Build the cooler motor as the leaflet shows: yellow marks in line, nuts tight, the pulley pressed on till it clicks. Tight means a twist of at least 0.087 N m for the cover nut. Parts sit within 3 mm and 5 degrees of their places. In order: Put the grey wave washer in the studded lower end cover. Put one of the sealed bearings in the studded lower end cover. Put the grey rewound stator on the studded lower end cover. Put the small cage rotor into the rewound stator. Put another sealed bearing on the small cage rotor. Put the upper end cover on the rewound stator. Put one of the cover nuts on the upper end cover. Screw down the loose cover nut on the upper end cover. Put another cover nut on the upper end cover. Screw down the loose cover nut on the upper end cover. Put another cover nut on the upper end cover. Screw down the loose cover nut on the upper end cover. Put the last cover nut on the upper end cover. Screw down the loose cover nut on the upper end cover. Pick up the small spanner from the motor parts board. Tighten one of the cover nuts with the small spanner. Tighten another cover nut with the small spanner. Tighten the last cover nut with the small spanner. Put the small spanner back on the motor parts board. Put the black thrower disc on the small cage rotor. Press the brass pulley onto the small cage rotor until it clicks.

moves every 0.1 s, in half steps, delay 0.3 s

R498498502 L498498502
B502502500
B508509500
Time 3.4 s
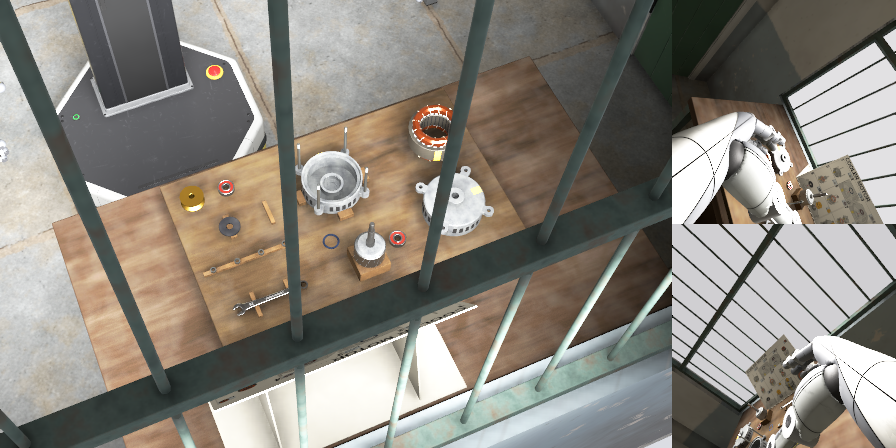C562 R368827473598511516516501401104t509490633i525612635m507613635r489613631e287882547 L532829549471513405410464522104t509510633i525388635m506387635r489387631e514866670

B516518500
R508500499 B524527500
B531534501
B537540501
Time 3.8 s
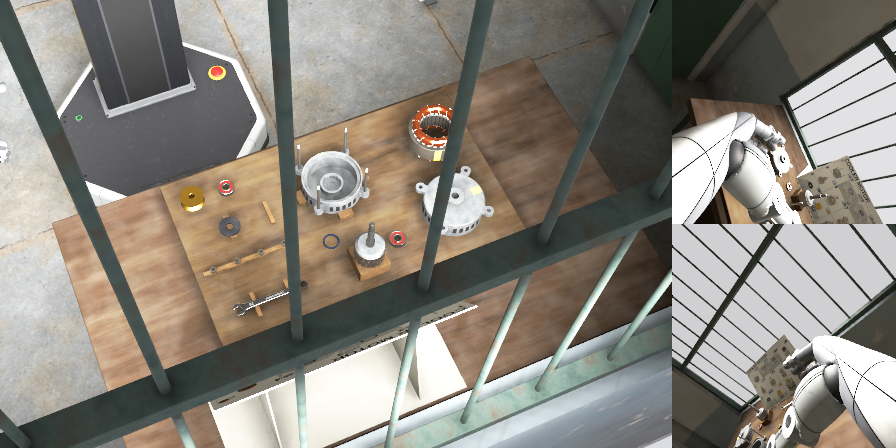C562 R369827472598511516516501401104t509490633i525612635m507613635r489613631e289882546 L533828548471513405409464522104t509510633i525388635m506387635r489387631e516866669

B541545500
B543548500
B544549501
B544549501
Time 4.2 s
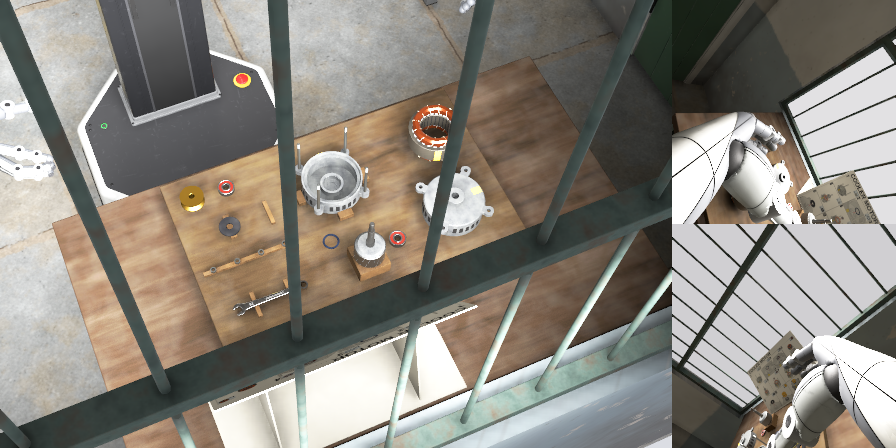C562 R390827465598511516516501401104t509490633i525612635m507613635r489613631e307882539 L554829541471513405409464522104t509510633i525388635m506387635r489387631e533866663

B542547500
B539543500
B534537501
B527529501
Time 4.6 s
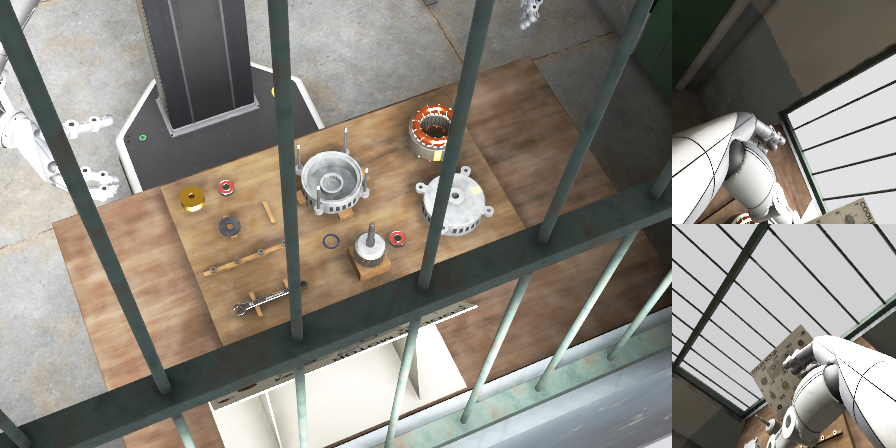C562 R417827455598512516516501401104t509490633i525612635m507613635r489613631e333882530 L581829531471513405409464522104t509510633i525388635m506387635r489387631e559866654

B519521500
B511513500
hold
hold
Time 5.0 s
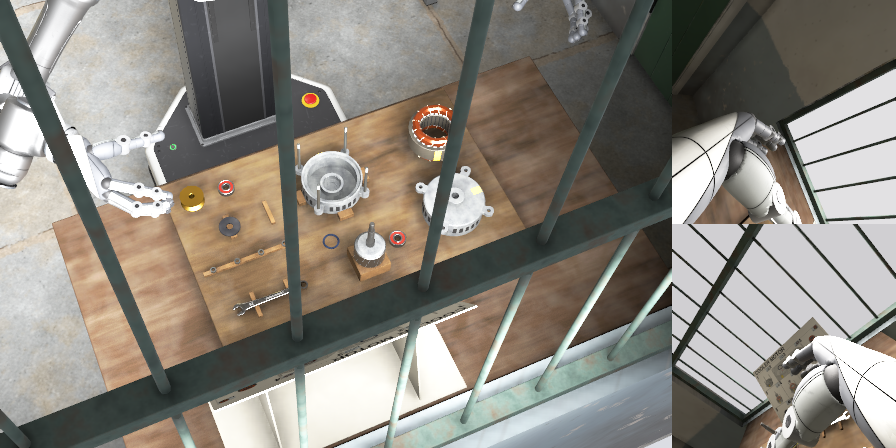C562 R436827449598512516516501401104t509490633i525612635m507613635r489613631e353882523 L600829525471513405410463522104t509510633i525388635m506387635r489387631e579866647

hold
hold
hold
hold
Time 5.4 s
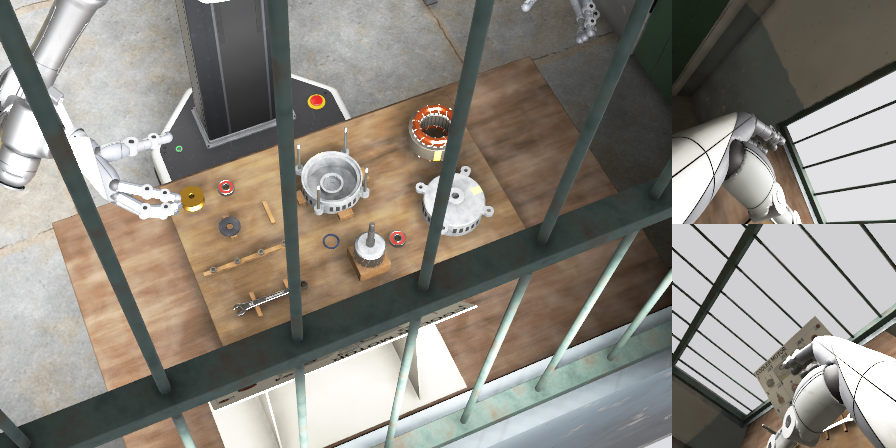C562 R438827448598511516516501401104t509490633i525612635m507613635r489613631e357882521 L601828525472513405409464522104t509510633i525388635m506387635r489387631e583866646

hold
hold
hold
L495498497499502504500
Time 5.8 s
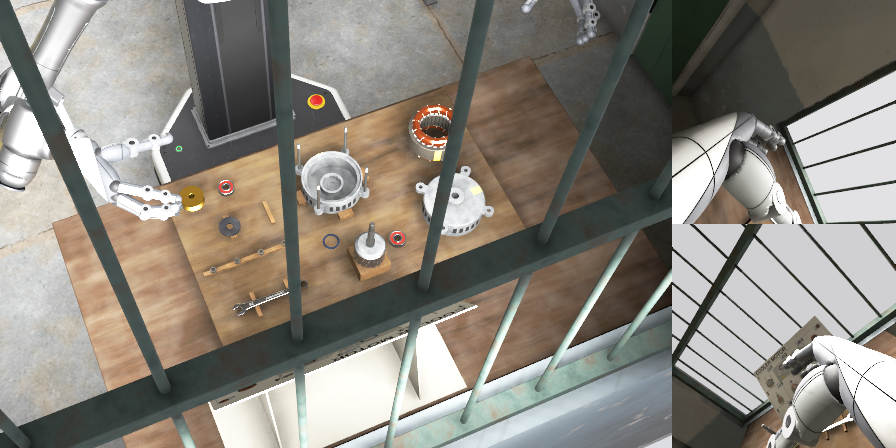C562 R438827448598512516516501401104t509490633i525612635m507613635r489613631e357882521 L602829524472513405409464522104t509510633i525388635m506387635r489387631e583866645

L488494486495504511500e511494490
L476492475495506519500e520488485
L465490467494508529500e529484478
L456486458493512537500e536480471
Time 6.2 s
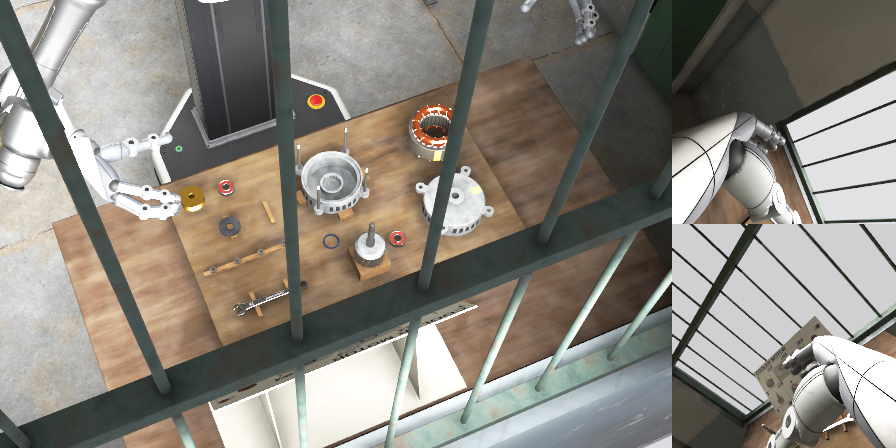C562 R438827448598512516516501401104t509490633i525612635m507613635r489613631e357882521 L601828523471512405410462523104t509510633i525388635m506387635r489387631e583866645

L449486451493514547500e541472464
L442486448496514555500e545466459
L438488446501512564500e548458455
L436492446506510570500e552448452
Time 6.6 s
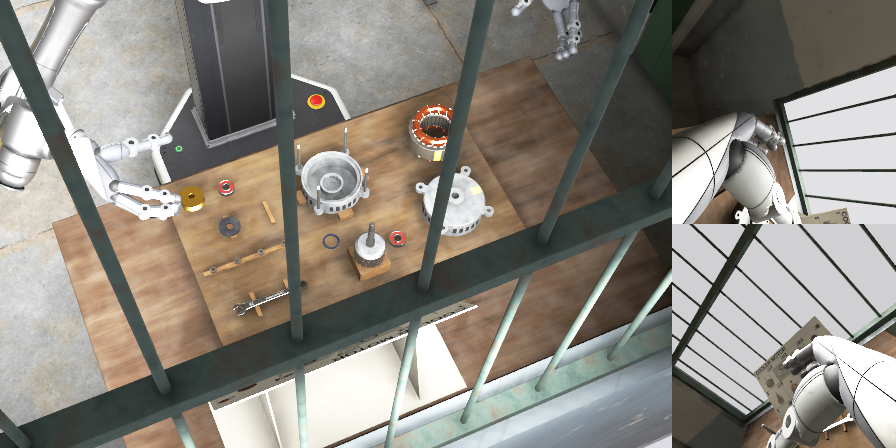C562 R438827448598512516516501401104t509490633i525612635m507613635r489613631e357882521 L593826515463499407423444531104t509510633i525388635m506387635r489387631e589863640

L436498448515508575500e554440452
L439506452521504580500e552432450
L444512457530500583500e548426453
L453520466538494586500e544420455
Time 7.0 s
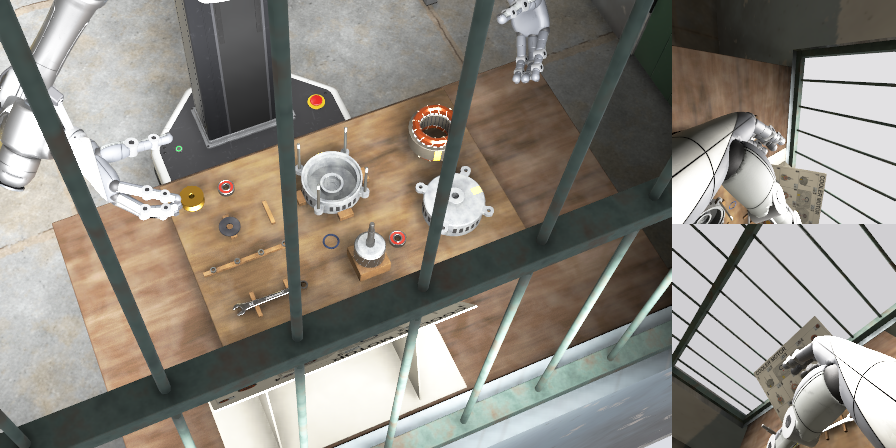C562 R438827448598512516516501401104t509490633i525612635m507613635r489613631e357882521 L580824503461481410461415535104t509510633i525388635m506387635r489387631e599855631

L464528473544484585500e539416458
L475534481550476582500e533412465
L488536490554470579500e526408468
L500538498555462575500e521408477
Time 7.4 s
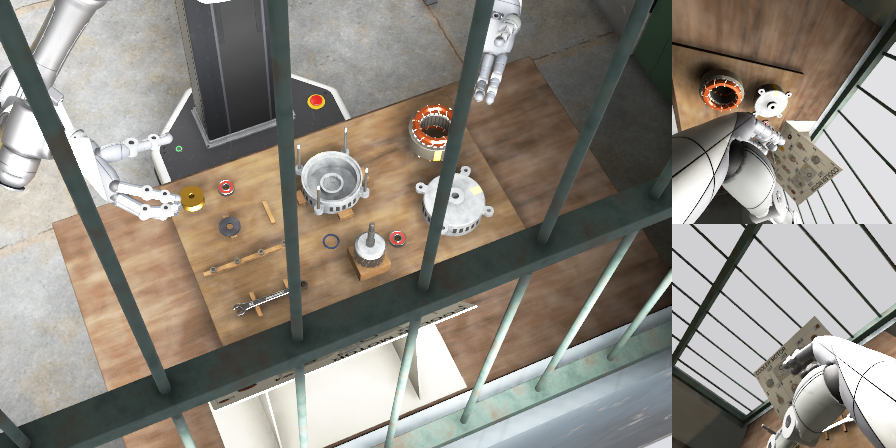C562 R438827448598512516516501401104t509490633i525612635m507613635r489613631e357882521 L570827494476482405519403513104t509510633i525388635m506387635r489387631e609840622

L511536505554456571500e513412480
L522532511554450569500e508420487
Re499502494 L529528516550446566500e503422495
L533524520545444558500e500430500
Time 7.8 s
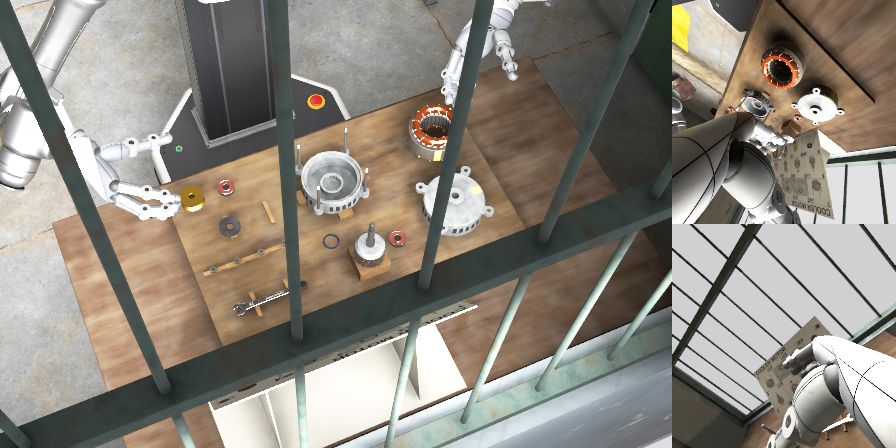C562 R438827448598512516516501401104t509490633i525612635m507613635r489613631e357882521 L569837491503514401570429492104t509510633i525388635m506387635r489387631e615821616

L537516521540446553500e497436508
L538510523535446548500e495442511
L536508523528450543500e494454513
L533502520521456535500e491458509
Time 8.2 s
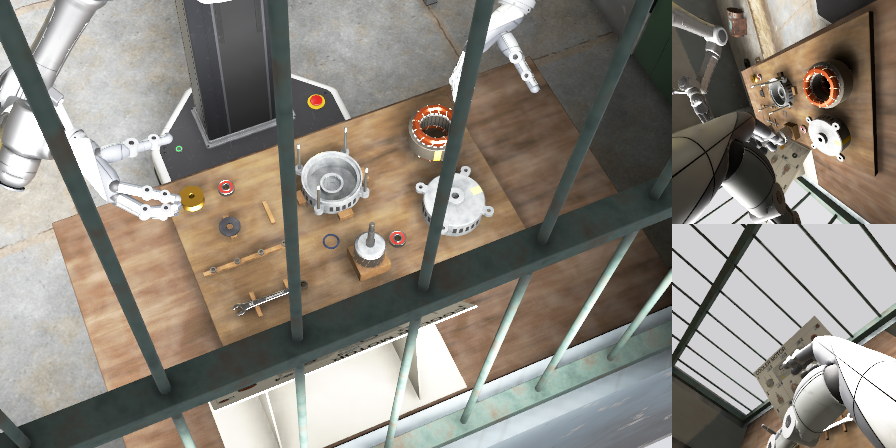C562 R438827448598511516516501401104t509490633i525612635m507613635r489613631e357882521 L576844495525553419595469508104t509510633i525388635m506387635r489387631e616804615

L529500518518462530500
L522498515513468522500
L516498510508478515500
L509498507503488508500
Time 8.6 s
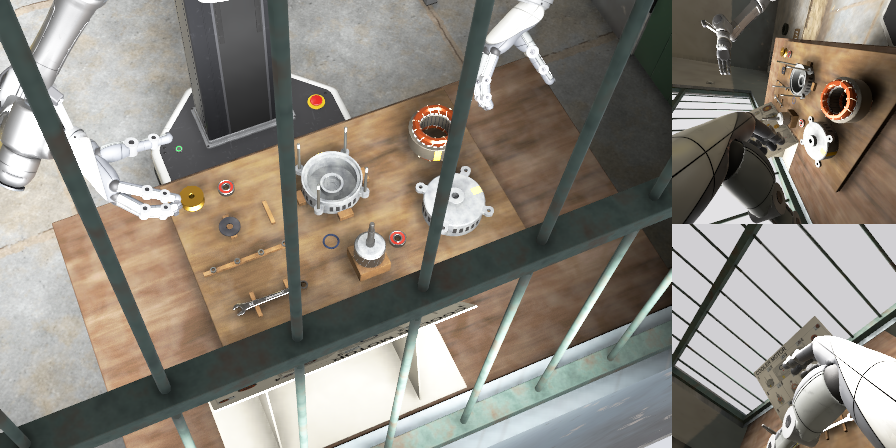C562 R438827448598512516516501401104t509490633i525612635m507613635r489613631e357882521 L584847500530576442592493538104t509510633i525388635m506387635r489387631e614793618

L503498504503496504500
hold
hold
hold
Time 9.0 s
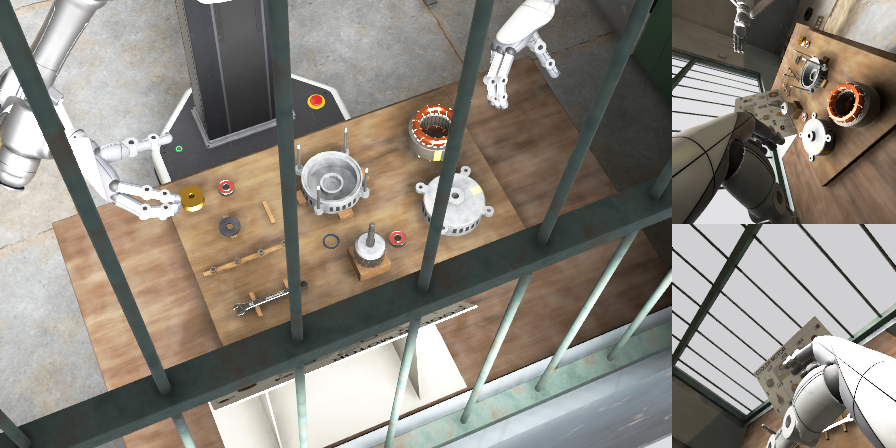C562 R438827448598512516516501401104t509490633i525612635m507613635r489613631e357882521 L587847502529582451586500551104t509510633i525388635m506387635r489387631e613790620

hold
hold
L499498504
L499496504
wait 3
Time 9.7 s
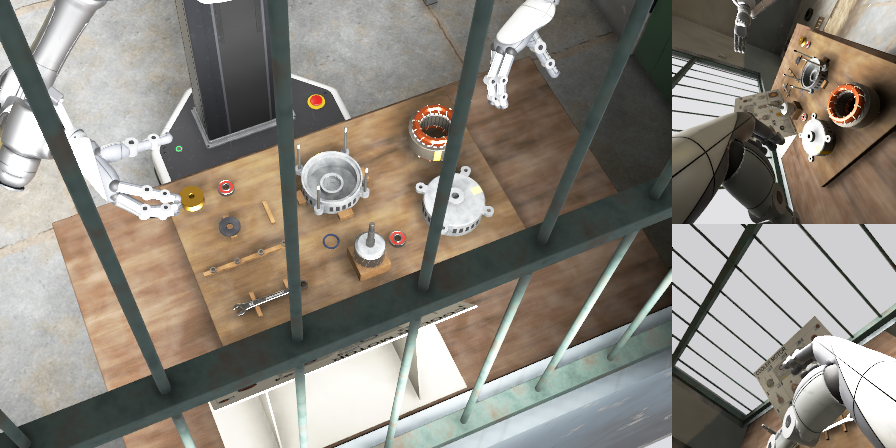C562 R438827448598512516516501401104t509490633i525612635m507613635r489613631e357882521 L587847502529582451586500551104t509510633i525388635m506387635r489387631e613790620

hold
R502496502502500500500
R506494501508498497500
R512490502513496494500
R516486502517496492500e492486485
R521482503523496491500e487480480
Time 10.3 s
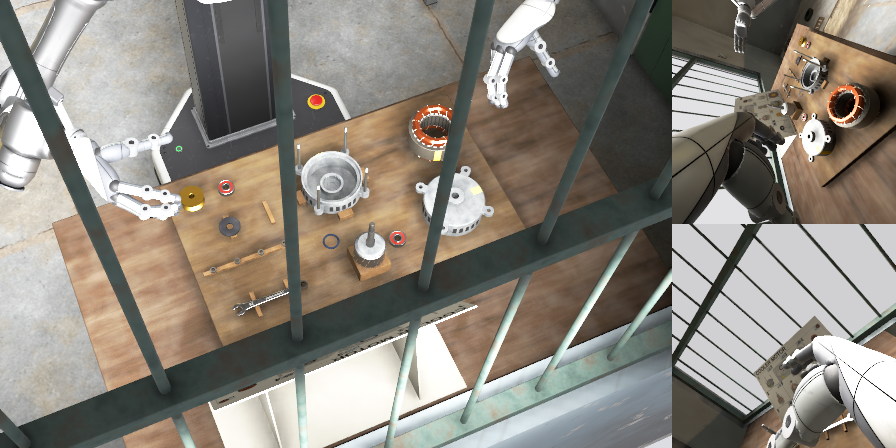C562 R438827448598511516516502401104t509490633i525612635m507613635r489613631e357882521 L587847503529582451586500551104t509510633i525388635m506387635r489387631e613789620

R525480503529496490500e488476475
R529480504535494489500e488474471
R533478503540494486500e485470468
R537480503545496488500e485466464
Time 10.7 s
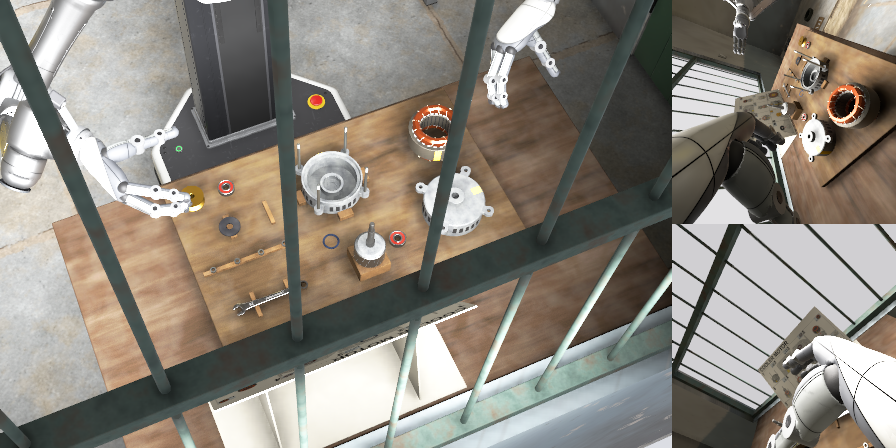C562 R442824448598504520520514403104t509490633i525612635m507613635r489613631e355879518 L587846502529582451586500551104t509510633i525388635m506387635r489387631e613789620

R536480501551496489500e483460462 L498498502
R537482503555496488500e483454462
R538486501561500489500e481450462
R538492499565502491500e483446462
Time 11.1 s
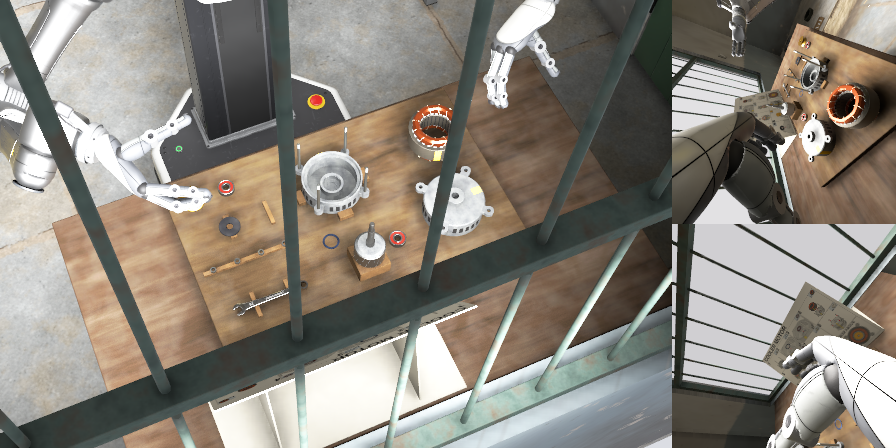C562 R449820449597489523526539412104t509490633i525612635m507613635r489613631e352873511 L587847502529582451586500551104t509510633i525388635m506387635r489387631e613789620

R534496499570504492500e481442462
R532502498574506496500e481438462
R528508496576510497500e481432464
R523514493579514499500e479432469
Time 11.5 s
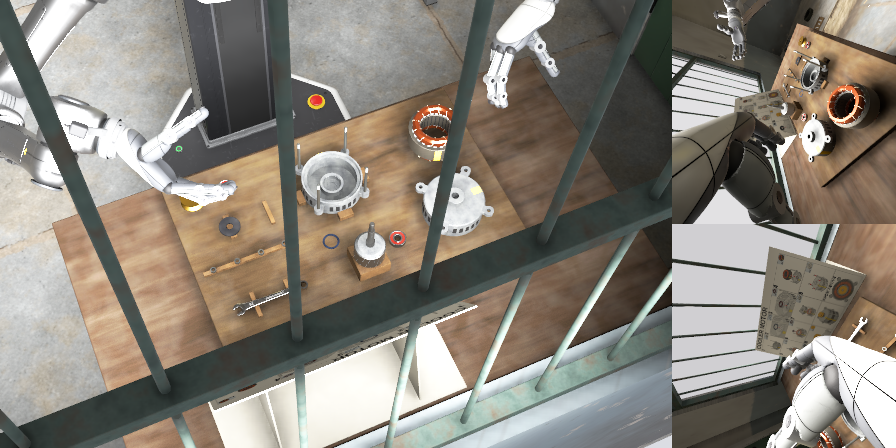C562 R458816448595472515531571437104t509490633i525612635m507613635r489613631e349862503 L587847503529582451586500551104t509510633i525388635m506387635r489387631e613789620

R515520492581520499500e482428472
R509526493581524501500e481426476
R501532492581526503500e485422478
R495534491581530503500e485424482
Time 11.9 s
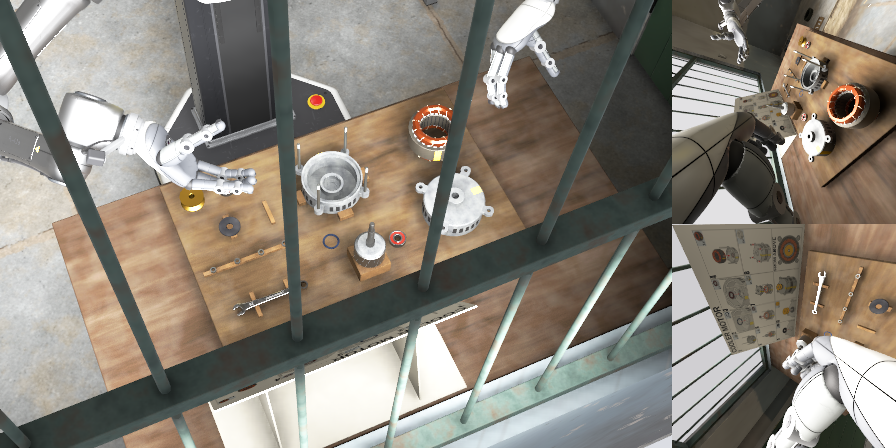C562 R464818446594467490531593482104t509490633i525612635m507613635r489613631e345849496 L587847503529582451586500551104t509510633i525388635m506387635r489387631e613789620

R487536492579536503500e486426488
R479536493577540503500e487426492
R473536494575542504500e487430496
R467534495573544502500e490434499
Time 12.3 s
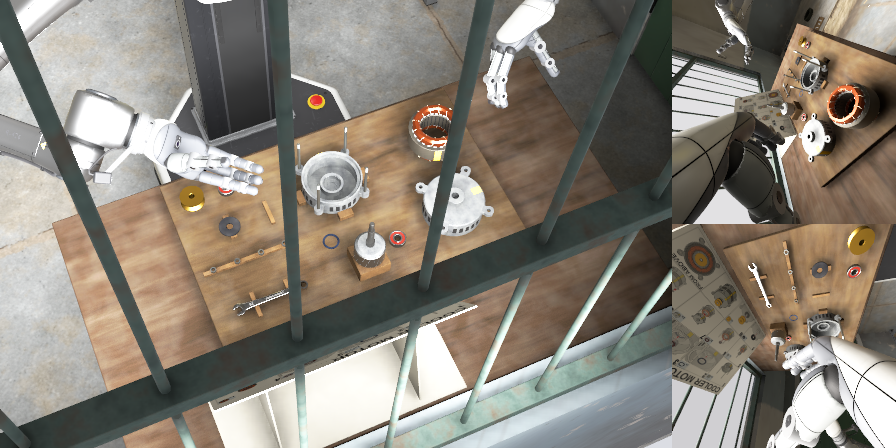C562 R465825442589484457532589533104t509490633i525612635m507613635r489613631e340833492 L587847503529582451586500551104t509510633i525388635m506387635r489387631e613789620

R461532495571548500500e490434503
R459530498566550499500e489440508
R458526500561548500500e489442510
R458520500556548498500e490444512
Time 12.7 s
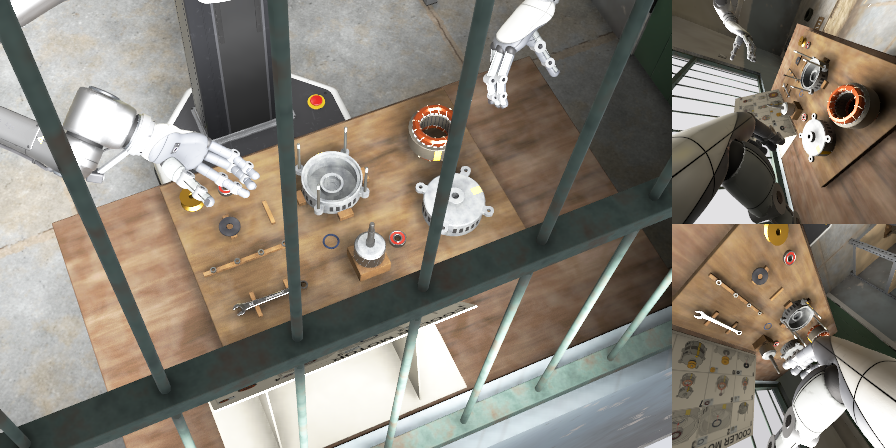C562 R459835439571518431546561564104t509490633i525612635m507613635r489613631e337818492 L587846503529582451586500551104t509510633i525388635m506387635r489387631e613789620

R458516500552546497500e490454514
R460512502546544496500e490458516
R462510503540542494500e494462515
R466508503536538495500e496468513
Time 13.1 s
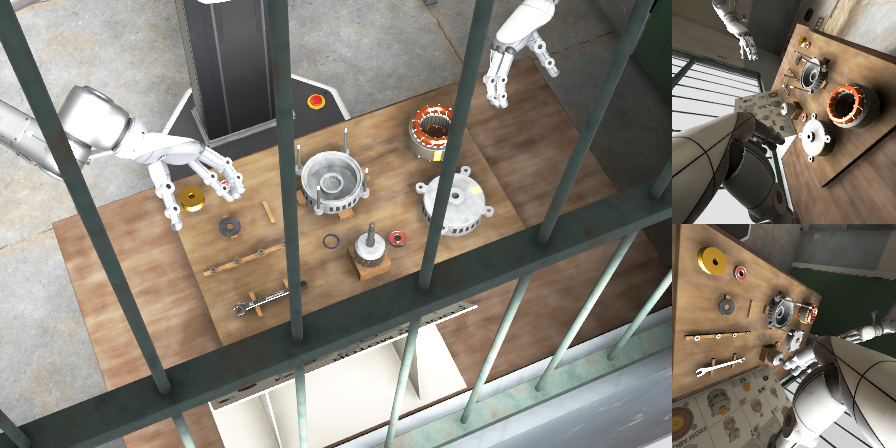C562 R449842438544551426571531564104t509490633i525612635m507613635r489613631e335804494 L587847503529582451586500551104t509510633i525388635m506387635r489387631e613789620

R470504502531534494500
R474504504525530494500
R476502503520524495500
R482500502516518498500
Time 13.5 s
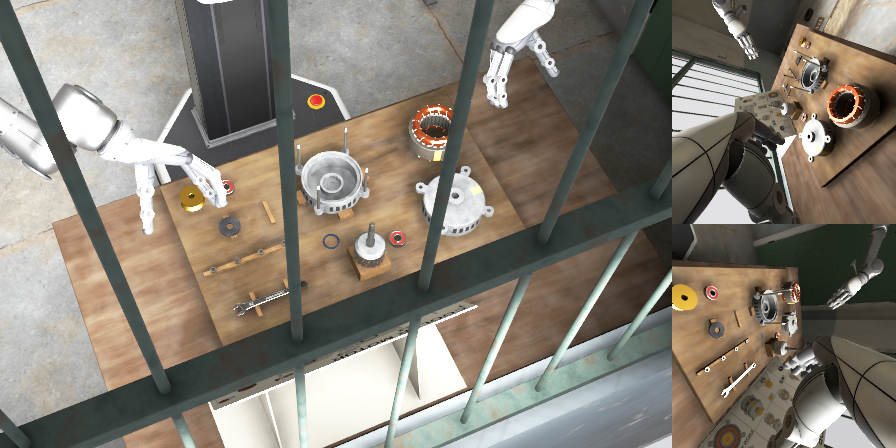C562 R441845438525571434589510545104t509490633i525612635m507613635r489613631e333796498 L587847503529582451586500551104t509510633i525388635m506387635r489387631e613789620

R488500502510514499500
R494500503506508499500
hold
hold
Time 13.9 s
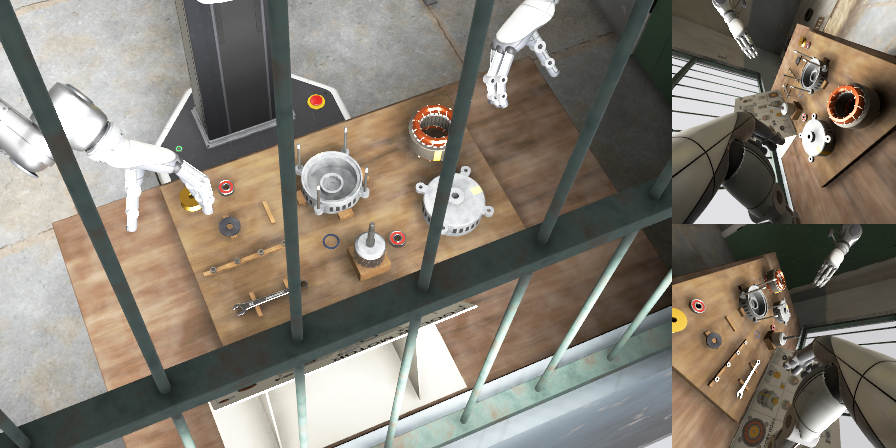C562 R436847439516581443596501528104t509490633i525612635m507613635r489613631e332792501 L587847503529582451586500551104t509510633i525388635m506387635r489387631e613789620

hold
hold
hold
R499496504
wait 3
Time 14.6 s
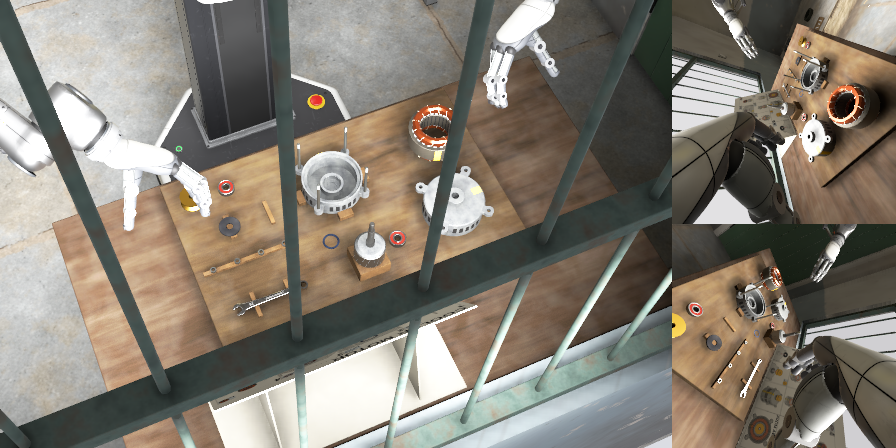C562 R435847439514582445597500525104t509490633i525612635m507613635r489613631e332791501 L587847503529582451586500551104t509510633i525388635m506387635r489387631e613789620

hold
Ri498500500m499491500r500498500
Ri496500500m499468493r499474500
Ri493500500m499444471r499442481
Ri493500500m500448453r500436454
Rm501468454r501460446
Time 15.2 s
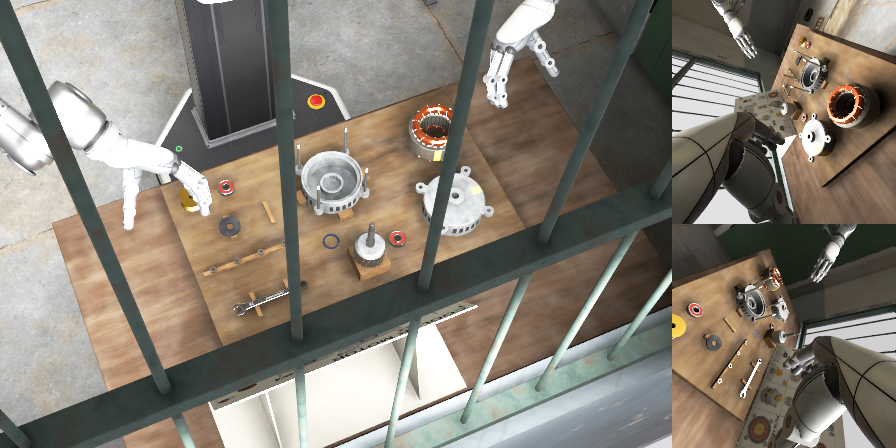C562 R435847439514582445597500525104t509490633i525612635m506611635r489613631e332791501 L587847503529582451586500551104t509510633i525388635m506387635r489387631e613789620

Rr502486463
Rm501497490
Rm501499497r501499493
Rr500501495
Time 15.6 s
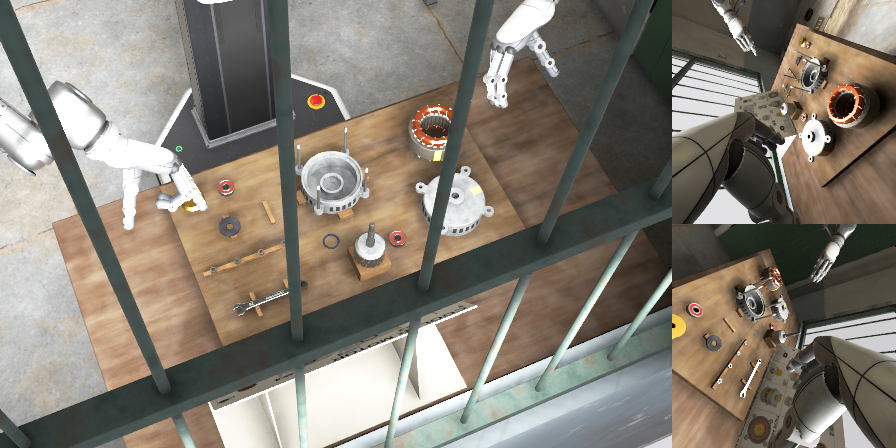C562 R435847439514582445597500525074t509490633i517611634m506550591r488545590e332791501 L587847503529582451586500551104t509510633i525388635m506387635r489387631e613789620

Rm500500499r500501496
hold
hold
R515502504502492500500t500503501i500497501
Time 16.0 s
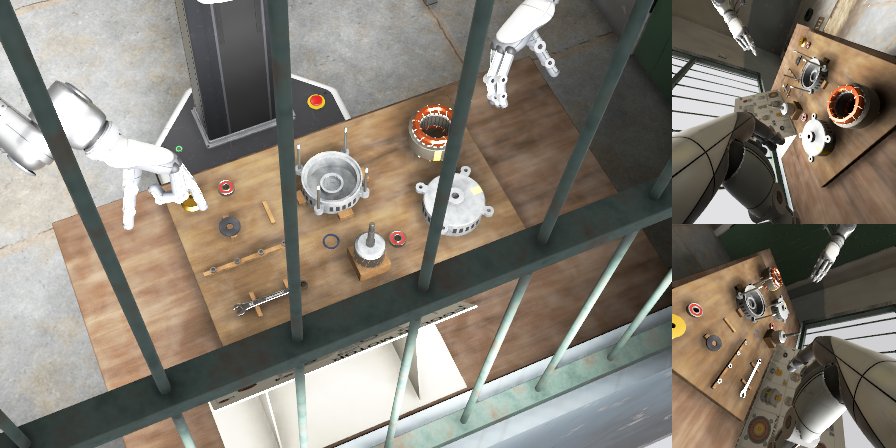C562 R435847439514582445597500525073t509490633i516612634m507547581r490543573e332791501 L587847503529582451586500551104t509510633i525388635m506387635r489387631e613789620

R535508507508482501500t501506501i500491502
R560518510515470506500t501509500i500488501
R580524511521462509500t502510500i500487500
R599528514524454511500t502510500i500490498e596578390
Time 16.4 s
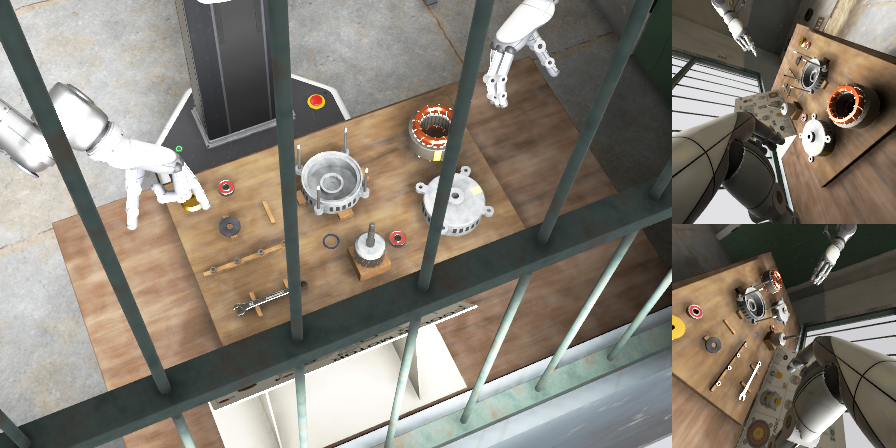C562 R437847440516583447596500529071t509491633i516611635m507547580r490544571e332792500 L587846503529582451586500551104t509510633i525388635m506387635r489387631e613789620

R612530519524448515500t502510498i500490495e621566386
R618530520523446517500t502510495i500490492
R618530520523446521500t502510492i500490490
R618530520519446524500t502510490i500491493
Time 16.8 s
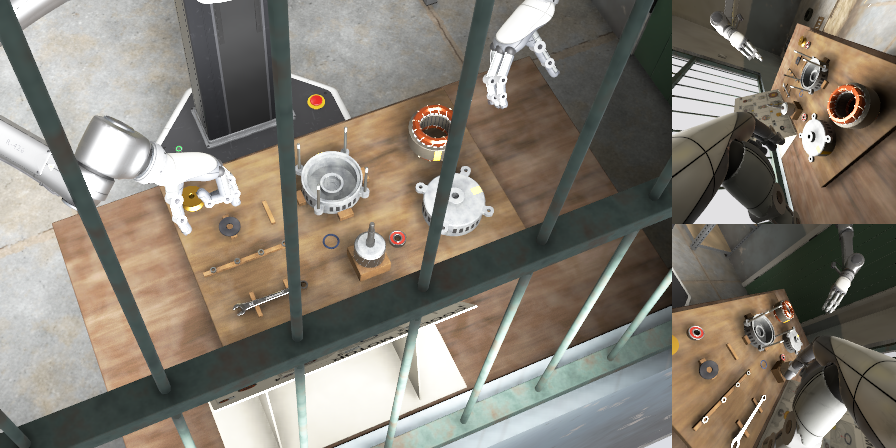C562 R456853443524591466583499556051t511504634i516594634m507547580r490544571e345807482 L587846502529582451586500551104t509510633i525388635m506387635r489387631e613789620

R618532520517446524500t502509493i500496496
R612536521514450524500t501503496i500497499
R602542520509454523500t500501499
R577550515504466518500i500499500
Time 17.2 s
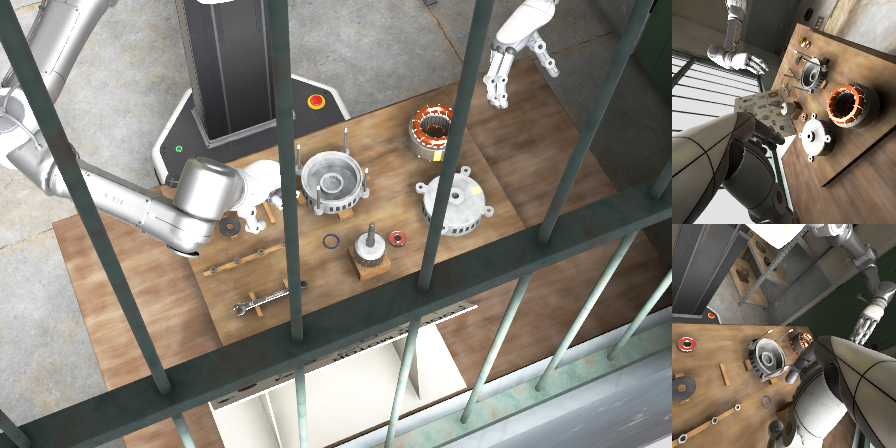C562 R481861448518598491554498584031t514517625i516581624m507547580r490544571e378817461 L587847502529582451586500551104t509510633i525388635m506387635r489387631e613789620

R550556509502478512500t500502500
R525564505501488508500t500499501
R512568502501492504500t500502500i501496499m500500499r500500499
R504572501t500500499i500501500m500501500r499500500
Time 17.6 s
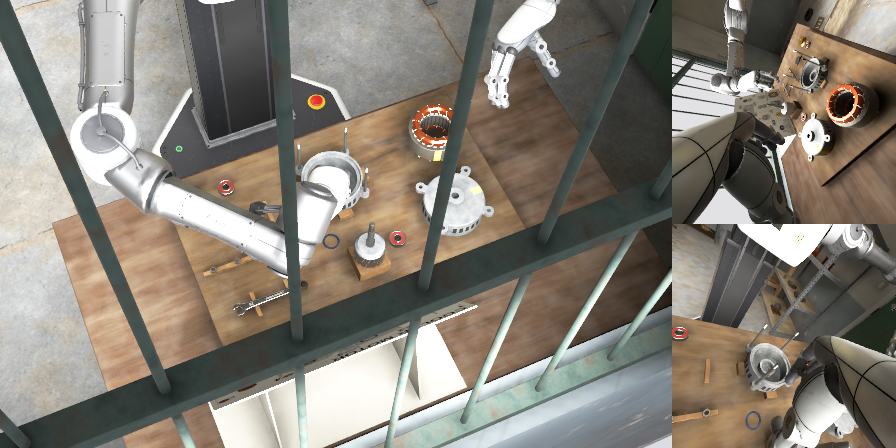C562 R500871452504600502526497596028t514519622i517580623m507547580r490544571e414821455 L588847503529582451586500551104t509510633i525388635m506387635r489387631e613789620

R500568502t500501500i500499500m500501500
R498558502t500504499i500497499m500500499r500500499
R496544501t500502500i500501500m500499500r501500500
R496522501t500501500
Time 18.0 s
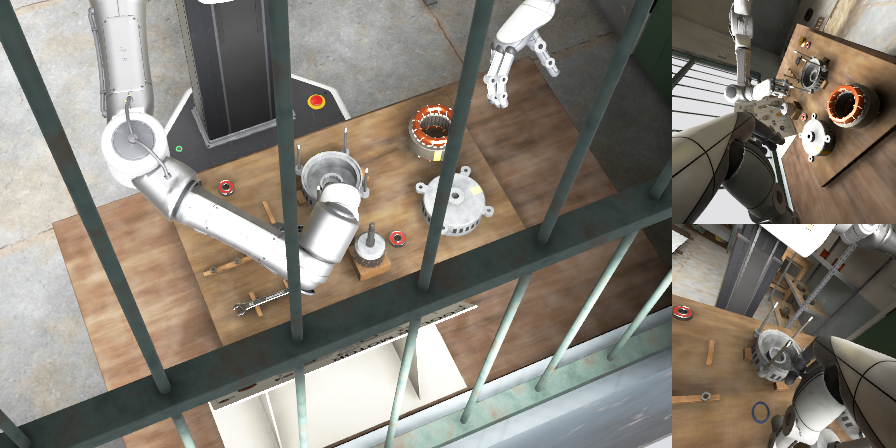C562 R503886452500600503521497598026t515520622i517578623m507547580r489544571e424827457 L587847503529582451586500551104t509510633i525388635m506387635r489387631e613789620

R498506502m500500501r500500501
hold
hold
hold
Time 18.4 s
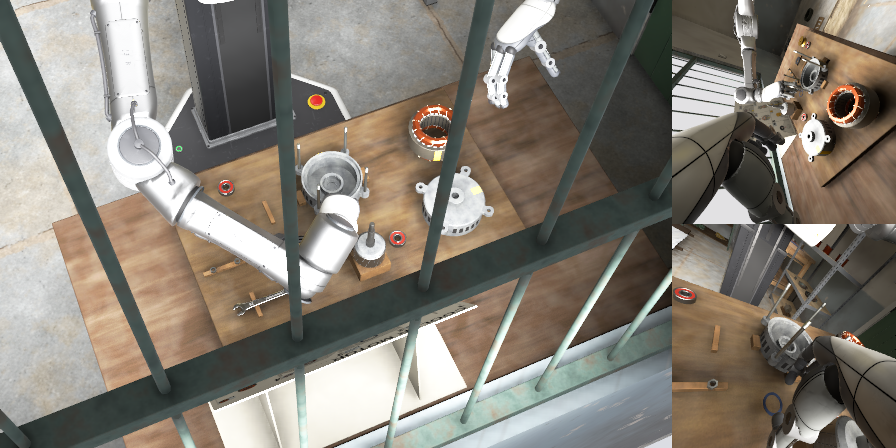C562 R503893452501600503521497598025t515522622i517579623m507547580r490544571e425832459 L587847503529582451586500551104t509510633i525388635m506387635r489387631e613789620

hold
R496498501
R496498499
R496498501
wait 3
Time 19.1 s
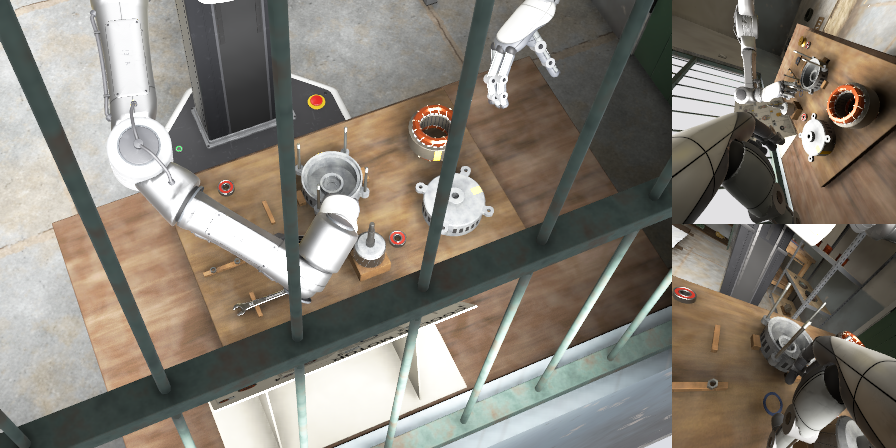C562 R503894452501600502521498598026t515522622i517580623m507547580r489544571e425832459 L587847503529582451586500551104t509510633i525388635m506387635r489387631e613789620

R496510503
R496522503
R496526503
R496522503
R496512503
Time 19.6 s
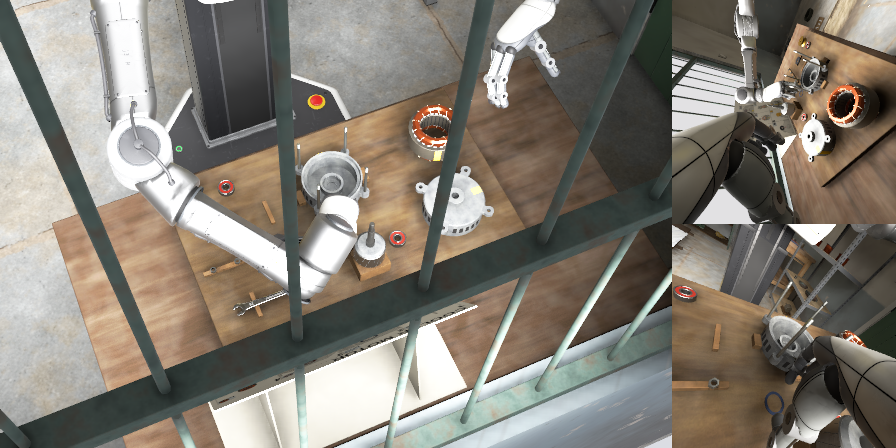C562 R503895452501600502521498598026t515522622i517580623m507547580r489544571e425832459 L587847503529582451586500551104t509510633i525388635m506387635r489387631e613789620

hold
hold
Rt500504500i500497500
Rt501505500i501496500
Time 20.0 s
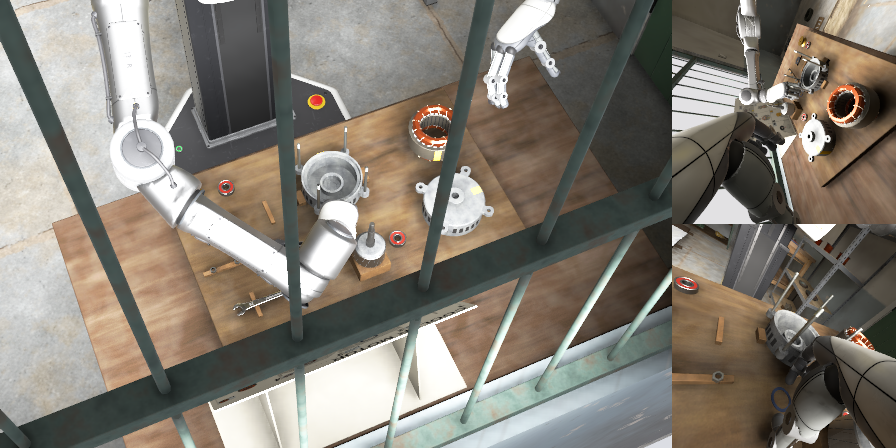C562 R503899452501600503521497598025t515521622i517579623m507547580r489544571e426835459 L587847503529582451586500551104t509510633i525388635m506387635r489387631e613789620

Ri501496500
Rt501505500i501496500
Ri500496500
Rt501504500i500496500
Rt501504500i500496500
Rt501504500i501496500
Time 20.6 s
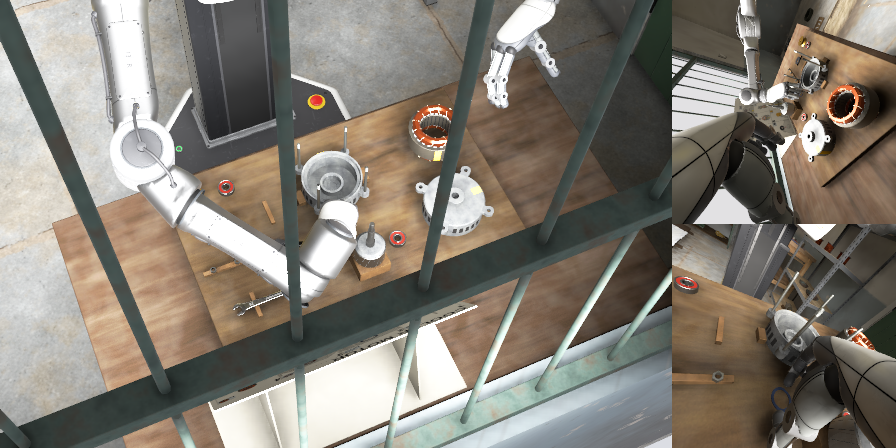C562 R503899452501600502521497598019t516525622i518574623m507547580r489544571e426835459 L587847503529582451586500551104t509510633i525388635m506387635r489387631e613789620

Rt501504500i501496500
Rt500504500i500496500
Rt501504501i500496501
Rt500501500i500498500
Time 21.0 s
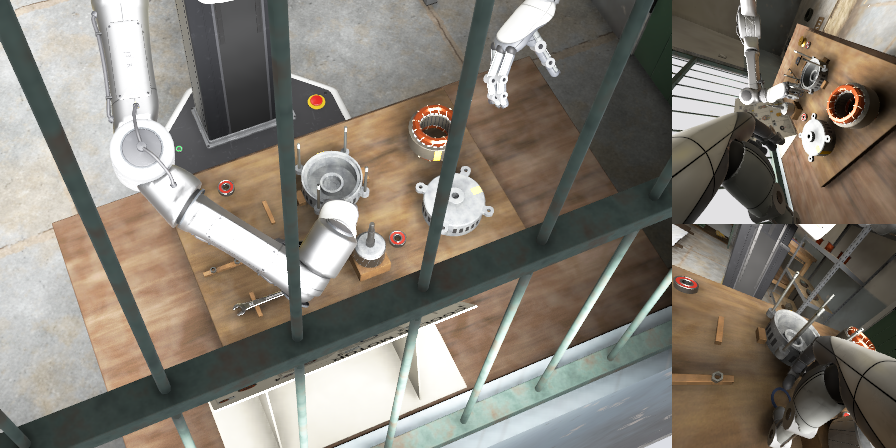C562 R503899453501600502521498598013t516529622i518570623m507547580r489544571e425835460 L587847503529582451586500551104t509510633i525388635m506387635r489387631e613789620

Rt500505499i501495498m500500497r500500498
Rt500509497i501491496r500500497
Rt500509497m500500496r500500497
Rt501510497i502489496m500500497r500500497
Rt501510497m500500497r500500497
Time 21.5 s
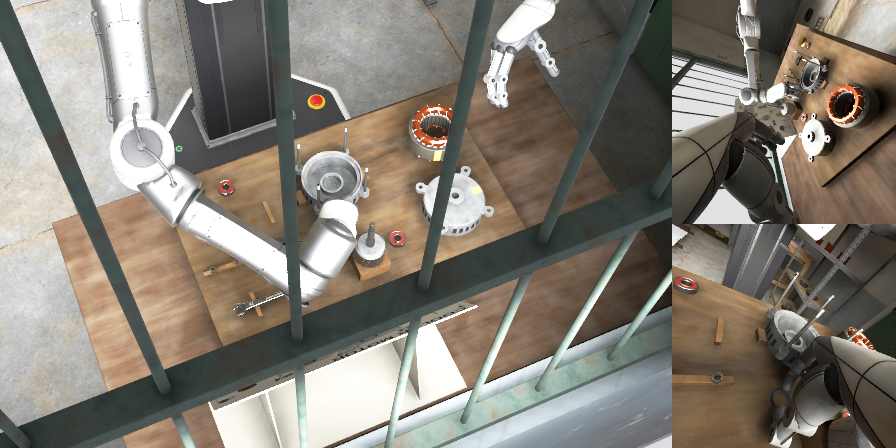C562 R503899453501600502521497598012t516530622i518569624m507547580r489544571e426835460 L587847503529582451586500551104t509510633i525388635m506387635r489387631e613789620

Rt501510497m500500497r500500497
Rt501510497m500500497r500500497
R496498499t500510497m500500497r500501497
R496490499t500510497m500500497r500501497
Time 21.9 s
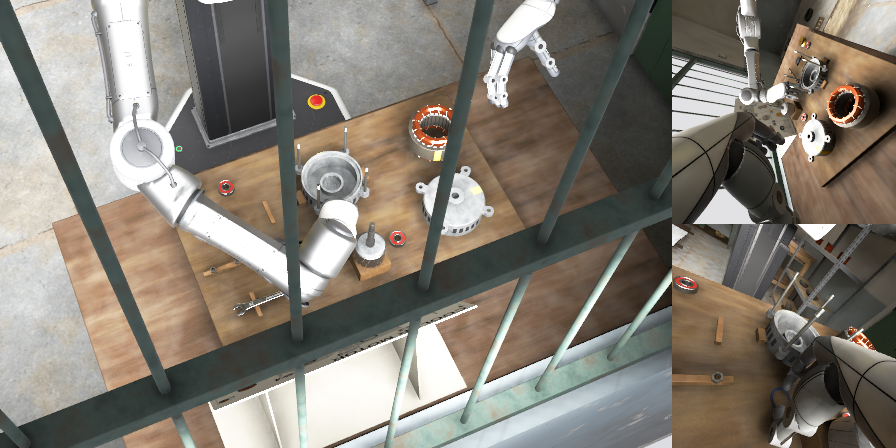C562 R503899453501600502521497598012t516530622i518569624m507547575r489544567e426835460 L587847503529582451586500551104t509510633i525388635m506387635r489387631e613789620

R496482501t500510497m500500497r500501497
R498476502t501507498i501493497m500500497
R498470502t500505499i500495498m500501498r500501498
R498464502t500505499r500501500
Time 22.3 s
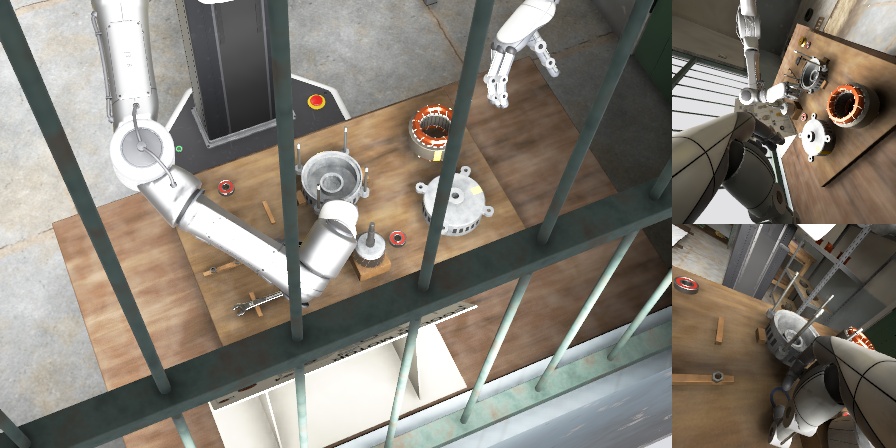C562 R503898452501600502521497598012t516530622i519569624m507547571r489545563e425834459 L587847503529582451586500551104t509510633i525388635m506387635r489387631e613789620

R498458502t500505499m500501501
R498452500t500505499r500500501
R496448501
R496448503
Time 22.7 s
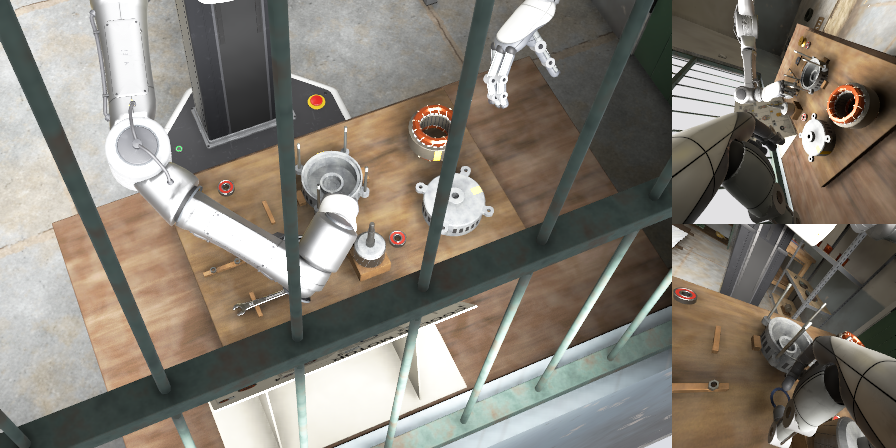C562 R503892452501600502521498598012t516530622i518569624m507548568r489546561e424831458 L587847503529582451586500551104t509510633i525388635m506387635r489387631e613789620

R497450505500498500500
R499450508500496500500
R498452514500492500500
R499454520498488500500
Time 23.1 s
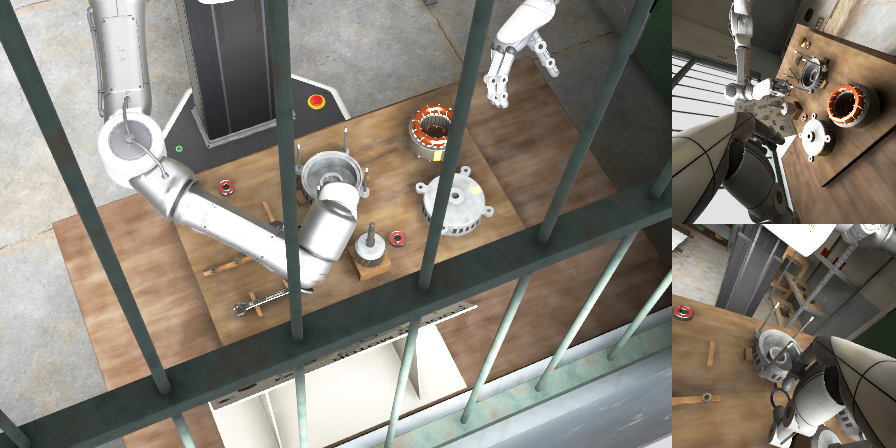C562 R503882452501600502521498598012t516530623i518569624m507548570r489546562e423826457 L587847503529582451586500551104t509510633i525388635m506387635r489387631e613789620

R498458531498484500500
R497466539498478502500
R500474544496474501500
R501482548496472501500t500506498i501494497
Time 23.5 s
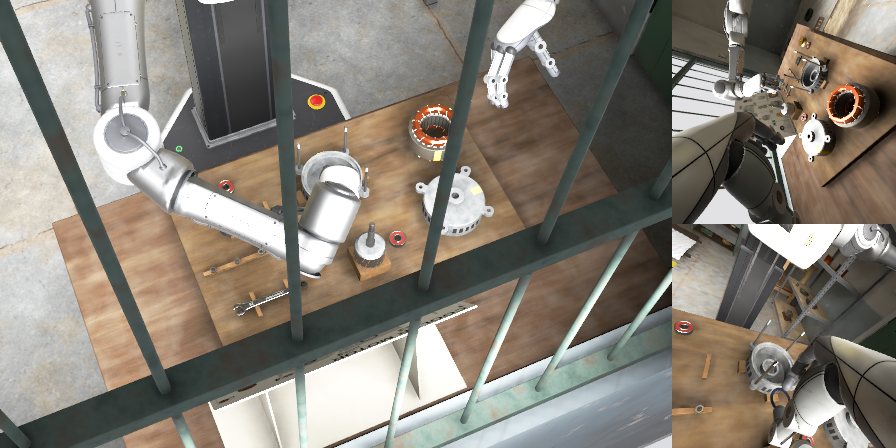C562 R503872455501600501516499599012t516530623i518569624m507548570r489546562e423821456 L587847503529582451586500551104t509510633i525388635m506387635r489387631e613789620

R499486551496472501500t500505498i501495498
R499490551496470501500t500505498
R499498549496470501500t500505498
R499506549496472499500t500505499
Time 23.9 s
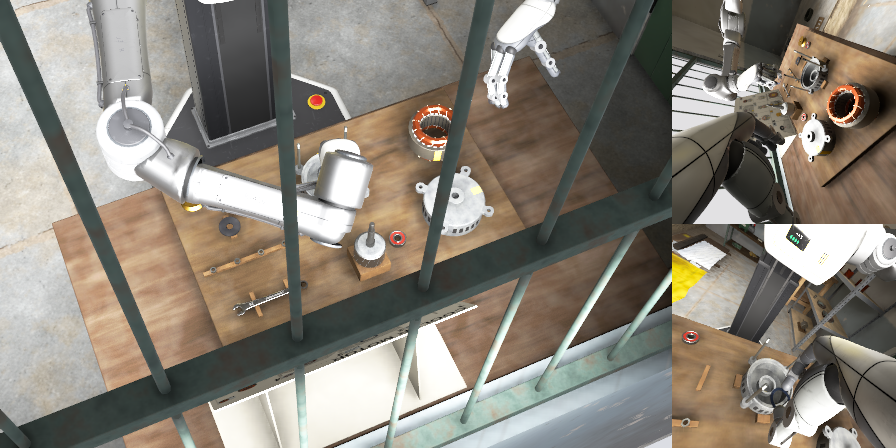C562 R503867464500600498498502600012t516530623i518569624m507548570r489546562e425817456 L587847503529582451586500551104t509510633i525388635m506387635r489387631e613789620

R498514547498474498500t500505499
R497524539498478500500t500505499r500500501
R498534529498482500500t500505499
R499540520498488500500
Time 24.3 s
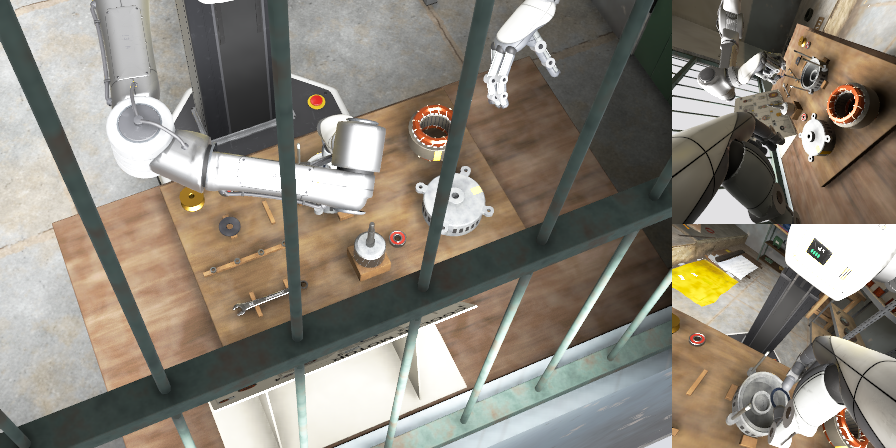C562 R503866474501600495477506597013t516530622i518569624m507548570r489546562e429816456 L587847503529582451586500551104t509510633i525388635m506387635r489387631e613789620

R498544514500492500500
R497546506
R496546503
R496540503t500505498m500499501
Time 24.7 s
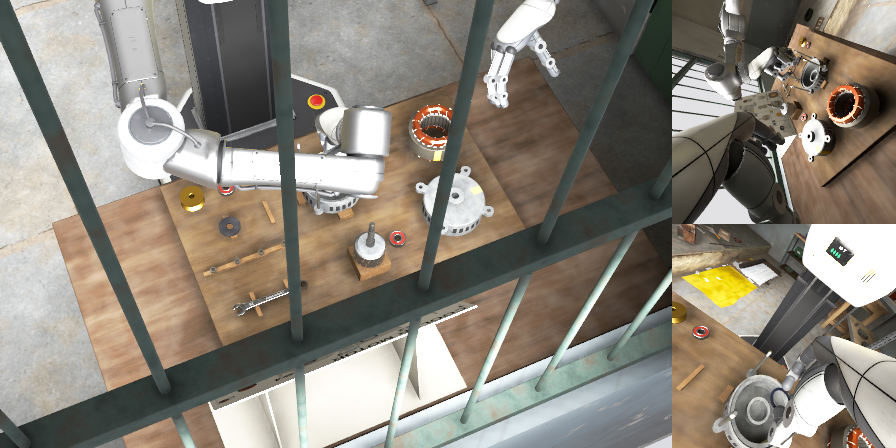C562 R504873480502600493463507593012t516530622i518569624m507548570r489546563e432819457 L587847503529582451586500551104t509510633i525388635m506387635r489387631e613789620

R498532502t500505498
R498524500500500498500t500505498
R496516501t500505499
R496506501t500505499
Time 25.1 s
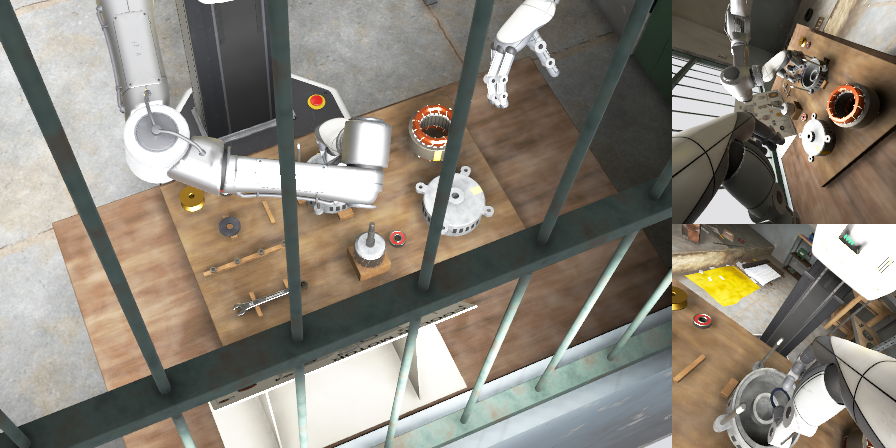C562 R503883481502600494462507592012t516530622i518569624m507548570r489546563e433824458 L587847503529582451586500551104t509510633i525388635m506387635r489387631e613789620

Rt500505499
Rt500505499
Rt500505499
R498502502t500505499
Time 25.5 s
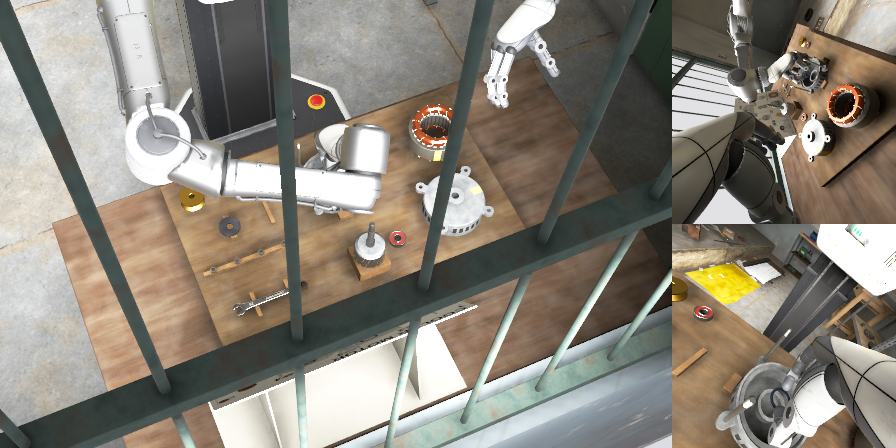C562 R503887481503600494462507592012t516530622i518569624m507547571r489546563e433826458 L587847503529582451586500551104t509510633i525388635m506387635r489387631e613789620

R498512502t500505499
R498518502t500505498
R498520502t500505498
R498518502t500505498
R498516502t500505499
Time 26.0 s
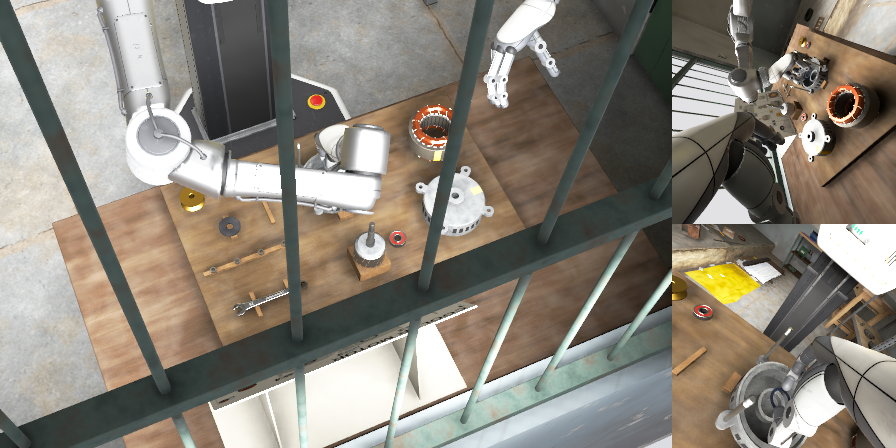C562 R504888481503600494462507592012t516530623i518569624m507547571r489546563e433827459 L587847503529582451586500551104t509510633i525388635m506387635r489387631e613789620

R498510502t500505499
Rt499505499
Rt500505499
Rt499505499
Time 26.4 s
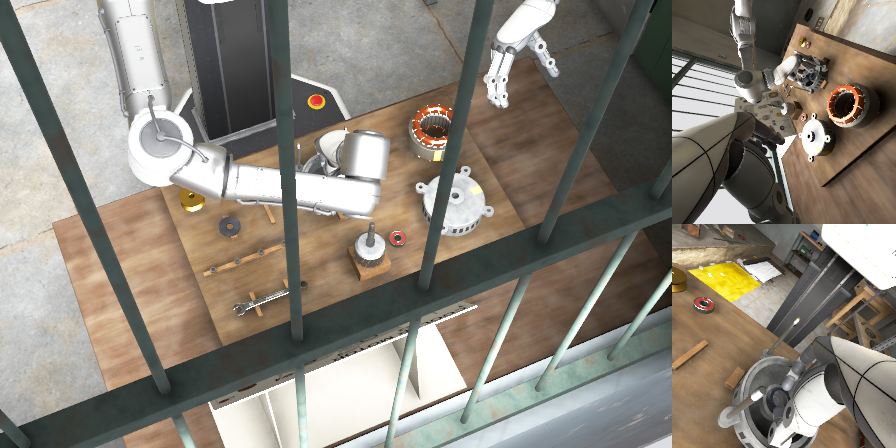C562 R504892481503600494462507592012t516530622i518569624m507547571r489546563e433829459 L587847503529582451586500551104t509510633i525388635m506387635r489387631e613789620

R496498501t499505499
Rt500503499i501498499
Rt500500499i500501500
Rt500499500
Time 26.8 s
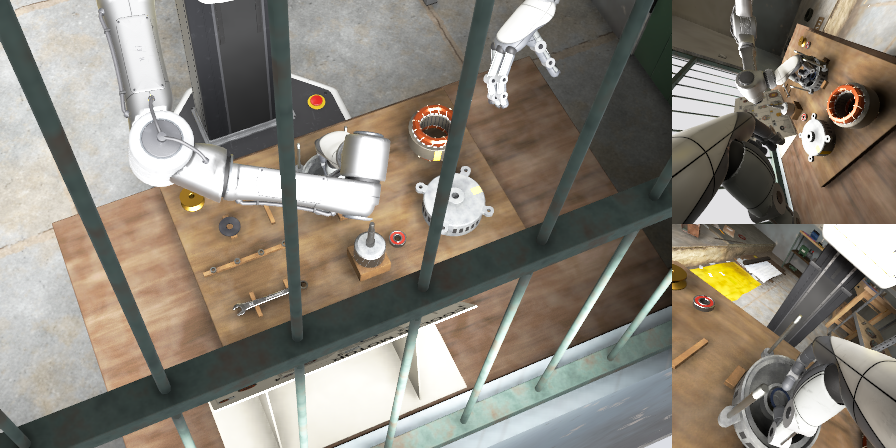C562 R504893481503600494462507592012t516530622i518569624m507547571r489546563e433829459 L587847503529582451586500551104t509510633i525388635m506387635r489387631e613789620

hold
Rt499497500i499503500m500500502r500499501
Rt500498500m500499505r500499505
Rt500499500m500500506r500499506
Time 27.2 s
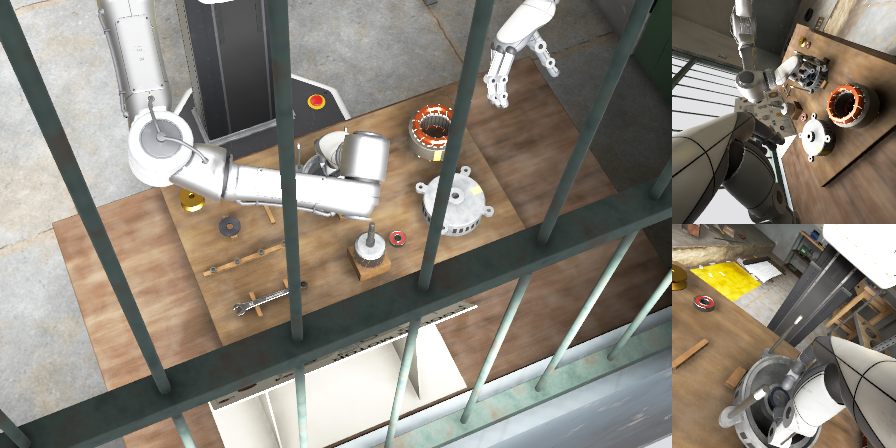C562 R504893481503600494462507592012t516530622i518570624m507547571r489546563e433829459 L587847503529582451586500551104t509510633i525388635m506387635r489387631e613789620

Ri500501500m500500506r500499506
hold
hold
R498478502t500497500i500503500m500500502r500500501
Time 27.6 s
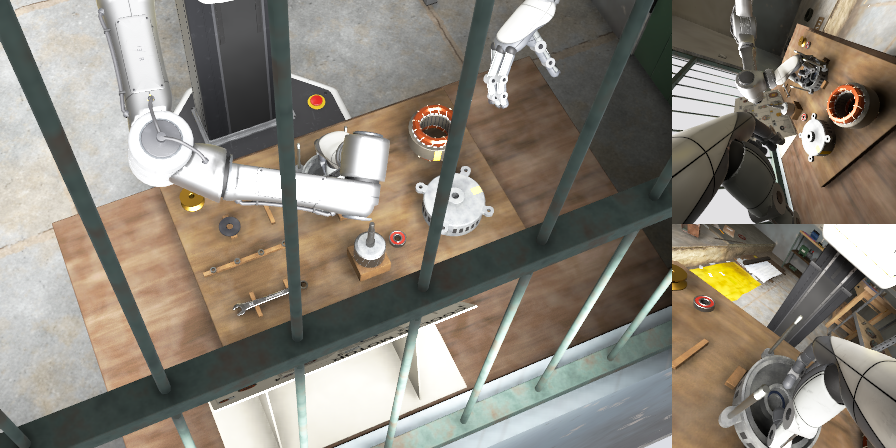C562 R504893481503600494462507592016t516528622i518572624m507547575r489544567e433829459 L587847503529582451586500551104t509510633i525388635m506387635r489387631e613789620

R498456502t499494500i499507500
R498434500r500500501
R496422501
R490416501
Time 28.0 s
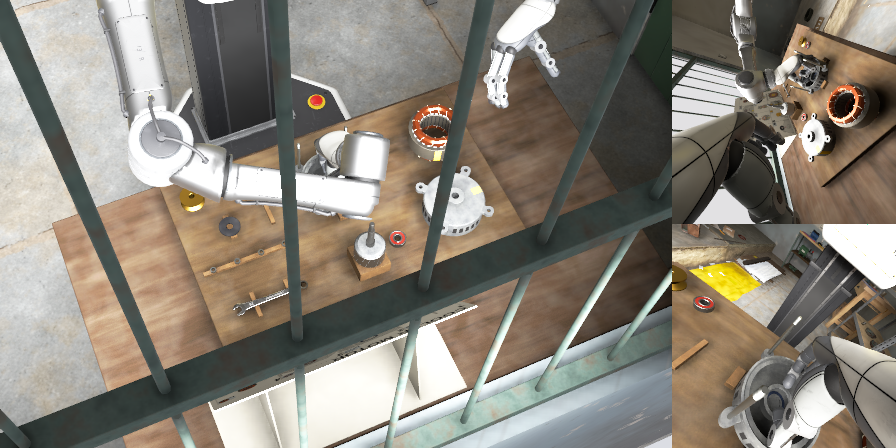C562 R504891481503600494462507592016t516527622i518573624m507547579r489544570e433829459 L587847503529582451586500551104t509510633i525388635m506387635r489387631e613789620

R480418501500498500500
R456432500502494502500
R427450500505490503500
R403480499505488503500
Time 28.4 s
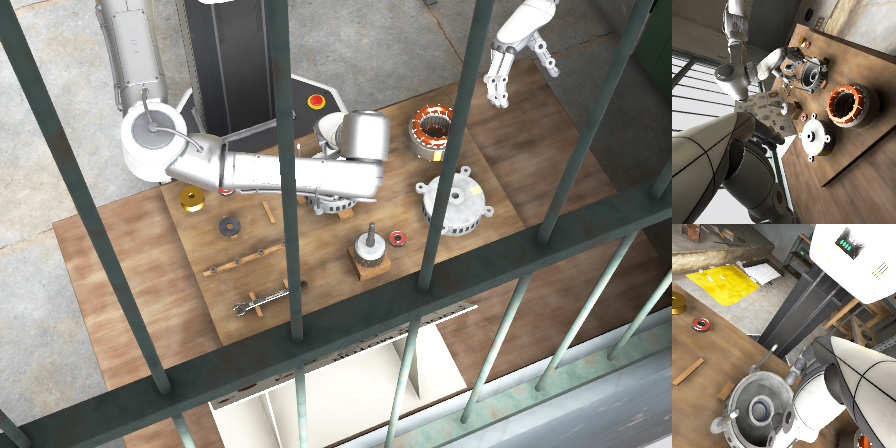C562 R503876481503600493462507592025t515522622i517580624m507547580r489544571e432820457 L587847503529582451586500551104t509510633i525388635m506387635r489387631e613789620

R389504499506488503500e414488494
R381518499507486505500e407490499
R379522499507484505500e402494504
R387532502506486503500 Le501504496
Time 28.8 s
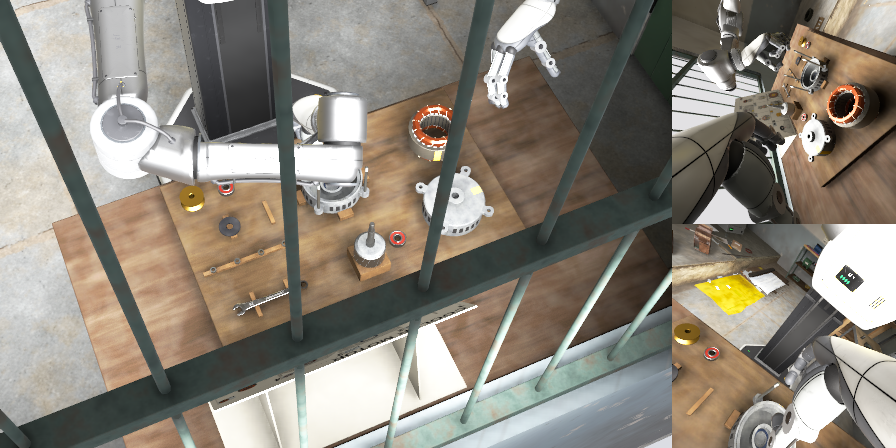C562 R490865481503600495456506590025t515522622i517580624m507547580r489544571e420815455 L587847503529582451586500551104t509510633i525388635m506387635r489387631e613789620

R401542502507488505500
R427552500505490505500
R452562501503494504500
R474568500
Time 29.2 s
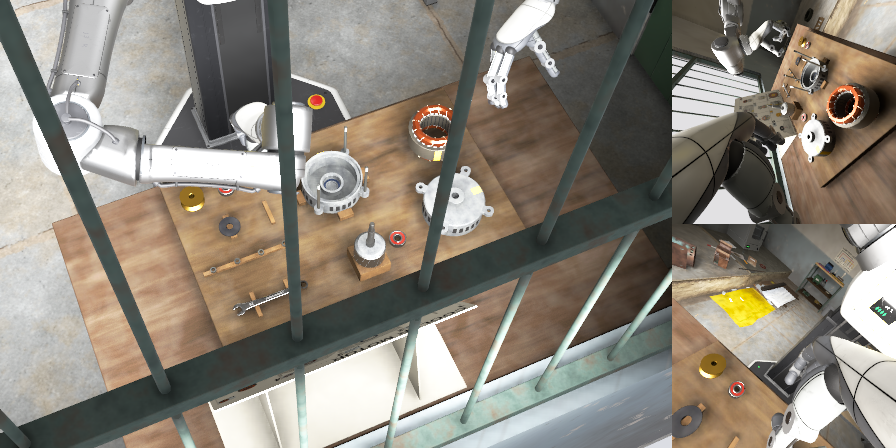C562 R466870481501600499447502585025t515522622i517580624m507547580r489544571e399813455 L587847503529582451586500551104t509510633i525388635m506387635r489387631e613789620

R486568500
R494558501500498500500
R496544503
R496524503
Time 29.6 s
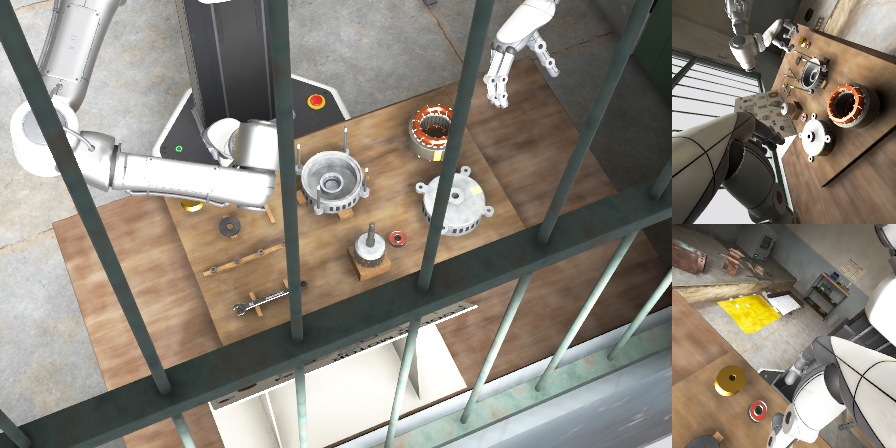C562 R454883481499600501443499582025t515522622i517580624m507547580r489544571e391819458 L587847503529582451586500551104t509510633i525388635m506387635r489387631e613788620

hold
hold
R498512500
R498526498
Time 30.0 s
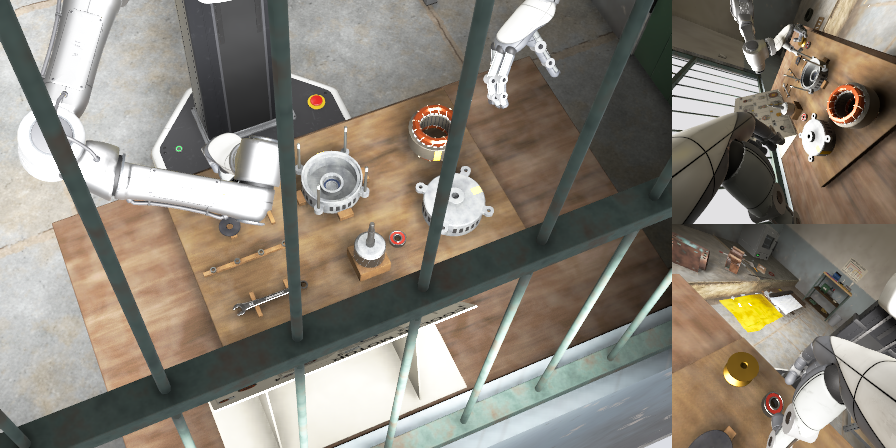C562 R454893481499600502442498582025t515522622i517580624m507547580r489544571e392824458 L587847503529582451586500551104t509510633i525388635m506387635r489387631e613788620

R498530500
R498526500
R498514502
hold
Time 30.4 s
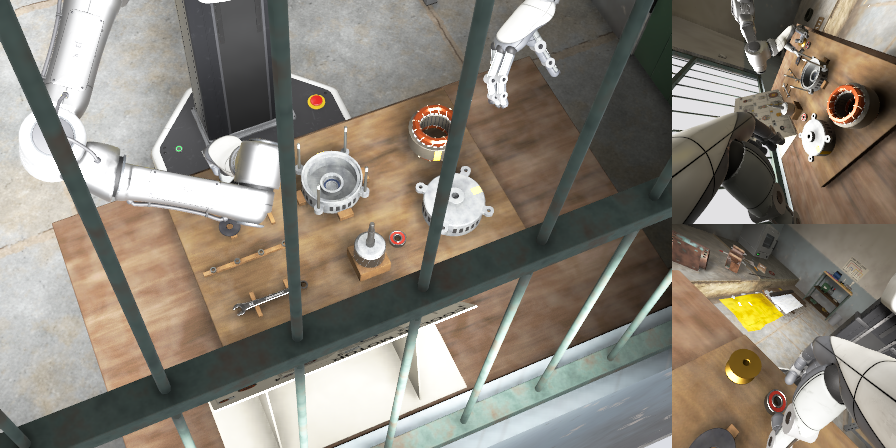C562 R454895481499600501443498582025t515522622i517580624m507547580r489544571e392825459 L587847503529582451586500551104t509510633i525388635m506387635r489387631e613788620

hold
R498502500
Rt500502500i500498500
Rt501505500i501495500
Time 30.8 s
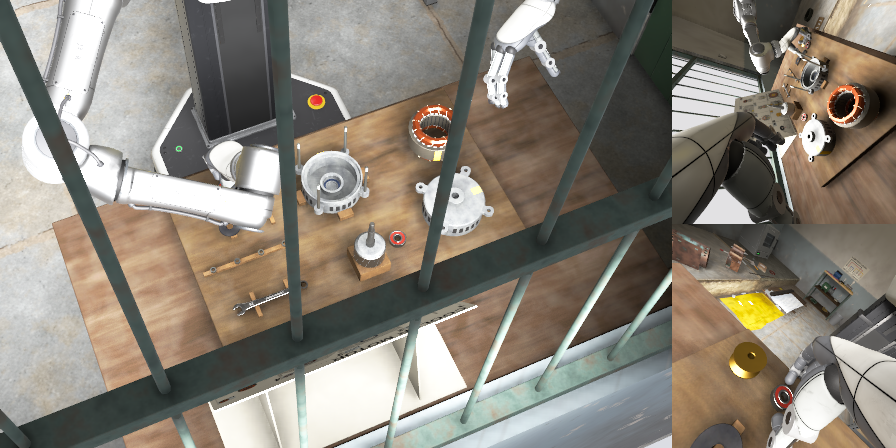C562 R454899481499600501442498582025t515522622i517580624m507547580r489544571e392827459 L587847503529582451586500551104t509510633i525388635m506387635r489387631e613788620

hold
Rt501505500
Rt501504500i501495500
Rt500504500i500495500
Rt500504500
Rt500504500i500495500
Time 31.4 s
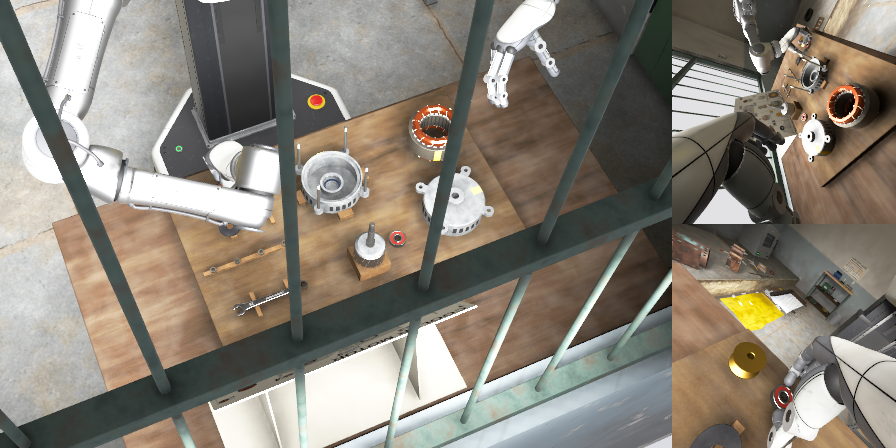C562 R454899481499600501442498582019t516527622i517577623m507547580r489544571e392827459 L587847503529582451586500551104t509510633i525388635m506387635r489387631e613789620

Rt500499500
Rt500501499i500497499
Rt500504499i501495498m500500497r500500497
Rt500506499i501494498
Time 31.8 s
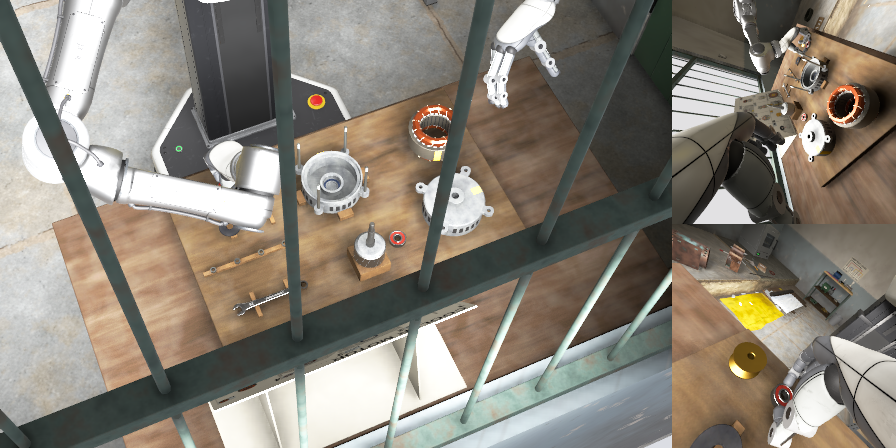C562 R454899481499600502442498582015t516530622i517575624m507547580r489544571e392827459 L587847503529582451586500551104t509510633i525388635m506387635r489387631e613789620

Rt500506499i501495499m500500496r500500497
Rt500505499m500500497r500500497
Rt500505499m500500497r500500497
Rt500505499m500500497r500500497
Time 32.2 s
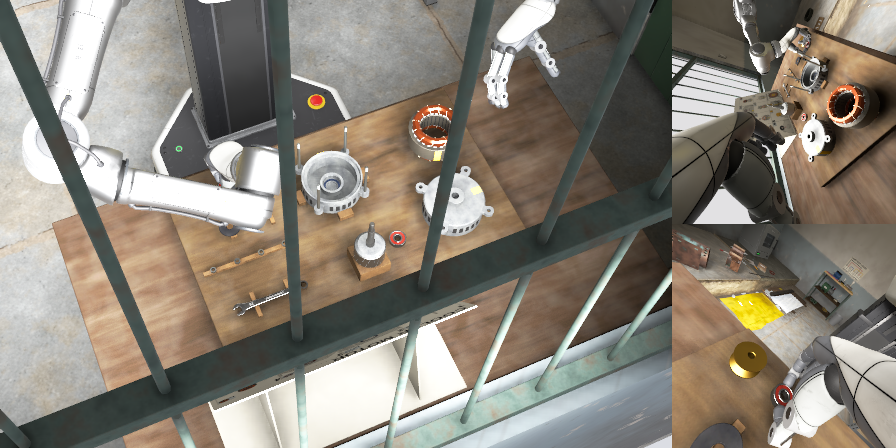C562 R454899481499600501442498582014t516530622i518573623m507547577r489544568e392827459 L587847503529582451586500551104t509510633i525388635m506387635r489387631e613789620

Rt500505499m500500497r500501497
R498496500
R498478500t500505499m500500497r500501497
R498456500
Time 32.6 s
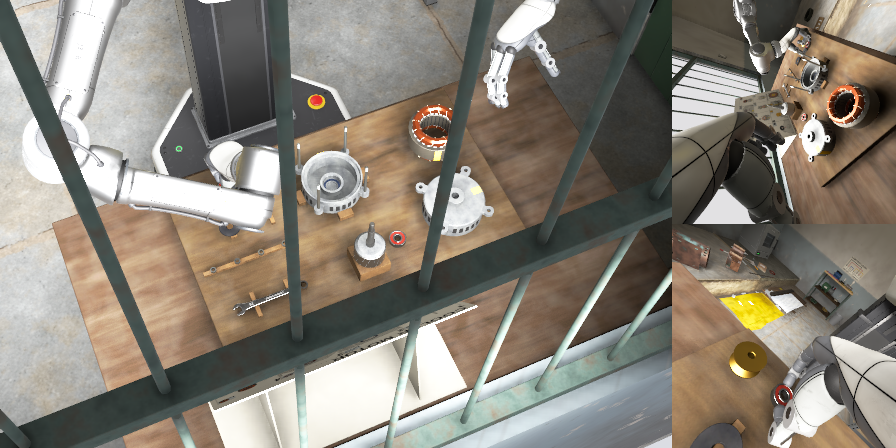C562 R454899481499600501442498582014t516530622i518573623m507547573r489544565e392827459 L587847503529582451586500551104t509510633i525388635m506387635r489387631e613788620

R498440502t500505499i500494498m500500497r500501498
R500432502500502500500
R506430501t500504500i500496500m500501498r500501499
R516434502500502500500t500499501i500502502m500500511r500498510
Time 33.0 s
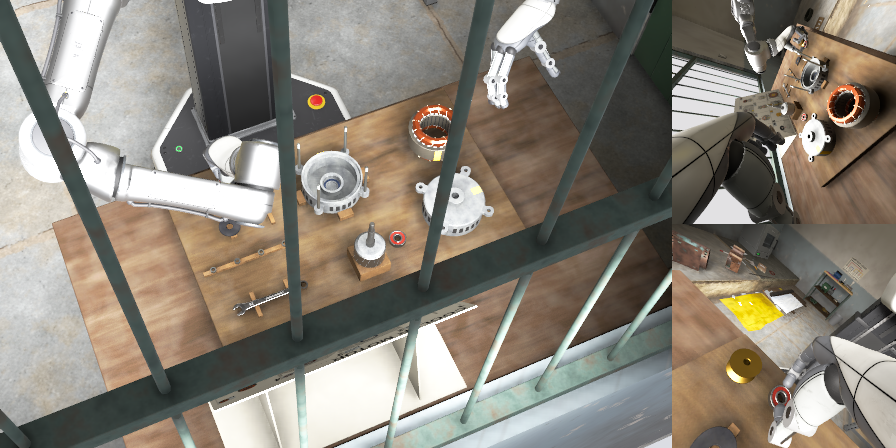C562 R454893481499600501442499582009t517533621i518570622m507547570r489545562e392825459 L587847502529582451586500551104t509510633i525388635m506387635r489387631e613788620

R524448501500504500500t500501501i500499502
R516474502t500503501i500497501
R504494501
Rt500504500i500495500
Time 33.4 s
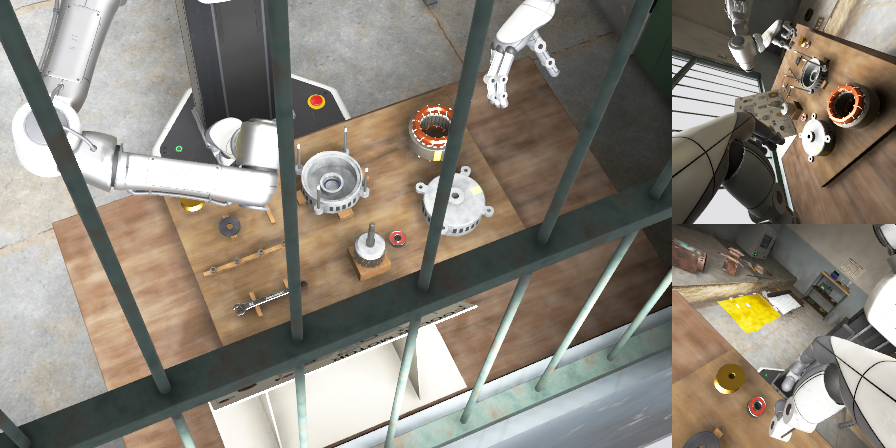C562 R457879481500600501444499583005t517536621i518568623m507547574r489544566e392818457 L587847503529582451586500551104t509510633i525388635m506387635r489387631e613788620

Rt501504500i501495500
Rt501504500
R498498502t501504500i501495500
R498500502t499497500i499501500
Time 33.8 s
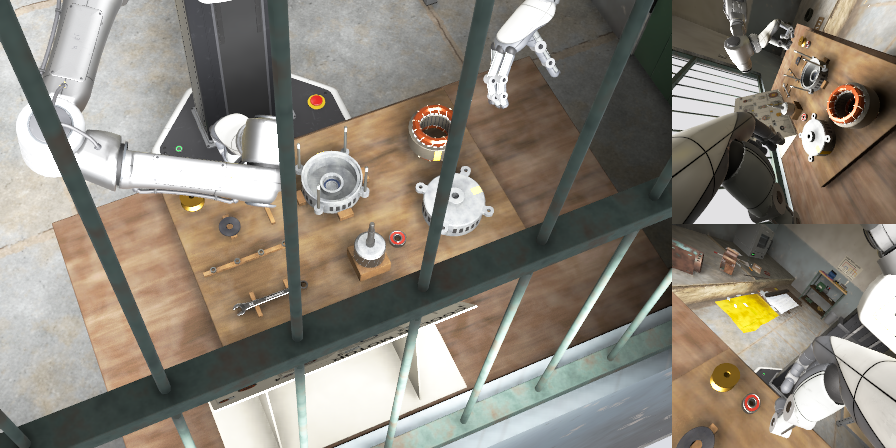C562 R458877481499600501445499583000t518540622i519564624m507547580r489544571e394816457 L587847503529582451586500551104t509510633i525388635m506387635r489387631e613788620

R490514501t499492500i499506500
R480530501500498500500t498489500i498510500
R474548502t498489500i499511500
R474560502500496500500t498489500i498511500
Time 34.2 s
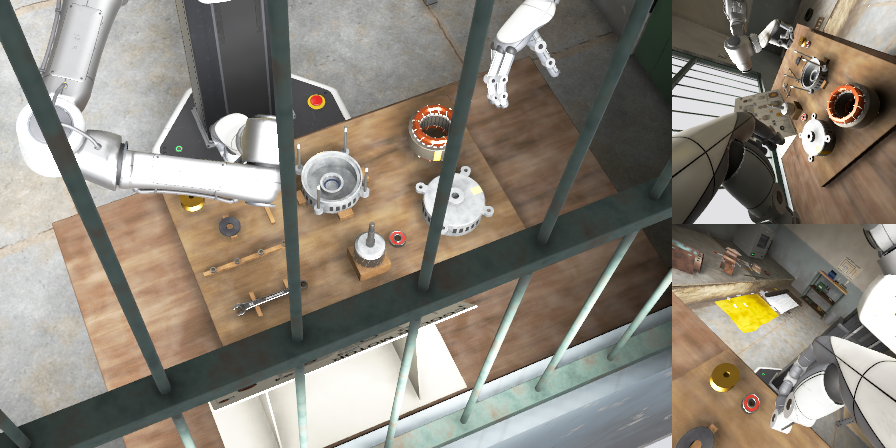C562 R458877481499600501445499583000t518542622i519561624m507547580r489544571e394816457 L587847503529582451586500551104t509510633i525388635m506387635r489387631e613788620

R482558501t498489500i499511500
R490544501
R496522501
R498506502
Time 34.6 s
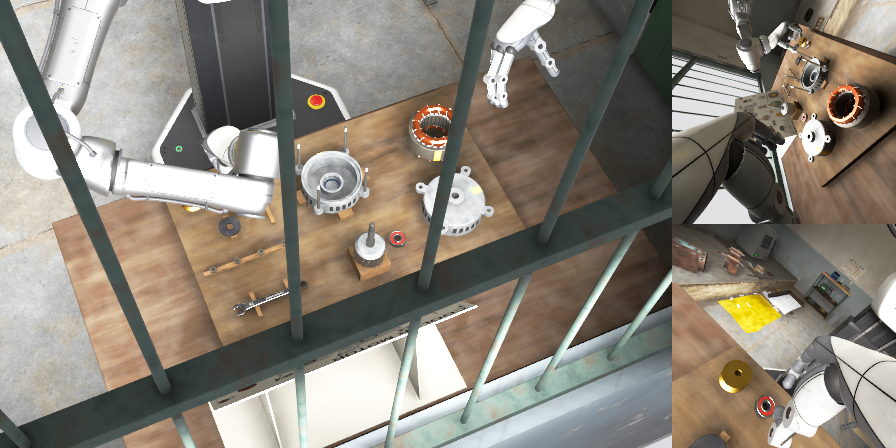C562 R453888481499600501443498582016t516528622i517574624m507547580r489544571e391821458 L587847503529582451586500551104t509510633i525388635m506387635r489387631e613788620

hold
hold
R498512500
R498524498
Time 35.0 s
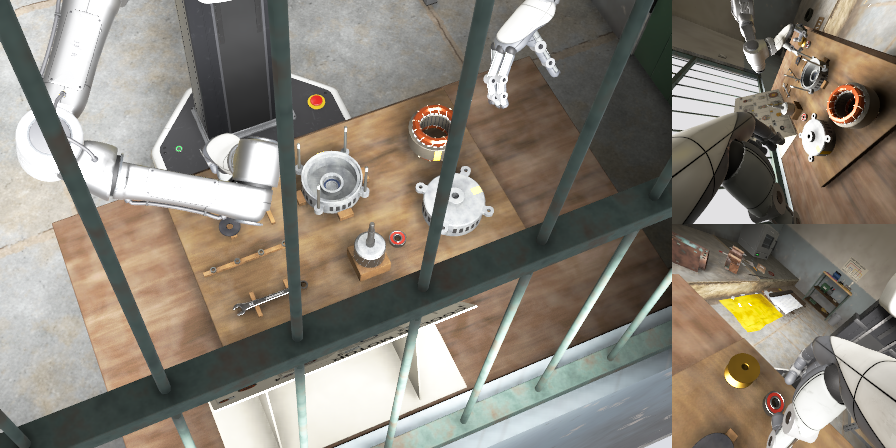C562 R453893481499600501443498582025t515522622i517580624m507547580r489544571e391824459 L587847503529582451586500551104t509510633i525388635m506387635r489387631e613788620

R498528500
R498524502
R498514502
hold
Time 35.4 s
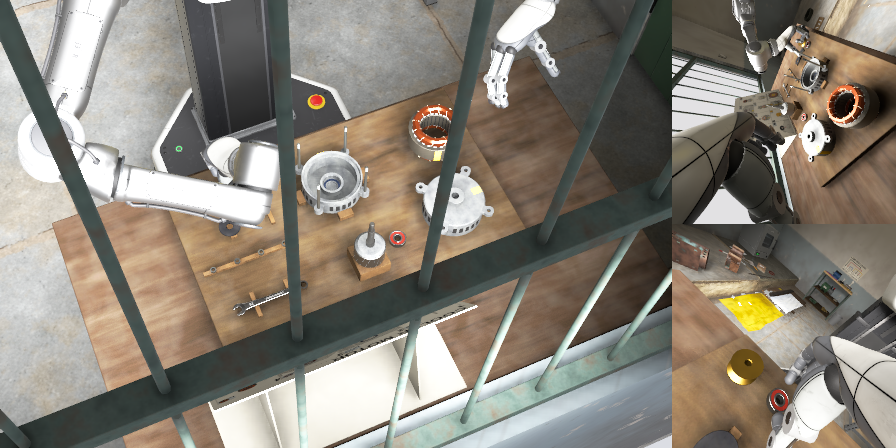C562 R453896481499600501443498582025t515522622i517580624m507547580r489544571e391826459 L587847503529582451586500551104t509510633i525388635m506387635r489387631e613788620

R498502500
hold
Rt500502500i500498500
Rt501505500i500495500
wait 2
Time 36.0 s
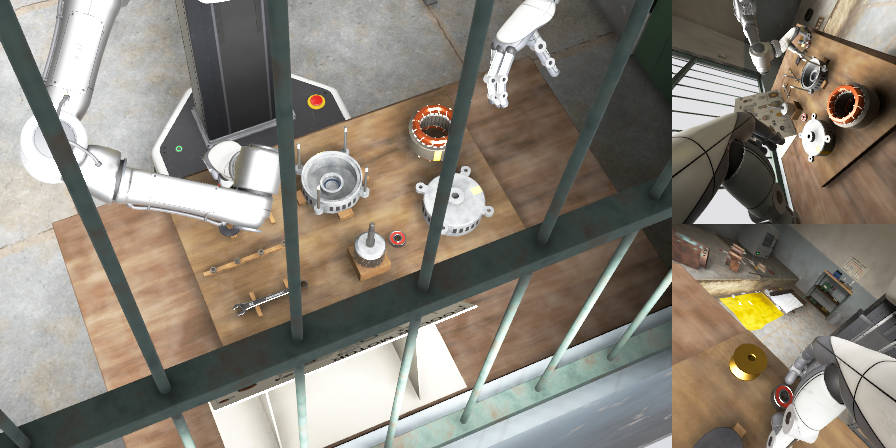C562 R453899481499600501443498582025t515522622i517580623m507547580r489544571e392827459 L587847503529582451586500551104t509510633i525388635m506387635r489387631e613788620

Rt501504500i501495500
Rt501504500
Rt501504500i501495500
Rt500504500i500495500
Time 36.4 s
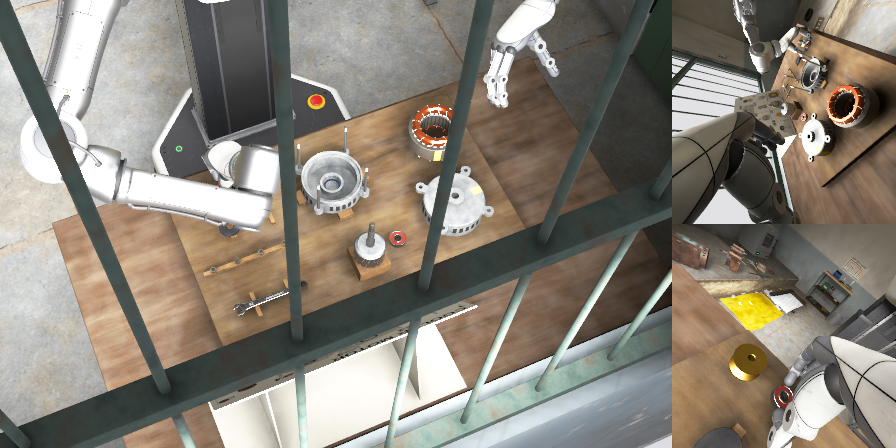C562 R453899481499600501443498582019t516527622i517577623m507547580r489544571e392827459 L587847503529582451586500551104t509510633i525388635m506387635r489387631e613789620

Rt500499500i500499500
Rt500502499i500496499m500500499r500500499
Rt500505499i501494498m500500496r500500497
Rt500505499
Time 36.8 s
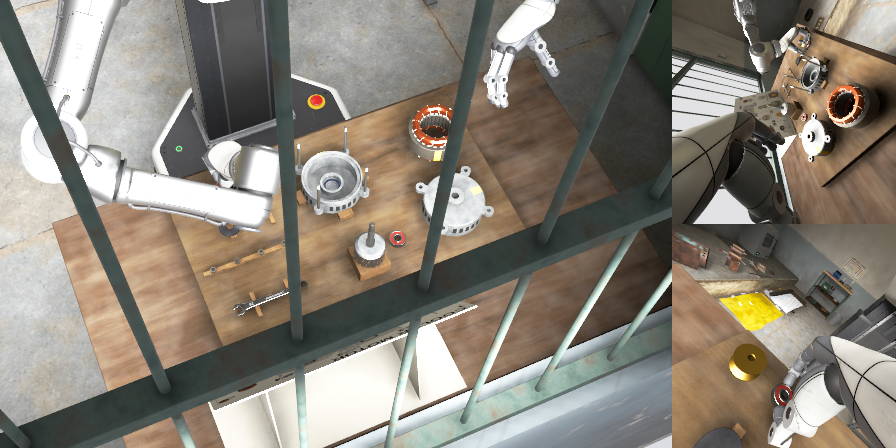C562 R453899481499600501443498582014t516530622i517575624m507547580r489544571e392827459 L587847503529582451586500551104t509510633i525388635m506387635r489387631e613789620

Rt500505499m500500497r500500497
Rt500505499i501494499m500500497r500500497
Rt500505499m500500497r500500497
Rt500505499m500500497r500500497
R498494500t500505499m500500497r500501497
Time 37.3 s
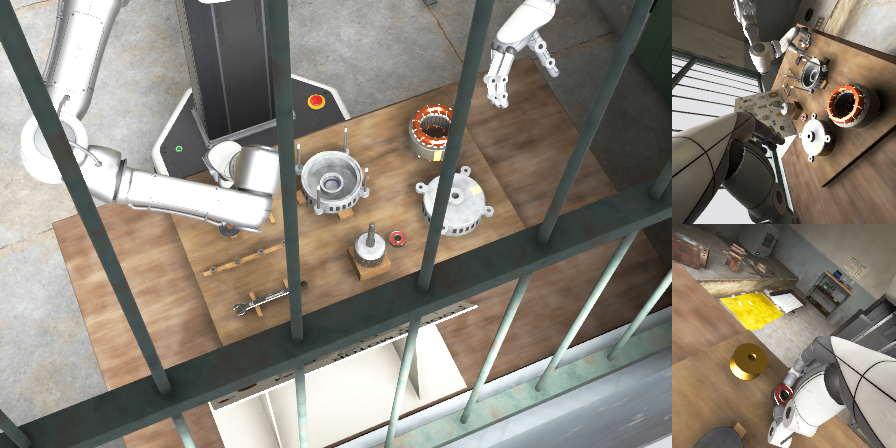C562 R453899481499600501443498582014t516531622i517574623m507547576r489544568e392827459 L587847503529582451586500551104t509510633i525388635m506387635r489387631e613789620

R498486500
R498482500t500505499m500500497r500501497
R498482502
Rt500505499m500501497r500501498
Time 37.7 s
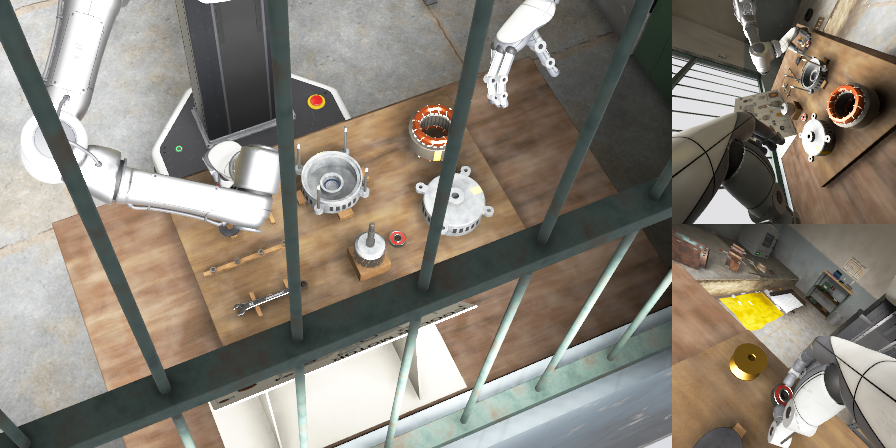C562 R453899481499600501443498582013t516531622i518574623m507547572r489544564e392827459 L587847503529582451586500551104t509510633i525388635m506387635r489387631e613789620

hold
R496498501
hold
R498496500
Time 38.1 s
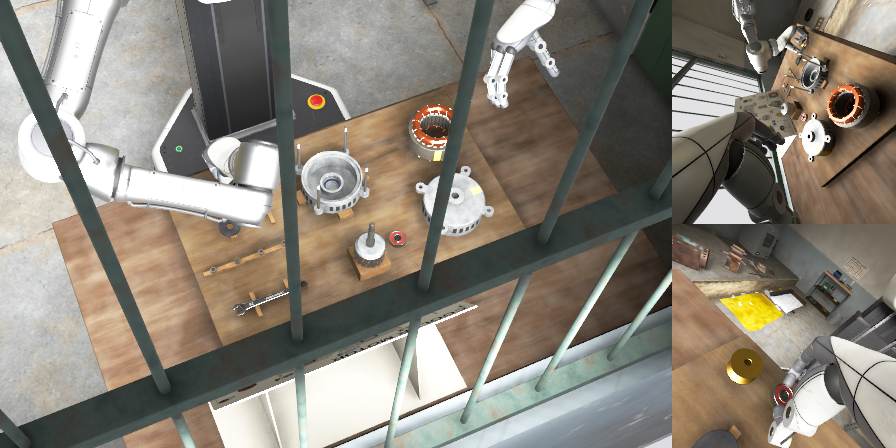C562 R453896481499600501443499582014t516531622i518574623m507548569r489545561e391826459 L587847503529582451586500551104t509510633i525388635m506387635r489387631e613788620

R498484500
R498470502
R498454502
R500442500
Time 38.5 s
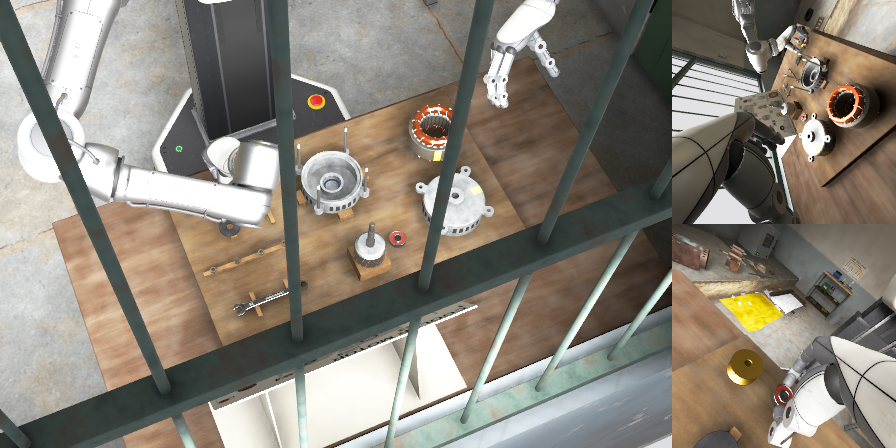C562 R453895481499600501443498582014t516531622i518573623m507548568r489546561e391826459 L587847503529582451586500551104t509510633i525388635m506387635r489387631e613788620

R506436499500502500500
R514438502
R531438502500504498500
R545442502500506498500
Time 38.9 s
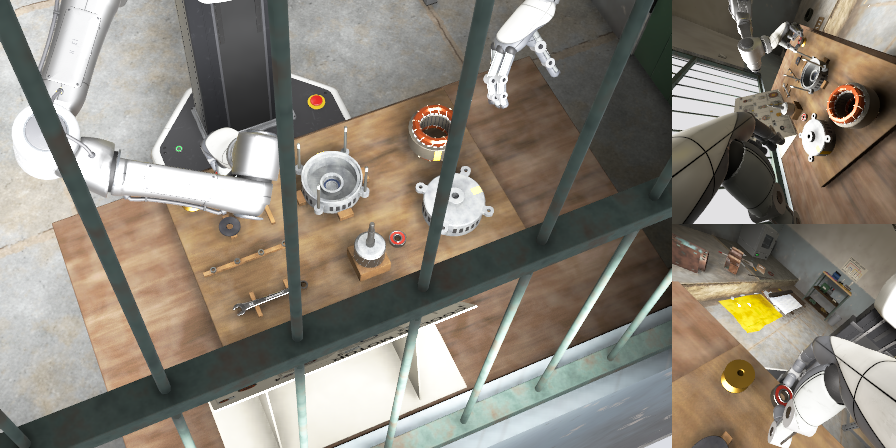C562 R453886481499600501443499582014t516531622i518573623m507548568r489546561e390821458 L587847503529582451586500551104t509510633i525388635m506387635r489387631e613788620

R559454500498508498500
R571466500498510498500
R577472501498510498500
R579476501495510497500
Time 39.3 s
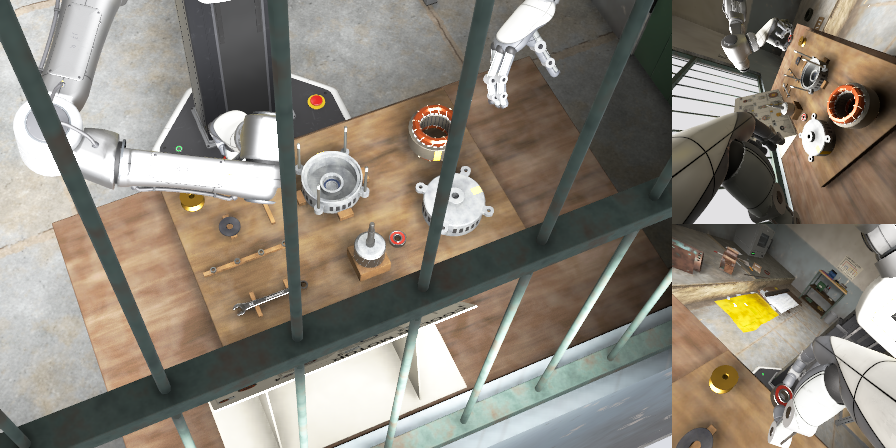C562 R460873481500600501445499584014t516531622i518573623m507548568r489546561e395815456 L587847503529582451586500551104t509510633i525388635m506387635r489387631e613788620

R579478503495510497500
R577480503495510497500
R577482501495510497500
R575488500495510497500
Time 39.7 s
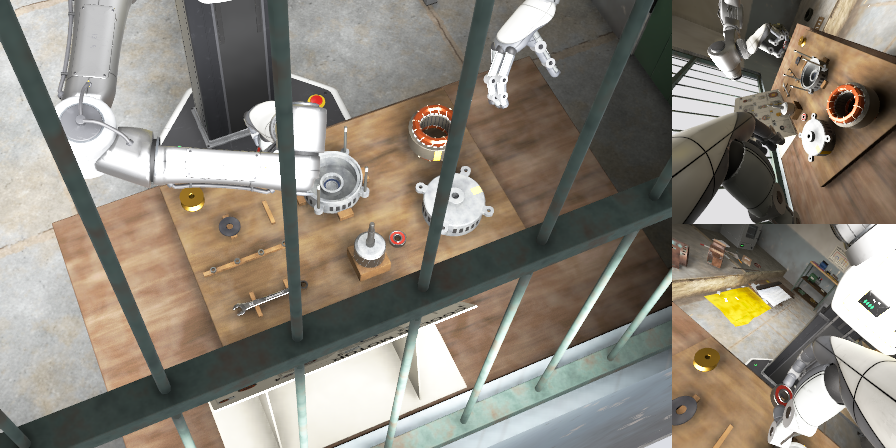C562 R476867481501600499451501587014t516531622i518573623m507548568r489546561e409813455 L587847503529582451586500551104t509510633i525388635m506387635r489387631e613788620

R569502500495508497500
R557520502495508497500
R540538500
R522552501
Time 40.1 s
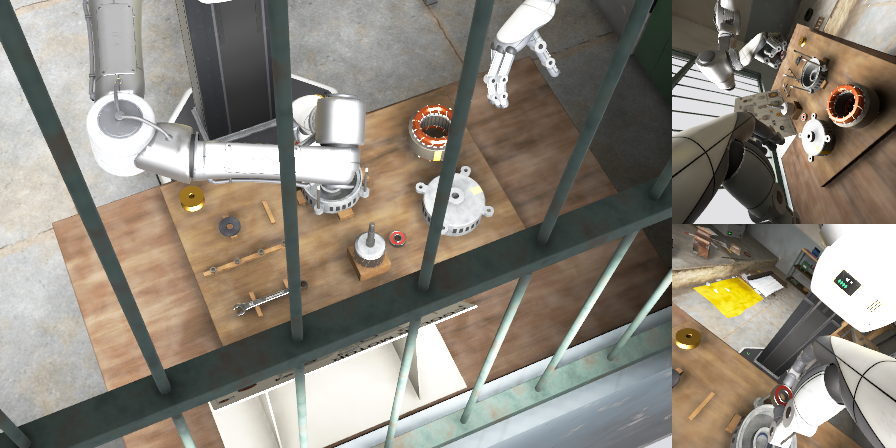C562 R493864481501600496458504591014t516531622i518573623m507548568r489546561e424812455 L587847503529582451586500551104t509510633i525388635m506387635r489387631e613788620

R508560501499502496500
R502560502
R498558500
R496556503498500500500
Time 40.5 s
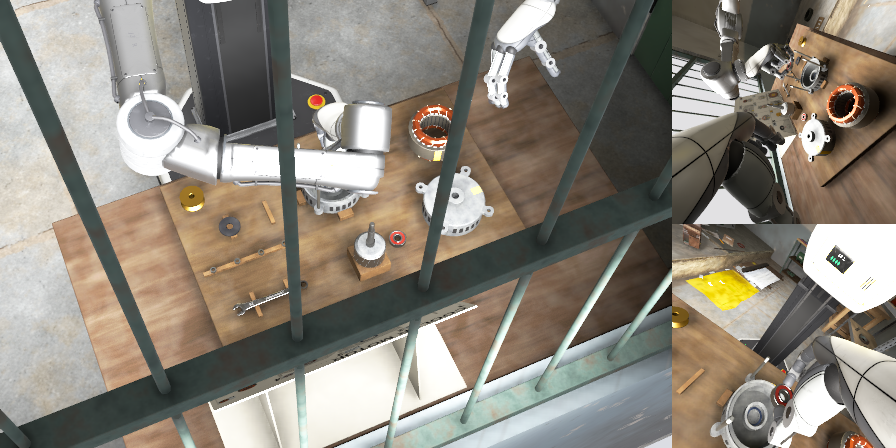C562 R503871481502600494461506592014t516531622i518573623m507548568r489546561e432815457 L587847503529582451586500551104t509510633i525388635m506387635r489387631e613788620

R498544502
R498530502
R496514501
hold
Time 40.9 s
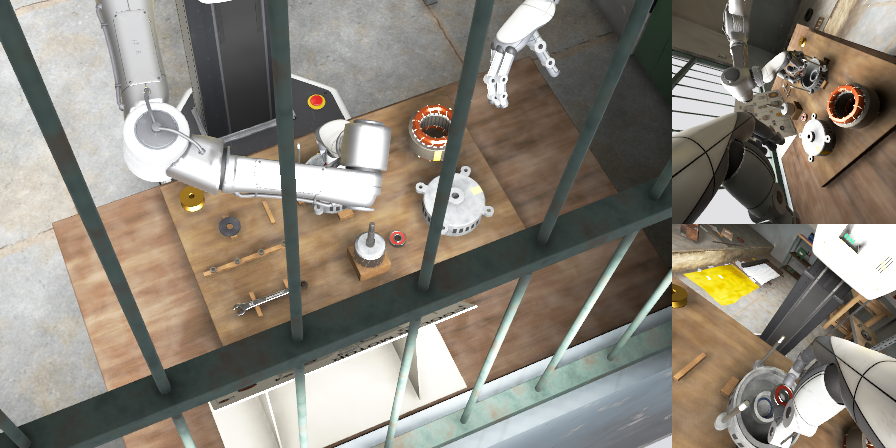C562 R504884481503600494462506592014t516531622i518573623m507548568r489546561e433822458 L587847503529582451586500551104t509510633i525388635m506387635r489387631e613788620

hold
hold
R498506502
R498514502500500498500
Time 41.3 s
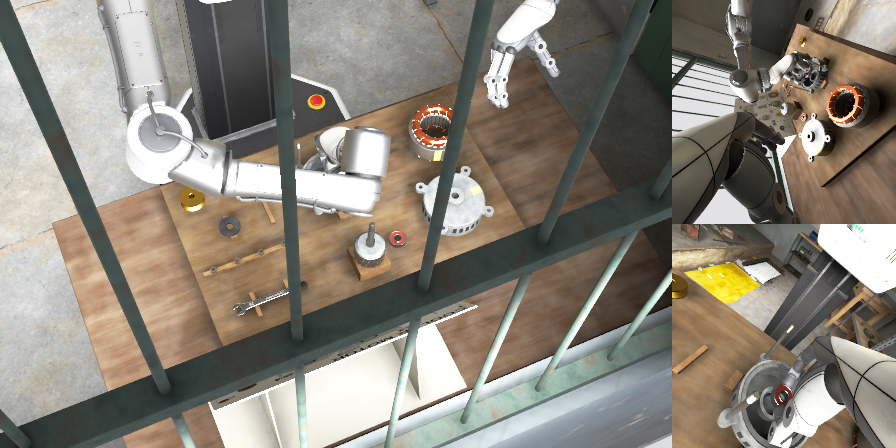C562 R504888481502600494462507592014t516531622i518573623m507548568r489546561e433825458 L587847503529582451586500551104t509510633i525388635m506387635r489387631e613788620

R498516502
R498514502
R498514502
R498512502
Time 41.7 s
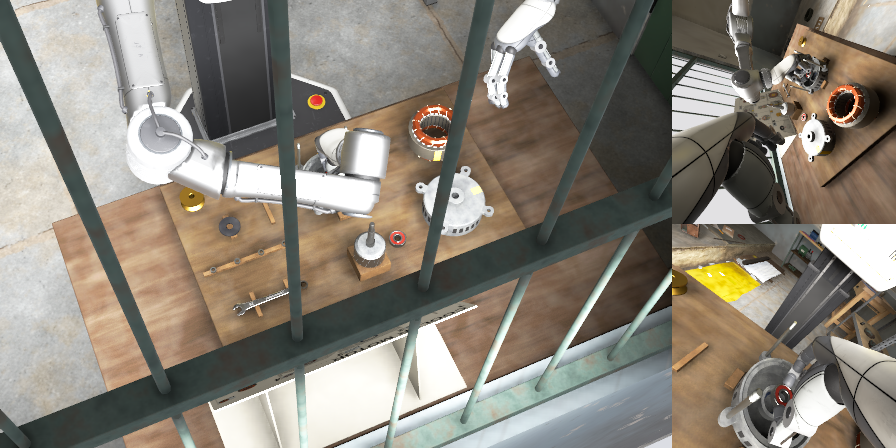C562 R504890481503600494462507592014t516531622i518573623m507548568r489546561e433826458 L587847503529582451586500551104t509510633i525388635m506387635r489387631e613788620

hold
hold
Rt500504499i500496499r500501499
R498500500t500501500i500499500r500501500
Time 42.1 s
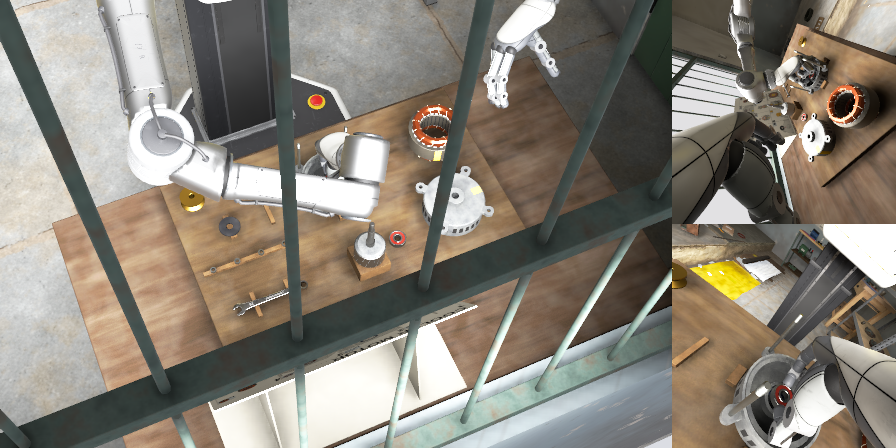C562 R504893481503600494462507592014t516531622i518573623m507548568r489546561e433827459 L587847503529582451586500551104t509510633i525388635m506387635r489387631e613788620

Rt500499500i500501500r500499500
Rr500499501
Rt500499500i500501500
Rt500498500i500501500
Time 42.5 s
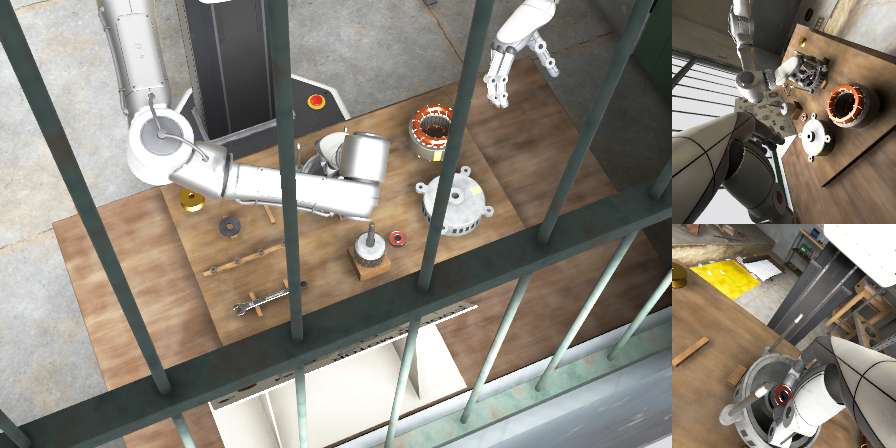C562 R504893481503600493462507592014t516530622i517574624m507548568r489547560e433827459 L587847503529582451586500551104t509510633i525388635m506387635r489387631e613788620

Rt500497500i500502500
hold
Ri500503500
Rt500497500
hold
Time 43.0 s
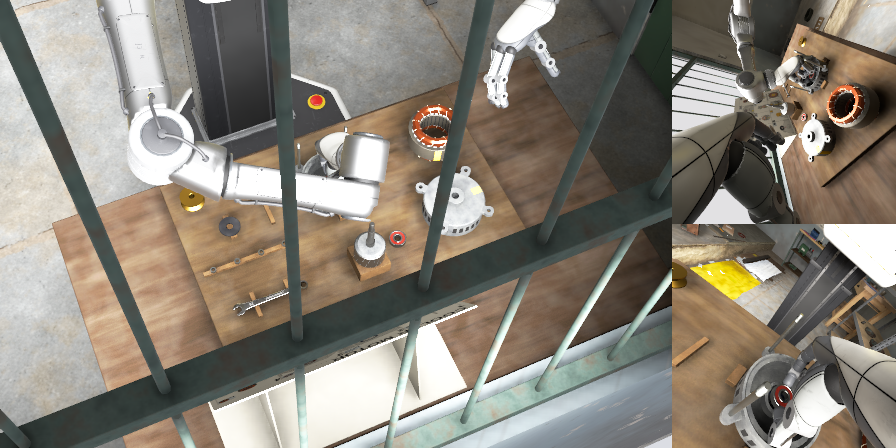C562 R504893481503600493462507592016t516529622i517575623m507548568r489546561e433827459 L587847503529582451586500551104t509510633i525388635m506387635r489387631e613788620

Ri499503500
Rt499496500i499504500
Rt500500501i500501501m500499512r500498510
R498492502502500502500t500504501i500496501
R500486502506500503500t501508501i501492501
R503486504508500503500t501505500i501489500
R505492503508500503500t501506500i501495500
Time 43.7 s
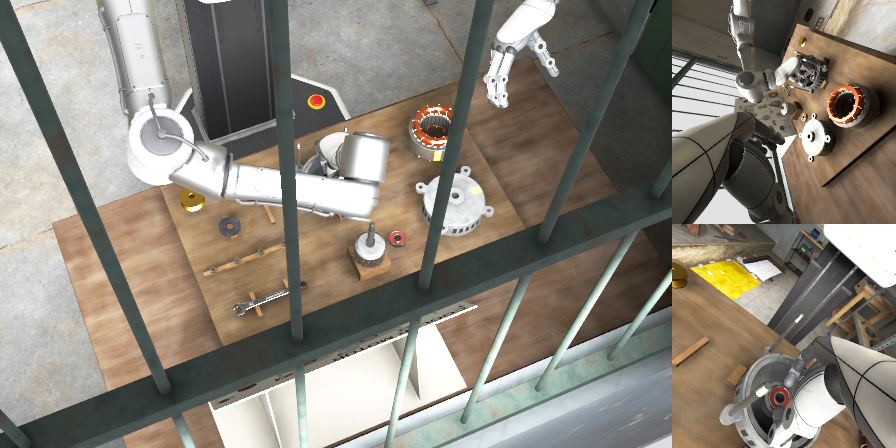C562 R504893481503600494462507592016t516529622i517575623m507547574r489544566e433827459 L587847503529582451586500551104t509510633i525388635m506387635r489387631e613788620

R503500504508500503500t501504500i501495500
R500506502506500503500t500505499i500497499
R498508502t501509497i501491496m500500497r500500497
R498506502t500501500i500498500m500500501r500500501
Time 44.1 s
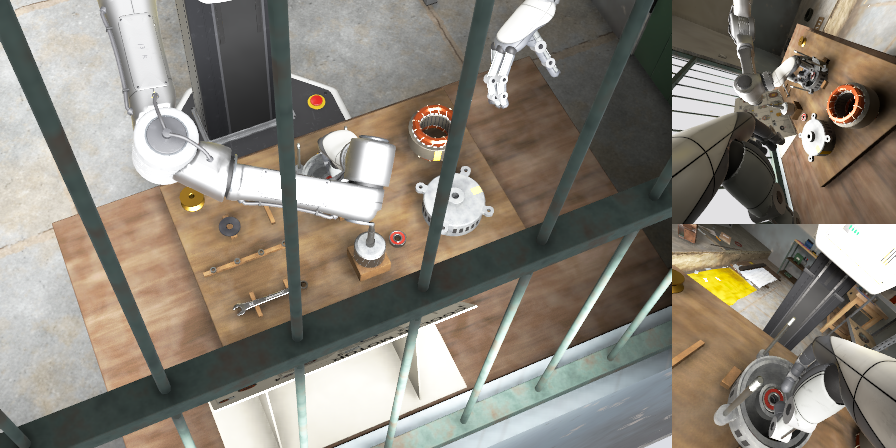C562 R505891482501600500462501593004t517536623i519566624m507547580r489544571e435827459 L587847503529582451586500551104t509510633i525388635m506387635r489387631e613788620

R498506502i500500501m500500501r500500501
R498506500
R498506500
R498506500
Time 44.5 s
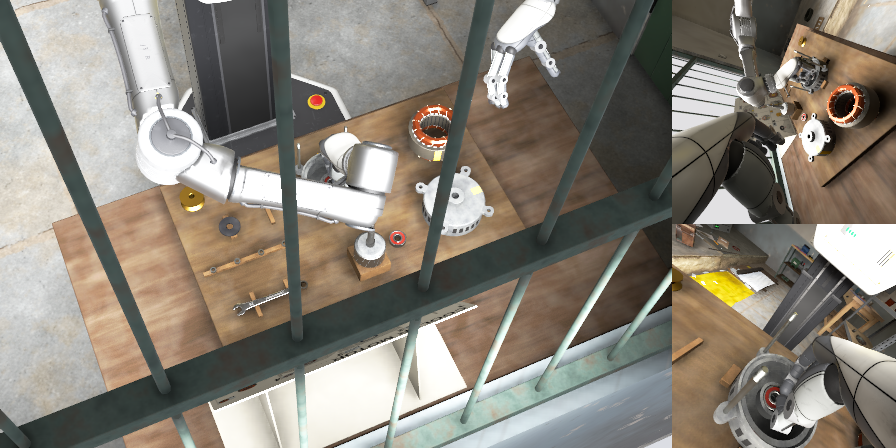C562 R505893482500600502462498593000t518542621i519561622m507547579r489543570e436829460 L587847503529582451586500551104t509510633i525388635m506387635r489387631e613788620

hold
Rt500499500
hold
hold
Ri499501501 Lt500501500i500498500
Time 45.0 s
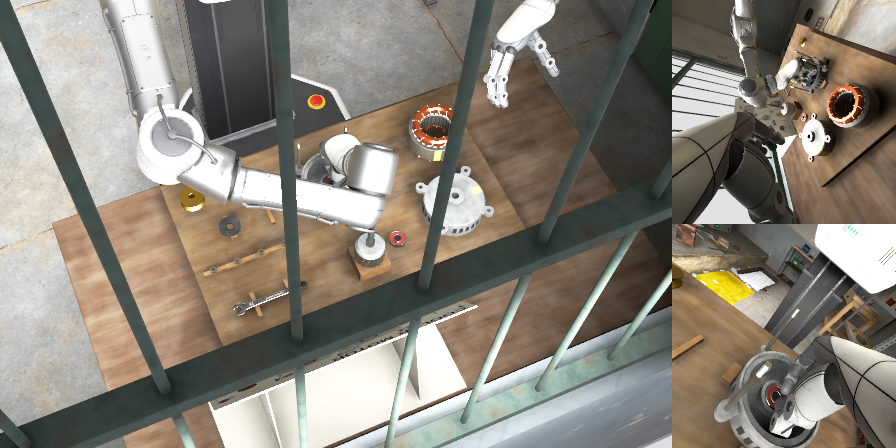C562 R505894482500600502462498592000t518540622i519562623m507547580r489544572e437830460 L587847503529582451586500551104t509510633i525388635m506387635r489387631e613788620

Lt499508497i500490495m500494497r500498499
Lt498518491i500481489m500487492r500489494
Lt497524486i500475481m500479485r500479486
Ri499501502 Lt498522485i500480483m500479484r500478484
Rt500499501i499502502 Li500489489m500482485r500481484
Li500494493m500491491r500490490
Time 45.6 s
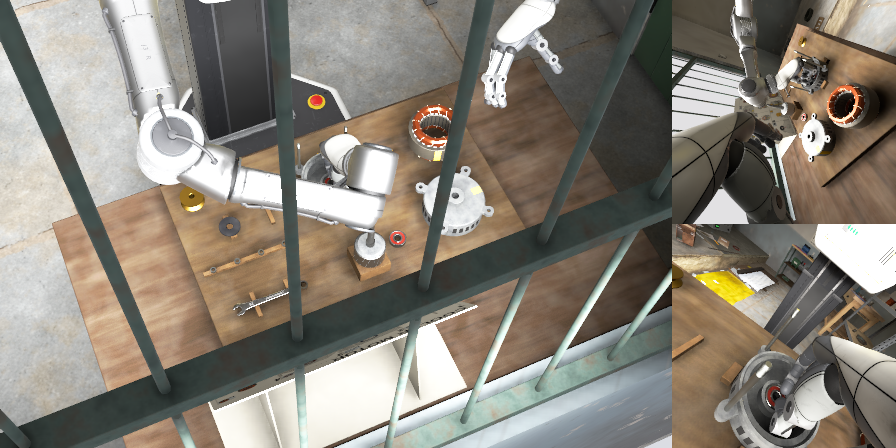C562 R505894482500600502462498592000t518539622i519562623m507547580r489544572e437830460 L587847503529582451586500551104t507522628i525375629m507379630r489381628e613788620

Lt500504496i500497496m500495495r500494494
hold
Rt500499500
R496492501 L490502501502502502500t500499500i500504504m500504504r500504504
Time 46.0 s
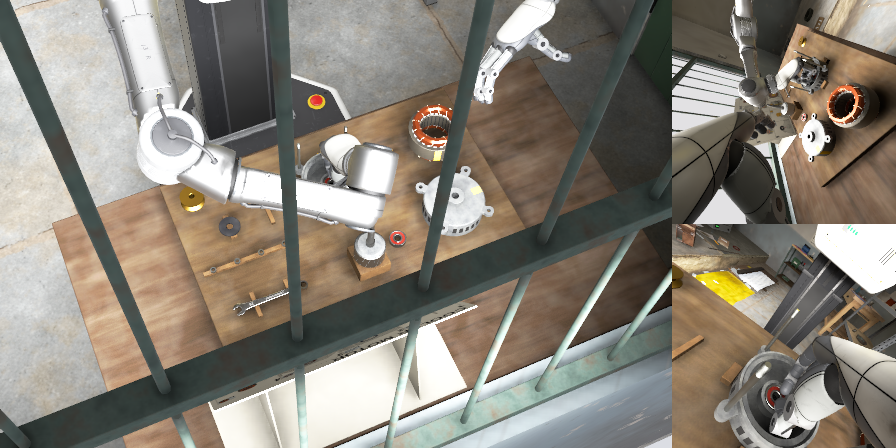C562 R505894482500600502462498592000t518539622i519562623m507547580r489544572e437830460 L587847503529582451586500551104t506538616i525359614m507359613r489359610e613788620

R496474501 L478510503509508505500t501495502i500507507m500507507r500508507
R494446499500502498500 L463522507517516508500t501493507i500510510m500510510r500511510
R490420497502506498500i500499499 L445532510526524513500t501489510i500511510m500511510r500511510
R474410487501516496500t500501500 L427544510534530515500t501488508i500512509m500512509r500511509
R454414476503528490500 L413552510542536514500t501488506i500509507m500512508r500508506
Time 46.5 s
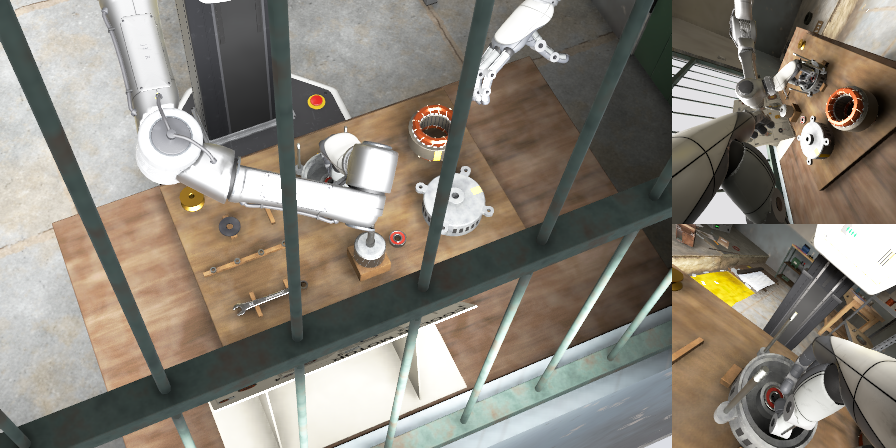C562 R505892482500600502462498593001t518538622i518564625m507547580r489544572e436829460 L585848503526584453587500549104t506538616i525361615m507361616r489361612e613790619

R430428463504542485500 L408554509546538512500t501491503i500506504m500506504r500506504
R410448452505556481500 L410552509546536508500t500496502i500501501m500500499r500504503
R399458445503564477500 L424550507539530505500t498501500i500505502m500501500
R394462446499568476500 L442548506529522504500t499508496i500502501m500501501
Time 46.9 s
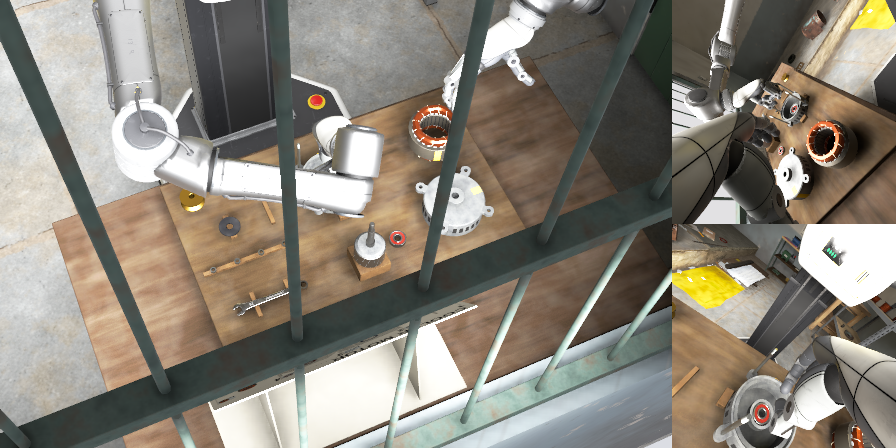C562 R501874479504600502473500596000t518539623i519563624m507547580r489544572e426820456 L571858506509595470596500529104t507524626i525375627m507375628r489374624e617802605

R394462448496570474500 L465544507518514501500t500502498m500503503
R394464448492570475500 L483540506t500501498
R394464446491568477500 L494528503t501497501
R395462446487568480500 Lt500497501i500502501m500501500
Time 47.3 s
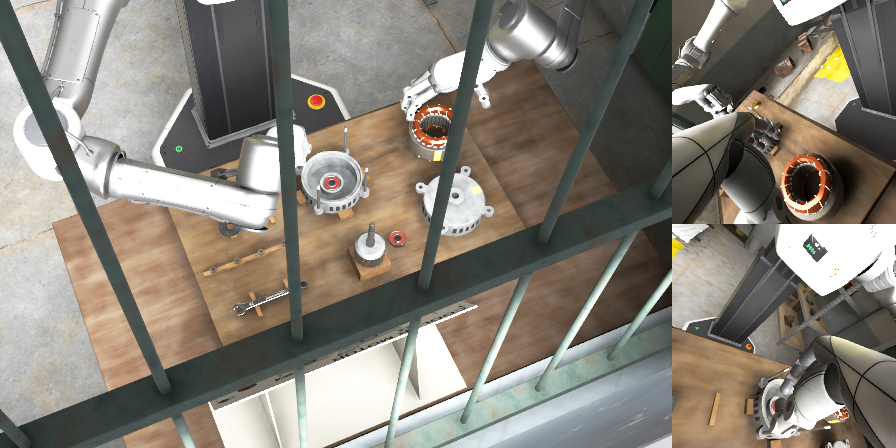C562 R482864468520598497517500599000t518539622i519563624m507547580r489544572e389817458 L555869508500600496600500507104t507522628i525379629m507377629r489378627e617815584

R400464447483570482500 L498502502500500500500t499486505i500508503m500504501
R400464447481570482500 Lt500500499i500500501m500500499
R407466453482564486500 L500500502t500500499m500499500
R420470459482556490500 Lt499504498i500496498
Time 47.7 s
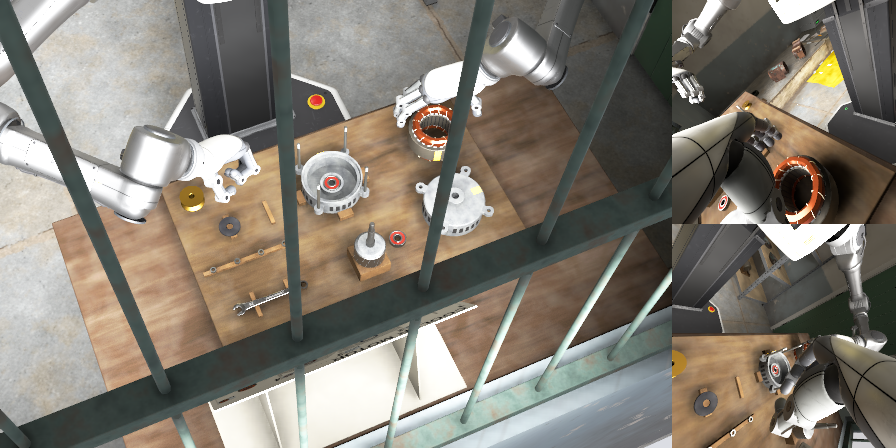C562 R460856455529593477563499578000t518539622i519563624m507547580r489544572e353810475 L553875508500600500600500504104t507521627i525379630m507379631r489378627e616818581

R439476466483544494500 Li500499499
R458484476487532496500
R476490487494518497500
R490496497
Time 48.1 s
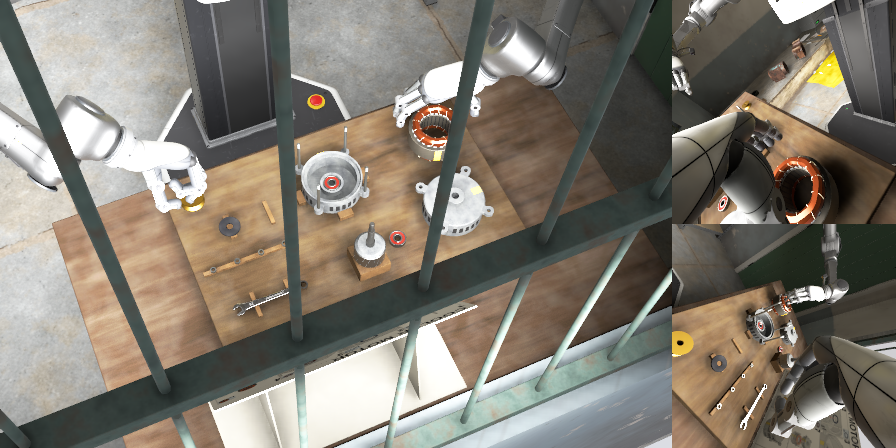C562 R440849443521585453592499540000t518539622i519563624m507547580r489544572e334794496 L552875508500600500600500504104t508518628i525379631m507379631r489378627e616819581

R496498501498502500500
hold
hold
R501498504
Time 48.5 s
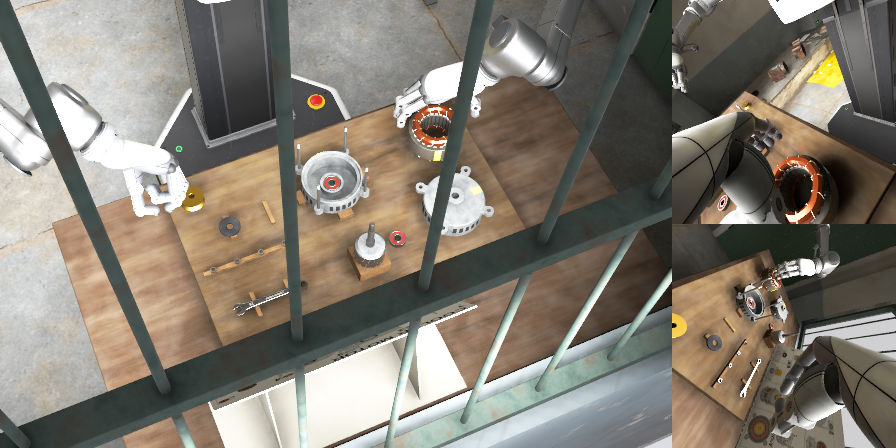C562 R434847439515582445597499525000t518539622i519563624m507547580r489544572e331788503 L553875508500600500600500504104t508518628i525379630m507379631r489378627e616819581

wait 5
R501500504
hold
R500498502
hold
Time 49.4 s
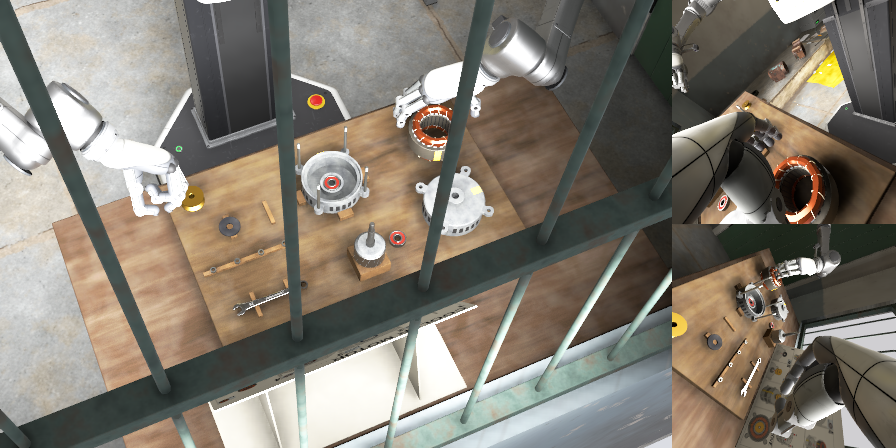C562 R434847439515582444597499525000t518539622i519563624m507547580r489544572e331788503 L553875508500600500600500504104t508518628i525379630m507379631r489378627e616819581

L500500502
L500514502
L500530502
L500538502
L502538502500500500500
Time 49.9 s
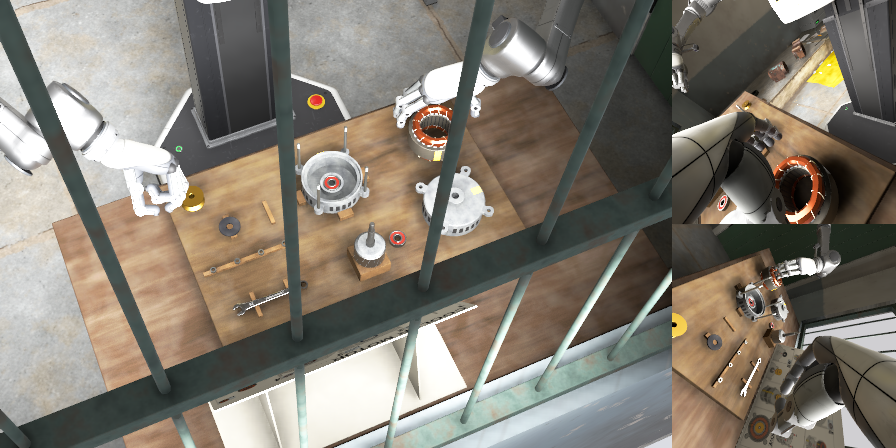C562 R434847439515582444597499525000t518539622i519563624m507547580r489544572e331788503 L553876508500600500600500504104t508518628i525379630m507379631r489378627e616819581

L500536502
L499530504
L500518502
hold
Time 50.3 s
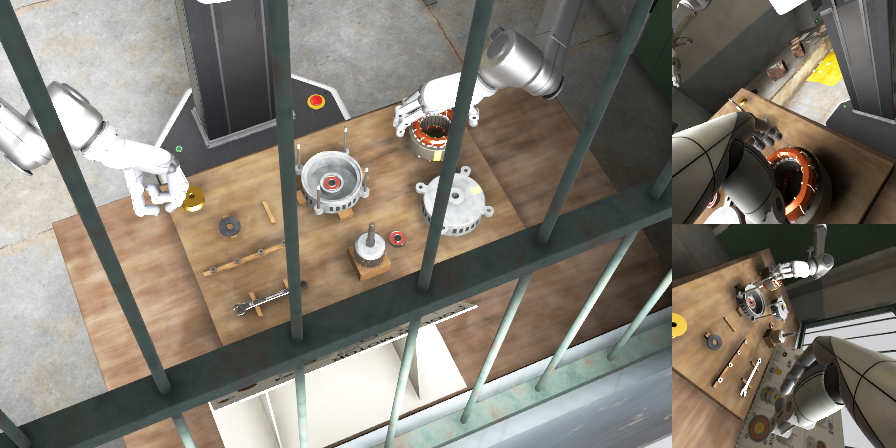C562 R434847439515582444597499525000t518539622i519563624m507547580r489544572e331788502 L553884508500600500600500504104t508518628i525379630m507379631r489378627e615822581

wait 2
Lt500497502i500503502m500504502r500505502
Lt500496503i500505503m500505503r500506503
Lt500496503i500505503m500505503r500506503
Lt500496503i500506503m500505503r500504503
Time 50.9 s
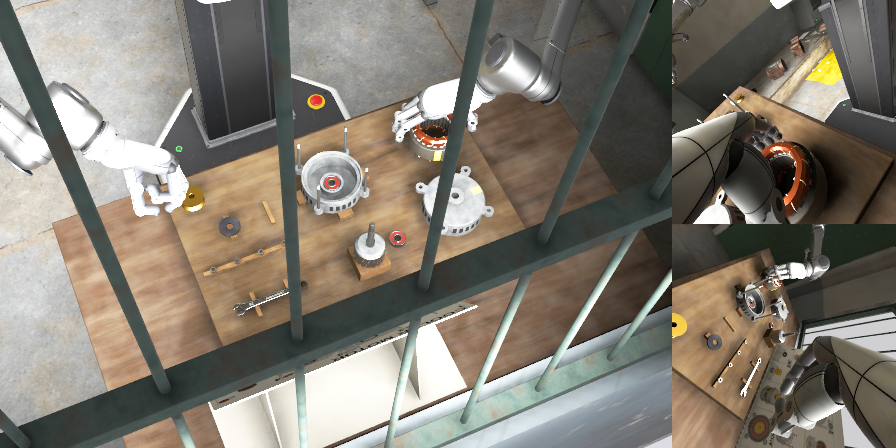C562 R434847439515582444597499525000t518539622i519563624m507547580r489544572e331788503 L553887508500600500600500504104t508518628i525379630m507379631r489378627e615825581

Lt501495503i500505503m500505502r500504502
Lt501494502i500505502m500506501r500505501
Lt501493502i500505501m500505500r500506500
Li500504501m500505500r500505500
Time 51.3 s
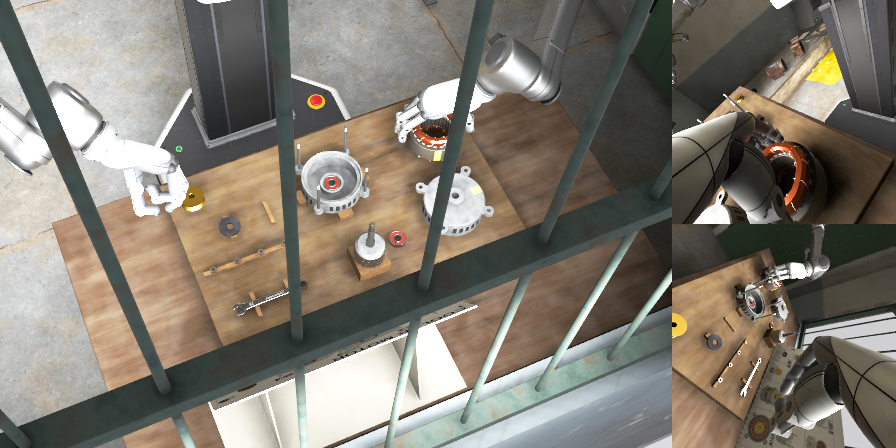C562 R434847439515582444597499525000t518539622i519563624m507547580r489544572e331788503 L553887508500600500600500504104t508515631i525384633m507385634r489384630e615825581

Lt500502499i500498499m500505500r500505500
Lt500496501i500499500m500502500
Lt500481504i500507502m500505501
Lt501466503i499516503m500509500
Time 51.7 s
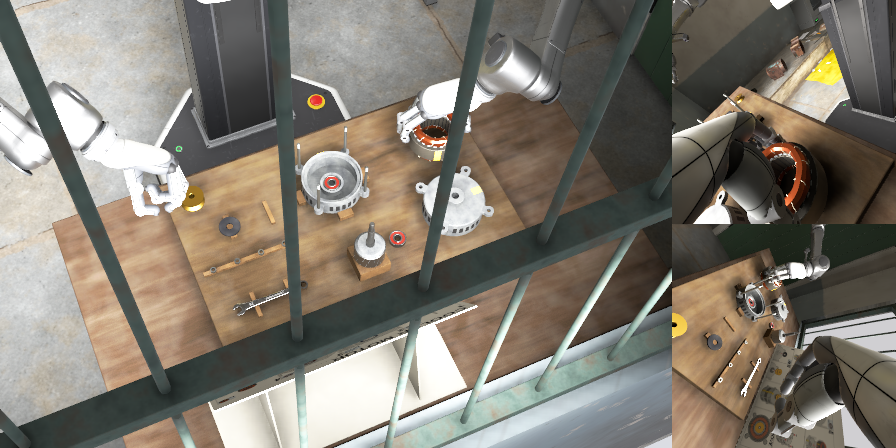C562 R434847439515582444597499525000t518539622i519563624m507547580r489544572e331788503 L553887508500600500600500504103t509511633i525391636m506392635r489393631e615825581

Lt501462502i499519503m500512500
Lt500463502i499520503m500515500r500507501
Lt500463502i499520502
Lt500463502
Lt500462502m500515500
L500488502t500461502i499517502
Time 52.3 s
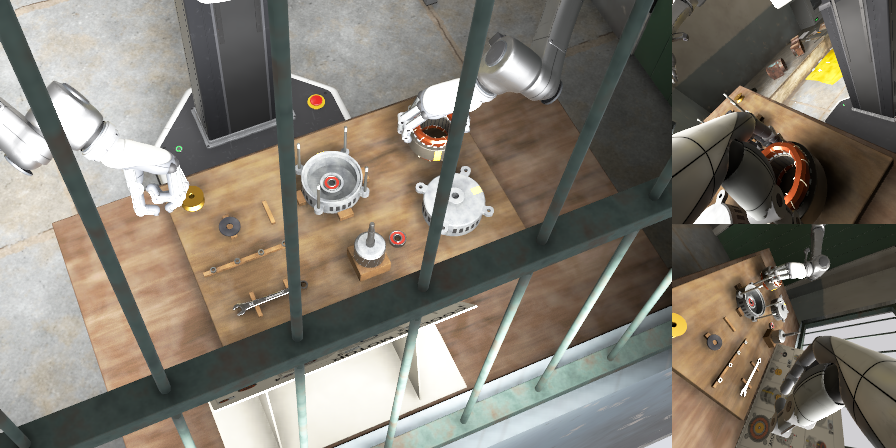C562 R434847439515582444597499525000t518539622i519563624m507547580r489544572e331788502 L553887508500600500600500504098t509506634i525393636m506391635r489394631e615825581

L500468502t500461502
L498446502t500462502
L498426502t500462502
L496424503t499467501i498516501m500515500r501507500
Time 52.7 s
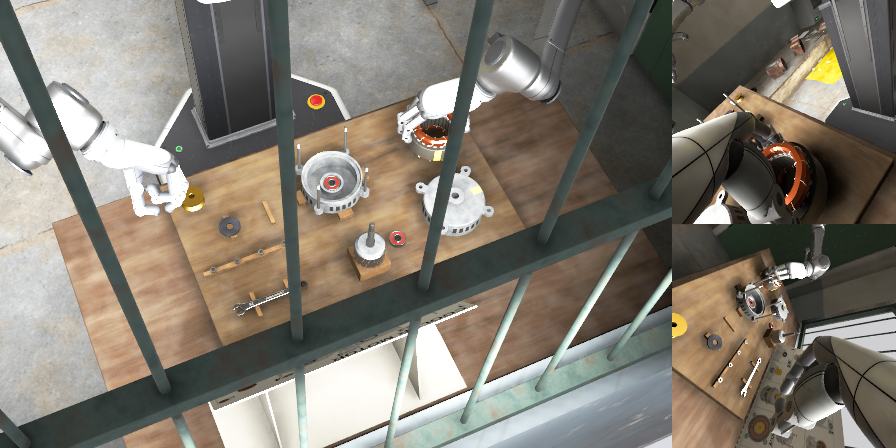C562 R434847439515582444597499525000t518539622i519563624m507547580r489544572e331788503 L553887508501600500600499504097t509507634i525395636m506392635r489395631e615824581

L498430500500502500500t499477497i498514499r500503500
L496436499502508502500t500479492i499525494m500517499r500504500
L491438495500514502500t500499498i501482497m500501500r499500500
L494462497500512500500t500501500i501479499m500501500r500503499
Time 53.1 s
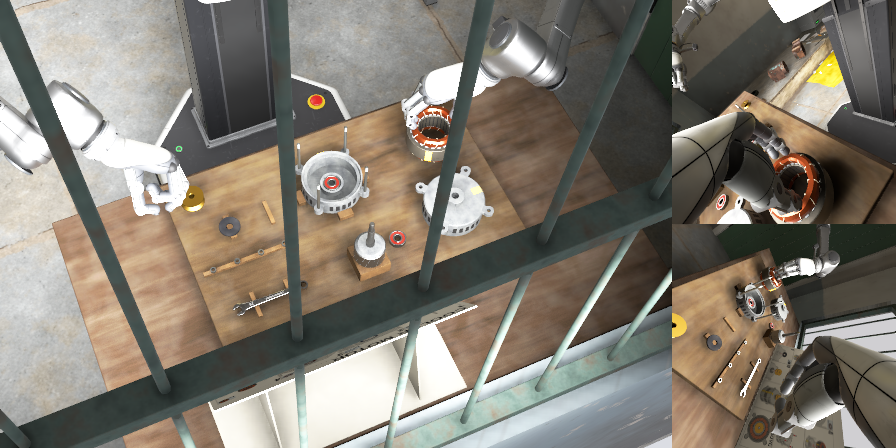C562 R434847440515582444597499525000t518539622i519563624m507547580r489544572e331788503 L553874509500600500600500504050t514474637i524411638m506406635r489401632e616818581

L496486501i501479500m500499500r500504499
Li500501499m500505500
Lt500498500i500504500r500505500
Lt500497500i500505500m500505500r500505500
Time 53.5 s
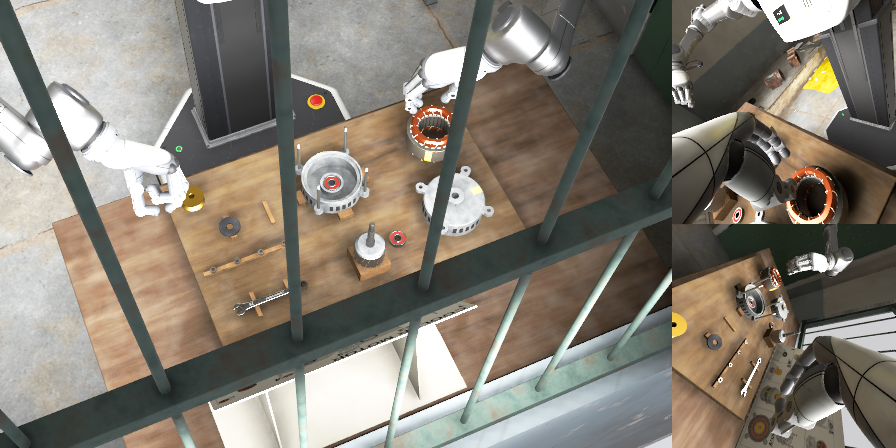C562 R434847439515582444597499525000t518539622i519563624m507547580r489544572e331788502 L552863507500600500600500497040t516465634i525405636m506412635r488404632e616814578

L500498502i500505500m500505500r500505500
Lt500498500m500505500r500505500
Lt500498500i500505500m500505500r500505500
Lt500498500i500505500m500505500r500505500
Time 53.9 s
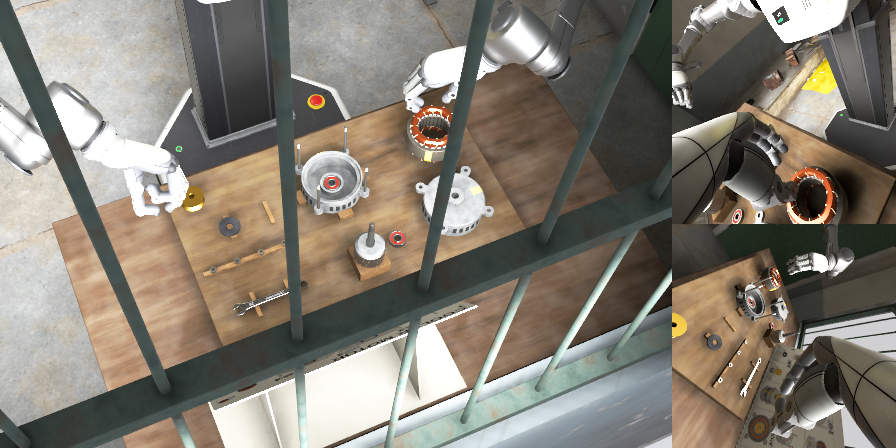C562 R434847439515582444597499525000t518539622i519563624m507547580r489544572e331788503 L551863508500600500600500496037t516465634i525406636m506418635r489410631e616814577

Lt500497500i500505500m500505500r500505500
Li500505500m500505500r500505500
Lt500497500i500505500m500505500r500505500
Lt500497500i500505500m500505500r500505500
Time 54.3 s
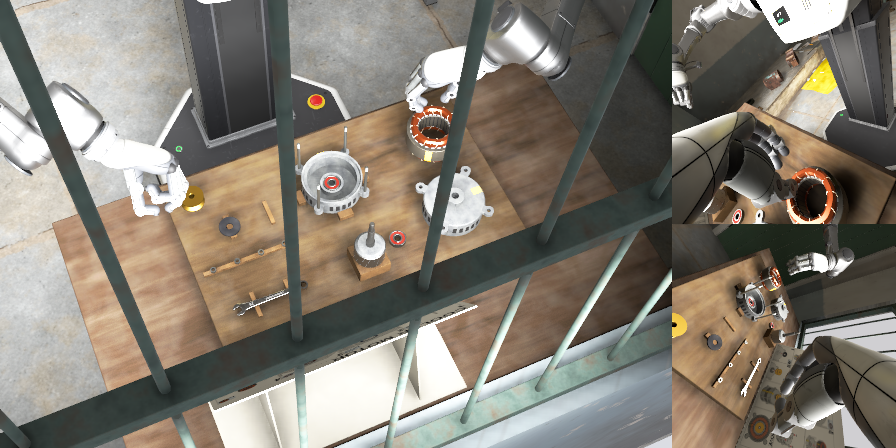C562 R434847439515582444597499525000t518539622i519563624m507547580r489544572e331788503 L551863507500600500600500496028t516462634i525412635m506424635r489416631e616814577

Li500505500m500505500r500504500
Lt501497500i500505500m500505500r500504500
Lt501497500i500505500m500505500r500504500
Lt501497500i500505500m500505500r500504500
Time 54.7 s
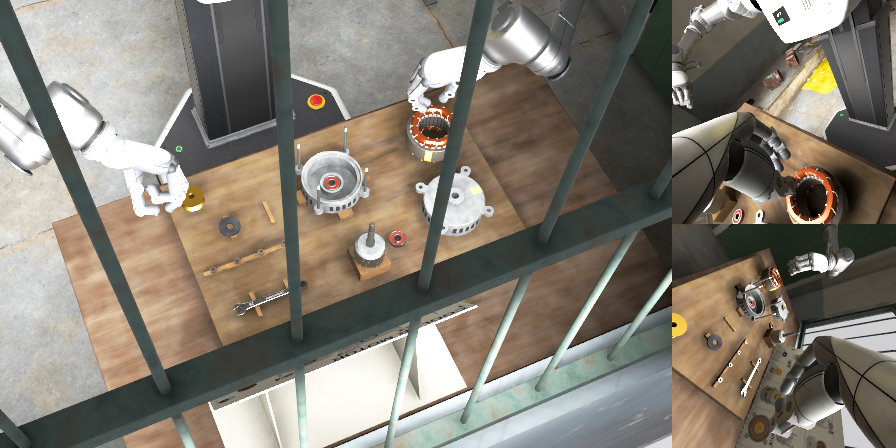C562 R434847439515582444597499525000t518539622i519563624m507547580r489544572e331788503 L551863507500600500600500496018t517459634i525418635m506430635r489422631e616814577

Lt500497500i500505500m500505500r500504500
Li500505500m500505500r500504500
Li500505500m500505500r500504500
Lt499508500i500509500m500497500r500506500
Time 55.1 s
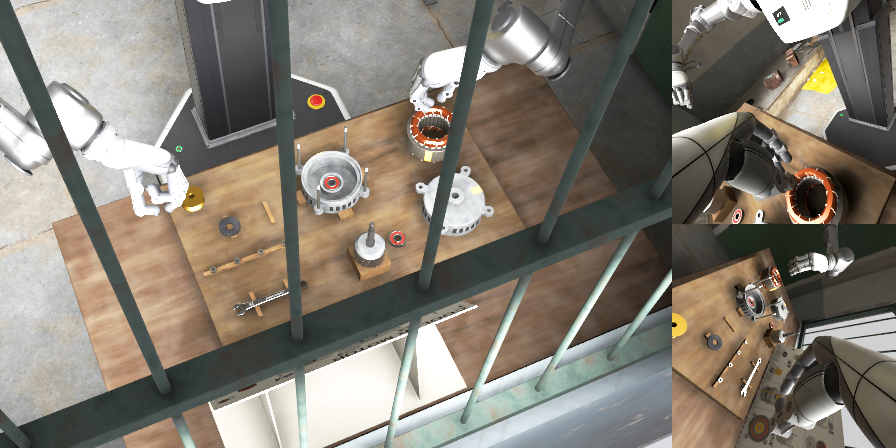C562 R434847439515582444597499525000t518539622i519563624m507547580r489544572e331788503 L551863507500600500600500496009t517456634i524424635m506436635r489427631e616814577

Lt498510500i500504500m500492500r500501500
Lt498513500i500498500m500492500r500496500
Lt498513500i500492500m500491500r500491500
Lt498513500i500489500m500488500r500491500
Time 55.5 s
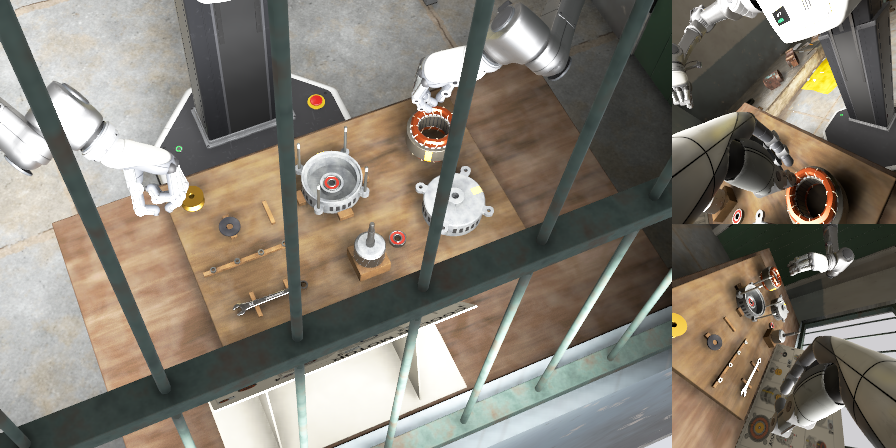C562 R434847439515582444597499525000t518539622i519563624m507547580r489544572e331788503 L551863507500600500600500496002t518455635i525431636m506441635r489432631e616814577

Lt498513500i500489500m500487500r500490500
Lt498512499i500489500m500486500r500490500
Lt498512499i500489500m500488500r500489500
Lt498511500i500489500m500488500r500488500
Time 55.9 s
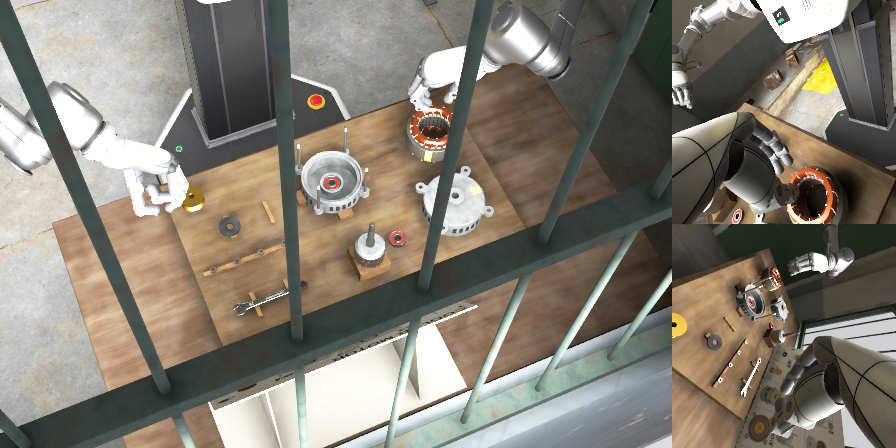C562 R434847439515582444597499525000t518539622i519563624m507547580r489544572e331788503 L551863507500600500600500496027t515471635i525427636m506429635r489426631e616814577

Lt498511500i500489500m500489500r500488500
Lt498511500i500489500m500489500r500488500
Lt498511500i500489500m500489500r500489500
Lt498511500i500490500m500489500r500490500
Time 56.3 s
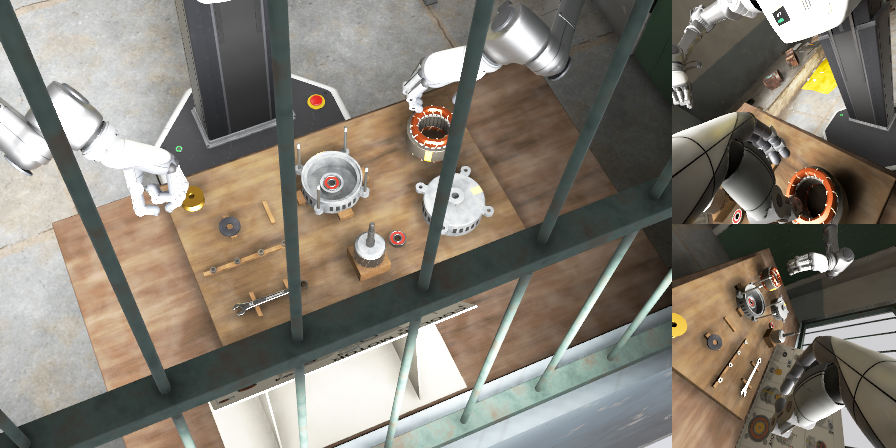C562 R434847439515582444597499525000t518539622i519563624m507547580r489544572e331788503 L551863507500600500600500496057t513485634i525413636m506413635r489413631e616814577

Lt498511500i500493500m500489500r500489500
Lt498510499i500492500m500489500r500489500
Lt499511497i500488497m500489498r500489498
Lt499510495i500487495m500489496r500489496
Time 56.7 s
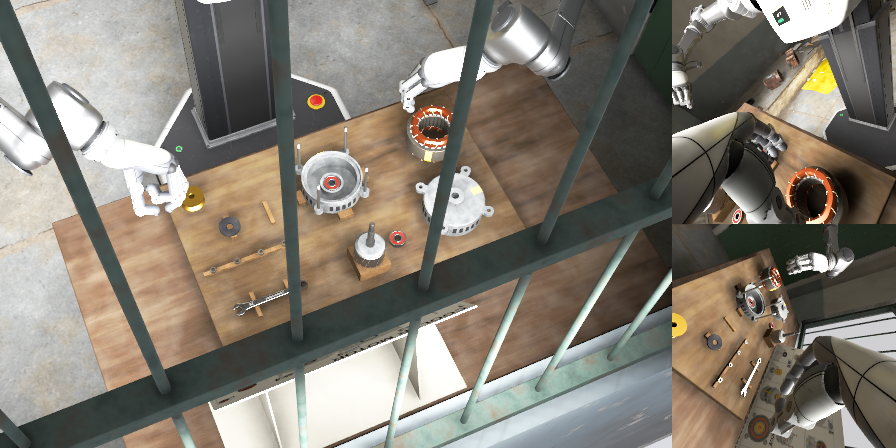C562 R434847439515582444597499525000t518539622i519563624m507547580r489544572e331788503 L551863507500600500600500496084t510499634i525399636m506399635r489398631e616814577

Lt499511494i500490495m500489494r500489494
Lt499512494i500491494m500489493r500490494
Lt498512495i500491494m500490493r500490493
Lt499512494i500489493m500490493r500490493
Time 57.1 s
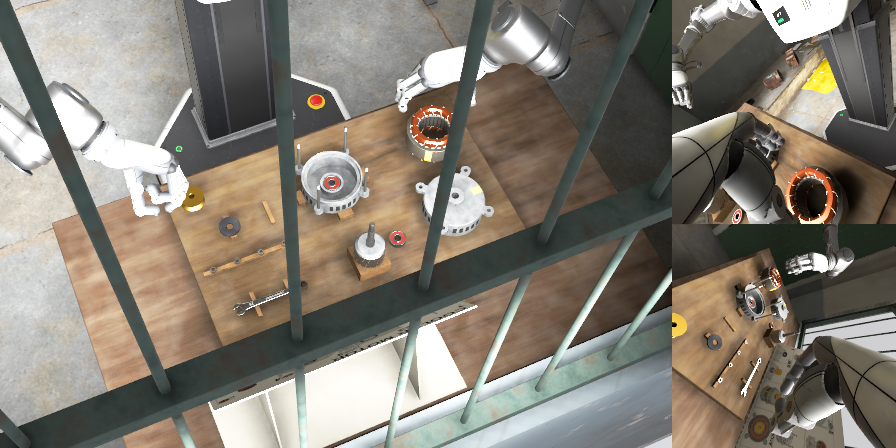C562 R434847439515582444597499525000t518539622i519563624m507547580r489544572e331788503 L551863507500600500600500496104t509512632i525386634m507385634r489384630e616814577

Lt499512491i500489492m500490492r500489491
Lt499512490i500489491m500489491r500489490
Lt499508492i500488489m500489489r500489489
Li500490491m500493493r500493494
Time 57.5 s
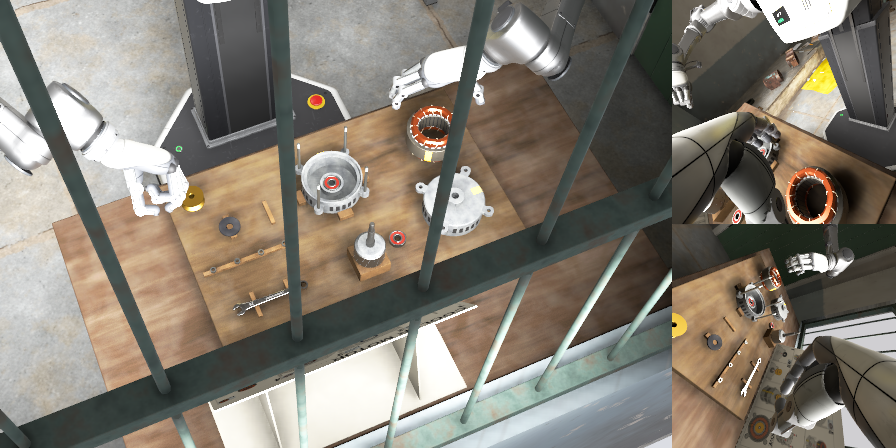C562 R434847439515582444597499525000t518539622i519563624m507547580r489544572e331788503 L551863507500600500600500496104t507527625i525374626m507372625r489371621e616814577

Lm500496495r500496496
Li500498498m500498499
L500504502500504500500t500498501i500505504m500503503r500503503
L503516504500514500500t501494504i500508508m500507507r500507507
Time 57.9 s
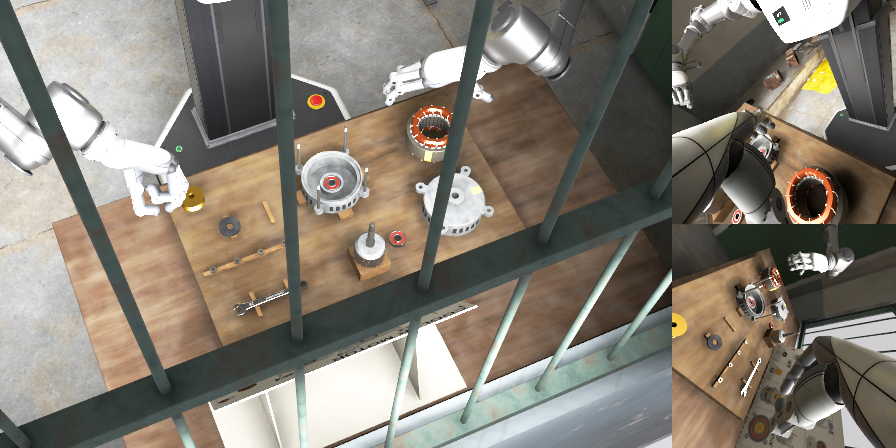C562 R434847439515582444597499525000t518539622i519563624m507547580r489544572e331788503 L551863507500600500600500496104t506539615i525360614m507359613r489358609e616814577

L505532503500522500500t501492508i500511510m500510509r500510510
L505548503498526500500t501489509i500511509m500511509r500511510
L502554502498524500500t501488508i500512509m500511509r500511509
L503546504t501488506i500511508m500511509r500511508
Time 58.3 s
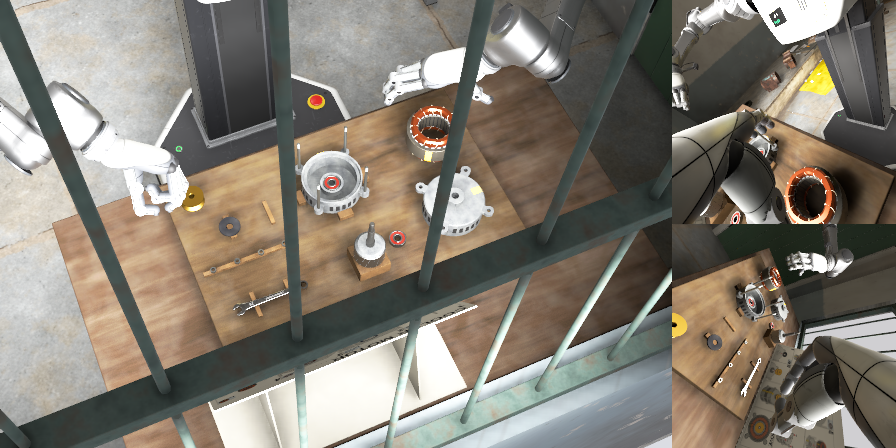C562 R434847439515582444597499525000t518539622i519563624m507547580r489544572e331788503 L552864508500600500600500492104t506537616i525362616m507361615r489360612e615815576

L500532502500504498500t500494503i500502500m500500499r500505503
L500514502t499506498i500501500m500501500r500501500
Lt499507497i500502502m500502502r500502501
Lt500501498i500502502m500503503
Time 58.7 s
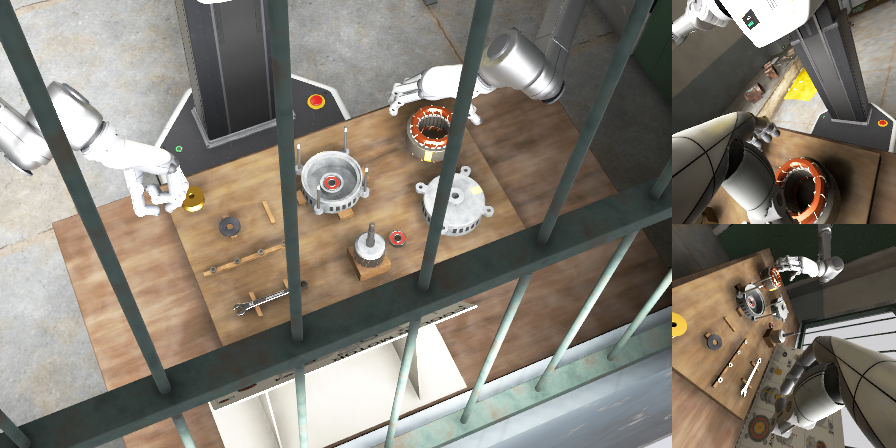C562 R434847439515582444597499525000t518539622i519563624m507547580r489544572e331788503 L552875508499600500597501477104t507523626i525375627m507374627r489374623e614821573

Lt500497500i500503502m500504503
Lt501496501r500501501
Lt501495502
Lt500489504i500505502m500503501
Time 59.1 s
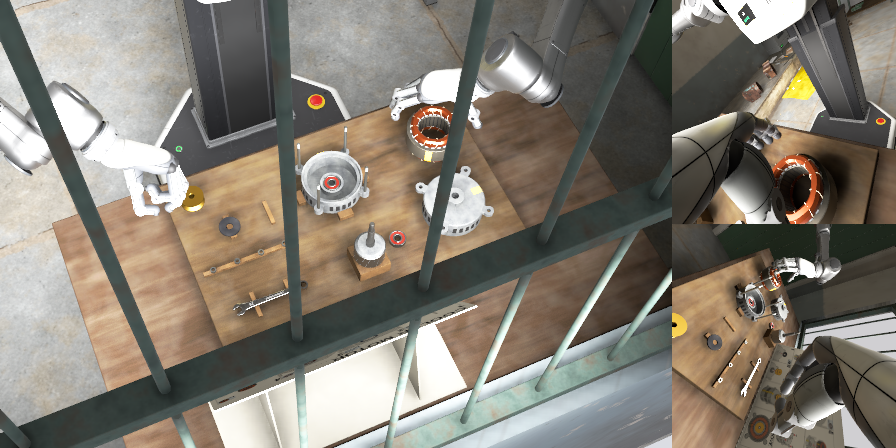C562 R434847439515582444597499525000t518539622i519563624m507547580r489544572e331788503 L552877508500600500597500476104t507526626i525378629m507376629r489377625e614822573

L500506502t500499500i500499500m500500501
L500522502t500499500i500499500
L500534502t500503499m500499500
L500540502
L501538504
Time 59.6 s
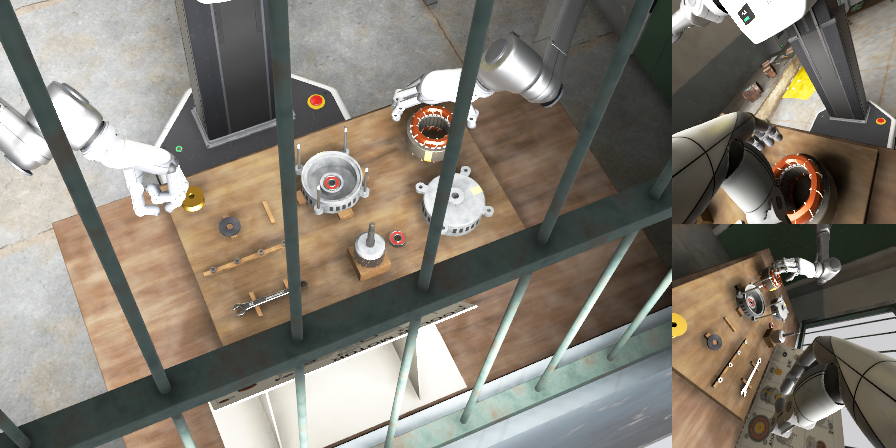C562 R434847439515582444597499525000t518539622i519563624m507547580r489544572e331788503 L552877508500600500597500476104t508516629i525381631m507380631r489378626e614822573

L500534502
L500524502500500500500
L500512502
hold
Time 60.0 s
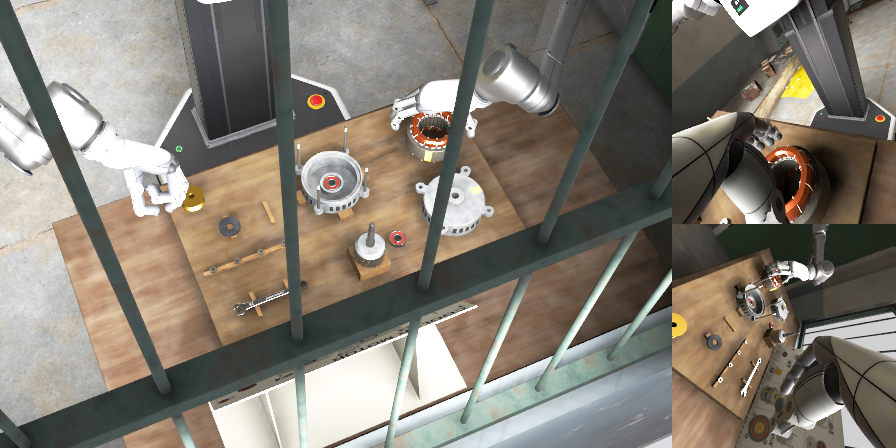C562 R434847439515582444597499525000t518539622i519563624m507547580r489544572e331788503 L552885508500600500597500476104t508519628i525379630m507379631r489378626e613826573

hold
hold
Lt500496502i500503502m500504502r500503502
Lt501495503i500505503m500505503r500505503
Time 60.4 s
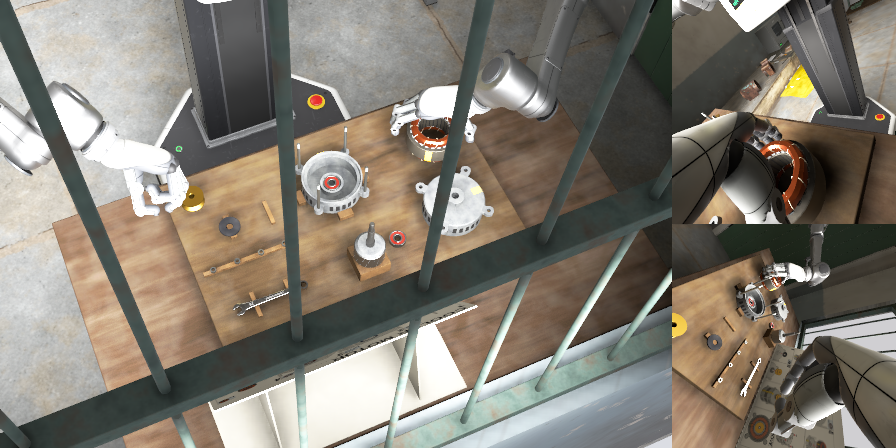C562 R434847439515582444597499525000t518539622i519563624m507547580r489544572e331788503 L553889508500600500597500476104t508519628i525379630m507379631r489378626e613828573

Li500506503m500505503r500505503
Lt500496502i500506503m500505502r500505503
Lt500496502i500505503m500505502r500505502
Li500504502m500505502r500505502
Lt500497501i500505501m500504501r500505501
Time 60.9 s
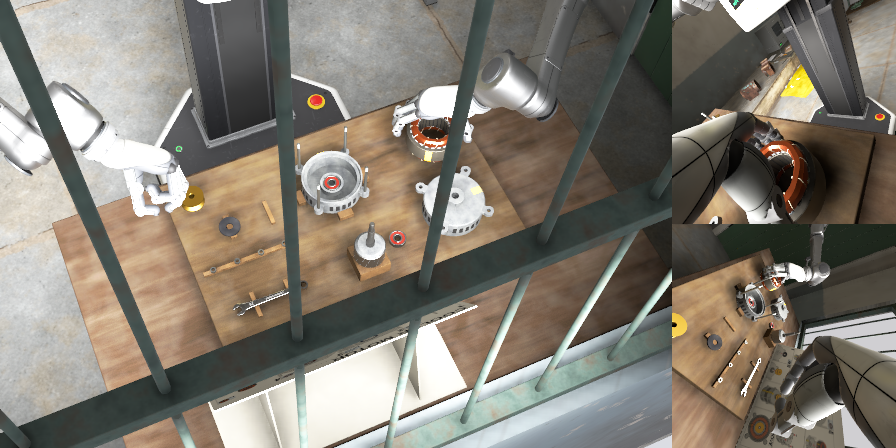C562 R434847439515582444597499525000t518539622i519563624m507547580r489544572e331788503 L553889508500600500597500476104t508514631i525384633m507384634r489383629e613828573

Lt501496501i500501500m500504500r500504500
Lt500501500m500505500r500505500
L502500502m500505500r500505500
Lt500497501m500501500
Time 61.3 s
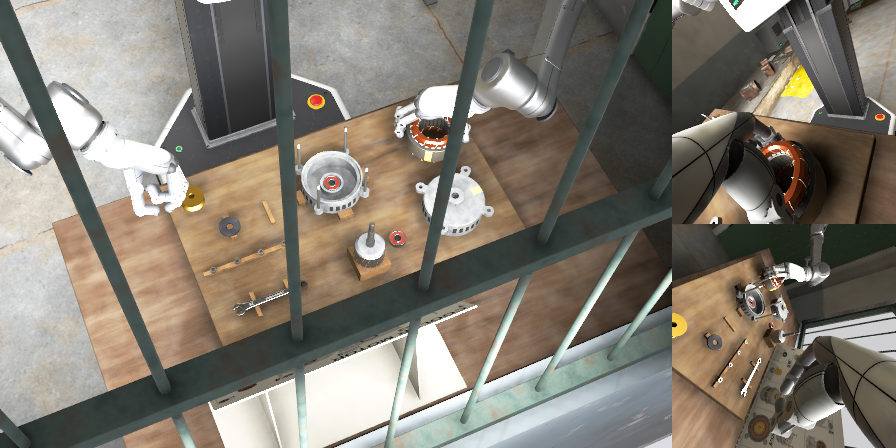C562 R434847439515582444597499525000t518539622i519563624m507547580r489544572e331788503 L552888508500600500597500476104t509511632i525388635m506389635r489389631e613828573

Lt501480504i500506502m500503501
Lt502466504i499513503m500507500
Lt502456502i499521504m500512501
Lt501459501m500514500r500507501
Lt501461501
Lt501462500m500516500r500508501
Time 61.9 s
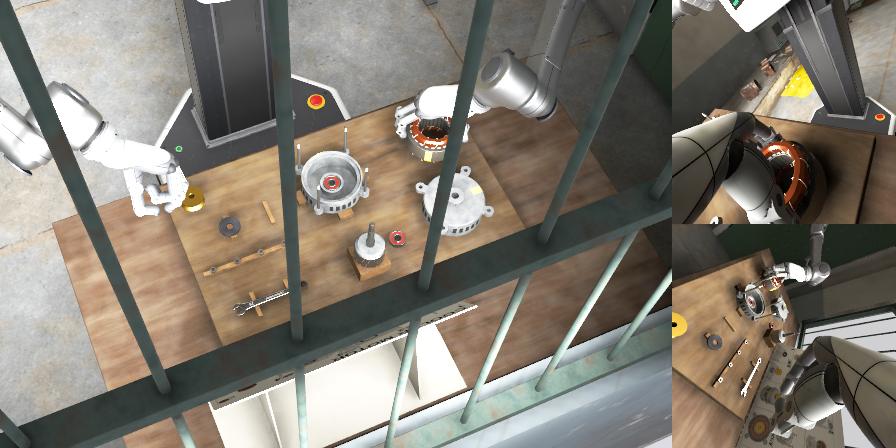C562 R434847439515582444597499525000t518539622i519563624m507547580r489544572e331788502 L553888508500600500597500477101t509508633i525390636m506391635r489394631e613827573

Lt500462500
Lt500462500m500515500
L498496502t500462501
L498490502t500462501
L498484502t500462501
L498478502t500462501
L498476502t500462501
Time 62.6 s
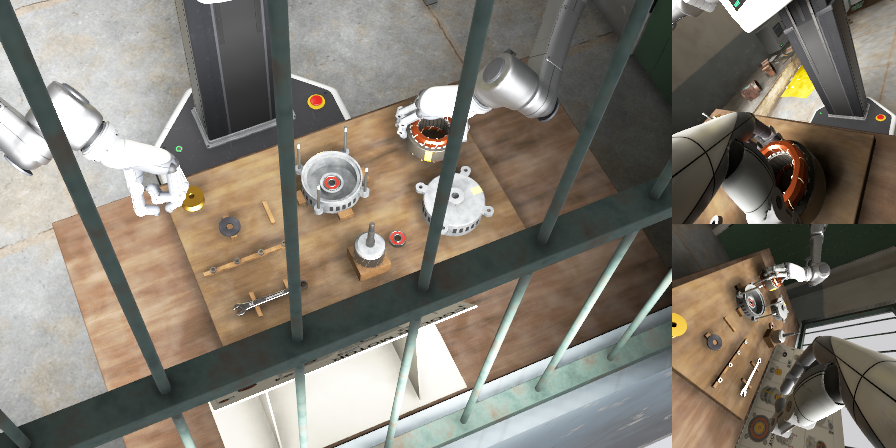C562 R434847439515582444597499525000t518539622i519563624m507547580r489544572e331788503 L553888508500600500597501477098t509506634i525391636m506391635r489394631e613828573

L498478502t500462501
Lt499462501
L498480502t499462501
Lt499462501
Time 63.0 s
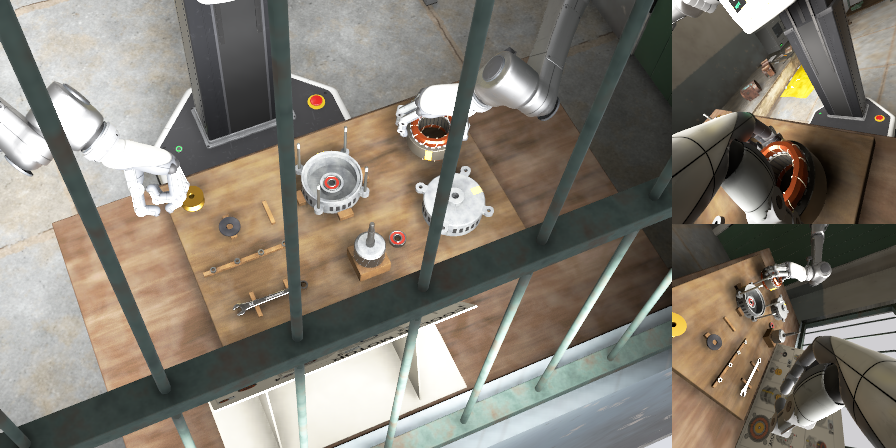C562 R434847439515582444597499525000t518539622i519563624m507547580r489544572e331788503 L553887508500600500597500476098t509506634i525392636m506391635r489394631e613827573

Lt499462501
Lt499462501
L498488502t499462501r501507501
L498476502t499462501
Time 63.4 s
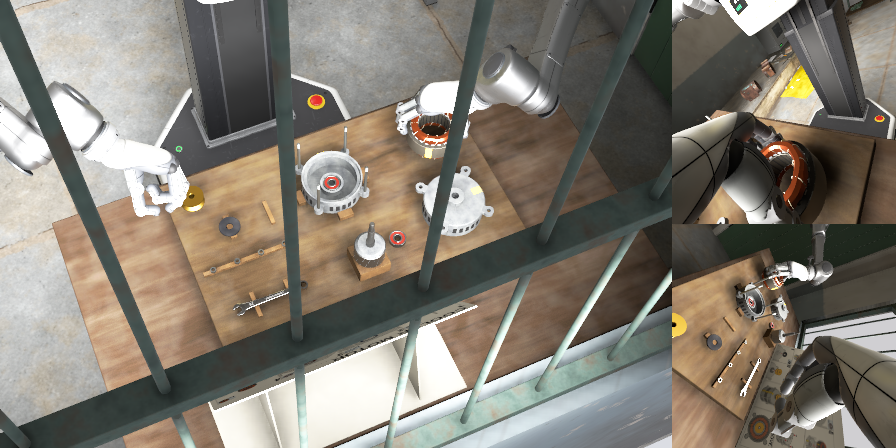C562 R434847439515582444597499525000t518539622i519563624m507547580r489544572e331788503 L553885508500600500597500476098t509506634i525392636m506391635r489394631e613826573

L498460502t499462500
L500444502t498462500
L498432502498502500500t498462500
L494426501498506500500t498463500
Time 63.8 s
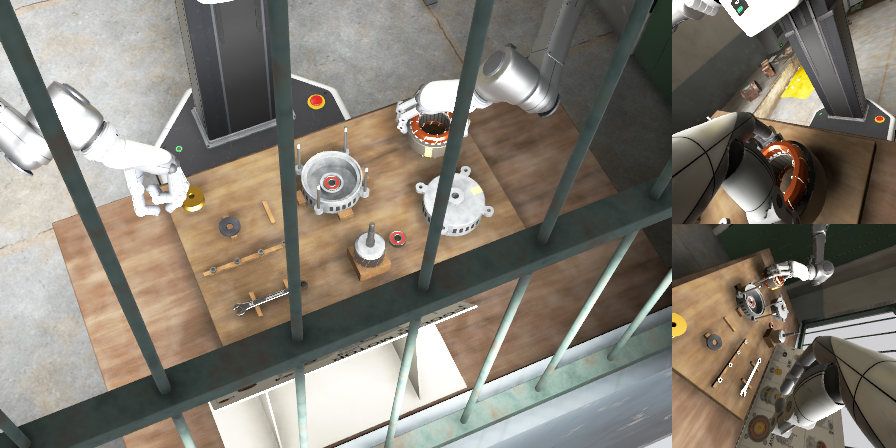C562 R434847439515582444597499525000t518539622i519563624m507547580r489544572e331788503 L553883508500600500597500476098t509506634i526392636m506391635r489394632e613825573

L490426497500512502500t498463501
L482430490500526500500t498463501
L472436486500538500500t498462501
L463446481500550500500t498462501i497517503
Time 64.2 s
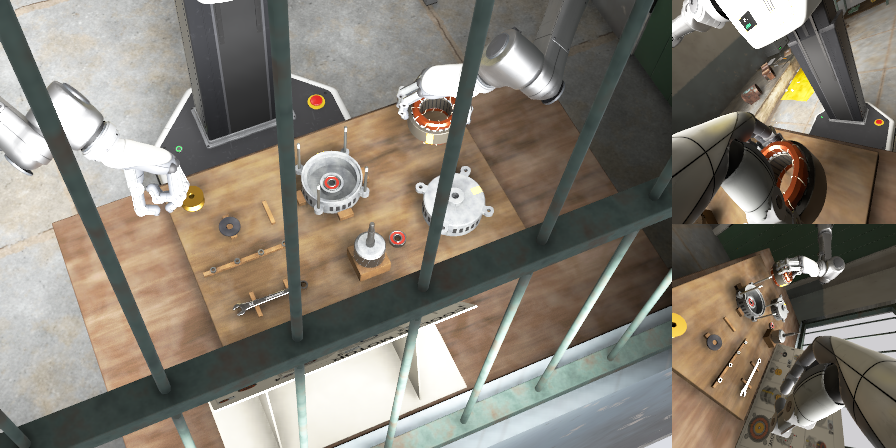C562 R434847439515582444597499525000t518539622i519563624m507547580r489544572e331788503 L552871508500600500596500473098t509505634i526392636m506391635r489394632e614820573

L457460478500560500500t498462501
L452468476498568500500t498462500
L450474475498570500500t498462500m501514500e443484395
L448474475500572498500t497462500e439456399
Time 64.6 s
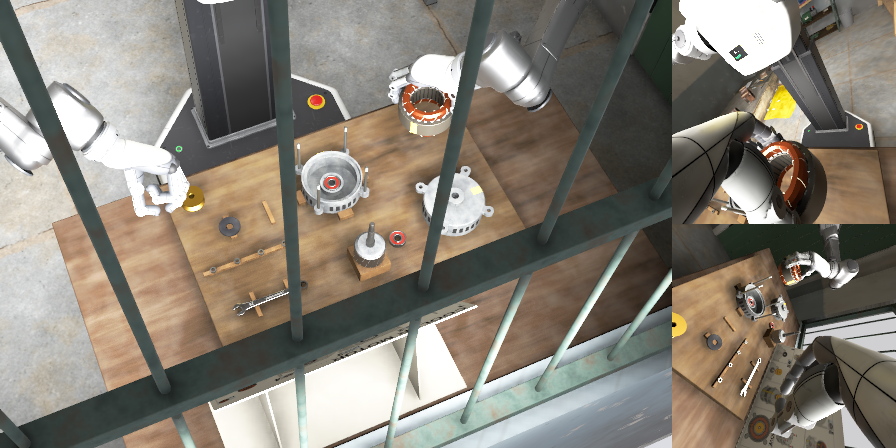C562 R434847439515582444597500525000t518539622i519563624m507547580r489544572e331788503 L546861504500600500584500446098t509506634i525392636m506391635r489395632e610817560

L448474475500572498500t497463500e436430406
Re505502493 L450474477498570498500t501460501i499518503m500512500r500504500e431414413
L452476476498570500500t501460501e426414421
Re501512496 L452474476498570500500t501460501e419410429
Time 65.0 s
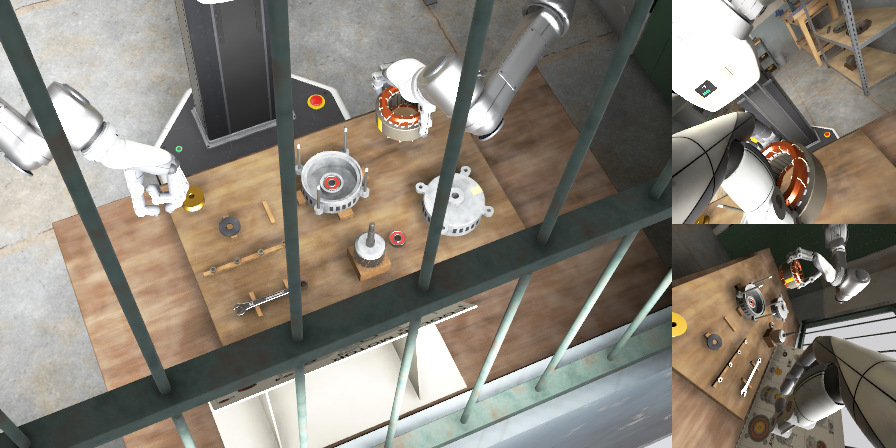C562 R434847439515582444597500525000t518539622i519563624m507547580r489544572e331788503 L536857498500600500546501411098t509505634i525392636m507391635r489394632e600813539

L452472476498570500500t501461500e412406438
L452472476498570500500t501461500e408410446
L452470476498570500500t501461500e403410455
L454472476498570500500t501461500e400410466
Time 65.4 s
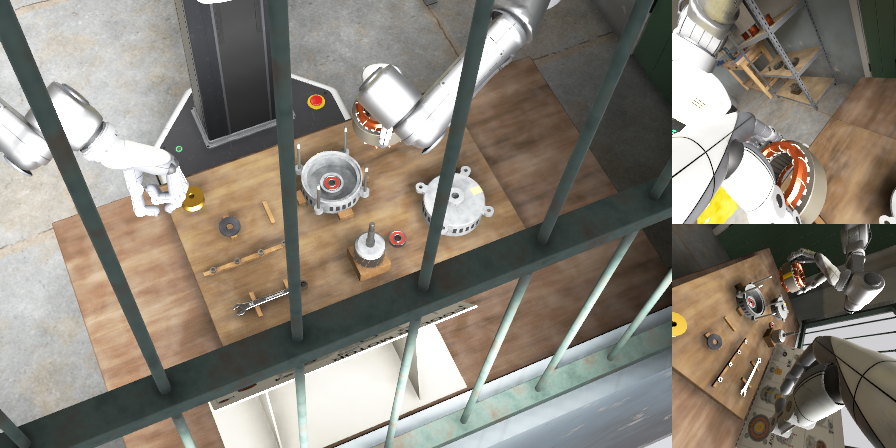C562 R434847439515582444597499525000t518539622i519563624m507547580r489544572e331787503 L526854492500600500495500400098t510505634i526391636m507391635r489393631e584795523

L455474478498570500500t501461500e398410476
L455476478498568500500t501461500e405426483
L457480480500566500500t501461500e425458486
L463496481500558500500t501461500e445488485
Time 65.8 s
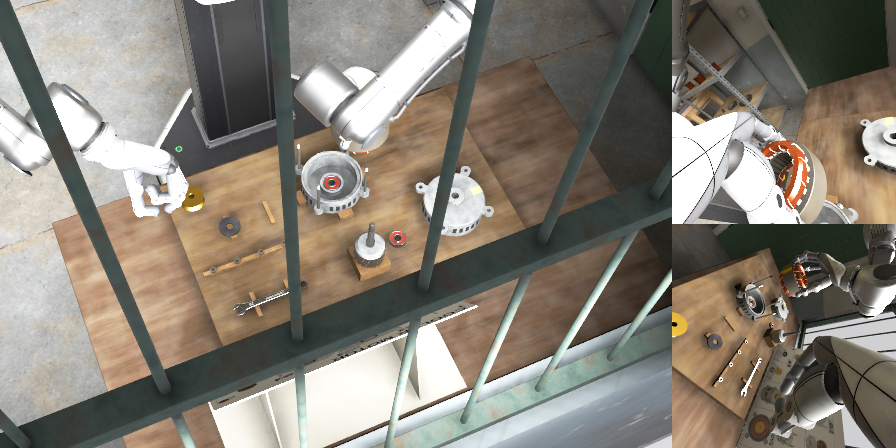C562 R434847439515582444597499525000t518539622i519563624m507547580r489544572e331788503 L515851486500600500445500416097t510504634i526391636m507390635r489393631e565777513

L469516484498548500500t501461500e457506484
L481532491498534502500t501461500e467518482
L487542496498520502500t501461500e477526483
L494548501500510500500t501461500e484532484
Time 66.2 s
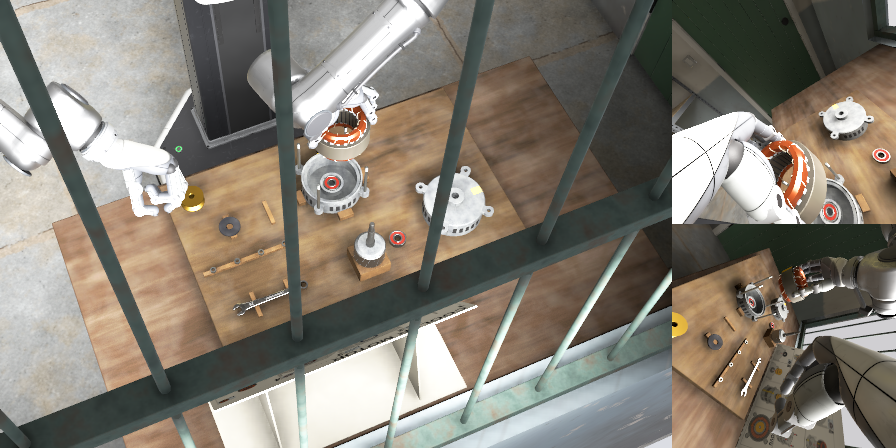C562 R433847439515582444597499525000t518539622i519563624m507547580r489544572e331788503 L506851481500600500414500449097t510504634i526391636m507390635r489393631e549767510

L499550504t501461500e488540484
L501548504t501461500e490540485
L501546504t501461500e492538487
L501534504t501461500e495530491
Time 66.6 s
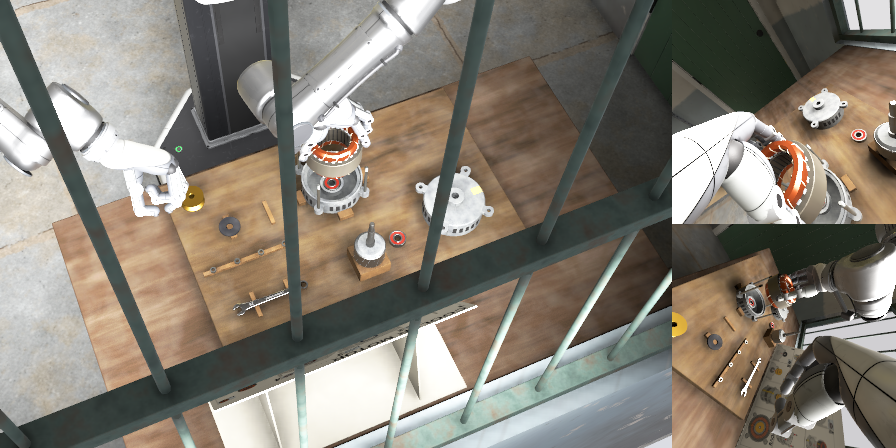C562 R434847439515582444597499525000t518539622i519563624m507547580r489544572e331788503 L504863479500600500407500462097t510504634i526391636m507390635r489393631e544772506

L501520504t501461500e493520493
L503504504t501461500e495510497
Lt501461500e498504498
L501488504t501461500
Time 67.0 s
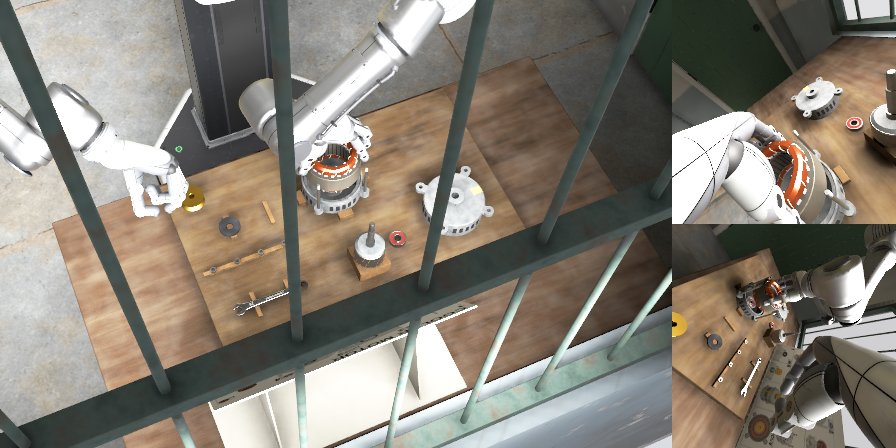C562 R434847439515582444597499525000t518539622i519563624m507547580r489544572e331788503 L504874479500600500408500462097t510504634i526391636m507390635r489393631e543780504

L501488504t501461500
Lt501461500
Lt501461500
Lt501461500
L503488506t501461500
Lt501461500
Lt501461500
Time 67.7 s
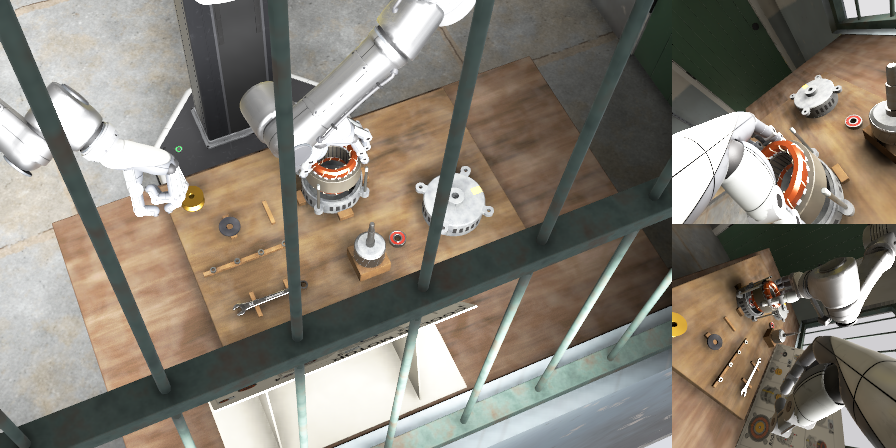C562 R434847439515582444597499525000t518539622i519563624m507547580r489544572e331788503 L504875479500600500408500462097t510504634i526391636m507390635r489393631e543781503

Lt501461500
Lt501461500
L500490502502500500500t501461500
L498494500510498501500t501461500
L498500500512496500500t501461500
L498506500t501461500
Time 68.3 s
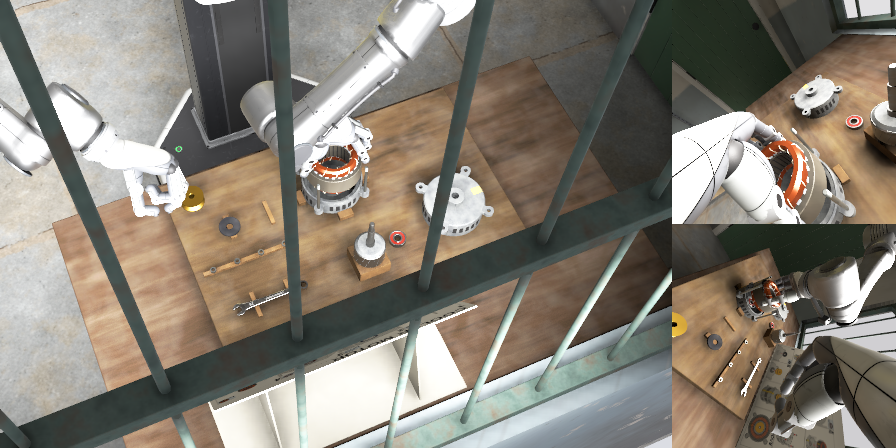C562 R434847439515582444597499525000t518539622i519563624m507547580r489544572e331788503 L504875479500600500408500462097t510504634i526391636m507390635r489393631e543781503

L500508502502500500500t501461500
L501506504t501461500
L501506504t501461500
L501506504t501461500
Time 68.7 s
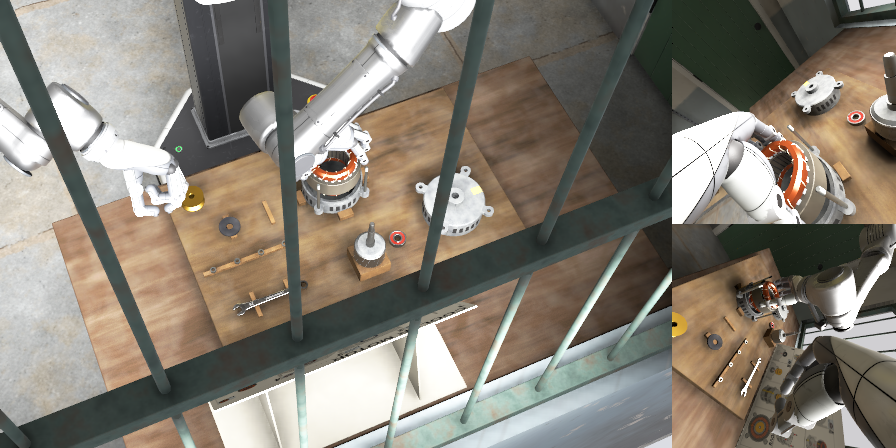C562 R434847439515582444597499525000t518539622i519563624m507547580r489544572e331788503 L503877479500600506408502460097t510504634i526391636m507390635r489393631e542784502

L501506504t501461500
L500504502t501461500
L500502502t501461500
Lt501461500
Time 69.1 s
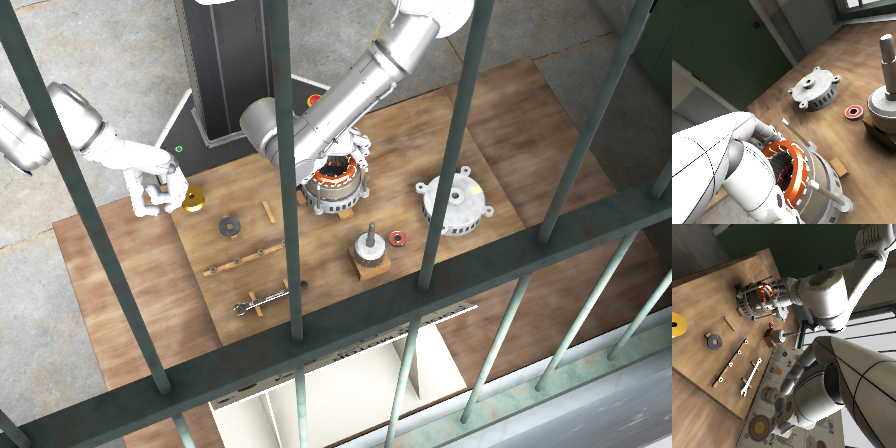C562 R434847439515582444597499525000t518539622i519563624m507547580r489544572e331788503 L503881479500600506408503460097t510504634i526391636m507390635r489393631e541787502

Lt501461500
Lt501461500
Lt501461500
L501500504t500478502i499510502m500507500r500503501
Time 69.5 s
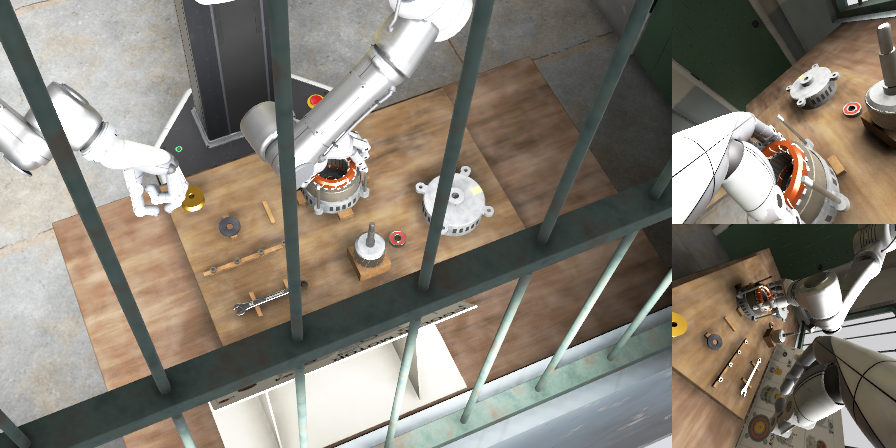C562 R434847439515582444597499525000t518539622i519563624m507547580r489544572e331788503 L503883479500600506408502460097t510504634i526391636m507390635r489393631e541788502

Lt500498500i500501500m500501500r500501500
L501498504t500501500i500499500m500499500r500499500
L503496504
Lt500500501m500499500r500499500
Li499500500m500499500r500498500
Lt500502500i500496498m500496499r500495500
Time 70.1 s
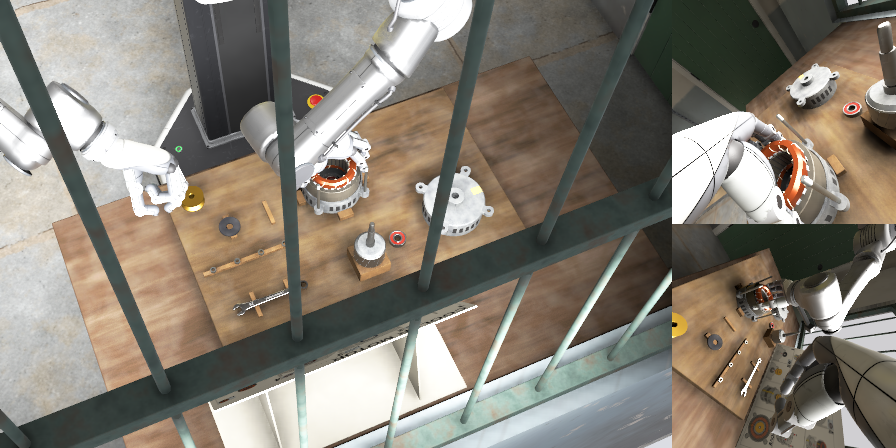C562 R434847439515582444597499525000t518539622i519563624m507547580r489544572e331788503 L503883479500600506408503460101t509506633i526390635m507389635r489392631e541789501

Lt499507496i499489494m500494497r500490497
Lt499509496i499488494m500495498
Lt499507496i499488493r500495498
Lt500501499i500495497
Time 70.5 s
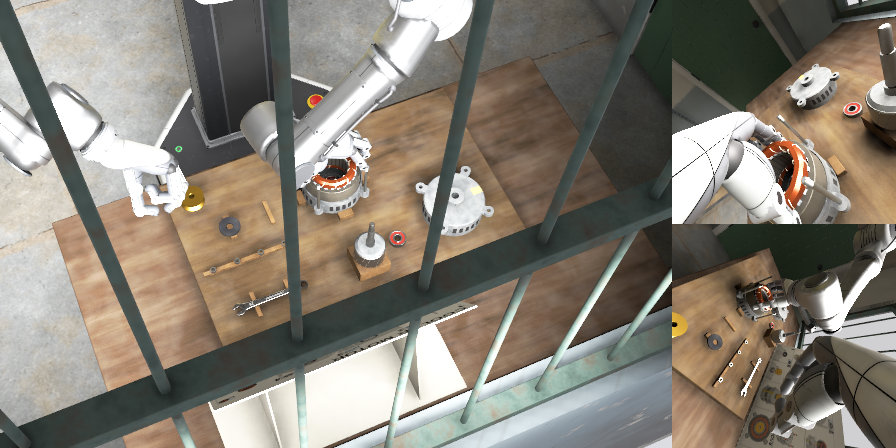C562 R434847439515582444597499525000t518539622i519563624m507547580r489544572e331788503 L504883479500600506408503460104t509509633i526388635m507387635r489390631e541788502

Li500503500
Lt500499500i500505502
Lt500499500
Rt500499500i500501500 L500496502i500502501
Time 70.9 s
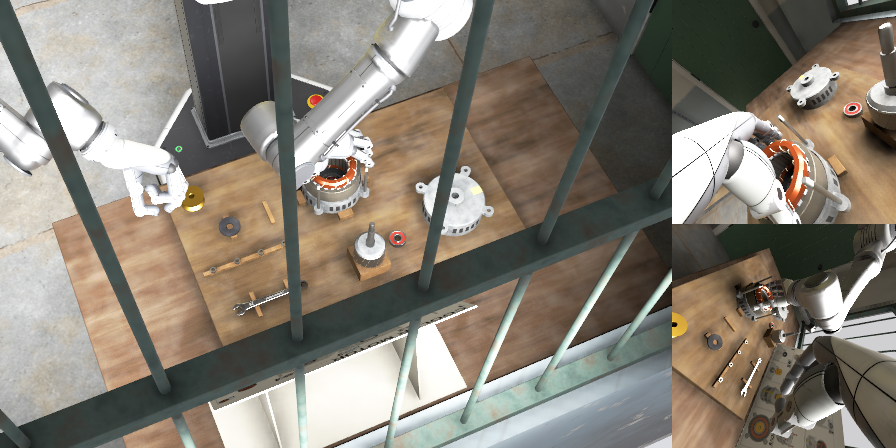C562 R434847439515582444597499525000t518539622i519563624m507547580r489544572e331788502 L504883479500600506408503460104t508517630i525377630m507382633r489382629e541789502

Rt499495500i499504500 L500478502
R503498504t499492500i499507500 L503456504500498500500
R519498503502494502500t499492500i499508500 L511434505502488502500
R541500502508486503500 L523420507504476501500t500501500e529456516
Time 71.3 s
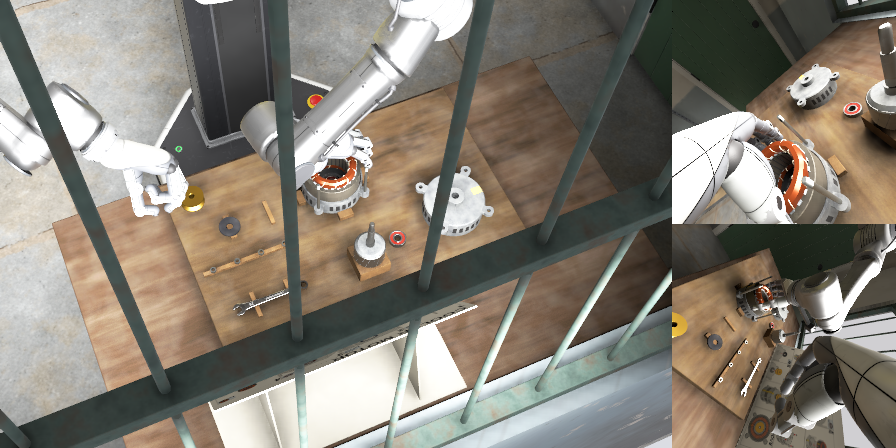C562 R434847439515582444597499525000t518539622i519563624m507547580r489544572e331788502 L504883479500600506408503460104t508515630i525382632m507382633r489382629e541788502

R573504500515478504500 L542432510507458505500e551470521
R599508500519470507500 L561454516509438507500e574492526
R619510499522462511500t500499500 L577472519510420511500
R629508500522460513500 L588478524510408513500
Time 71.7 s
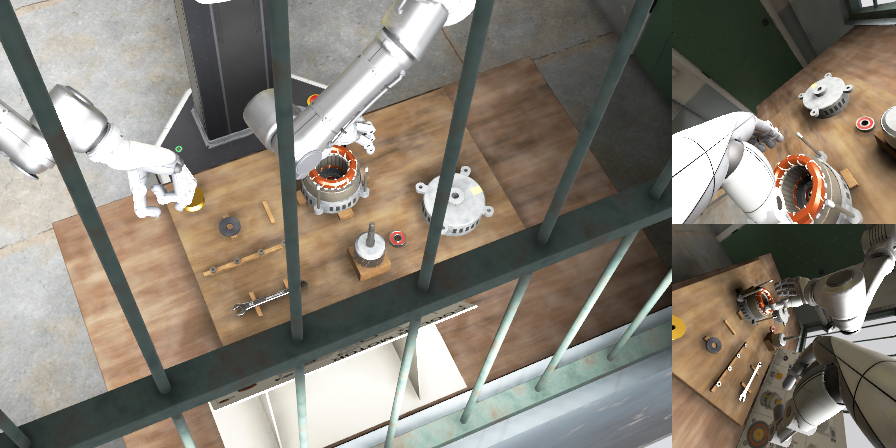C562 R437847440517583447596499529012t516531622i518571624m507547580r489544572e333791498 L506870480499600507412503453104t508515631i525383632m507382633r489382629e545781504

R632508502520458515500 L593478527508404515500
R632508504520458515500 L593478529506404517500
R630510504519458518500 L591478532502402518500
R630510504517460520500 L589480532501402518500e621510616
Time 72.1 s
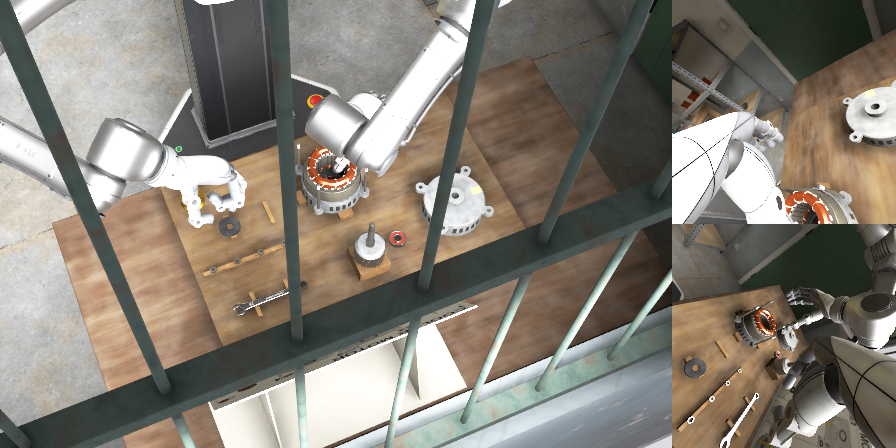C562 R461850439522592466585499553014t516530622i518572624m507547580r489544572e353806475 L519863483487599509449502414104t508515631i525383632m507382633r489382629e565781512

R632510504515460522500 L590480534497402519500e611504632
R632510502513460522500 L590480534494404517500e602504649
R622514503509464521500 L588478534490404516500e584504656
R604518504506468517500 L583478533488402514500e567500664
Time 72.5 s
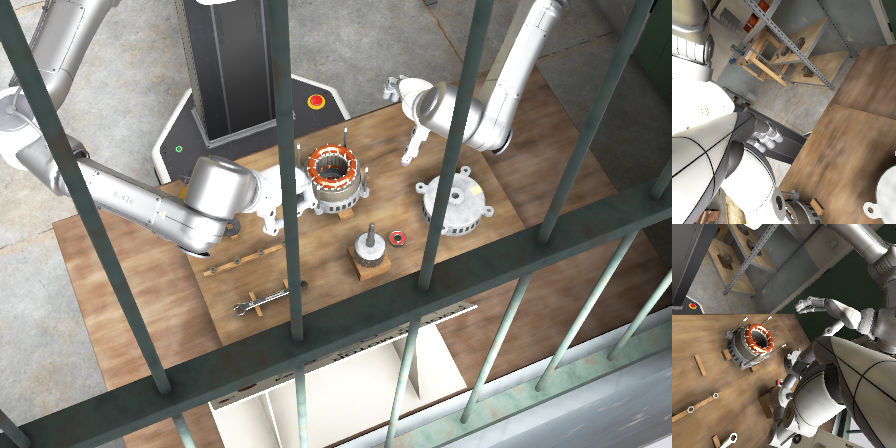C562 R489853440517598487564499577014t516529622i518572624m507547580r489544572e389812457 L538858488473596496517501401104t508515631i525383632m507382633r489382629e592783533

R571534504502478512500 L579478533488402512500e550498671
R543552502499486508500 L579478531485402508500e529494666
R516558498499494504500 L575478530482404504500e512490660
R501548496 L575478528482404502500
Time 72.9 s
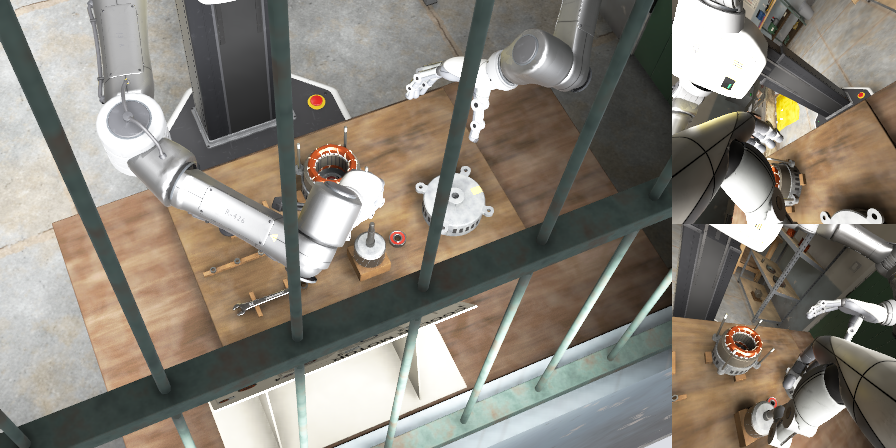C562 R514857441504600500541499591014t516529622i518572624m507547580r489544572e431811456 L556854494475592470577500436104t508515631i525383632m507382633r489382629e611782567

R494530497 L570480525484410500500
L564482521486418498500
L547486518488438498500
L532488512492458497500
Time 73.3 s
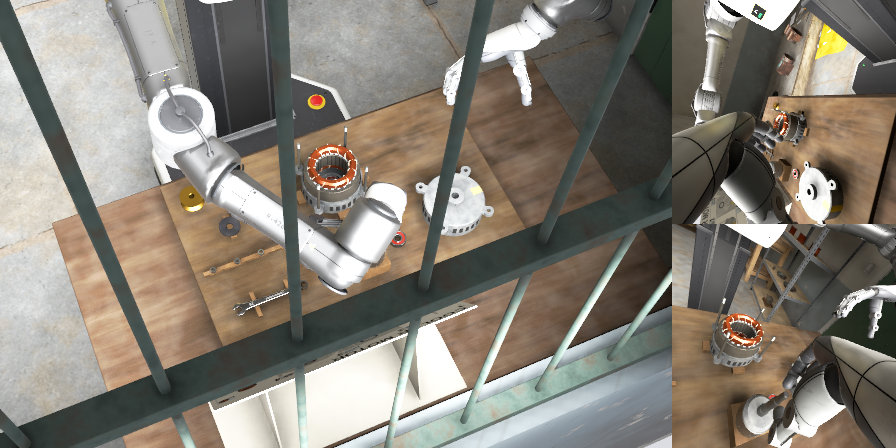C562 R520867442499600501534500594014t516529622i518572624m507547580r489544572e444816460 L574849499501587450600500502104t508515631i525383632m507382633r489382629e614779601

L515494506497478496500
L504496501500492498500
L498498500500498500500
L496498503
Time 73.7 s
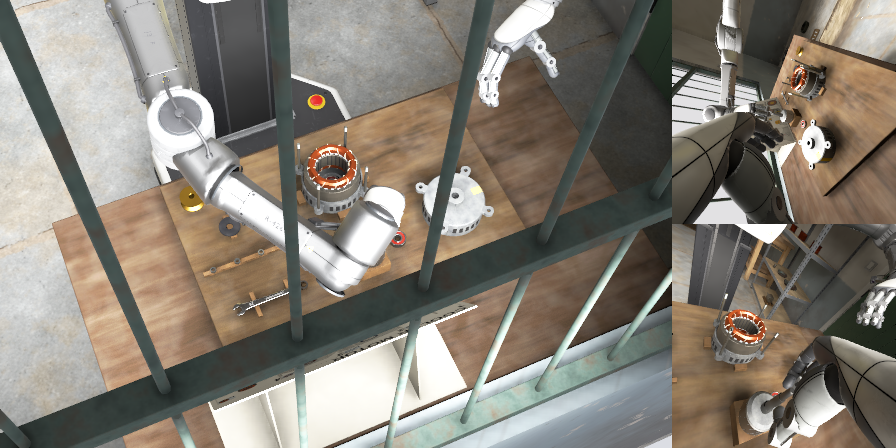C562 R520869442500600500535500594014t516529622i518572624m507547580r489544572e443817460 L586847502526583450588501547104t508515631i525383632m507382633r489382629e611777617

R499498504
hold
hold
R496498501 L496498499
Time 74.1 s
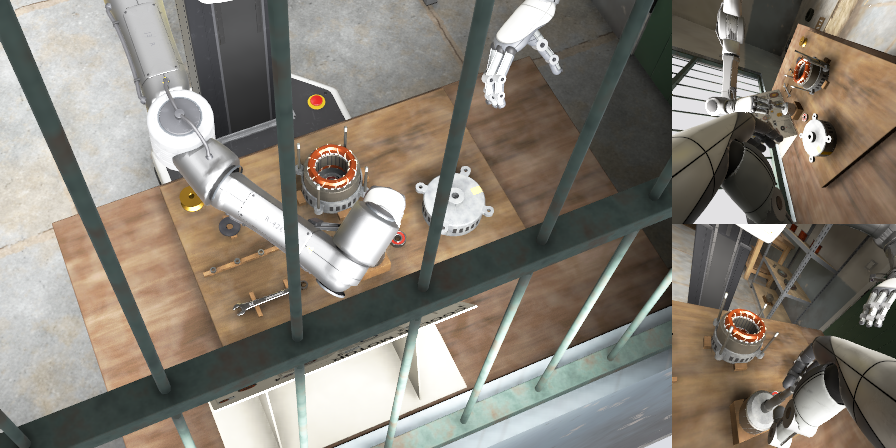C562 R520869441500600500535500594014t516529622i518572624m507547580r489544572e443816460 L587846502529582451586500551104t508515631i525383632m507382633r489382629e611777618

R494498501 L494498499
L494498499
hold
hold
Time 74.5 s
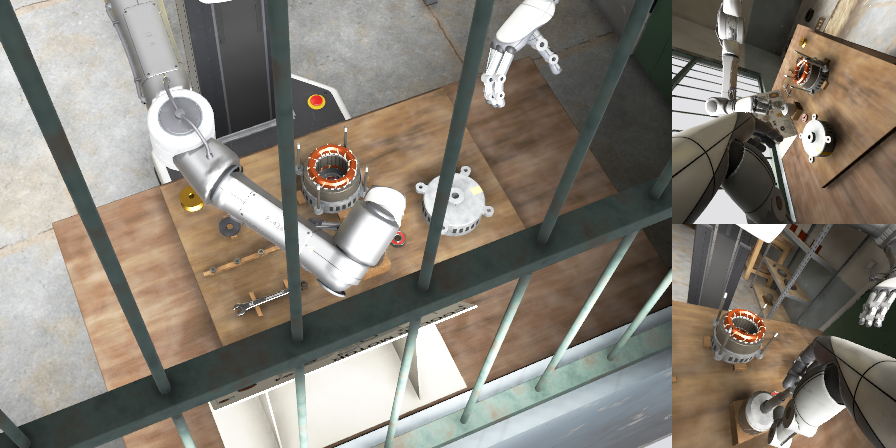C562 R520869441500600500535500594014t516529622i518572624m507547580r489544572e443817460 L587846502529582451586500551104t508515631i525383632m507382633r489382629e611777618

R496500503
R497510505
R497520505
R496524503
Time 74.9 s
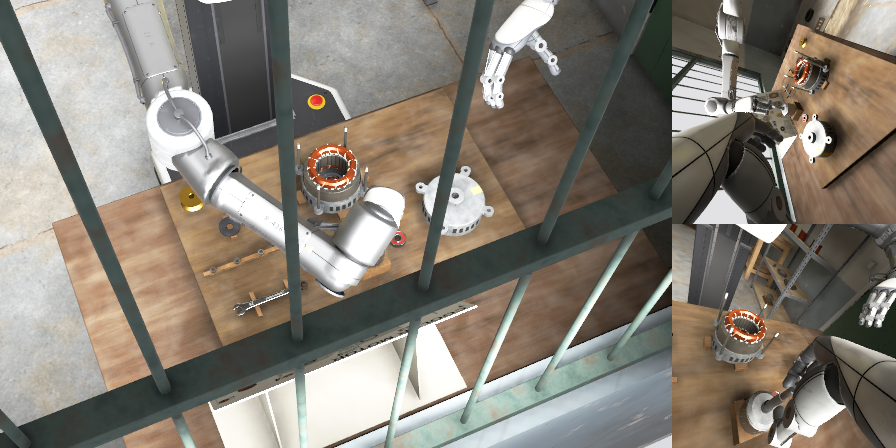C562 R520869441500600500535500594014t516529622i518572624m507547580r489544572e443817460 L586847502529582451586500551104t508515631i525383632m507382633r489382629e611777617

R496522503
R496512503
hold
hold
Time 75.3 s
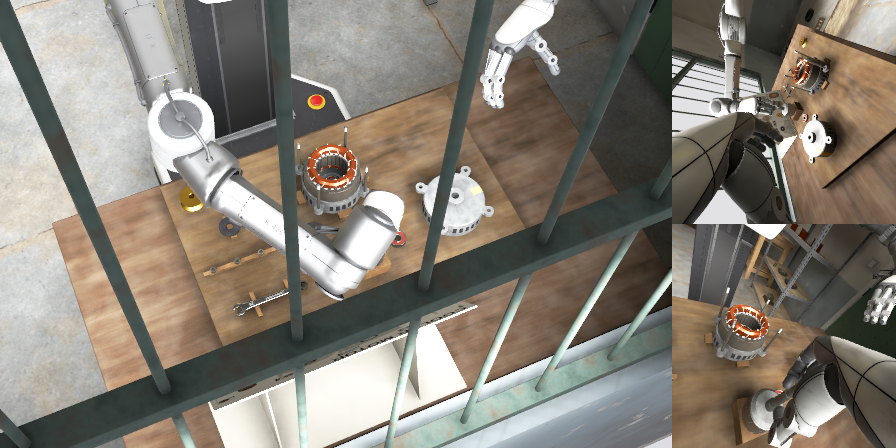C562 R520873442500600500535500594014t516529622i518572624m507547580r489544572e443818460 L586847502529582451586500551104t508515631i525383632m507382633r489382629e611777617

Rt500502500i500498500
Rt501505500i501494500
Rt501505500
Rt501506500i501494500
Rt501506500i501494500
Rt501505500i500494500
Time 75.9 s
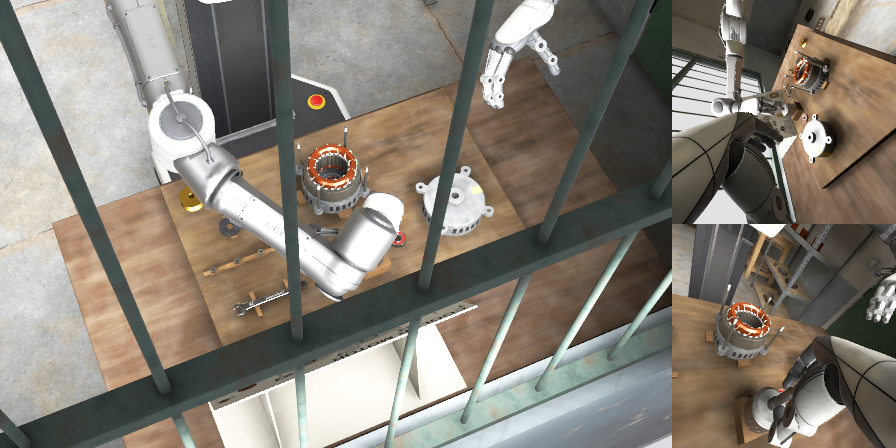C562 R520874442500600500535500594011t516531623i518570624m507547580r489544572e443819460 L586847502529582451586500551104t508515631i525383632m507382633r489382629e611777617

Rt500502500i500494500
Rt500502499i500498499
R496500503t501511496i502490494m500500498r500500498
Rt502520492i504483489m500500496r500500497
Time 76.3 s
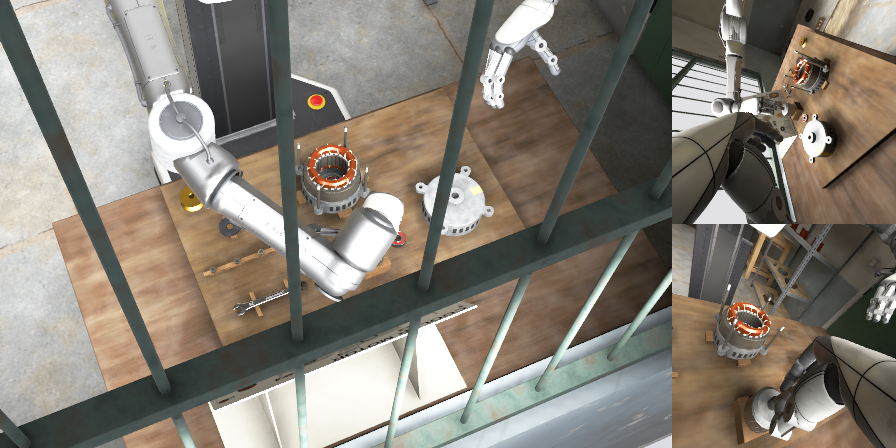C562 R520874442500600500535500594001t517537623i519563624m507547580r489544572e443819460 L586847502529582451586500551104t508515631i525383632m507382633r489382629e611777617

Rt503525488i505478485r500500497
Rt503524489i505478487m500500497r500500497
Rt502519492i504483490m500500497r500500497
R496496503t501517494i503485492m500500497r500500497
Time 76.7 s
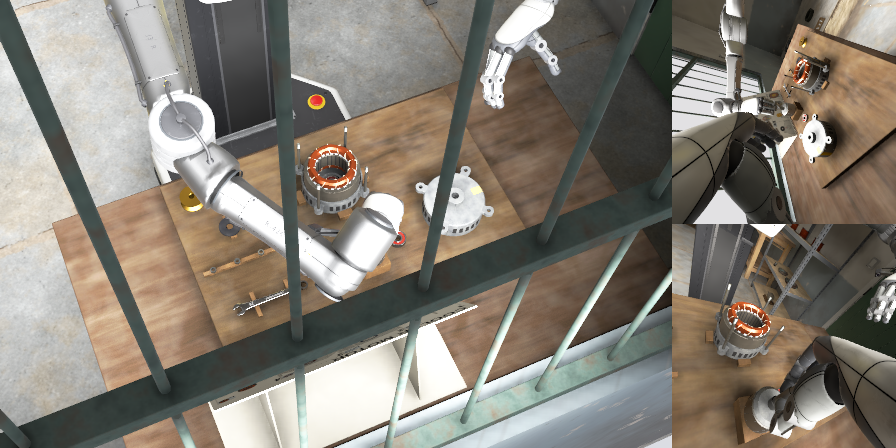C562 R520875442500600500535500594000t518539622i519561623m507547578r489544569e443819460 L587847502529582451586500551104t508515631i525383632m507382633r489382629e611777617

R496496503500498498500t501517494m500500497r500500497
Rt501517494m500500497r500501497
Rt501517493m500500497r500501497
Rt501517493m500500497r500501497
Rt501517493m500500497
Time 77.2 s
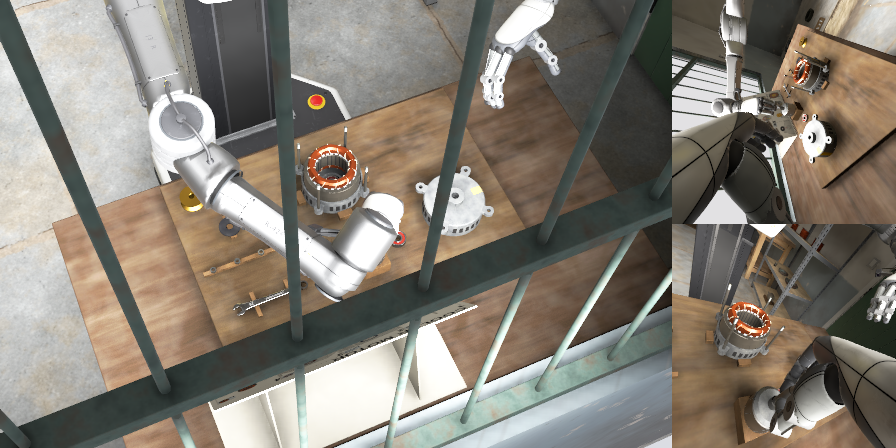C562 R520875442500600500534500594000t518539622i519561623m507548574r489544565e443820460 L586847502529582451586500551104t508515631i525383632m507382633r489382629e611777617

Rt501517493m500500497r500501498
Rt501517493m500500497
Rt501517493m500501497r500502499
Rt501517493
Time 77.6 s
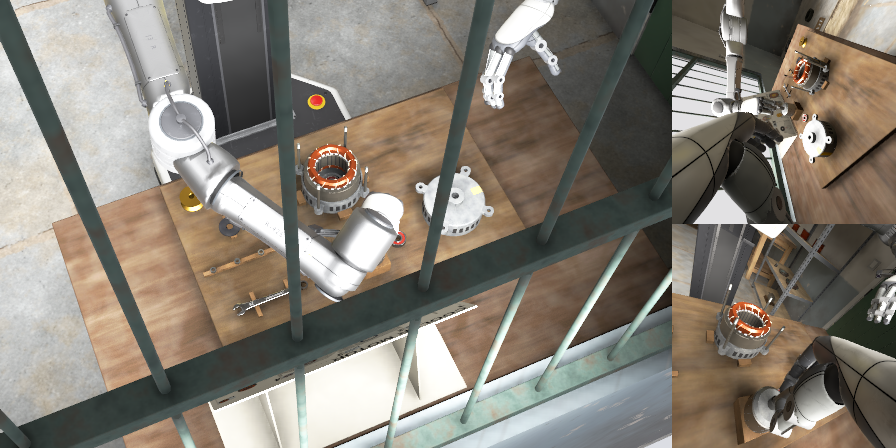C562 R520875442500600500534500594000t518539622i519561623m507548571r489545562e443820460 L586847502529582451586500551104t508515631i525383632m507382633r489382629e611777617

Rt501517493
Rt501517493
Rt501517493
Rt501517493
R496492503t501517493
R496488503t501517493
R498484502t501518493i503483491
R498480502t502520491i504481489
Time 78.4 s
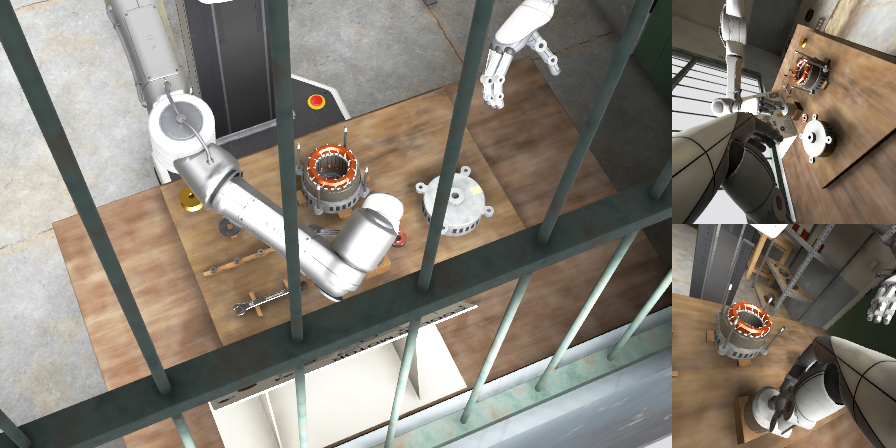C562 R520875442500600500534500594000t518539622i519561623m507549568r489547560e443820460 L586847502529582451586500551104t508515631i525383632m507382633r489382629e611777617

Rt502522489i504479486
Rt502523488i504478485
R496488503t502523489
Rt502523489i505478486
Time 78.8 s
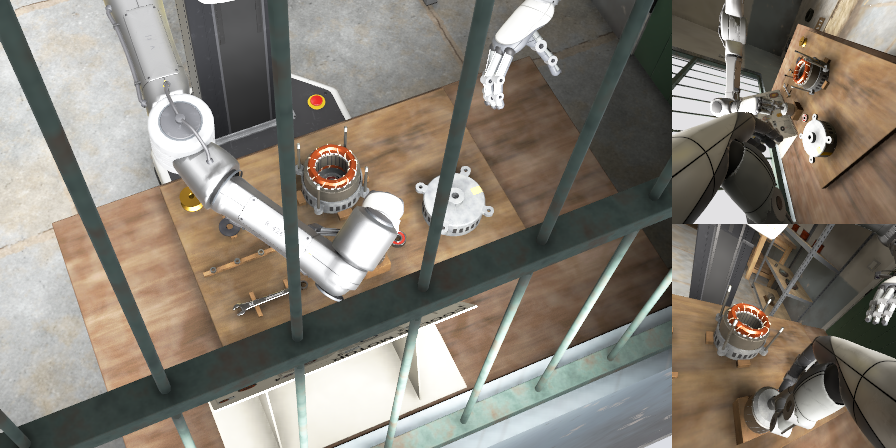C562 R520873442500600500534500594000t518539623i520561624m507549567r489547560e443819460 L587847502529582451586500551104t508515631i525383632m507382633r489382629e611777617

R496488503t502523489
R496478503t502523489
R496464503t502523489
R495448507t502523489
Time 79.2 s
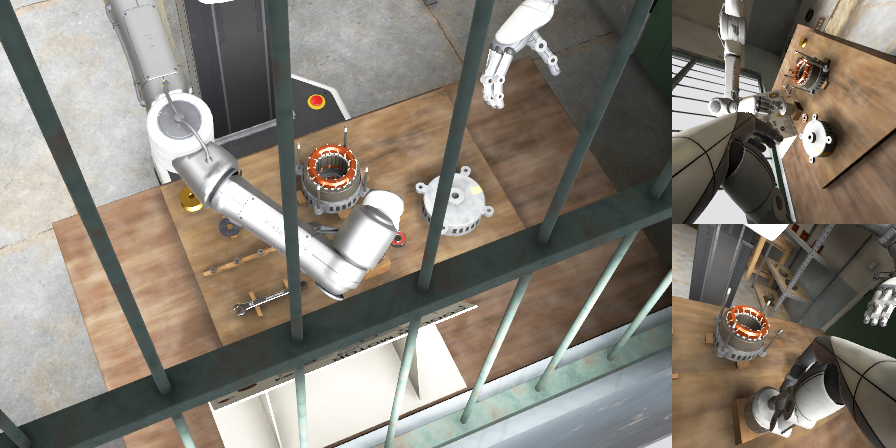C562 R520872442500600500534500594000t518540622i519561624m507549567r489547560e443818460 L586847502529582451586500551104t508515631i525383632m507382633r489382629e611777618

R493438511t502523489
R489434522t502523489
R483440537t502523489
R477450550t502523489
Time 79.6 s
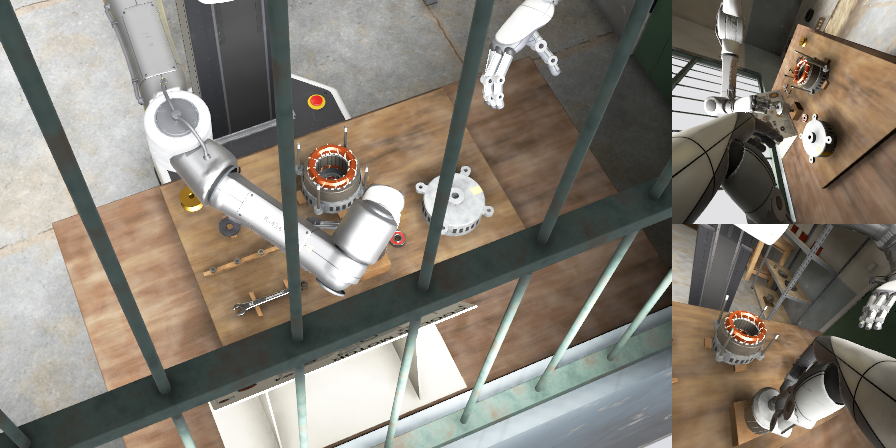C562 R520867442500600500534500594000t518540622i519561624m507549567r489547560e442815459 L587847502529582451586500551104t508515631i525383632m507382633r489382629e611777618

R472460560502500502500t502523489
R469468569t502523489
R468470573t502523489
R466472575t502523489
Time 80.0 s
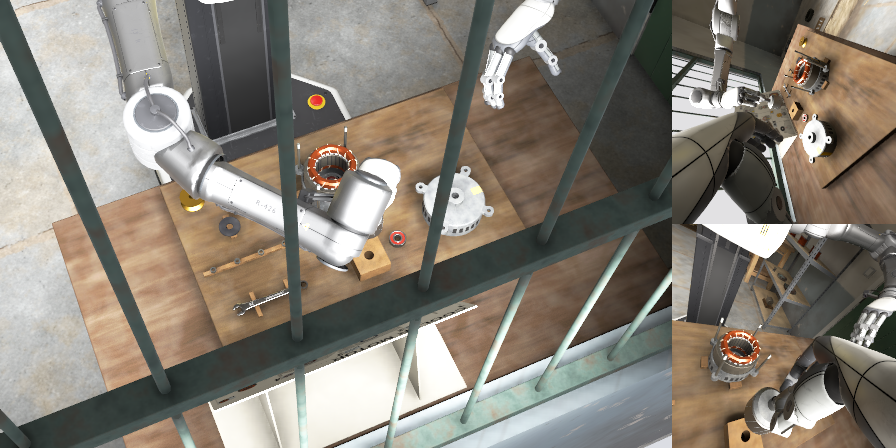C562 R517855448500600499534501594000t518540622i519561624m507549567r489547560e435810457 L586847502529582451586500551104t508515631i525383632m507382633r489382629e611777618

R466472575t502523489
R470474571t502523489
R471480565t502523489
R474494556t502523489
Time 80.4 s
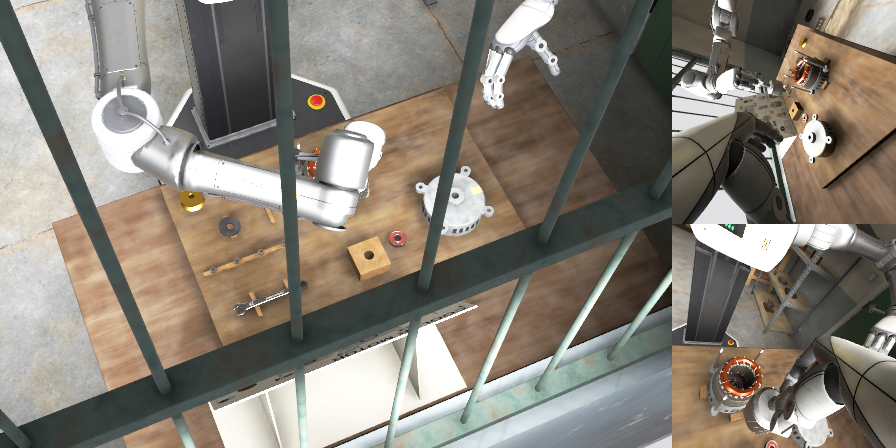C562 R511850463500600499534501594000t518540622i519561624m507549567r489547560e424809455 L586847502529582451586500551104t508515631i525383632m507382633r489382629e611777618

R478512547t502523489
R486530532t502523489
R490540518t502523489
R495536507t502523489
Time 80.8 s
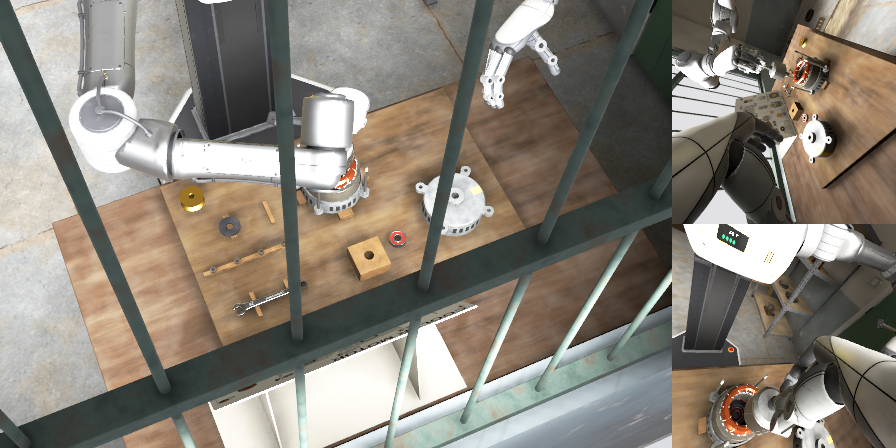C562 R505847477500600499534501594000t518540622i519561624m507549567r489547560e417808454 L586847502529582451586500551104t508515631i525383632m507382633r489382629e611777617

R496526503t502523489
R498510502t502523489
Rt502523489
R496492503500500500500t502523489
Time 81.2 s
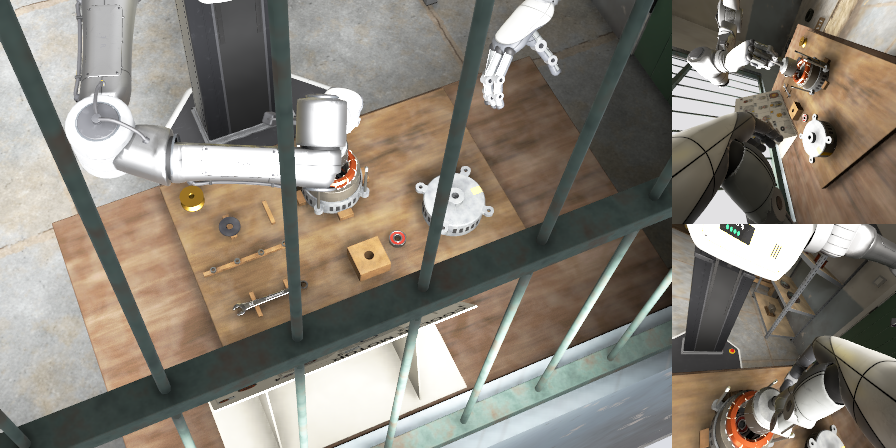C562 R503856481499600500534500594000t518540622i519561624m507549567r489547560e415813454 L586847502529582451586500551104t508515631i525383632m507382633r489382629e611777617

Rt501523489
Rt501523489
Rt501523489
R498500502t501523489
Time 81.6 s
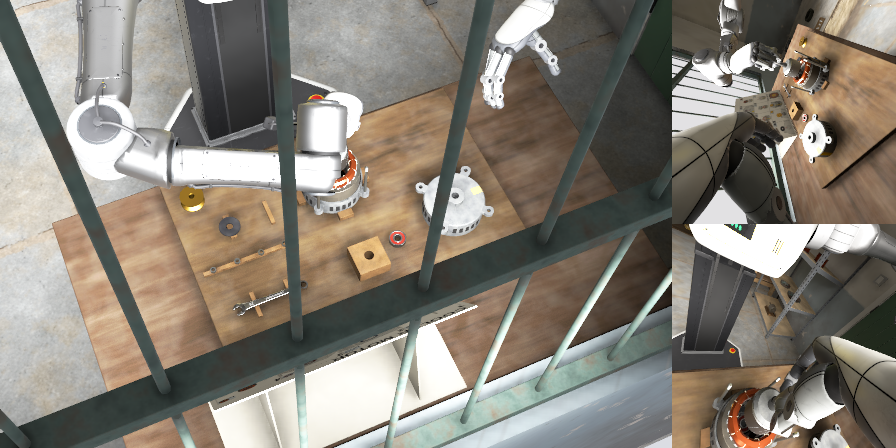C562 R503858481499600501534500594000t518540622i519561624m507549567r489547560e415814455 L586847502529582451586500551104t508515631i525383632m507382633r489382629e611777617

R500510500502500502500t501523489
R500518500t501523489
R498522500502500500500t501523489
R496522503t501523489
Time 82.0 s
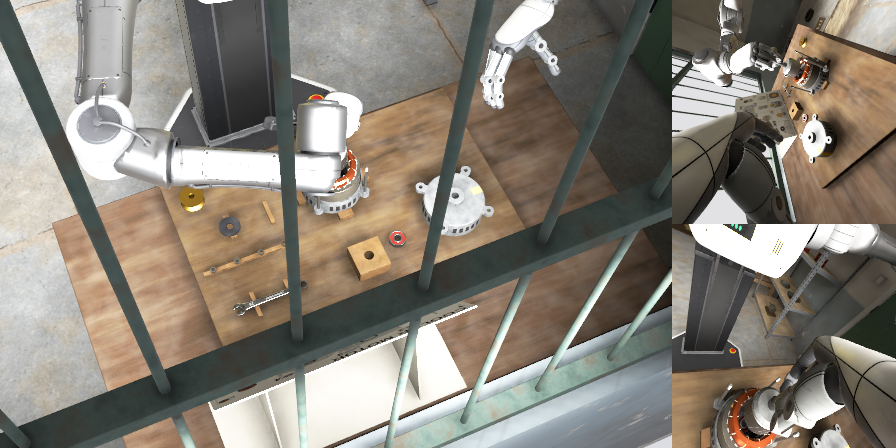C562 R503858481499600501534500594000t518540622i519561624m507549567r489547560e415814455 L586847502529582451586500551104t508515631i525383632m507382633r489382629e611777617

R496522503t501523489
R496522503t501523489
R498522502t501523489
R498520502t501523489
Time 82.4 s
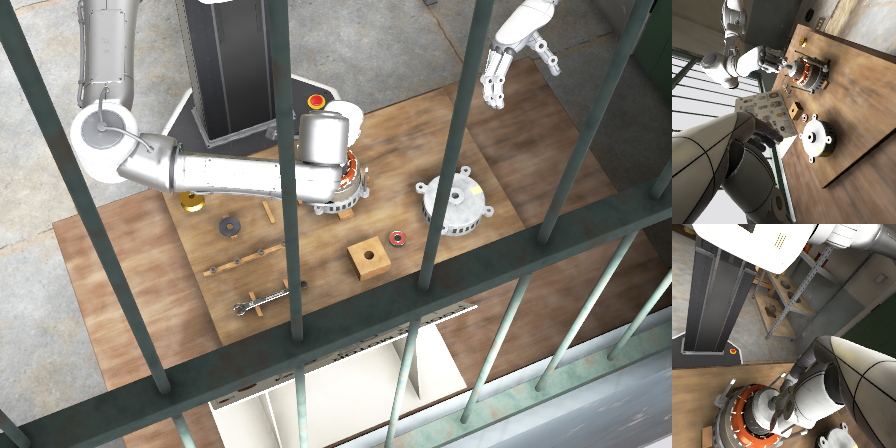C562 R504864481499600502534498594000t518540622i519561624m507549567r489547560e415818455 L587847502529582451586500551104t508515631i525383632m507382633r489382629e611777617

R498520500t501523489
R496518501t501523489
R496514503t501523489
R498508502t501523489
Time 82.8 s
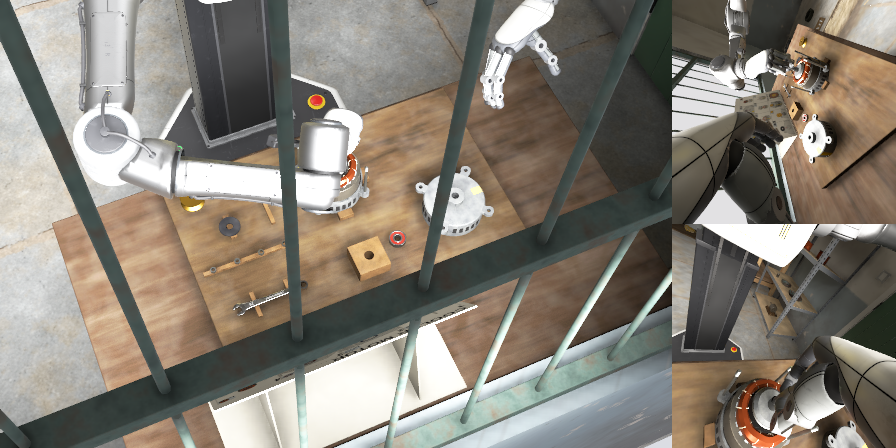C562 R504870481498600502534498594000t518540622i519561624m507549567r489547560e415821456 L586847502529582451586500551104t508515631i525383632m507382633r489382629e611777617

Rt501523489
Rt501523489
Rt501523489
Rt501523489
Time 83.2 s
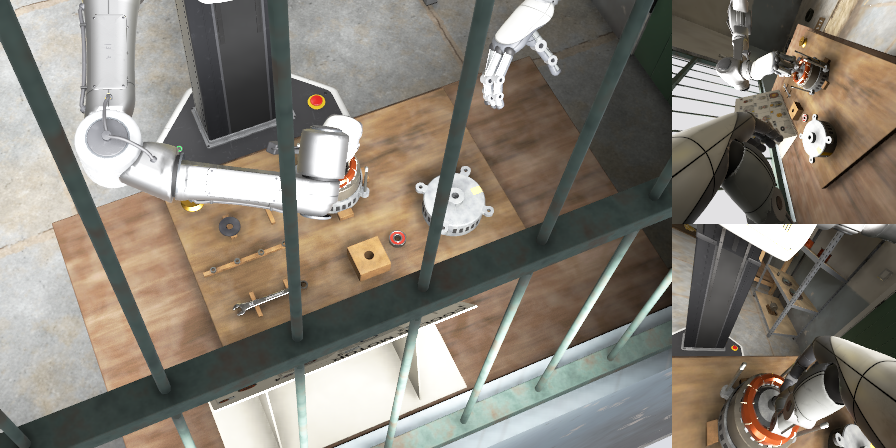C562 R504874481499600502534498594000t518540622i519561624m507549567r489547560e415823456 L586847502529582451586500551104t508515631i525383632m507382633r489382629e611777617

R496500501t500512495i502488494
Rt500500501i500499500
R496498503t500499500i500501500
hold
R498498500t500500499i500500499
Rt500499500i500501500
Rt499496500i499505500m500500501
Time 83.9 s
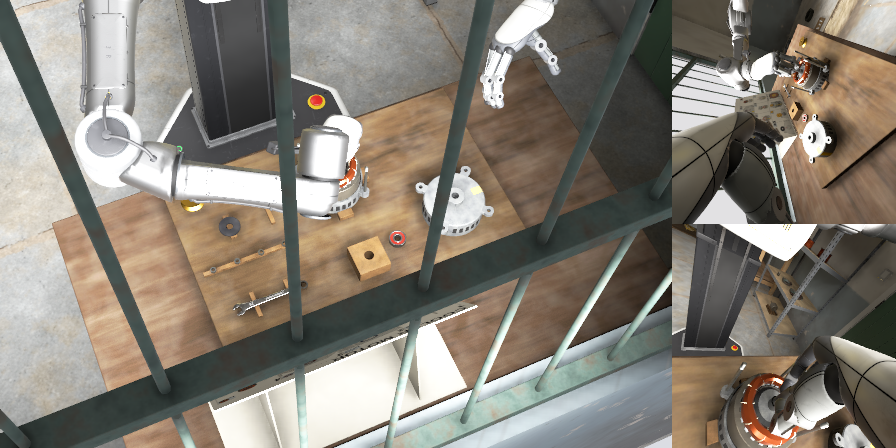C562 R504874481499600502534498594001t518538623i519562624m507549567r489547560e415823456 L586847502529582451586500551104t508515631i525383632m507382633r489382629e611777617

Rt499491499i499509499m500500503r500498505
Rt499491499i499510499m500498509
Rt499495500i499505500m500499507r500499506
Rm499499511r500499506
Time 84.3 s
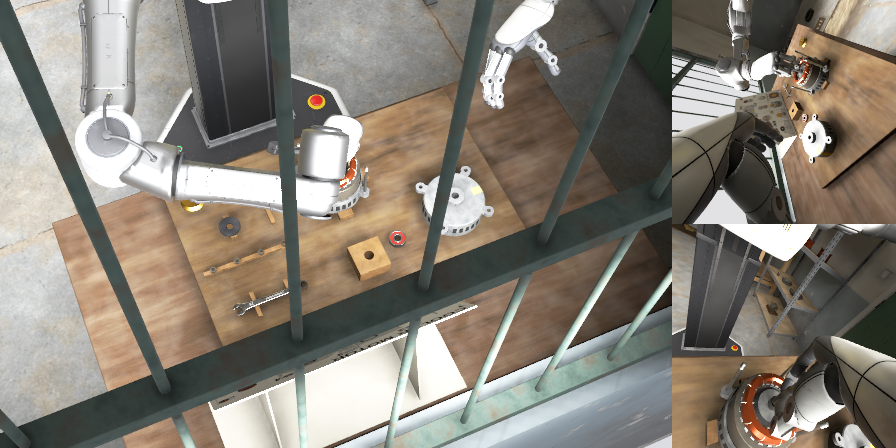C562 R504874481499600502534498594004t517536622i518565624m507549567r489547560e415823456 L586847502529582451586500551104t508515631i525383632m507382633r489382629e611777617

R496486501t500497500i500503500m499500510r500499505
R496464503t499494500i499506500m500500506r500498504
R498440500500496500500t499494500i499506500m500501500r500499502
R502424498500488500500m500500498
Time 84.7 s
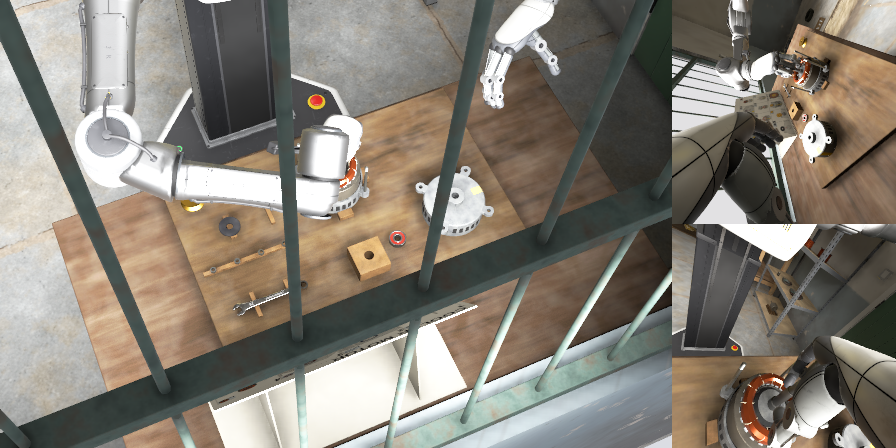C562 R504874481499600502534498594015t516528622i517573624m507547576r489545567e415823456 L586847502529582451586500551104t508515631i525383632m507382633r489382629e611777617

R509426491500466500500m500500498
R516446484500434500500t500499500
R523472479500412500500
R525494478500402500500e622458519
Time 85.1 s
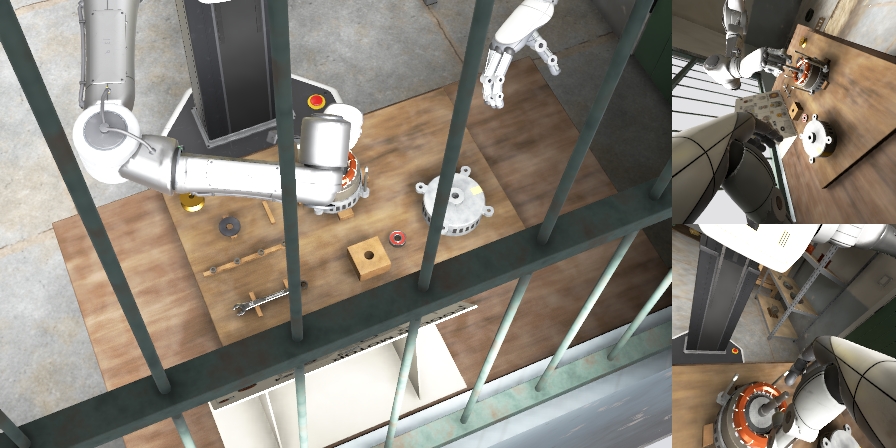C562 R504863481499600502530498595024t515523622i517579624m506547581r489543571e417817455 L586846502529582451586500551104t508515631i525383632m507382633r489382629e611777617

R525508478498398500500e621426527 Le501498494
R525510476498398500500e616404538
R525508476498398500500e616396550
R523510477498396500500e605402560 L494498503
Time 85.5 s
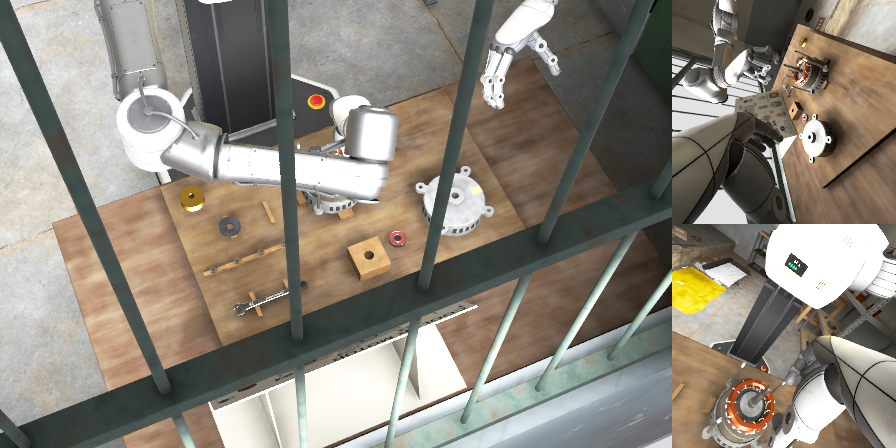C562 R509856476499600502473498596025t515522622i517580624m507547580r489543571e436810457 L587847502529582451586500551104t508515631i525383632m507382633r489382629e611778617

R525508474496396501500e592410566
R524508472496398501500e576424564
R522510473498398500500e554446551
R522510473500396500500e531460536
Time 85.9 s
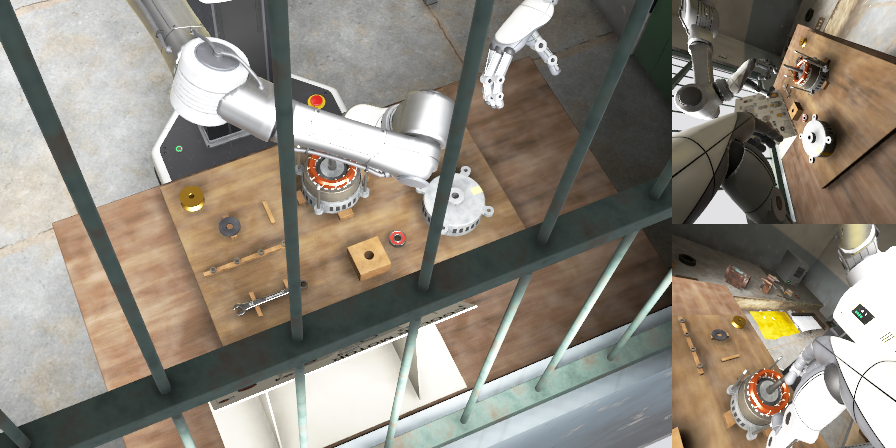C562 R514859471498600501415498552025t515522622i517580624m507547580r489543571e458789466 L586847502529582451586500551104t508515631i525383632m507382633r489382629e611777617

R522510473498396498500
R522510473498396498500
R523510475498396500500
R525510474498398500500e477480491
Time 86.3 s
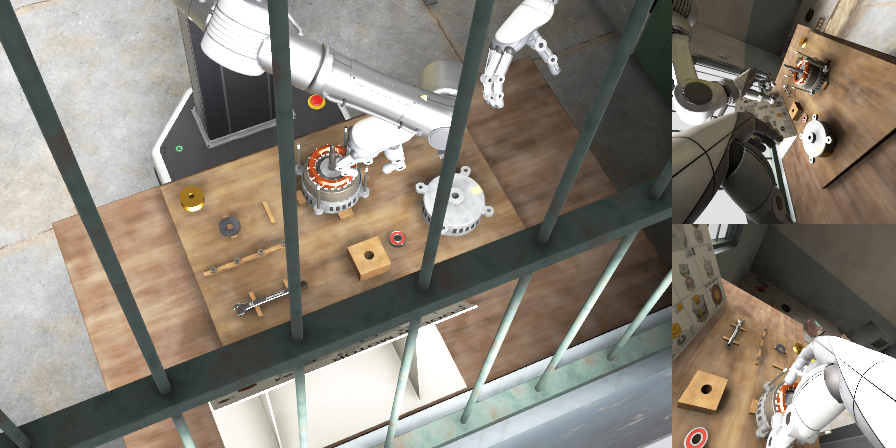C562 R520861465498600500402498481025t515522622i517580624m507547580r489543571e469776477 L586846502529582451586500551104t508515631i525383632m507382633r489382629e611777617

R525510474500398498500
R525514474500396498500
R523522477498402498500 L496498501
R520538481498416498500
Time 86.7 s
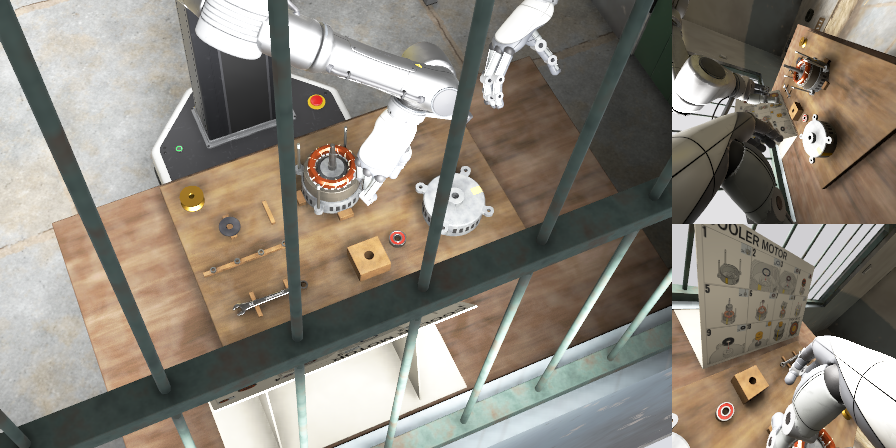C562 R526864459499600499442498419025t515522622i517580624m507547580r489543571e467770477 L586846502529582451586500551104t508515631i525383632m507382633r489382629e611777617

R514554486500436498500
R507566491500458498500
R501574496500478498500
R500578500500490498500
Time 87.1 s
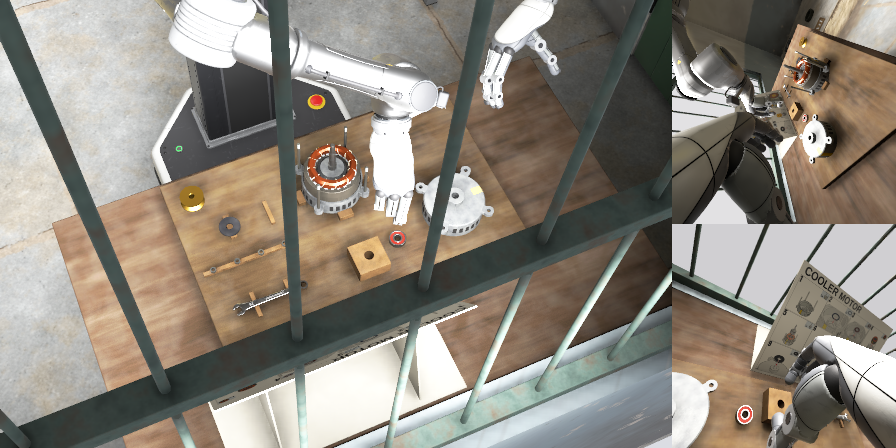C562 R531869454499600498507498400025t515522622i517580624m507547580r489543571e458769472 L586846502529582451586500551104t508515631i525383632m507382633r489382629e611777617

R498572500
R496558501
R496538501
R496516503
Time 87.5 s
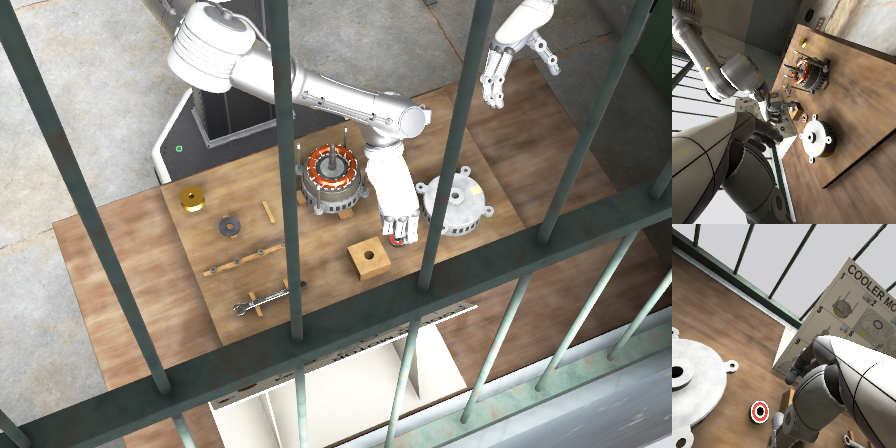C562 R533884453500600499527499404025t515522622i517580624m507547580r489543571e458779469 L586847502529582451586500551104t508515631i525383632m507382633r489382629e611777617

hold
R498498502
hold
R498506502
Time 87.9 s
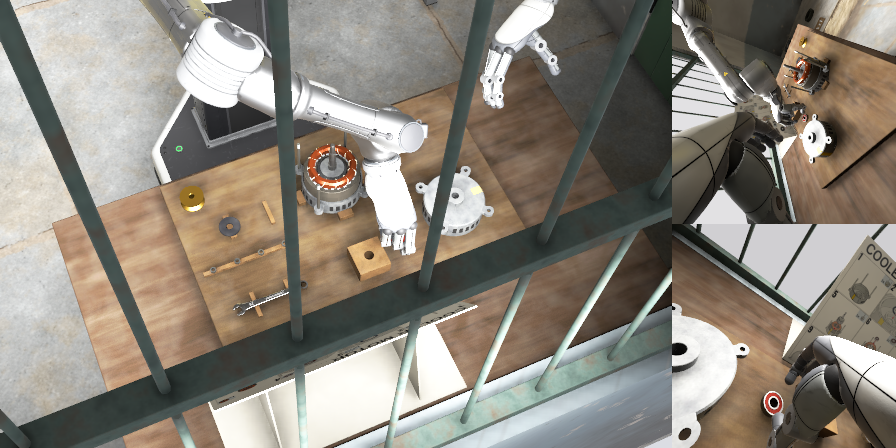C562 R533893453500600499527498404025t515522622i517580624m507547580r489543571e460785468 L586847502529582451586500551104t508515631i525383632m507382633r489382629e611777617

R498518502
R500526502
R498528502
R496520503
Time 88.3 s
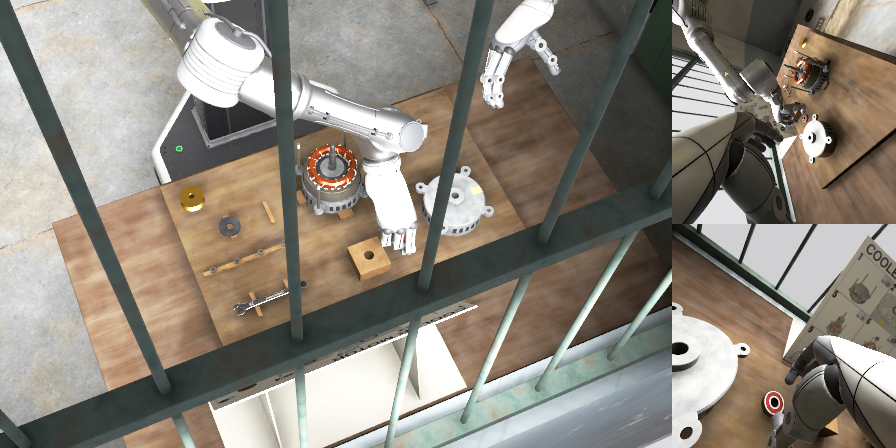C562 R533893453500600498527498404025t515522622i517580624m507547580r489543571e461786468 L586846502529582451586500551104t508515631i525383632m507382633r489382629e611777617

hold
R498502502
hold
hold
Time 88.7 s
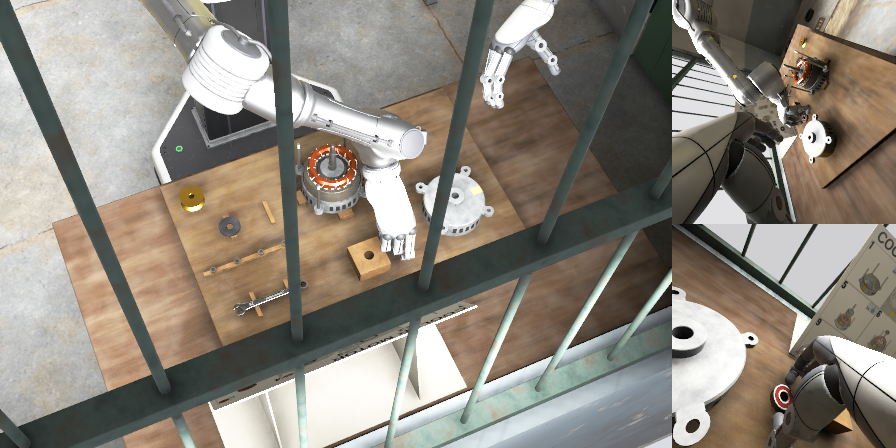C562 R533899453500600498527498404025t515522622i517579623m507547580r489543571e462790468 L586847502529582451586500551104t508515631i525383632m507382633r489382629e611777617

Rt500503500i500497500
Rt501505500i501495500
hold
Rt501504500i501495500
Rt501504500i501495500
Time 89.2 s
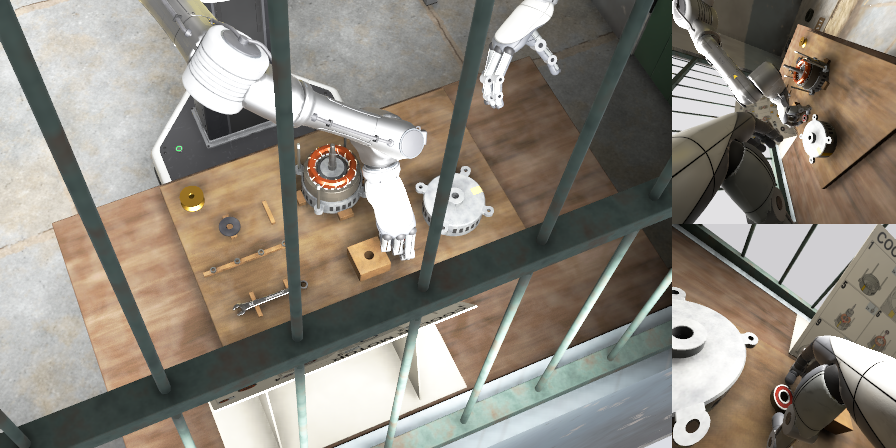C562 R533899453501600498527498404024t515522622i517579623m507547580r489543571e462790468 L586846502529582451586500551104t508515631i525383632m507382633r489382629e611777617

hold
Rt500504500i500495500
Rt500501500i500495500
Ri500499500
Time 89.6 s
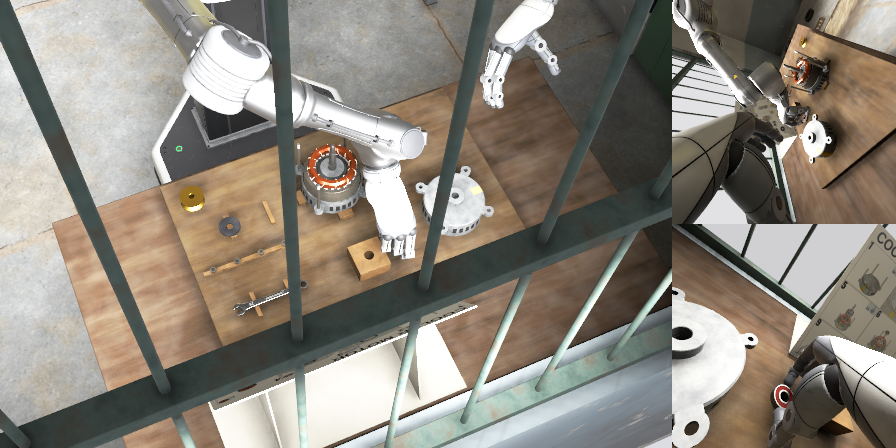C562 R533899453501600498527498404017t516528622i518575623m507547580r489543571e462790468 L586847502529582451586500551104t508515631i525383632m507382633r489382629e611777617

Rt500503500i501496499m500500498r500500499
Rt500505499i501494498m500500496r500500497
Rt500505499
Rt500505499i501494498m500500497r500500497
Rt500505499m500500497r500500497
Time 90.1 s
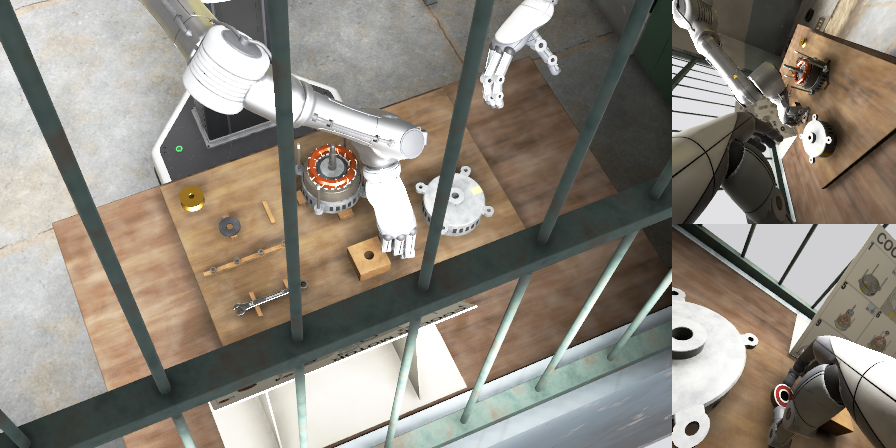C562 R533899453501600498527498404015t516529622i517574623m507547580r489543571e462790468 L586846502529582451586500551104t508515631i525383632m507382633r489382629e611777617

Rt500505499m500500497r500500497
Rt500505499m500500497r500500497
Rt500505499m500500497r500501497
R496498503
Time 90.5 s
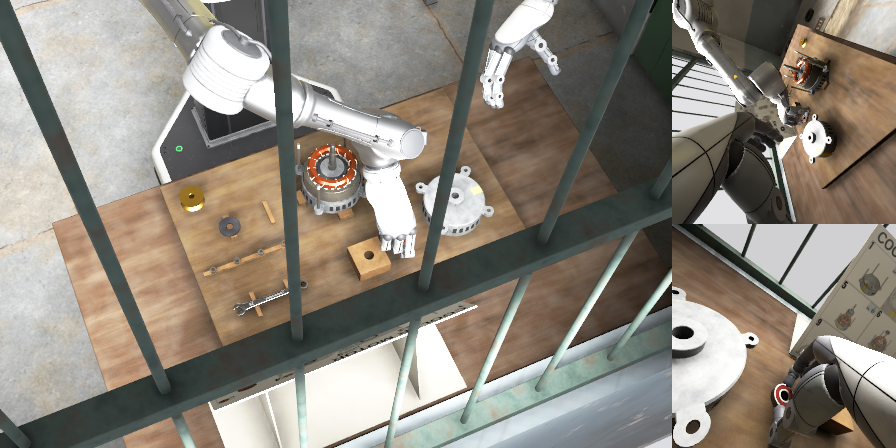C562 R533899453501600498527498404014t516530622i518573623m507547575r489543567e462790468 L586846502529582451586500551104t508515631i525383632m507382633r489382629e611777617

R496492503t500505499m500500497r500501497
R496486501
R498482500t500505499m500501497r500501498
R498486500
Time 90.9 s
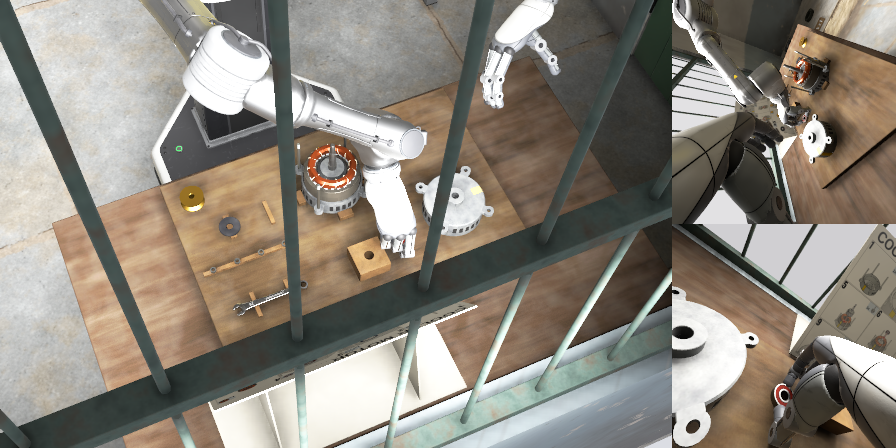C562 R533899453501600498527498404014t516530622i518573623m507547572r489544563e462790468 L586846502529582451586500551104t508515631i525383632m507382633r489382629e611777617

R498492500
Rt500505499r500501499
hold
hold
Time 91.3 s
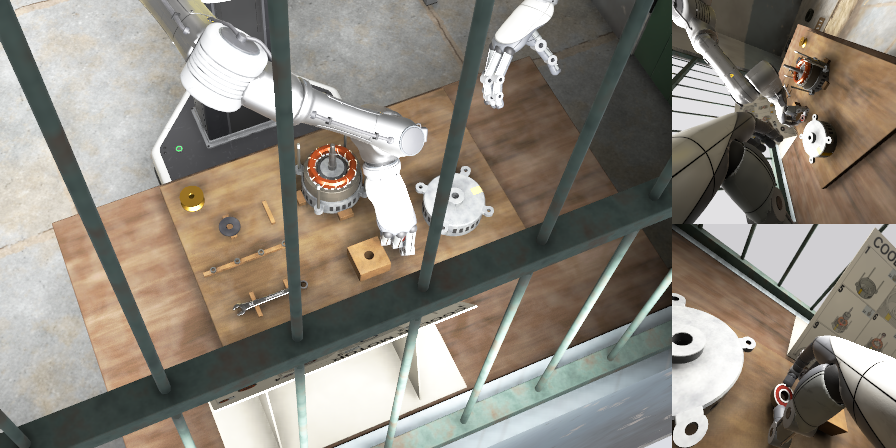C562 R533896453500600498527498404014t516530622i518573623m507548568r489545561e461788468 L586846502529582451586500551104t508515631i525383632m507382633r489382629e611777617

R496482503
R496464503
R496446503
R497438505
R491432507e487452506
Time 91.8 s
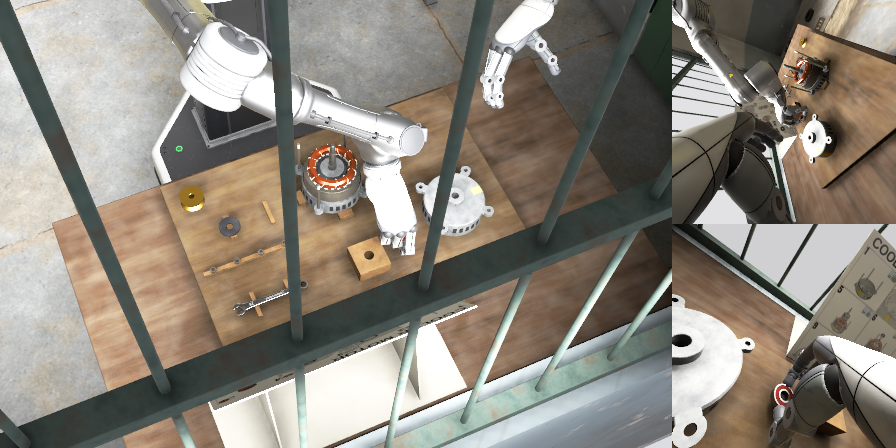C562 R533895453500600498527498404014t516530622i518573623m507548568r489546560e461787468 L586847502529582451586500551104t508515631i525383632m507382633r489382629e611777617

R486432512
R475430522500502500500
R466432531500504500500
R453436543500504500500
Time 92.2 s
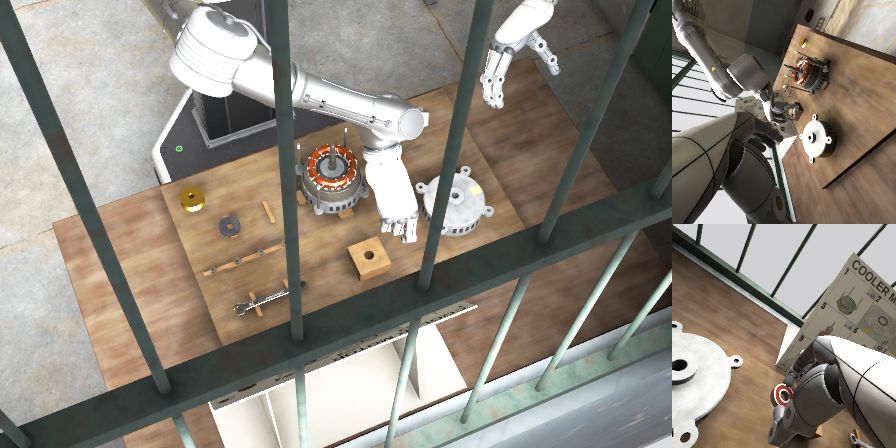C562 R532883454501600498527498404014t516530622i518573623m507548568r489546560e458778469 L586847502529582451586500551104t508515631i525383632m507382633r489382629e611777617

R445444552502504502500
R441450555502506502500
R439454557500506502500
R439456557500506502500e476452517
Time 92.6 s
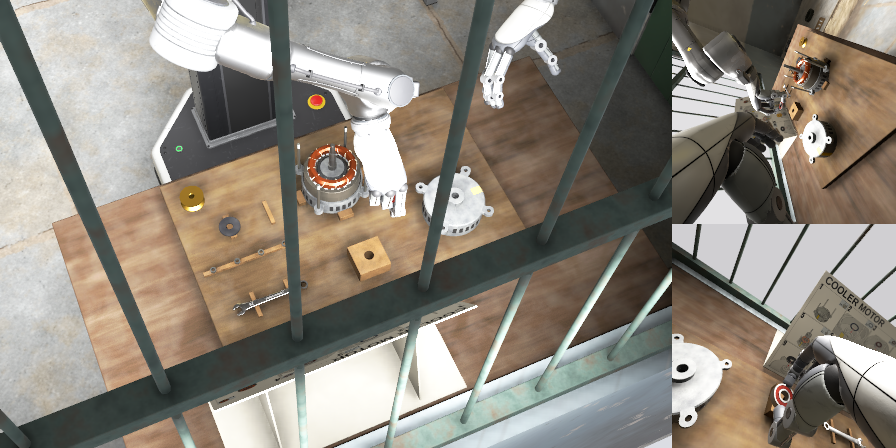C562 R526869460501600498525497403014t516530622i518573623m507548568r489546560e452765470 L586846502529582451586500551104t508515631i525383632m507382633r489382629e611777617

R441458555500506502500e474454518
R448464548e478462515
R455474541502504502500
R466494531502504502500
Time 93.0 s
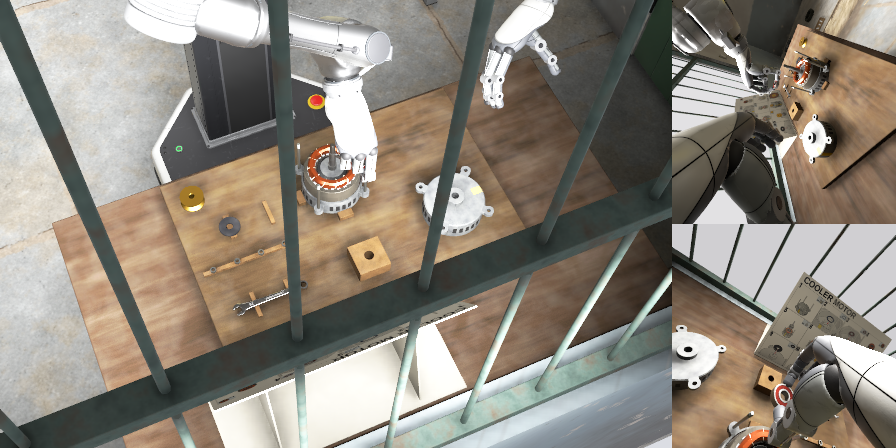C562 R514859471501600498522497402014t516530622i518573623m507548568r489546560e445754473 L586846502529582451586500551104t508515631i525383632m507382633r489382629e611777617

R475516524
R486526512
R493526505
R496516503
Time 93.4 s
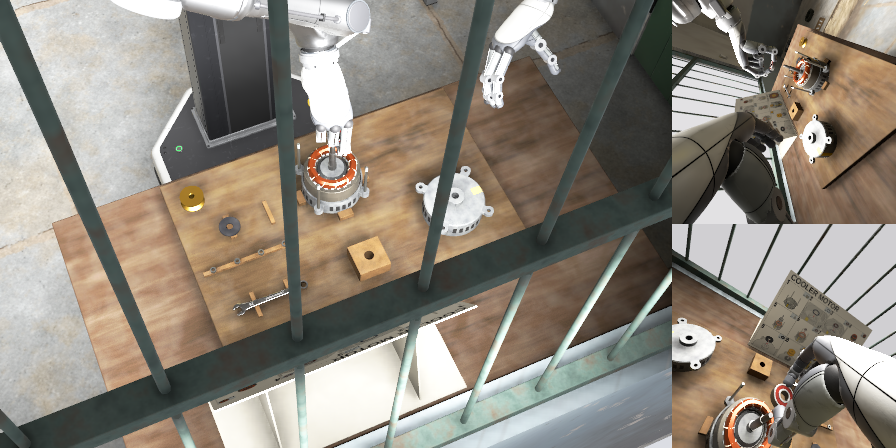C562 R504854480501600498519498402014t516530622i518573623m507548568r489546560e441748476 L586846502529582451586500551104t508515631i525383632m507382633r489382629e611777617

R496506503
hold
hold
R498510500502502498500
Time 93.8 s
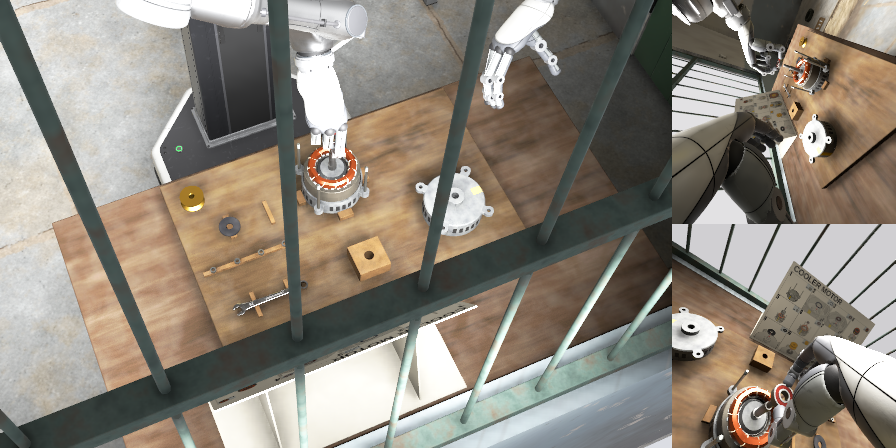C562 R503859481500600499519499402014t516530622i518573623m507548568r489546560e443750475 L586847502529582451586500551104t508515631i525383632m507382633r489382629e611777617

R498522498
R498528498502500498500
R496528501
R496528503
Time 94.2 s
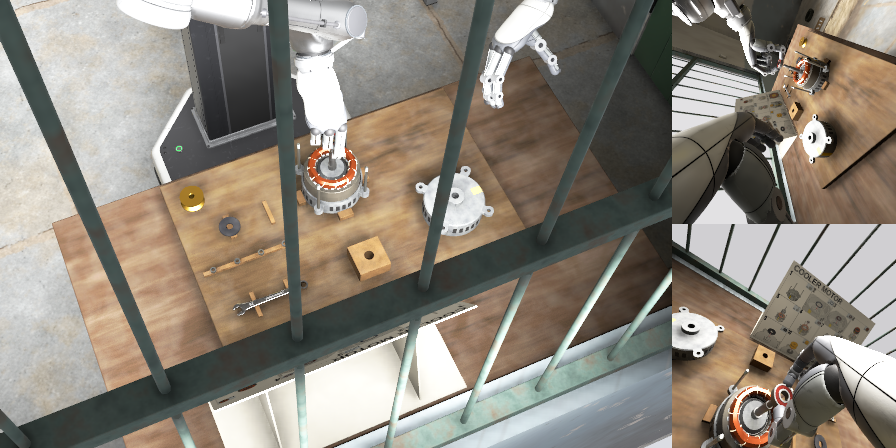C562 R503860481501600499518499402014t516530622i518573623m507548568r489546560e444751474 L586846502529582451586500551104t508515631i525383632m507382633r489382629e611777617

R496528503
R498528500
R498528500
R498528500e518520498
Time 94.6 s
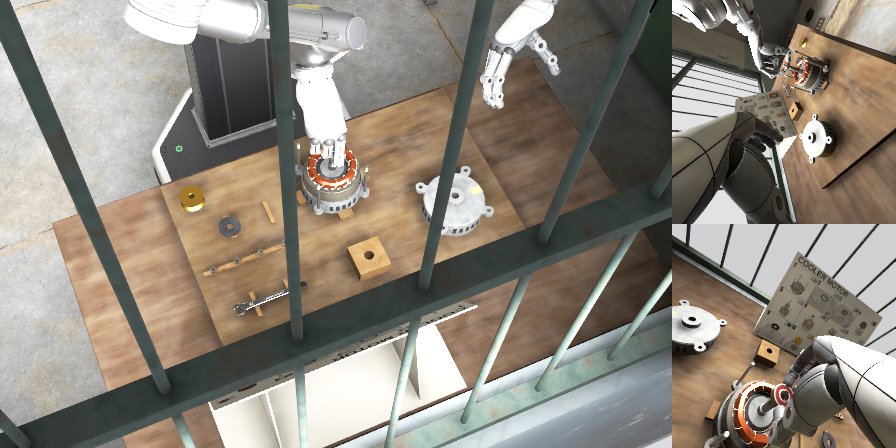C562 R503866481501600500518500402014t516530622i518573623m507548568r489546560e446756472 L586846502529582451586500551104t508515631i525383632m507382633r489382629e611777617

R496526503
R496522503
R498518502t500506498i500495499
R498510500
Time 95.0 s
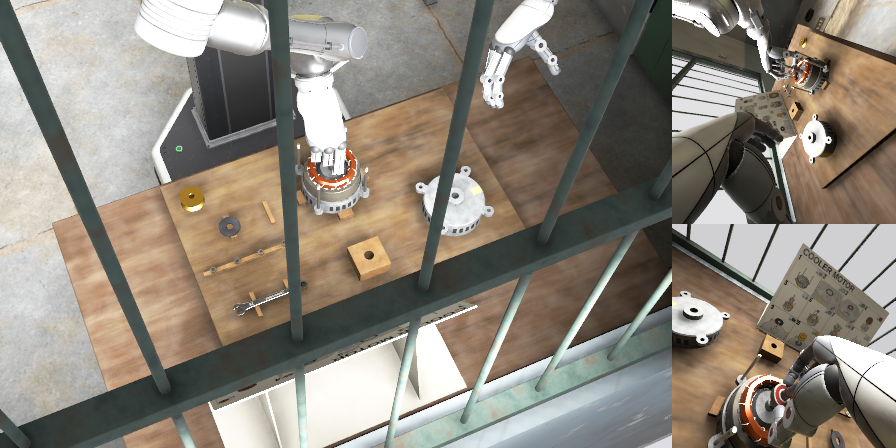C562 R503873481502600500518500402014t516530622i518573623m507548568r489546560e449761471 L586847502529582451586500551104t508515631i525383632m507382633r489382629e611777617

hold
Rt500504499i501496499
Rt500504499i501497499m500500501r500500501
Rt500504499m500500502r500500502
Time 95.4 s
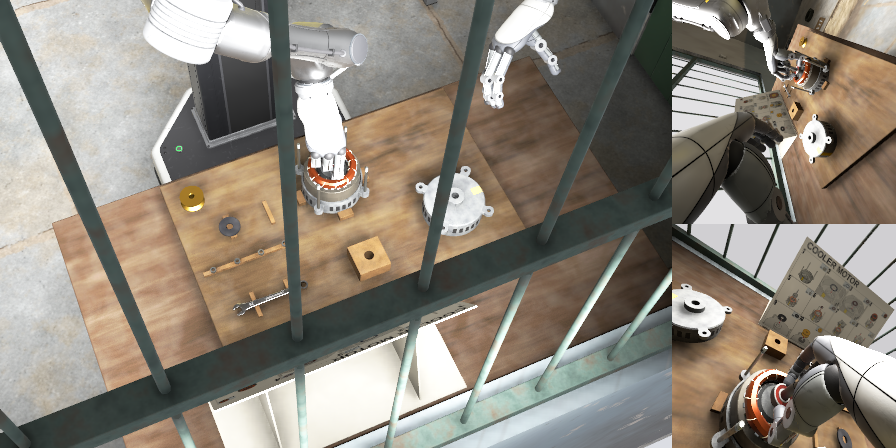C562 R503877481502600500518500402014t516530621i518573623m507548568r489546560e451764471 L586846502529582451586500551104t508515631i525383632m507382633r489382629e611777617

Rt500504499
Rt500504499m500499502r500499502
R498500498
hold
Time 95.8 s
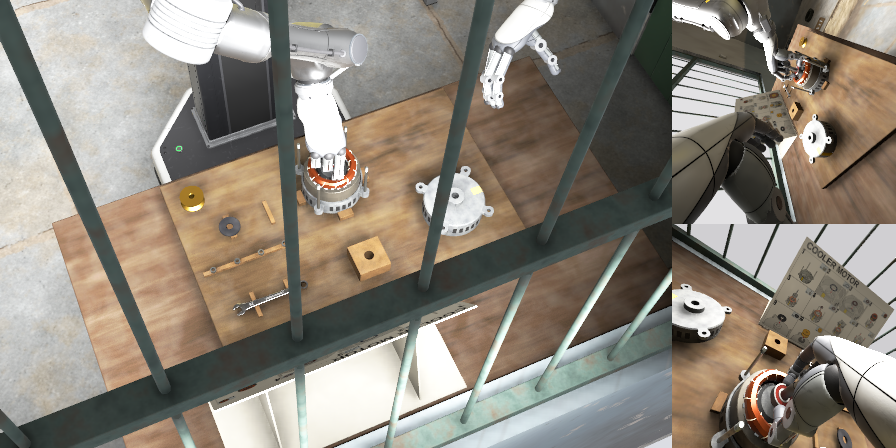C562 R503877481502600500518499402014t516530621i518573623m507548568r489546561e451764471 L586846502529582451586500551104t508515631i525383632m507382633r489382629e611777617

hold
hold
R496498503t500502500i500498500
R496496503t500501500i500500501
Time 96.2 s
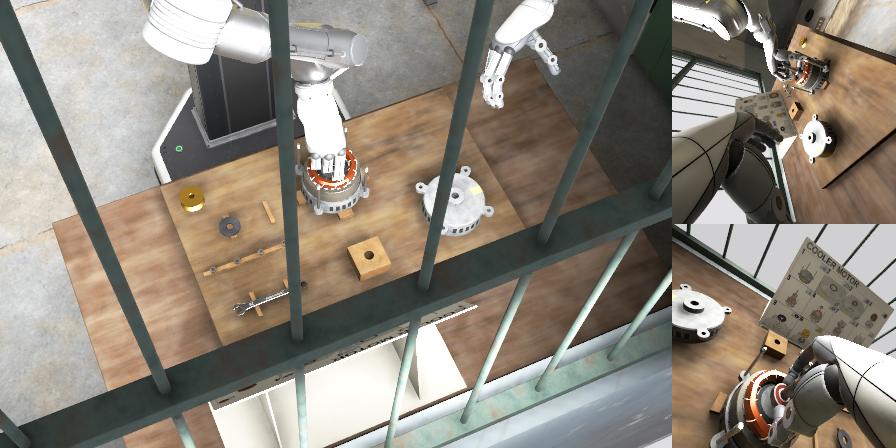C562 R503877481502600500518499402014t516530621i518573623m507548570r489545563e451764471 L586846502529582451586500551104t508515631i525383632m507382633r489382629e611777617

R498496500t500499500i500501500
R498496500
Rt500499500i500501499
Rt500499500i500502500
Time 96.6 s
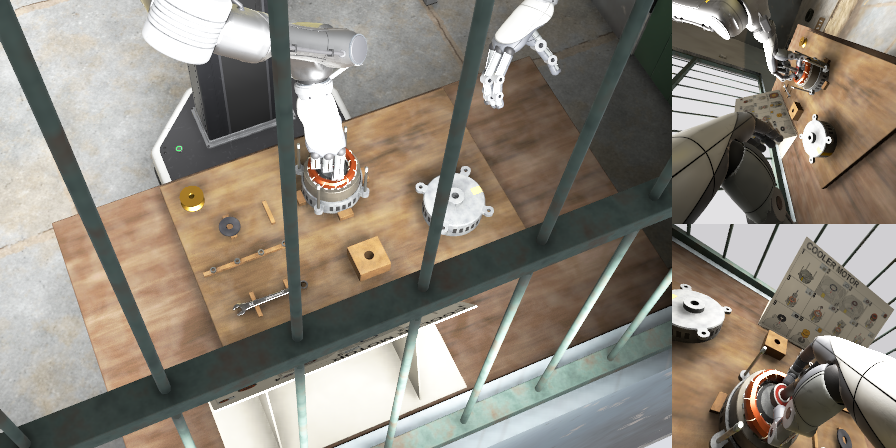C562 R503877481502600500518499402015t516530622i518574624m507547570r489545563e451764471 L586847502529582451586500551104t508515631i525383632m507382633r489382629e611777617

Rt499496500i499503500
hold
Ri500502500
R498494500t500499500 L496500501500502500500t500501499i500499499m500499499r500499499
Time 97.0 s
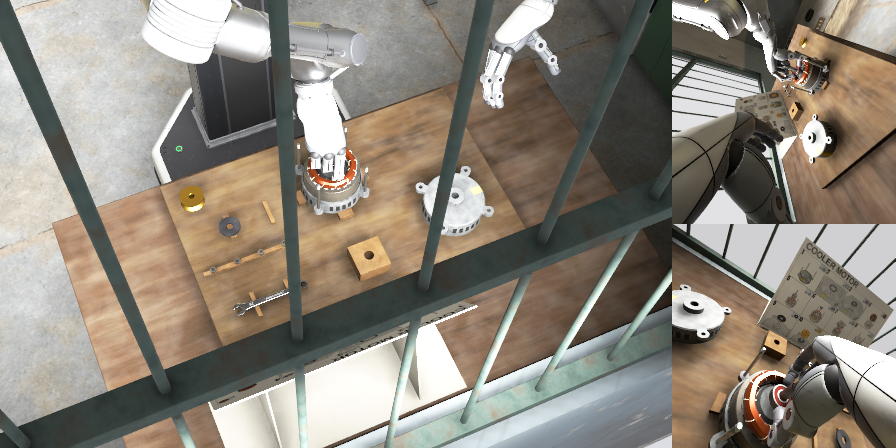C562 R503876481502600500518499402017t516528622i518575623m507547570r489545563e451763471 L586846502529582451586500551104t508515631i525383632m507382633r489382629e611777617

R498476500 L491506493502516500500t500504497i500495497m500495497r500495497
R496454501500502500500 L483516480504532501500t499506496i500493496m500493496r500494496
R490432497500516502500 L473530465506554501500
R481422491501534504500m500500501r500500501 L467544452508574501500
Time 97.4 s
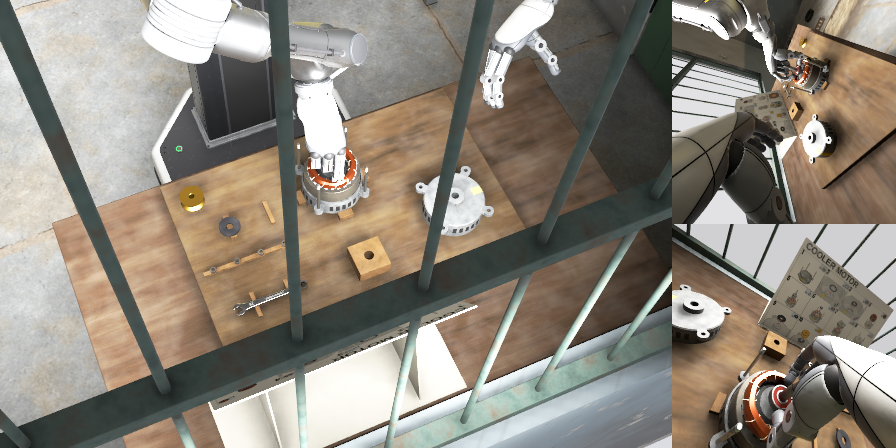C562 R503876481502600500518499402022t515525622i518578624m507547570r489545563e450763471 L586847502528582451586500550104t508515631i525383632m507382633r489382629e611777617

R469440482501558508500t500499500i499500500m500499505r500499504 L459552441510588501500
R458464476502578512500m500500507r500499506e507492507 L456556433512596498500e501544320
R451482470504592514500m500500507r500499506e510508499 L454558432514598496500e481544305
R449488469506598513500m500500505r500499504e500522488 L452556432513596492500e458546300
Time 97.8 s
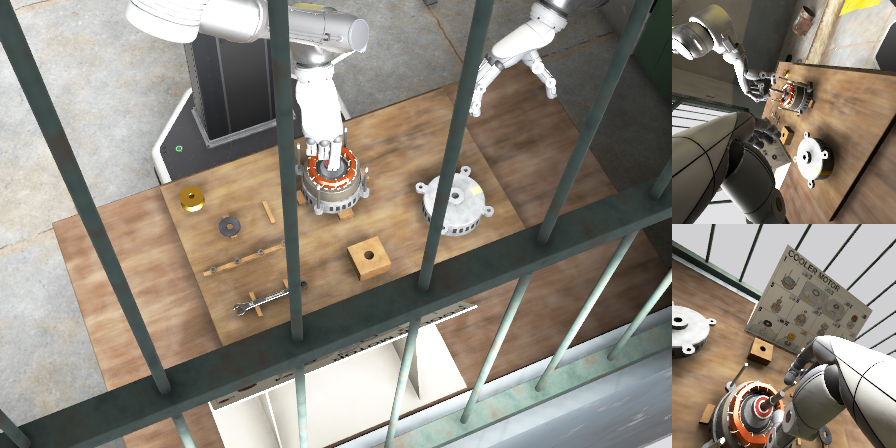C562 R501863480501600499506499400022t515525622i518578624m507547571r489545563e445754473 L581853495508585448599500515104t508521627i525376628m507376629r489376625e614781602

R445490467510602513500m500500503e487532478 L450556432510594488500e434546305
R443488468512602510500r500500501 L453552436509590489500e414546320
R443490468511600509500r500500501 L461546449507574489500e413538355
R443490468513600506500 L471544464504554487500e424538393
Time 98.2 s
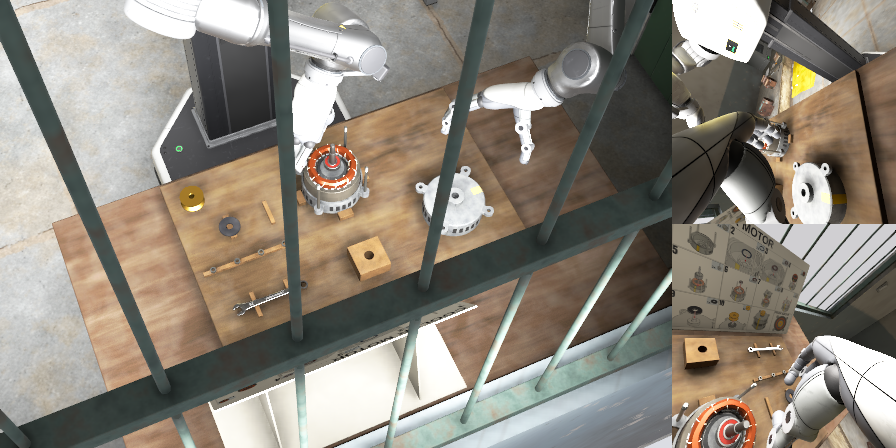C562 R492858474493600504446500416022t515524622i517578624m507547578r489544570e445754473 L571866482475589462584501446104t508521627i525376628m507375629r489376625e611791564

R443490470515602504500 L483544480501530490500e451534438
R441490470514602500500 L493542493499512494500e471526466
R439490468514600498500 L500524500e488518486
R439490468514600496500 L498506502499500496500
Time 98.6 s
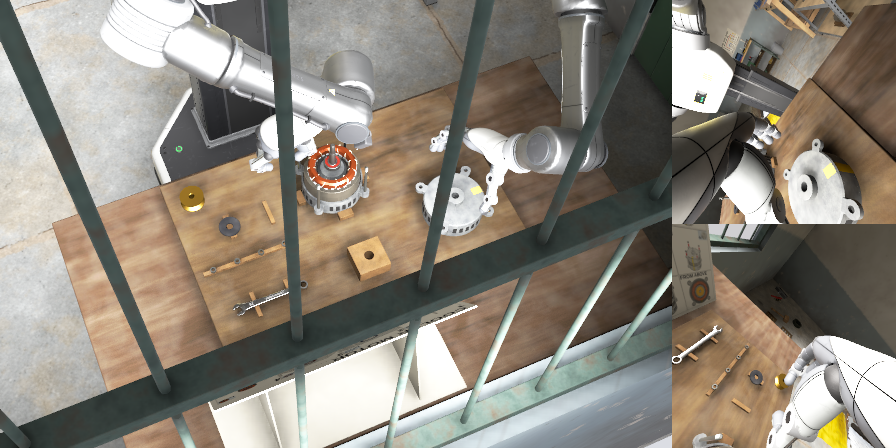C562 R481855467496598517403500474022t515524622i517578624m507547580r489543571e436760467 L562877471464592484543501410104t508521627i525376628m507375629r489376625e595800534

R437492470513600492500
R438492472513600490500e371522500
R438492474510602488500e366518513
R440490474508602487500e360516528
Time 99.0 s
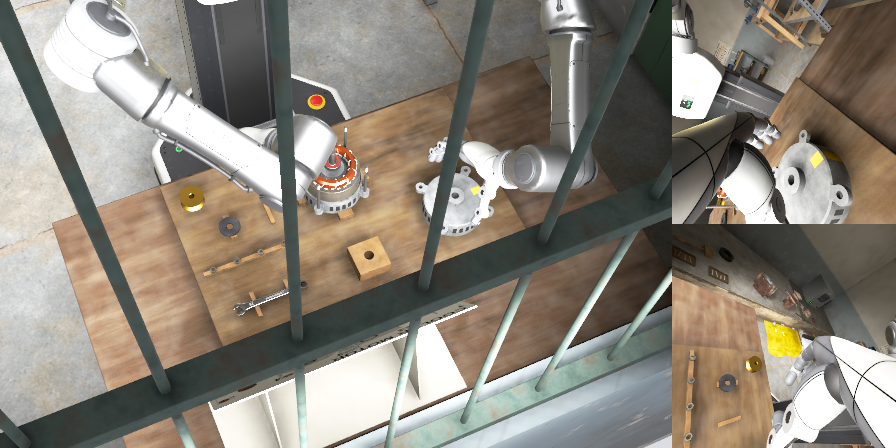C562 R470853461513596524411501546022t515524622i517578624m507547580r489543571e415767462 L561883470465592486538500407104t508521627i525376628m507375629r489376625e592803530

R442490476504600485500e356518542
R442490478502600486500e359512558
R443492480500602486500e363510574
R445490479498602484500e365522586
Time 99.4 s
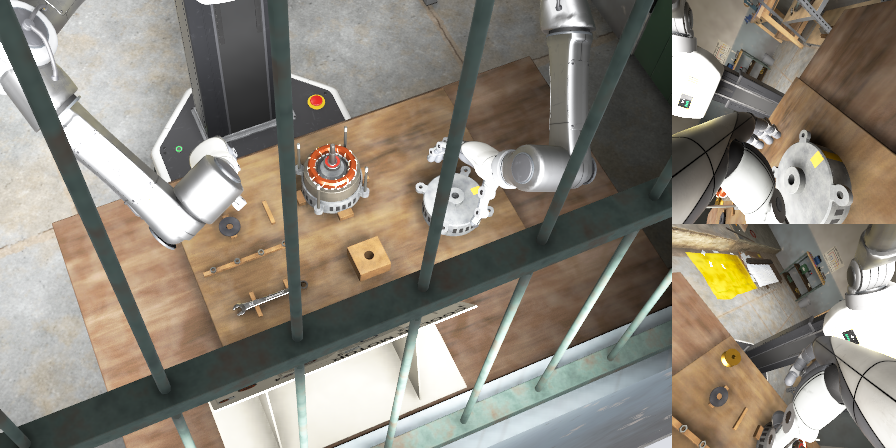C562 R459851454535593512465501594022t515524622i517578624m507547580r489543571e386769465 L561883470465593486538500408104t508521627i525376628m507375629r489376625e592803530

R449490479494600485500e376526592
R451488479492600487500e394518596
R453490480490598489500
R457490484489592491500
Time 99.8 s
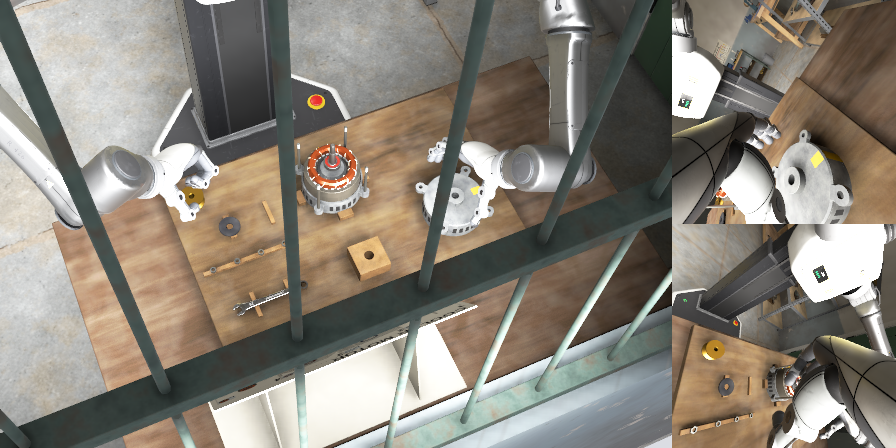C562 R447849447542589482538501593022t515524622i517578624m507547580r489543571e356772480 L561883470465593485538500408104t508521627i525376628m507375629r489376625e592803530

R470490488491572493500
R483492492493548495500e480504527
R491496495495524497500e491506509
Re498504500
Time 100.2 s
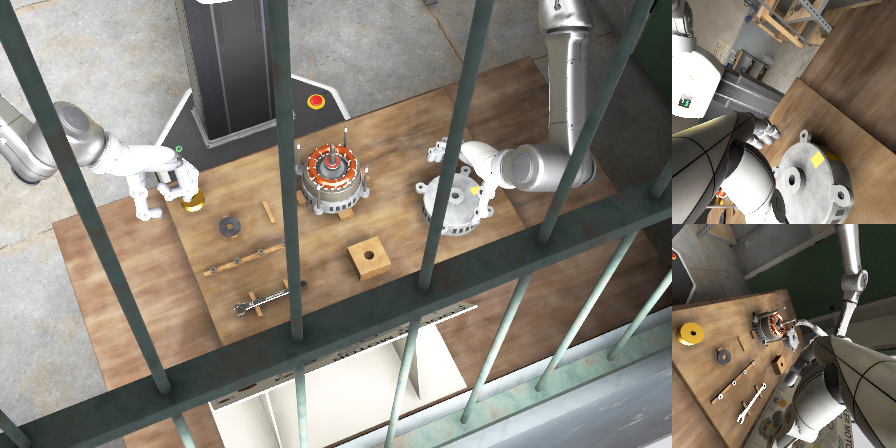C562 R437847441524584451589501546022t515524622i517578624m507547580r489543571e338774499 L561882470466593485538500408104t508521627i525376628m507375629r489376625e592803530

hold
hold
hold
hold
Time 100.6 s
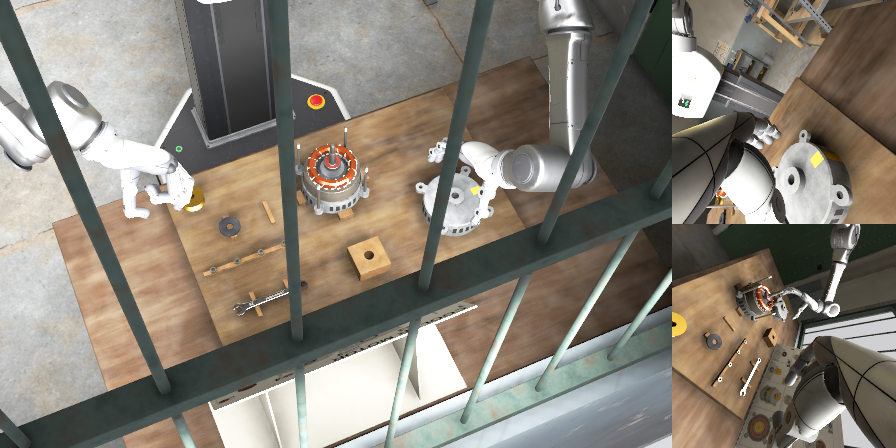C562 R434847439515582444597499525022t515524622i517578624m507547580r489543571e335775503 L561883470466593486538500408104t508521627i525376628m507375629r489376625e592803530

R503496504 L503498504
R503496506500502502500 L505498505
hold
R503498506500500500500
hold
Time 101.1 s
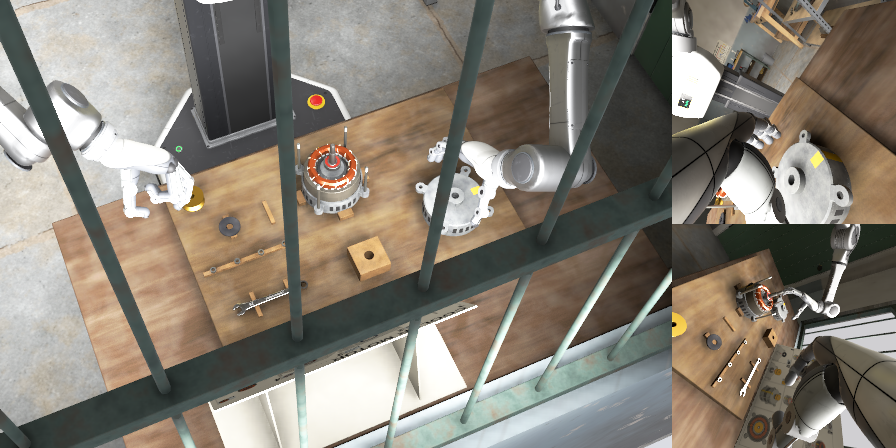C562 R434846439515582444597499525022t515524622i517578624m507547580r489543571e335775503 L561882470466593485538500408104t508521627i525376628m507375629r489376625e592803530

hold
L500516502
L502532502
L502538502
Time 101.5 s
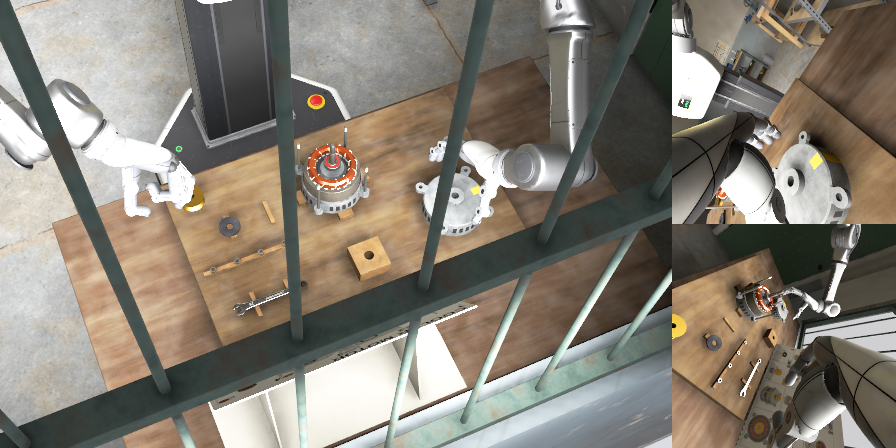C562 R434846440514582444597500525022t515524622i517578624m507547580r489543571e335775503 L562882470466593485538500408104t508521627i525376628m507375629r489376625e593803530

L500536502
L498534502500500500500
L500530502
L500518502
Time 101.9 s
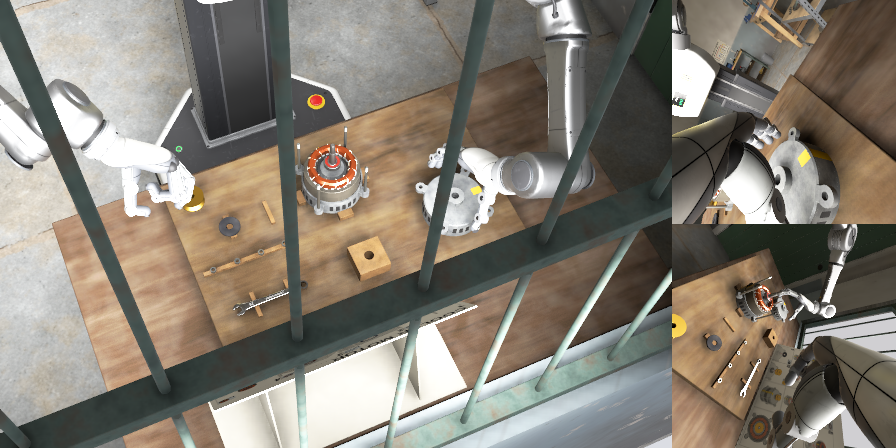C562 R434846440514582444597500525022t515524622i517578624m507547580r489543571e335775503 L562889470465593486538500408104t508521627i525376628m507375629r489376625e592806529

hold
hold
hold
L501498504t500497502i500504503m500505503r500504502
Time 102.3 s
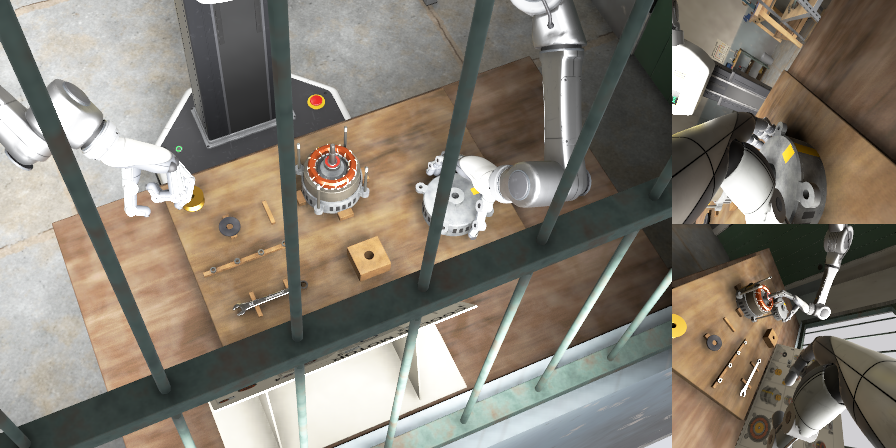C562 R434846440514582444597500525022t515524622i517578624m507547580r489543571e335775503 L562894470465593486538500408104t508521627i525376628m507375629r489376625e590811528

Lt501495503i500506504m500506504r500505503
Li500507504m500506504r500505503
Lt500499500i500508504m500506503r500504503
Li500507503m500507503r500504503
Li500506503m500506502r500505503
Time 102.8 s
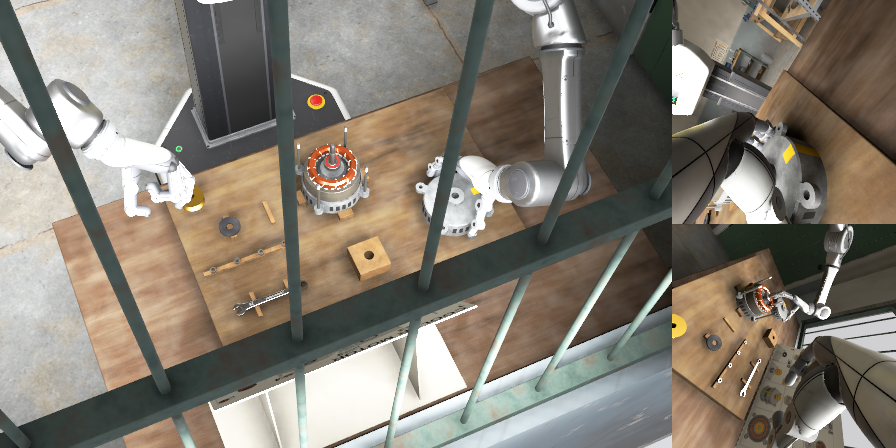C562 R434846440514582444597500525022t515524622i517578624m507547580r489543571e335775503 L562894470466593486538500408104t508518629i525380631m507380632r489379627e590811528

Lt500497502i500501500m500506501r500506502
Lt500496503m500501500r500506501
Lt501495503m500499500r500505501
Lt500493501i500506502m500502500r500505500
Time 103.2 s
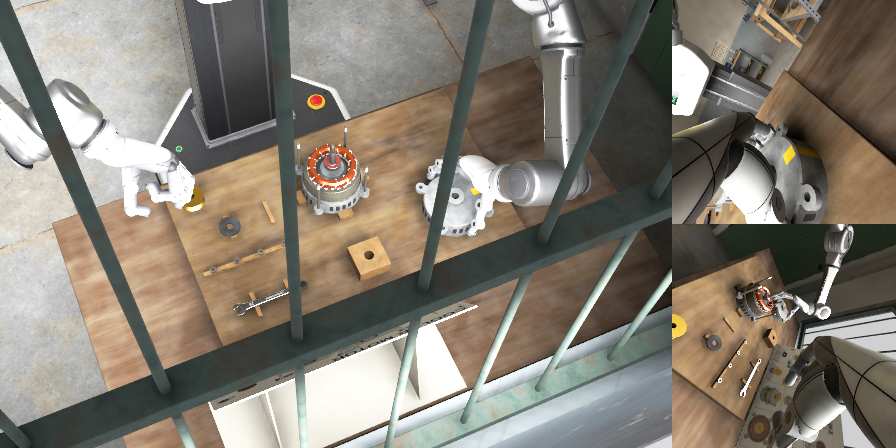C562 R434846440514582444597500525022t515524622i517578624m507547580r489543571e335775503 L562894470466593486538500408104t508518628i525385634m506387635r489385630e591811528

Lt500479504i499514504m500508501r500504500
Lt500466504i499522505m500512501r500503500
Lt500463504i499524505m500512501r500507501
Lt500463504
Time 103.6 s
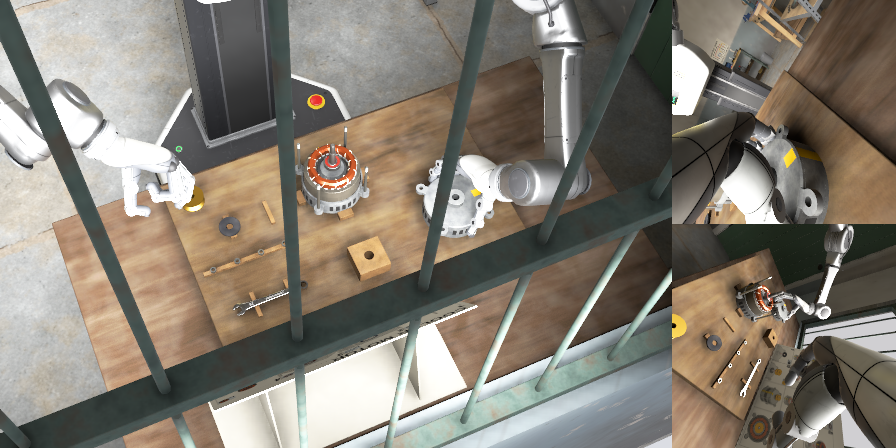C562 R434846440514582444597500525022t515524622i517578624m507547580r489543571e335775503 L562894470466593486538500408104t508516630i525386634m506389635r489391631e591811528

Lt500463503i498521504
Lt500463503m500509500
Lt500463503
L500498500t500464503
L500490502t500464503m500510500
L500484502t500464503
L498478502t500464503
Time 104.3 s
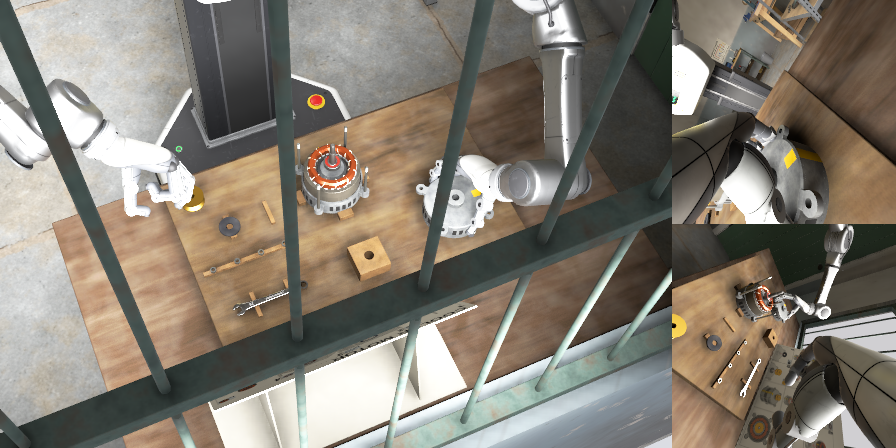C562 R434846440514582444597500525022t515524622i517578624m507547580r489543571e335775503 L562894470466593486538500408104t508515631i526388635m507391635r489393631e591811528

L499480504t500464503
L501486504t500464503m500511501
Lt500465503
Lt500465503i497522505
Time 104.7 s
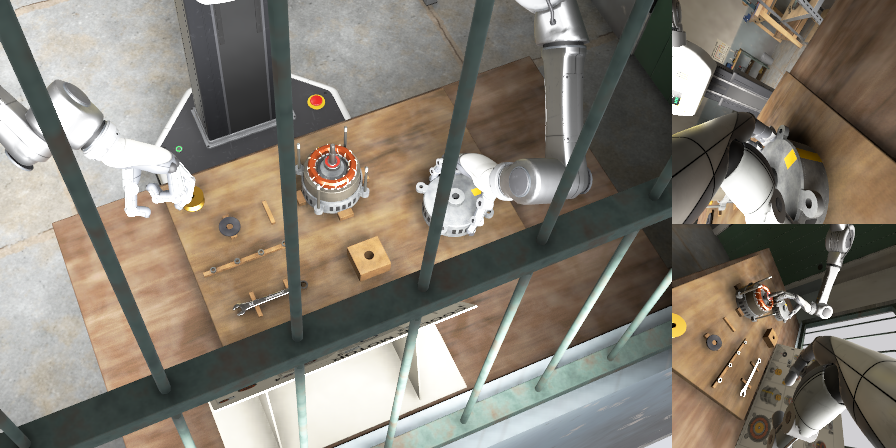C562 R434847439514582444597500525022t515524622i517578624m507547580r489543571e335775503 L562892470466593486538500408104t508514631i526388635m507390635r489393631e591809529

Lt500465503
L501486504t500465503m500513501
L501470504t500466502
L501450504t500467502m500514500
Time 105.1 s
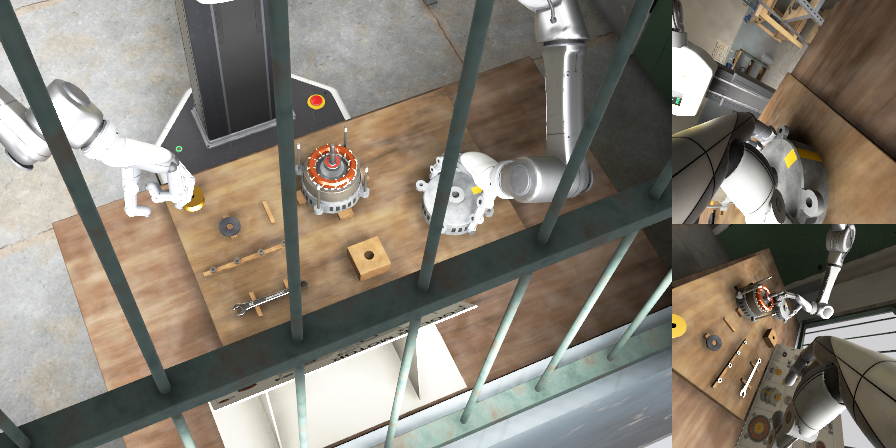C562 R434846440514582444597500525022t515524622i517578624m507547580r489543571e335775503 L562891470466593486538500408104t508514631i526387635m507389636r489391631e591808529

L500436502t499467502
L498428502t499468502m500515501r501509502
L497426505500498502500t499469502i497523505
L491428507500492502500t499469502
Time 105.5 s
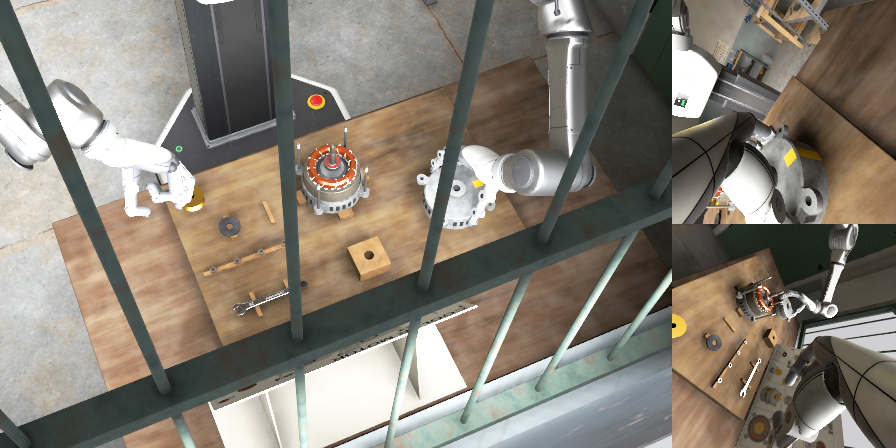C562 R434846440514582444597500525022t515524622i517578624m507547580r489543571e335775503 L562884470466593486538500408104t509512632i526386634m507388635r489391631e592805530

L481430509500484502500t499469502r500508501
L465436513500474502500t499469502e515460524
L448444517500460500500t499469502
L432454522500448500500t499469502
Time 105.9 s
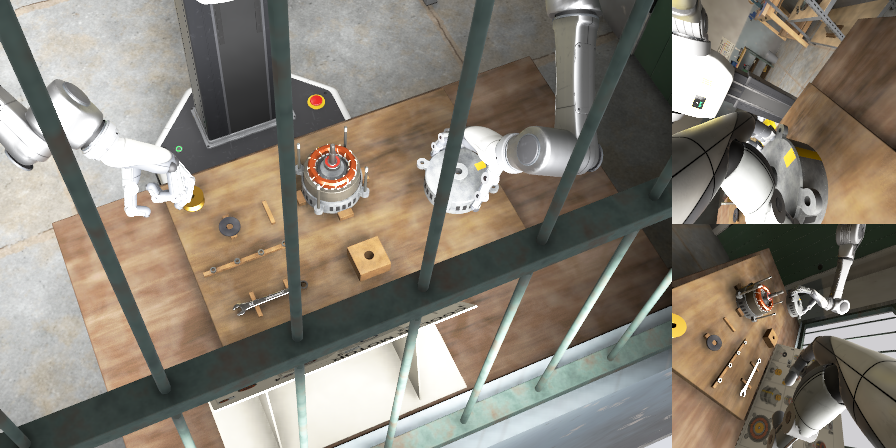C562 R434846440514582444597500525022t515524622i517578624m507547580r489543571e335775503 L560870470466593484542500409104t509512632i526387635m507388636r489391632e594797533

L419462526500440502500t499469502
L407464527499432504500t499469502
L397464531499424504500t499469502i497524505
L391464531499420504500t499469502e505446538
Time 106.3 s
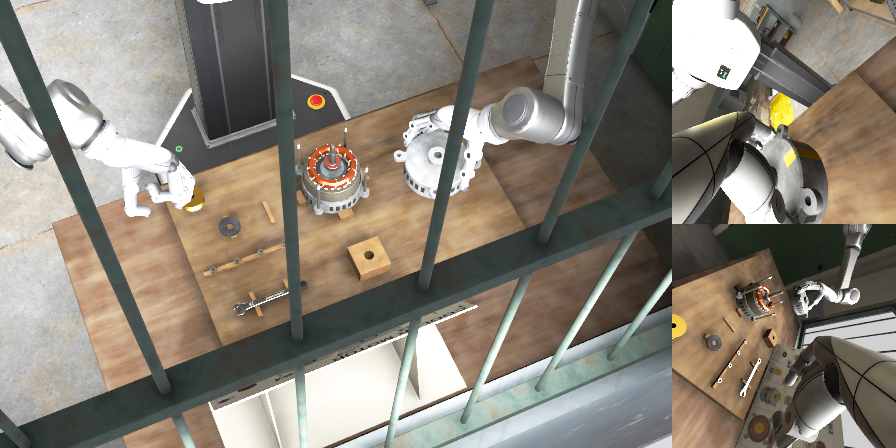C562 R434846440514582444597500525022t515524622i517578624m507547580r489543571e335775503 L548860473474593475568499427104t508513632i526386634m507388636r489390631e599788541

L389462532499420504500t498469502
L393464529498424502500t498470502
L401466526498430502500t498470502
L412470522499440504500t498470502
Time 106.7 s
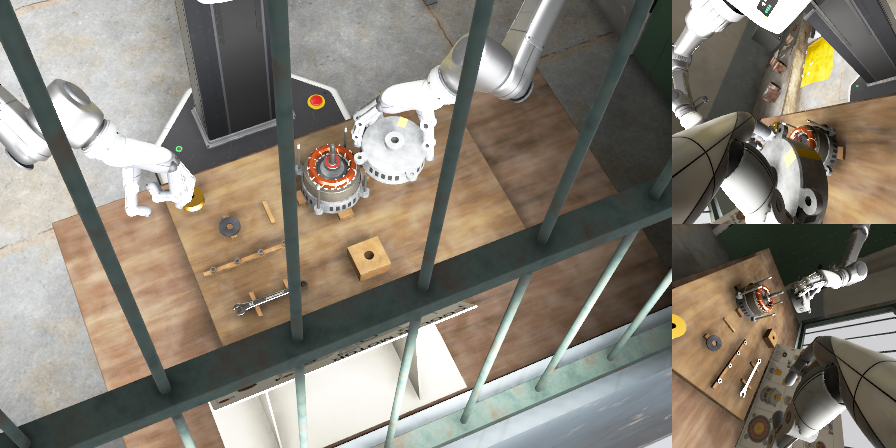C562 R434846440514582444597500525022t515524622i517578624m507547580r489543571e335775503 L527853478492593464597499475104t508513632i526386634m507388636r489390631e603778551

L430476518499452504500t498470502
L448490515498462502500t498470502
L465510513498472500500t498470502
L479524509498482498500t498470502
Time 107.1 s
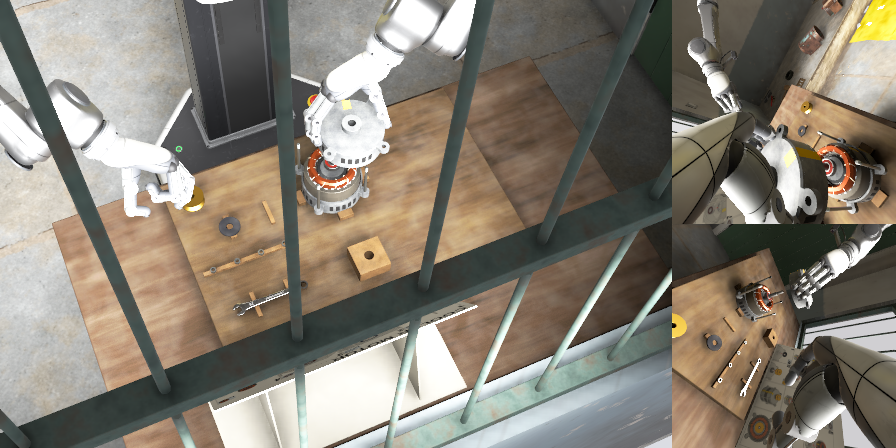C562 R434847440514582444597500525022t515524622i517578624m507547580r489543571e335775503 L508848482509593464597500523104t508513632i526386634m507388636r489391631e587752547

L493530505t498470502
L498522502t498471502
L503508504t498471502
Lt498471502
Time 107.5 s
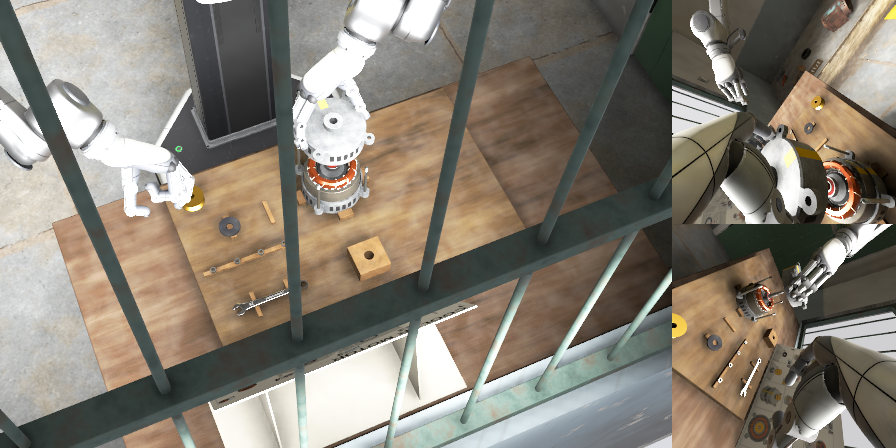C562 R434846440514582444597500525022t515524622i517578624m507547580r489543571e335775503 L501851484515593466591500541104t508513632i526386634m507388636r489391631e567738540

L501496504t498471502
Lt497471502r501509502
L500502502500500498500t497471502
L501512504497500494500t497471502
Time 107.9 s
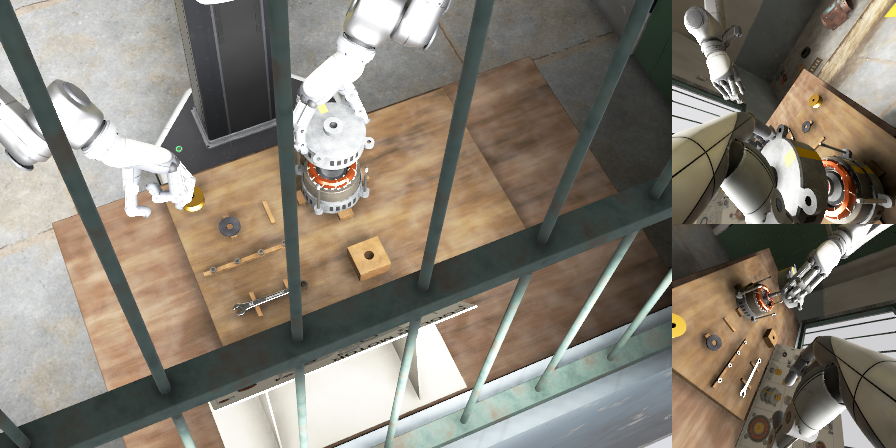C562 R434846440514582444597500525022t515524622i517578624m507547580r489543571e335775503 L502853484515593466591500541104t508513632i526386634m507388636r489391631e565739537

L501520504497500494500t497472502i497525505r501508501
L499522504t497472502r501507501
L501524504t497472502
L503528504t497472502
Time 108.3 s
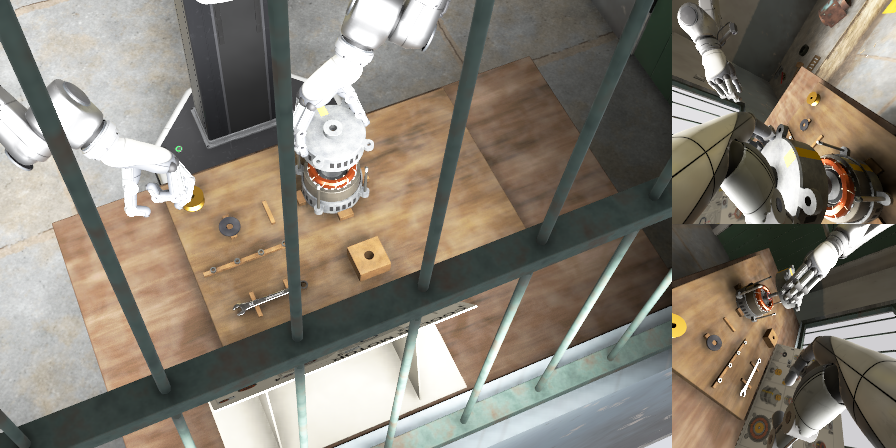C562 R434846440514582444597500525022t515524622i517578624m507547580r489543571e335775503 L502856484517592465591498541104t508513632i526386634m507388636r489391632e563739536

L503526504t497472502
L501526504t497472502i496526505
L499526504t497472502r500507501
L499526504t497472502
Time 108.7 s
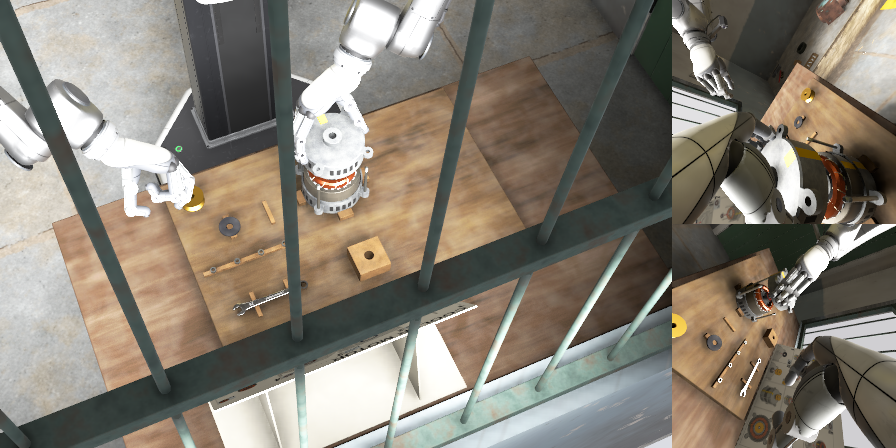C562 R434846440514582444597500525022t515524622i517578624m507547580r489543571e335775503 L502862484518592465591498541104t508513632i526385634m507388636r490391632e561742531

L501526504t497472502e493524477
L503526504t497473502e493524479
L503526504t497473502i497527505
L501524504t497473502
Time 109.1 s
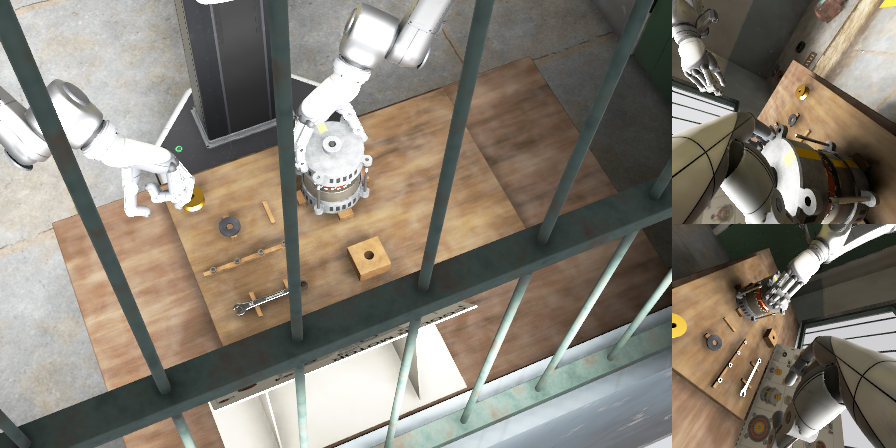C562 R434846440514582444597500525022t515524622i517578624m507547580r489543571e335775503 L502869484518592465591498541104t508513632i525385634m507388636r489391632e561748526

L501522504t497473502
L501516504t497473502
L501510504t497473502
Lt497473502
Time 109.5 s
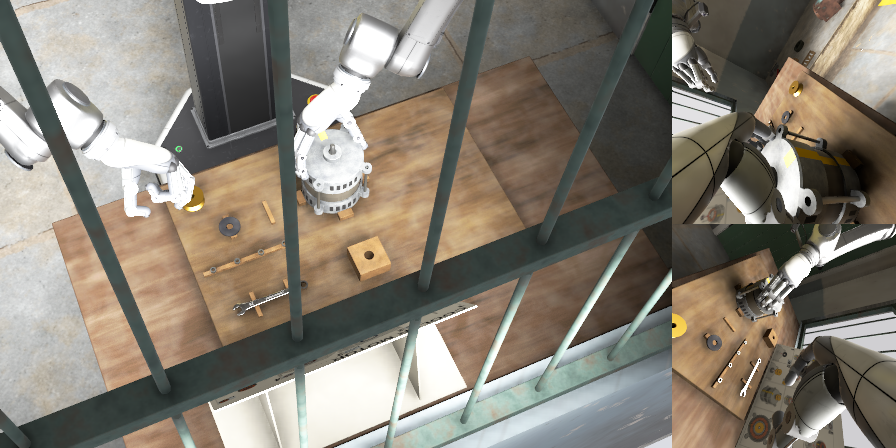C562 R434847440514582444597500525022t515524622i517578624m507547580r489543571e335775503 L502875484518592465591498541104t508513632i525385634m507388636r489391632e560753522

Lt497473502
Lt497473502
Lt497473502r501508501
L500500502t498487503i498513504m500508501r501504501
Lt500501500i500499500m500501500r499500500
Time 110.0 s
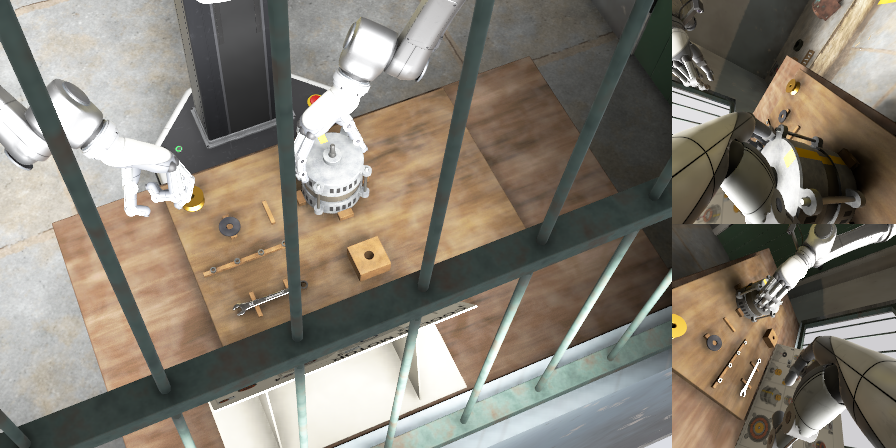C562 R434846440514582444597500525022t515524622i517578624m507547580r489543571e335775503 L502877484518592465591498541104t508513632i525385634m507388636r489391632e560755520

L500498502m500499500r500499500
Li500497499m500498499
L503496504t500497501i500498499r500498500
Lt500498501i500498499m500498499r500498500
Lt500502498i500494496m500495497r500495498
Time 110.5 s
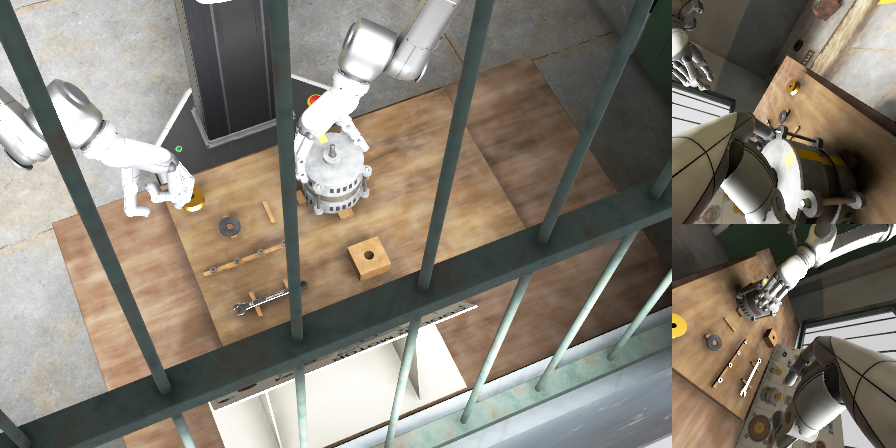C562 R434847440514582444597500525022t515524622i517578624m507547580r489543571e335775503 L501877484518592465591497541104t508518630i525385634m507387636r489390632e559755520

Lt499505496i500490493m500492495r500491495
Lt499507495i499488491m500491495
Lt500505496i500493494m500495497r500492496
R506502503502492502500t500503500i500497500 L500488502t500503496i500500499
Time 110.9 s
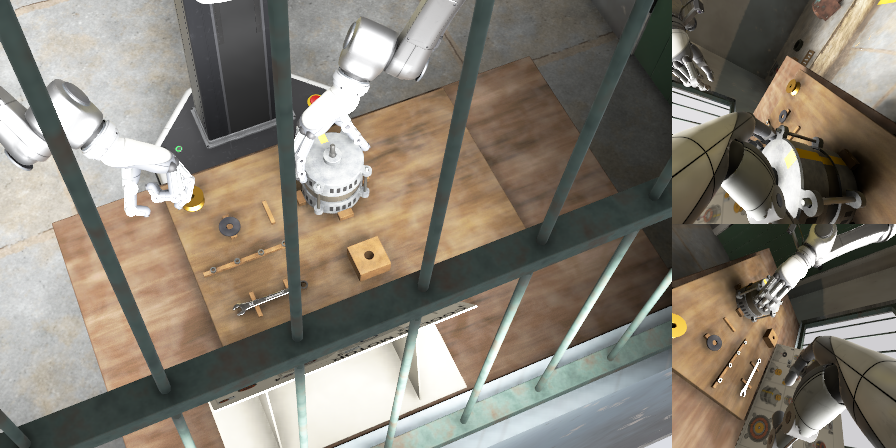C562 R434846440514582444597500525022t515524622i517578624m507547580r489543571e335775503 L502877484518592465591498541104t508520629i525383633m507383633r489386631e560755520

R515510504504480501500t501506500i501493500 L500470502t500499500i500504503
R527522506510462503500t501509500i501490500 L502444502t500495503r500499499e503454534
R540534509515442506500t500502500i500497499 L505418503
R554542511519424509500t501510498i502490496m500500498r500500498 L517406506
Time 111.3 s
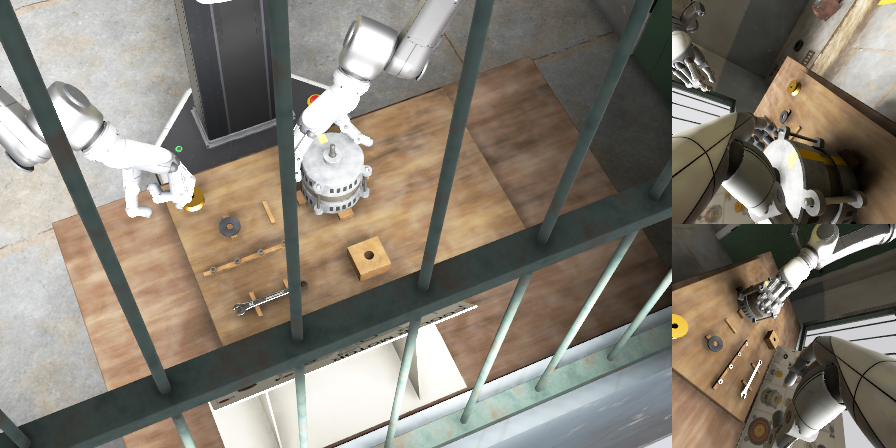C562 R435847440516583446596500529021t516525622i517577624m507547580r489543571e336775502 L502875484518592465591498541104t507526623i525374627m507377629r489377626e560754521

R564548509520414511500t500501500i500498500m500500501r500500501 L538408511498498498500t500499499
R572552508518410516500i500500501m500500501r500500501e630524377 L567426517496498499500
R572554510515410520500t500507499i501494499m500500499r500500499e657524381 L592454523494496499500
R572552512512410525500t500500501i500500501m500501500r499500500 L611478525494496499500e614528595
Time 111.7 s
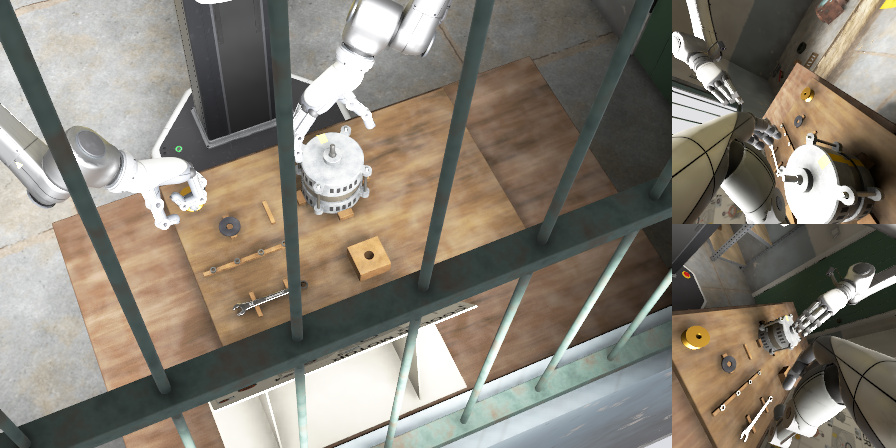C562 R444855442532589468573498568007t517533621i519567622m507547579r489543570e345778488 L504858484518592465591498541104t508521627i525377629m507377629r489377625e563742532

R572552512508412527500t500502500i500497499r500500499 L615490528494496497500e632560609
R573552514502412528500t499497501i499503501m500500502r500500501 L617494530494494497500e624574622
R571554516498410529500 L620494532491494495500e601574631
R571552516494410527500i500502501 L620492532491496495500e577568635
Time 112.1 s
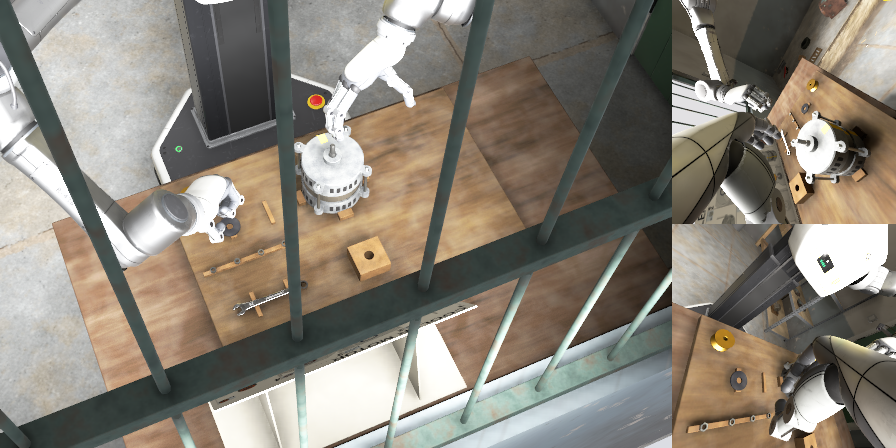C562 R459867445530595500516495599003t517536621i519565623m507547579r489543571e375783465 L523849488520590461590499543104t508520627i525377629m507377629r489377625e580739552

R569550517489412526500i500501501 L619494530491496495500e557560631
R559548514487424524500 L619494528491494495500e538554624
R544546510486440518500 L621494527491494493500e522548616
R527544506490460512500 L615492526493496493500e510540602
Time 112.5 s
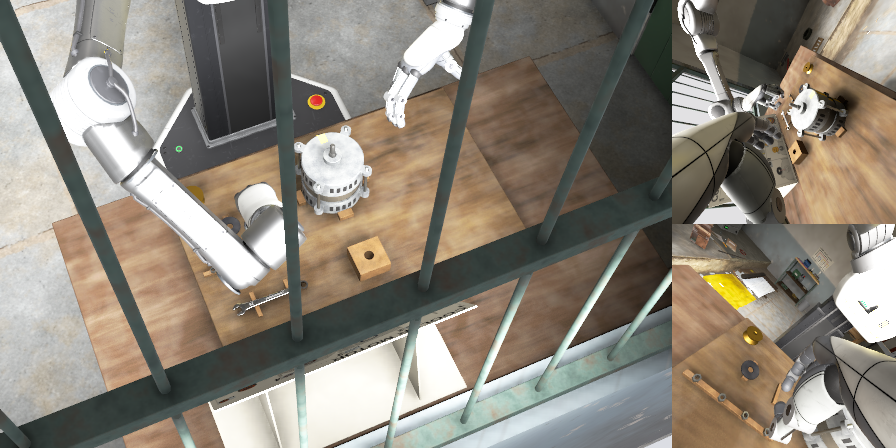C562 R474879449508599513453492588006t517534622i518567623m507547581r489543571e414790455 L549848494523587457589500546104t508520627i525377629m507377629r489377625e603754581

R510542503493478505500 L605492526493496493500e502534585
R500532498 L586492522495496493500e499528563
R498516498 L563492515497496494500e499522538
L540494509e501512518
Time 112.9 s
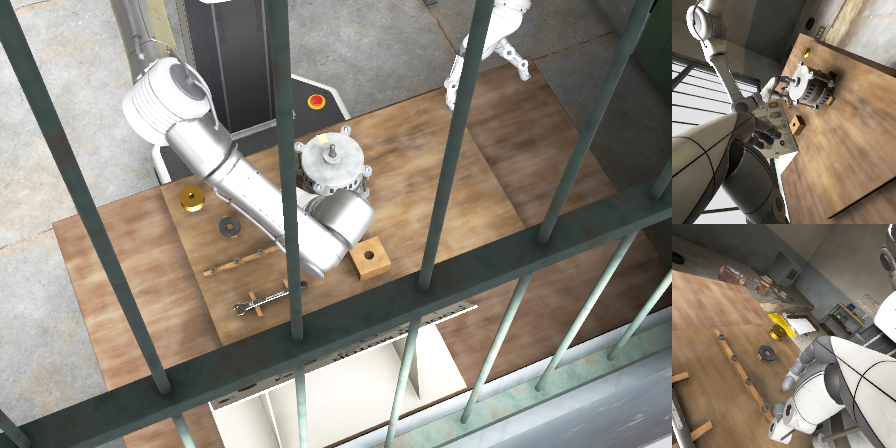C562 R482889451493599507424490564007t517534622i518568624m507547581r489543571e440796458 L574847500526584452587501549104t508520627i525377629m507377629r489377625e608765607

Le500500502
R496498501498500500500 L504496501
hold
hold
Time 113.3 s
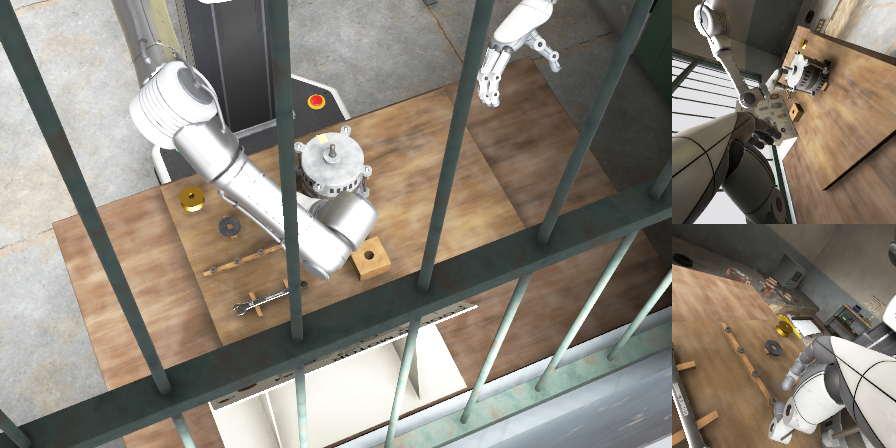C562 R482893451493600506423491563007t517534622i518568624m507547581r489543571e443798459 L586847503528582450586501550104t508520627i525377629m507377629r489377625e608771619

hold
hold
R496498499 L494498499
R494498499
hold
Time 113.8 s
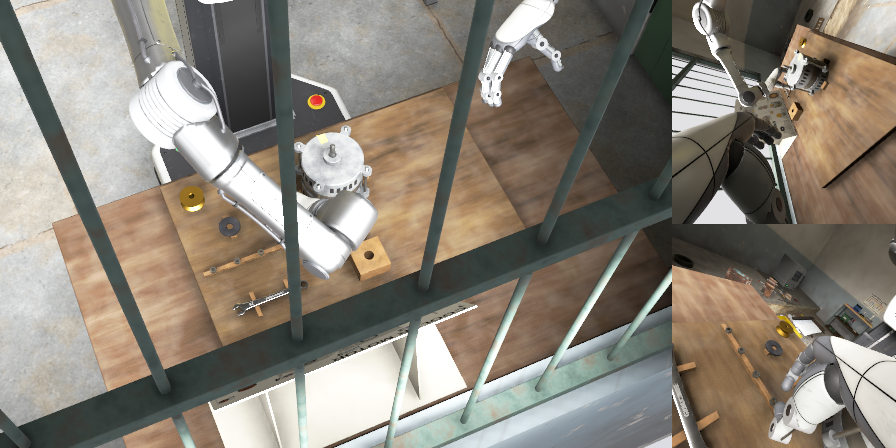C562 R482893451493600505423491563007t517534622i518568624m507547581r489543571e443798459 L587846503529582451586500550104t508520627i525377629m507377629r489377625e608771619

hold
hold
R498510502500498500500
R499522504500496500500
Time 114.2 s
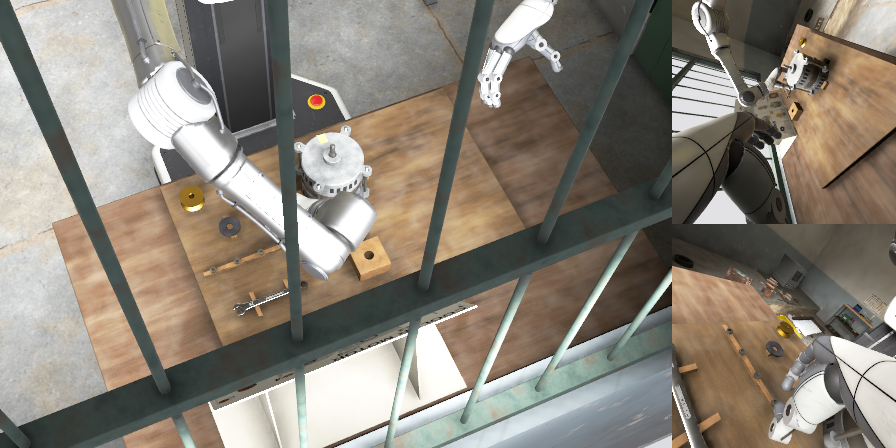C562 R482893451493600505423491563007t517534622i518568624m507547581r489543571e442798459 L586846502529582451586500550104t508520627i525377629m507377629r489377625e608771618

R499526504500496498500
R498520502
R496512501
hold
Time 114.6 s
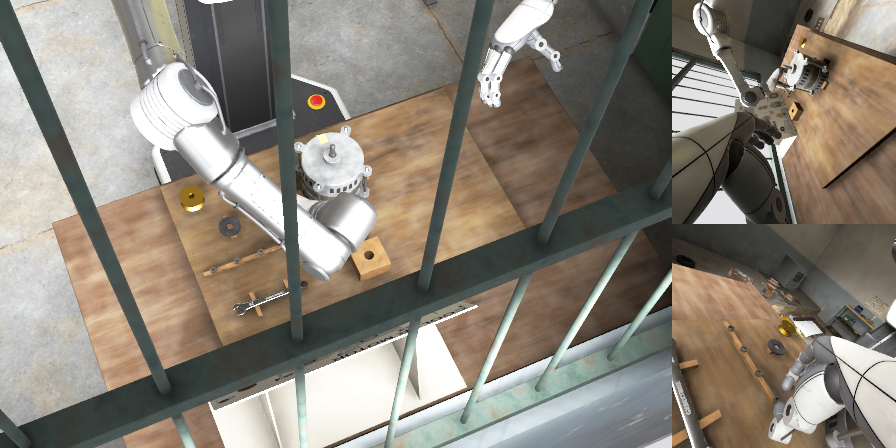C562 R482895451493600506422491562007t517534622i518568624m507547581r489543571e443800459 L586846502529582451586500550104t508520627i525377629m507377629r489377625e608771618

hold
hold
Rt500503500i500496500
R498498500t500504500i500495500
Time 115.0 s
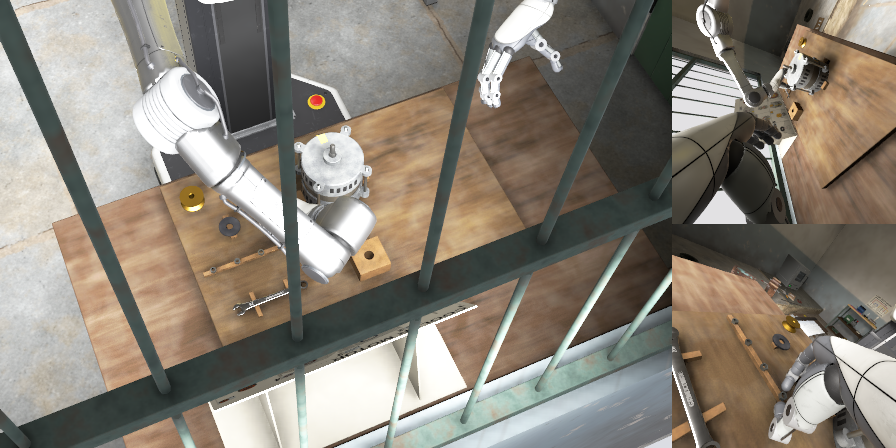C562 R482898451494600505422492561007t517534622i518568624m507547581r489543571e443802459 L586846502529582451586500550104t508520627i525377629m507377629r489377625e608771618

Rt501504500i501495500
Rt501504500i501495500
R498498502t500499500i501495500
Rt500502500i500498499m500500499
Rt500503499i500497498m500500497r500500498
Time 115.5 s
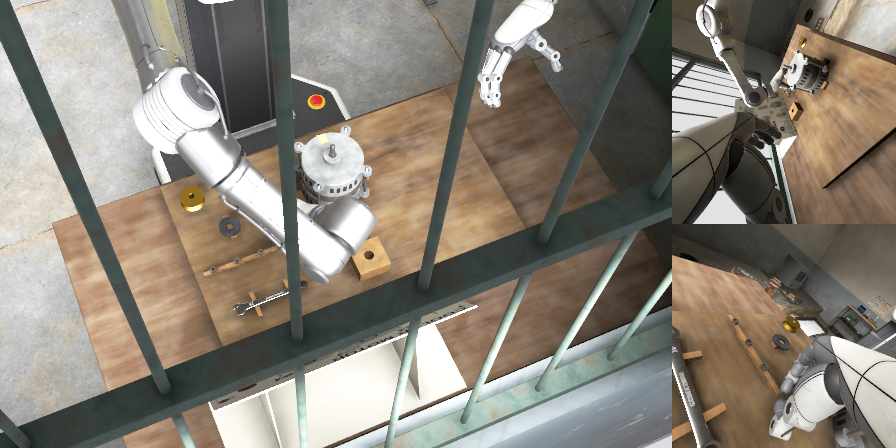C562 R482898451494600505422492562002t517537622i519563624m507547581r489543571e443802459 L586846502529582451586500550104t508520627i525377629m507377629r489377625e608771618

Rm500500496r500500497
Rt500505499i500497499r500500497
Rm500500497r500500497
hold
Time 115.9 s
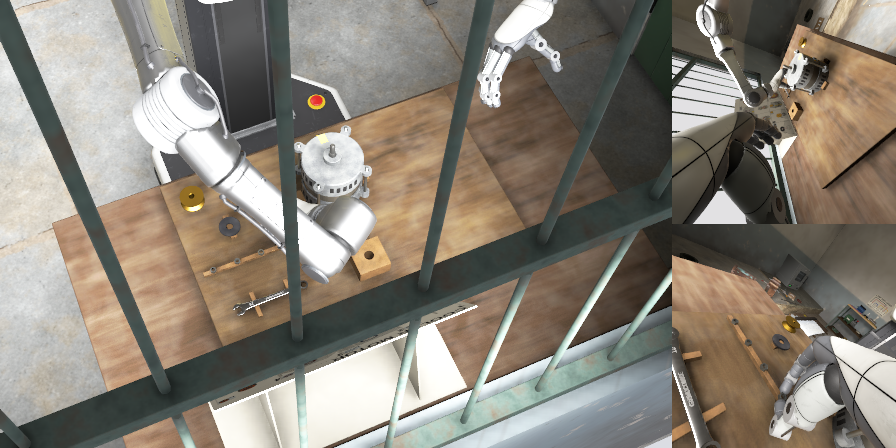C562 R482898451494600505422492562001t517537623i519562624m507547579r489543570e443802459 L586846502529582451586500550104t508520627i525377629m507377629r489377625e608771618

hold
Rm500500498r500501498
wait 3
R496492503
R496484503
R498470502
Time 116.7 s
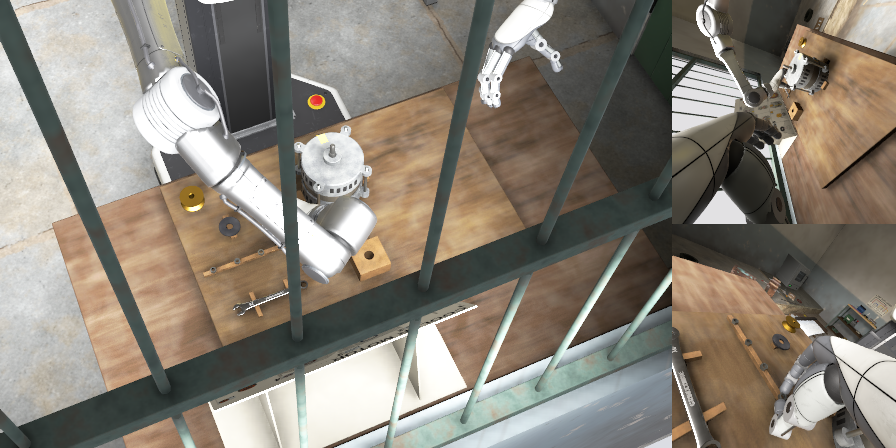C562 R482898451494600505422492562001t517538623i519562624m507547574r489544565e443802459 L586846502529582451586500550104t508520627i525377629m507377629r489377625e608771619

R498458502
R498450500t500504499i500497499
R496450501
R498448500t500504498
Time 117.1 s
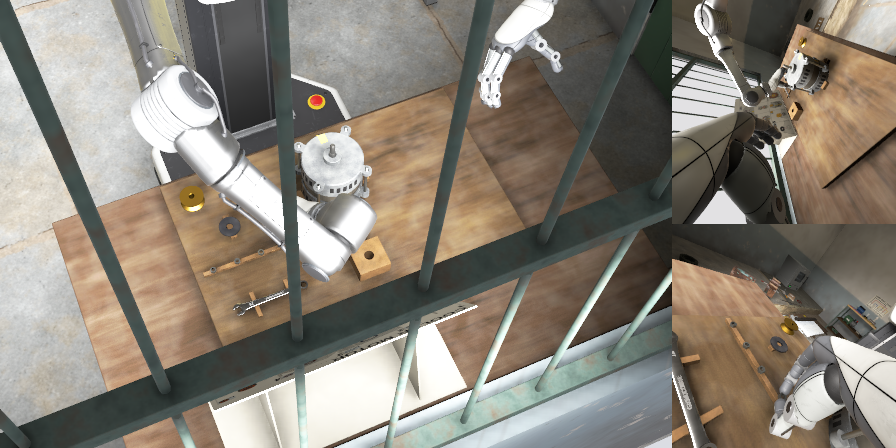C562 R482895451494600505422492561000t518538623i519561624m507547573r489544565e443799459 L586846502529582451586500550104t508520627i525377629m507377629r489377625e608771619

R498448502
R498446502
R496448503500498502500
R498448502500494502500e503466508
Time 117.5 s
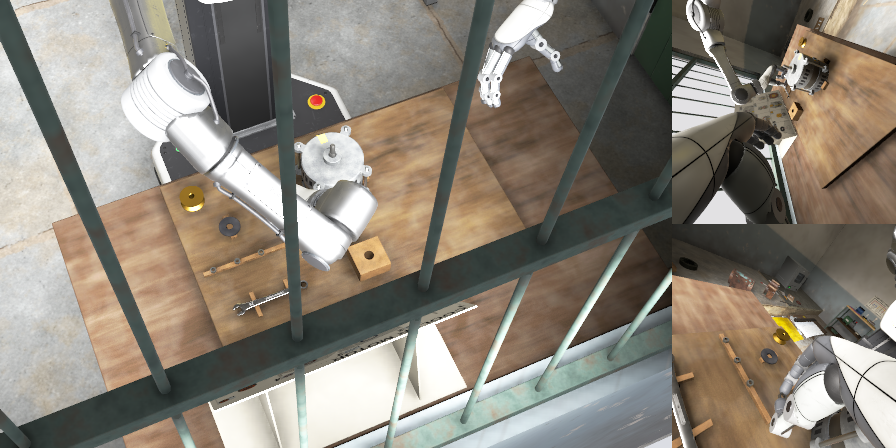C562 R482885451494600505422492561000t518539623i519561624m507547573r489544565e440792459 L586846502529582451586500550104t508520627i525377629m507377629r489377625e608771618

R500450502500490500500e507464509
R501450504500478500500
R501454506500464500500
R508464511500440500500
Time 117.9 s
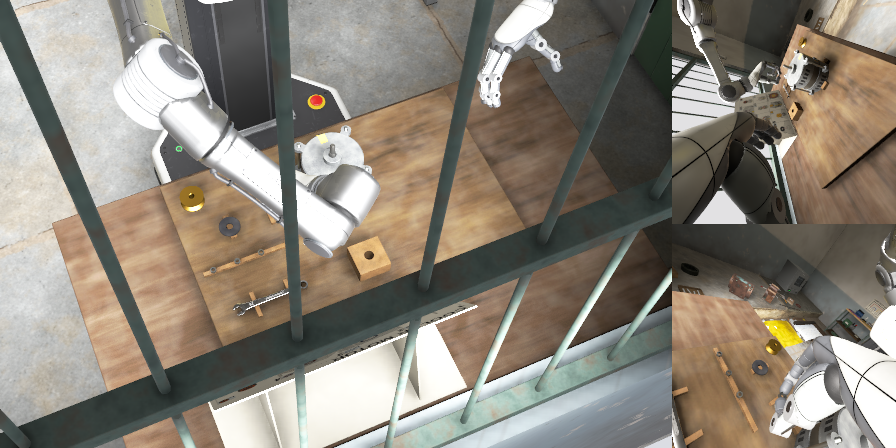C562 R482874451493600505420492560000t518539622i519562624m507547573r489544565e439785459 L586846502529582451586500550104t508520627i525377629m507377629r489377625e608770618

R512478514500416500500
R515490518500396502500
R515498520498386502500e530450530
R515502520498382500500t500503500i501496498e518448528
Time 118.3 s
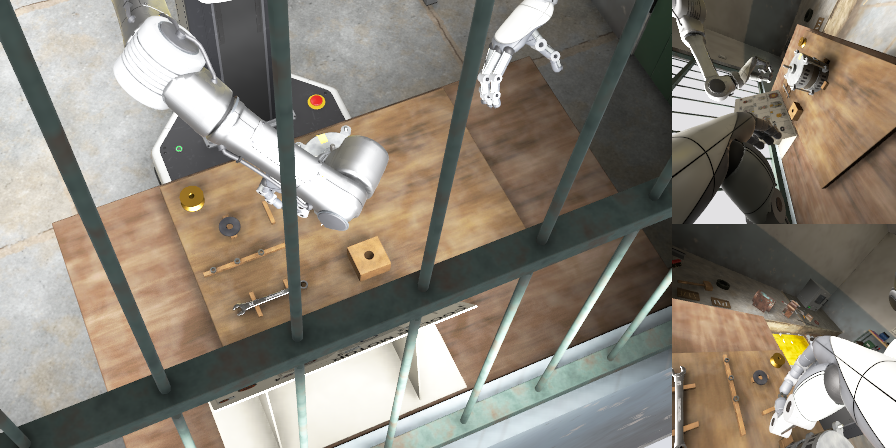C562 R483864452493600503407492536000t518539622i519562624m507547573r489544565e441775462 L586846502529582451586500550104t508520627i525377629m507377629r489377625e608770618

R513502518500382500500e501450524
R513502518500382500500e488454518
R513502518498382500500e476456514
R513502518498382500500e461462508
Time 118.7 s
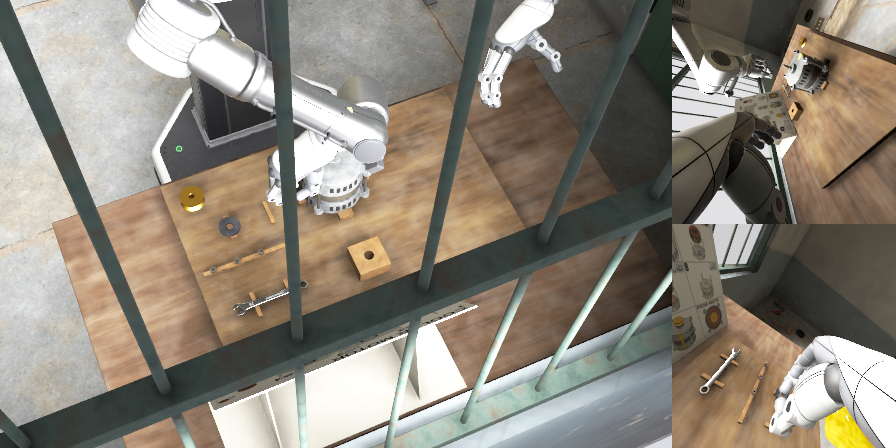C562 R487864455493600496410492458000t518539622i519562624m507547573r489544565e446765468 L587846502529582451586500550104t508520627i525377629m507377629r489377625e608770618

R513504518500380500500e441470500
R513502518502380500500e424476494
R513502518502382498500e414482492
R513502518500384498500e412490492
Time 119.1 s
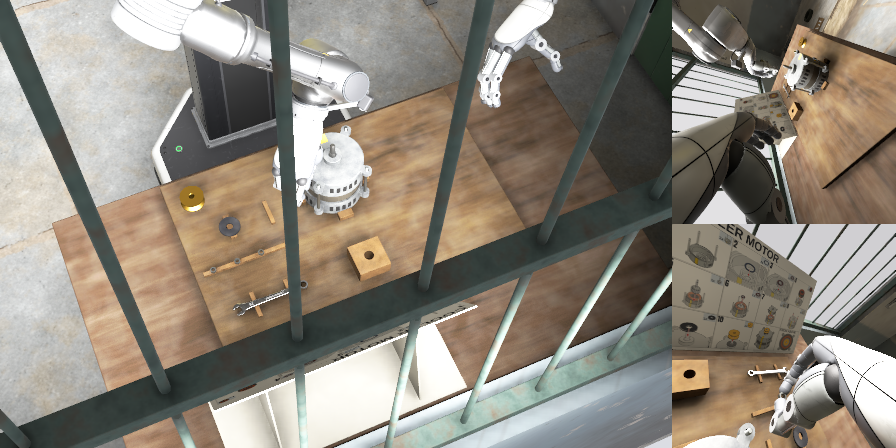C562 R490865458497600491474491404000t518539623i519561624m507547573r489544565e441755471 L586846502529582451586500550104t508520627i525377629m507377629r489377625e608770618

R510504517500390498500e423492495
R508502515502408498500e437502495
R506502511502428498500e448514489
R503510506502454498500e465526483
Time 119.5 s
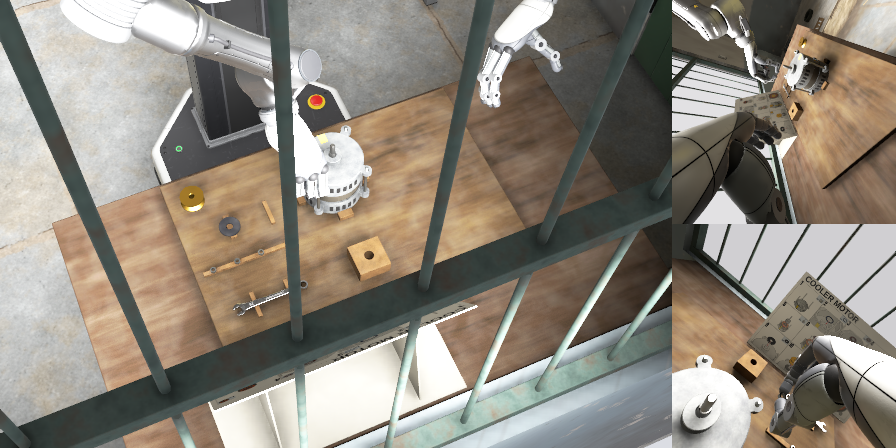C562 R494865462504600492556491418000t518539623i519561624m507547573r489544565e425751470 L586846502529582451586500550104t508520627i525377629m507377629r489377625e608770618

R500518502502476498500e481528482
R498514500
R496504501502498498500
hold
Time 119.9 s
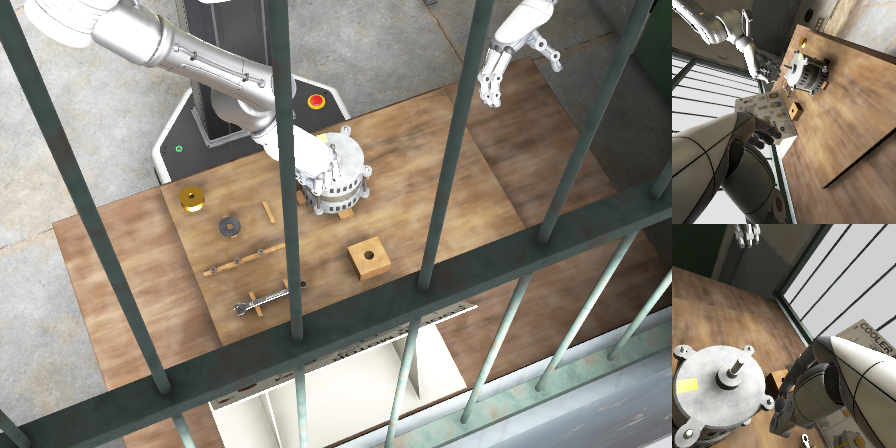C562 R496867465507600495591492459000t518539623i519561624m507547573r489544565e415752468 L586846502529582451586500550104t508520627i525377629m507377629r489377625e608770618

hold
R501506504
R505512505
R505512503
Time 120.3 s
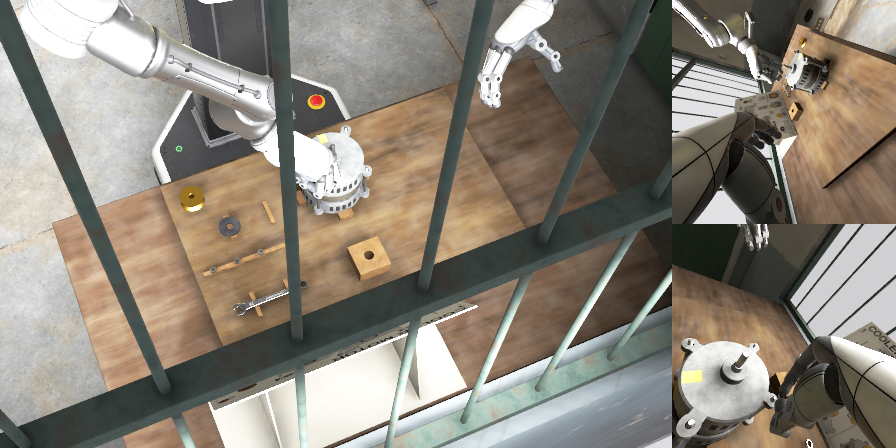C562 R496869465508600496592491462000t518539623i519561624m507547573r489544565e413754467 L586846502529582451586500550104t508520627i525377629m507377629r489377625e608770618

R500508502
R498506502
R496506503
hold
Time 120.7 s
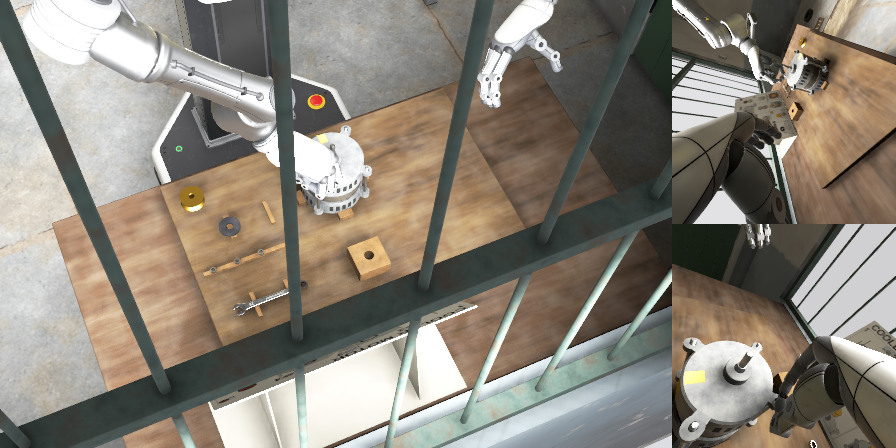C562 R497871465508600497592491462000t518539623i519561624m507547573r489544565e414757466 L586846502529582451586500550104t508520627i525377629m507377629r489377625e608770618

Rt500504498
R498500500
hold
Rt500503499i500497499
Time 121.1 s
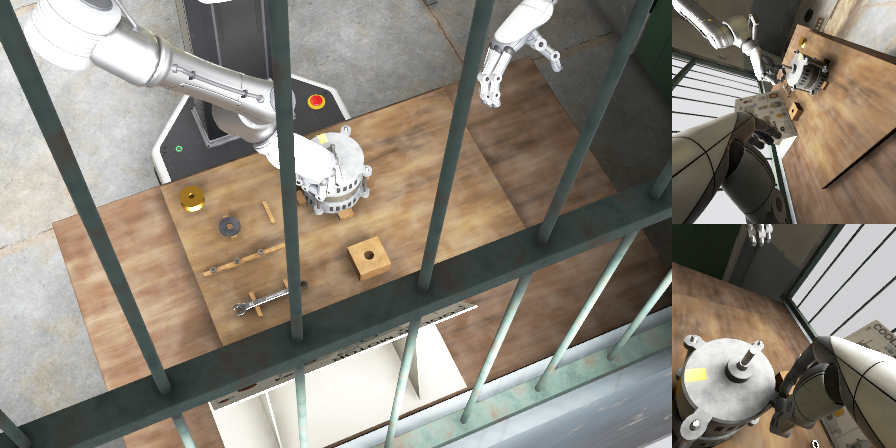C562 R497872465508600497592491462000t518539623i519561624m507547573r489544565e414758465 L586846502529582451586500550104t508520627i525377629m507377629r489377625e608770618

Rt500501500i500499500
Rt500499500i500501500
hold
Rt500499500i500501500
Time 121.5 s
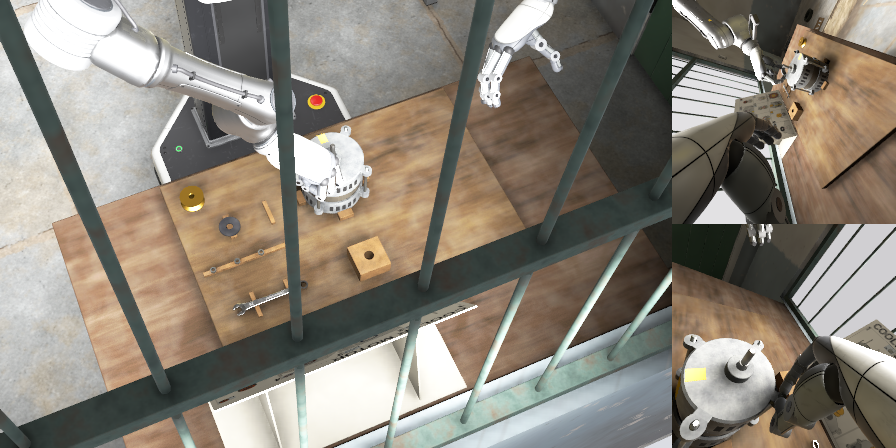C562 R497872465508600497592491462000t518539622i519561624m507547573r489544565e414758465 L586846502529582451586500550104t508520627i525377629m507377629r489377625e608770618

Rt500499500i500501500
Rt500497500i500503500
Rt499495500i499504500
Rt499495500
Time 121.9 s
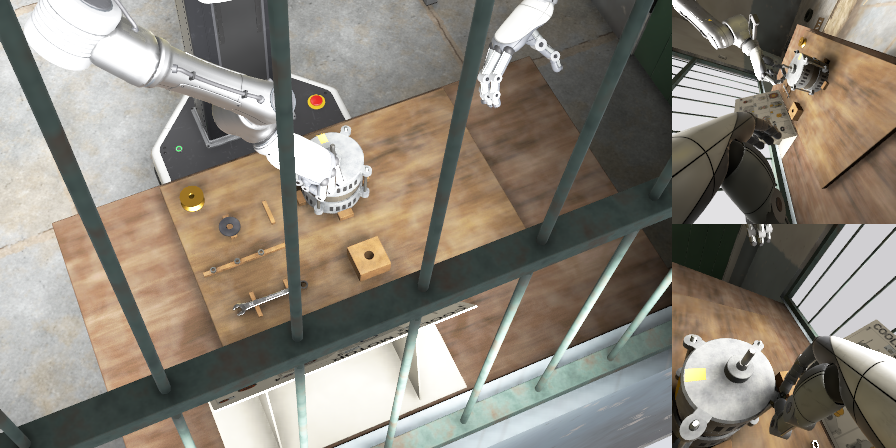C562 R497872465508600497592491462001t518538622i519563624m507547573r489544565e414758465 L586846502529582451586500550104t508520627i525377629m507377629r489377625e608770618

Rt500497500
Rt500501500m500500502r500499502
R498496502503500504500m500499503r500499504
R499494504503500508500i500500499m500500505r500499505
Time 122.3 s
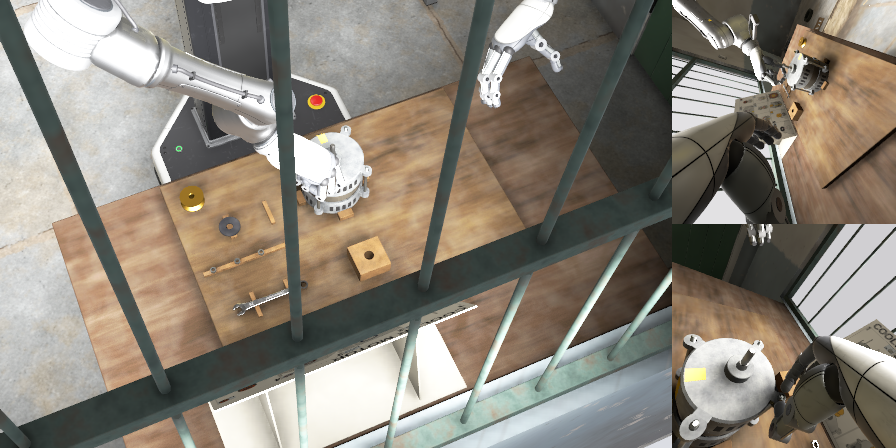C562 R497872465508600497592491462007t517534622i518566624m507547573r489544565e414758465 L586846502529582451586500550104t508520627i525377629m507377629r489377625e608770618

R499492504m500500505r500500504
Rm500500502
R496498501502500500500m500501502
hold
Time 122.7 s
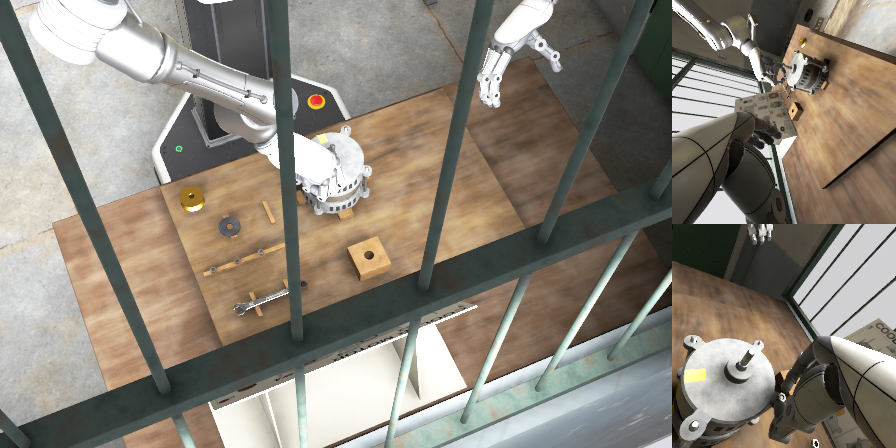C562 R497872465506600498592494462006t517534622i518567624m507546576r489543569e417755467 L586846502529582451586500550104t508520627i525377629m507377629r489377625e608770618

hold
Rt500501500i500499500
Rt501504500i501495500
hold
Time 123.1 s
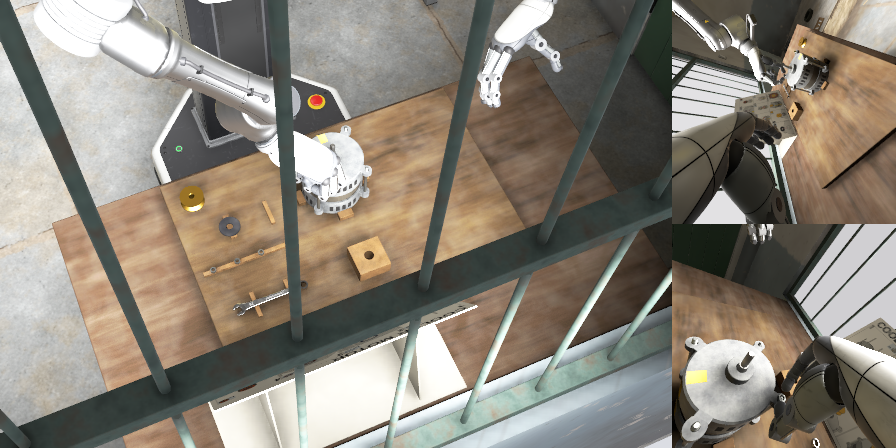C562 R497871466505600499592495462006t517534622i518567623m507547580r489544571e418754467 L586846502529582451586500550104t508520627i525377629m507377629r489377625e608770618

Rt501504500i501495500
Rt501504500i500495500
Rt501504500i500495500
Rt500501500i500499500
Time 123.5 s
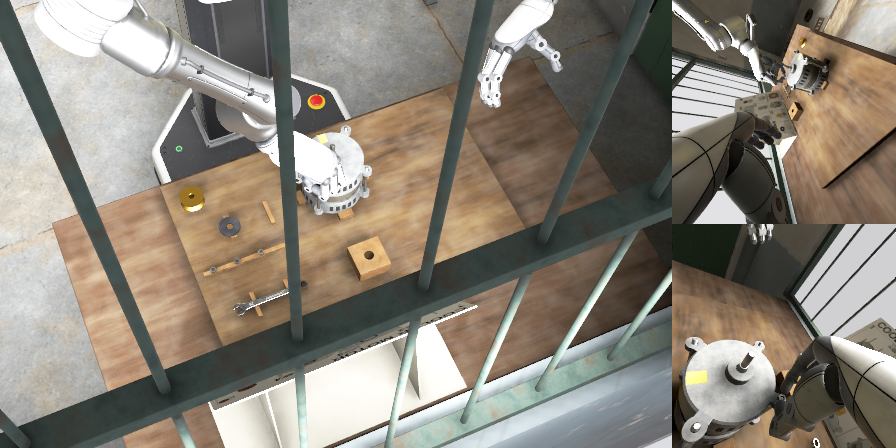C562 R497871466505600499592495462002t517537622i519563624m507547580r489544571e418754467 L586846502529582451586500550104t508520627i525377629m507377629r489377625e608770618

Rt500503499i501497498m499500499r500500499
R496500501500506500500t500504498i501496497m500500496r500500497
R496500501500534500500t501506498i501495497
R496500503500566500500t500506498m500500497r500500497e507534481
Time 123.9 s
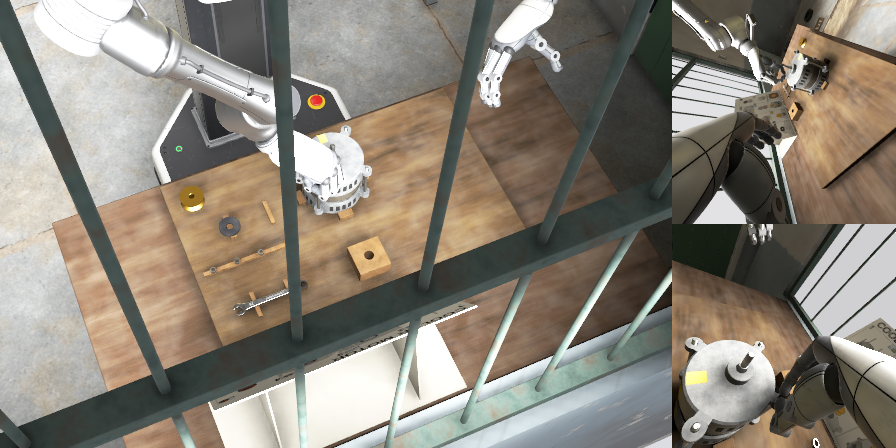C562 R497871466505600499592495462000t518539623i519561624m507547580r489544571e418754467 L586846502529582451586500550104t508520627i525377629m507377629r489377625e608770618

R497502505500592500500t500505499i500496499m500500497r500500497
R499502504498608500500t500505499m500500497r500500497e580534491
R499502504498614502500t500505499m500500497r500500497
R501502504498616502500t500505498m500500497r500501497e608532507
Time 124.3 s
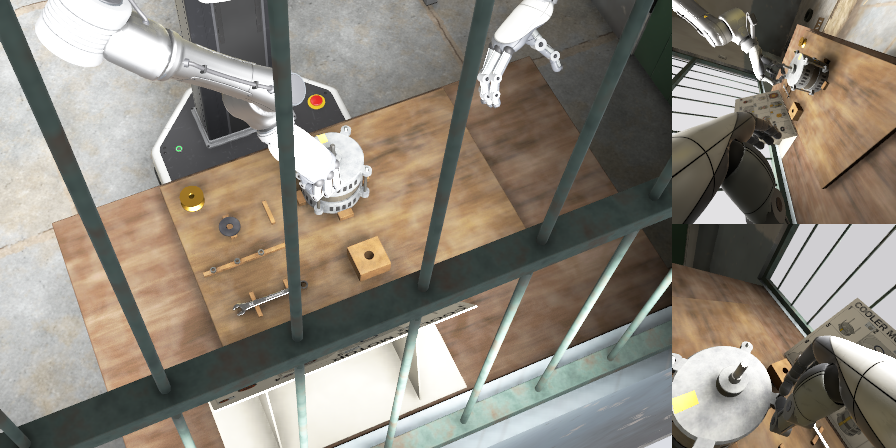C562 R497871465504600498575495434000t518540622i520560623m507547576r489544567e418757466 L586846502529582451586500550104t508520627i525377629m507377629r489377625e608770618

R501504504500616502500
R501504504500616502500t500505498m500500497r500501498
R501504504500616502500e574548506
R500504502498616502500
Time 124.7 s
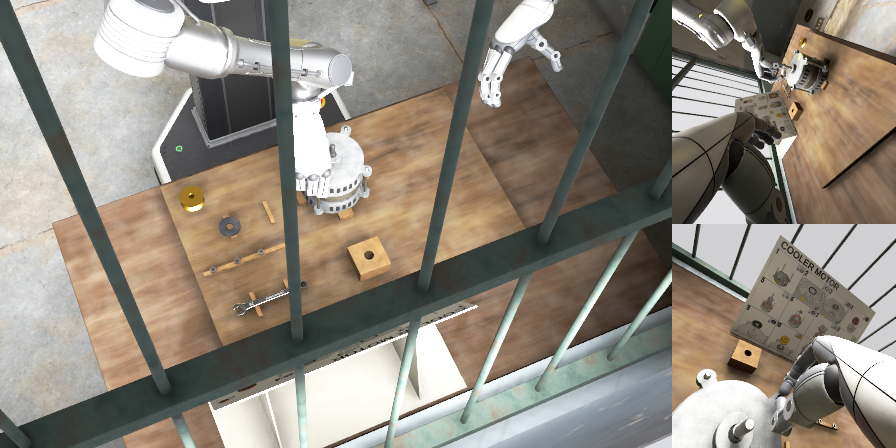C562 R497871466501600495502495400000t518540622i519560624m507548572r489544563e435764465 L586846502529582451586500550104t508520627i525377629m507377629r489377625e608770618

R500504502498616502500
R500504502500616500500
R500504502500616500500
R500504500500616500500
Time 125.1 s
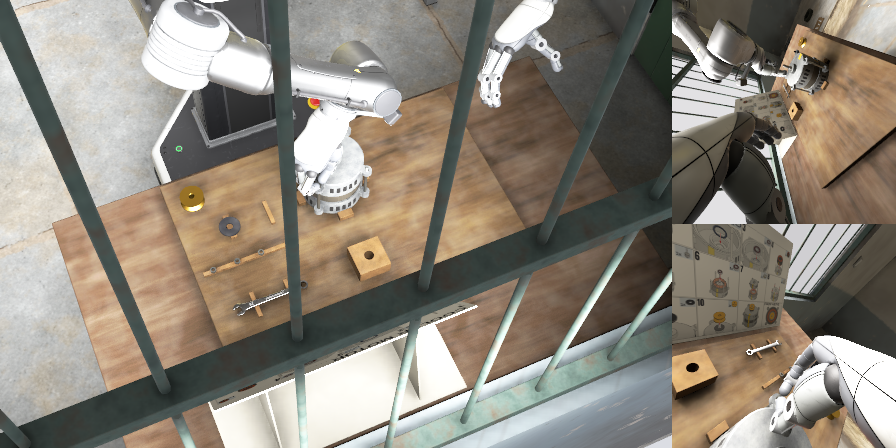C562 R497871466496600497426495432000t518540622i519560624m507548570r489545562e449773466 L586846502529582451586500550104t508520627i525377629m507377629r489377625e608770618

R500504500500616500500e488554484
R500504500502616498500
R500504498502618498500
R500504498500616500500
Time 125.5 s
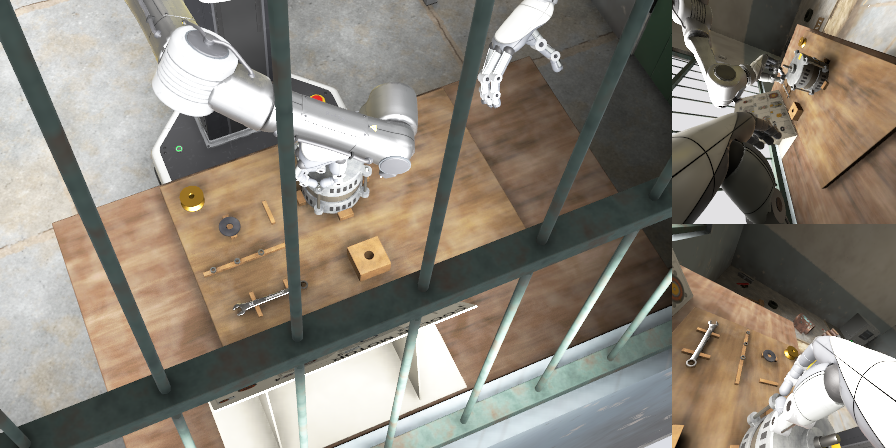C562 R497871466494600500401494511000t518540622i519560624m507547570r489545562e452785464 L586846502529582451586500550104t508520627i525377629m507377629r489377625e608770618

R498504498500616500500
R498504498500616498500e404522475
R496504499502618498500
R496504499502618498500e383506486
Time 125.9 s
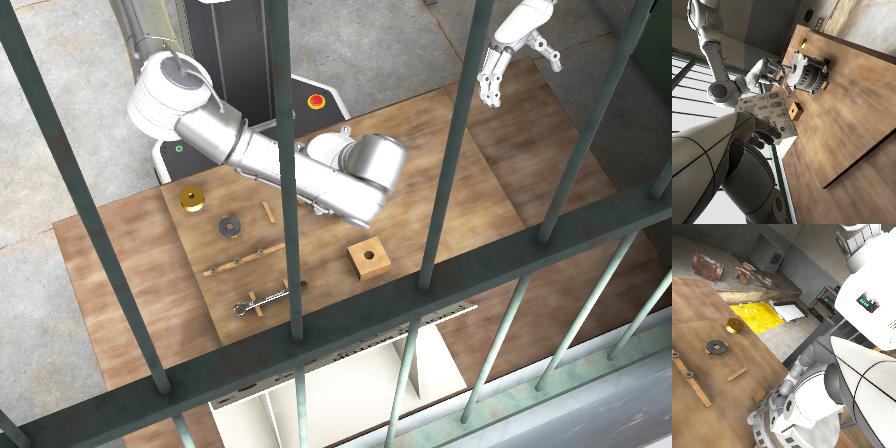C562 R498871466496600504442495582000t518541622i519560623m507547570r489545562e442793459 L586846502529582451586500550104t508520627i525377629m507377629r489377625e608770618

R496504499502618498500
R496504499500618498500t500505499m500501500r500501500
R494504499500618498500
R494504501502614498500t500505499e420454517
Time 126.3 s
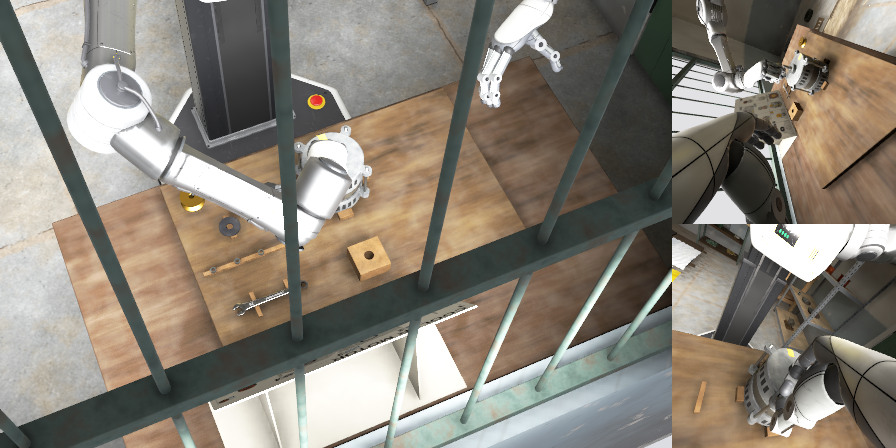C562 R498871466500600505524495597000t518540622i519560623m507547570r489545562e420795455 L586846502529582451586500550104t508520627i525377629m507377629r489377625e608770618

R494504501502602498500t500505499
R494504503502584498500t500505499
R496502503499550496500t500505499
R496502503500518498500t500505498
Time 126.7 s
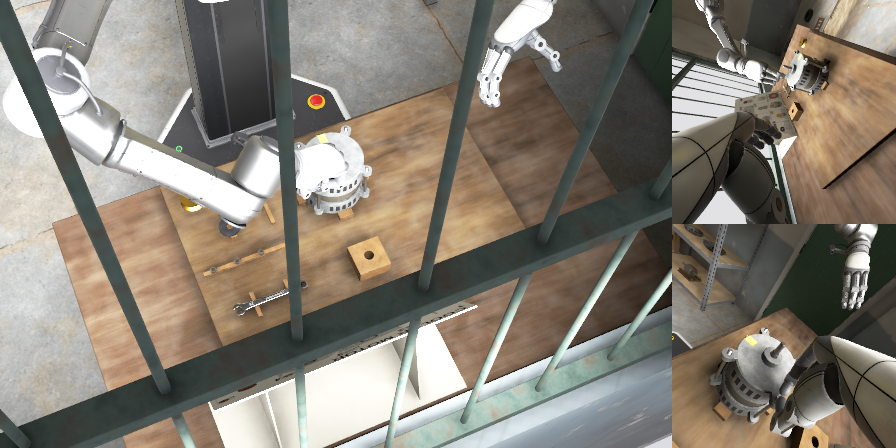C562 R498871465504600503588496547000t518540622i519560623m507548570r489546562e399787457 L586846502529582451586500550104t508520627i525377629m507377629r489377625e608770618

Rt500505498
Rt500505498
Rt500504499i501497499
R496504503500496500500t500501500i500499500
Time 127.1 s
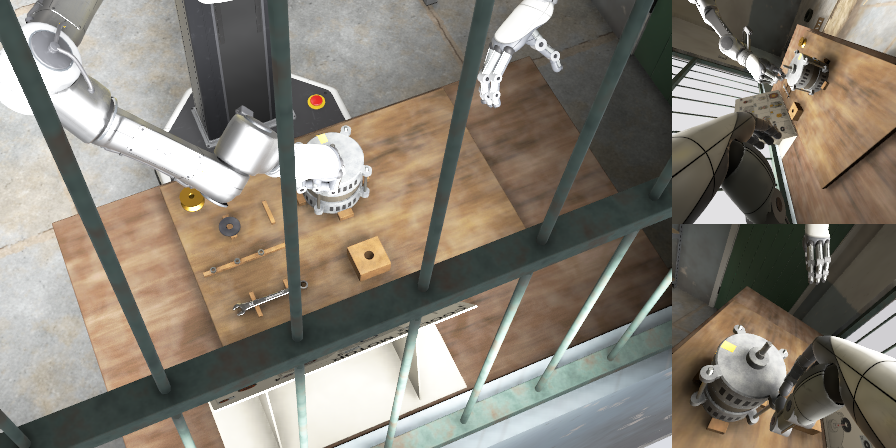C562 R497871465505600501598495519000t518540622i519560623m507548570r489546562e397777459 L586846502529582451586500550104t508520627i525377629m507377629r489377625e608771618

R496504503500492500500t500499500i500501500
R496502503500486500500
R496502503500480500500t500498500i500501500
R498502500500462500500i500501500
R500502500500440500500t499497500i499504500
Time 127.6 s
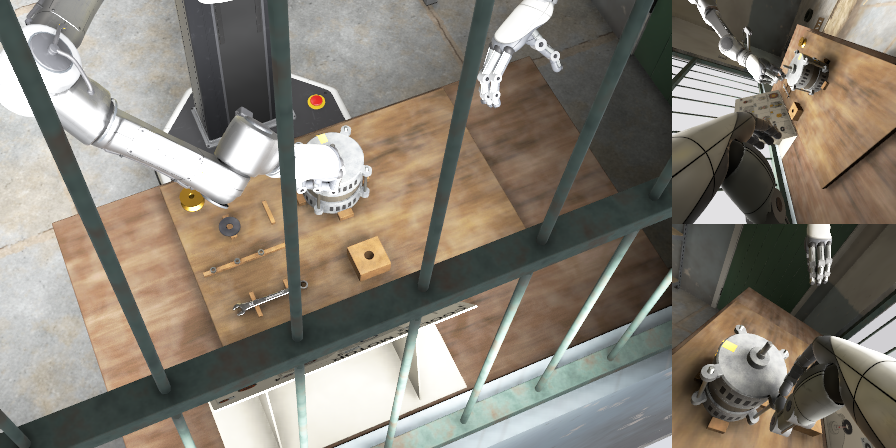C562 R497871465505600502598495521000t518540622i519560623m507548570r489546562e397778459 L586846502529582451586500550104t508520627i525377629m507377629r489377625e608771618

R500500500500414500500t499496500i499505500
R500500502500396500500t499497500i499505500
R500498502502388500500m500499502r500499501
R503498504502386500500m500499505r500498505
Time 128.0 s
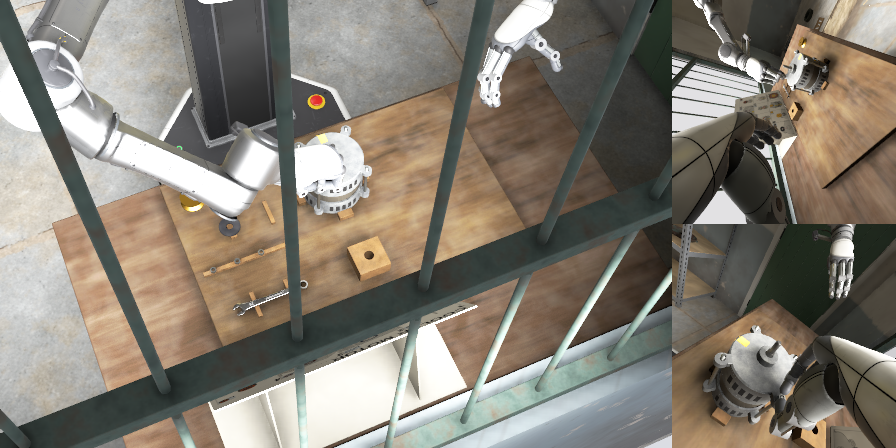C562 R497871465504600503588495548001t518538622i519562623m507548570r489546562e397786457 L586846502529582451586500550104t508520627i525377629m507377629r489377625e608771618

R503498504500386500500m500499507r500499506
R501498504498384502500m500500507r500499506
R499498504498384502500m499500505r500500504
R499498504498386502500r500499503e613482525
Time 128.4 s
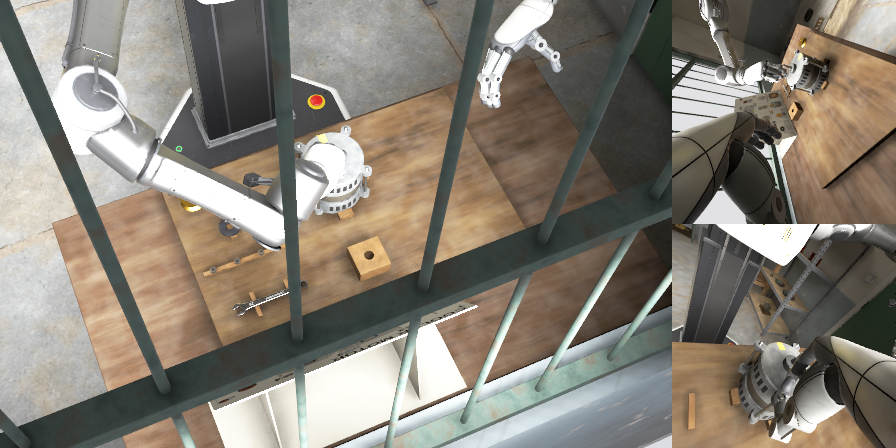C562 R497871466503600506528494596006t517535622i518567623m507547572r489545563e414796454 L586846502529582451586500550104t508520627i525377629m507377629r489377625e608771619

R499498504496386503500m500500502
R499496504496384503500
R497498505496384503500m500500501
R496498503496386501500
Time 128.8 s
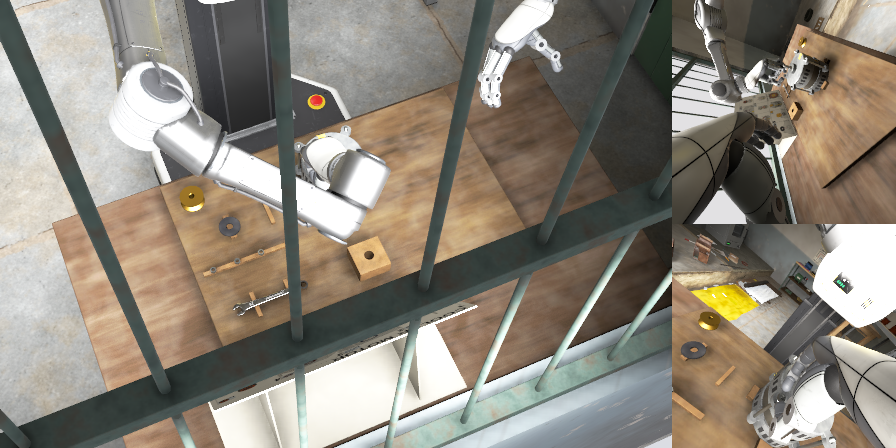C562 R498872466499600506447494585006t517535622i518567623m507547579r489544570e437795457 L586846502529582451586500551104t508520627i525377629m507377629r489377625e608771618

R496498503496386501500
R496498501498386500500
R496496501498384500500e511442519
R496496501498384500500
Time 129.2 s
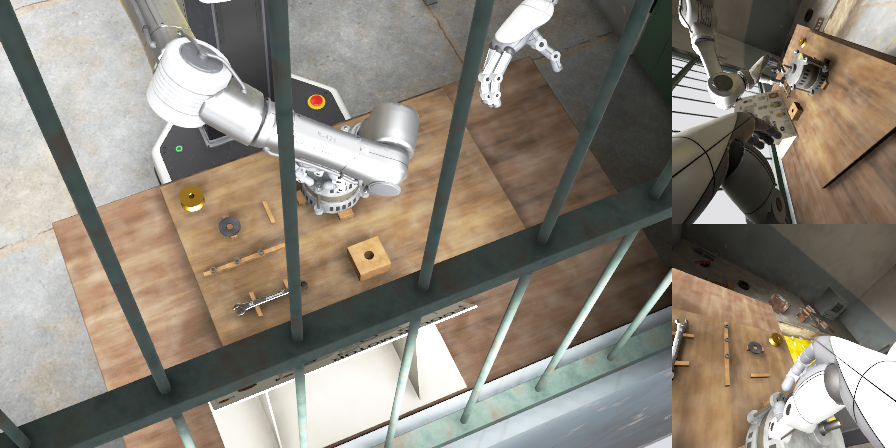C562 R497872466496600502402495517006t517535622i518567623m507547580r489543571e450788462 L586846502529582451586500550104t508520627i525377629m507377629r489377625e608770618

R494496501498386500500
R494498501498386498500
R496496499498384498500
R496496501500384498500
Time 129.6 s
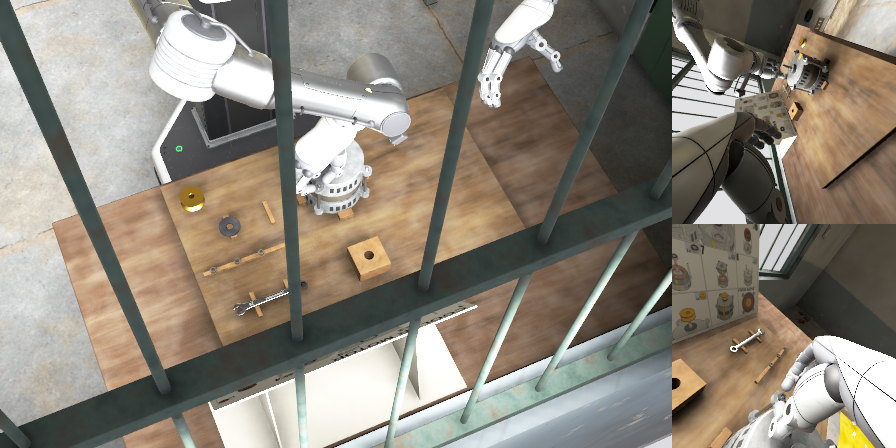C562 R497872466496600498422496438006t517535622i518567623m507547580r489543571e451776466 L586846502529582451586500550104t508520627i525377629m507377629r489377625e608770618

R496496501500386498500e416462492
R496498501500388498500
R496498501500398498500
R496498503502416498500e423484499
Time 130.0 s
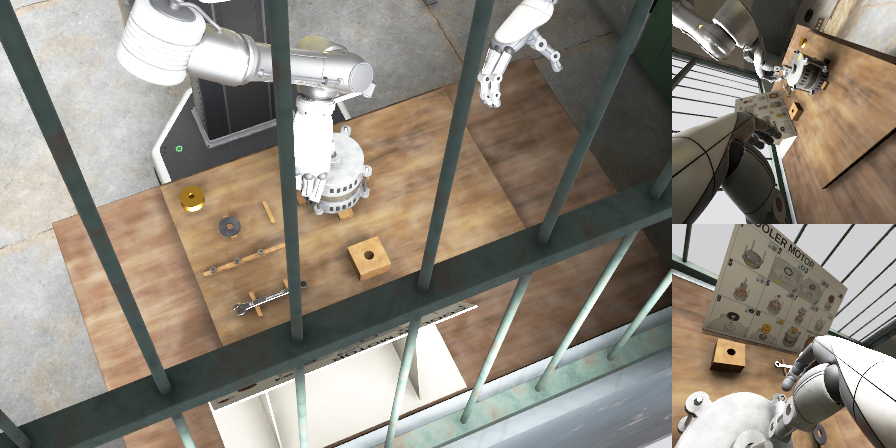C562 R497871466499600495494495400006t517535622i518567623m507547580r489543571e439767465 L586846502529582451586500550104t508520627i525377629m507377629r489377625e608770618

R496496503502450498500
hold
hold
hold
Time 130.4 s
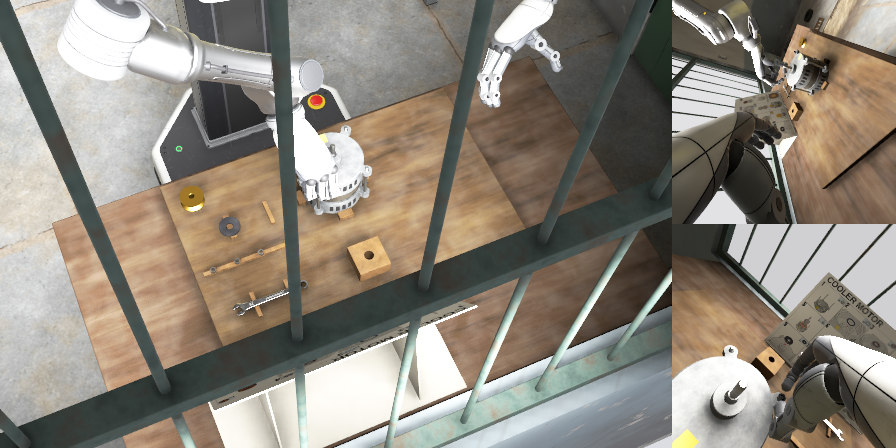C562 R497872465502600496562495422006t517535622i518567623m507547580r489543571e422762464 L586846502529582451586500550104t508520627i525377629m507377629r489377625e608770618

Rt500501500i500499500
R496500501500500498500t501505500i501495500
hold
Rt501505500
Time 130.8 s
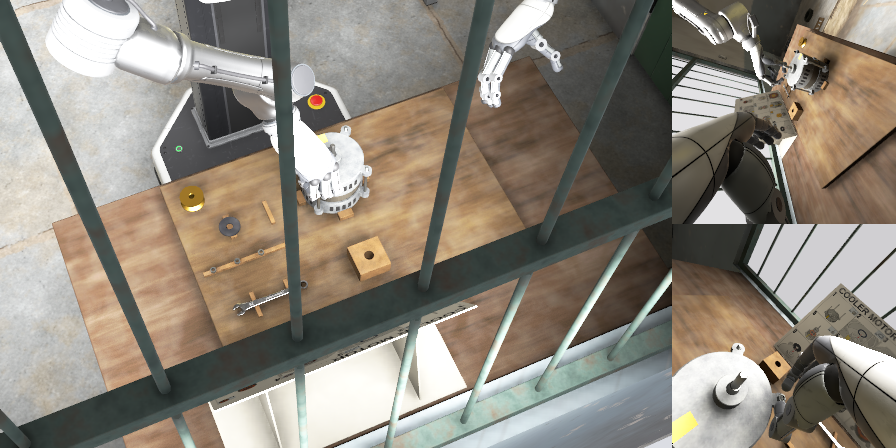C562 R497871466503600496568495427006t517535622i518567623m507547580r489543571e420761464 L586846502529582451586500550104t508520627i525377629m507377629r489377625e608770618

Rt501505500i500495500
Rt500499500
Rt500499500i500498500
Rt500504498i500498498
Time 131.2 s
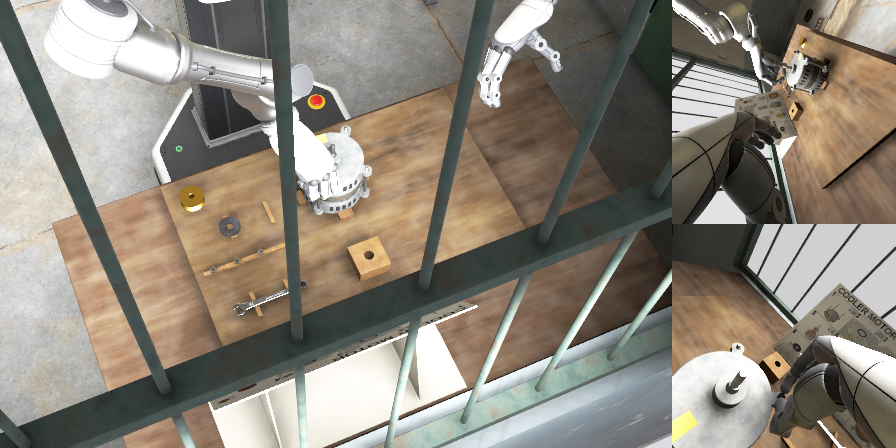C562 R497871466504600496568495427000t518539622i519563624m507547580r489543571e419761464 L586846502529582451586500550104t508520627i525377629m507377629r489377625e608770618

R498500502500506500500t501507498i501496497m500500497r500500497
R498498502500532500500t501507498
R498498502500564500500t500506499m500500496r500500497e559514500
R500500502500592500500i500497499m500500497r500500497
R500502502500610502500m500500497r500500497e602528508
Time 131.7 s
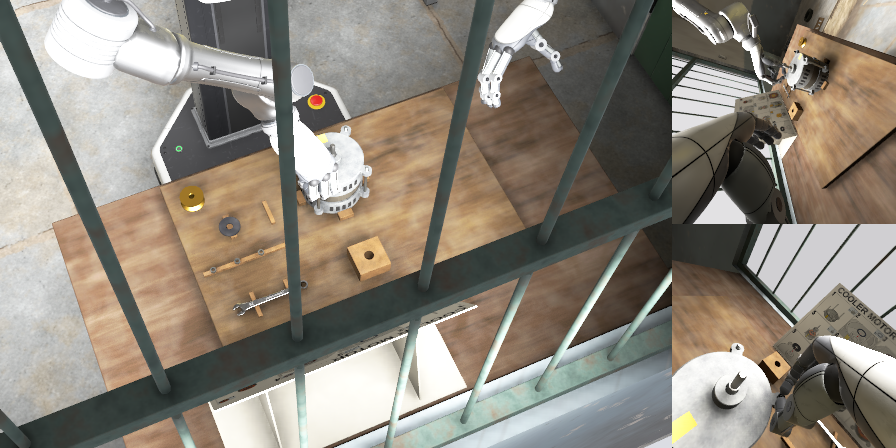C562 R497871466504600496567495426000t518540622i519561623m507547579r489543570e420761464 L586846502529582451586500550104t508520627i525377629m507377629r489377625e608770618

R500502502500616502500t500505498m500500497r500500497
R500502502498616502500t500505498m500500497r500501497
R500502502498616502500t500505498m500500497
R500502502500616500500t500505498m500501497
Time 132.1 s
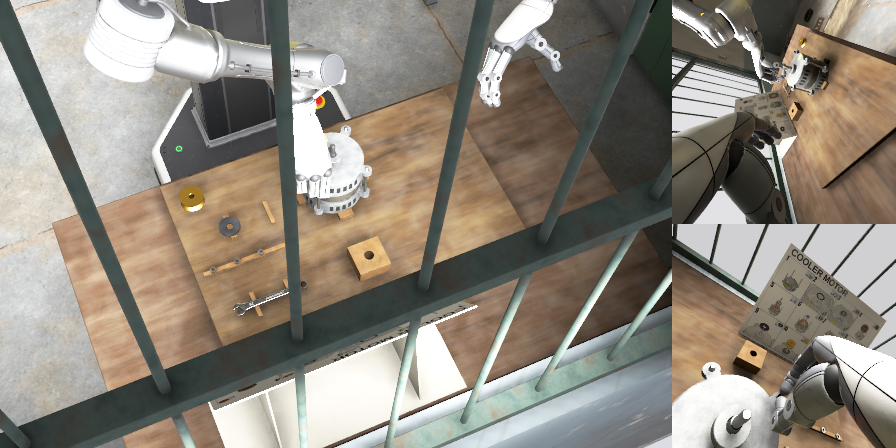C562 R497871466501600496512496401000t518541622i519560623m507547575r489543566e434765464 L586846502529582451586500550104t508520627i525377629m507377629r489377625e608770618

R500502502500616500500t500505498r500501499
R500502500500616502500e530556496
R500502500500616502500e520544497
R500502500500616500500e507536495
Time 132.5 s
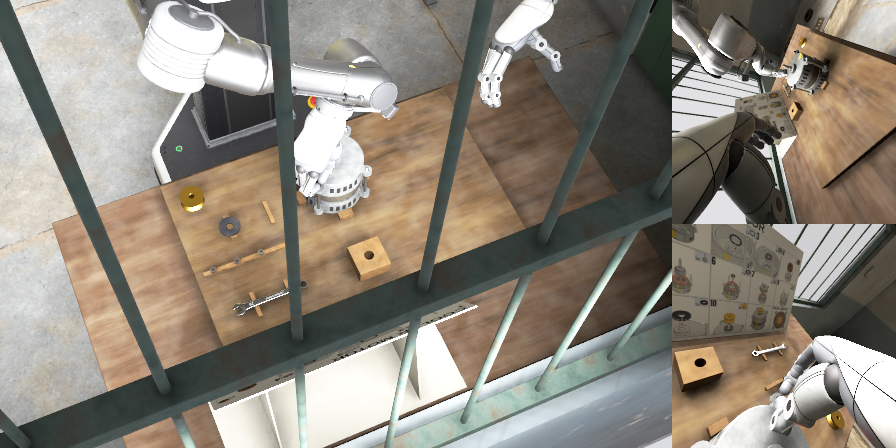C562 R497871466497600496433495426000t518541622i519561623m507547571r489544563e449775465 L586846502529582451586500550104t508520627i525377629m507377629r489377625e608770618

R500502500500616498500
R500502500500616498500
R498502498500618500500e456542476
R498502498502618500500
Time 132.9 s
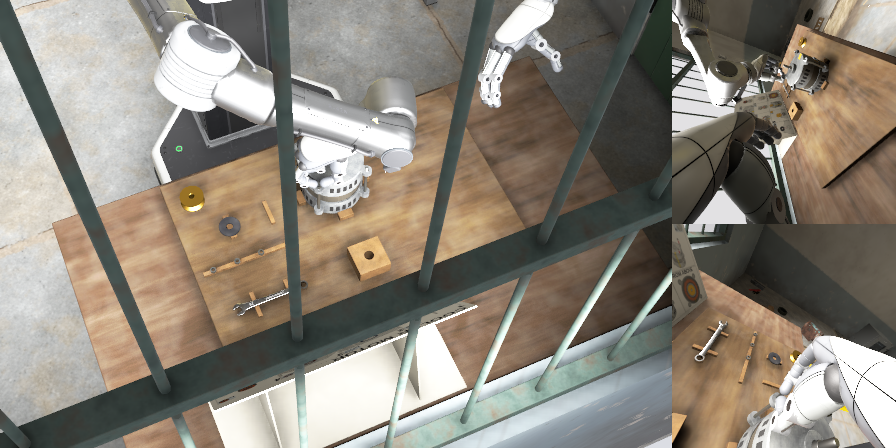C562 R497871466494600500400494501000t518541622i519561623m507548570r489545562e452783464 L586846502529582451586500550104t508520627i525377629m507377629r489377625e608770618

R498502498502616498500
R496502499500616498500
R496502499500616498500
R494502499502618498500
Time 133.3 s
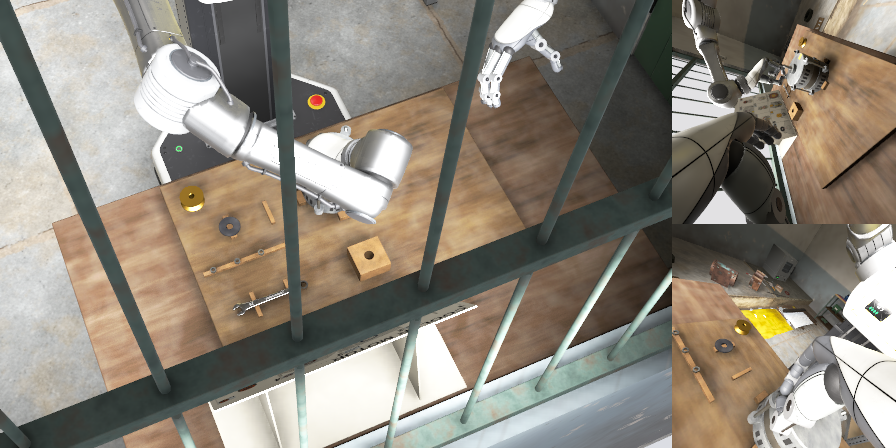C562 R498871466496600504435495576000t518541622i519561623m507548570r489545562e443791459 L586846502529582451586500550104t508520627i525377629m507377629r489377625e608770618

R494502501502618498500
R494502501502618498500
R494502501502616498500
R494502501502614498500
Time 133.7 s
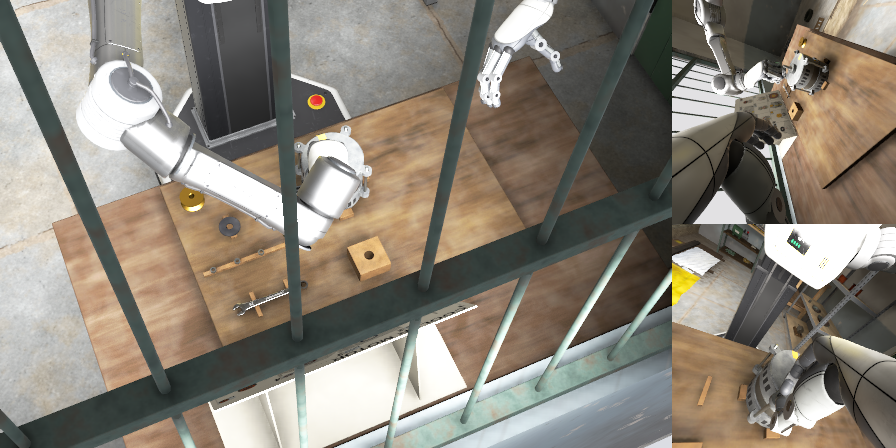C562 R498871466500600504513496599000t518541622i519561623m507548570r489545562e420793455 L586846502529582451586500550104t508520627i525377629m507377629r489377625e608770618

R494502503502604498500
R494502503502584498500
R497502505500550498500
hold
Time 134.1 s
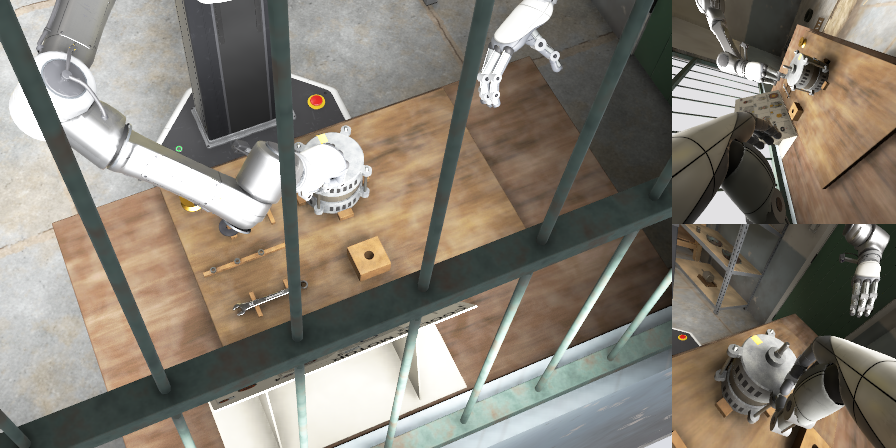C562 R498871465503600503583496556000t518541622i519560622m507548570r489545562e399787457 L586846502529582451586500550104t508520627i525377629m507377629r489377625e608770618

hold
hold
R496502503500496500500t500504499i500498499r500501499
R499502504500490500500t500501500i500499500r500501500
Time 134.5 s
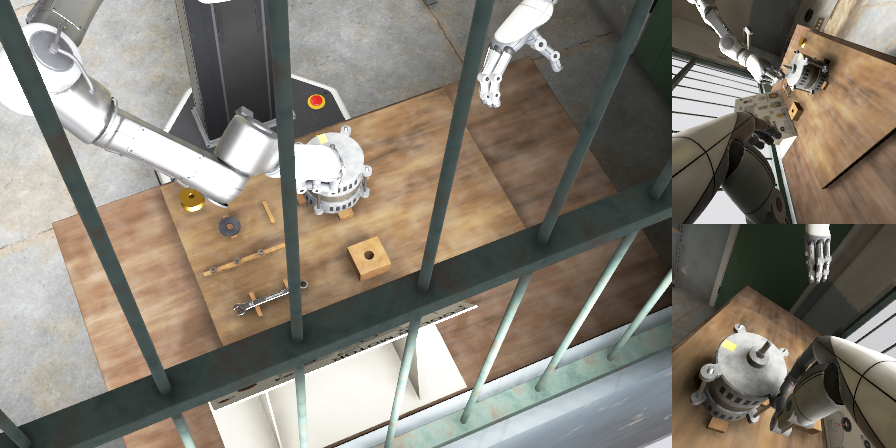C562 R497871465505600501598495519000t518540622i519560623m507548570r489545562e397777459 L586846502529582451586500550104t508520627i525377629m507377629r489377625e608770618

R499502504500486500500t500499500i500501500r500499500
R498502502500480500500r500499501
R498502500500462500500t500499500
R500500500500440500500t500498500i500502500
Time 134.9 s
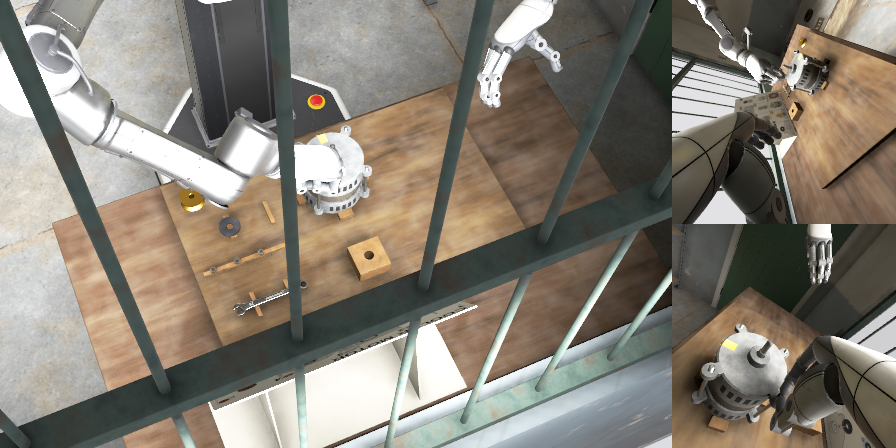C562 R497871465505600501597495522000t518540622i519560623m507548570r489546562e397778459 L586846502529582451586500550104t508520627i525377629m507377629r489377625e608770618

R500500500502416500500t499496500i499504500
R500500502502396500500
R501498504500388500500
R503498504500386500500m500499505r500499504
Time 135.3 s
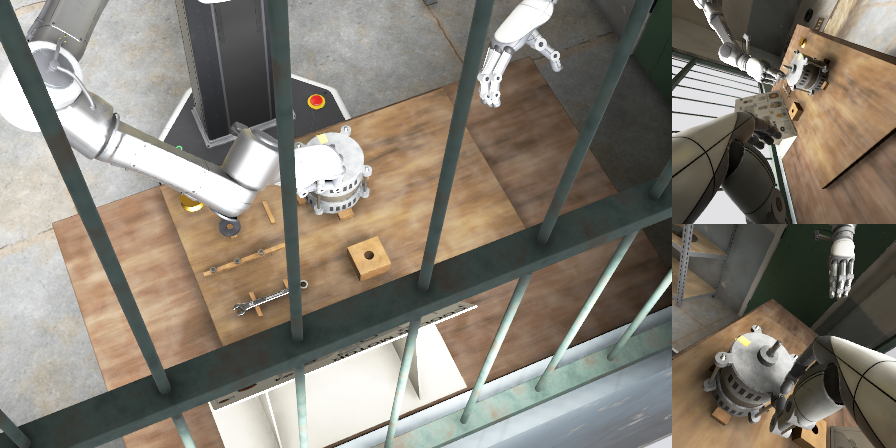C562 R497871465504600502588495548000t518539622i519562623m507548570r489545563e397786457 L586846502529582451586500550104t508520627i525377629m507377629r489377625e608770618

R503498504500384500500i500501501m500500506r500499506
R501498504500384502500m500499508r500499506e629500512
R501496504498386502500t500499501m500500502r500500504
R499496504498386502500m500500502r500500503
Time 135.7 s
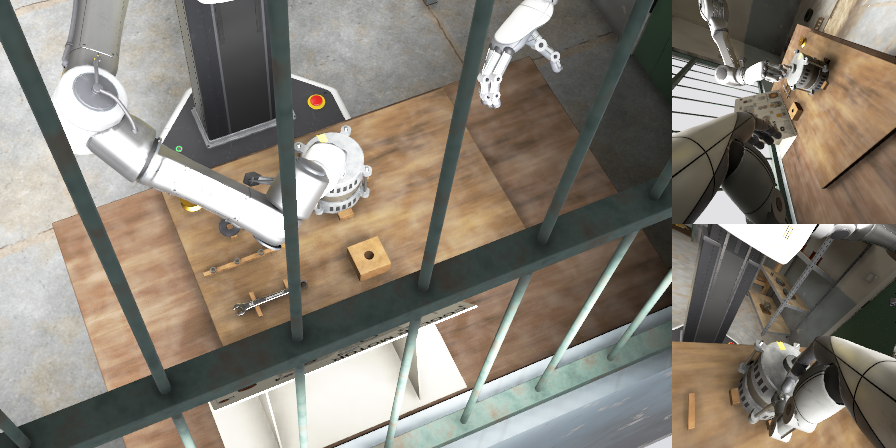C562 R497872466502600505528494596005t517536622i519565623m507548571r489544564e414796454 L586846502529582451586500550104t508520627i525377629m507377629r489377625e608770618

R498498502496384503500m500500502
R496498503496384503500
R496496503496386503500m500500502
R496496503498386502500m500500502e552454527
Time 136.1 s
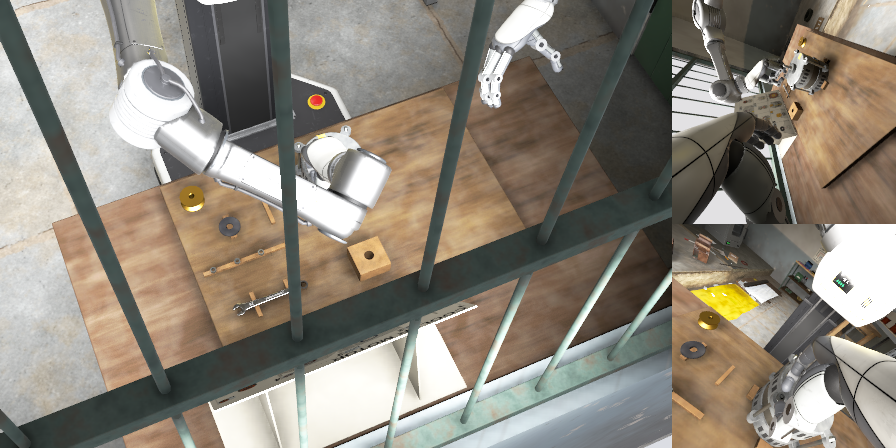C562 R498872466499600506447495585005t517535622i519566624m507547577r489544570e437795458 L587846502529582451586500550104t508520627i525377629m507377629r489377625e608771619

R496498503498384500500
R496498503498384500500
R494498501496384501500
R494496501496386501500
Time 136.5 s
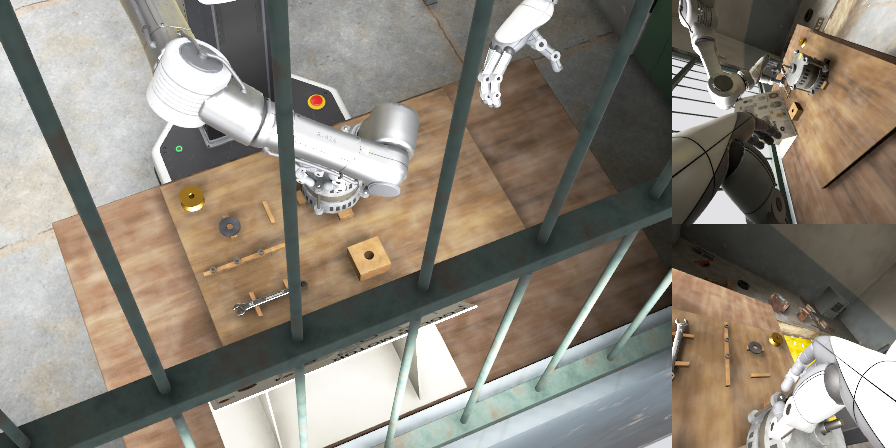C562 R497872466496600502402495518006t517535623i519566624m507547579r489544571e450787463 L586846502529582451586500550104t508520627i525377629m507377629r489377625e608771619

R496496501498386500500e481446509
R496496501500384500500
R496496499500386498500
R496496499500386498500
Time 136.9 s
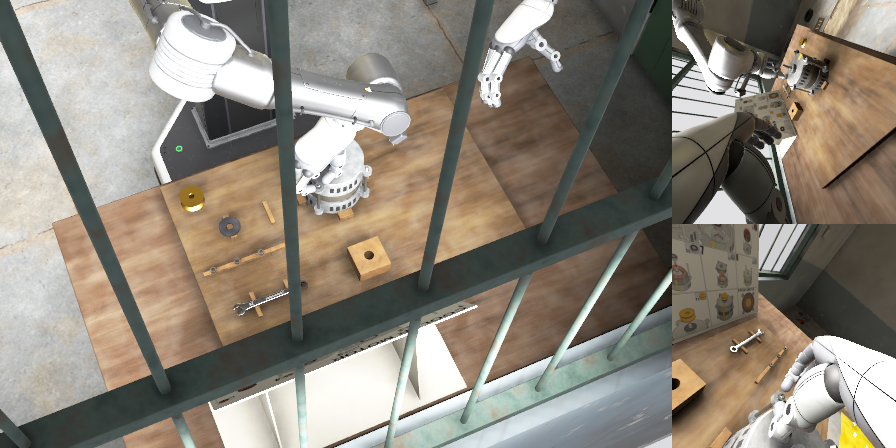C562 R497872466496600497421495438005t517535623i519566624m507547580r489544571e451777466 L586846502529582451586500550104t508520627i525377629m507377629r489377625e608770618

R496498501500384498500e418462493
R496498501500386498500
R496496501500400498500
R496496501500418498500e425484496
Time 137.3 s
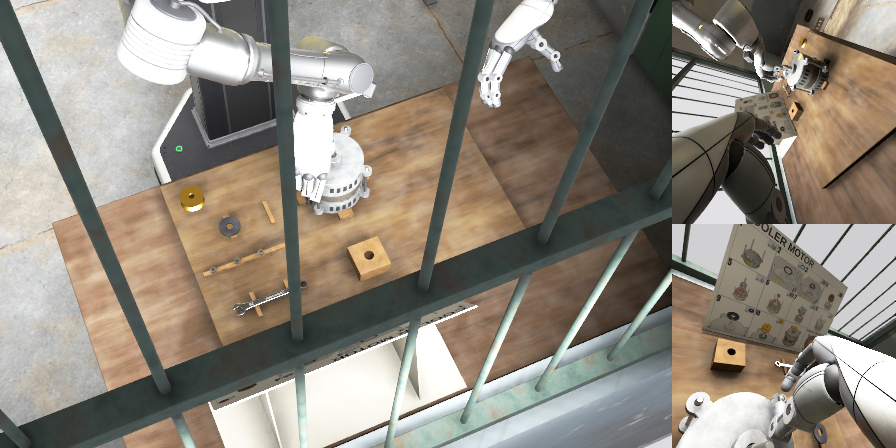C562 R497872466499600496493496400005t517535623i519566624m507547580r489544571e440767465 L586846502529582451586500550104t508520627i525377629m507377629r489377625e608770618

R496498503500450498500
R496498503
R498498502502496498500
hold
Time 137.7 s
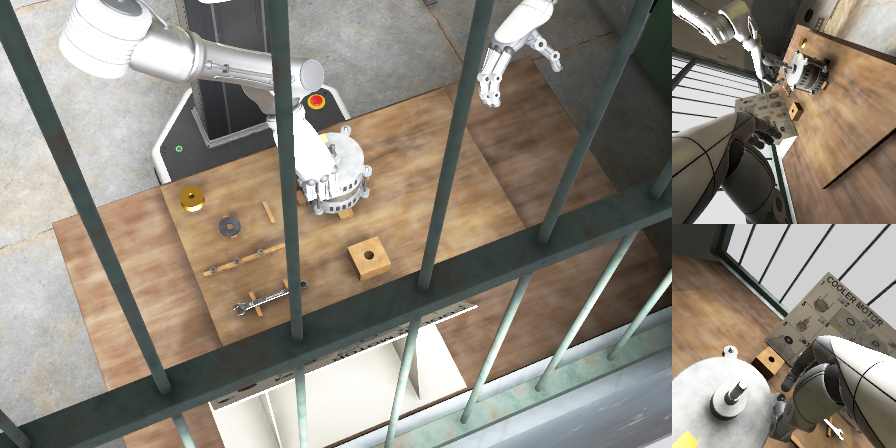C562 R497872465502600496561495421005t517535623i519566624m507547580r489544571e423761464 L586846502529582451586500550104t508520627i525377629m507377629r489377625e608770618

hold
R496498501t501503500i500498500
Rt501506500i500495500
hold
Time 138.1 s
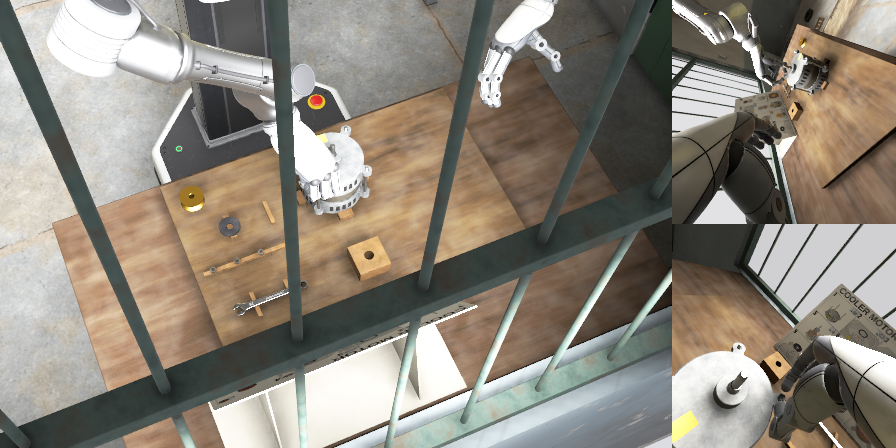C562 R497872466503600496568495427005t517535623i519566624m507547580r489544571e420761464 L586846502529582451586500550104t508520627i525377629m507377629r489377625e608770618

Rt501506500i501495500
Rt500501500i501495500
Rt500502499i500499499
Rt500505498i500496498m500500498r500500499
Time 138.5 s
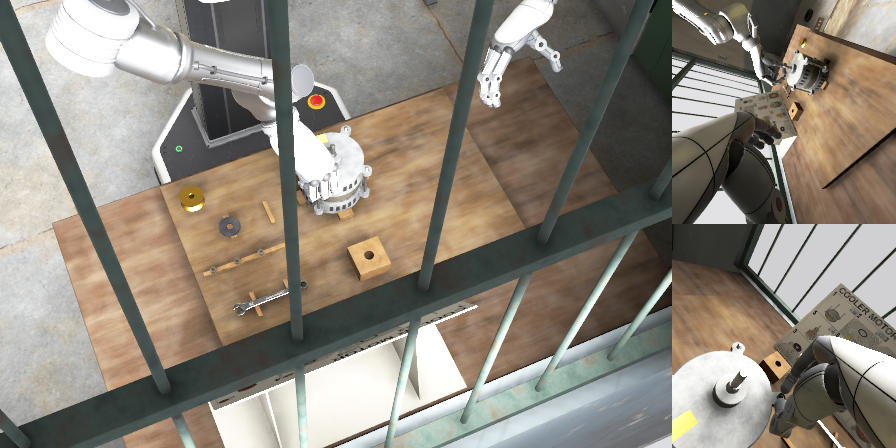C562 R497872466503600497568495427000t518539623i519563624m507547580r489544571e420761464 L586846502529582451586500550104t508520627i525377629m507377629r489377625e608770618

Rt501507497i501496497m500500496r500500497
R498498502500506500500t501507498
R498500502500534500500i501496498m500500496r500500497
R498500502500566500500m500500497r500500497e559516500
R500502502500592500500m500500497r500500497
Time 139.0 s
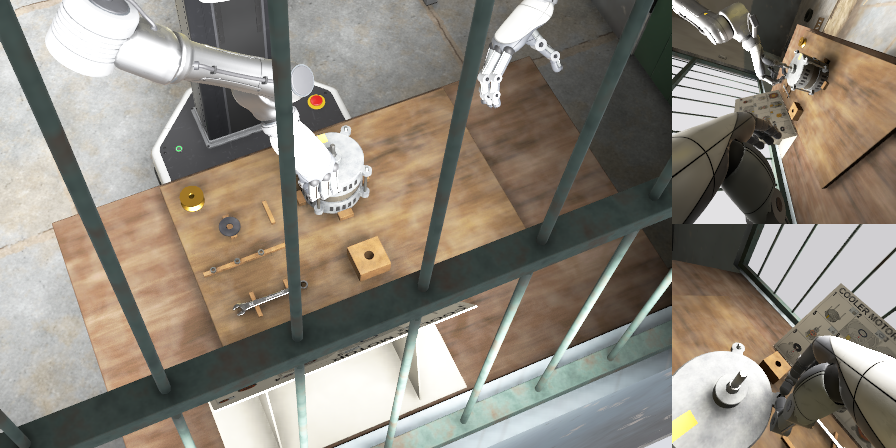C562 R497871466503600497568495427000t518540622i519561624m507547579r489544570e420761464 L586846502529582451586500550104t508520627i525377629m507377629r489377625e608770618

R500502502500608500500m500500497r500500497e598530506
R500502502498616502500
R500502502498618502500m500500497r500501497
R500502502500616502500
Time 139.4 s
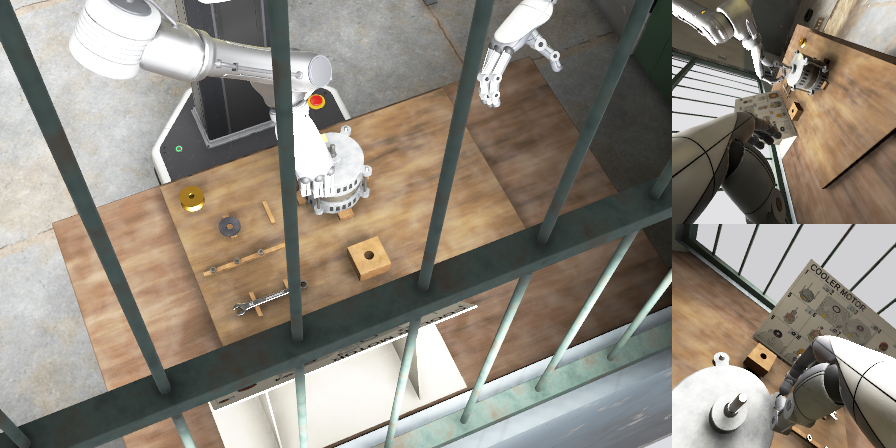C562 R497871466502600496532495405000t518541623i519561623m507547574r489544566e430763464 L586846502529582451586500550104t508520627i525377629m507377629r489377625e608770618

R500502502500616502500
R500502500500616502500m500501499r500501499e542554500
R500502500500616500500
R500504500500616500500
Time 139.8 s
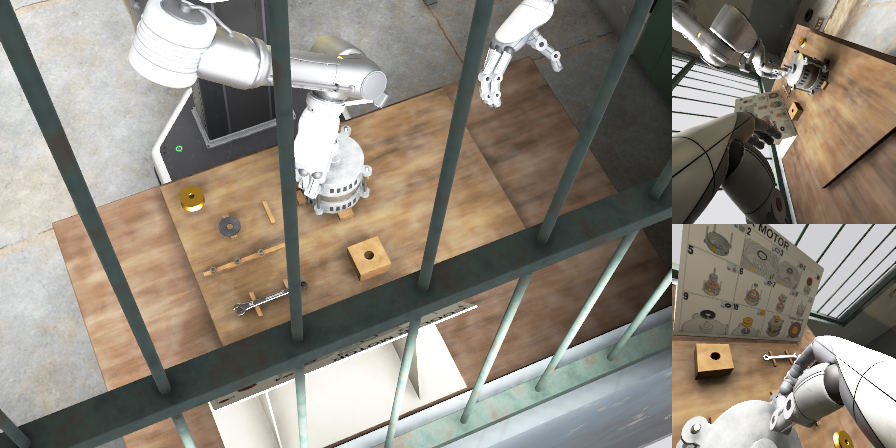C562 R497871466498600496450496413000t518541623i519561623m507547571r489545563e446772465 L587846502529582451586500550104t508520627i525377629m507377629r489377625e608770618

R498504500500616500500e507542493
R498504500500616500500
R498502500500616500500e473540482
R498502498502616500500
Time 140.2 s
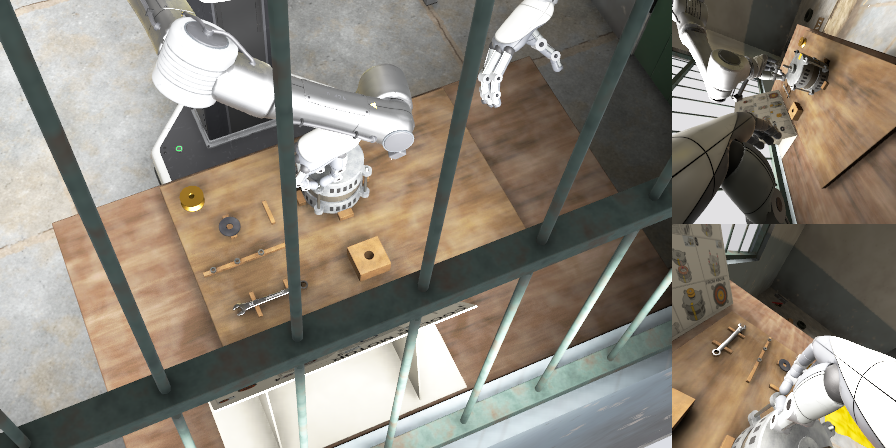C562 R497871466495600499402495480000t518542622i519562624m507548570r489545562e452783464 L586846502529582451586500550104t508520627i525377629m507377629r489377625e608770618

R496504499502618500500
R496504499500618498500
R496504499500616498500
R496504501502616500500
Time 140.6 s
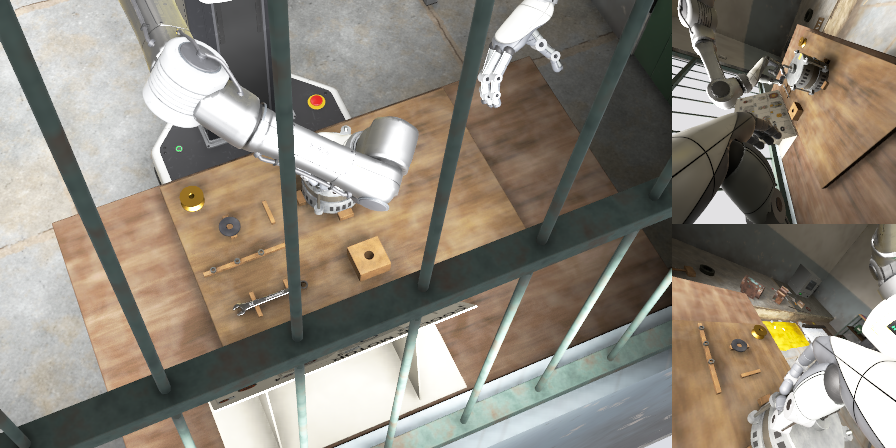C562 R498871466496600503420495560000t518542622i519561623m507548570r489546562e446789461 L586846502529582451586500550104t508520627i525377629m507377629r489377625e608770618

R494504501502618500500
R494504501502618498500
R494504501502618498500
R494504501502616498500
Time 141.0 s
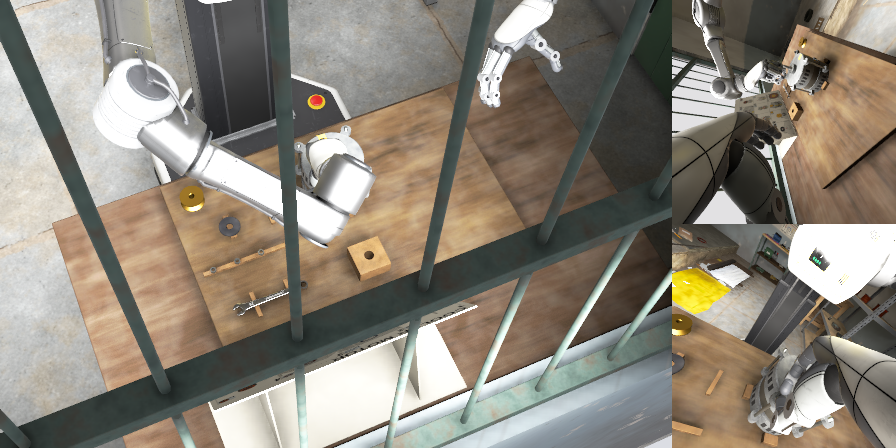C562 R498871466499600505492495600000t518541622i519561623m507548570r489546562e427794456 L586846502529582451586500550104t508520627i525377629m507377629r489377625e608770618

R494504503502614498500
R494502503502602498500
R497502505502584498500
R497502505500550498500
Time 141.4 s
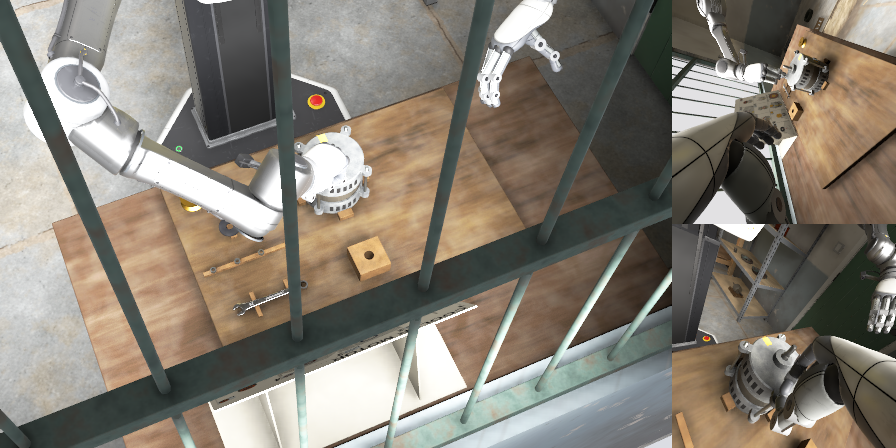C562 R498871465503600503570496571000t518541622i519561623m507548570r489546562e403790456 L586846502529582451586500550104t508520627i525377629m507377629r489377625e608770618

R497502505500520498500
hold
hold
R498502502500494500500t501504498i500498499
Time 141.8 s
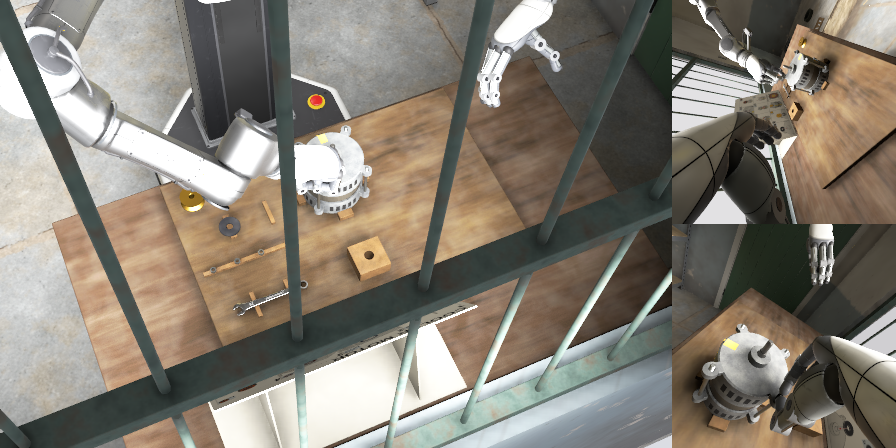C562 R497871465505600501598495520000t518541622i519560623m507548570r489546562e397778459 L586846502529582451586500550104t508520627i525377629m507377629r489377625e608770618

R499502504500490500500t500501500i500499500
R498502502500486500500t500499500i500501500
R498502502500480500500
R498502502500462500500t500499500i500502500
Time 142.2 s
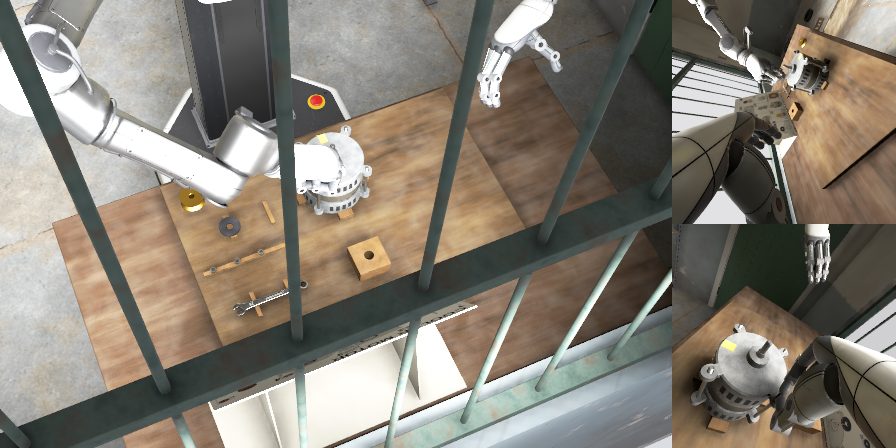C562 R497871465505600501598494520000t518541622i519561623m507548570r489546562e397778459 L586846502529582451586500550104t508520627i525377629m507377629r489377625e608770618

R500502502500440500500t500498500i500502500
R500502500500416500500t500497500i500503500e546554483
R500500502500396500500t499495500i499504500
R503498504502386500500
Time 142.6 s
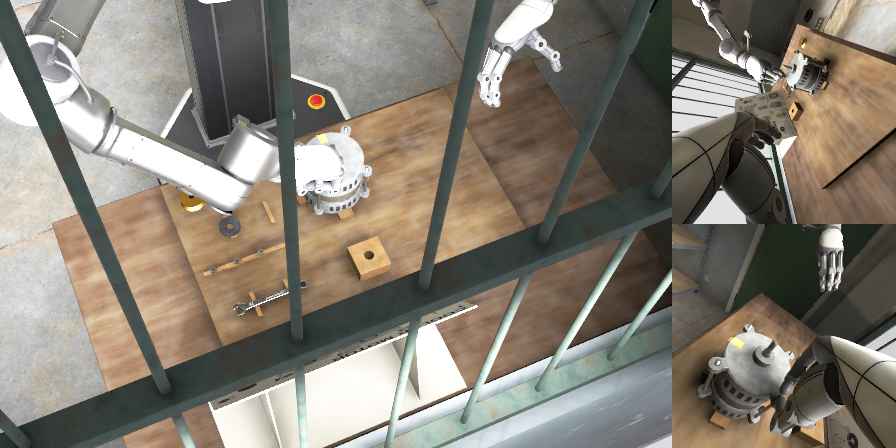C562 R497871465505600502593495536000t518540622i519562623m507548570r489546562e396784458 L586846502529582451586500550104t508520627i525377629m507377629r489377625e608770618

R503498504502384502500m500500502r500499501
R501498504500386502500m500499506r500499505
R499498504498386502500m500500507r500499506
R499498504498384502500m500500506r500499506
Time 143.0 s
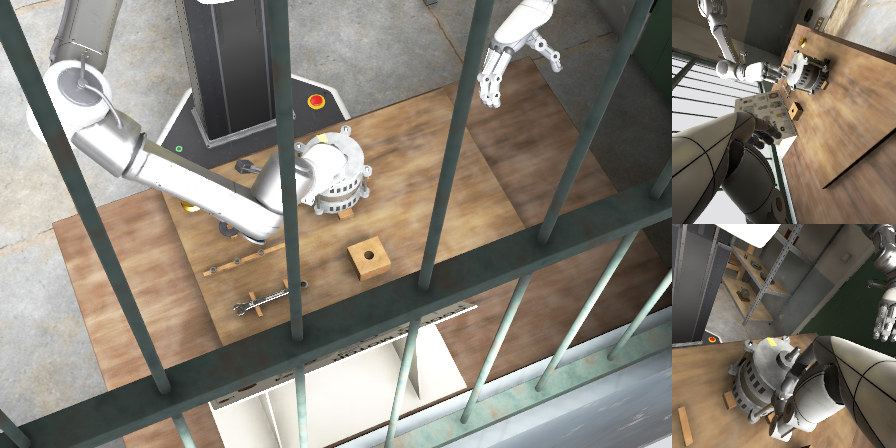C562 R498872466504600505547494588005t517535622i519566623m507548570r489546562e409793455 L586846502529582451586500550104t508520627i525377629m507377629r489377625e608771618

R499498504498384502500m499500505r500499505
R499498504498386502500m499500502e599476529
R496498503496384503500m500500502
R496496503496384503500m500500501r500500501
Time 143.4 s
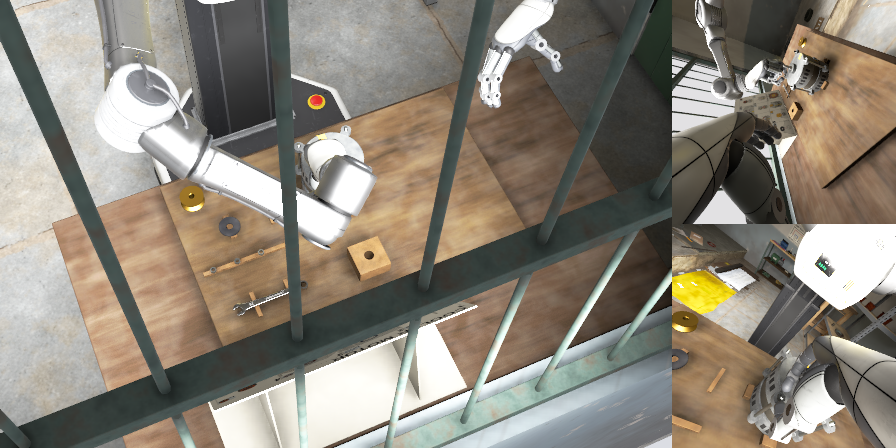C562 R498872466500600506466495594006t517534622i518566623m507547577r489544568e432796456 L586846502529582451586500550104t508520627i525377629m507377629r489377625e608771619

R496496503498384502500
R496498503498386500500
R494498503496386501500e521446521
R494498501496384501500
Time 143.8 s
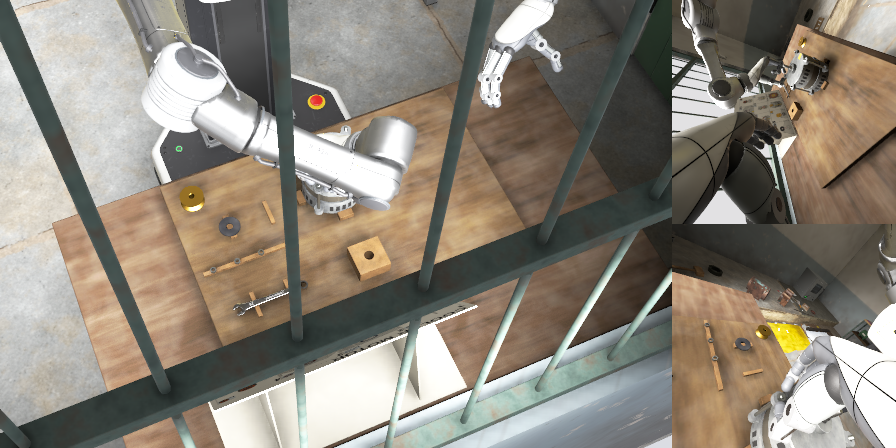C562 R498872466496600503407495537006t517534622i518567623m507547579r489543571e448789462 L586846502529582451586500550104t508520627i525377629m507377629r489377625e608770618

R494496501498384500500
R494496501498386500500
R496498501498386500500
R496498499500386500500e449452499
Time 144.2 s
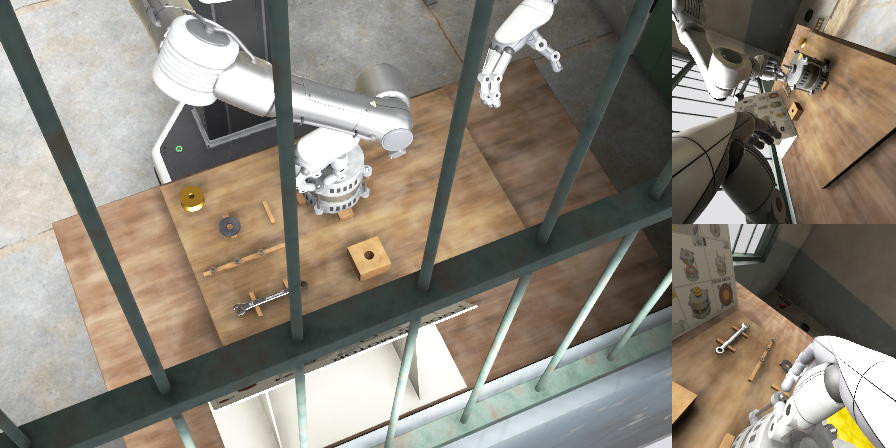C562 R497872466496600498410496456006t517534622i518567623m507547580r489543571e452779466 L586846502529582451586500550104t508520627i525377629m507377629r489377625e608770618

R496496499500384500500
R494496501500384498500
R496496501500388498500e406470491
R494498501500400498500
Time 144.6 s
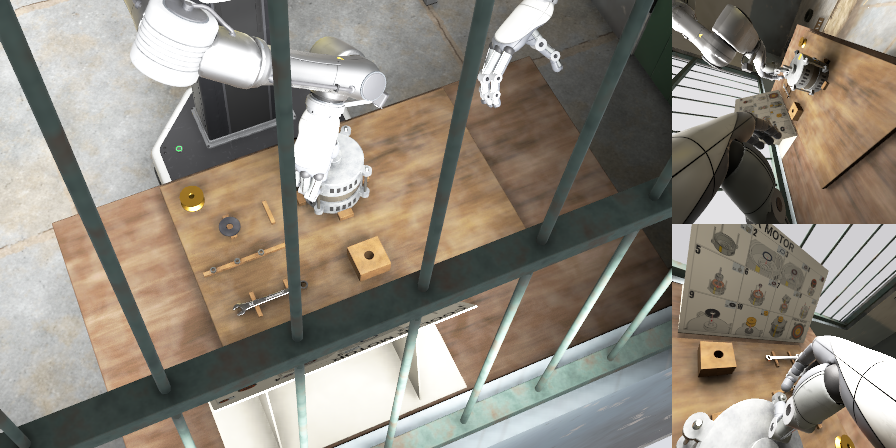C562 R497872466498600496473496404006t517534622i518567623m507547580r489543571e444768466 L586846502529582451586500550104t508520627i525377629m507377629r489377625e608770618

R496498501500416498500
R496498501500450498500
hold
R498496502502498498500
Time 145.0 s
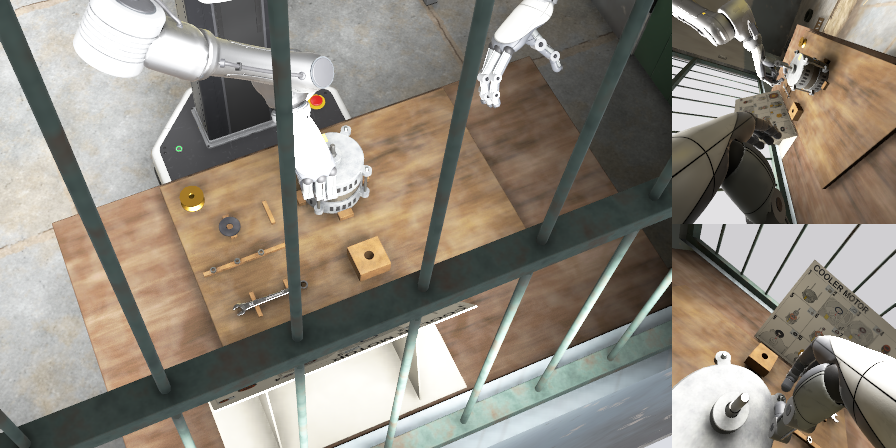C562 R497872466502600496550495414006t517534622i518567623m507547580r489543571e426762464 L586846502529582451586500550104t508520627i525377629m507377629r489377625e608770618

R498498502
hold
hold
hold
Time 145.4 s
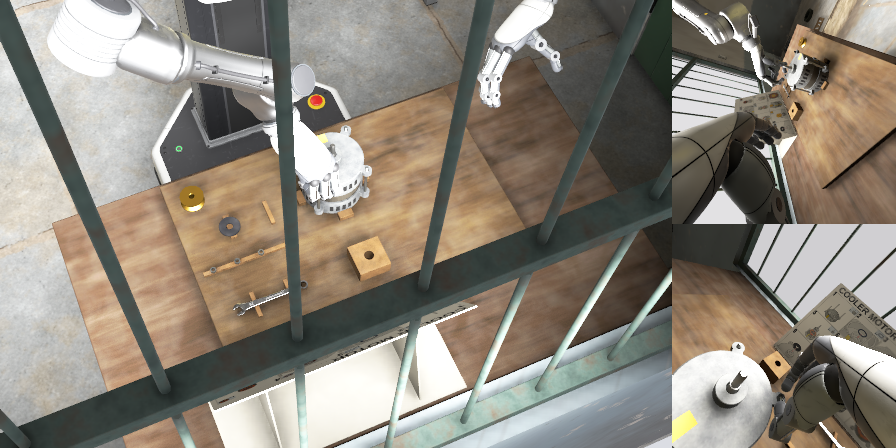C562 R497872466503600496568495427006t517534622i518567623m507547580r489543571e420761464 L586846502529582451586500550104t508520627i525377629m507377629r489377625e608770618

Rt500503500i500497500
Rt501505500i501496500
hold
Rt501505500i501496500
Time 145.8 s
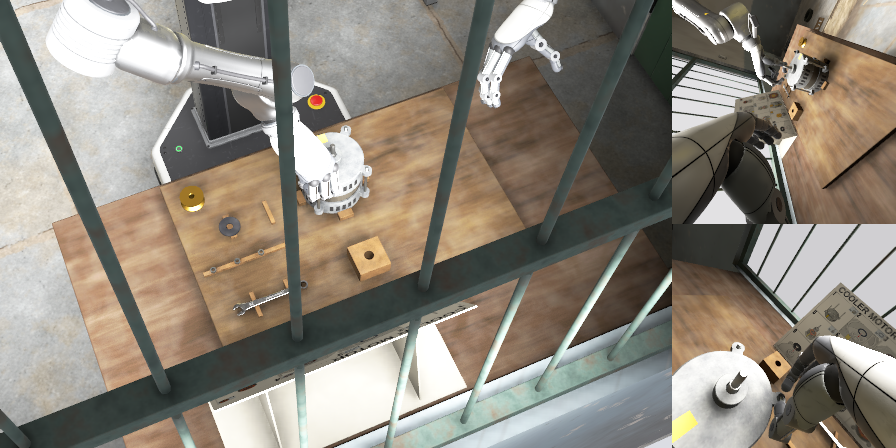C562 R497872466503600497568495426006t517534622i518566623m507547580r489543571e420761464 L586846502529582451586500550104t508520627i525377629m507377629r489377625e608770618

Rt501505500i500496500
Rt500501500i500496500
Rt500501499i499499499
Rt500504498i500497498m500500499r500500498
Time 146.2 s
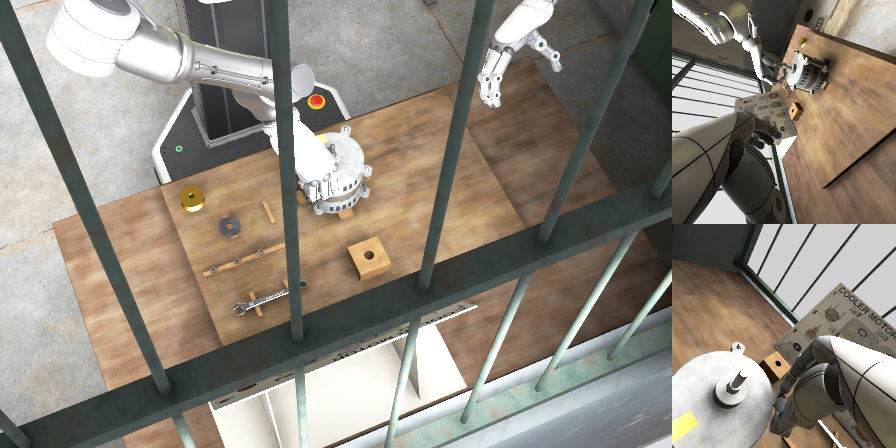C562 R497872466503600497568495426000t518540622i520562624m507547580r489543571e420761464 L586846502529582451586500550104t508520627i525377629m507377629r489377625e608770618

Rt501506498i501496498m500500496r500500497
Rr500500497
R498498502500518500500t500505499m500500497r500500497e518502499
R498500502500548500500m500500497r500500497
R498500502500580500500t500504498m500500497r500500497e575518502
R500502502500602500500t500504498m500500497r500500497
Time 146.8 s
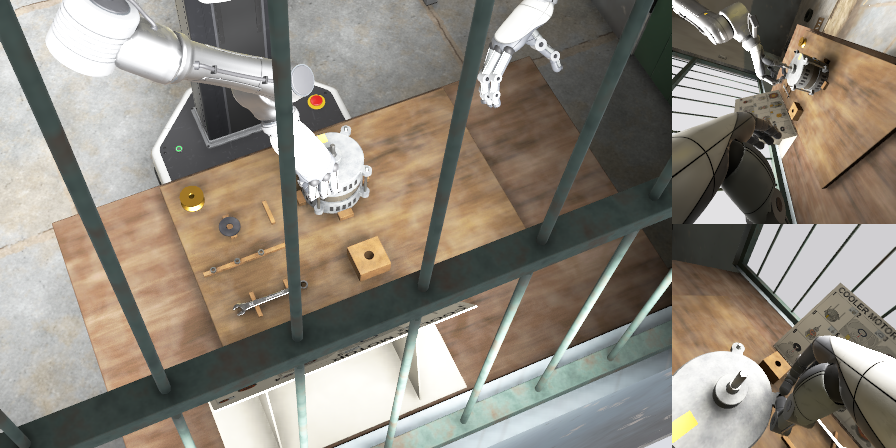C562 R497871466504600497567495426000t518541622i520561623m507547576r489543568e420761464 L586846502529582451586500550104t508520627i525377629m507377629r489377625e608770618

R500502502498612502500t500505498m500500497r500501497
R500502502498616502500e592540509
R500502502500618502500t500505499m500501498r500501498
R500502502500616502500
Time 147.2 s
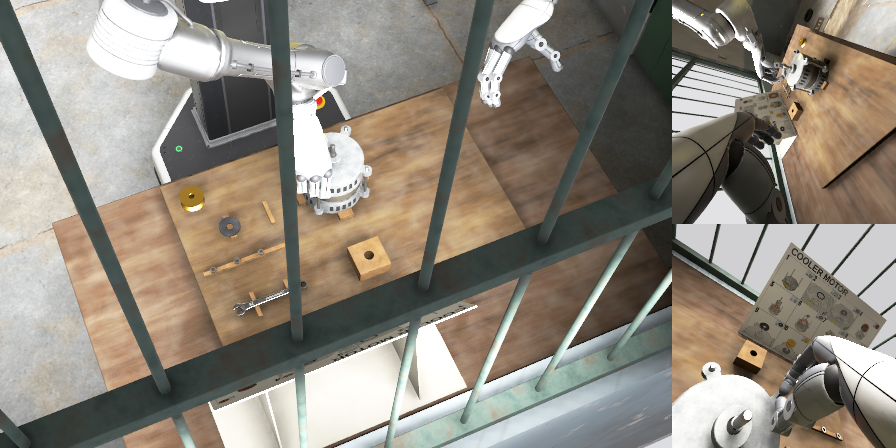C562 R497871466502600496512496401000t518540622i520560623m507547573r489543565e433764464 L586846502529582451586500550104t508520627i525377629m507377629r489377625e608770618

R500502502500616502500t500505499m500501499r500501499
R500502502500616500500
R500502500500616500500e519556493
R498502500500616500500
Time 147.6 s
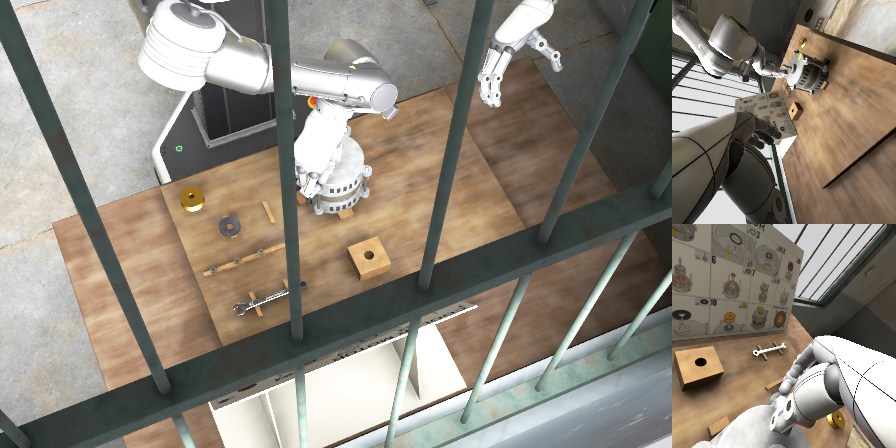C562 R497871466497600497433495426000t518541622i520561624m507548570r489545562e448773466 L586846502529582451586500550104t508520627i525377629m507377629r489377625e608770618

R498502500500616500500
R498502500502616500500
R498502498502616500500
R498504498500616500500
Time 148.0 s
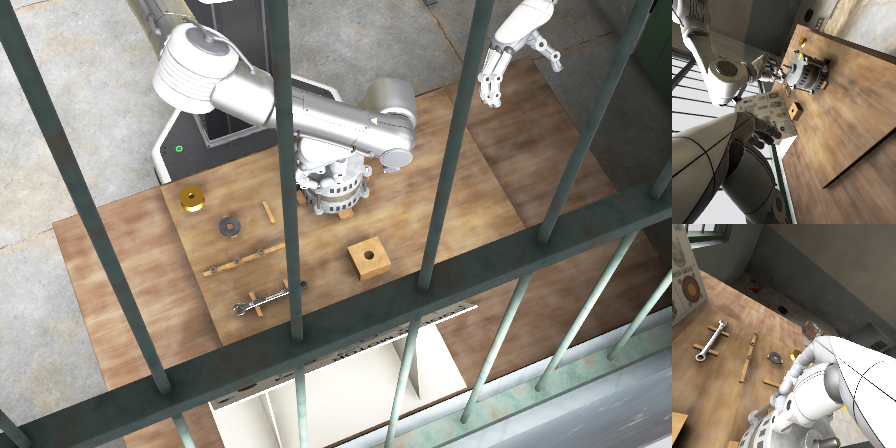C562 R497871466495600500400495501000t518542622i520561624m507548570r489545562e452784464 L586846502529582451586500550104t508520627i525377629m507377629r489377625e608770618

R498504498500616500500e430532475
R496502499502616498500
R496502499502618498500
R496502499502618500500
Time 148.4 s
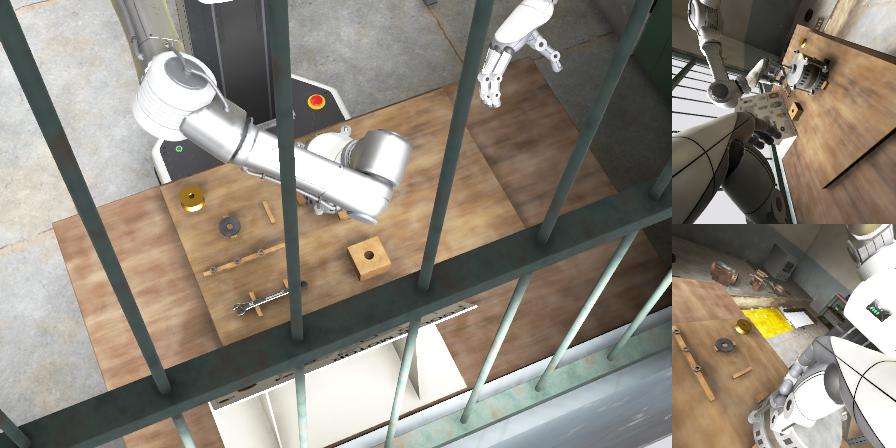C562 R498871466496600503435495575000t518541622i520561623m507548570r489545562e443794459 L586846502529582451586500550104t508520627i525377629m507377629r489377625e608771618

R494504499502618500500
R494502501502618498500e379492499
R494502501500616498500
R494504501500616498500
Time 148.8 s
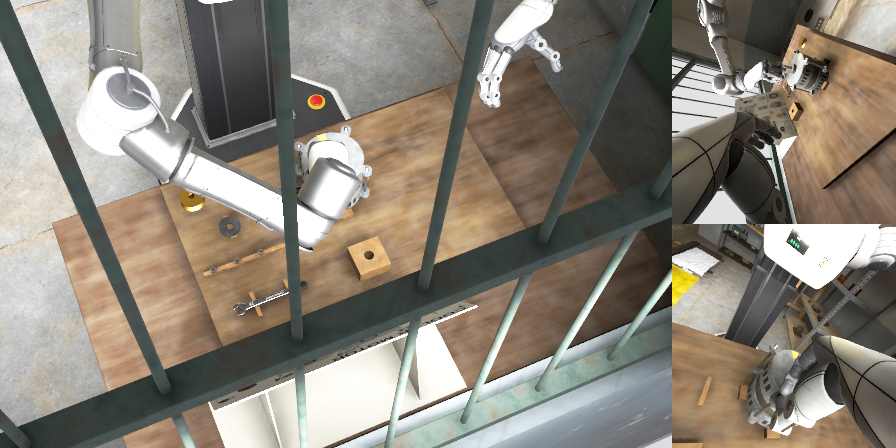C562 R498871466500600505514495599000t518541622i520561623m507548570r489545562e423796455 L586846502529582451586500550104t508520627i525377629m507377629r489377625e608770618

R494502503502610498500
R494502503501596496500
R494502503499568496500
R496502503500532498500
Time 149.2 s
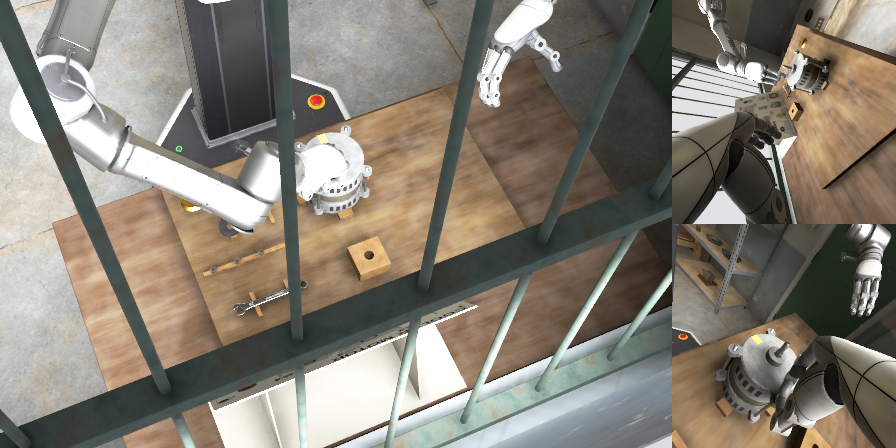C562 R498871465503600502583496555000t518541622i520560623m507548570r489545562e401791456 L586846502529582451586500550104t508520627i525377629m507377629r489377625e608770618

hold
hold
R496502503500496500500t500503499i500498499
R498502502500490500500t500501500i500499500
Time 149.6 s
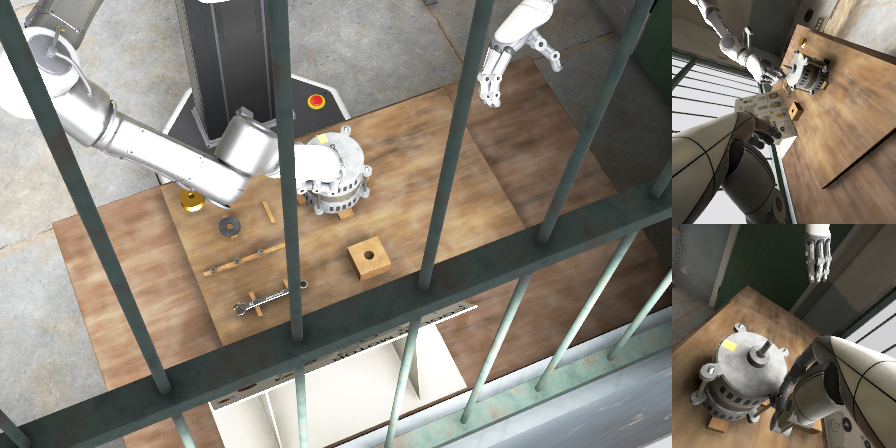C562 R497871465505600501598495519000t518541622i520560623m507548570r489545562e396779459 L586846502529582451586500550104t508520627i525377629m507377629r489377625e608770618

R498502502500486500500t500499500i500501500
R496502503500482500500
R498502502500462500500t500499500i500502500
R498502502500440500500t500498500
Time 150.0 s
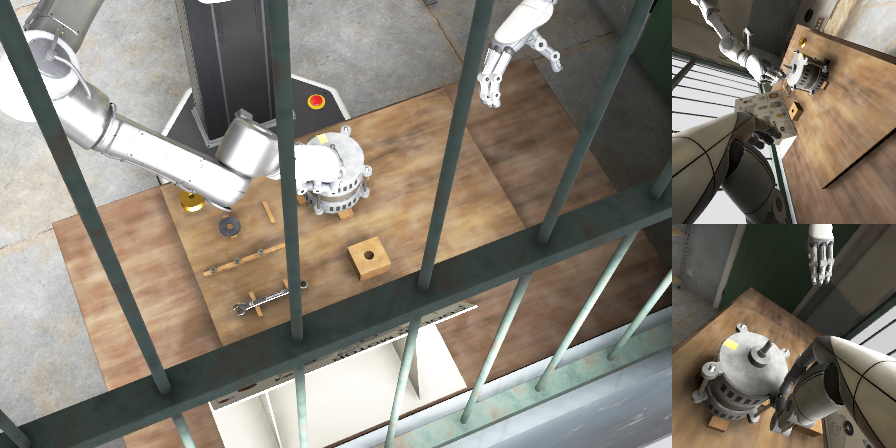C562 R497871465505600502597495523000t518540622i520560623m507548570r489545562e396780459 L586846502529582451586500550104t508520627i525377629m507377629r489377625e608770618

R500500500500414500500t500496500i500503500
R500500502500396500500t499495500i499504500
R500500502502388500500e603534488
R501498504502386500500t500498500m500499504r500499504
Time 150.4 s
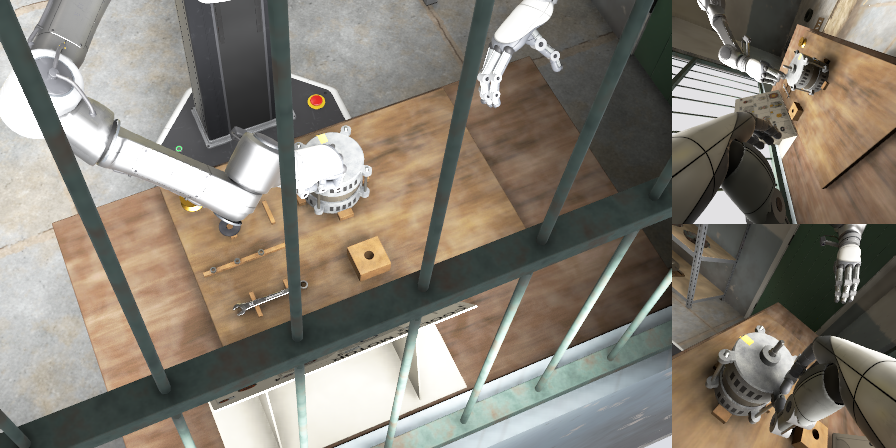C562 R497872465504600503584495554000t518539622i520562623m507548570r489545562e396789457 L586846502529582451586500550104t508520627i525377629m507377629r489377625e608770618

R503496504500384500500i500501500m500499506r500499506
R501498504498384502500m500500506r500499506
R501498504498386502500m500500506r500499505
R499498504498386502500m500499503
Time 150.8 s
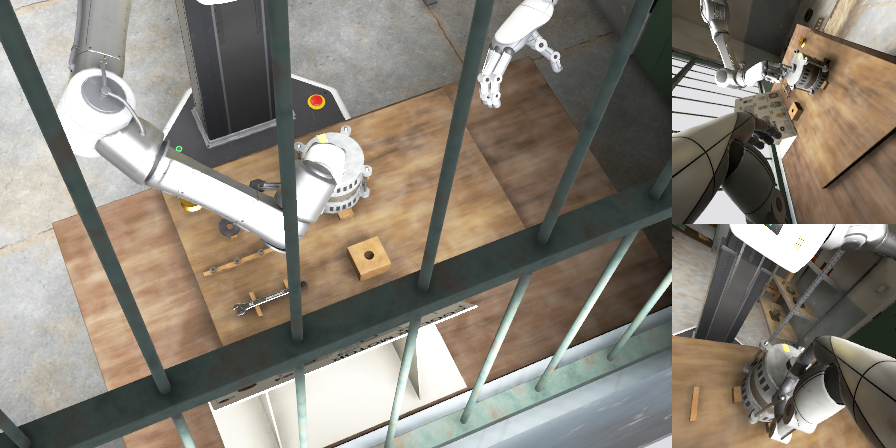C562 R498872466503600506518494598006t517534622i519566623m507547572r489545564e414797454 L586846502529582451586500550104t508520627i525377629m507377629r489377625e608771619

R497498505496386503500m500500502r500500503e597474527
R497498505496384503500m500500502
R496496503496384503500r500500501
R496498503496386503500i499500500e557440532
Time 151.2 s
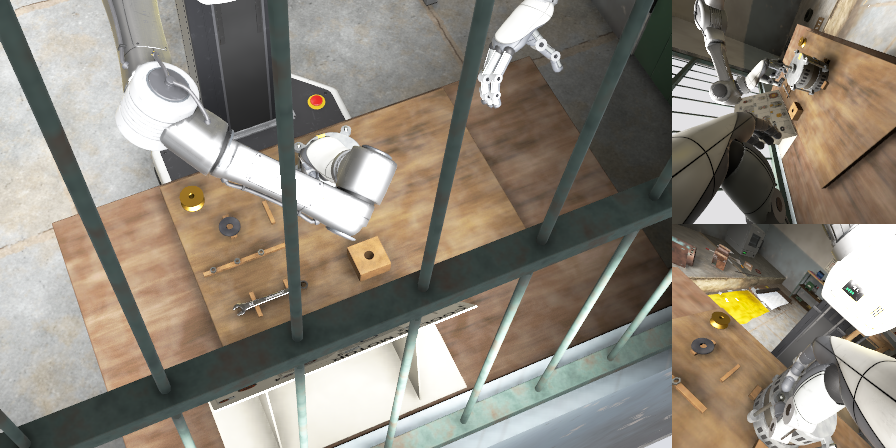C562 R498872466499600506439495579006t517534622i519566623m507546578r489543570e437797457 L586846502529582451586500550104t508520627i525377629m507377629r489377625e608771619

R496496501496386501500e547426534
R494496501498384500500
R494496501498384500500
R494498501498384500500
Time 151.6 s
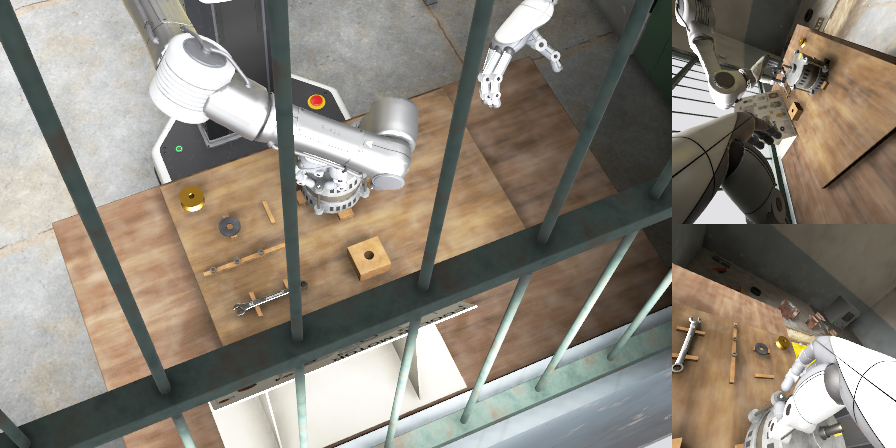C562 R497872466496600501400496507006t517534622i518566623m507547580r489544571e450787463 L586846502529582451586500550104t508520627i525377629m507377629r489377625e608770618

R494498501498386500500
R496496499498386500500
R496498499498384498500
R496498501500384498500
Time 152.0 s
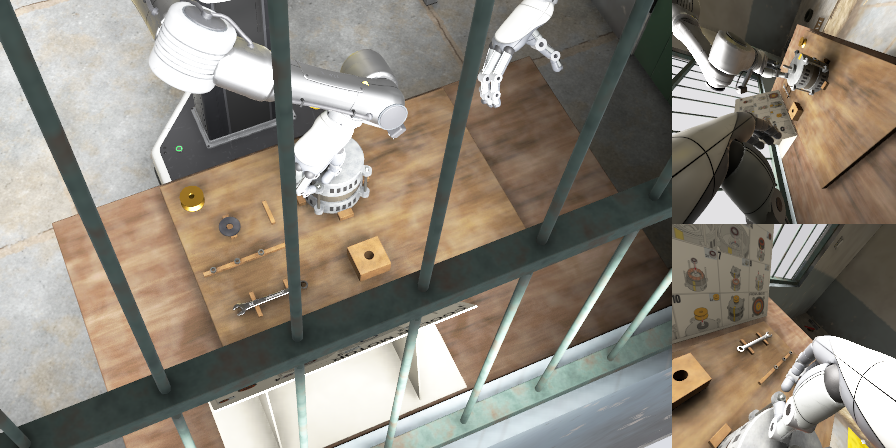C562 R497872466497600498428496430006t517535622i518567623m507547580r489544571e452775467 L586846502529582451586500550104t508520627i525377629m507377629r489377625e608770618

R496496501500386498500
R496498501500388498500
R494498501500398498500
R494498501500416498500
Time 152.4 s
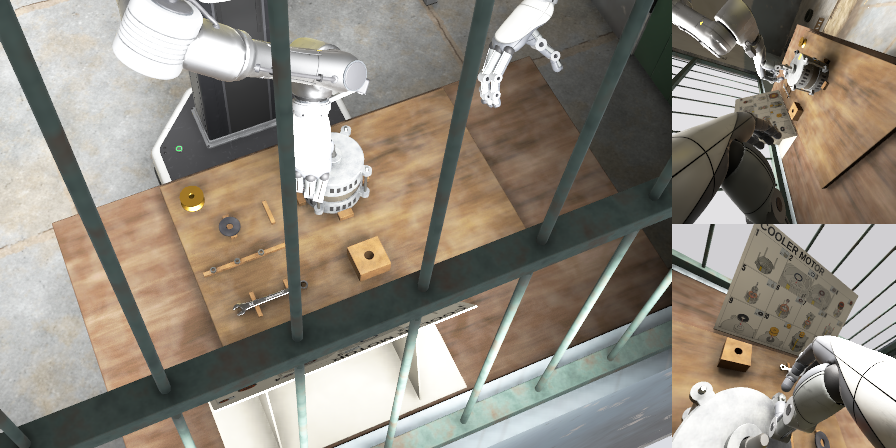C562 R497872466500600496504496400005t517535622i518567623m507547580r489544571e441766466 L586846502529582451586500550104t508520627i525377629m507377629r489377625e608770618

R496496501500450498500
hold
R498498502
hold
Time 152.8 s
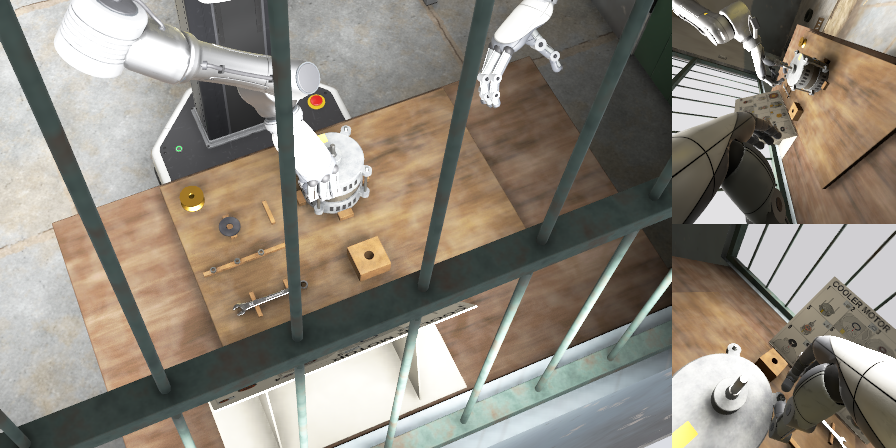C562 R497872465503600496565495424006t517535622i518567623m507547580r489544571e423761464 L586846502529582451586500550104t508520627i525377629m507377629r489377625e608770618

hold
hold
Rt500503500i500497500
Rt501505500i501496500
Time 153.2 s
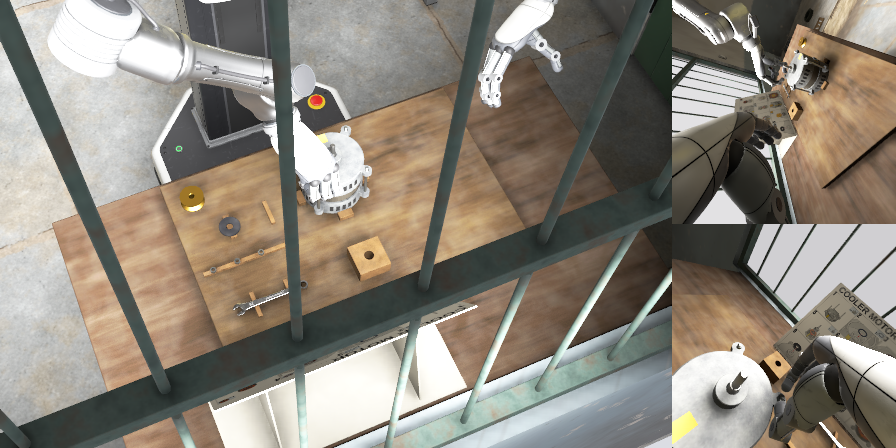C562 R497872465503600496567495426006t517535622i518567623m507547580r489544571e420761464 L586846502529582451586500550104t508520627i525377629m507377629r489377625e608770618

Ri501496500
Rt501505500i501495500
Rt501505500i500496500
Rt500499500i500496500
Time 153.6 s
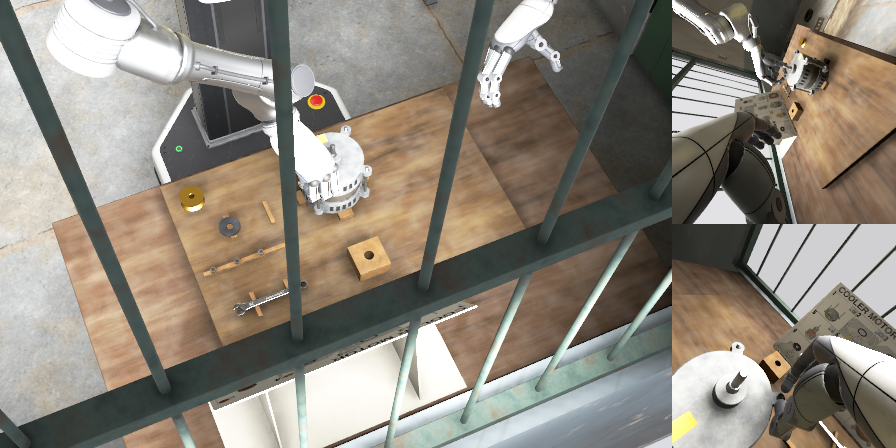C562 R497872465503600496567495426001t518538622i519564623m507547580r489544571e420761464 L586846502529582451586500550104t508520627i525377629m507377629r489377625e608770618

Rt500502499i500499499
Rt500505498i500496498m500500498r500500498
R498500502500516500500i501496498m500500496r500500497e520502501
R498498502500548500500r500500497
R498500502500580500500m500500496r500500497e573518502
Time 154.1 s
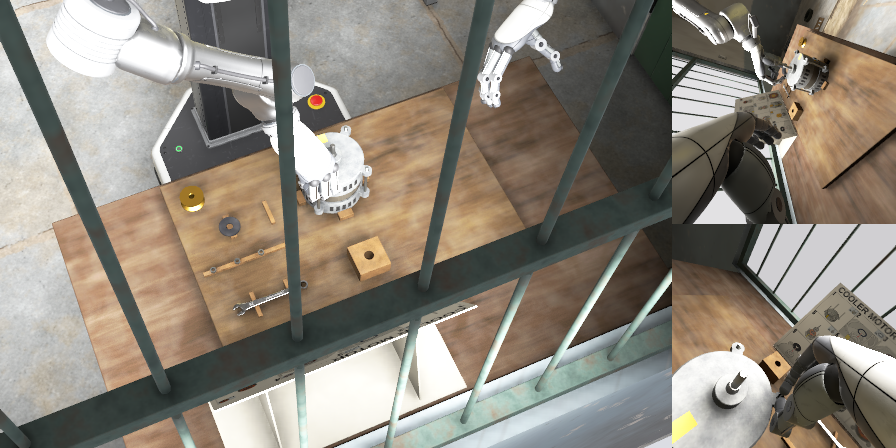C562 R497872465503600496567495426000t518539622i519561624m507547580r489544571e420761464 L586846502529582451586500550104t508520627i525377629m507377629r489377625e608770618

R498502502500602500500t500505498m500500497r500500497
R501502504500614500500t500505498m500500497r500500497
R501502504500616502500t500505498m500500497r500500497e592540509
R500502502500616502500
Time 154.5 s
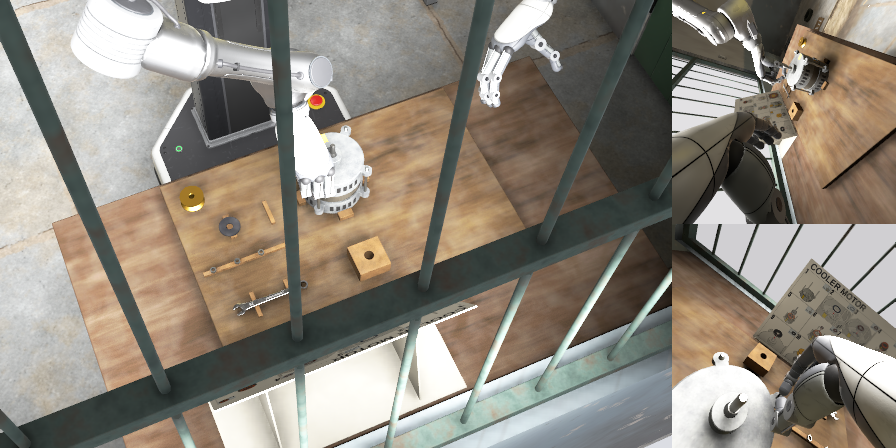C562 R497872466502600496532495405000t518540622i520560623m507547575r489544567e428762464 L586846502529582451586500550104t508520627i525377629m507377629r489377625e608770618

R500502502498616502500t500505499m500500497r500501498
R500500502500616502500
R500502502500616502500
R500502500500616500500i500496498m500501499r500501499
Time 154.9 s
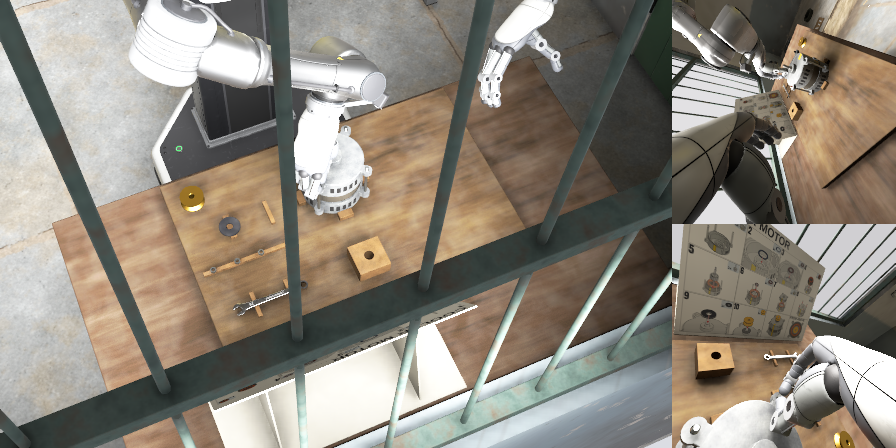C562 R497872466498600496451496413000t518540622i520560623m507547572r489544564e445770466 L586846502529582451586500550104t508520627i525377629m507377629r489377625e608770618

R498502500500616500500
R498502500500618500500e492554485
R498502500502618500500
R498502500502616500500
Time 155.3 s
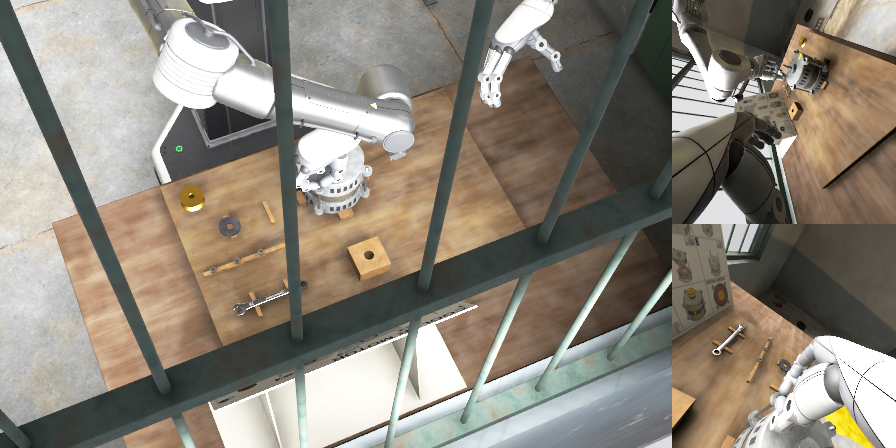C562 R497871466495600499402495480000t518541622i519561624m507547570r489545563e452781465 L586846502529582451586500550104t508520627i525377629m507377629r489377625e608770618

R498502498500616500500
R498502498500616500500
R496502499500616498500e410526474
R496502499502616498500
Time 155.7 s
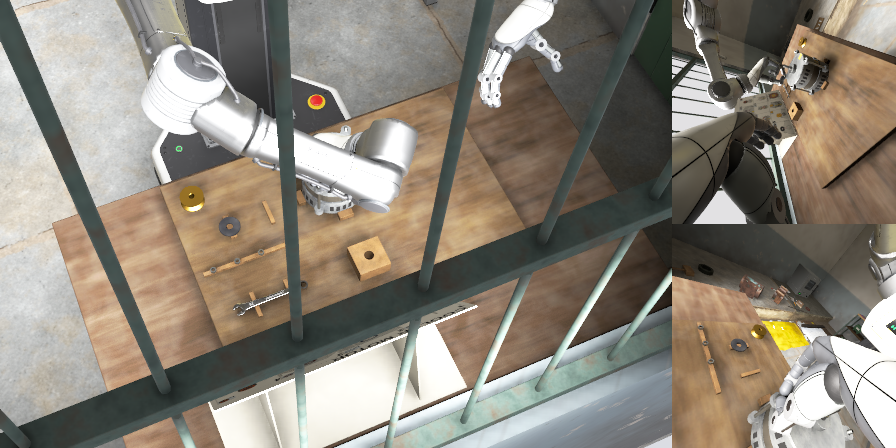C562 R498871466495600503420494560000t518541622i519561623m507548569r489545562e447791461 L586846502529582451586500550104t508520627i525377629m507377629r489377625e608770618

R496502499502616498500
R494502499502618498500e380500491
R494502501502618498500
R494502501502618498500
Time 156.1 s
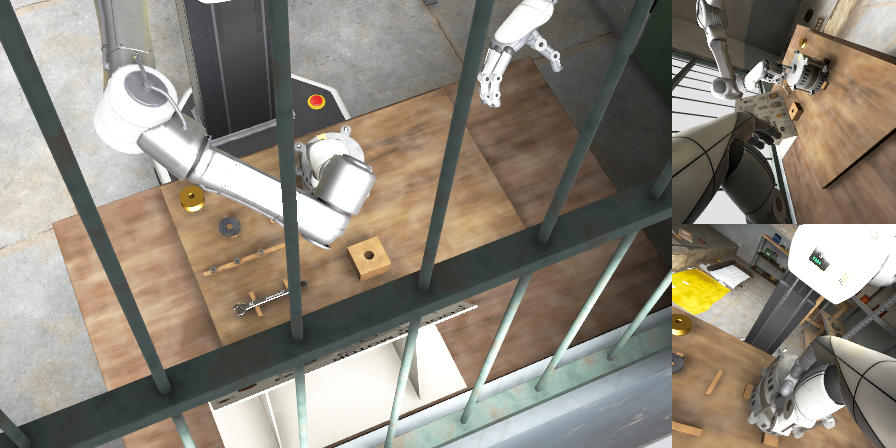C562 R498872466499600505492495600000t518541622i519560623m507548569r489545562e429796456 L586846502529582451586500550104t508520627i525377629m507377629r489377625e608770618

R492502501500618498500
R492502501500608498500
R494502503502596498500
R494500503502568498500
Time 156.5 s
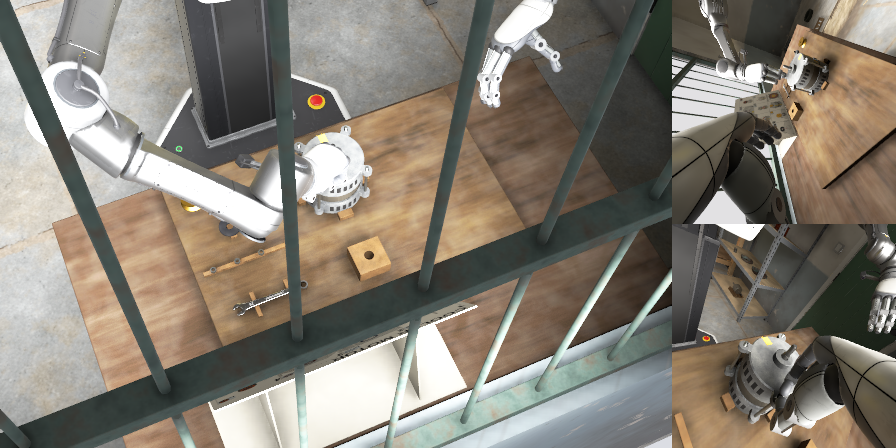C562 R498872465503600503570496571000t518540622i519560623m507548569r489545562e405793455 L586846502529582451586500550104t508520627i525377629m507377629r489377625e608770618

R496500503502532498500
hold
R496500503500502498500
hold
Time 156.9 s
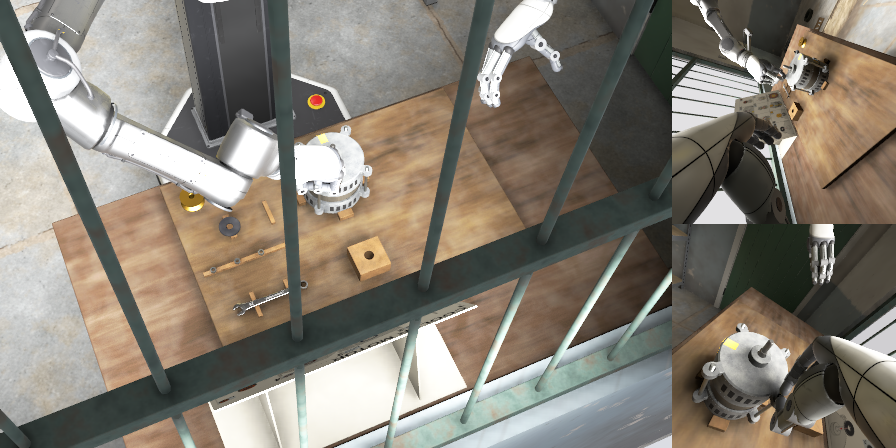C562 R497871465505600501598495520000t518540622i519560623m507548569r489545562e397780458 L586846502529582451586500550104t508520627i525377629m507377629r489377625e608770618

Rt500505498
Rt500502499i500498499
Rt500499500i500499500
R496498503i500501500
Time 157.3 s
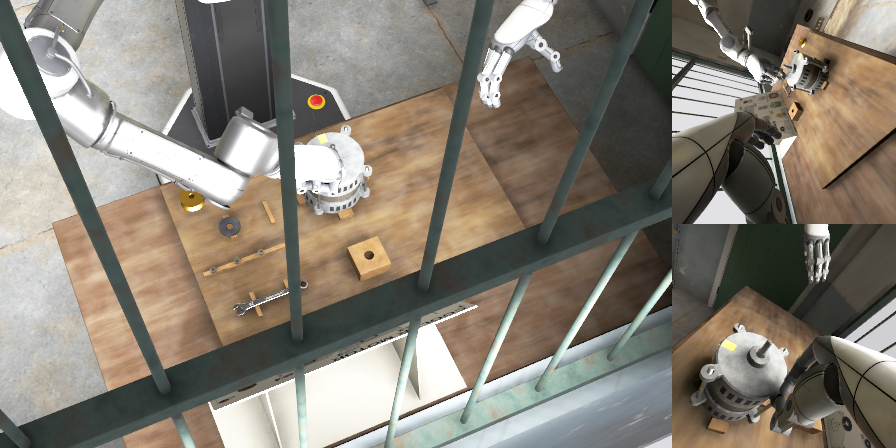C562 R497871465506600501598494518000t518541622i519560623m507548569r489545562e396779459 L586846502529582451586500550104t508520627i525377629m507377629r489377625e608770618

R496496503t500499500
R498494502t500498500i500502500
R498490500t500497500i500503500m500500502r500500501
R498492500t499495500i499506500m500499506r500499505
Rm500500507r500499506
R498498502m500500507r500499506
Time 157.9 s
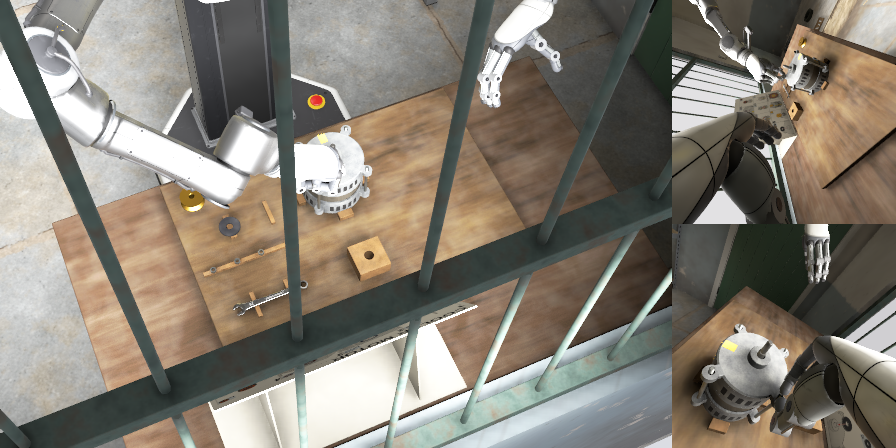C562 R497871465506600501598494518000t518539622i519561623m507548570r489545562e396779459 L586846502529582451586500550104t508520627i525377629m507377629r489377625e608770618

Rm500500502r500499504
Rm500500502r500499503
R498486500m499500502
R496466501500498500500
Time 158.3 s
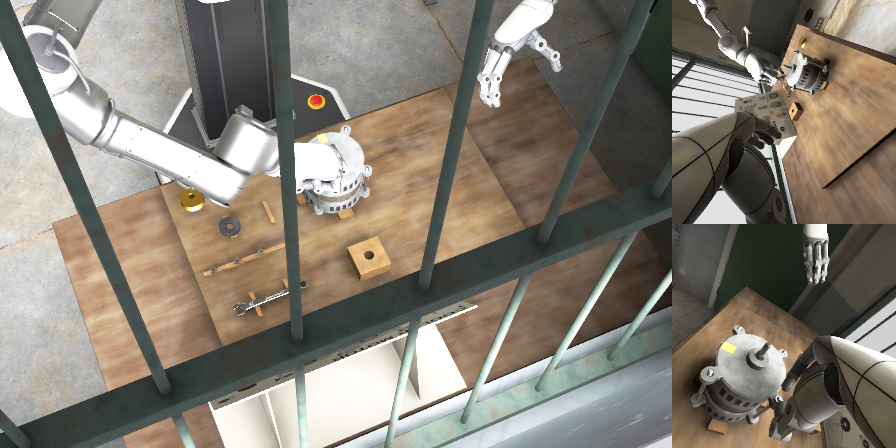C562 R497870465506600501598494518006t517535622i518567624m507547577r489544568e396778459 L586846502529582451586500550104t508520627i525377629m507377629r489377625e608770618

R492456497500484500500m500500502
R482466490500462500500
R471488482500438500500m500500501
R464512475502418498500e508574483
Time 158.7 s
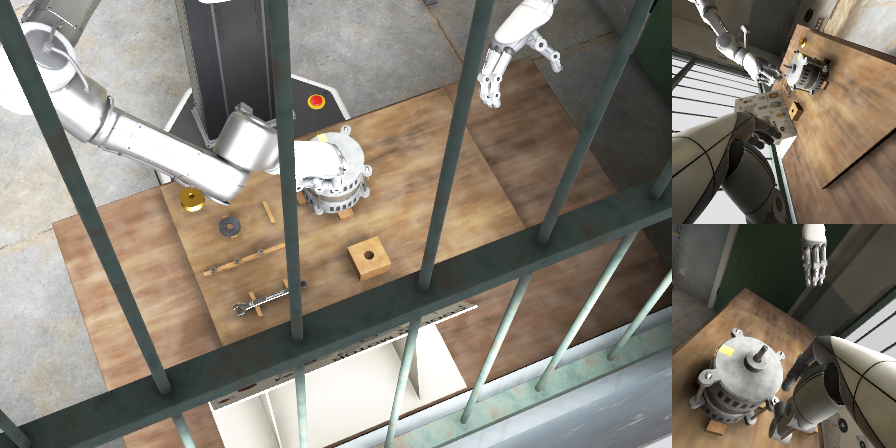C562 R497867465505600501598494519007t517534622i518568624m507547579r489543571e395776460 L586846502529582451586500550104t508520627i525377629m507377629r489377625e608770618

R460528471502406498500
R460534471502398500500
R460534471502396500500
R460534471502396502500
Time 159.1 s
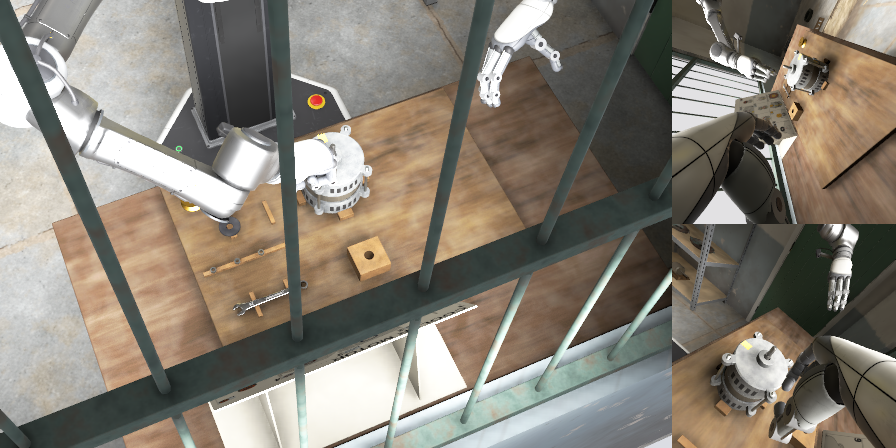C562 R492864462505600503582494557007t517534622i518568624m507547580r489543571e392786458 L586846502529582451586500550104t508520627i525377629m507377629r489377625e608770618

R458534472500396502500
R458534472500394502500
R458534474501396504500e591506501
R460534473499400504500
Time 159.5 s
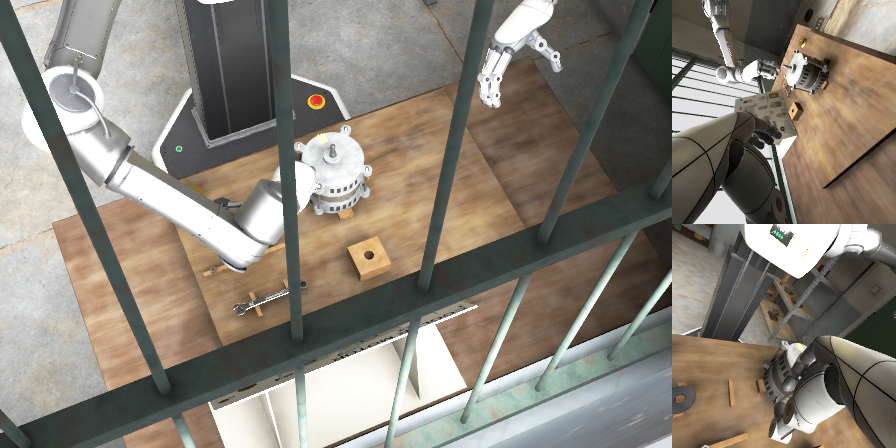C562 R484871455503600507522492597007t517534622i518568624m507547580r489543571e405797455 L586846502529582451586500550104t508520627i525377629m507377629r489377625e608771618

R466540476499414504500
R473552484499436504500
R482560490499462504500
R490556497498482502500
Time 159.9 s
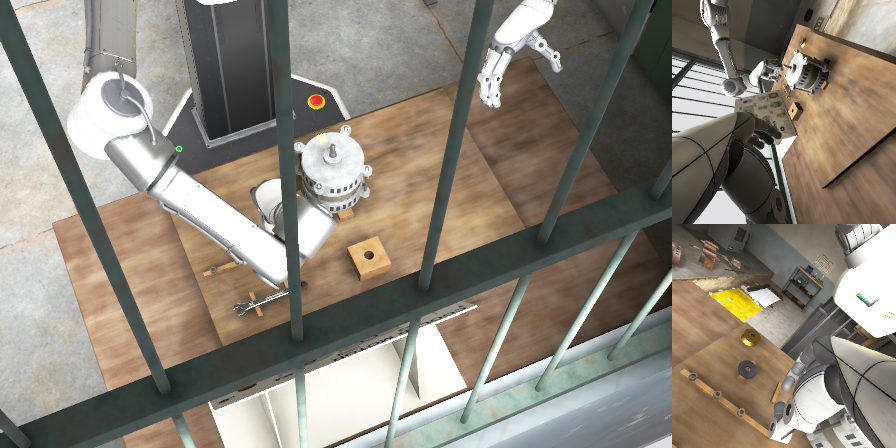C562 R475879449498600508450492586007t517534622i518568624m507547580r489543571e421798455 L586847502529582451586500550104t508520627i525377629m507377629r489377625e608771619

R496540501
hold
R498502502
hold
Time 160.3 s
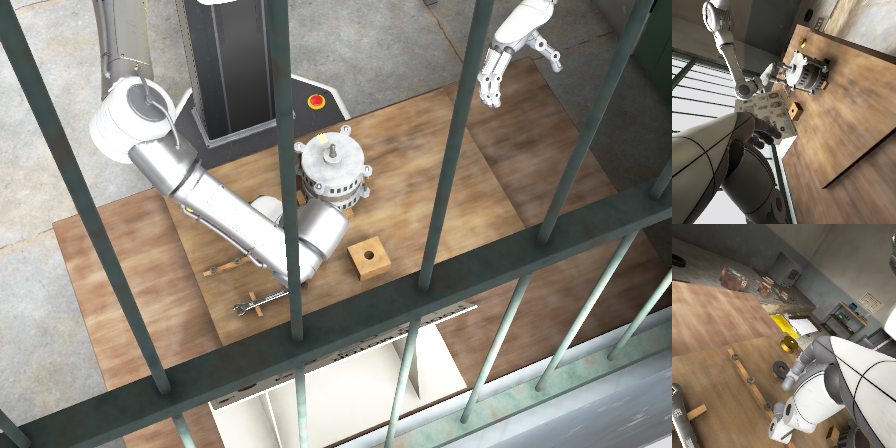C562 R471890447494600507425491566007t517534622i518568624m507547580r489543571e427803455 L586846502529582451586500550104t508520627i525377629m507377629r489377625e608771619

hold
R496510499500496500500
R496522499500492500500
R498526500498492500500
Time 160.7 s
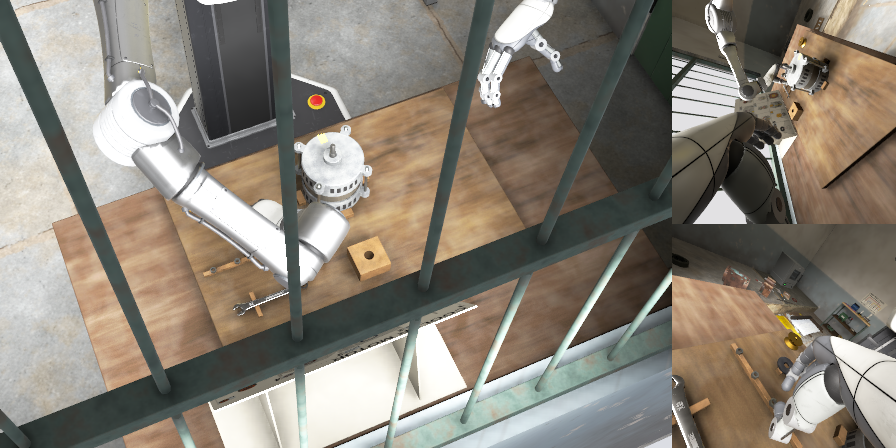C562 R471893447493600506425491565007t517534622i518568624m507547580r489543571e428805455 L586846502529582451586500550104t508520627i525377629m507377629r489377625e608771619

R498522502
R496512503
hold
R498498500500500498500
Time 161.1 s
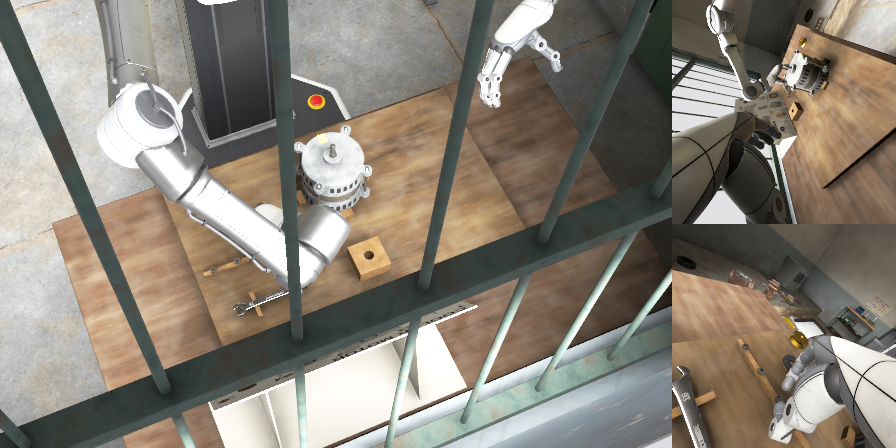C562 R471896446493600506422491562007t517534622i518568624m507547580r489543571e429807455 L586846502529582451586500550104t508520627i525377629m507377629r489377625e608771619

hold
Rt500502500i500498500
Rt501505500i501495500
Rt501505500
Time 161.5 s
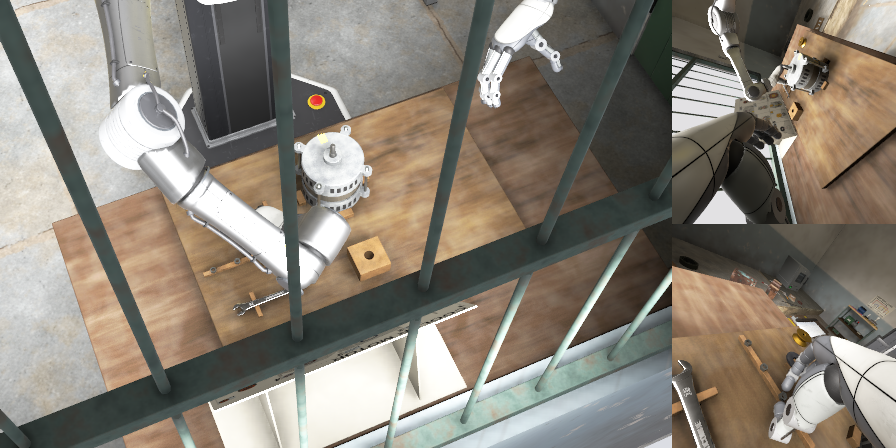C562 R471898446493600505422491562007t517534622i518568624m507547580r489543571e430808455 L586846502529582451586500550104t508520627i525377629m507377629r489377625e608771619

Rt501505500i501495500
R498498502t500501500i500495500
Ri500498500
Rt500504498i500497498m500500499r500500499
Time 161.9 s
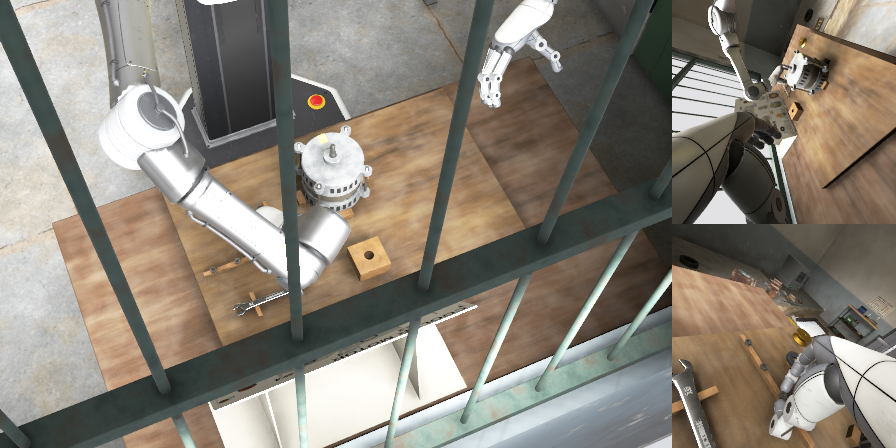C562 R471898446493600505422492562002t517537623i519564624m507547580r489543571e429808455 L586846502529582451586500550104t508520627i525377629m507377629r489377625e608771619

Rt500505498m500500497r500500497
Rm500500496
Ri500499499r500500497
Rm500500497r500501498
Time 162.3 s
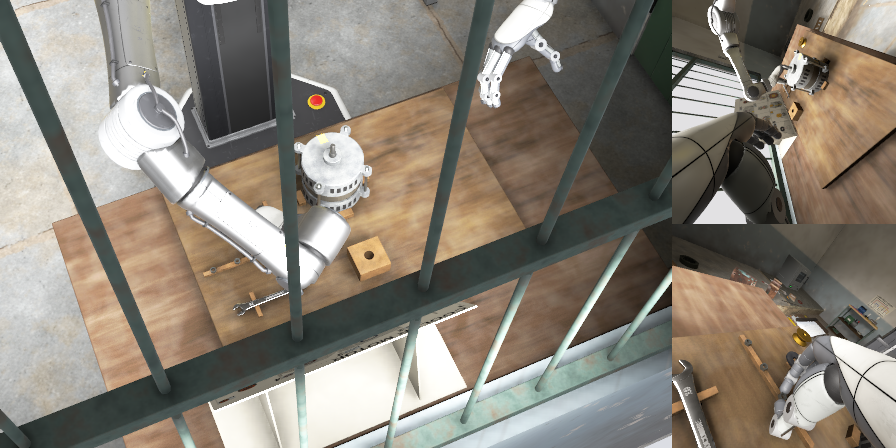C562 R471898446493600505422492562001t517537623i519562624m507547580r489543571e429808455 L586846502529582451586500550104t508520627i525377629m507377629r489377625e608771619

Rr500501498
Rr500501498
hold
hold
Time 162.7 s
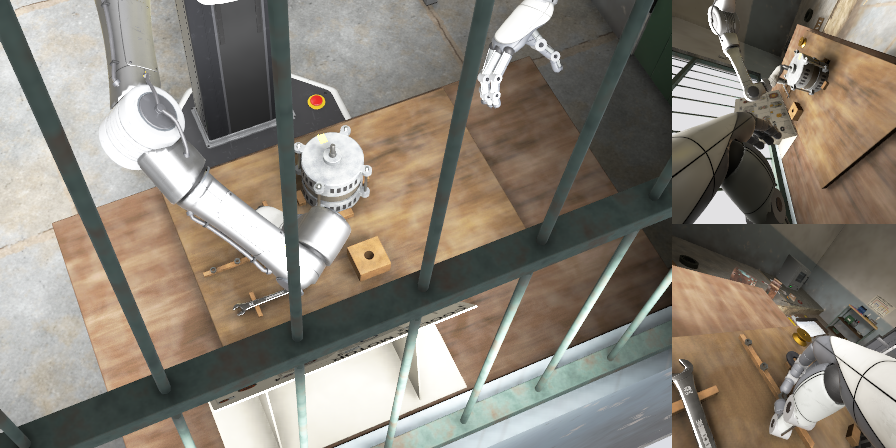C562 R471898446493600505422492562001t518538623i519562623m507547575r489544567e430808455 L586846502529582451586500550104t508520627i525377629m507377629r489377625e608771619

hold
R496492503
R496484503
R498470502m500501499
R498462502i500499500
R496456503t500503499i500498500
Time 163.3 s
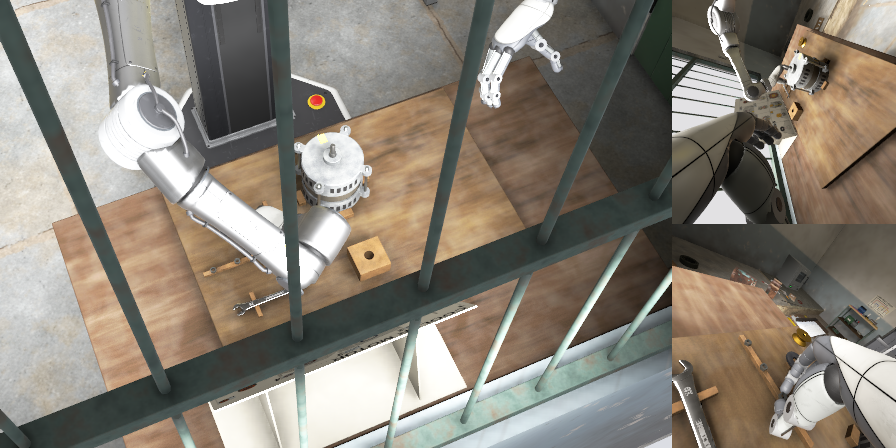C562 R471897446493600505422492562000t518538623i519562623m507547575r489545565e429808455 L586846502529582451586500550104t508520627i525377629m507377629r489377625e608771619

R496452501t500502499
R498448502500498500500t500502499
R503450506500492500500t500502500i501497499
R505452509500480500500
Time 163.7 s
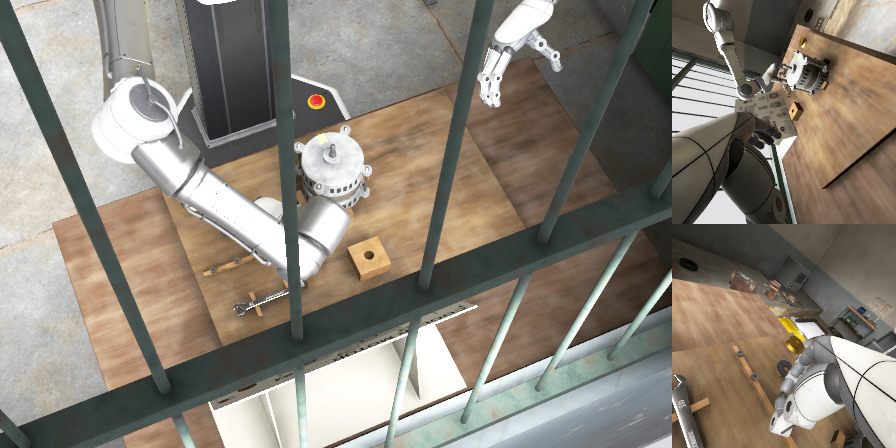C562 R471889447494600505422492562000t518540622i519563624m507548574r489545565e428803455 L586846502529582451586500550104t508520627i525377629m507377629r489377625e608771619

R508454517502468502500
R516460526500448502500t500503499e534458509
R525466535500428500500e544450514
R532468544500410500500e551444519
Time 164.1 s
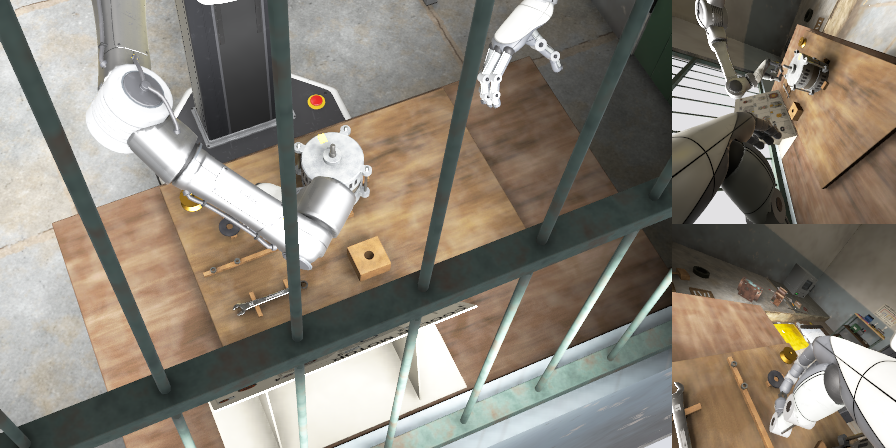C562 R472879448493600504416492554000t518539623i519562624m507548574r489545565e427796455 L586846502529582451586500550104t508520627i525377629m507377629r489377625e608771619

R535466550500396502500
R538464553500390502500
R538466553500388500500
R536466554500388500500
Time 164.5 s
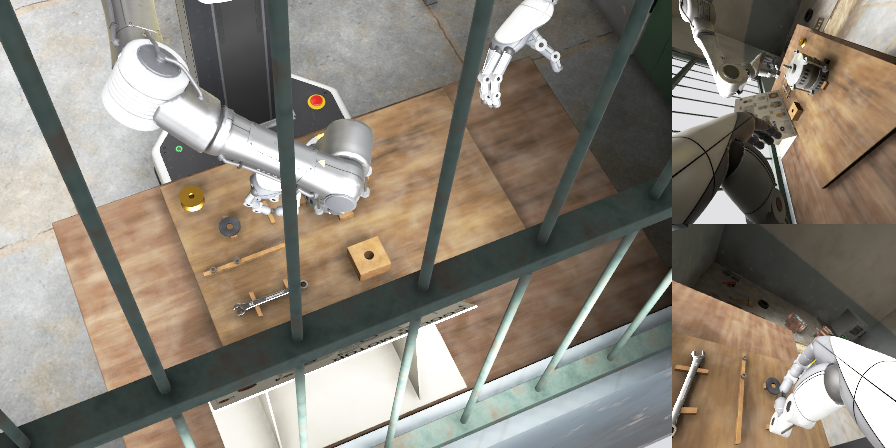C562 R478872455492600500400492500000t518540622i519562624m507548574r489545565e434785458 L586847502529582451586500550104t508520627i525377629m507377629r489377625e608770618

R536464554500388500500
R536464554500388500500e500436526
R536464554500388498500e483438523
R536466554500388498500e464446515
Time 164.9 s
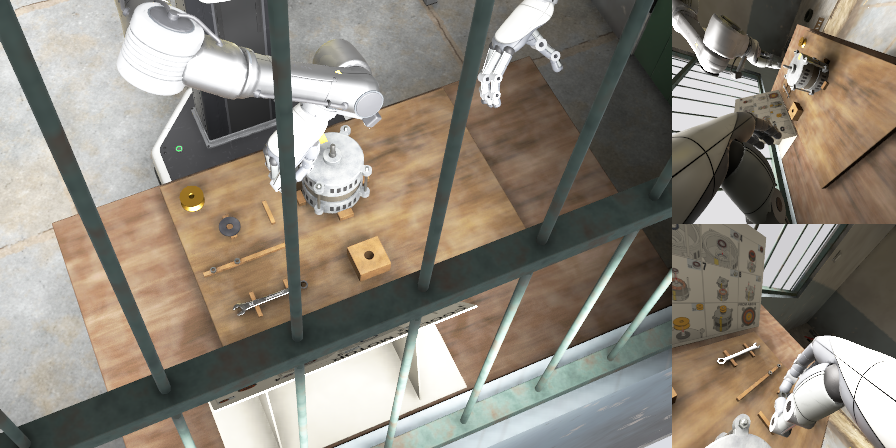C562 R487865466494600494434491426000t518540622i519562624m507548574r489545565e441771464 L586846502529582451586500550104t508520627i525377629m507377629r489377625e608770618

R535466552500388500500e447454509
R535466550502388500500e428462504
R535464550502388498500e415470502
R535466548502392498500e413478500
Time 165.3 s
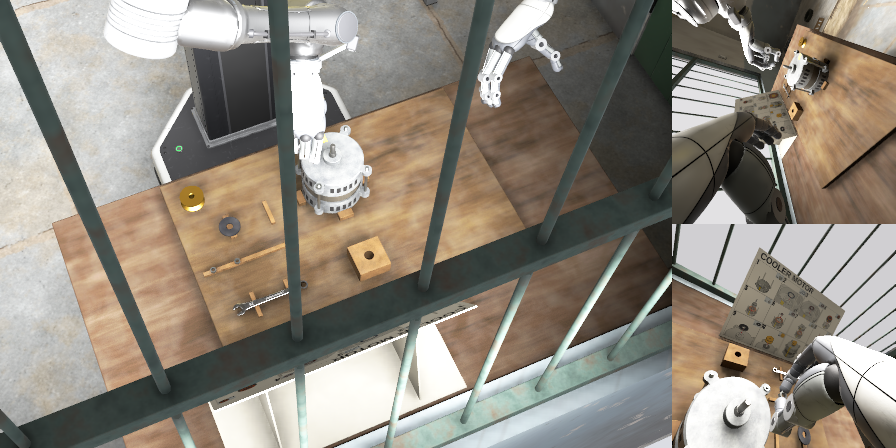C562 R496858477501600491511491401000t518540622i519562624m507548574r489545565e438758468 L586846502529582451586500550104t508520627i525377629m507377629r489377625e608770618

R533470546502398498500e428484502
R530486538504410497500e454492502
R525506531504426497500e484498500
R517532520504448497500
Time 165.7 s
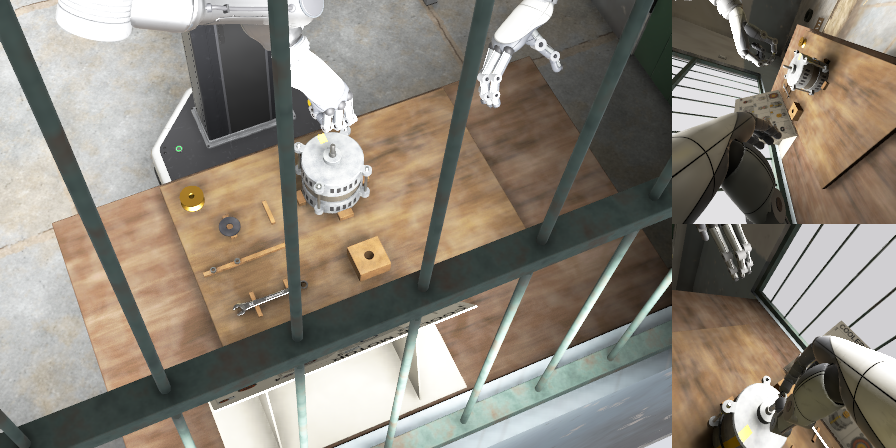C562 R504851488506600493580491440000t518540622i519562624m507548574r489545565e423751470 L586846502529582451586500550104t508520627i525377629m507377629r489377625e608770618

R512550512504468497500
R505562503504484497500
R500564500
R498554500502500500500
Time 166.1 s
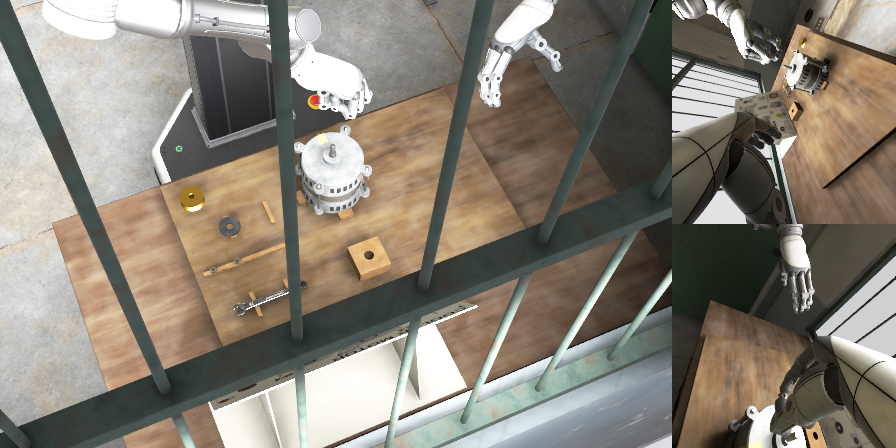C562 R509855495508600497599491485000t518540622i519562624m507548574r489545565e420750470 L586846502529582451586500550104t508520627i525377629m507377629r489377625e608770618

R498540502
R496522503
Rt499503499i500496498
hold
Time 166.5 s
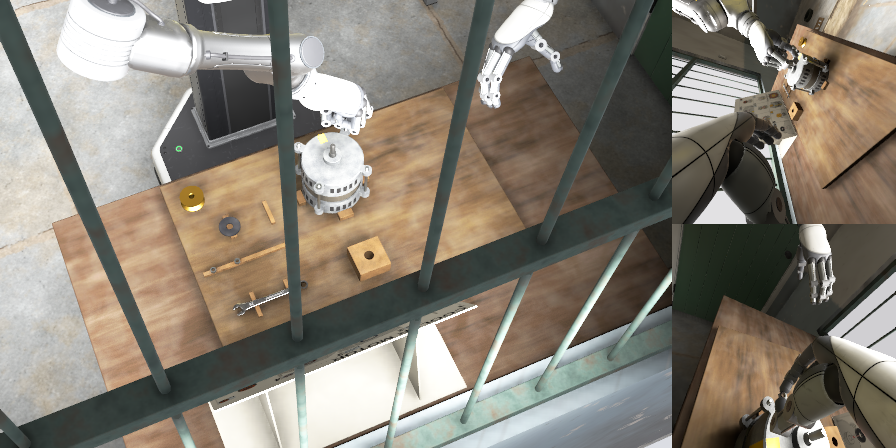C562 R509867495508600499599492490000t518540622i519562624m507548574r489545565e422762463 L586846502529582451586500550104t508520627i525377629m507377629r489377625e608770618

R498498500
hold
R501504504
R501510508
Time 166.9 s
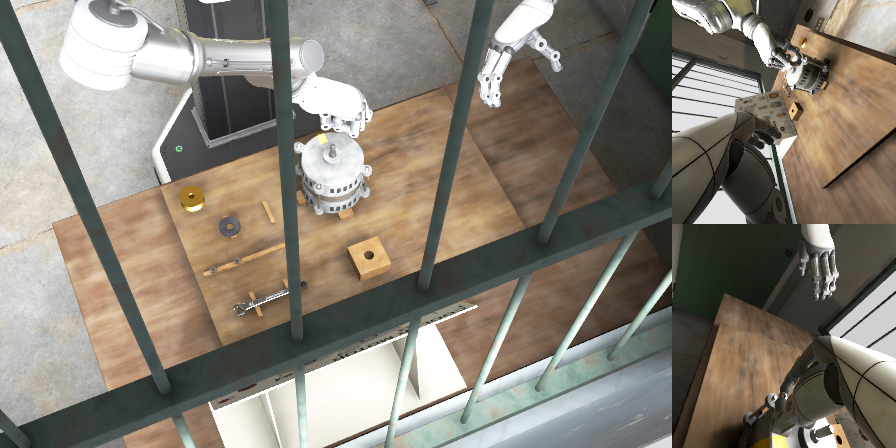C562 R509869495509600499599491490000t518540622i519562623m507548574r489545565e423766462 L586846502529582451586500550104t508520627i525377629m507377629r489377625e608770618

R499514506
R498512502t499503499
Rt499503499
Rt499503499
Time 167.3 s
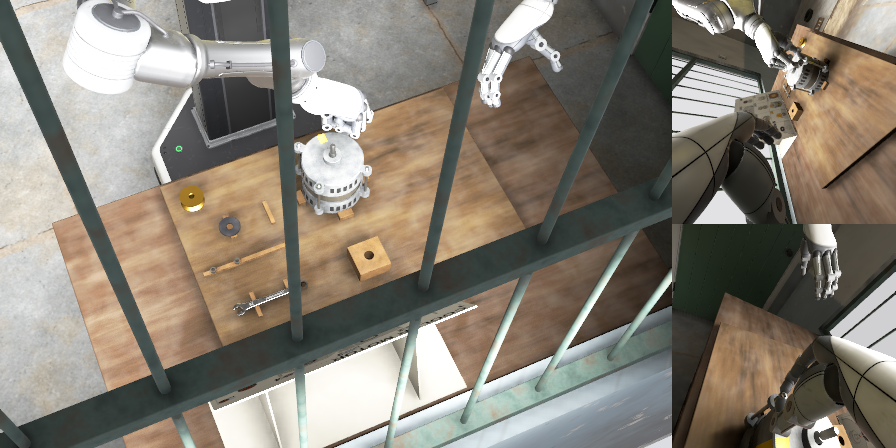C562 R510871496508600499599492490000t518540622i519562623m507548573r489545565e424767461 L586846502529582451586500550104t508520627i525377629m507377629r489377625e608770618

Rt499503499
Rt499503499
Rt499502499i500498499
Rt500501500i500499500
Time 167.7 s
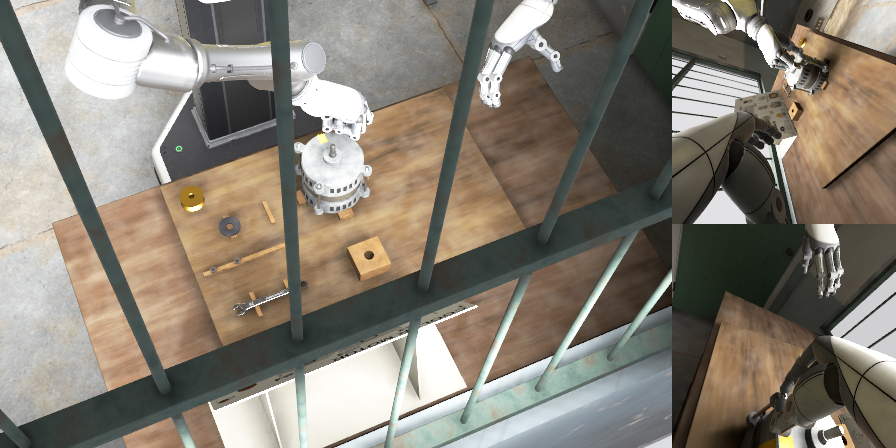C562 R510872496509600499599491489000t518540622i519562623m507548573r489545565e424769461 L586846502529582451586500550104t508520627i525377629m507377629r489377625e608770618

Rt500499500i500501500
hold
Rt500499500i500501500
Rt500499500i500501500
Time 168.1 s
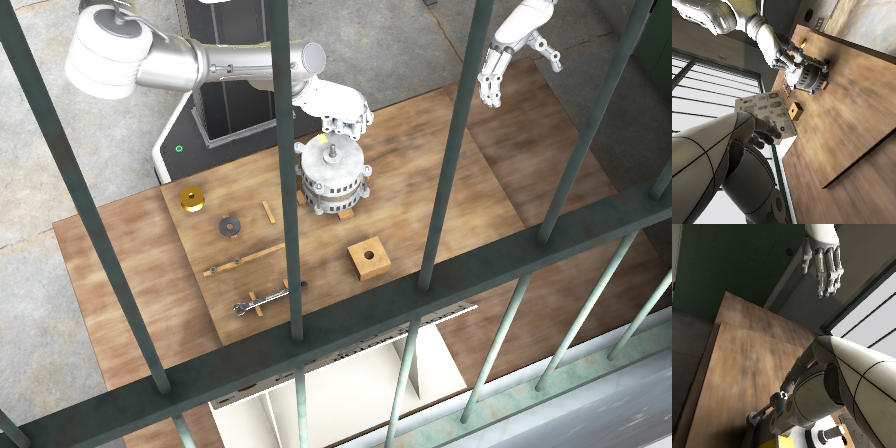C562 R510872496509600499599491489000t518539622i519562624m507548574r489545565e424769461 L586846502529582451586500550104t508520627i525377629m507377629r489377625e608770618

Rt499497500i499503500
Rt499496500
Ri500502500
Rt500497500
Rm500500502r500500502
R496496503501500504500t500500499r500499503
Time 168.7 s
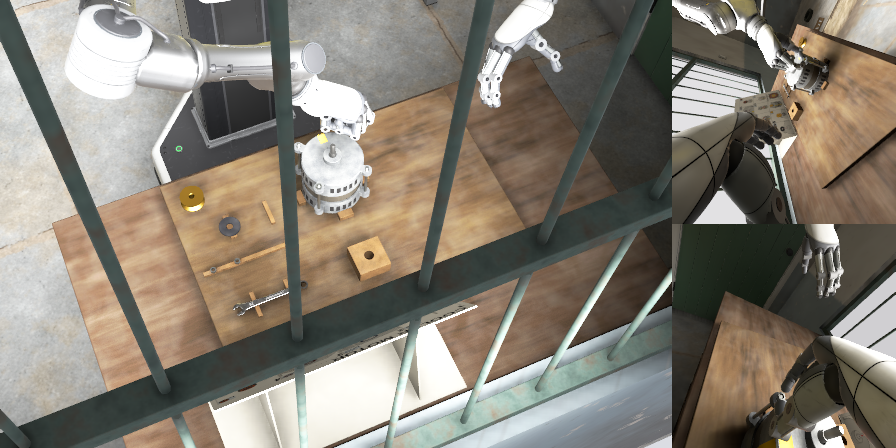C562 R510872496509600499599491489005t517535622i518566624m507548574r489545565e424769461 L586846502529582451586500550104t508520627i525377629m507377629r489377625e608770618

R499494504501500506500t500501500m500499504r500499504
R501494504501500504500m500499504r500499503
Rr500500503
R496498501m500500502
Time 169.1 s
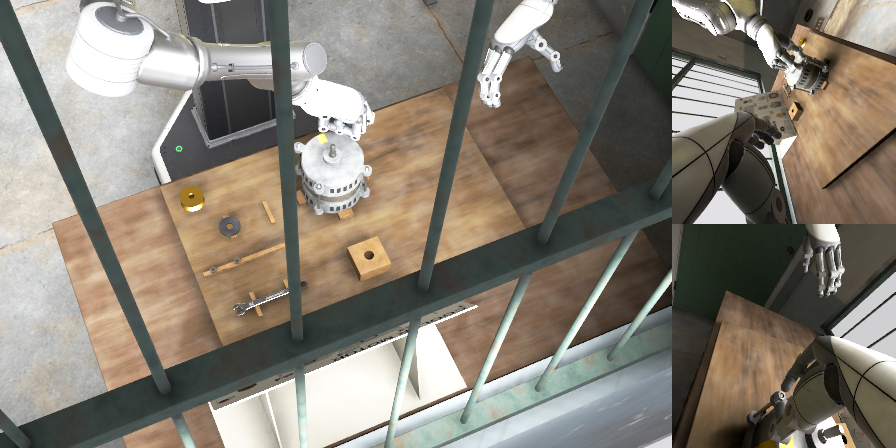C562 R510871495507600499599493489007t517534622i519566624m507548575r489544568e424768461 L586846502529582451586500550104t508520627i525377629m507377629r489377625e608770618

Rm500501502
hold
hold
Rt501503500i500497500
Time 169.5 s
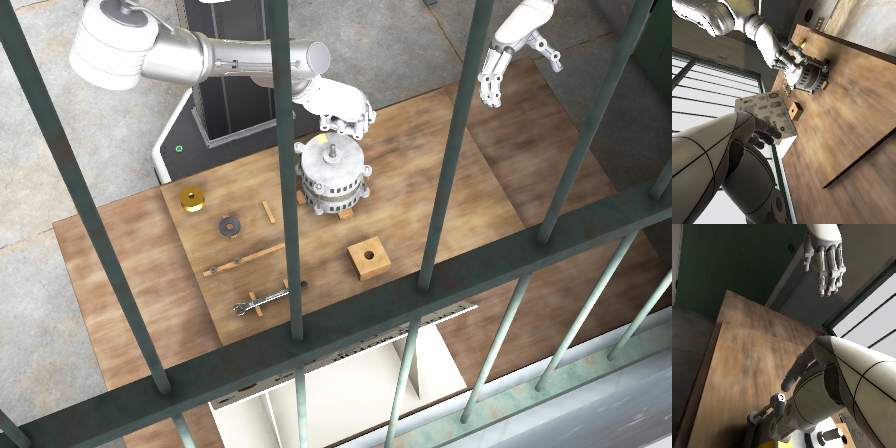C562 R510871496506600499599494489006t517535622i519566624m507547579r489544571e426766462 L586846502529582451586500550104t508520627i525377629m507377629r489377625e608770618

Rt501505500i500495500
hold
Rt501505500i501495500
Rt501505500i501495500
Rt500501500i500499500
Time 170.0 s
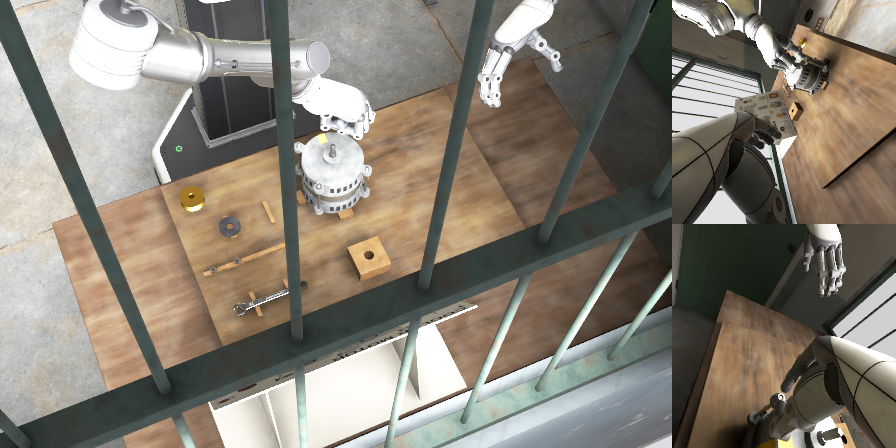C562 R510871496506600499599494489003t517537622i519564624m507547580r489544571e426766462 L586846502529582451586500550104t508520627i525377629m507377629r489377625e608770618

Rt500503499i500497498m500500499r500500499
Rt500504498i500496497m500500496r500500497
R498500502500518500500t501506498i501494497
R496500503500550500500m500500497r500500497e512540486
R496500503500580500500i501496499m500500497r500500497
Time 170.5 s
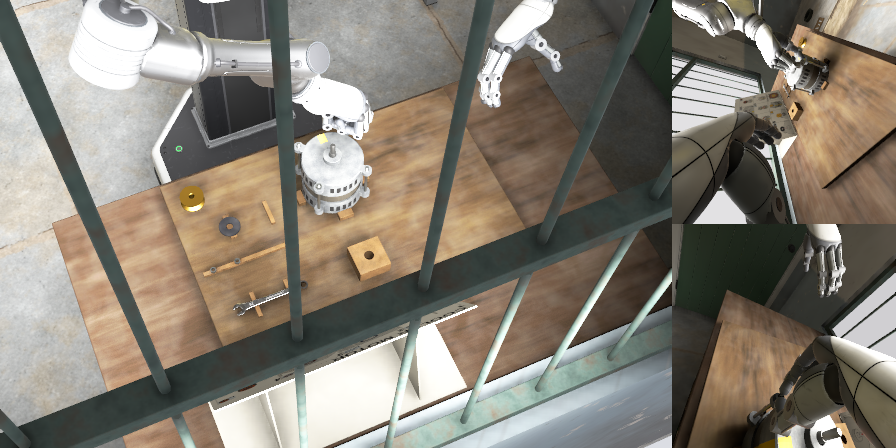C562 R510871496506600499599494489000t518540623i519561624m507547580r489544571e426766462 L586846502529582451586500550104t508520627i525377629m507377629r489377625e608770618

R496502503500602500500m500500497r500500497e578554497
R499502504500612500500m500500497r500500497
R499502504498616500500m500500497r500501497
R501502504498618500500e620548534
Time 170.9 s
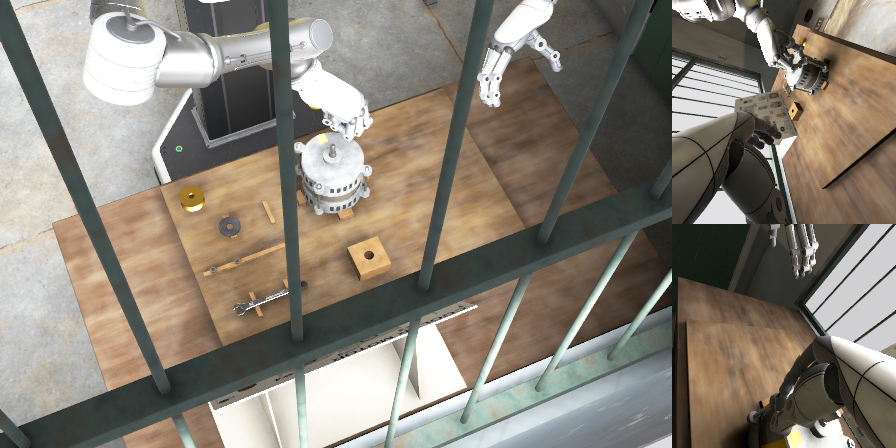C562 R509871496505600498586495450000t518541622i520560623m507548575r489544567e429773460 L586846502529582451586500550104t508520627i525377629m507377629r489377625e608770618

R501504504498618502500m500500497r500501498e613526545
R501504504498616502500e605486558
R501502504498616502500e592466564
R502502502498618500500e567482549
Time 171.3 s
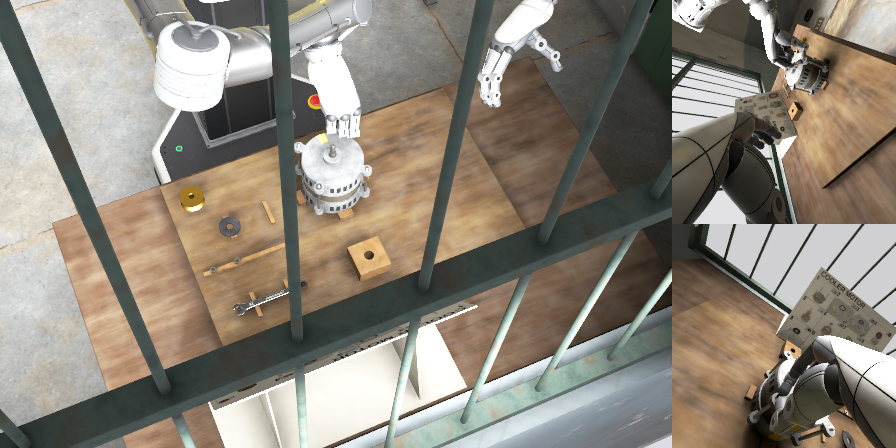C562 R509871496502600496519496402000t518540622i520560623m507548572r489545563e451782464 L586846502529582451586500550104t508520627i525377629m507377629r489377625e608770618

R502502502500618500500
R500504500500616500500e519530505
R500504498502616500500e510526501
R502502498500616500500
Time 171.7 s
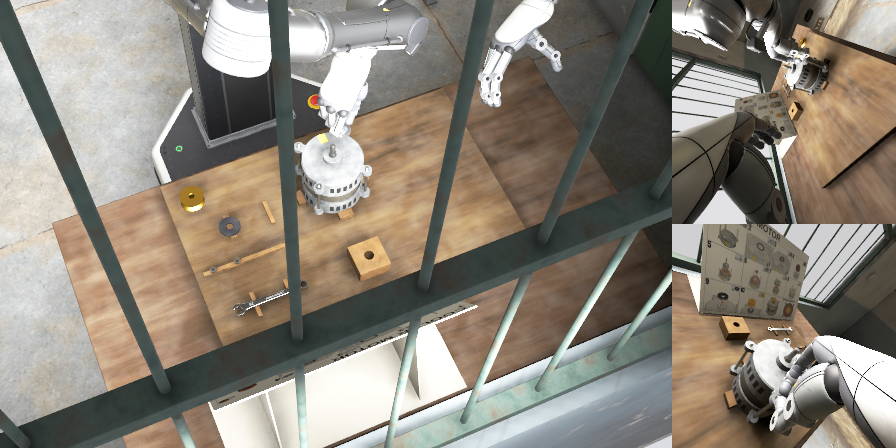C562 R509871497498600496439495421000t518541622i520560624m507548570r489545562e468778475 L587846503529582451586500550104t508520627i525377629m507377629r489377625e608770618

R502502498500616500500
R500504498502616500500
R500504498502618498500
R497504496502618498500e429530455
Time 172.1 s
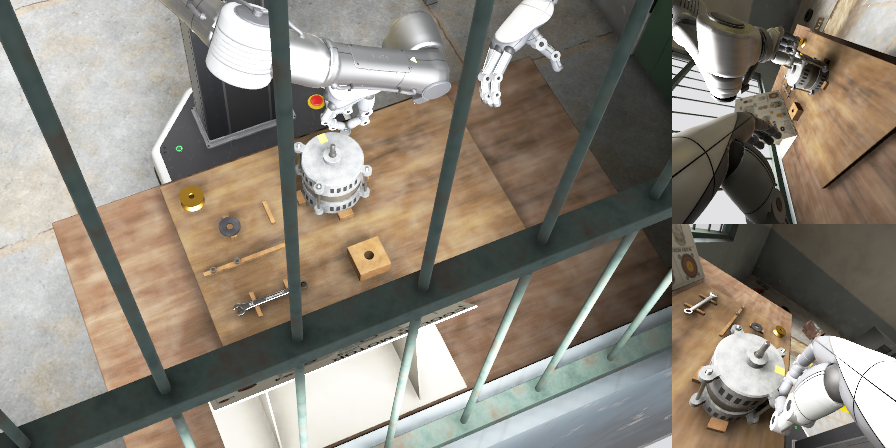C562 R510871497495600499400495493000t518541622i520561624m507548570r489545562e470784475 L586846502529582451586500550104t508520627i525377629m507377629r489377625e608770618

R497504496502618500500e415532453
R497504496502618500500
R495504497502616498500
R495504497500616498500
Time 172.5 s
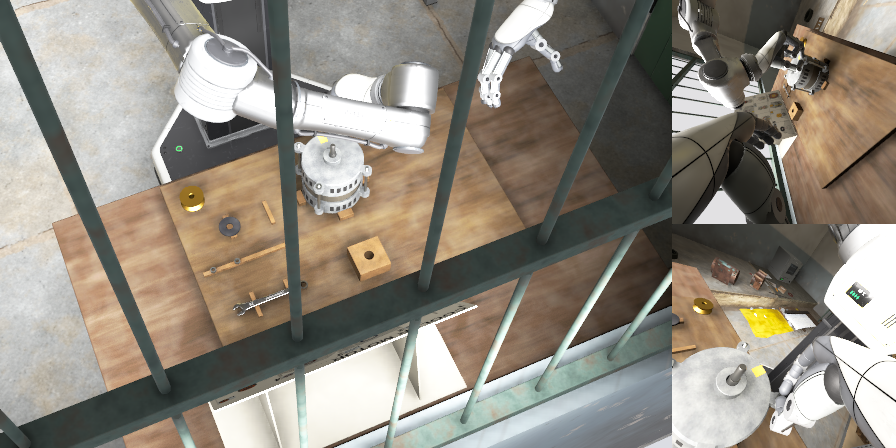C562 R510871497497600503429495571000t518541622i520561624m507548570r489545562e458792466 L586846502529582451586500550104t508520627i525377629m507377629r489377625e608770618

R496504499502618500500
R494504499502618498500
R494504499502618498500
R494504499502610498500
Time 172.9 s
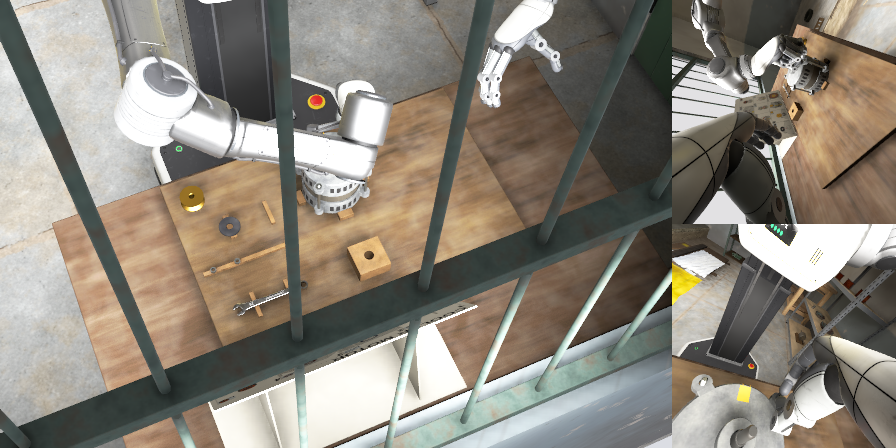C562 R511871496500600504506496600000t518541622i520560623m507548570r489545562e437794457 L586846502529582451586500550104t508520627i525377629m507377629r489377625e608770618

R494502501502596498500
R494502501502568498500
R496502501502534498500
R496502501
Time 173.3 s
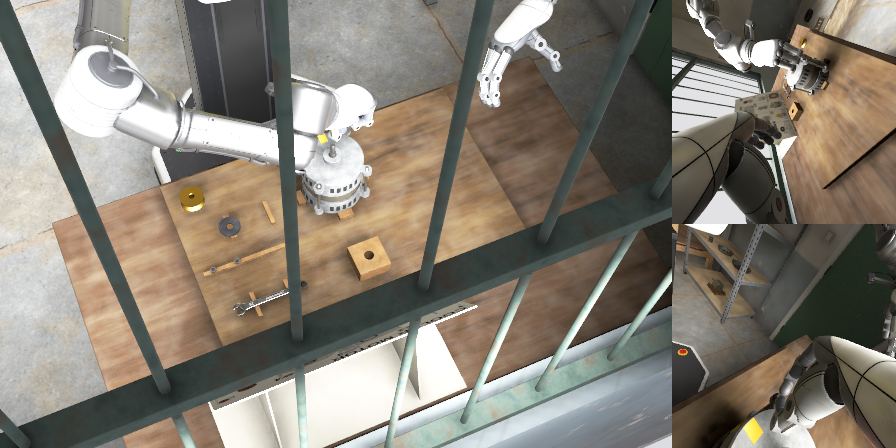C562 R510871496504600503577495564000t518541622i520560623m507548570r489545562e418786456 L586846502529582451586500550104t508520627i525377629m507377629r489377625e608770618

hold
hold
R496502503500494500500t501503499i500498499
R496502503500490500500t500499500i500499500
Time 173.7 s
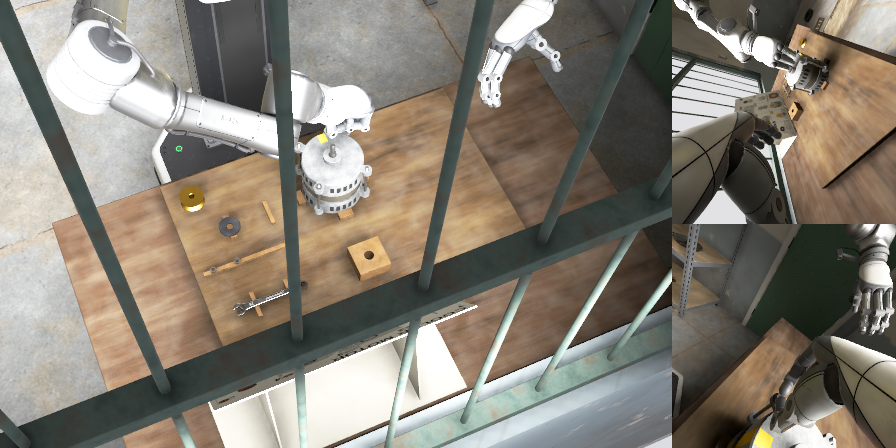C562 R510871496505600503589494545000t518541622i520560624m507548570r489545562e418775458 L586846502529582451586500550104t508520627i525377629m507377629r489377625e608770618

R496502501500486500500i500501500
R498502500500480500500
R498502502500462500500t500498500i500502500
R498502502500440500500i500502500
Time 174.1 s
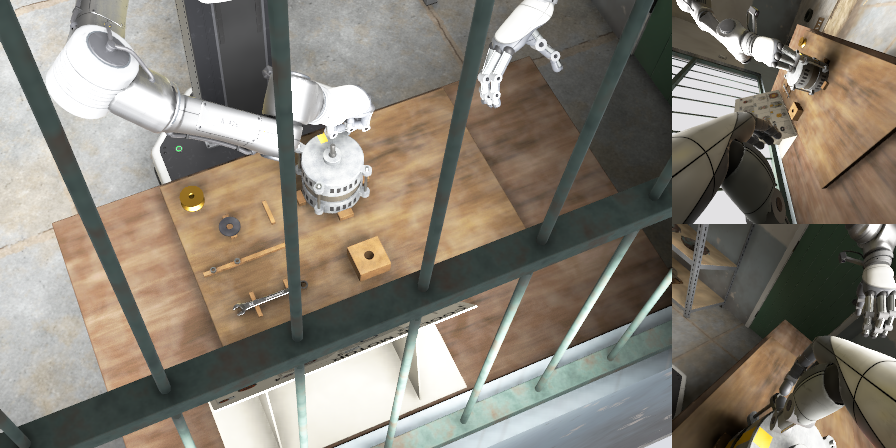C562 R510871496505600503587494549000t518541622i519560624m507548570r489545562e417777458 L586846502529582451586500550104t508520627i525377629m507377629r489377625e608770618

R500500500500416500500t499494500i499506500m500500501
R500500500500396500500t499496500i499506500m500499505r500499504
R501500504500388500500m500500507r500499506
R501498504500386500500i500501500m500500507r500499506
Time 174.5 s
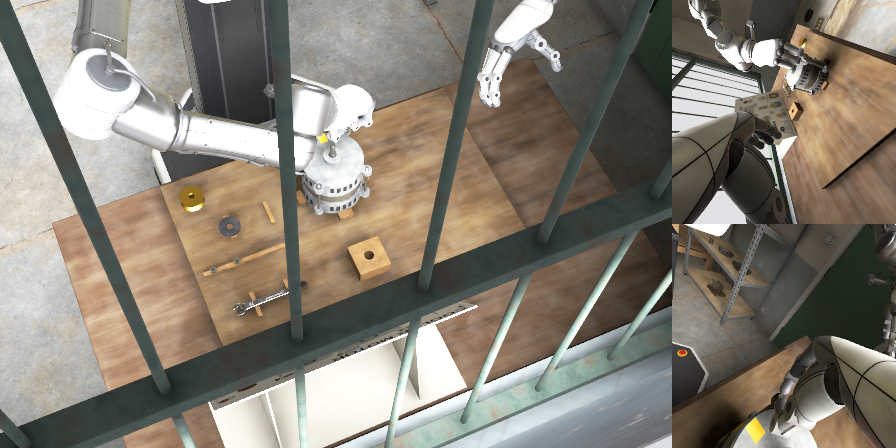C562 R510871496504600504565495576000t518539622i519563624m507548570r489545562e417787456 L586846502529582451586500550104t508520627i525377629m507377629r489377625e608770618

R501496504498386500500i500499500m500500505r500500505
R499498504498384502500r500500503
R499498504496384503500m499500502
R499498504496386503500e608480548
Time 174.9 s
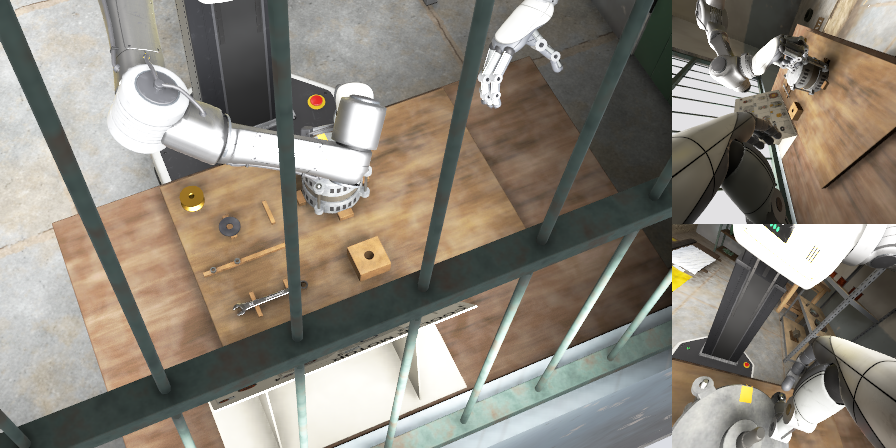C562 R510871496501600506490494599006t517535622i519568624m507547577r489544568e433797456 L586846502529582451586500550104t508520627i525377629m507377629r489377625e608770618

R499498504496386503500r500500501
R496498503496386501500m500500501
R496498503496386501500
R496498503496384501500e550452541
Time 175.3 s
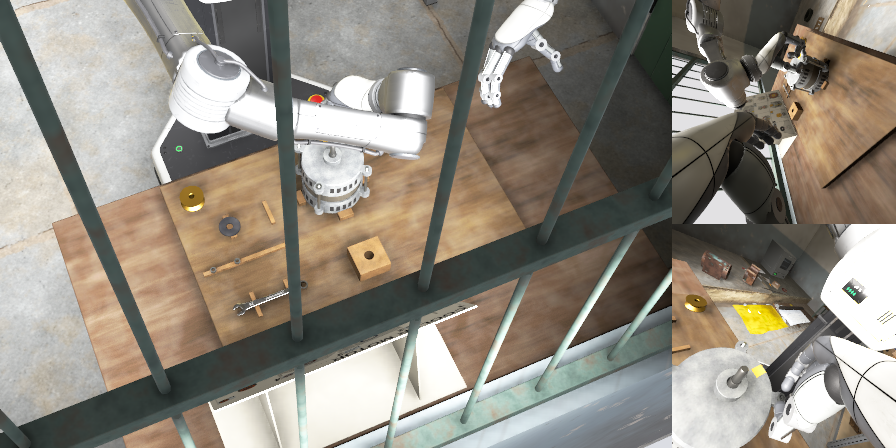C562 R510871497497600504419495559006t517535622i519567624m506547580r489544571e455795464 L586846502529582451586500550104t508520627i525377629m507377629r489377625e608770618

R496498503496384501500
R496496501496384501500
R496496501498386500500
R494496499498386500500
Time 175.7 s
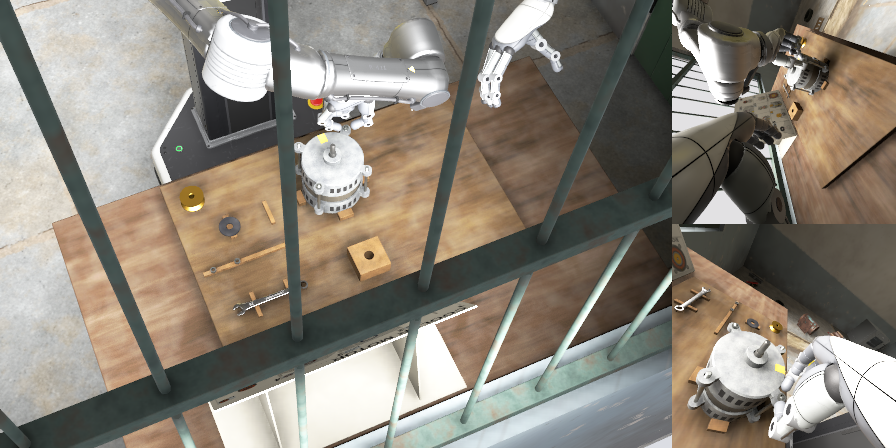C562 R510872497496600500402496479006t517535622i519567624m507547580r489544571e468788472 L586846502529582451586500550104t508520627i525377629m507377629r489377625e608770618

R496498499498386498500
R496498501498386498500
R496496501498386498500e459446494
R496496499498386500500
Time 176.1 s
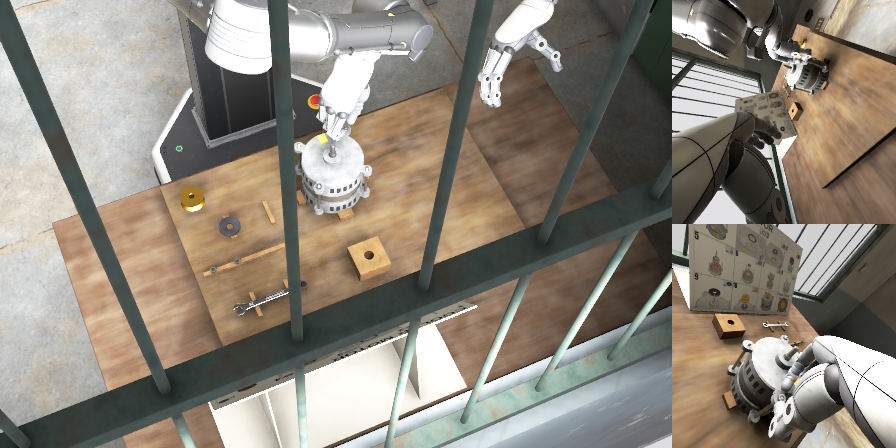C562 R509871497497600496450496413006t517535622i519567624m507547580r489544571e470777476 L586846502529582451586500550104t508520627i525377629m507377629r489377625e608770618

R496496499500384500500
R496498499502386498500e407462471
R496498501502398498500
R496496501500418498500
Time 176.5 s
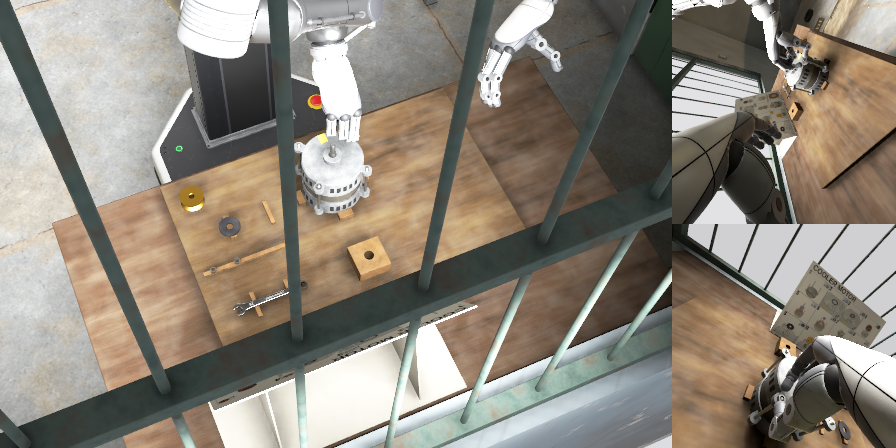C562 R510871496501600495531495405006t517535622i519567624m507547580r489544571e461767475 L586846502529582451586500550104t508520627i525377629m507377629r489377625e608770618

R496496501500452498500
R496496503502482498500
R498498502
hold
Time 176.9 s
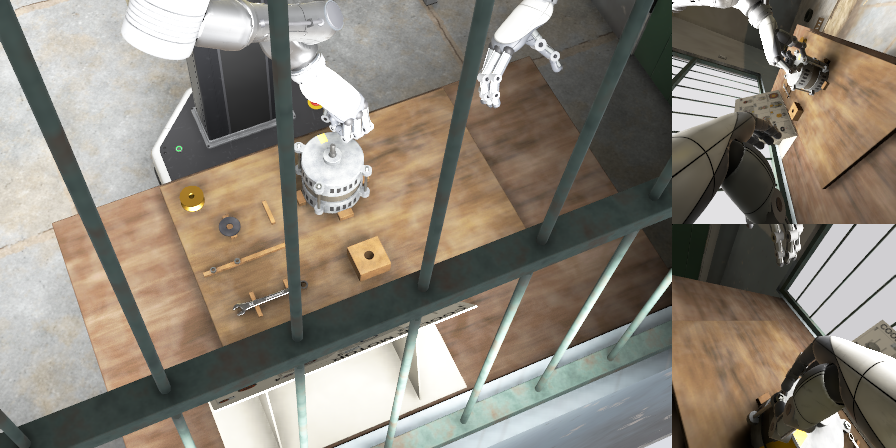C562 R509871496504600496583495445006t517535622i519567624m507547580r489544571e444760470 L586846502529582451586500550104t508520627i525377629m507377629r489377625e608770618

hold
hold
Rt501503500i500497500
Rt501505500i500495500
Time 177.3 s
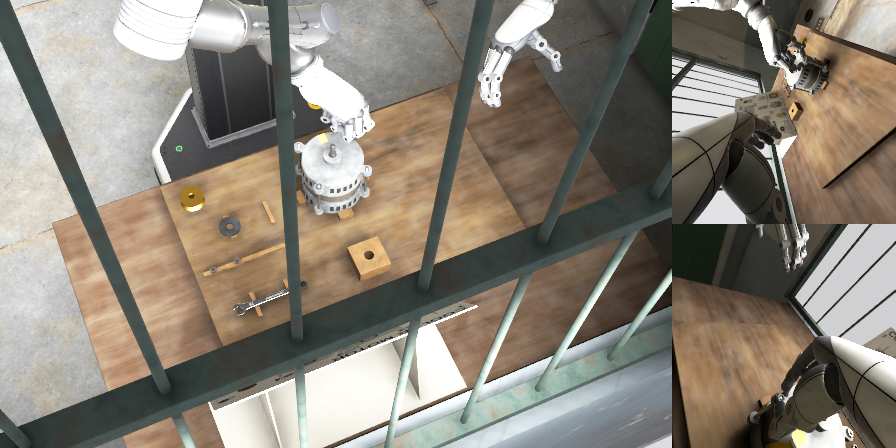C562 R510871496505600497585495448006t517535622i519567624m507547580r489544571e442759469 L586846502529582451586500550104t508520627i525377629m507377629r489377625e608770618

hold
Rt501505500i501495500
Rt500501500i501495500
Ri501495500
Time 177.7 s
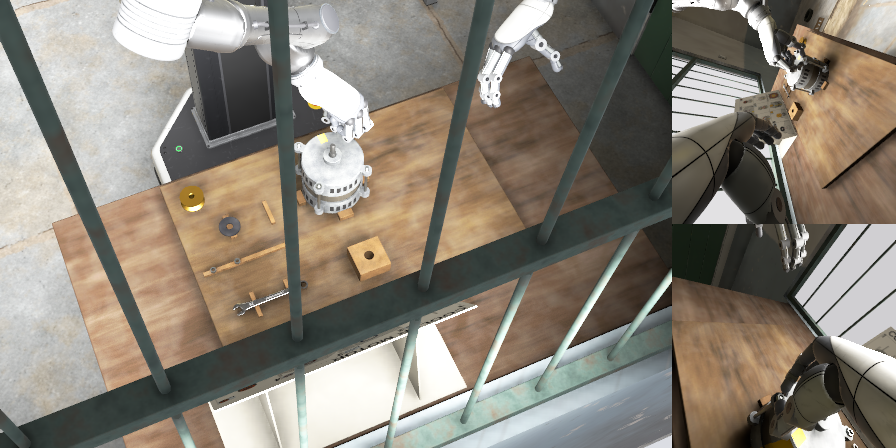C562 R510871496505600497585495448001t518538622i519564624m507547580r489544571e441760469 L586846502529582451586500550104t508520627i525377629m507377629r489377625e608770618

Rt500502499i500499499
Rt501506498i500497497m500500498r500500498
R496500503500518500500t501507498i500496497m500500496r500500497
R496500503500548500500r500500497
R498500502500580500500m500500497r500500497e573524518
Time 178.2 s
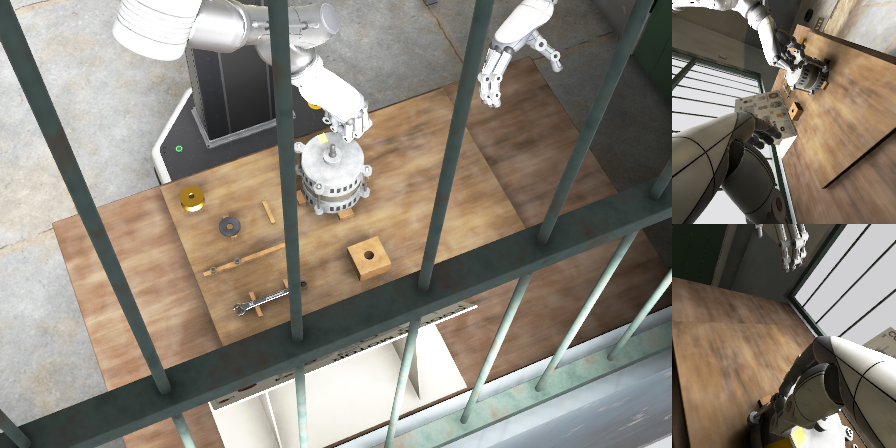C562 R510871496505600497585495448000t518539622i519561624m507547580r489544571e441759469 L586846502529582451586500550104t508520627i525377629m507377629r489377625e608770618

R500500502500602500500m500500497r500500497
R501502504500612500500t500505498m500500497r500500497
R501502504500616502500i500497499m500500497r500500497e584546527
R500502502498616502500m500500497r500501497
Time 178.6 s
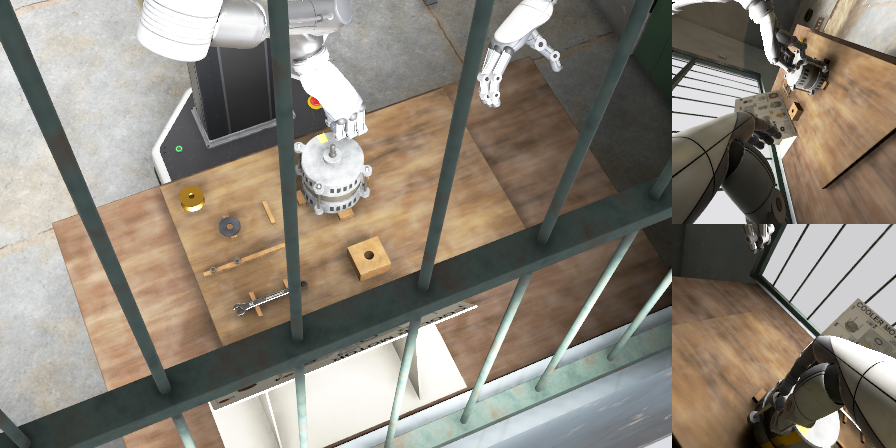C562 R509871496504600496557495418000t518540622i519560623m507547576r489544568e449762470 L586846502529582451586500550104t508520627i525377629m507377629r489377625e608770618

R500502502498616502500
R500502502500616500500m500501497r500501498
R500502502500616500500
R500502500500616500500e514550496
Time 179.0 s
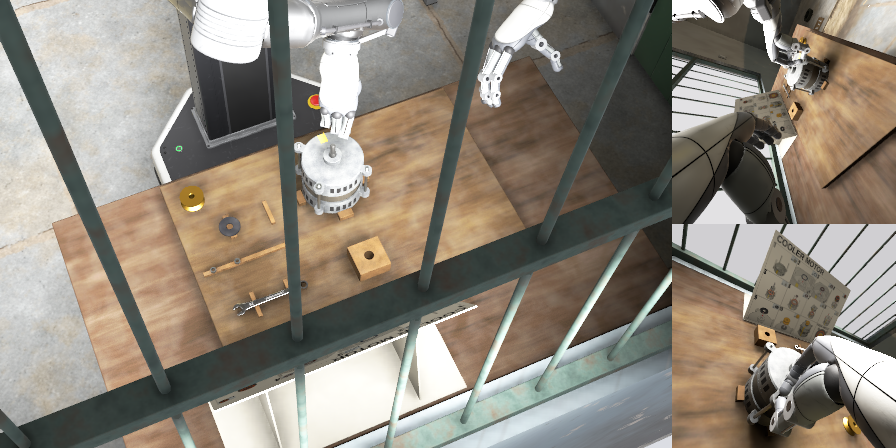C562 R509871496499600495477495403000t518540622i519560623m507547572r489544564e465771476 L586846502529582451586500550104t508520627i525377629m507377629r489377625e608770618

R500502500500616500500e508532497
R502502500500618500500
R500502498502616500500e476542473
R500502498502616500500
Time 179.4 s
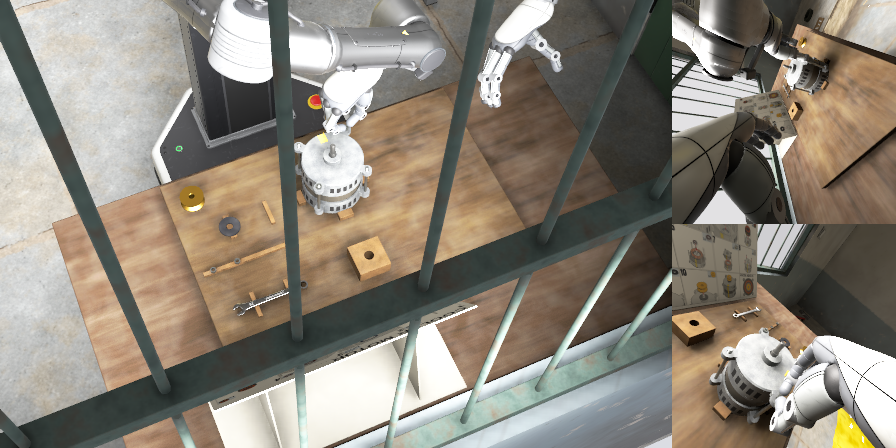C562 R509871497496600497412495453000t518540622i519560623m507548570r489545562e470782476 L586846502529582451586500550104t508520627i525377629m507377629r489377625e608770618

R500502498500616498500
R498502498500616498500
R498502498502618498500
R497502496502618500500
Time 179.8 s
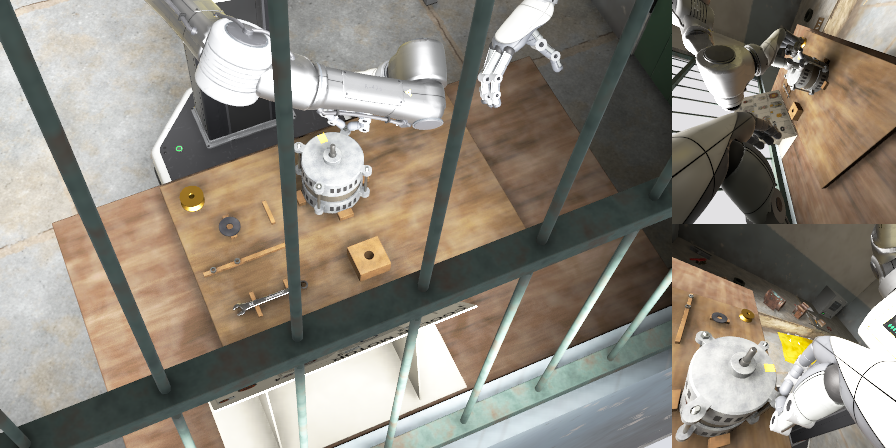C562 R510871497495600502407495536000t518541622i519561623m507548570r489545562e466788471 L586846502529582451586500550104t508520627i525377629m507377629r489377625e608770618

R495502497502616500500
R496502499502616498500
R496502499502618498500
R494502499502618498500
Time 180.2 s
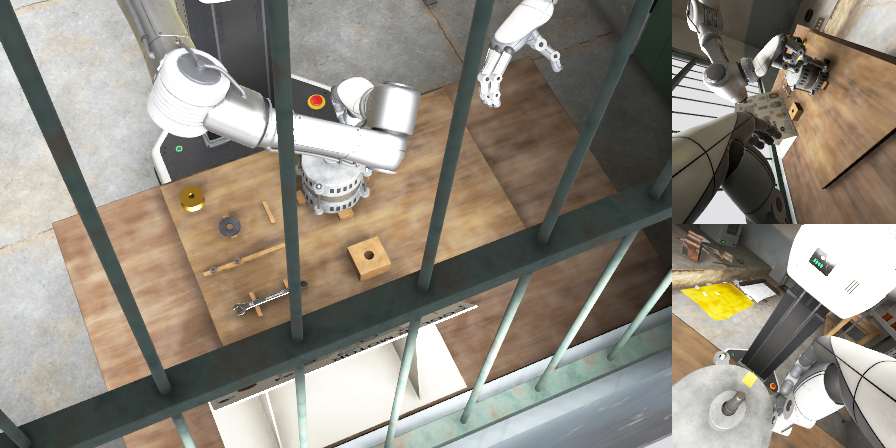C562 R510871497498600504465495594000t518541622i519561623m507548570r489545562e448794461 L586846502529582451586500550104t508520627i525377629m507377629r489377625e608770618

R494502499502618498500
R494502499502610498500
R494502501502596498500
R496502501502568498500
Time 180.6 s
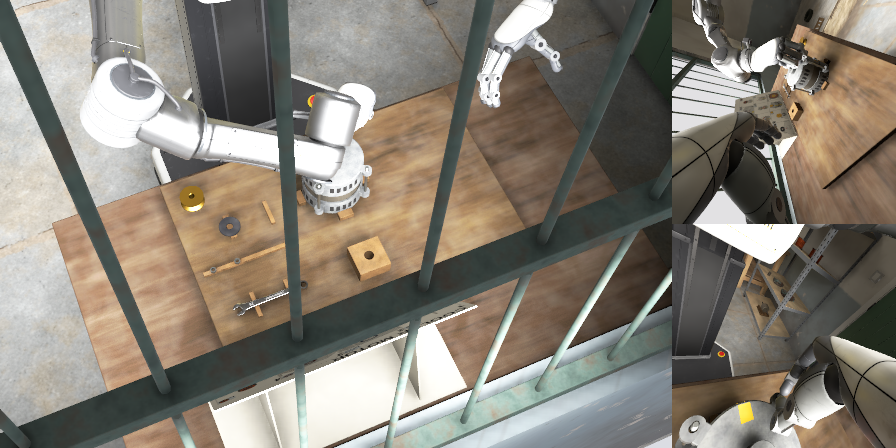C562 R510871496502600504548496588000t518541622i519561623m507548570r489545562e425792455 L586846502529582451586500550104t508520627i525377629m507377629r489377625e608770618

R496500501502532498500
hold
hold
hold
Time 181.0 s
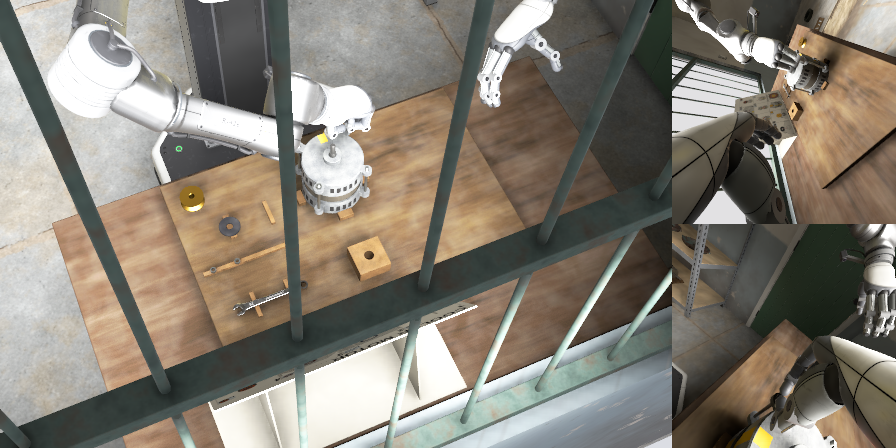C562 R510871496505600503589495546000t518541622i519560623m507548570r489545562e418777458 L586846502529582451586500550104t508520627i525377629m507377629r489377625e608770618

R496502503500496500500t500502499i500498499
R496502503500490500500t500499500i500499500
R496502501500486500500i500501500
R498500500500480500500t500499500
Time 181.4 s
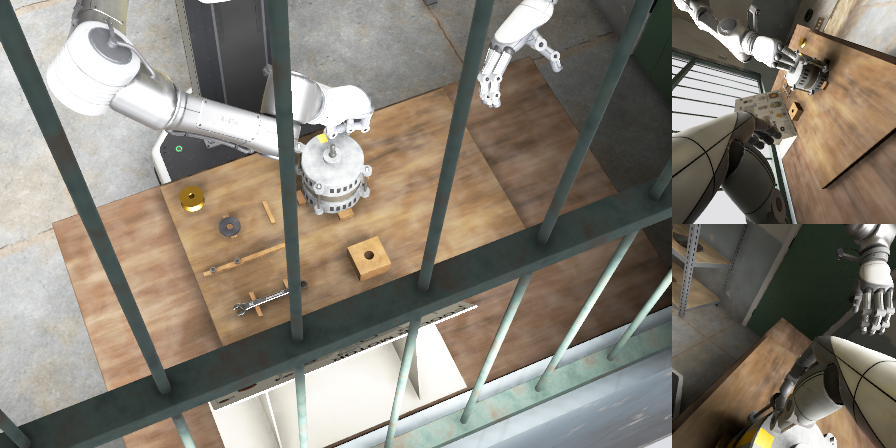C562 R510871496505600503589494545000t518541622i519560623m507548570r489545562e418776458 L586846502529582451586500550104t508520627i525377629m507377629r489377625e608770618

R498500502498462500500t500498500i500502500
R498500502498440500500
R500500500500416500500t499496500i499504500
R500500502502396500500i499504500
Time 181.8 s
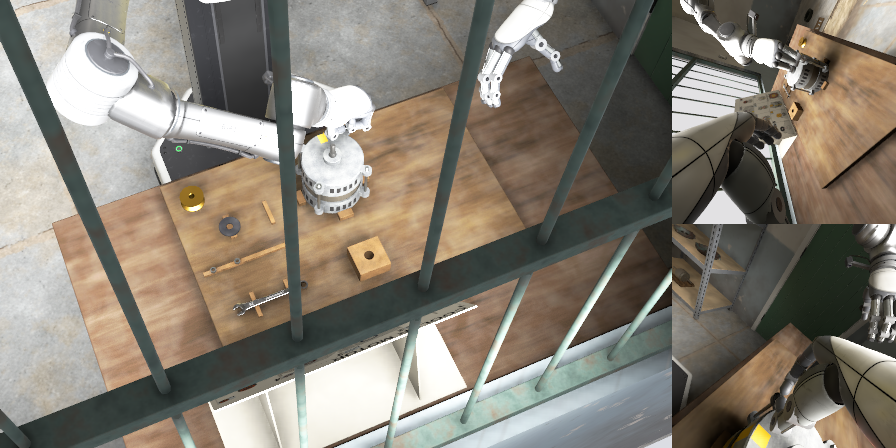C562 R510871496504600503582495556000t518540622i519561623m507548570r489545562e417780457 L586846502529582451586500550104t508520627i525377629m507377629r489377625e608770618

R501500504500386500500
R501498504500386500500m500499503r500499502
R501496504498386502500t500499500m500499506r500499505
R499496504498386502500m500500507r500499506
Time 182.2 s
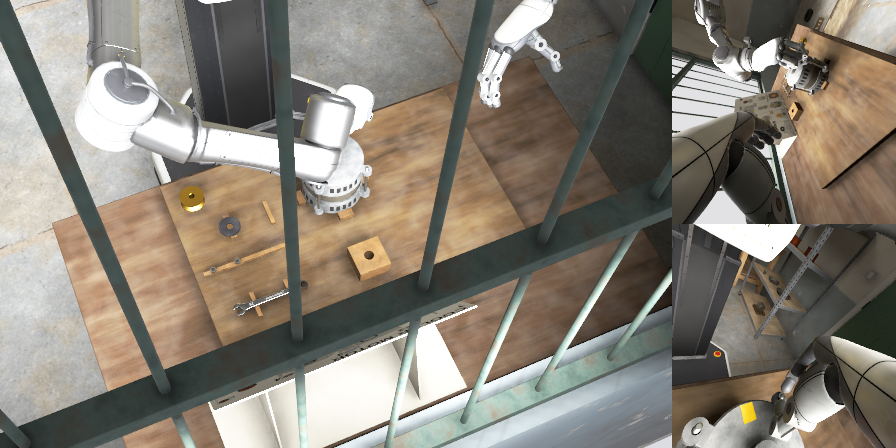C562 R510872496503600505531494595004t517536622i518565623m507548570r489545562e423794455 L586846502529582451586500550104t508520627i525377629m507377629r489377625e608770618

R499498504498384502500m500500506r500499506
R499498504496384503500m500500505e606476548
R497498505496386503500m500500502r500500503
R496498503496386501500m500500502
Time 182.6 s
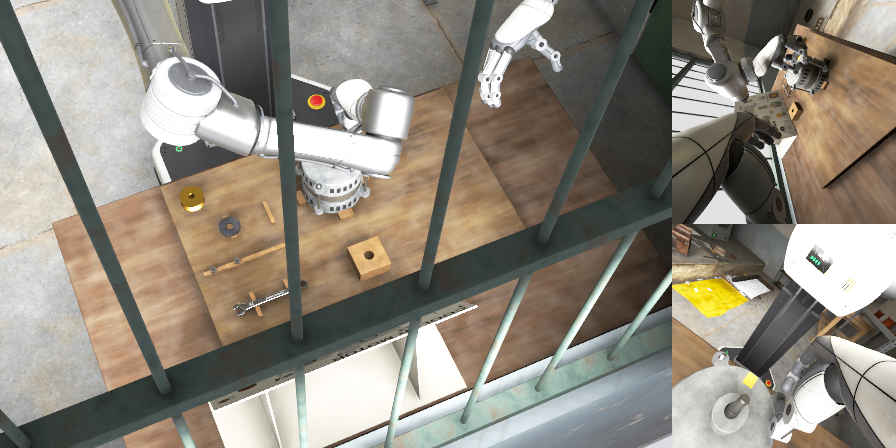C562 R510871496499600506450495587005t517535622i518566623m507547576r489544568e445797460 L586846502529582451586500550104t508520627i525377629m507377629r489377625e608770618

R496498503496384501500
R496496503496384501500
R496496503496386501500
R496498503496386501500e525444531
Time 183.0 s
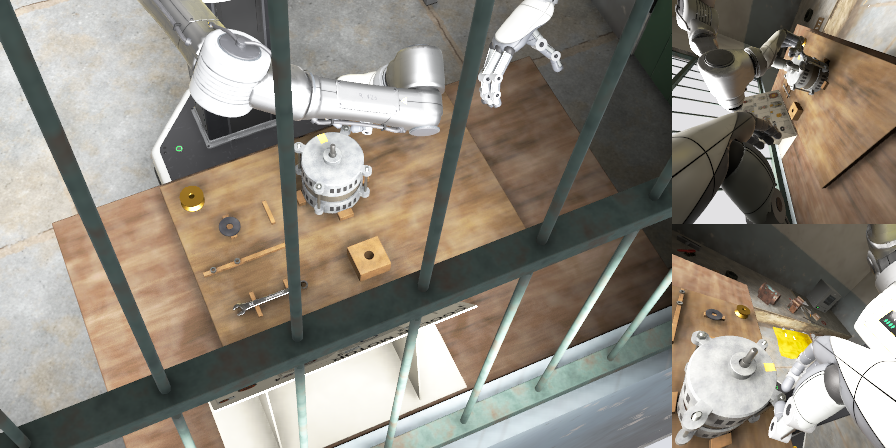C562 R510872497496600503402496521005t517535622i518567623m507547579r489544571e463792469 L587846502529582451586500550104t508520627i525377629m507377629r489377625e608770618

R494498501496384501500
R494496501498384500500
R496496499498386500500
R496496499498386498500
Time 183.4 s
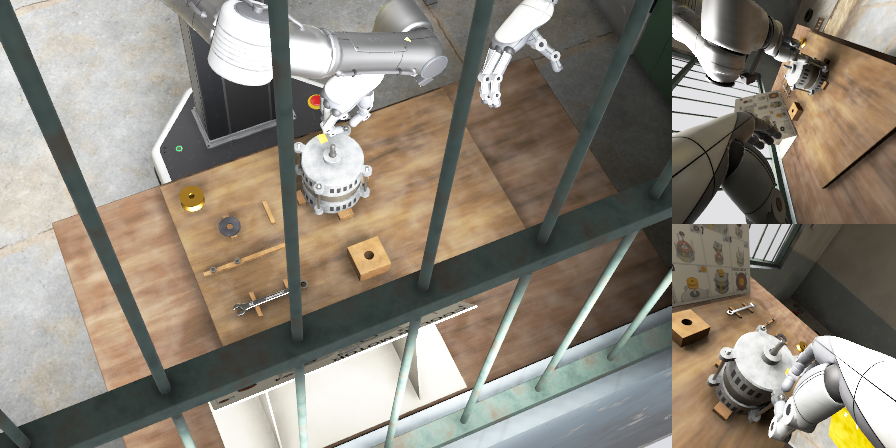C562 R510872497496600498419496441005t517535622i518567623m507547580r489544571e470783475 L586846502529582451586500550104t508520627i525377629m507377629r489377625e608770618

R496496499500386498500
R496498501500386500500
R496498501500386498500e426456478
R496498501500388498500
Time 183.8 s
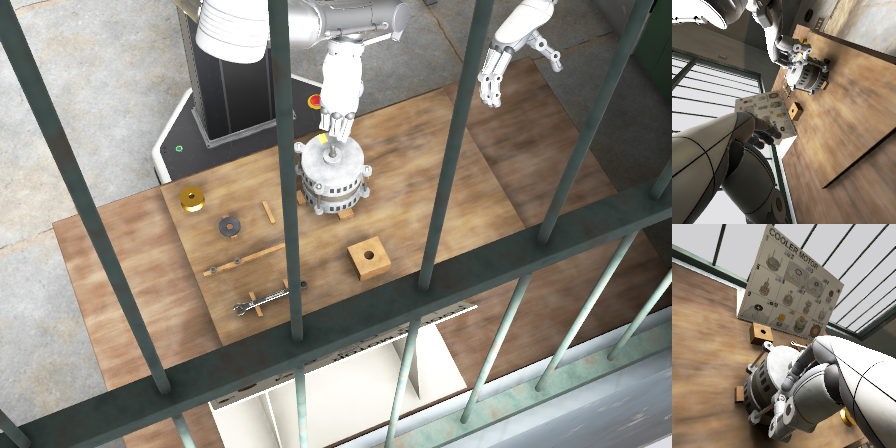C562 R509872496500600495490495401005t517535622i518567623m507547580r489544571e467772476 L586846502529582451586500550104t508520627i525377629m507377629r489377625e608770618

R496496501500398498500
R496496499500416498500
R496496501502452498500
R496498501502482498500
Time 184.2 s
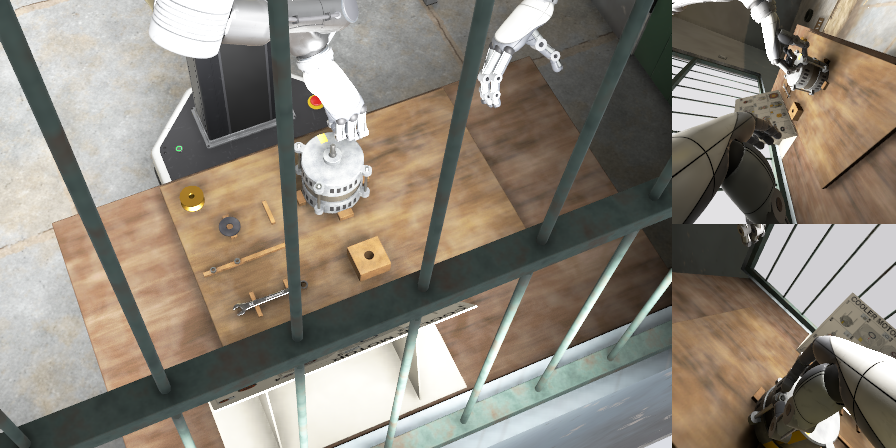C562 R510872496503600496566495425005t517535622i518567623m507547580r489544571e452763472 L586846502529582451586500550104t508520627i525377629m507377629r489377625e608770618

hold
hold
Rt500501500i500499500
Rt501504500i501496500
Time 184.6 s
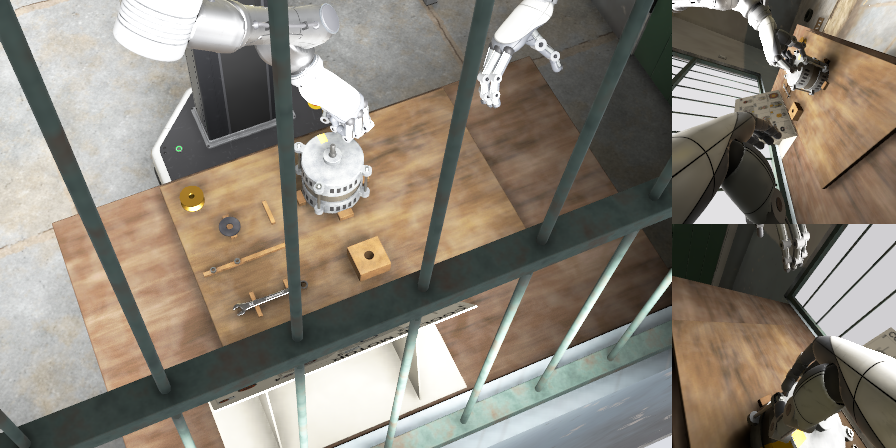C562 R510871496505600497586494449005t517535622i518567623m507547580r489544571e442760469 L586846502529582451586500550104t508520627i525377629m507377629r489377625e608770618

hold
Rt500504500i500496500
R498498502t501504500i500496500
Rt501504500i500496500
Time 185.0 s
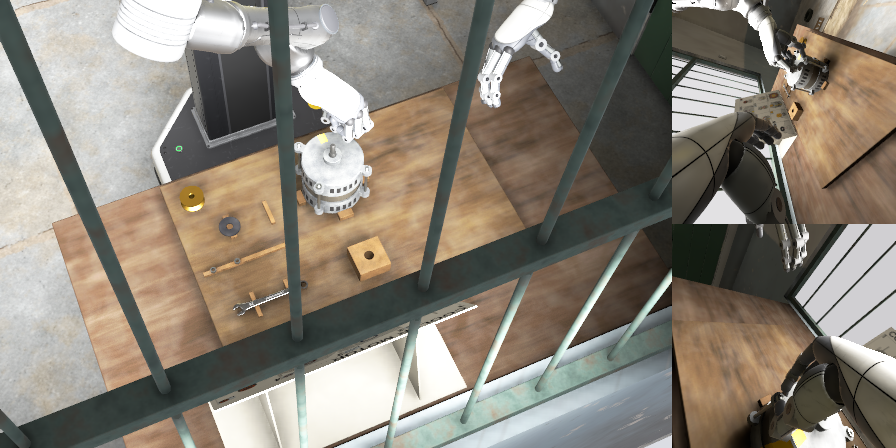C562 R510871496505600497585494448002t517537622i519565623m507547580r489544571e441760469 L586846502529582451586500550104t508520627i525377629m507377629r489377625e608770618

Rt500499500i501495500
Rt500501500i500499500
Rt500504499i500497498m500500499r500500498
Rt501506498i501497497m500500496r500500497
R496500503500506500500t501506498i501496498r500500497
R498500502500534500500m500500496r500500497e533506507
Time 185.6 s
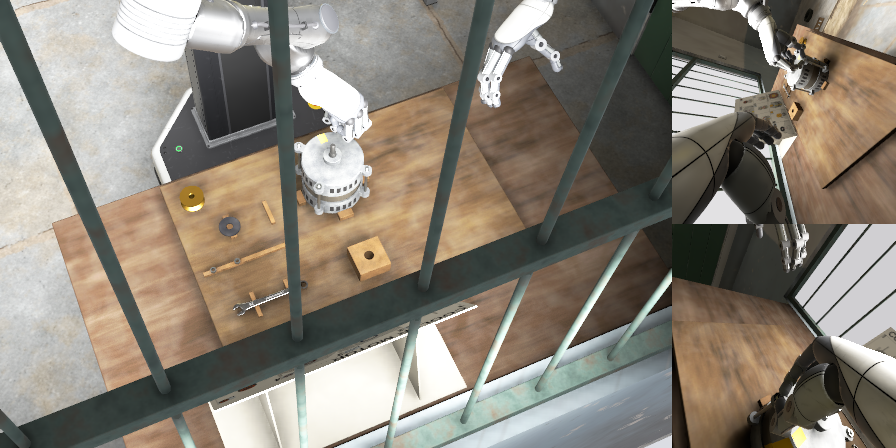C562 R510871496505600497585494448000t518539622i519560624m507547580r489544571e441760469 L586846502529582451586500550104t508520627i525377629m507377629r489377625e608770618

R498500502500566500500m500500497r500500497
R498500502500592500500m500500497r500500497e584530521
R499502504500608502500m500500497r500500497
R501502504500616502500
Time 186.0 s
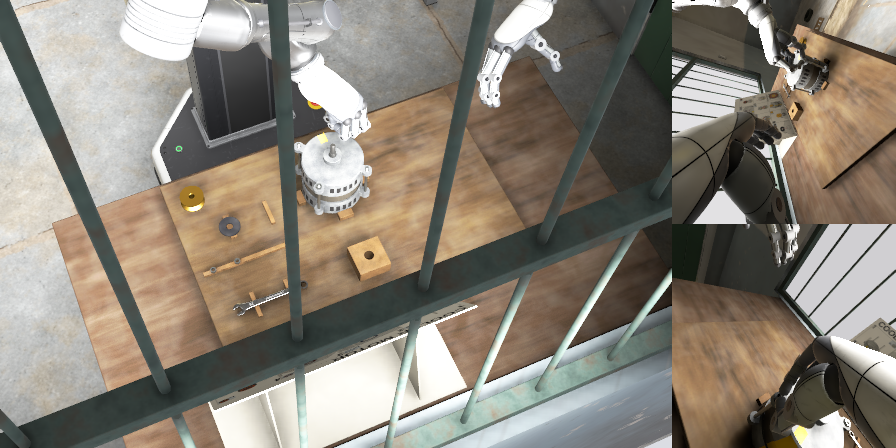C562 R509871496505600497576494435000t518540622i520560623m507547575r489544567e444760469 L586846502529582451586500550104t508520627i525377629m507377629r489377625e608770618

R501502504500616500500m500501497r500501498e574548526
R500502502498616500500
R500502502498616502500
R500502502500616502500r500501498
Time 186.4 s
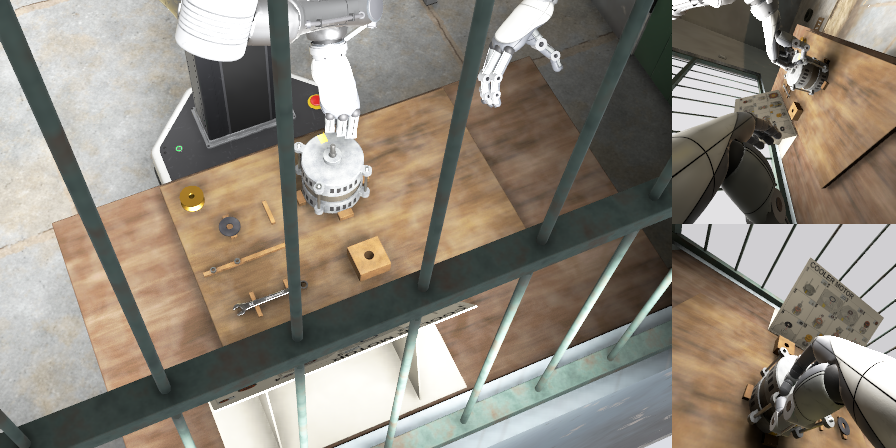C562 R509871496501600496508496400000t518540622i519560623m507547572r489544564e461767474 L586846502529582451586500550104t508520627i525377629m507377629r489377625e608770618

R502502502500616500500
R500502500500616500500e507542493
R500502500500616500500e499526492
R500502500500618500500
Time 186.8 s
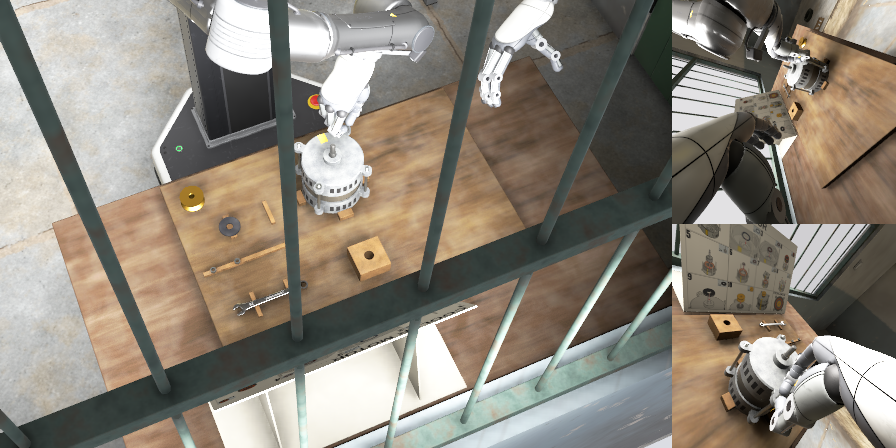C562 R509871497497600496430495428000t518540622i519560623m507548570r489545562e470778476 L586846502529582451586500550104t508520627i525377629m507377629r489377625e608770618

R500502498502616498500
R500502498502616498500
R498502498500616500500e435534457
R498502498500616500500
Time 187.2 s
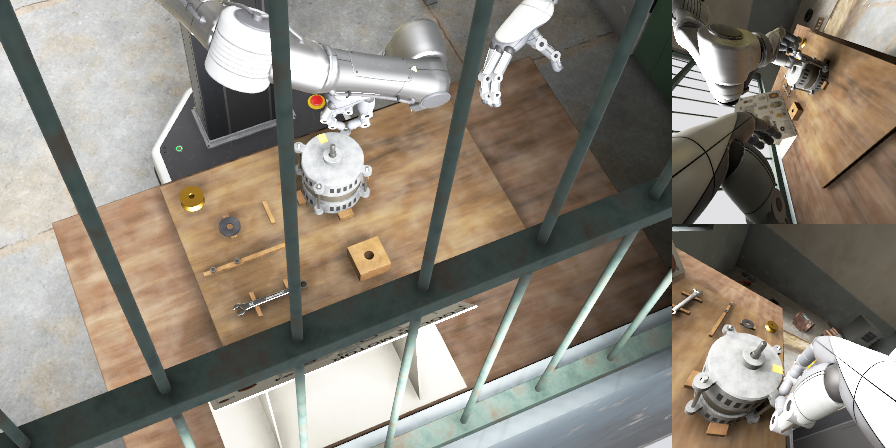C562 R510871497495600500400495505000t518541622i519561624m507548570r489546561e469785474 L587846502529582451586500550104t508520627i525377629m507377629r489377625e608770618

R497502496502618498500e404534451
R497502496502618498500
R495502497502618498500
R495502497502616498500
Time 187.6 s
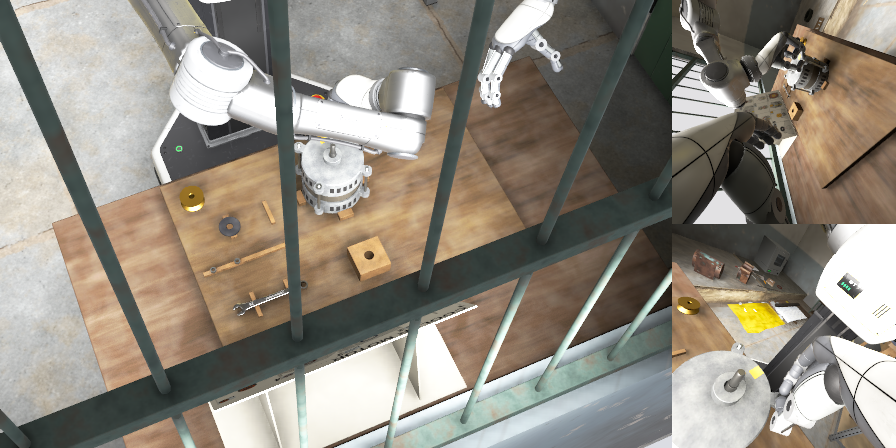C562 R510871497496600503437495578000t518541622i519560623m507548570r489546561e457792465 L586846502529582451586500550104t508520627i525377629m507377629r489377625e608770618

R496502499502616498500
R494502499502618498500
R494502499502616498500
R494502501502602498500
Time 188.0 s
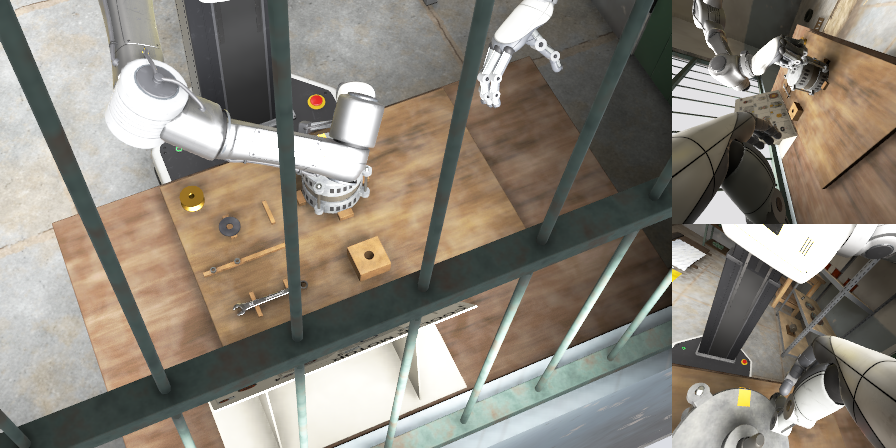C562 R511871496501600504517496598000t518541622i519560623m507548570r489546561e433794457 L586846502529582451586500550104t508520627i525377629m507377629r489377625e608770618

R494500501502584498500
R496500501502550498500
hold
hold
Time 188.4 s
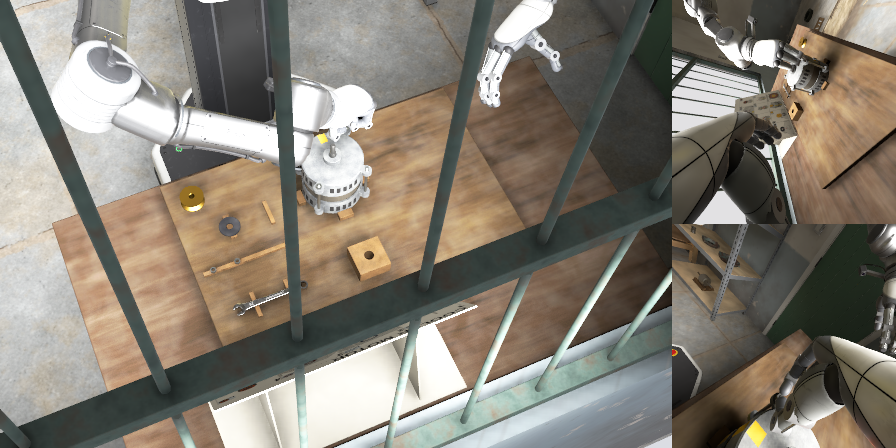C562 R510871496504600502582495558000t518540622i519560623m507548570r489546561e418783456 L586846502529582451586500550104t508520627i525377629m507377629r489377625e608770618

hold
R496502501500496500500t500502499i500498499
R496502501500492500500t500499500i500499500
R496500501500486500500i500501500
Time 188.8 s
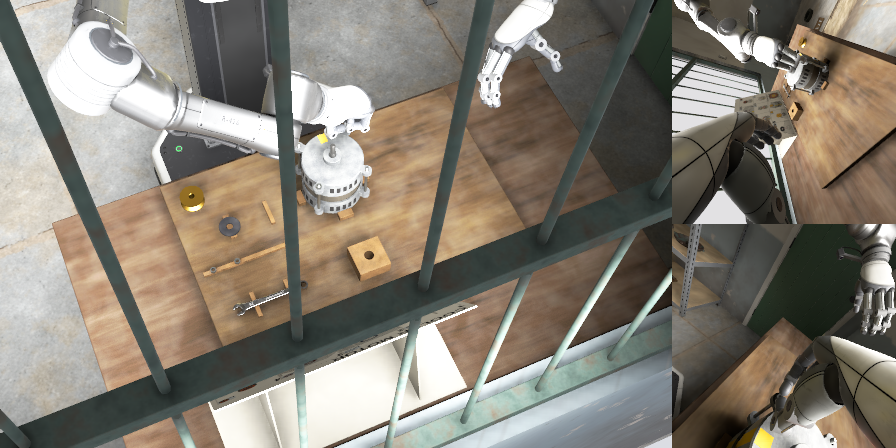C562 R510871496505600503589494545000t518541622i519560623m507548570r489546561e418776458 L586846502529582451586500550104t508520627i525377629m507377629r489377625e608770618

R496500501500480500500
R498502502500462500500t500498500i500502500
R498500502500440500500t500498500
R500500502500416500500t499495500i499505500
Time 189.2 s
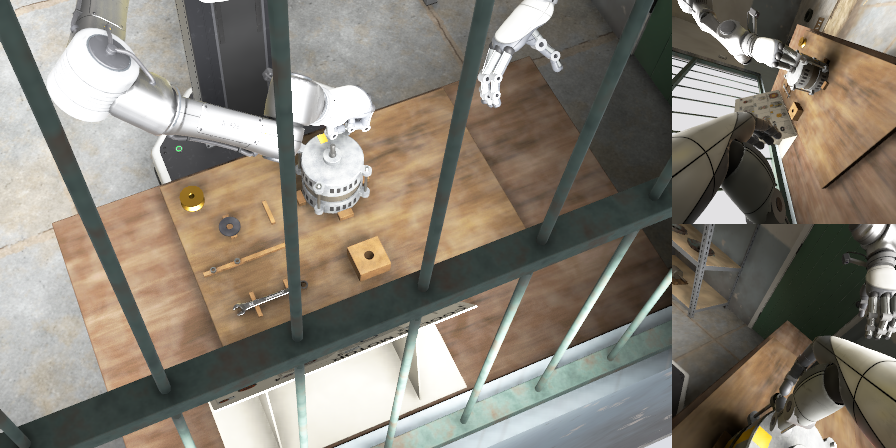C562 R510871496505600503585495552000t518540622i519561623m507548570r489546561e417778457 L586846502529582451586500550104t508520627i525377629m507377629r489377625e608770618

R500500500500396500500t499497500
R500500502500386500500i500504500m500500501
R501498504500386500500t500499500i500501500m500499505r500499505e614516518
R501496506498386502500m500500506r500498507
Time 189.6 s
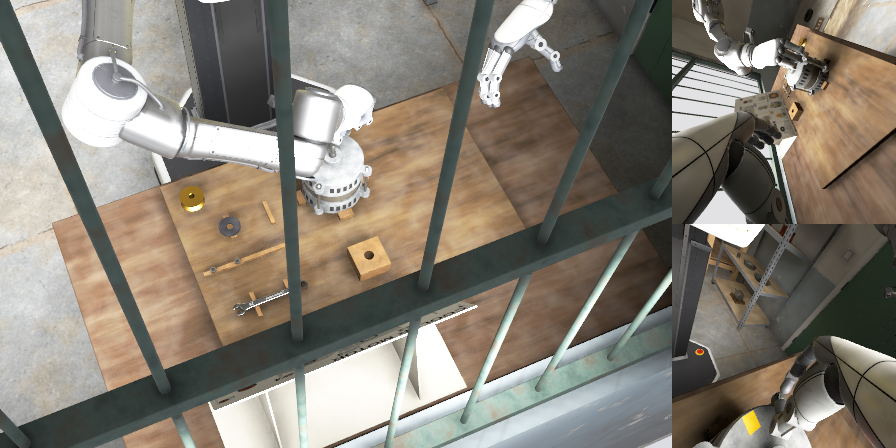C562 R510872496503600504550495586003t517537622i519564623m507548570r489546561e419791455 L586846502529582451586500550104t508520627i525377629m507377629r489377625e608770618

R501496504498384502500m500500506r500498507
R501496504498386502500m500500505r500499505
R499498504496386503500m499500502
R497498505496384501500m499500502r500500502
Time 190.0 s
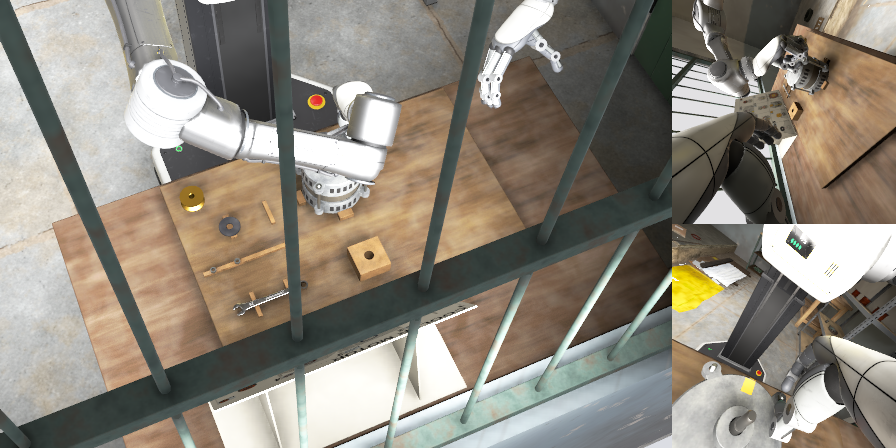C562 R510872496500600506469495595005t517535622i519567623m507547575r489544567e440796458 L586846502529582451586500550104t508520627i525377629m507377629r489377625e608771619

R496498503496384501500m500500502
R496498503496386501500m500500502
R496498503496386501500e552456541
R496496503496386501500
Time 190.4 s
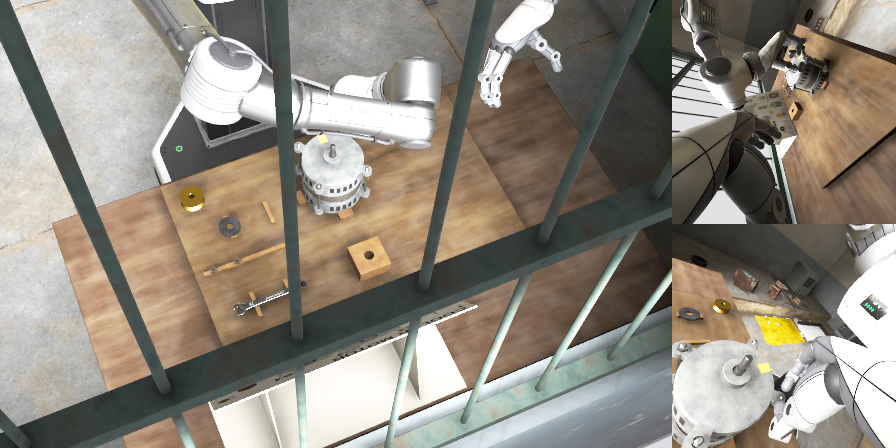C562 R510872497497600504409495540005t517535622i519567623m506547579r489543571e460794467 L586846502529582451586500550104t508520627i525377629m507377629r489377625e608771618

R496496501496384501500
R494498501496384501500
R494498501498386500500
R496496501498386498500e485442508
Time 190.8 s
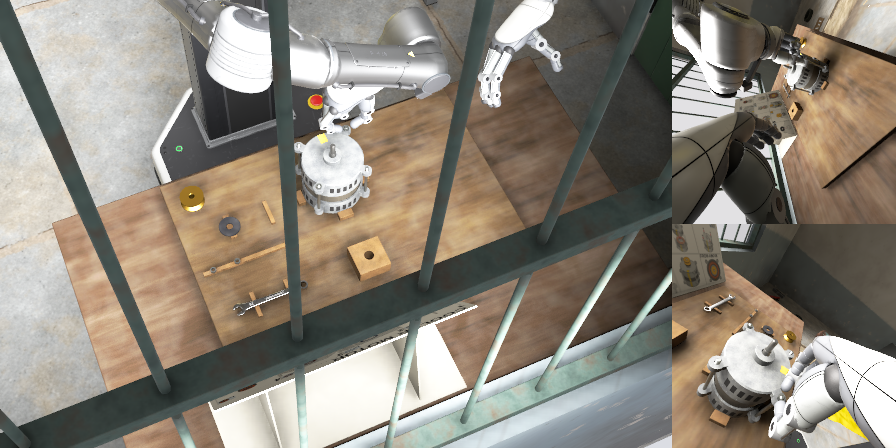C562 R510872497496600499409496459005t517535622i519567623m507547580r489543571e470785474 L586846502529582451586500550104t508520627i525377629m507377629r489377625e608770618

R496496499498384498500
R496496499498384498500
R496498501500386500500
R496498501500386500500
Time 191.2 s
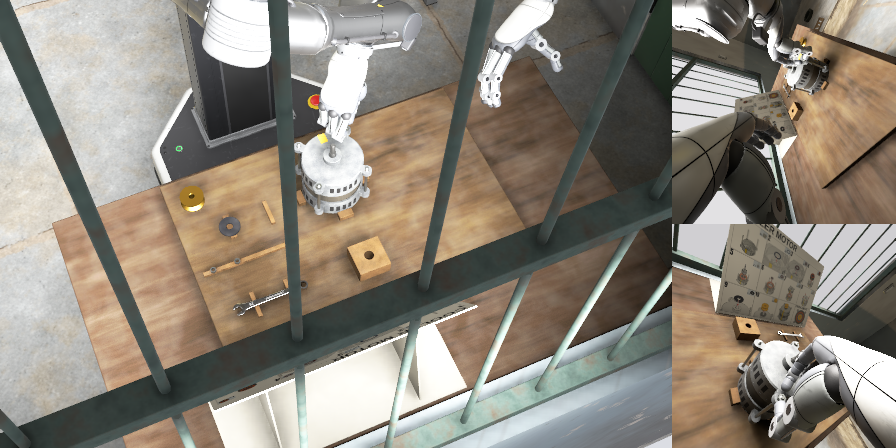C562 R509872496499600496470495405005t517535622i519567623m507547580r489543571e469774477 L586846502529582451586500550104t508520627i525377629m507377629r489377625e608770618

R498496498500388498500e412460474
R496496499500400498500
R496496501500418498500
R496496503502450498500
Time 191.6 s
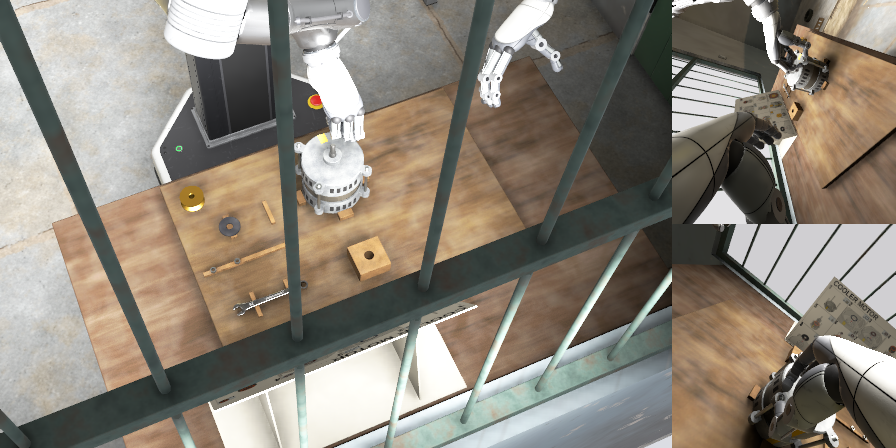C562 R510872496502600496551495414005t517535622i519567623m507547580r489543571e457765473 L586846502529582451586500550104t508520627i525377629m507377629r489377625e608770618

hold
hold
hold
Rt500501500i500499500
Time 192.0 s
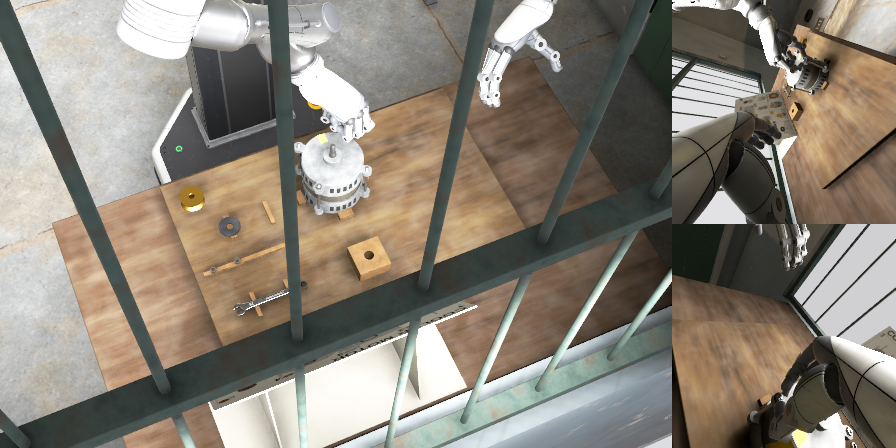C562 R510871496504600497585495448005t517535622i519567623m507547580r489543571e443759470 L586846502529582451586500550104t508520627i525377629m507377629r489377625e608770618

R496500501t501504500i500496500
hold
Rt501504500i500496500
Rt500504500i500495500
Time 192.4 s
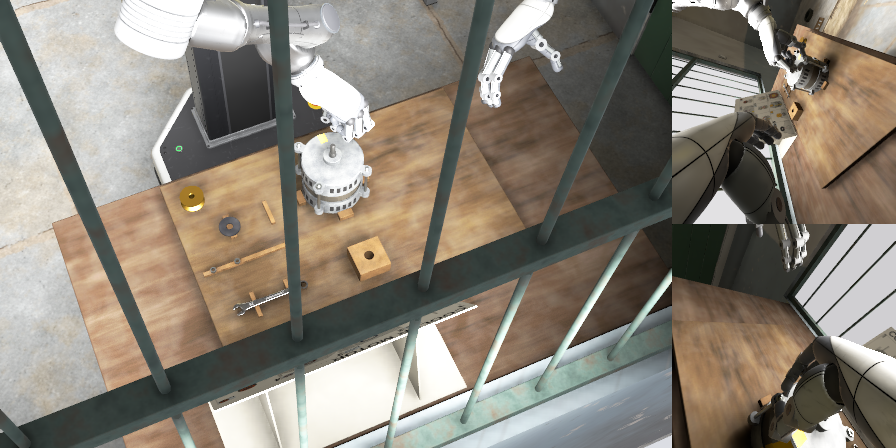C562 R510871496505600497585495448005t517535622i519566623m507547580r489543571e442759469 L586846502529582451586500550104t508520627i525377629m507377629r489377625e608770618

Rt501504500
Rt500499500i501495500
Rt500501499i500498499
Rt500504498i501496497m500500498r500501498
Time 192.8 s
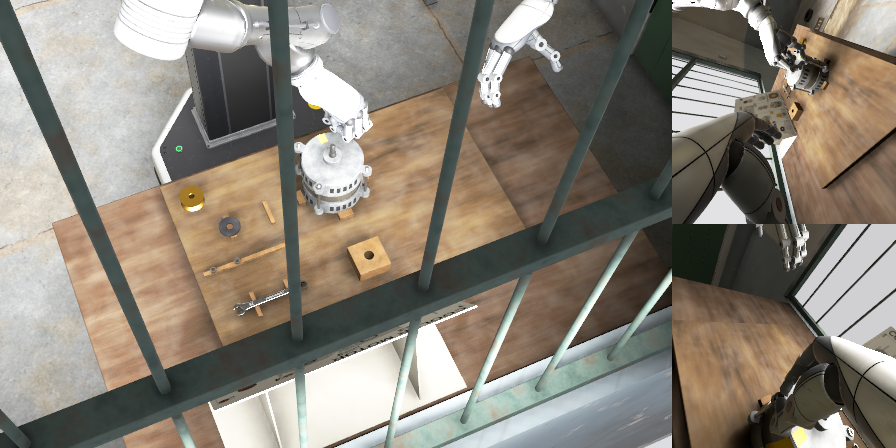C562 R510872496505600497585495448000t518540622i519562624m507547580r489543571e442759469 L586846502529582451586500550104t508520627i525377629m507377629r489377625e608770618

Rt501506498m500500496r500500497
R496498503500504500500r500500497
R498500502500532500500t500505499i500497499m500500497r500500497e531508506
R498500502500566500500t500504499m500500497r500500497
R500500502500592500500m500500497r500500497e584530523
R500500502500608500500m500500497r500500497
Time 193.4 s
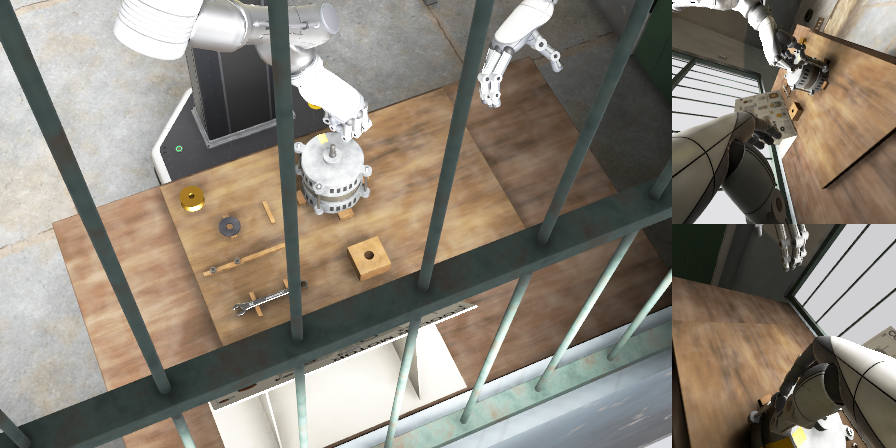C562 R509871496505600497585495447000t518541622i519560623m507547577r489543568e442759469 L586846502529582451586500550104t508520627i525377629m507377629r489377625e608770618

R501502504498614500500m500500497r500501497
R499502504498616502500
R501502504500616502500m500501497
R500502502500618500500r500501499e544552510
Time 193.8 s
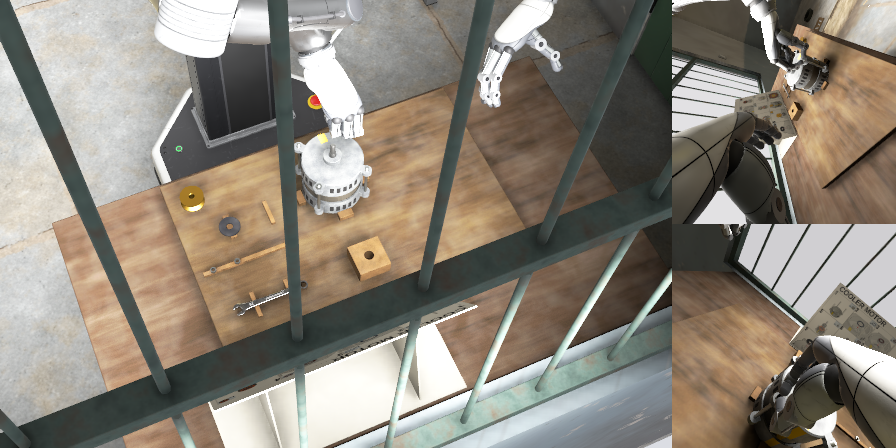C562 R509871496503600496539495408000t518540622i519559623m507547573r489544565e457764473 L586846502529582451586500550104t508520627i525377629m507377629r489377625e608770618

R500502502500618500500
R500502502500616500500
R500502500500614500500
R500502500500616500500
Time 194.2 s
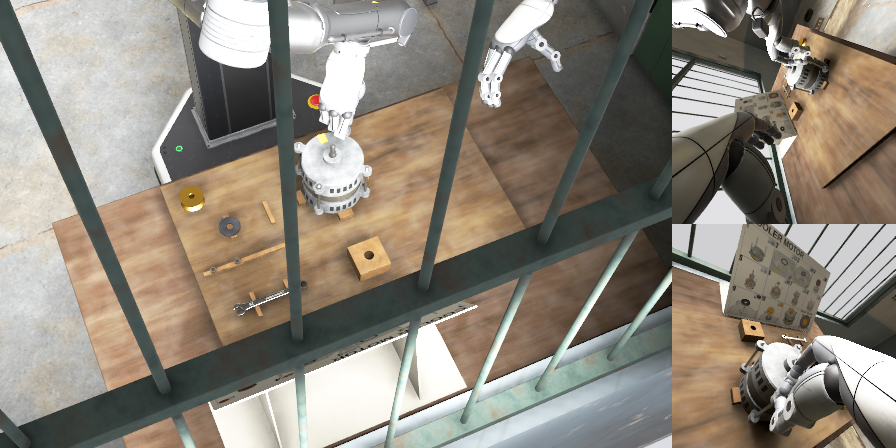C562 R509871497498600496456495410000t518540622i519560623m507548570r489545563e469775476 L586846502529582451586500550104t508520627i525377629m507377629r489377625e608770618

R500502500502616500500e481538478
R500502498502616500500e473520478
R500500498500616500500
R500500498500616498500
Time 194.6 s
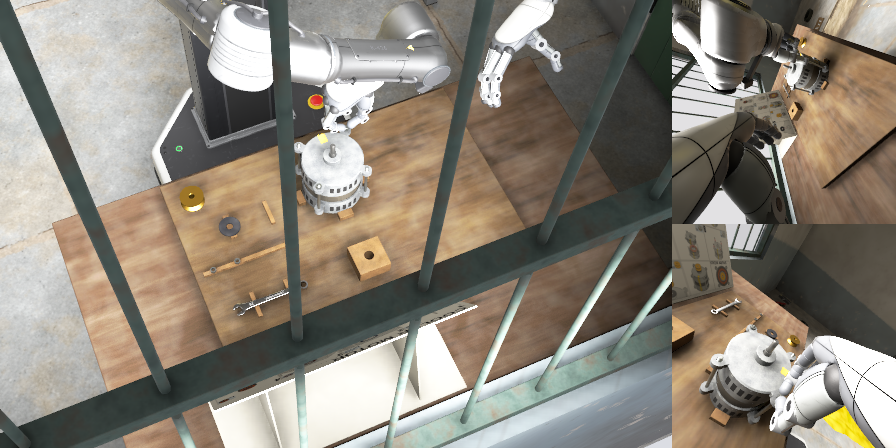C562 R510871497495600498404495473000t518541622i519560623m507548569r489545562e470786474 L586846502529582451586500550104t508520627i525377629m507377629r489377625e608770618

R498502498502616498500
R497502496502618498500
R497502496502618498500
R495502497502616498500
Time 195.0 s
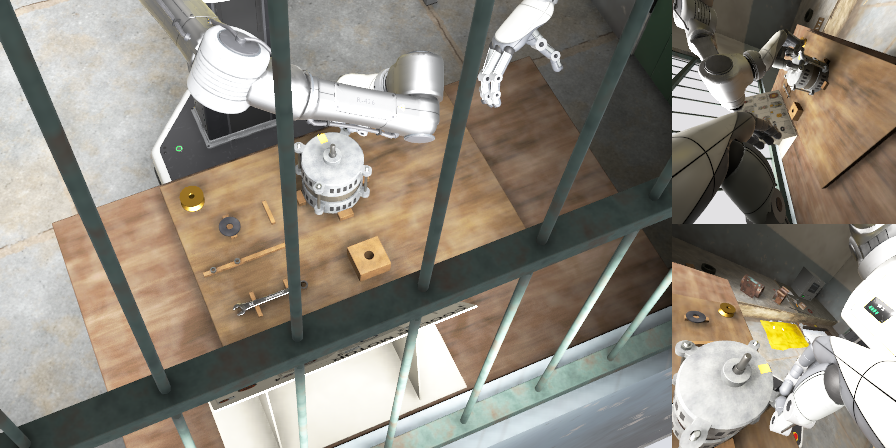C562 R510871497495600502416495554000t518541622i519561623m507548569r489545562e461791467 L586846502529582451586500550104t508520627i525377629m507377629r489377625e608770618

R496502499502616498500
R496502499502618498500
R496502499502618498500
R494502499502614498500
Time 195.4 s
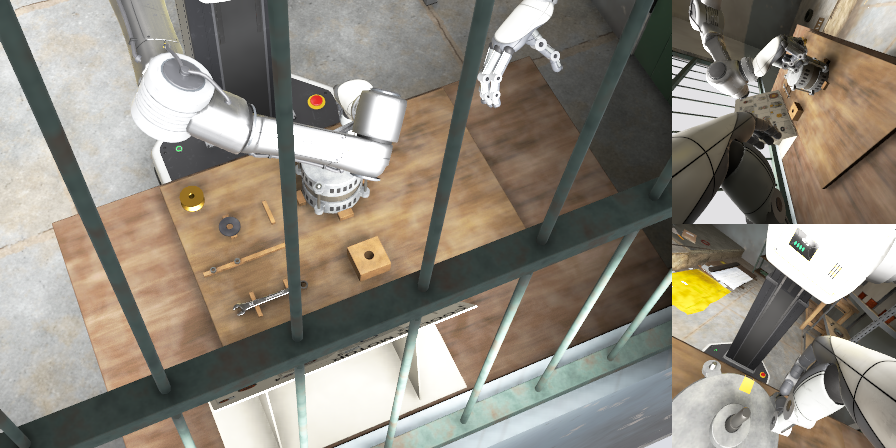C562 R510871496499600504485496599000t518541622i519560623m507548569r489545562e440794458 L586846502529582451586500550104t508520627i525377629m507377629r489377625e608770618

R494500499502602498500
R494500501502584498500
R496500501502550498500
R496500501502520498500
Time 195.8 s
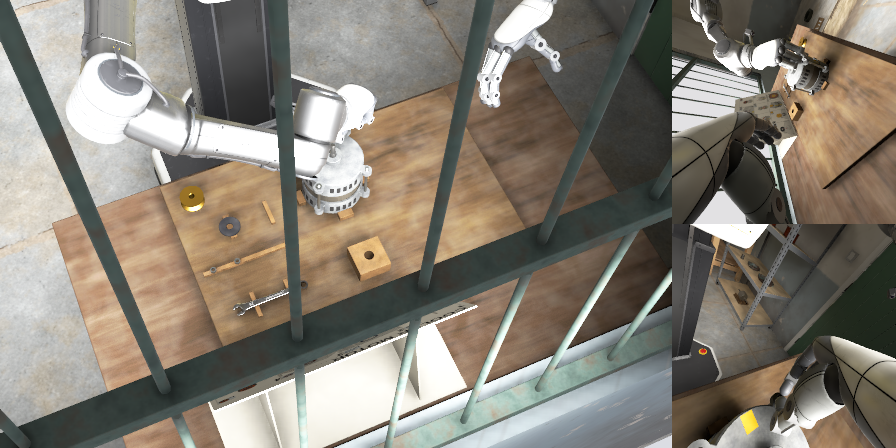C562 R510871496503600503564496576000t518540622i519560623m507548569r489545562e419787456 L586846502529582451586500550104t508520627i525377629m507377629r489377625e608770618

hold
hold
R496500501498494500500i500498499
R498500500498490500500t500501500i500499500
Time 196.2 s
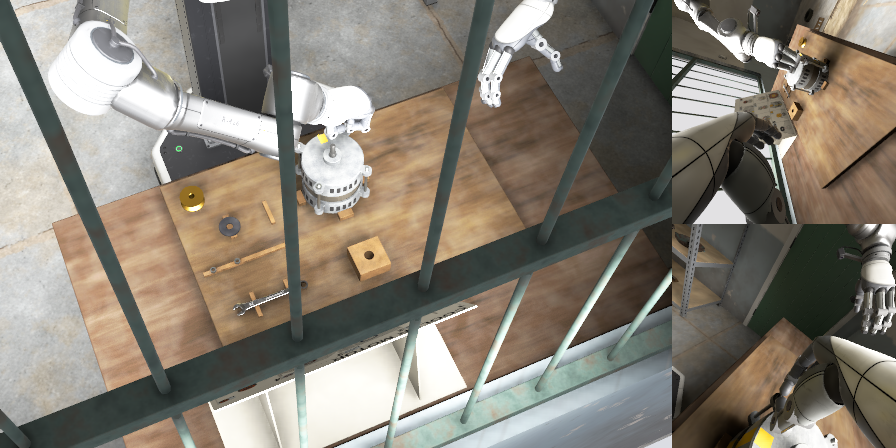C562 R510871496505600503589494545000t518540622i519560623m507548569r489545562e418776458 L586846502529582451586500550104t508520627i525377629m507377629r489377625e608770618

R498500502500486500500t500499500i500500499
R498500500500480498500i500501500
R498500500500462498500t500498500
R498500502500440500500i500502501
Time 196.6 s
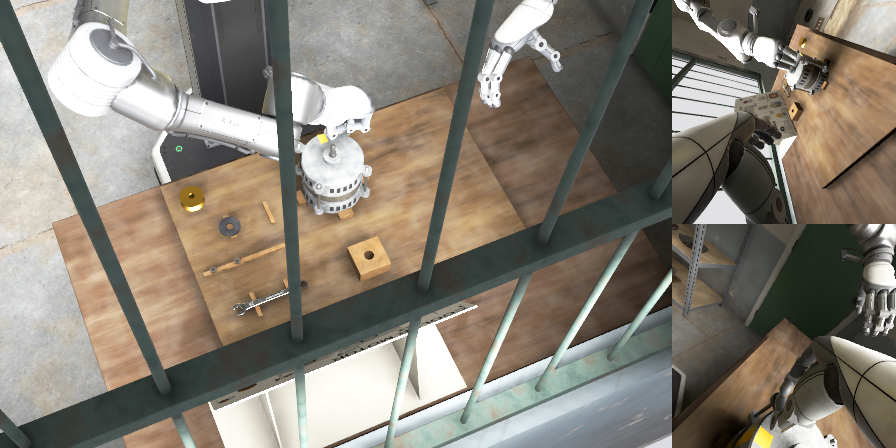C562 R510871496505600502588495548000t518541622i519561623m507548569r489545562e418777458 L586846502529582451586500550104t508520627i525377629m507377629r489377625e608770618

R500500502500416502500t499496500i499504500
R500500502500396500500i499505500
R500498502500386500500
R501498504500386500500t500498500m500499505r500499504
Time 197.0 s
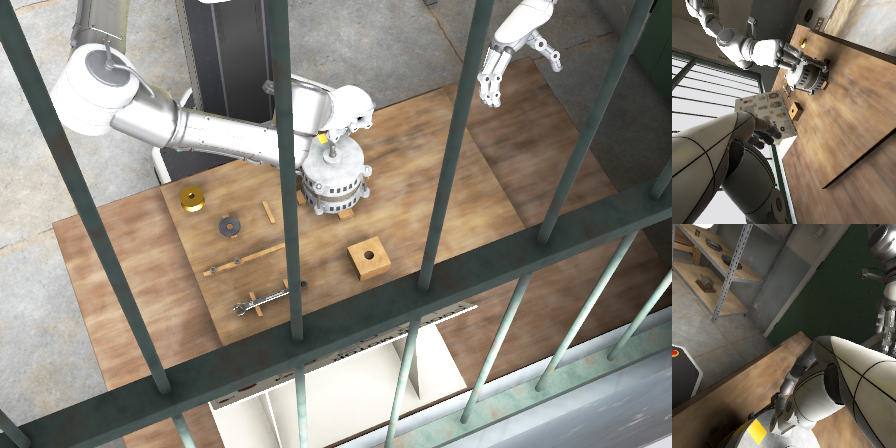C562 R510872496504600504571495570000t518539622i519562623m507548569r489545562e417787456 L586846502529582451586500550104t508520627i525377629m507377629r489377625e608770618

R501498504498386502500m500500506r500499506
R499498504498386502500m500500507r500498507
R499498504496386503500m500500502r500499505
R499498504496386503500m500500502
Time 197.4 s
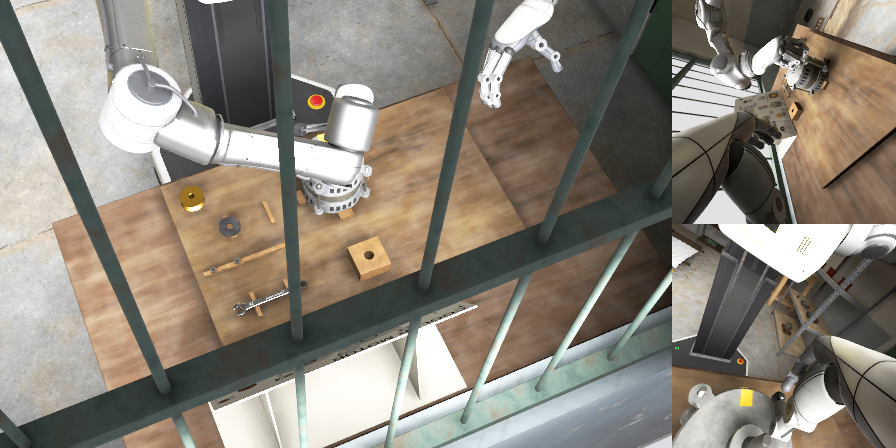C562 R510872496502600506500494600005t517536622i518567623m507548570r489545563e434797456 L586846502529582451586500550104t508520627i525377629m507377629r489377625e608770618

R499498504496384503500m500500502r500500502e596470551
R497498505496384501500
R496498503496384501500m500500502
R494498503496386501500m500500502
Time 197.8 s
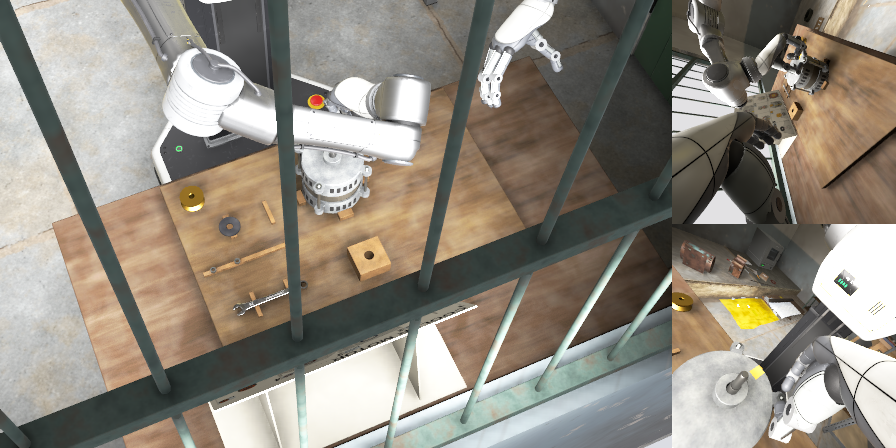C562 R510872497497600505426495567006t517535622i518567623m507547576r489543570e456796464 L586846502529582451586500550104t508520627i525377629m507377629r489377625e608770618

R494498501496386501500
R496498501496386501500m500500502e525444531
R496496501498384500500
R496496501498384500500
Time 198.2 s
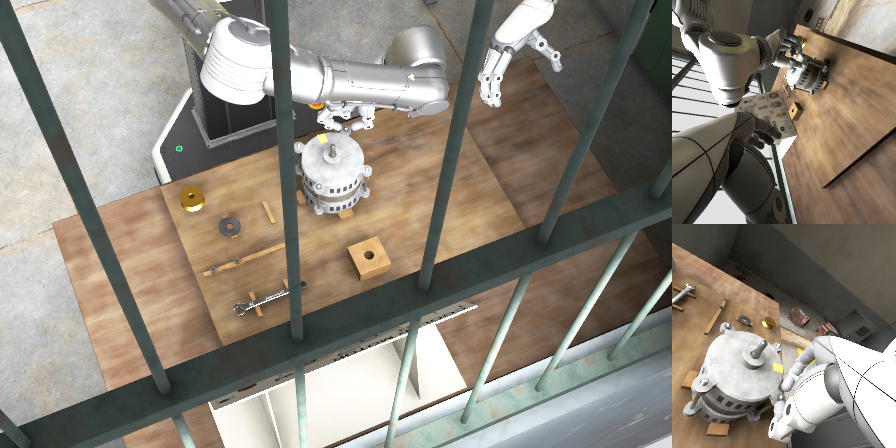C562 R510872497496600501401496489006t517535622i518567623m507547578r489543571e468788473 L586846502529582451586500550104t508520627i525377629m507377629r489377625e608770618

R496498501498386498500
R496498499498386498500
R496496499498386498500
R496496501500384498500
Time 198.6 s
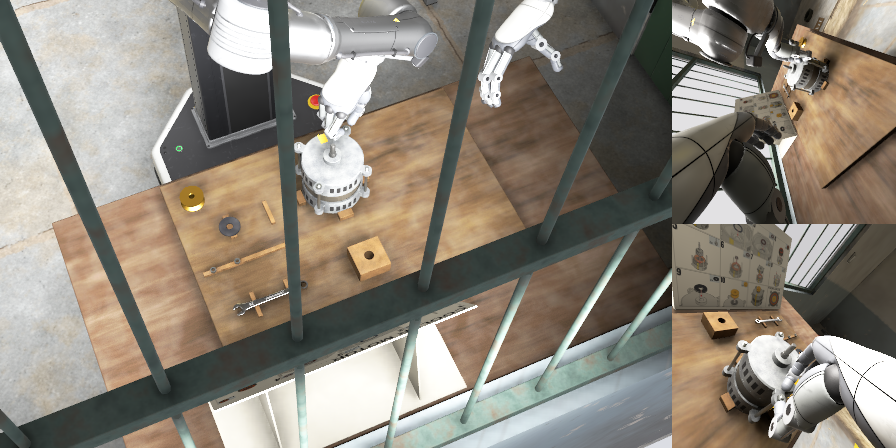C562 R510872497497600497442496419006t517535622i518567623m507547580r489543571e470777477 L586846502529582451586500550104t508520627i525377629m507377629r489377625e608770618

R496496501500384498500e424452476
R496498501500388498500
R496498501500400498500
R496498501500418498500
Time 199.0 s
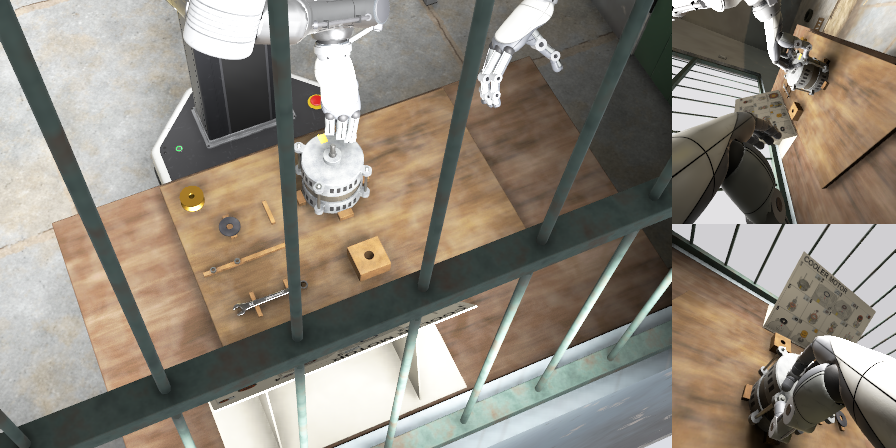C562 R510872496501600495521495402006t517535622i518567623m507547580r489543571e461767475 L586846502529582451586500550104t508520627i525377629m507377629r489377625e608770618

R494496501502450500500
hold
hold
R498498502500500498500
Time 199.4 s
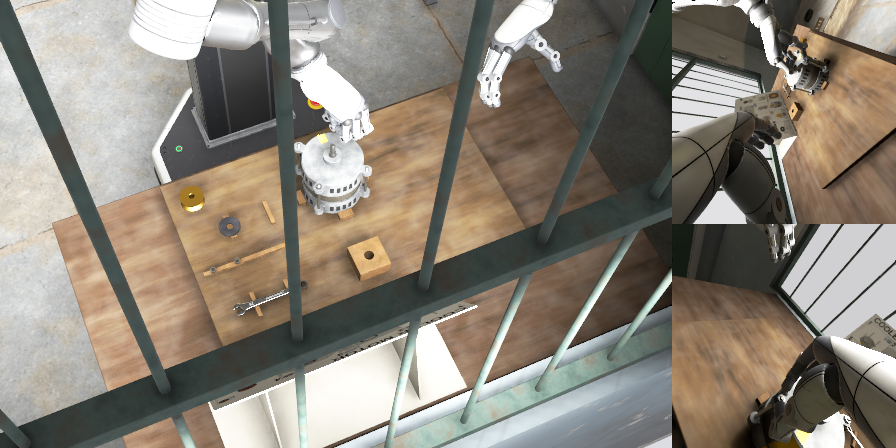C562 R510872496504600496581494441006t517535622i518567623m507547580r489543571e445760470 L586846502529582451586500550104t508520627i525377629m507377629r489377625e608770618

hold
hold
Rt500501500i500499500
Rt501504500i501496500
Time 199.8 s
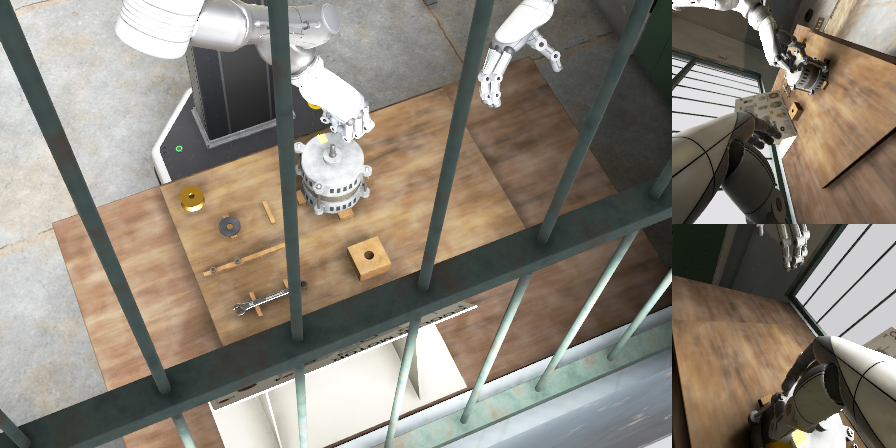C562 R510872496504600497585495448006t517535622i518567623m507547580r489543571e442759469 L586846502529582451586500550104t508520627i525377629m507377629r489377625e608770618

hold
Rt501504500i501496500
Rt501504500i500496500
Rt501504500i500496500
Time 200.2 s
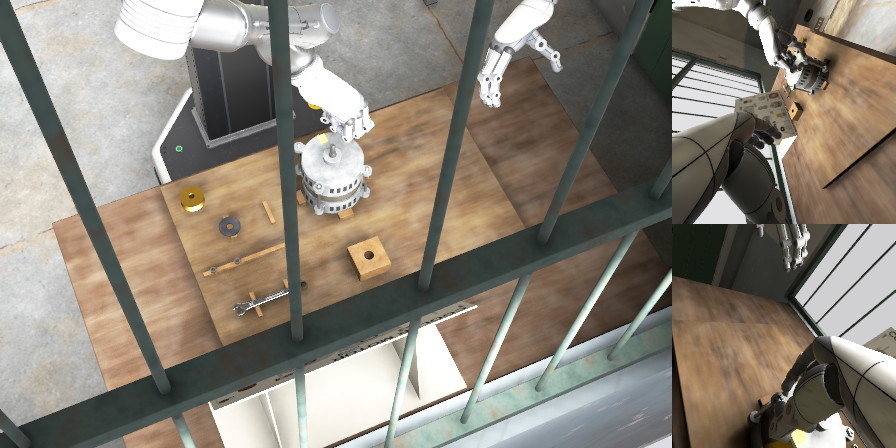C562 R510872496505600497585494448004t517536622i518566623m507547580r489543571e442759469 L586846502529582451586500550104t508520627i525377629m507377629r489377625e608770618

Rt500501500i500496500
Ri499500500
R498500500t500503499i500497499m500500499r500500499
Rt501505498i501496497m500500496r500500497
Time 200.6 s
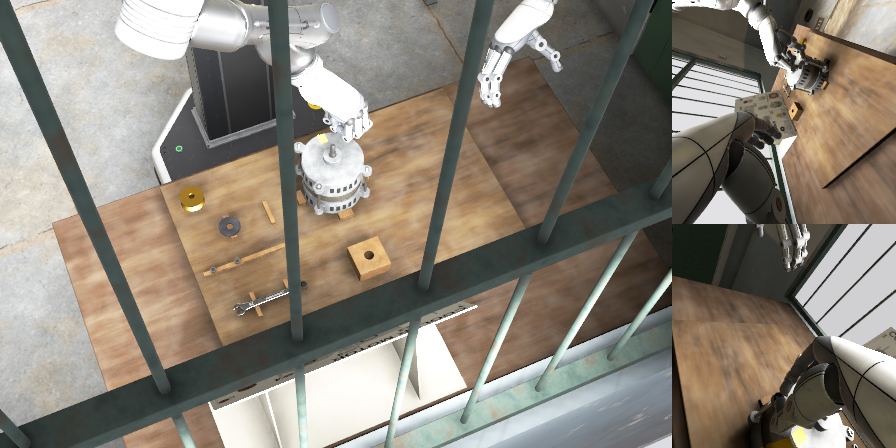C562 R510871496505600497585494448000t518540622i519561624m507547580r489543571e442759469 L586846502529582451586500550104t508520627i525377629m507377629r489377625e608770618

R498500500500506500500i501496498
R498500500500532500500m500500496r500500497e531510508
R498500502500564500500t500505499m500500497r500500497
R499500504500592500500m500500497r500500497e582530521
R501500504500610500500m500500497r500500497
R501502504500616500500
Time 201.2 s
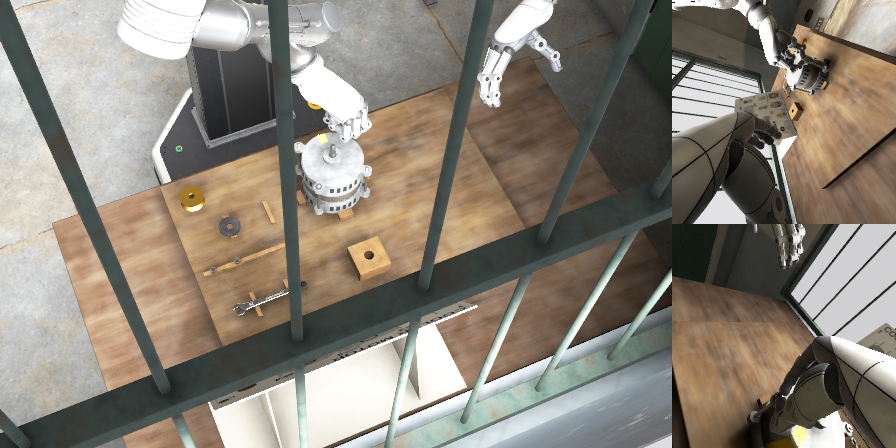C562 R509871496504600497580495440000t518540622i519560623m507547576r489543568e444760470 L586846502529582451586500550104t508520627i525377629m507377629r489377625e608770618

R501502504500616500500m500500497r500501498e574548524
R500502502500616502500r500501498
R500502502498616502500m500501498
R500502502500616500500r500501499
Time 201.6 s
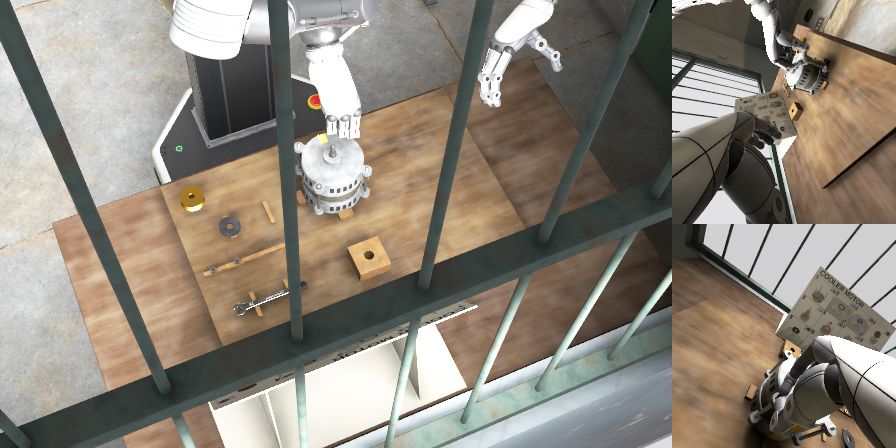C562 R509871496502600496518495402000t518540623i520560623m507547573r490543565e461767474 L586846502529582451586500550104t508520627i525377629m507377629r489377625e608770618

R500502502500616500500
R500502500500616500500
R500502500500616500500
R500502500500616500500e483536480
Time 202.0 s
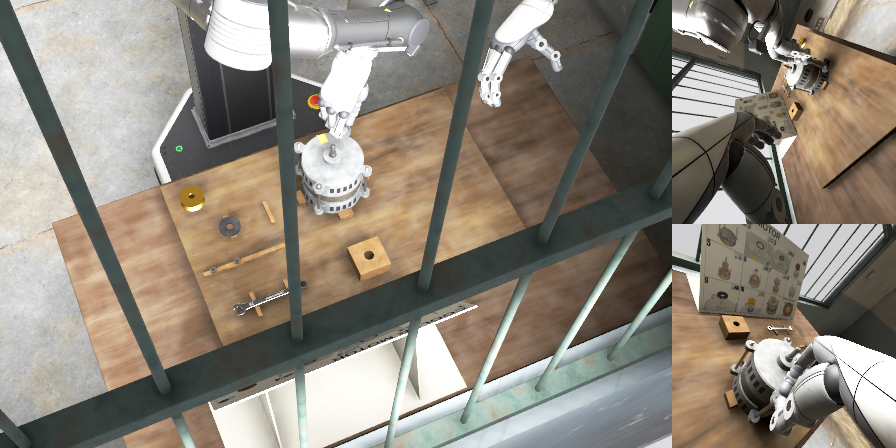C562 R509871497498600496438495421000t518541622i519560623m507548570r489545563e470778476 L587846502529582451586500550104t508520627i525377629m507377629r489377625e608770618

R500500498502616500500e473520478
R500500498502616500500
R500500498502618498500
R498500498500618498500
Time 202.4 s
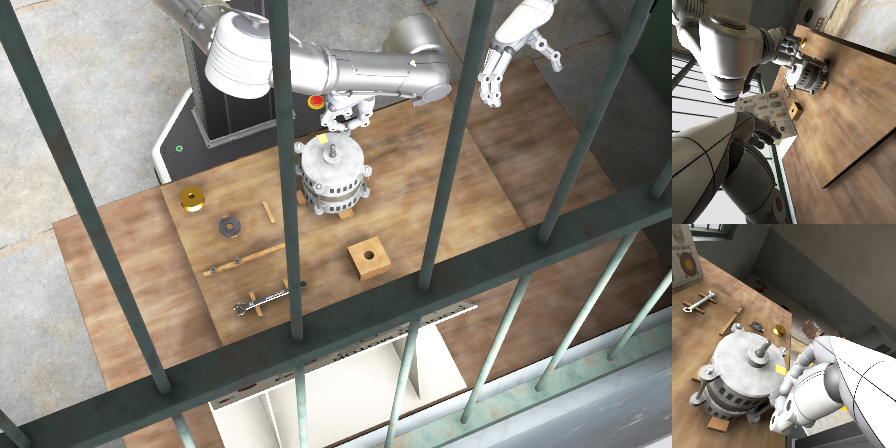C562 R510871497495600499400495494000t518541622i519560623m507548570r489545562e469788473 L586846502529582451586500550104t508520627i525377629m507377629r489377625e608770618

R498500498500616500500
R496500499502616500500
R496500499502618498500
R496500499502618498500
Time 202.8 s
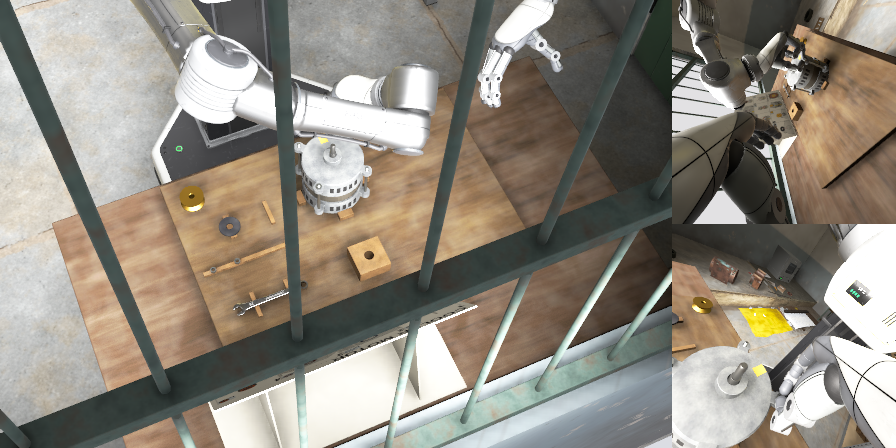C562 R510871497497600503430496571000t518541622i519561624m507548570r489545562e456793465 L586846502529582451586500550104t508520627i525377629m507377629r489377625e608770618

R494500499502616498500
R494502499502616498500
R494502499502614498500
R494500501501604496500
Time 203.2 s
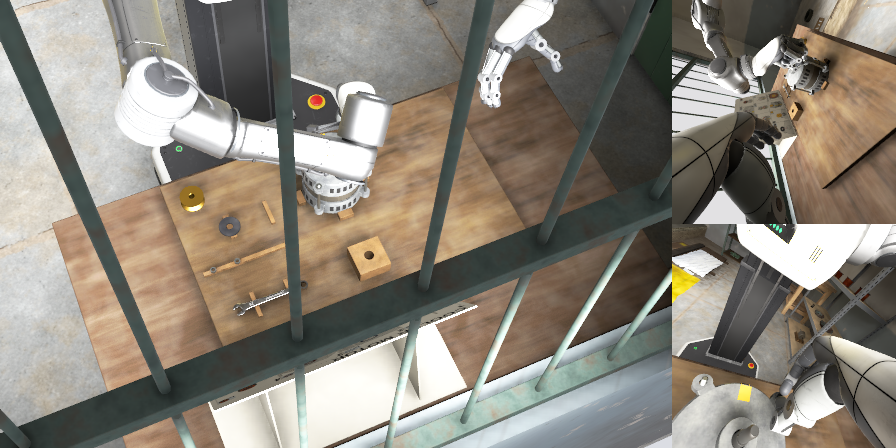C562 R511871496500600504507496600000t518541622i519561623m507548570r489545562e434794457 L586846502529582451586500550104t508520627i525377629m507377629r489377625e608770618

R494500501501584496500
R496500501502550498500
hold
hold
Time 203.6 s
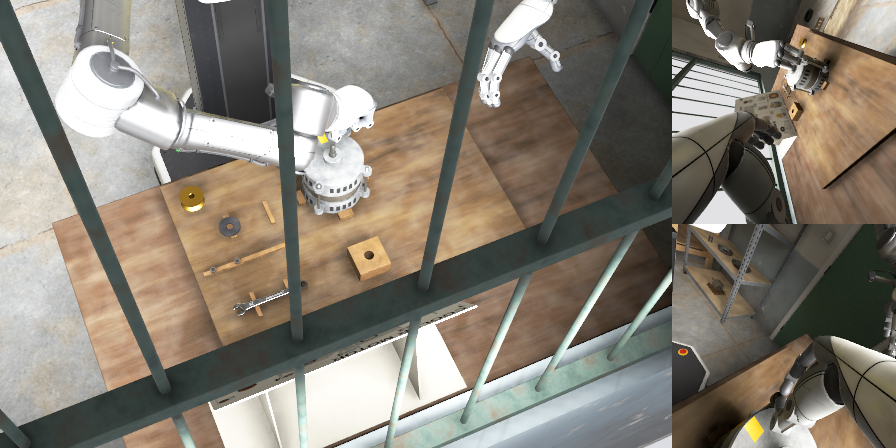C562 R510872496503600503577496564000t518541622i519561623m507548570r489545562e418783456 L586846502529582451586500550104t508520627i525377629m507377629r489377625e608770618

hold
R496498503t500503499i500498499
Rt500499500i500499500
R498496502i500501500
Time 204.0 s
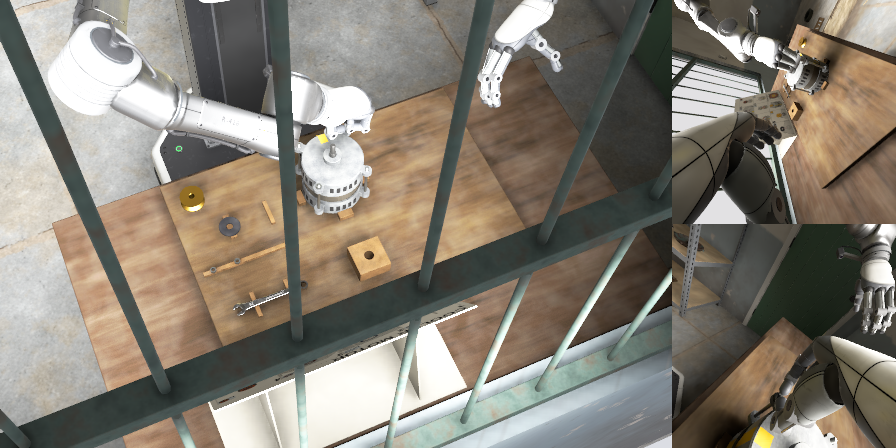C562 R510871496505600503589495545000t518540622i519561623m507548570r489545562e418776458 L586846502529582451586500550104t508520627i525377629m507377629r489377625e608770618

R498494502
R496492503t500498500i500502500
R496490501t499496500i499504500m500499503r500499503
Rt499495500i499505500m500499506r500499506
Rm499499508r500499506
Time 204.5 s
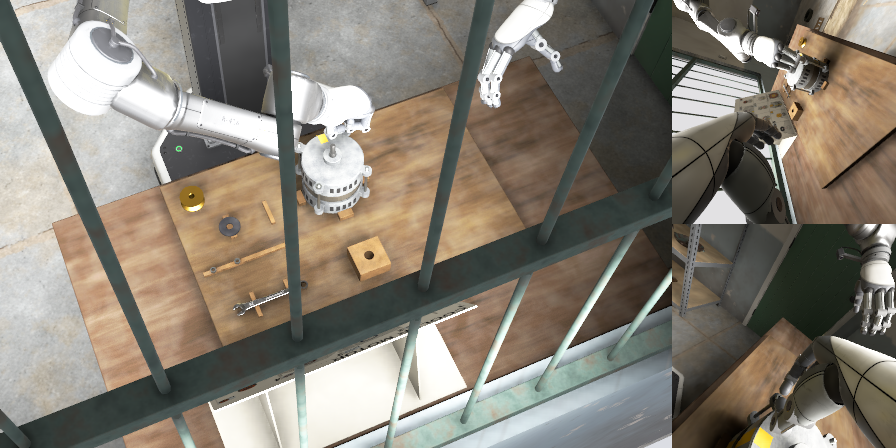C562 R510871496505600503589495545000t518540622i519561623m507548570r489545562e418775458 L586846502529582451586500550104t508520627i525377629m507377629r489377625e608770618

Rr500499505
Ri500501500m500499503r500499503
R498496502m500500502r500500502
R498478502
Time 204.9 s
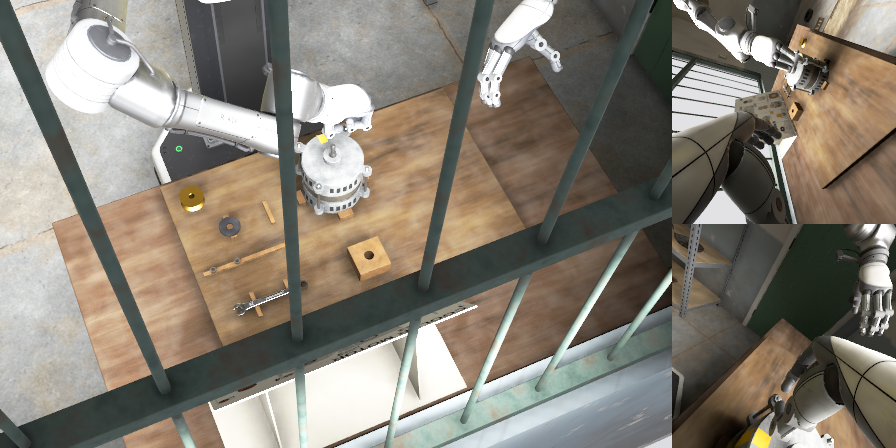C562 R510870496505600503589494545005t517535622i518566624m507547575r490544568e418775459 L586846502529582451586500550104t508520627i525377629m507377629r489377625e608770618

R496458501m500501502r500500501
R494436497500496500500
R487426492500490500500
R472442476500472500500
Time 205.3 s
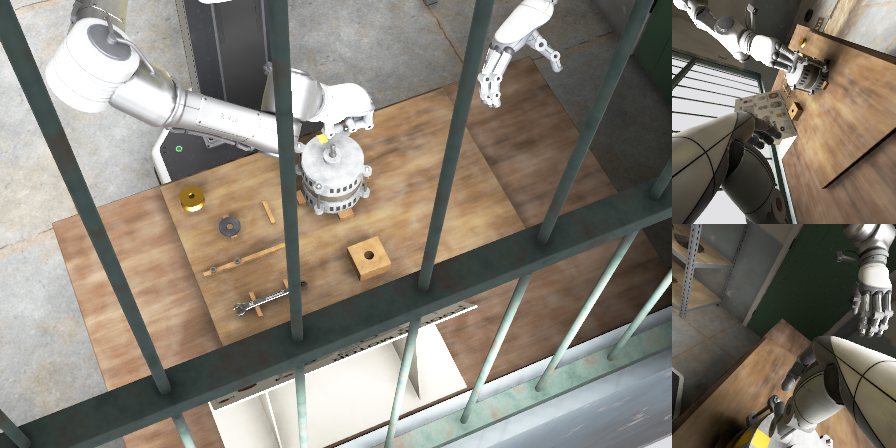C562 R510868496505600503589494545006t517535623i518567624m507546579r490544571e417773459 L586846502529582451586500550104t508520627i525377629m507377629r489377625e608770618

R457466455500454500500
R443498439502438500500
R436522432504428499500
R429538423502420500500
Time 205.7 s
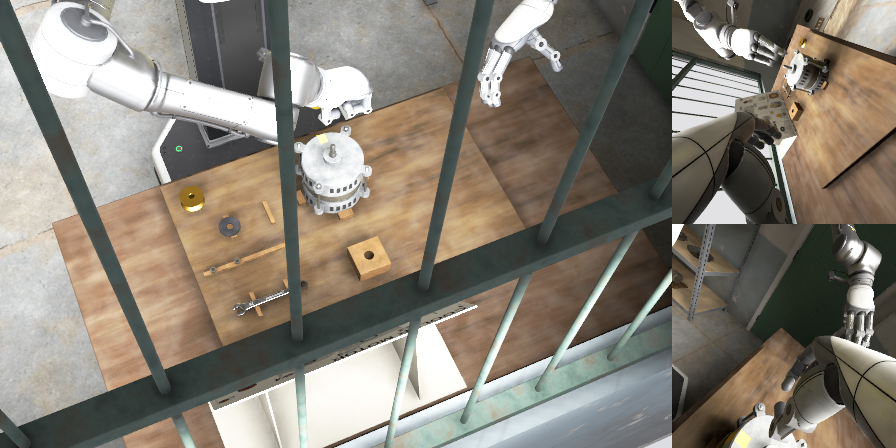C562 R508855494505600502584495554006t517535623i518567624m507547580r490543571e409770460 L586846503529582451586500550104t508520627i525377629m507377629r489377625e608770618

R424542418502412500500
R420542416502408502500
R420544416500406502500
R419544414499406504500e556520494
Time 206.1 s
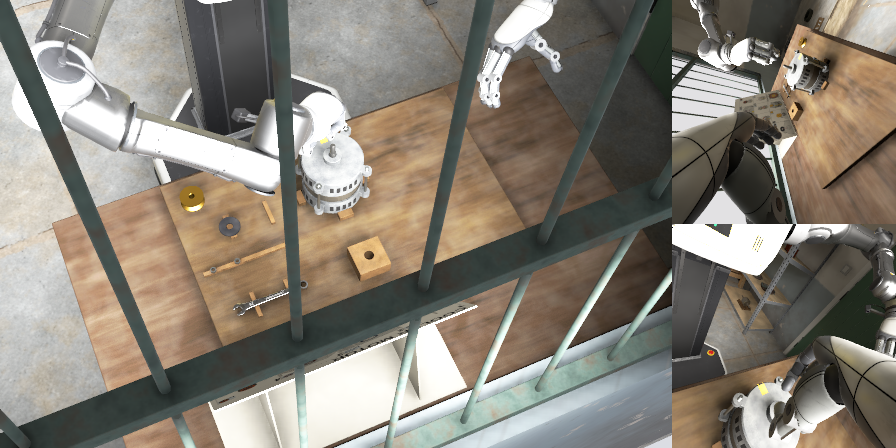C562 R495858479504600505547493588006t517534623i518567624m507547580r490543571e402785456 L586846502529582451586500550104t508520627i525377629m507377629r489377625e608770618

R420544416499408504500e556512496
R424540422499412504500
R429540429499420504500
R444546443499436504500
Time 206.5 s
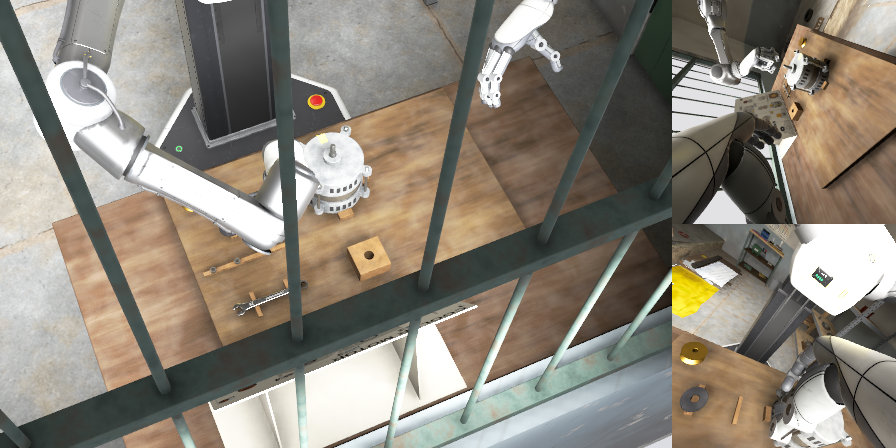C562 R478867461501600508482492598006t517534623i518567624m507547580r490543571e409793455 L586846502529582451586500550104t508520627i525377629m507377629r489377625e608770618

R460556459497454505500
R474564475496472503500
R486568488498484502500
R492560497
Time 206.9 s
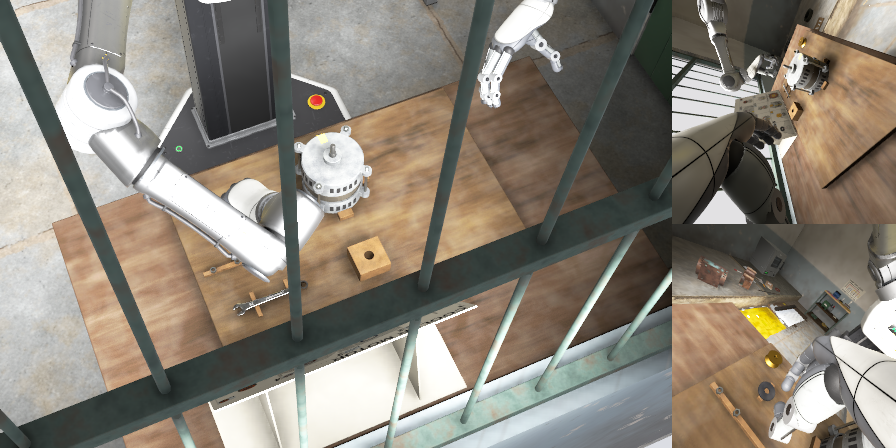C562 R464876446496600508433492573006t517534623i518567624m507547580r490543571e415795454 L586846502529582451586500550104t508520627i525377629m507377629r489377625e608770618

R496546501
R496524501
R498508502
hold
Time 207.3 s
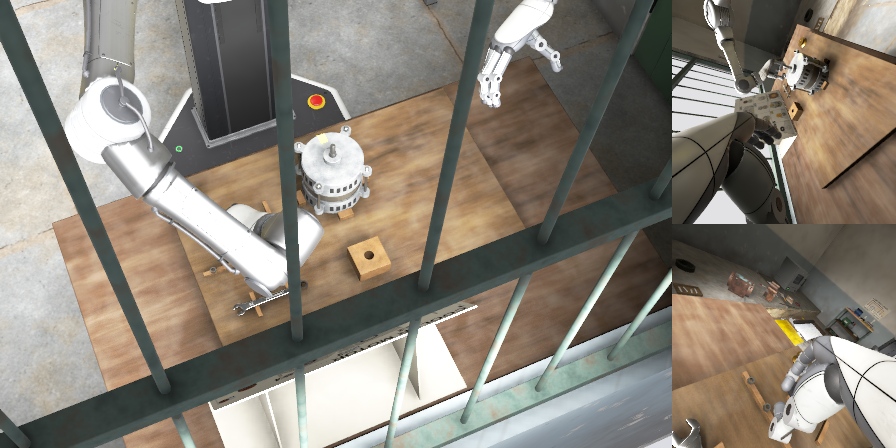C562 R461889442494600507423491563006t517534623i518567624m507547580r490543571e419802454 L586846502529582451586500550104t508520627i525377629m507377629r489377625e608770618

hold
R496510503498498500500
R496520503498496500500
R498524502
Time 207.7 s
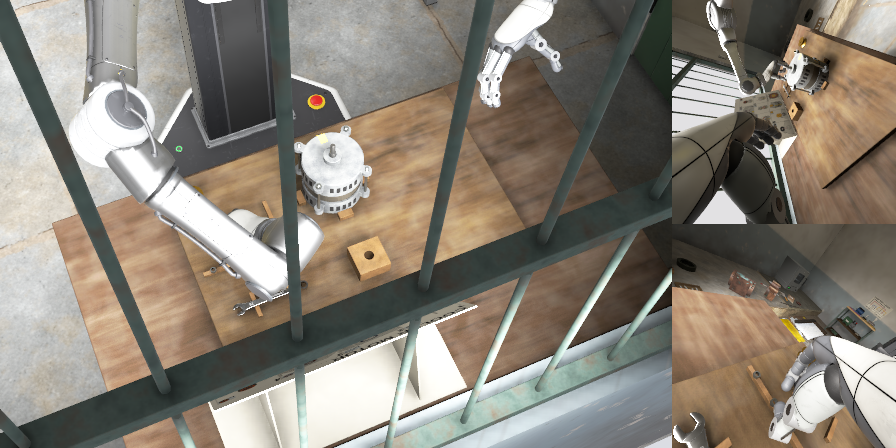C562 R461893442493600506423491563006t517534623i518567624m507547580r490543571e419804454 L586846502529582451586500550104t508520627i525377629m507377629r489377625e608770618

R498522500500498500500
hold
hold
R498498502
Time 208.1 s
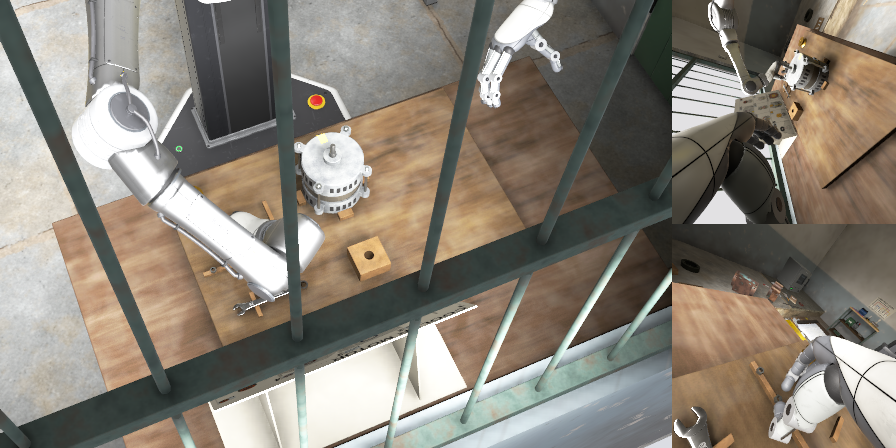C562 R461896442493600505422491562006t517534623i518567624m507547580r490543571e420806454 L586846502529582451586500550104t508520627i525377629m507377629r489377625e608770618

hold
Rt500502500i500498500
R498500500t501505500i500495500
Rt501505500
Rt501506500i501495500
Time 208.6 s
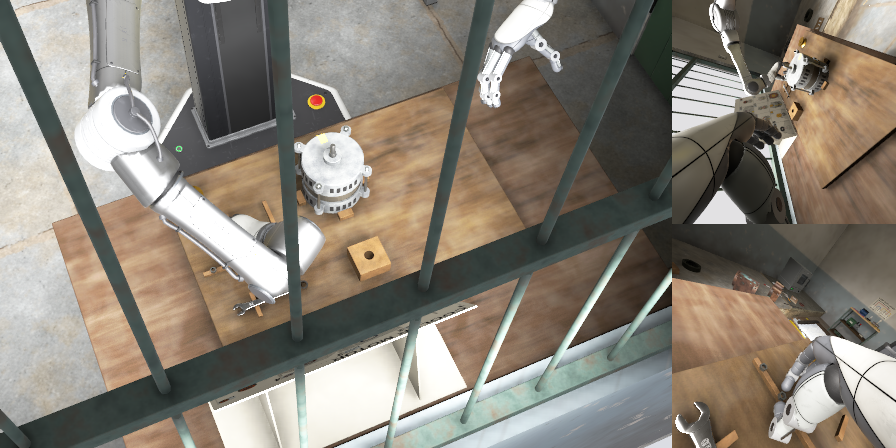C562 R461898442493600505422491561006t517534623i518567624m507547580r490543571e421807454 L586846502529582451586500550104t508520627i525377629m507377629r489377625e608770618

Rt500500499i501495500
Rt500502499i500499500
Rt500505498i500497498m500500499r500500499
Ri500498498m500500497r500500497
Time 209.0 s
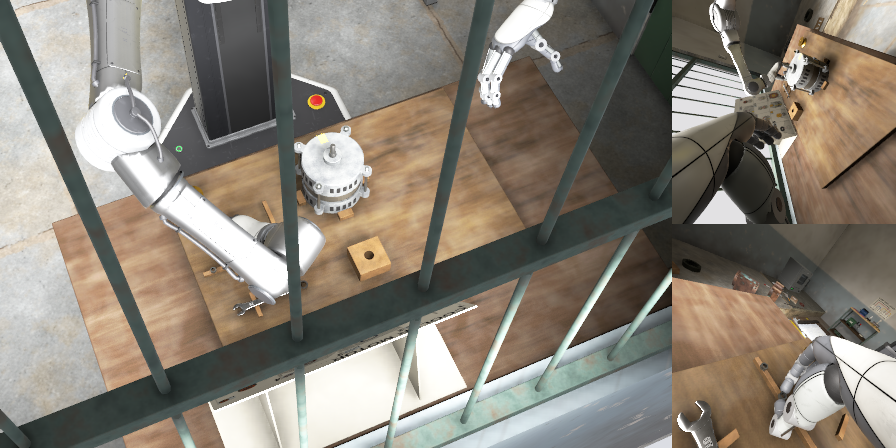C562 R461898442493600505422491562001t517538623i519563624m507547580r490543571e421808454 L586846502529582451586500550104t508520627i525377629m507377629r489377625e608770618

Rm500500496
Rr500500497
Rm500500497r500501497
Rm500500497
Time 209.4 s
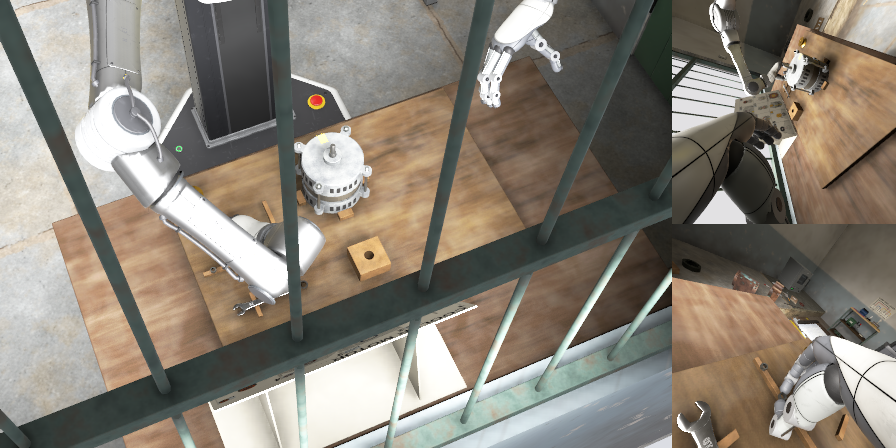C562 R461898442493600505422491562001t517537623i519562623m507547579r490543570e421808454 L586846502529582451586500550104t508520627i525377629m507377629r489377625e608770618

hold
hold
hold
hold
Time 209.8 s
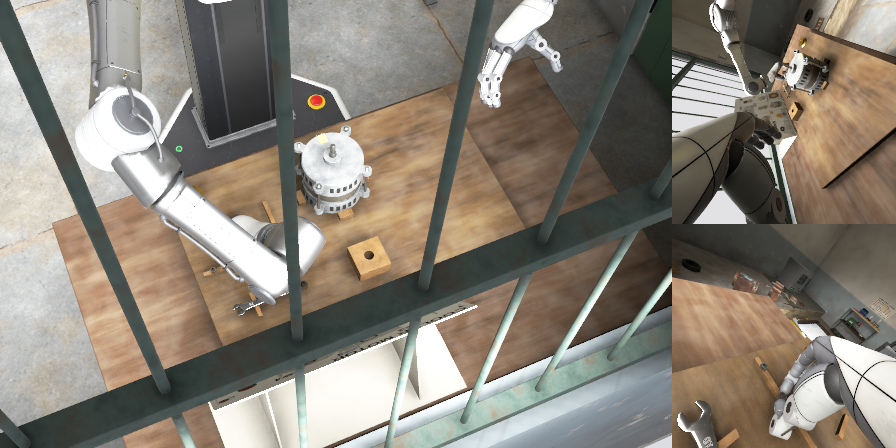C562 R461898442493600505422491562001t517537623i519562623m507547575r490544566e421808454 L586846502529582451586500550104t508520627i525377629m507377629r489377625e608770618

R496492503
R496484503
R496470503
R496458503i500499500
R498452502
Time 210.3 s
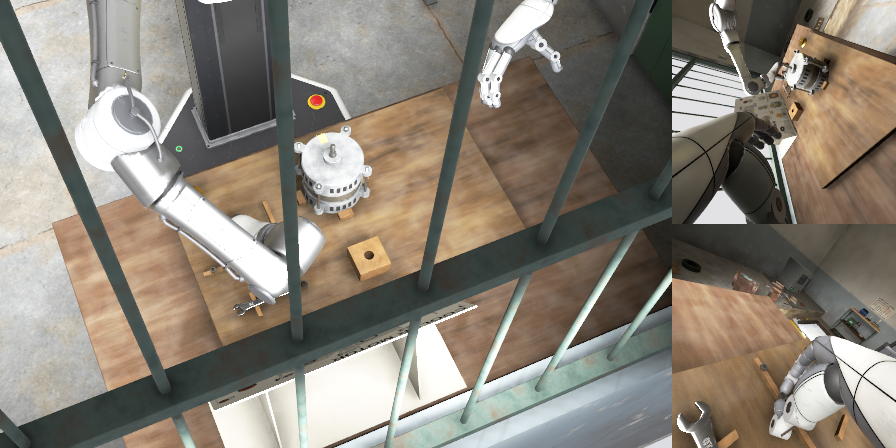C562 R461897442493600505422491562001t517537623i519561623m507547574r490544566e421807454 L586846502529582451586500550104t508520627i525377629m507377629r489377625e608770618

R498450500
R498448500500498500500i500497499
R500448502e500466502
R503448506500492500500e505462503
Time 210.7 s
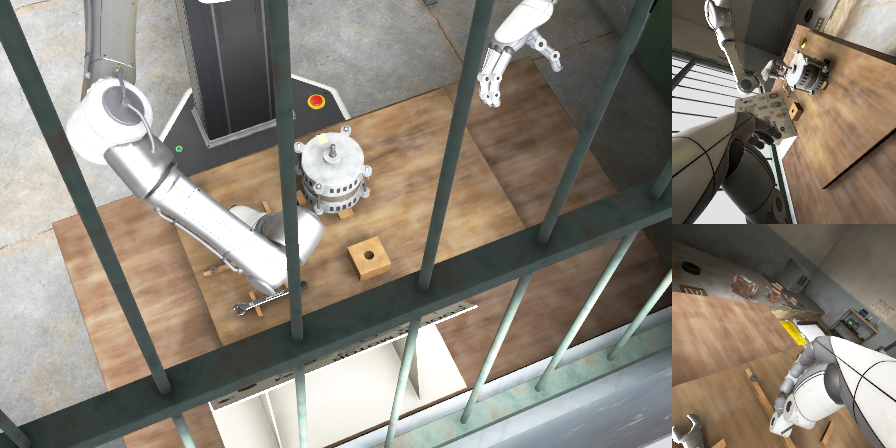C562 R461889442493600505422492561000t518540622i519563624m507547574r490544566e419802454 L586846502529582451586500550104t508520627i525377629m507377629r489377625e608770618

R507450507500482500500
R518454512500466500500e531454508
R529458518500448500500e550446511
R540468525500426502500e559446516
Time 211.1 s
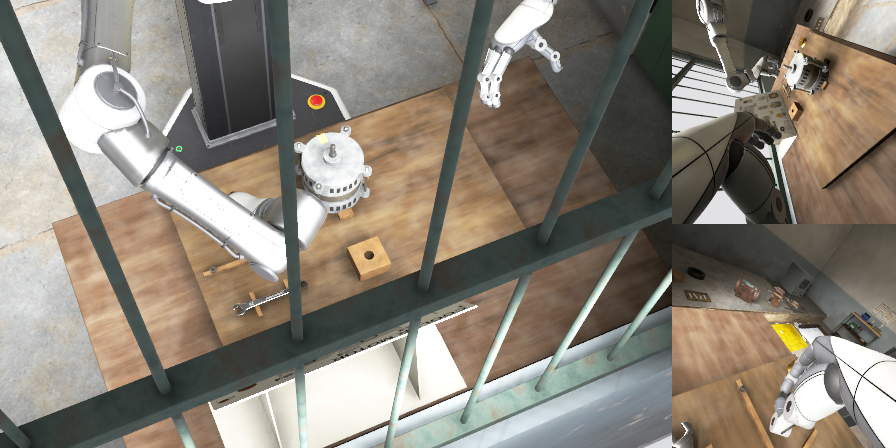C562 R461878443493600504419492558000t518540622i519562624m507547574r490544566e418794455 L586846502529582451586500550104t508520627i525377629m507377629r489377625e608770618

R549478532500410502500e563454517
R557480534500396502500e557454520
R562480536500386500500e550448523
R562480538500384500500e542446526
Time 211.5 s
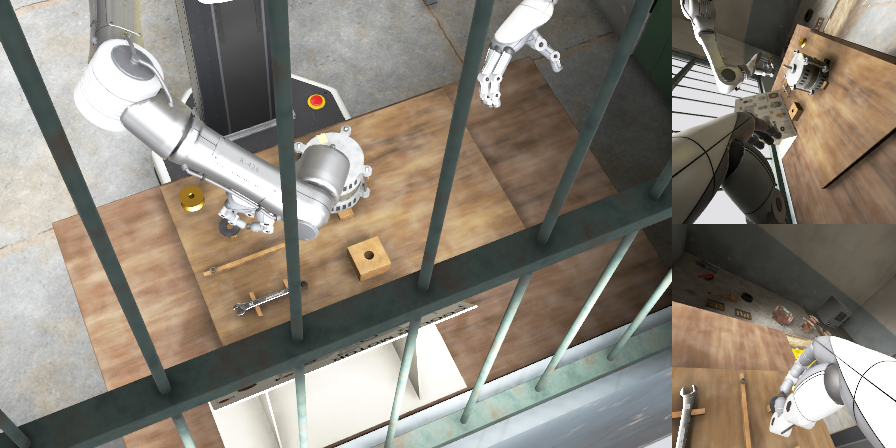C562 R468871446492600501402492517000t518540622i519562624m507547574r490544566e425783457 L586846502529582451586500550104t508520627i525377629m507377629r489377625e608770618

R562478540500382500500
R562478540500382500500
R562480538500382500500e489466510
R562480538500384498500
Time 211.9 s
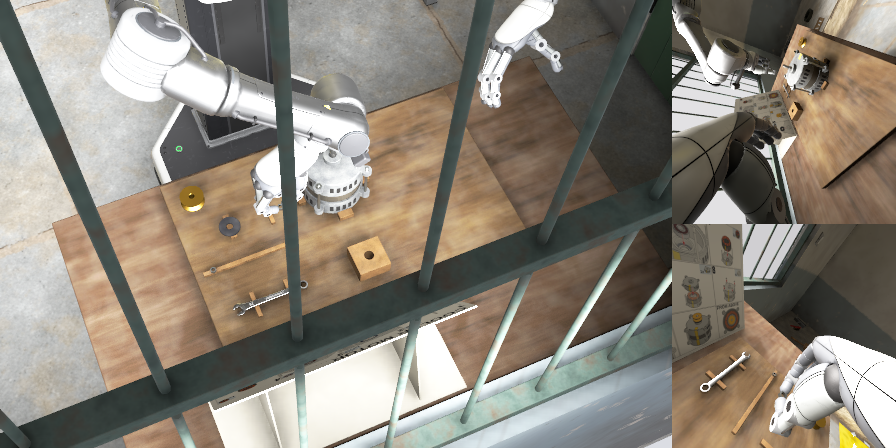C562 R482867454493600495421491439000t518540622i519562624m507547574r490544566e436772462 L586846502529582451586500550104t508520627i525377629m507377629r489377625e608770618

R560480536500384498500
R560480536500382498500
R562478536502382498500e437478501
R559478534502386498500e439482500
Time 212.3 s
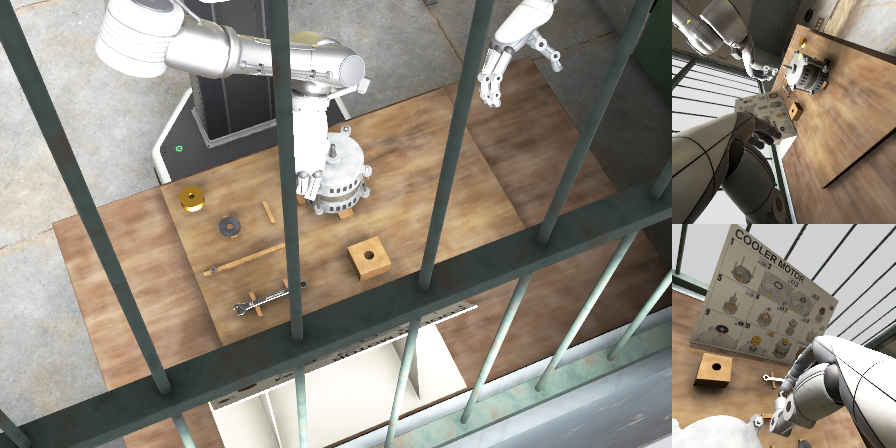C562 R496863462499600491496491400000t518540622i519562624m507547574r490544566e435764465 L586846502529582451586500550104t508520627i525377629m507377629r489377625e608770618

R555482531504392497500e452486501
R548488526504408497500e478486505
R539498521503426495500e505484509
R528522514503448495500
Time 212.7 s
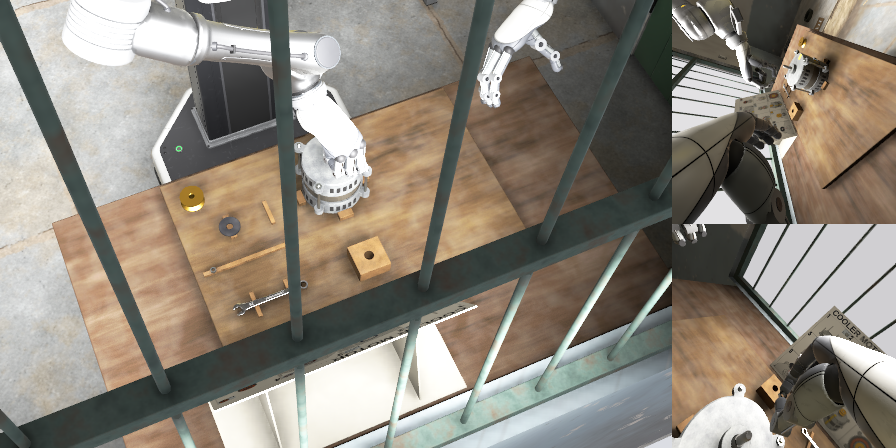C562 R509859469504600493573492432000t518540622i519562624m507547574r490544566e425758466 L586846502529582451586500550104t508520627i525377629m507377629r489377625e608770618

R517542506503468495500
R506550501504486497500
R500542498
R496522501502500498500
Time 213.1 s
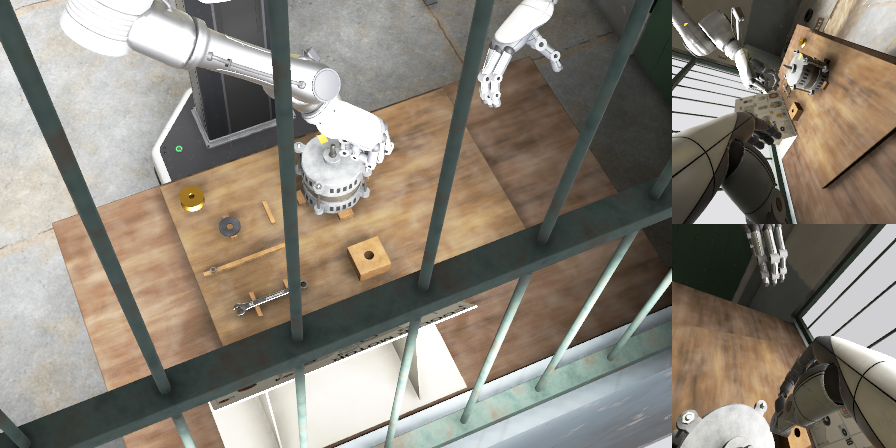C562 R518862474507600496597492475000t518540622i519562624m507547574r490544566e426755468 L586846502529582451586500550104t508520627i525377629m507377629r489377625e608770618

R496506501
Rt500502500i501497498
hold
R498500500
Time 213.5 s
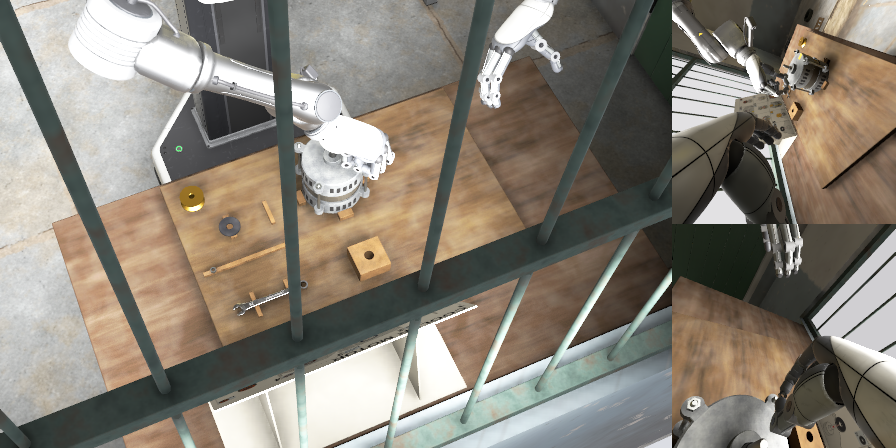C562 R518869474508600498597491479000t518540622i519562624m507547574r490544566e427762464 L586846502529582451586500550104t508520627i525377629m507377629r489377625e608770618

R500506502
R501512504
R499514504
R498510502
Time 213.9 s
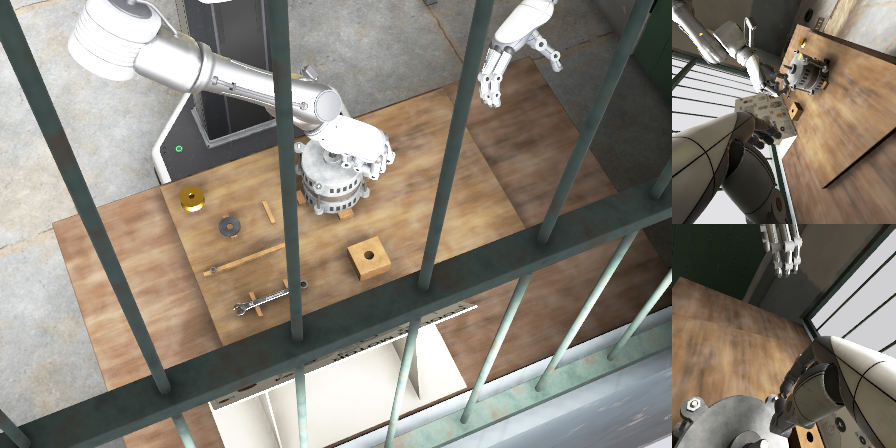C562 R518869474508600498597491479000t518539623i519562623m507547574r490544566e427763464 L586846502529582451586500550104t508520627i525377629m507377629r489377625e608770618

hold
hold
hold
Rt500502500i500499500
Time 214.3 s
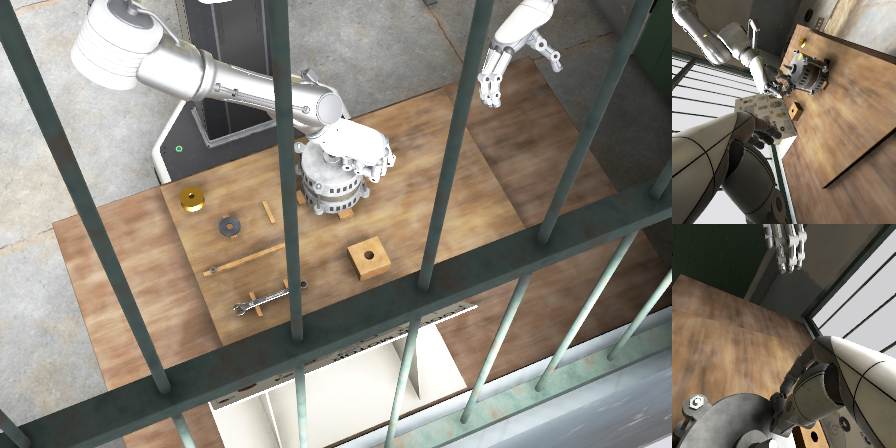C562 R519872474508600498597491479000t518539623i519562623m507547574r490544566e427766462 L586846502529582451586500550104t508520627i525377629m507377629r489377625e608770618

Rt500500499i500499500
Rt500499500i500501500
hold
Rt500499500i500501499
Rt500498500i500502500
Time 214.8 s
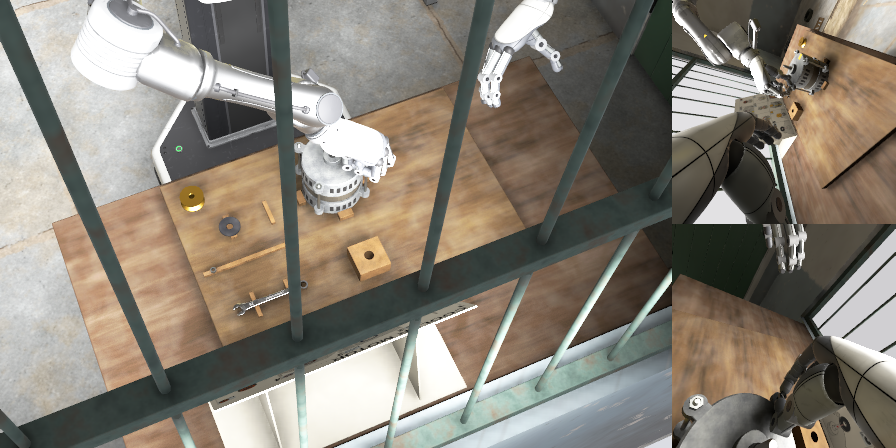C562 R519872474508600498597491479000t518539623i519562623m507547574r490544566e427766462 L586846502529582451586500550104t508520627i525377629m507377629r489377625e608770618

Rt499496500i499504500
Ri499503500
Ri500501500
hold
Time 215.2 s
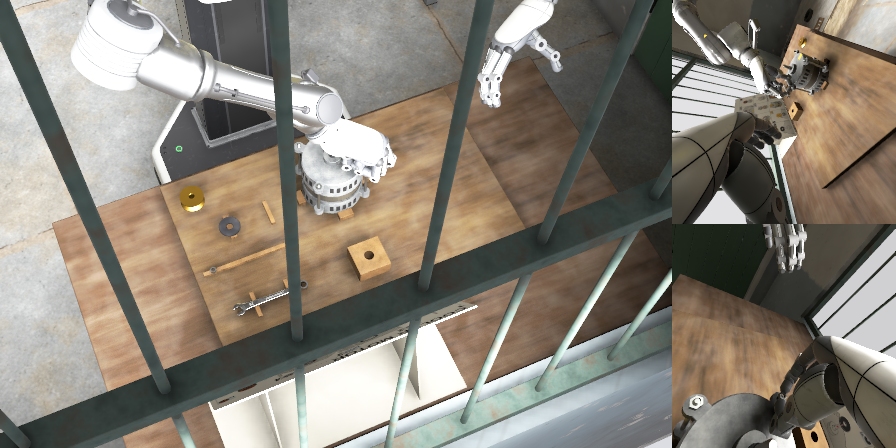C562 R519872474508600498597491479002t517538623i519564623m507547574r490544566e427766462 L586846502529582451586500550104t508520627i525377629m507377629r489377625e608770618

R498500502500500502500t500499500
R499496504501500506500t500499500
R499494504501500506500
Rt500499500m500500502r500500501
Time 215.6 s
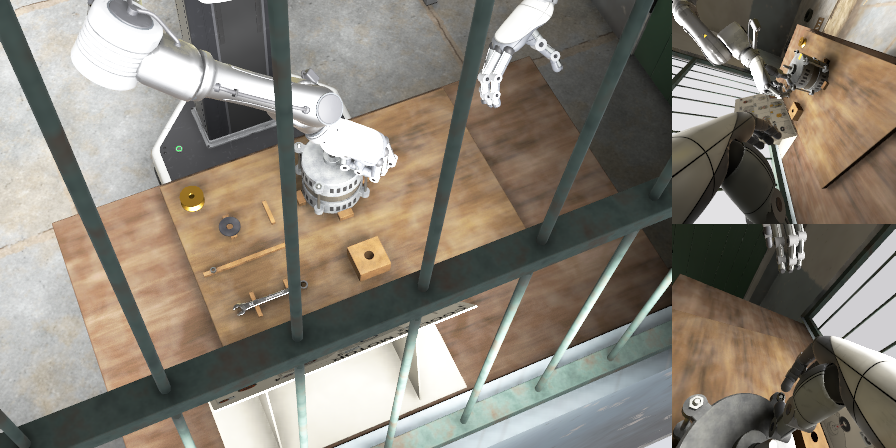C562 R519872474508600498597491479006t517535622i519566623m507547574r490544566e427766462 L586846502529582451586500550104t508520627i525377629m507377629r489377625e608770618

Rm500500504r500499503
R496498501t500501500i499501501m500500505r500499504
Rt500501500r500499504
Rt501504500i500497501m500500503
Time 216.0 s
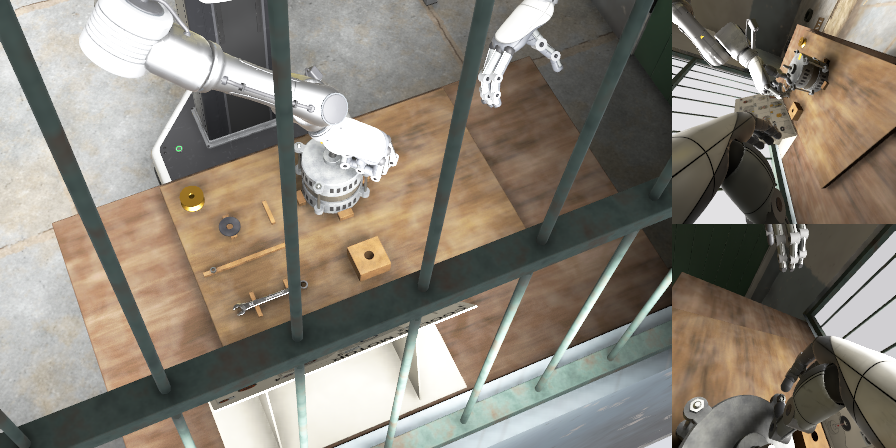C562 R519871474505600498598495479006t517534622i519566623m507547575r490544566e431763465 L587846502529582451586500550104t508520627i525377629m507377629r489377625e608770618

Rt501505500i501495500
Rt501505500i501494500
Rt501505500i501494500
Rt500501500i500495500
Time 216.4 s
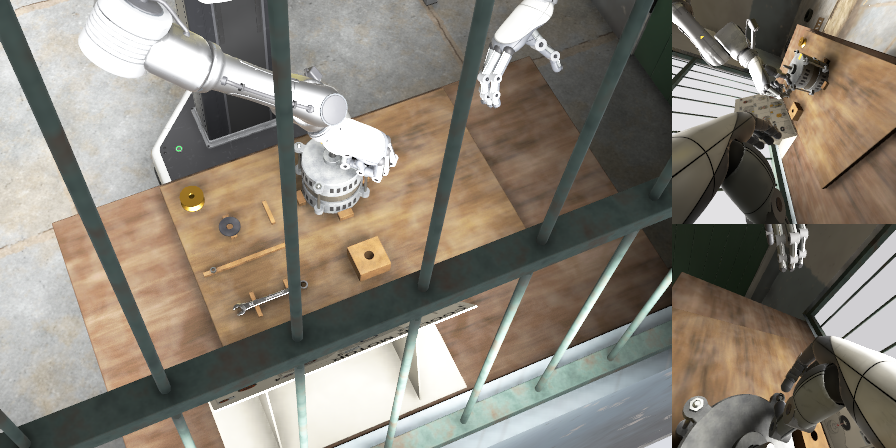C562 R519871474505600498598495479004t517536622i519565624m507547579r490543571e431762465 L586846502529582451586500550104t508520627i525377629m507377629r489377625e608770618

Rt500502499i500498498
Rt500505498i500495497m500500498r500501498
Rt501506498m500500496r500500497
R496500503502518500500r500500497
R496502503502550500500i501496498m500500497r500500497e489548477
R496502503500580500500t500505498m500500497r500500497
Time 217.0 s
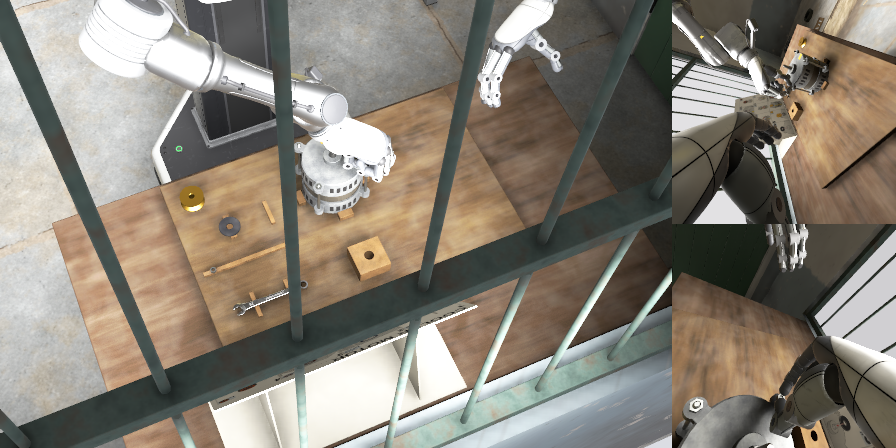C562 R519871474505600498598495479000t518539622i519560624m507547580r490543571e431762465 L586846502529582451586500550104t508520627i525377629m507377629r489377625e608770618

R499502504498602500500t500505499m500500497r500500497e560544496
R499500504498614500500m500500497r500500497
R499502504498616500500t500505499m500500497r500501497
R501502504498616500500
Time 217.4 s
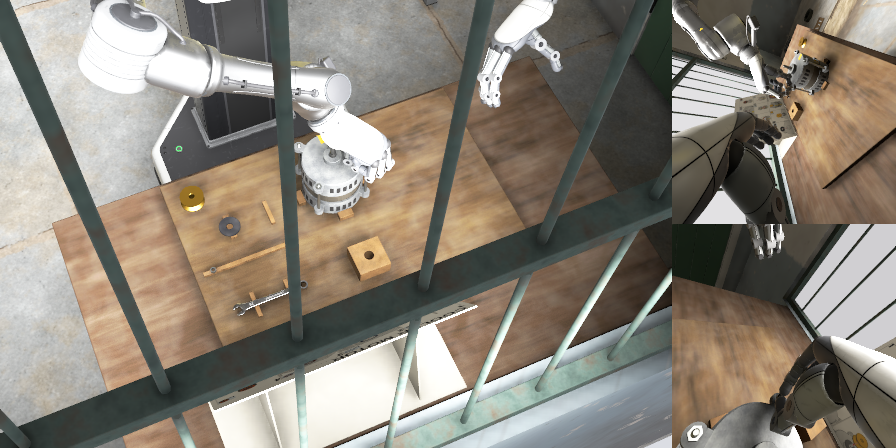C562 R519871474504600498586495449000t518540622i519560623m507547575r490543567e430769462 L586846502529582451586500550104t508520627i525377629m507377629r489377625e608770618

R501502504498616502500t500505498m500501497e606536534
R501502504498618502500t500505498r499502499
R501502504498618502500
R500504502498616502500e571532534
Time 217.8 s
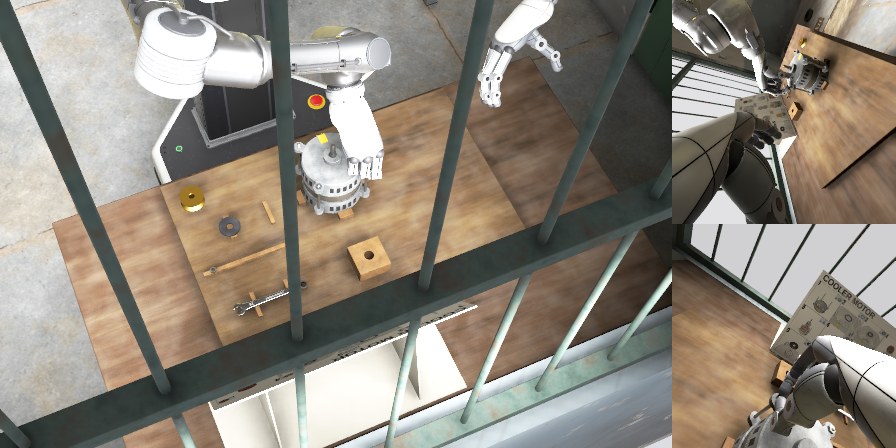C562 R518871475502600496520496402000t518540622i519560623m507547572r490544563e448776465 L586846502529582451586500550104t508520627i525377629m507377629r489377625e608770618

R500504502500616500500e564514538
R500502502500616500500e548522528
R502502500500616500500e532540514
R502502500500616500500
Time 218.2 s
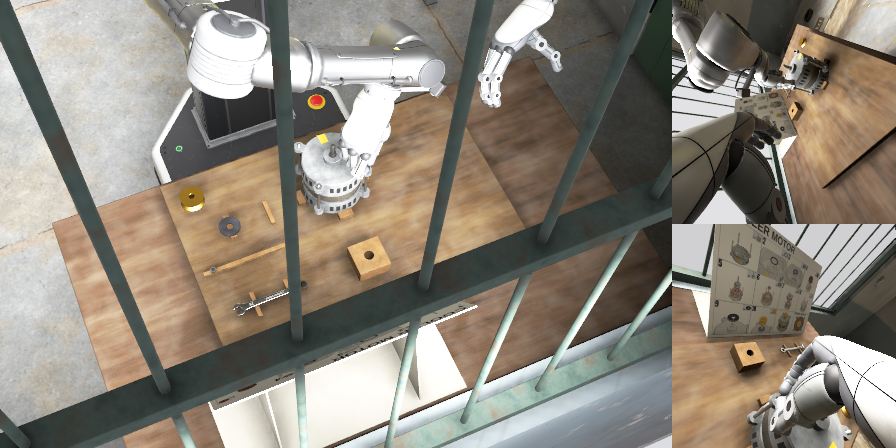C562 R518871475497600496439495421000t518540622i519560623m507548570r489546562e465783471 L586846502529582451586500550104t508520627i525377629m507377629r489377625e608770618

R500502500500618500500
R500504500500618500500
R500504498500616498500e459548469
R498504498500616498500
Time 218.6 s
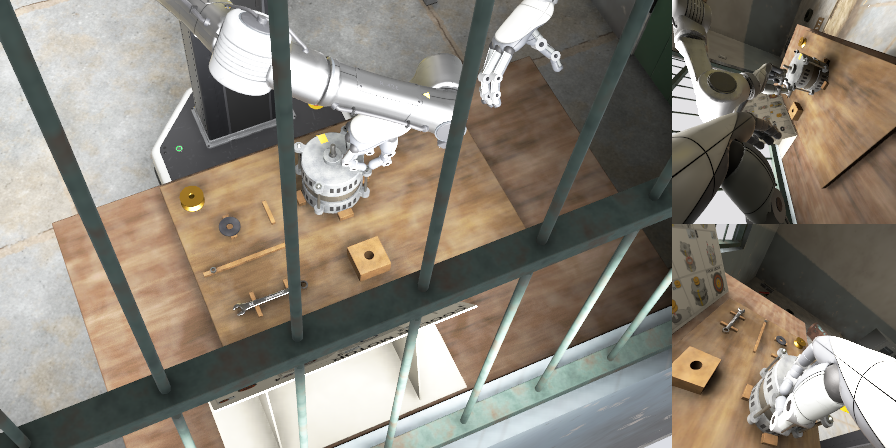C562 R519871475495600499400495494000t518541622i519561624m507548570r489546562e471789474 L586846502529582451586500550104t508520627i525377629m507377629r489377625e608770618

R498504498502616498500
R498504498502618498500
R498504498502618498500
R496502499502618498500
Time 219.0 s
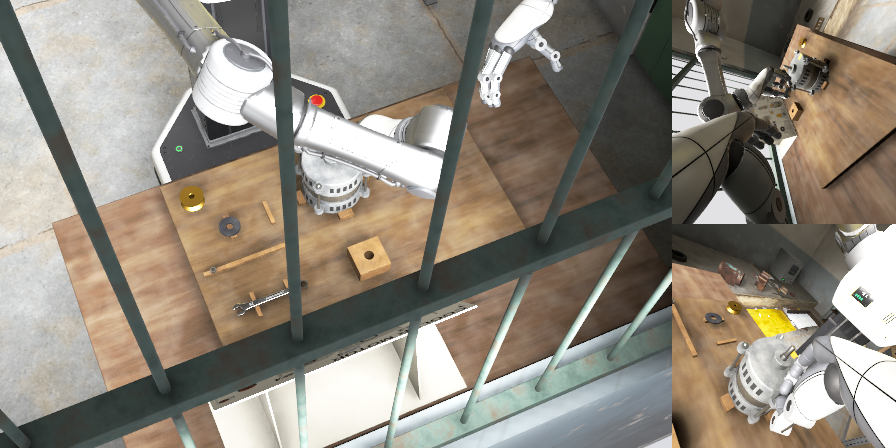C562 R519871475496600503430495571000t518541622i519561623m507548570r489546562e462798467 L586846502529582451586500550104t508520627i525377629m507377629r489377625e608770618

R496502499502618498500
R496504499502618498500
R494504499502616498500
R494502501502610498500
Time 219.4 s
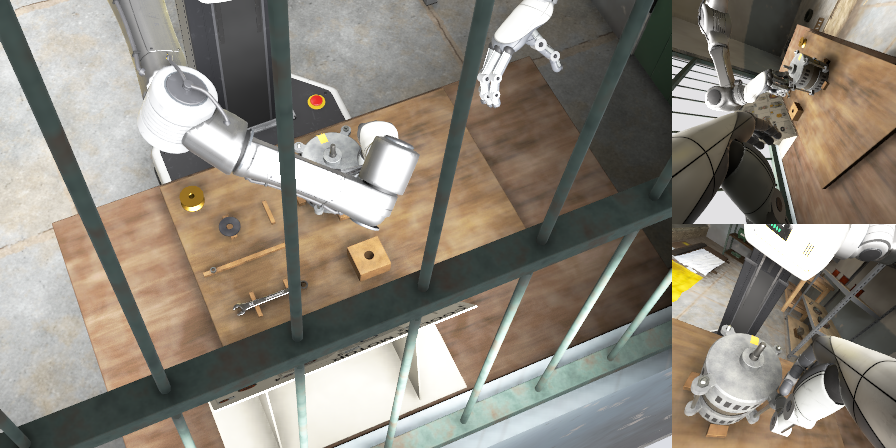C562 R519871475500600504507496600000t518540622i520560623m507548570r489546562e440801458 L586846502529582451586500550104t508520627i525377629m507377629r489377625e608770618

R494502501501596496500
R496502501501568496500
R496502503502532498500
hold
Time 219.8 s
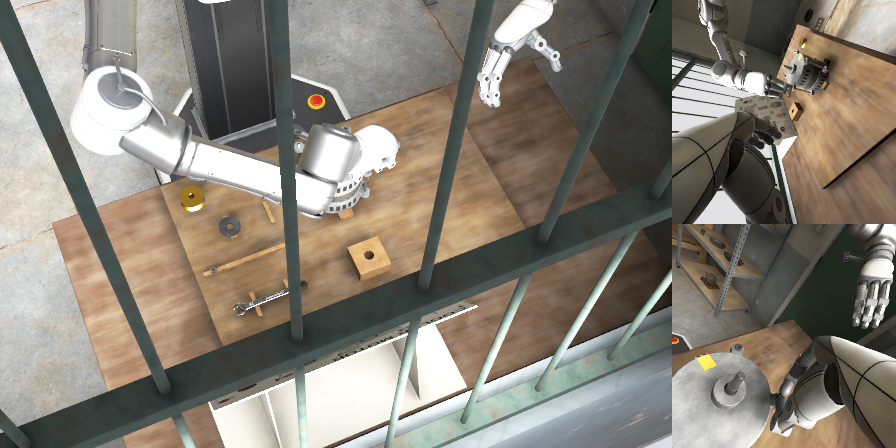C562 R519871474503600502579496561000t518540622i519560623m507548569r489546562e419794455 L586846502529582451586500550104t508520627i525377629m507377629r489377625e608770618

hold
hold
R496502503500496500500t500502499i500498499
R496502503500492500500t500499500i500499500
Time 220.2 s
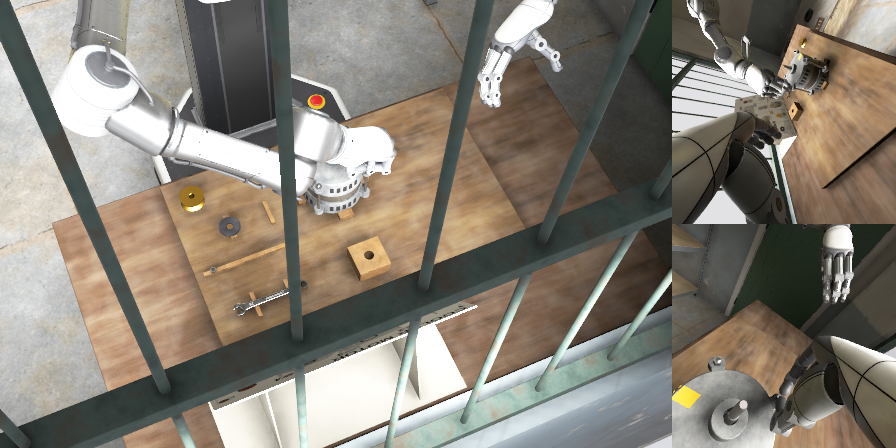C562 R519871474505600502594495535000t518540622i519560623m507548569r489546562e416786456 L586846502529582451586500550104t508520627i525377629m507377629r489377625e608770618

R496502503500486500500i500501500
R496502503500480500500t500499500
R498502500500462498500t500499500i500502500
R500500500500440498500t500498500i500502500
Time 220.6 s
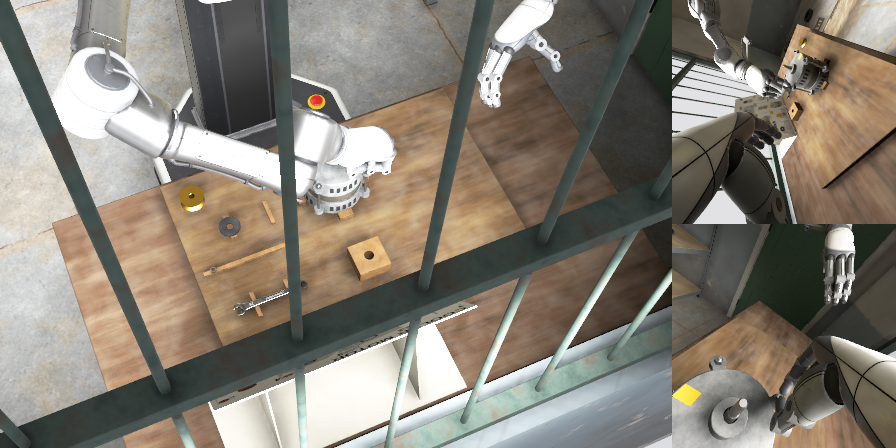C562 R519871474505600502593495537000t518540622i519560623m507548569r489546562e416787456 L586846502529582451586500550104t508520627i525377629m507377629r489377625e608770618

R500500500500414500500t499496500i499505500
R500500502498396502500
R503500504500388500500t500498500
R503496504500386500500m500499504r500499503
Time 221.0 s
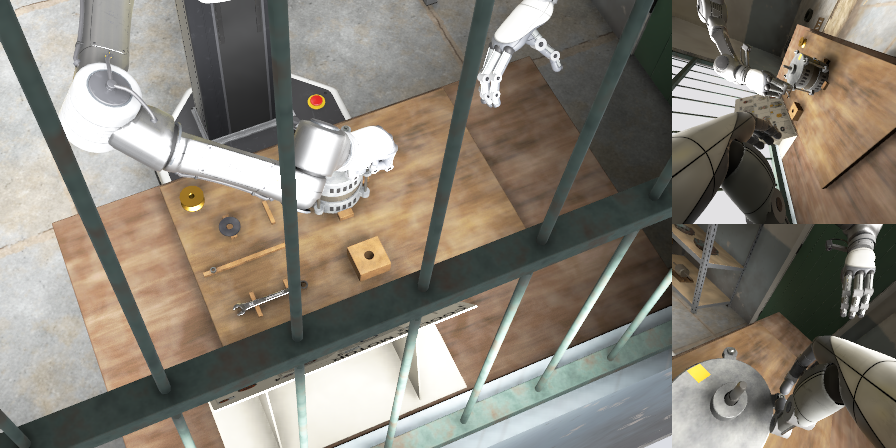C562 R519871474505600503579494561000t518539622i519562623m507548569r489546562e418796454 L586846502529582451586500550104t508520627i525377629m507377629r489377625e608770618

R501496504498386502500t500499500m500499506r500499505
R499498504496384503500m499500507r501498507
R499498504496384503500m499500506
R499496504496384503500m500499504r500499504
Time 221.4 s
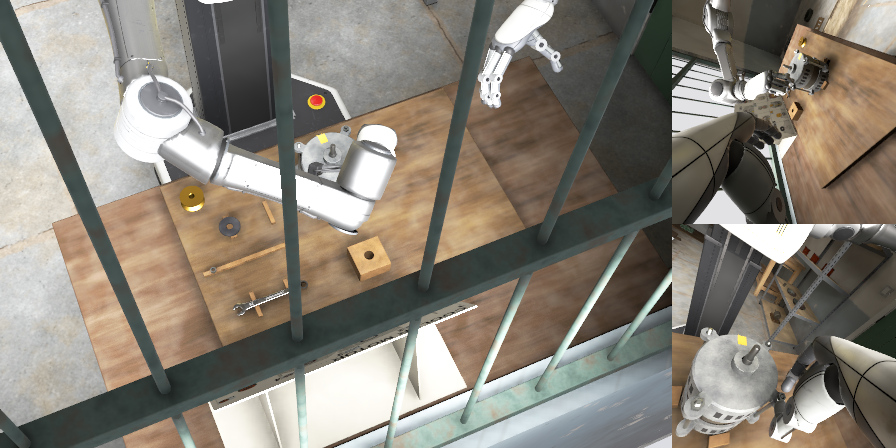C562 R519872475502600506512494599005t517535622i518566623m507548570r489546562e437804457 L586846502529582451586500550104t508520627i525377629m507377629r489377625e608770618

R499496504497386505500m500500502
R497498505496386503500m500500502e578448550
R497498505496386503500r500500501
R496496503496384503500e540432539
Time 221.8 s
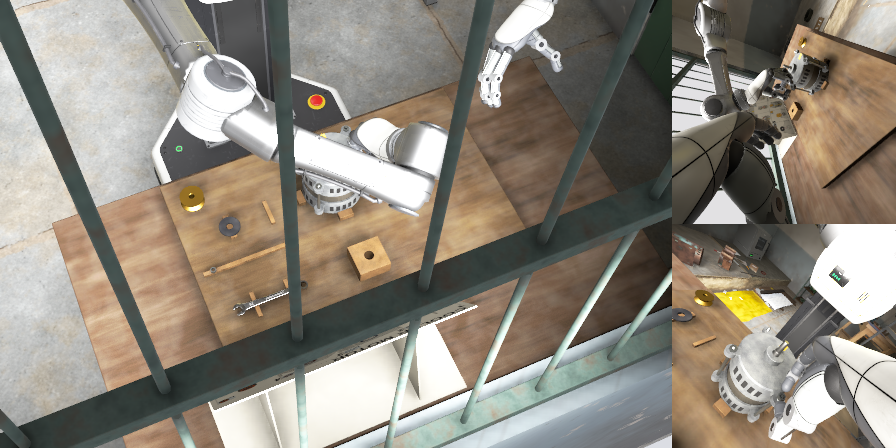C562 R519871475499600505434496575006t517535622i518567623m507547578r489544569e460801466 L586846502529582451586500550104t508520627i525377629m507377629r489377625e608770618

R494496501496384501500
R494496501498384500500
R496496501498386500500
R496496501498386500500
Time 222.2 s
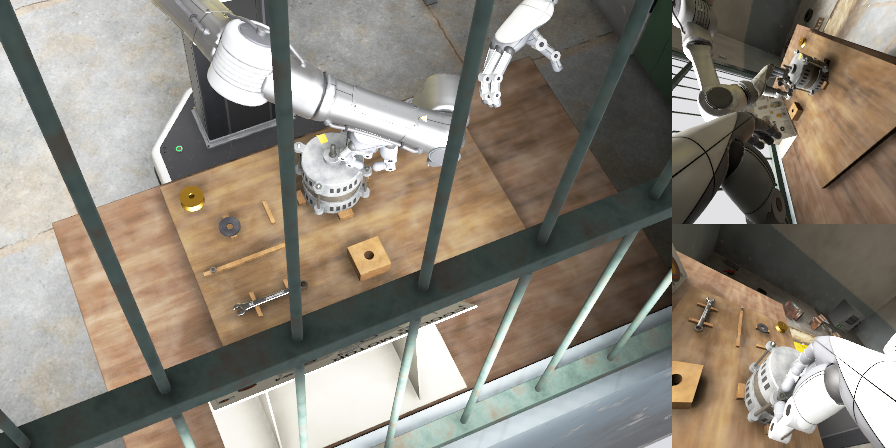C562 R519872475495600501400495501006t517535622i518567623m507546580r489544571e471790474 L586846502529582451586500550104t508520627i525377629m507377629r489377625e608770618

R496496501498386500500
R496496501498386500500e453456484
R496496499500386498500
R496498499500384498500
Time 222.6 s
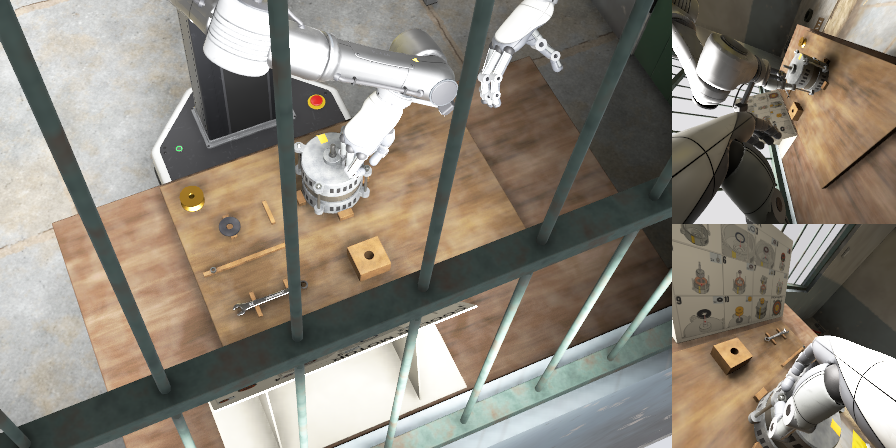C562 R519872475497600497433495426006t517535622i518567623m507546580r489544571e469777476 L586846502529582451586500550104t508520627i525377629m507377629r489377625e608770618

R496498499500386498500
R496498501500388498500e414472474
R496496501500400498500
R498496500502418498500
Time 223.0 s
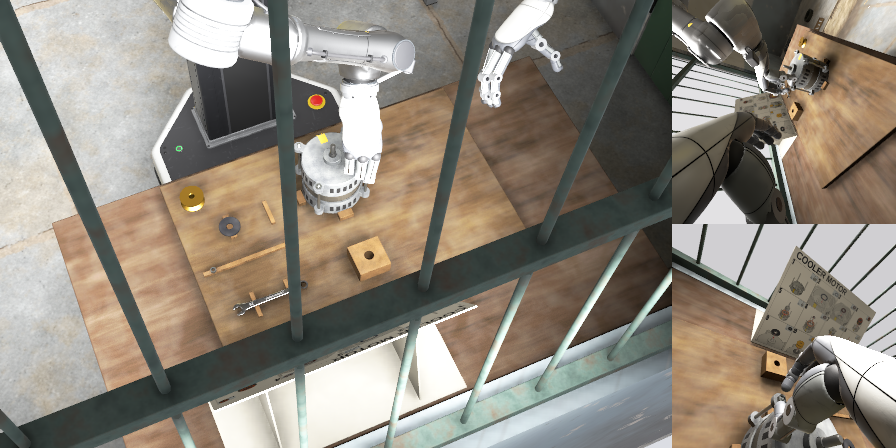C562 R518872474500600495510495401006t517535622i518567623m507546580r489544571e456768472 L586846502529582451586500550104t508520627i525377629m507377629r489377625e608770618

R498498500502452498500
R496498501502482498500
hold
hold
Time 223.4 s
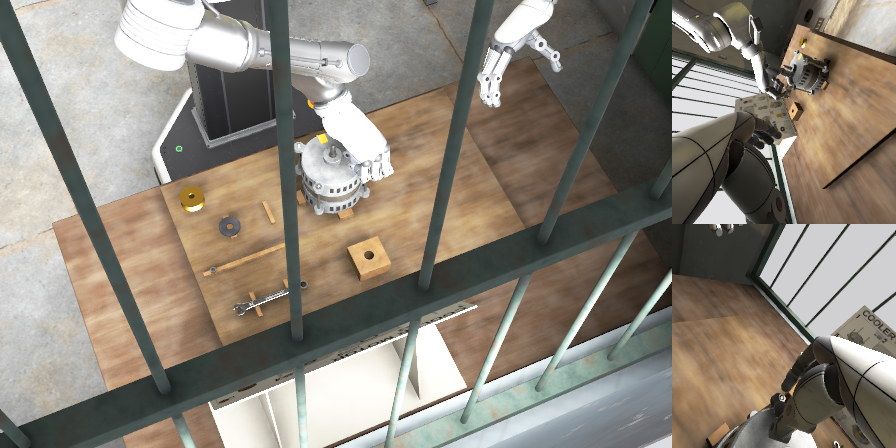C562 R519871474503600496574495433006t517535622i518567623m507546580r489544571e440763467 L586846502529582451586500550104t508520627i525377629m507377629r489377625e608770618

Rt500501500
Rt500504501i500496501
hold
Rt501504500i501495500
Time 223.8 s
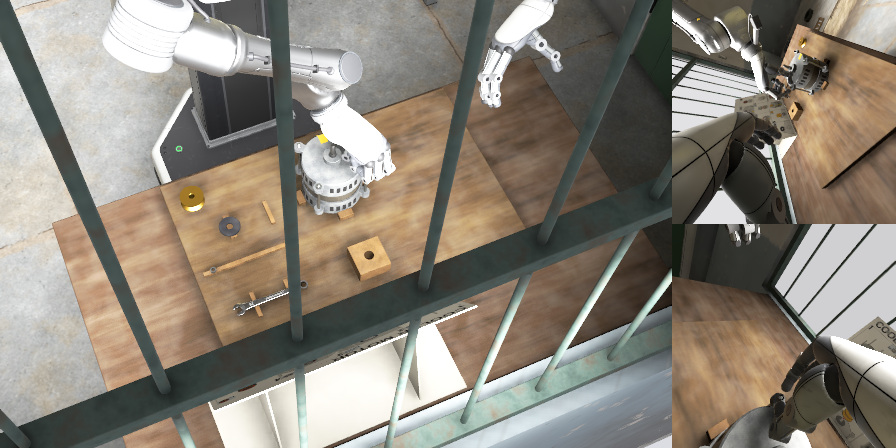C562 R519871474504600497579495439006t517535622i518567623m507546580r489544571e438762466 L586846502529582451586500550104t508520627i525377629m507377629r489377625e608770618

Rt501506500i501494500
Rt501506500i501494500
Rt500501499i500499499
Rt500503498i500497497m500500499r500500499
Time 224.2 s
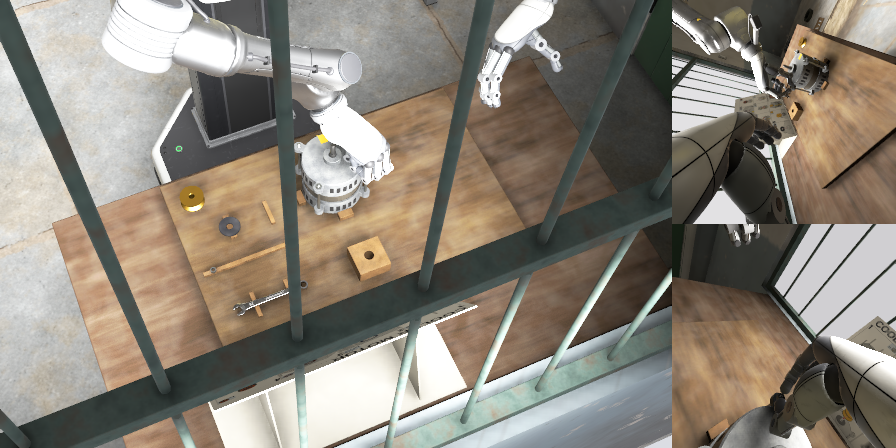C562 R518871474504600497579495439000t518539623i519563624m507546580r489544571e438762466 L586846502529582451586500550104t508520627i525377629m507377629r489377625e608770618

R498500502500504500500t501505497i501495496m500500497r500500497
R498500502500532500500
R498500502500566500500t500505499m500500496r500500497e554514511
R499500504500592500500t500505499i500496499m500500497r500500497
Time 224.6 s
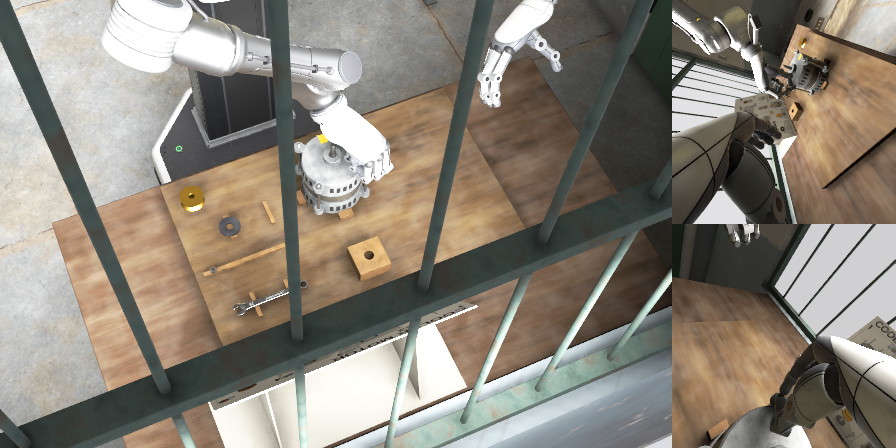C562 R518871474504600497579495438000t518540622i519561623m507547579r489544571e438762466 L586846502529582451586500550104t508520627i525377629m507377629r489377625e608770618

R499500504498608500500t500505499m500500497r500500497
R501502504498616500500t500505498m500500497r500500497e595536529
R500502502500618502500
R500502502500616502500t500505498m500500497r500501497
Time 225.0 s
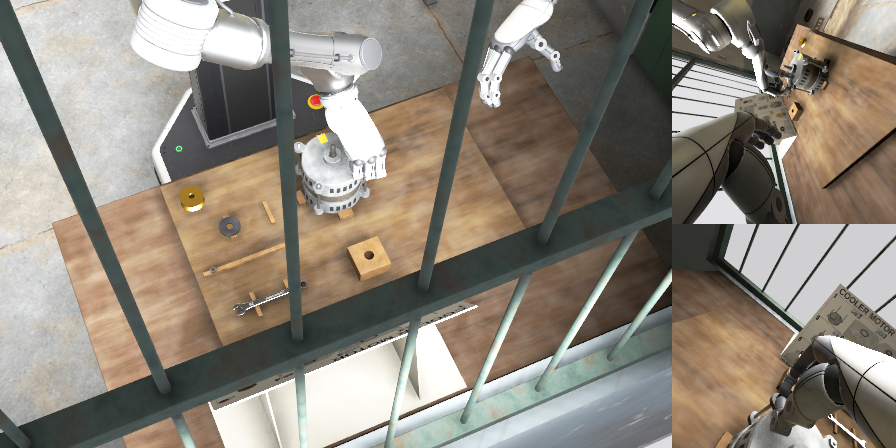C562 R518871475503600496538495408000t518541622i519560623m507547575r489544567e447765468 L586846502529582451586500550104t508520627i525377629m507377629r489377625e608770618

R500502502500616502500
R500502502498616500500
R500502502498616500500m500501498r500501499
R500502502500616500500
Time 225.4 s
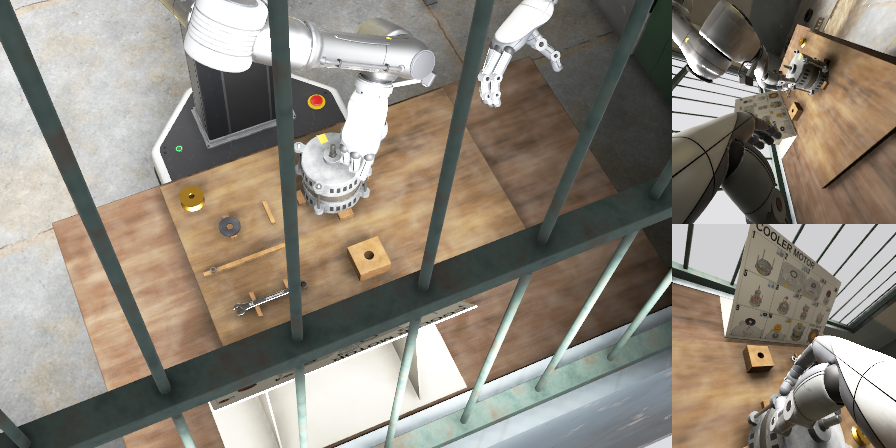C562 R518871475498600496456495410000t518540622i519560624m507547572r489544563e463773474 L586846502529582451586500550104t508520627i525377629m507377629r489377625e608770618

R500502500502616500500e516554500
R500502500500616500500e506542497
R500502500500616500500
R500502498500616498500
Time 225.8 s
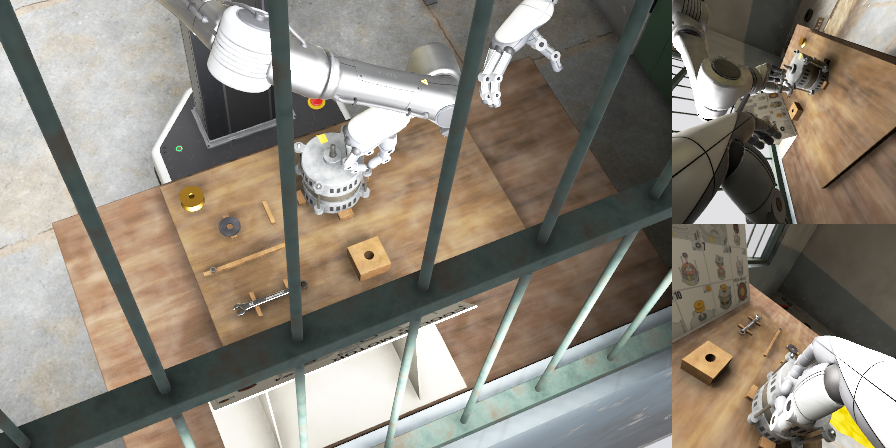C562 R519871475495600499403495474000t518541622i519561624m507548569r489546562e470786475 L586846502529582451586500550104t508520627i525377629m507377629r489377625e608770618

R498504498500616498500
R498504498500616498500
R498504498502616498500
R495502497502618498500
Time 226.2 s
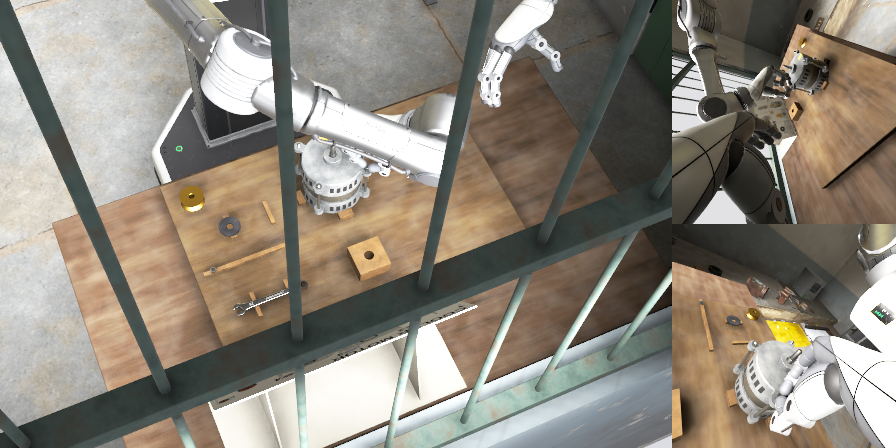C562 R519871475496600502417495555000t518541622i519561624m507548569r489546562e467794471 L586846502529582451586500550104t508520627i525377629m507377629r489377625e608770618

R495502497502618498500
R496502499502618498500
R494504499502616498500
R494504499502616498500
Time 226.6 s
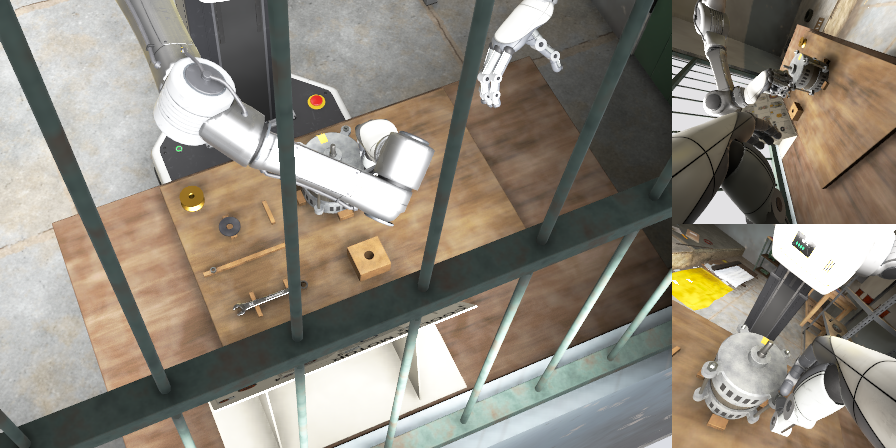C562 R520871475499600504486496599000t518541622i519560623m507548569r489546562e450800461 L586846502529582451586500550104t508520627i525377629m507377629r489377625e608770618

R494504499502616498500
R494502501502604498500
R494502501501584496500
R494502503501550496500
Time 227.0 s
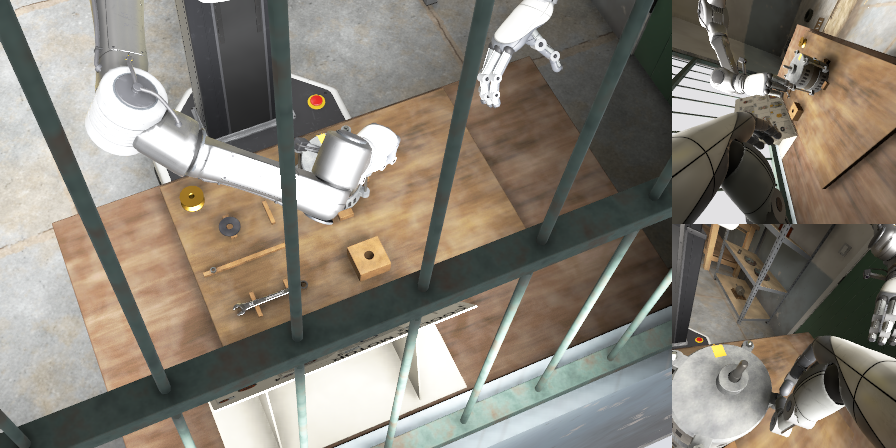C562 R519871474502600503565496576000t518540622i519560623m507548569r489546562e426797455 L586846502529582451586500550104t508520627i525377629m507377629r489377625e608770618

R494502503502518498500
hold
R496502503
Rt500504499i501498499
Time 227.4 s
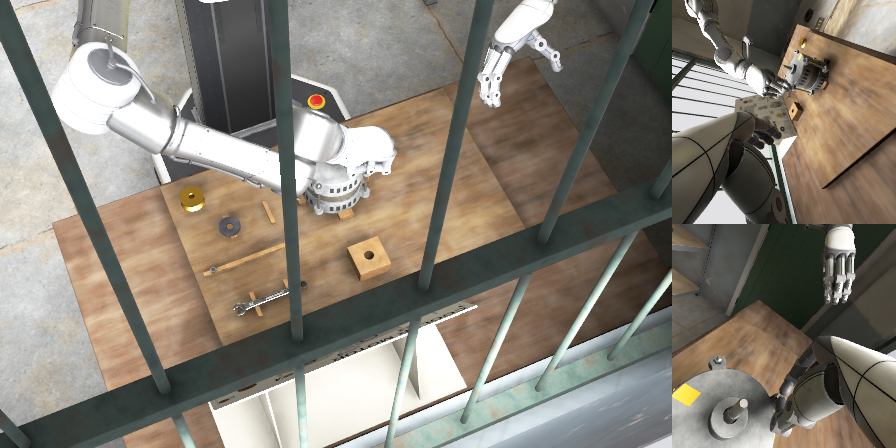C562 R519871474505600501594495535000t518540622i519560623m507548569r489546562e417784456 L586846502529582451586500550104t508520627i525377629m507377629r489377625e608770618

R496502503500496500500t500501500i500499500
R496502503500490500500t500499500i500501500
R496502503500486500500
R496502501500480500500t500498500i500501500
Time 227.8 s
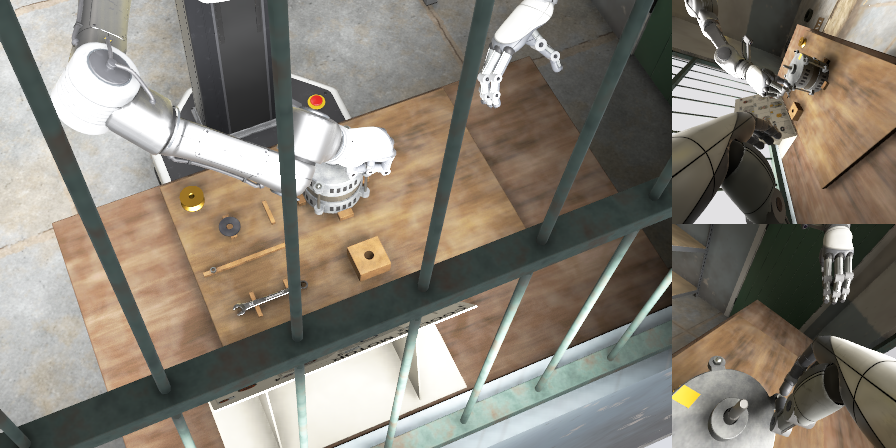C562 R519871474505600502593494535000t518540622i519560623m507548569r489546562e417784456 L586846502529582451586500550104t508520627i525377629m507377629r489377625e608770618

R498500500500462500500i500502500
R500500500500440500500t499497500i499504500
R500500502500416500500i499505500
R500500502500396500500m500500501r500500501
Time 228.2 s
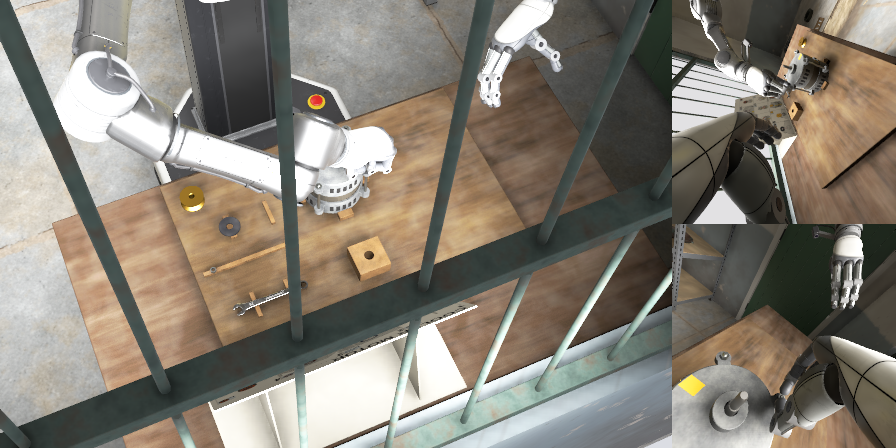C562 R519871474505600503588495547000t518539622i519561623m507548569r489546562e417788455 L586846502529582451586500550104t508520627i525377629m507377629r489377625e608770618

R500498502500388500500t500498500m500499506r500499505
R501498504498386502500m500500506r500498507e627514527
R501498504498386502500m500500507r500498507
R499496504498384502500m500500505
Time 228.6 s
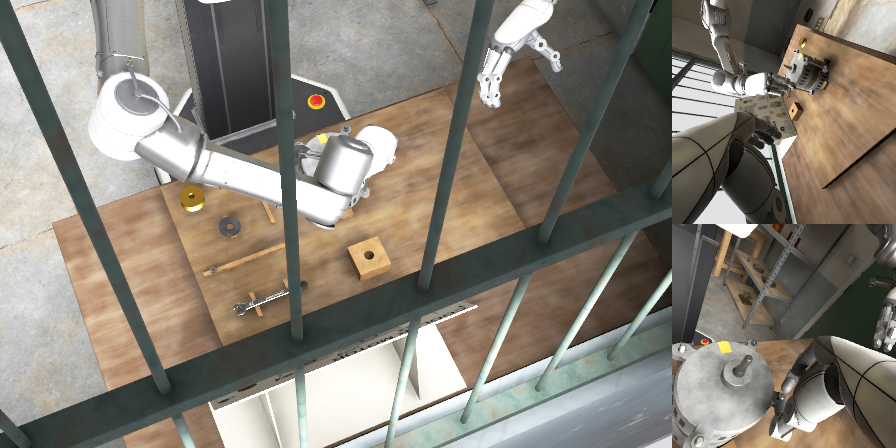C562 R519872474503600505541494591004t517536622i518566623m507548570r489546562e426800455 L586846502529582451586500550104t508520627i525377629m507377629r489377625e608770618

R499496504498386502500r500500502
R499496504496386503500m500500502r500500501
R497498505496386503500m500500502r500500501
R497498505496384503500
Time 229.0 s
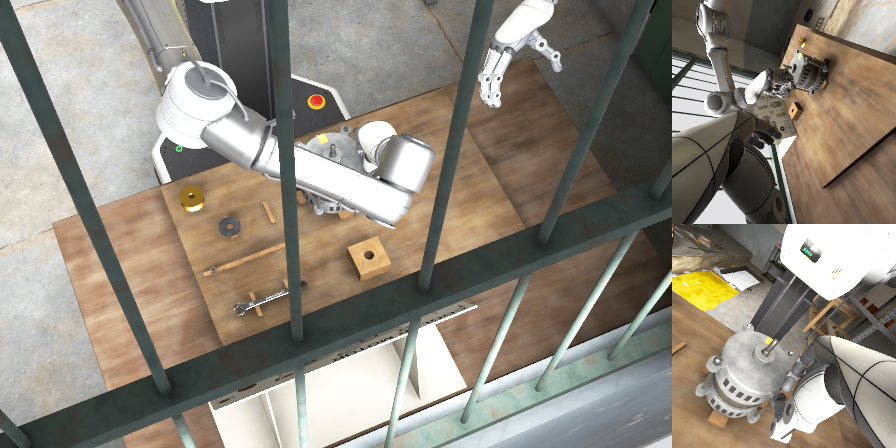C562 R519872475500600506460494591005t517535622i518567623m507547578r489543570e450802461 L587846502529582451586500550104t508520627i525377629m507377629r489377625e608770618

R496498503496384503500e554448543
R496496503496386501500
R494496501496386501500
R494496501496384501500
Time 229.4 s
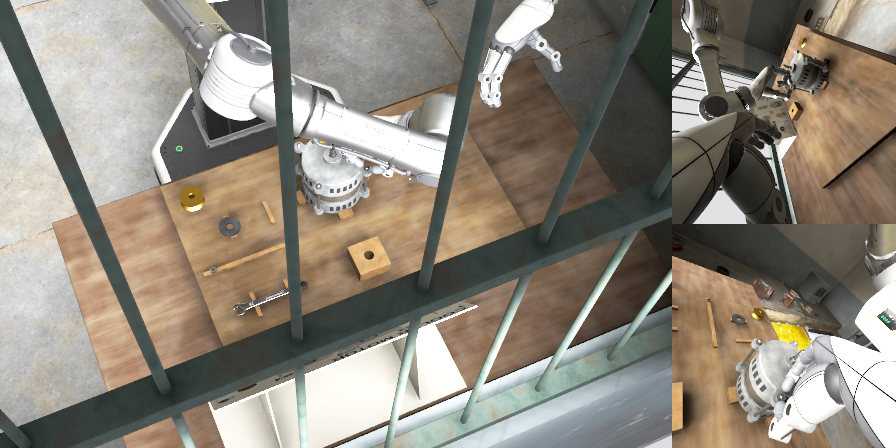C562 R519872475496600503405495531005t517535622i518567623m507547580r489543571e467797470 L586846502529582451586500550104t508520627i525377629m507377629r489377625e608770618

R496496499496384501500
R496496499498386500500
R496496501498386500500
R496496501498386498500
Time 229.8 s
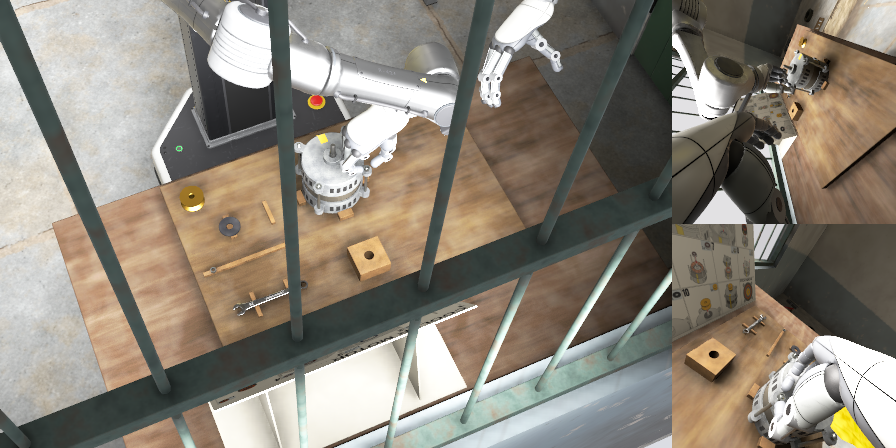C562 R519872475496600498413495450005t517535622i518567623m507547580r489543571e471784475 L586846502529582451586500550104t508520627i525377629m507377629r489377625e608770618

R496496501500386498500
R496496499500386500500e432454479
R496498499500386498500
R496498501500388498500
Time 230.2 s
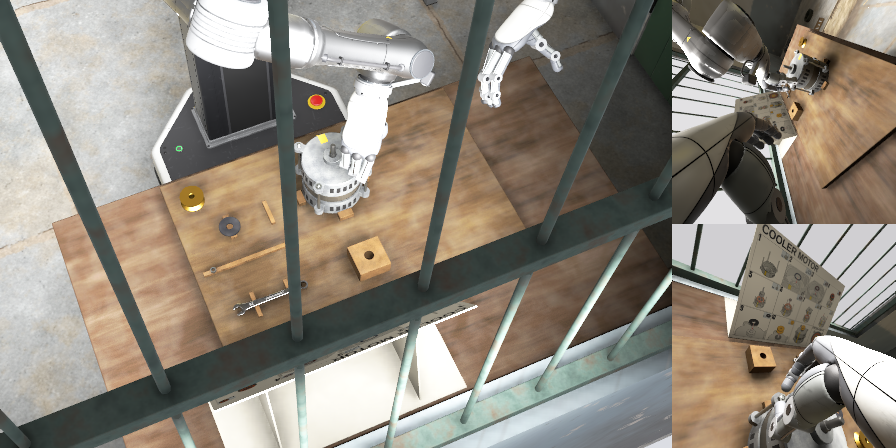C562 R519872475499600495479495402005t517535622i518567623m507547580r489543571e464772474 L586846502529582451586500550104t508520627i525377629m507377629r489377625e608770618

R496498501500400498500
R496496499502416498500e431484483
R496496501502450498500
hold
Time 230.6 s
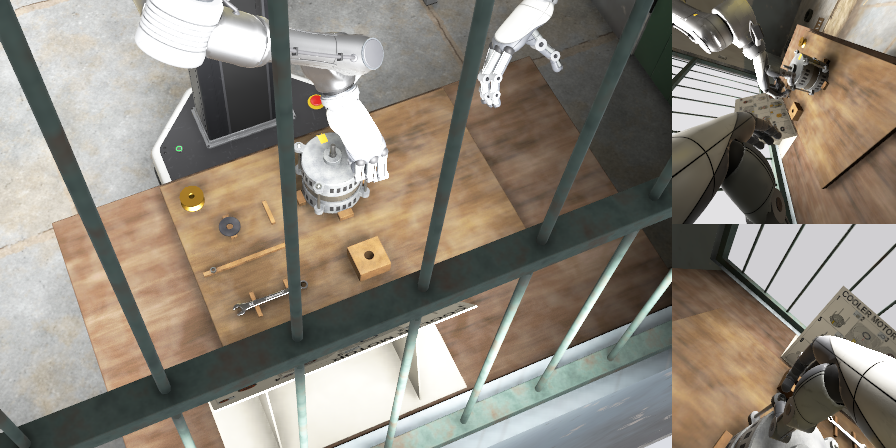C562 R519872475502600495557495418005t517535622i518567623m507547580r489543571e448764469 L586846502529582451586500550104t508520627i525377629m507377629r489377625e608770618

hold
hold
Rt500501500i500499500
Rt501504500i501496500
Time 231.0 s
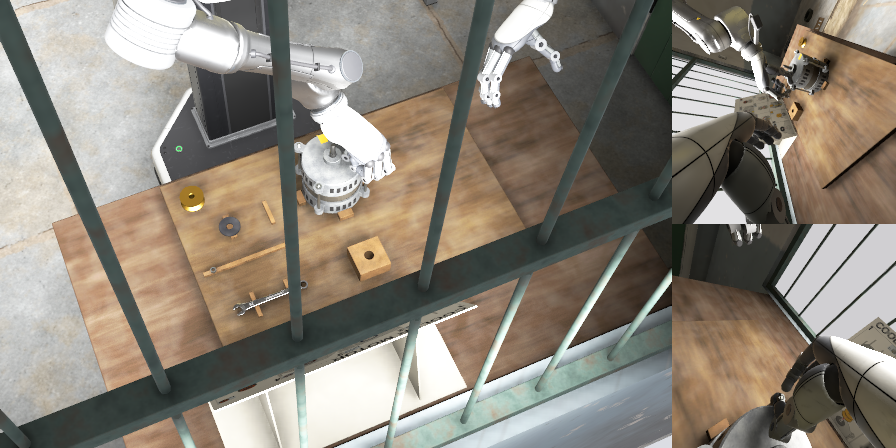C562 R519871474504600496579495439005t517535622i518567623m507547580r489543571e439761467 L586846502529582451586500550104t508520627i525377629m507377629r489377625e608770618

hold
Rt501504500i501496500
Rt501504500i500496500
Rt501504500i500496500
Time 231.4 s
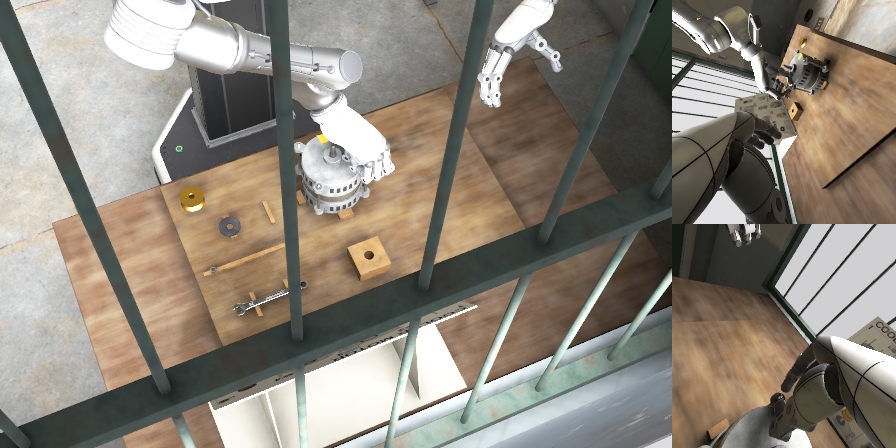C562 R518871474504600497579495439002t517537622i519565623m507547580r489543571e439761467 L586846502529582451586500550104t508520627i525377629m507377629r489377625e608770618

Rt500499500i500496500
Rt500502499i500499499
Rt500505498i500496497m500500497r500500497
hold
R498500500500504500500t500505499m500500496r500500497
R498500502500532500500t500505499m500500497r500500497
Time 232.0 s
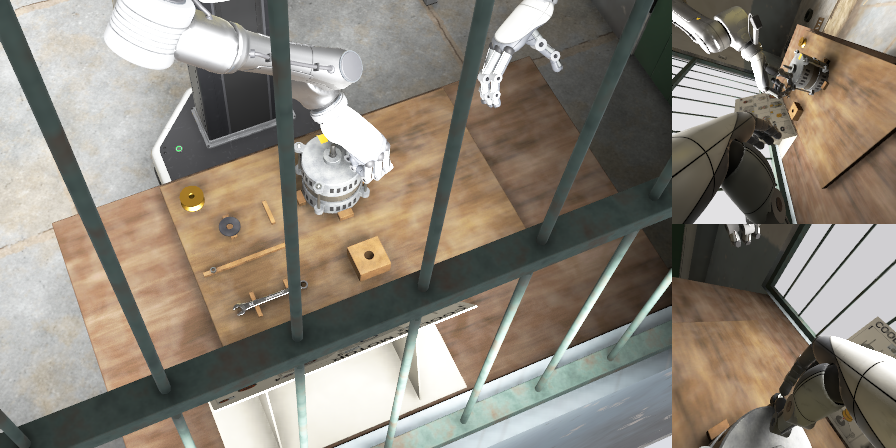C562 R519871474504600497579495439000t518540622i519561624m507547580r489543571e439761467 L586846502529582451586500550104t508520627i525377629m507377629r489377625e608770618

R498500502500566500500t500504499m500500497r500500497
R498502502500592500500t500504499i501496499m500500497r500500497e577522519
R500502502500608500500m500500497r500501497
R501502504498616500500
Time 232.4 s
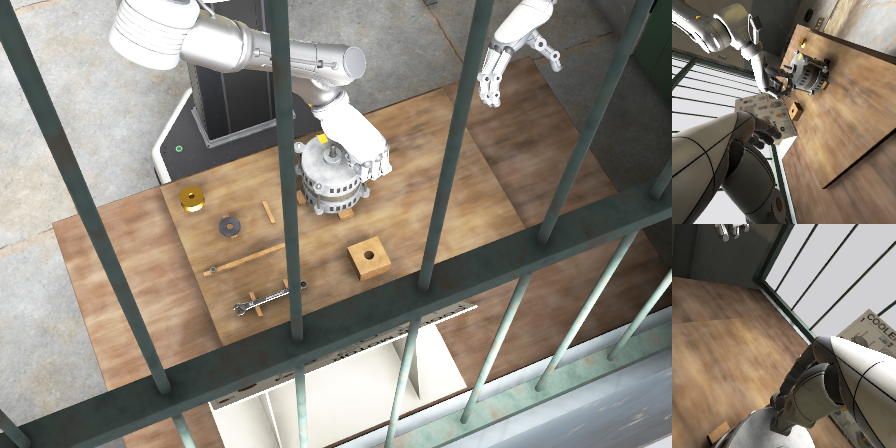C562 R518871475504600496568495427000t518541622i519561623m507547576r489543567e440762467 L586846502529582451586500550104t508520627i525377629m507377629r489377625e608770618

R501502504498616500500i500497499m500500497r500501498
R500502502500616502500
R500502502500616502500t500505498m500501498r500501499
R500502502500616500500e550562513
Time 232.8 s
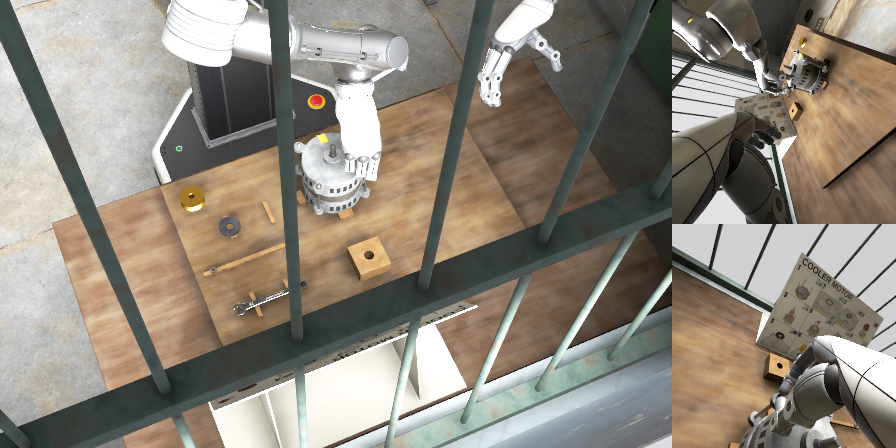C562 R518871475501600495496495400000t518540622i520560623m507547572r489544563e457767472 L586846502529582451586500550104t508520627i525377629m507377629r489377625e608770618

R500502502500616500500
R500502502500616500500
R500502500500616500500
R500502500500616500500
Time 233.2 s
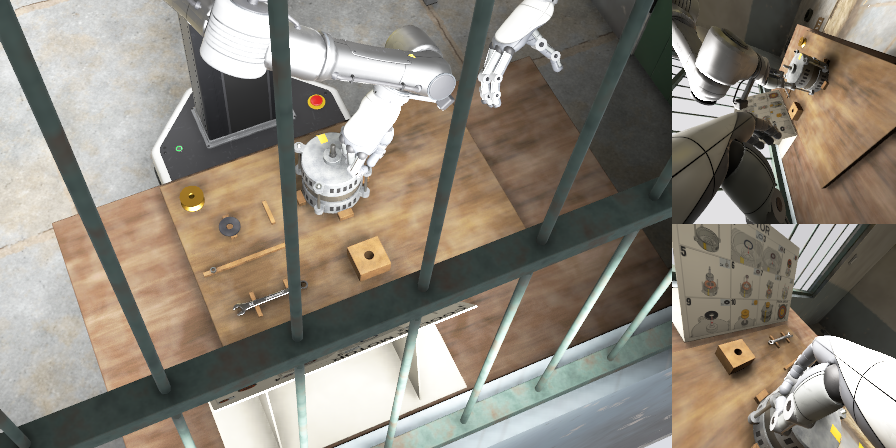C562 R519871475497600497423495436000t518541622i519561624m507548570r489545562e468778475 L586846502529582451586500550104t508520627i525377629m507377629r489377625e608770618

R500502500500616500500
R500502500500616498500
R498502498500616498500t500503499e453542466
R498502498502616498500
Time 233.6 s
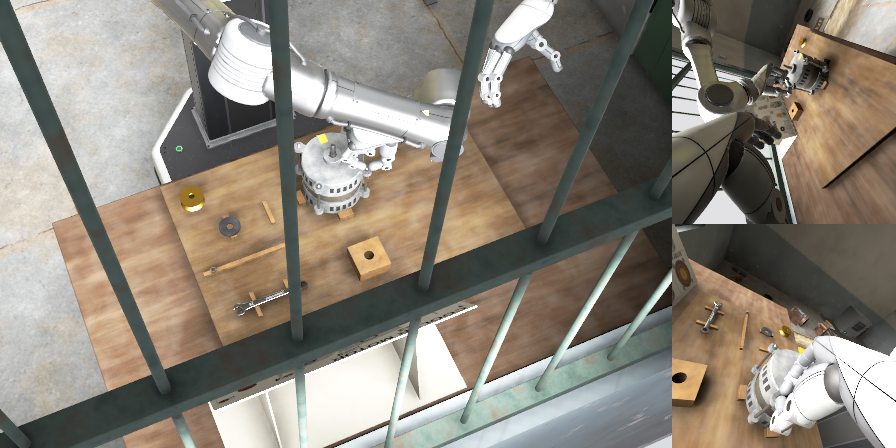C562 R519871475495600500401495516000t518541622i519561624m507548570r489545562e470791473 L586846502529582451586500550104t508520627i525377629m507377629r489377625e608770618

R498502498502616498500
R496502499502616498500
R496502499502618498500
R496502499502618498500
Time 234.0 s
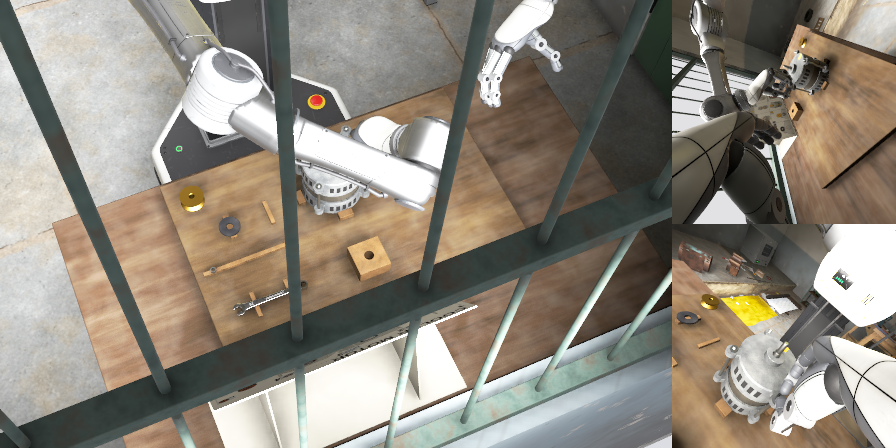C562 R519871475497600504447495584000t518541622i519560623m507548570r489545562e460800466 L586846502529582451586500550104t508520627i525377629m507377629r489377625e608770618

R494502499502618498500t500505499
R494502499502618498500e386478482
R494502499502614498500
R494502501502602498500t500505499
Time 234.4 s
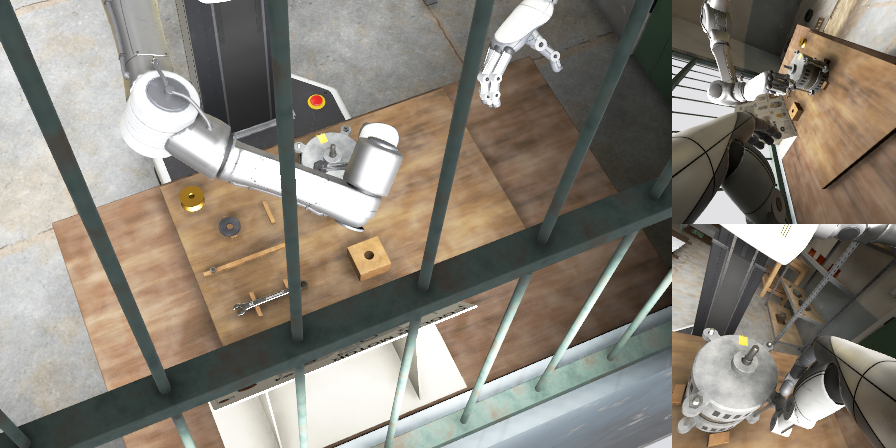C562 R520871475501600504529496596000t518540622i519560623m507548570r489545562e437802457 L586846502529582451586500550104t508520627i525377629m507377629r489377625e608770618

R494502503501584496500t500504499
R494502503501550496500t500504499
Rt500504499
Rt500505498
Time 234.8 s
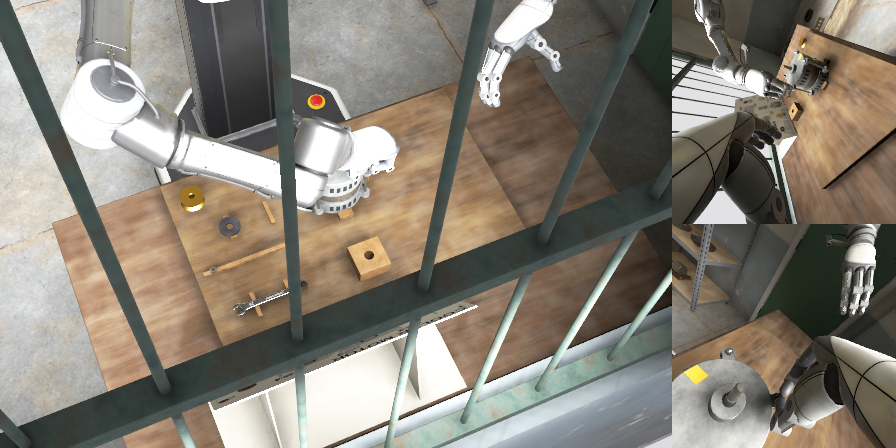C562 R519871474504600502588496548000t518540622i519560623m507548570r489545562e418792455 L586846502529582451586500550104t508520627i525377629m507377629r489377625e608770618

R496502503500500500500t500505498
Rt500505498
Rt500505498
Rt500503499i501498499
R496502503500496500500t500501500i500499500
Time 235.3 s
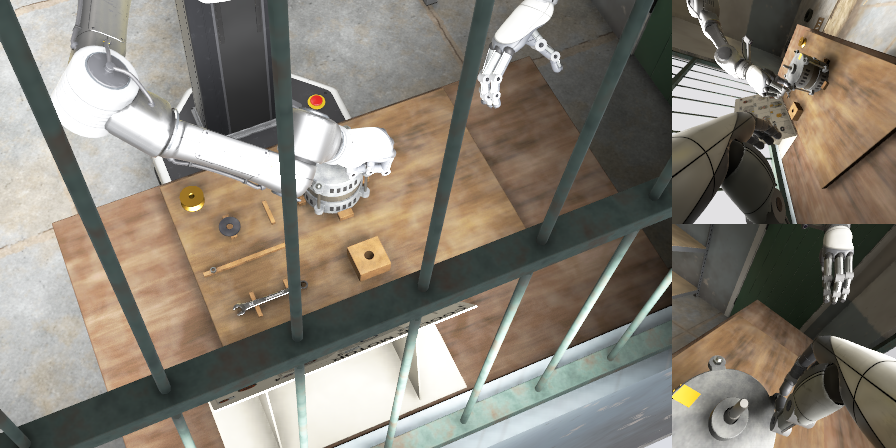C562 R519871474505600502594494535000t518540622i519560623m507548570r489545562e416786456 L586846502529582451586500550104t508520627i525377629m507377629r489377625e608770618

R496502503500490500500t500499500i500501500
R496502503500486500500
R498502502500480500500t500499500i500501500
R498500500498462500500t500498500i500502500
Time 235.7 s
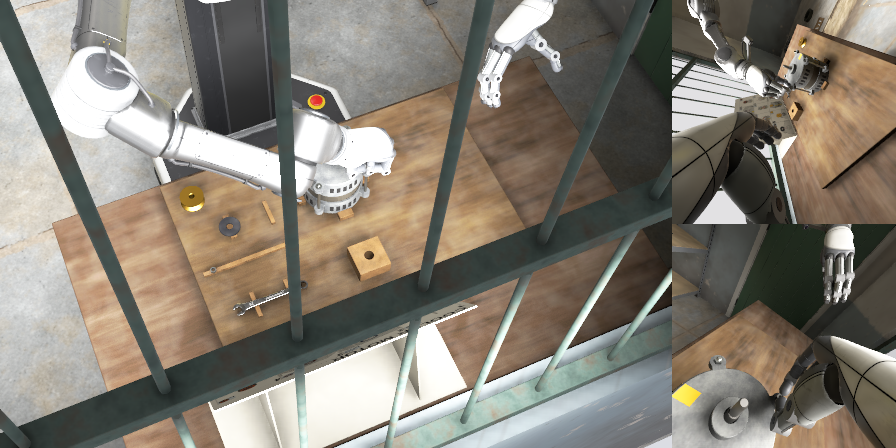C562 R519871474505600502593494537000t518540622i519560623m507548570r489545562e416786456 L586846502529582451586500550104t508520627i525377629m507377629r489377625e608770618

R500500500500440500500t499496500i499504500
R500500500500416500500t499496500i499505500
R500500502500396500500m500500501r500500501
R501498504500388500500m500499505r500499505
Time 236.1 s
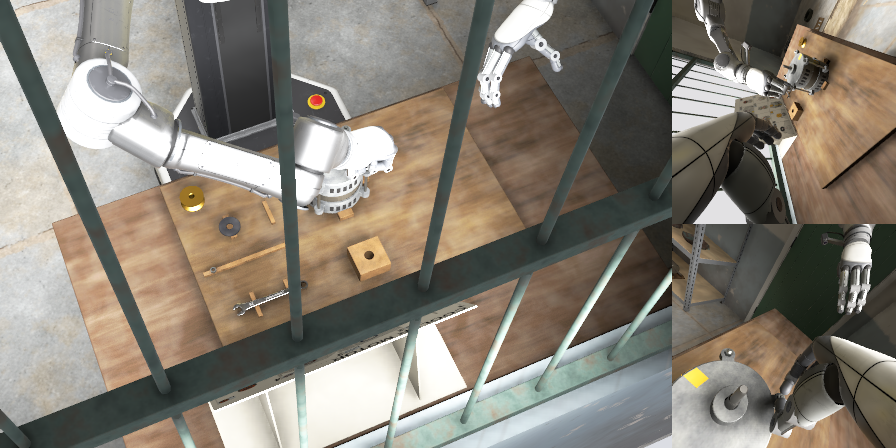C562 R519871474504600502583495556000t518539622i519562623m507548570r489545562e417792455 L586846502529582451586500550104t508520627i525377629m507377629r489377625e608770618

R503498504500386502500m499500507r500499506
R501496504498384502500m499500507r500499506
R499498504498384502500m499500505r500499504
R499496504498386502500r500499503
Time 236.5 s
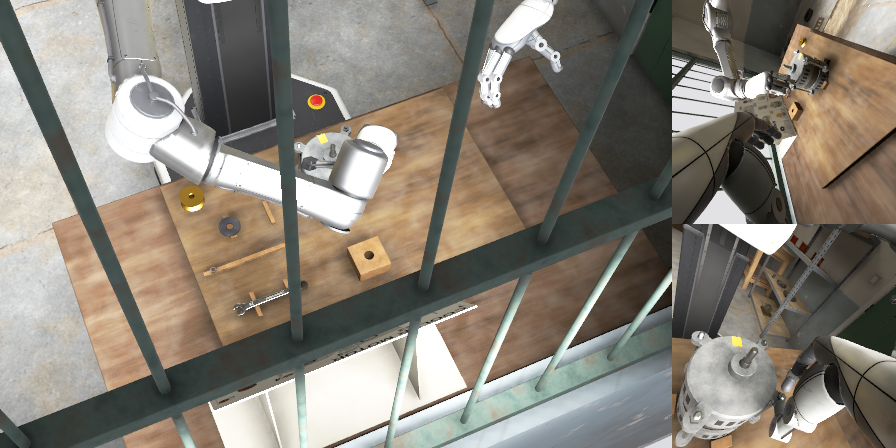C562 R519872475502600505522494597005t517535622i518566623m507547573r489545565e431803456 L586846502529582451586500550104t508520627i525377629m507377629r489377625e608770618

R499496504496386503500m500500502
R497498505496386503500e588468550
R496498503496386503500
R496496503496384503500m500500501e559442544
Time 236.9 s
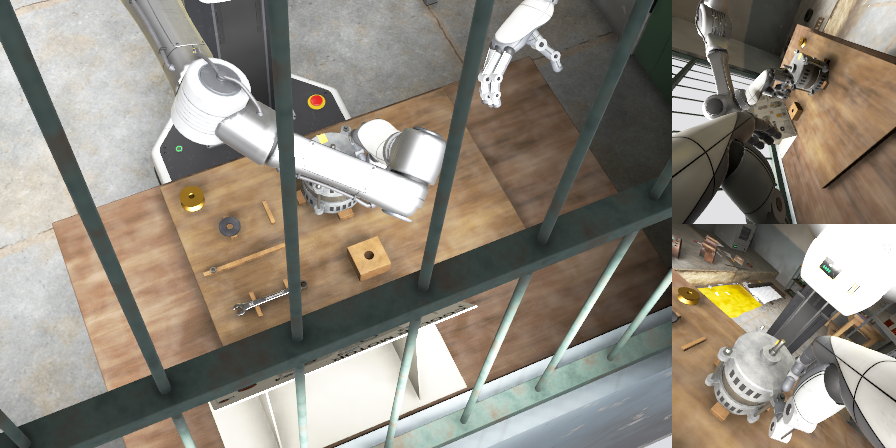C562 R519872475499600506442495581006t517535622i518567623m506547579r489543571e455803464 L586846502529582451586500550104t508520627i525377629m507377629r489377625e608770618

R496496503496384501500e544426540
R494496501496384501500
R494496501496386501500
R494496499498386500500
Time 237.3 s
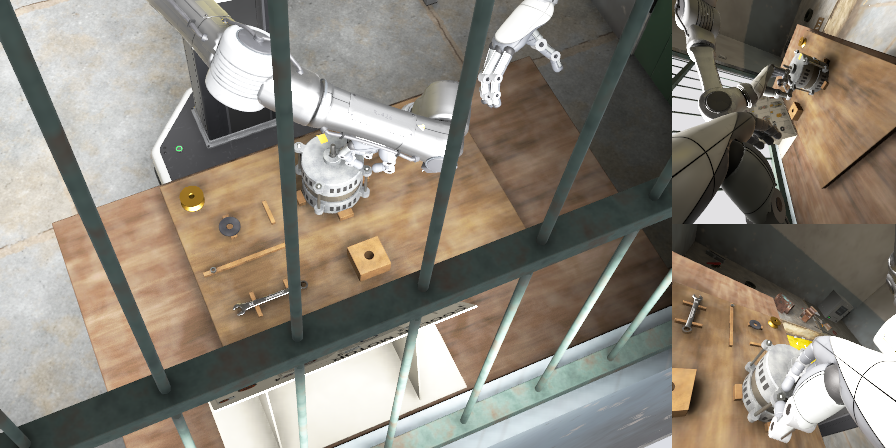C562 R519872475496600502401495511005t517535622i518567623m507547580r489543571e469794472 L586846502529582451586500550104t508520627i525377629m507377629r489377625e608770618

R496496499498386500500
R496496499498386500500
R496498501498386500500
R496498501500386498500
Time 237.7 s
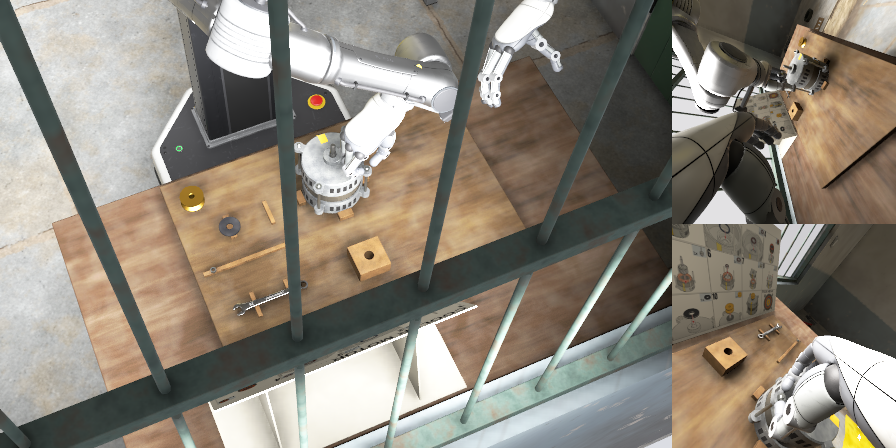C562 R519872475496600497426495433005t517535622i518567623m507546580r489543571e470779476 L586846502529582451586500550104t508520627i525377629m507377629r489377625e608770618

R496496501500386498500
R496496499500386498500
R496498499500388498500
R496498501500398498500
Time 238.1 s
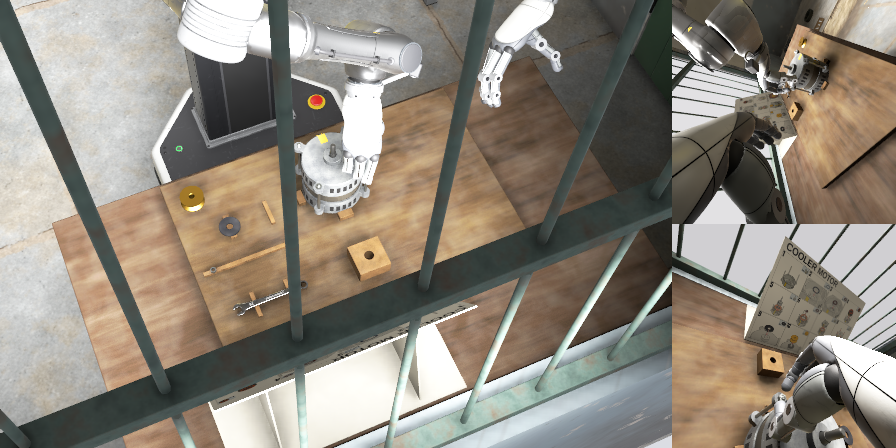C562 R519872475500600495500495400005t517535622i518567623m507546580r489543571e461768474 L586846502529582451586500550104t508520627i525377629m507377629r489377625e608770618

R496496501502418498500
R496496501502452498500
hold
hold
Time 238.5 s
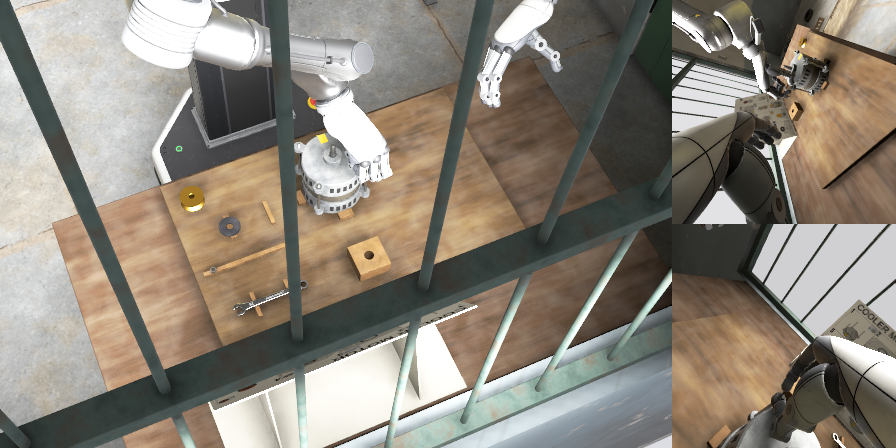C562 R519872475503600495570495428005t517535622i518567623m507546580r489543571e444763468 L586846502529582451586500550104t508520627i525377629m507377629r489377625e608770618

hold
Rt500501500i500499500
Rt501505500i501496500
hold
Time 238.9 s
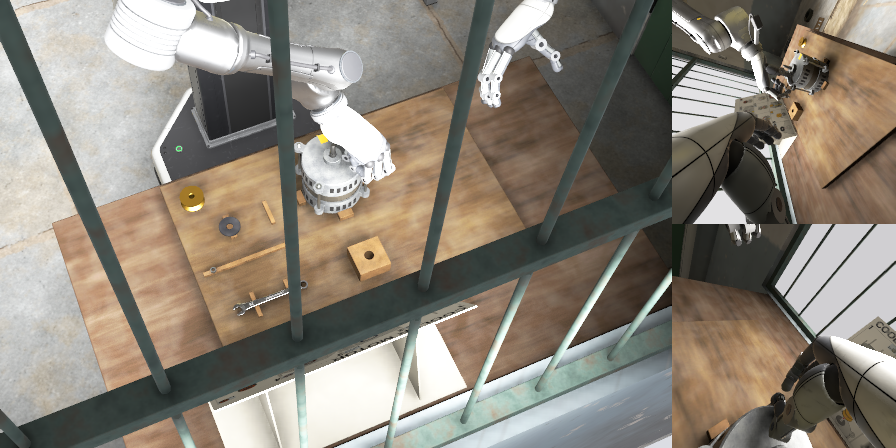C562 R519872474504600496579495439005t517535622i518567623m507546580r489543571e439762467 L586846502529582451586500550104t508520627i525377629m507377629r489377625e608770618

Rt501505500i501495500
Rt501505500i500495500
Rt500500501
Rt500499500i500498500
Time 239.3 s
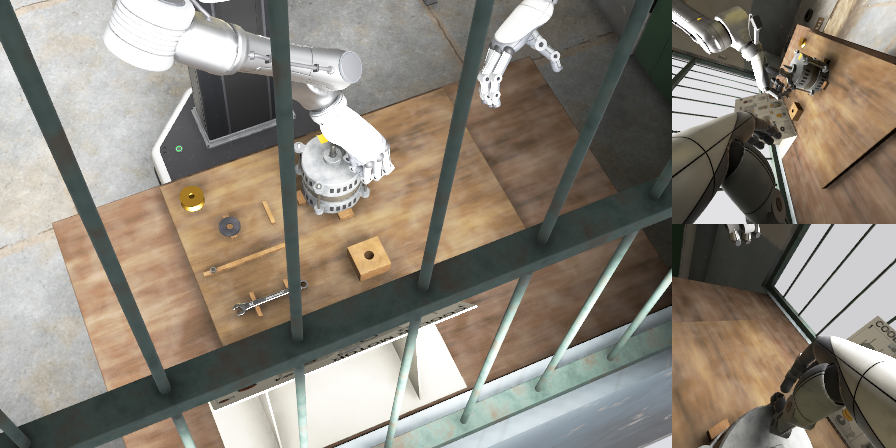C562 R518872474504600497579494439000t518539622i519564624m507547580r489543571e438762467 L586846502529582451586500550104t508520627i525377629m507377629r489377625e608770618

Rt500503499i500498499
R498500502500504500500t501506497i501496497m500500497r500500497
R498500502500532500500t501506498
R498500502500564500500t501506498m500500496r500500497e554514513
R500500502500592500500t500506499i500496499m500500497r500500497
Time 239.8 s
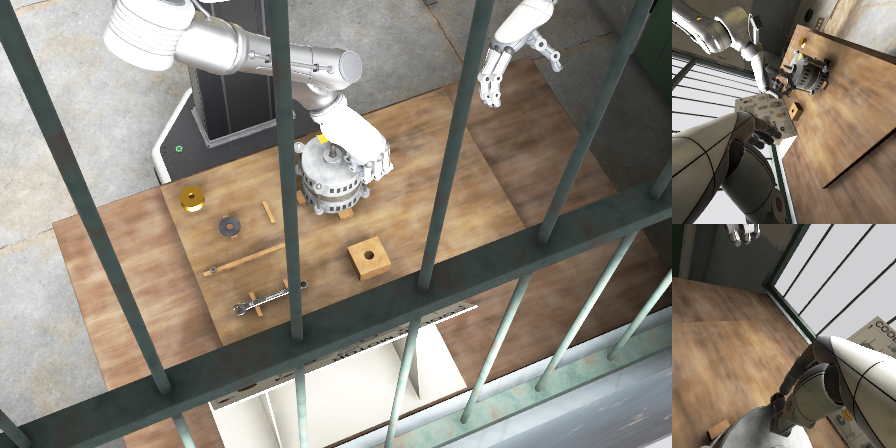C562 R518871474504600497579494438000t518540623i519561624m507547580r489543571e438762467 L586846502529582451586500550104t508520627i525377629m507377629r489377625e608770618

R500500502500608500500t500505499m500500497r500500497
R500500502498616500500i500497499m500500497r500500497e595534531
R500502502498616502500m500500497r500501497
R500502502500616502500
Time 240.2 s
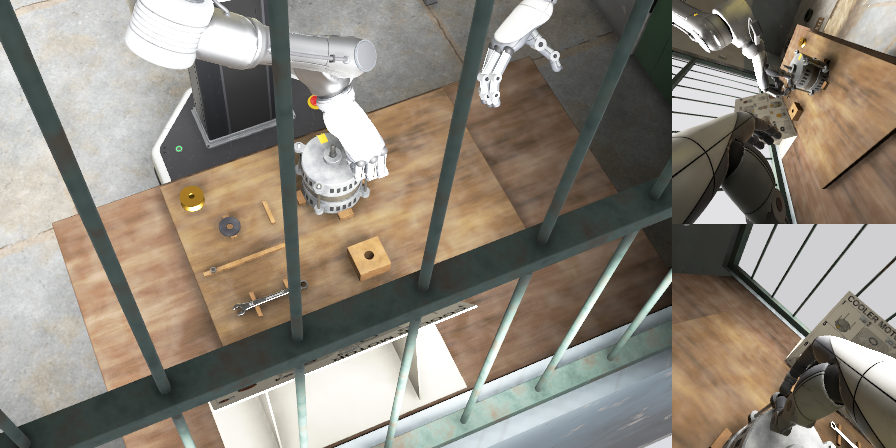C562 R518871475503600496547495412000t518541622i519560623m507547576r489543567e448764469 L586846502529582451586500550104t508520627i525377629m507377629r489377625e608770618

R500502502500616500500m500501497r500501498
R500502502500616500500
R500502500500616502500t500505498r500501499
R500502500500616502500
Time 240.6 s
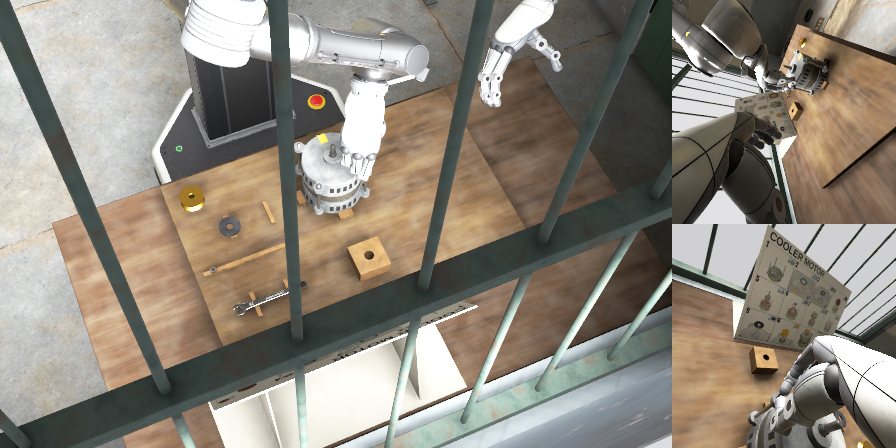C562 R518871475499600495466495406000t518541622i519561623m507547572r489544564e464772474 L587846502529582451586500550104t508520627i525377629m507377629r489377625e608770618

R500502500500616500500
R500502500500616498500
R498502500500616500500
R498502500500616500500
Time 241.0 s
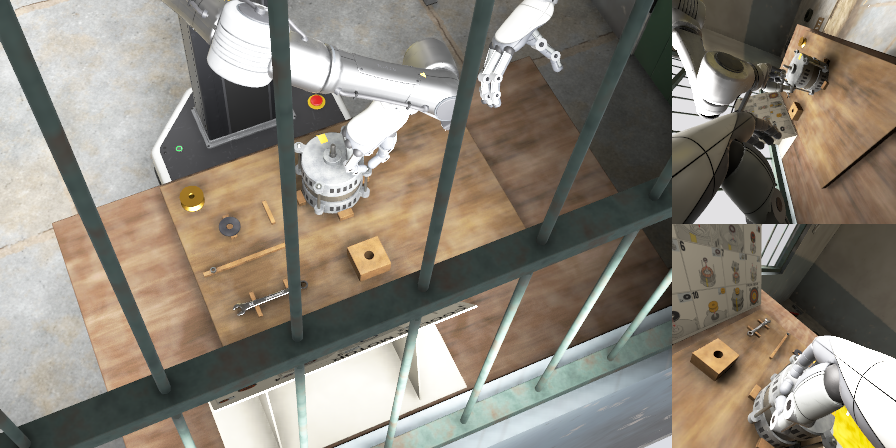C562 R519871475495600498407495464000t518541622i519561623m507548570r489545562e471785475 L586846502529582451586500550104t508520627i525377629m507377629r489377625e608770618

R498502498500616500500e451542466
R498502498500616498500
R496502499500618498500
R496502499502618498500
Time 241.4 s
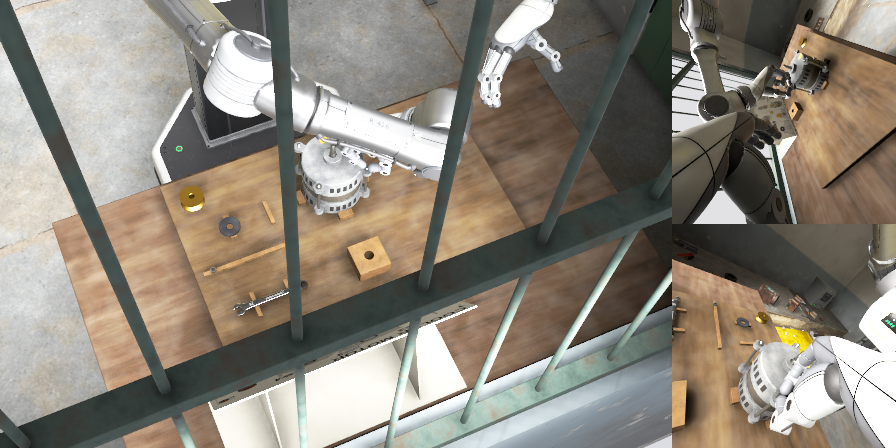C562 R519871475495600502411495546000t518542622i519561623m507548570r489545562e467797470 L586846502529582451586500550104t508520627i525377629m507377629r489377625e608770618

R496502499502616498500
R494502499502616498500
R494502499502618498500e377490471
R494502499502618498500
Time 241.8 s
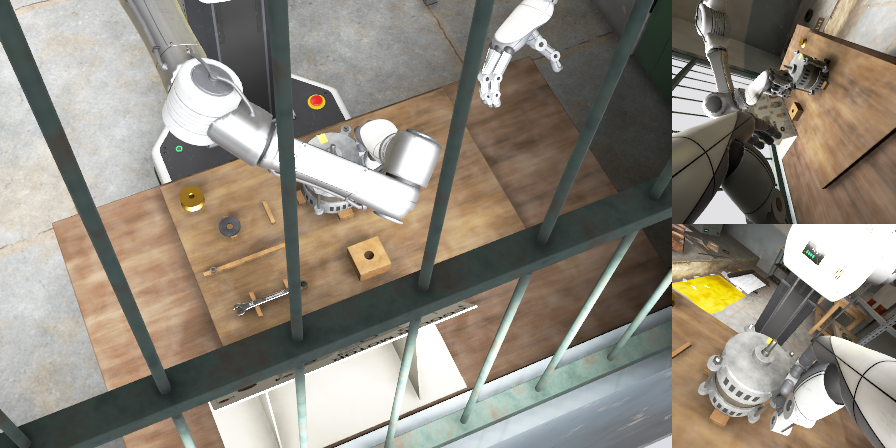C562 R520871475498600504476496597000t518541622i519561623m507548570r489545562e450802461 L586846502529582451586500550104t508520627i525377629m507377629r489377625e608770618

R494502501502614498500
R494502503501602496500
R494502503501584496500
R494500503502550498500
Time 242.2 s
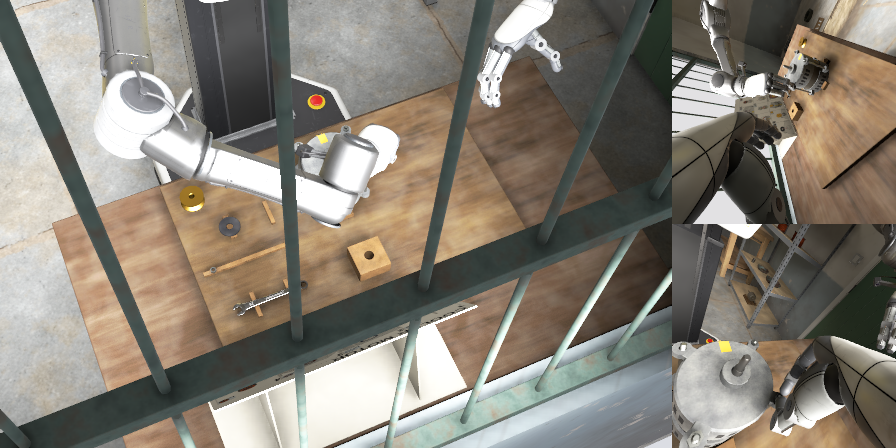C562 R520871474502600503557497582000t518541622i519560623m507548570r489545562e425798455 L586846502529582451586500550104t508520627i525377629m507377629r489377625e608770618

hold
hold
R496502503500500498500t500505498
Rt500505498
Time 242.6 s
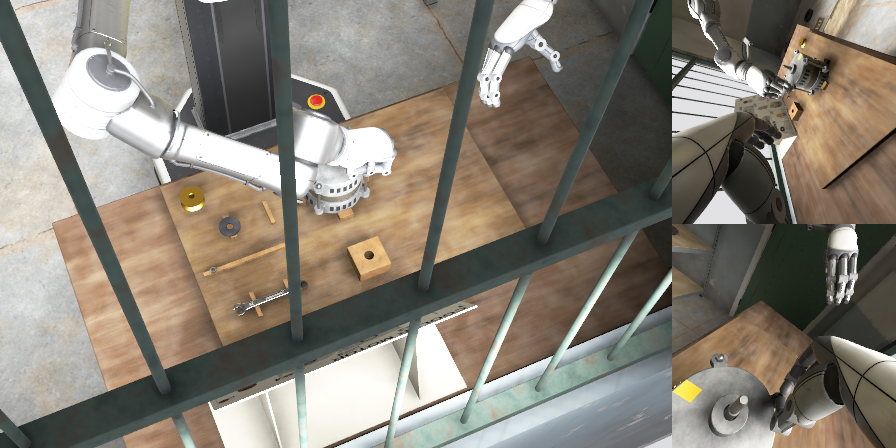C562 R519871474505600502593495536000t518541622i519560623m507548570r489545562e417786456 L586846502529582451586500550104t508520627i525377629m507377629r489377625e608770618

Rt500505498
Rt500504499
R498500502500496500500t500501500i500499500
R498500502500490500500t500499500i500501500
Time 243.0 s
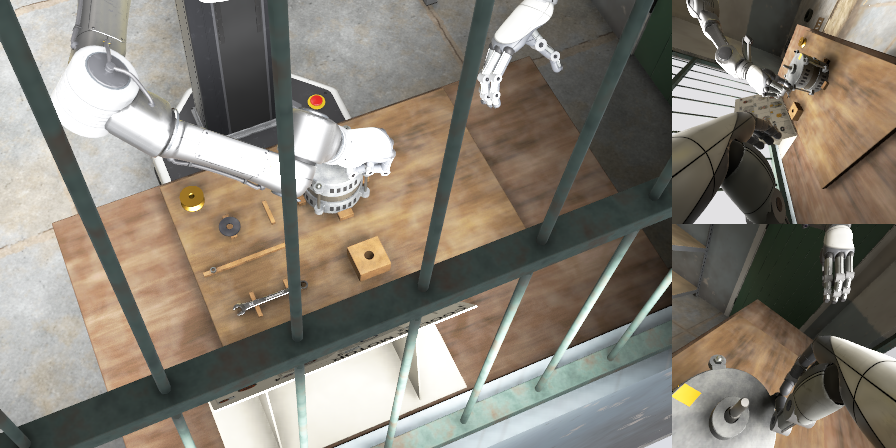C562 R519871474505600502594494535000t518541622i519561623m507548570r489545562e417785456 L586846502529582451586500550104t508520627i525377629m507377629r489377625e608770618

R498502502500486500500
R498500502500480500500t500499500i500502500
R498500502500462500500t500499500i500502500
R498500500500442500500t499497500i499503500
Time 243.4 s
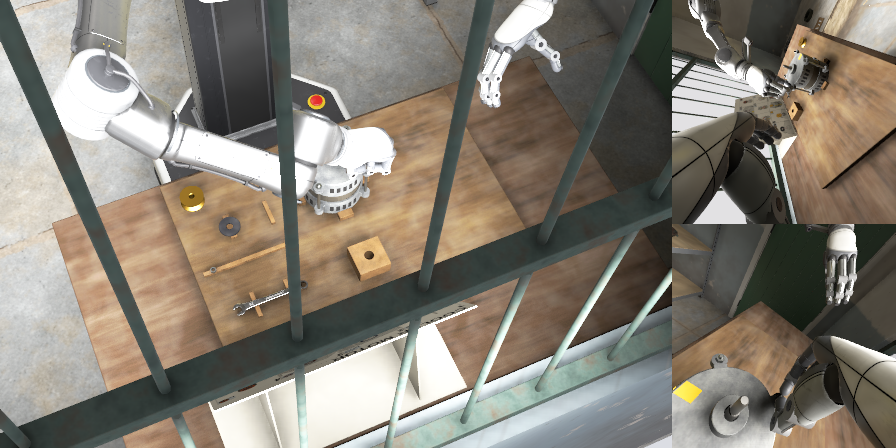C562 R519871474505600502592494539000t518540622i519561623m507548570r489545562e416787455 L586846502529582451586500550104t508520627i525377629m507377629r489377625e608770618

R500500500500416500500t499495500i499503500
R500500500500396500500t499496500m500500501r500500501
R501498504500386500500i500502500m500499505r500499505
R501498504498386502500m500500507r500499506
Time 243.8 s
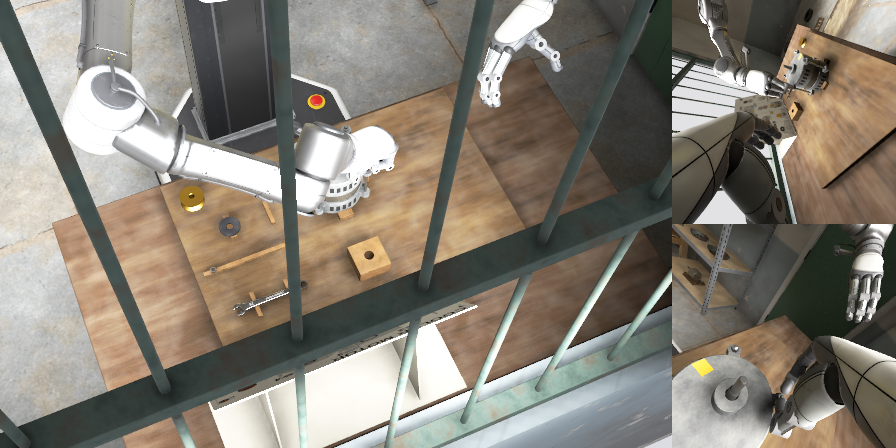C562 R519872474504600503574495567001t518538622i519564623m507548570r489545562e418795454 L586846502529582451586500550104t508520627i525377629m507377629r489377625e608770618

R501496504498386502500m500500507r500499506
R501496504498384502500m500500505r500499504
R499498504498384502500r500499503
R499498504496386503500m500500502
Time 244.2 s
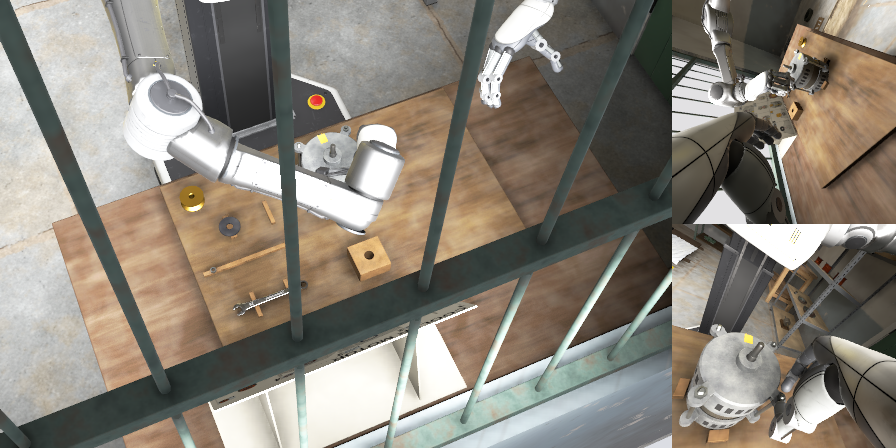C562 R519872475501600505501495600005t517535622i519566623m507547575r489544567e438803457 L586846502529582451586500550104t508520627i525377629m507377629r489377625e608770618

R497496505496386503500
R496496503496386503500i500501500e571456547
R496498503496384503500
R496496503496384501500
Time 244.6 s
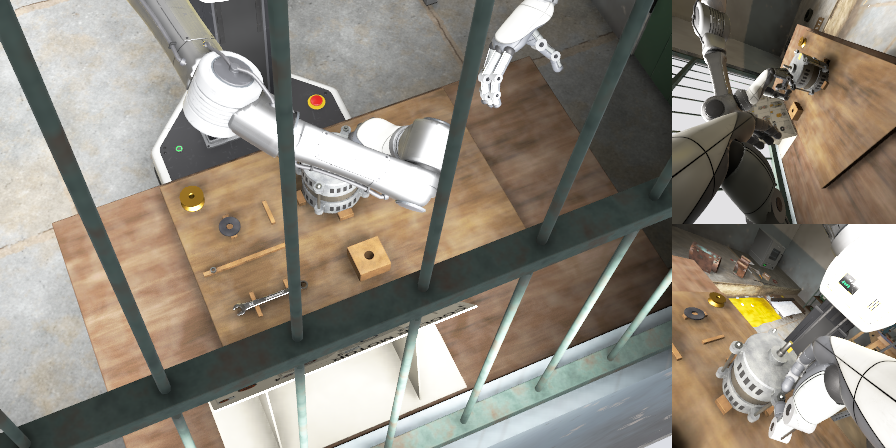C562 R519872475498600505426495568005t517535622i519566623m507547579r489543571e460802466 L586846502529582451586500550104t508520627i525377629m507377629r489377625e608770618

R494496501496386501500
R494496501496386501500
R496496501496384501500
R496496499498384500500
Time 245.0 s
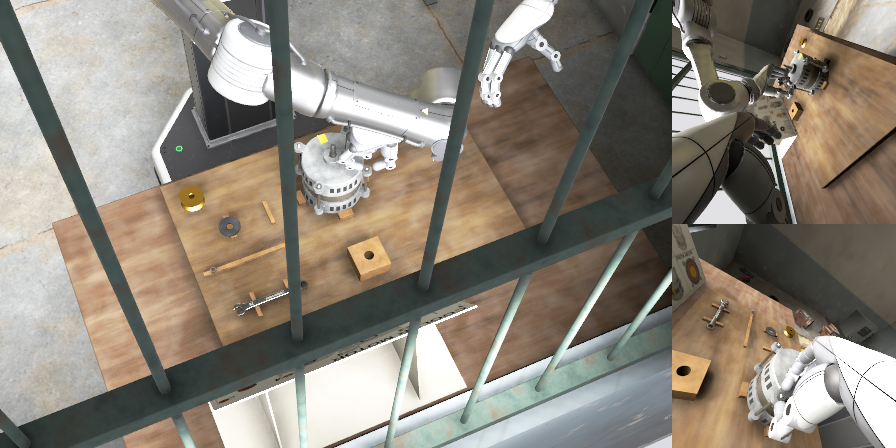C562 R519872476496600501401496490006t517535622i519567623m507547580r489543571e470791473 L586846502529582451586500550104t508520627i525377629m507377629r489377625e608770618

R496496499498386500500
R496496499498386500500
R496496501498386500500e448448487
R496498501500386498500
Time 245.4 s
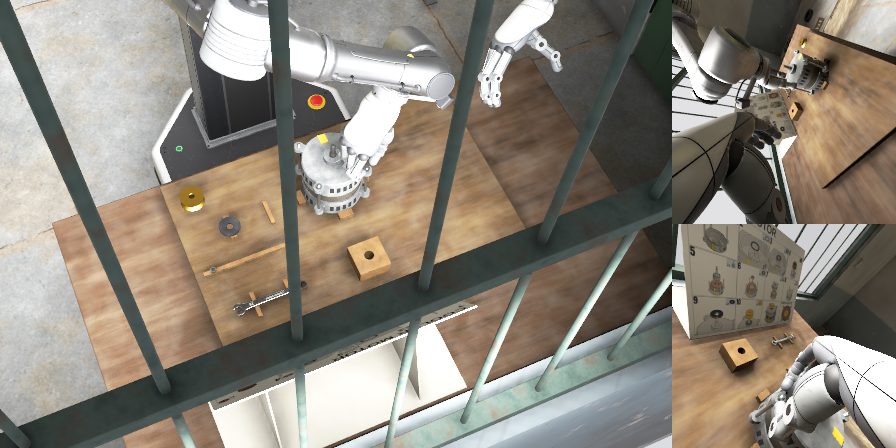C562 R519872475497600496441495419006t517535622i519567623m507547580r489543571e468779475 L586846502529582451586500550104t508520627i525377629m507377629r489377625e608770618

R496498499500386498500
R496496499500388498500e409470470
R494496499500398498500
R496496501502416498500
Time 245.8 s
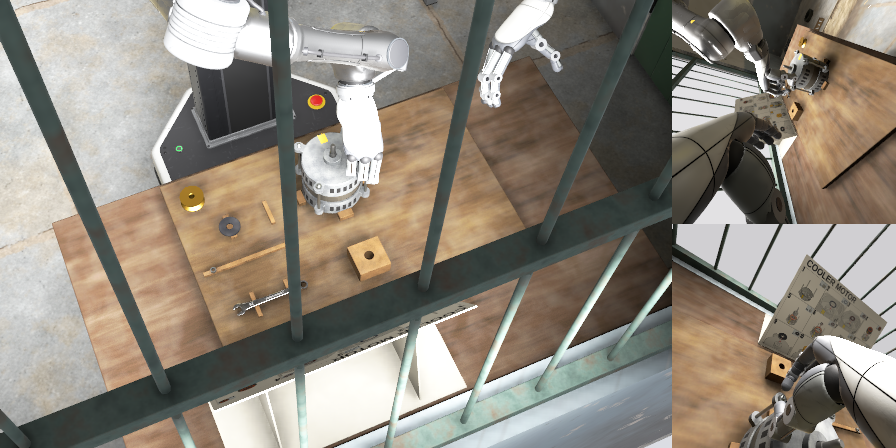C562 R519872475501600495520495402006t517535622i519567623m507547580r489543571e457768472 L586846502529582451586500550104t508520627i525377629m507377629r489377625e608770618

R496498501502450498500
hold
hold
hold
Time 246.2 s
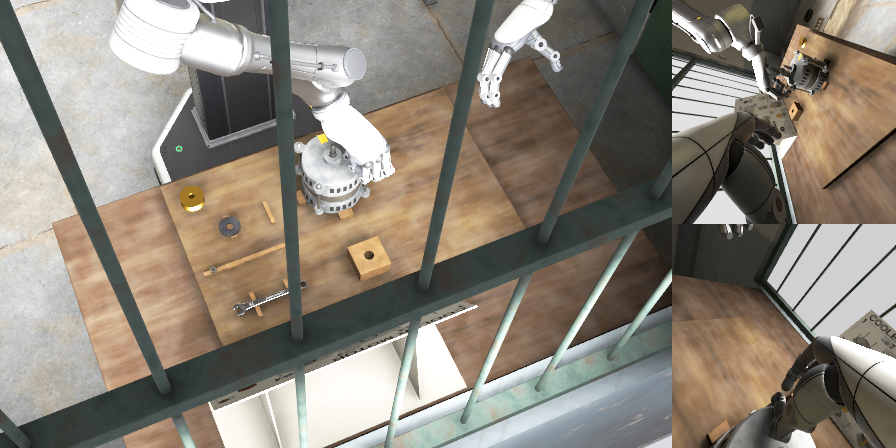C562 R519872474504600496577495436006t517535622i519567623m507547580r489543571e440763467 L586846502529582451586500550104t508520627i525377629m507377629r489377625e608770618

R498498502500500500500t500501500
Rt501504501i500496501
R496498501
Rt501504500i500496500
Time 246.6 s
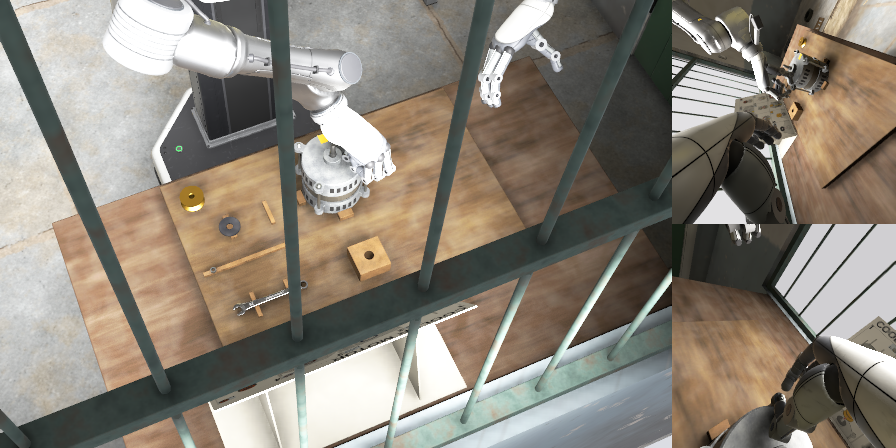C562 R519872474504600497579494439006t517535622i519567623m507547580r489543571e438763466 L586846502529582451586500550104t508520627i525377629m507377629r489377625e608770618

Rt501506500i500494500
Rt501506500
Rt500501500i501495500
Rt500503498i500498498
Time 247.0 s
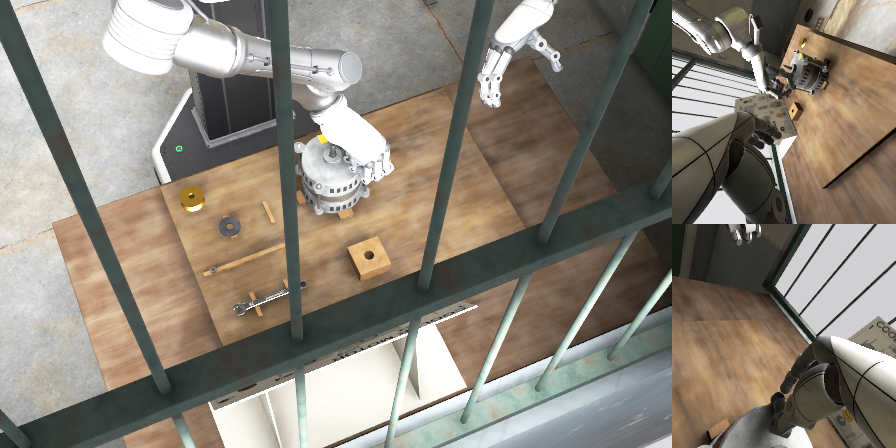C562 R518872474504600497579495439000t518539623i519564624m507547580r489543571e438763466 L586846502529582451586500550104t508520627i525377629m507377629r489377625e608770618

Rt501506497i501495497m500500498r500501498
Rm500500496r500500497
R498498502500506500500r500500497
R498500502500532500500m500500497r500500497
R498500502500564500500m500500497r500500497e552514511
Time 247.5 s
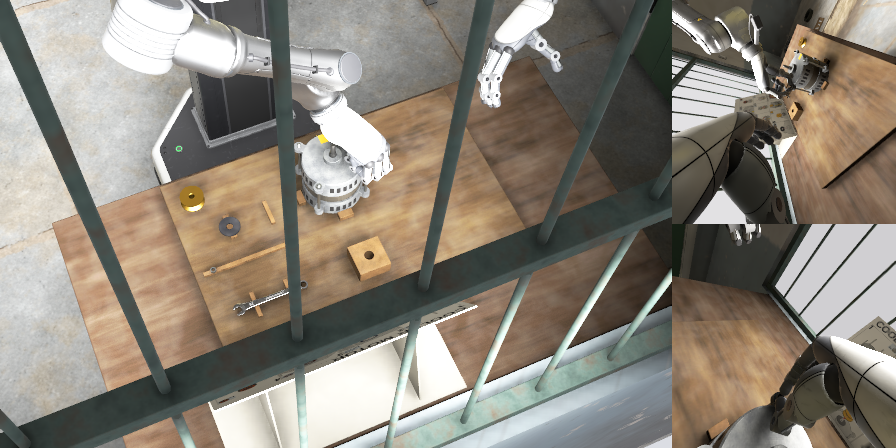C562 R518872474504600497579495439000t518541622i519560623m507547579r489544570e438763466 L586846502529582451586500550104t508520627i525377629m507377629r489377625e608770618

R500500502500592500500m500500497r500500497
R501500504500610500500m500500497r500501497
R501500504500616500500m500500497r500501497e595534531
R500502502498616500500
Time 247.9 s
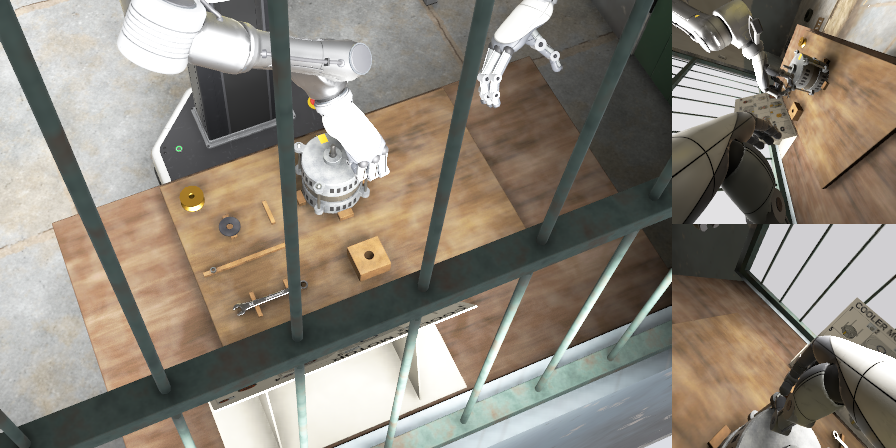C562 R518872474503600496556495417000t518541622i519560624m507547574r489544566e443764467 L586846502529582451586500550104t508520627i525377629m507377629r489377625e608770618

R500502502498616502500m500501498r500501498
R500500502500616502500
R500500502500616500500
R500502502500618500500
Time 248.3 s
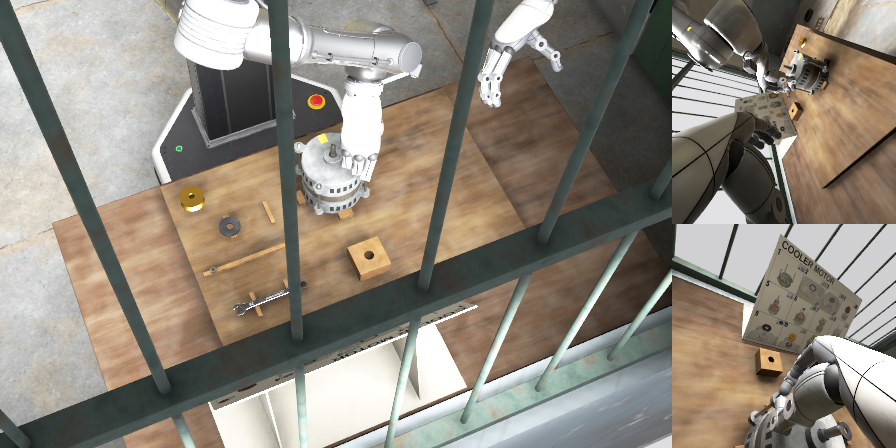C562 R518871475500600495476495403000t518541622i519560624m507547571r489545563e460770473 L586846502529582451586500550104t508520627i525377629m507377629r489377625e608770618

R500502500500618500500
R500502500500616500500e516550502
R500502500500616500500
R500502500500616500500
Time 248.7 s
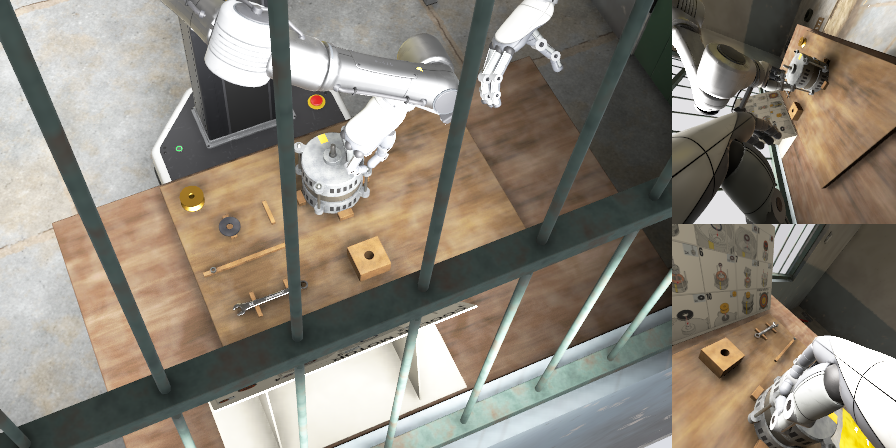C562 R519871475496600498411495455000t518541622i519561624m507548570r489545562e470782475 L586846502529582451586500550104t508520627i525377629m507377629r489377625e608770618

R498502498500616498500e466550470
R498502498500616498500
R498502498502616498500
R496502499502616498500
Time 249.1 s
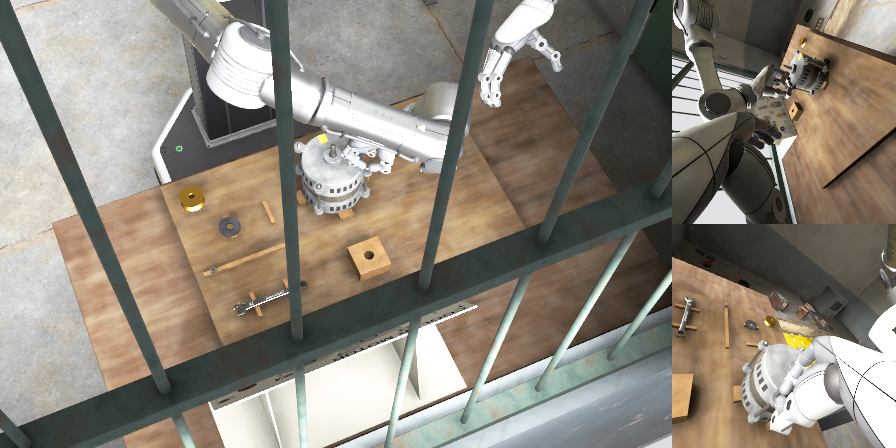C562 R519871475495600502407495537000t518542622i519561624m507548570r489545562e470793473 L586846502529582451586500550104t508520627i525377629m507377629r489377625e608770618

R496502499502618500500
R496502499502618500500
R496502499502618498500
R494502499502616498500
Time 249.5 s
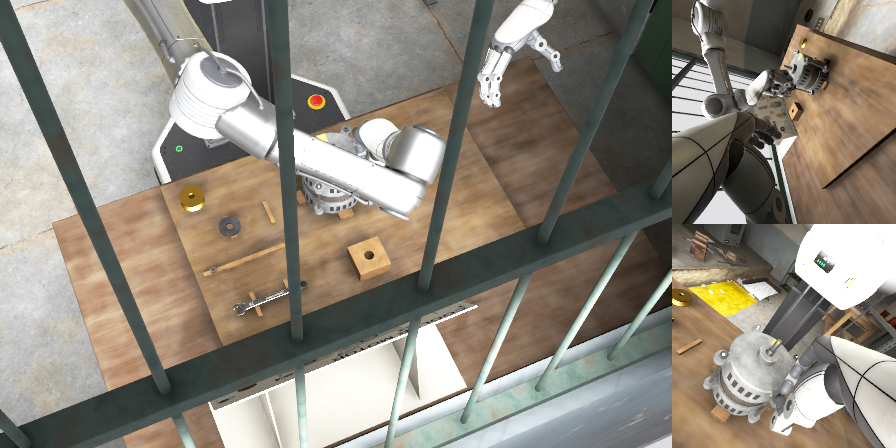C562 R520872475498600504465496594000t518541622i519561623m507548570r489545562e456799464 L586846502529582451586500550104t508520627i525377629m507377629r489377625e608770618

R494502499502616498500
R494502501502616498500
R494500501501604496500
R494500503501584496500
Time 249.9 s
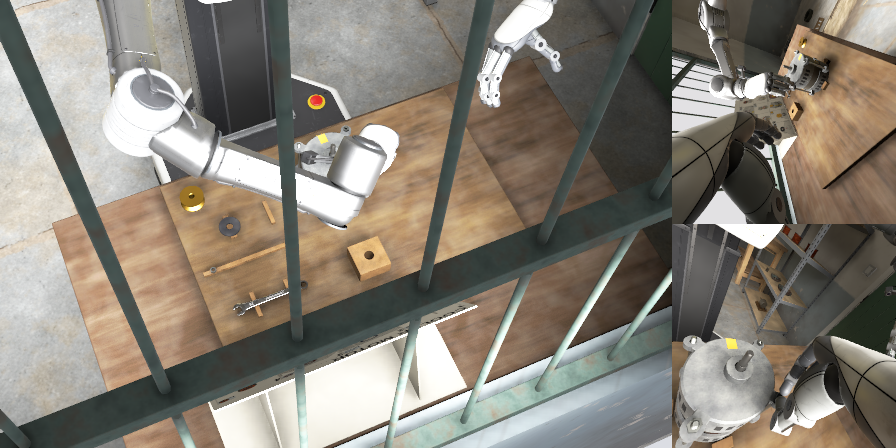C562 R520872474501600504548496588000t518541622i519560623m507548570r489545562e432799456 L586846502529582451586500550104t508520627i525377629m507377629r489377625e608770618

R494500503502550498500
hold
R496500503500504498500
hold
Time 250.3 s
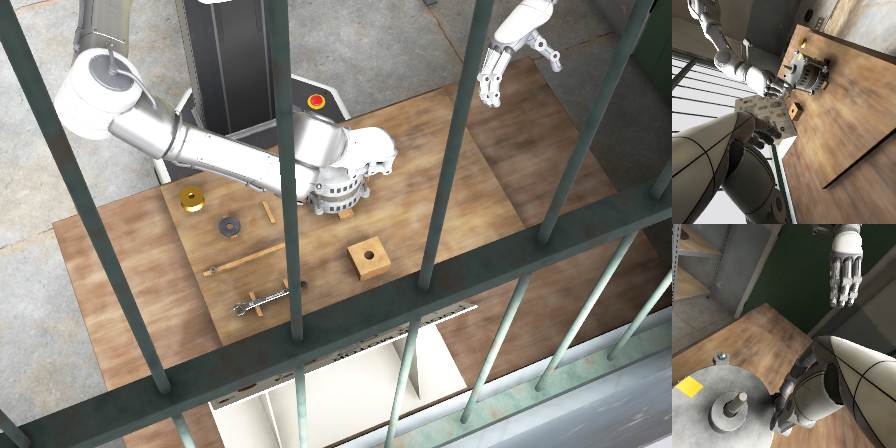C562 R519871474505600502592495538000t518541622i519560623m507548570r489545562e418787456 L586846502529582451586500550104t508520627i525377629m507377629r489377625e608770618

hold
hold
hold
Rt500504499i500498499
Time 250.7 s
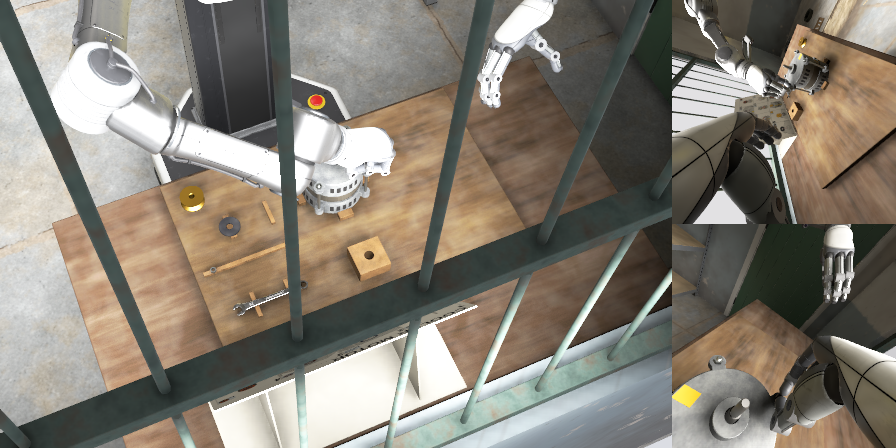C562 R519871474505600502594494534000t518541622i519560624m507548570r489545562e417784456 L586846502529582451586500550104t508520627i525377629m507377629r489377625e608770618

Rt500501500i500499500
R498498502t500499500i500501500
R498496502
R498492502t500498500i500502500
R496490501
R496492501t499496500i499504500m500499503r500499503
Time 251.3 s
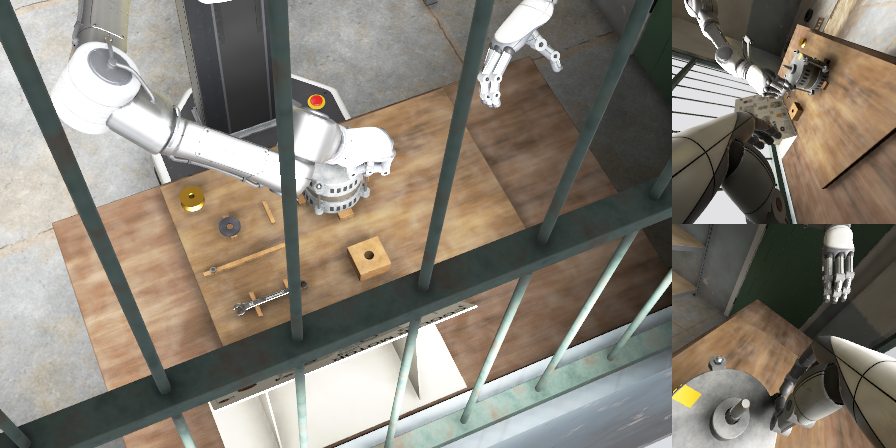C562 R519871474505600502594494535000t518540623i519561624m507548570r489545562e417784456 L586846502529582451586500550104t508520627i525377629m507377629r489377625e608770618

Rt499495500i499505500m500499506r500499506
Rm500499508r500499506
Rm500500502r500499506
R498494500m499500502
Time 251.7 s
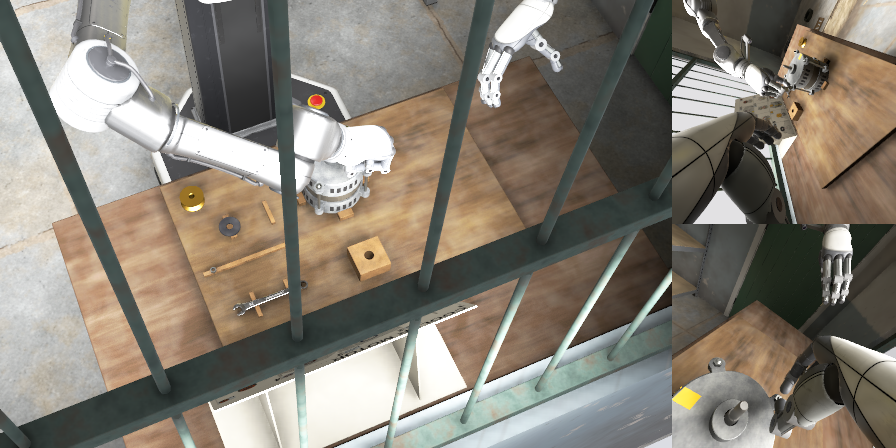C562 R519870474505600502594494535002t517537623i519564624m507547572r489545563e417783456 L586846502529582451586500550104t508520627i525377629m507377629r489377625e608770618

R498476500m499500502
R496454501500498500500r500500501
R483440494500486500500m500500502r500500501
R466442487500474500500m500501502
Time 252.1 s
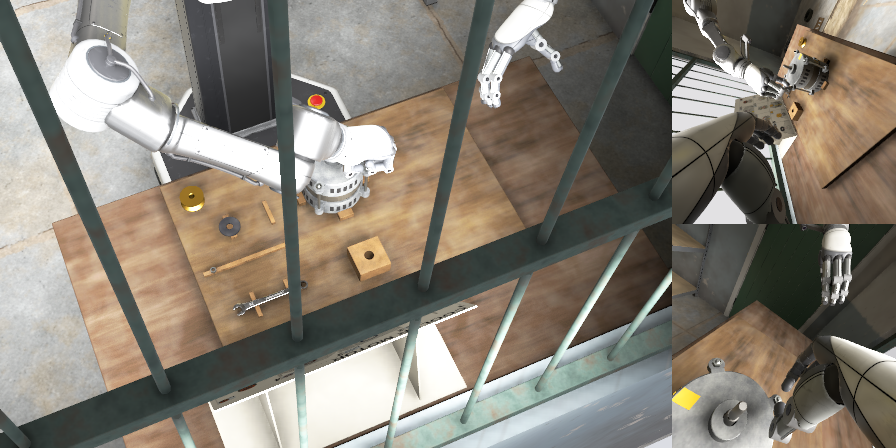C562 R519869474505600502594494534006t517534623i518567624m507547577r489543570e417783456 L586846502529582451586500550104t508520627i525377629m507377629r489377625e608770618

R448468473500458500500
R430502463502442500500
R413528454502426500500m500500501
R400538447502414500500
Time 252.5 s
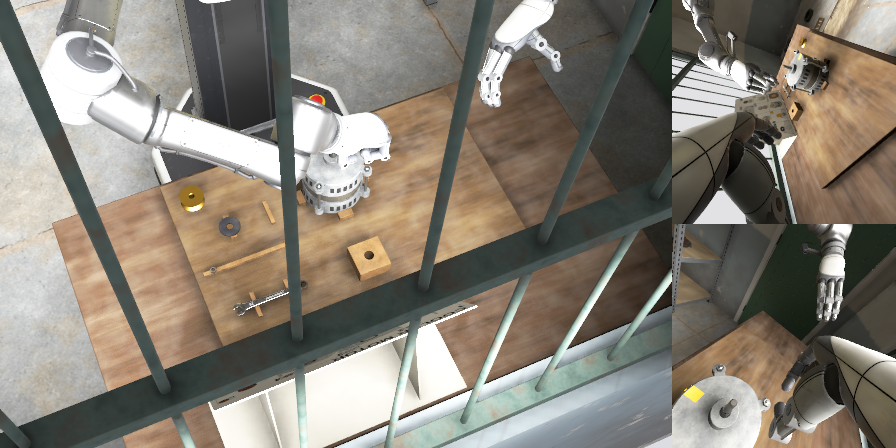C562 R515858472505600502588494547007t517534623i518568624m507547579r489543571e412780457 L586846502529582451586500550104t508520627i525377629m507377629r489377625e608770618

R391542445502406502500
R387542445502404502500
R387542443503402504500
R387544443501402504500
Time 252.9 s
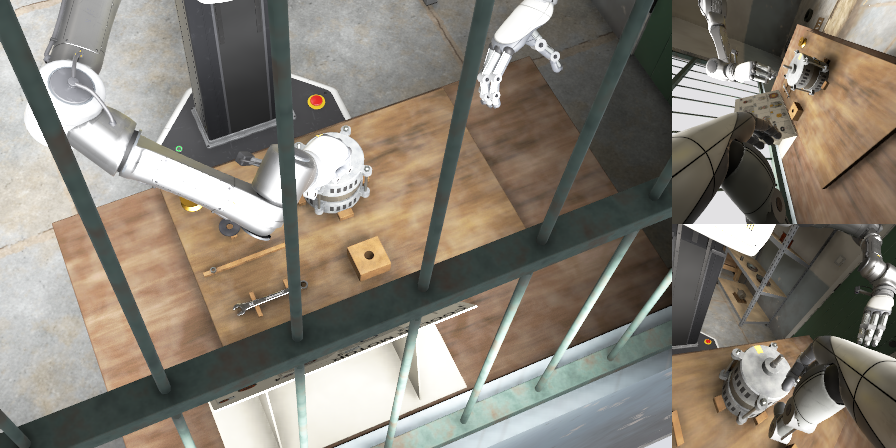C562 R496864462505600505550493586007t517534623i518568624m507547580r489543571e404793455 L586846502529582451586500550104t508520627i525377629m507377629r489377625e608770618

R389542443501402504500
R389540445499406504500e522496499
R402538451499416506500
R418536459499428506500
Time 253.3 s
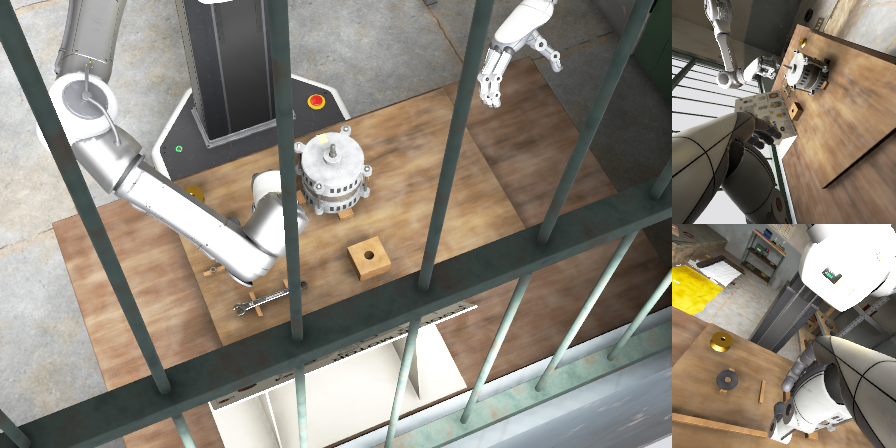C562 R473873450501600508482493598007t517534623i518568624m507547580r489543571e407799454 L586846502529582451586500550104t508520627i525377629m507377629r489377625e608770618

R440546472499448504500
R459558482499466504500
R479560491498482502500
R492548497
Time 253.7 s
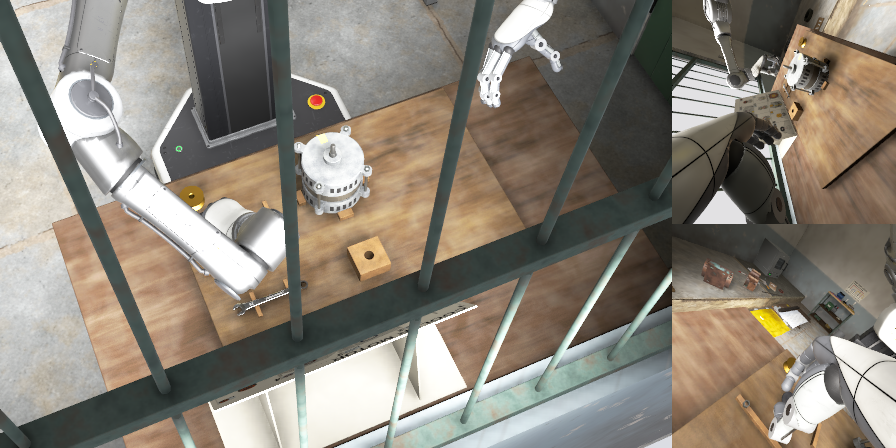C562 R454881440496600507432492573007t517534623i518568624m507547580r489543571e409798454 L586846502529582451586500550104t508520627i525377629m507377629r489377625e608770618

R496528503
hold
hold
hold
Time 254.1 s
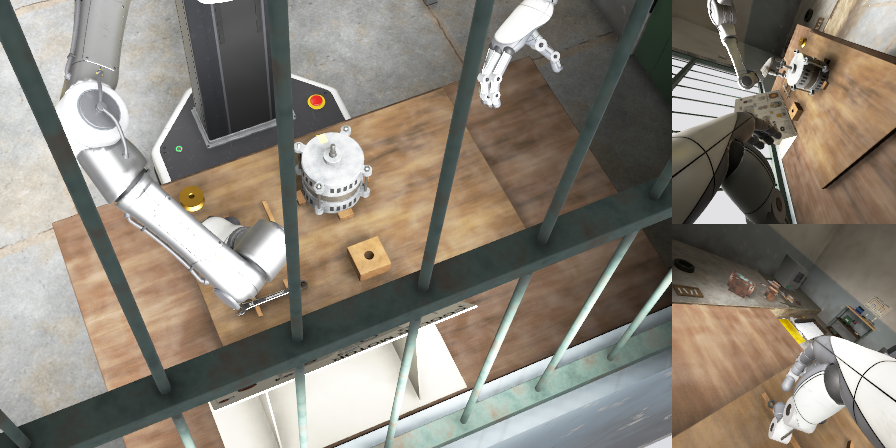C562 R450892438494600506424492565007t517534623i518568624m507547580r489543571e410803454 L586846502529582451586500550104t508520627i525377629m507377629r489377625e608770618

R498510500500494500500
R498520498500490502500
R498524500
R498520500
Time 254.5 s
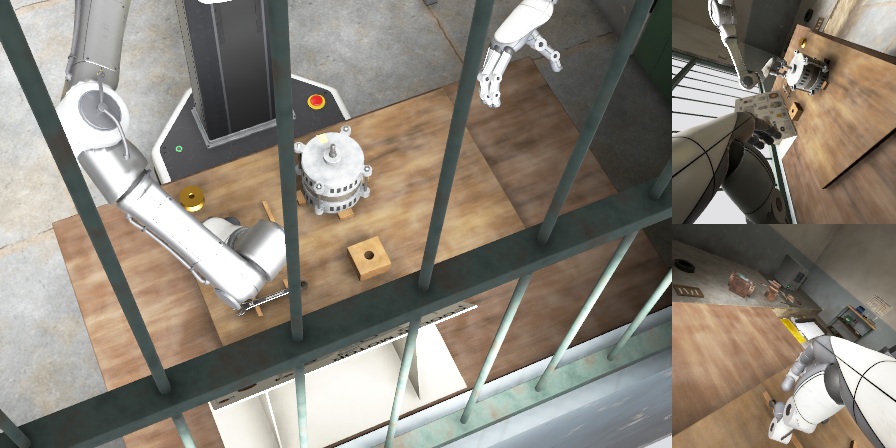C562 R450893438494600505424492564007t517534623i518568624m507547580r489543571e410804454 L586846502529582451586500550104t508520627i525377629m507377629r489377625e608770618

R498514502
hold
hold
hold
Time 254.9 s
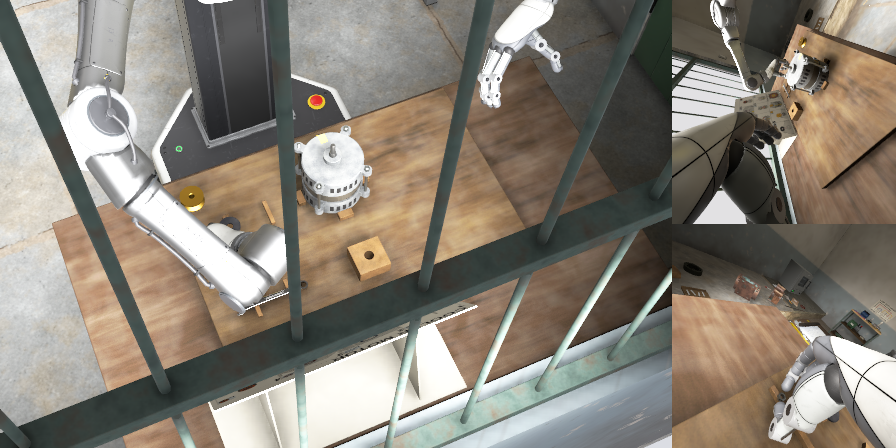C562 R450898438492600505422491561007t517534623i518568624m507547580r489543571e412807454 L586846502529582451586500550104t508520627i525377629m507377629r489377625e608770618

R498498500t501504500i501496500
Rt501506500i501495500
R498498500i501495500
Rt500503500i500495500
Rt500500499i500495500
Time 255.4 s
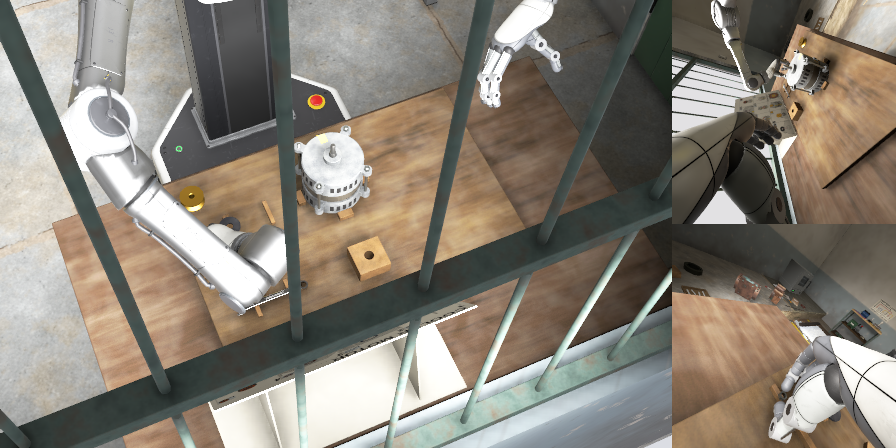C562 R450898438493600505422491561004t517536623i519566624m507547580r489543571e412807454 L586846502529582451586500550104t508520627i525377629m507377629r489377625e608770618

Rt501504498i500497498m500500499r500500499
Rt501505498m500500497r500500497
Rm500500496
Rr500500497
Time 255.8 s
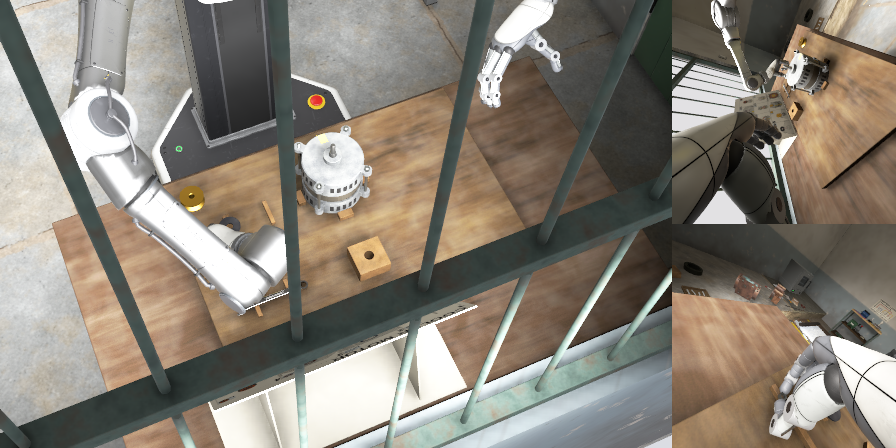C562 R450898438493600505422491561001t517537623i519562625m507547580r489543571e412807454 L586846502529582451586500550104t508520627i525377629m507377629r489377625e608770618

Rm500500497r500501497
Rm500500497
hold
hold
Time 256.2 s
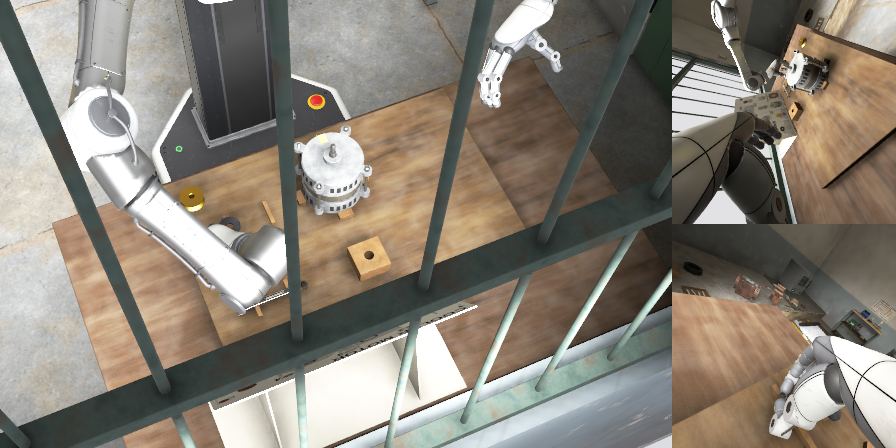C562 R450898437493600505422491561000t518538623i519562623m507547576r489543568e412807454 L586846502529582451586500550104t508520627i525377629m507377629r489377625e608770618

hold
R496492503
R496482503
R498470502
R499460504500498500500t500504499
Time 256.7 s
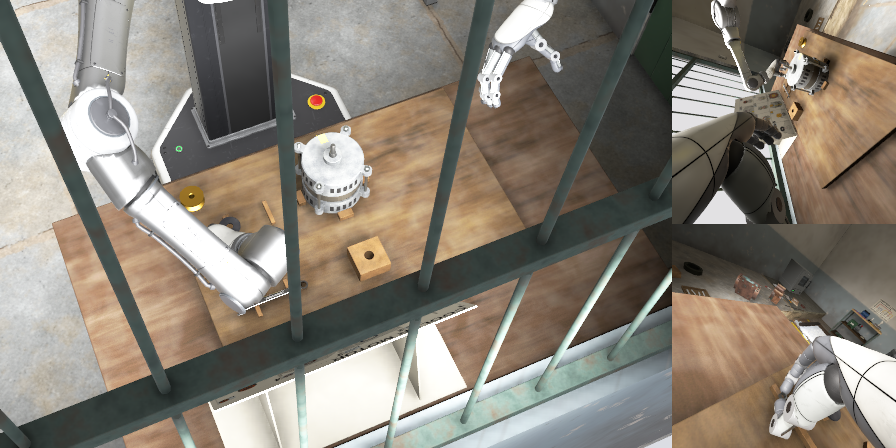C562 R450898437493600505422491561000t518538623i519562623m507547574r489544566e412807454 L586846502529582451586500550104t508520627i525377629m507377629r489377625e608770618

R501456506500490500500t500503499
R506458511500478500500t500503499
R515468520500460500500t500503499
R522476529500442500500e531462502
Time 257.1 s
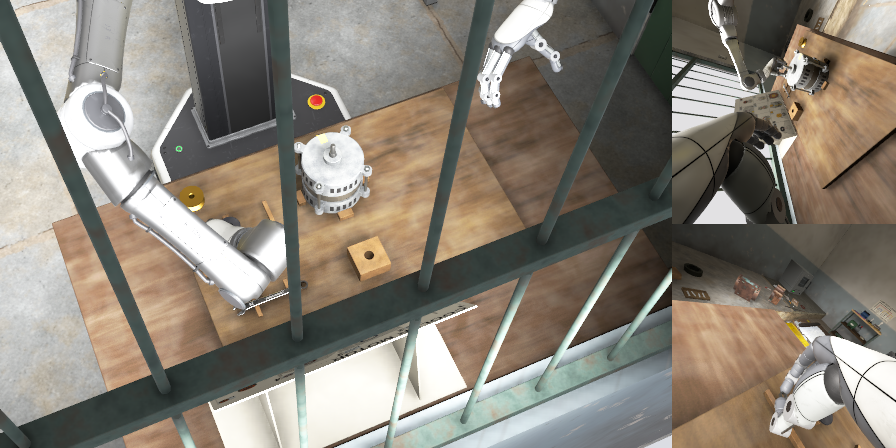C562 R450893438493600505421491561000t518540622i519562623m507547574r489544566e411804454 L586846502529582451586500550104t508520627i525377629m507377629r489377625e608770618

R530480542502420500500e541452504
R535478552500400500500e541450506
R538474557500390502500e544446510
R540472557500386502500
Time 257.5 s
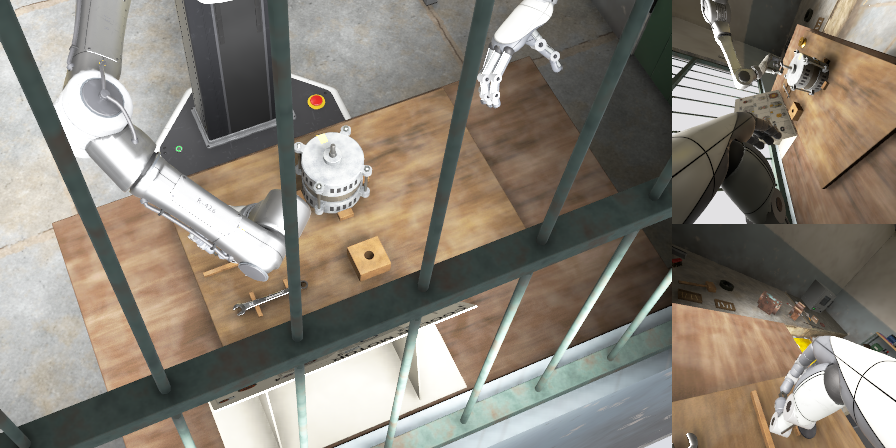C562 R453886441492600503407491537000t518540622i519562623m507547574r489544566e413796454 L586846502529582451586500550104t508520627i525377629m507377629r489377625e608770618

R540474557500384500500
R541474559500384500500
R541474559500384500500
R540474557502384500500
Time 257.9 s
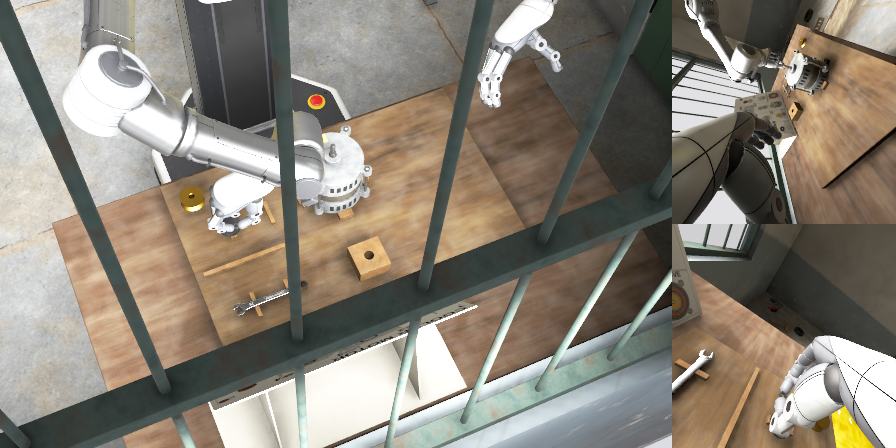C562 R462881452492600496409491460000t518540622i519562623m507547574r489544566e422784456 L586846502529582451586500550104t508520627i525377629m507377629r489377625e608770618

R538474557502384500500e486444518
R538474557500384500500e472444518
R538474557500384498500e454446519
R538474555502384498500e438448521
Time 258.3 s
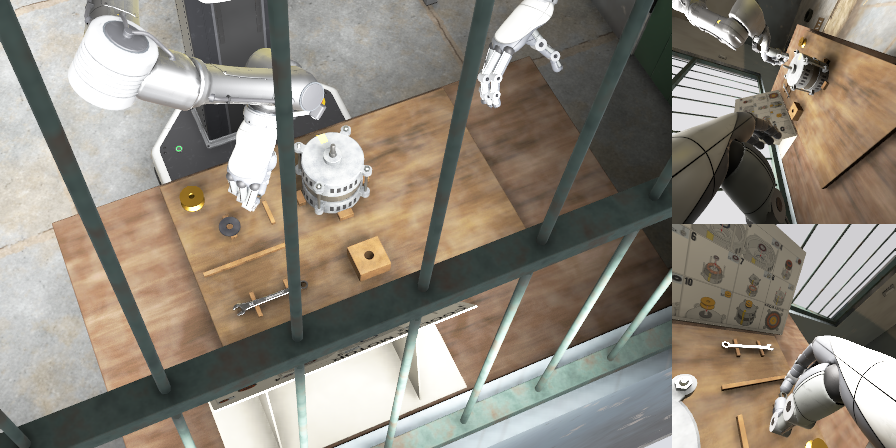C562 R471876464497600492472491404000t518540622i519562623m507547574r489544566e424772460 L586846502529582451586500550104t508520627i525377629m507377629r489377625e608770618

R535474552502390500500t499503499e437450523
R533476546502400500500t499503499e438466519
R525482537504420497500t499503499e441488508
R520486526504442497500t499503499e450504501
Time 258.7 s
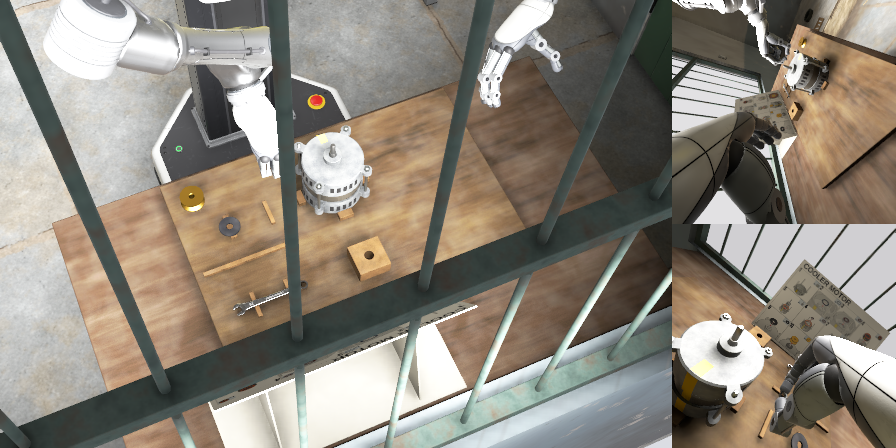C562 R480871477504600492555491417000t518540622i519562623m507547574r489544566e417760464 L586846502529582451586500550104t508520627i525377629m507377629r489377625e608770618

R512500514504464497500t499503499e469518494
R507512505504482497500t499503499e484524488
R502510500504494497500t499503499
Rt499503499
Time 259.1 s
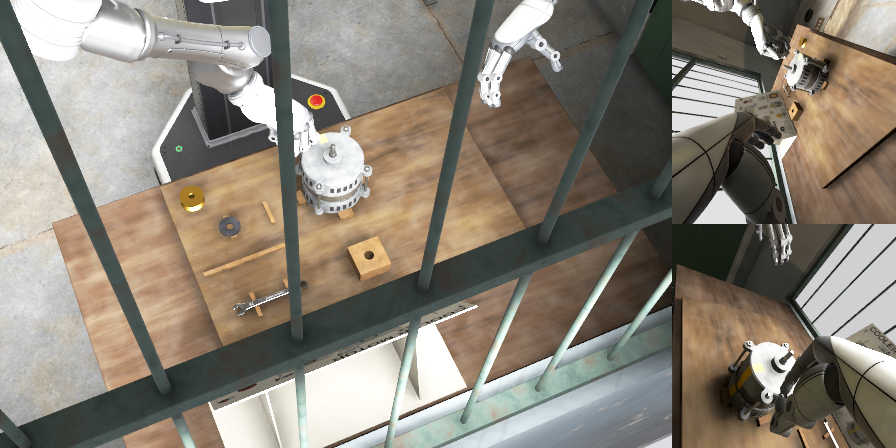C562 R486867485507600495593492464000t518540622i519562623m507547574r489544566e407756467 L586846502529582451586500550104t508520627i525377629m507377629r489377625e608770618

Rt499503499
Rt499503499
R498500502t499503499
R499506504t499503499
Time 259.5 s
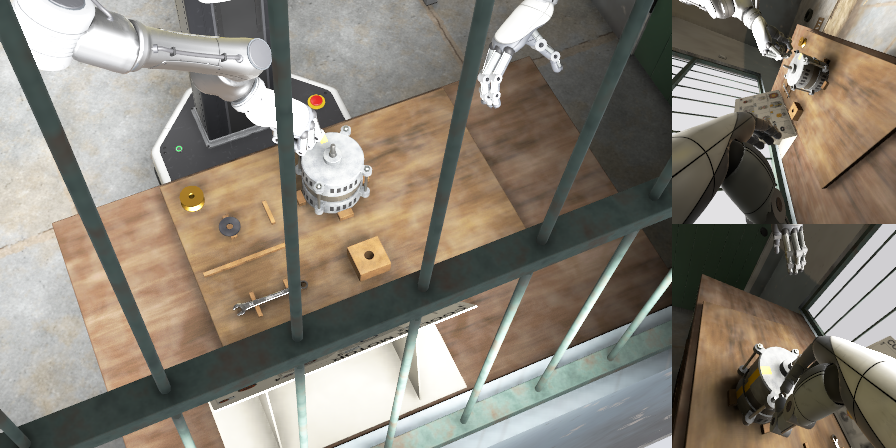C562 R488869486508600497596492472000t518540622i519562623m507547574r489544566e405759465 L586846502529582451586500550104t508520627i525377629m507377629r489377625e608770618

R501510506t499503499e498524488
R501510504t499503499e492530487
R498508502t499503499e490526489
R498508502t499503499
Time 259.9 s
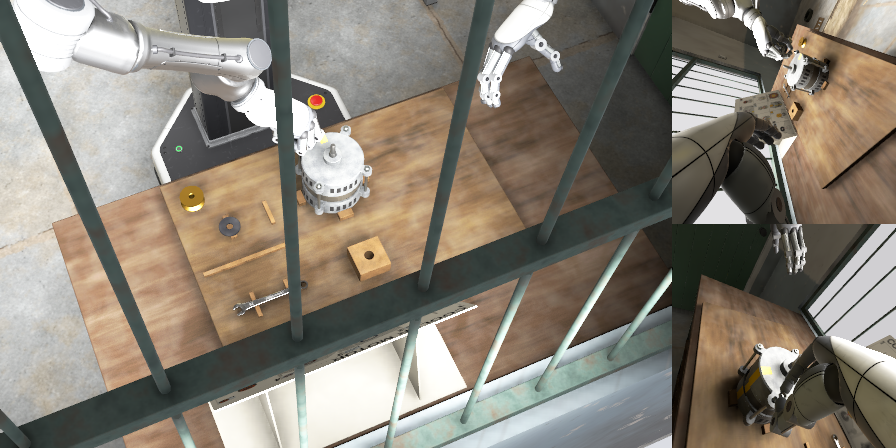C562 R488869486508600498595492471000t518540622i519562623m507547574r489544566e405760465 L586846502529582451586500550104t508520627i525377629m507377629r489377625e608770618

R498506500t499503499
R496504501t499503499
Rt499503499
Rt499503499
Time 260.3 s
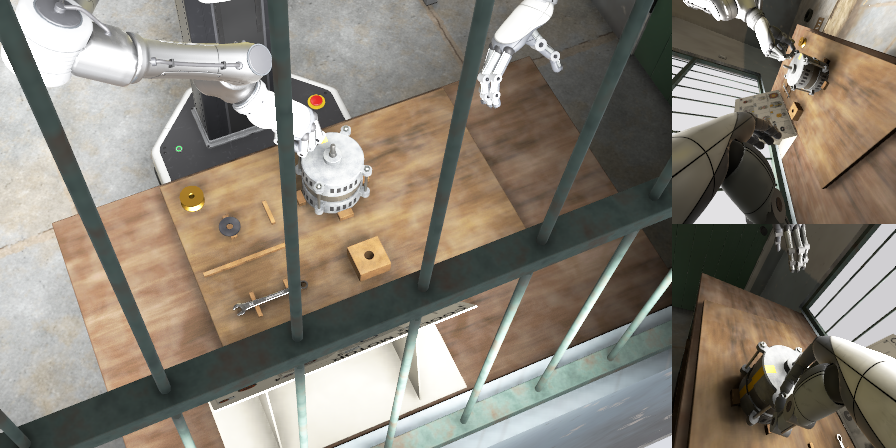C562 R488871487508600498595492471000t518540622i519562623m507547574r489544566e404765463 L586846502529582451586500550104t508520627i525377629m507377629r489377625e608770618

Rt499503499
Rt499502499
Rt500501500i500499500
Rt500499500i500501500
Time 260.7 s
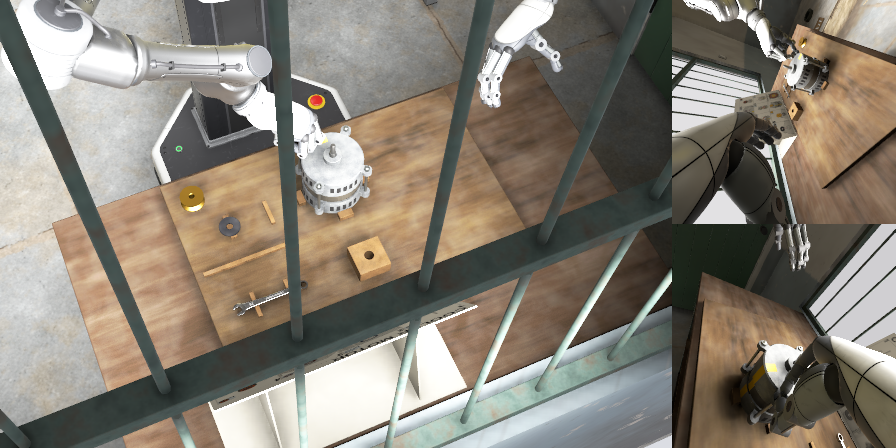C562 R488872487508600498595492471000t518540622i519563623m507547574r489544566e404766462 L586846502529582451586500550104t508520627i525377629m507377629r489377625e608770618

hold
Rt500499500i500501500
Rt500498500i500501500
Rt499497500i499503500
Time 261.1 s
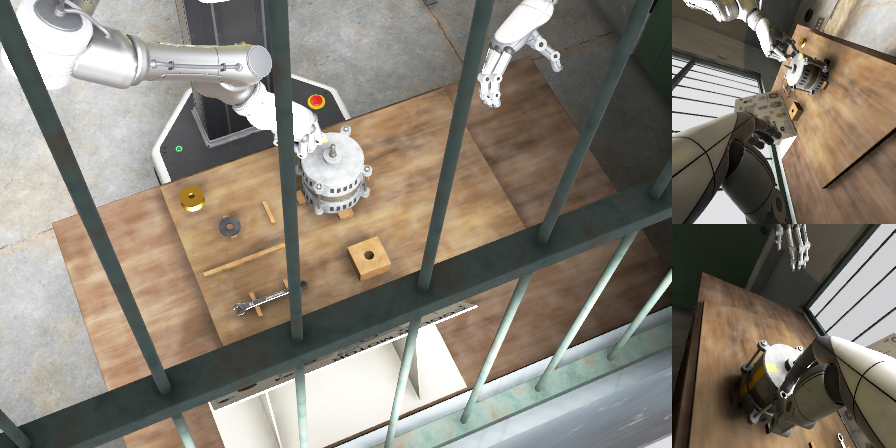C562 R488872487508600498595492471000t518539622i519563624m507547574r489544566e404765462 L586846502529582451586500550104t508520627i525377629m507377629r489377625e608770618

hold
Ri500501500
Rt500498500m500500502r500499502
R498498502t500499500m500499503r500499504
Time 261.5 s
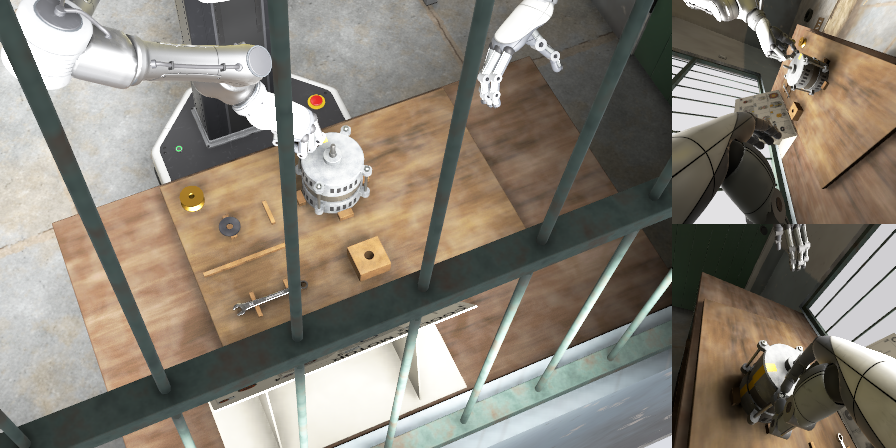C562 R488872487508600498595492471002t517537622i519565624m507547574r489544566e404765462 L586846502529582451586500550104t508520627i525377629m507377629r489377625e608770618

R500496502501500504500i500501500m500499504r500499504
R500494502501500506500r500500503
Rm500500502r500500502
R498496500m500501502
hold
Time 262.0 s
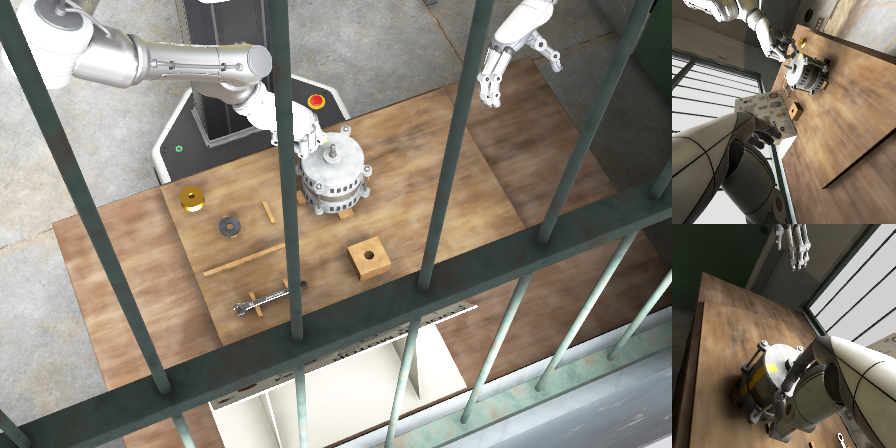C562 R488872487507600498596493471005t517535622i519566624m507546576r489543569e405765463 L586846502529582451586500550104t508520627i525377629m507377629r489377625e608770618

Rm500501502
Rt500502500i500498500
R498498502t501505500i500495500
hold
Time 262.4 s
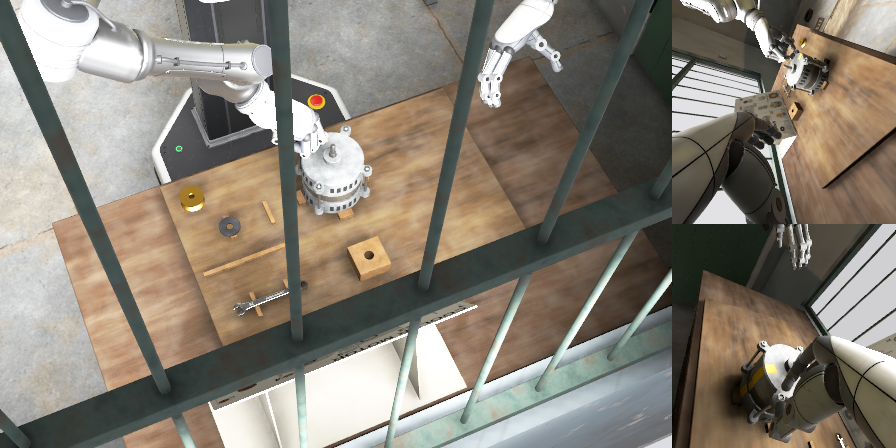C562 R488871487505600498596494471006t517535622i518567624m507546579r489543571e406763463 L586846502529582451586500550104t508520627i525377629m507377629r489377625e608770618

Rt501505500i501495500
Rt501505500i501495500
Rt500499500i501495500
Rt500502499i500498499
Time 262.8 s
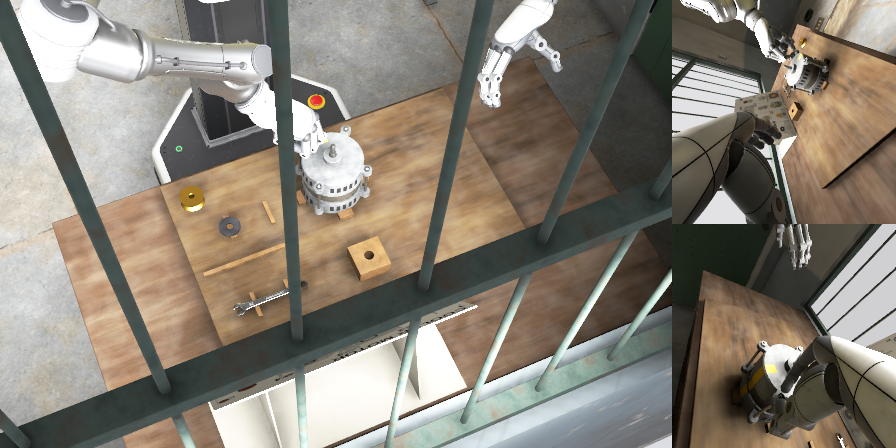C562 R488871487505600498596494471001t518539622i519564624m507547580r489543571e406763463 L586846502529582451586500550104t508520627i525377629m507377629r489377625e608770618

Rt500505498i500496497m500500498r500500498
R498500502500504500500t501506498m500500496r500500497
R496500503500532500500t501506498i501496498r500500497
R496500503500566500500m500500497r500500497e536542481
R498502502500594500500m500500497r500500497
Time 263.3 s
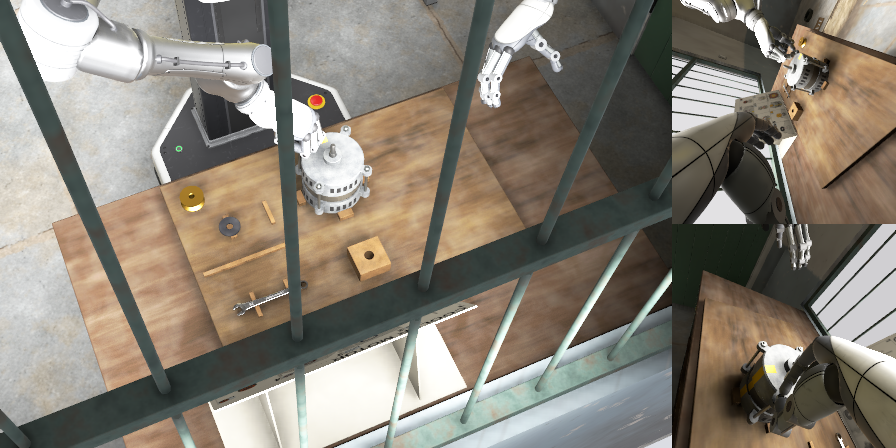C562 R488871487505600498596494471000t518540622i519561624m507547580r489543571e406763463 L586846502529582451586500550104t508520627i525377629m507377629r489377625e608770618

R499502504500608500500m500500497r500500497e613554482
R499502504500614500500i500497499m500500497r500501497
R501502504498616502500m500500497r500501497e630554502
R501504504498618502500e618552510
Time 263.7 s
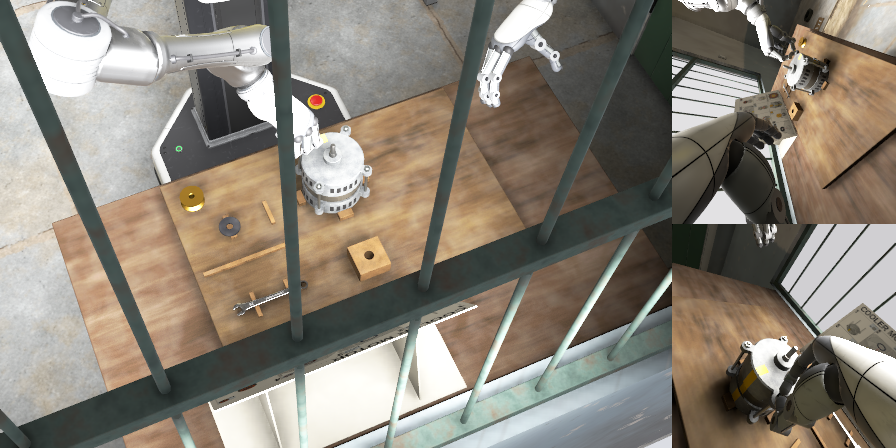C562 R488871487504600497576495435000t518540622i520560623m507547575r489543567e413770460 L586846502529582451586500550104t508520627i525377629m507377629r489377625e608770618

R501504504498616502500m500501498r500501498e611510527
R500504502498616502500e596482535
R500502502498618502500e571486530
R500502500500618502500e545492522
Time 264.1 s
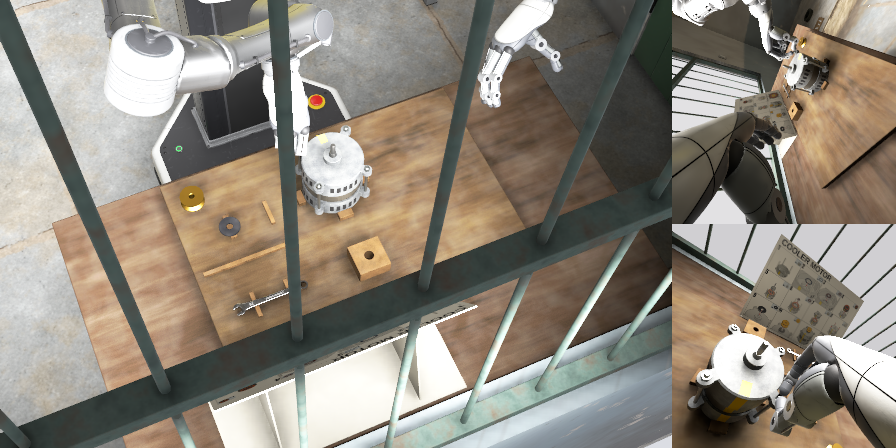C562 R488871487501600496501496400000t518540622i519560623m507547571r489544563e437780460 L586846502529582451586500550104t508520627i525377629m507377629r489377625e608770618

R500502500500616500500
R502502500500616500500
R500504498500618500500e475544477
R500504498500618500500
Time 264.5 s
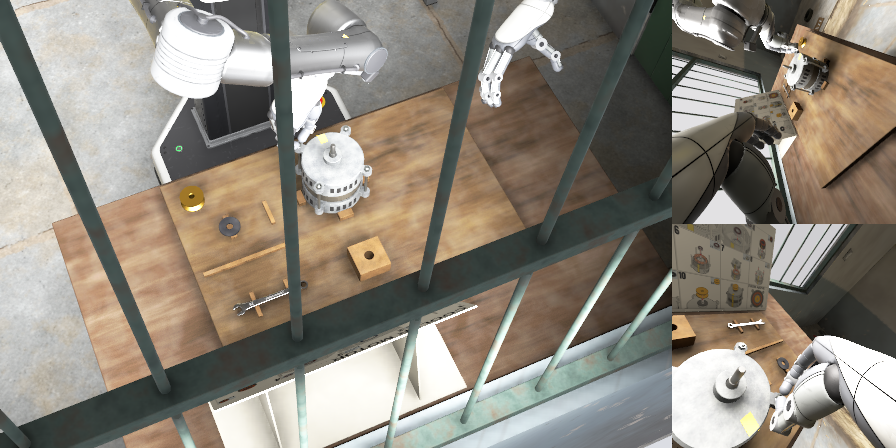C562 R488871488496600497426495433000t518541622i519560623m507548570r489545562e452777466 L587846502529582451586500550104t508520627i525377629m507377629r489377625e608770618

R500504498500616500500
R498504498502616498500
R498504498502616498500
R498504498500618498500
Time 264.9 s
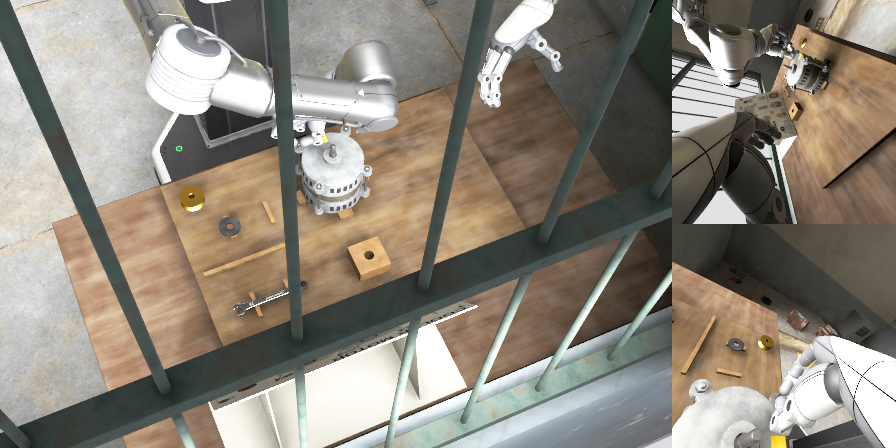C562 R489871488495600500401495513000t518541622i519561623m507548570r489545562e448784463 L586846502529582451586500550104t508520627i525377629m507377629r489377625e608770618

R496504499500618500500
R496504499502618498500
R496504499502616498500
R496504499502618498500
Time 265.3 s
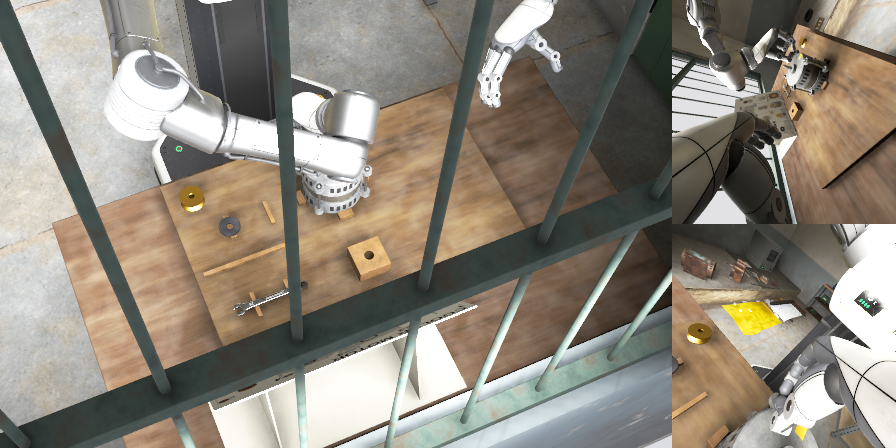C562 R489871488497600504444495583000t518541622i519561623m507548570r489545562e431790457 L586846502529582451586500550104t508520627i525377629m507377629r489377625e608770618

R494504499502618498500
R494504499500618498500
R494504501500614498500
R494502501502602498500
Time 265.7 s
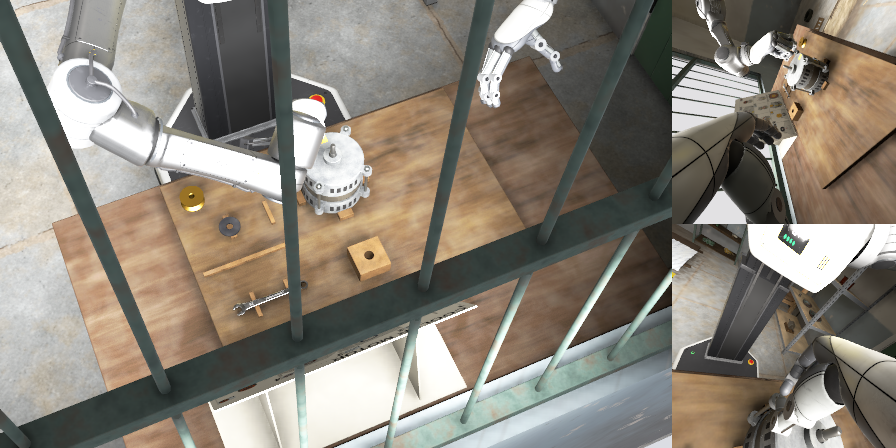C562 R489871487501600504525496597000t518541622i519561623m507548570r489545562e407791455 L586846502529582451586500550104t508520627i525377629m507377629r489377625e608770618

R496502503502584498500
R496502503502550498500
R496502503500518498500
hold
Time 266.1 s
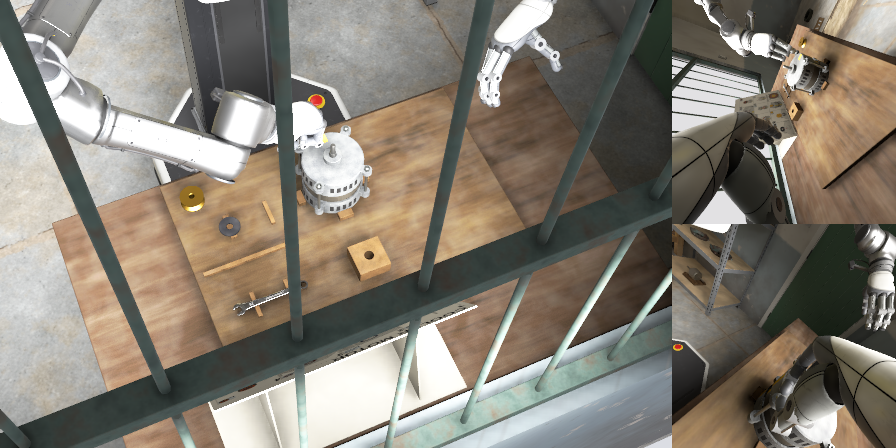C562 R489871487504600502588496548000t518541622i519561623m507548570r489545562e392780459 L586846502529582451586500550104t508520627i525377629m507377629r489377625e608770618

R496502503500500500500
Rt500504499i500498499m500500499
R498502500500496500500t500501500i500499500m500500499
R498502500500490500500t500499500i500501500m500500501
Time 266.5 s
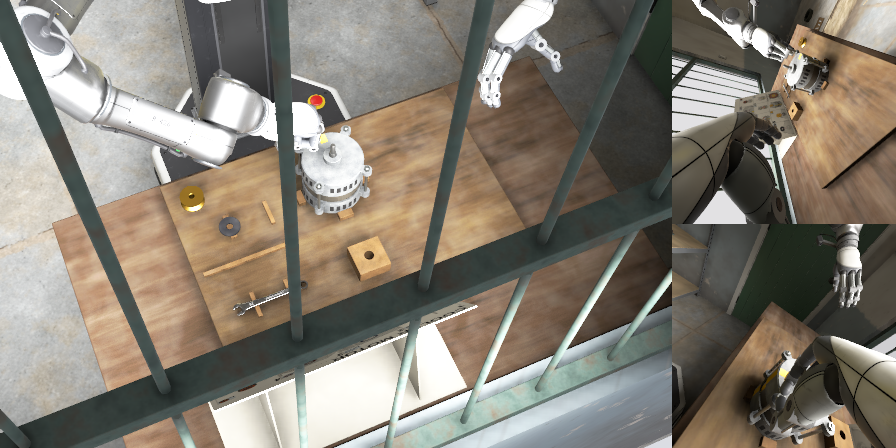C562 R488871487505600501596495528000t518541622i519560623m507548570r489545562e395771462 L586846502529582451586500550104t508520627i525377629m507377629r489377625e608770618

R498502502500486500500m500500501
R498502502500480500500t500498500
R498502502500462500500i500502500
R498500500500440500500t499496500i499503500
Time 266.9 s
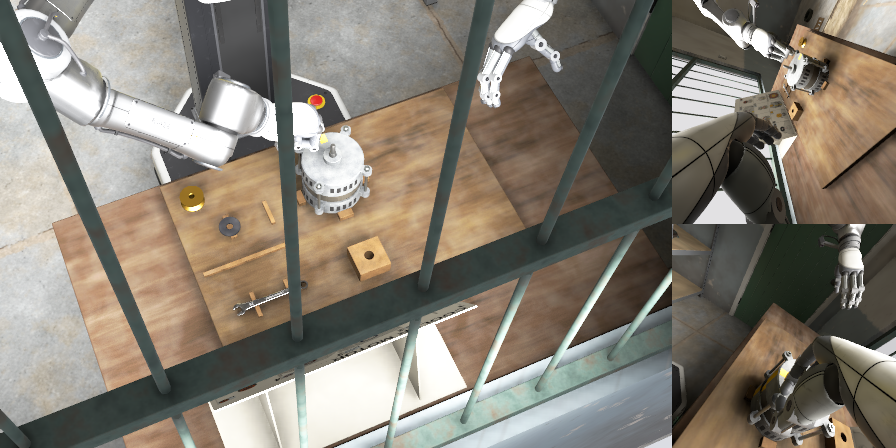C562 R489871487505600502595495531000t518541622i519561623m507548570r489545562e394773461 L586846502529582451586500550104t508520627i525377629m507377629r489377625e608770618

R498500500500416500500i499504500
R500500502500396500500e561558477
R502500502500388500500m500500502r500499502
R503498504500386500500i500501500m500499504r500499504
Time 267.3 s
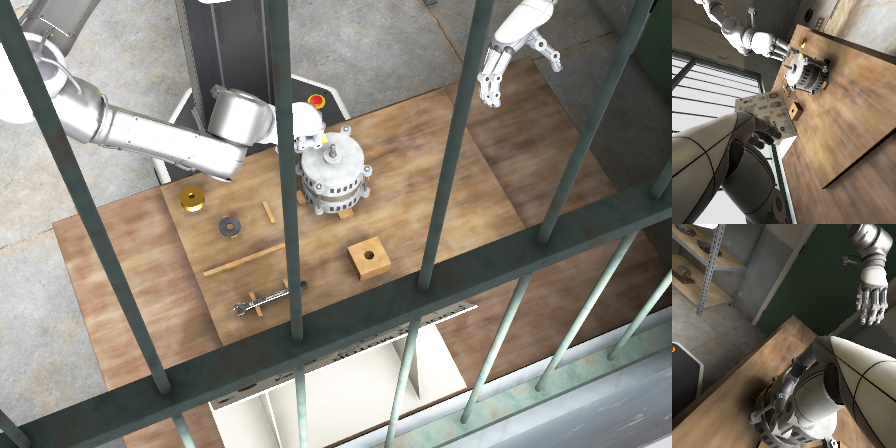C562 R488871487504600503583495556001t518538622i519563623m507548571r489545562e391784459 L586846502529582451586500550104t508520627i525377629m507377629r489377625e608770618

R501498504500386502500t500499500m500499506r500499506
R501498504498384502500m500500506r500499506
R501498504498384502500m500500502r500499505e629490510
R499498504498386502500m499500502
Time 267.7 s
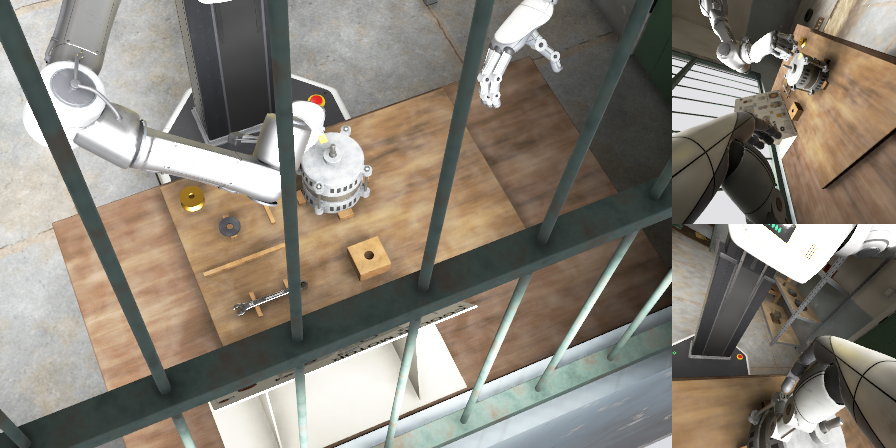C562 R489871487502600505519495598005t517536622i518566623m507548572r489544564e407794455 L586846502529582451586500550104t508520627i525377629m507377629r489377625e608770618

R499498504496386503500m499500502
R496498503496386503500
R496498503496384503500m500500502
R496498503496384501500r500500501e569462529
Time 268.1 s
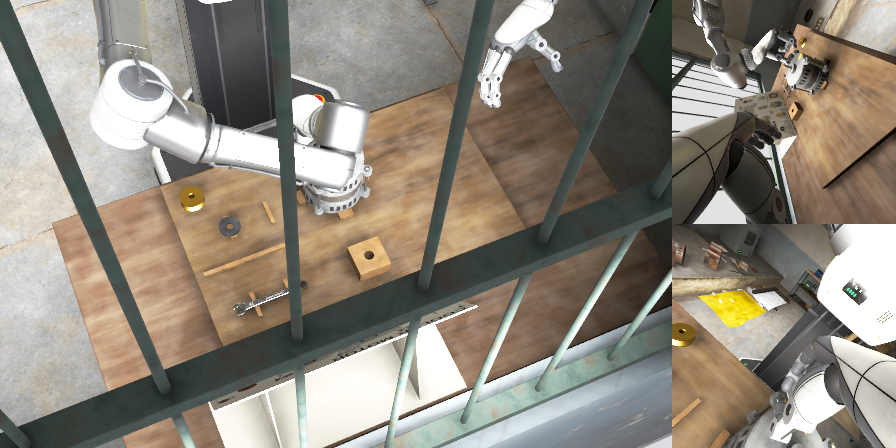C562 R489871488498600505440495580006t517535622i519566623m507547577r489543570e430793456 L586846502529582451586500550104t508520627i525377629m507377629r489377625e608770618

R496498503496384501500e564440536
R496498501496386501500e554428539
R496498501496386501500
R494498501498386500500
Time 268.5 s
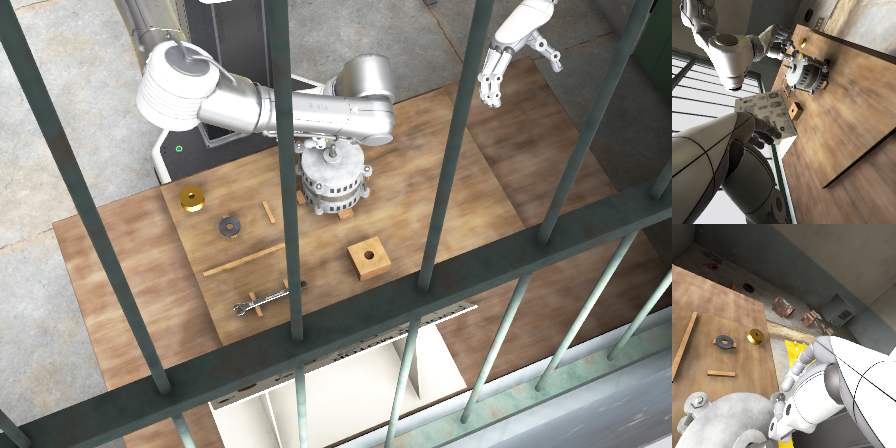C562 R488871488496600502400496508006t517535622i519567623m507547580r489543571e446787461 L586846502529582451586500550104t508520627i525377629m507377629r489377625e608770618

R494498499498384500500e500450516
R496496499498384500500
R496496499498386500500e461462497
R496498501500386498500
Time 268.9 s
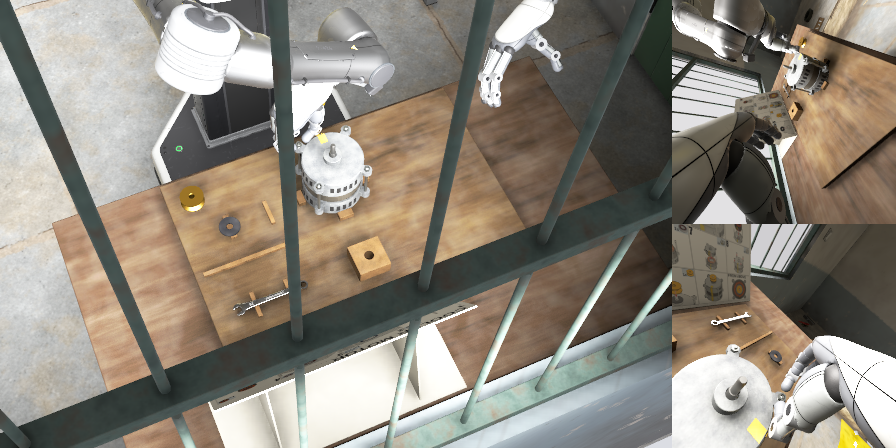C562 R488872488496600497427496431006t517535622i519567623m507547580r489543572e453775467 L586846502529582451586500550104t508520627i525377629m507377629r489377625e608770618

R496498499500386498500
R496496501500386498500e408456493
R494496501500398498500
R494496501500416498500
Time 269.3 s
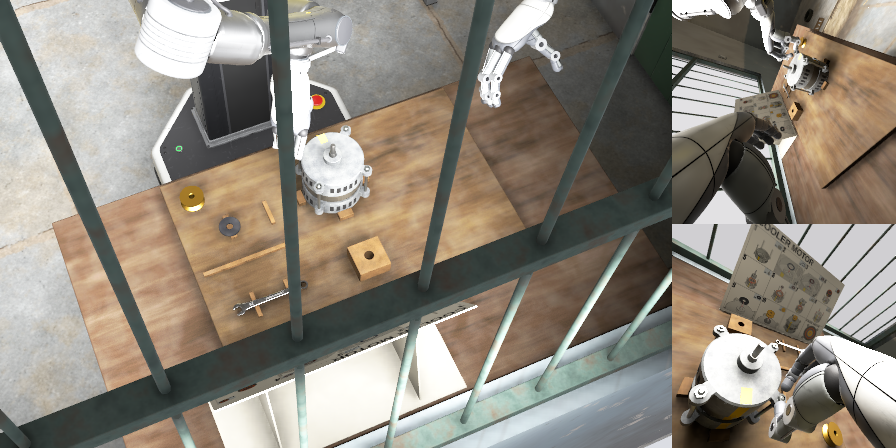C562 R488872487500600495502495400006t517535622i519567623m507547580r489543572e445767467 L586846502529582451586500550104t508520627i525377629m507377629r489377625e608770618

R496498503500450498500
hold
hold
hold
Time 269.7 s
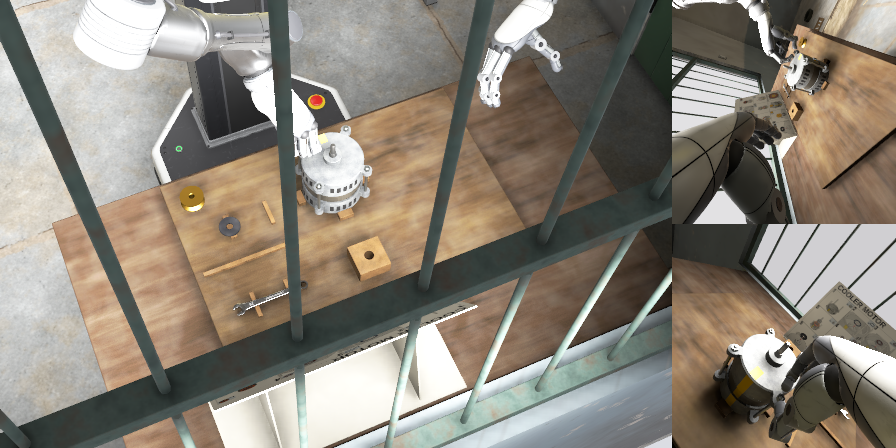C562 R488871487503600496569495427006t517535622i519567623m507547580r489543572e427759466 L586846502529582451586500550104t508520627i525377629m507377629r489377625e608770618

R496498501t500501500
Rt501504500i500496500
hold
Rt500504500i500496500
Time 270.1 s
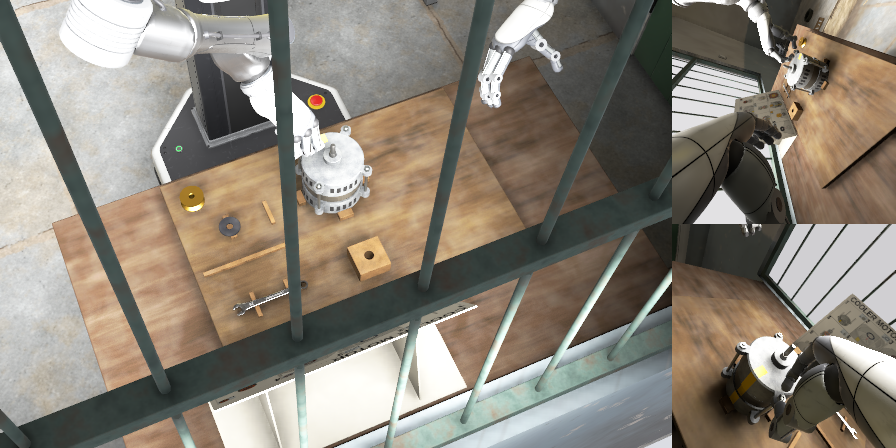C562 R488871487504600496574495433006t517535622i519567623m507547580r489543572e425758466 L587847502529582451586500550104t508520627i525377629m507377629r489377625e608770618

Rt501504500i501496500
Rt501504500i501496500
Rt500499500i501495500
Rt500501500i500499500
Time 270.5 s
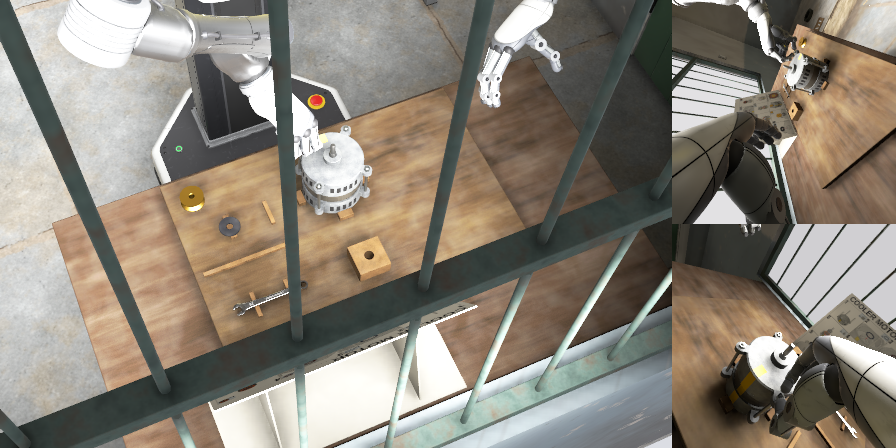C562 R488871487504600496574495433001t518538622i519564624m507547580r489543572e424758466 L586846502529582451586500550104t508520627i525377629m507377629r489377625e608770618

Rt500504499i500497498m500500499r500501498
Rt500506498i500496497m500500496r500500497
R496500501500506500500t501506498r500500497
R498500502500532500500m500500497r500500497e534510499
R498500502500564500500m500500497r500500497
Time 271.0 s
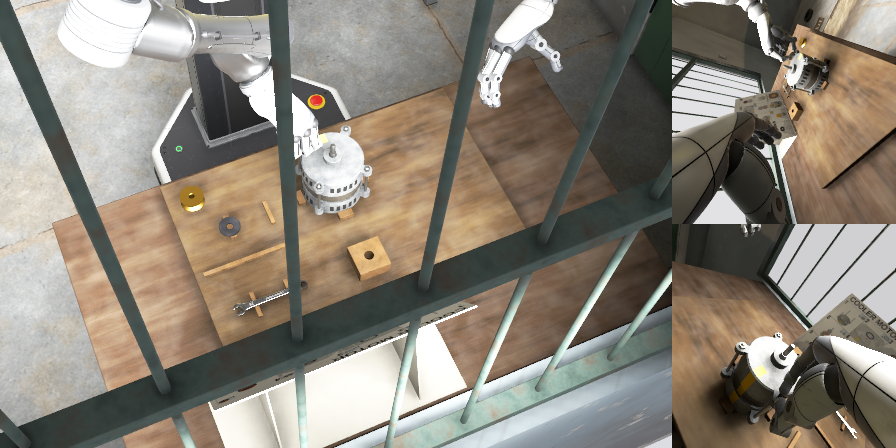C562 R488871487504600496574495433000t518539622i519561624m507547580r489543571e424758466 L586846502529582451586500550104t508520627i525377629m507377629r489377625e608770618

R500502502500592500500m500500497r500500497e593536503
R501502504500610500500m500500497r500500497
R501502504500616500500i500497499m500500497r500501497
R500502502500616500500e572552506
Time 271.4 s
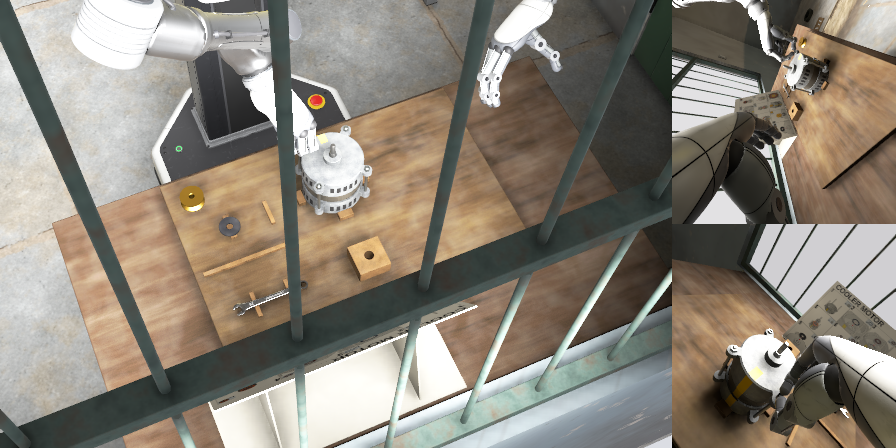C562 R488871487503600496557495418000t518540622i519560623m507547575r489544567e431760466 L586846502529582451586500550104t508520627i525377629m507377629r489377625e608770618

R500502502500616502500m500501498r500501498
R500502502500616502500m500501498r500501498
R502504502500616500500t500506498
R500504500500616500500t500505499r500501499
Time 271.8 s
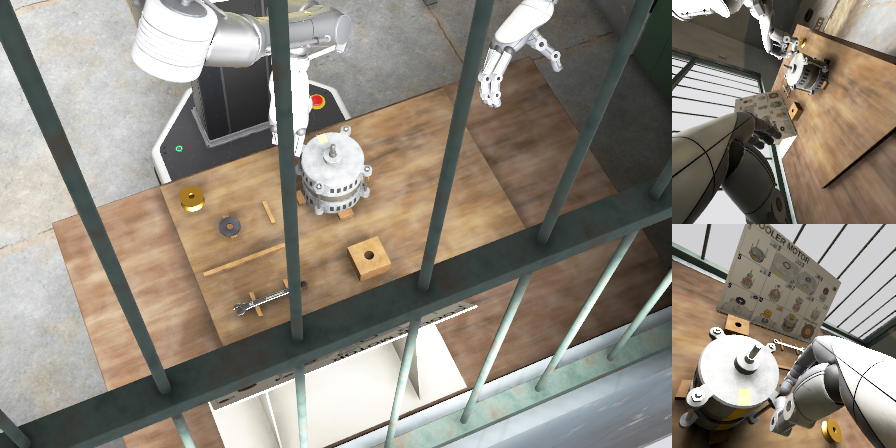C562 R488871487500600495479496402000t518540622i519560623m507547572r489544564e448770467 L586846502529582451586500550104t508520627i525377629m507377629r489377625e608770618

R500502500500616500500e490548483
R500502498500616500500
R500504498500616500500
R500504498500616500500
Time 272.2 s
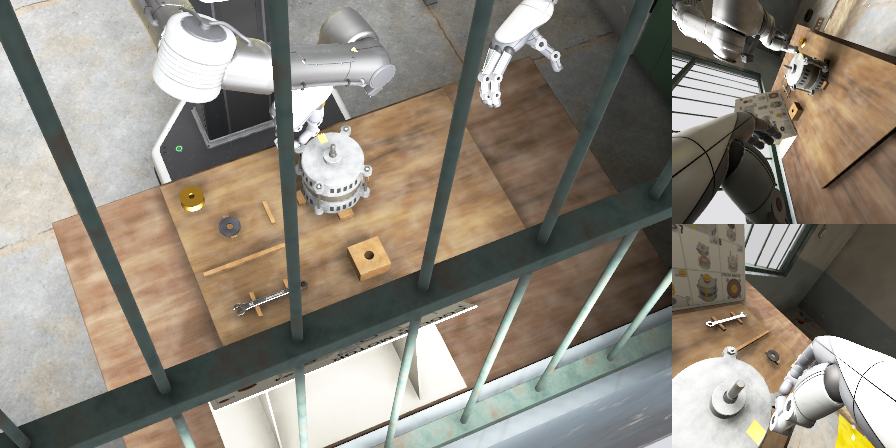C562 R488871488496600498413495452000t518541622i519560623m507548570r489545562e452780465 L586846502529582451586500550104t508520627i525377629m507377629r489377625e608770618

R498504498502616498500e432536473
R498504498502616498500
R498504498500618498500
R496504499500618500500
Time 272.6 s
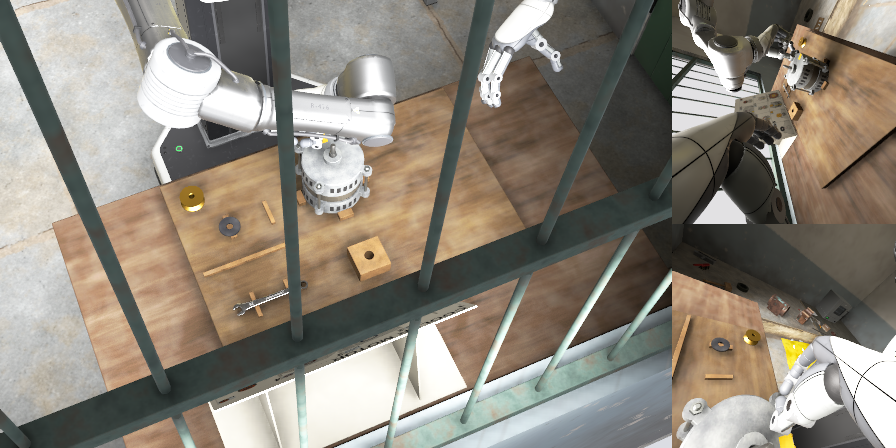C562 R489871488495600501406495533000t518541622i519561623m507548570r489546561e444789460 L586846502529582451586500550104t508520627i525377629m507377629r489377625e608770618

R496504499502618498500e385512488
R496504499502618498500
R496502499502616498500
R494504499502616498500
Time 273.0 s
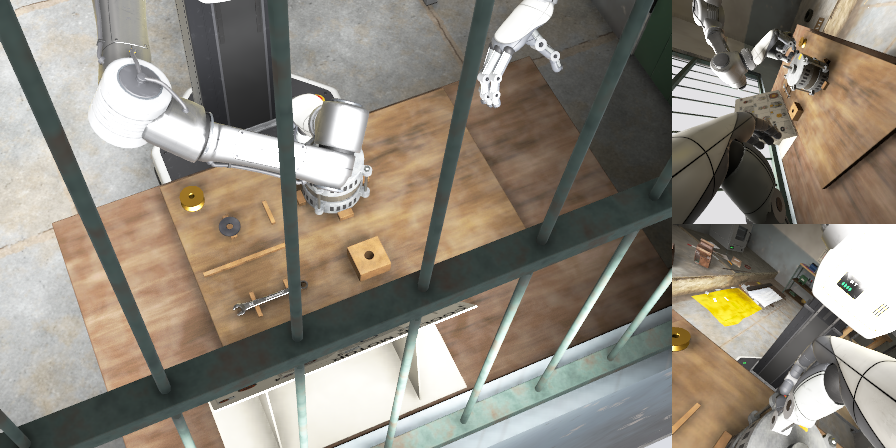C562 R489871488498600504463496593000t518541622i519561623m507548570r489546561e425793455 L586846502529582451586500550104t508520627i525377629m507377629r489377625e608770618

R494504501502618498500
R494504501502616498500
R496504501502602498500t500505498
R496504503502584498500
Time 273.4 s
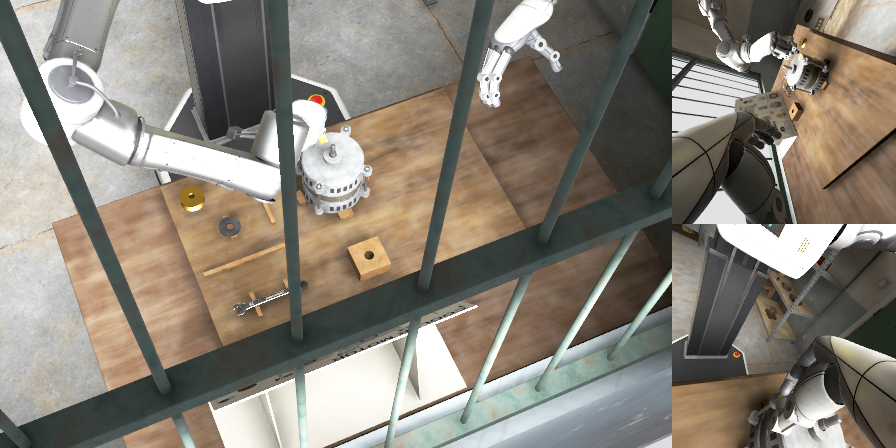C562 R489871487502600504545496589000t518541622i519561623m507548570r489546561e401791456 L586846502529582451586500550104t508520627i525377629m507377629r489377625e608770618

R496502503500550498500
hold
hold
hold
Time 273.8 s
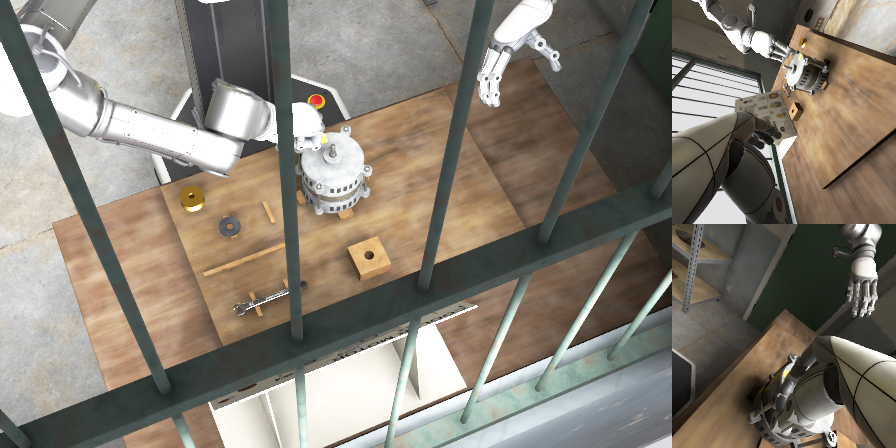C562 R489871487505600502594495535000t518541622i519561623m507548570r489546561e393776460 L586846502529582451586500550104t508520627i525377629m507377629r489377625e608770618

R498502502500496500500t500504499i501497499
R498502500500492500500t500501500i500499500
R498502500500486500500t500499500i500501500
R498502502500480500500
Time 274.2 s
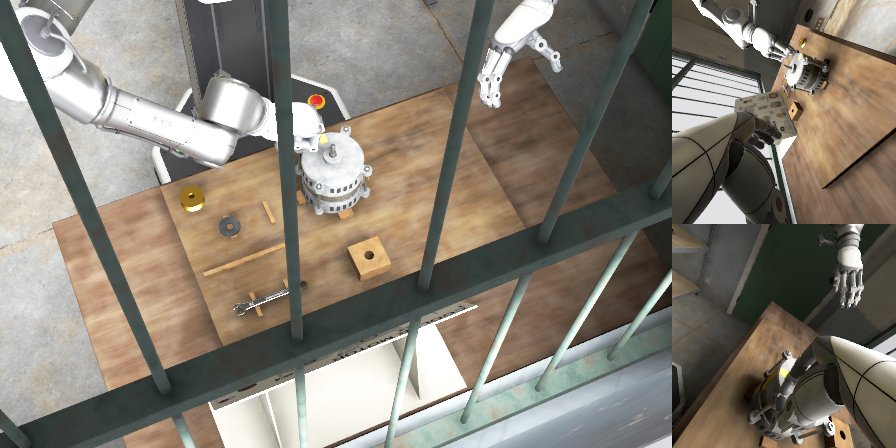C562 R488871487505600501596495528000t518541622i519561623m507548570r489546561e395772461 L586846502529582451586500550104t508520627i525377629m507377629r489377625e608770618

R498502502500462500500t500498500
R498502500500440500500i500502500e494576483
R498500500502414500500t499496500i499503500
R500500502502396500500i499504500
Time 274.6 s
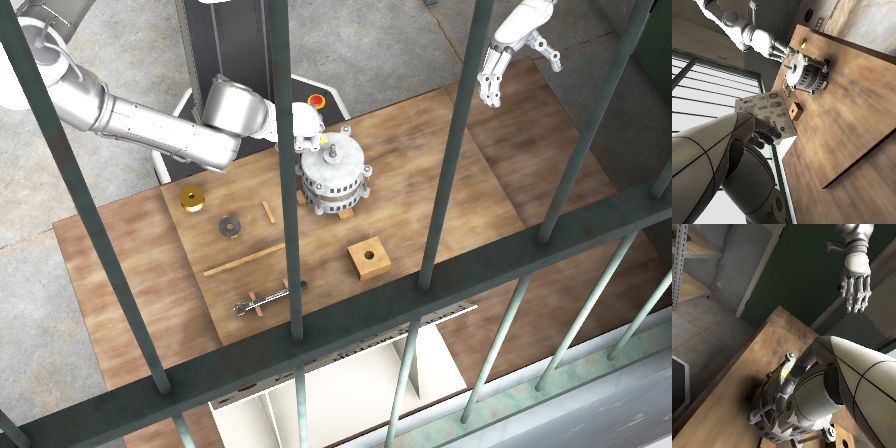C562 R489871487505600501593495537000t518540622i519561623m507548570r489546561e392777460 L586846502529582451586500550104t508520627i525377629m507377629r489377625e608770618

R503500504502388500500
R503498504500386500500i500501500
R501498504498386502500i500501500m500499505r500499504e622504493
R501498504498386502500t500499500m500500506r500498507
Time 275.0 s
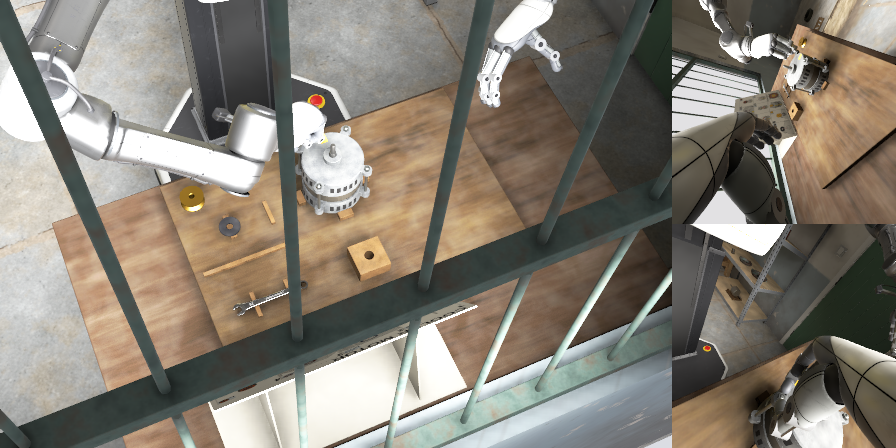C562 R488871487503600504557495582003t517537622i519564623m507548570r489546561e396792456 L586846502529582451586500550104t508520627i525377629m507377629r489377625e608770618

R501498504498384502500m500500507r500498507
R499498504498384502500m500500506r500499505
R496498503496386503500m500499504r500500503
R496500503496386503500m500500502r500500502e597470527
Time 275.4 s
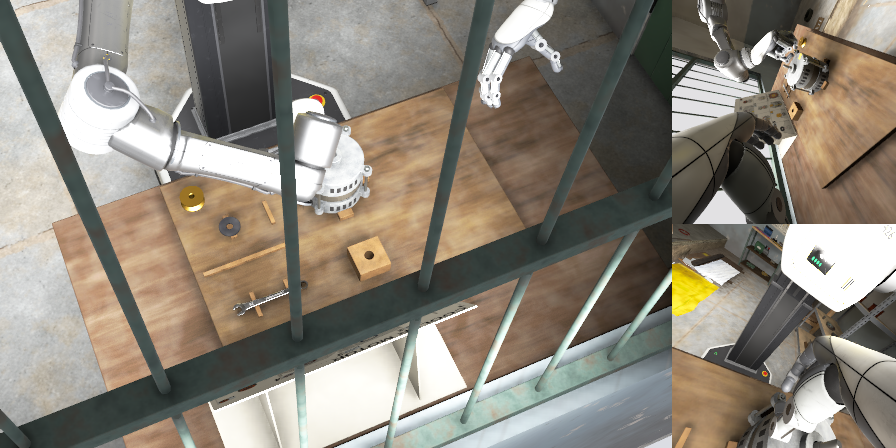C562 R489872487500600506477495597005t517535622i518566623m507547573r489545565e419795455 L586846502529582451586500550104t508520627i525377629m507377629r489377625e608770618

R498498502496386503500m500500501
R499498504496384501500r500500501e571454530
R496498503496384501500m500500501e564438536
R494498501496386501500e549434535
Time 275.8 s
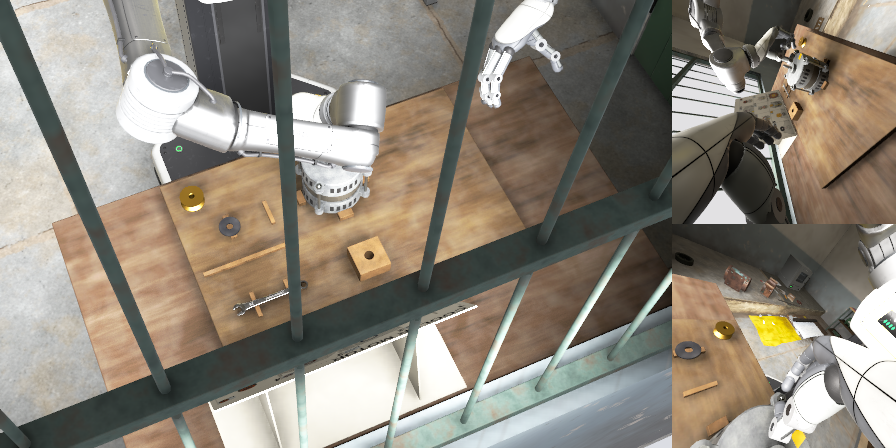C562 R489872488497600504412495548006t517535622i518567623m507547579r489544570e440791458 L586846502529582451586500550104t508520627i525377629m507377629r489377625e608770618

R494498501496386501500
R494498501498386500500
R496496499498384500500
R496496499498384500500
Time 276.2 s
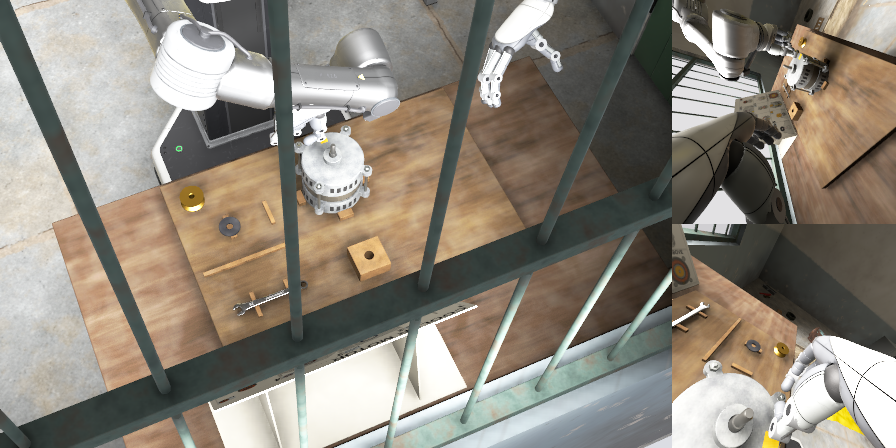C562 R488872488496600499406496467006t517535622i519567623m507547580r489544571e452780465 L586846502529582451586500550104t508520627i525377629m507377629r489377625e608770618

R496498501498384498500
R496498501500386498500
R496498501500386498500
R496496501500388498500
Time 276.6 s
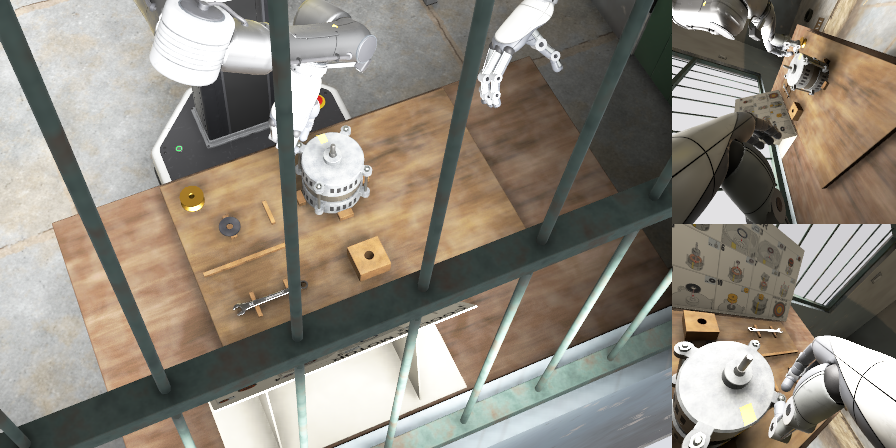C562 R488872487498600496462495408006t517535622i519567623m507547580r489544571e451771468 L586846502529582451586500550104t508520627i525377629m507377629r489377625e608770618

R496496501500398498500
R496496501500416498500
R496498501500450498500
R496498503
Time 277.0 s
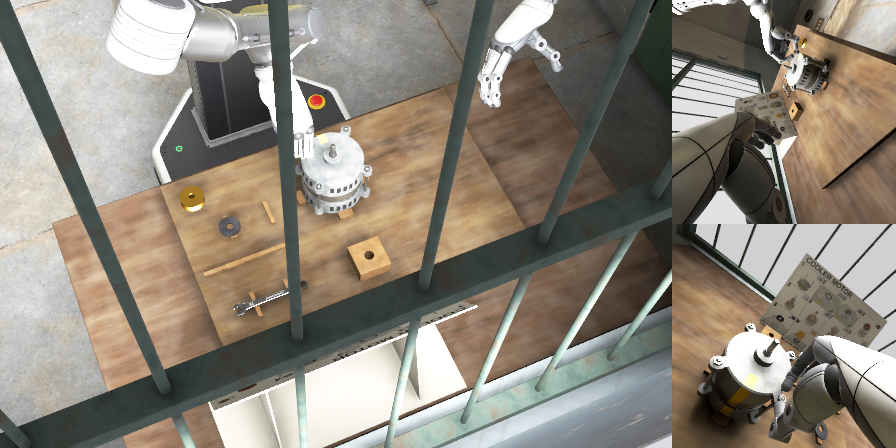C562 R488872487502600496543495410006t517535622i519567623m507547580r489544571e436763466 L586846502529582451586500550104t508520627i525377629m507377629r489377625e608770618

hold
hold
Rt500501500
Rt500504501i500496501
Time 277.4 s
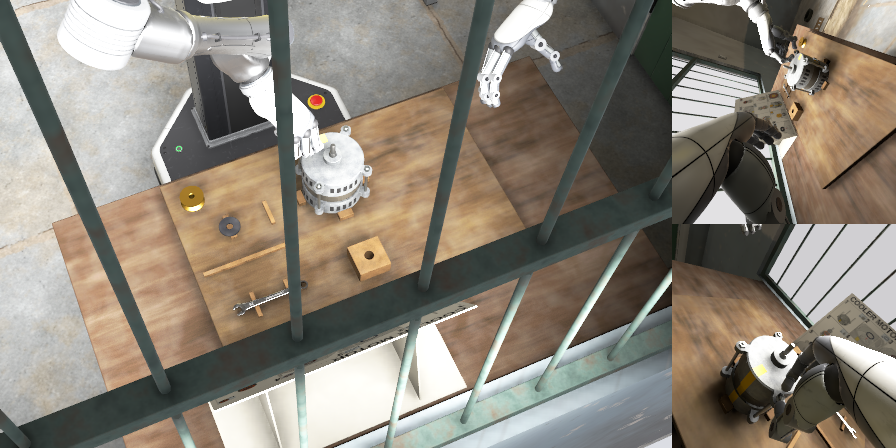C562 R488872487504600496574495433006t517535622i519567623m507547580r489544571e424759465 L586846502529582451586500550104t508520627i525377629m507377629r489377625e608770618

hold
Rt501504500i501496500
Rt501506500i501494500
Rt501506500
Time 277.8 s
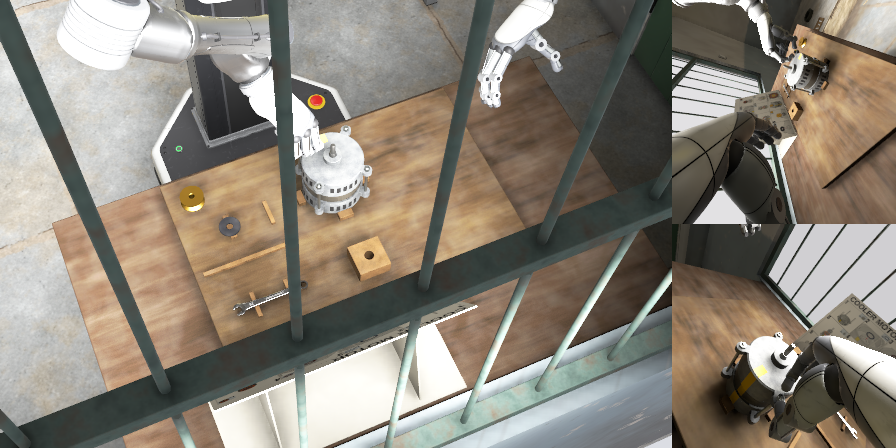C562 R488871487504600496574494433004t517536622i518566623m507547580r489544571e424759465 L586846502529582451586500550104t508520627i525377629m507377629r489377625e608770618

Rt500501500i500495500
Rt500503498i500497498
Rt501506497i501495496m500500497r500500497
Rt501506497
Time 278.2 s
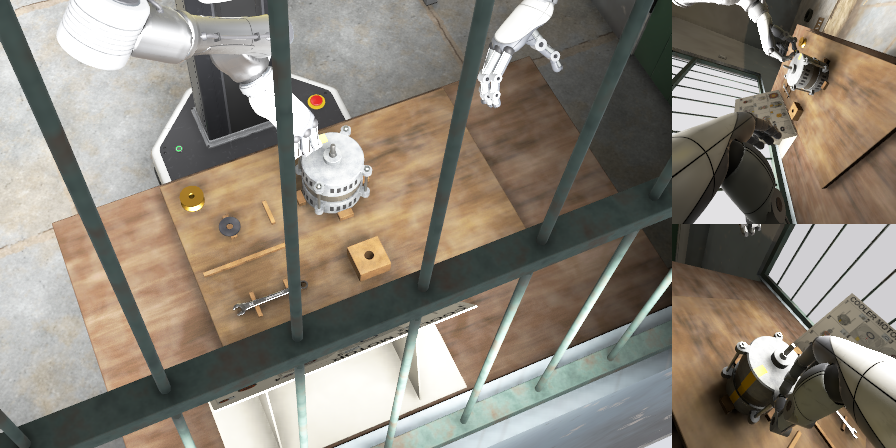C562 R488871487504600496574494433000t518540623i519561625m507547580r489544571e424759465 L586846502529582451586500550104t508520627i525377629m507377629r489377625e608770618

R496500501500506500500t501507498i501495498m500500496r500500497
R498500502500532500500t501507498m500500497r500500497e538508501
R498500502500564500500t500506498m500500497r500500497
R500502502500592500500m500500497r500500497e593536501
R500502502500610500500m500500497r500501497
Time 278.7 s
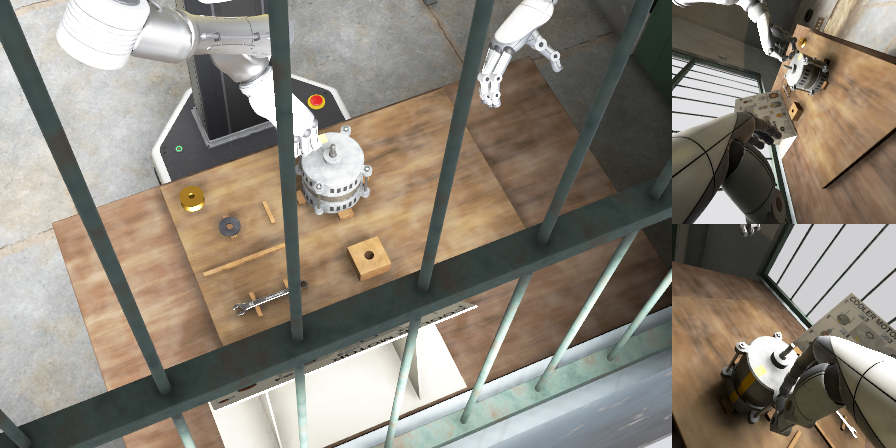C562 R488871487504600496573495432000t518540622i519560623m507547577r489544568e424759465 L586846502529582451586500550104t508520627i525377629m507377629r489377625e608770618

R500502502500616500500
R498502502500616500500t501507498m500500497r500501498e572552506
R500502502500616502500
R500502502500616502500t501507498m500501498r500501498
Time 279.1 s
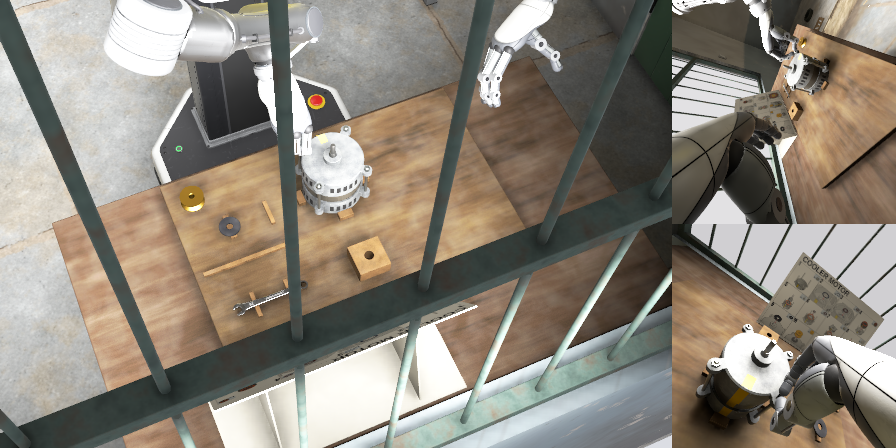C562 R488871487502600495521495402000t518540622i519559624m507547573r489544565e440765466 L586846502529582451586500550104t508520627i525377629m507377629r489377625e608770618

R500502502500616500500
R500504500500616500500e514530498
R500504500500616500500e501518496
R500502500500616500500
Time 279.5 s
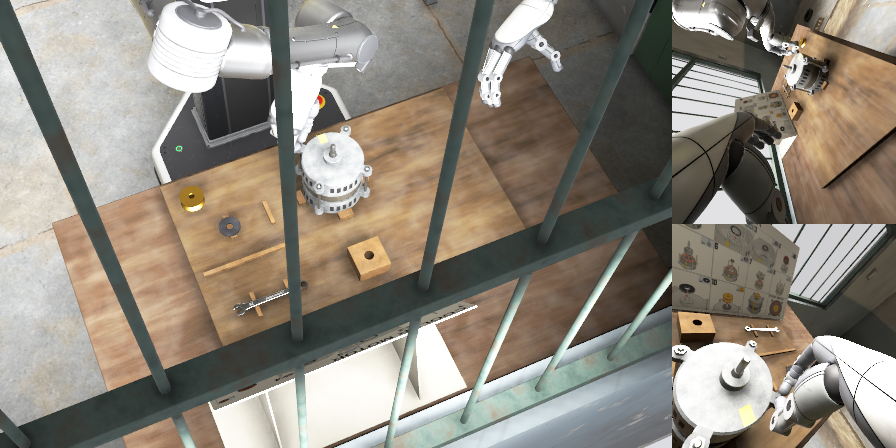C562 R488871488497600496441495420000t518541623i519560624m507547570r489545563e451776466 L586846502529582451586500550104t508520627i525377629m507377629r489377625e608770618

R500502498500618500500
R498504498500618500500e445540471
R498504498500616498500
R498504498502616498500
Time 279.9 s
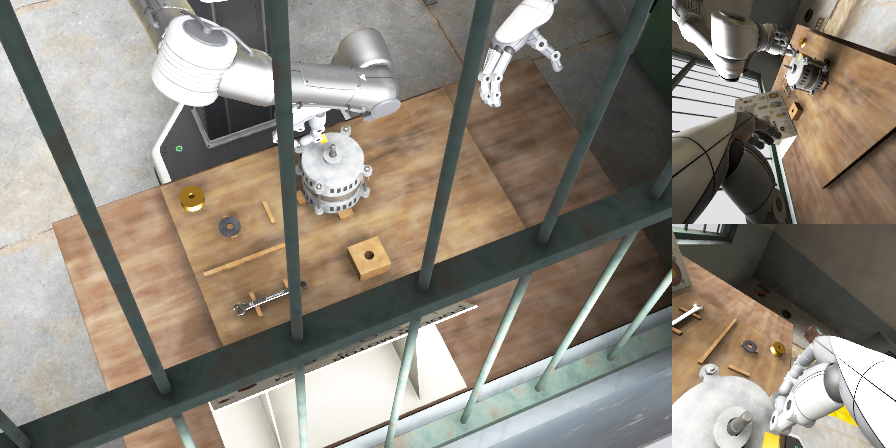C562 R488871488495600499401495491000t518541622i519561624m507548570r489546562e451781464 L587846502529582451586500550104t508520627i525377629m507377629r489377625e608770618

R498504498502618498500
R495504497502618498500
R496504499500616498500
R496504499500616500500
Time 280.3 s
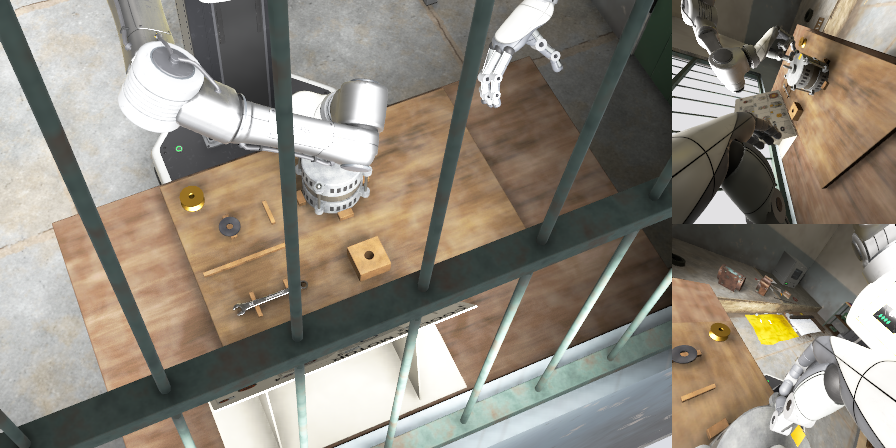C562 R489871488496600503428495569000t518541622i519560624m507548570r489546562e437788458 L586846502529582451586500550104t508520627i525377629m507377629r489377625e608770618

R496504499502618500500
R494504499502618498500
R494504499502618498500
R494504501502614498500
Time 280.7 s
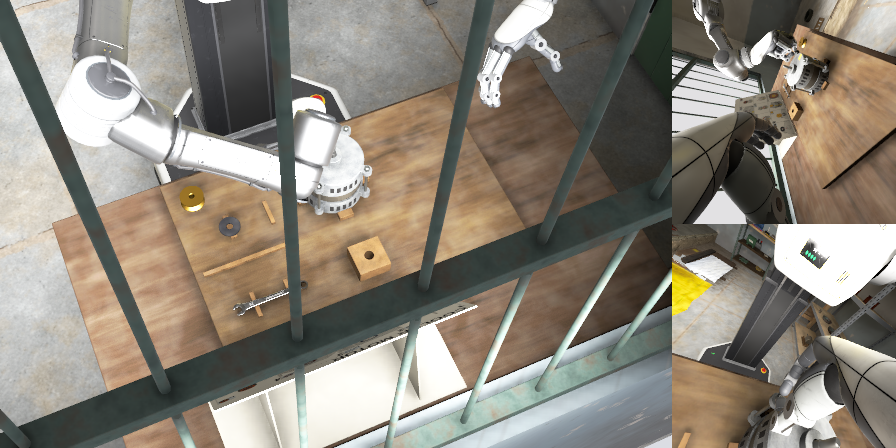C562 R489871487500600504504496600000t518541622i519560624m507548570r489546562e414790455 L586846502529582451586500550104t508520627i525377629m507377629r489377625e608770618

R494504501502602498500
R496504503500584498500
R496502503500550498500
R496502503500520498500
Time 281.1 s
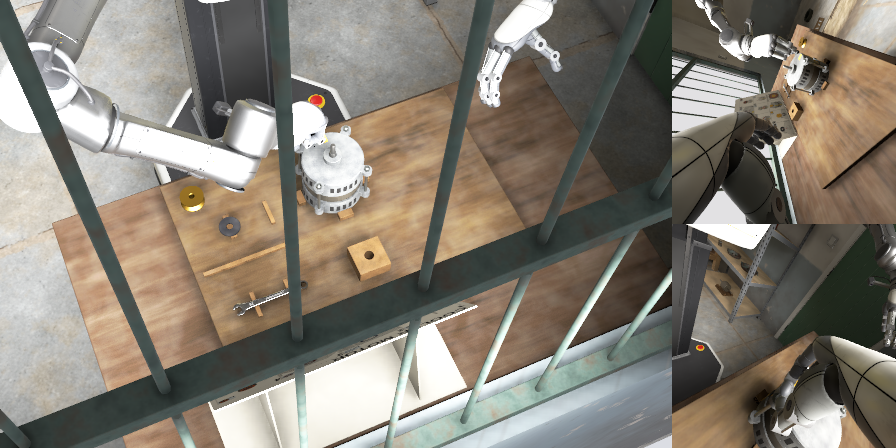C562 R489871487503600503578496563000t518541622i519560623m507548570r489546562e394784458 L586846502529582451586500550104t508520627i525377629m507377629r489377625e608770618

hold
hold
R496502503500494500500t500505499i500496499
R496502501500490500500t500501500i500499500
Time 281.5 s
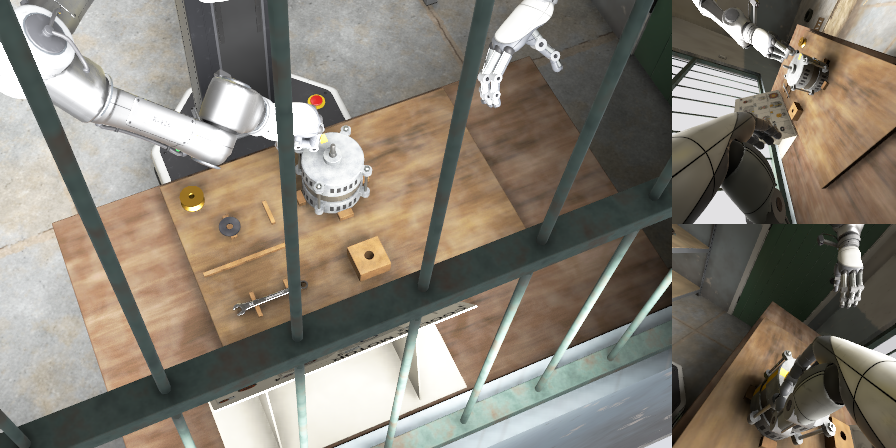C562 R489871487505600501596495528000t518540622i519560624m507548570r489546562e395771462 L586847502529582451586500550104t508520627i525377629m507377629r489377625e608770618

R498504500500486500500t500499500i500501500
R498504502500480500500
R498502502500462500500t500498500
R498502500500440500500i500502500
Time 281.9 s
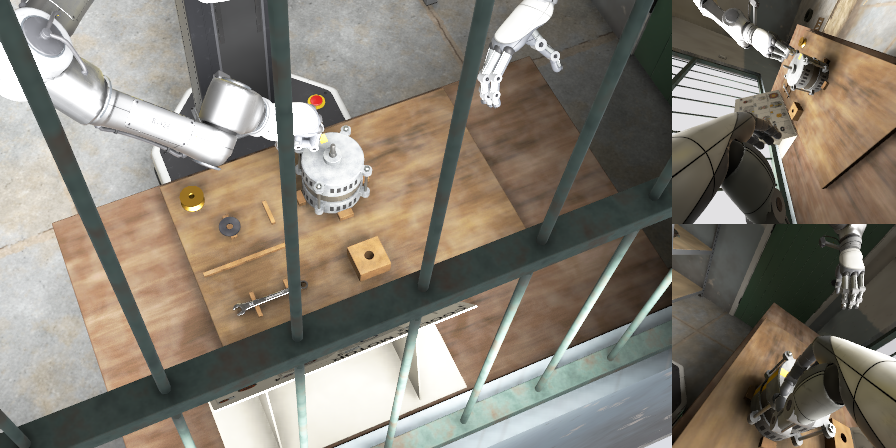C562 R489871487505600502595495531000t518541623i519560624m507548570r489546562e394772461 L586846502529582451586500550104t508520627i525377629m507377629r489377625e608770618

R498502500500416500500t500497500i500504500
R500500502502396500500t499495500i499506500m500499503r500499503
R500498502502386500500t499496500i499506500m500499506r500499506e590542479
R502498502500386502500i499503500m500499508r500498507
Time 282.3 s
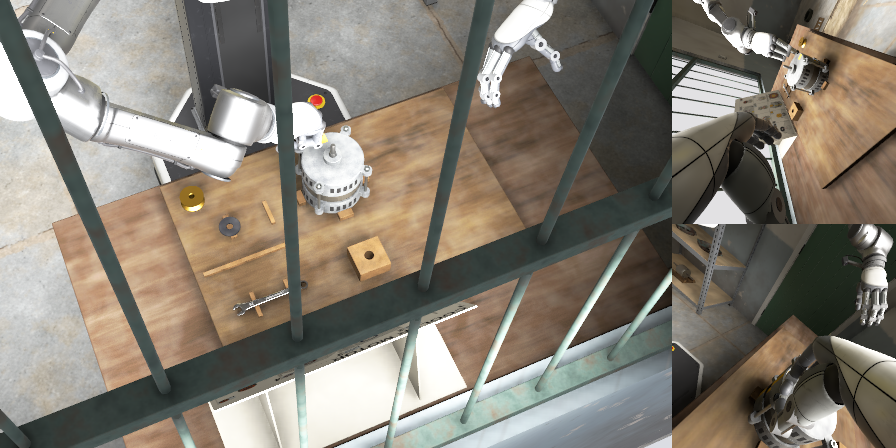C562 R489871487504600502583495556000t518539623i519562624m507548570r489546562e392783459 L586846502529582451586500550104t508520627i525377629m507377629r489377625e608770618

R503498504498386502500m499500507r500499506
R501498504498386502500i500499500r500499504
R499498504498384502500
R499498504498384502500e618486518
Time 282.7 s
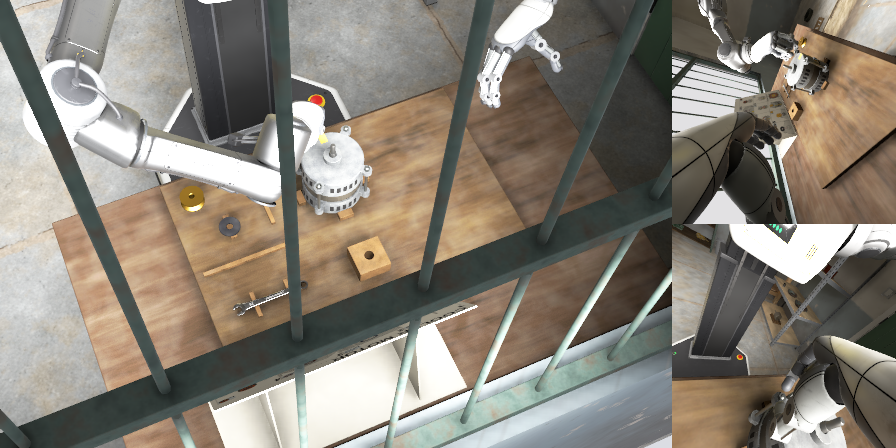C562 R489872487502600505519495598007t517534623i518568624m507547575r489544567e408793455 L586846502529582451586500550104t508520627i525377629m507377629r489377625e608770618

R499498504498384502500m500500501
R496498503498384502500
R496498503496386503500
R496498503496386503500e569464529
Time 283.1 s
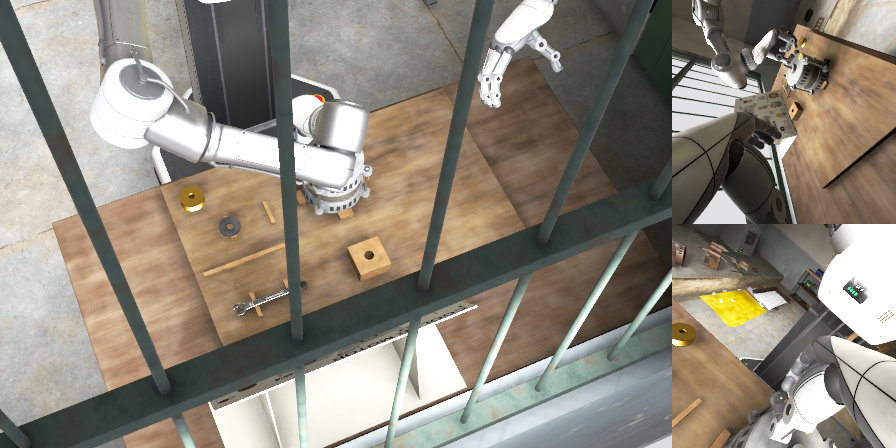C562 R489872488498600505440495580007t517534623i518568624m506547579r489543571e431792456 L586846502529582451586500550104t508520627i525377629m507377629r489377625e608770618

R496498503498384500500m500501501
R496498503498384500500
R496498501496386501500e530454524
R496496501496386501500
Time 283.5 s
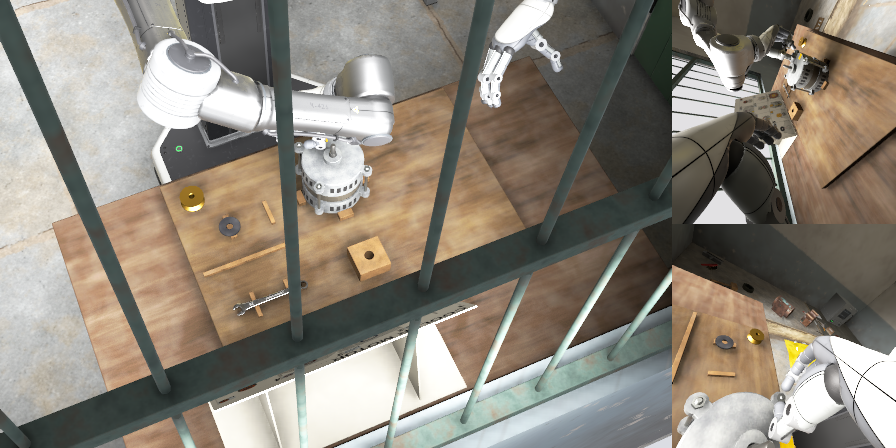C562 R488872488496600501400496508006t517534623i518568624m507546580r489543571e447787462 L586846502529582451586500550104t508520627i525377629m507377629r489377625e608770618

R494496501498384500500
R494498499498384500500
R496498499498386500500e466450503
R496498499500386500500
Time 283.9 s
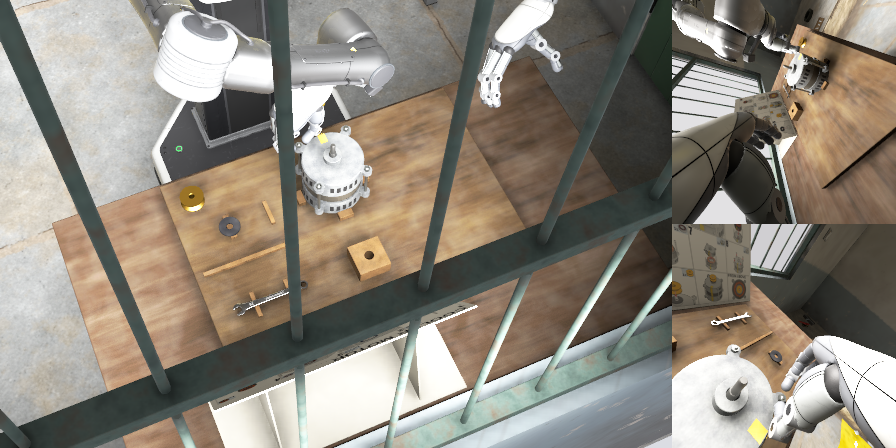C562 R488872488497600497427495432007t517534623i518568624m507547580r489543571e452777466 L586846502529582451586500550104t508520627i525377629m507377629r489377625e608770618

R496496501500384500500e426452494
R496496501500388498500
R496496501500400498500e404462495
R496498501500416498500
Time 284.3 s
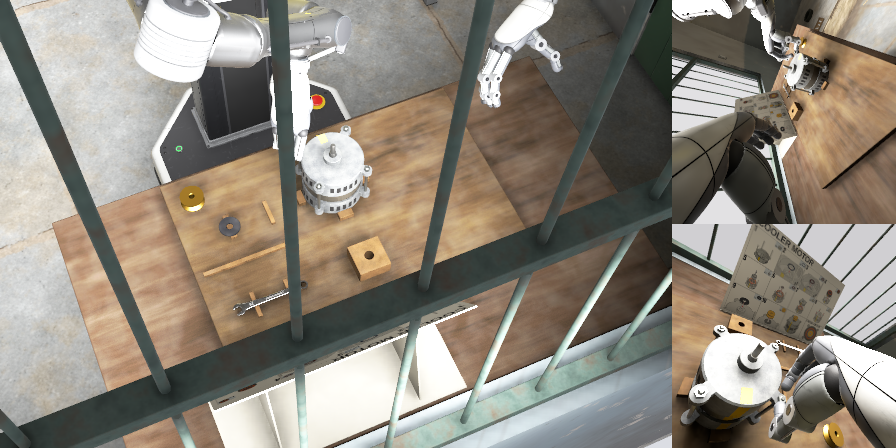C562 R488872487500600495503495400007t517534623i518568624m507547580r489543571e445768467 L586846502529582451586500550104t508520627i525377629m507377629r489377625e608770618

R496496501500450498500
hold
hold
hold
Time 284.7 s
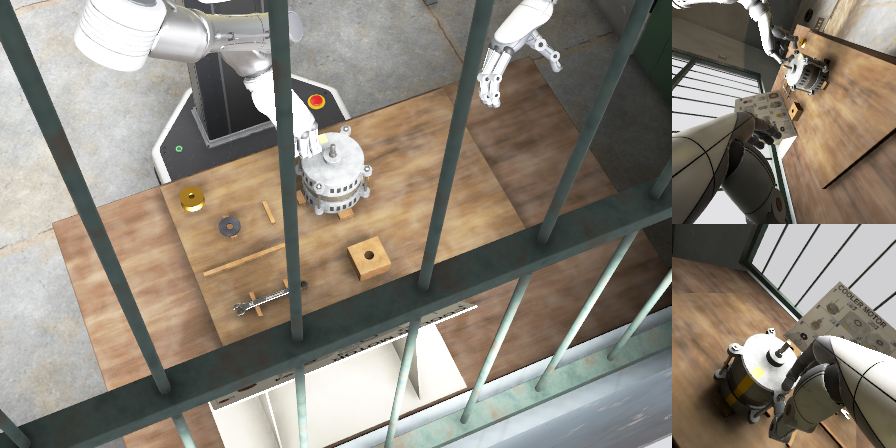C562 R488872487503600496569495428007t517534623i518568624m507547580r489543571e427760465 L586846502529582451586500550104t508520627i525377629m507377629r489377625e608770618

Rt500502500i500498500
Rt501506500i501495500
hold
Rt501506500i501494500
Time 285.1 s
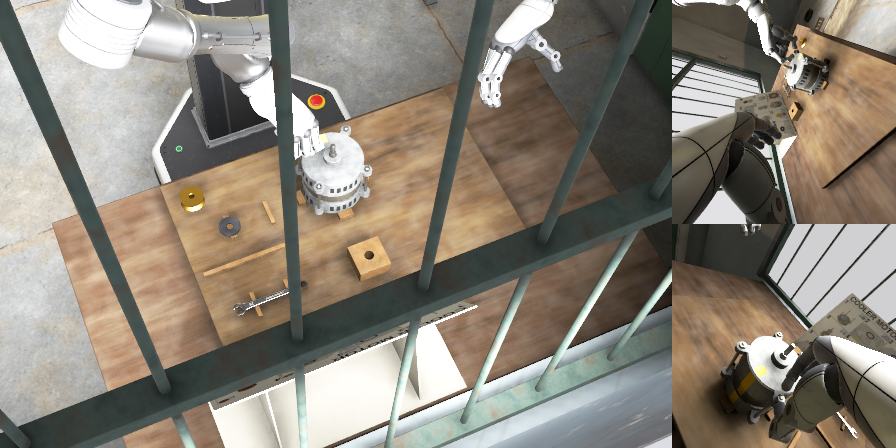C562 R488872487504600496574495433007t517534623i518568624m507547580r489543571e424759465 L586846502529582451586500550104t508520627i525377629m507377629r489377625e608770618

Rt501506500i500495500
Rt500501500i500495500
R498500502500504500500t500502499i500498499
R498500502500532500500t501505497i501496497m500500498r500500499e536512499
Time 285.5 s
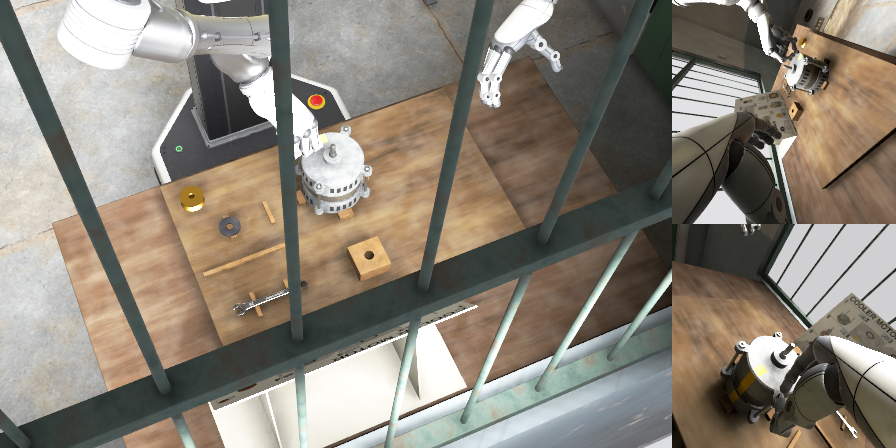C562 R488872487504600496574495433000t518539623i519563624m507547580r489543571e424759465 L586846502529582451586500550104t508520627i525377629m507377629r489377625e608770618

R498500502500564500500t501507497i501495497m500500496r500500497
R498502502500592500500t501507498e591538501
R500502502500608500500m500500497r500500497
R500502502500616500500m500500497r500500497
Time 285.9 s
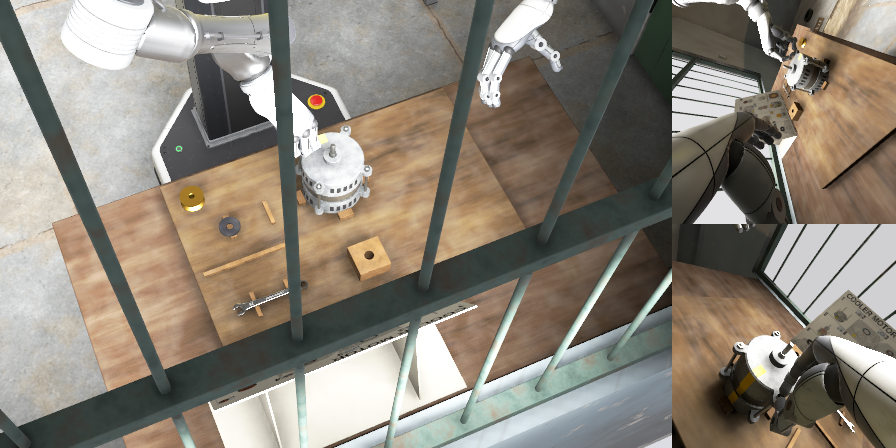C562 R488871487504600496567495426000t518540623i519561624m507547580r489543571e427759465 L586846502529582451586500550104t508520627i525377629m507377629r489377625e608770618

R500504502500616500500m500500497r500500497e574550508
R500504502500616502500
R500504502500616502500m500500497r500501497
R500504500500618500500
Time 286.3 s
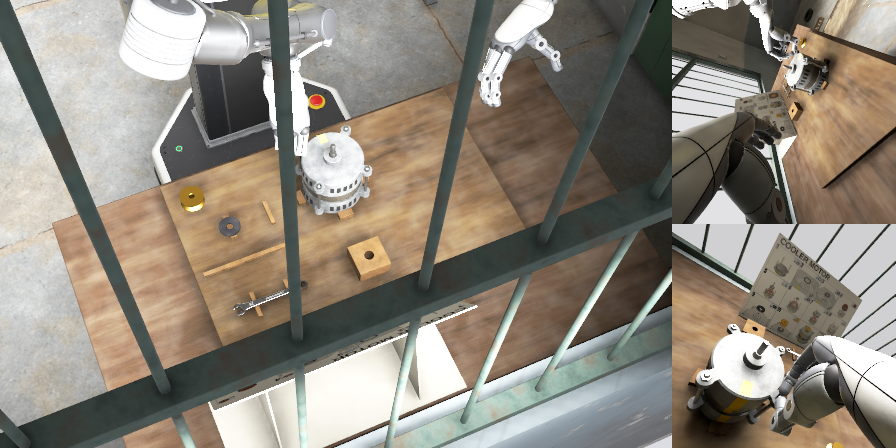C562 R488871487501600495500495400000t518540623i519560624m507547576r489543567e444768466 L586846503529582451586500550104t508520627i525377629m507377629r489377625e608770618

R500504500500616500500t500506498m500500497e514528498
R500504500500616500500m500501498r500501499
R500504500500616500500e482530484
R500504498500616500500
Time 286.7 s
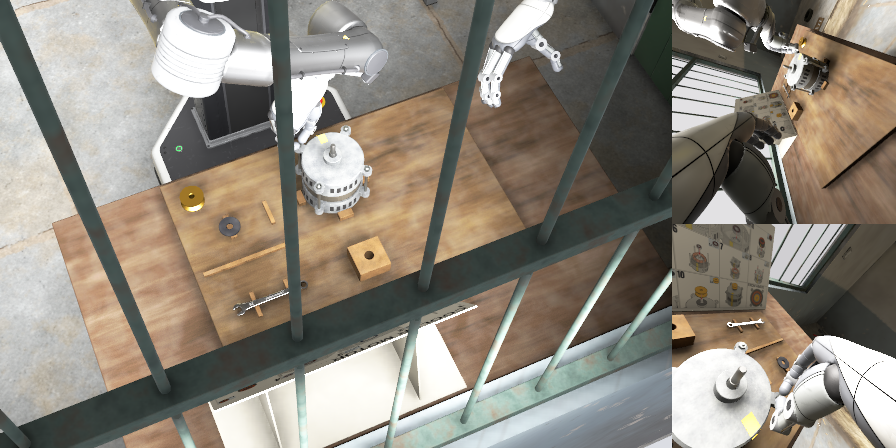C562 R488871488497600497425495434000t518541623i519560624m507547572r489544563e452778466 L586846502529582451586500550104t508520627i525377629m507377629r489377625e608770618

R500504498500616500500
R498504498502616498500
R497504496502616498500e413544468
R498504498500618498500
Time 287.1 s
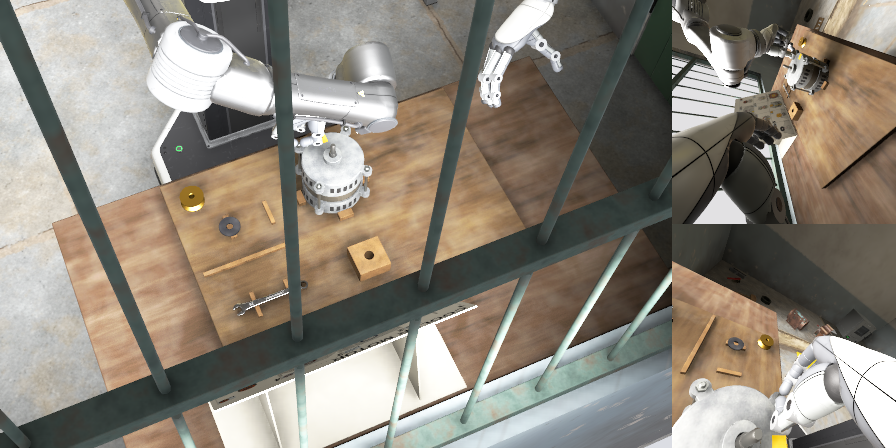C562 R489871488495600500401495513000t518541622i519561624m507548570r489545562e449783463 L586846502529582451586500550104t508520627i525377629m507377629r489377625e608770618

R496504499500618498500
R496504499502616498500
R496504499502616498500
R496502499502618498500
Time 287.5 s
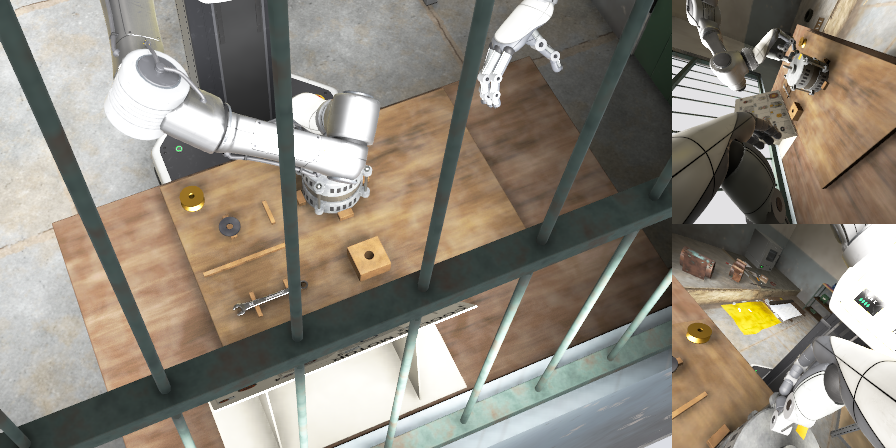C562 R489871488497600504444495583000t518541622i519561624m507548570r489545562e431790457 L586846502529582451586500550104t508520627i525377629m507377629r489377625e608770618

R494504499502618498500
R494504499502616498500
R494504501502614498500e435446523
R494504501502602498500
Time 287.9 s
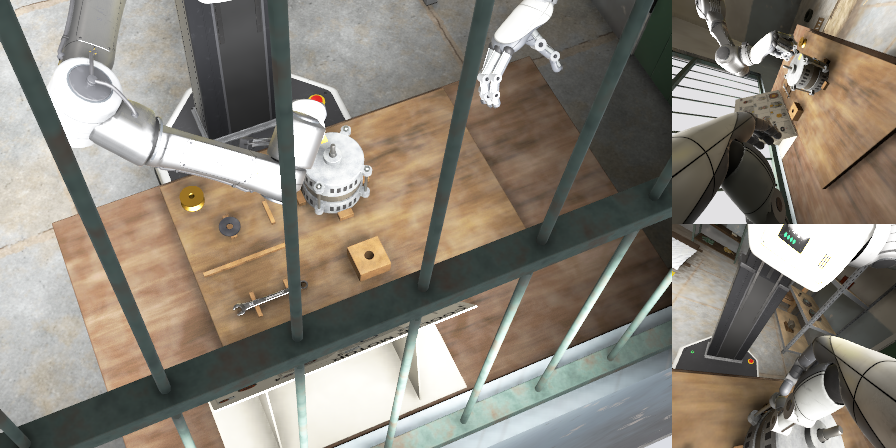C562 R489871487501600504526496597000t518541622i519560623m507548570r489545562e407791455 L586846502529582451586500550104t508520627i525377629m507377629r489377625e608770618

R496502503502584498500
R496502503500550498500
R496502503500520500500
hold
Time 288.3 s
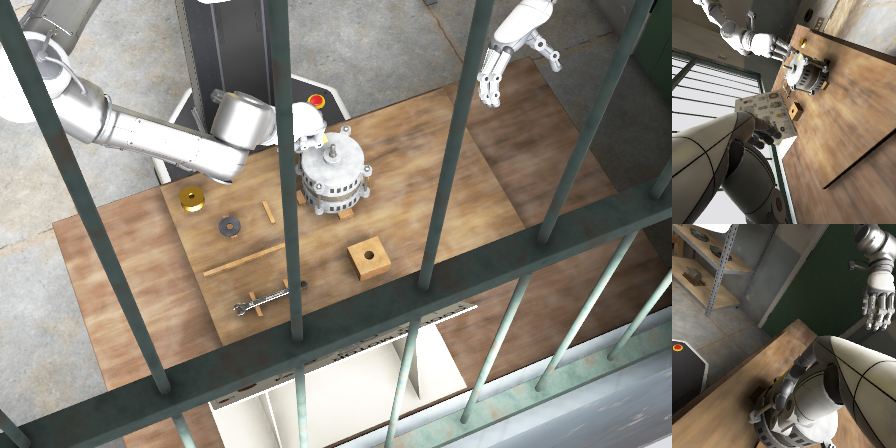C562 R489871487504600502587495548000t518541622i519560623m507548570r489545562e393779460 L586846502529582451586500550104t508520627i525377629m507377629r489377625e608770618

hold
R498502502500494500500t500505499i500497499
R498502502500490500500t500501500i500499500
R498502502500486500500t500499500i500501500
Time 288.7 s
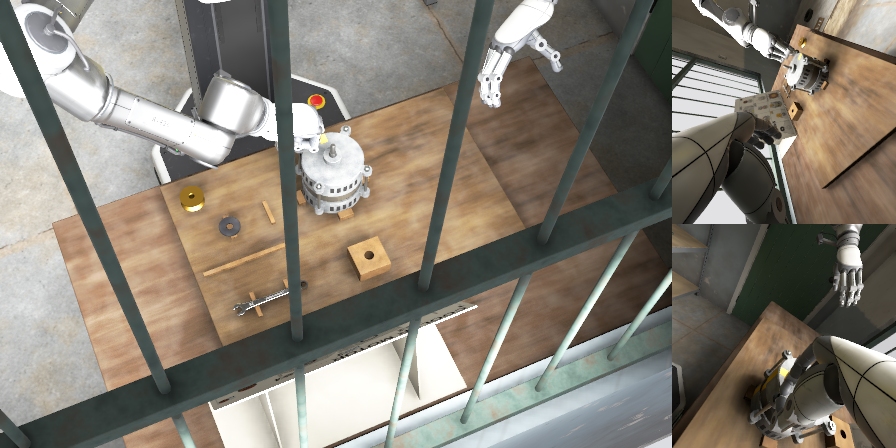C562 R489871487505600501596495527000t518541622i519560623m507548570r489545562e396770462 L586846502529582451586500550104t508520627i525377629m507377629r489377625e608770618

R498502502500480500500
R498502502500462500500t500499500i500502500
R498502500500440498500t500498500
R498502500500416498500t500496500i500503500
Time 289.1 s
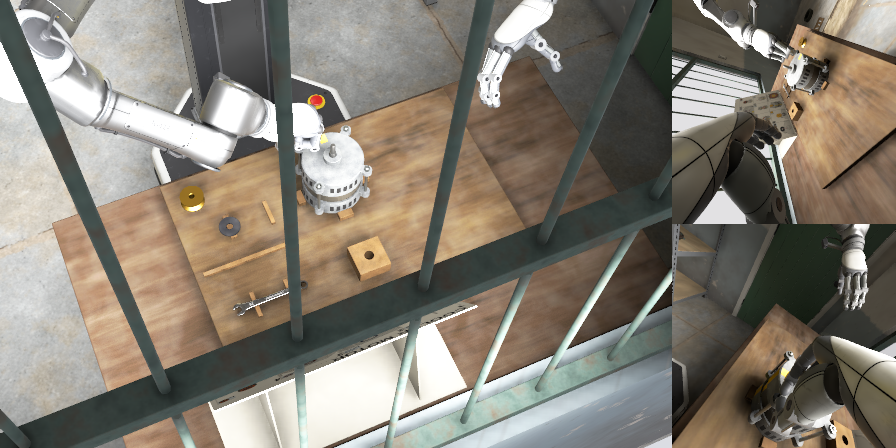C562 R489871487505600502594495533000t518541623i519560624m507548570r489545562e395773461 L586846502529582451586500550104t508520627i525377629m507377629r489377625e608770618

R500500500500396500500t499494500i499505500m500499503r500499503
R502500502500386502500t499496500i499505500m500499506r500499505
R503498504500384502500m500500506r500499506
R501498506500384502500i500501500m500500506r500499505
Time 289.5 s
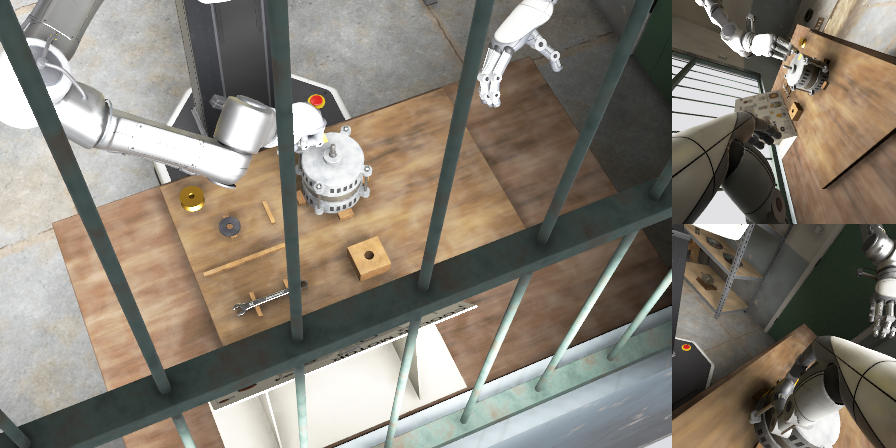C562 R488872487504600503573495569001t518538623i519563624m507548570r489545562e394786458 L586846502529582451586500550104t508520627i525377629m507377629r489377625e608770618

R499498504500386502500m500500502r500499504
R499500504500386502500i500499500m500500502
R499498504498384502500m500500502
R499498504496384503500e608478523
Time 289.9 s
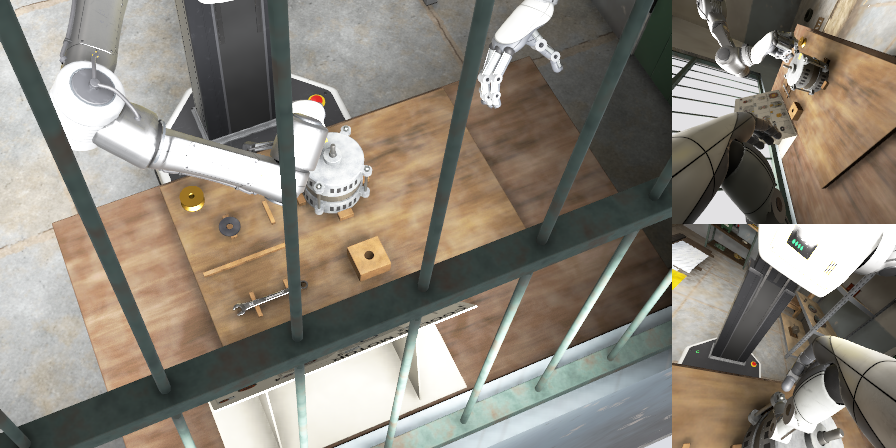C562 R489872487501600505498495600007t517534623i518568624m507547576r489544569e414793455 L586846502529582451586500550104t508520627i525377629m507377629r489377625e608770618

R498498502496386503500m500500502
R496498503498386502500
R496498503498384502500e569466529
R496498503498384500500
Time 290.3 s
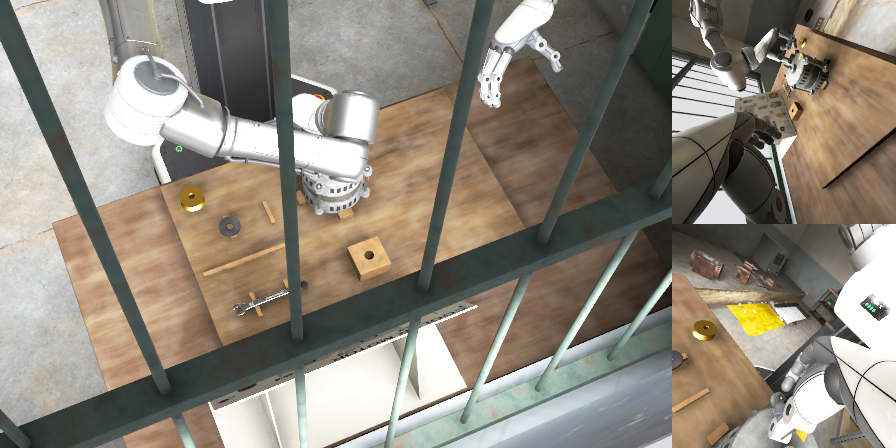C562 R489872488497600504424495565007t517534622i518567624m507547579r489543571e436791458 L586846502529582451586500550104t508520627i525377629m507377629r489377625e608770618

R496498503496384501500
R494498503496384501500
R494498501498386500500e515450520
R496498501498386500500
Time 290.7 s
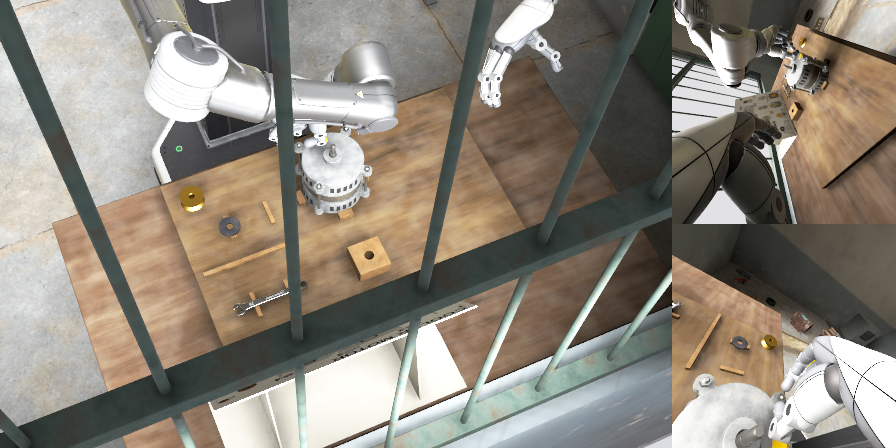C562 R488872488496600501401496487006t517534622i518567624m507547580r489543571e449785463 L586846502529582451586500550104t508520627i525377629m507377629r489377625e608770618

R496496501498386500500
R496498499498384500500
R496498499500384500500
R496498501500386500500e426452494
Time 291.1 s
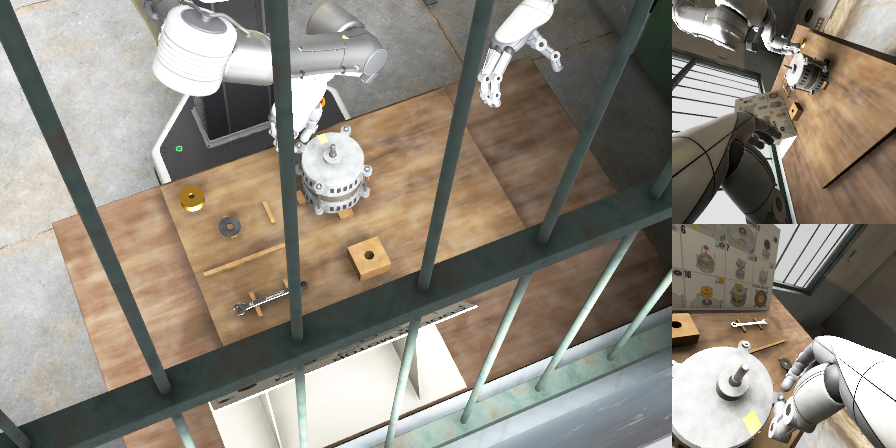C562 R488872488497600496443495418006t517534622i518567624m507547580r489543571e452775467 L586846502529582451586500550104t508520627i525377629m507377629r489377625e608770618

R494498501500388498500
R496496501500400498500
R496496501500418498500e415468500
R496496501500450498500
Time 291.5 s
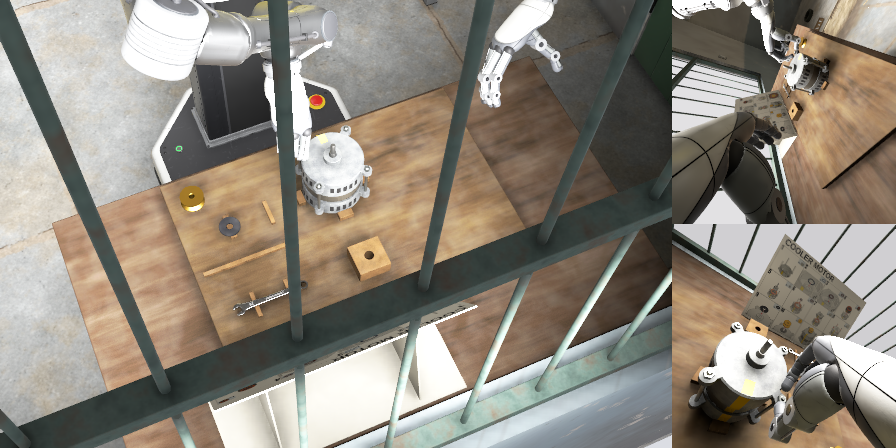C562 R488872487501600495524495403006t517534622i518567624m507547580r489543571e441765466 L586846502529582451586500550104t508520627i525377629m507377629r489377625e608770618

hold
hold
hold
Rt500502500i500498500
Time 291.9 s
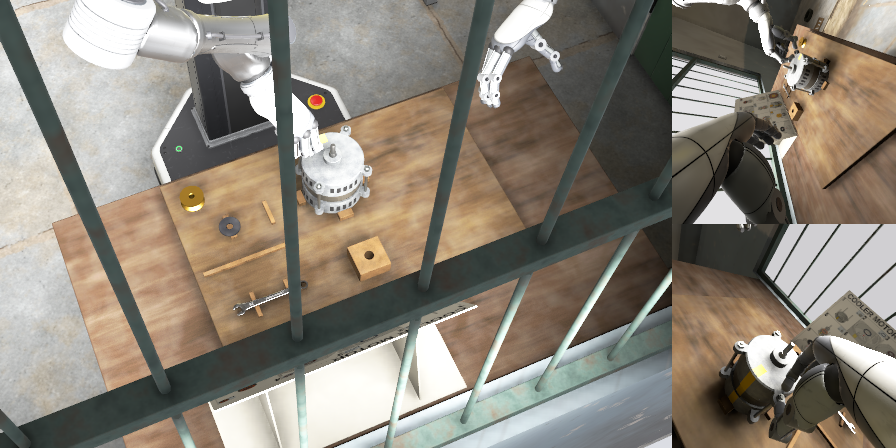C562 R488872487504600496573495432006t517534622i518567624m507547580r489543571e425759466 L586846502529582451586500550104t508520627i525377629m507377629r489377625e608770618

Rt501505500i501495500
Rt501505500
Rt501505500i501495500
Rt501505500i500495500
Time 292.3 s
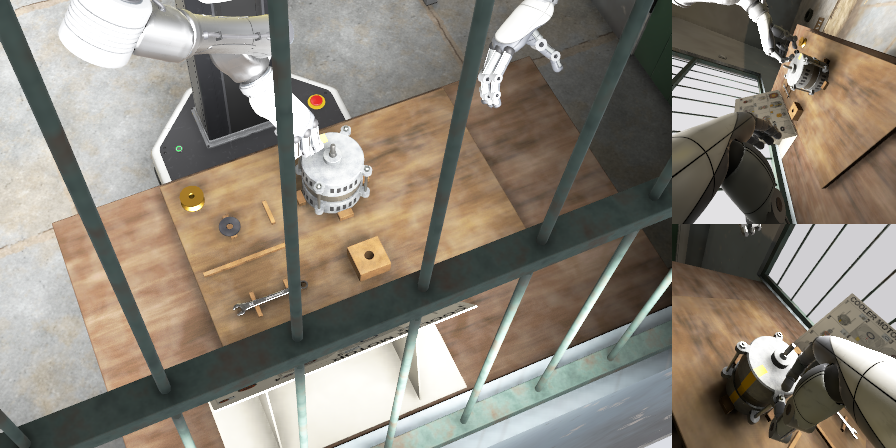C562 R488872487504600496574494433006t517535622i518567624m507547580r489543571e424759466 L586846502529582451586500550104t508520627i525377629m507377629r489377625e608770618

Rt501505500i500495500
Rt500502499i500499499
Rt501504498i501497498m500500499r500501499
R498502500500504500500t501506497i501496497m500500496r500500497
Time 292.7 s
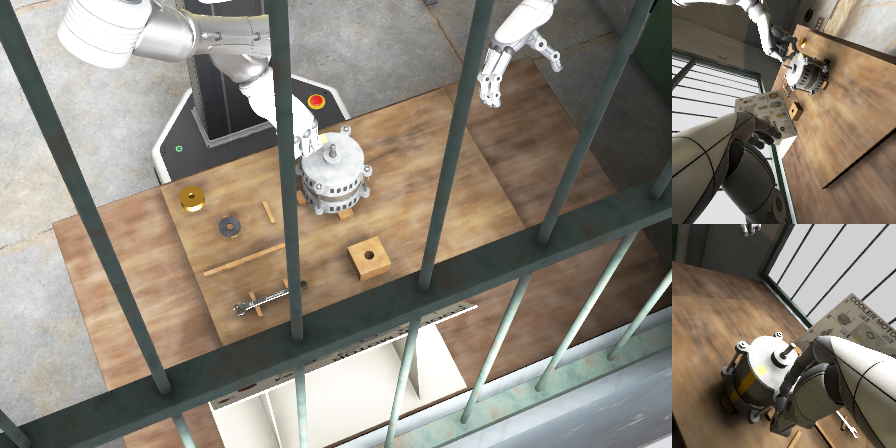C562 R488872487504600496574494433000t518540623i519561624m507547580r489543571e424759466 L586846502529582451586500550104t508520627i525377629m507377629r489377625e608770618

R498502502500532500500t500506498
R498502502500566500500t500505498i500496498m500500496r500500497e568528497
R500502502500592500500t500505498m500500497r500500497
R500502502500608500500t500505498m500500497r500500497e600546506
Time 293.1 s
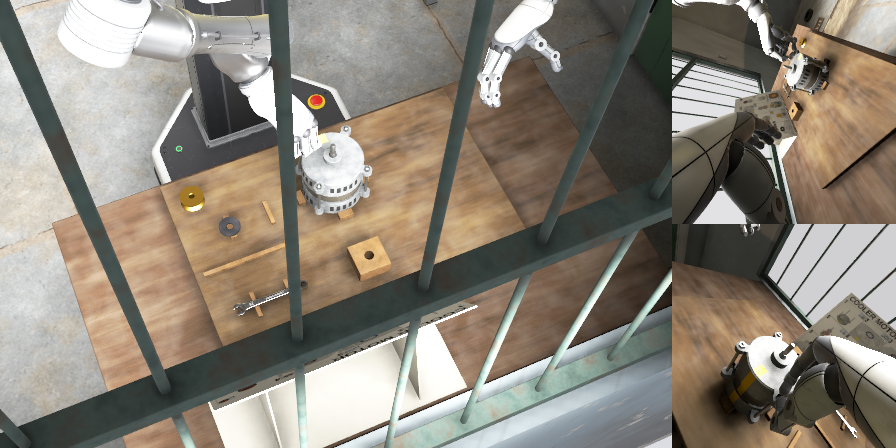C562 R488872487504600496573494432000t518541622i520560623m507547579r489544570e424759466 L586846502529582451586500550104t508520627i525377629m507377629r489377625e608770618

R501502504500616500500m500500497r500500497
R501502504500616502500
R500502502500616502500m500500497r500501498
R500502502500616500500e536552499
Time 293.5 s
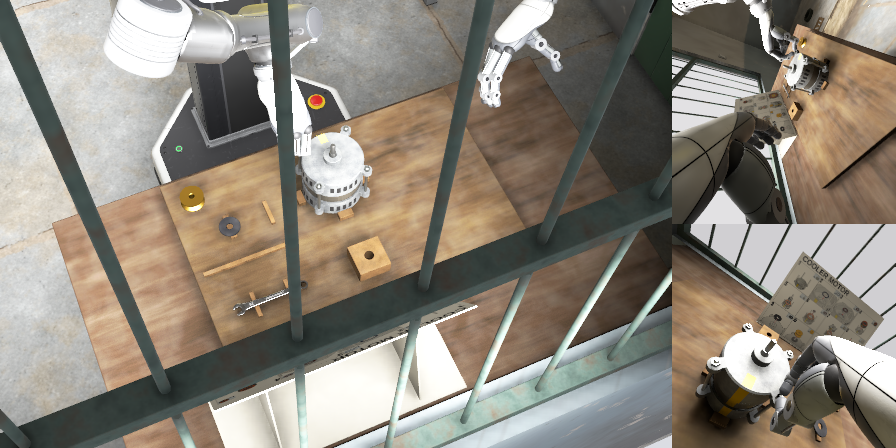C562 R488871487502600495521495402000t518540622i519560623m507547574r489543566e440765466 L586846502529582451586500550104t508520627i525377629m507377629r489377625e608770618

R500502502500616500500
R500502502500616500500m500501499r500501499e514524500
R502502500500616500500
R502502500500616500500e479532483
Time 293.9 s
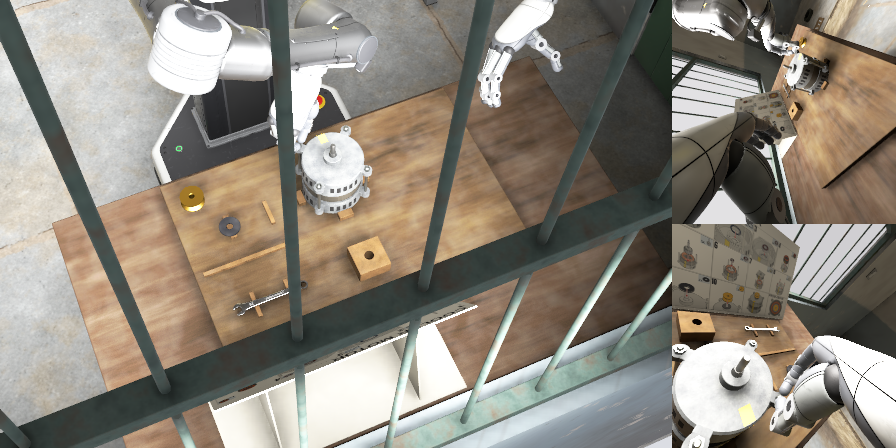C562 R488871488497600496440495420000t518540622i519560623m507547571r489544563e451776466 L586846502529582451586500550104t508520627i525377629m507377629r489377625e608770618

R500502498500616500500
R500502498500616498500
R498502498500616498500
R498502498502616498500
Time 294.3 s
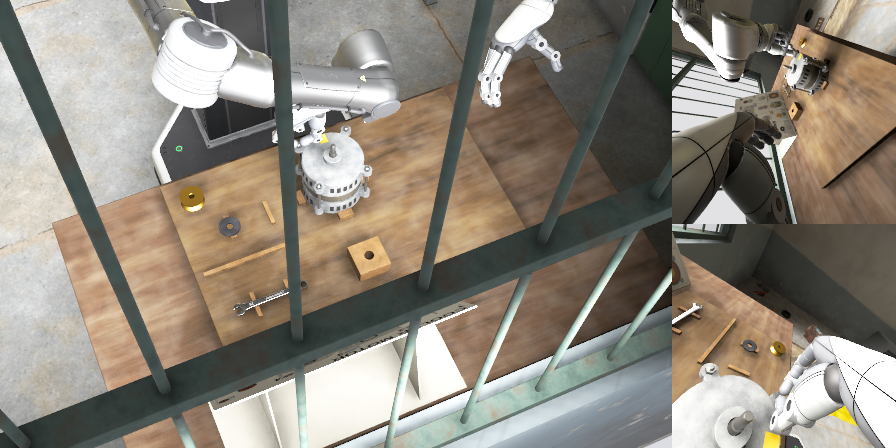C562 R488871488495600499400495492000t518541622i519561623m507548570r489545562e451782464 L586846502529582451586500550104t508520627i525377629m507377629r489377625e608770618

R497502496502618498500
R495502497502618498500
R496502499502618500500
R496502499502616500500
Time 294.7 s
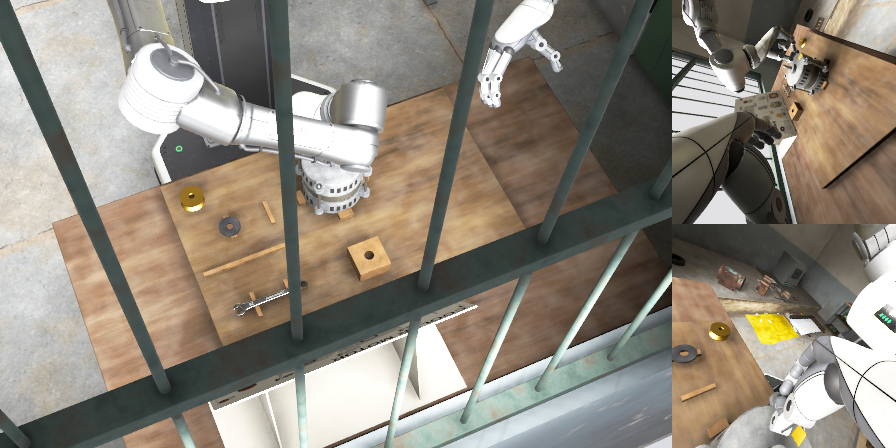C562 R489872488496600503428495569000t518541622i519560623m507548570r489545562e437789458 L586846502529582451586500550104t508520627i525377629m507377629r489377625e608770618

R496502499500616498500
R494502499500616498500
R494502499502618498500t500505499r500501499
R494502501502616498500t500505499
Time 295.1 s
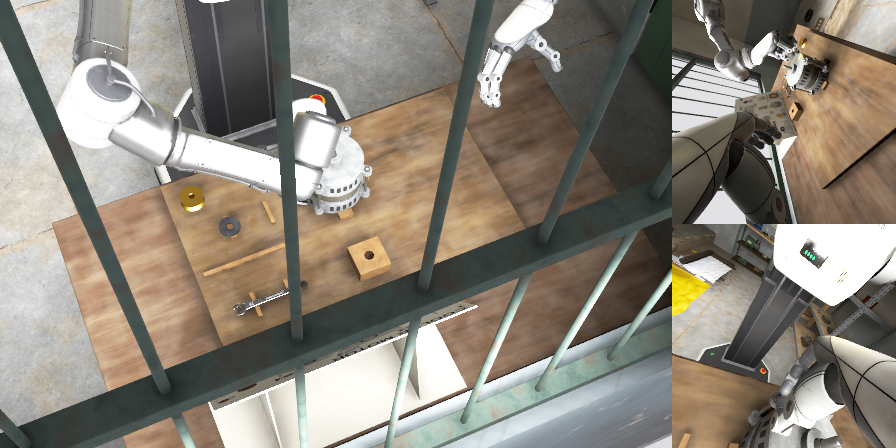C562 R489872487499600505504495600000t518541622i519560623m507548570r489545562e414791455 L586846502529582451586500550104t508520627i525377629m507377629r489377625e608770618

R494500501502602498500t500505499
R496500503502584498500t500505499
R496500503500550498500t500505498
Rt500506498
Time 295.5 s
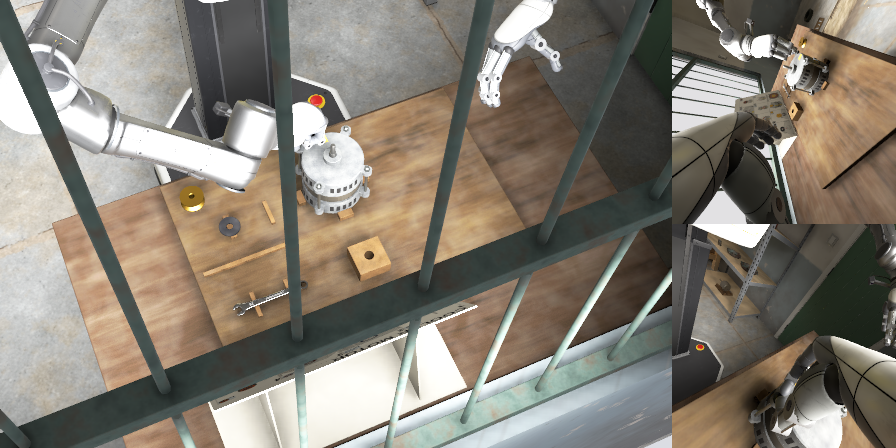C562 R489872487503600503578496563000t518541622i519560623m507548570r489546562e394784458 L586846502529582451586500550104t508520627i525377629m507377629r489377625e608770618

Rt500506498
Rt500506498
Rt500504499i501497499
Rt500501500i500499500
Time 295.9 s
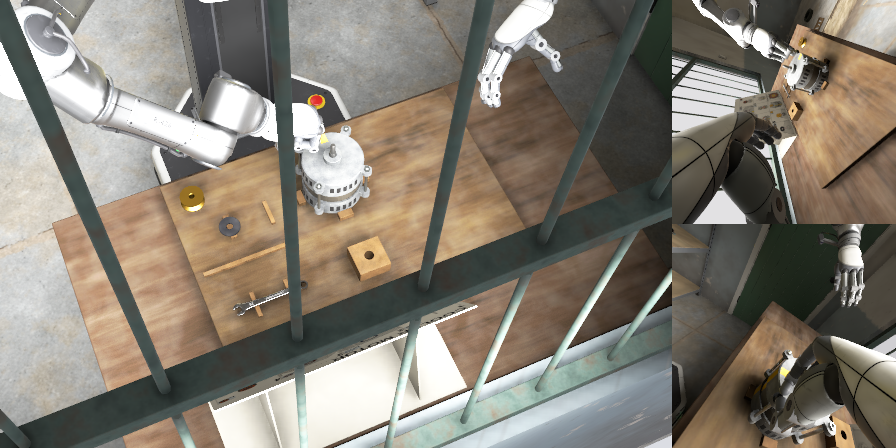C562 R489871487505600501596495528000t518540622i519560623m507548570r489546561e396771461 L586847502529582451586500550104t508520627i525377629m507377629r489377625e608770618

R498498502t500499500i500500499
Ri500501500
R498496502t500498500
R496492501t500497500i500502501m500500501r500500501
R496490501t499494500i499506500m500499505r500498505
Rm500499507r500499506
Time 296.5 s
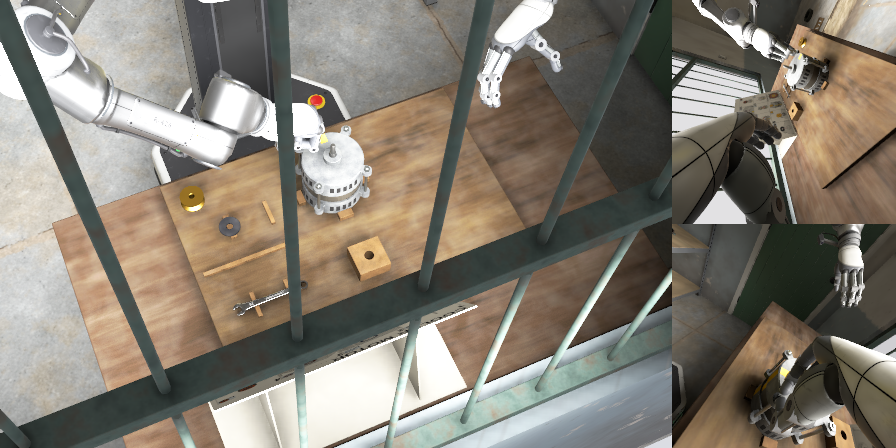C562 R489871487505600501596495528000t518540623i519561623m507548570r489546561e396771461 L586846502529582451586500550104t508520627i525377629m507377629r489377625e608770618

Ri499504500m499499507r500499506
Rm499500502r500499505
Rm500500502
R498498502m500500502r500499502
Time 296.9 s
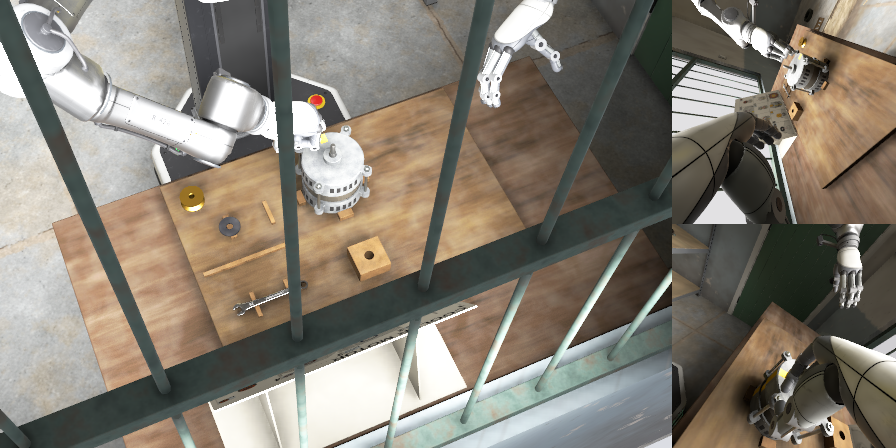C562 R488870487505600501596495528005t517535622i519566623m507547574r489545566e395770462 L586846502529582451586500550104t508520627i525377629m507377629r489377625e608770618

Rr500500501 Lt500499501i500502501m500501500r500502501
Rm500500502 Lt500496503i500505503m500503502r499520502
Lt501493505i501508505m500507504r499561490
Lt501491505i501512506m500509505r500575458
Lt501492503i501507503m500507504r501554448
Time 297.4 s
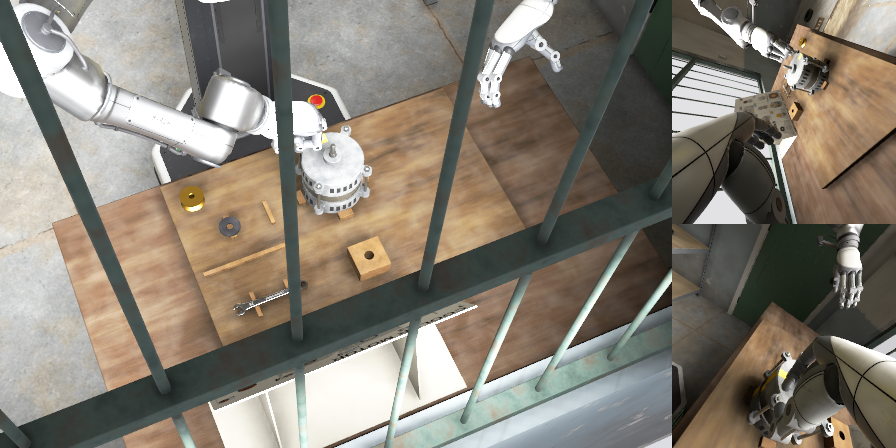C562 R488870487505600501596495528007t517534623i518567624m507547579r489543571e395770462 L586846502529582451586500550104t508520627i525378629m507377629r489377626e608770618

Lt501496501i500503501r502521461
hold
Lr500501493
Lr500500495
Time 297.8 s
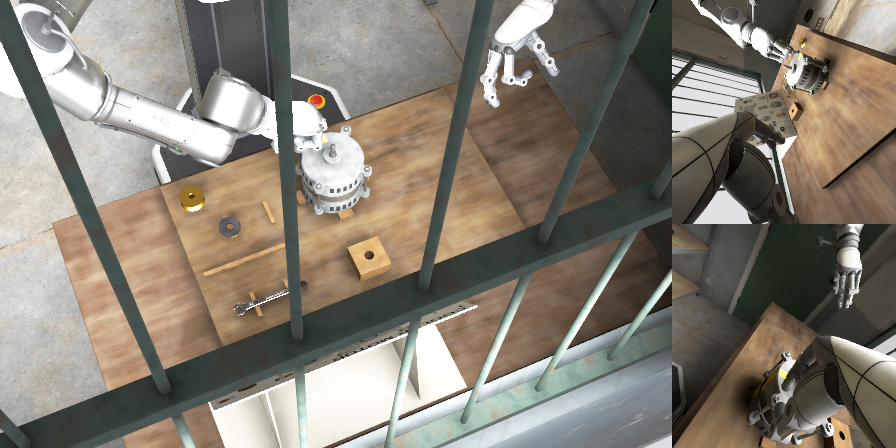C562 R488870487505600501596495528007t517534623i518567624m507547579r489544571e395770462 L586846502529582451586500550104t509511633i526389635m507386634r488454590e608770618

L499492494496500499500
L503478479490500497500
L508458456483502496500
L509436434473504494500
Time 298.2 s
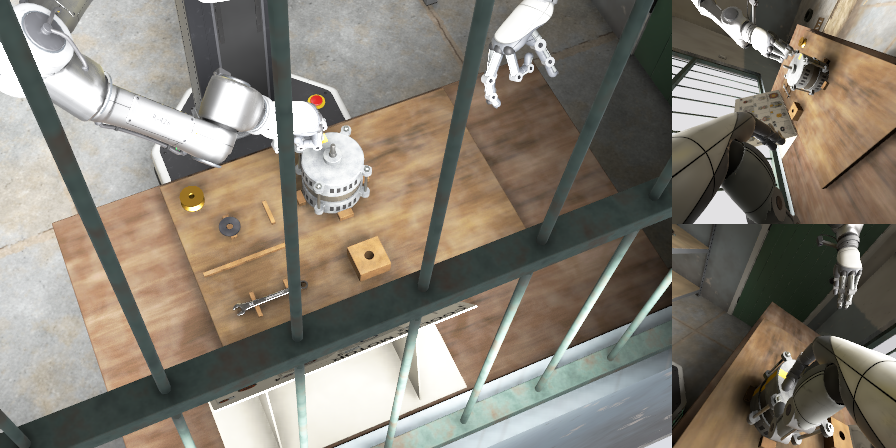C562 R488870487505600501596495528007t517534623i518567624m507547580r489544571e395770462 L586846502529582451586500550104t509510633i526388635m507387635r489457573e608770618

L502414415465510493500
L491394404459518494500
L470378399453526496500e506494443
L444372405451536497500e507500434
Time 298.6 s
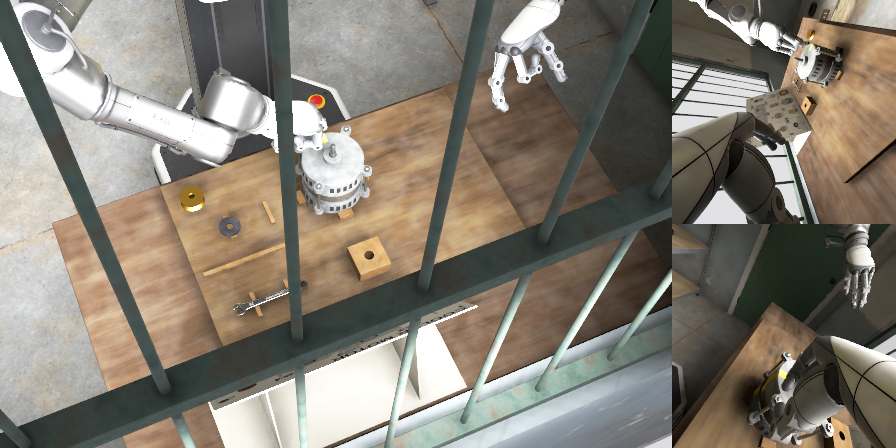C562 R488870487505600501596495528007t517534623i518567624m507547580r489544571e395770462 L588838493530575441587504549104t509510632i526388635m507387635r489457572e608768614

L418378421455548498500e506502426
L395390440462560499500e507512418
L378416465469568496500e508524412
L375448489479574493500e507534408
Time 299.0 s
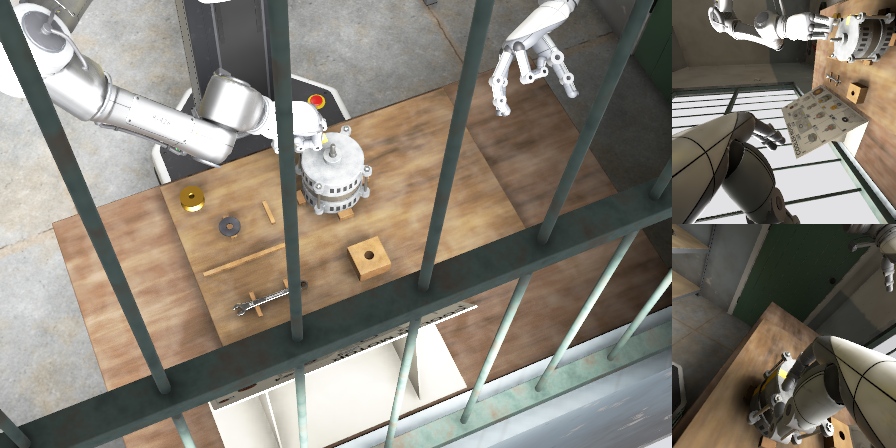C562 R488870487505600501596495528007t517534623i518567624m507547580r489544571e395770462 L582814471519552416594513530104t509510632i526388635m507387635r489457572e609766603

L387484512492576489500e507546406
L409520529504572483500e503554407
L439550537515564478500e500558411
L467570539522556471500e499568417
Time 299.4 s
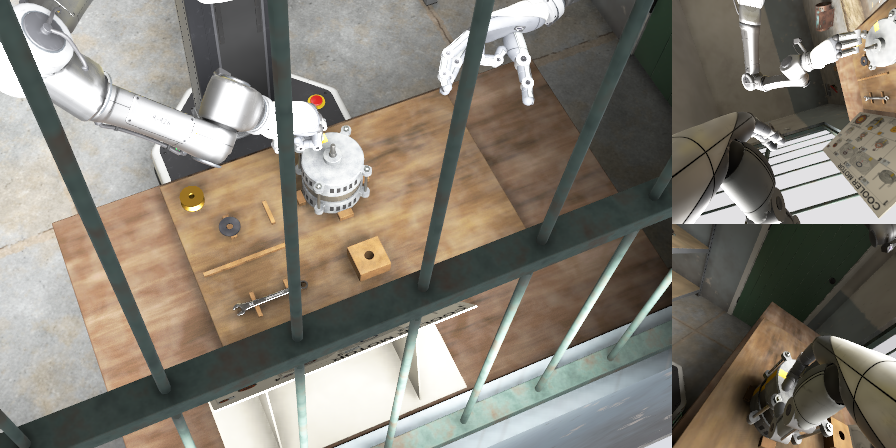C562 R488870487505600501596495528007t517534623i518567624m507547580r489544571e395770462 L556795461478532408597512481104t509510632i526388635m507387635r489457572e610769586

L495584537528544466500e495572422
L520592529531532465500e492574430
L538592525533522465500e492572443
L545586520533514465500e491568453
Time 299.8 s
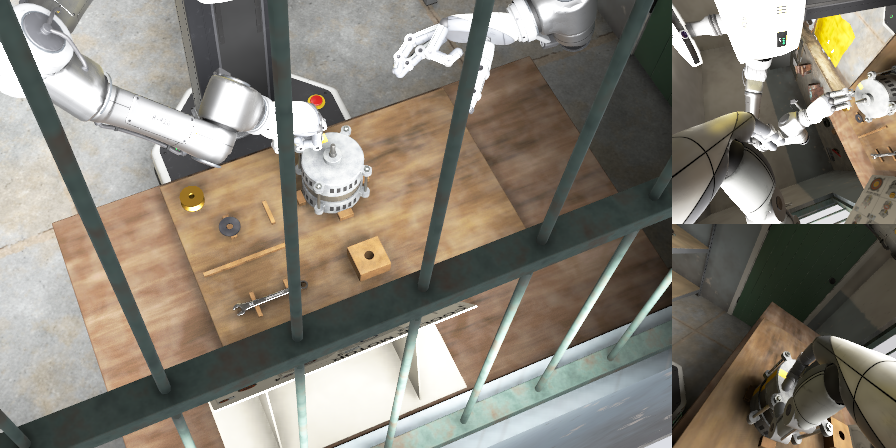C562 R488870487505600501596495528007t517534623i518567624m507547580r489544571e395770462 L541804469445546430579501439104t509510632i526388635m507387635r489457572e611780569

L549574517530506468500e490560461
L544562514526502472500e489550467
L536548511523500477500e490540473
L525534509516498484500e493530481
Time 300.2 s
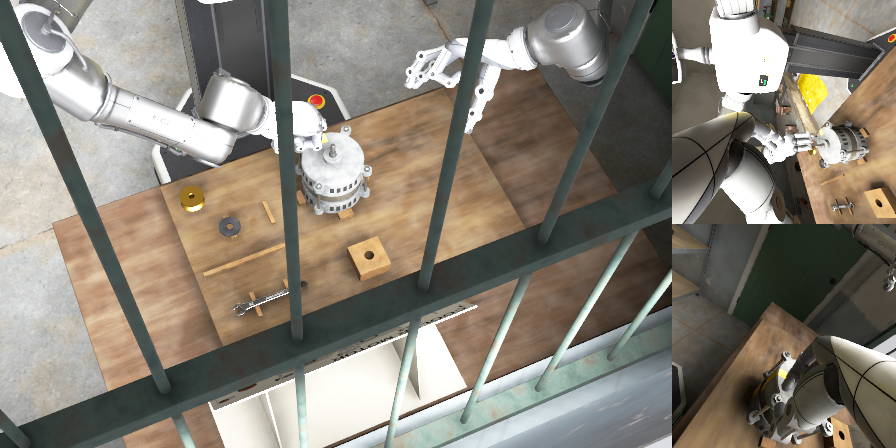C562 R488870487505600501596495528007t517534623i518567624m507547580r489544571e395770462 L548824475449572452567499426104t509510632i526388635m507387635r489457572e610795559

L515518506509498491500e496518488
hold
L499500504502500498500
L498498502
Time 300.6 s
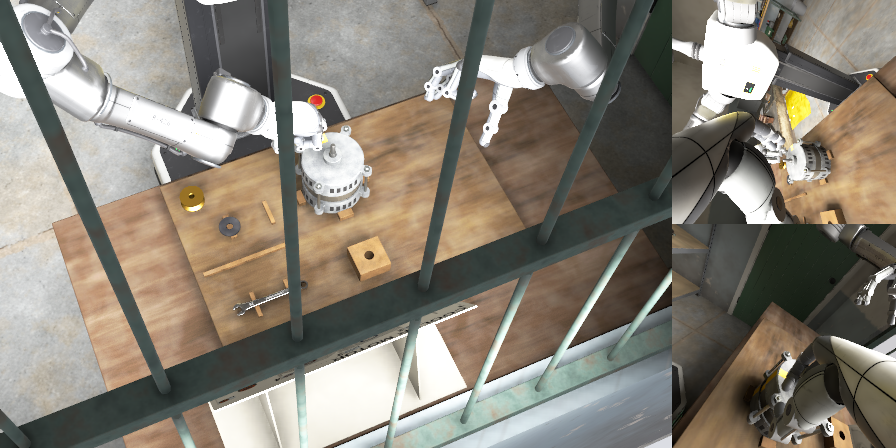C562 R488870487505600501596495528007t517534623i518567624m507547580r489544571e395770462 L557835478461585465567500426104t509510632i526388635m507387635r489457572e609804555

hold
R498494500 L496500499500504500500t501494501i500505501m500502500
R496478501 L485506492502516498500t501490501i500508501m500506500
R489462495498502498500 L471514482503532495500t502488501i500511500m500509500
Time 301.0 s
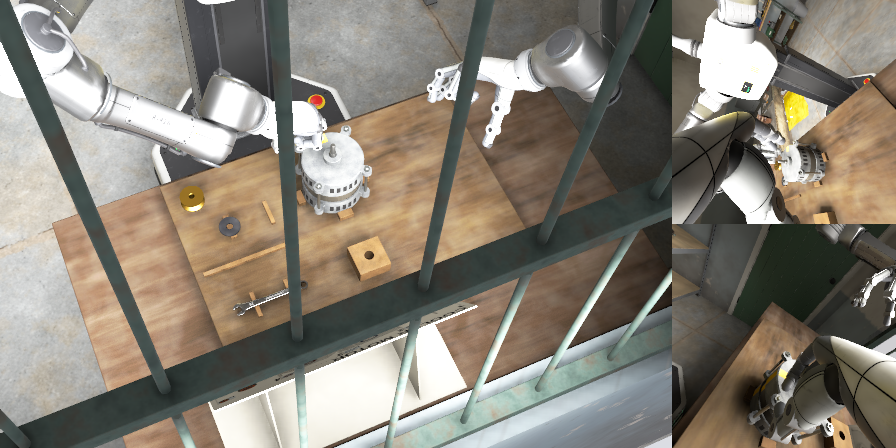C562 R488870487505600501596495528007t517534623i518567624m507547580r489544571e395770462 L558837478463587466567500426104t509510632i526388635m507387635r489457572e609804555

R471464484494504499500 L451524466505554491500t502489501i500511500m500511500
R451472470492504497500 L435532455505574489500t502489500i500510500m500511500e407480370
R431478457488506498500 L424536448504584487500t502489500i500510500m500511500e382450363
R418480449484506498500 L420536447502586484500t502489500i500511500m500511500e363434372
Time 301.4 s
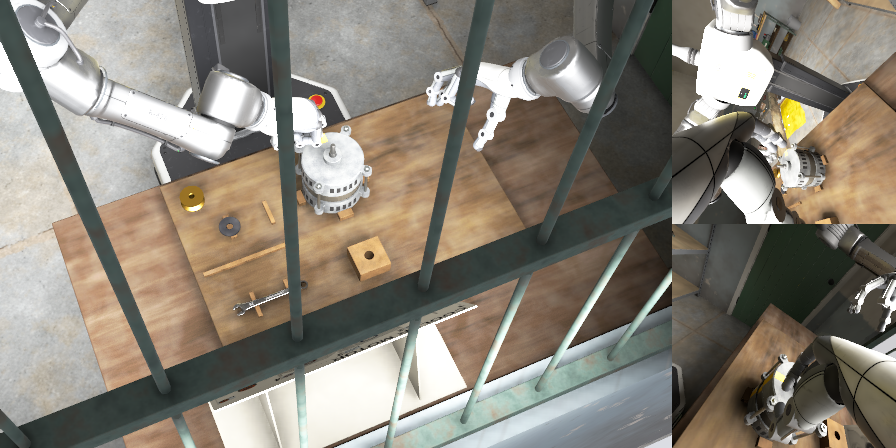C562 R488866486505600501596495527007t517534623i518567624m507547580r489544571e393767464 L555838476460587472558500418091t510501634i526396636m507392635r489457572e605805548

R409480444482508499500 L416540447499590482500t502489500i500511500m500511500e333422378
R403478439479508497500 L416540445496594482500t502489500i500511500m500511500e311422393
R398478436480508499500e384534565 L416538445492598483500t501491500i500511500m500511500e310456415
R396480434478510499500e391542570 L414540445490600483500t501492500i500511500m500511500e322492440
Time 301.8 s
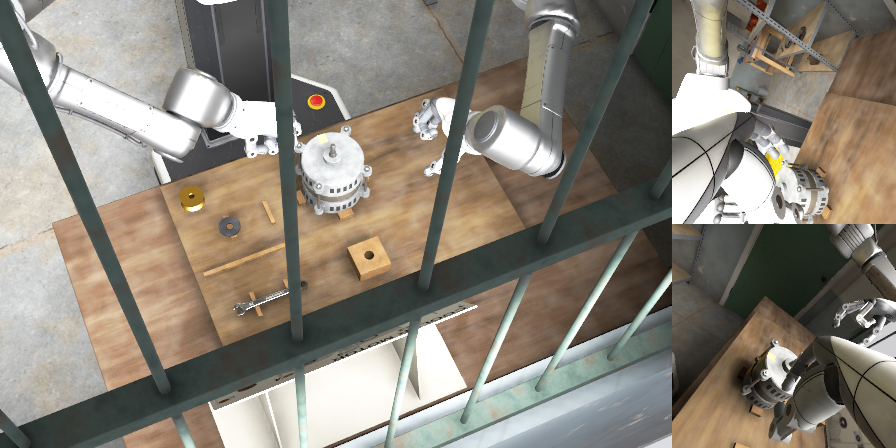C562 R475861477507599492597495524007t517534623i518567624m507547580r489544571e376764471 L541847467458591499504501400064t512488634i526410635m507406635r489457572e583797521

R399480431478510501500 L412544448488600486500t501492500i500511500m500511500
R402478433478510501500 L414544449486600488500t501492500i500505500m500511500
R402478433478510501500 L416546449482600490500t500498500i500504500m500505500
R402478433478510501500 L414544449481600493500t500498500m500504500
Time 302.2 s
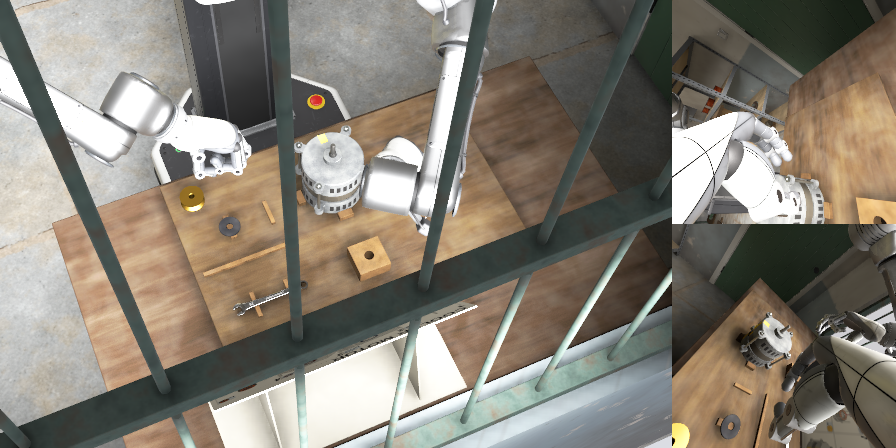C562 R453857462509597476598496518007t517534623i518567624m507547580r489544571e351770485 L524856455475595521438501422038t514476634i526423636m507420635r489457572e546787503

R402478433478510501500 L414544451481600497500m500501500
R402478433478510501500 L416544451482600499500t500492499i499504499m500504499r500500498
R406480436478510501500 L416546451482600502500t500499500i500501500m500501500r500500499
R415482441480508501500 L417544453483600506500t500498500i500501500m500502500
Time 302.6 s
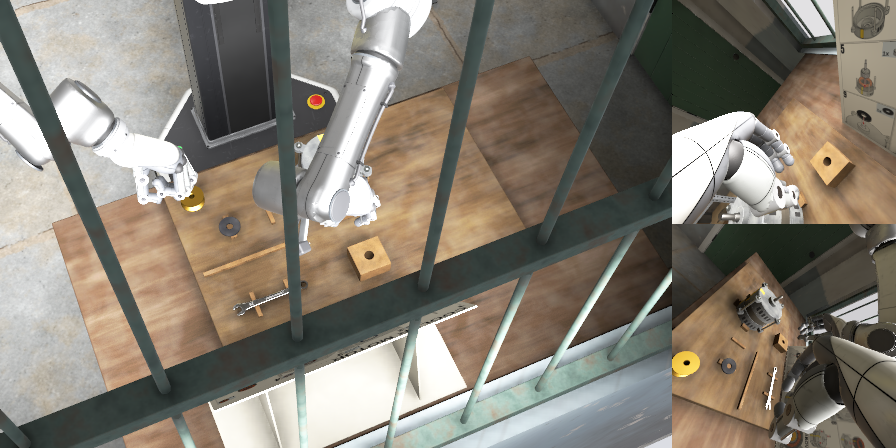C562 R432852447507592461599498512007t517534623i518567624m507547580r489544571e336775502 L506866444498598521402501483025t515471634i526430636m507429635r489457572e522787500

R433484455484506502500 L421542455485598510500t500502500i501498500m500499500r500500501
R455488470488506502500 L425542458488592512500t500501500i500499500m500499500
R478492485 L439540466490576512500e508518497
L454538474491558511500e505524495
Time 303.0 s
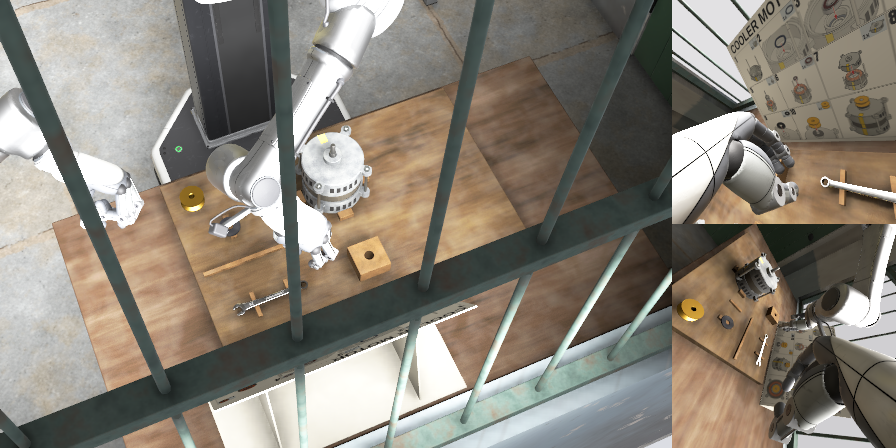C562 R411848432504585447600499506007t517534623i518567624m507547580r489544571e329778513 L489876432508599508415502552019t516467634i525432635m507432635r489457570e514785500

L474538486495536507500e505532495
L487538496497518505500
L496528501
L500510502
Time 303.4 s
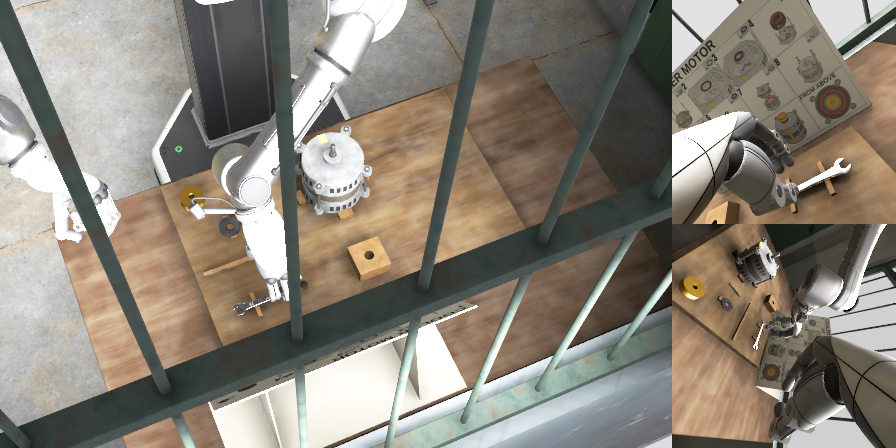C562 R405847427502582443600500503007t517534623i518567624m507547580r489544571e327778516 L476885424503600499455502589021t516468634i525431635m507431635r489457571e515787500

hold
hold
hold
hold
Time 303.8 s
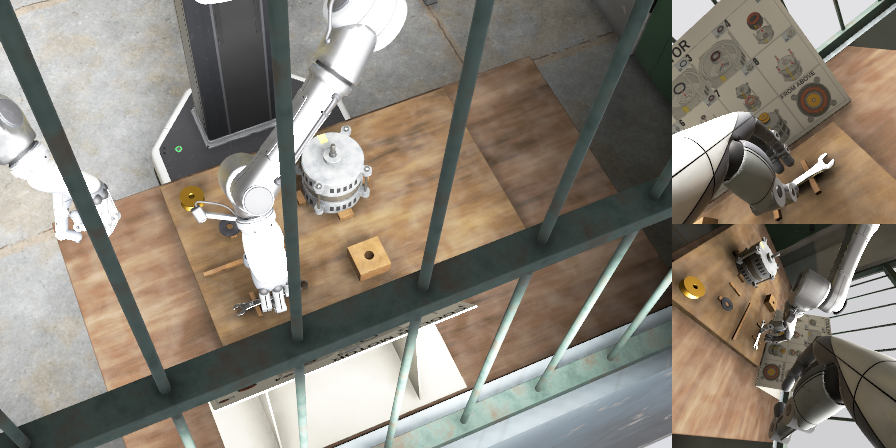C562 R405847427502582443600500503007t517534623i518567624m507547580r489544571e327778516 L474890423502600498462502593021t516468634i525431635m507431635r489457571e516792499

R505496503 L505498503
R507496505
L505498503
L503498504
hold
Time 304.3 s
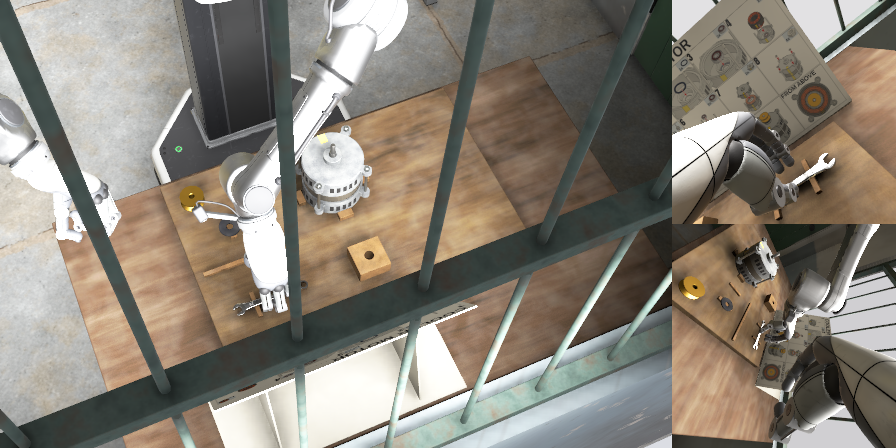C562 R405847427502582443600500503007t517534623i518567624m507547580r489544571e327778516 L474890423501600498462503593021t516468634i525431635m507431635r489457571e516792499

hold
L499508504500498500500
L495520507498496500500e496530499
L497524505e497538496
L498520502e500534498
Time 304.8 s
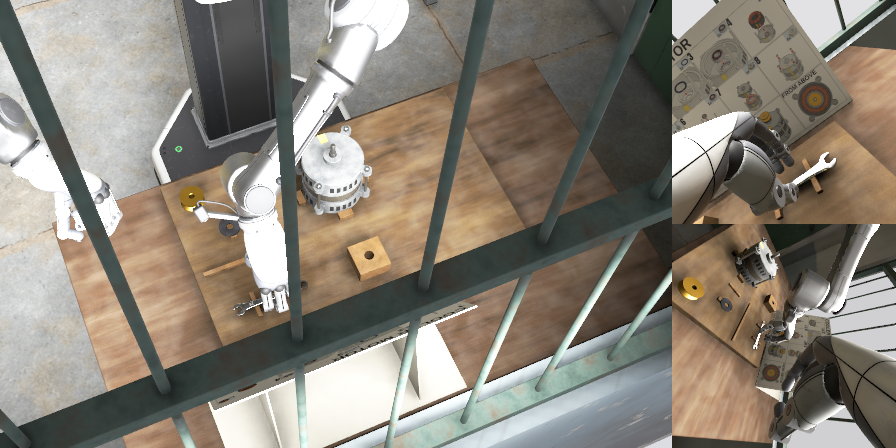C562 R406847427502582443600500503007t517534623i518567624m507547580r489544571e327778516 L475891423501600498462503593021t516468634i525431635m507431635r489457571e516791499

L503512504
hold
Lt500500501
hold
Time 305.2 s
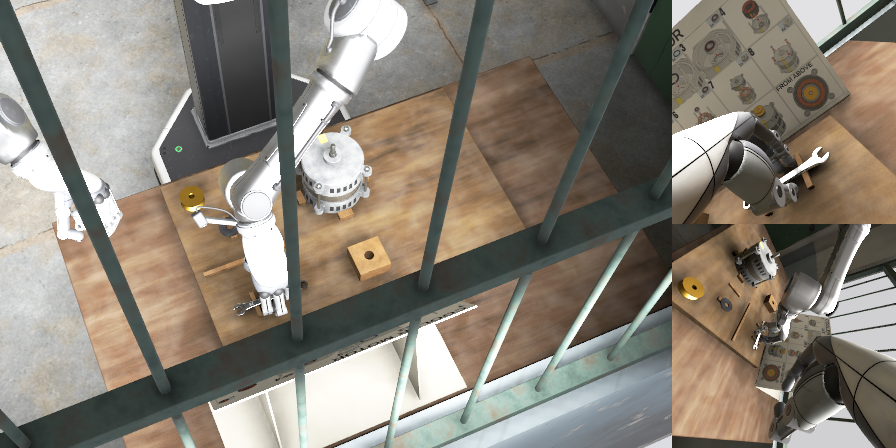C562 R406847427502582443600500503007t517534623i518567624m507547580r489544571e327778516 L474896423501600497461503592021t516468634i525431635m507431635r489457571e516797499

hold
Lt500499500i500502500m500501500
Lt501496500i500505500m500505500
L502500502t501495500
Lt501495500i500505500m500505500
Lt501493500i500505500m500505500
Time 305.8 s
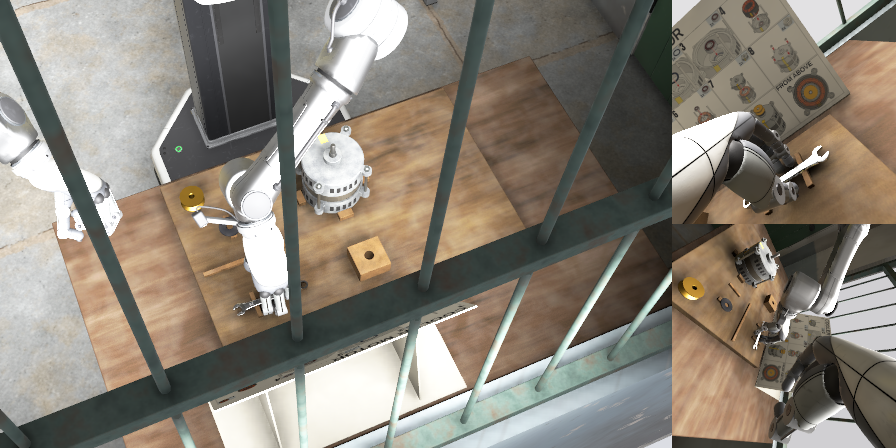C562 R406847427502582443600500503007t517534623i518567624m507547580r489544571e327779516 L474895423501600497461503592020t516467634i525431635m507431635r489457571e516797499

Lt501493499i500505500m500505500
Lt501492499i500506500m500505500
L502500500500500500500t501495499i500506500m500505500
Lt501491498i499502499m500502499
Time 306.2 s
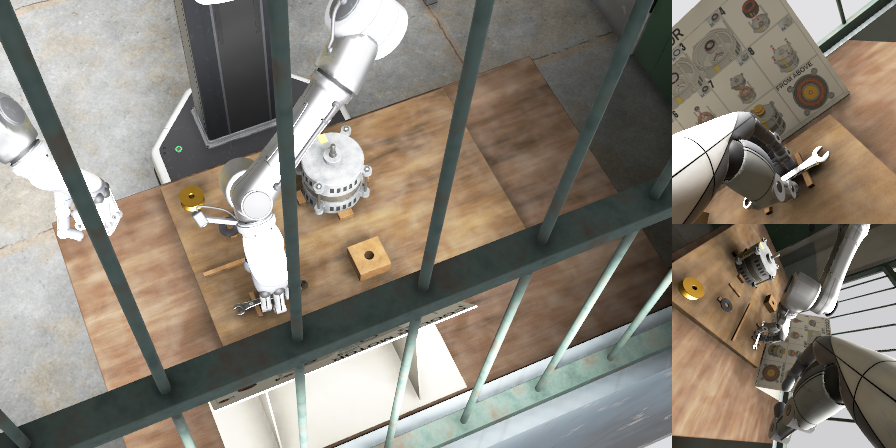C562 R406847427502582443600500503007t517534623i518567624m507547580r489544571e327779516 L474895423501600497461503592012t516466635i526437636m507437635r489457571e516797499

Lt502485495i499504497m500504497r500499497
Lt503478492i498506496m499506496r500500497
Lt502479493i498508497m499507496r500500497
Lt502481494i498509497m499508496r500500497
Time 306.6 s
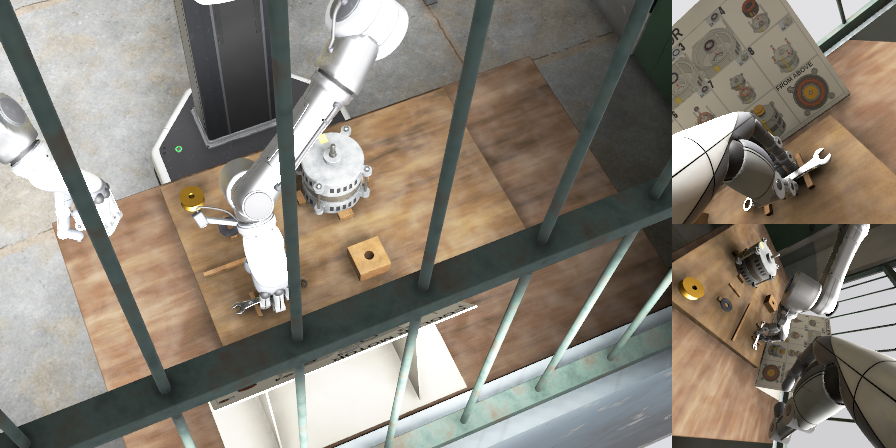C562 R406847427502582443600500503007t517534623i518567624m507547580r489544571e327779516 L474895423501600498461503592007t516465636i526441636m507441636r489457571e517797499

Lt502482494r500500497
Lt502482494i498510496r500500497
Lt502481494r500499497
Lt502481494r500499497
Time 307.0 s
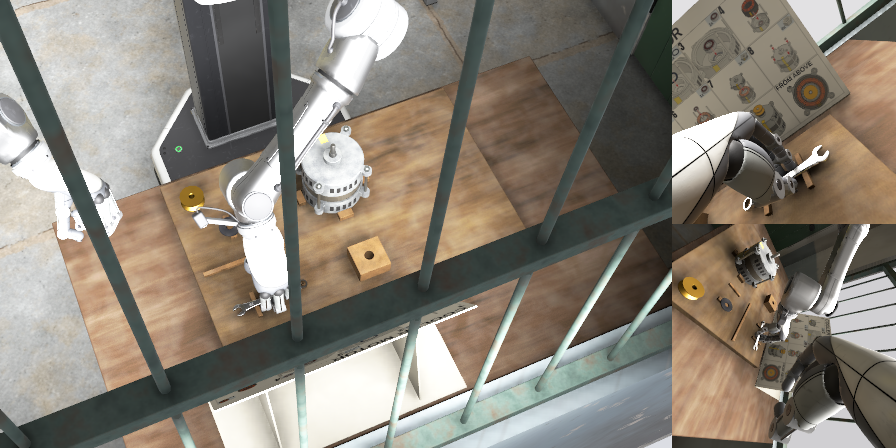C562 R406847427502582443600500503007t517534623i518567624m507547580r489544571e327779516 L474896423501600498461503592006t517462635i526440636m507440635r489456568e517797499

Lt502481494r500499497
L501500504t502481493r500499497
Lt502481493
Lt501482493r500499498
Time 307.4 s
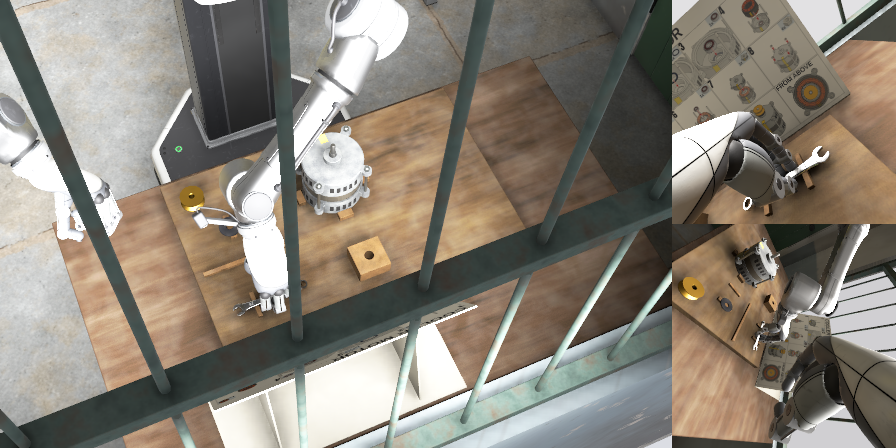C562 R406847427502582443600500503007t517534623i518567624m507547580r489544571e327779516 L474895423501600497461503592006t516462635i525440635m507440635r489455564e517797499

Lt501482494m499509496r500499499
Lt501482494
Lt501482494
Lt501482494
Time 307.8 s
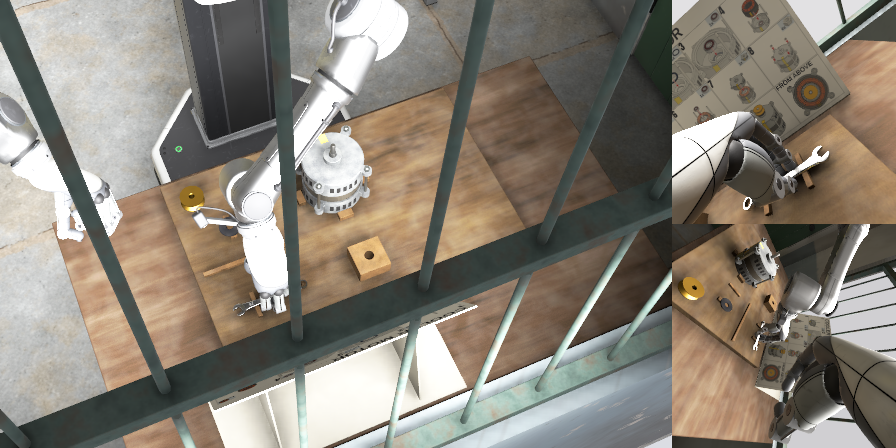C562 R406847427502582443600500503007t517534623i518567624m507547580r489544571e327779516 L474896423501600497461503592006t517461635i525440636m507440635r489454560e516797499

L501496504t501482494
L501486504t501482494
L502474502t501482494
L502468502t501481494m500508496
L501470504t501481494
L501480504t501481494
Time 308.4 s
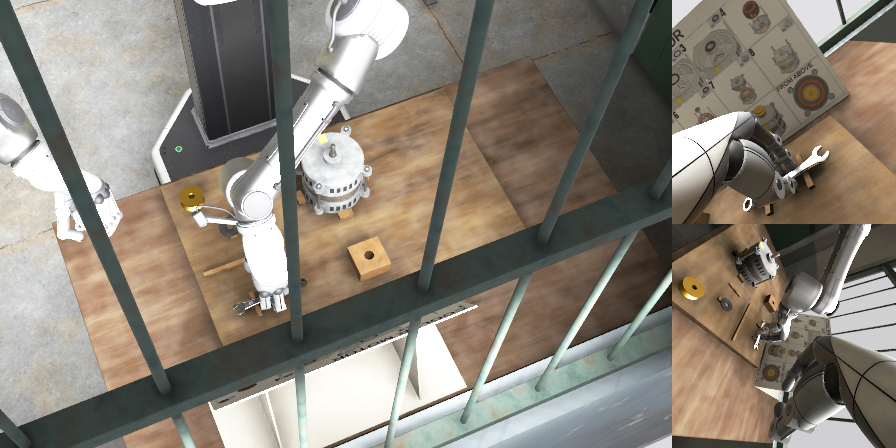C562 R406847427502582443600500503007t517534623i518567624m507547580r489544571e327779516 L474894423501600497461503592006t516462635i525440635m506440635r489454560e517796499

Lt501481493
Lt501481493
Lt500481493
L500494502t500482494
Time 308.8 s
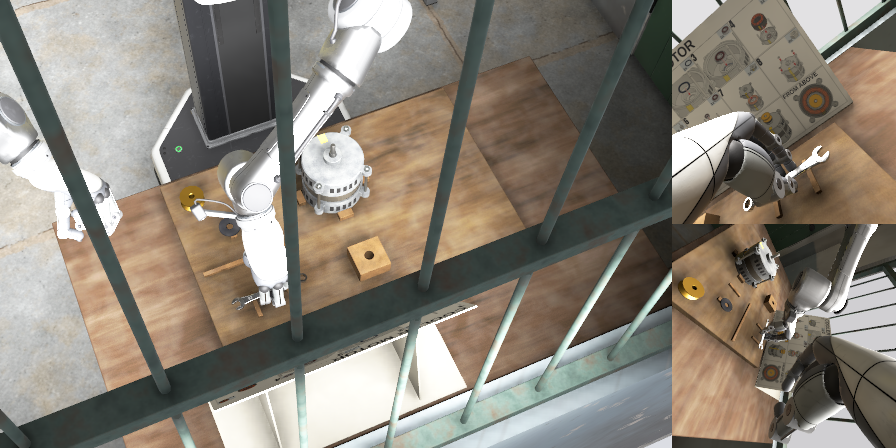C562 R406847427502582443600500503007t517534623i518567624m507547580r489544571e327779516 L474889423501600497461503592006t516462635i525440635m507440635r489454560e518793499

L501478504t500482494
L503460504t500482494
L503448504t500481494
L501444504t500481494
L500442502t500481494
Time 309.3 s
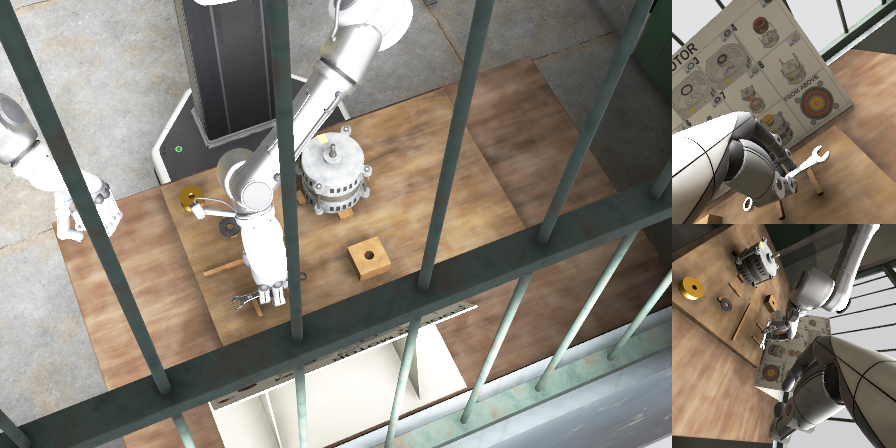C562 R406847427502582443600500503007t517534623i518567624m507547580r489544571e327779516 L474887423501600497461503592006t516462635i525440635m507440635r489454560e518791499

L503442504t500481493
L503440508500498500500t500481493
L506442513500496500500t500481493
L512444525500494500500t500482494
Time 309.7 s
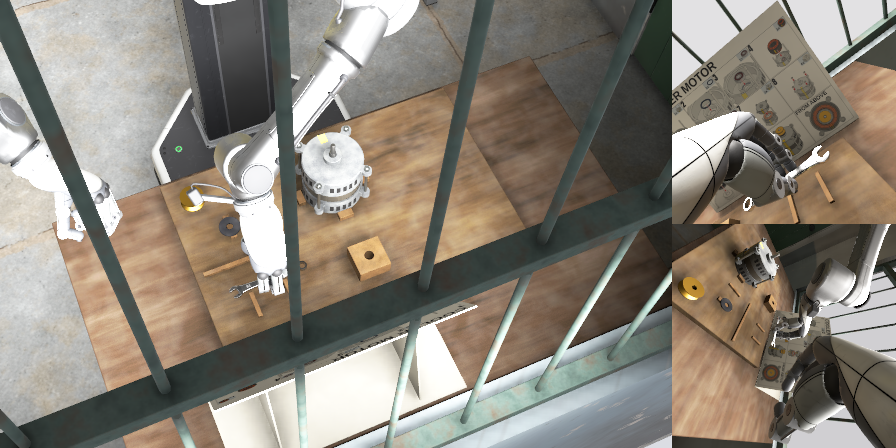C562 R406847427502582443600500503007t517534623i518567624m507547580r489544571e327779516 L474875423501600497461503592006t516462635i525440635m507440635r489454560e520784500

L517448538500490500500t500482494
L526454559500484500500t500482494
L533464578502480500500t500482494
L539478589502476500500t500482494
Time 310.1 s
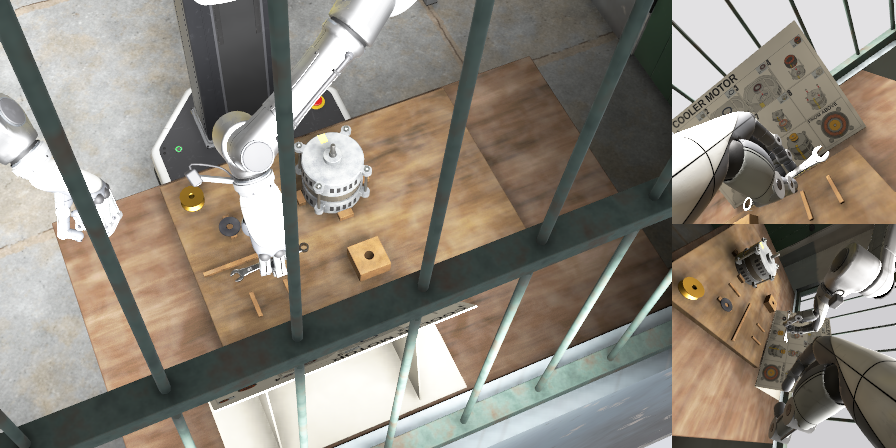C562 R406847427502582443600500503007t517534623i518567624m507547580r489544571e327779516 L476864426501600497457504590006t516462635i525440635m507440635r489454560e523775503

L541486593502474500500t499482494
L541490593502474500500t499482494e513456520
L541490593502476498500t499482494
L541492593502474498500t499482494
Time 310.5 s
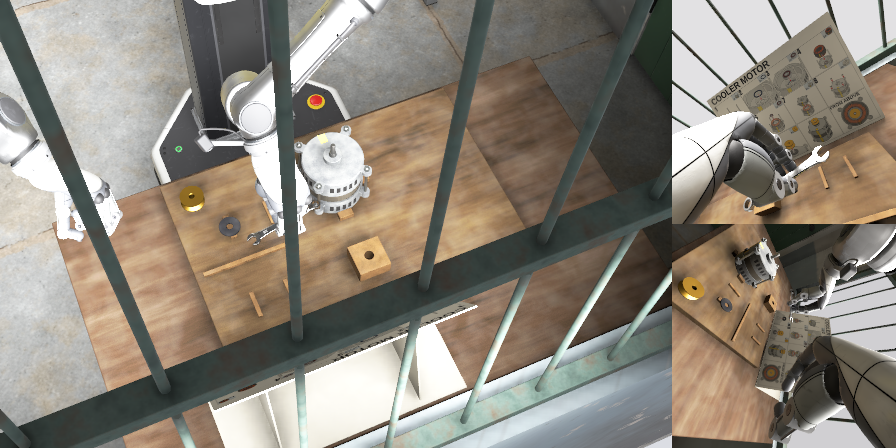C562 R406847427502582443600500503007t517534623i518567624m507547580r489544571e327779516 L482857443501600496444503583006t516462635i525440635m507440635r489454560e528762507

L539492593504474499500t499482494
L539490593504474499500t499482494
L541490593502474498500t499482494
L541492593502474498500t499482494
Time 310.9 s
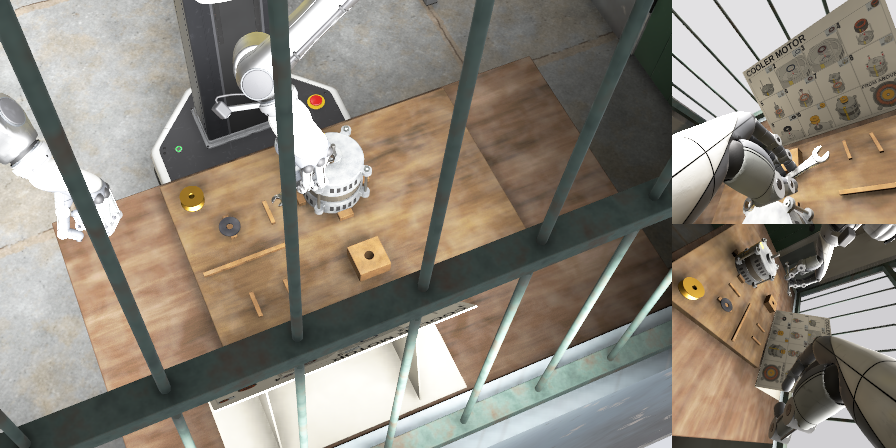C562 R406847427502582443600500503007t517534623i518567624m507547580r489544571e327778516 L491856462502600496430504571006t516462635i525440635m507440635r489454560e532753513

L541492593502474498500t499482494
L541490593502474500500t499482494e511476521
L541492593504476499500t499482494
L541492593504476497500t499482494
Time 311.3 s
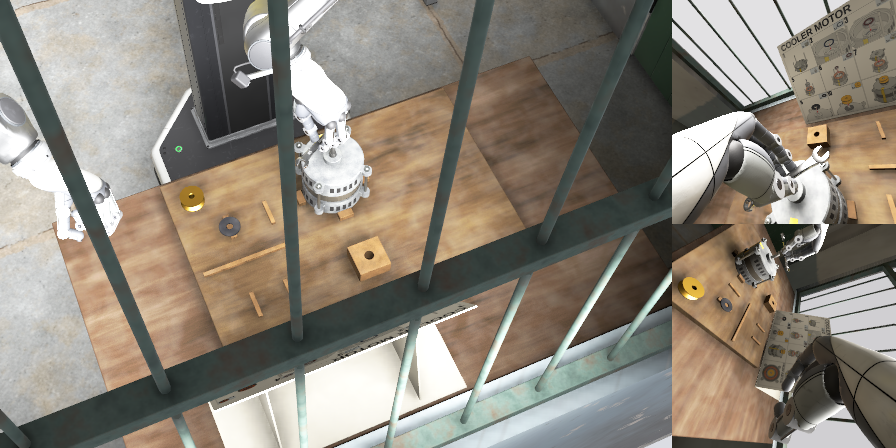C562 R406847427502582443600500503007t517534623i518567624m507547580r489544571e328778516 L499854481502600497418504557006t516462635i525440635m507440635r489454560e536746517

L539496591502474498500t499482494
L536508584502476500500t499482494
L532522572502480500500t499482494
L523536551502486500500t499482494
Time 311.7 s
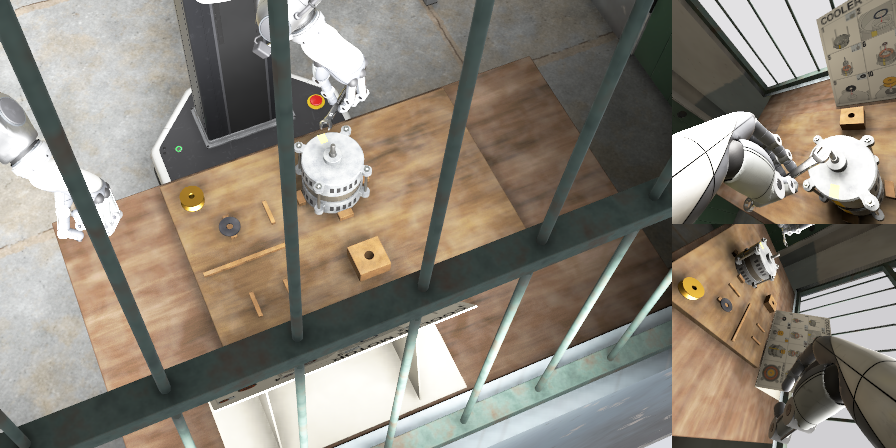C562 R406847427502582443600500503007t517534623i518567624m507547580r489544571e328778516 L507852500503600498409504542006t516462635i525440635m507440635r489454560e539741522

L513548533502490500500t499482494e480532471
L507554519t498482494
L504552512502498498500t498482494
L503548506t498482494
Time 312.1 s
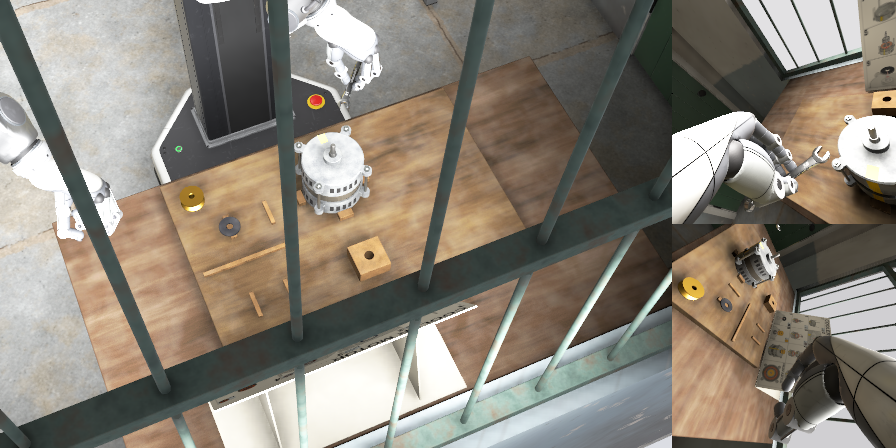C562 R406847427502582443600500503007t517534623i518567624m507547580r489544571e328778516 L513857513503600498405503530006t516462635i525440635m507440635r489454560e540742521

L503540504t498482494
L501524504t498482494
L501508504t498482494
Lt498482494
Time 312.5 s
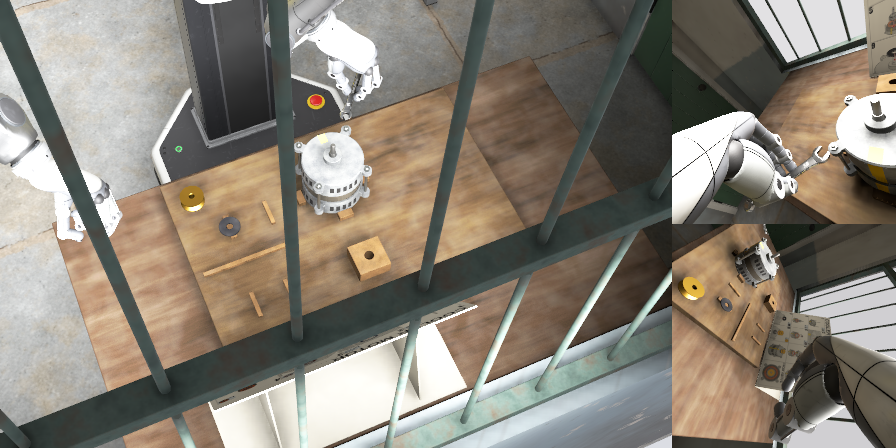C562 R406847427502582443600500503007t517534623i518567624m507547580r489544571e328778516 L514868514504600499404504529006t516462635i525440635m507440635r489454560e535751514

Lt498482494
Lt498482494
L502496498500496500500t498482494
L499494492500494500500t498482494
L499496492500494500500t498482494
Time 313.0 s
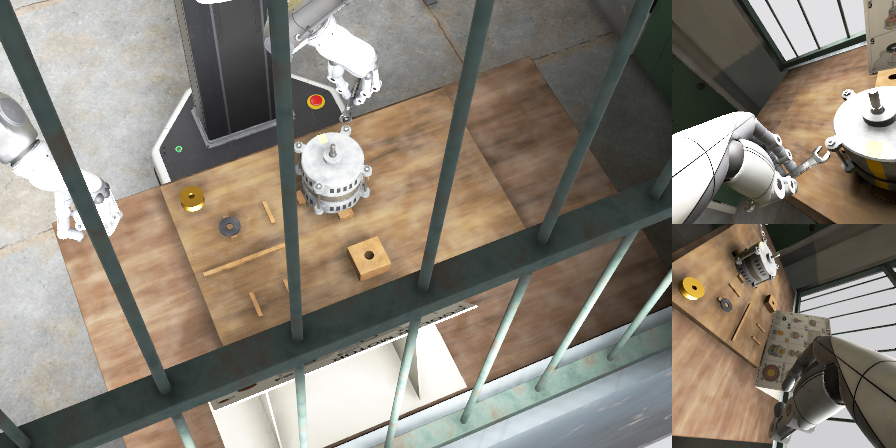C562 R406847427502582443600500503007t517534623i518567624m507547580r489544571e328778516 L514871515504600499404504529006t516462635i525440635m507440635r489454560e534754512

L501498492t498482494
L501500492t498482494
L501500492t498482494
L501498492t498482494
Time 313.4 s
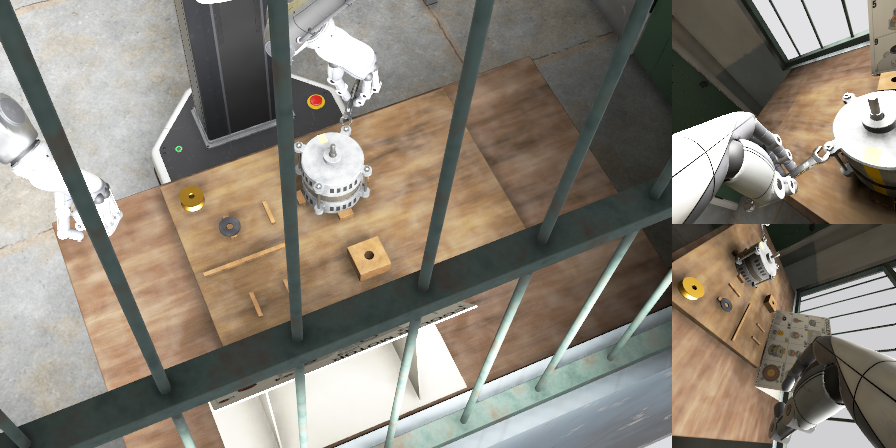C562 R406847427502582443600500503007t517534623i518567624m507547580r489544571e328778516 L513870513504600499403504525006t516462635i525440635m507440635r489454560e535754513

L501498494t497482494
L502498498t497482494
Lt497482494
Lt497482494
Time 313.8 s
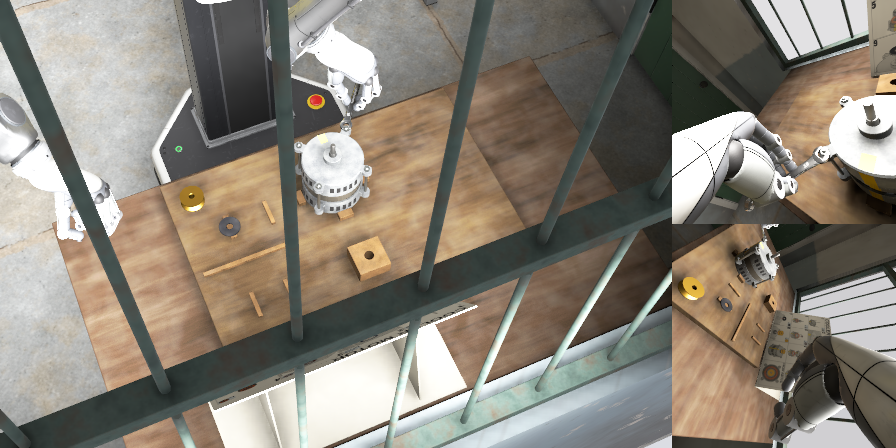C562 R406847427502582443600500503007t517534623i518567624m507547580r489544571e328778516 L513870511504600500403504525006t516462635i525440635m507440635r489454560e536754513

Lt497482494
Lt497482494
Lt497482494
L500500502t497482494
Lt497482494
Lt497482494
Lt497482494
Lt497482494
Lt497482494
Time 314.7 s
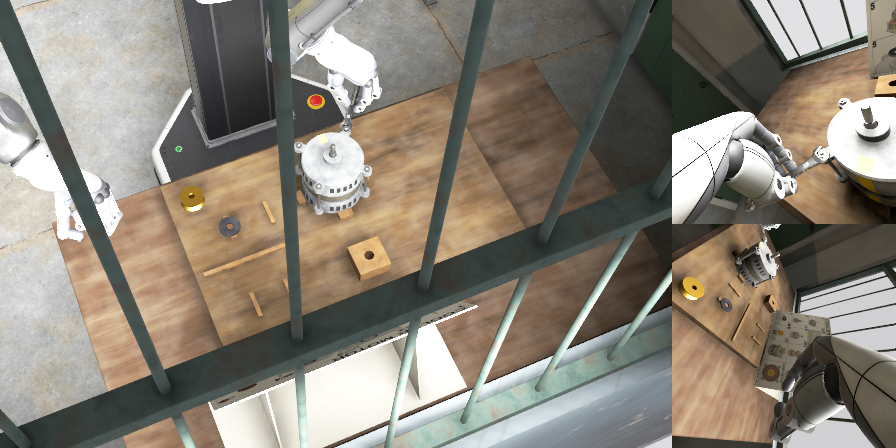C562 R406847427502582443600500503007t517534623i518567624m507547580r489544571e328778516 L513870510504600499403504525006t516462635i525440635m507440635r489454560e536754513

L503500504500504500500t497482494
L504502501500508500500t497482494
L510502499500518500500t497482494
L516500498500530500500t496482494
L518498496500538500500t496482494e510484511
L519496493500538500500t496482494e512482512
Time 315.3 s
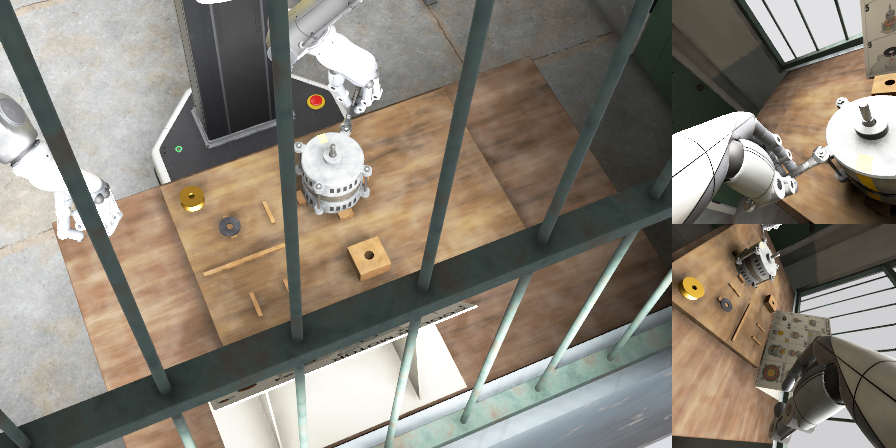C562 R406847427502582443600500503007t517534623i518567624m507547580r489544571e328778516 L514871510504600500405504529006t516462635i525440635m507440635r489454560e536754513

L517498494500538500500t496482494i499509497e514484512
L517498492500540500500t496482493
L517498490498540500500t496482493
L514498488498540500500t496482493
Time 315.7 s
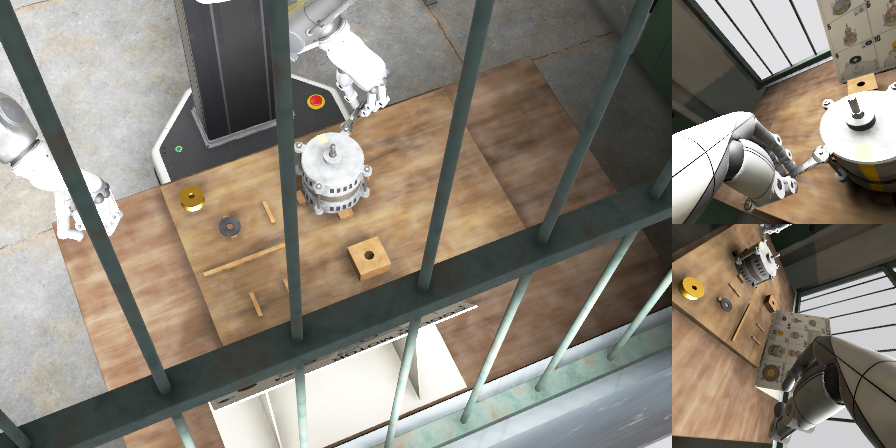C562 R406847427502582443600500503007t517534623i518567624m507547580r489544571e328778516 L517871508504600499416504554006t516462635i525440635m507440635r489454560e538751515

L514498488498540498500t496481494i498508497
L514498486500540498500t496481494m500506497
L510498486500536500500t496481494
L509498489498530500500t496480493e518488516
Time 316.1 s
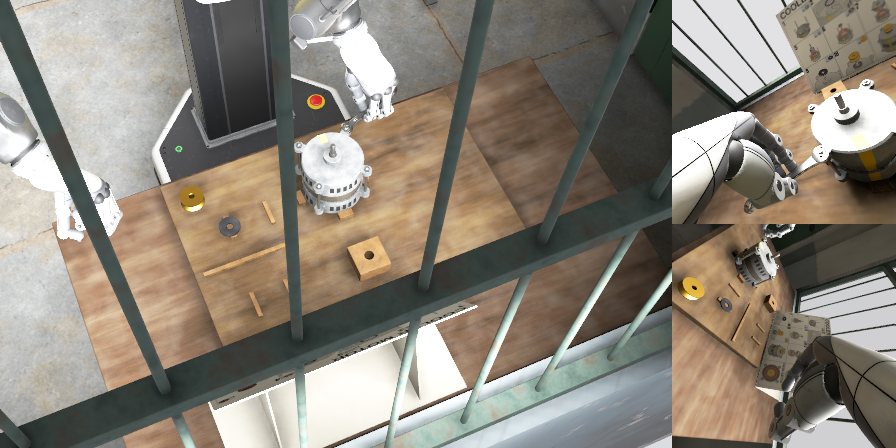C562 R406847427502582443600500503007t517534623i518567624m507547580r489544571e328778516 L520871505503600498435504576006t516463635i526441635m507441635r489454560e543748518

L507498493498520500500t497480493e509492509
Lt497480493
L502498500t497480493
Lt497480493
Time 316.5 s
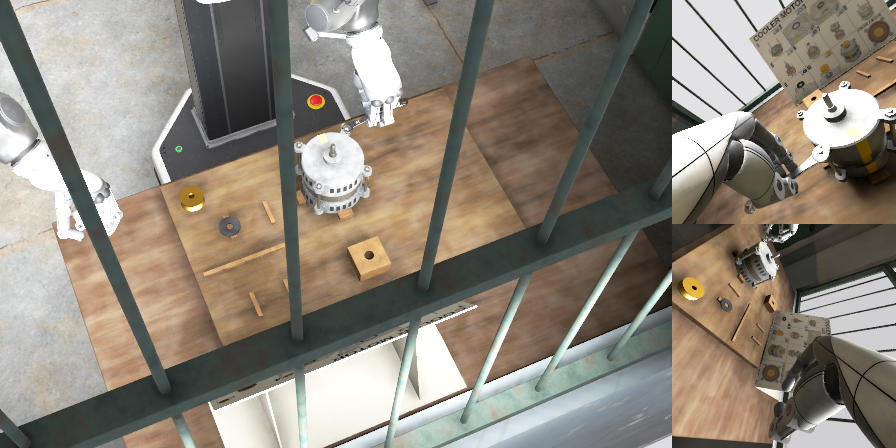C562 R406847427502582443600500503007t517534623i518567624m507547580r489544571e328778516 L522871503503600497456504590006t516463635i526441635m507441635r489454560e548746521

Lt497480493
L502498500500504500500t497480494
L504498497500508500500t497480494
L505498495498512500500t497480494
L505500493498516500500t497480493
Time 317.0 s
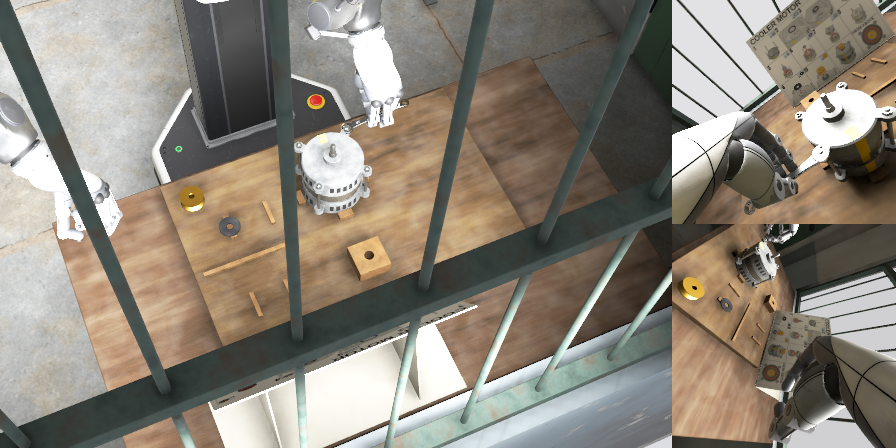C562 R406847427502582443600500503007t517534623i518567624m507547580r489544571e328778516 L522871502503600497458504591006t516463635i526441635m507441634r489454560e549746522

L503500494500514500500t497480493m499505498
Lt497480493
L502498500t497480493i497508497
Lt497480493
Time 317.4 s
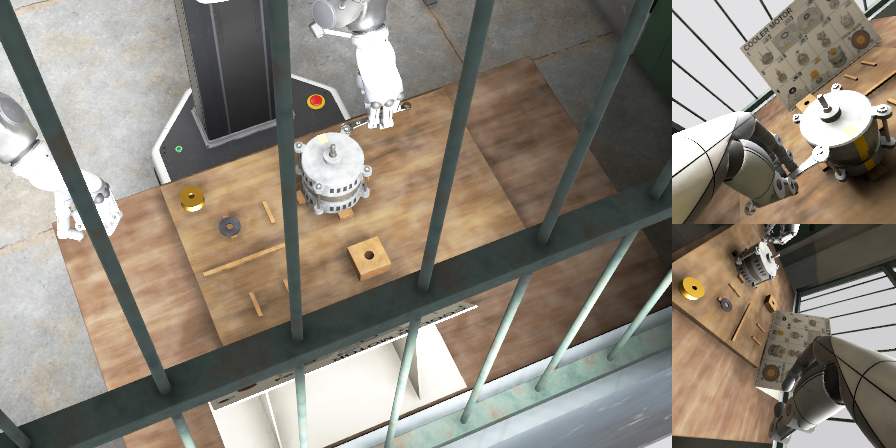C562 R406847427502582443600500503007t517534623i518567624m507547580r489544571e328778516 L523871501503600496466504594006t516464635i526441635m507442634r489454560e551745523

Lt497480493
L502498500498504500500t497480493
L504498497498508500500t497480493
L503500494500512500500t497480493
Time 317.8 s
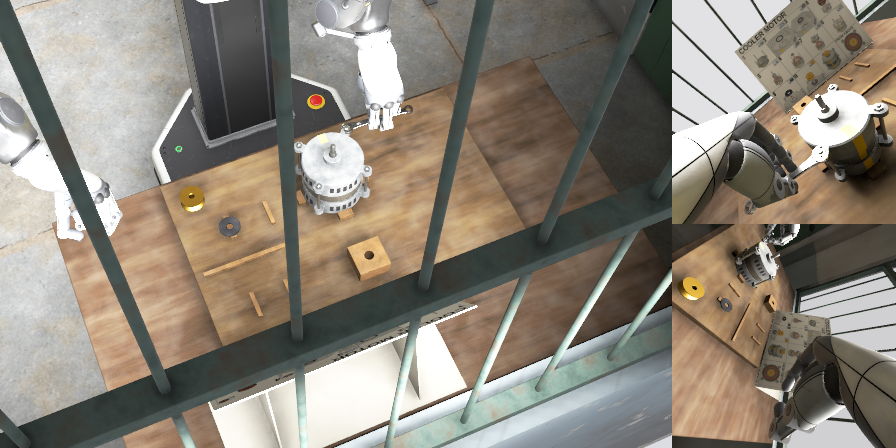C562 R406847427502582443600500503007t517534623i518567624m507547580r489544571e328778516 L523871501503600497469504595006t516463635i525441635m507441635r489454560e552745524

L503500492500516500500t497480493e536506513
L503498494500514500500t497480493e544512514
L504498497t497480493i499508497
L502498500498502500500t497480493
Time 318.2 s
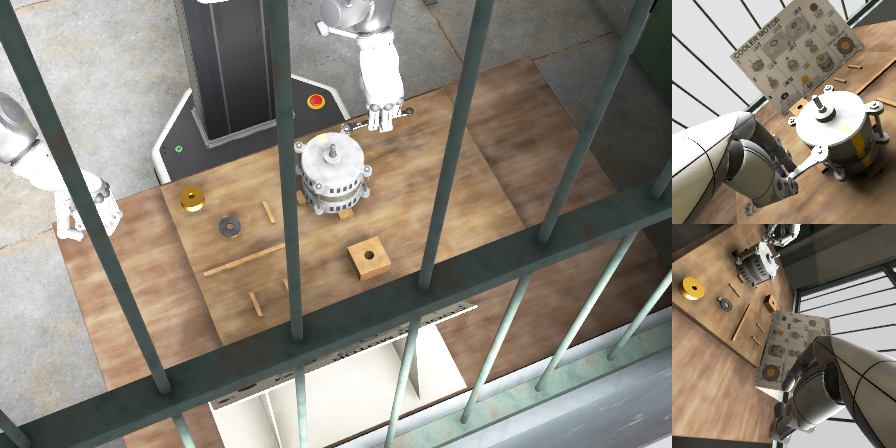C562 R406847427502582443600500503007t517534623i518567624m507547580r489544571e328778516 L523871500503600496476504597006t516463635i525441635m507441635r489454560e553744524

Lt497480493
Lt497480493
L502500502500496502500t497480493
L501500506500488502500t497480493
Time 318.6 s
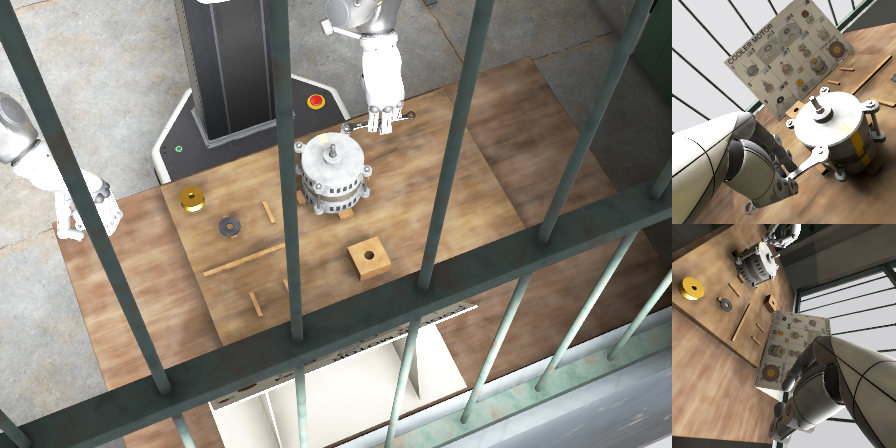C562 R406847427502582443600500503007t517534623i518567624m507547580r489544571e328778516 L523871499502600496481504598006t516463635i526441635m507442635r489454560e559746526

L499498510500484500500t497480493
L502498512500484500500t496480493
L508498513500490500500t496481494m500506497
L514498514t496481494
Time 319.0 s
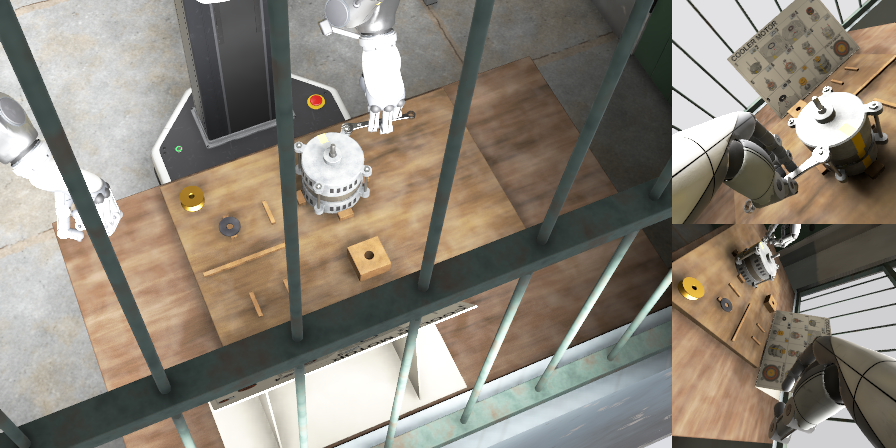C562 R406847427502582443600500503007t517534623i518567624m507547580r489544571e328778516 L523871500502600496476504597006t516463635i526441635m507441635r489454560e559746526

L518494516t496481494
L518490514t496481494
L512476510t496481493e501472524
L505458505t496481493m499507496
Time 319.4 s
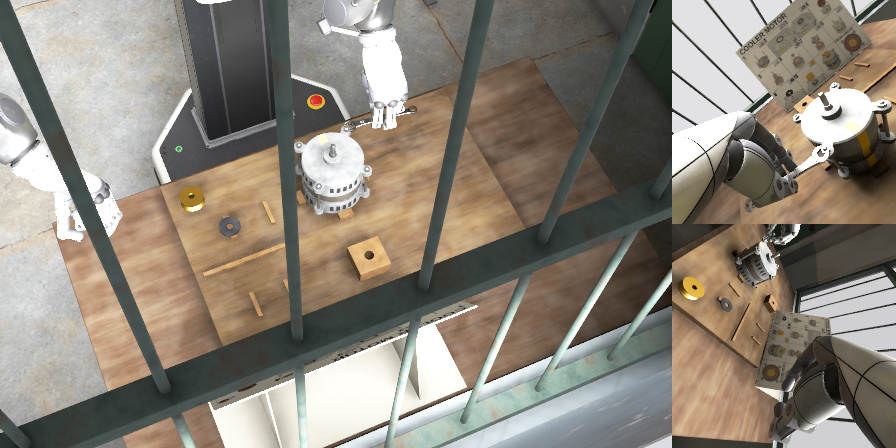C562 R406847427502582443600500503007t517534623i518567624m507547580r489544571e328778516 L525870502502600496471504595006t516462635i526441635m507440635r489454560e559747526

L500444502500498500500t496482493
L500440502t496482493
L498442498500490500500t496482494
L493446491500476500500t496482494m499507497e458452530
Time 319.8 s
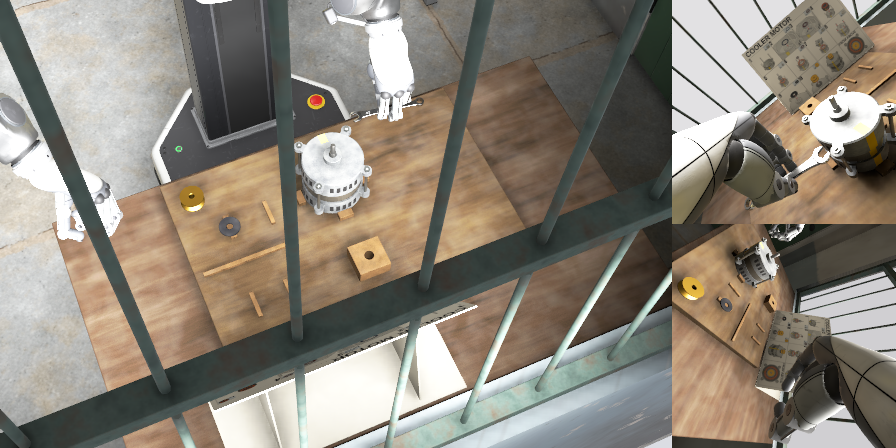C562 R406847427502582443600500503007t517534623i518567624m507547580r489544571e328778516 L527864503502600496471504595006t516462635i526441635m507440635r489454560e560741531

L481460480502456500500t496482494e434466501
L471478468502434500500t496482494e417490467
L464494461500420500500t496482494e414512447
L464502459500414500500t496482494e423528440
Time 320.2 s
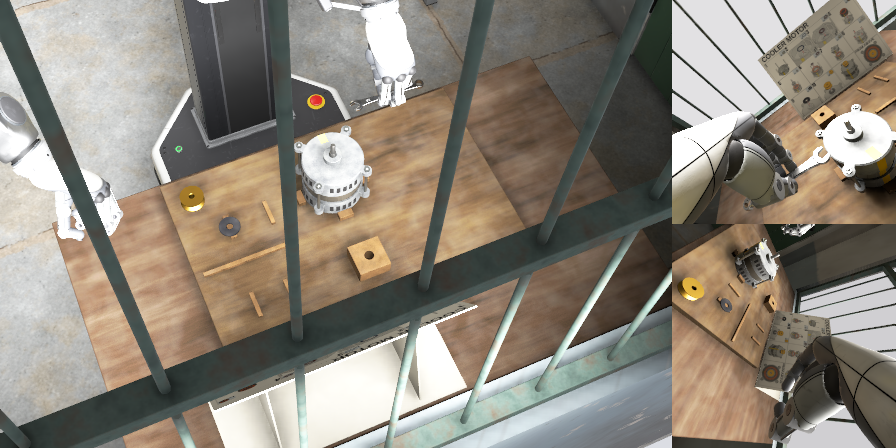C562 R406846428502582443600500503007t517534623i518567624m507547580r489544571e328778516 L526852501503600496458505591006t516462635i526441635m507440635r489454560e556730541

L464504461500414500500t496482494e437538440
L466504460500414500500t496482494e448544443
L464504461500414502500t496482494e456550446
L464504461500412502500t496482494e462554447
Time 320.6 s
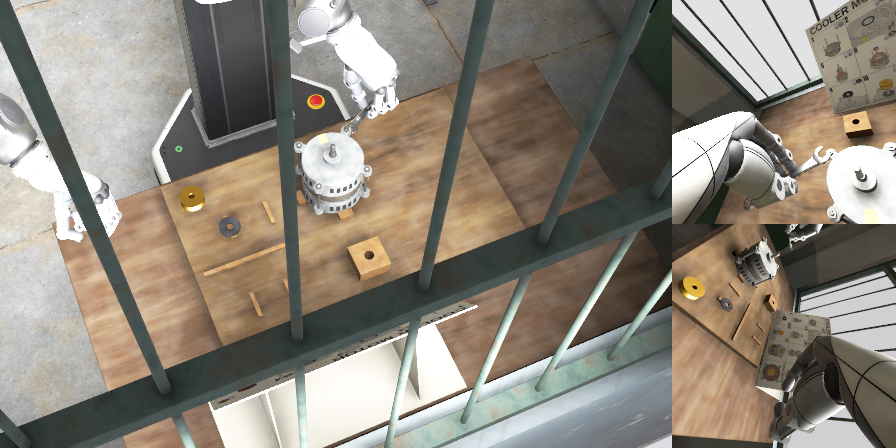C562 R405847427502582443600500503007t517534623i518567624m507547580r489544571e328778516 L519851493504600499415505552006t516462635i526441635m507440635r489454560e539730532

L464504461500414502500t496482494e469558450
L466504460500414502500t496482494e475562451
L466504460500414502500t496482494e481566454
L466504462500414500500t496482494e490570457
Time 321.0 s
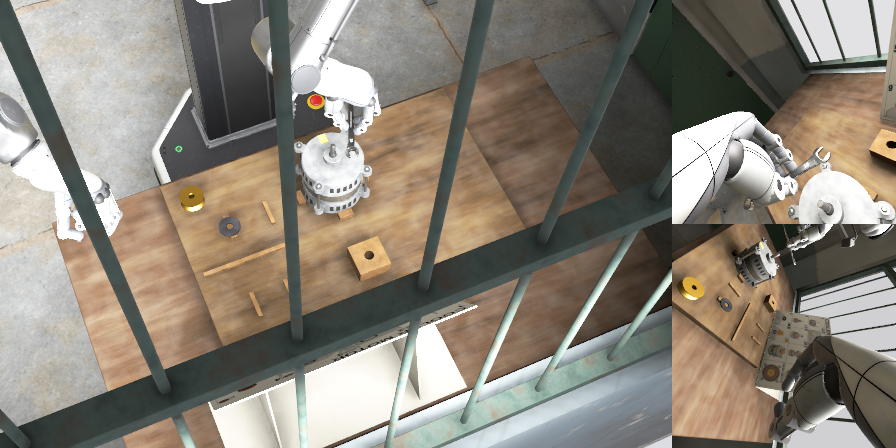C562 R406847427502582443600500503007t517534623i518567624m507547580r489544571e328778516 L511852484504600501401504490006t516462635i526441635m507440635r489454560e529740521

L466504462500414500500t496482494e510584456
L466504460498414502500t496482494e530596455
L468506460498414502500t496482494e529590464
L470506462500414502500t496482494
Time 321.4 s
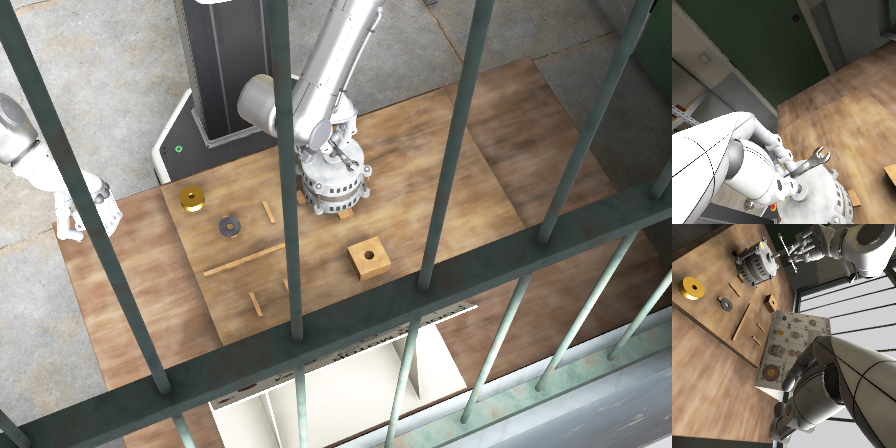C562 R406847427502582443600500503007t517534623i518567624m507547580r489544571e328778516 L503853475503600504426505433006t516462635i526441635m507440635r489454560e525753512

L469504464500412500500t496482494
L466504462498412500500t496482494i498509496
L466506462498414500500t496482494e527558488
L468506462498414500500t496482494
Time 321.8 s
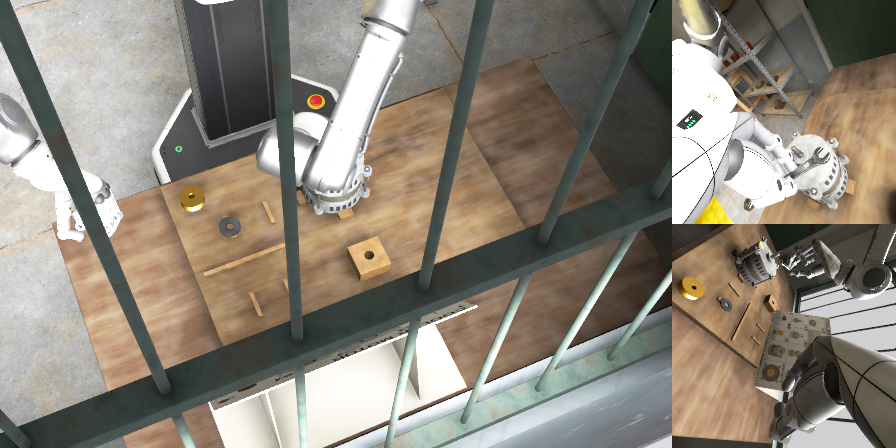C562 R406847427502582443600500503007t517534623i518567624m507547580r489544571e327778516 L495854466499600505481505402006t516462635i526441635m507440635r489454560e529770504

L471514466498420502500t496482494
L476526473498434502500t496482494
L486540484498454502500t495482494
L493550493496474501500t495482494
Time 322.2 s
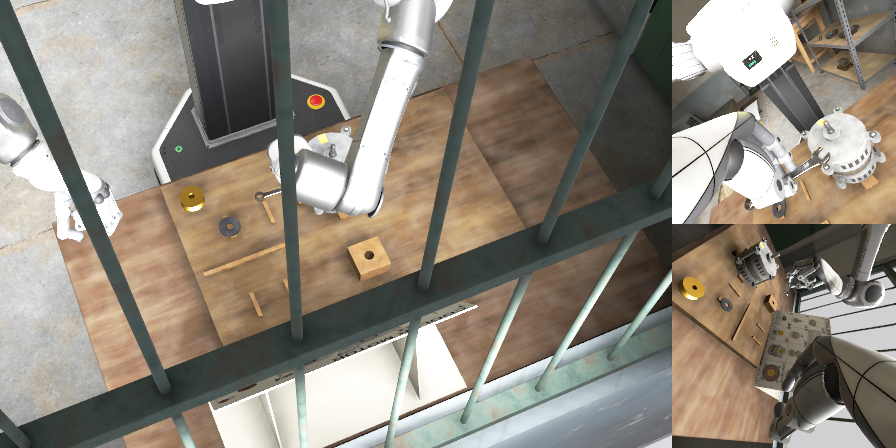C562 R406847427502582443600500503007t517534623i518567624m507547580r489544571e327778516 L487855457498600504543505410006t516463635i526441635m507440635r489454560e534781502

L498554498496488501500t495482494
L500548502t495482494
L501534504t495482494
Lt495482494
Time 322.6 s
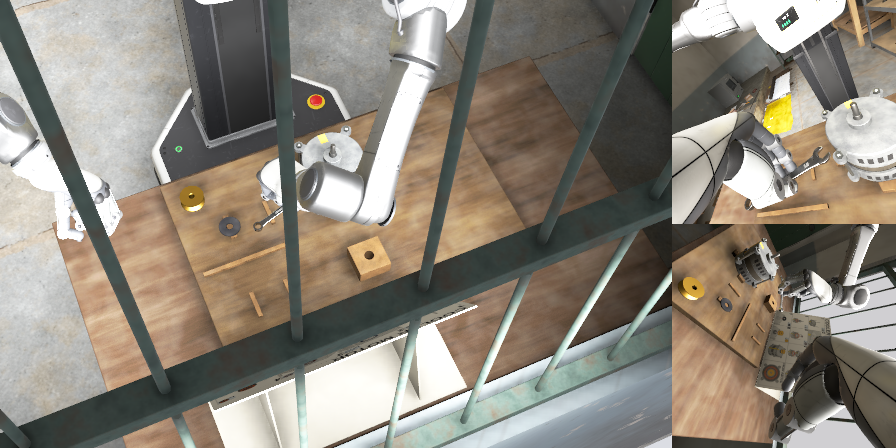C562 R406847427502582443600500503007t517534623i518567624m507547580r489544571e327778516 L484864453496600503567504426006t516463635i526441635m507440635r489454560e538786501

L503502504t495482494
L503498504t495482494
Lt495482494
L505498503500496500500t495482494
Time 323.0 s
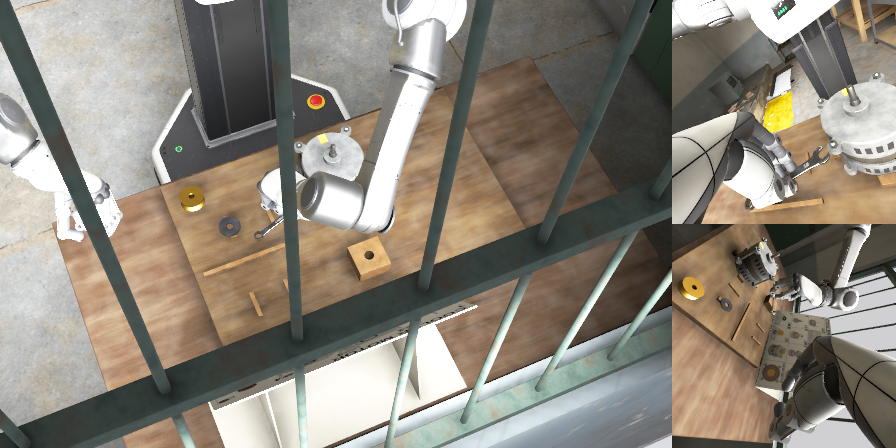C562 R406847427502582443600500503007t517534623i518567624m507547580r489544571e327778516 L484870453496600502568504427006t516463635i526441635m507440635r489454560e538791501

L508498501498486502500t495482494
L512498500498480502500t495482494
L514498502498480502500t495482494
L513498504496482503500t495482494
L511498507498486502500t495482494
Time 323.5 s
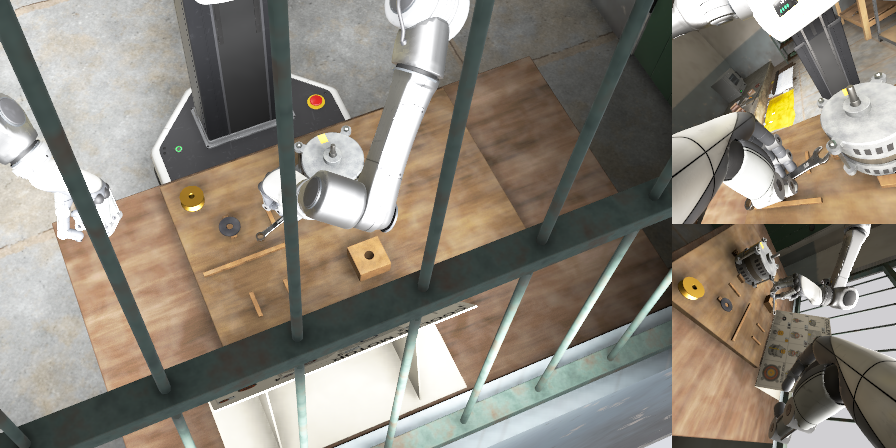C562 R405847427502582443600500503007t517534623i518567624m507547580r489544571e327778516 L484870453495600502571504430006t516463635i526441635m507440635r489454560e541791501

L507498509t495482494
L506498511498498500500t495482494
L506498513t495482494
L506498515500500500500t495482494i498508497
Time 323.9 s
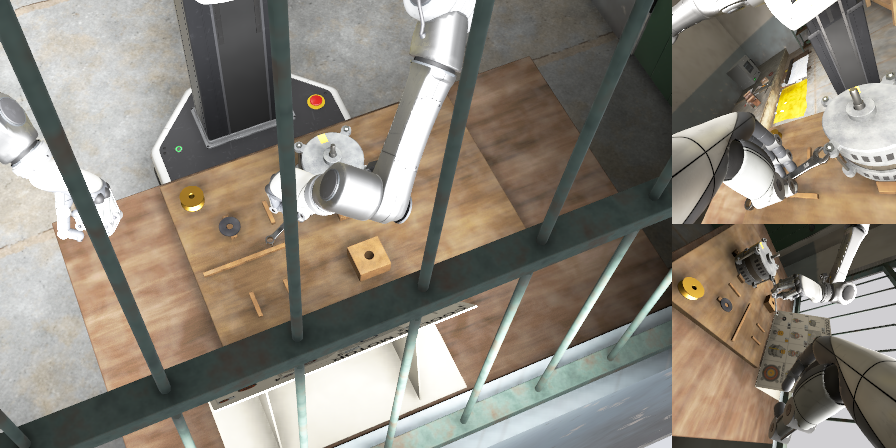C562 R406847427502582443600500503007t517534623i518567624m507547580r489544571e327778516 L487870453494600500579504439006t516463635i526441635m507440635r489454560e547789503

L506498511t495482494
Lt495482494
L501498504t495482494
Lt495482494
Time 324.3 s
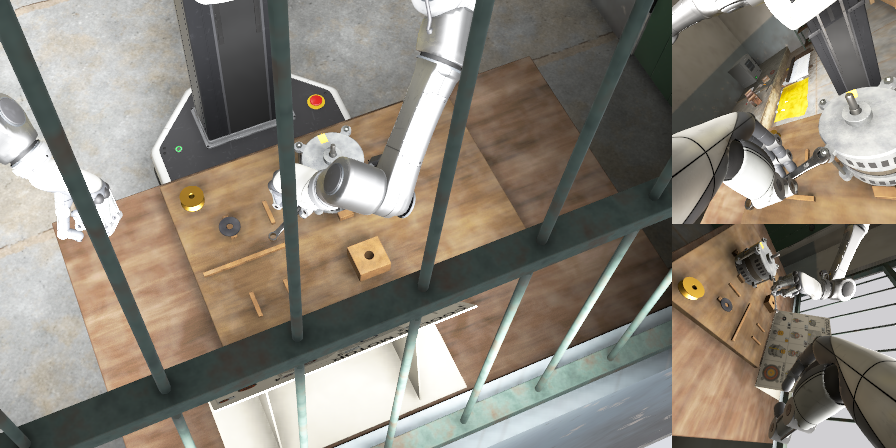C562 R406847427502582443600500503007t517534623i518567624m507547580r489544571e327778516 L488870455494600499580504440006t516463635i526441635m507440635r489454560e550787504

Lt495482494
L501498504500504500500t495482494
L497498506500510500500t495482494
L493498509500520500500t495482494
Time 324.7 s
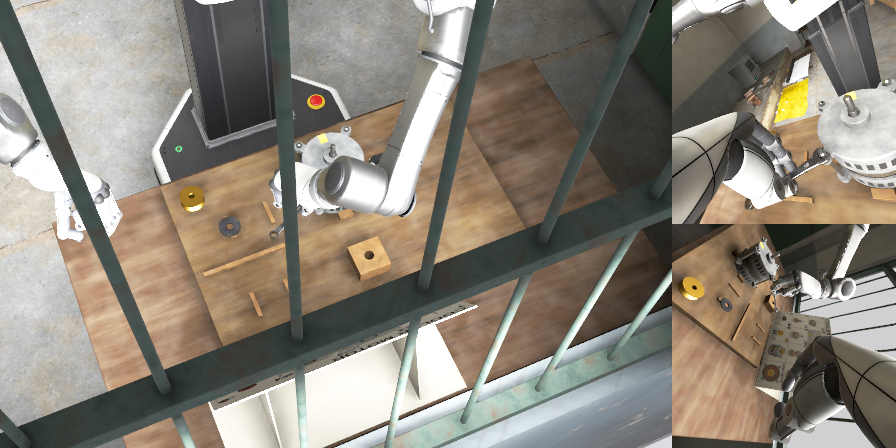C562 R406847427502582443600500503007t517534623i518567624m507547580r489544571e327778516 L488870455494600499580504440006t516463635i526441635m507440635r489454560e550787504

L490498514500530500500t495482494
L488498518500538500500t495482494e454508486
L487498520500540500500t495481494
L489498522500540498500t495481494
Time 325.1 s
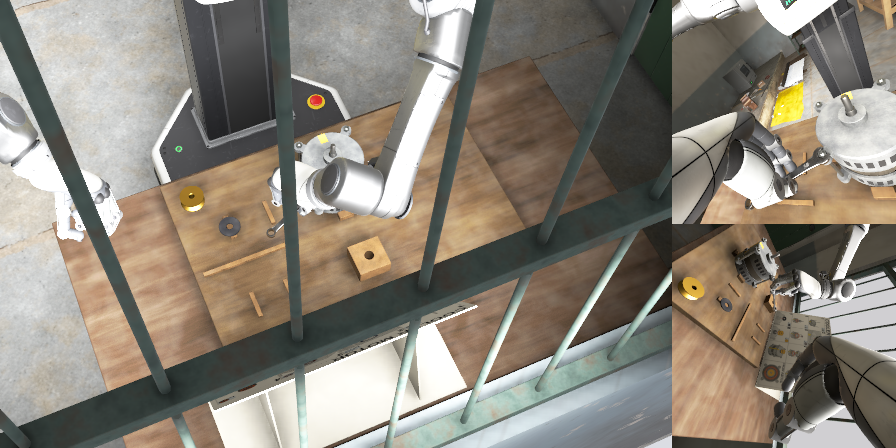C562 R406847427502582443600500503007t517534623i518567624m507547580r489544571e327778516 L487870456494600500575504434006t516463635i526441635m507440635r489454560e548788503

L489498522500540498500t495481494
L491498521500542500500t496480493
L491498523502542500500t496480493
L493496525502540500500t495480493
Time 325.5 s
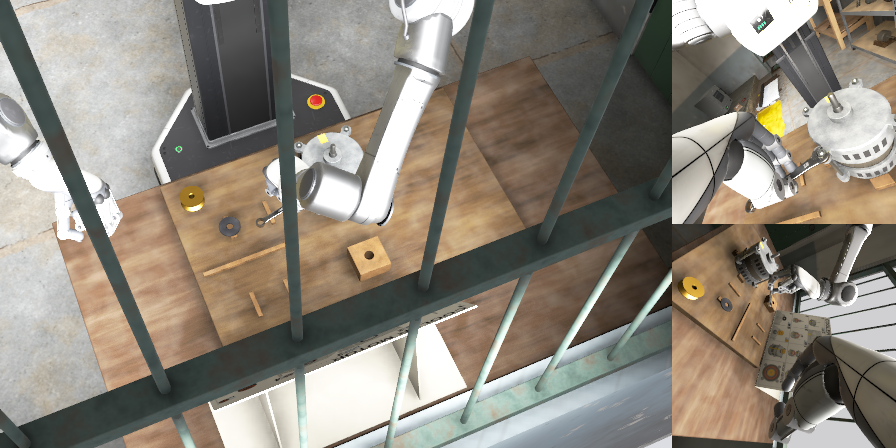C562 R406847427502582443600500503007t517534623i518567624m507547580r489544571e327778516 L485871459494600501554504416006t516464635i525442635m507441635r489454560e540788501

L494498527500540500500t495480493
L497498525500538500500t495480493
L499498522500532498500t495480493
L498498516500522498500t495480493m500504498
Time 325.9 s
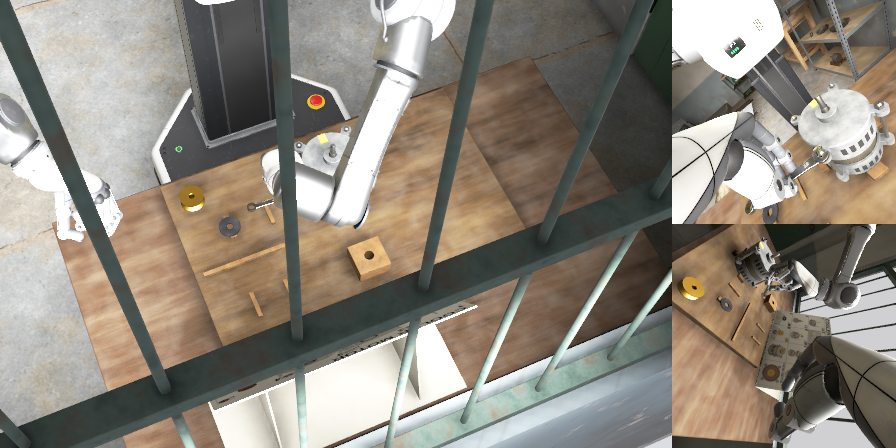C562 R406847427502582443600500503007t517534623i518567624m507547580r489544571e327778516 L484870463495600503527504404006t516464635i525442635m507442634r489454560e533788500

Lt495480493
L501498508t495480493
Lt495480493
Lt495480493
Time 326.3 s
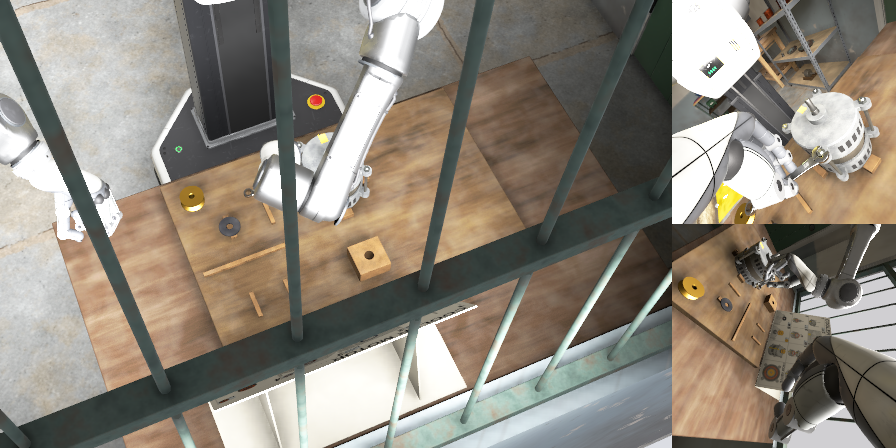C562 R405847427502582443600500503007t517534623i518567624m507547580r489544571e327778516 L483871466496600503505503400006t516464635i525442635m507442634r489454560e529787500

L501498506502496500500t495480493
L502498502502488500500t495480493
L502498500500484500500t495480493
L502498498500482500500t495480493
L499498496500484500500t495480493
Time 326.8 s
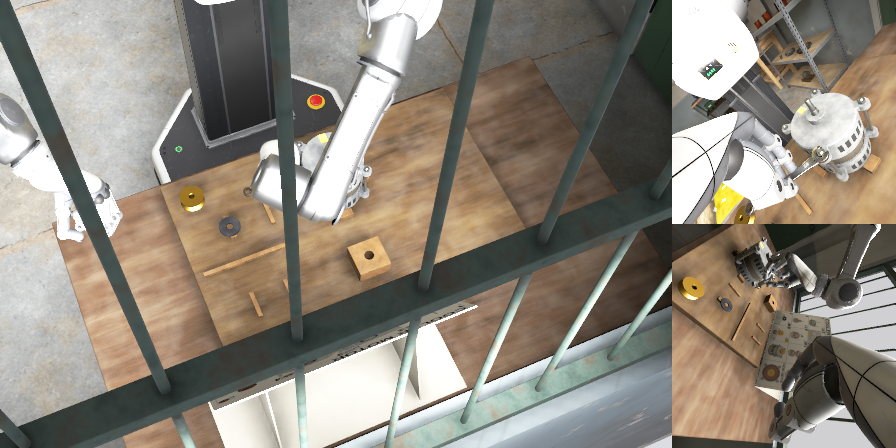C562 R406847427502582443600500503007t517534623i518567624m507547580r489544571e327778516 L483870466496600504505504400006t516464635i525442635m507442634r489454560e529787500

L495498495500490500500t495481493m499506497
L489498495t495481494
L485498496t495481494
L483494496t495481494
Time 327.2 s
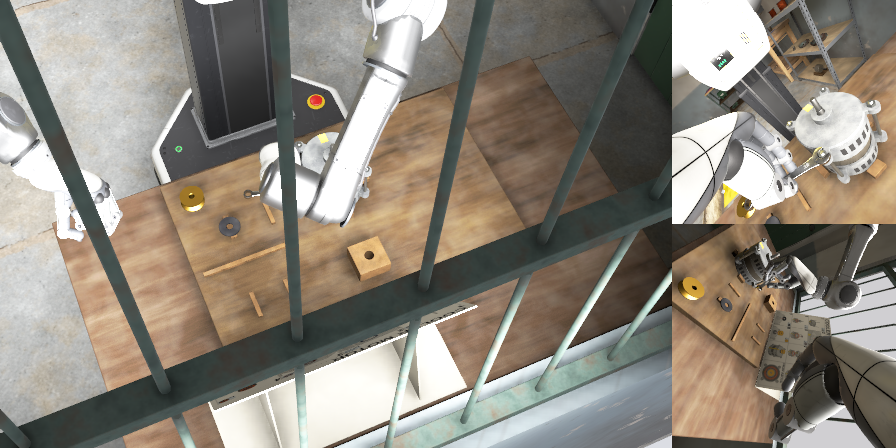C562 R406847427502582443600500503007t517534623i518567624m507547580r489544571e327778516 L483870465496600504517504402006t516463635i526441635m507440635r489454560e531788500

L486484498t495481494
L491476505498502500500t495481494e488486502
L493474519498506500500t495481494m500507497e492474503
L489478540498512500500t495481494e501468506
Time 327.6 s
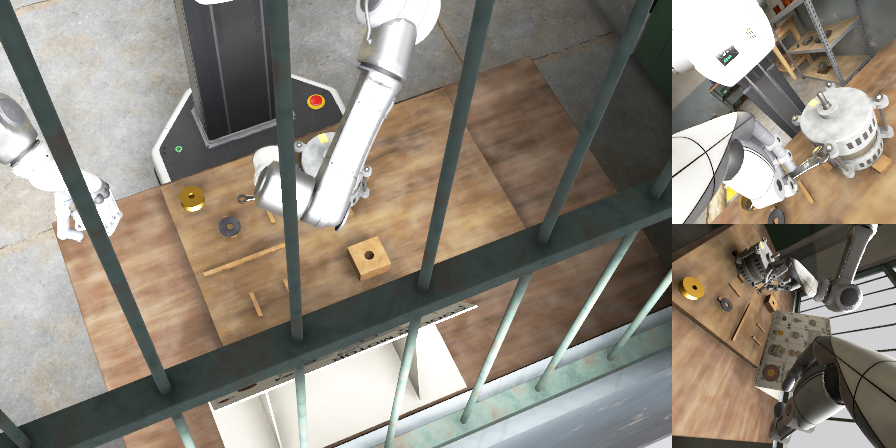C562 R405847427502582443600500503007t517534623i518567624m507547580r489544571e327778516 L480870463496600504518505402006t516463635i526441635m507440635r489454560e528790499

L485488563500522502500t495481493e499468506
L479496580500528502500t495481493
L474498590502532500500t495481494
L476498586502530500500t495482494
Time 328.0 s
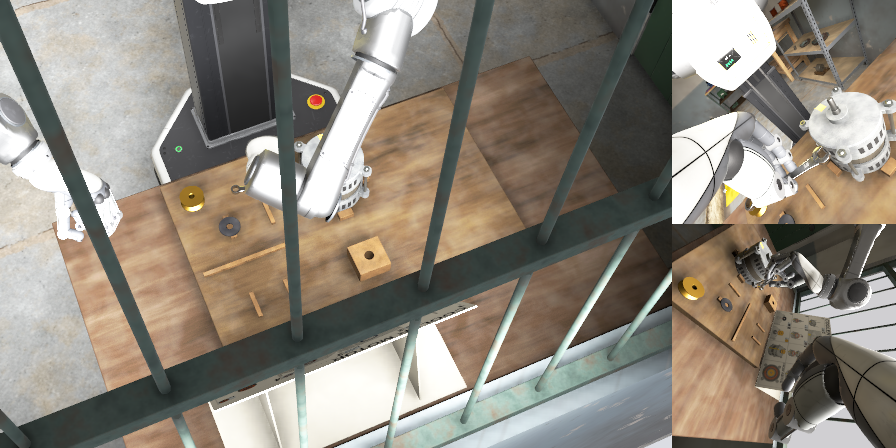C562 R406847427502582443600500503007t517534623i518567624m507547580r489544571e327778516 L477866466496600503514504401006t516463635i526441635m507440635r489454560e527784500

L480502573502526500500t495482494
L487512552500518500500t495481494
L492526529502510500500t495481494
L498526514502504502500t495481493
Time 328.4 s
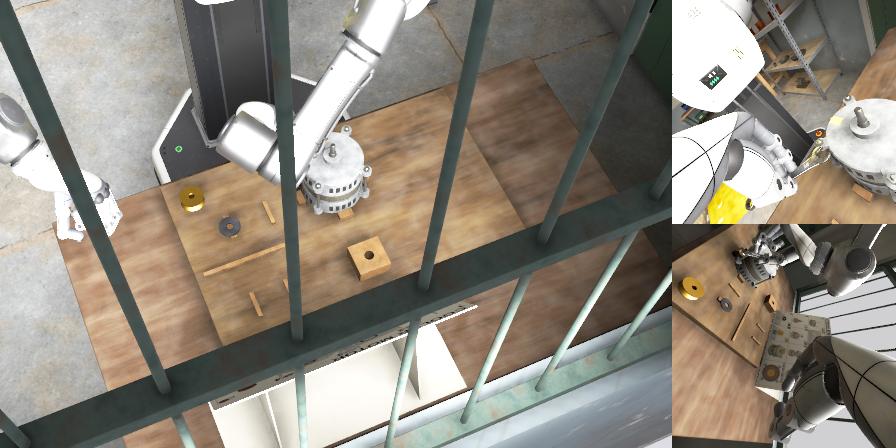C562 R405847427502582443600500503007t517534623i518567624m507547580r489544571e327778516 L472866483497600504492504400006t516463635i526441635m508440635r489454560e526776502

L501514506t495482493
Lt495482493
Lt495482494
Lt495482494
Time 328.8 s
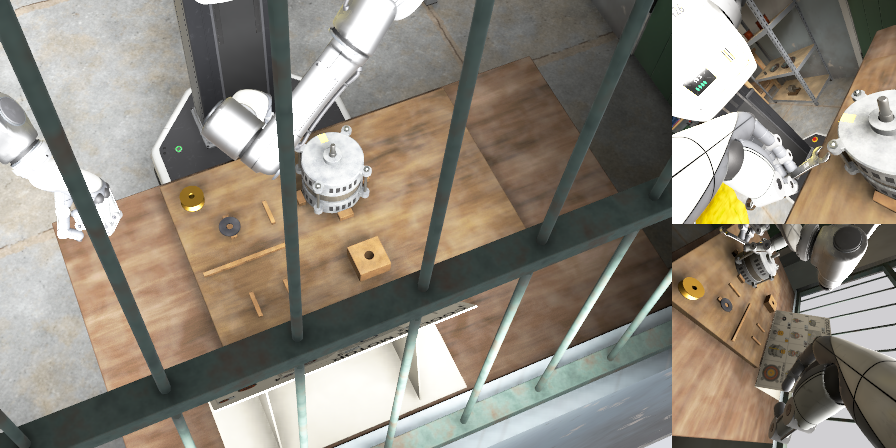C562 R406847427502582443600500503007t517534623i518567624m507547580r489544571e328779516 L470870490497600505483504402006t516462635i526441635m508440635r489454560e525777502

L505496503t495482494
L508496503t495482494
L511496505500500502500t495482494
L513498504t495482494
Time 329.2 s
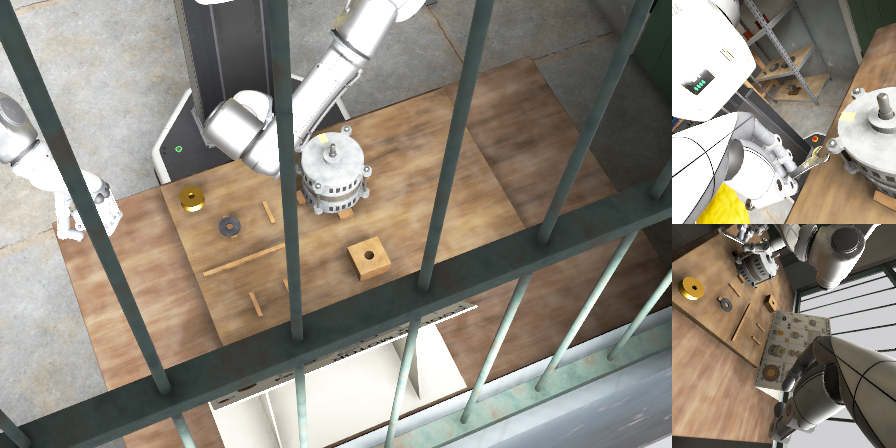C562 R406847427502582443600500503007t517534623i518567624m507547580r489544571e327778516 L470870491497600505483504402006t516463635i526441635m508440635r489454560e525778502

L512498502t495482494
L510498503t495482494
L511498505t495482494
L511498505t495482494
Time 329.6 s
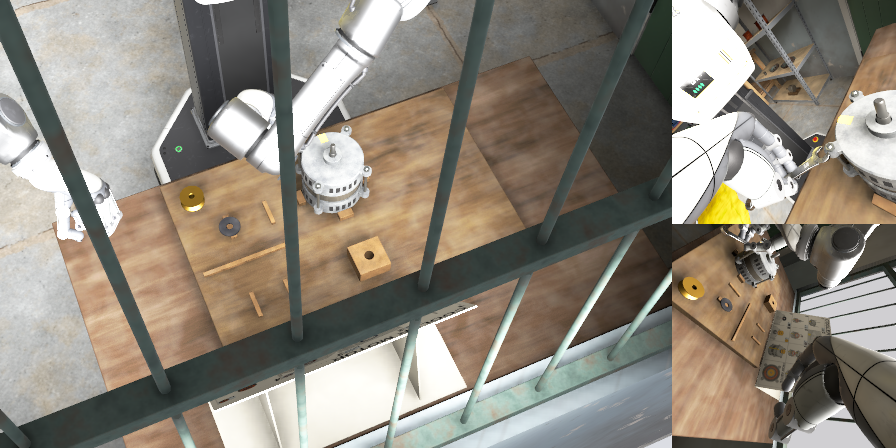C562 R406847427502582443600500503007t517534623i518567624m507547580r489544571e327778516 L472870491496600505483504402006t516463635i526441635m508440635r489454560e527777502

L510498503t495482494
Lt495482494
Lt495482494
Lt495482494
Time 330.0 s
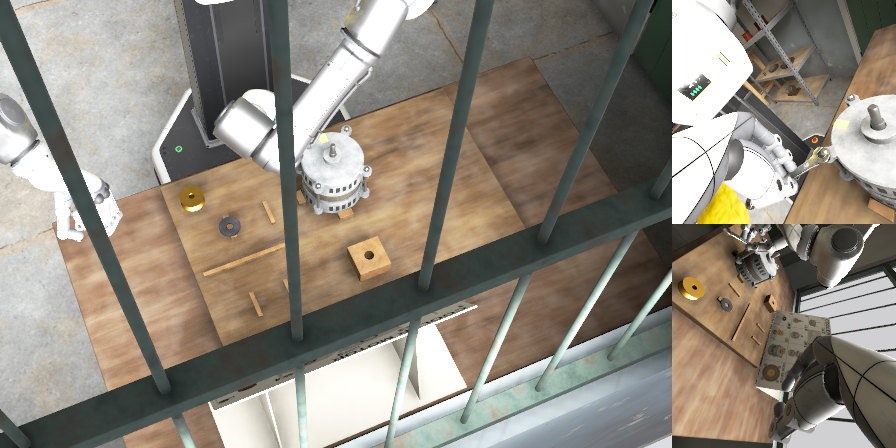C562 R406847427502582443600500503007t517534623i518567624m507547580r489544571e327778516 L474870491496600505483504402006t516463635i526441635m508440635r489454560e529777502

Lt495482494
L501500506500502500500t495482494m499508496
L501502508500508500500t495482494e486496500
L504500512500520500500t495482494e480496499
L506498517500530500500t495482494i499507497e478496499
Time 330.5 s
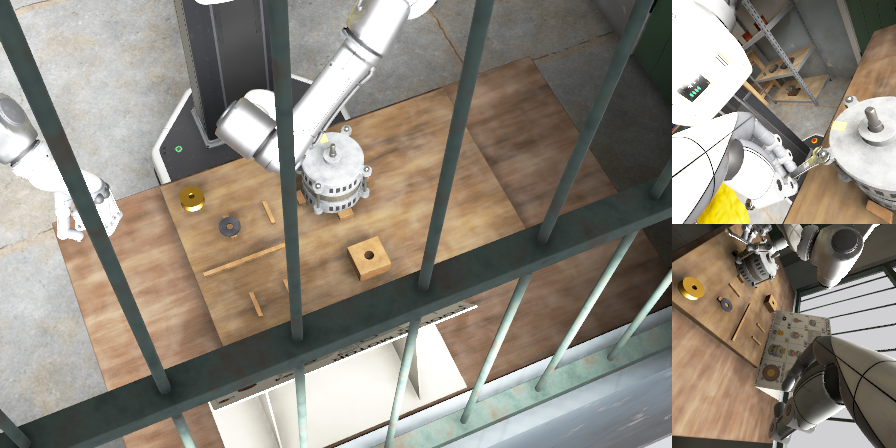C562 R406847427502582443600500503007t517534623i518567624m507547580r489544571e327778516 L475870491496600505483504402006t516463635i526441635m508440635r489454560e529777502

L507498521500538500500t495481494
L509498521500540500500t495481493
L511498521500540500500t495481494
L513498520500540498500t495481494i498507498
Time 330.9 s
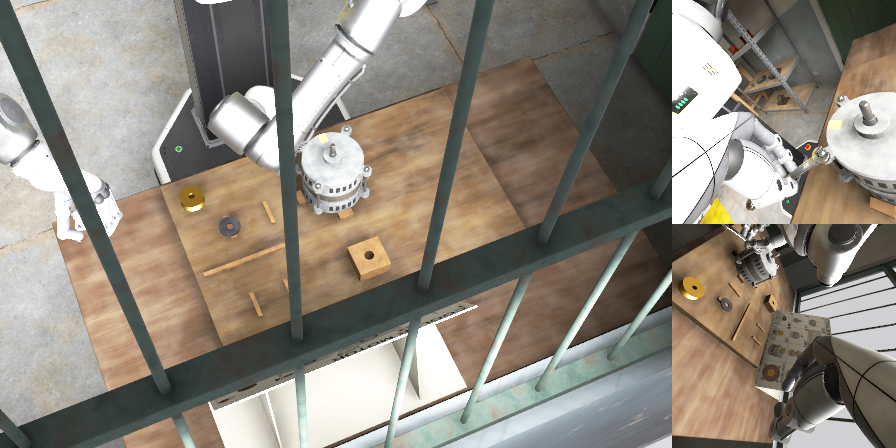C562 R405847427502582443600500503007t517534623i518567624m507547580r489544571e327778516 L475871493496600506467504406006t516463635i526441635m507441635r489454560e526775502

L513498518500540498500t495481494
L515498518500540500500t495481494
L516498516500540500500t495481493
L516498516500540498500t496480493m499506497e481482507
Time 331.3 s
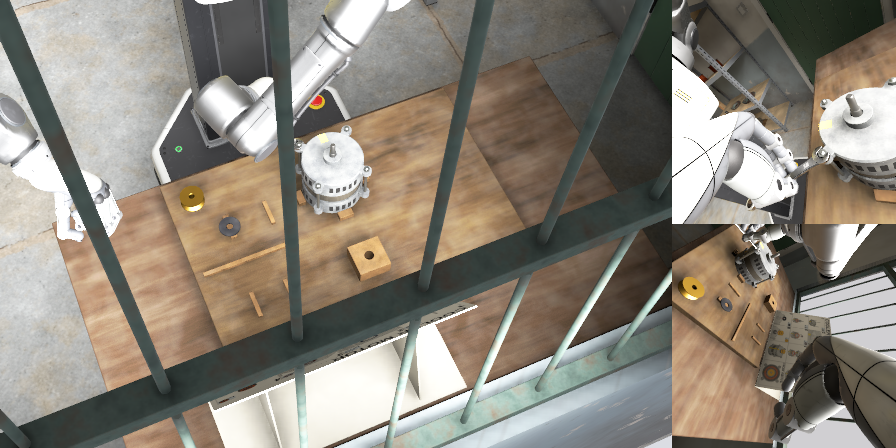C562 R406847427502582443600500503007t517534623i518567624m507547580r489544571e327778516 L477871497499600507440504420006t516463635i526441635m507441635r489454560e522773503

L516498514500536498500t496480493e481482507
L514498512500530500500t496480493
L511498509500520500500t496480493
Lt496481493
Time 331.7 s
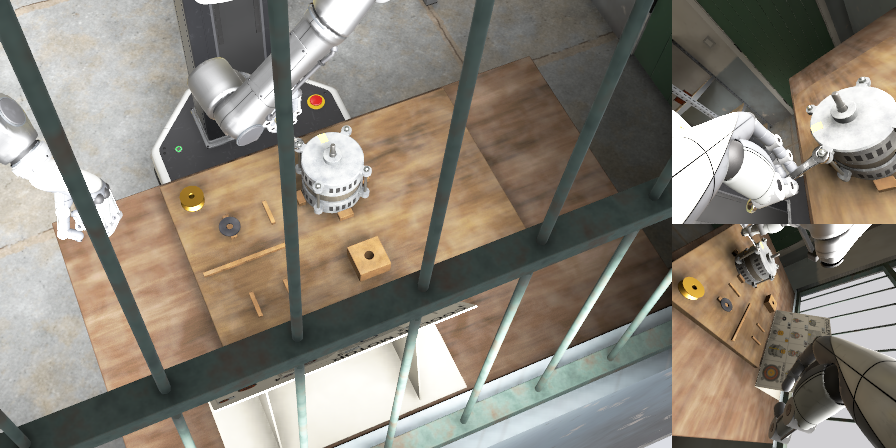C562 R406847427502582443600500503007t517534623i518567624m507547580r489544571e327778516 L480871500501600507420504441006t516463635i526442635m507441635r489454560e519769504

Lt496481493
Lt496480493
Lt496480493
L505498505500502500500t496480494
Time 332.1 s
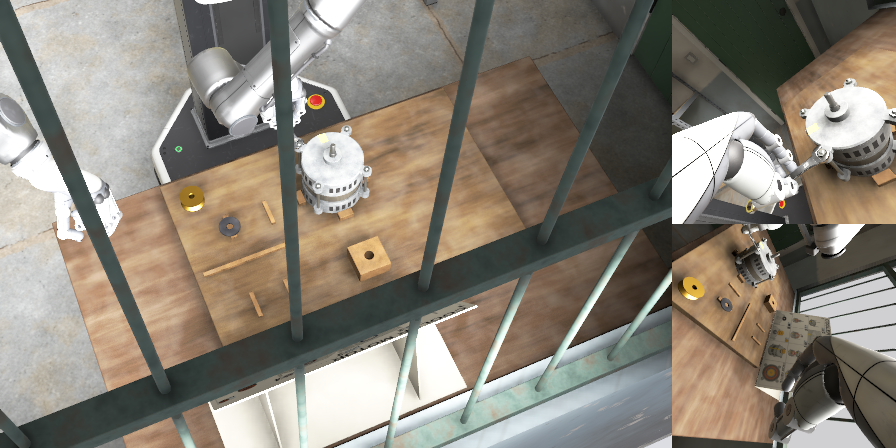C562 R406847427502582443600500503007t517534623i518567624m507547580r489544571e328778516 L482871500501600506413504451006t516464635i526441635m507441635r489454560e518767505

L507498505500508500500t496480494
L509498507500512500500t496480493
L511498507500516500500t496480493
L509498507500514500500t496480493
L507498505t496480493
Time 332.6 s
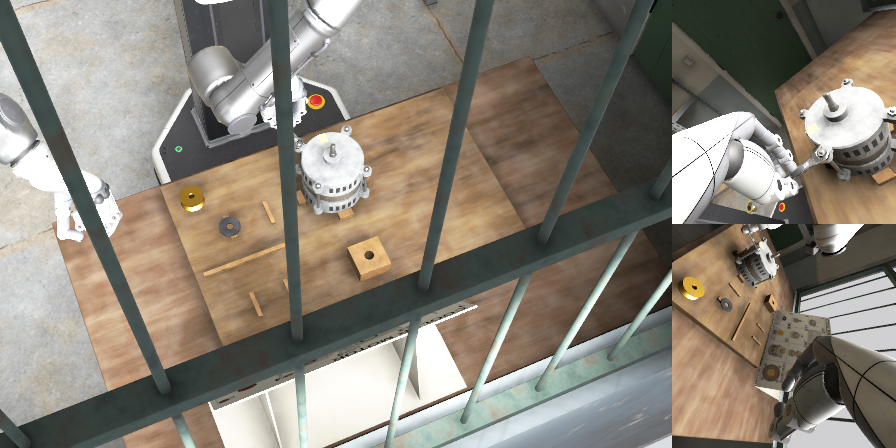C562 R405847427502582443600500503007t517534623i518567624m507547580r489544571e328778516 L482871501501600507411504455006t516464635i526442635m507441635r489454560e518766505

Lt496480493
Lt496480493
Lt496480493
L503498504500496498500t496480493
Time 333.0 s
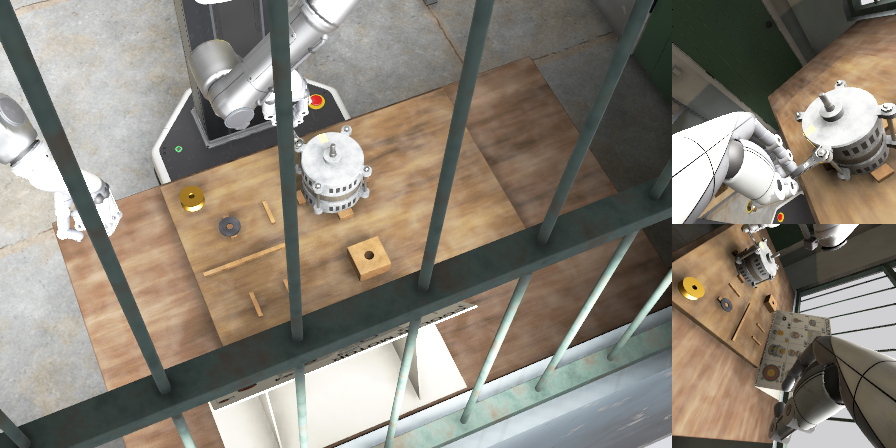C562 R405847427502582443600500503007t517534623i518567624m507547580r489544571e328778516 L483870501502600506408504462006t516464635i526442635m507441635r489454560e518765506

L498498502500488498500t496480493
L494500501500484500500t496480493
L494500501500484500500t496481493i498507497
L491498507500490500500t496481494
L488496514t495481494
L486494518t495482494
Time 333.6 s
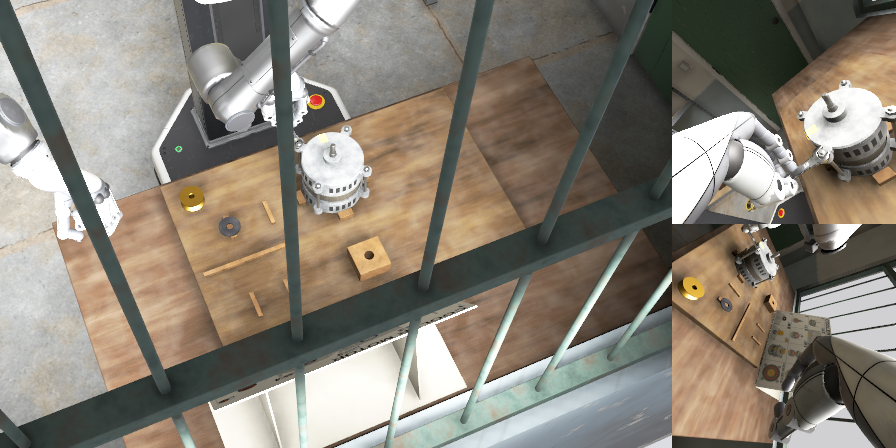C562 R406847427502582443600500503007t517534623i518567624m507547580r489544571e328778516 L482871501502600507410505456006t516463635i526441635m507441635r489454560e517766505

L488492518t495482494
L492480513500498502500t495482494i498508497
L495464509t495482494
L503450504500500500500t495482494
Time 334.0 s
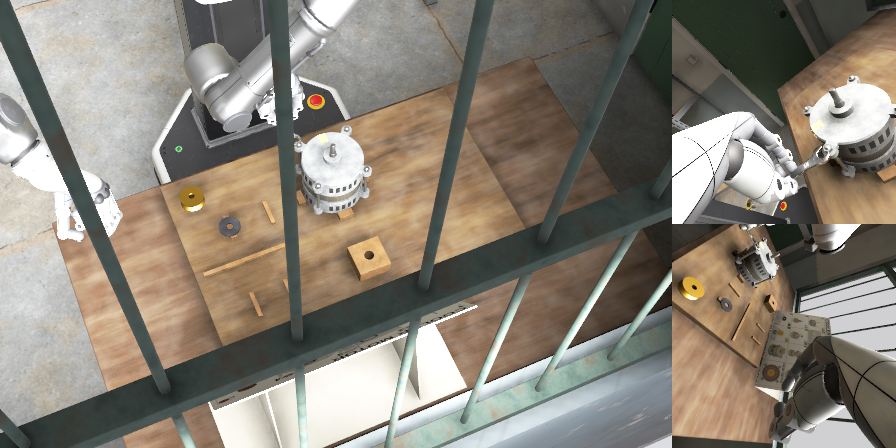C562 R406847427502582443600500503007t517534623i518567624m507547580r489544571e328778516 L480870503502600507412505452006t516462635i526441635m507440635r489454560e516767505

L506446501500504500500t495482494
L518450498500512500500t495482494e510462517
L537462491500524500500t495482494
L559474486500538500500t495482494
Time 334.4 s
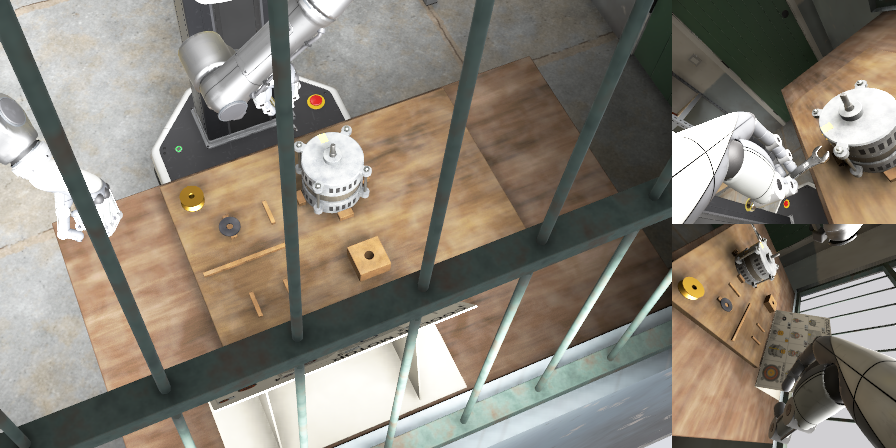C562 R406847427502582443600500503007t517534623i518567624m507547580r489544571e328778516 L479864504502600507413505452006t516462635i525441635m507440635r489454560e517762507

L578488481500550500500t495482494
L589496475500558498500t495482494
L593498475500562498500t495482494
L593498475500564498500t495482494e565472529
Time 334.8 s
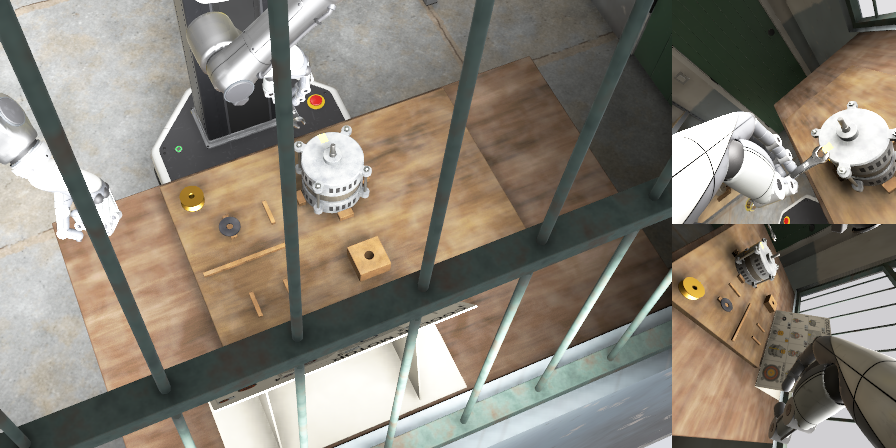C562 R405847427502582443600500503007t517534623i518567624m507547580r489544571e328778516 L486855502502600507406504467006t516462635i525441635m507440635r489454560e523754511

L594498477498564498500t495482494e569472535
L594498477498562498500t495482494e578476538
L592500477498560498500t495482494e584482541
L580510479500552498500t495482494
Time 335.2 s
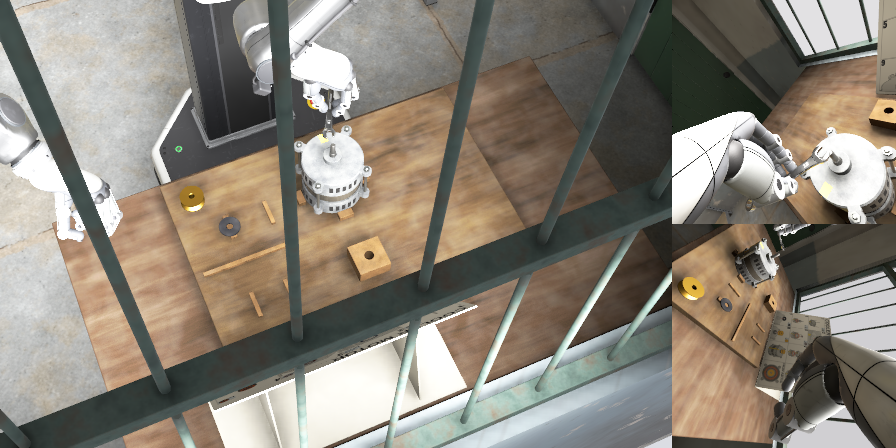C562 R406847427502582443600500503007t517534623i518567624m507547580r489544571e328778516 L505855496504600506401504511006t516462635i525441635m507440635r489454560e537749516

L563524485500540498500t495482494
L541538490498526500500t495482494
L522548495498514500500t495482494
L510550501498506498500t495482494
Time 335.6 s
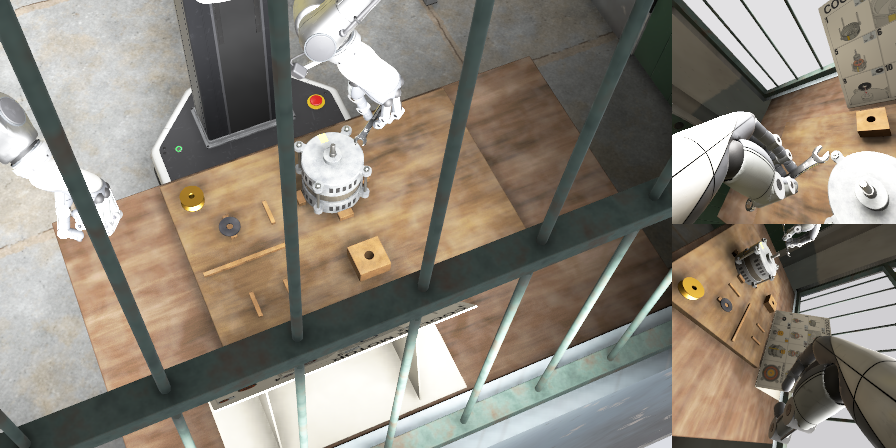C562 R406847427502582443600500503007t517534623i518567624m507547580r489544571e328778516 L524856491506600503414504551006t516462635i525441635m507440635r489454560e554745524

L502546502t495482494
L500532502t495482494
L501514504500500500500t495482494
L503502504t495482494
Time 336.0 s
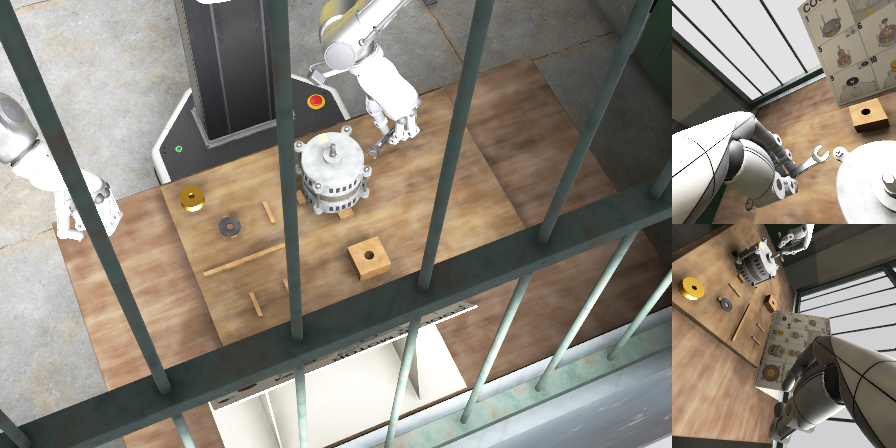C562 R406847427502582443600500503007t517534623i518567624m507547580r489544571e327778516 L530866489507600502422505562006t516462635i525441635m507440635r489454560e559751522

Lt495482494
Lt495482494
L500500500t495482494
L496500499500502502500t495482494
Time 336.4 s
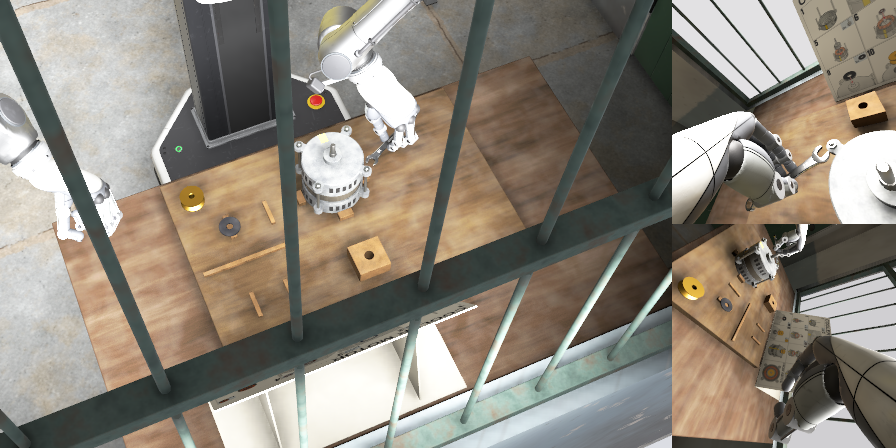C562 R406847427502582443600500503007t517534623i518567624m507547580r489544571e327778516 L530870489507600501422505562006t516462635i525441635m507440635r489454560e558754520

L495500497t495482494i499508497
L497500494t495482494
L497498492t495482494
L495498493t495482493
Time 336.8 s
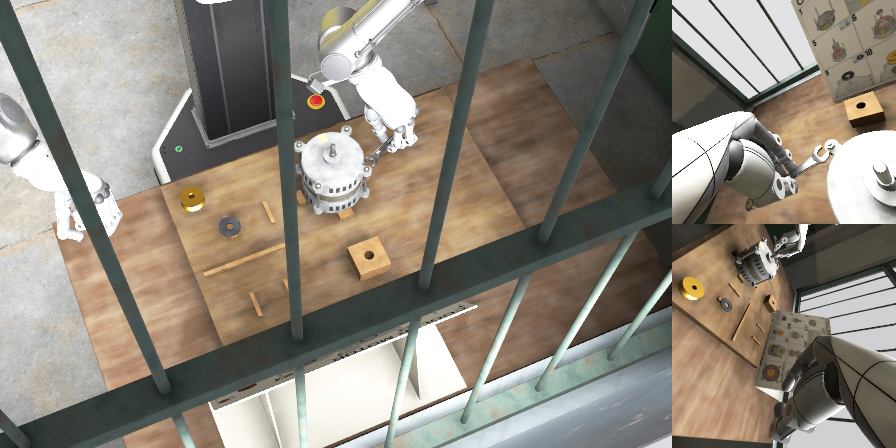C562 R406847427502582443600500503007t517534623i518567624m507547580r489544571e327778516 L529870489507600502422504563006t516462635i525441635m507440635r489454560e558755520

L495498495t495482493
L497498494t495482493
L499498496t495482494
L500498498t495482494m499508496
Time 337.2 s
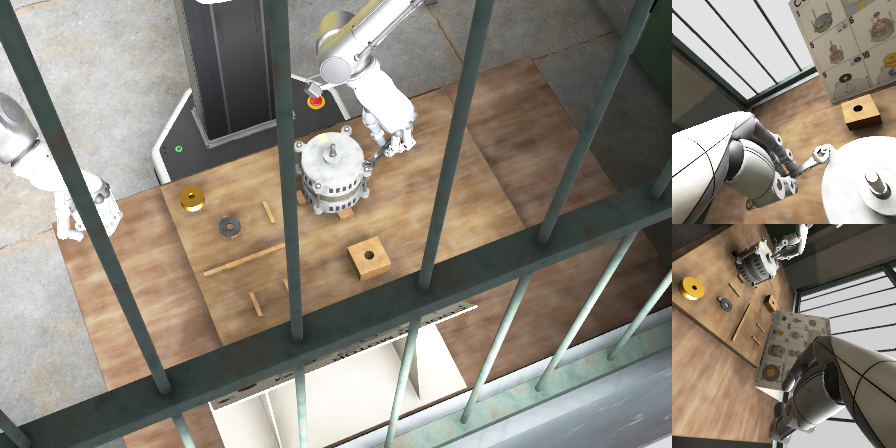C562 R406847427502582443600500503007t517534623i518567624m507547580r489544571e327778516 L528870487507600502422504563006t516462635i526441635m507440635r489454560e557755519

Lt495482494
Lt495482494
Lt495482494
L502500502500502500500t495482494
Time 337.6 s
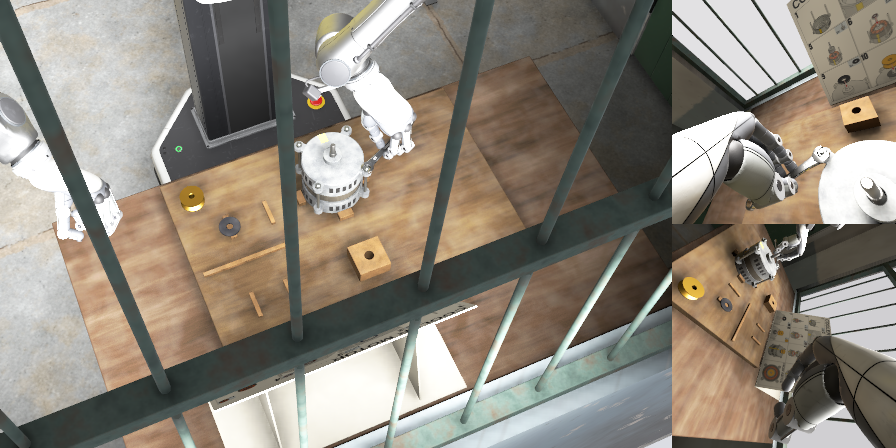C562 R406847427502582443600500503007t517534623i518567624m507547580r489544571e327778516 L528870485507600502422504563006t516463635i526441635m507440635r489454560e557755519

L504500499500508500500t495482494
L508500497498518500500t495482494e507494507
L511500492498530500500t495482494e512490512
L515498490500538500500t495481494m500507497
L514498488500540500500t495481494
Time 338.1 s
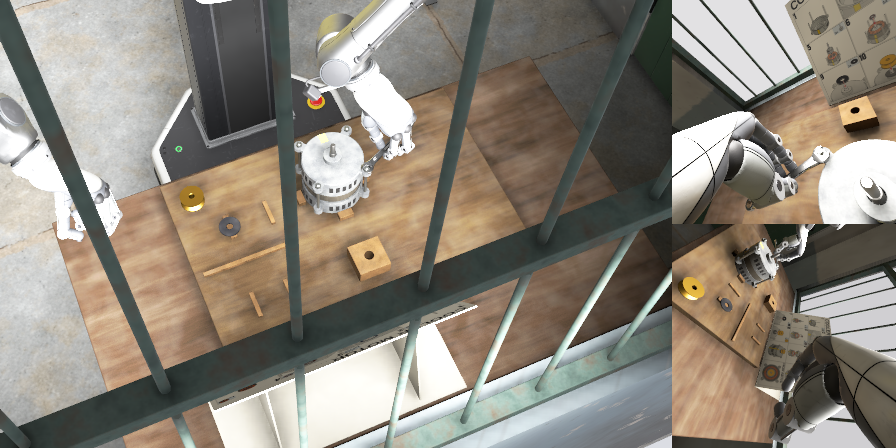C562 R406847427502582443600500503007t517534623i518567624m507547580r489544571e327778516 L528870485507600502424504565006t516463635i526441635m507440635r489454560e557755519

L514498486498540500500t495481493
L512498484498540500500t495481493m499506497
L510498484500540500500t495481493
L510498482500540500500t495481494
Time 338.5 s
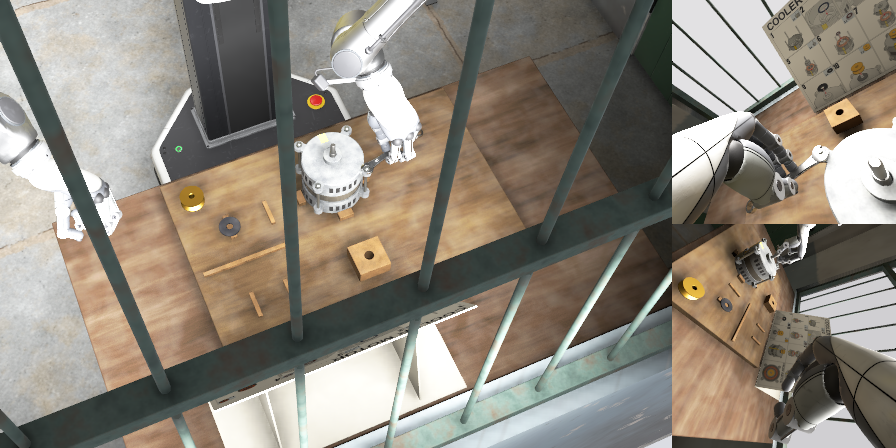C562 R405847427502582443600500503007t517534623i518567624m507547580r489544571e327778516 L530871482507600500443504582006t516463635i526441635m507441635r489454560e562753523

L507498481498540500500t496481494
L507498481498540500500t496481494m500505498e521494519
L506496483498536500500t496480494e514494516
L504496485498530500500t496480493e512496510
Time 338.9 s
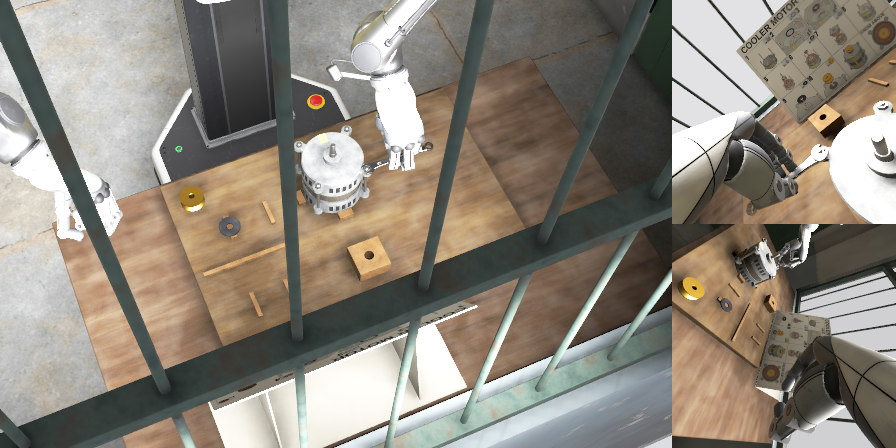C562 R406847427502582443600500503007t517534623i518567624m507547580r489544571e328778516 L532871479507600498469504595006t516464635i526441635m507442634r489454560e568752527

L503496490498522500500t496480493m499504498
L503498494t496480493
Lt496480493
Lt496480493
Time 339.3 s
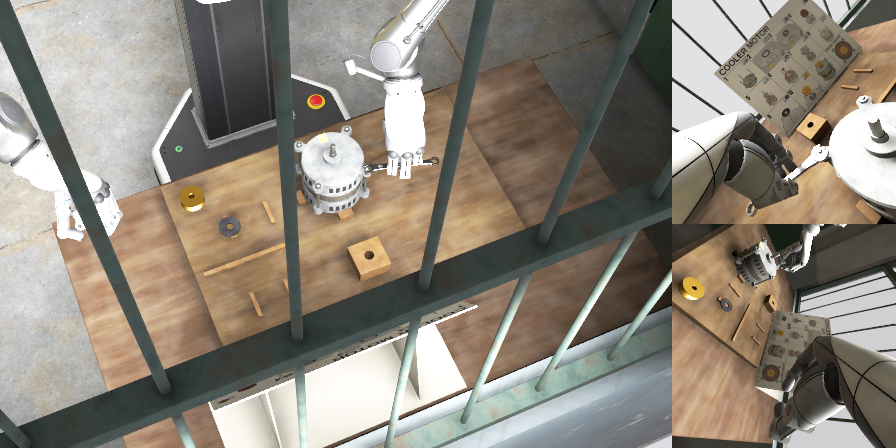C562 R406846427502582443600500503007t517534623i518567624m507547580r489544571e328778516 L532871476506600496495504600006t516464635i526442635m507442634r489454560e571751531

Lt496480493
L502498500500496500500t496480493
L503498504500488500500t496480493
L501498508500482500500t496480493
L501498510498480500500t496480494
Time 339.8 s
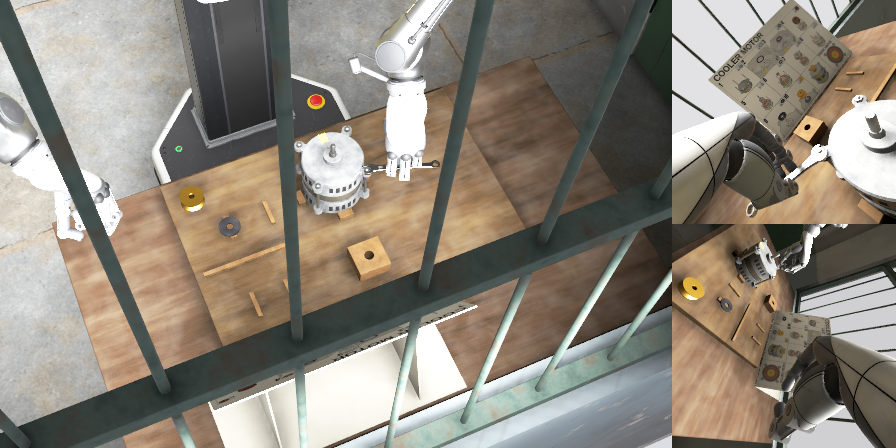C562 R406847427502582443600500503007t517534623i518567624m507547580r489544571e328778516 L532871475506600496499504600006t516464635i526442635m506442634r489454560e572751531

L506498511498484500500t495480493
L512498510500492500500t495481494m500506497
L518498510t495482494m500507497
L520496511t495482494
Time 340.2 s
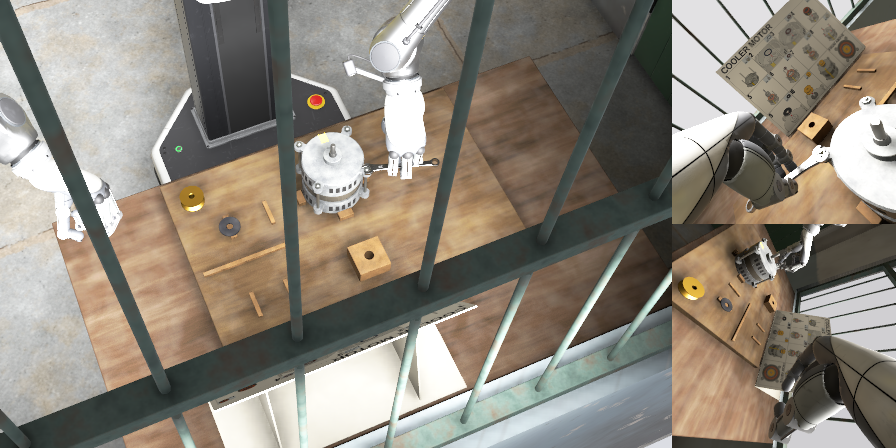C562 R406847427502582443600500503007t517534623i518567624m507547580r489544571e328778516 L532871476506600496488505599006t516463635i526441635m506441635r489454560e571752530

L518488510t495482494i498508497
L511472509t495482494
L500460502t495482494
L487456492500498500500t495482494e473464510
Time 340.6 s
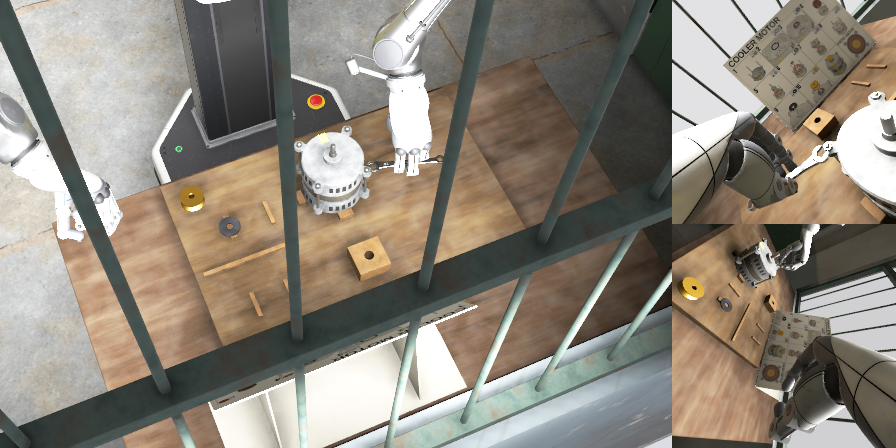C562 R406847427502582443600500503007t517534623i518567624m507547580r489544571e327778516 L535870478506600496484505599006t516463635i526441635m507440635r489454560e573751532

L470470476500496500500t495482494e456476486
L452494460500494500500t495482494e446500459
L438512446500492500500t495482494e437520440
L431520439500490500500t495482494e432530435
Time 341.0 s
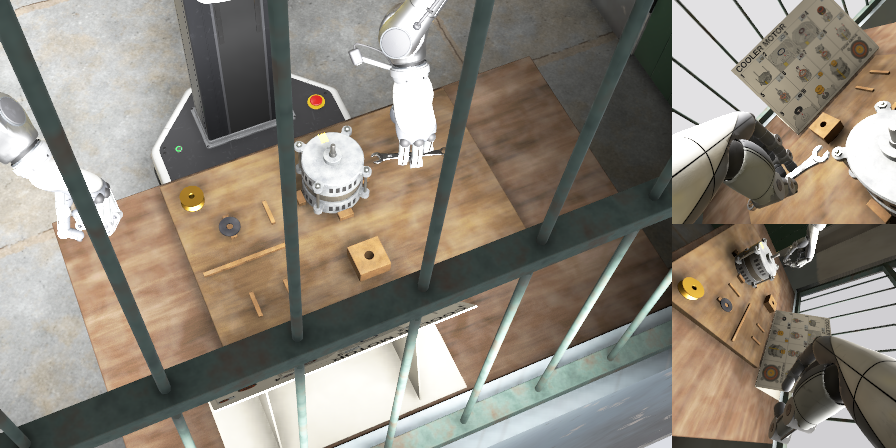C562 R406846427502582443600500503007t517534623i518567624m507547580r489544571e327778516 L536863477506600496484505599006t516463635i526441635m507440635r489454560e572745536

L427522438500492502500t495482494e428534435
L425522440498492502500t495482494m499507496
L425522440498492500500t495482494
L427522440498490500500t495482494
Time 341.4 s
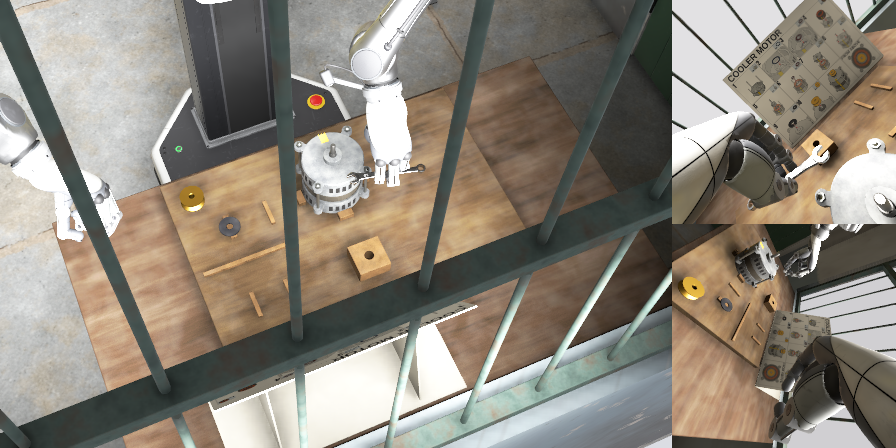C562 R406847427502582443600500503007t517534623i518567624m507547580r489544571e327778516 L523865466507600497478504598006t516463635i526441635m507440635r489454560e559748525

L426522436498492500500t495482494
L427522438498492500500t495482494
L425522438498492500500t495482494
L427522438498490500500t495482494
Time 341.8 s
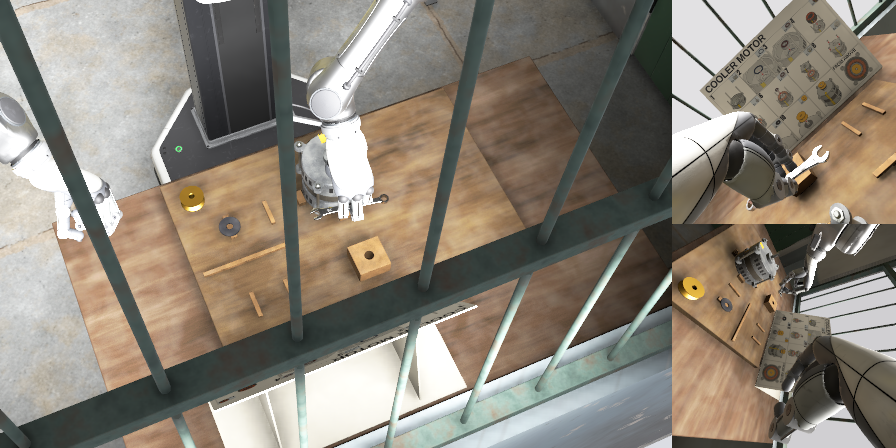C562 R406847427502582443600500503007t517534623i518567624m507547580r489544571e327778516 L507870452506600498472504596006t516463635i526441635m507440635r489454560e544756513

L427520438498492500500t495482494
L427520438496492501500t495482494
L433526443496492503500t495482494
L445532451498492502500t495482494
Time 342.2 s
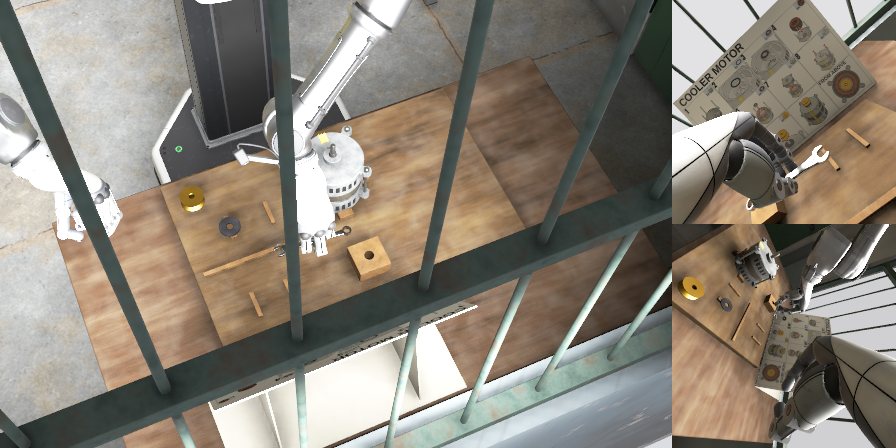C562 R406847427502582443600500503007t517534623i518567624m507547580r489544571e327778516 L491875438507600499466503594006t516463635i526441635m507440635r489454560e530768505

L461538467t495482494i498509497
L481548482496498501500t495482494
L495550495t495482494e491562493
L502544500t495482494e507562493
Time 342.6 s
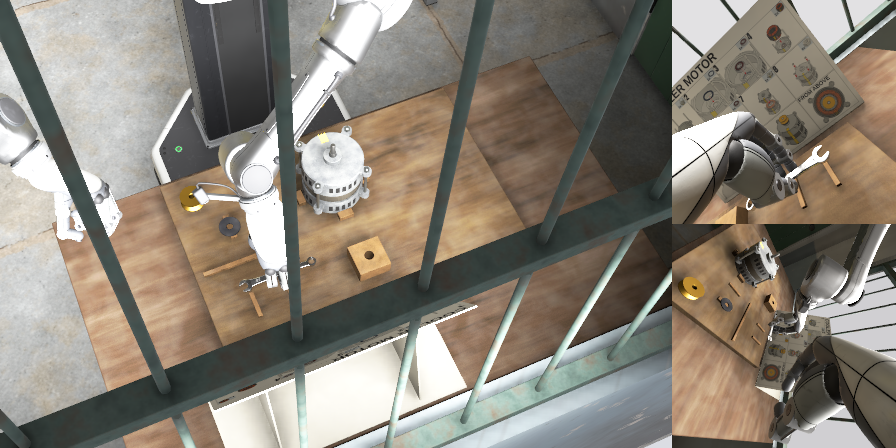C562 R405847427502582443600500503007t517534623i518567624m507547580r489544571e327778516 L476881426506600500460503591006t516463635i526441635m507440635r489454560e517783500

L505534503t495482494m500507497e507552493
L505524503t496482494e508540497
L503512504t496482494
Lt496482494
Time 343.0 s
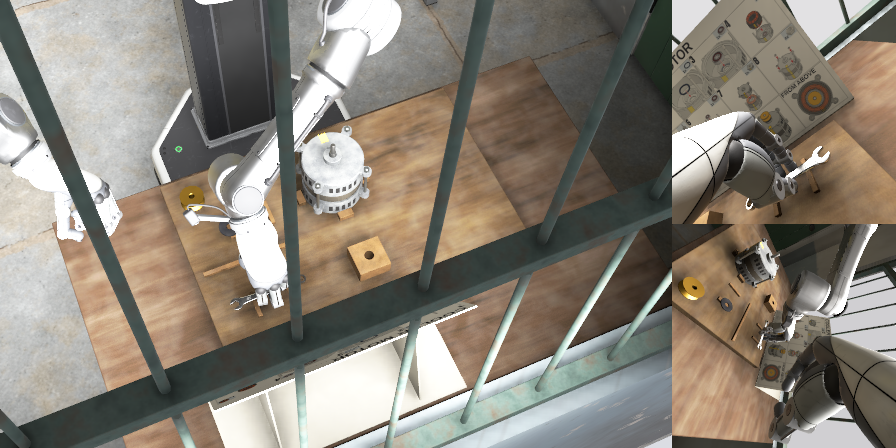C562 R406847427502582443600500503007t517534623i518567624m507547580r489544571e327778516 L473891423506600499459504591006t516463635i526441635m507440635r489454560e514795499

L500498502t496482494
Lt496482494
Lt496482494
Lt498491497i499504498m499503498
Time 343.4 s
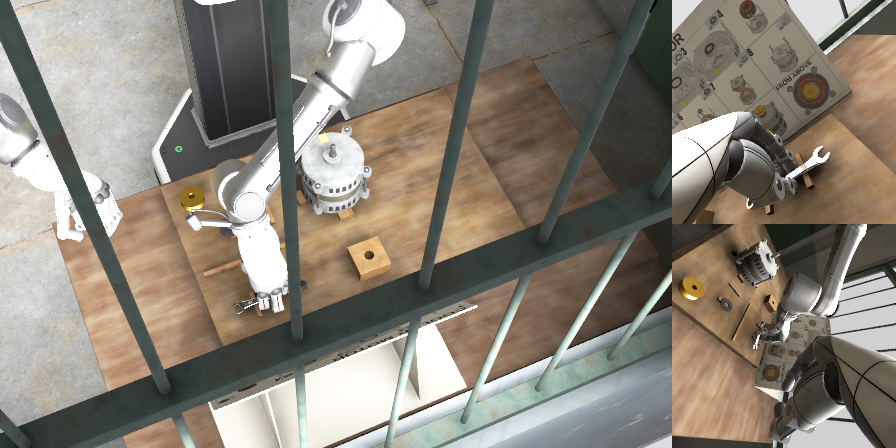C562 R406847427502582443600500503007t517534623i518567624m507547580r489544571e327779516 L474895423506600498459504591006t516463635i526441635m508440635r489454560e516800499

L503498504t500499500i500501500m500501500e502514498
L503496504t500501500i500499500m500499500e508516499
Le506516497
L502494502t500500499i500499500m500499500
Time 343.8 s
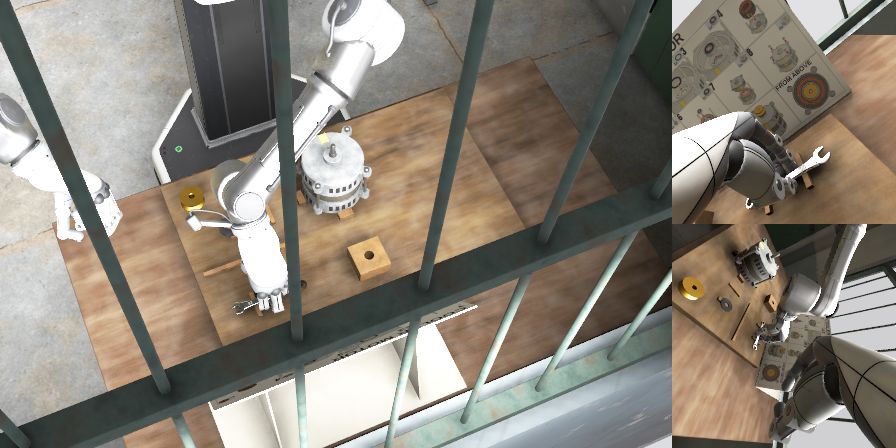C562 R406847427502582443600500503007t517534623i518567624m507547580r489544571e327779516 L474895423506600498459504591006t516463635i526441635m508440635r489454560e515800499

L502494502500500498500t500501500i500498500m500499500
L501492504t499504500i500495500m500495500r500500501
Lt499507500i499490500m500492500r500502505
Lt499505500m500492500r500503507
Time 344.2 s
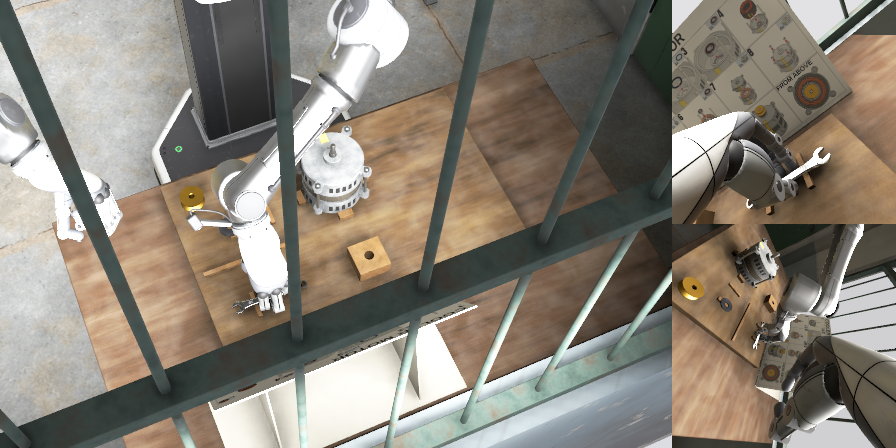C562 R406847427502582443600500503007t517534623i518567624m507547580r489544571e327778516 L474895423506600498459504591010t516465635i527440636m508439635r489454560e517801498

Lt500502499m499495500r500503507
Lr500501506
Rt500499501i500502502 Lr500500504
Rt498492506i498511508 Lm500499500
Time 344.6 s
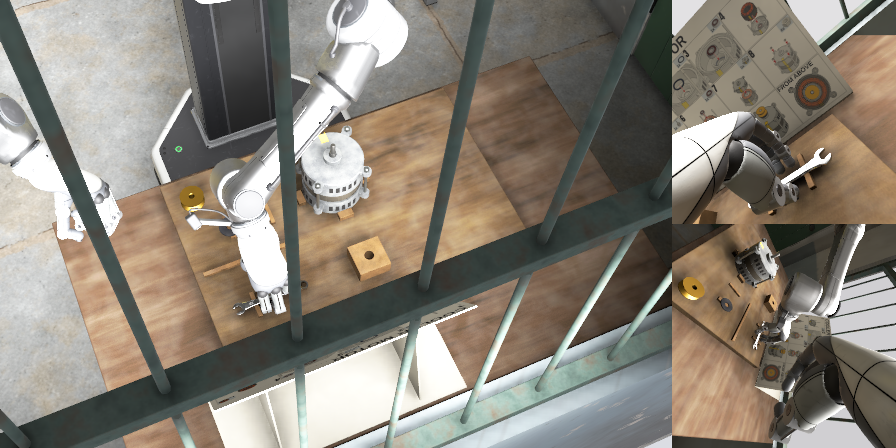C562 R405847427502582443600500503007t517534623i518567624m507547580r489544571e327778516 L474894423507600498459504591023t515470635i526431636m508431635r489456564e517801498

Rt495477512i497528512
Rt493463510i498534509 Lr500500501
Rt494466504i500529503
hold
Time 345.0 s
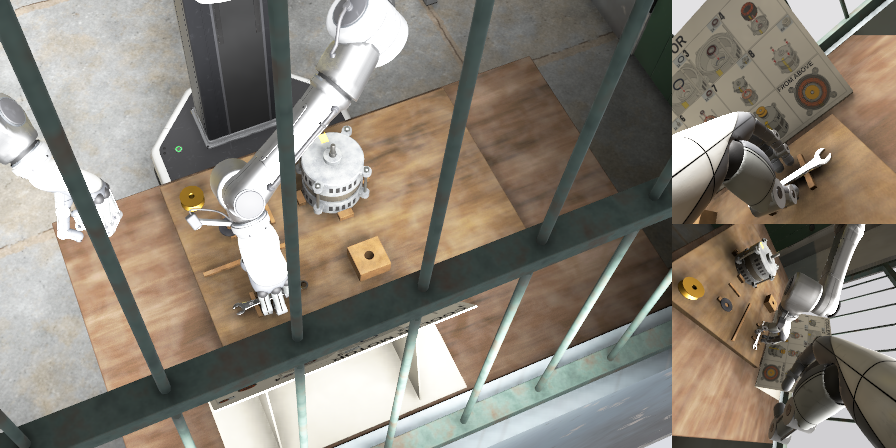C562 R406847427502582443600500503010t516532624i518571627m507547580r489544571e327778516 L474894423507600498459504591024t515470634i526429636m507429635r489457570e517801498

Ri501509498
Rt499495499
hold
Rt501505501i500497501 L503486504
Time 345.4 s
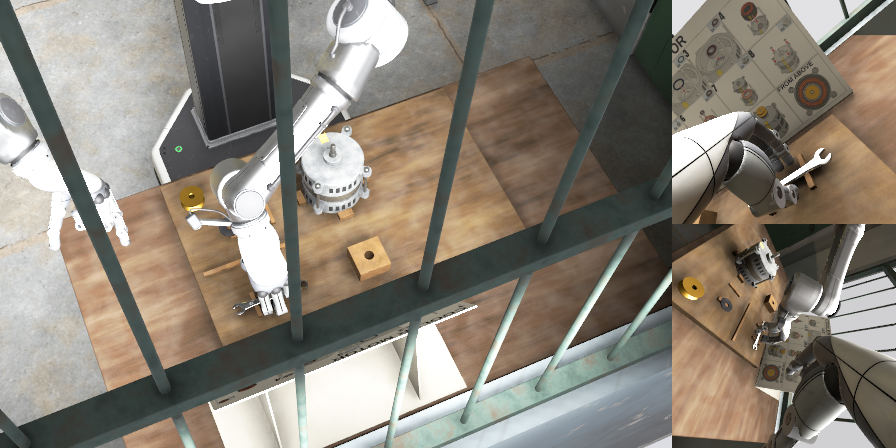C562 R406847427502582443600500503067t509494634i516608635m507547580r489544571e327778516 L474894423507600498459504591025t515470634i526429636m507429635r489457571e517801498

Rt502511501i500493501 L505468505500496500500
Rt502513500i500490500 L514458510500484500500
Rt502510500i500490500 L529462522502466498500
Rt502509500i500491499 L547468534505442495500
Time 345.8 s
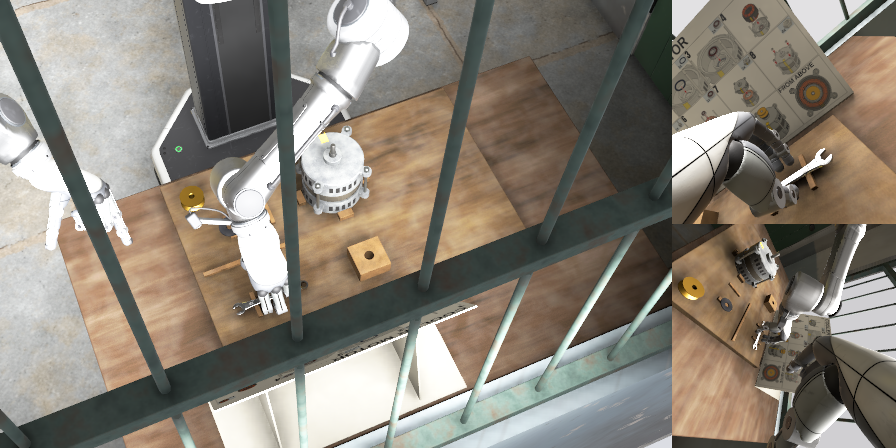C562 R406847427502582443600500503068t509493634i516609635m507547580r489544571e327778516 L474893423507600498459504591025t515470634i526429636m507429635r489457571e517800498

Rt502509500i500491500 L565470543507422493500
Rt502510500i500490500 L576470552511408492500
Rt500503500i500496500 L585470557513400494500
Rt501514499i501485499m500500498r500500498 L589470558514396496500
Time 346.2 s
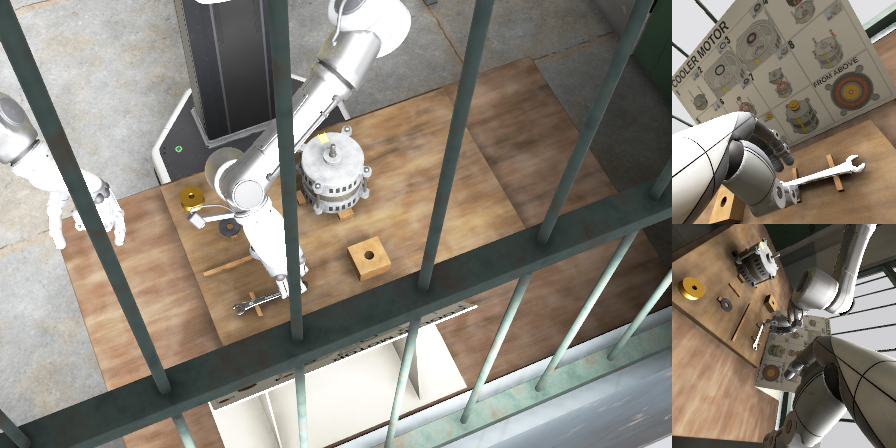C562 R406847427502582443600500503048t511507634i517595635m507547580r489544571e327778516 L482885428509600503433504574025t515470634i526429636m507429635r489457571e518795499

Rt500501500i500499500m500500501r500500501 L591470560514396498500
Rt500502500i500497500m500500501r500500501 L591468560516396500500
Ri499504500 L591468562517396504500
Rt500499500e501502496 L592468564515396506500e582508507
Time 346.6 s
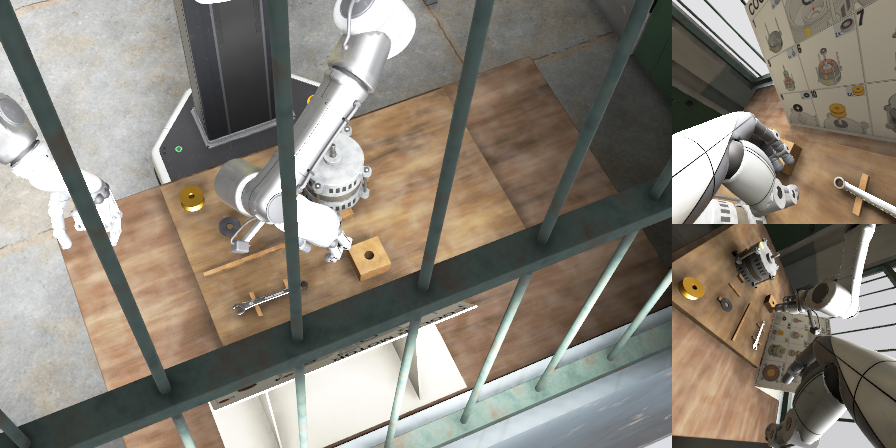C562 R406847427502582443600500503031t513518634i517583635m507547579r489544570e328778516 L499879440504599515401503511025t515470634i526429636m507429635r489457571e520796499

L594470566513396508500e597482517
L594468566512394510500e617474528
L594468566508394511500
L594468568506396513500
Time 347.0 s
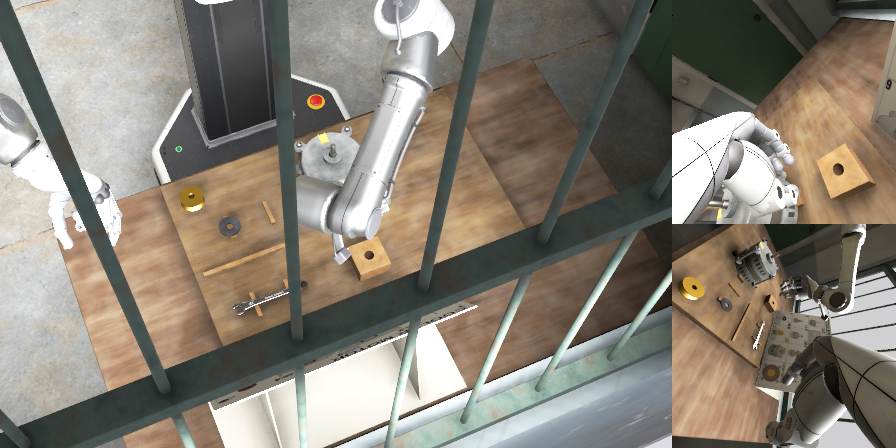C562 R406847427502582443600500503033t513516634i516585635m507547580r489544572e327778516 L517872453486597521420501440025t515470634i526429636m507429635r489457571e535799500

L593468570504396516500
L591468570502394516500
L589468570500394516500
L587468571496396517500
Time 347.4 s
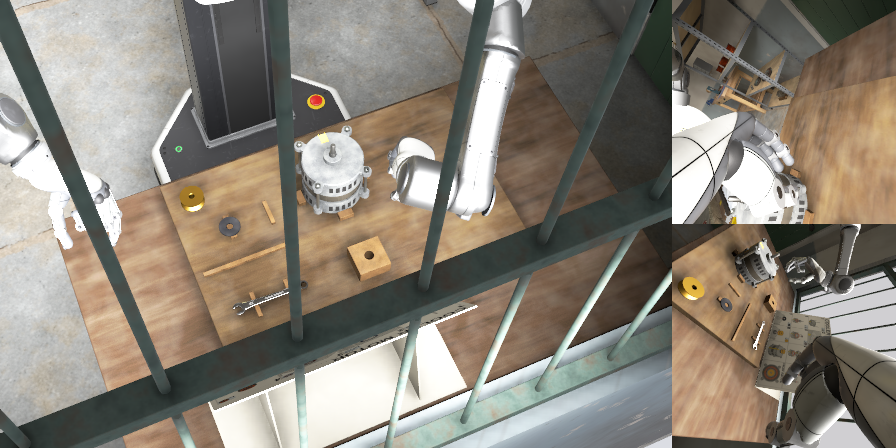C562 R406847427502582443600500503034t513516634i516586635m507547580r489544572e327778516 L535866465467594505484500401025t515470634i526429636m507429635r489457571e566793510

L587468571494396515500
L585468571492396513500
L582468569491396509500
L580468570489396508500
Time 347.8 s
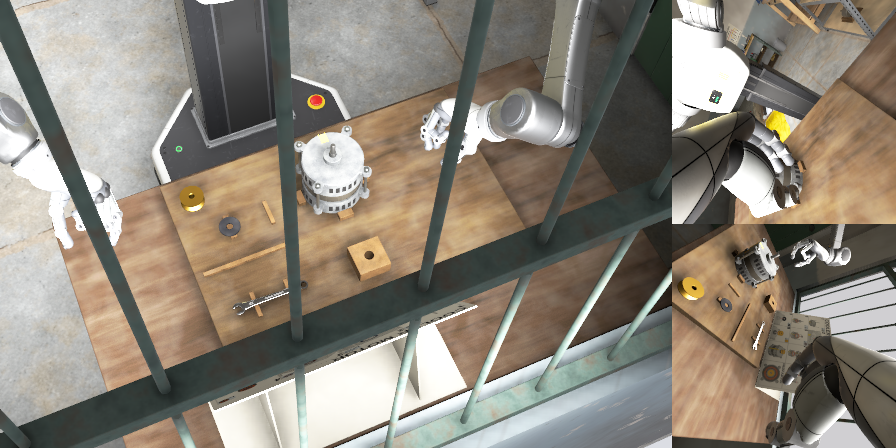C562 R406847427502582443600500503034t513516634i516586635m507547580r489544572e327778516 L553859478465591476557499418025t515470634i526429636m507429635r489457571e600790541

L578468568487396506500
L573470562486400504500
L569472557488408502500
R507506505500496500500 L555476545490424499500
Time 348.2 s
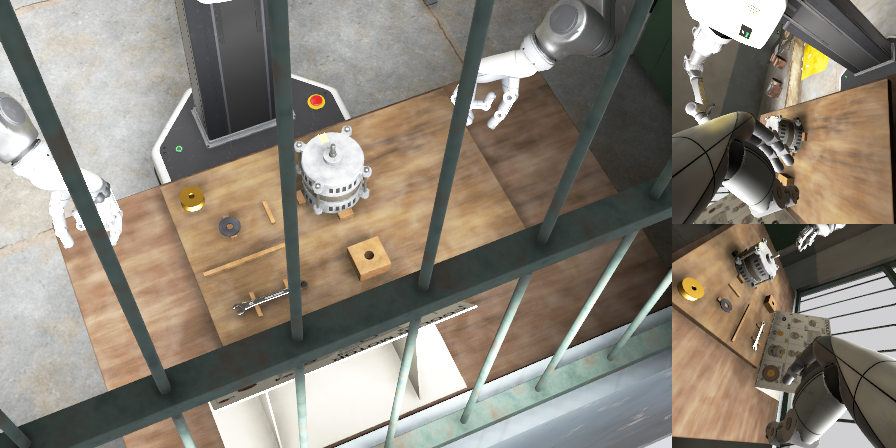C562 R406846428502582443600500503034t513516634i516586635m507547580r489544572e327778516 L571853491490587451598499480025t515470634i526429636m507429635r489457571e615786582

R522516515500488500500 L539482531494446499500
R542532528500478500500 L523490517496468499500
R565550543502466502500 L509494509
R580562555502458502500
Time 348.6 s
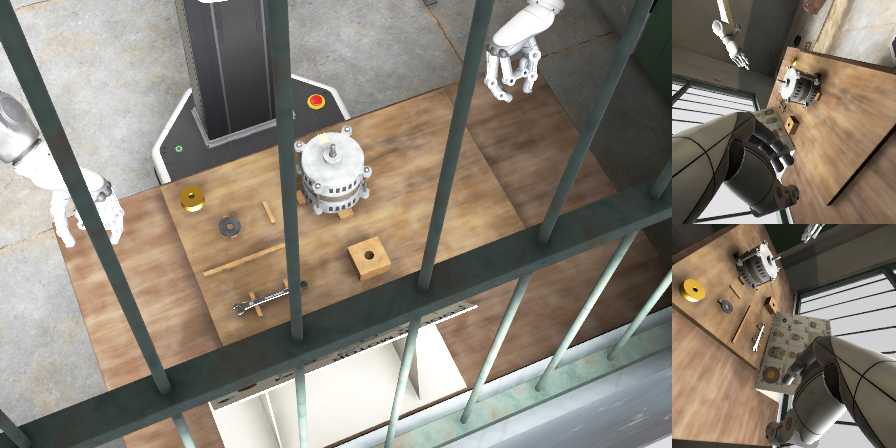C562 R407847428503582443600500505034t513516634i516586635m507547580r489544572e328778515 L585847501523582448592500540025t515470634i526429636m507429635r489457571e612780613

R589566562502454500500 L500498502500500500500
R592568564502454500500
R592568564502452500500
R591568562502452500500
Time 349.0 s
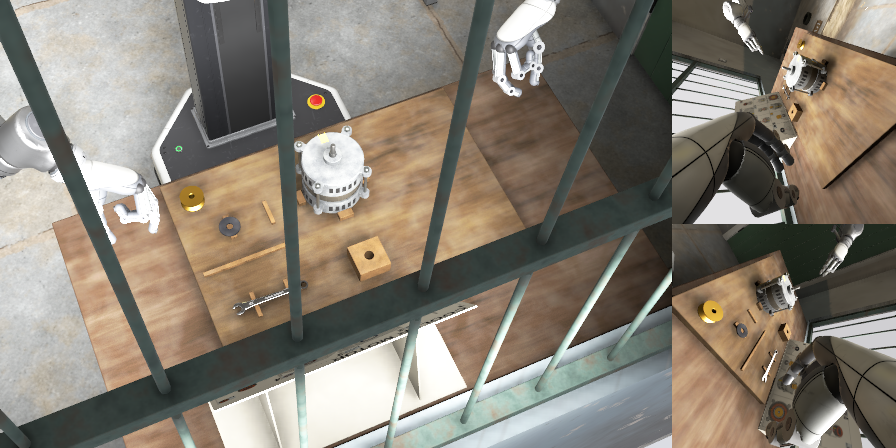C562 R422859438517583447595500531034t513516634i516586635m507547580r489544572e331779507 L587846503528582450587500549025t515470634i526429636m507429635r489457571e611779618

R591566560502452502500
R580562555502458502500
R565556543500466500500
R543552530500478500500
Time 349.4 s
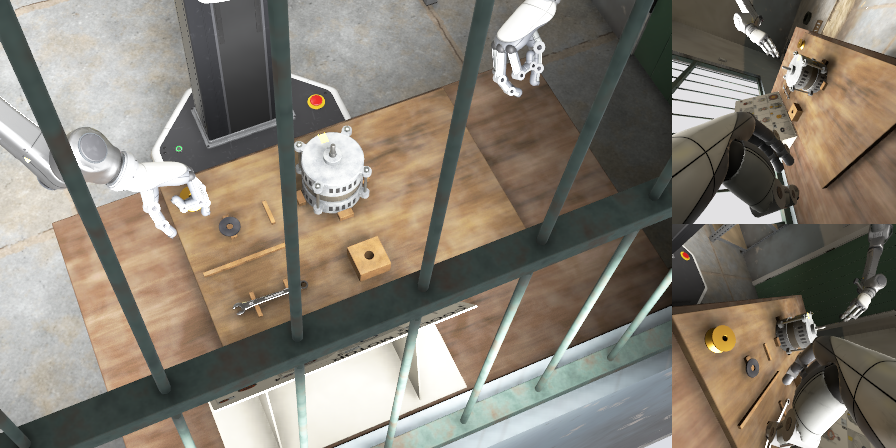C562 R443874451534584457579500562034t513516634i516586635m507547580r489544572e340784491 L587846503528582450587500549025t515470634i526429636m507429635r489457571e611778618

R521546517500488500500
R505534507
R498516502
hold
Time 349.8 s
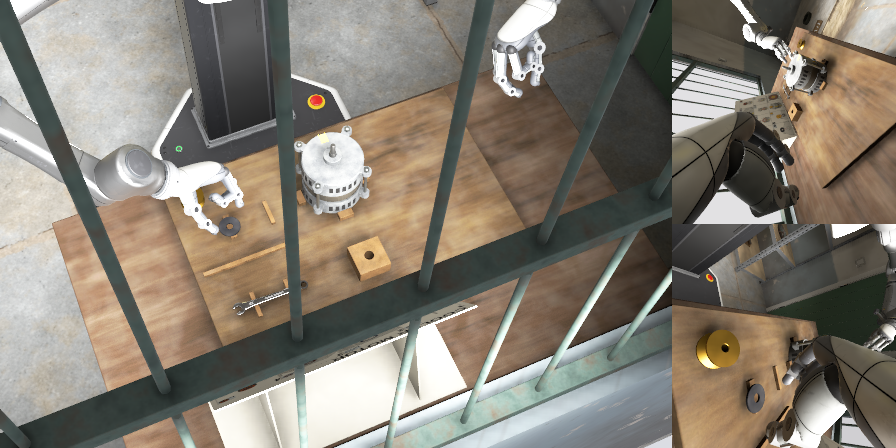C562 R455886460541584466563500577034t513516634i516586635m507547580r489544572e352793477 L587847503528582450587500549025t515470634i526429636m507429635r489457571e611778619

hold
hold
hold
R498500500
R496500499 L496498501
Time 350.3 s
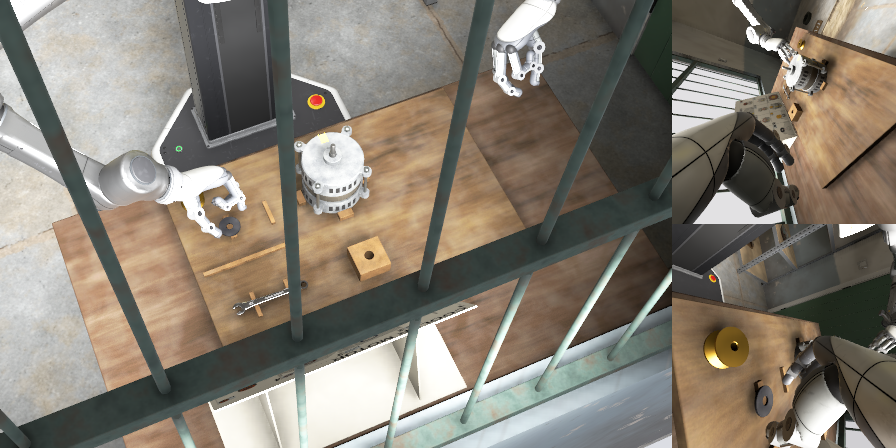C562 R456889460542584466563500578034t513516634i516586635m507547580r489544572e353797475 L587846503528582450587500549025t515470634i526429636m507429635r489457571e611778619

hold
hold
R498498502
hold
R498504502
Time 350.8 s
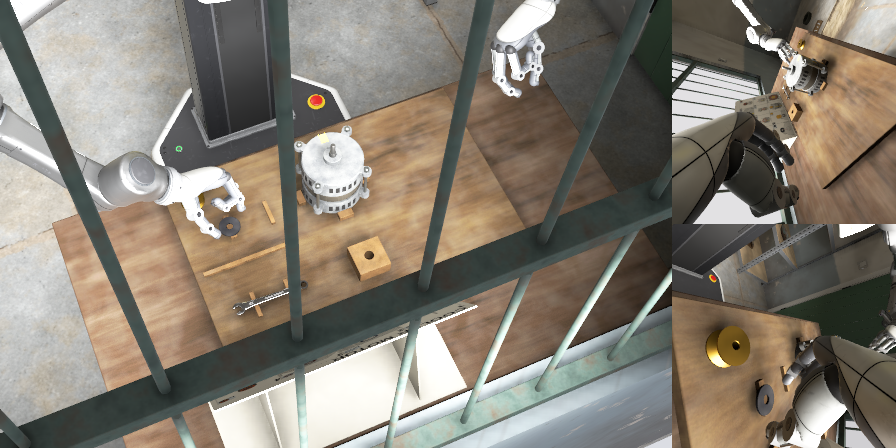C562 R455890460542584466563500578034t513516634i516586635m507547580r489544572e353797476 L587846503528582450587500549025t515470634i526429636m507429635r489457571e611778618

R500516502
R500526502502500500500
R498526502
R498520502
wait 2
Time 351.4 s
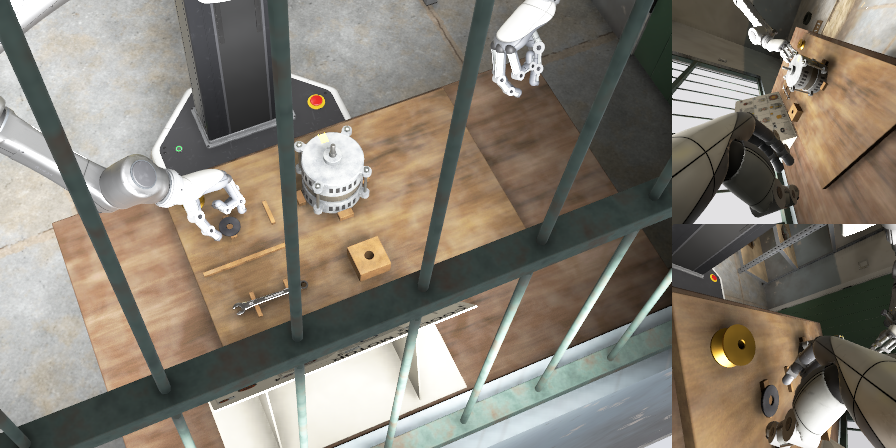C562 R455893460542584467563500578034t513516634i516586635m507547580r489544572e354799475 L587846503528582450587500549025t515470634i526429636m507429635r489457571e611778618

hold
Rt500503500i500497500
Rt501504500i500495500
hold
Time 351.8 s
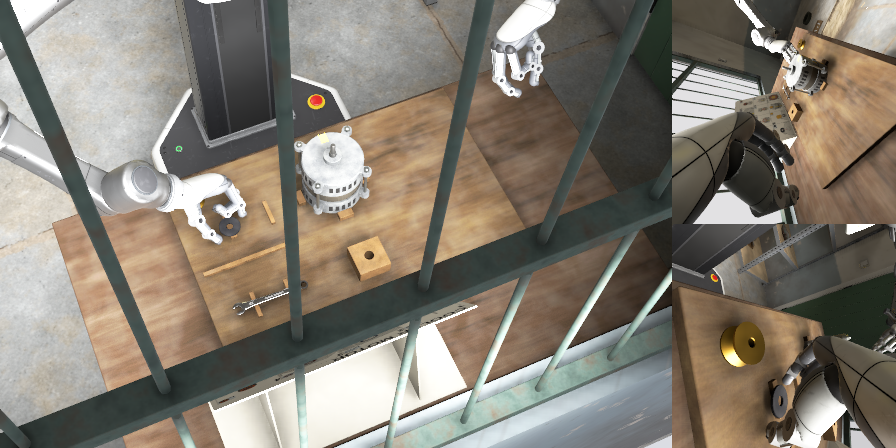C562 R455896460542585467563500578034t513516634i516586635m507547580r489544572e354801475 L587846503528582450587500549025t515470634i526429636m507429635r489457571e611778618

Rt500503500i500495500
Rt500503500i500495500
hold
Rt501503500i500496500
Rt501504500i500496500
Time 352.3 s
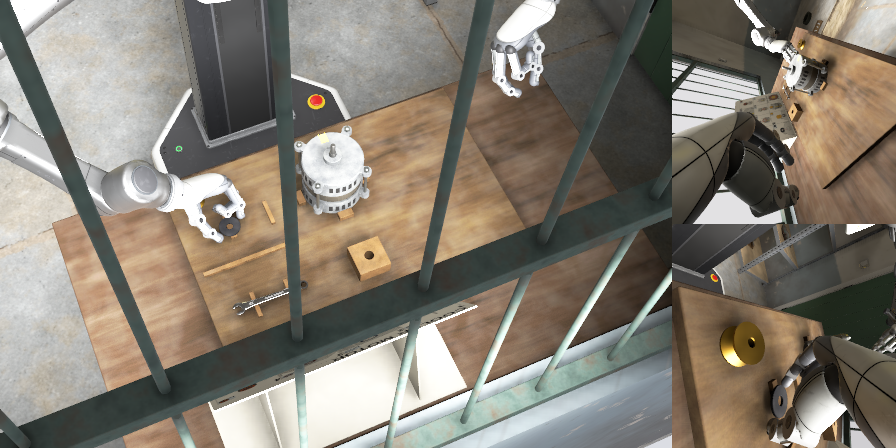C562 R455896460542585467563500578028t514520634i516581635m507547580r489544572e354801475 L587846503528582450587500549025t515470634i526429636m507429635r489457571e611778618

Ri500496500
Rt501504500i500495500
Rt500502499i500497499m500500499r500500499
Rt500505499i501495499m500500497r500500497
Rt500505499m500500496
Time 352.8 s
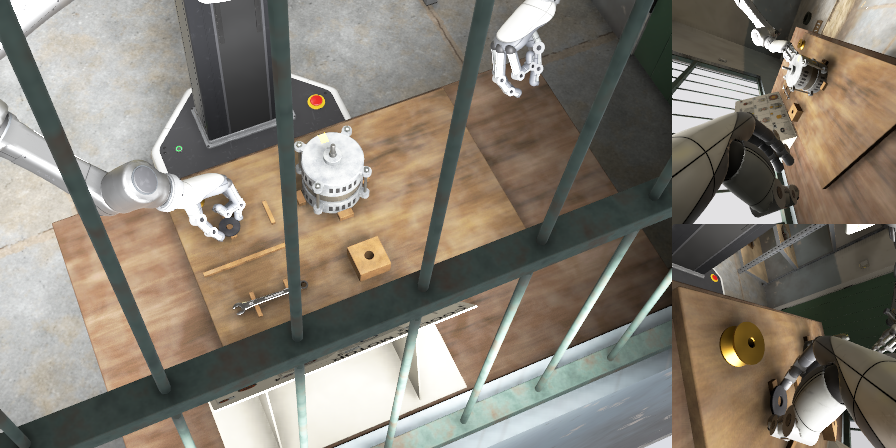C562 R455896460542585467563500578021t514524634i516575636m507547580r489544572e354801475 L587846503528582450587500549025t515470634i526429636m507429635r489457571e611778618

Rt500507499i500494499r500500497
Rt500506499m500500497r500500497
Rt500506499m500500497r500500497
Rt500506499m500500497r500500497
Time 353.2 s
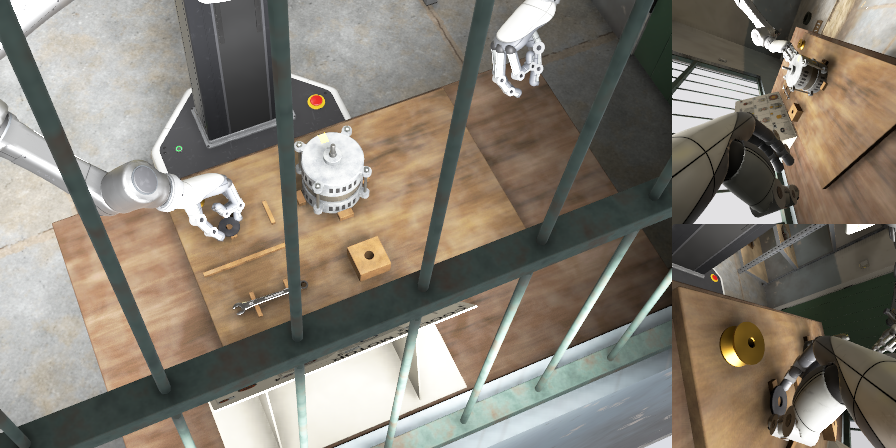C562 R455896460542585467563500578020t514524634i517574635m507547577r489544569e354801475 L587846503528582450587500549025t515470634i526429636m507429635r489457571e611778618

R498498502
R498494502t500506499m500501498r500501498
R498490502
R500488502
R500490500
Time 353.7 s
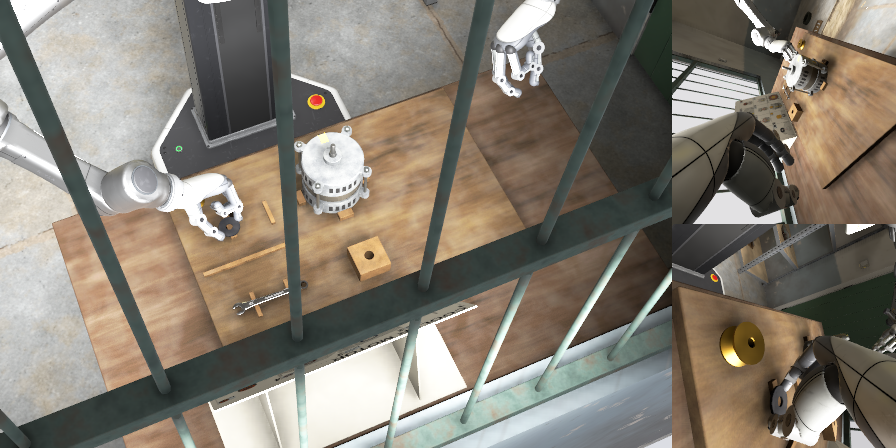C562 R455896460542585467563500578020t514524634i516574635m507547573r489544565e354801475 L587846503528582450587500549025t515470634i526429636m507429635r489457571e611778618

hold
hold
R498500502t500506499
Rt500506499
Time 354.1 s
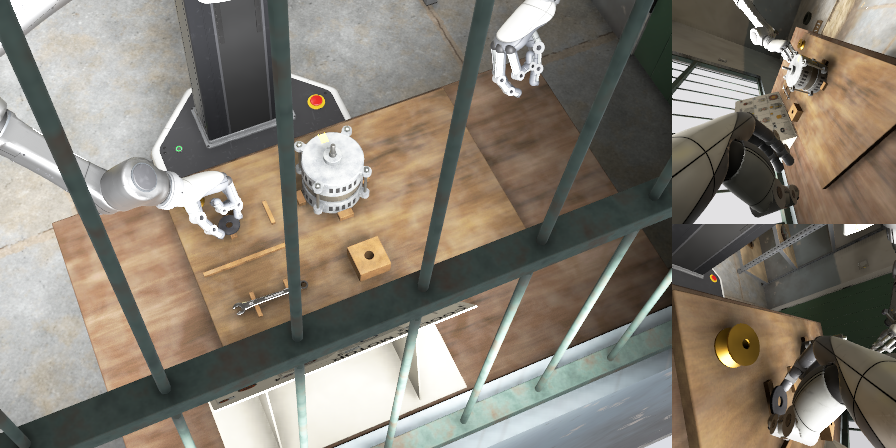C562 R455894460542585467563500578020t514524634i516574635m507548572r489545564e354800475 L587846503528582450587500549025t515470634i526429636m507429635r489457571e611778618

Rt499506499
R498496502t499506499
R498484502t499506499i501495499e506482497
R498470502t499506499e504470499
R500454500t499506499e501464504
R500442502t499506499e493464511
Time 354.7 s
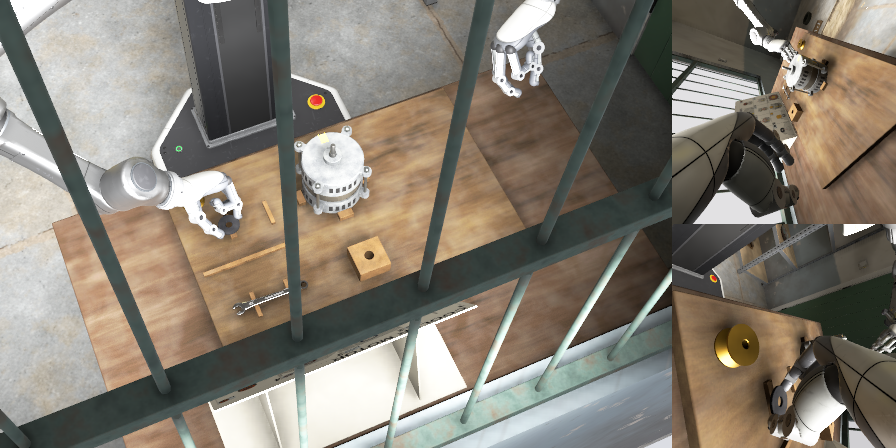C562 R455893460542585467563500578020t514524634i516574635m507548572r489545564e353800475 L587846503528582450587500549025t515470634i526429636m507429635r489457571e611778618

R507436505t499506499e499460508
R513436506t499506499
R524436513t499506499
R535438517t499506499
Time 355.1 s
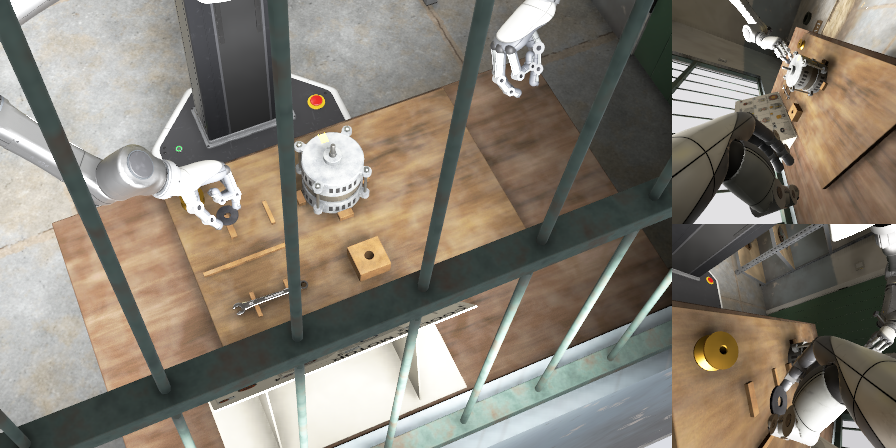C562 R455883460542584466563500578020t514524634i516574635m507548572r489545564e353793476 L587847503528582450587500549025t515470634i526429636m507429635r489457571e611778618

R552442525t499506499
R567448531t499506499
R576456538t499506499
R578460540t499506499
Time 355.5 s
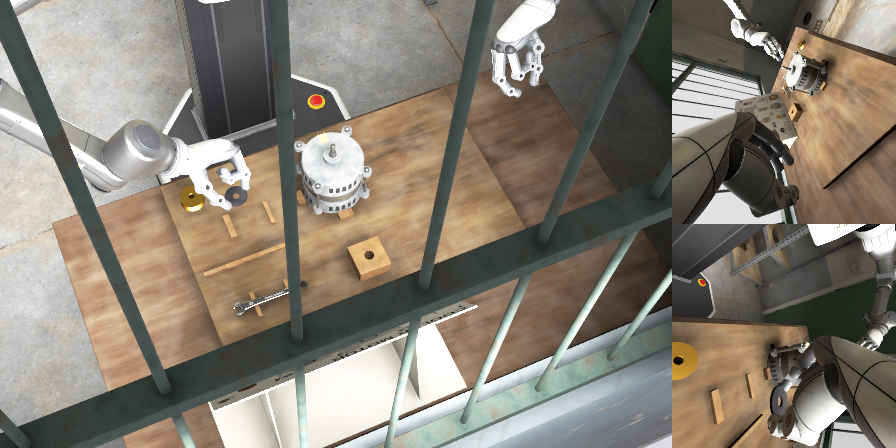C562 R462870463542585466563500578020t514524634i516574635m507548572r489545564e355784477 L587846503528582450587500549025t515470634i526429636m507429635r489457571e611778618

R578462540t499506499
R578462540t499506499
R576462540t499506499
R574464538t499506499
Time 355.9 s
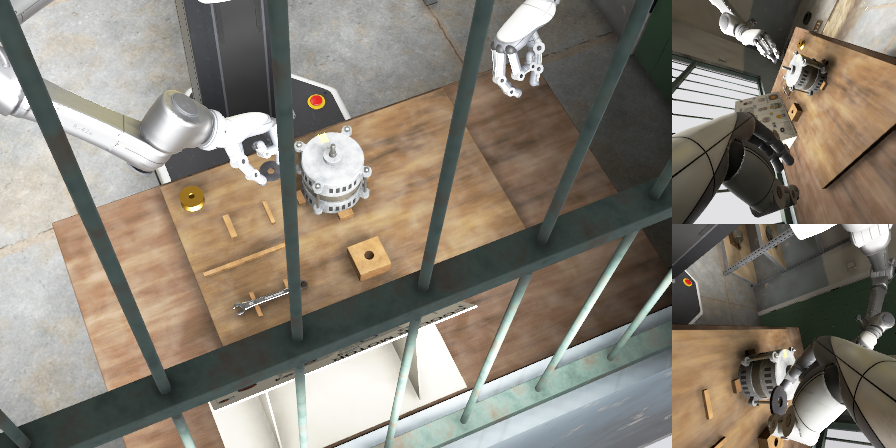C562 R478861470541585467563500578020t514524634i516574635m507548572r489545564e367776471 L587847503528582450587500549025t515470634i526429636m507429635r489457571e611778618

R563470532t499506499
R550478525t499506499
R537496519t499506499
R526516514t499506499
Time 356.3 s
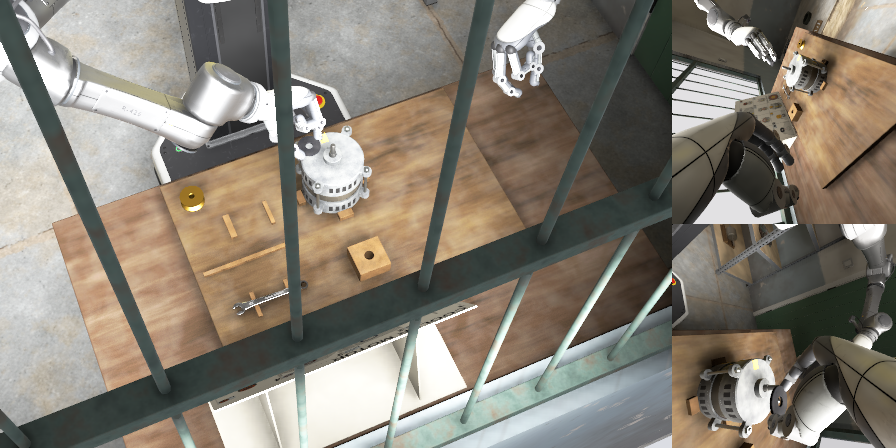C562 R495854478541585467563500578020t514524634i516574635m507548572r489545564e384767466 L587847503528582450587500549025t515470634i526429636m507429635r489457571e611778618

R514528510t499506499
R503528504t499506499
R496518503t499506499
Rt499506499
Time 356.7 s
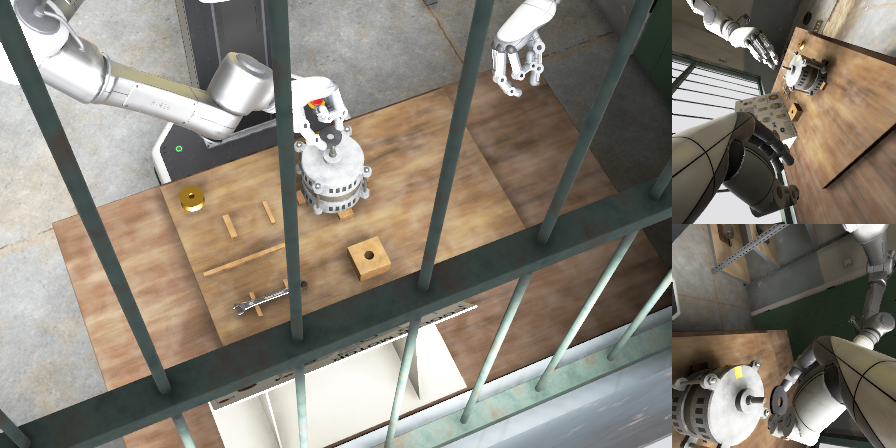C562 R503854482541585467563500578020t514524634i516574635m507548572r489545564e394765464 L587847503528582450587500549025t515470634i526429636m507429635r489457571e611778618

Rt499506499
Rt499506499
Rt499506499
R498506498498500502500t499506499
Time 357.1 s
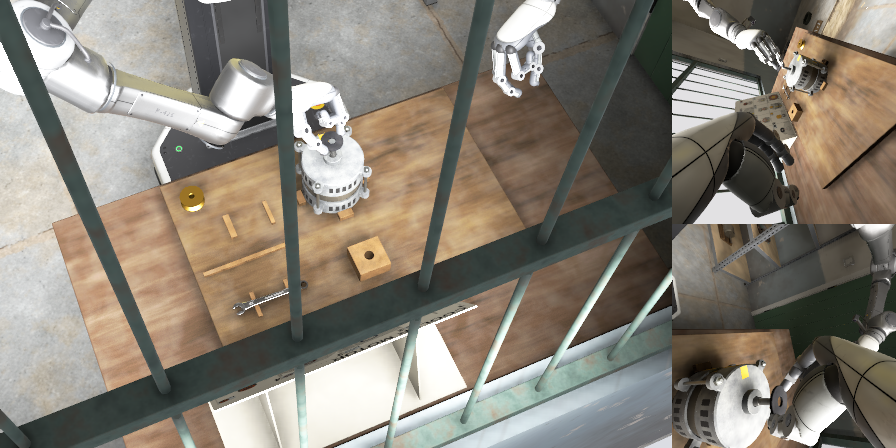C562 R503858482542585467563500578020t514524634i516574635m507548572r489545564e396769462 L587846503528582450587500549025t515470634i526429636m507429635r489457571e611778618

R498514498t499506499
R498518500500500502500t499506499i501494499
R496518503t499506499
R496516501t499506499
R496518501t499506499
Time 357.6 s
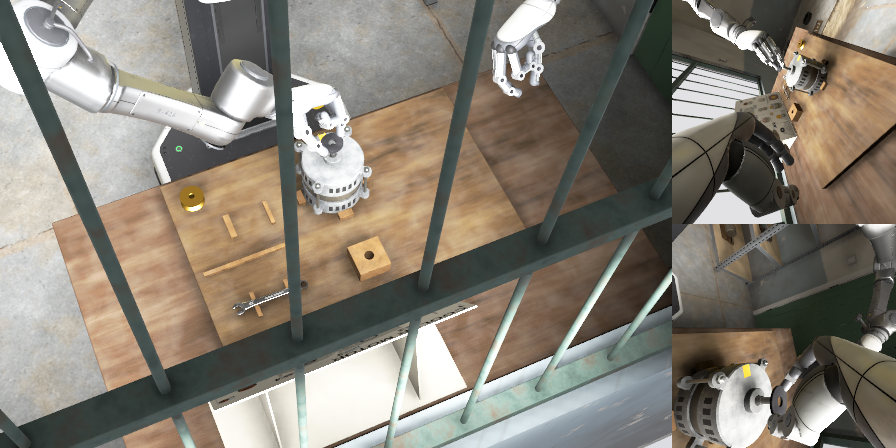C562 R503859482541585466563501578020t514524634i516574635m507548572r489545564e397769462 L587847503528582450587500549025t515470634i526429636m507429635r489457571e611778618

R498518500t499506499
R498516500t499506499
R498514502t499506499
R496514503t499506499
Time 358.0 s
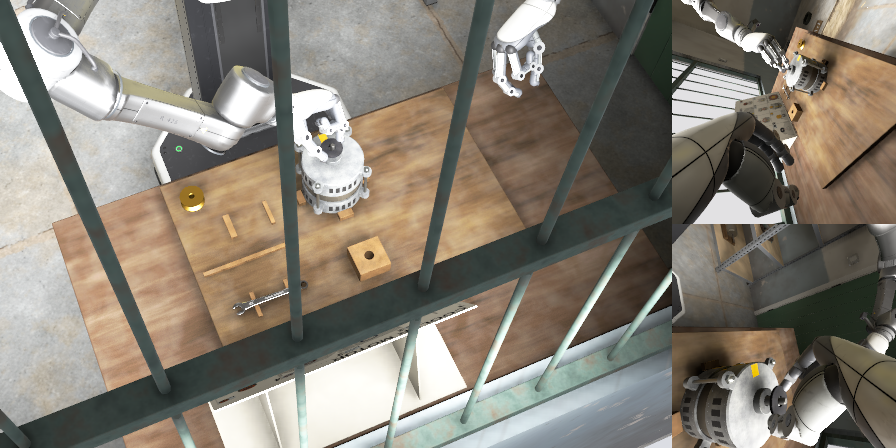C562 R503864482540585467563501578020t514524634i516574635m507548572r489545564e398772461 L587847503528582450587500549025t515470634i526429636m507429635r489457571e611778618

Rt499506499
Rt500505499
R498500500t500503500i500497500
Rt500503500
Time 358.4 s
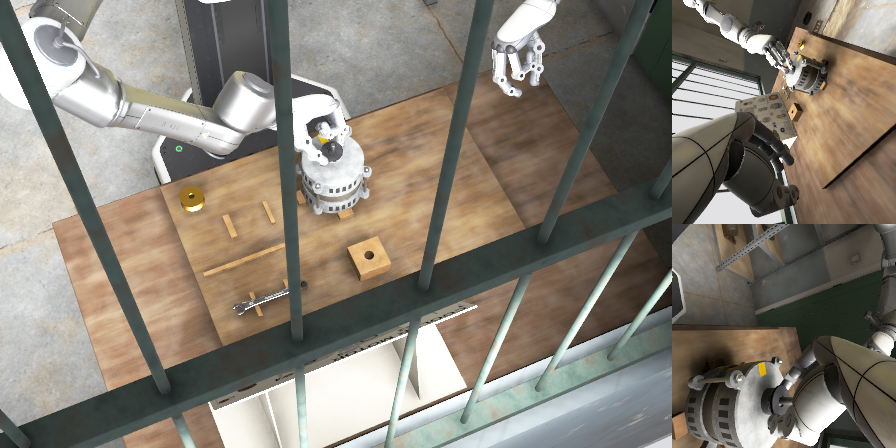C562 R503867482540585467563501578017t515526634i517571635m507548572r489545564e399775460 L587846503528582450587500549025t515470634i526429636m507429635r489457571e611778618

Rt500503500i500496499
Rt500503499
Rt500502500i501498500
Rt500501500i500499500
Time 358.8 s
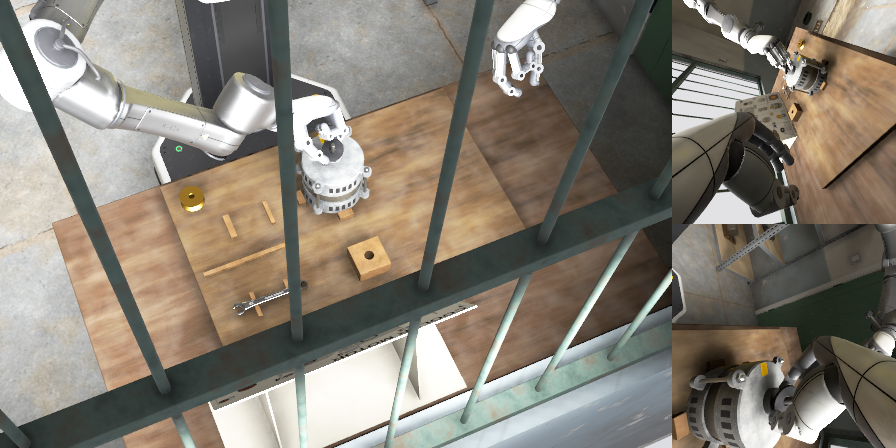C562 R503867482541585467563501578014t515528634i517570635m507548572r489545564e399775459 L587846503528582450587500549025t515470634i526429636m507429635r489457571e611778618

R498498500t500499500i500501500
Ri500501500
R498498500t500499500i500502500
R496496503t500499500
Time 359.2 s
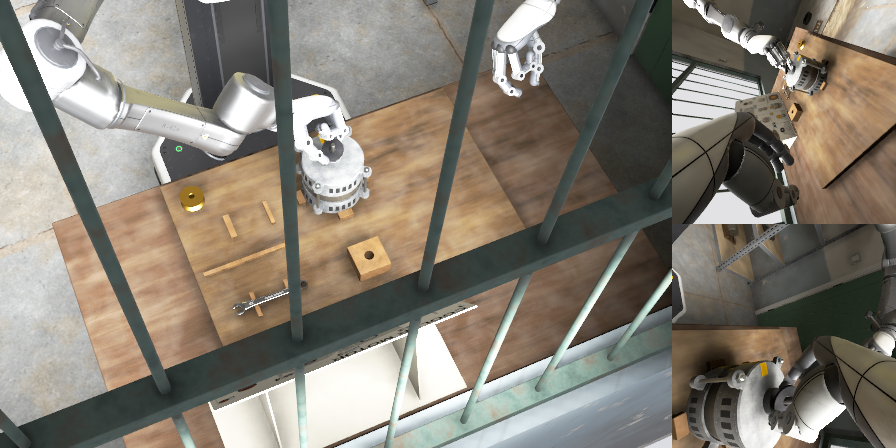C562 R503867482540585467563501578015t515528634i517570635m507548572r489545564e399775459 L587847503528582450587500549025t515470634i526429636m507429635r489457571e611778618

Rt500496500i500504500
Rt499493500i500508500m500500502r500499503
Rt499491500i500510500r500499505
Rt499494500i500508500m500500506r500499506
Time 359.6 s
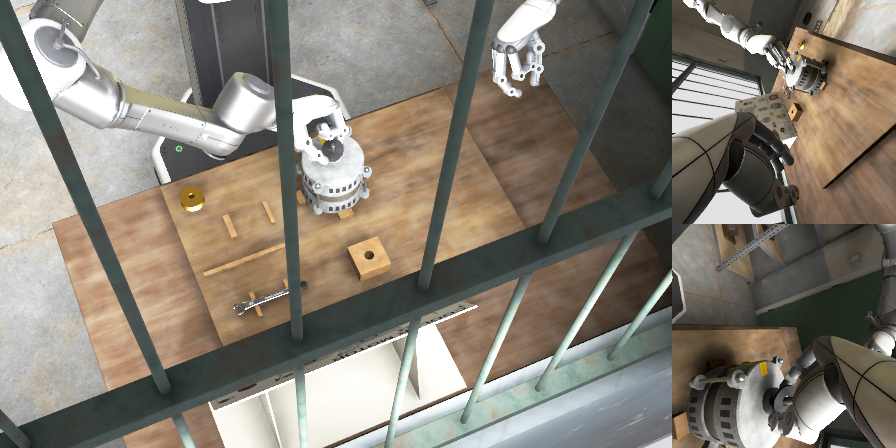C562 R503867482540585467563501578017t515527634i517572635m507548572r489545564e399775460 L587847503528582450587500549025t515470634i526429636m507429635r489457571e611778618

Rm500499506
Rr500500503
R498496500t500499500i500501500m499500503
R498478500t499496500i499505500
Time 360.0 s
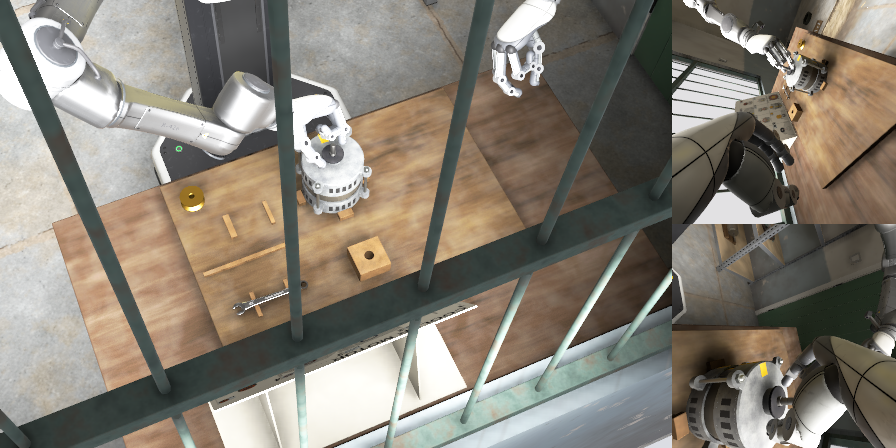C562 R503867482540585467563501578030t513518634i517582635m507548576r489544569e399775460 L587846503528582450587500549025t515470634i526429636m507429635r489457571e611778618

R492460501t499494500i500506500
R472458500500502500500
R449466497
R423488495500504500500
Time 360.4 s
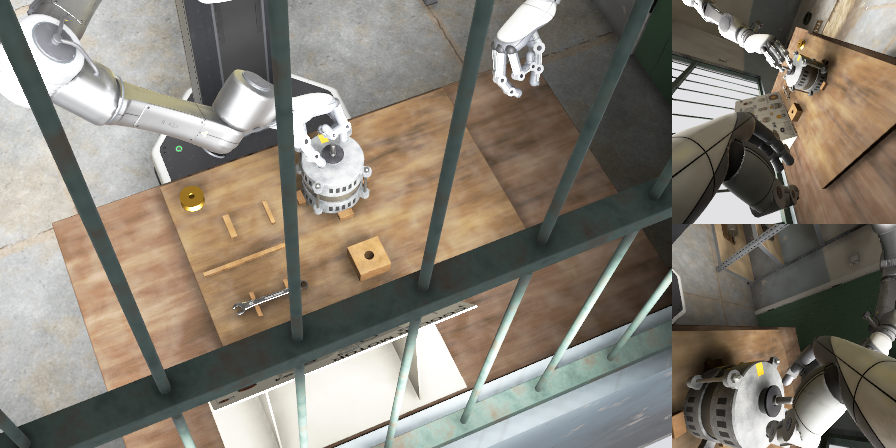C562 R503864482540585467563501578034t513516634i516586635m506547580r489544571e398773460 L587847503528582450587500549025t515470634i526429636m507429635r489457571e611778618

R404510491502506502500
R389524487502508502500
R379526487502508502500
R375526489500506502500
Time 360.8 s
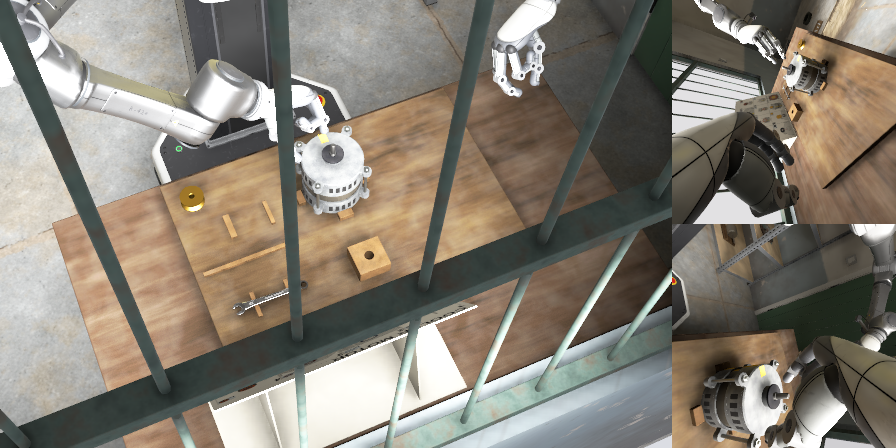C562 R490859481540585466565501576040t512512634i517589635m506547580r489544571e387768465 L587846503528582450587500549025t515470634i526429636m507429635r489457571e611778618

R375526489500506502500e377540574
R375528489502508502500e384546583
R379532487502508502500e399540587
R400540490502506502500e427534571
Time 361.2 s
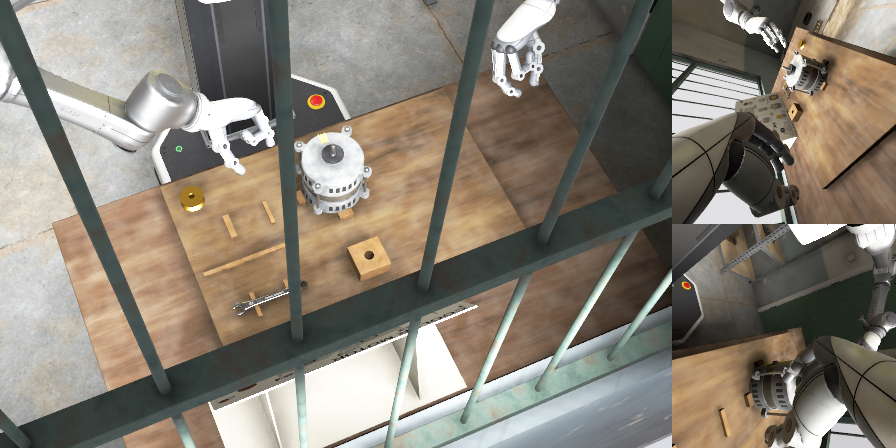C562 R465865478538585464568500573040t512512634i517589635m506547580r489544571e362773475 L587846503528582450587500549025t515470634i526429636m507429635r489457571e611778618

R422552493
R451562495500504502500
R473566498
R488560500
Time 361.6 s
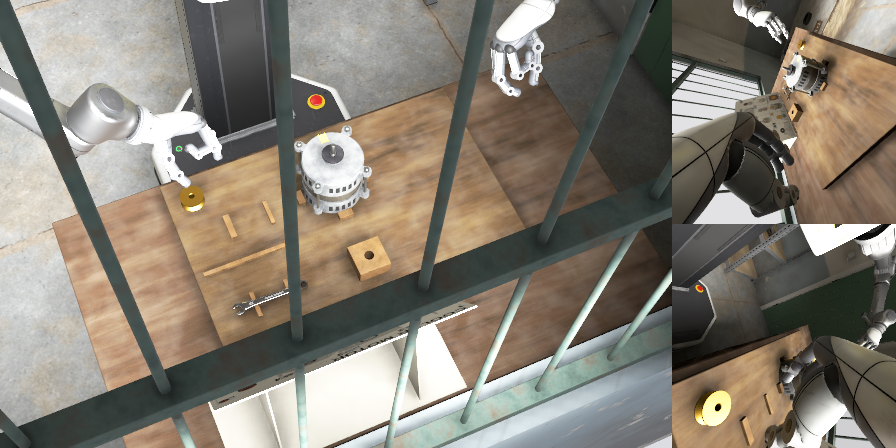C562 R442872475536586464572499570040t512512634i517589635m506547580r489544571e340782493 L587846503528582450587500549025t515470634i526429636m507429635r489457571e611778618

R494546501500500502500
R498524502
hold
hold
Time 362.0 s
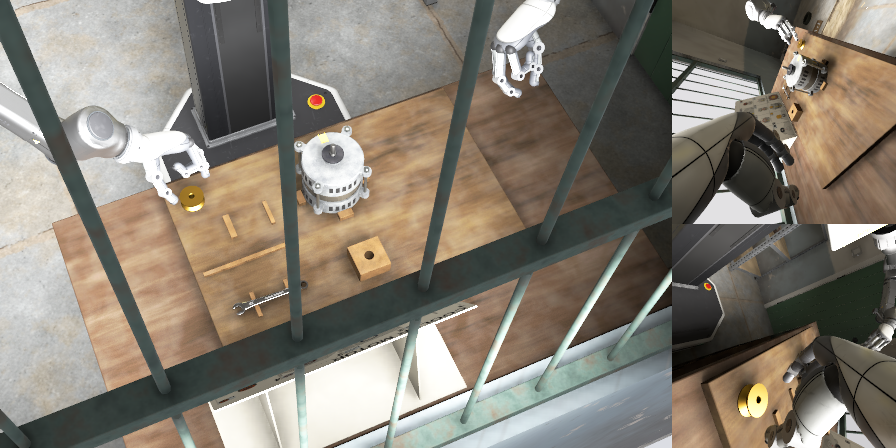C562 R437885474535586463573500569040t512512634i517589635m506547580r489544571e337789494 L587846502528582450587500549025t515470634i526429636m507429635r489457571e611779618

R498498502
R498502502
R500512502
R500520502
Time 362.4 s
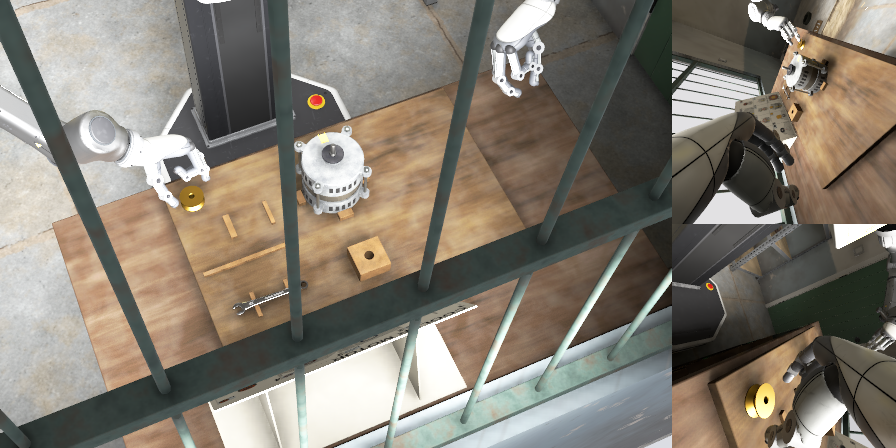C562 R437887475534587464573500569040t512512634i517589635m506547580r489544571e338791492 L587846503528582450587500549025t515470634i526429636m507429635r489457571e611779618

R500524502
R498524502
R498522502
R498520502
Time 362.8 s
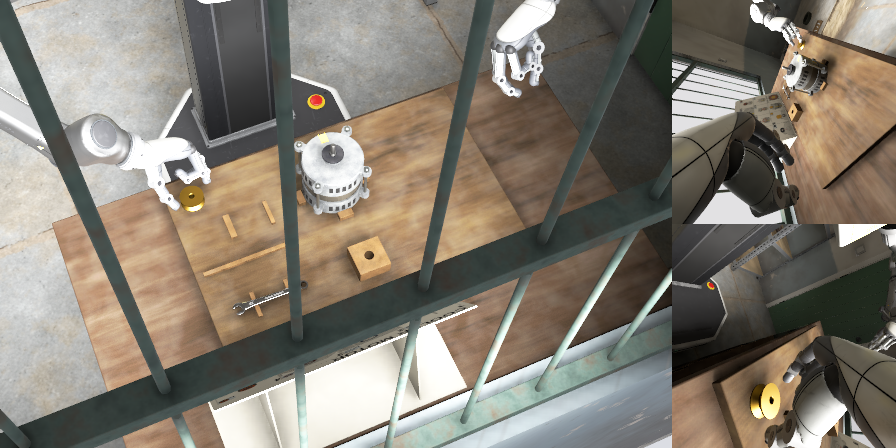C562 R437890475534587464573500569040t512512634i517589635m506547580r489544571e338793491 L587846503528582450587500549025t515470634i526429636m507429635r489457571e611779618

R500512502
hold
hold
hold
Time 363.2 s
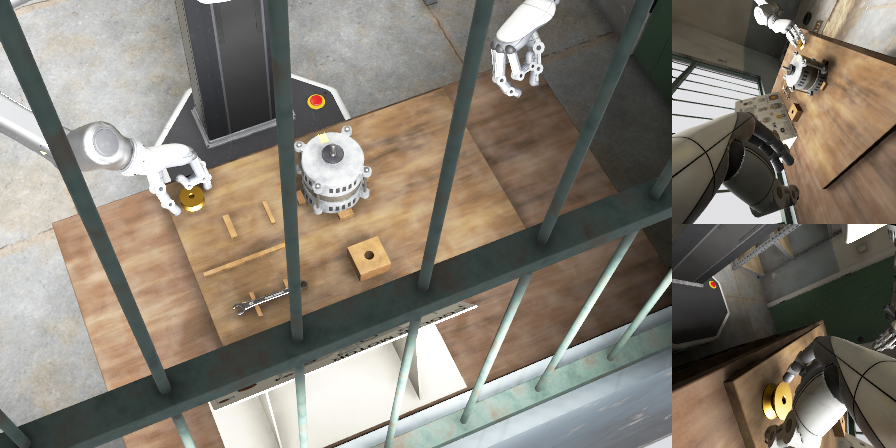C562 R437895475534587464573500569040t512512634i517589635m506547580r489544571e339796490 L587846503528582450587500549025t515470634i526429636m507429635r489457571e611779618

Rt501504500i500496500
Rt501506500i500494500
hold
Ri500496500
Ri500496500
Ri500496500
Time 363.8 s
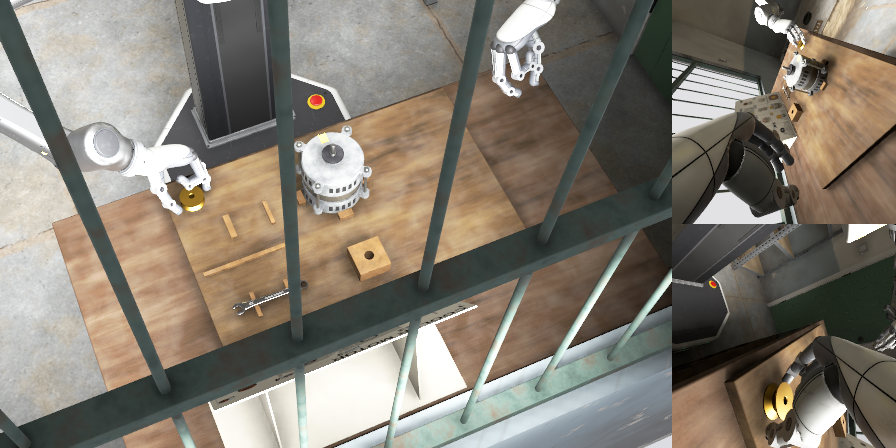C562 R437895475534587464573500569034t513516634i517585635m506547580r489544571e339797490 L587846503528582450587500549025t515470634i526429636m507429635r489457571e611779618

Rt500502500i499496500
Rt501503500i500496500
Rt501504500i500496500
Rt501504500i500496500
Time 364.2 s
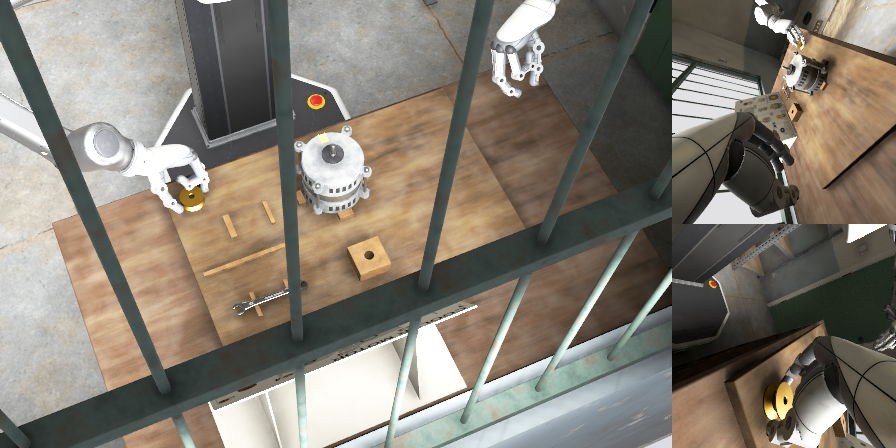C562 R437895475534587464573500569029t513518634i517580635m506547580r489544571e339797490 L587846503528582450587500549025t515470634i526429636m507429635r489457571e611779618

Rt501503500i500496500
Rt501503500
Rt500499500i500496500
Rt500506499i500494499m500500499r500500499
Rt501511498i501489498m501500496r500500497
Rt501510498i501492498
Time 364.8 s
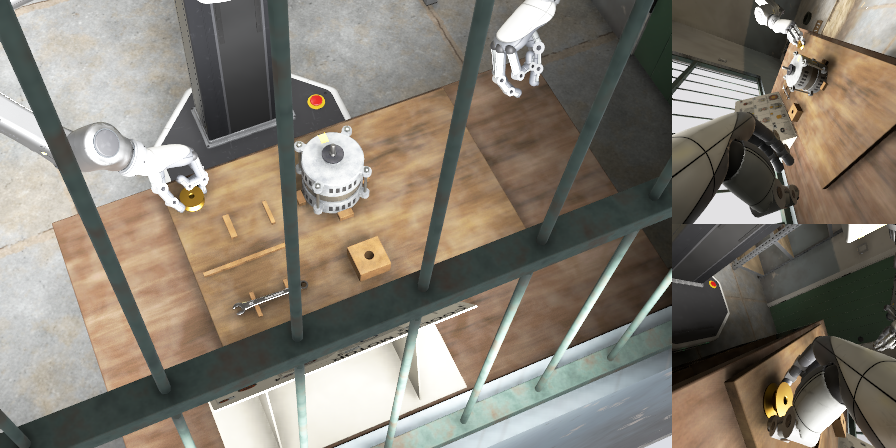C562 R437895475534587464573500569023t514523634i517576635m506547580r489544571e339797490 L587846503528582450587500549025t515470634i526429636m507429635r489457571e611779618

Rt501510498i501492498m500500497r500500497
Rt501510498i501492498m500500497r500500497
Rt500510498i500491498m500500497r500500497
Rt500510498m500500497r500500497
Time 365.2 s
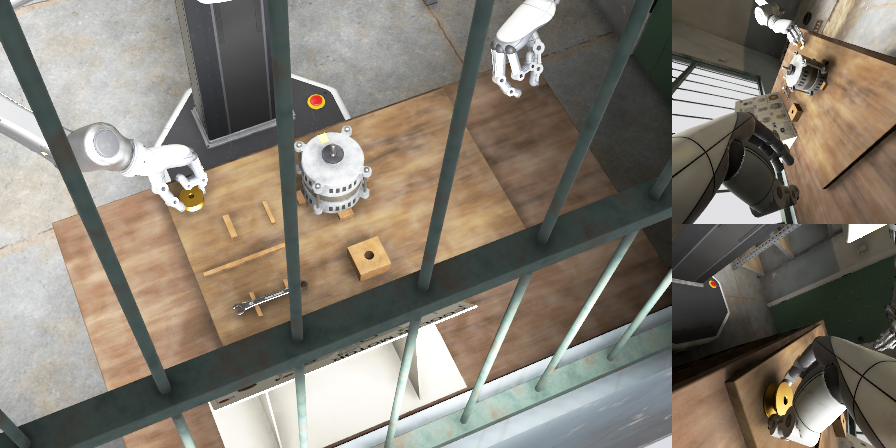C562 R437896475534587464573500569020t514524633i517573635m507547576r489544569e339797490 L587846503528582450587500549025t515470634i526429636m507429635r489457571e611779618

Rt501511498i501490498m500500497r500501497
R498490502t500511498m500500497r500501497
R498476502t500512498i501489498m500500497r500501497
R504458501t500512498i501489498m500500497
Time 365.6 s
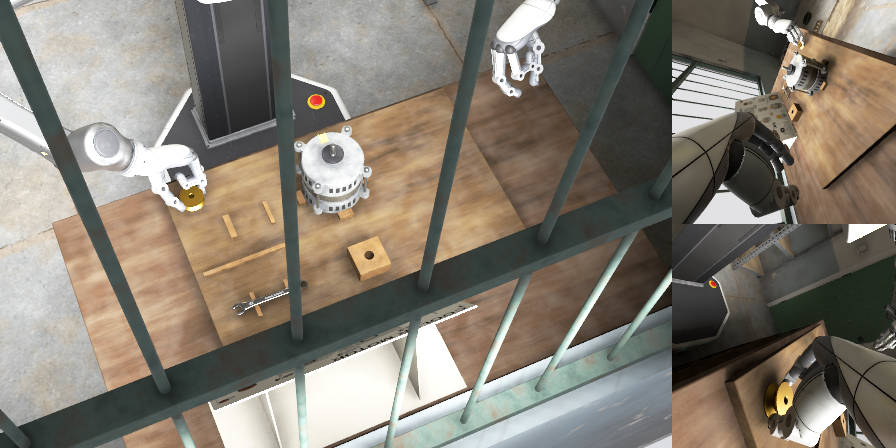C562 R437895475534587464573500569019t514525633i516573635m507547573r489544565e339797490 L587846503528582450587500549025t515470634i526429636m507429635r489457571e611779618

R513446504t500513498m500501497r500501498
R527442504t501515497i502487497
R543448506t501518496i502485496r500502499
R562454508t501519495i502482495
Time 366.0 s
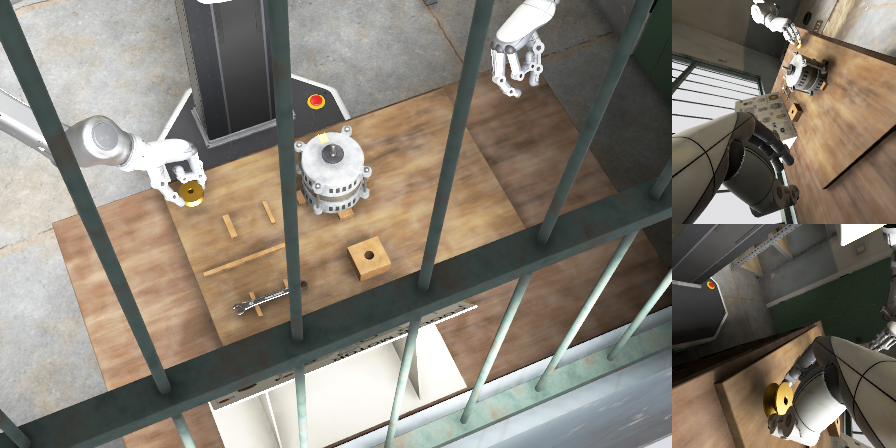C562 R438890475534587463573500569019t514525634i516573635m507547569r489545562e338794491 L587846503528582450587500549025t515470634i526429636m507429635r489457571e611779618

R576452510t501521495i502481494
R587448512t501522494i502480494
R590444512t501521495
R592444511t501521495i503481495
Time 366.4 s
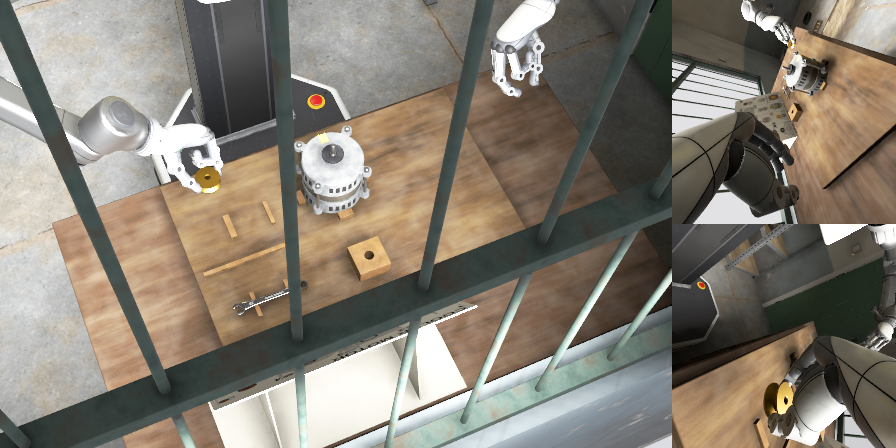C562 R449879476534587463573500569019t514525634i517572635m507548568r489547560e343787487 L587846503528582450587500549025t515470634i526429636m507429635r489457571e611779618

R595444513t501521495
R595444513t501522495
R595442513t501522494
R590444512t501521494
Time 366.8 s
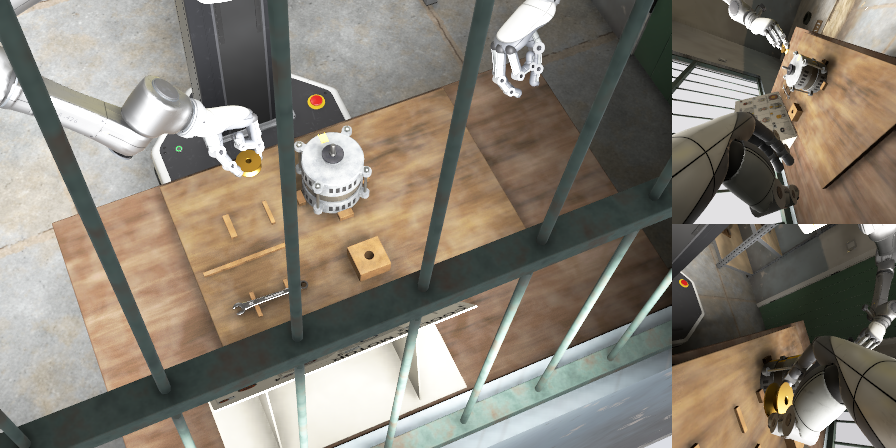C562 R468868478534587464573500569018t514525634i516572635m507548568r489547560e361777475 L587847503528582450587500549025t515470634i526429636m507429635r489457571e611779618

R585448512t501521494
R574454510t501521494
R560462510t500521494
R547480506t500521495
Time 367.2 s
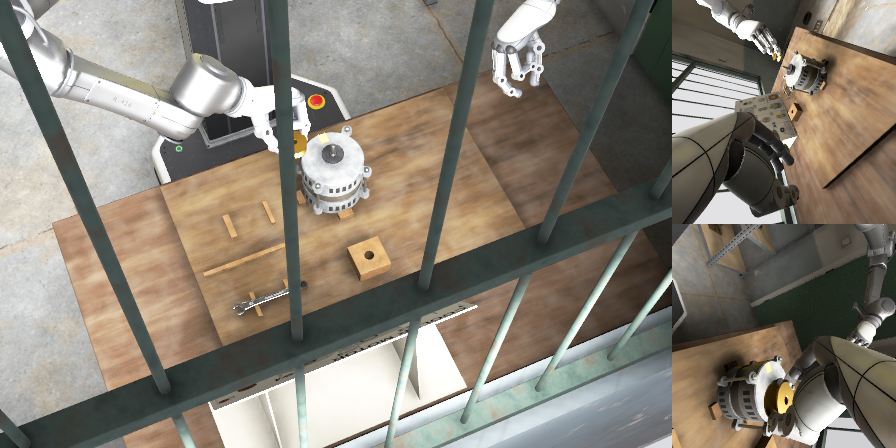C562 R488857480534587464573501569018t515526634i516572635m507548568r489547560e382764468 L587847503528582450587500549025t515470634i526429636m507429635r489457571e611779618

R535502505t500521495
R521520503t500521495
R506526501t500521494
R498520502t500521494
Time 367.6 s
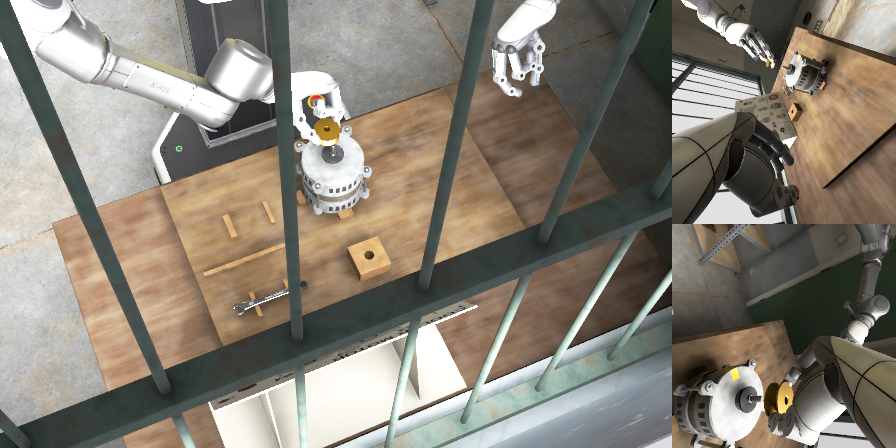C562 R501851482534587464573501569018t515526634i516572635m507548568r489547560e396757468 L587847503528582450587500549025t515470634i526429636m507429635r489457571e611779618

R496510503t500521494
Rt500521494
Rt500521494
Rt500521494
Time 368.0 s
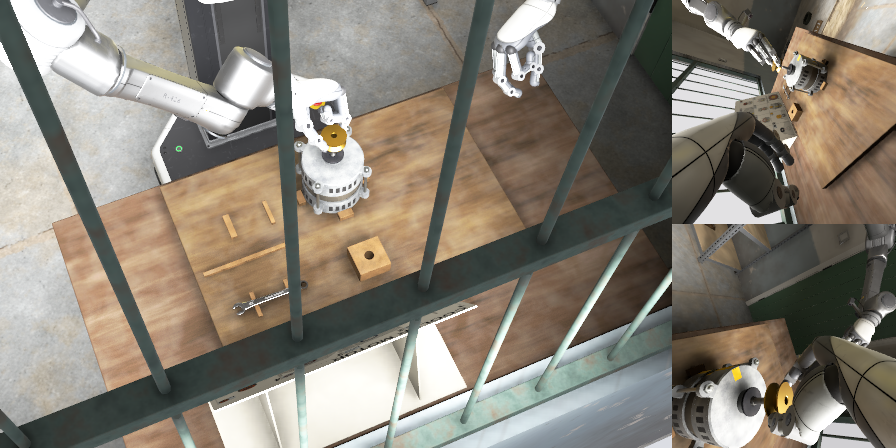C562 R503856482534587464573500569018t515526634i516572635m507548568r489547560e401761465 L587847503528582450587500549025t515470634i526429636m507429635r489457571e611779618

R496502501498500498500t500521495
R492508501495500495500t499521495i503480494
R492514501493500495500t499521495
R494516503t499521494
R498516502t500521494
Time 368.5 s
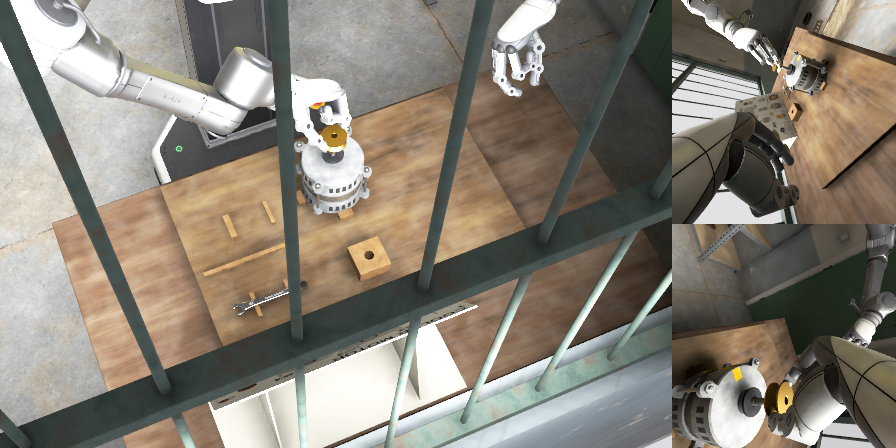C562 R504856482535586463573500569018t515526634i516572635m507548568r489547560e401762464 L587847503528582450587500549025t515470634i526429636m507429635r489457571e611779618

R498516502t499521494
R496514501t499521494
R496512501t499521494
R496510503t499521494
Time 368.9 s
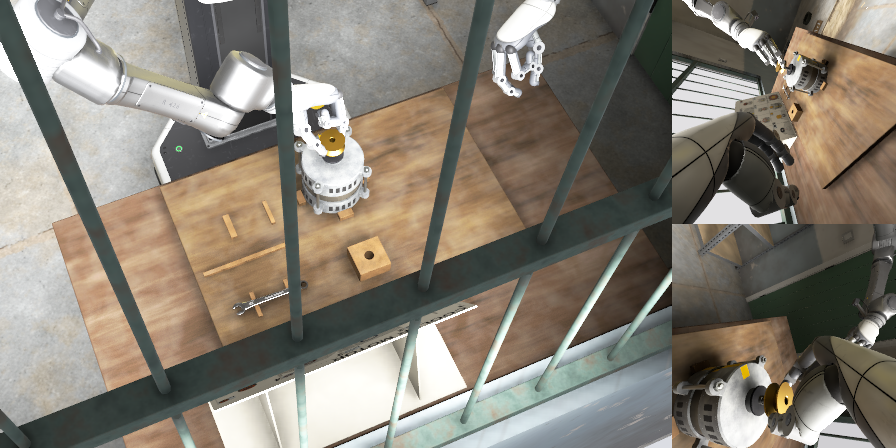C562 R503860482536584461573501569018t515526634i516572635m507548568r489547560e401765463 L587846503528582450587500549025t515470634i526429636m507429635r489457571e611779618

Rt499521494
Rt499521494
Rt499521494
Rt499521494
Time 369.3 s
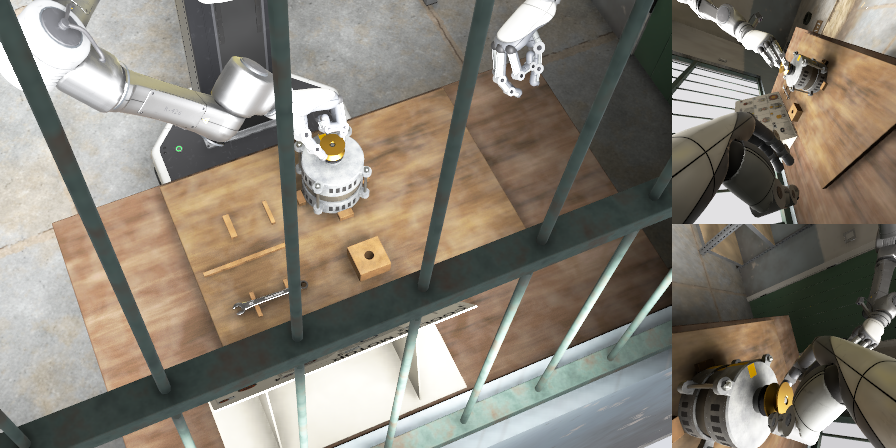C562 R503863482536584461573501569018t515526634i516572635m507548568r489547560e401768462 L587847503528582450587500549025t515470634i526429636m507429635r489457571e611779618

Rt499521494
Rt499521494
R496496501t499521494
Rt499521494
Rt498521494
Rt498521494
Rt498521494
Rt498521494
R496502503t498521494
R496508503t498521494
R496510503t498521494
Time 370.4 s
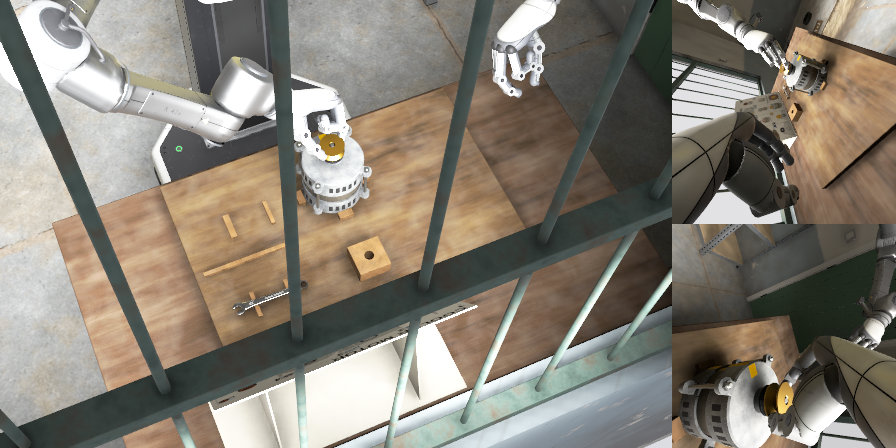C562 R503863482536584461573501569018t515526633i516572635m507548568r489547560e401768462 L587847503528582450587500549025t515470634i526429636m507429635r489457571e611779618

R496510501t498520495
R496514501t498519495
R496516501t498519495
R496516501t497519495
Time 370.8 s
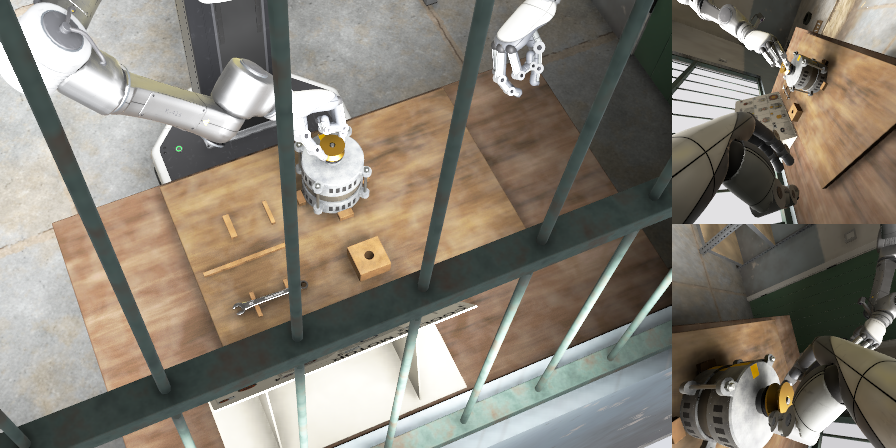C562 R503864482537584460573501569016t515527633i516571634m507548568r489547560e401769461 L587846503528582450587500549025t515470634i526429636m507429635r489457571e611779618

Rt501519496
Rt501519496
Rt501519496
Rt501519495
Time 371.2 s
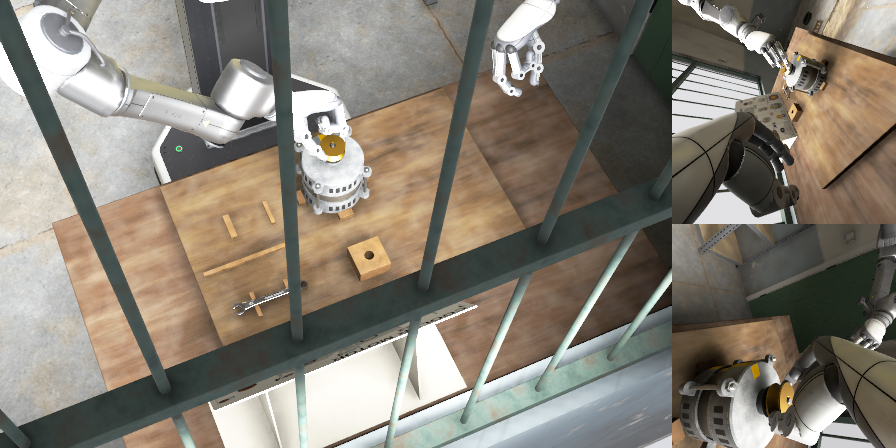C562 R503865482537584460573500569016t515527633i516571634m507548568r489547560e401770461 L587847503528582450587500549025t515470634i526429636m507429635r489457571e611779618

Rt501519495
Rt501519495
R496506499t501519495
R496498499t501519495
R496490501t501519495
R496484501t501519495
R496484503t501519495
Rt501519495
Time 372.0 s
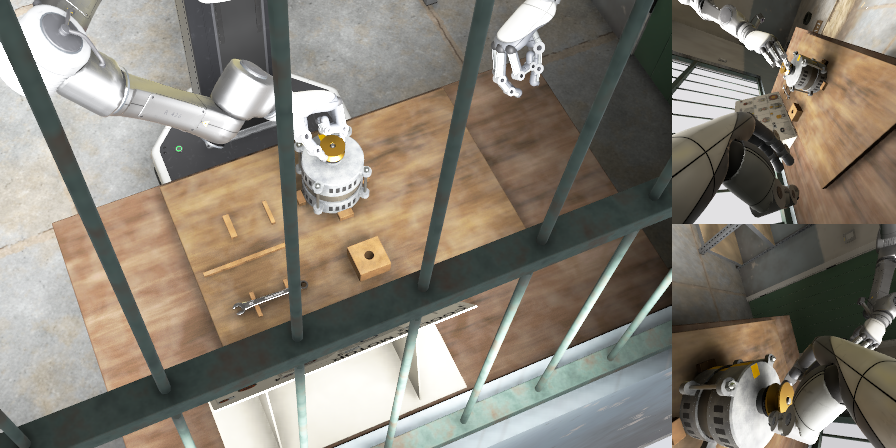C562 R503865482537584461573500569016t515527633i516571634m507548568r489547560e401770461 L587847503528582450587500549025t515470634i526429636m507429635r489457571e611779618

Rt502519495
Rt502519495
Rt502519495
R494492503t502519495
R494496503t502519495
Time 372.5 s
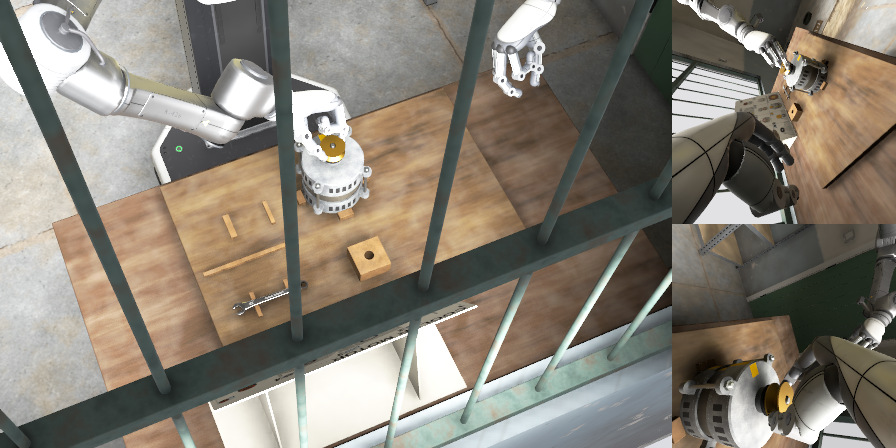C562 R503864482537584461573500569016t515527634i517572635m507548568r489547560e401769461 L587846502528582450587500549025t515470634i526429636m507429635r489457571e611779619

R494496503t502519495
R496496503t502519495
R496496503t501519495
Rt501519495
Rt501519495
Rt501514496i502485496
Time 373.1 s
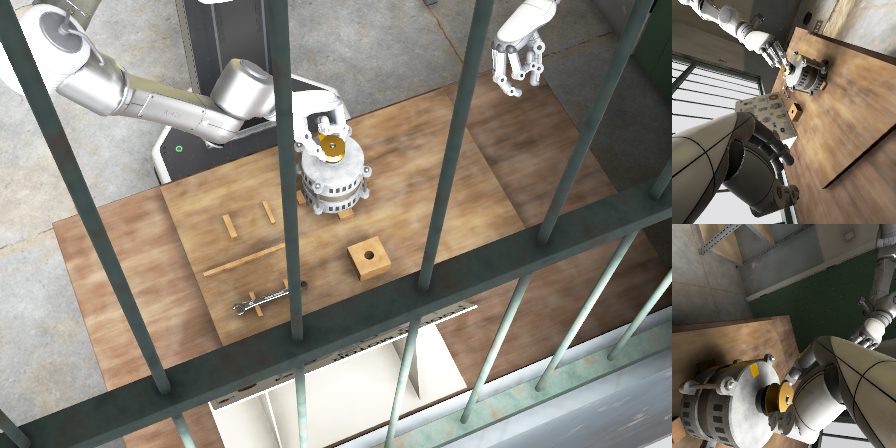C562 R503864482537584461573500569016t515528634i516572635m507548568r489547560e401770461 L587846503528582450587500549025t515470634i526429636m507429635r489457571e611778619

Rt500505499i501495499
Rt500499500i500501500
R496492503
Rt500499500
R496494503i500500499
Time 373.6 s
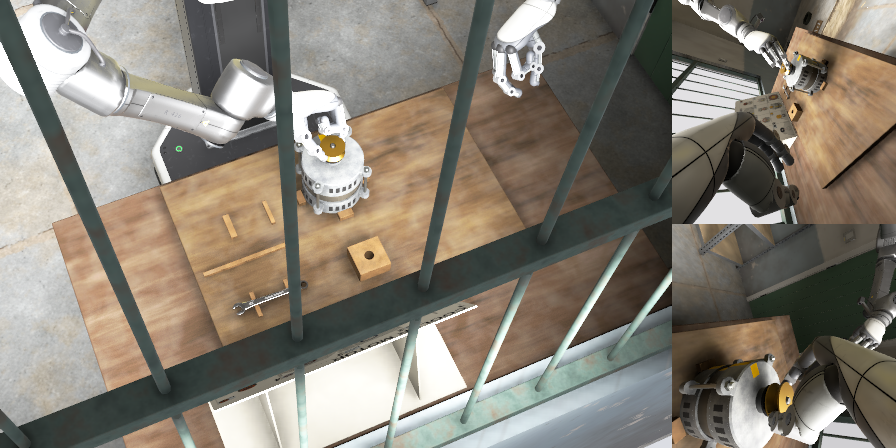C562 R503864482537584461573500569017t515527634i516572635m507548568r489547560e401770461 L587847503528582450587500549025t515470634i526429636m507429635r489457571e611779619

Rt500499500i500502500
Rt499495500i500507500m500499504r500499503
Rt499490499i500512500m500498507r500497506
Rt498489499i500512500m500498508r500497507
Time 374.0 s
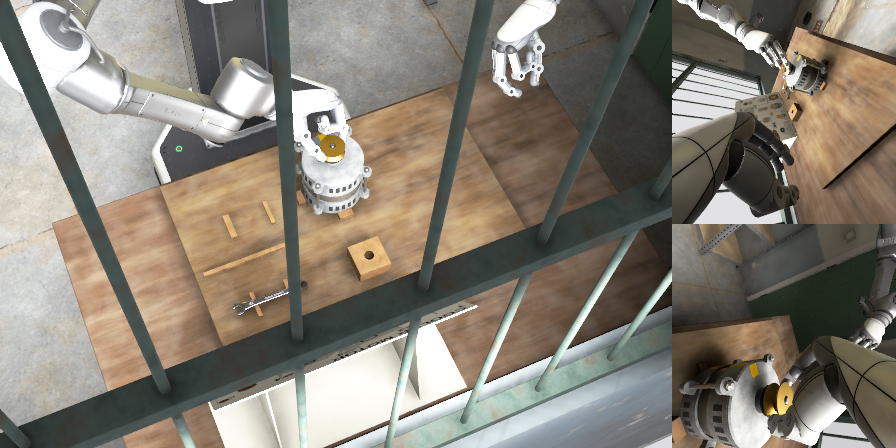C562 R503864482536584461573501569021t514524634i516575635m507548568r489547560e401769461 L587847503528582450587500549025t515470634i526429636m507429635r489457571e611779618

Rt499494500i500506500m500500507r500498507
R498496500t500499500i500501500m500501505r500499505
R496482501t500502501m500501504
R490466497500502500500
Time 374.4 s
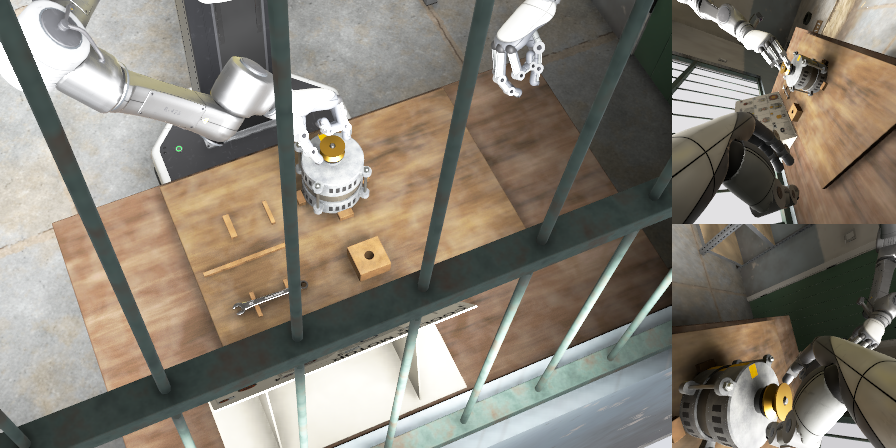C562 R503863482536584460573501569036t513514633i516587635m507546575r489544567e401768462 L587847503528582450587500549025t515470634i526429636m507429635r489457571e611779618

R474462489500506500500r500500501
R458468478500510500500
R436476464500514498500
R419478453500518498500
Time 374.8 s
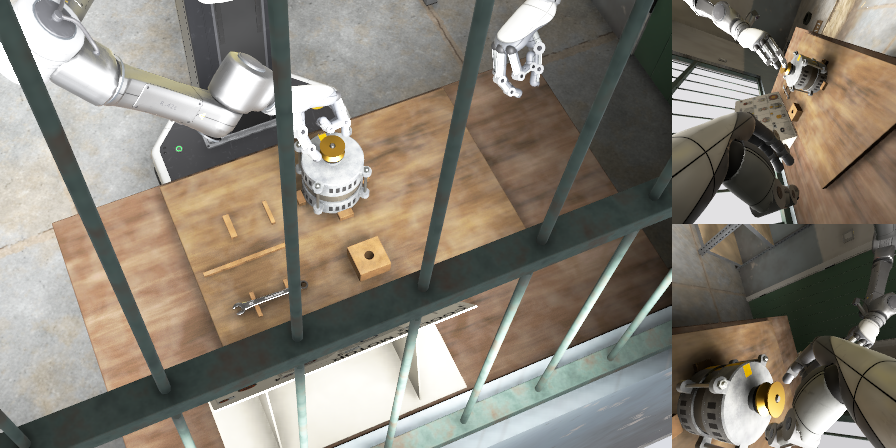C562 R502859481536584460573501568036t513515634i516587635m507547580r489543571e400765463 L587847503528582450587500549025t515470634i526429636m507429635r489457571e611779618

R405478445498520498500
R401476443498522500500
R399476441498522500500
R401478443498522500500
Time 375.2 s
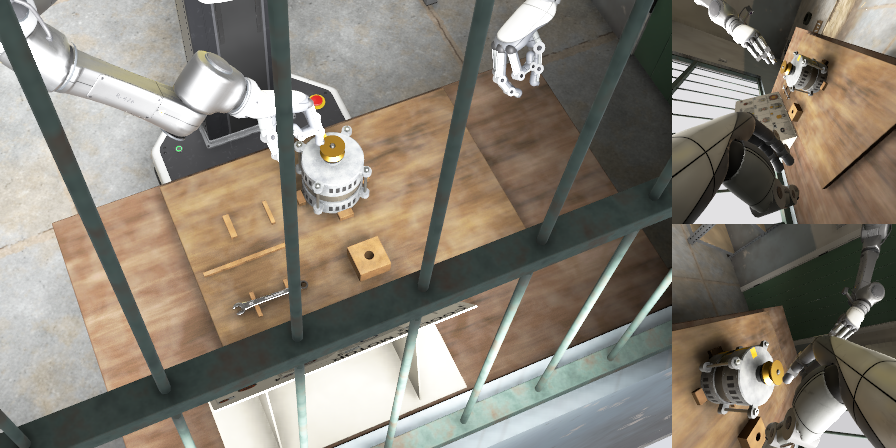C562 R487854472532584456580500559036t513515634i516587635m507547580r489543571e384762469 L587847503528582450587500549025t515470634i526429636m507429635r489457571e611779618

R407480444498522500500
R418480451498520500500
R438486462500514500500
R458492476500510502500
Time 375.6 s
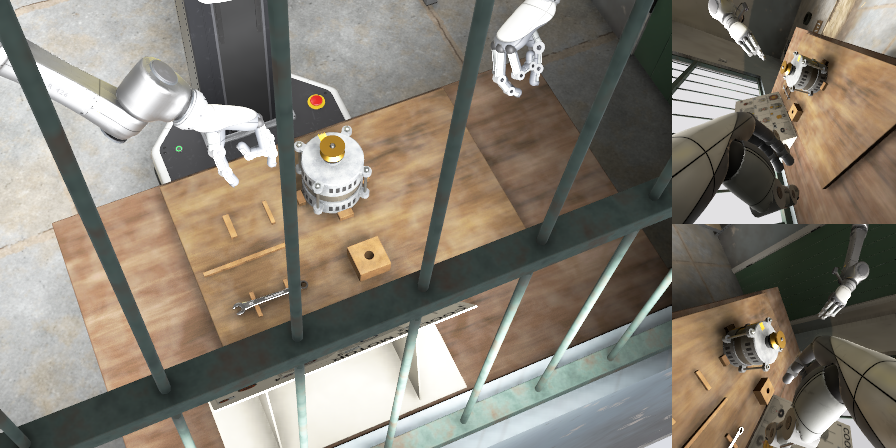C562 R466849460526583450589500546036t513515634i516587635m507547580r489543571e361761481 L587846503528582450587500549025t515470634i526429636m507429635r489457571e611779618

R480496487
R493496495
hold
hold
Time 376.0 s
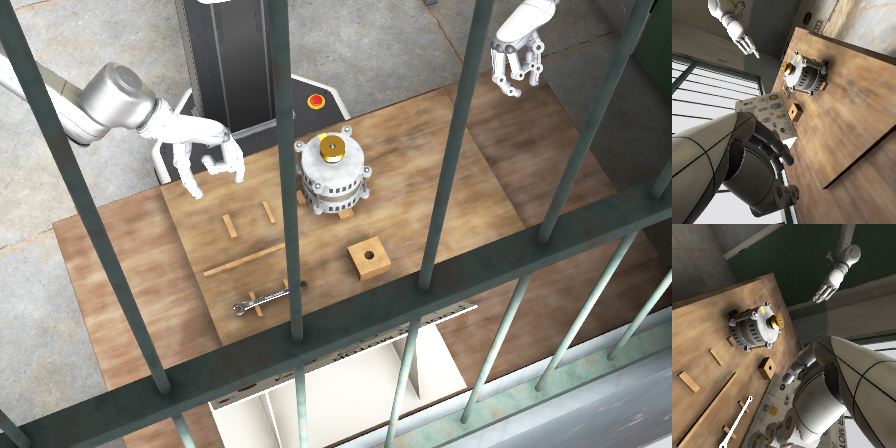C562 R455846452521583448593500537036t513515634i516587635m507547580r489543571e351762491 L587846503528582450587500549025t515470634i526429636m507429635r489457571e611779618

hold
hold
R500498502
hold
R501498504
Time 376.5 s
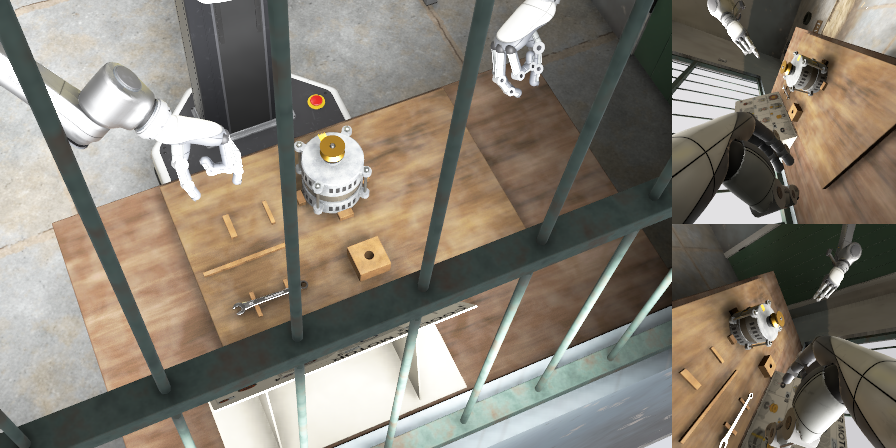C562 R454846452521583448593500537036t513515634i516587635m507547580r489543571e350761491 L587846503528582450587500549025t515470634i526429636m507429635r489457571e611779618

hold
R498498502
hold
hold
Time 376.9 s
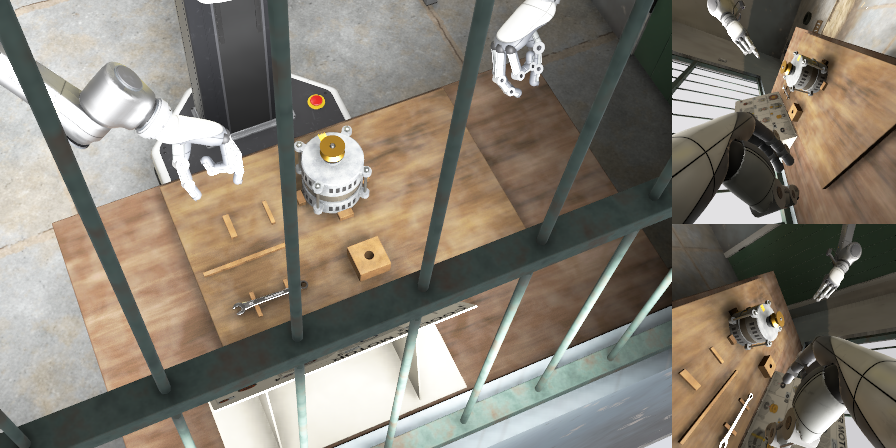C562 R455846452521583448593500537036t513515634i516587635m507547580r489543571e351761491 L587846503528582450587500549025t515470634i526429636m507429635r489457571e611779618

hold
hold
hold
hold
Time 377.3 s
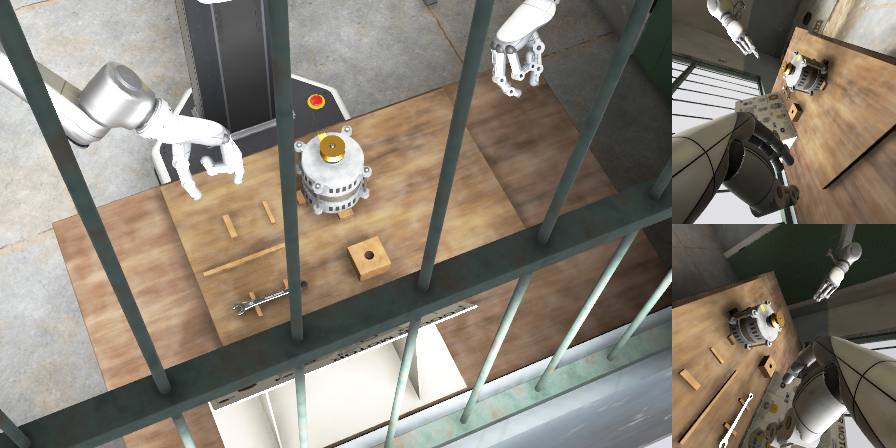C562 R455846452521583448593500537036t513515634i516587635m507547580r489543571e351761491 L587846503528582450587500549025t515470634i526429636m507429635r489457571e611779618

hold
hold
hold
hold
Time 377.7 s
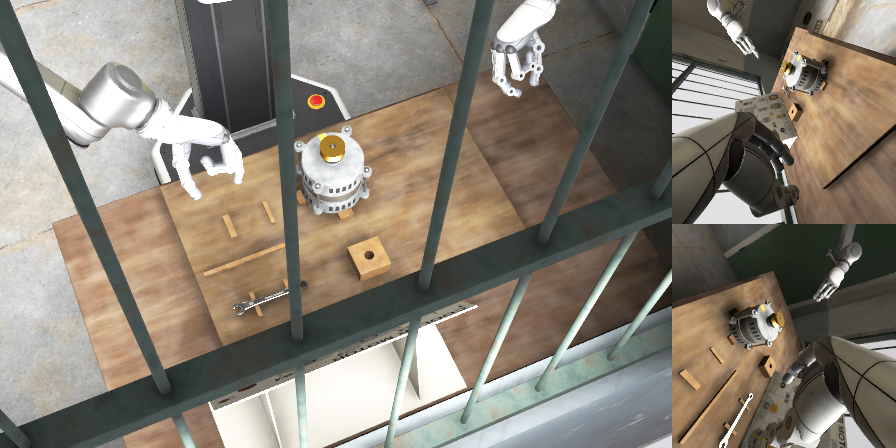C562 R455846452521583448593500537036t513515634i516587635m507547580r489543571e351761491 L587846503528582450587500549025t515470634i526429636m507429635r489457571e611779618

done
